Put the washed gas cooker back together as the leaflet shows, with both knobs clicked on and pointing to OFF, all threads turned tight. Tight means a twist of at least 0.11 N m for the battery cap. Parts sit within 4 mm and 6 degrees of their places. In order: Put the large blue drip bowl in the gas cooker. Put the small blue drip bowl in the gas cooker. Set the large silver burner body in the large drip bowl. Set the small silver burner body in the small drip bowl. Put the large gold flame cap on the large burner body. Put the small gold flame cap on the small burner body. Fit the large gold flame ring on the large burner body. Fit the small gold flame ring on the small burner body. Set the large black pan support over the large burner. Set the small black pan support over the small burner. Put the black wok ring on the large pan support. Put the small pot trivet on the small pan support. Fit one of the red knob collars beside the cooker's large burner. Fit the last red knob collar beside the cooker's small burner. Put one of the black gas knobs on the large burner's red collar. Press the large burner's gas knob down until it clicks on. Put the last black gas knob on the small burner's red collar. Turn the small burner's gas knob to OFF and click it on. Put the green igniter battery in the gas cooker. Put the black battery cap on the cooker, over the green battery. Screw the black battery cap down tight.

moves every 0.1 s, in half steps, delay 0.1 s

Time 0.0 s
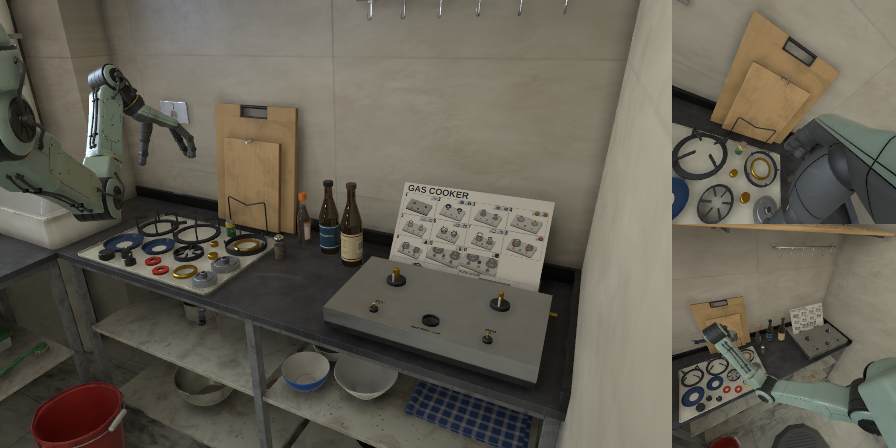C523 R370588586500600500577500563115t519487648i527625649m505626650r484626645e357591503

hold
B504500500
B514500500
B527500500
B538500499
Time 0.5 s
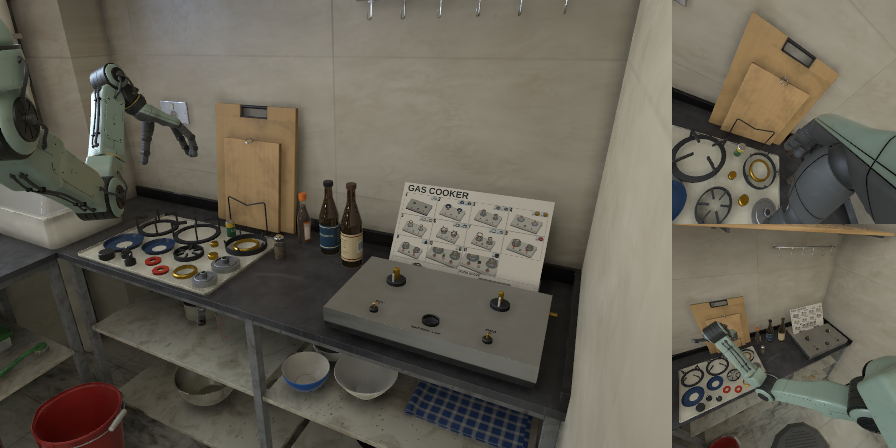C523 R373587588500600500577499563115t519487648i527625649m505626650r484626645e358591505

B547500499
B552500499
B552500500
B548500500
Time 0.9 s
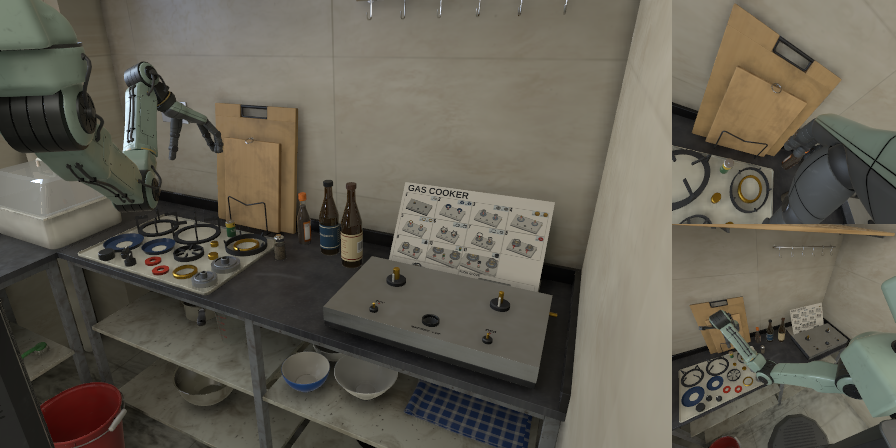C523 R390588602500600500578500563115t519487648i527625649m505626650r484626645e374591517

B541500499
B531500499
B518500500
hold
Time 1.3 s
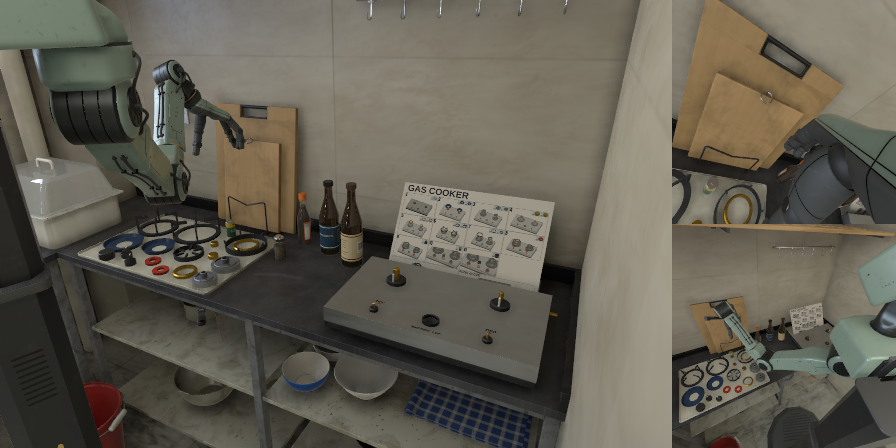C523 R404588613500600500578501563115t519487648i527625649m505626650r484626645e388591528

hold
hold
hold
hold
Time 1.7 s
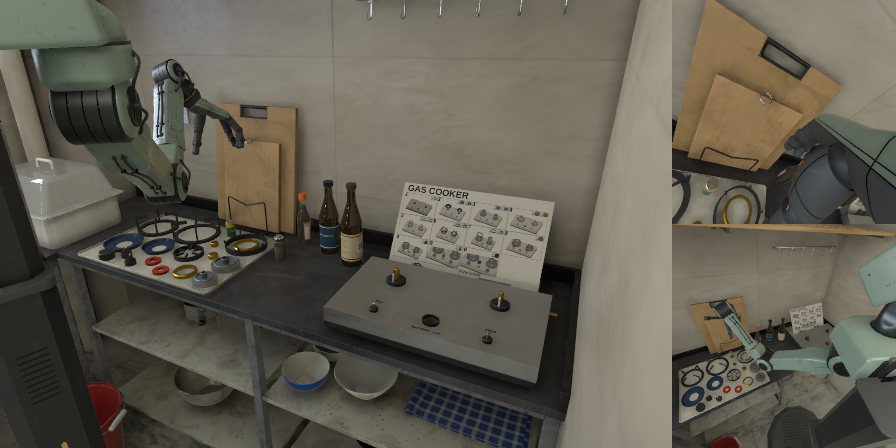C523 R403588612500600500578500563115t519487648i527625649m505626650r484626645e389591529

hold
hold
hold
hold
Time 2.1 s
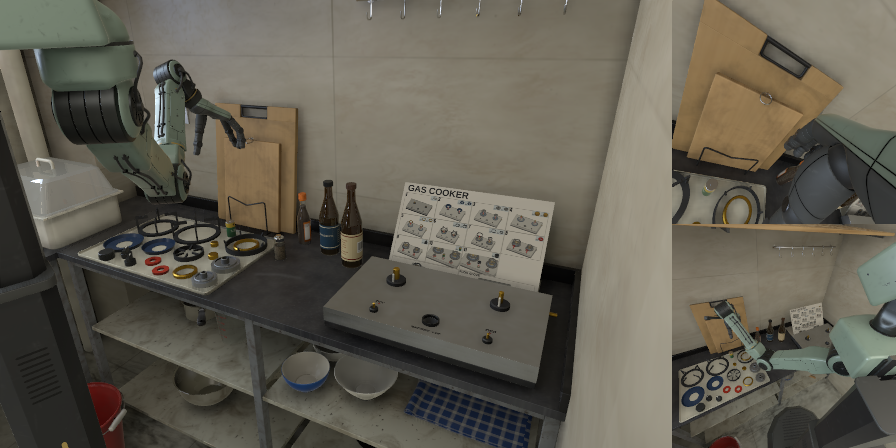C523 R403588612500600500578500563115t519487648i527625649m505626650r484626645e389591529

hold
R500504500
R500514500e500514500
R500530500e500532500
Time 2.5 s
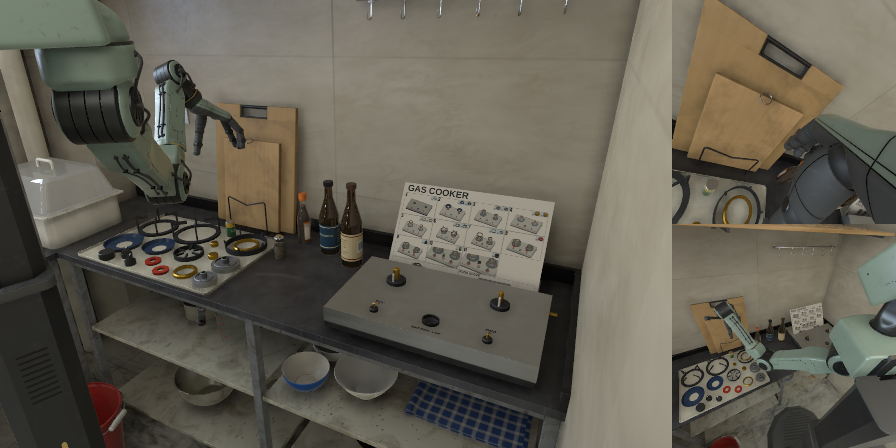C523 R403589613500600500578500563115t519487648i527625649m505626650r484626645e389591529

R500542500e500542500
R500546500e499544498
R500542500e500542500
R499528498e499532503
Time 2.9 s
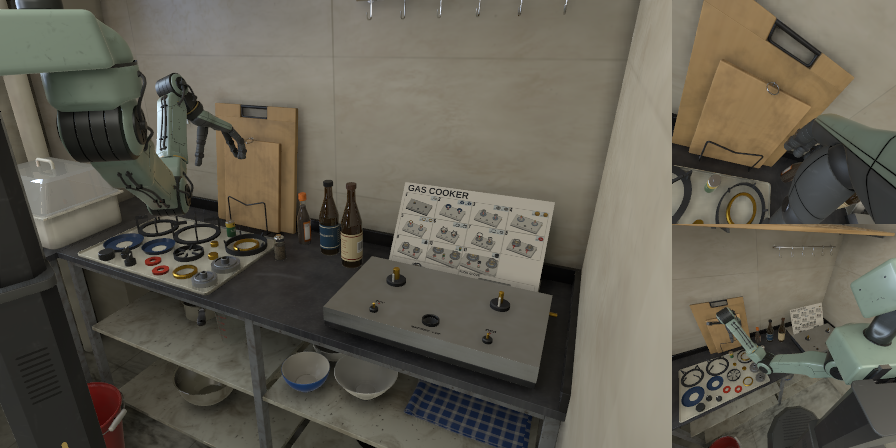C523 R403598613500600500578500563115t519487648i527625649m505626650r484626645e389599529

hold
hold
hold
R502502499
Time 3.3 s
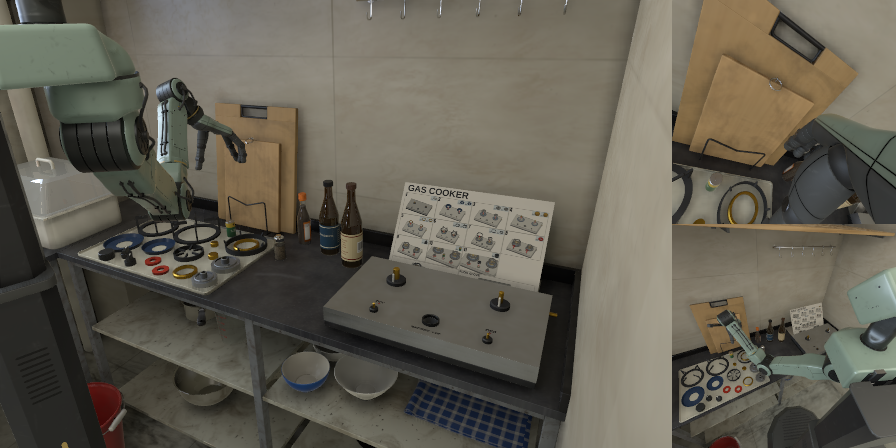C523 R403600612500600500578500563115t519487648i527625649m505626650r484626645e389603529

hold
Ri500501500
R500500500t500495498i500507497m500503498r500501500
Rt500485493i500517491m500512493r500507496
Rt499476486i500525483m500516489r500513492
Rt499476483i500525481m500524482r500522485
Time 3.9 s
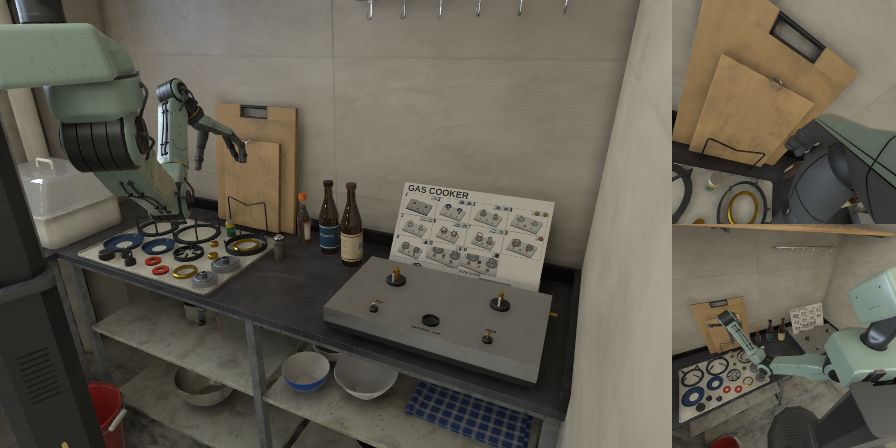C523 R403600612500600500578500563115t520482645i527630647m505630647r484628645e389603529

Rt499484487i500516485m500516487r500520484
Rt501493493i500508491m500513489
Rt501497496r500508492
Rt501499497r500505495
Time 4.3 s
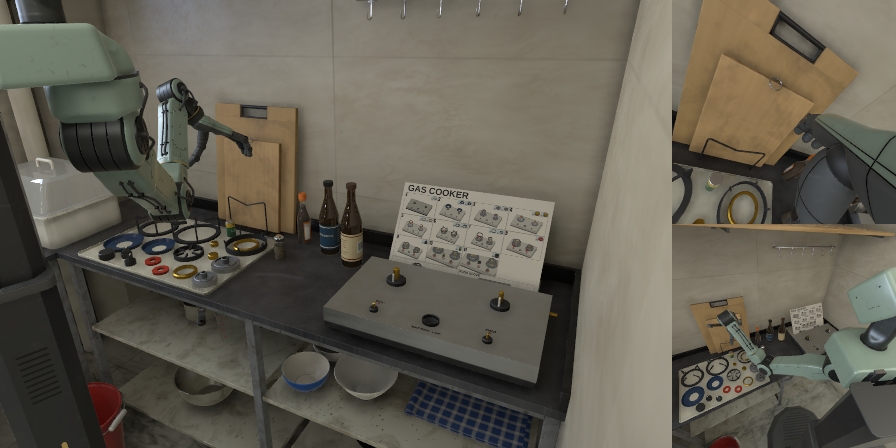C523 R403600612500600500578500563115t519457629i527655628m505653630r484651627e389603529

Ri500500499
R498502501500498500500t500502500i500496503m500497502r500497503
R486506504500488500500t500506504i500492507m500493506r500493507
R474510506500476500500t500508509i500490510m500490509r500490510
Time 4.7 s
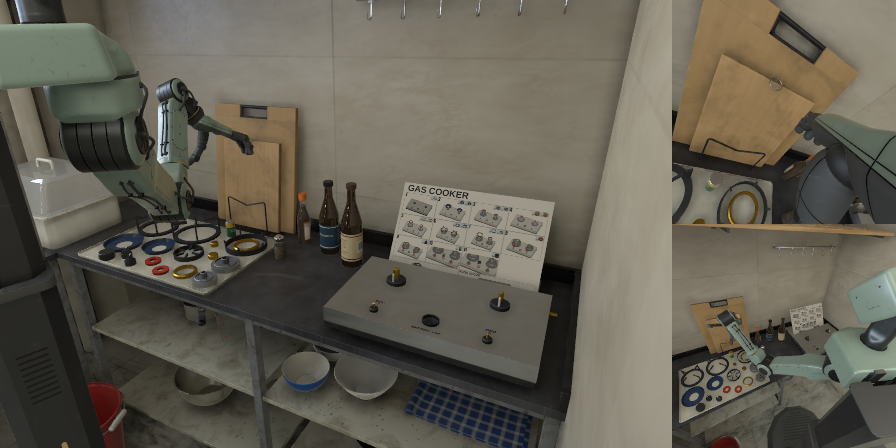C523 R403600613500600500577500563115t520457626i527654627m505655627r484655623e389603529

R464512508500470500500t500510510i500489510m500489510r500489509
R455516512500468500500t500511509i500489509m500489509r500489509
R440524517500468500500t500510506i500494504m500495504r500494504
R425530518500474500500i500496503m500495504r500496503
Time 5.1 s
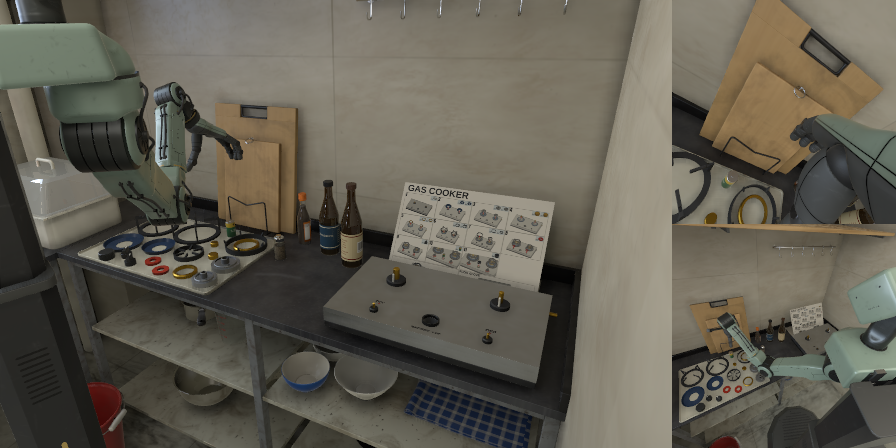C523 R395603615500600500562500578115t520468637i527641639m505643639r484642635e388606527

R415534520502484499500t500501501i500496502m500499500
R409538521502492499500t500510504i500487505m500493502
R406542520500492500500t500494496i500499500m500499501
R407542517501486502500t500496497i500504498m500500501
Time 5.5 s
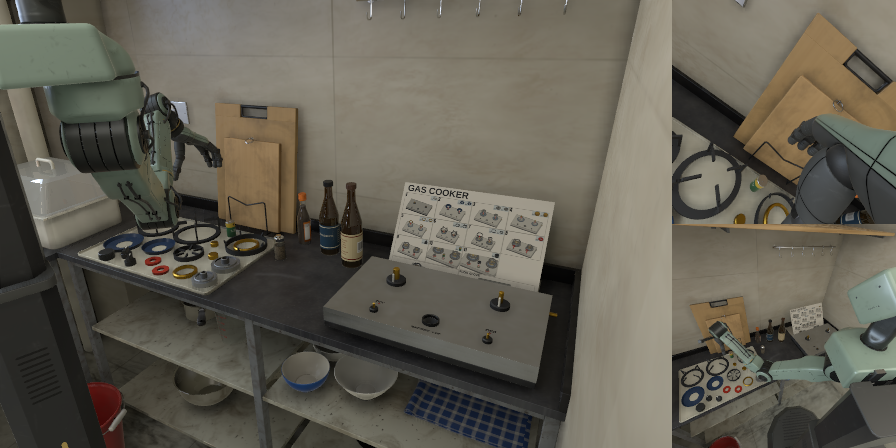C523 R377611619501600500551500586115t520476642i527633644m505638642r484638638e380607525

R413544515503476501500t500498499i500506498
R414546512502470499500t500516506i500493503m500496501
R416546507500466500500t500501500i500501500m500501500
R417548504501464502500t500497499m500501500
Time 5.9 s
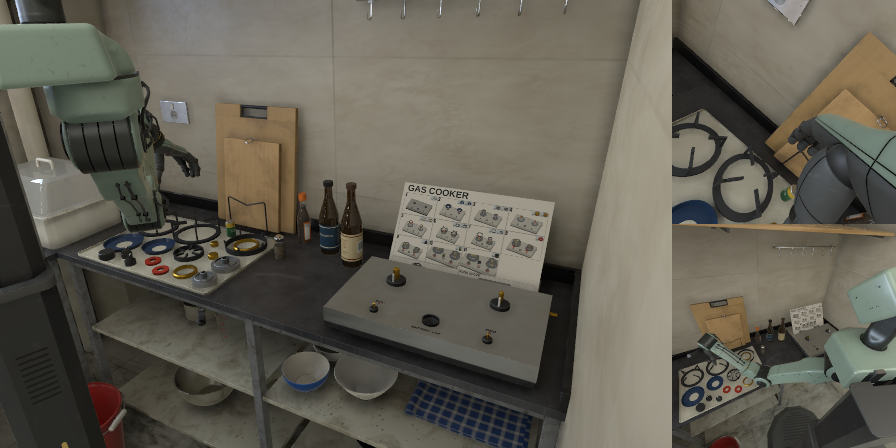C523 R358621623502600500536500593115t520478642i527635643m505637643r484638638e373607523

R419550504503466501500i500505498
R420550501503466501500
R417552498501464502500
R416554496500464500500
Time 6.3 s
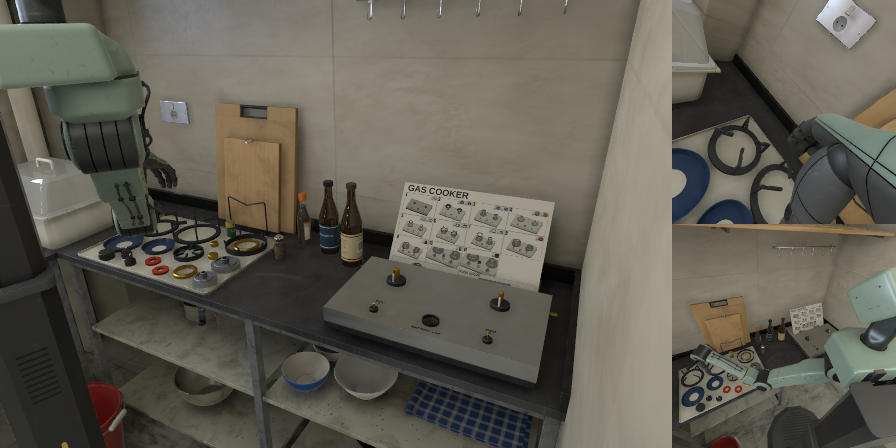C523 R339631624502600500510500599115t520475641i527637642m505637643r484638638e369609520

R414554493502466499500
R416554490503468501500
R417556489501470502500
R422558490501474502500
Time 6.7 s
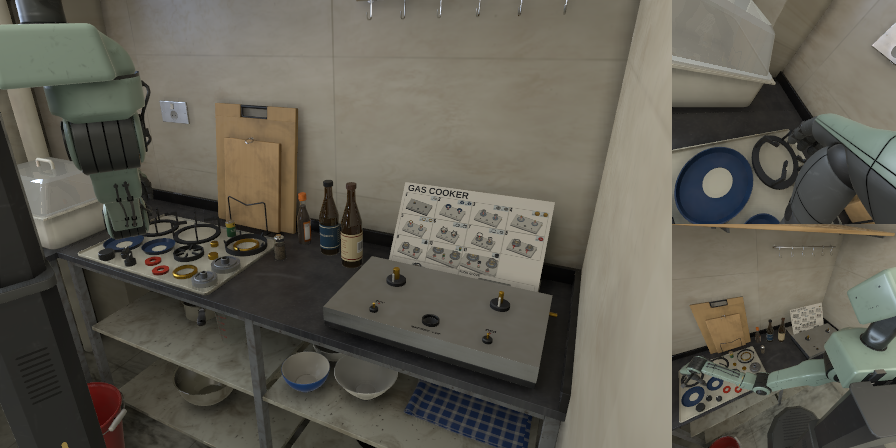C523 R320644622503600501484500599115t520475641i527637642m505637643r484638638e364609518

R433564489503480501500
R451568492503486501500
R470558495501492502500
R486542497501496502500
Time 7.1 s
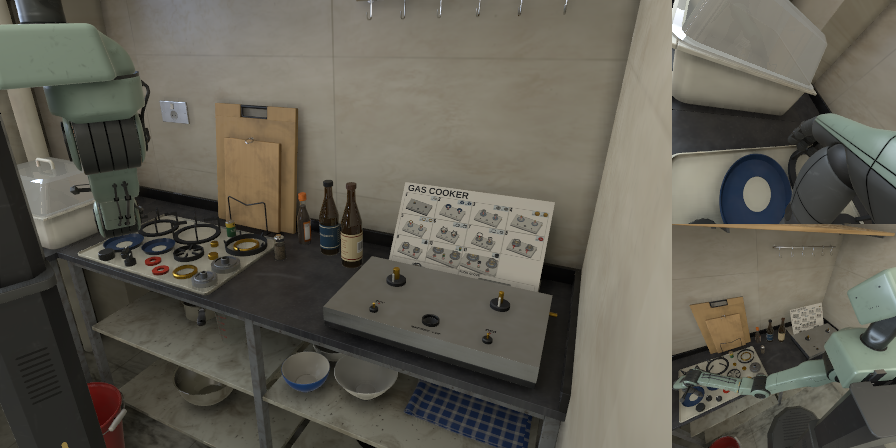C523 R306658620503600501469500595115t520475641i527637642m505637643r484638638e360607517

R496522500
hold
hold
hold
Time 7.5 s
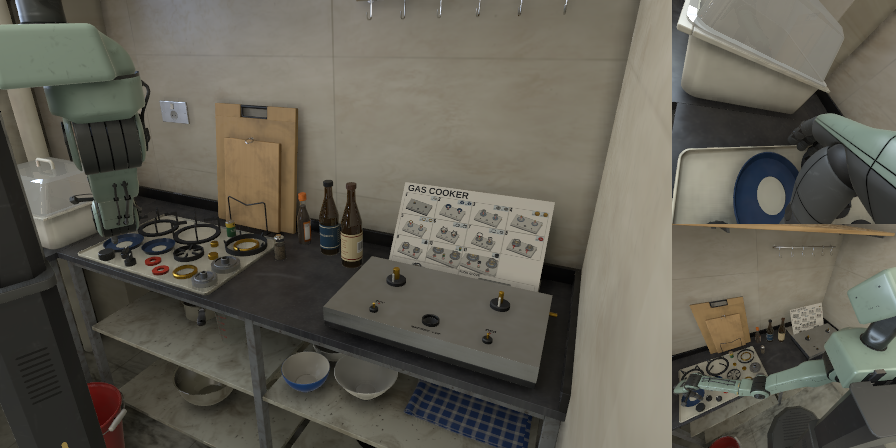C523 R304663620502600502467499594115t520475641i527637642m505637643r484638638e359607517

R504512505
R506526510
R506536508
R502540504
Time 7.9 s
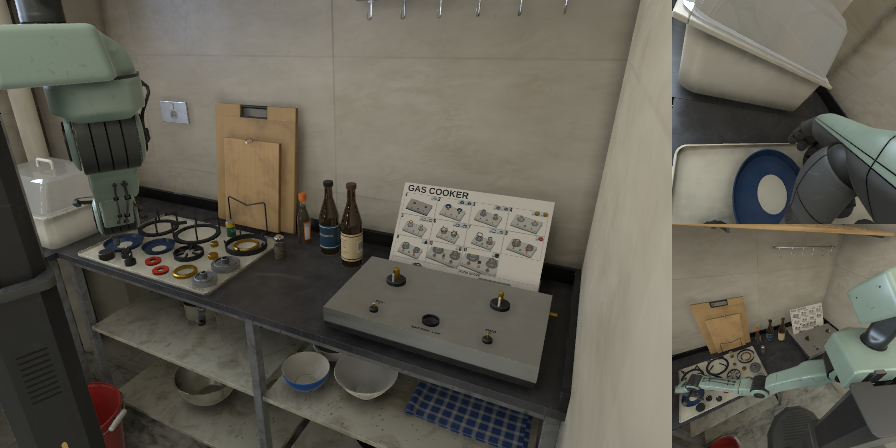C523 R304667621502600502467499594115t520475641i527637642m505637643r484638638e359606518

R500540500
R500534500
R502520499
hold
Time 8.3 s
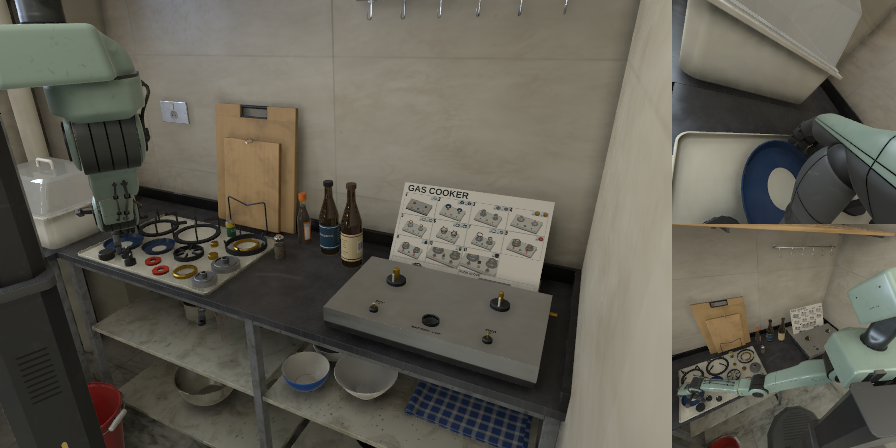C523 R304675621502600502467499594115t520475641i527637642m505637643r484638638e359604519

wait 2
Rt500504503i500495503m500496503r500496502
Rt500506503i500494503m500495503r500495503
Rt500506503i500494503m500494503r500495503
Rt500507503i500495503m500493503r500496503
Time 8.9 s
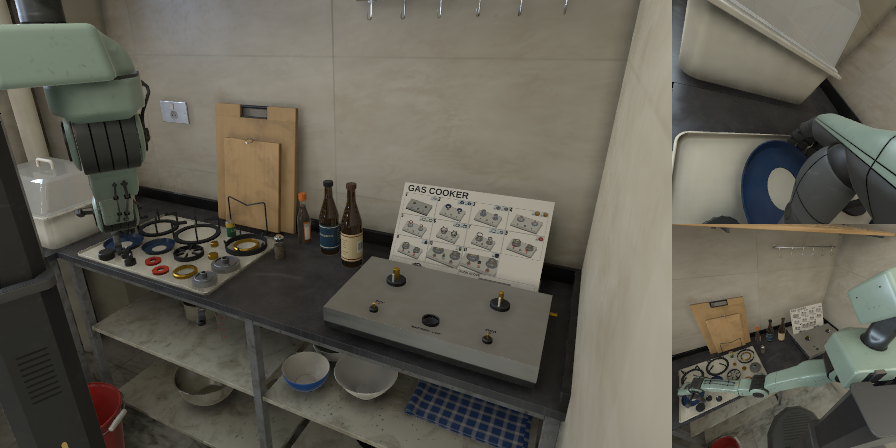C523 R304675621502600502467498594115t520476642i527633645m505637644r484635640e359605519

Rt500504502m500493503r500496503
Rt500505503i500495503r500496503
R501508497t500501500i500500499m500493503r500495503
Rr500494502
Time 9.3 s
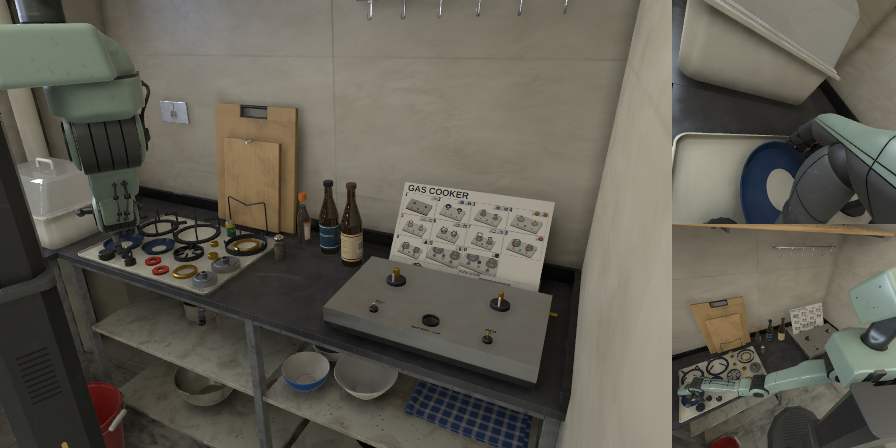C523 R304674622502600503467498594115t520479644i527630647m505633646r484630644e359605519

Rm500494503r500493501
Rm500493502
Rm500493502r500496500
Rm500492502r500501500
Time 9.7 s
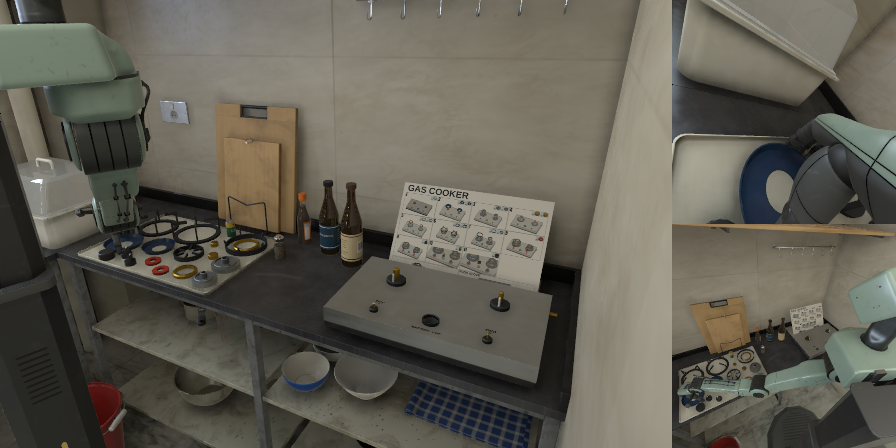C523 R304674622501600504467497594115t520478643i527629648m505631648r484623646e359605518

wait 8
Rt500507502i500494502m500497500
Rt500512504i500491503m500495501r500499500
Rt500516504i500489503m500493501r500498500
hold
Rt500513503
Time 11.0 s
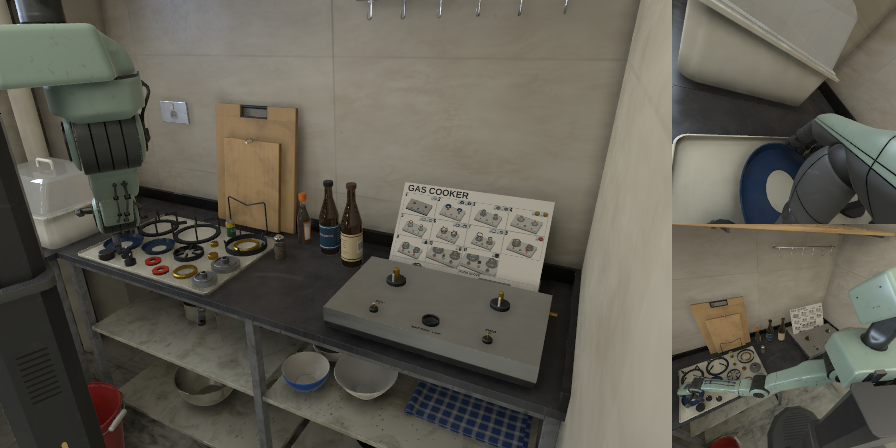C523 R304674622501600504467497594115t520480644i527628648m505629649r484624645e359605518

R501510497r501496501
R501508497
R503506497
hold
Rt497511502m501495501
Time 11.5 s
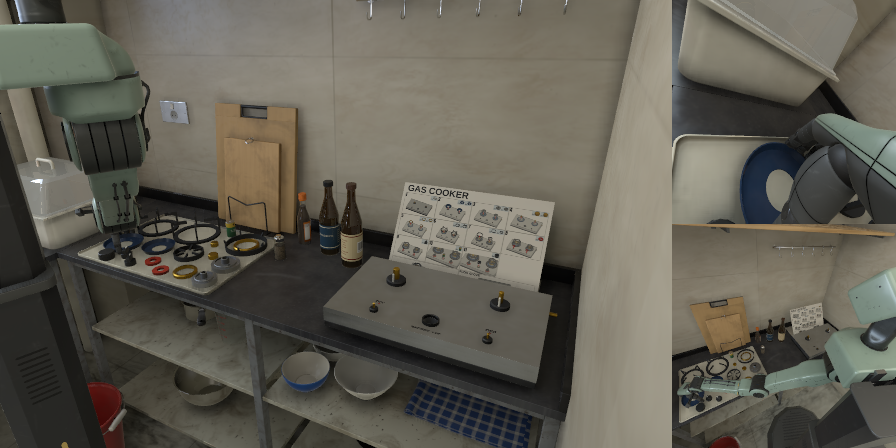C523 R304674622501600503467497594115t521482645i528628648m505628649r483624645e359605518

hold
hold
R501492497
R501472497
R506444498
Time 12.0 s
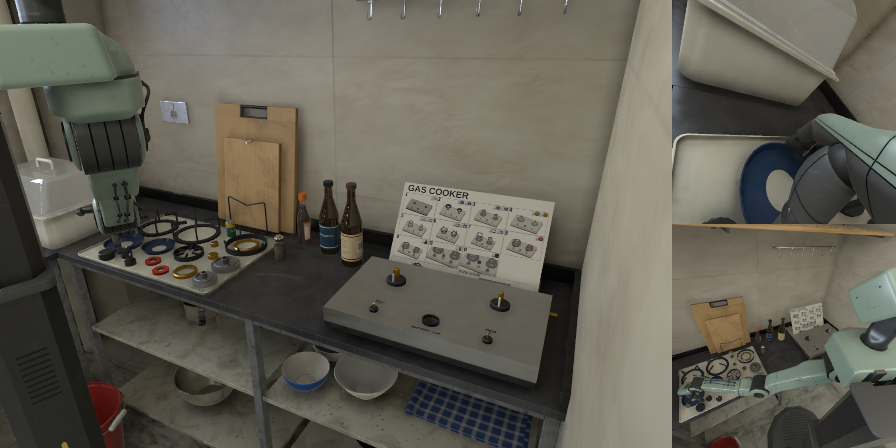C523 R304673621502600503467498594115t521482645i528628648m505628649r483624645e359606518

R513424495
R531428487500504500500t500510502i500497500m500495501r500499500
R550440479500506500500t501507502i500501500m500496501
R566454470498508501500t501492500i500509497m500497500r500499499
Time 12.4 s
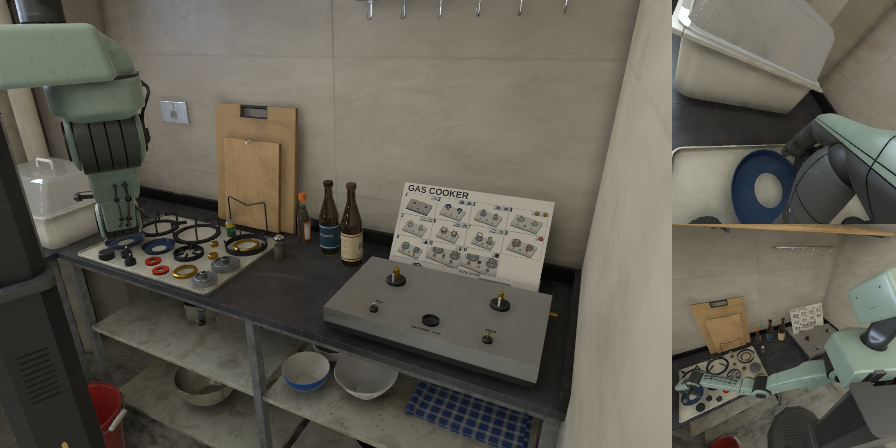C523 R308659620502600503468498595105t519493647i527612653m506623650r484621646e362609516

R582464463497510499500t500493500i500508497m500496500r500496500
R593478459499512498500t500498500m500496499r500496500
R564490471499510498500t500506501i500504498m500495500r500495500
R526498489i501504498m500495500r500496500
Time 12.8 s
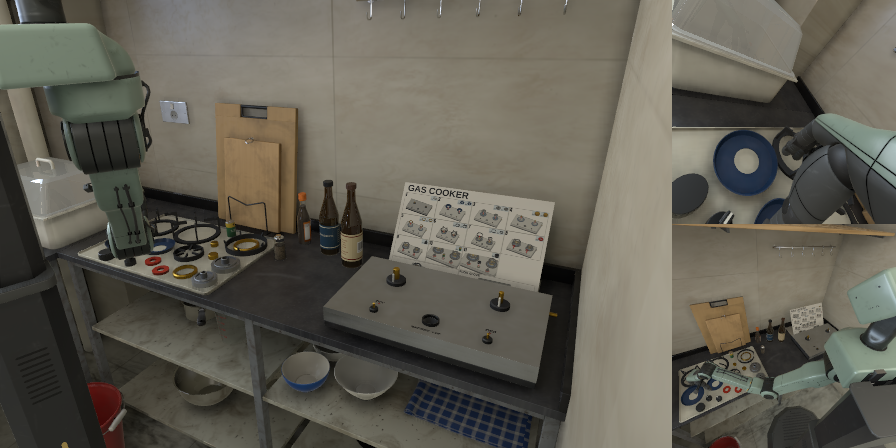C523 R324651612501600503475498597107t519489648i527614652m506618650r484618646e370620508

Rt500505500i501505498m500495500r500496500
Rt500505500i501510497m500495500r500495500
R500500500500500500500t500504500m500495500
Rt500505500m500495500r500495500
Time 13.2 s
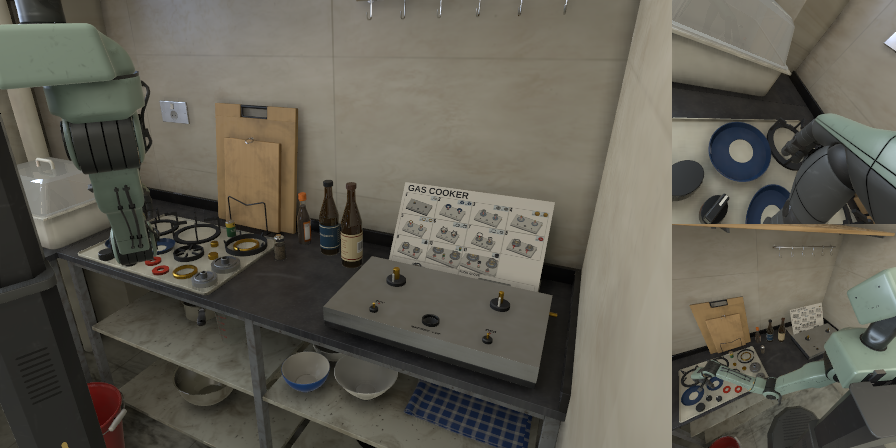C523 R328651611502600502477498597097t519497649i527615652m506611650r484612646e371621507

Rt500494500i500503498m500510500r500510500
Rt500490499i500505498m500515500r500514500
Rt500487498i500509497m500517499r500516499
Rt500489496i500514495m500513497r500512497
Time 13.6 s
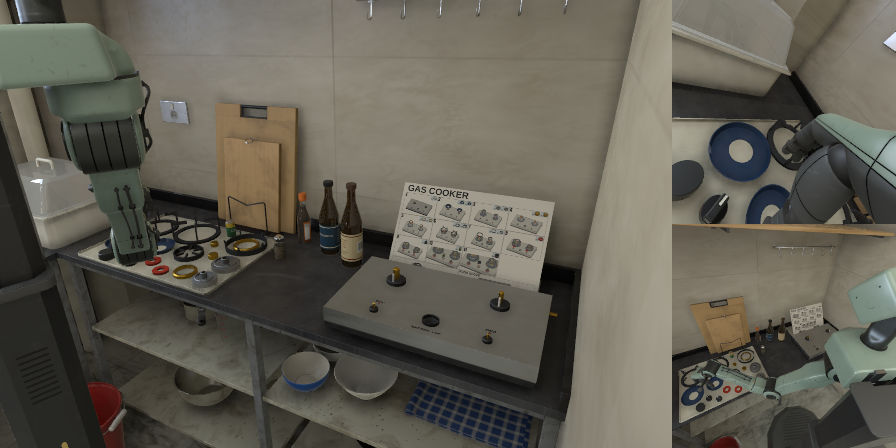C523 R328651611502600502477498597105t519493649i527617652m506618650r484619646e371621507

Rt500488495i500519492m500511496r500511495
Rt500489494i500517492m500511494r500511494
Rt500492495i500515492
Ri500510494
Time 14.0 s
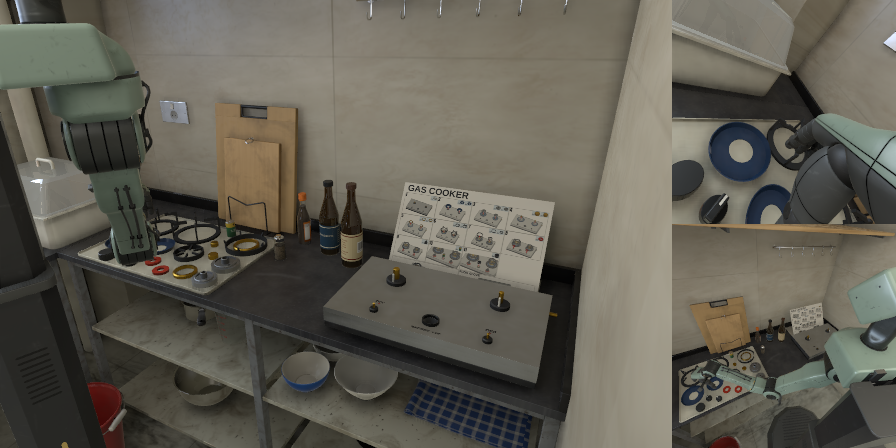C523 R328651611502600502477498597115t519479643i527631647m506633646r484634641e371621507

Ri500507495
Ri501505496
Ri501505496
Ri501505496
Ri500504496
hold
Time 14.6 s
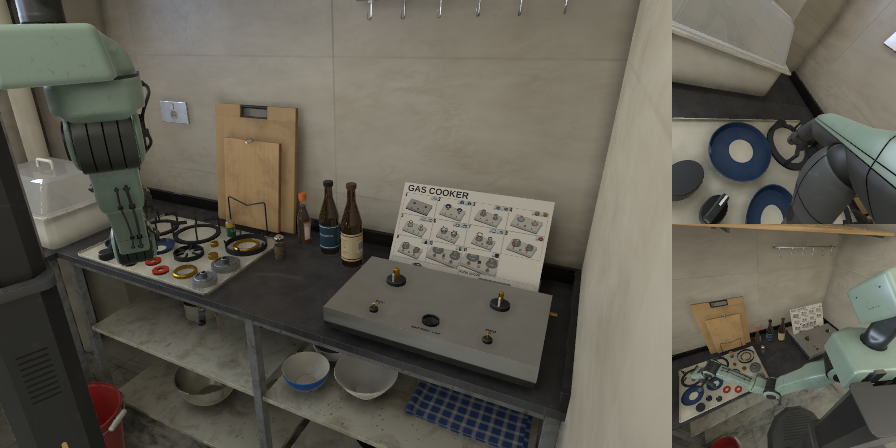C523 R328651611502600502477498597115t520475640i527637644m506638643r484638639e371621507

hold
Ri500498500
hold
hold
R489500505
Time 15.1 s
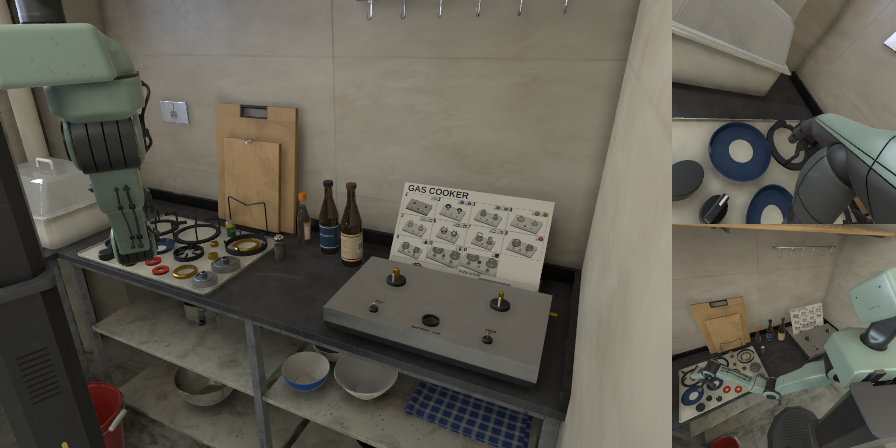C523 R328651611502600502477498597115t519475640i527638642m506638643r484638639e371621507

R477500512500498500500
R461502521500496500500
R447504529500496500500
R435510536500496500500
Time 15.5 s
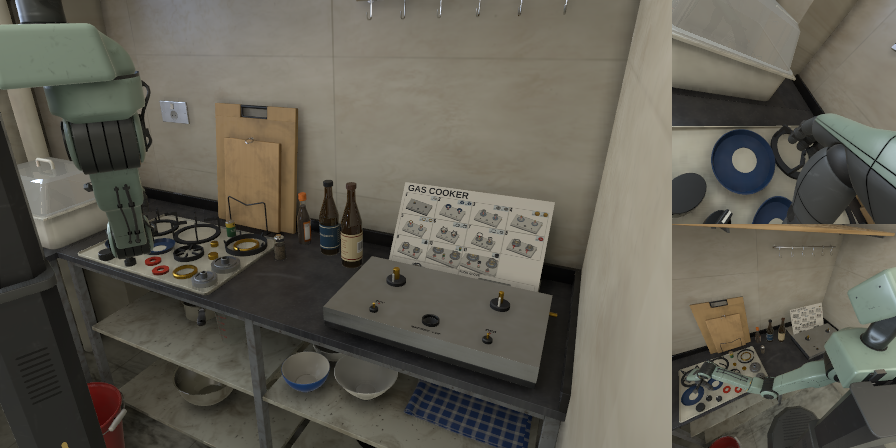C523 R321652614502600502475499597115t519475640i527637642m506638643r484638639e369618509

R429520538500494500500
R439536530
R455546523503496501500
R473544513
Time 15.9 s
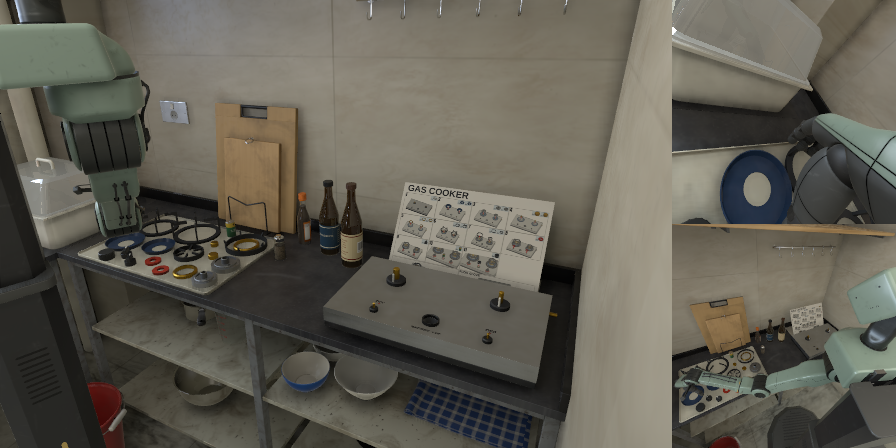C523 R308658622503600501472500596115t519475640i527637642m506638643r484638639e361607517

R486534508
R494520502501500502500
hold
hold
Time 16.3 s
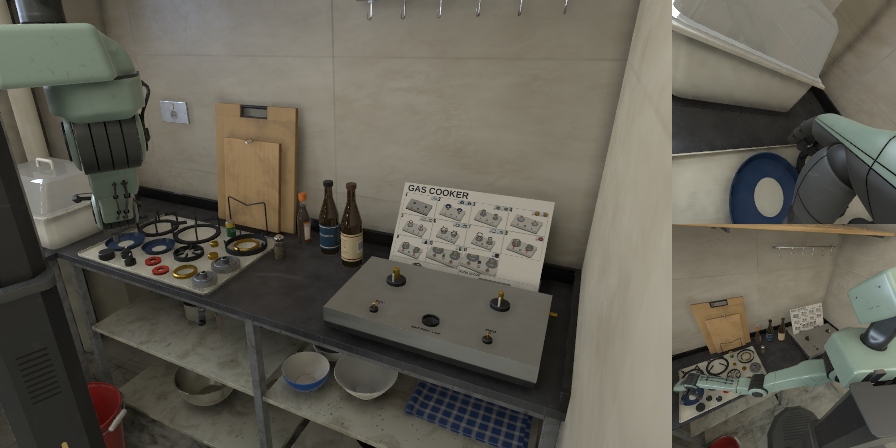C523 R305664623502600502471499596115t519475640i527637642m506638643r484638639e358603519

hold
R503512501
R503526501
R502536499
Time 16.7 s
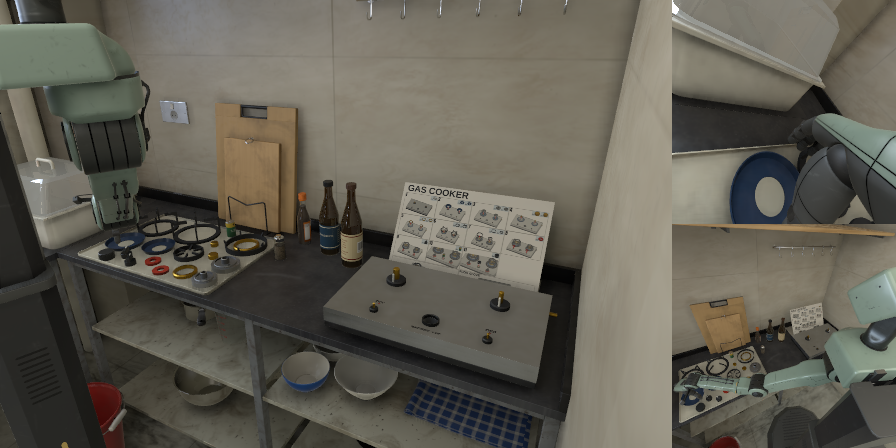C523 R305666623502600502471499596115t519475640i527637642m506638643r484638639e358604519

R500538500
R500538500
R502530499
R502518499
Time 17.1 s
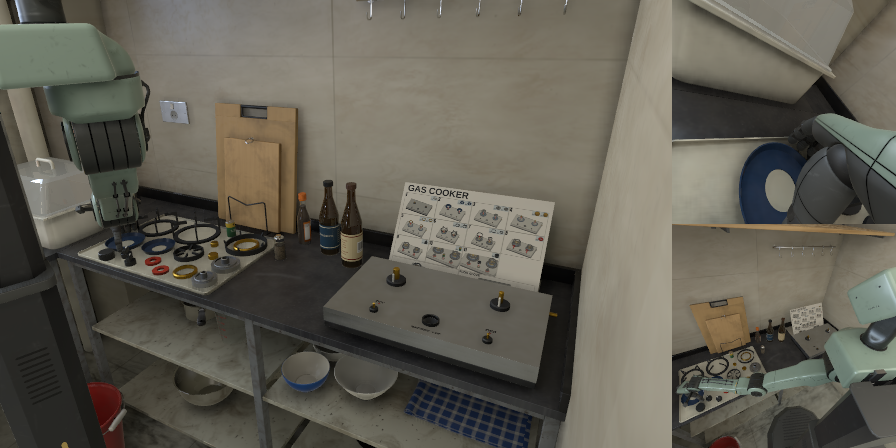C523 R305674623502600502471499596115t519475640i527637642m506638643r484638639e358602520

hold
hold
Rt500501501i500498501m500498501r500497501
Rt500504503i500495503m500495503r500494504
Rr500495503
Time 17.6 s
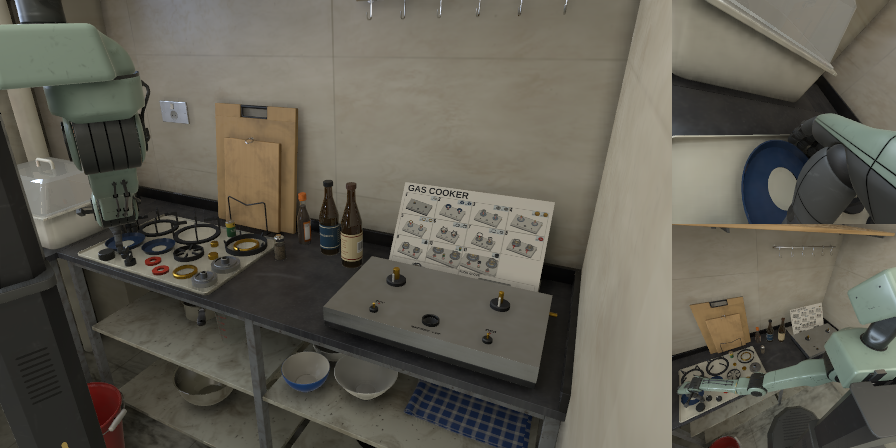C523 R305675623502600502471498596115t519475641i527636642m506637643r484636639e358602520

Ri500496503m500495503r500496503
Rt500505503i500496503m500494504r500495503
Rt500505502i500495503m500494503r500495503
Rt500508503i500494503m500493503r500494502
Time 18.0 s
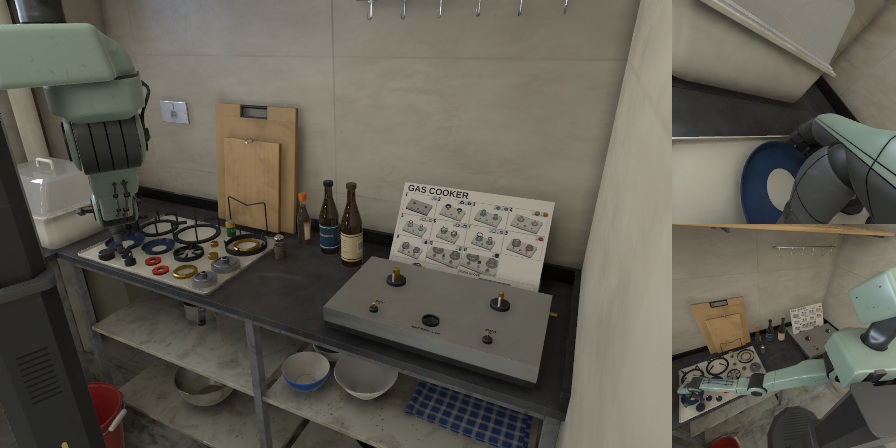C523 R305674624502600503471498596115t519477643i527631646m506635646r484630644e358602520

Rt500503501i500497502m500491504r500494501
Ri500498500m500492503
Rm500491502r500499500
Rm500491501
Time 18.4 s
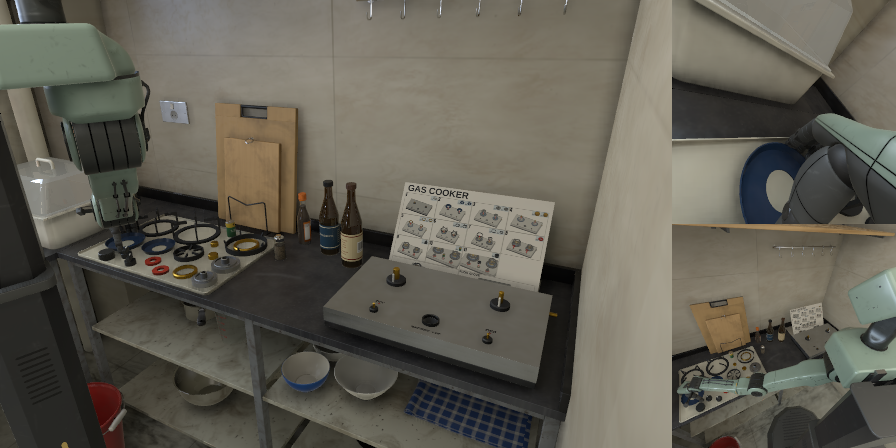C523 R305674624501600504471497596115t519478643i527629648m505632648r484624645e358602520

R502510495
hold
Rt500507502i500495502m500499500r500499500
Rt500512504i500492503m500498501r500498501
Rt500517505i500489504m500496501r500497501
Rm500494501
R501510497
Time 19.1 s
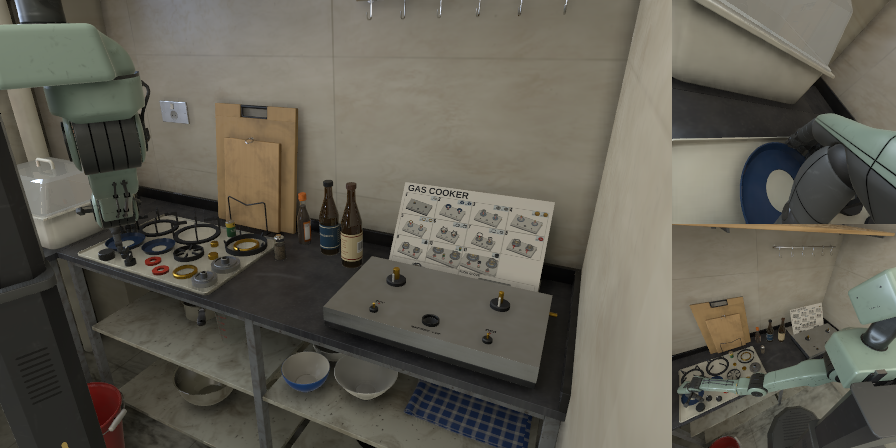C523 R305674624501600503471497596115t519480644i527628648m505629648r484624645e358602520

R501508497
R501506497i499488504
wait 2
R503490497
R503472497
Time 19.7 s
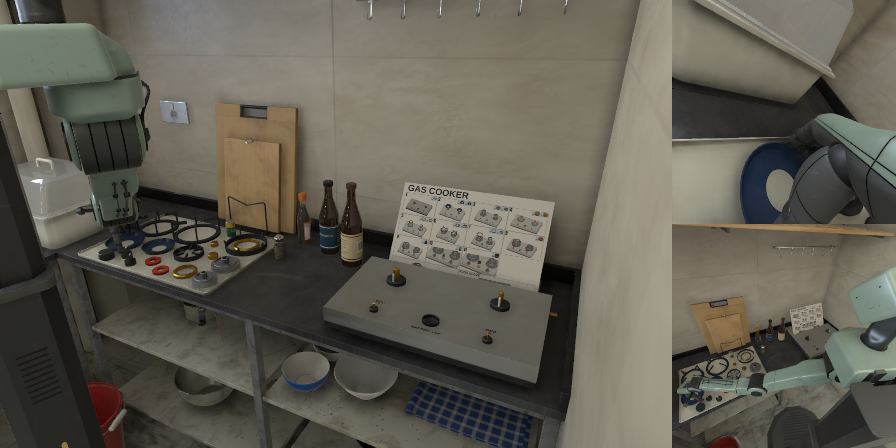C523 R305674624502600503471498596115t520481645i527629648m505629648r484624645e358602520

R502442499
R507420497t498515503
R524420490500502500500
R540432481500506500500
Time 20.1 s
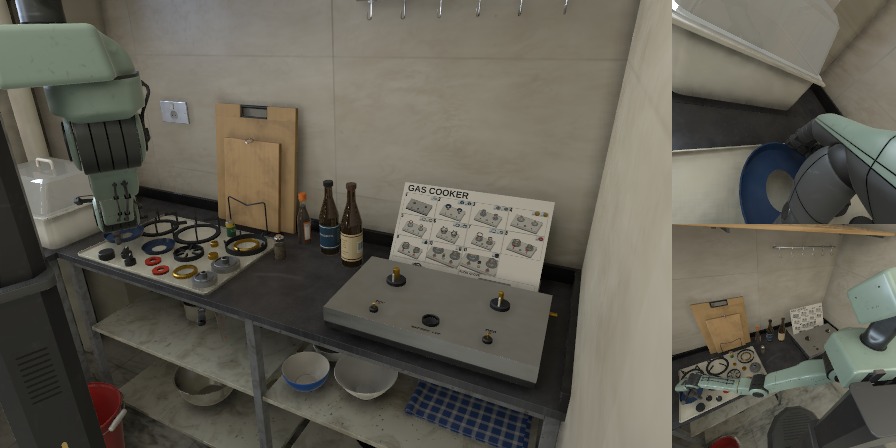C523 R306663623502600502471498596115t520481645i527629648m505629648r484624645e359605518

R556448474499506498500
R573466467499508498500
R588482461497512499500t497513503i500488504
R599490456497514499500
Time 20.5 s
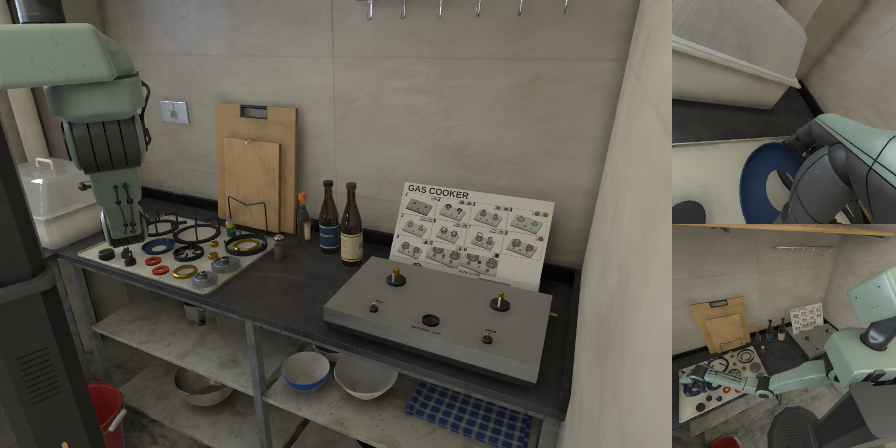C523 R317652618502600503476498597115t520481645i527629648m505629648r484625645e366614513

R601490455500514500500
R602492455499514498500
R602492455497516499500
R602492455497518499500
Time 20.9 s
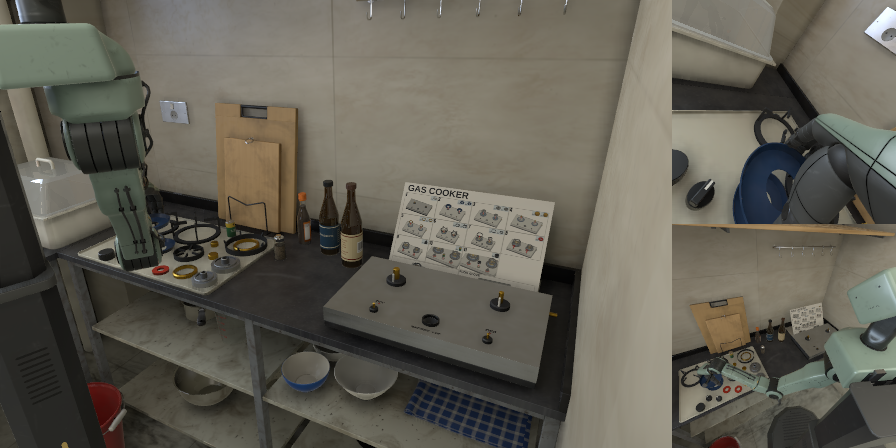C523 R339649608502600503486497599115t519481645i527629648m505629648r484625645e376625503

R602492455497518499500
R602492455499518498500
R602492455499518498500
R602492455497518499500
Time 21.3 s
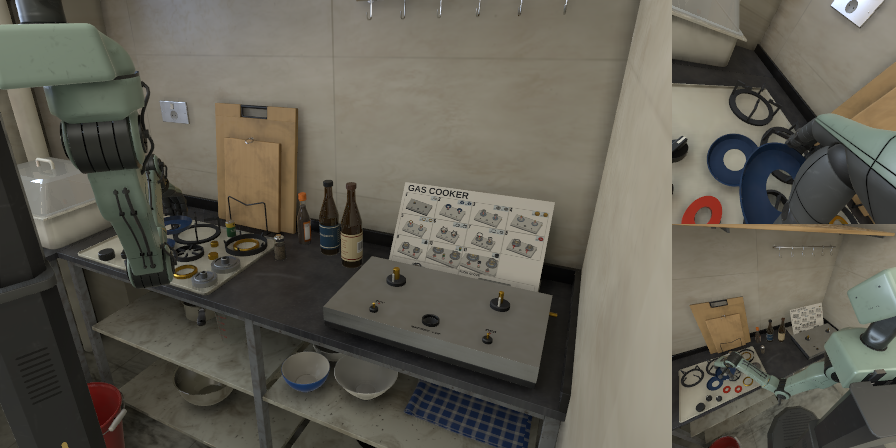C523 R361648598502600502499498600115t519481645i527629648m505629648r484625645e385633494

R602492455497520499500
R602492455499520498500
R602490455499520498500
R602490455499520498500
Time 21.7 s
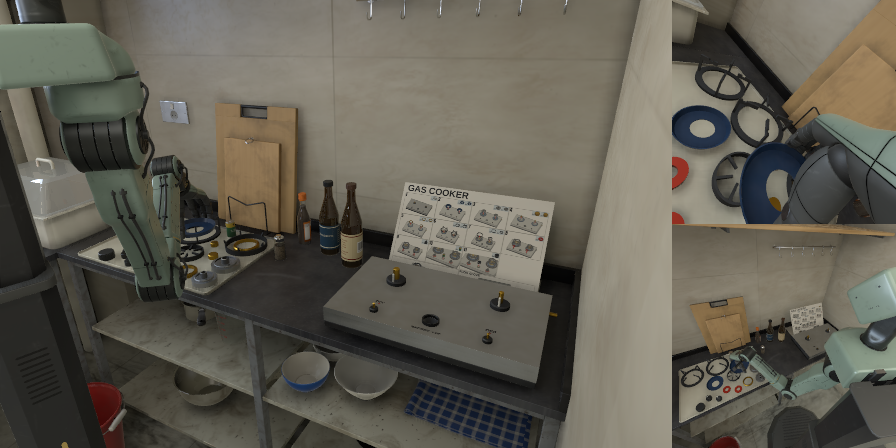C523 R383646588502600502514498599115t519481645i527629648m505629648r484625645e393637486

R601492455499522498500t497512502i499487504m501493501
R601492455497522499500
R602492455497522499500
R602492455499522498500
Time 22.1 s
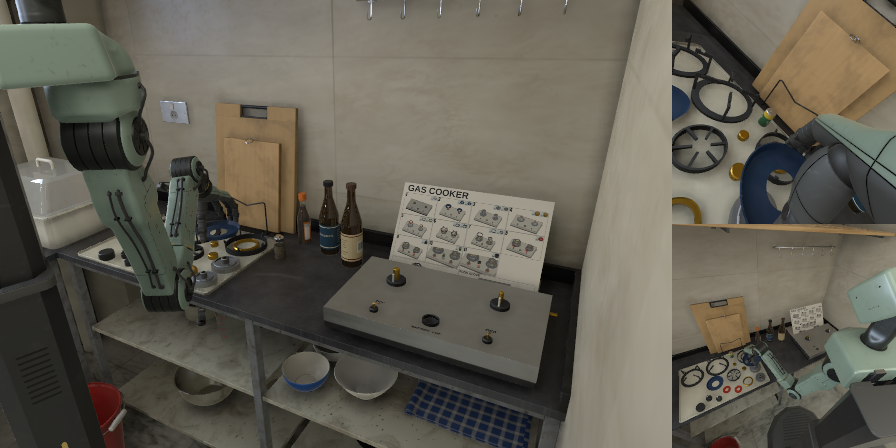C523 R405644578502600501529498596115t519481645i527629648m505629648r484625645e399640479

R602492455499520498500
R602492455499520498500
R602494455499522498500
R602494455499522498500
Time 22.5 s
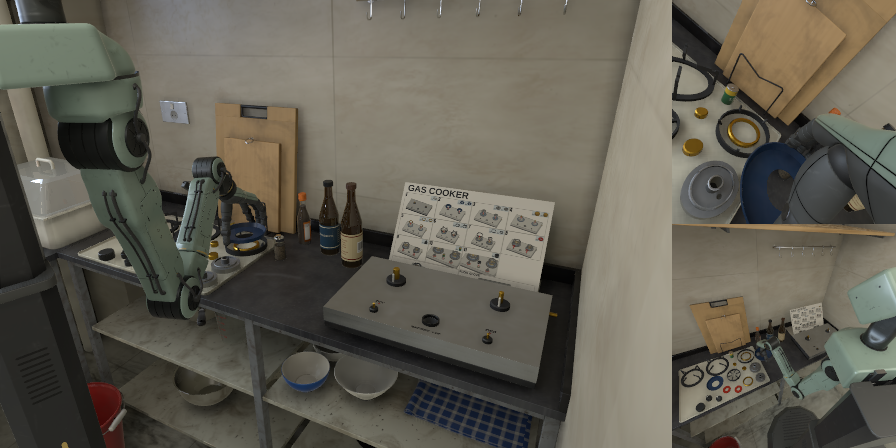C523 R427643568502600501543498590115t519482645i527629648m505629648r484625645e404641474

R602494455499522498500
R601494455499522498500
R601494455499520498500
R602494455499520498500
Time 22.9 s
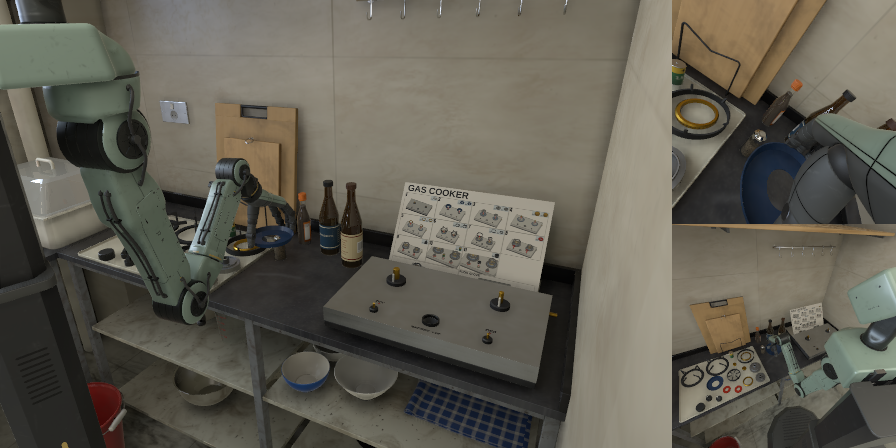C523 R449641558502600501558498582115t519482645i527629648m505629648r484625645e409641471

R601494455499520498500
R601496455498520496500
R601496455499520498500
R601496455499518498500
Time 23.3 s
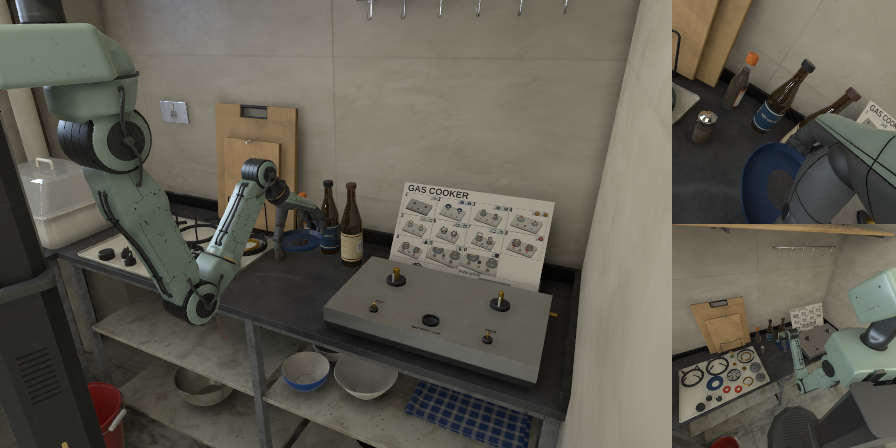C523 R472641549503600500569498572115t519482645i527629648m505629648r484625645e415641471

R602496455499518498500
R601498455499518498500
R601496455499518498500
R601496455499516498500
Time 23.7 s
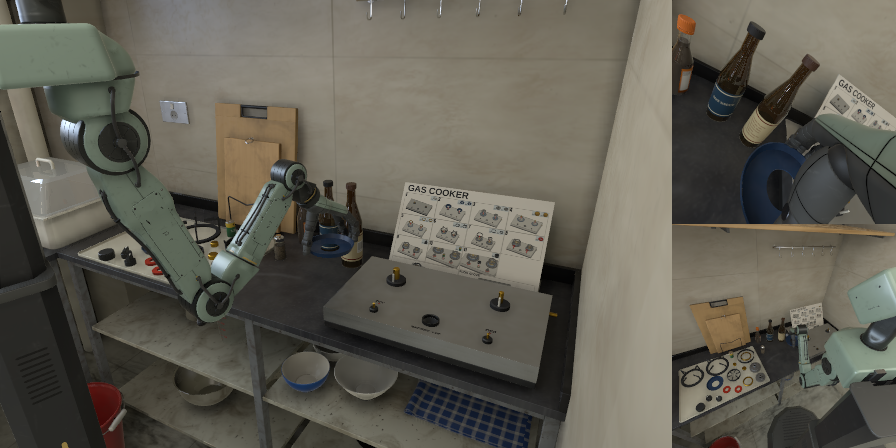C523 R494640539502600500578498562115t519482645i527629648m505629648r484625645e424639471

R601498455499514498500
R601498455499514498500
R599498456499514498500
R593502459499512498500
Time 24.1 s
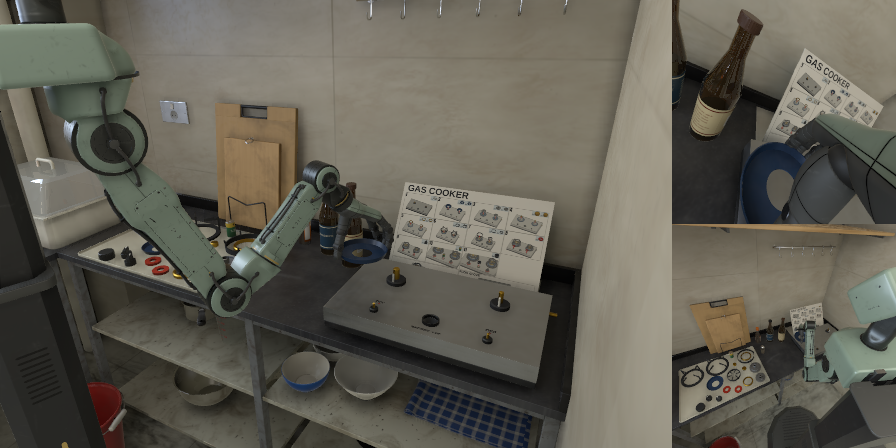C523 R516640529502600499585499553115t519482645i527629648m505629648r484625645e435635472

R585506464500512496500
R563514474
R537518484499504498500t498510502i499486504r501496501
R517510493
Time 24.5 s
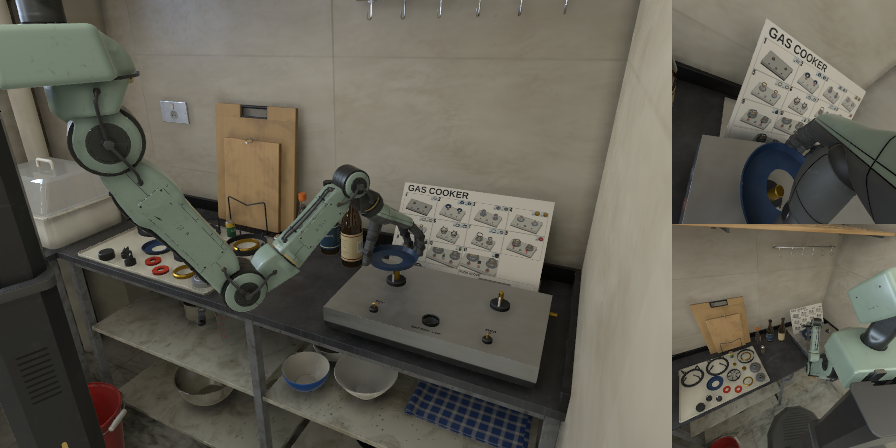C523 R534642521503600499589498546115t519482645i527629648m505629648r484625645e443631470

hold
hold
hold
hold
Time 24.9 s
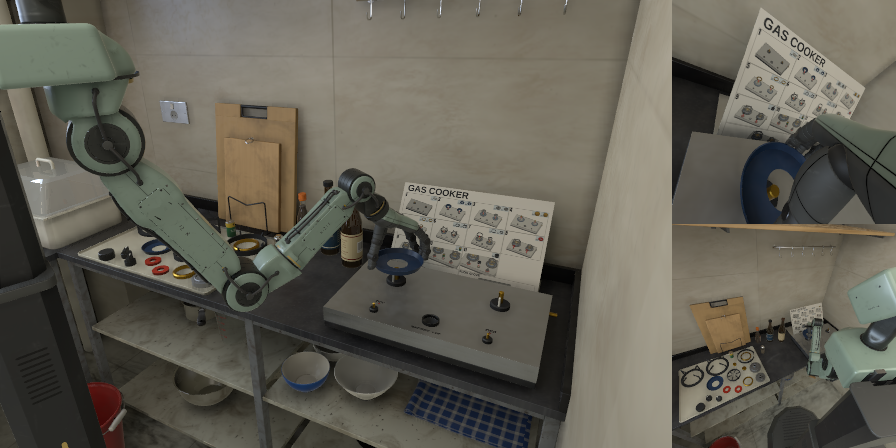C523 R536643520503600499589498545115t519481645i527629648m506629648r484625645e444631470

R499510503
R497518503
R497524503
R499524503
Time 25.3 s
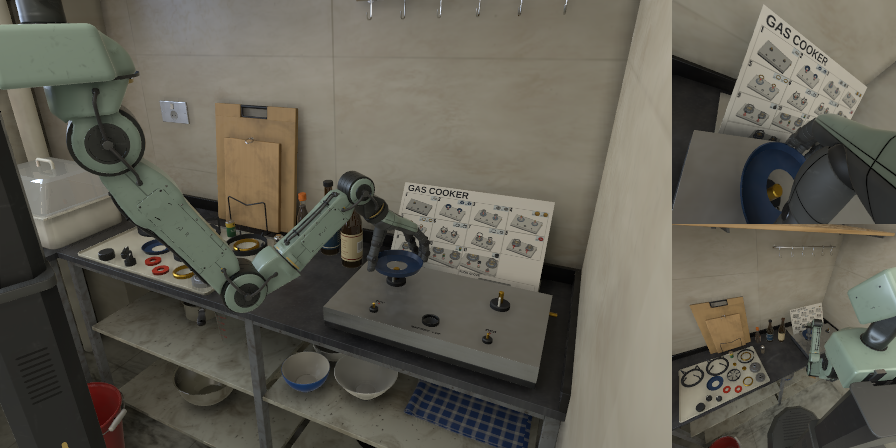C523 R536645520503600499589498545115t519481645i527629648m506629648r484625645e443632470

R500526500
R499526498
R500526500
R500524500
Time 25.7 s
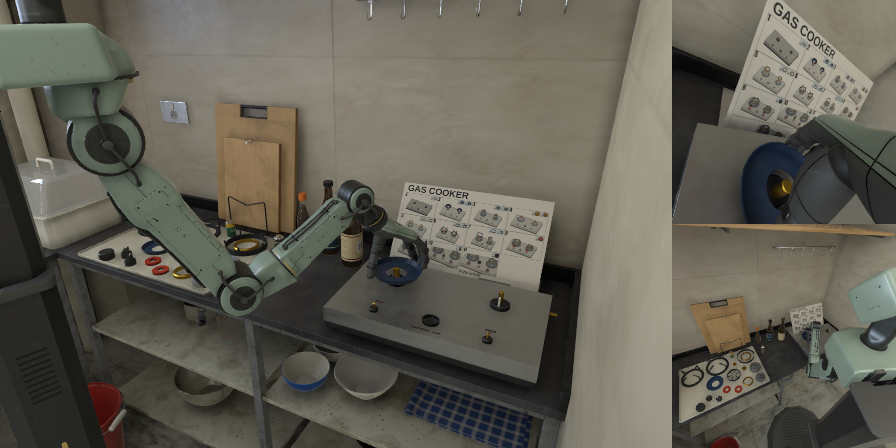C523 R536651520503600498589498545115t519481645i527629648m506629648r484625645e441633469

R500522500
R497522499
R498512501
R500502500
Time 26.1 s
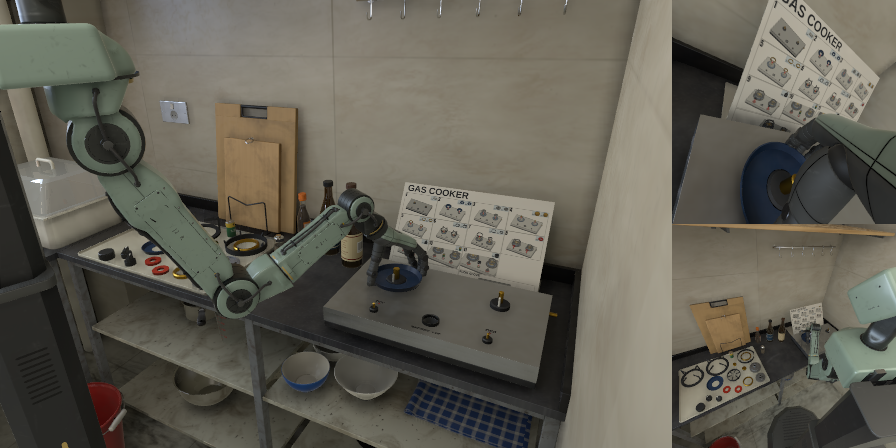C523 R536657520503600499589498545115t519481645i527629648m506629648r484625645e439634468

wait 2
R500500500t499508502i499489503m500494501r501497501
Rt500503501i500496502m500498501r500499500
Rt500499500i500501500m500501500r500501500
Rm500501499
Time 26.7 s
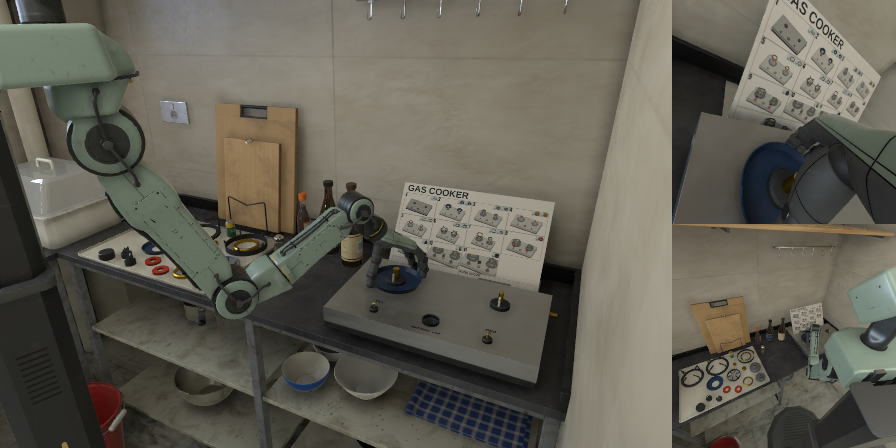C523 R536657520503600499589498545115t520480645i527629647m505630648r484625645e439634468

Rt499500499i500501499m500501499r500501500
Rt500500499m500501499r500501500
Rt500498498i500503498m500503498r500503499
Rt498495496i500508495m500507495r500508495
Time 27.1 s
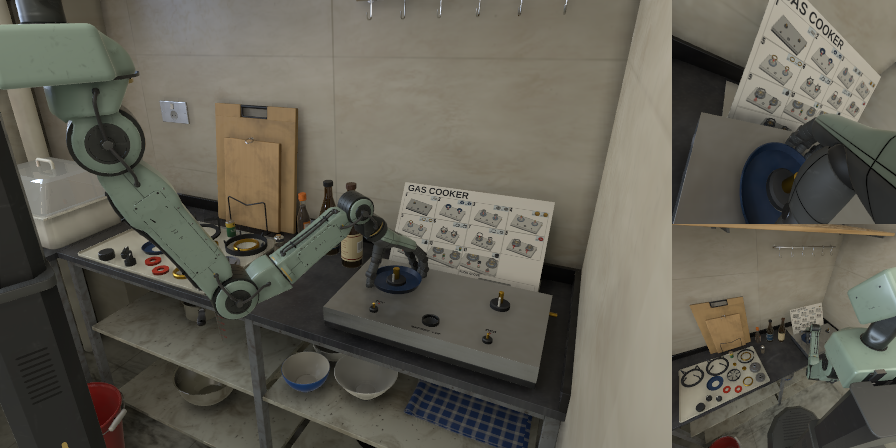C523 R536657520503600499589498545115t520479643i528630647m505632647r484627645e439634468

Rt500495496r500510494
Rt500498498i500504497m500503497r500508495
R500498500
R500488500r500502499
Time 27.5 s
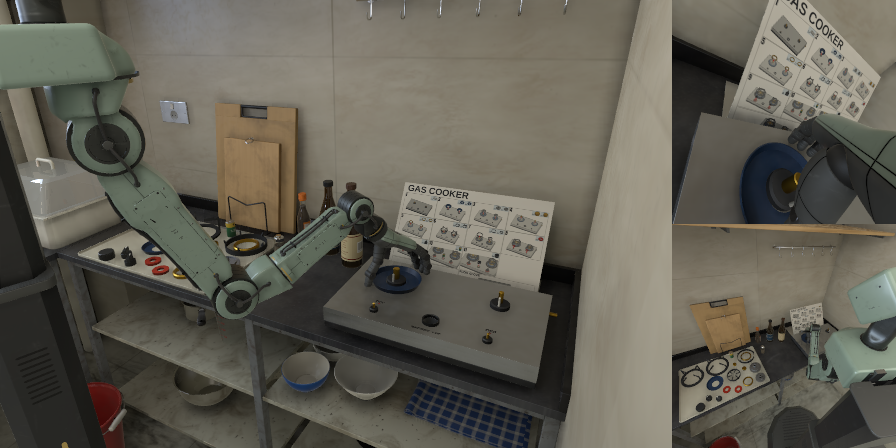C523 R536657520503600499589498545115t519474640i528637642m505637642r484637639e439634468

R500476500
R500460500
R500450500
R500452500
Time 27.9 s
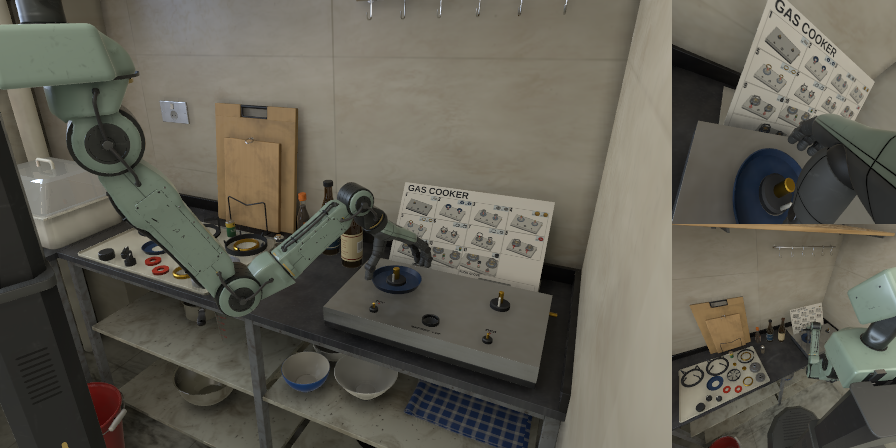C523 R536650520503600499589498545115t519475640i528637642m505637642r484638639e440633469

R500462500
R500478500
R500492500
hold
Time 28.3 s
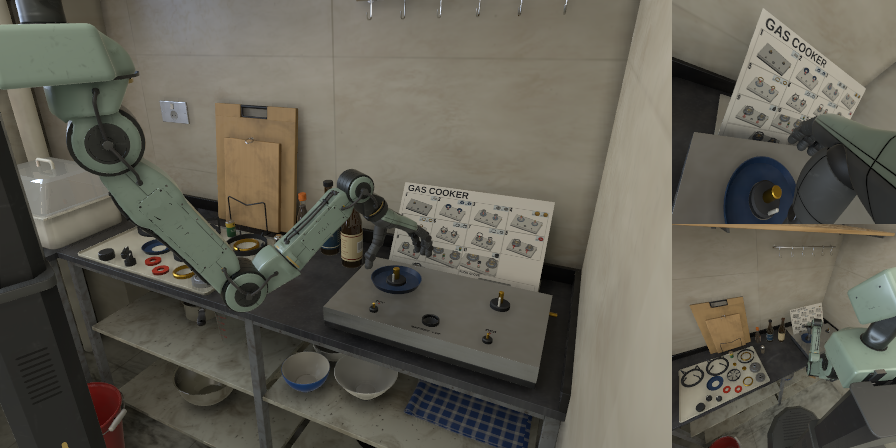C523 R536644520503600499589498545115t519475640i528637642m505637642r484638639e443631470

hold
Rt500501501i500499501m500500501
Rt500503503i501497503m500499502r500490502
Rt500507505i502493505m501495504r499458501
Rt501511506i503490506m502491506r501423476
Ri502491504m502490505r502426449
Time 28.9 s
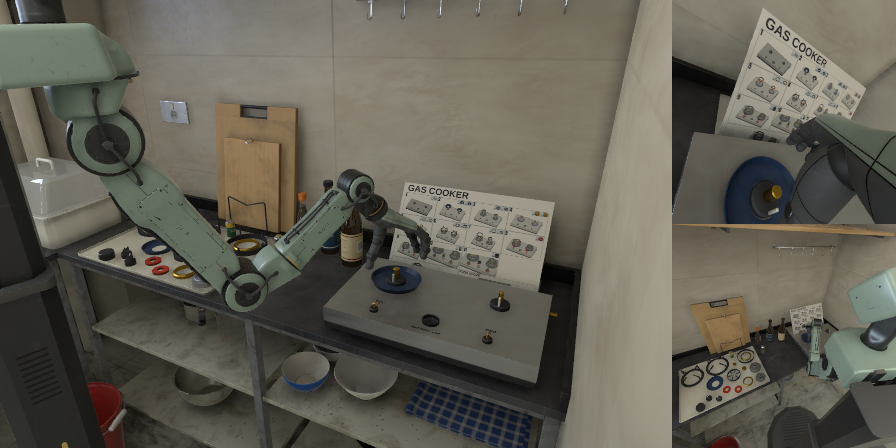C523 R536644520503600499589498545115t519479644i529633646m506634645r483608641e443631470

Rm502493503r502458444
hold
hold
Rr501500496
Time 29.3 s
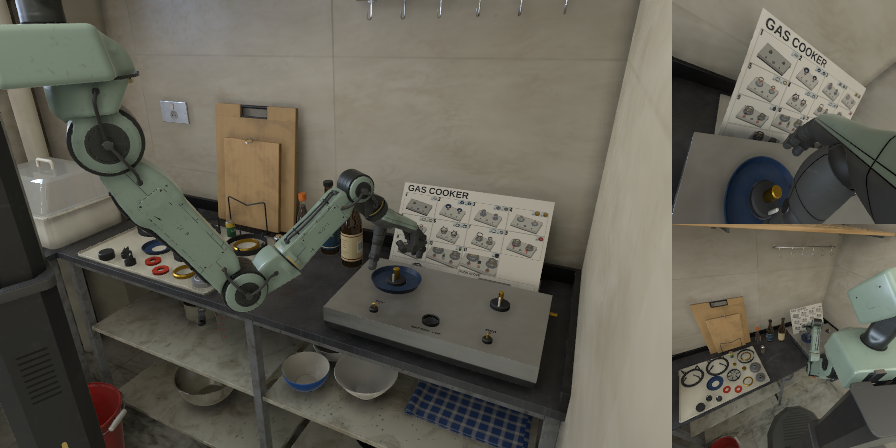C523 R536644520503600499589498545115t520487647i531625649m508626649r486549582e443631470

hold
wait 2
R484492504500498500500t499500500
R466486512500496500500
R441486520500492500500
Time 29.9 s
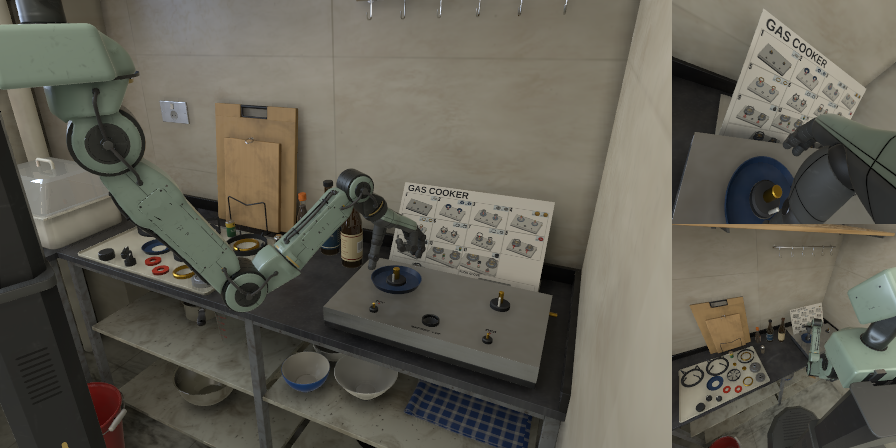C523 R535643521503600499589498546115t520487647i531625649m508626649r487549580e443632470

R420488527500488500500
R406494533500484500500
R398500536499482503500
R396506537499480503500
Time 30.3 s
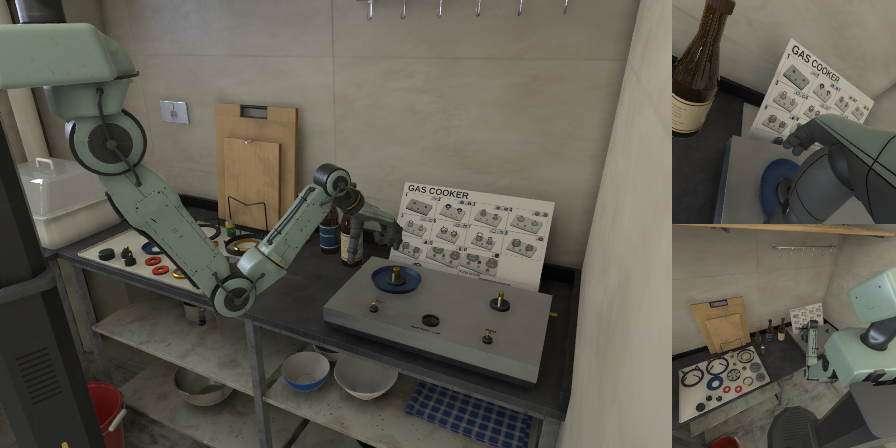C523 R519640526504600499585497553115t519487647i531625649m508626649r487549580e435635470

R396506537501478502500
R394508538501476502500
R394508538501476502500
R397508539501476502500
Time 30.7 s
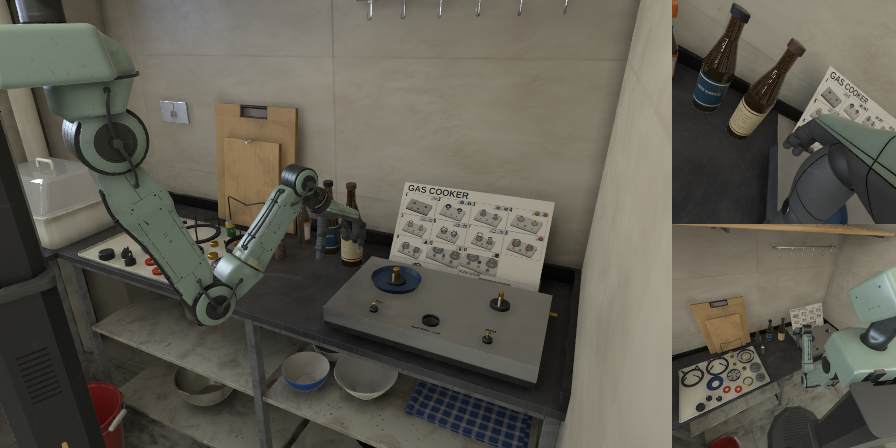C523 R496642534504600499575497566115t519487647i531625649m508626649r487549580e423639468

R398508541499476503500
R396508542500474504500
R398506541502474504500
R398506541501474502500
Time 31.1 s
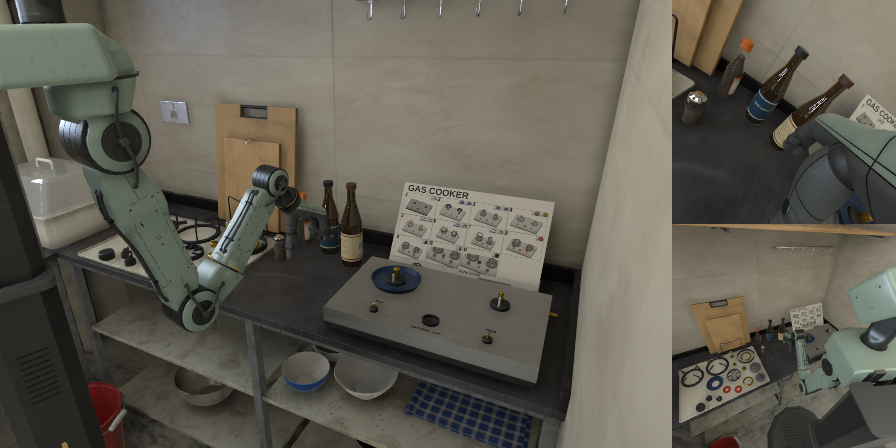C523 R473643543504600500562498579115t519487647i531625649m508626649r487549580e414642466

R397508543501472502500
R398508545501472502500
R398508547502472504500
R398508547502472504500
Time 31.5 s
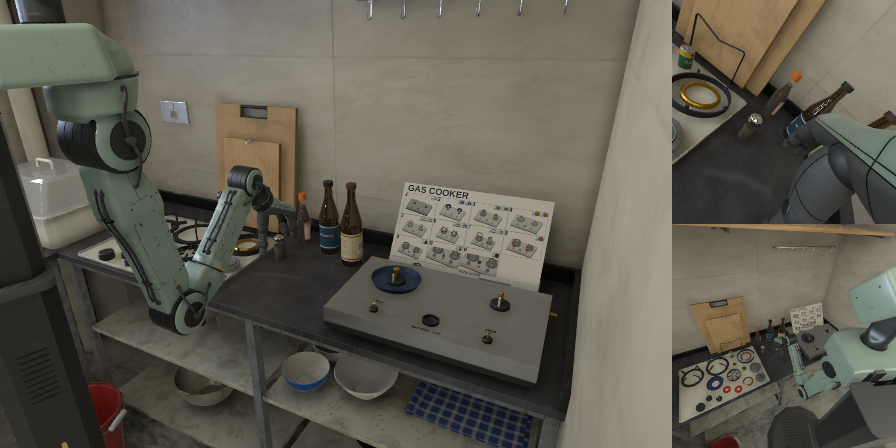C523 R451645552504600500545498589115t519487647i531625649m508626649r487549580e408643465

R400508546501472502500
R401506548501470502500
R400506551501470502500
R400506551501472502500
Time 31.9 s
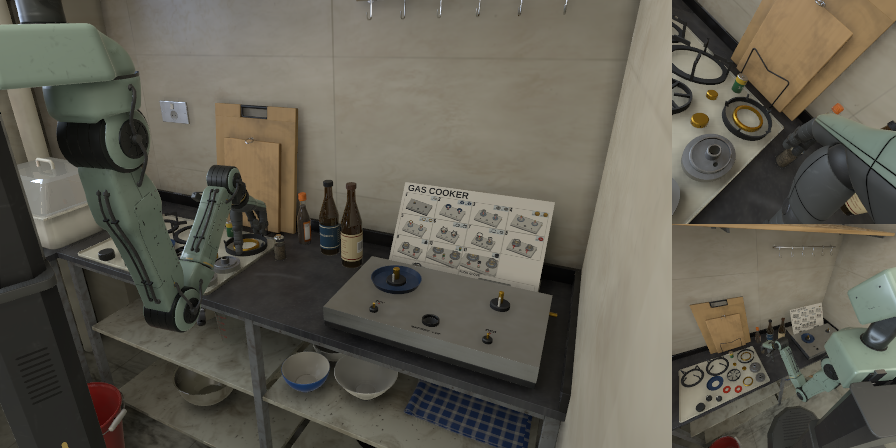C523 R429646562503600501525498597115t519487647i531625649m508626649r487549580e404643467

R402506550501474502500
R402508552502474504500
R401506555502472504500
R401506555501474502500
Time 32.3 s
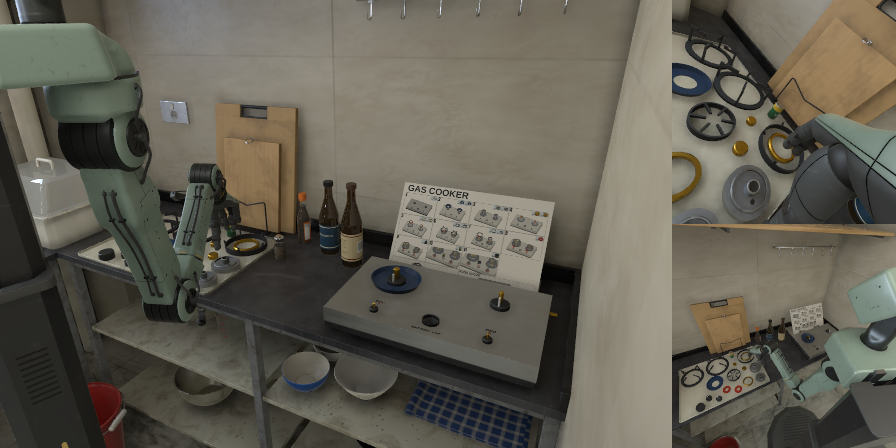C523 R407648573502600501505499600115t519487647i531625649m508626649r487549580e401641473

R404506556501474502500
R404508556501474502500
R404506556501476502500
R405506557502478504500
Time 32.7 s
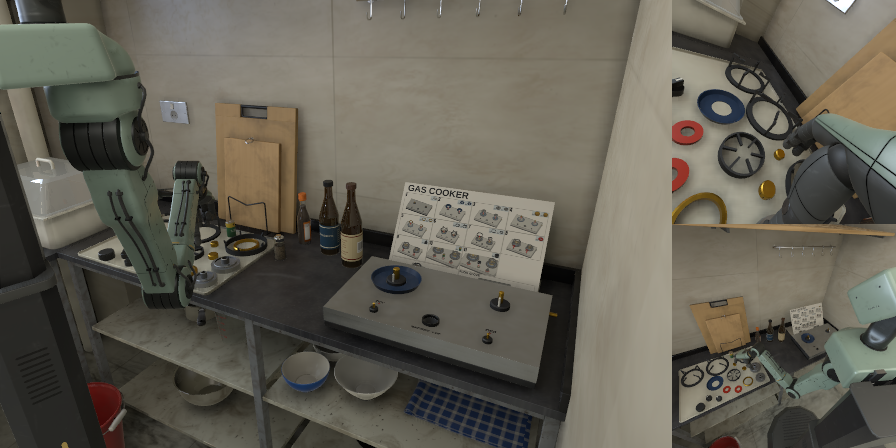C523 R386649585502600501485499599115t519487647i531625649m508626649r487549580e397638483

R403506558502478504500
R403506558501480502500
R405506557501480502500
R405508557503482501500
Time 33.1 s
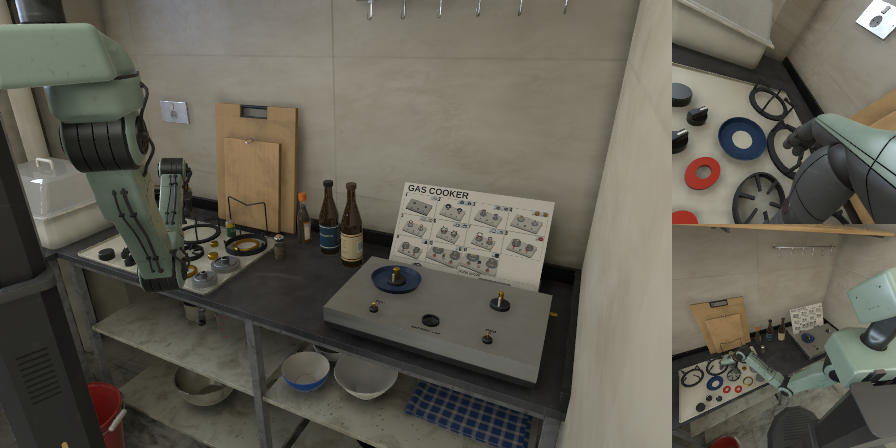C523 R365651597501600501469500595115t519487647i531625649m508626649r487549580e391633494

R409514556503484501500
R422536548501486502500
R442556537502490504500
R464560524503494503500
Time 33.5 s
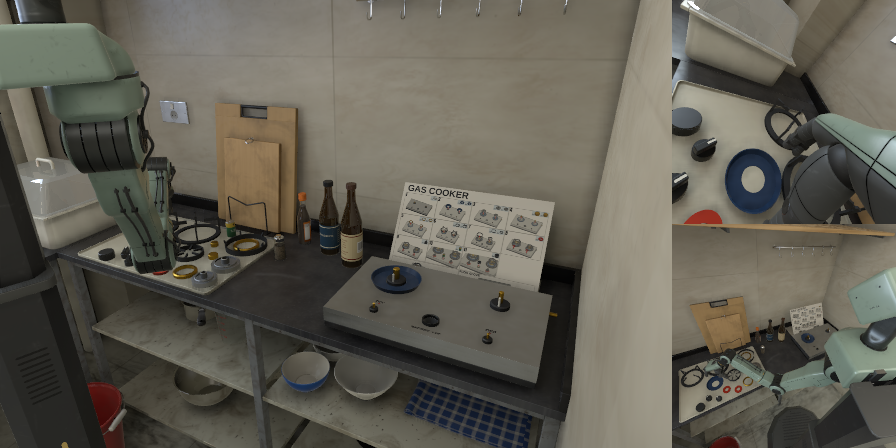C523 R346655609501600500458500591115t519487647i531625649m508626649r487549580e383626505

R483548511
R495526504
R500508500
hold
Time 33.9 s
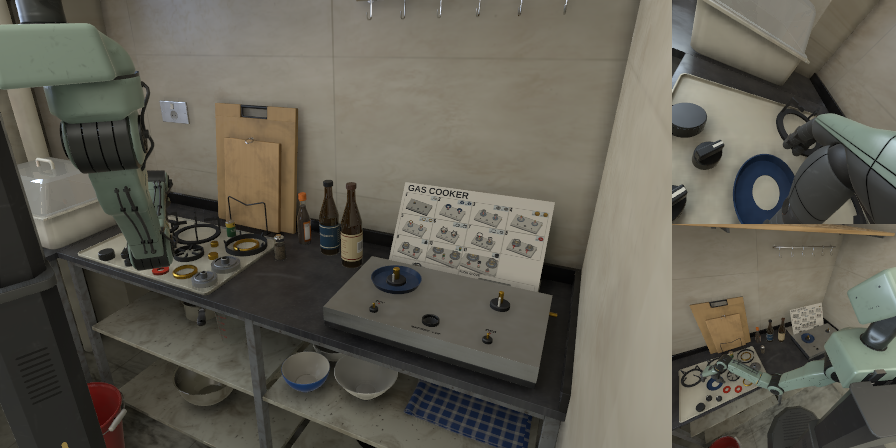C523 R341665612500600501455499589115t519487647i531625649m508626649r487549580e382625506

R500500500500500500500
hold
hold
hold
hold
hold
hold
hold
hold
hold
hold
hold
R500500500
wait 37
R500510500
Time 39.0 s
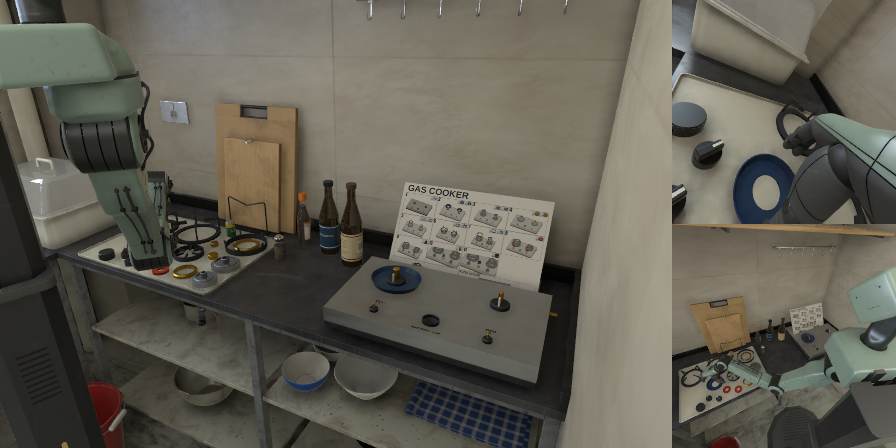C523 R341665612500600501455499589115t519487647i531625649m508626649r487549580e382625505

R500520500
R500528500
R500530500
R500528500
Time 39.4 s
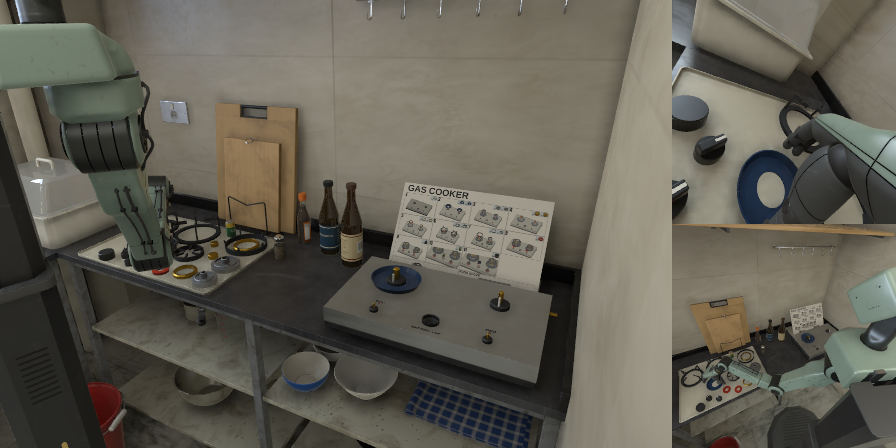C523 R341670612500600501455499589115t519487647i531625649m508626649r487549580e382626505

R500524500
R500512500
hold
hold
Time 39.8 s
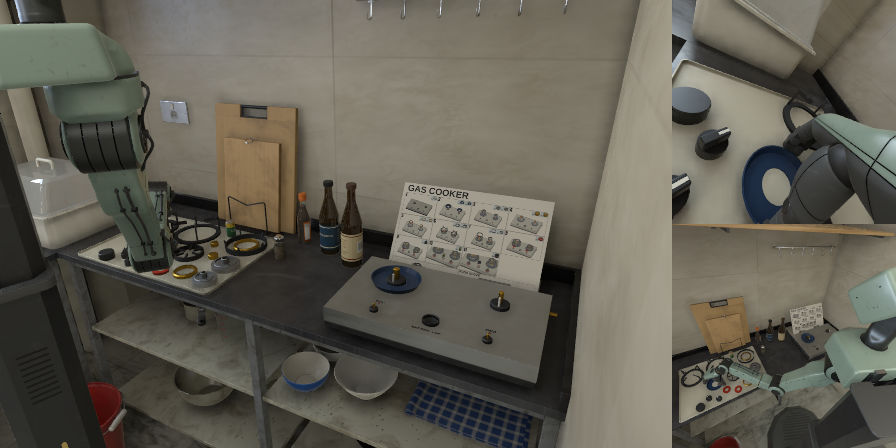C523 R341673612499600502455498589115t519487647i531625649m508626649r487549580e382626504

Rt500506501i500495501m500497500
Rt500510501i500491501m500494500
Rm500493501
Rt500503501i500499500m500493501
Rm500493501
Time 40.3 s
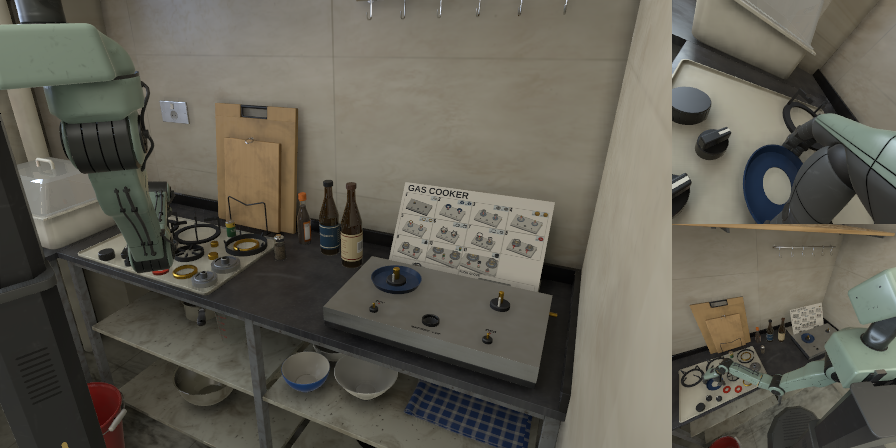C523 R341673612499600502455498589110t519492648i531620649m508622649r487549580e382626504

hold
Rm500494501
Rt500505501i500497501m500498501
Rt500510502i500494501m500496500r500500498
Rt500515503i500492502m500493501r500500496
Rt501515503i499492502
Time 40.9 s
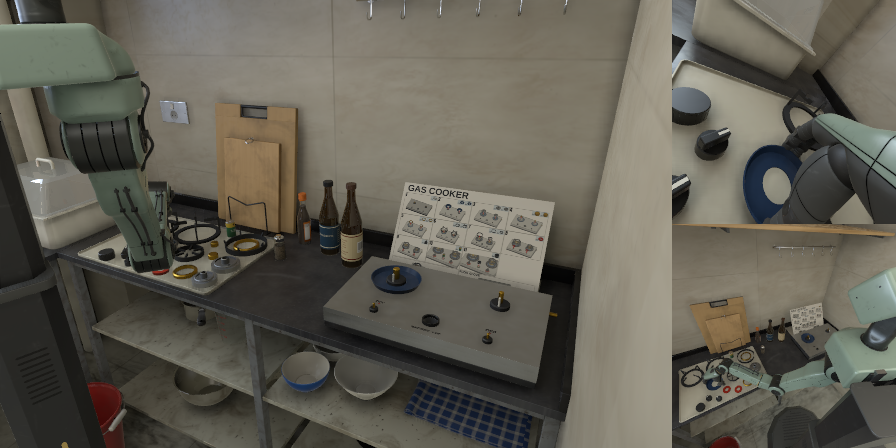C523 R341673612499600502455498589108t519492648i531619650m508619650r487549579e382626504

Rm500493501r500500496
R500504500i499492501r500500497
Rr500500497
R502502499r500500497
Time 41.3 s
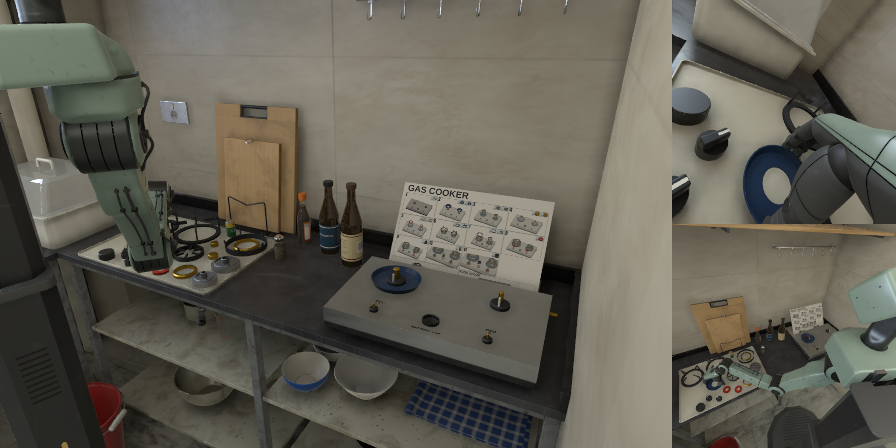C523 R341673613499600502455498589107t519493649i531619650m508619650r487549574e382626504

hold
Rr500501497
hold
Rt500514502r500501497
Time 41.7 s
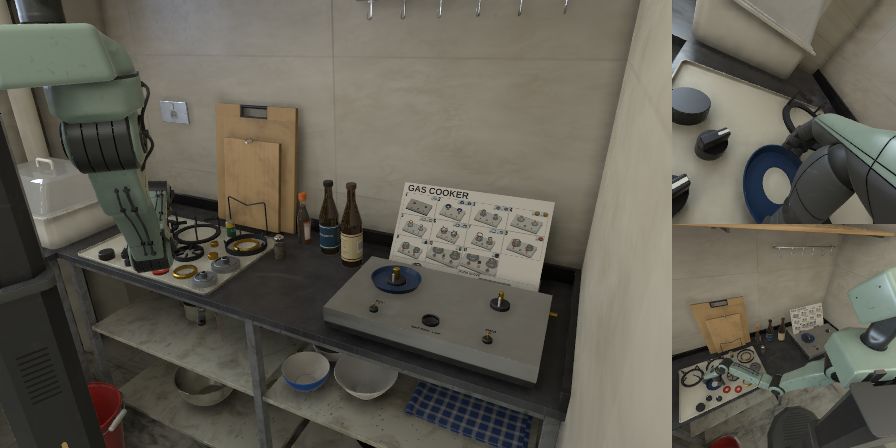C523 R341673612500600502455498589107t519493649i531619650m508619650r487550570e382626504

R500500500
R500486500r499501498
R500468500
R500442500
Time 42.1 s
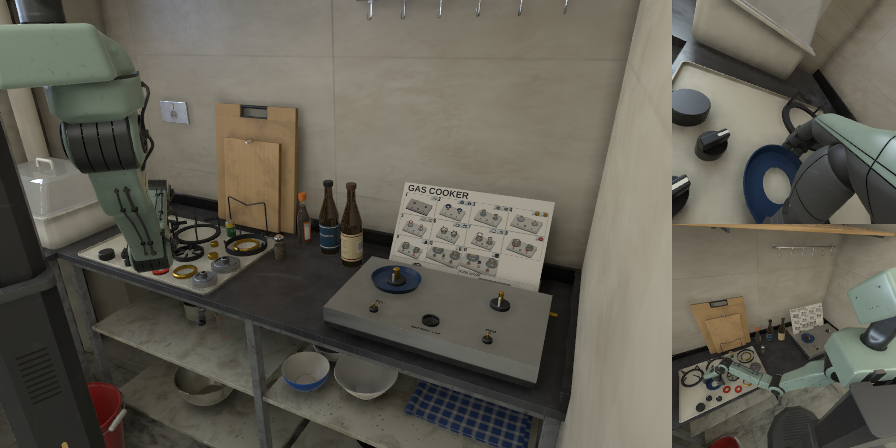C523 R341671612500600501455499589107t519493649i531619650m508619650r486551568e382626505

R505422496
R523416488500502500500
R547424478498506501500
R574448464498510501500
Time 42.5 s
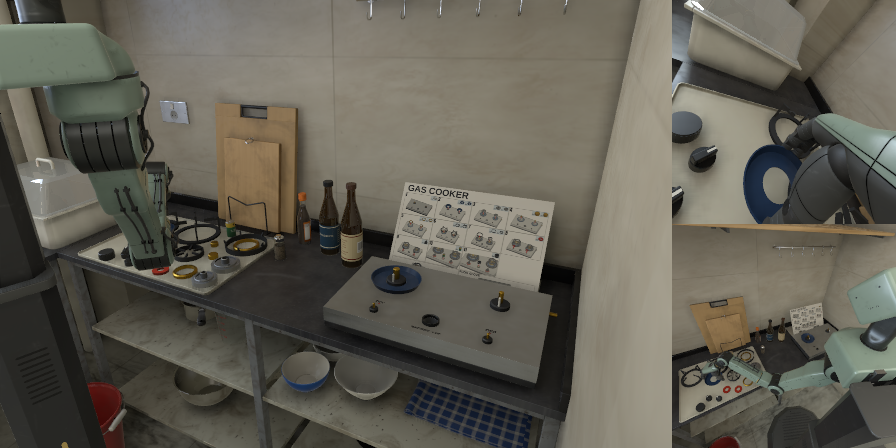C523 R344655611499600502456498590107t519493649i531619650m508619650r486551567e382625506

R592472455500514500500
R598486450499514498500
R598488450497516499500
R599488452497516499500
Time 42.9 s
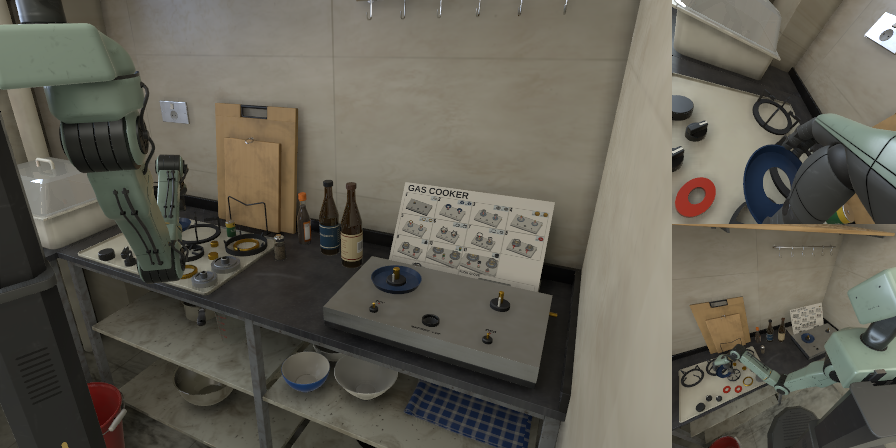C523 R364649601499600502465498594107t519493649i531619650m508619650r486551567e390631499

R599488452497518499500
R601490451497518499500
R599490452499518498500
R598490450499520498500
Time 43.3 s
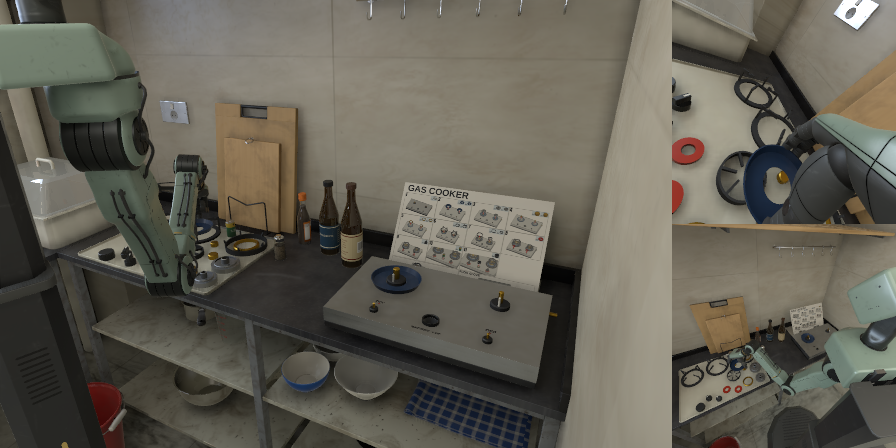C523 R385647590499600502478498598107t519493649i531619650m508619650r486551567e397636490

R598490450497522499500
R601490451497520499500
R601490451499520498500
R601490451499522498500
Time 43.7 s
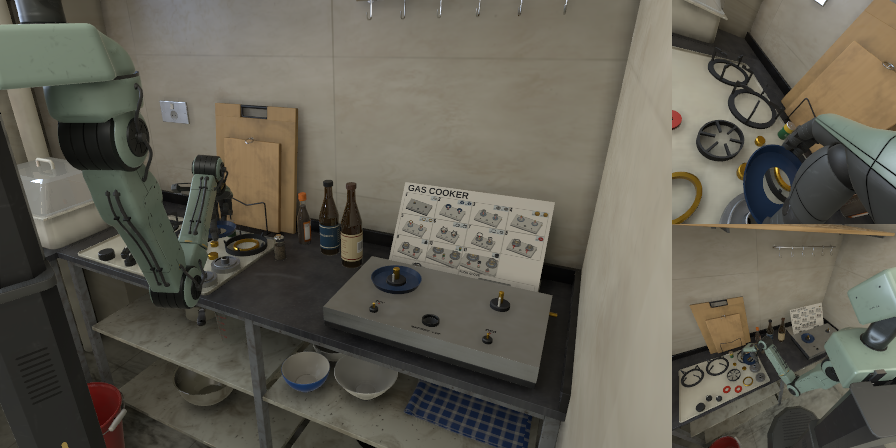C523 R406644580500600502493498600107t519493649i531619650m508619650r486551567e403639482

R599490452497524499500
R599490452497524499500
R600492449499524498500
R601492451499524498500
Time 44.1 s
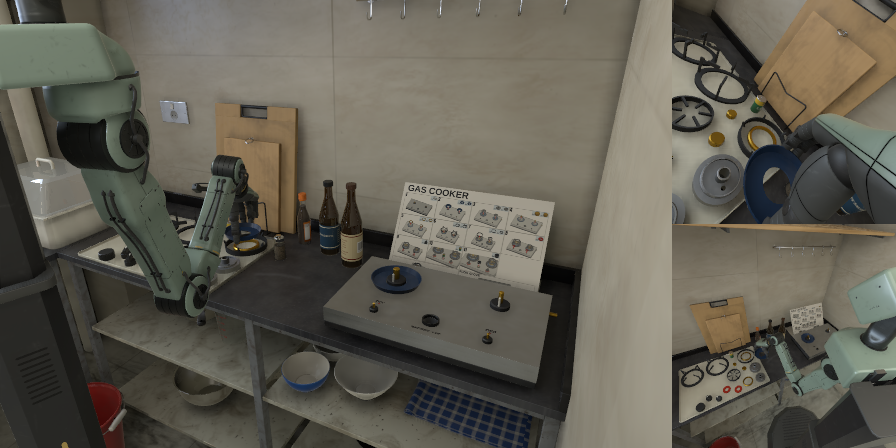C523 R428642569500600502510498599107t519493649i531619650m508619650r486551567e407640476

R601492451499524498500
R598492450499524498500
R598494450499524498500
R601494451497524499500
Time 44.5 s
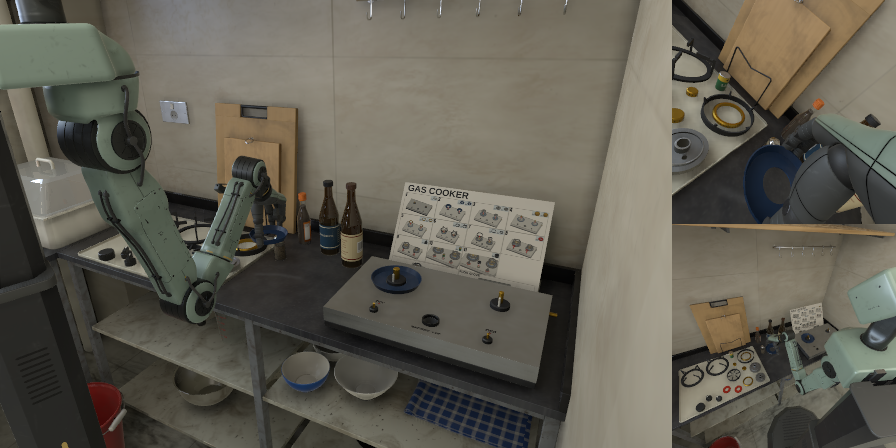C523 R449640559500600502528498596107t519493649i531619650m508619650r486551567e412641472

R601494451497524499500
R599494452499524498500
R598494450499526498500
R598496450499526498500
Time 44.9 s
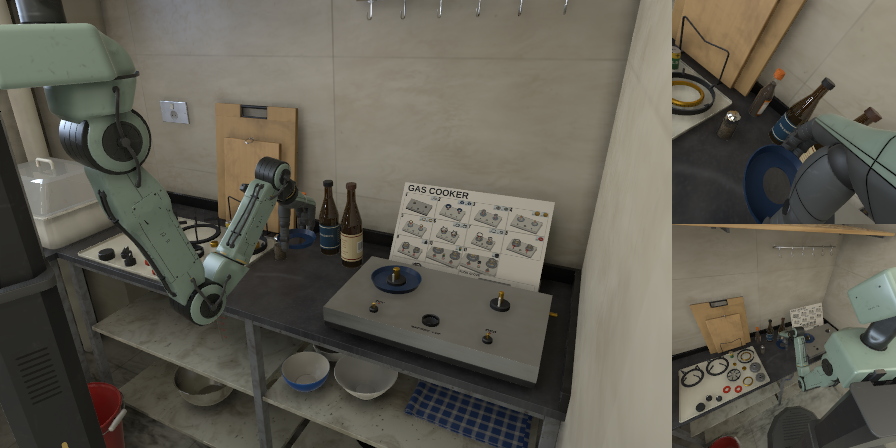C523 R471639548500600502545498589107t519493649i531619650m508619650r486551567e418640471

R599496452499524498500
R599496452499524498500
R599496452499524498500
R598496450499524498500
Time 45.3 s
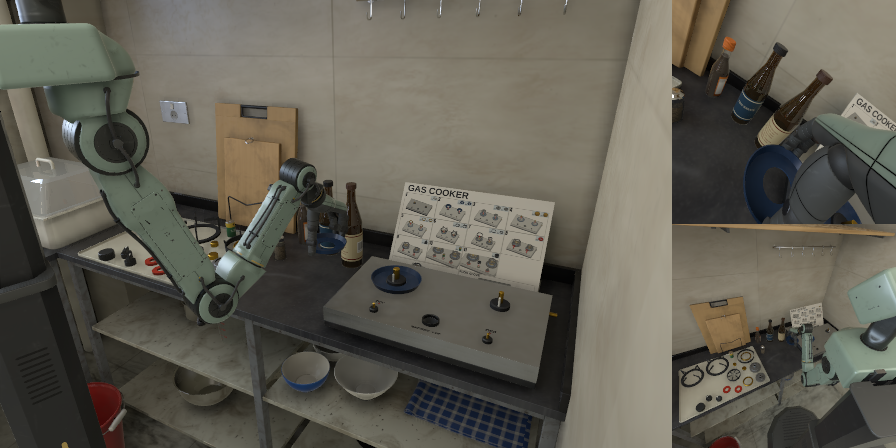C523 R492638537500600501561499580107t519493649i531619650m508619650r486551567e426638470

R597496453499524498500
R597498453499524498500
R597498453499524498500
R599498452499522498500
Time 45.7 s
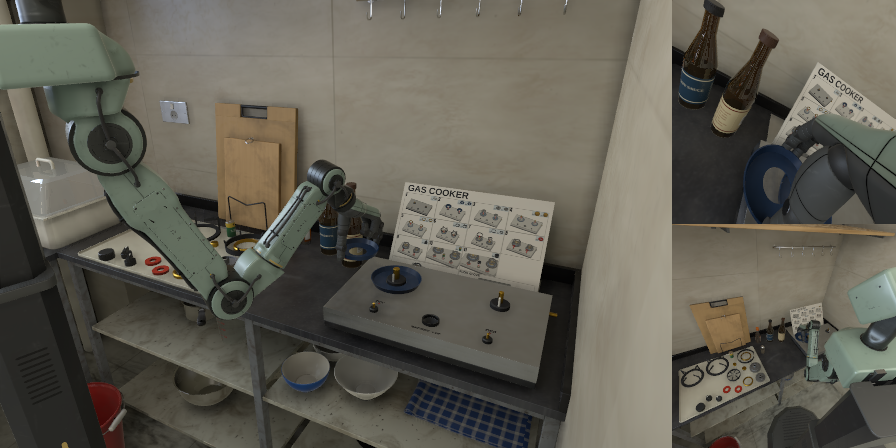C523 R514638526501600501574499567107t519493649i531619650m508619650r486551567e435635469

R596498451499522498500
R596498451499522498500
R597500453499522498500
R599500452501520497500
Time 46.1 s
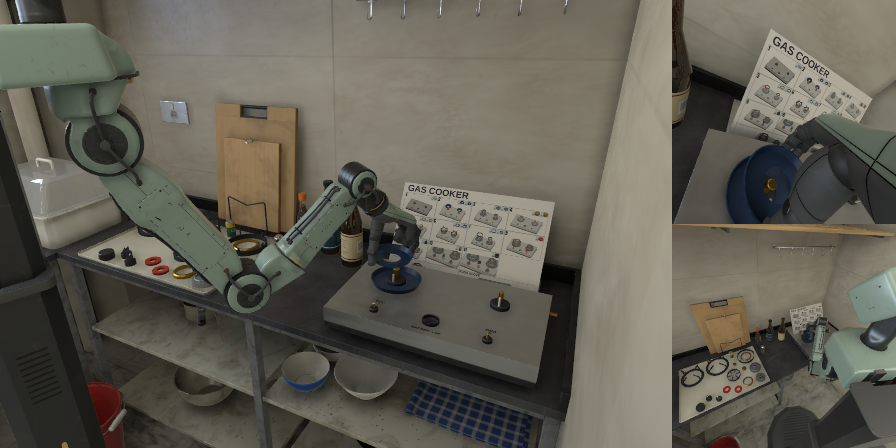C523 R535638516500600501584499554107t519493649i531619650m508619650r486551567e446631468

R597500453501520497500
R597498453499520498500
R597500453499520498500
R597500453498518496500
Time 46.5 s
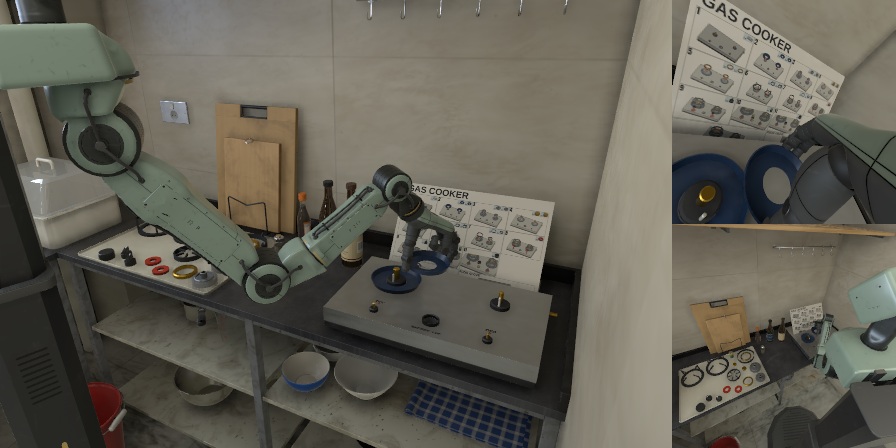C523 R557638505500600501591500541107t519493649i531619650m508619650r486551567e458624466

R597500453498518496500
R598500454501516497500
R597500453501516497500
R594504454500514496500
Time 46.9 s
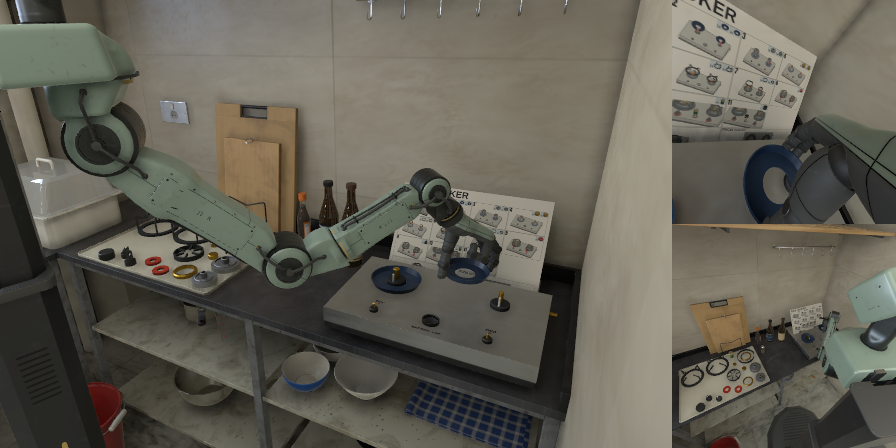C523 R578639494500600500596500529107t519493649i531619650m508619650r486551567e470613464

R585508460498512496500
R564514471499510498500t499514502i500491502r500501500
R542518482
R518514492
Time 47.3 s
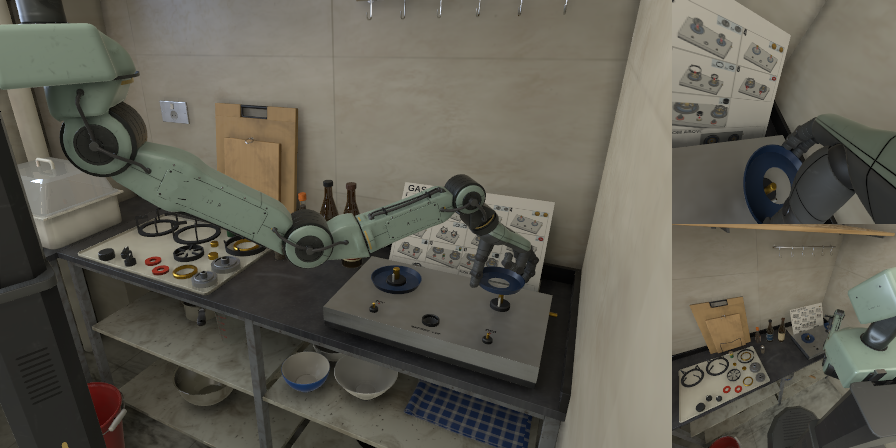C523 R594641486500600500598500521107t519493649i531619650m508619650r486551567e482600461

hold
R499500503
R499500503499502498500t502514503
hold
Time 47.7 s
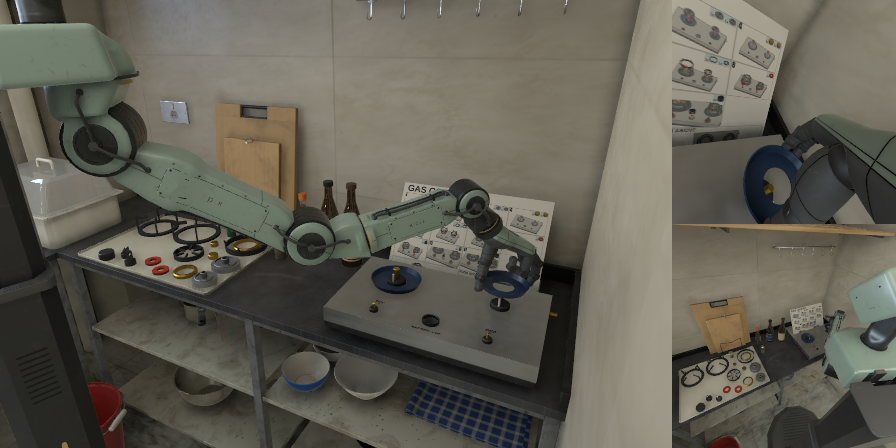C523 R596642485501600500598499521107t518493649i531619650m508619650r486552567e483598461

hold
R499506503
R497516503
R496524502
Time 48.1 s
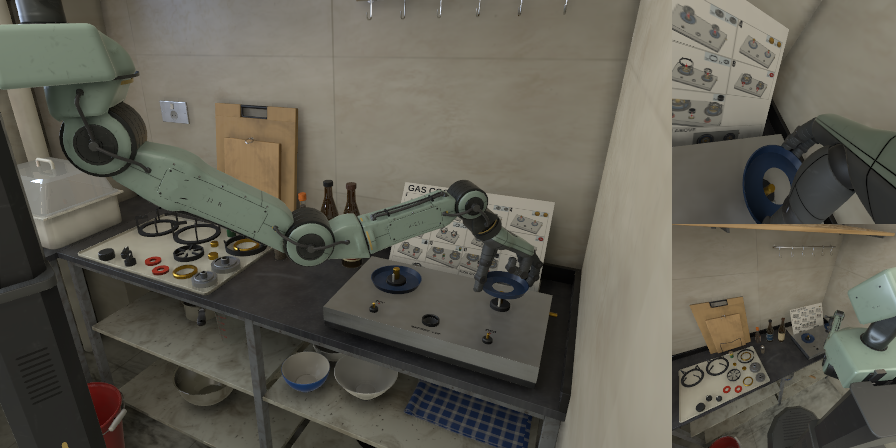C523 R596644486502600500598498520107t519492649i531619650m508618650r486552567e482599461

R498526501
R498528501
R498526501
R500526500
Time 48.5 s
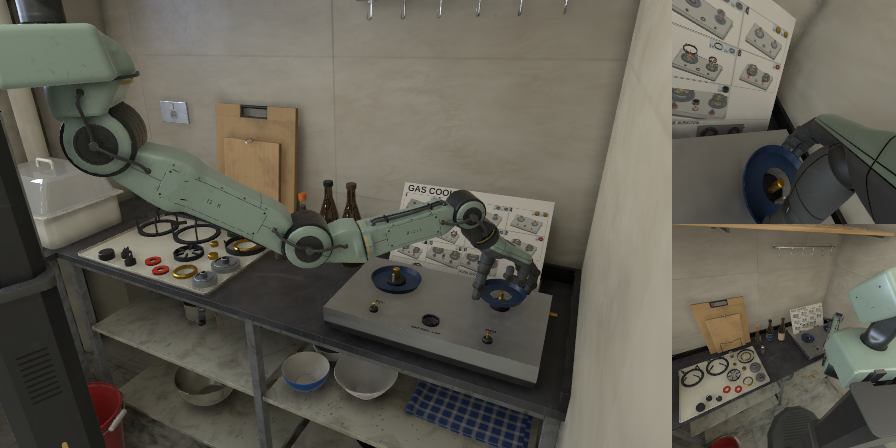C523 R595650486502600500598498520107t519492649i531619650m508618650r486552567e481600461

R500526500
R500522500
R500520500
R500512500
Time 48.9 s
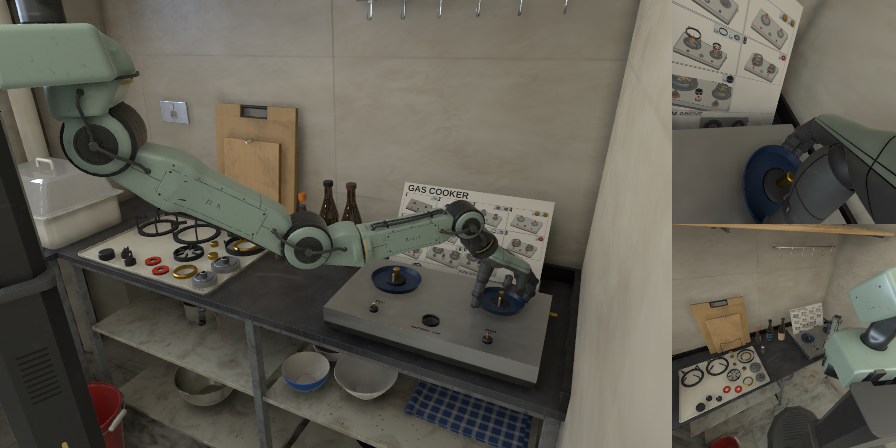C523 R596655486502600500598499520107t519492649i531619650m508618650r486552567e481601461

hold
hold
hold
Rt500507501i499496501m500497500
Rt499500500i500499500m500499500
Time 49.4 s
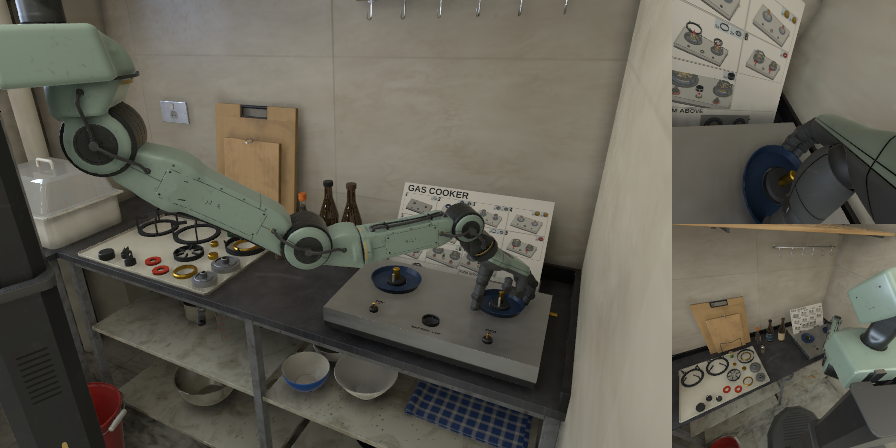C523 R595656486502600500598498520107t519492649i531619650m508618650r486552567e481601461

Rt500499500i500501500m500501500
hold
Rt501500500i500501500m500502500
Ri500501500
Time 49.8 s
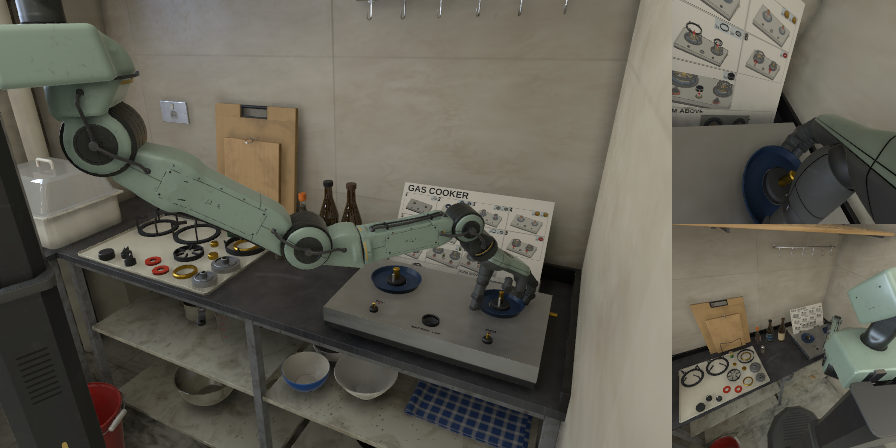C523 R595656486502600500598498520111t519490648i531620650m509620650r486552567e481601461

Rt500497499i500504499m500505500r500500501
Ri500505499m500505500r500498505
Rr500499506
Rr500499506
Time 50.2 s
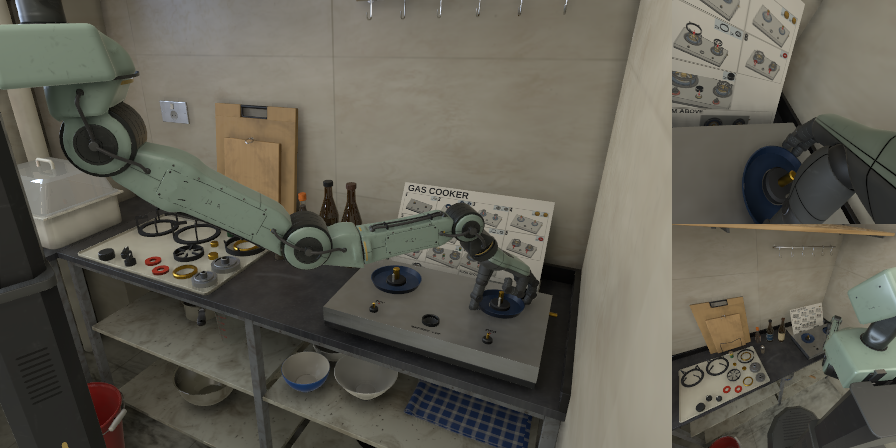C523 R596656486502600500598498520115t519488648i531625649m509625650r486551571e481601461

Rr500499506
Rr501498505
Rr501498504
hold
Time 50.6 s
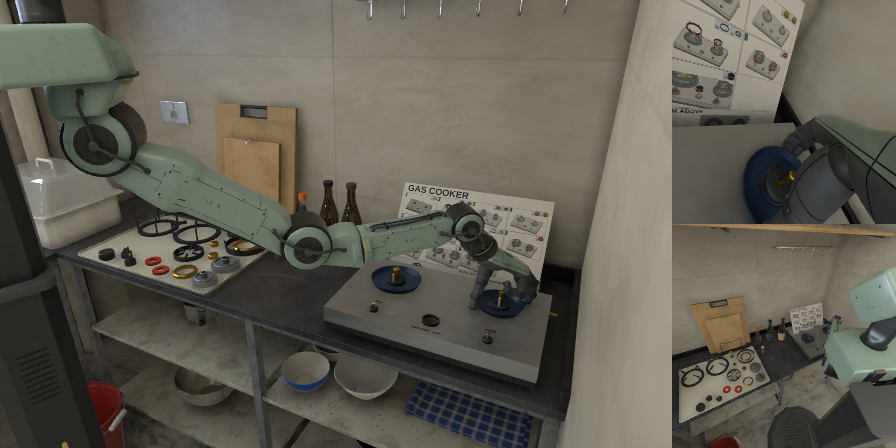C523 R596656486502600500598498520115t519487647i531626649m509625650r487549578e481601461

hold
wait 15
R500482500
R498462501t500506501i499494501m500499499
R488438507500498500500t500509501i499491501m500495499
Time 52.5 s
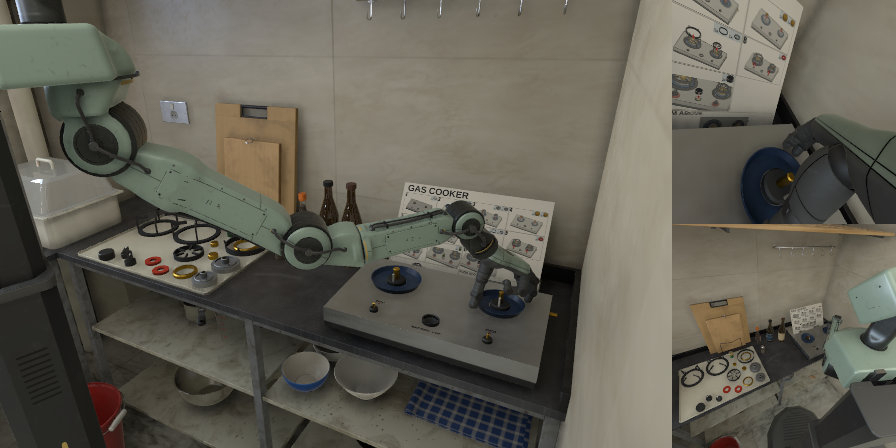C523 R596654486502600500598498520115t519487647i531626649m509625650r487548579e481601461

R474426515500494500500m500495500
R449444532500490500500i500496500m500494500
R424472547501486502500t500503501m500497501
R410492555501484502500t500501500m500496500
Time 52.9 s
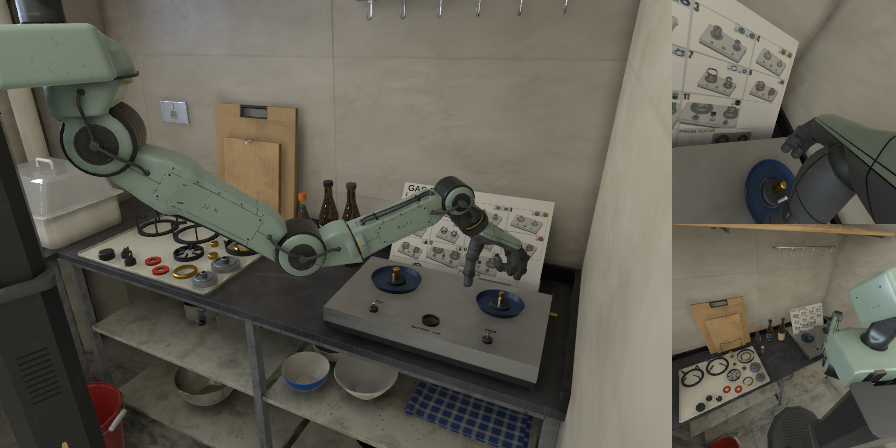C523 R587641491503600500597497525102t519496648i531616650m508619650r487548579e478605462

R407498557499482503500
R403502558499478503500t500499500
R401502559501476502500t500499500
R403502558502476504500
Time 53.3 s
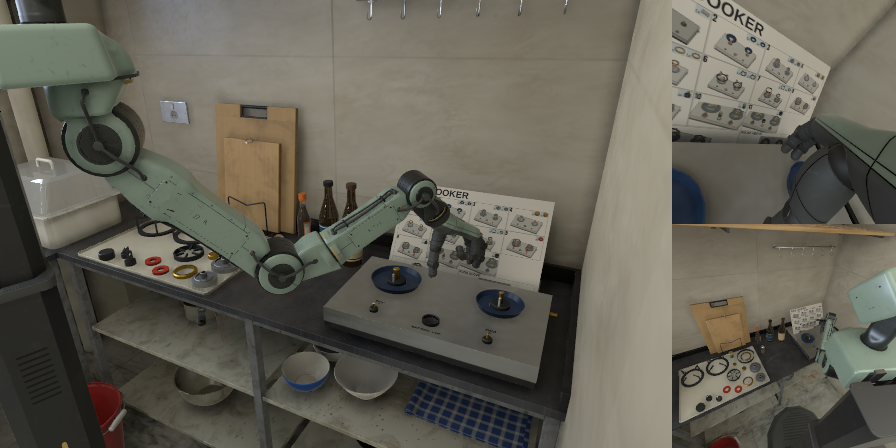C523 R567640503503600500592497539100t519497649i531616650m508616650r487548579e465617465

R403502558500476504500
R400502557499474503500
R400504555499474503500
R400502555499474503500
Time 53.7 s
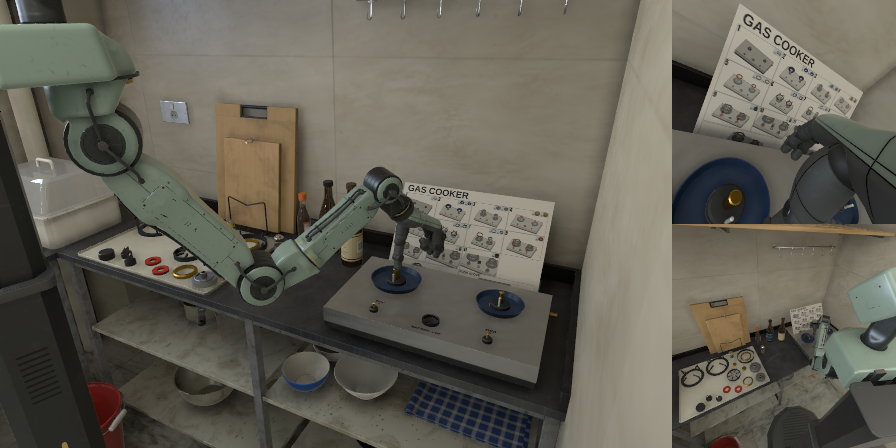C523 R546640515502600500584498555100t519496649i531616650m508616650r487548579e454626468

R400502555501472502500
R401502553502472504500
R401502553500472504500
R398502552499472503500
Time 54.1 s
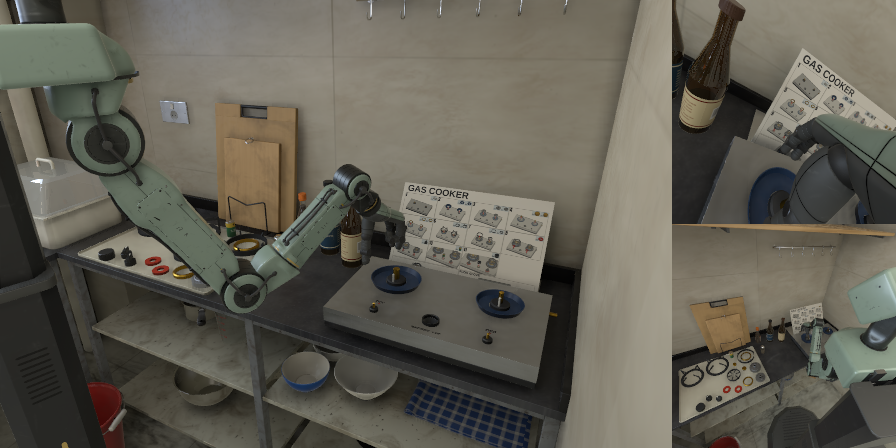C523 R524640527502600501571498570100t519496649i531616650m508616650r487548579e443632469

R397502550501470502500
R397502550501470502500
R397504550499472503500
R396504548499472503500
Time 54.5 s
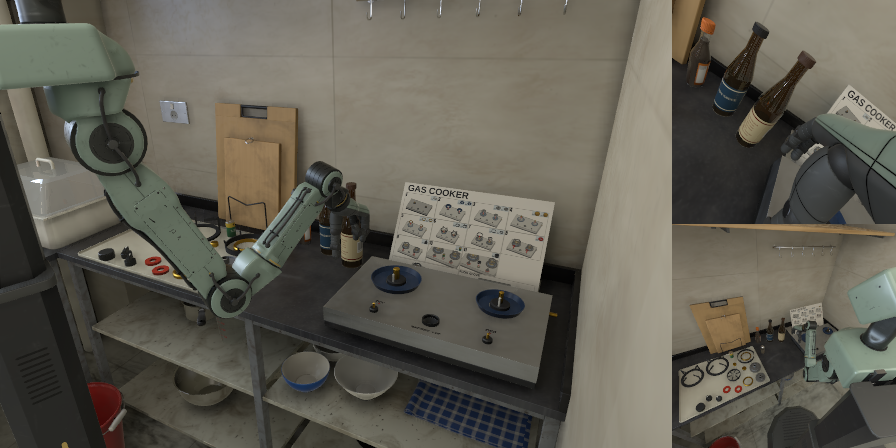C523 R502641538502600501554498584100t519496649i531616650m508616650r487548579e434636471

R398504545501472502500
R398504545501474502500
R395504544499474503500
R397504543499474503500
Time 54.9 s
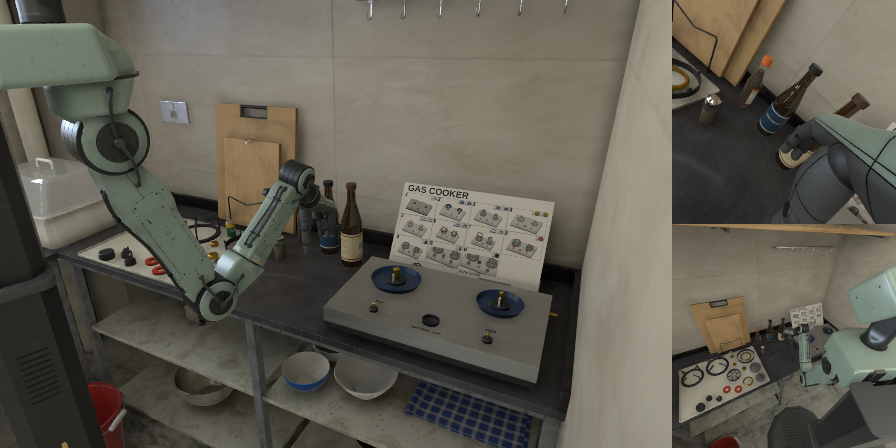C523 R480641548501600500537499593100t519496649i531616650m508616650r487548579e425638472

R397504543501474502500
R396502542501476502500
R396502542501476502500
R395504540501478502500
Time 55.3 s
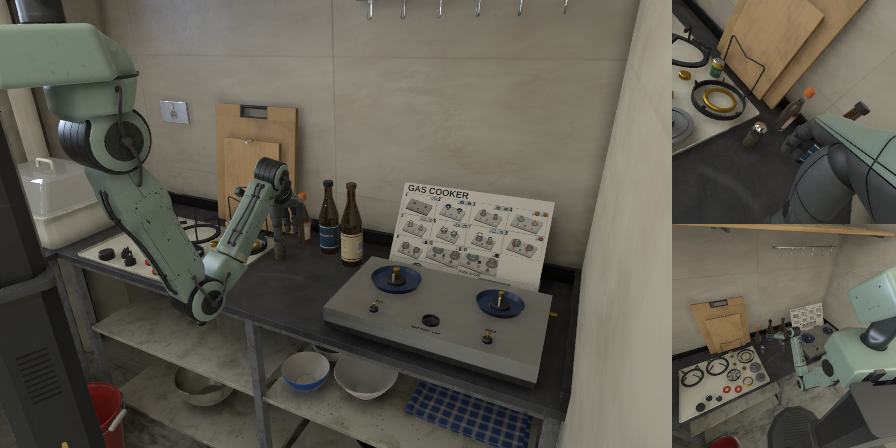C523 R457642557501600500519500598100t519496649i531616650m508616650r487548579e418640473

R397504539501478502500
R397510539501480502500
R397518539501482502500
R403534537501482502500
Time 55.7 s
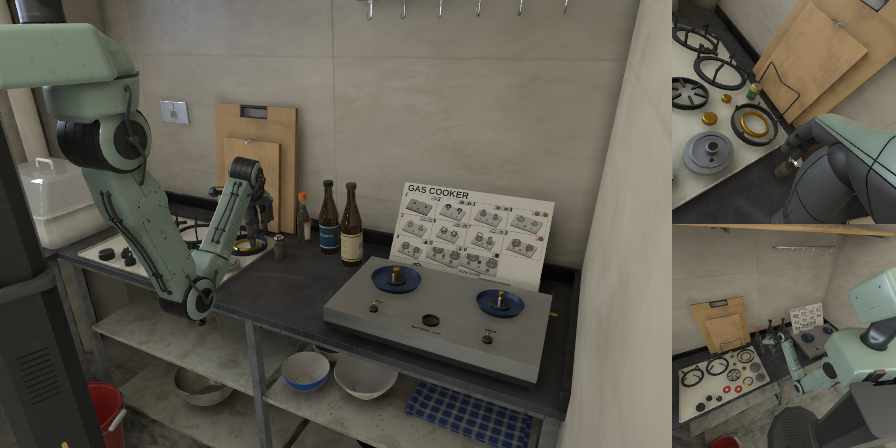C523 R434644566501600500503500600100t519496649i531616650m508616650r487548579e411640474

R410552534501484502500
R417562530501486502500
R427564527501490502500
R443556520501492502500
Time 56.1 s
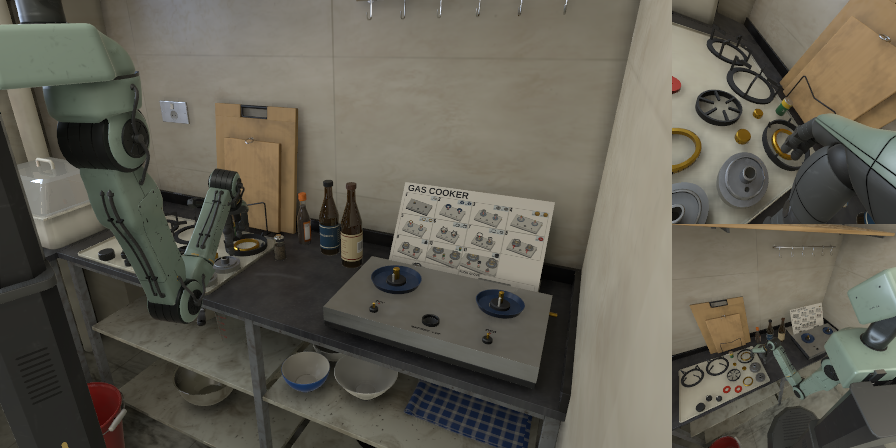C523 R415655573501600500491500600100t519496649i531616650m508616650r487548579e405642472

R464546513
R483526507
hold
hold
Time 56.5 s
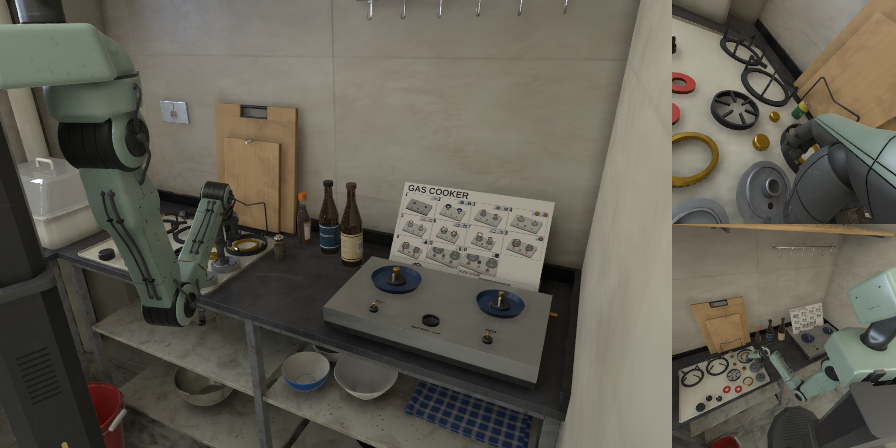C523 R408663575500600500489500599100t519496649i531616650m508616650r487548579e402642470

R500512500
R500524500500498500500
R500532500
R500534500
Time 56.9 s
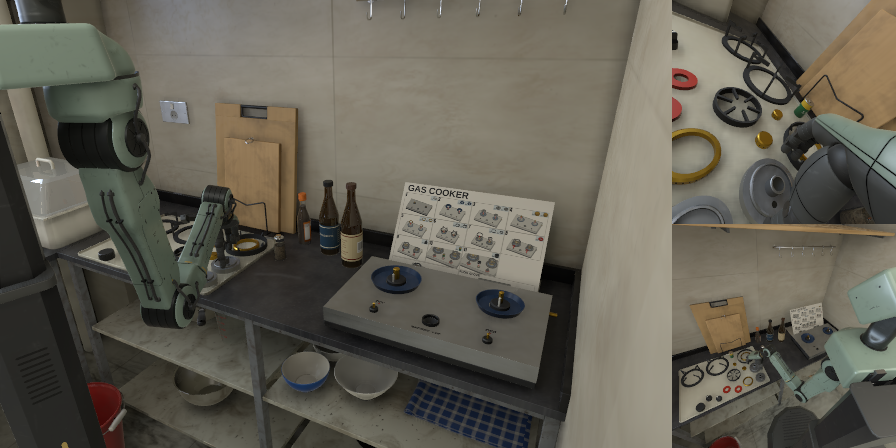C523 R408666575500600500488500599100t519496649i531616650m508616650r487548579e402643468

R500532500
R500526500
R500516500
hold
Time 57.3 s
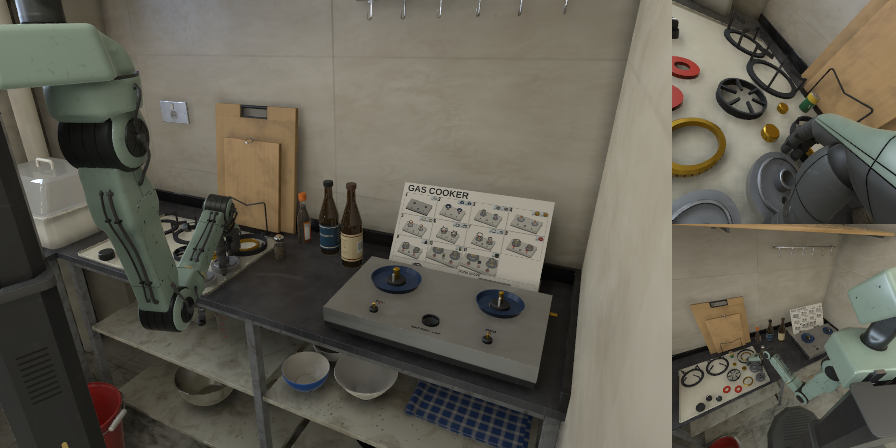C523 R408673575500600500488500599100t519496649i531616650m508616650r487548579e402643466

hold
Rt500501500i500497500m500498500
Rt500505500i500494500m500494500
Ri500494500
Rt500504500i500494500m500494500
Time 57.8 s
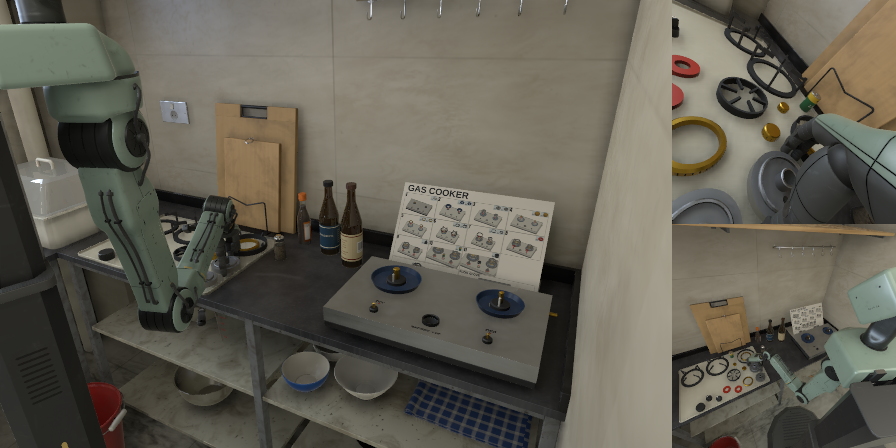C523 R408673575500600500488500599093t519500649i531611650m508613649r487548579e401643466

Rt500504500i500494500m500495500
Rt500504500i500494500m500495500
Rt500499500i500500501m500495500
Rt500510500i500495500r500501499
Rt501522500i499489500m500491500r500500497
Rt501531499i499485500m499487499r500500496
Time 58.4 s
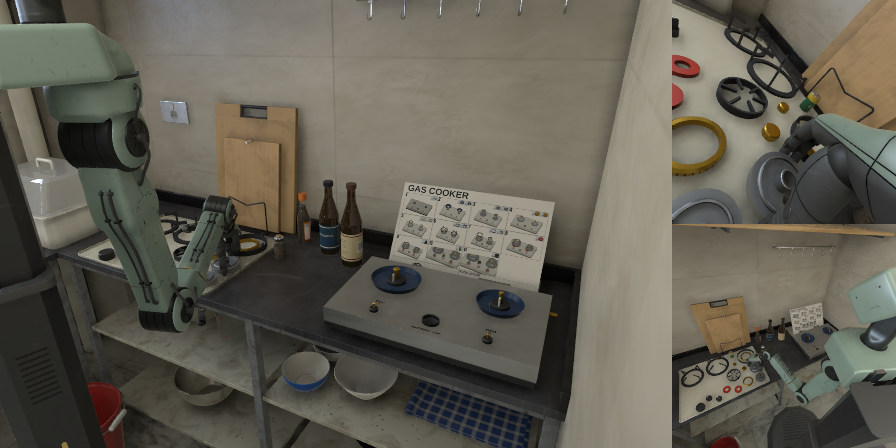C523 R408673575500600500488500599085t519503649i531606650m508607649r487548579e401643466

Ri499485500
Rt502530498i499483499m500485498r500500497
Rr500500497
Rr500500497
Rr500501497
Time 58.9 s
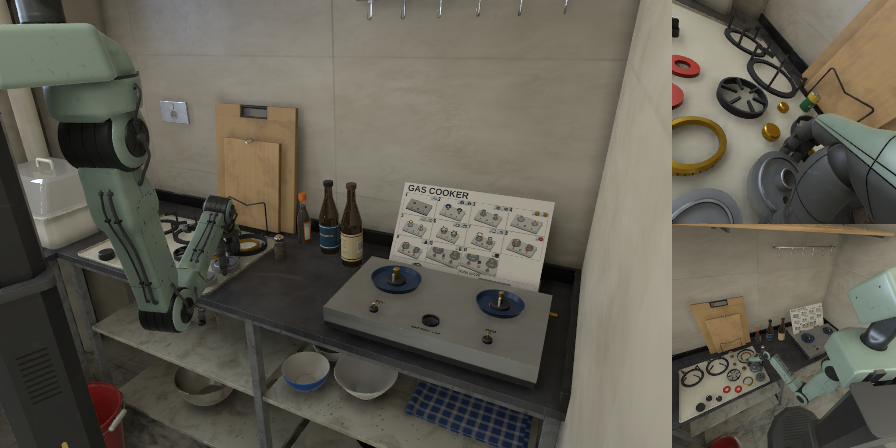C523 R408673575500600500488500599082t519504649i531606650m508607649r487548574e401643466

R499498498r500501497
R500486500
R502468499r499501498
R507446495500502500500
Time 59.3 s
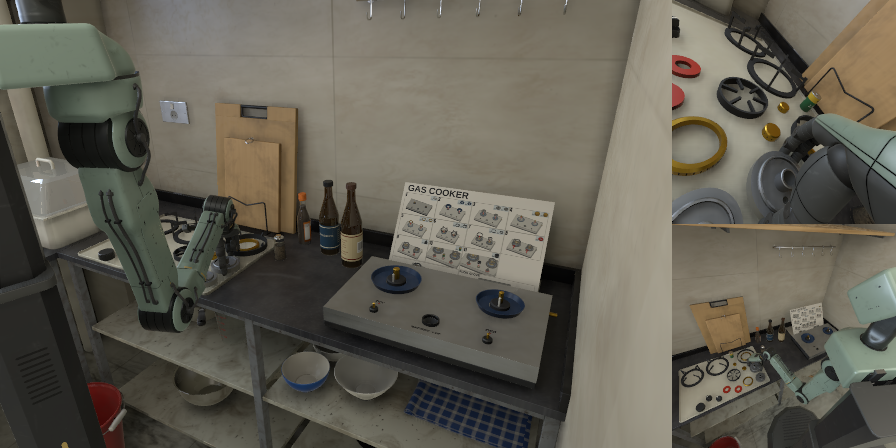C523 R407672575500600500488500599082t519504649i531605650m508606649r487549570e401643466

R517430489500504500500
R543434473500510500500r500502498
R568448456500516500500
R583460445500520500500
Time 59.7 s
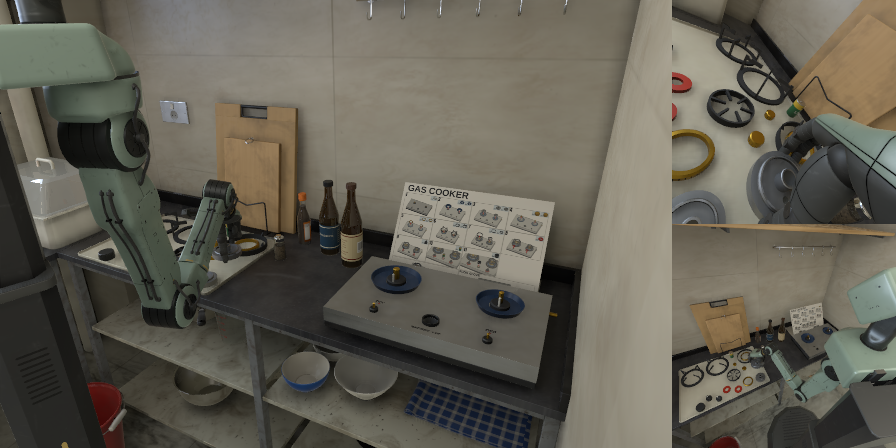C523 R412659572500600500492500600082t519504649i531605650m508606649r486551568e403643468

R587466444498522501500
R588472446498524501500
R589474448499526498500
R590474447499526498500
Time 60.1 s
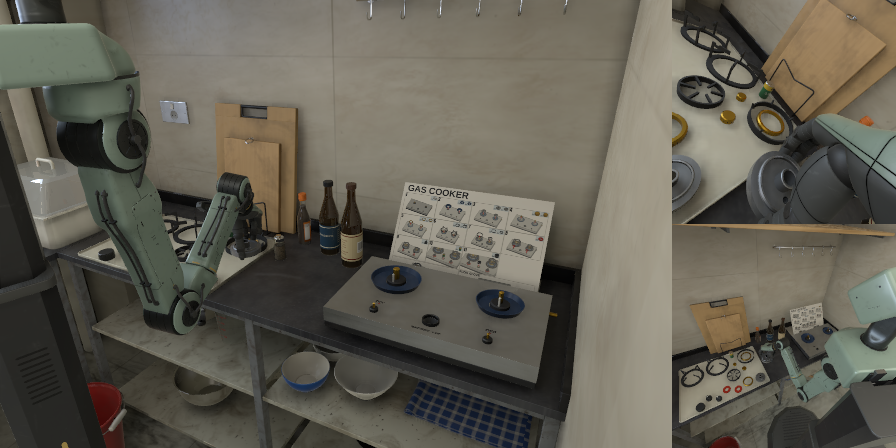C523 R431652560499600501508499600082t519504649i531605650m508606649r486552567e405643464

R591474449497528499500
R592476450497530499500
R595478452497532499500
R595480453499532498500
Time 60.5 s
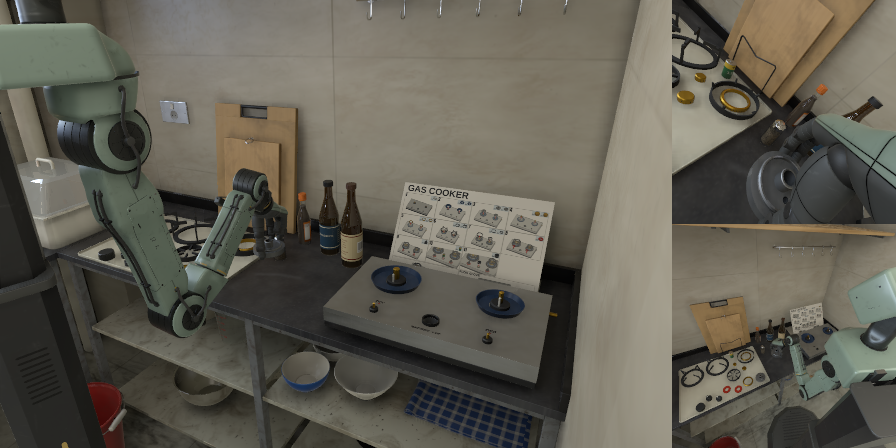C523 R450646549500600501529500596082t519504649i531605650m508606649r486552567e409643463

R596482455499532498500
R597484457499532498500t503530498i498484500
R600486458497532499500
R600486460497530499500
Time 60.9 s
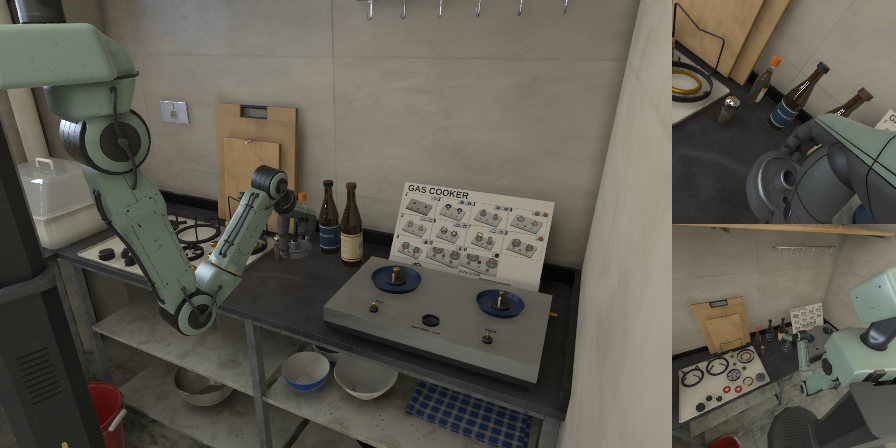C523 R471642539500600501551500586082t519504649i531605650m508606649r486552567e415642464

R601488462499530498500
R602490464499530498500
R601492466499530498500
R602492468499528498500
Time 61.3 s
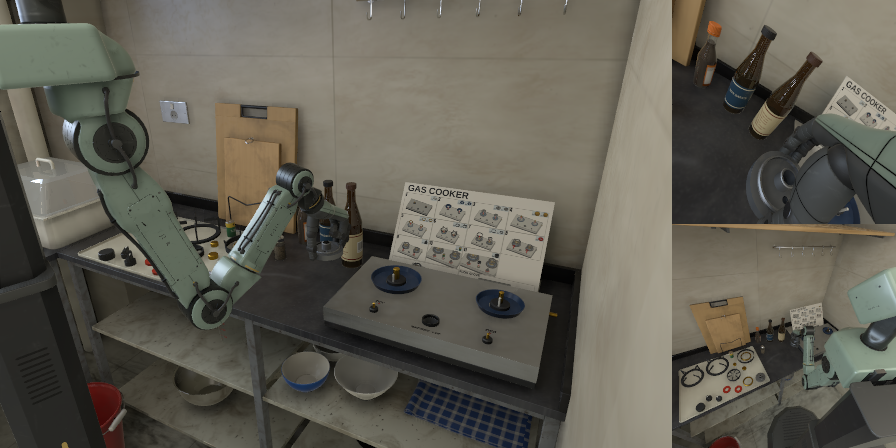C523 R493640531499600500569500573082t520504649i531606650m508606649r486552567e424639467

R602494470499526498500
R604496469499524498500
R602496470501522497500
R599498473501520497500
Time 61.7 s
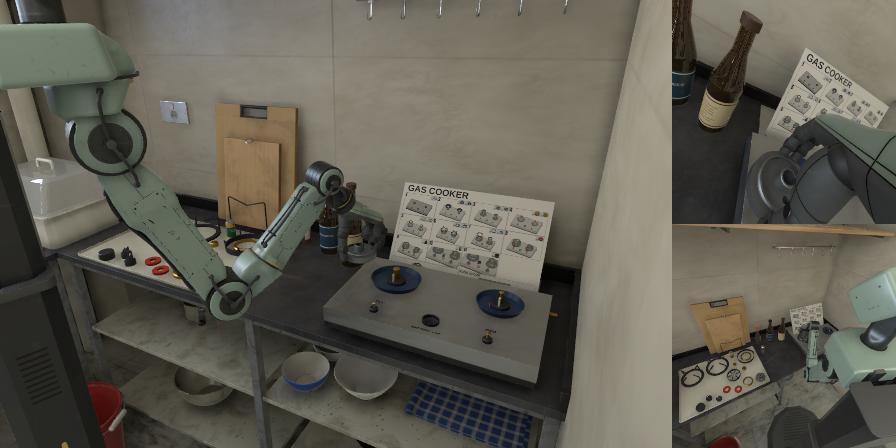C523 R515639524499600500582501558082t520504649i531606650m508606649r486552567e436635469

R590504477499518498500
R568512482499514498500
R543518488501508497500
R519514494
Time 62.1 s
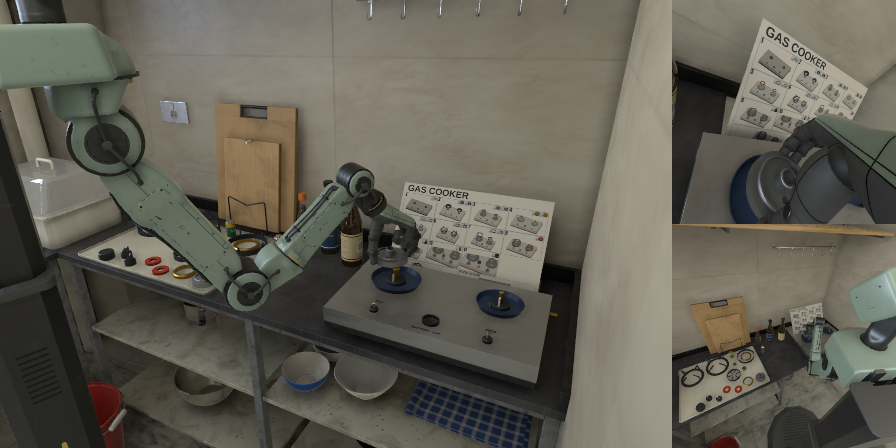C523 R534640519499600500589501547082t520504649i531606650m508606649r486552567e445630470

hold
R501498502499500498500
hold
R500500500
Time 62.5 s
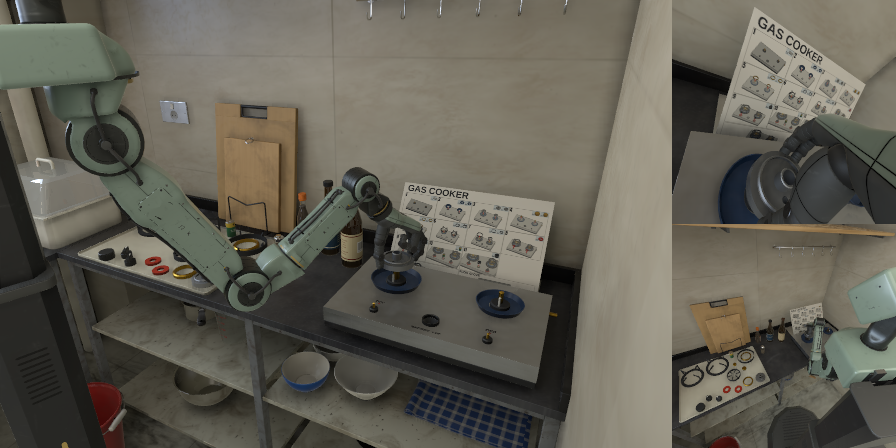C523 R537642518500600500589500545082t520504649i531606650m508606649r486552567e446630469

R500508500
R500514500
R499518503
R499518503
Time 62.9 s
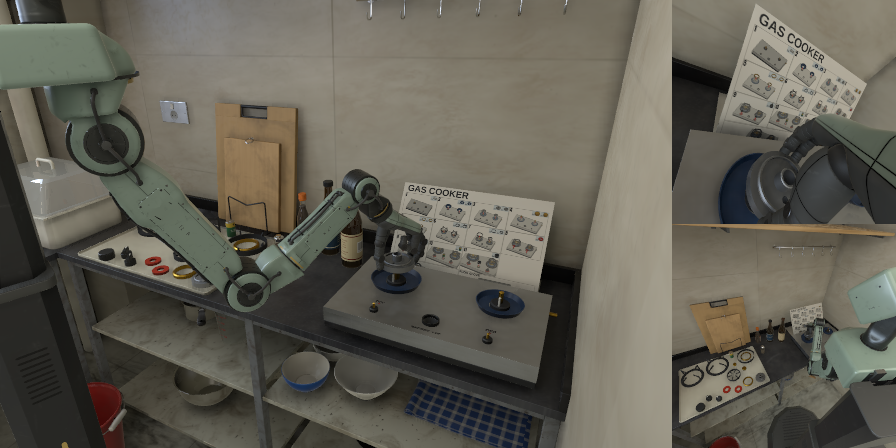C523 R537644518500600500589500545082t520504649i531606650m508606649r486552567e445631469

R500518500
R499520498t501530498i498483499
R500520500
R500518500
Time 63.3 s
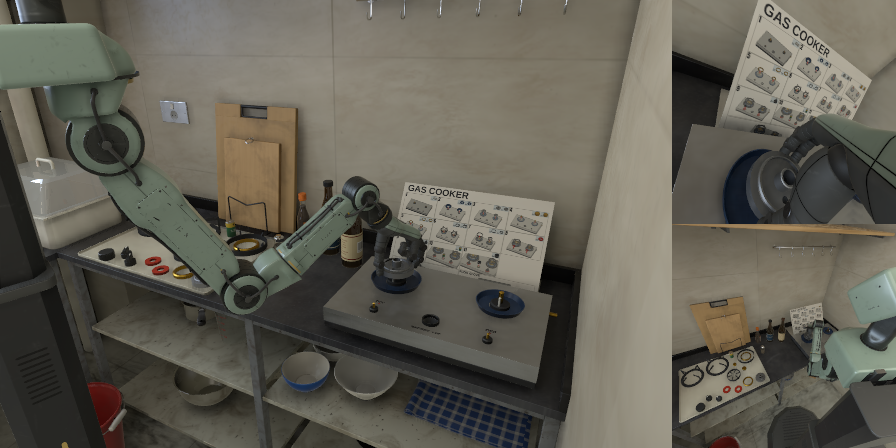C523 R537649518500600500589500545082t520504649i531606650m508606649r486552567e443632468

R500518500
R500516500
R500510500
hold
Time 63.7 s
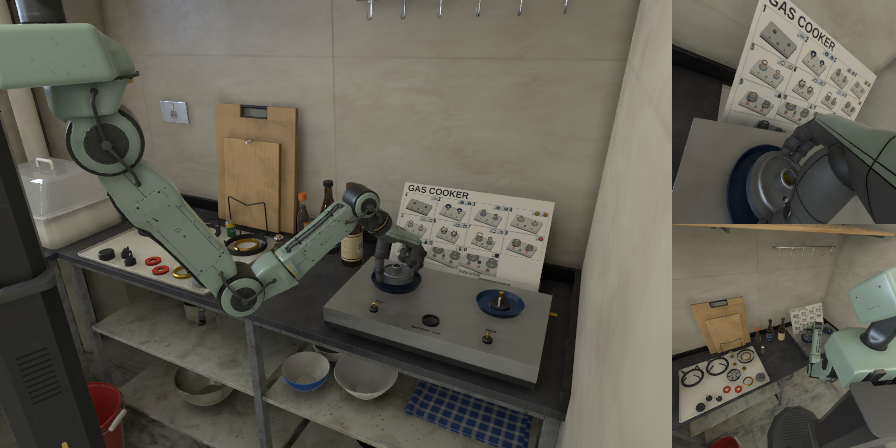C523 R537653518500600500589500545082t520504649i531606650m508606649r486552567e442633468

hold
Rt500523499i499487500m500489499
Rt500508500i500496500m500496500
Rt500499500i500501500m500501500
hold
Ri500501500m500501500
Rt501500500i500501500m500501500
Rt500498500i500503500m500503500
Rt500494500i500508500m500507500r500498504
Ri500507500r500497507
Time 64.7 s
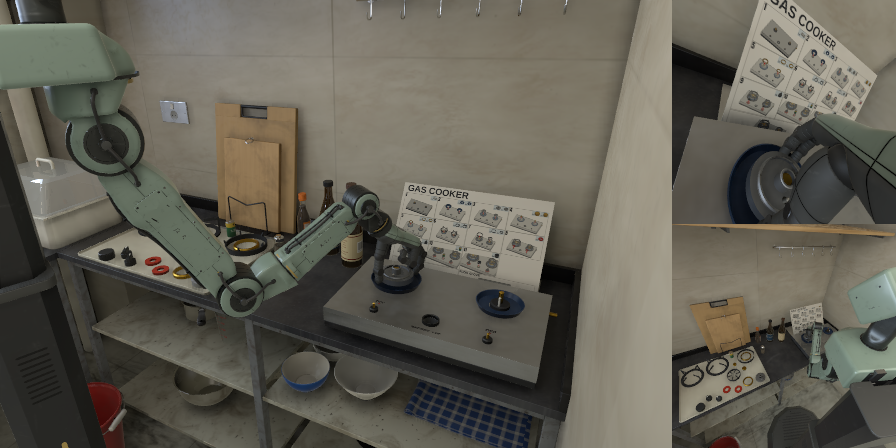C523 R537653518500600500589500545088t520501649i531608650m508609649r486552567e442633468

Rt500498500i500504500r500497508
Rm500501500r500499507
Rr500500505
Rr500500504
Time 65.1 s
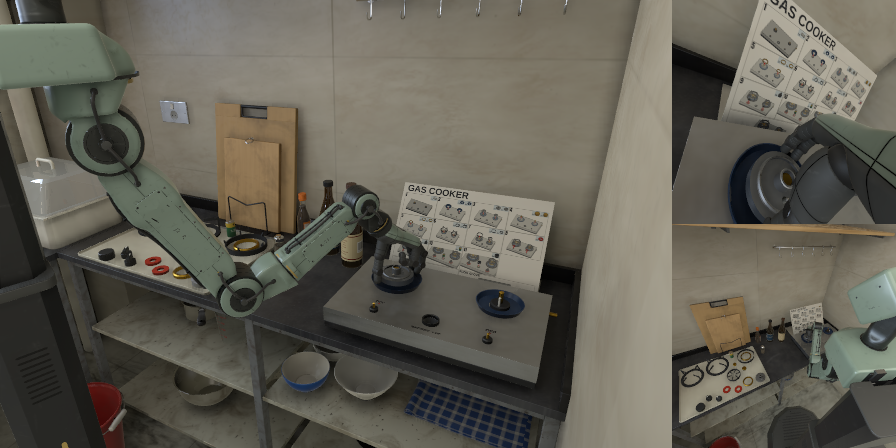C523 R537653518500600500589500545099t520497649i531615650m508615649r486548576e442633468

hold
hold
R499484498
R496466500t500502500i500498500m500498500
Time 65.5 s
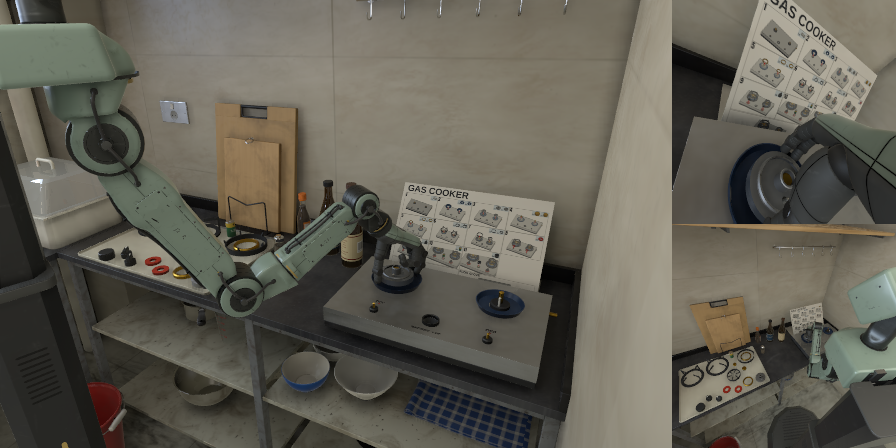C523 R537653518500600500589500545099t519497649i531615650m508615649r486548580e442633468

R484446504500498500500t500506500i500495500m500494500
R467436510500494500500
R437450516500486500500t500505500i500495500m500495500
R409476521500480500500t500510500i499495500m500495500r500500499
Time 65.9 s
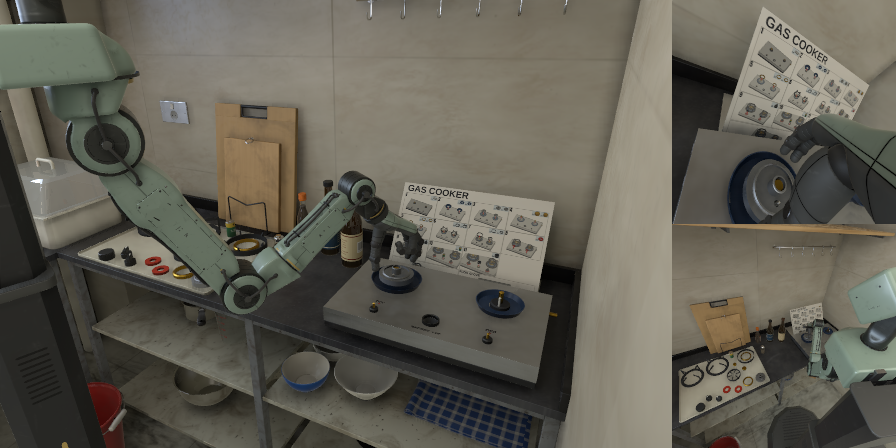C523 R533643519501600500588499547089t520502649i531611650m508610649r486548580e443632469

R395496525499476503500t500501500i500499500m500499500r501500500
R393502525499474503500i500499500
R396508526499472503500i500501500r500500501
R396510526501470502500
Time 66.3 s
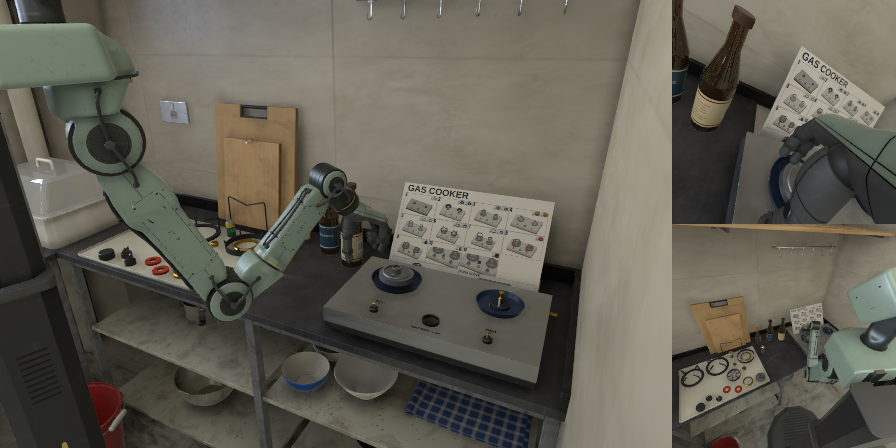C523 R512639524501600500579499561083t520506649i531608650m508608649r487548579e433636468

R395510525501468502500
R395510525499466503500
R394512527499466503500
R396512526501464502500
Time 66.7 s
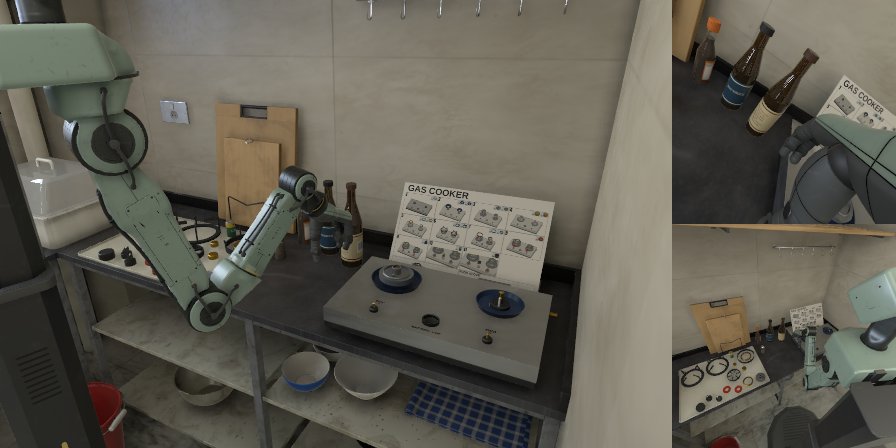C523 R490641529501600500563499578084t520504649i531608650m508608649r487548580e422641465

R395514525501464502500
R395514525499464503500
R395516525499464503500
R396518526501464502500
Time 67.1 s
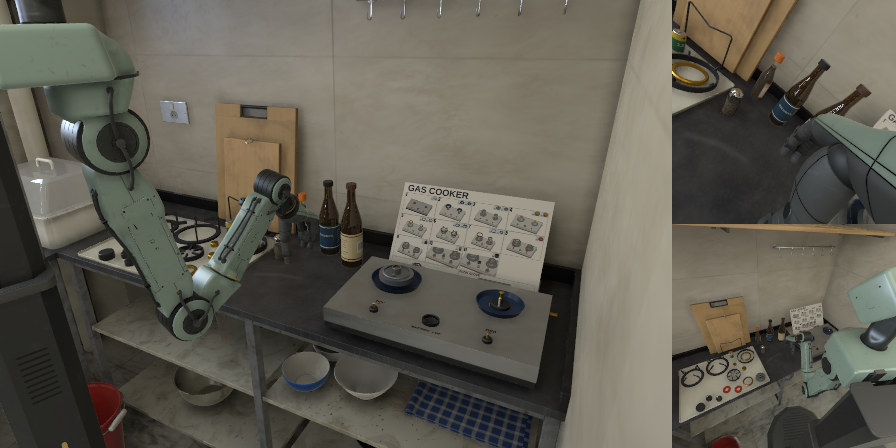C523 R467644535501600500540500592084t520504649i531608650m508608649r487548580e412643461

R396520526502466504500
R395520525500466504500
R395522525501466502500
R395524525501466502500
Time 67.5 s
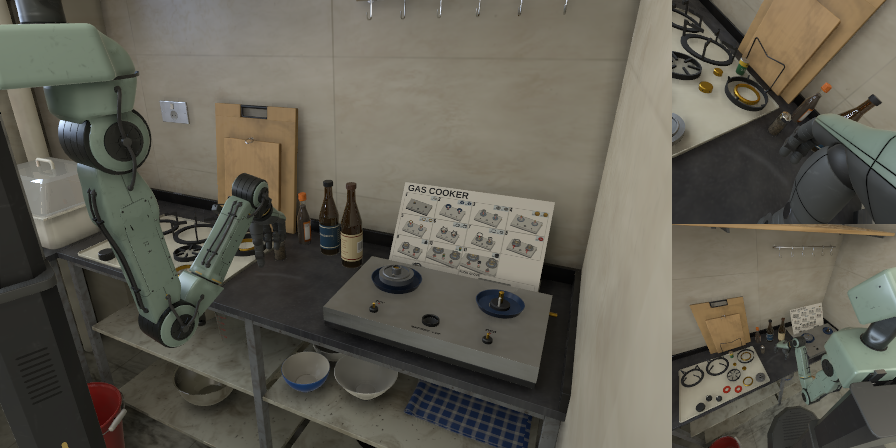C523 R445648541501600500515500599084t520504649i531608650m508608649r487548580e405644456

R397524524501468502500
R398526526501470502500
R398528526501472502500
R399528523501474502500
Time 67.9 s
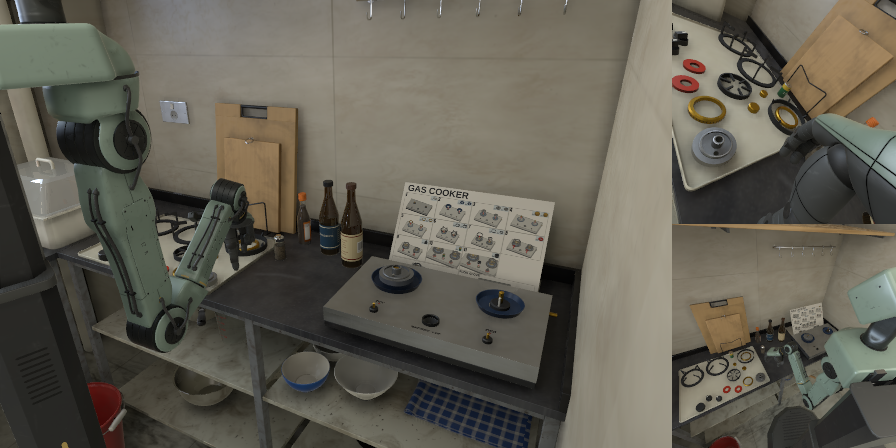C523 R423653546501600500491500600084t520504649i531608650m508608649r487548580e400645452

R403530523501478502500
R412532522502482504500
R435532515502486504500
R458530509501492502500
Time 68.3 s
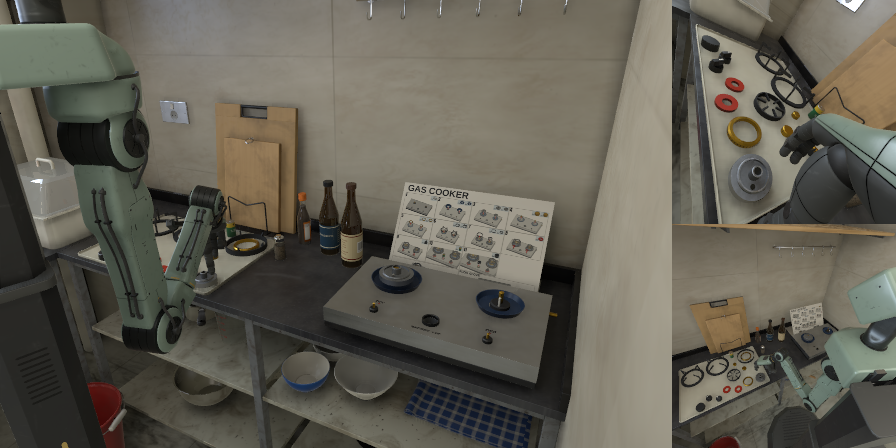C523 R402659551501600500475500597084t520504649i531608650m508608649r487548580e399645450

R480518504501496502500
R494506500
hold
hold
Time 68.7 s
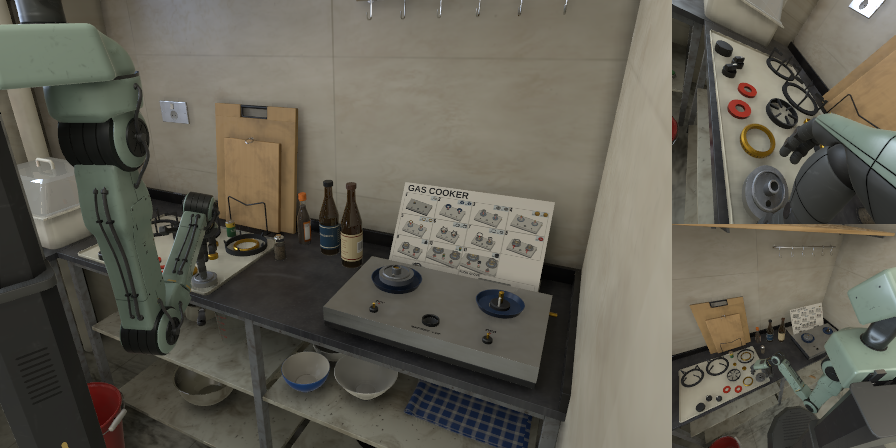C523 R396663552500600500471500596084t520504649i531608650m508608649r487548580e398645449

R501512502
R499524503
R500532500
R500534500
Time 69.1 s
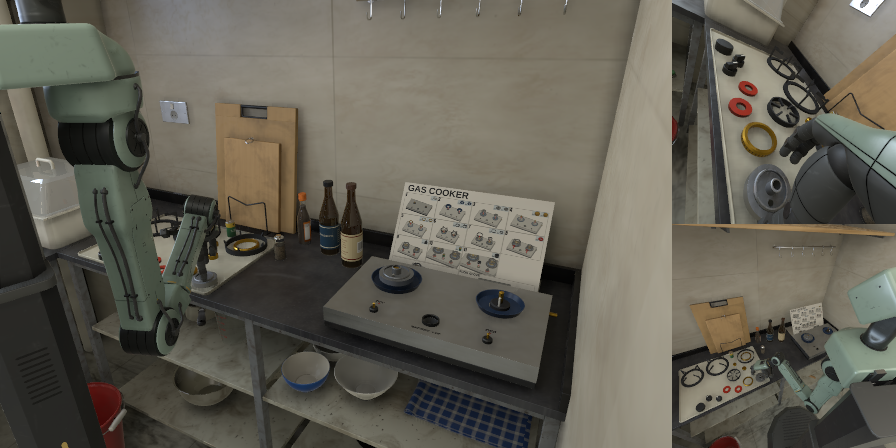C523 R396665553500600500471500596084t520504649i531608650m508608649r487548580e398645448

R500532500
R500528500
R500516500
hold
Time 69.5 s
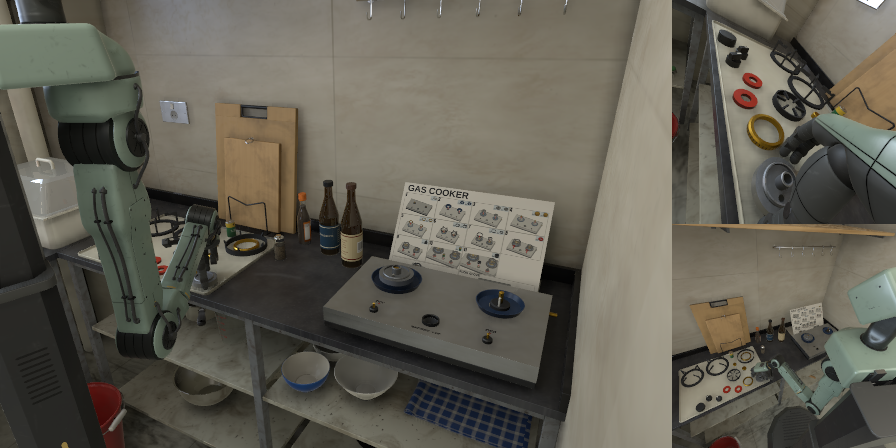C523 R396672553500600500471500596084t520504649i531608650m508608649r487548580e398645445

hold
Rt500502500i500498500m500498500
Rt500505500i500495500m500495500
Rt500505500i500495500
Rt500505500i500495500m500495500
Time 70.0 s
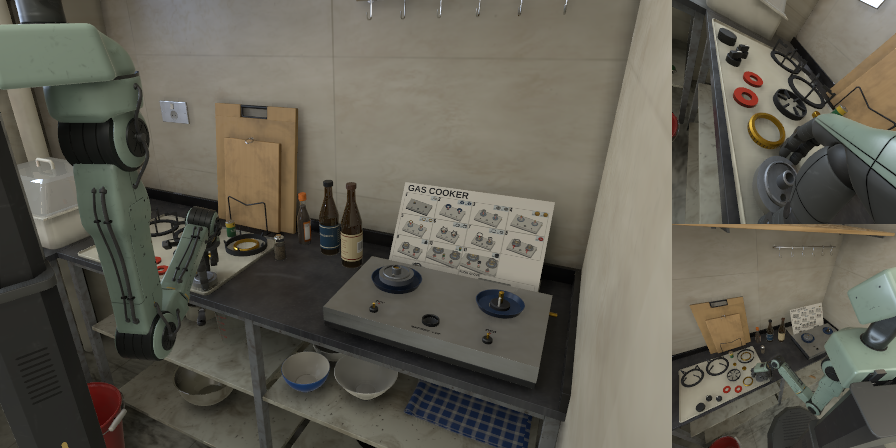C523 R396673553500600500471500596079t520507649i531605650m508605649r487548580e398645445

Rt500505500i500495500m500495500
Rt500505500i500495500m500495500
Ri500495500m500495500
Rt500505500i500498500m500498500r500500499
Rt501516499i500493500m500494499r500500497
Rt501527497i499489499m500489498r500500496
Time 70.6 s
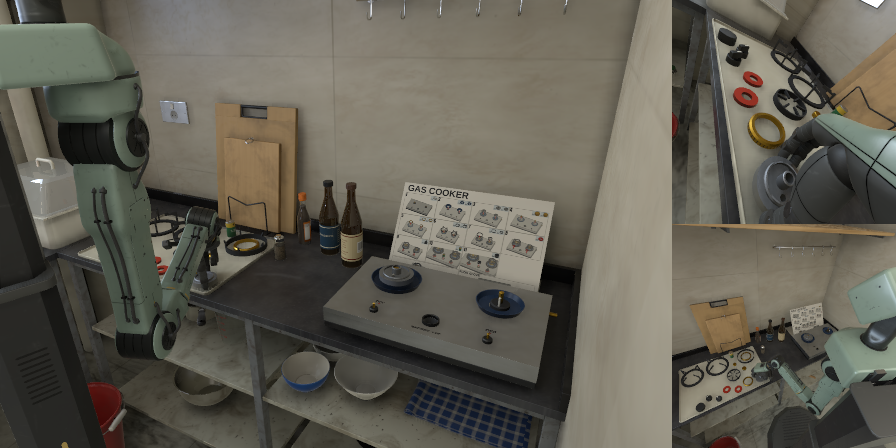C523 R396673553500600500471500596070t520510649i531599650m508599650r487548580e398645445

Rt502529497i499486499m500487498
Rt502530495i499484498m500485497r500500497
Rr500500497
Rr500500497
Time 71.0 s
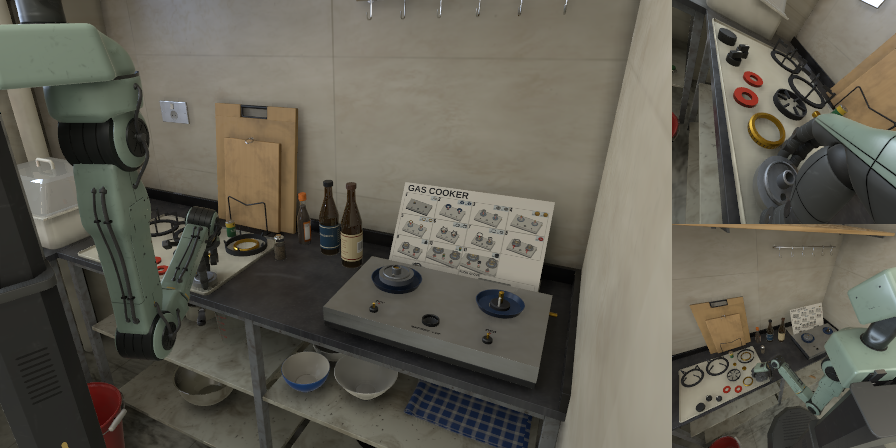C523 R396673553500600500471500596067t520513649i531598650m508599650r487549575e398645445

R500500500500500500500r500501497
R500498500r500501497
R502486499
R508470499r500501497
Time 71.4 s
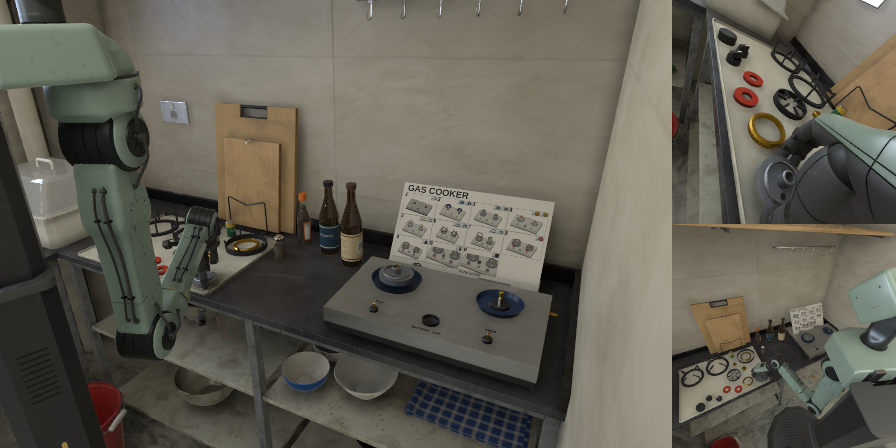C523 R396673552500600500471500596066t520513648i531598650m508599650r487549571e398645445

R528456495500504500500
R551448487500506500500
R577458481500508500500t502530496r500501498
R595470478500510500500
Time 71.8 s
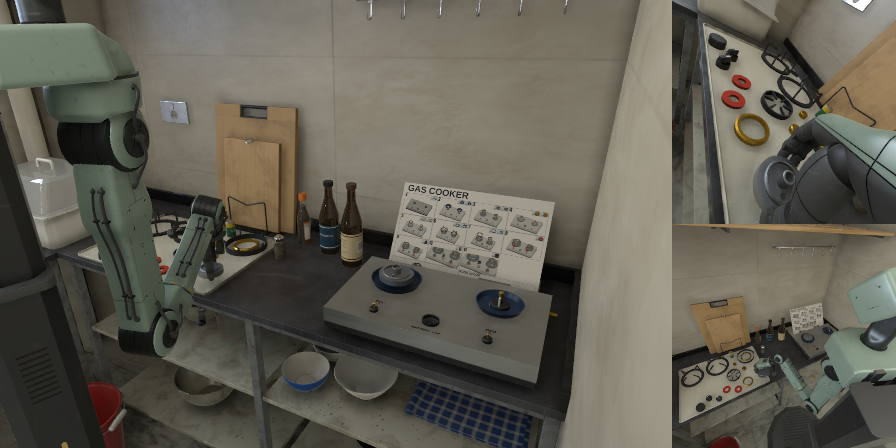C523 R404663551500600501474499597066t520513648i531598650m508599650r486550569e398645448

R602478474498512501500
R604478474497514499500
R607478475499516498500
R604478474499516498500
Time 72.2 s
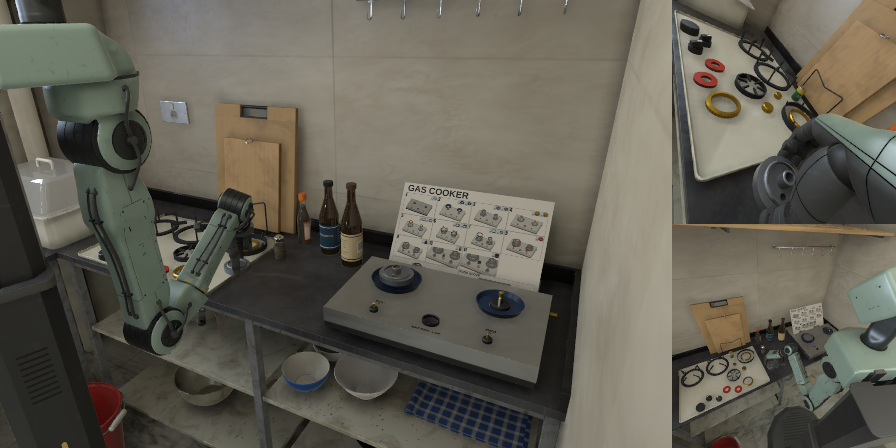C523 R427658545499600500484499599066t520513649i531598650m508599650r486551567e400645451

R604478474499516498500
R604478474499516498500
R604478474499518498500
R604478474497520499500
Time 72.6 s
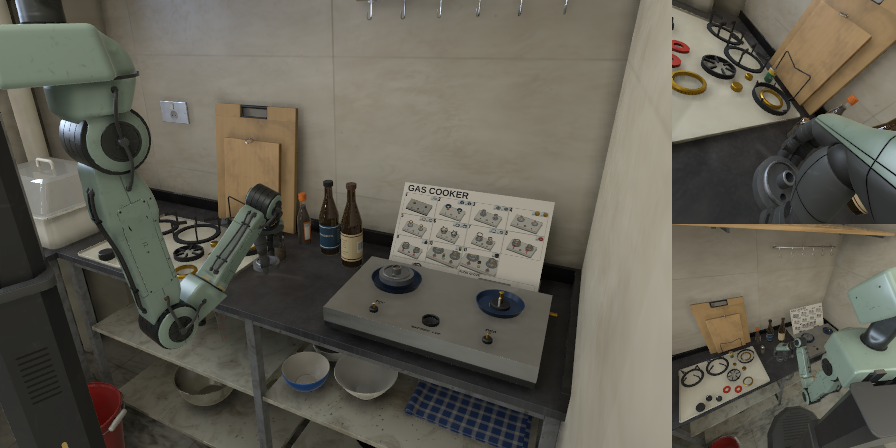C523 R449653539499600501496499600066t520513649i531598650m508599650r486551567e406644456

R603478472497520499500
R603478472499518498500
R603478472499520498500
R602476470499520498500
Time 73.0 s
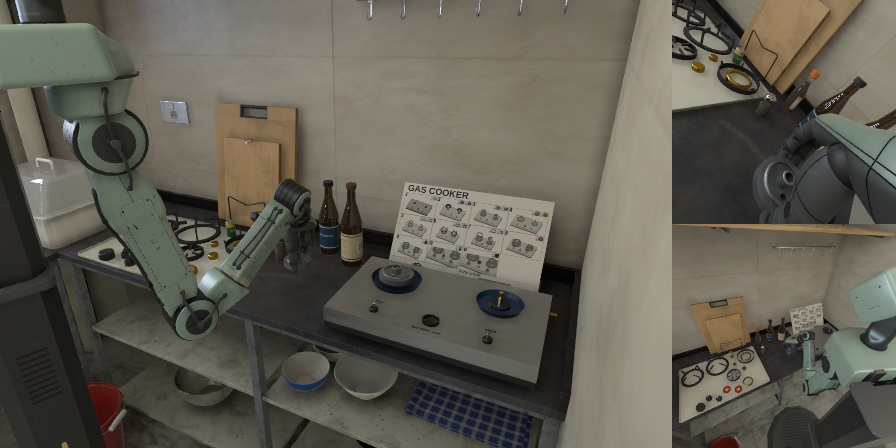C523 R472649533499600501510499599066t520513649i531598650m508599650r486551567e416642461

R602476470499520498500
R602476468499522498500
R602476468499522498500
R602476468499522498500
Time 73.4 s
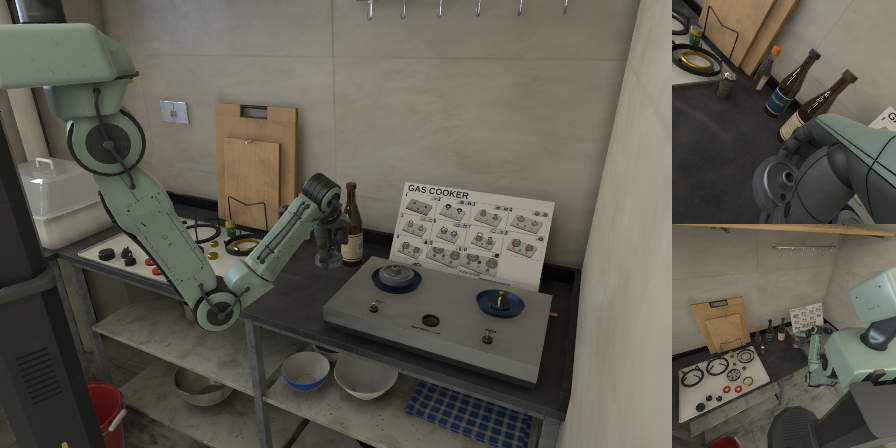C523 R494644526499600501526500597066t520513649i531598650m508599650r486551567e429639464

R601478466499522498500
R601482466499522498500
R602486464499522498500
R602492464499522498500
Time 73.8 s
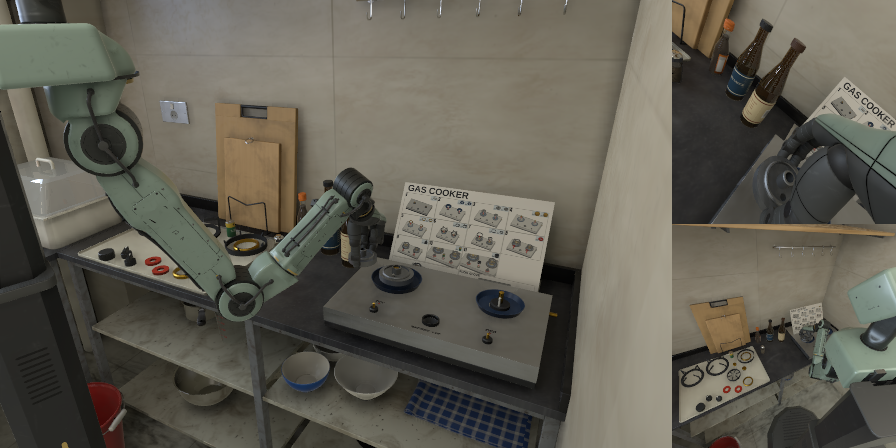C523 R517640518499600500541500591066t520513649i531598650m508599650r486551567e442633464

R601496462499522498500
R601498462499520498500
R599498463501520497500
R600498460501522497500
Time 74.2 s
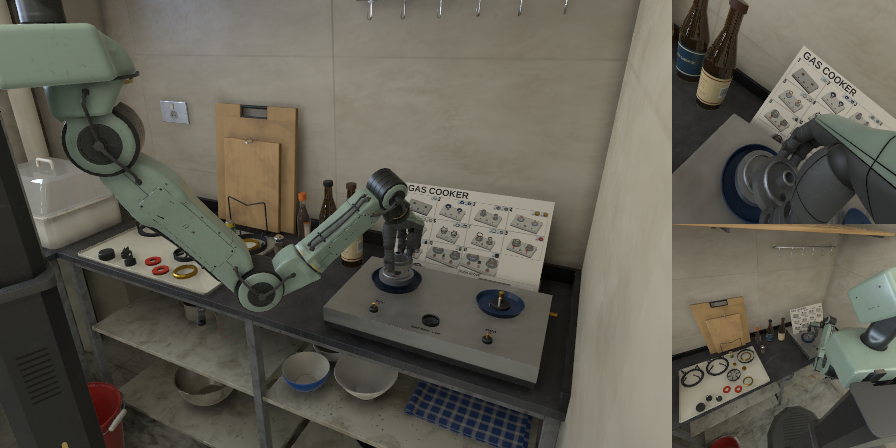C523 R539639510499600500555500583066t520513649i531598650m508599650r486551567e454626463

R600500460499520498500
R600498460499520498500
R600498458500520496500
R600498458500518496500
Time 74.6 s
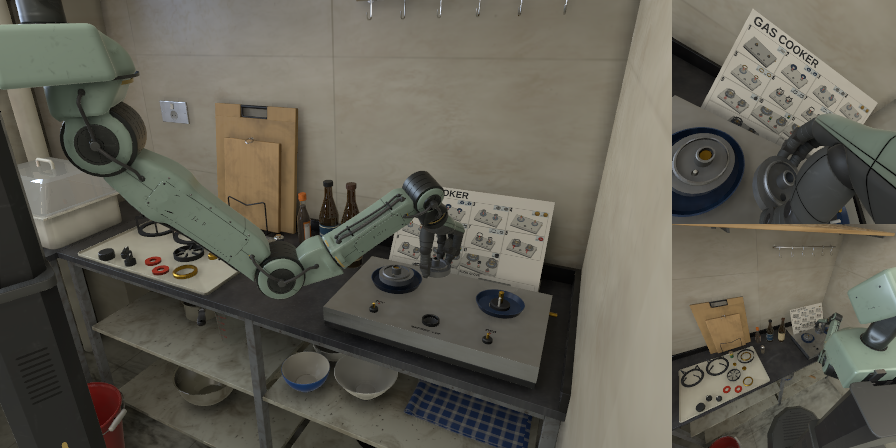C523 R561639501499600500567501574066t520513649i531598650m508599650r486551567e467617461

R600498458499516498500
R598498459499516498500
R587500464500514496500
R576502468500512496500
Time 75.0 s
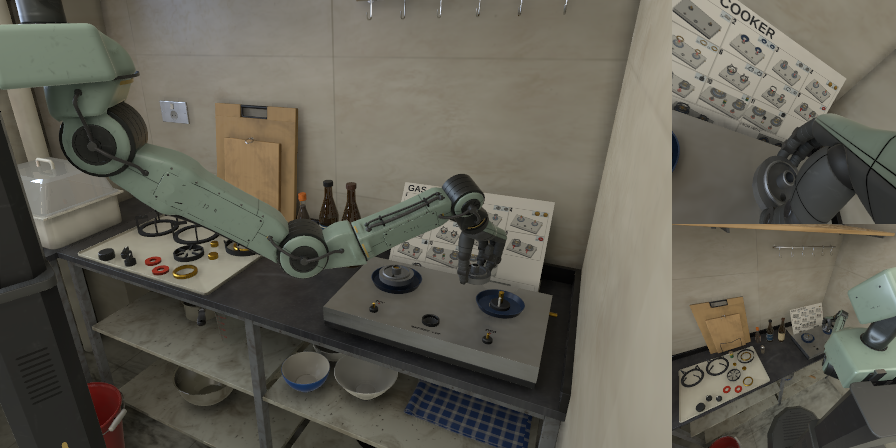C523 R583639491499600500576501565066t520513649i531598650m508599650r486551567e479604458

R562508476499510498500
R547516482499506498500
R530516489
R514508496500502496500
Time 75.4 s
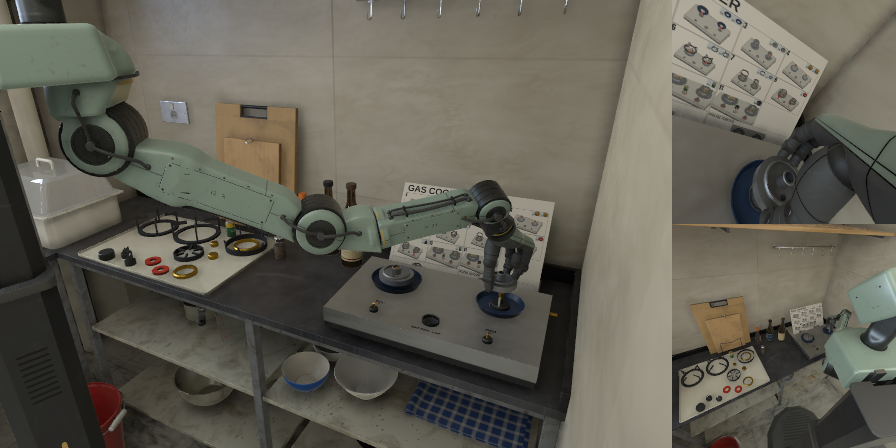C523 R595642486499600500580501561066t520513649i531598650m508599650r486551567e488590456

hold
hold
hold
hold
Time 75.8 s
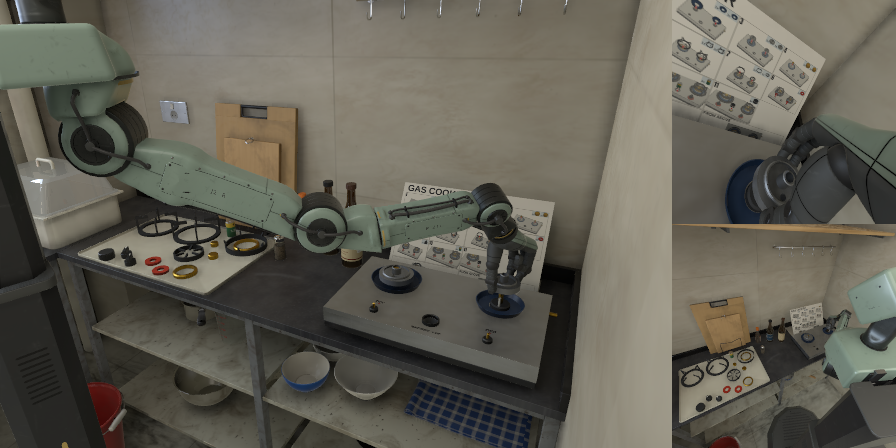C523 R596642485501600500580499560066t520513649i531598650m508599650r486551567e489589455

R499508503
R499514503
R499520503498502501500
R498520501
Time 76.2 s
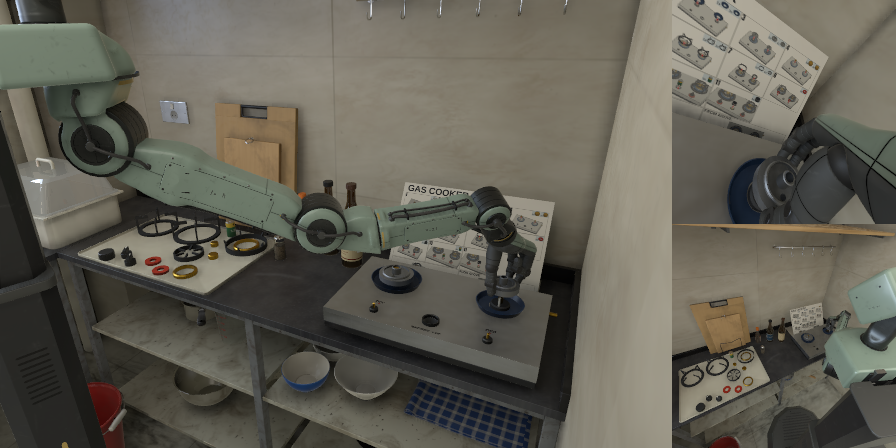C523 R596644486501600500580499560066t520513649i531598650m508599650r486551567e489589456

R498518501
R500518500
R500518500
R500520500
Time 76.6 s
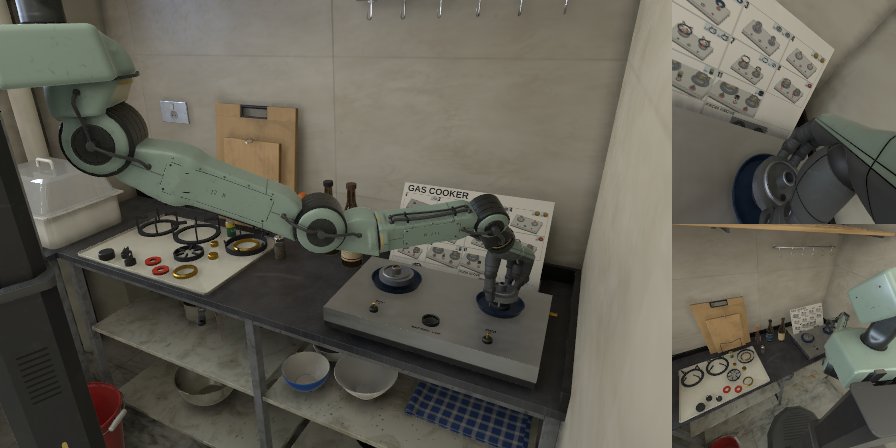C523 R596649486500600499581500559066t520513649i531598650m508599650r486551567e489589456

R500520500
R500516500
R499508498
hold
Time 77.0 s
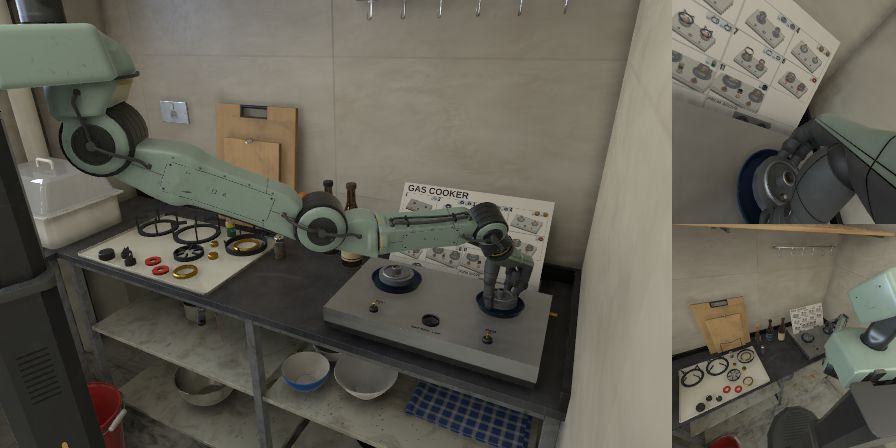C523 R596653486500600500581500559066t520513649i531598650m508599650r486551567e489588456

Rt503530495i497485498
hold
R500500500t502523497i498488499m500489498
Rt500508500i500496500m500496500
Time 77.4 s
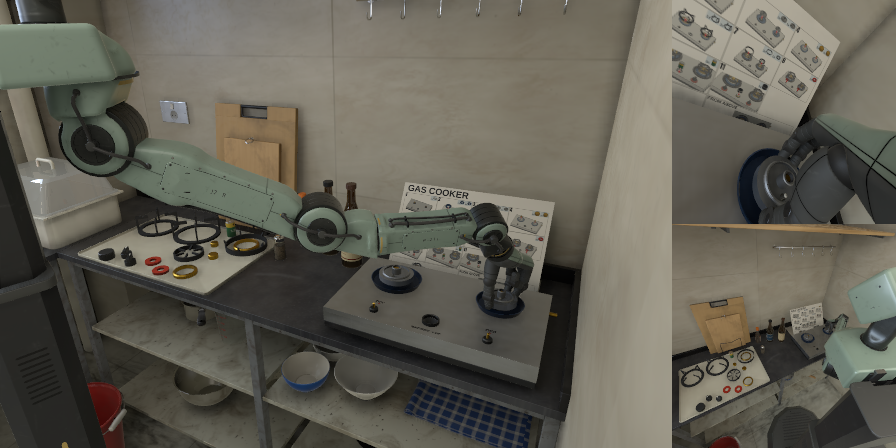C523 R596653486500600500581500559067t521513649i530598650m508598650r486551567e489589456

Rt499500500i501500500m500501500
Rt499500500i501501500
Rt499500500m500501500
Rt499500500i500501500m500501500
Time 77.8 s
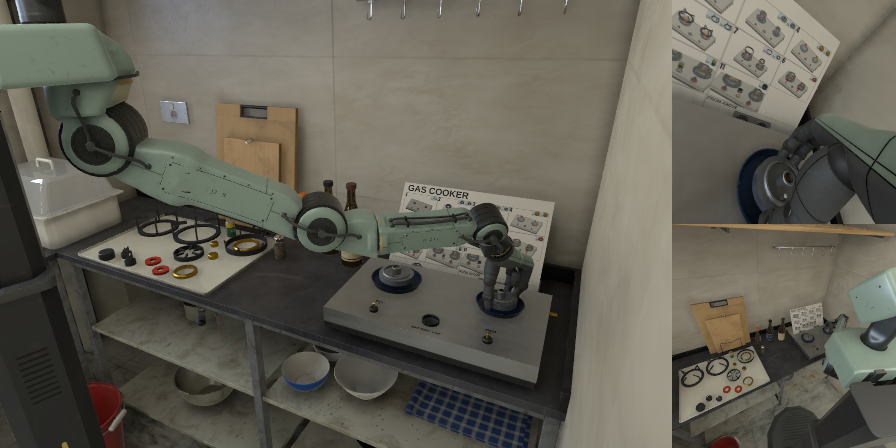C523 R596653486500600500581500559071t520510649i532600650m508600650r486551567e489589456

Rt500498500i500503500m500503500
Rt500494500i500507500m500507500r500499504
Rt500493500r500497507
Ri499504500m500503500r500498509
Rt499494500i499505500m500502500r500499507
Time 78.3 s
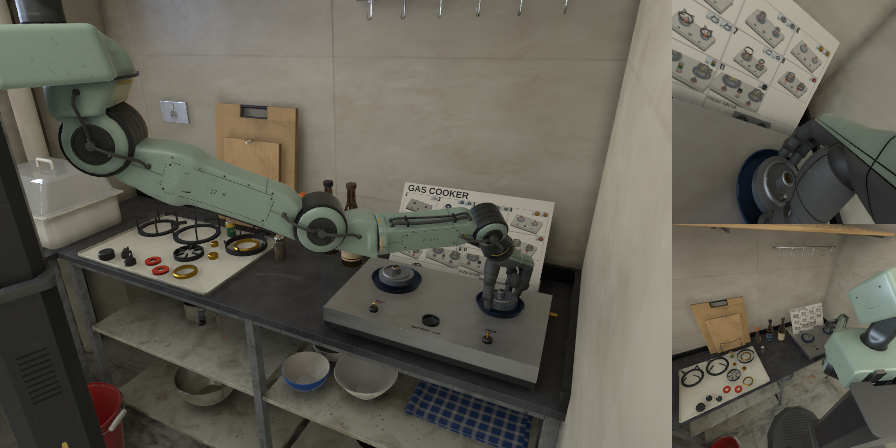C523 R596653486500600500581500559077t520508649i531603650m508606650r487549573e489589456

Rt499493499r500500505
Ri500506500m500502500r500500503
Rt499492499
Ri500507499
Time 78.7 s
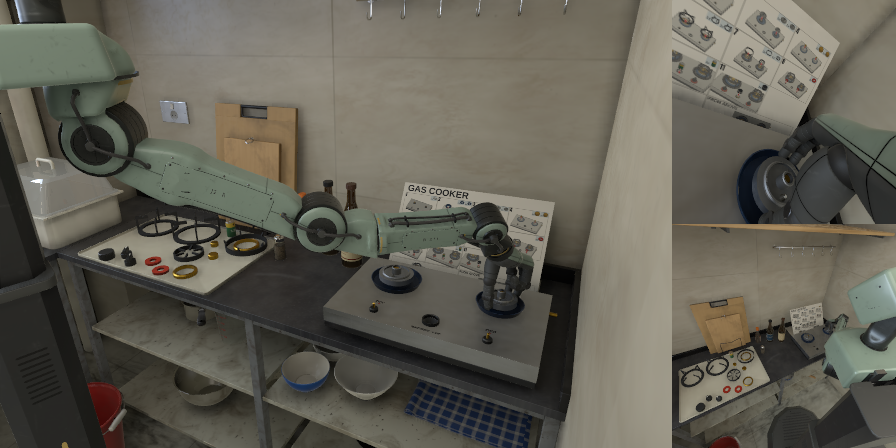C523 R596653486500600500580500559082t519505648i531605650m508607650r487549579e489589456

Rt501501500
Rt501504500m500499500
R501498502
R501484502
R500466504t500504500i500499500m500498500
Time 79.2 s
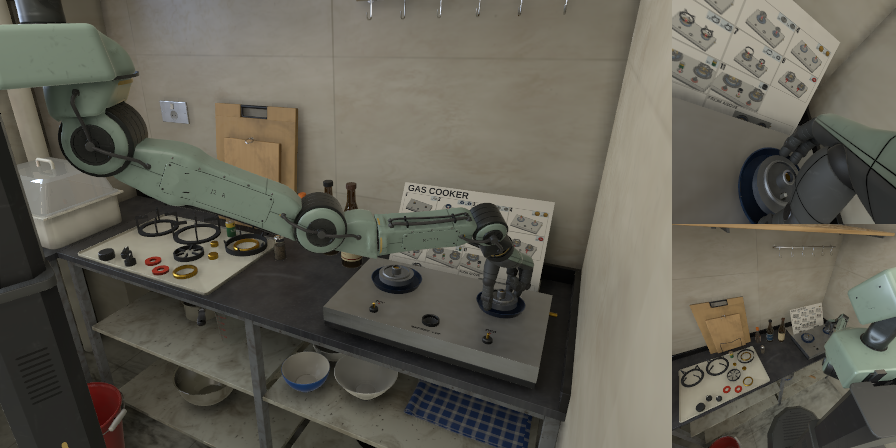C523 R596653486500600500581500559083t519505648i530608649m508607650r486549579e489589456

R488450507500498500500t500507500i500491500m500495500
R475442513t500510500i500488500m500492500
R463450520500496500500t500511500i500488500m500490500
R445472530500494500500t500511500i500489500m500489500
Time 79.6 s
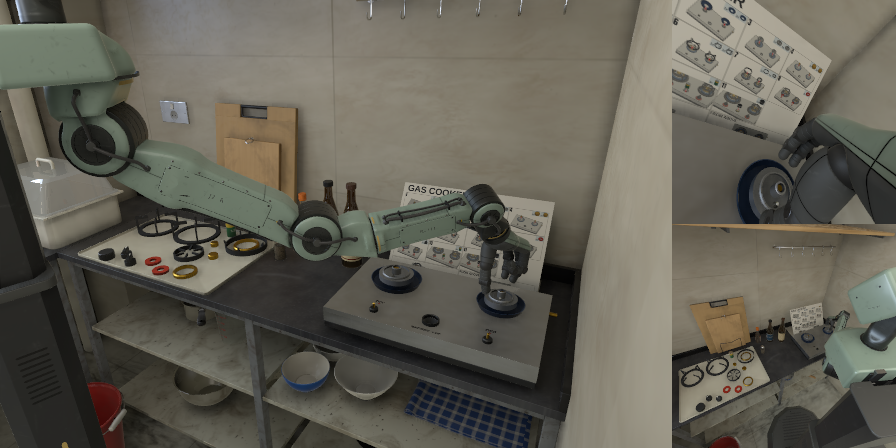C523 R592642488501600500580499560068t520513648i530599649m508600650r486549579e486593457

R430490536501494502500t500510500i500489500m500489500
R418498543501492502500t500501501i500499501m500499500
R410500549501490502500t501515498i500493499m500493498r500500498
R402500552499488503500t500499500i500499500m500498500r500500501
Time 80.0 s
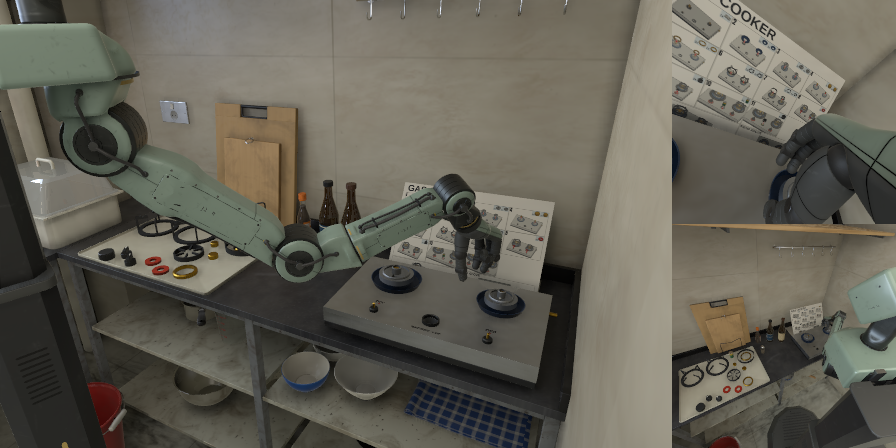C523 R577639496501600500577499564050t520522649i530590650m508591650r486549579e477607459

R402500552499488503500t500501500i500497500m500496500r500500501
R402502552501486502500t500505500i500498500m500498500r500500501
R402502552501486502500t502524495i499489498m500490497r500500497
R404502551499486503500t500499500i500499500m500500501r500499500
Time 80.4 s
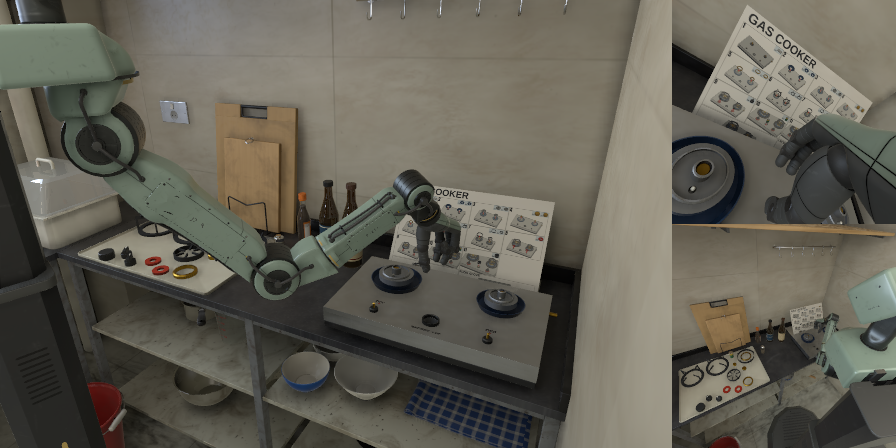C523 R555639507502600500570499571037t520530648i530585649m508586649r486549580e464619463

R403502554499486503500i500503501r500500501
R403500554502486504500m500505502
R402500552502484504500t499495501
R402500552501484502500
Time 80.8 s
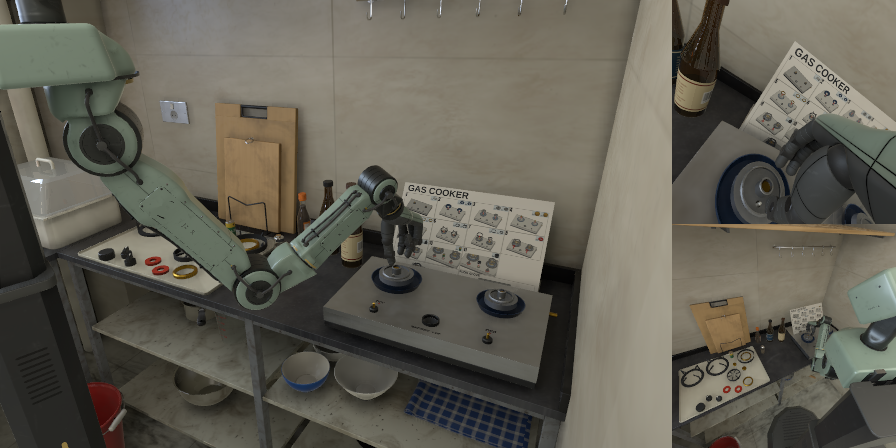C523 R534639518501600500563499578040t520526648i530586650m508586650r486548580e452627466

R402502552501484502500
R402502552499484503500
R402504552499484503500
R404504551501484502500
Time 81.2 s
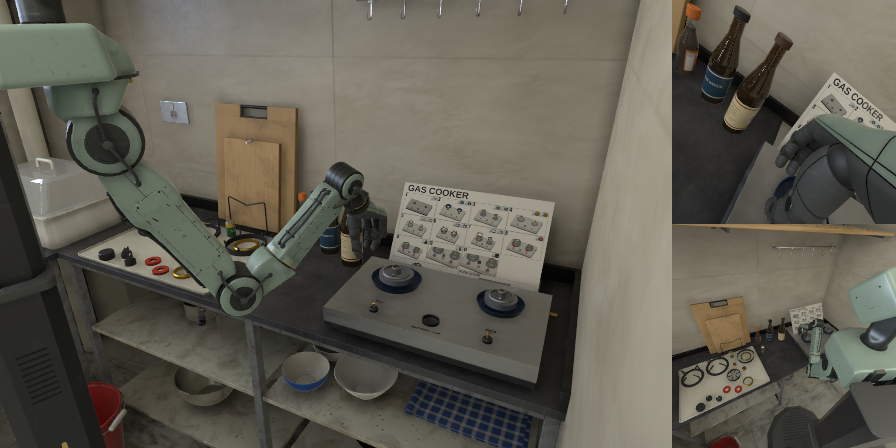C523 R513639529501600500553500585041t519526649i530586650m508586650r486549580e441633469

R402504552501482502500
R402504552501482502500
R404504551501484502500
R404504551501484502500
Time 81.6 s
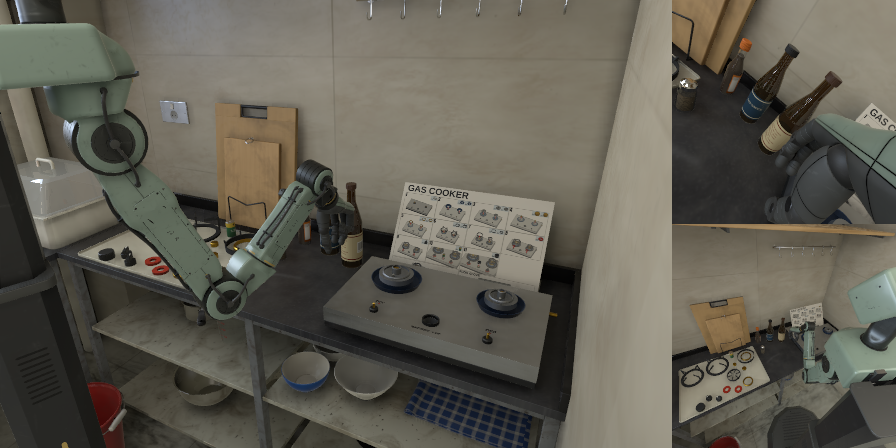C523 R492640540501600500542500591041t519526649i530586650m508586650r486549580e431637471

R404504551501484502500
R404504551501484502500
R404502551501484502500
R404504549501484502500
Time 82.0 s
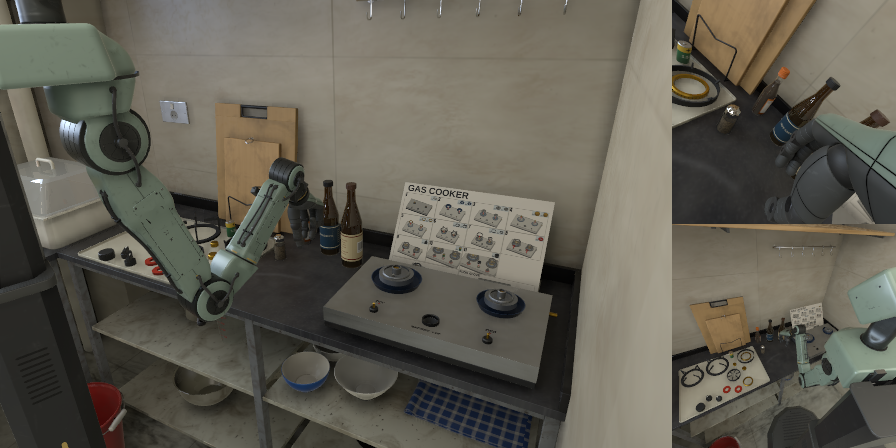C523 R471641551501600500531500595041t519526649i530586650m508586650r486549580e422639472

R404504549501486502500
R406504550501486502500
R404504551501484502500
R406504550501486502500
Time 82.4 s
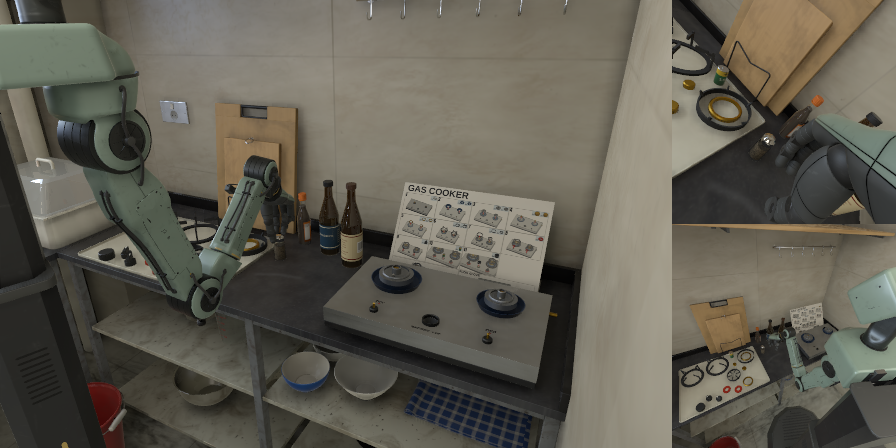C523 R450642562501600500520500598041t519526649i530586650m508586650r486549580e415640475

R406506550501486502500
R407514548501486502500
R407524548501488502500
R409534547503490501500
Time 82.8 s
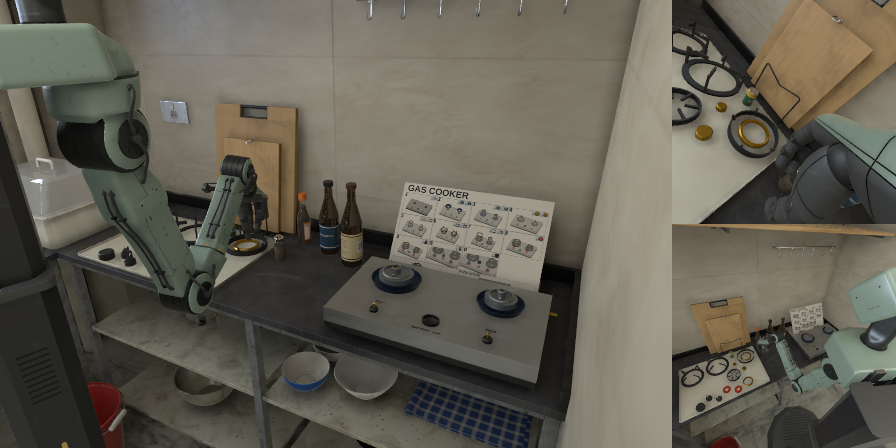C523 R429644573500600499510501599041t519526649i530586650m508586650r486549580e409639478

R411540546503490501500
R413544545500490500500
R415544546500490500500
R419544545503490501500
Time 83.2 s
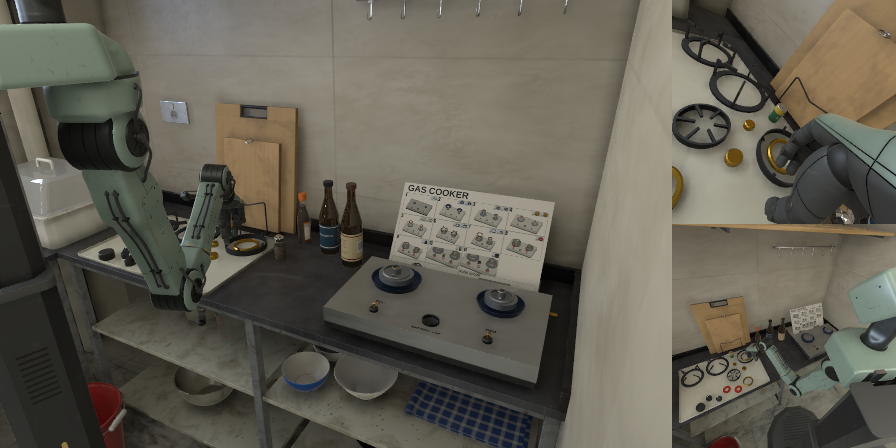C523 R409653583501600499502501600041t519526649i530586650m508586650r486549580e403639480

R424546541503492501500
R443544529503496501500
R464538517503496501500
R486524508
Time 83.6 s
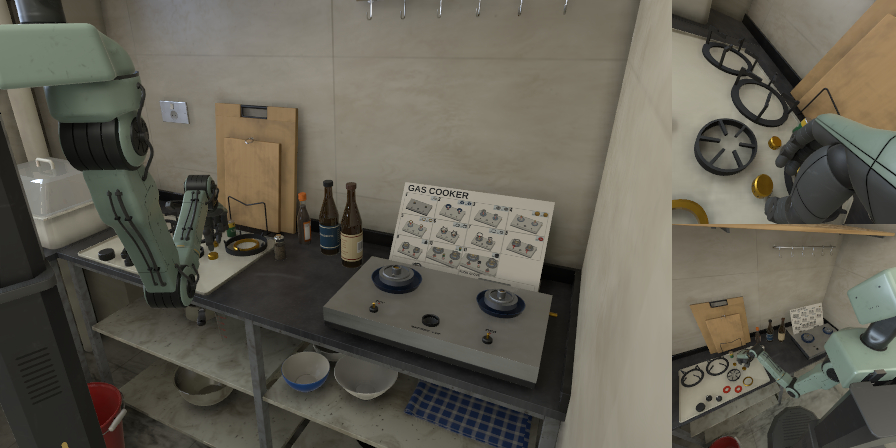C523 R394663591501600499497501600041t519526649i530586650m508586650r486549580e399639482

R497508503
hold
hold
R502508499
R502518499
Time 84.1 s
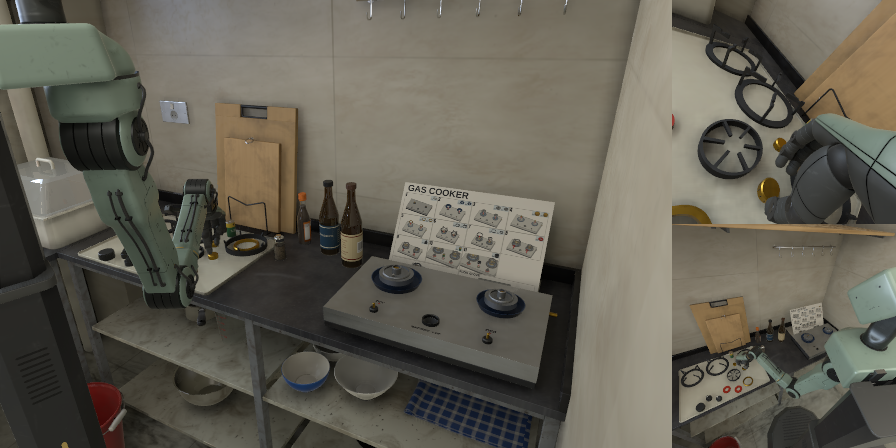C523 R393665592500600500497500600041t519526649i530586650m508586650r486549580e398639482

R502526499
R501528502
R500526500
R500522500
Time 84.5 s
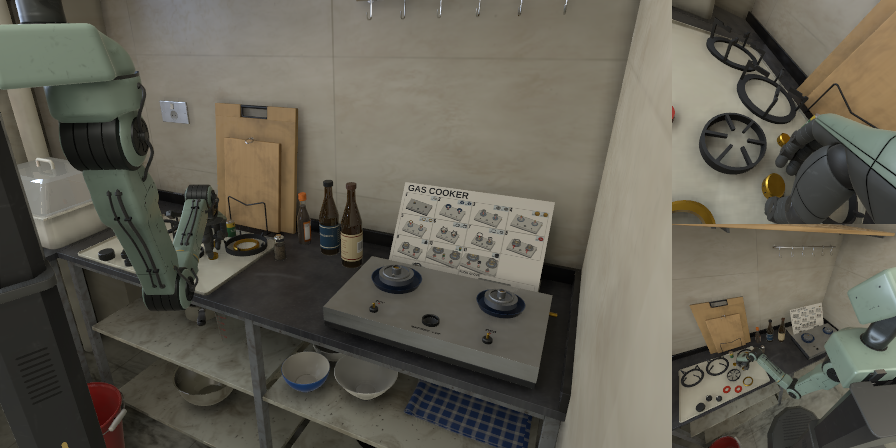C523 R394670592500600500497500600041t519526649i530586650m508586650r486549580e398639480

hold
hold
R500502500t500503500i500498500m500498500
Rt500506500i500495500m500495500
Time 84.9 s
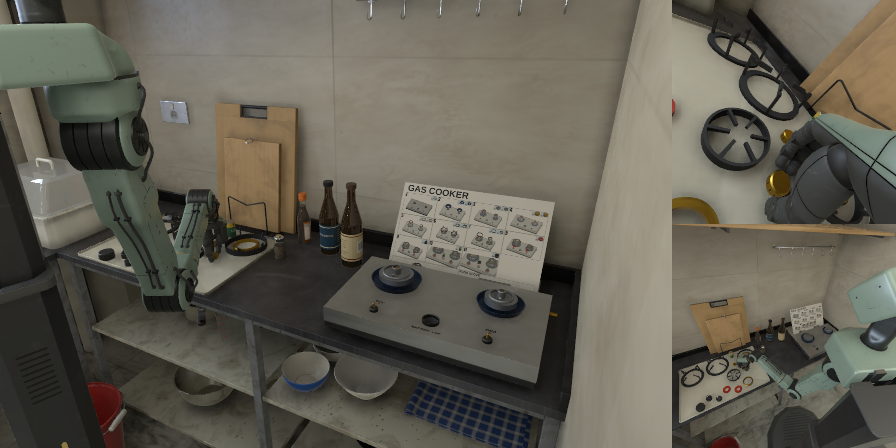C523 R394673592500600500497500600041t519526649i530586650m508586650r486549580e398640479

Rm500495500
Rt500505500i500495500m500495500
R500502500t500505500i500495500m500495500
Rt500505500i500495500m500495500
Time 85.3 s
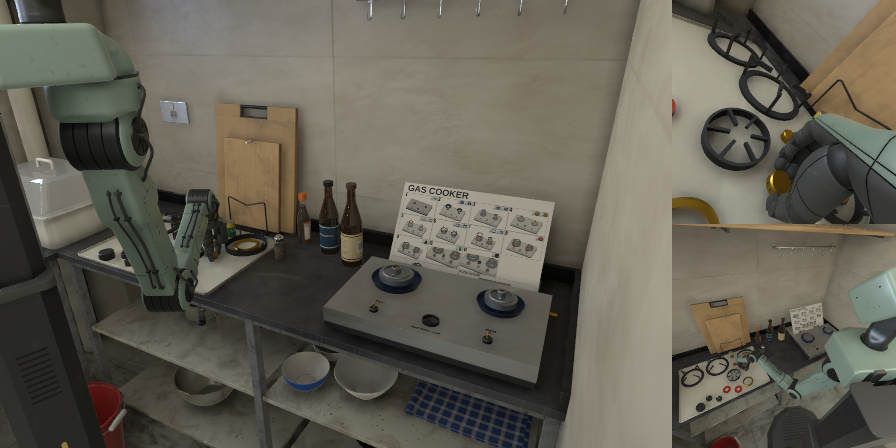C523 R393673592500600500497500600031t519530649i530580650m508580650r486549580e398640479

Rt500502500i500497500m500495500
Rt500505499i500498499m500498499
Rt501512497i500495498m500496498r500500497
Rt502518495i499492498m500493497r500500496
Rt502519495i499491498m500492497
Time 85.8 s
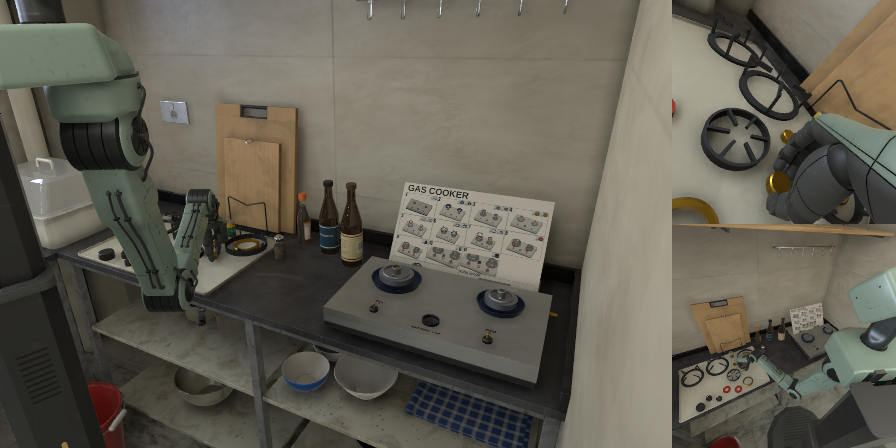C523 R393673592500600500497500600026t519532649i531578650m508577650r486549579e398640479

Rt502519495m500491497r500500497
Ri499490497r500500497
Rr500500497
Rr500501497
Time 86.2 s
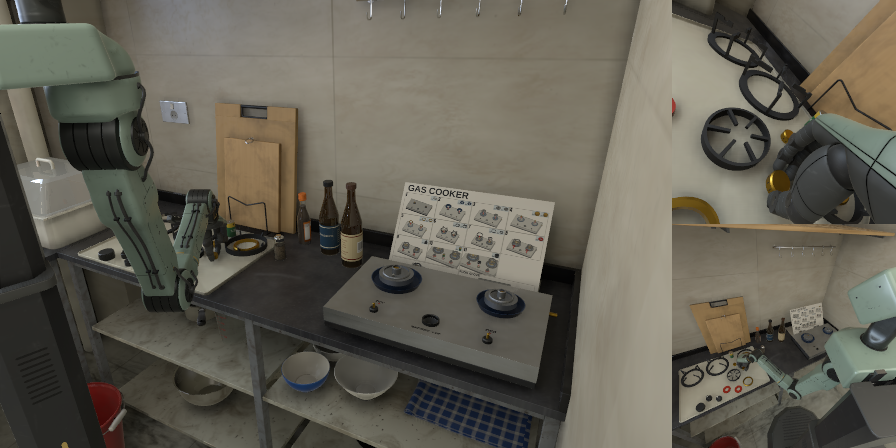C523 R393673592500600500497500600025t520533649i531577650m508577650r487549575e398640479

R500500500r500501497
R502486499
R505470496500502500500r500501497
R519450488500504500500
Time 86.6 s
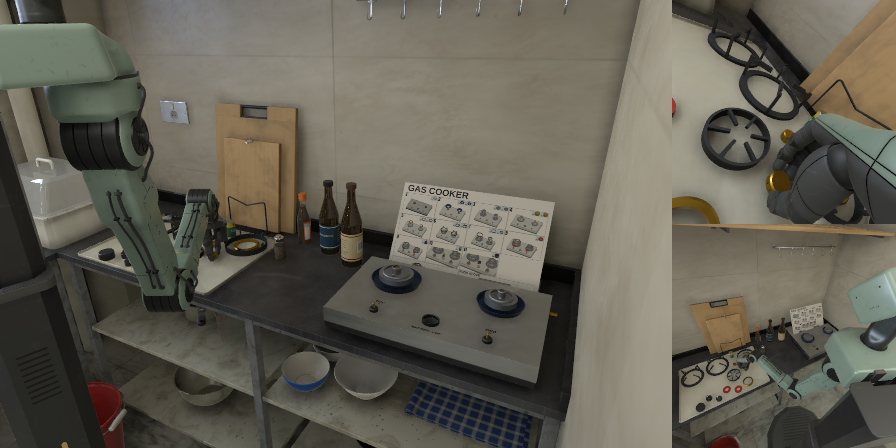C523 R394672592500600500497500600025t520533649i532577650m508577650r486550571e398640480

R535440474500506500500
R558446458500510500500r500501498
R577460446500514500500
R585470440498518501500
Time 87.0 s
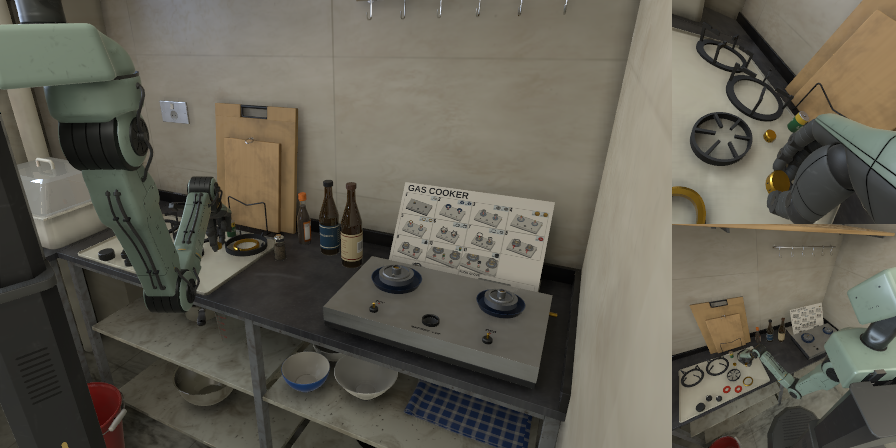C523 R401661586500600501502499600025t520533649i532577650m508577650r486551568e400640478

R587472439498520501500
R589472439497520499500
R590472440499520498500
R591474442499522498500
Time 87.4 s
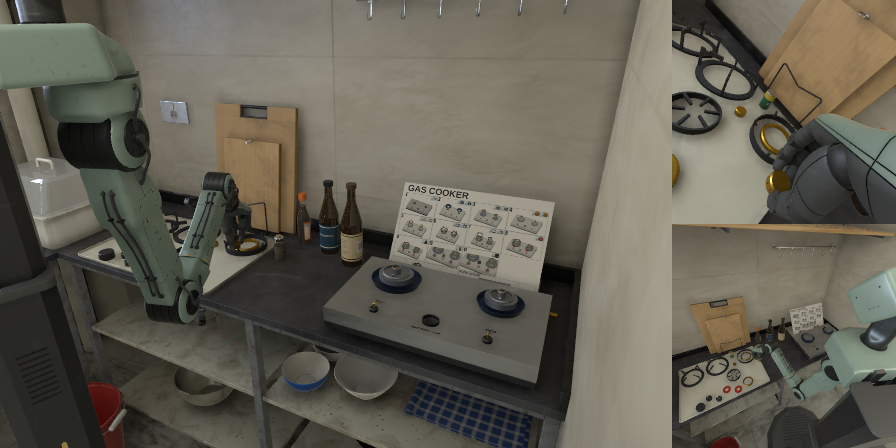C523 R420654573499600501516500599025t520533649i532577650m508577650r486551567e404642471

R591474442497524499500
R591476442497524499500
R593476443497526499500
R594478445499526498500
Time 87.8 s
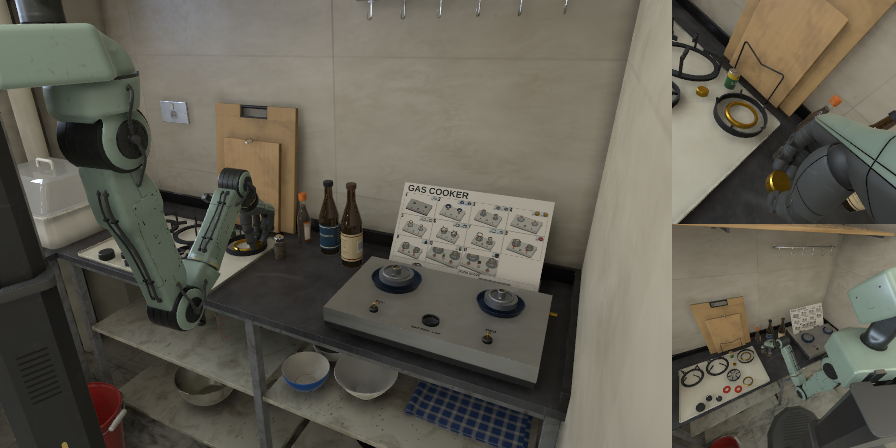C523 R439648561499600501532499595025t520533649i532577650m508577650r486551567e407643467

R595478447499526498500
R596480449497526499500
R598482450497526499500
R599482452499526498500
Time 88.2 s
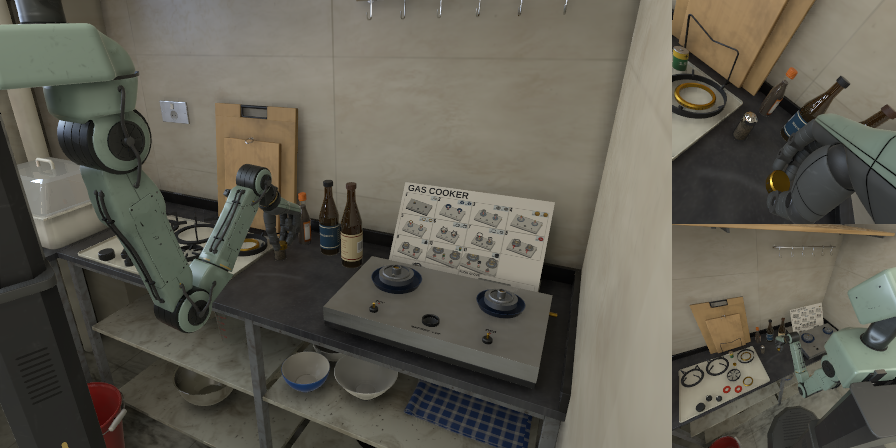C523 R460644549499600501550500587025t520533649i532577650m508577650r486551567e412642467

R600484454499526498500
R601486455499526498500
R601486457499526498500
R601488457497526499500
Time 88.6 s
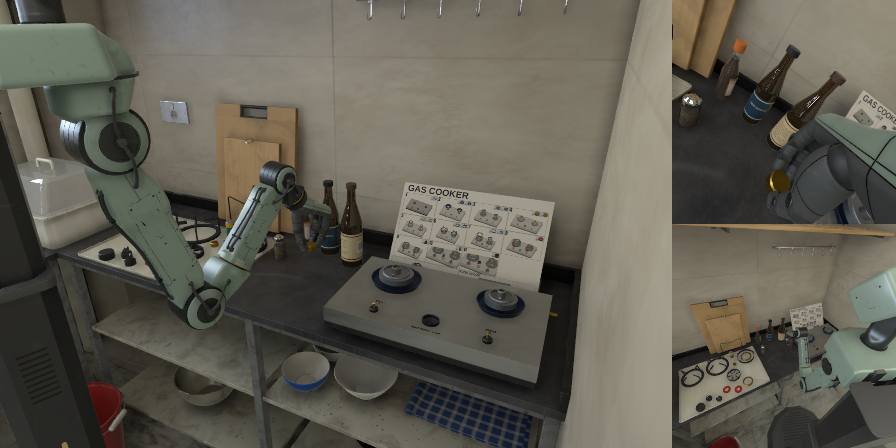C523 R481640539500600501566500575025t520533649i532577650m508577650r486551567e419640468

R601488457499524498500
R602490459499524498500
R603492461499522498500
R604492463499520498500t503519495i498490497
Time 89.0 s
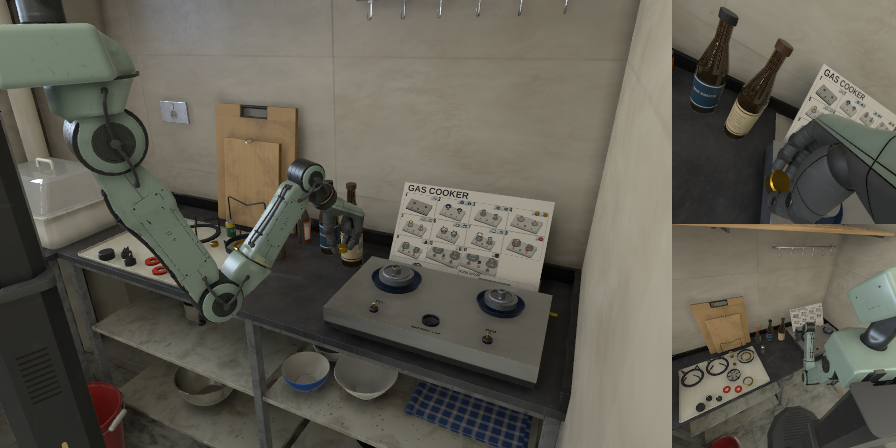C523 R503638530499600500578500562025t520533649i532577650m508577650r486551567e430637470

R602494464499520498500
R598496465499518498500
R591500468499514498500
R570510475499510498500
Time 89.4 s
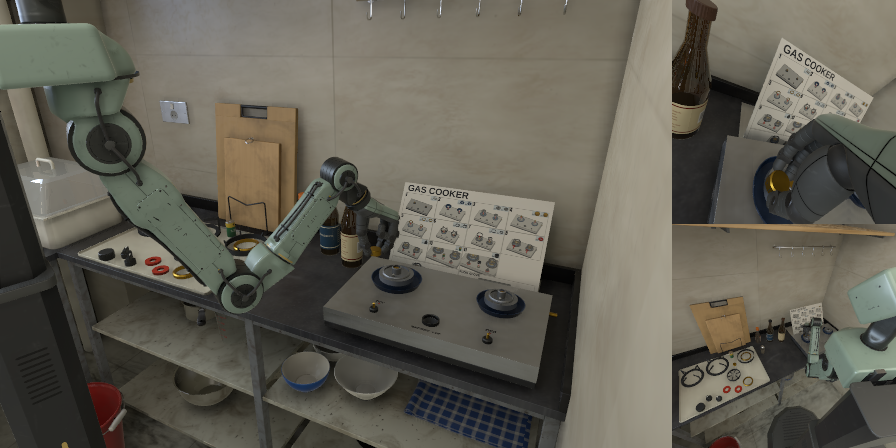C523 R525637522499600500587501550025t520533649i531577650m508577650r486551567e442632471

R546516485501506497500
R521512493
R506504498499502498500
hold
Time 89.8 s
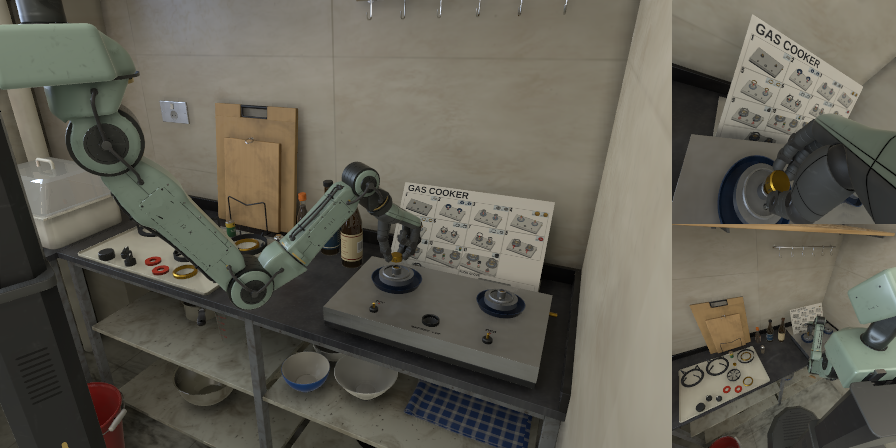C523 R536639518499600500589500545025t520533649i531577650m508577650r486551567e447630470

R499500503499500498500
hold
R500506500
R500512500
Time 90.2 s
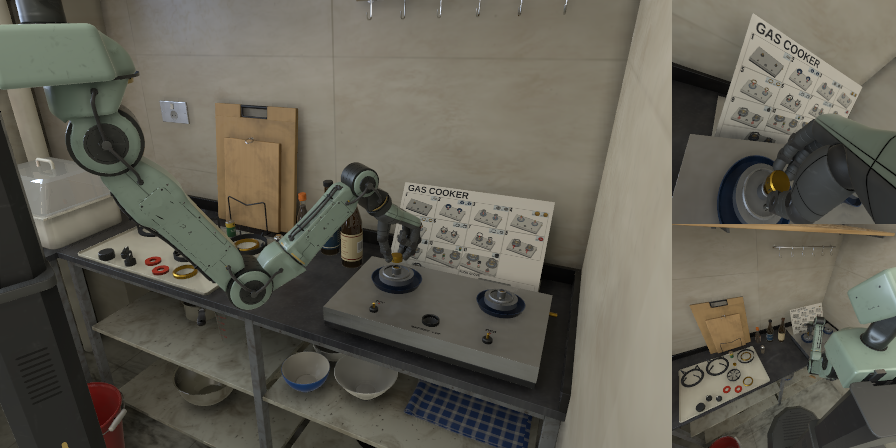C523 R536640518500600500589500545025t520533649i531577650m508577650r486551567e447630470

R501518502
R501520502
R500518500501500497500
R499518498
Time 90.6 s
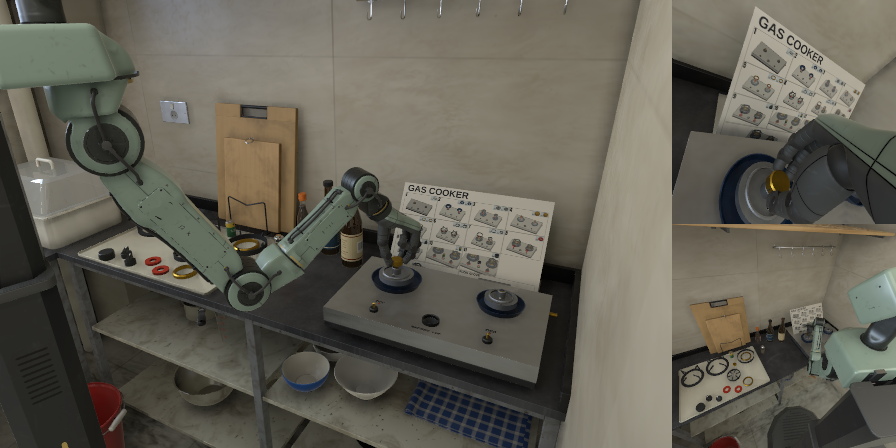C523 R537643518500600500589500545025t520533649i531577650m508577650r486551567e445631469

R500518500500500500500
R500516500
hold
R500502500
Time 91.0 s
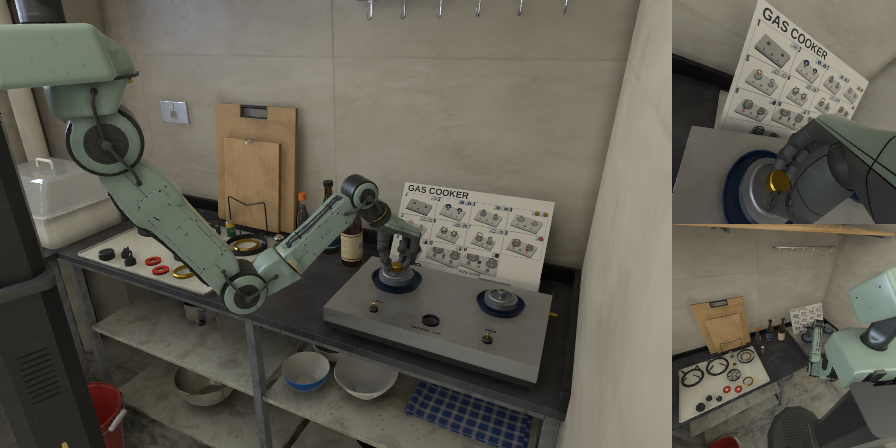C523 R537647518501600500589499545025t520533649i531577650m508577650r486551567e443632469

hold
hold
Rt501510498i499495499m500496499
Rt500501500i500499500m500499500
Rt500499500i500501500m500501500
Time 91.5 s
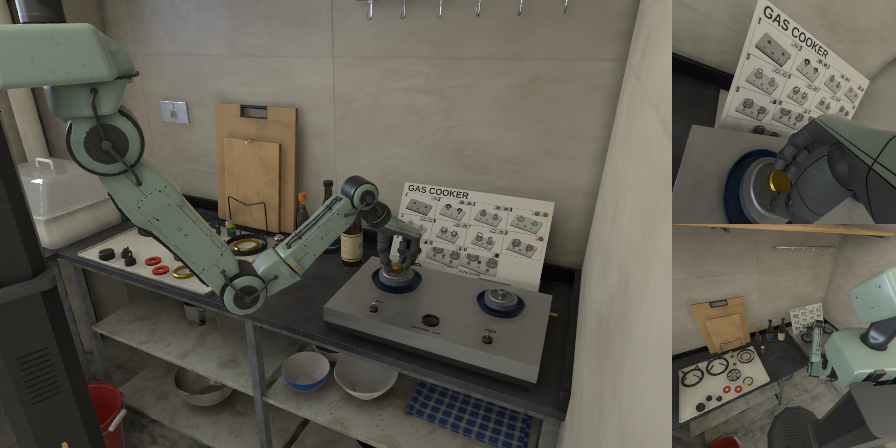C523 R537647518501600500589499545025t520533649i531578650m509577650r486551567e443632468

hold
Rt500500499i500501500m500501500
Rt500499500i500501500m500501500
Rt500496500i500505500m500505500r500500501
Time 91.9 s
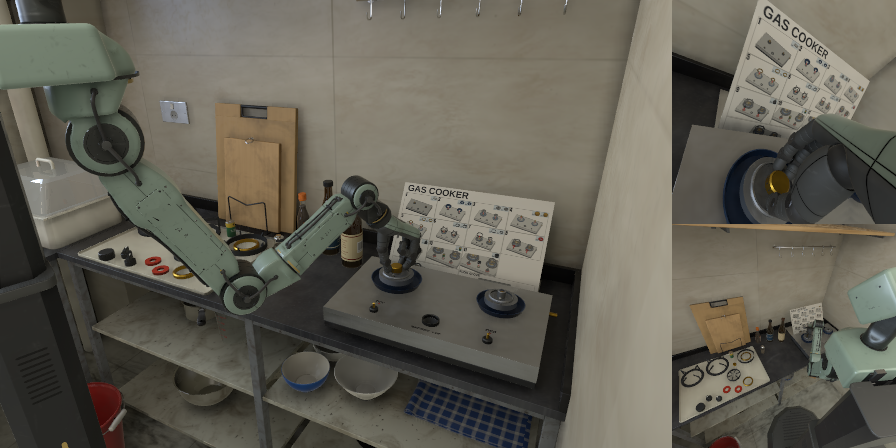C523 R537647518501600500589499545029t520531649i532579650m509579650r486551567e443632468

Rt500494500i499506500m500507500r500498506
Rt500497500
Rr500499506
Rr500499507
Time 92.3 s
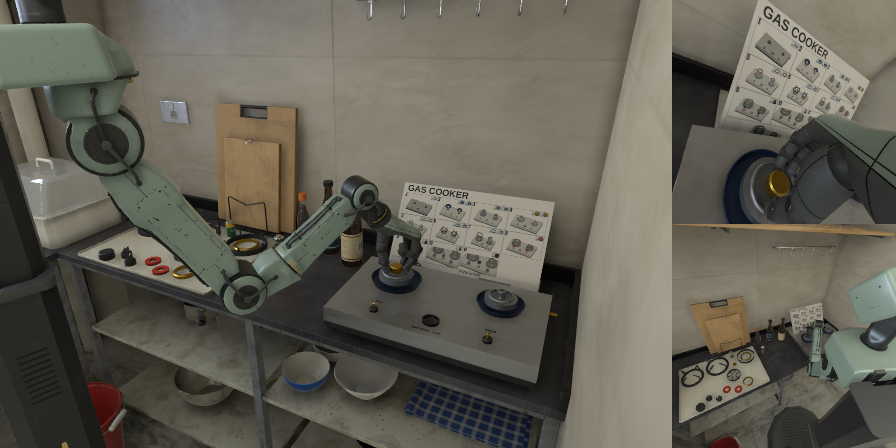C523 R537647518501600500589499545040t520526649i531585650m509585650r486549573e443632468

hold
hold
Rr500500502
Rr500500501
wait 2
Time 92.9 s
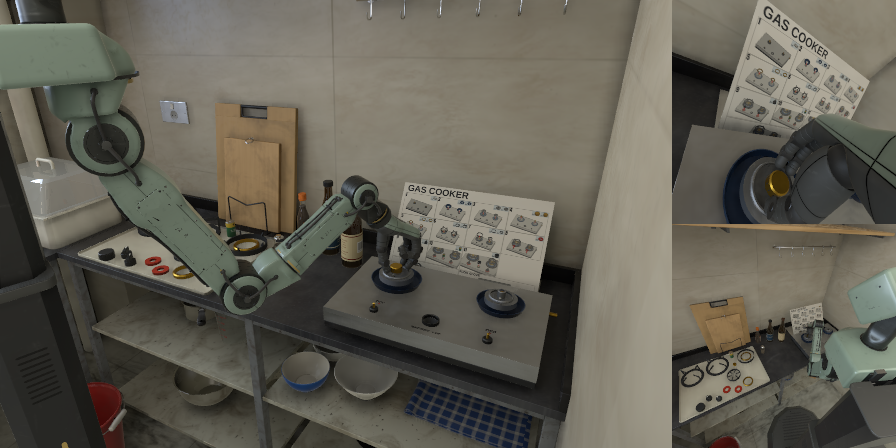C523 R537647518501600500589499545040t520526649i531585650m509586650r487548580e443632468

R496484502
R489468505500498500500t500502500i500498500m500497500
R466458517500494500500t500504499m500497499
R441460529500492500500t500510498i500495499m499495498r500500498
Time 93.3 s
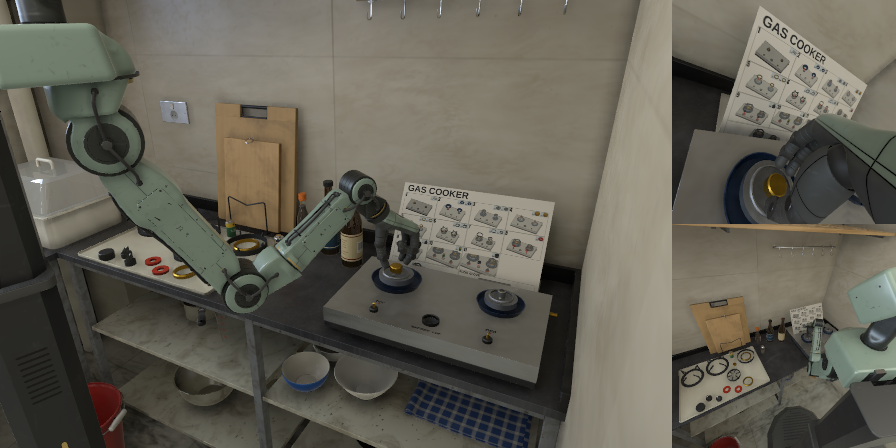C523 R535643519501600500589499546038t520527649i531584650m509584650r487548580e444631469

R419476539500488500500t500501500i500498500m500499500r500499500
R405494547500484500500i500501500r500500501
R401504548499482503500i500502500m500502501r500500501
R401504548499480503500m500501500
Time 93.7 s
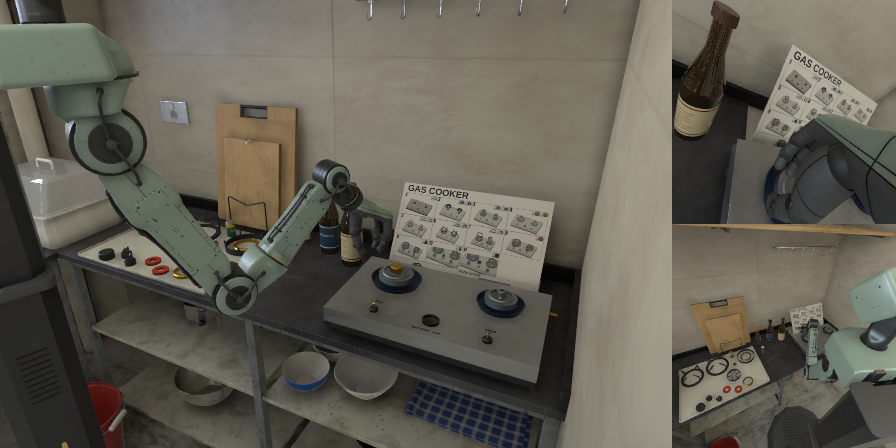C523 R516638528502600500584498555033t520530648i531582650m508583650r487548580e437634471

R402504550501478502500
R402506552501478502500
R402506552501478502500
R403506554501478502500
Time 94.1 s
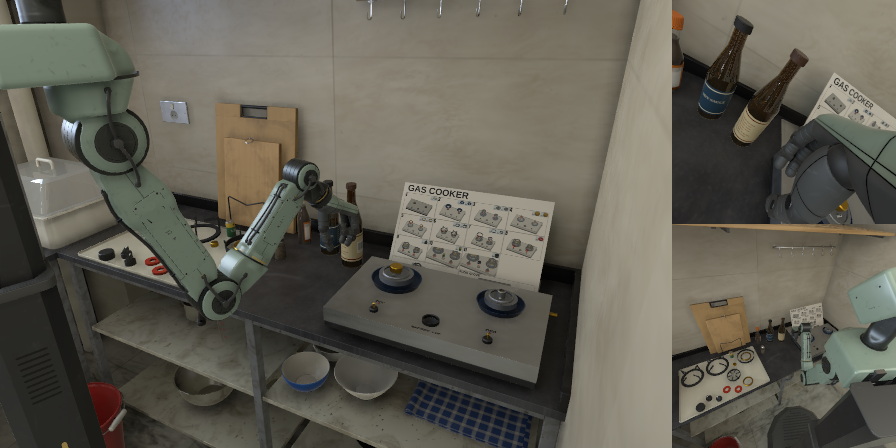C523 R495639539502600500574499567035t520529649i531583650m508583650r487548580e427638472

R406506555499476503500
R406506555499474503500
R406504555501474502500
R405504557501474502500
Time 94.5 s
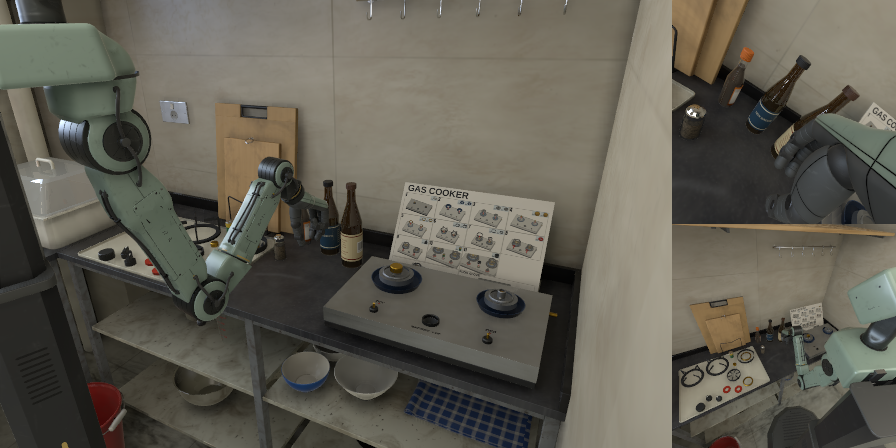C523 R474641551501600500561500580035t520529649i531583650m508583650r487548580e419639473

R407504558501476502500
R408506560501476502500
R409506562501474502500
R411504561501474502500
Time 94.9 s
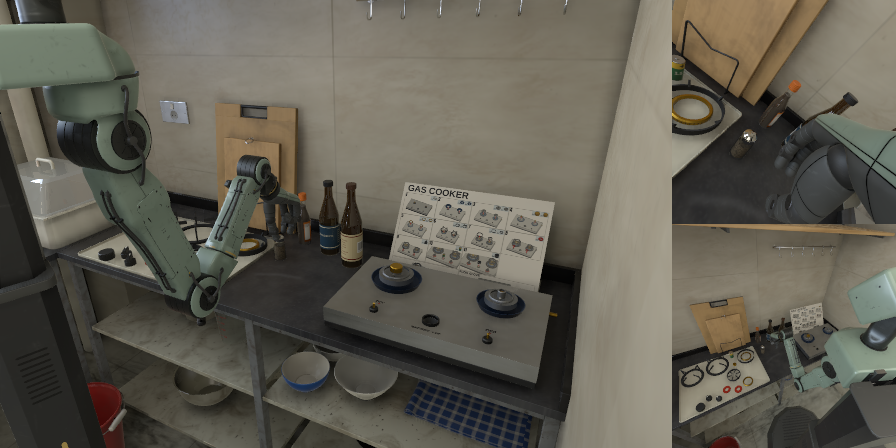C523 R454642564501600500545500589035t520529649i531583650m508583650r487548580e414640476

R412504563501476502500
R412506565501476502500
R415514566501476502500
R417522565503478501500
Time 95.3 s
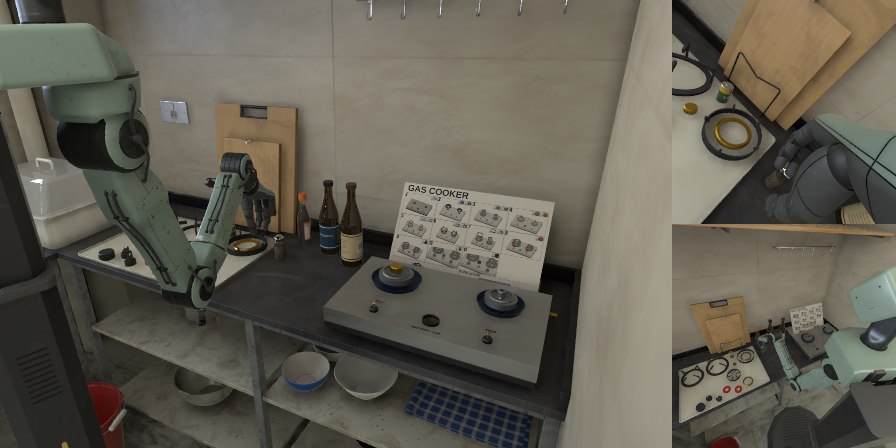C523 R434643577501600499527501596035t520529649i531583650m508583650r487548580e410638482

R419528565503478501500
R419532566501480502500
R422534568501480502500
R421536566503482501500
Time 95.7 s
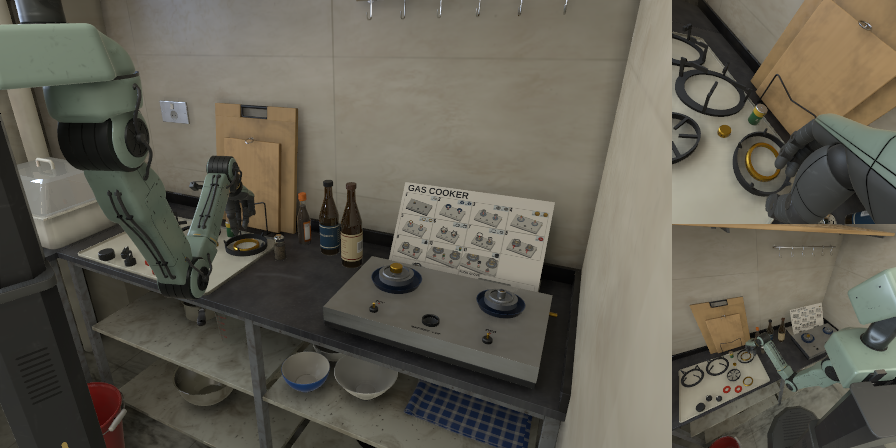C523 R416649592501600499511501599035t520529649i531583650m508583650r487548580e406636488

R422534568503484501500
R422534568503484501500
R427536563503486501500
R435540558503488501500
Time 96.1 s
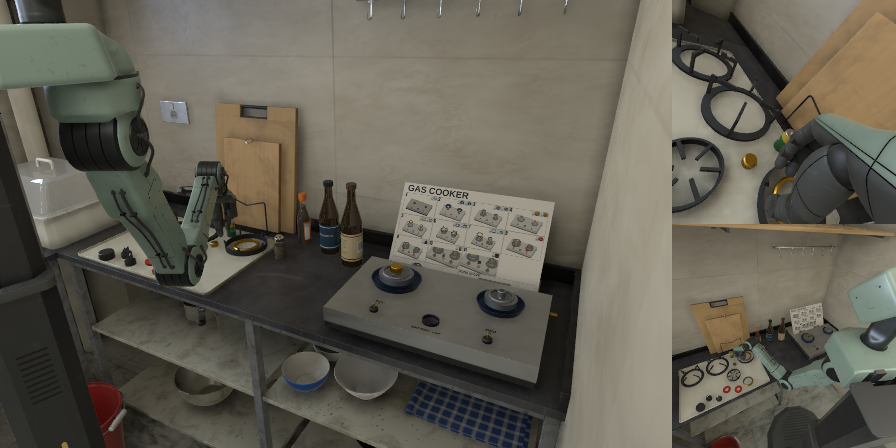C523 R399657606501600499498501600035t520529649i531583650m508583650r487548580e401632496

R453538544503492501500
R472532527503494501500
R489518511
R499506503
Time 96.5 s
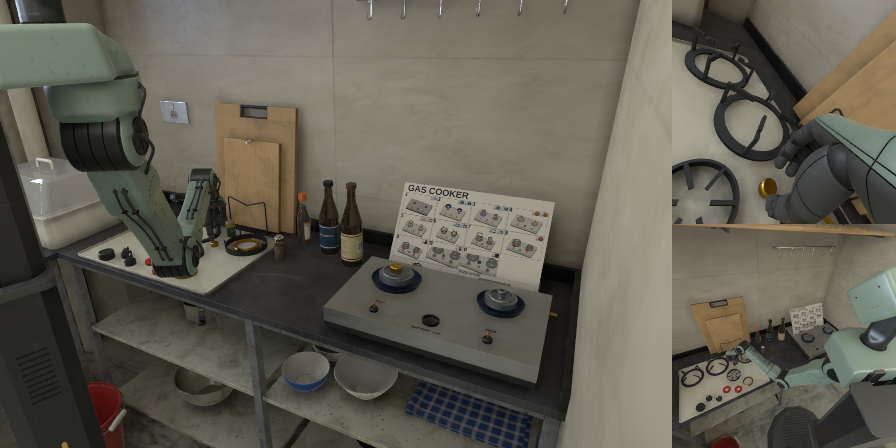C523 R389665614501600500492500600035t520529649i531583650m508583650r487548580e397629502

hold
hold
R501508502
R501518502
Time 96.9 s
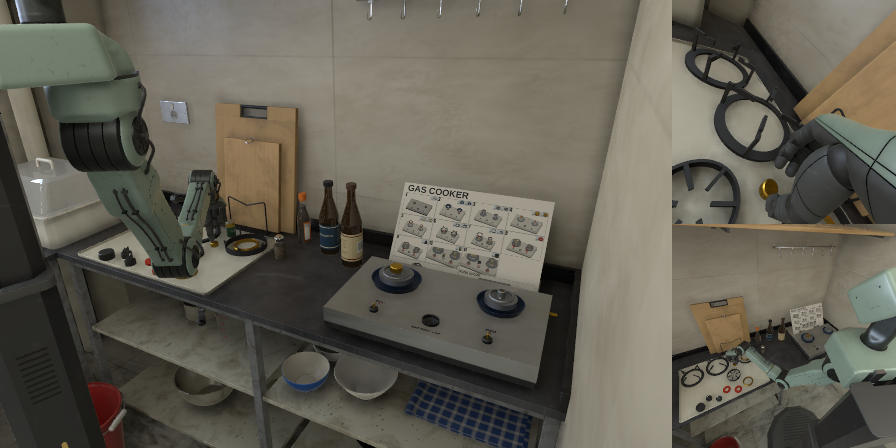C523 R389665615500600500492500600035t520529649i531583650m508583650r487548580e397629501

R500526500
R500528500
R500526500
R502522499
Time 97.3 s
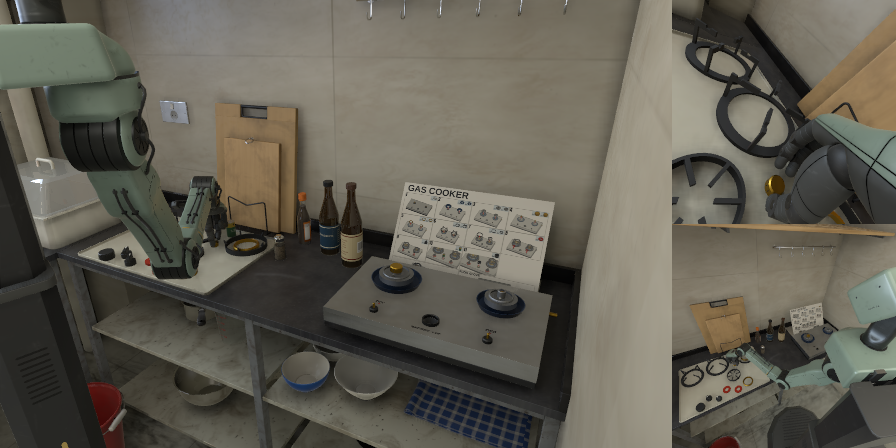C523 R389671615500600500492500600035t520529649i531583650m508583650r487548580e397630501

R502512499
hold
Rt500502500i500499500m500498500
Rt499505500i500496500m500495500
Rm500495500
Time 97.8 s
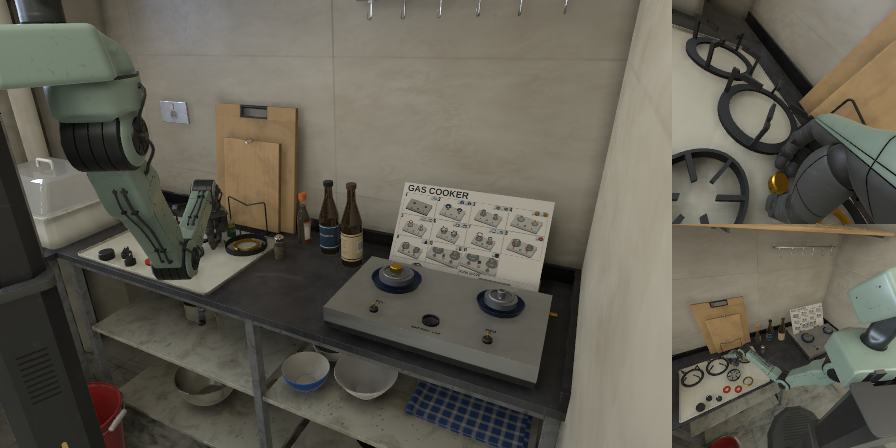C523 R389673615500600500492500600034t520530649i531583650m508583650r487548580e397630500

Rt500505500i500496500m500495500
Rt500505500i500496500m500495500
Ri500496500m500495500
Rt500505500i500496500m500494500
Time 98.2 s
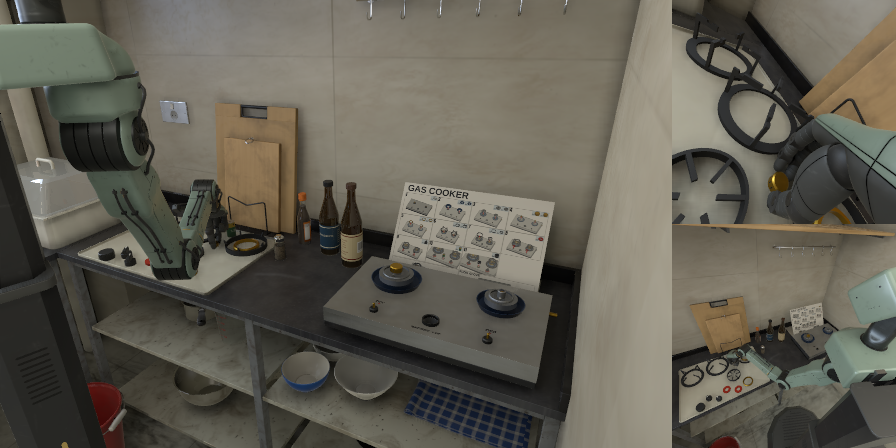C523 R389673615500600500492500600024t520534649i531578650m508576650r487548580e397630500

Rt500500499i500495500m500500499
Rt500505499i500499500m500498499
Rt501512497i499497499m500495498r500500497
Rt502519495i499494498m499491497r500500496
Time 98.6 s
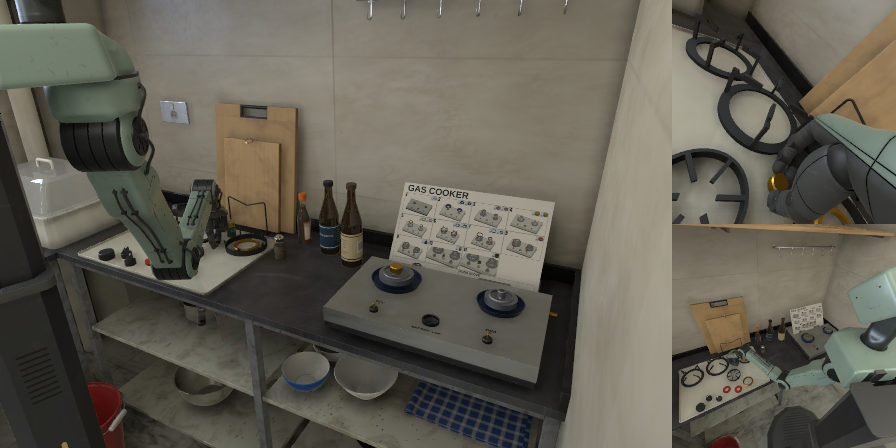C523 R389673615500600500492500600021t519534649i531575650m508575650r487548580e397630500

Rt502519494i499492497m499491496
Rt502519494i499491497m499491496r500500496
Rt501518495
Rr500500497
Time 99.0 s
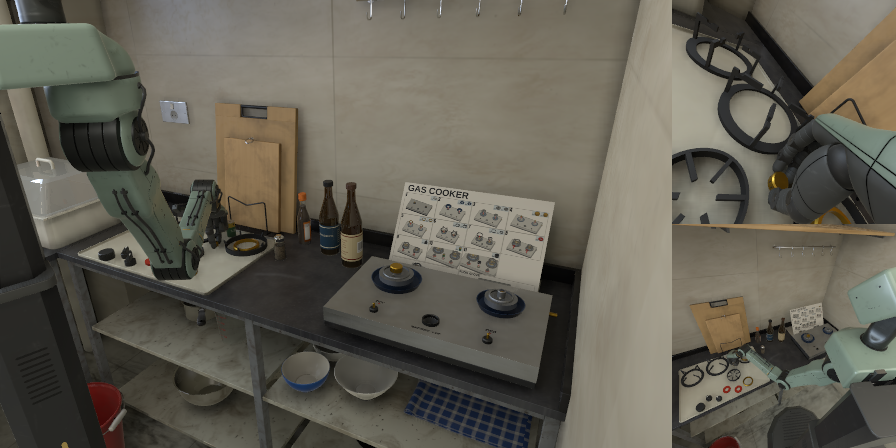C523 R389673615500600500492500600018t520537648i531575650m508573650r487548575e397630500

Rr500501497
hold
R500498500r500501497
R500486500
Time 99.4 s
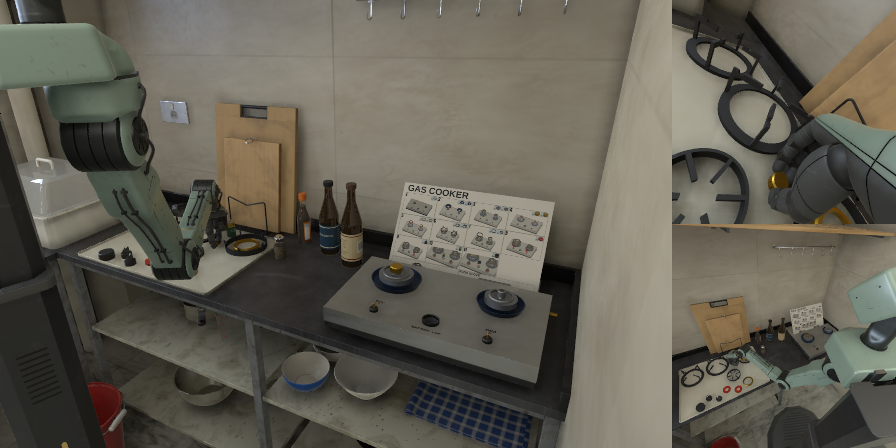C523 R389673615500600500492500600018t520537648i531575650m508573650r486549571e397630500

R502468499r500501497
R508444494500502500500
R520430485
R544434466500506500500r500502499
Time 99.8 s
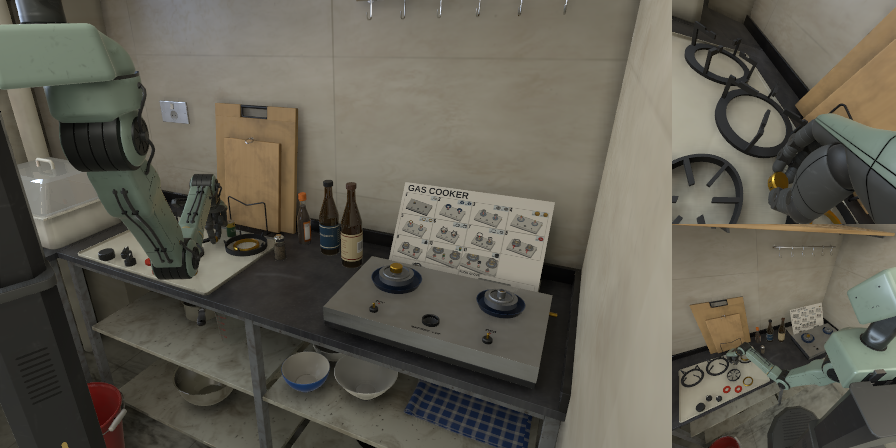C523 R390666614500600500493500600018t519537648i531575650m508573650r486550568e398630501

R570448449498510501500
R582462437498514501500
R584466436500514500500
R584470436498514501500
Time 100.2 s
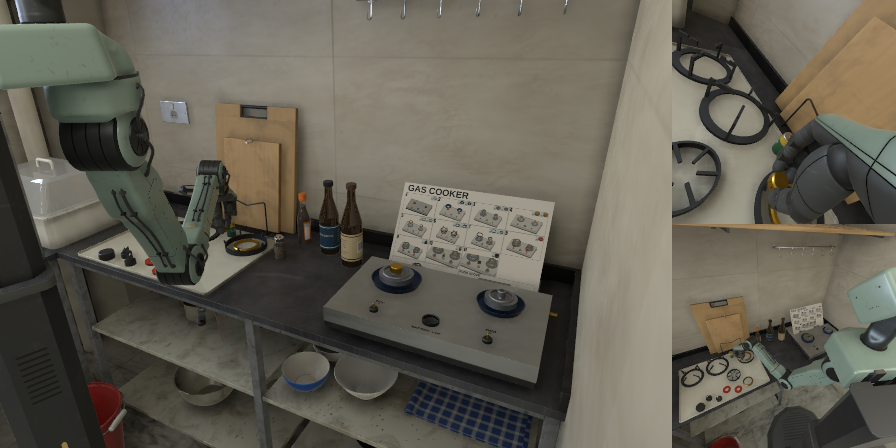C523 R403654604500600501500499600018t519537648i531575650m508573650r486552567e402633496

R586470436497516499500
R586470436497518499500
R586470436498518501500
R586472436498518501500
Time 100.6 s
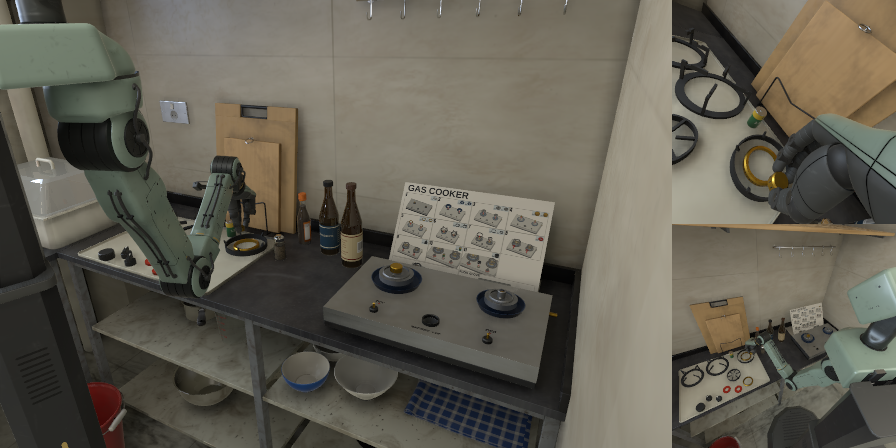C523 R421647590500600501512499599018t519537648i531575650m508573650r486552567e407636488

R588476435497518499500
R590484436497520499500
R590492436499520498500
R592496435499520498500
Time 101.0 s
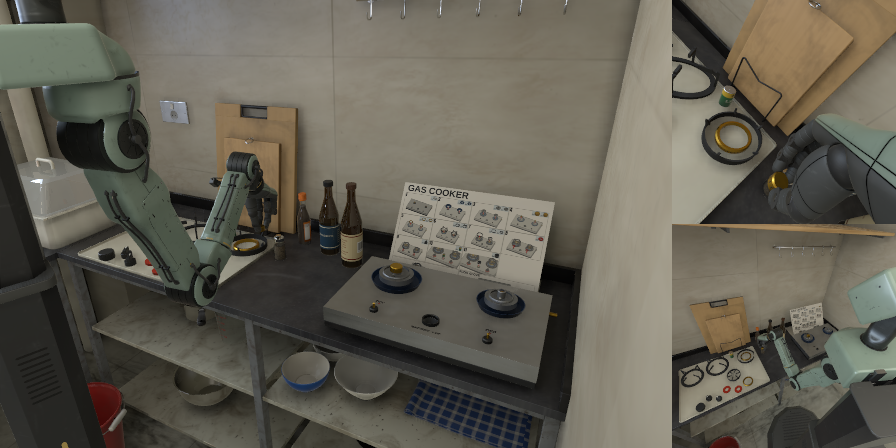C523 R440642576499600501526499597018t519537648i531575650m508573650r486552567e412638482

R593494437497522499500
R591494438497522499500
R591496438499522498500i498490497m500492497
R592498440500522500500
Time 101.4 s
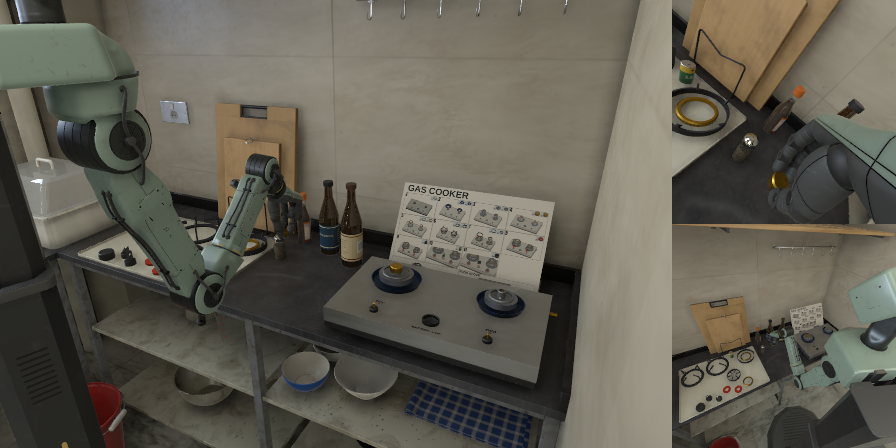C523 R460641562500600501540500591018t519537648i531575650m508573650r486552567e417639477

R592496440498522501500
R594494439497522499500
R593496442499524498500
R593496443499524498500
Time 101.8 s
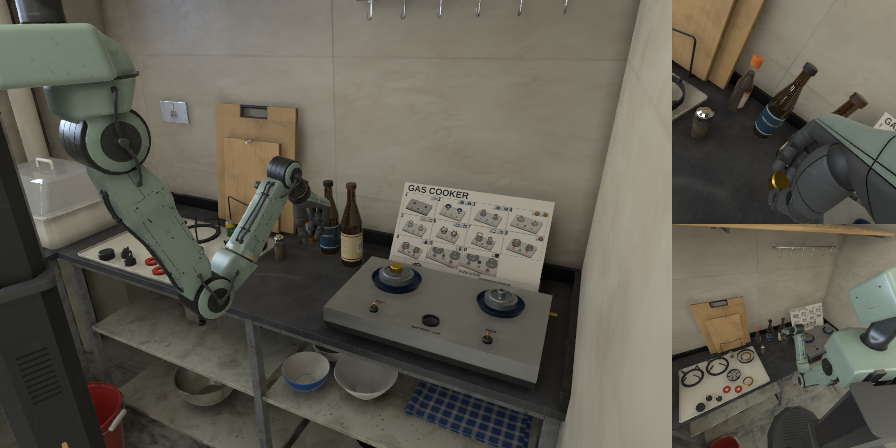C523 R480640549499600501555500584018t519537648i531575650m508573650r486552567e423638473

R593494443499522498500
R593494443499522498500
R593496443499522498500
R594494445499522498500
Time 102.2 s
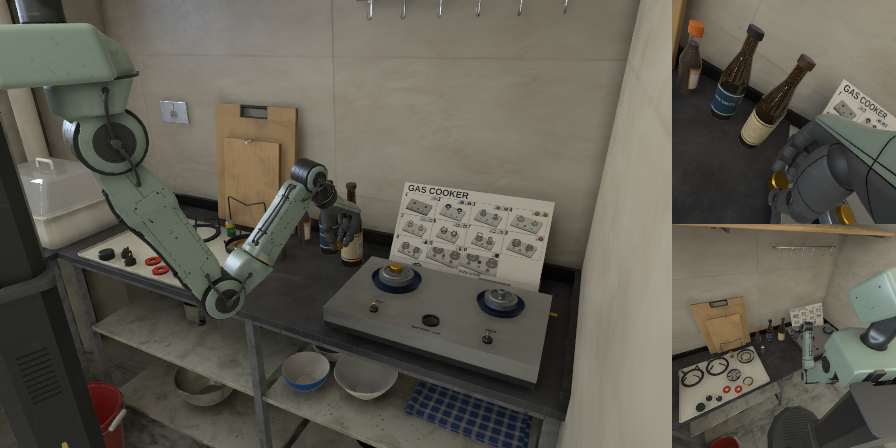C523 R501639536499600501569500573018t519537648i531575650m508573650r486552567e431637471

R594494445499522498500
R594494445497522499500
R595496447499522498500
R598496448499520498500
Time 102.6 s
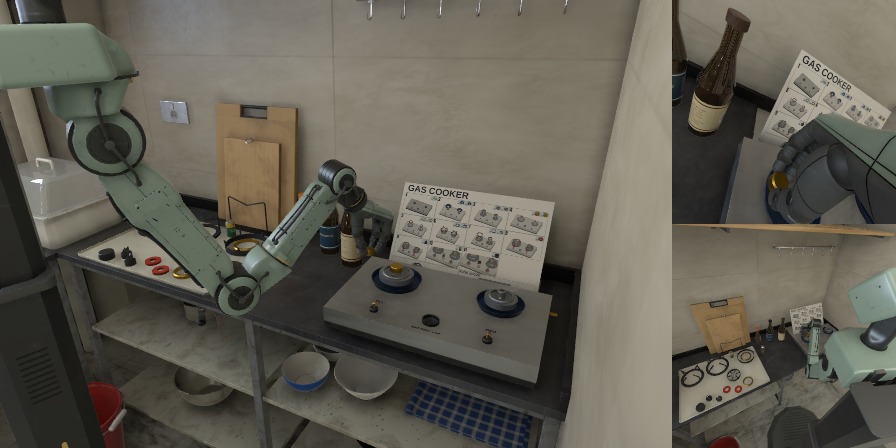C523 R522638524499600500580500560018t519537648i531575650m508573650r486552567e441633470

R596496449499520498500
R596494449499520498500
R596494449499520498500
R596494451499518498500
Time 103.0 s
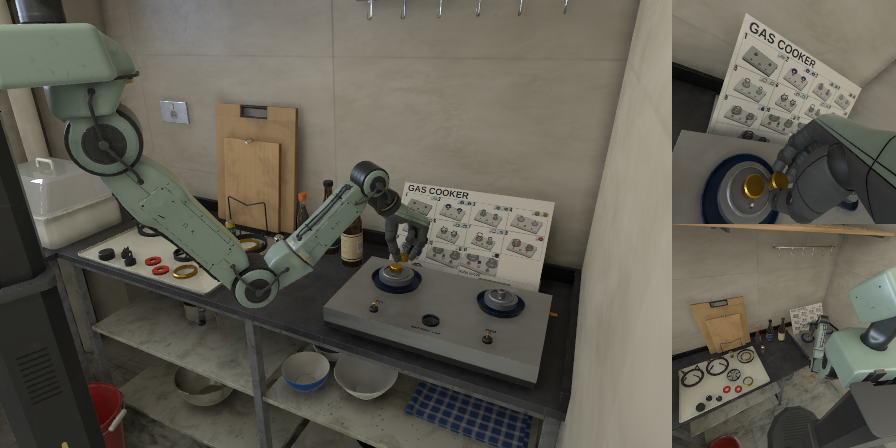C523 R543638513499600500588501548018t519537648i531575650m508573650r486552567e452627468

R596496451501518497500
R596496451501516497500
R596496451499516498500
R597496453498516496500
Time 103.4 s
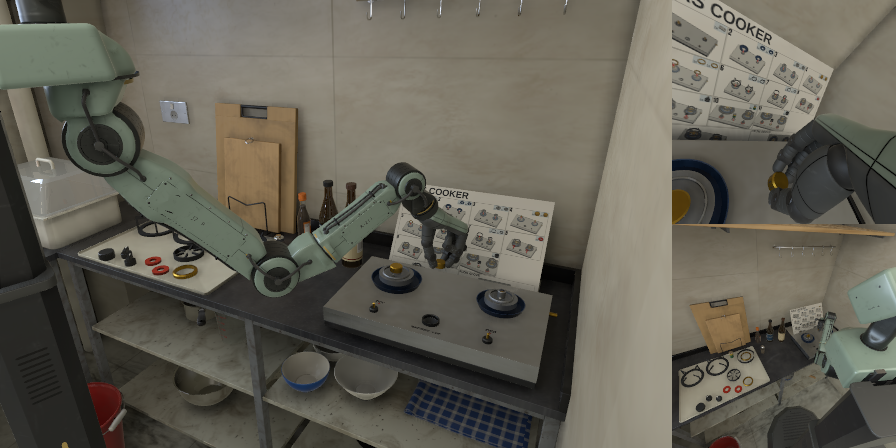C523 R564637501499600500593501535018t519537648i531575650m508573650r486552567e464618466

R597496453500514496500
R594500454501514497500
R586504457499512498500
R566512470498508496500
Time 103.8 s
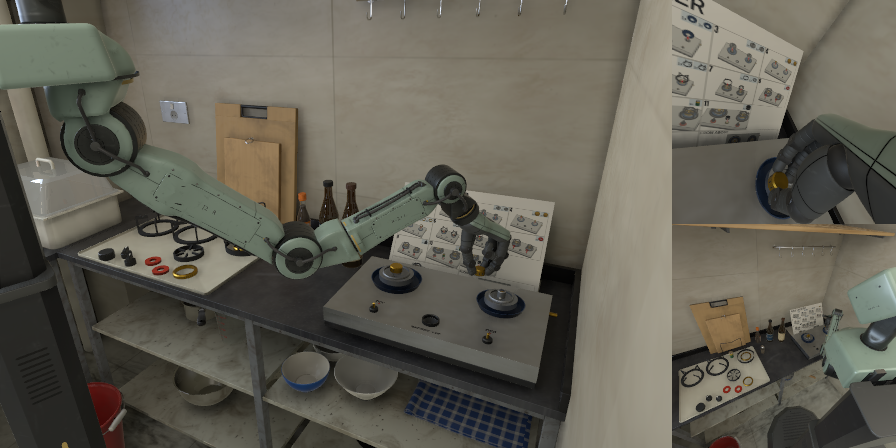C523 R585636490499600501597501525018t519537648i531575650m508573650r486552567e477605463

R541516483500506496500
R519514494
hold
hold
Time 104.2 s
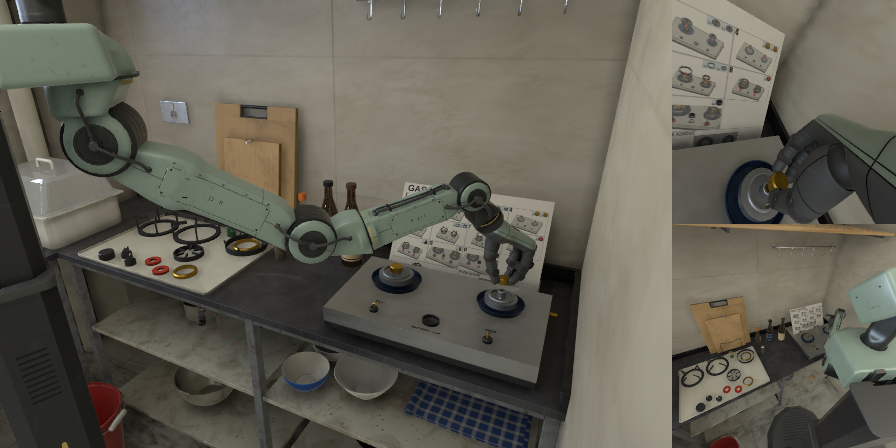C523 R596639485500600500598500520018t519537648i531575650m508573650r486552567e483597461

hold
R498500501
hold
R500504500
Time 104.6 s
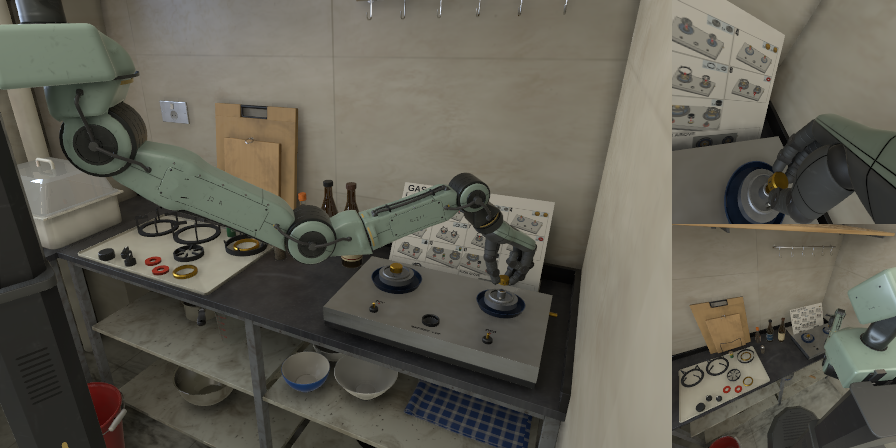C523 R596639485501600500598499520018t519537648i531575650m508573650r486552567e483598461

R500510500
R500516500499500498500
R498518501t502517495i498489496
R498518501
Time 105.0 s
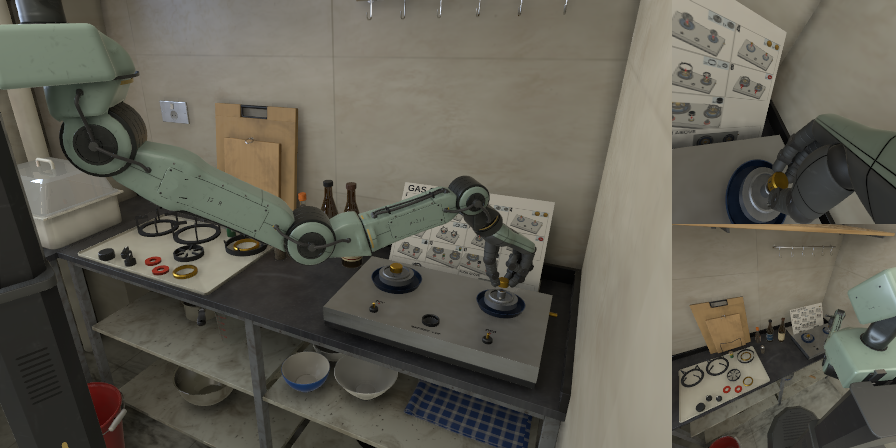C523 R596642485501600500598499520018t519537648i531575650m508573650r486552567e483598461

R500516500
R500518500
R500518500
R500514500
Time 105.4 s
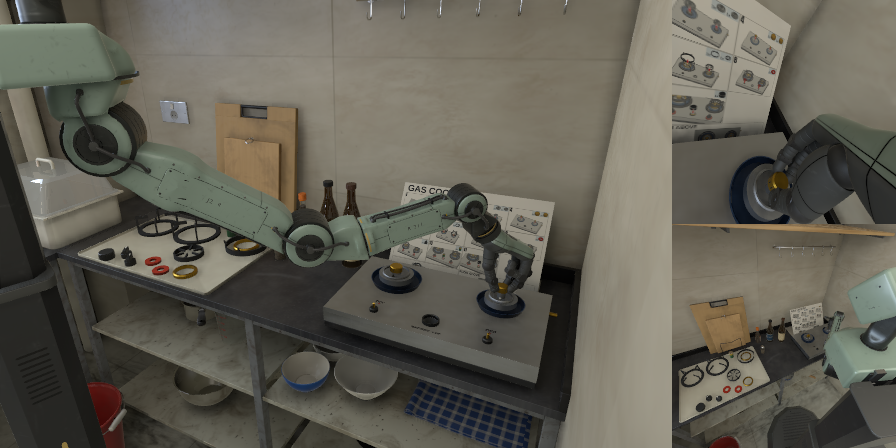C523 R596645485501600500598499520018t519537648i531575649m508573650r486552567e482600461

hold
hold
hold
hold
Rt502513497i498492498m500494498
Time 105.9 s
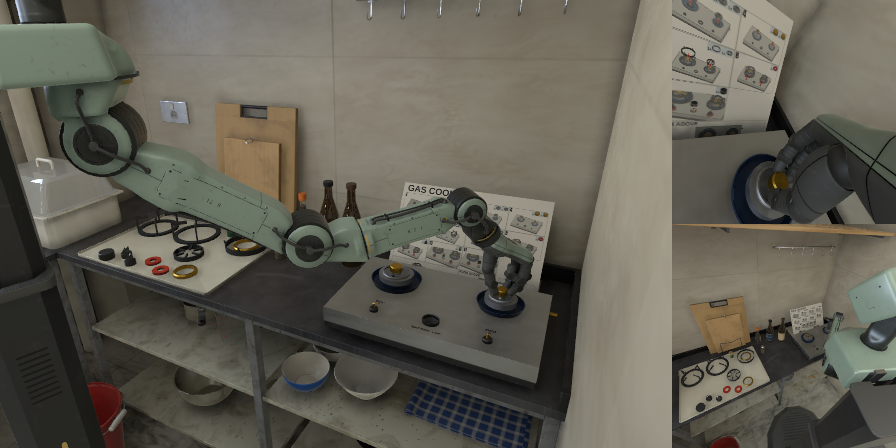C523 R596647485501600500598499520018t519537648i531575649m508573650r486552567e482600461

Rt501505499i499497499m500498499
Rt500500499i500501500m500501500
Rt500500499
Rt500499500i500501500m500501500
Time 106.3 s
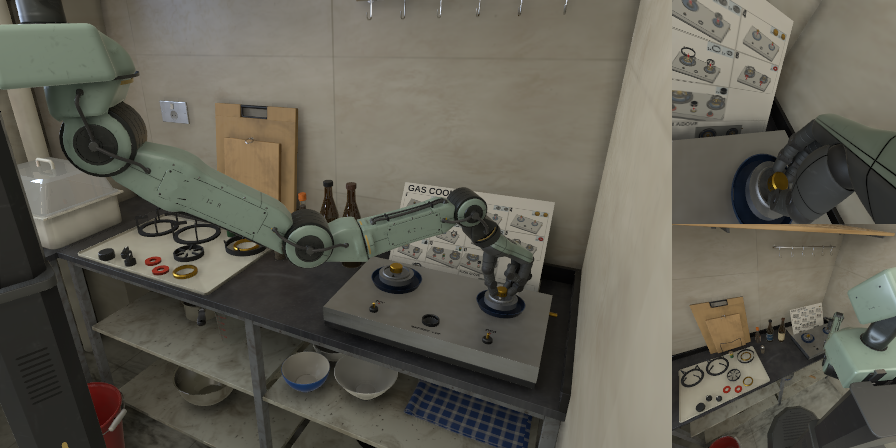C523 R596647485501600500598499520021t519535649i531576650m508574650r486552567e482600461

Rm500501500
Rt500498500i500503500m500503500
Rt500495500i500506500m500508500r500498504
Rt500496500m500506500r500497507
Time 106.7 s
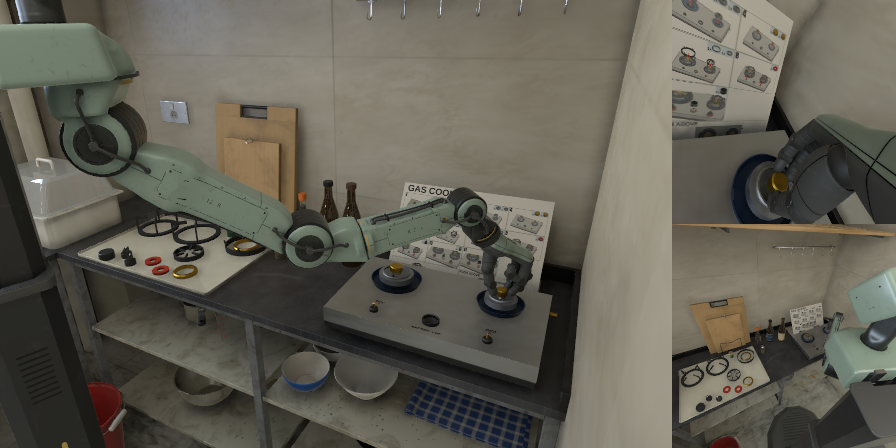C523 R596647485501600500598499520025t519533649i531578650m508577650r486552567e482600461

Ri500503500r500497508
Ri500500501r500499507
Ri500499500r500499505
Rr500500504
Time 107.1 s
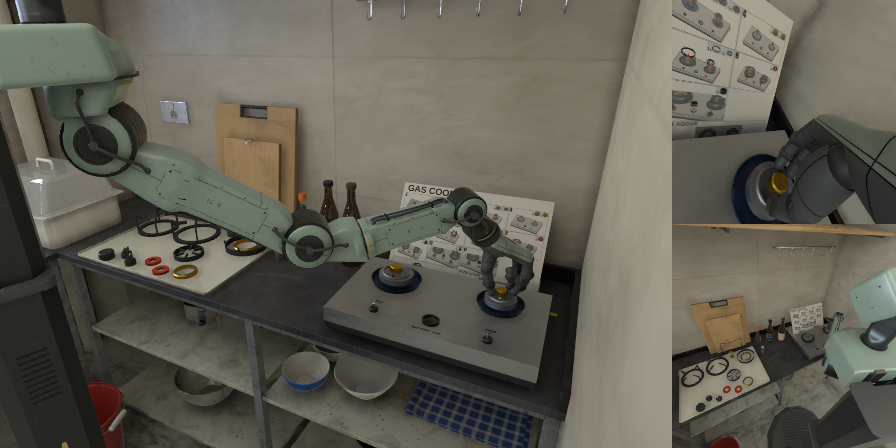C523 R596647485501600500598499520033t519530649i531582650m508582650r487549577e482600461

hold
Rr500500501
R500496500
R500480500
R500466500
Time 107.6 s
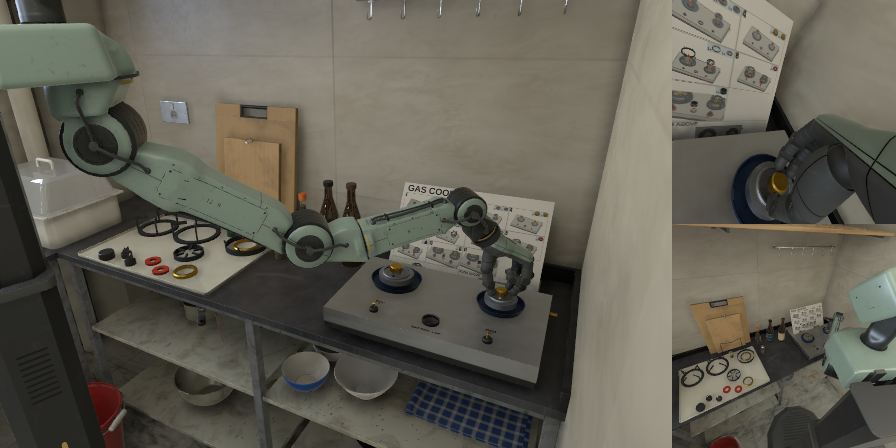C523 R596647485501600500598499520033t519530649i531581650m508582650r487548580e482600461

R497472499
hold
R500500500
hold
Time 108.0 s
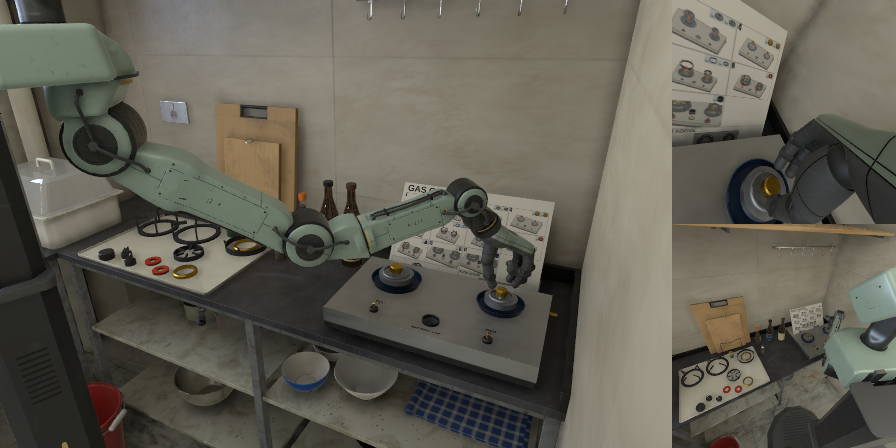C523 R595642485502600500598498520033t519530649i531582650m508582650r487548579e482599461

Ri500501500
Rt500496501i499507502m500496497
Rt500483502i497521503m499481483
Rt500468501i495534501m499475464
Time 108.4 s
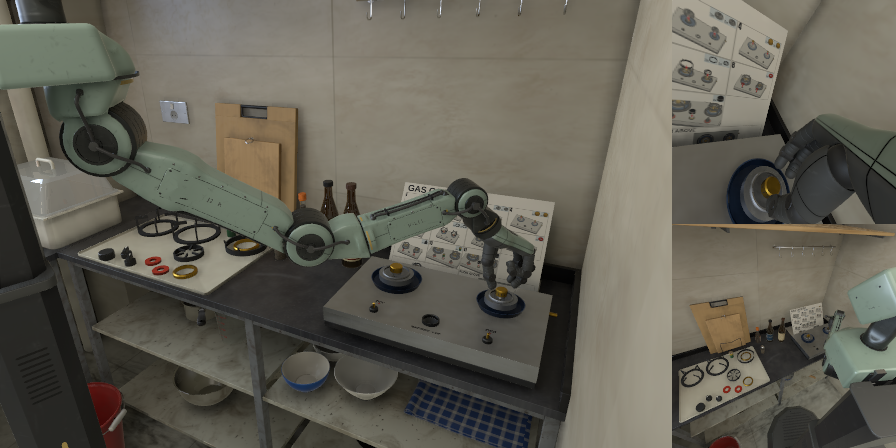C523 R596642485501600500598499520036t519528649i530586651m508579648r487548579e482599461

Rt500464498i492533497m500478452
Rt501474496i493521495m501490460
Ri494509497m501496482
Rt500495499m501499493
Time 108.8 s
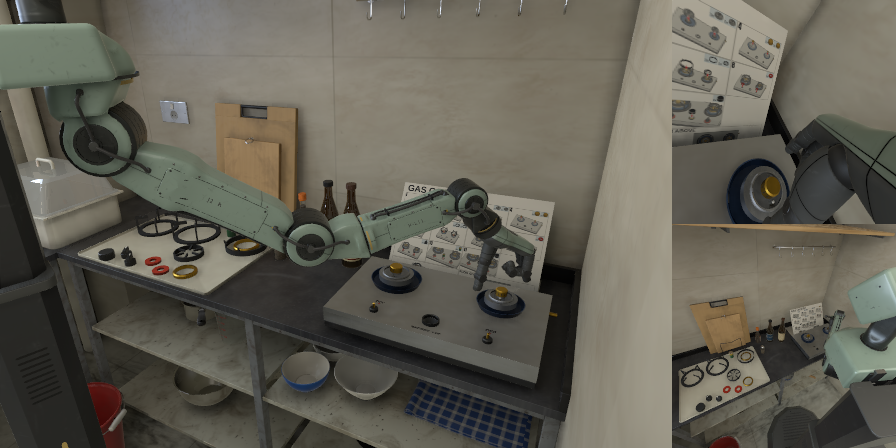C523 R596642485501600500598499520078t519490648i522621650m507552595r487548579e482599461

Rt500498500m500500496
hold
hold
hold
R487492505t500502501i500498501
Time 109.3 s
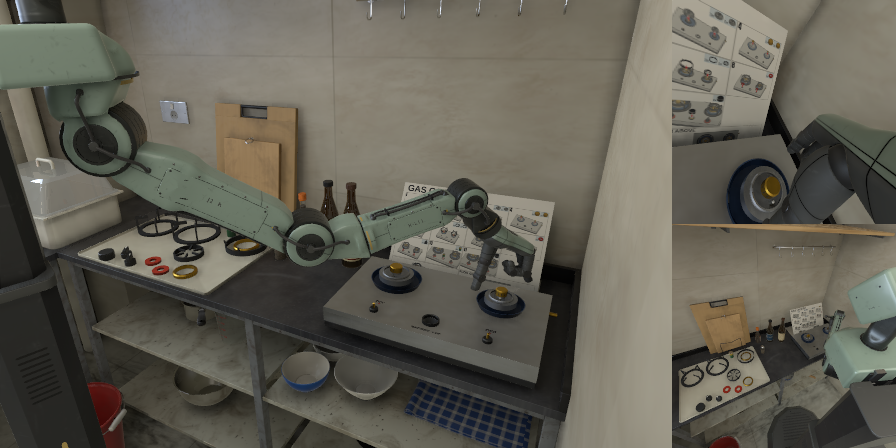C523 R596642485501600500598499520082t519487647i520623649m508552590r487548579e482599461

R471484514500498500500t500505501i500494501
R448482526t500508501i500491501
R430482534500498500500t500510500i500490500
R413490541499498498500t500510500i500491500
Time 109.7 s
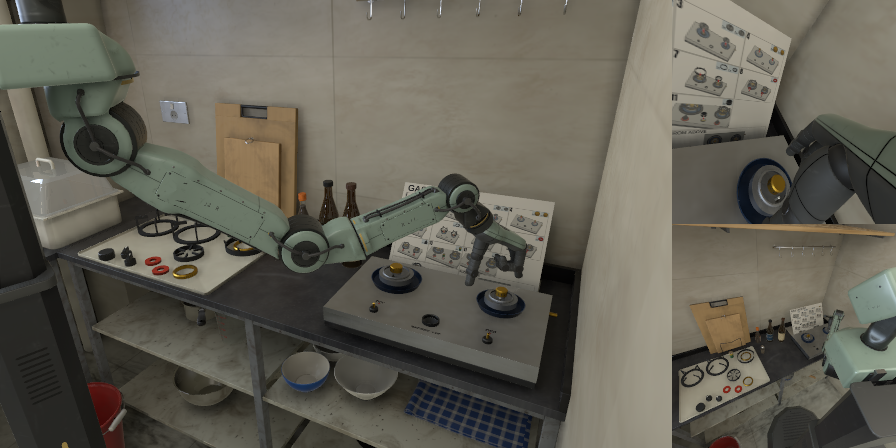C523 R590639488502600500598498521073t520492649i520617650m508552590r487548579e478605462

R404494545501496497500t500510500i500490500
R401498548501496497500t500510500i500490497
R401498548499496498500t500510499i500489492
R402500550500496500500t500510493i501490487
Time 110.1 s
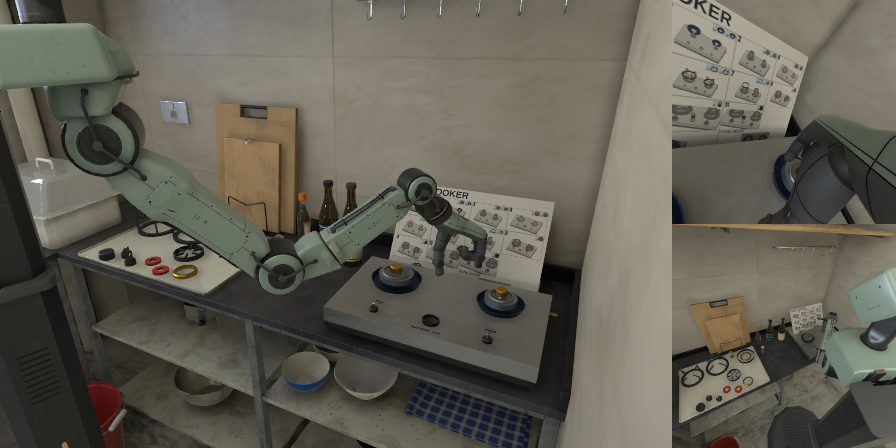C523 R570637498505600501597495523053t520505649i520603650m508552590r487548579e464619465

R402498552502496499500t501512485i502491484
R402498552502494499500t502510482i502492489
R402498552502494499500t502508487i502491494
R403498554501496497500t501508494i501490499
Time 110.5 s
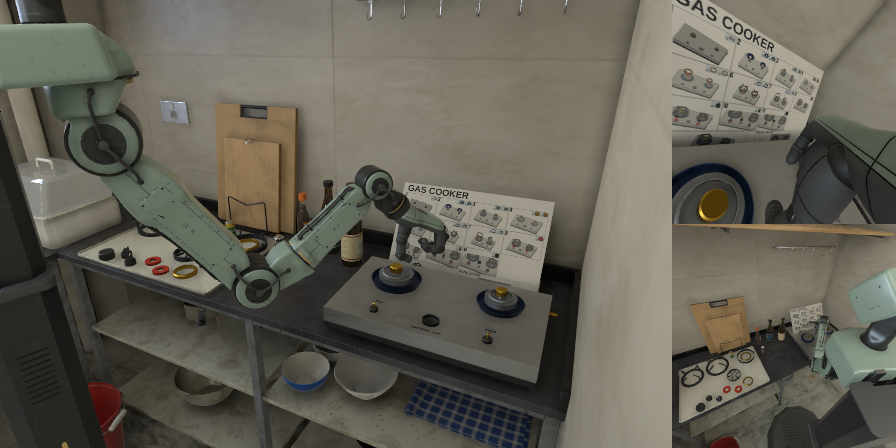C523 R548637509508600502596492526031t521520635i522589632m508552590r487548579e449629468

R404498556499496498500t500509498i501490499
R407498557500494500500t500508500i501495500
R407498557502494499500t500506500i500496500
R407498558501494497500t500506500i500498500
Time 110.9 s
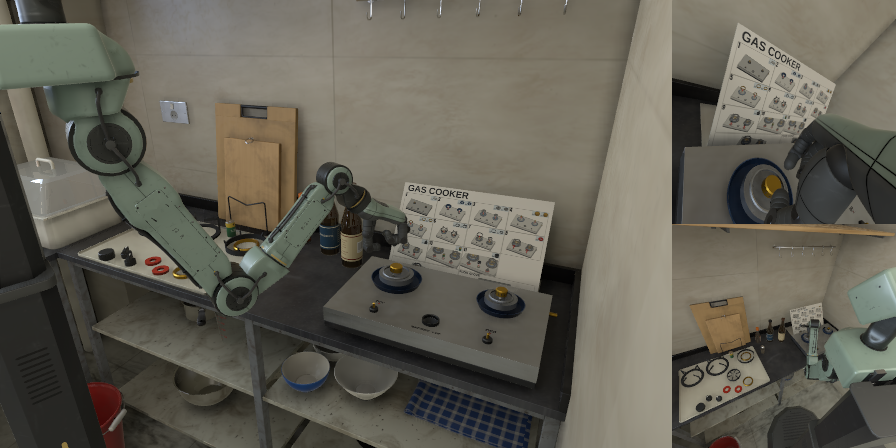C523 R528636520510599502595490529016t522530629i523578630m508552589r487548579e436635470

R406498561501494497500t501501498i501494498m500500499r500500499
R409498562502494499500t500497500i500499500m500501500r500500501
R412498563502494499500t500499500
R412498565501494497500t500501500i500499500m500500501r500500501
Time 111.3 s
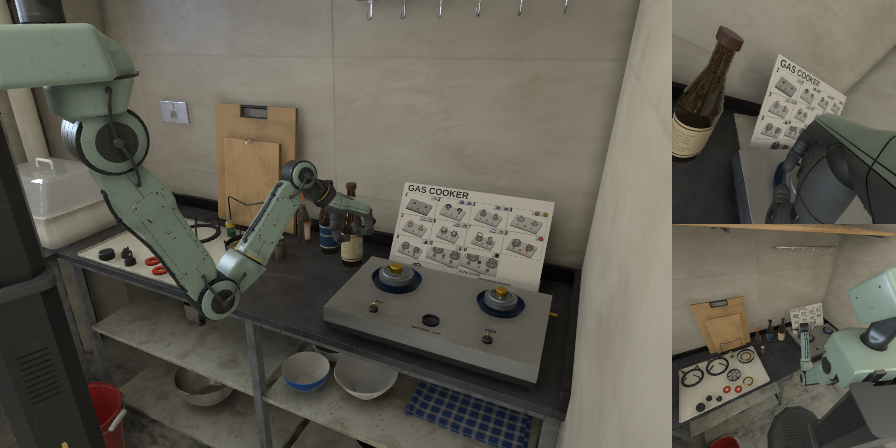C523 R508635533513599504594487533010t523534628i524574630m508552589r487548579e425638472

R413496567501494497500t501511496i502490495m500500498r500500497
R415496566502494499500t500502500i500501500m500500501r500500499
R416498568502494499500t499500501m500500501
R419498571501494497500t499497502
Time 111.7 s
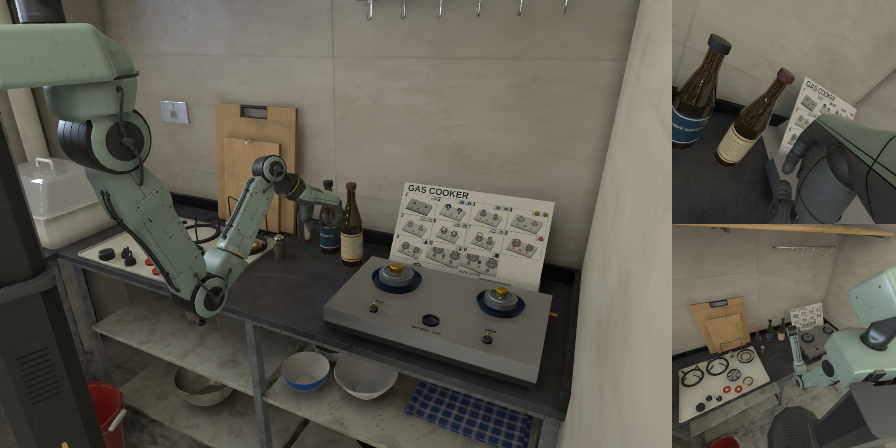C523 R489635548515599505592484536003t523539626i525570628m508552588r487548578e417639476

R420498573501494497500r500500501
R420496573503494497500
R421496575503494497500
R423496576502494499500
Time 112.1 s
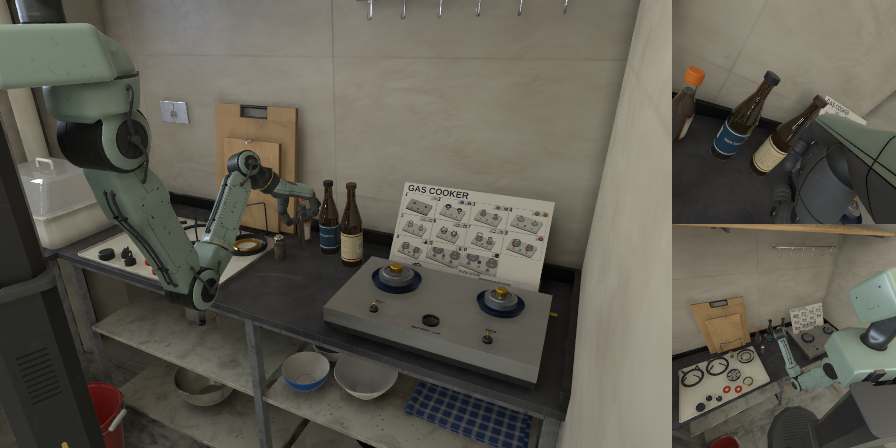C523 R471634564518598507590481540009t522536628i524576630m508552590r487548580e411638481

R425498575502494499500
R426496577503494497500
R427496579503496497500
R427496579504496498500
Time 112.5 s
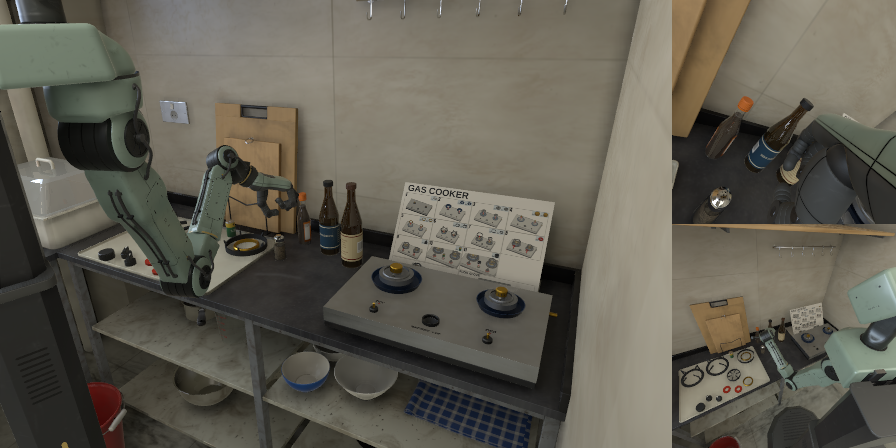C523 R454633581520598509588478543009t522536628i524576630m508552590r487548580e406635490

R428498580504494498500
R428498580503494497500
R429498580
R435518573503496497500
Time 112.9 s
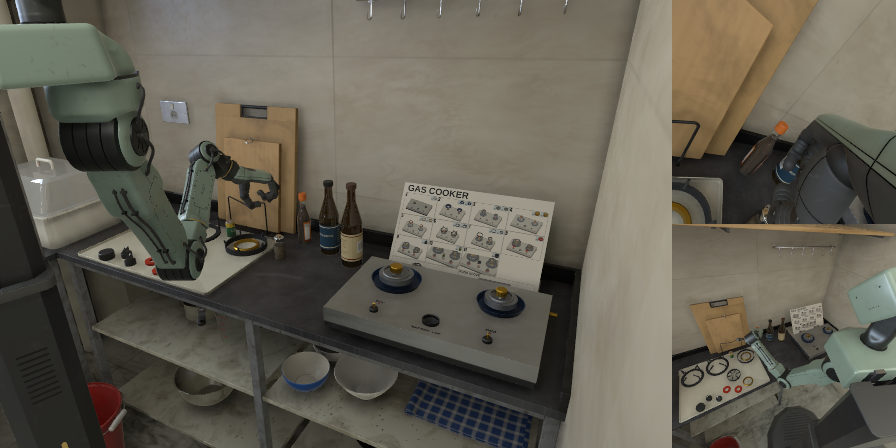C523 R438633598522597511586475546009t522536628i524576630m508552590r487548580e400630501

R444544563
R463574542504498498500
R483594520504498498500
R492606508503498497500
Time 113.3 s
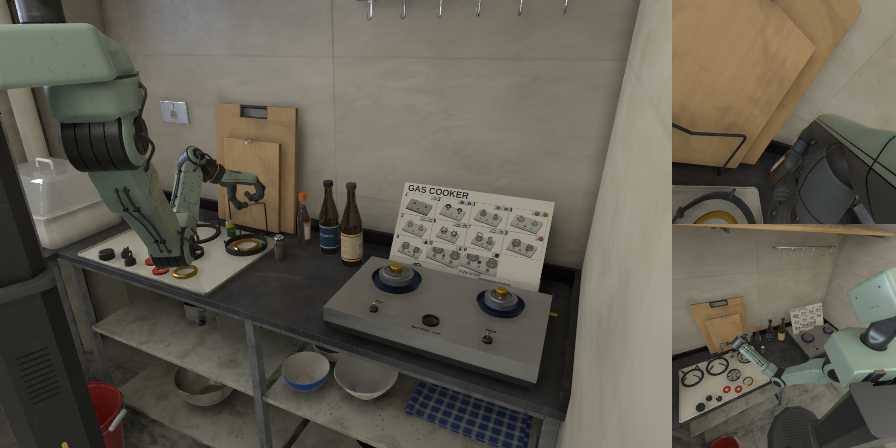C523 R426641612524596513584473546009t522536628i524576630m508552590r487548580e394626507

R494598507
R495580504504500498500
R498556501
R499530498
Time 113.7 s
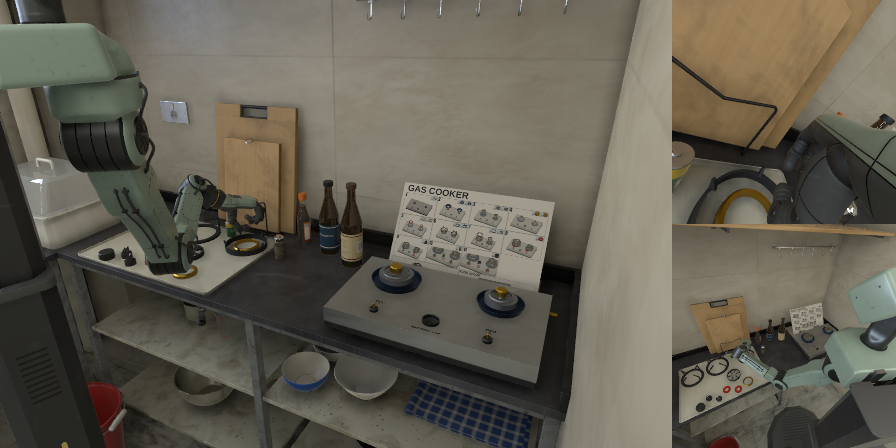C523 R425662614526596514584471546009t522536628i524576630m508552590r487548580e393628503

hold
hold
R502500499
hold
hold
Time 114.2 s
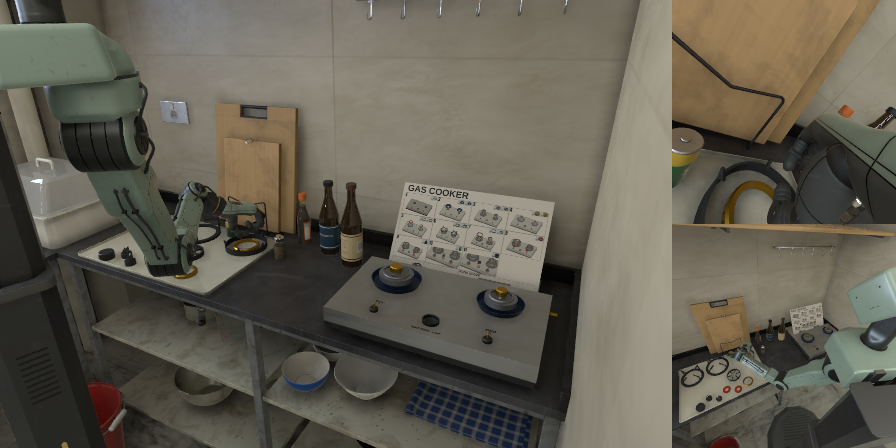C523 R425666614526595515584470546009t522536628i524576630m508552590r487548580e393629502

R502514499
R502528499
R500538500
R497540499
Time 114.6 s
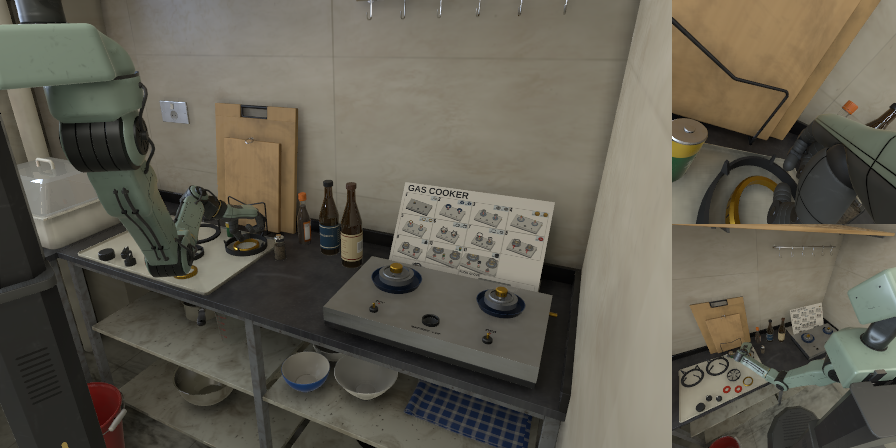C523 R425670614526596515584470546009t522536628i524576630m508552590r487548580e394629502

R488530492
R477518486
R471508484
R472502486
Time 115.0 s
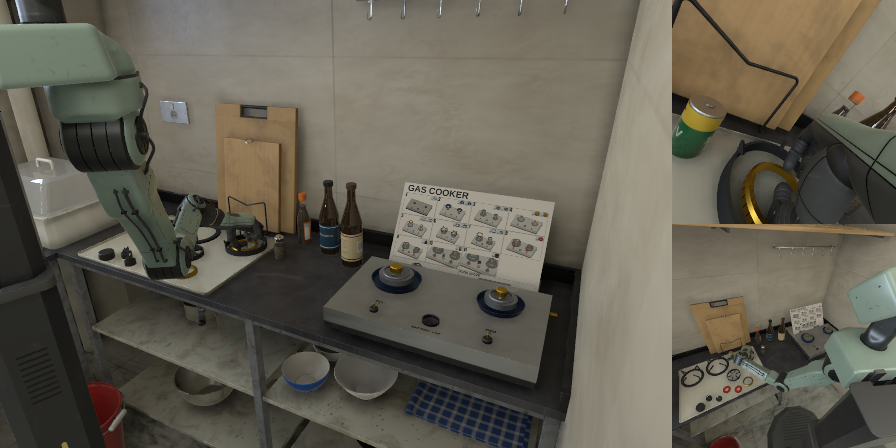C523 R421676612526595515584470546008t522537628i524576630m508552590r487548580e393630501

R483500490
R497500497498500501500
R508498503496500506500
R514496507496500510500
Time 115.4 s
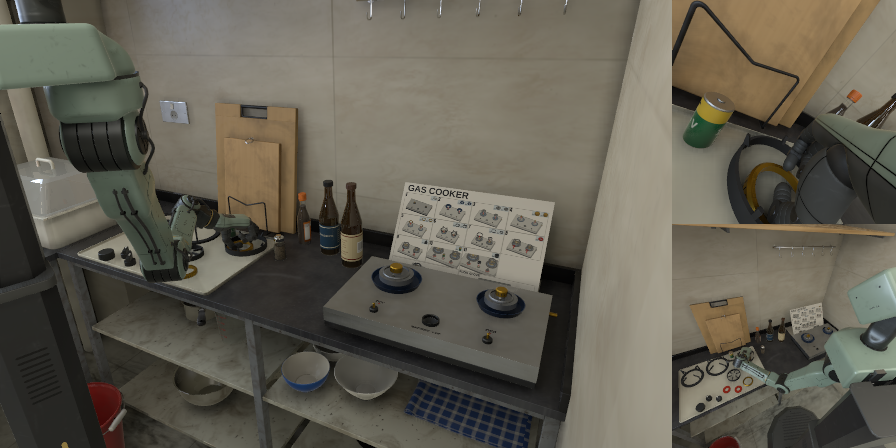C523 R419676611525596514584471547008t522537628i524576630m508552590r487548580e391631499

R516498508491498515500
R515498509488498518500
R509498507493500514500
hold
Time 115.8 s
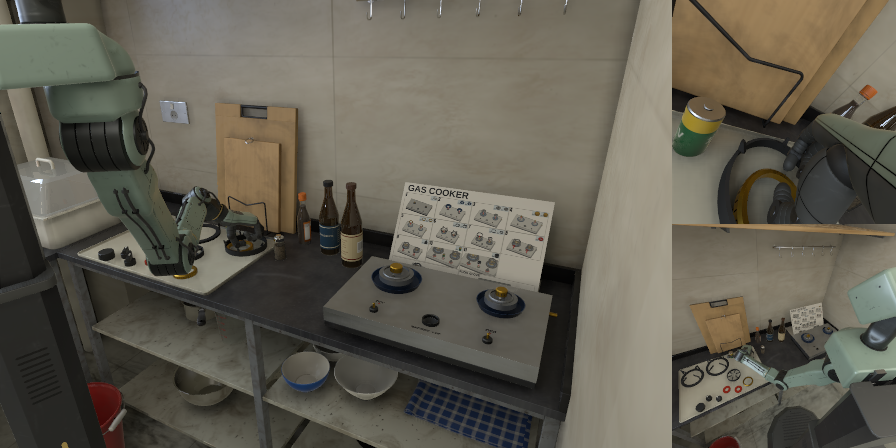C523 R421675612514599508586484549009t522537628i524576630m508552590r487548580e394629503

hold
R500498500
hold
R504504500495500509500
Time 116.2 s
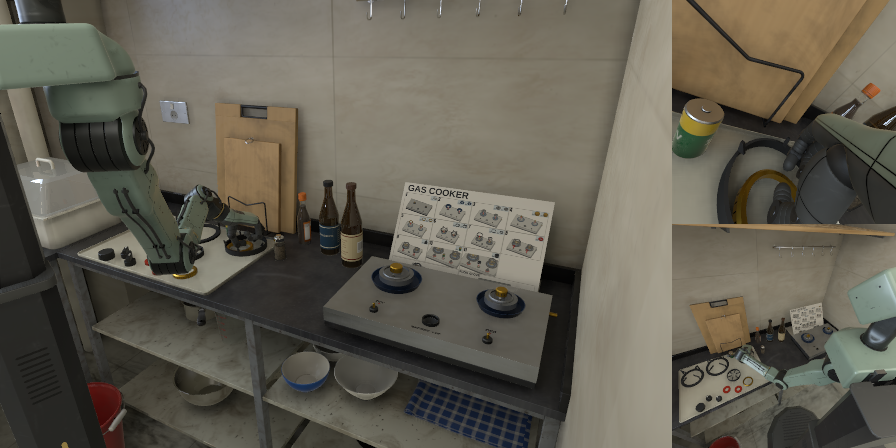C523 R421676612513599507586485549009t522537628i524576630m508552590r487548580e395628503

R506506500490500517500
R506508500491500519500
R504512498493500514500
hold
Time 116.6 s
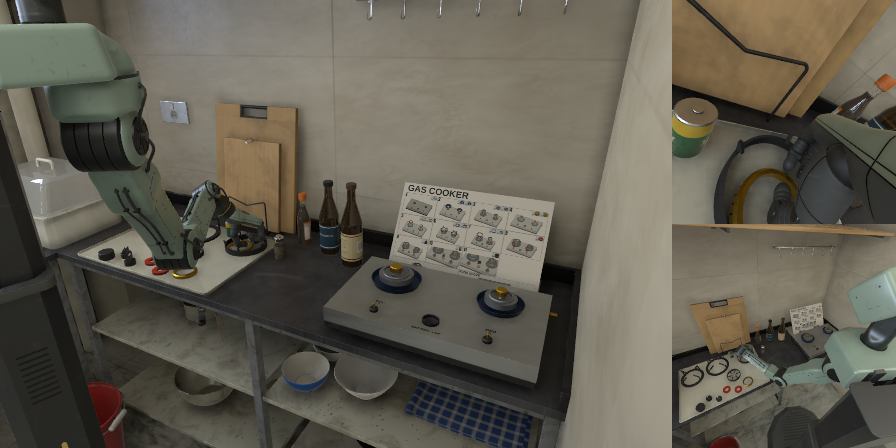C523 R422677612502600502587498549009t522537628i524576630m508552590r487548580e397626506

R500500500499500503500t500501500i500498500
R501502502t500505500i500495500
R503504503
R505504502t500503500i500495500
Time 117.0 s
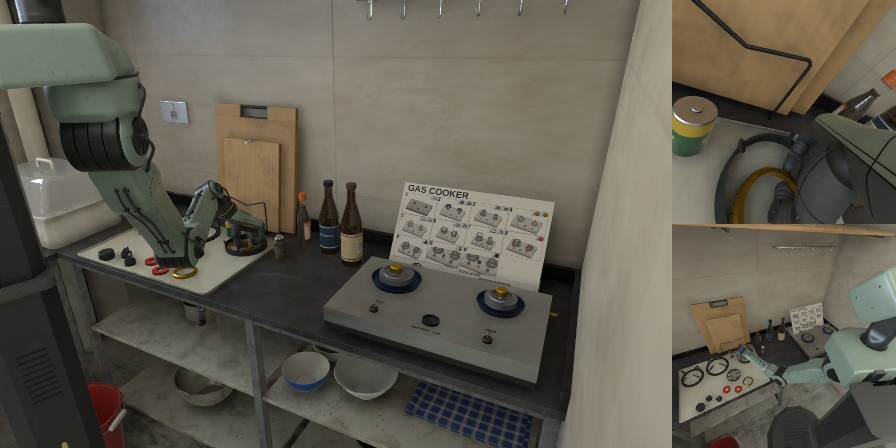C523 R422678612500600501587500549004t522539628i524573630m508552590r487548580e398626507

R504504500i500495500
R503504501t500502500
R502504499t500503500i500496500
Rt500504500i500496501
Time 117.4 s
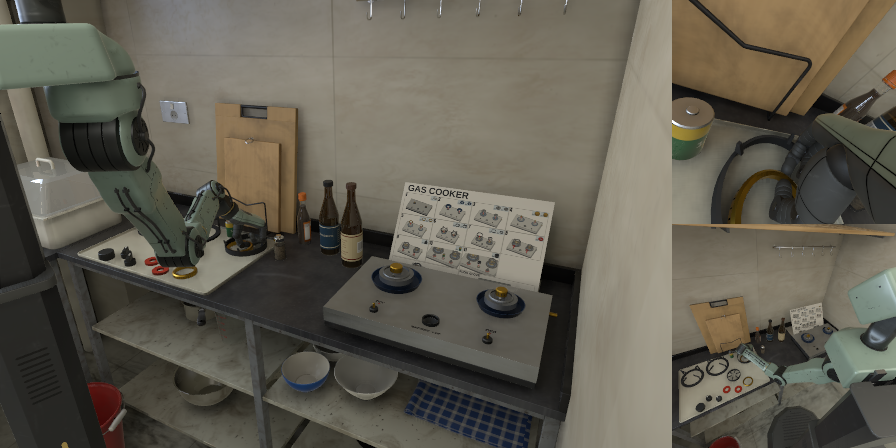C523 R423678613500600501587500549000t522542629i525568630m508552590r487548580e398625507

Rt500499500i500496501
Rt500501499i500499500
Rt501507496i501495496m500500497r500500497
R500504500t502512494i502492494m500500496r500500496
R505490502t502512494i502491494
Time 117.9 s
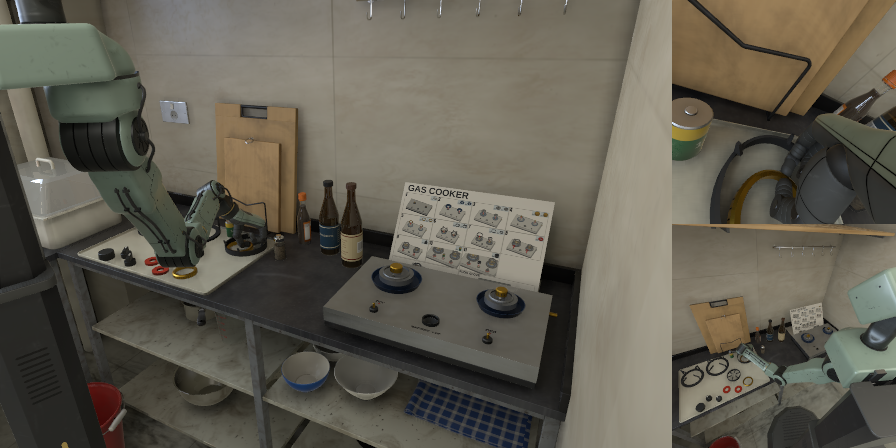C523 R423678612500600501587500549000t522543628i525566630m508552588r487548578e398625507

R509472507t502512495i502490495m500500496r500500497
R507442506m500500496r500500497
R499418503t501512494m500500496r500500497
R484402504500496500500i502489494m500500496r500501497
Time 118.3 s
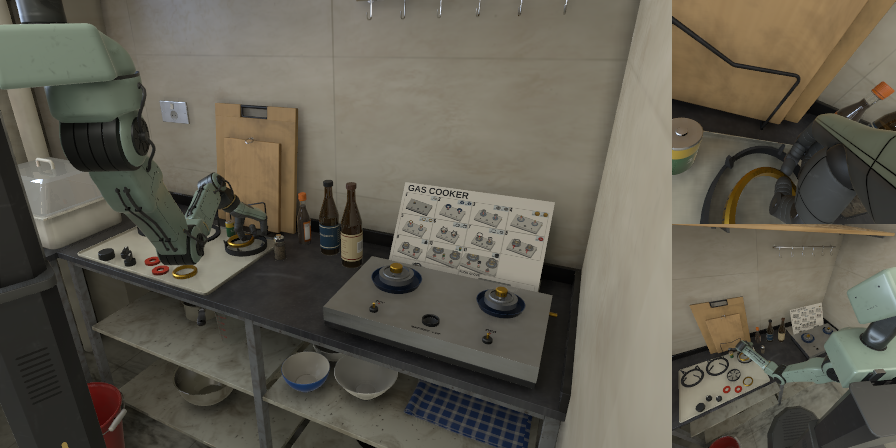C523 R424670613500600501587500549000t523544629i525566630m508552583r487548574e399625509

R469398509500490500500m500500496r500501497
R447410518498480501500
R428426526498470501500m500500497r500501497
R420440532498464501500
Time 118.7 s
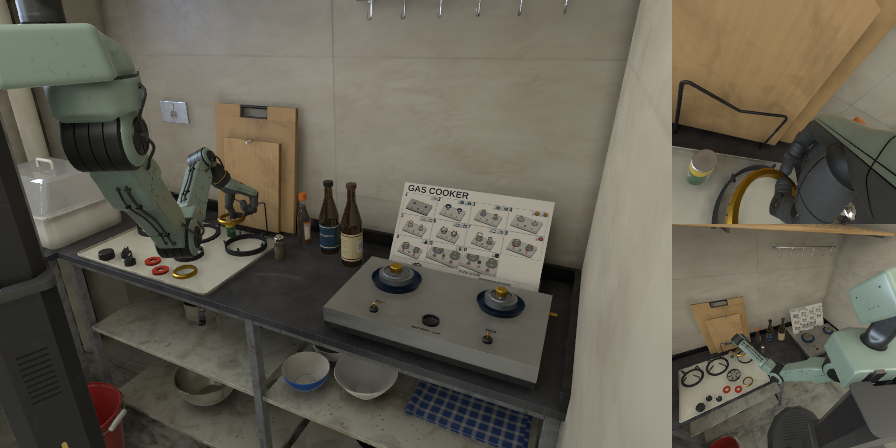C523 R416650616500600501581500558000t523544629i526566630m508552579r487549571e397621513

R422446537500464500500m500501498r500501498
R425450543500464500500
R429454547501462502500m500501499r500501499
R428458556501462502500
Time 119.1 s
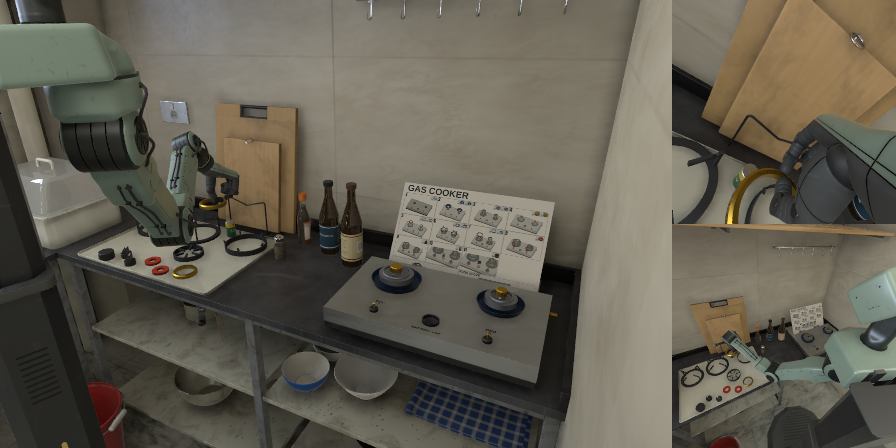C523 R399639625501600500562500578000t523544629i526566630m508553576r487551568e391616518

R427464563501462502500
R425476570501464502500
R429496573501468502500
R440526564501476502500
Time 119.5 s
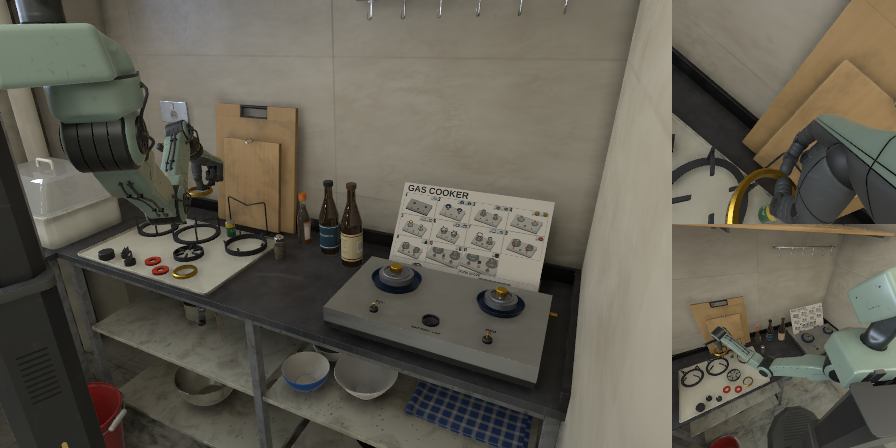C523 R382633639500600500538500593000t523544629i526566630m508554576r487551568e387605528

R454554552502482504500
R466576534503488503500
R477590518
R485584506503498501500
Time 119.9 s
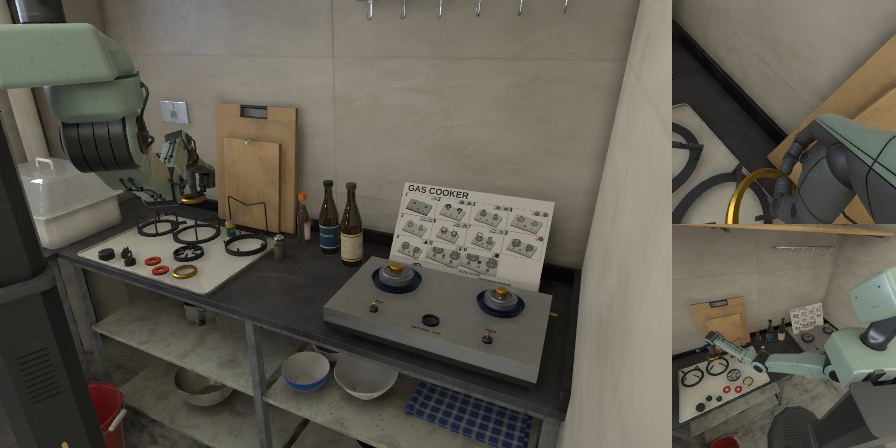C523 R373645649500600500526501597000t523544629i526566630m508554576r487551568e384595534

R490562502
R496534500
R499512498
hold
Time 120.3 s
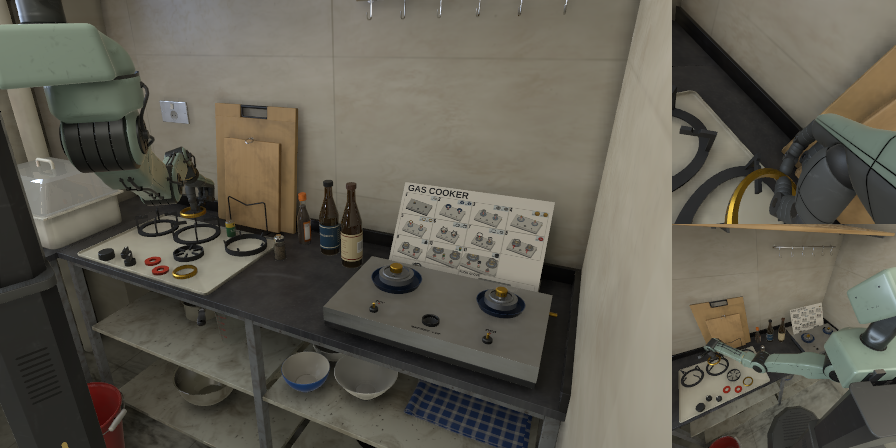C523 R371657650499600500525500597000t523544629i526566630m508554576r487551568e383594535

hold
R504510498501500502500
R505522496
R505528496501500502500t501510495i501491495
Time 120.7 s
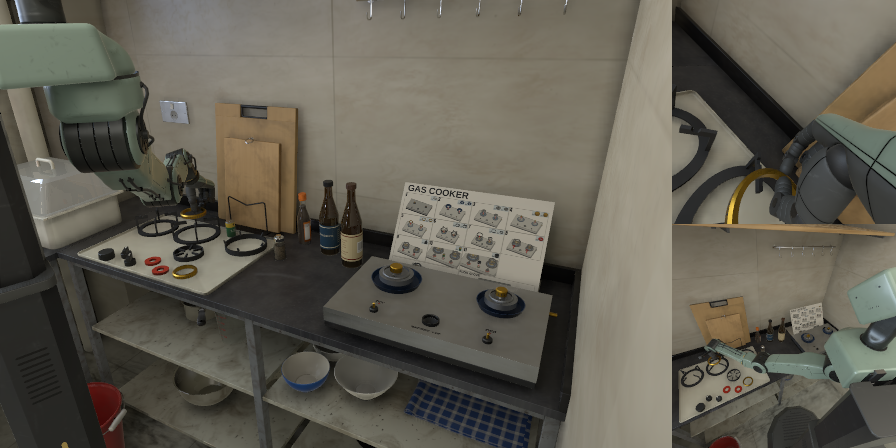C523 R371659650499600501525499597000t523544629i526566630m508554576r487551568e383595534

R504524498i500491495
R502514499
Rt500507496i500493496
Rt501503499i501497499
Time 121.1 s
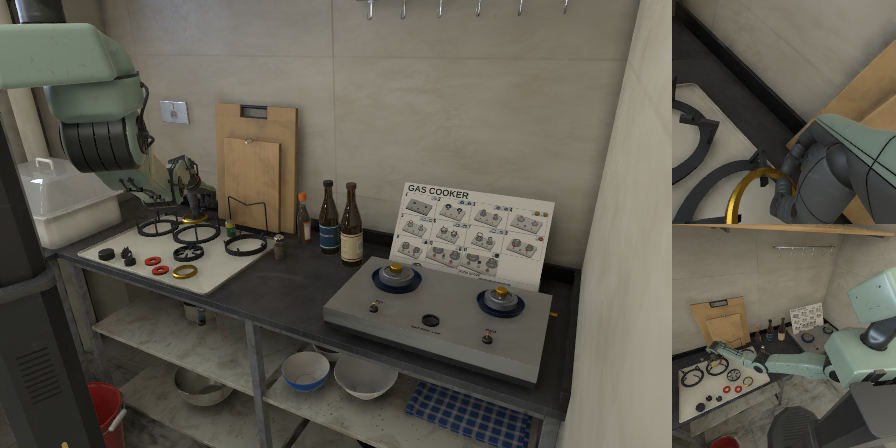C523 R371663650498600502525499597000t523544629i525566630m508554576r487551568e384595534

Rt501500500i501500500
Rt500499500i501501500
Rt500499500i501501500
Rt500499500i501501500
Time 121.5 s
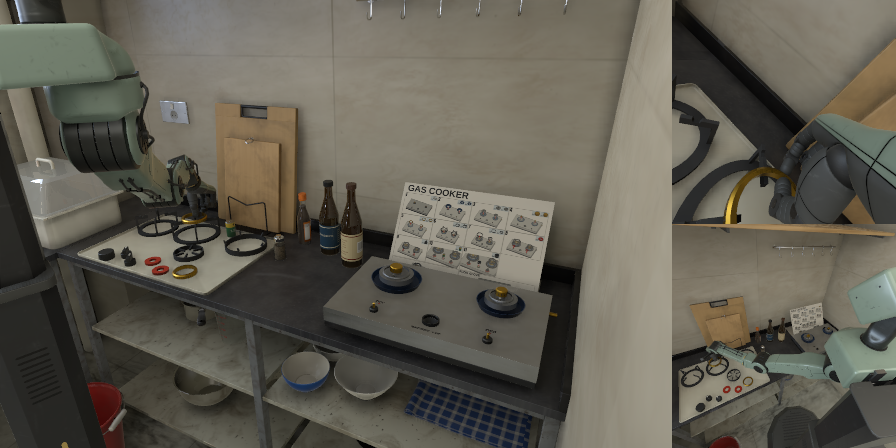C523 R371663649498600502525499597000t523543629i526567631m508554576r487551568e384595534

Rt500497500i501503500
Rt500493500i500508500m500499504r500499503
Rt499495500i498507500m500498508r500498507
Rt499498500i498504500m500498509r500497508
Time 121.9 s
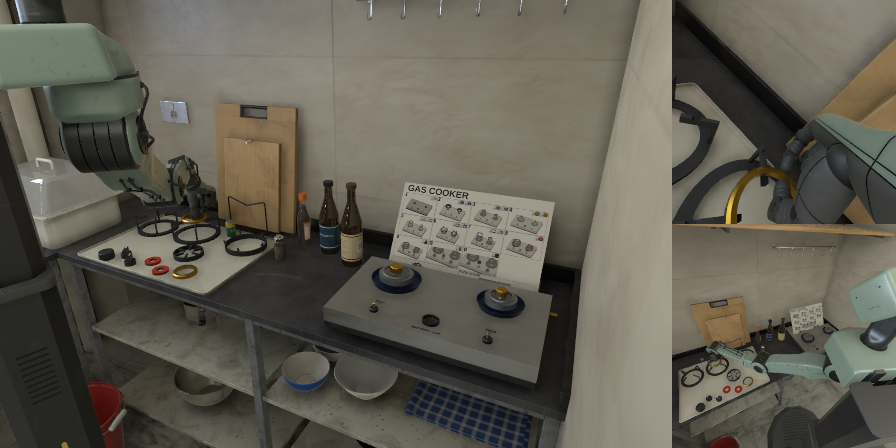C523 R371663649498600501525499597005t523538629i527573631m508553578r487551569e384595534

Ri498501500m500500508r500498507
Rm500501506r500499505
Ri499500500
Rr500500502
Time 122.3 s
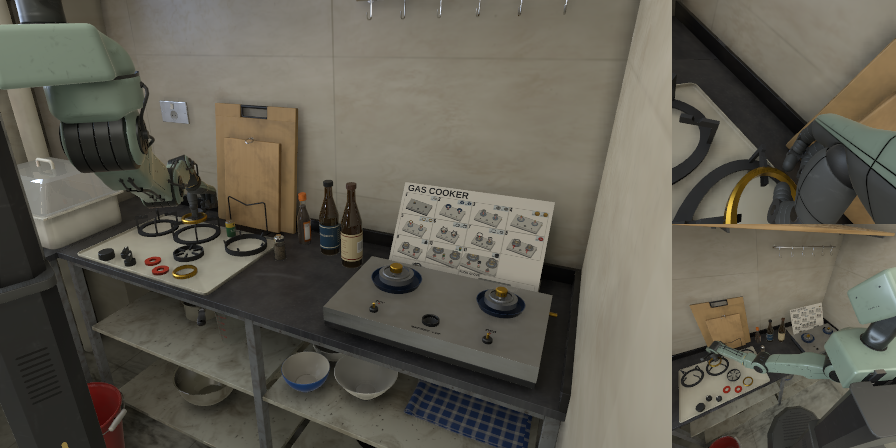C523 R371663649498600501525499597007t522537629i524575630m508552588r487548578e384595534

hold
R500498500
R500484500
R498470496
R492462482499500498500
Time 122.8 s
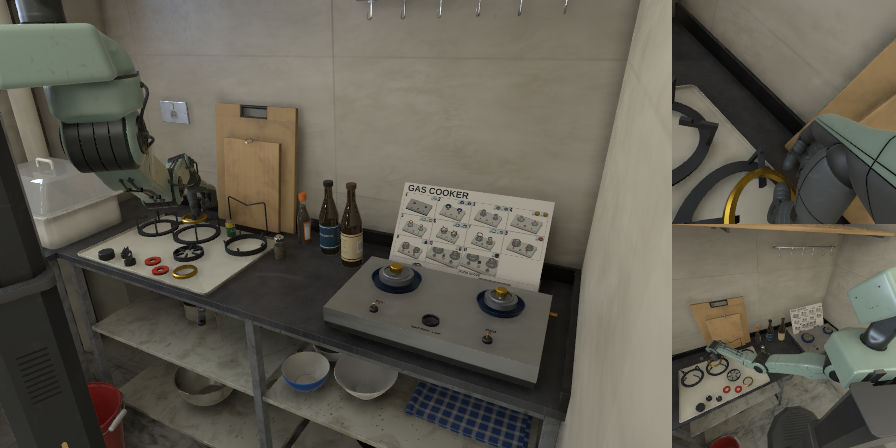C523 R371661650498600502526499597007t522537629i524575631m508552589r487548579e384595534

R485460465
R482466458497500497500
R482474458
R488484471
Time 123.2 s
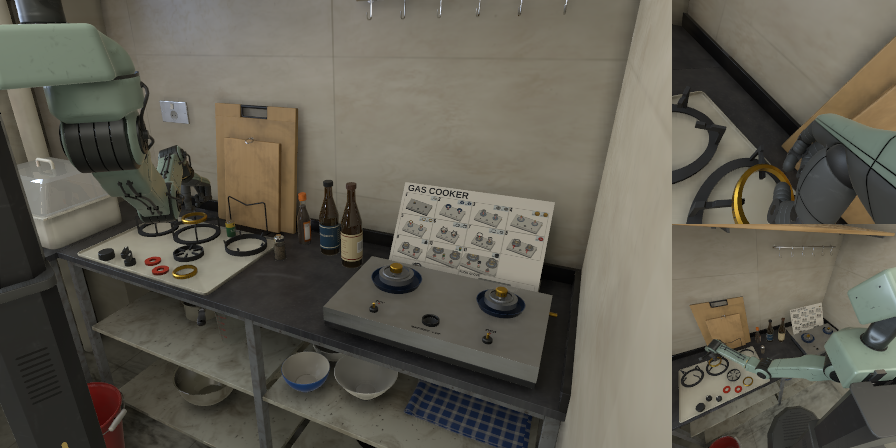C523 R368653642499600501526499597007t522538629i524575631m508552589r487548579e382603528

R495494487
hold
hold
Ri500500501
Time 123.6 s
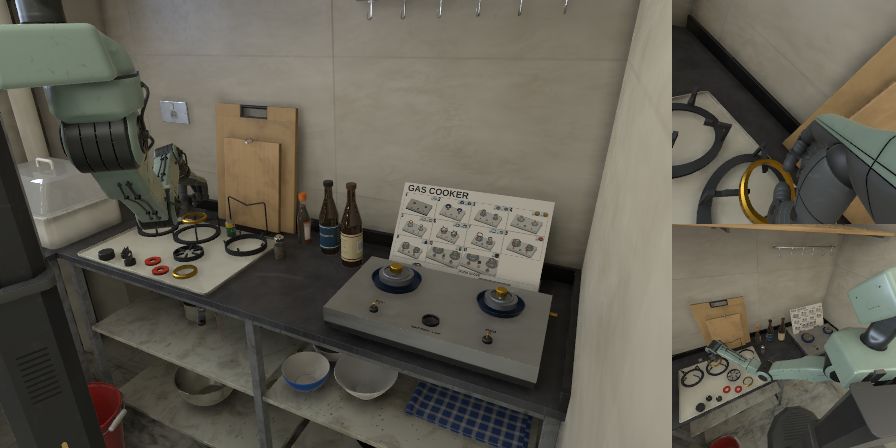C523 R367651639500600500526500597007t522538629i524575631m508552589r487548579e382607525

Rt500496506i499506508m500500507
Rt500482517i499521518m499508530
Rt499465520i501538518m498537553
Rt500462513i507539509m501563550
Rt498468502i503524500m504559530
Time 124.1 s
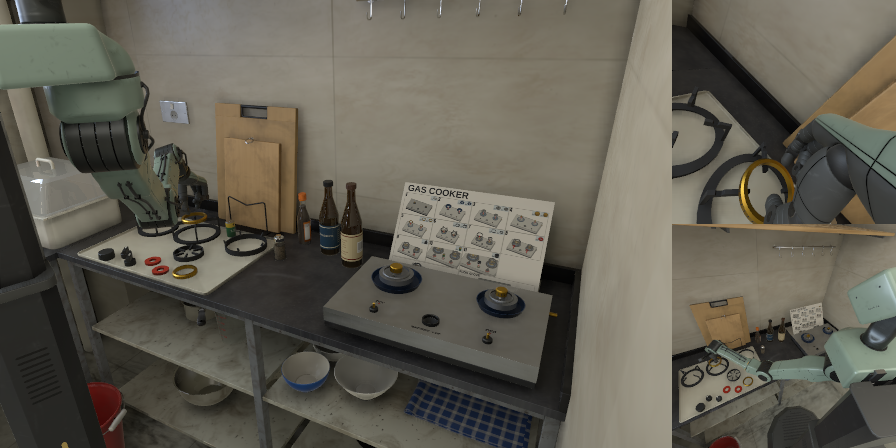C523 R367651639500600500526500597042t522519646i524601649m507559621r487548579e382606526

Rt498483497i505511498m501538506
Rm500517499
hold
hold
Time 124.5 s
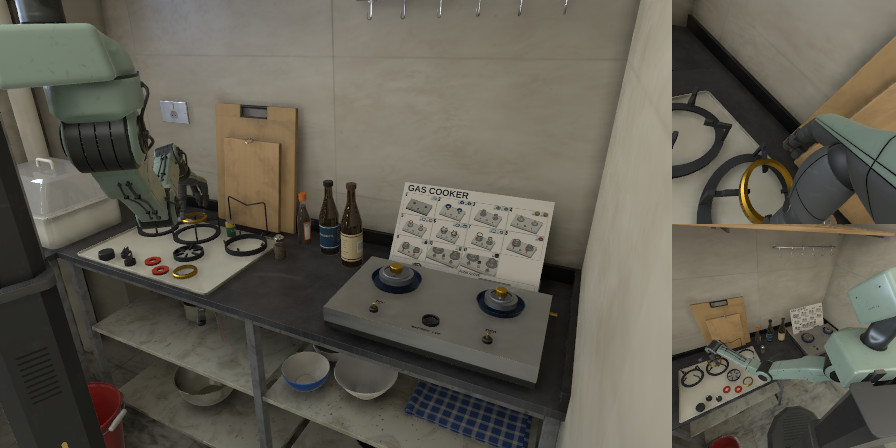C523 R367651639500600500526500597115t520488648i530625649m509622650r487548579e382606526

hold
hold
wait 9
R498514501500502500500t500508501i500494501m500496500
R498528501t500510501i500492501m500494500
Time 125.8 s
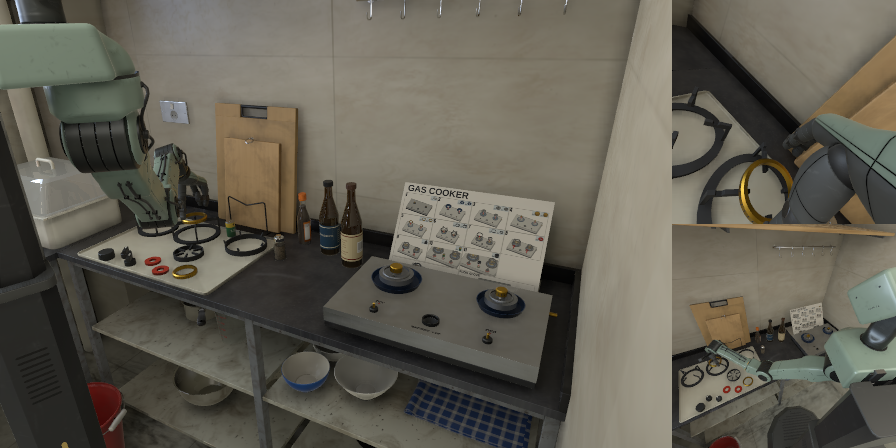C523 R367652640500600500526500597115t520488647i531625649m508625649r487548579e382606526

R498534501500502500500m500494500
R500532500i500496500m500494501
R500518500t500504501i500499500m500497501
R500506500t499500500i500498500m500497500
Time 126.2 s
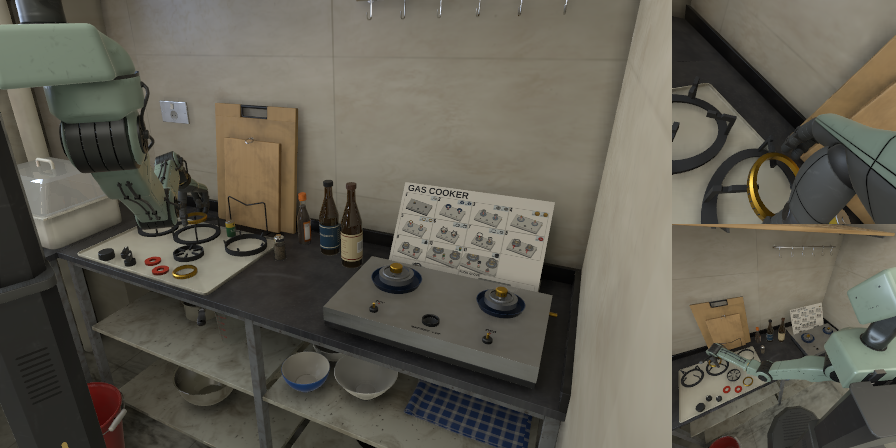C523 R367659640500600500527500596100t520497648i530616650m508617650r487548579e381607525

Rt500499500
hold
Rt500502500m500499500
Rt500506500i500496500m500495500
hold
Rt500505500i500496500m500495500
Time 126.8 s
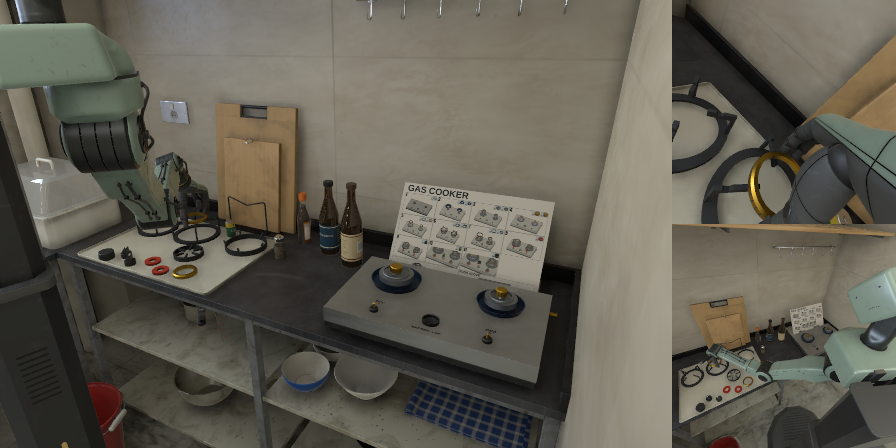C523 R367659640500600500527500596092t520501649i530613650m508612650r487548579e381607525

Rt499500500i500496500m500495500
Rt500499500i500496500m500495500
Rt500501500i500501500m501500500
Rt501511501i500499500m500498500r500501499
Rt501520501i500494501m500495500r500500497
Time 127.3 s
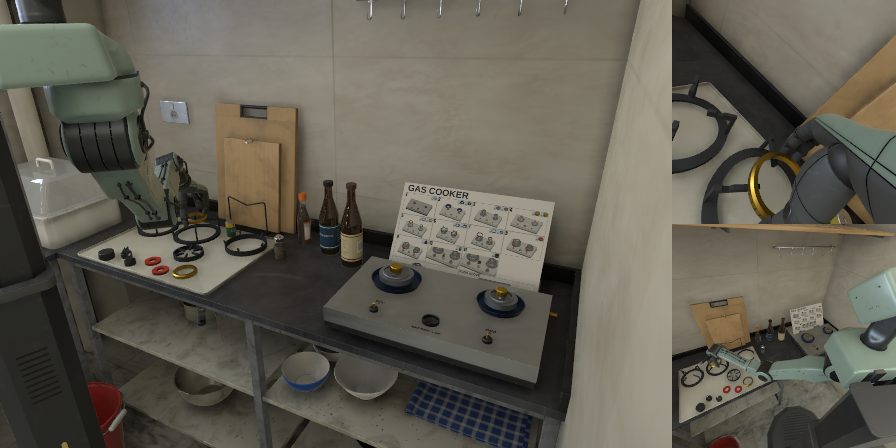C523 R367659640500600500527500596088t519501648i530609650m508608650r487548579e381607525

Rt501523499i500490500m500490499r500500496
Rt501521499m500489499
Ri499489500r500500497
Rr500500497
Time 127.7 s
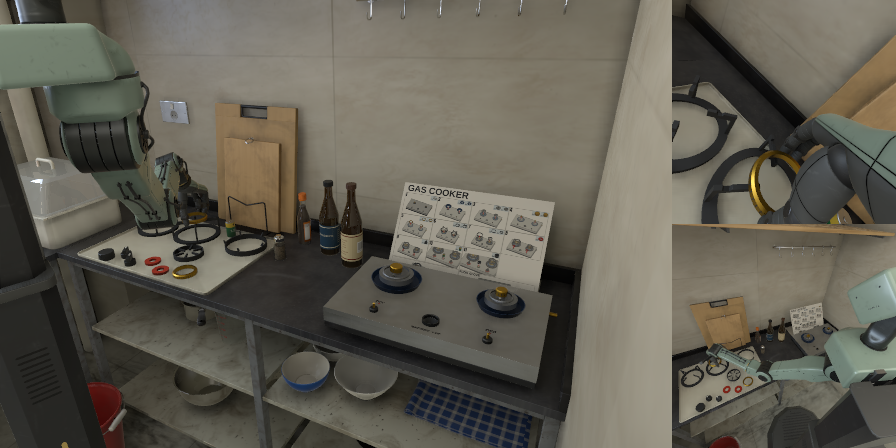C523 R367659640500600500527500596084t520506649i531609650m508609650r487548576e381607525

Ri499490501r500500497
Rr500501497
R502496499r500501497
R505486496
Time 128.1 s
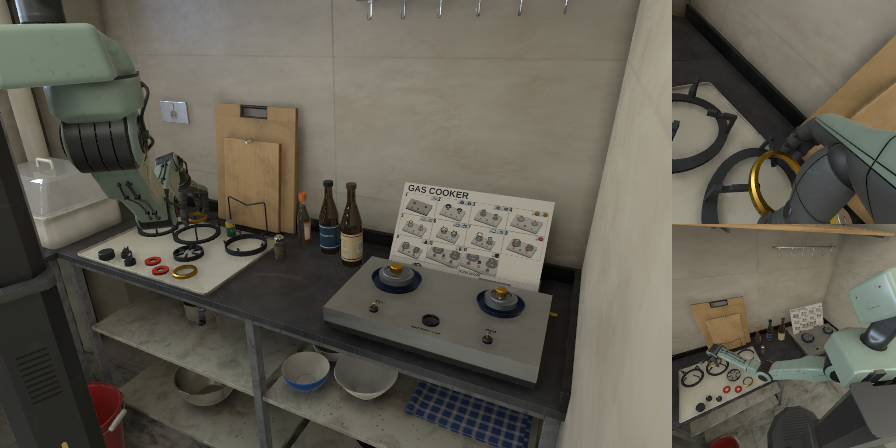C523 R367659640500600500527500596084t520506649i531609650m508609650r487549572e381607525

R510472492500502500500r500501497
R525462477
R544460460500504500500
R563470443500508500500t500520499r500502499
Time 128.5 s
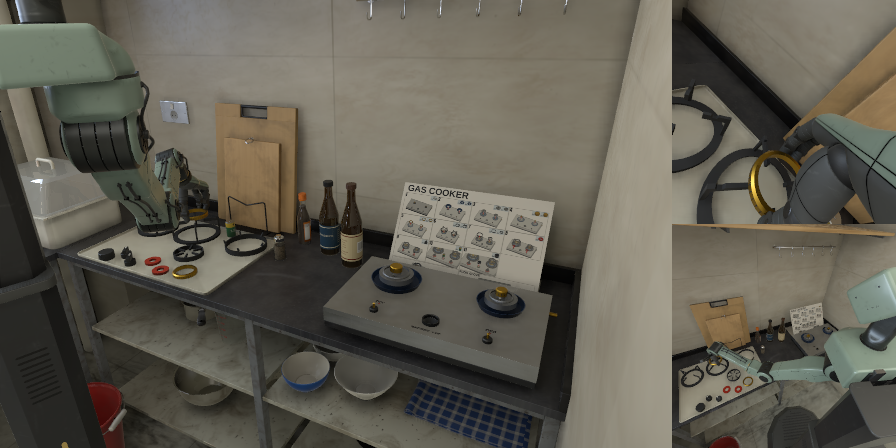C523 R369654637500600500528500596084t520506649i531609650m508609650r487550568e383609523

R576478433500508500500
R581484429497508499500
R581484429497510499500
R581486429498512501500
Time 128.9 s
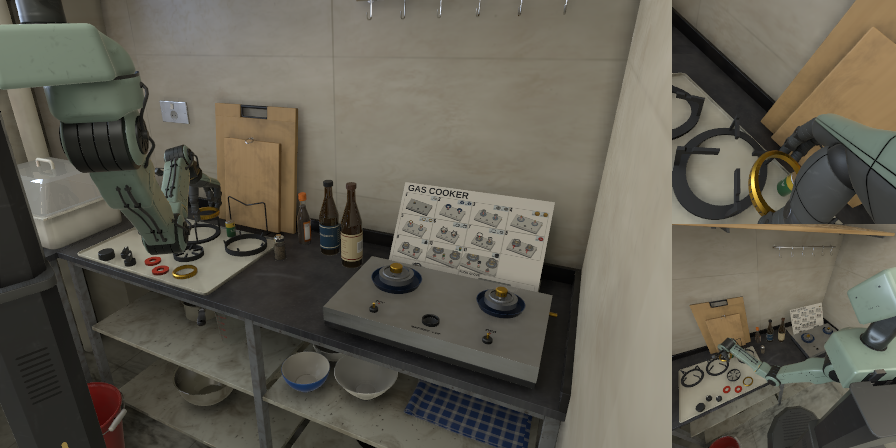C523 R385648624500600501533499594084t520506649i531609650m508609650r487552567e390621513

R582486431498512501500
R582486431497512499500
R583486430497512499500
R583486430497512499500
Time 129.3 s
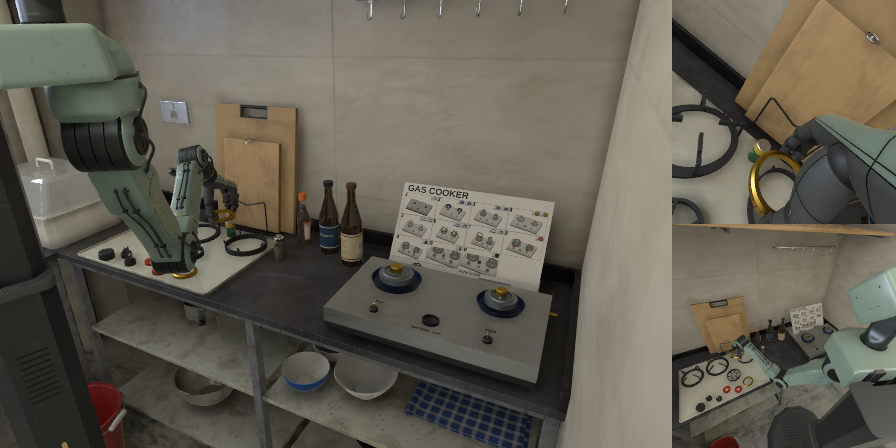C523 R402645609499600501541499591084t519506649i531609650m508609650r487552567e396629503

R584486432497512499500
R584488432497514499500
R585490434497514499500
R585490434498514501500
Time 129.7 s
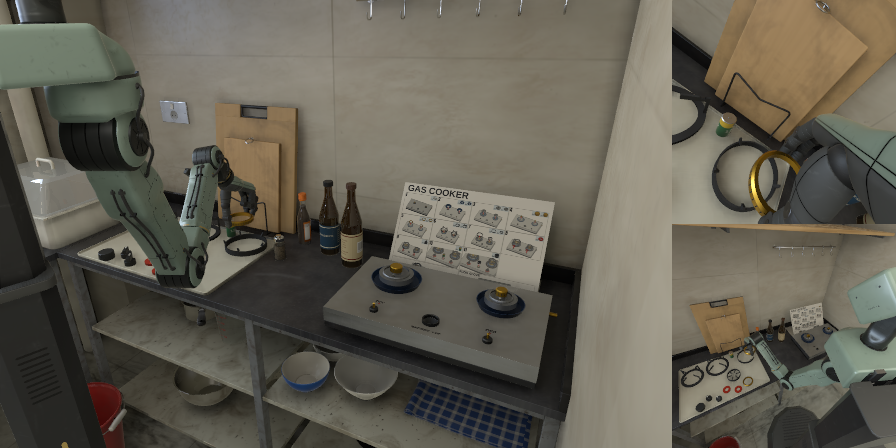C523 R420642594500600501550500587084t519506649i531609650m508609650r487552567e403633494

R585490434498514501500
R586490436499514498500
R586490436499514498500
R587492438497516499500
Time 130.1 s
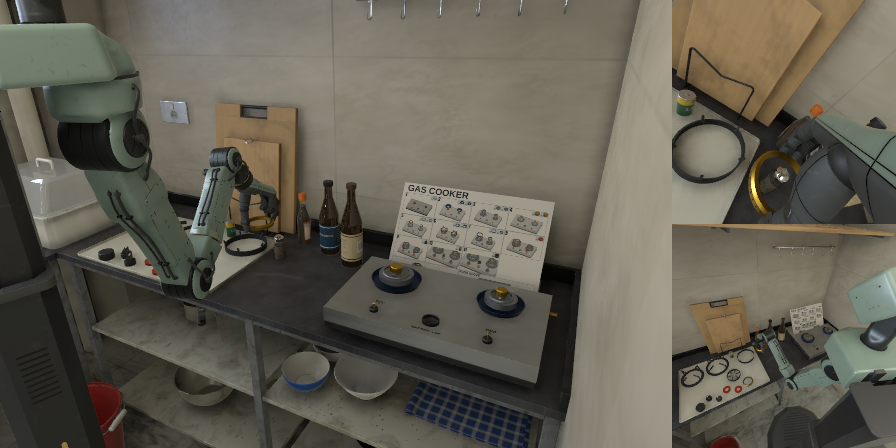C523 R439640580499600501558500581084t519506649i531609650m508609650r487552567e408636487

R588494437497516499500
R589494439499514498500
R587494439500514500500
R588496441500516500500
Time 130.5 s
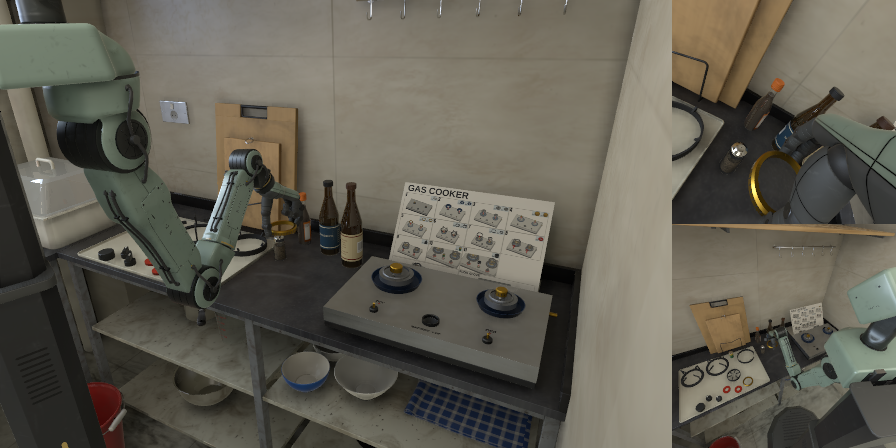C523 R458639566500600501567500574084t519506649i531609650m508609650r487552567e414638481

R588496441499516498500
R589496443497514499500
R591496442497514499500
R591498444499514498500
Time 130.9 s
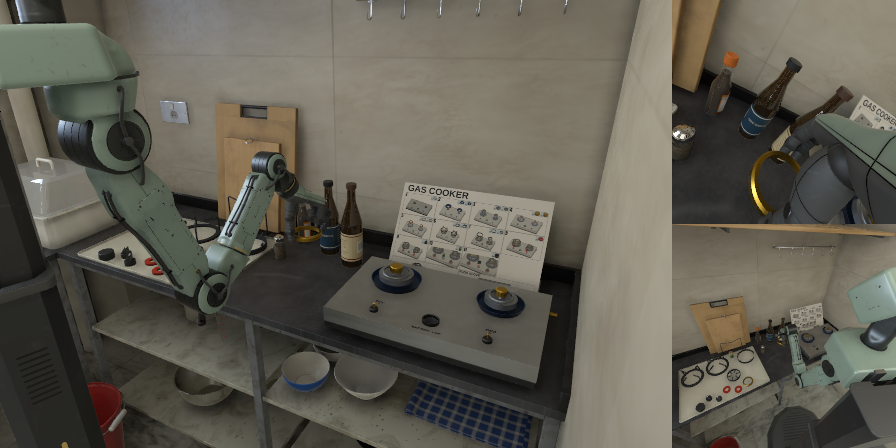C523 R477638553499600501575500566084t519506649i531609650m508609650r487552567e420638477

R590498445499514498500
R590498445500512500500t502520499
R590498447499512498500
R592500446499512498500
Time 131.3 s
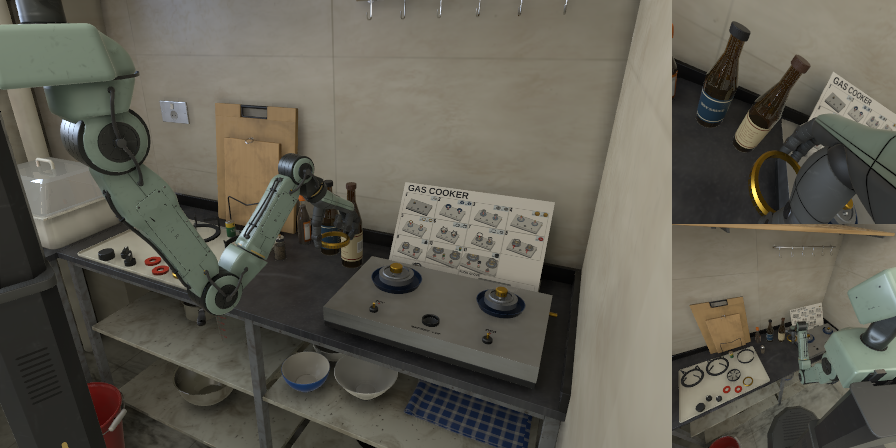C523 R497638540499600500581501558084t520506649i531609650m508609650r487552567e428636475

R590500447499512498500
R591500449499512498500
R591500449499510498500
R588504450501510497500
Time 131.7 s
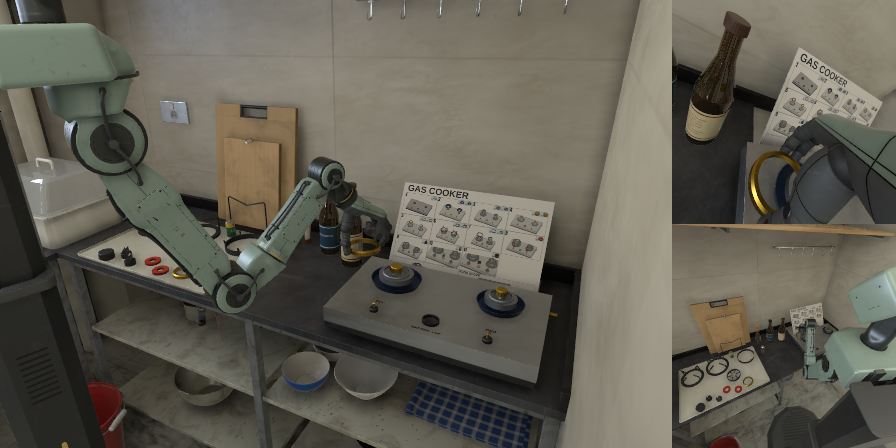C523 R518638529499600500586501551084t520506649i531609650m508609650r487552567e437634473

R579508456501508497500
R558516467500506500500
R537520480
R516516491
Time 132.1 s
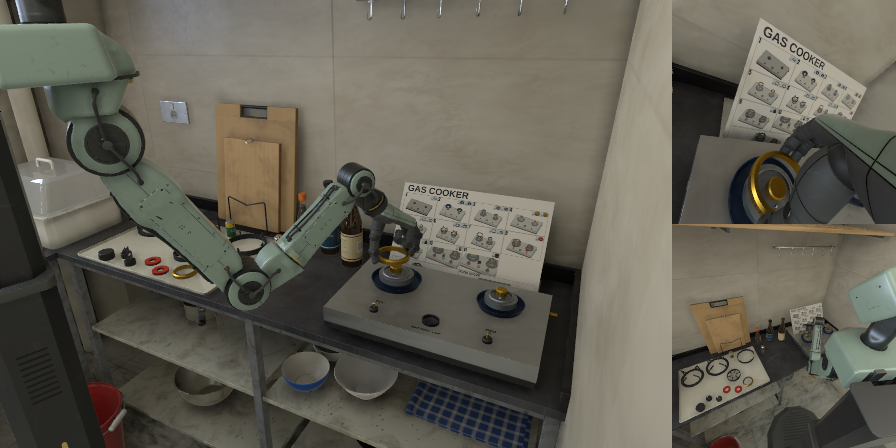C523 R535641519499600501589501546084t520506649i531609650m508609650r487552567e446630470

hold
hold
hold
R498498501499500498500
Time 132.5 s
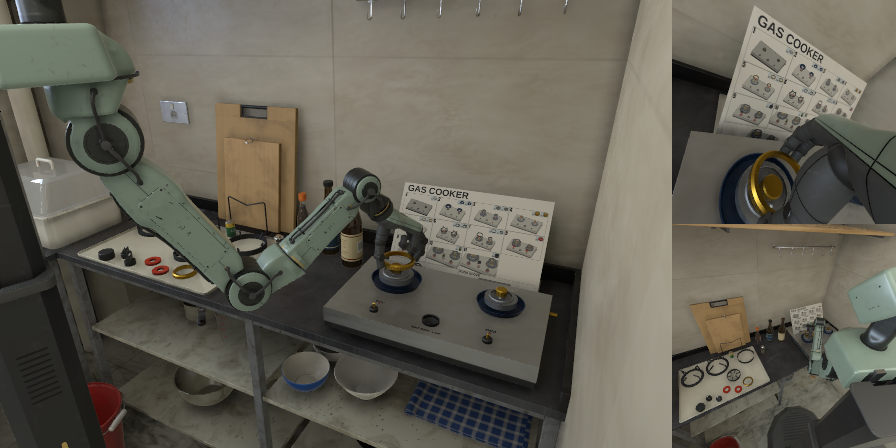C523 R537643518499600501589501545084t520506649i531609650m508609650r487552567e446630469

hold
R500502500
R500510500502500499500t500520499
R497516499
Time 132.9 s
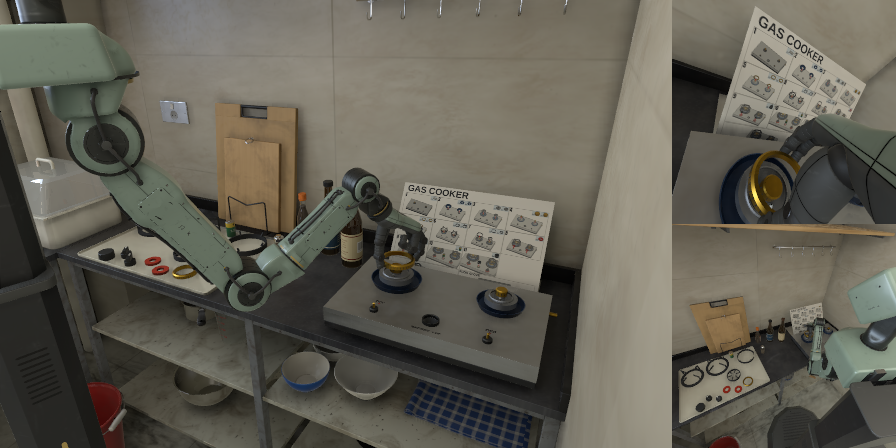C523 R537643518500600500589500545084t520506649i531609650m508609650r487552567e446630469

R497518499
R500516500
R500518500
R500518500
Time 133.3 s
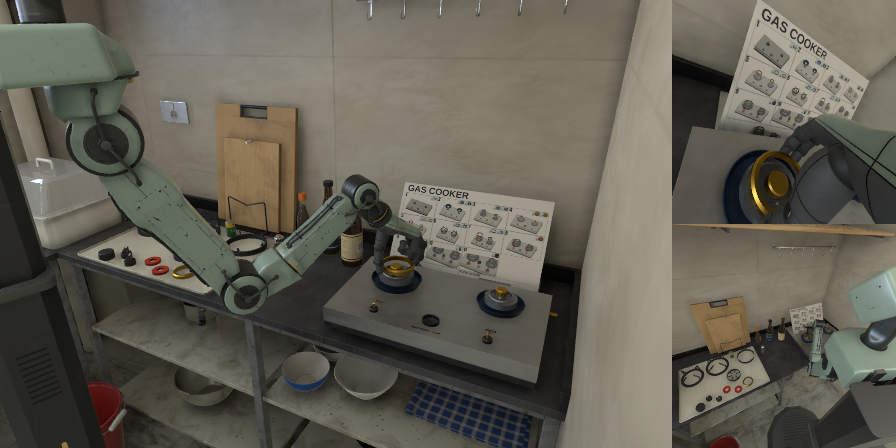C523 R537647518500600501589500545084t520506649i531609650m508609650r487552567e444632468

R500518500
R498512501
hold
hold
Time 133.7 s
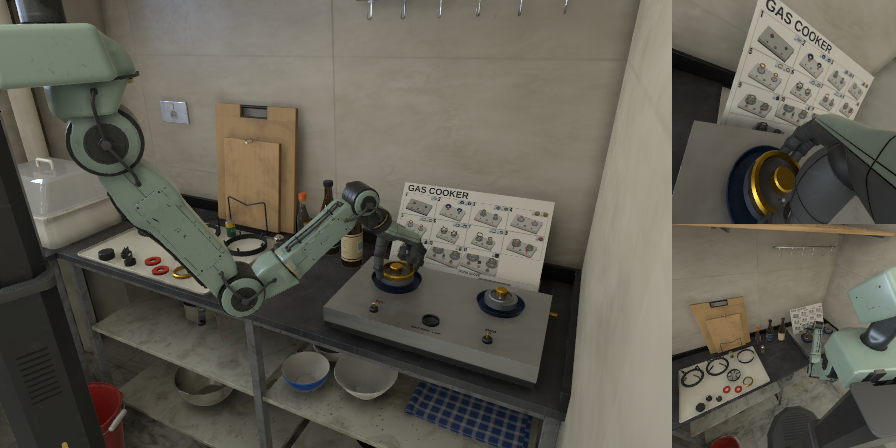C523 R536651518500600501589500545084t520506649i531609650m508609650r487552567e442633468

hold
R500500500t500510500i500495500m500495500
Rt499500500i500499500m500499500
Rt500499500i500501500m500501500
hold
Rt501500500i500501500m500501500
Ri500502500m500501500
Rt500495500i500505500m500505500r500500501
Rt500492500i500506500m500505500r500498505
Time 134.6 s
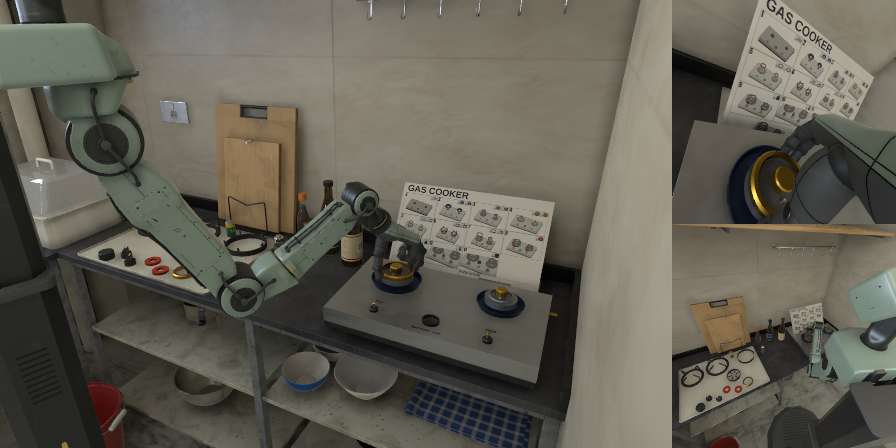C523 R536651518500600501589499545089t520503648i531612650m508611650r487552567e442633468

Rt500494500i500503500r500497508
Rt500498500m500501500r500497508
Rt500501500i500498500r500499506
Rr500500504
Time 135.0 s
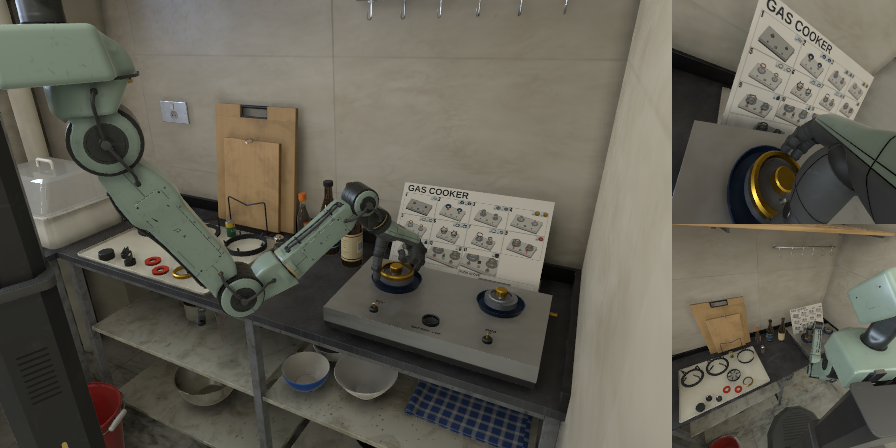C523 R536651518500600501589499545100t520496648i531616650m508615650r487548576e442633468

hold
hold
R500482500r500500501
R500466500
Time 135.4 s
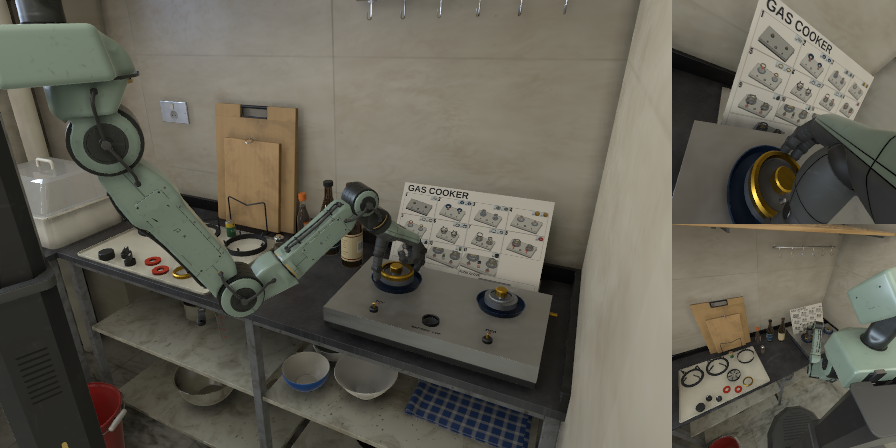C523 R536651518500600501589500545098t520497648i531615650m508615650r487549579e442633468

R500460500
R499464498
R500476500
hold
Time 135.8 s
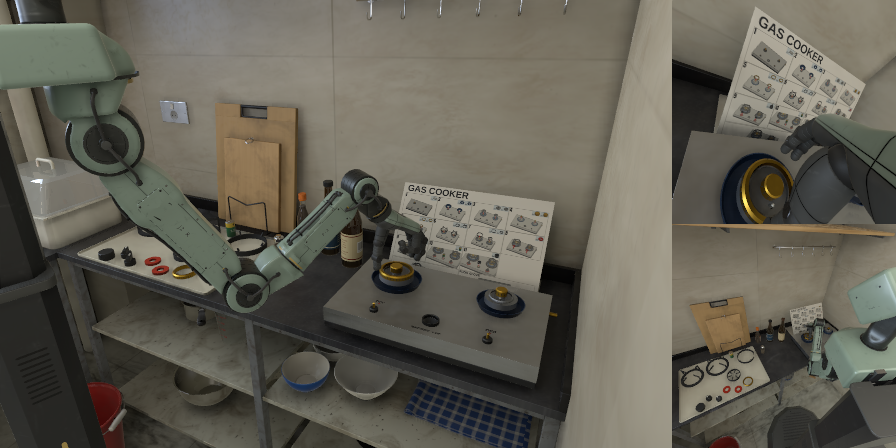C523 R536642518500600501589499545098t520497648i531615650m508615650r487549580e445631469

hold
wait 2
Rt500499500i499502500m499492499
Rt500496500i495505500m498468491
Rt500492500i492508499m499444465
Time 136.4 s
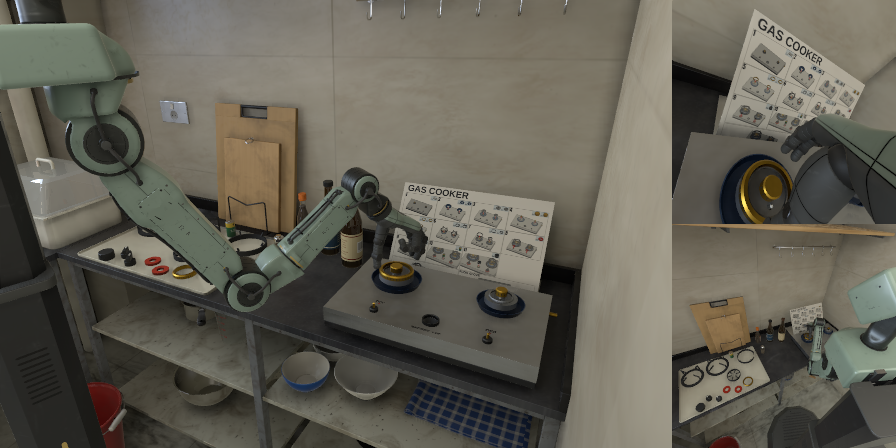C523 R536642518500600501589499545097t520497648i530616650m508610649r487549580e445631469

Rt500491499i492508498m500450447
Ri494505499m502473453
Rm501493475
hold
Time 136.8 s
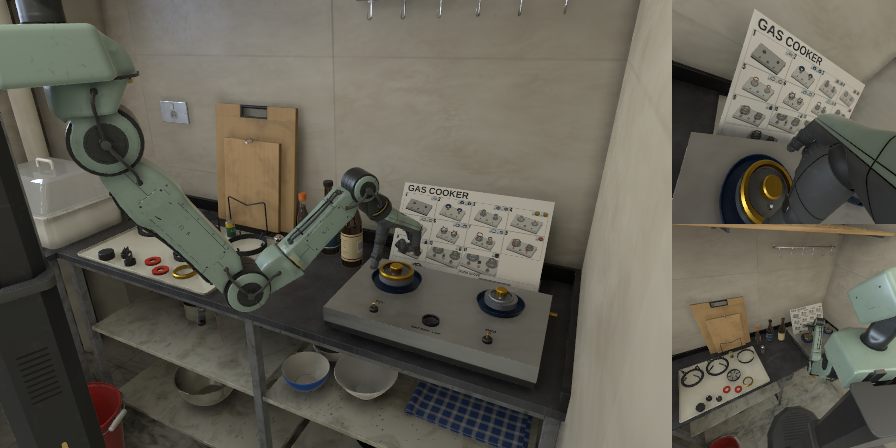C523 R536642518500600501589499545083t520487648i521626648m507553594r487549580e445631469

Rm500500498
R498498501t500506501i500498500
R486492504t500509501i499495501
R470486511500498500500t499511501i499493501
R446482521500494500500t500511500i500494499
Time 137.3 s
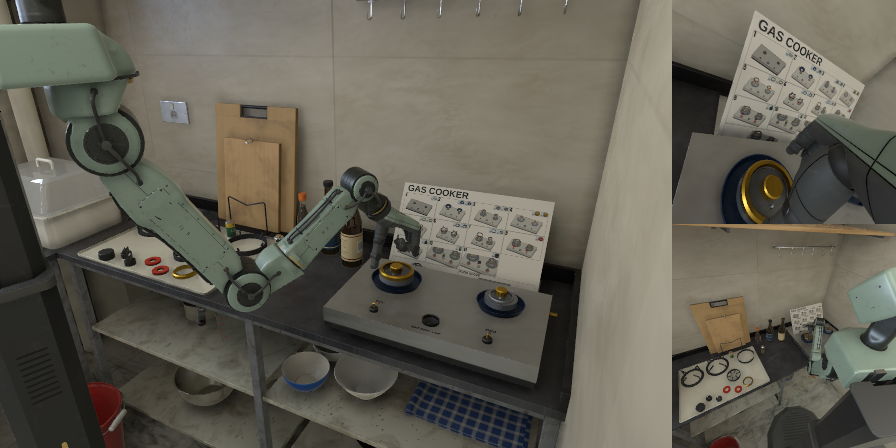C523 R535642518500600501589500545074t520493649i520618650m507553590r487549580e445631469

R425484527500490500500t500511500i500495499
R410490534500488500500t500511500i500496498
R403498537501486502500t500509497i500495499
R398504536499484503500t500510491i500493500
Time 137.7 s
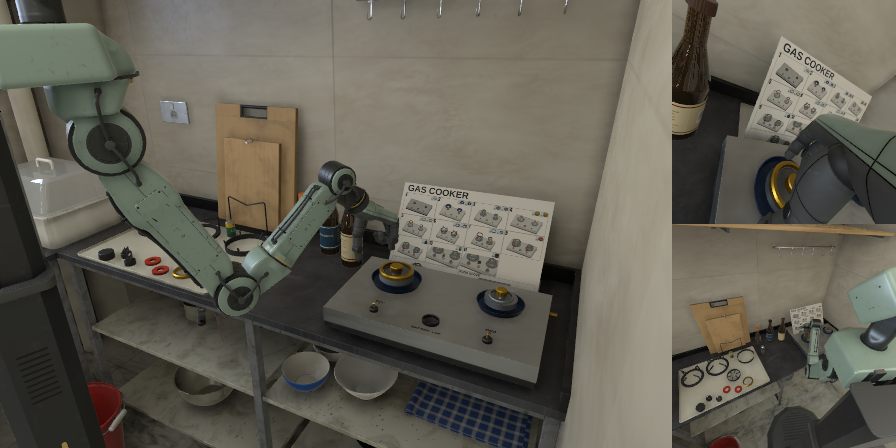C523 R520638524501600501586499551056t520506649i520610650m507553590r487549580e437634470

R398510536498484501500t502511484i500491495
R399514538499484503500t501508486i500490490
R401516537501482502500t501505489i501490485
R400518536501480502500t501506494i502491485
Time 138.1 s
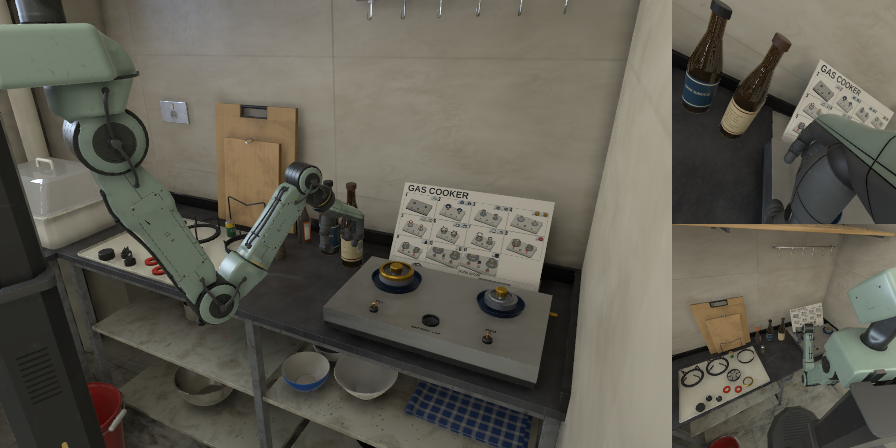C523 R498640532500600501579499561035t521521634i520598645m507553590r487549580e425639469

R400518536501480502500t501508497i502491491
R401518537501480502500t501510499i502491496
R401518537501480502500i501490499
R401518537501480502500t500504500i501495500
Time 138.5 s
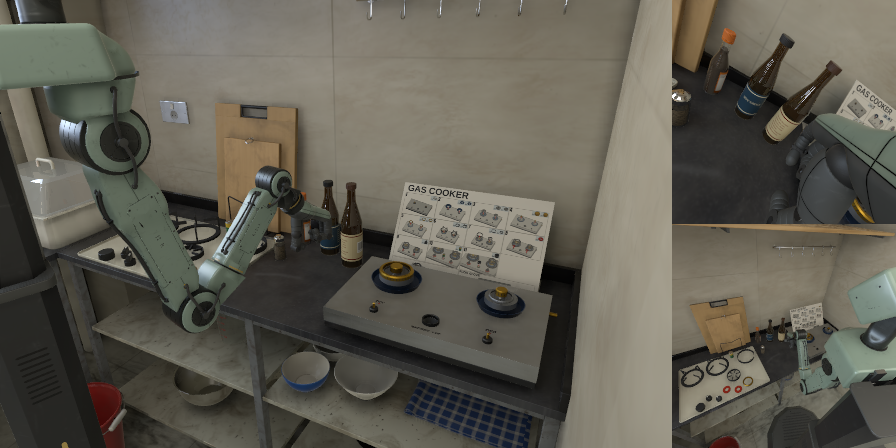C523 R476644540501600501570499572021t522529629i522585631m507553590r487549580e414642465

R401520537499480503500t500503500i501495500
R401518537501480502500t500500499i500498499m500500499
R400518536501480502500t501506497i502488496m500500497r500500498
R400518536501480502500t500498500i500498500m501500500r500499500
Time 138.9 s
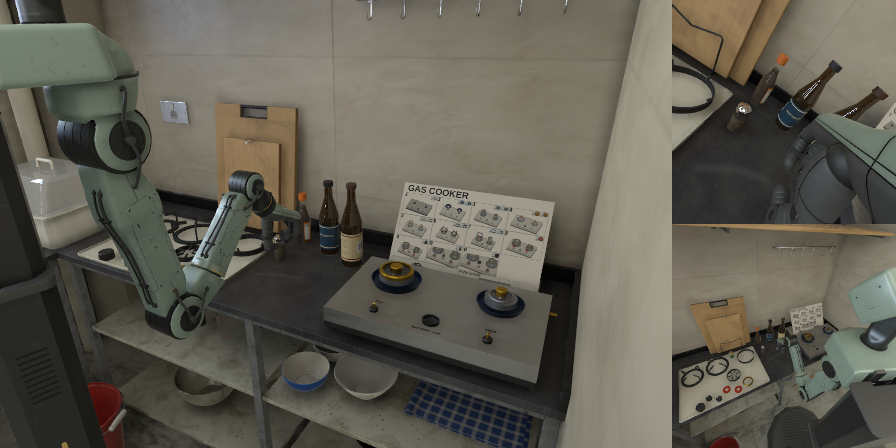C523 R454648548500600500558500581012t522534629i524579630m507553590r487549580e406643462

R401520537501480502500t500501501m500500501r500500501
R403520537501480502500t500504500i500497500m500500501r500499500
R401522537501480502500t501514495i502487494m500500496r500500497
R401522537501482502500t500500501i500502501m500500501r500500501
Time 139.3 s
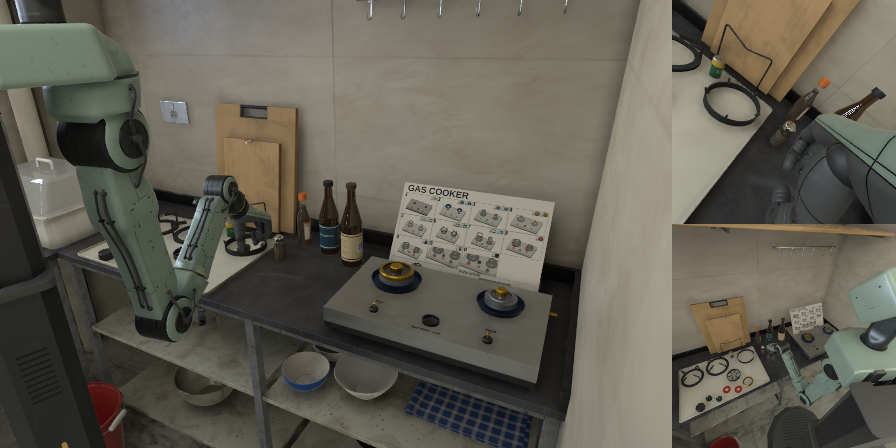C523 R432652556500600500545500589008t522536628i524575630m508553589r487548580e402644460

R403522537501482502500m500500502r500500501
R403522537501482502500t499493503m500500502
R401522537501484502500
R401522537501486502500
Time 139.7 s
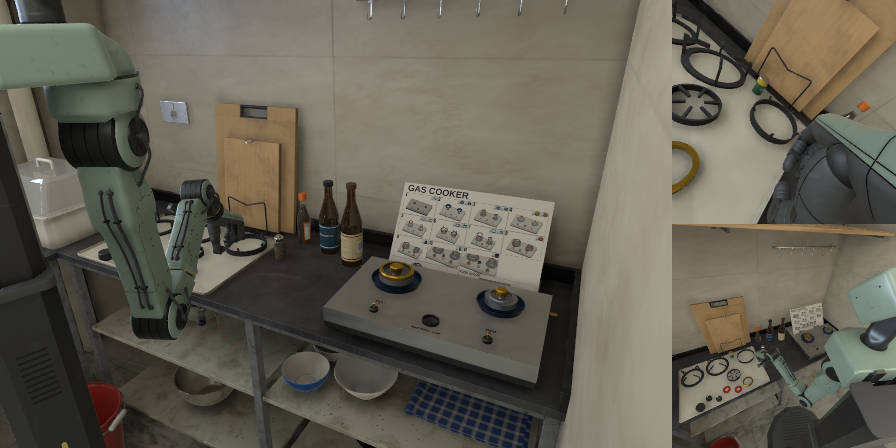C523 R410657564500600500533500595008t522537629i524576631m508553590r487548580e399644461

R403524537501486502500
R408528534501488502500
R419532530501490502500
R440532523501492502500
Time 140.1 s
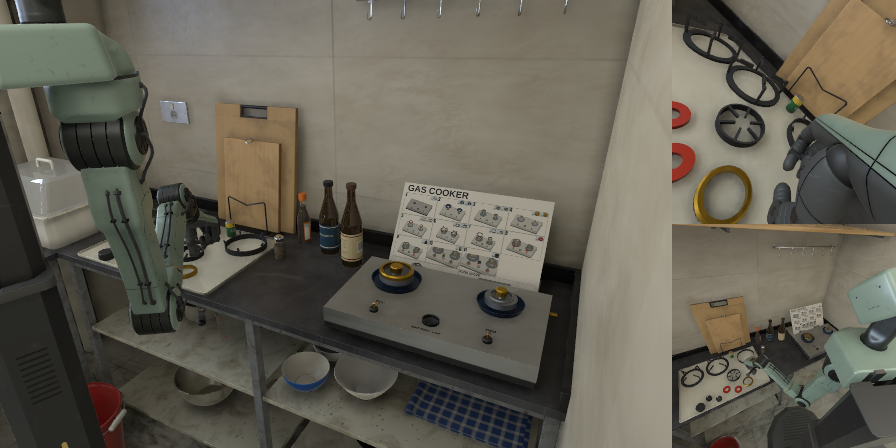C523 R389663572500600500523500597009t522537629i524576631m508553589r487548579e396643465

R463528516501494502500
R483516507
hold
R500502500
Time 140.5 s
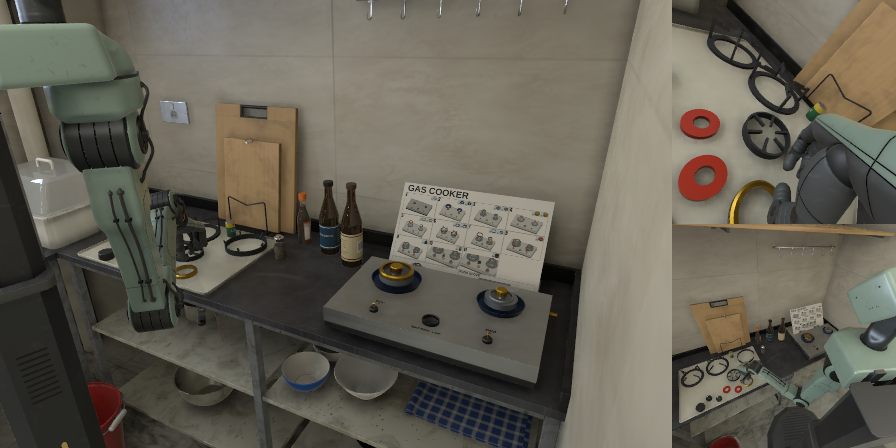C523 R380668575500600500518500598009t522537629i524576631m508553589r487548579e394643467

hold
hold
R500510496
R499520492
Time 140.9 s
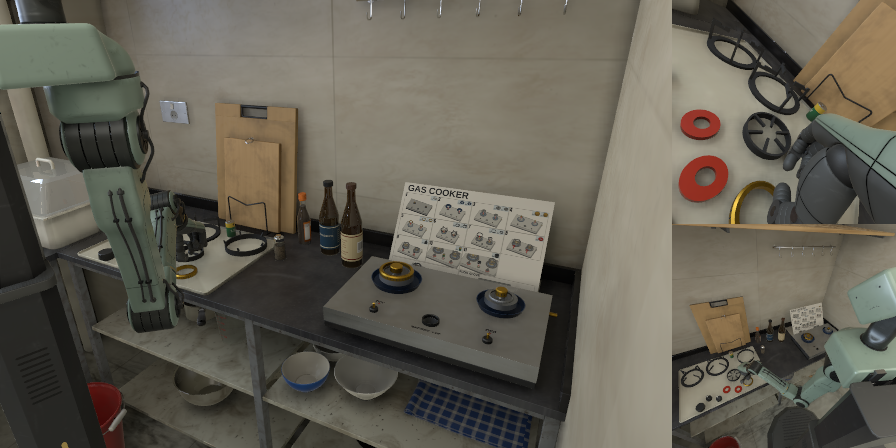C523 R379668575500600500518500598009t522537629i524576631m508553589r487548579e394643466

R499530492
R500534496
R500532500
R500526500
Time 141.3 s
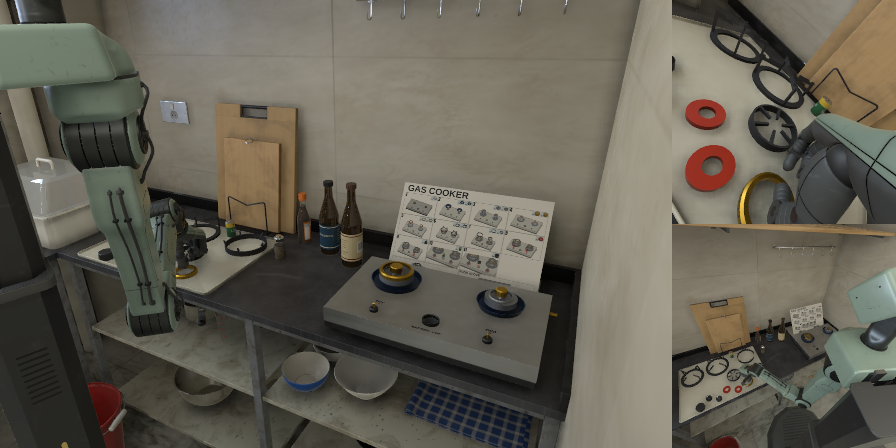C523 R379674574500600500518500598009t522537629i524576631m508553589r487548579e395644463

R500514500
Rt500502500i500498500
R500502500t500505500i500495500
R501504502
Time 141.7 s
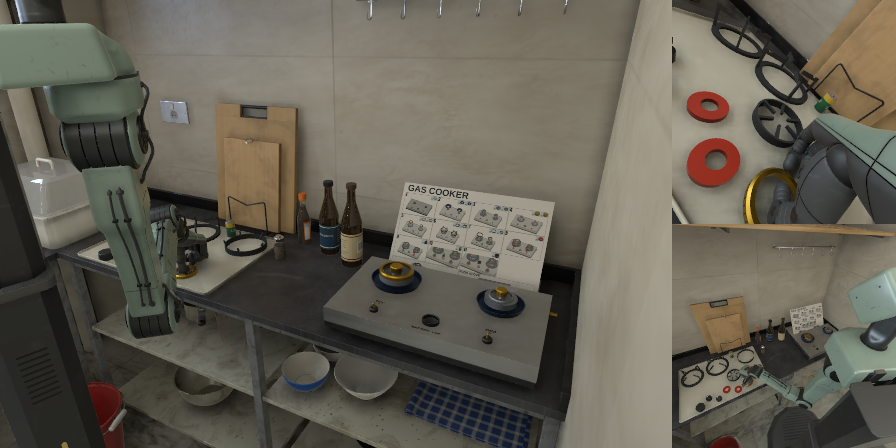C523 R379678574500600500518500598008t522537629i524576631m508553589r487548579e395644462

R502504504i500495500
R502504506t500502500i500496501
R502504504i500496501
R501504502t500503500i500496501
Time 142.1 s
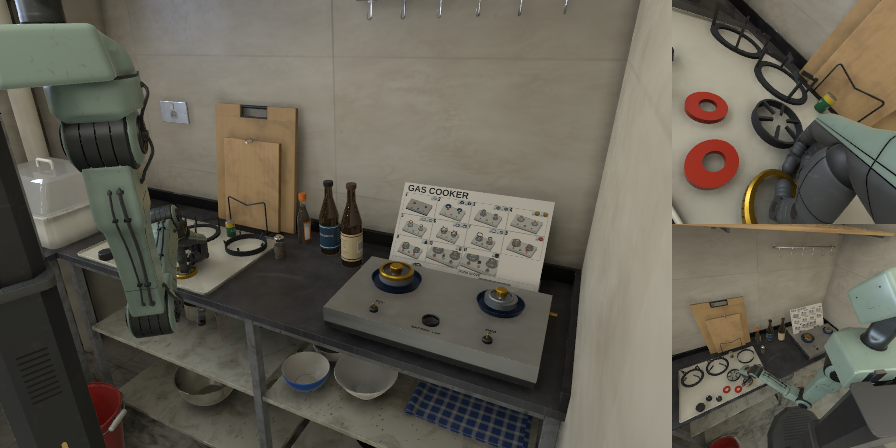C523 R380678575500600500518500598000t522542629i524570630m508552589r487548579e395644463

Rt500498500i500496501
Ri500498501
Rt501504498i501497498m500500499r500500499
Rt501511495i501493495m500500496r500500497
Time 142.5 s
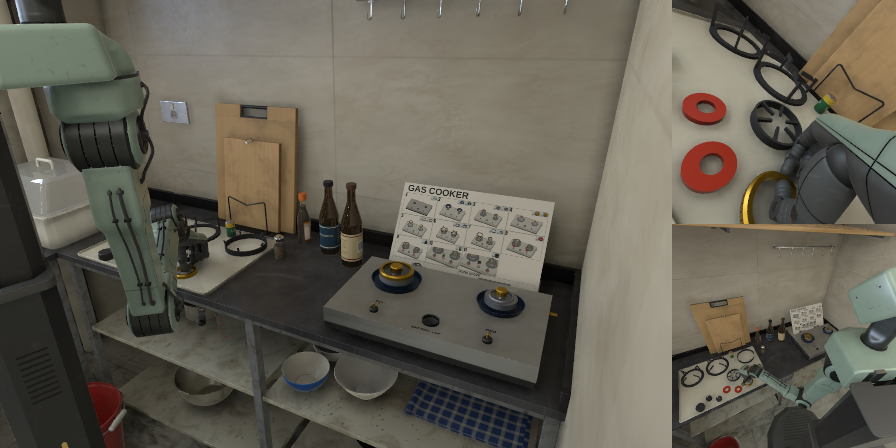C523 R380678576500600500518500598000t522541629i525566631m508552589r487548579e395644463

R499502498t502514494i502490494r500500496
R499488498m500500496
R500470500m500500496r500500497
R499442507t501512494i502489494m500500496r500500497
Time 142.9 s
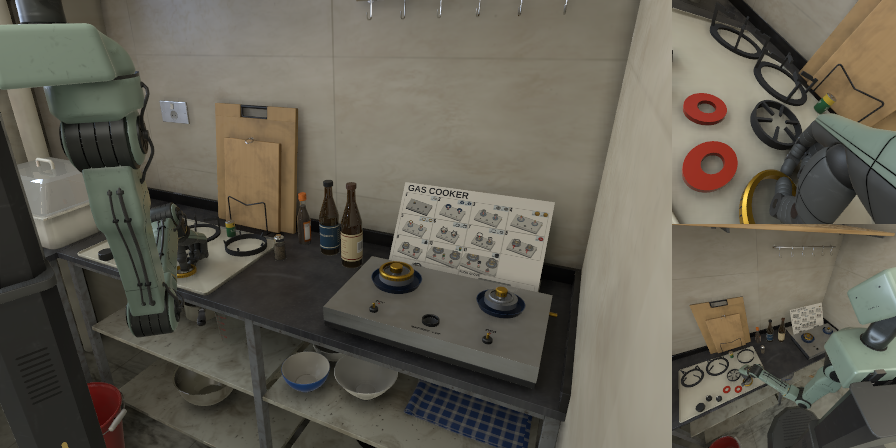C523 R380677575500600500518500598000t523544628i525566630m508553584r487548576e395644463

R498422516m500500496r500500497
R495420545500502500500m500500496r500501497
R491432576r500501497
R488444594m500500497r500501497
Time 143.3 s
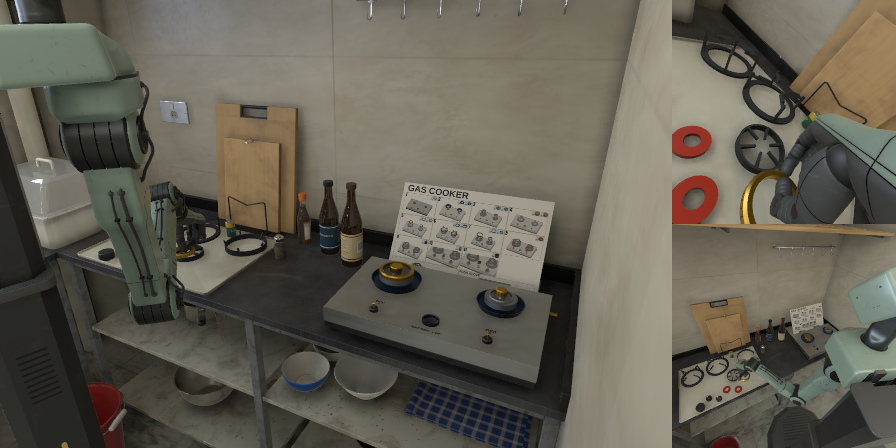C523 R379661582500600501519499598000t523544629i525566630m508553579r487549572e393642472

R488452601500502500500
R487466603500504500500m500501498r500501498
R488478605500504500500
R487488609502504499500
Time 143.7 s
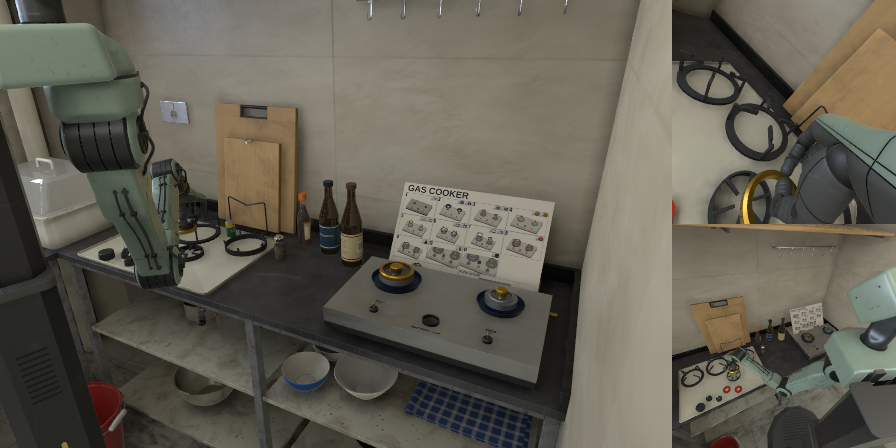C523 R376653604500600499521501598000t523544629i525566630m508553576r487550569e389633495

R487494609503504501500r500502499
R488498601503504501500
R489500592
R488502581504502500500
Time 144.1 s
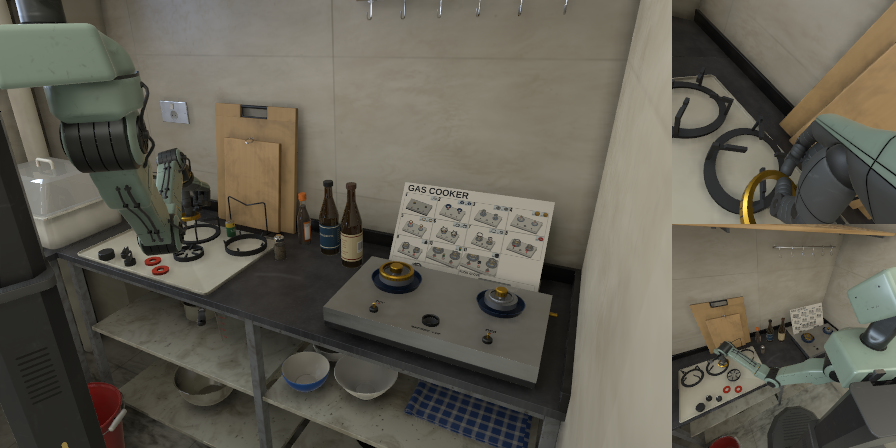C523 R373652627500600499524501597000t523544629i525566630m508554576r487552567e386619514

R490506569
R490510565503502501500
R492514558
R495522545
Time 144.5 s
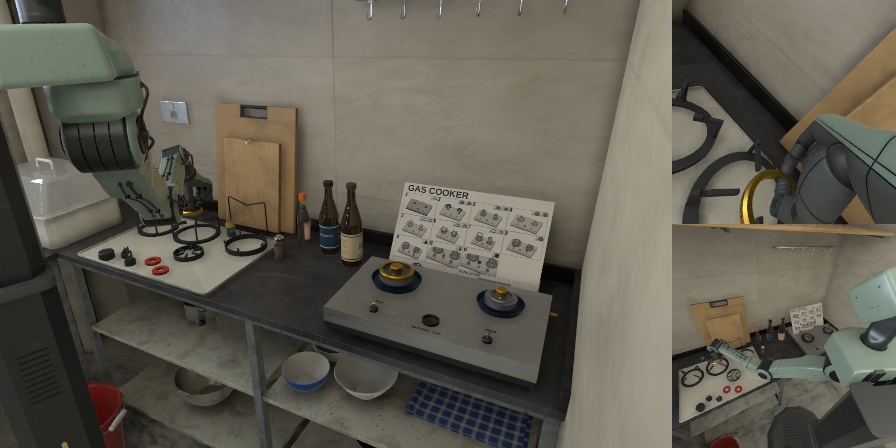C523 R371653643499600499525501597000t523544629i525566630m508554576r487552567e384605527

R497524529
hold
hold
R499500498
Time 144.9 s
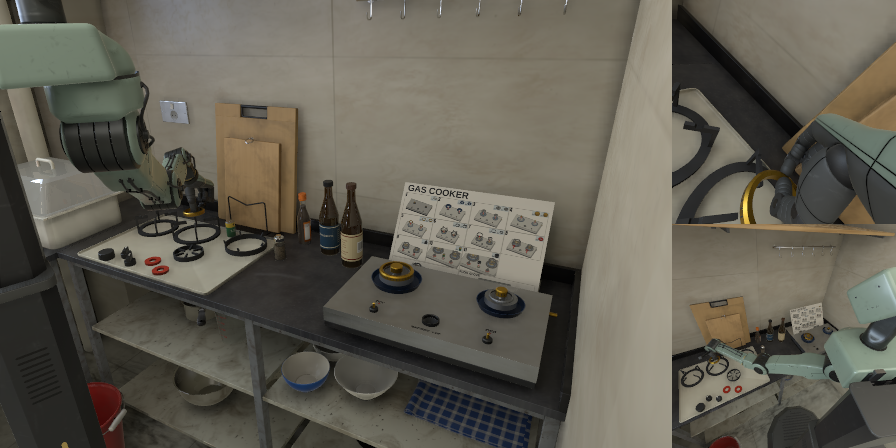C523 R371657648499600500525500597000t523544629i525566630m508554576r487552567e383597533

hold
R499506498503500501500
R501516497508500503500t501510494i502490494
R502524495510500502500t501510495
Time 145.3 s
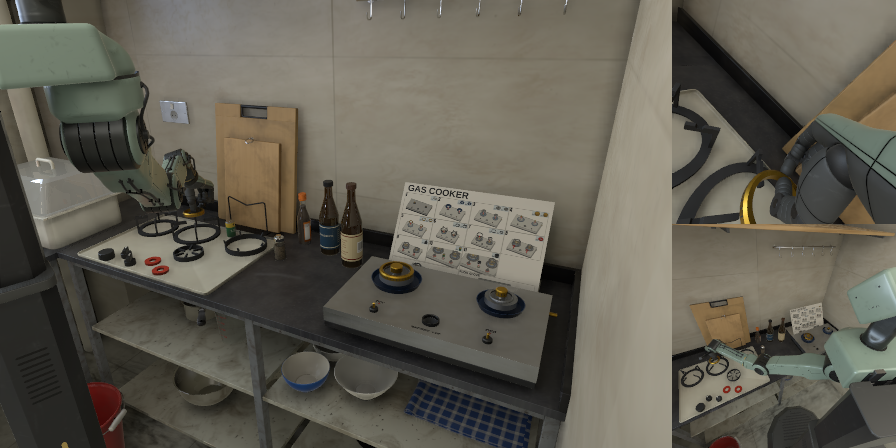C523 R370658648499600502525498597000t523544629i525566630m508554576r487552567e383598532

R501524497507500501500
R500518500i502491495
R500508500t500510495
R500502500t500505497i501495497
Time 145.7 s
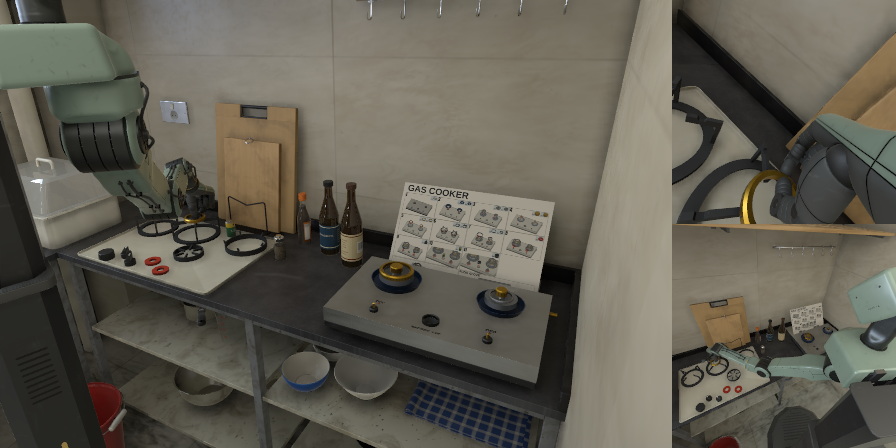C523 R371663648498600506525495597000t523544629i525566630m508554576r487552567e384602529

Rt500501500i500499500
Rt500499500i499500500
Ri500501500
Rt501499500
Rt501499500i500502500
Rt500495500i499505500
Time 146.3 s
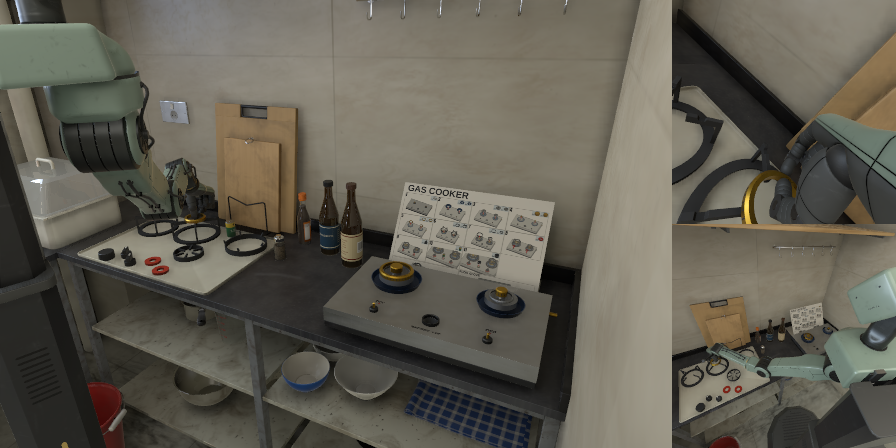C523 R371663648498600506525495597000t523542629i525567630m508554576r487552567e384602529

Rt500493500i499508500m500499506r500498505
Rt499496500i499506500m500498509r500497508
Rt500499500m500498509r500497508
Rt500502500m500500507r500499506
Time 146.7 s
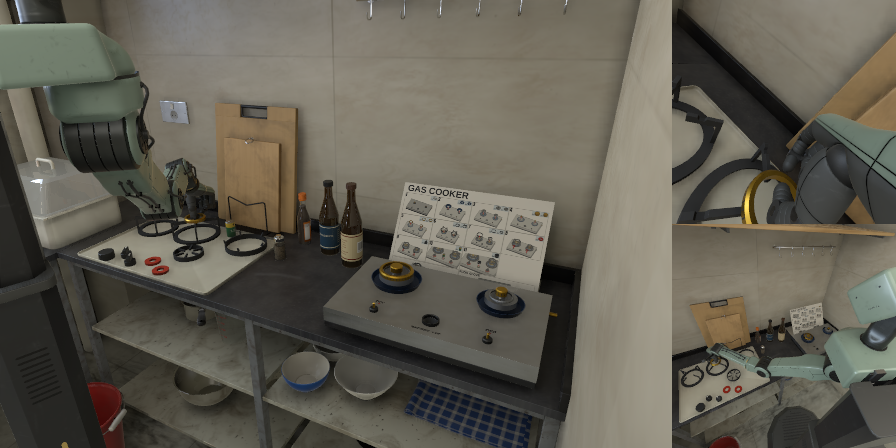C523 R371663648498600506525495597007t522537629i524575631m508552583r487549574e384602529

Rt500501500r500500504
Rr500500503
Rm500501502
hold
R502494499
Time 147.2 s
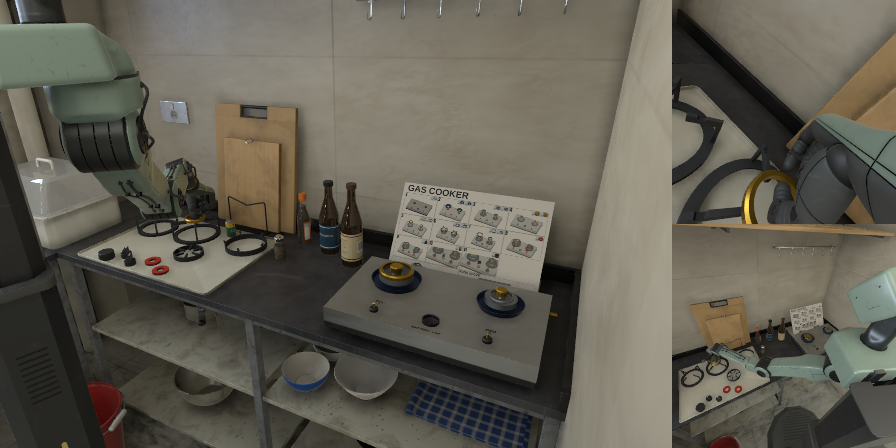C523 R371663648498600506525495597007t522538629i524575631m508552589r487548579e384602529

R502480499
R496466491497500499500
R490456476493500499500
R483458466492500497500
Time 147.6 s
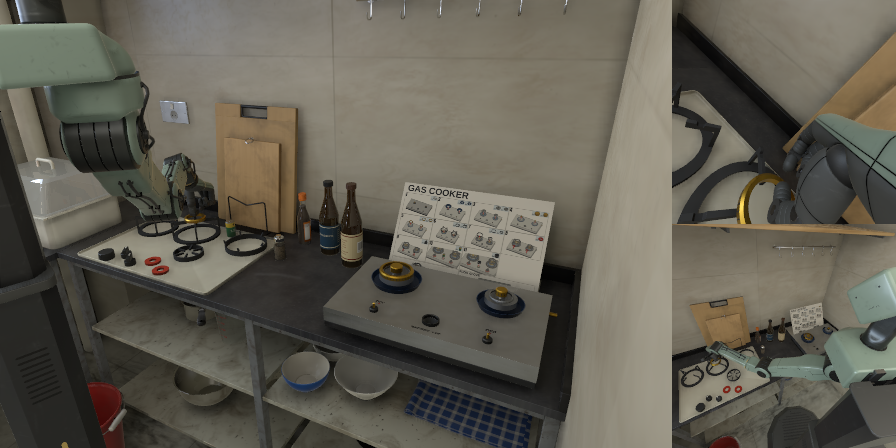C523 R370658646498600505525496597007t522538629i524575631m508553590r487548579e384603529

R484468463492500497500
R488480471
R494492485496500500500
hold
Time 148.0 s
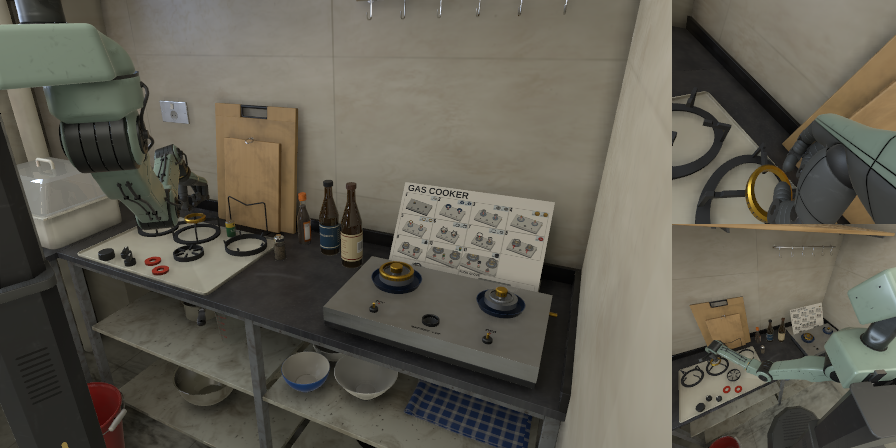C523 R367651639500600501525499597007t522538629i524575631m508553590r487548579e382607525

hold
hold
Rt500500501i500501502
Rt500494507i499510511m499501508
Rt500475519i499526519m498509534
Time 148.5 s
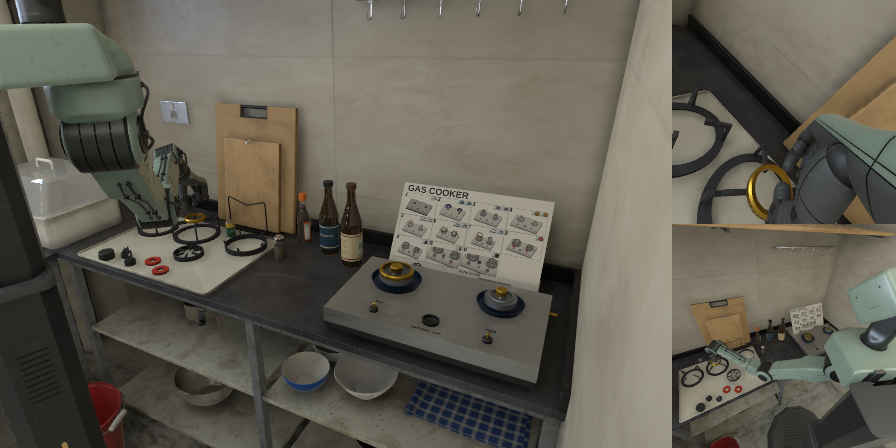C523 R367651639500600500525500597007t522538629i524575631m508553590r487548579e382606526

Rt499461519i503541516m499539555
Rt500460510i505538505m501567547
Rt498474500i507520498m502553524
Rt498487497i505507498m501533503
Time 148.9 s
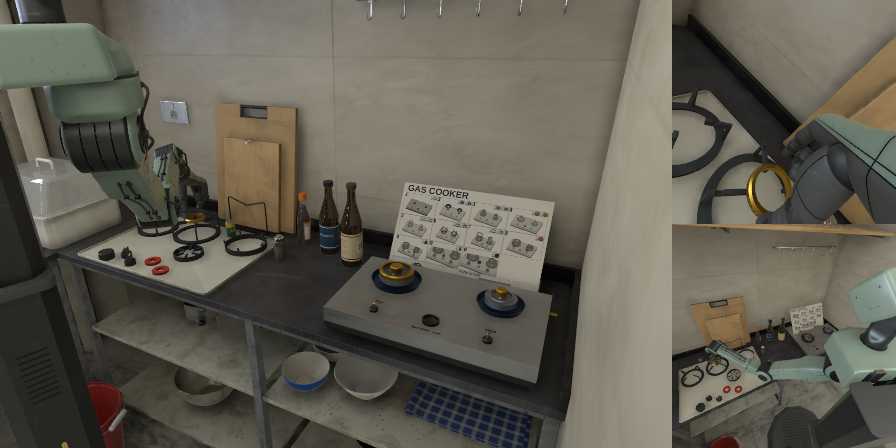C523 R367651639500600500525500597085t522500650i525619651m507589646r487548579e382606526

Rt498495499m500515500
Rm500509500
hold
hold
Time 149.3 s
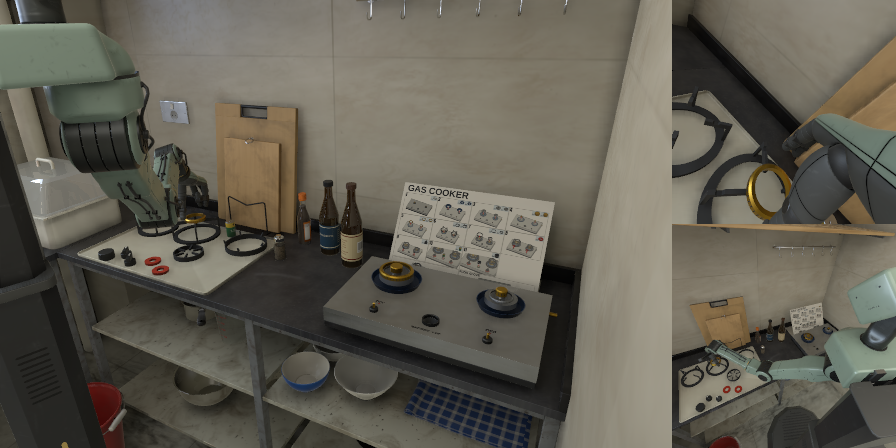C523 R367651639500600500525500597115t520487647i530623650m508625650r487548579e382606526

R502514499500506500500t500503501i501498500m500497500
R503528501500512500500t500506501i501494500m500494500
R502534499500510500500t500509501i501492500m500491500
R500530500t500510500i500493499m500490500
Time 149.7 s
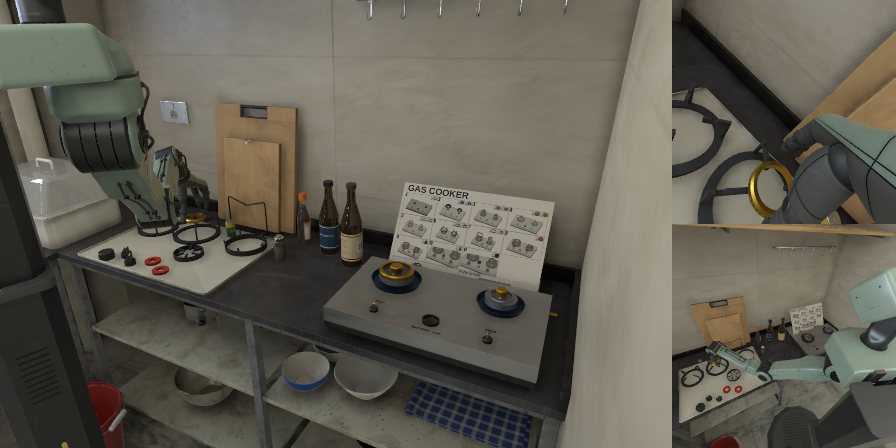C523 R368655639500600500530500596111t520490648i531619651m508622650r487548579e381606526

R502520499t500510500i500493499m500489500
Rt500501500i500501500m500499500
Rt500509501i500496500m500496500r500500499
Rt500503500i500498500r500500501
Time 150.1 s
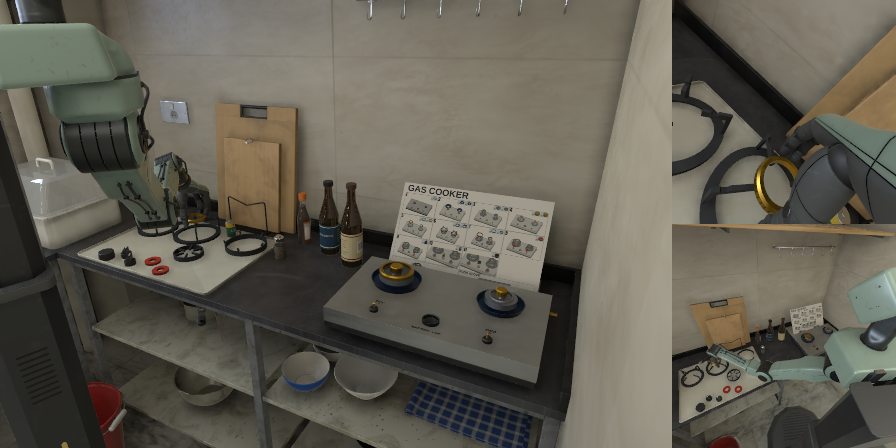C523 R368659639500600500531500595091t520501649i531611650m508611650r487548579e381606525

Rm500495500
Rt500501500i500497500m500495500r500500501
Rt500503500i500496500m500495500
Rm500495500
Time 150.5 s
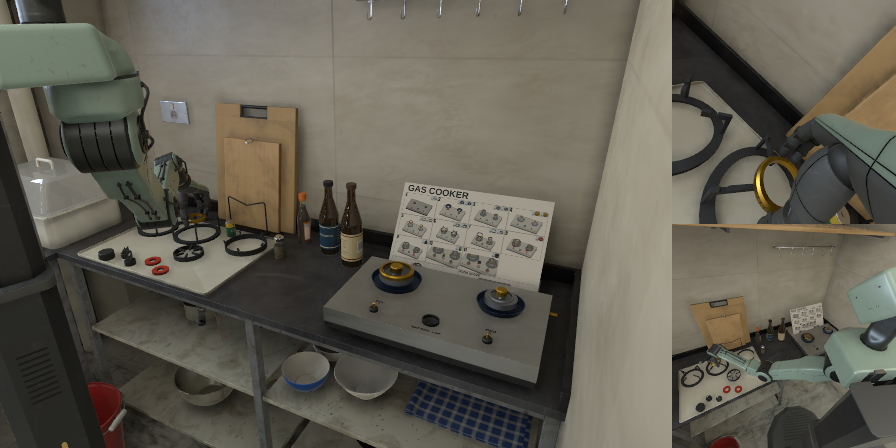C523 R368659639500600500531500595084t520505649i531608650m508607650r487548580e381607525

Ri500496500m500495500
Rt500503500i500496500m500495500
Ri500496500m500495500
Rt499503500i500496500m500495500
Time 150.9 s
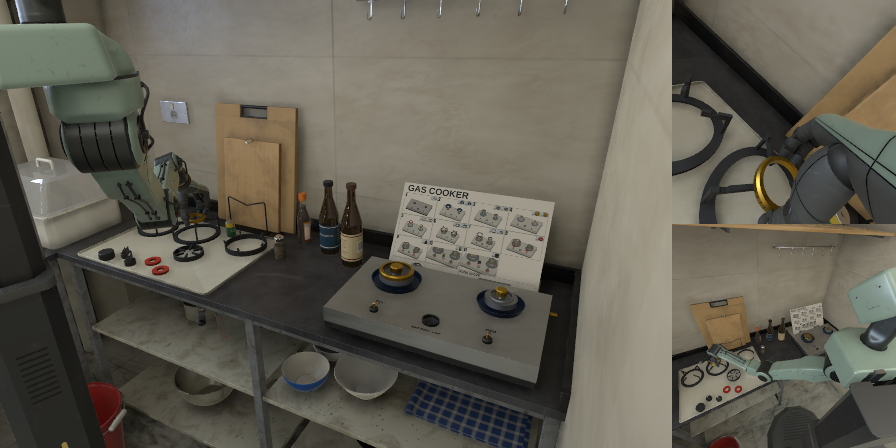C523 R368659639500600500531500595074t520508649i531603650m508601650r487548580e381607525

Rt499498500i500496500m501500500
Ri500496500
Rt500502500i500499500m500498500
Rt501511500i500496500m500494499r500500497
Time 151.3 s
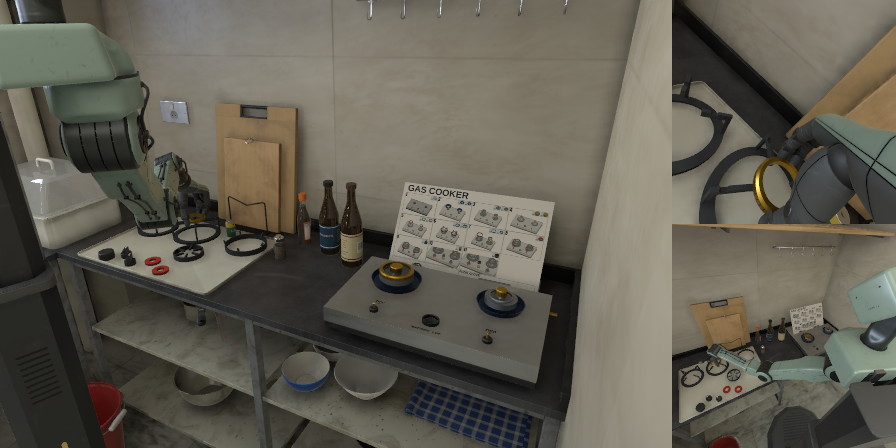C523 R368659639500600500531500595073t519507649i531598650m508600650r487548580e381607525

Rt501520499i499493499m500490498r500500496
Rt501521498i499491499m500490498
Rt501521498i499489499m500488498r500500496
hold
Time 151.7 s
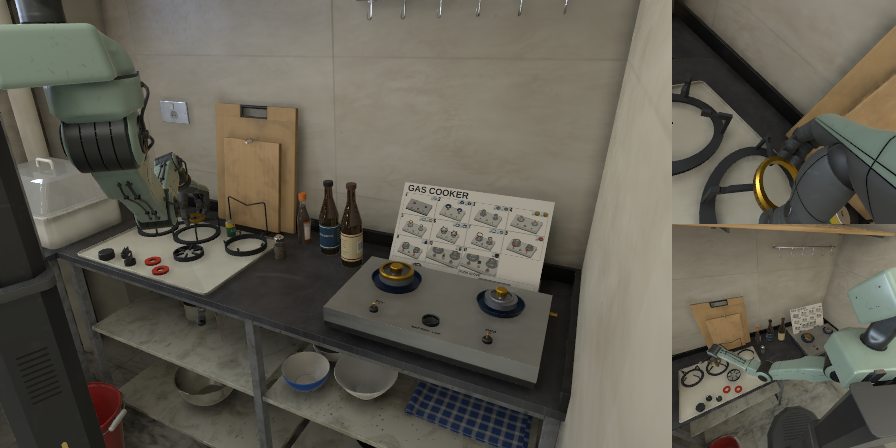C523 R368659639500600500531500595068t520510649i531598650m508598650r487548576e381607525

Rr500500497
Rt500521498r500501497
R500496500
R503484497r500501497
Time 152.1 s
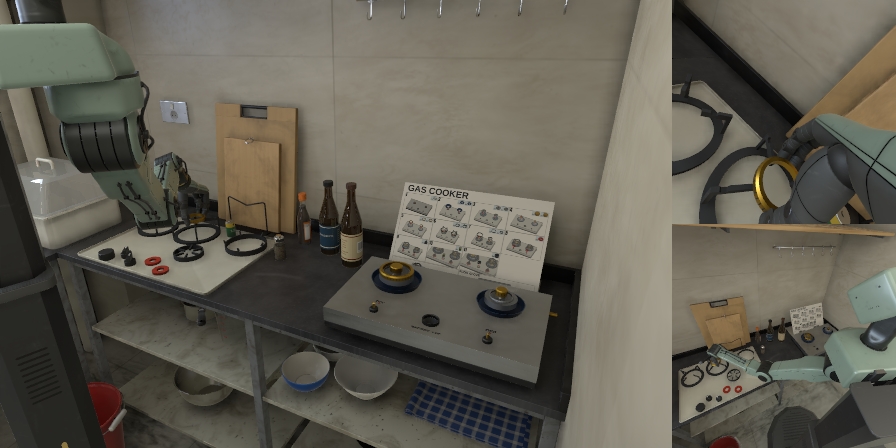C523 R368659639500600500531500595068t520510649i531598650m508597650r487549572e381607525

R510470492
R529464477500504500500r500501497
R550464459500506500500
R569472443500506500500
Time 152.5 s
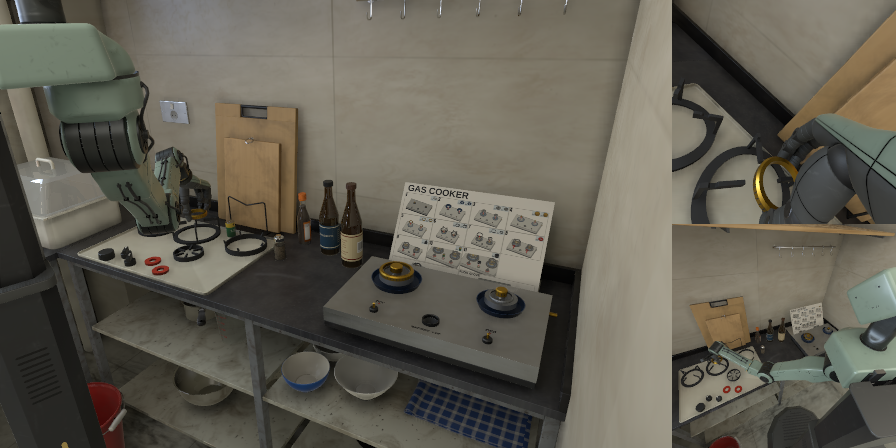C523 R372653636500600500533500594068t519510649i531598650m508597650r487550569e382609523

R581480435500508500500r500501499
R586486431498508501500
R586488431497510499500
R586488431497510499500
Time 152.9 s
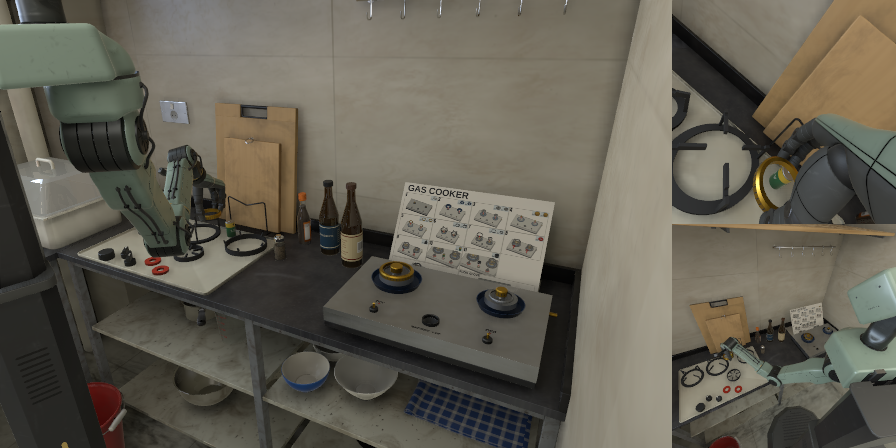C523 R389648622499600501538499592068t519510649i531598650m508597650r487551567e390621513

R586486431497510499500
R587486433498512501500
R587488433498512501500
R587488433497512499500
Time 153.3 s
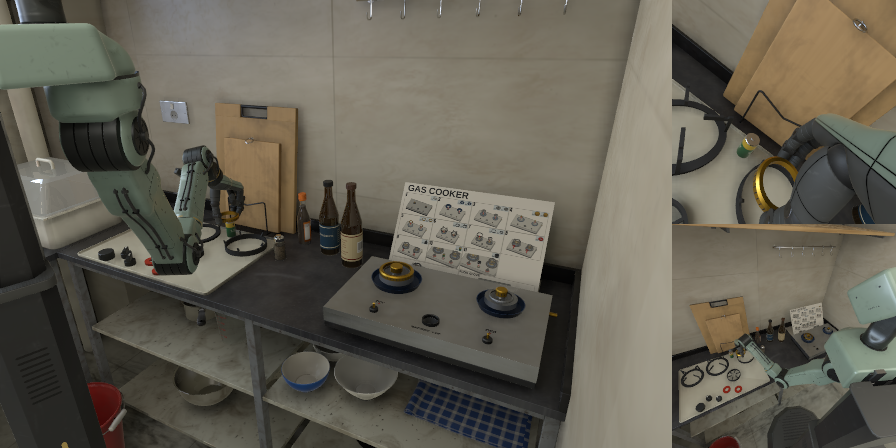C523 R408645607499600501546499589068t519510649i531598650m508597650r487551567e397628503

R589486432497512499500
R589488432497512499500
R587490433497514499500
R588492435497514499500
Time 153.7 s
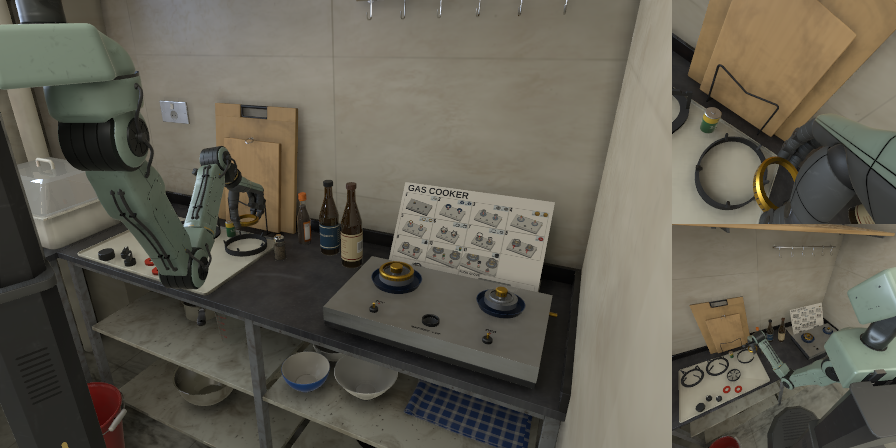C523 R427643592500600501554500584068t519510649i531598650m508597650r487551567e404633494

R589494434499514498500
R590494436500514500500
R590494436498514501500
R590492436497514499500
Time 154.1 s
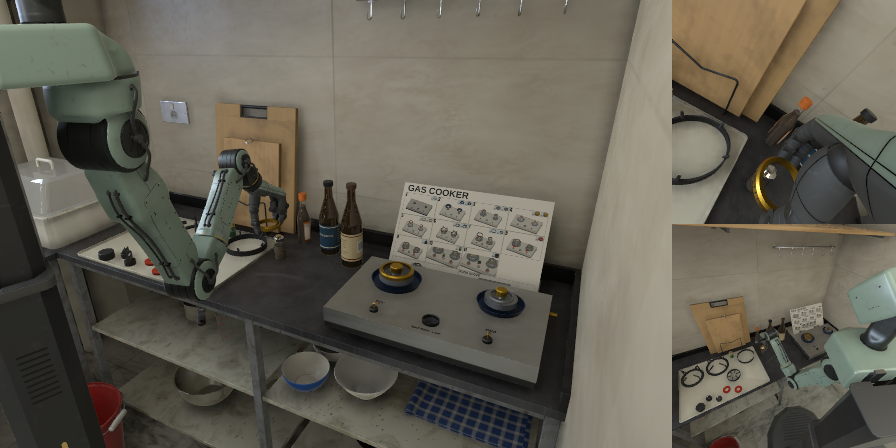C523 R446641578499600501562500578068t519510649i531598650m508597650r487551567e410636487

R588494437497514499500
R588494437500514500500
R588494437499514498500
R591494438499514498500
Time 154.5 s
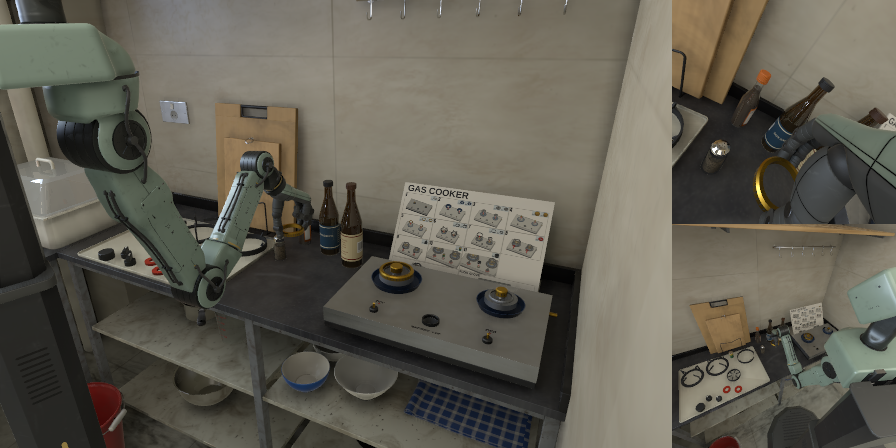C523 R466640564499600501570500571068t519510649i531598650m508597650r487551567e416637482

R590494440499514498500
R590494440499516498500
R590494440498516501500
R592496440498514501500
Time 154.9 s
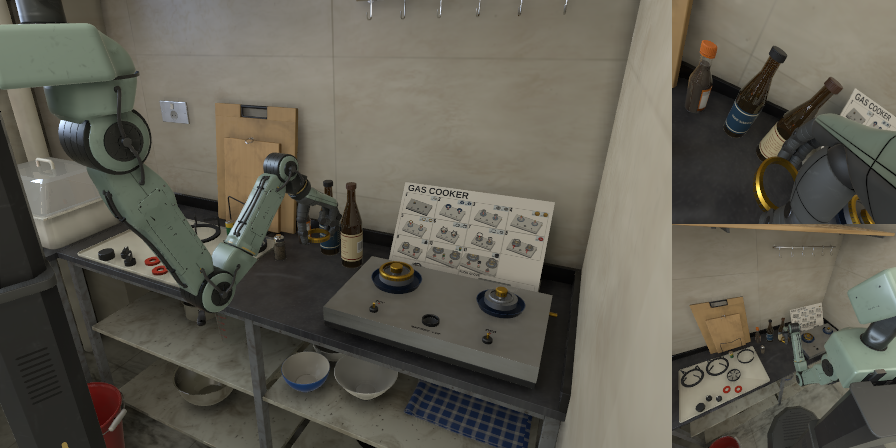C523 R486639551499600501578500563068t519510649i531598650m508597650r487551567e422637478

R592496440499514498500
R593496442499514498500
R593496442499514498500
R591496444499514498500
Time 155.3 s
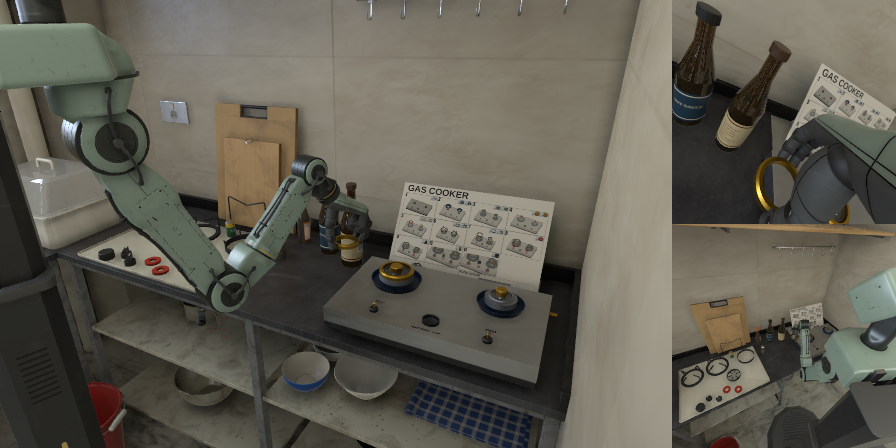C523 R506638538499600500584501555068t519510649i531598650m508597650r487551567e431635475

R591496444499514498500
R593496443499514498500
R593498443499514498500
R593500443499514498500
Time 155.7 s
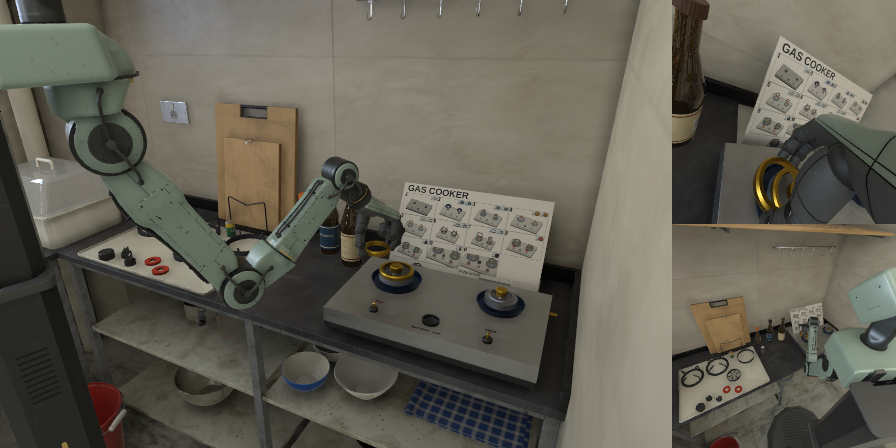C523 R527638525499600500589501546068t519510649i531598650m508597650r487551567e441632473

R594498445501512497500
R592498446501512497500
R592498446499512498500
R592500446499512498500
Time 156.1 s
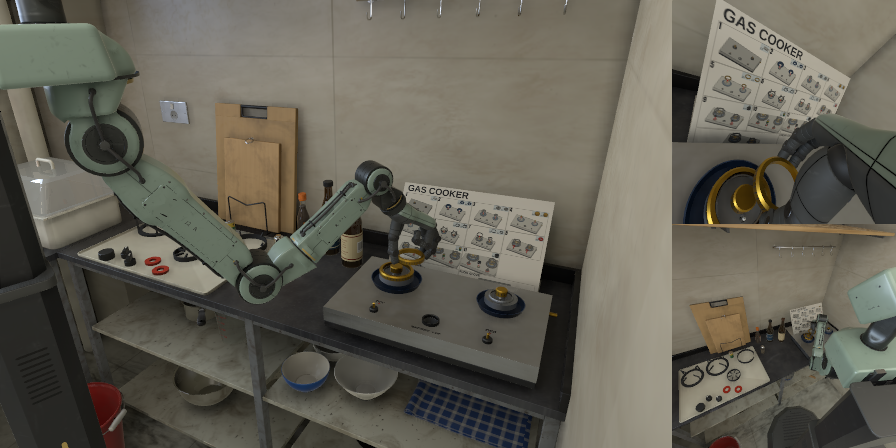C523 R547638513499600500593501537068t519510649i531597650m508597650r487551567e452626470

R595498447499512498500
R595498447499512498500
R595498447501510497500
R594500450501510497500
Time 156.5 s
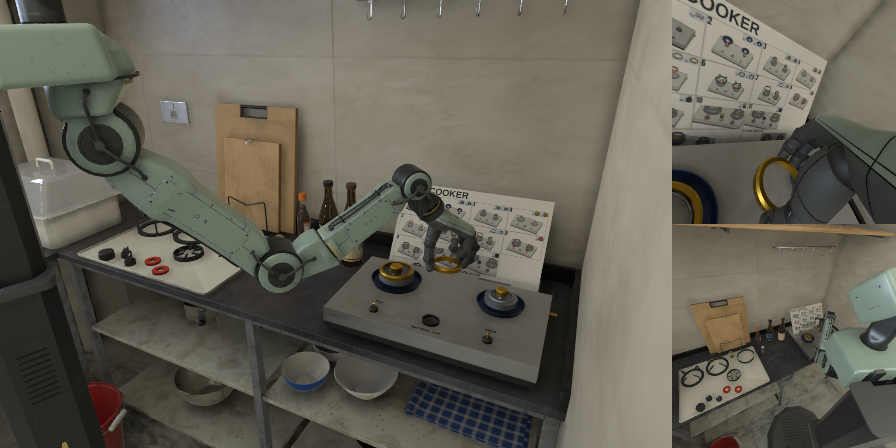C523 R568638501499600500596501529068t519510649i531598650m508597650r487551567e465618467

R594500450499510498500
R588502452499508498500
R582506457500506496500
R560514468500506496500
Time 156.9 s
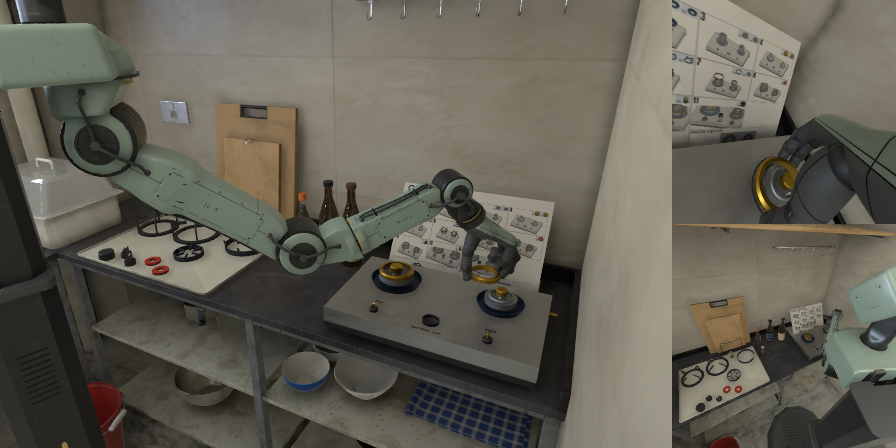C523 R588639489498600500597502523068t519510649i531598650m508597650r487551567e478605463

R539520479
R518516492
hold
hold
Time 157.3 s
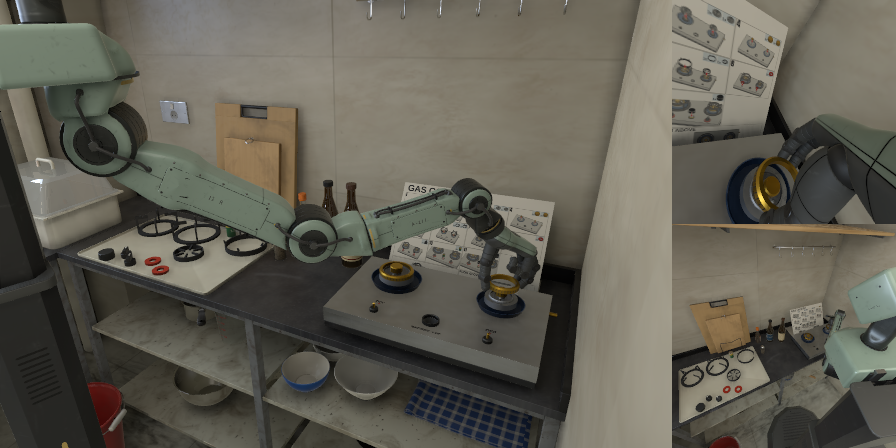C523 R596643485499600500598501520068t519510649i531598650m508597650r487551567e484597461

R499500503
hold
hold
R501504502
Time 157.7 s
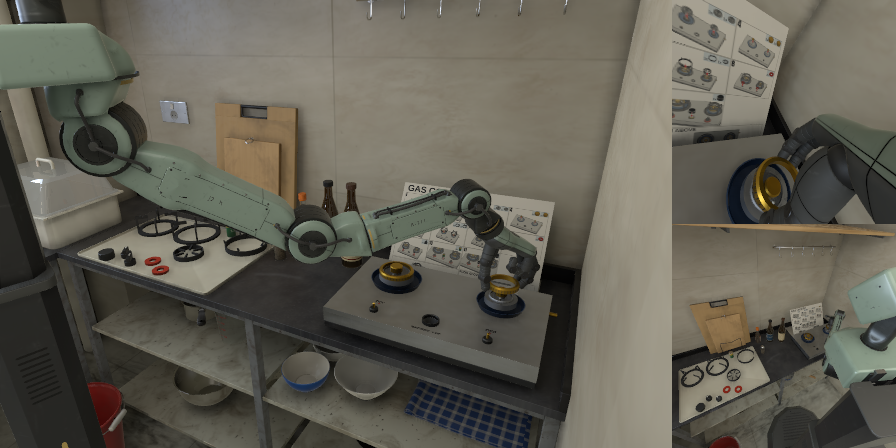C523 R596643485500600500598500521068t519510649i531598650m508597650r487551567e483597461

R501512502
R501516502
R501518502498500501500
R500518500
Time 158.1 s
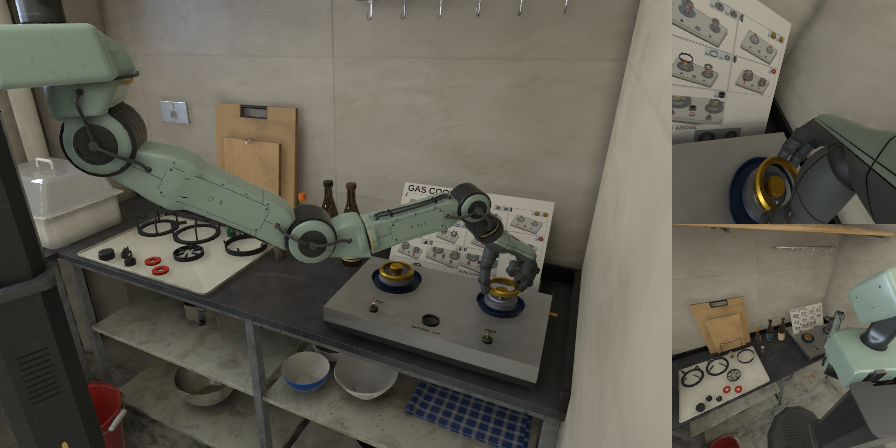C523 R596646486500600500598500521068t519510649i531598650m508597650r487551567e483597461

R500516500
R500516500
R500516500
hold
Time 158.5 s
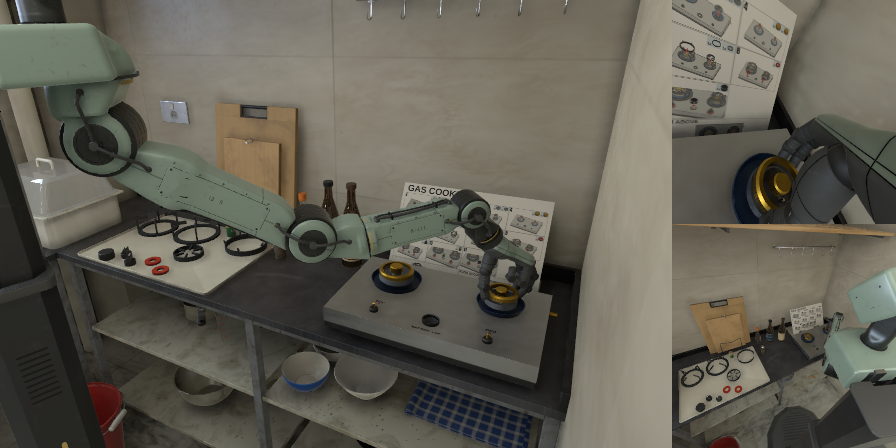C523 R597650486499600499598501521068t519510649i531598650m508597650r487551567e483597461

R498502501
hold
hold
Rt501517499i499492499m499491498
Rt500506500i500497500m500496500
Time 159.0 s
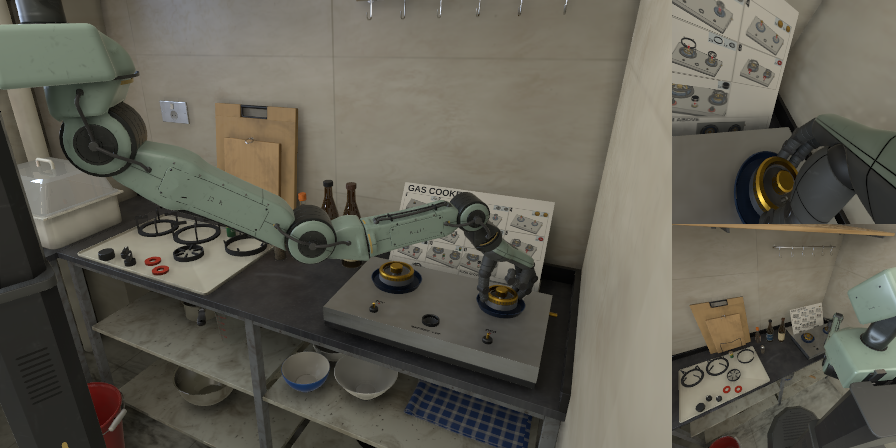C523 R596651486500600499598501521068t519510649i531598650m508597650r487551567e483598461

Rt500499500i500501500m501500500
Rm500501500
Ri500501500m500501500
R500500500t500499500i500501500m500501500
Rt500498500i500503500m500503500
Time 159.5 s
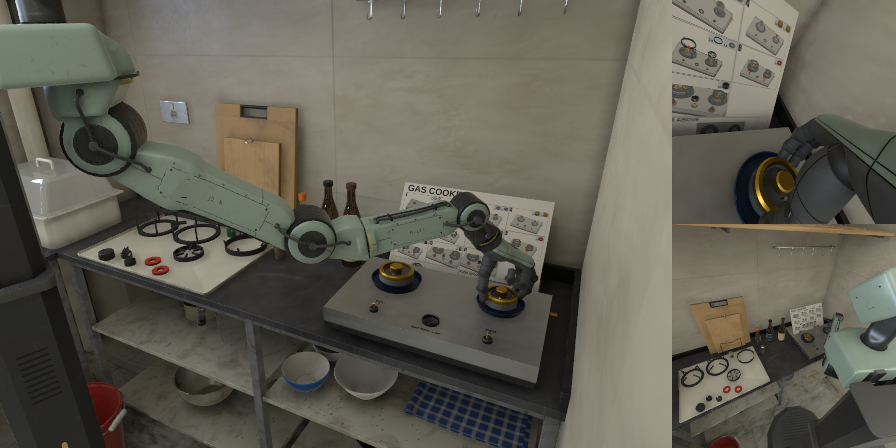C523 R596651486500600500598501521072t519508649i531599650m508599650r487551567e483598461

Rt500494500i500508500m500508500r500499503
Rt500496500i500507500r500499506
Rt500498500r500499506
R500498500t500502500r500499507
R500486500r500499506
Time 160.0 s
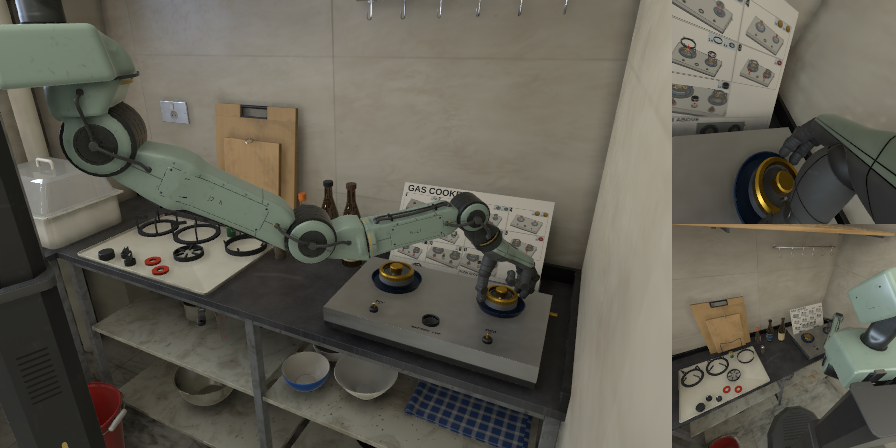C523 R596651486500600500598501521084t519503649i531607650m508606650r487550573e483597461

R500470500r500499505
R500460500r500499503
R500458500
R500472500
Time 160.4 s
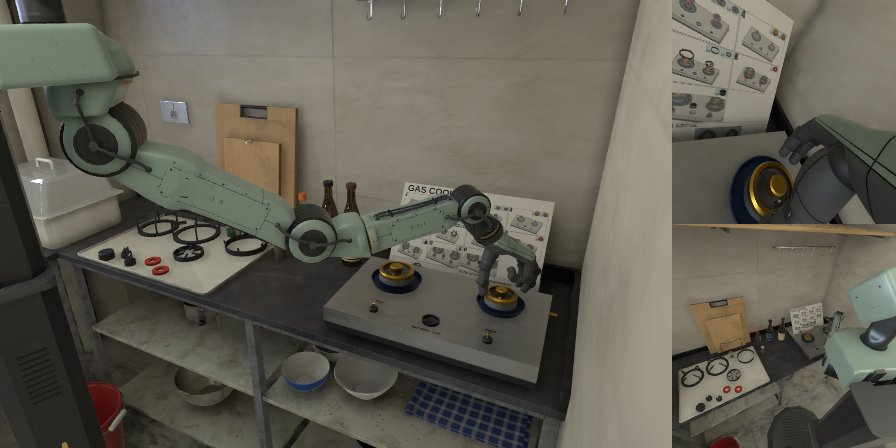C523 R596645486500600500598500521083t519505649i531607650m508607650r487549579e484597461

R500488500
hold
hold
hold
Rt500499500i498502500m499495499
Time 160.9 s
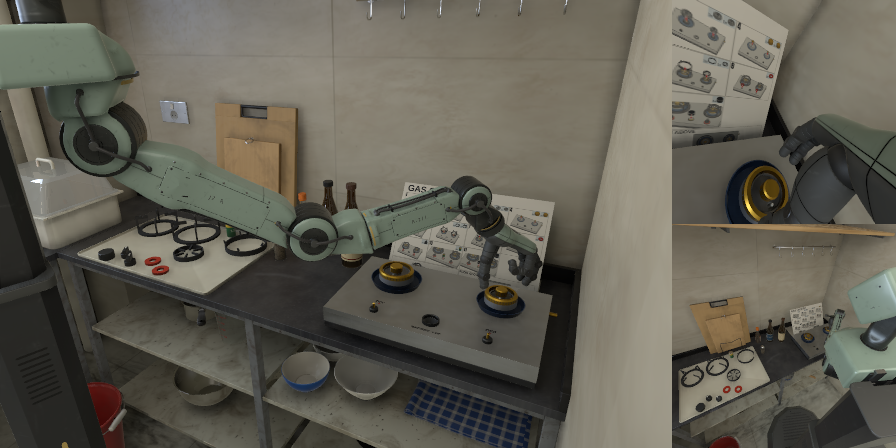C523 R596642486500600499598501521083t519505649i531607650m508607650r487548580e484596462

Rt500494501i495508501m498478490
Rt500487500i492514500m498452466
Rt500485499i492514498m500454448
Rt501489498i494509497m501473458
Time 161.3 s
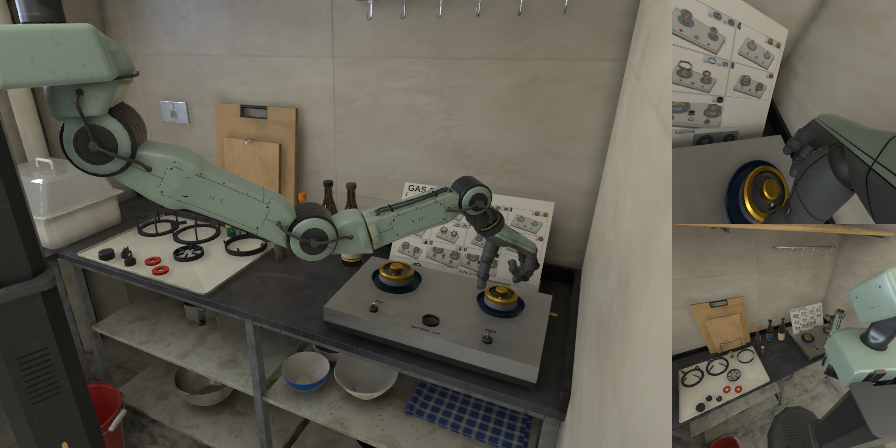C523 R596642486499600499598501521079t519495649i524619651m507568627r487548580e484596462

Rm501493474
Rm501499490
Rt500499500m500500495
hold
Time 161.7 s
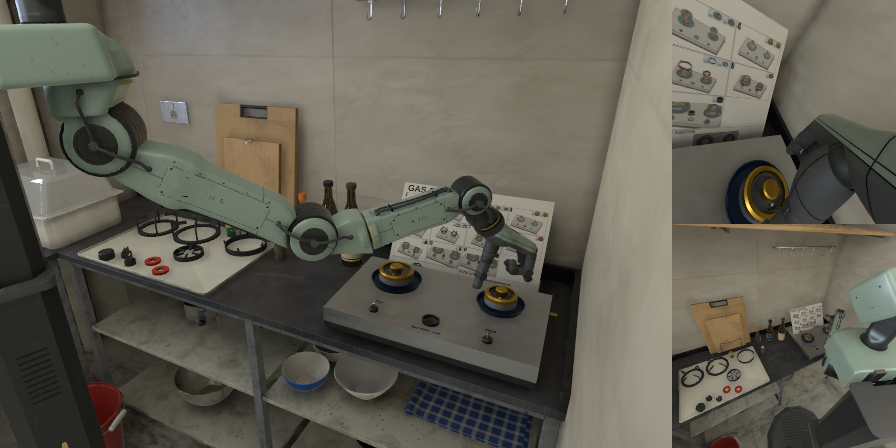C523 R596642486500600499598501521080t520487648i520620650m508553591r487548580e484596462

hold
R485494506t500502501i499500500
R469486515500496500500t500505501i499496500
R448486526500492500500t500508501i500493500
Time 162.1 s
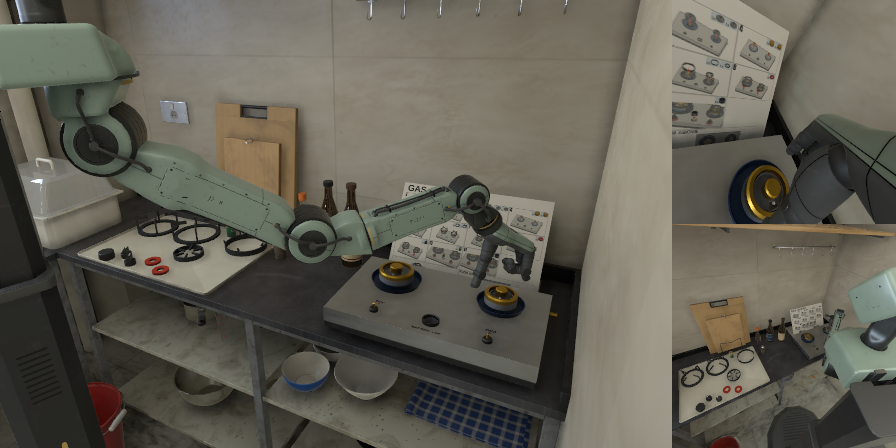C523 R594641487500600500598500521079t520488648i520620650m508553590r487548580e483597462

R430486536500490500500t500509501i500491500
R415494545502488499500t500510500i500491500
R407498548502486499500t500510500i500490500
R404502549500484500500t500510500i500490500
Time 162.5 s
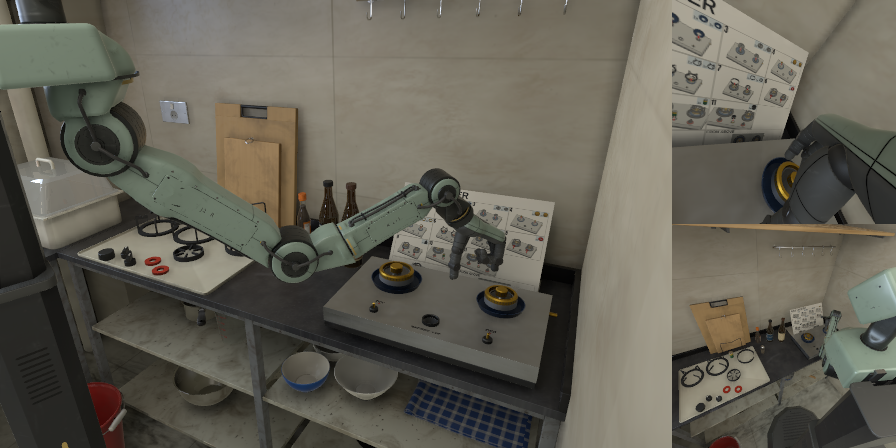C523 R579638495501600500596499529061t520500649i519608650m508553590r487548580e473610464

R402500550500484500500t500510500i500497500
R402500552502484499500t500504500i500497500
R404502549502482499500t500503500
R404502549500480500500t500499500i500501500
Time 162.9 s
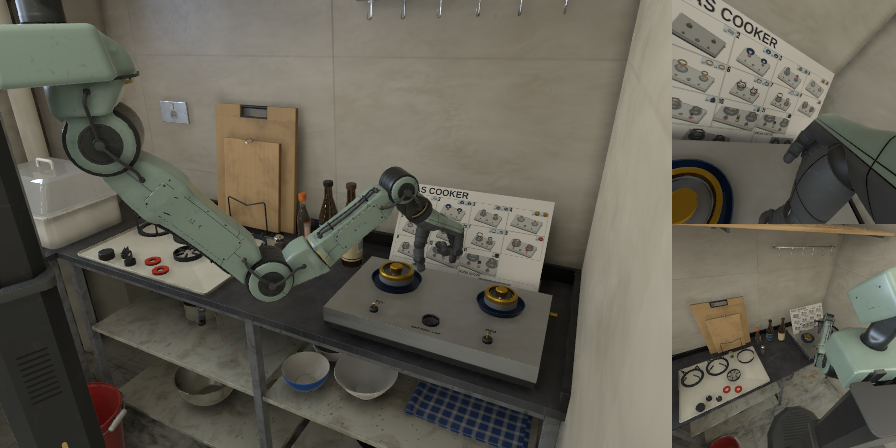C523 R558638506504600501592496540048t520510649i520601650m508553590r487548580e459622466

R402502552500480500500t500509500i501492500m500500498r500500499
R403500554503480501500t499500500i500500499m500500499r499500500
R404500551503480501500t499500500i500500499r500500501
R404500551502478499500t500499500i499503500m500500501r500500501
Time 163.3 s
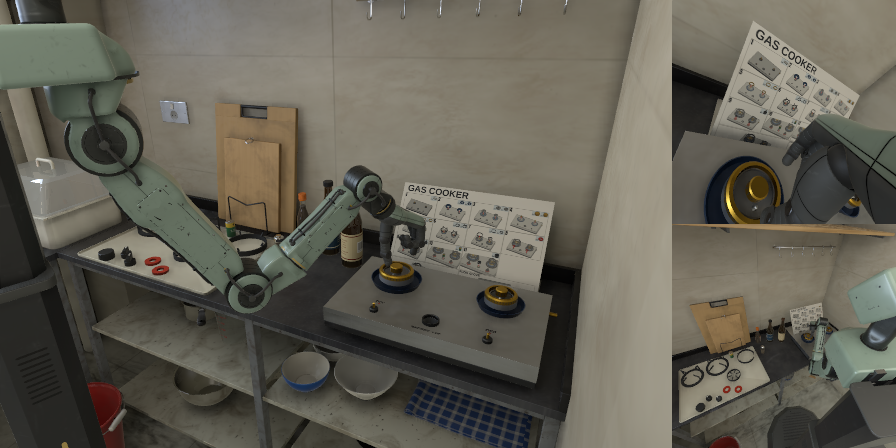C523 R537638517505600503585494553043t519513649i520598650m508553589r486548579e447630467

R405502553502478499500
R405502553502478499500
R403502554501478502500
R404504556501476502500
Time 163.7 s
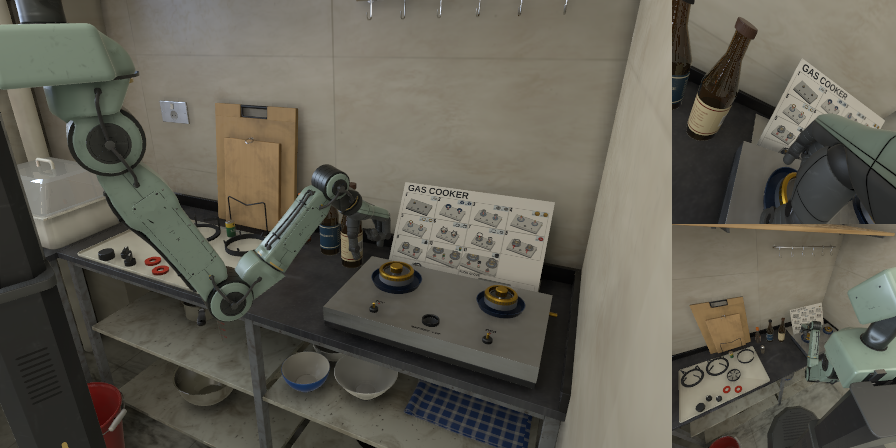C523 R516638528506600504575493565044t519513649i519600650m508553589r486548580e435636468

R406504555502476499500
R408504554504476498500
R408504554503476501500
R407504557503476501500
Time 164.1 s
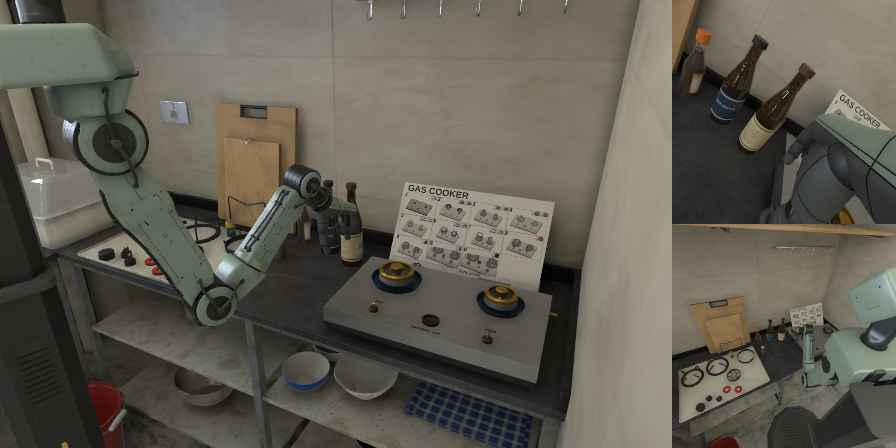C523 R495639540507600507562491578044t519513649i519600650m508553590r486548580e425639468

R409504556504478500500
R409506556503478501500
R409504558503476501500
R409504558504476500500
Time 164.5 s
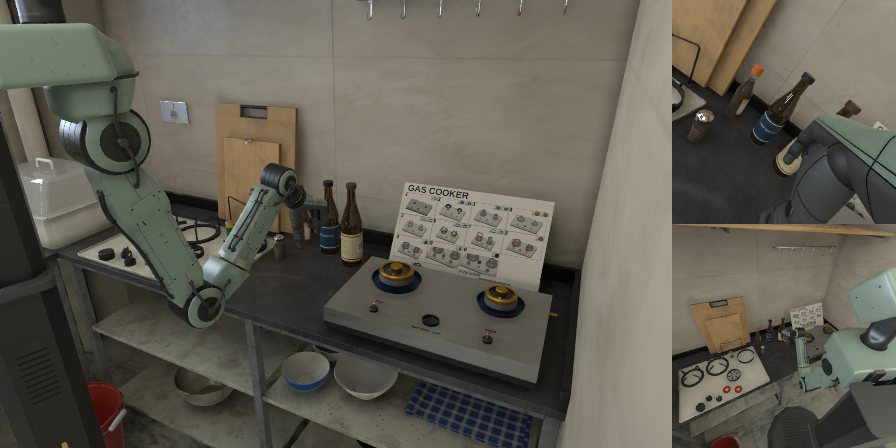C523 R475640552506599509548489587044t519513649i519600650m508553590r486548580e418641469

R409506558504476500500
R409504558503476501500
R412504559503476501500
R413504561504478500500
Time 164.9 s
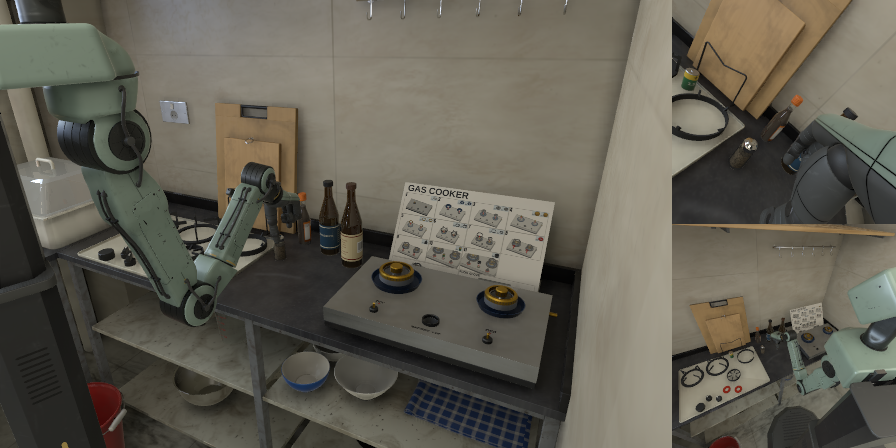C523 R455641565504599512532488594044t519513649i519600650m508553590r486548580e413641470

R413504561504478500500
R413504561504478500500
R413504561504478500500
R413504561504478500500
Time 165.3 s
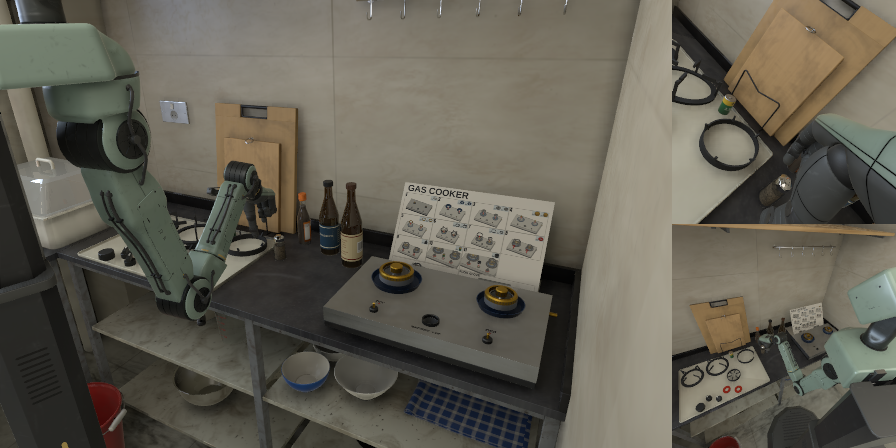C523 R435642578503599514516485598044t519513649i519599650m508553590r486548580e409641474

R413506562503478501500
R415508562503480501500
R416510564505482502500
R414512564505482502500
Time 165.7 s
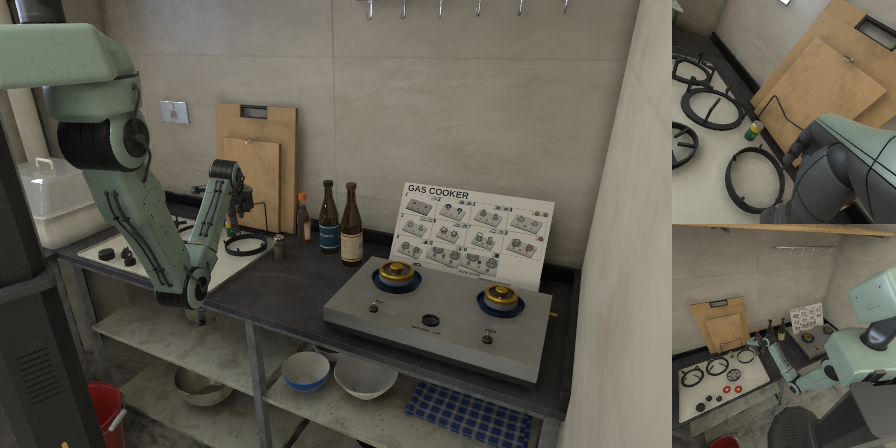C523 R416643592501599516500484599044t519513649i519599650m508553590r486548580e406639481

R414514564504482500500
R416514564504482500500
R416514564505482502500
R416514564505484502500
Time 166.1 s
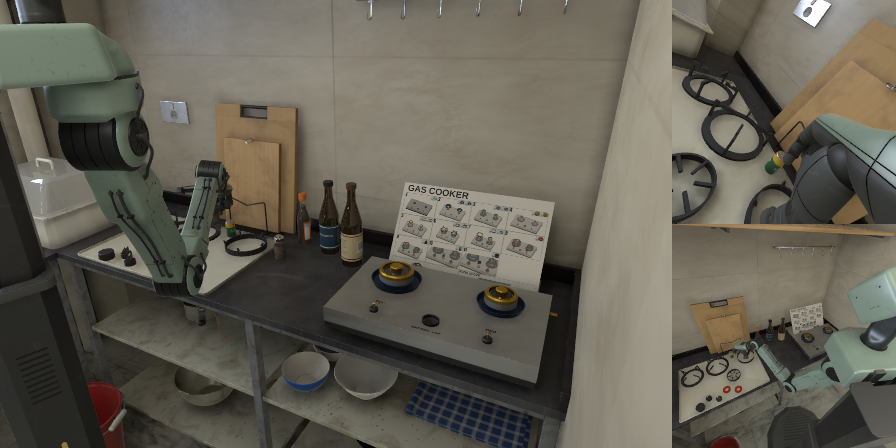C523 R397647606498598518486482597044t519513649i519599650m508553590r486548580e402636489

R416514564503486503500
R422516561503486503500
R426518557504488500500
R445522545504492500500
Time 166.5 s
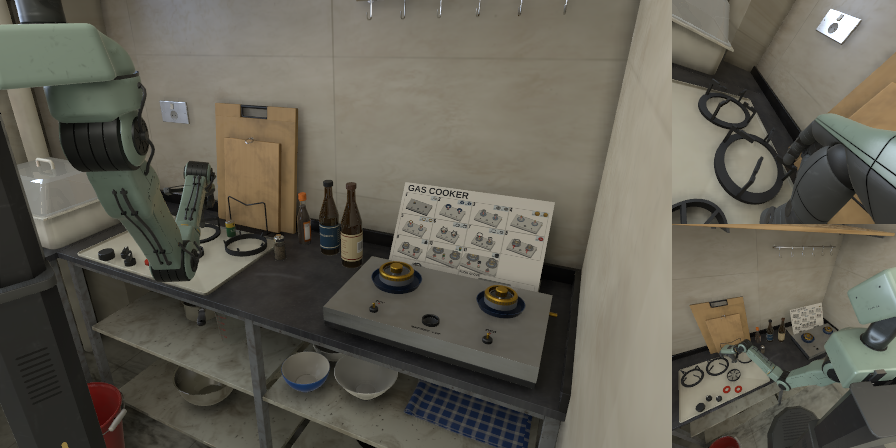C523 R379650619495598519476480595044t519513649i519599650m508553590r486548580e397631499

R465522530503494501500
R485514515
R496504506503500501500
hold
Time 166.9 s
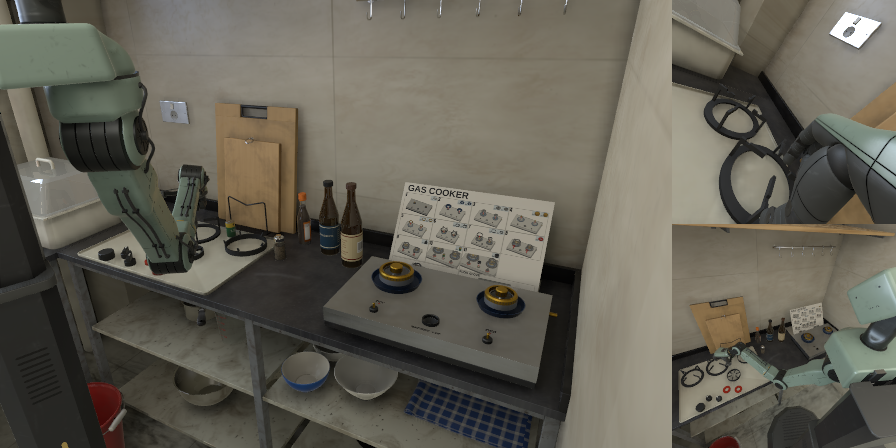C523 R371654625494598520472479594044t519513649i519599650m508553590r486548580e394628504

R502500499
hold
hold
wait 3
R503510501
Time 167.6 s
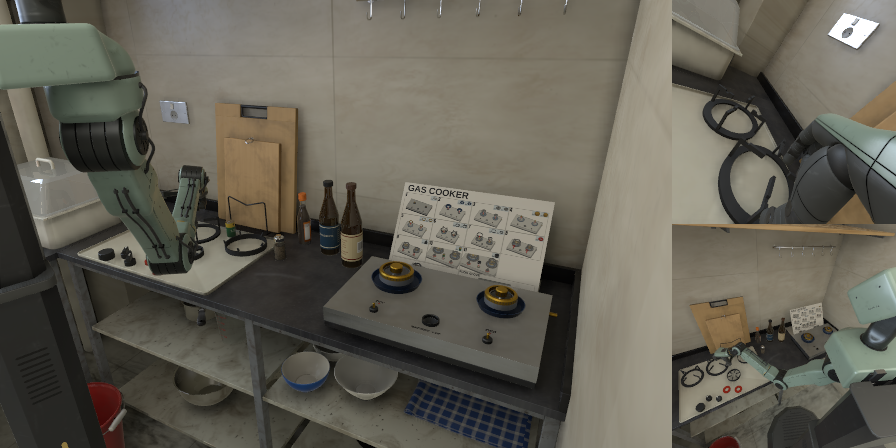C523 R372654625494598521473478594044t519513649i519599650m508553590r486548580e394628503

R503520501
R500528500
R500530500
R500528500
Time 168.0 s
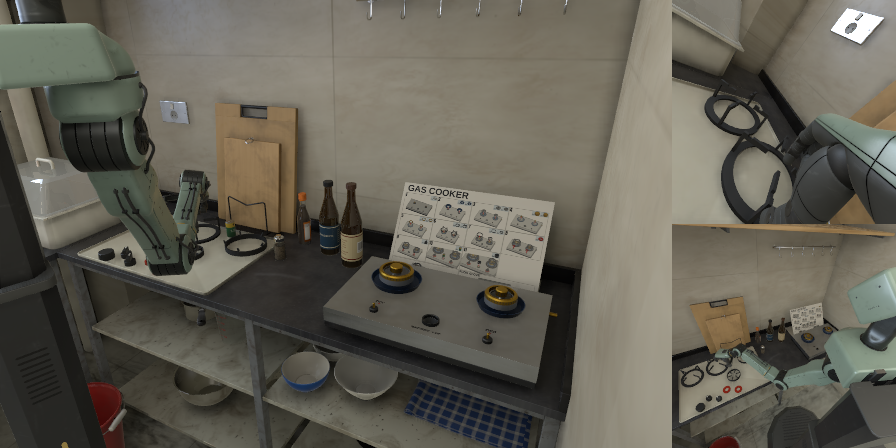C523 R372659625494598521473478594044t519513649i519599650m508553590r486548580e394628503

R500524500
R500514500
hold
hold
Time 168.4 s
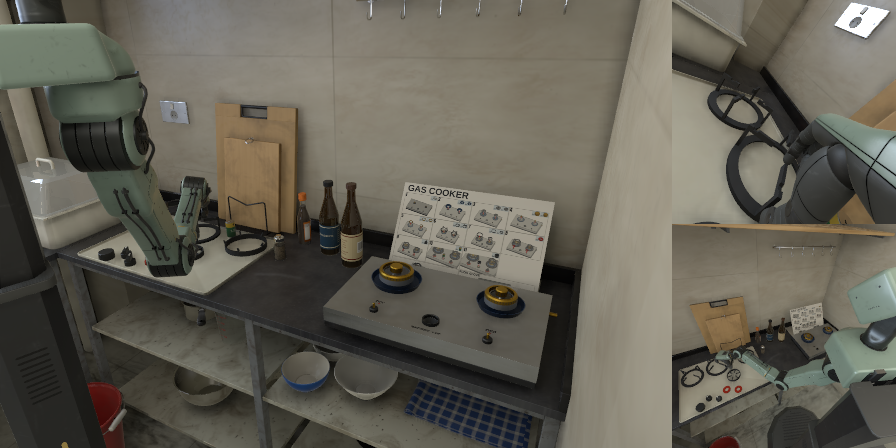C523 R372663625494598521473478594044t519513649i519599650m508553590r486548580e394629502

Rt500502500i500499500
Rt500505500i500495500
hold
Rt500504500i500495500
Rt500504500i500495500
Ri500495500
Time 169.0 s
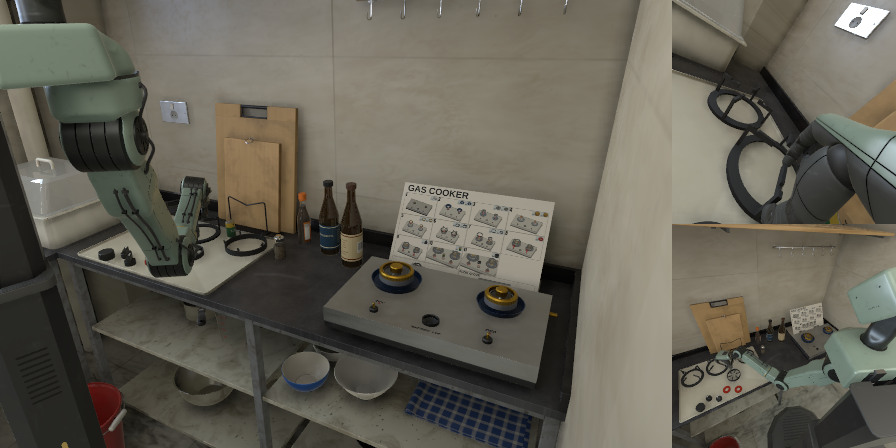C523 R372663625494598521473478594036t519518649i519593650m508553590r486548580e394629502

Rt500499500i500494500
Rt501506499i501493499m500500499r500500499
Rt502521496i503480496m500500497r500500497
Rt503534492i505469492m500500496r500500496
Rt503536491i505466490m500500496r500500496
Rt503536490i505464489m500500496r500500496
Rm500500496r500500497
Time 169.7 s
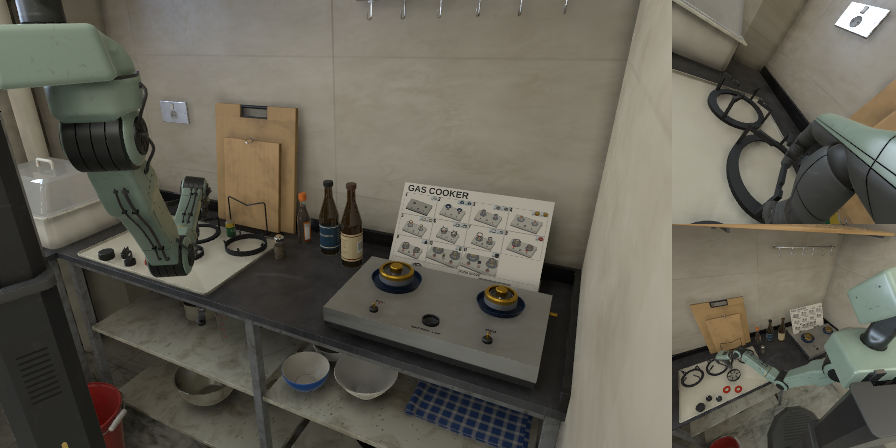C523 R372663625494598521473478594031t520521649i520591650m508553585r486548576e394629502

Rm500500496r500500497
Rm500500496r500501497
hold
Rm500500497r500501497
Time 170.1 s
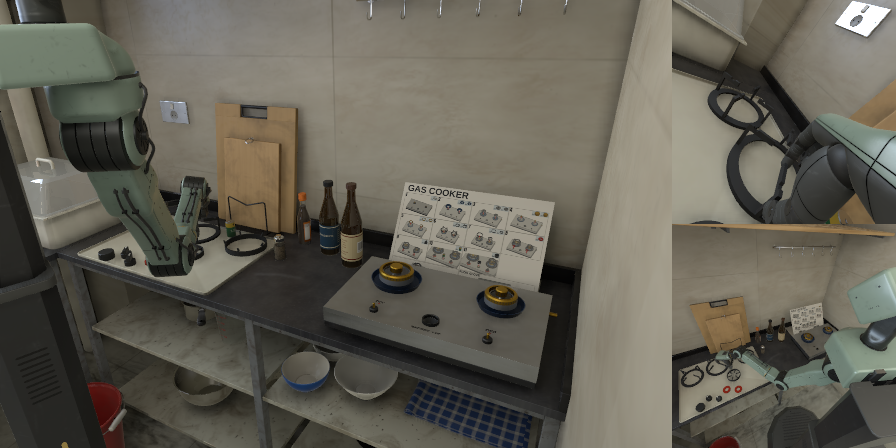C523 R372663625494598520473479594031t520521648i520590650m508553580r486549572e394629502

R497498499m500501497r500501497
hold
hold
Rr500502499
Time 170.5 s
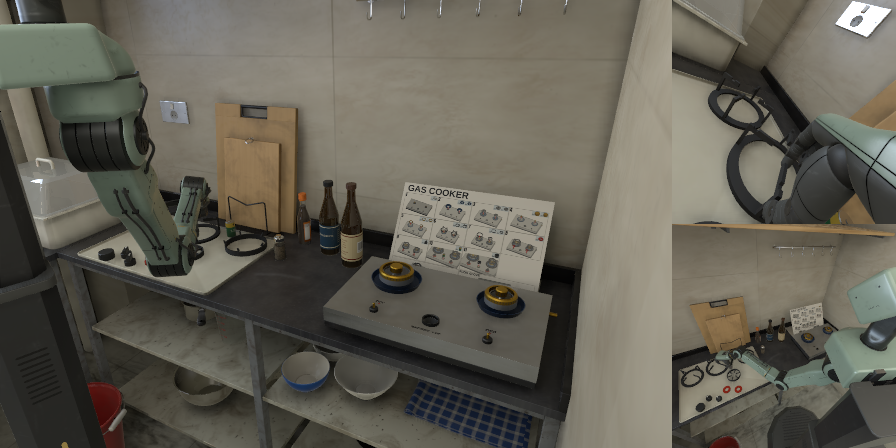C523 R372663625494598520473479594032t520521648i520590650m508554576r486550568e394629502

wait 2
R500484500
R500468500
R500448500
R500430500
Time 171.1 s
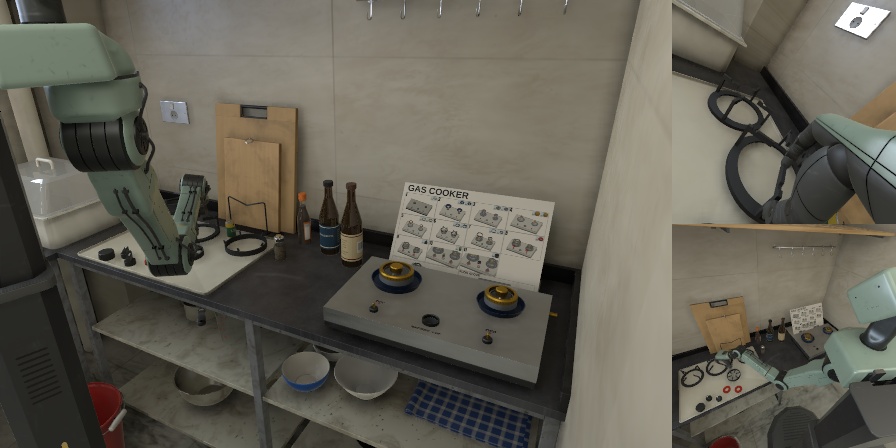C523 R371661625494598520473479594032t520521648i521590650m508554576r486552567e394629503

R501408497
R502394495503502501500
R509390490503506501500
R513390484500510500500
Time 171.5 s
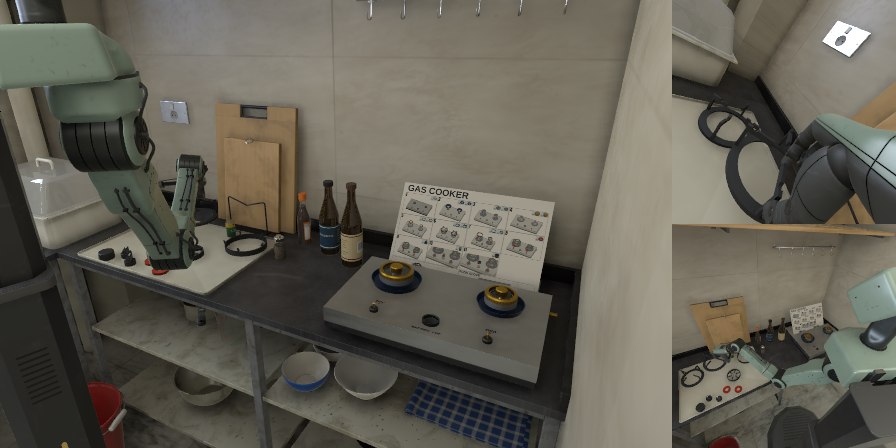C523 R372643625494598520473479594032t520521648i521590650m508554576r486552567e394626506

R523406473500518500500
R533428460503526501500
R540460451503532501500
R543482447502536499500
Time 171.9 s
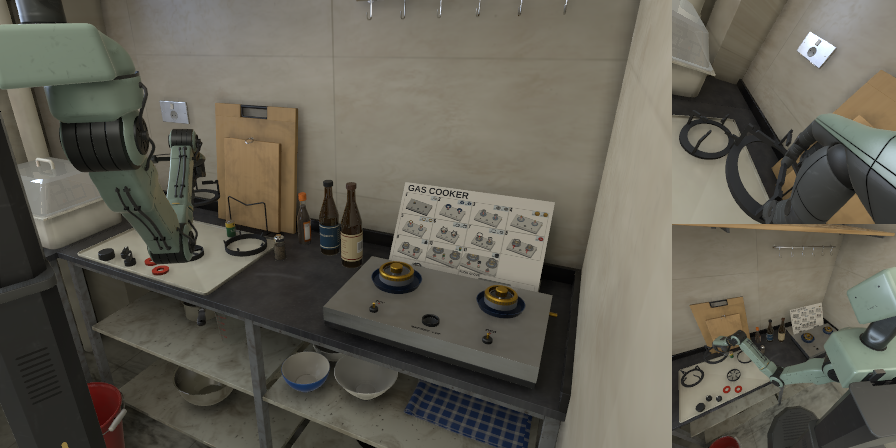C523 R377624619497598521486479597032t520521648i521590650m508554576r486552567e393624509

R544496445500538500500
R546500444500538500500
R554502438501536497500t505536491m500500499
R562500431501534497500
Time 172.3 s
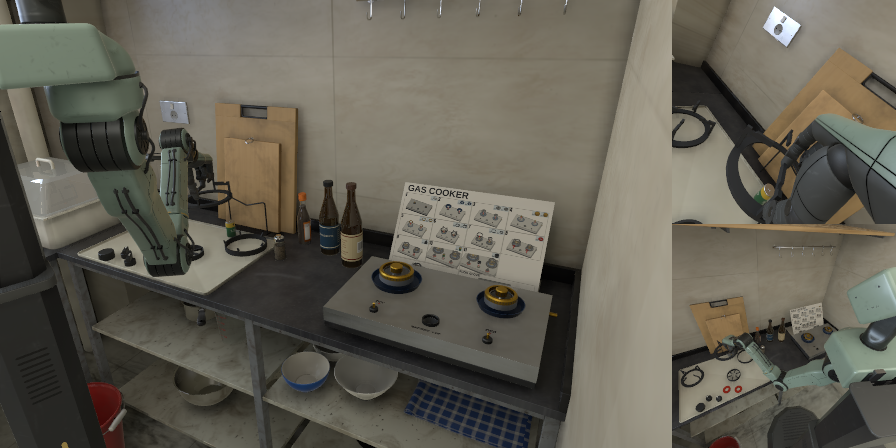C523 R386622608502598521513479597032t520521648i521590650m508554576r486552567e393629501

R568500424502532499500
R575500421500530500500
R579502419499528498500
R577502420501526497500
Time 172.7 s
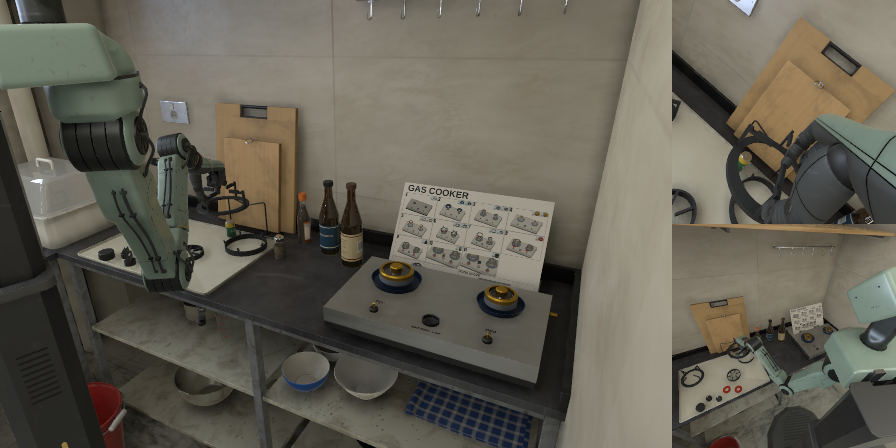C523 R401623592507598520535479591032t521521649i521590650m508554575r486552567e395635491

R578502422501528497500
R580500423499530498500
R583500424499530498500
R584502426501530497500
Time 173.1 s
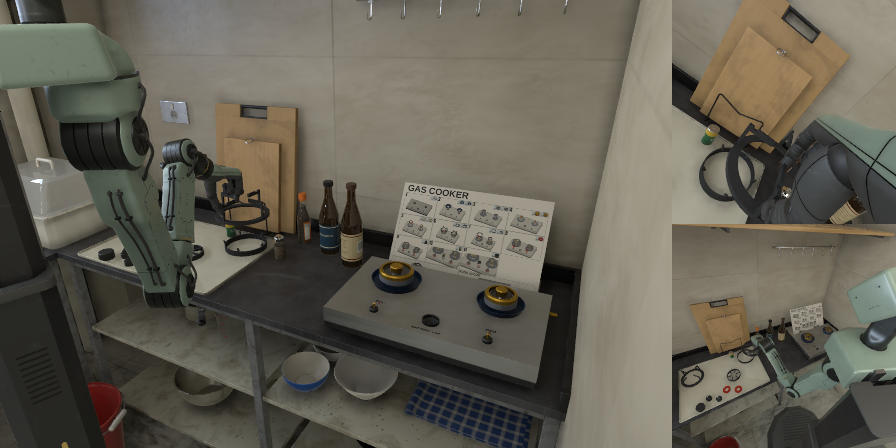C523 R418624575510598518553479582032t522521649i521590650m508554575r486552567e399639481

R585502428501532497500
R587502429499534498500
R589502432498532496500
R590502436498532496500
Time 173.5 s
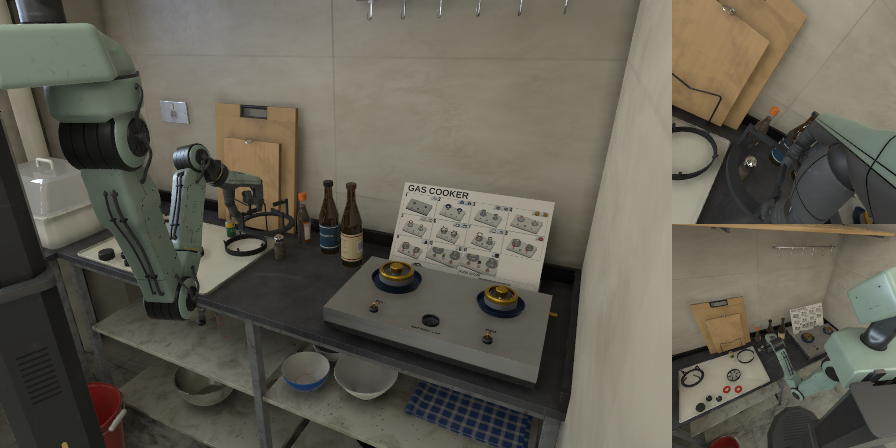C523 R436624559514598515571480567032t522521649i521590650m508554575r486552567e402641473

R592500435500534496500
R594500439500534496500
R594500441500532496500t502536490
R596502444500532496500
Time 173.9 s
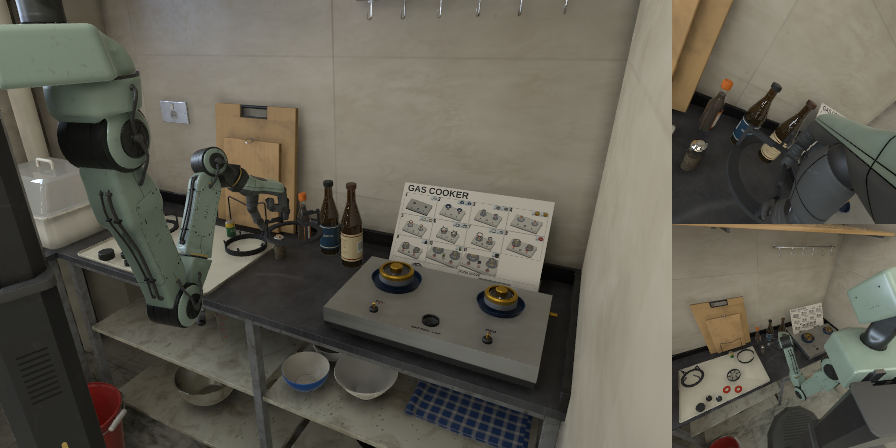C523 R456625545517598511585480549032t522521649i521590650m508554575r486552567e405642469

R599502445498532496500
R599500447498532496500
R600500449500530496500
R601502451500528496500
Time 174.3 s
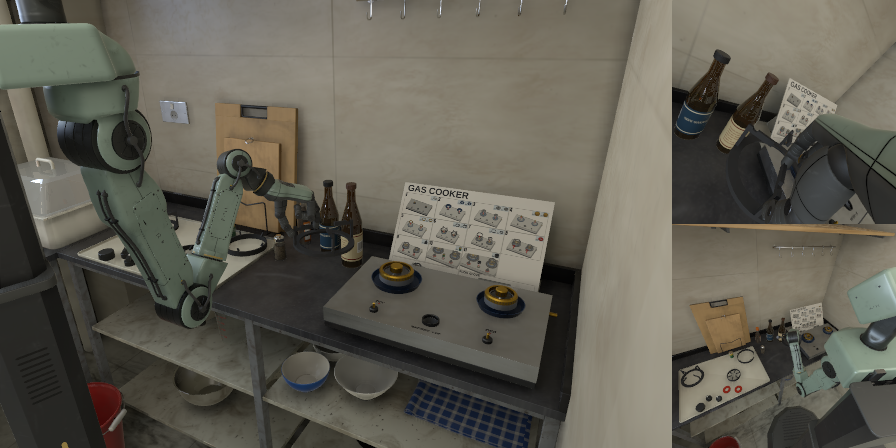C523 R477626534519598506594480528032t521521648i521590650m508554575r486552567e411642470

R602500453500522496500
R602500455500512496500
R601500455500498496500
R597502457500488496500
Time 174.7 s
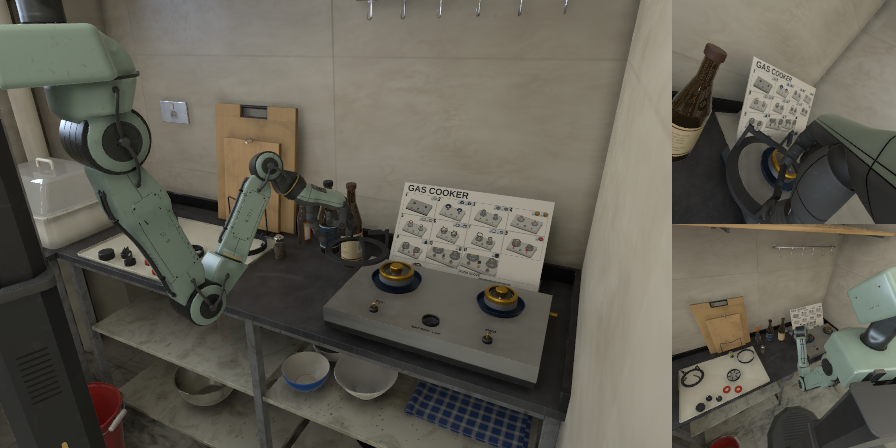C523 R499627524519598503597480513032t521521648i521590650m508554575r486552567e419640470

R586504462500484496500
R571508468500484496500
R551514476500486496500
R532516484500490496500
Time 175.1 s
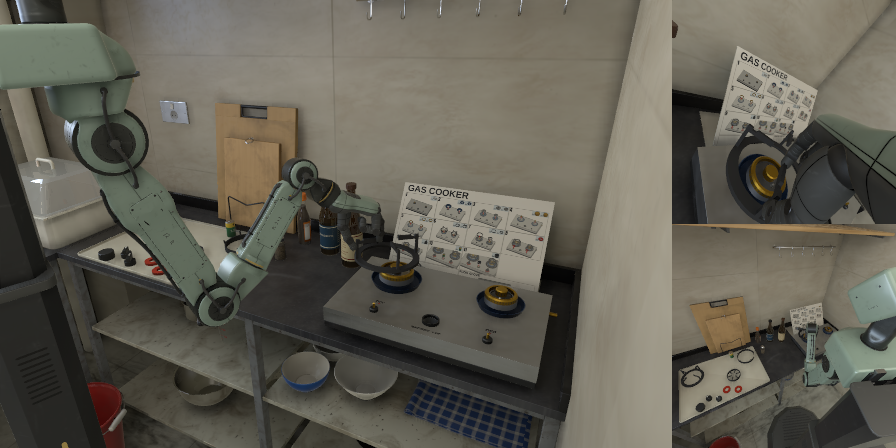C523 R518629516519598505595480523032t521521648i521590650m508554575r486552567e428638467

R516510491
hold
R500496500
hold
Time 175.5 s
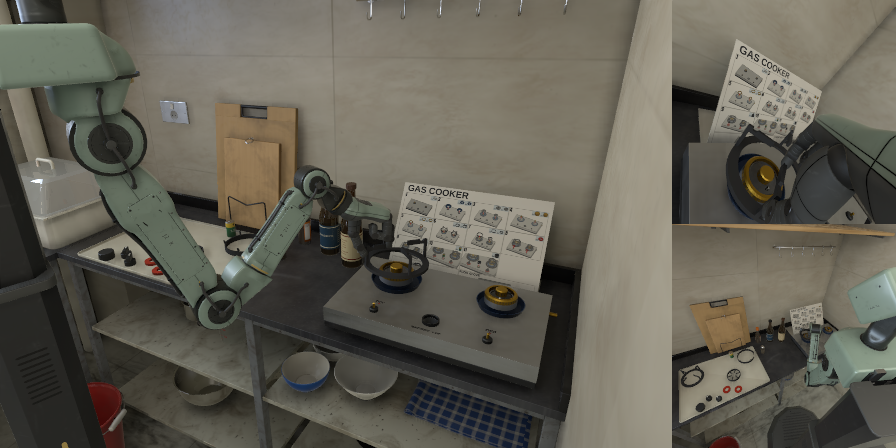C523 R522632513519598506594480528032t521521648i521590650m508554575r486552567e428639465

hold
R497496499500500496500
R499502498502500495500
R499510498502500495500
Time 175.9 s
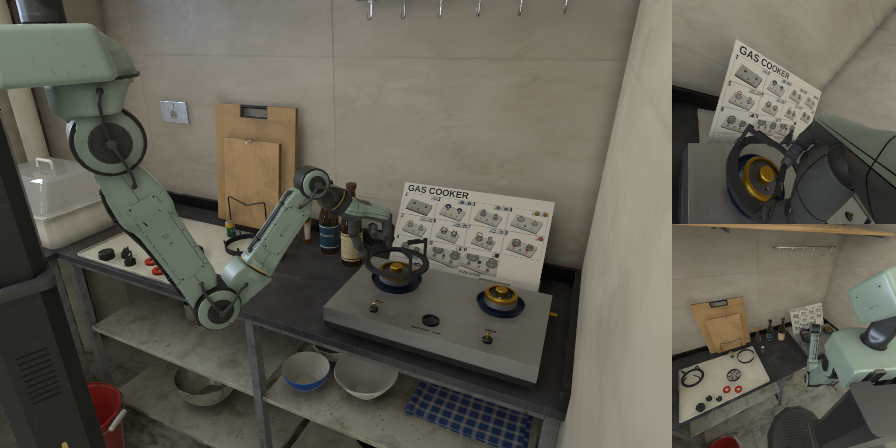C523 R522632514520598506594479528032t521521648i521590650m508554575r486552567e428639465

R499518498
R500522500
R500524500
R497524499
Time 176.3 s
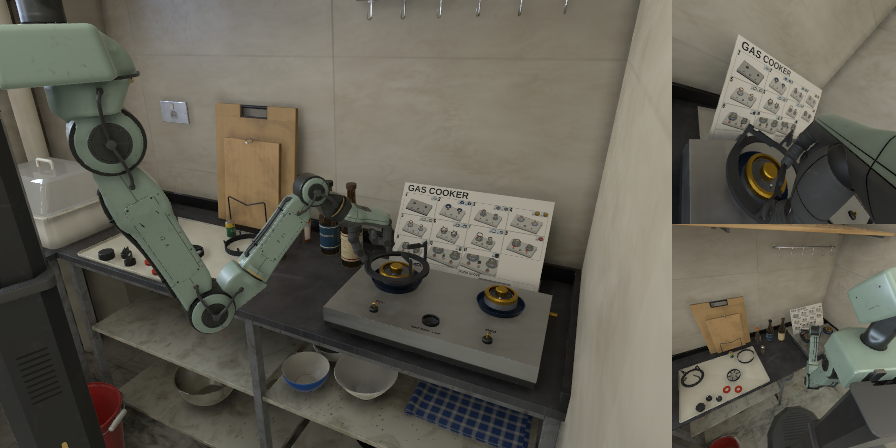C523 R523636514521598506594478527032t521521648i521590650m508554575r486552567e425640463

R497522499
R499522498
R500522500
R499520498
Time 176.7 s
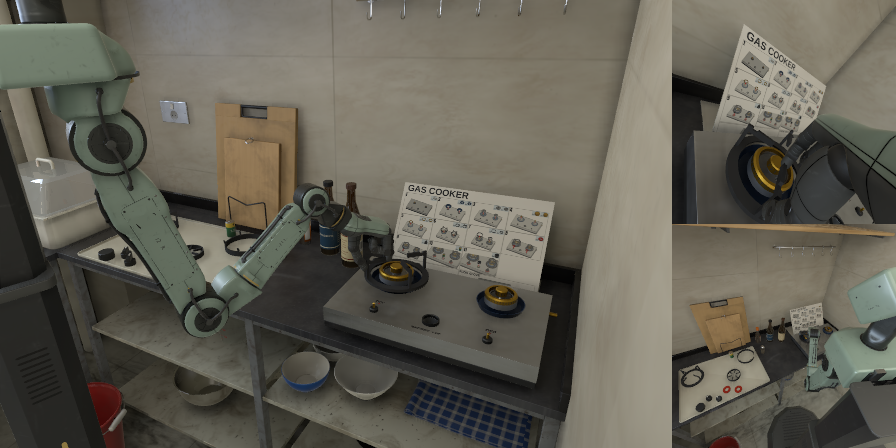C523 R523642513521598506594478527032t521521648i521590650m508554575r486552567e422641461

R499514498
hold
hold
hold
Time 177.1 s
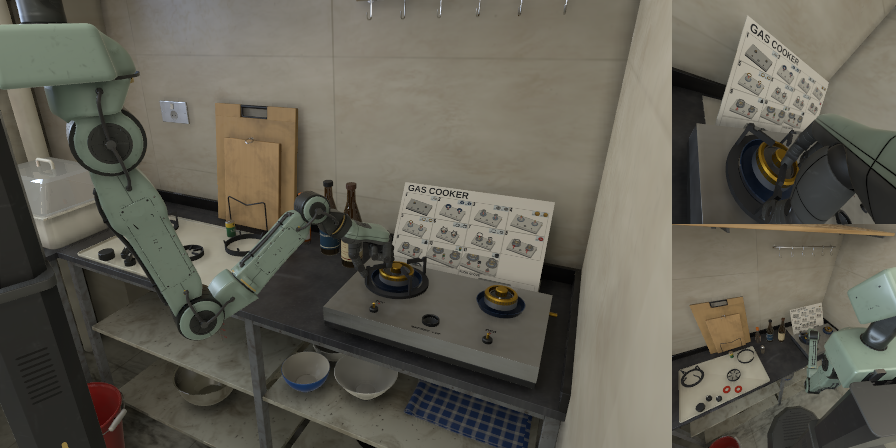C523 R523646513521598506594478527032t521521648i521590650m508554575r486552567e420642460

hold
R498498501t501519497i501481496
Rt499500500i500499500
Rt500499500i500501500
R499498498
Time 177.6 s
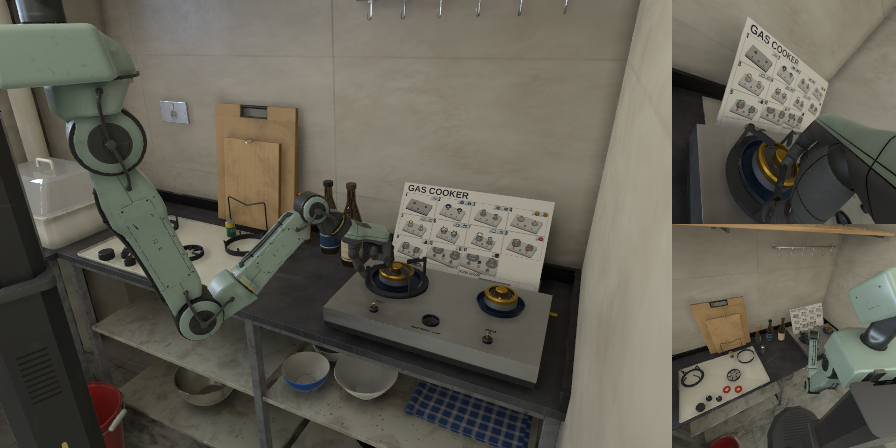C523 R523646513522597506593477527035t520519649i520591650m508554575r486552567e420642460

R499500498500498500500t501500500i501501500
hold
Rt500496500i500504500m500500501r500500501
Rt499495500i499506500m500499506r500498505
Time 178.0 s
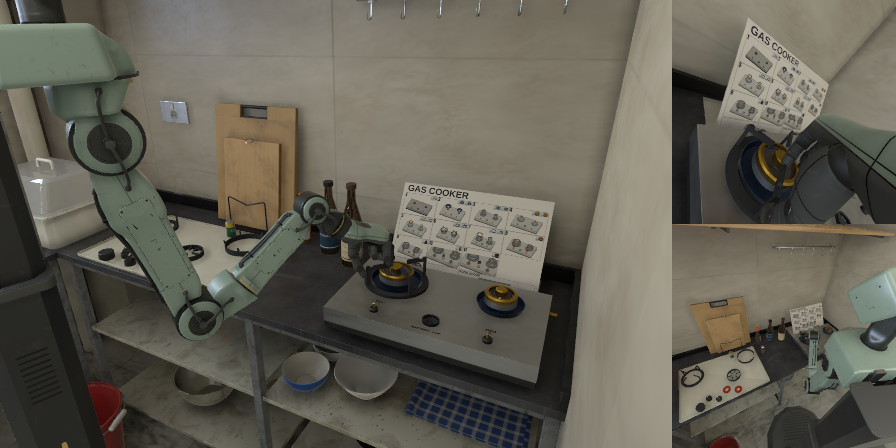C523 R523646513522597507593477528037t521517649i521593650m508554575r486552568e420642460

Rt499497500i499505500m500498509r500499506
Rt499500500i499501500m500498509r500499506
Ri499498500m500500507r500499506
Rt500502500m500501505r500498505
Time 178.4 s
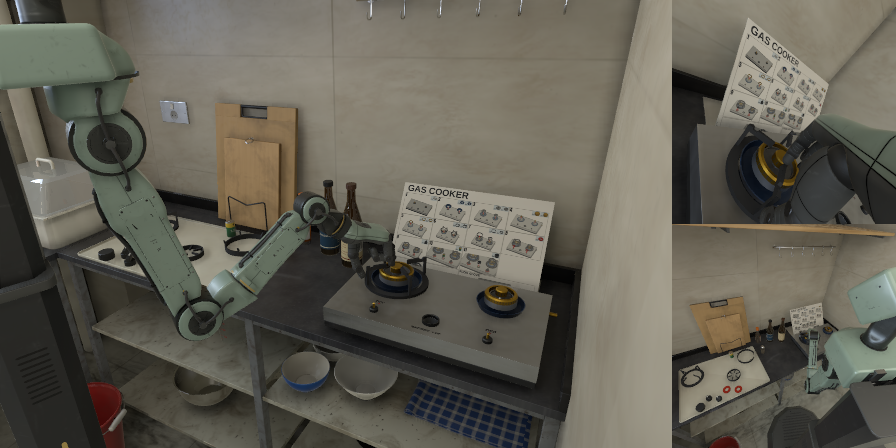C523 R523646513522597507593477528041t520514649i520598650m508551585r486551574e420642460

Rt500501500r500498504
R500498500
Rm500500501
R500496500
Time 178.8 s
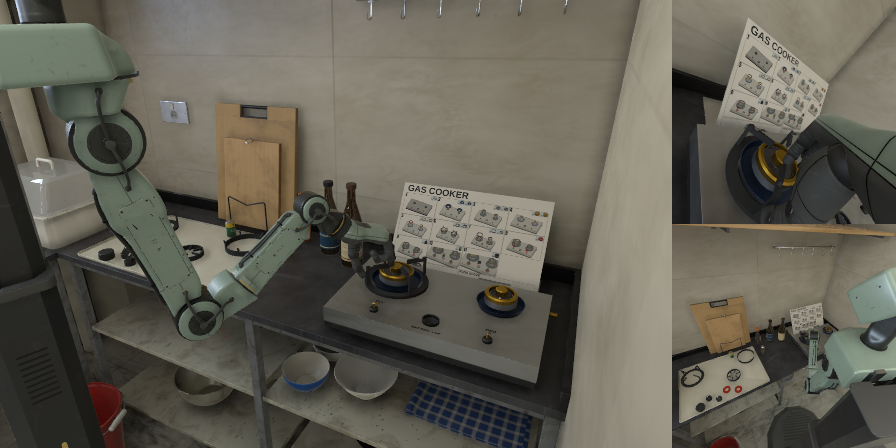C523 R523646513522597507593477528040t520515649i519596650m508553589r487548579e420642460

hold
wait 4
R500502500
hold
hold
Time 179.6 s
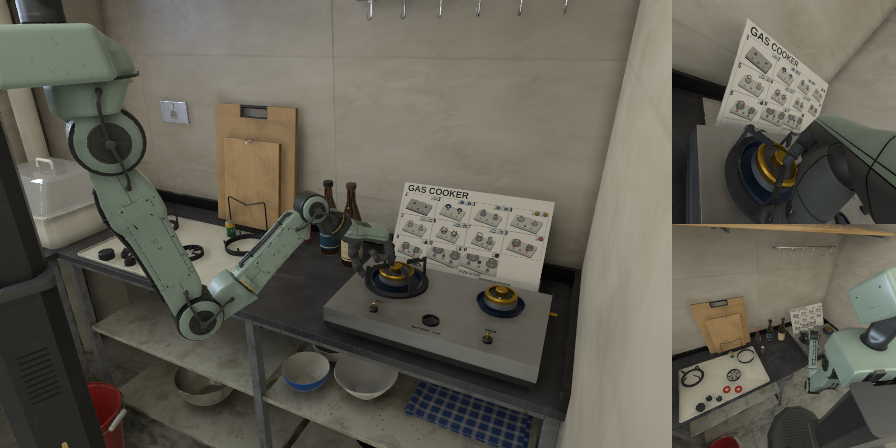C523 R523646513522597507593477528040t520516649i519596650m508552590r487548579e420642460

hold
R498484501
R493466505t500501500i500498500
R477454516500496500500t500503500i501497500
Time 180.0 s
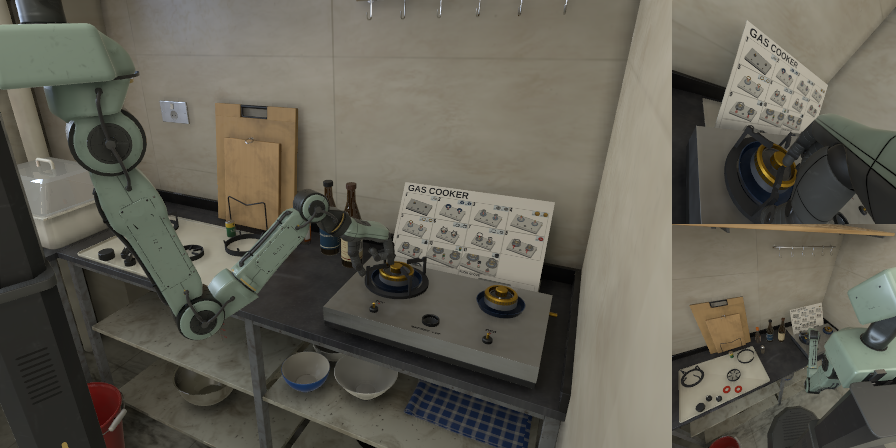C523 R522643513522597507593477528040t520516649i519596650m508552590r487548579e420642460

R455454532500494500500t501513499i502487499m500500497r500500498
R432468546500490500500t500502500i500499500m500500501r500500501
R417486555500486500500m500500501r500500501
R412498559499484503500
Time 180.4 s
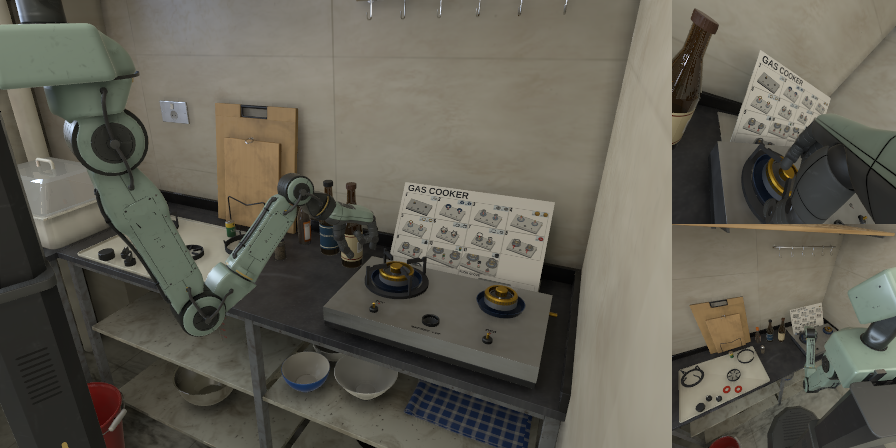C523 R511635521522597508591477534030t520522648i520590650m508552589r487548579e420641463

R412502559499482503500
R412502559501480502500
R412502559501480502500
R412502559501480502500
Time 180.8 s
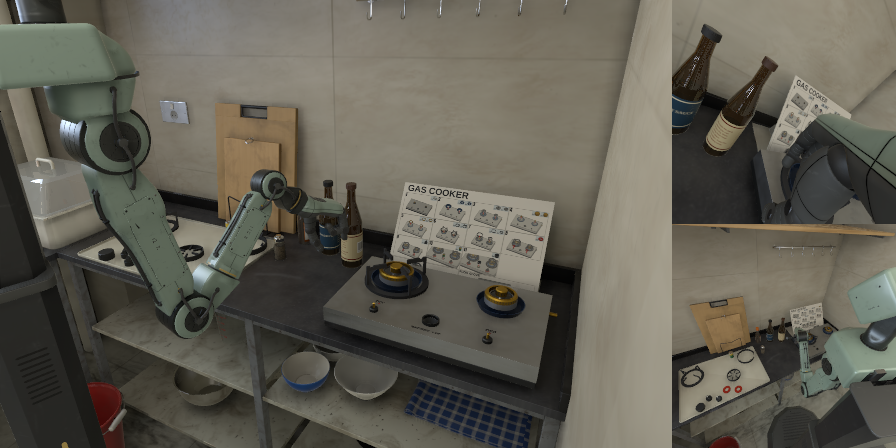C523 R491635534520597510586477546035t520519649i520594650m508552590r487548580e413643463

R412502559501480502500
R412504559501478502500
R412502559501476502500
R412500559501476502500
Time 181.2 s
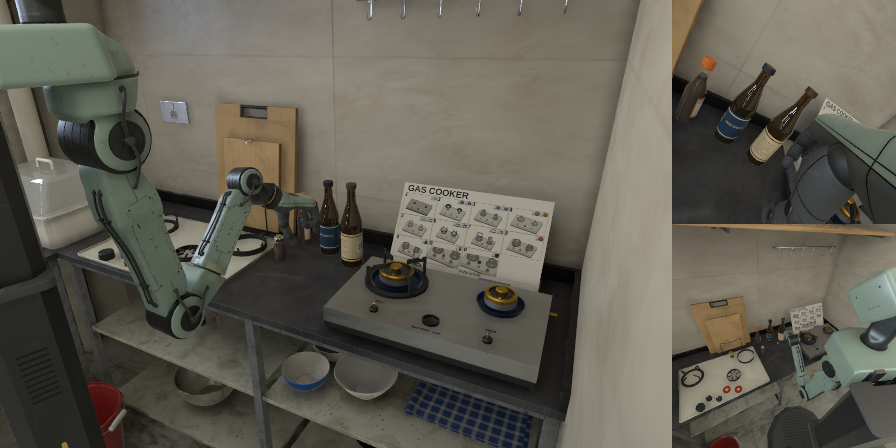C523 R472636547518597513578477558035t520519649i520594650m508552590r487548580e408643462

R413502561501476502500
R413502561501476502500
R413502561501476502500
R412504559501476502500
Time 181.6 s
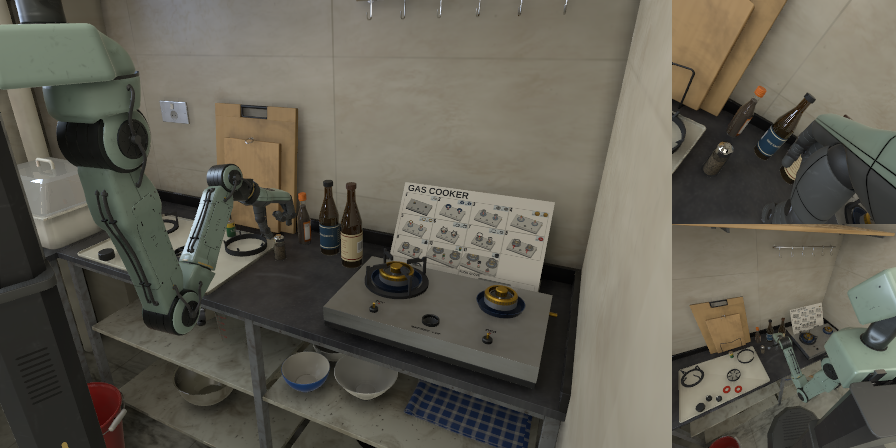C523 R452636560516597516567477571035t520519649i520594650m508552590r487548580e405643465

R412506559501474502500
R412506559501474502500
R413506561501474502500
R413506561501474502500
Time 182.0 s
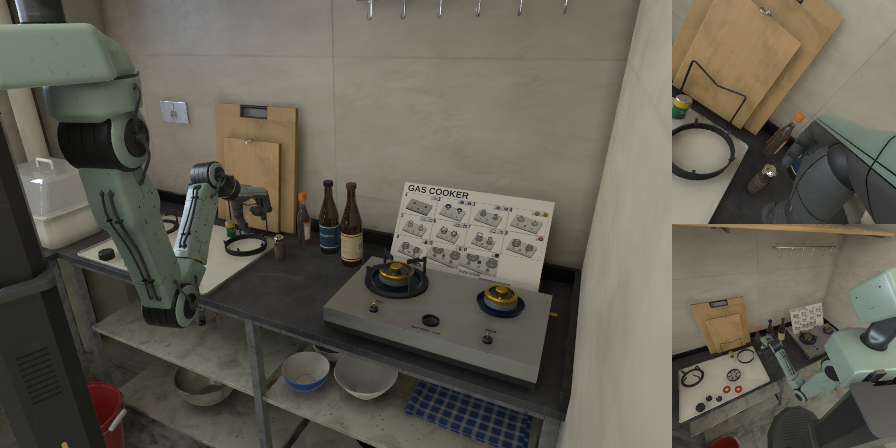C523 R433637573512598519552478582035t520519649i520594650m508552590r487548580e402642469

R413506561501474502500
R412506559501474502500
R414508558501476502500
R415508560501476502500
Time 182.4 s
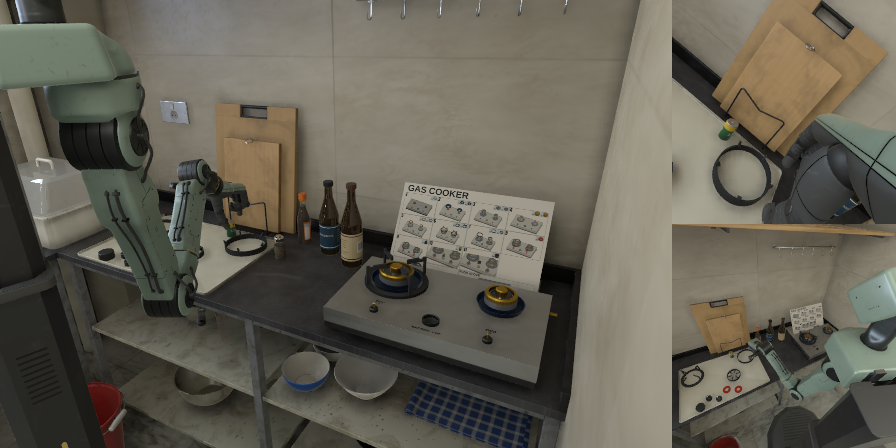C523 R413639586508598520536478591035t520519649i520594650m508552590r487548580e400641476

R415510560503476501500
R413510561503476501500
R413510561501476502500
R413510561501476502500
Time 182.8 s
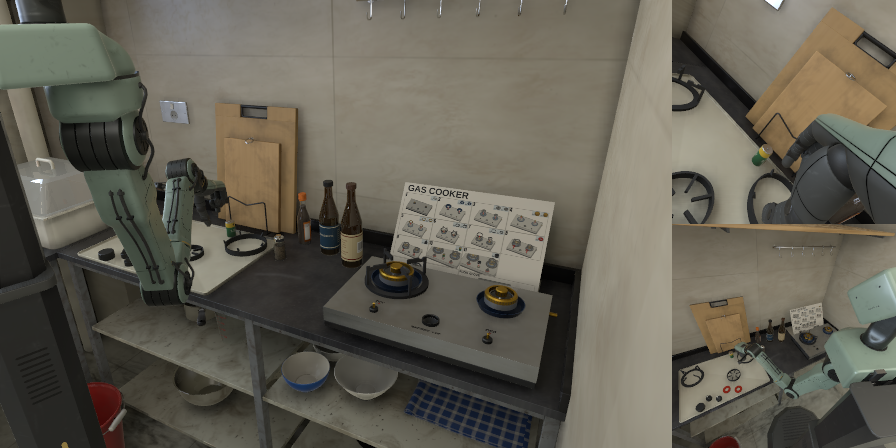C523 R394641600504598521519478596035t520519649i520594650m508552590r487548580e396638484

R415512560500476500500
R415512560503476501500
R415512560503478501500
R414514558501480502500
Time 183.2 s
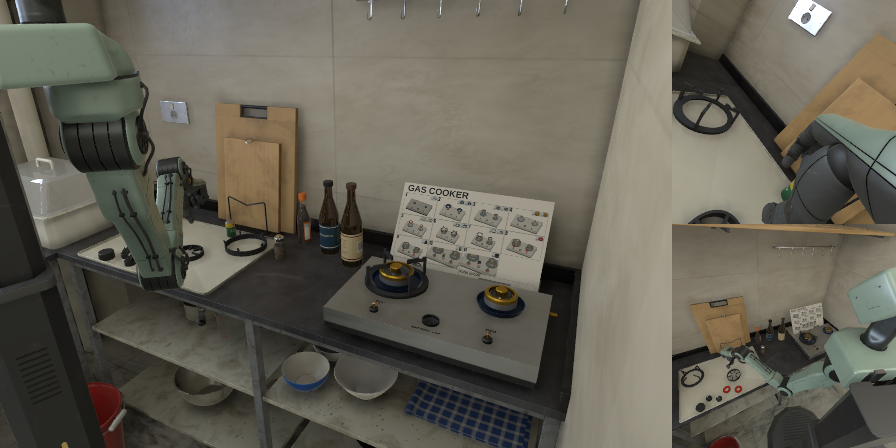C523 R374644613501598522502478598035t520519649i520594650m508552590r487548580e391633494

R415512560501480502500
R415514560503480501500
R415514560503482501500
R415514560501484502500
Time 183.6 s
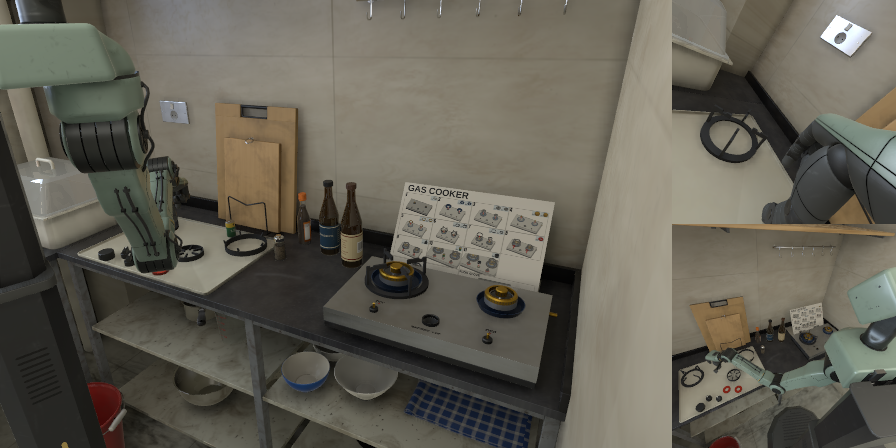C523 R355647625498598521487479597035t520519649i520594650m508552590r487548580e385626504

R415514560501484502500
R422516557503486501500
R428518552503488501500
R447520540503490501500
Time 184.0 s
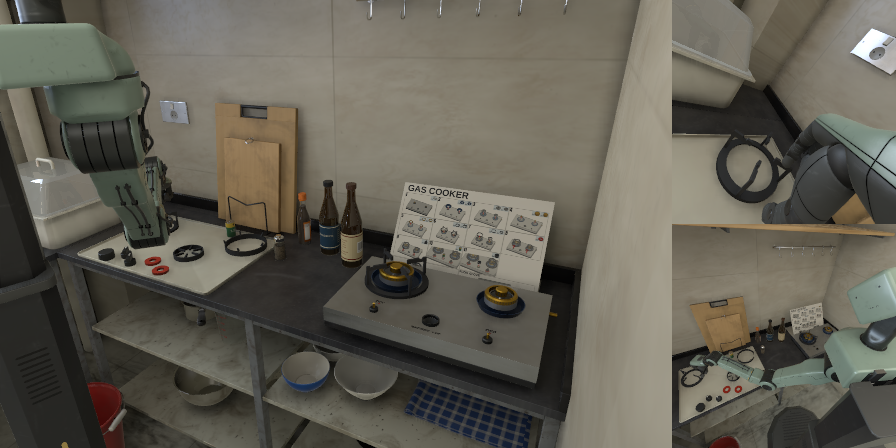C523 R336650638495598520476479595035t520519649i520594650m508552590r487548580e377615516

R465520526503494501500
R484514513
R498504505
R503502501501500502500
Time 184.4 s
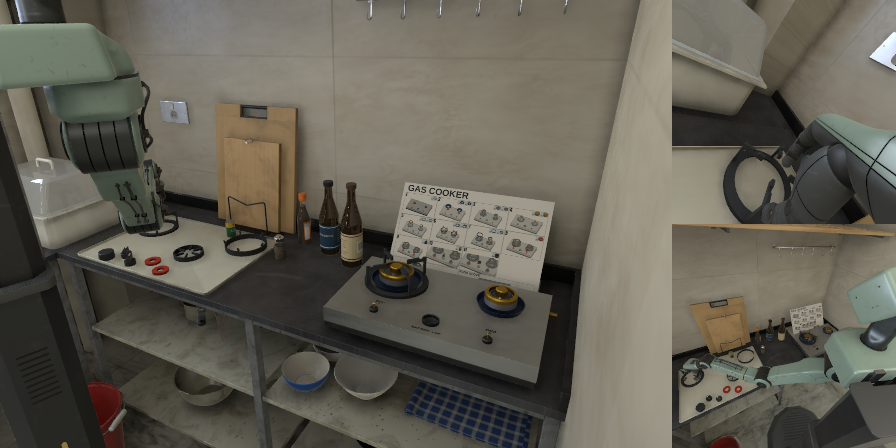C523 R329654643494598521473479594035t520519649i520594650m508552590r487548580e373608522

hold
hold
R502510499
R502520499
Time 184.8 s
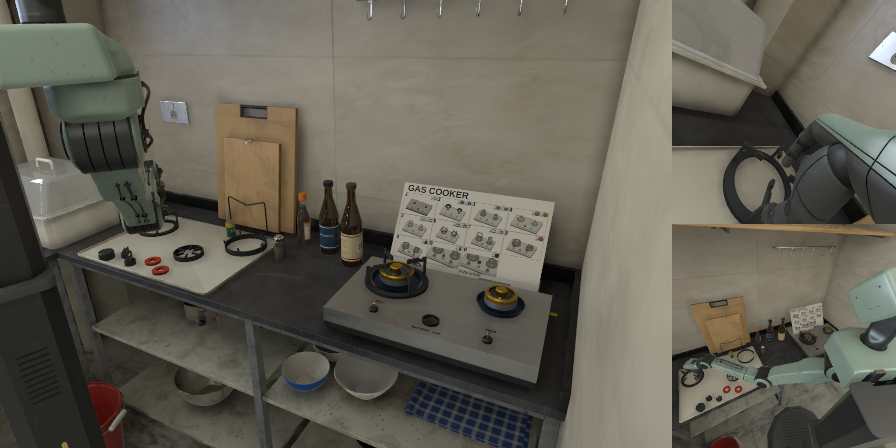C523 R329654643494598521473478594035t520519649i520594650m508552590r487548580e373608522

R500528500
R501528502
R500528500
R500522500
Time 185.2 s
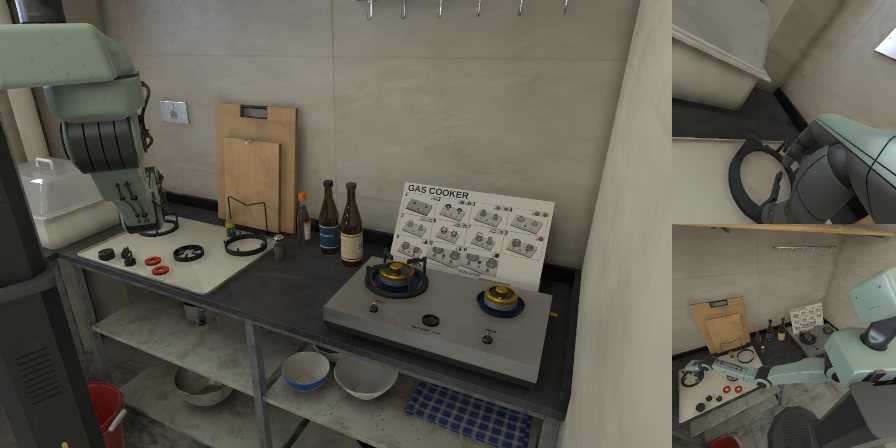C523 R330660643494598521473478594035t520519649i520594650m508552590r487548580e373608522

R499512498
hold
hold
Rt500502500i500498500
Rt500505500i500495500
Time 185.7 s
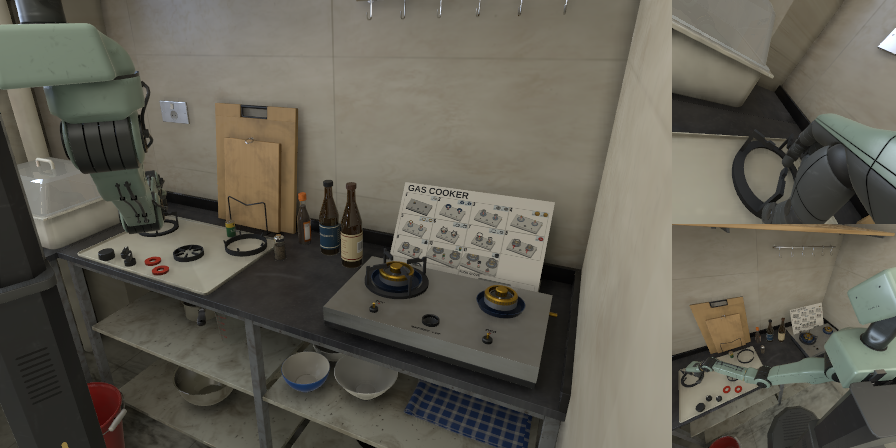C523 R329663643494598521473478594035t520519649i520594650m508552590r487548580e373608522

Rt500505500i500495500
Rt500505500i500494500
Rt500504500i500494500
Rt500504500i500494500
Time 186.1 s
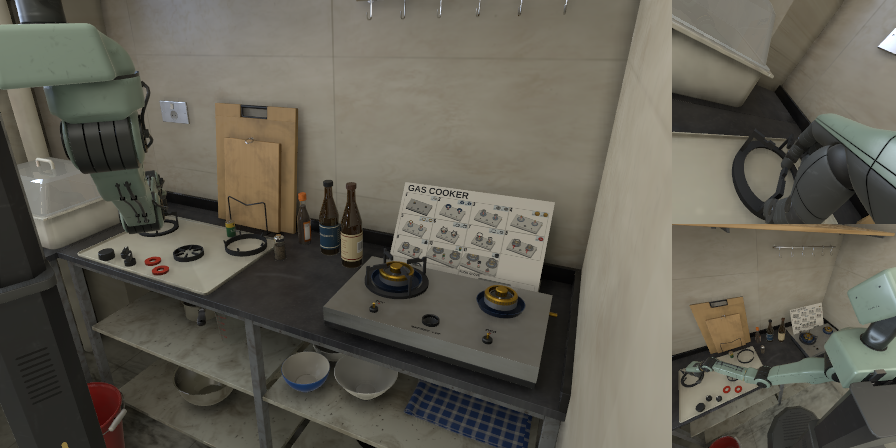C523 R329663643494598521473478594027t520524649i520588650m508552590r487548580e373608522

Rt500505499i500494499
Rt501518496i502481495m500500497r500500497
Rt503531491i505469490m500499496r500500496
Rt503534489i506466488
Rt503535489i506465488m500500496r500500496
Rm500500496
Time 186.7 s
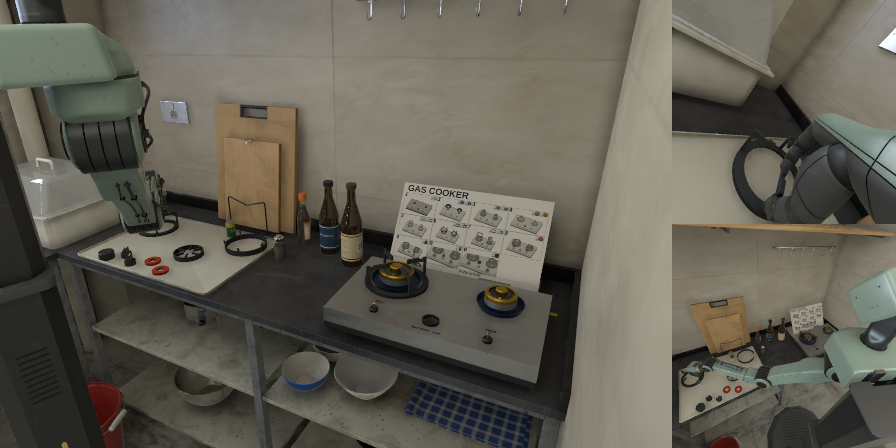C523 R329663643494598520473479594022t520527648i520585650m508552586r487548576e373608522

Rm500500496r500500497
Rm500500496r500501497
hold
Rm500500496r500501497
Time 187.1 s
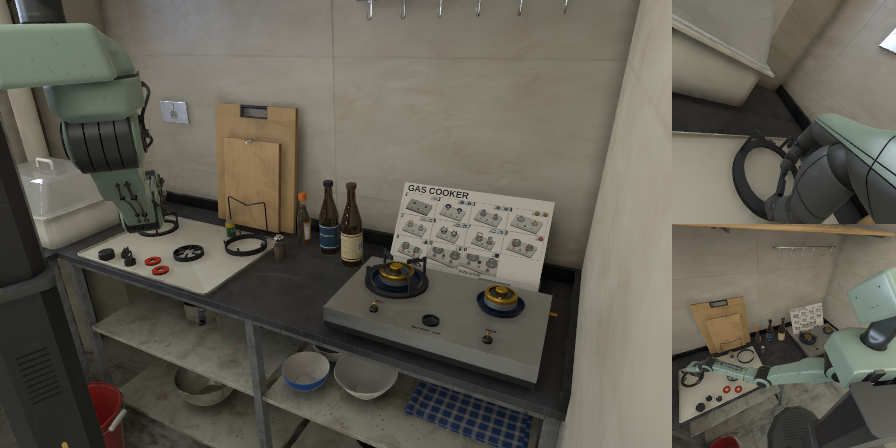C523 R329663643494598520473479594022t520527648i520585650m508552581r487549572e373607523

hold
Rm500501497r500501497
R501496502
hold
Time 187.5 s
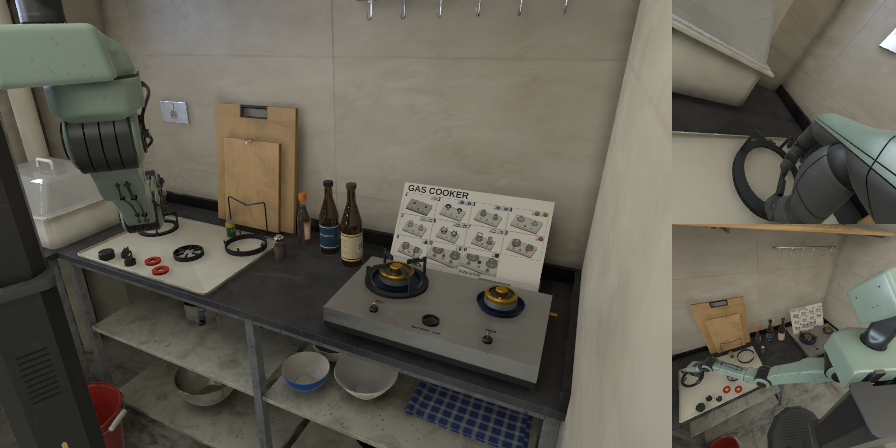C523 R329663643494598520473479594023t520527648i520585650m508553577r486550568e373607523

Rm500501499r500502499
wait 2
R503484497
R506472493
R517458484503502501500
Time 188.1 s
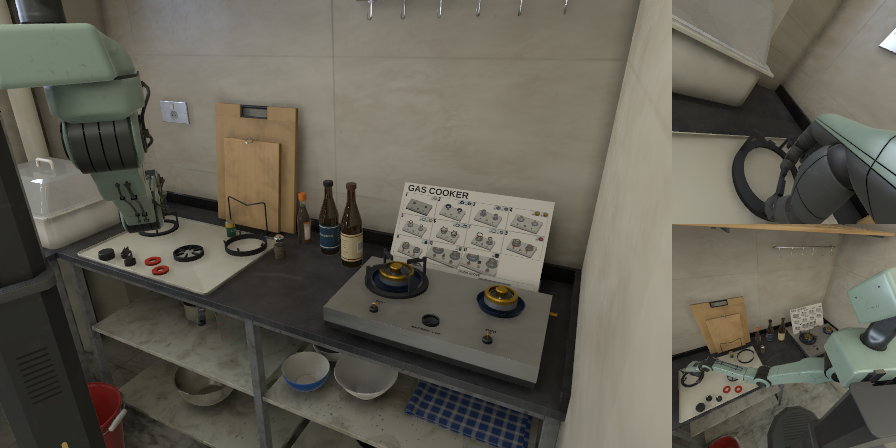C523 R330662643494598520473479594024t520527648i520585650m508554576r486552567e373608522

R530450474503504501500
R545456462502506499500
R555468451500508500500
R565474442500508500500
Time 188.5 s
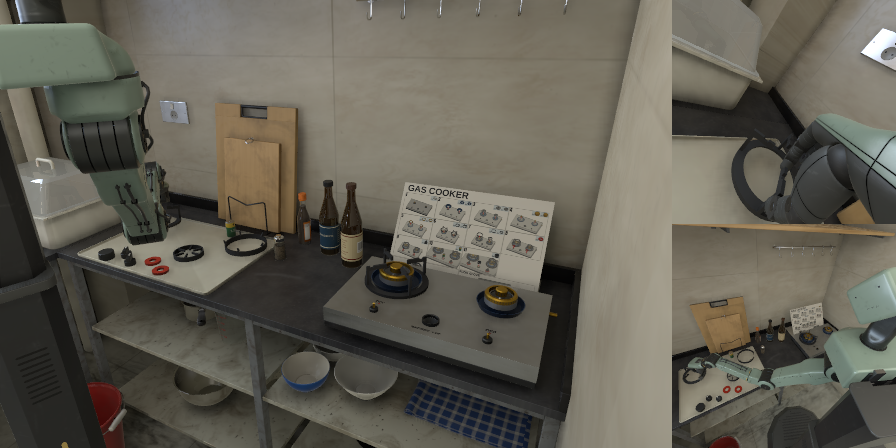C523 R336653638495598521475478594023t520527648i520585650m508554576r486552567e377615517

R575472436500510500500
R579472430500512500500
R580472427500512500500
R583472428502514499500
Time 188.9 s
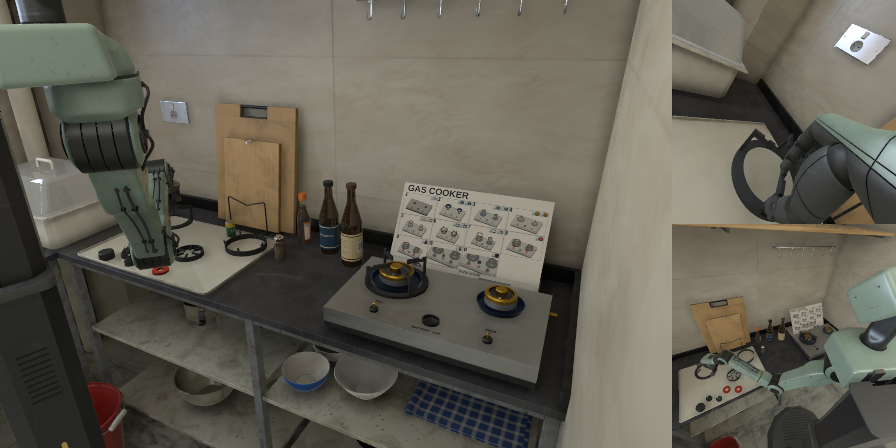C523 R351648624496598521483479596023t520527648i520585650m508554576r486552567e384626504

R582474431500514500500
R582474431500514500500
R582474431500514500500
R583476430499516498500
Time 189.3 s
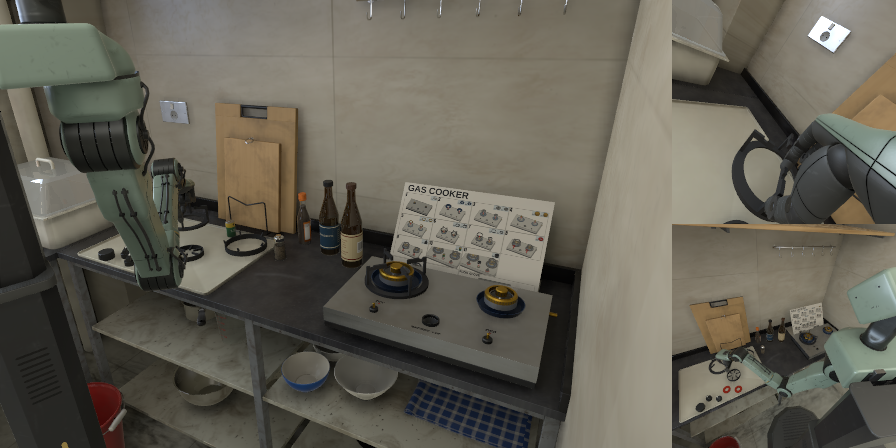C523 R369643609498598522493478597023t520527648i520585650m508554576r486552567e390634492

R584476432499516498500
R582476433500516500500
R582476433500518500500
R584478432499518498500
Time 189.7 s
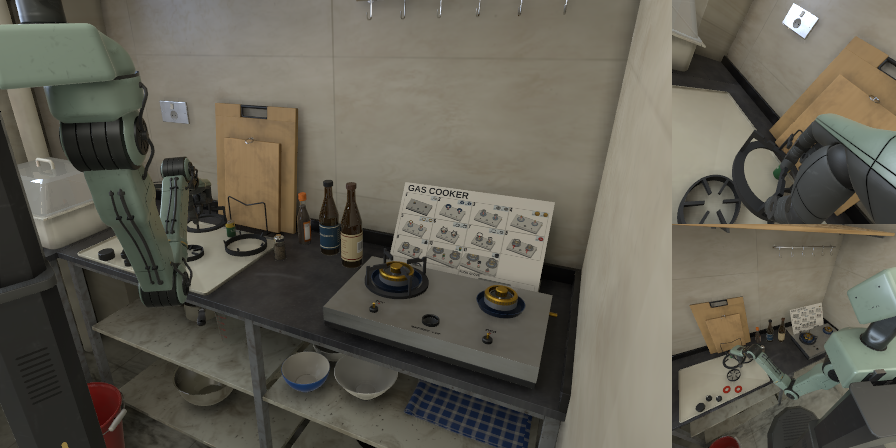C523 R387638594500598522504478598023t520527648i520585650m508554576r486552567e396639482

R585476434501518497500
R586478436501518497500
R588478435499518498500
R588480435500516500500
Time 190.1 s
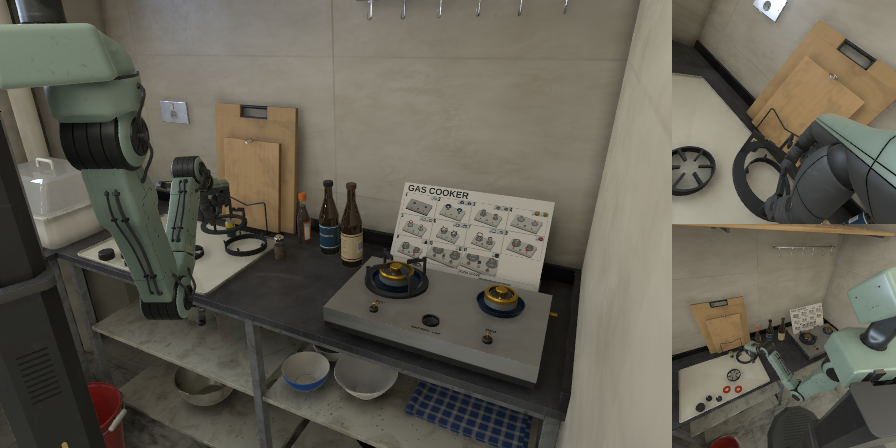C523 R406634579503598522517478596023t520527648i520585650m508554576r486552567e400642473

R588484437500512500500
R585488438499504498500
R582490442501496497500
R583490444501494497500
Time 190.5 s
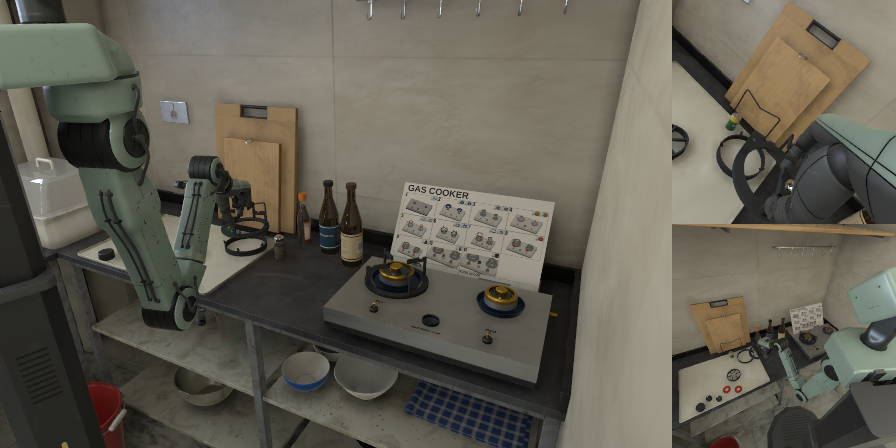C523 R424631566504598521525479595023t520527648i520585650m508554576r486552567e403643466

R586488442499500498500
R588488441500508500500
R591488442502514499500
R591488442501518497500
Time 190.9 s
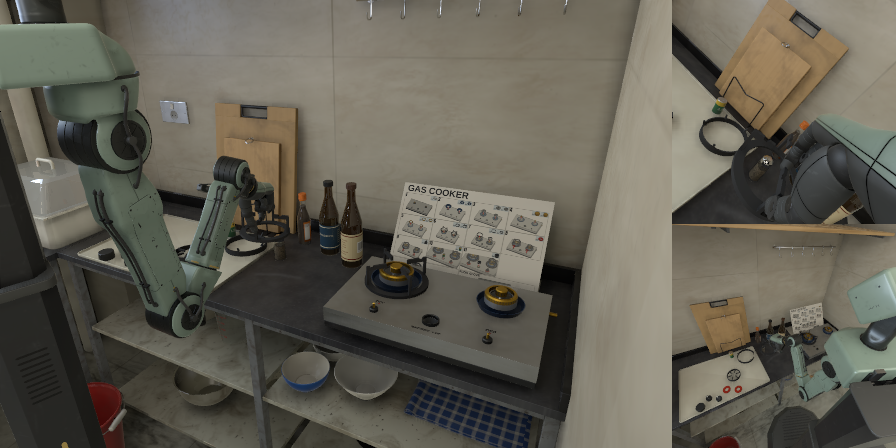C523 R443629553504598521524479595023t520527648i520585650m508554576r486552567e408643463

R591486442499520498500
R591488444499520498500
R594488445501520497500
R592488446502522499500
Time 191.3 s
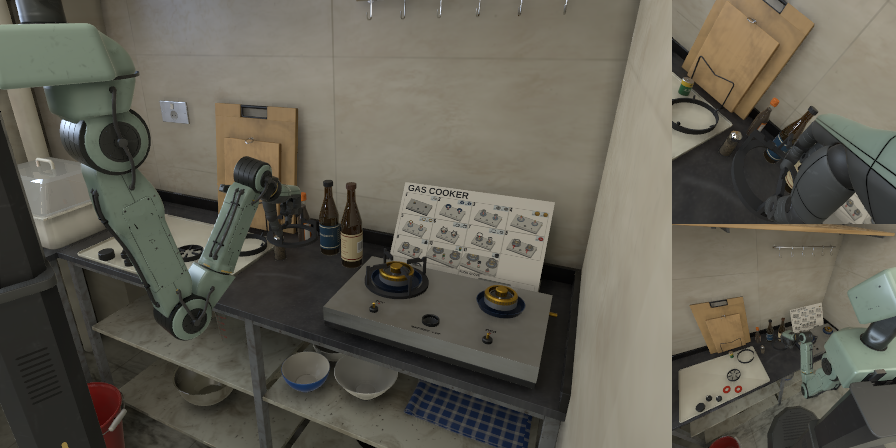C523 R463627540507598519537479591023t520527648i520585650m508554576r486552567e413643461

R588488450500528500500
R579490456499532498500
R571492462501534497500
R567494463501536497500
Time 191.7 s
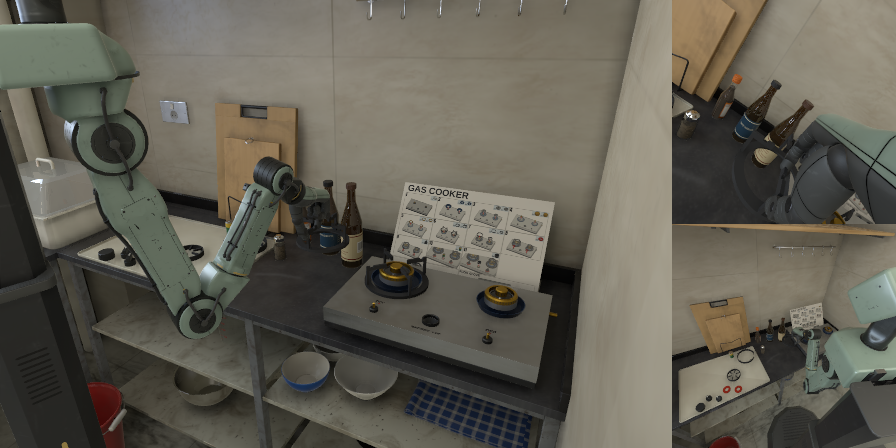C523 R483625529510598518554479582023t520527648i520585650m508554576r486552567e419642461

R572494461499536498500
R582494459499532498500
R590496456501526497500
R594498454500520496500
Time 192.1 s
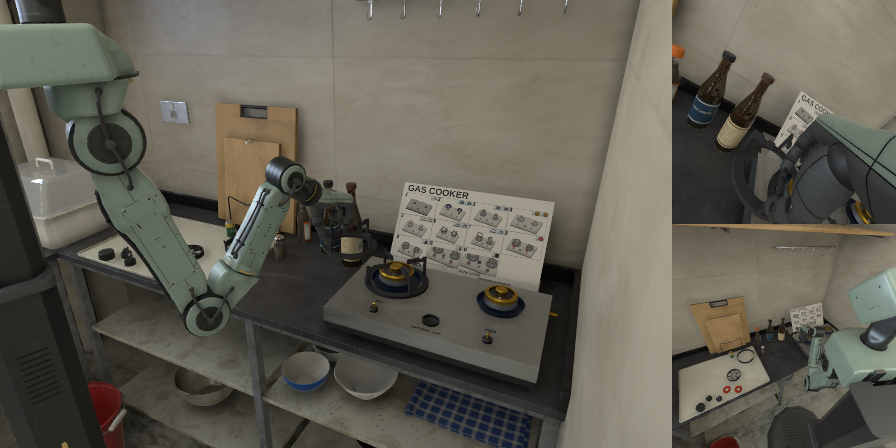C523 R499625520514598514573480566023t520527648i520585650m508554576r486552567e424640462

R595496452500518496500
R597496453501518497500
R598496454501518497500
R596496455500518496500
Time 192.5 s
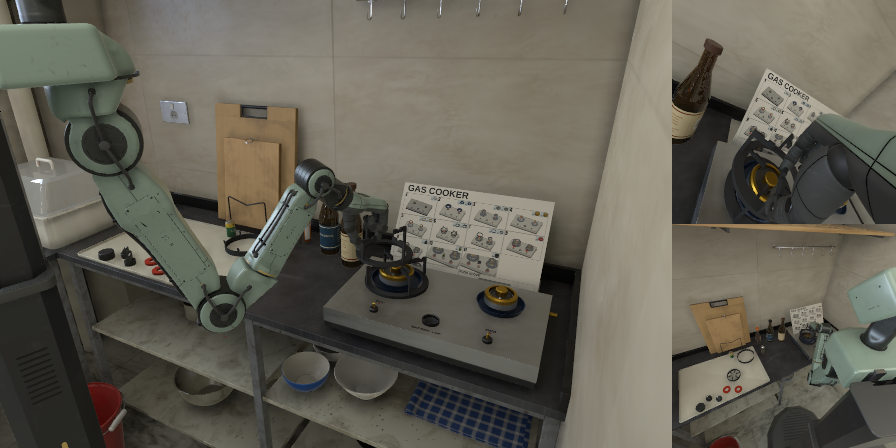C523 R520625510516598512581480554023t520527648i520585650m508554576r486552567e434637461

R596496455500516496500
R597494457501516497500
R599494456501516497500
R600496458500514496500
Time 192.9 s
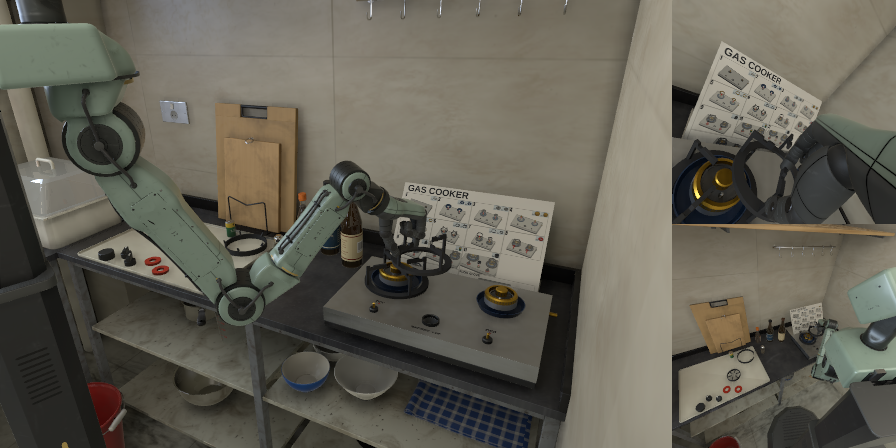C523 R542625500517598510588480544023t520527648i520585650m508554576r486552567e446632460

R598496459500514496500
R596494460500514496500
R596496460500512496500
R588502463500510496500
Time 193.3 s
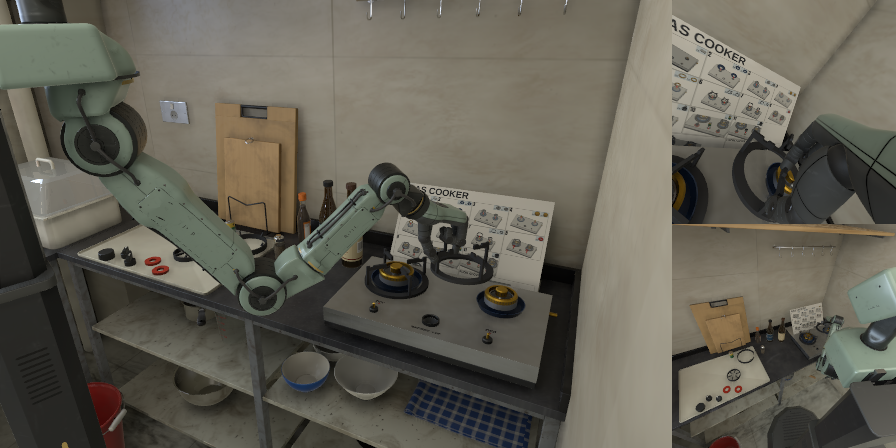C523 R564625490518598508592480535023t519527648i520585650m508554576r486552567e458625458

R574512469500510496500
R556520479
R536524487500504496500
R521518493
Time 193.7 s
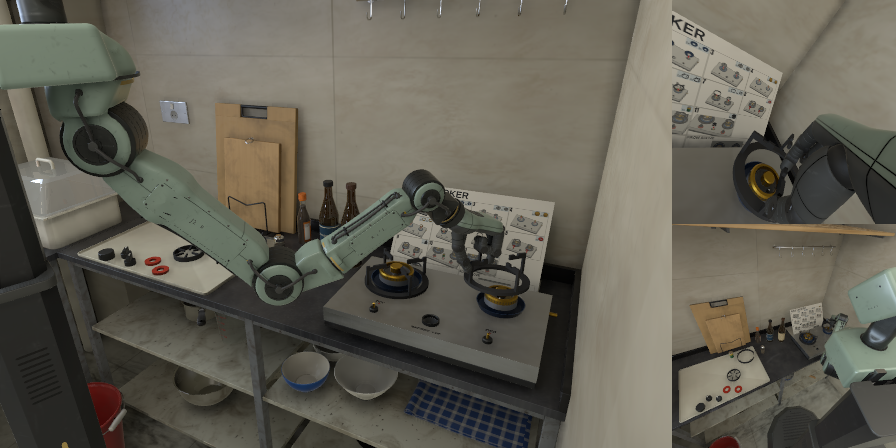C523 R580628483519598506594480529023t519527648i520585650m508554576r486552567e467618456

R508508499
hold
hold
hold
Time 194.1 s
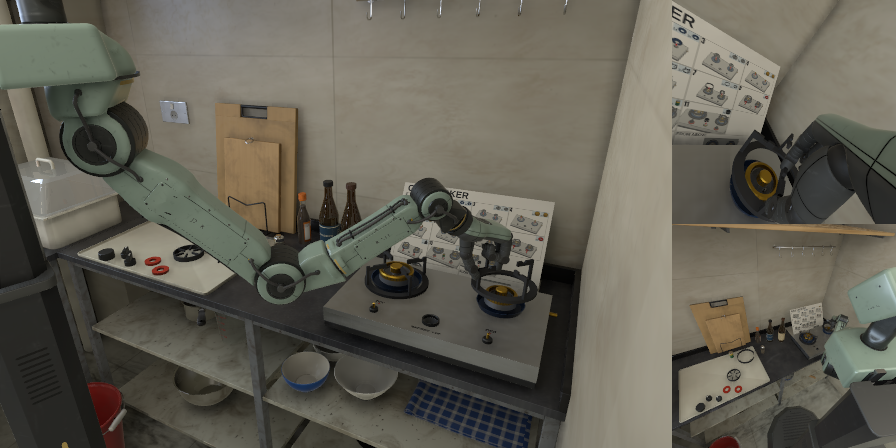C523 R583631481519598506594480528023t519527648i520585650m508554576r486552567e467617456

hold
R499506503500502496500
R497516503
R496522502
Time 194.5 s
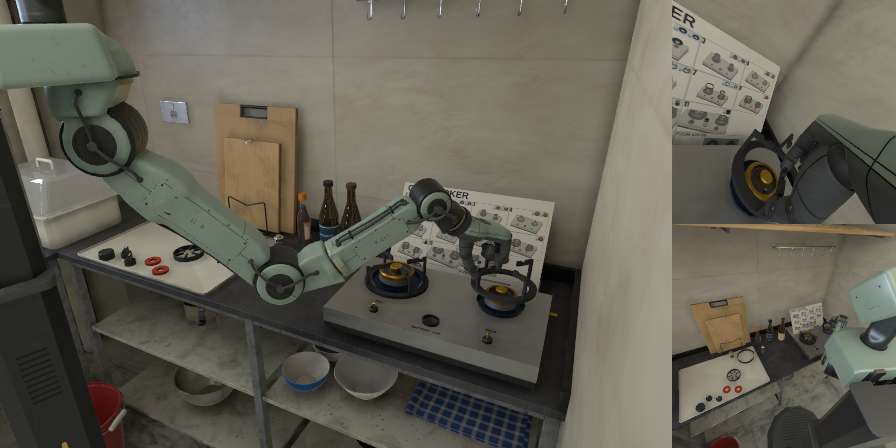C523 R583632482520598506594479527023t519527648i520585650m508554576r486552567e467618456

R500522500
R500524500501500497500
R497524499
R497524499
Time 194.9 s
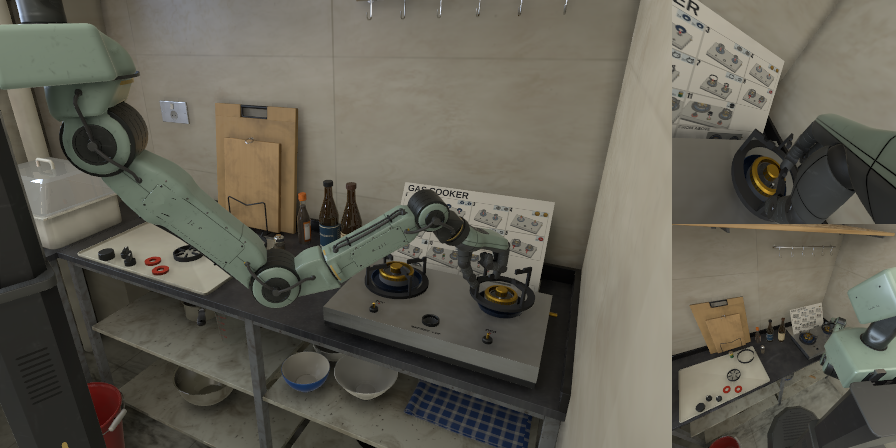C523 R583638482521598506594478527023t519527648i520585650m508554576r486552567e465620456

R500522500
R500520500
R497518499501500497500
R497510499
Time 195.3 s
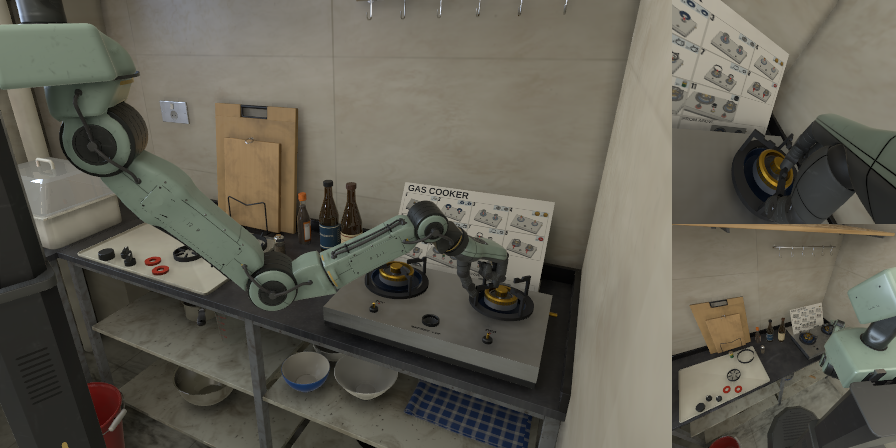C523 R583644482521598506594478527023t519527648i520585650m508554576r486552567e463621456

hold
hold
R498498501500500500500t503527493i504473492
Rt501509498i501491498
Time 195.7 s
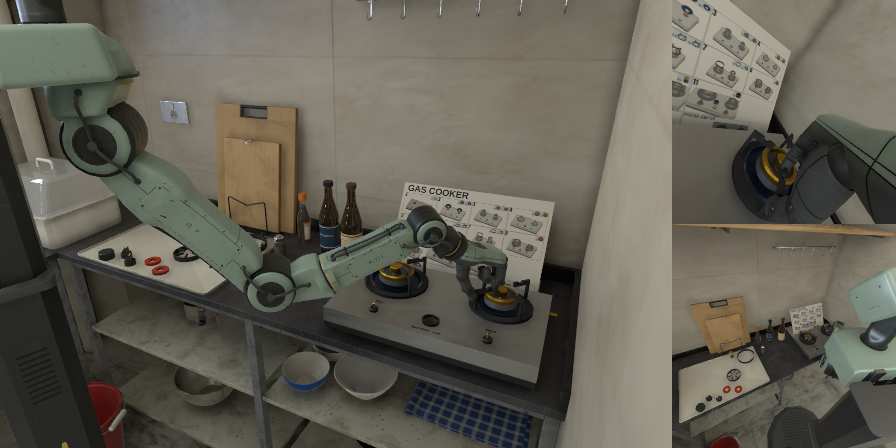C523 R583646482521598506594478527023t519527648i520585650m508554576r486552567e462622455

Rt500499500i500501500
hold
hold
Rt500500499i500501500
Rt500498500i500502500
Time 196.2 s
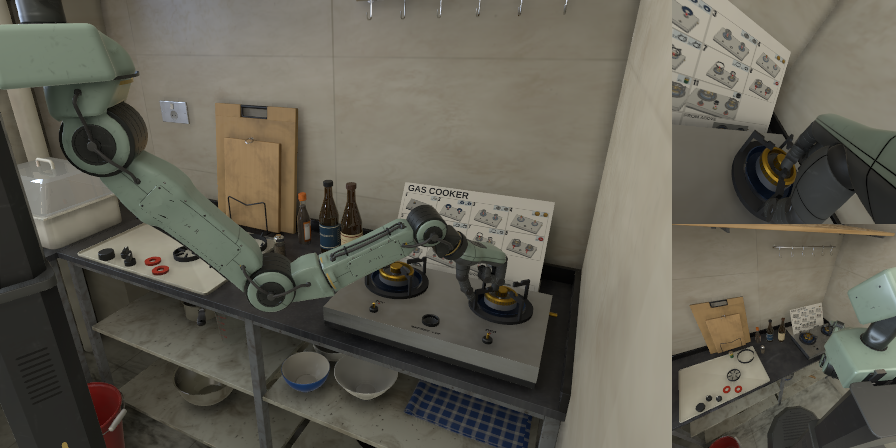C523 R583646482521598506594478527028t519524648i519588650m508554576r486552567e462622456

Rt500495500i500505500m500499504r500498504
Rt500496501i500504500m500499507r500497507
Rt500499500i500501500m500501508r500497508
Rm500500507r500499507
Rm500500506r500499505
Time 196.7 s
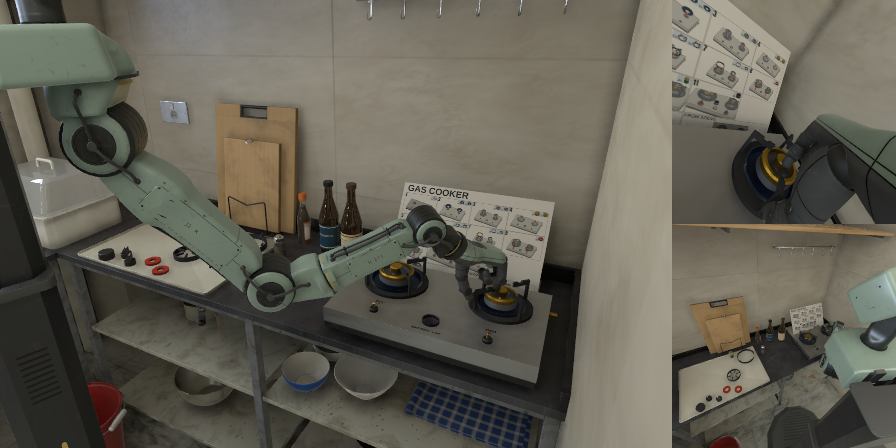C523 R583646482521598506594478527033t519520649i519591650m508554583r487549575e462622455

Rm500499505r500500504
R500498500m500500502
Rm500500502r500500501
hold
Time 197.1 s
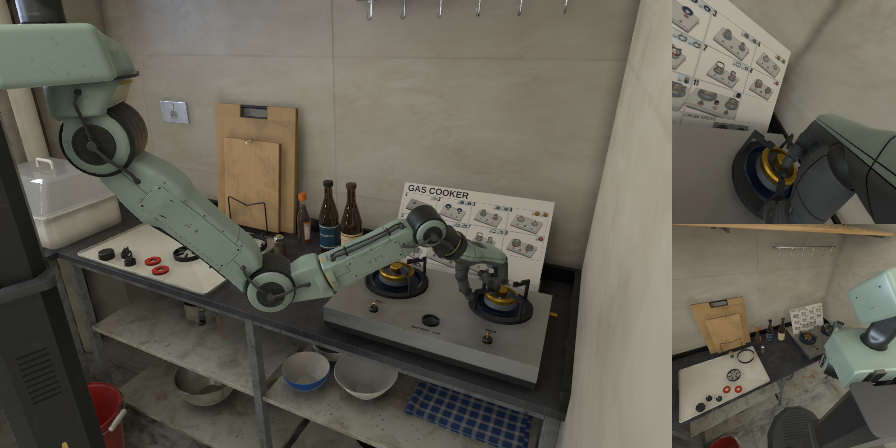C523 R583646482521598506594478527031t519521648i519591650m508553588r487549579e462622455

R500498500
hold
R500496500
R500484500
R500468500
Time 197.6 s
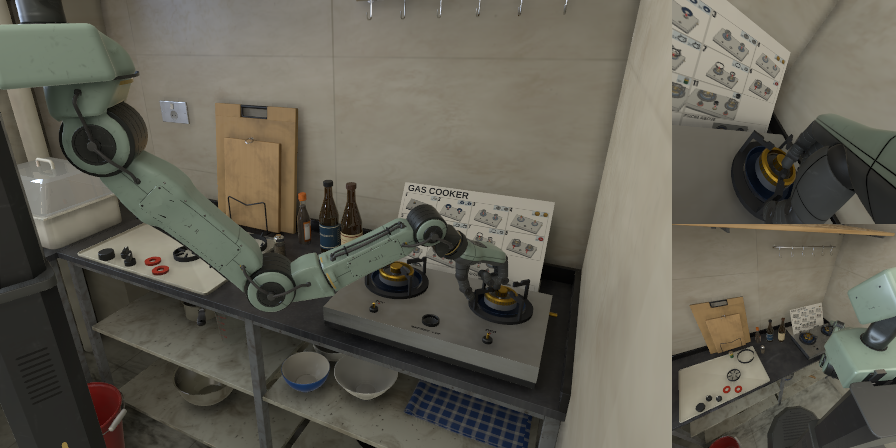C523 R583645482521598506594478527031t519521648i519591650m508553590r487548580e462622455

R500458500
R500456500
R500470500
hold
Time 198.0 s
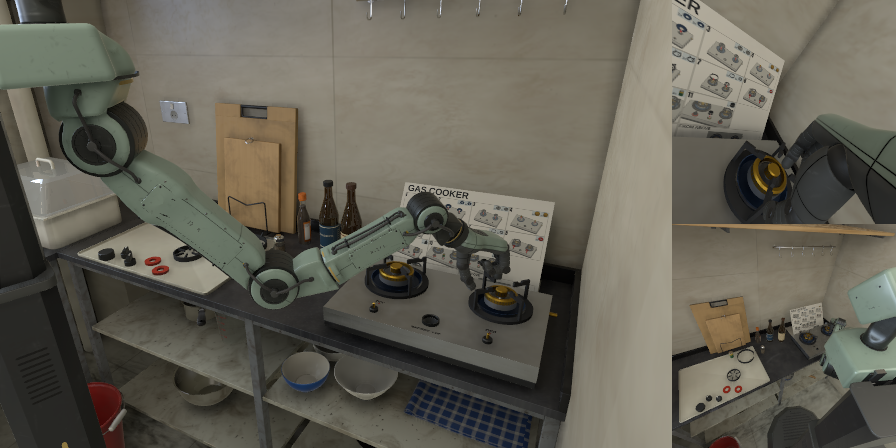C523 R583637482521598506594478527031t519521648i519591650m508553590r487548580e465620456

hold
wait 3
R500502500
hold
hold
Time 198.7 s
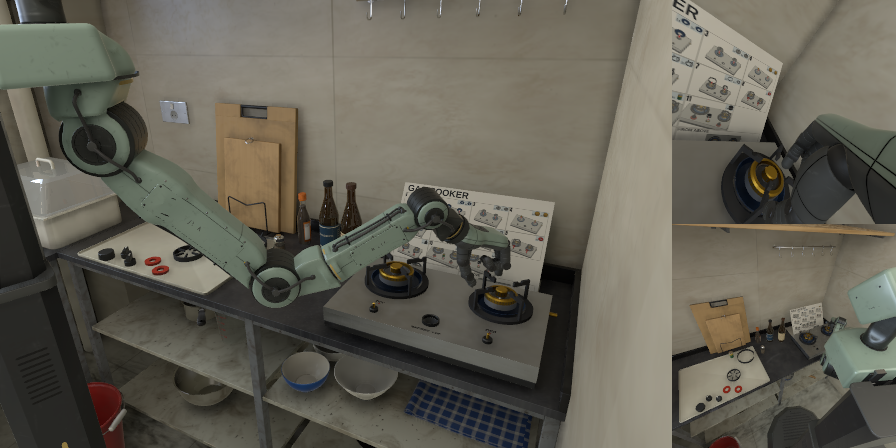C523 R583636482521598506594478527031t519521648i519591650m508553590r487548580e465619456

hold
Rt500498501i500504500m500500501
Rt500483501i500521497m499502510r500500507
Rt497461496i503543489m497530537r498511532
Rt498448485i506549483m497578543r496555554
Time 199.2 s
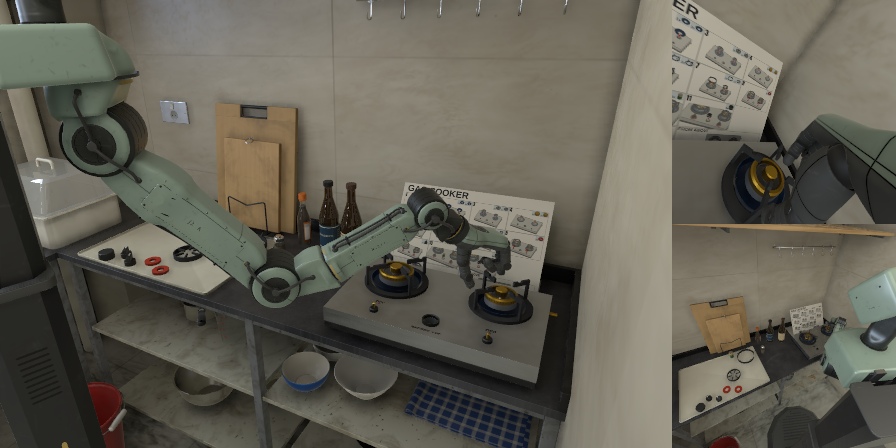C523 R583636482521598506594478527049t519511650i519604649m507554597r487548584e465619456

Rt501456479i507539481m498594523r494598536
Rt501473481i505524485m500568500r498586512
Rt502489490m501530492r502554488
Rt500496495m500511495r503521490
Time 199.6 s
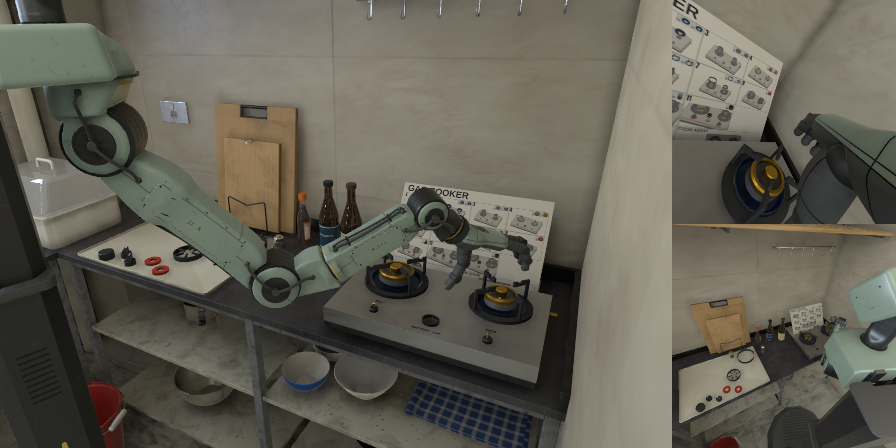C523 R583636482521598506594478527115t519459629i527653628m505648631r482642630e465619456

Rm500506497
R493498503t500504502i500496504m500498503r500497504
R477498507500496500500t500507507i500493507m500492508r500490509
R455496517500492500500t500510509i500490509m500489510r500489510
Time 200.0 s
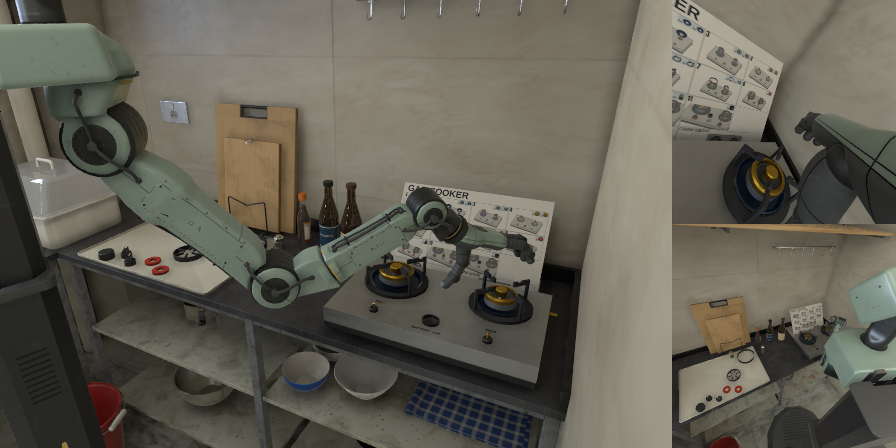C523 R582636482521598506594478527115t519459628i527653628m505653630r484653626e465620456

R432494524500488500500t500507507i500495505m500495505r500495504
R415496531499484503500i500495505m500496504r500497502
R406498535499482503500i500496503m500498501
R403500537500480504500t500501500m500498501
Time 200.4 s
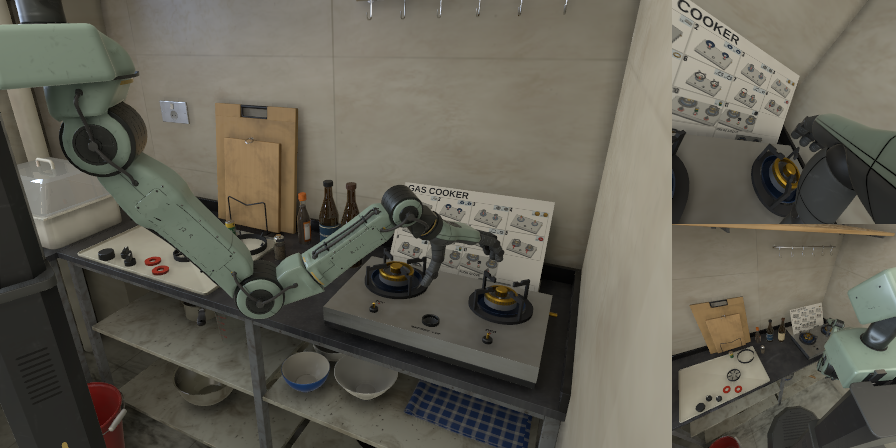C523 R566635488520598508590478537115t519467636i527645636m505645638r484645633e456626456

R401500537500478504500t500501500
R402498539498476505500i500497502m500498501
R400498542498474505500t500497499i501500500m500499500
R403498543498472505500t500501501i500501500m500501500
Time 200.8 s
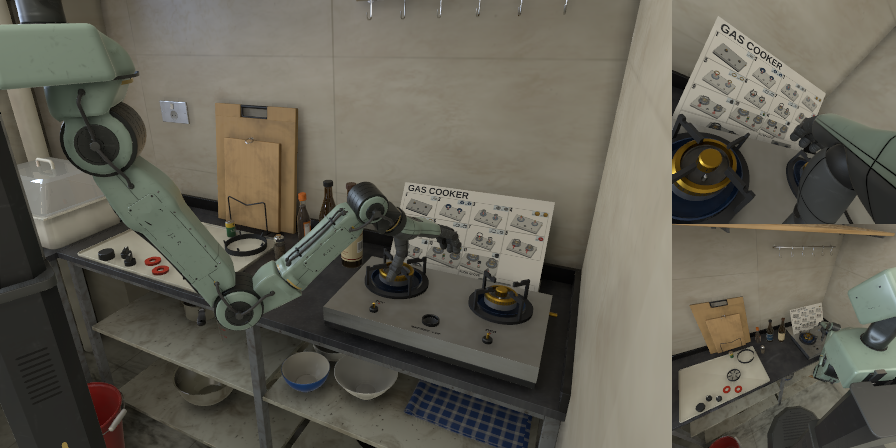C523 R545635496517598510583480551115t519468636i527641638m505643639r484644634e444633457

R402500546498472505500t500504502i500497501m500498500
R402500546500472504500t500499499i500501500m500501500
R403500547500470504500t500500499i500500499m500499500
R405498548498468505500t500499500i500502499m500501500
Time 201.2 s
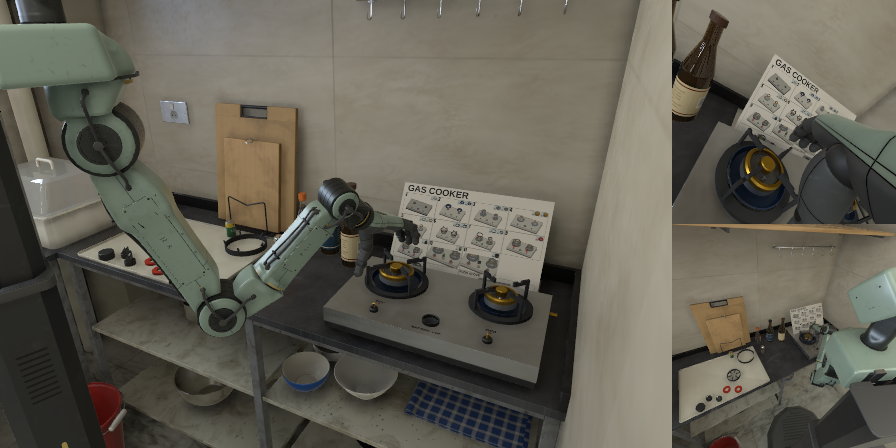C523 R523634506514598512571482568115t519469637i527641638m505642639r484644634e434638457

R407498552498468505500
R408498554498468505500t501500500
R410498555497466503500
R410498560497466503500
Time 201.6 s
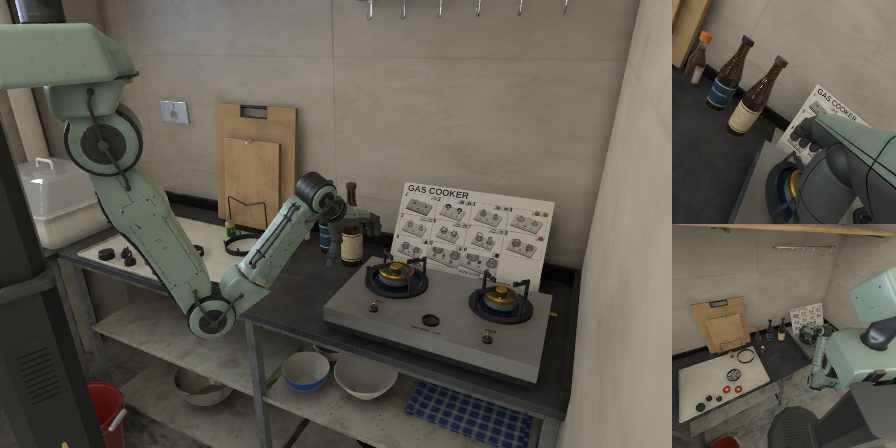C523 R503634517509599512554485583115t520469637i527643638m505643639r484644634e428640459

R412498563497466503500
R414498564499466503500
R417498565499466503500
R418498569497466503500
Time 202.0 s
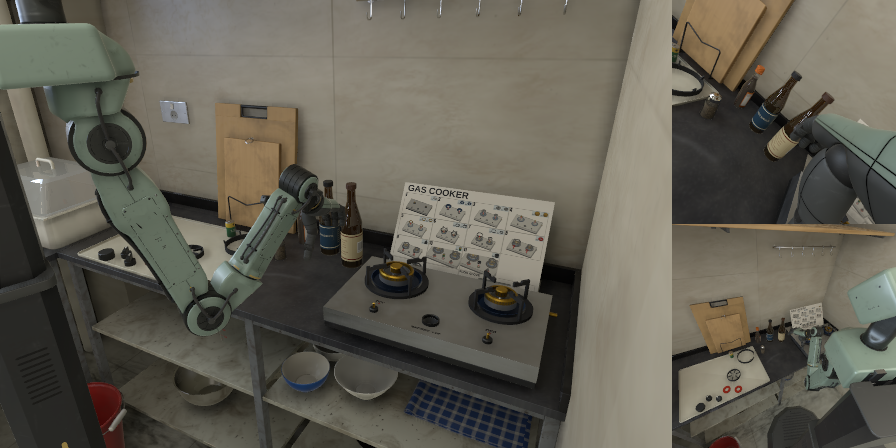C523 R483634531505599511531488594115t520469637i527643638m505643639r484644634e424641462

R420498573497466503500
R421498575499466503500
R423498576499466503500
R424498578498466501500
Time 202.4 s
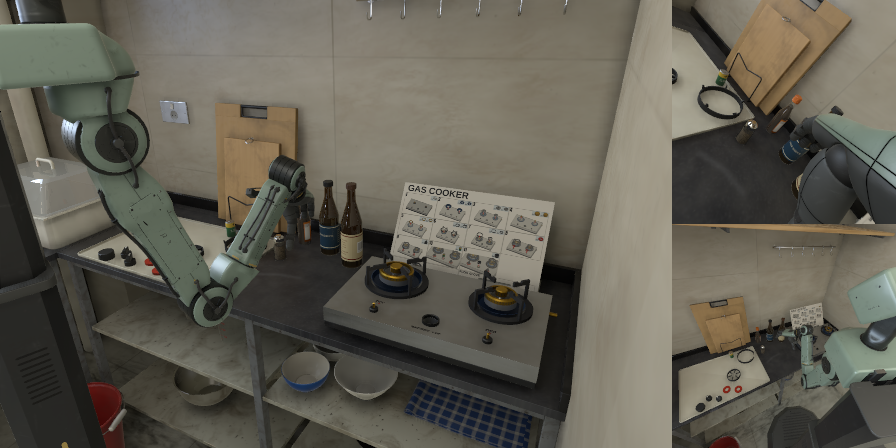C523 R466633546501600510506490599115t520469637i527643638m505643639r484644634e423640468

R428496580498466501500
R429498584498468501500
R432498585498470501500
R432496587498470501500
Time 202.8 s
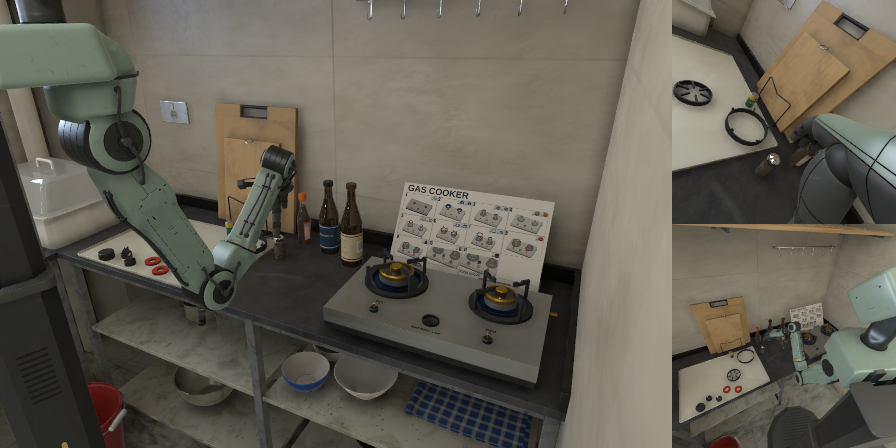C523 R450633564499600507482493598115t520469637i527643638m505643639r484644634e423637479

R434496586498470501500
R435498588500472500500
R436498590500474500500
R438496591500476500500
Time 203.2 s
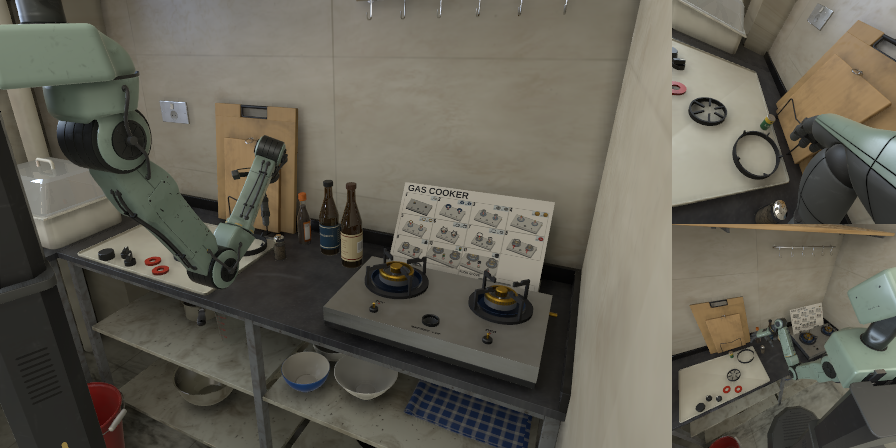C523 R436633582498600504461496592115t520469637i527643638m505643639r484644634e423631492

R438496591500476500500
R441506588500478500500
R446524583500482500500
R456550566499486498500
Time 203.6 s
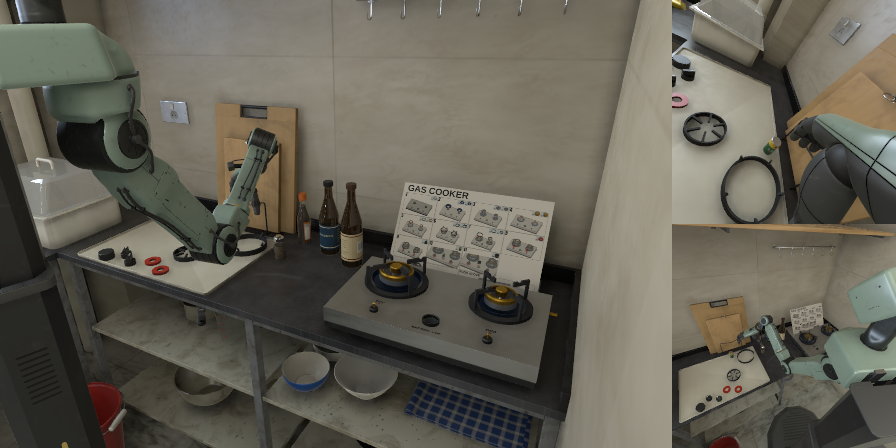C523 R423634601498600502445498584115t520469637i527643638m505643639r484644634e420623507

R474580541499492498500
R488598523
R492600512502498499500
R495584509
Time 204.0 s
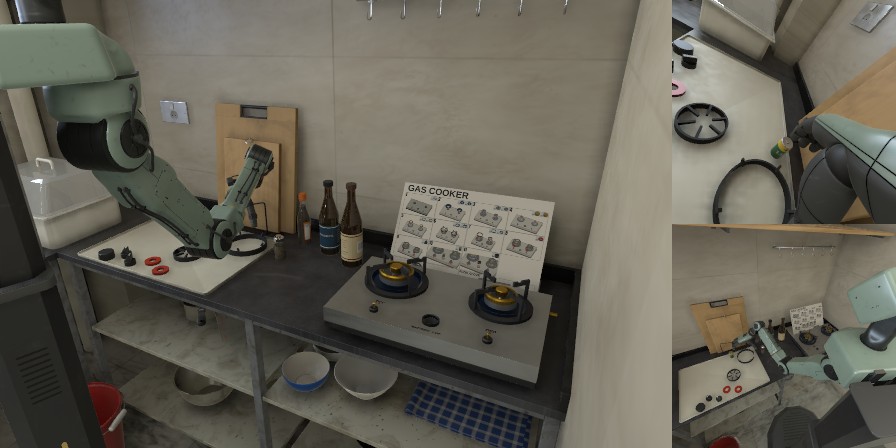C523 R417651609499600500441500581115t520469637i527643638m505643639r484644634e417621510

R496564506
R497540503499500498500
hold
hold
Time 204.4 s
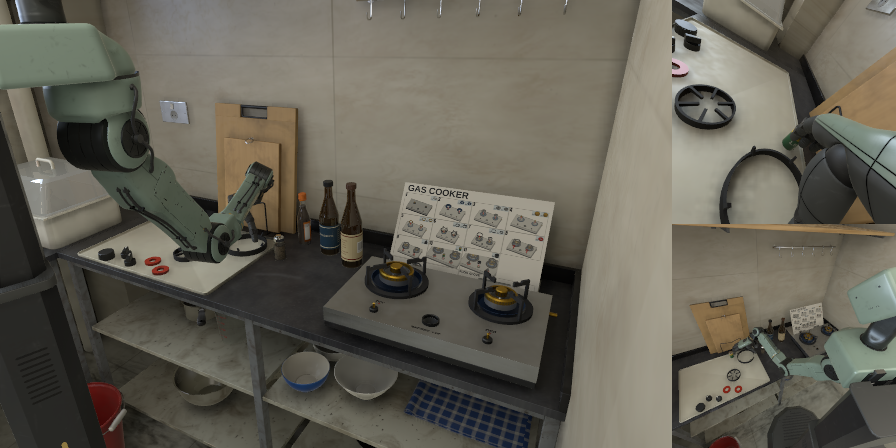C523 R416663610500600499440501580115t520469637i527643638m505643639r484644634e416623508

R502500499
hold
hold
R500512500
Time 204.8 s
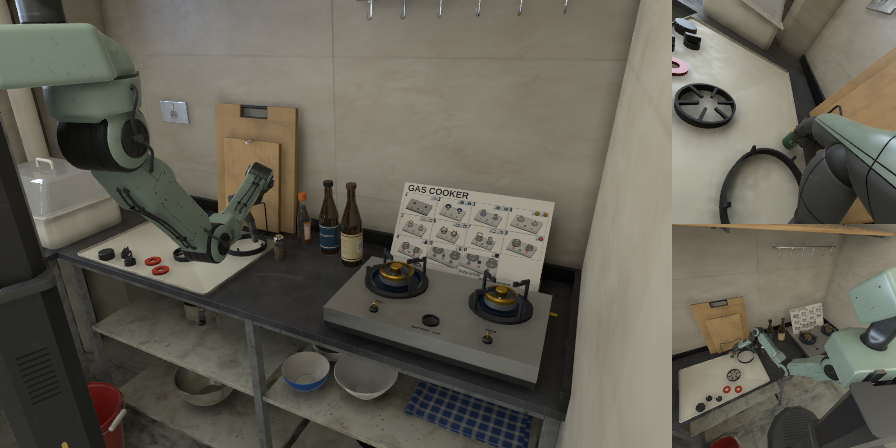C523 R417663610500600499440501580115t520469637i527643638m505643639r484644634e416623508

R498524501
R497534499
R500536500
R499536498
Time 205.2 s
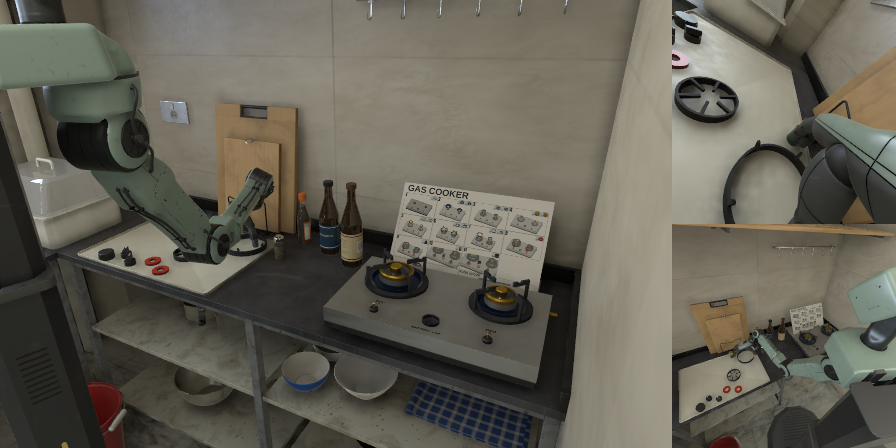C523 R416669610500600499440501580115t520469637i527643638m505643639r484644634e415623508

R500528500
R500516500
R500504500
hold
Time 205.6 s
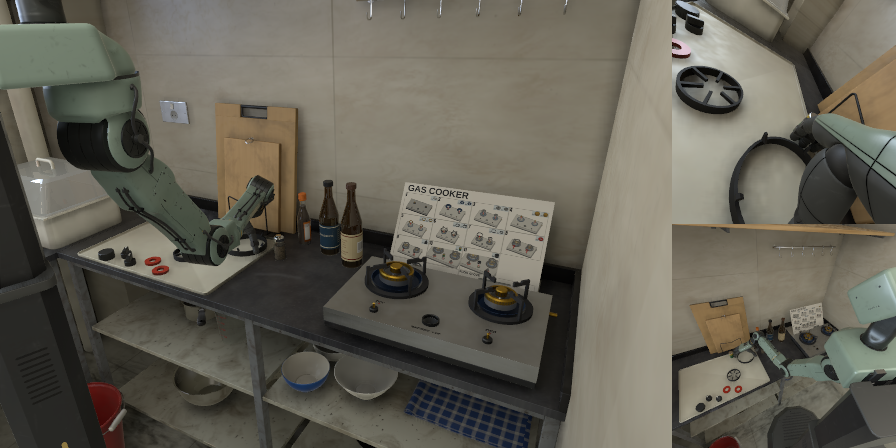C523 R416674610500600499440501580115t520469637i527643638m505643639r484644634e415624507

hold
Rt500502501i500498501m500499501r500499501
Rt500505503i500495504m500495504r500495504
hold
Ri500496503m500495503r500495504
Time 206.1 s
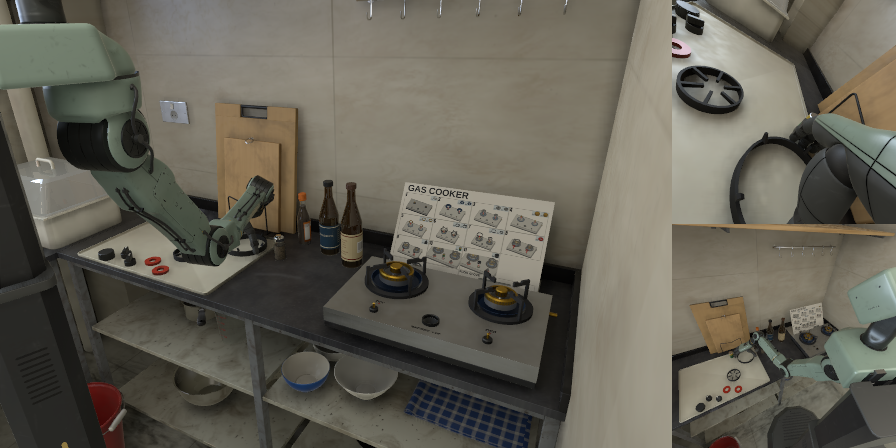C523 R416674610500600499440501580115t519472639i527640640m505640641r484641636e415624507

Rt500502501i500494504m500495504r500495504
Rt500496498m500495504r500495503
Rt500497498i500499500m500499500r500494504
Rt500507502i500497501m500499499r500495503
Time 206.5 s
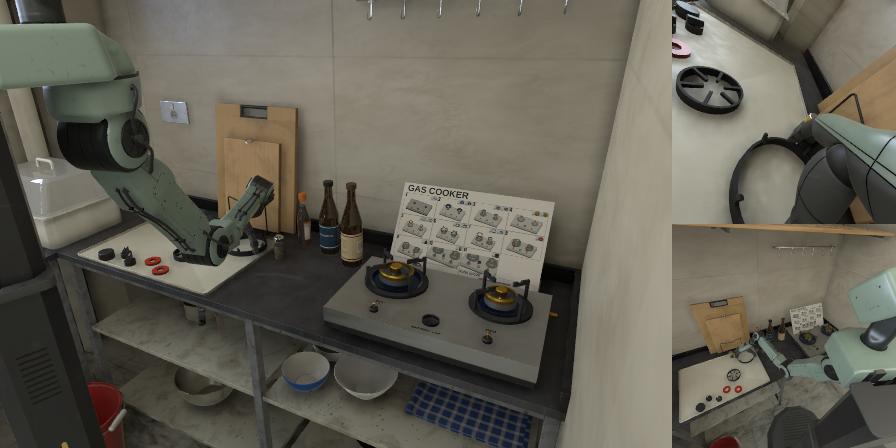C523 R416674610500600500440500580115t520472639i527635644m505635645r484635640e415624507

Rt500516506i500492503m500496500
Rt501521507i500488504m500494501
Rt500517505i500487504m500492501
Rt499518506i499485505m500490503r500495501
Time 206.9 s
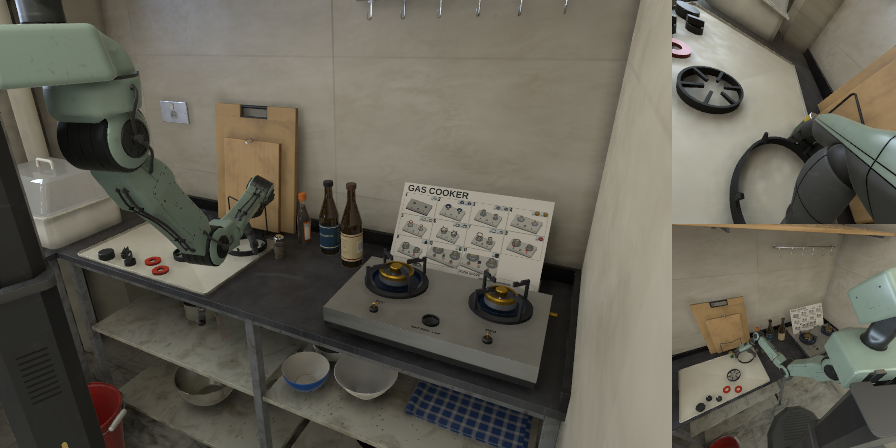C523 R416674610500600499440501580115t520477641i528635644m505635644r484631643e415624507

Rt498517505i499484505
R500500500503500501500
Ri500486505r500498501
hold
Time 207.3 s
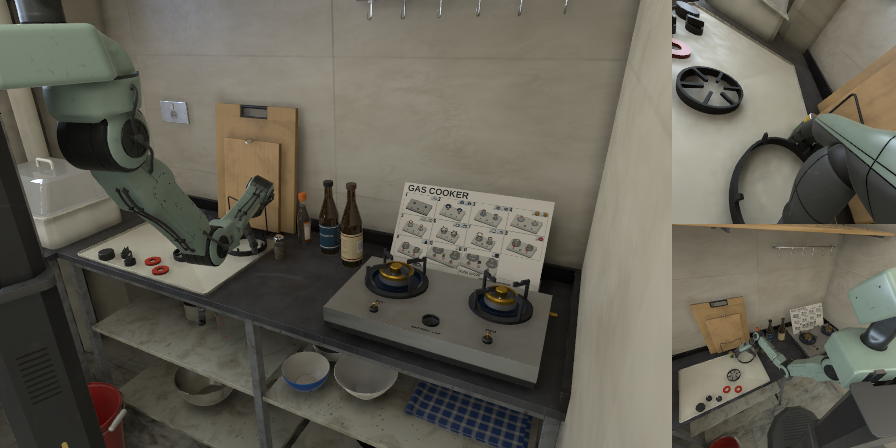C523 R416674610500600500440500580115t520476641i527634644m505634645r484630643e415624507

R500500500
R500488500r500496501
R500470500
R501444502
R502422499500502500500
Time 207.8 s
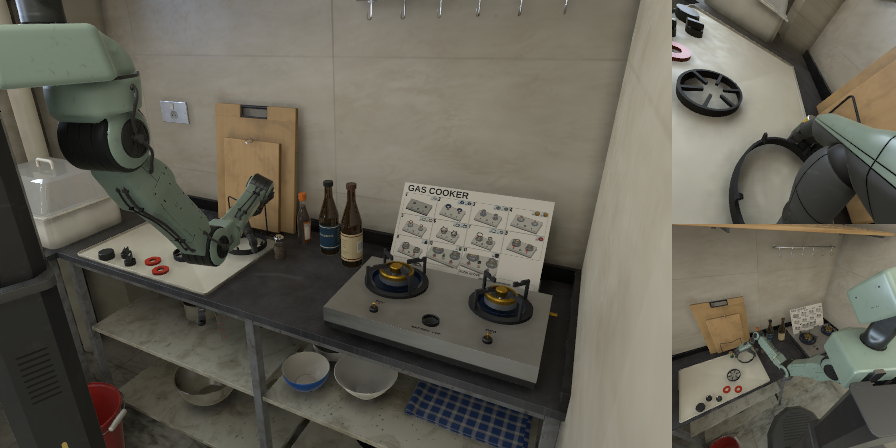C523 R416671610500600500440500580115t520477642i528634644m505635645r484630643e415624507

R507406491500506500500t497516504i499484505
R513402479500510500500
R528412462500518500500
R543428443498526501500
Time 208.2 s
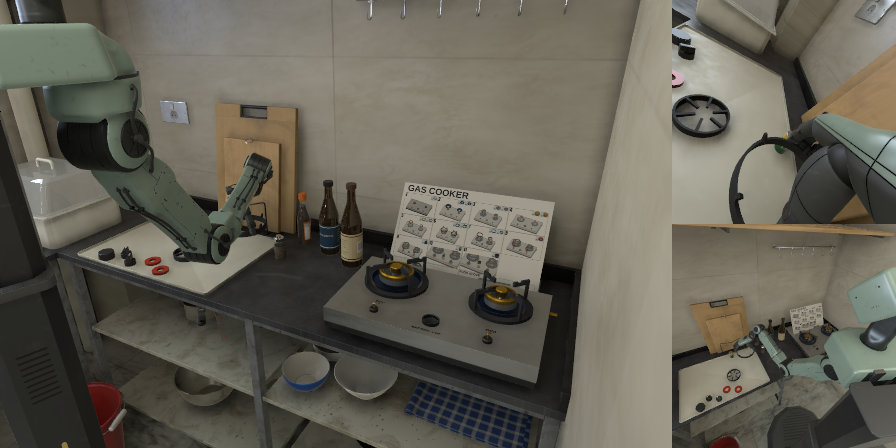C523 R418652608500600501444499583115t520477642i527634644m505635645r484630643e416623508

R553454426498526501500
R561474418498524501500
R564486415498522501500
R566490416498522501500t496515504m501490502r501496501
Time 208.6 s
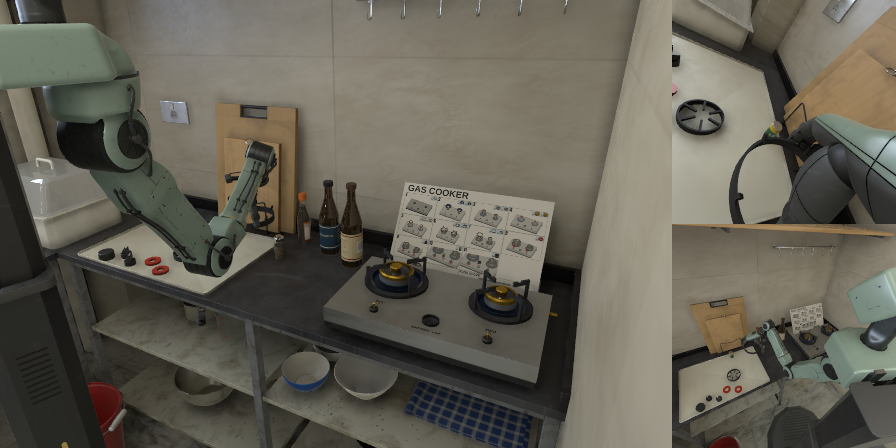C523 R429641593500600501460499592115t520477642i527634644m505635645r484630643e418629499

R567490417497524499500
R570490419497526499500
R572490420497526499500
R573492421498528501500
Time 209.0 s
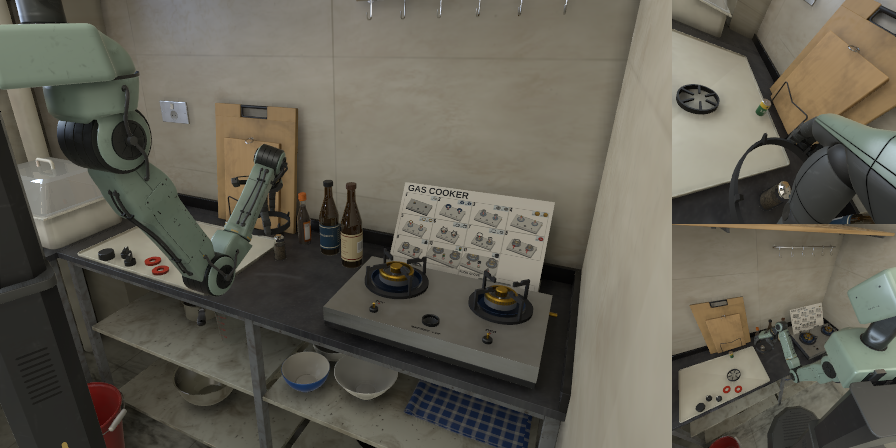C523 R443639575500600501477499597115t519476642i528634644m505635645r484630643e421634487

R575490425498530501500
R578490428497530499500
R582490431497530499500
R584490432497530499500
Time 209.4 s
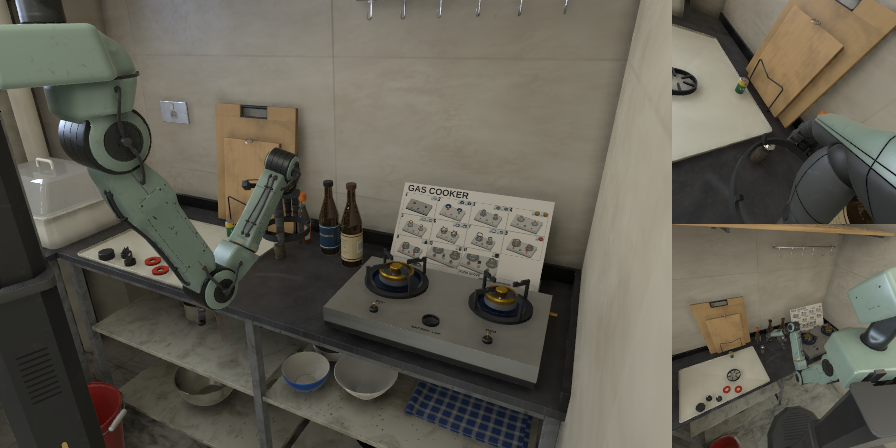C523 R459637559499600501499499600115t519476642i528634644m505634645r484630643e424636479

R588490435497530499500t497514503
R587490439497530499500
R591490442499530498500
R592490446499530498500
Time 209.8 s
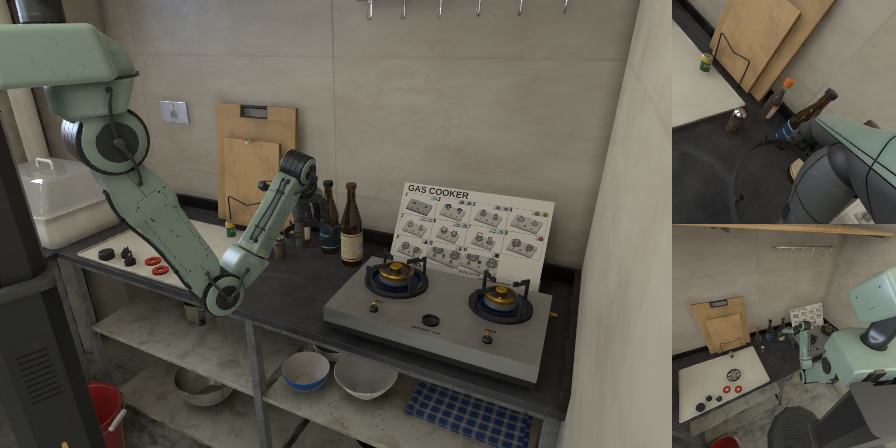C523 R478635545499600500521500598115t519477642i528634644m505635645r484630643e429636474

R594492450497528499500
R595492453497528499500
R596494455500526500500
R599494456499526498500t497513503r501495502
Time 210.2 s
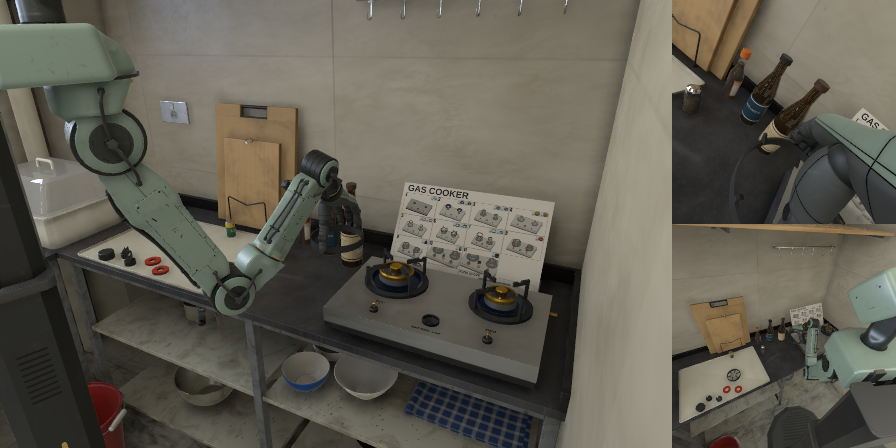C523 R498633534499600500542500591115t519477642i528634644m505635645r484630643e437634471

R600496458499524498500
R597496463499520498500
R594500465499512498500t498513503r501494502
R586504468
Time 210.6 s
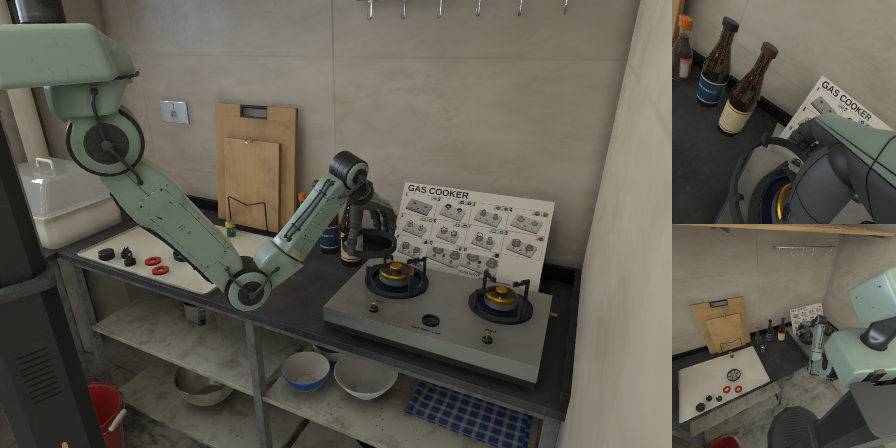C523 R520633525499600500557501582115t519477642i528634644m505635645r484630644e447630470

R566512477
R541518485501496497500
R517512495
hold
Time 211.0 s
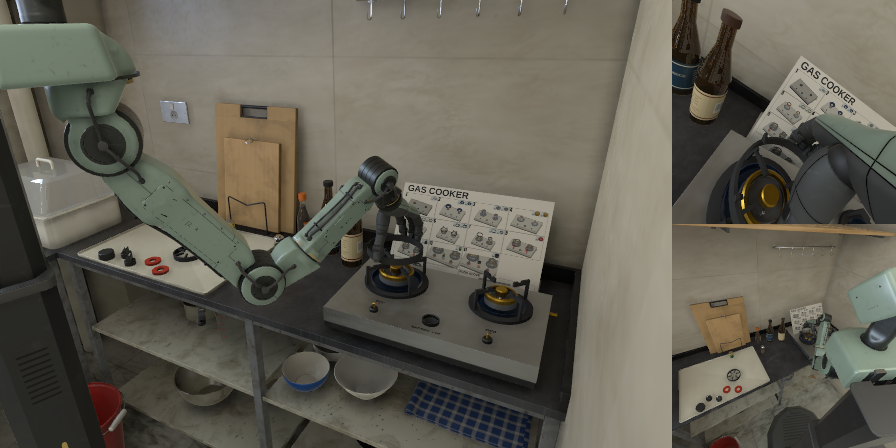C523 R535635519499600500558500582115t520477642i528634644m505634645r484630644e454626467

R498498501i498483505
R500500500499500498500
hold
R501506502
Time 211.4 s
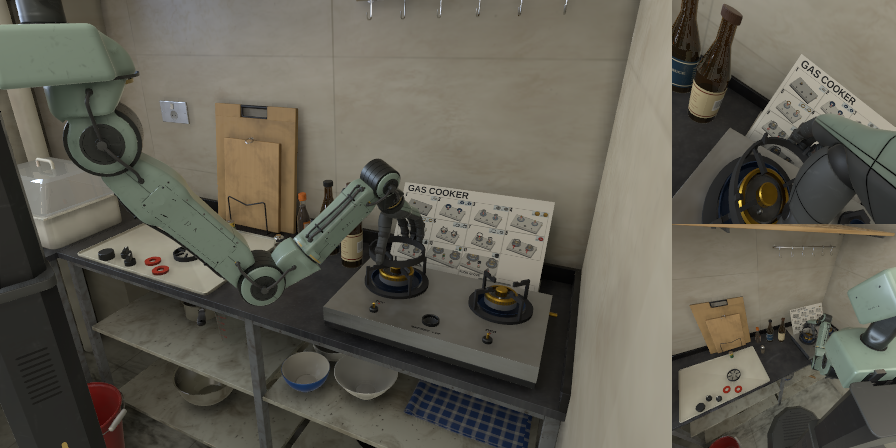C523 R535636519500600500557500582115t520477642i527634644m505634645r484629644e454626467

R501514502497500499500
R500520500
R500520500
R500520500
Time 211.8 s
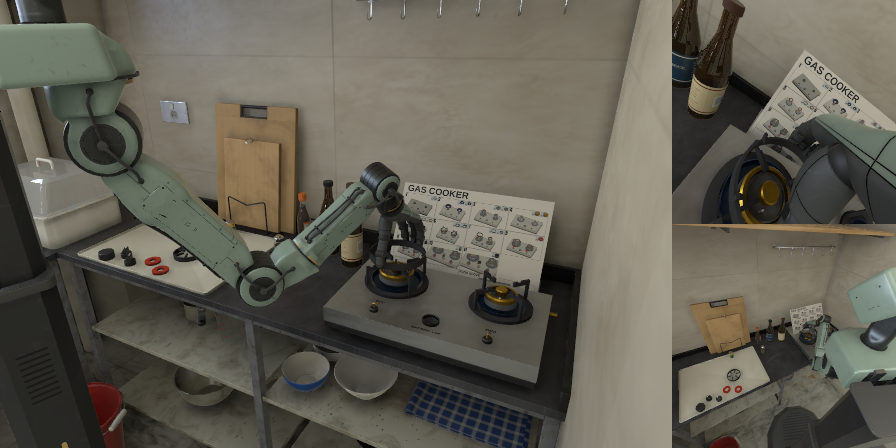C523 R536639519500600499557501582115t520477642i527634644m505634645r484629644e453626467

R500516500
R497510499
hold
hold
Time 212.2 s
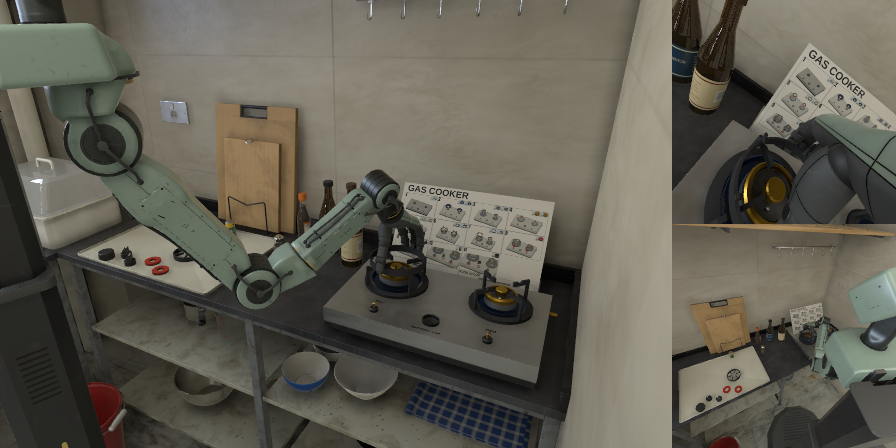C523 R536643519500600499557501582115t520477642i527634644m505634645r484629644e452627467

hold
R500500500t497507502i499491503m500495501r501497501
Rt501500500i500500501m500500501r500500501
Rt500499500i500501500m500501500r500501500
Rt500499499i500500499m500500499r500501499
R500500500t498499499i500500499m500500498
Rt499499499m500501498r500501499
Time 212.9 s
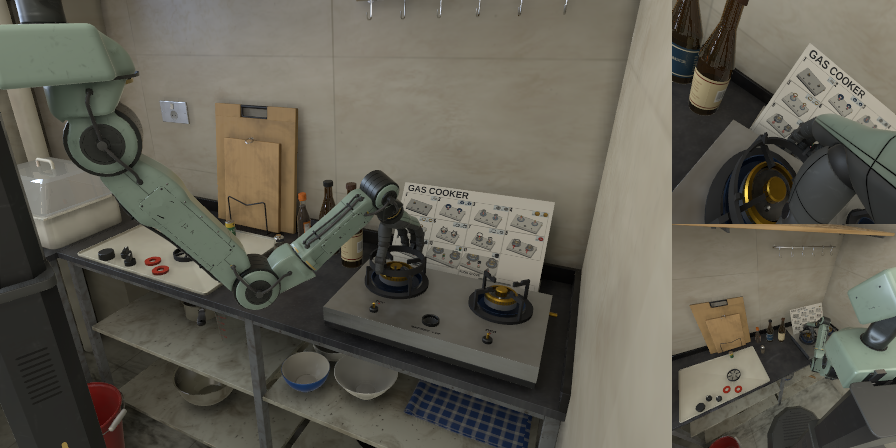C523 R536643519500600499557501582115t521474641i527636643m505636645r484631644e452628467

Rt500496497i500505496m500506496r500505497
Rt505493495i500507495m500508495r500509493
Rt498496496i500505496m500505496r500511492
Rt498498498
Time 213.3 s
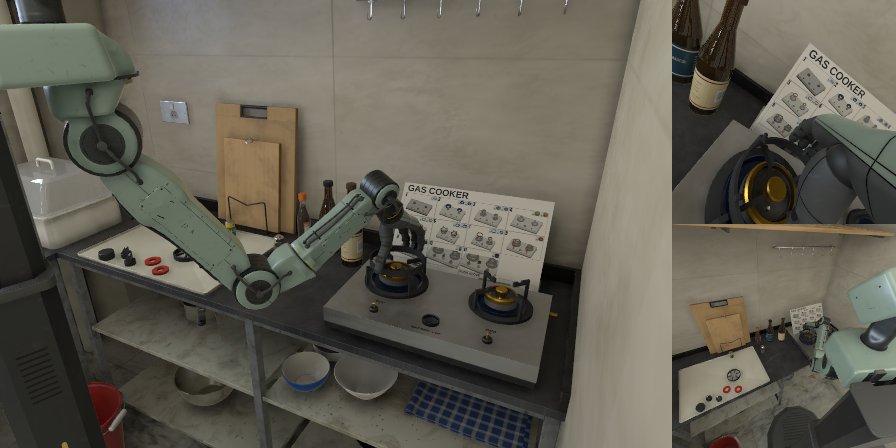C523 R536643519500600499557501582115t523471638i528642639m505643640r484638639e452628467

Rt497498499
hold
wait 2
R500482500
R496462502t500502501i500498502m500498502r500497502
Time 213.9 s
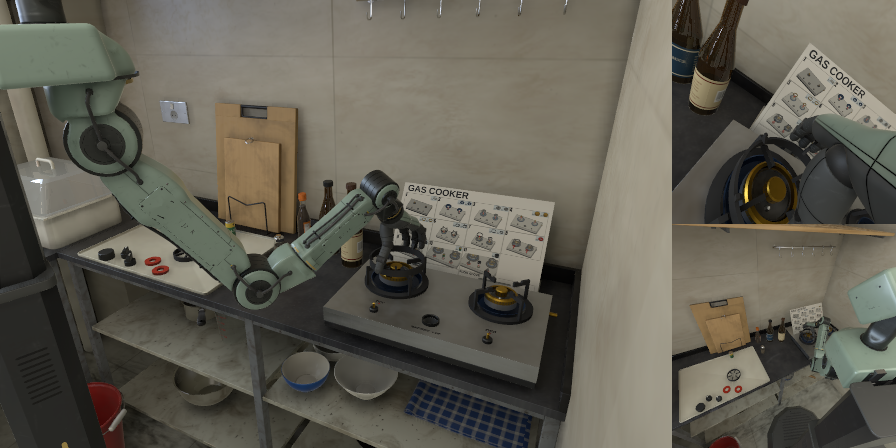C523 R536643519500600499557501582115t520470637i528642638m505643639r484644635e452628467

R483442507500504500500t500506503i500494504m500495504r500494504
R464434513500510500500t500509505i500491506m500492506r500491506
R435450521500512500500t500510507i500489507m500490507r500490507
R407478531501512502500i500489507m500489507r500489507
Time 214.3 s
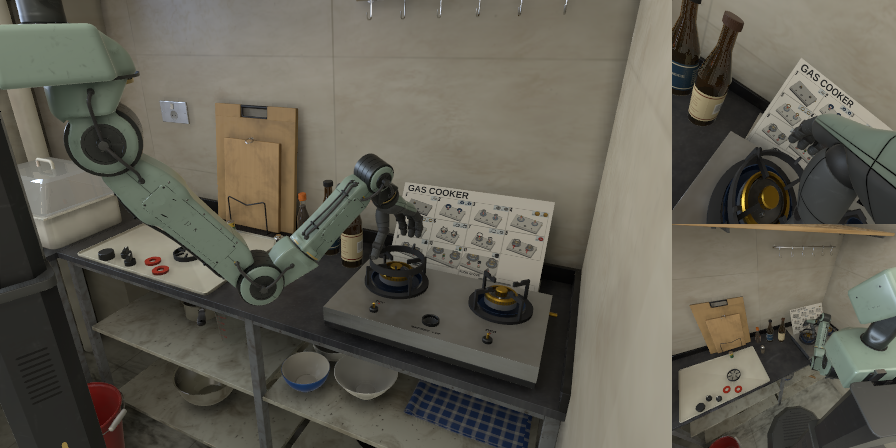C523 R532632520501600499560500580115t520475640i527637642m505638643r484638639e453626469

R396494535499504503500i500489506m500489505r500489505
R394500536498494501500t500503501i500493503m500494502r500494502
R394502536500488500500t500506503i500494502m500494501r500495500
R396504535501486502500m500495500r500496500
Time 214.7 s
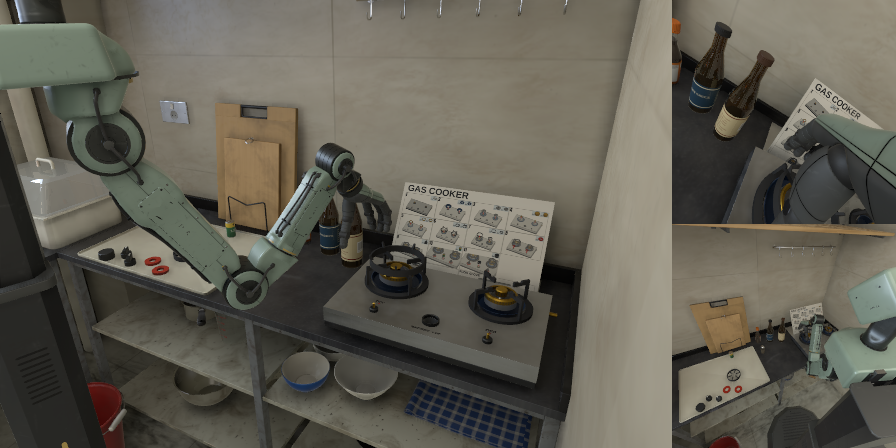C523 R511628528501600499563500578115t520482645i527623650m505625650r484625646e442632472

R394506538499484503500t500504502i500499500
R395510540499484503500t500504501
R397514539499484503500t500504501
R397518539501484502500t500502500i500505498
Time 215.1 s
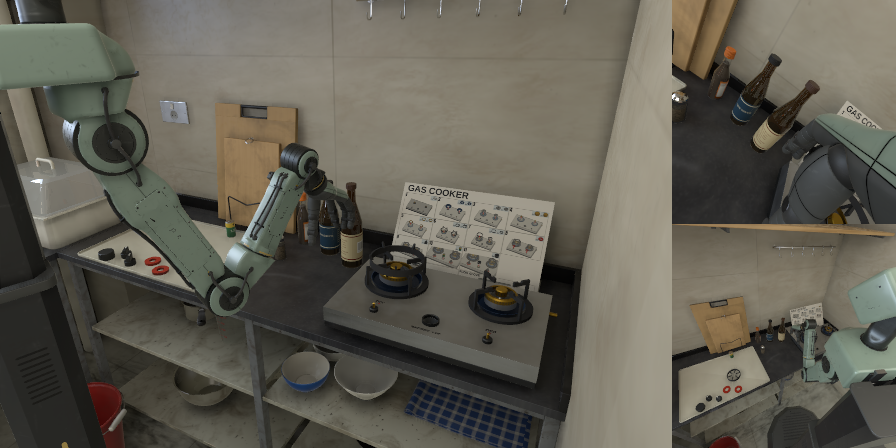C523 R488629536501600499554500584112t520488648i527617651m505621650r484621645e430636473

R398520541501484502500t500507502i500503499m500498500
R400520542501484502500t500500501i500506498m500500501
R401520544501484502500t500501501i500505499m500499501
R401520544501484502500t500509502i500499500m500497500
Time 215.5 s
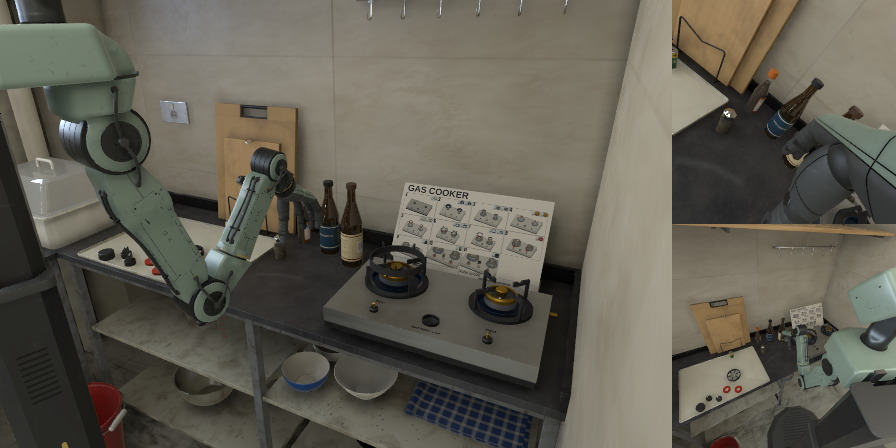C523 R466633544501600499544500590105t520493649i527616652m505620650r484621645e419640472

R401520544501482502500t500499500i500503499m500501500
R402520546501482502500t500504501i500501500m500499500
R403520547501484502500t500495499i500504499m500502500
R404520549501484502500t500497499
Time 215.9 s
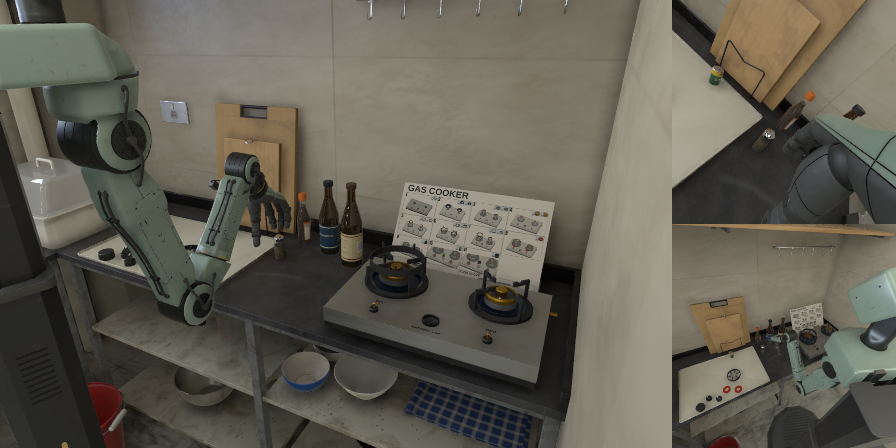C523 R444638554501600499532500595105t520495650i527619651m505620650r484621645e410641471

R404520551501484502500
R406522550501484502500
R409524551503484501500
R410528553503484501500
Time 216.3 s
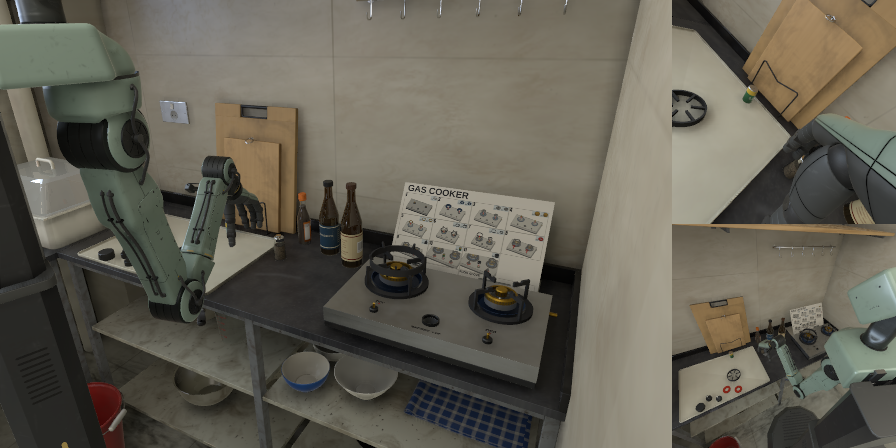C523 R423642565501600499520501598109t520492649i527621650m505620650r484621645e405641473

R410532553501486502500
R410534553501486502500
R410534555503486501500
R413532556503488503500
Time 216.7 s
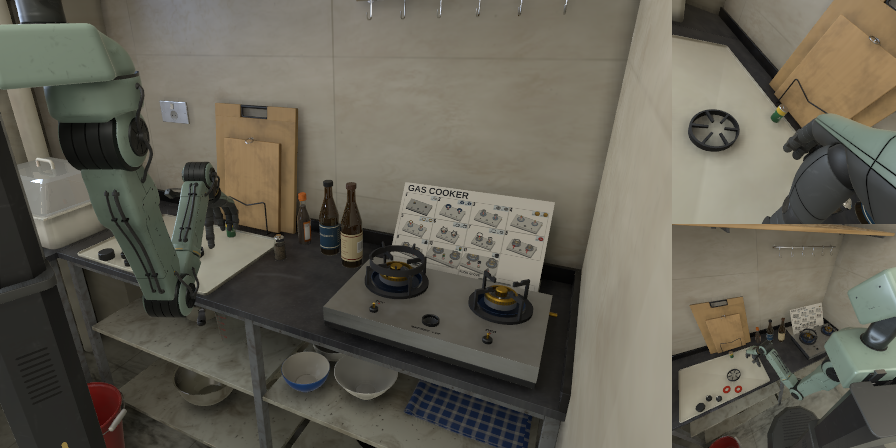C523 R402649577501600499509501600109t520492649i527621650m505620650r484621645e400641476

R413532556502486504500
R415534555501484502500
R419534554503478501500
R425536549503472501500
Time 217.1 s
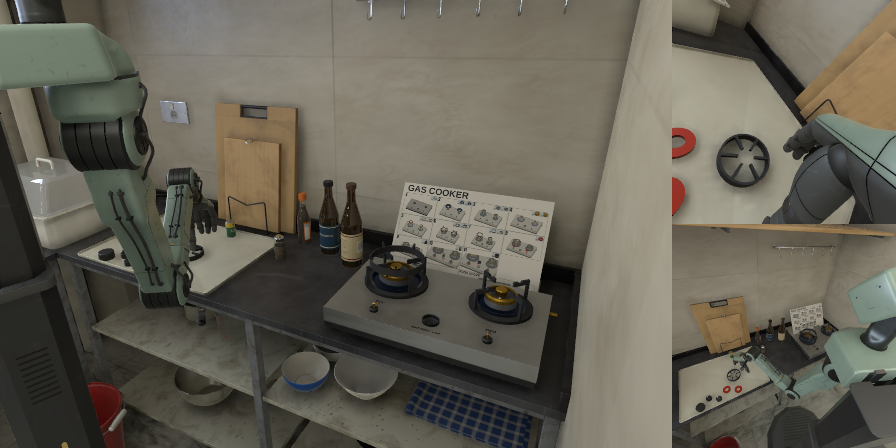C523 R383657589500600499498501600110t520492649i527621650m505620650r484621645e395638483

R444534537503476501500
R467528525503482501500
R486518513
R498506505501498502500
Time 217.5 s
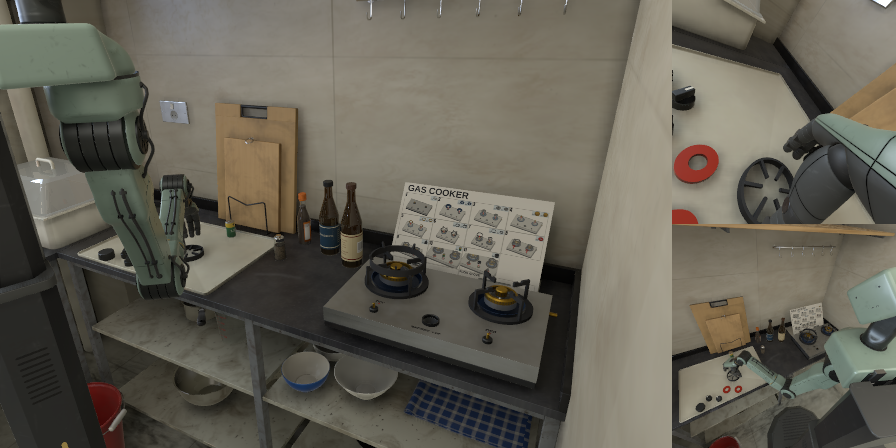C523 R370664597501600500481501598110t520492649i527621650m505620650r484621645e392636489

hold
R502498499
R502500499
R500508500
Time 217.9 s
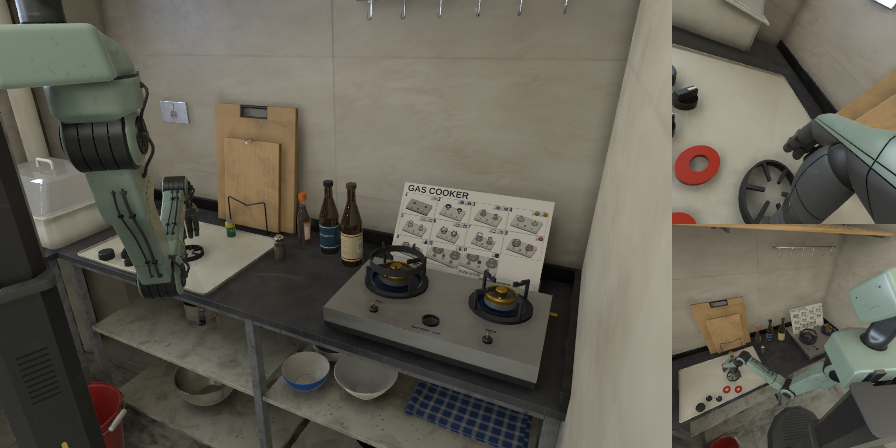C523 R370665598500600500480500598110t520492649i527621650m505620650r484621645e392636489

R500518500
R500524500
R500528500
R500526500
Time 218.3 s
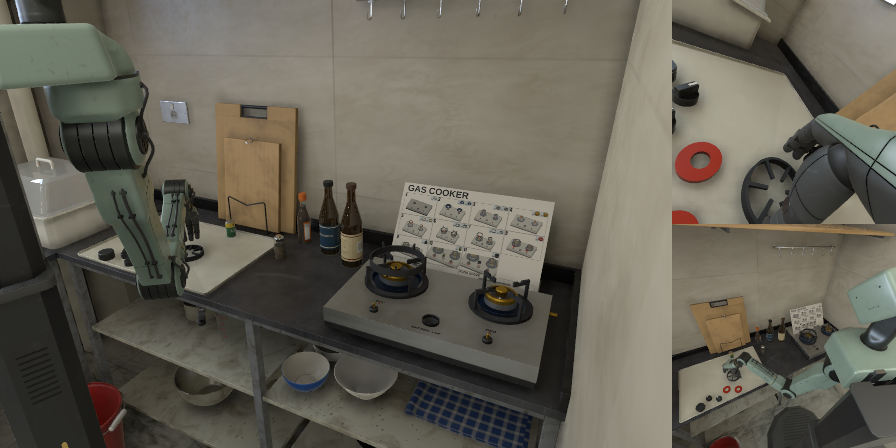C523 R370668598500600500480500598110t520492649i527621650m505620650r484621645e392636488

R502522499
R502512499
hold
R500500500
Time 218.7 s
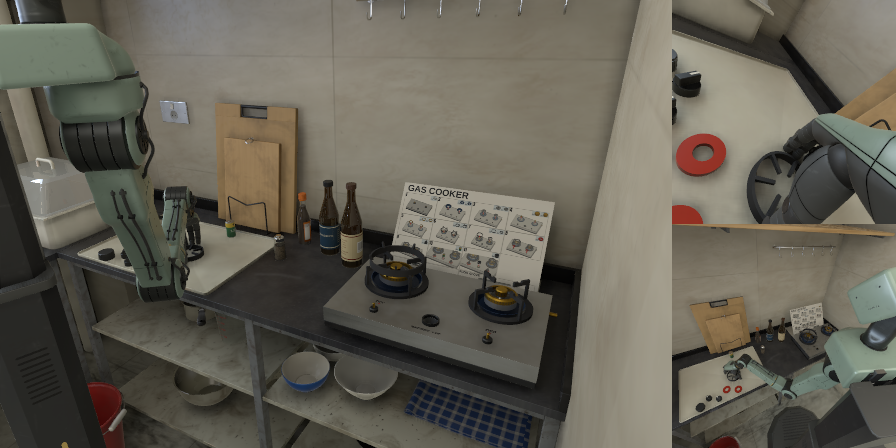C523 R370673598500600500480500598110t520492649i527621650m505620650r484621645e392637487

Rt500504500i500498500m500497500r500497500
Rt500505500i500497500m500496500r500495500
Ri500497500m500496500
Rt500504500i500497500m500495500r500495500
Rt500504500i500497500m500495500r500495500
Rt500502500m500495500r500495500
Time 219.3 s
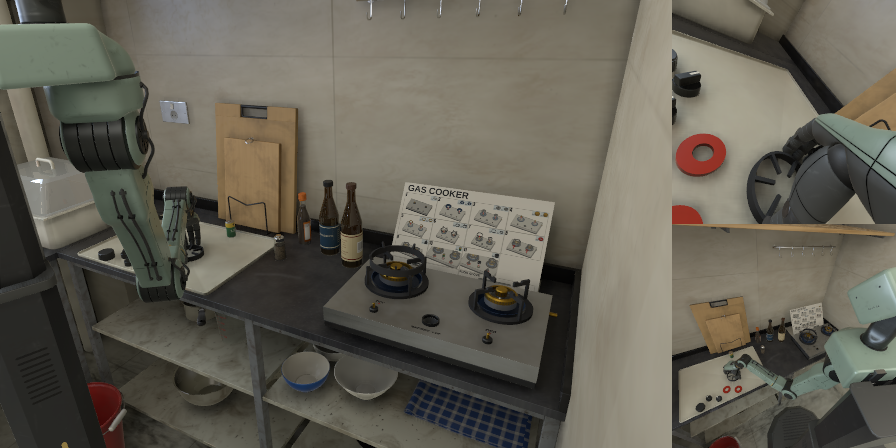C523 R370673598500600500480500598100t520497649i527617651m505616650r484616645e392637487

Rt499499500i500498500m499500500r500495500
Ri500497499r500495500
Rm500501500r500495500
Ri500497500r500495500
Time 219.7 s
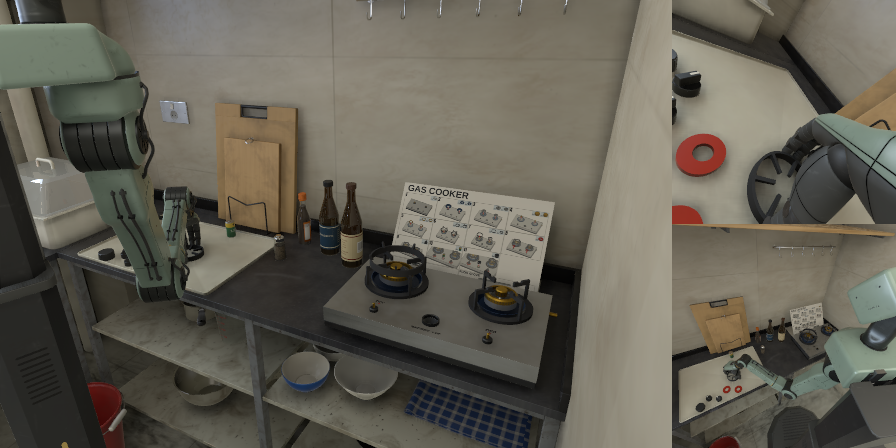C523 R370673598500600500480500598097t519497649i527613650m505614650r484608645e392637487

Rt500505501i500499501m500499500r500501500
Rt500513501i500495501m500496500
Rt501521501i500490501m500494500
Rt501521501i500488501m500493500
Rm500492500
Ri500487501
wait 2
R502484499
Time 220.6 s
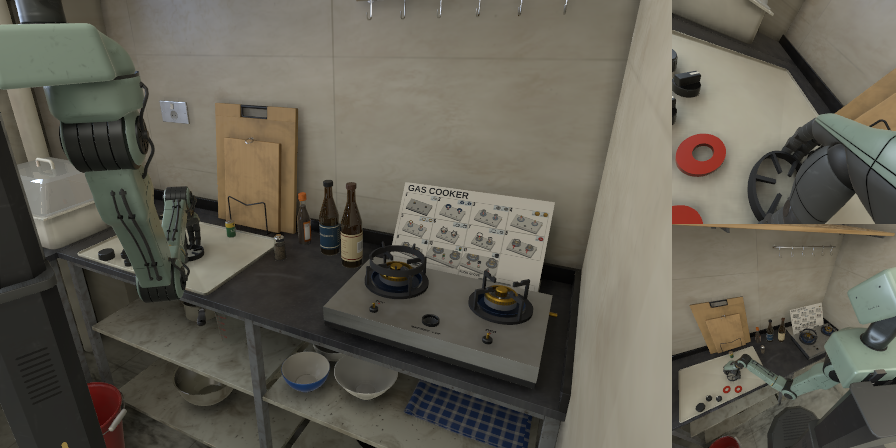C523 R370673598500600500480500598092t520501649i528612650m505613650r484608645e392637487

R509468496
R531454485500504500500
R554448473500510500500
R576452464500514500500
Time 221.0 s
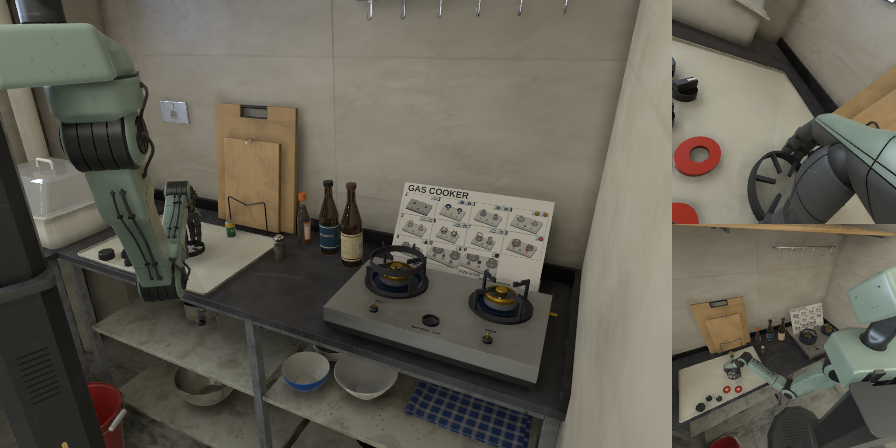C523 R373667596500600500481500598092t520501649i528612650m505613650r484608645e393637486

R590460456500518500500
R595466453498520501500
R597466453497520499500
R597466453499522498500
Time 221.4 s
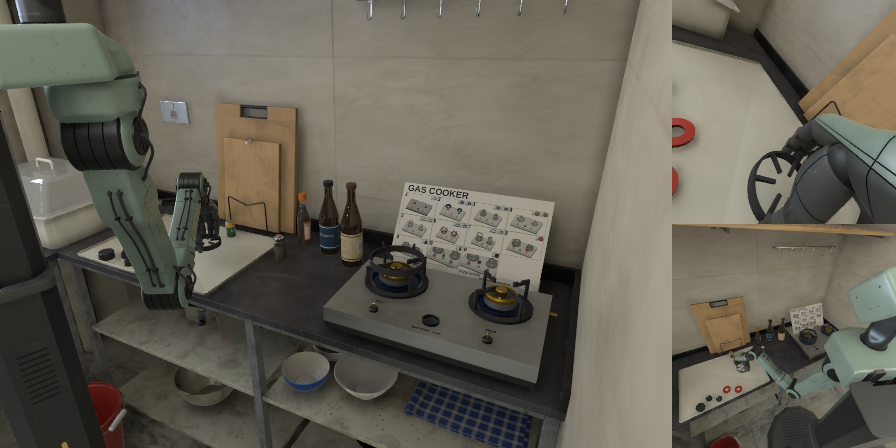C523 R391658587499600501494499600092t520501649i528612650m505613650r484608645e398639480

R597466453499524498500
R597466453497524499500
R597466453497524499500
R597466453497526499500
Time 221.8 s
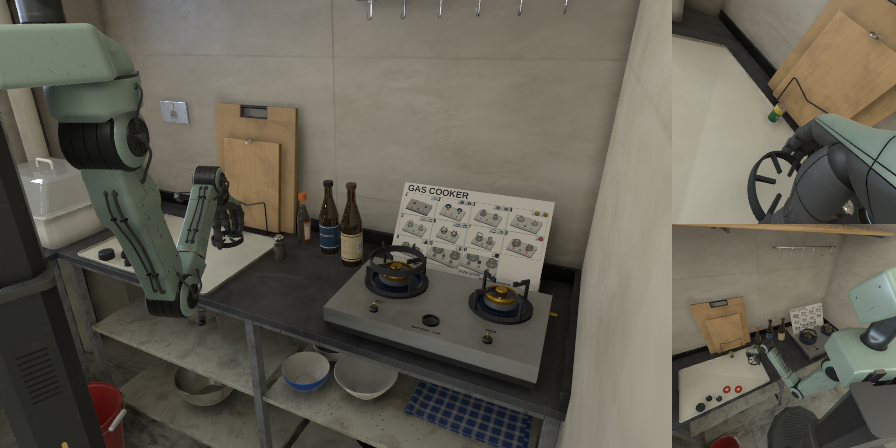C523 R412650577499600501510499599092t520501649i528612650m505613650r484608645e403641475

R597466453499528498500
R600468454499528498500
R600470454499528498500
R601474451497530499500
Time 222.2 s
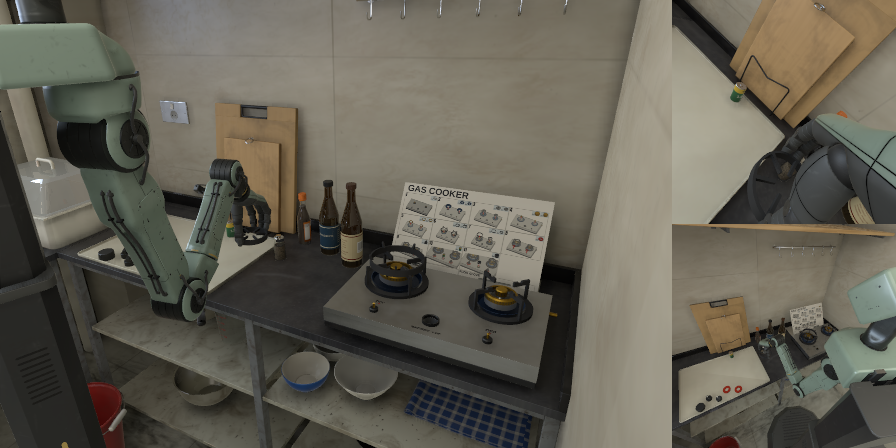C523 R433643567500600501530499595092t520501649i528612650m505613650r484608645e407641473

R601478451497530499500
R601478451499530498500
R601478451499532498500
R601480451499532498500
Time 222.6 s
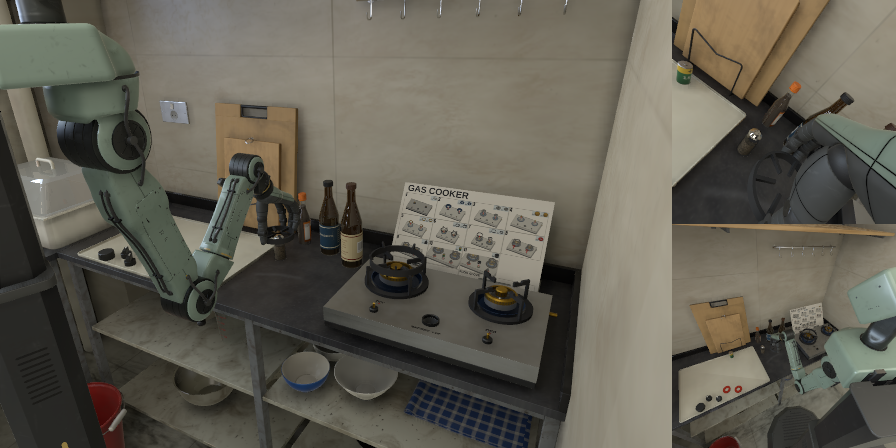C523 R455638556500600501550500586092t520501649i528612650m505613650r484608645e413640473

R599480452500532500500
R599480452498532501500
R602478453497532499500
R601478451499532498500t499519501i499488501m501493500
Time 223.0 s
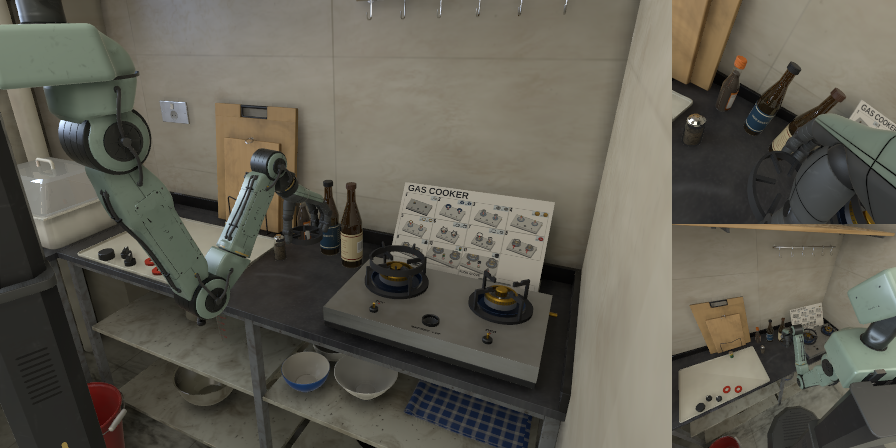C523 R476634546499600501569500572092t520501649i528612650m505613650r484608645e421638475

R599478452499532498500
R599480452499532498500
R601484451499532498500
R601490451499532498500
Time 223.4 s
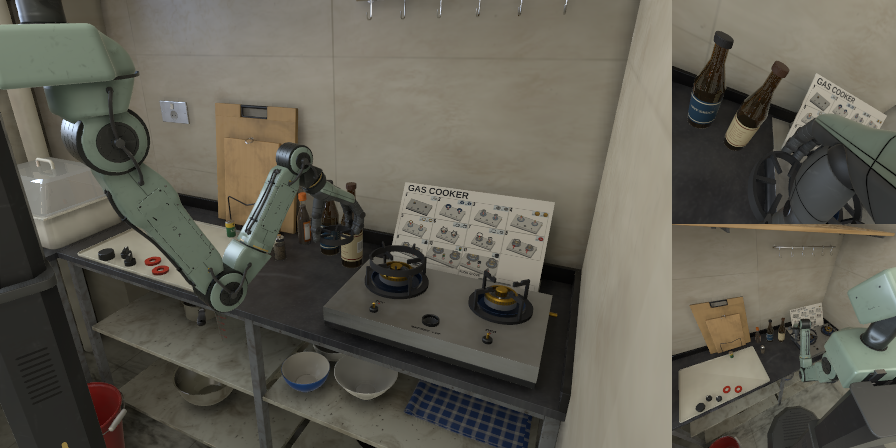C523 R498630535499600501585500553092t519501649i527612650m505613650r484608645e431635476

R601494451499532498500
R601498451498530496500
R602498453499530498500t501519501
R602498453499530498500
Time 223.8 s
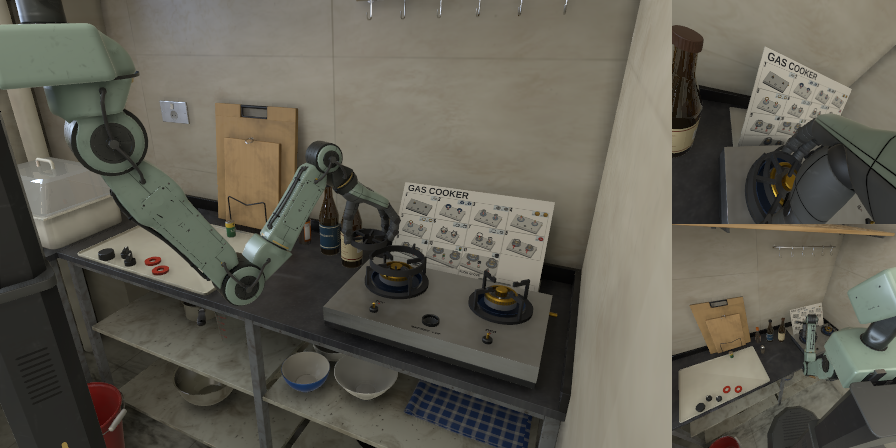C523 R520628524499600500595501532092t519501649i527612650m505613650r484608645e442631476

R601498451499530498500
R601498451498528496500
R601498451498528496500
R601498451501528497500
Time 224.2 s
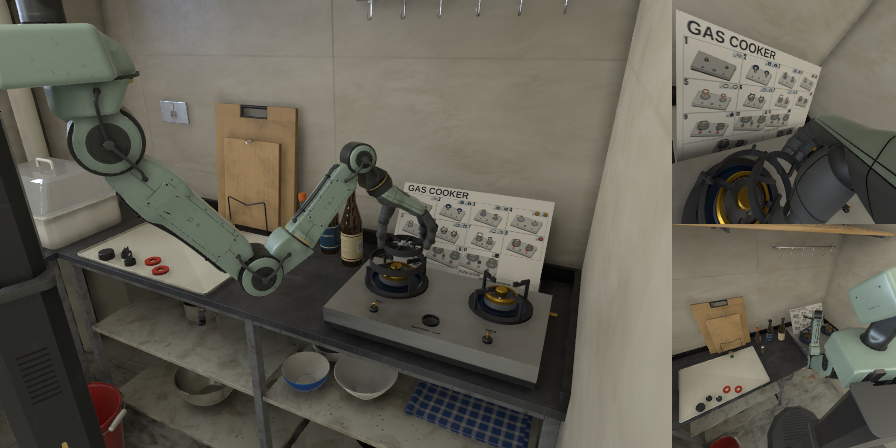C523 R542628513499600500599501510092t519501649i527612650m505613650r484608645e453624475

R602500453501526497500
R602500453499524498500t502519501
R601500451499524498500
R601502451498522496500
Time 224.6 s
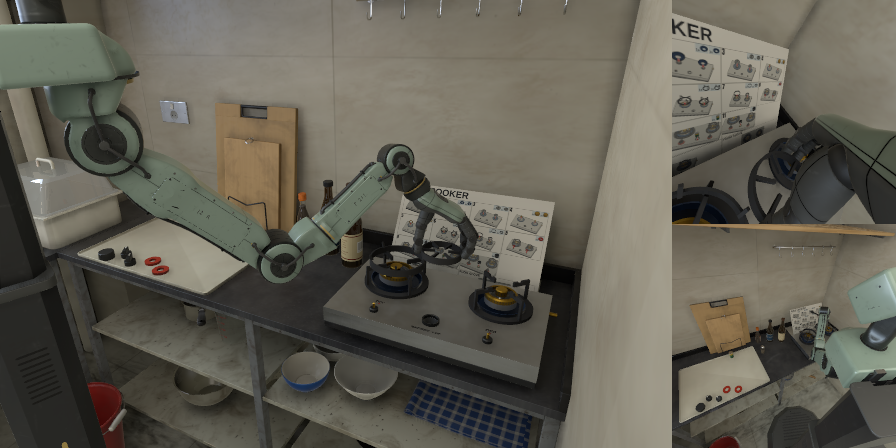C523 R564629503499600500600501491092t519501649i527612650m505613650r484608645e466615474

R598506454500520496500
R591510458500518496500
R583512461498516496500
R566518470499512498500
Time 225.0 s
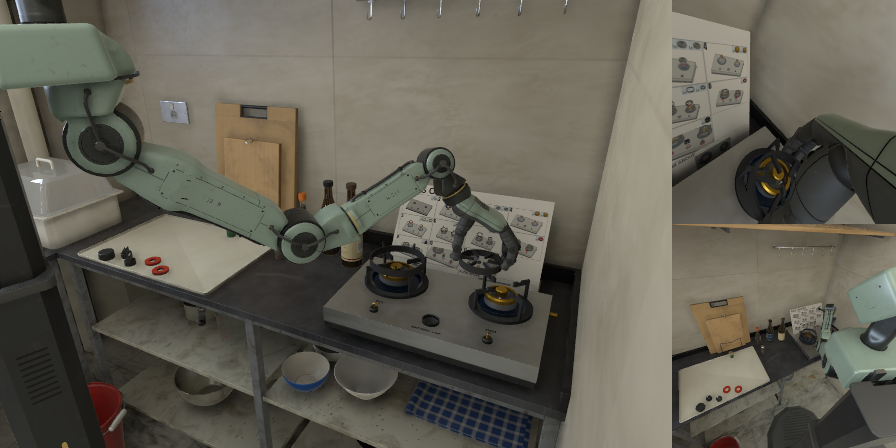C523 R586630492499600500597501475092t520501649i527612650m505613650r484608645e478602472

R545522479501508497500
R524518490500504496500
hold
R501500502499500498500
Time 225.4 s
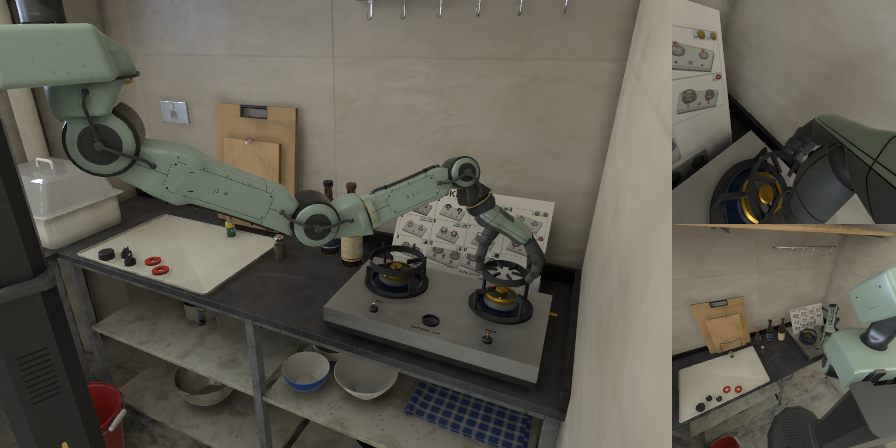C523 R596635487499600500595501469092t520501649i527612650m505613650r484608645e484592470

hold
hold
R499508503
R499516503
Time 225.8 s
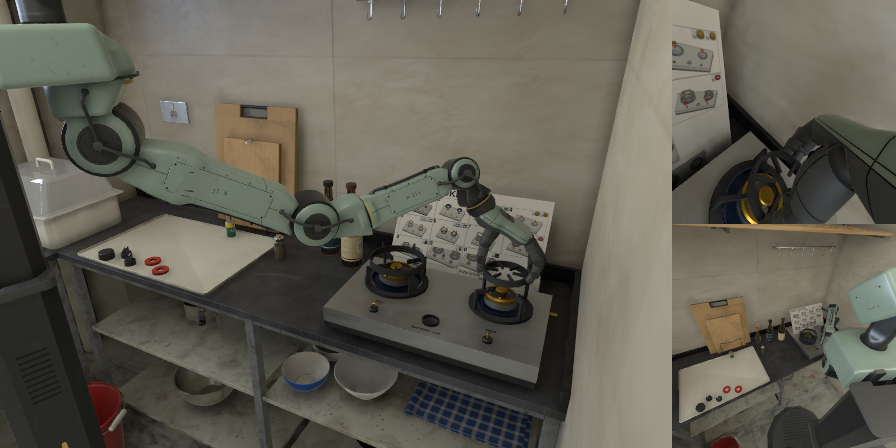C523 R597635487500600500595500469092t520501649i527612650m505613650r484608645e484592470

R499520503
R501520502
R500520500
R498518501
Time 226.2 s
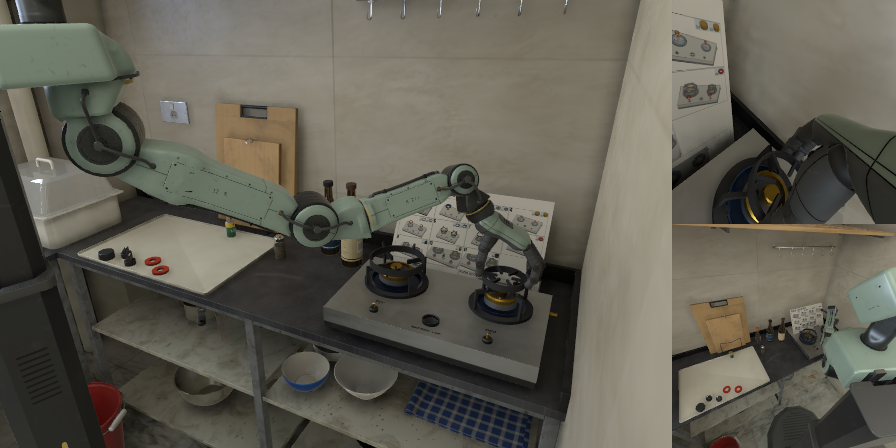C523 R597639487500600500595500469092t520501649i527612650m505613650r484608645e484593471

hold
hold
R500498500
R499500498498500501500
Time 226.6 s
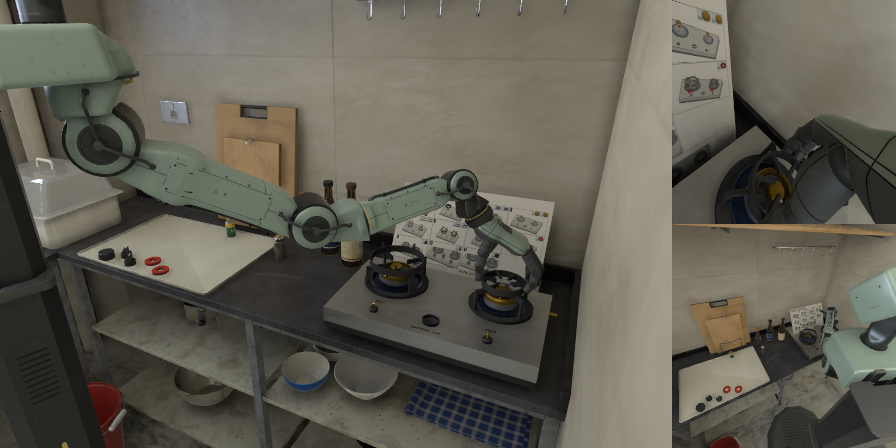C523 R596642488500600500595500469092t520501649i527612650m505613650r484608645e483594471

hold
R500498500
Rt500514500i499491500m501494500
Rt500505500i500497500m500498500
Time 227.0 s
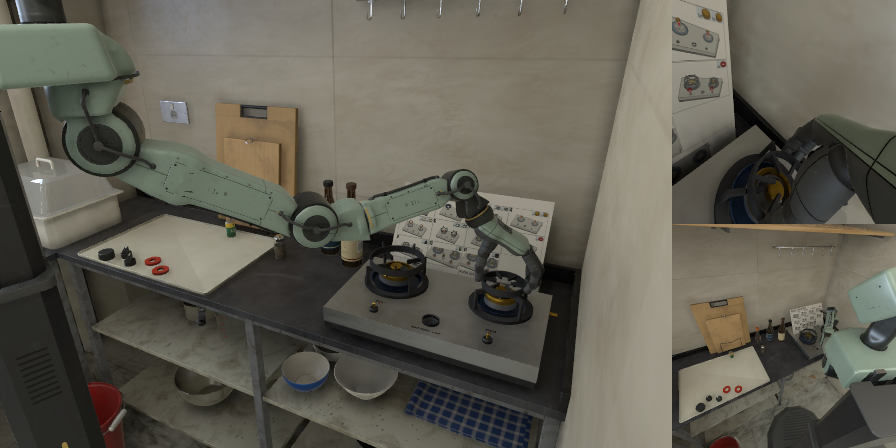C523 R596642487500600499595500469092t520501649i527612650m505613650r484608645e484593471

Rt500499500i500501500m500501500
Rr500501500
Ri500501500m500501500r500502500
Rt500500501i500501500m500501500
Rt500498500i500503500m500503500r500504500
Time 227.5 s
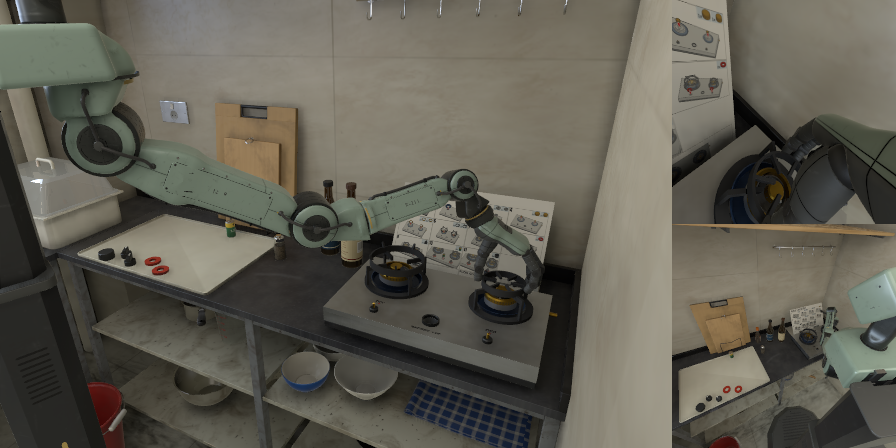C523 R596642487500600499595500469097t520498649i528614650m505615650r484610645e484593471

Rt500496500i500504500m500504500r500504500
Rt500497500r500504500
Rt500497500i500502500m500502500r500505500
Rr500507500
R500488500t500499499i500501500
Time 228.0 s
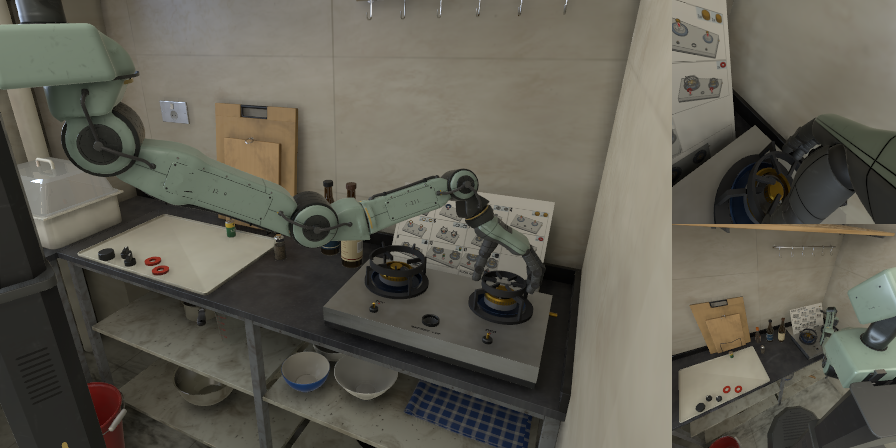C523 R596642487500600499595500469105t520494649i528618650m505619650r484615646e484593471

R500476500
R500466500
R498464501t500499500
R500476500
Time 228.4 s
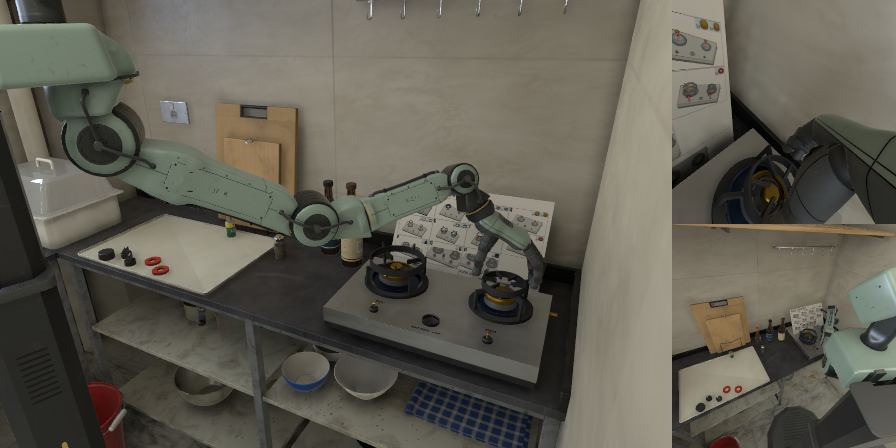C523 R596637487500600499595500469106t520494649i528619650m505619650r484620646e484593471

R500492500
hold
hold
hold
Rt500499500i499501500m500493499r500498500
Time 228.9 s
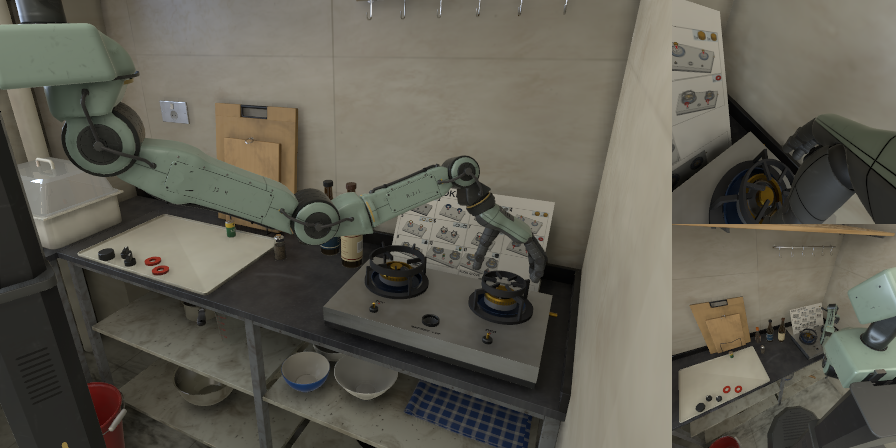C523 R596634487500600499595500469107t520493649i528619650m505619650r484620646e485592471

Rt500497499i496503499m500467491r499478498
Rt500496499i494505499m501442467r501442480
Rt500495499i494505499m502446450r502434451
Ri497503499m500470456r502458443
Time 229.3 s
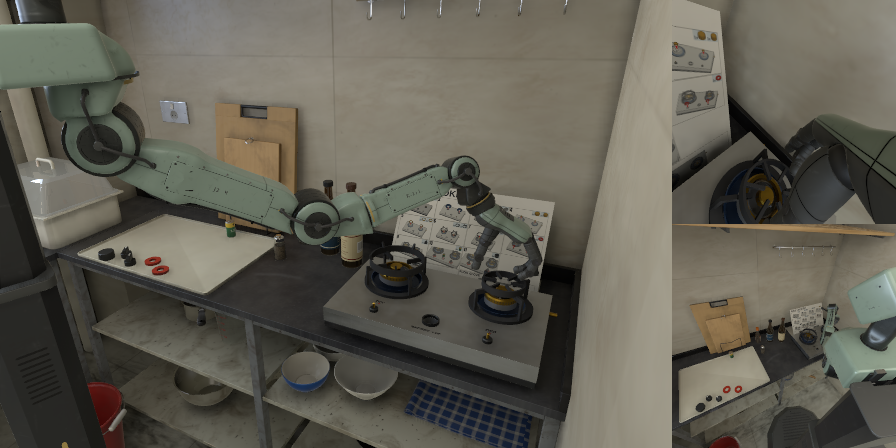C523 R596634487500600499595500469088t520490648i524623649m508570629r484576635e485592471

Ri497501499m501491473r502485461
Rm501497492
Ri499502499m501499495r501499492
hold
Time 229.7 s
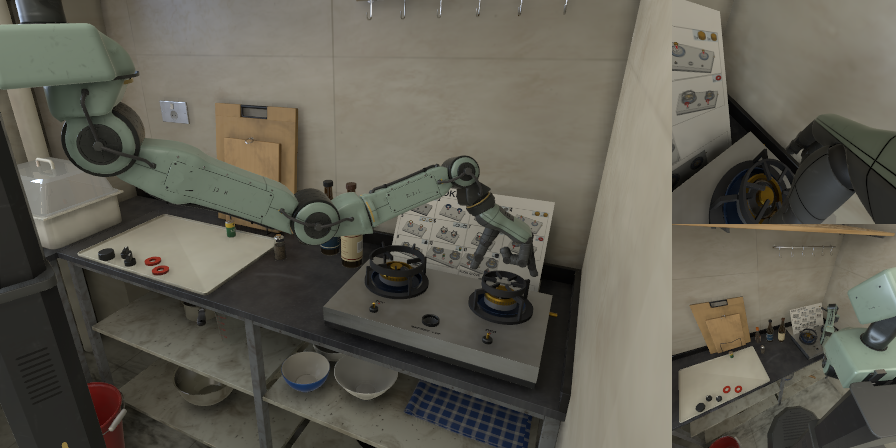C523 R596634487500600499595500469080t520487647i520621650m508552593r487548585e485592471

Rr500501496
hold
hold
R486494508500498500500t500507501i499498500
R469488515500494500500t500510501i499494500
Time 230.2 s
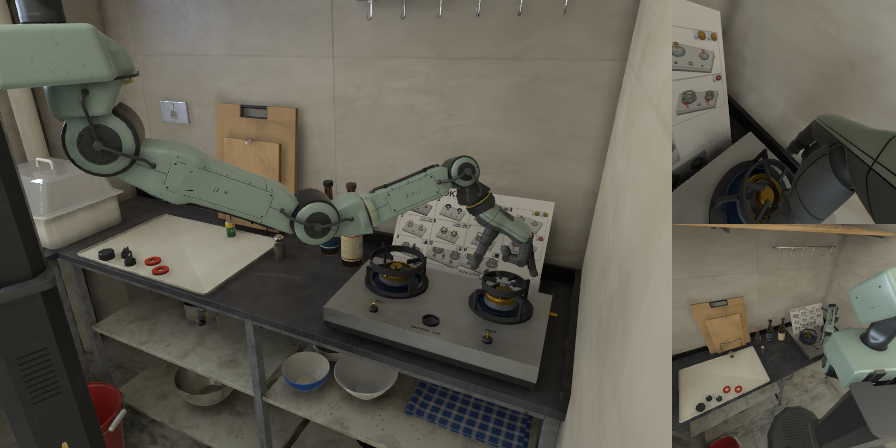C523 R596634487500600499595500469080t520487647i520621650m508552590r487549580e485592471

R448484526500490500500t500512501i500492500
R432482535500488500500t500511500i500495499
R419482540500486500500t500511500i500497498
R410484544501484502500t500510500i500496499
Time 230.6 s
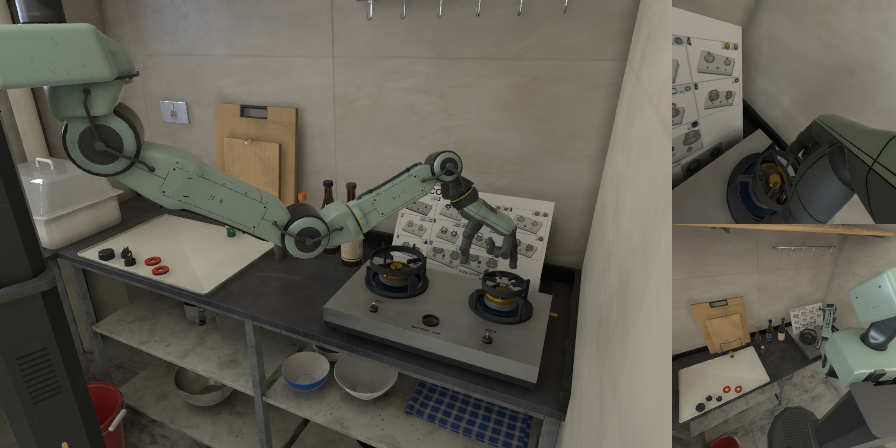C523 R586631493501600499597499475061t520501649i520610651m508552590r487549580e478602472

R405490547501482502500t500509496i500493500
R401496548499480503500t500511488i500491495
R403500547499478503500t500507490i500490490
R404500549499478503500t500499499i500496494
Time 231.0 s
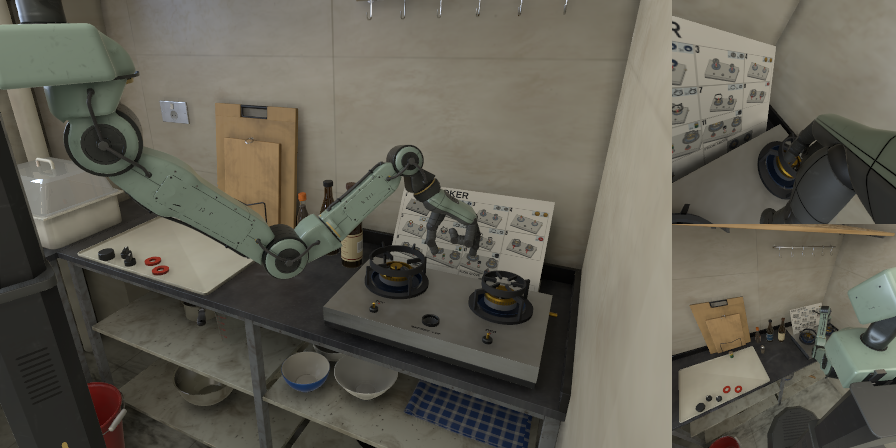C523 R566629503501600499599499488043t520515644i520602649m508552590r487549580e465615474

R401502548501478502500t500499499i501496493
R401502548502476504500t501503495i501498497
R402500546500474504500t501504494i501497494
R402500546499474503500t500501497i500500498
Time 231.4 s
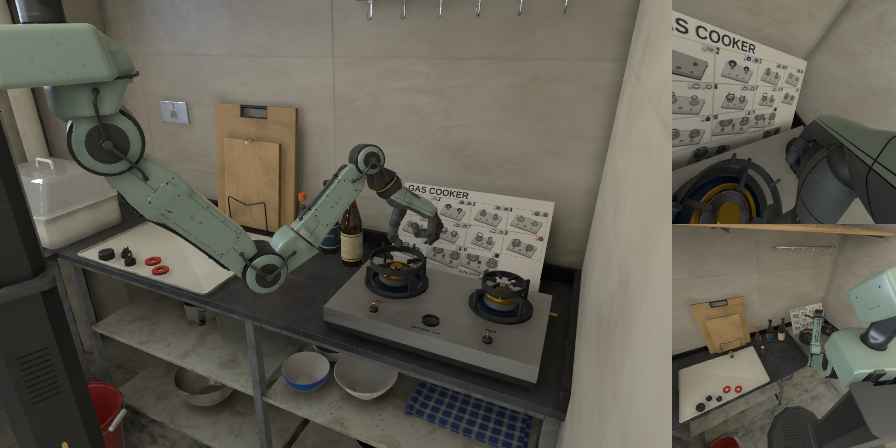C523 R544629513502600500600498505037t520517639i520594639m508552590r487549580e453624476

R401502548501474502500t499499500
R403500547501474502500
R402500546499474503500
R401500544499472503500
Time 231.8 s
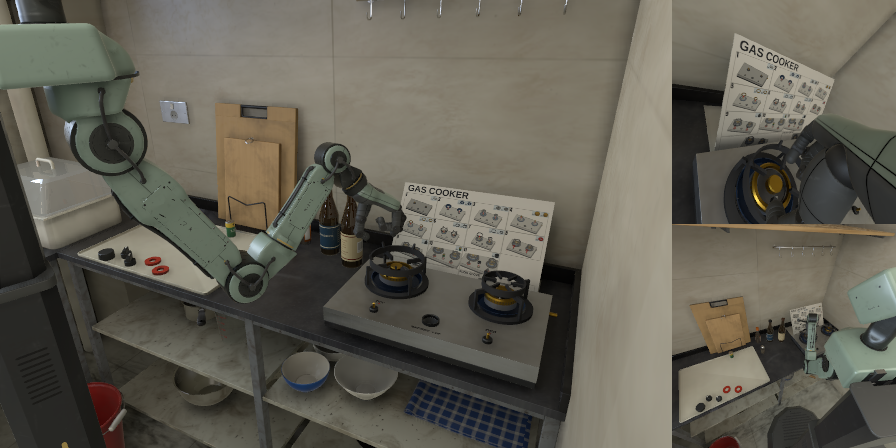C523 R523629523502600500597498524036t520518636i521594637m508552590r487549580e442630476

R401502544502472504500
R399504545502472504500
R399510545499472503500
R401516544499472503500
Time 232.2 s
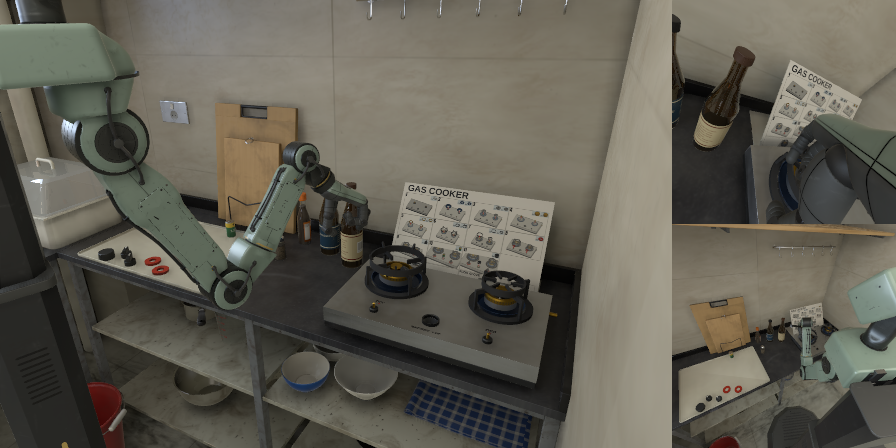C523 R501629532501600500590499544036t520518636i521594637m508552590r487549580e431635477

R402520541501472502500
R402520541501472502500
R400522540501472502500
R400522540501472502500
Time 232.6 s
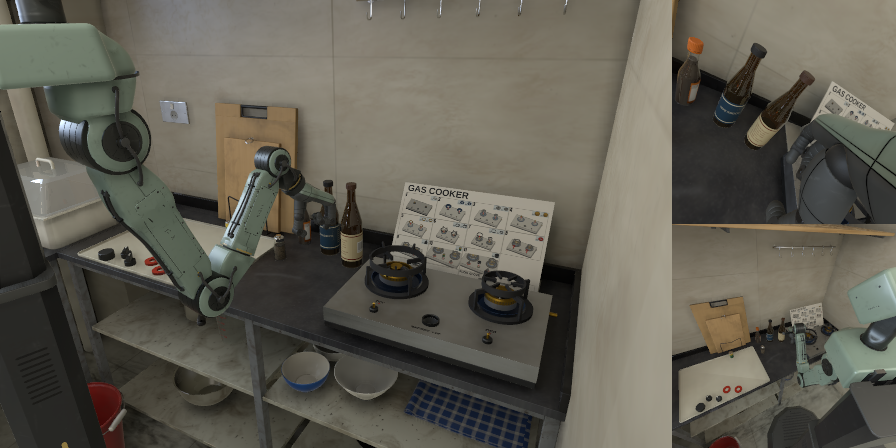C523 R480633541501600500579499562036t520518636i521594637m508552590r487549580e421639475

R402522539501472502500
R402522539501472502500
R401520537501472502500
R401520537501472502500
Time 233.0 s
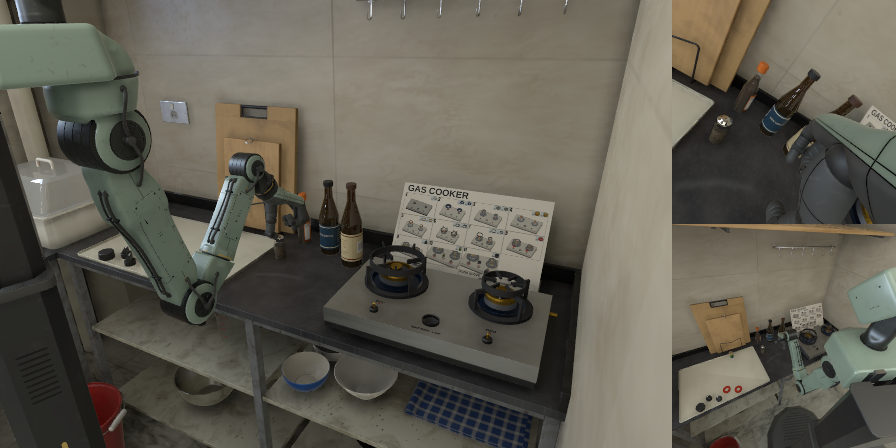C523 R458637550501600500564499577036t520518636i521594637m508552590r487549580e411641471

R401522537501472502500
R400522536501472502500
R400522536501474502500
R400522536501474502500
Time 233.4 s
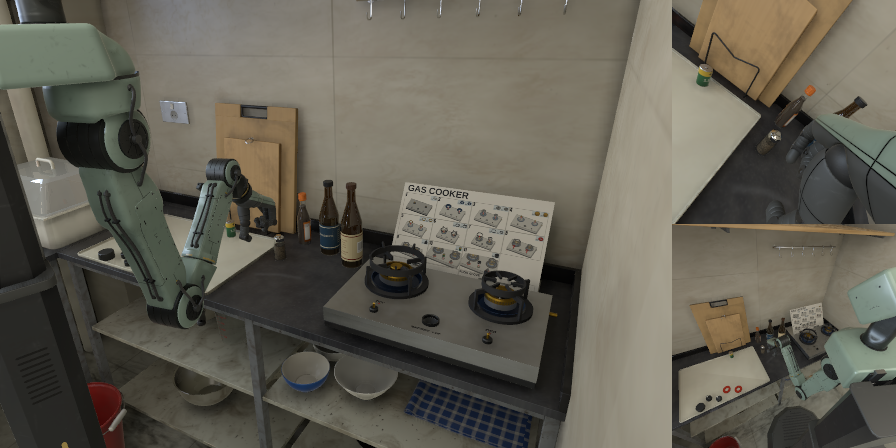C523 R436642558501600500547499588036t520518636i521594637m508552590r487549580e405642469

R400520536501474502500
R400520536501476502500
R400520536502476504500
R399522534502476504500
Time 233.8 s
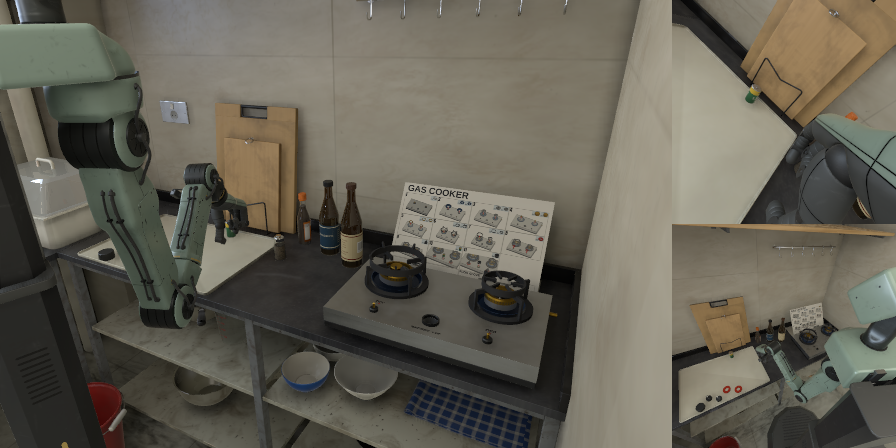C523 R414646565502600500529500596036t520518636i521594637m508552590r487549580e401643468

R399520534501478502500
R399520534501478502500
R399520534501478502500
R399522534501480502500
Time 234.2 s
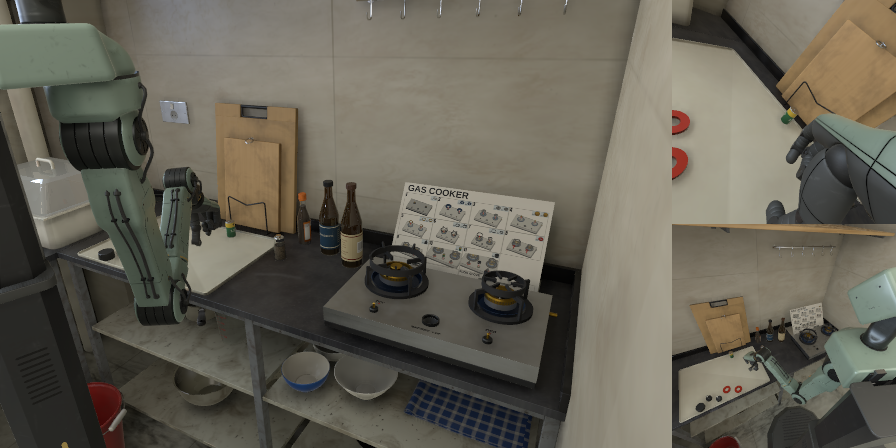C523 R392651572501600500512500599036t520518636i521594637m508552590r487549580e397642471

R399520534501480502500
R397520533501482502500
R398520532501482502500
R399524534501482502500
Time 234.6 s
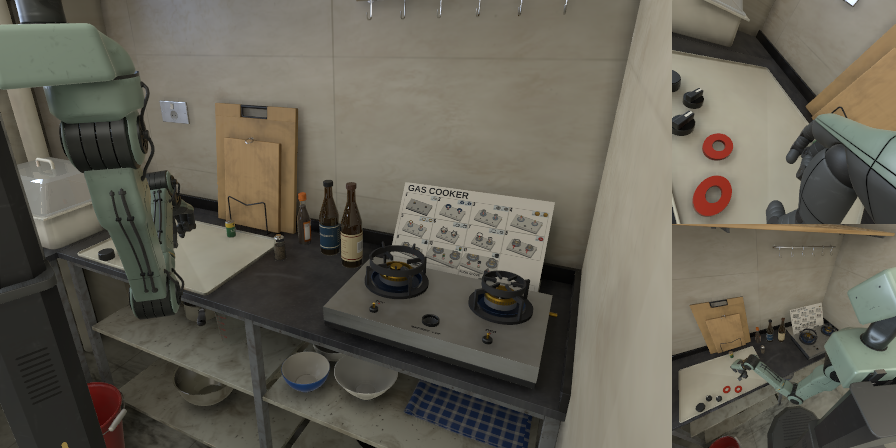C523 R369656579501600500497500600036t520518636i520594637m508552590r487549580e391640477

R409534532501486502500
R422544526502490504500
R446548516502492504500
R470544511
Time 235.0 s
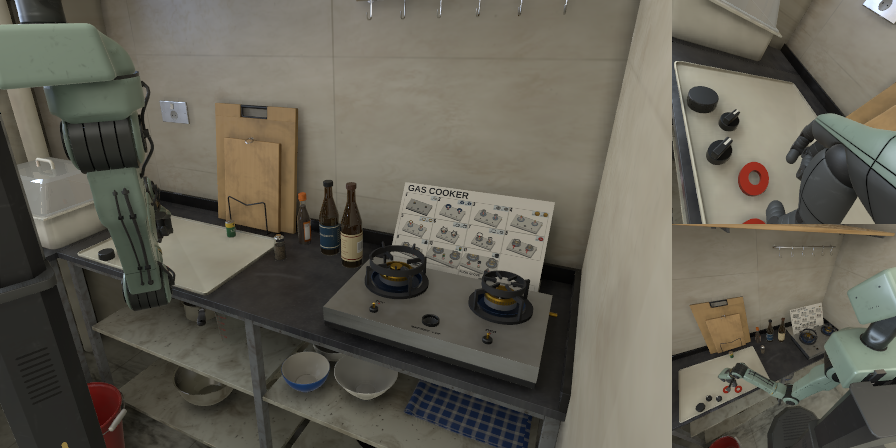C523 R349663586501600499486501599036t520518636i521594637m508552590r487549580e385638482

R487528505503498501500
hold
hold
hold
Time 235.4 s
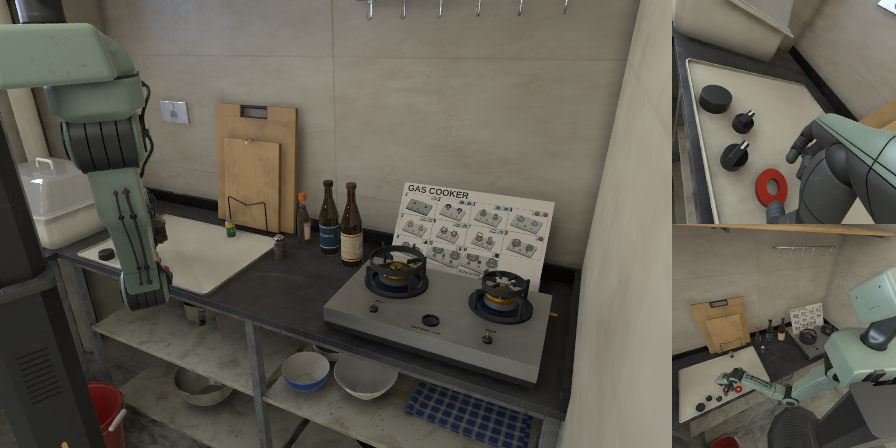C523 R345669587500600500484500599036t520518636i520594637m508552590r487549580e385638481

R501514502
R501528502
R500534500
R500530500
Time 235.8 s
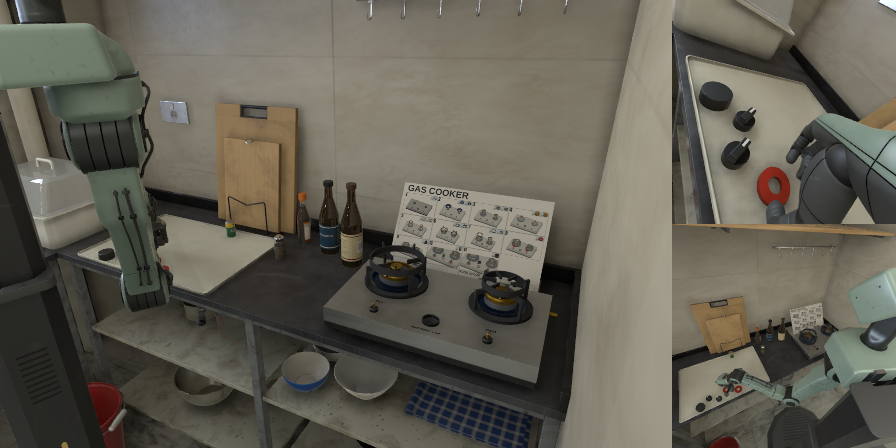C523 R345672587500600500484500599036t520518636i520594637m508552590r487549580e385638481

R500518500
R500506500t501502497i501498497
R502506499t502505493i502495493
R500508500t502505494i501495494
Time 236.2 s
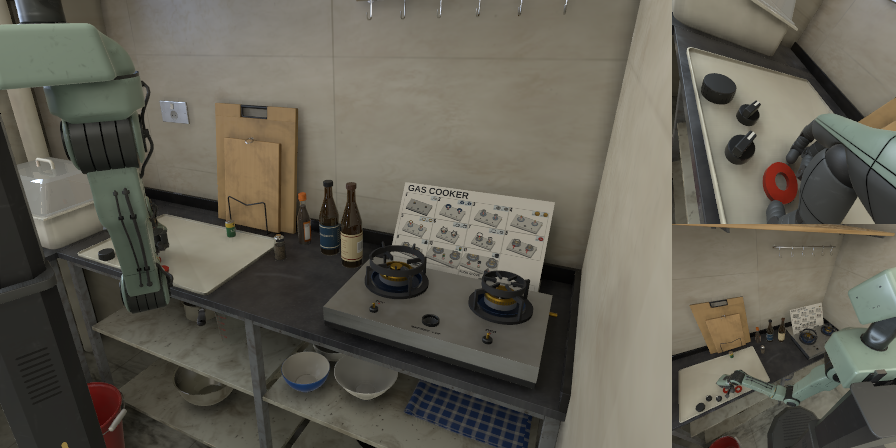C523 R345676587500600500484500599035t520519635i521593636m508552590r487549580e385639480

R500506500t501504496i501496497
Rt500503499i500496499
R502502499t499500501i500498499m500500499
R500502500t500502501i500497499m500500497r500500498
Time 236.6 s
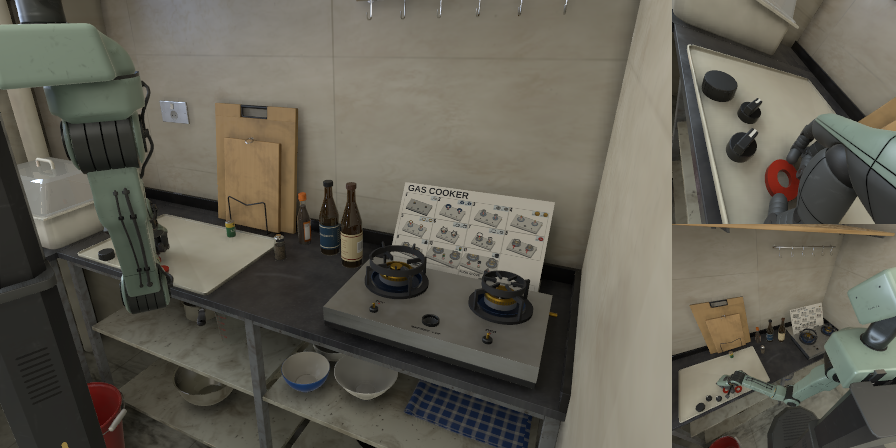C523 R345677587500600500484500599027t522524629i522588631m508552590r487549580e385639480

Rm500500496r500500497
Rt501503498i501497499m500500496r500500496
Rt501505498i501495499m500500497
Rm500500497r500501498
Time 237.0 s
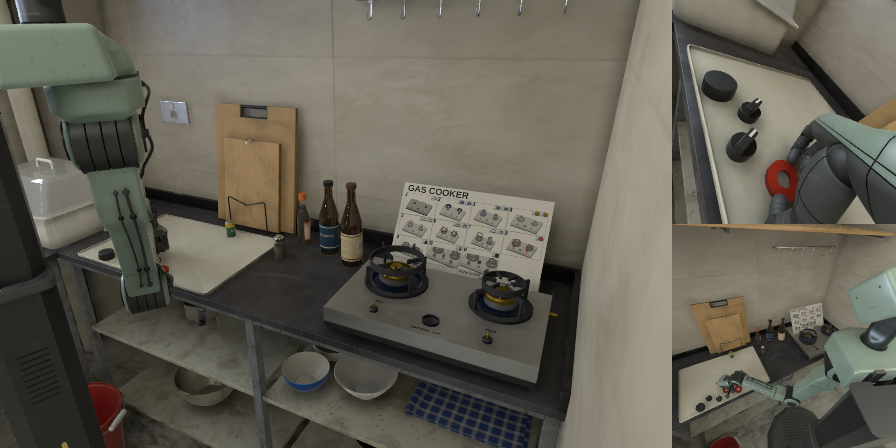C523 R345677587500600500484500599027t522524630i522588630m508552586r487549577e386639480

R500498500
R500486500
R502470499r500500499
R507446497
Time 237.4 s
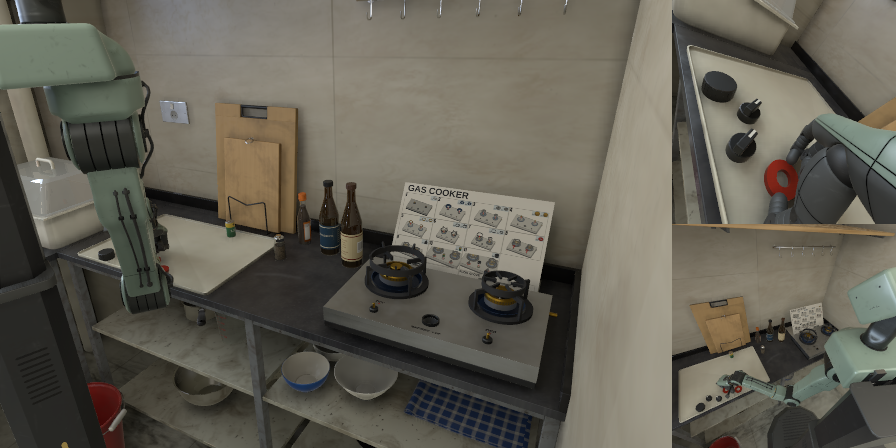C523 R345676587500600501484499599026t522524629i522587630m508552583r487550575e385639480

R519430494500504500500t500505499i500494499m500500499r500500498
R550438485498508501500
R581456477498512501500t500506498i501493498m500501498r500501498
R598470470499516503500t500508498i501492498m500501497r500501498
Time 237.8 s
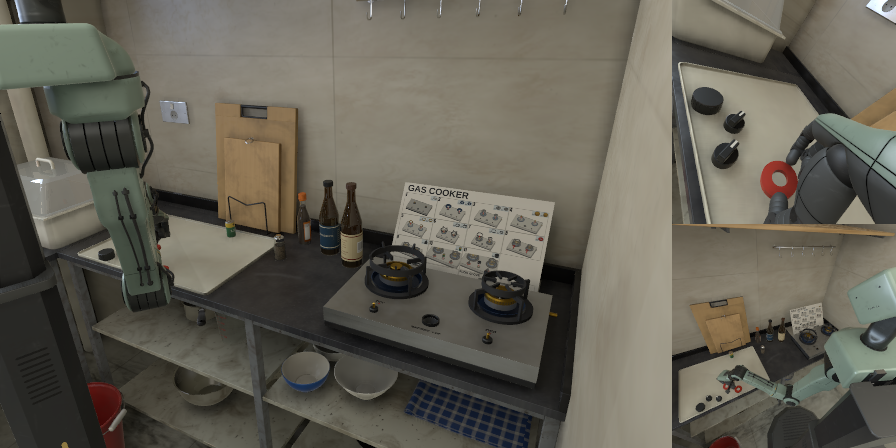C523 R351664585500600501487499599026t522525629i522587631m508552582r487550573e386639480

R603476467501518502500
R603480467500518500500t501509498i502491497m500500497r500500498
R601482466498520501500
R603482465498522501500t501510497i502489496m500500498r499501498
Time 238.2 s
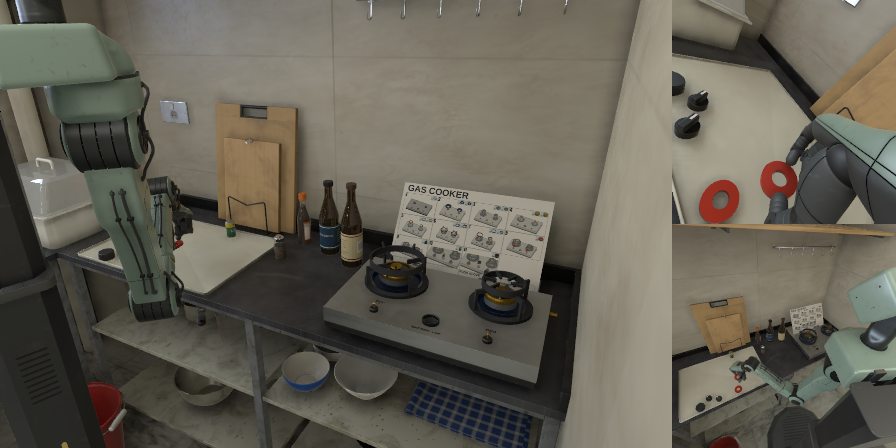C523 R372658579498600501499499600026t522525629i522587631m508553579r487550571e393641473

R604482463500522500500
R603482461500522500500m500501498r500501498
R600482460500524500500
R600484458499526498500
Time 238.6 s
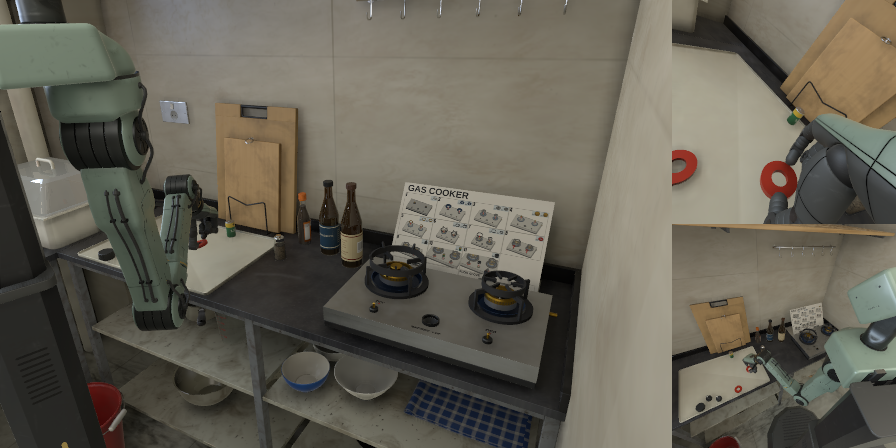C523 R394654571496600502516499599026t522525629i522587631m508554577r486551568e398643466

R600486458499526498500
R600486454500526500500
R599486452500526500500
R598488450500526500500
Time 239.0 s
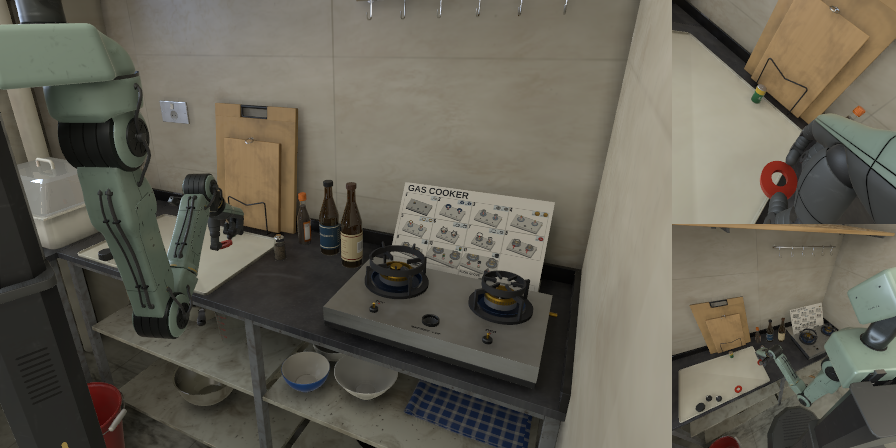C523 R416650561496600503534498594026t522525629i522587631m508554576r487552568e400644460

R596488449500526500500
R595488447500528500500
R594490445499528498500
R593492443499528498500
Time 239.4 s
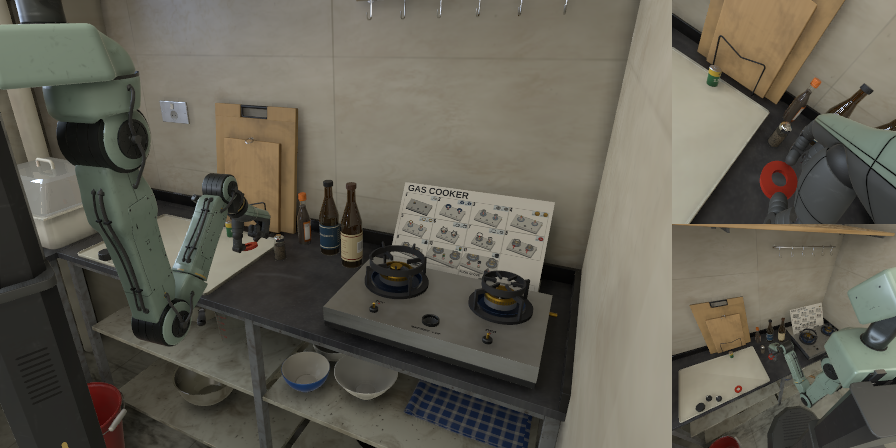C523 R436648550495600505552498585026t522525629i522587631m508554576r487552568e402644457

R593492442500528500500
R591494438500526500500
R590494436499526498500
R589494434501526497500
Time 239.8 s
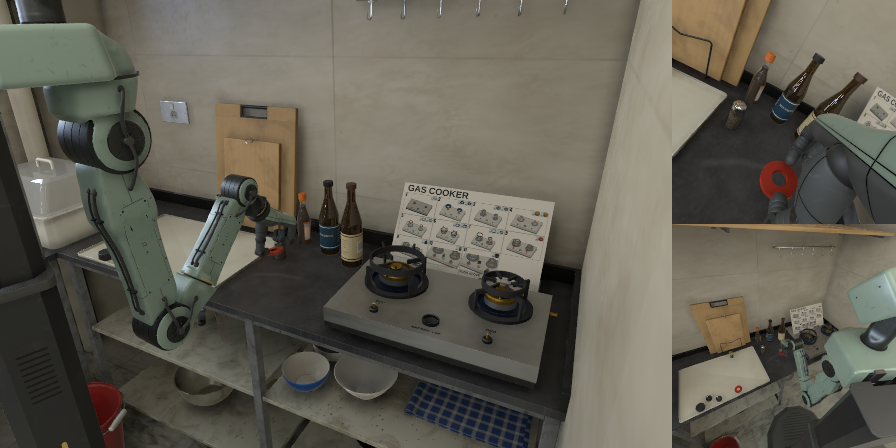C523 R456646538495600507568498573026t522525629i522587631m508554576r487552568e403644455

R588496435501524497500
R587498433500524500500
R586496431500524500500
R585498429499524498500
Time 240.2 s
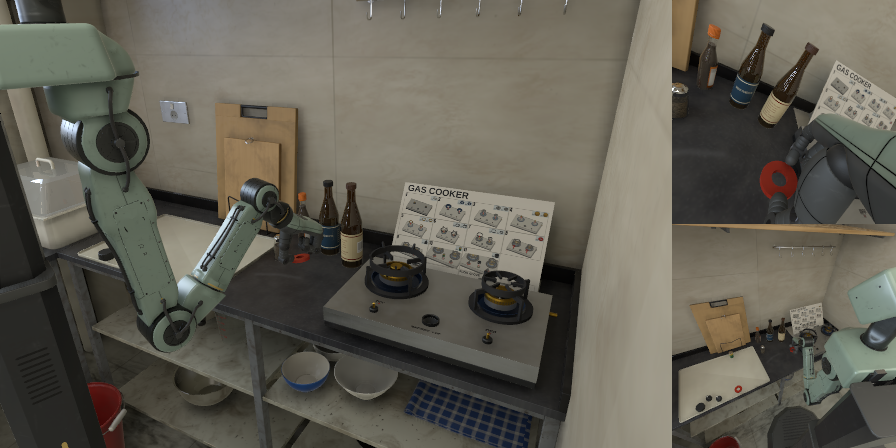C523 R475645523497600509580498560026t522525629i522587631m508554576r487552568e406644454

R585498428499522498500
R583498428499522498500
R582500426502520499500
R582500426502518499500
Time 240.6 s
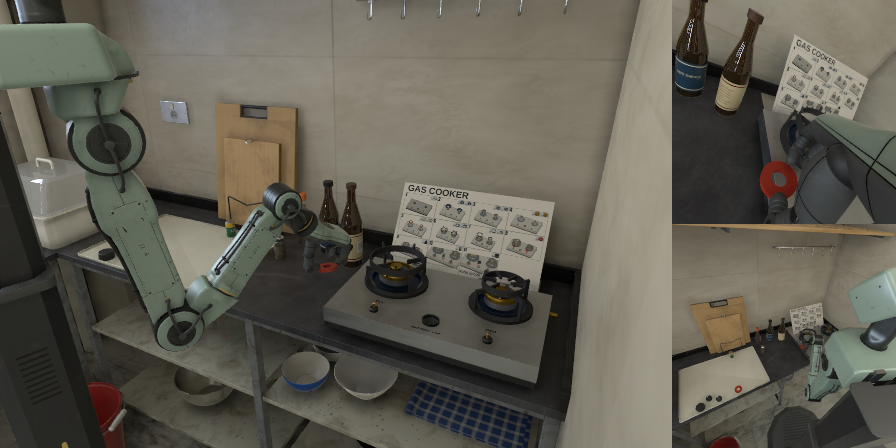C523 R493644508498599510589497546026t522525629i522587631m508554576r487552568e411644454

R582500426499518498500
R577502431499516498500
R569506436499514498500
R553514450499512498500
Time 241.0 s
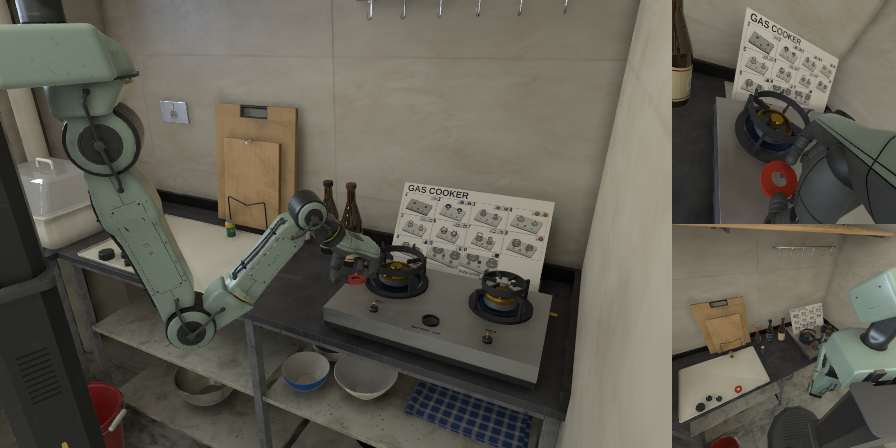C523 R511645492499599511594497534026t522525629i522587631m508554576r487552568e419642453

R534520468
R516514487499502498500
R505504496499502498500
hold
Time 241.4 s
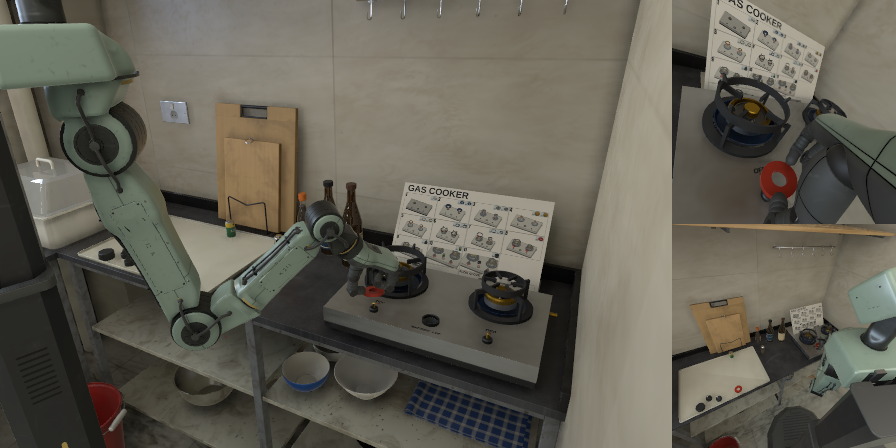C523 R519648485500599512596497529026t522525629i522587631m508554576r487552568e422642452

hold
R502512495514500507500
R504524490525500513500
R505528491519500509500
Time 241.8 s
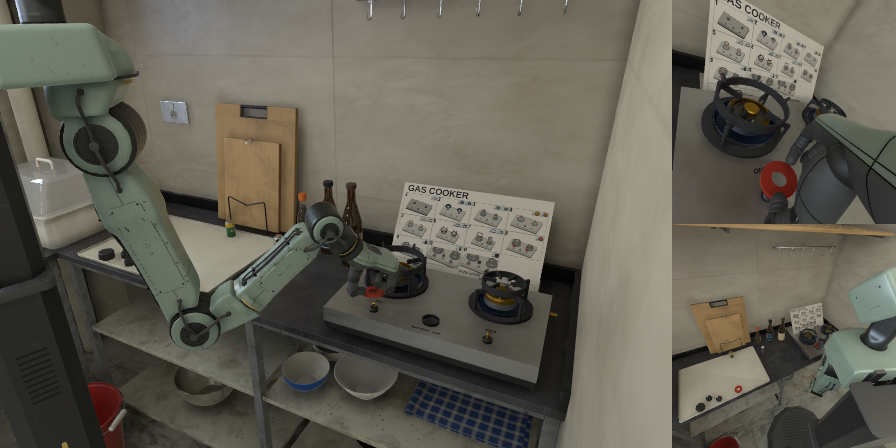C523 R519649484498599515596497529026t522525629i522587631m508554576r487552568e422642451

R503528497508500503500
R500528500
R498528501
R497530499
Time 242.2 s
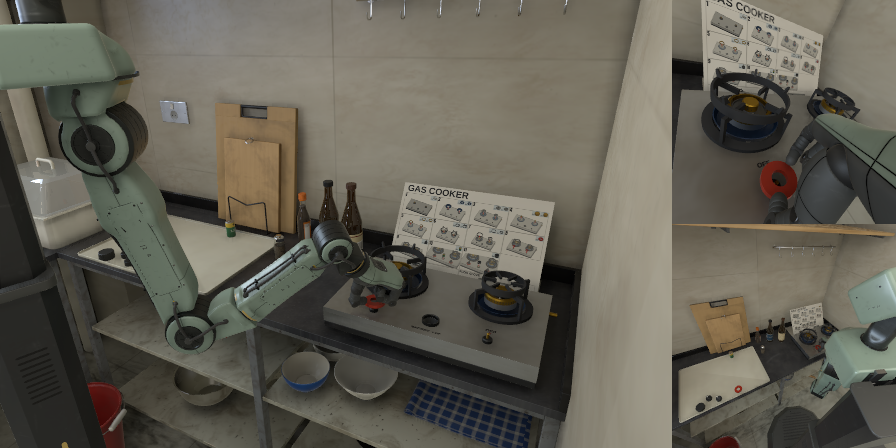C523 R520655484494597524596499528026t522525629i522587631m508554576r487552568e421642450

R499526498
R500514500
R501506502t500508498
Rt500503500i501492498
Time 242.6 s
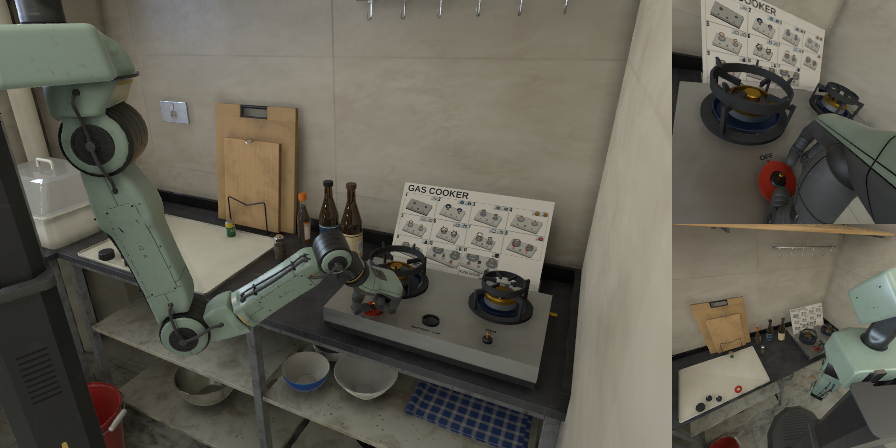C523 R520660484494597524596499528016t523533627i523583630m508554576r487552568e418643449

Rt500502500
hold
Rt499497503i500497501m500499503r500499502
R494500500t498488507i499505505m500500507r500499506
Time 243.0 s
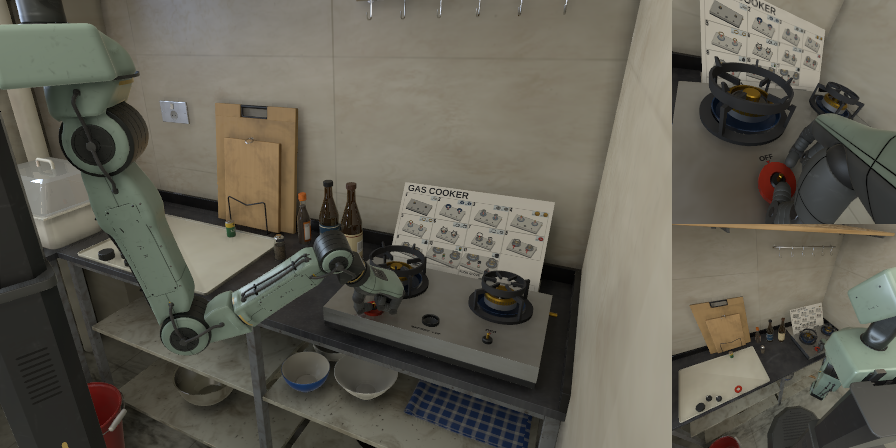C523 R520660484494597524596499528012t523536627i523582630m508554576r487552568e418643449

R494498500t497485508i497512507m500499511r500497511
R497498499t497484508i498512506m500498509
R499500498t497484506m500499506r500499506
R498502501t497484505i500502500m500500503
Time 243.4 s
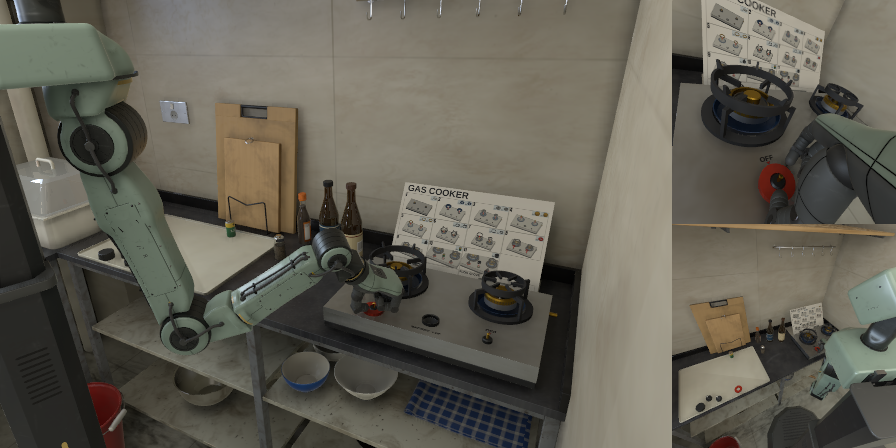C523 R520658484494597524596499528025t522528632i521592637m508552587r487548578e419643449

R498504501t497485504r500500501
R498496501t498499501
Rt499504500
R500498500t502506498
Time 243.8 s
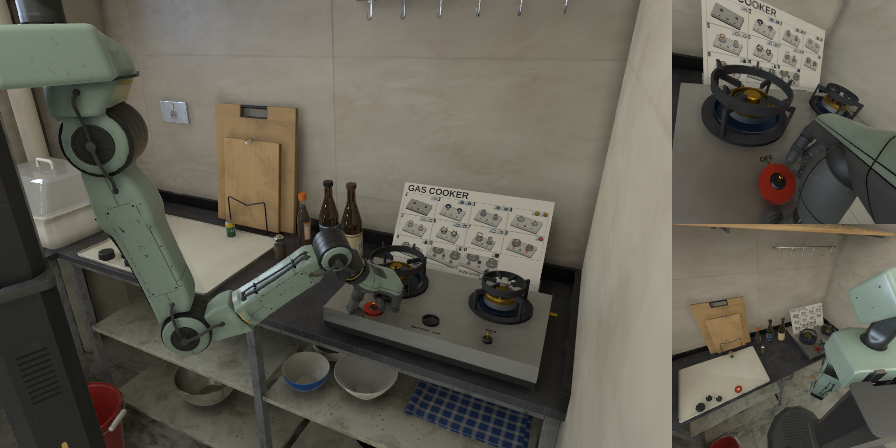C523 R519658484494597524596499528042t518512638i521594637m508552589r487548580e419643449

Rt502503499
hold
R500496500
R500482500
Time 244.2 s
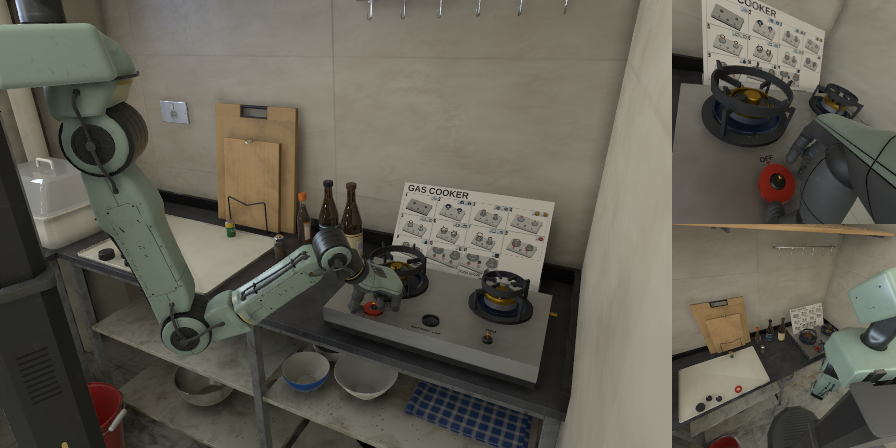C523 R519658484494597524596499528036t520518636i521594637m508552589r487548580e419643449

R500464500
R497436503
R492416508498498501500
R483404516497496499500
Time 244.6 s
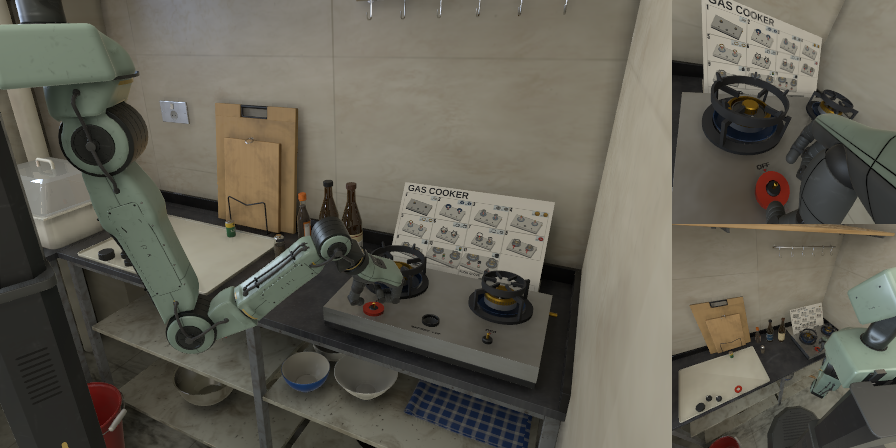C523 R519650484494597524596499528036t520518637i521594637m508552589r487548580e422642450

R470408528497492499500
R448438548496486500500
R428476567496480502500
R419500575496476502500
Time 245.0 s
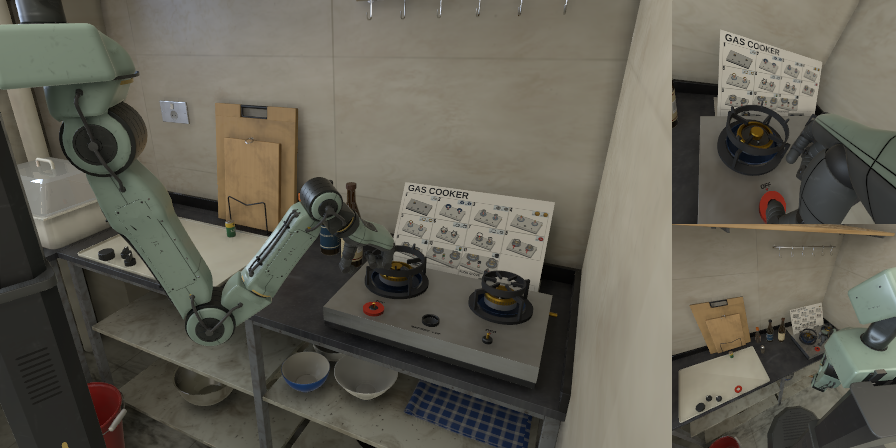C523 R513632490494598521594498534036t520518637i520594637m508552589r487548580e430640453

R416512574496472500500
R416520574497470499500
R417522572497470499500
R417522570497470499500
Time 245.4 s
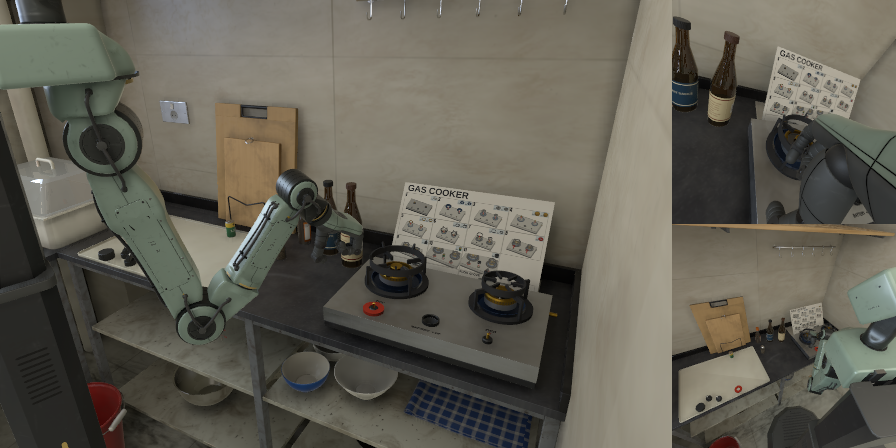C523 R495634506492598516586499552036t520518637i521594637m508552589r487548580e421642456

R415524571497468499500
R412524570500466500500
R411524566500464500500
R412524563499464498500
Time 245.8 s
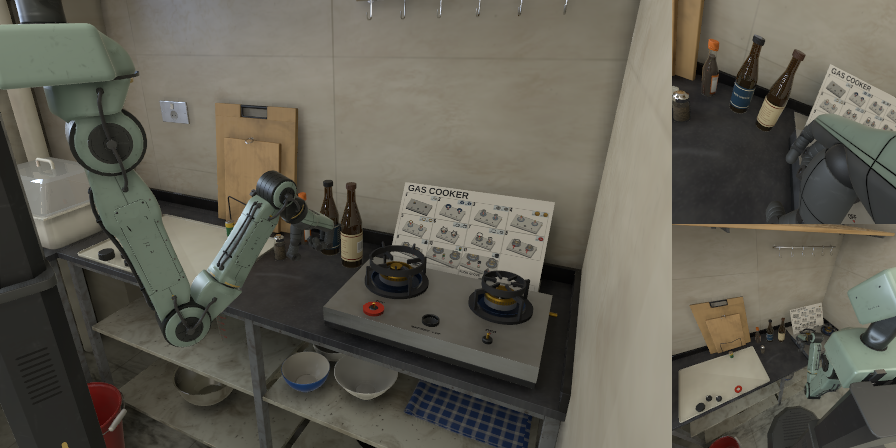C523 R476639521490599511571499570036t520518637i520594637m508552589r487548580e412643457

R409524562499464498500
R406524561499464498500
R406524559499462498500
R404524556499462498500
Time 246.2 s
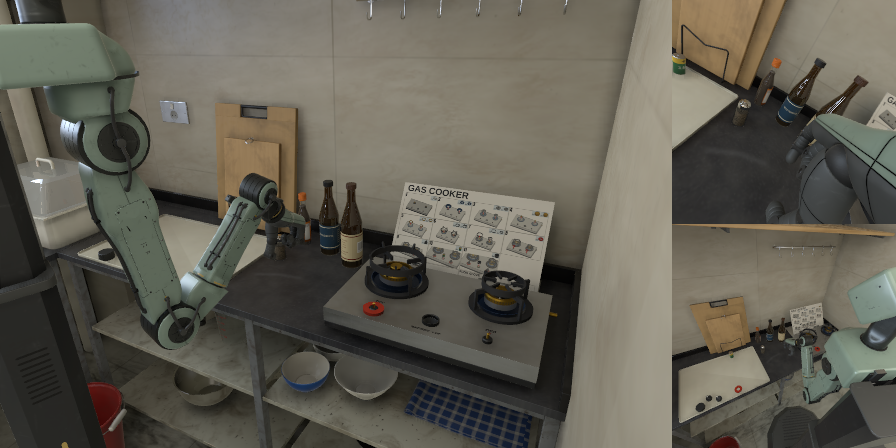C523 R456644534489599507550499587036t520518637i520594637m508552589r487548580e406644455

R403524554499462498500
R402524550501462497500
R401524548501462497500
R399524545501464497500
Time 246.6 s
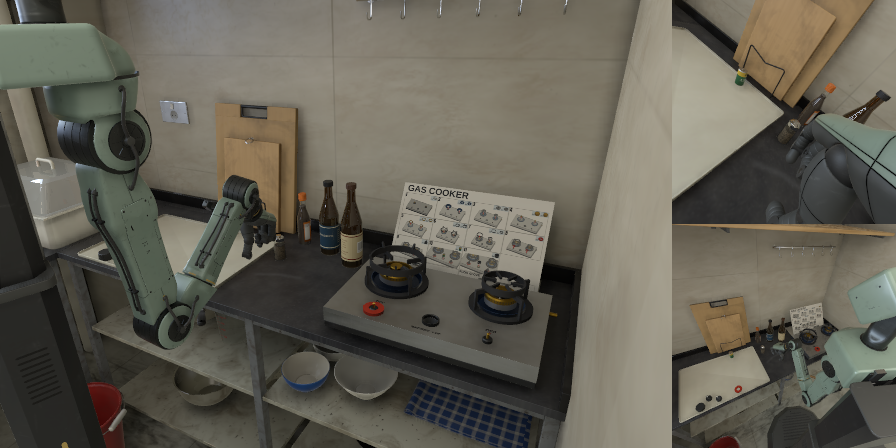C523 R435649546491600502524500597036t520518637i520594637m508552589r487548580e403644455

R397524543501464497500
R396524542502464499500
R396524537502464499500
R396524535501466497500
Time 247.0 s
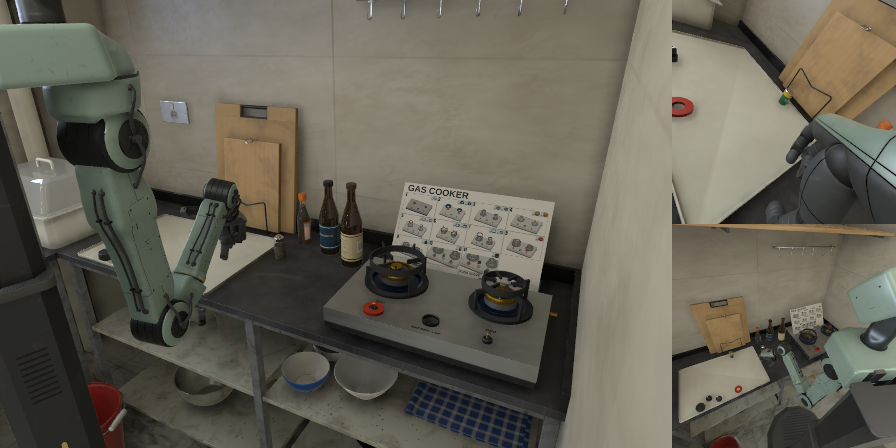C523 R413654555494600500497500600036t520518637i520594637m508552589r487548580e401644457

R395524533501468497500
R393522534502468499500
R394522532502470499500
R393524530502472499500
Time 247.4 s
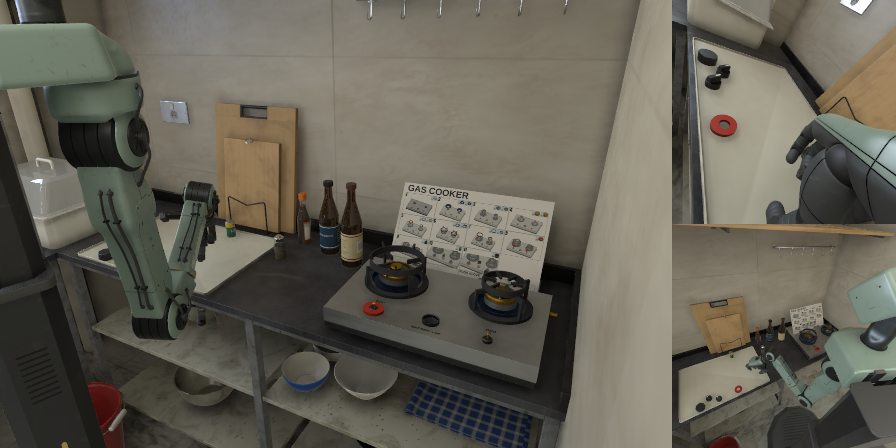C523 R391659562497600499472500596036t520518637i520594637m508552589r487548580e399644461

R392524528504474498500
R398524526504478498500
R405526523504480498500
R429528517502486499500
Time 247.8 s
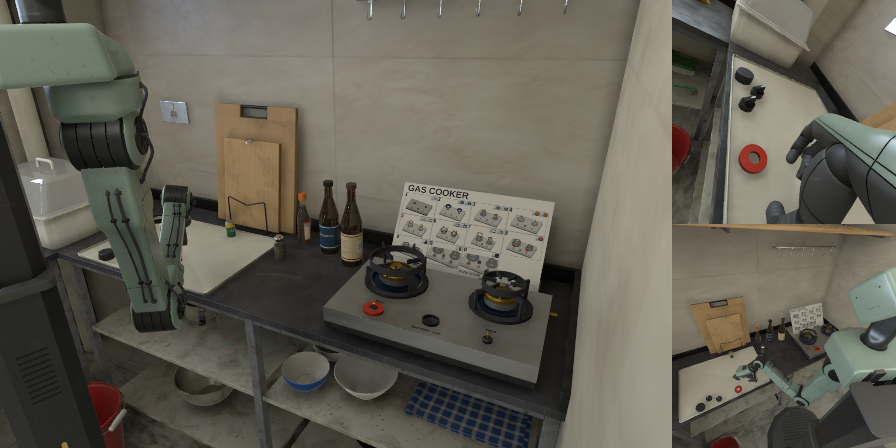C523 R368664568499600499454500589036t520518637i520594637m508552589r487548580e396643467

R454528510501490502500
R478518505
hold
hold
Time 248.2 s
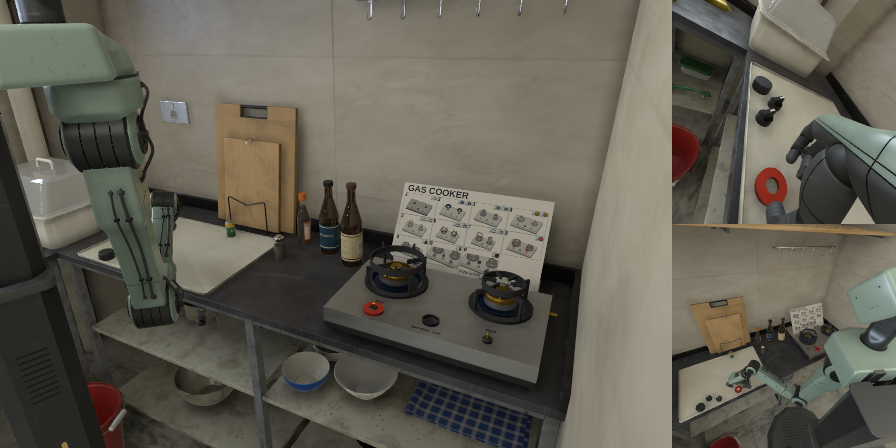C523 R357669571500600499447500585036t520518637i520594637m508552589r487548580e394642469

R500500500
R498502501
R498514501
R500526500
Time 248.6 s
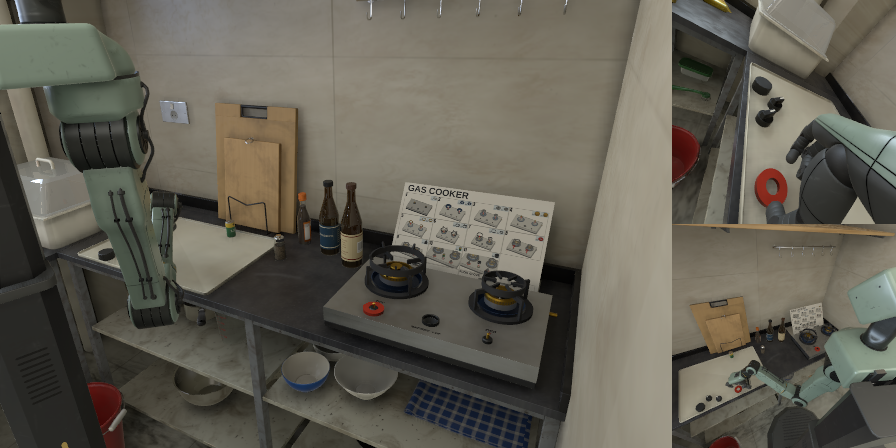C523 R357669571499600500447500585036t520518637i520594637m508552589r487548580e394642469

R500532500
R500530500
R500518500502500499500
R500506500t501502497i501498497
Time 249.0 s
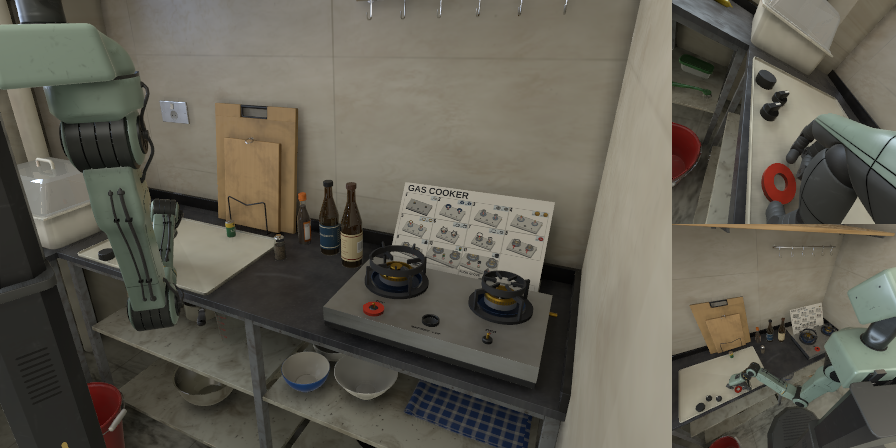C523 R357676571499600500447500585036t520518637i520594637m508552589r487548580e394643468

R500508500t502505493i501495493
R501508502
R500506500t501504496i501496497
Rt501503498i501496499
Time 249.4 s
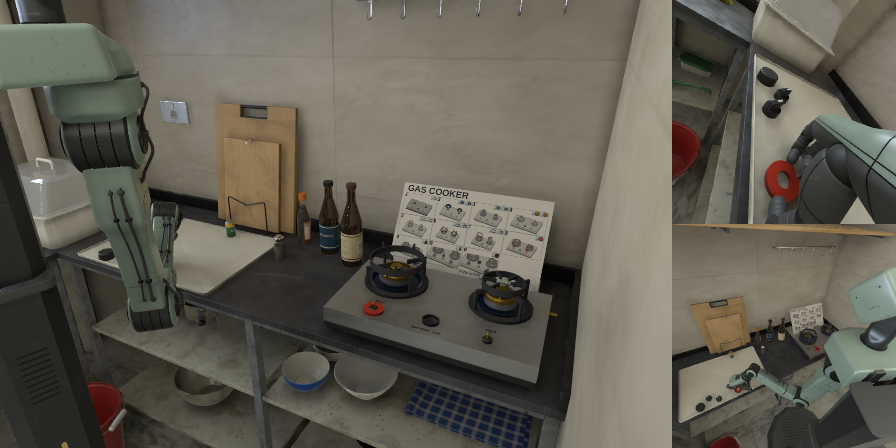C523 R357677571500600500447500585029t522523630i522590631m508552589r487548580e394643467

R500502500t500499501i500499499
Rt499501502i500497499m500500499r500500499
Ri500497499m500500497r500500497
Rt500503500m500500496r500500496
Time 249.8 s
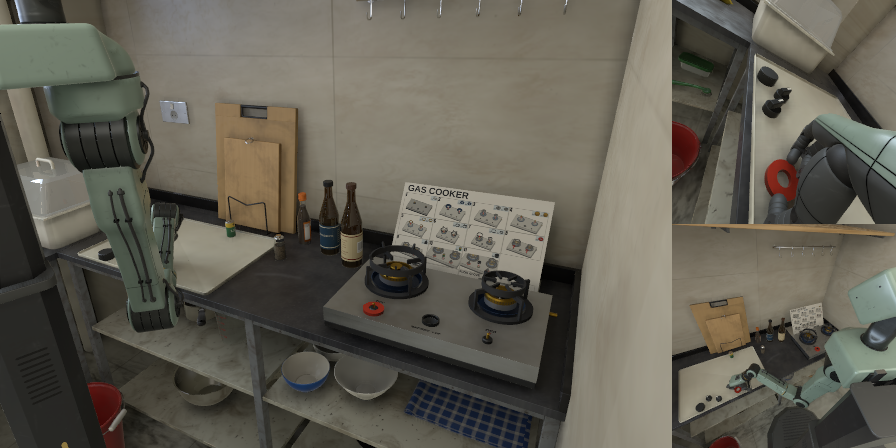C523 R357677571500600500447500585028t522523630i522588630m508552589r487548580e394643467

Ri500497500m500500496
Rm500500497r500501497
R500498500t500503499
R500486500t500503498m500500499
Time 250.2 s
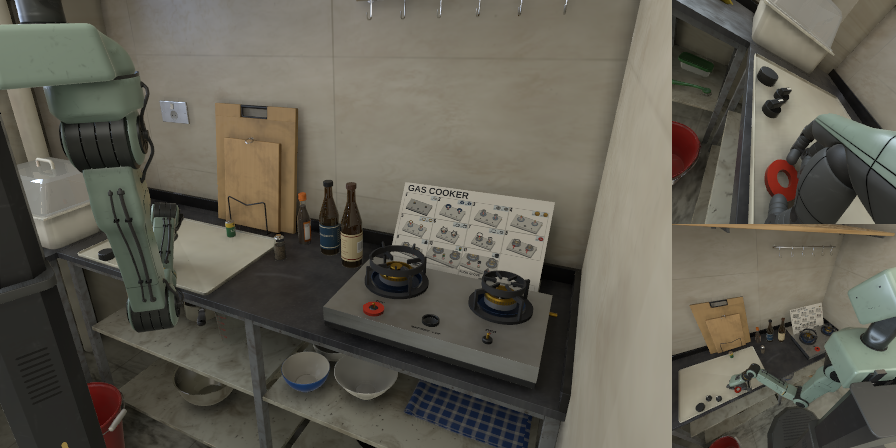C523 R357677571500600500447500585027t521523630i522587630m508553585r487549575e394643467

R502470499i501496499
R514450496500502500500t501505498i501494499m500500499
R530436494498504501500t501505498r500500499
R561444490498508501500t501506498i501493498m500500498r500500498
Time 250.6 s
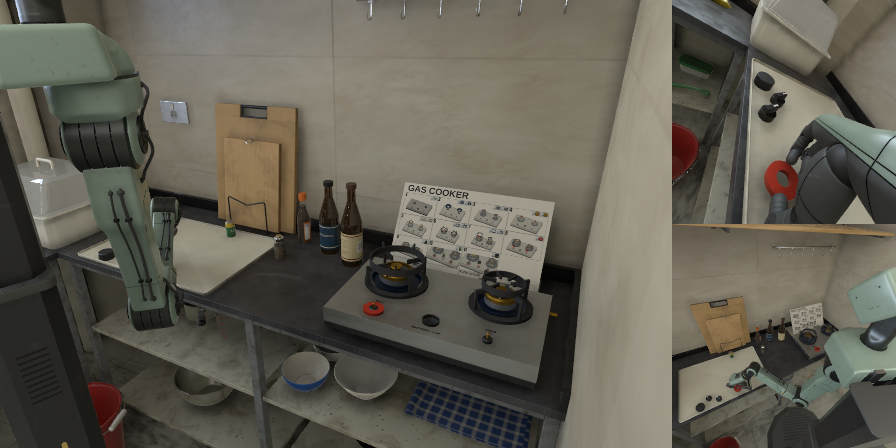C523 R358671571500600501448499585026t522524629i522587631m508553583r487550574e394643468

R589460484500512500500i501492497m500500498
R603472481498516501500t500507498m500500497r500501498
R604476480498516501500
R604478480498516501500t500508498i502490497m500501497r500501498
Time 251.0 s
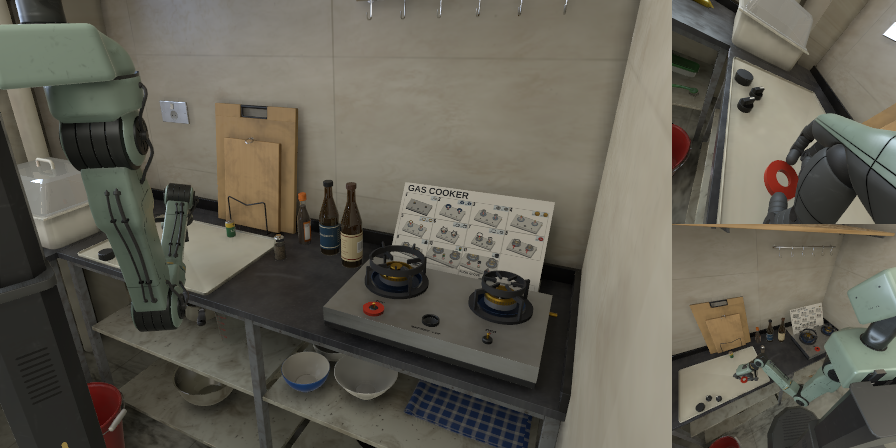C523 R375661568499600500455499589026t523524629i522587631m508553581r487550572e397643466

R606478479500518500500
R605478477500520500500t500509497i502489496m500501498r500501497
R605478477497520499500
R605478475497522499500
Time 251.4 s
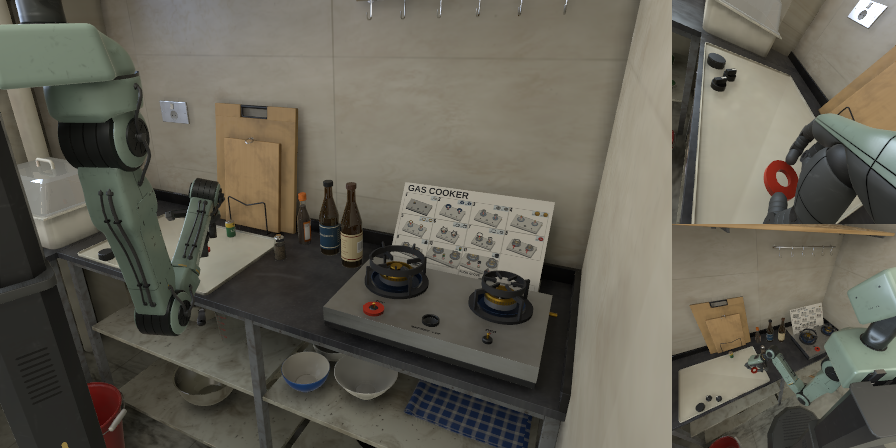C523 R397656563497600501468498595027t523524629i523587631m508554578r487551570e401644463

R605478475500522500500i501489496m500500498
R604478474500522500500
R604476474497524499500
R604476474497524499500
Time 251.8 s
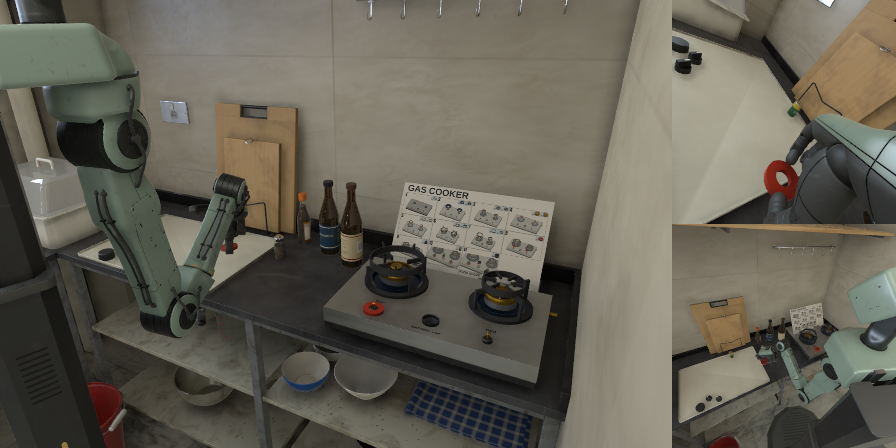C523 R420651558496600501483498599027t523524629i522587631m508554576r487552568e405643463

R603476472500524500500
R602476470500526500500
R602474468500526500500
R601474466499526498500
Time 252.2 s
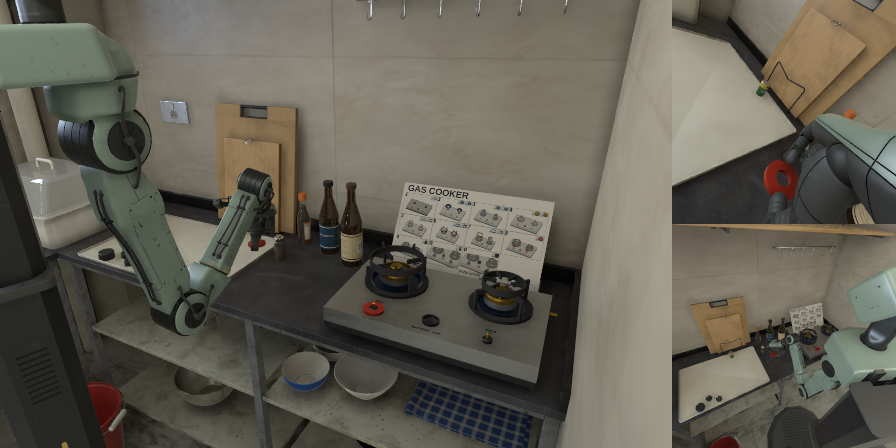C523 R442646552496600502502498600027t523524629i522587631m508554576r487552568e410643465

R600476464497528499500
R599476463498528501500
R600474460500528500500
R600474458500530500500
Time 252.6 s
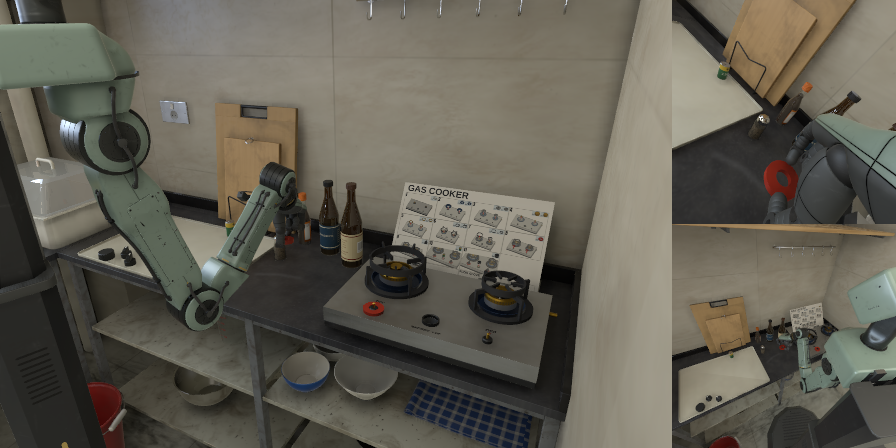C523 R464641544495600503522498598027t523524629i522587631m508554576r487552568e418641467

R597474457500530500500
R595474453499530498500
R595472452499530498500
R592474450500532500500
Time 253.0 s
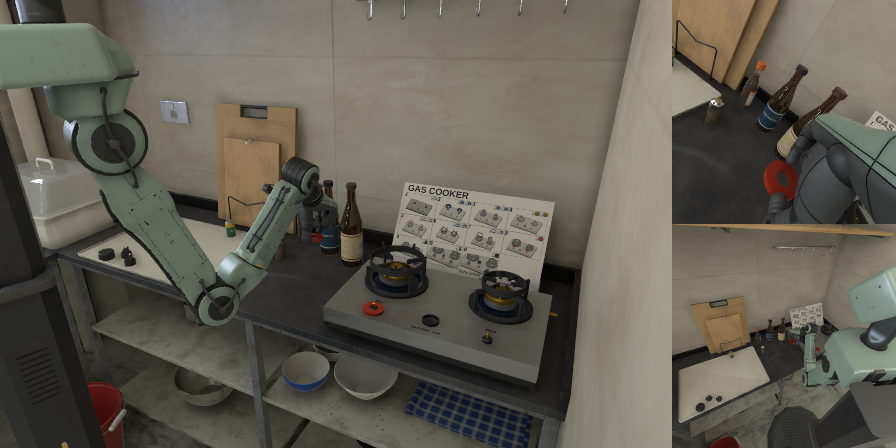C523 R485635534495600504543498590027t523524629i522587631m508554576r487552568e428638468

R590476447500532500500
R589480443500530500500
R588486441500530500500
R587492439499532498500
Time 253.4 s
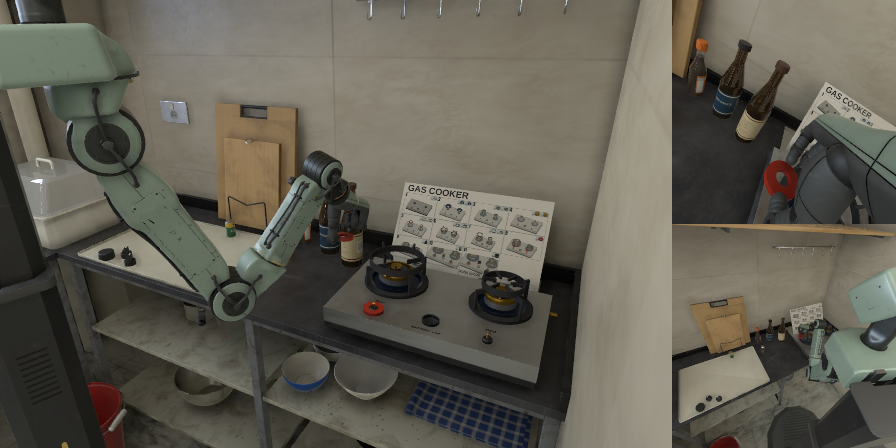C523 R505630523495600506563498578027t523524629i522587631m508554576r487552568e438635467

R587498438501532497500
R585500434501530497500
R583500430499530498500
R581500429500530500500
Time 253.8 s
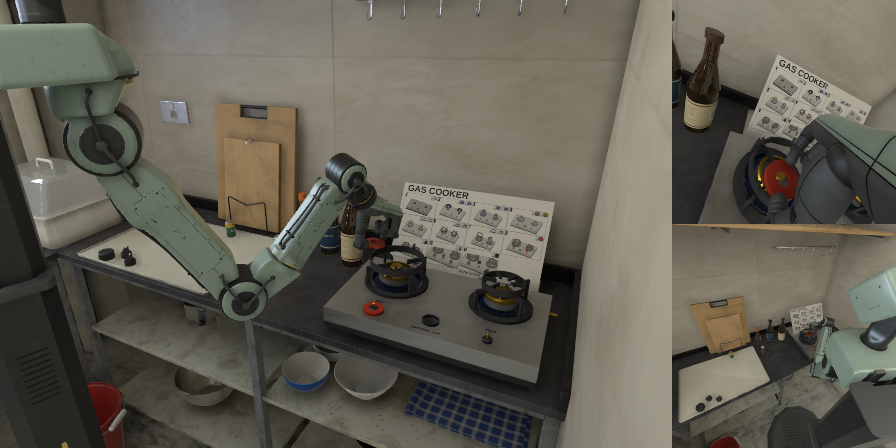C523 R524629509497600508579498561027t523524629i522587631m508554576r487552568e446632463

R579502430502530499500
R578506428501530497500
R575512425499528498500
R572520424499526498500
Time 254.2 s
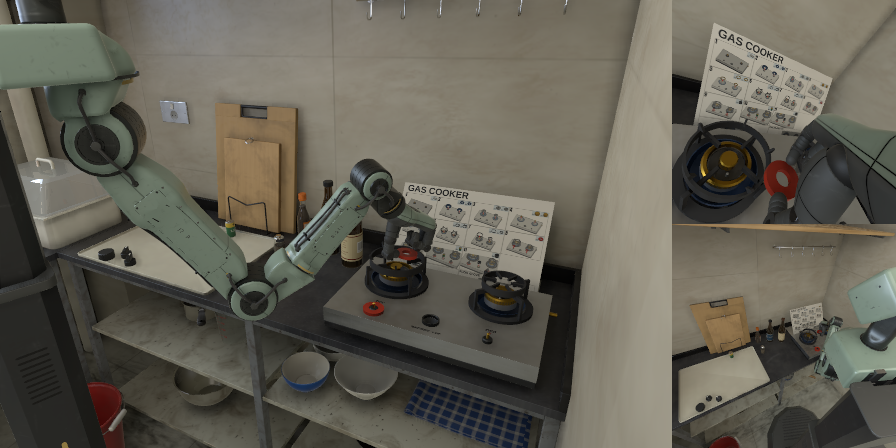C523 R542629493498600509591498542027t523524629i522587631m508554576r487552568e453628458

R570526425501526497500
R569532426501524497500
R569532426499522498500
R568532424499522498500
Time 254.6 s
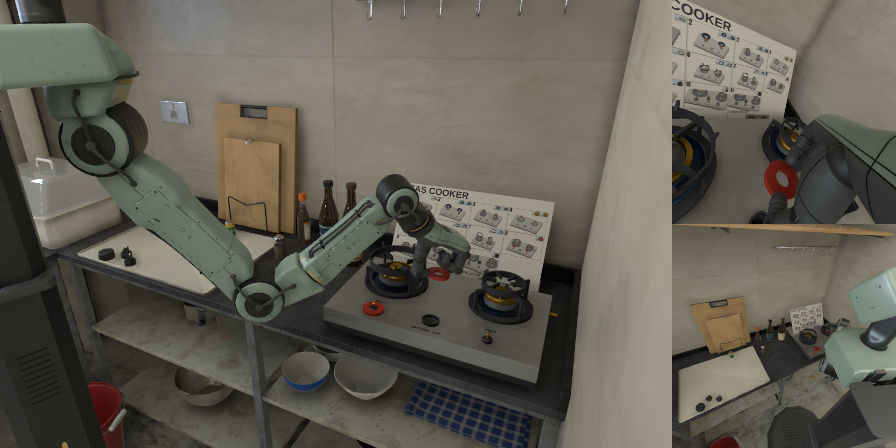C523 R557635477500599510597497524027t523524629i522587631m508554576r487552568e457626452

R565532423501522497500
R562534426501518497500
R556536433499516498500
R541534452499512498500
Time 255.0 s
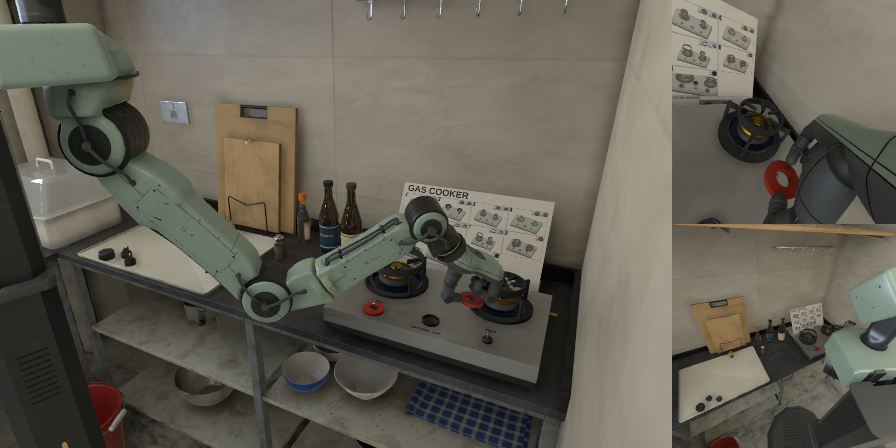C523 R572642460501599511600498509027t523524629i522587631m508554576r487552568e463622447

R525532472498508496500t499509497i502488495r500500499
R511520489
R502506499499500498500
hold
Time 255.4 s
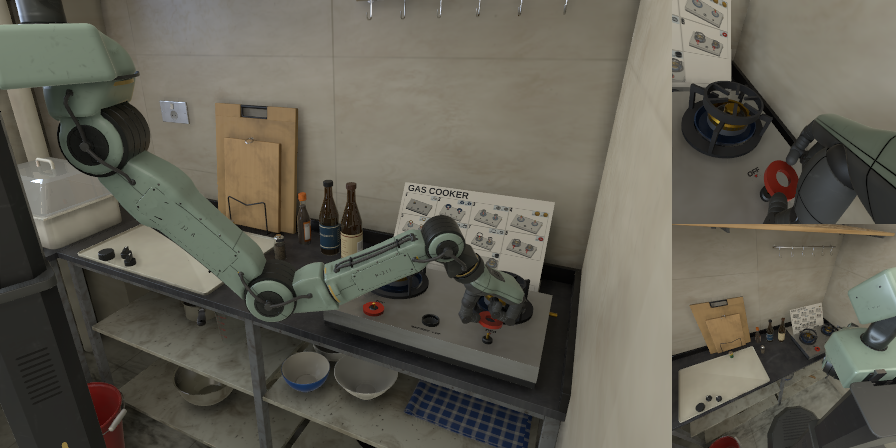C523 R578648452503599511600497502027t522524629i522587631m508554576r487552567e465620444

R500500500
R500502500499500498500
R498512501497500493500
R495522504494500485500
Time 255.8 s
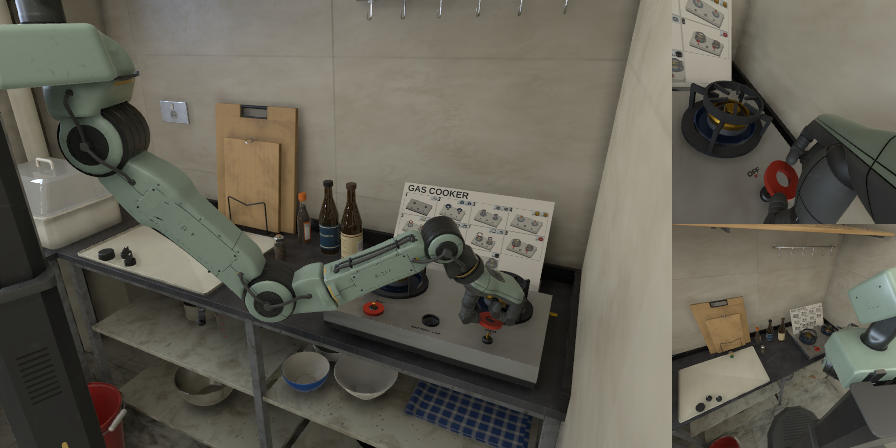C523 R578648452503599511600496503027t522524629i522587631m508554576r487552567e465620444

R495528504495500489500
R498528501
R501530497
R502530499
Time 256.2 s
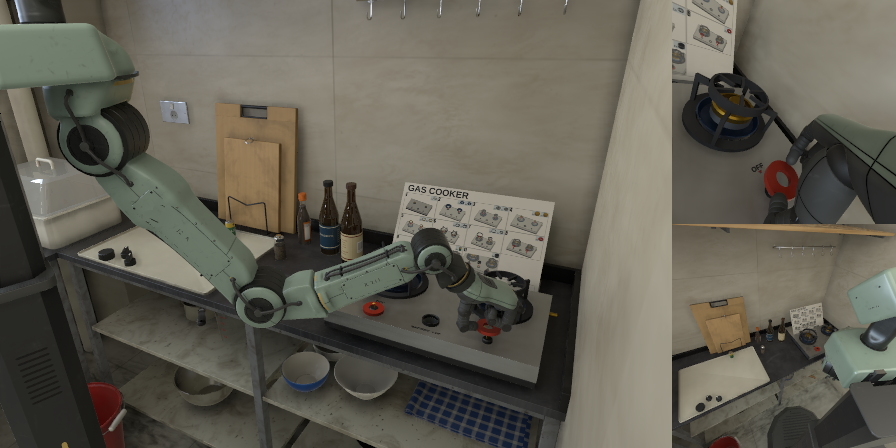C523 R578653452510599508599490503027t522524629i522587631m508554576r487552567e460624445

R500528500
R498524501
R498514501
hold
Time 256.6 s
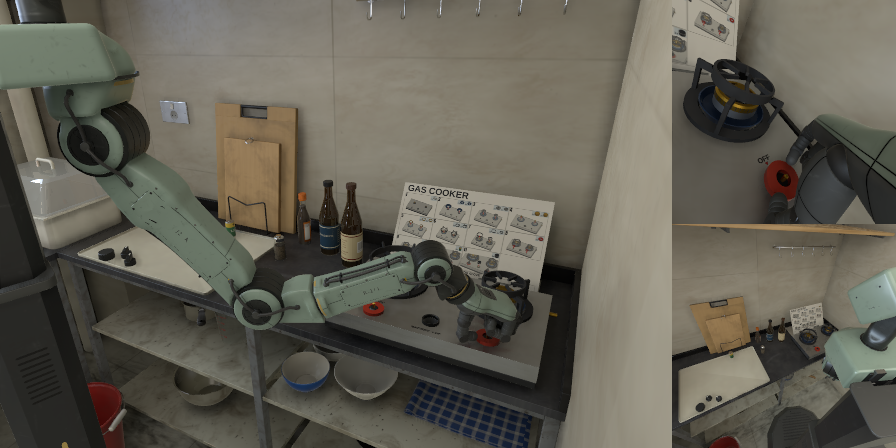C523 R578660452510599508599490503027t522524629i522587631m508554576r487552567e458625445

hold
Rt499507499i501491497
R500498500t500502500i501497499
R500496500t500499500i500501500
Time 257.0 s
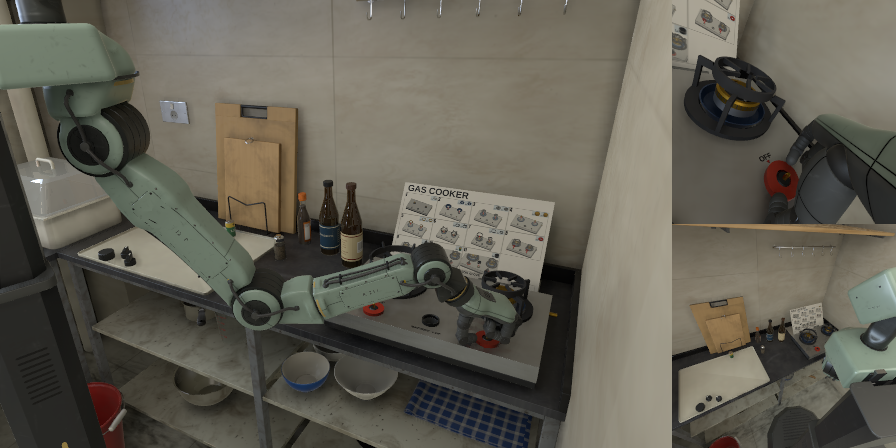C523 R578660452510599508599490503027t522524629i522587631m508554576r487552567e458625445

R500494500
R500494500t500499500i499502500
R500494500t500498501i500503500m500499503r500499502
R500494500t496495506i498505505m500499507r500499506
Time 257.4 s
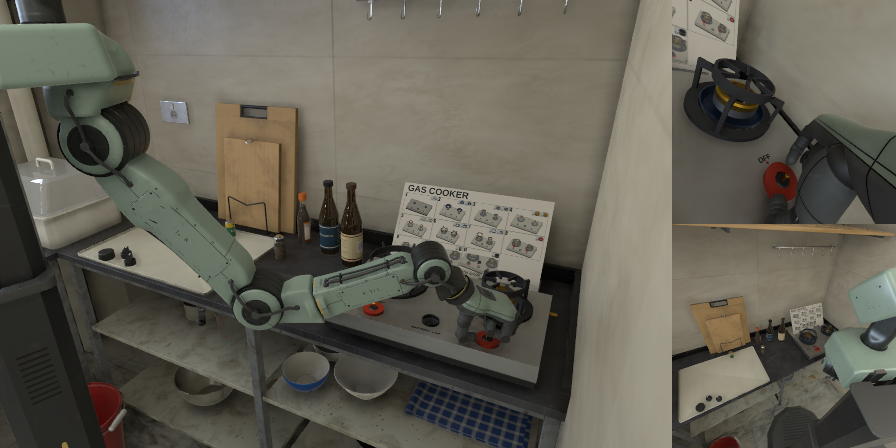C523 R578659452510599508599490503028t522523630i522588631m508554576r487552567e458625445

R500492500t496495507i498505507m500500507r500499507
R500484500t497497505i499503505m500500507r500499507
R500472500m500500507r500499506
R500456500r500498505
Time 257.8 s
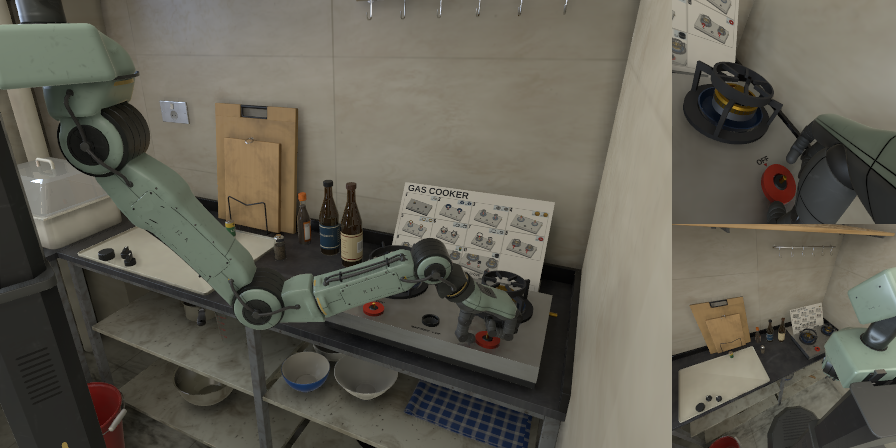C523 R578657452510599508599490503036t518518636i520594638m508553584r487550575e459625445

R500442500t501500500r500499503
R500432500t502500500m499500501
R500432500
R500442500m500500501
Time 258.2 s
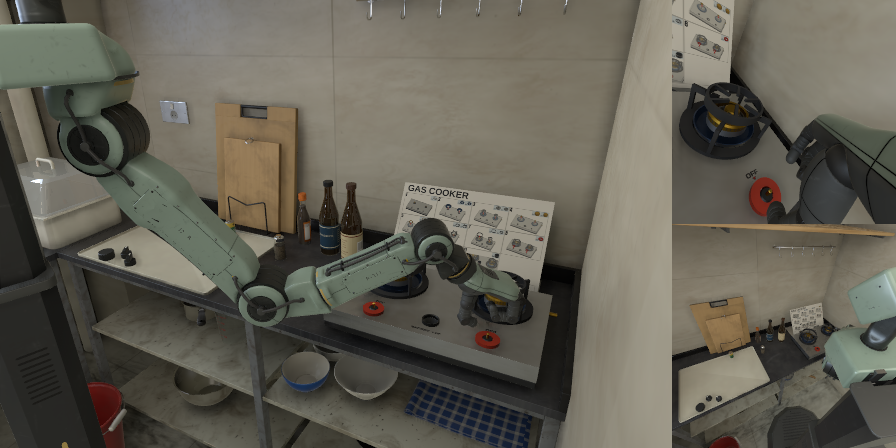C523 R578645452511599508599489503036t519518637i521594638m508553589r487548579e462623445

R500456500
R500478500
hold
hold
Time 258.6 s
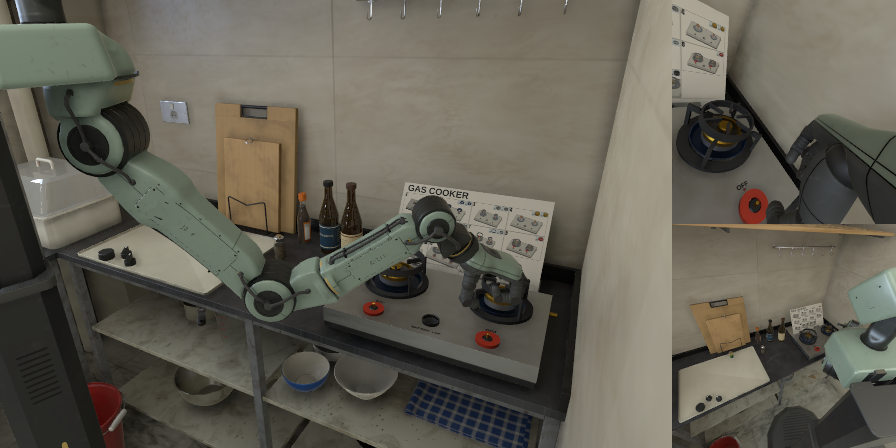C523 R578636452510599508599489503036t520518637i521594638m508553590r487548579e465620445

hold
Rt501497503i500504504m499500505
Rt503488509i503514511m498506526
Rt501479511i504524511m498526548
Rt496476507i506521507m501563551
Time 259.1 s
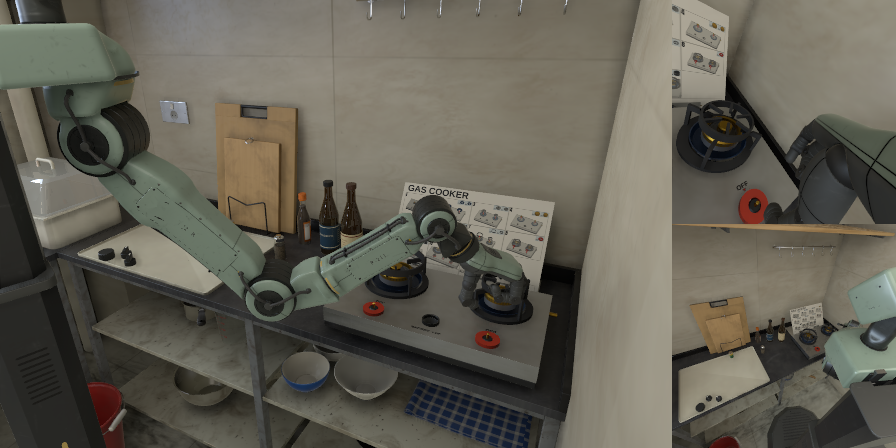C523 R578636452510599508599490503044t521514641i521601643m506553599r487548579e465620445

Rt500482502i506510502m503565532
Rt501490499i506506499m501540509
Rt500495499i504503499m501518500
Rt498498500
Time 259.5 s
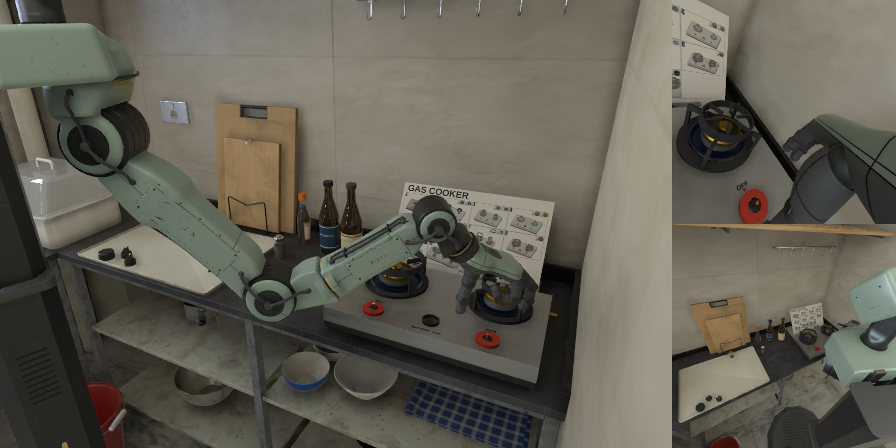C523 R578636452510599508599490503112t521489648i529621650m508619650r487548579e465620445

hold
hold
hold
hold
R489492509t500506501i500500499m500498500
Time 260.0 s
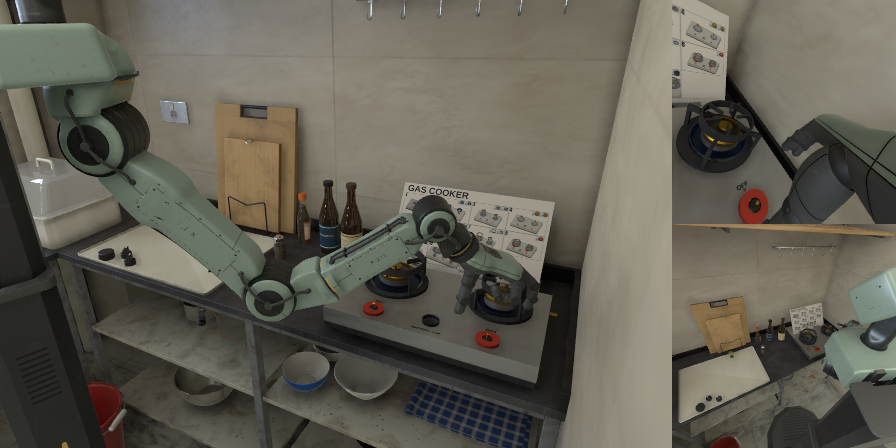C523 R578636452510599508599490503115t519487647i531622650m508625650r487548579e465620445

R474484520500498500500t500509501i500497500m500495500
R453480537500496500500t500511501i500494499m500491500
R435480551500494500500t500511500i500494498m500490500
R424484562498492501500t500511500m500489500
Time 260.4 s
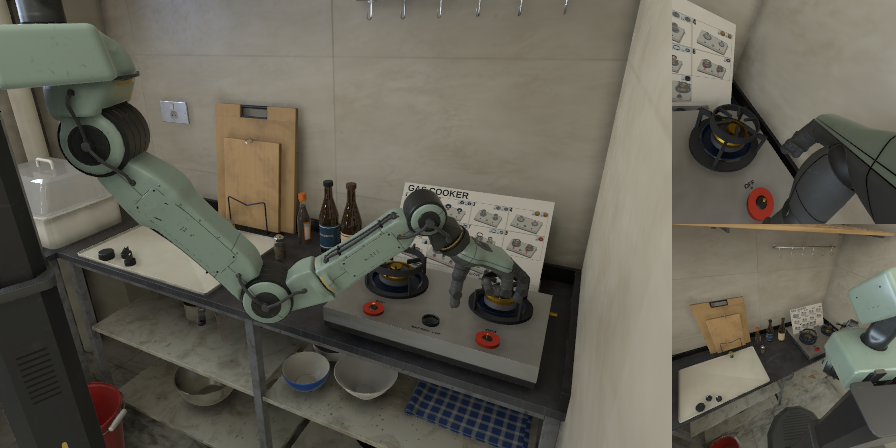C523 R572633457511599508599489504103t520496649i530616652m508620650r487548579e462622447

R419488565499490503500t500511500i501495499m500489500
R415492566500490504500t500511500i501493500m500489500
R414492569500490504500t500511500i500490500m500489500
R414492569499490503500t500510500i500490500m500489500
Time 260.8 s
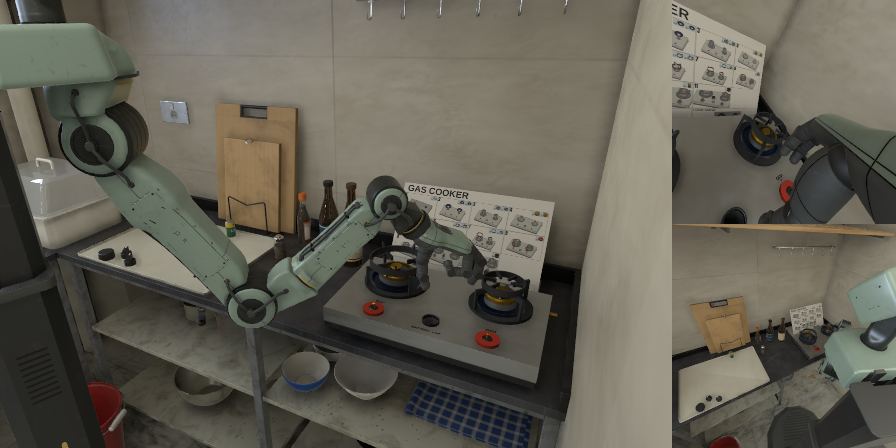C523 R555630470510599507599489511078t520510649i531608650m508606650r487548579e452629452

R413494567499488503500t500509500i500490500m500489500
R413498567500488504500t500508500i500489500m500490500
R413498567502488504500t500501500i500489500m500495500
R412500565501488502500t500502500i500495500m500496500
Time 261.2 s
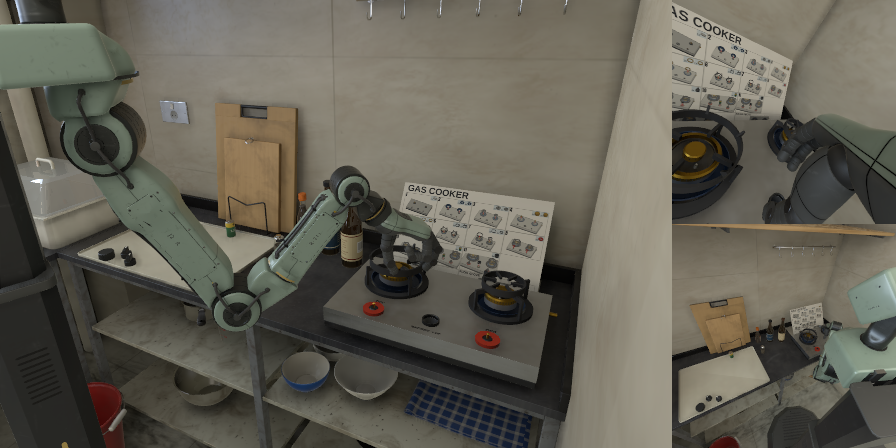C523 R536629485508599507598490519053t520522649i531595650m508592650r487548579e442634457

R412500565499488503500t500498500i500501500m500499500
R411500566499486503500t500509499i499497500m500495499r500500499
R411500566499486503500t500501500i500499500m500499500r500500501
R412502563500486504500t500503500m500499500r500500501
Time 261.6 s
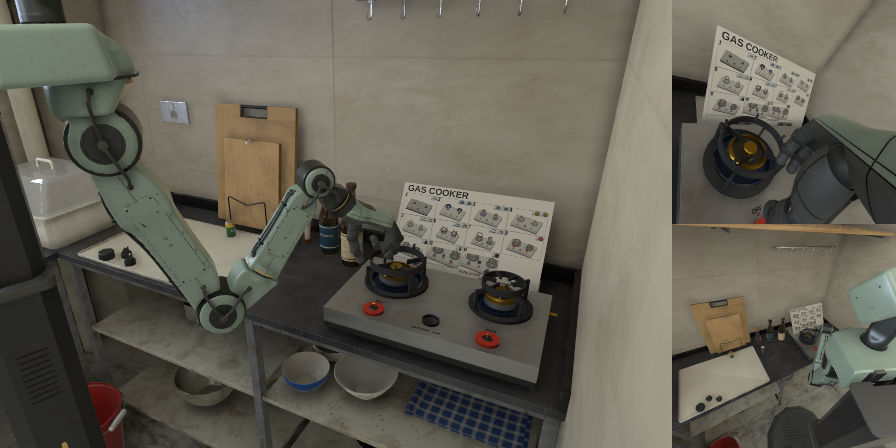C523 R517628499508599507596491527046t520523649i531590650m508588650r487548579e431638461

R411502561500486504500t500498500i501500500
R409504562499486503500i500499500
R409508562499486503500
R410514560499486503500
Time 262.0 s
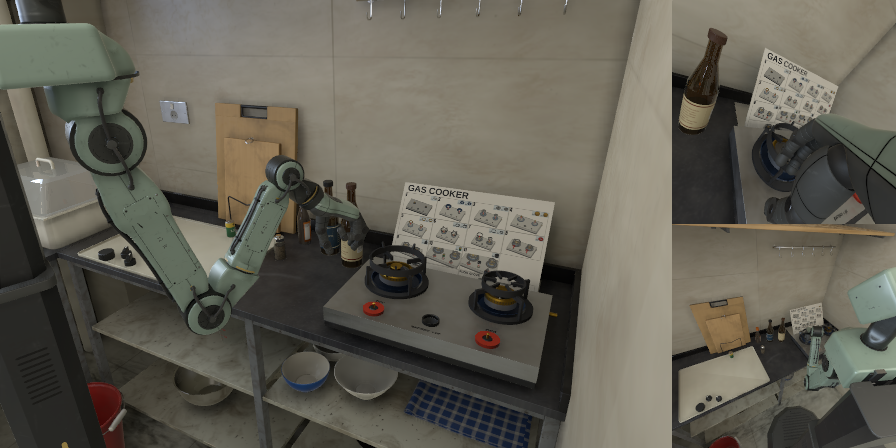C523 R497629512506600507593492537043t520525648i531588650m508587650r487548580e422641463

R410516560499486503500
R409518558501486502500
R410518555501486502500
R409518556499484503500
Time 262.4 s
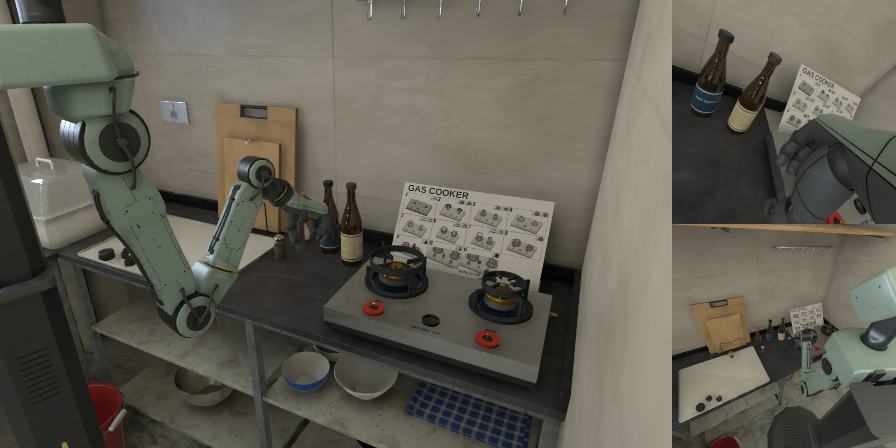C523 R477632525505600507588493546043t520524648i531587650m508587650r487548580e412643463

R409518556499484503500
R408518554499486503500
R407518552499486503500
R406518550499486503500
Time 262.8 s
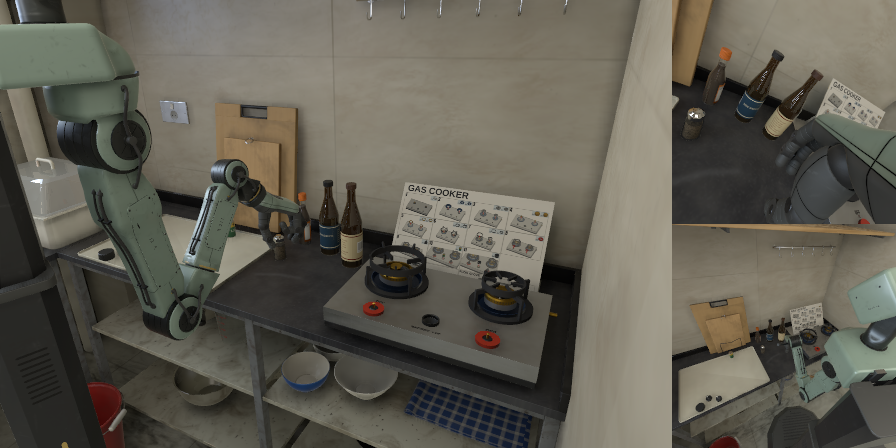C523 R457636537503600506583494556043t520524648i531587650m508587650r487548580e405644462

R406518550501486502500
R406518550501484502500
R405516549499484503500
R405516549499486503500
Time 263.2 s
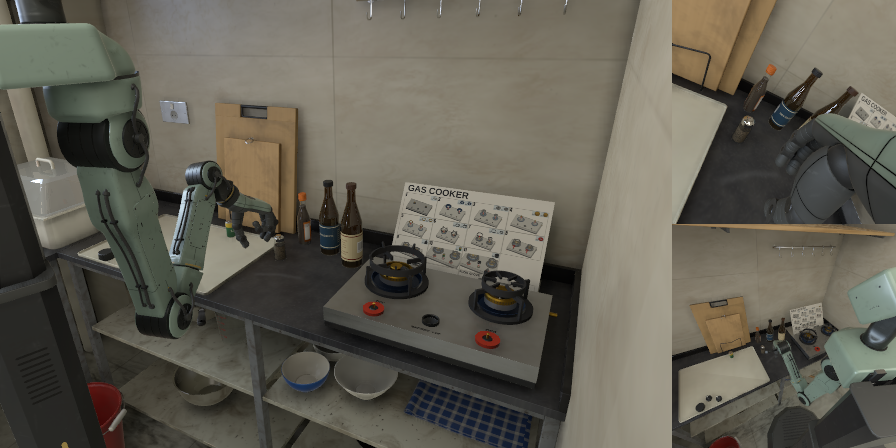C523 R436640548503600505576495564043t520524648i531587650m508587650r487548580e401644462

R405516549499486503500
R405518547499486503500
R405518547501486502500
R404516545501486502500
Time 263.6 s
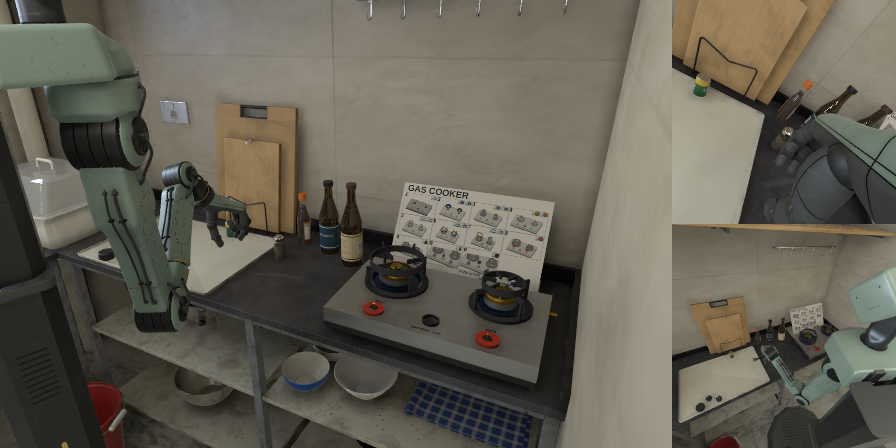C523 R415644559502600504569496572043t520524648i531587650m508587650r487548580e398643466

R403516543499488503500
R403516543499488503500
R403518543499486503500
R403516543499488503500
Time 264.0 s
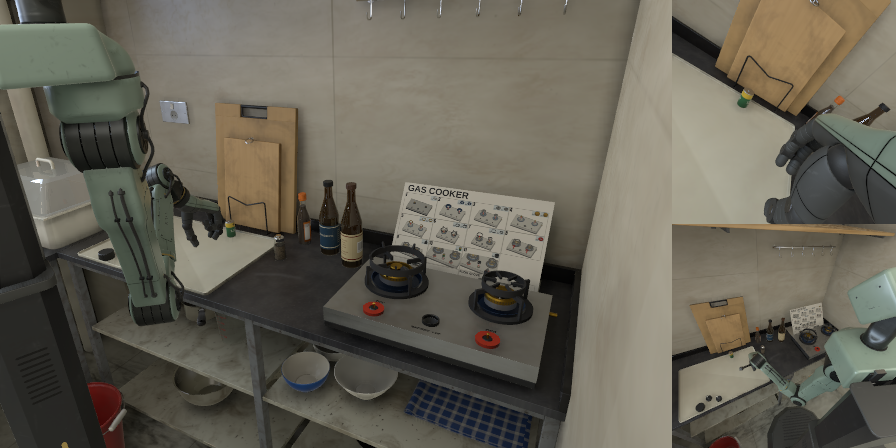C523 R394647568501600503562497578043t520524648i531587650m508587650r487548580e393642472

R403516543501488502500
R402516541501488502500
R402518539498488501500
R400516542498488501500
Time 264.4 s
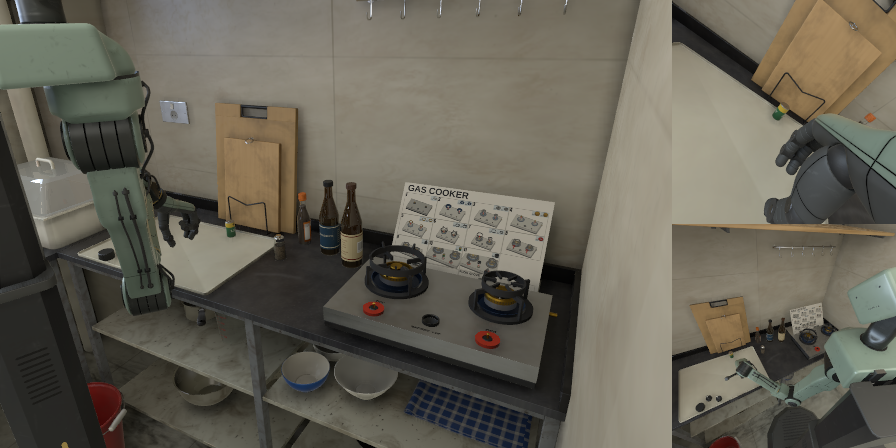C523 R372651577501600502555498584043t520524648i531587650m508587650r487548580e386639479

R402516541501490502500
R402516539501490502500
R401516537499490503500
R402514539499490503500
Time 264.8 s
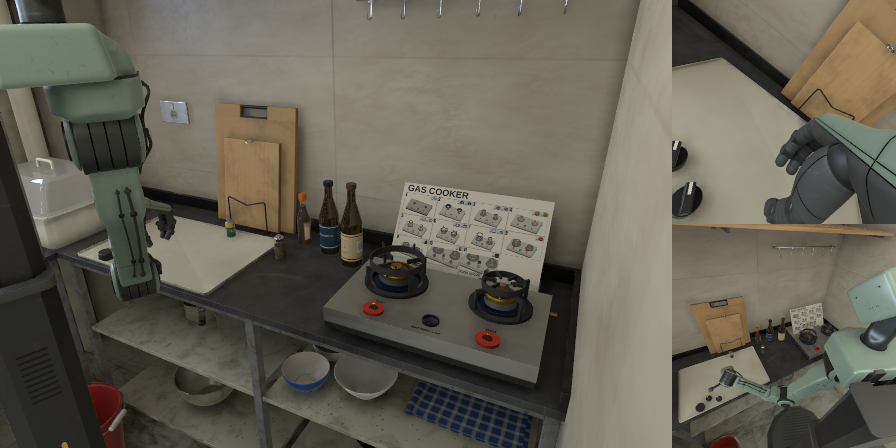C523 R350655586501600501548499588043t520524648i531587650m508587650r487548580e376634488

R402516539501492502500
R407518537501492502500
R414520534501492502500
R437522526
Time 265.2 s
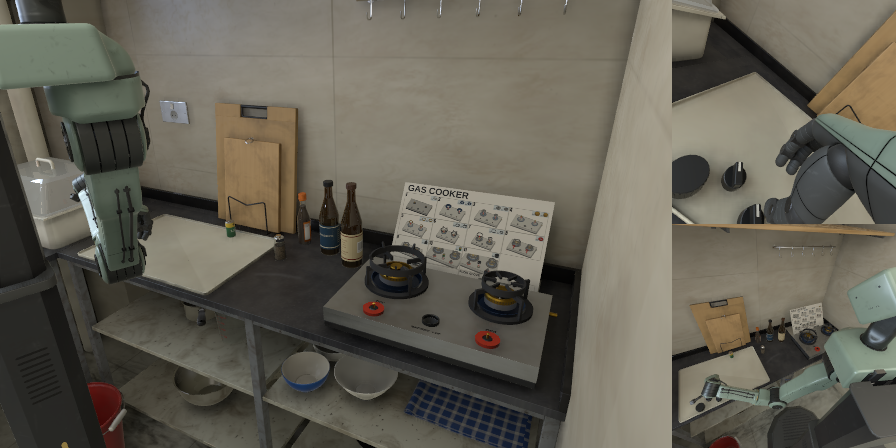C523 R328659594500600500542500591043t520524648i531587650m508587650r487548580e365626496

R461524516501498502500
R482516510
hold
hold
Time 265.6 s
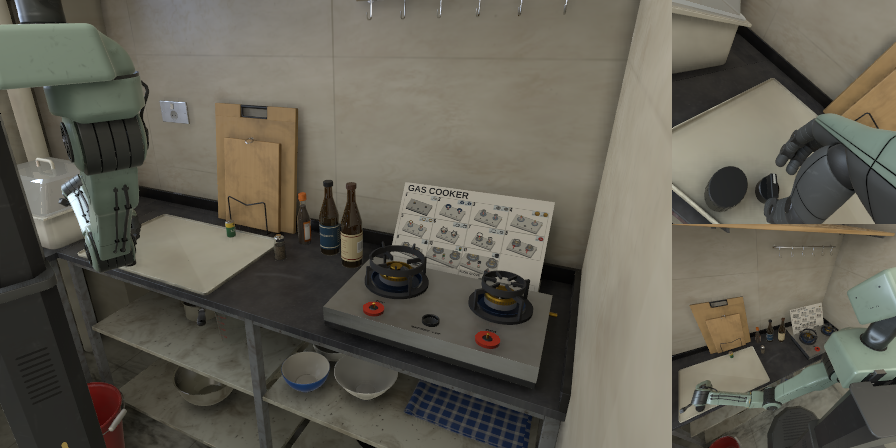C523 R318664598500600500540500592043t520524648i531587650m508587650r487548580e360621500

hold
hold
hold
R502510499
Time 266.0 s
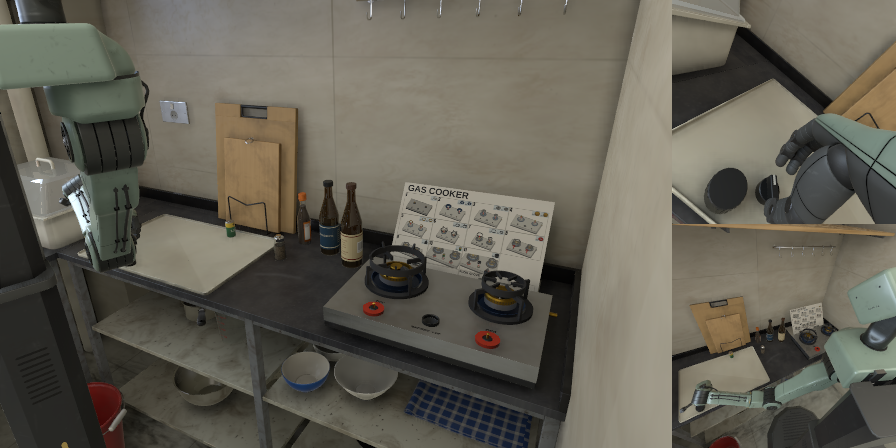C523 R318664598500600500540500592043t520524648i531587650m508587650r487548580e360622500

R502520499
R500528500
R500530500
R500530500
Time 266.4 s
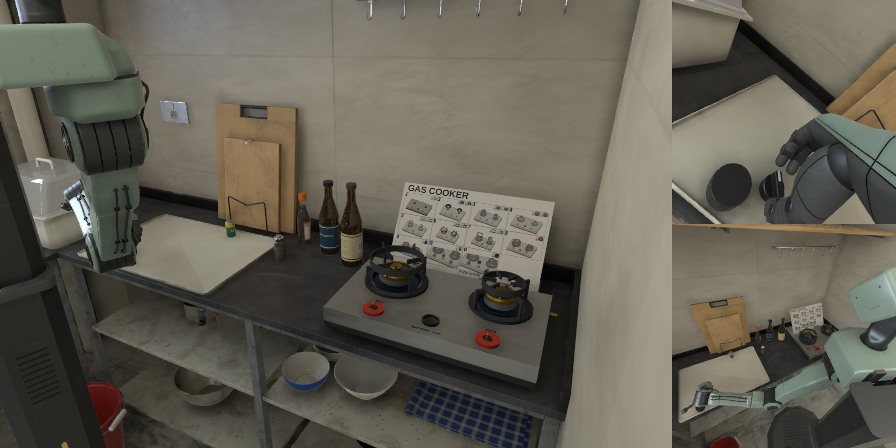C523 R318668598500600500540500592043t520524648i531587650m508587650r487548580e360622500

R500524500
R500514500
hold
hold
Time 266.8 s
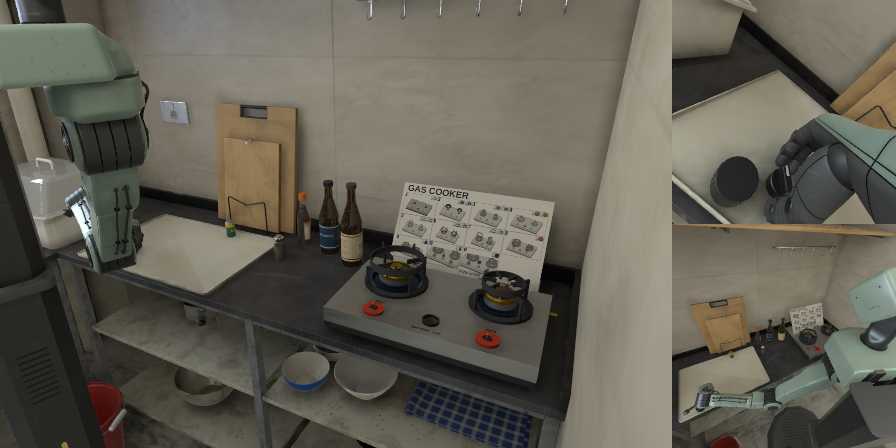C523 R318673598500600500540500592043t520524648i531587650m508587650r487548580e361622499

Rt500501500i500499500m500499500
Rt500505500i500495500m500496500
Rm500496500
Ri500495500m500496500
Rt500503500i500495500m500496500
Rt500503500m500496500
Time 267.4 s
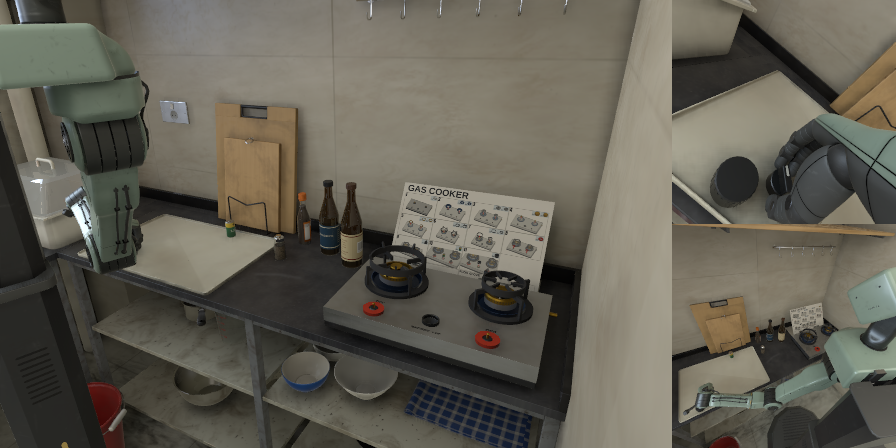C523 R318673598500600500540500592034t520529648i531582650m508583650r487548580e361623499

Rt500504500i500495500m500496500
Rt500499500i500501500m500496500
Rt500503500i500499500m500499500r500500499
Rt501510498i499496499m500497499r500500497
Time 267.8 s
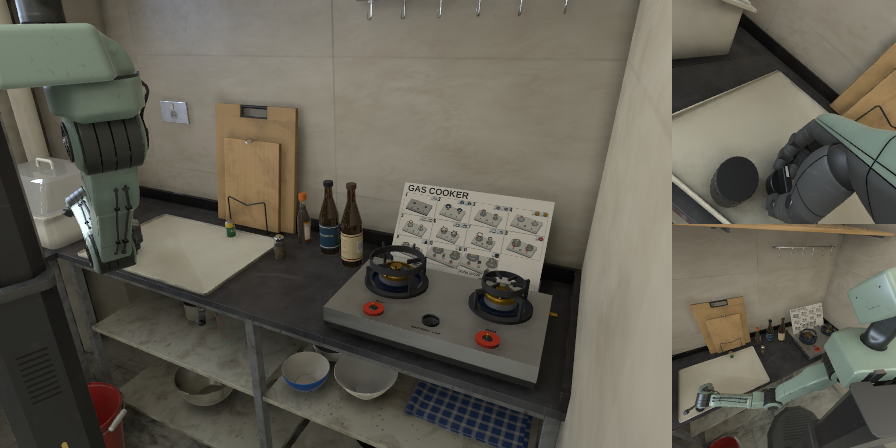C523 R318673598500600500540500592030t520530649i531579650m508579650r487548580e361622499

Rt501518496i499492498m500494498r500500496
Rt501518495i499491497m499493497r500500496
Rt501518495i499490497m499491496r500500496
Rt501517496r500500497
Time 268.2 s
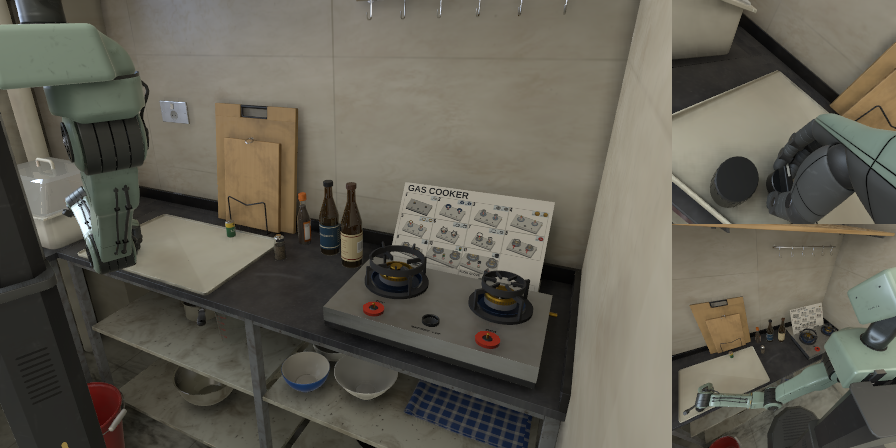C523 R318673598500600500540500592027t520533648i531578650m508579650r487549576e361622499

Rm500491497r500500497
Rr500501497
hold
R500496500r500501497
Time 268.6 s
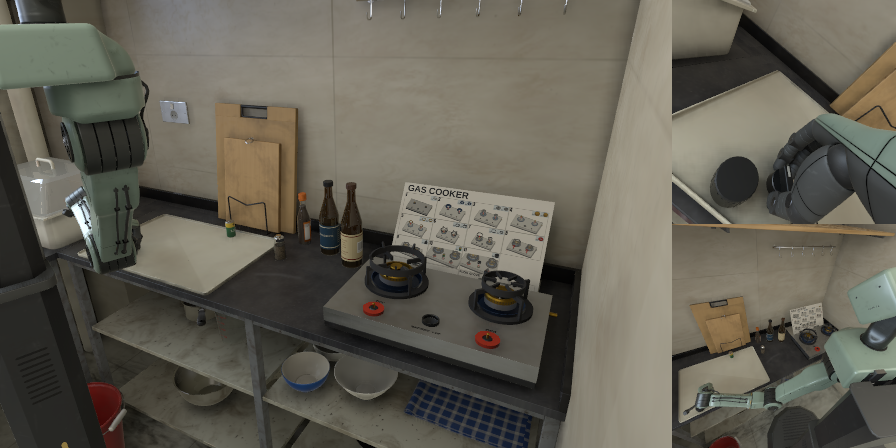C523 R318673598500600500540500592026t520533648i531577649m508578649r487549572e361622499

R500484500
R502468499r500501497
R512446497
R527434491
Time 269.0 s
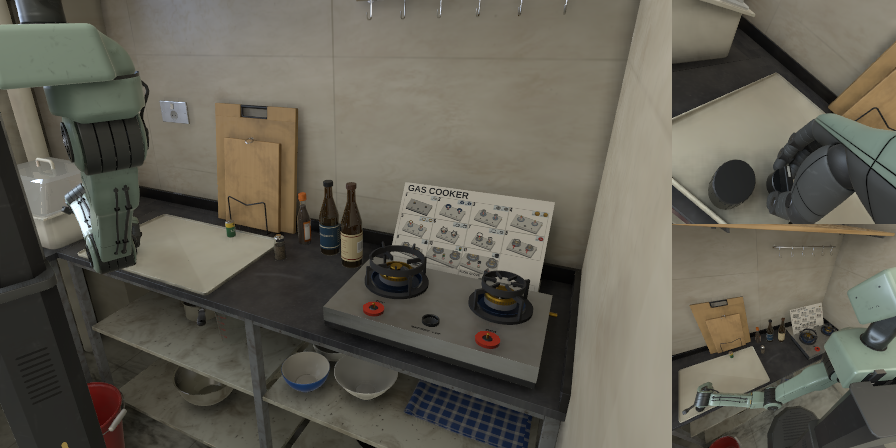C523 R318669598500600500540500592026t520533649i531577649m508578649r487550569e361622499

R557444480499502498500r500501499
R586462472499504498500
R602476468500506500500
R604482465498508501500
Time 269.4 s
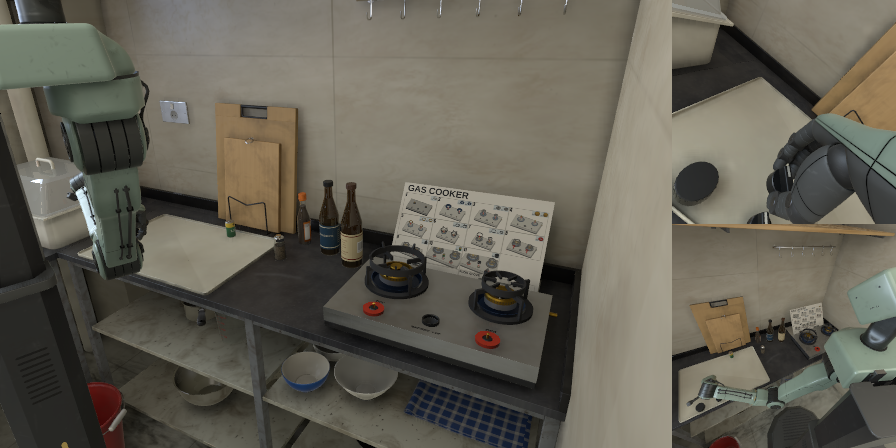C523 R330657595500600501541499591026t520533649i531577649m508578649r487551567e366627496

R604484463497508499500
R603484465499508498500
R604486465499508498500
R604486463497508499500
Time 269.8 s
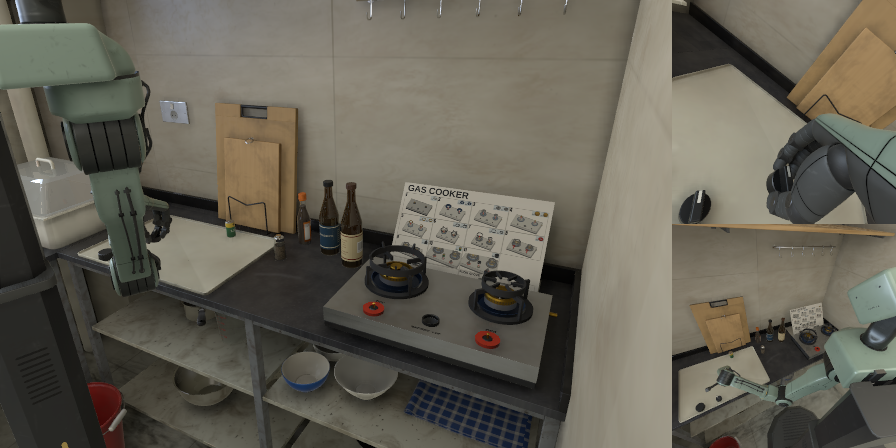C523 R352653587499600501546499589026t520533649i531577649m508578649r487551567e377634489

R603486461497508499500
R602486459499510498500
R601486457499510498500
R601486457499510498500
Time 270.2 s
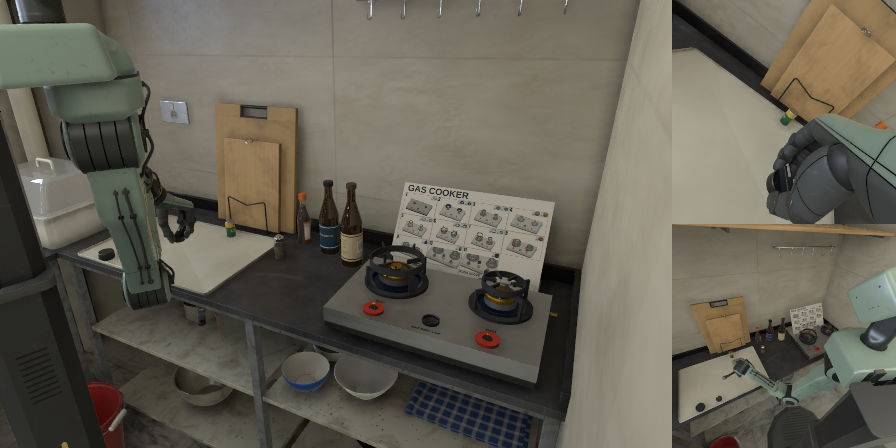C523 R375650579499600501552500585026t520533649i531577649m508578649r487551567e387638481

R601488457499510498500
R601488455499510498500
R600488454497510499500
R597490453497510499500
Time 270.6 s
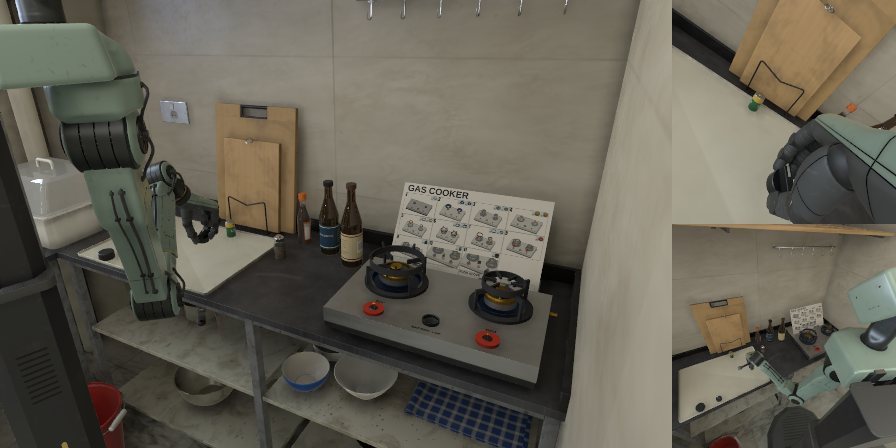C523 R397647569499600501558499582026t520533649i531577649m508578649r487551567e394641474

R596492451499510498500
R596490449499510498500
R595490447499510498500
R594492445499510498500
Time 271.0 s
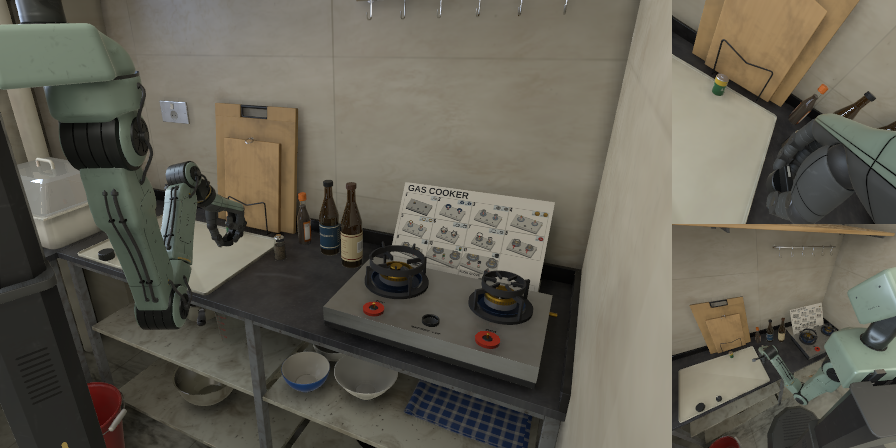C523 R418644558499600501564500577026t520533649i531577649m508578649r487551567e399643467

R593494443499510498500
R593494443499510498500
R593494442499510498500
R593494442499510498500
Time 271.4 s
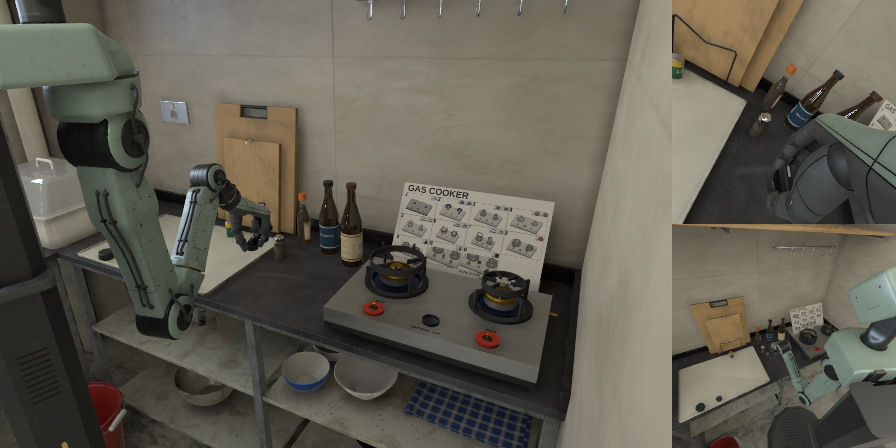C523 R438643546499600501569500572026t520533649i531577649m508578649r487551567e402644461

R590496440499510498500
R589496439499510498500
R588496437499510498500
R588498437499510498500
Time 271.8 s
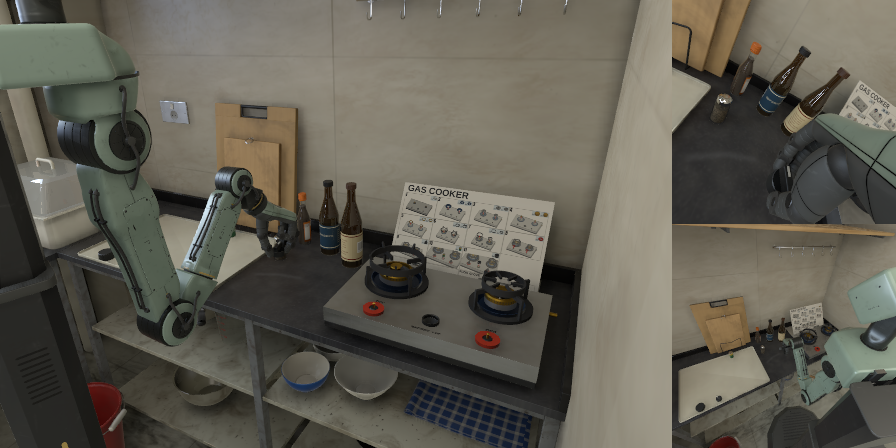C523 R458642533499600501574500567026t520533649i531577649m508578649r487551567e405644457

R588498435497510499500
R585498434497508499500
R585498434499508498500
R587500433499508498500
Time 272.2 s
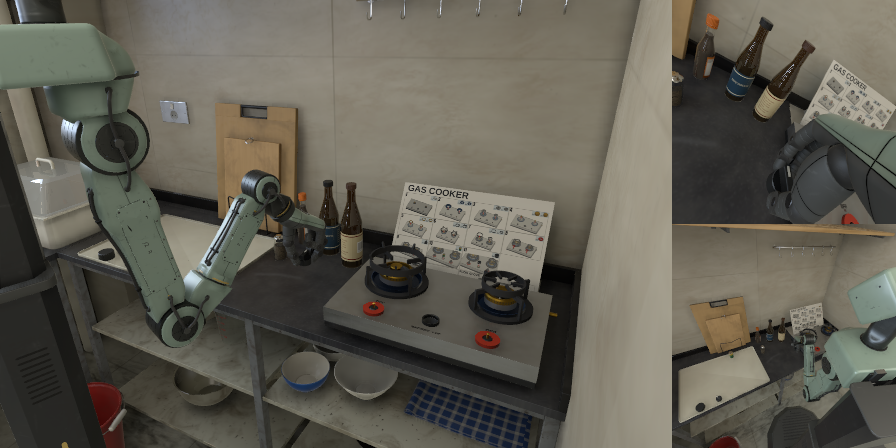C523 R477641518499600501578500562026t520533649i531577649m508578649r487551567e409644457

R584500432499508498500
R584500432499508498500
R584500432499506498500
R584500432499506498500
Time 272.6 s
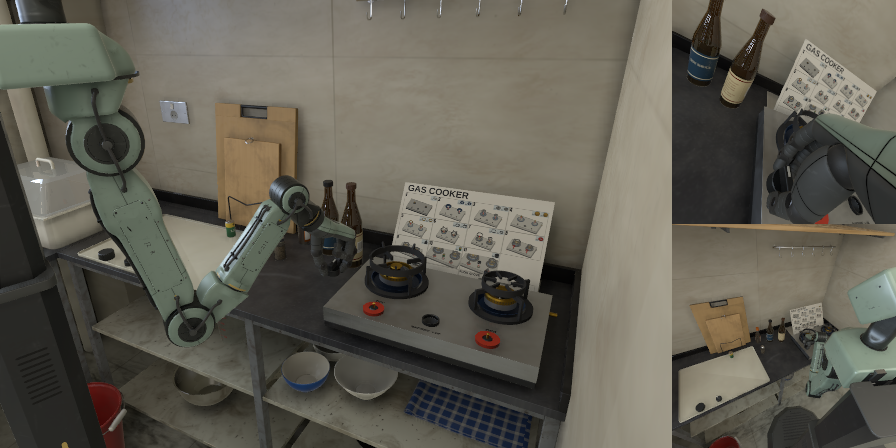C523 R496641503499600501582500558026t520533649i531577649m508578649r487551567e417643456

R579502436497506499500
R573506441497506499500
R555514455499504498500
R533520471
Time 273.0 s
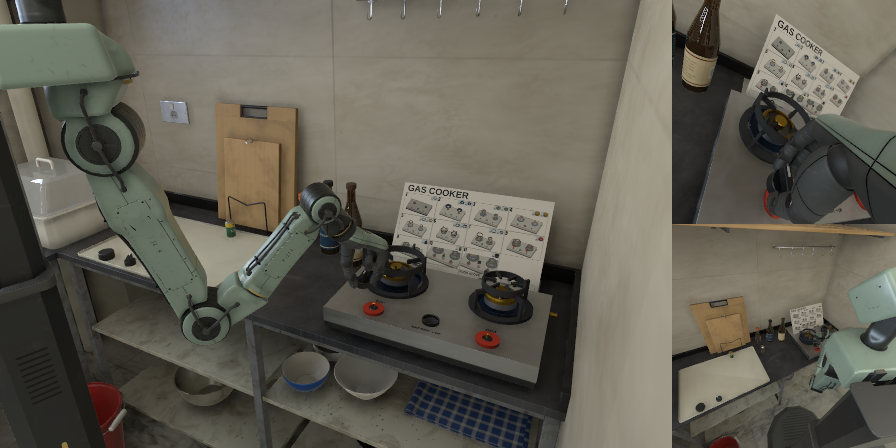C523 R514642489499600500584500554026t520533649i531577649m508578649r487551567e428640454

R515514485499502498500
hold
hold
hold
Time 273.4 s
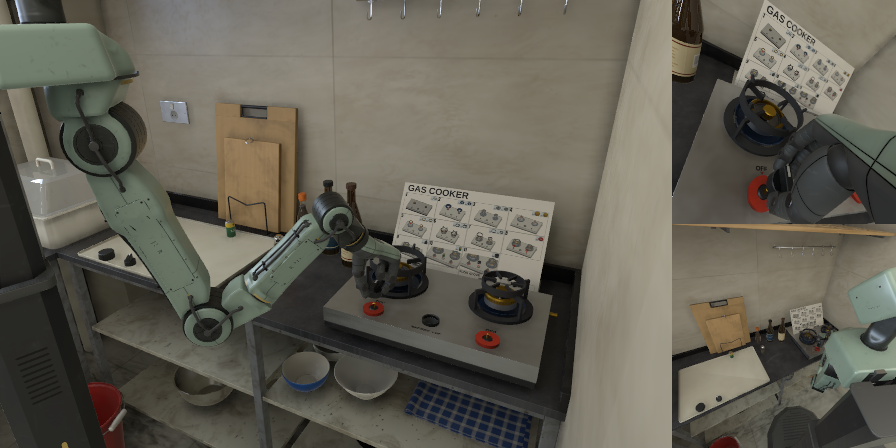C523 R519645485500600501585500553026t520533649i531577649m508578649r487551567e429640453

R497508503496502495500
R496516506491502493500
R496518506491502495500
R499520503
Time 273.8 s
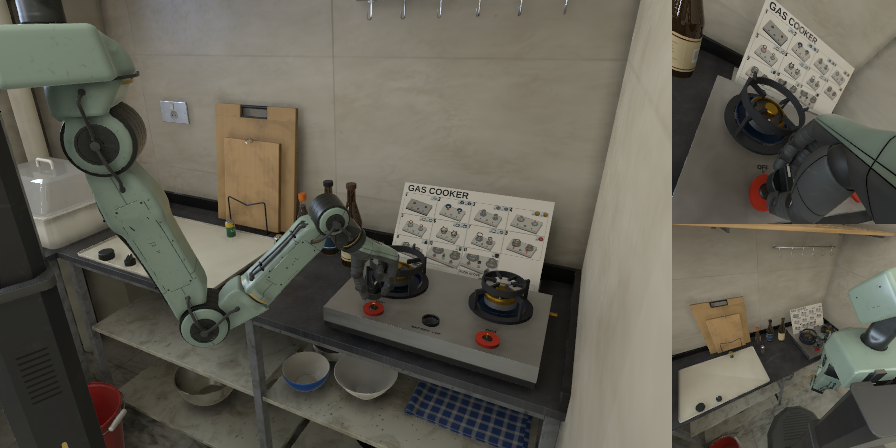C523 R518647485502600497585499552026t520533649i531577649m508578649r487551567e426641453

R498522501499500498500
R500520500
R500520500
R500518500
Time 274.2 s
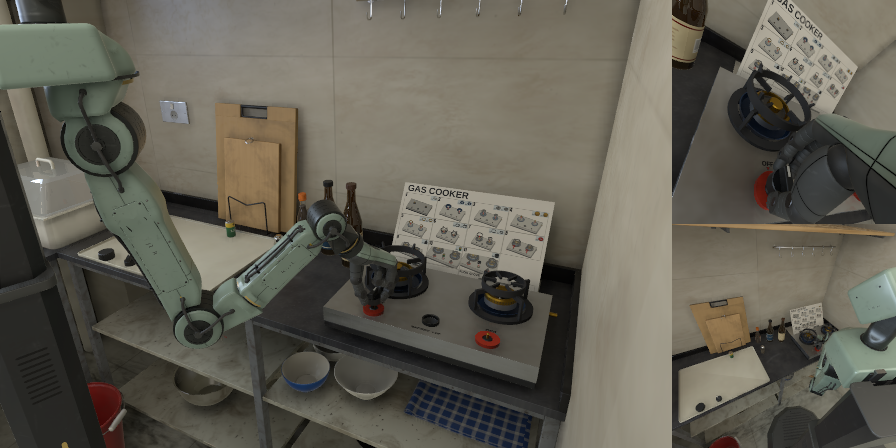C523 R518651486504600495585499552026t520533649i531577649m508578649r487551567e423642453

R500512500
hold
R498500501
hold
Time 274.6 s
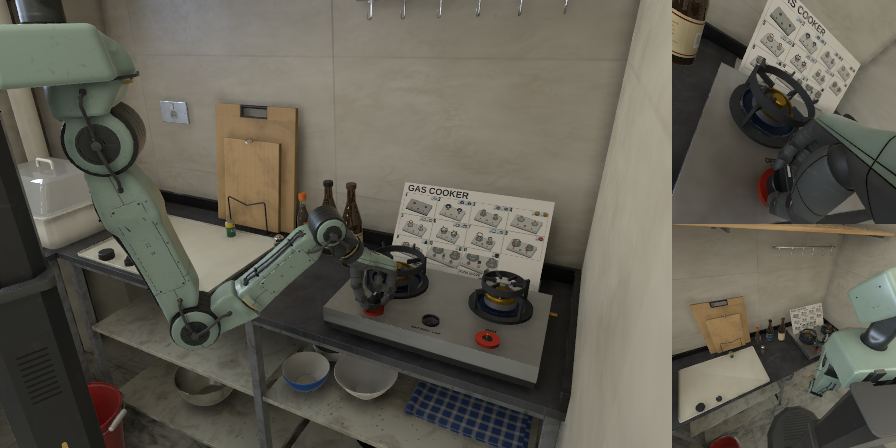C523 R518654486504600495585499552026t519533649i531577649m508578649r487551567e422642453

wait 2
Rt501509498i499496499m500495498
Rt501500500i500499500m500499500
Rt500499500i500501500m500501500
hold
Rt500500499i500501500m500501500
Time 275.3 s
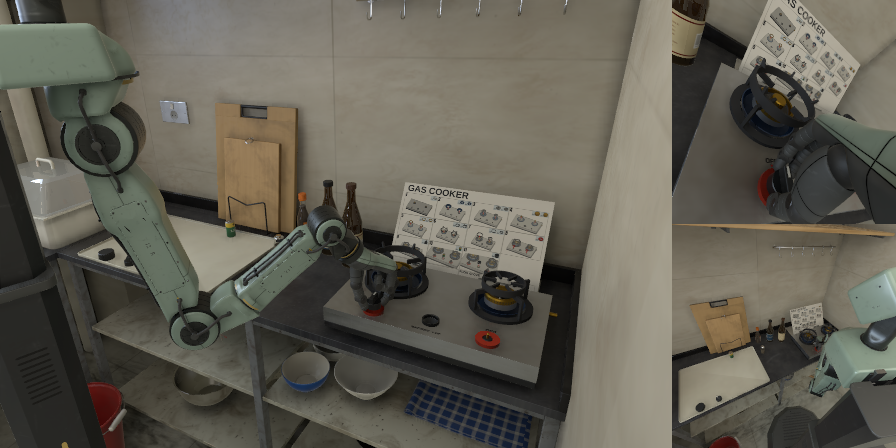C523 R518654486504600495585499552029t519531649i531578650m508580650r487551567e421642453

Rt500499500i500501500m500501500
Rt500496500i500505500m500505500r500500501
Rt501495500i500506500m500506500r500498506
Rt501497500r500497508
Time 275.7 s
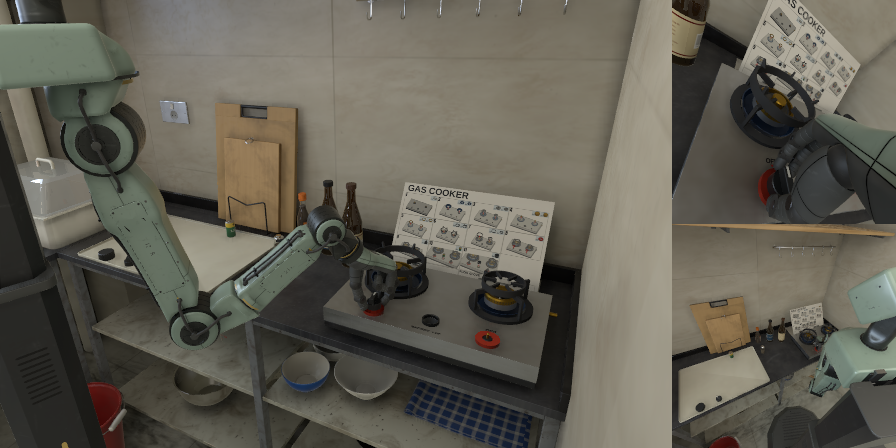C523 R518654486504600495585499552033t519529649i531580650m508582650r487551567e421642453

Ri500503500m500502500r500497508
Rr500499506
Rm500499500r500500504
hold
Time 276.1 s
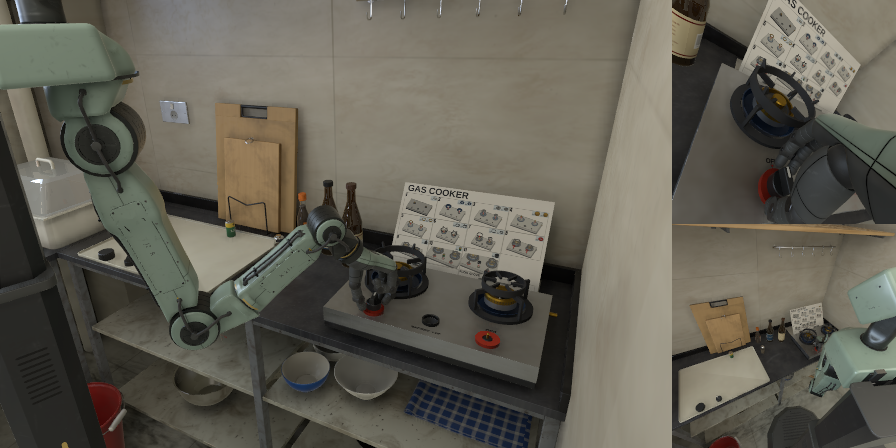C523 R518654486504600495585499552041t520526648i531586650m508587650r487548577e421642453

Rr500500502
hold
R502498499501504502500
R501492497503512503500
R503488497506516504500
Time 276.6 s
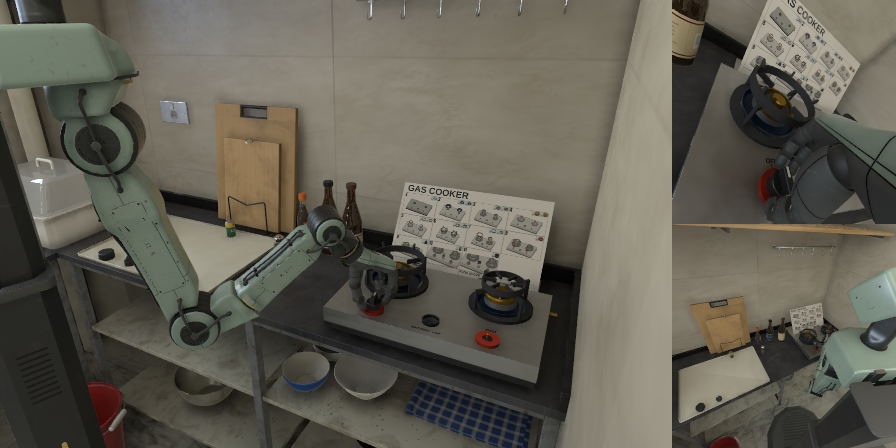C523 R518653486503600495586499551041t520526648i531586650m508586650r487548580e422642453

R504488498509518505500
R502488499506522504500
R501486497501530502500
R502488499500546500500t500503500i500497500m500497500
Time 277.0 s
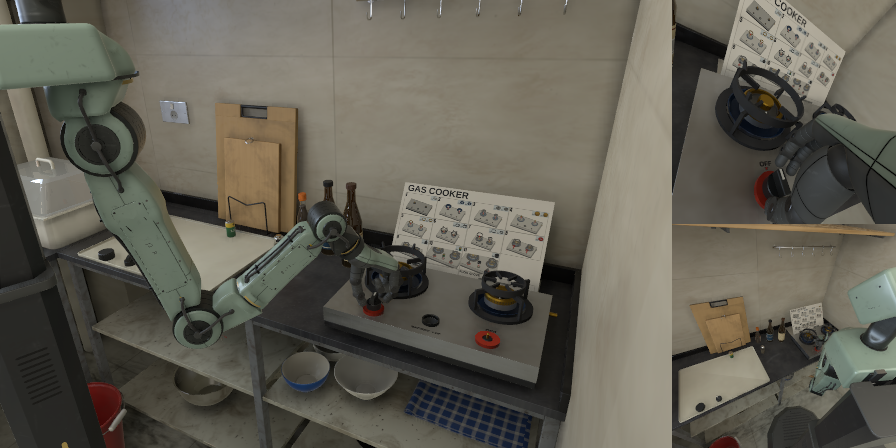C523 R519651485500600500593500538041t520526648i531586650m508586650r487548580e423642453

R501496502500564500500i499499500m500498500
R498500501500576500500t501513498i499494499m500494498r500501497
R498500501498580501500t500501500i500498500m500498500r500501500
R500500500498582501500t500505499i500497499m500497499r500500499
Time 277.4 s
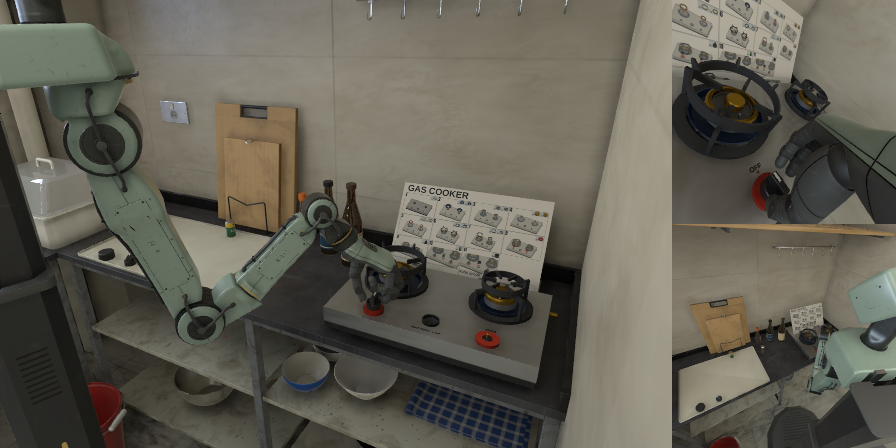C523 R519649485500600501600500494033t520531648i530583650m508583649r487548579e423641457

R501500502497562499500t500510498i500494499m500494499r500500498
R501502502497528499500t499500501i500499501m500498501r500499501
Rt499499501i500499501m500498501
Rt499495502i500501501m500502501r500500502
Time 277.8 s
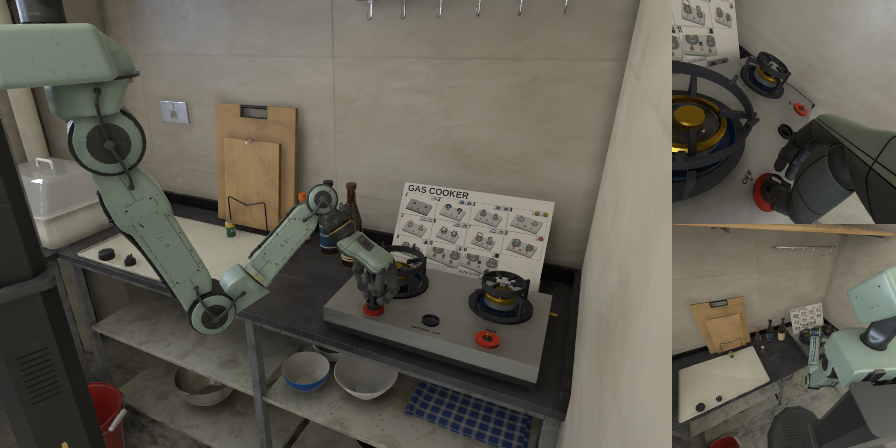C523 R519650485501600500588499452019t520539647i530578649m508577649r487549578e426640462

Rt501510497i499495498m500495498r500501499
Rt500500501i500499500m500499500r500501500
Rt500502501i500497501m500496501r500500501
Rt500499501i501499501m500497501
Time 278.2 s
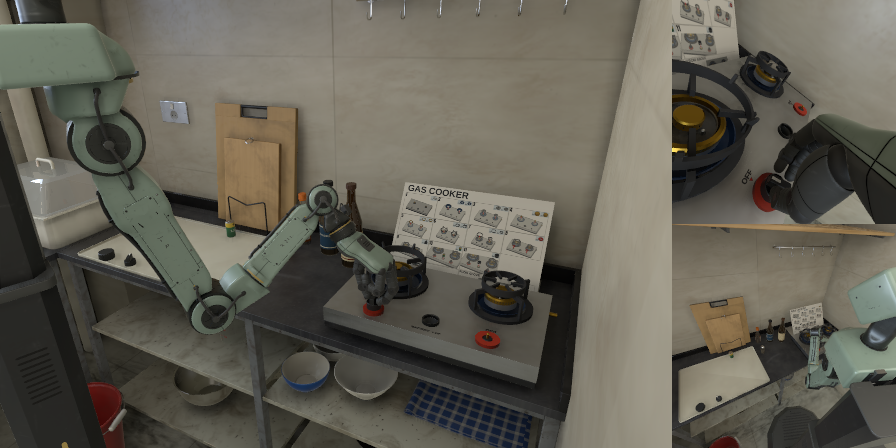C523 R519650485500600500588499452016t520540647i530576649m508575649r487549579e426640462

Rt500504500i500496500m500496500
Rt500505500i500494500m500495500
Rm500495500
Rt500504500i500495500m500495500
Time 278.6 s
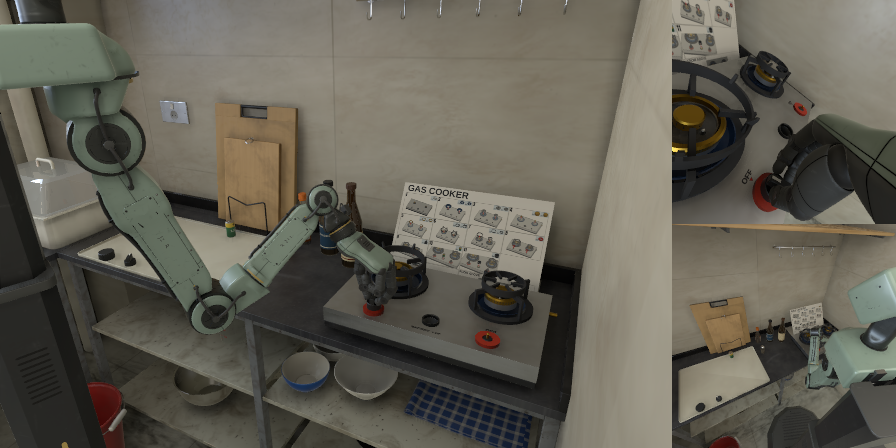C523 R519650485500600500588499452012t520541649i530573650m508572650r487549580e426640462

Rt500499500i500494500m500500499
Rt501509497i499495498m500496498r500500499
Rt502521492i498491496m499491495r500500496
Rt504532487i497487494m499485493
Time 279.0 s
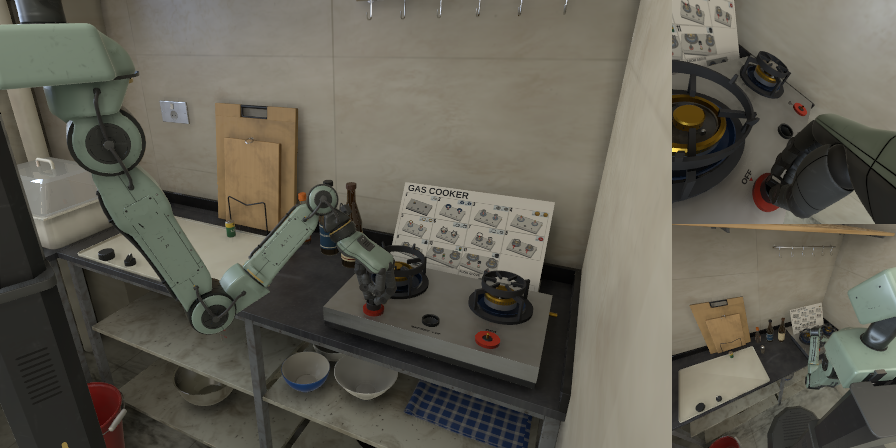C523 R519650485501600500588499452009t520541649i531568651m508570650r487549580e426640462

Rt504531487i498486494r500500496
Rt503530487r500500497
Rr500500497
Rr500500497
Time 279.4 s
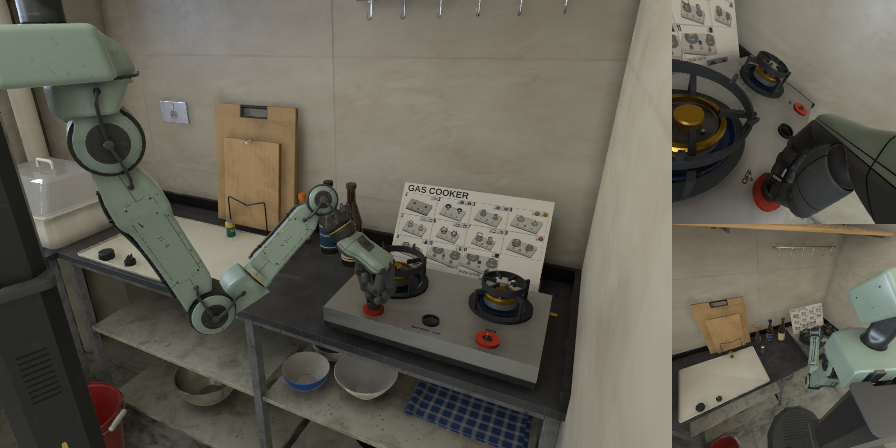C523 R519650485500600500588499452006t520544648i531569650m508569649r487549575e426640462

Rr500501497
hold
R500500500r500501497
R500504500
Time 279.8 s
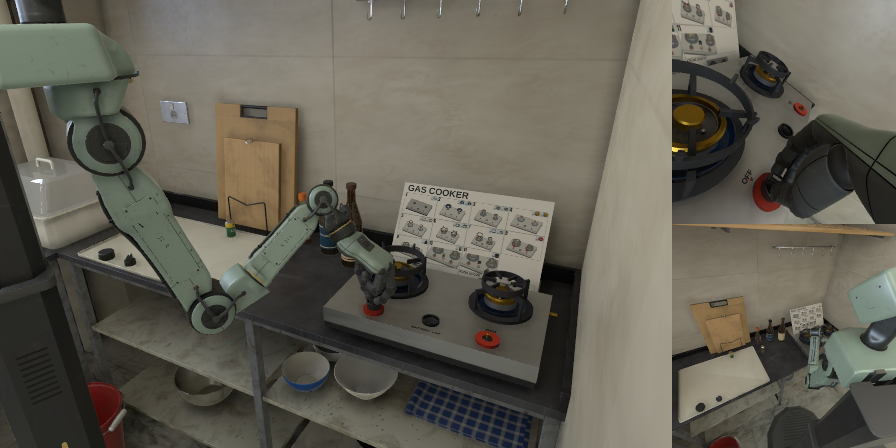C523 R519650485500600500588499452006t520544648i531569650m508569649r487550571e426640462

R500510500500502500500r500501497
R500514500
R500520500501500502500
R500524500
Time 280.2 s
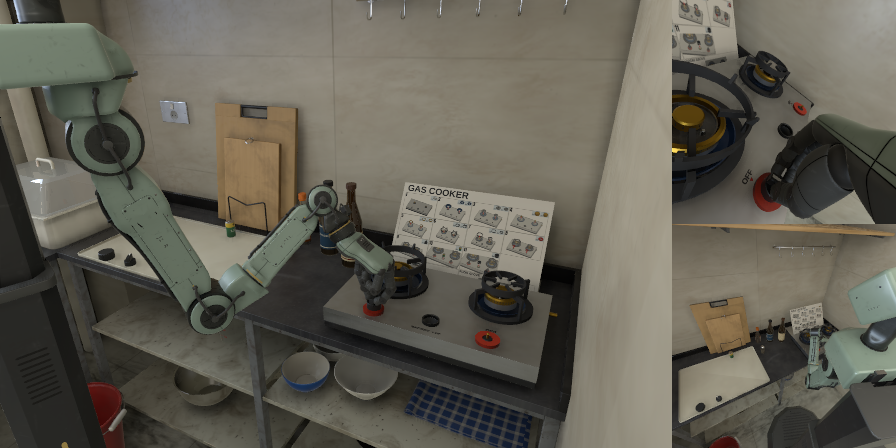C523 R519650485501600500587499451006t520544648i531569650m508569649r487551568e426640462

R500530500
R500534500
R500536500
hold
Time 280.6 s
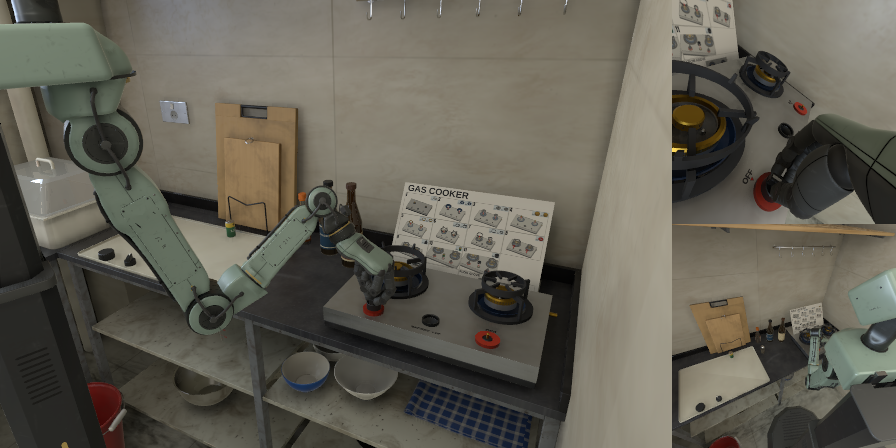C523 R519650485501600501587499452006t520544648i531569649m508569649r487551568e426640462

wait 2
R500524500
R500512500
R500506500
R500500500
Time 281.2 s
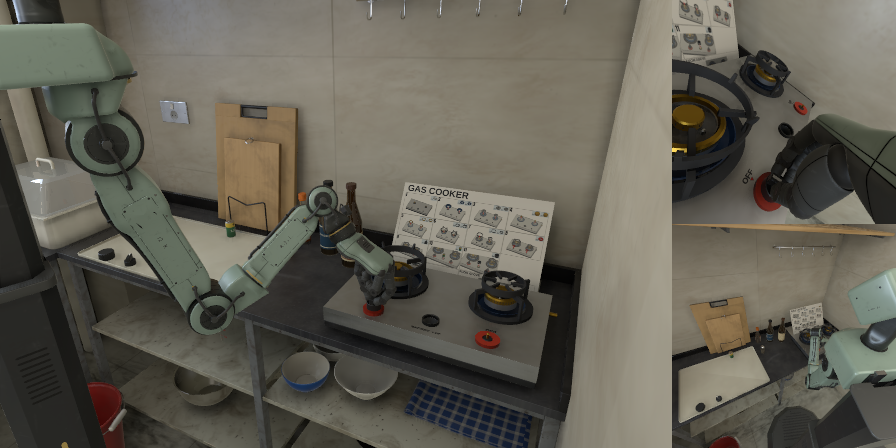C523 R519650485501600501587500452006t520544648i531568649m508569649r487551568e426640462

R500498500
R500496500
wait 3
R500494500
R500492500
hold
hold
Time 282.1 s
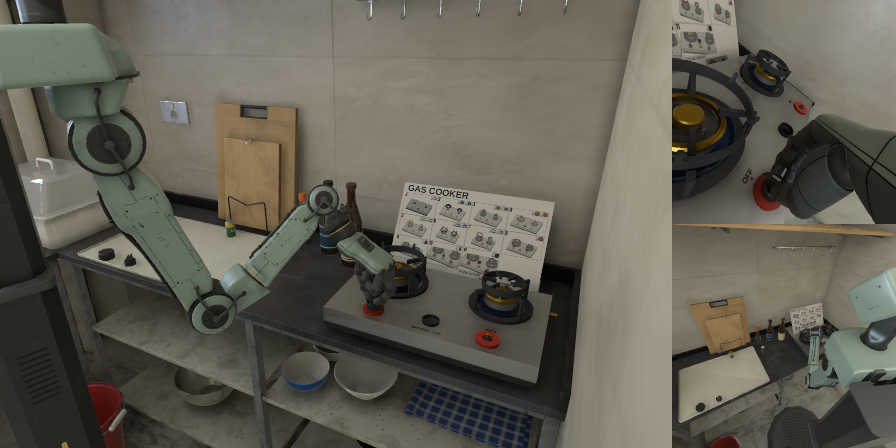C523 R519650485500600500587500452006t520544648i531569649m508569649r487551568e426640462

R500494500
R500496500
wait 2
Rt501516495i498493498m499493497
Rt501500500i500499500m500499500
Rt500499500i500501500m500501500
hold
Rt500500499i500501499m500501499
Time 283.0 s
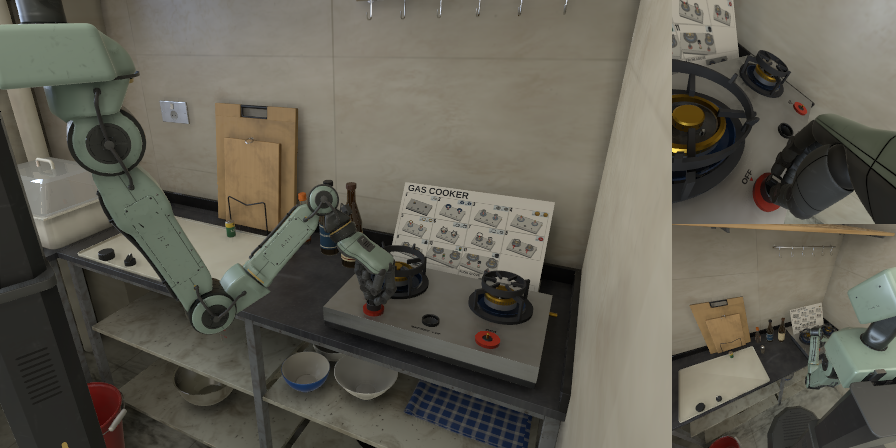C523 R519650485500600500587500452009t520541649i531570650m508570650r487551568e426640462

Ri500501500m500501500
Rt500497500i500504500m500504500
Rt500496500
Rt500497500i500502500r500500501
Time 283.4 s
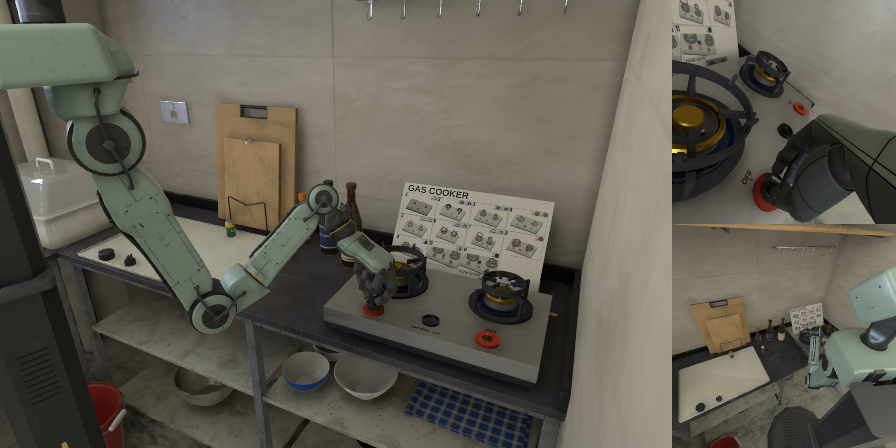C523 R519649485500600500587500452014t520540648i531573650m508573650r487551568e427640463

Ri500501500r500498506
Rr500497507
Rr500498508
Rt500500501r500500506
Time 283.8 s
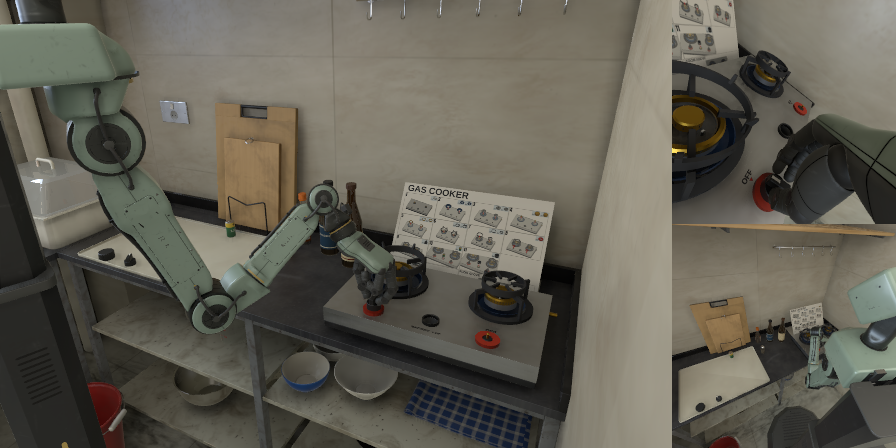C523 R519650485500600500587500452018t520537648i531574650m508575650r487548574e427640463

Ri500501500
Rr500500502
Rr500500501
Rr500500501
R500504500
hold
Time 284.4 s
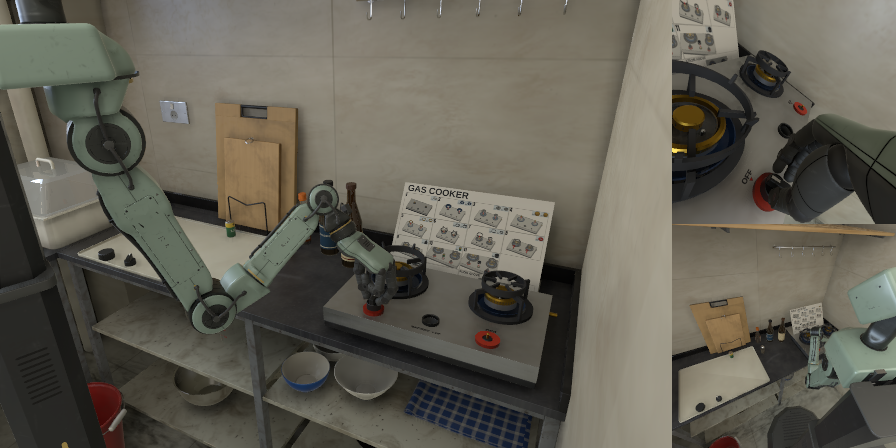C523 R519650485500600500587500452018t520537649i531575650m508575650r487548579e427640463

hold
hold
R496482502500498500500
R492466506500494500500t500498500i500501500m500502500
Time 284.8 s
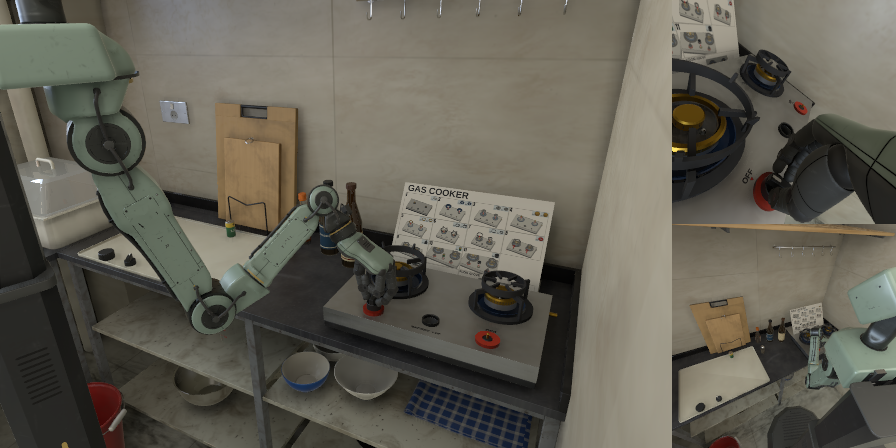C523 R519650485500600500587500452018t520537649i531575650m508575650r487548580e426640462

R477458518500484500500t500495500i500505500m500505500
R463462531500474500500t500492500i500508500m500508500
R453476537500466500500t500490500i500510500m500510500
R448490541500462500500t500492500i500508500m500508500
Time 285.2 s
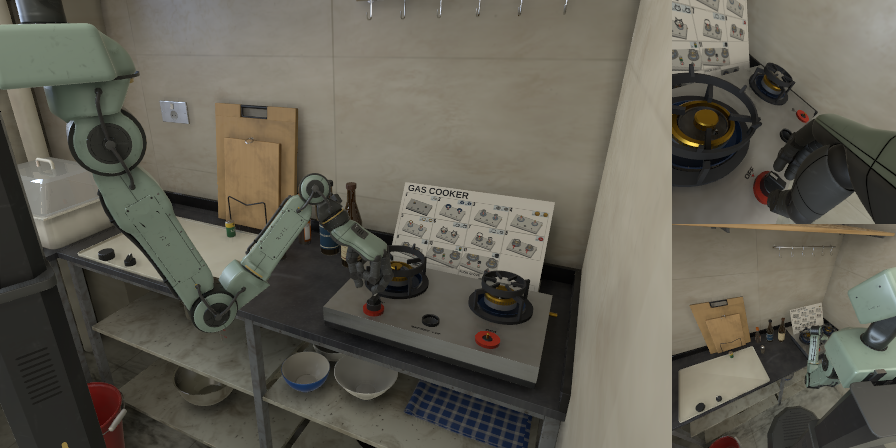C523 R514642489500600500593500462027t519533649i531580650m508580650r487548580e426640464

R443498546500462500500
R437502551501464502500
R427504559501466502500
R417504565501468502500
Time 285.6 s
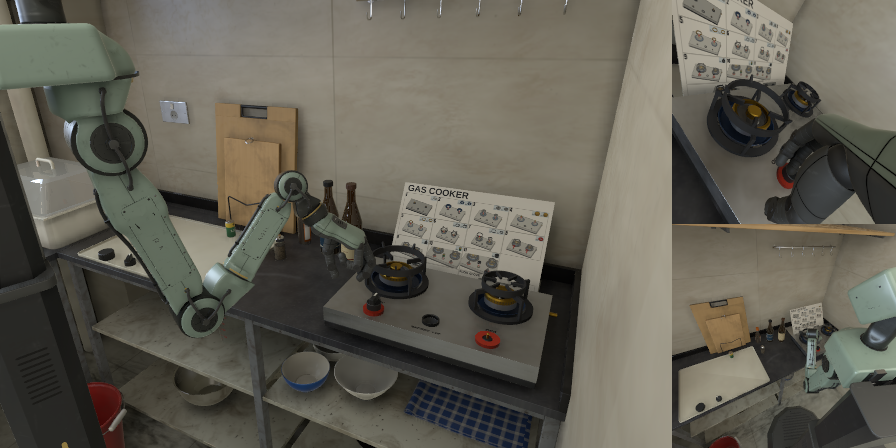C523 R501641499501600500599499490043t519525649i531588650m508587650r487548580e418642462

R411504568501468502500
R411504568501468502500
R411504566501468502500
R411504566501466502500
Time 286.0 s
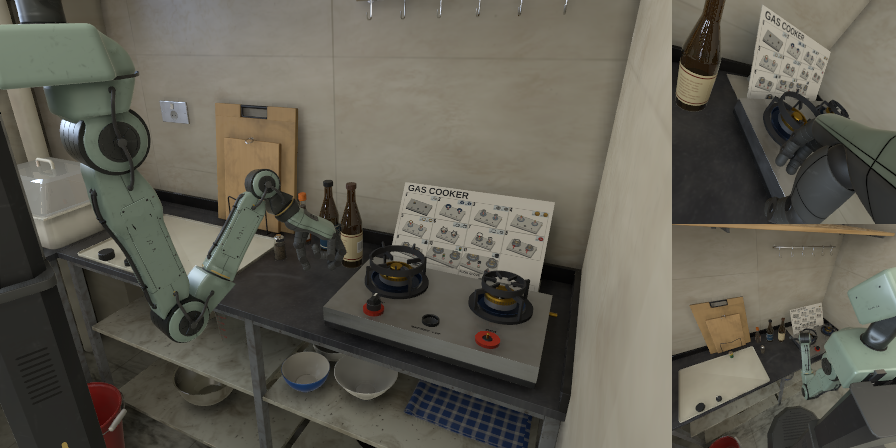C523 R483642514501600499599499514043t519525649i531588650m508587650r487548580e410643460

R408506565501464502500
R408504565502462504500
R409506562502464504500
R408506560501466502500
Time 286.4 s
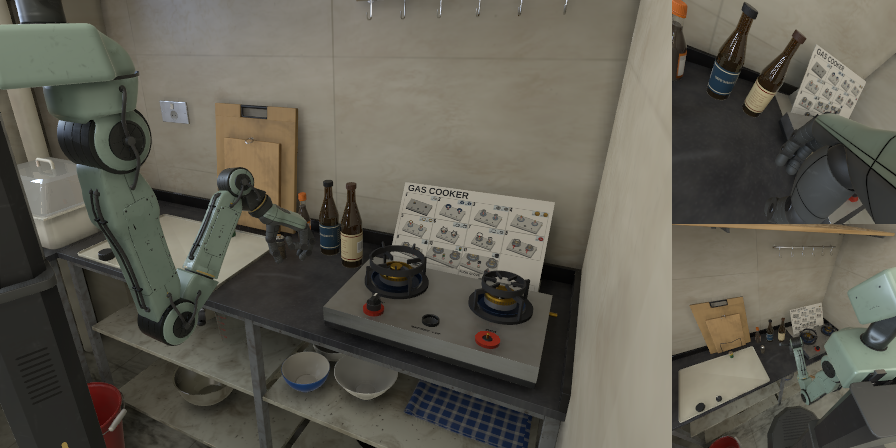C523 R463642528501600499592499540043t519525649i531588650m508587650r487548580e404644458

R406506559503472501500
R406506559503476503500
R405508557502480504500
R404508556501482502500
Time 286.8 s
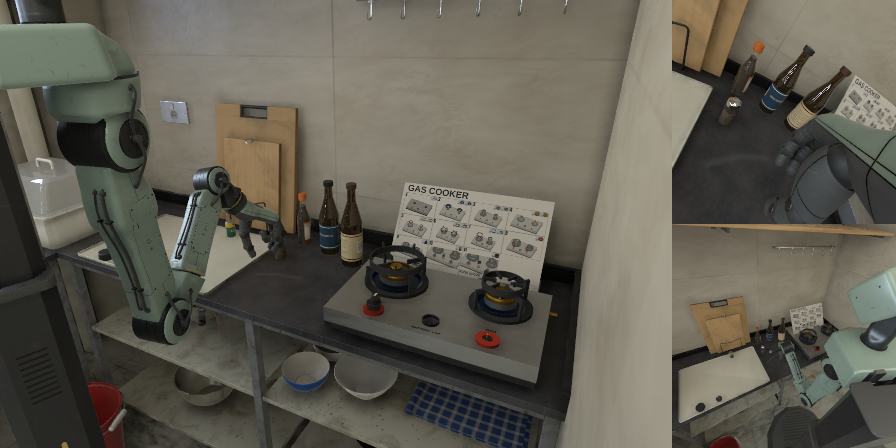C523 R442644541501600500580499559043t519525649i531588650m508587650r487548580e401644458

R401508555501480502500
R400510551501476502500
R403512547501472502500
R406512546501466502500
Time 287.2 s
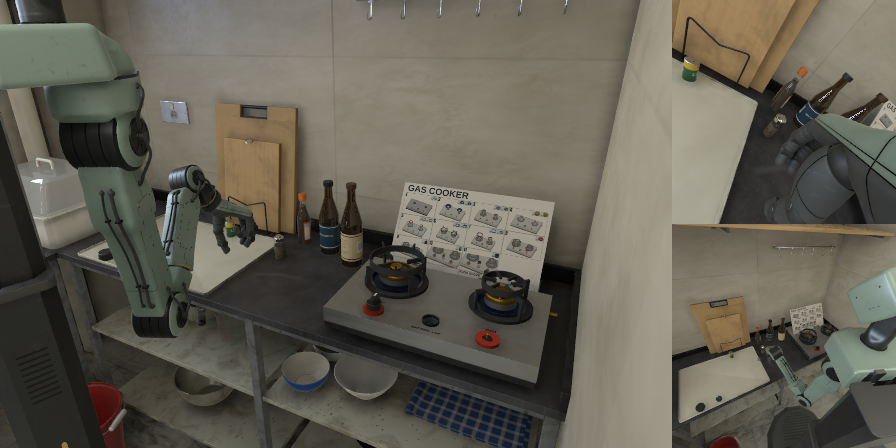C523 R421646552501600500570499571043t519525649i531588650m508587650r487548580e399644462

R408510543502462504500
R409512541502462504500
R406514540501462502500
R403514539501462502500
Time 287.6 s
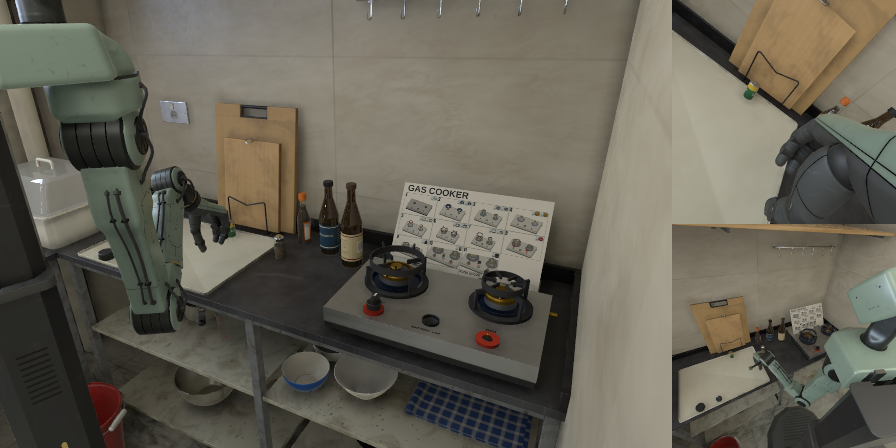C523 R400648561501600500548500588043t519525649i531588650m508587650r487548580e396643465

R401514537501464502500
R399516538501464502500
R396516537501464502500
R396518535501464502500
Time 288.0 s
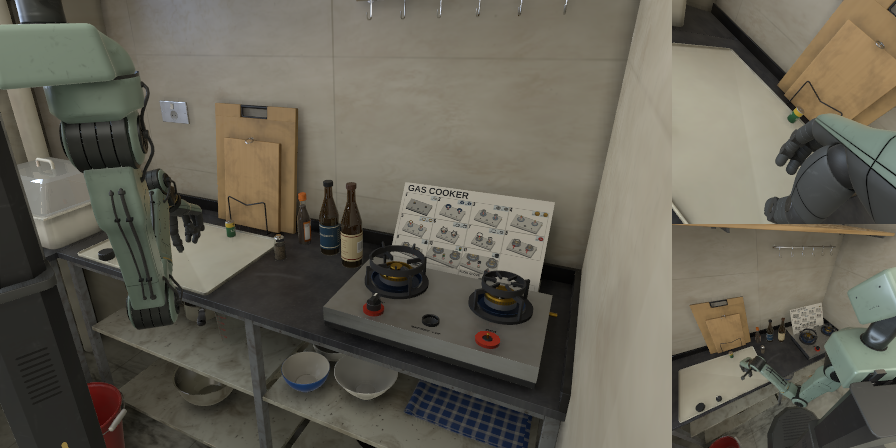C523 R378651569501600500522500598043t519525649i531588650m508587650r487548580e393642470

R395518533501466502500
R394518532502466504500
R394518532502468504500
R394520532501472502500
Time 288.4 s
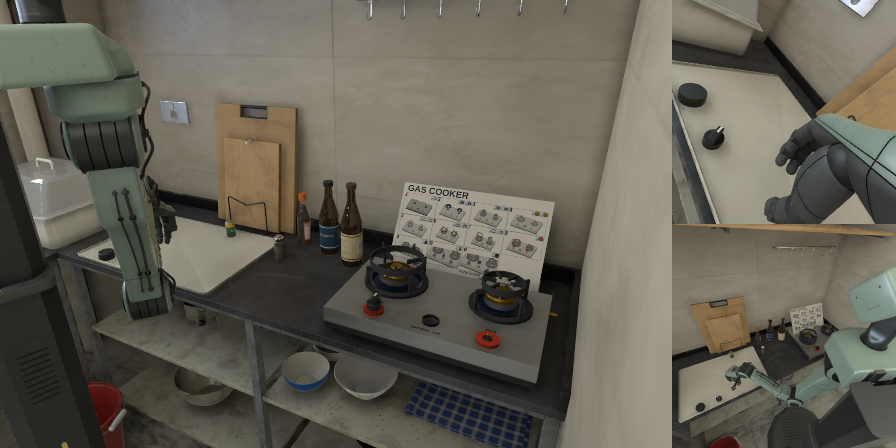C523 R355655576501600500495500600043t519525649i531588650m508587650r487548580e387640476

R398522530501474502500
R407522526501478502500
R431524521501484502500
R456524514501490502500
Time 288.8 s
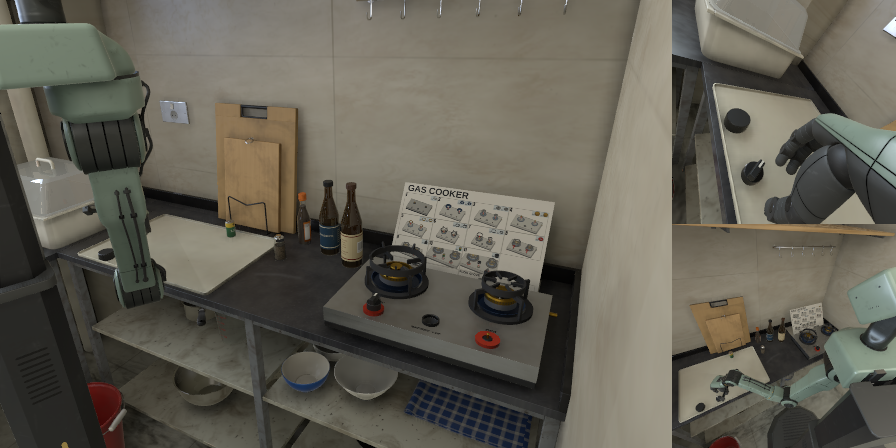C523 R333660582501600500476500597043t519525649i531588650m508587650r487548580e380636484

R480516509
hold
R500500500501500502500
hold
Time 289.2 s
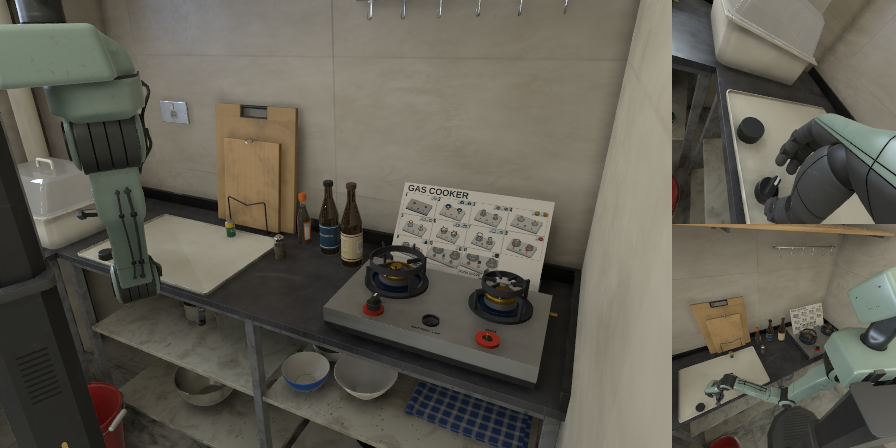C523 R327663584501600500471500596043t519525649i531588650m508587650r487548580e378635485

R502502499
R501510502
R501520502
R500528500
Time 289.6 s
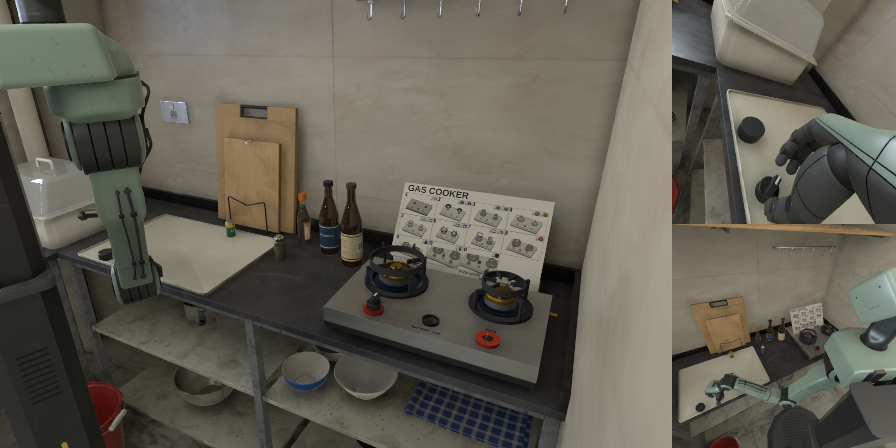C523 R327664584500600500471500596043t519525649i531588650m508587650r487548580e378636485

R500532500
R500530500
R500524500
R500514500
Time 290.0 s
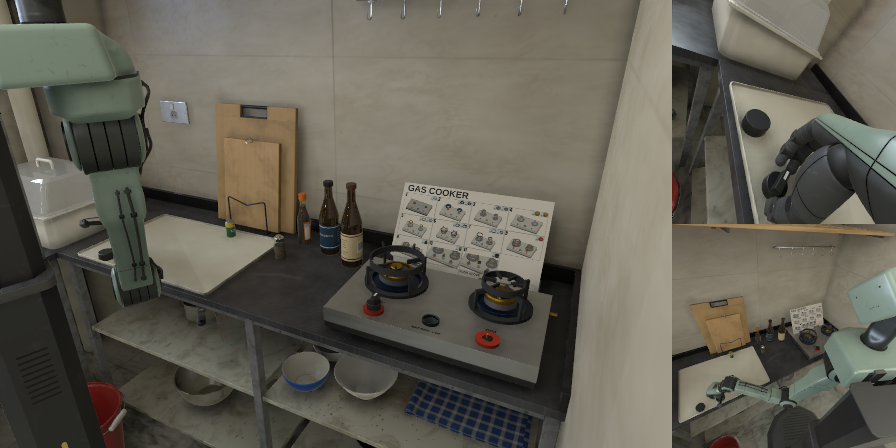C523 R327671584500600500471500596043t519525649i531588650m508587650r487548580e379636484

hold
hold
Rt500504500i500499500m500498500
Rt500507500i500496500m500495500
hold
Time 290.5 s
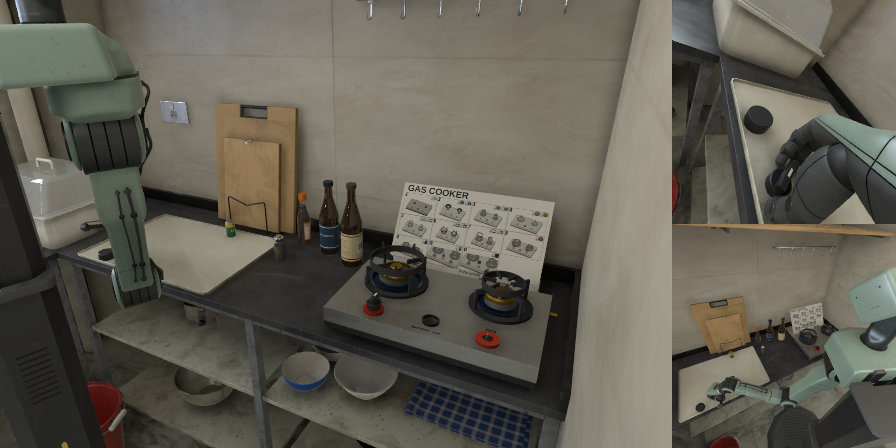C523 R327673584500600500471500596042t519526649i531588650m508587650r487548580e379637483

Rt500506500i500496500m500495500
Rt500505500i500496500m500495500
Rt500505500i500496500m500495500
Rt500500499i500496501m500501500
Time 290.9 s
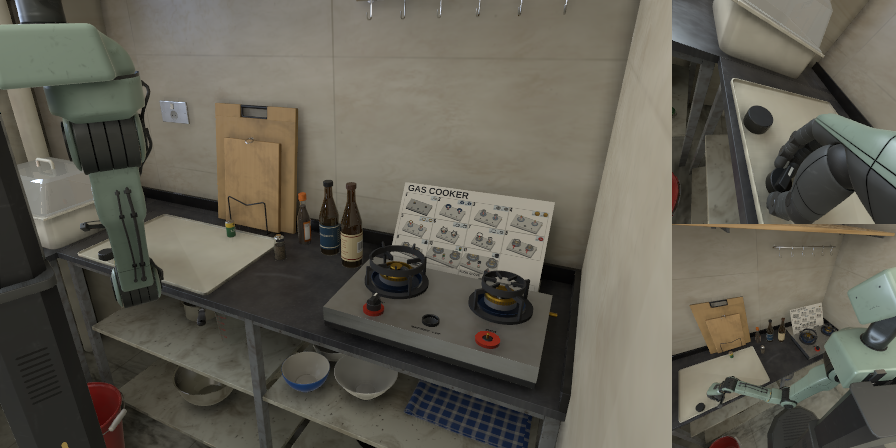C523 R327673584500600500471500596030t520532649i531583650m508582650r487548580e379637483

Rt500505499i499499500m500498499
Rt501512497i499497499m500494498r500500497
Rt502519495i499494498m499491497r500500496
Rt502519495i499492498m499491497
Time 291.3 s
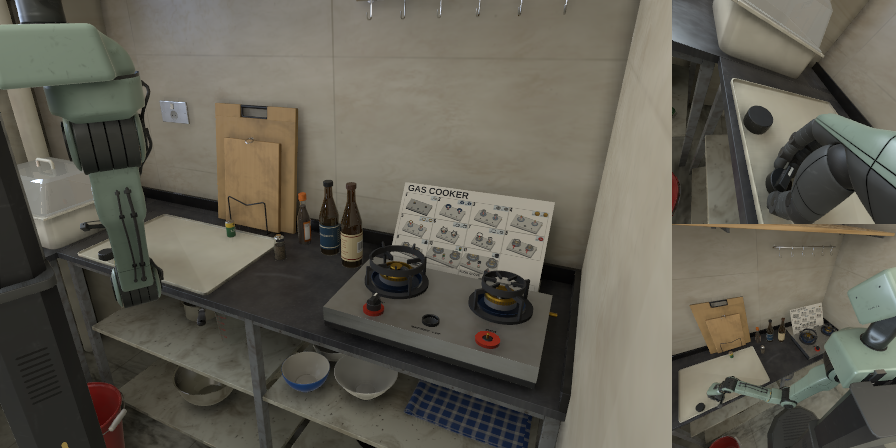C523 R327673584500600500471500596028t520533649i531581650m508581650r487548579e379637483

Rt501518495m499490497r500500497
Ri499492498r500500497
Rr500500497
Rr500501497
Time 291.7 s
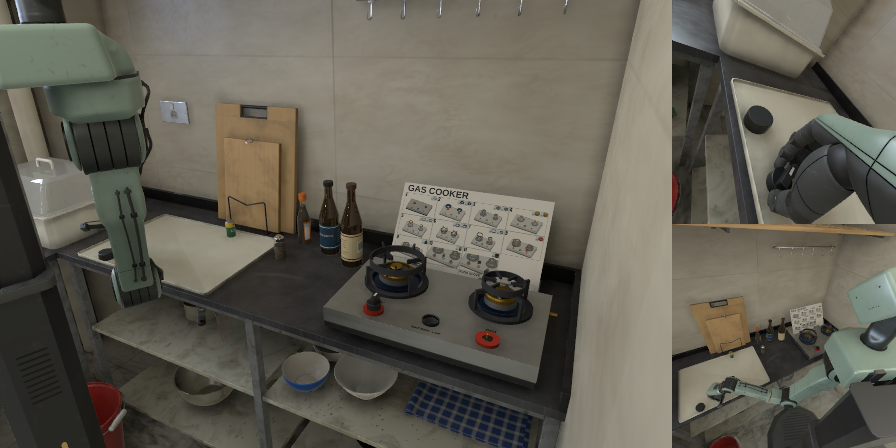C523 R327673584500600500471500596026t520535649i531581650m508581650r487548574e379637483

R500498500r500501497
R504484498
R512470497r500501497
R533460497500502500500
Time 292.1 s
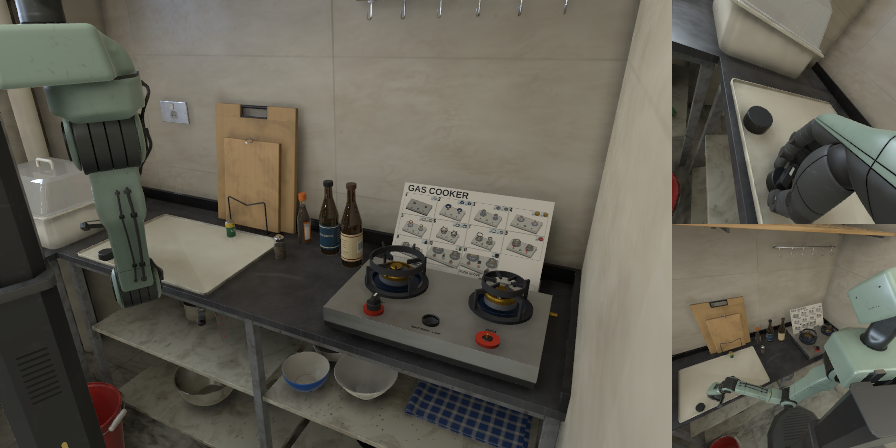C523 R327671584500600500471500596026t520535649i531581650m508580650r487549571e379637483

R560458494
R586466492500502500500t500517495r500502499
R600476490500504500500
R608482489500506500500
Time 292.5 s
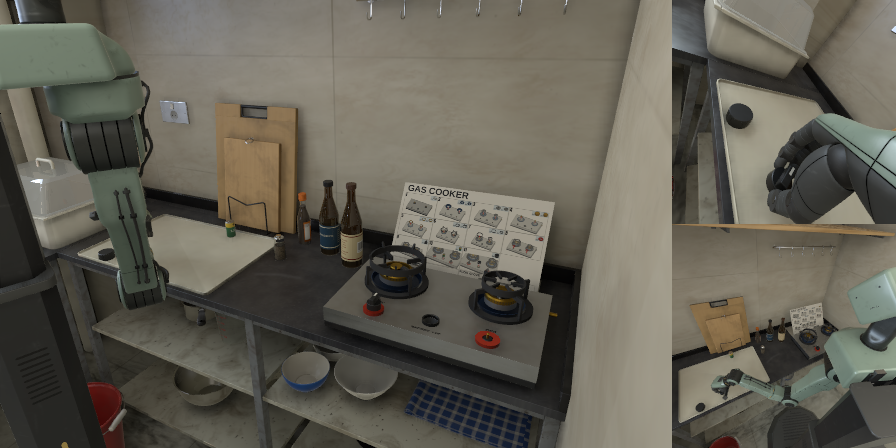C523 R339663583500600501472499596026t520535649i531581650m508581650r487551568e384638482

R608480489
R608482489497504499500
R607482487497506499500
R607482487499506498500
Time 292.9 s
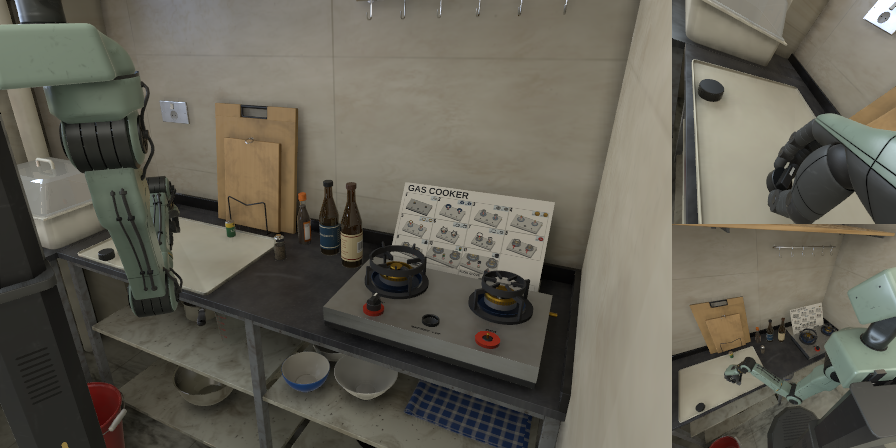C523 R363659581499600501476499597026t519535648i531581650m508581650r487552568e392640477

R609482485499506498500
R608482483499506498500
R607480485499506498500
R606480484499506498500
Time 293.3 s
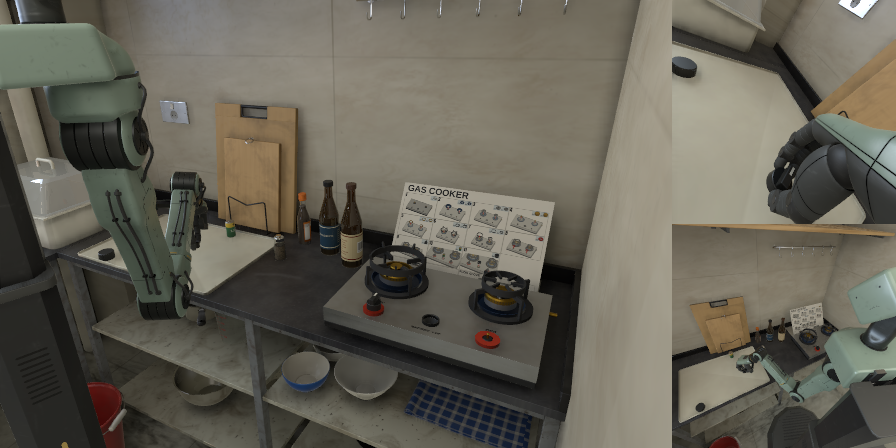C523 R387655577499600501480499598026t519535648i531581650m508581650r487552568e398641474

R607480481499506498500
R606480479499506498500
R606480479500506500500
R605480477498506501500
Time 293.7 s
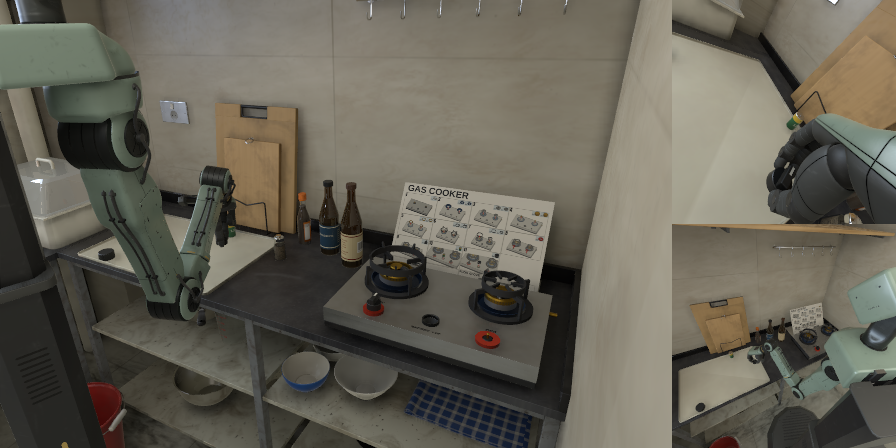C523 R410650573500600501484499599026t519535648i531581650m508581650r487552568e404641474

R605480475497508499500
R603480472499514498500
R602480470499522498500
R603478467499526498500
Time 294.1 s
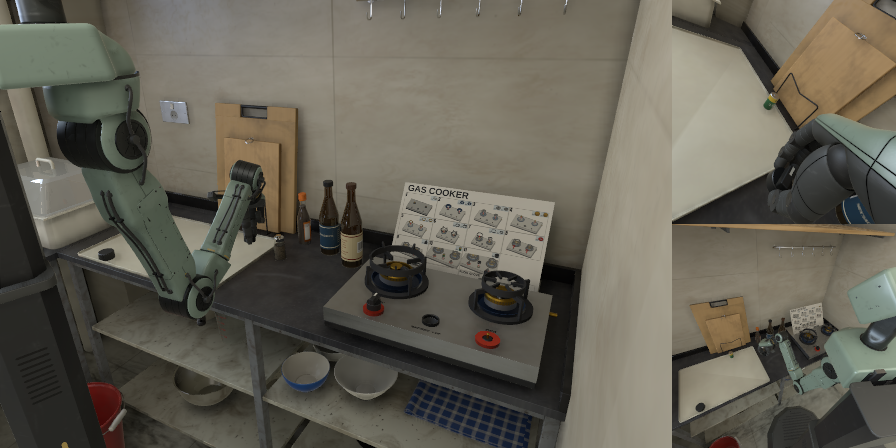C523 R433646567499600501491499600026t519535648i531581650m508581650r487552568e411640475

R603480465499528498500
R600480464499522498500
R598478461499514498500
R599478456497510499500
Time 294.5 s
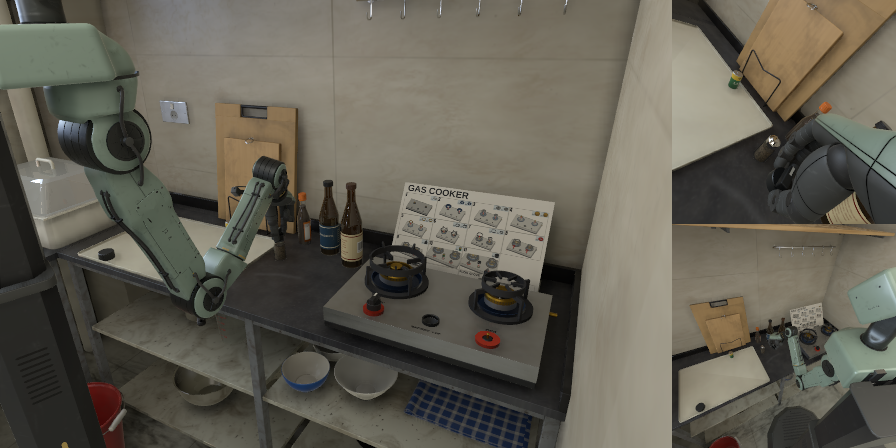C523 R456642560499600501510499600026t519535648i531581650m508581650r487552568e419639475

R599478456497510499500
R595480453499510498500
R594480450500510500500
R592478446500512500500
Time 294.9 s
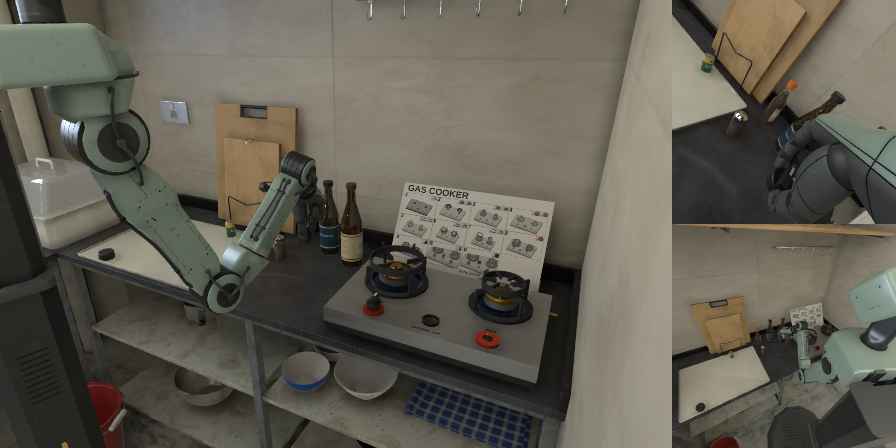C523 R477637550500600500517500598026t519535648i531581650m508581650r487552568e429636475

R591478444499516498500
R591478442499514498500
R587478439499512498500
R586480436499510498500
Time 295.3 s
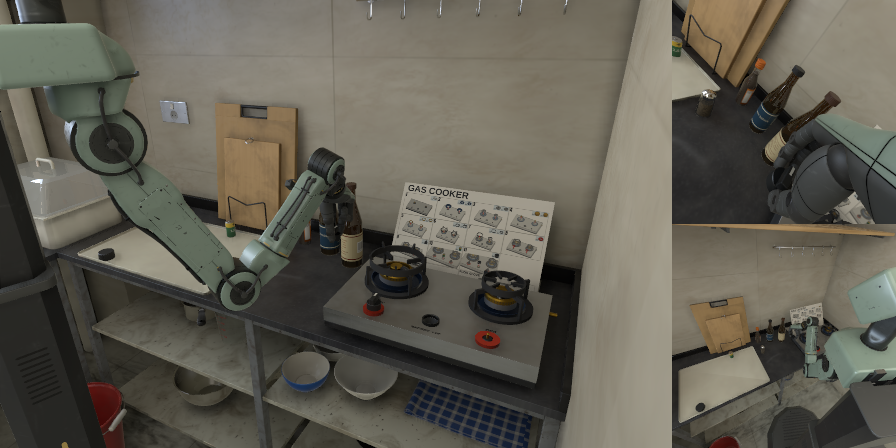C523 R498632538499600501527499596026t519535648i531581650m508581650r487552568e440632473

R585484434499508498500
R584488432500508500500
R583494428498508501500
R582498426497508499500
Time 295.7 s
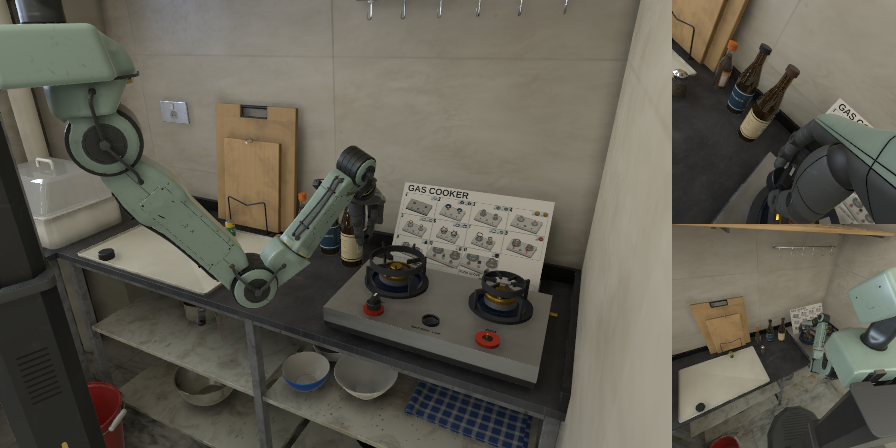C523 R516629523499600501533499594026t519535648i531581650m508581650r487552568e451628468

R578498424499508498500
R576498422499508498500t500516496i499492498m500489496
R575500421499506498500
R573506421499506498500
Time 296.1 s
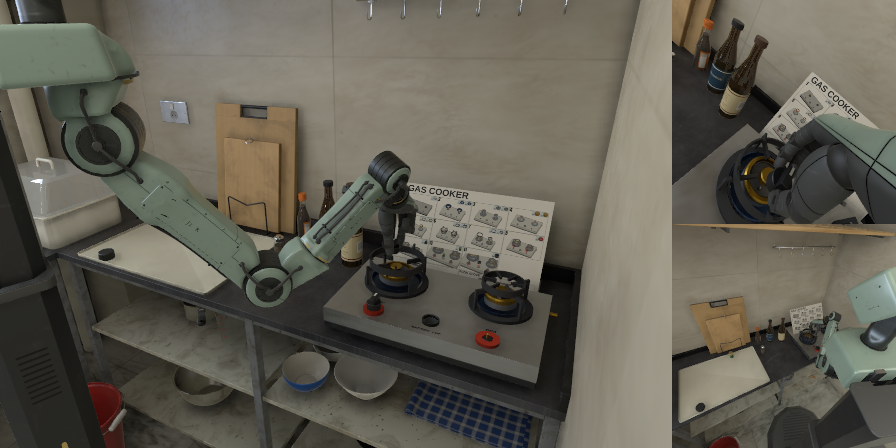C523 R534628506499600500539500592026t519535649i531581650m508581650r487552568e460623461

R572510420499508498500
R570516419499508498500
R567522417499506498500
R567524417499506498500
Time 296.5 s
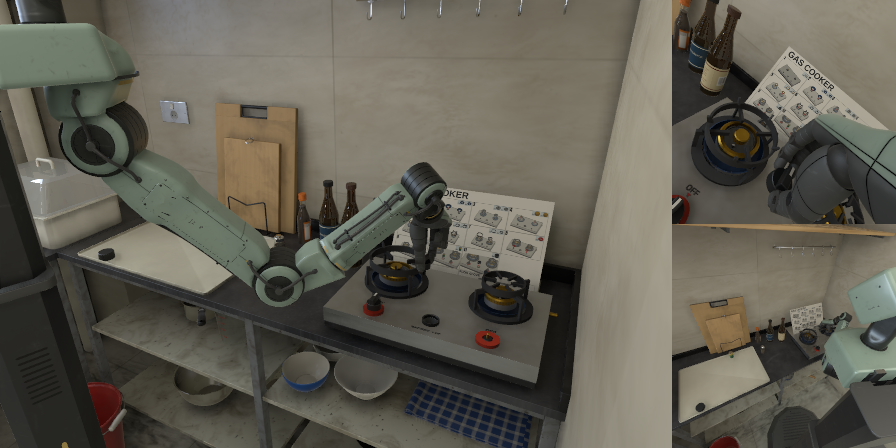C523 R550631488499600500543500590026t519534649i531580650m508580650r487552568e468617453

R567524417
R565524416
R562524420499496498500
R553522434499490498500
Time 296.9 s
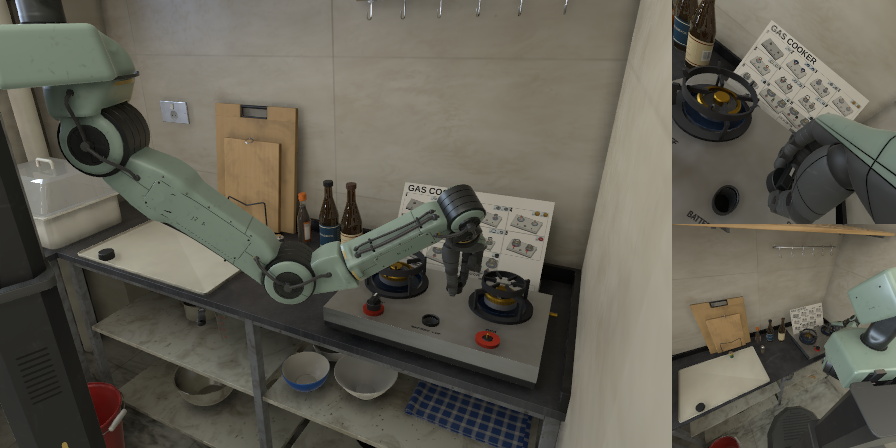C523 R565636470499600500546500589026t519534649i531580650m508580650r487552568e476609444

R540518451499486498500
R534516457499484498500
R529520462499486498500
R524526468499488498500
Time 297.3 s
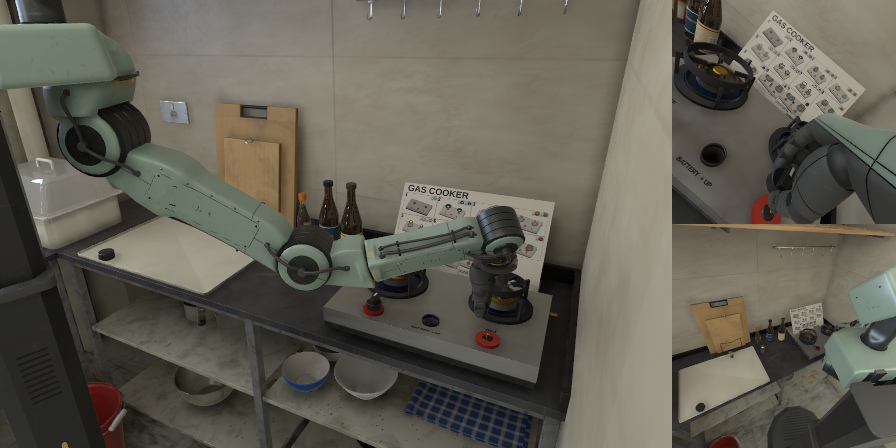C523 R575641457499600501537500593026t519534649i531580650m508580650r487552568e484596437

R516522480499492498500
R506508493499496498500
hold
hold
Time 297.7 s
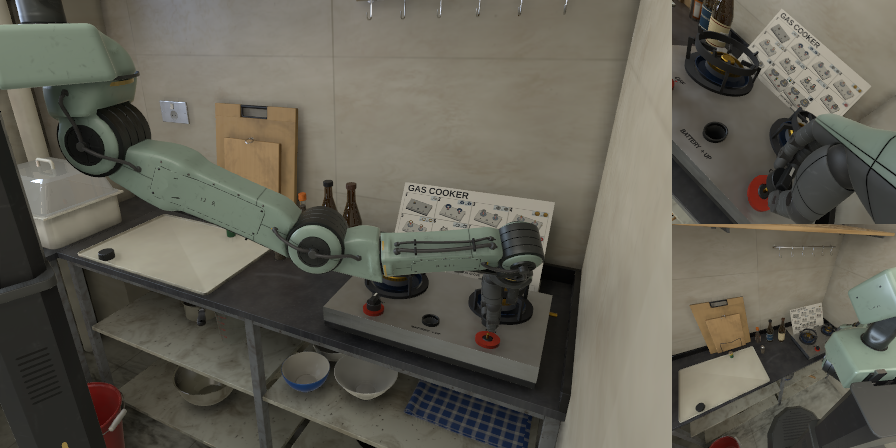C523 R578645452500600501531500595026t519534649i531580650m508580650r487552568e489588434

R500500500
R497508499500498494500
R496516500500496489500
R494522500501498491500
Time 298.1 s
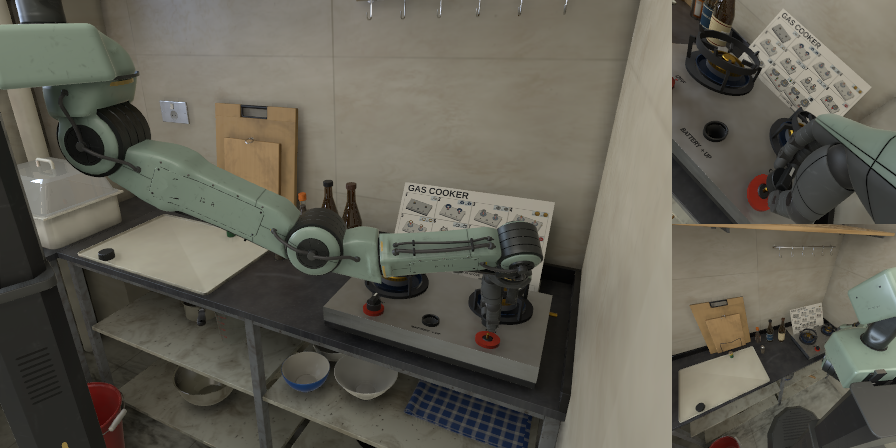C523 R578645452502600500530499595026t519534649i531580650m508580650r487552568e488590434

R497520499t502517495m500490496
R499520498501500497500
R500520500
R500520500
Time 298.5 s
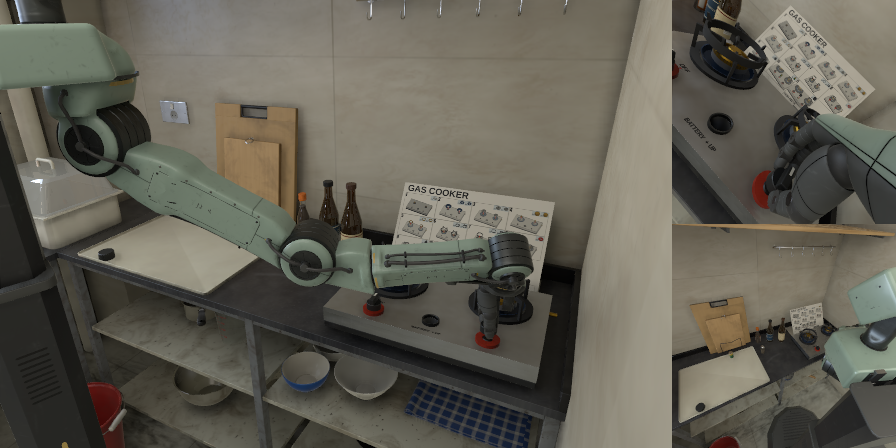C523 R578650452506600501529498596026t519534649i531580650m508580650r487552568e485595434

R500518500
hold
R500502500
hold
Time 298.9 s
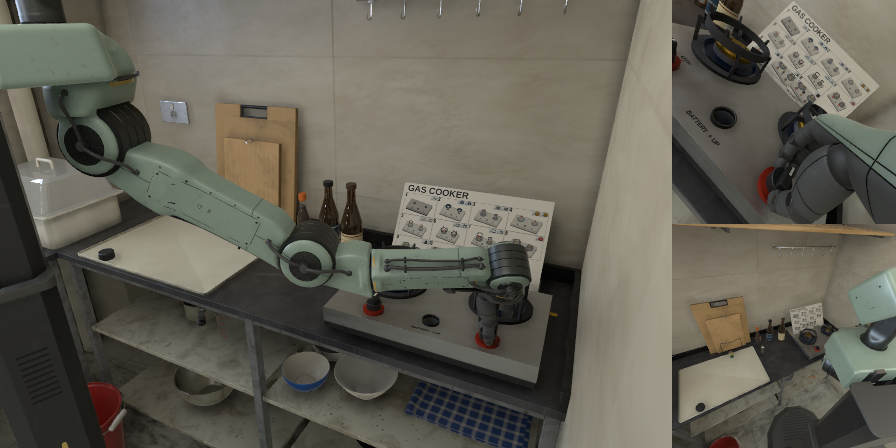C523 R578654452507600501529497596026t519534649i531580650m508580650r487552568e485595434

R498500501
hold
Rt501513497i499494499m500493498
Rt500504499i500498499m500497499
Rt500499500i500501500m500501500
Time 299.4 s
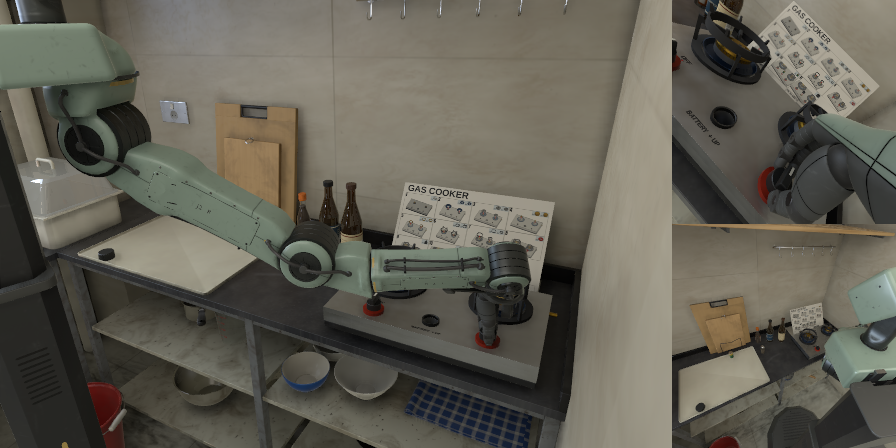C523 R578654452507600501529497596027t519534649i531580650m508580650r487552568e485595434

hold
Ri500501500m500501500
Rt500499500i500501500
Rt500497500i500503500m500503500
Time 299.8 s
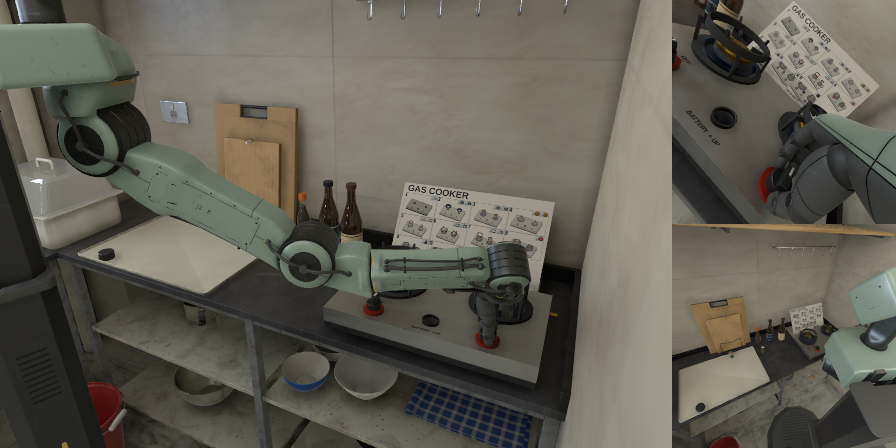C523 R578654452507600501529497596030t519532649i531582650m508582650r487552568e485595434

Rt500493500i500506500m500506500r500498503
Ri500505500m500505500r500499506
R500500500t500497500i500502500m500501500r500499506
Ri500499500r500499507
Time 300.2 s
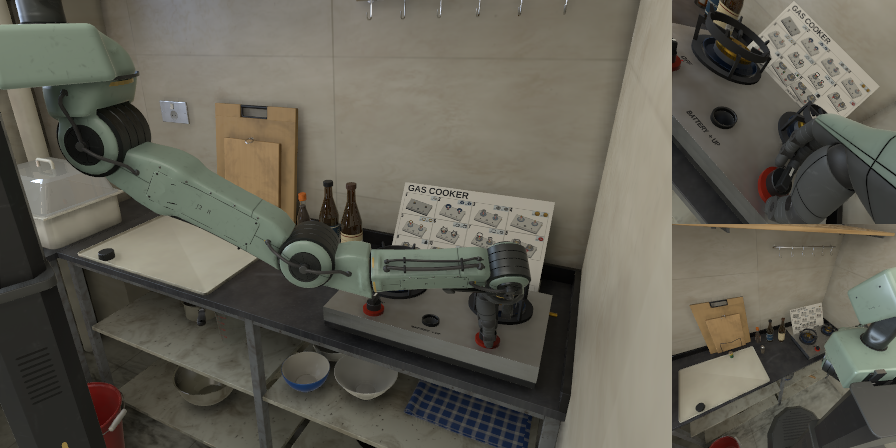C523 R578654452507600501529497596042t519526649i531587650m508588650r487551572e485595434

Rr500498505
Rr500498504
Rr500499502
Rr500500502
Rr500500501
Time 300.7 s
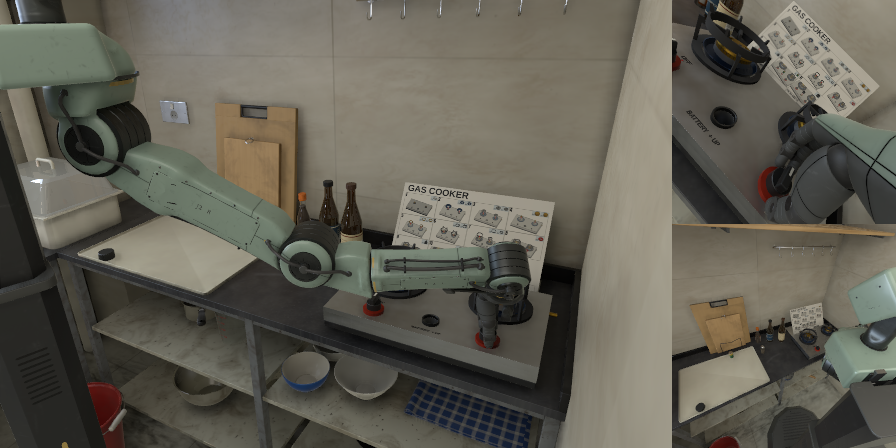C523 R578654452507600501529497596041t519526649i531586650m508586650r487548579e485595434

R501494502500506504500
R503490501499514509500
R503488501499518509500
R503488501500520506500
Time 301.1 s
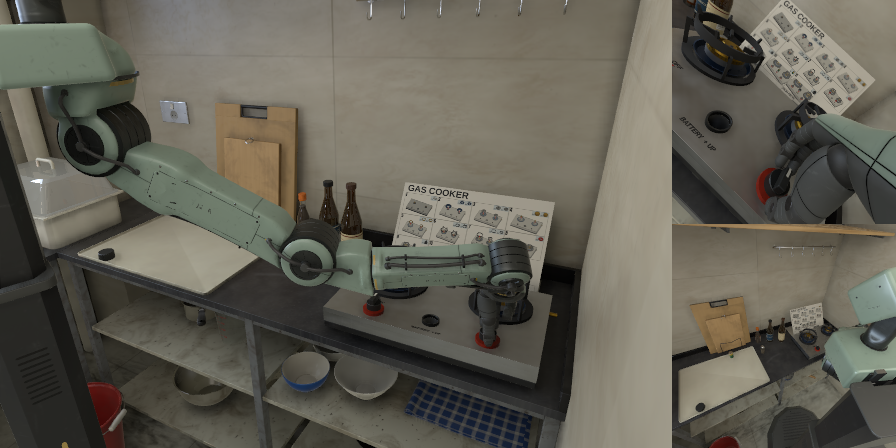C523 R578652452503600500536499593041t519526649i531586650m508586650r487548580e485594434

R502488504500526504500
R502486504501536502500t501502500i500499500m500498500
R501492502500548500500t501501500m500499500
R498498501500558500500t501509499i499497500m500496499r500500499
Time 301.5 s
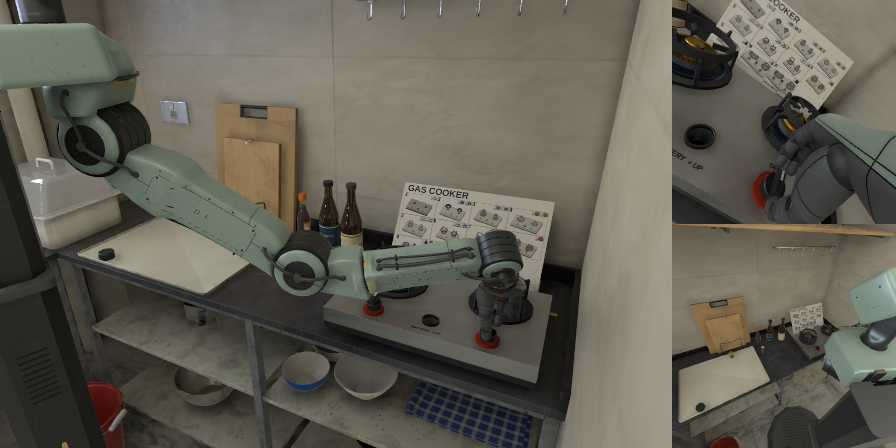C523 R578649453500600501557500582039t519527649i531586650m508585650r487548580e482600436

R498500501500562500500t500502500i500499500m500498500r499500500
R500500500500566500500m500499500r500500501
R501500502500568500500t500509498i499495499m500495499r500500499
R501500502497568499500t501520495i499490498m500490497r500500496
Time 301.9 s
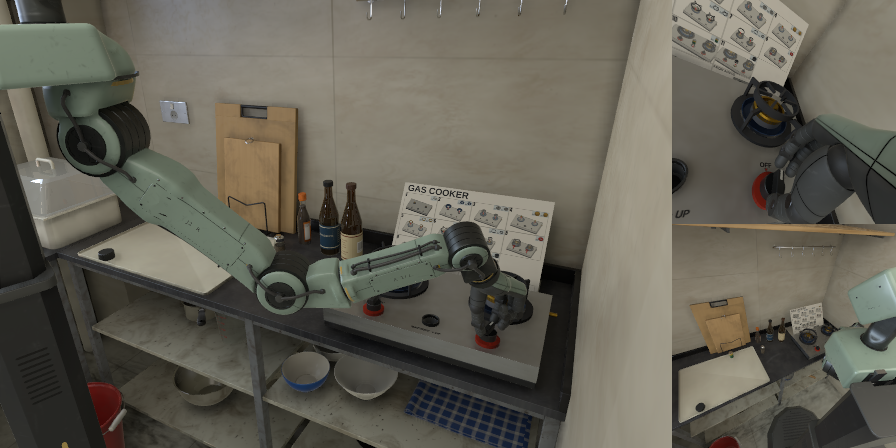C523 R578649453500600501589500546034t520530649i531584650m508583650r486548580e472613440

R500500500497570499500
R501502502500570500500t500495501i500500501m500504501r500500502
R503502501500570500500t501493502i500500501m500508503
R503502501498570501500t502492501m500509502
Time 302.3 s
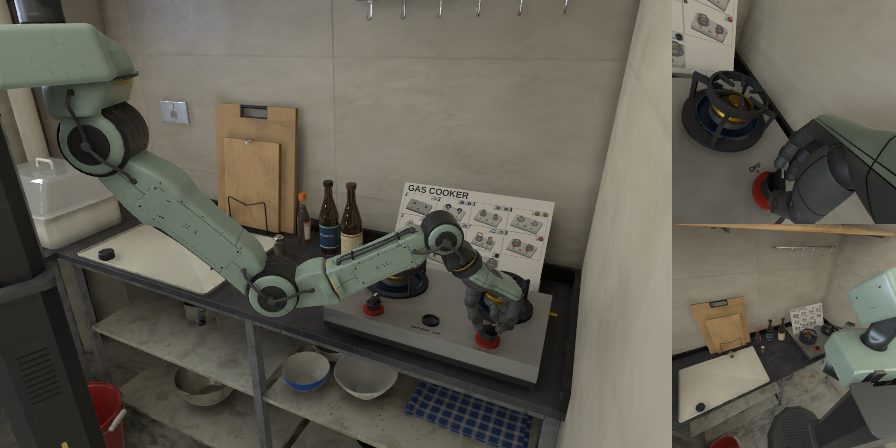C523 R578649453500600501600500495028t518533648i531582650m508578648r486548578e466619447

R501502502498570501500m500503501
R501500502498554501500t500502500i500495500m500496500
R500502500496526502500t500502500
Rm500494500
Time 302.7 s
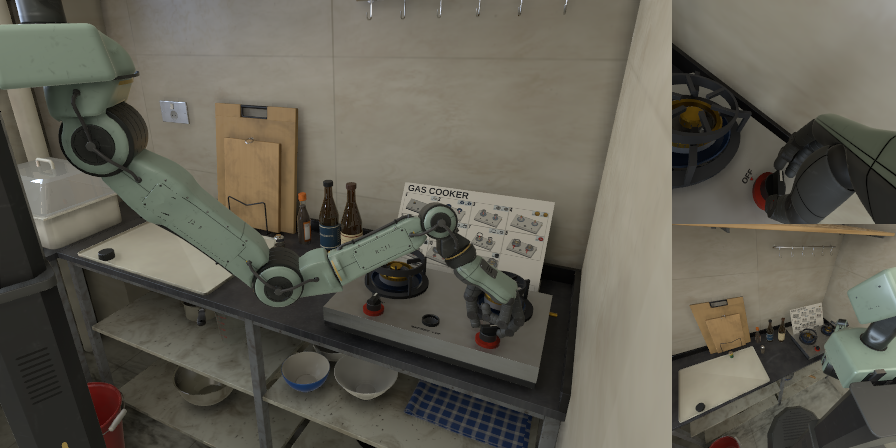C523 R578649453501600501588500453032t520529649i531580651m508581650r486548580e467618454

Rt500510498i499495498m500496498r500500499
Rt501520495i499491497m500493497r500500496
Rt501516496i499493498m500496498
R498502501500500500500t500509498i499493498m500497499r500500496
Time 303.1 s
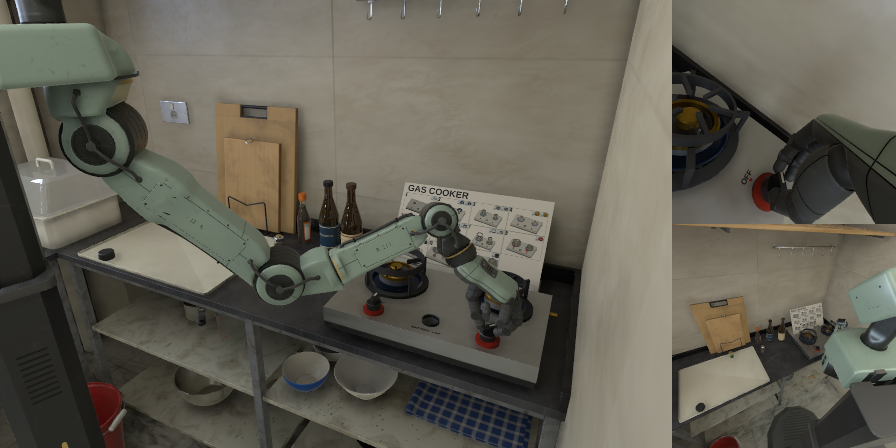C523 R578649453500600500588500452014t521540647i531574649m508574648r486549577e467617455

Rt499506499i499491498m500498500r500500497
Rt500508498i498490497m499496499r500500497
Rt500511496i498489496m499496498r500501497
Rt501514495i498488496m500496498r500501497
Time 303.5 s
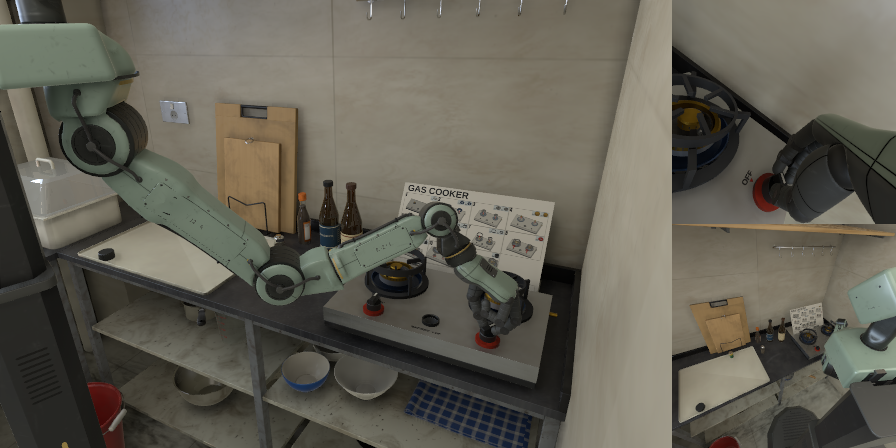C523 R578649453501600500588499452009t520543646i531573649m508570647r486549573e467617455

Rt501516494i498487496m500495498r500501497
Rt501513495i498490496m500496498
Rt500504499i499497499m500499500r500500501
Rt500499500i500501500m500501500
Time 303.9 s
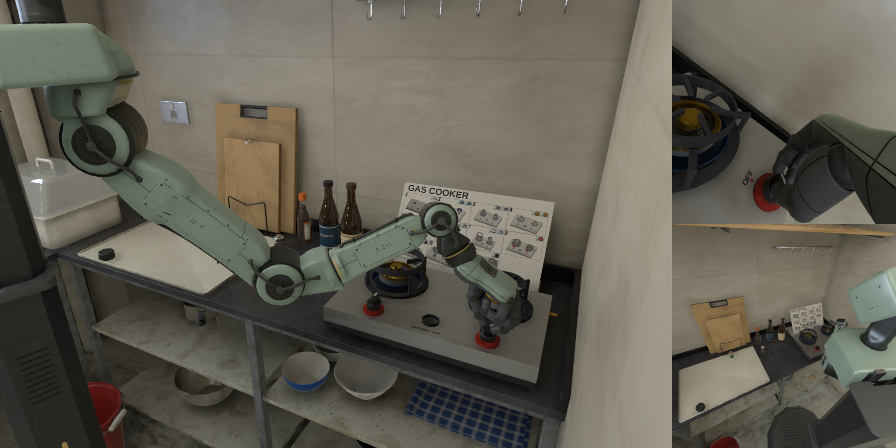C523 R578649453501600500588499452006t520545646i531572649m508569646r486550570e467617455

Rt500498500i500501500
Ri500501500m500501500
Rt499498500m500502500
Rt499496500i500503500m500504500
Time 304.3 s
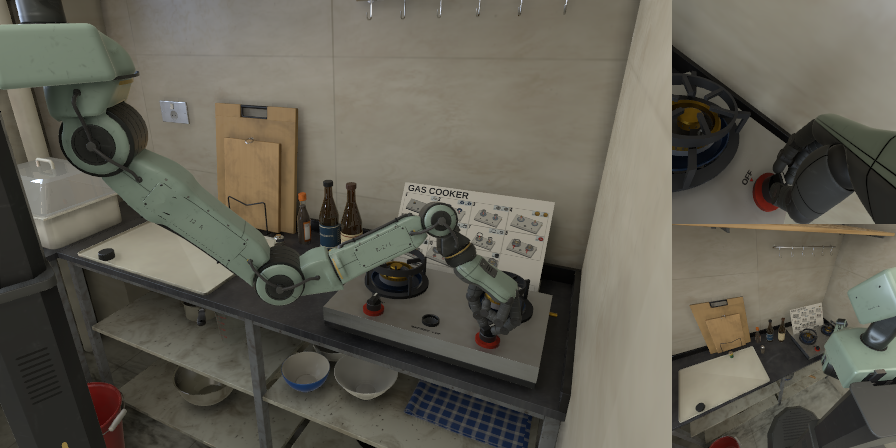C523 R578649453501600500588500452011t521543646i531574649m508571647r486550572e467617455

Rt499495501i499504500
Rt499496500
hold
hold
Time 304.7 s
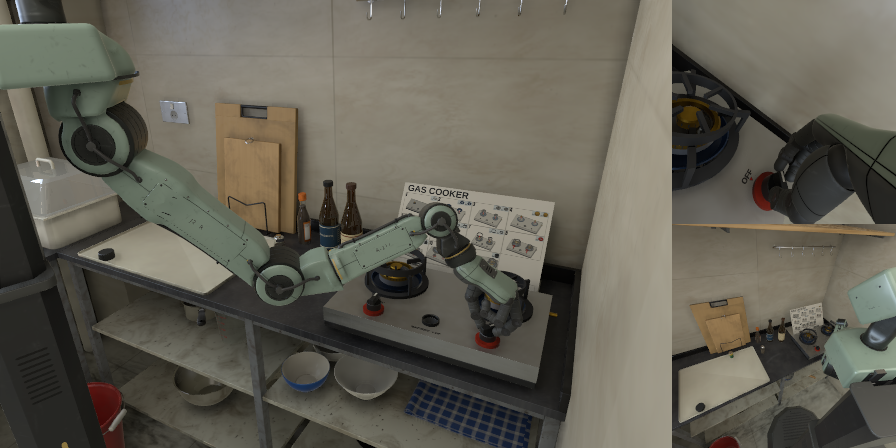C523 R578650453500600500588500452019t520538646i530578649m508574647r486550572e467618455

hold
hold
Rt499497501i501502500m500504501r500499502
Rt499491502i501508500m500509502r500499505
Rt499490502i501508500m500510502r500499506
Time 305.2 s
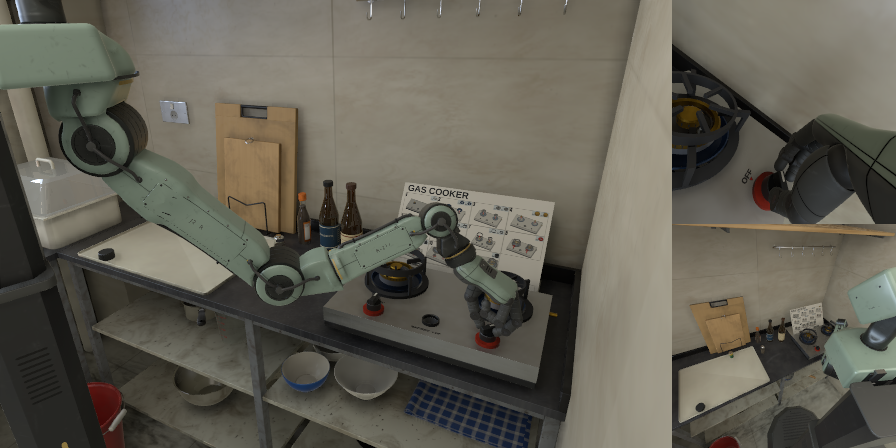C523 R578650453500600500588500452021t520537646i530579649m508575647r486549572e467618455

Rt500492502i500505501m500508502r500500505
Rt500495501
Rm500502501
Rr500500501
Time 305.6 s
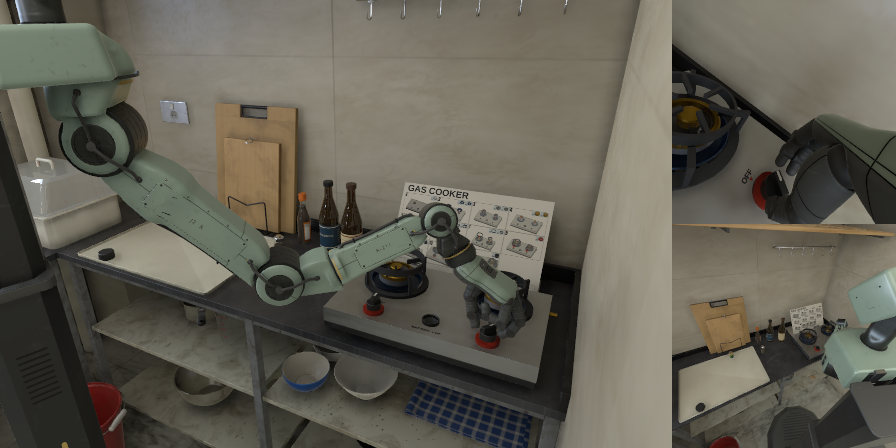C523 R578650453500600500588500452041t519526649i531587650m508586650r486549579e467618455

Rm500501500
R500500500500504500500
R500500500500530500500i500501500
R500500500500558500500
R501498502500572500500
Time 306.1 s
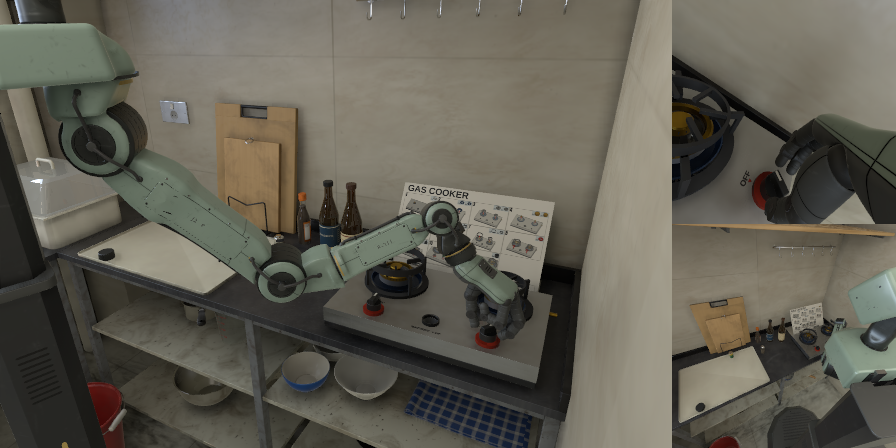C523 R578650453500600500579500439042t519526649i531587650m508587650r486549580e468617456

R501498502500574500500
R500498500498568501500
R500498500498560501500
R500498500498546501500
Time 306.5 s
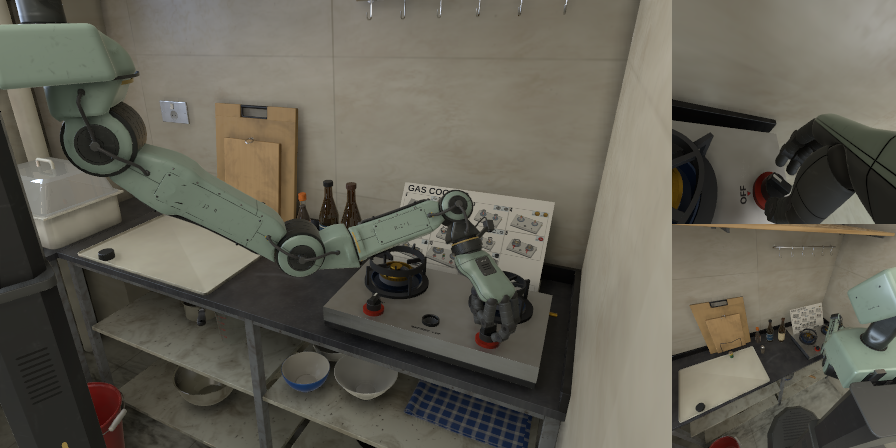C523 R578650453500600500538500407043t519526649i531587650m508587650r486549580e477606463

R500498500500522500500
hold
R500500500500500500500
R500500500t500504500i500496500m500497500
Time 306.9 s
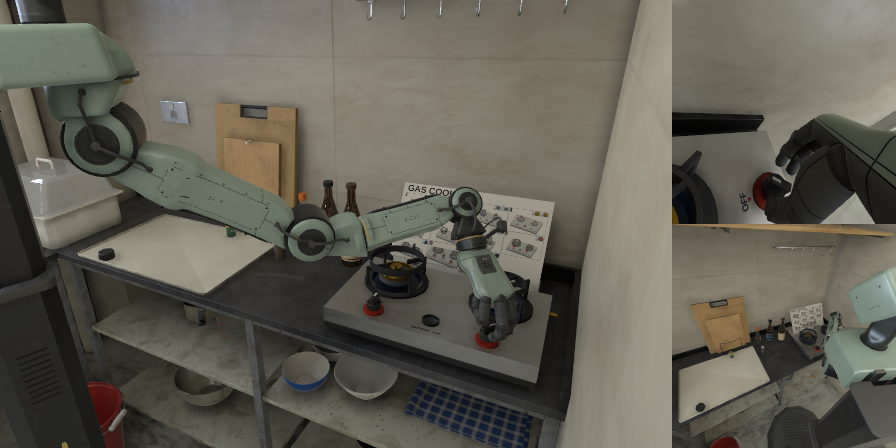C523 R578650453500600500523500403043t519526649i531587650m508587650r486549580e482598465

Rt500506500i500494500m500495500
hold
Ri500498500m500499500
Rt501512497i499494498m500494498r500500498
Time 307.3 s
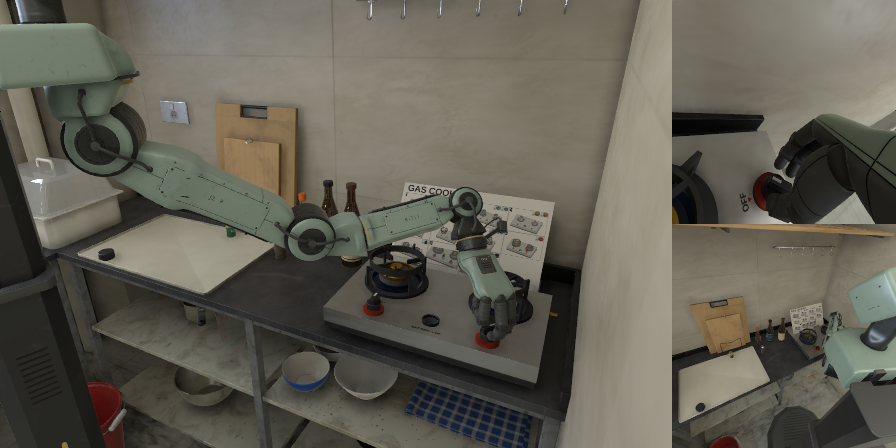C523 R578650453500600500523500403032t519531649i531582650m508583650r486549580e482598465

Rt500500499i500499500m501500500r500500501
Rt501506498i500496499m500496499r500500499
Rt499494501i500502501m500501501r500500501
hold
hold
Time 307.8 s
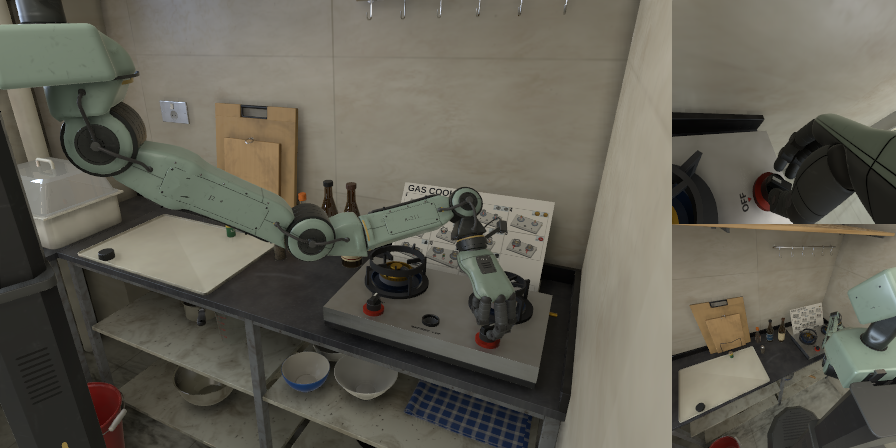C523 R578650453500600500523500403024t520536647i531578649m508579649r486549579e482598465

hold
R500500500500484500500t500502501i500497500m500497500
R498500501500472500500t500504501i500495500m500495500
R497500499500480500500t500505500i500495500
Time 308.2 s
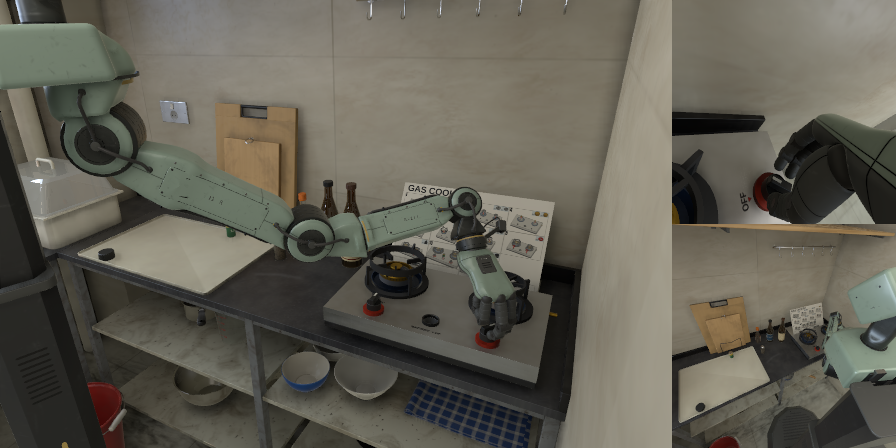C523 R578650453500600500528500404029t519532648i530580650m508580650r486549580e481600464

R499498498500492500500t500506500i500495500m500495500
R500500500t500505500i500495500m500495500
Rt500504500i500495500m500495500
Rt500505500i500494500m500495500
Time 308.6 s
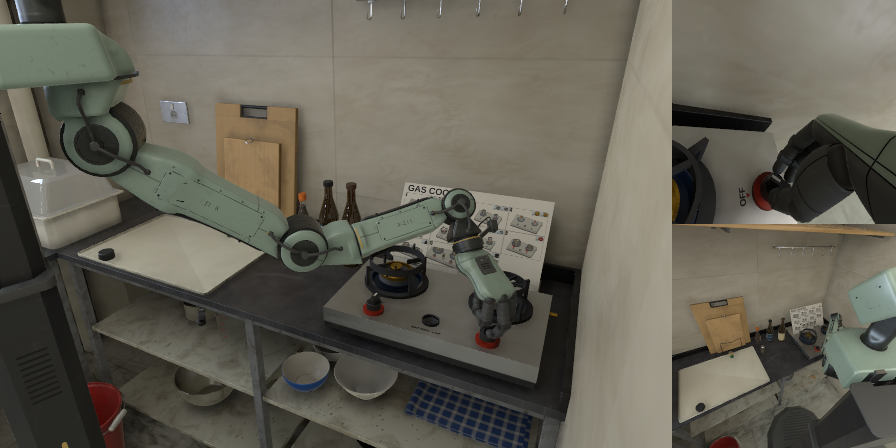C523 R578650453500600500537500407016t519538649i530573650m508573650r486549580e479603463

Rt500505500i500494500m500495500
Rt500503500i500496500m500498500
Rt501511496i499494497m500495497r500500499
Rt503523491i498490495m499490494r500500496
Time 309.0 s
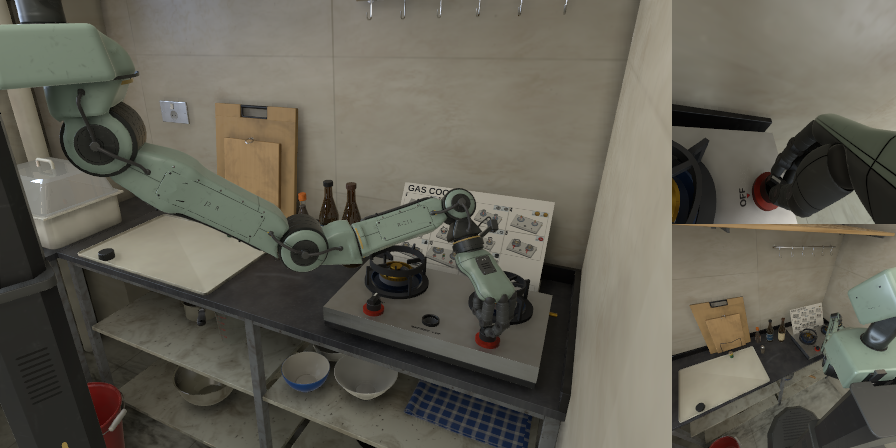C523 R578650453500600500537500407009t519541650i531569651m508569650r486549580e479603463

Rt504531486i497485493m499486492
Rr500500496
Ri497484494r500500497
Rt503529488r500500497
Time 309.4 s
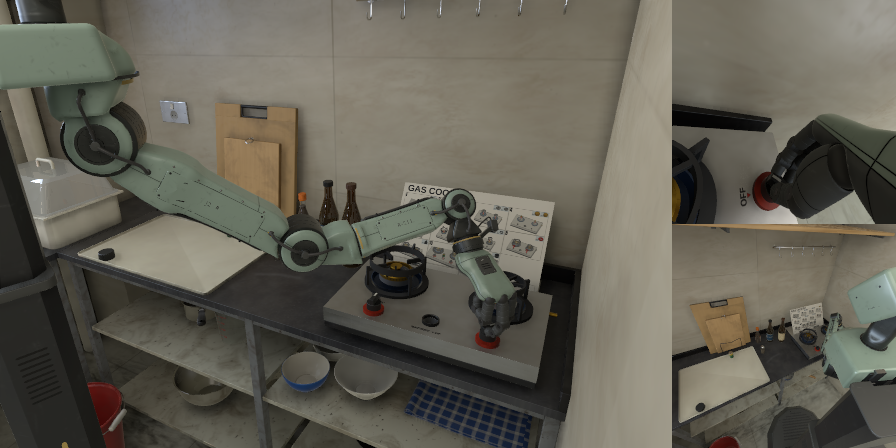C523 R578650453500600500537500407006t520544648i531569650m509569649r486549576e479603463

Rr500501497
R500500500500496500500
R500500500500472500500r500501497
R498500501500446500500
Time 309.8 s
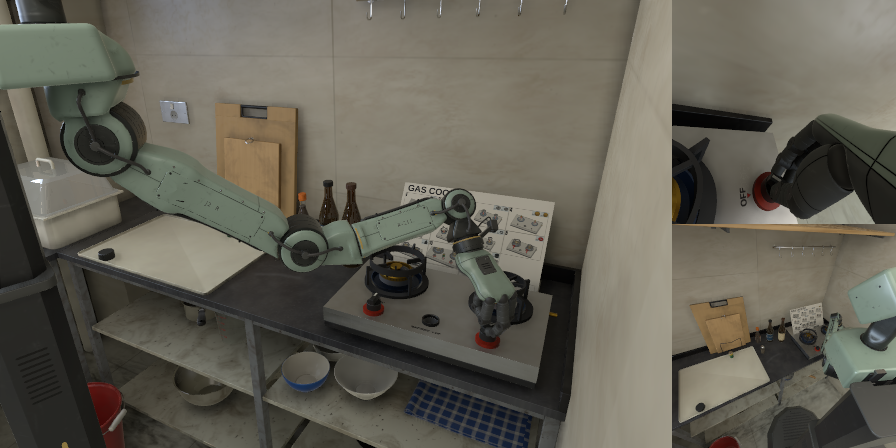C523 R578650453500600500538500407006t520544648i531568650m509569649r486549572e479604463

R497500499500434500500r500501497
R498500501500428500500
R500500500500428500500
R499500498502452499500r500501499
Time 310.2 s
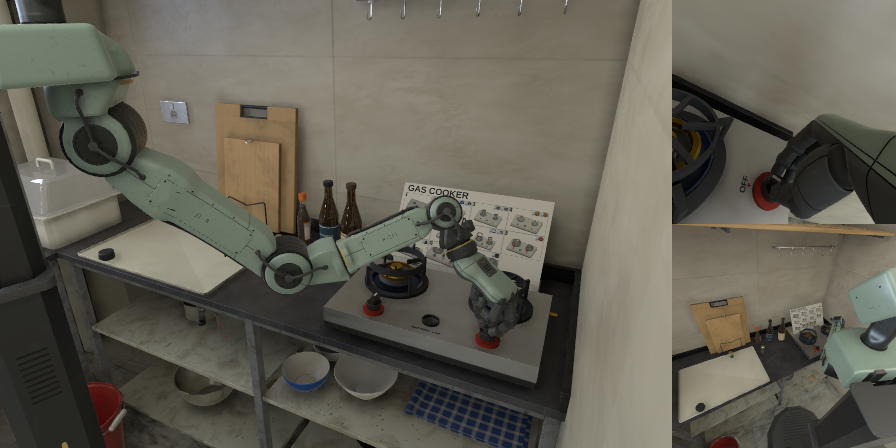C523 R578650453500600500575500434006t520544648i531568650m509569649r486551568e470615458

R499500498502482499500
R498500501
hold
hold
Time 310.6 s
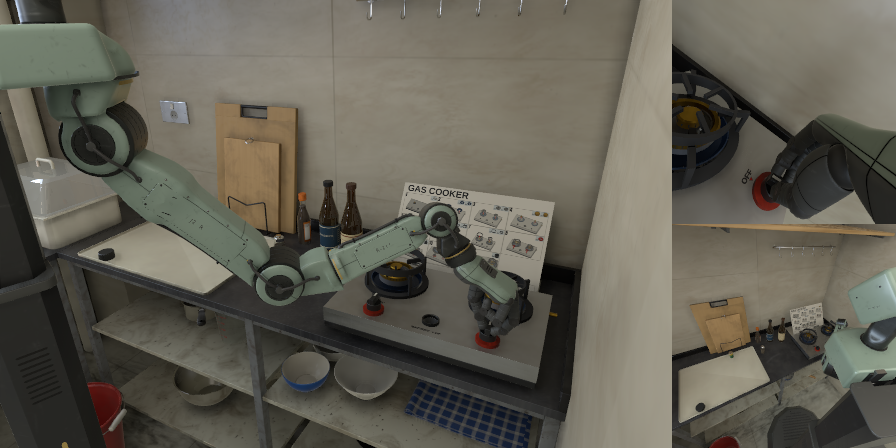C523 R578650453500600500588500452006t520544648i531568650m509569649r486552568e467618455

R500500500500502500500
R500500500500504500500
R500502500
R498508501
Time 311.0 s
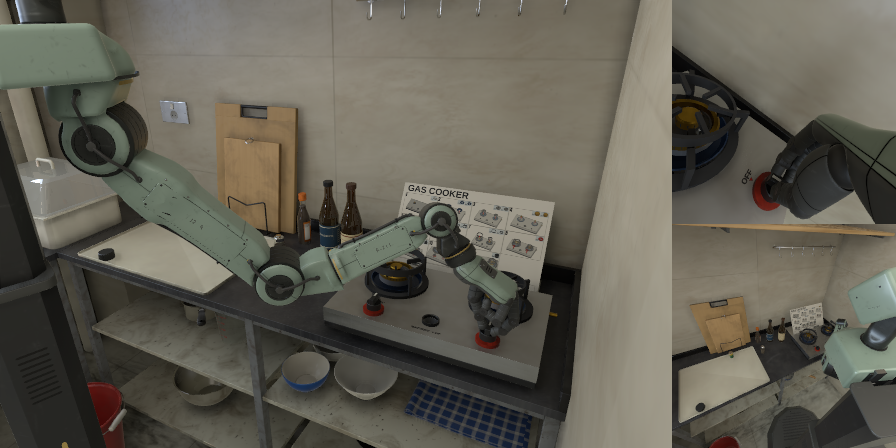C523 R578650453500600500587500451006t520544648i531568650m509569649r486552568e467617455

R498512501
R500518500
R500524500
R500528500
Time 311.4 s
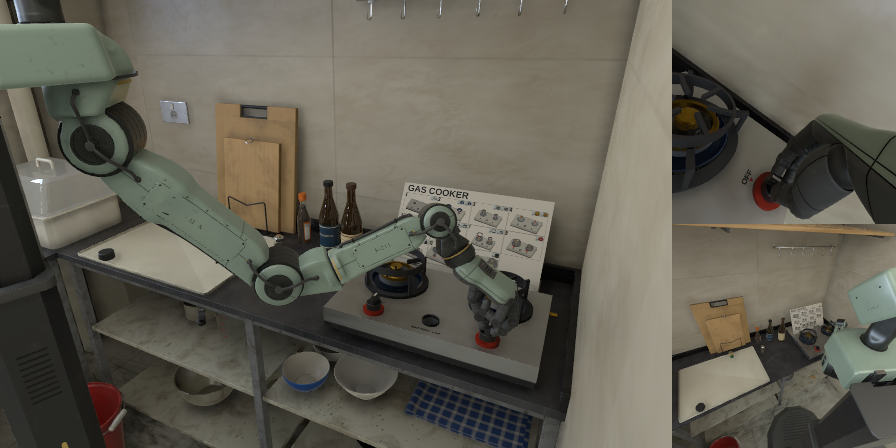C523 R578650453501600500587499450006t519543648i530568650m509569649r486552568e467618455

R500534500
R500538500
hold
hold
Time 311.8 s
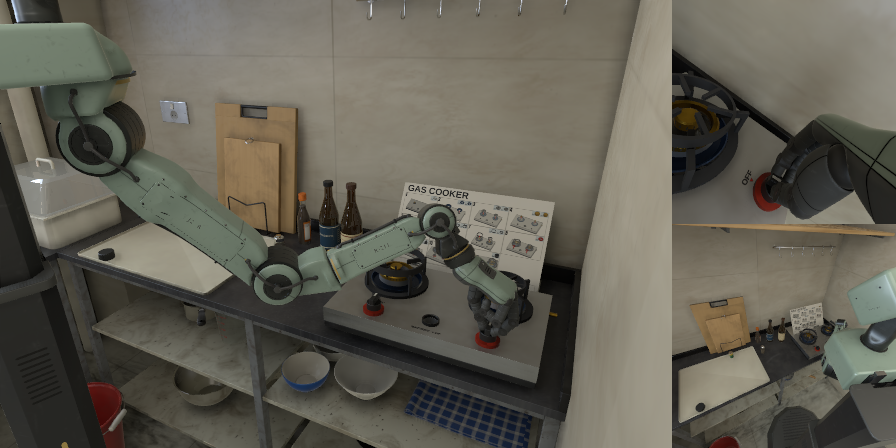C523 R578650453502600500587498450006t519543648i530568650m509568649r486552568e467617455

R497538499
hold
hold
R497524499
R497512499
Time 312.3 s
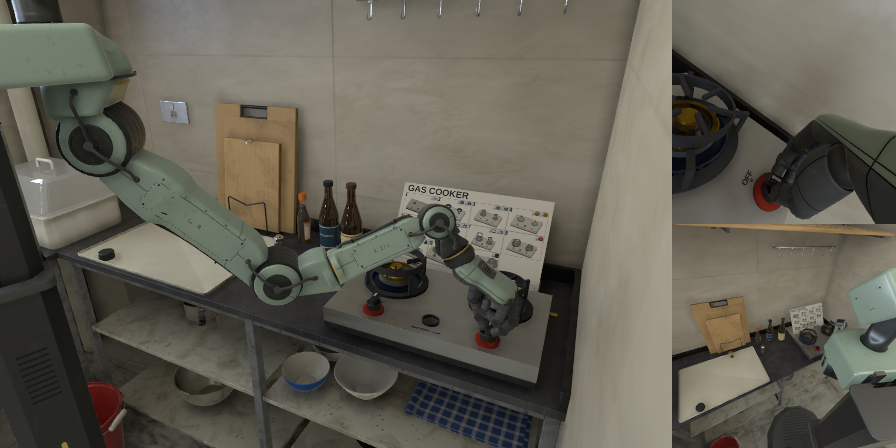C523 R578650453502600500587498451006t519543648i530568650m509568649r486552568e467618455

R498506501
R498502501
R498498501
hold
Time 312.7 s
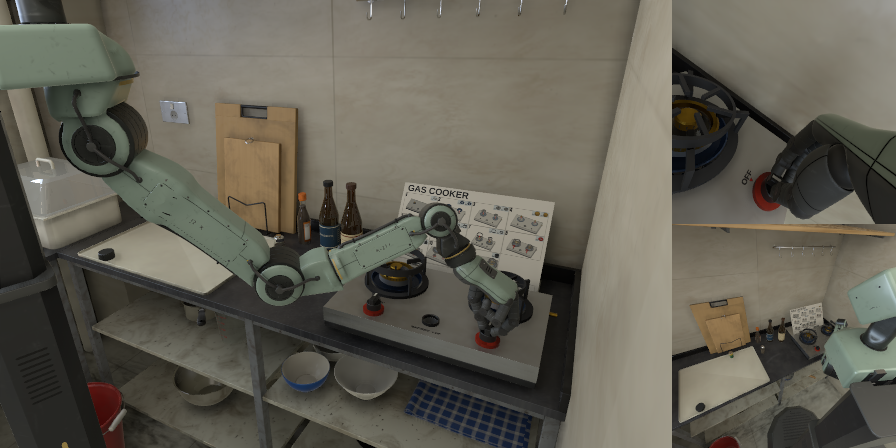C523 R578650453501600500587500450006t519543648i531568650m509569649r486552568e467618455

R500498500
hold
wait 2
R500494500
R497490499
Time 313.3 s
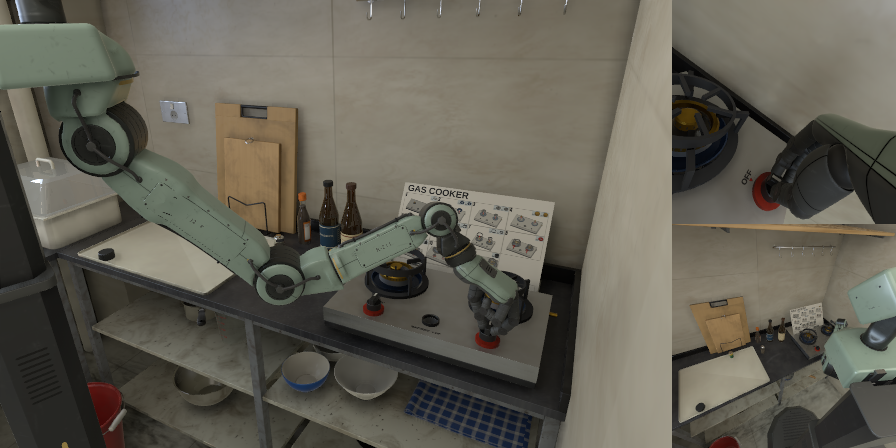C523 R578650453500600500587500450006t519543648i531568650m509569649r486552568e467617455

R497490499
R500494500
R500496500
hold
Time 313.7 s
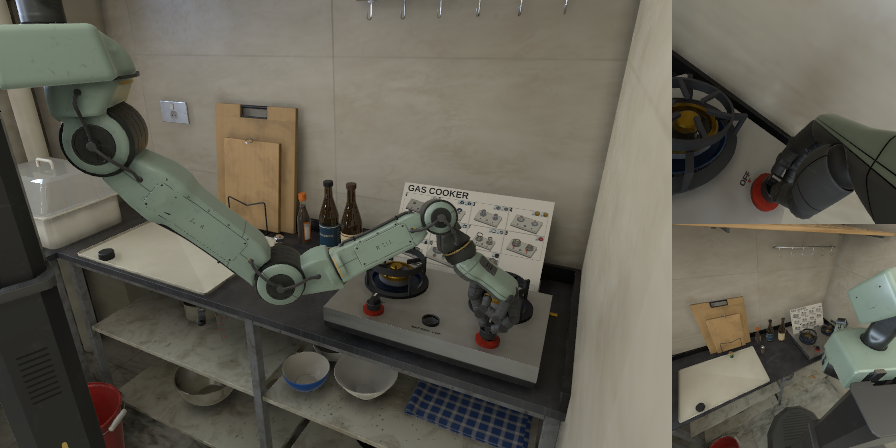C523 R578648453500600500587500450006t519543648i531568650m509569649r486552568e468617455

R500504500
R500510500
R498512501
R498510501
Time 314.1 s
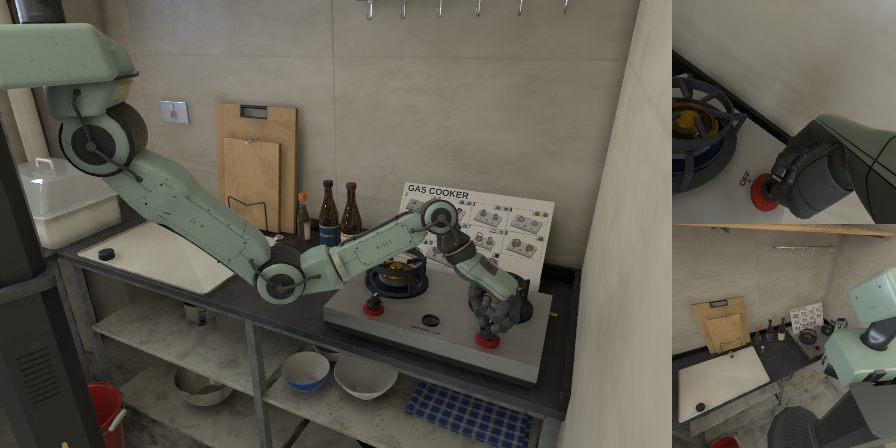C523 R578648453500600500587500450006t519544648i531568650m509569649r486552568e468617455

hold
hold
hold
R500504500
R500508500500502500500
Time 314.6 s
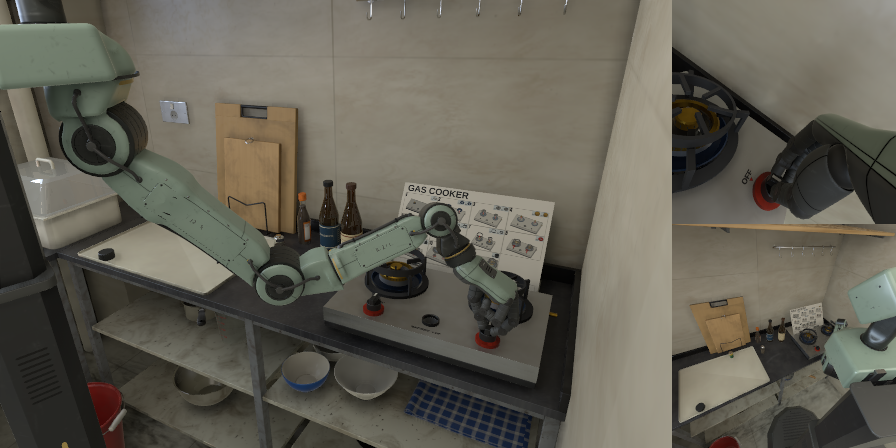C523 R578650453500600500587500450006t519544648i531568650m509569649r486552568e467618455

R499514498
R500520500
R500526500
R500530500
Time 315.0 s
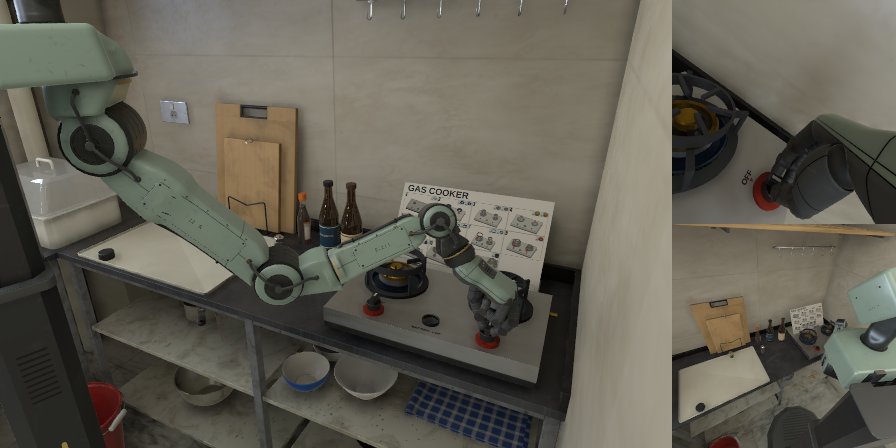C523 R578650453501600500586499450006t519543648i530568650m509569649r486552568e467618455

R500536500
R500542500
hold
hold
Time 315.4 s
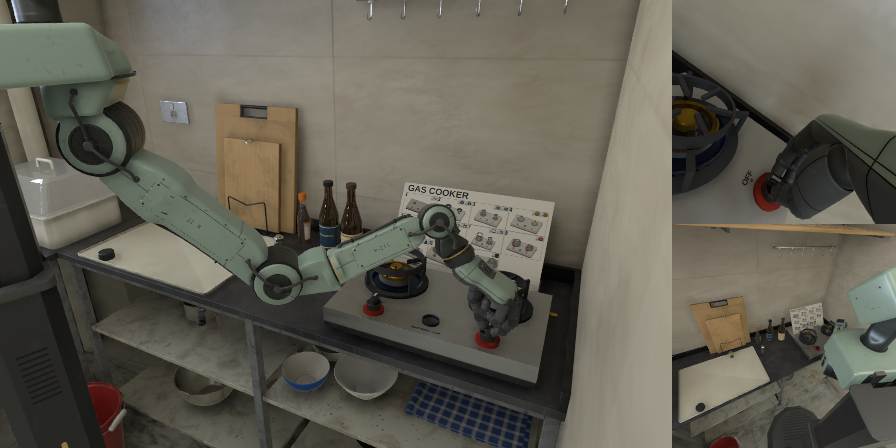C523 R578650453502600500586498450006t519543648i530568650m509569649r486552568e467617455

hold
R498526501
R498512501
R498506501
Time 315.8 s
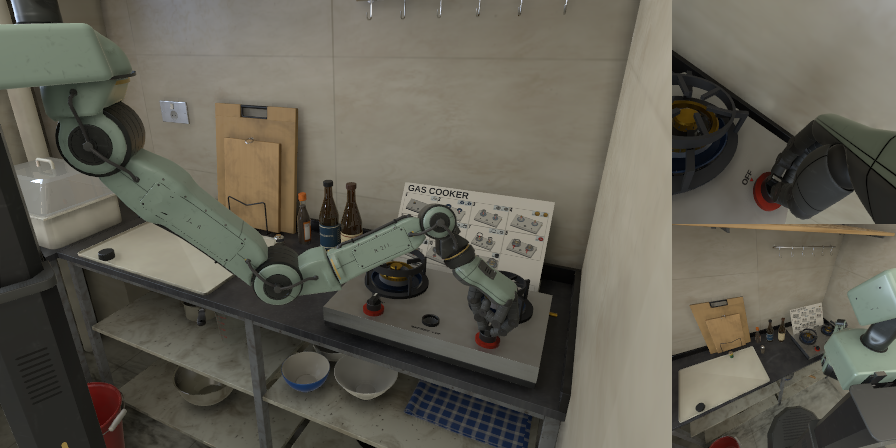C523 R578650453502600501586499450006t519543648i530568650m509569649r486552568e467618455

R497500499
R498498501
R500496500
hold
hold
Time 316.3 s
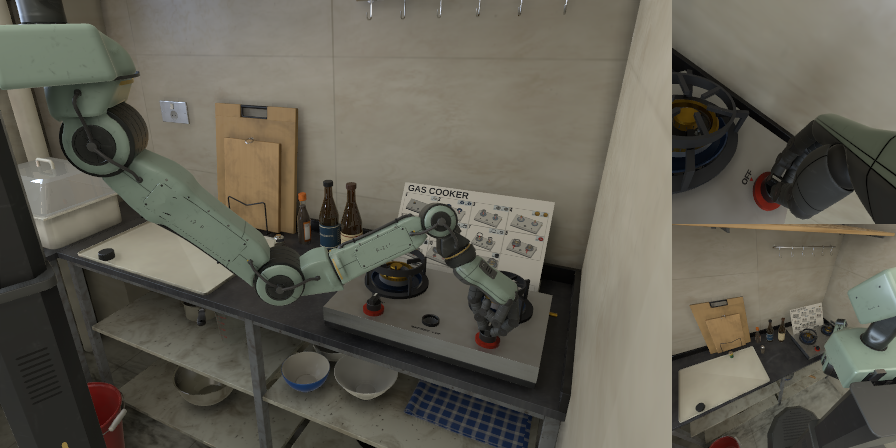C523 R578650453501600500586500450006t519543648i531568650m509569649r486552568e467618455

hold
R498498501
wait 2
Rt502516495i499492497m499493497
Rt500499500i500499500m500499500
Ri500501500m500501500
R498500501
Rt500500499i500501499m500501499
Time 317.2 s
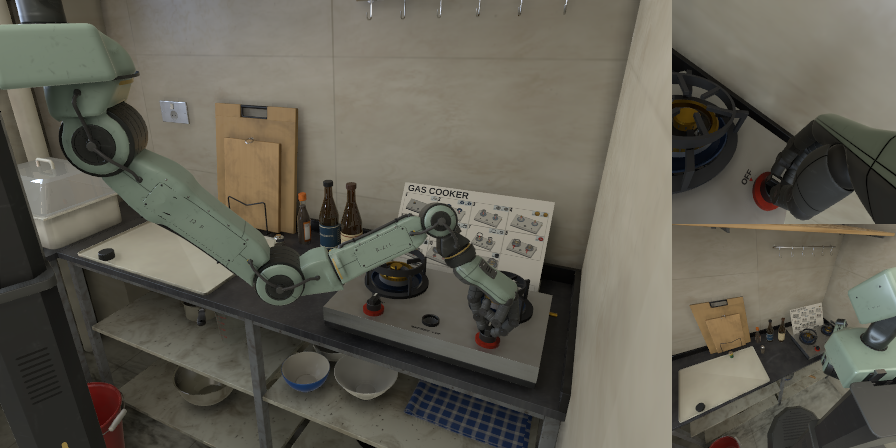C523 R578650453501600500586500450010t519541648i531570650m509571650r486552568e467618455

Rt500499500
R500500500t500496500i499504500m500504500
Ri499504500m500504500
Ri500504500m500503500r500499501
Rr500498506
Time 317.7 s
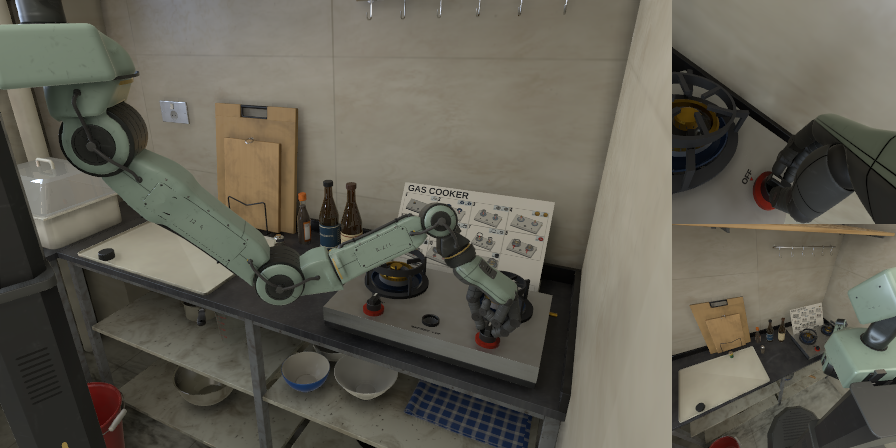C523 R578650453500600500586500450016t519538648i530573650m509574649r486552568e467617455

Rr500497508
Rr500498508
Rr500499506
hold
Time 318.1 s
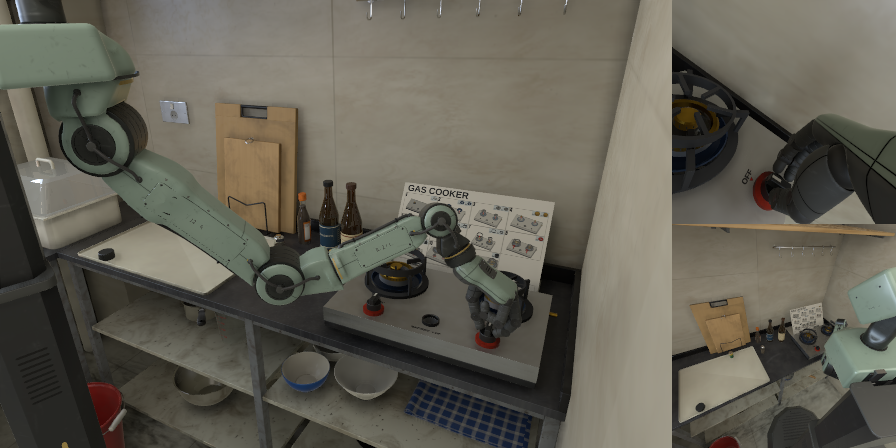C523 R578650453500600500586500450019t519537648i531575650m509575649r486548575e467617455

Rr500500502
R498490501
R497476503r500500501
R485460515500494500500t500495500i500504500m499505500
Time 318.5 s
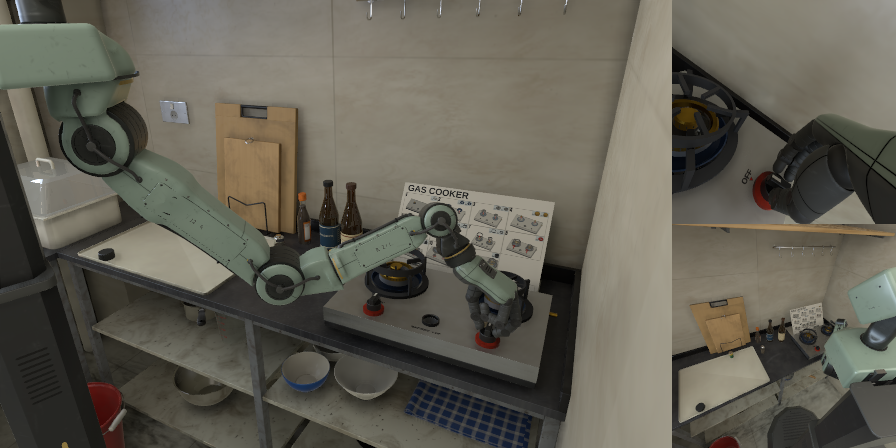C523 R578649453500600500586500450019t519537648i531575650m509575649r486548579e467617455

R466450534500488500500t500492500i500508500m499508500
R448452552500484500500t500490500i500509500m500510500
R435462567499478503500
R428472576499474503500i500503500
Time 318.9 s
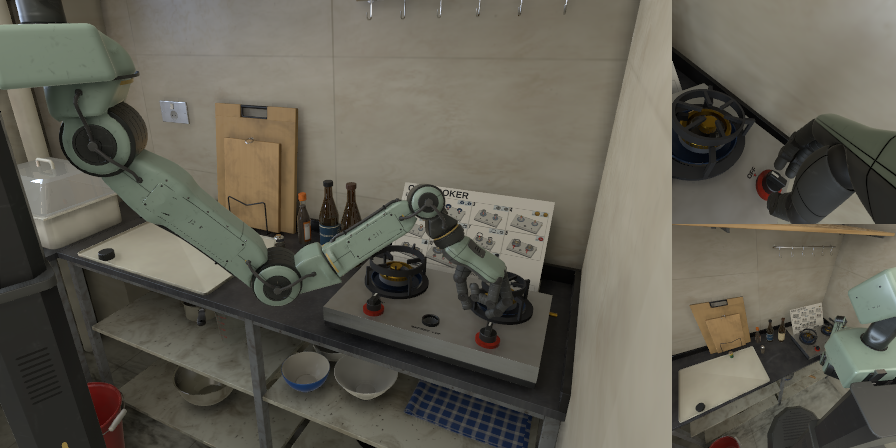C523 R571639460501600500590499456033t519530648i531582650m508583649r486548580e465620457

R426474577501472502500
R425474575501470502500
R426474577501468502500
R424476578501468502500
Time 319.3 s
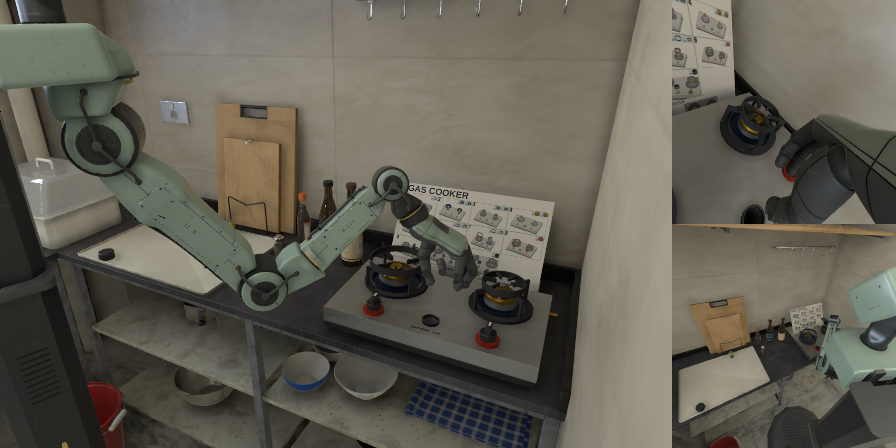C523 R555633476501600500597499476040t519527648i531585650m509586649r486548580e456626462

R424480578501466502500
R424488578501464502500
R426494577501464502500
R428498576500464504500
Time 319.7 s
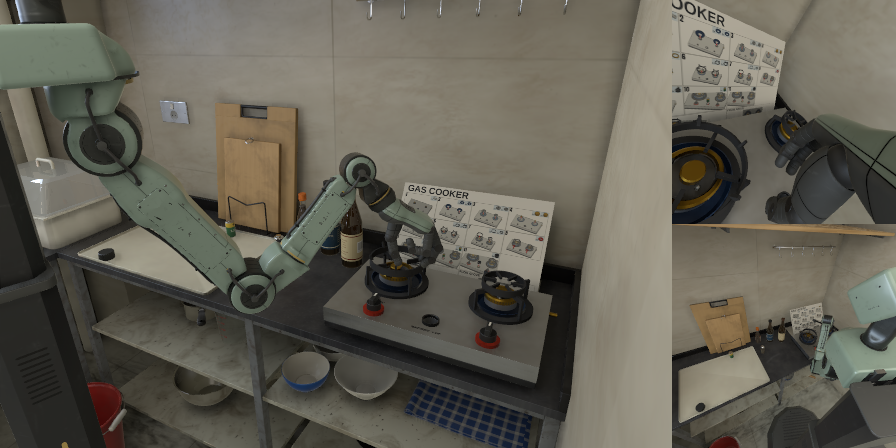C523 R539629493502600500600498501040t519527648i531585650m509586649r486548580e448630466

R428500576500462504500
R429500573501462502500
R431500573503462501500
R432502570501462502500
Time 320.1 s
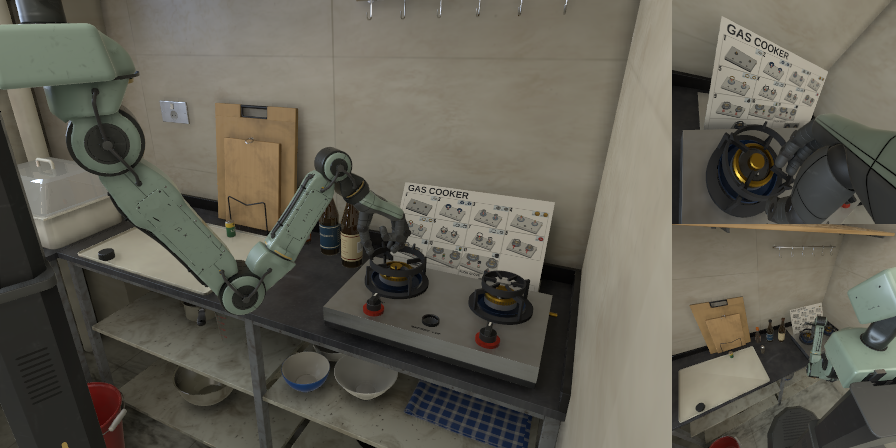C523 R523628509501600499596499528040t519527648i531585650m509586649r486548580e441633469

R434502569501462502500
R434504569501464502500
R435508568501464502500
R435510567501462502500
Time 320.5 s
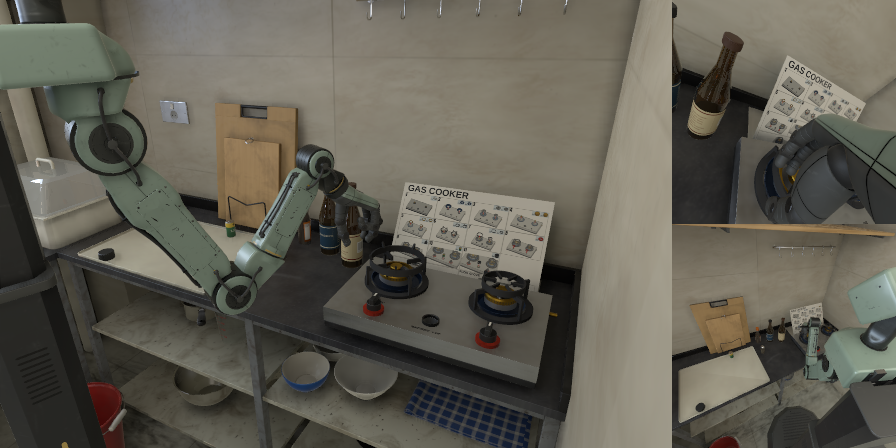C523 R508629524501600500584500554040t519527648i531585650m509586649r486548580e436634472

R435512567501462502500
R437512566503462501500
R437512566503464501500
R437514566501464502500
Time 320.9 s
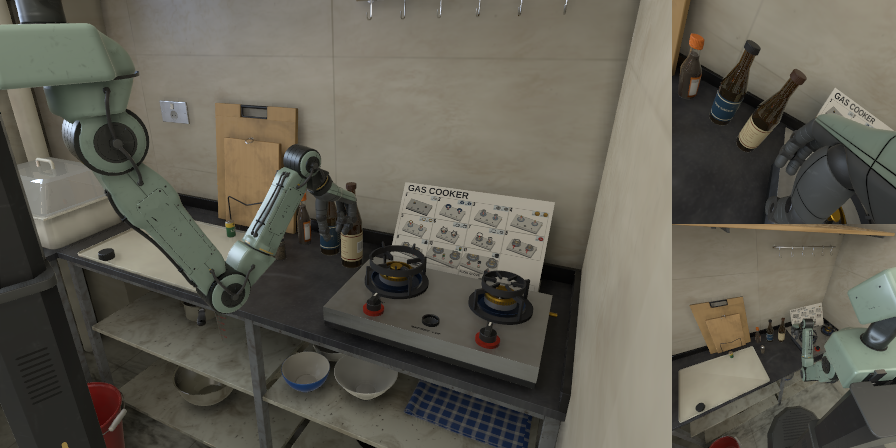C523 R494631539501600500566500575040t519527648i531585650m509586649r486548580e431635475

R437514566501462502500
R437512568501462502500
R437512566503464501500
R435512567502464499500
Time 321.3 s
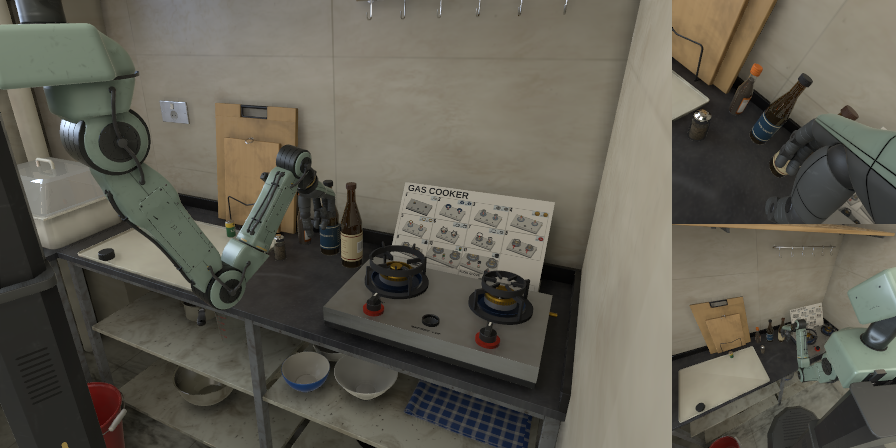C523 R480634553500600499542500591040t519527648i531585650m509586649r486548580e428635479

R435512567500464500500
R435512568501464502500
R435512568503464501500
R434514569503464501500
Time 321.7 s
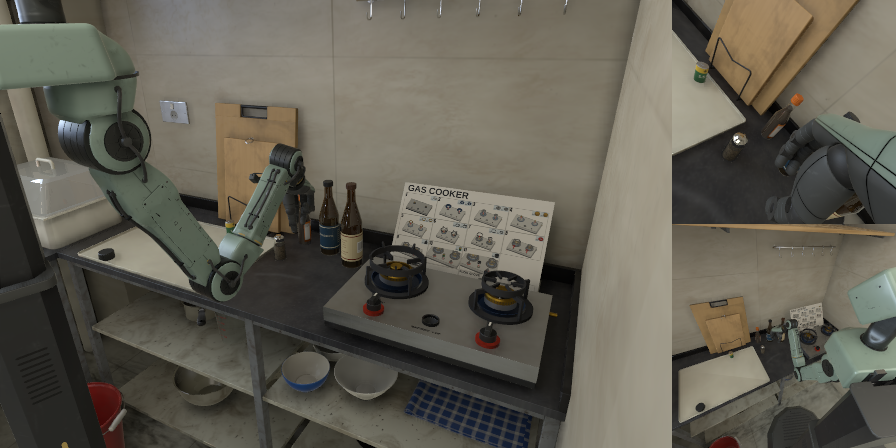C523 R466637568500600499516501599040t519527648i531585650m509586649r486548580e426634485

R434512569501464502500
R432512570501462502500
R431514573503462501500
R430514575502464499500
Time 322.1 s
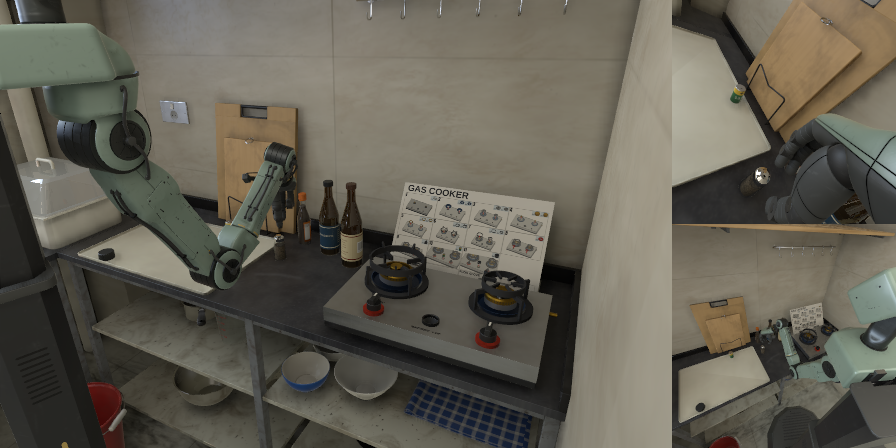C523 R451640583500600499487501599040t519527648i531585650m509586649r486548580e424630493

R428514576500466500500
R426514577501466502500
R426516577503466501500
R426516577503466501500
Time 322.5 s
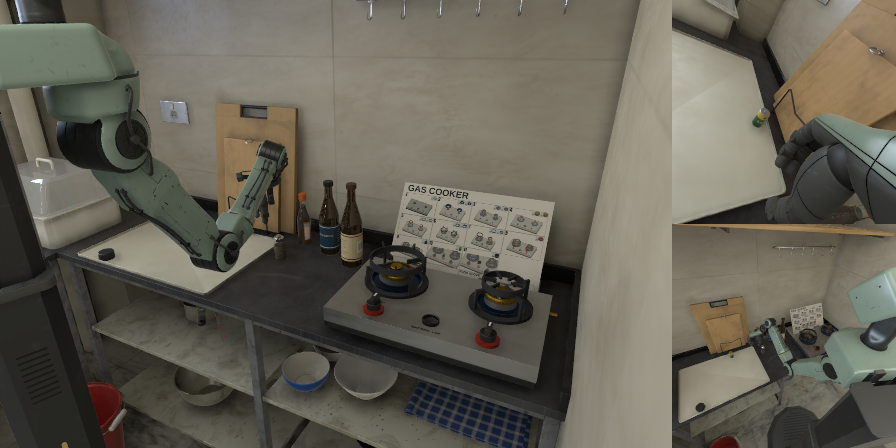C523 R435643600500600499461501592040t519527648i531585650m509586649r486548580e422624504

R426516577503468501500
R428516576503470501500
R432516574502474499500
R434516569502476499500
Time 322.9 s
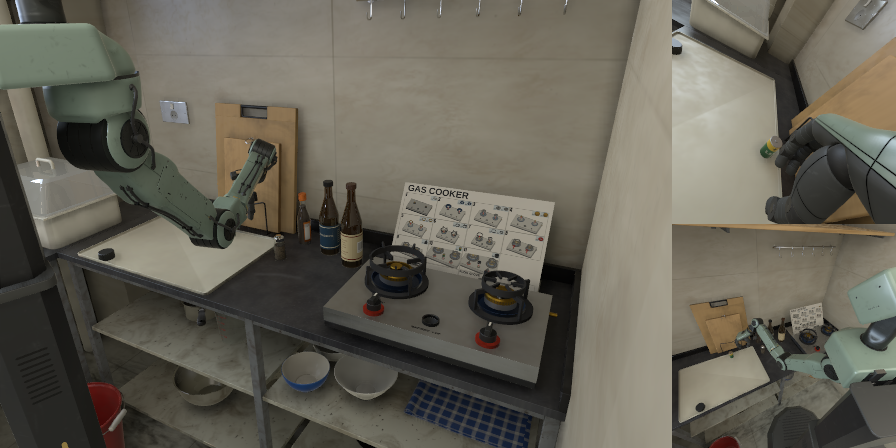C523 R418647616500600499440501580040t519527648i531585650m509586649r486548580e418615517

R441516562503480501500
R449516554503484501500
R460518545503488501500
R469522535503490501500
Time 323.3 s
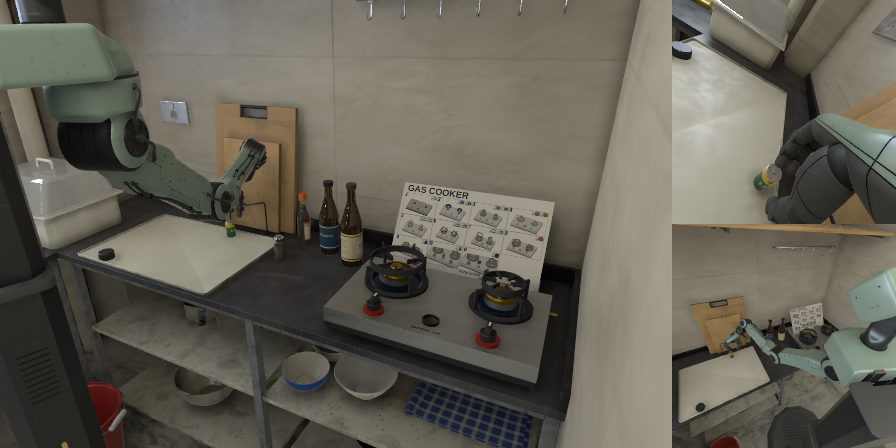C523 R405650630500600499428501569040t519527648i531585650m509586649r486548580e414602529

R484518520502494499500
hold
hold
R502500499
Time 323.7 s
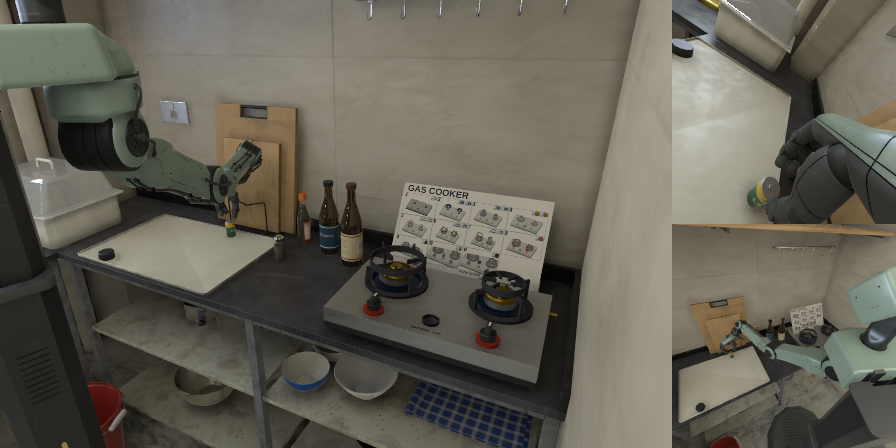C523 R400654635500600499424500565040t519527648i531585650m509586649r486548580e413594535

hold
R501504502
R498510501
R498518501
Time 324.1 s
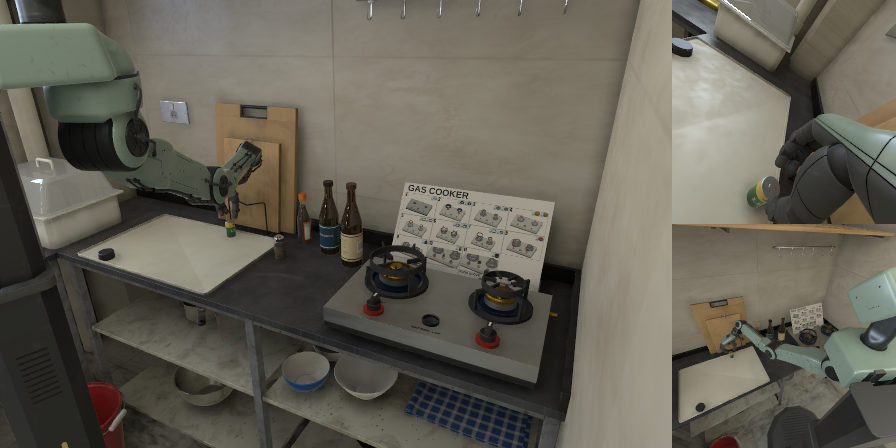C523 R400654635500600500424500565040t519527648i531585650m509586649r486548580e413594534

R498526501
R500528500
R500524500
R500518500
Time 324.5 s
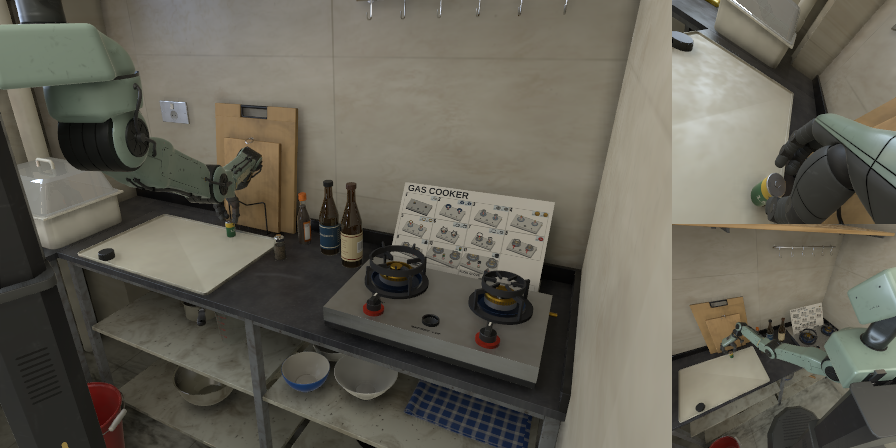C523 R400659635500600500424500565040t519527648i531585650m509586649r486548580e413593535

R500508500
R500502500
Rt500501500
Rt500504500i500496500m500497500
Rt500505500m500496500
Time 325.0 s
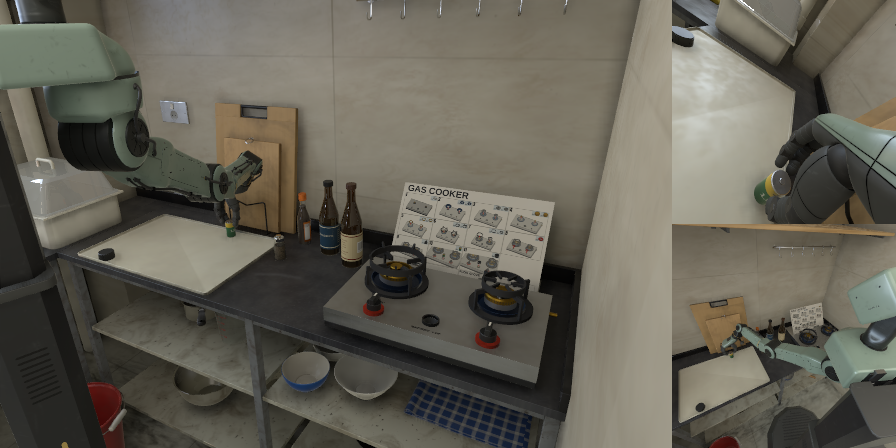C523 R400662635500600500424500565040t519527648i531585650m509586649r486548580e413593535

Ri500496500
Rt500503500i500496500m500496500
Rt500503500i500496500m500496500
Ri500496500
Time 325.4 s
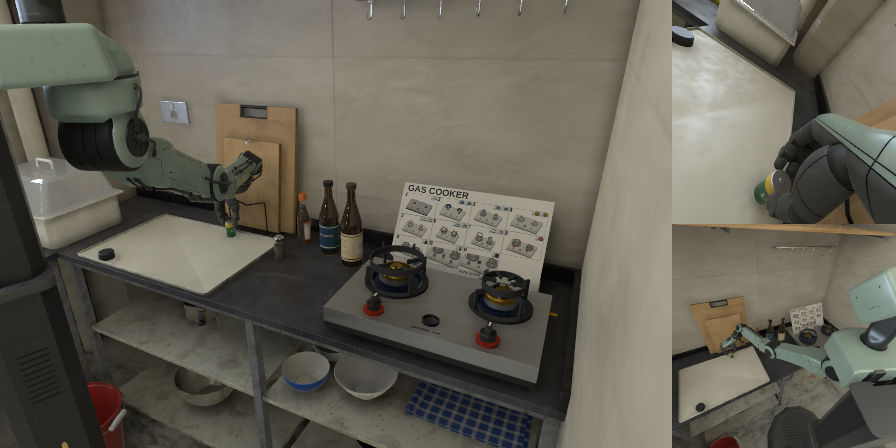C523 R400662635500600500424500565031t519531648i531580650m508582649r486548580e413593535

Rt500498500i500498500m500496500
Ri500501500m500496500
Rt501501500i500499500m500501500
Rt501510498i499496499m500500499r500500498
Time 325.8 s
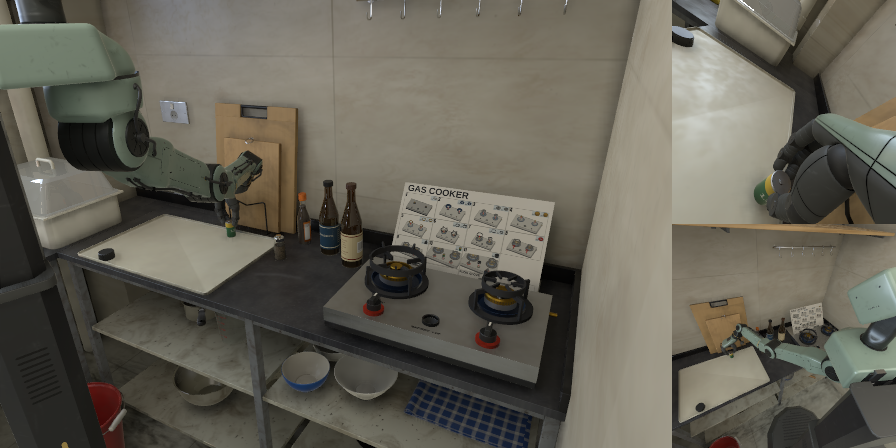C523 R400662635500600500424500565028t519530648i531578650m509578649r486548580e413593535

Rt501513498i499494499m499497499r500500496
Rt501508499i499496499m499497500
Rt501508498i499494498m500496499r500500496
Rt501510497i499493498m500496498r500500497
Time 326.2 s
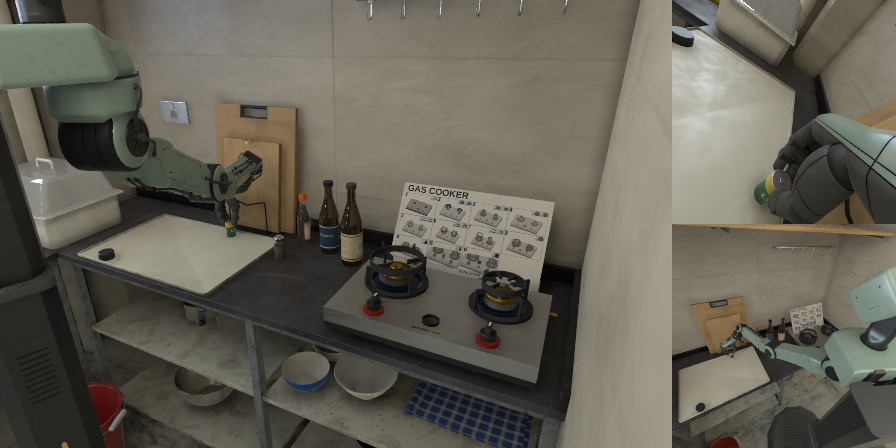C523 R400662635500600500424500565026t519533648i531578650m508578650r486548576e413593535

Rt501511497m500496498r500500497
Rt501513497i499493498m500495498r500501497
Ri499492498r500501497
R501488497r500501497
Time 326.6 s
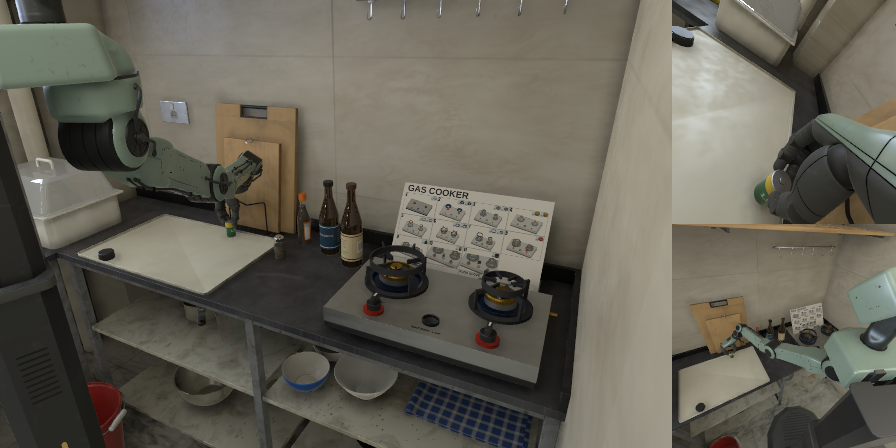C523 R400662635500600500424500565025t519533648i531577650m508577649r486549572e413593535

R504474494t501513497r500501497
R508466484500504500500t502514497
R514468470500506500500t502515497m499494498r500501498
R519472462500508500500t502516496i499491498m499493498r500502499
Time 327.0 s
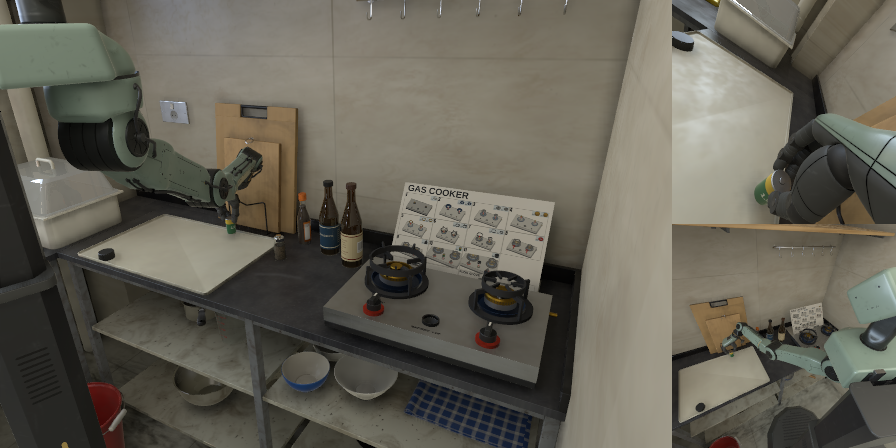C523 R401658634500600500425500566025t519533648i531577650m508577649r486550569e413598532

R523476456500508500500t502517496
R527482445498510501500i499490497
R531486439498514501500
R535488433498516501500i498490497
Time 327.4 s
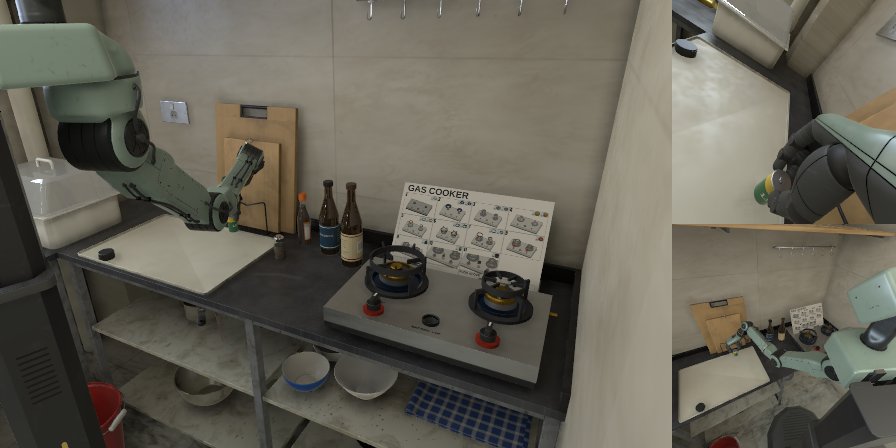C523 R406652624500600501430500571024t519534648i531577650m507577649r486552568e414610523

R539488423498518501500
R543486417498520501500
R547484411498522501500
R551484405498526501500
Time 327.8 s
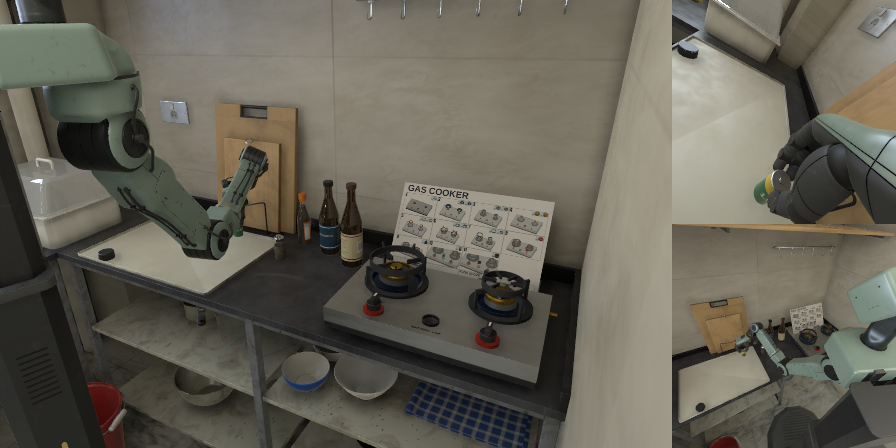C523 R414649608500600501440499580024t519534649i531577650m507577649r486552568e415623508

R553484404497528499500
R555484405497530499500
R556486407498532501500
R553486410496532502500
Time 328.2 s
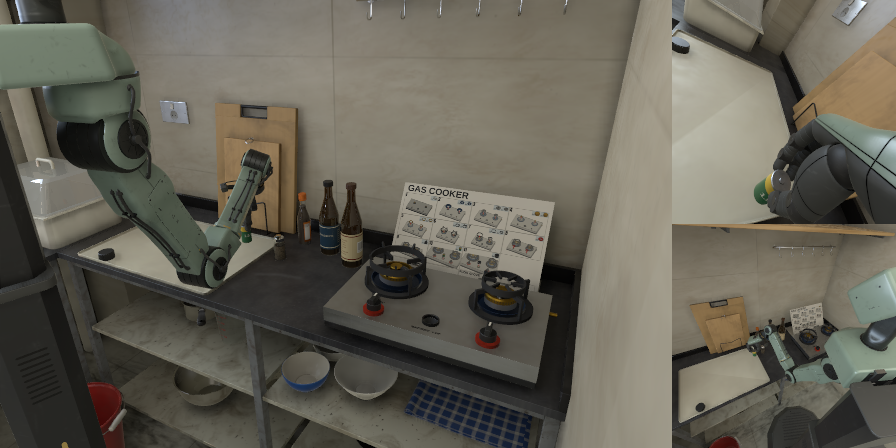C523 R425646587500600501458499591024t519534649i531577650m507577649r486552568e416633492

R548488423496534500500
R542490435497536499500
R539492442497538499500
R539492444497538499500
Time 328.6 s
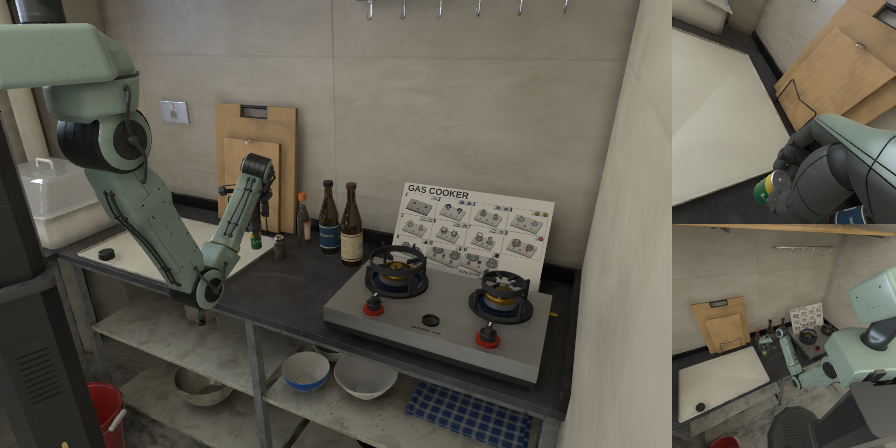C523 R436643569500600501483499599024t519534649i531577650m507577649r486552568e415638479

R545490438498538501500
R555488429498536501500
R562488422499536498500
R566488416499538498500
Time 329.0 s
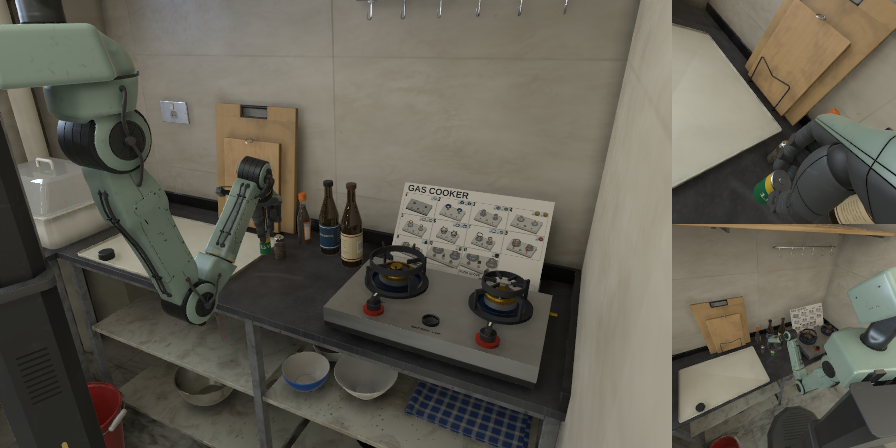C523 R445641555499600501511499599024t519534649i531577650m507577649r486552568e413641471

R571486416497538499500
R572486420497538499500
R574488423497538499500
R575488425498538501500
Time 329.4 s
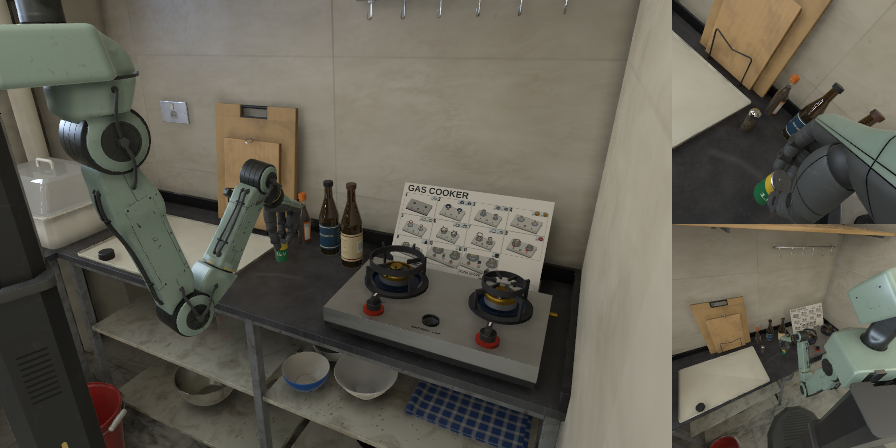C523 R460638537500600501539499592024t519534649i531577650m507577649r486552568e413643463

R577486426498538501500
R580486427497536499500
R583486428497536499500
R585486429497538499500
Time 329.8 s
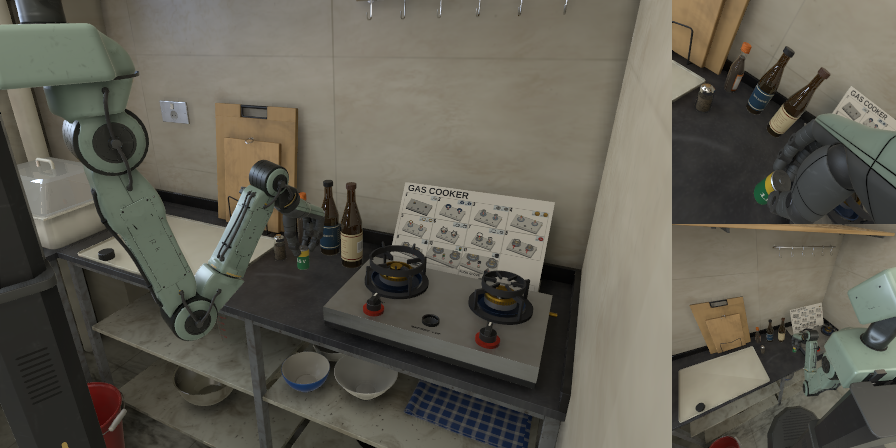C523 R477635521499600501563500578024t519534649i531577650m507577649r486552568e416642461

R589486432497538499500
R589484434497538499500
R592486435499536498500
R595488436499534498500t501516495
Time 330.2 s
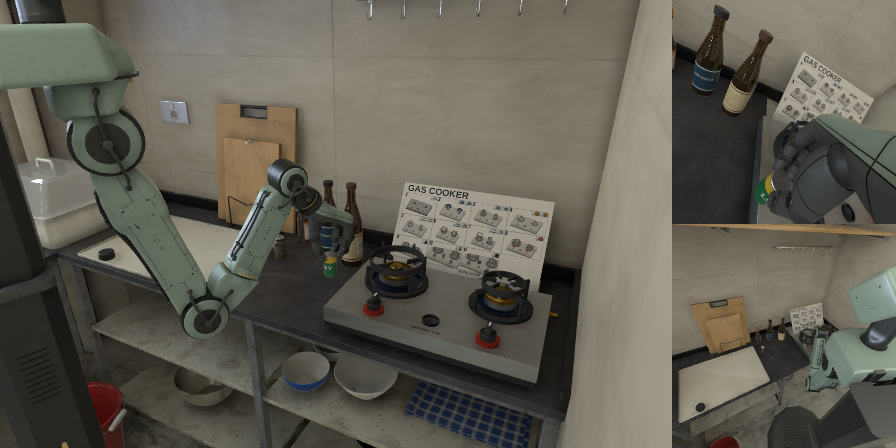C523 R495632506499600501582500557024t519534649i531577650m507577649r486552568e424641460

R595490438497530499500
R596492440497526497500
R597496442498524496500
R600500443499526498500
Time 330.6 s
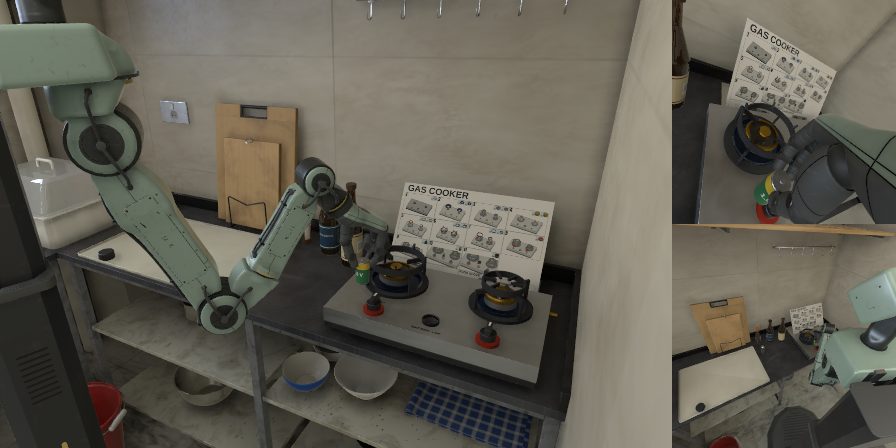C523 R515630492499600500593501537024t518534648i531577650m507577649r486552568e435637459

R600504443499528498500
R599510445499526498500
R593518448499518498500
R585524454499508498500
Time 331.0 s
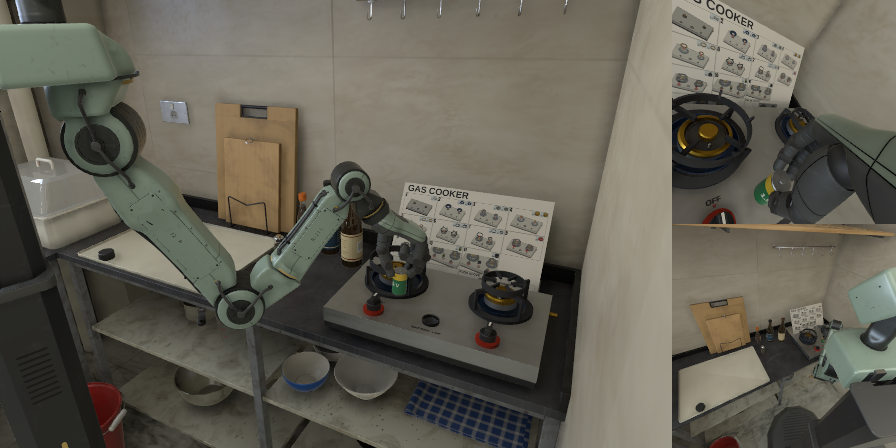C523 R536631480499600501598501518024t518534648i531577650m507577649r486552568e446632457

R564530467
R541530478498496496500
R520518490
R507504497
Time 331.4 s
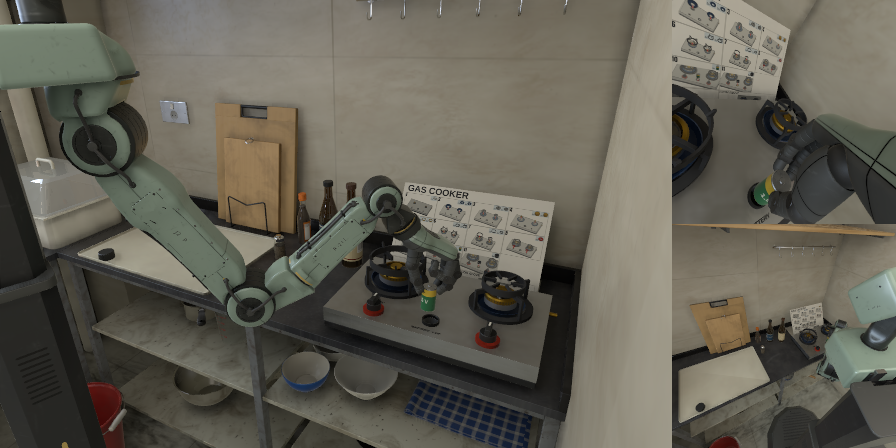C523 R550637472499600500599501516024t518534648i531577650m507577649r486552568e452630454

hold
hold
R501512502
R499524503502500499500
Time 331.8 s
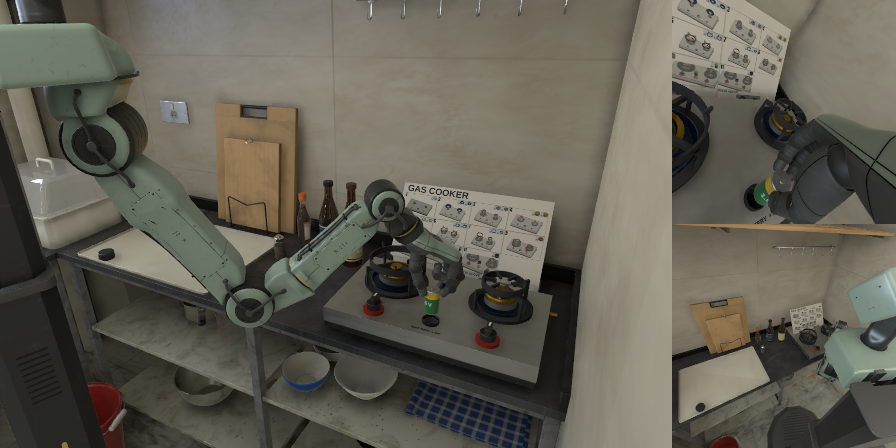C523 R551638472500600500599500516024t518534648i531577650m507577649r486552568e451630454

R498528501
R500530500
R500530500
R500530500
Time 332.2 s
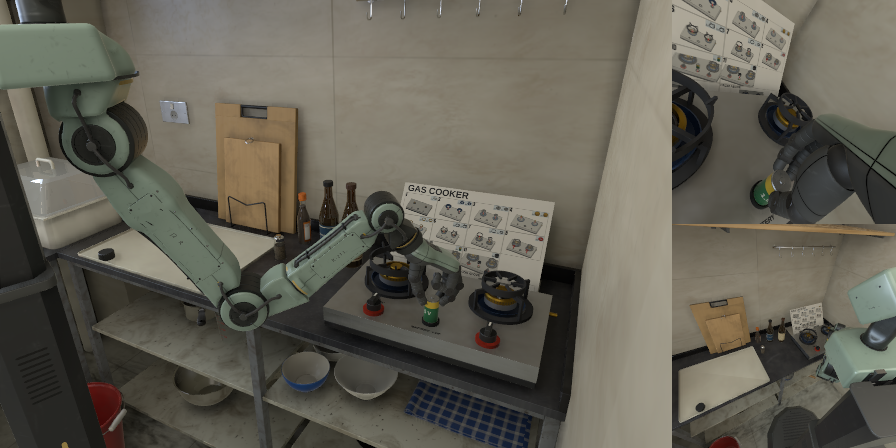C523 R551645472500600501599500516024t518534648i531577650m507577649r486552568e448631453

R500530500
R498532501
R498530501
R500524500
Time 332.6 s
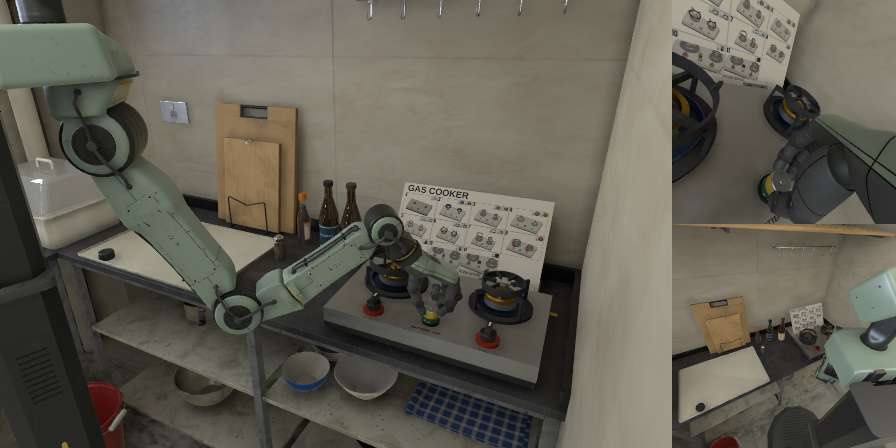C523 R551652472500600501599500516024t518534648i531577650m507577649r486552568e445633453

R500514500
hold
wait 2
Rt501508499i499495499m500497499
Rt500500501i500499500m500499500
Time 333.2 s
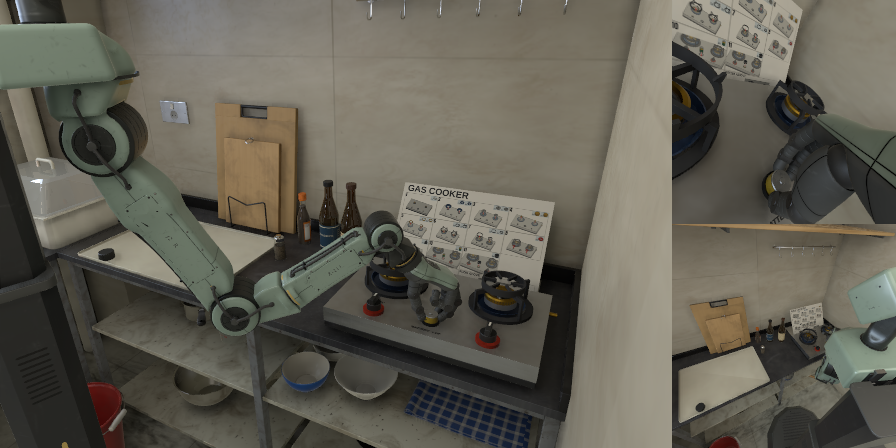C523 R551654472501600501599499516024t518534648i531577650m507577649r486552568e444634453

Rt500499500i500501500m500501500
hold
Rt500500499i500501500m500502500
R500500500i500501500
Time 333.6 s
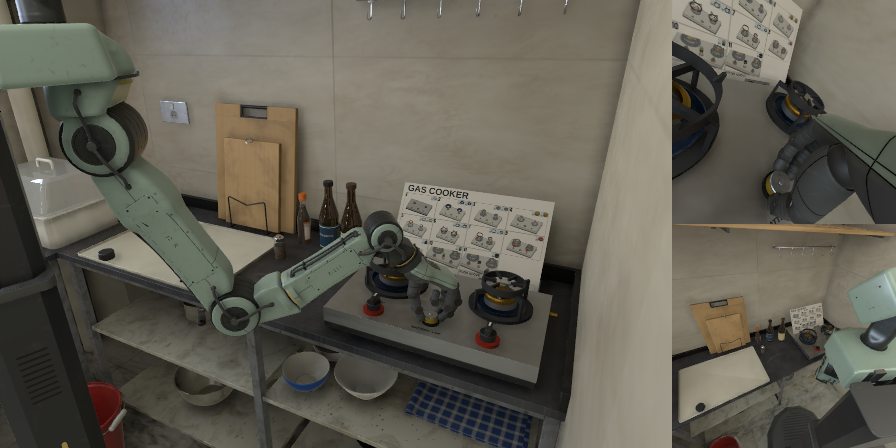C523 R551654472501600501599499516028t518532649i531579650m507578650r486552568e444634453

Rt500496500i500506500m500505500r500500501
Rt501495500m500505500r500498505
Rt501497500r500497508
Rm501502500r500497508
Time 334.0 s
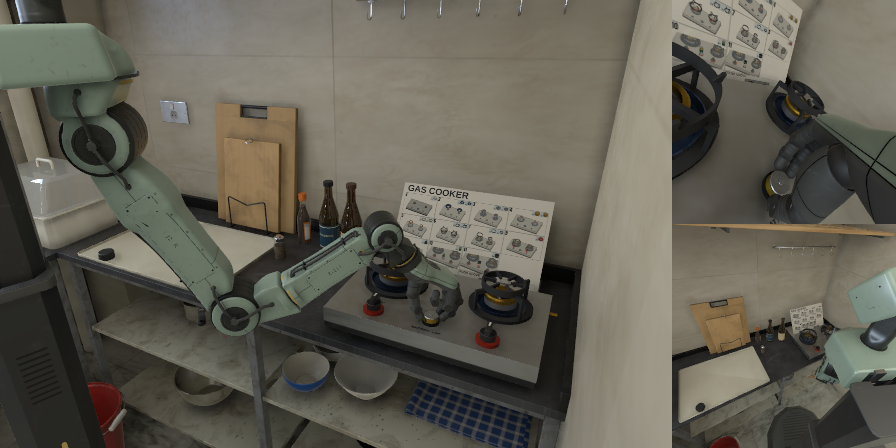C523 R551654472501600501599499516035t518529648i531584650m507583650r486551569e444634453

Rr500499506
Rr500500504
hold
hold
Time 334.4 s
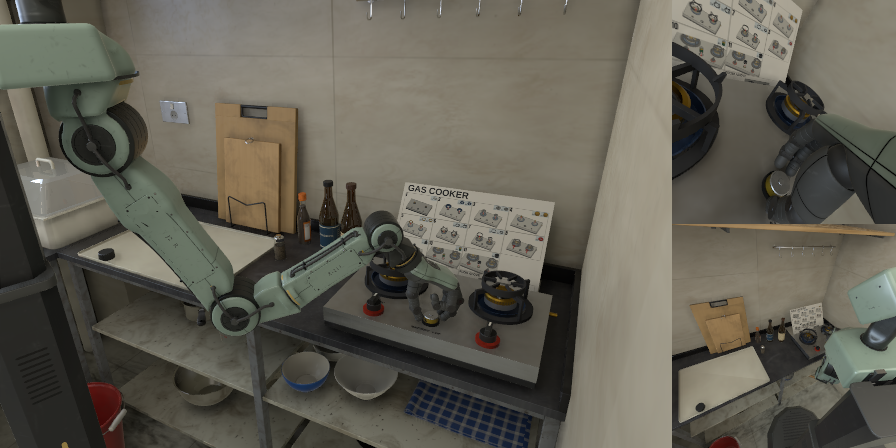C523 R551654472501600501599499516038t519528648i531585650m508585650r486549578e444634453

R498484501
R493464505t501498500i500502499m500502500
R485442515500498500500t501494500i500505499m500506500
R474428526500494500500t500491500i500509500m500509500
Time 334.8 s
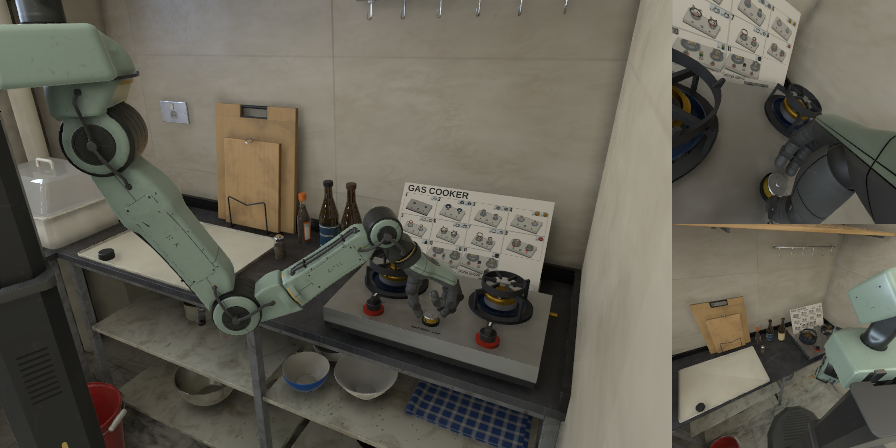C523 R550651472501600501599499516038t519527648i531585650m508585650r486549579e445633453

R460420539500492500500t500492500
R449424550501490502500m500504500
R439440561501488502500
R431458568499486503500
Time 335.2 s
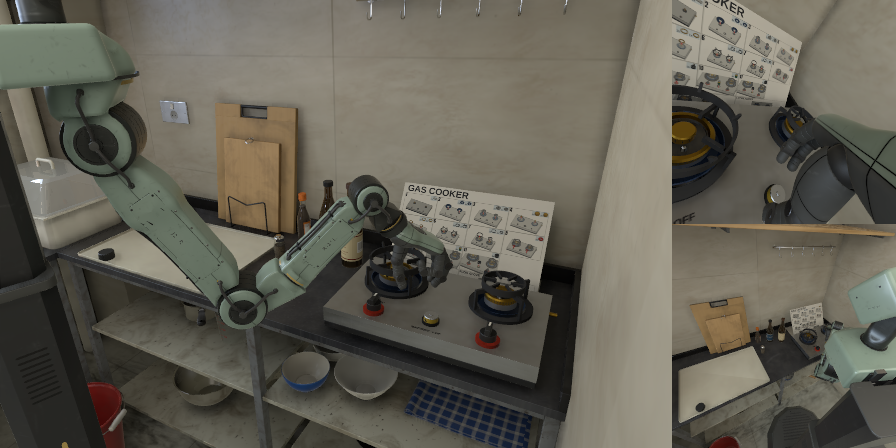C523 R542635480501600501598499521056t519518648i531594650m508594650r486549579e447632456

R425478570499484503500
R423492574501484502500
R421498575501482502500
R421500575501480502500
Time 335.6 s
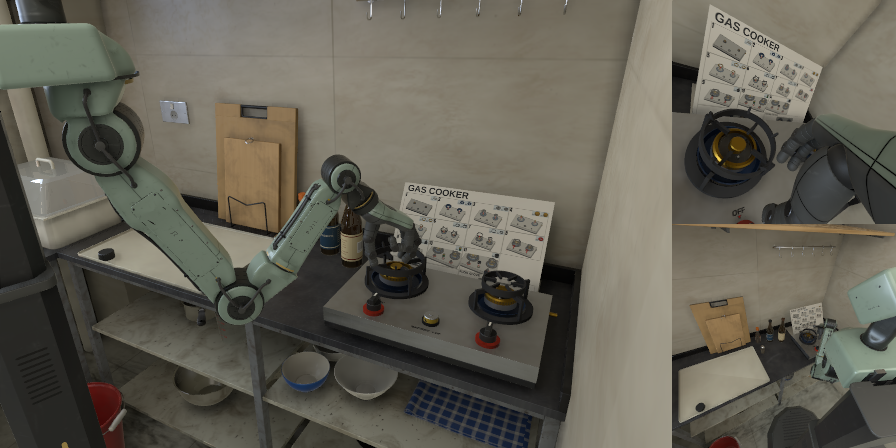C523 R526629495501600501595499532057t519518648i531594650m508594650r486549579e442634462

R420500573501480502500
R418502574501480502500
R417504572501478502500
R417506572501476502500
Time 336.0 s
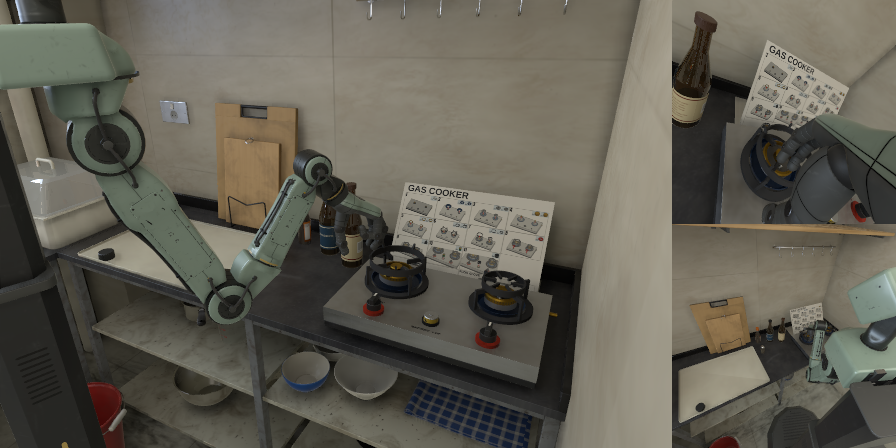C523 R509629511501600501589499545057t519518648i531594650m508594650r486549579e434636467

R418510569501476502500
R416514568501478502500
R416516568501478502500
R417516565501476502500
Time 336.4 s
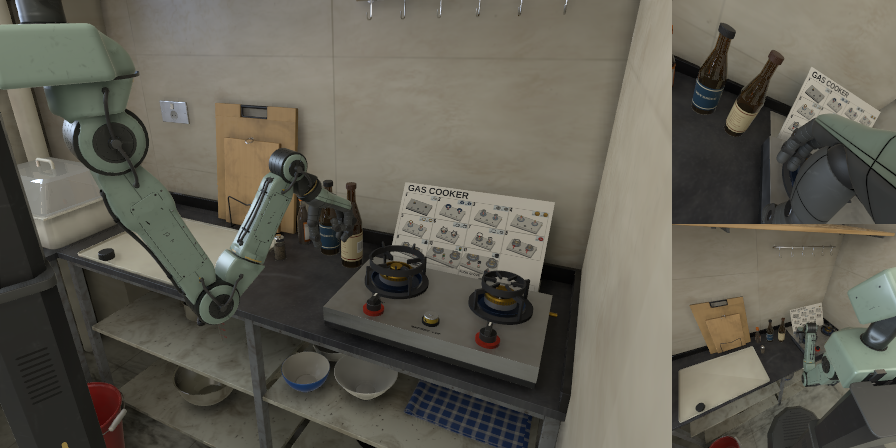C523 R490631527500600501580499560057t519518648i531594650m508594650r486549579e425639469

R416516564501474502500
R413514562501474502500
R413516561501474502500
R412516559500474500500
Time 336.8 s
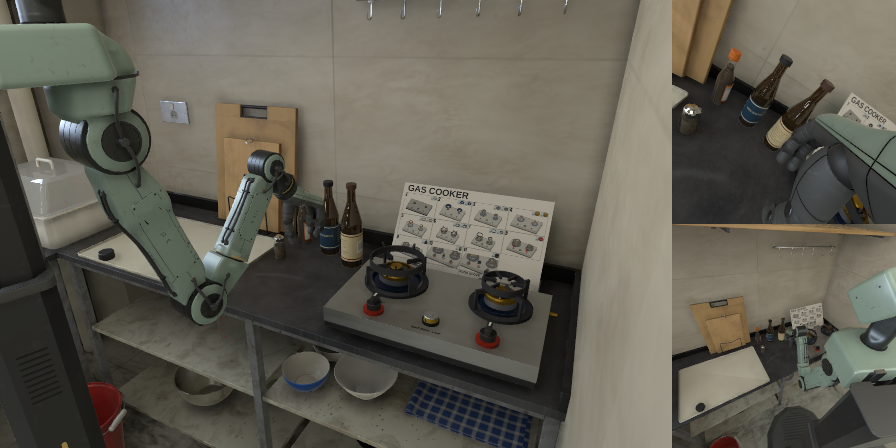C523 R472634541500600500567500574057t519518648i531594650m508594650r486549579e418640471

R411516557500474500500
R409516558503472501500
R408516554503472503500
R407516552501472502500
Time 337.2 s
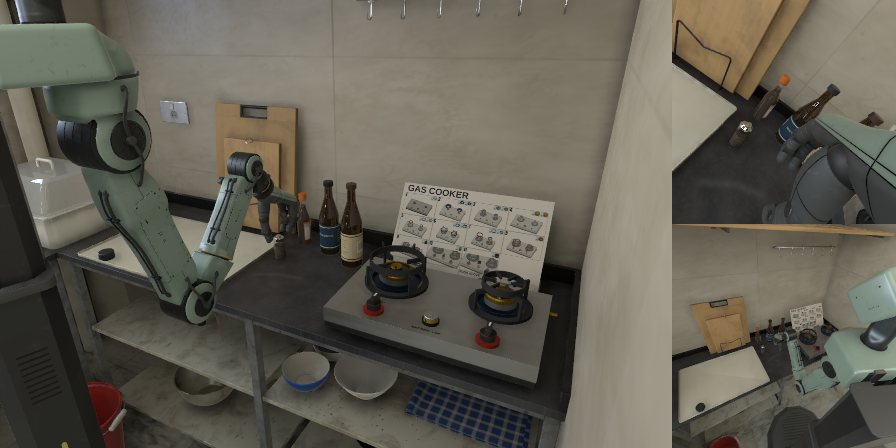C523 R452637554501600500551500586057t519518648i531594650m508594650r486549579e411641472

R406516550501472502500
R405514549501472502500
R406514546501472502500
R406516544501472502500
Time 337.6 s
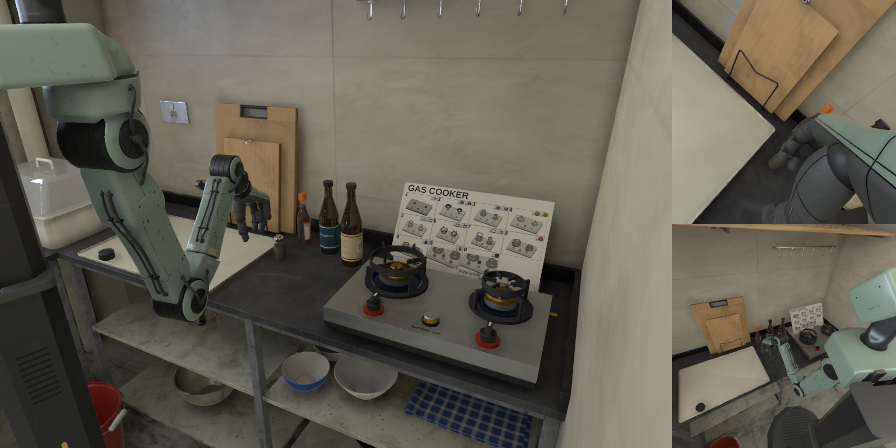C523 R431641565500600500532500595057t519518648i531594650m508594650r486549579e407641474

R403516543503472501500
R402516539501472502500
R401516537501472502500
R400516536501474502500
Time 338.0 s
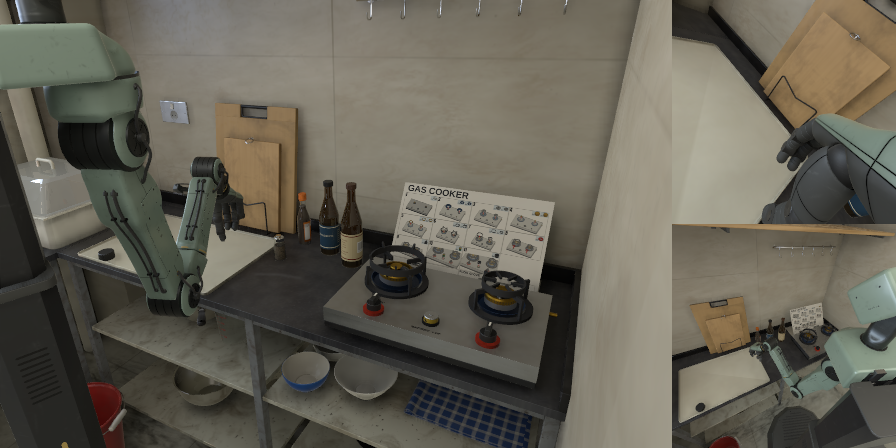C523 R410644574500600500511500599057t519518648i531594650m508594650r486549579e402640477

R399516534503474501500
R398516532503472501500
R398516530501474502500
R397514528501474502500
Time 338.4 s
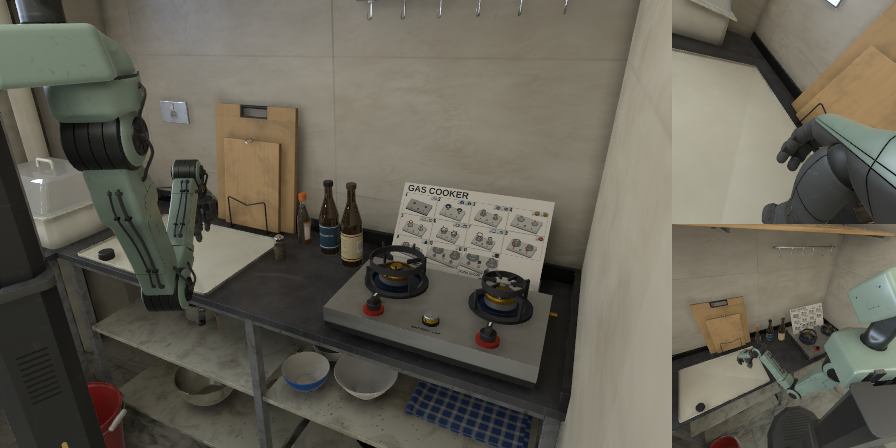C523 R388648581500600500491500600057t519518648i531594650m508594650r486549579e397639481

R398514526501474502500
R398516526501476502500
R397516524501476502500
R396514522501476502500
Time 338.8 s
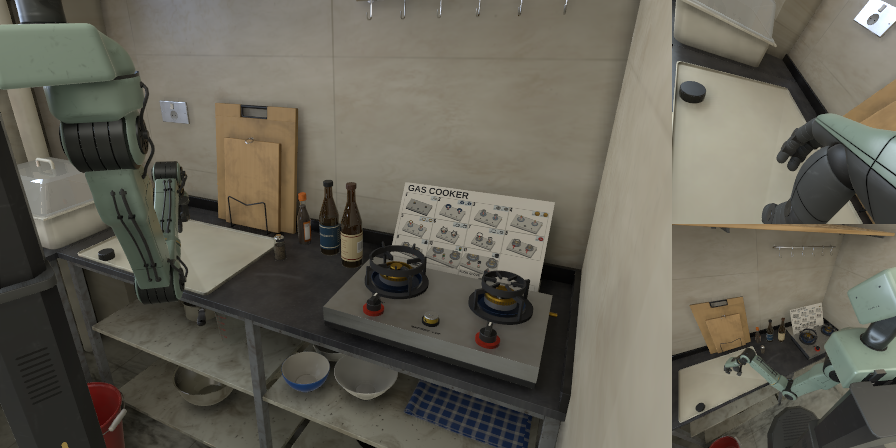C523 R365651587500600500472501596057t519518648i531594650m508594650r486549579e391637486

R396514520501478502500
R395514518503480501500
R395516518503480501500
R397516517501480502500
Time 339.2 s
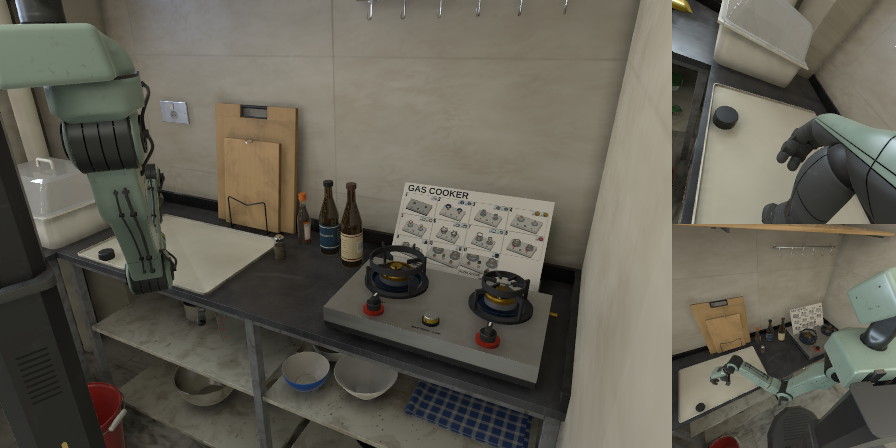C523 R342655591500600500456500590057t519518648i531594650m508594650r486549579e383633492

R396514516501482502500
R396514516501482502500
R400516516501484502500
R410520514501486502500
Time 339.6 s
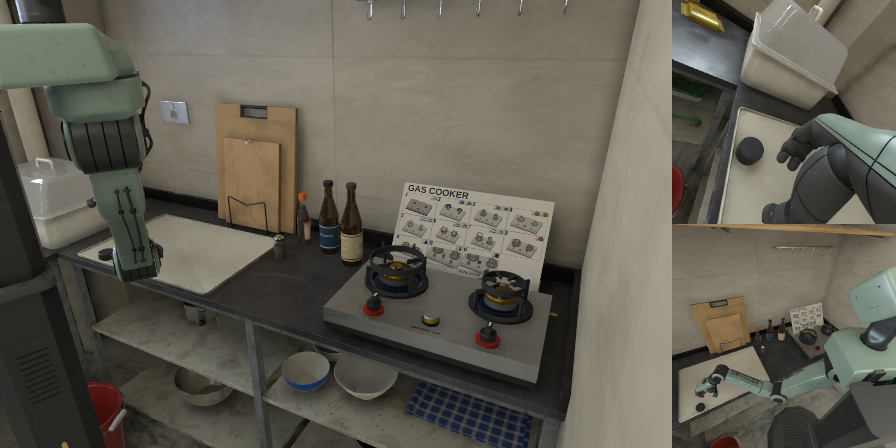C523 R319658594501600499444501583057t519518648i531594650m508594650r486549579e374628499

R432522509503490501500
R457522507503494501500
R480514504
hold
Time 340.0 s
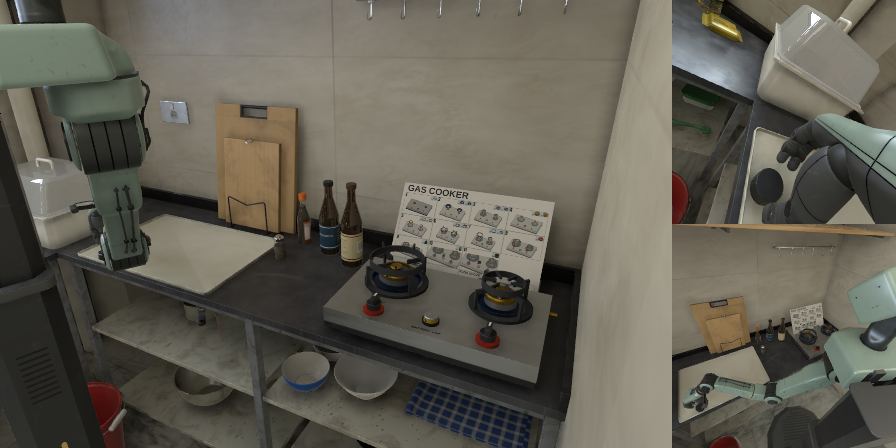C523 R303663596501600500437501578057t519518648i531594650m508594650r486549579e367623503

R501498502501500502500
hold
R503502501
R503510501
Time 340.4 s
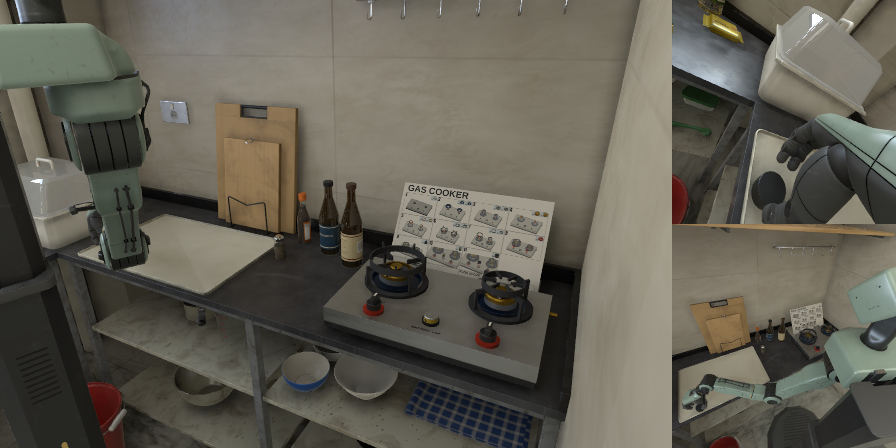C523 R302664597500600500437500577057t519518648i531594650m508594650r486549579e367623503

R501518502
R501524502
R500528500
R500526500
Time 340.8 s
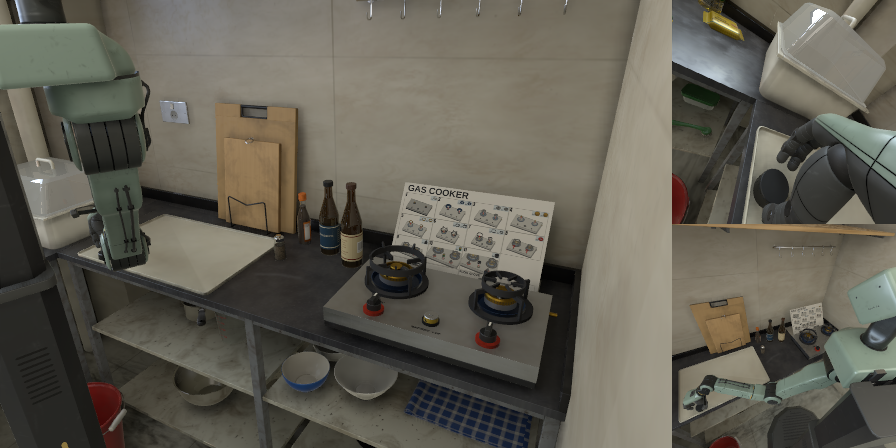C523 R302667597500600500437500577057t519518648i531594650m508594650r486549579e367623503

R500520500
R500512500
hold
hold
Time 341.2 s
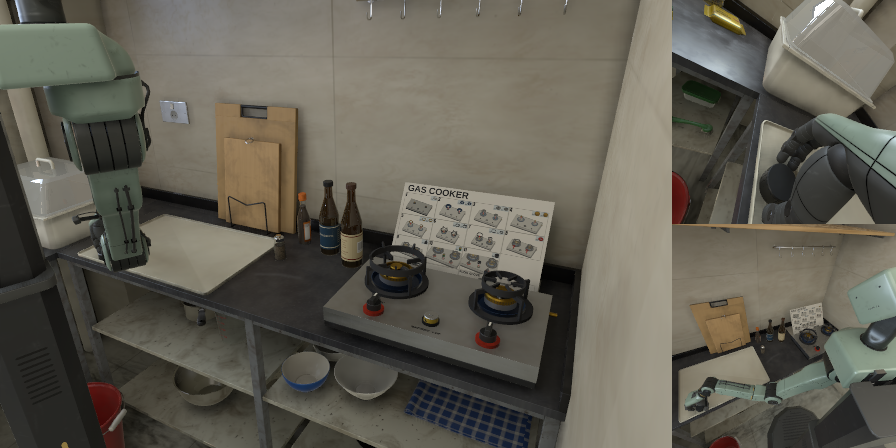C523 R302672597500600500437500577057t519518648i531594650m508594650r486549579e367623502

Rt500503500i500498500m500499500
Rt500506500i500495500m500495500
hold
Rt500504500i500495500m500495500
Rt500503500i500495500m500495500
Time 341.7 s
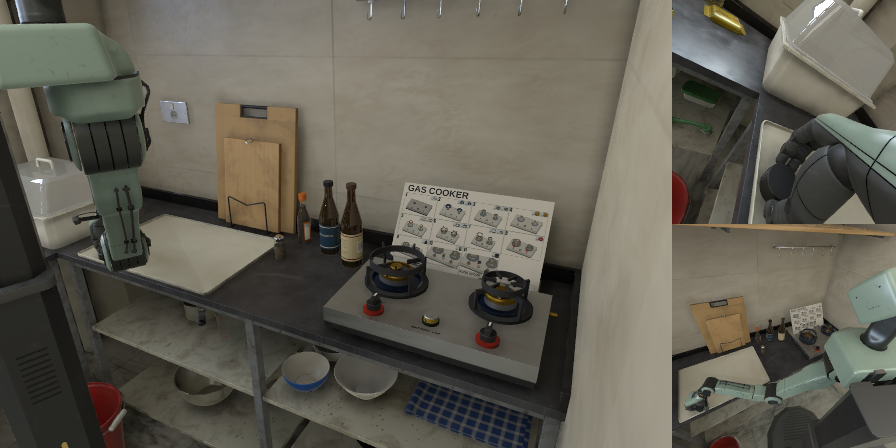C523 R302672597500600500437500577047t520523648i531589650m508590650r486549579e367623502

Rt500503500i500495500m500495500
Rt500498500i500499500m500495500
Rt500502500i499499500m500499500
Rt501508499i499497499m500498499r500500498
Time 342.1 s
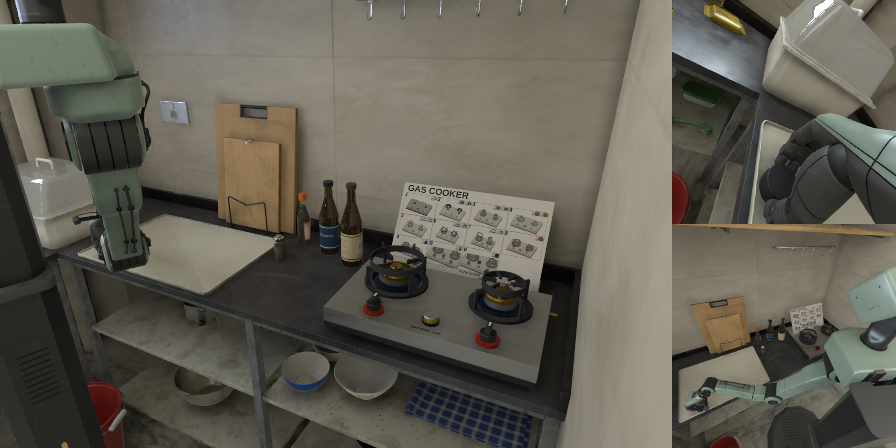C523 R302672597500600500437500577044t519522649i531586650m508585650r486549579e367623502

Rt501515498i499494499m500497499r500500496
Ri499493498m500495498
Rt501514497i499492498m500493498r500500497
Rt501514498i499491499r500500497
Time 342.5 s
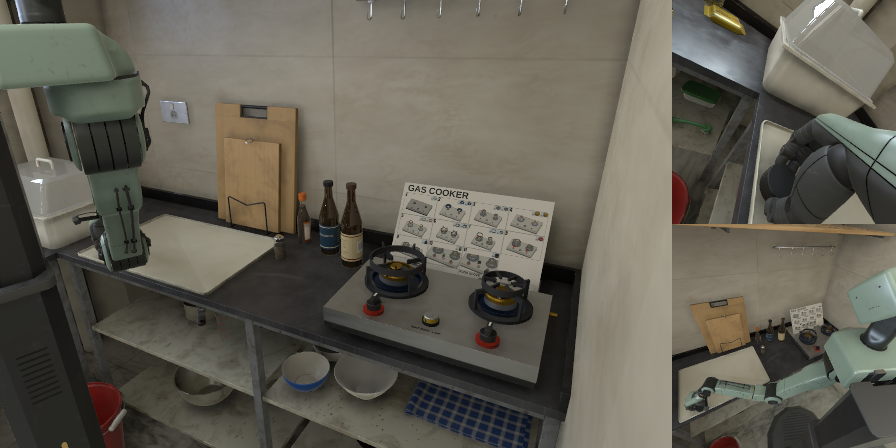C523 R302672597500600500437500577041t520525648i531586650m508585650r486549575e367623502

Rr500500497
Rr500501497
R502498499i499492498r500501497
R504486500500502500500
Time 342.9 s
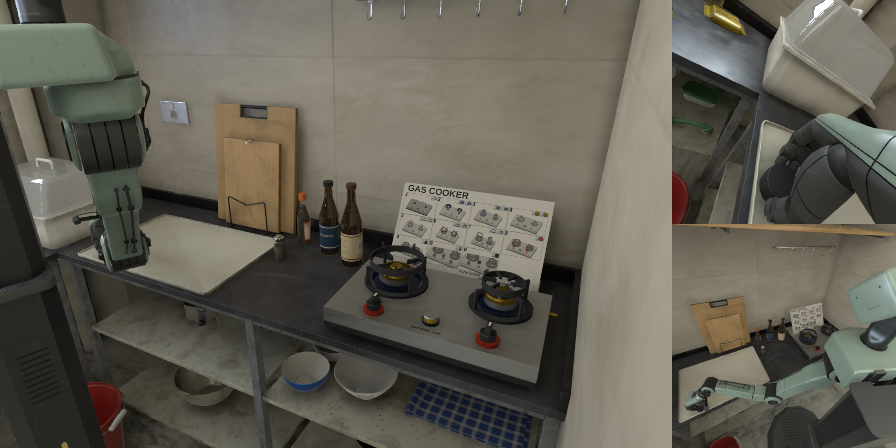C523 R302672597500600500437500577041t520525649i531585650m508585650r486549572e367623502

R511470500500504500500r500501497
R534460503500510500500
R562458504500518500500
R587466505500516500500r500501499
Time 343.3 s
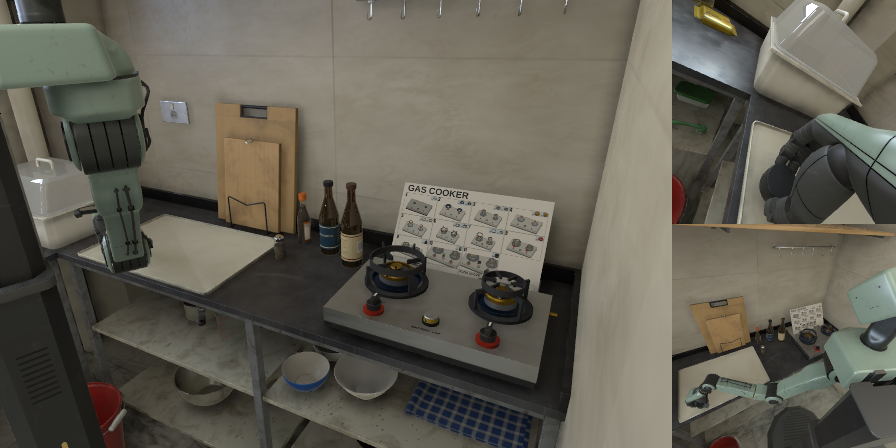C523 R308665597500600500441500581041t520525649i531585650m508585650r486551568e369624502

R601476507500512500500
R608482509498510501500
R609482506497508499500
R610480504499506498500
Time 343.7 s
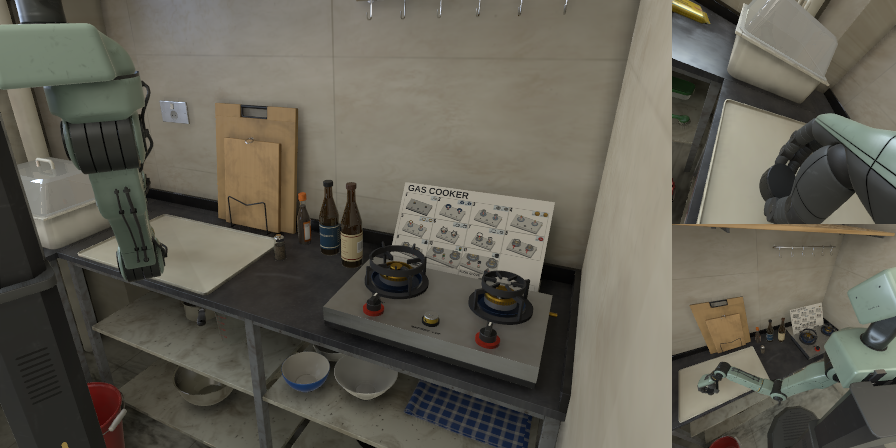C523 R330660599499600500449499586041t520525649i531585650m508585650r486552568e378629499

R610482504499506498500
R608482504500506500500
R609482502500506500500
R608480500499506498500
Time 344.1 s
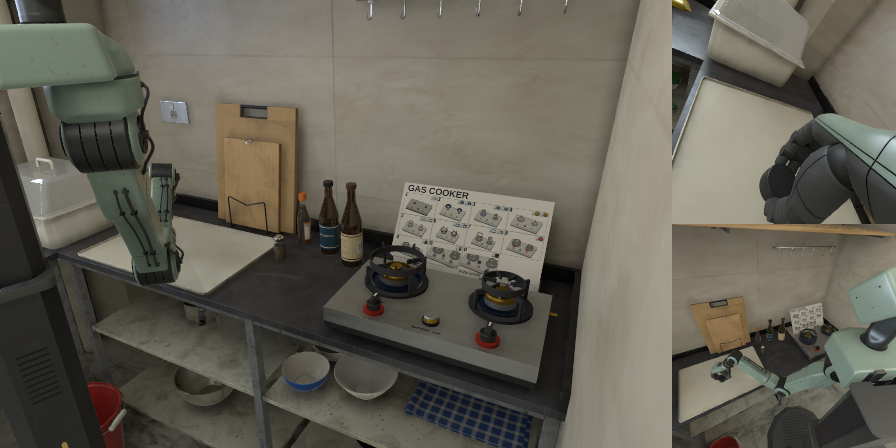C523 R354656599499600501453499588041t520525649i531585650m508585649r486552568e387631497

R610480497499508498500
R609482495499508498500
R608482494497508499500
R609480491497508499500
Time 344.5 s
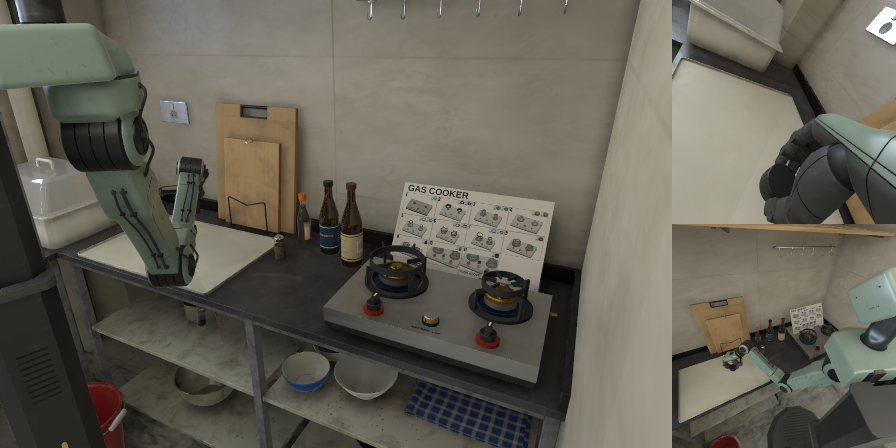C523 R378651599499600501458499591041t520525649i531585650m508585649r486552568e396633496

R607480487500508500500
R606480484500510500500
R606480479499510498500
R605478477499508498500
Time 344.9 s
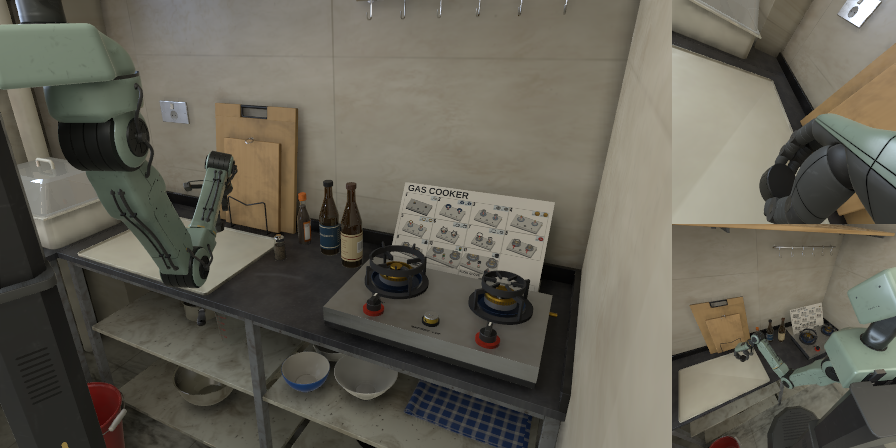C523 R401647595499600501465499594041t520525649i531585650m508585649r486552568e405633495

R604480474499508498500
R604480469499510498500
R603482465500510500500
R601482462499514498500
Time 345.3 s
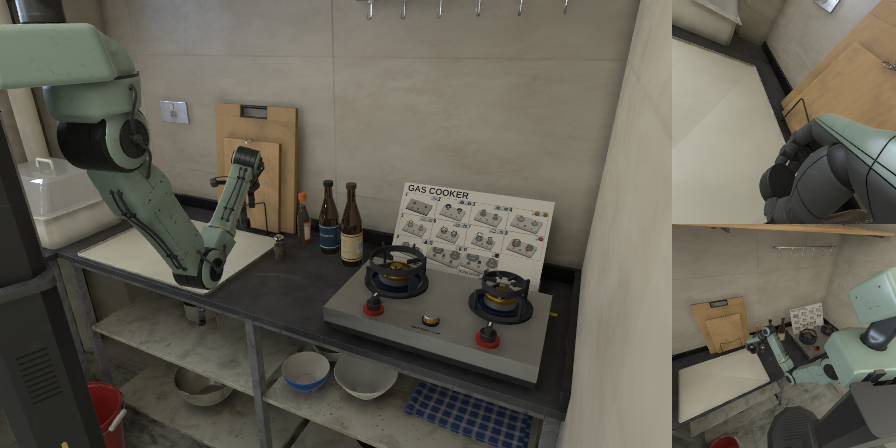C523 R424643589500600501471499596041t520525649i531585650m508585649r486552568e413633494

R600482460497518499500
R598484454497522499500
R596484451499524498500
R594486445500520500500
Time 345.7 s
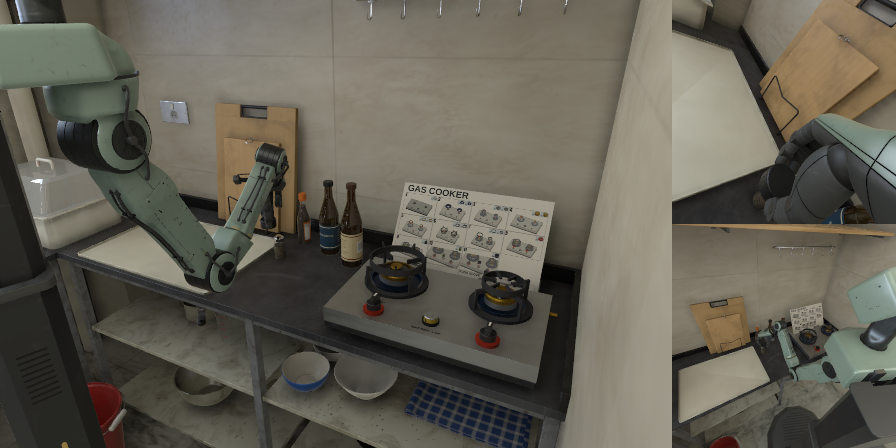C523 R446639580500600501485499599041t520525649i531585650m508585649r486552568e421632491

R593484443500514500500
R590486440497510499500
R589484439497510499500
R586484436499510498500
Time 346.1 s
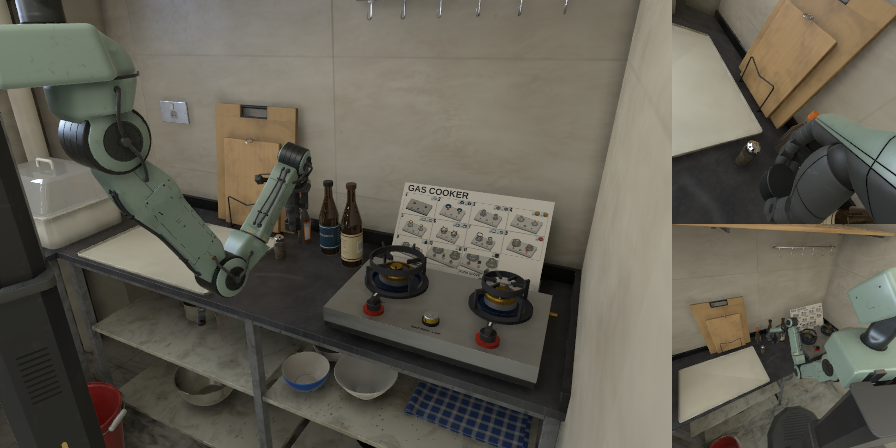C523 R467636567500600501496499600041t520525649i531585650m508585649r486552568e429632486

R582484433499514498500
R580486432498524501500
R574488434498532501500
R569488436499536498500
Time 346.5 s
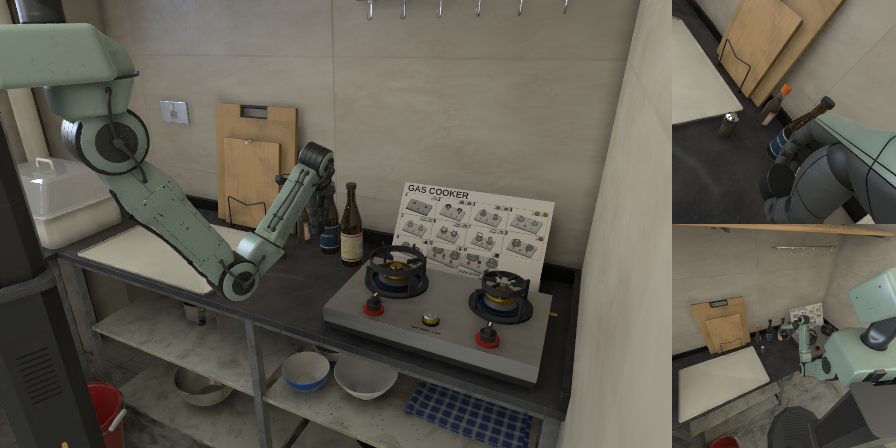C523 R485632552499600501510499599041t520525649i531585650m508585649r486552568e437631480

R564488436499536498500
R566488431497532499500
R570486425497526499500
R573486421500516500500
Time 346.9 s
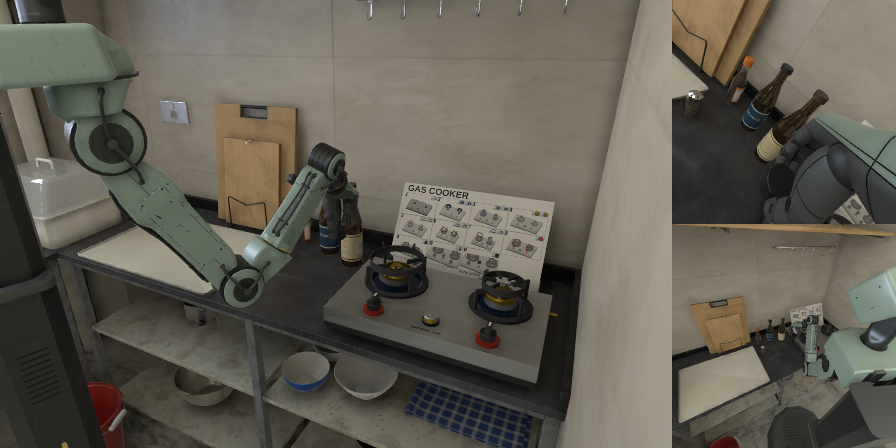C523 R500630537500600500535500594041t520525649i531585650m508585649r486552568e440632475

R572490420500510500500
R571494416499508498500
R569496417499506498500
R568496415497506499500
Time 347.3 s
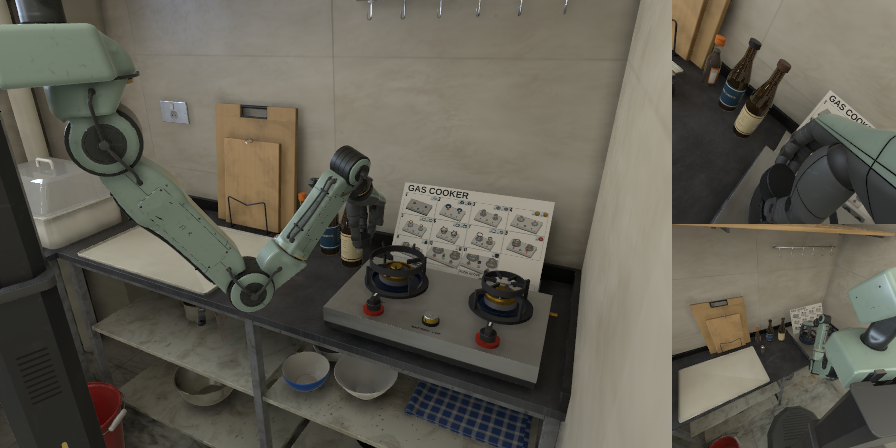C523 R516628519500600501542499591041t520525649i531585650m508585649r486552568e448630468

R568498413498506501500
R568500413500502500500t500515497i500493499m499495499
R566500414499496498500
R565506412499486498500
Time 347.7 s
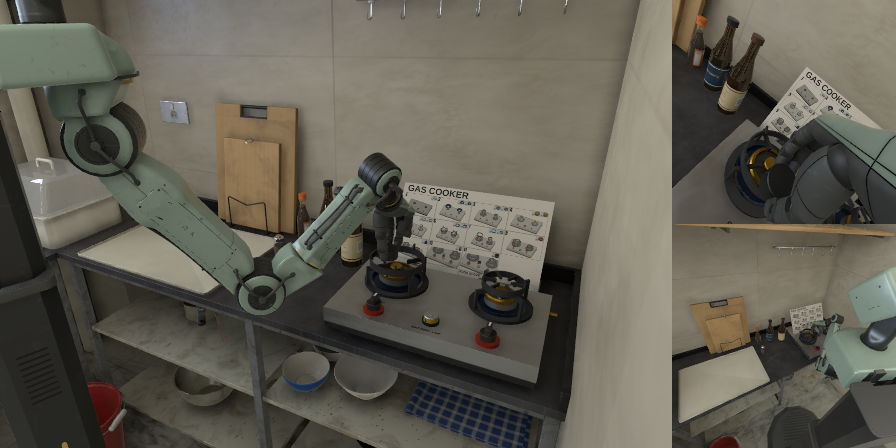C523 R531627500500600501544499590041t519525649i531585650m508585650r486552568e456626459

R562516415499476498500
R556532422499468498500
R550546433498466501500
R543554443498466501500
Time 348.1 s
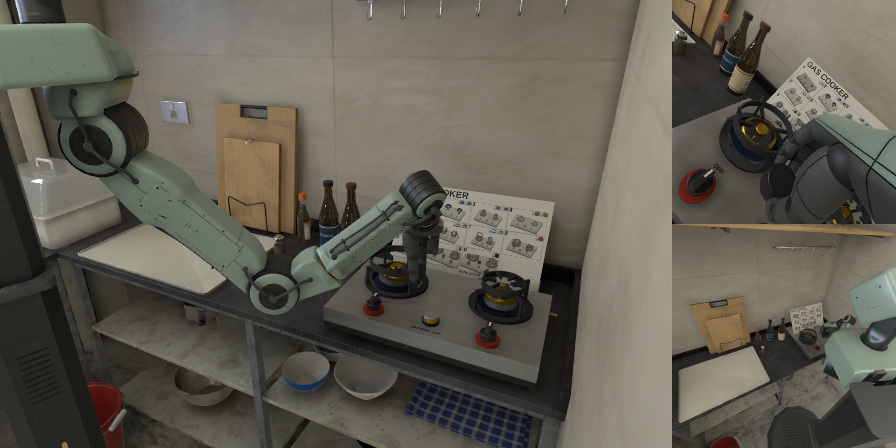C523 R544633482500600501526499597041t519526649i531585650m508586650r486552568e466619450

R534556453499466498500
R525550466499474498500
R515540479499482498500
R506522489t502514497m500493498
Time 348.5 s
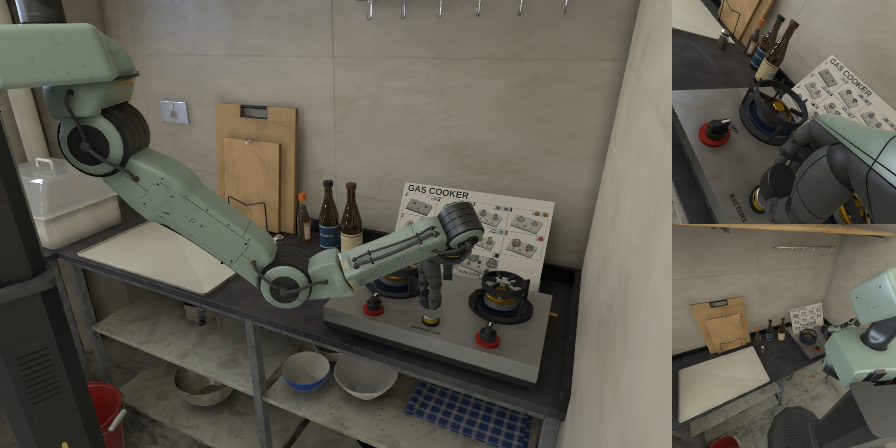C523 R551644473499600501504500600041t518526649i531585650m508586650r486552568e473613445

hold
hold
hold
R501506502500486500500
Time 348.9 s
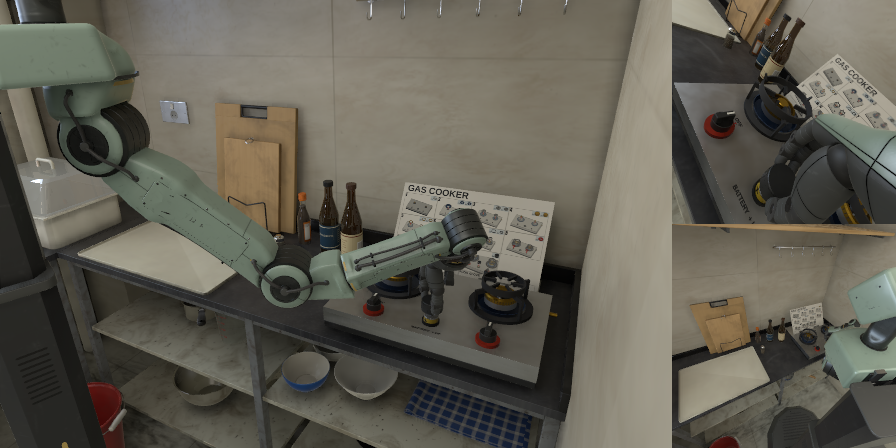C523 R551646472500600500502500600041t519526648i531585650m508586650r486552568e473612444

R501510502500472500500
R500512500500468500500
R498514501500468500500
R498512501500468500500
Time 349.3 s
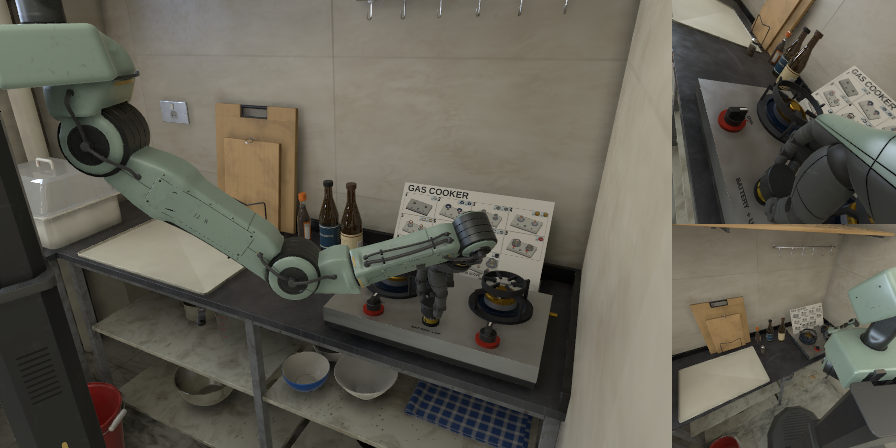C523 R551649472500600500482500598041t519526648i531585650m508585650r486552568e477608445

R500512500500468500500
R500514500500470500500
R500514500500474500500
R500516500498484501500
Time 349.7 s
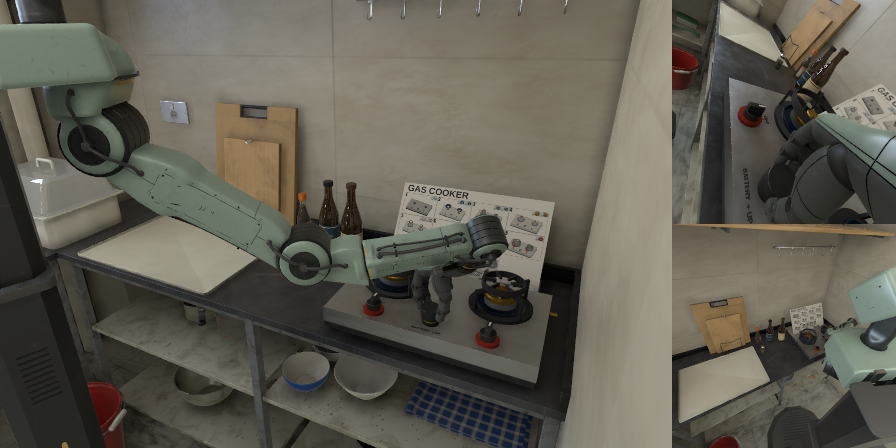C523 R551652472500600501459499591041t519526648i531585650m508586650r486552568e482601446

R498518501498494501500
R498510501500498500500t503514497i498492498
R500504500
hold
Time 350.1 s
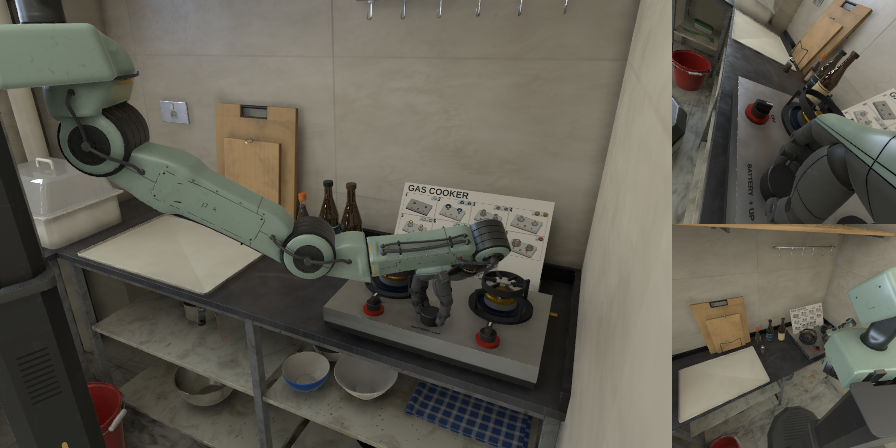C523 R551654472499600500454499589041t519525648i531585650m508585650r486552568e484598447

R500502500
R500502500500506500500
R500502500500528500500
R500502500500550500500
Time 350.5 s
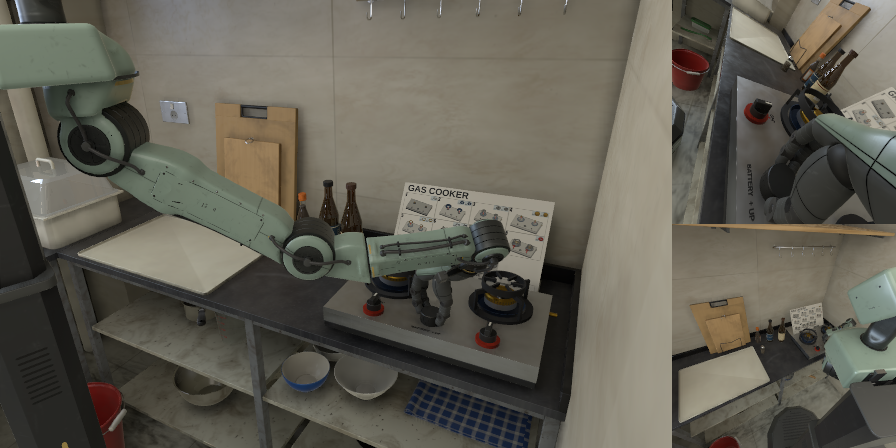C523 R551654472499600500458499591041t520525648i531586650m508585650r486552568e484598447

R500502500500562500500
R500502500500568500500
R500502500500574500500
R500502500499578498500t500514498
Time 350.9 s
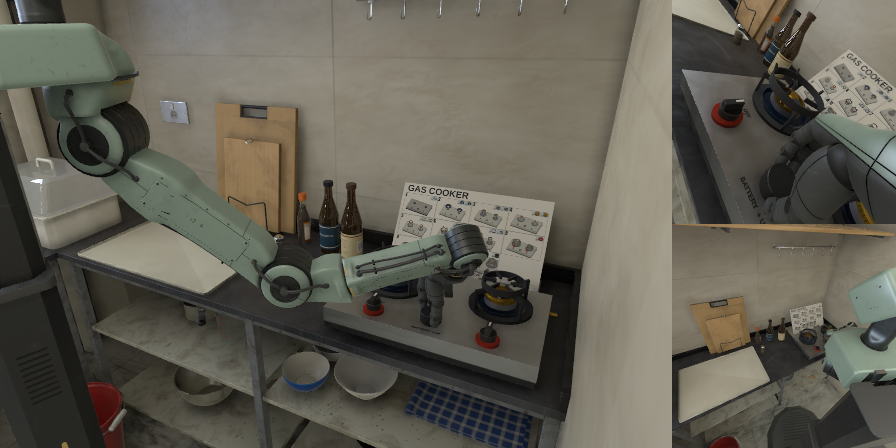C523 R551654472499600500504500600041t521525648i531586650m508585650r486552568e473612445

R500502500499582498500
R500502500500584500500
R500502500502582499500
R500502500501580497500
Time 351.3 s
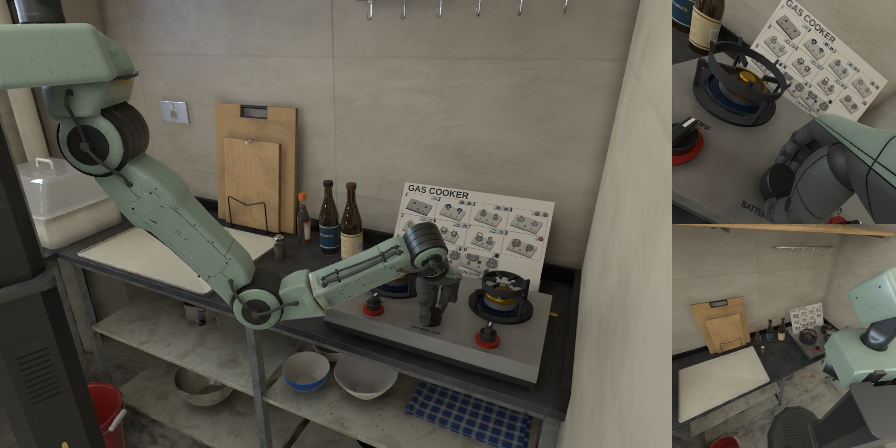C523 R551654472499600500560500580041t520525649i531585650m508585650r486552568e458625446

R500502500499578498500
R500502500500578500500
R500502500500576500500
R500502500499574498500
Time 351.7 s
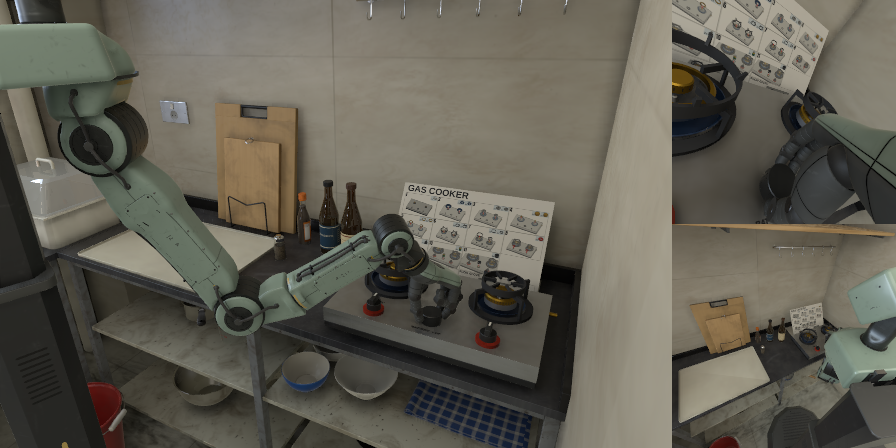C523 R551654472499600500594500533041t520525649i530585650m508585650r486552568e447632450

R501502502499574498500
R501502502499576498500
R500502500500578500500
R500500500500578500500
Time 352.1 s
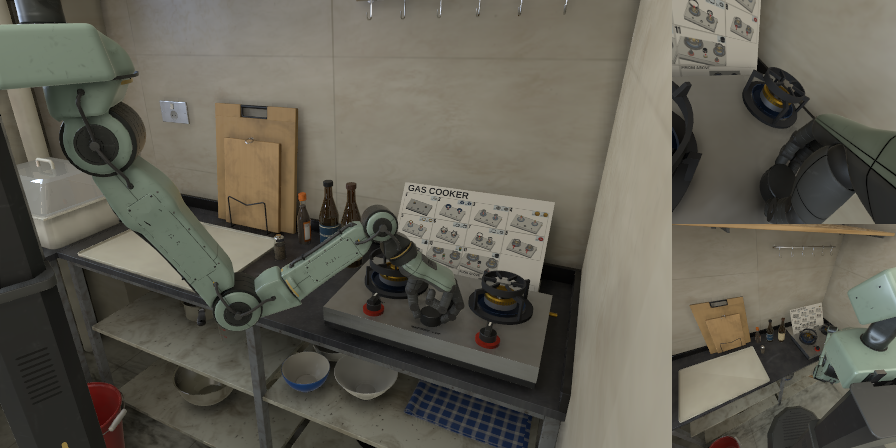C523 R551654472500600501597500477041t519525649i530585650m508585650r486552568e444634457

R501500502498578501500
R501502502498580501500
R501500502498584501500
R501500502498584501500
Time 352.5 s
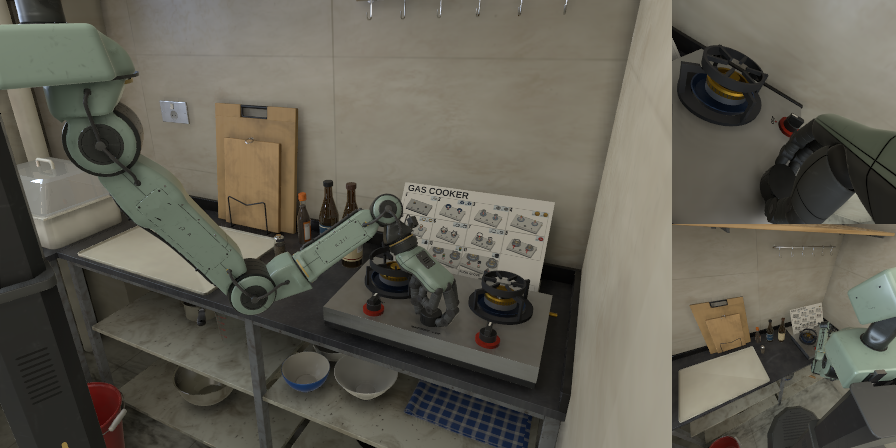C523 R551654472500600501568500427041t519525649i530585650m508585650r486552568e450629464

R501500502500584500500
R500500500499568498500
R500500500498536501500
hold
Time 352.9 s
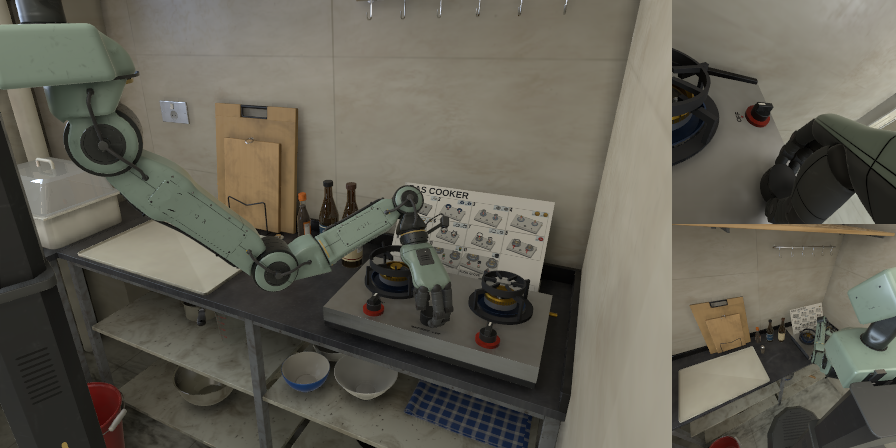C523 R551654472501600500521500402041t518525649i530585650m508585650r486552568e461619471

hold
Rt502512498i500495499m500495499
Rt500505500i500498500m500498500
Rt500499500i500501500m500501500
hold
Rt500499500i500501500
Rm500501500
Rt500498500i500503500m500503500
Rt500495500i500505500m500507500r500499503
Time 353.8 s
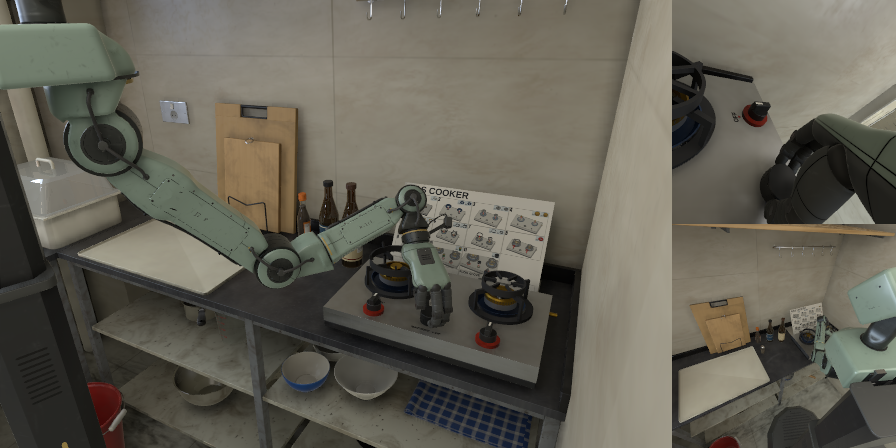C523 R551654472500600500519500402045t518523649i531587650m508587650r486552568e463618472

Rt501496500m500505500r500499506
Rt501499500i500503500r500499506
R500500500499496498500r500499506
R500500500500468500500r500499505
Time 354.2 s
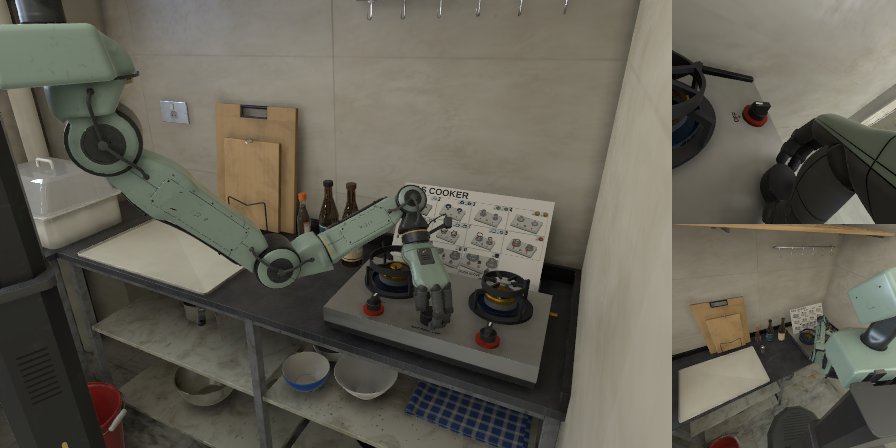C523 R551654472500600500519500402054t519519649i531592650m508592650r486550574e463618472

R501500502500436500500r500498505
R500500500500420500500r500499503
R497500499500416500500
R499500498502418499500
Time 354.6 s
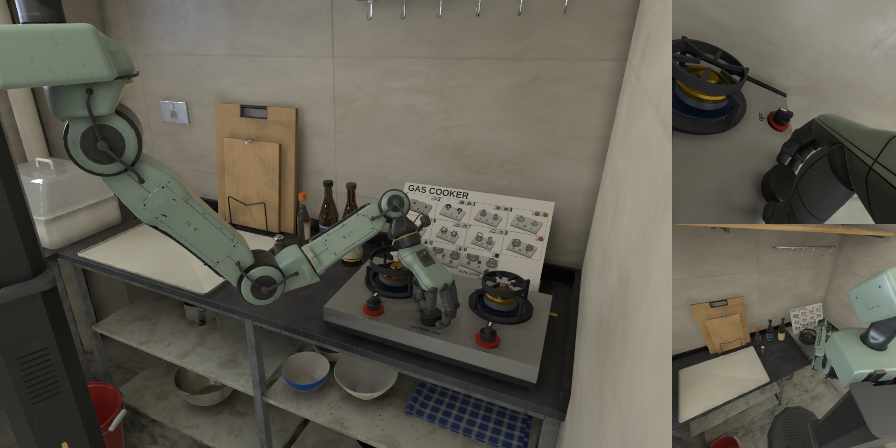C523 R551654472500600500563500422053t519520649i531592650m508592650r487548579e454626468

R499500498502420499500
R499500498501422497500
R499500498501424497500
R500500500502426499500
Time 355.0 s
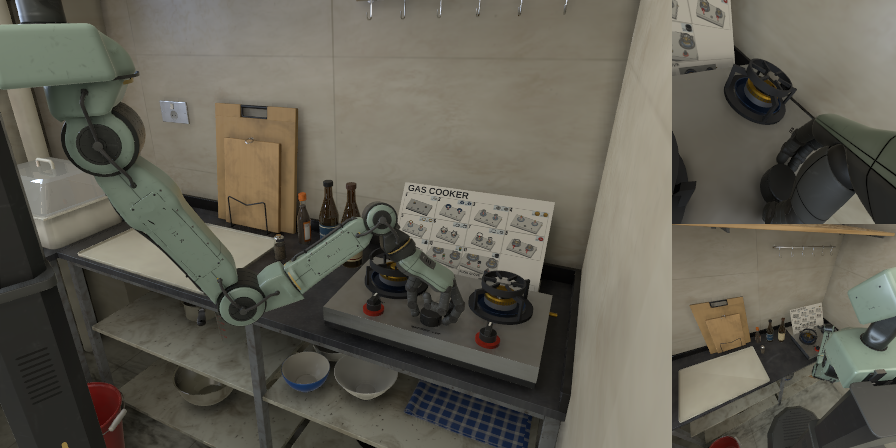C523 R551655472500600500596500471053t519520649i531592650m508592650r487548579e445633459

R500500500502426499500
R499502498500426500500
R501500497501426502500
R502500499503426501500
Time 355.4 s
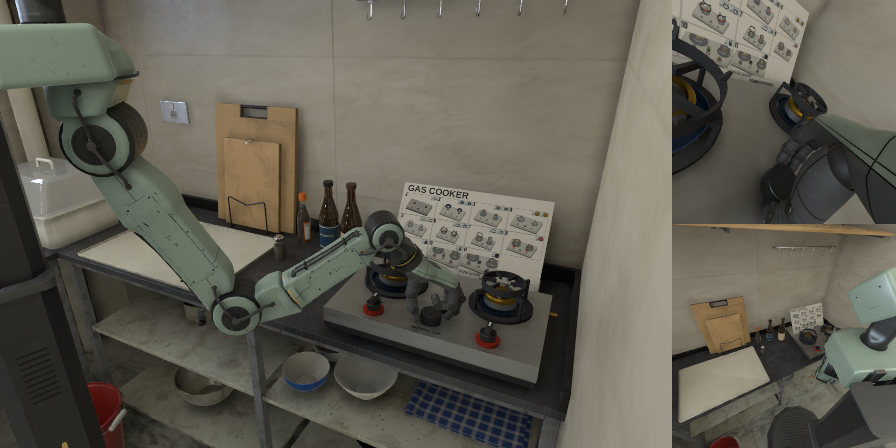C523 R551655472500600499596500527053t519520649i531592650m508592650r487548579e444634453

R502500499503426501500
R499500498503424501500
R499498498503422501500
R500500500501420502500
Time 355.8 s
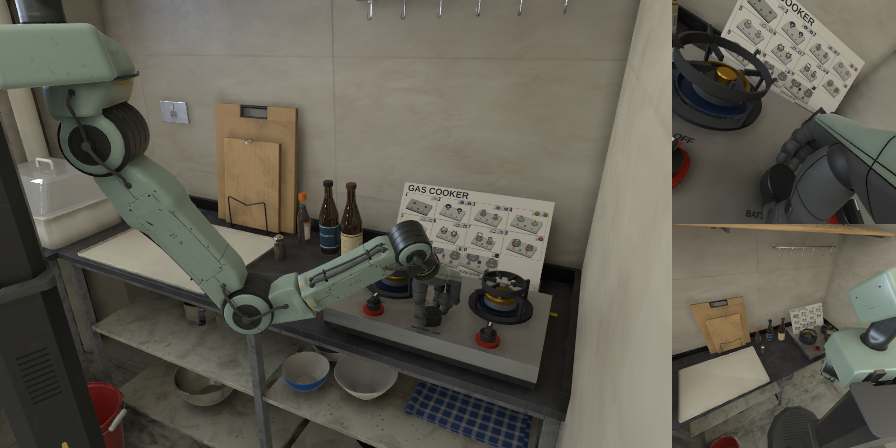C523 R551655472501600500566500575053t519520649i531592650m508592650r487548579e453629447

R502500499501418502500
R502498499501420502500
R500498500501422502500
R498498501500426500500
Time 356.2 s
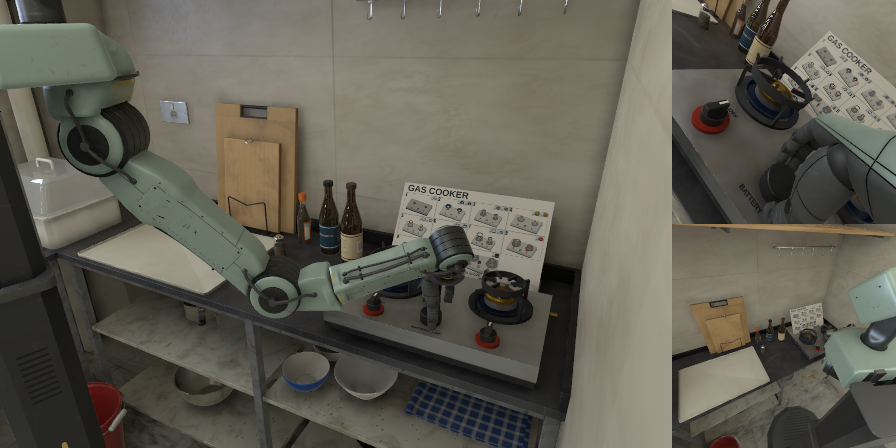C523 R551655472500600500511500599053t519520649i531592650m508592650r487548579e467618445

R500498500500432500500
R500498500500438500500
R500498500500448500500
R500498500500472500500
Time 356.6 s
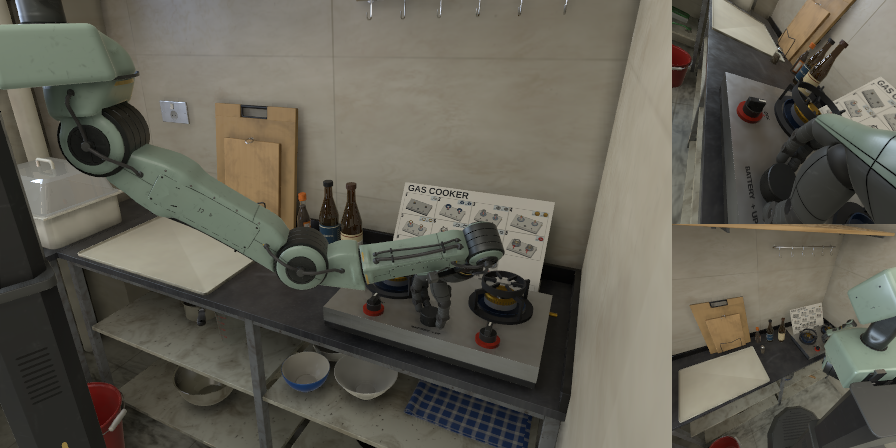C523 R551655472500600501461500592053t519520649i531592650m508592650r487548579e480603446

hold
hold
Rt500503500i500497500m500497500
Rt500505500i500495500m500495500
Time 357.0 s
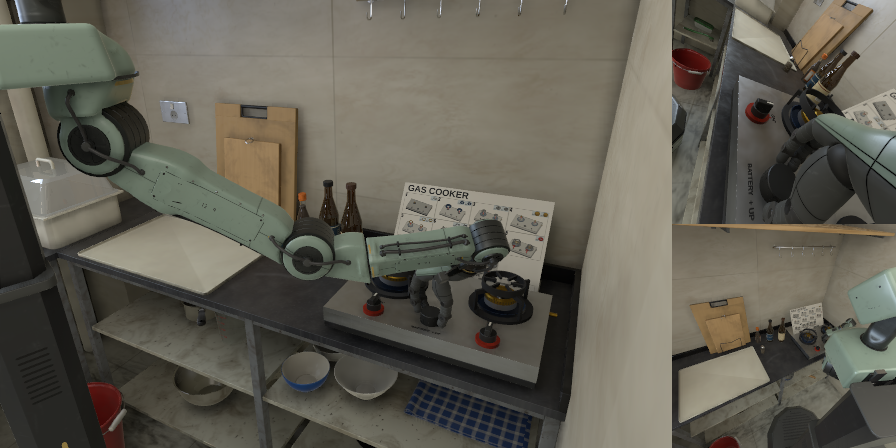C523 R551654472500600501454500589053t519520649i531592650m508592650r487548579e484599447

Rt500505500i500495500m500495500
Rt500505500i500495500m500495500
Rt500499500i500495500m500495500
Rt500500499i500499500m500499500
Rt500506499i499498499m500498499
Rt501513498i499496499m500496498r500500497
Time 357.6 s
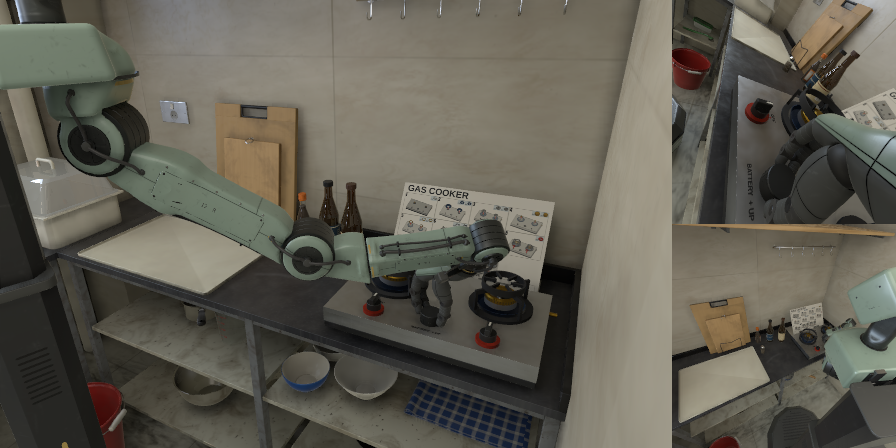C523 R551654472500600501455500589044t519523649i531587650m508586650r487548579e484599447

Rt501516498i499493499m500494498r500500496
hold
R500500500500510500500i499492498m500493498r500500497
R500500500498534501500r500500497
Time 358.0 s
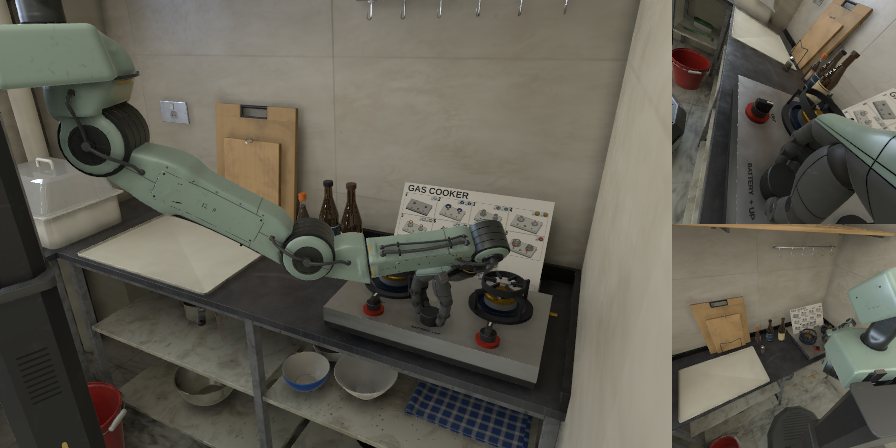C523 R551654472500600500455500590041t519526649i531587650m508586650r487549576e484599447

R500500500500554500500r500500497
R500500500500562500500i499492499r500501497
R500500500500568500500t501514497r500501497
R500500500502574499500
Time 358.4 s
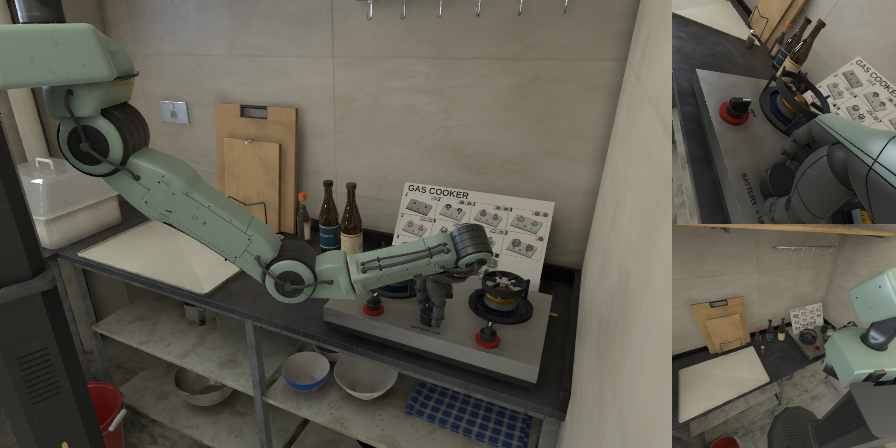C523 R551654472500600500495500600041t519526649i531587650m508586650r487549572e475610445

R498500501502578499500r500501497
R498500501500580500500
R501500502500582500500
R501500502500580500500r500502499
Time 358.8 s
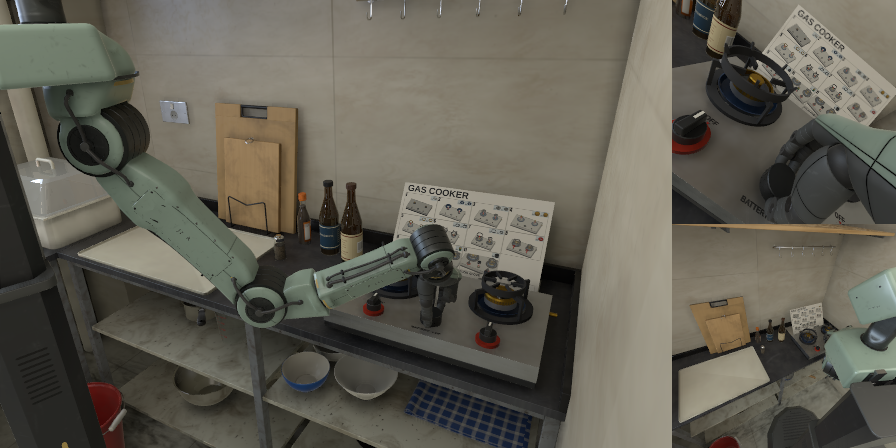C523 R551655472500600500552500585041t519525649i531586650m508585650r486550568e460624445

R498500501499578498500
R500500500499576498500
R501500502500574500500
R501500502498574501500
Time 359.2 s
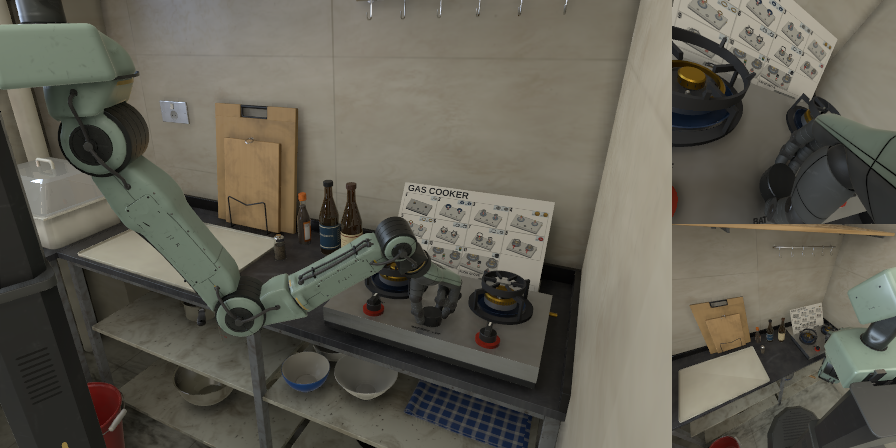C523 R551655472500600501591500542041t519525649i531586650m508585650r486552568e448632449

R501500502498574501500
R501500502497574499500
R501500502497574499500
R501498502498574501500
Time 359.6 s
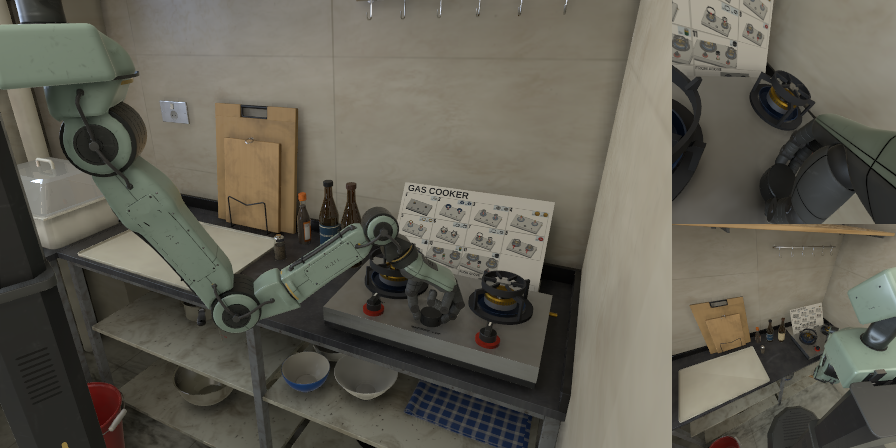C523 R551655472501600501599499487041t519525649i531586650m508585650r486552568e443634455

R501500502498576501500
R501500502498578501500
R501498502499582503500
R503498501499584503500
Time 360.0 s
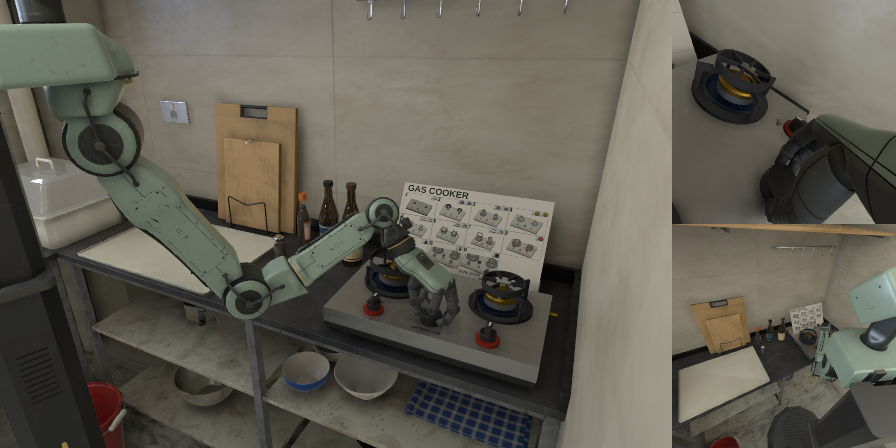C523 R551655472501600501575500434041t519525649i531586650m508585650r486552568e447631463

R503498501499582503500
R501498502498582501500
R501498502498558501500
R501498502499524503500
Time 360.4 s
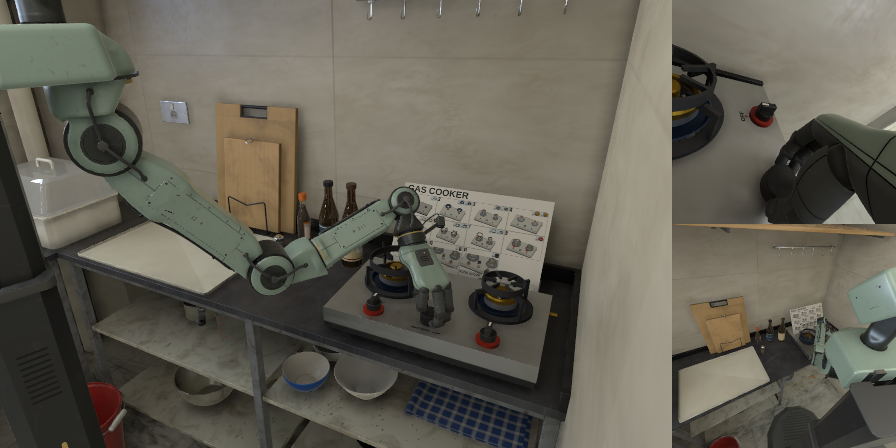C523 R551655472502600500524500403041t518525648i531585650m508585650r486552568e459621471

Rt504515498
R501498502499500503500
R503498501
hold
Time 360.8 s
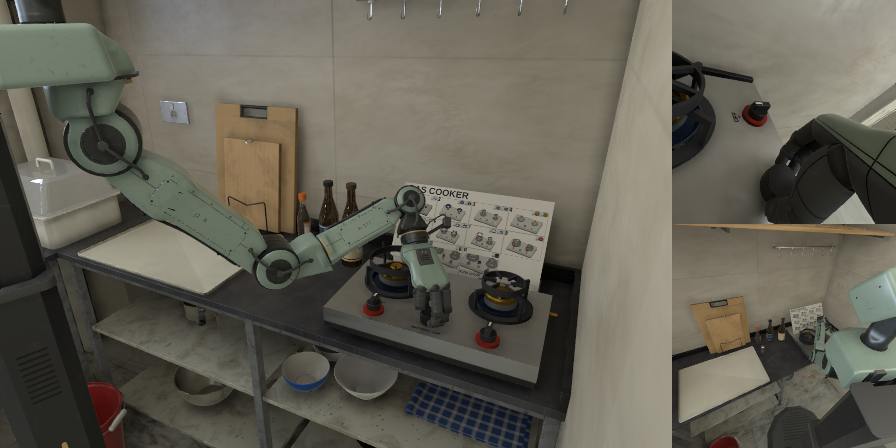C523 R551655472501600500519500402041t519525649i531586650m508585650r486552568e462618472

Rt503513498i500494499m500495499
Rt501506499i500497499m500498499
Rt500499500i499500500m500500499
Ri500501500m500501500
Ri500501500
Rt501500500i500501500m500501500
Rt501499500i500502500m500502500
Rt501495500i500506500m500506500r500499502
Ri500505500r500498506
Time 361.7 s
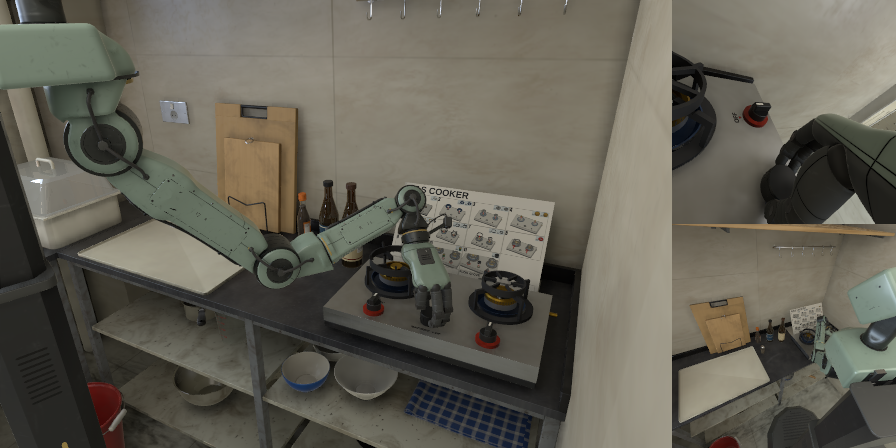C523 R551654472501600500519500402046t518523649i531588650m508588650r486552568e463618472

Rt501498500m500503500r500499506
Rr500499507
R498500501500476500500r500499506
R500500500500440500500r500498505
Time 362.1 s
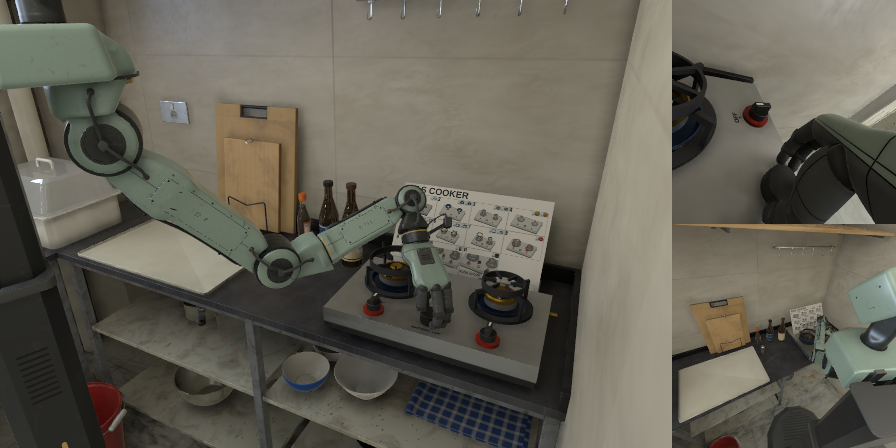C523 R551654472500600500519500402054t519519649i531592650m508593650r487550574e463618472

R497500499500422500500
R497500499500418500500
R499500498500418500500
R499500498500418500500
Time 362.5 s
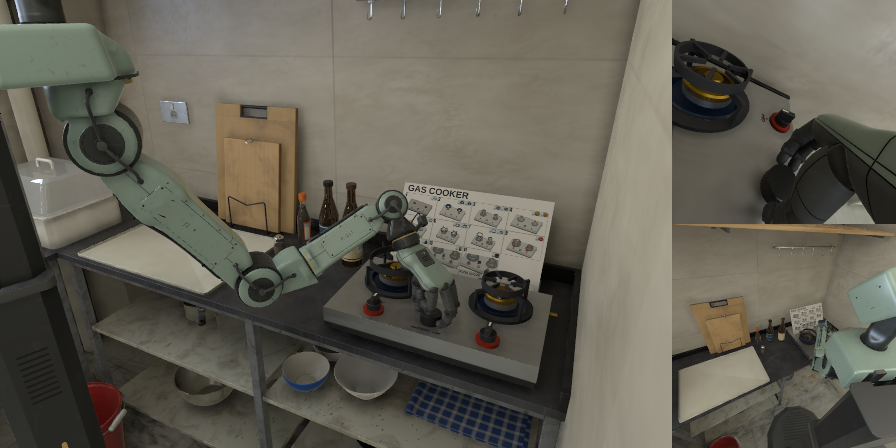C523 R551654472500600500566500425054t520519649i531593650m508593650r487548579e452628466

R499500498502420499500
R500502500502424499500
R500500500502426499500
R500500500502426499500
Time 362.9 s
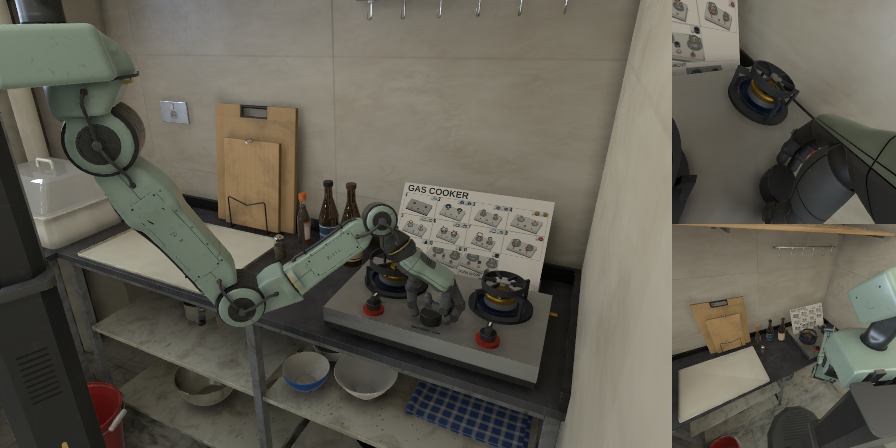C523 R551654472500600499597500475054t520519649i531593650m508593650r487548579e444633458

R499500498502426499500
R499502498503426501500
R502500499503426501500
R502500499502426499500
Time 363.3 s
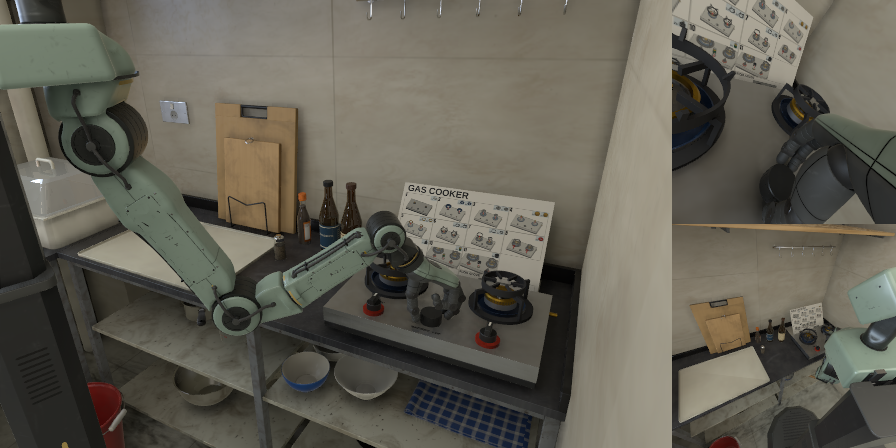C523 R551655472500600499595500531054t520519649i531593650m508593650r487548579e446633452

R499500498501424502500
R499500498501422502500
R502500499503420501500
R500500500503418501500
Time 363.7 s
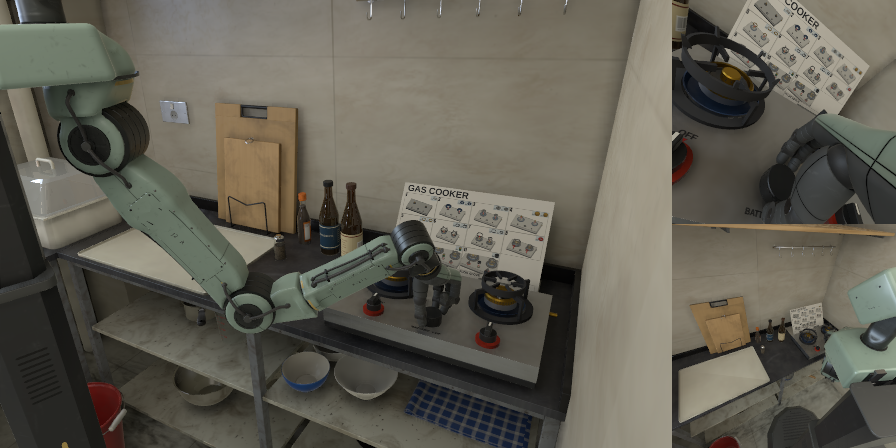C523 R551655472501600499563500578054t520519649i531593650m508593650r487548579e455627447

R500498500501420502500
R500498500501422502500
R500498500501424502500
R500498500501432502500
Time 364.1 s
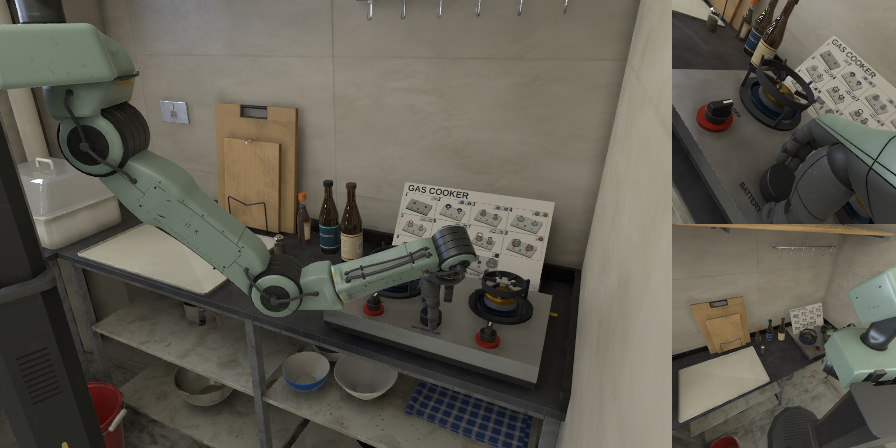C523 R551655472500600500506500600054t520519649i531593650m508593650r487548579e470615444

R500498500498436501500
R500498500498444501500
R500498500500468500500
R500498500500490500500
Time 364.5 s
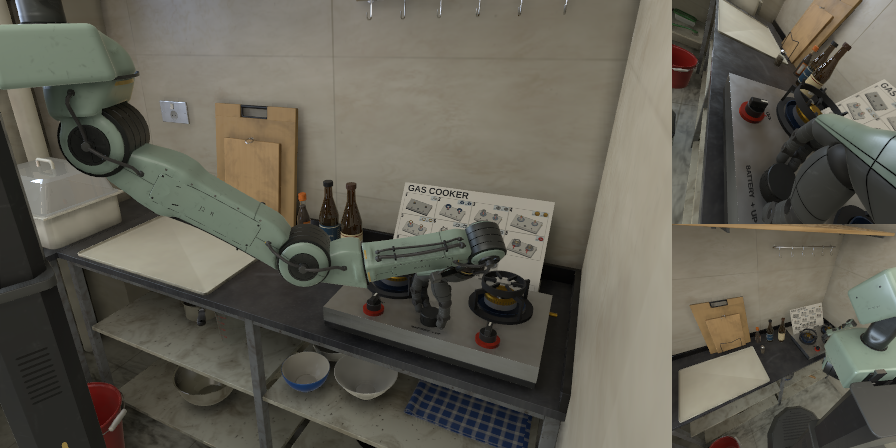C523 R551655472500600500459500591054t520519649i531593650m508593650r487548579e483600447

hold
Rt500503500i500498500m501498500
Rt500505500i500495500m501495500
Rt500505500i500495500m500495500
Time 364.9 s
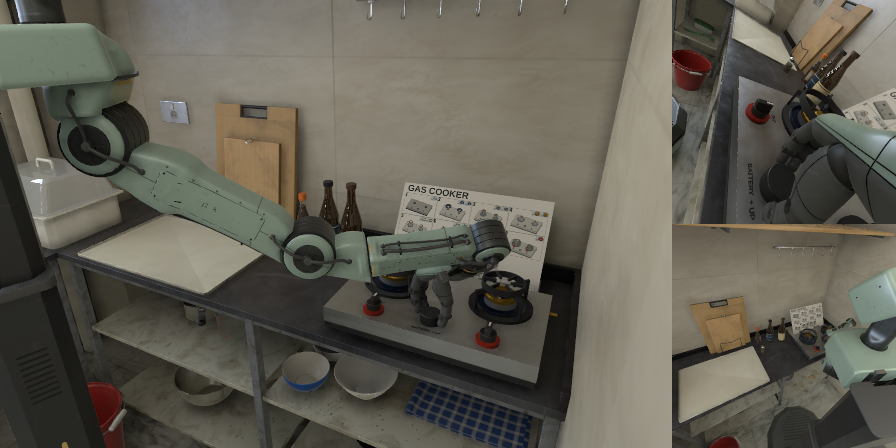C523 R551654472499600500454500589053t520520649i531592650m508592650r487548579e484598447

Rt500505500i500495500m500495500
Rt500500499i500495500m500495500
Rt500501500i500499500m500499500
Rt500507499i500497499m500498499r500500499
Rt501513498i499495499m500496498r500500496
R500500500500506500500t501515497i499493498m500494498
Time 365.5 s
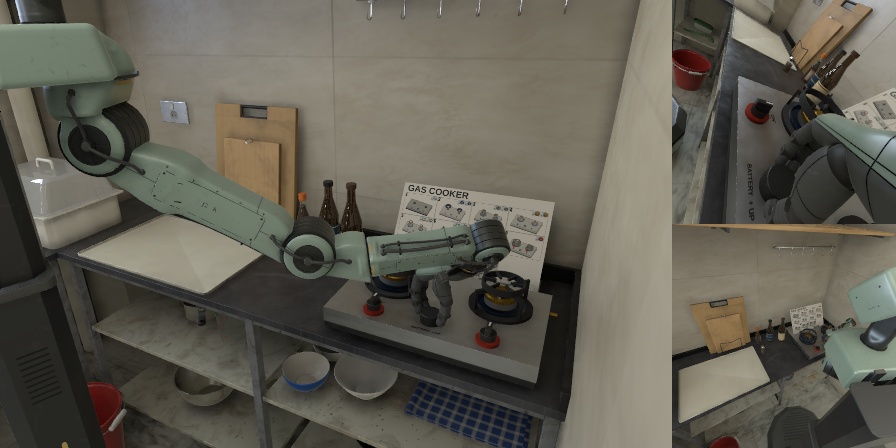C523 R551654472499600500455500589044t520524649i531587650m508587650r487548579e484598447

R500500500500528500500r500500496
R500500500500552500500t501514498i499492499m499493499r500500497
R498500501500562500500m499493498r500500497
R500500500499568498500r500501497
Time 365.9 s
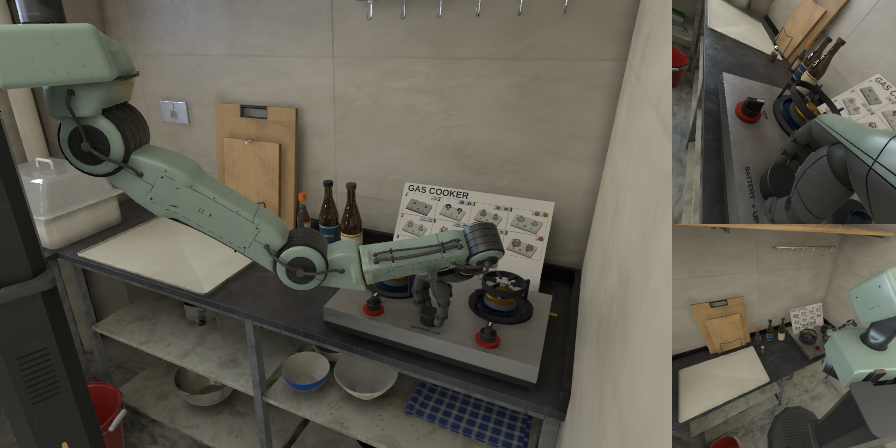C523 R551655472499600500474500597042t520526648i531587650m508587650r487549574e479605446

R500500500499574498500
R500500500502576499500t501514497r500501497
R500500500502580499500
R500500500500582500500r500501497
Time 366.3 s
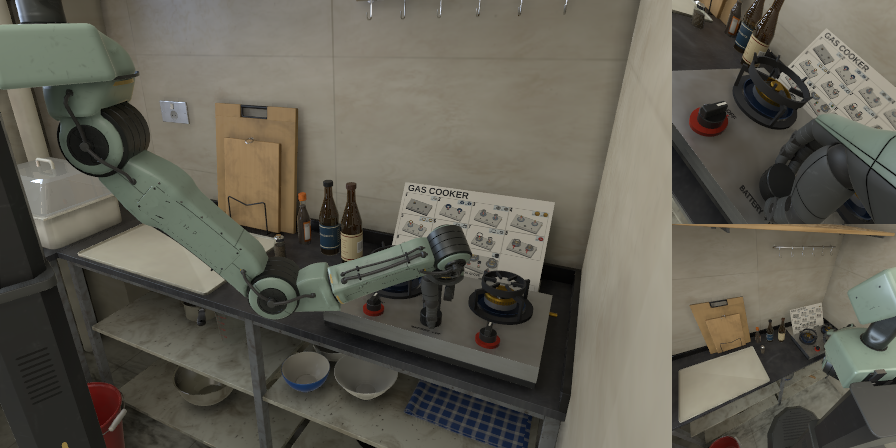C523 R551654472500600500528500596041t520525649i531586650m508586649r487550571e465620445

R501500502500580500500
R501500502499578498500
R501500502499576498500r500501499
R501500502500574500500
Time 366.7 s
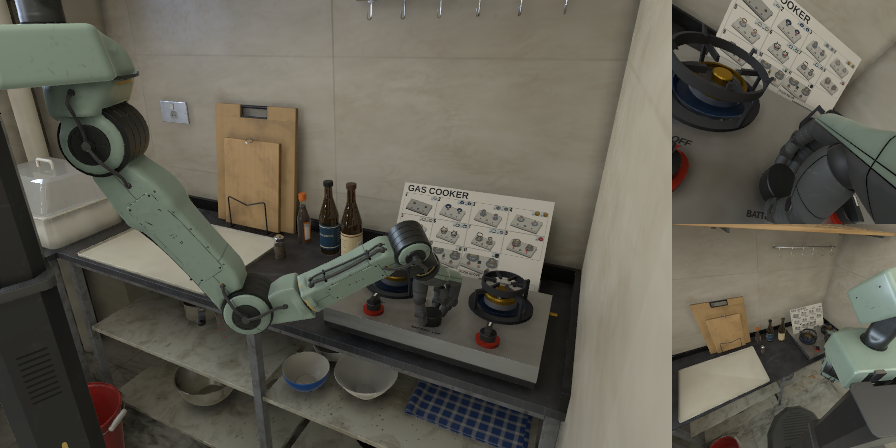C523 R551655472500600500578500562041t519525649i531586650m508585649r487551568e451630448

R501500502500574500500
R501500502498574501500
R501500502498572501500
R501500502498574501500
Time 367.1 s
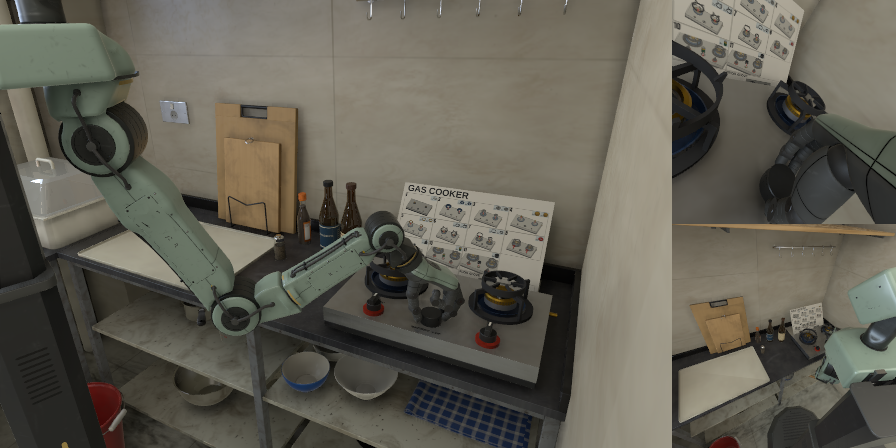C523 R551655472500600501599500510041t519525649i531586650m508585649r486551567e444634453

R501500502498576501500
R501500502498576501500
R503498501498576501500
R503500501498580501500
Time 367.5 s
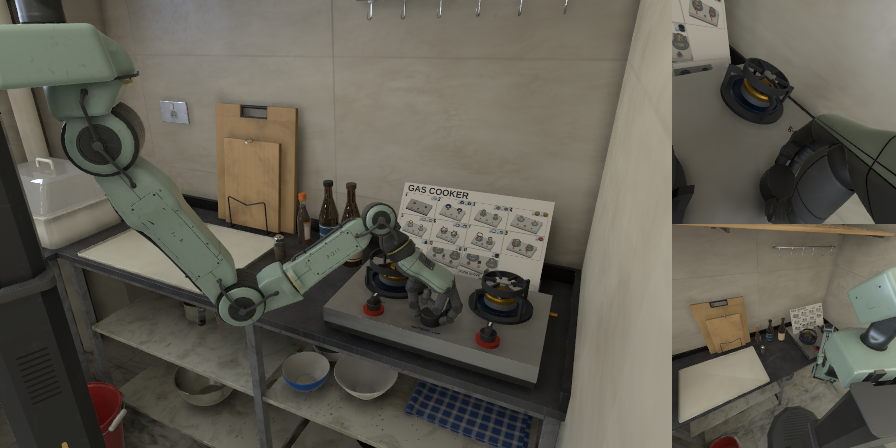C523 R551655472501600501589500455041t519525649i531585650m508585649r486551567e445632460

R501500502499582503500
R501498502499584503500
R503498501499584503500t504515497
R500498500499564503500
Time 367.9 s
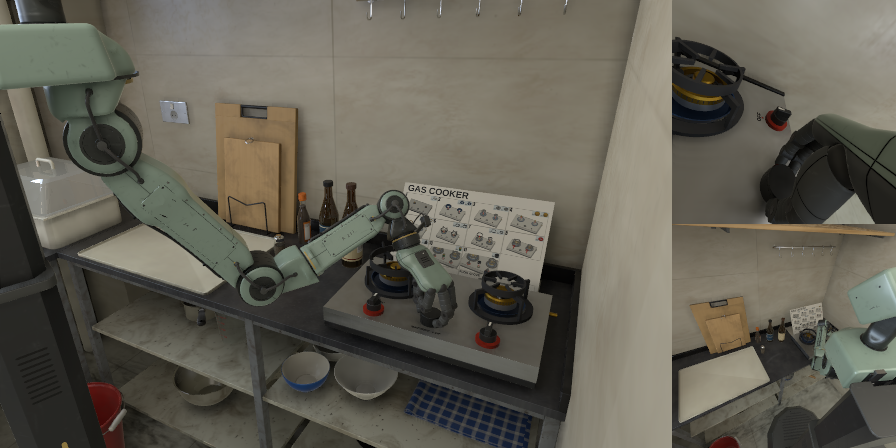C523 R551655472501600501547500412041t518525648i530585650m507585649r486551567e455625469

R500498500499530503500
R500498500499508503500
hold
hold
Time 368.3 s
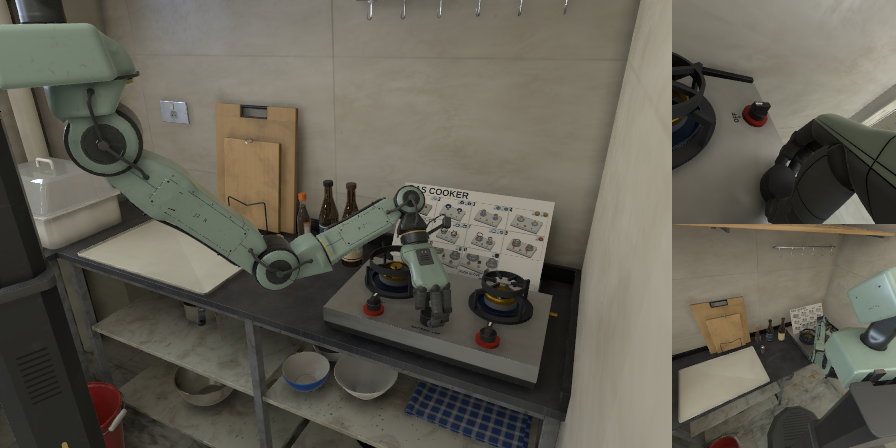C523 R551655472501600500519499402041t519525648i530585650m507585649r486551567e462619472

Rt502508499i500497499m500498499
Rt499500500i500499500m500499500
Rt500499500i500501500m500501500
hold
R501498502t501500500i500501500m500501500
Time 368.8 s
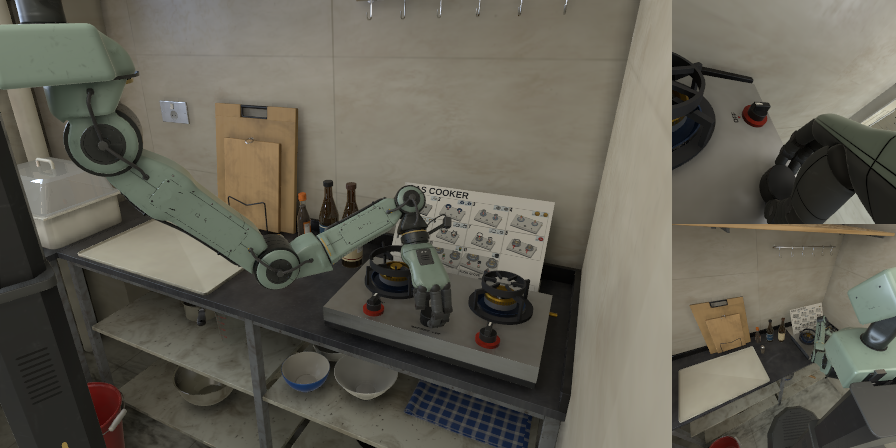C523 R551655472501600500519499402045t518523649i531586650m507586649r486551567e462618472

Rt500499500i500501500m500502500
Rt500495500i500505500m500505500r500500501
Rt500496500i500506500m500506500r500498506
Rt501498500i500504500m501504500r500497508
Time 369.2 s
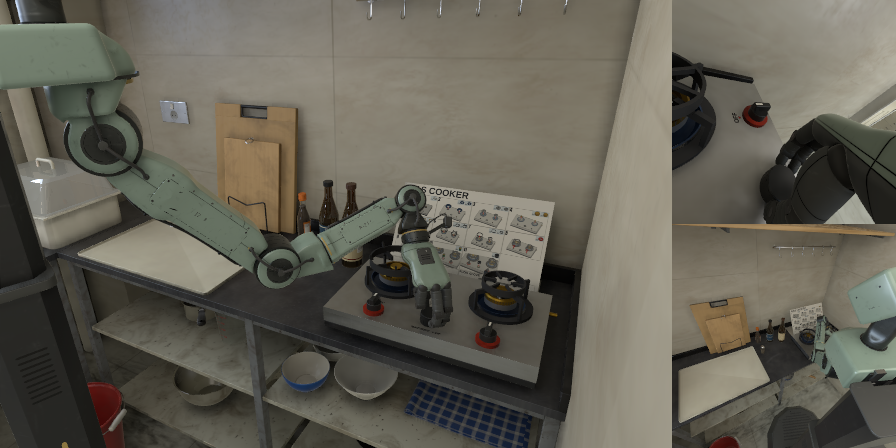C523 R551654472500600500519500402051t518520649i531590650m507590650r486551568e463618472

Rt501501500m501501500r500497508
R500500500500482500500r500499506
R500502500500448500500r500500504
R497502499500424500500
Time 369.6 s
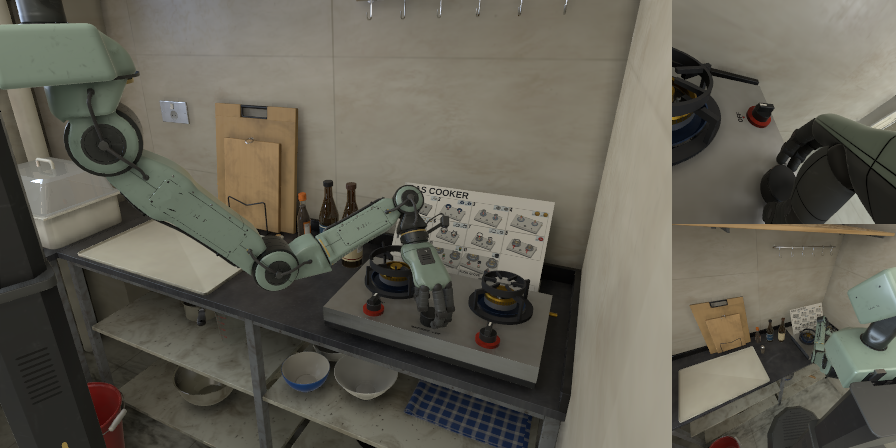C523 R551654472500600500530500405053t519520649i531592650m508593650r487548578e461619472

R497500499500416500500
R499500498500416500500r500500501
R500500500502420499500
R500500500502422499500
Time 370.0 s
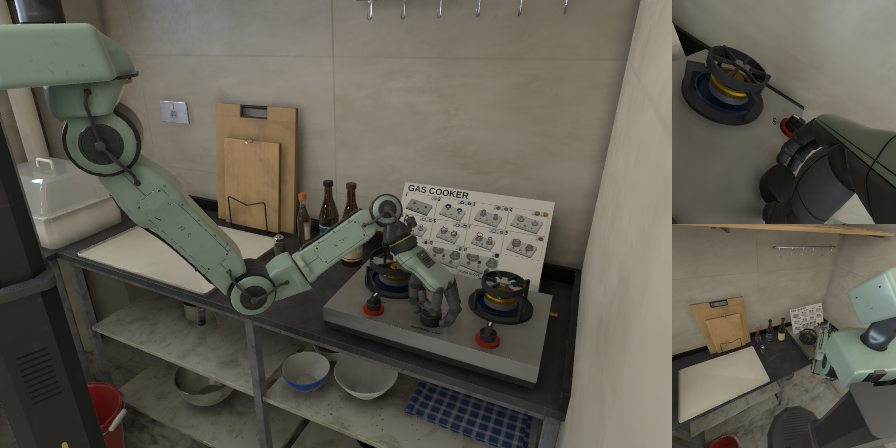C523 R551655472500600499580500440053t519520649i531592650m508592650r487548579e450629464

R499500498502424499500
R499500498502424499500
R500500500502426499500
R500500500502426499500
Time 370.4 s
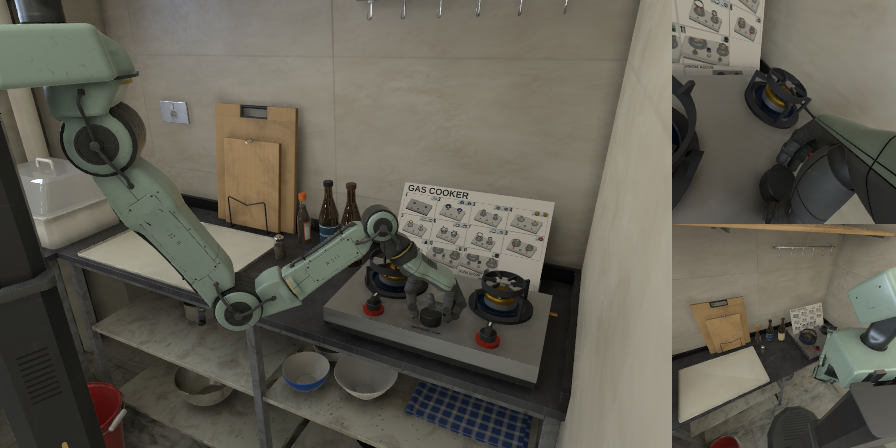C523 R551654472500600500600500494053t519520649i531592650m508592650r487548580e444633457

R499502498502426499500
R501502497502426499500
R502500499501426502500
R500500500501424502500
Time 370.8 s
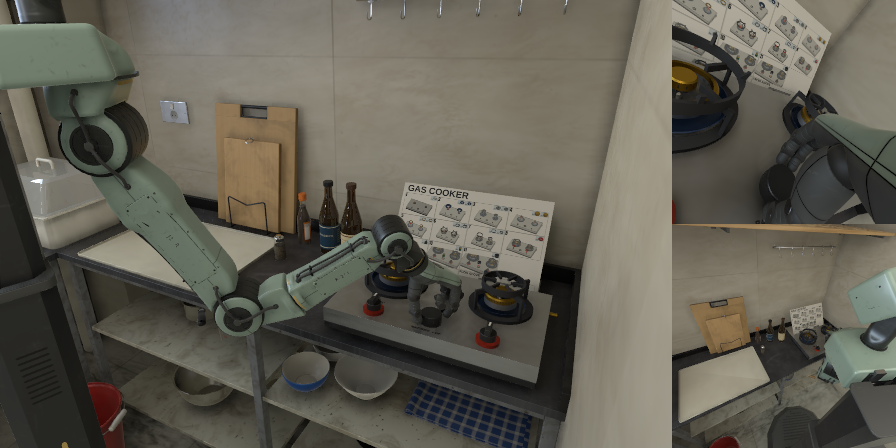C523 R551655472501600500588500548053t519520649i531592650m508592650r487548580e447632450

R500500500503422501500
R500500500503420501500
R499498498501418502500
R499498498501418502500
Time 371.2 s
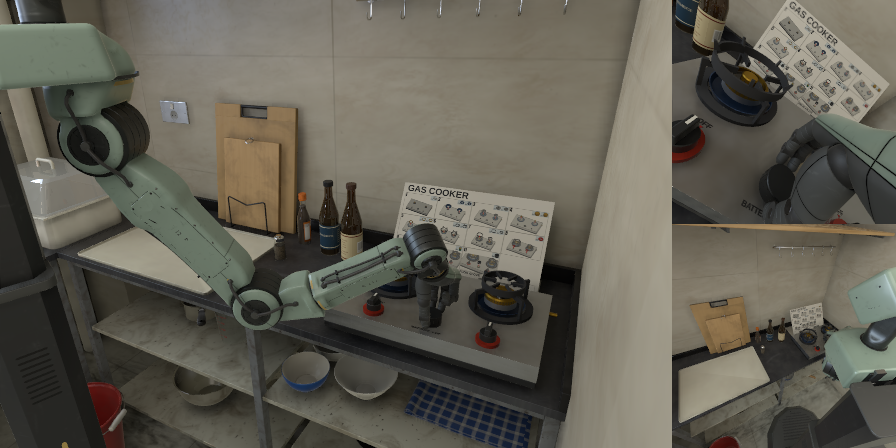C523 R551655472501600500545500589053t519520649i531592650m508592650r487548580e458625446

R500500500501422502500
R500500500501424502500
R500498500501430502500
R500496500500436500500
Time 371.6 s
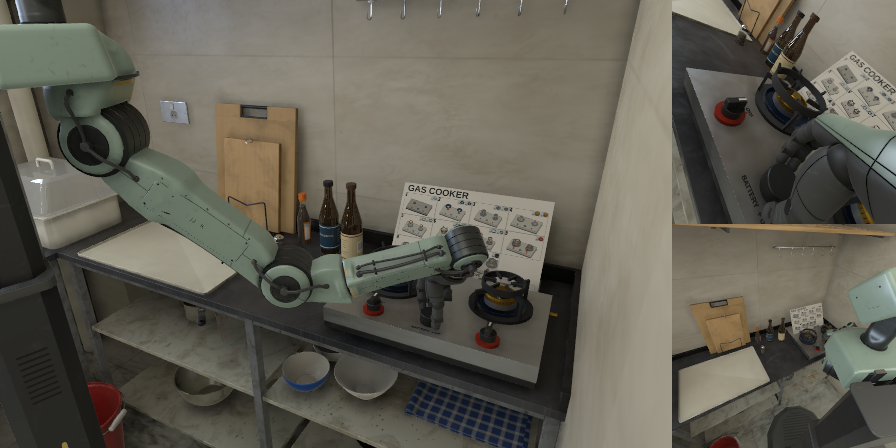C523 R551655472500600500488500599053t519520649i531592650m508592650r487548580e473612445

R500498500500442500500
R500498500500462500500
hold
hold
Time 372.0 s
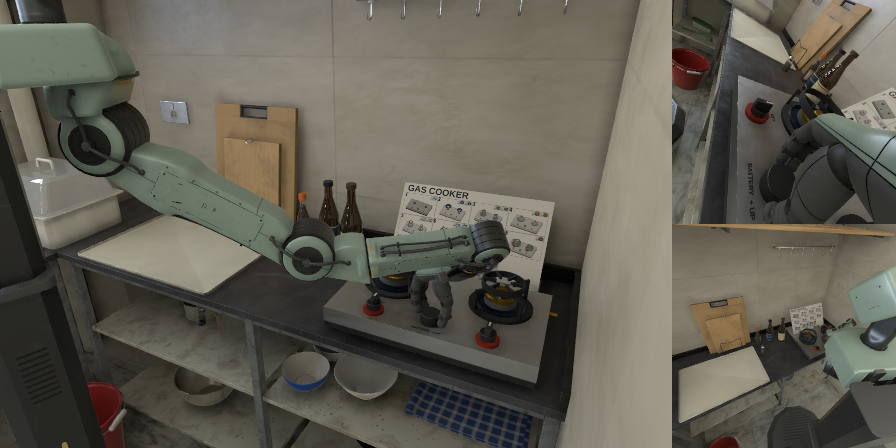C523 R551655472500600501454499589053t519520649i531592650m508592650r487548580e484599447

Rt500501500i500498500m500499500
Rt500505500i500494500m500496500
Rm500495500
Rt500505500i500494500m500495500
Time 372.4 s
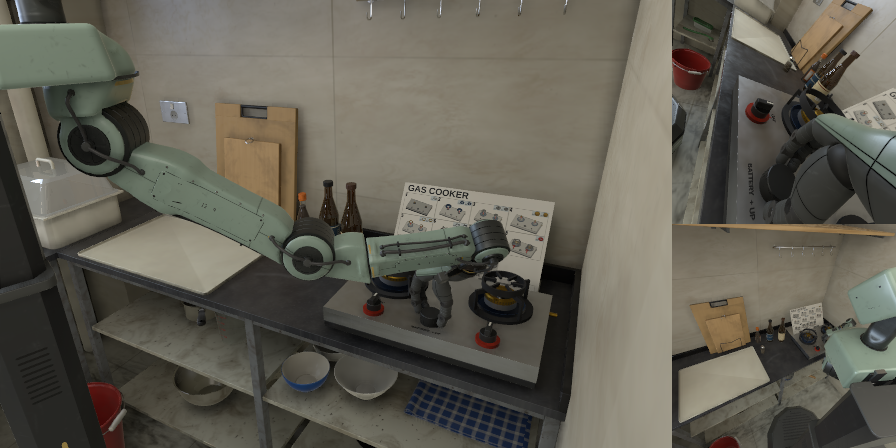C523 R551654472500600501455500589048t519522649i531588650m508590650r487548580e484599447

Rt500504500i500499500m500496500
Rt500499500m500495500
Rt500504499i500496499m500499499
Rt501509499i499493499m500497499r500500497
R500500500500502500500t501515497i499491498m500495498r500500496
R500500500500522500500
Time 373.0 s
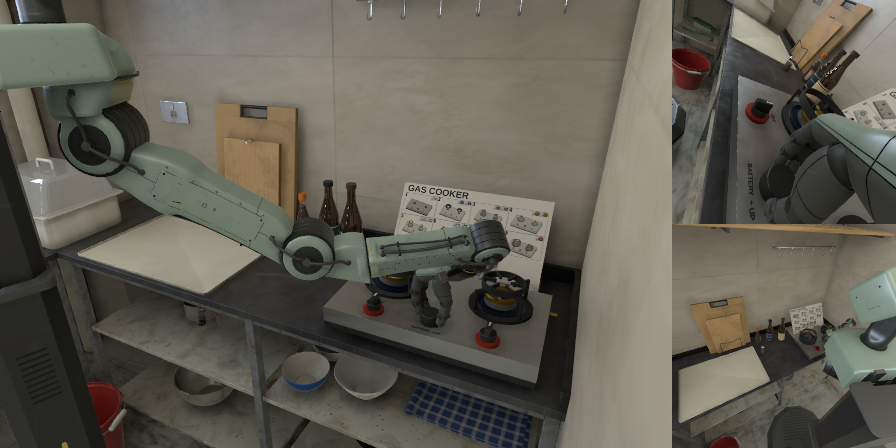C523 R551654472500600500455500589042t519525649i531586650m508586649r487548578e484599447

R500500500500548500500t501514497i499491498m499493498r500500497
R500500500500560500500r500500497
R500500500500568500500r500500497
R500500500500574500500m500494499r500501497
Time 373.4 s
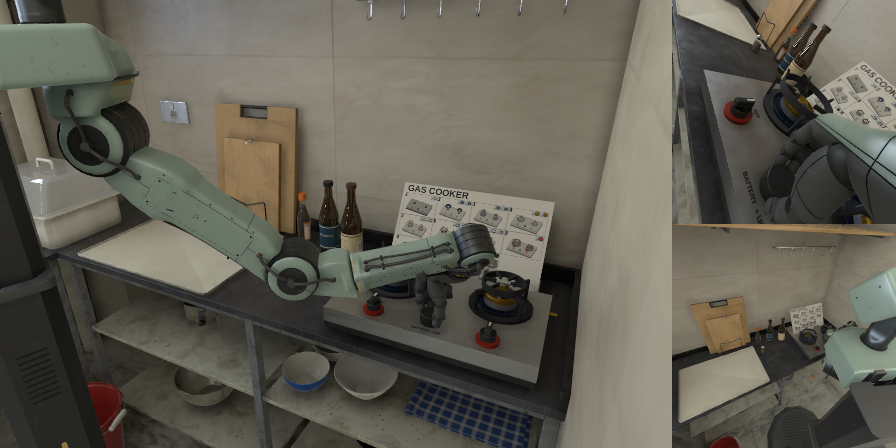C523 R551655472500600500489500599041t519526648i531586650m508586649r487548574e476608445

R500500500500578500500r500501497
R500500500500580500500
R500500500499580498500r500501497
R501500502499580498500
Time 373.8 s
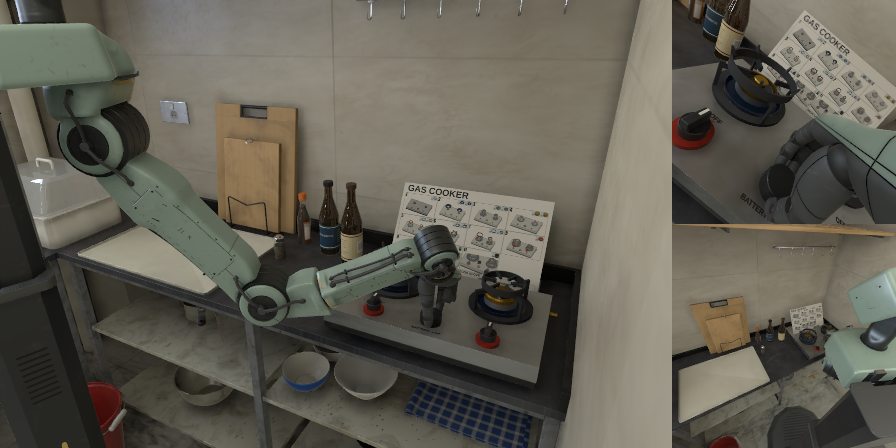C523 R551655472500600500547500588041t519526648i531586650m508585650r487549570e462623445

R501498502500578500500
R500500500500576500500r500502499
R500500500500574500500
R501498502500574500500
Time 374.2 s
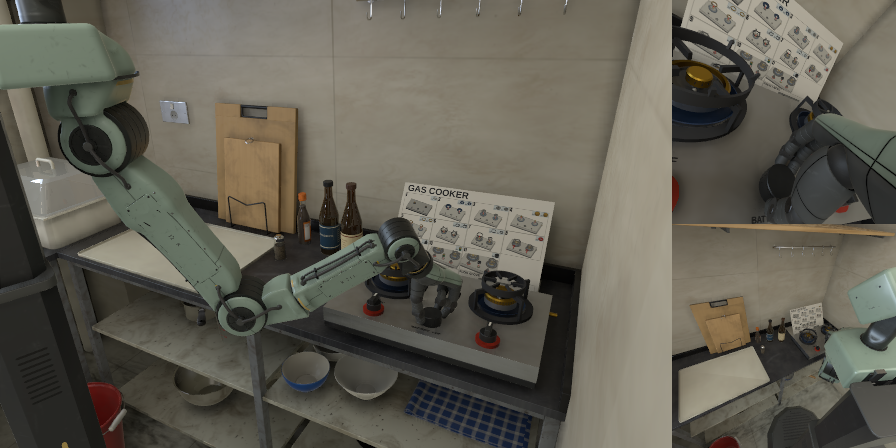C523 R551655472500600501588500547041t519525648i531585650m508585650r486551568e449631449

R501498502500574500500
R501498502497574499500
R501498502498572501500
R500498500500574500500
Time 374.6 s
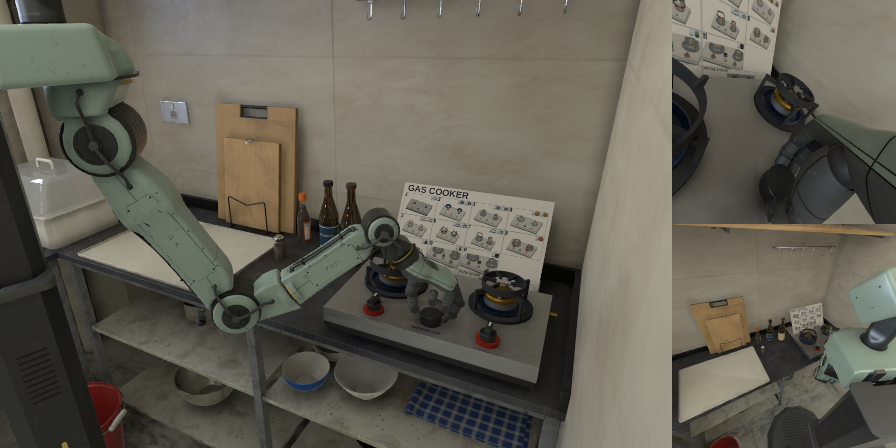C523 R551655472500600500600500492041t518525648i531585650m508585650r486552568e443634455

R500498500498576501500
R500498500498578501500t505515498
R500498500498560501500
R500498500500528500500t510515498
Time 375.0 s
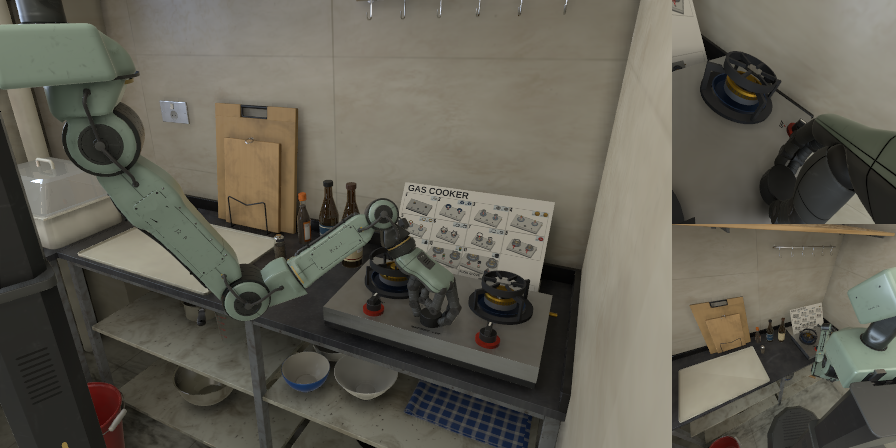C523 R551655472501600500581499441040t513525648i531584650m508585650r486552568e447631462

hold
Rt513515498m500495498
hold
R501498502501514502500t514515498
R502498504501534502500
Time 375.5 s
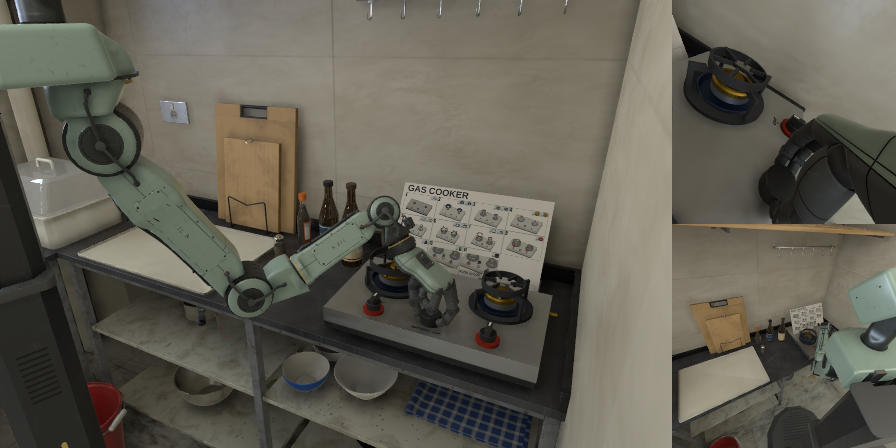C523 R551655472501600500577499436040t513525648i532584650m508584649r486552568e448630464

R503498503500534500500
R503500503498518501500
hold
hold
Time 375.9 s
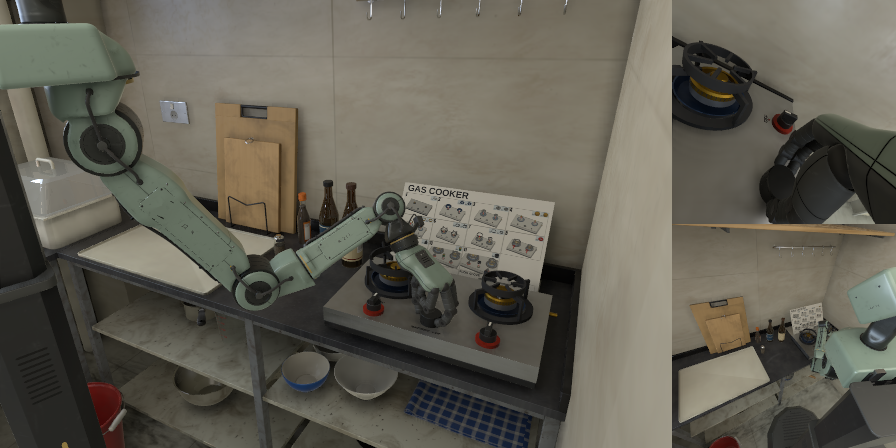C523 R551655472501600499564499423041t517525649i532584650m508586649r486552568e452628466

R500500500503516501500t511519496i497491498m499493498
R500500500500532500500t512522495i497489498m499491497
R500500500500550500500
R497500499501560502500t508522495
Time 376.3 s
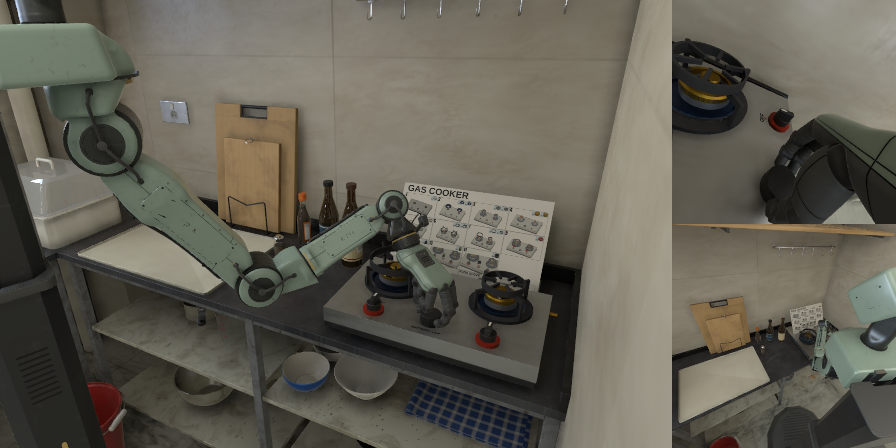C523 R551655472501600500555499417041t520525649i531584650m508586649r486552568e454626468

R497498499501542502500m500490497
R499498498498518501500
hold
hold
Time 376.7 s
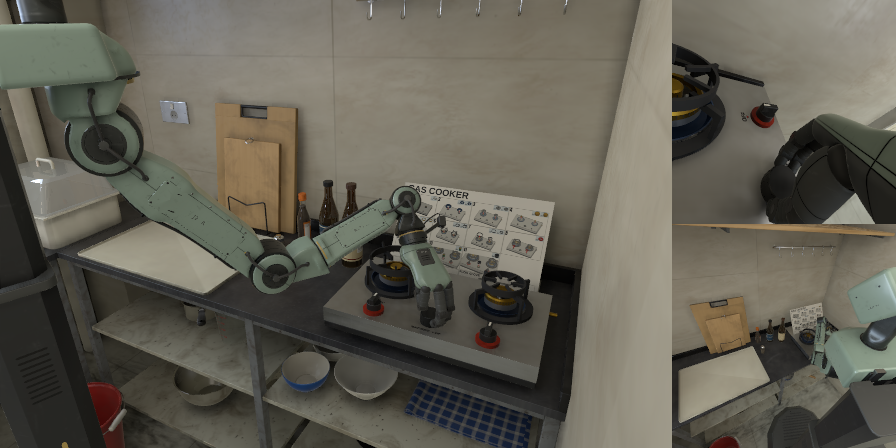C523 R551655472501600499530499405040t517525648i531584650m508586649r486552568e460621471

Rt509516497i498492498m499492498
Rt503506499i499497499m500497499
Rt500499500i500501500m500501500
hold
Rt501500500i500501500m500501500
Rt501500500i500501500m500501500
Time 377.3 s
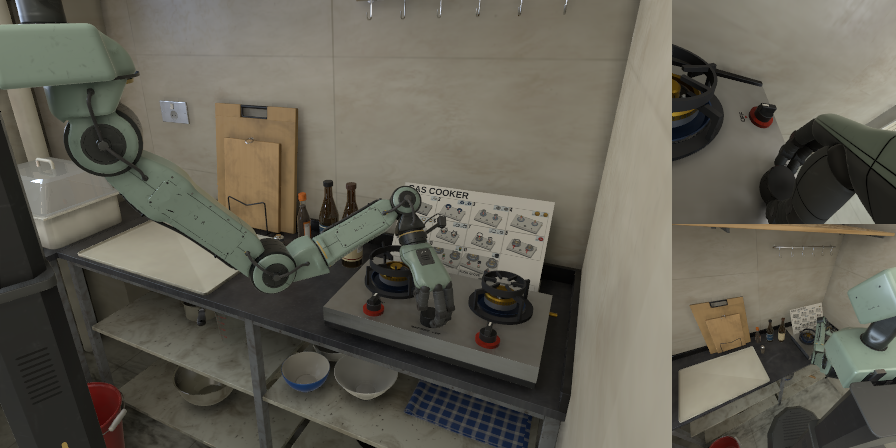C523 R551654472500600499529499404044t517523649i532585650m508587650r486552568e460620471

Rt501498500i500503500m500503500
Rt501495500i499509500m500507500r500498503
Rt502494500r500499506
Rt502497500i499505500m500503500r500499506
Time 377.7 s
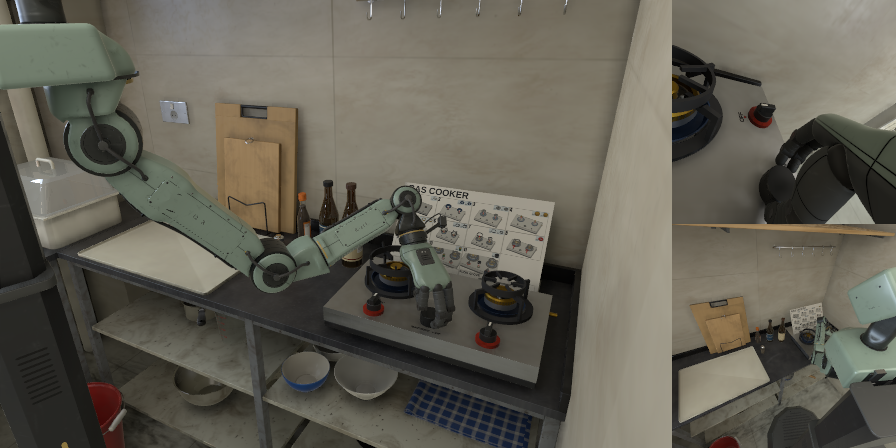C523 R551654472500600499528499404053t518519649i531592650m508592650r487551570e460620471

Rr500499507
Rt501501500r500498505
R500500500500494500500r500498504
R501500502500464500500r500499502
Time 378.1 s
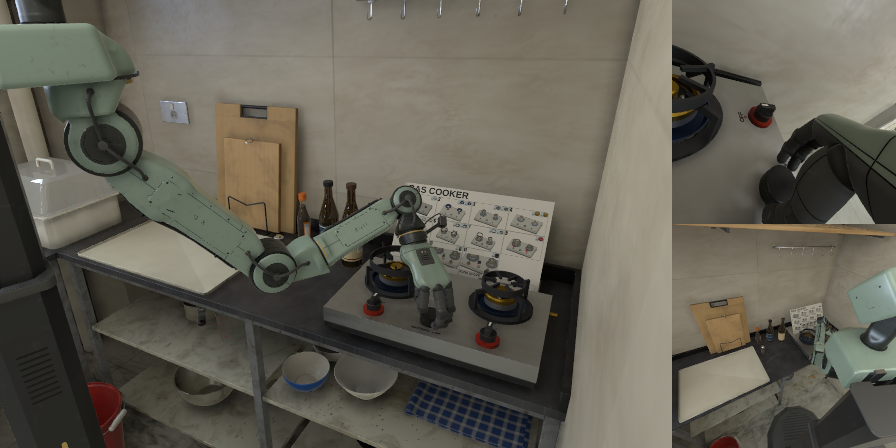C523 R551654472500600499529499404057t519518649i531594650m508594650r487549578e460620471

R498502501503434501500r500500502
R497498499500430500500r500500501
R499488498499444498500
R500482500500458500500
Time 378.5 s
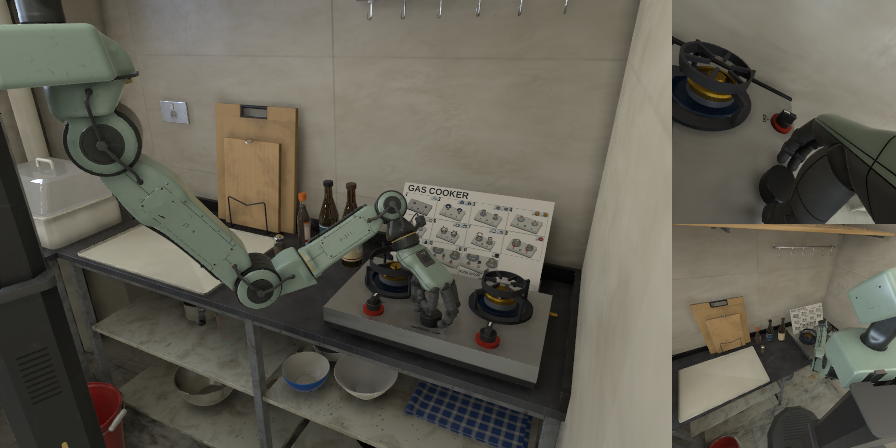C523 R551654472500600499567499425057t519518649i531594650m508594650r487548580e453627467

R500474500502464499500
R498462501502470499500t500497500i500503500m500504500
R497444503500484500500t500493500i500506500m500507500
R491430515500492500500t500490500i500509500m500510500
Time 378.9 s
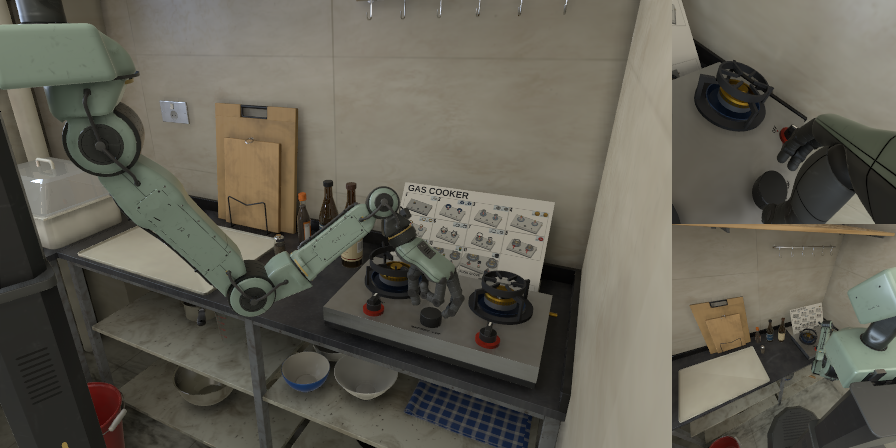C523 R551647472500600500583500444060t519517649i531596650m508596650r487548580e449630463

R478424535500488500500t500491500i500508500m500508500
R467432551500478500500m500505500
R461450558501470502500
R458472561501466502500
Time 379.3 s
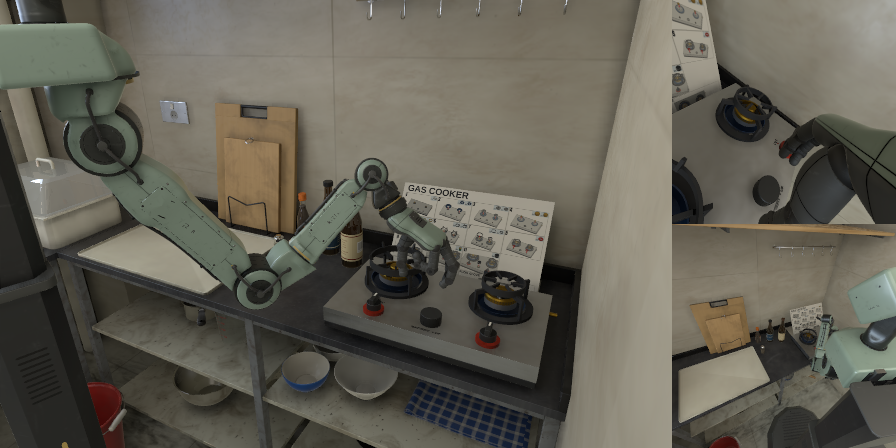C523 R546632480501600500589499455079t519507649i531605650m508605650r487548580e452627466

R455488562501466502500
R454496565501464502500
R453498563500464500500
R450500562500464500500
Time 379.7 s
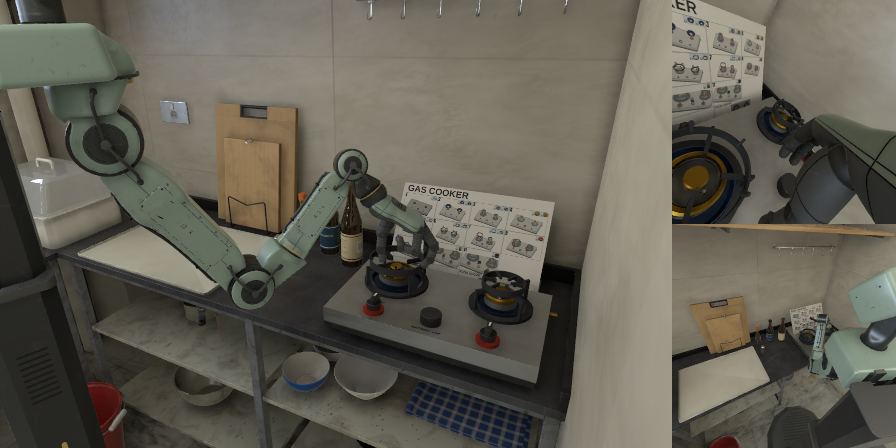C523 R536629494501600500598499481079t519507649i531605650m508605650r487548580e448629469

R447500564501464502500
R443500565501464502500
R441500566501466502500
R437500566501466502500
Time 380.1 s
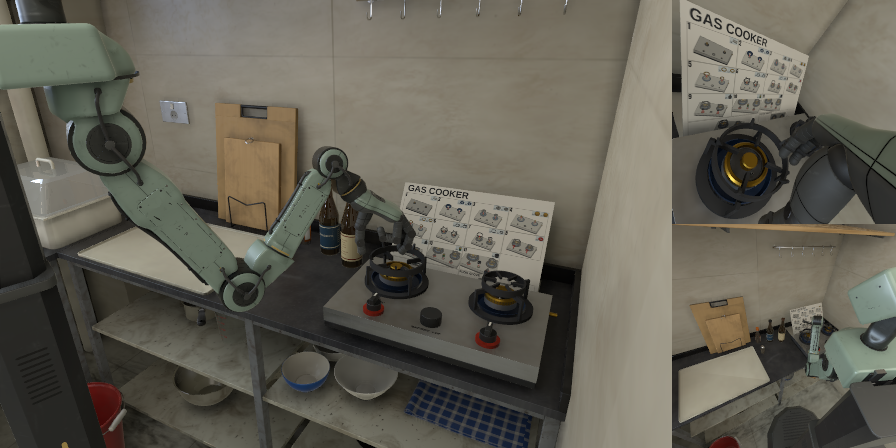C523 R524629508501600499600499508079t519507649i531605650m508605650r487548580e441632471

R432500565503464501500
R429502564503464501500
R427504563501464502500
R422510563501468502500
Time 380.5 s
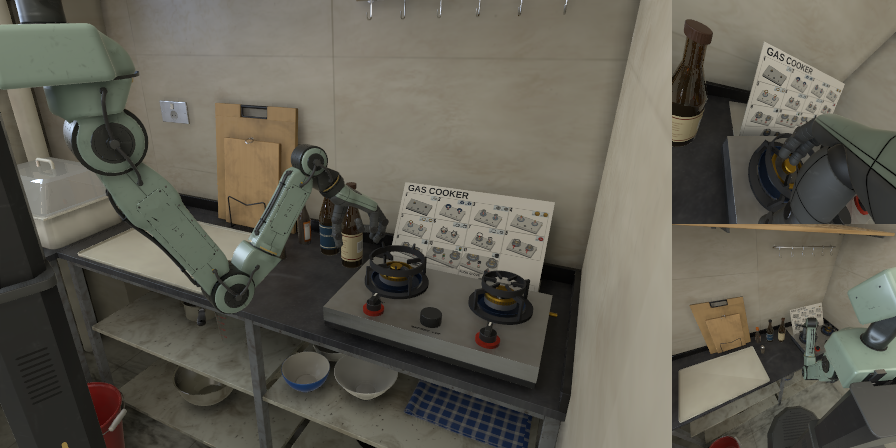C523 R508629523501600500594499534079t519507649i531605650m508605650r487548580e435634473

R422522561501478502500
R418532558501486502500
R417538556501490502500
R423538554500490500500
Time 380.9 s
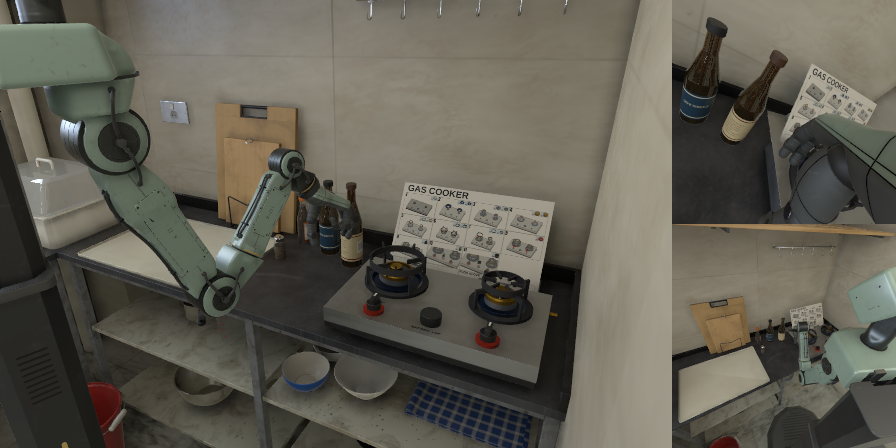C523 R491634536500600500587500549079t519507649i531605650m508605650r487548580e426637474

R428536550501486502500
R437532542503486501500
R456522529503488501500
R473514518
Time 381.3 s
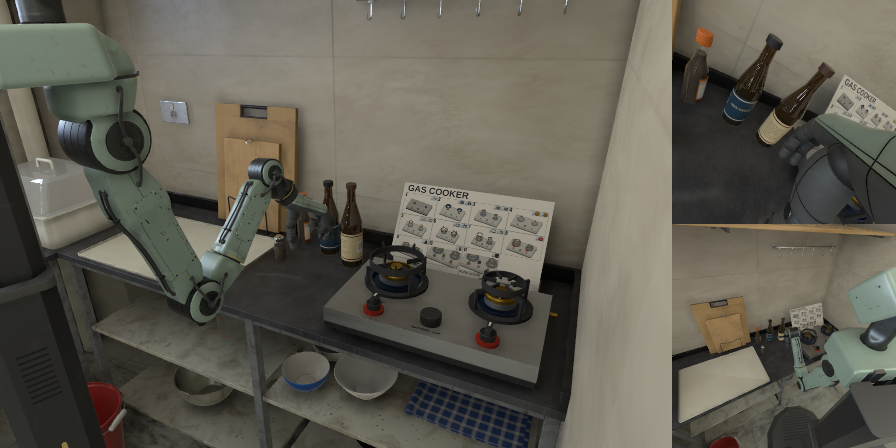C523 R476642546501600500582499557079t519507649i531605650m508605650r487548580e416640472

hold
R498502501500498500500
hold
hold
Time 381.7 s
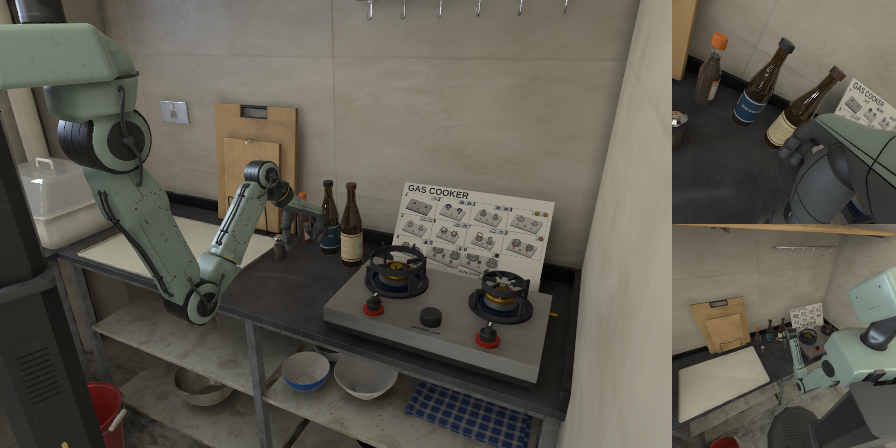C523 R474643548500600500581500559079t519507649i531605650m508605650r487548580e414641472

hold
hold
hold
hold
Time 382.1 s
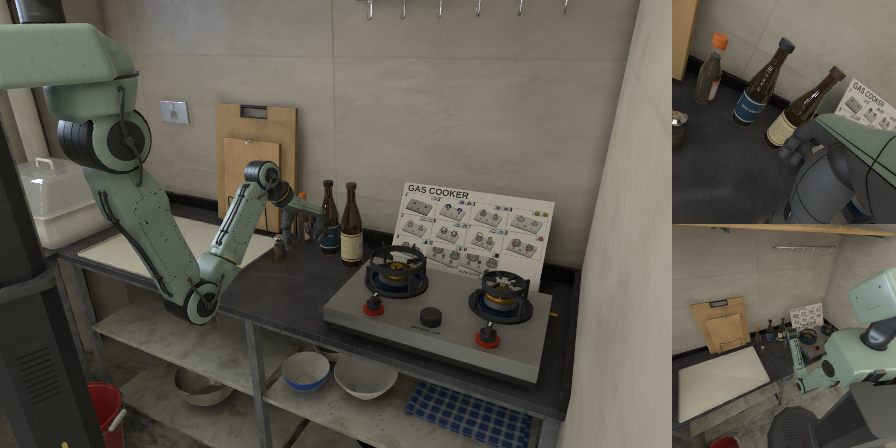C523 R474643548500600500581500559079t519507649i531605650m508605650r487548580e414641471

hold
hold
hold
hold
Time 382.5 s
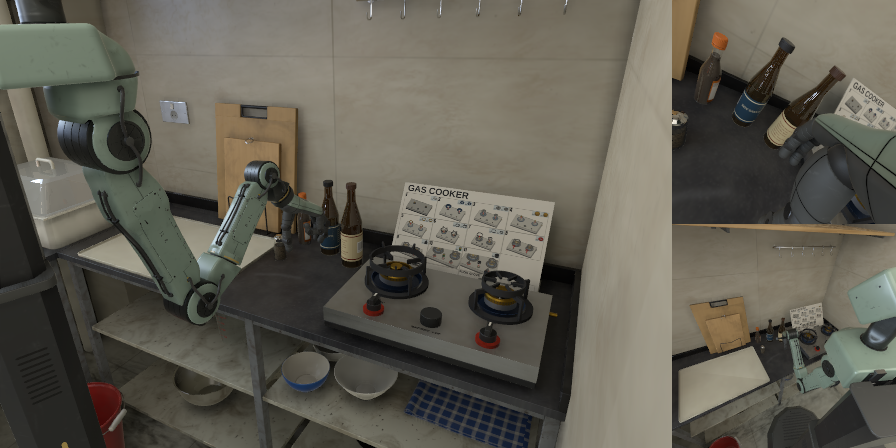C523 R474643548500600500581500559079t519507649i531605650m508605650r487548580e414641471

done
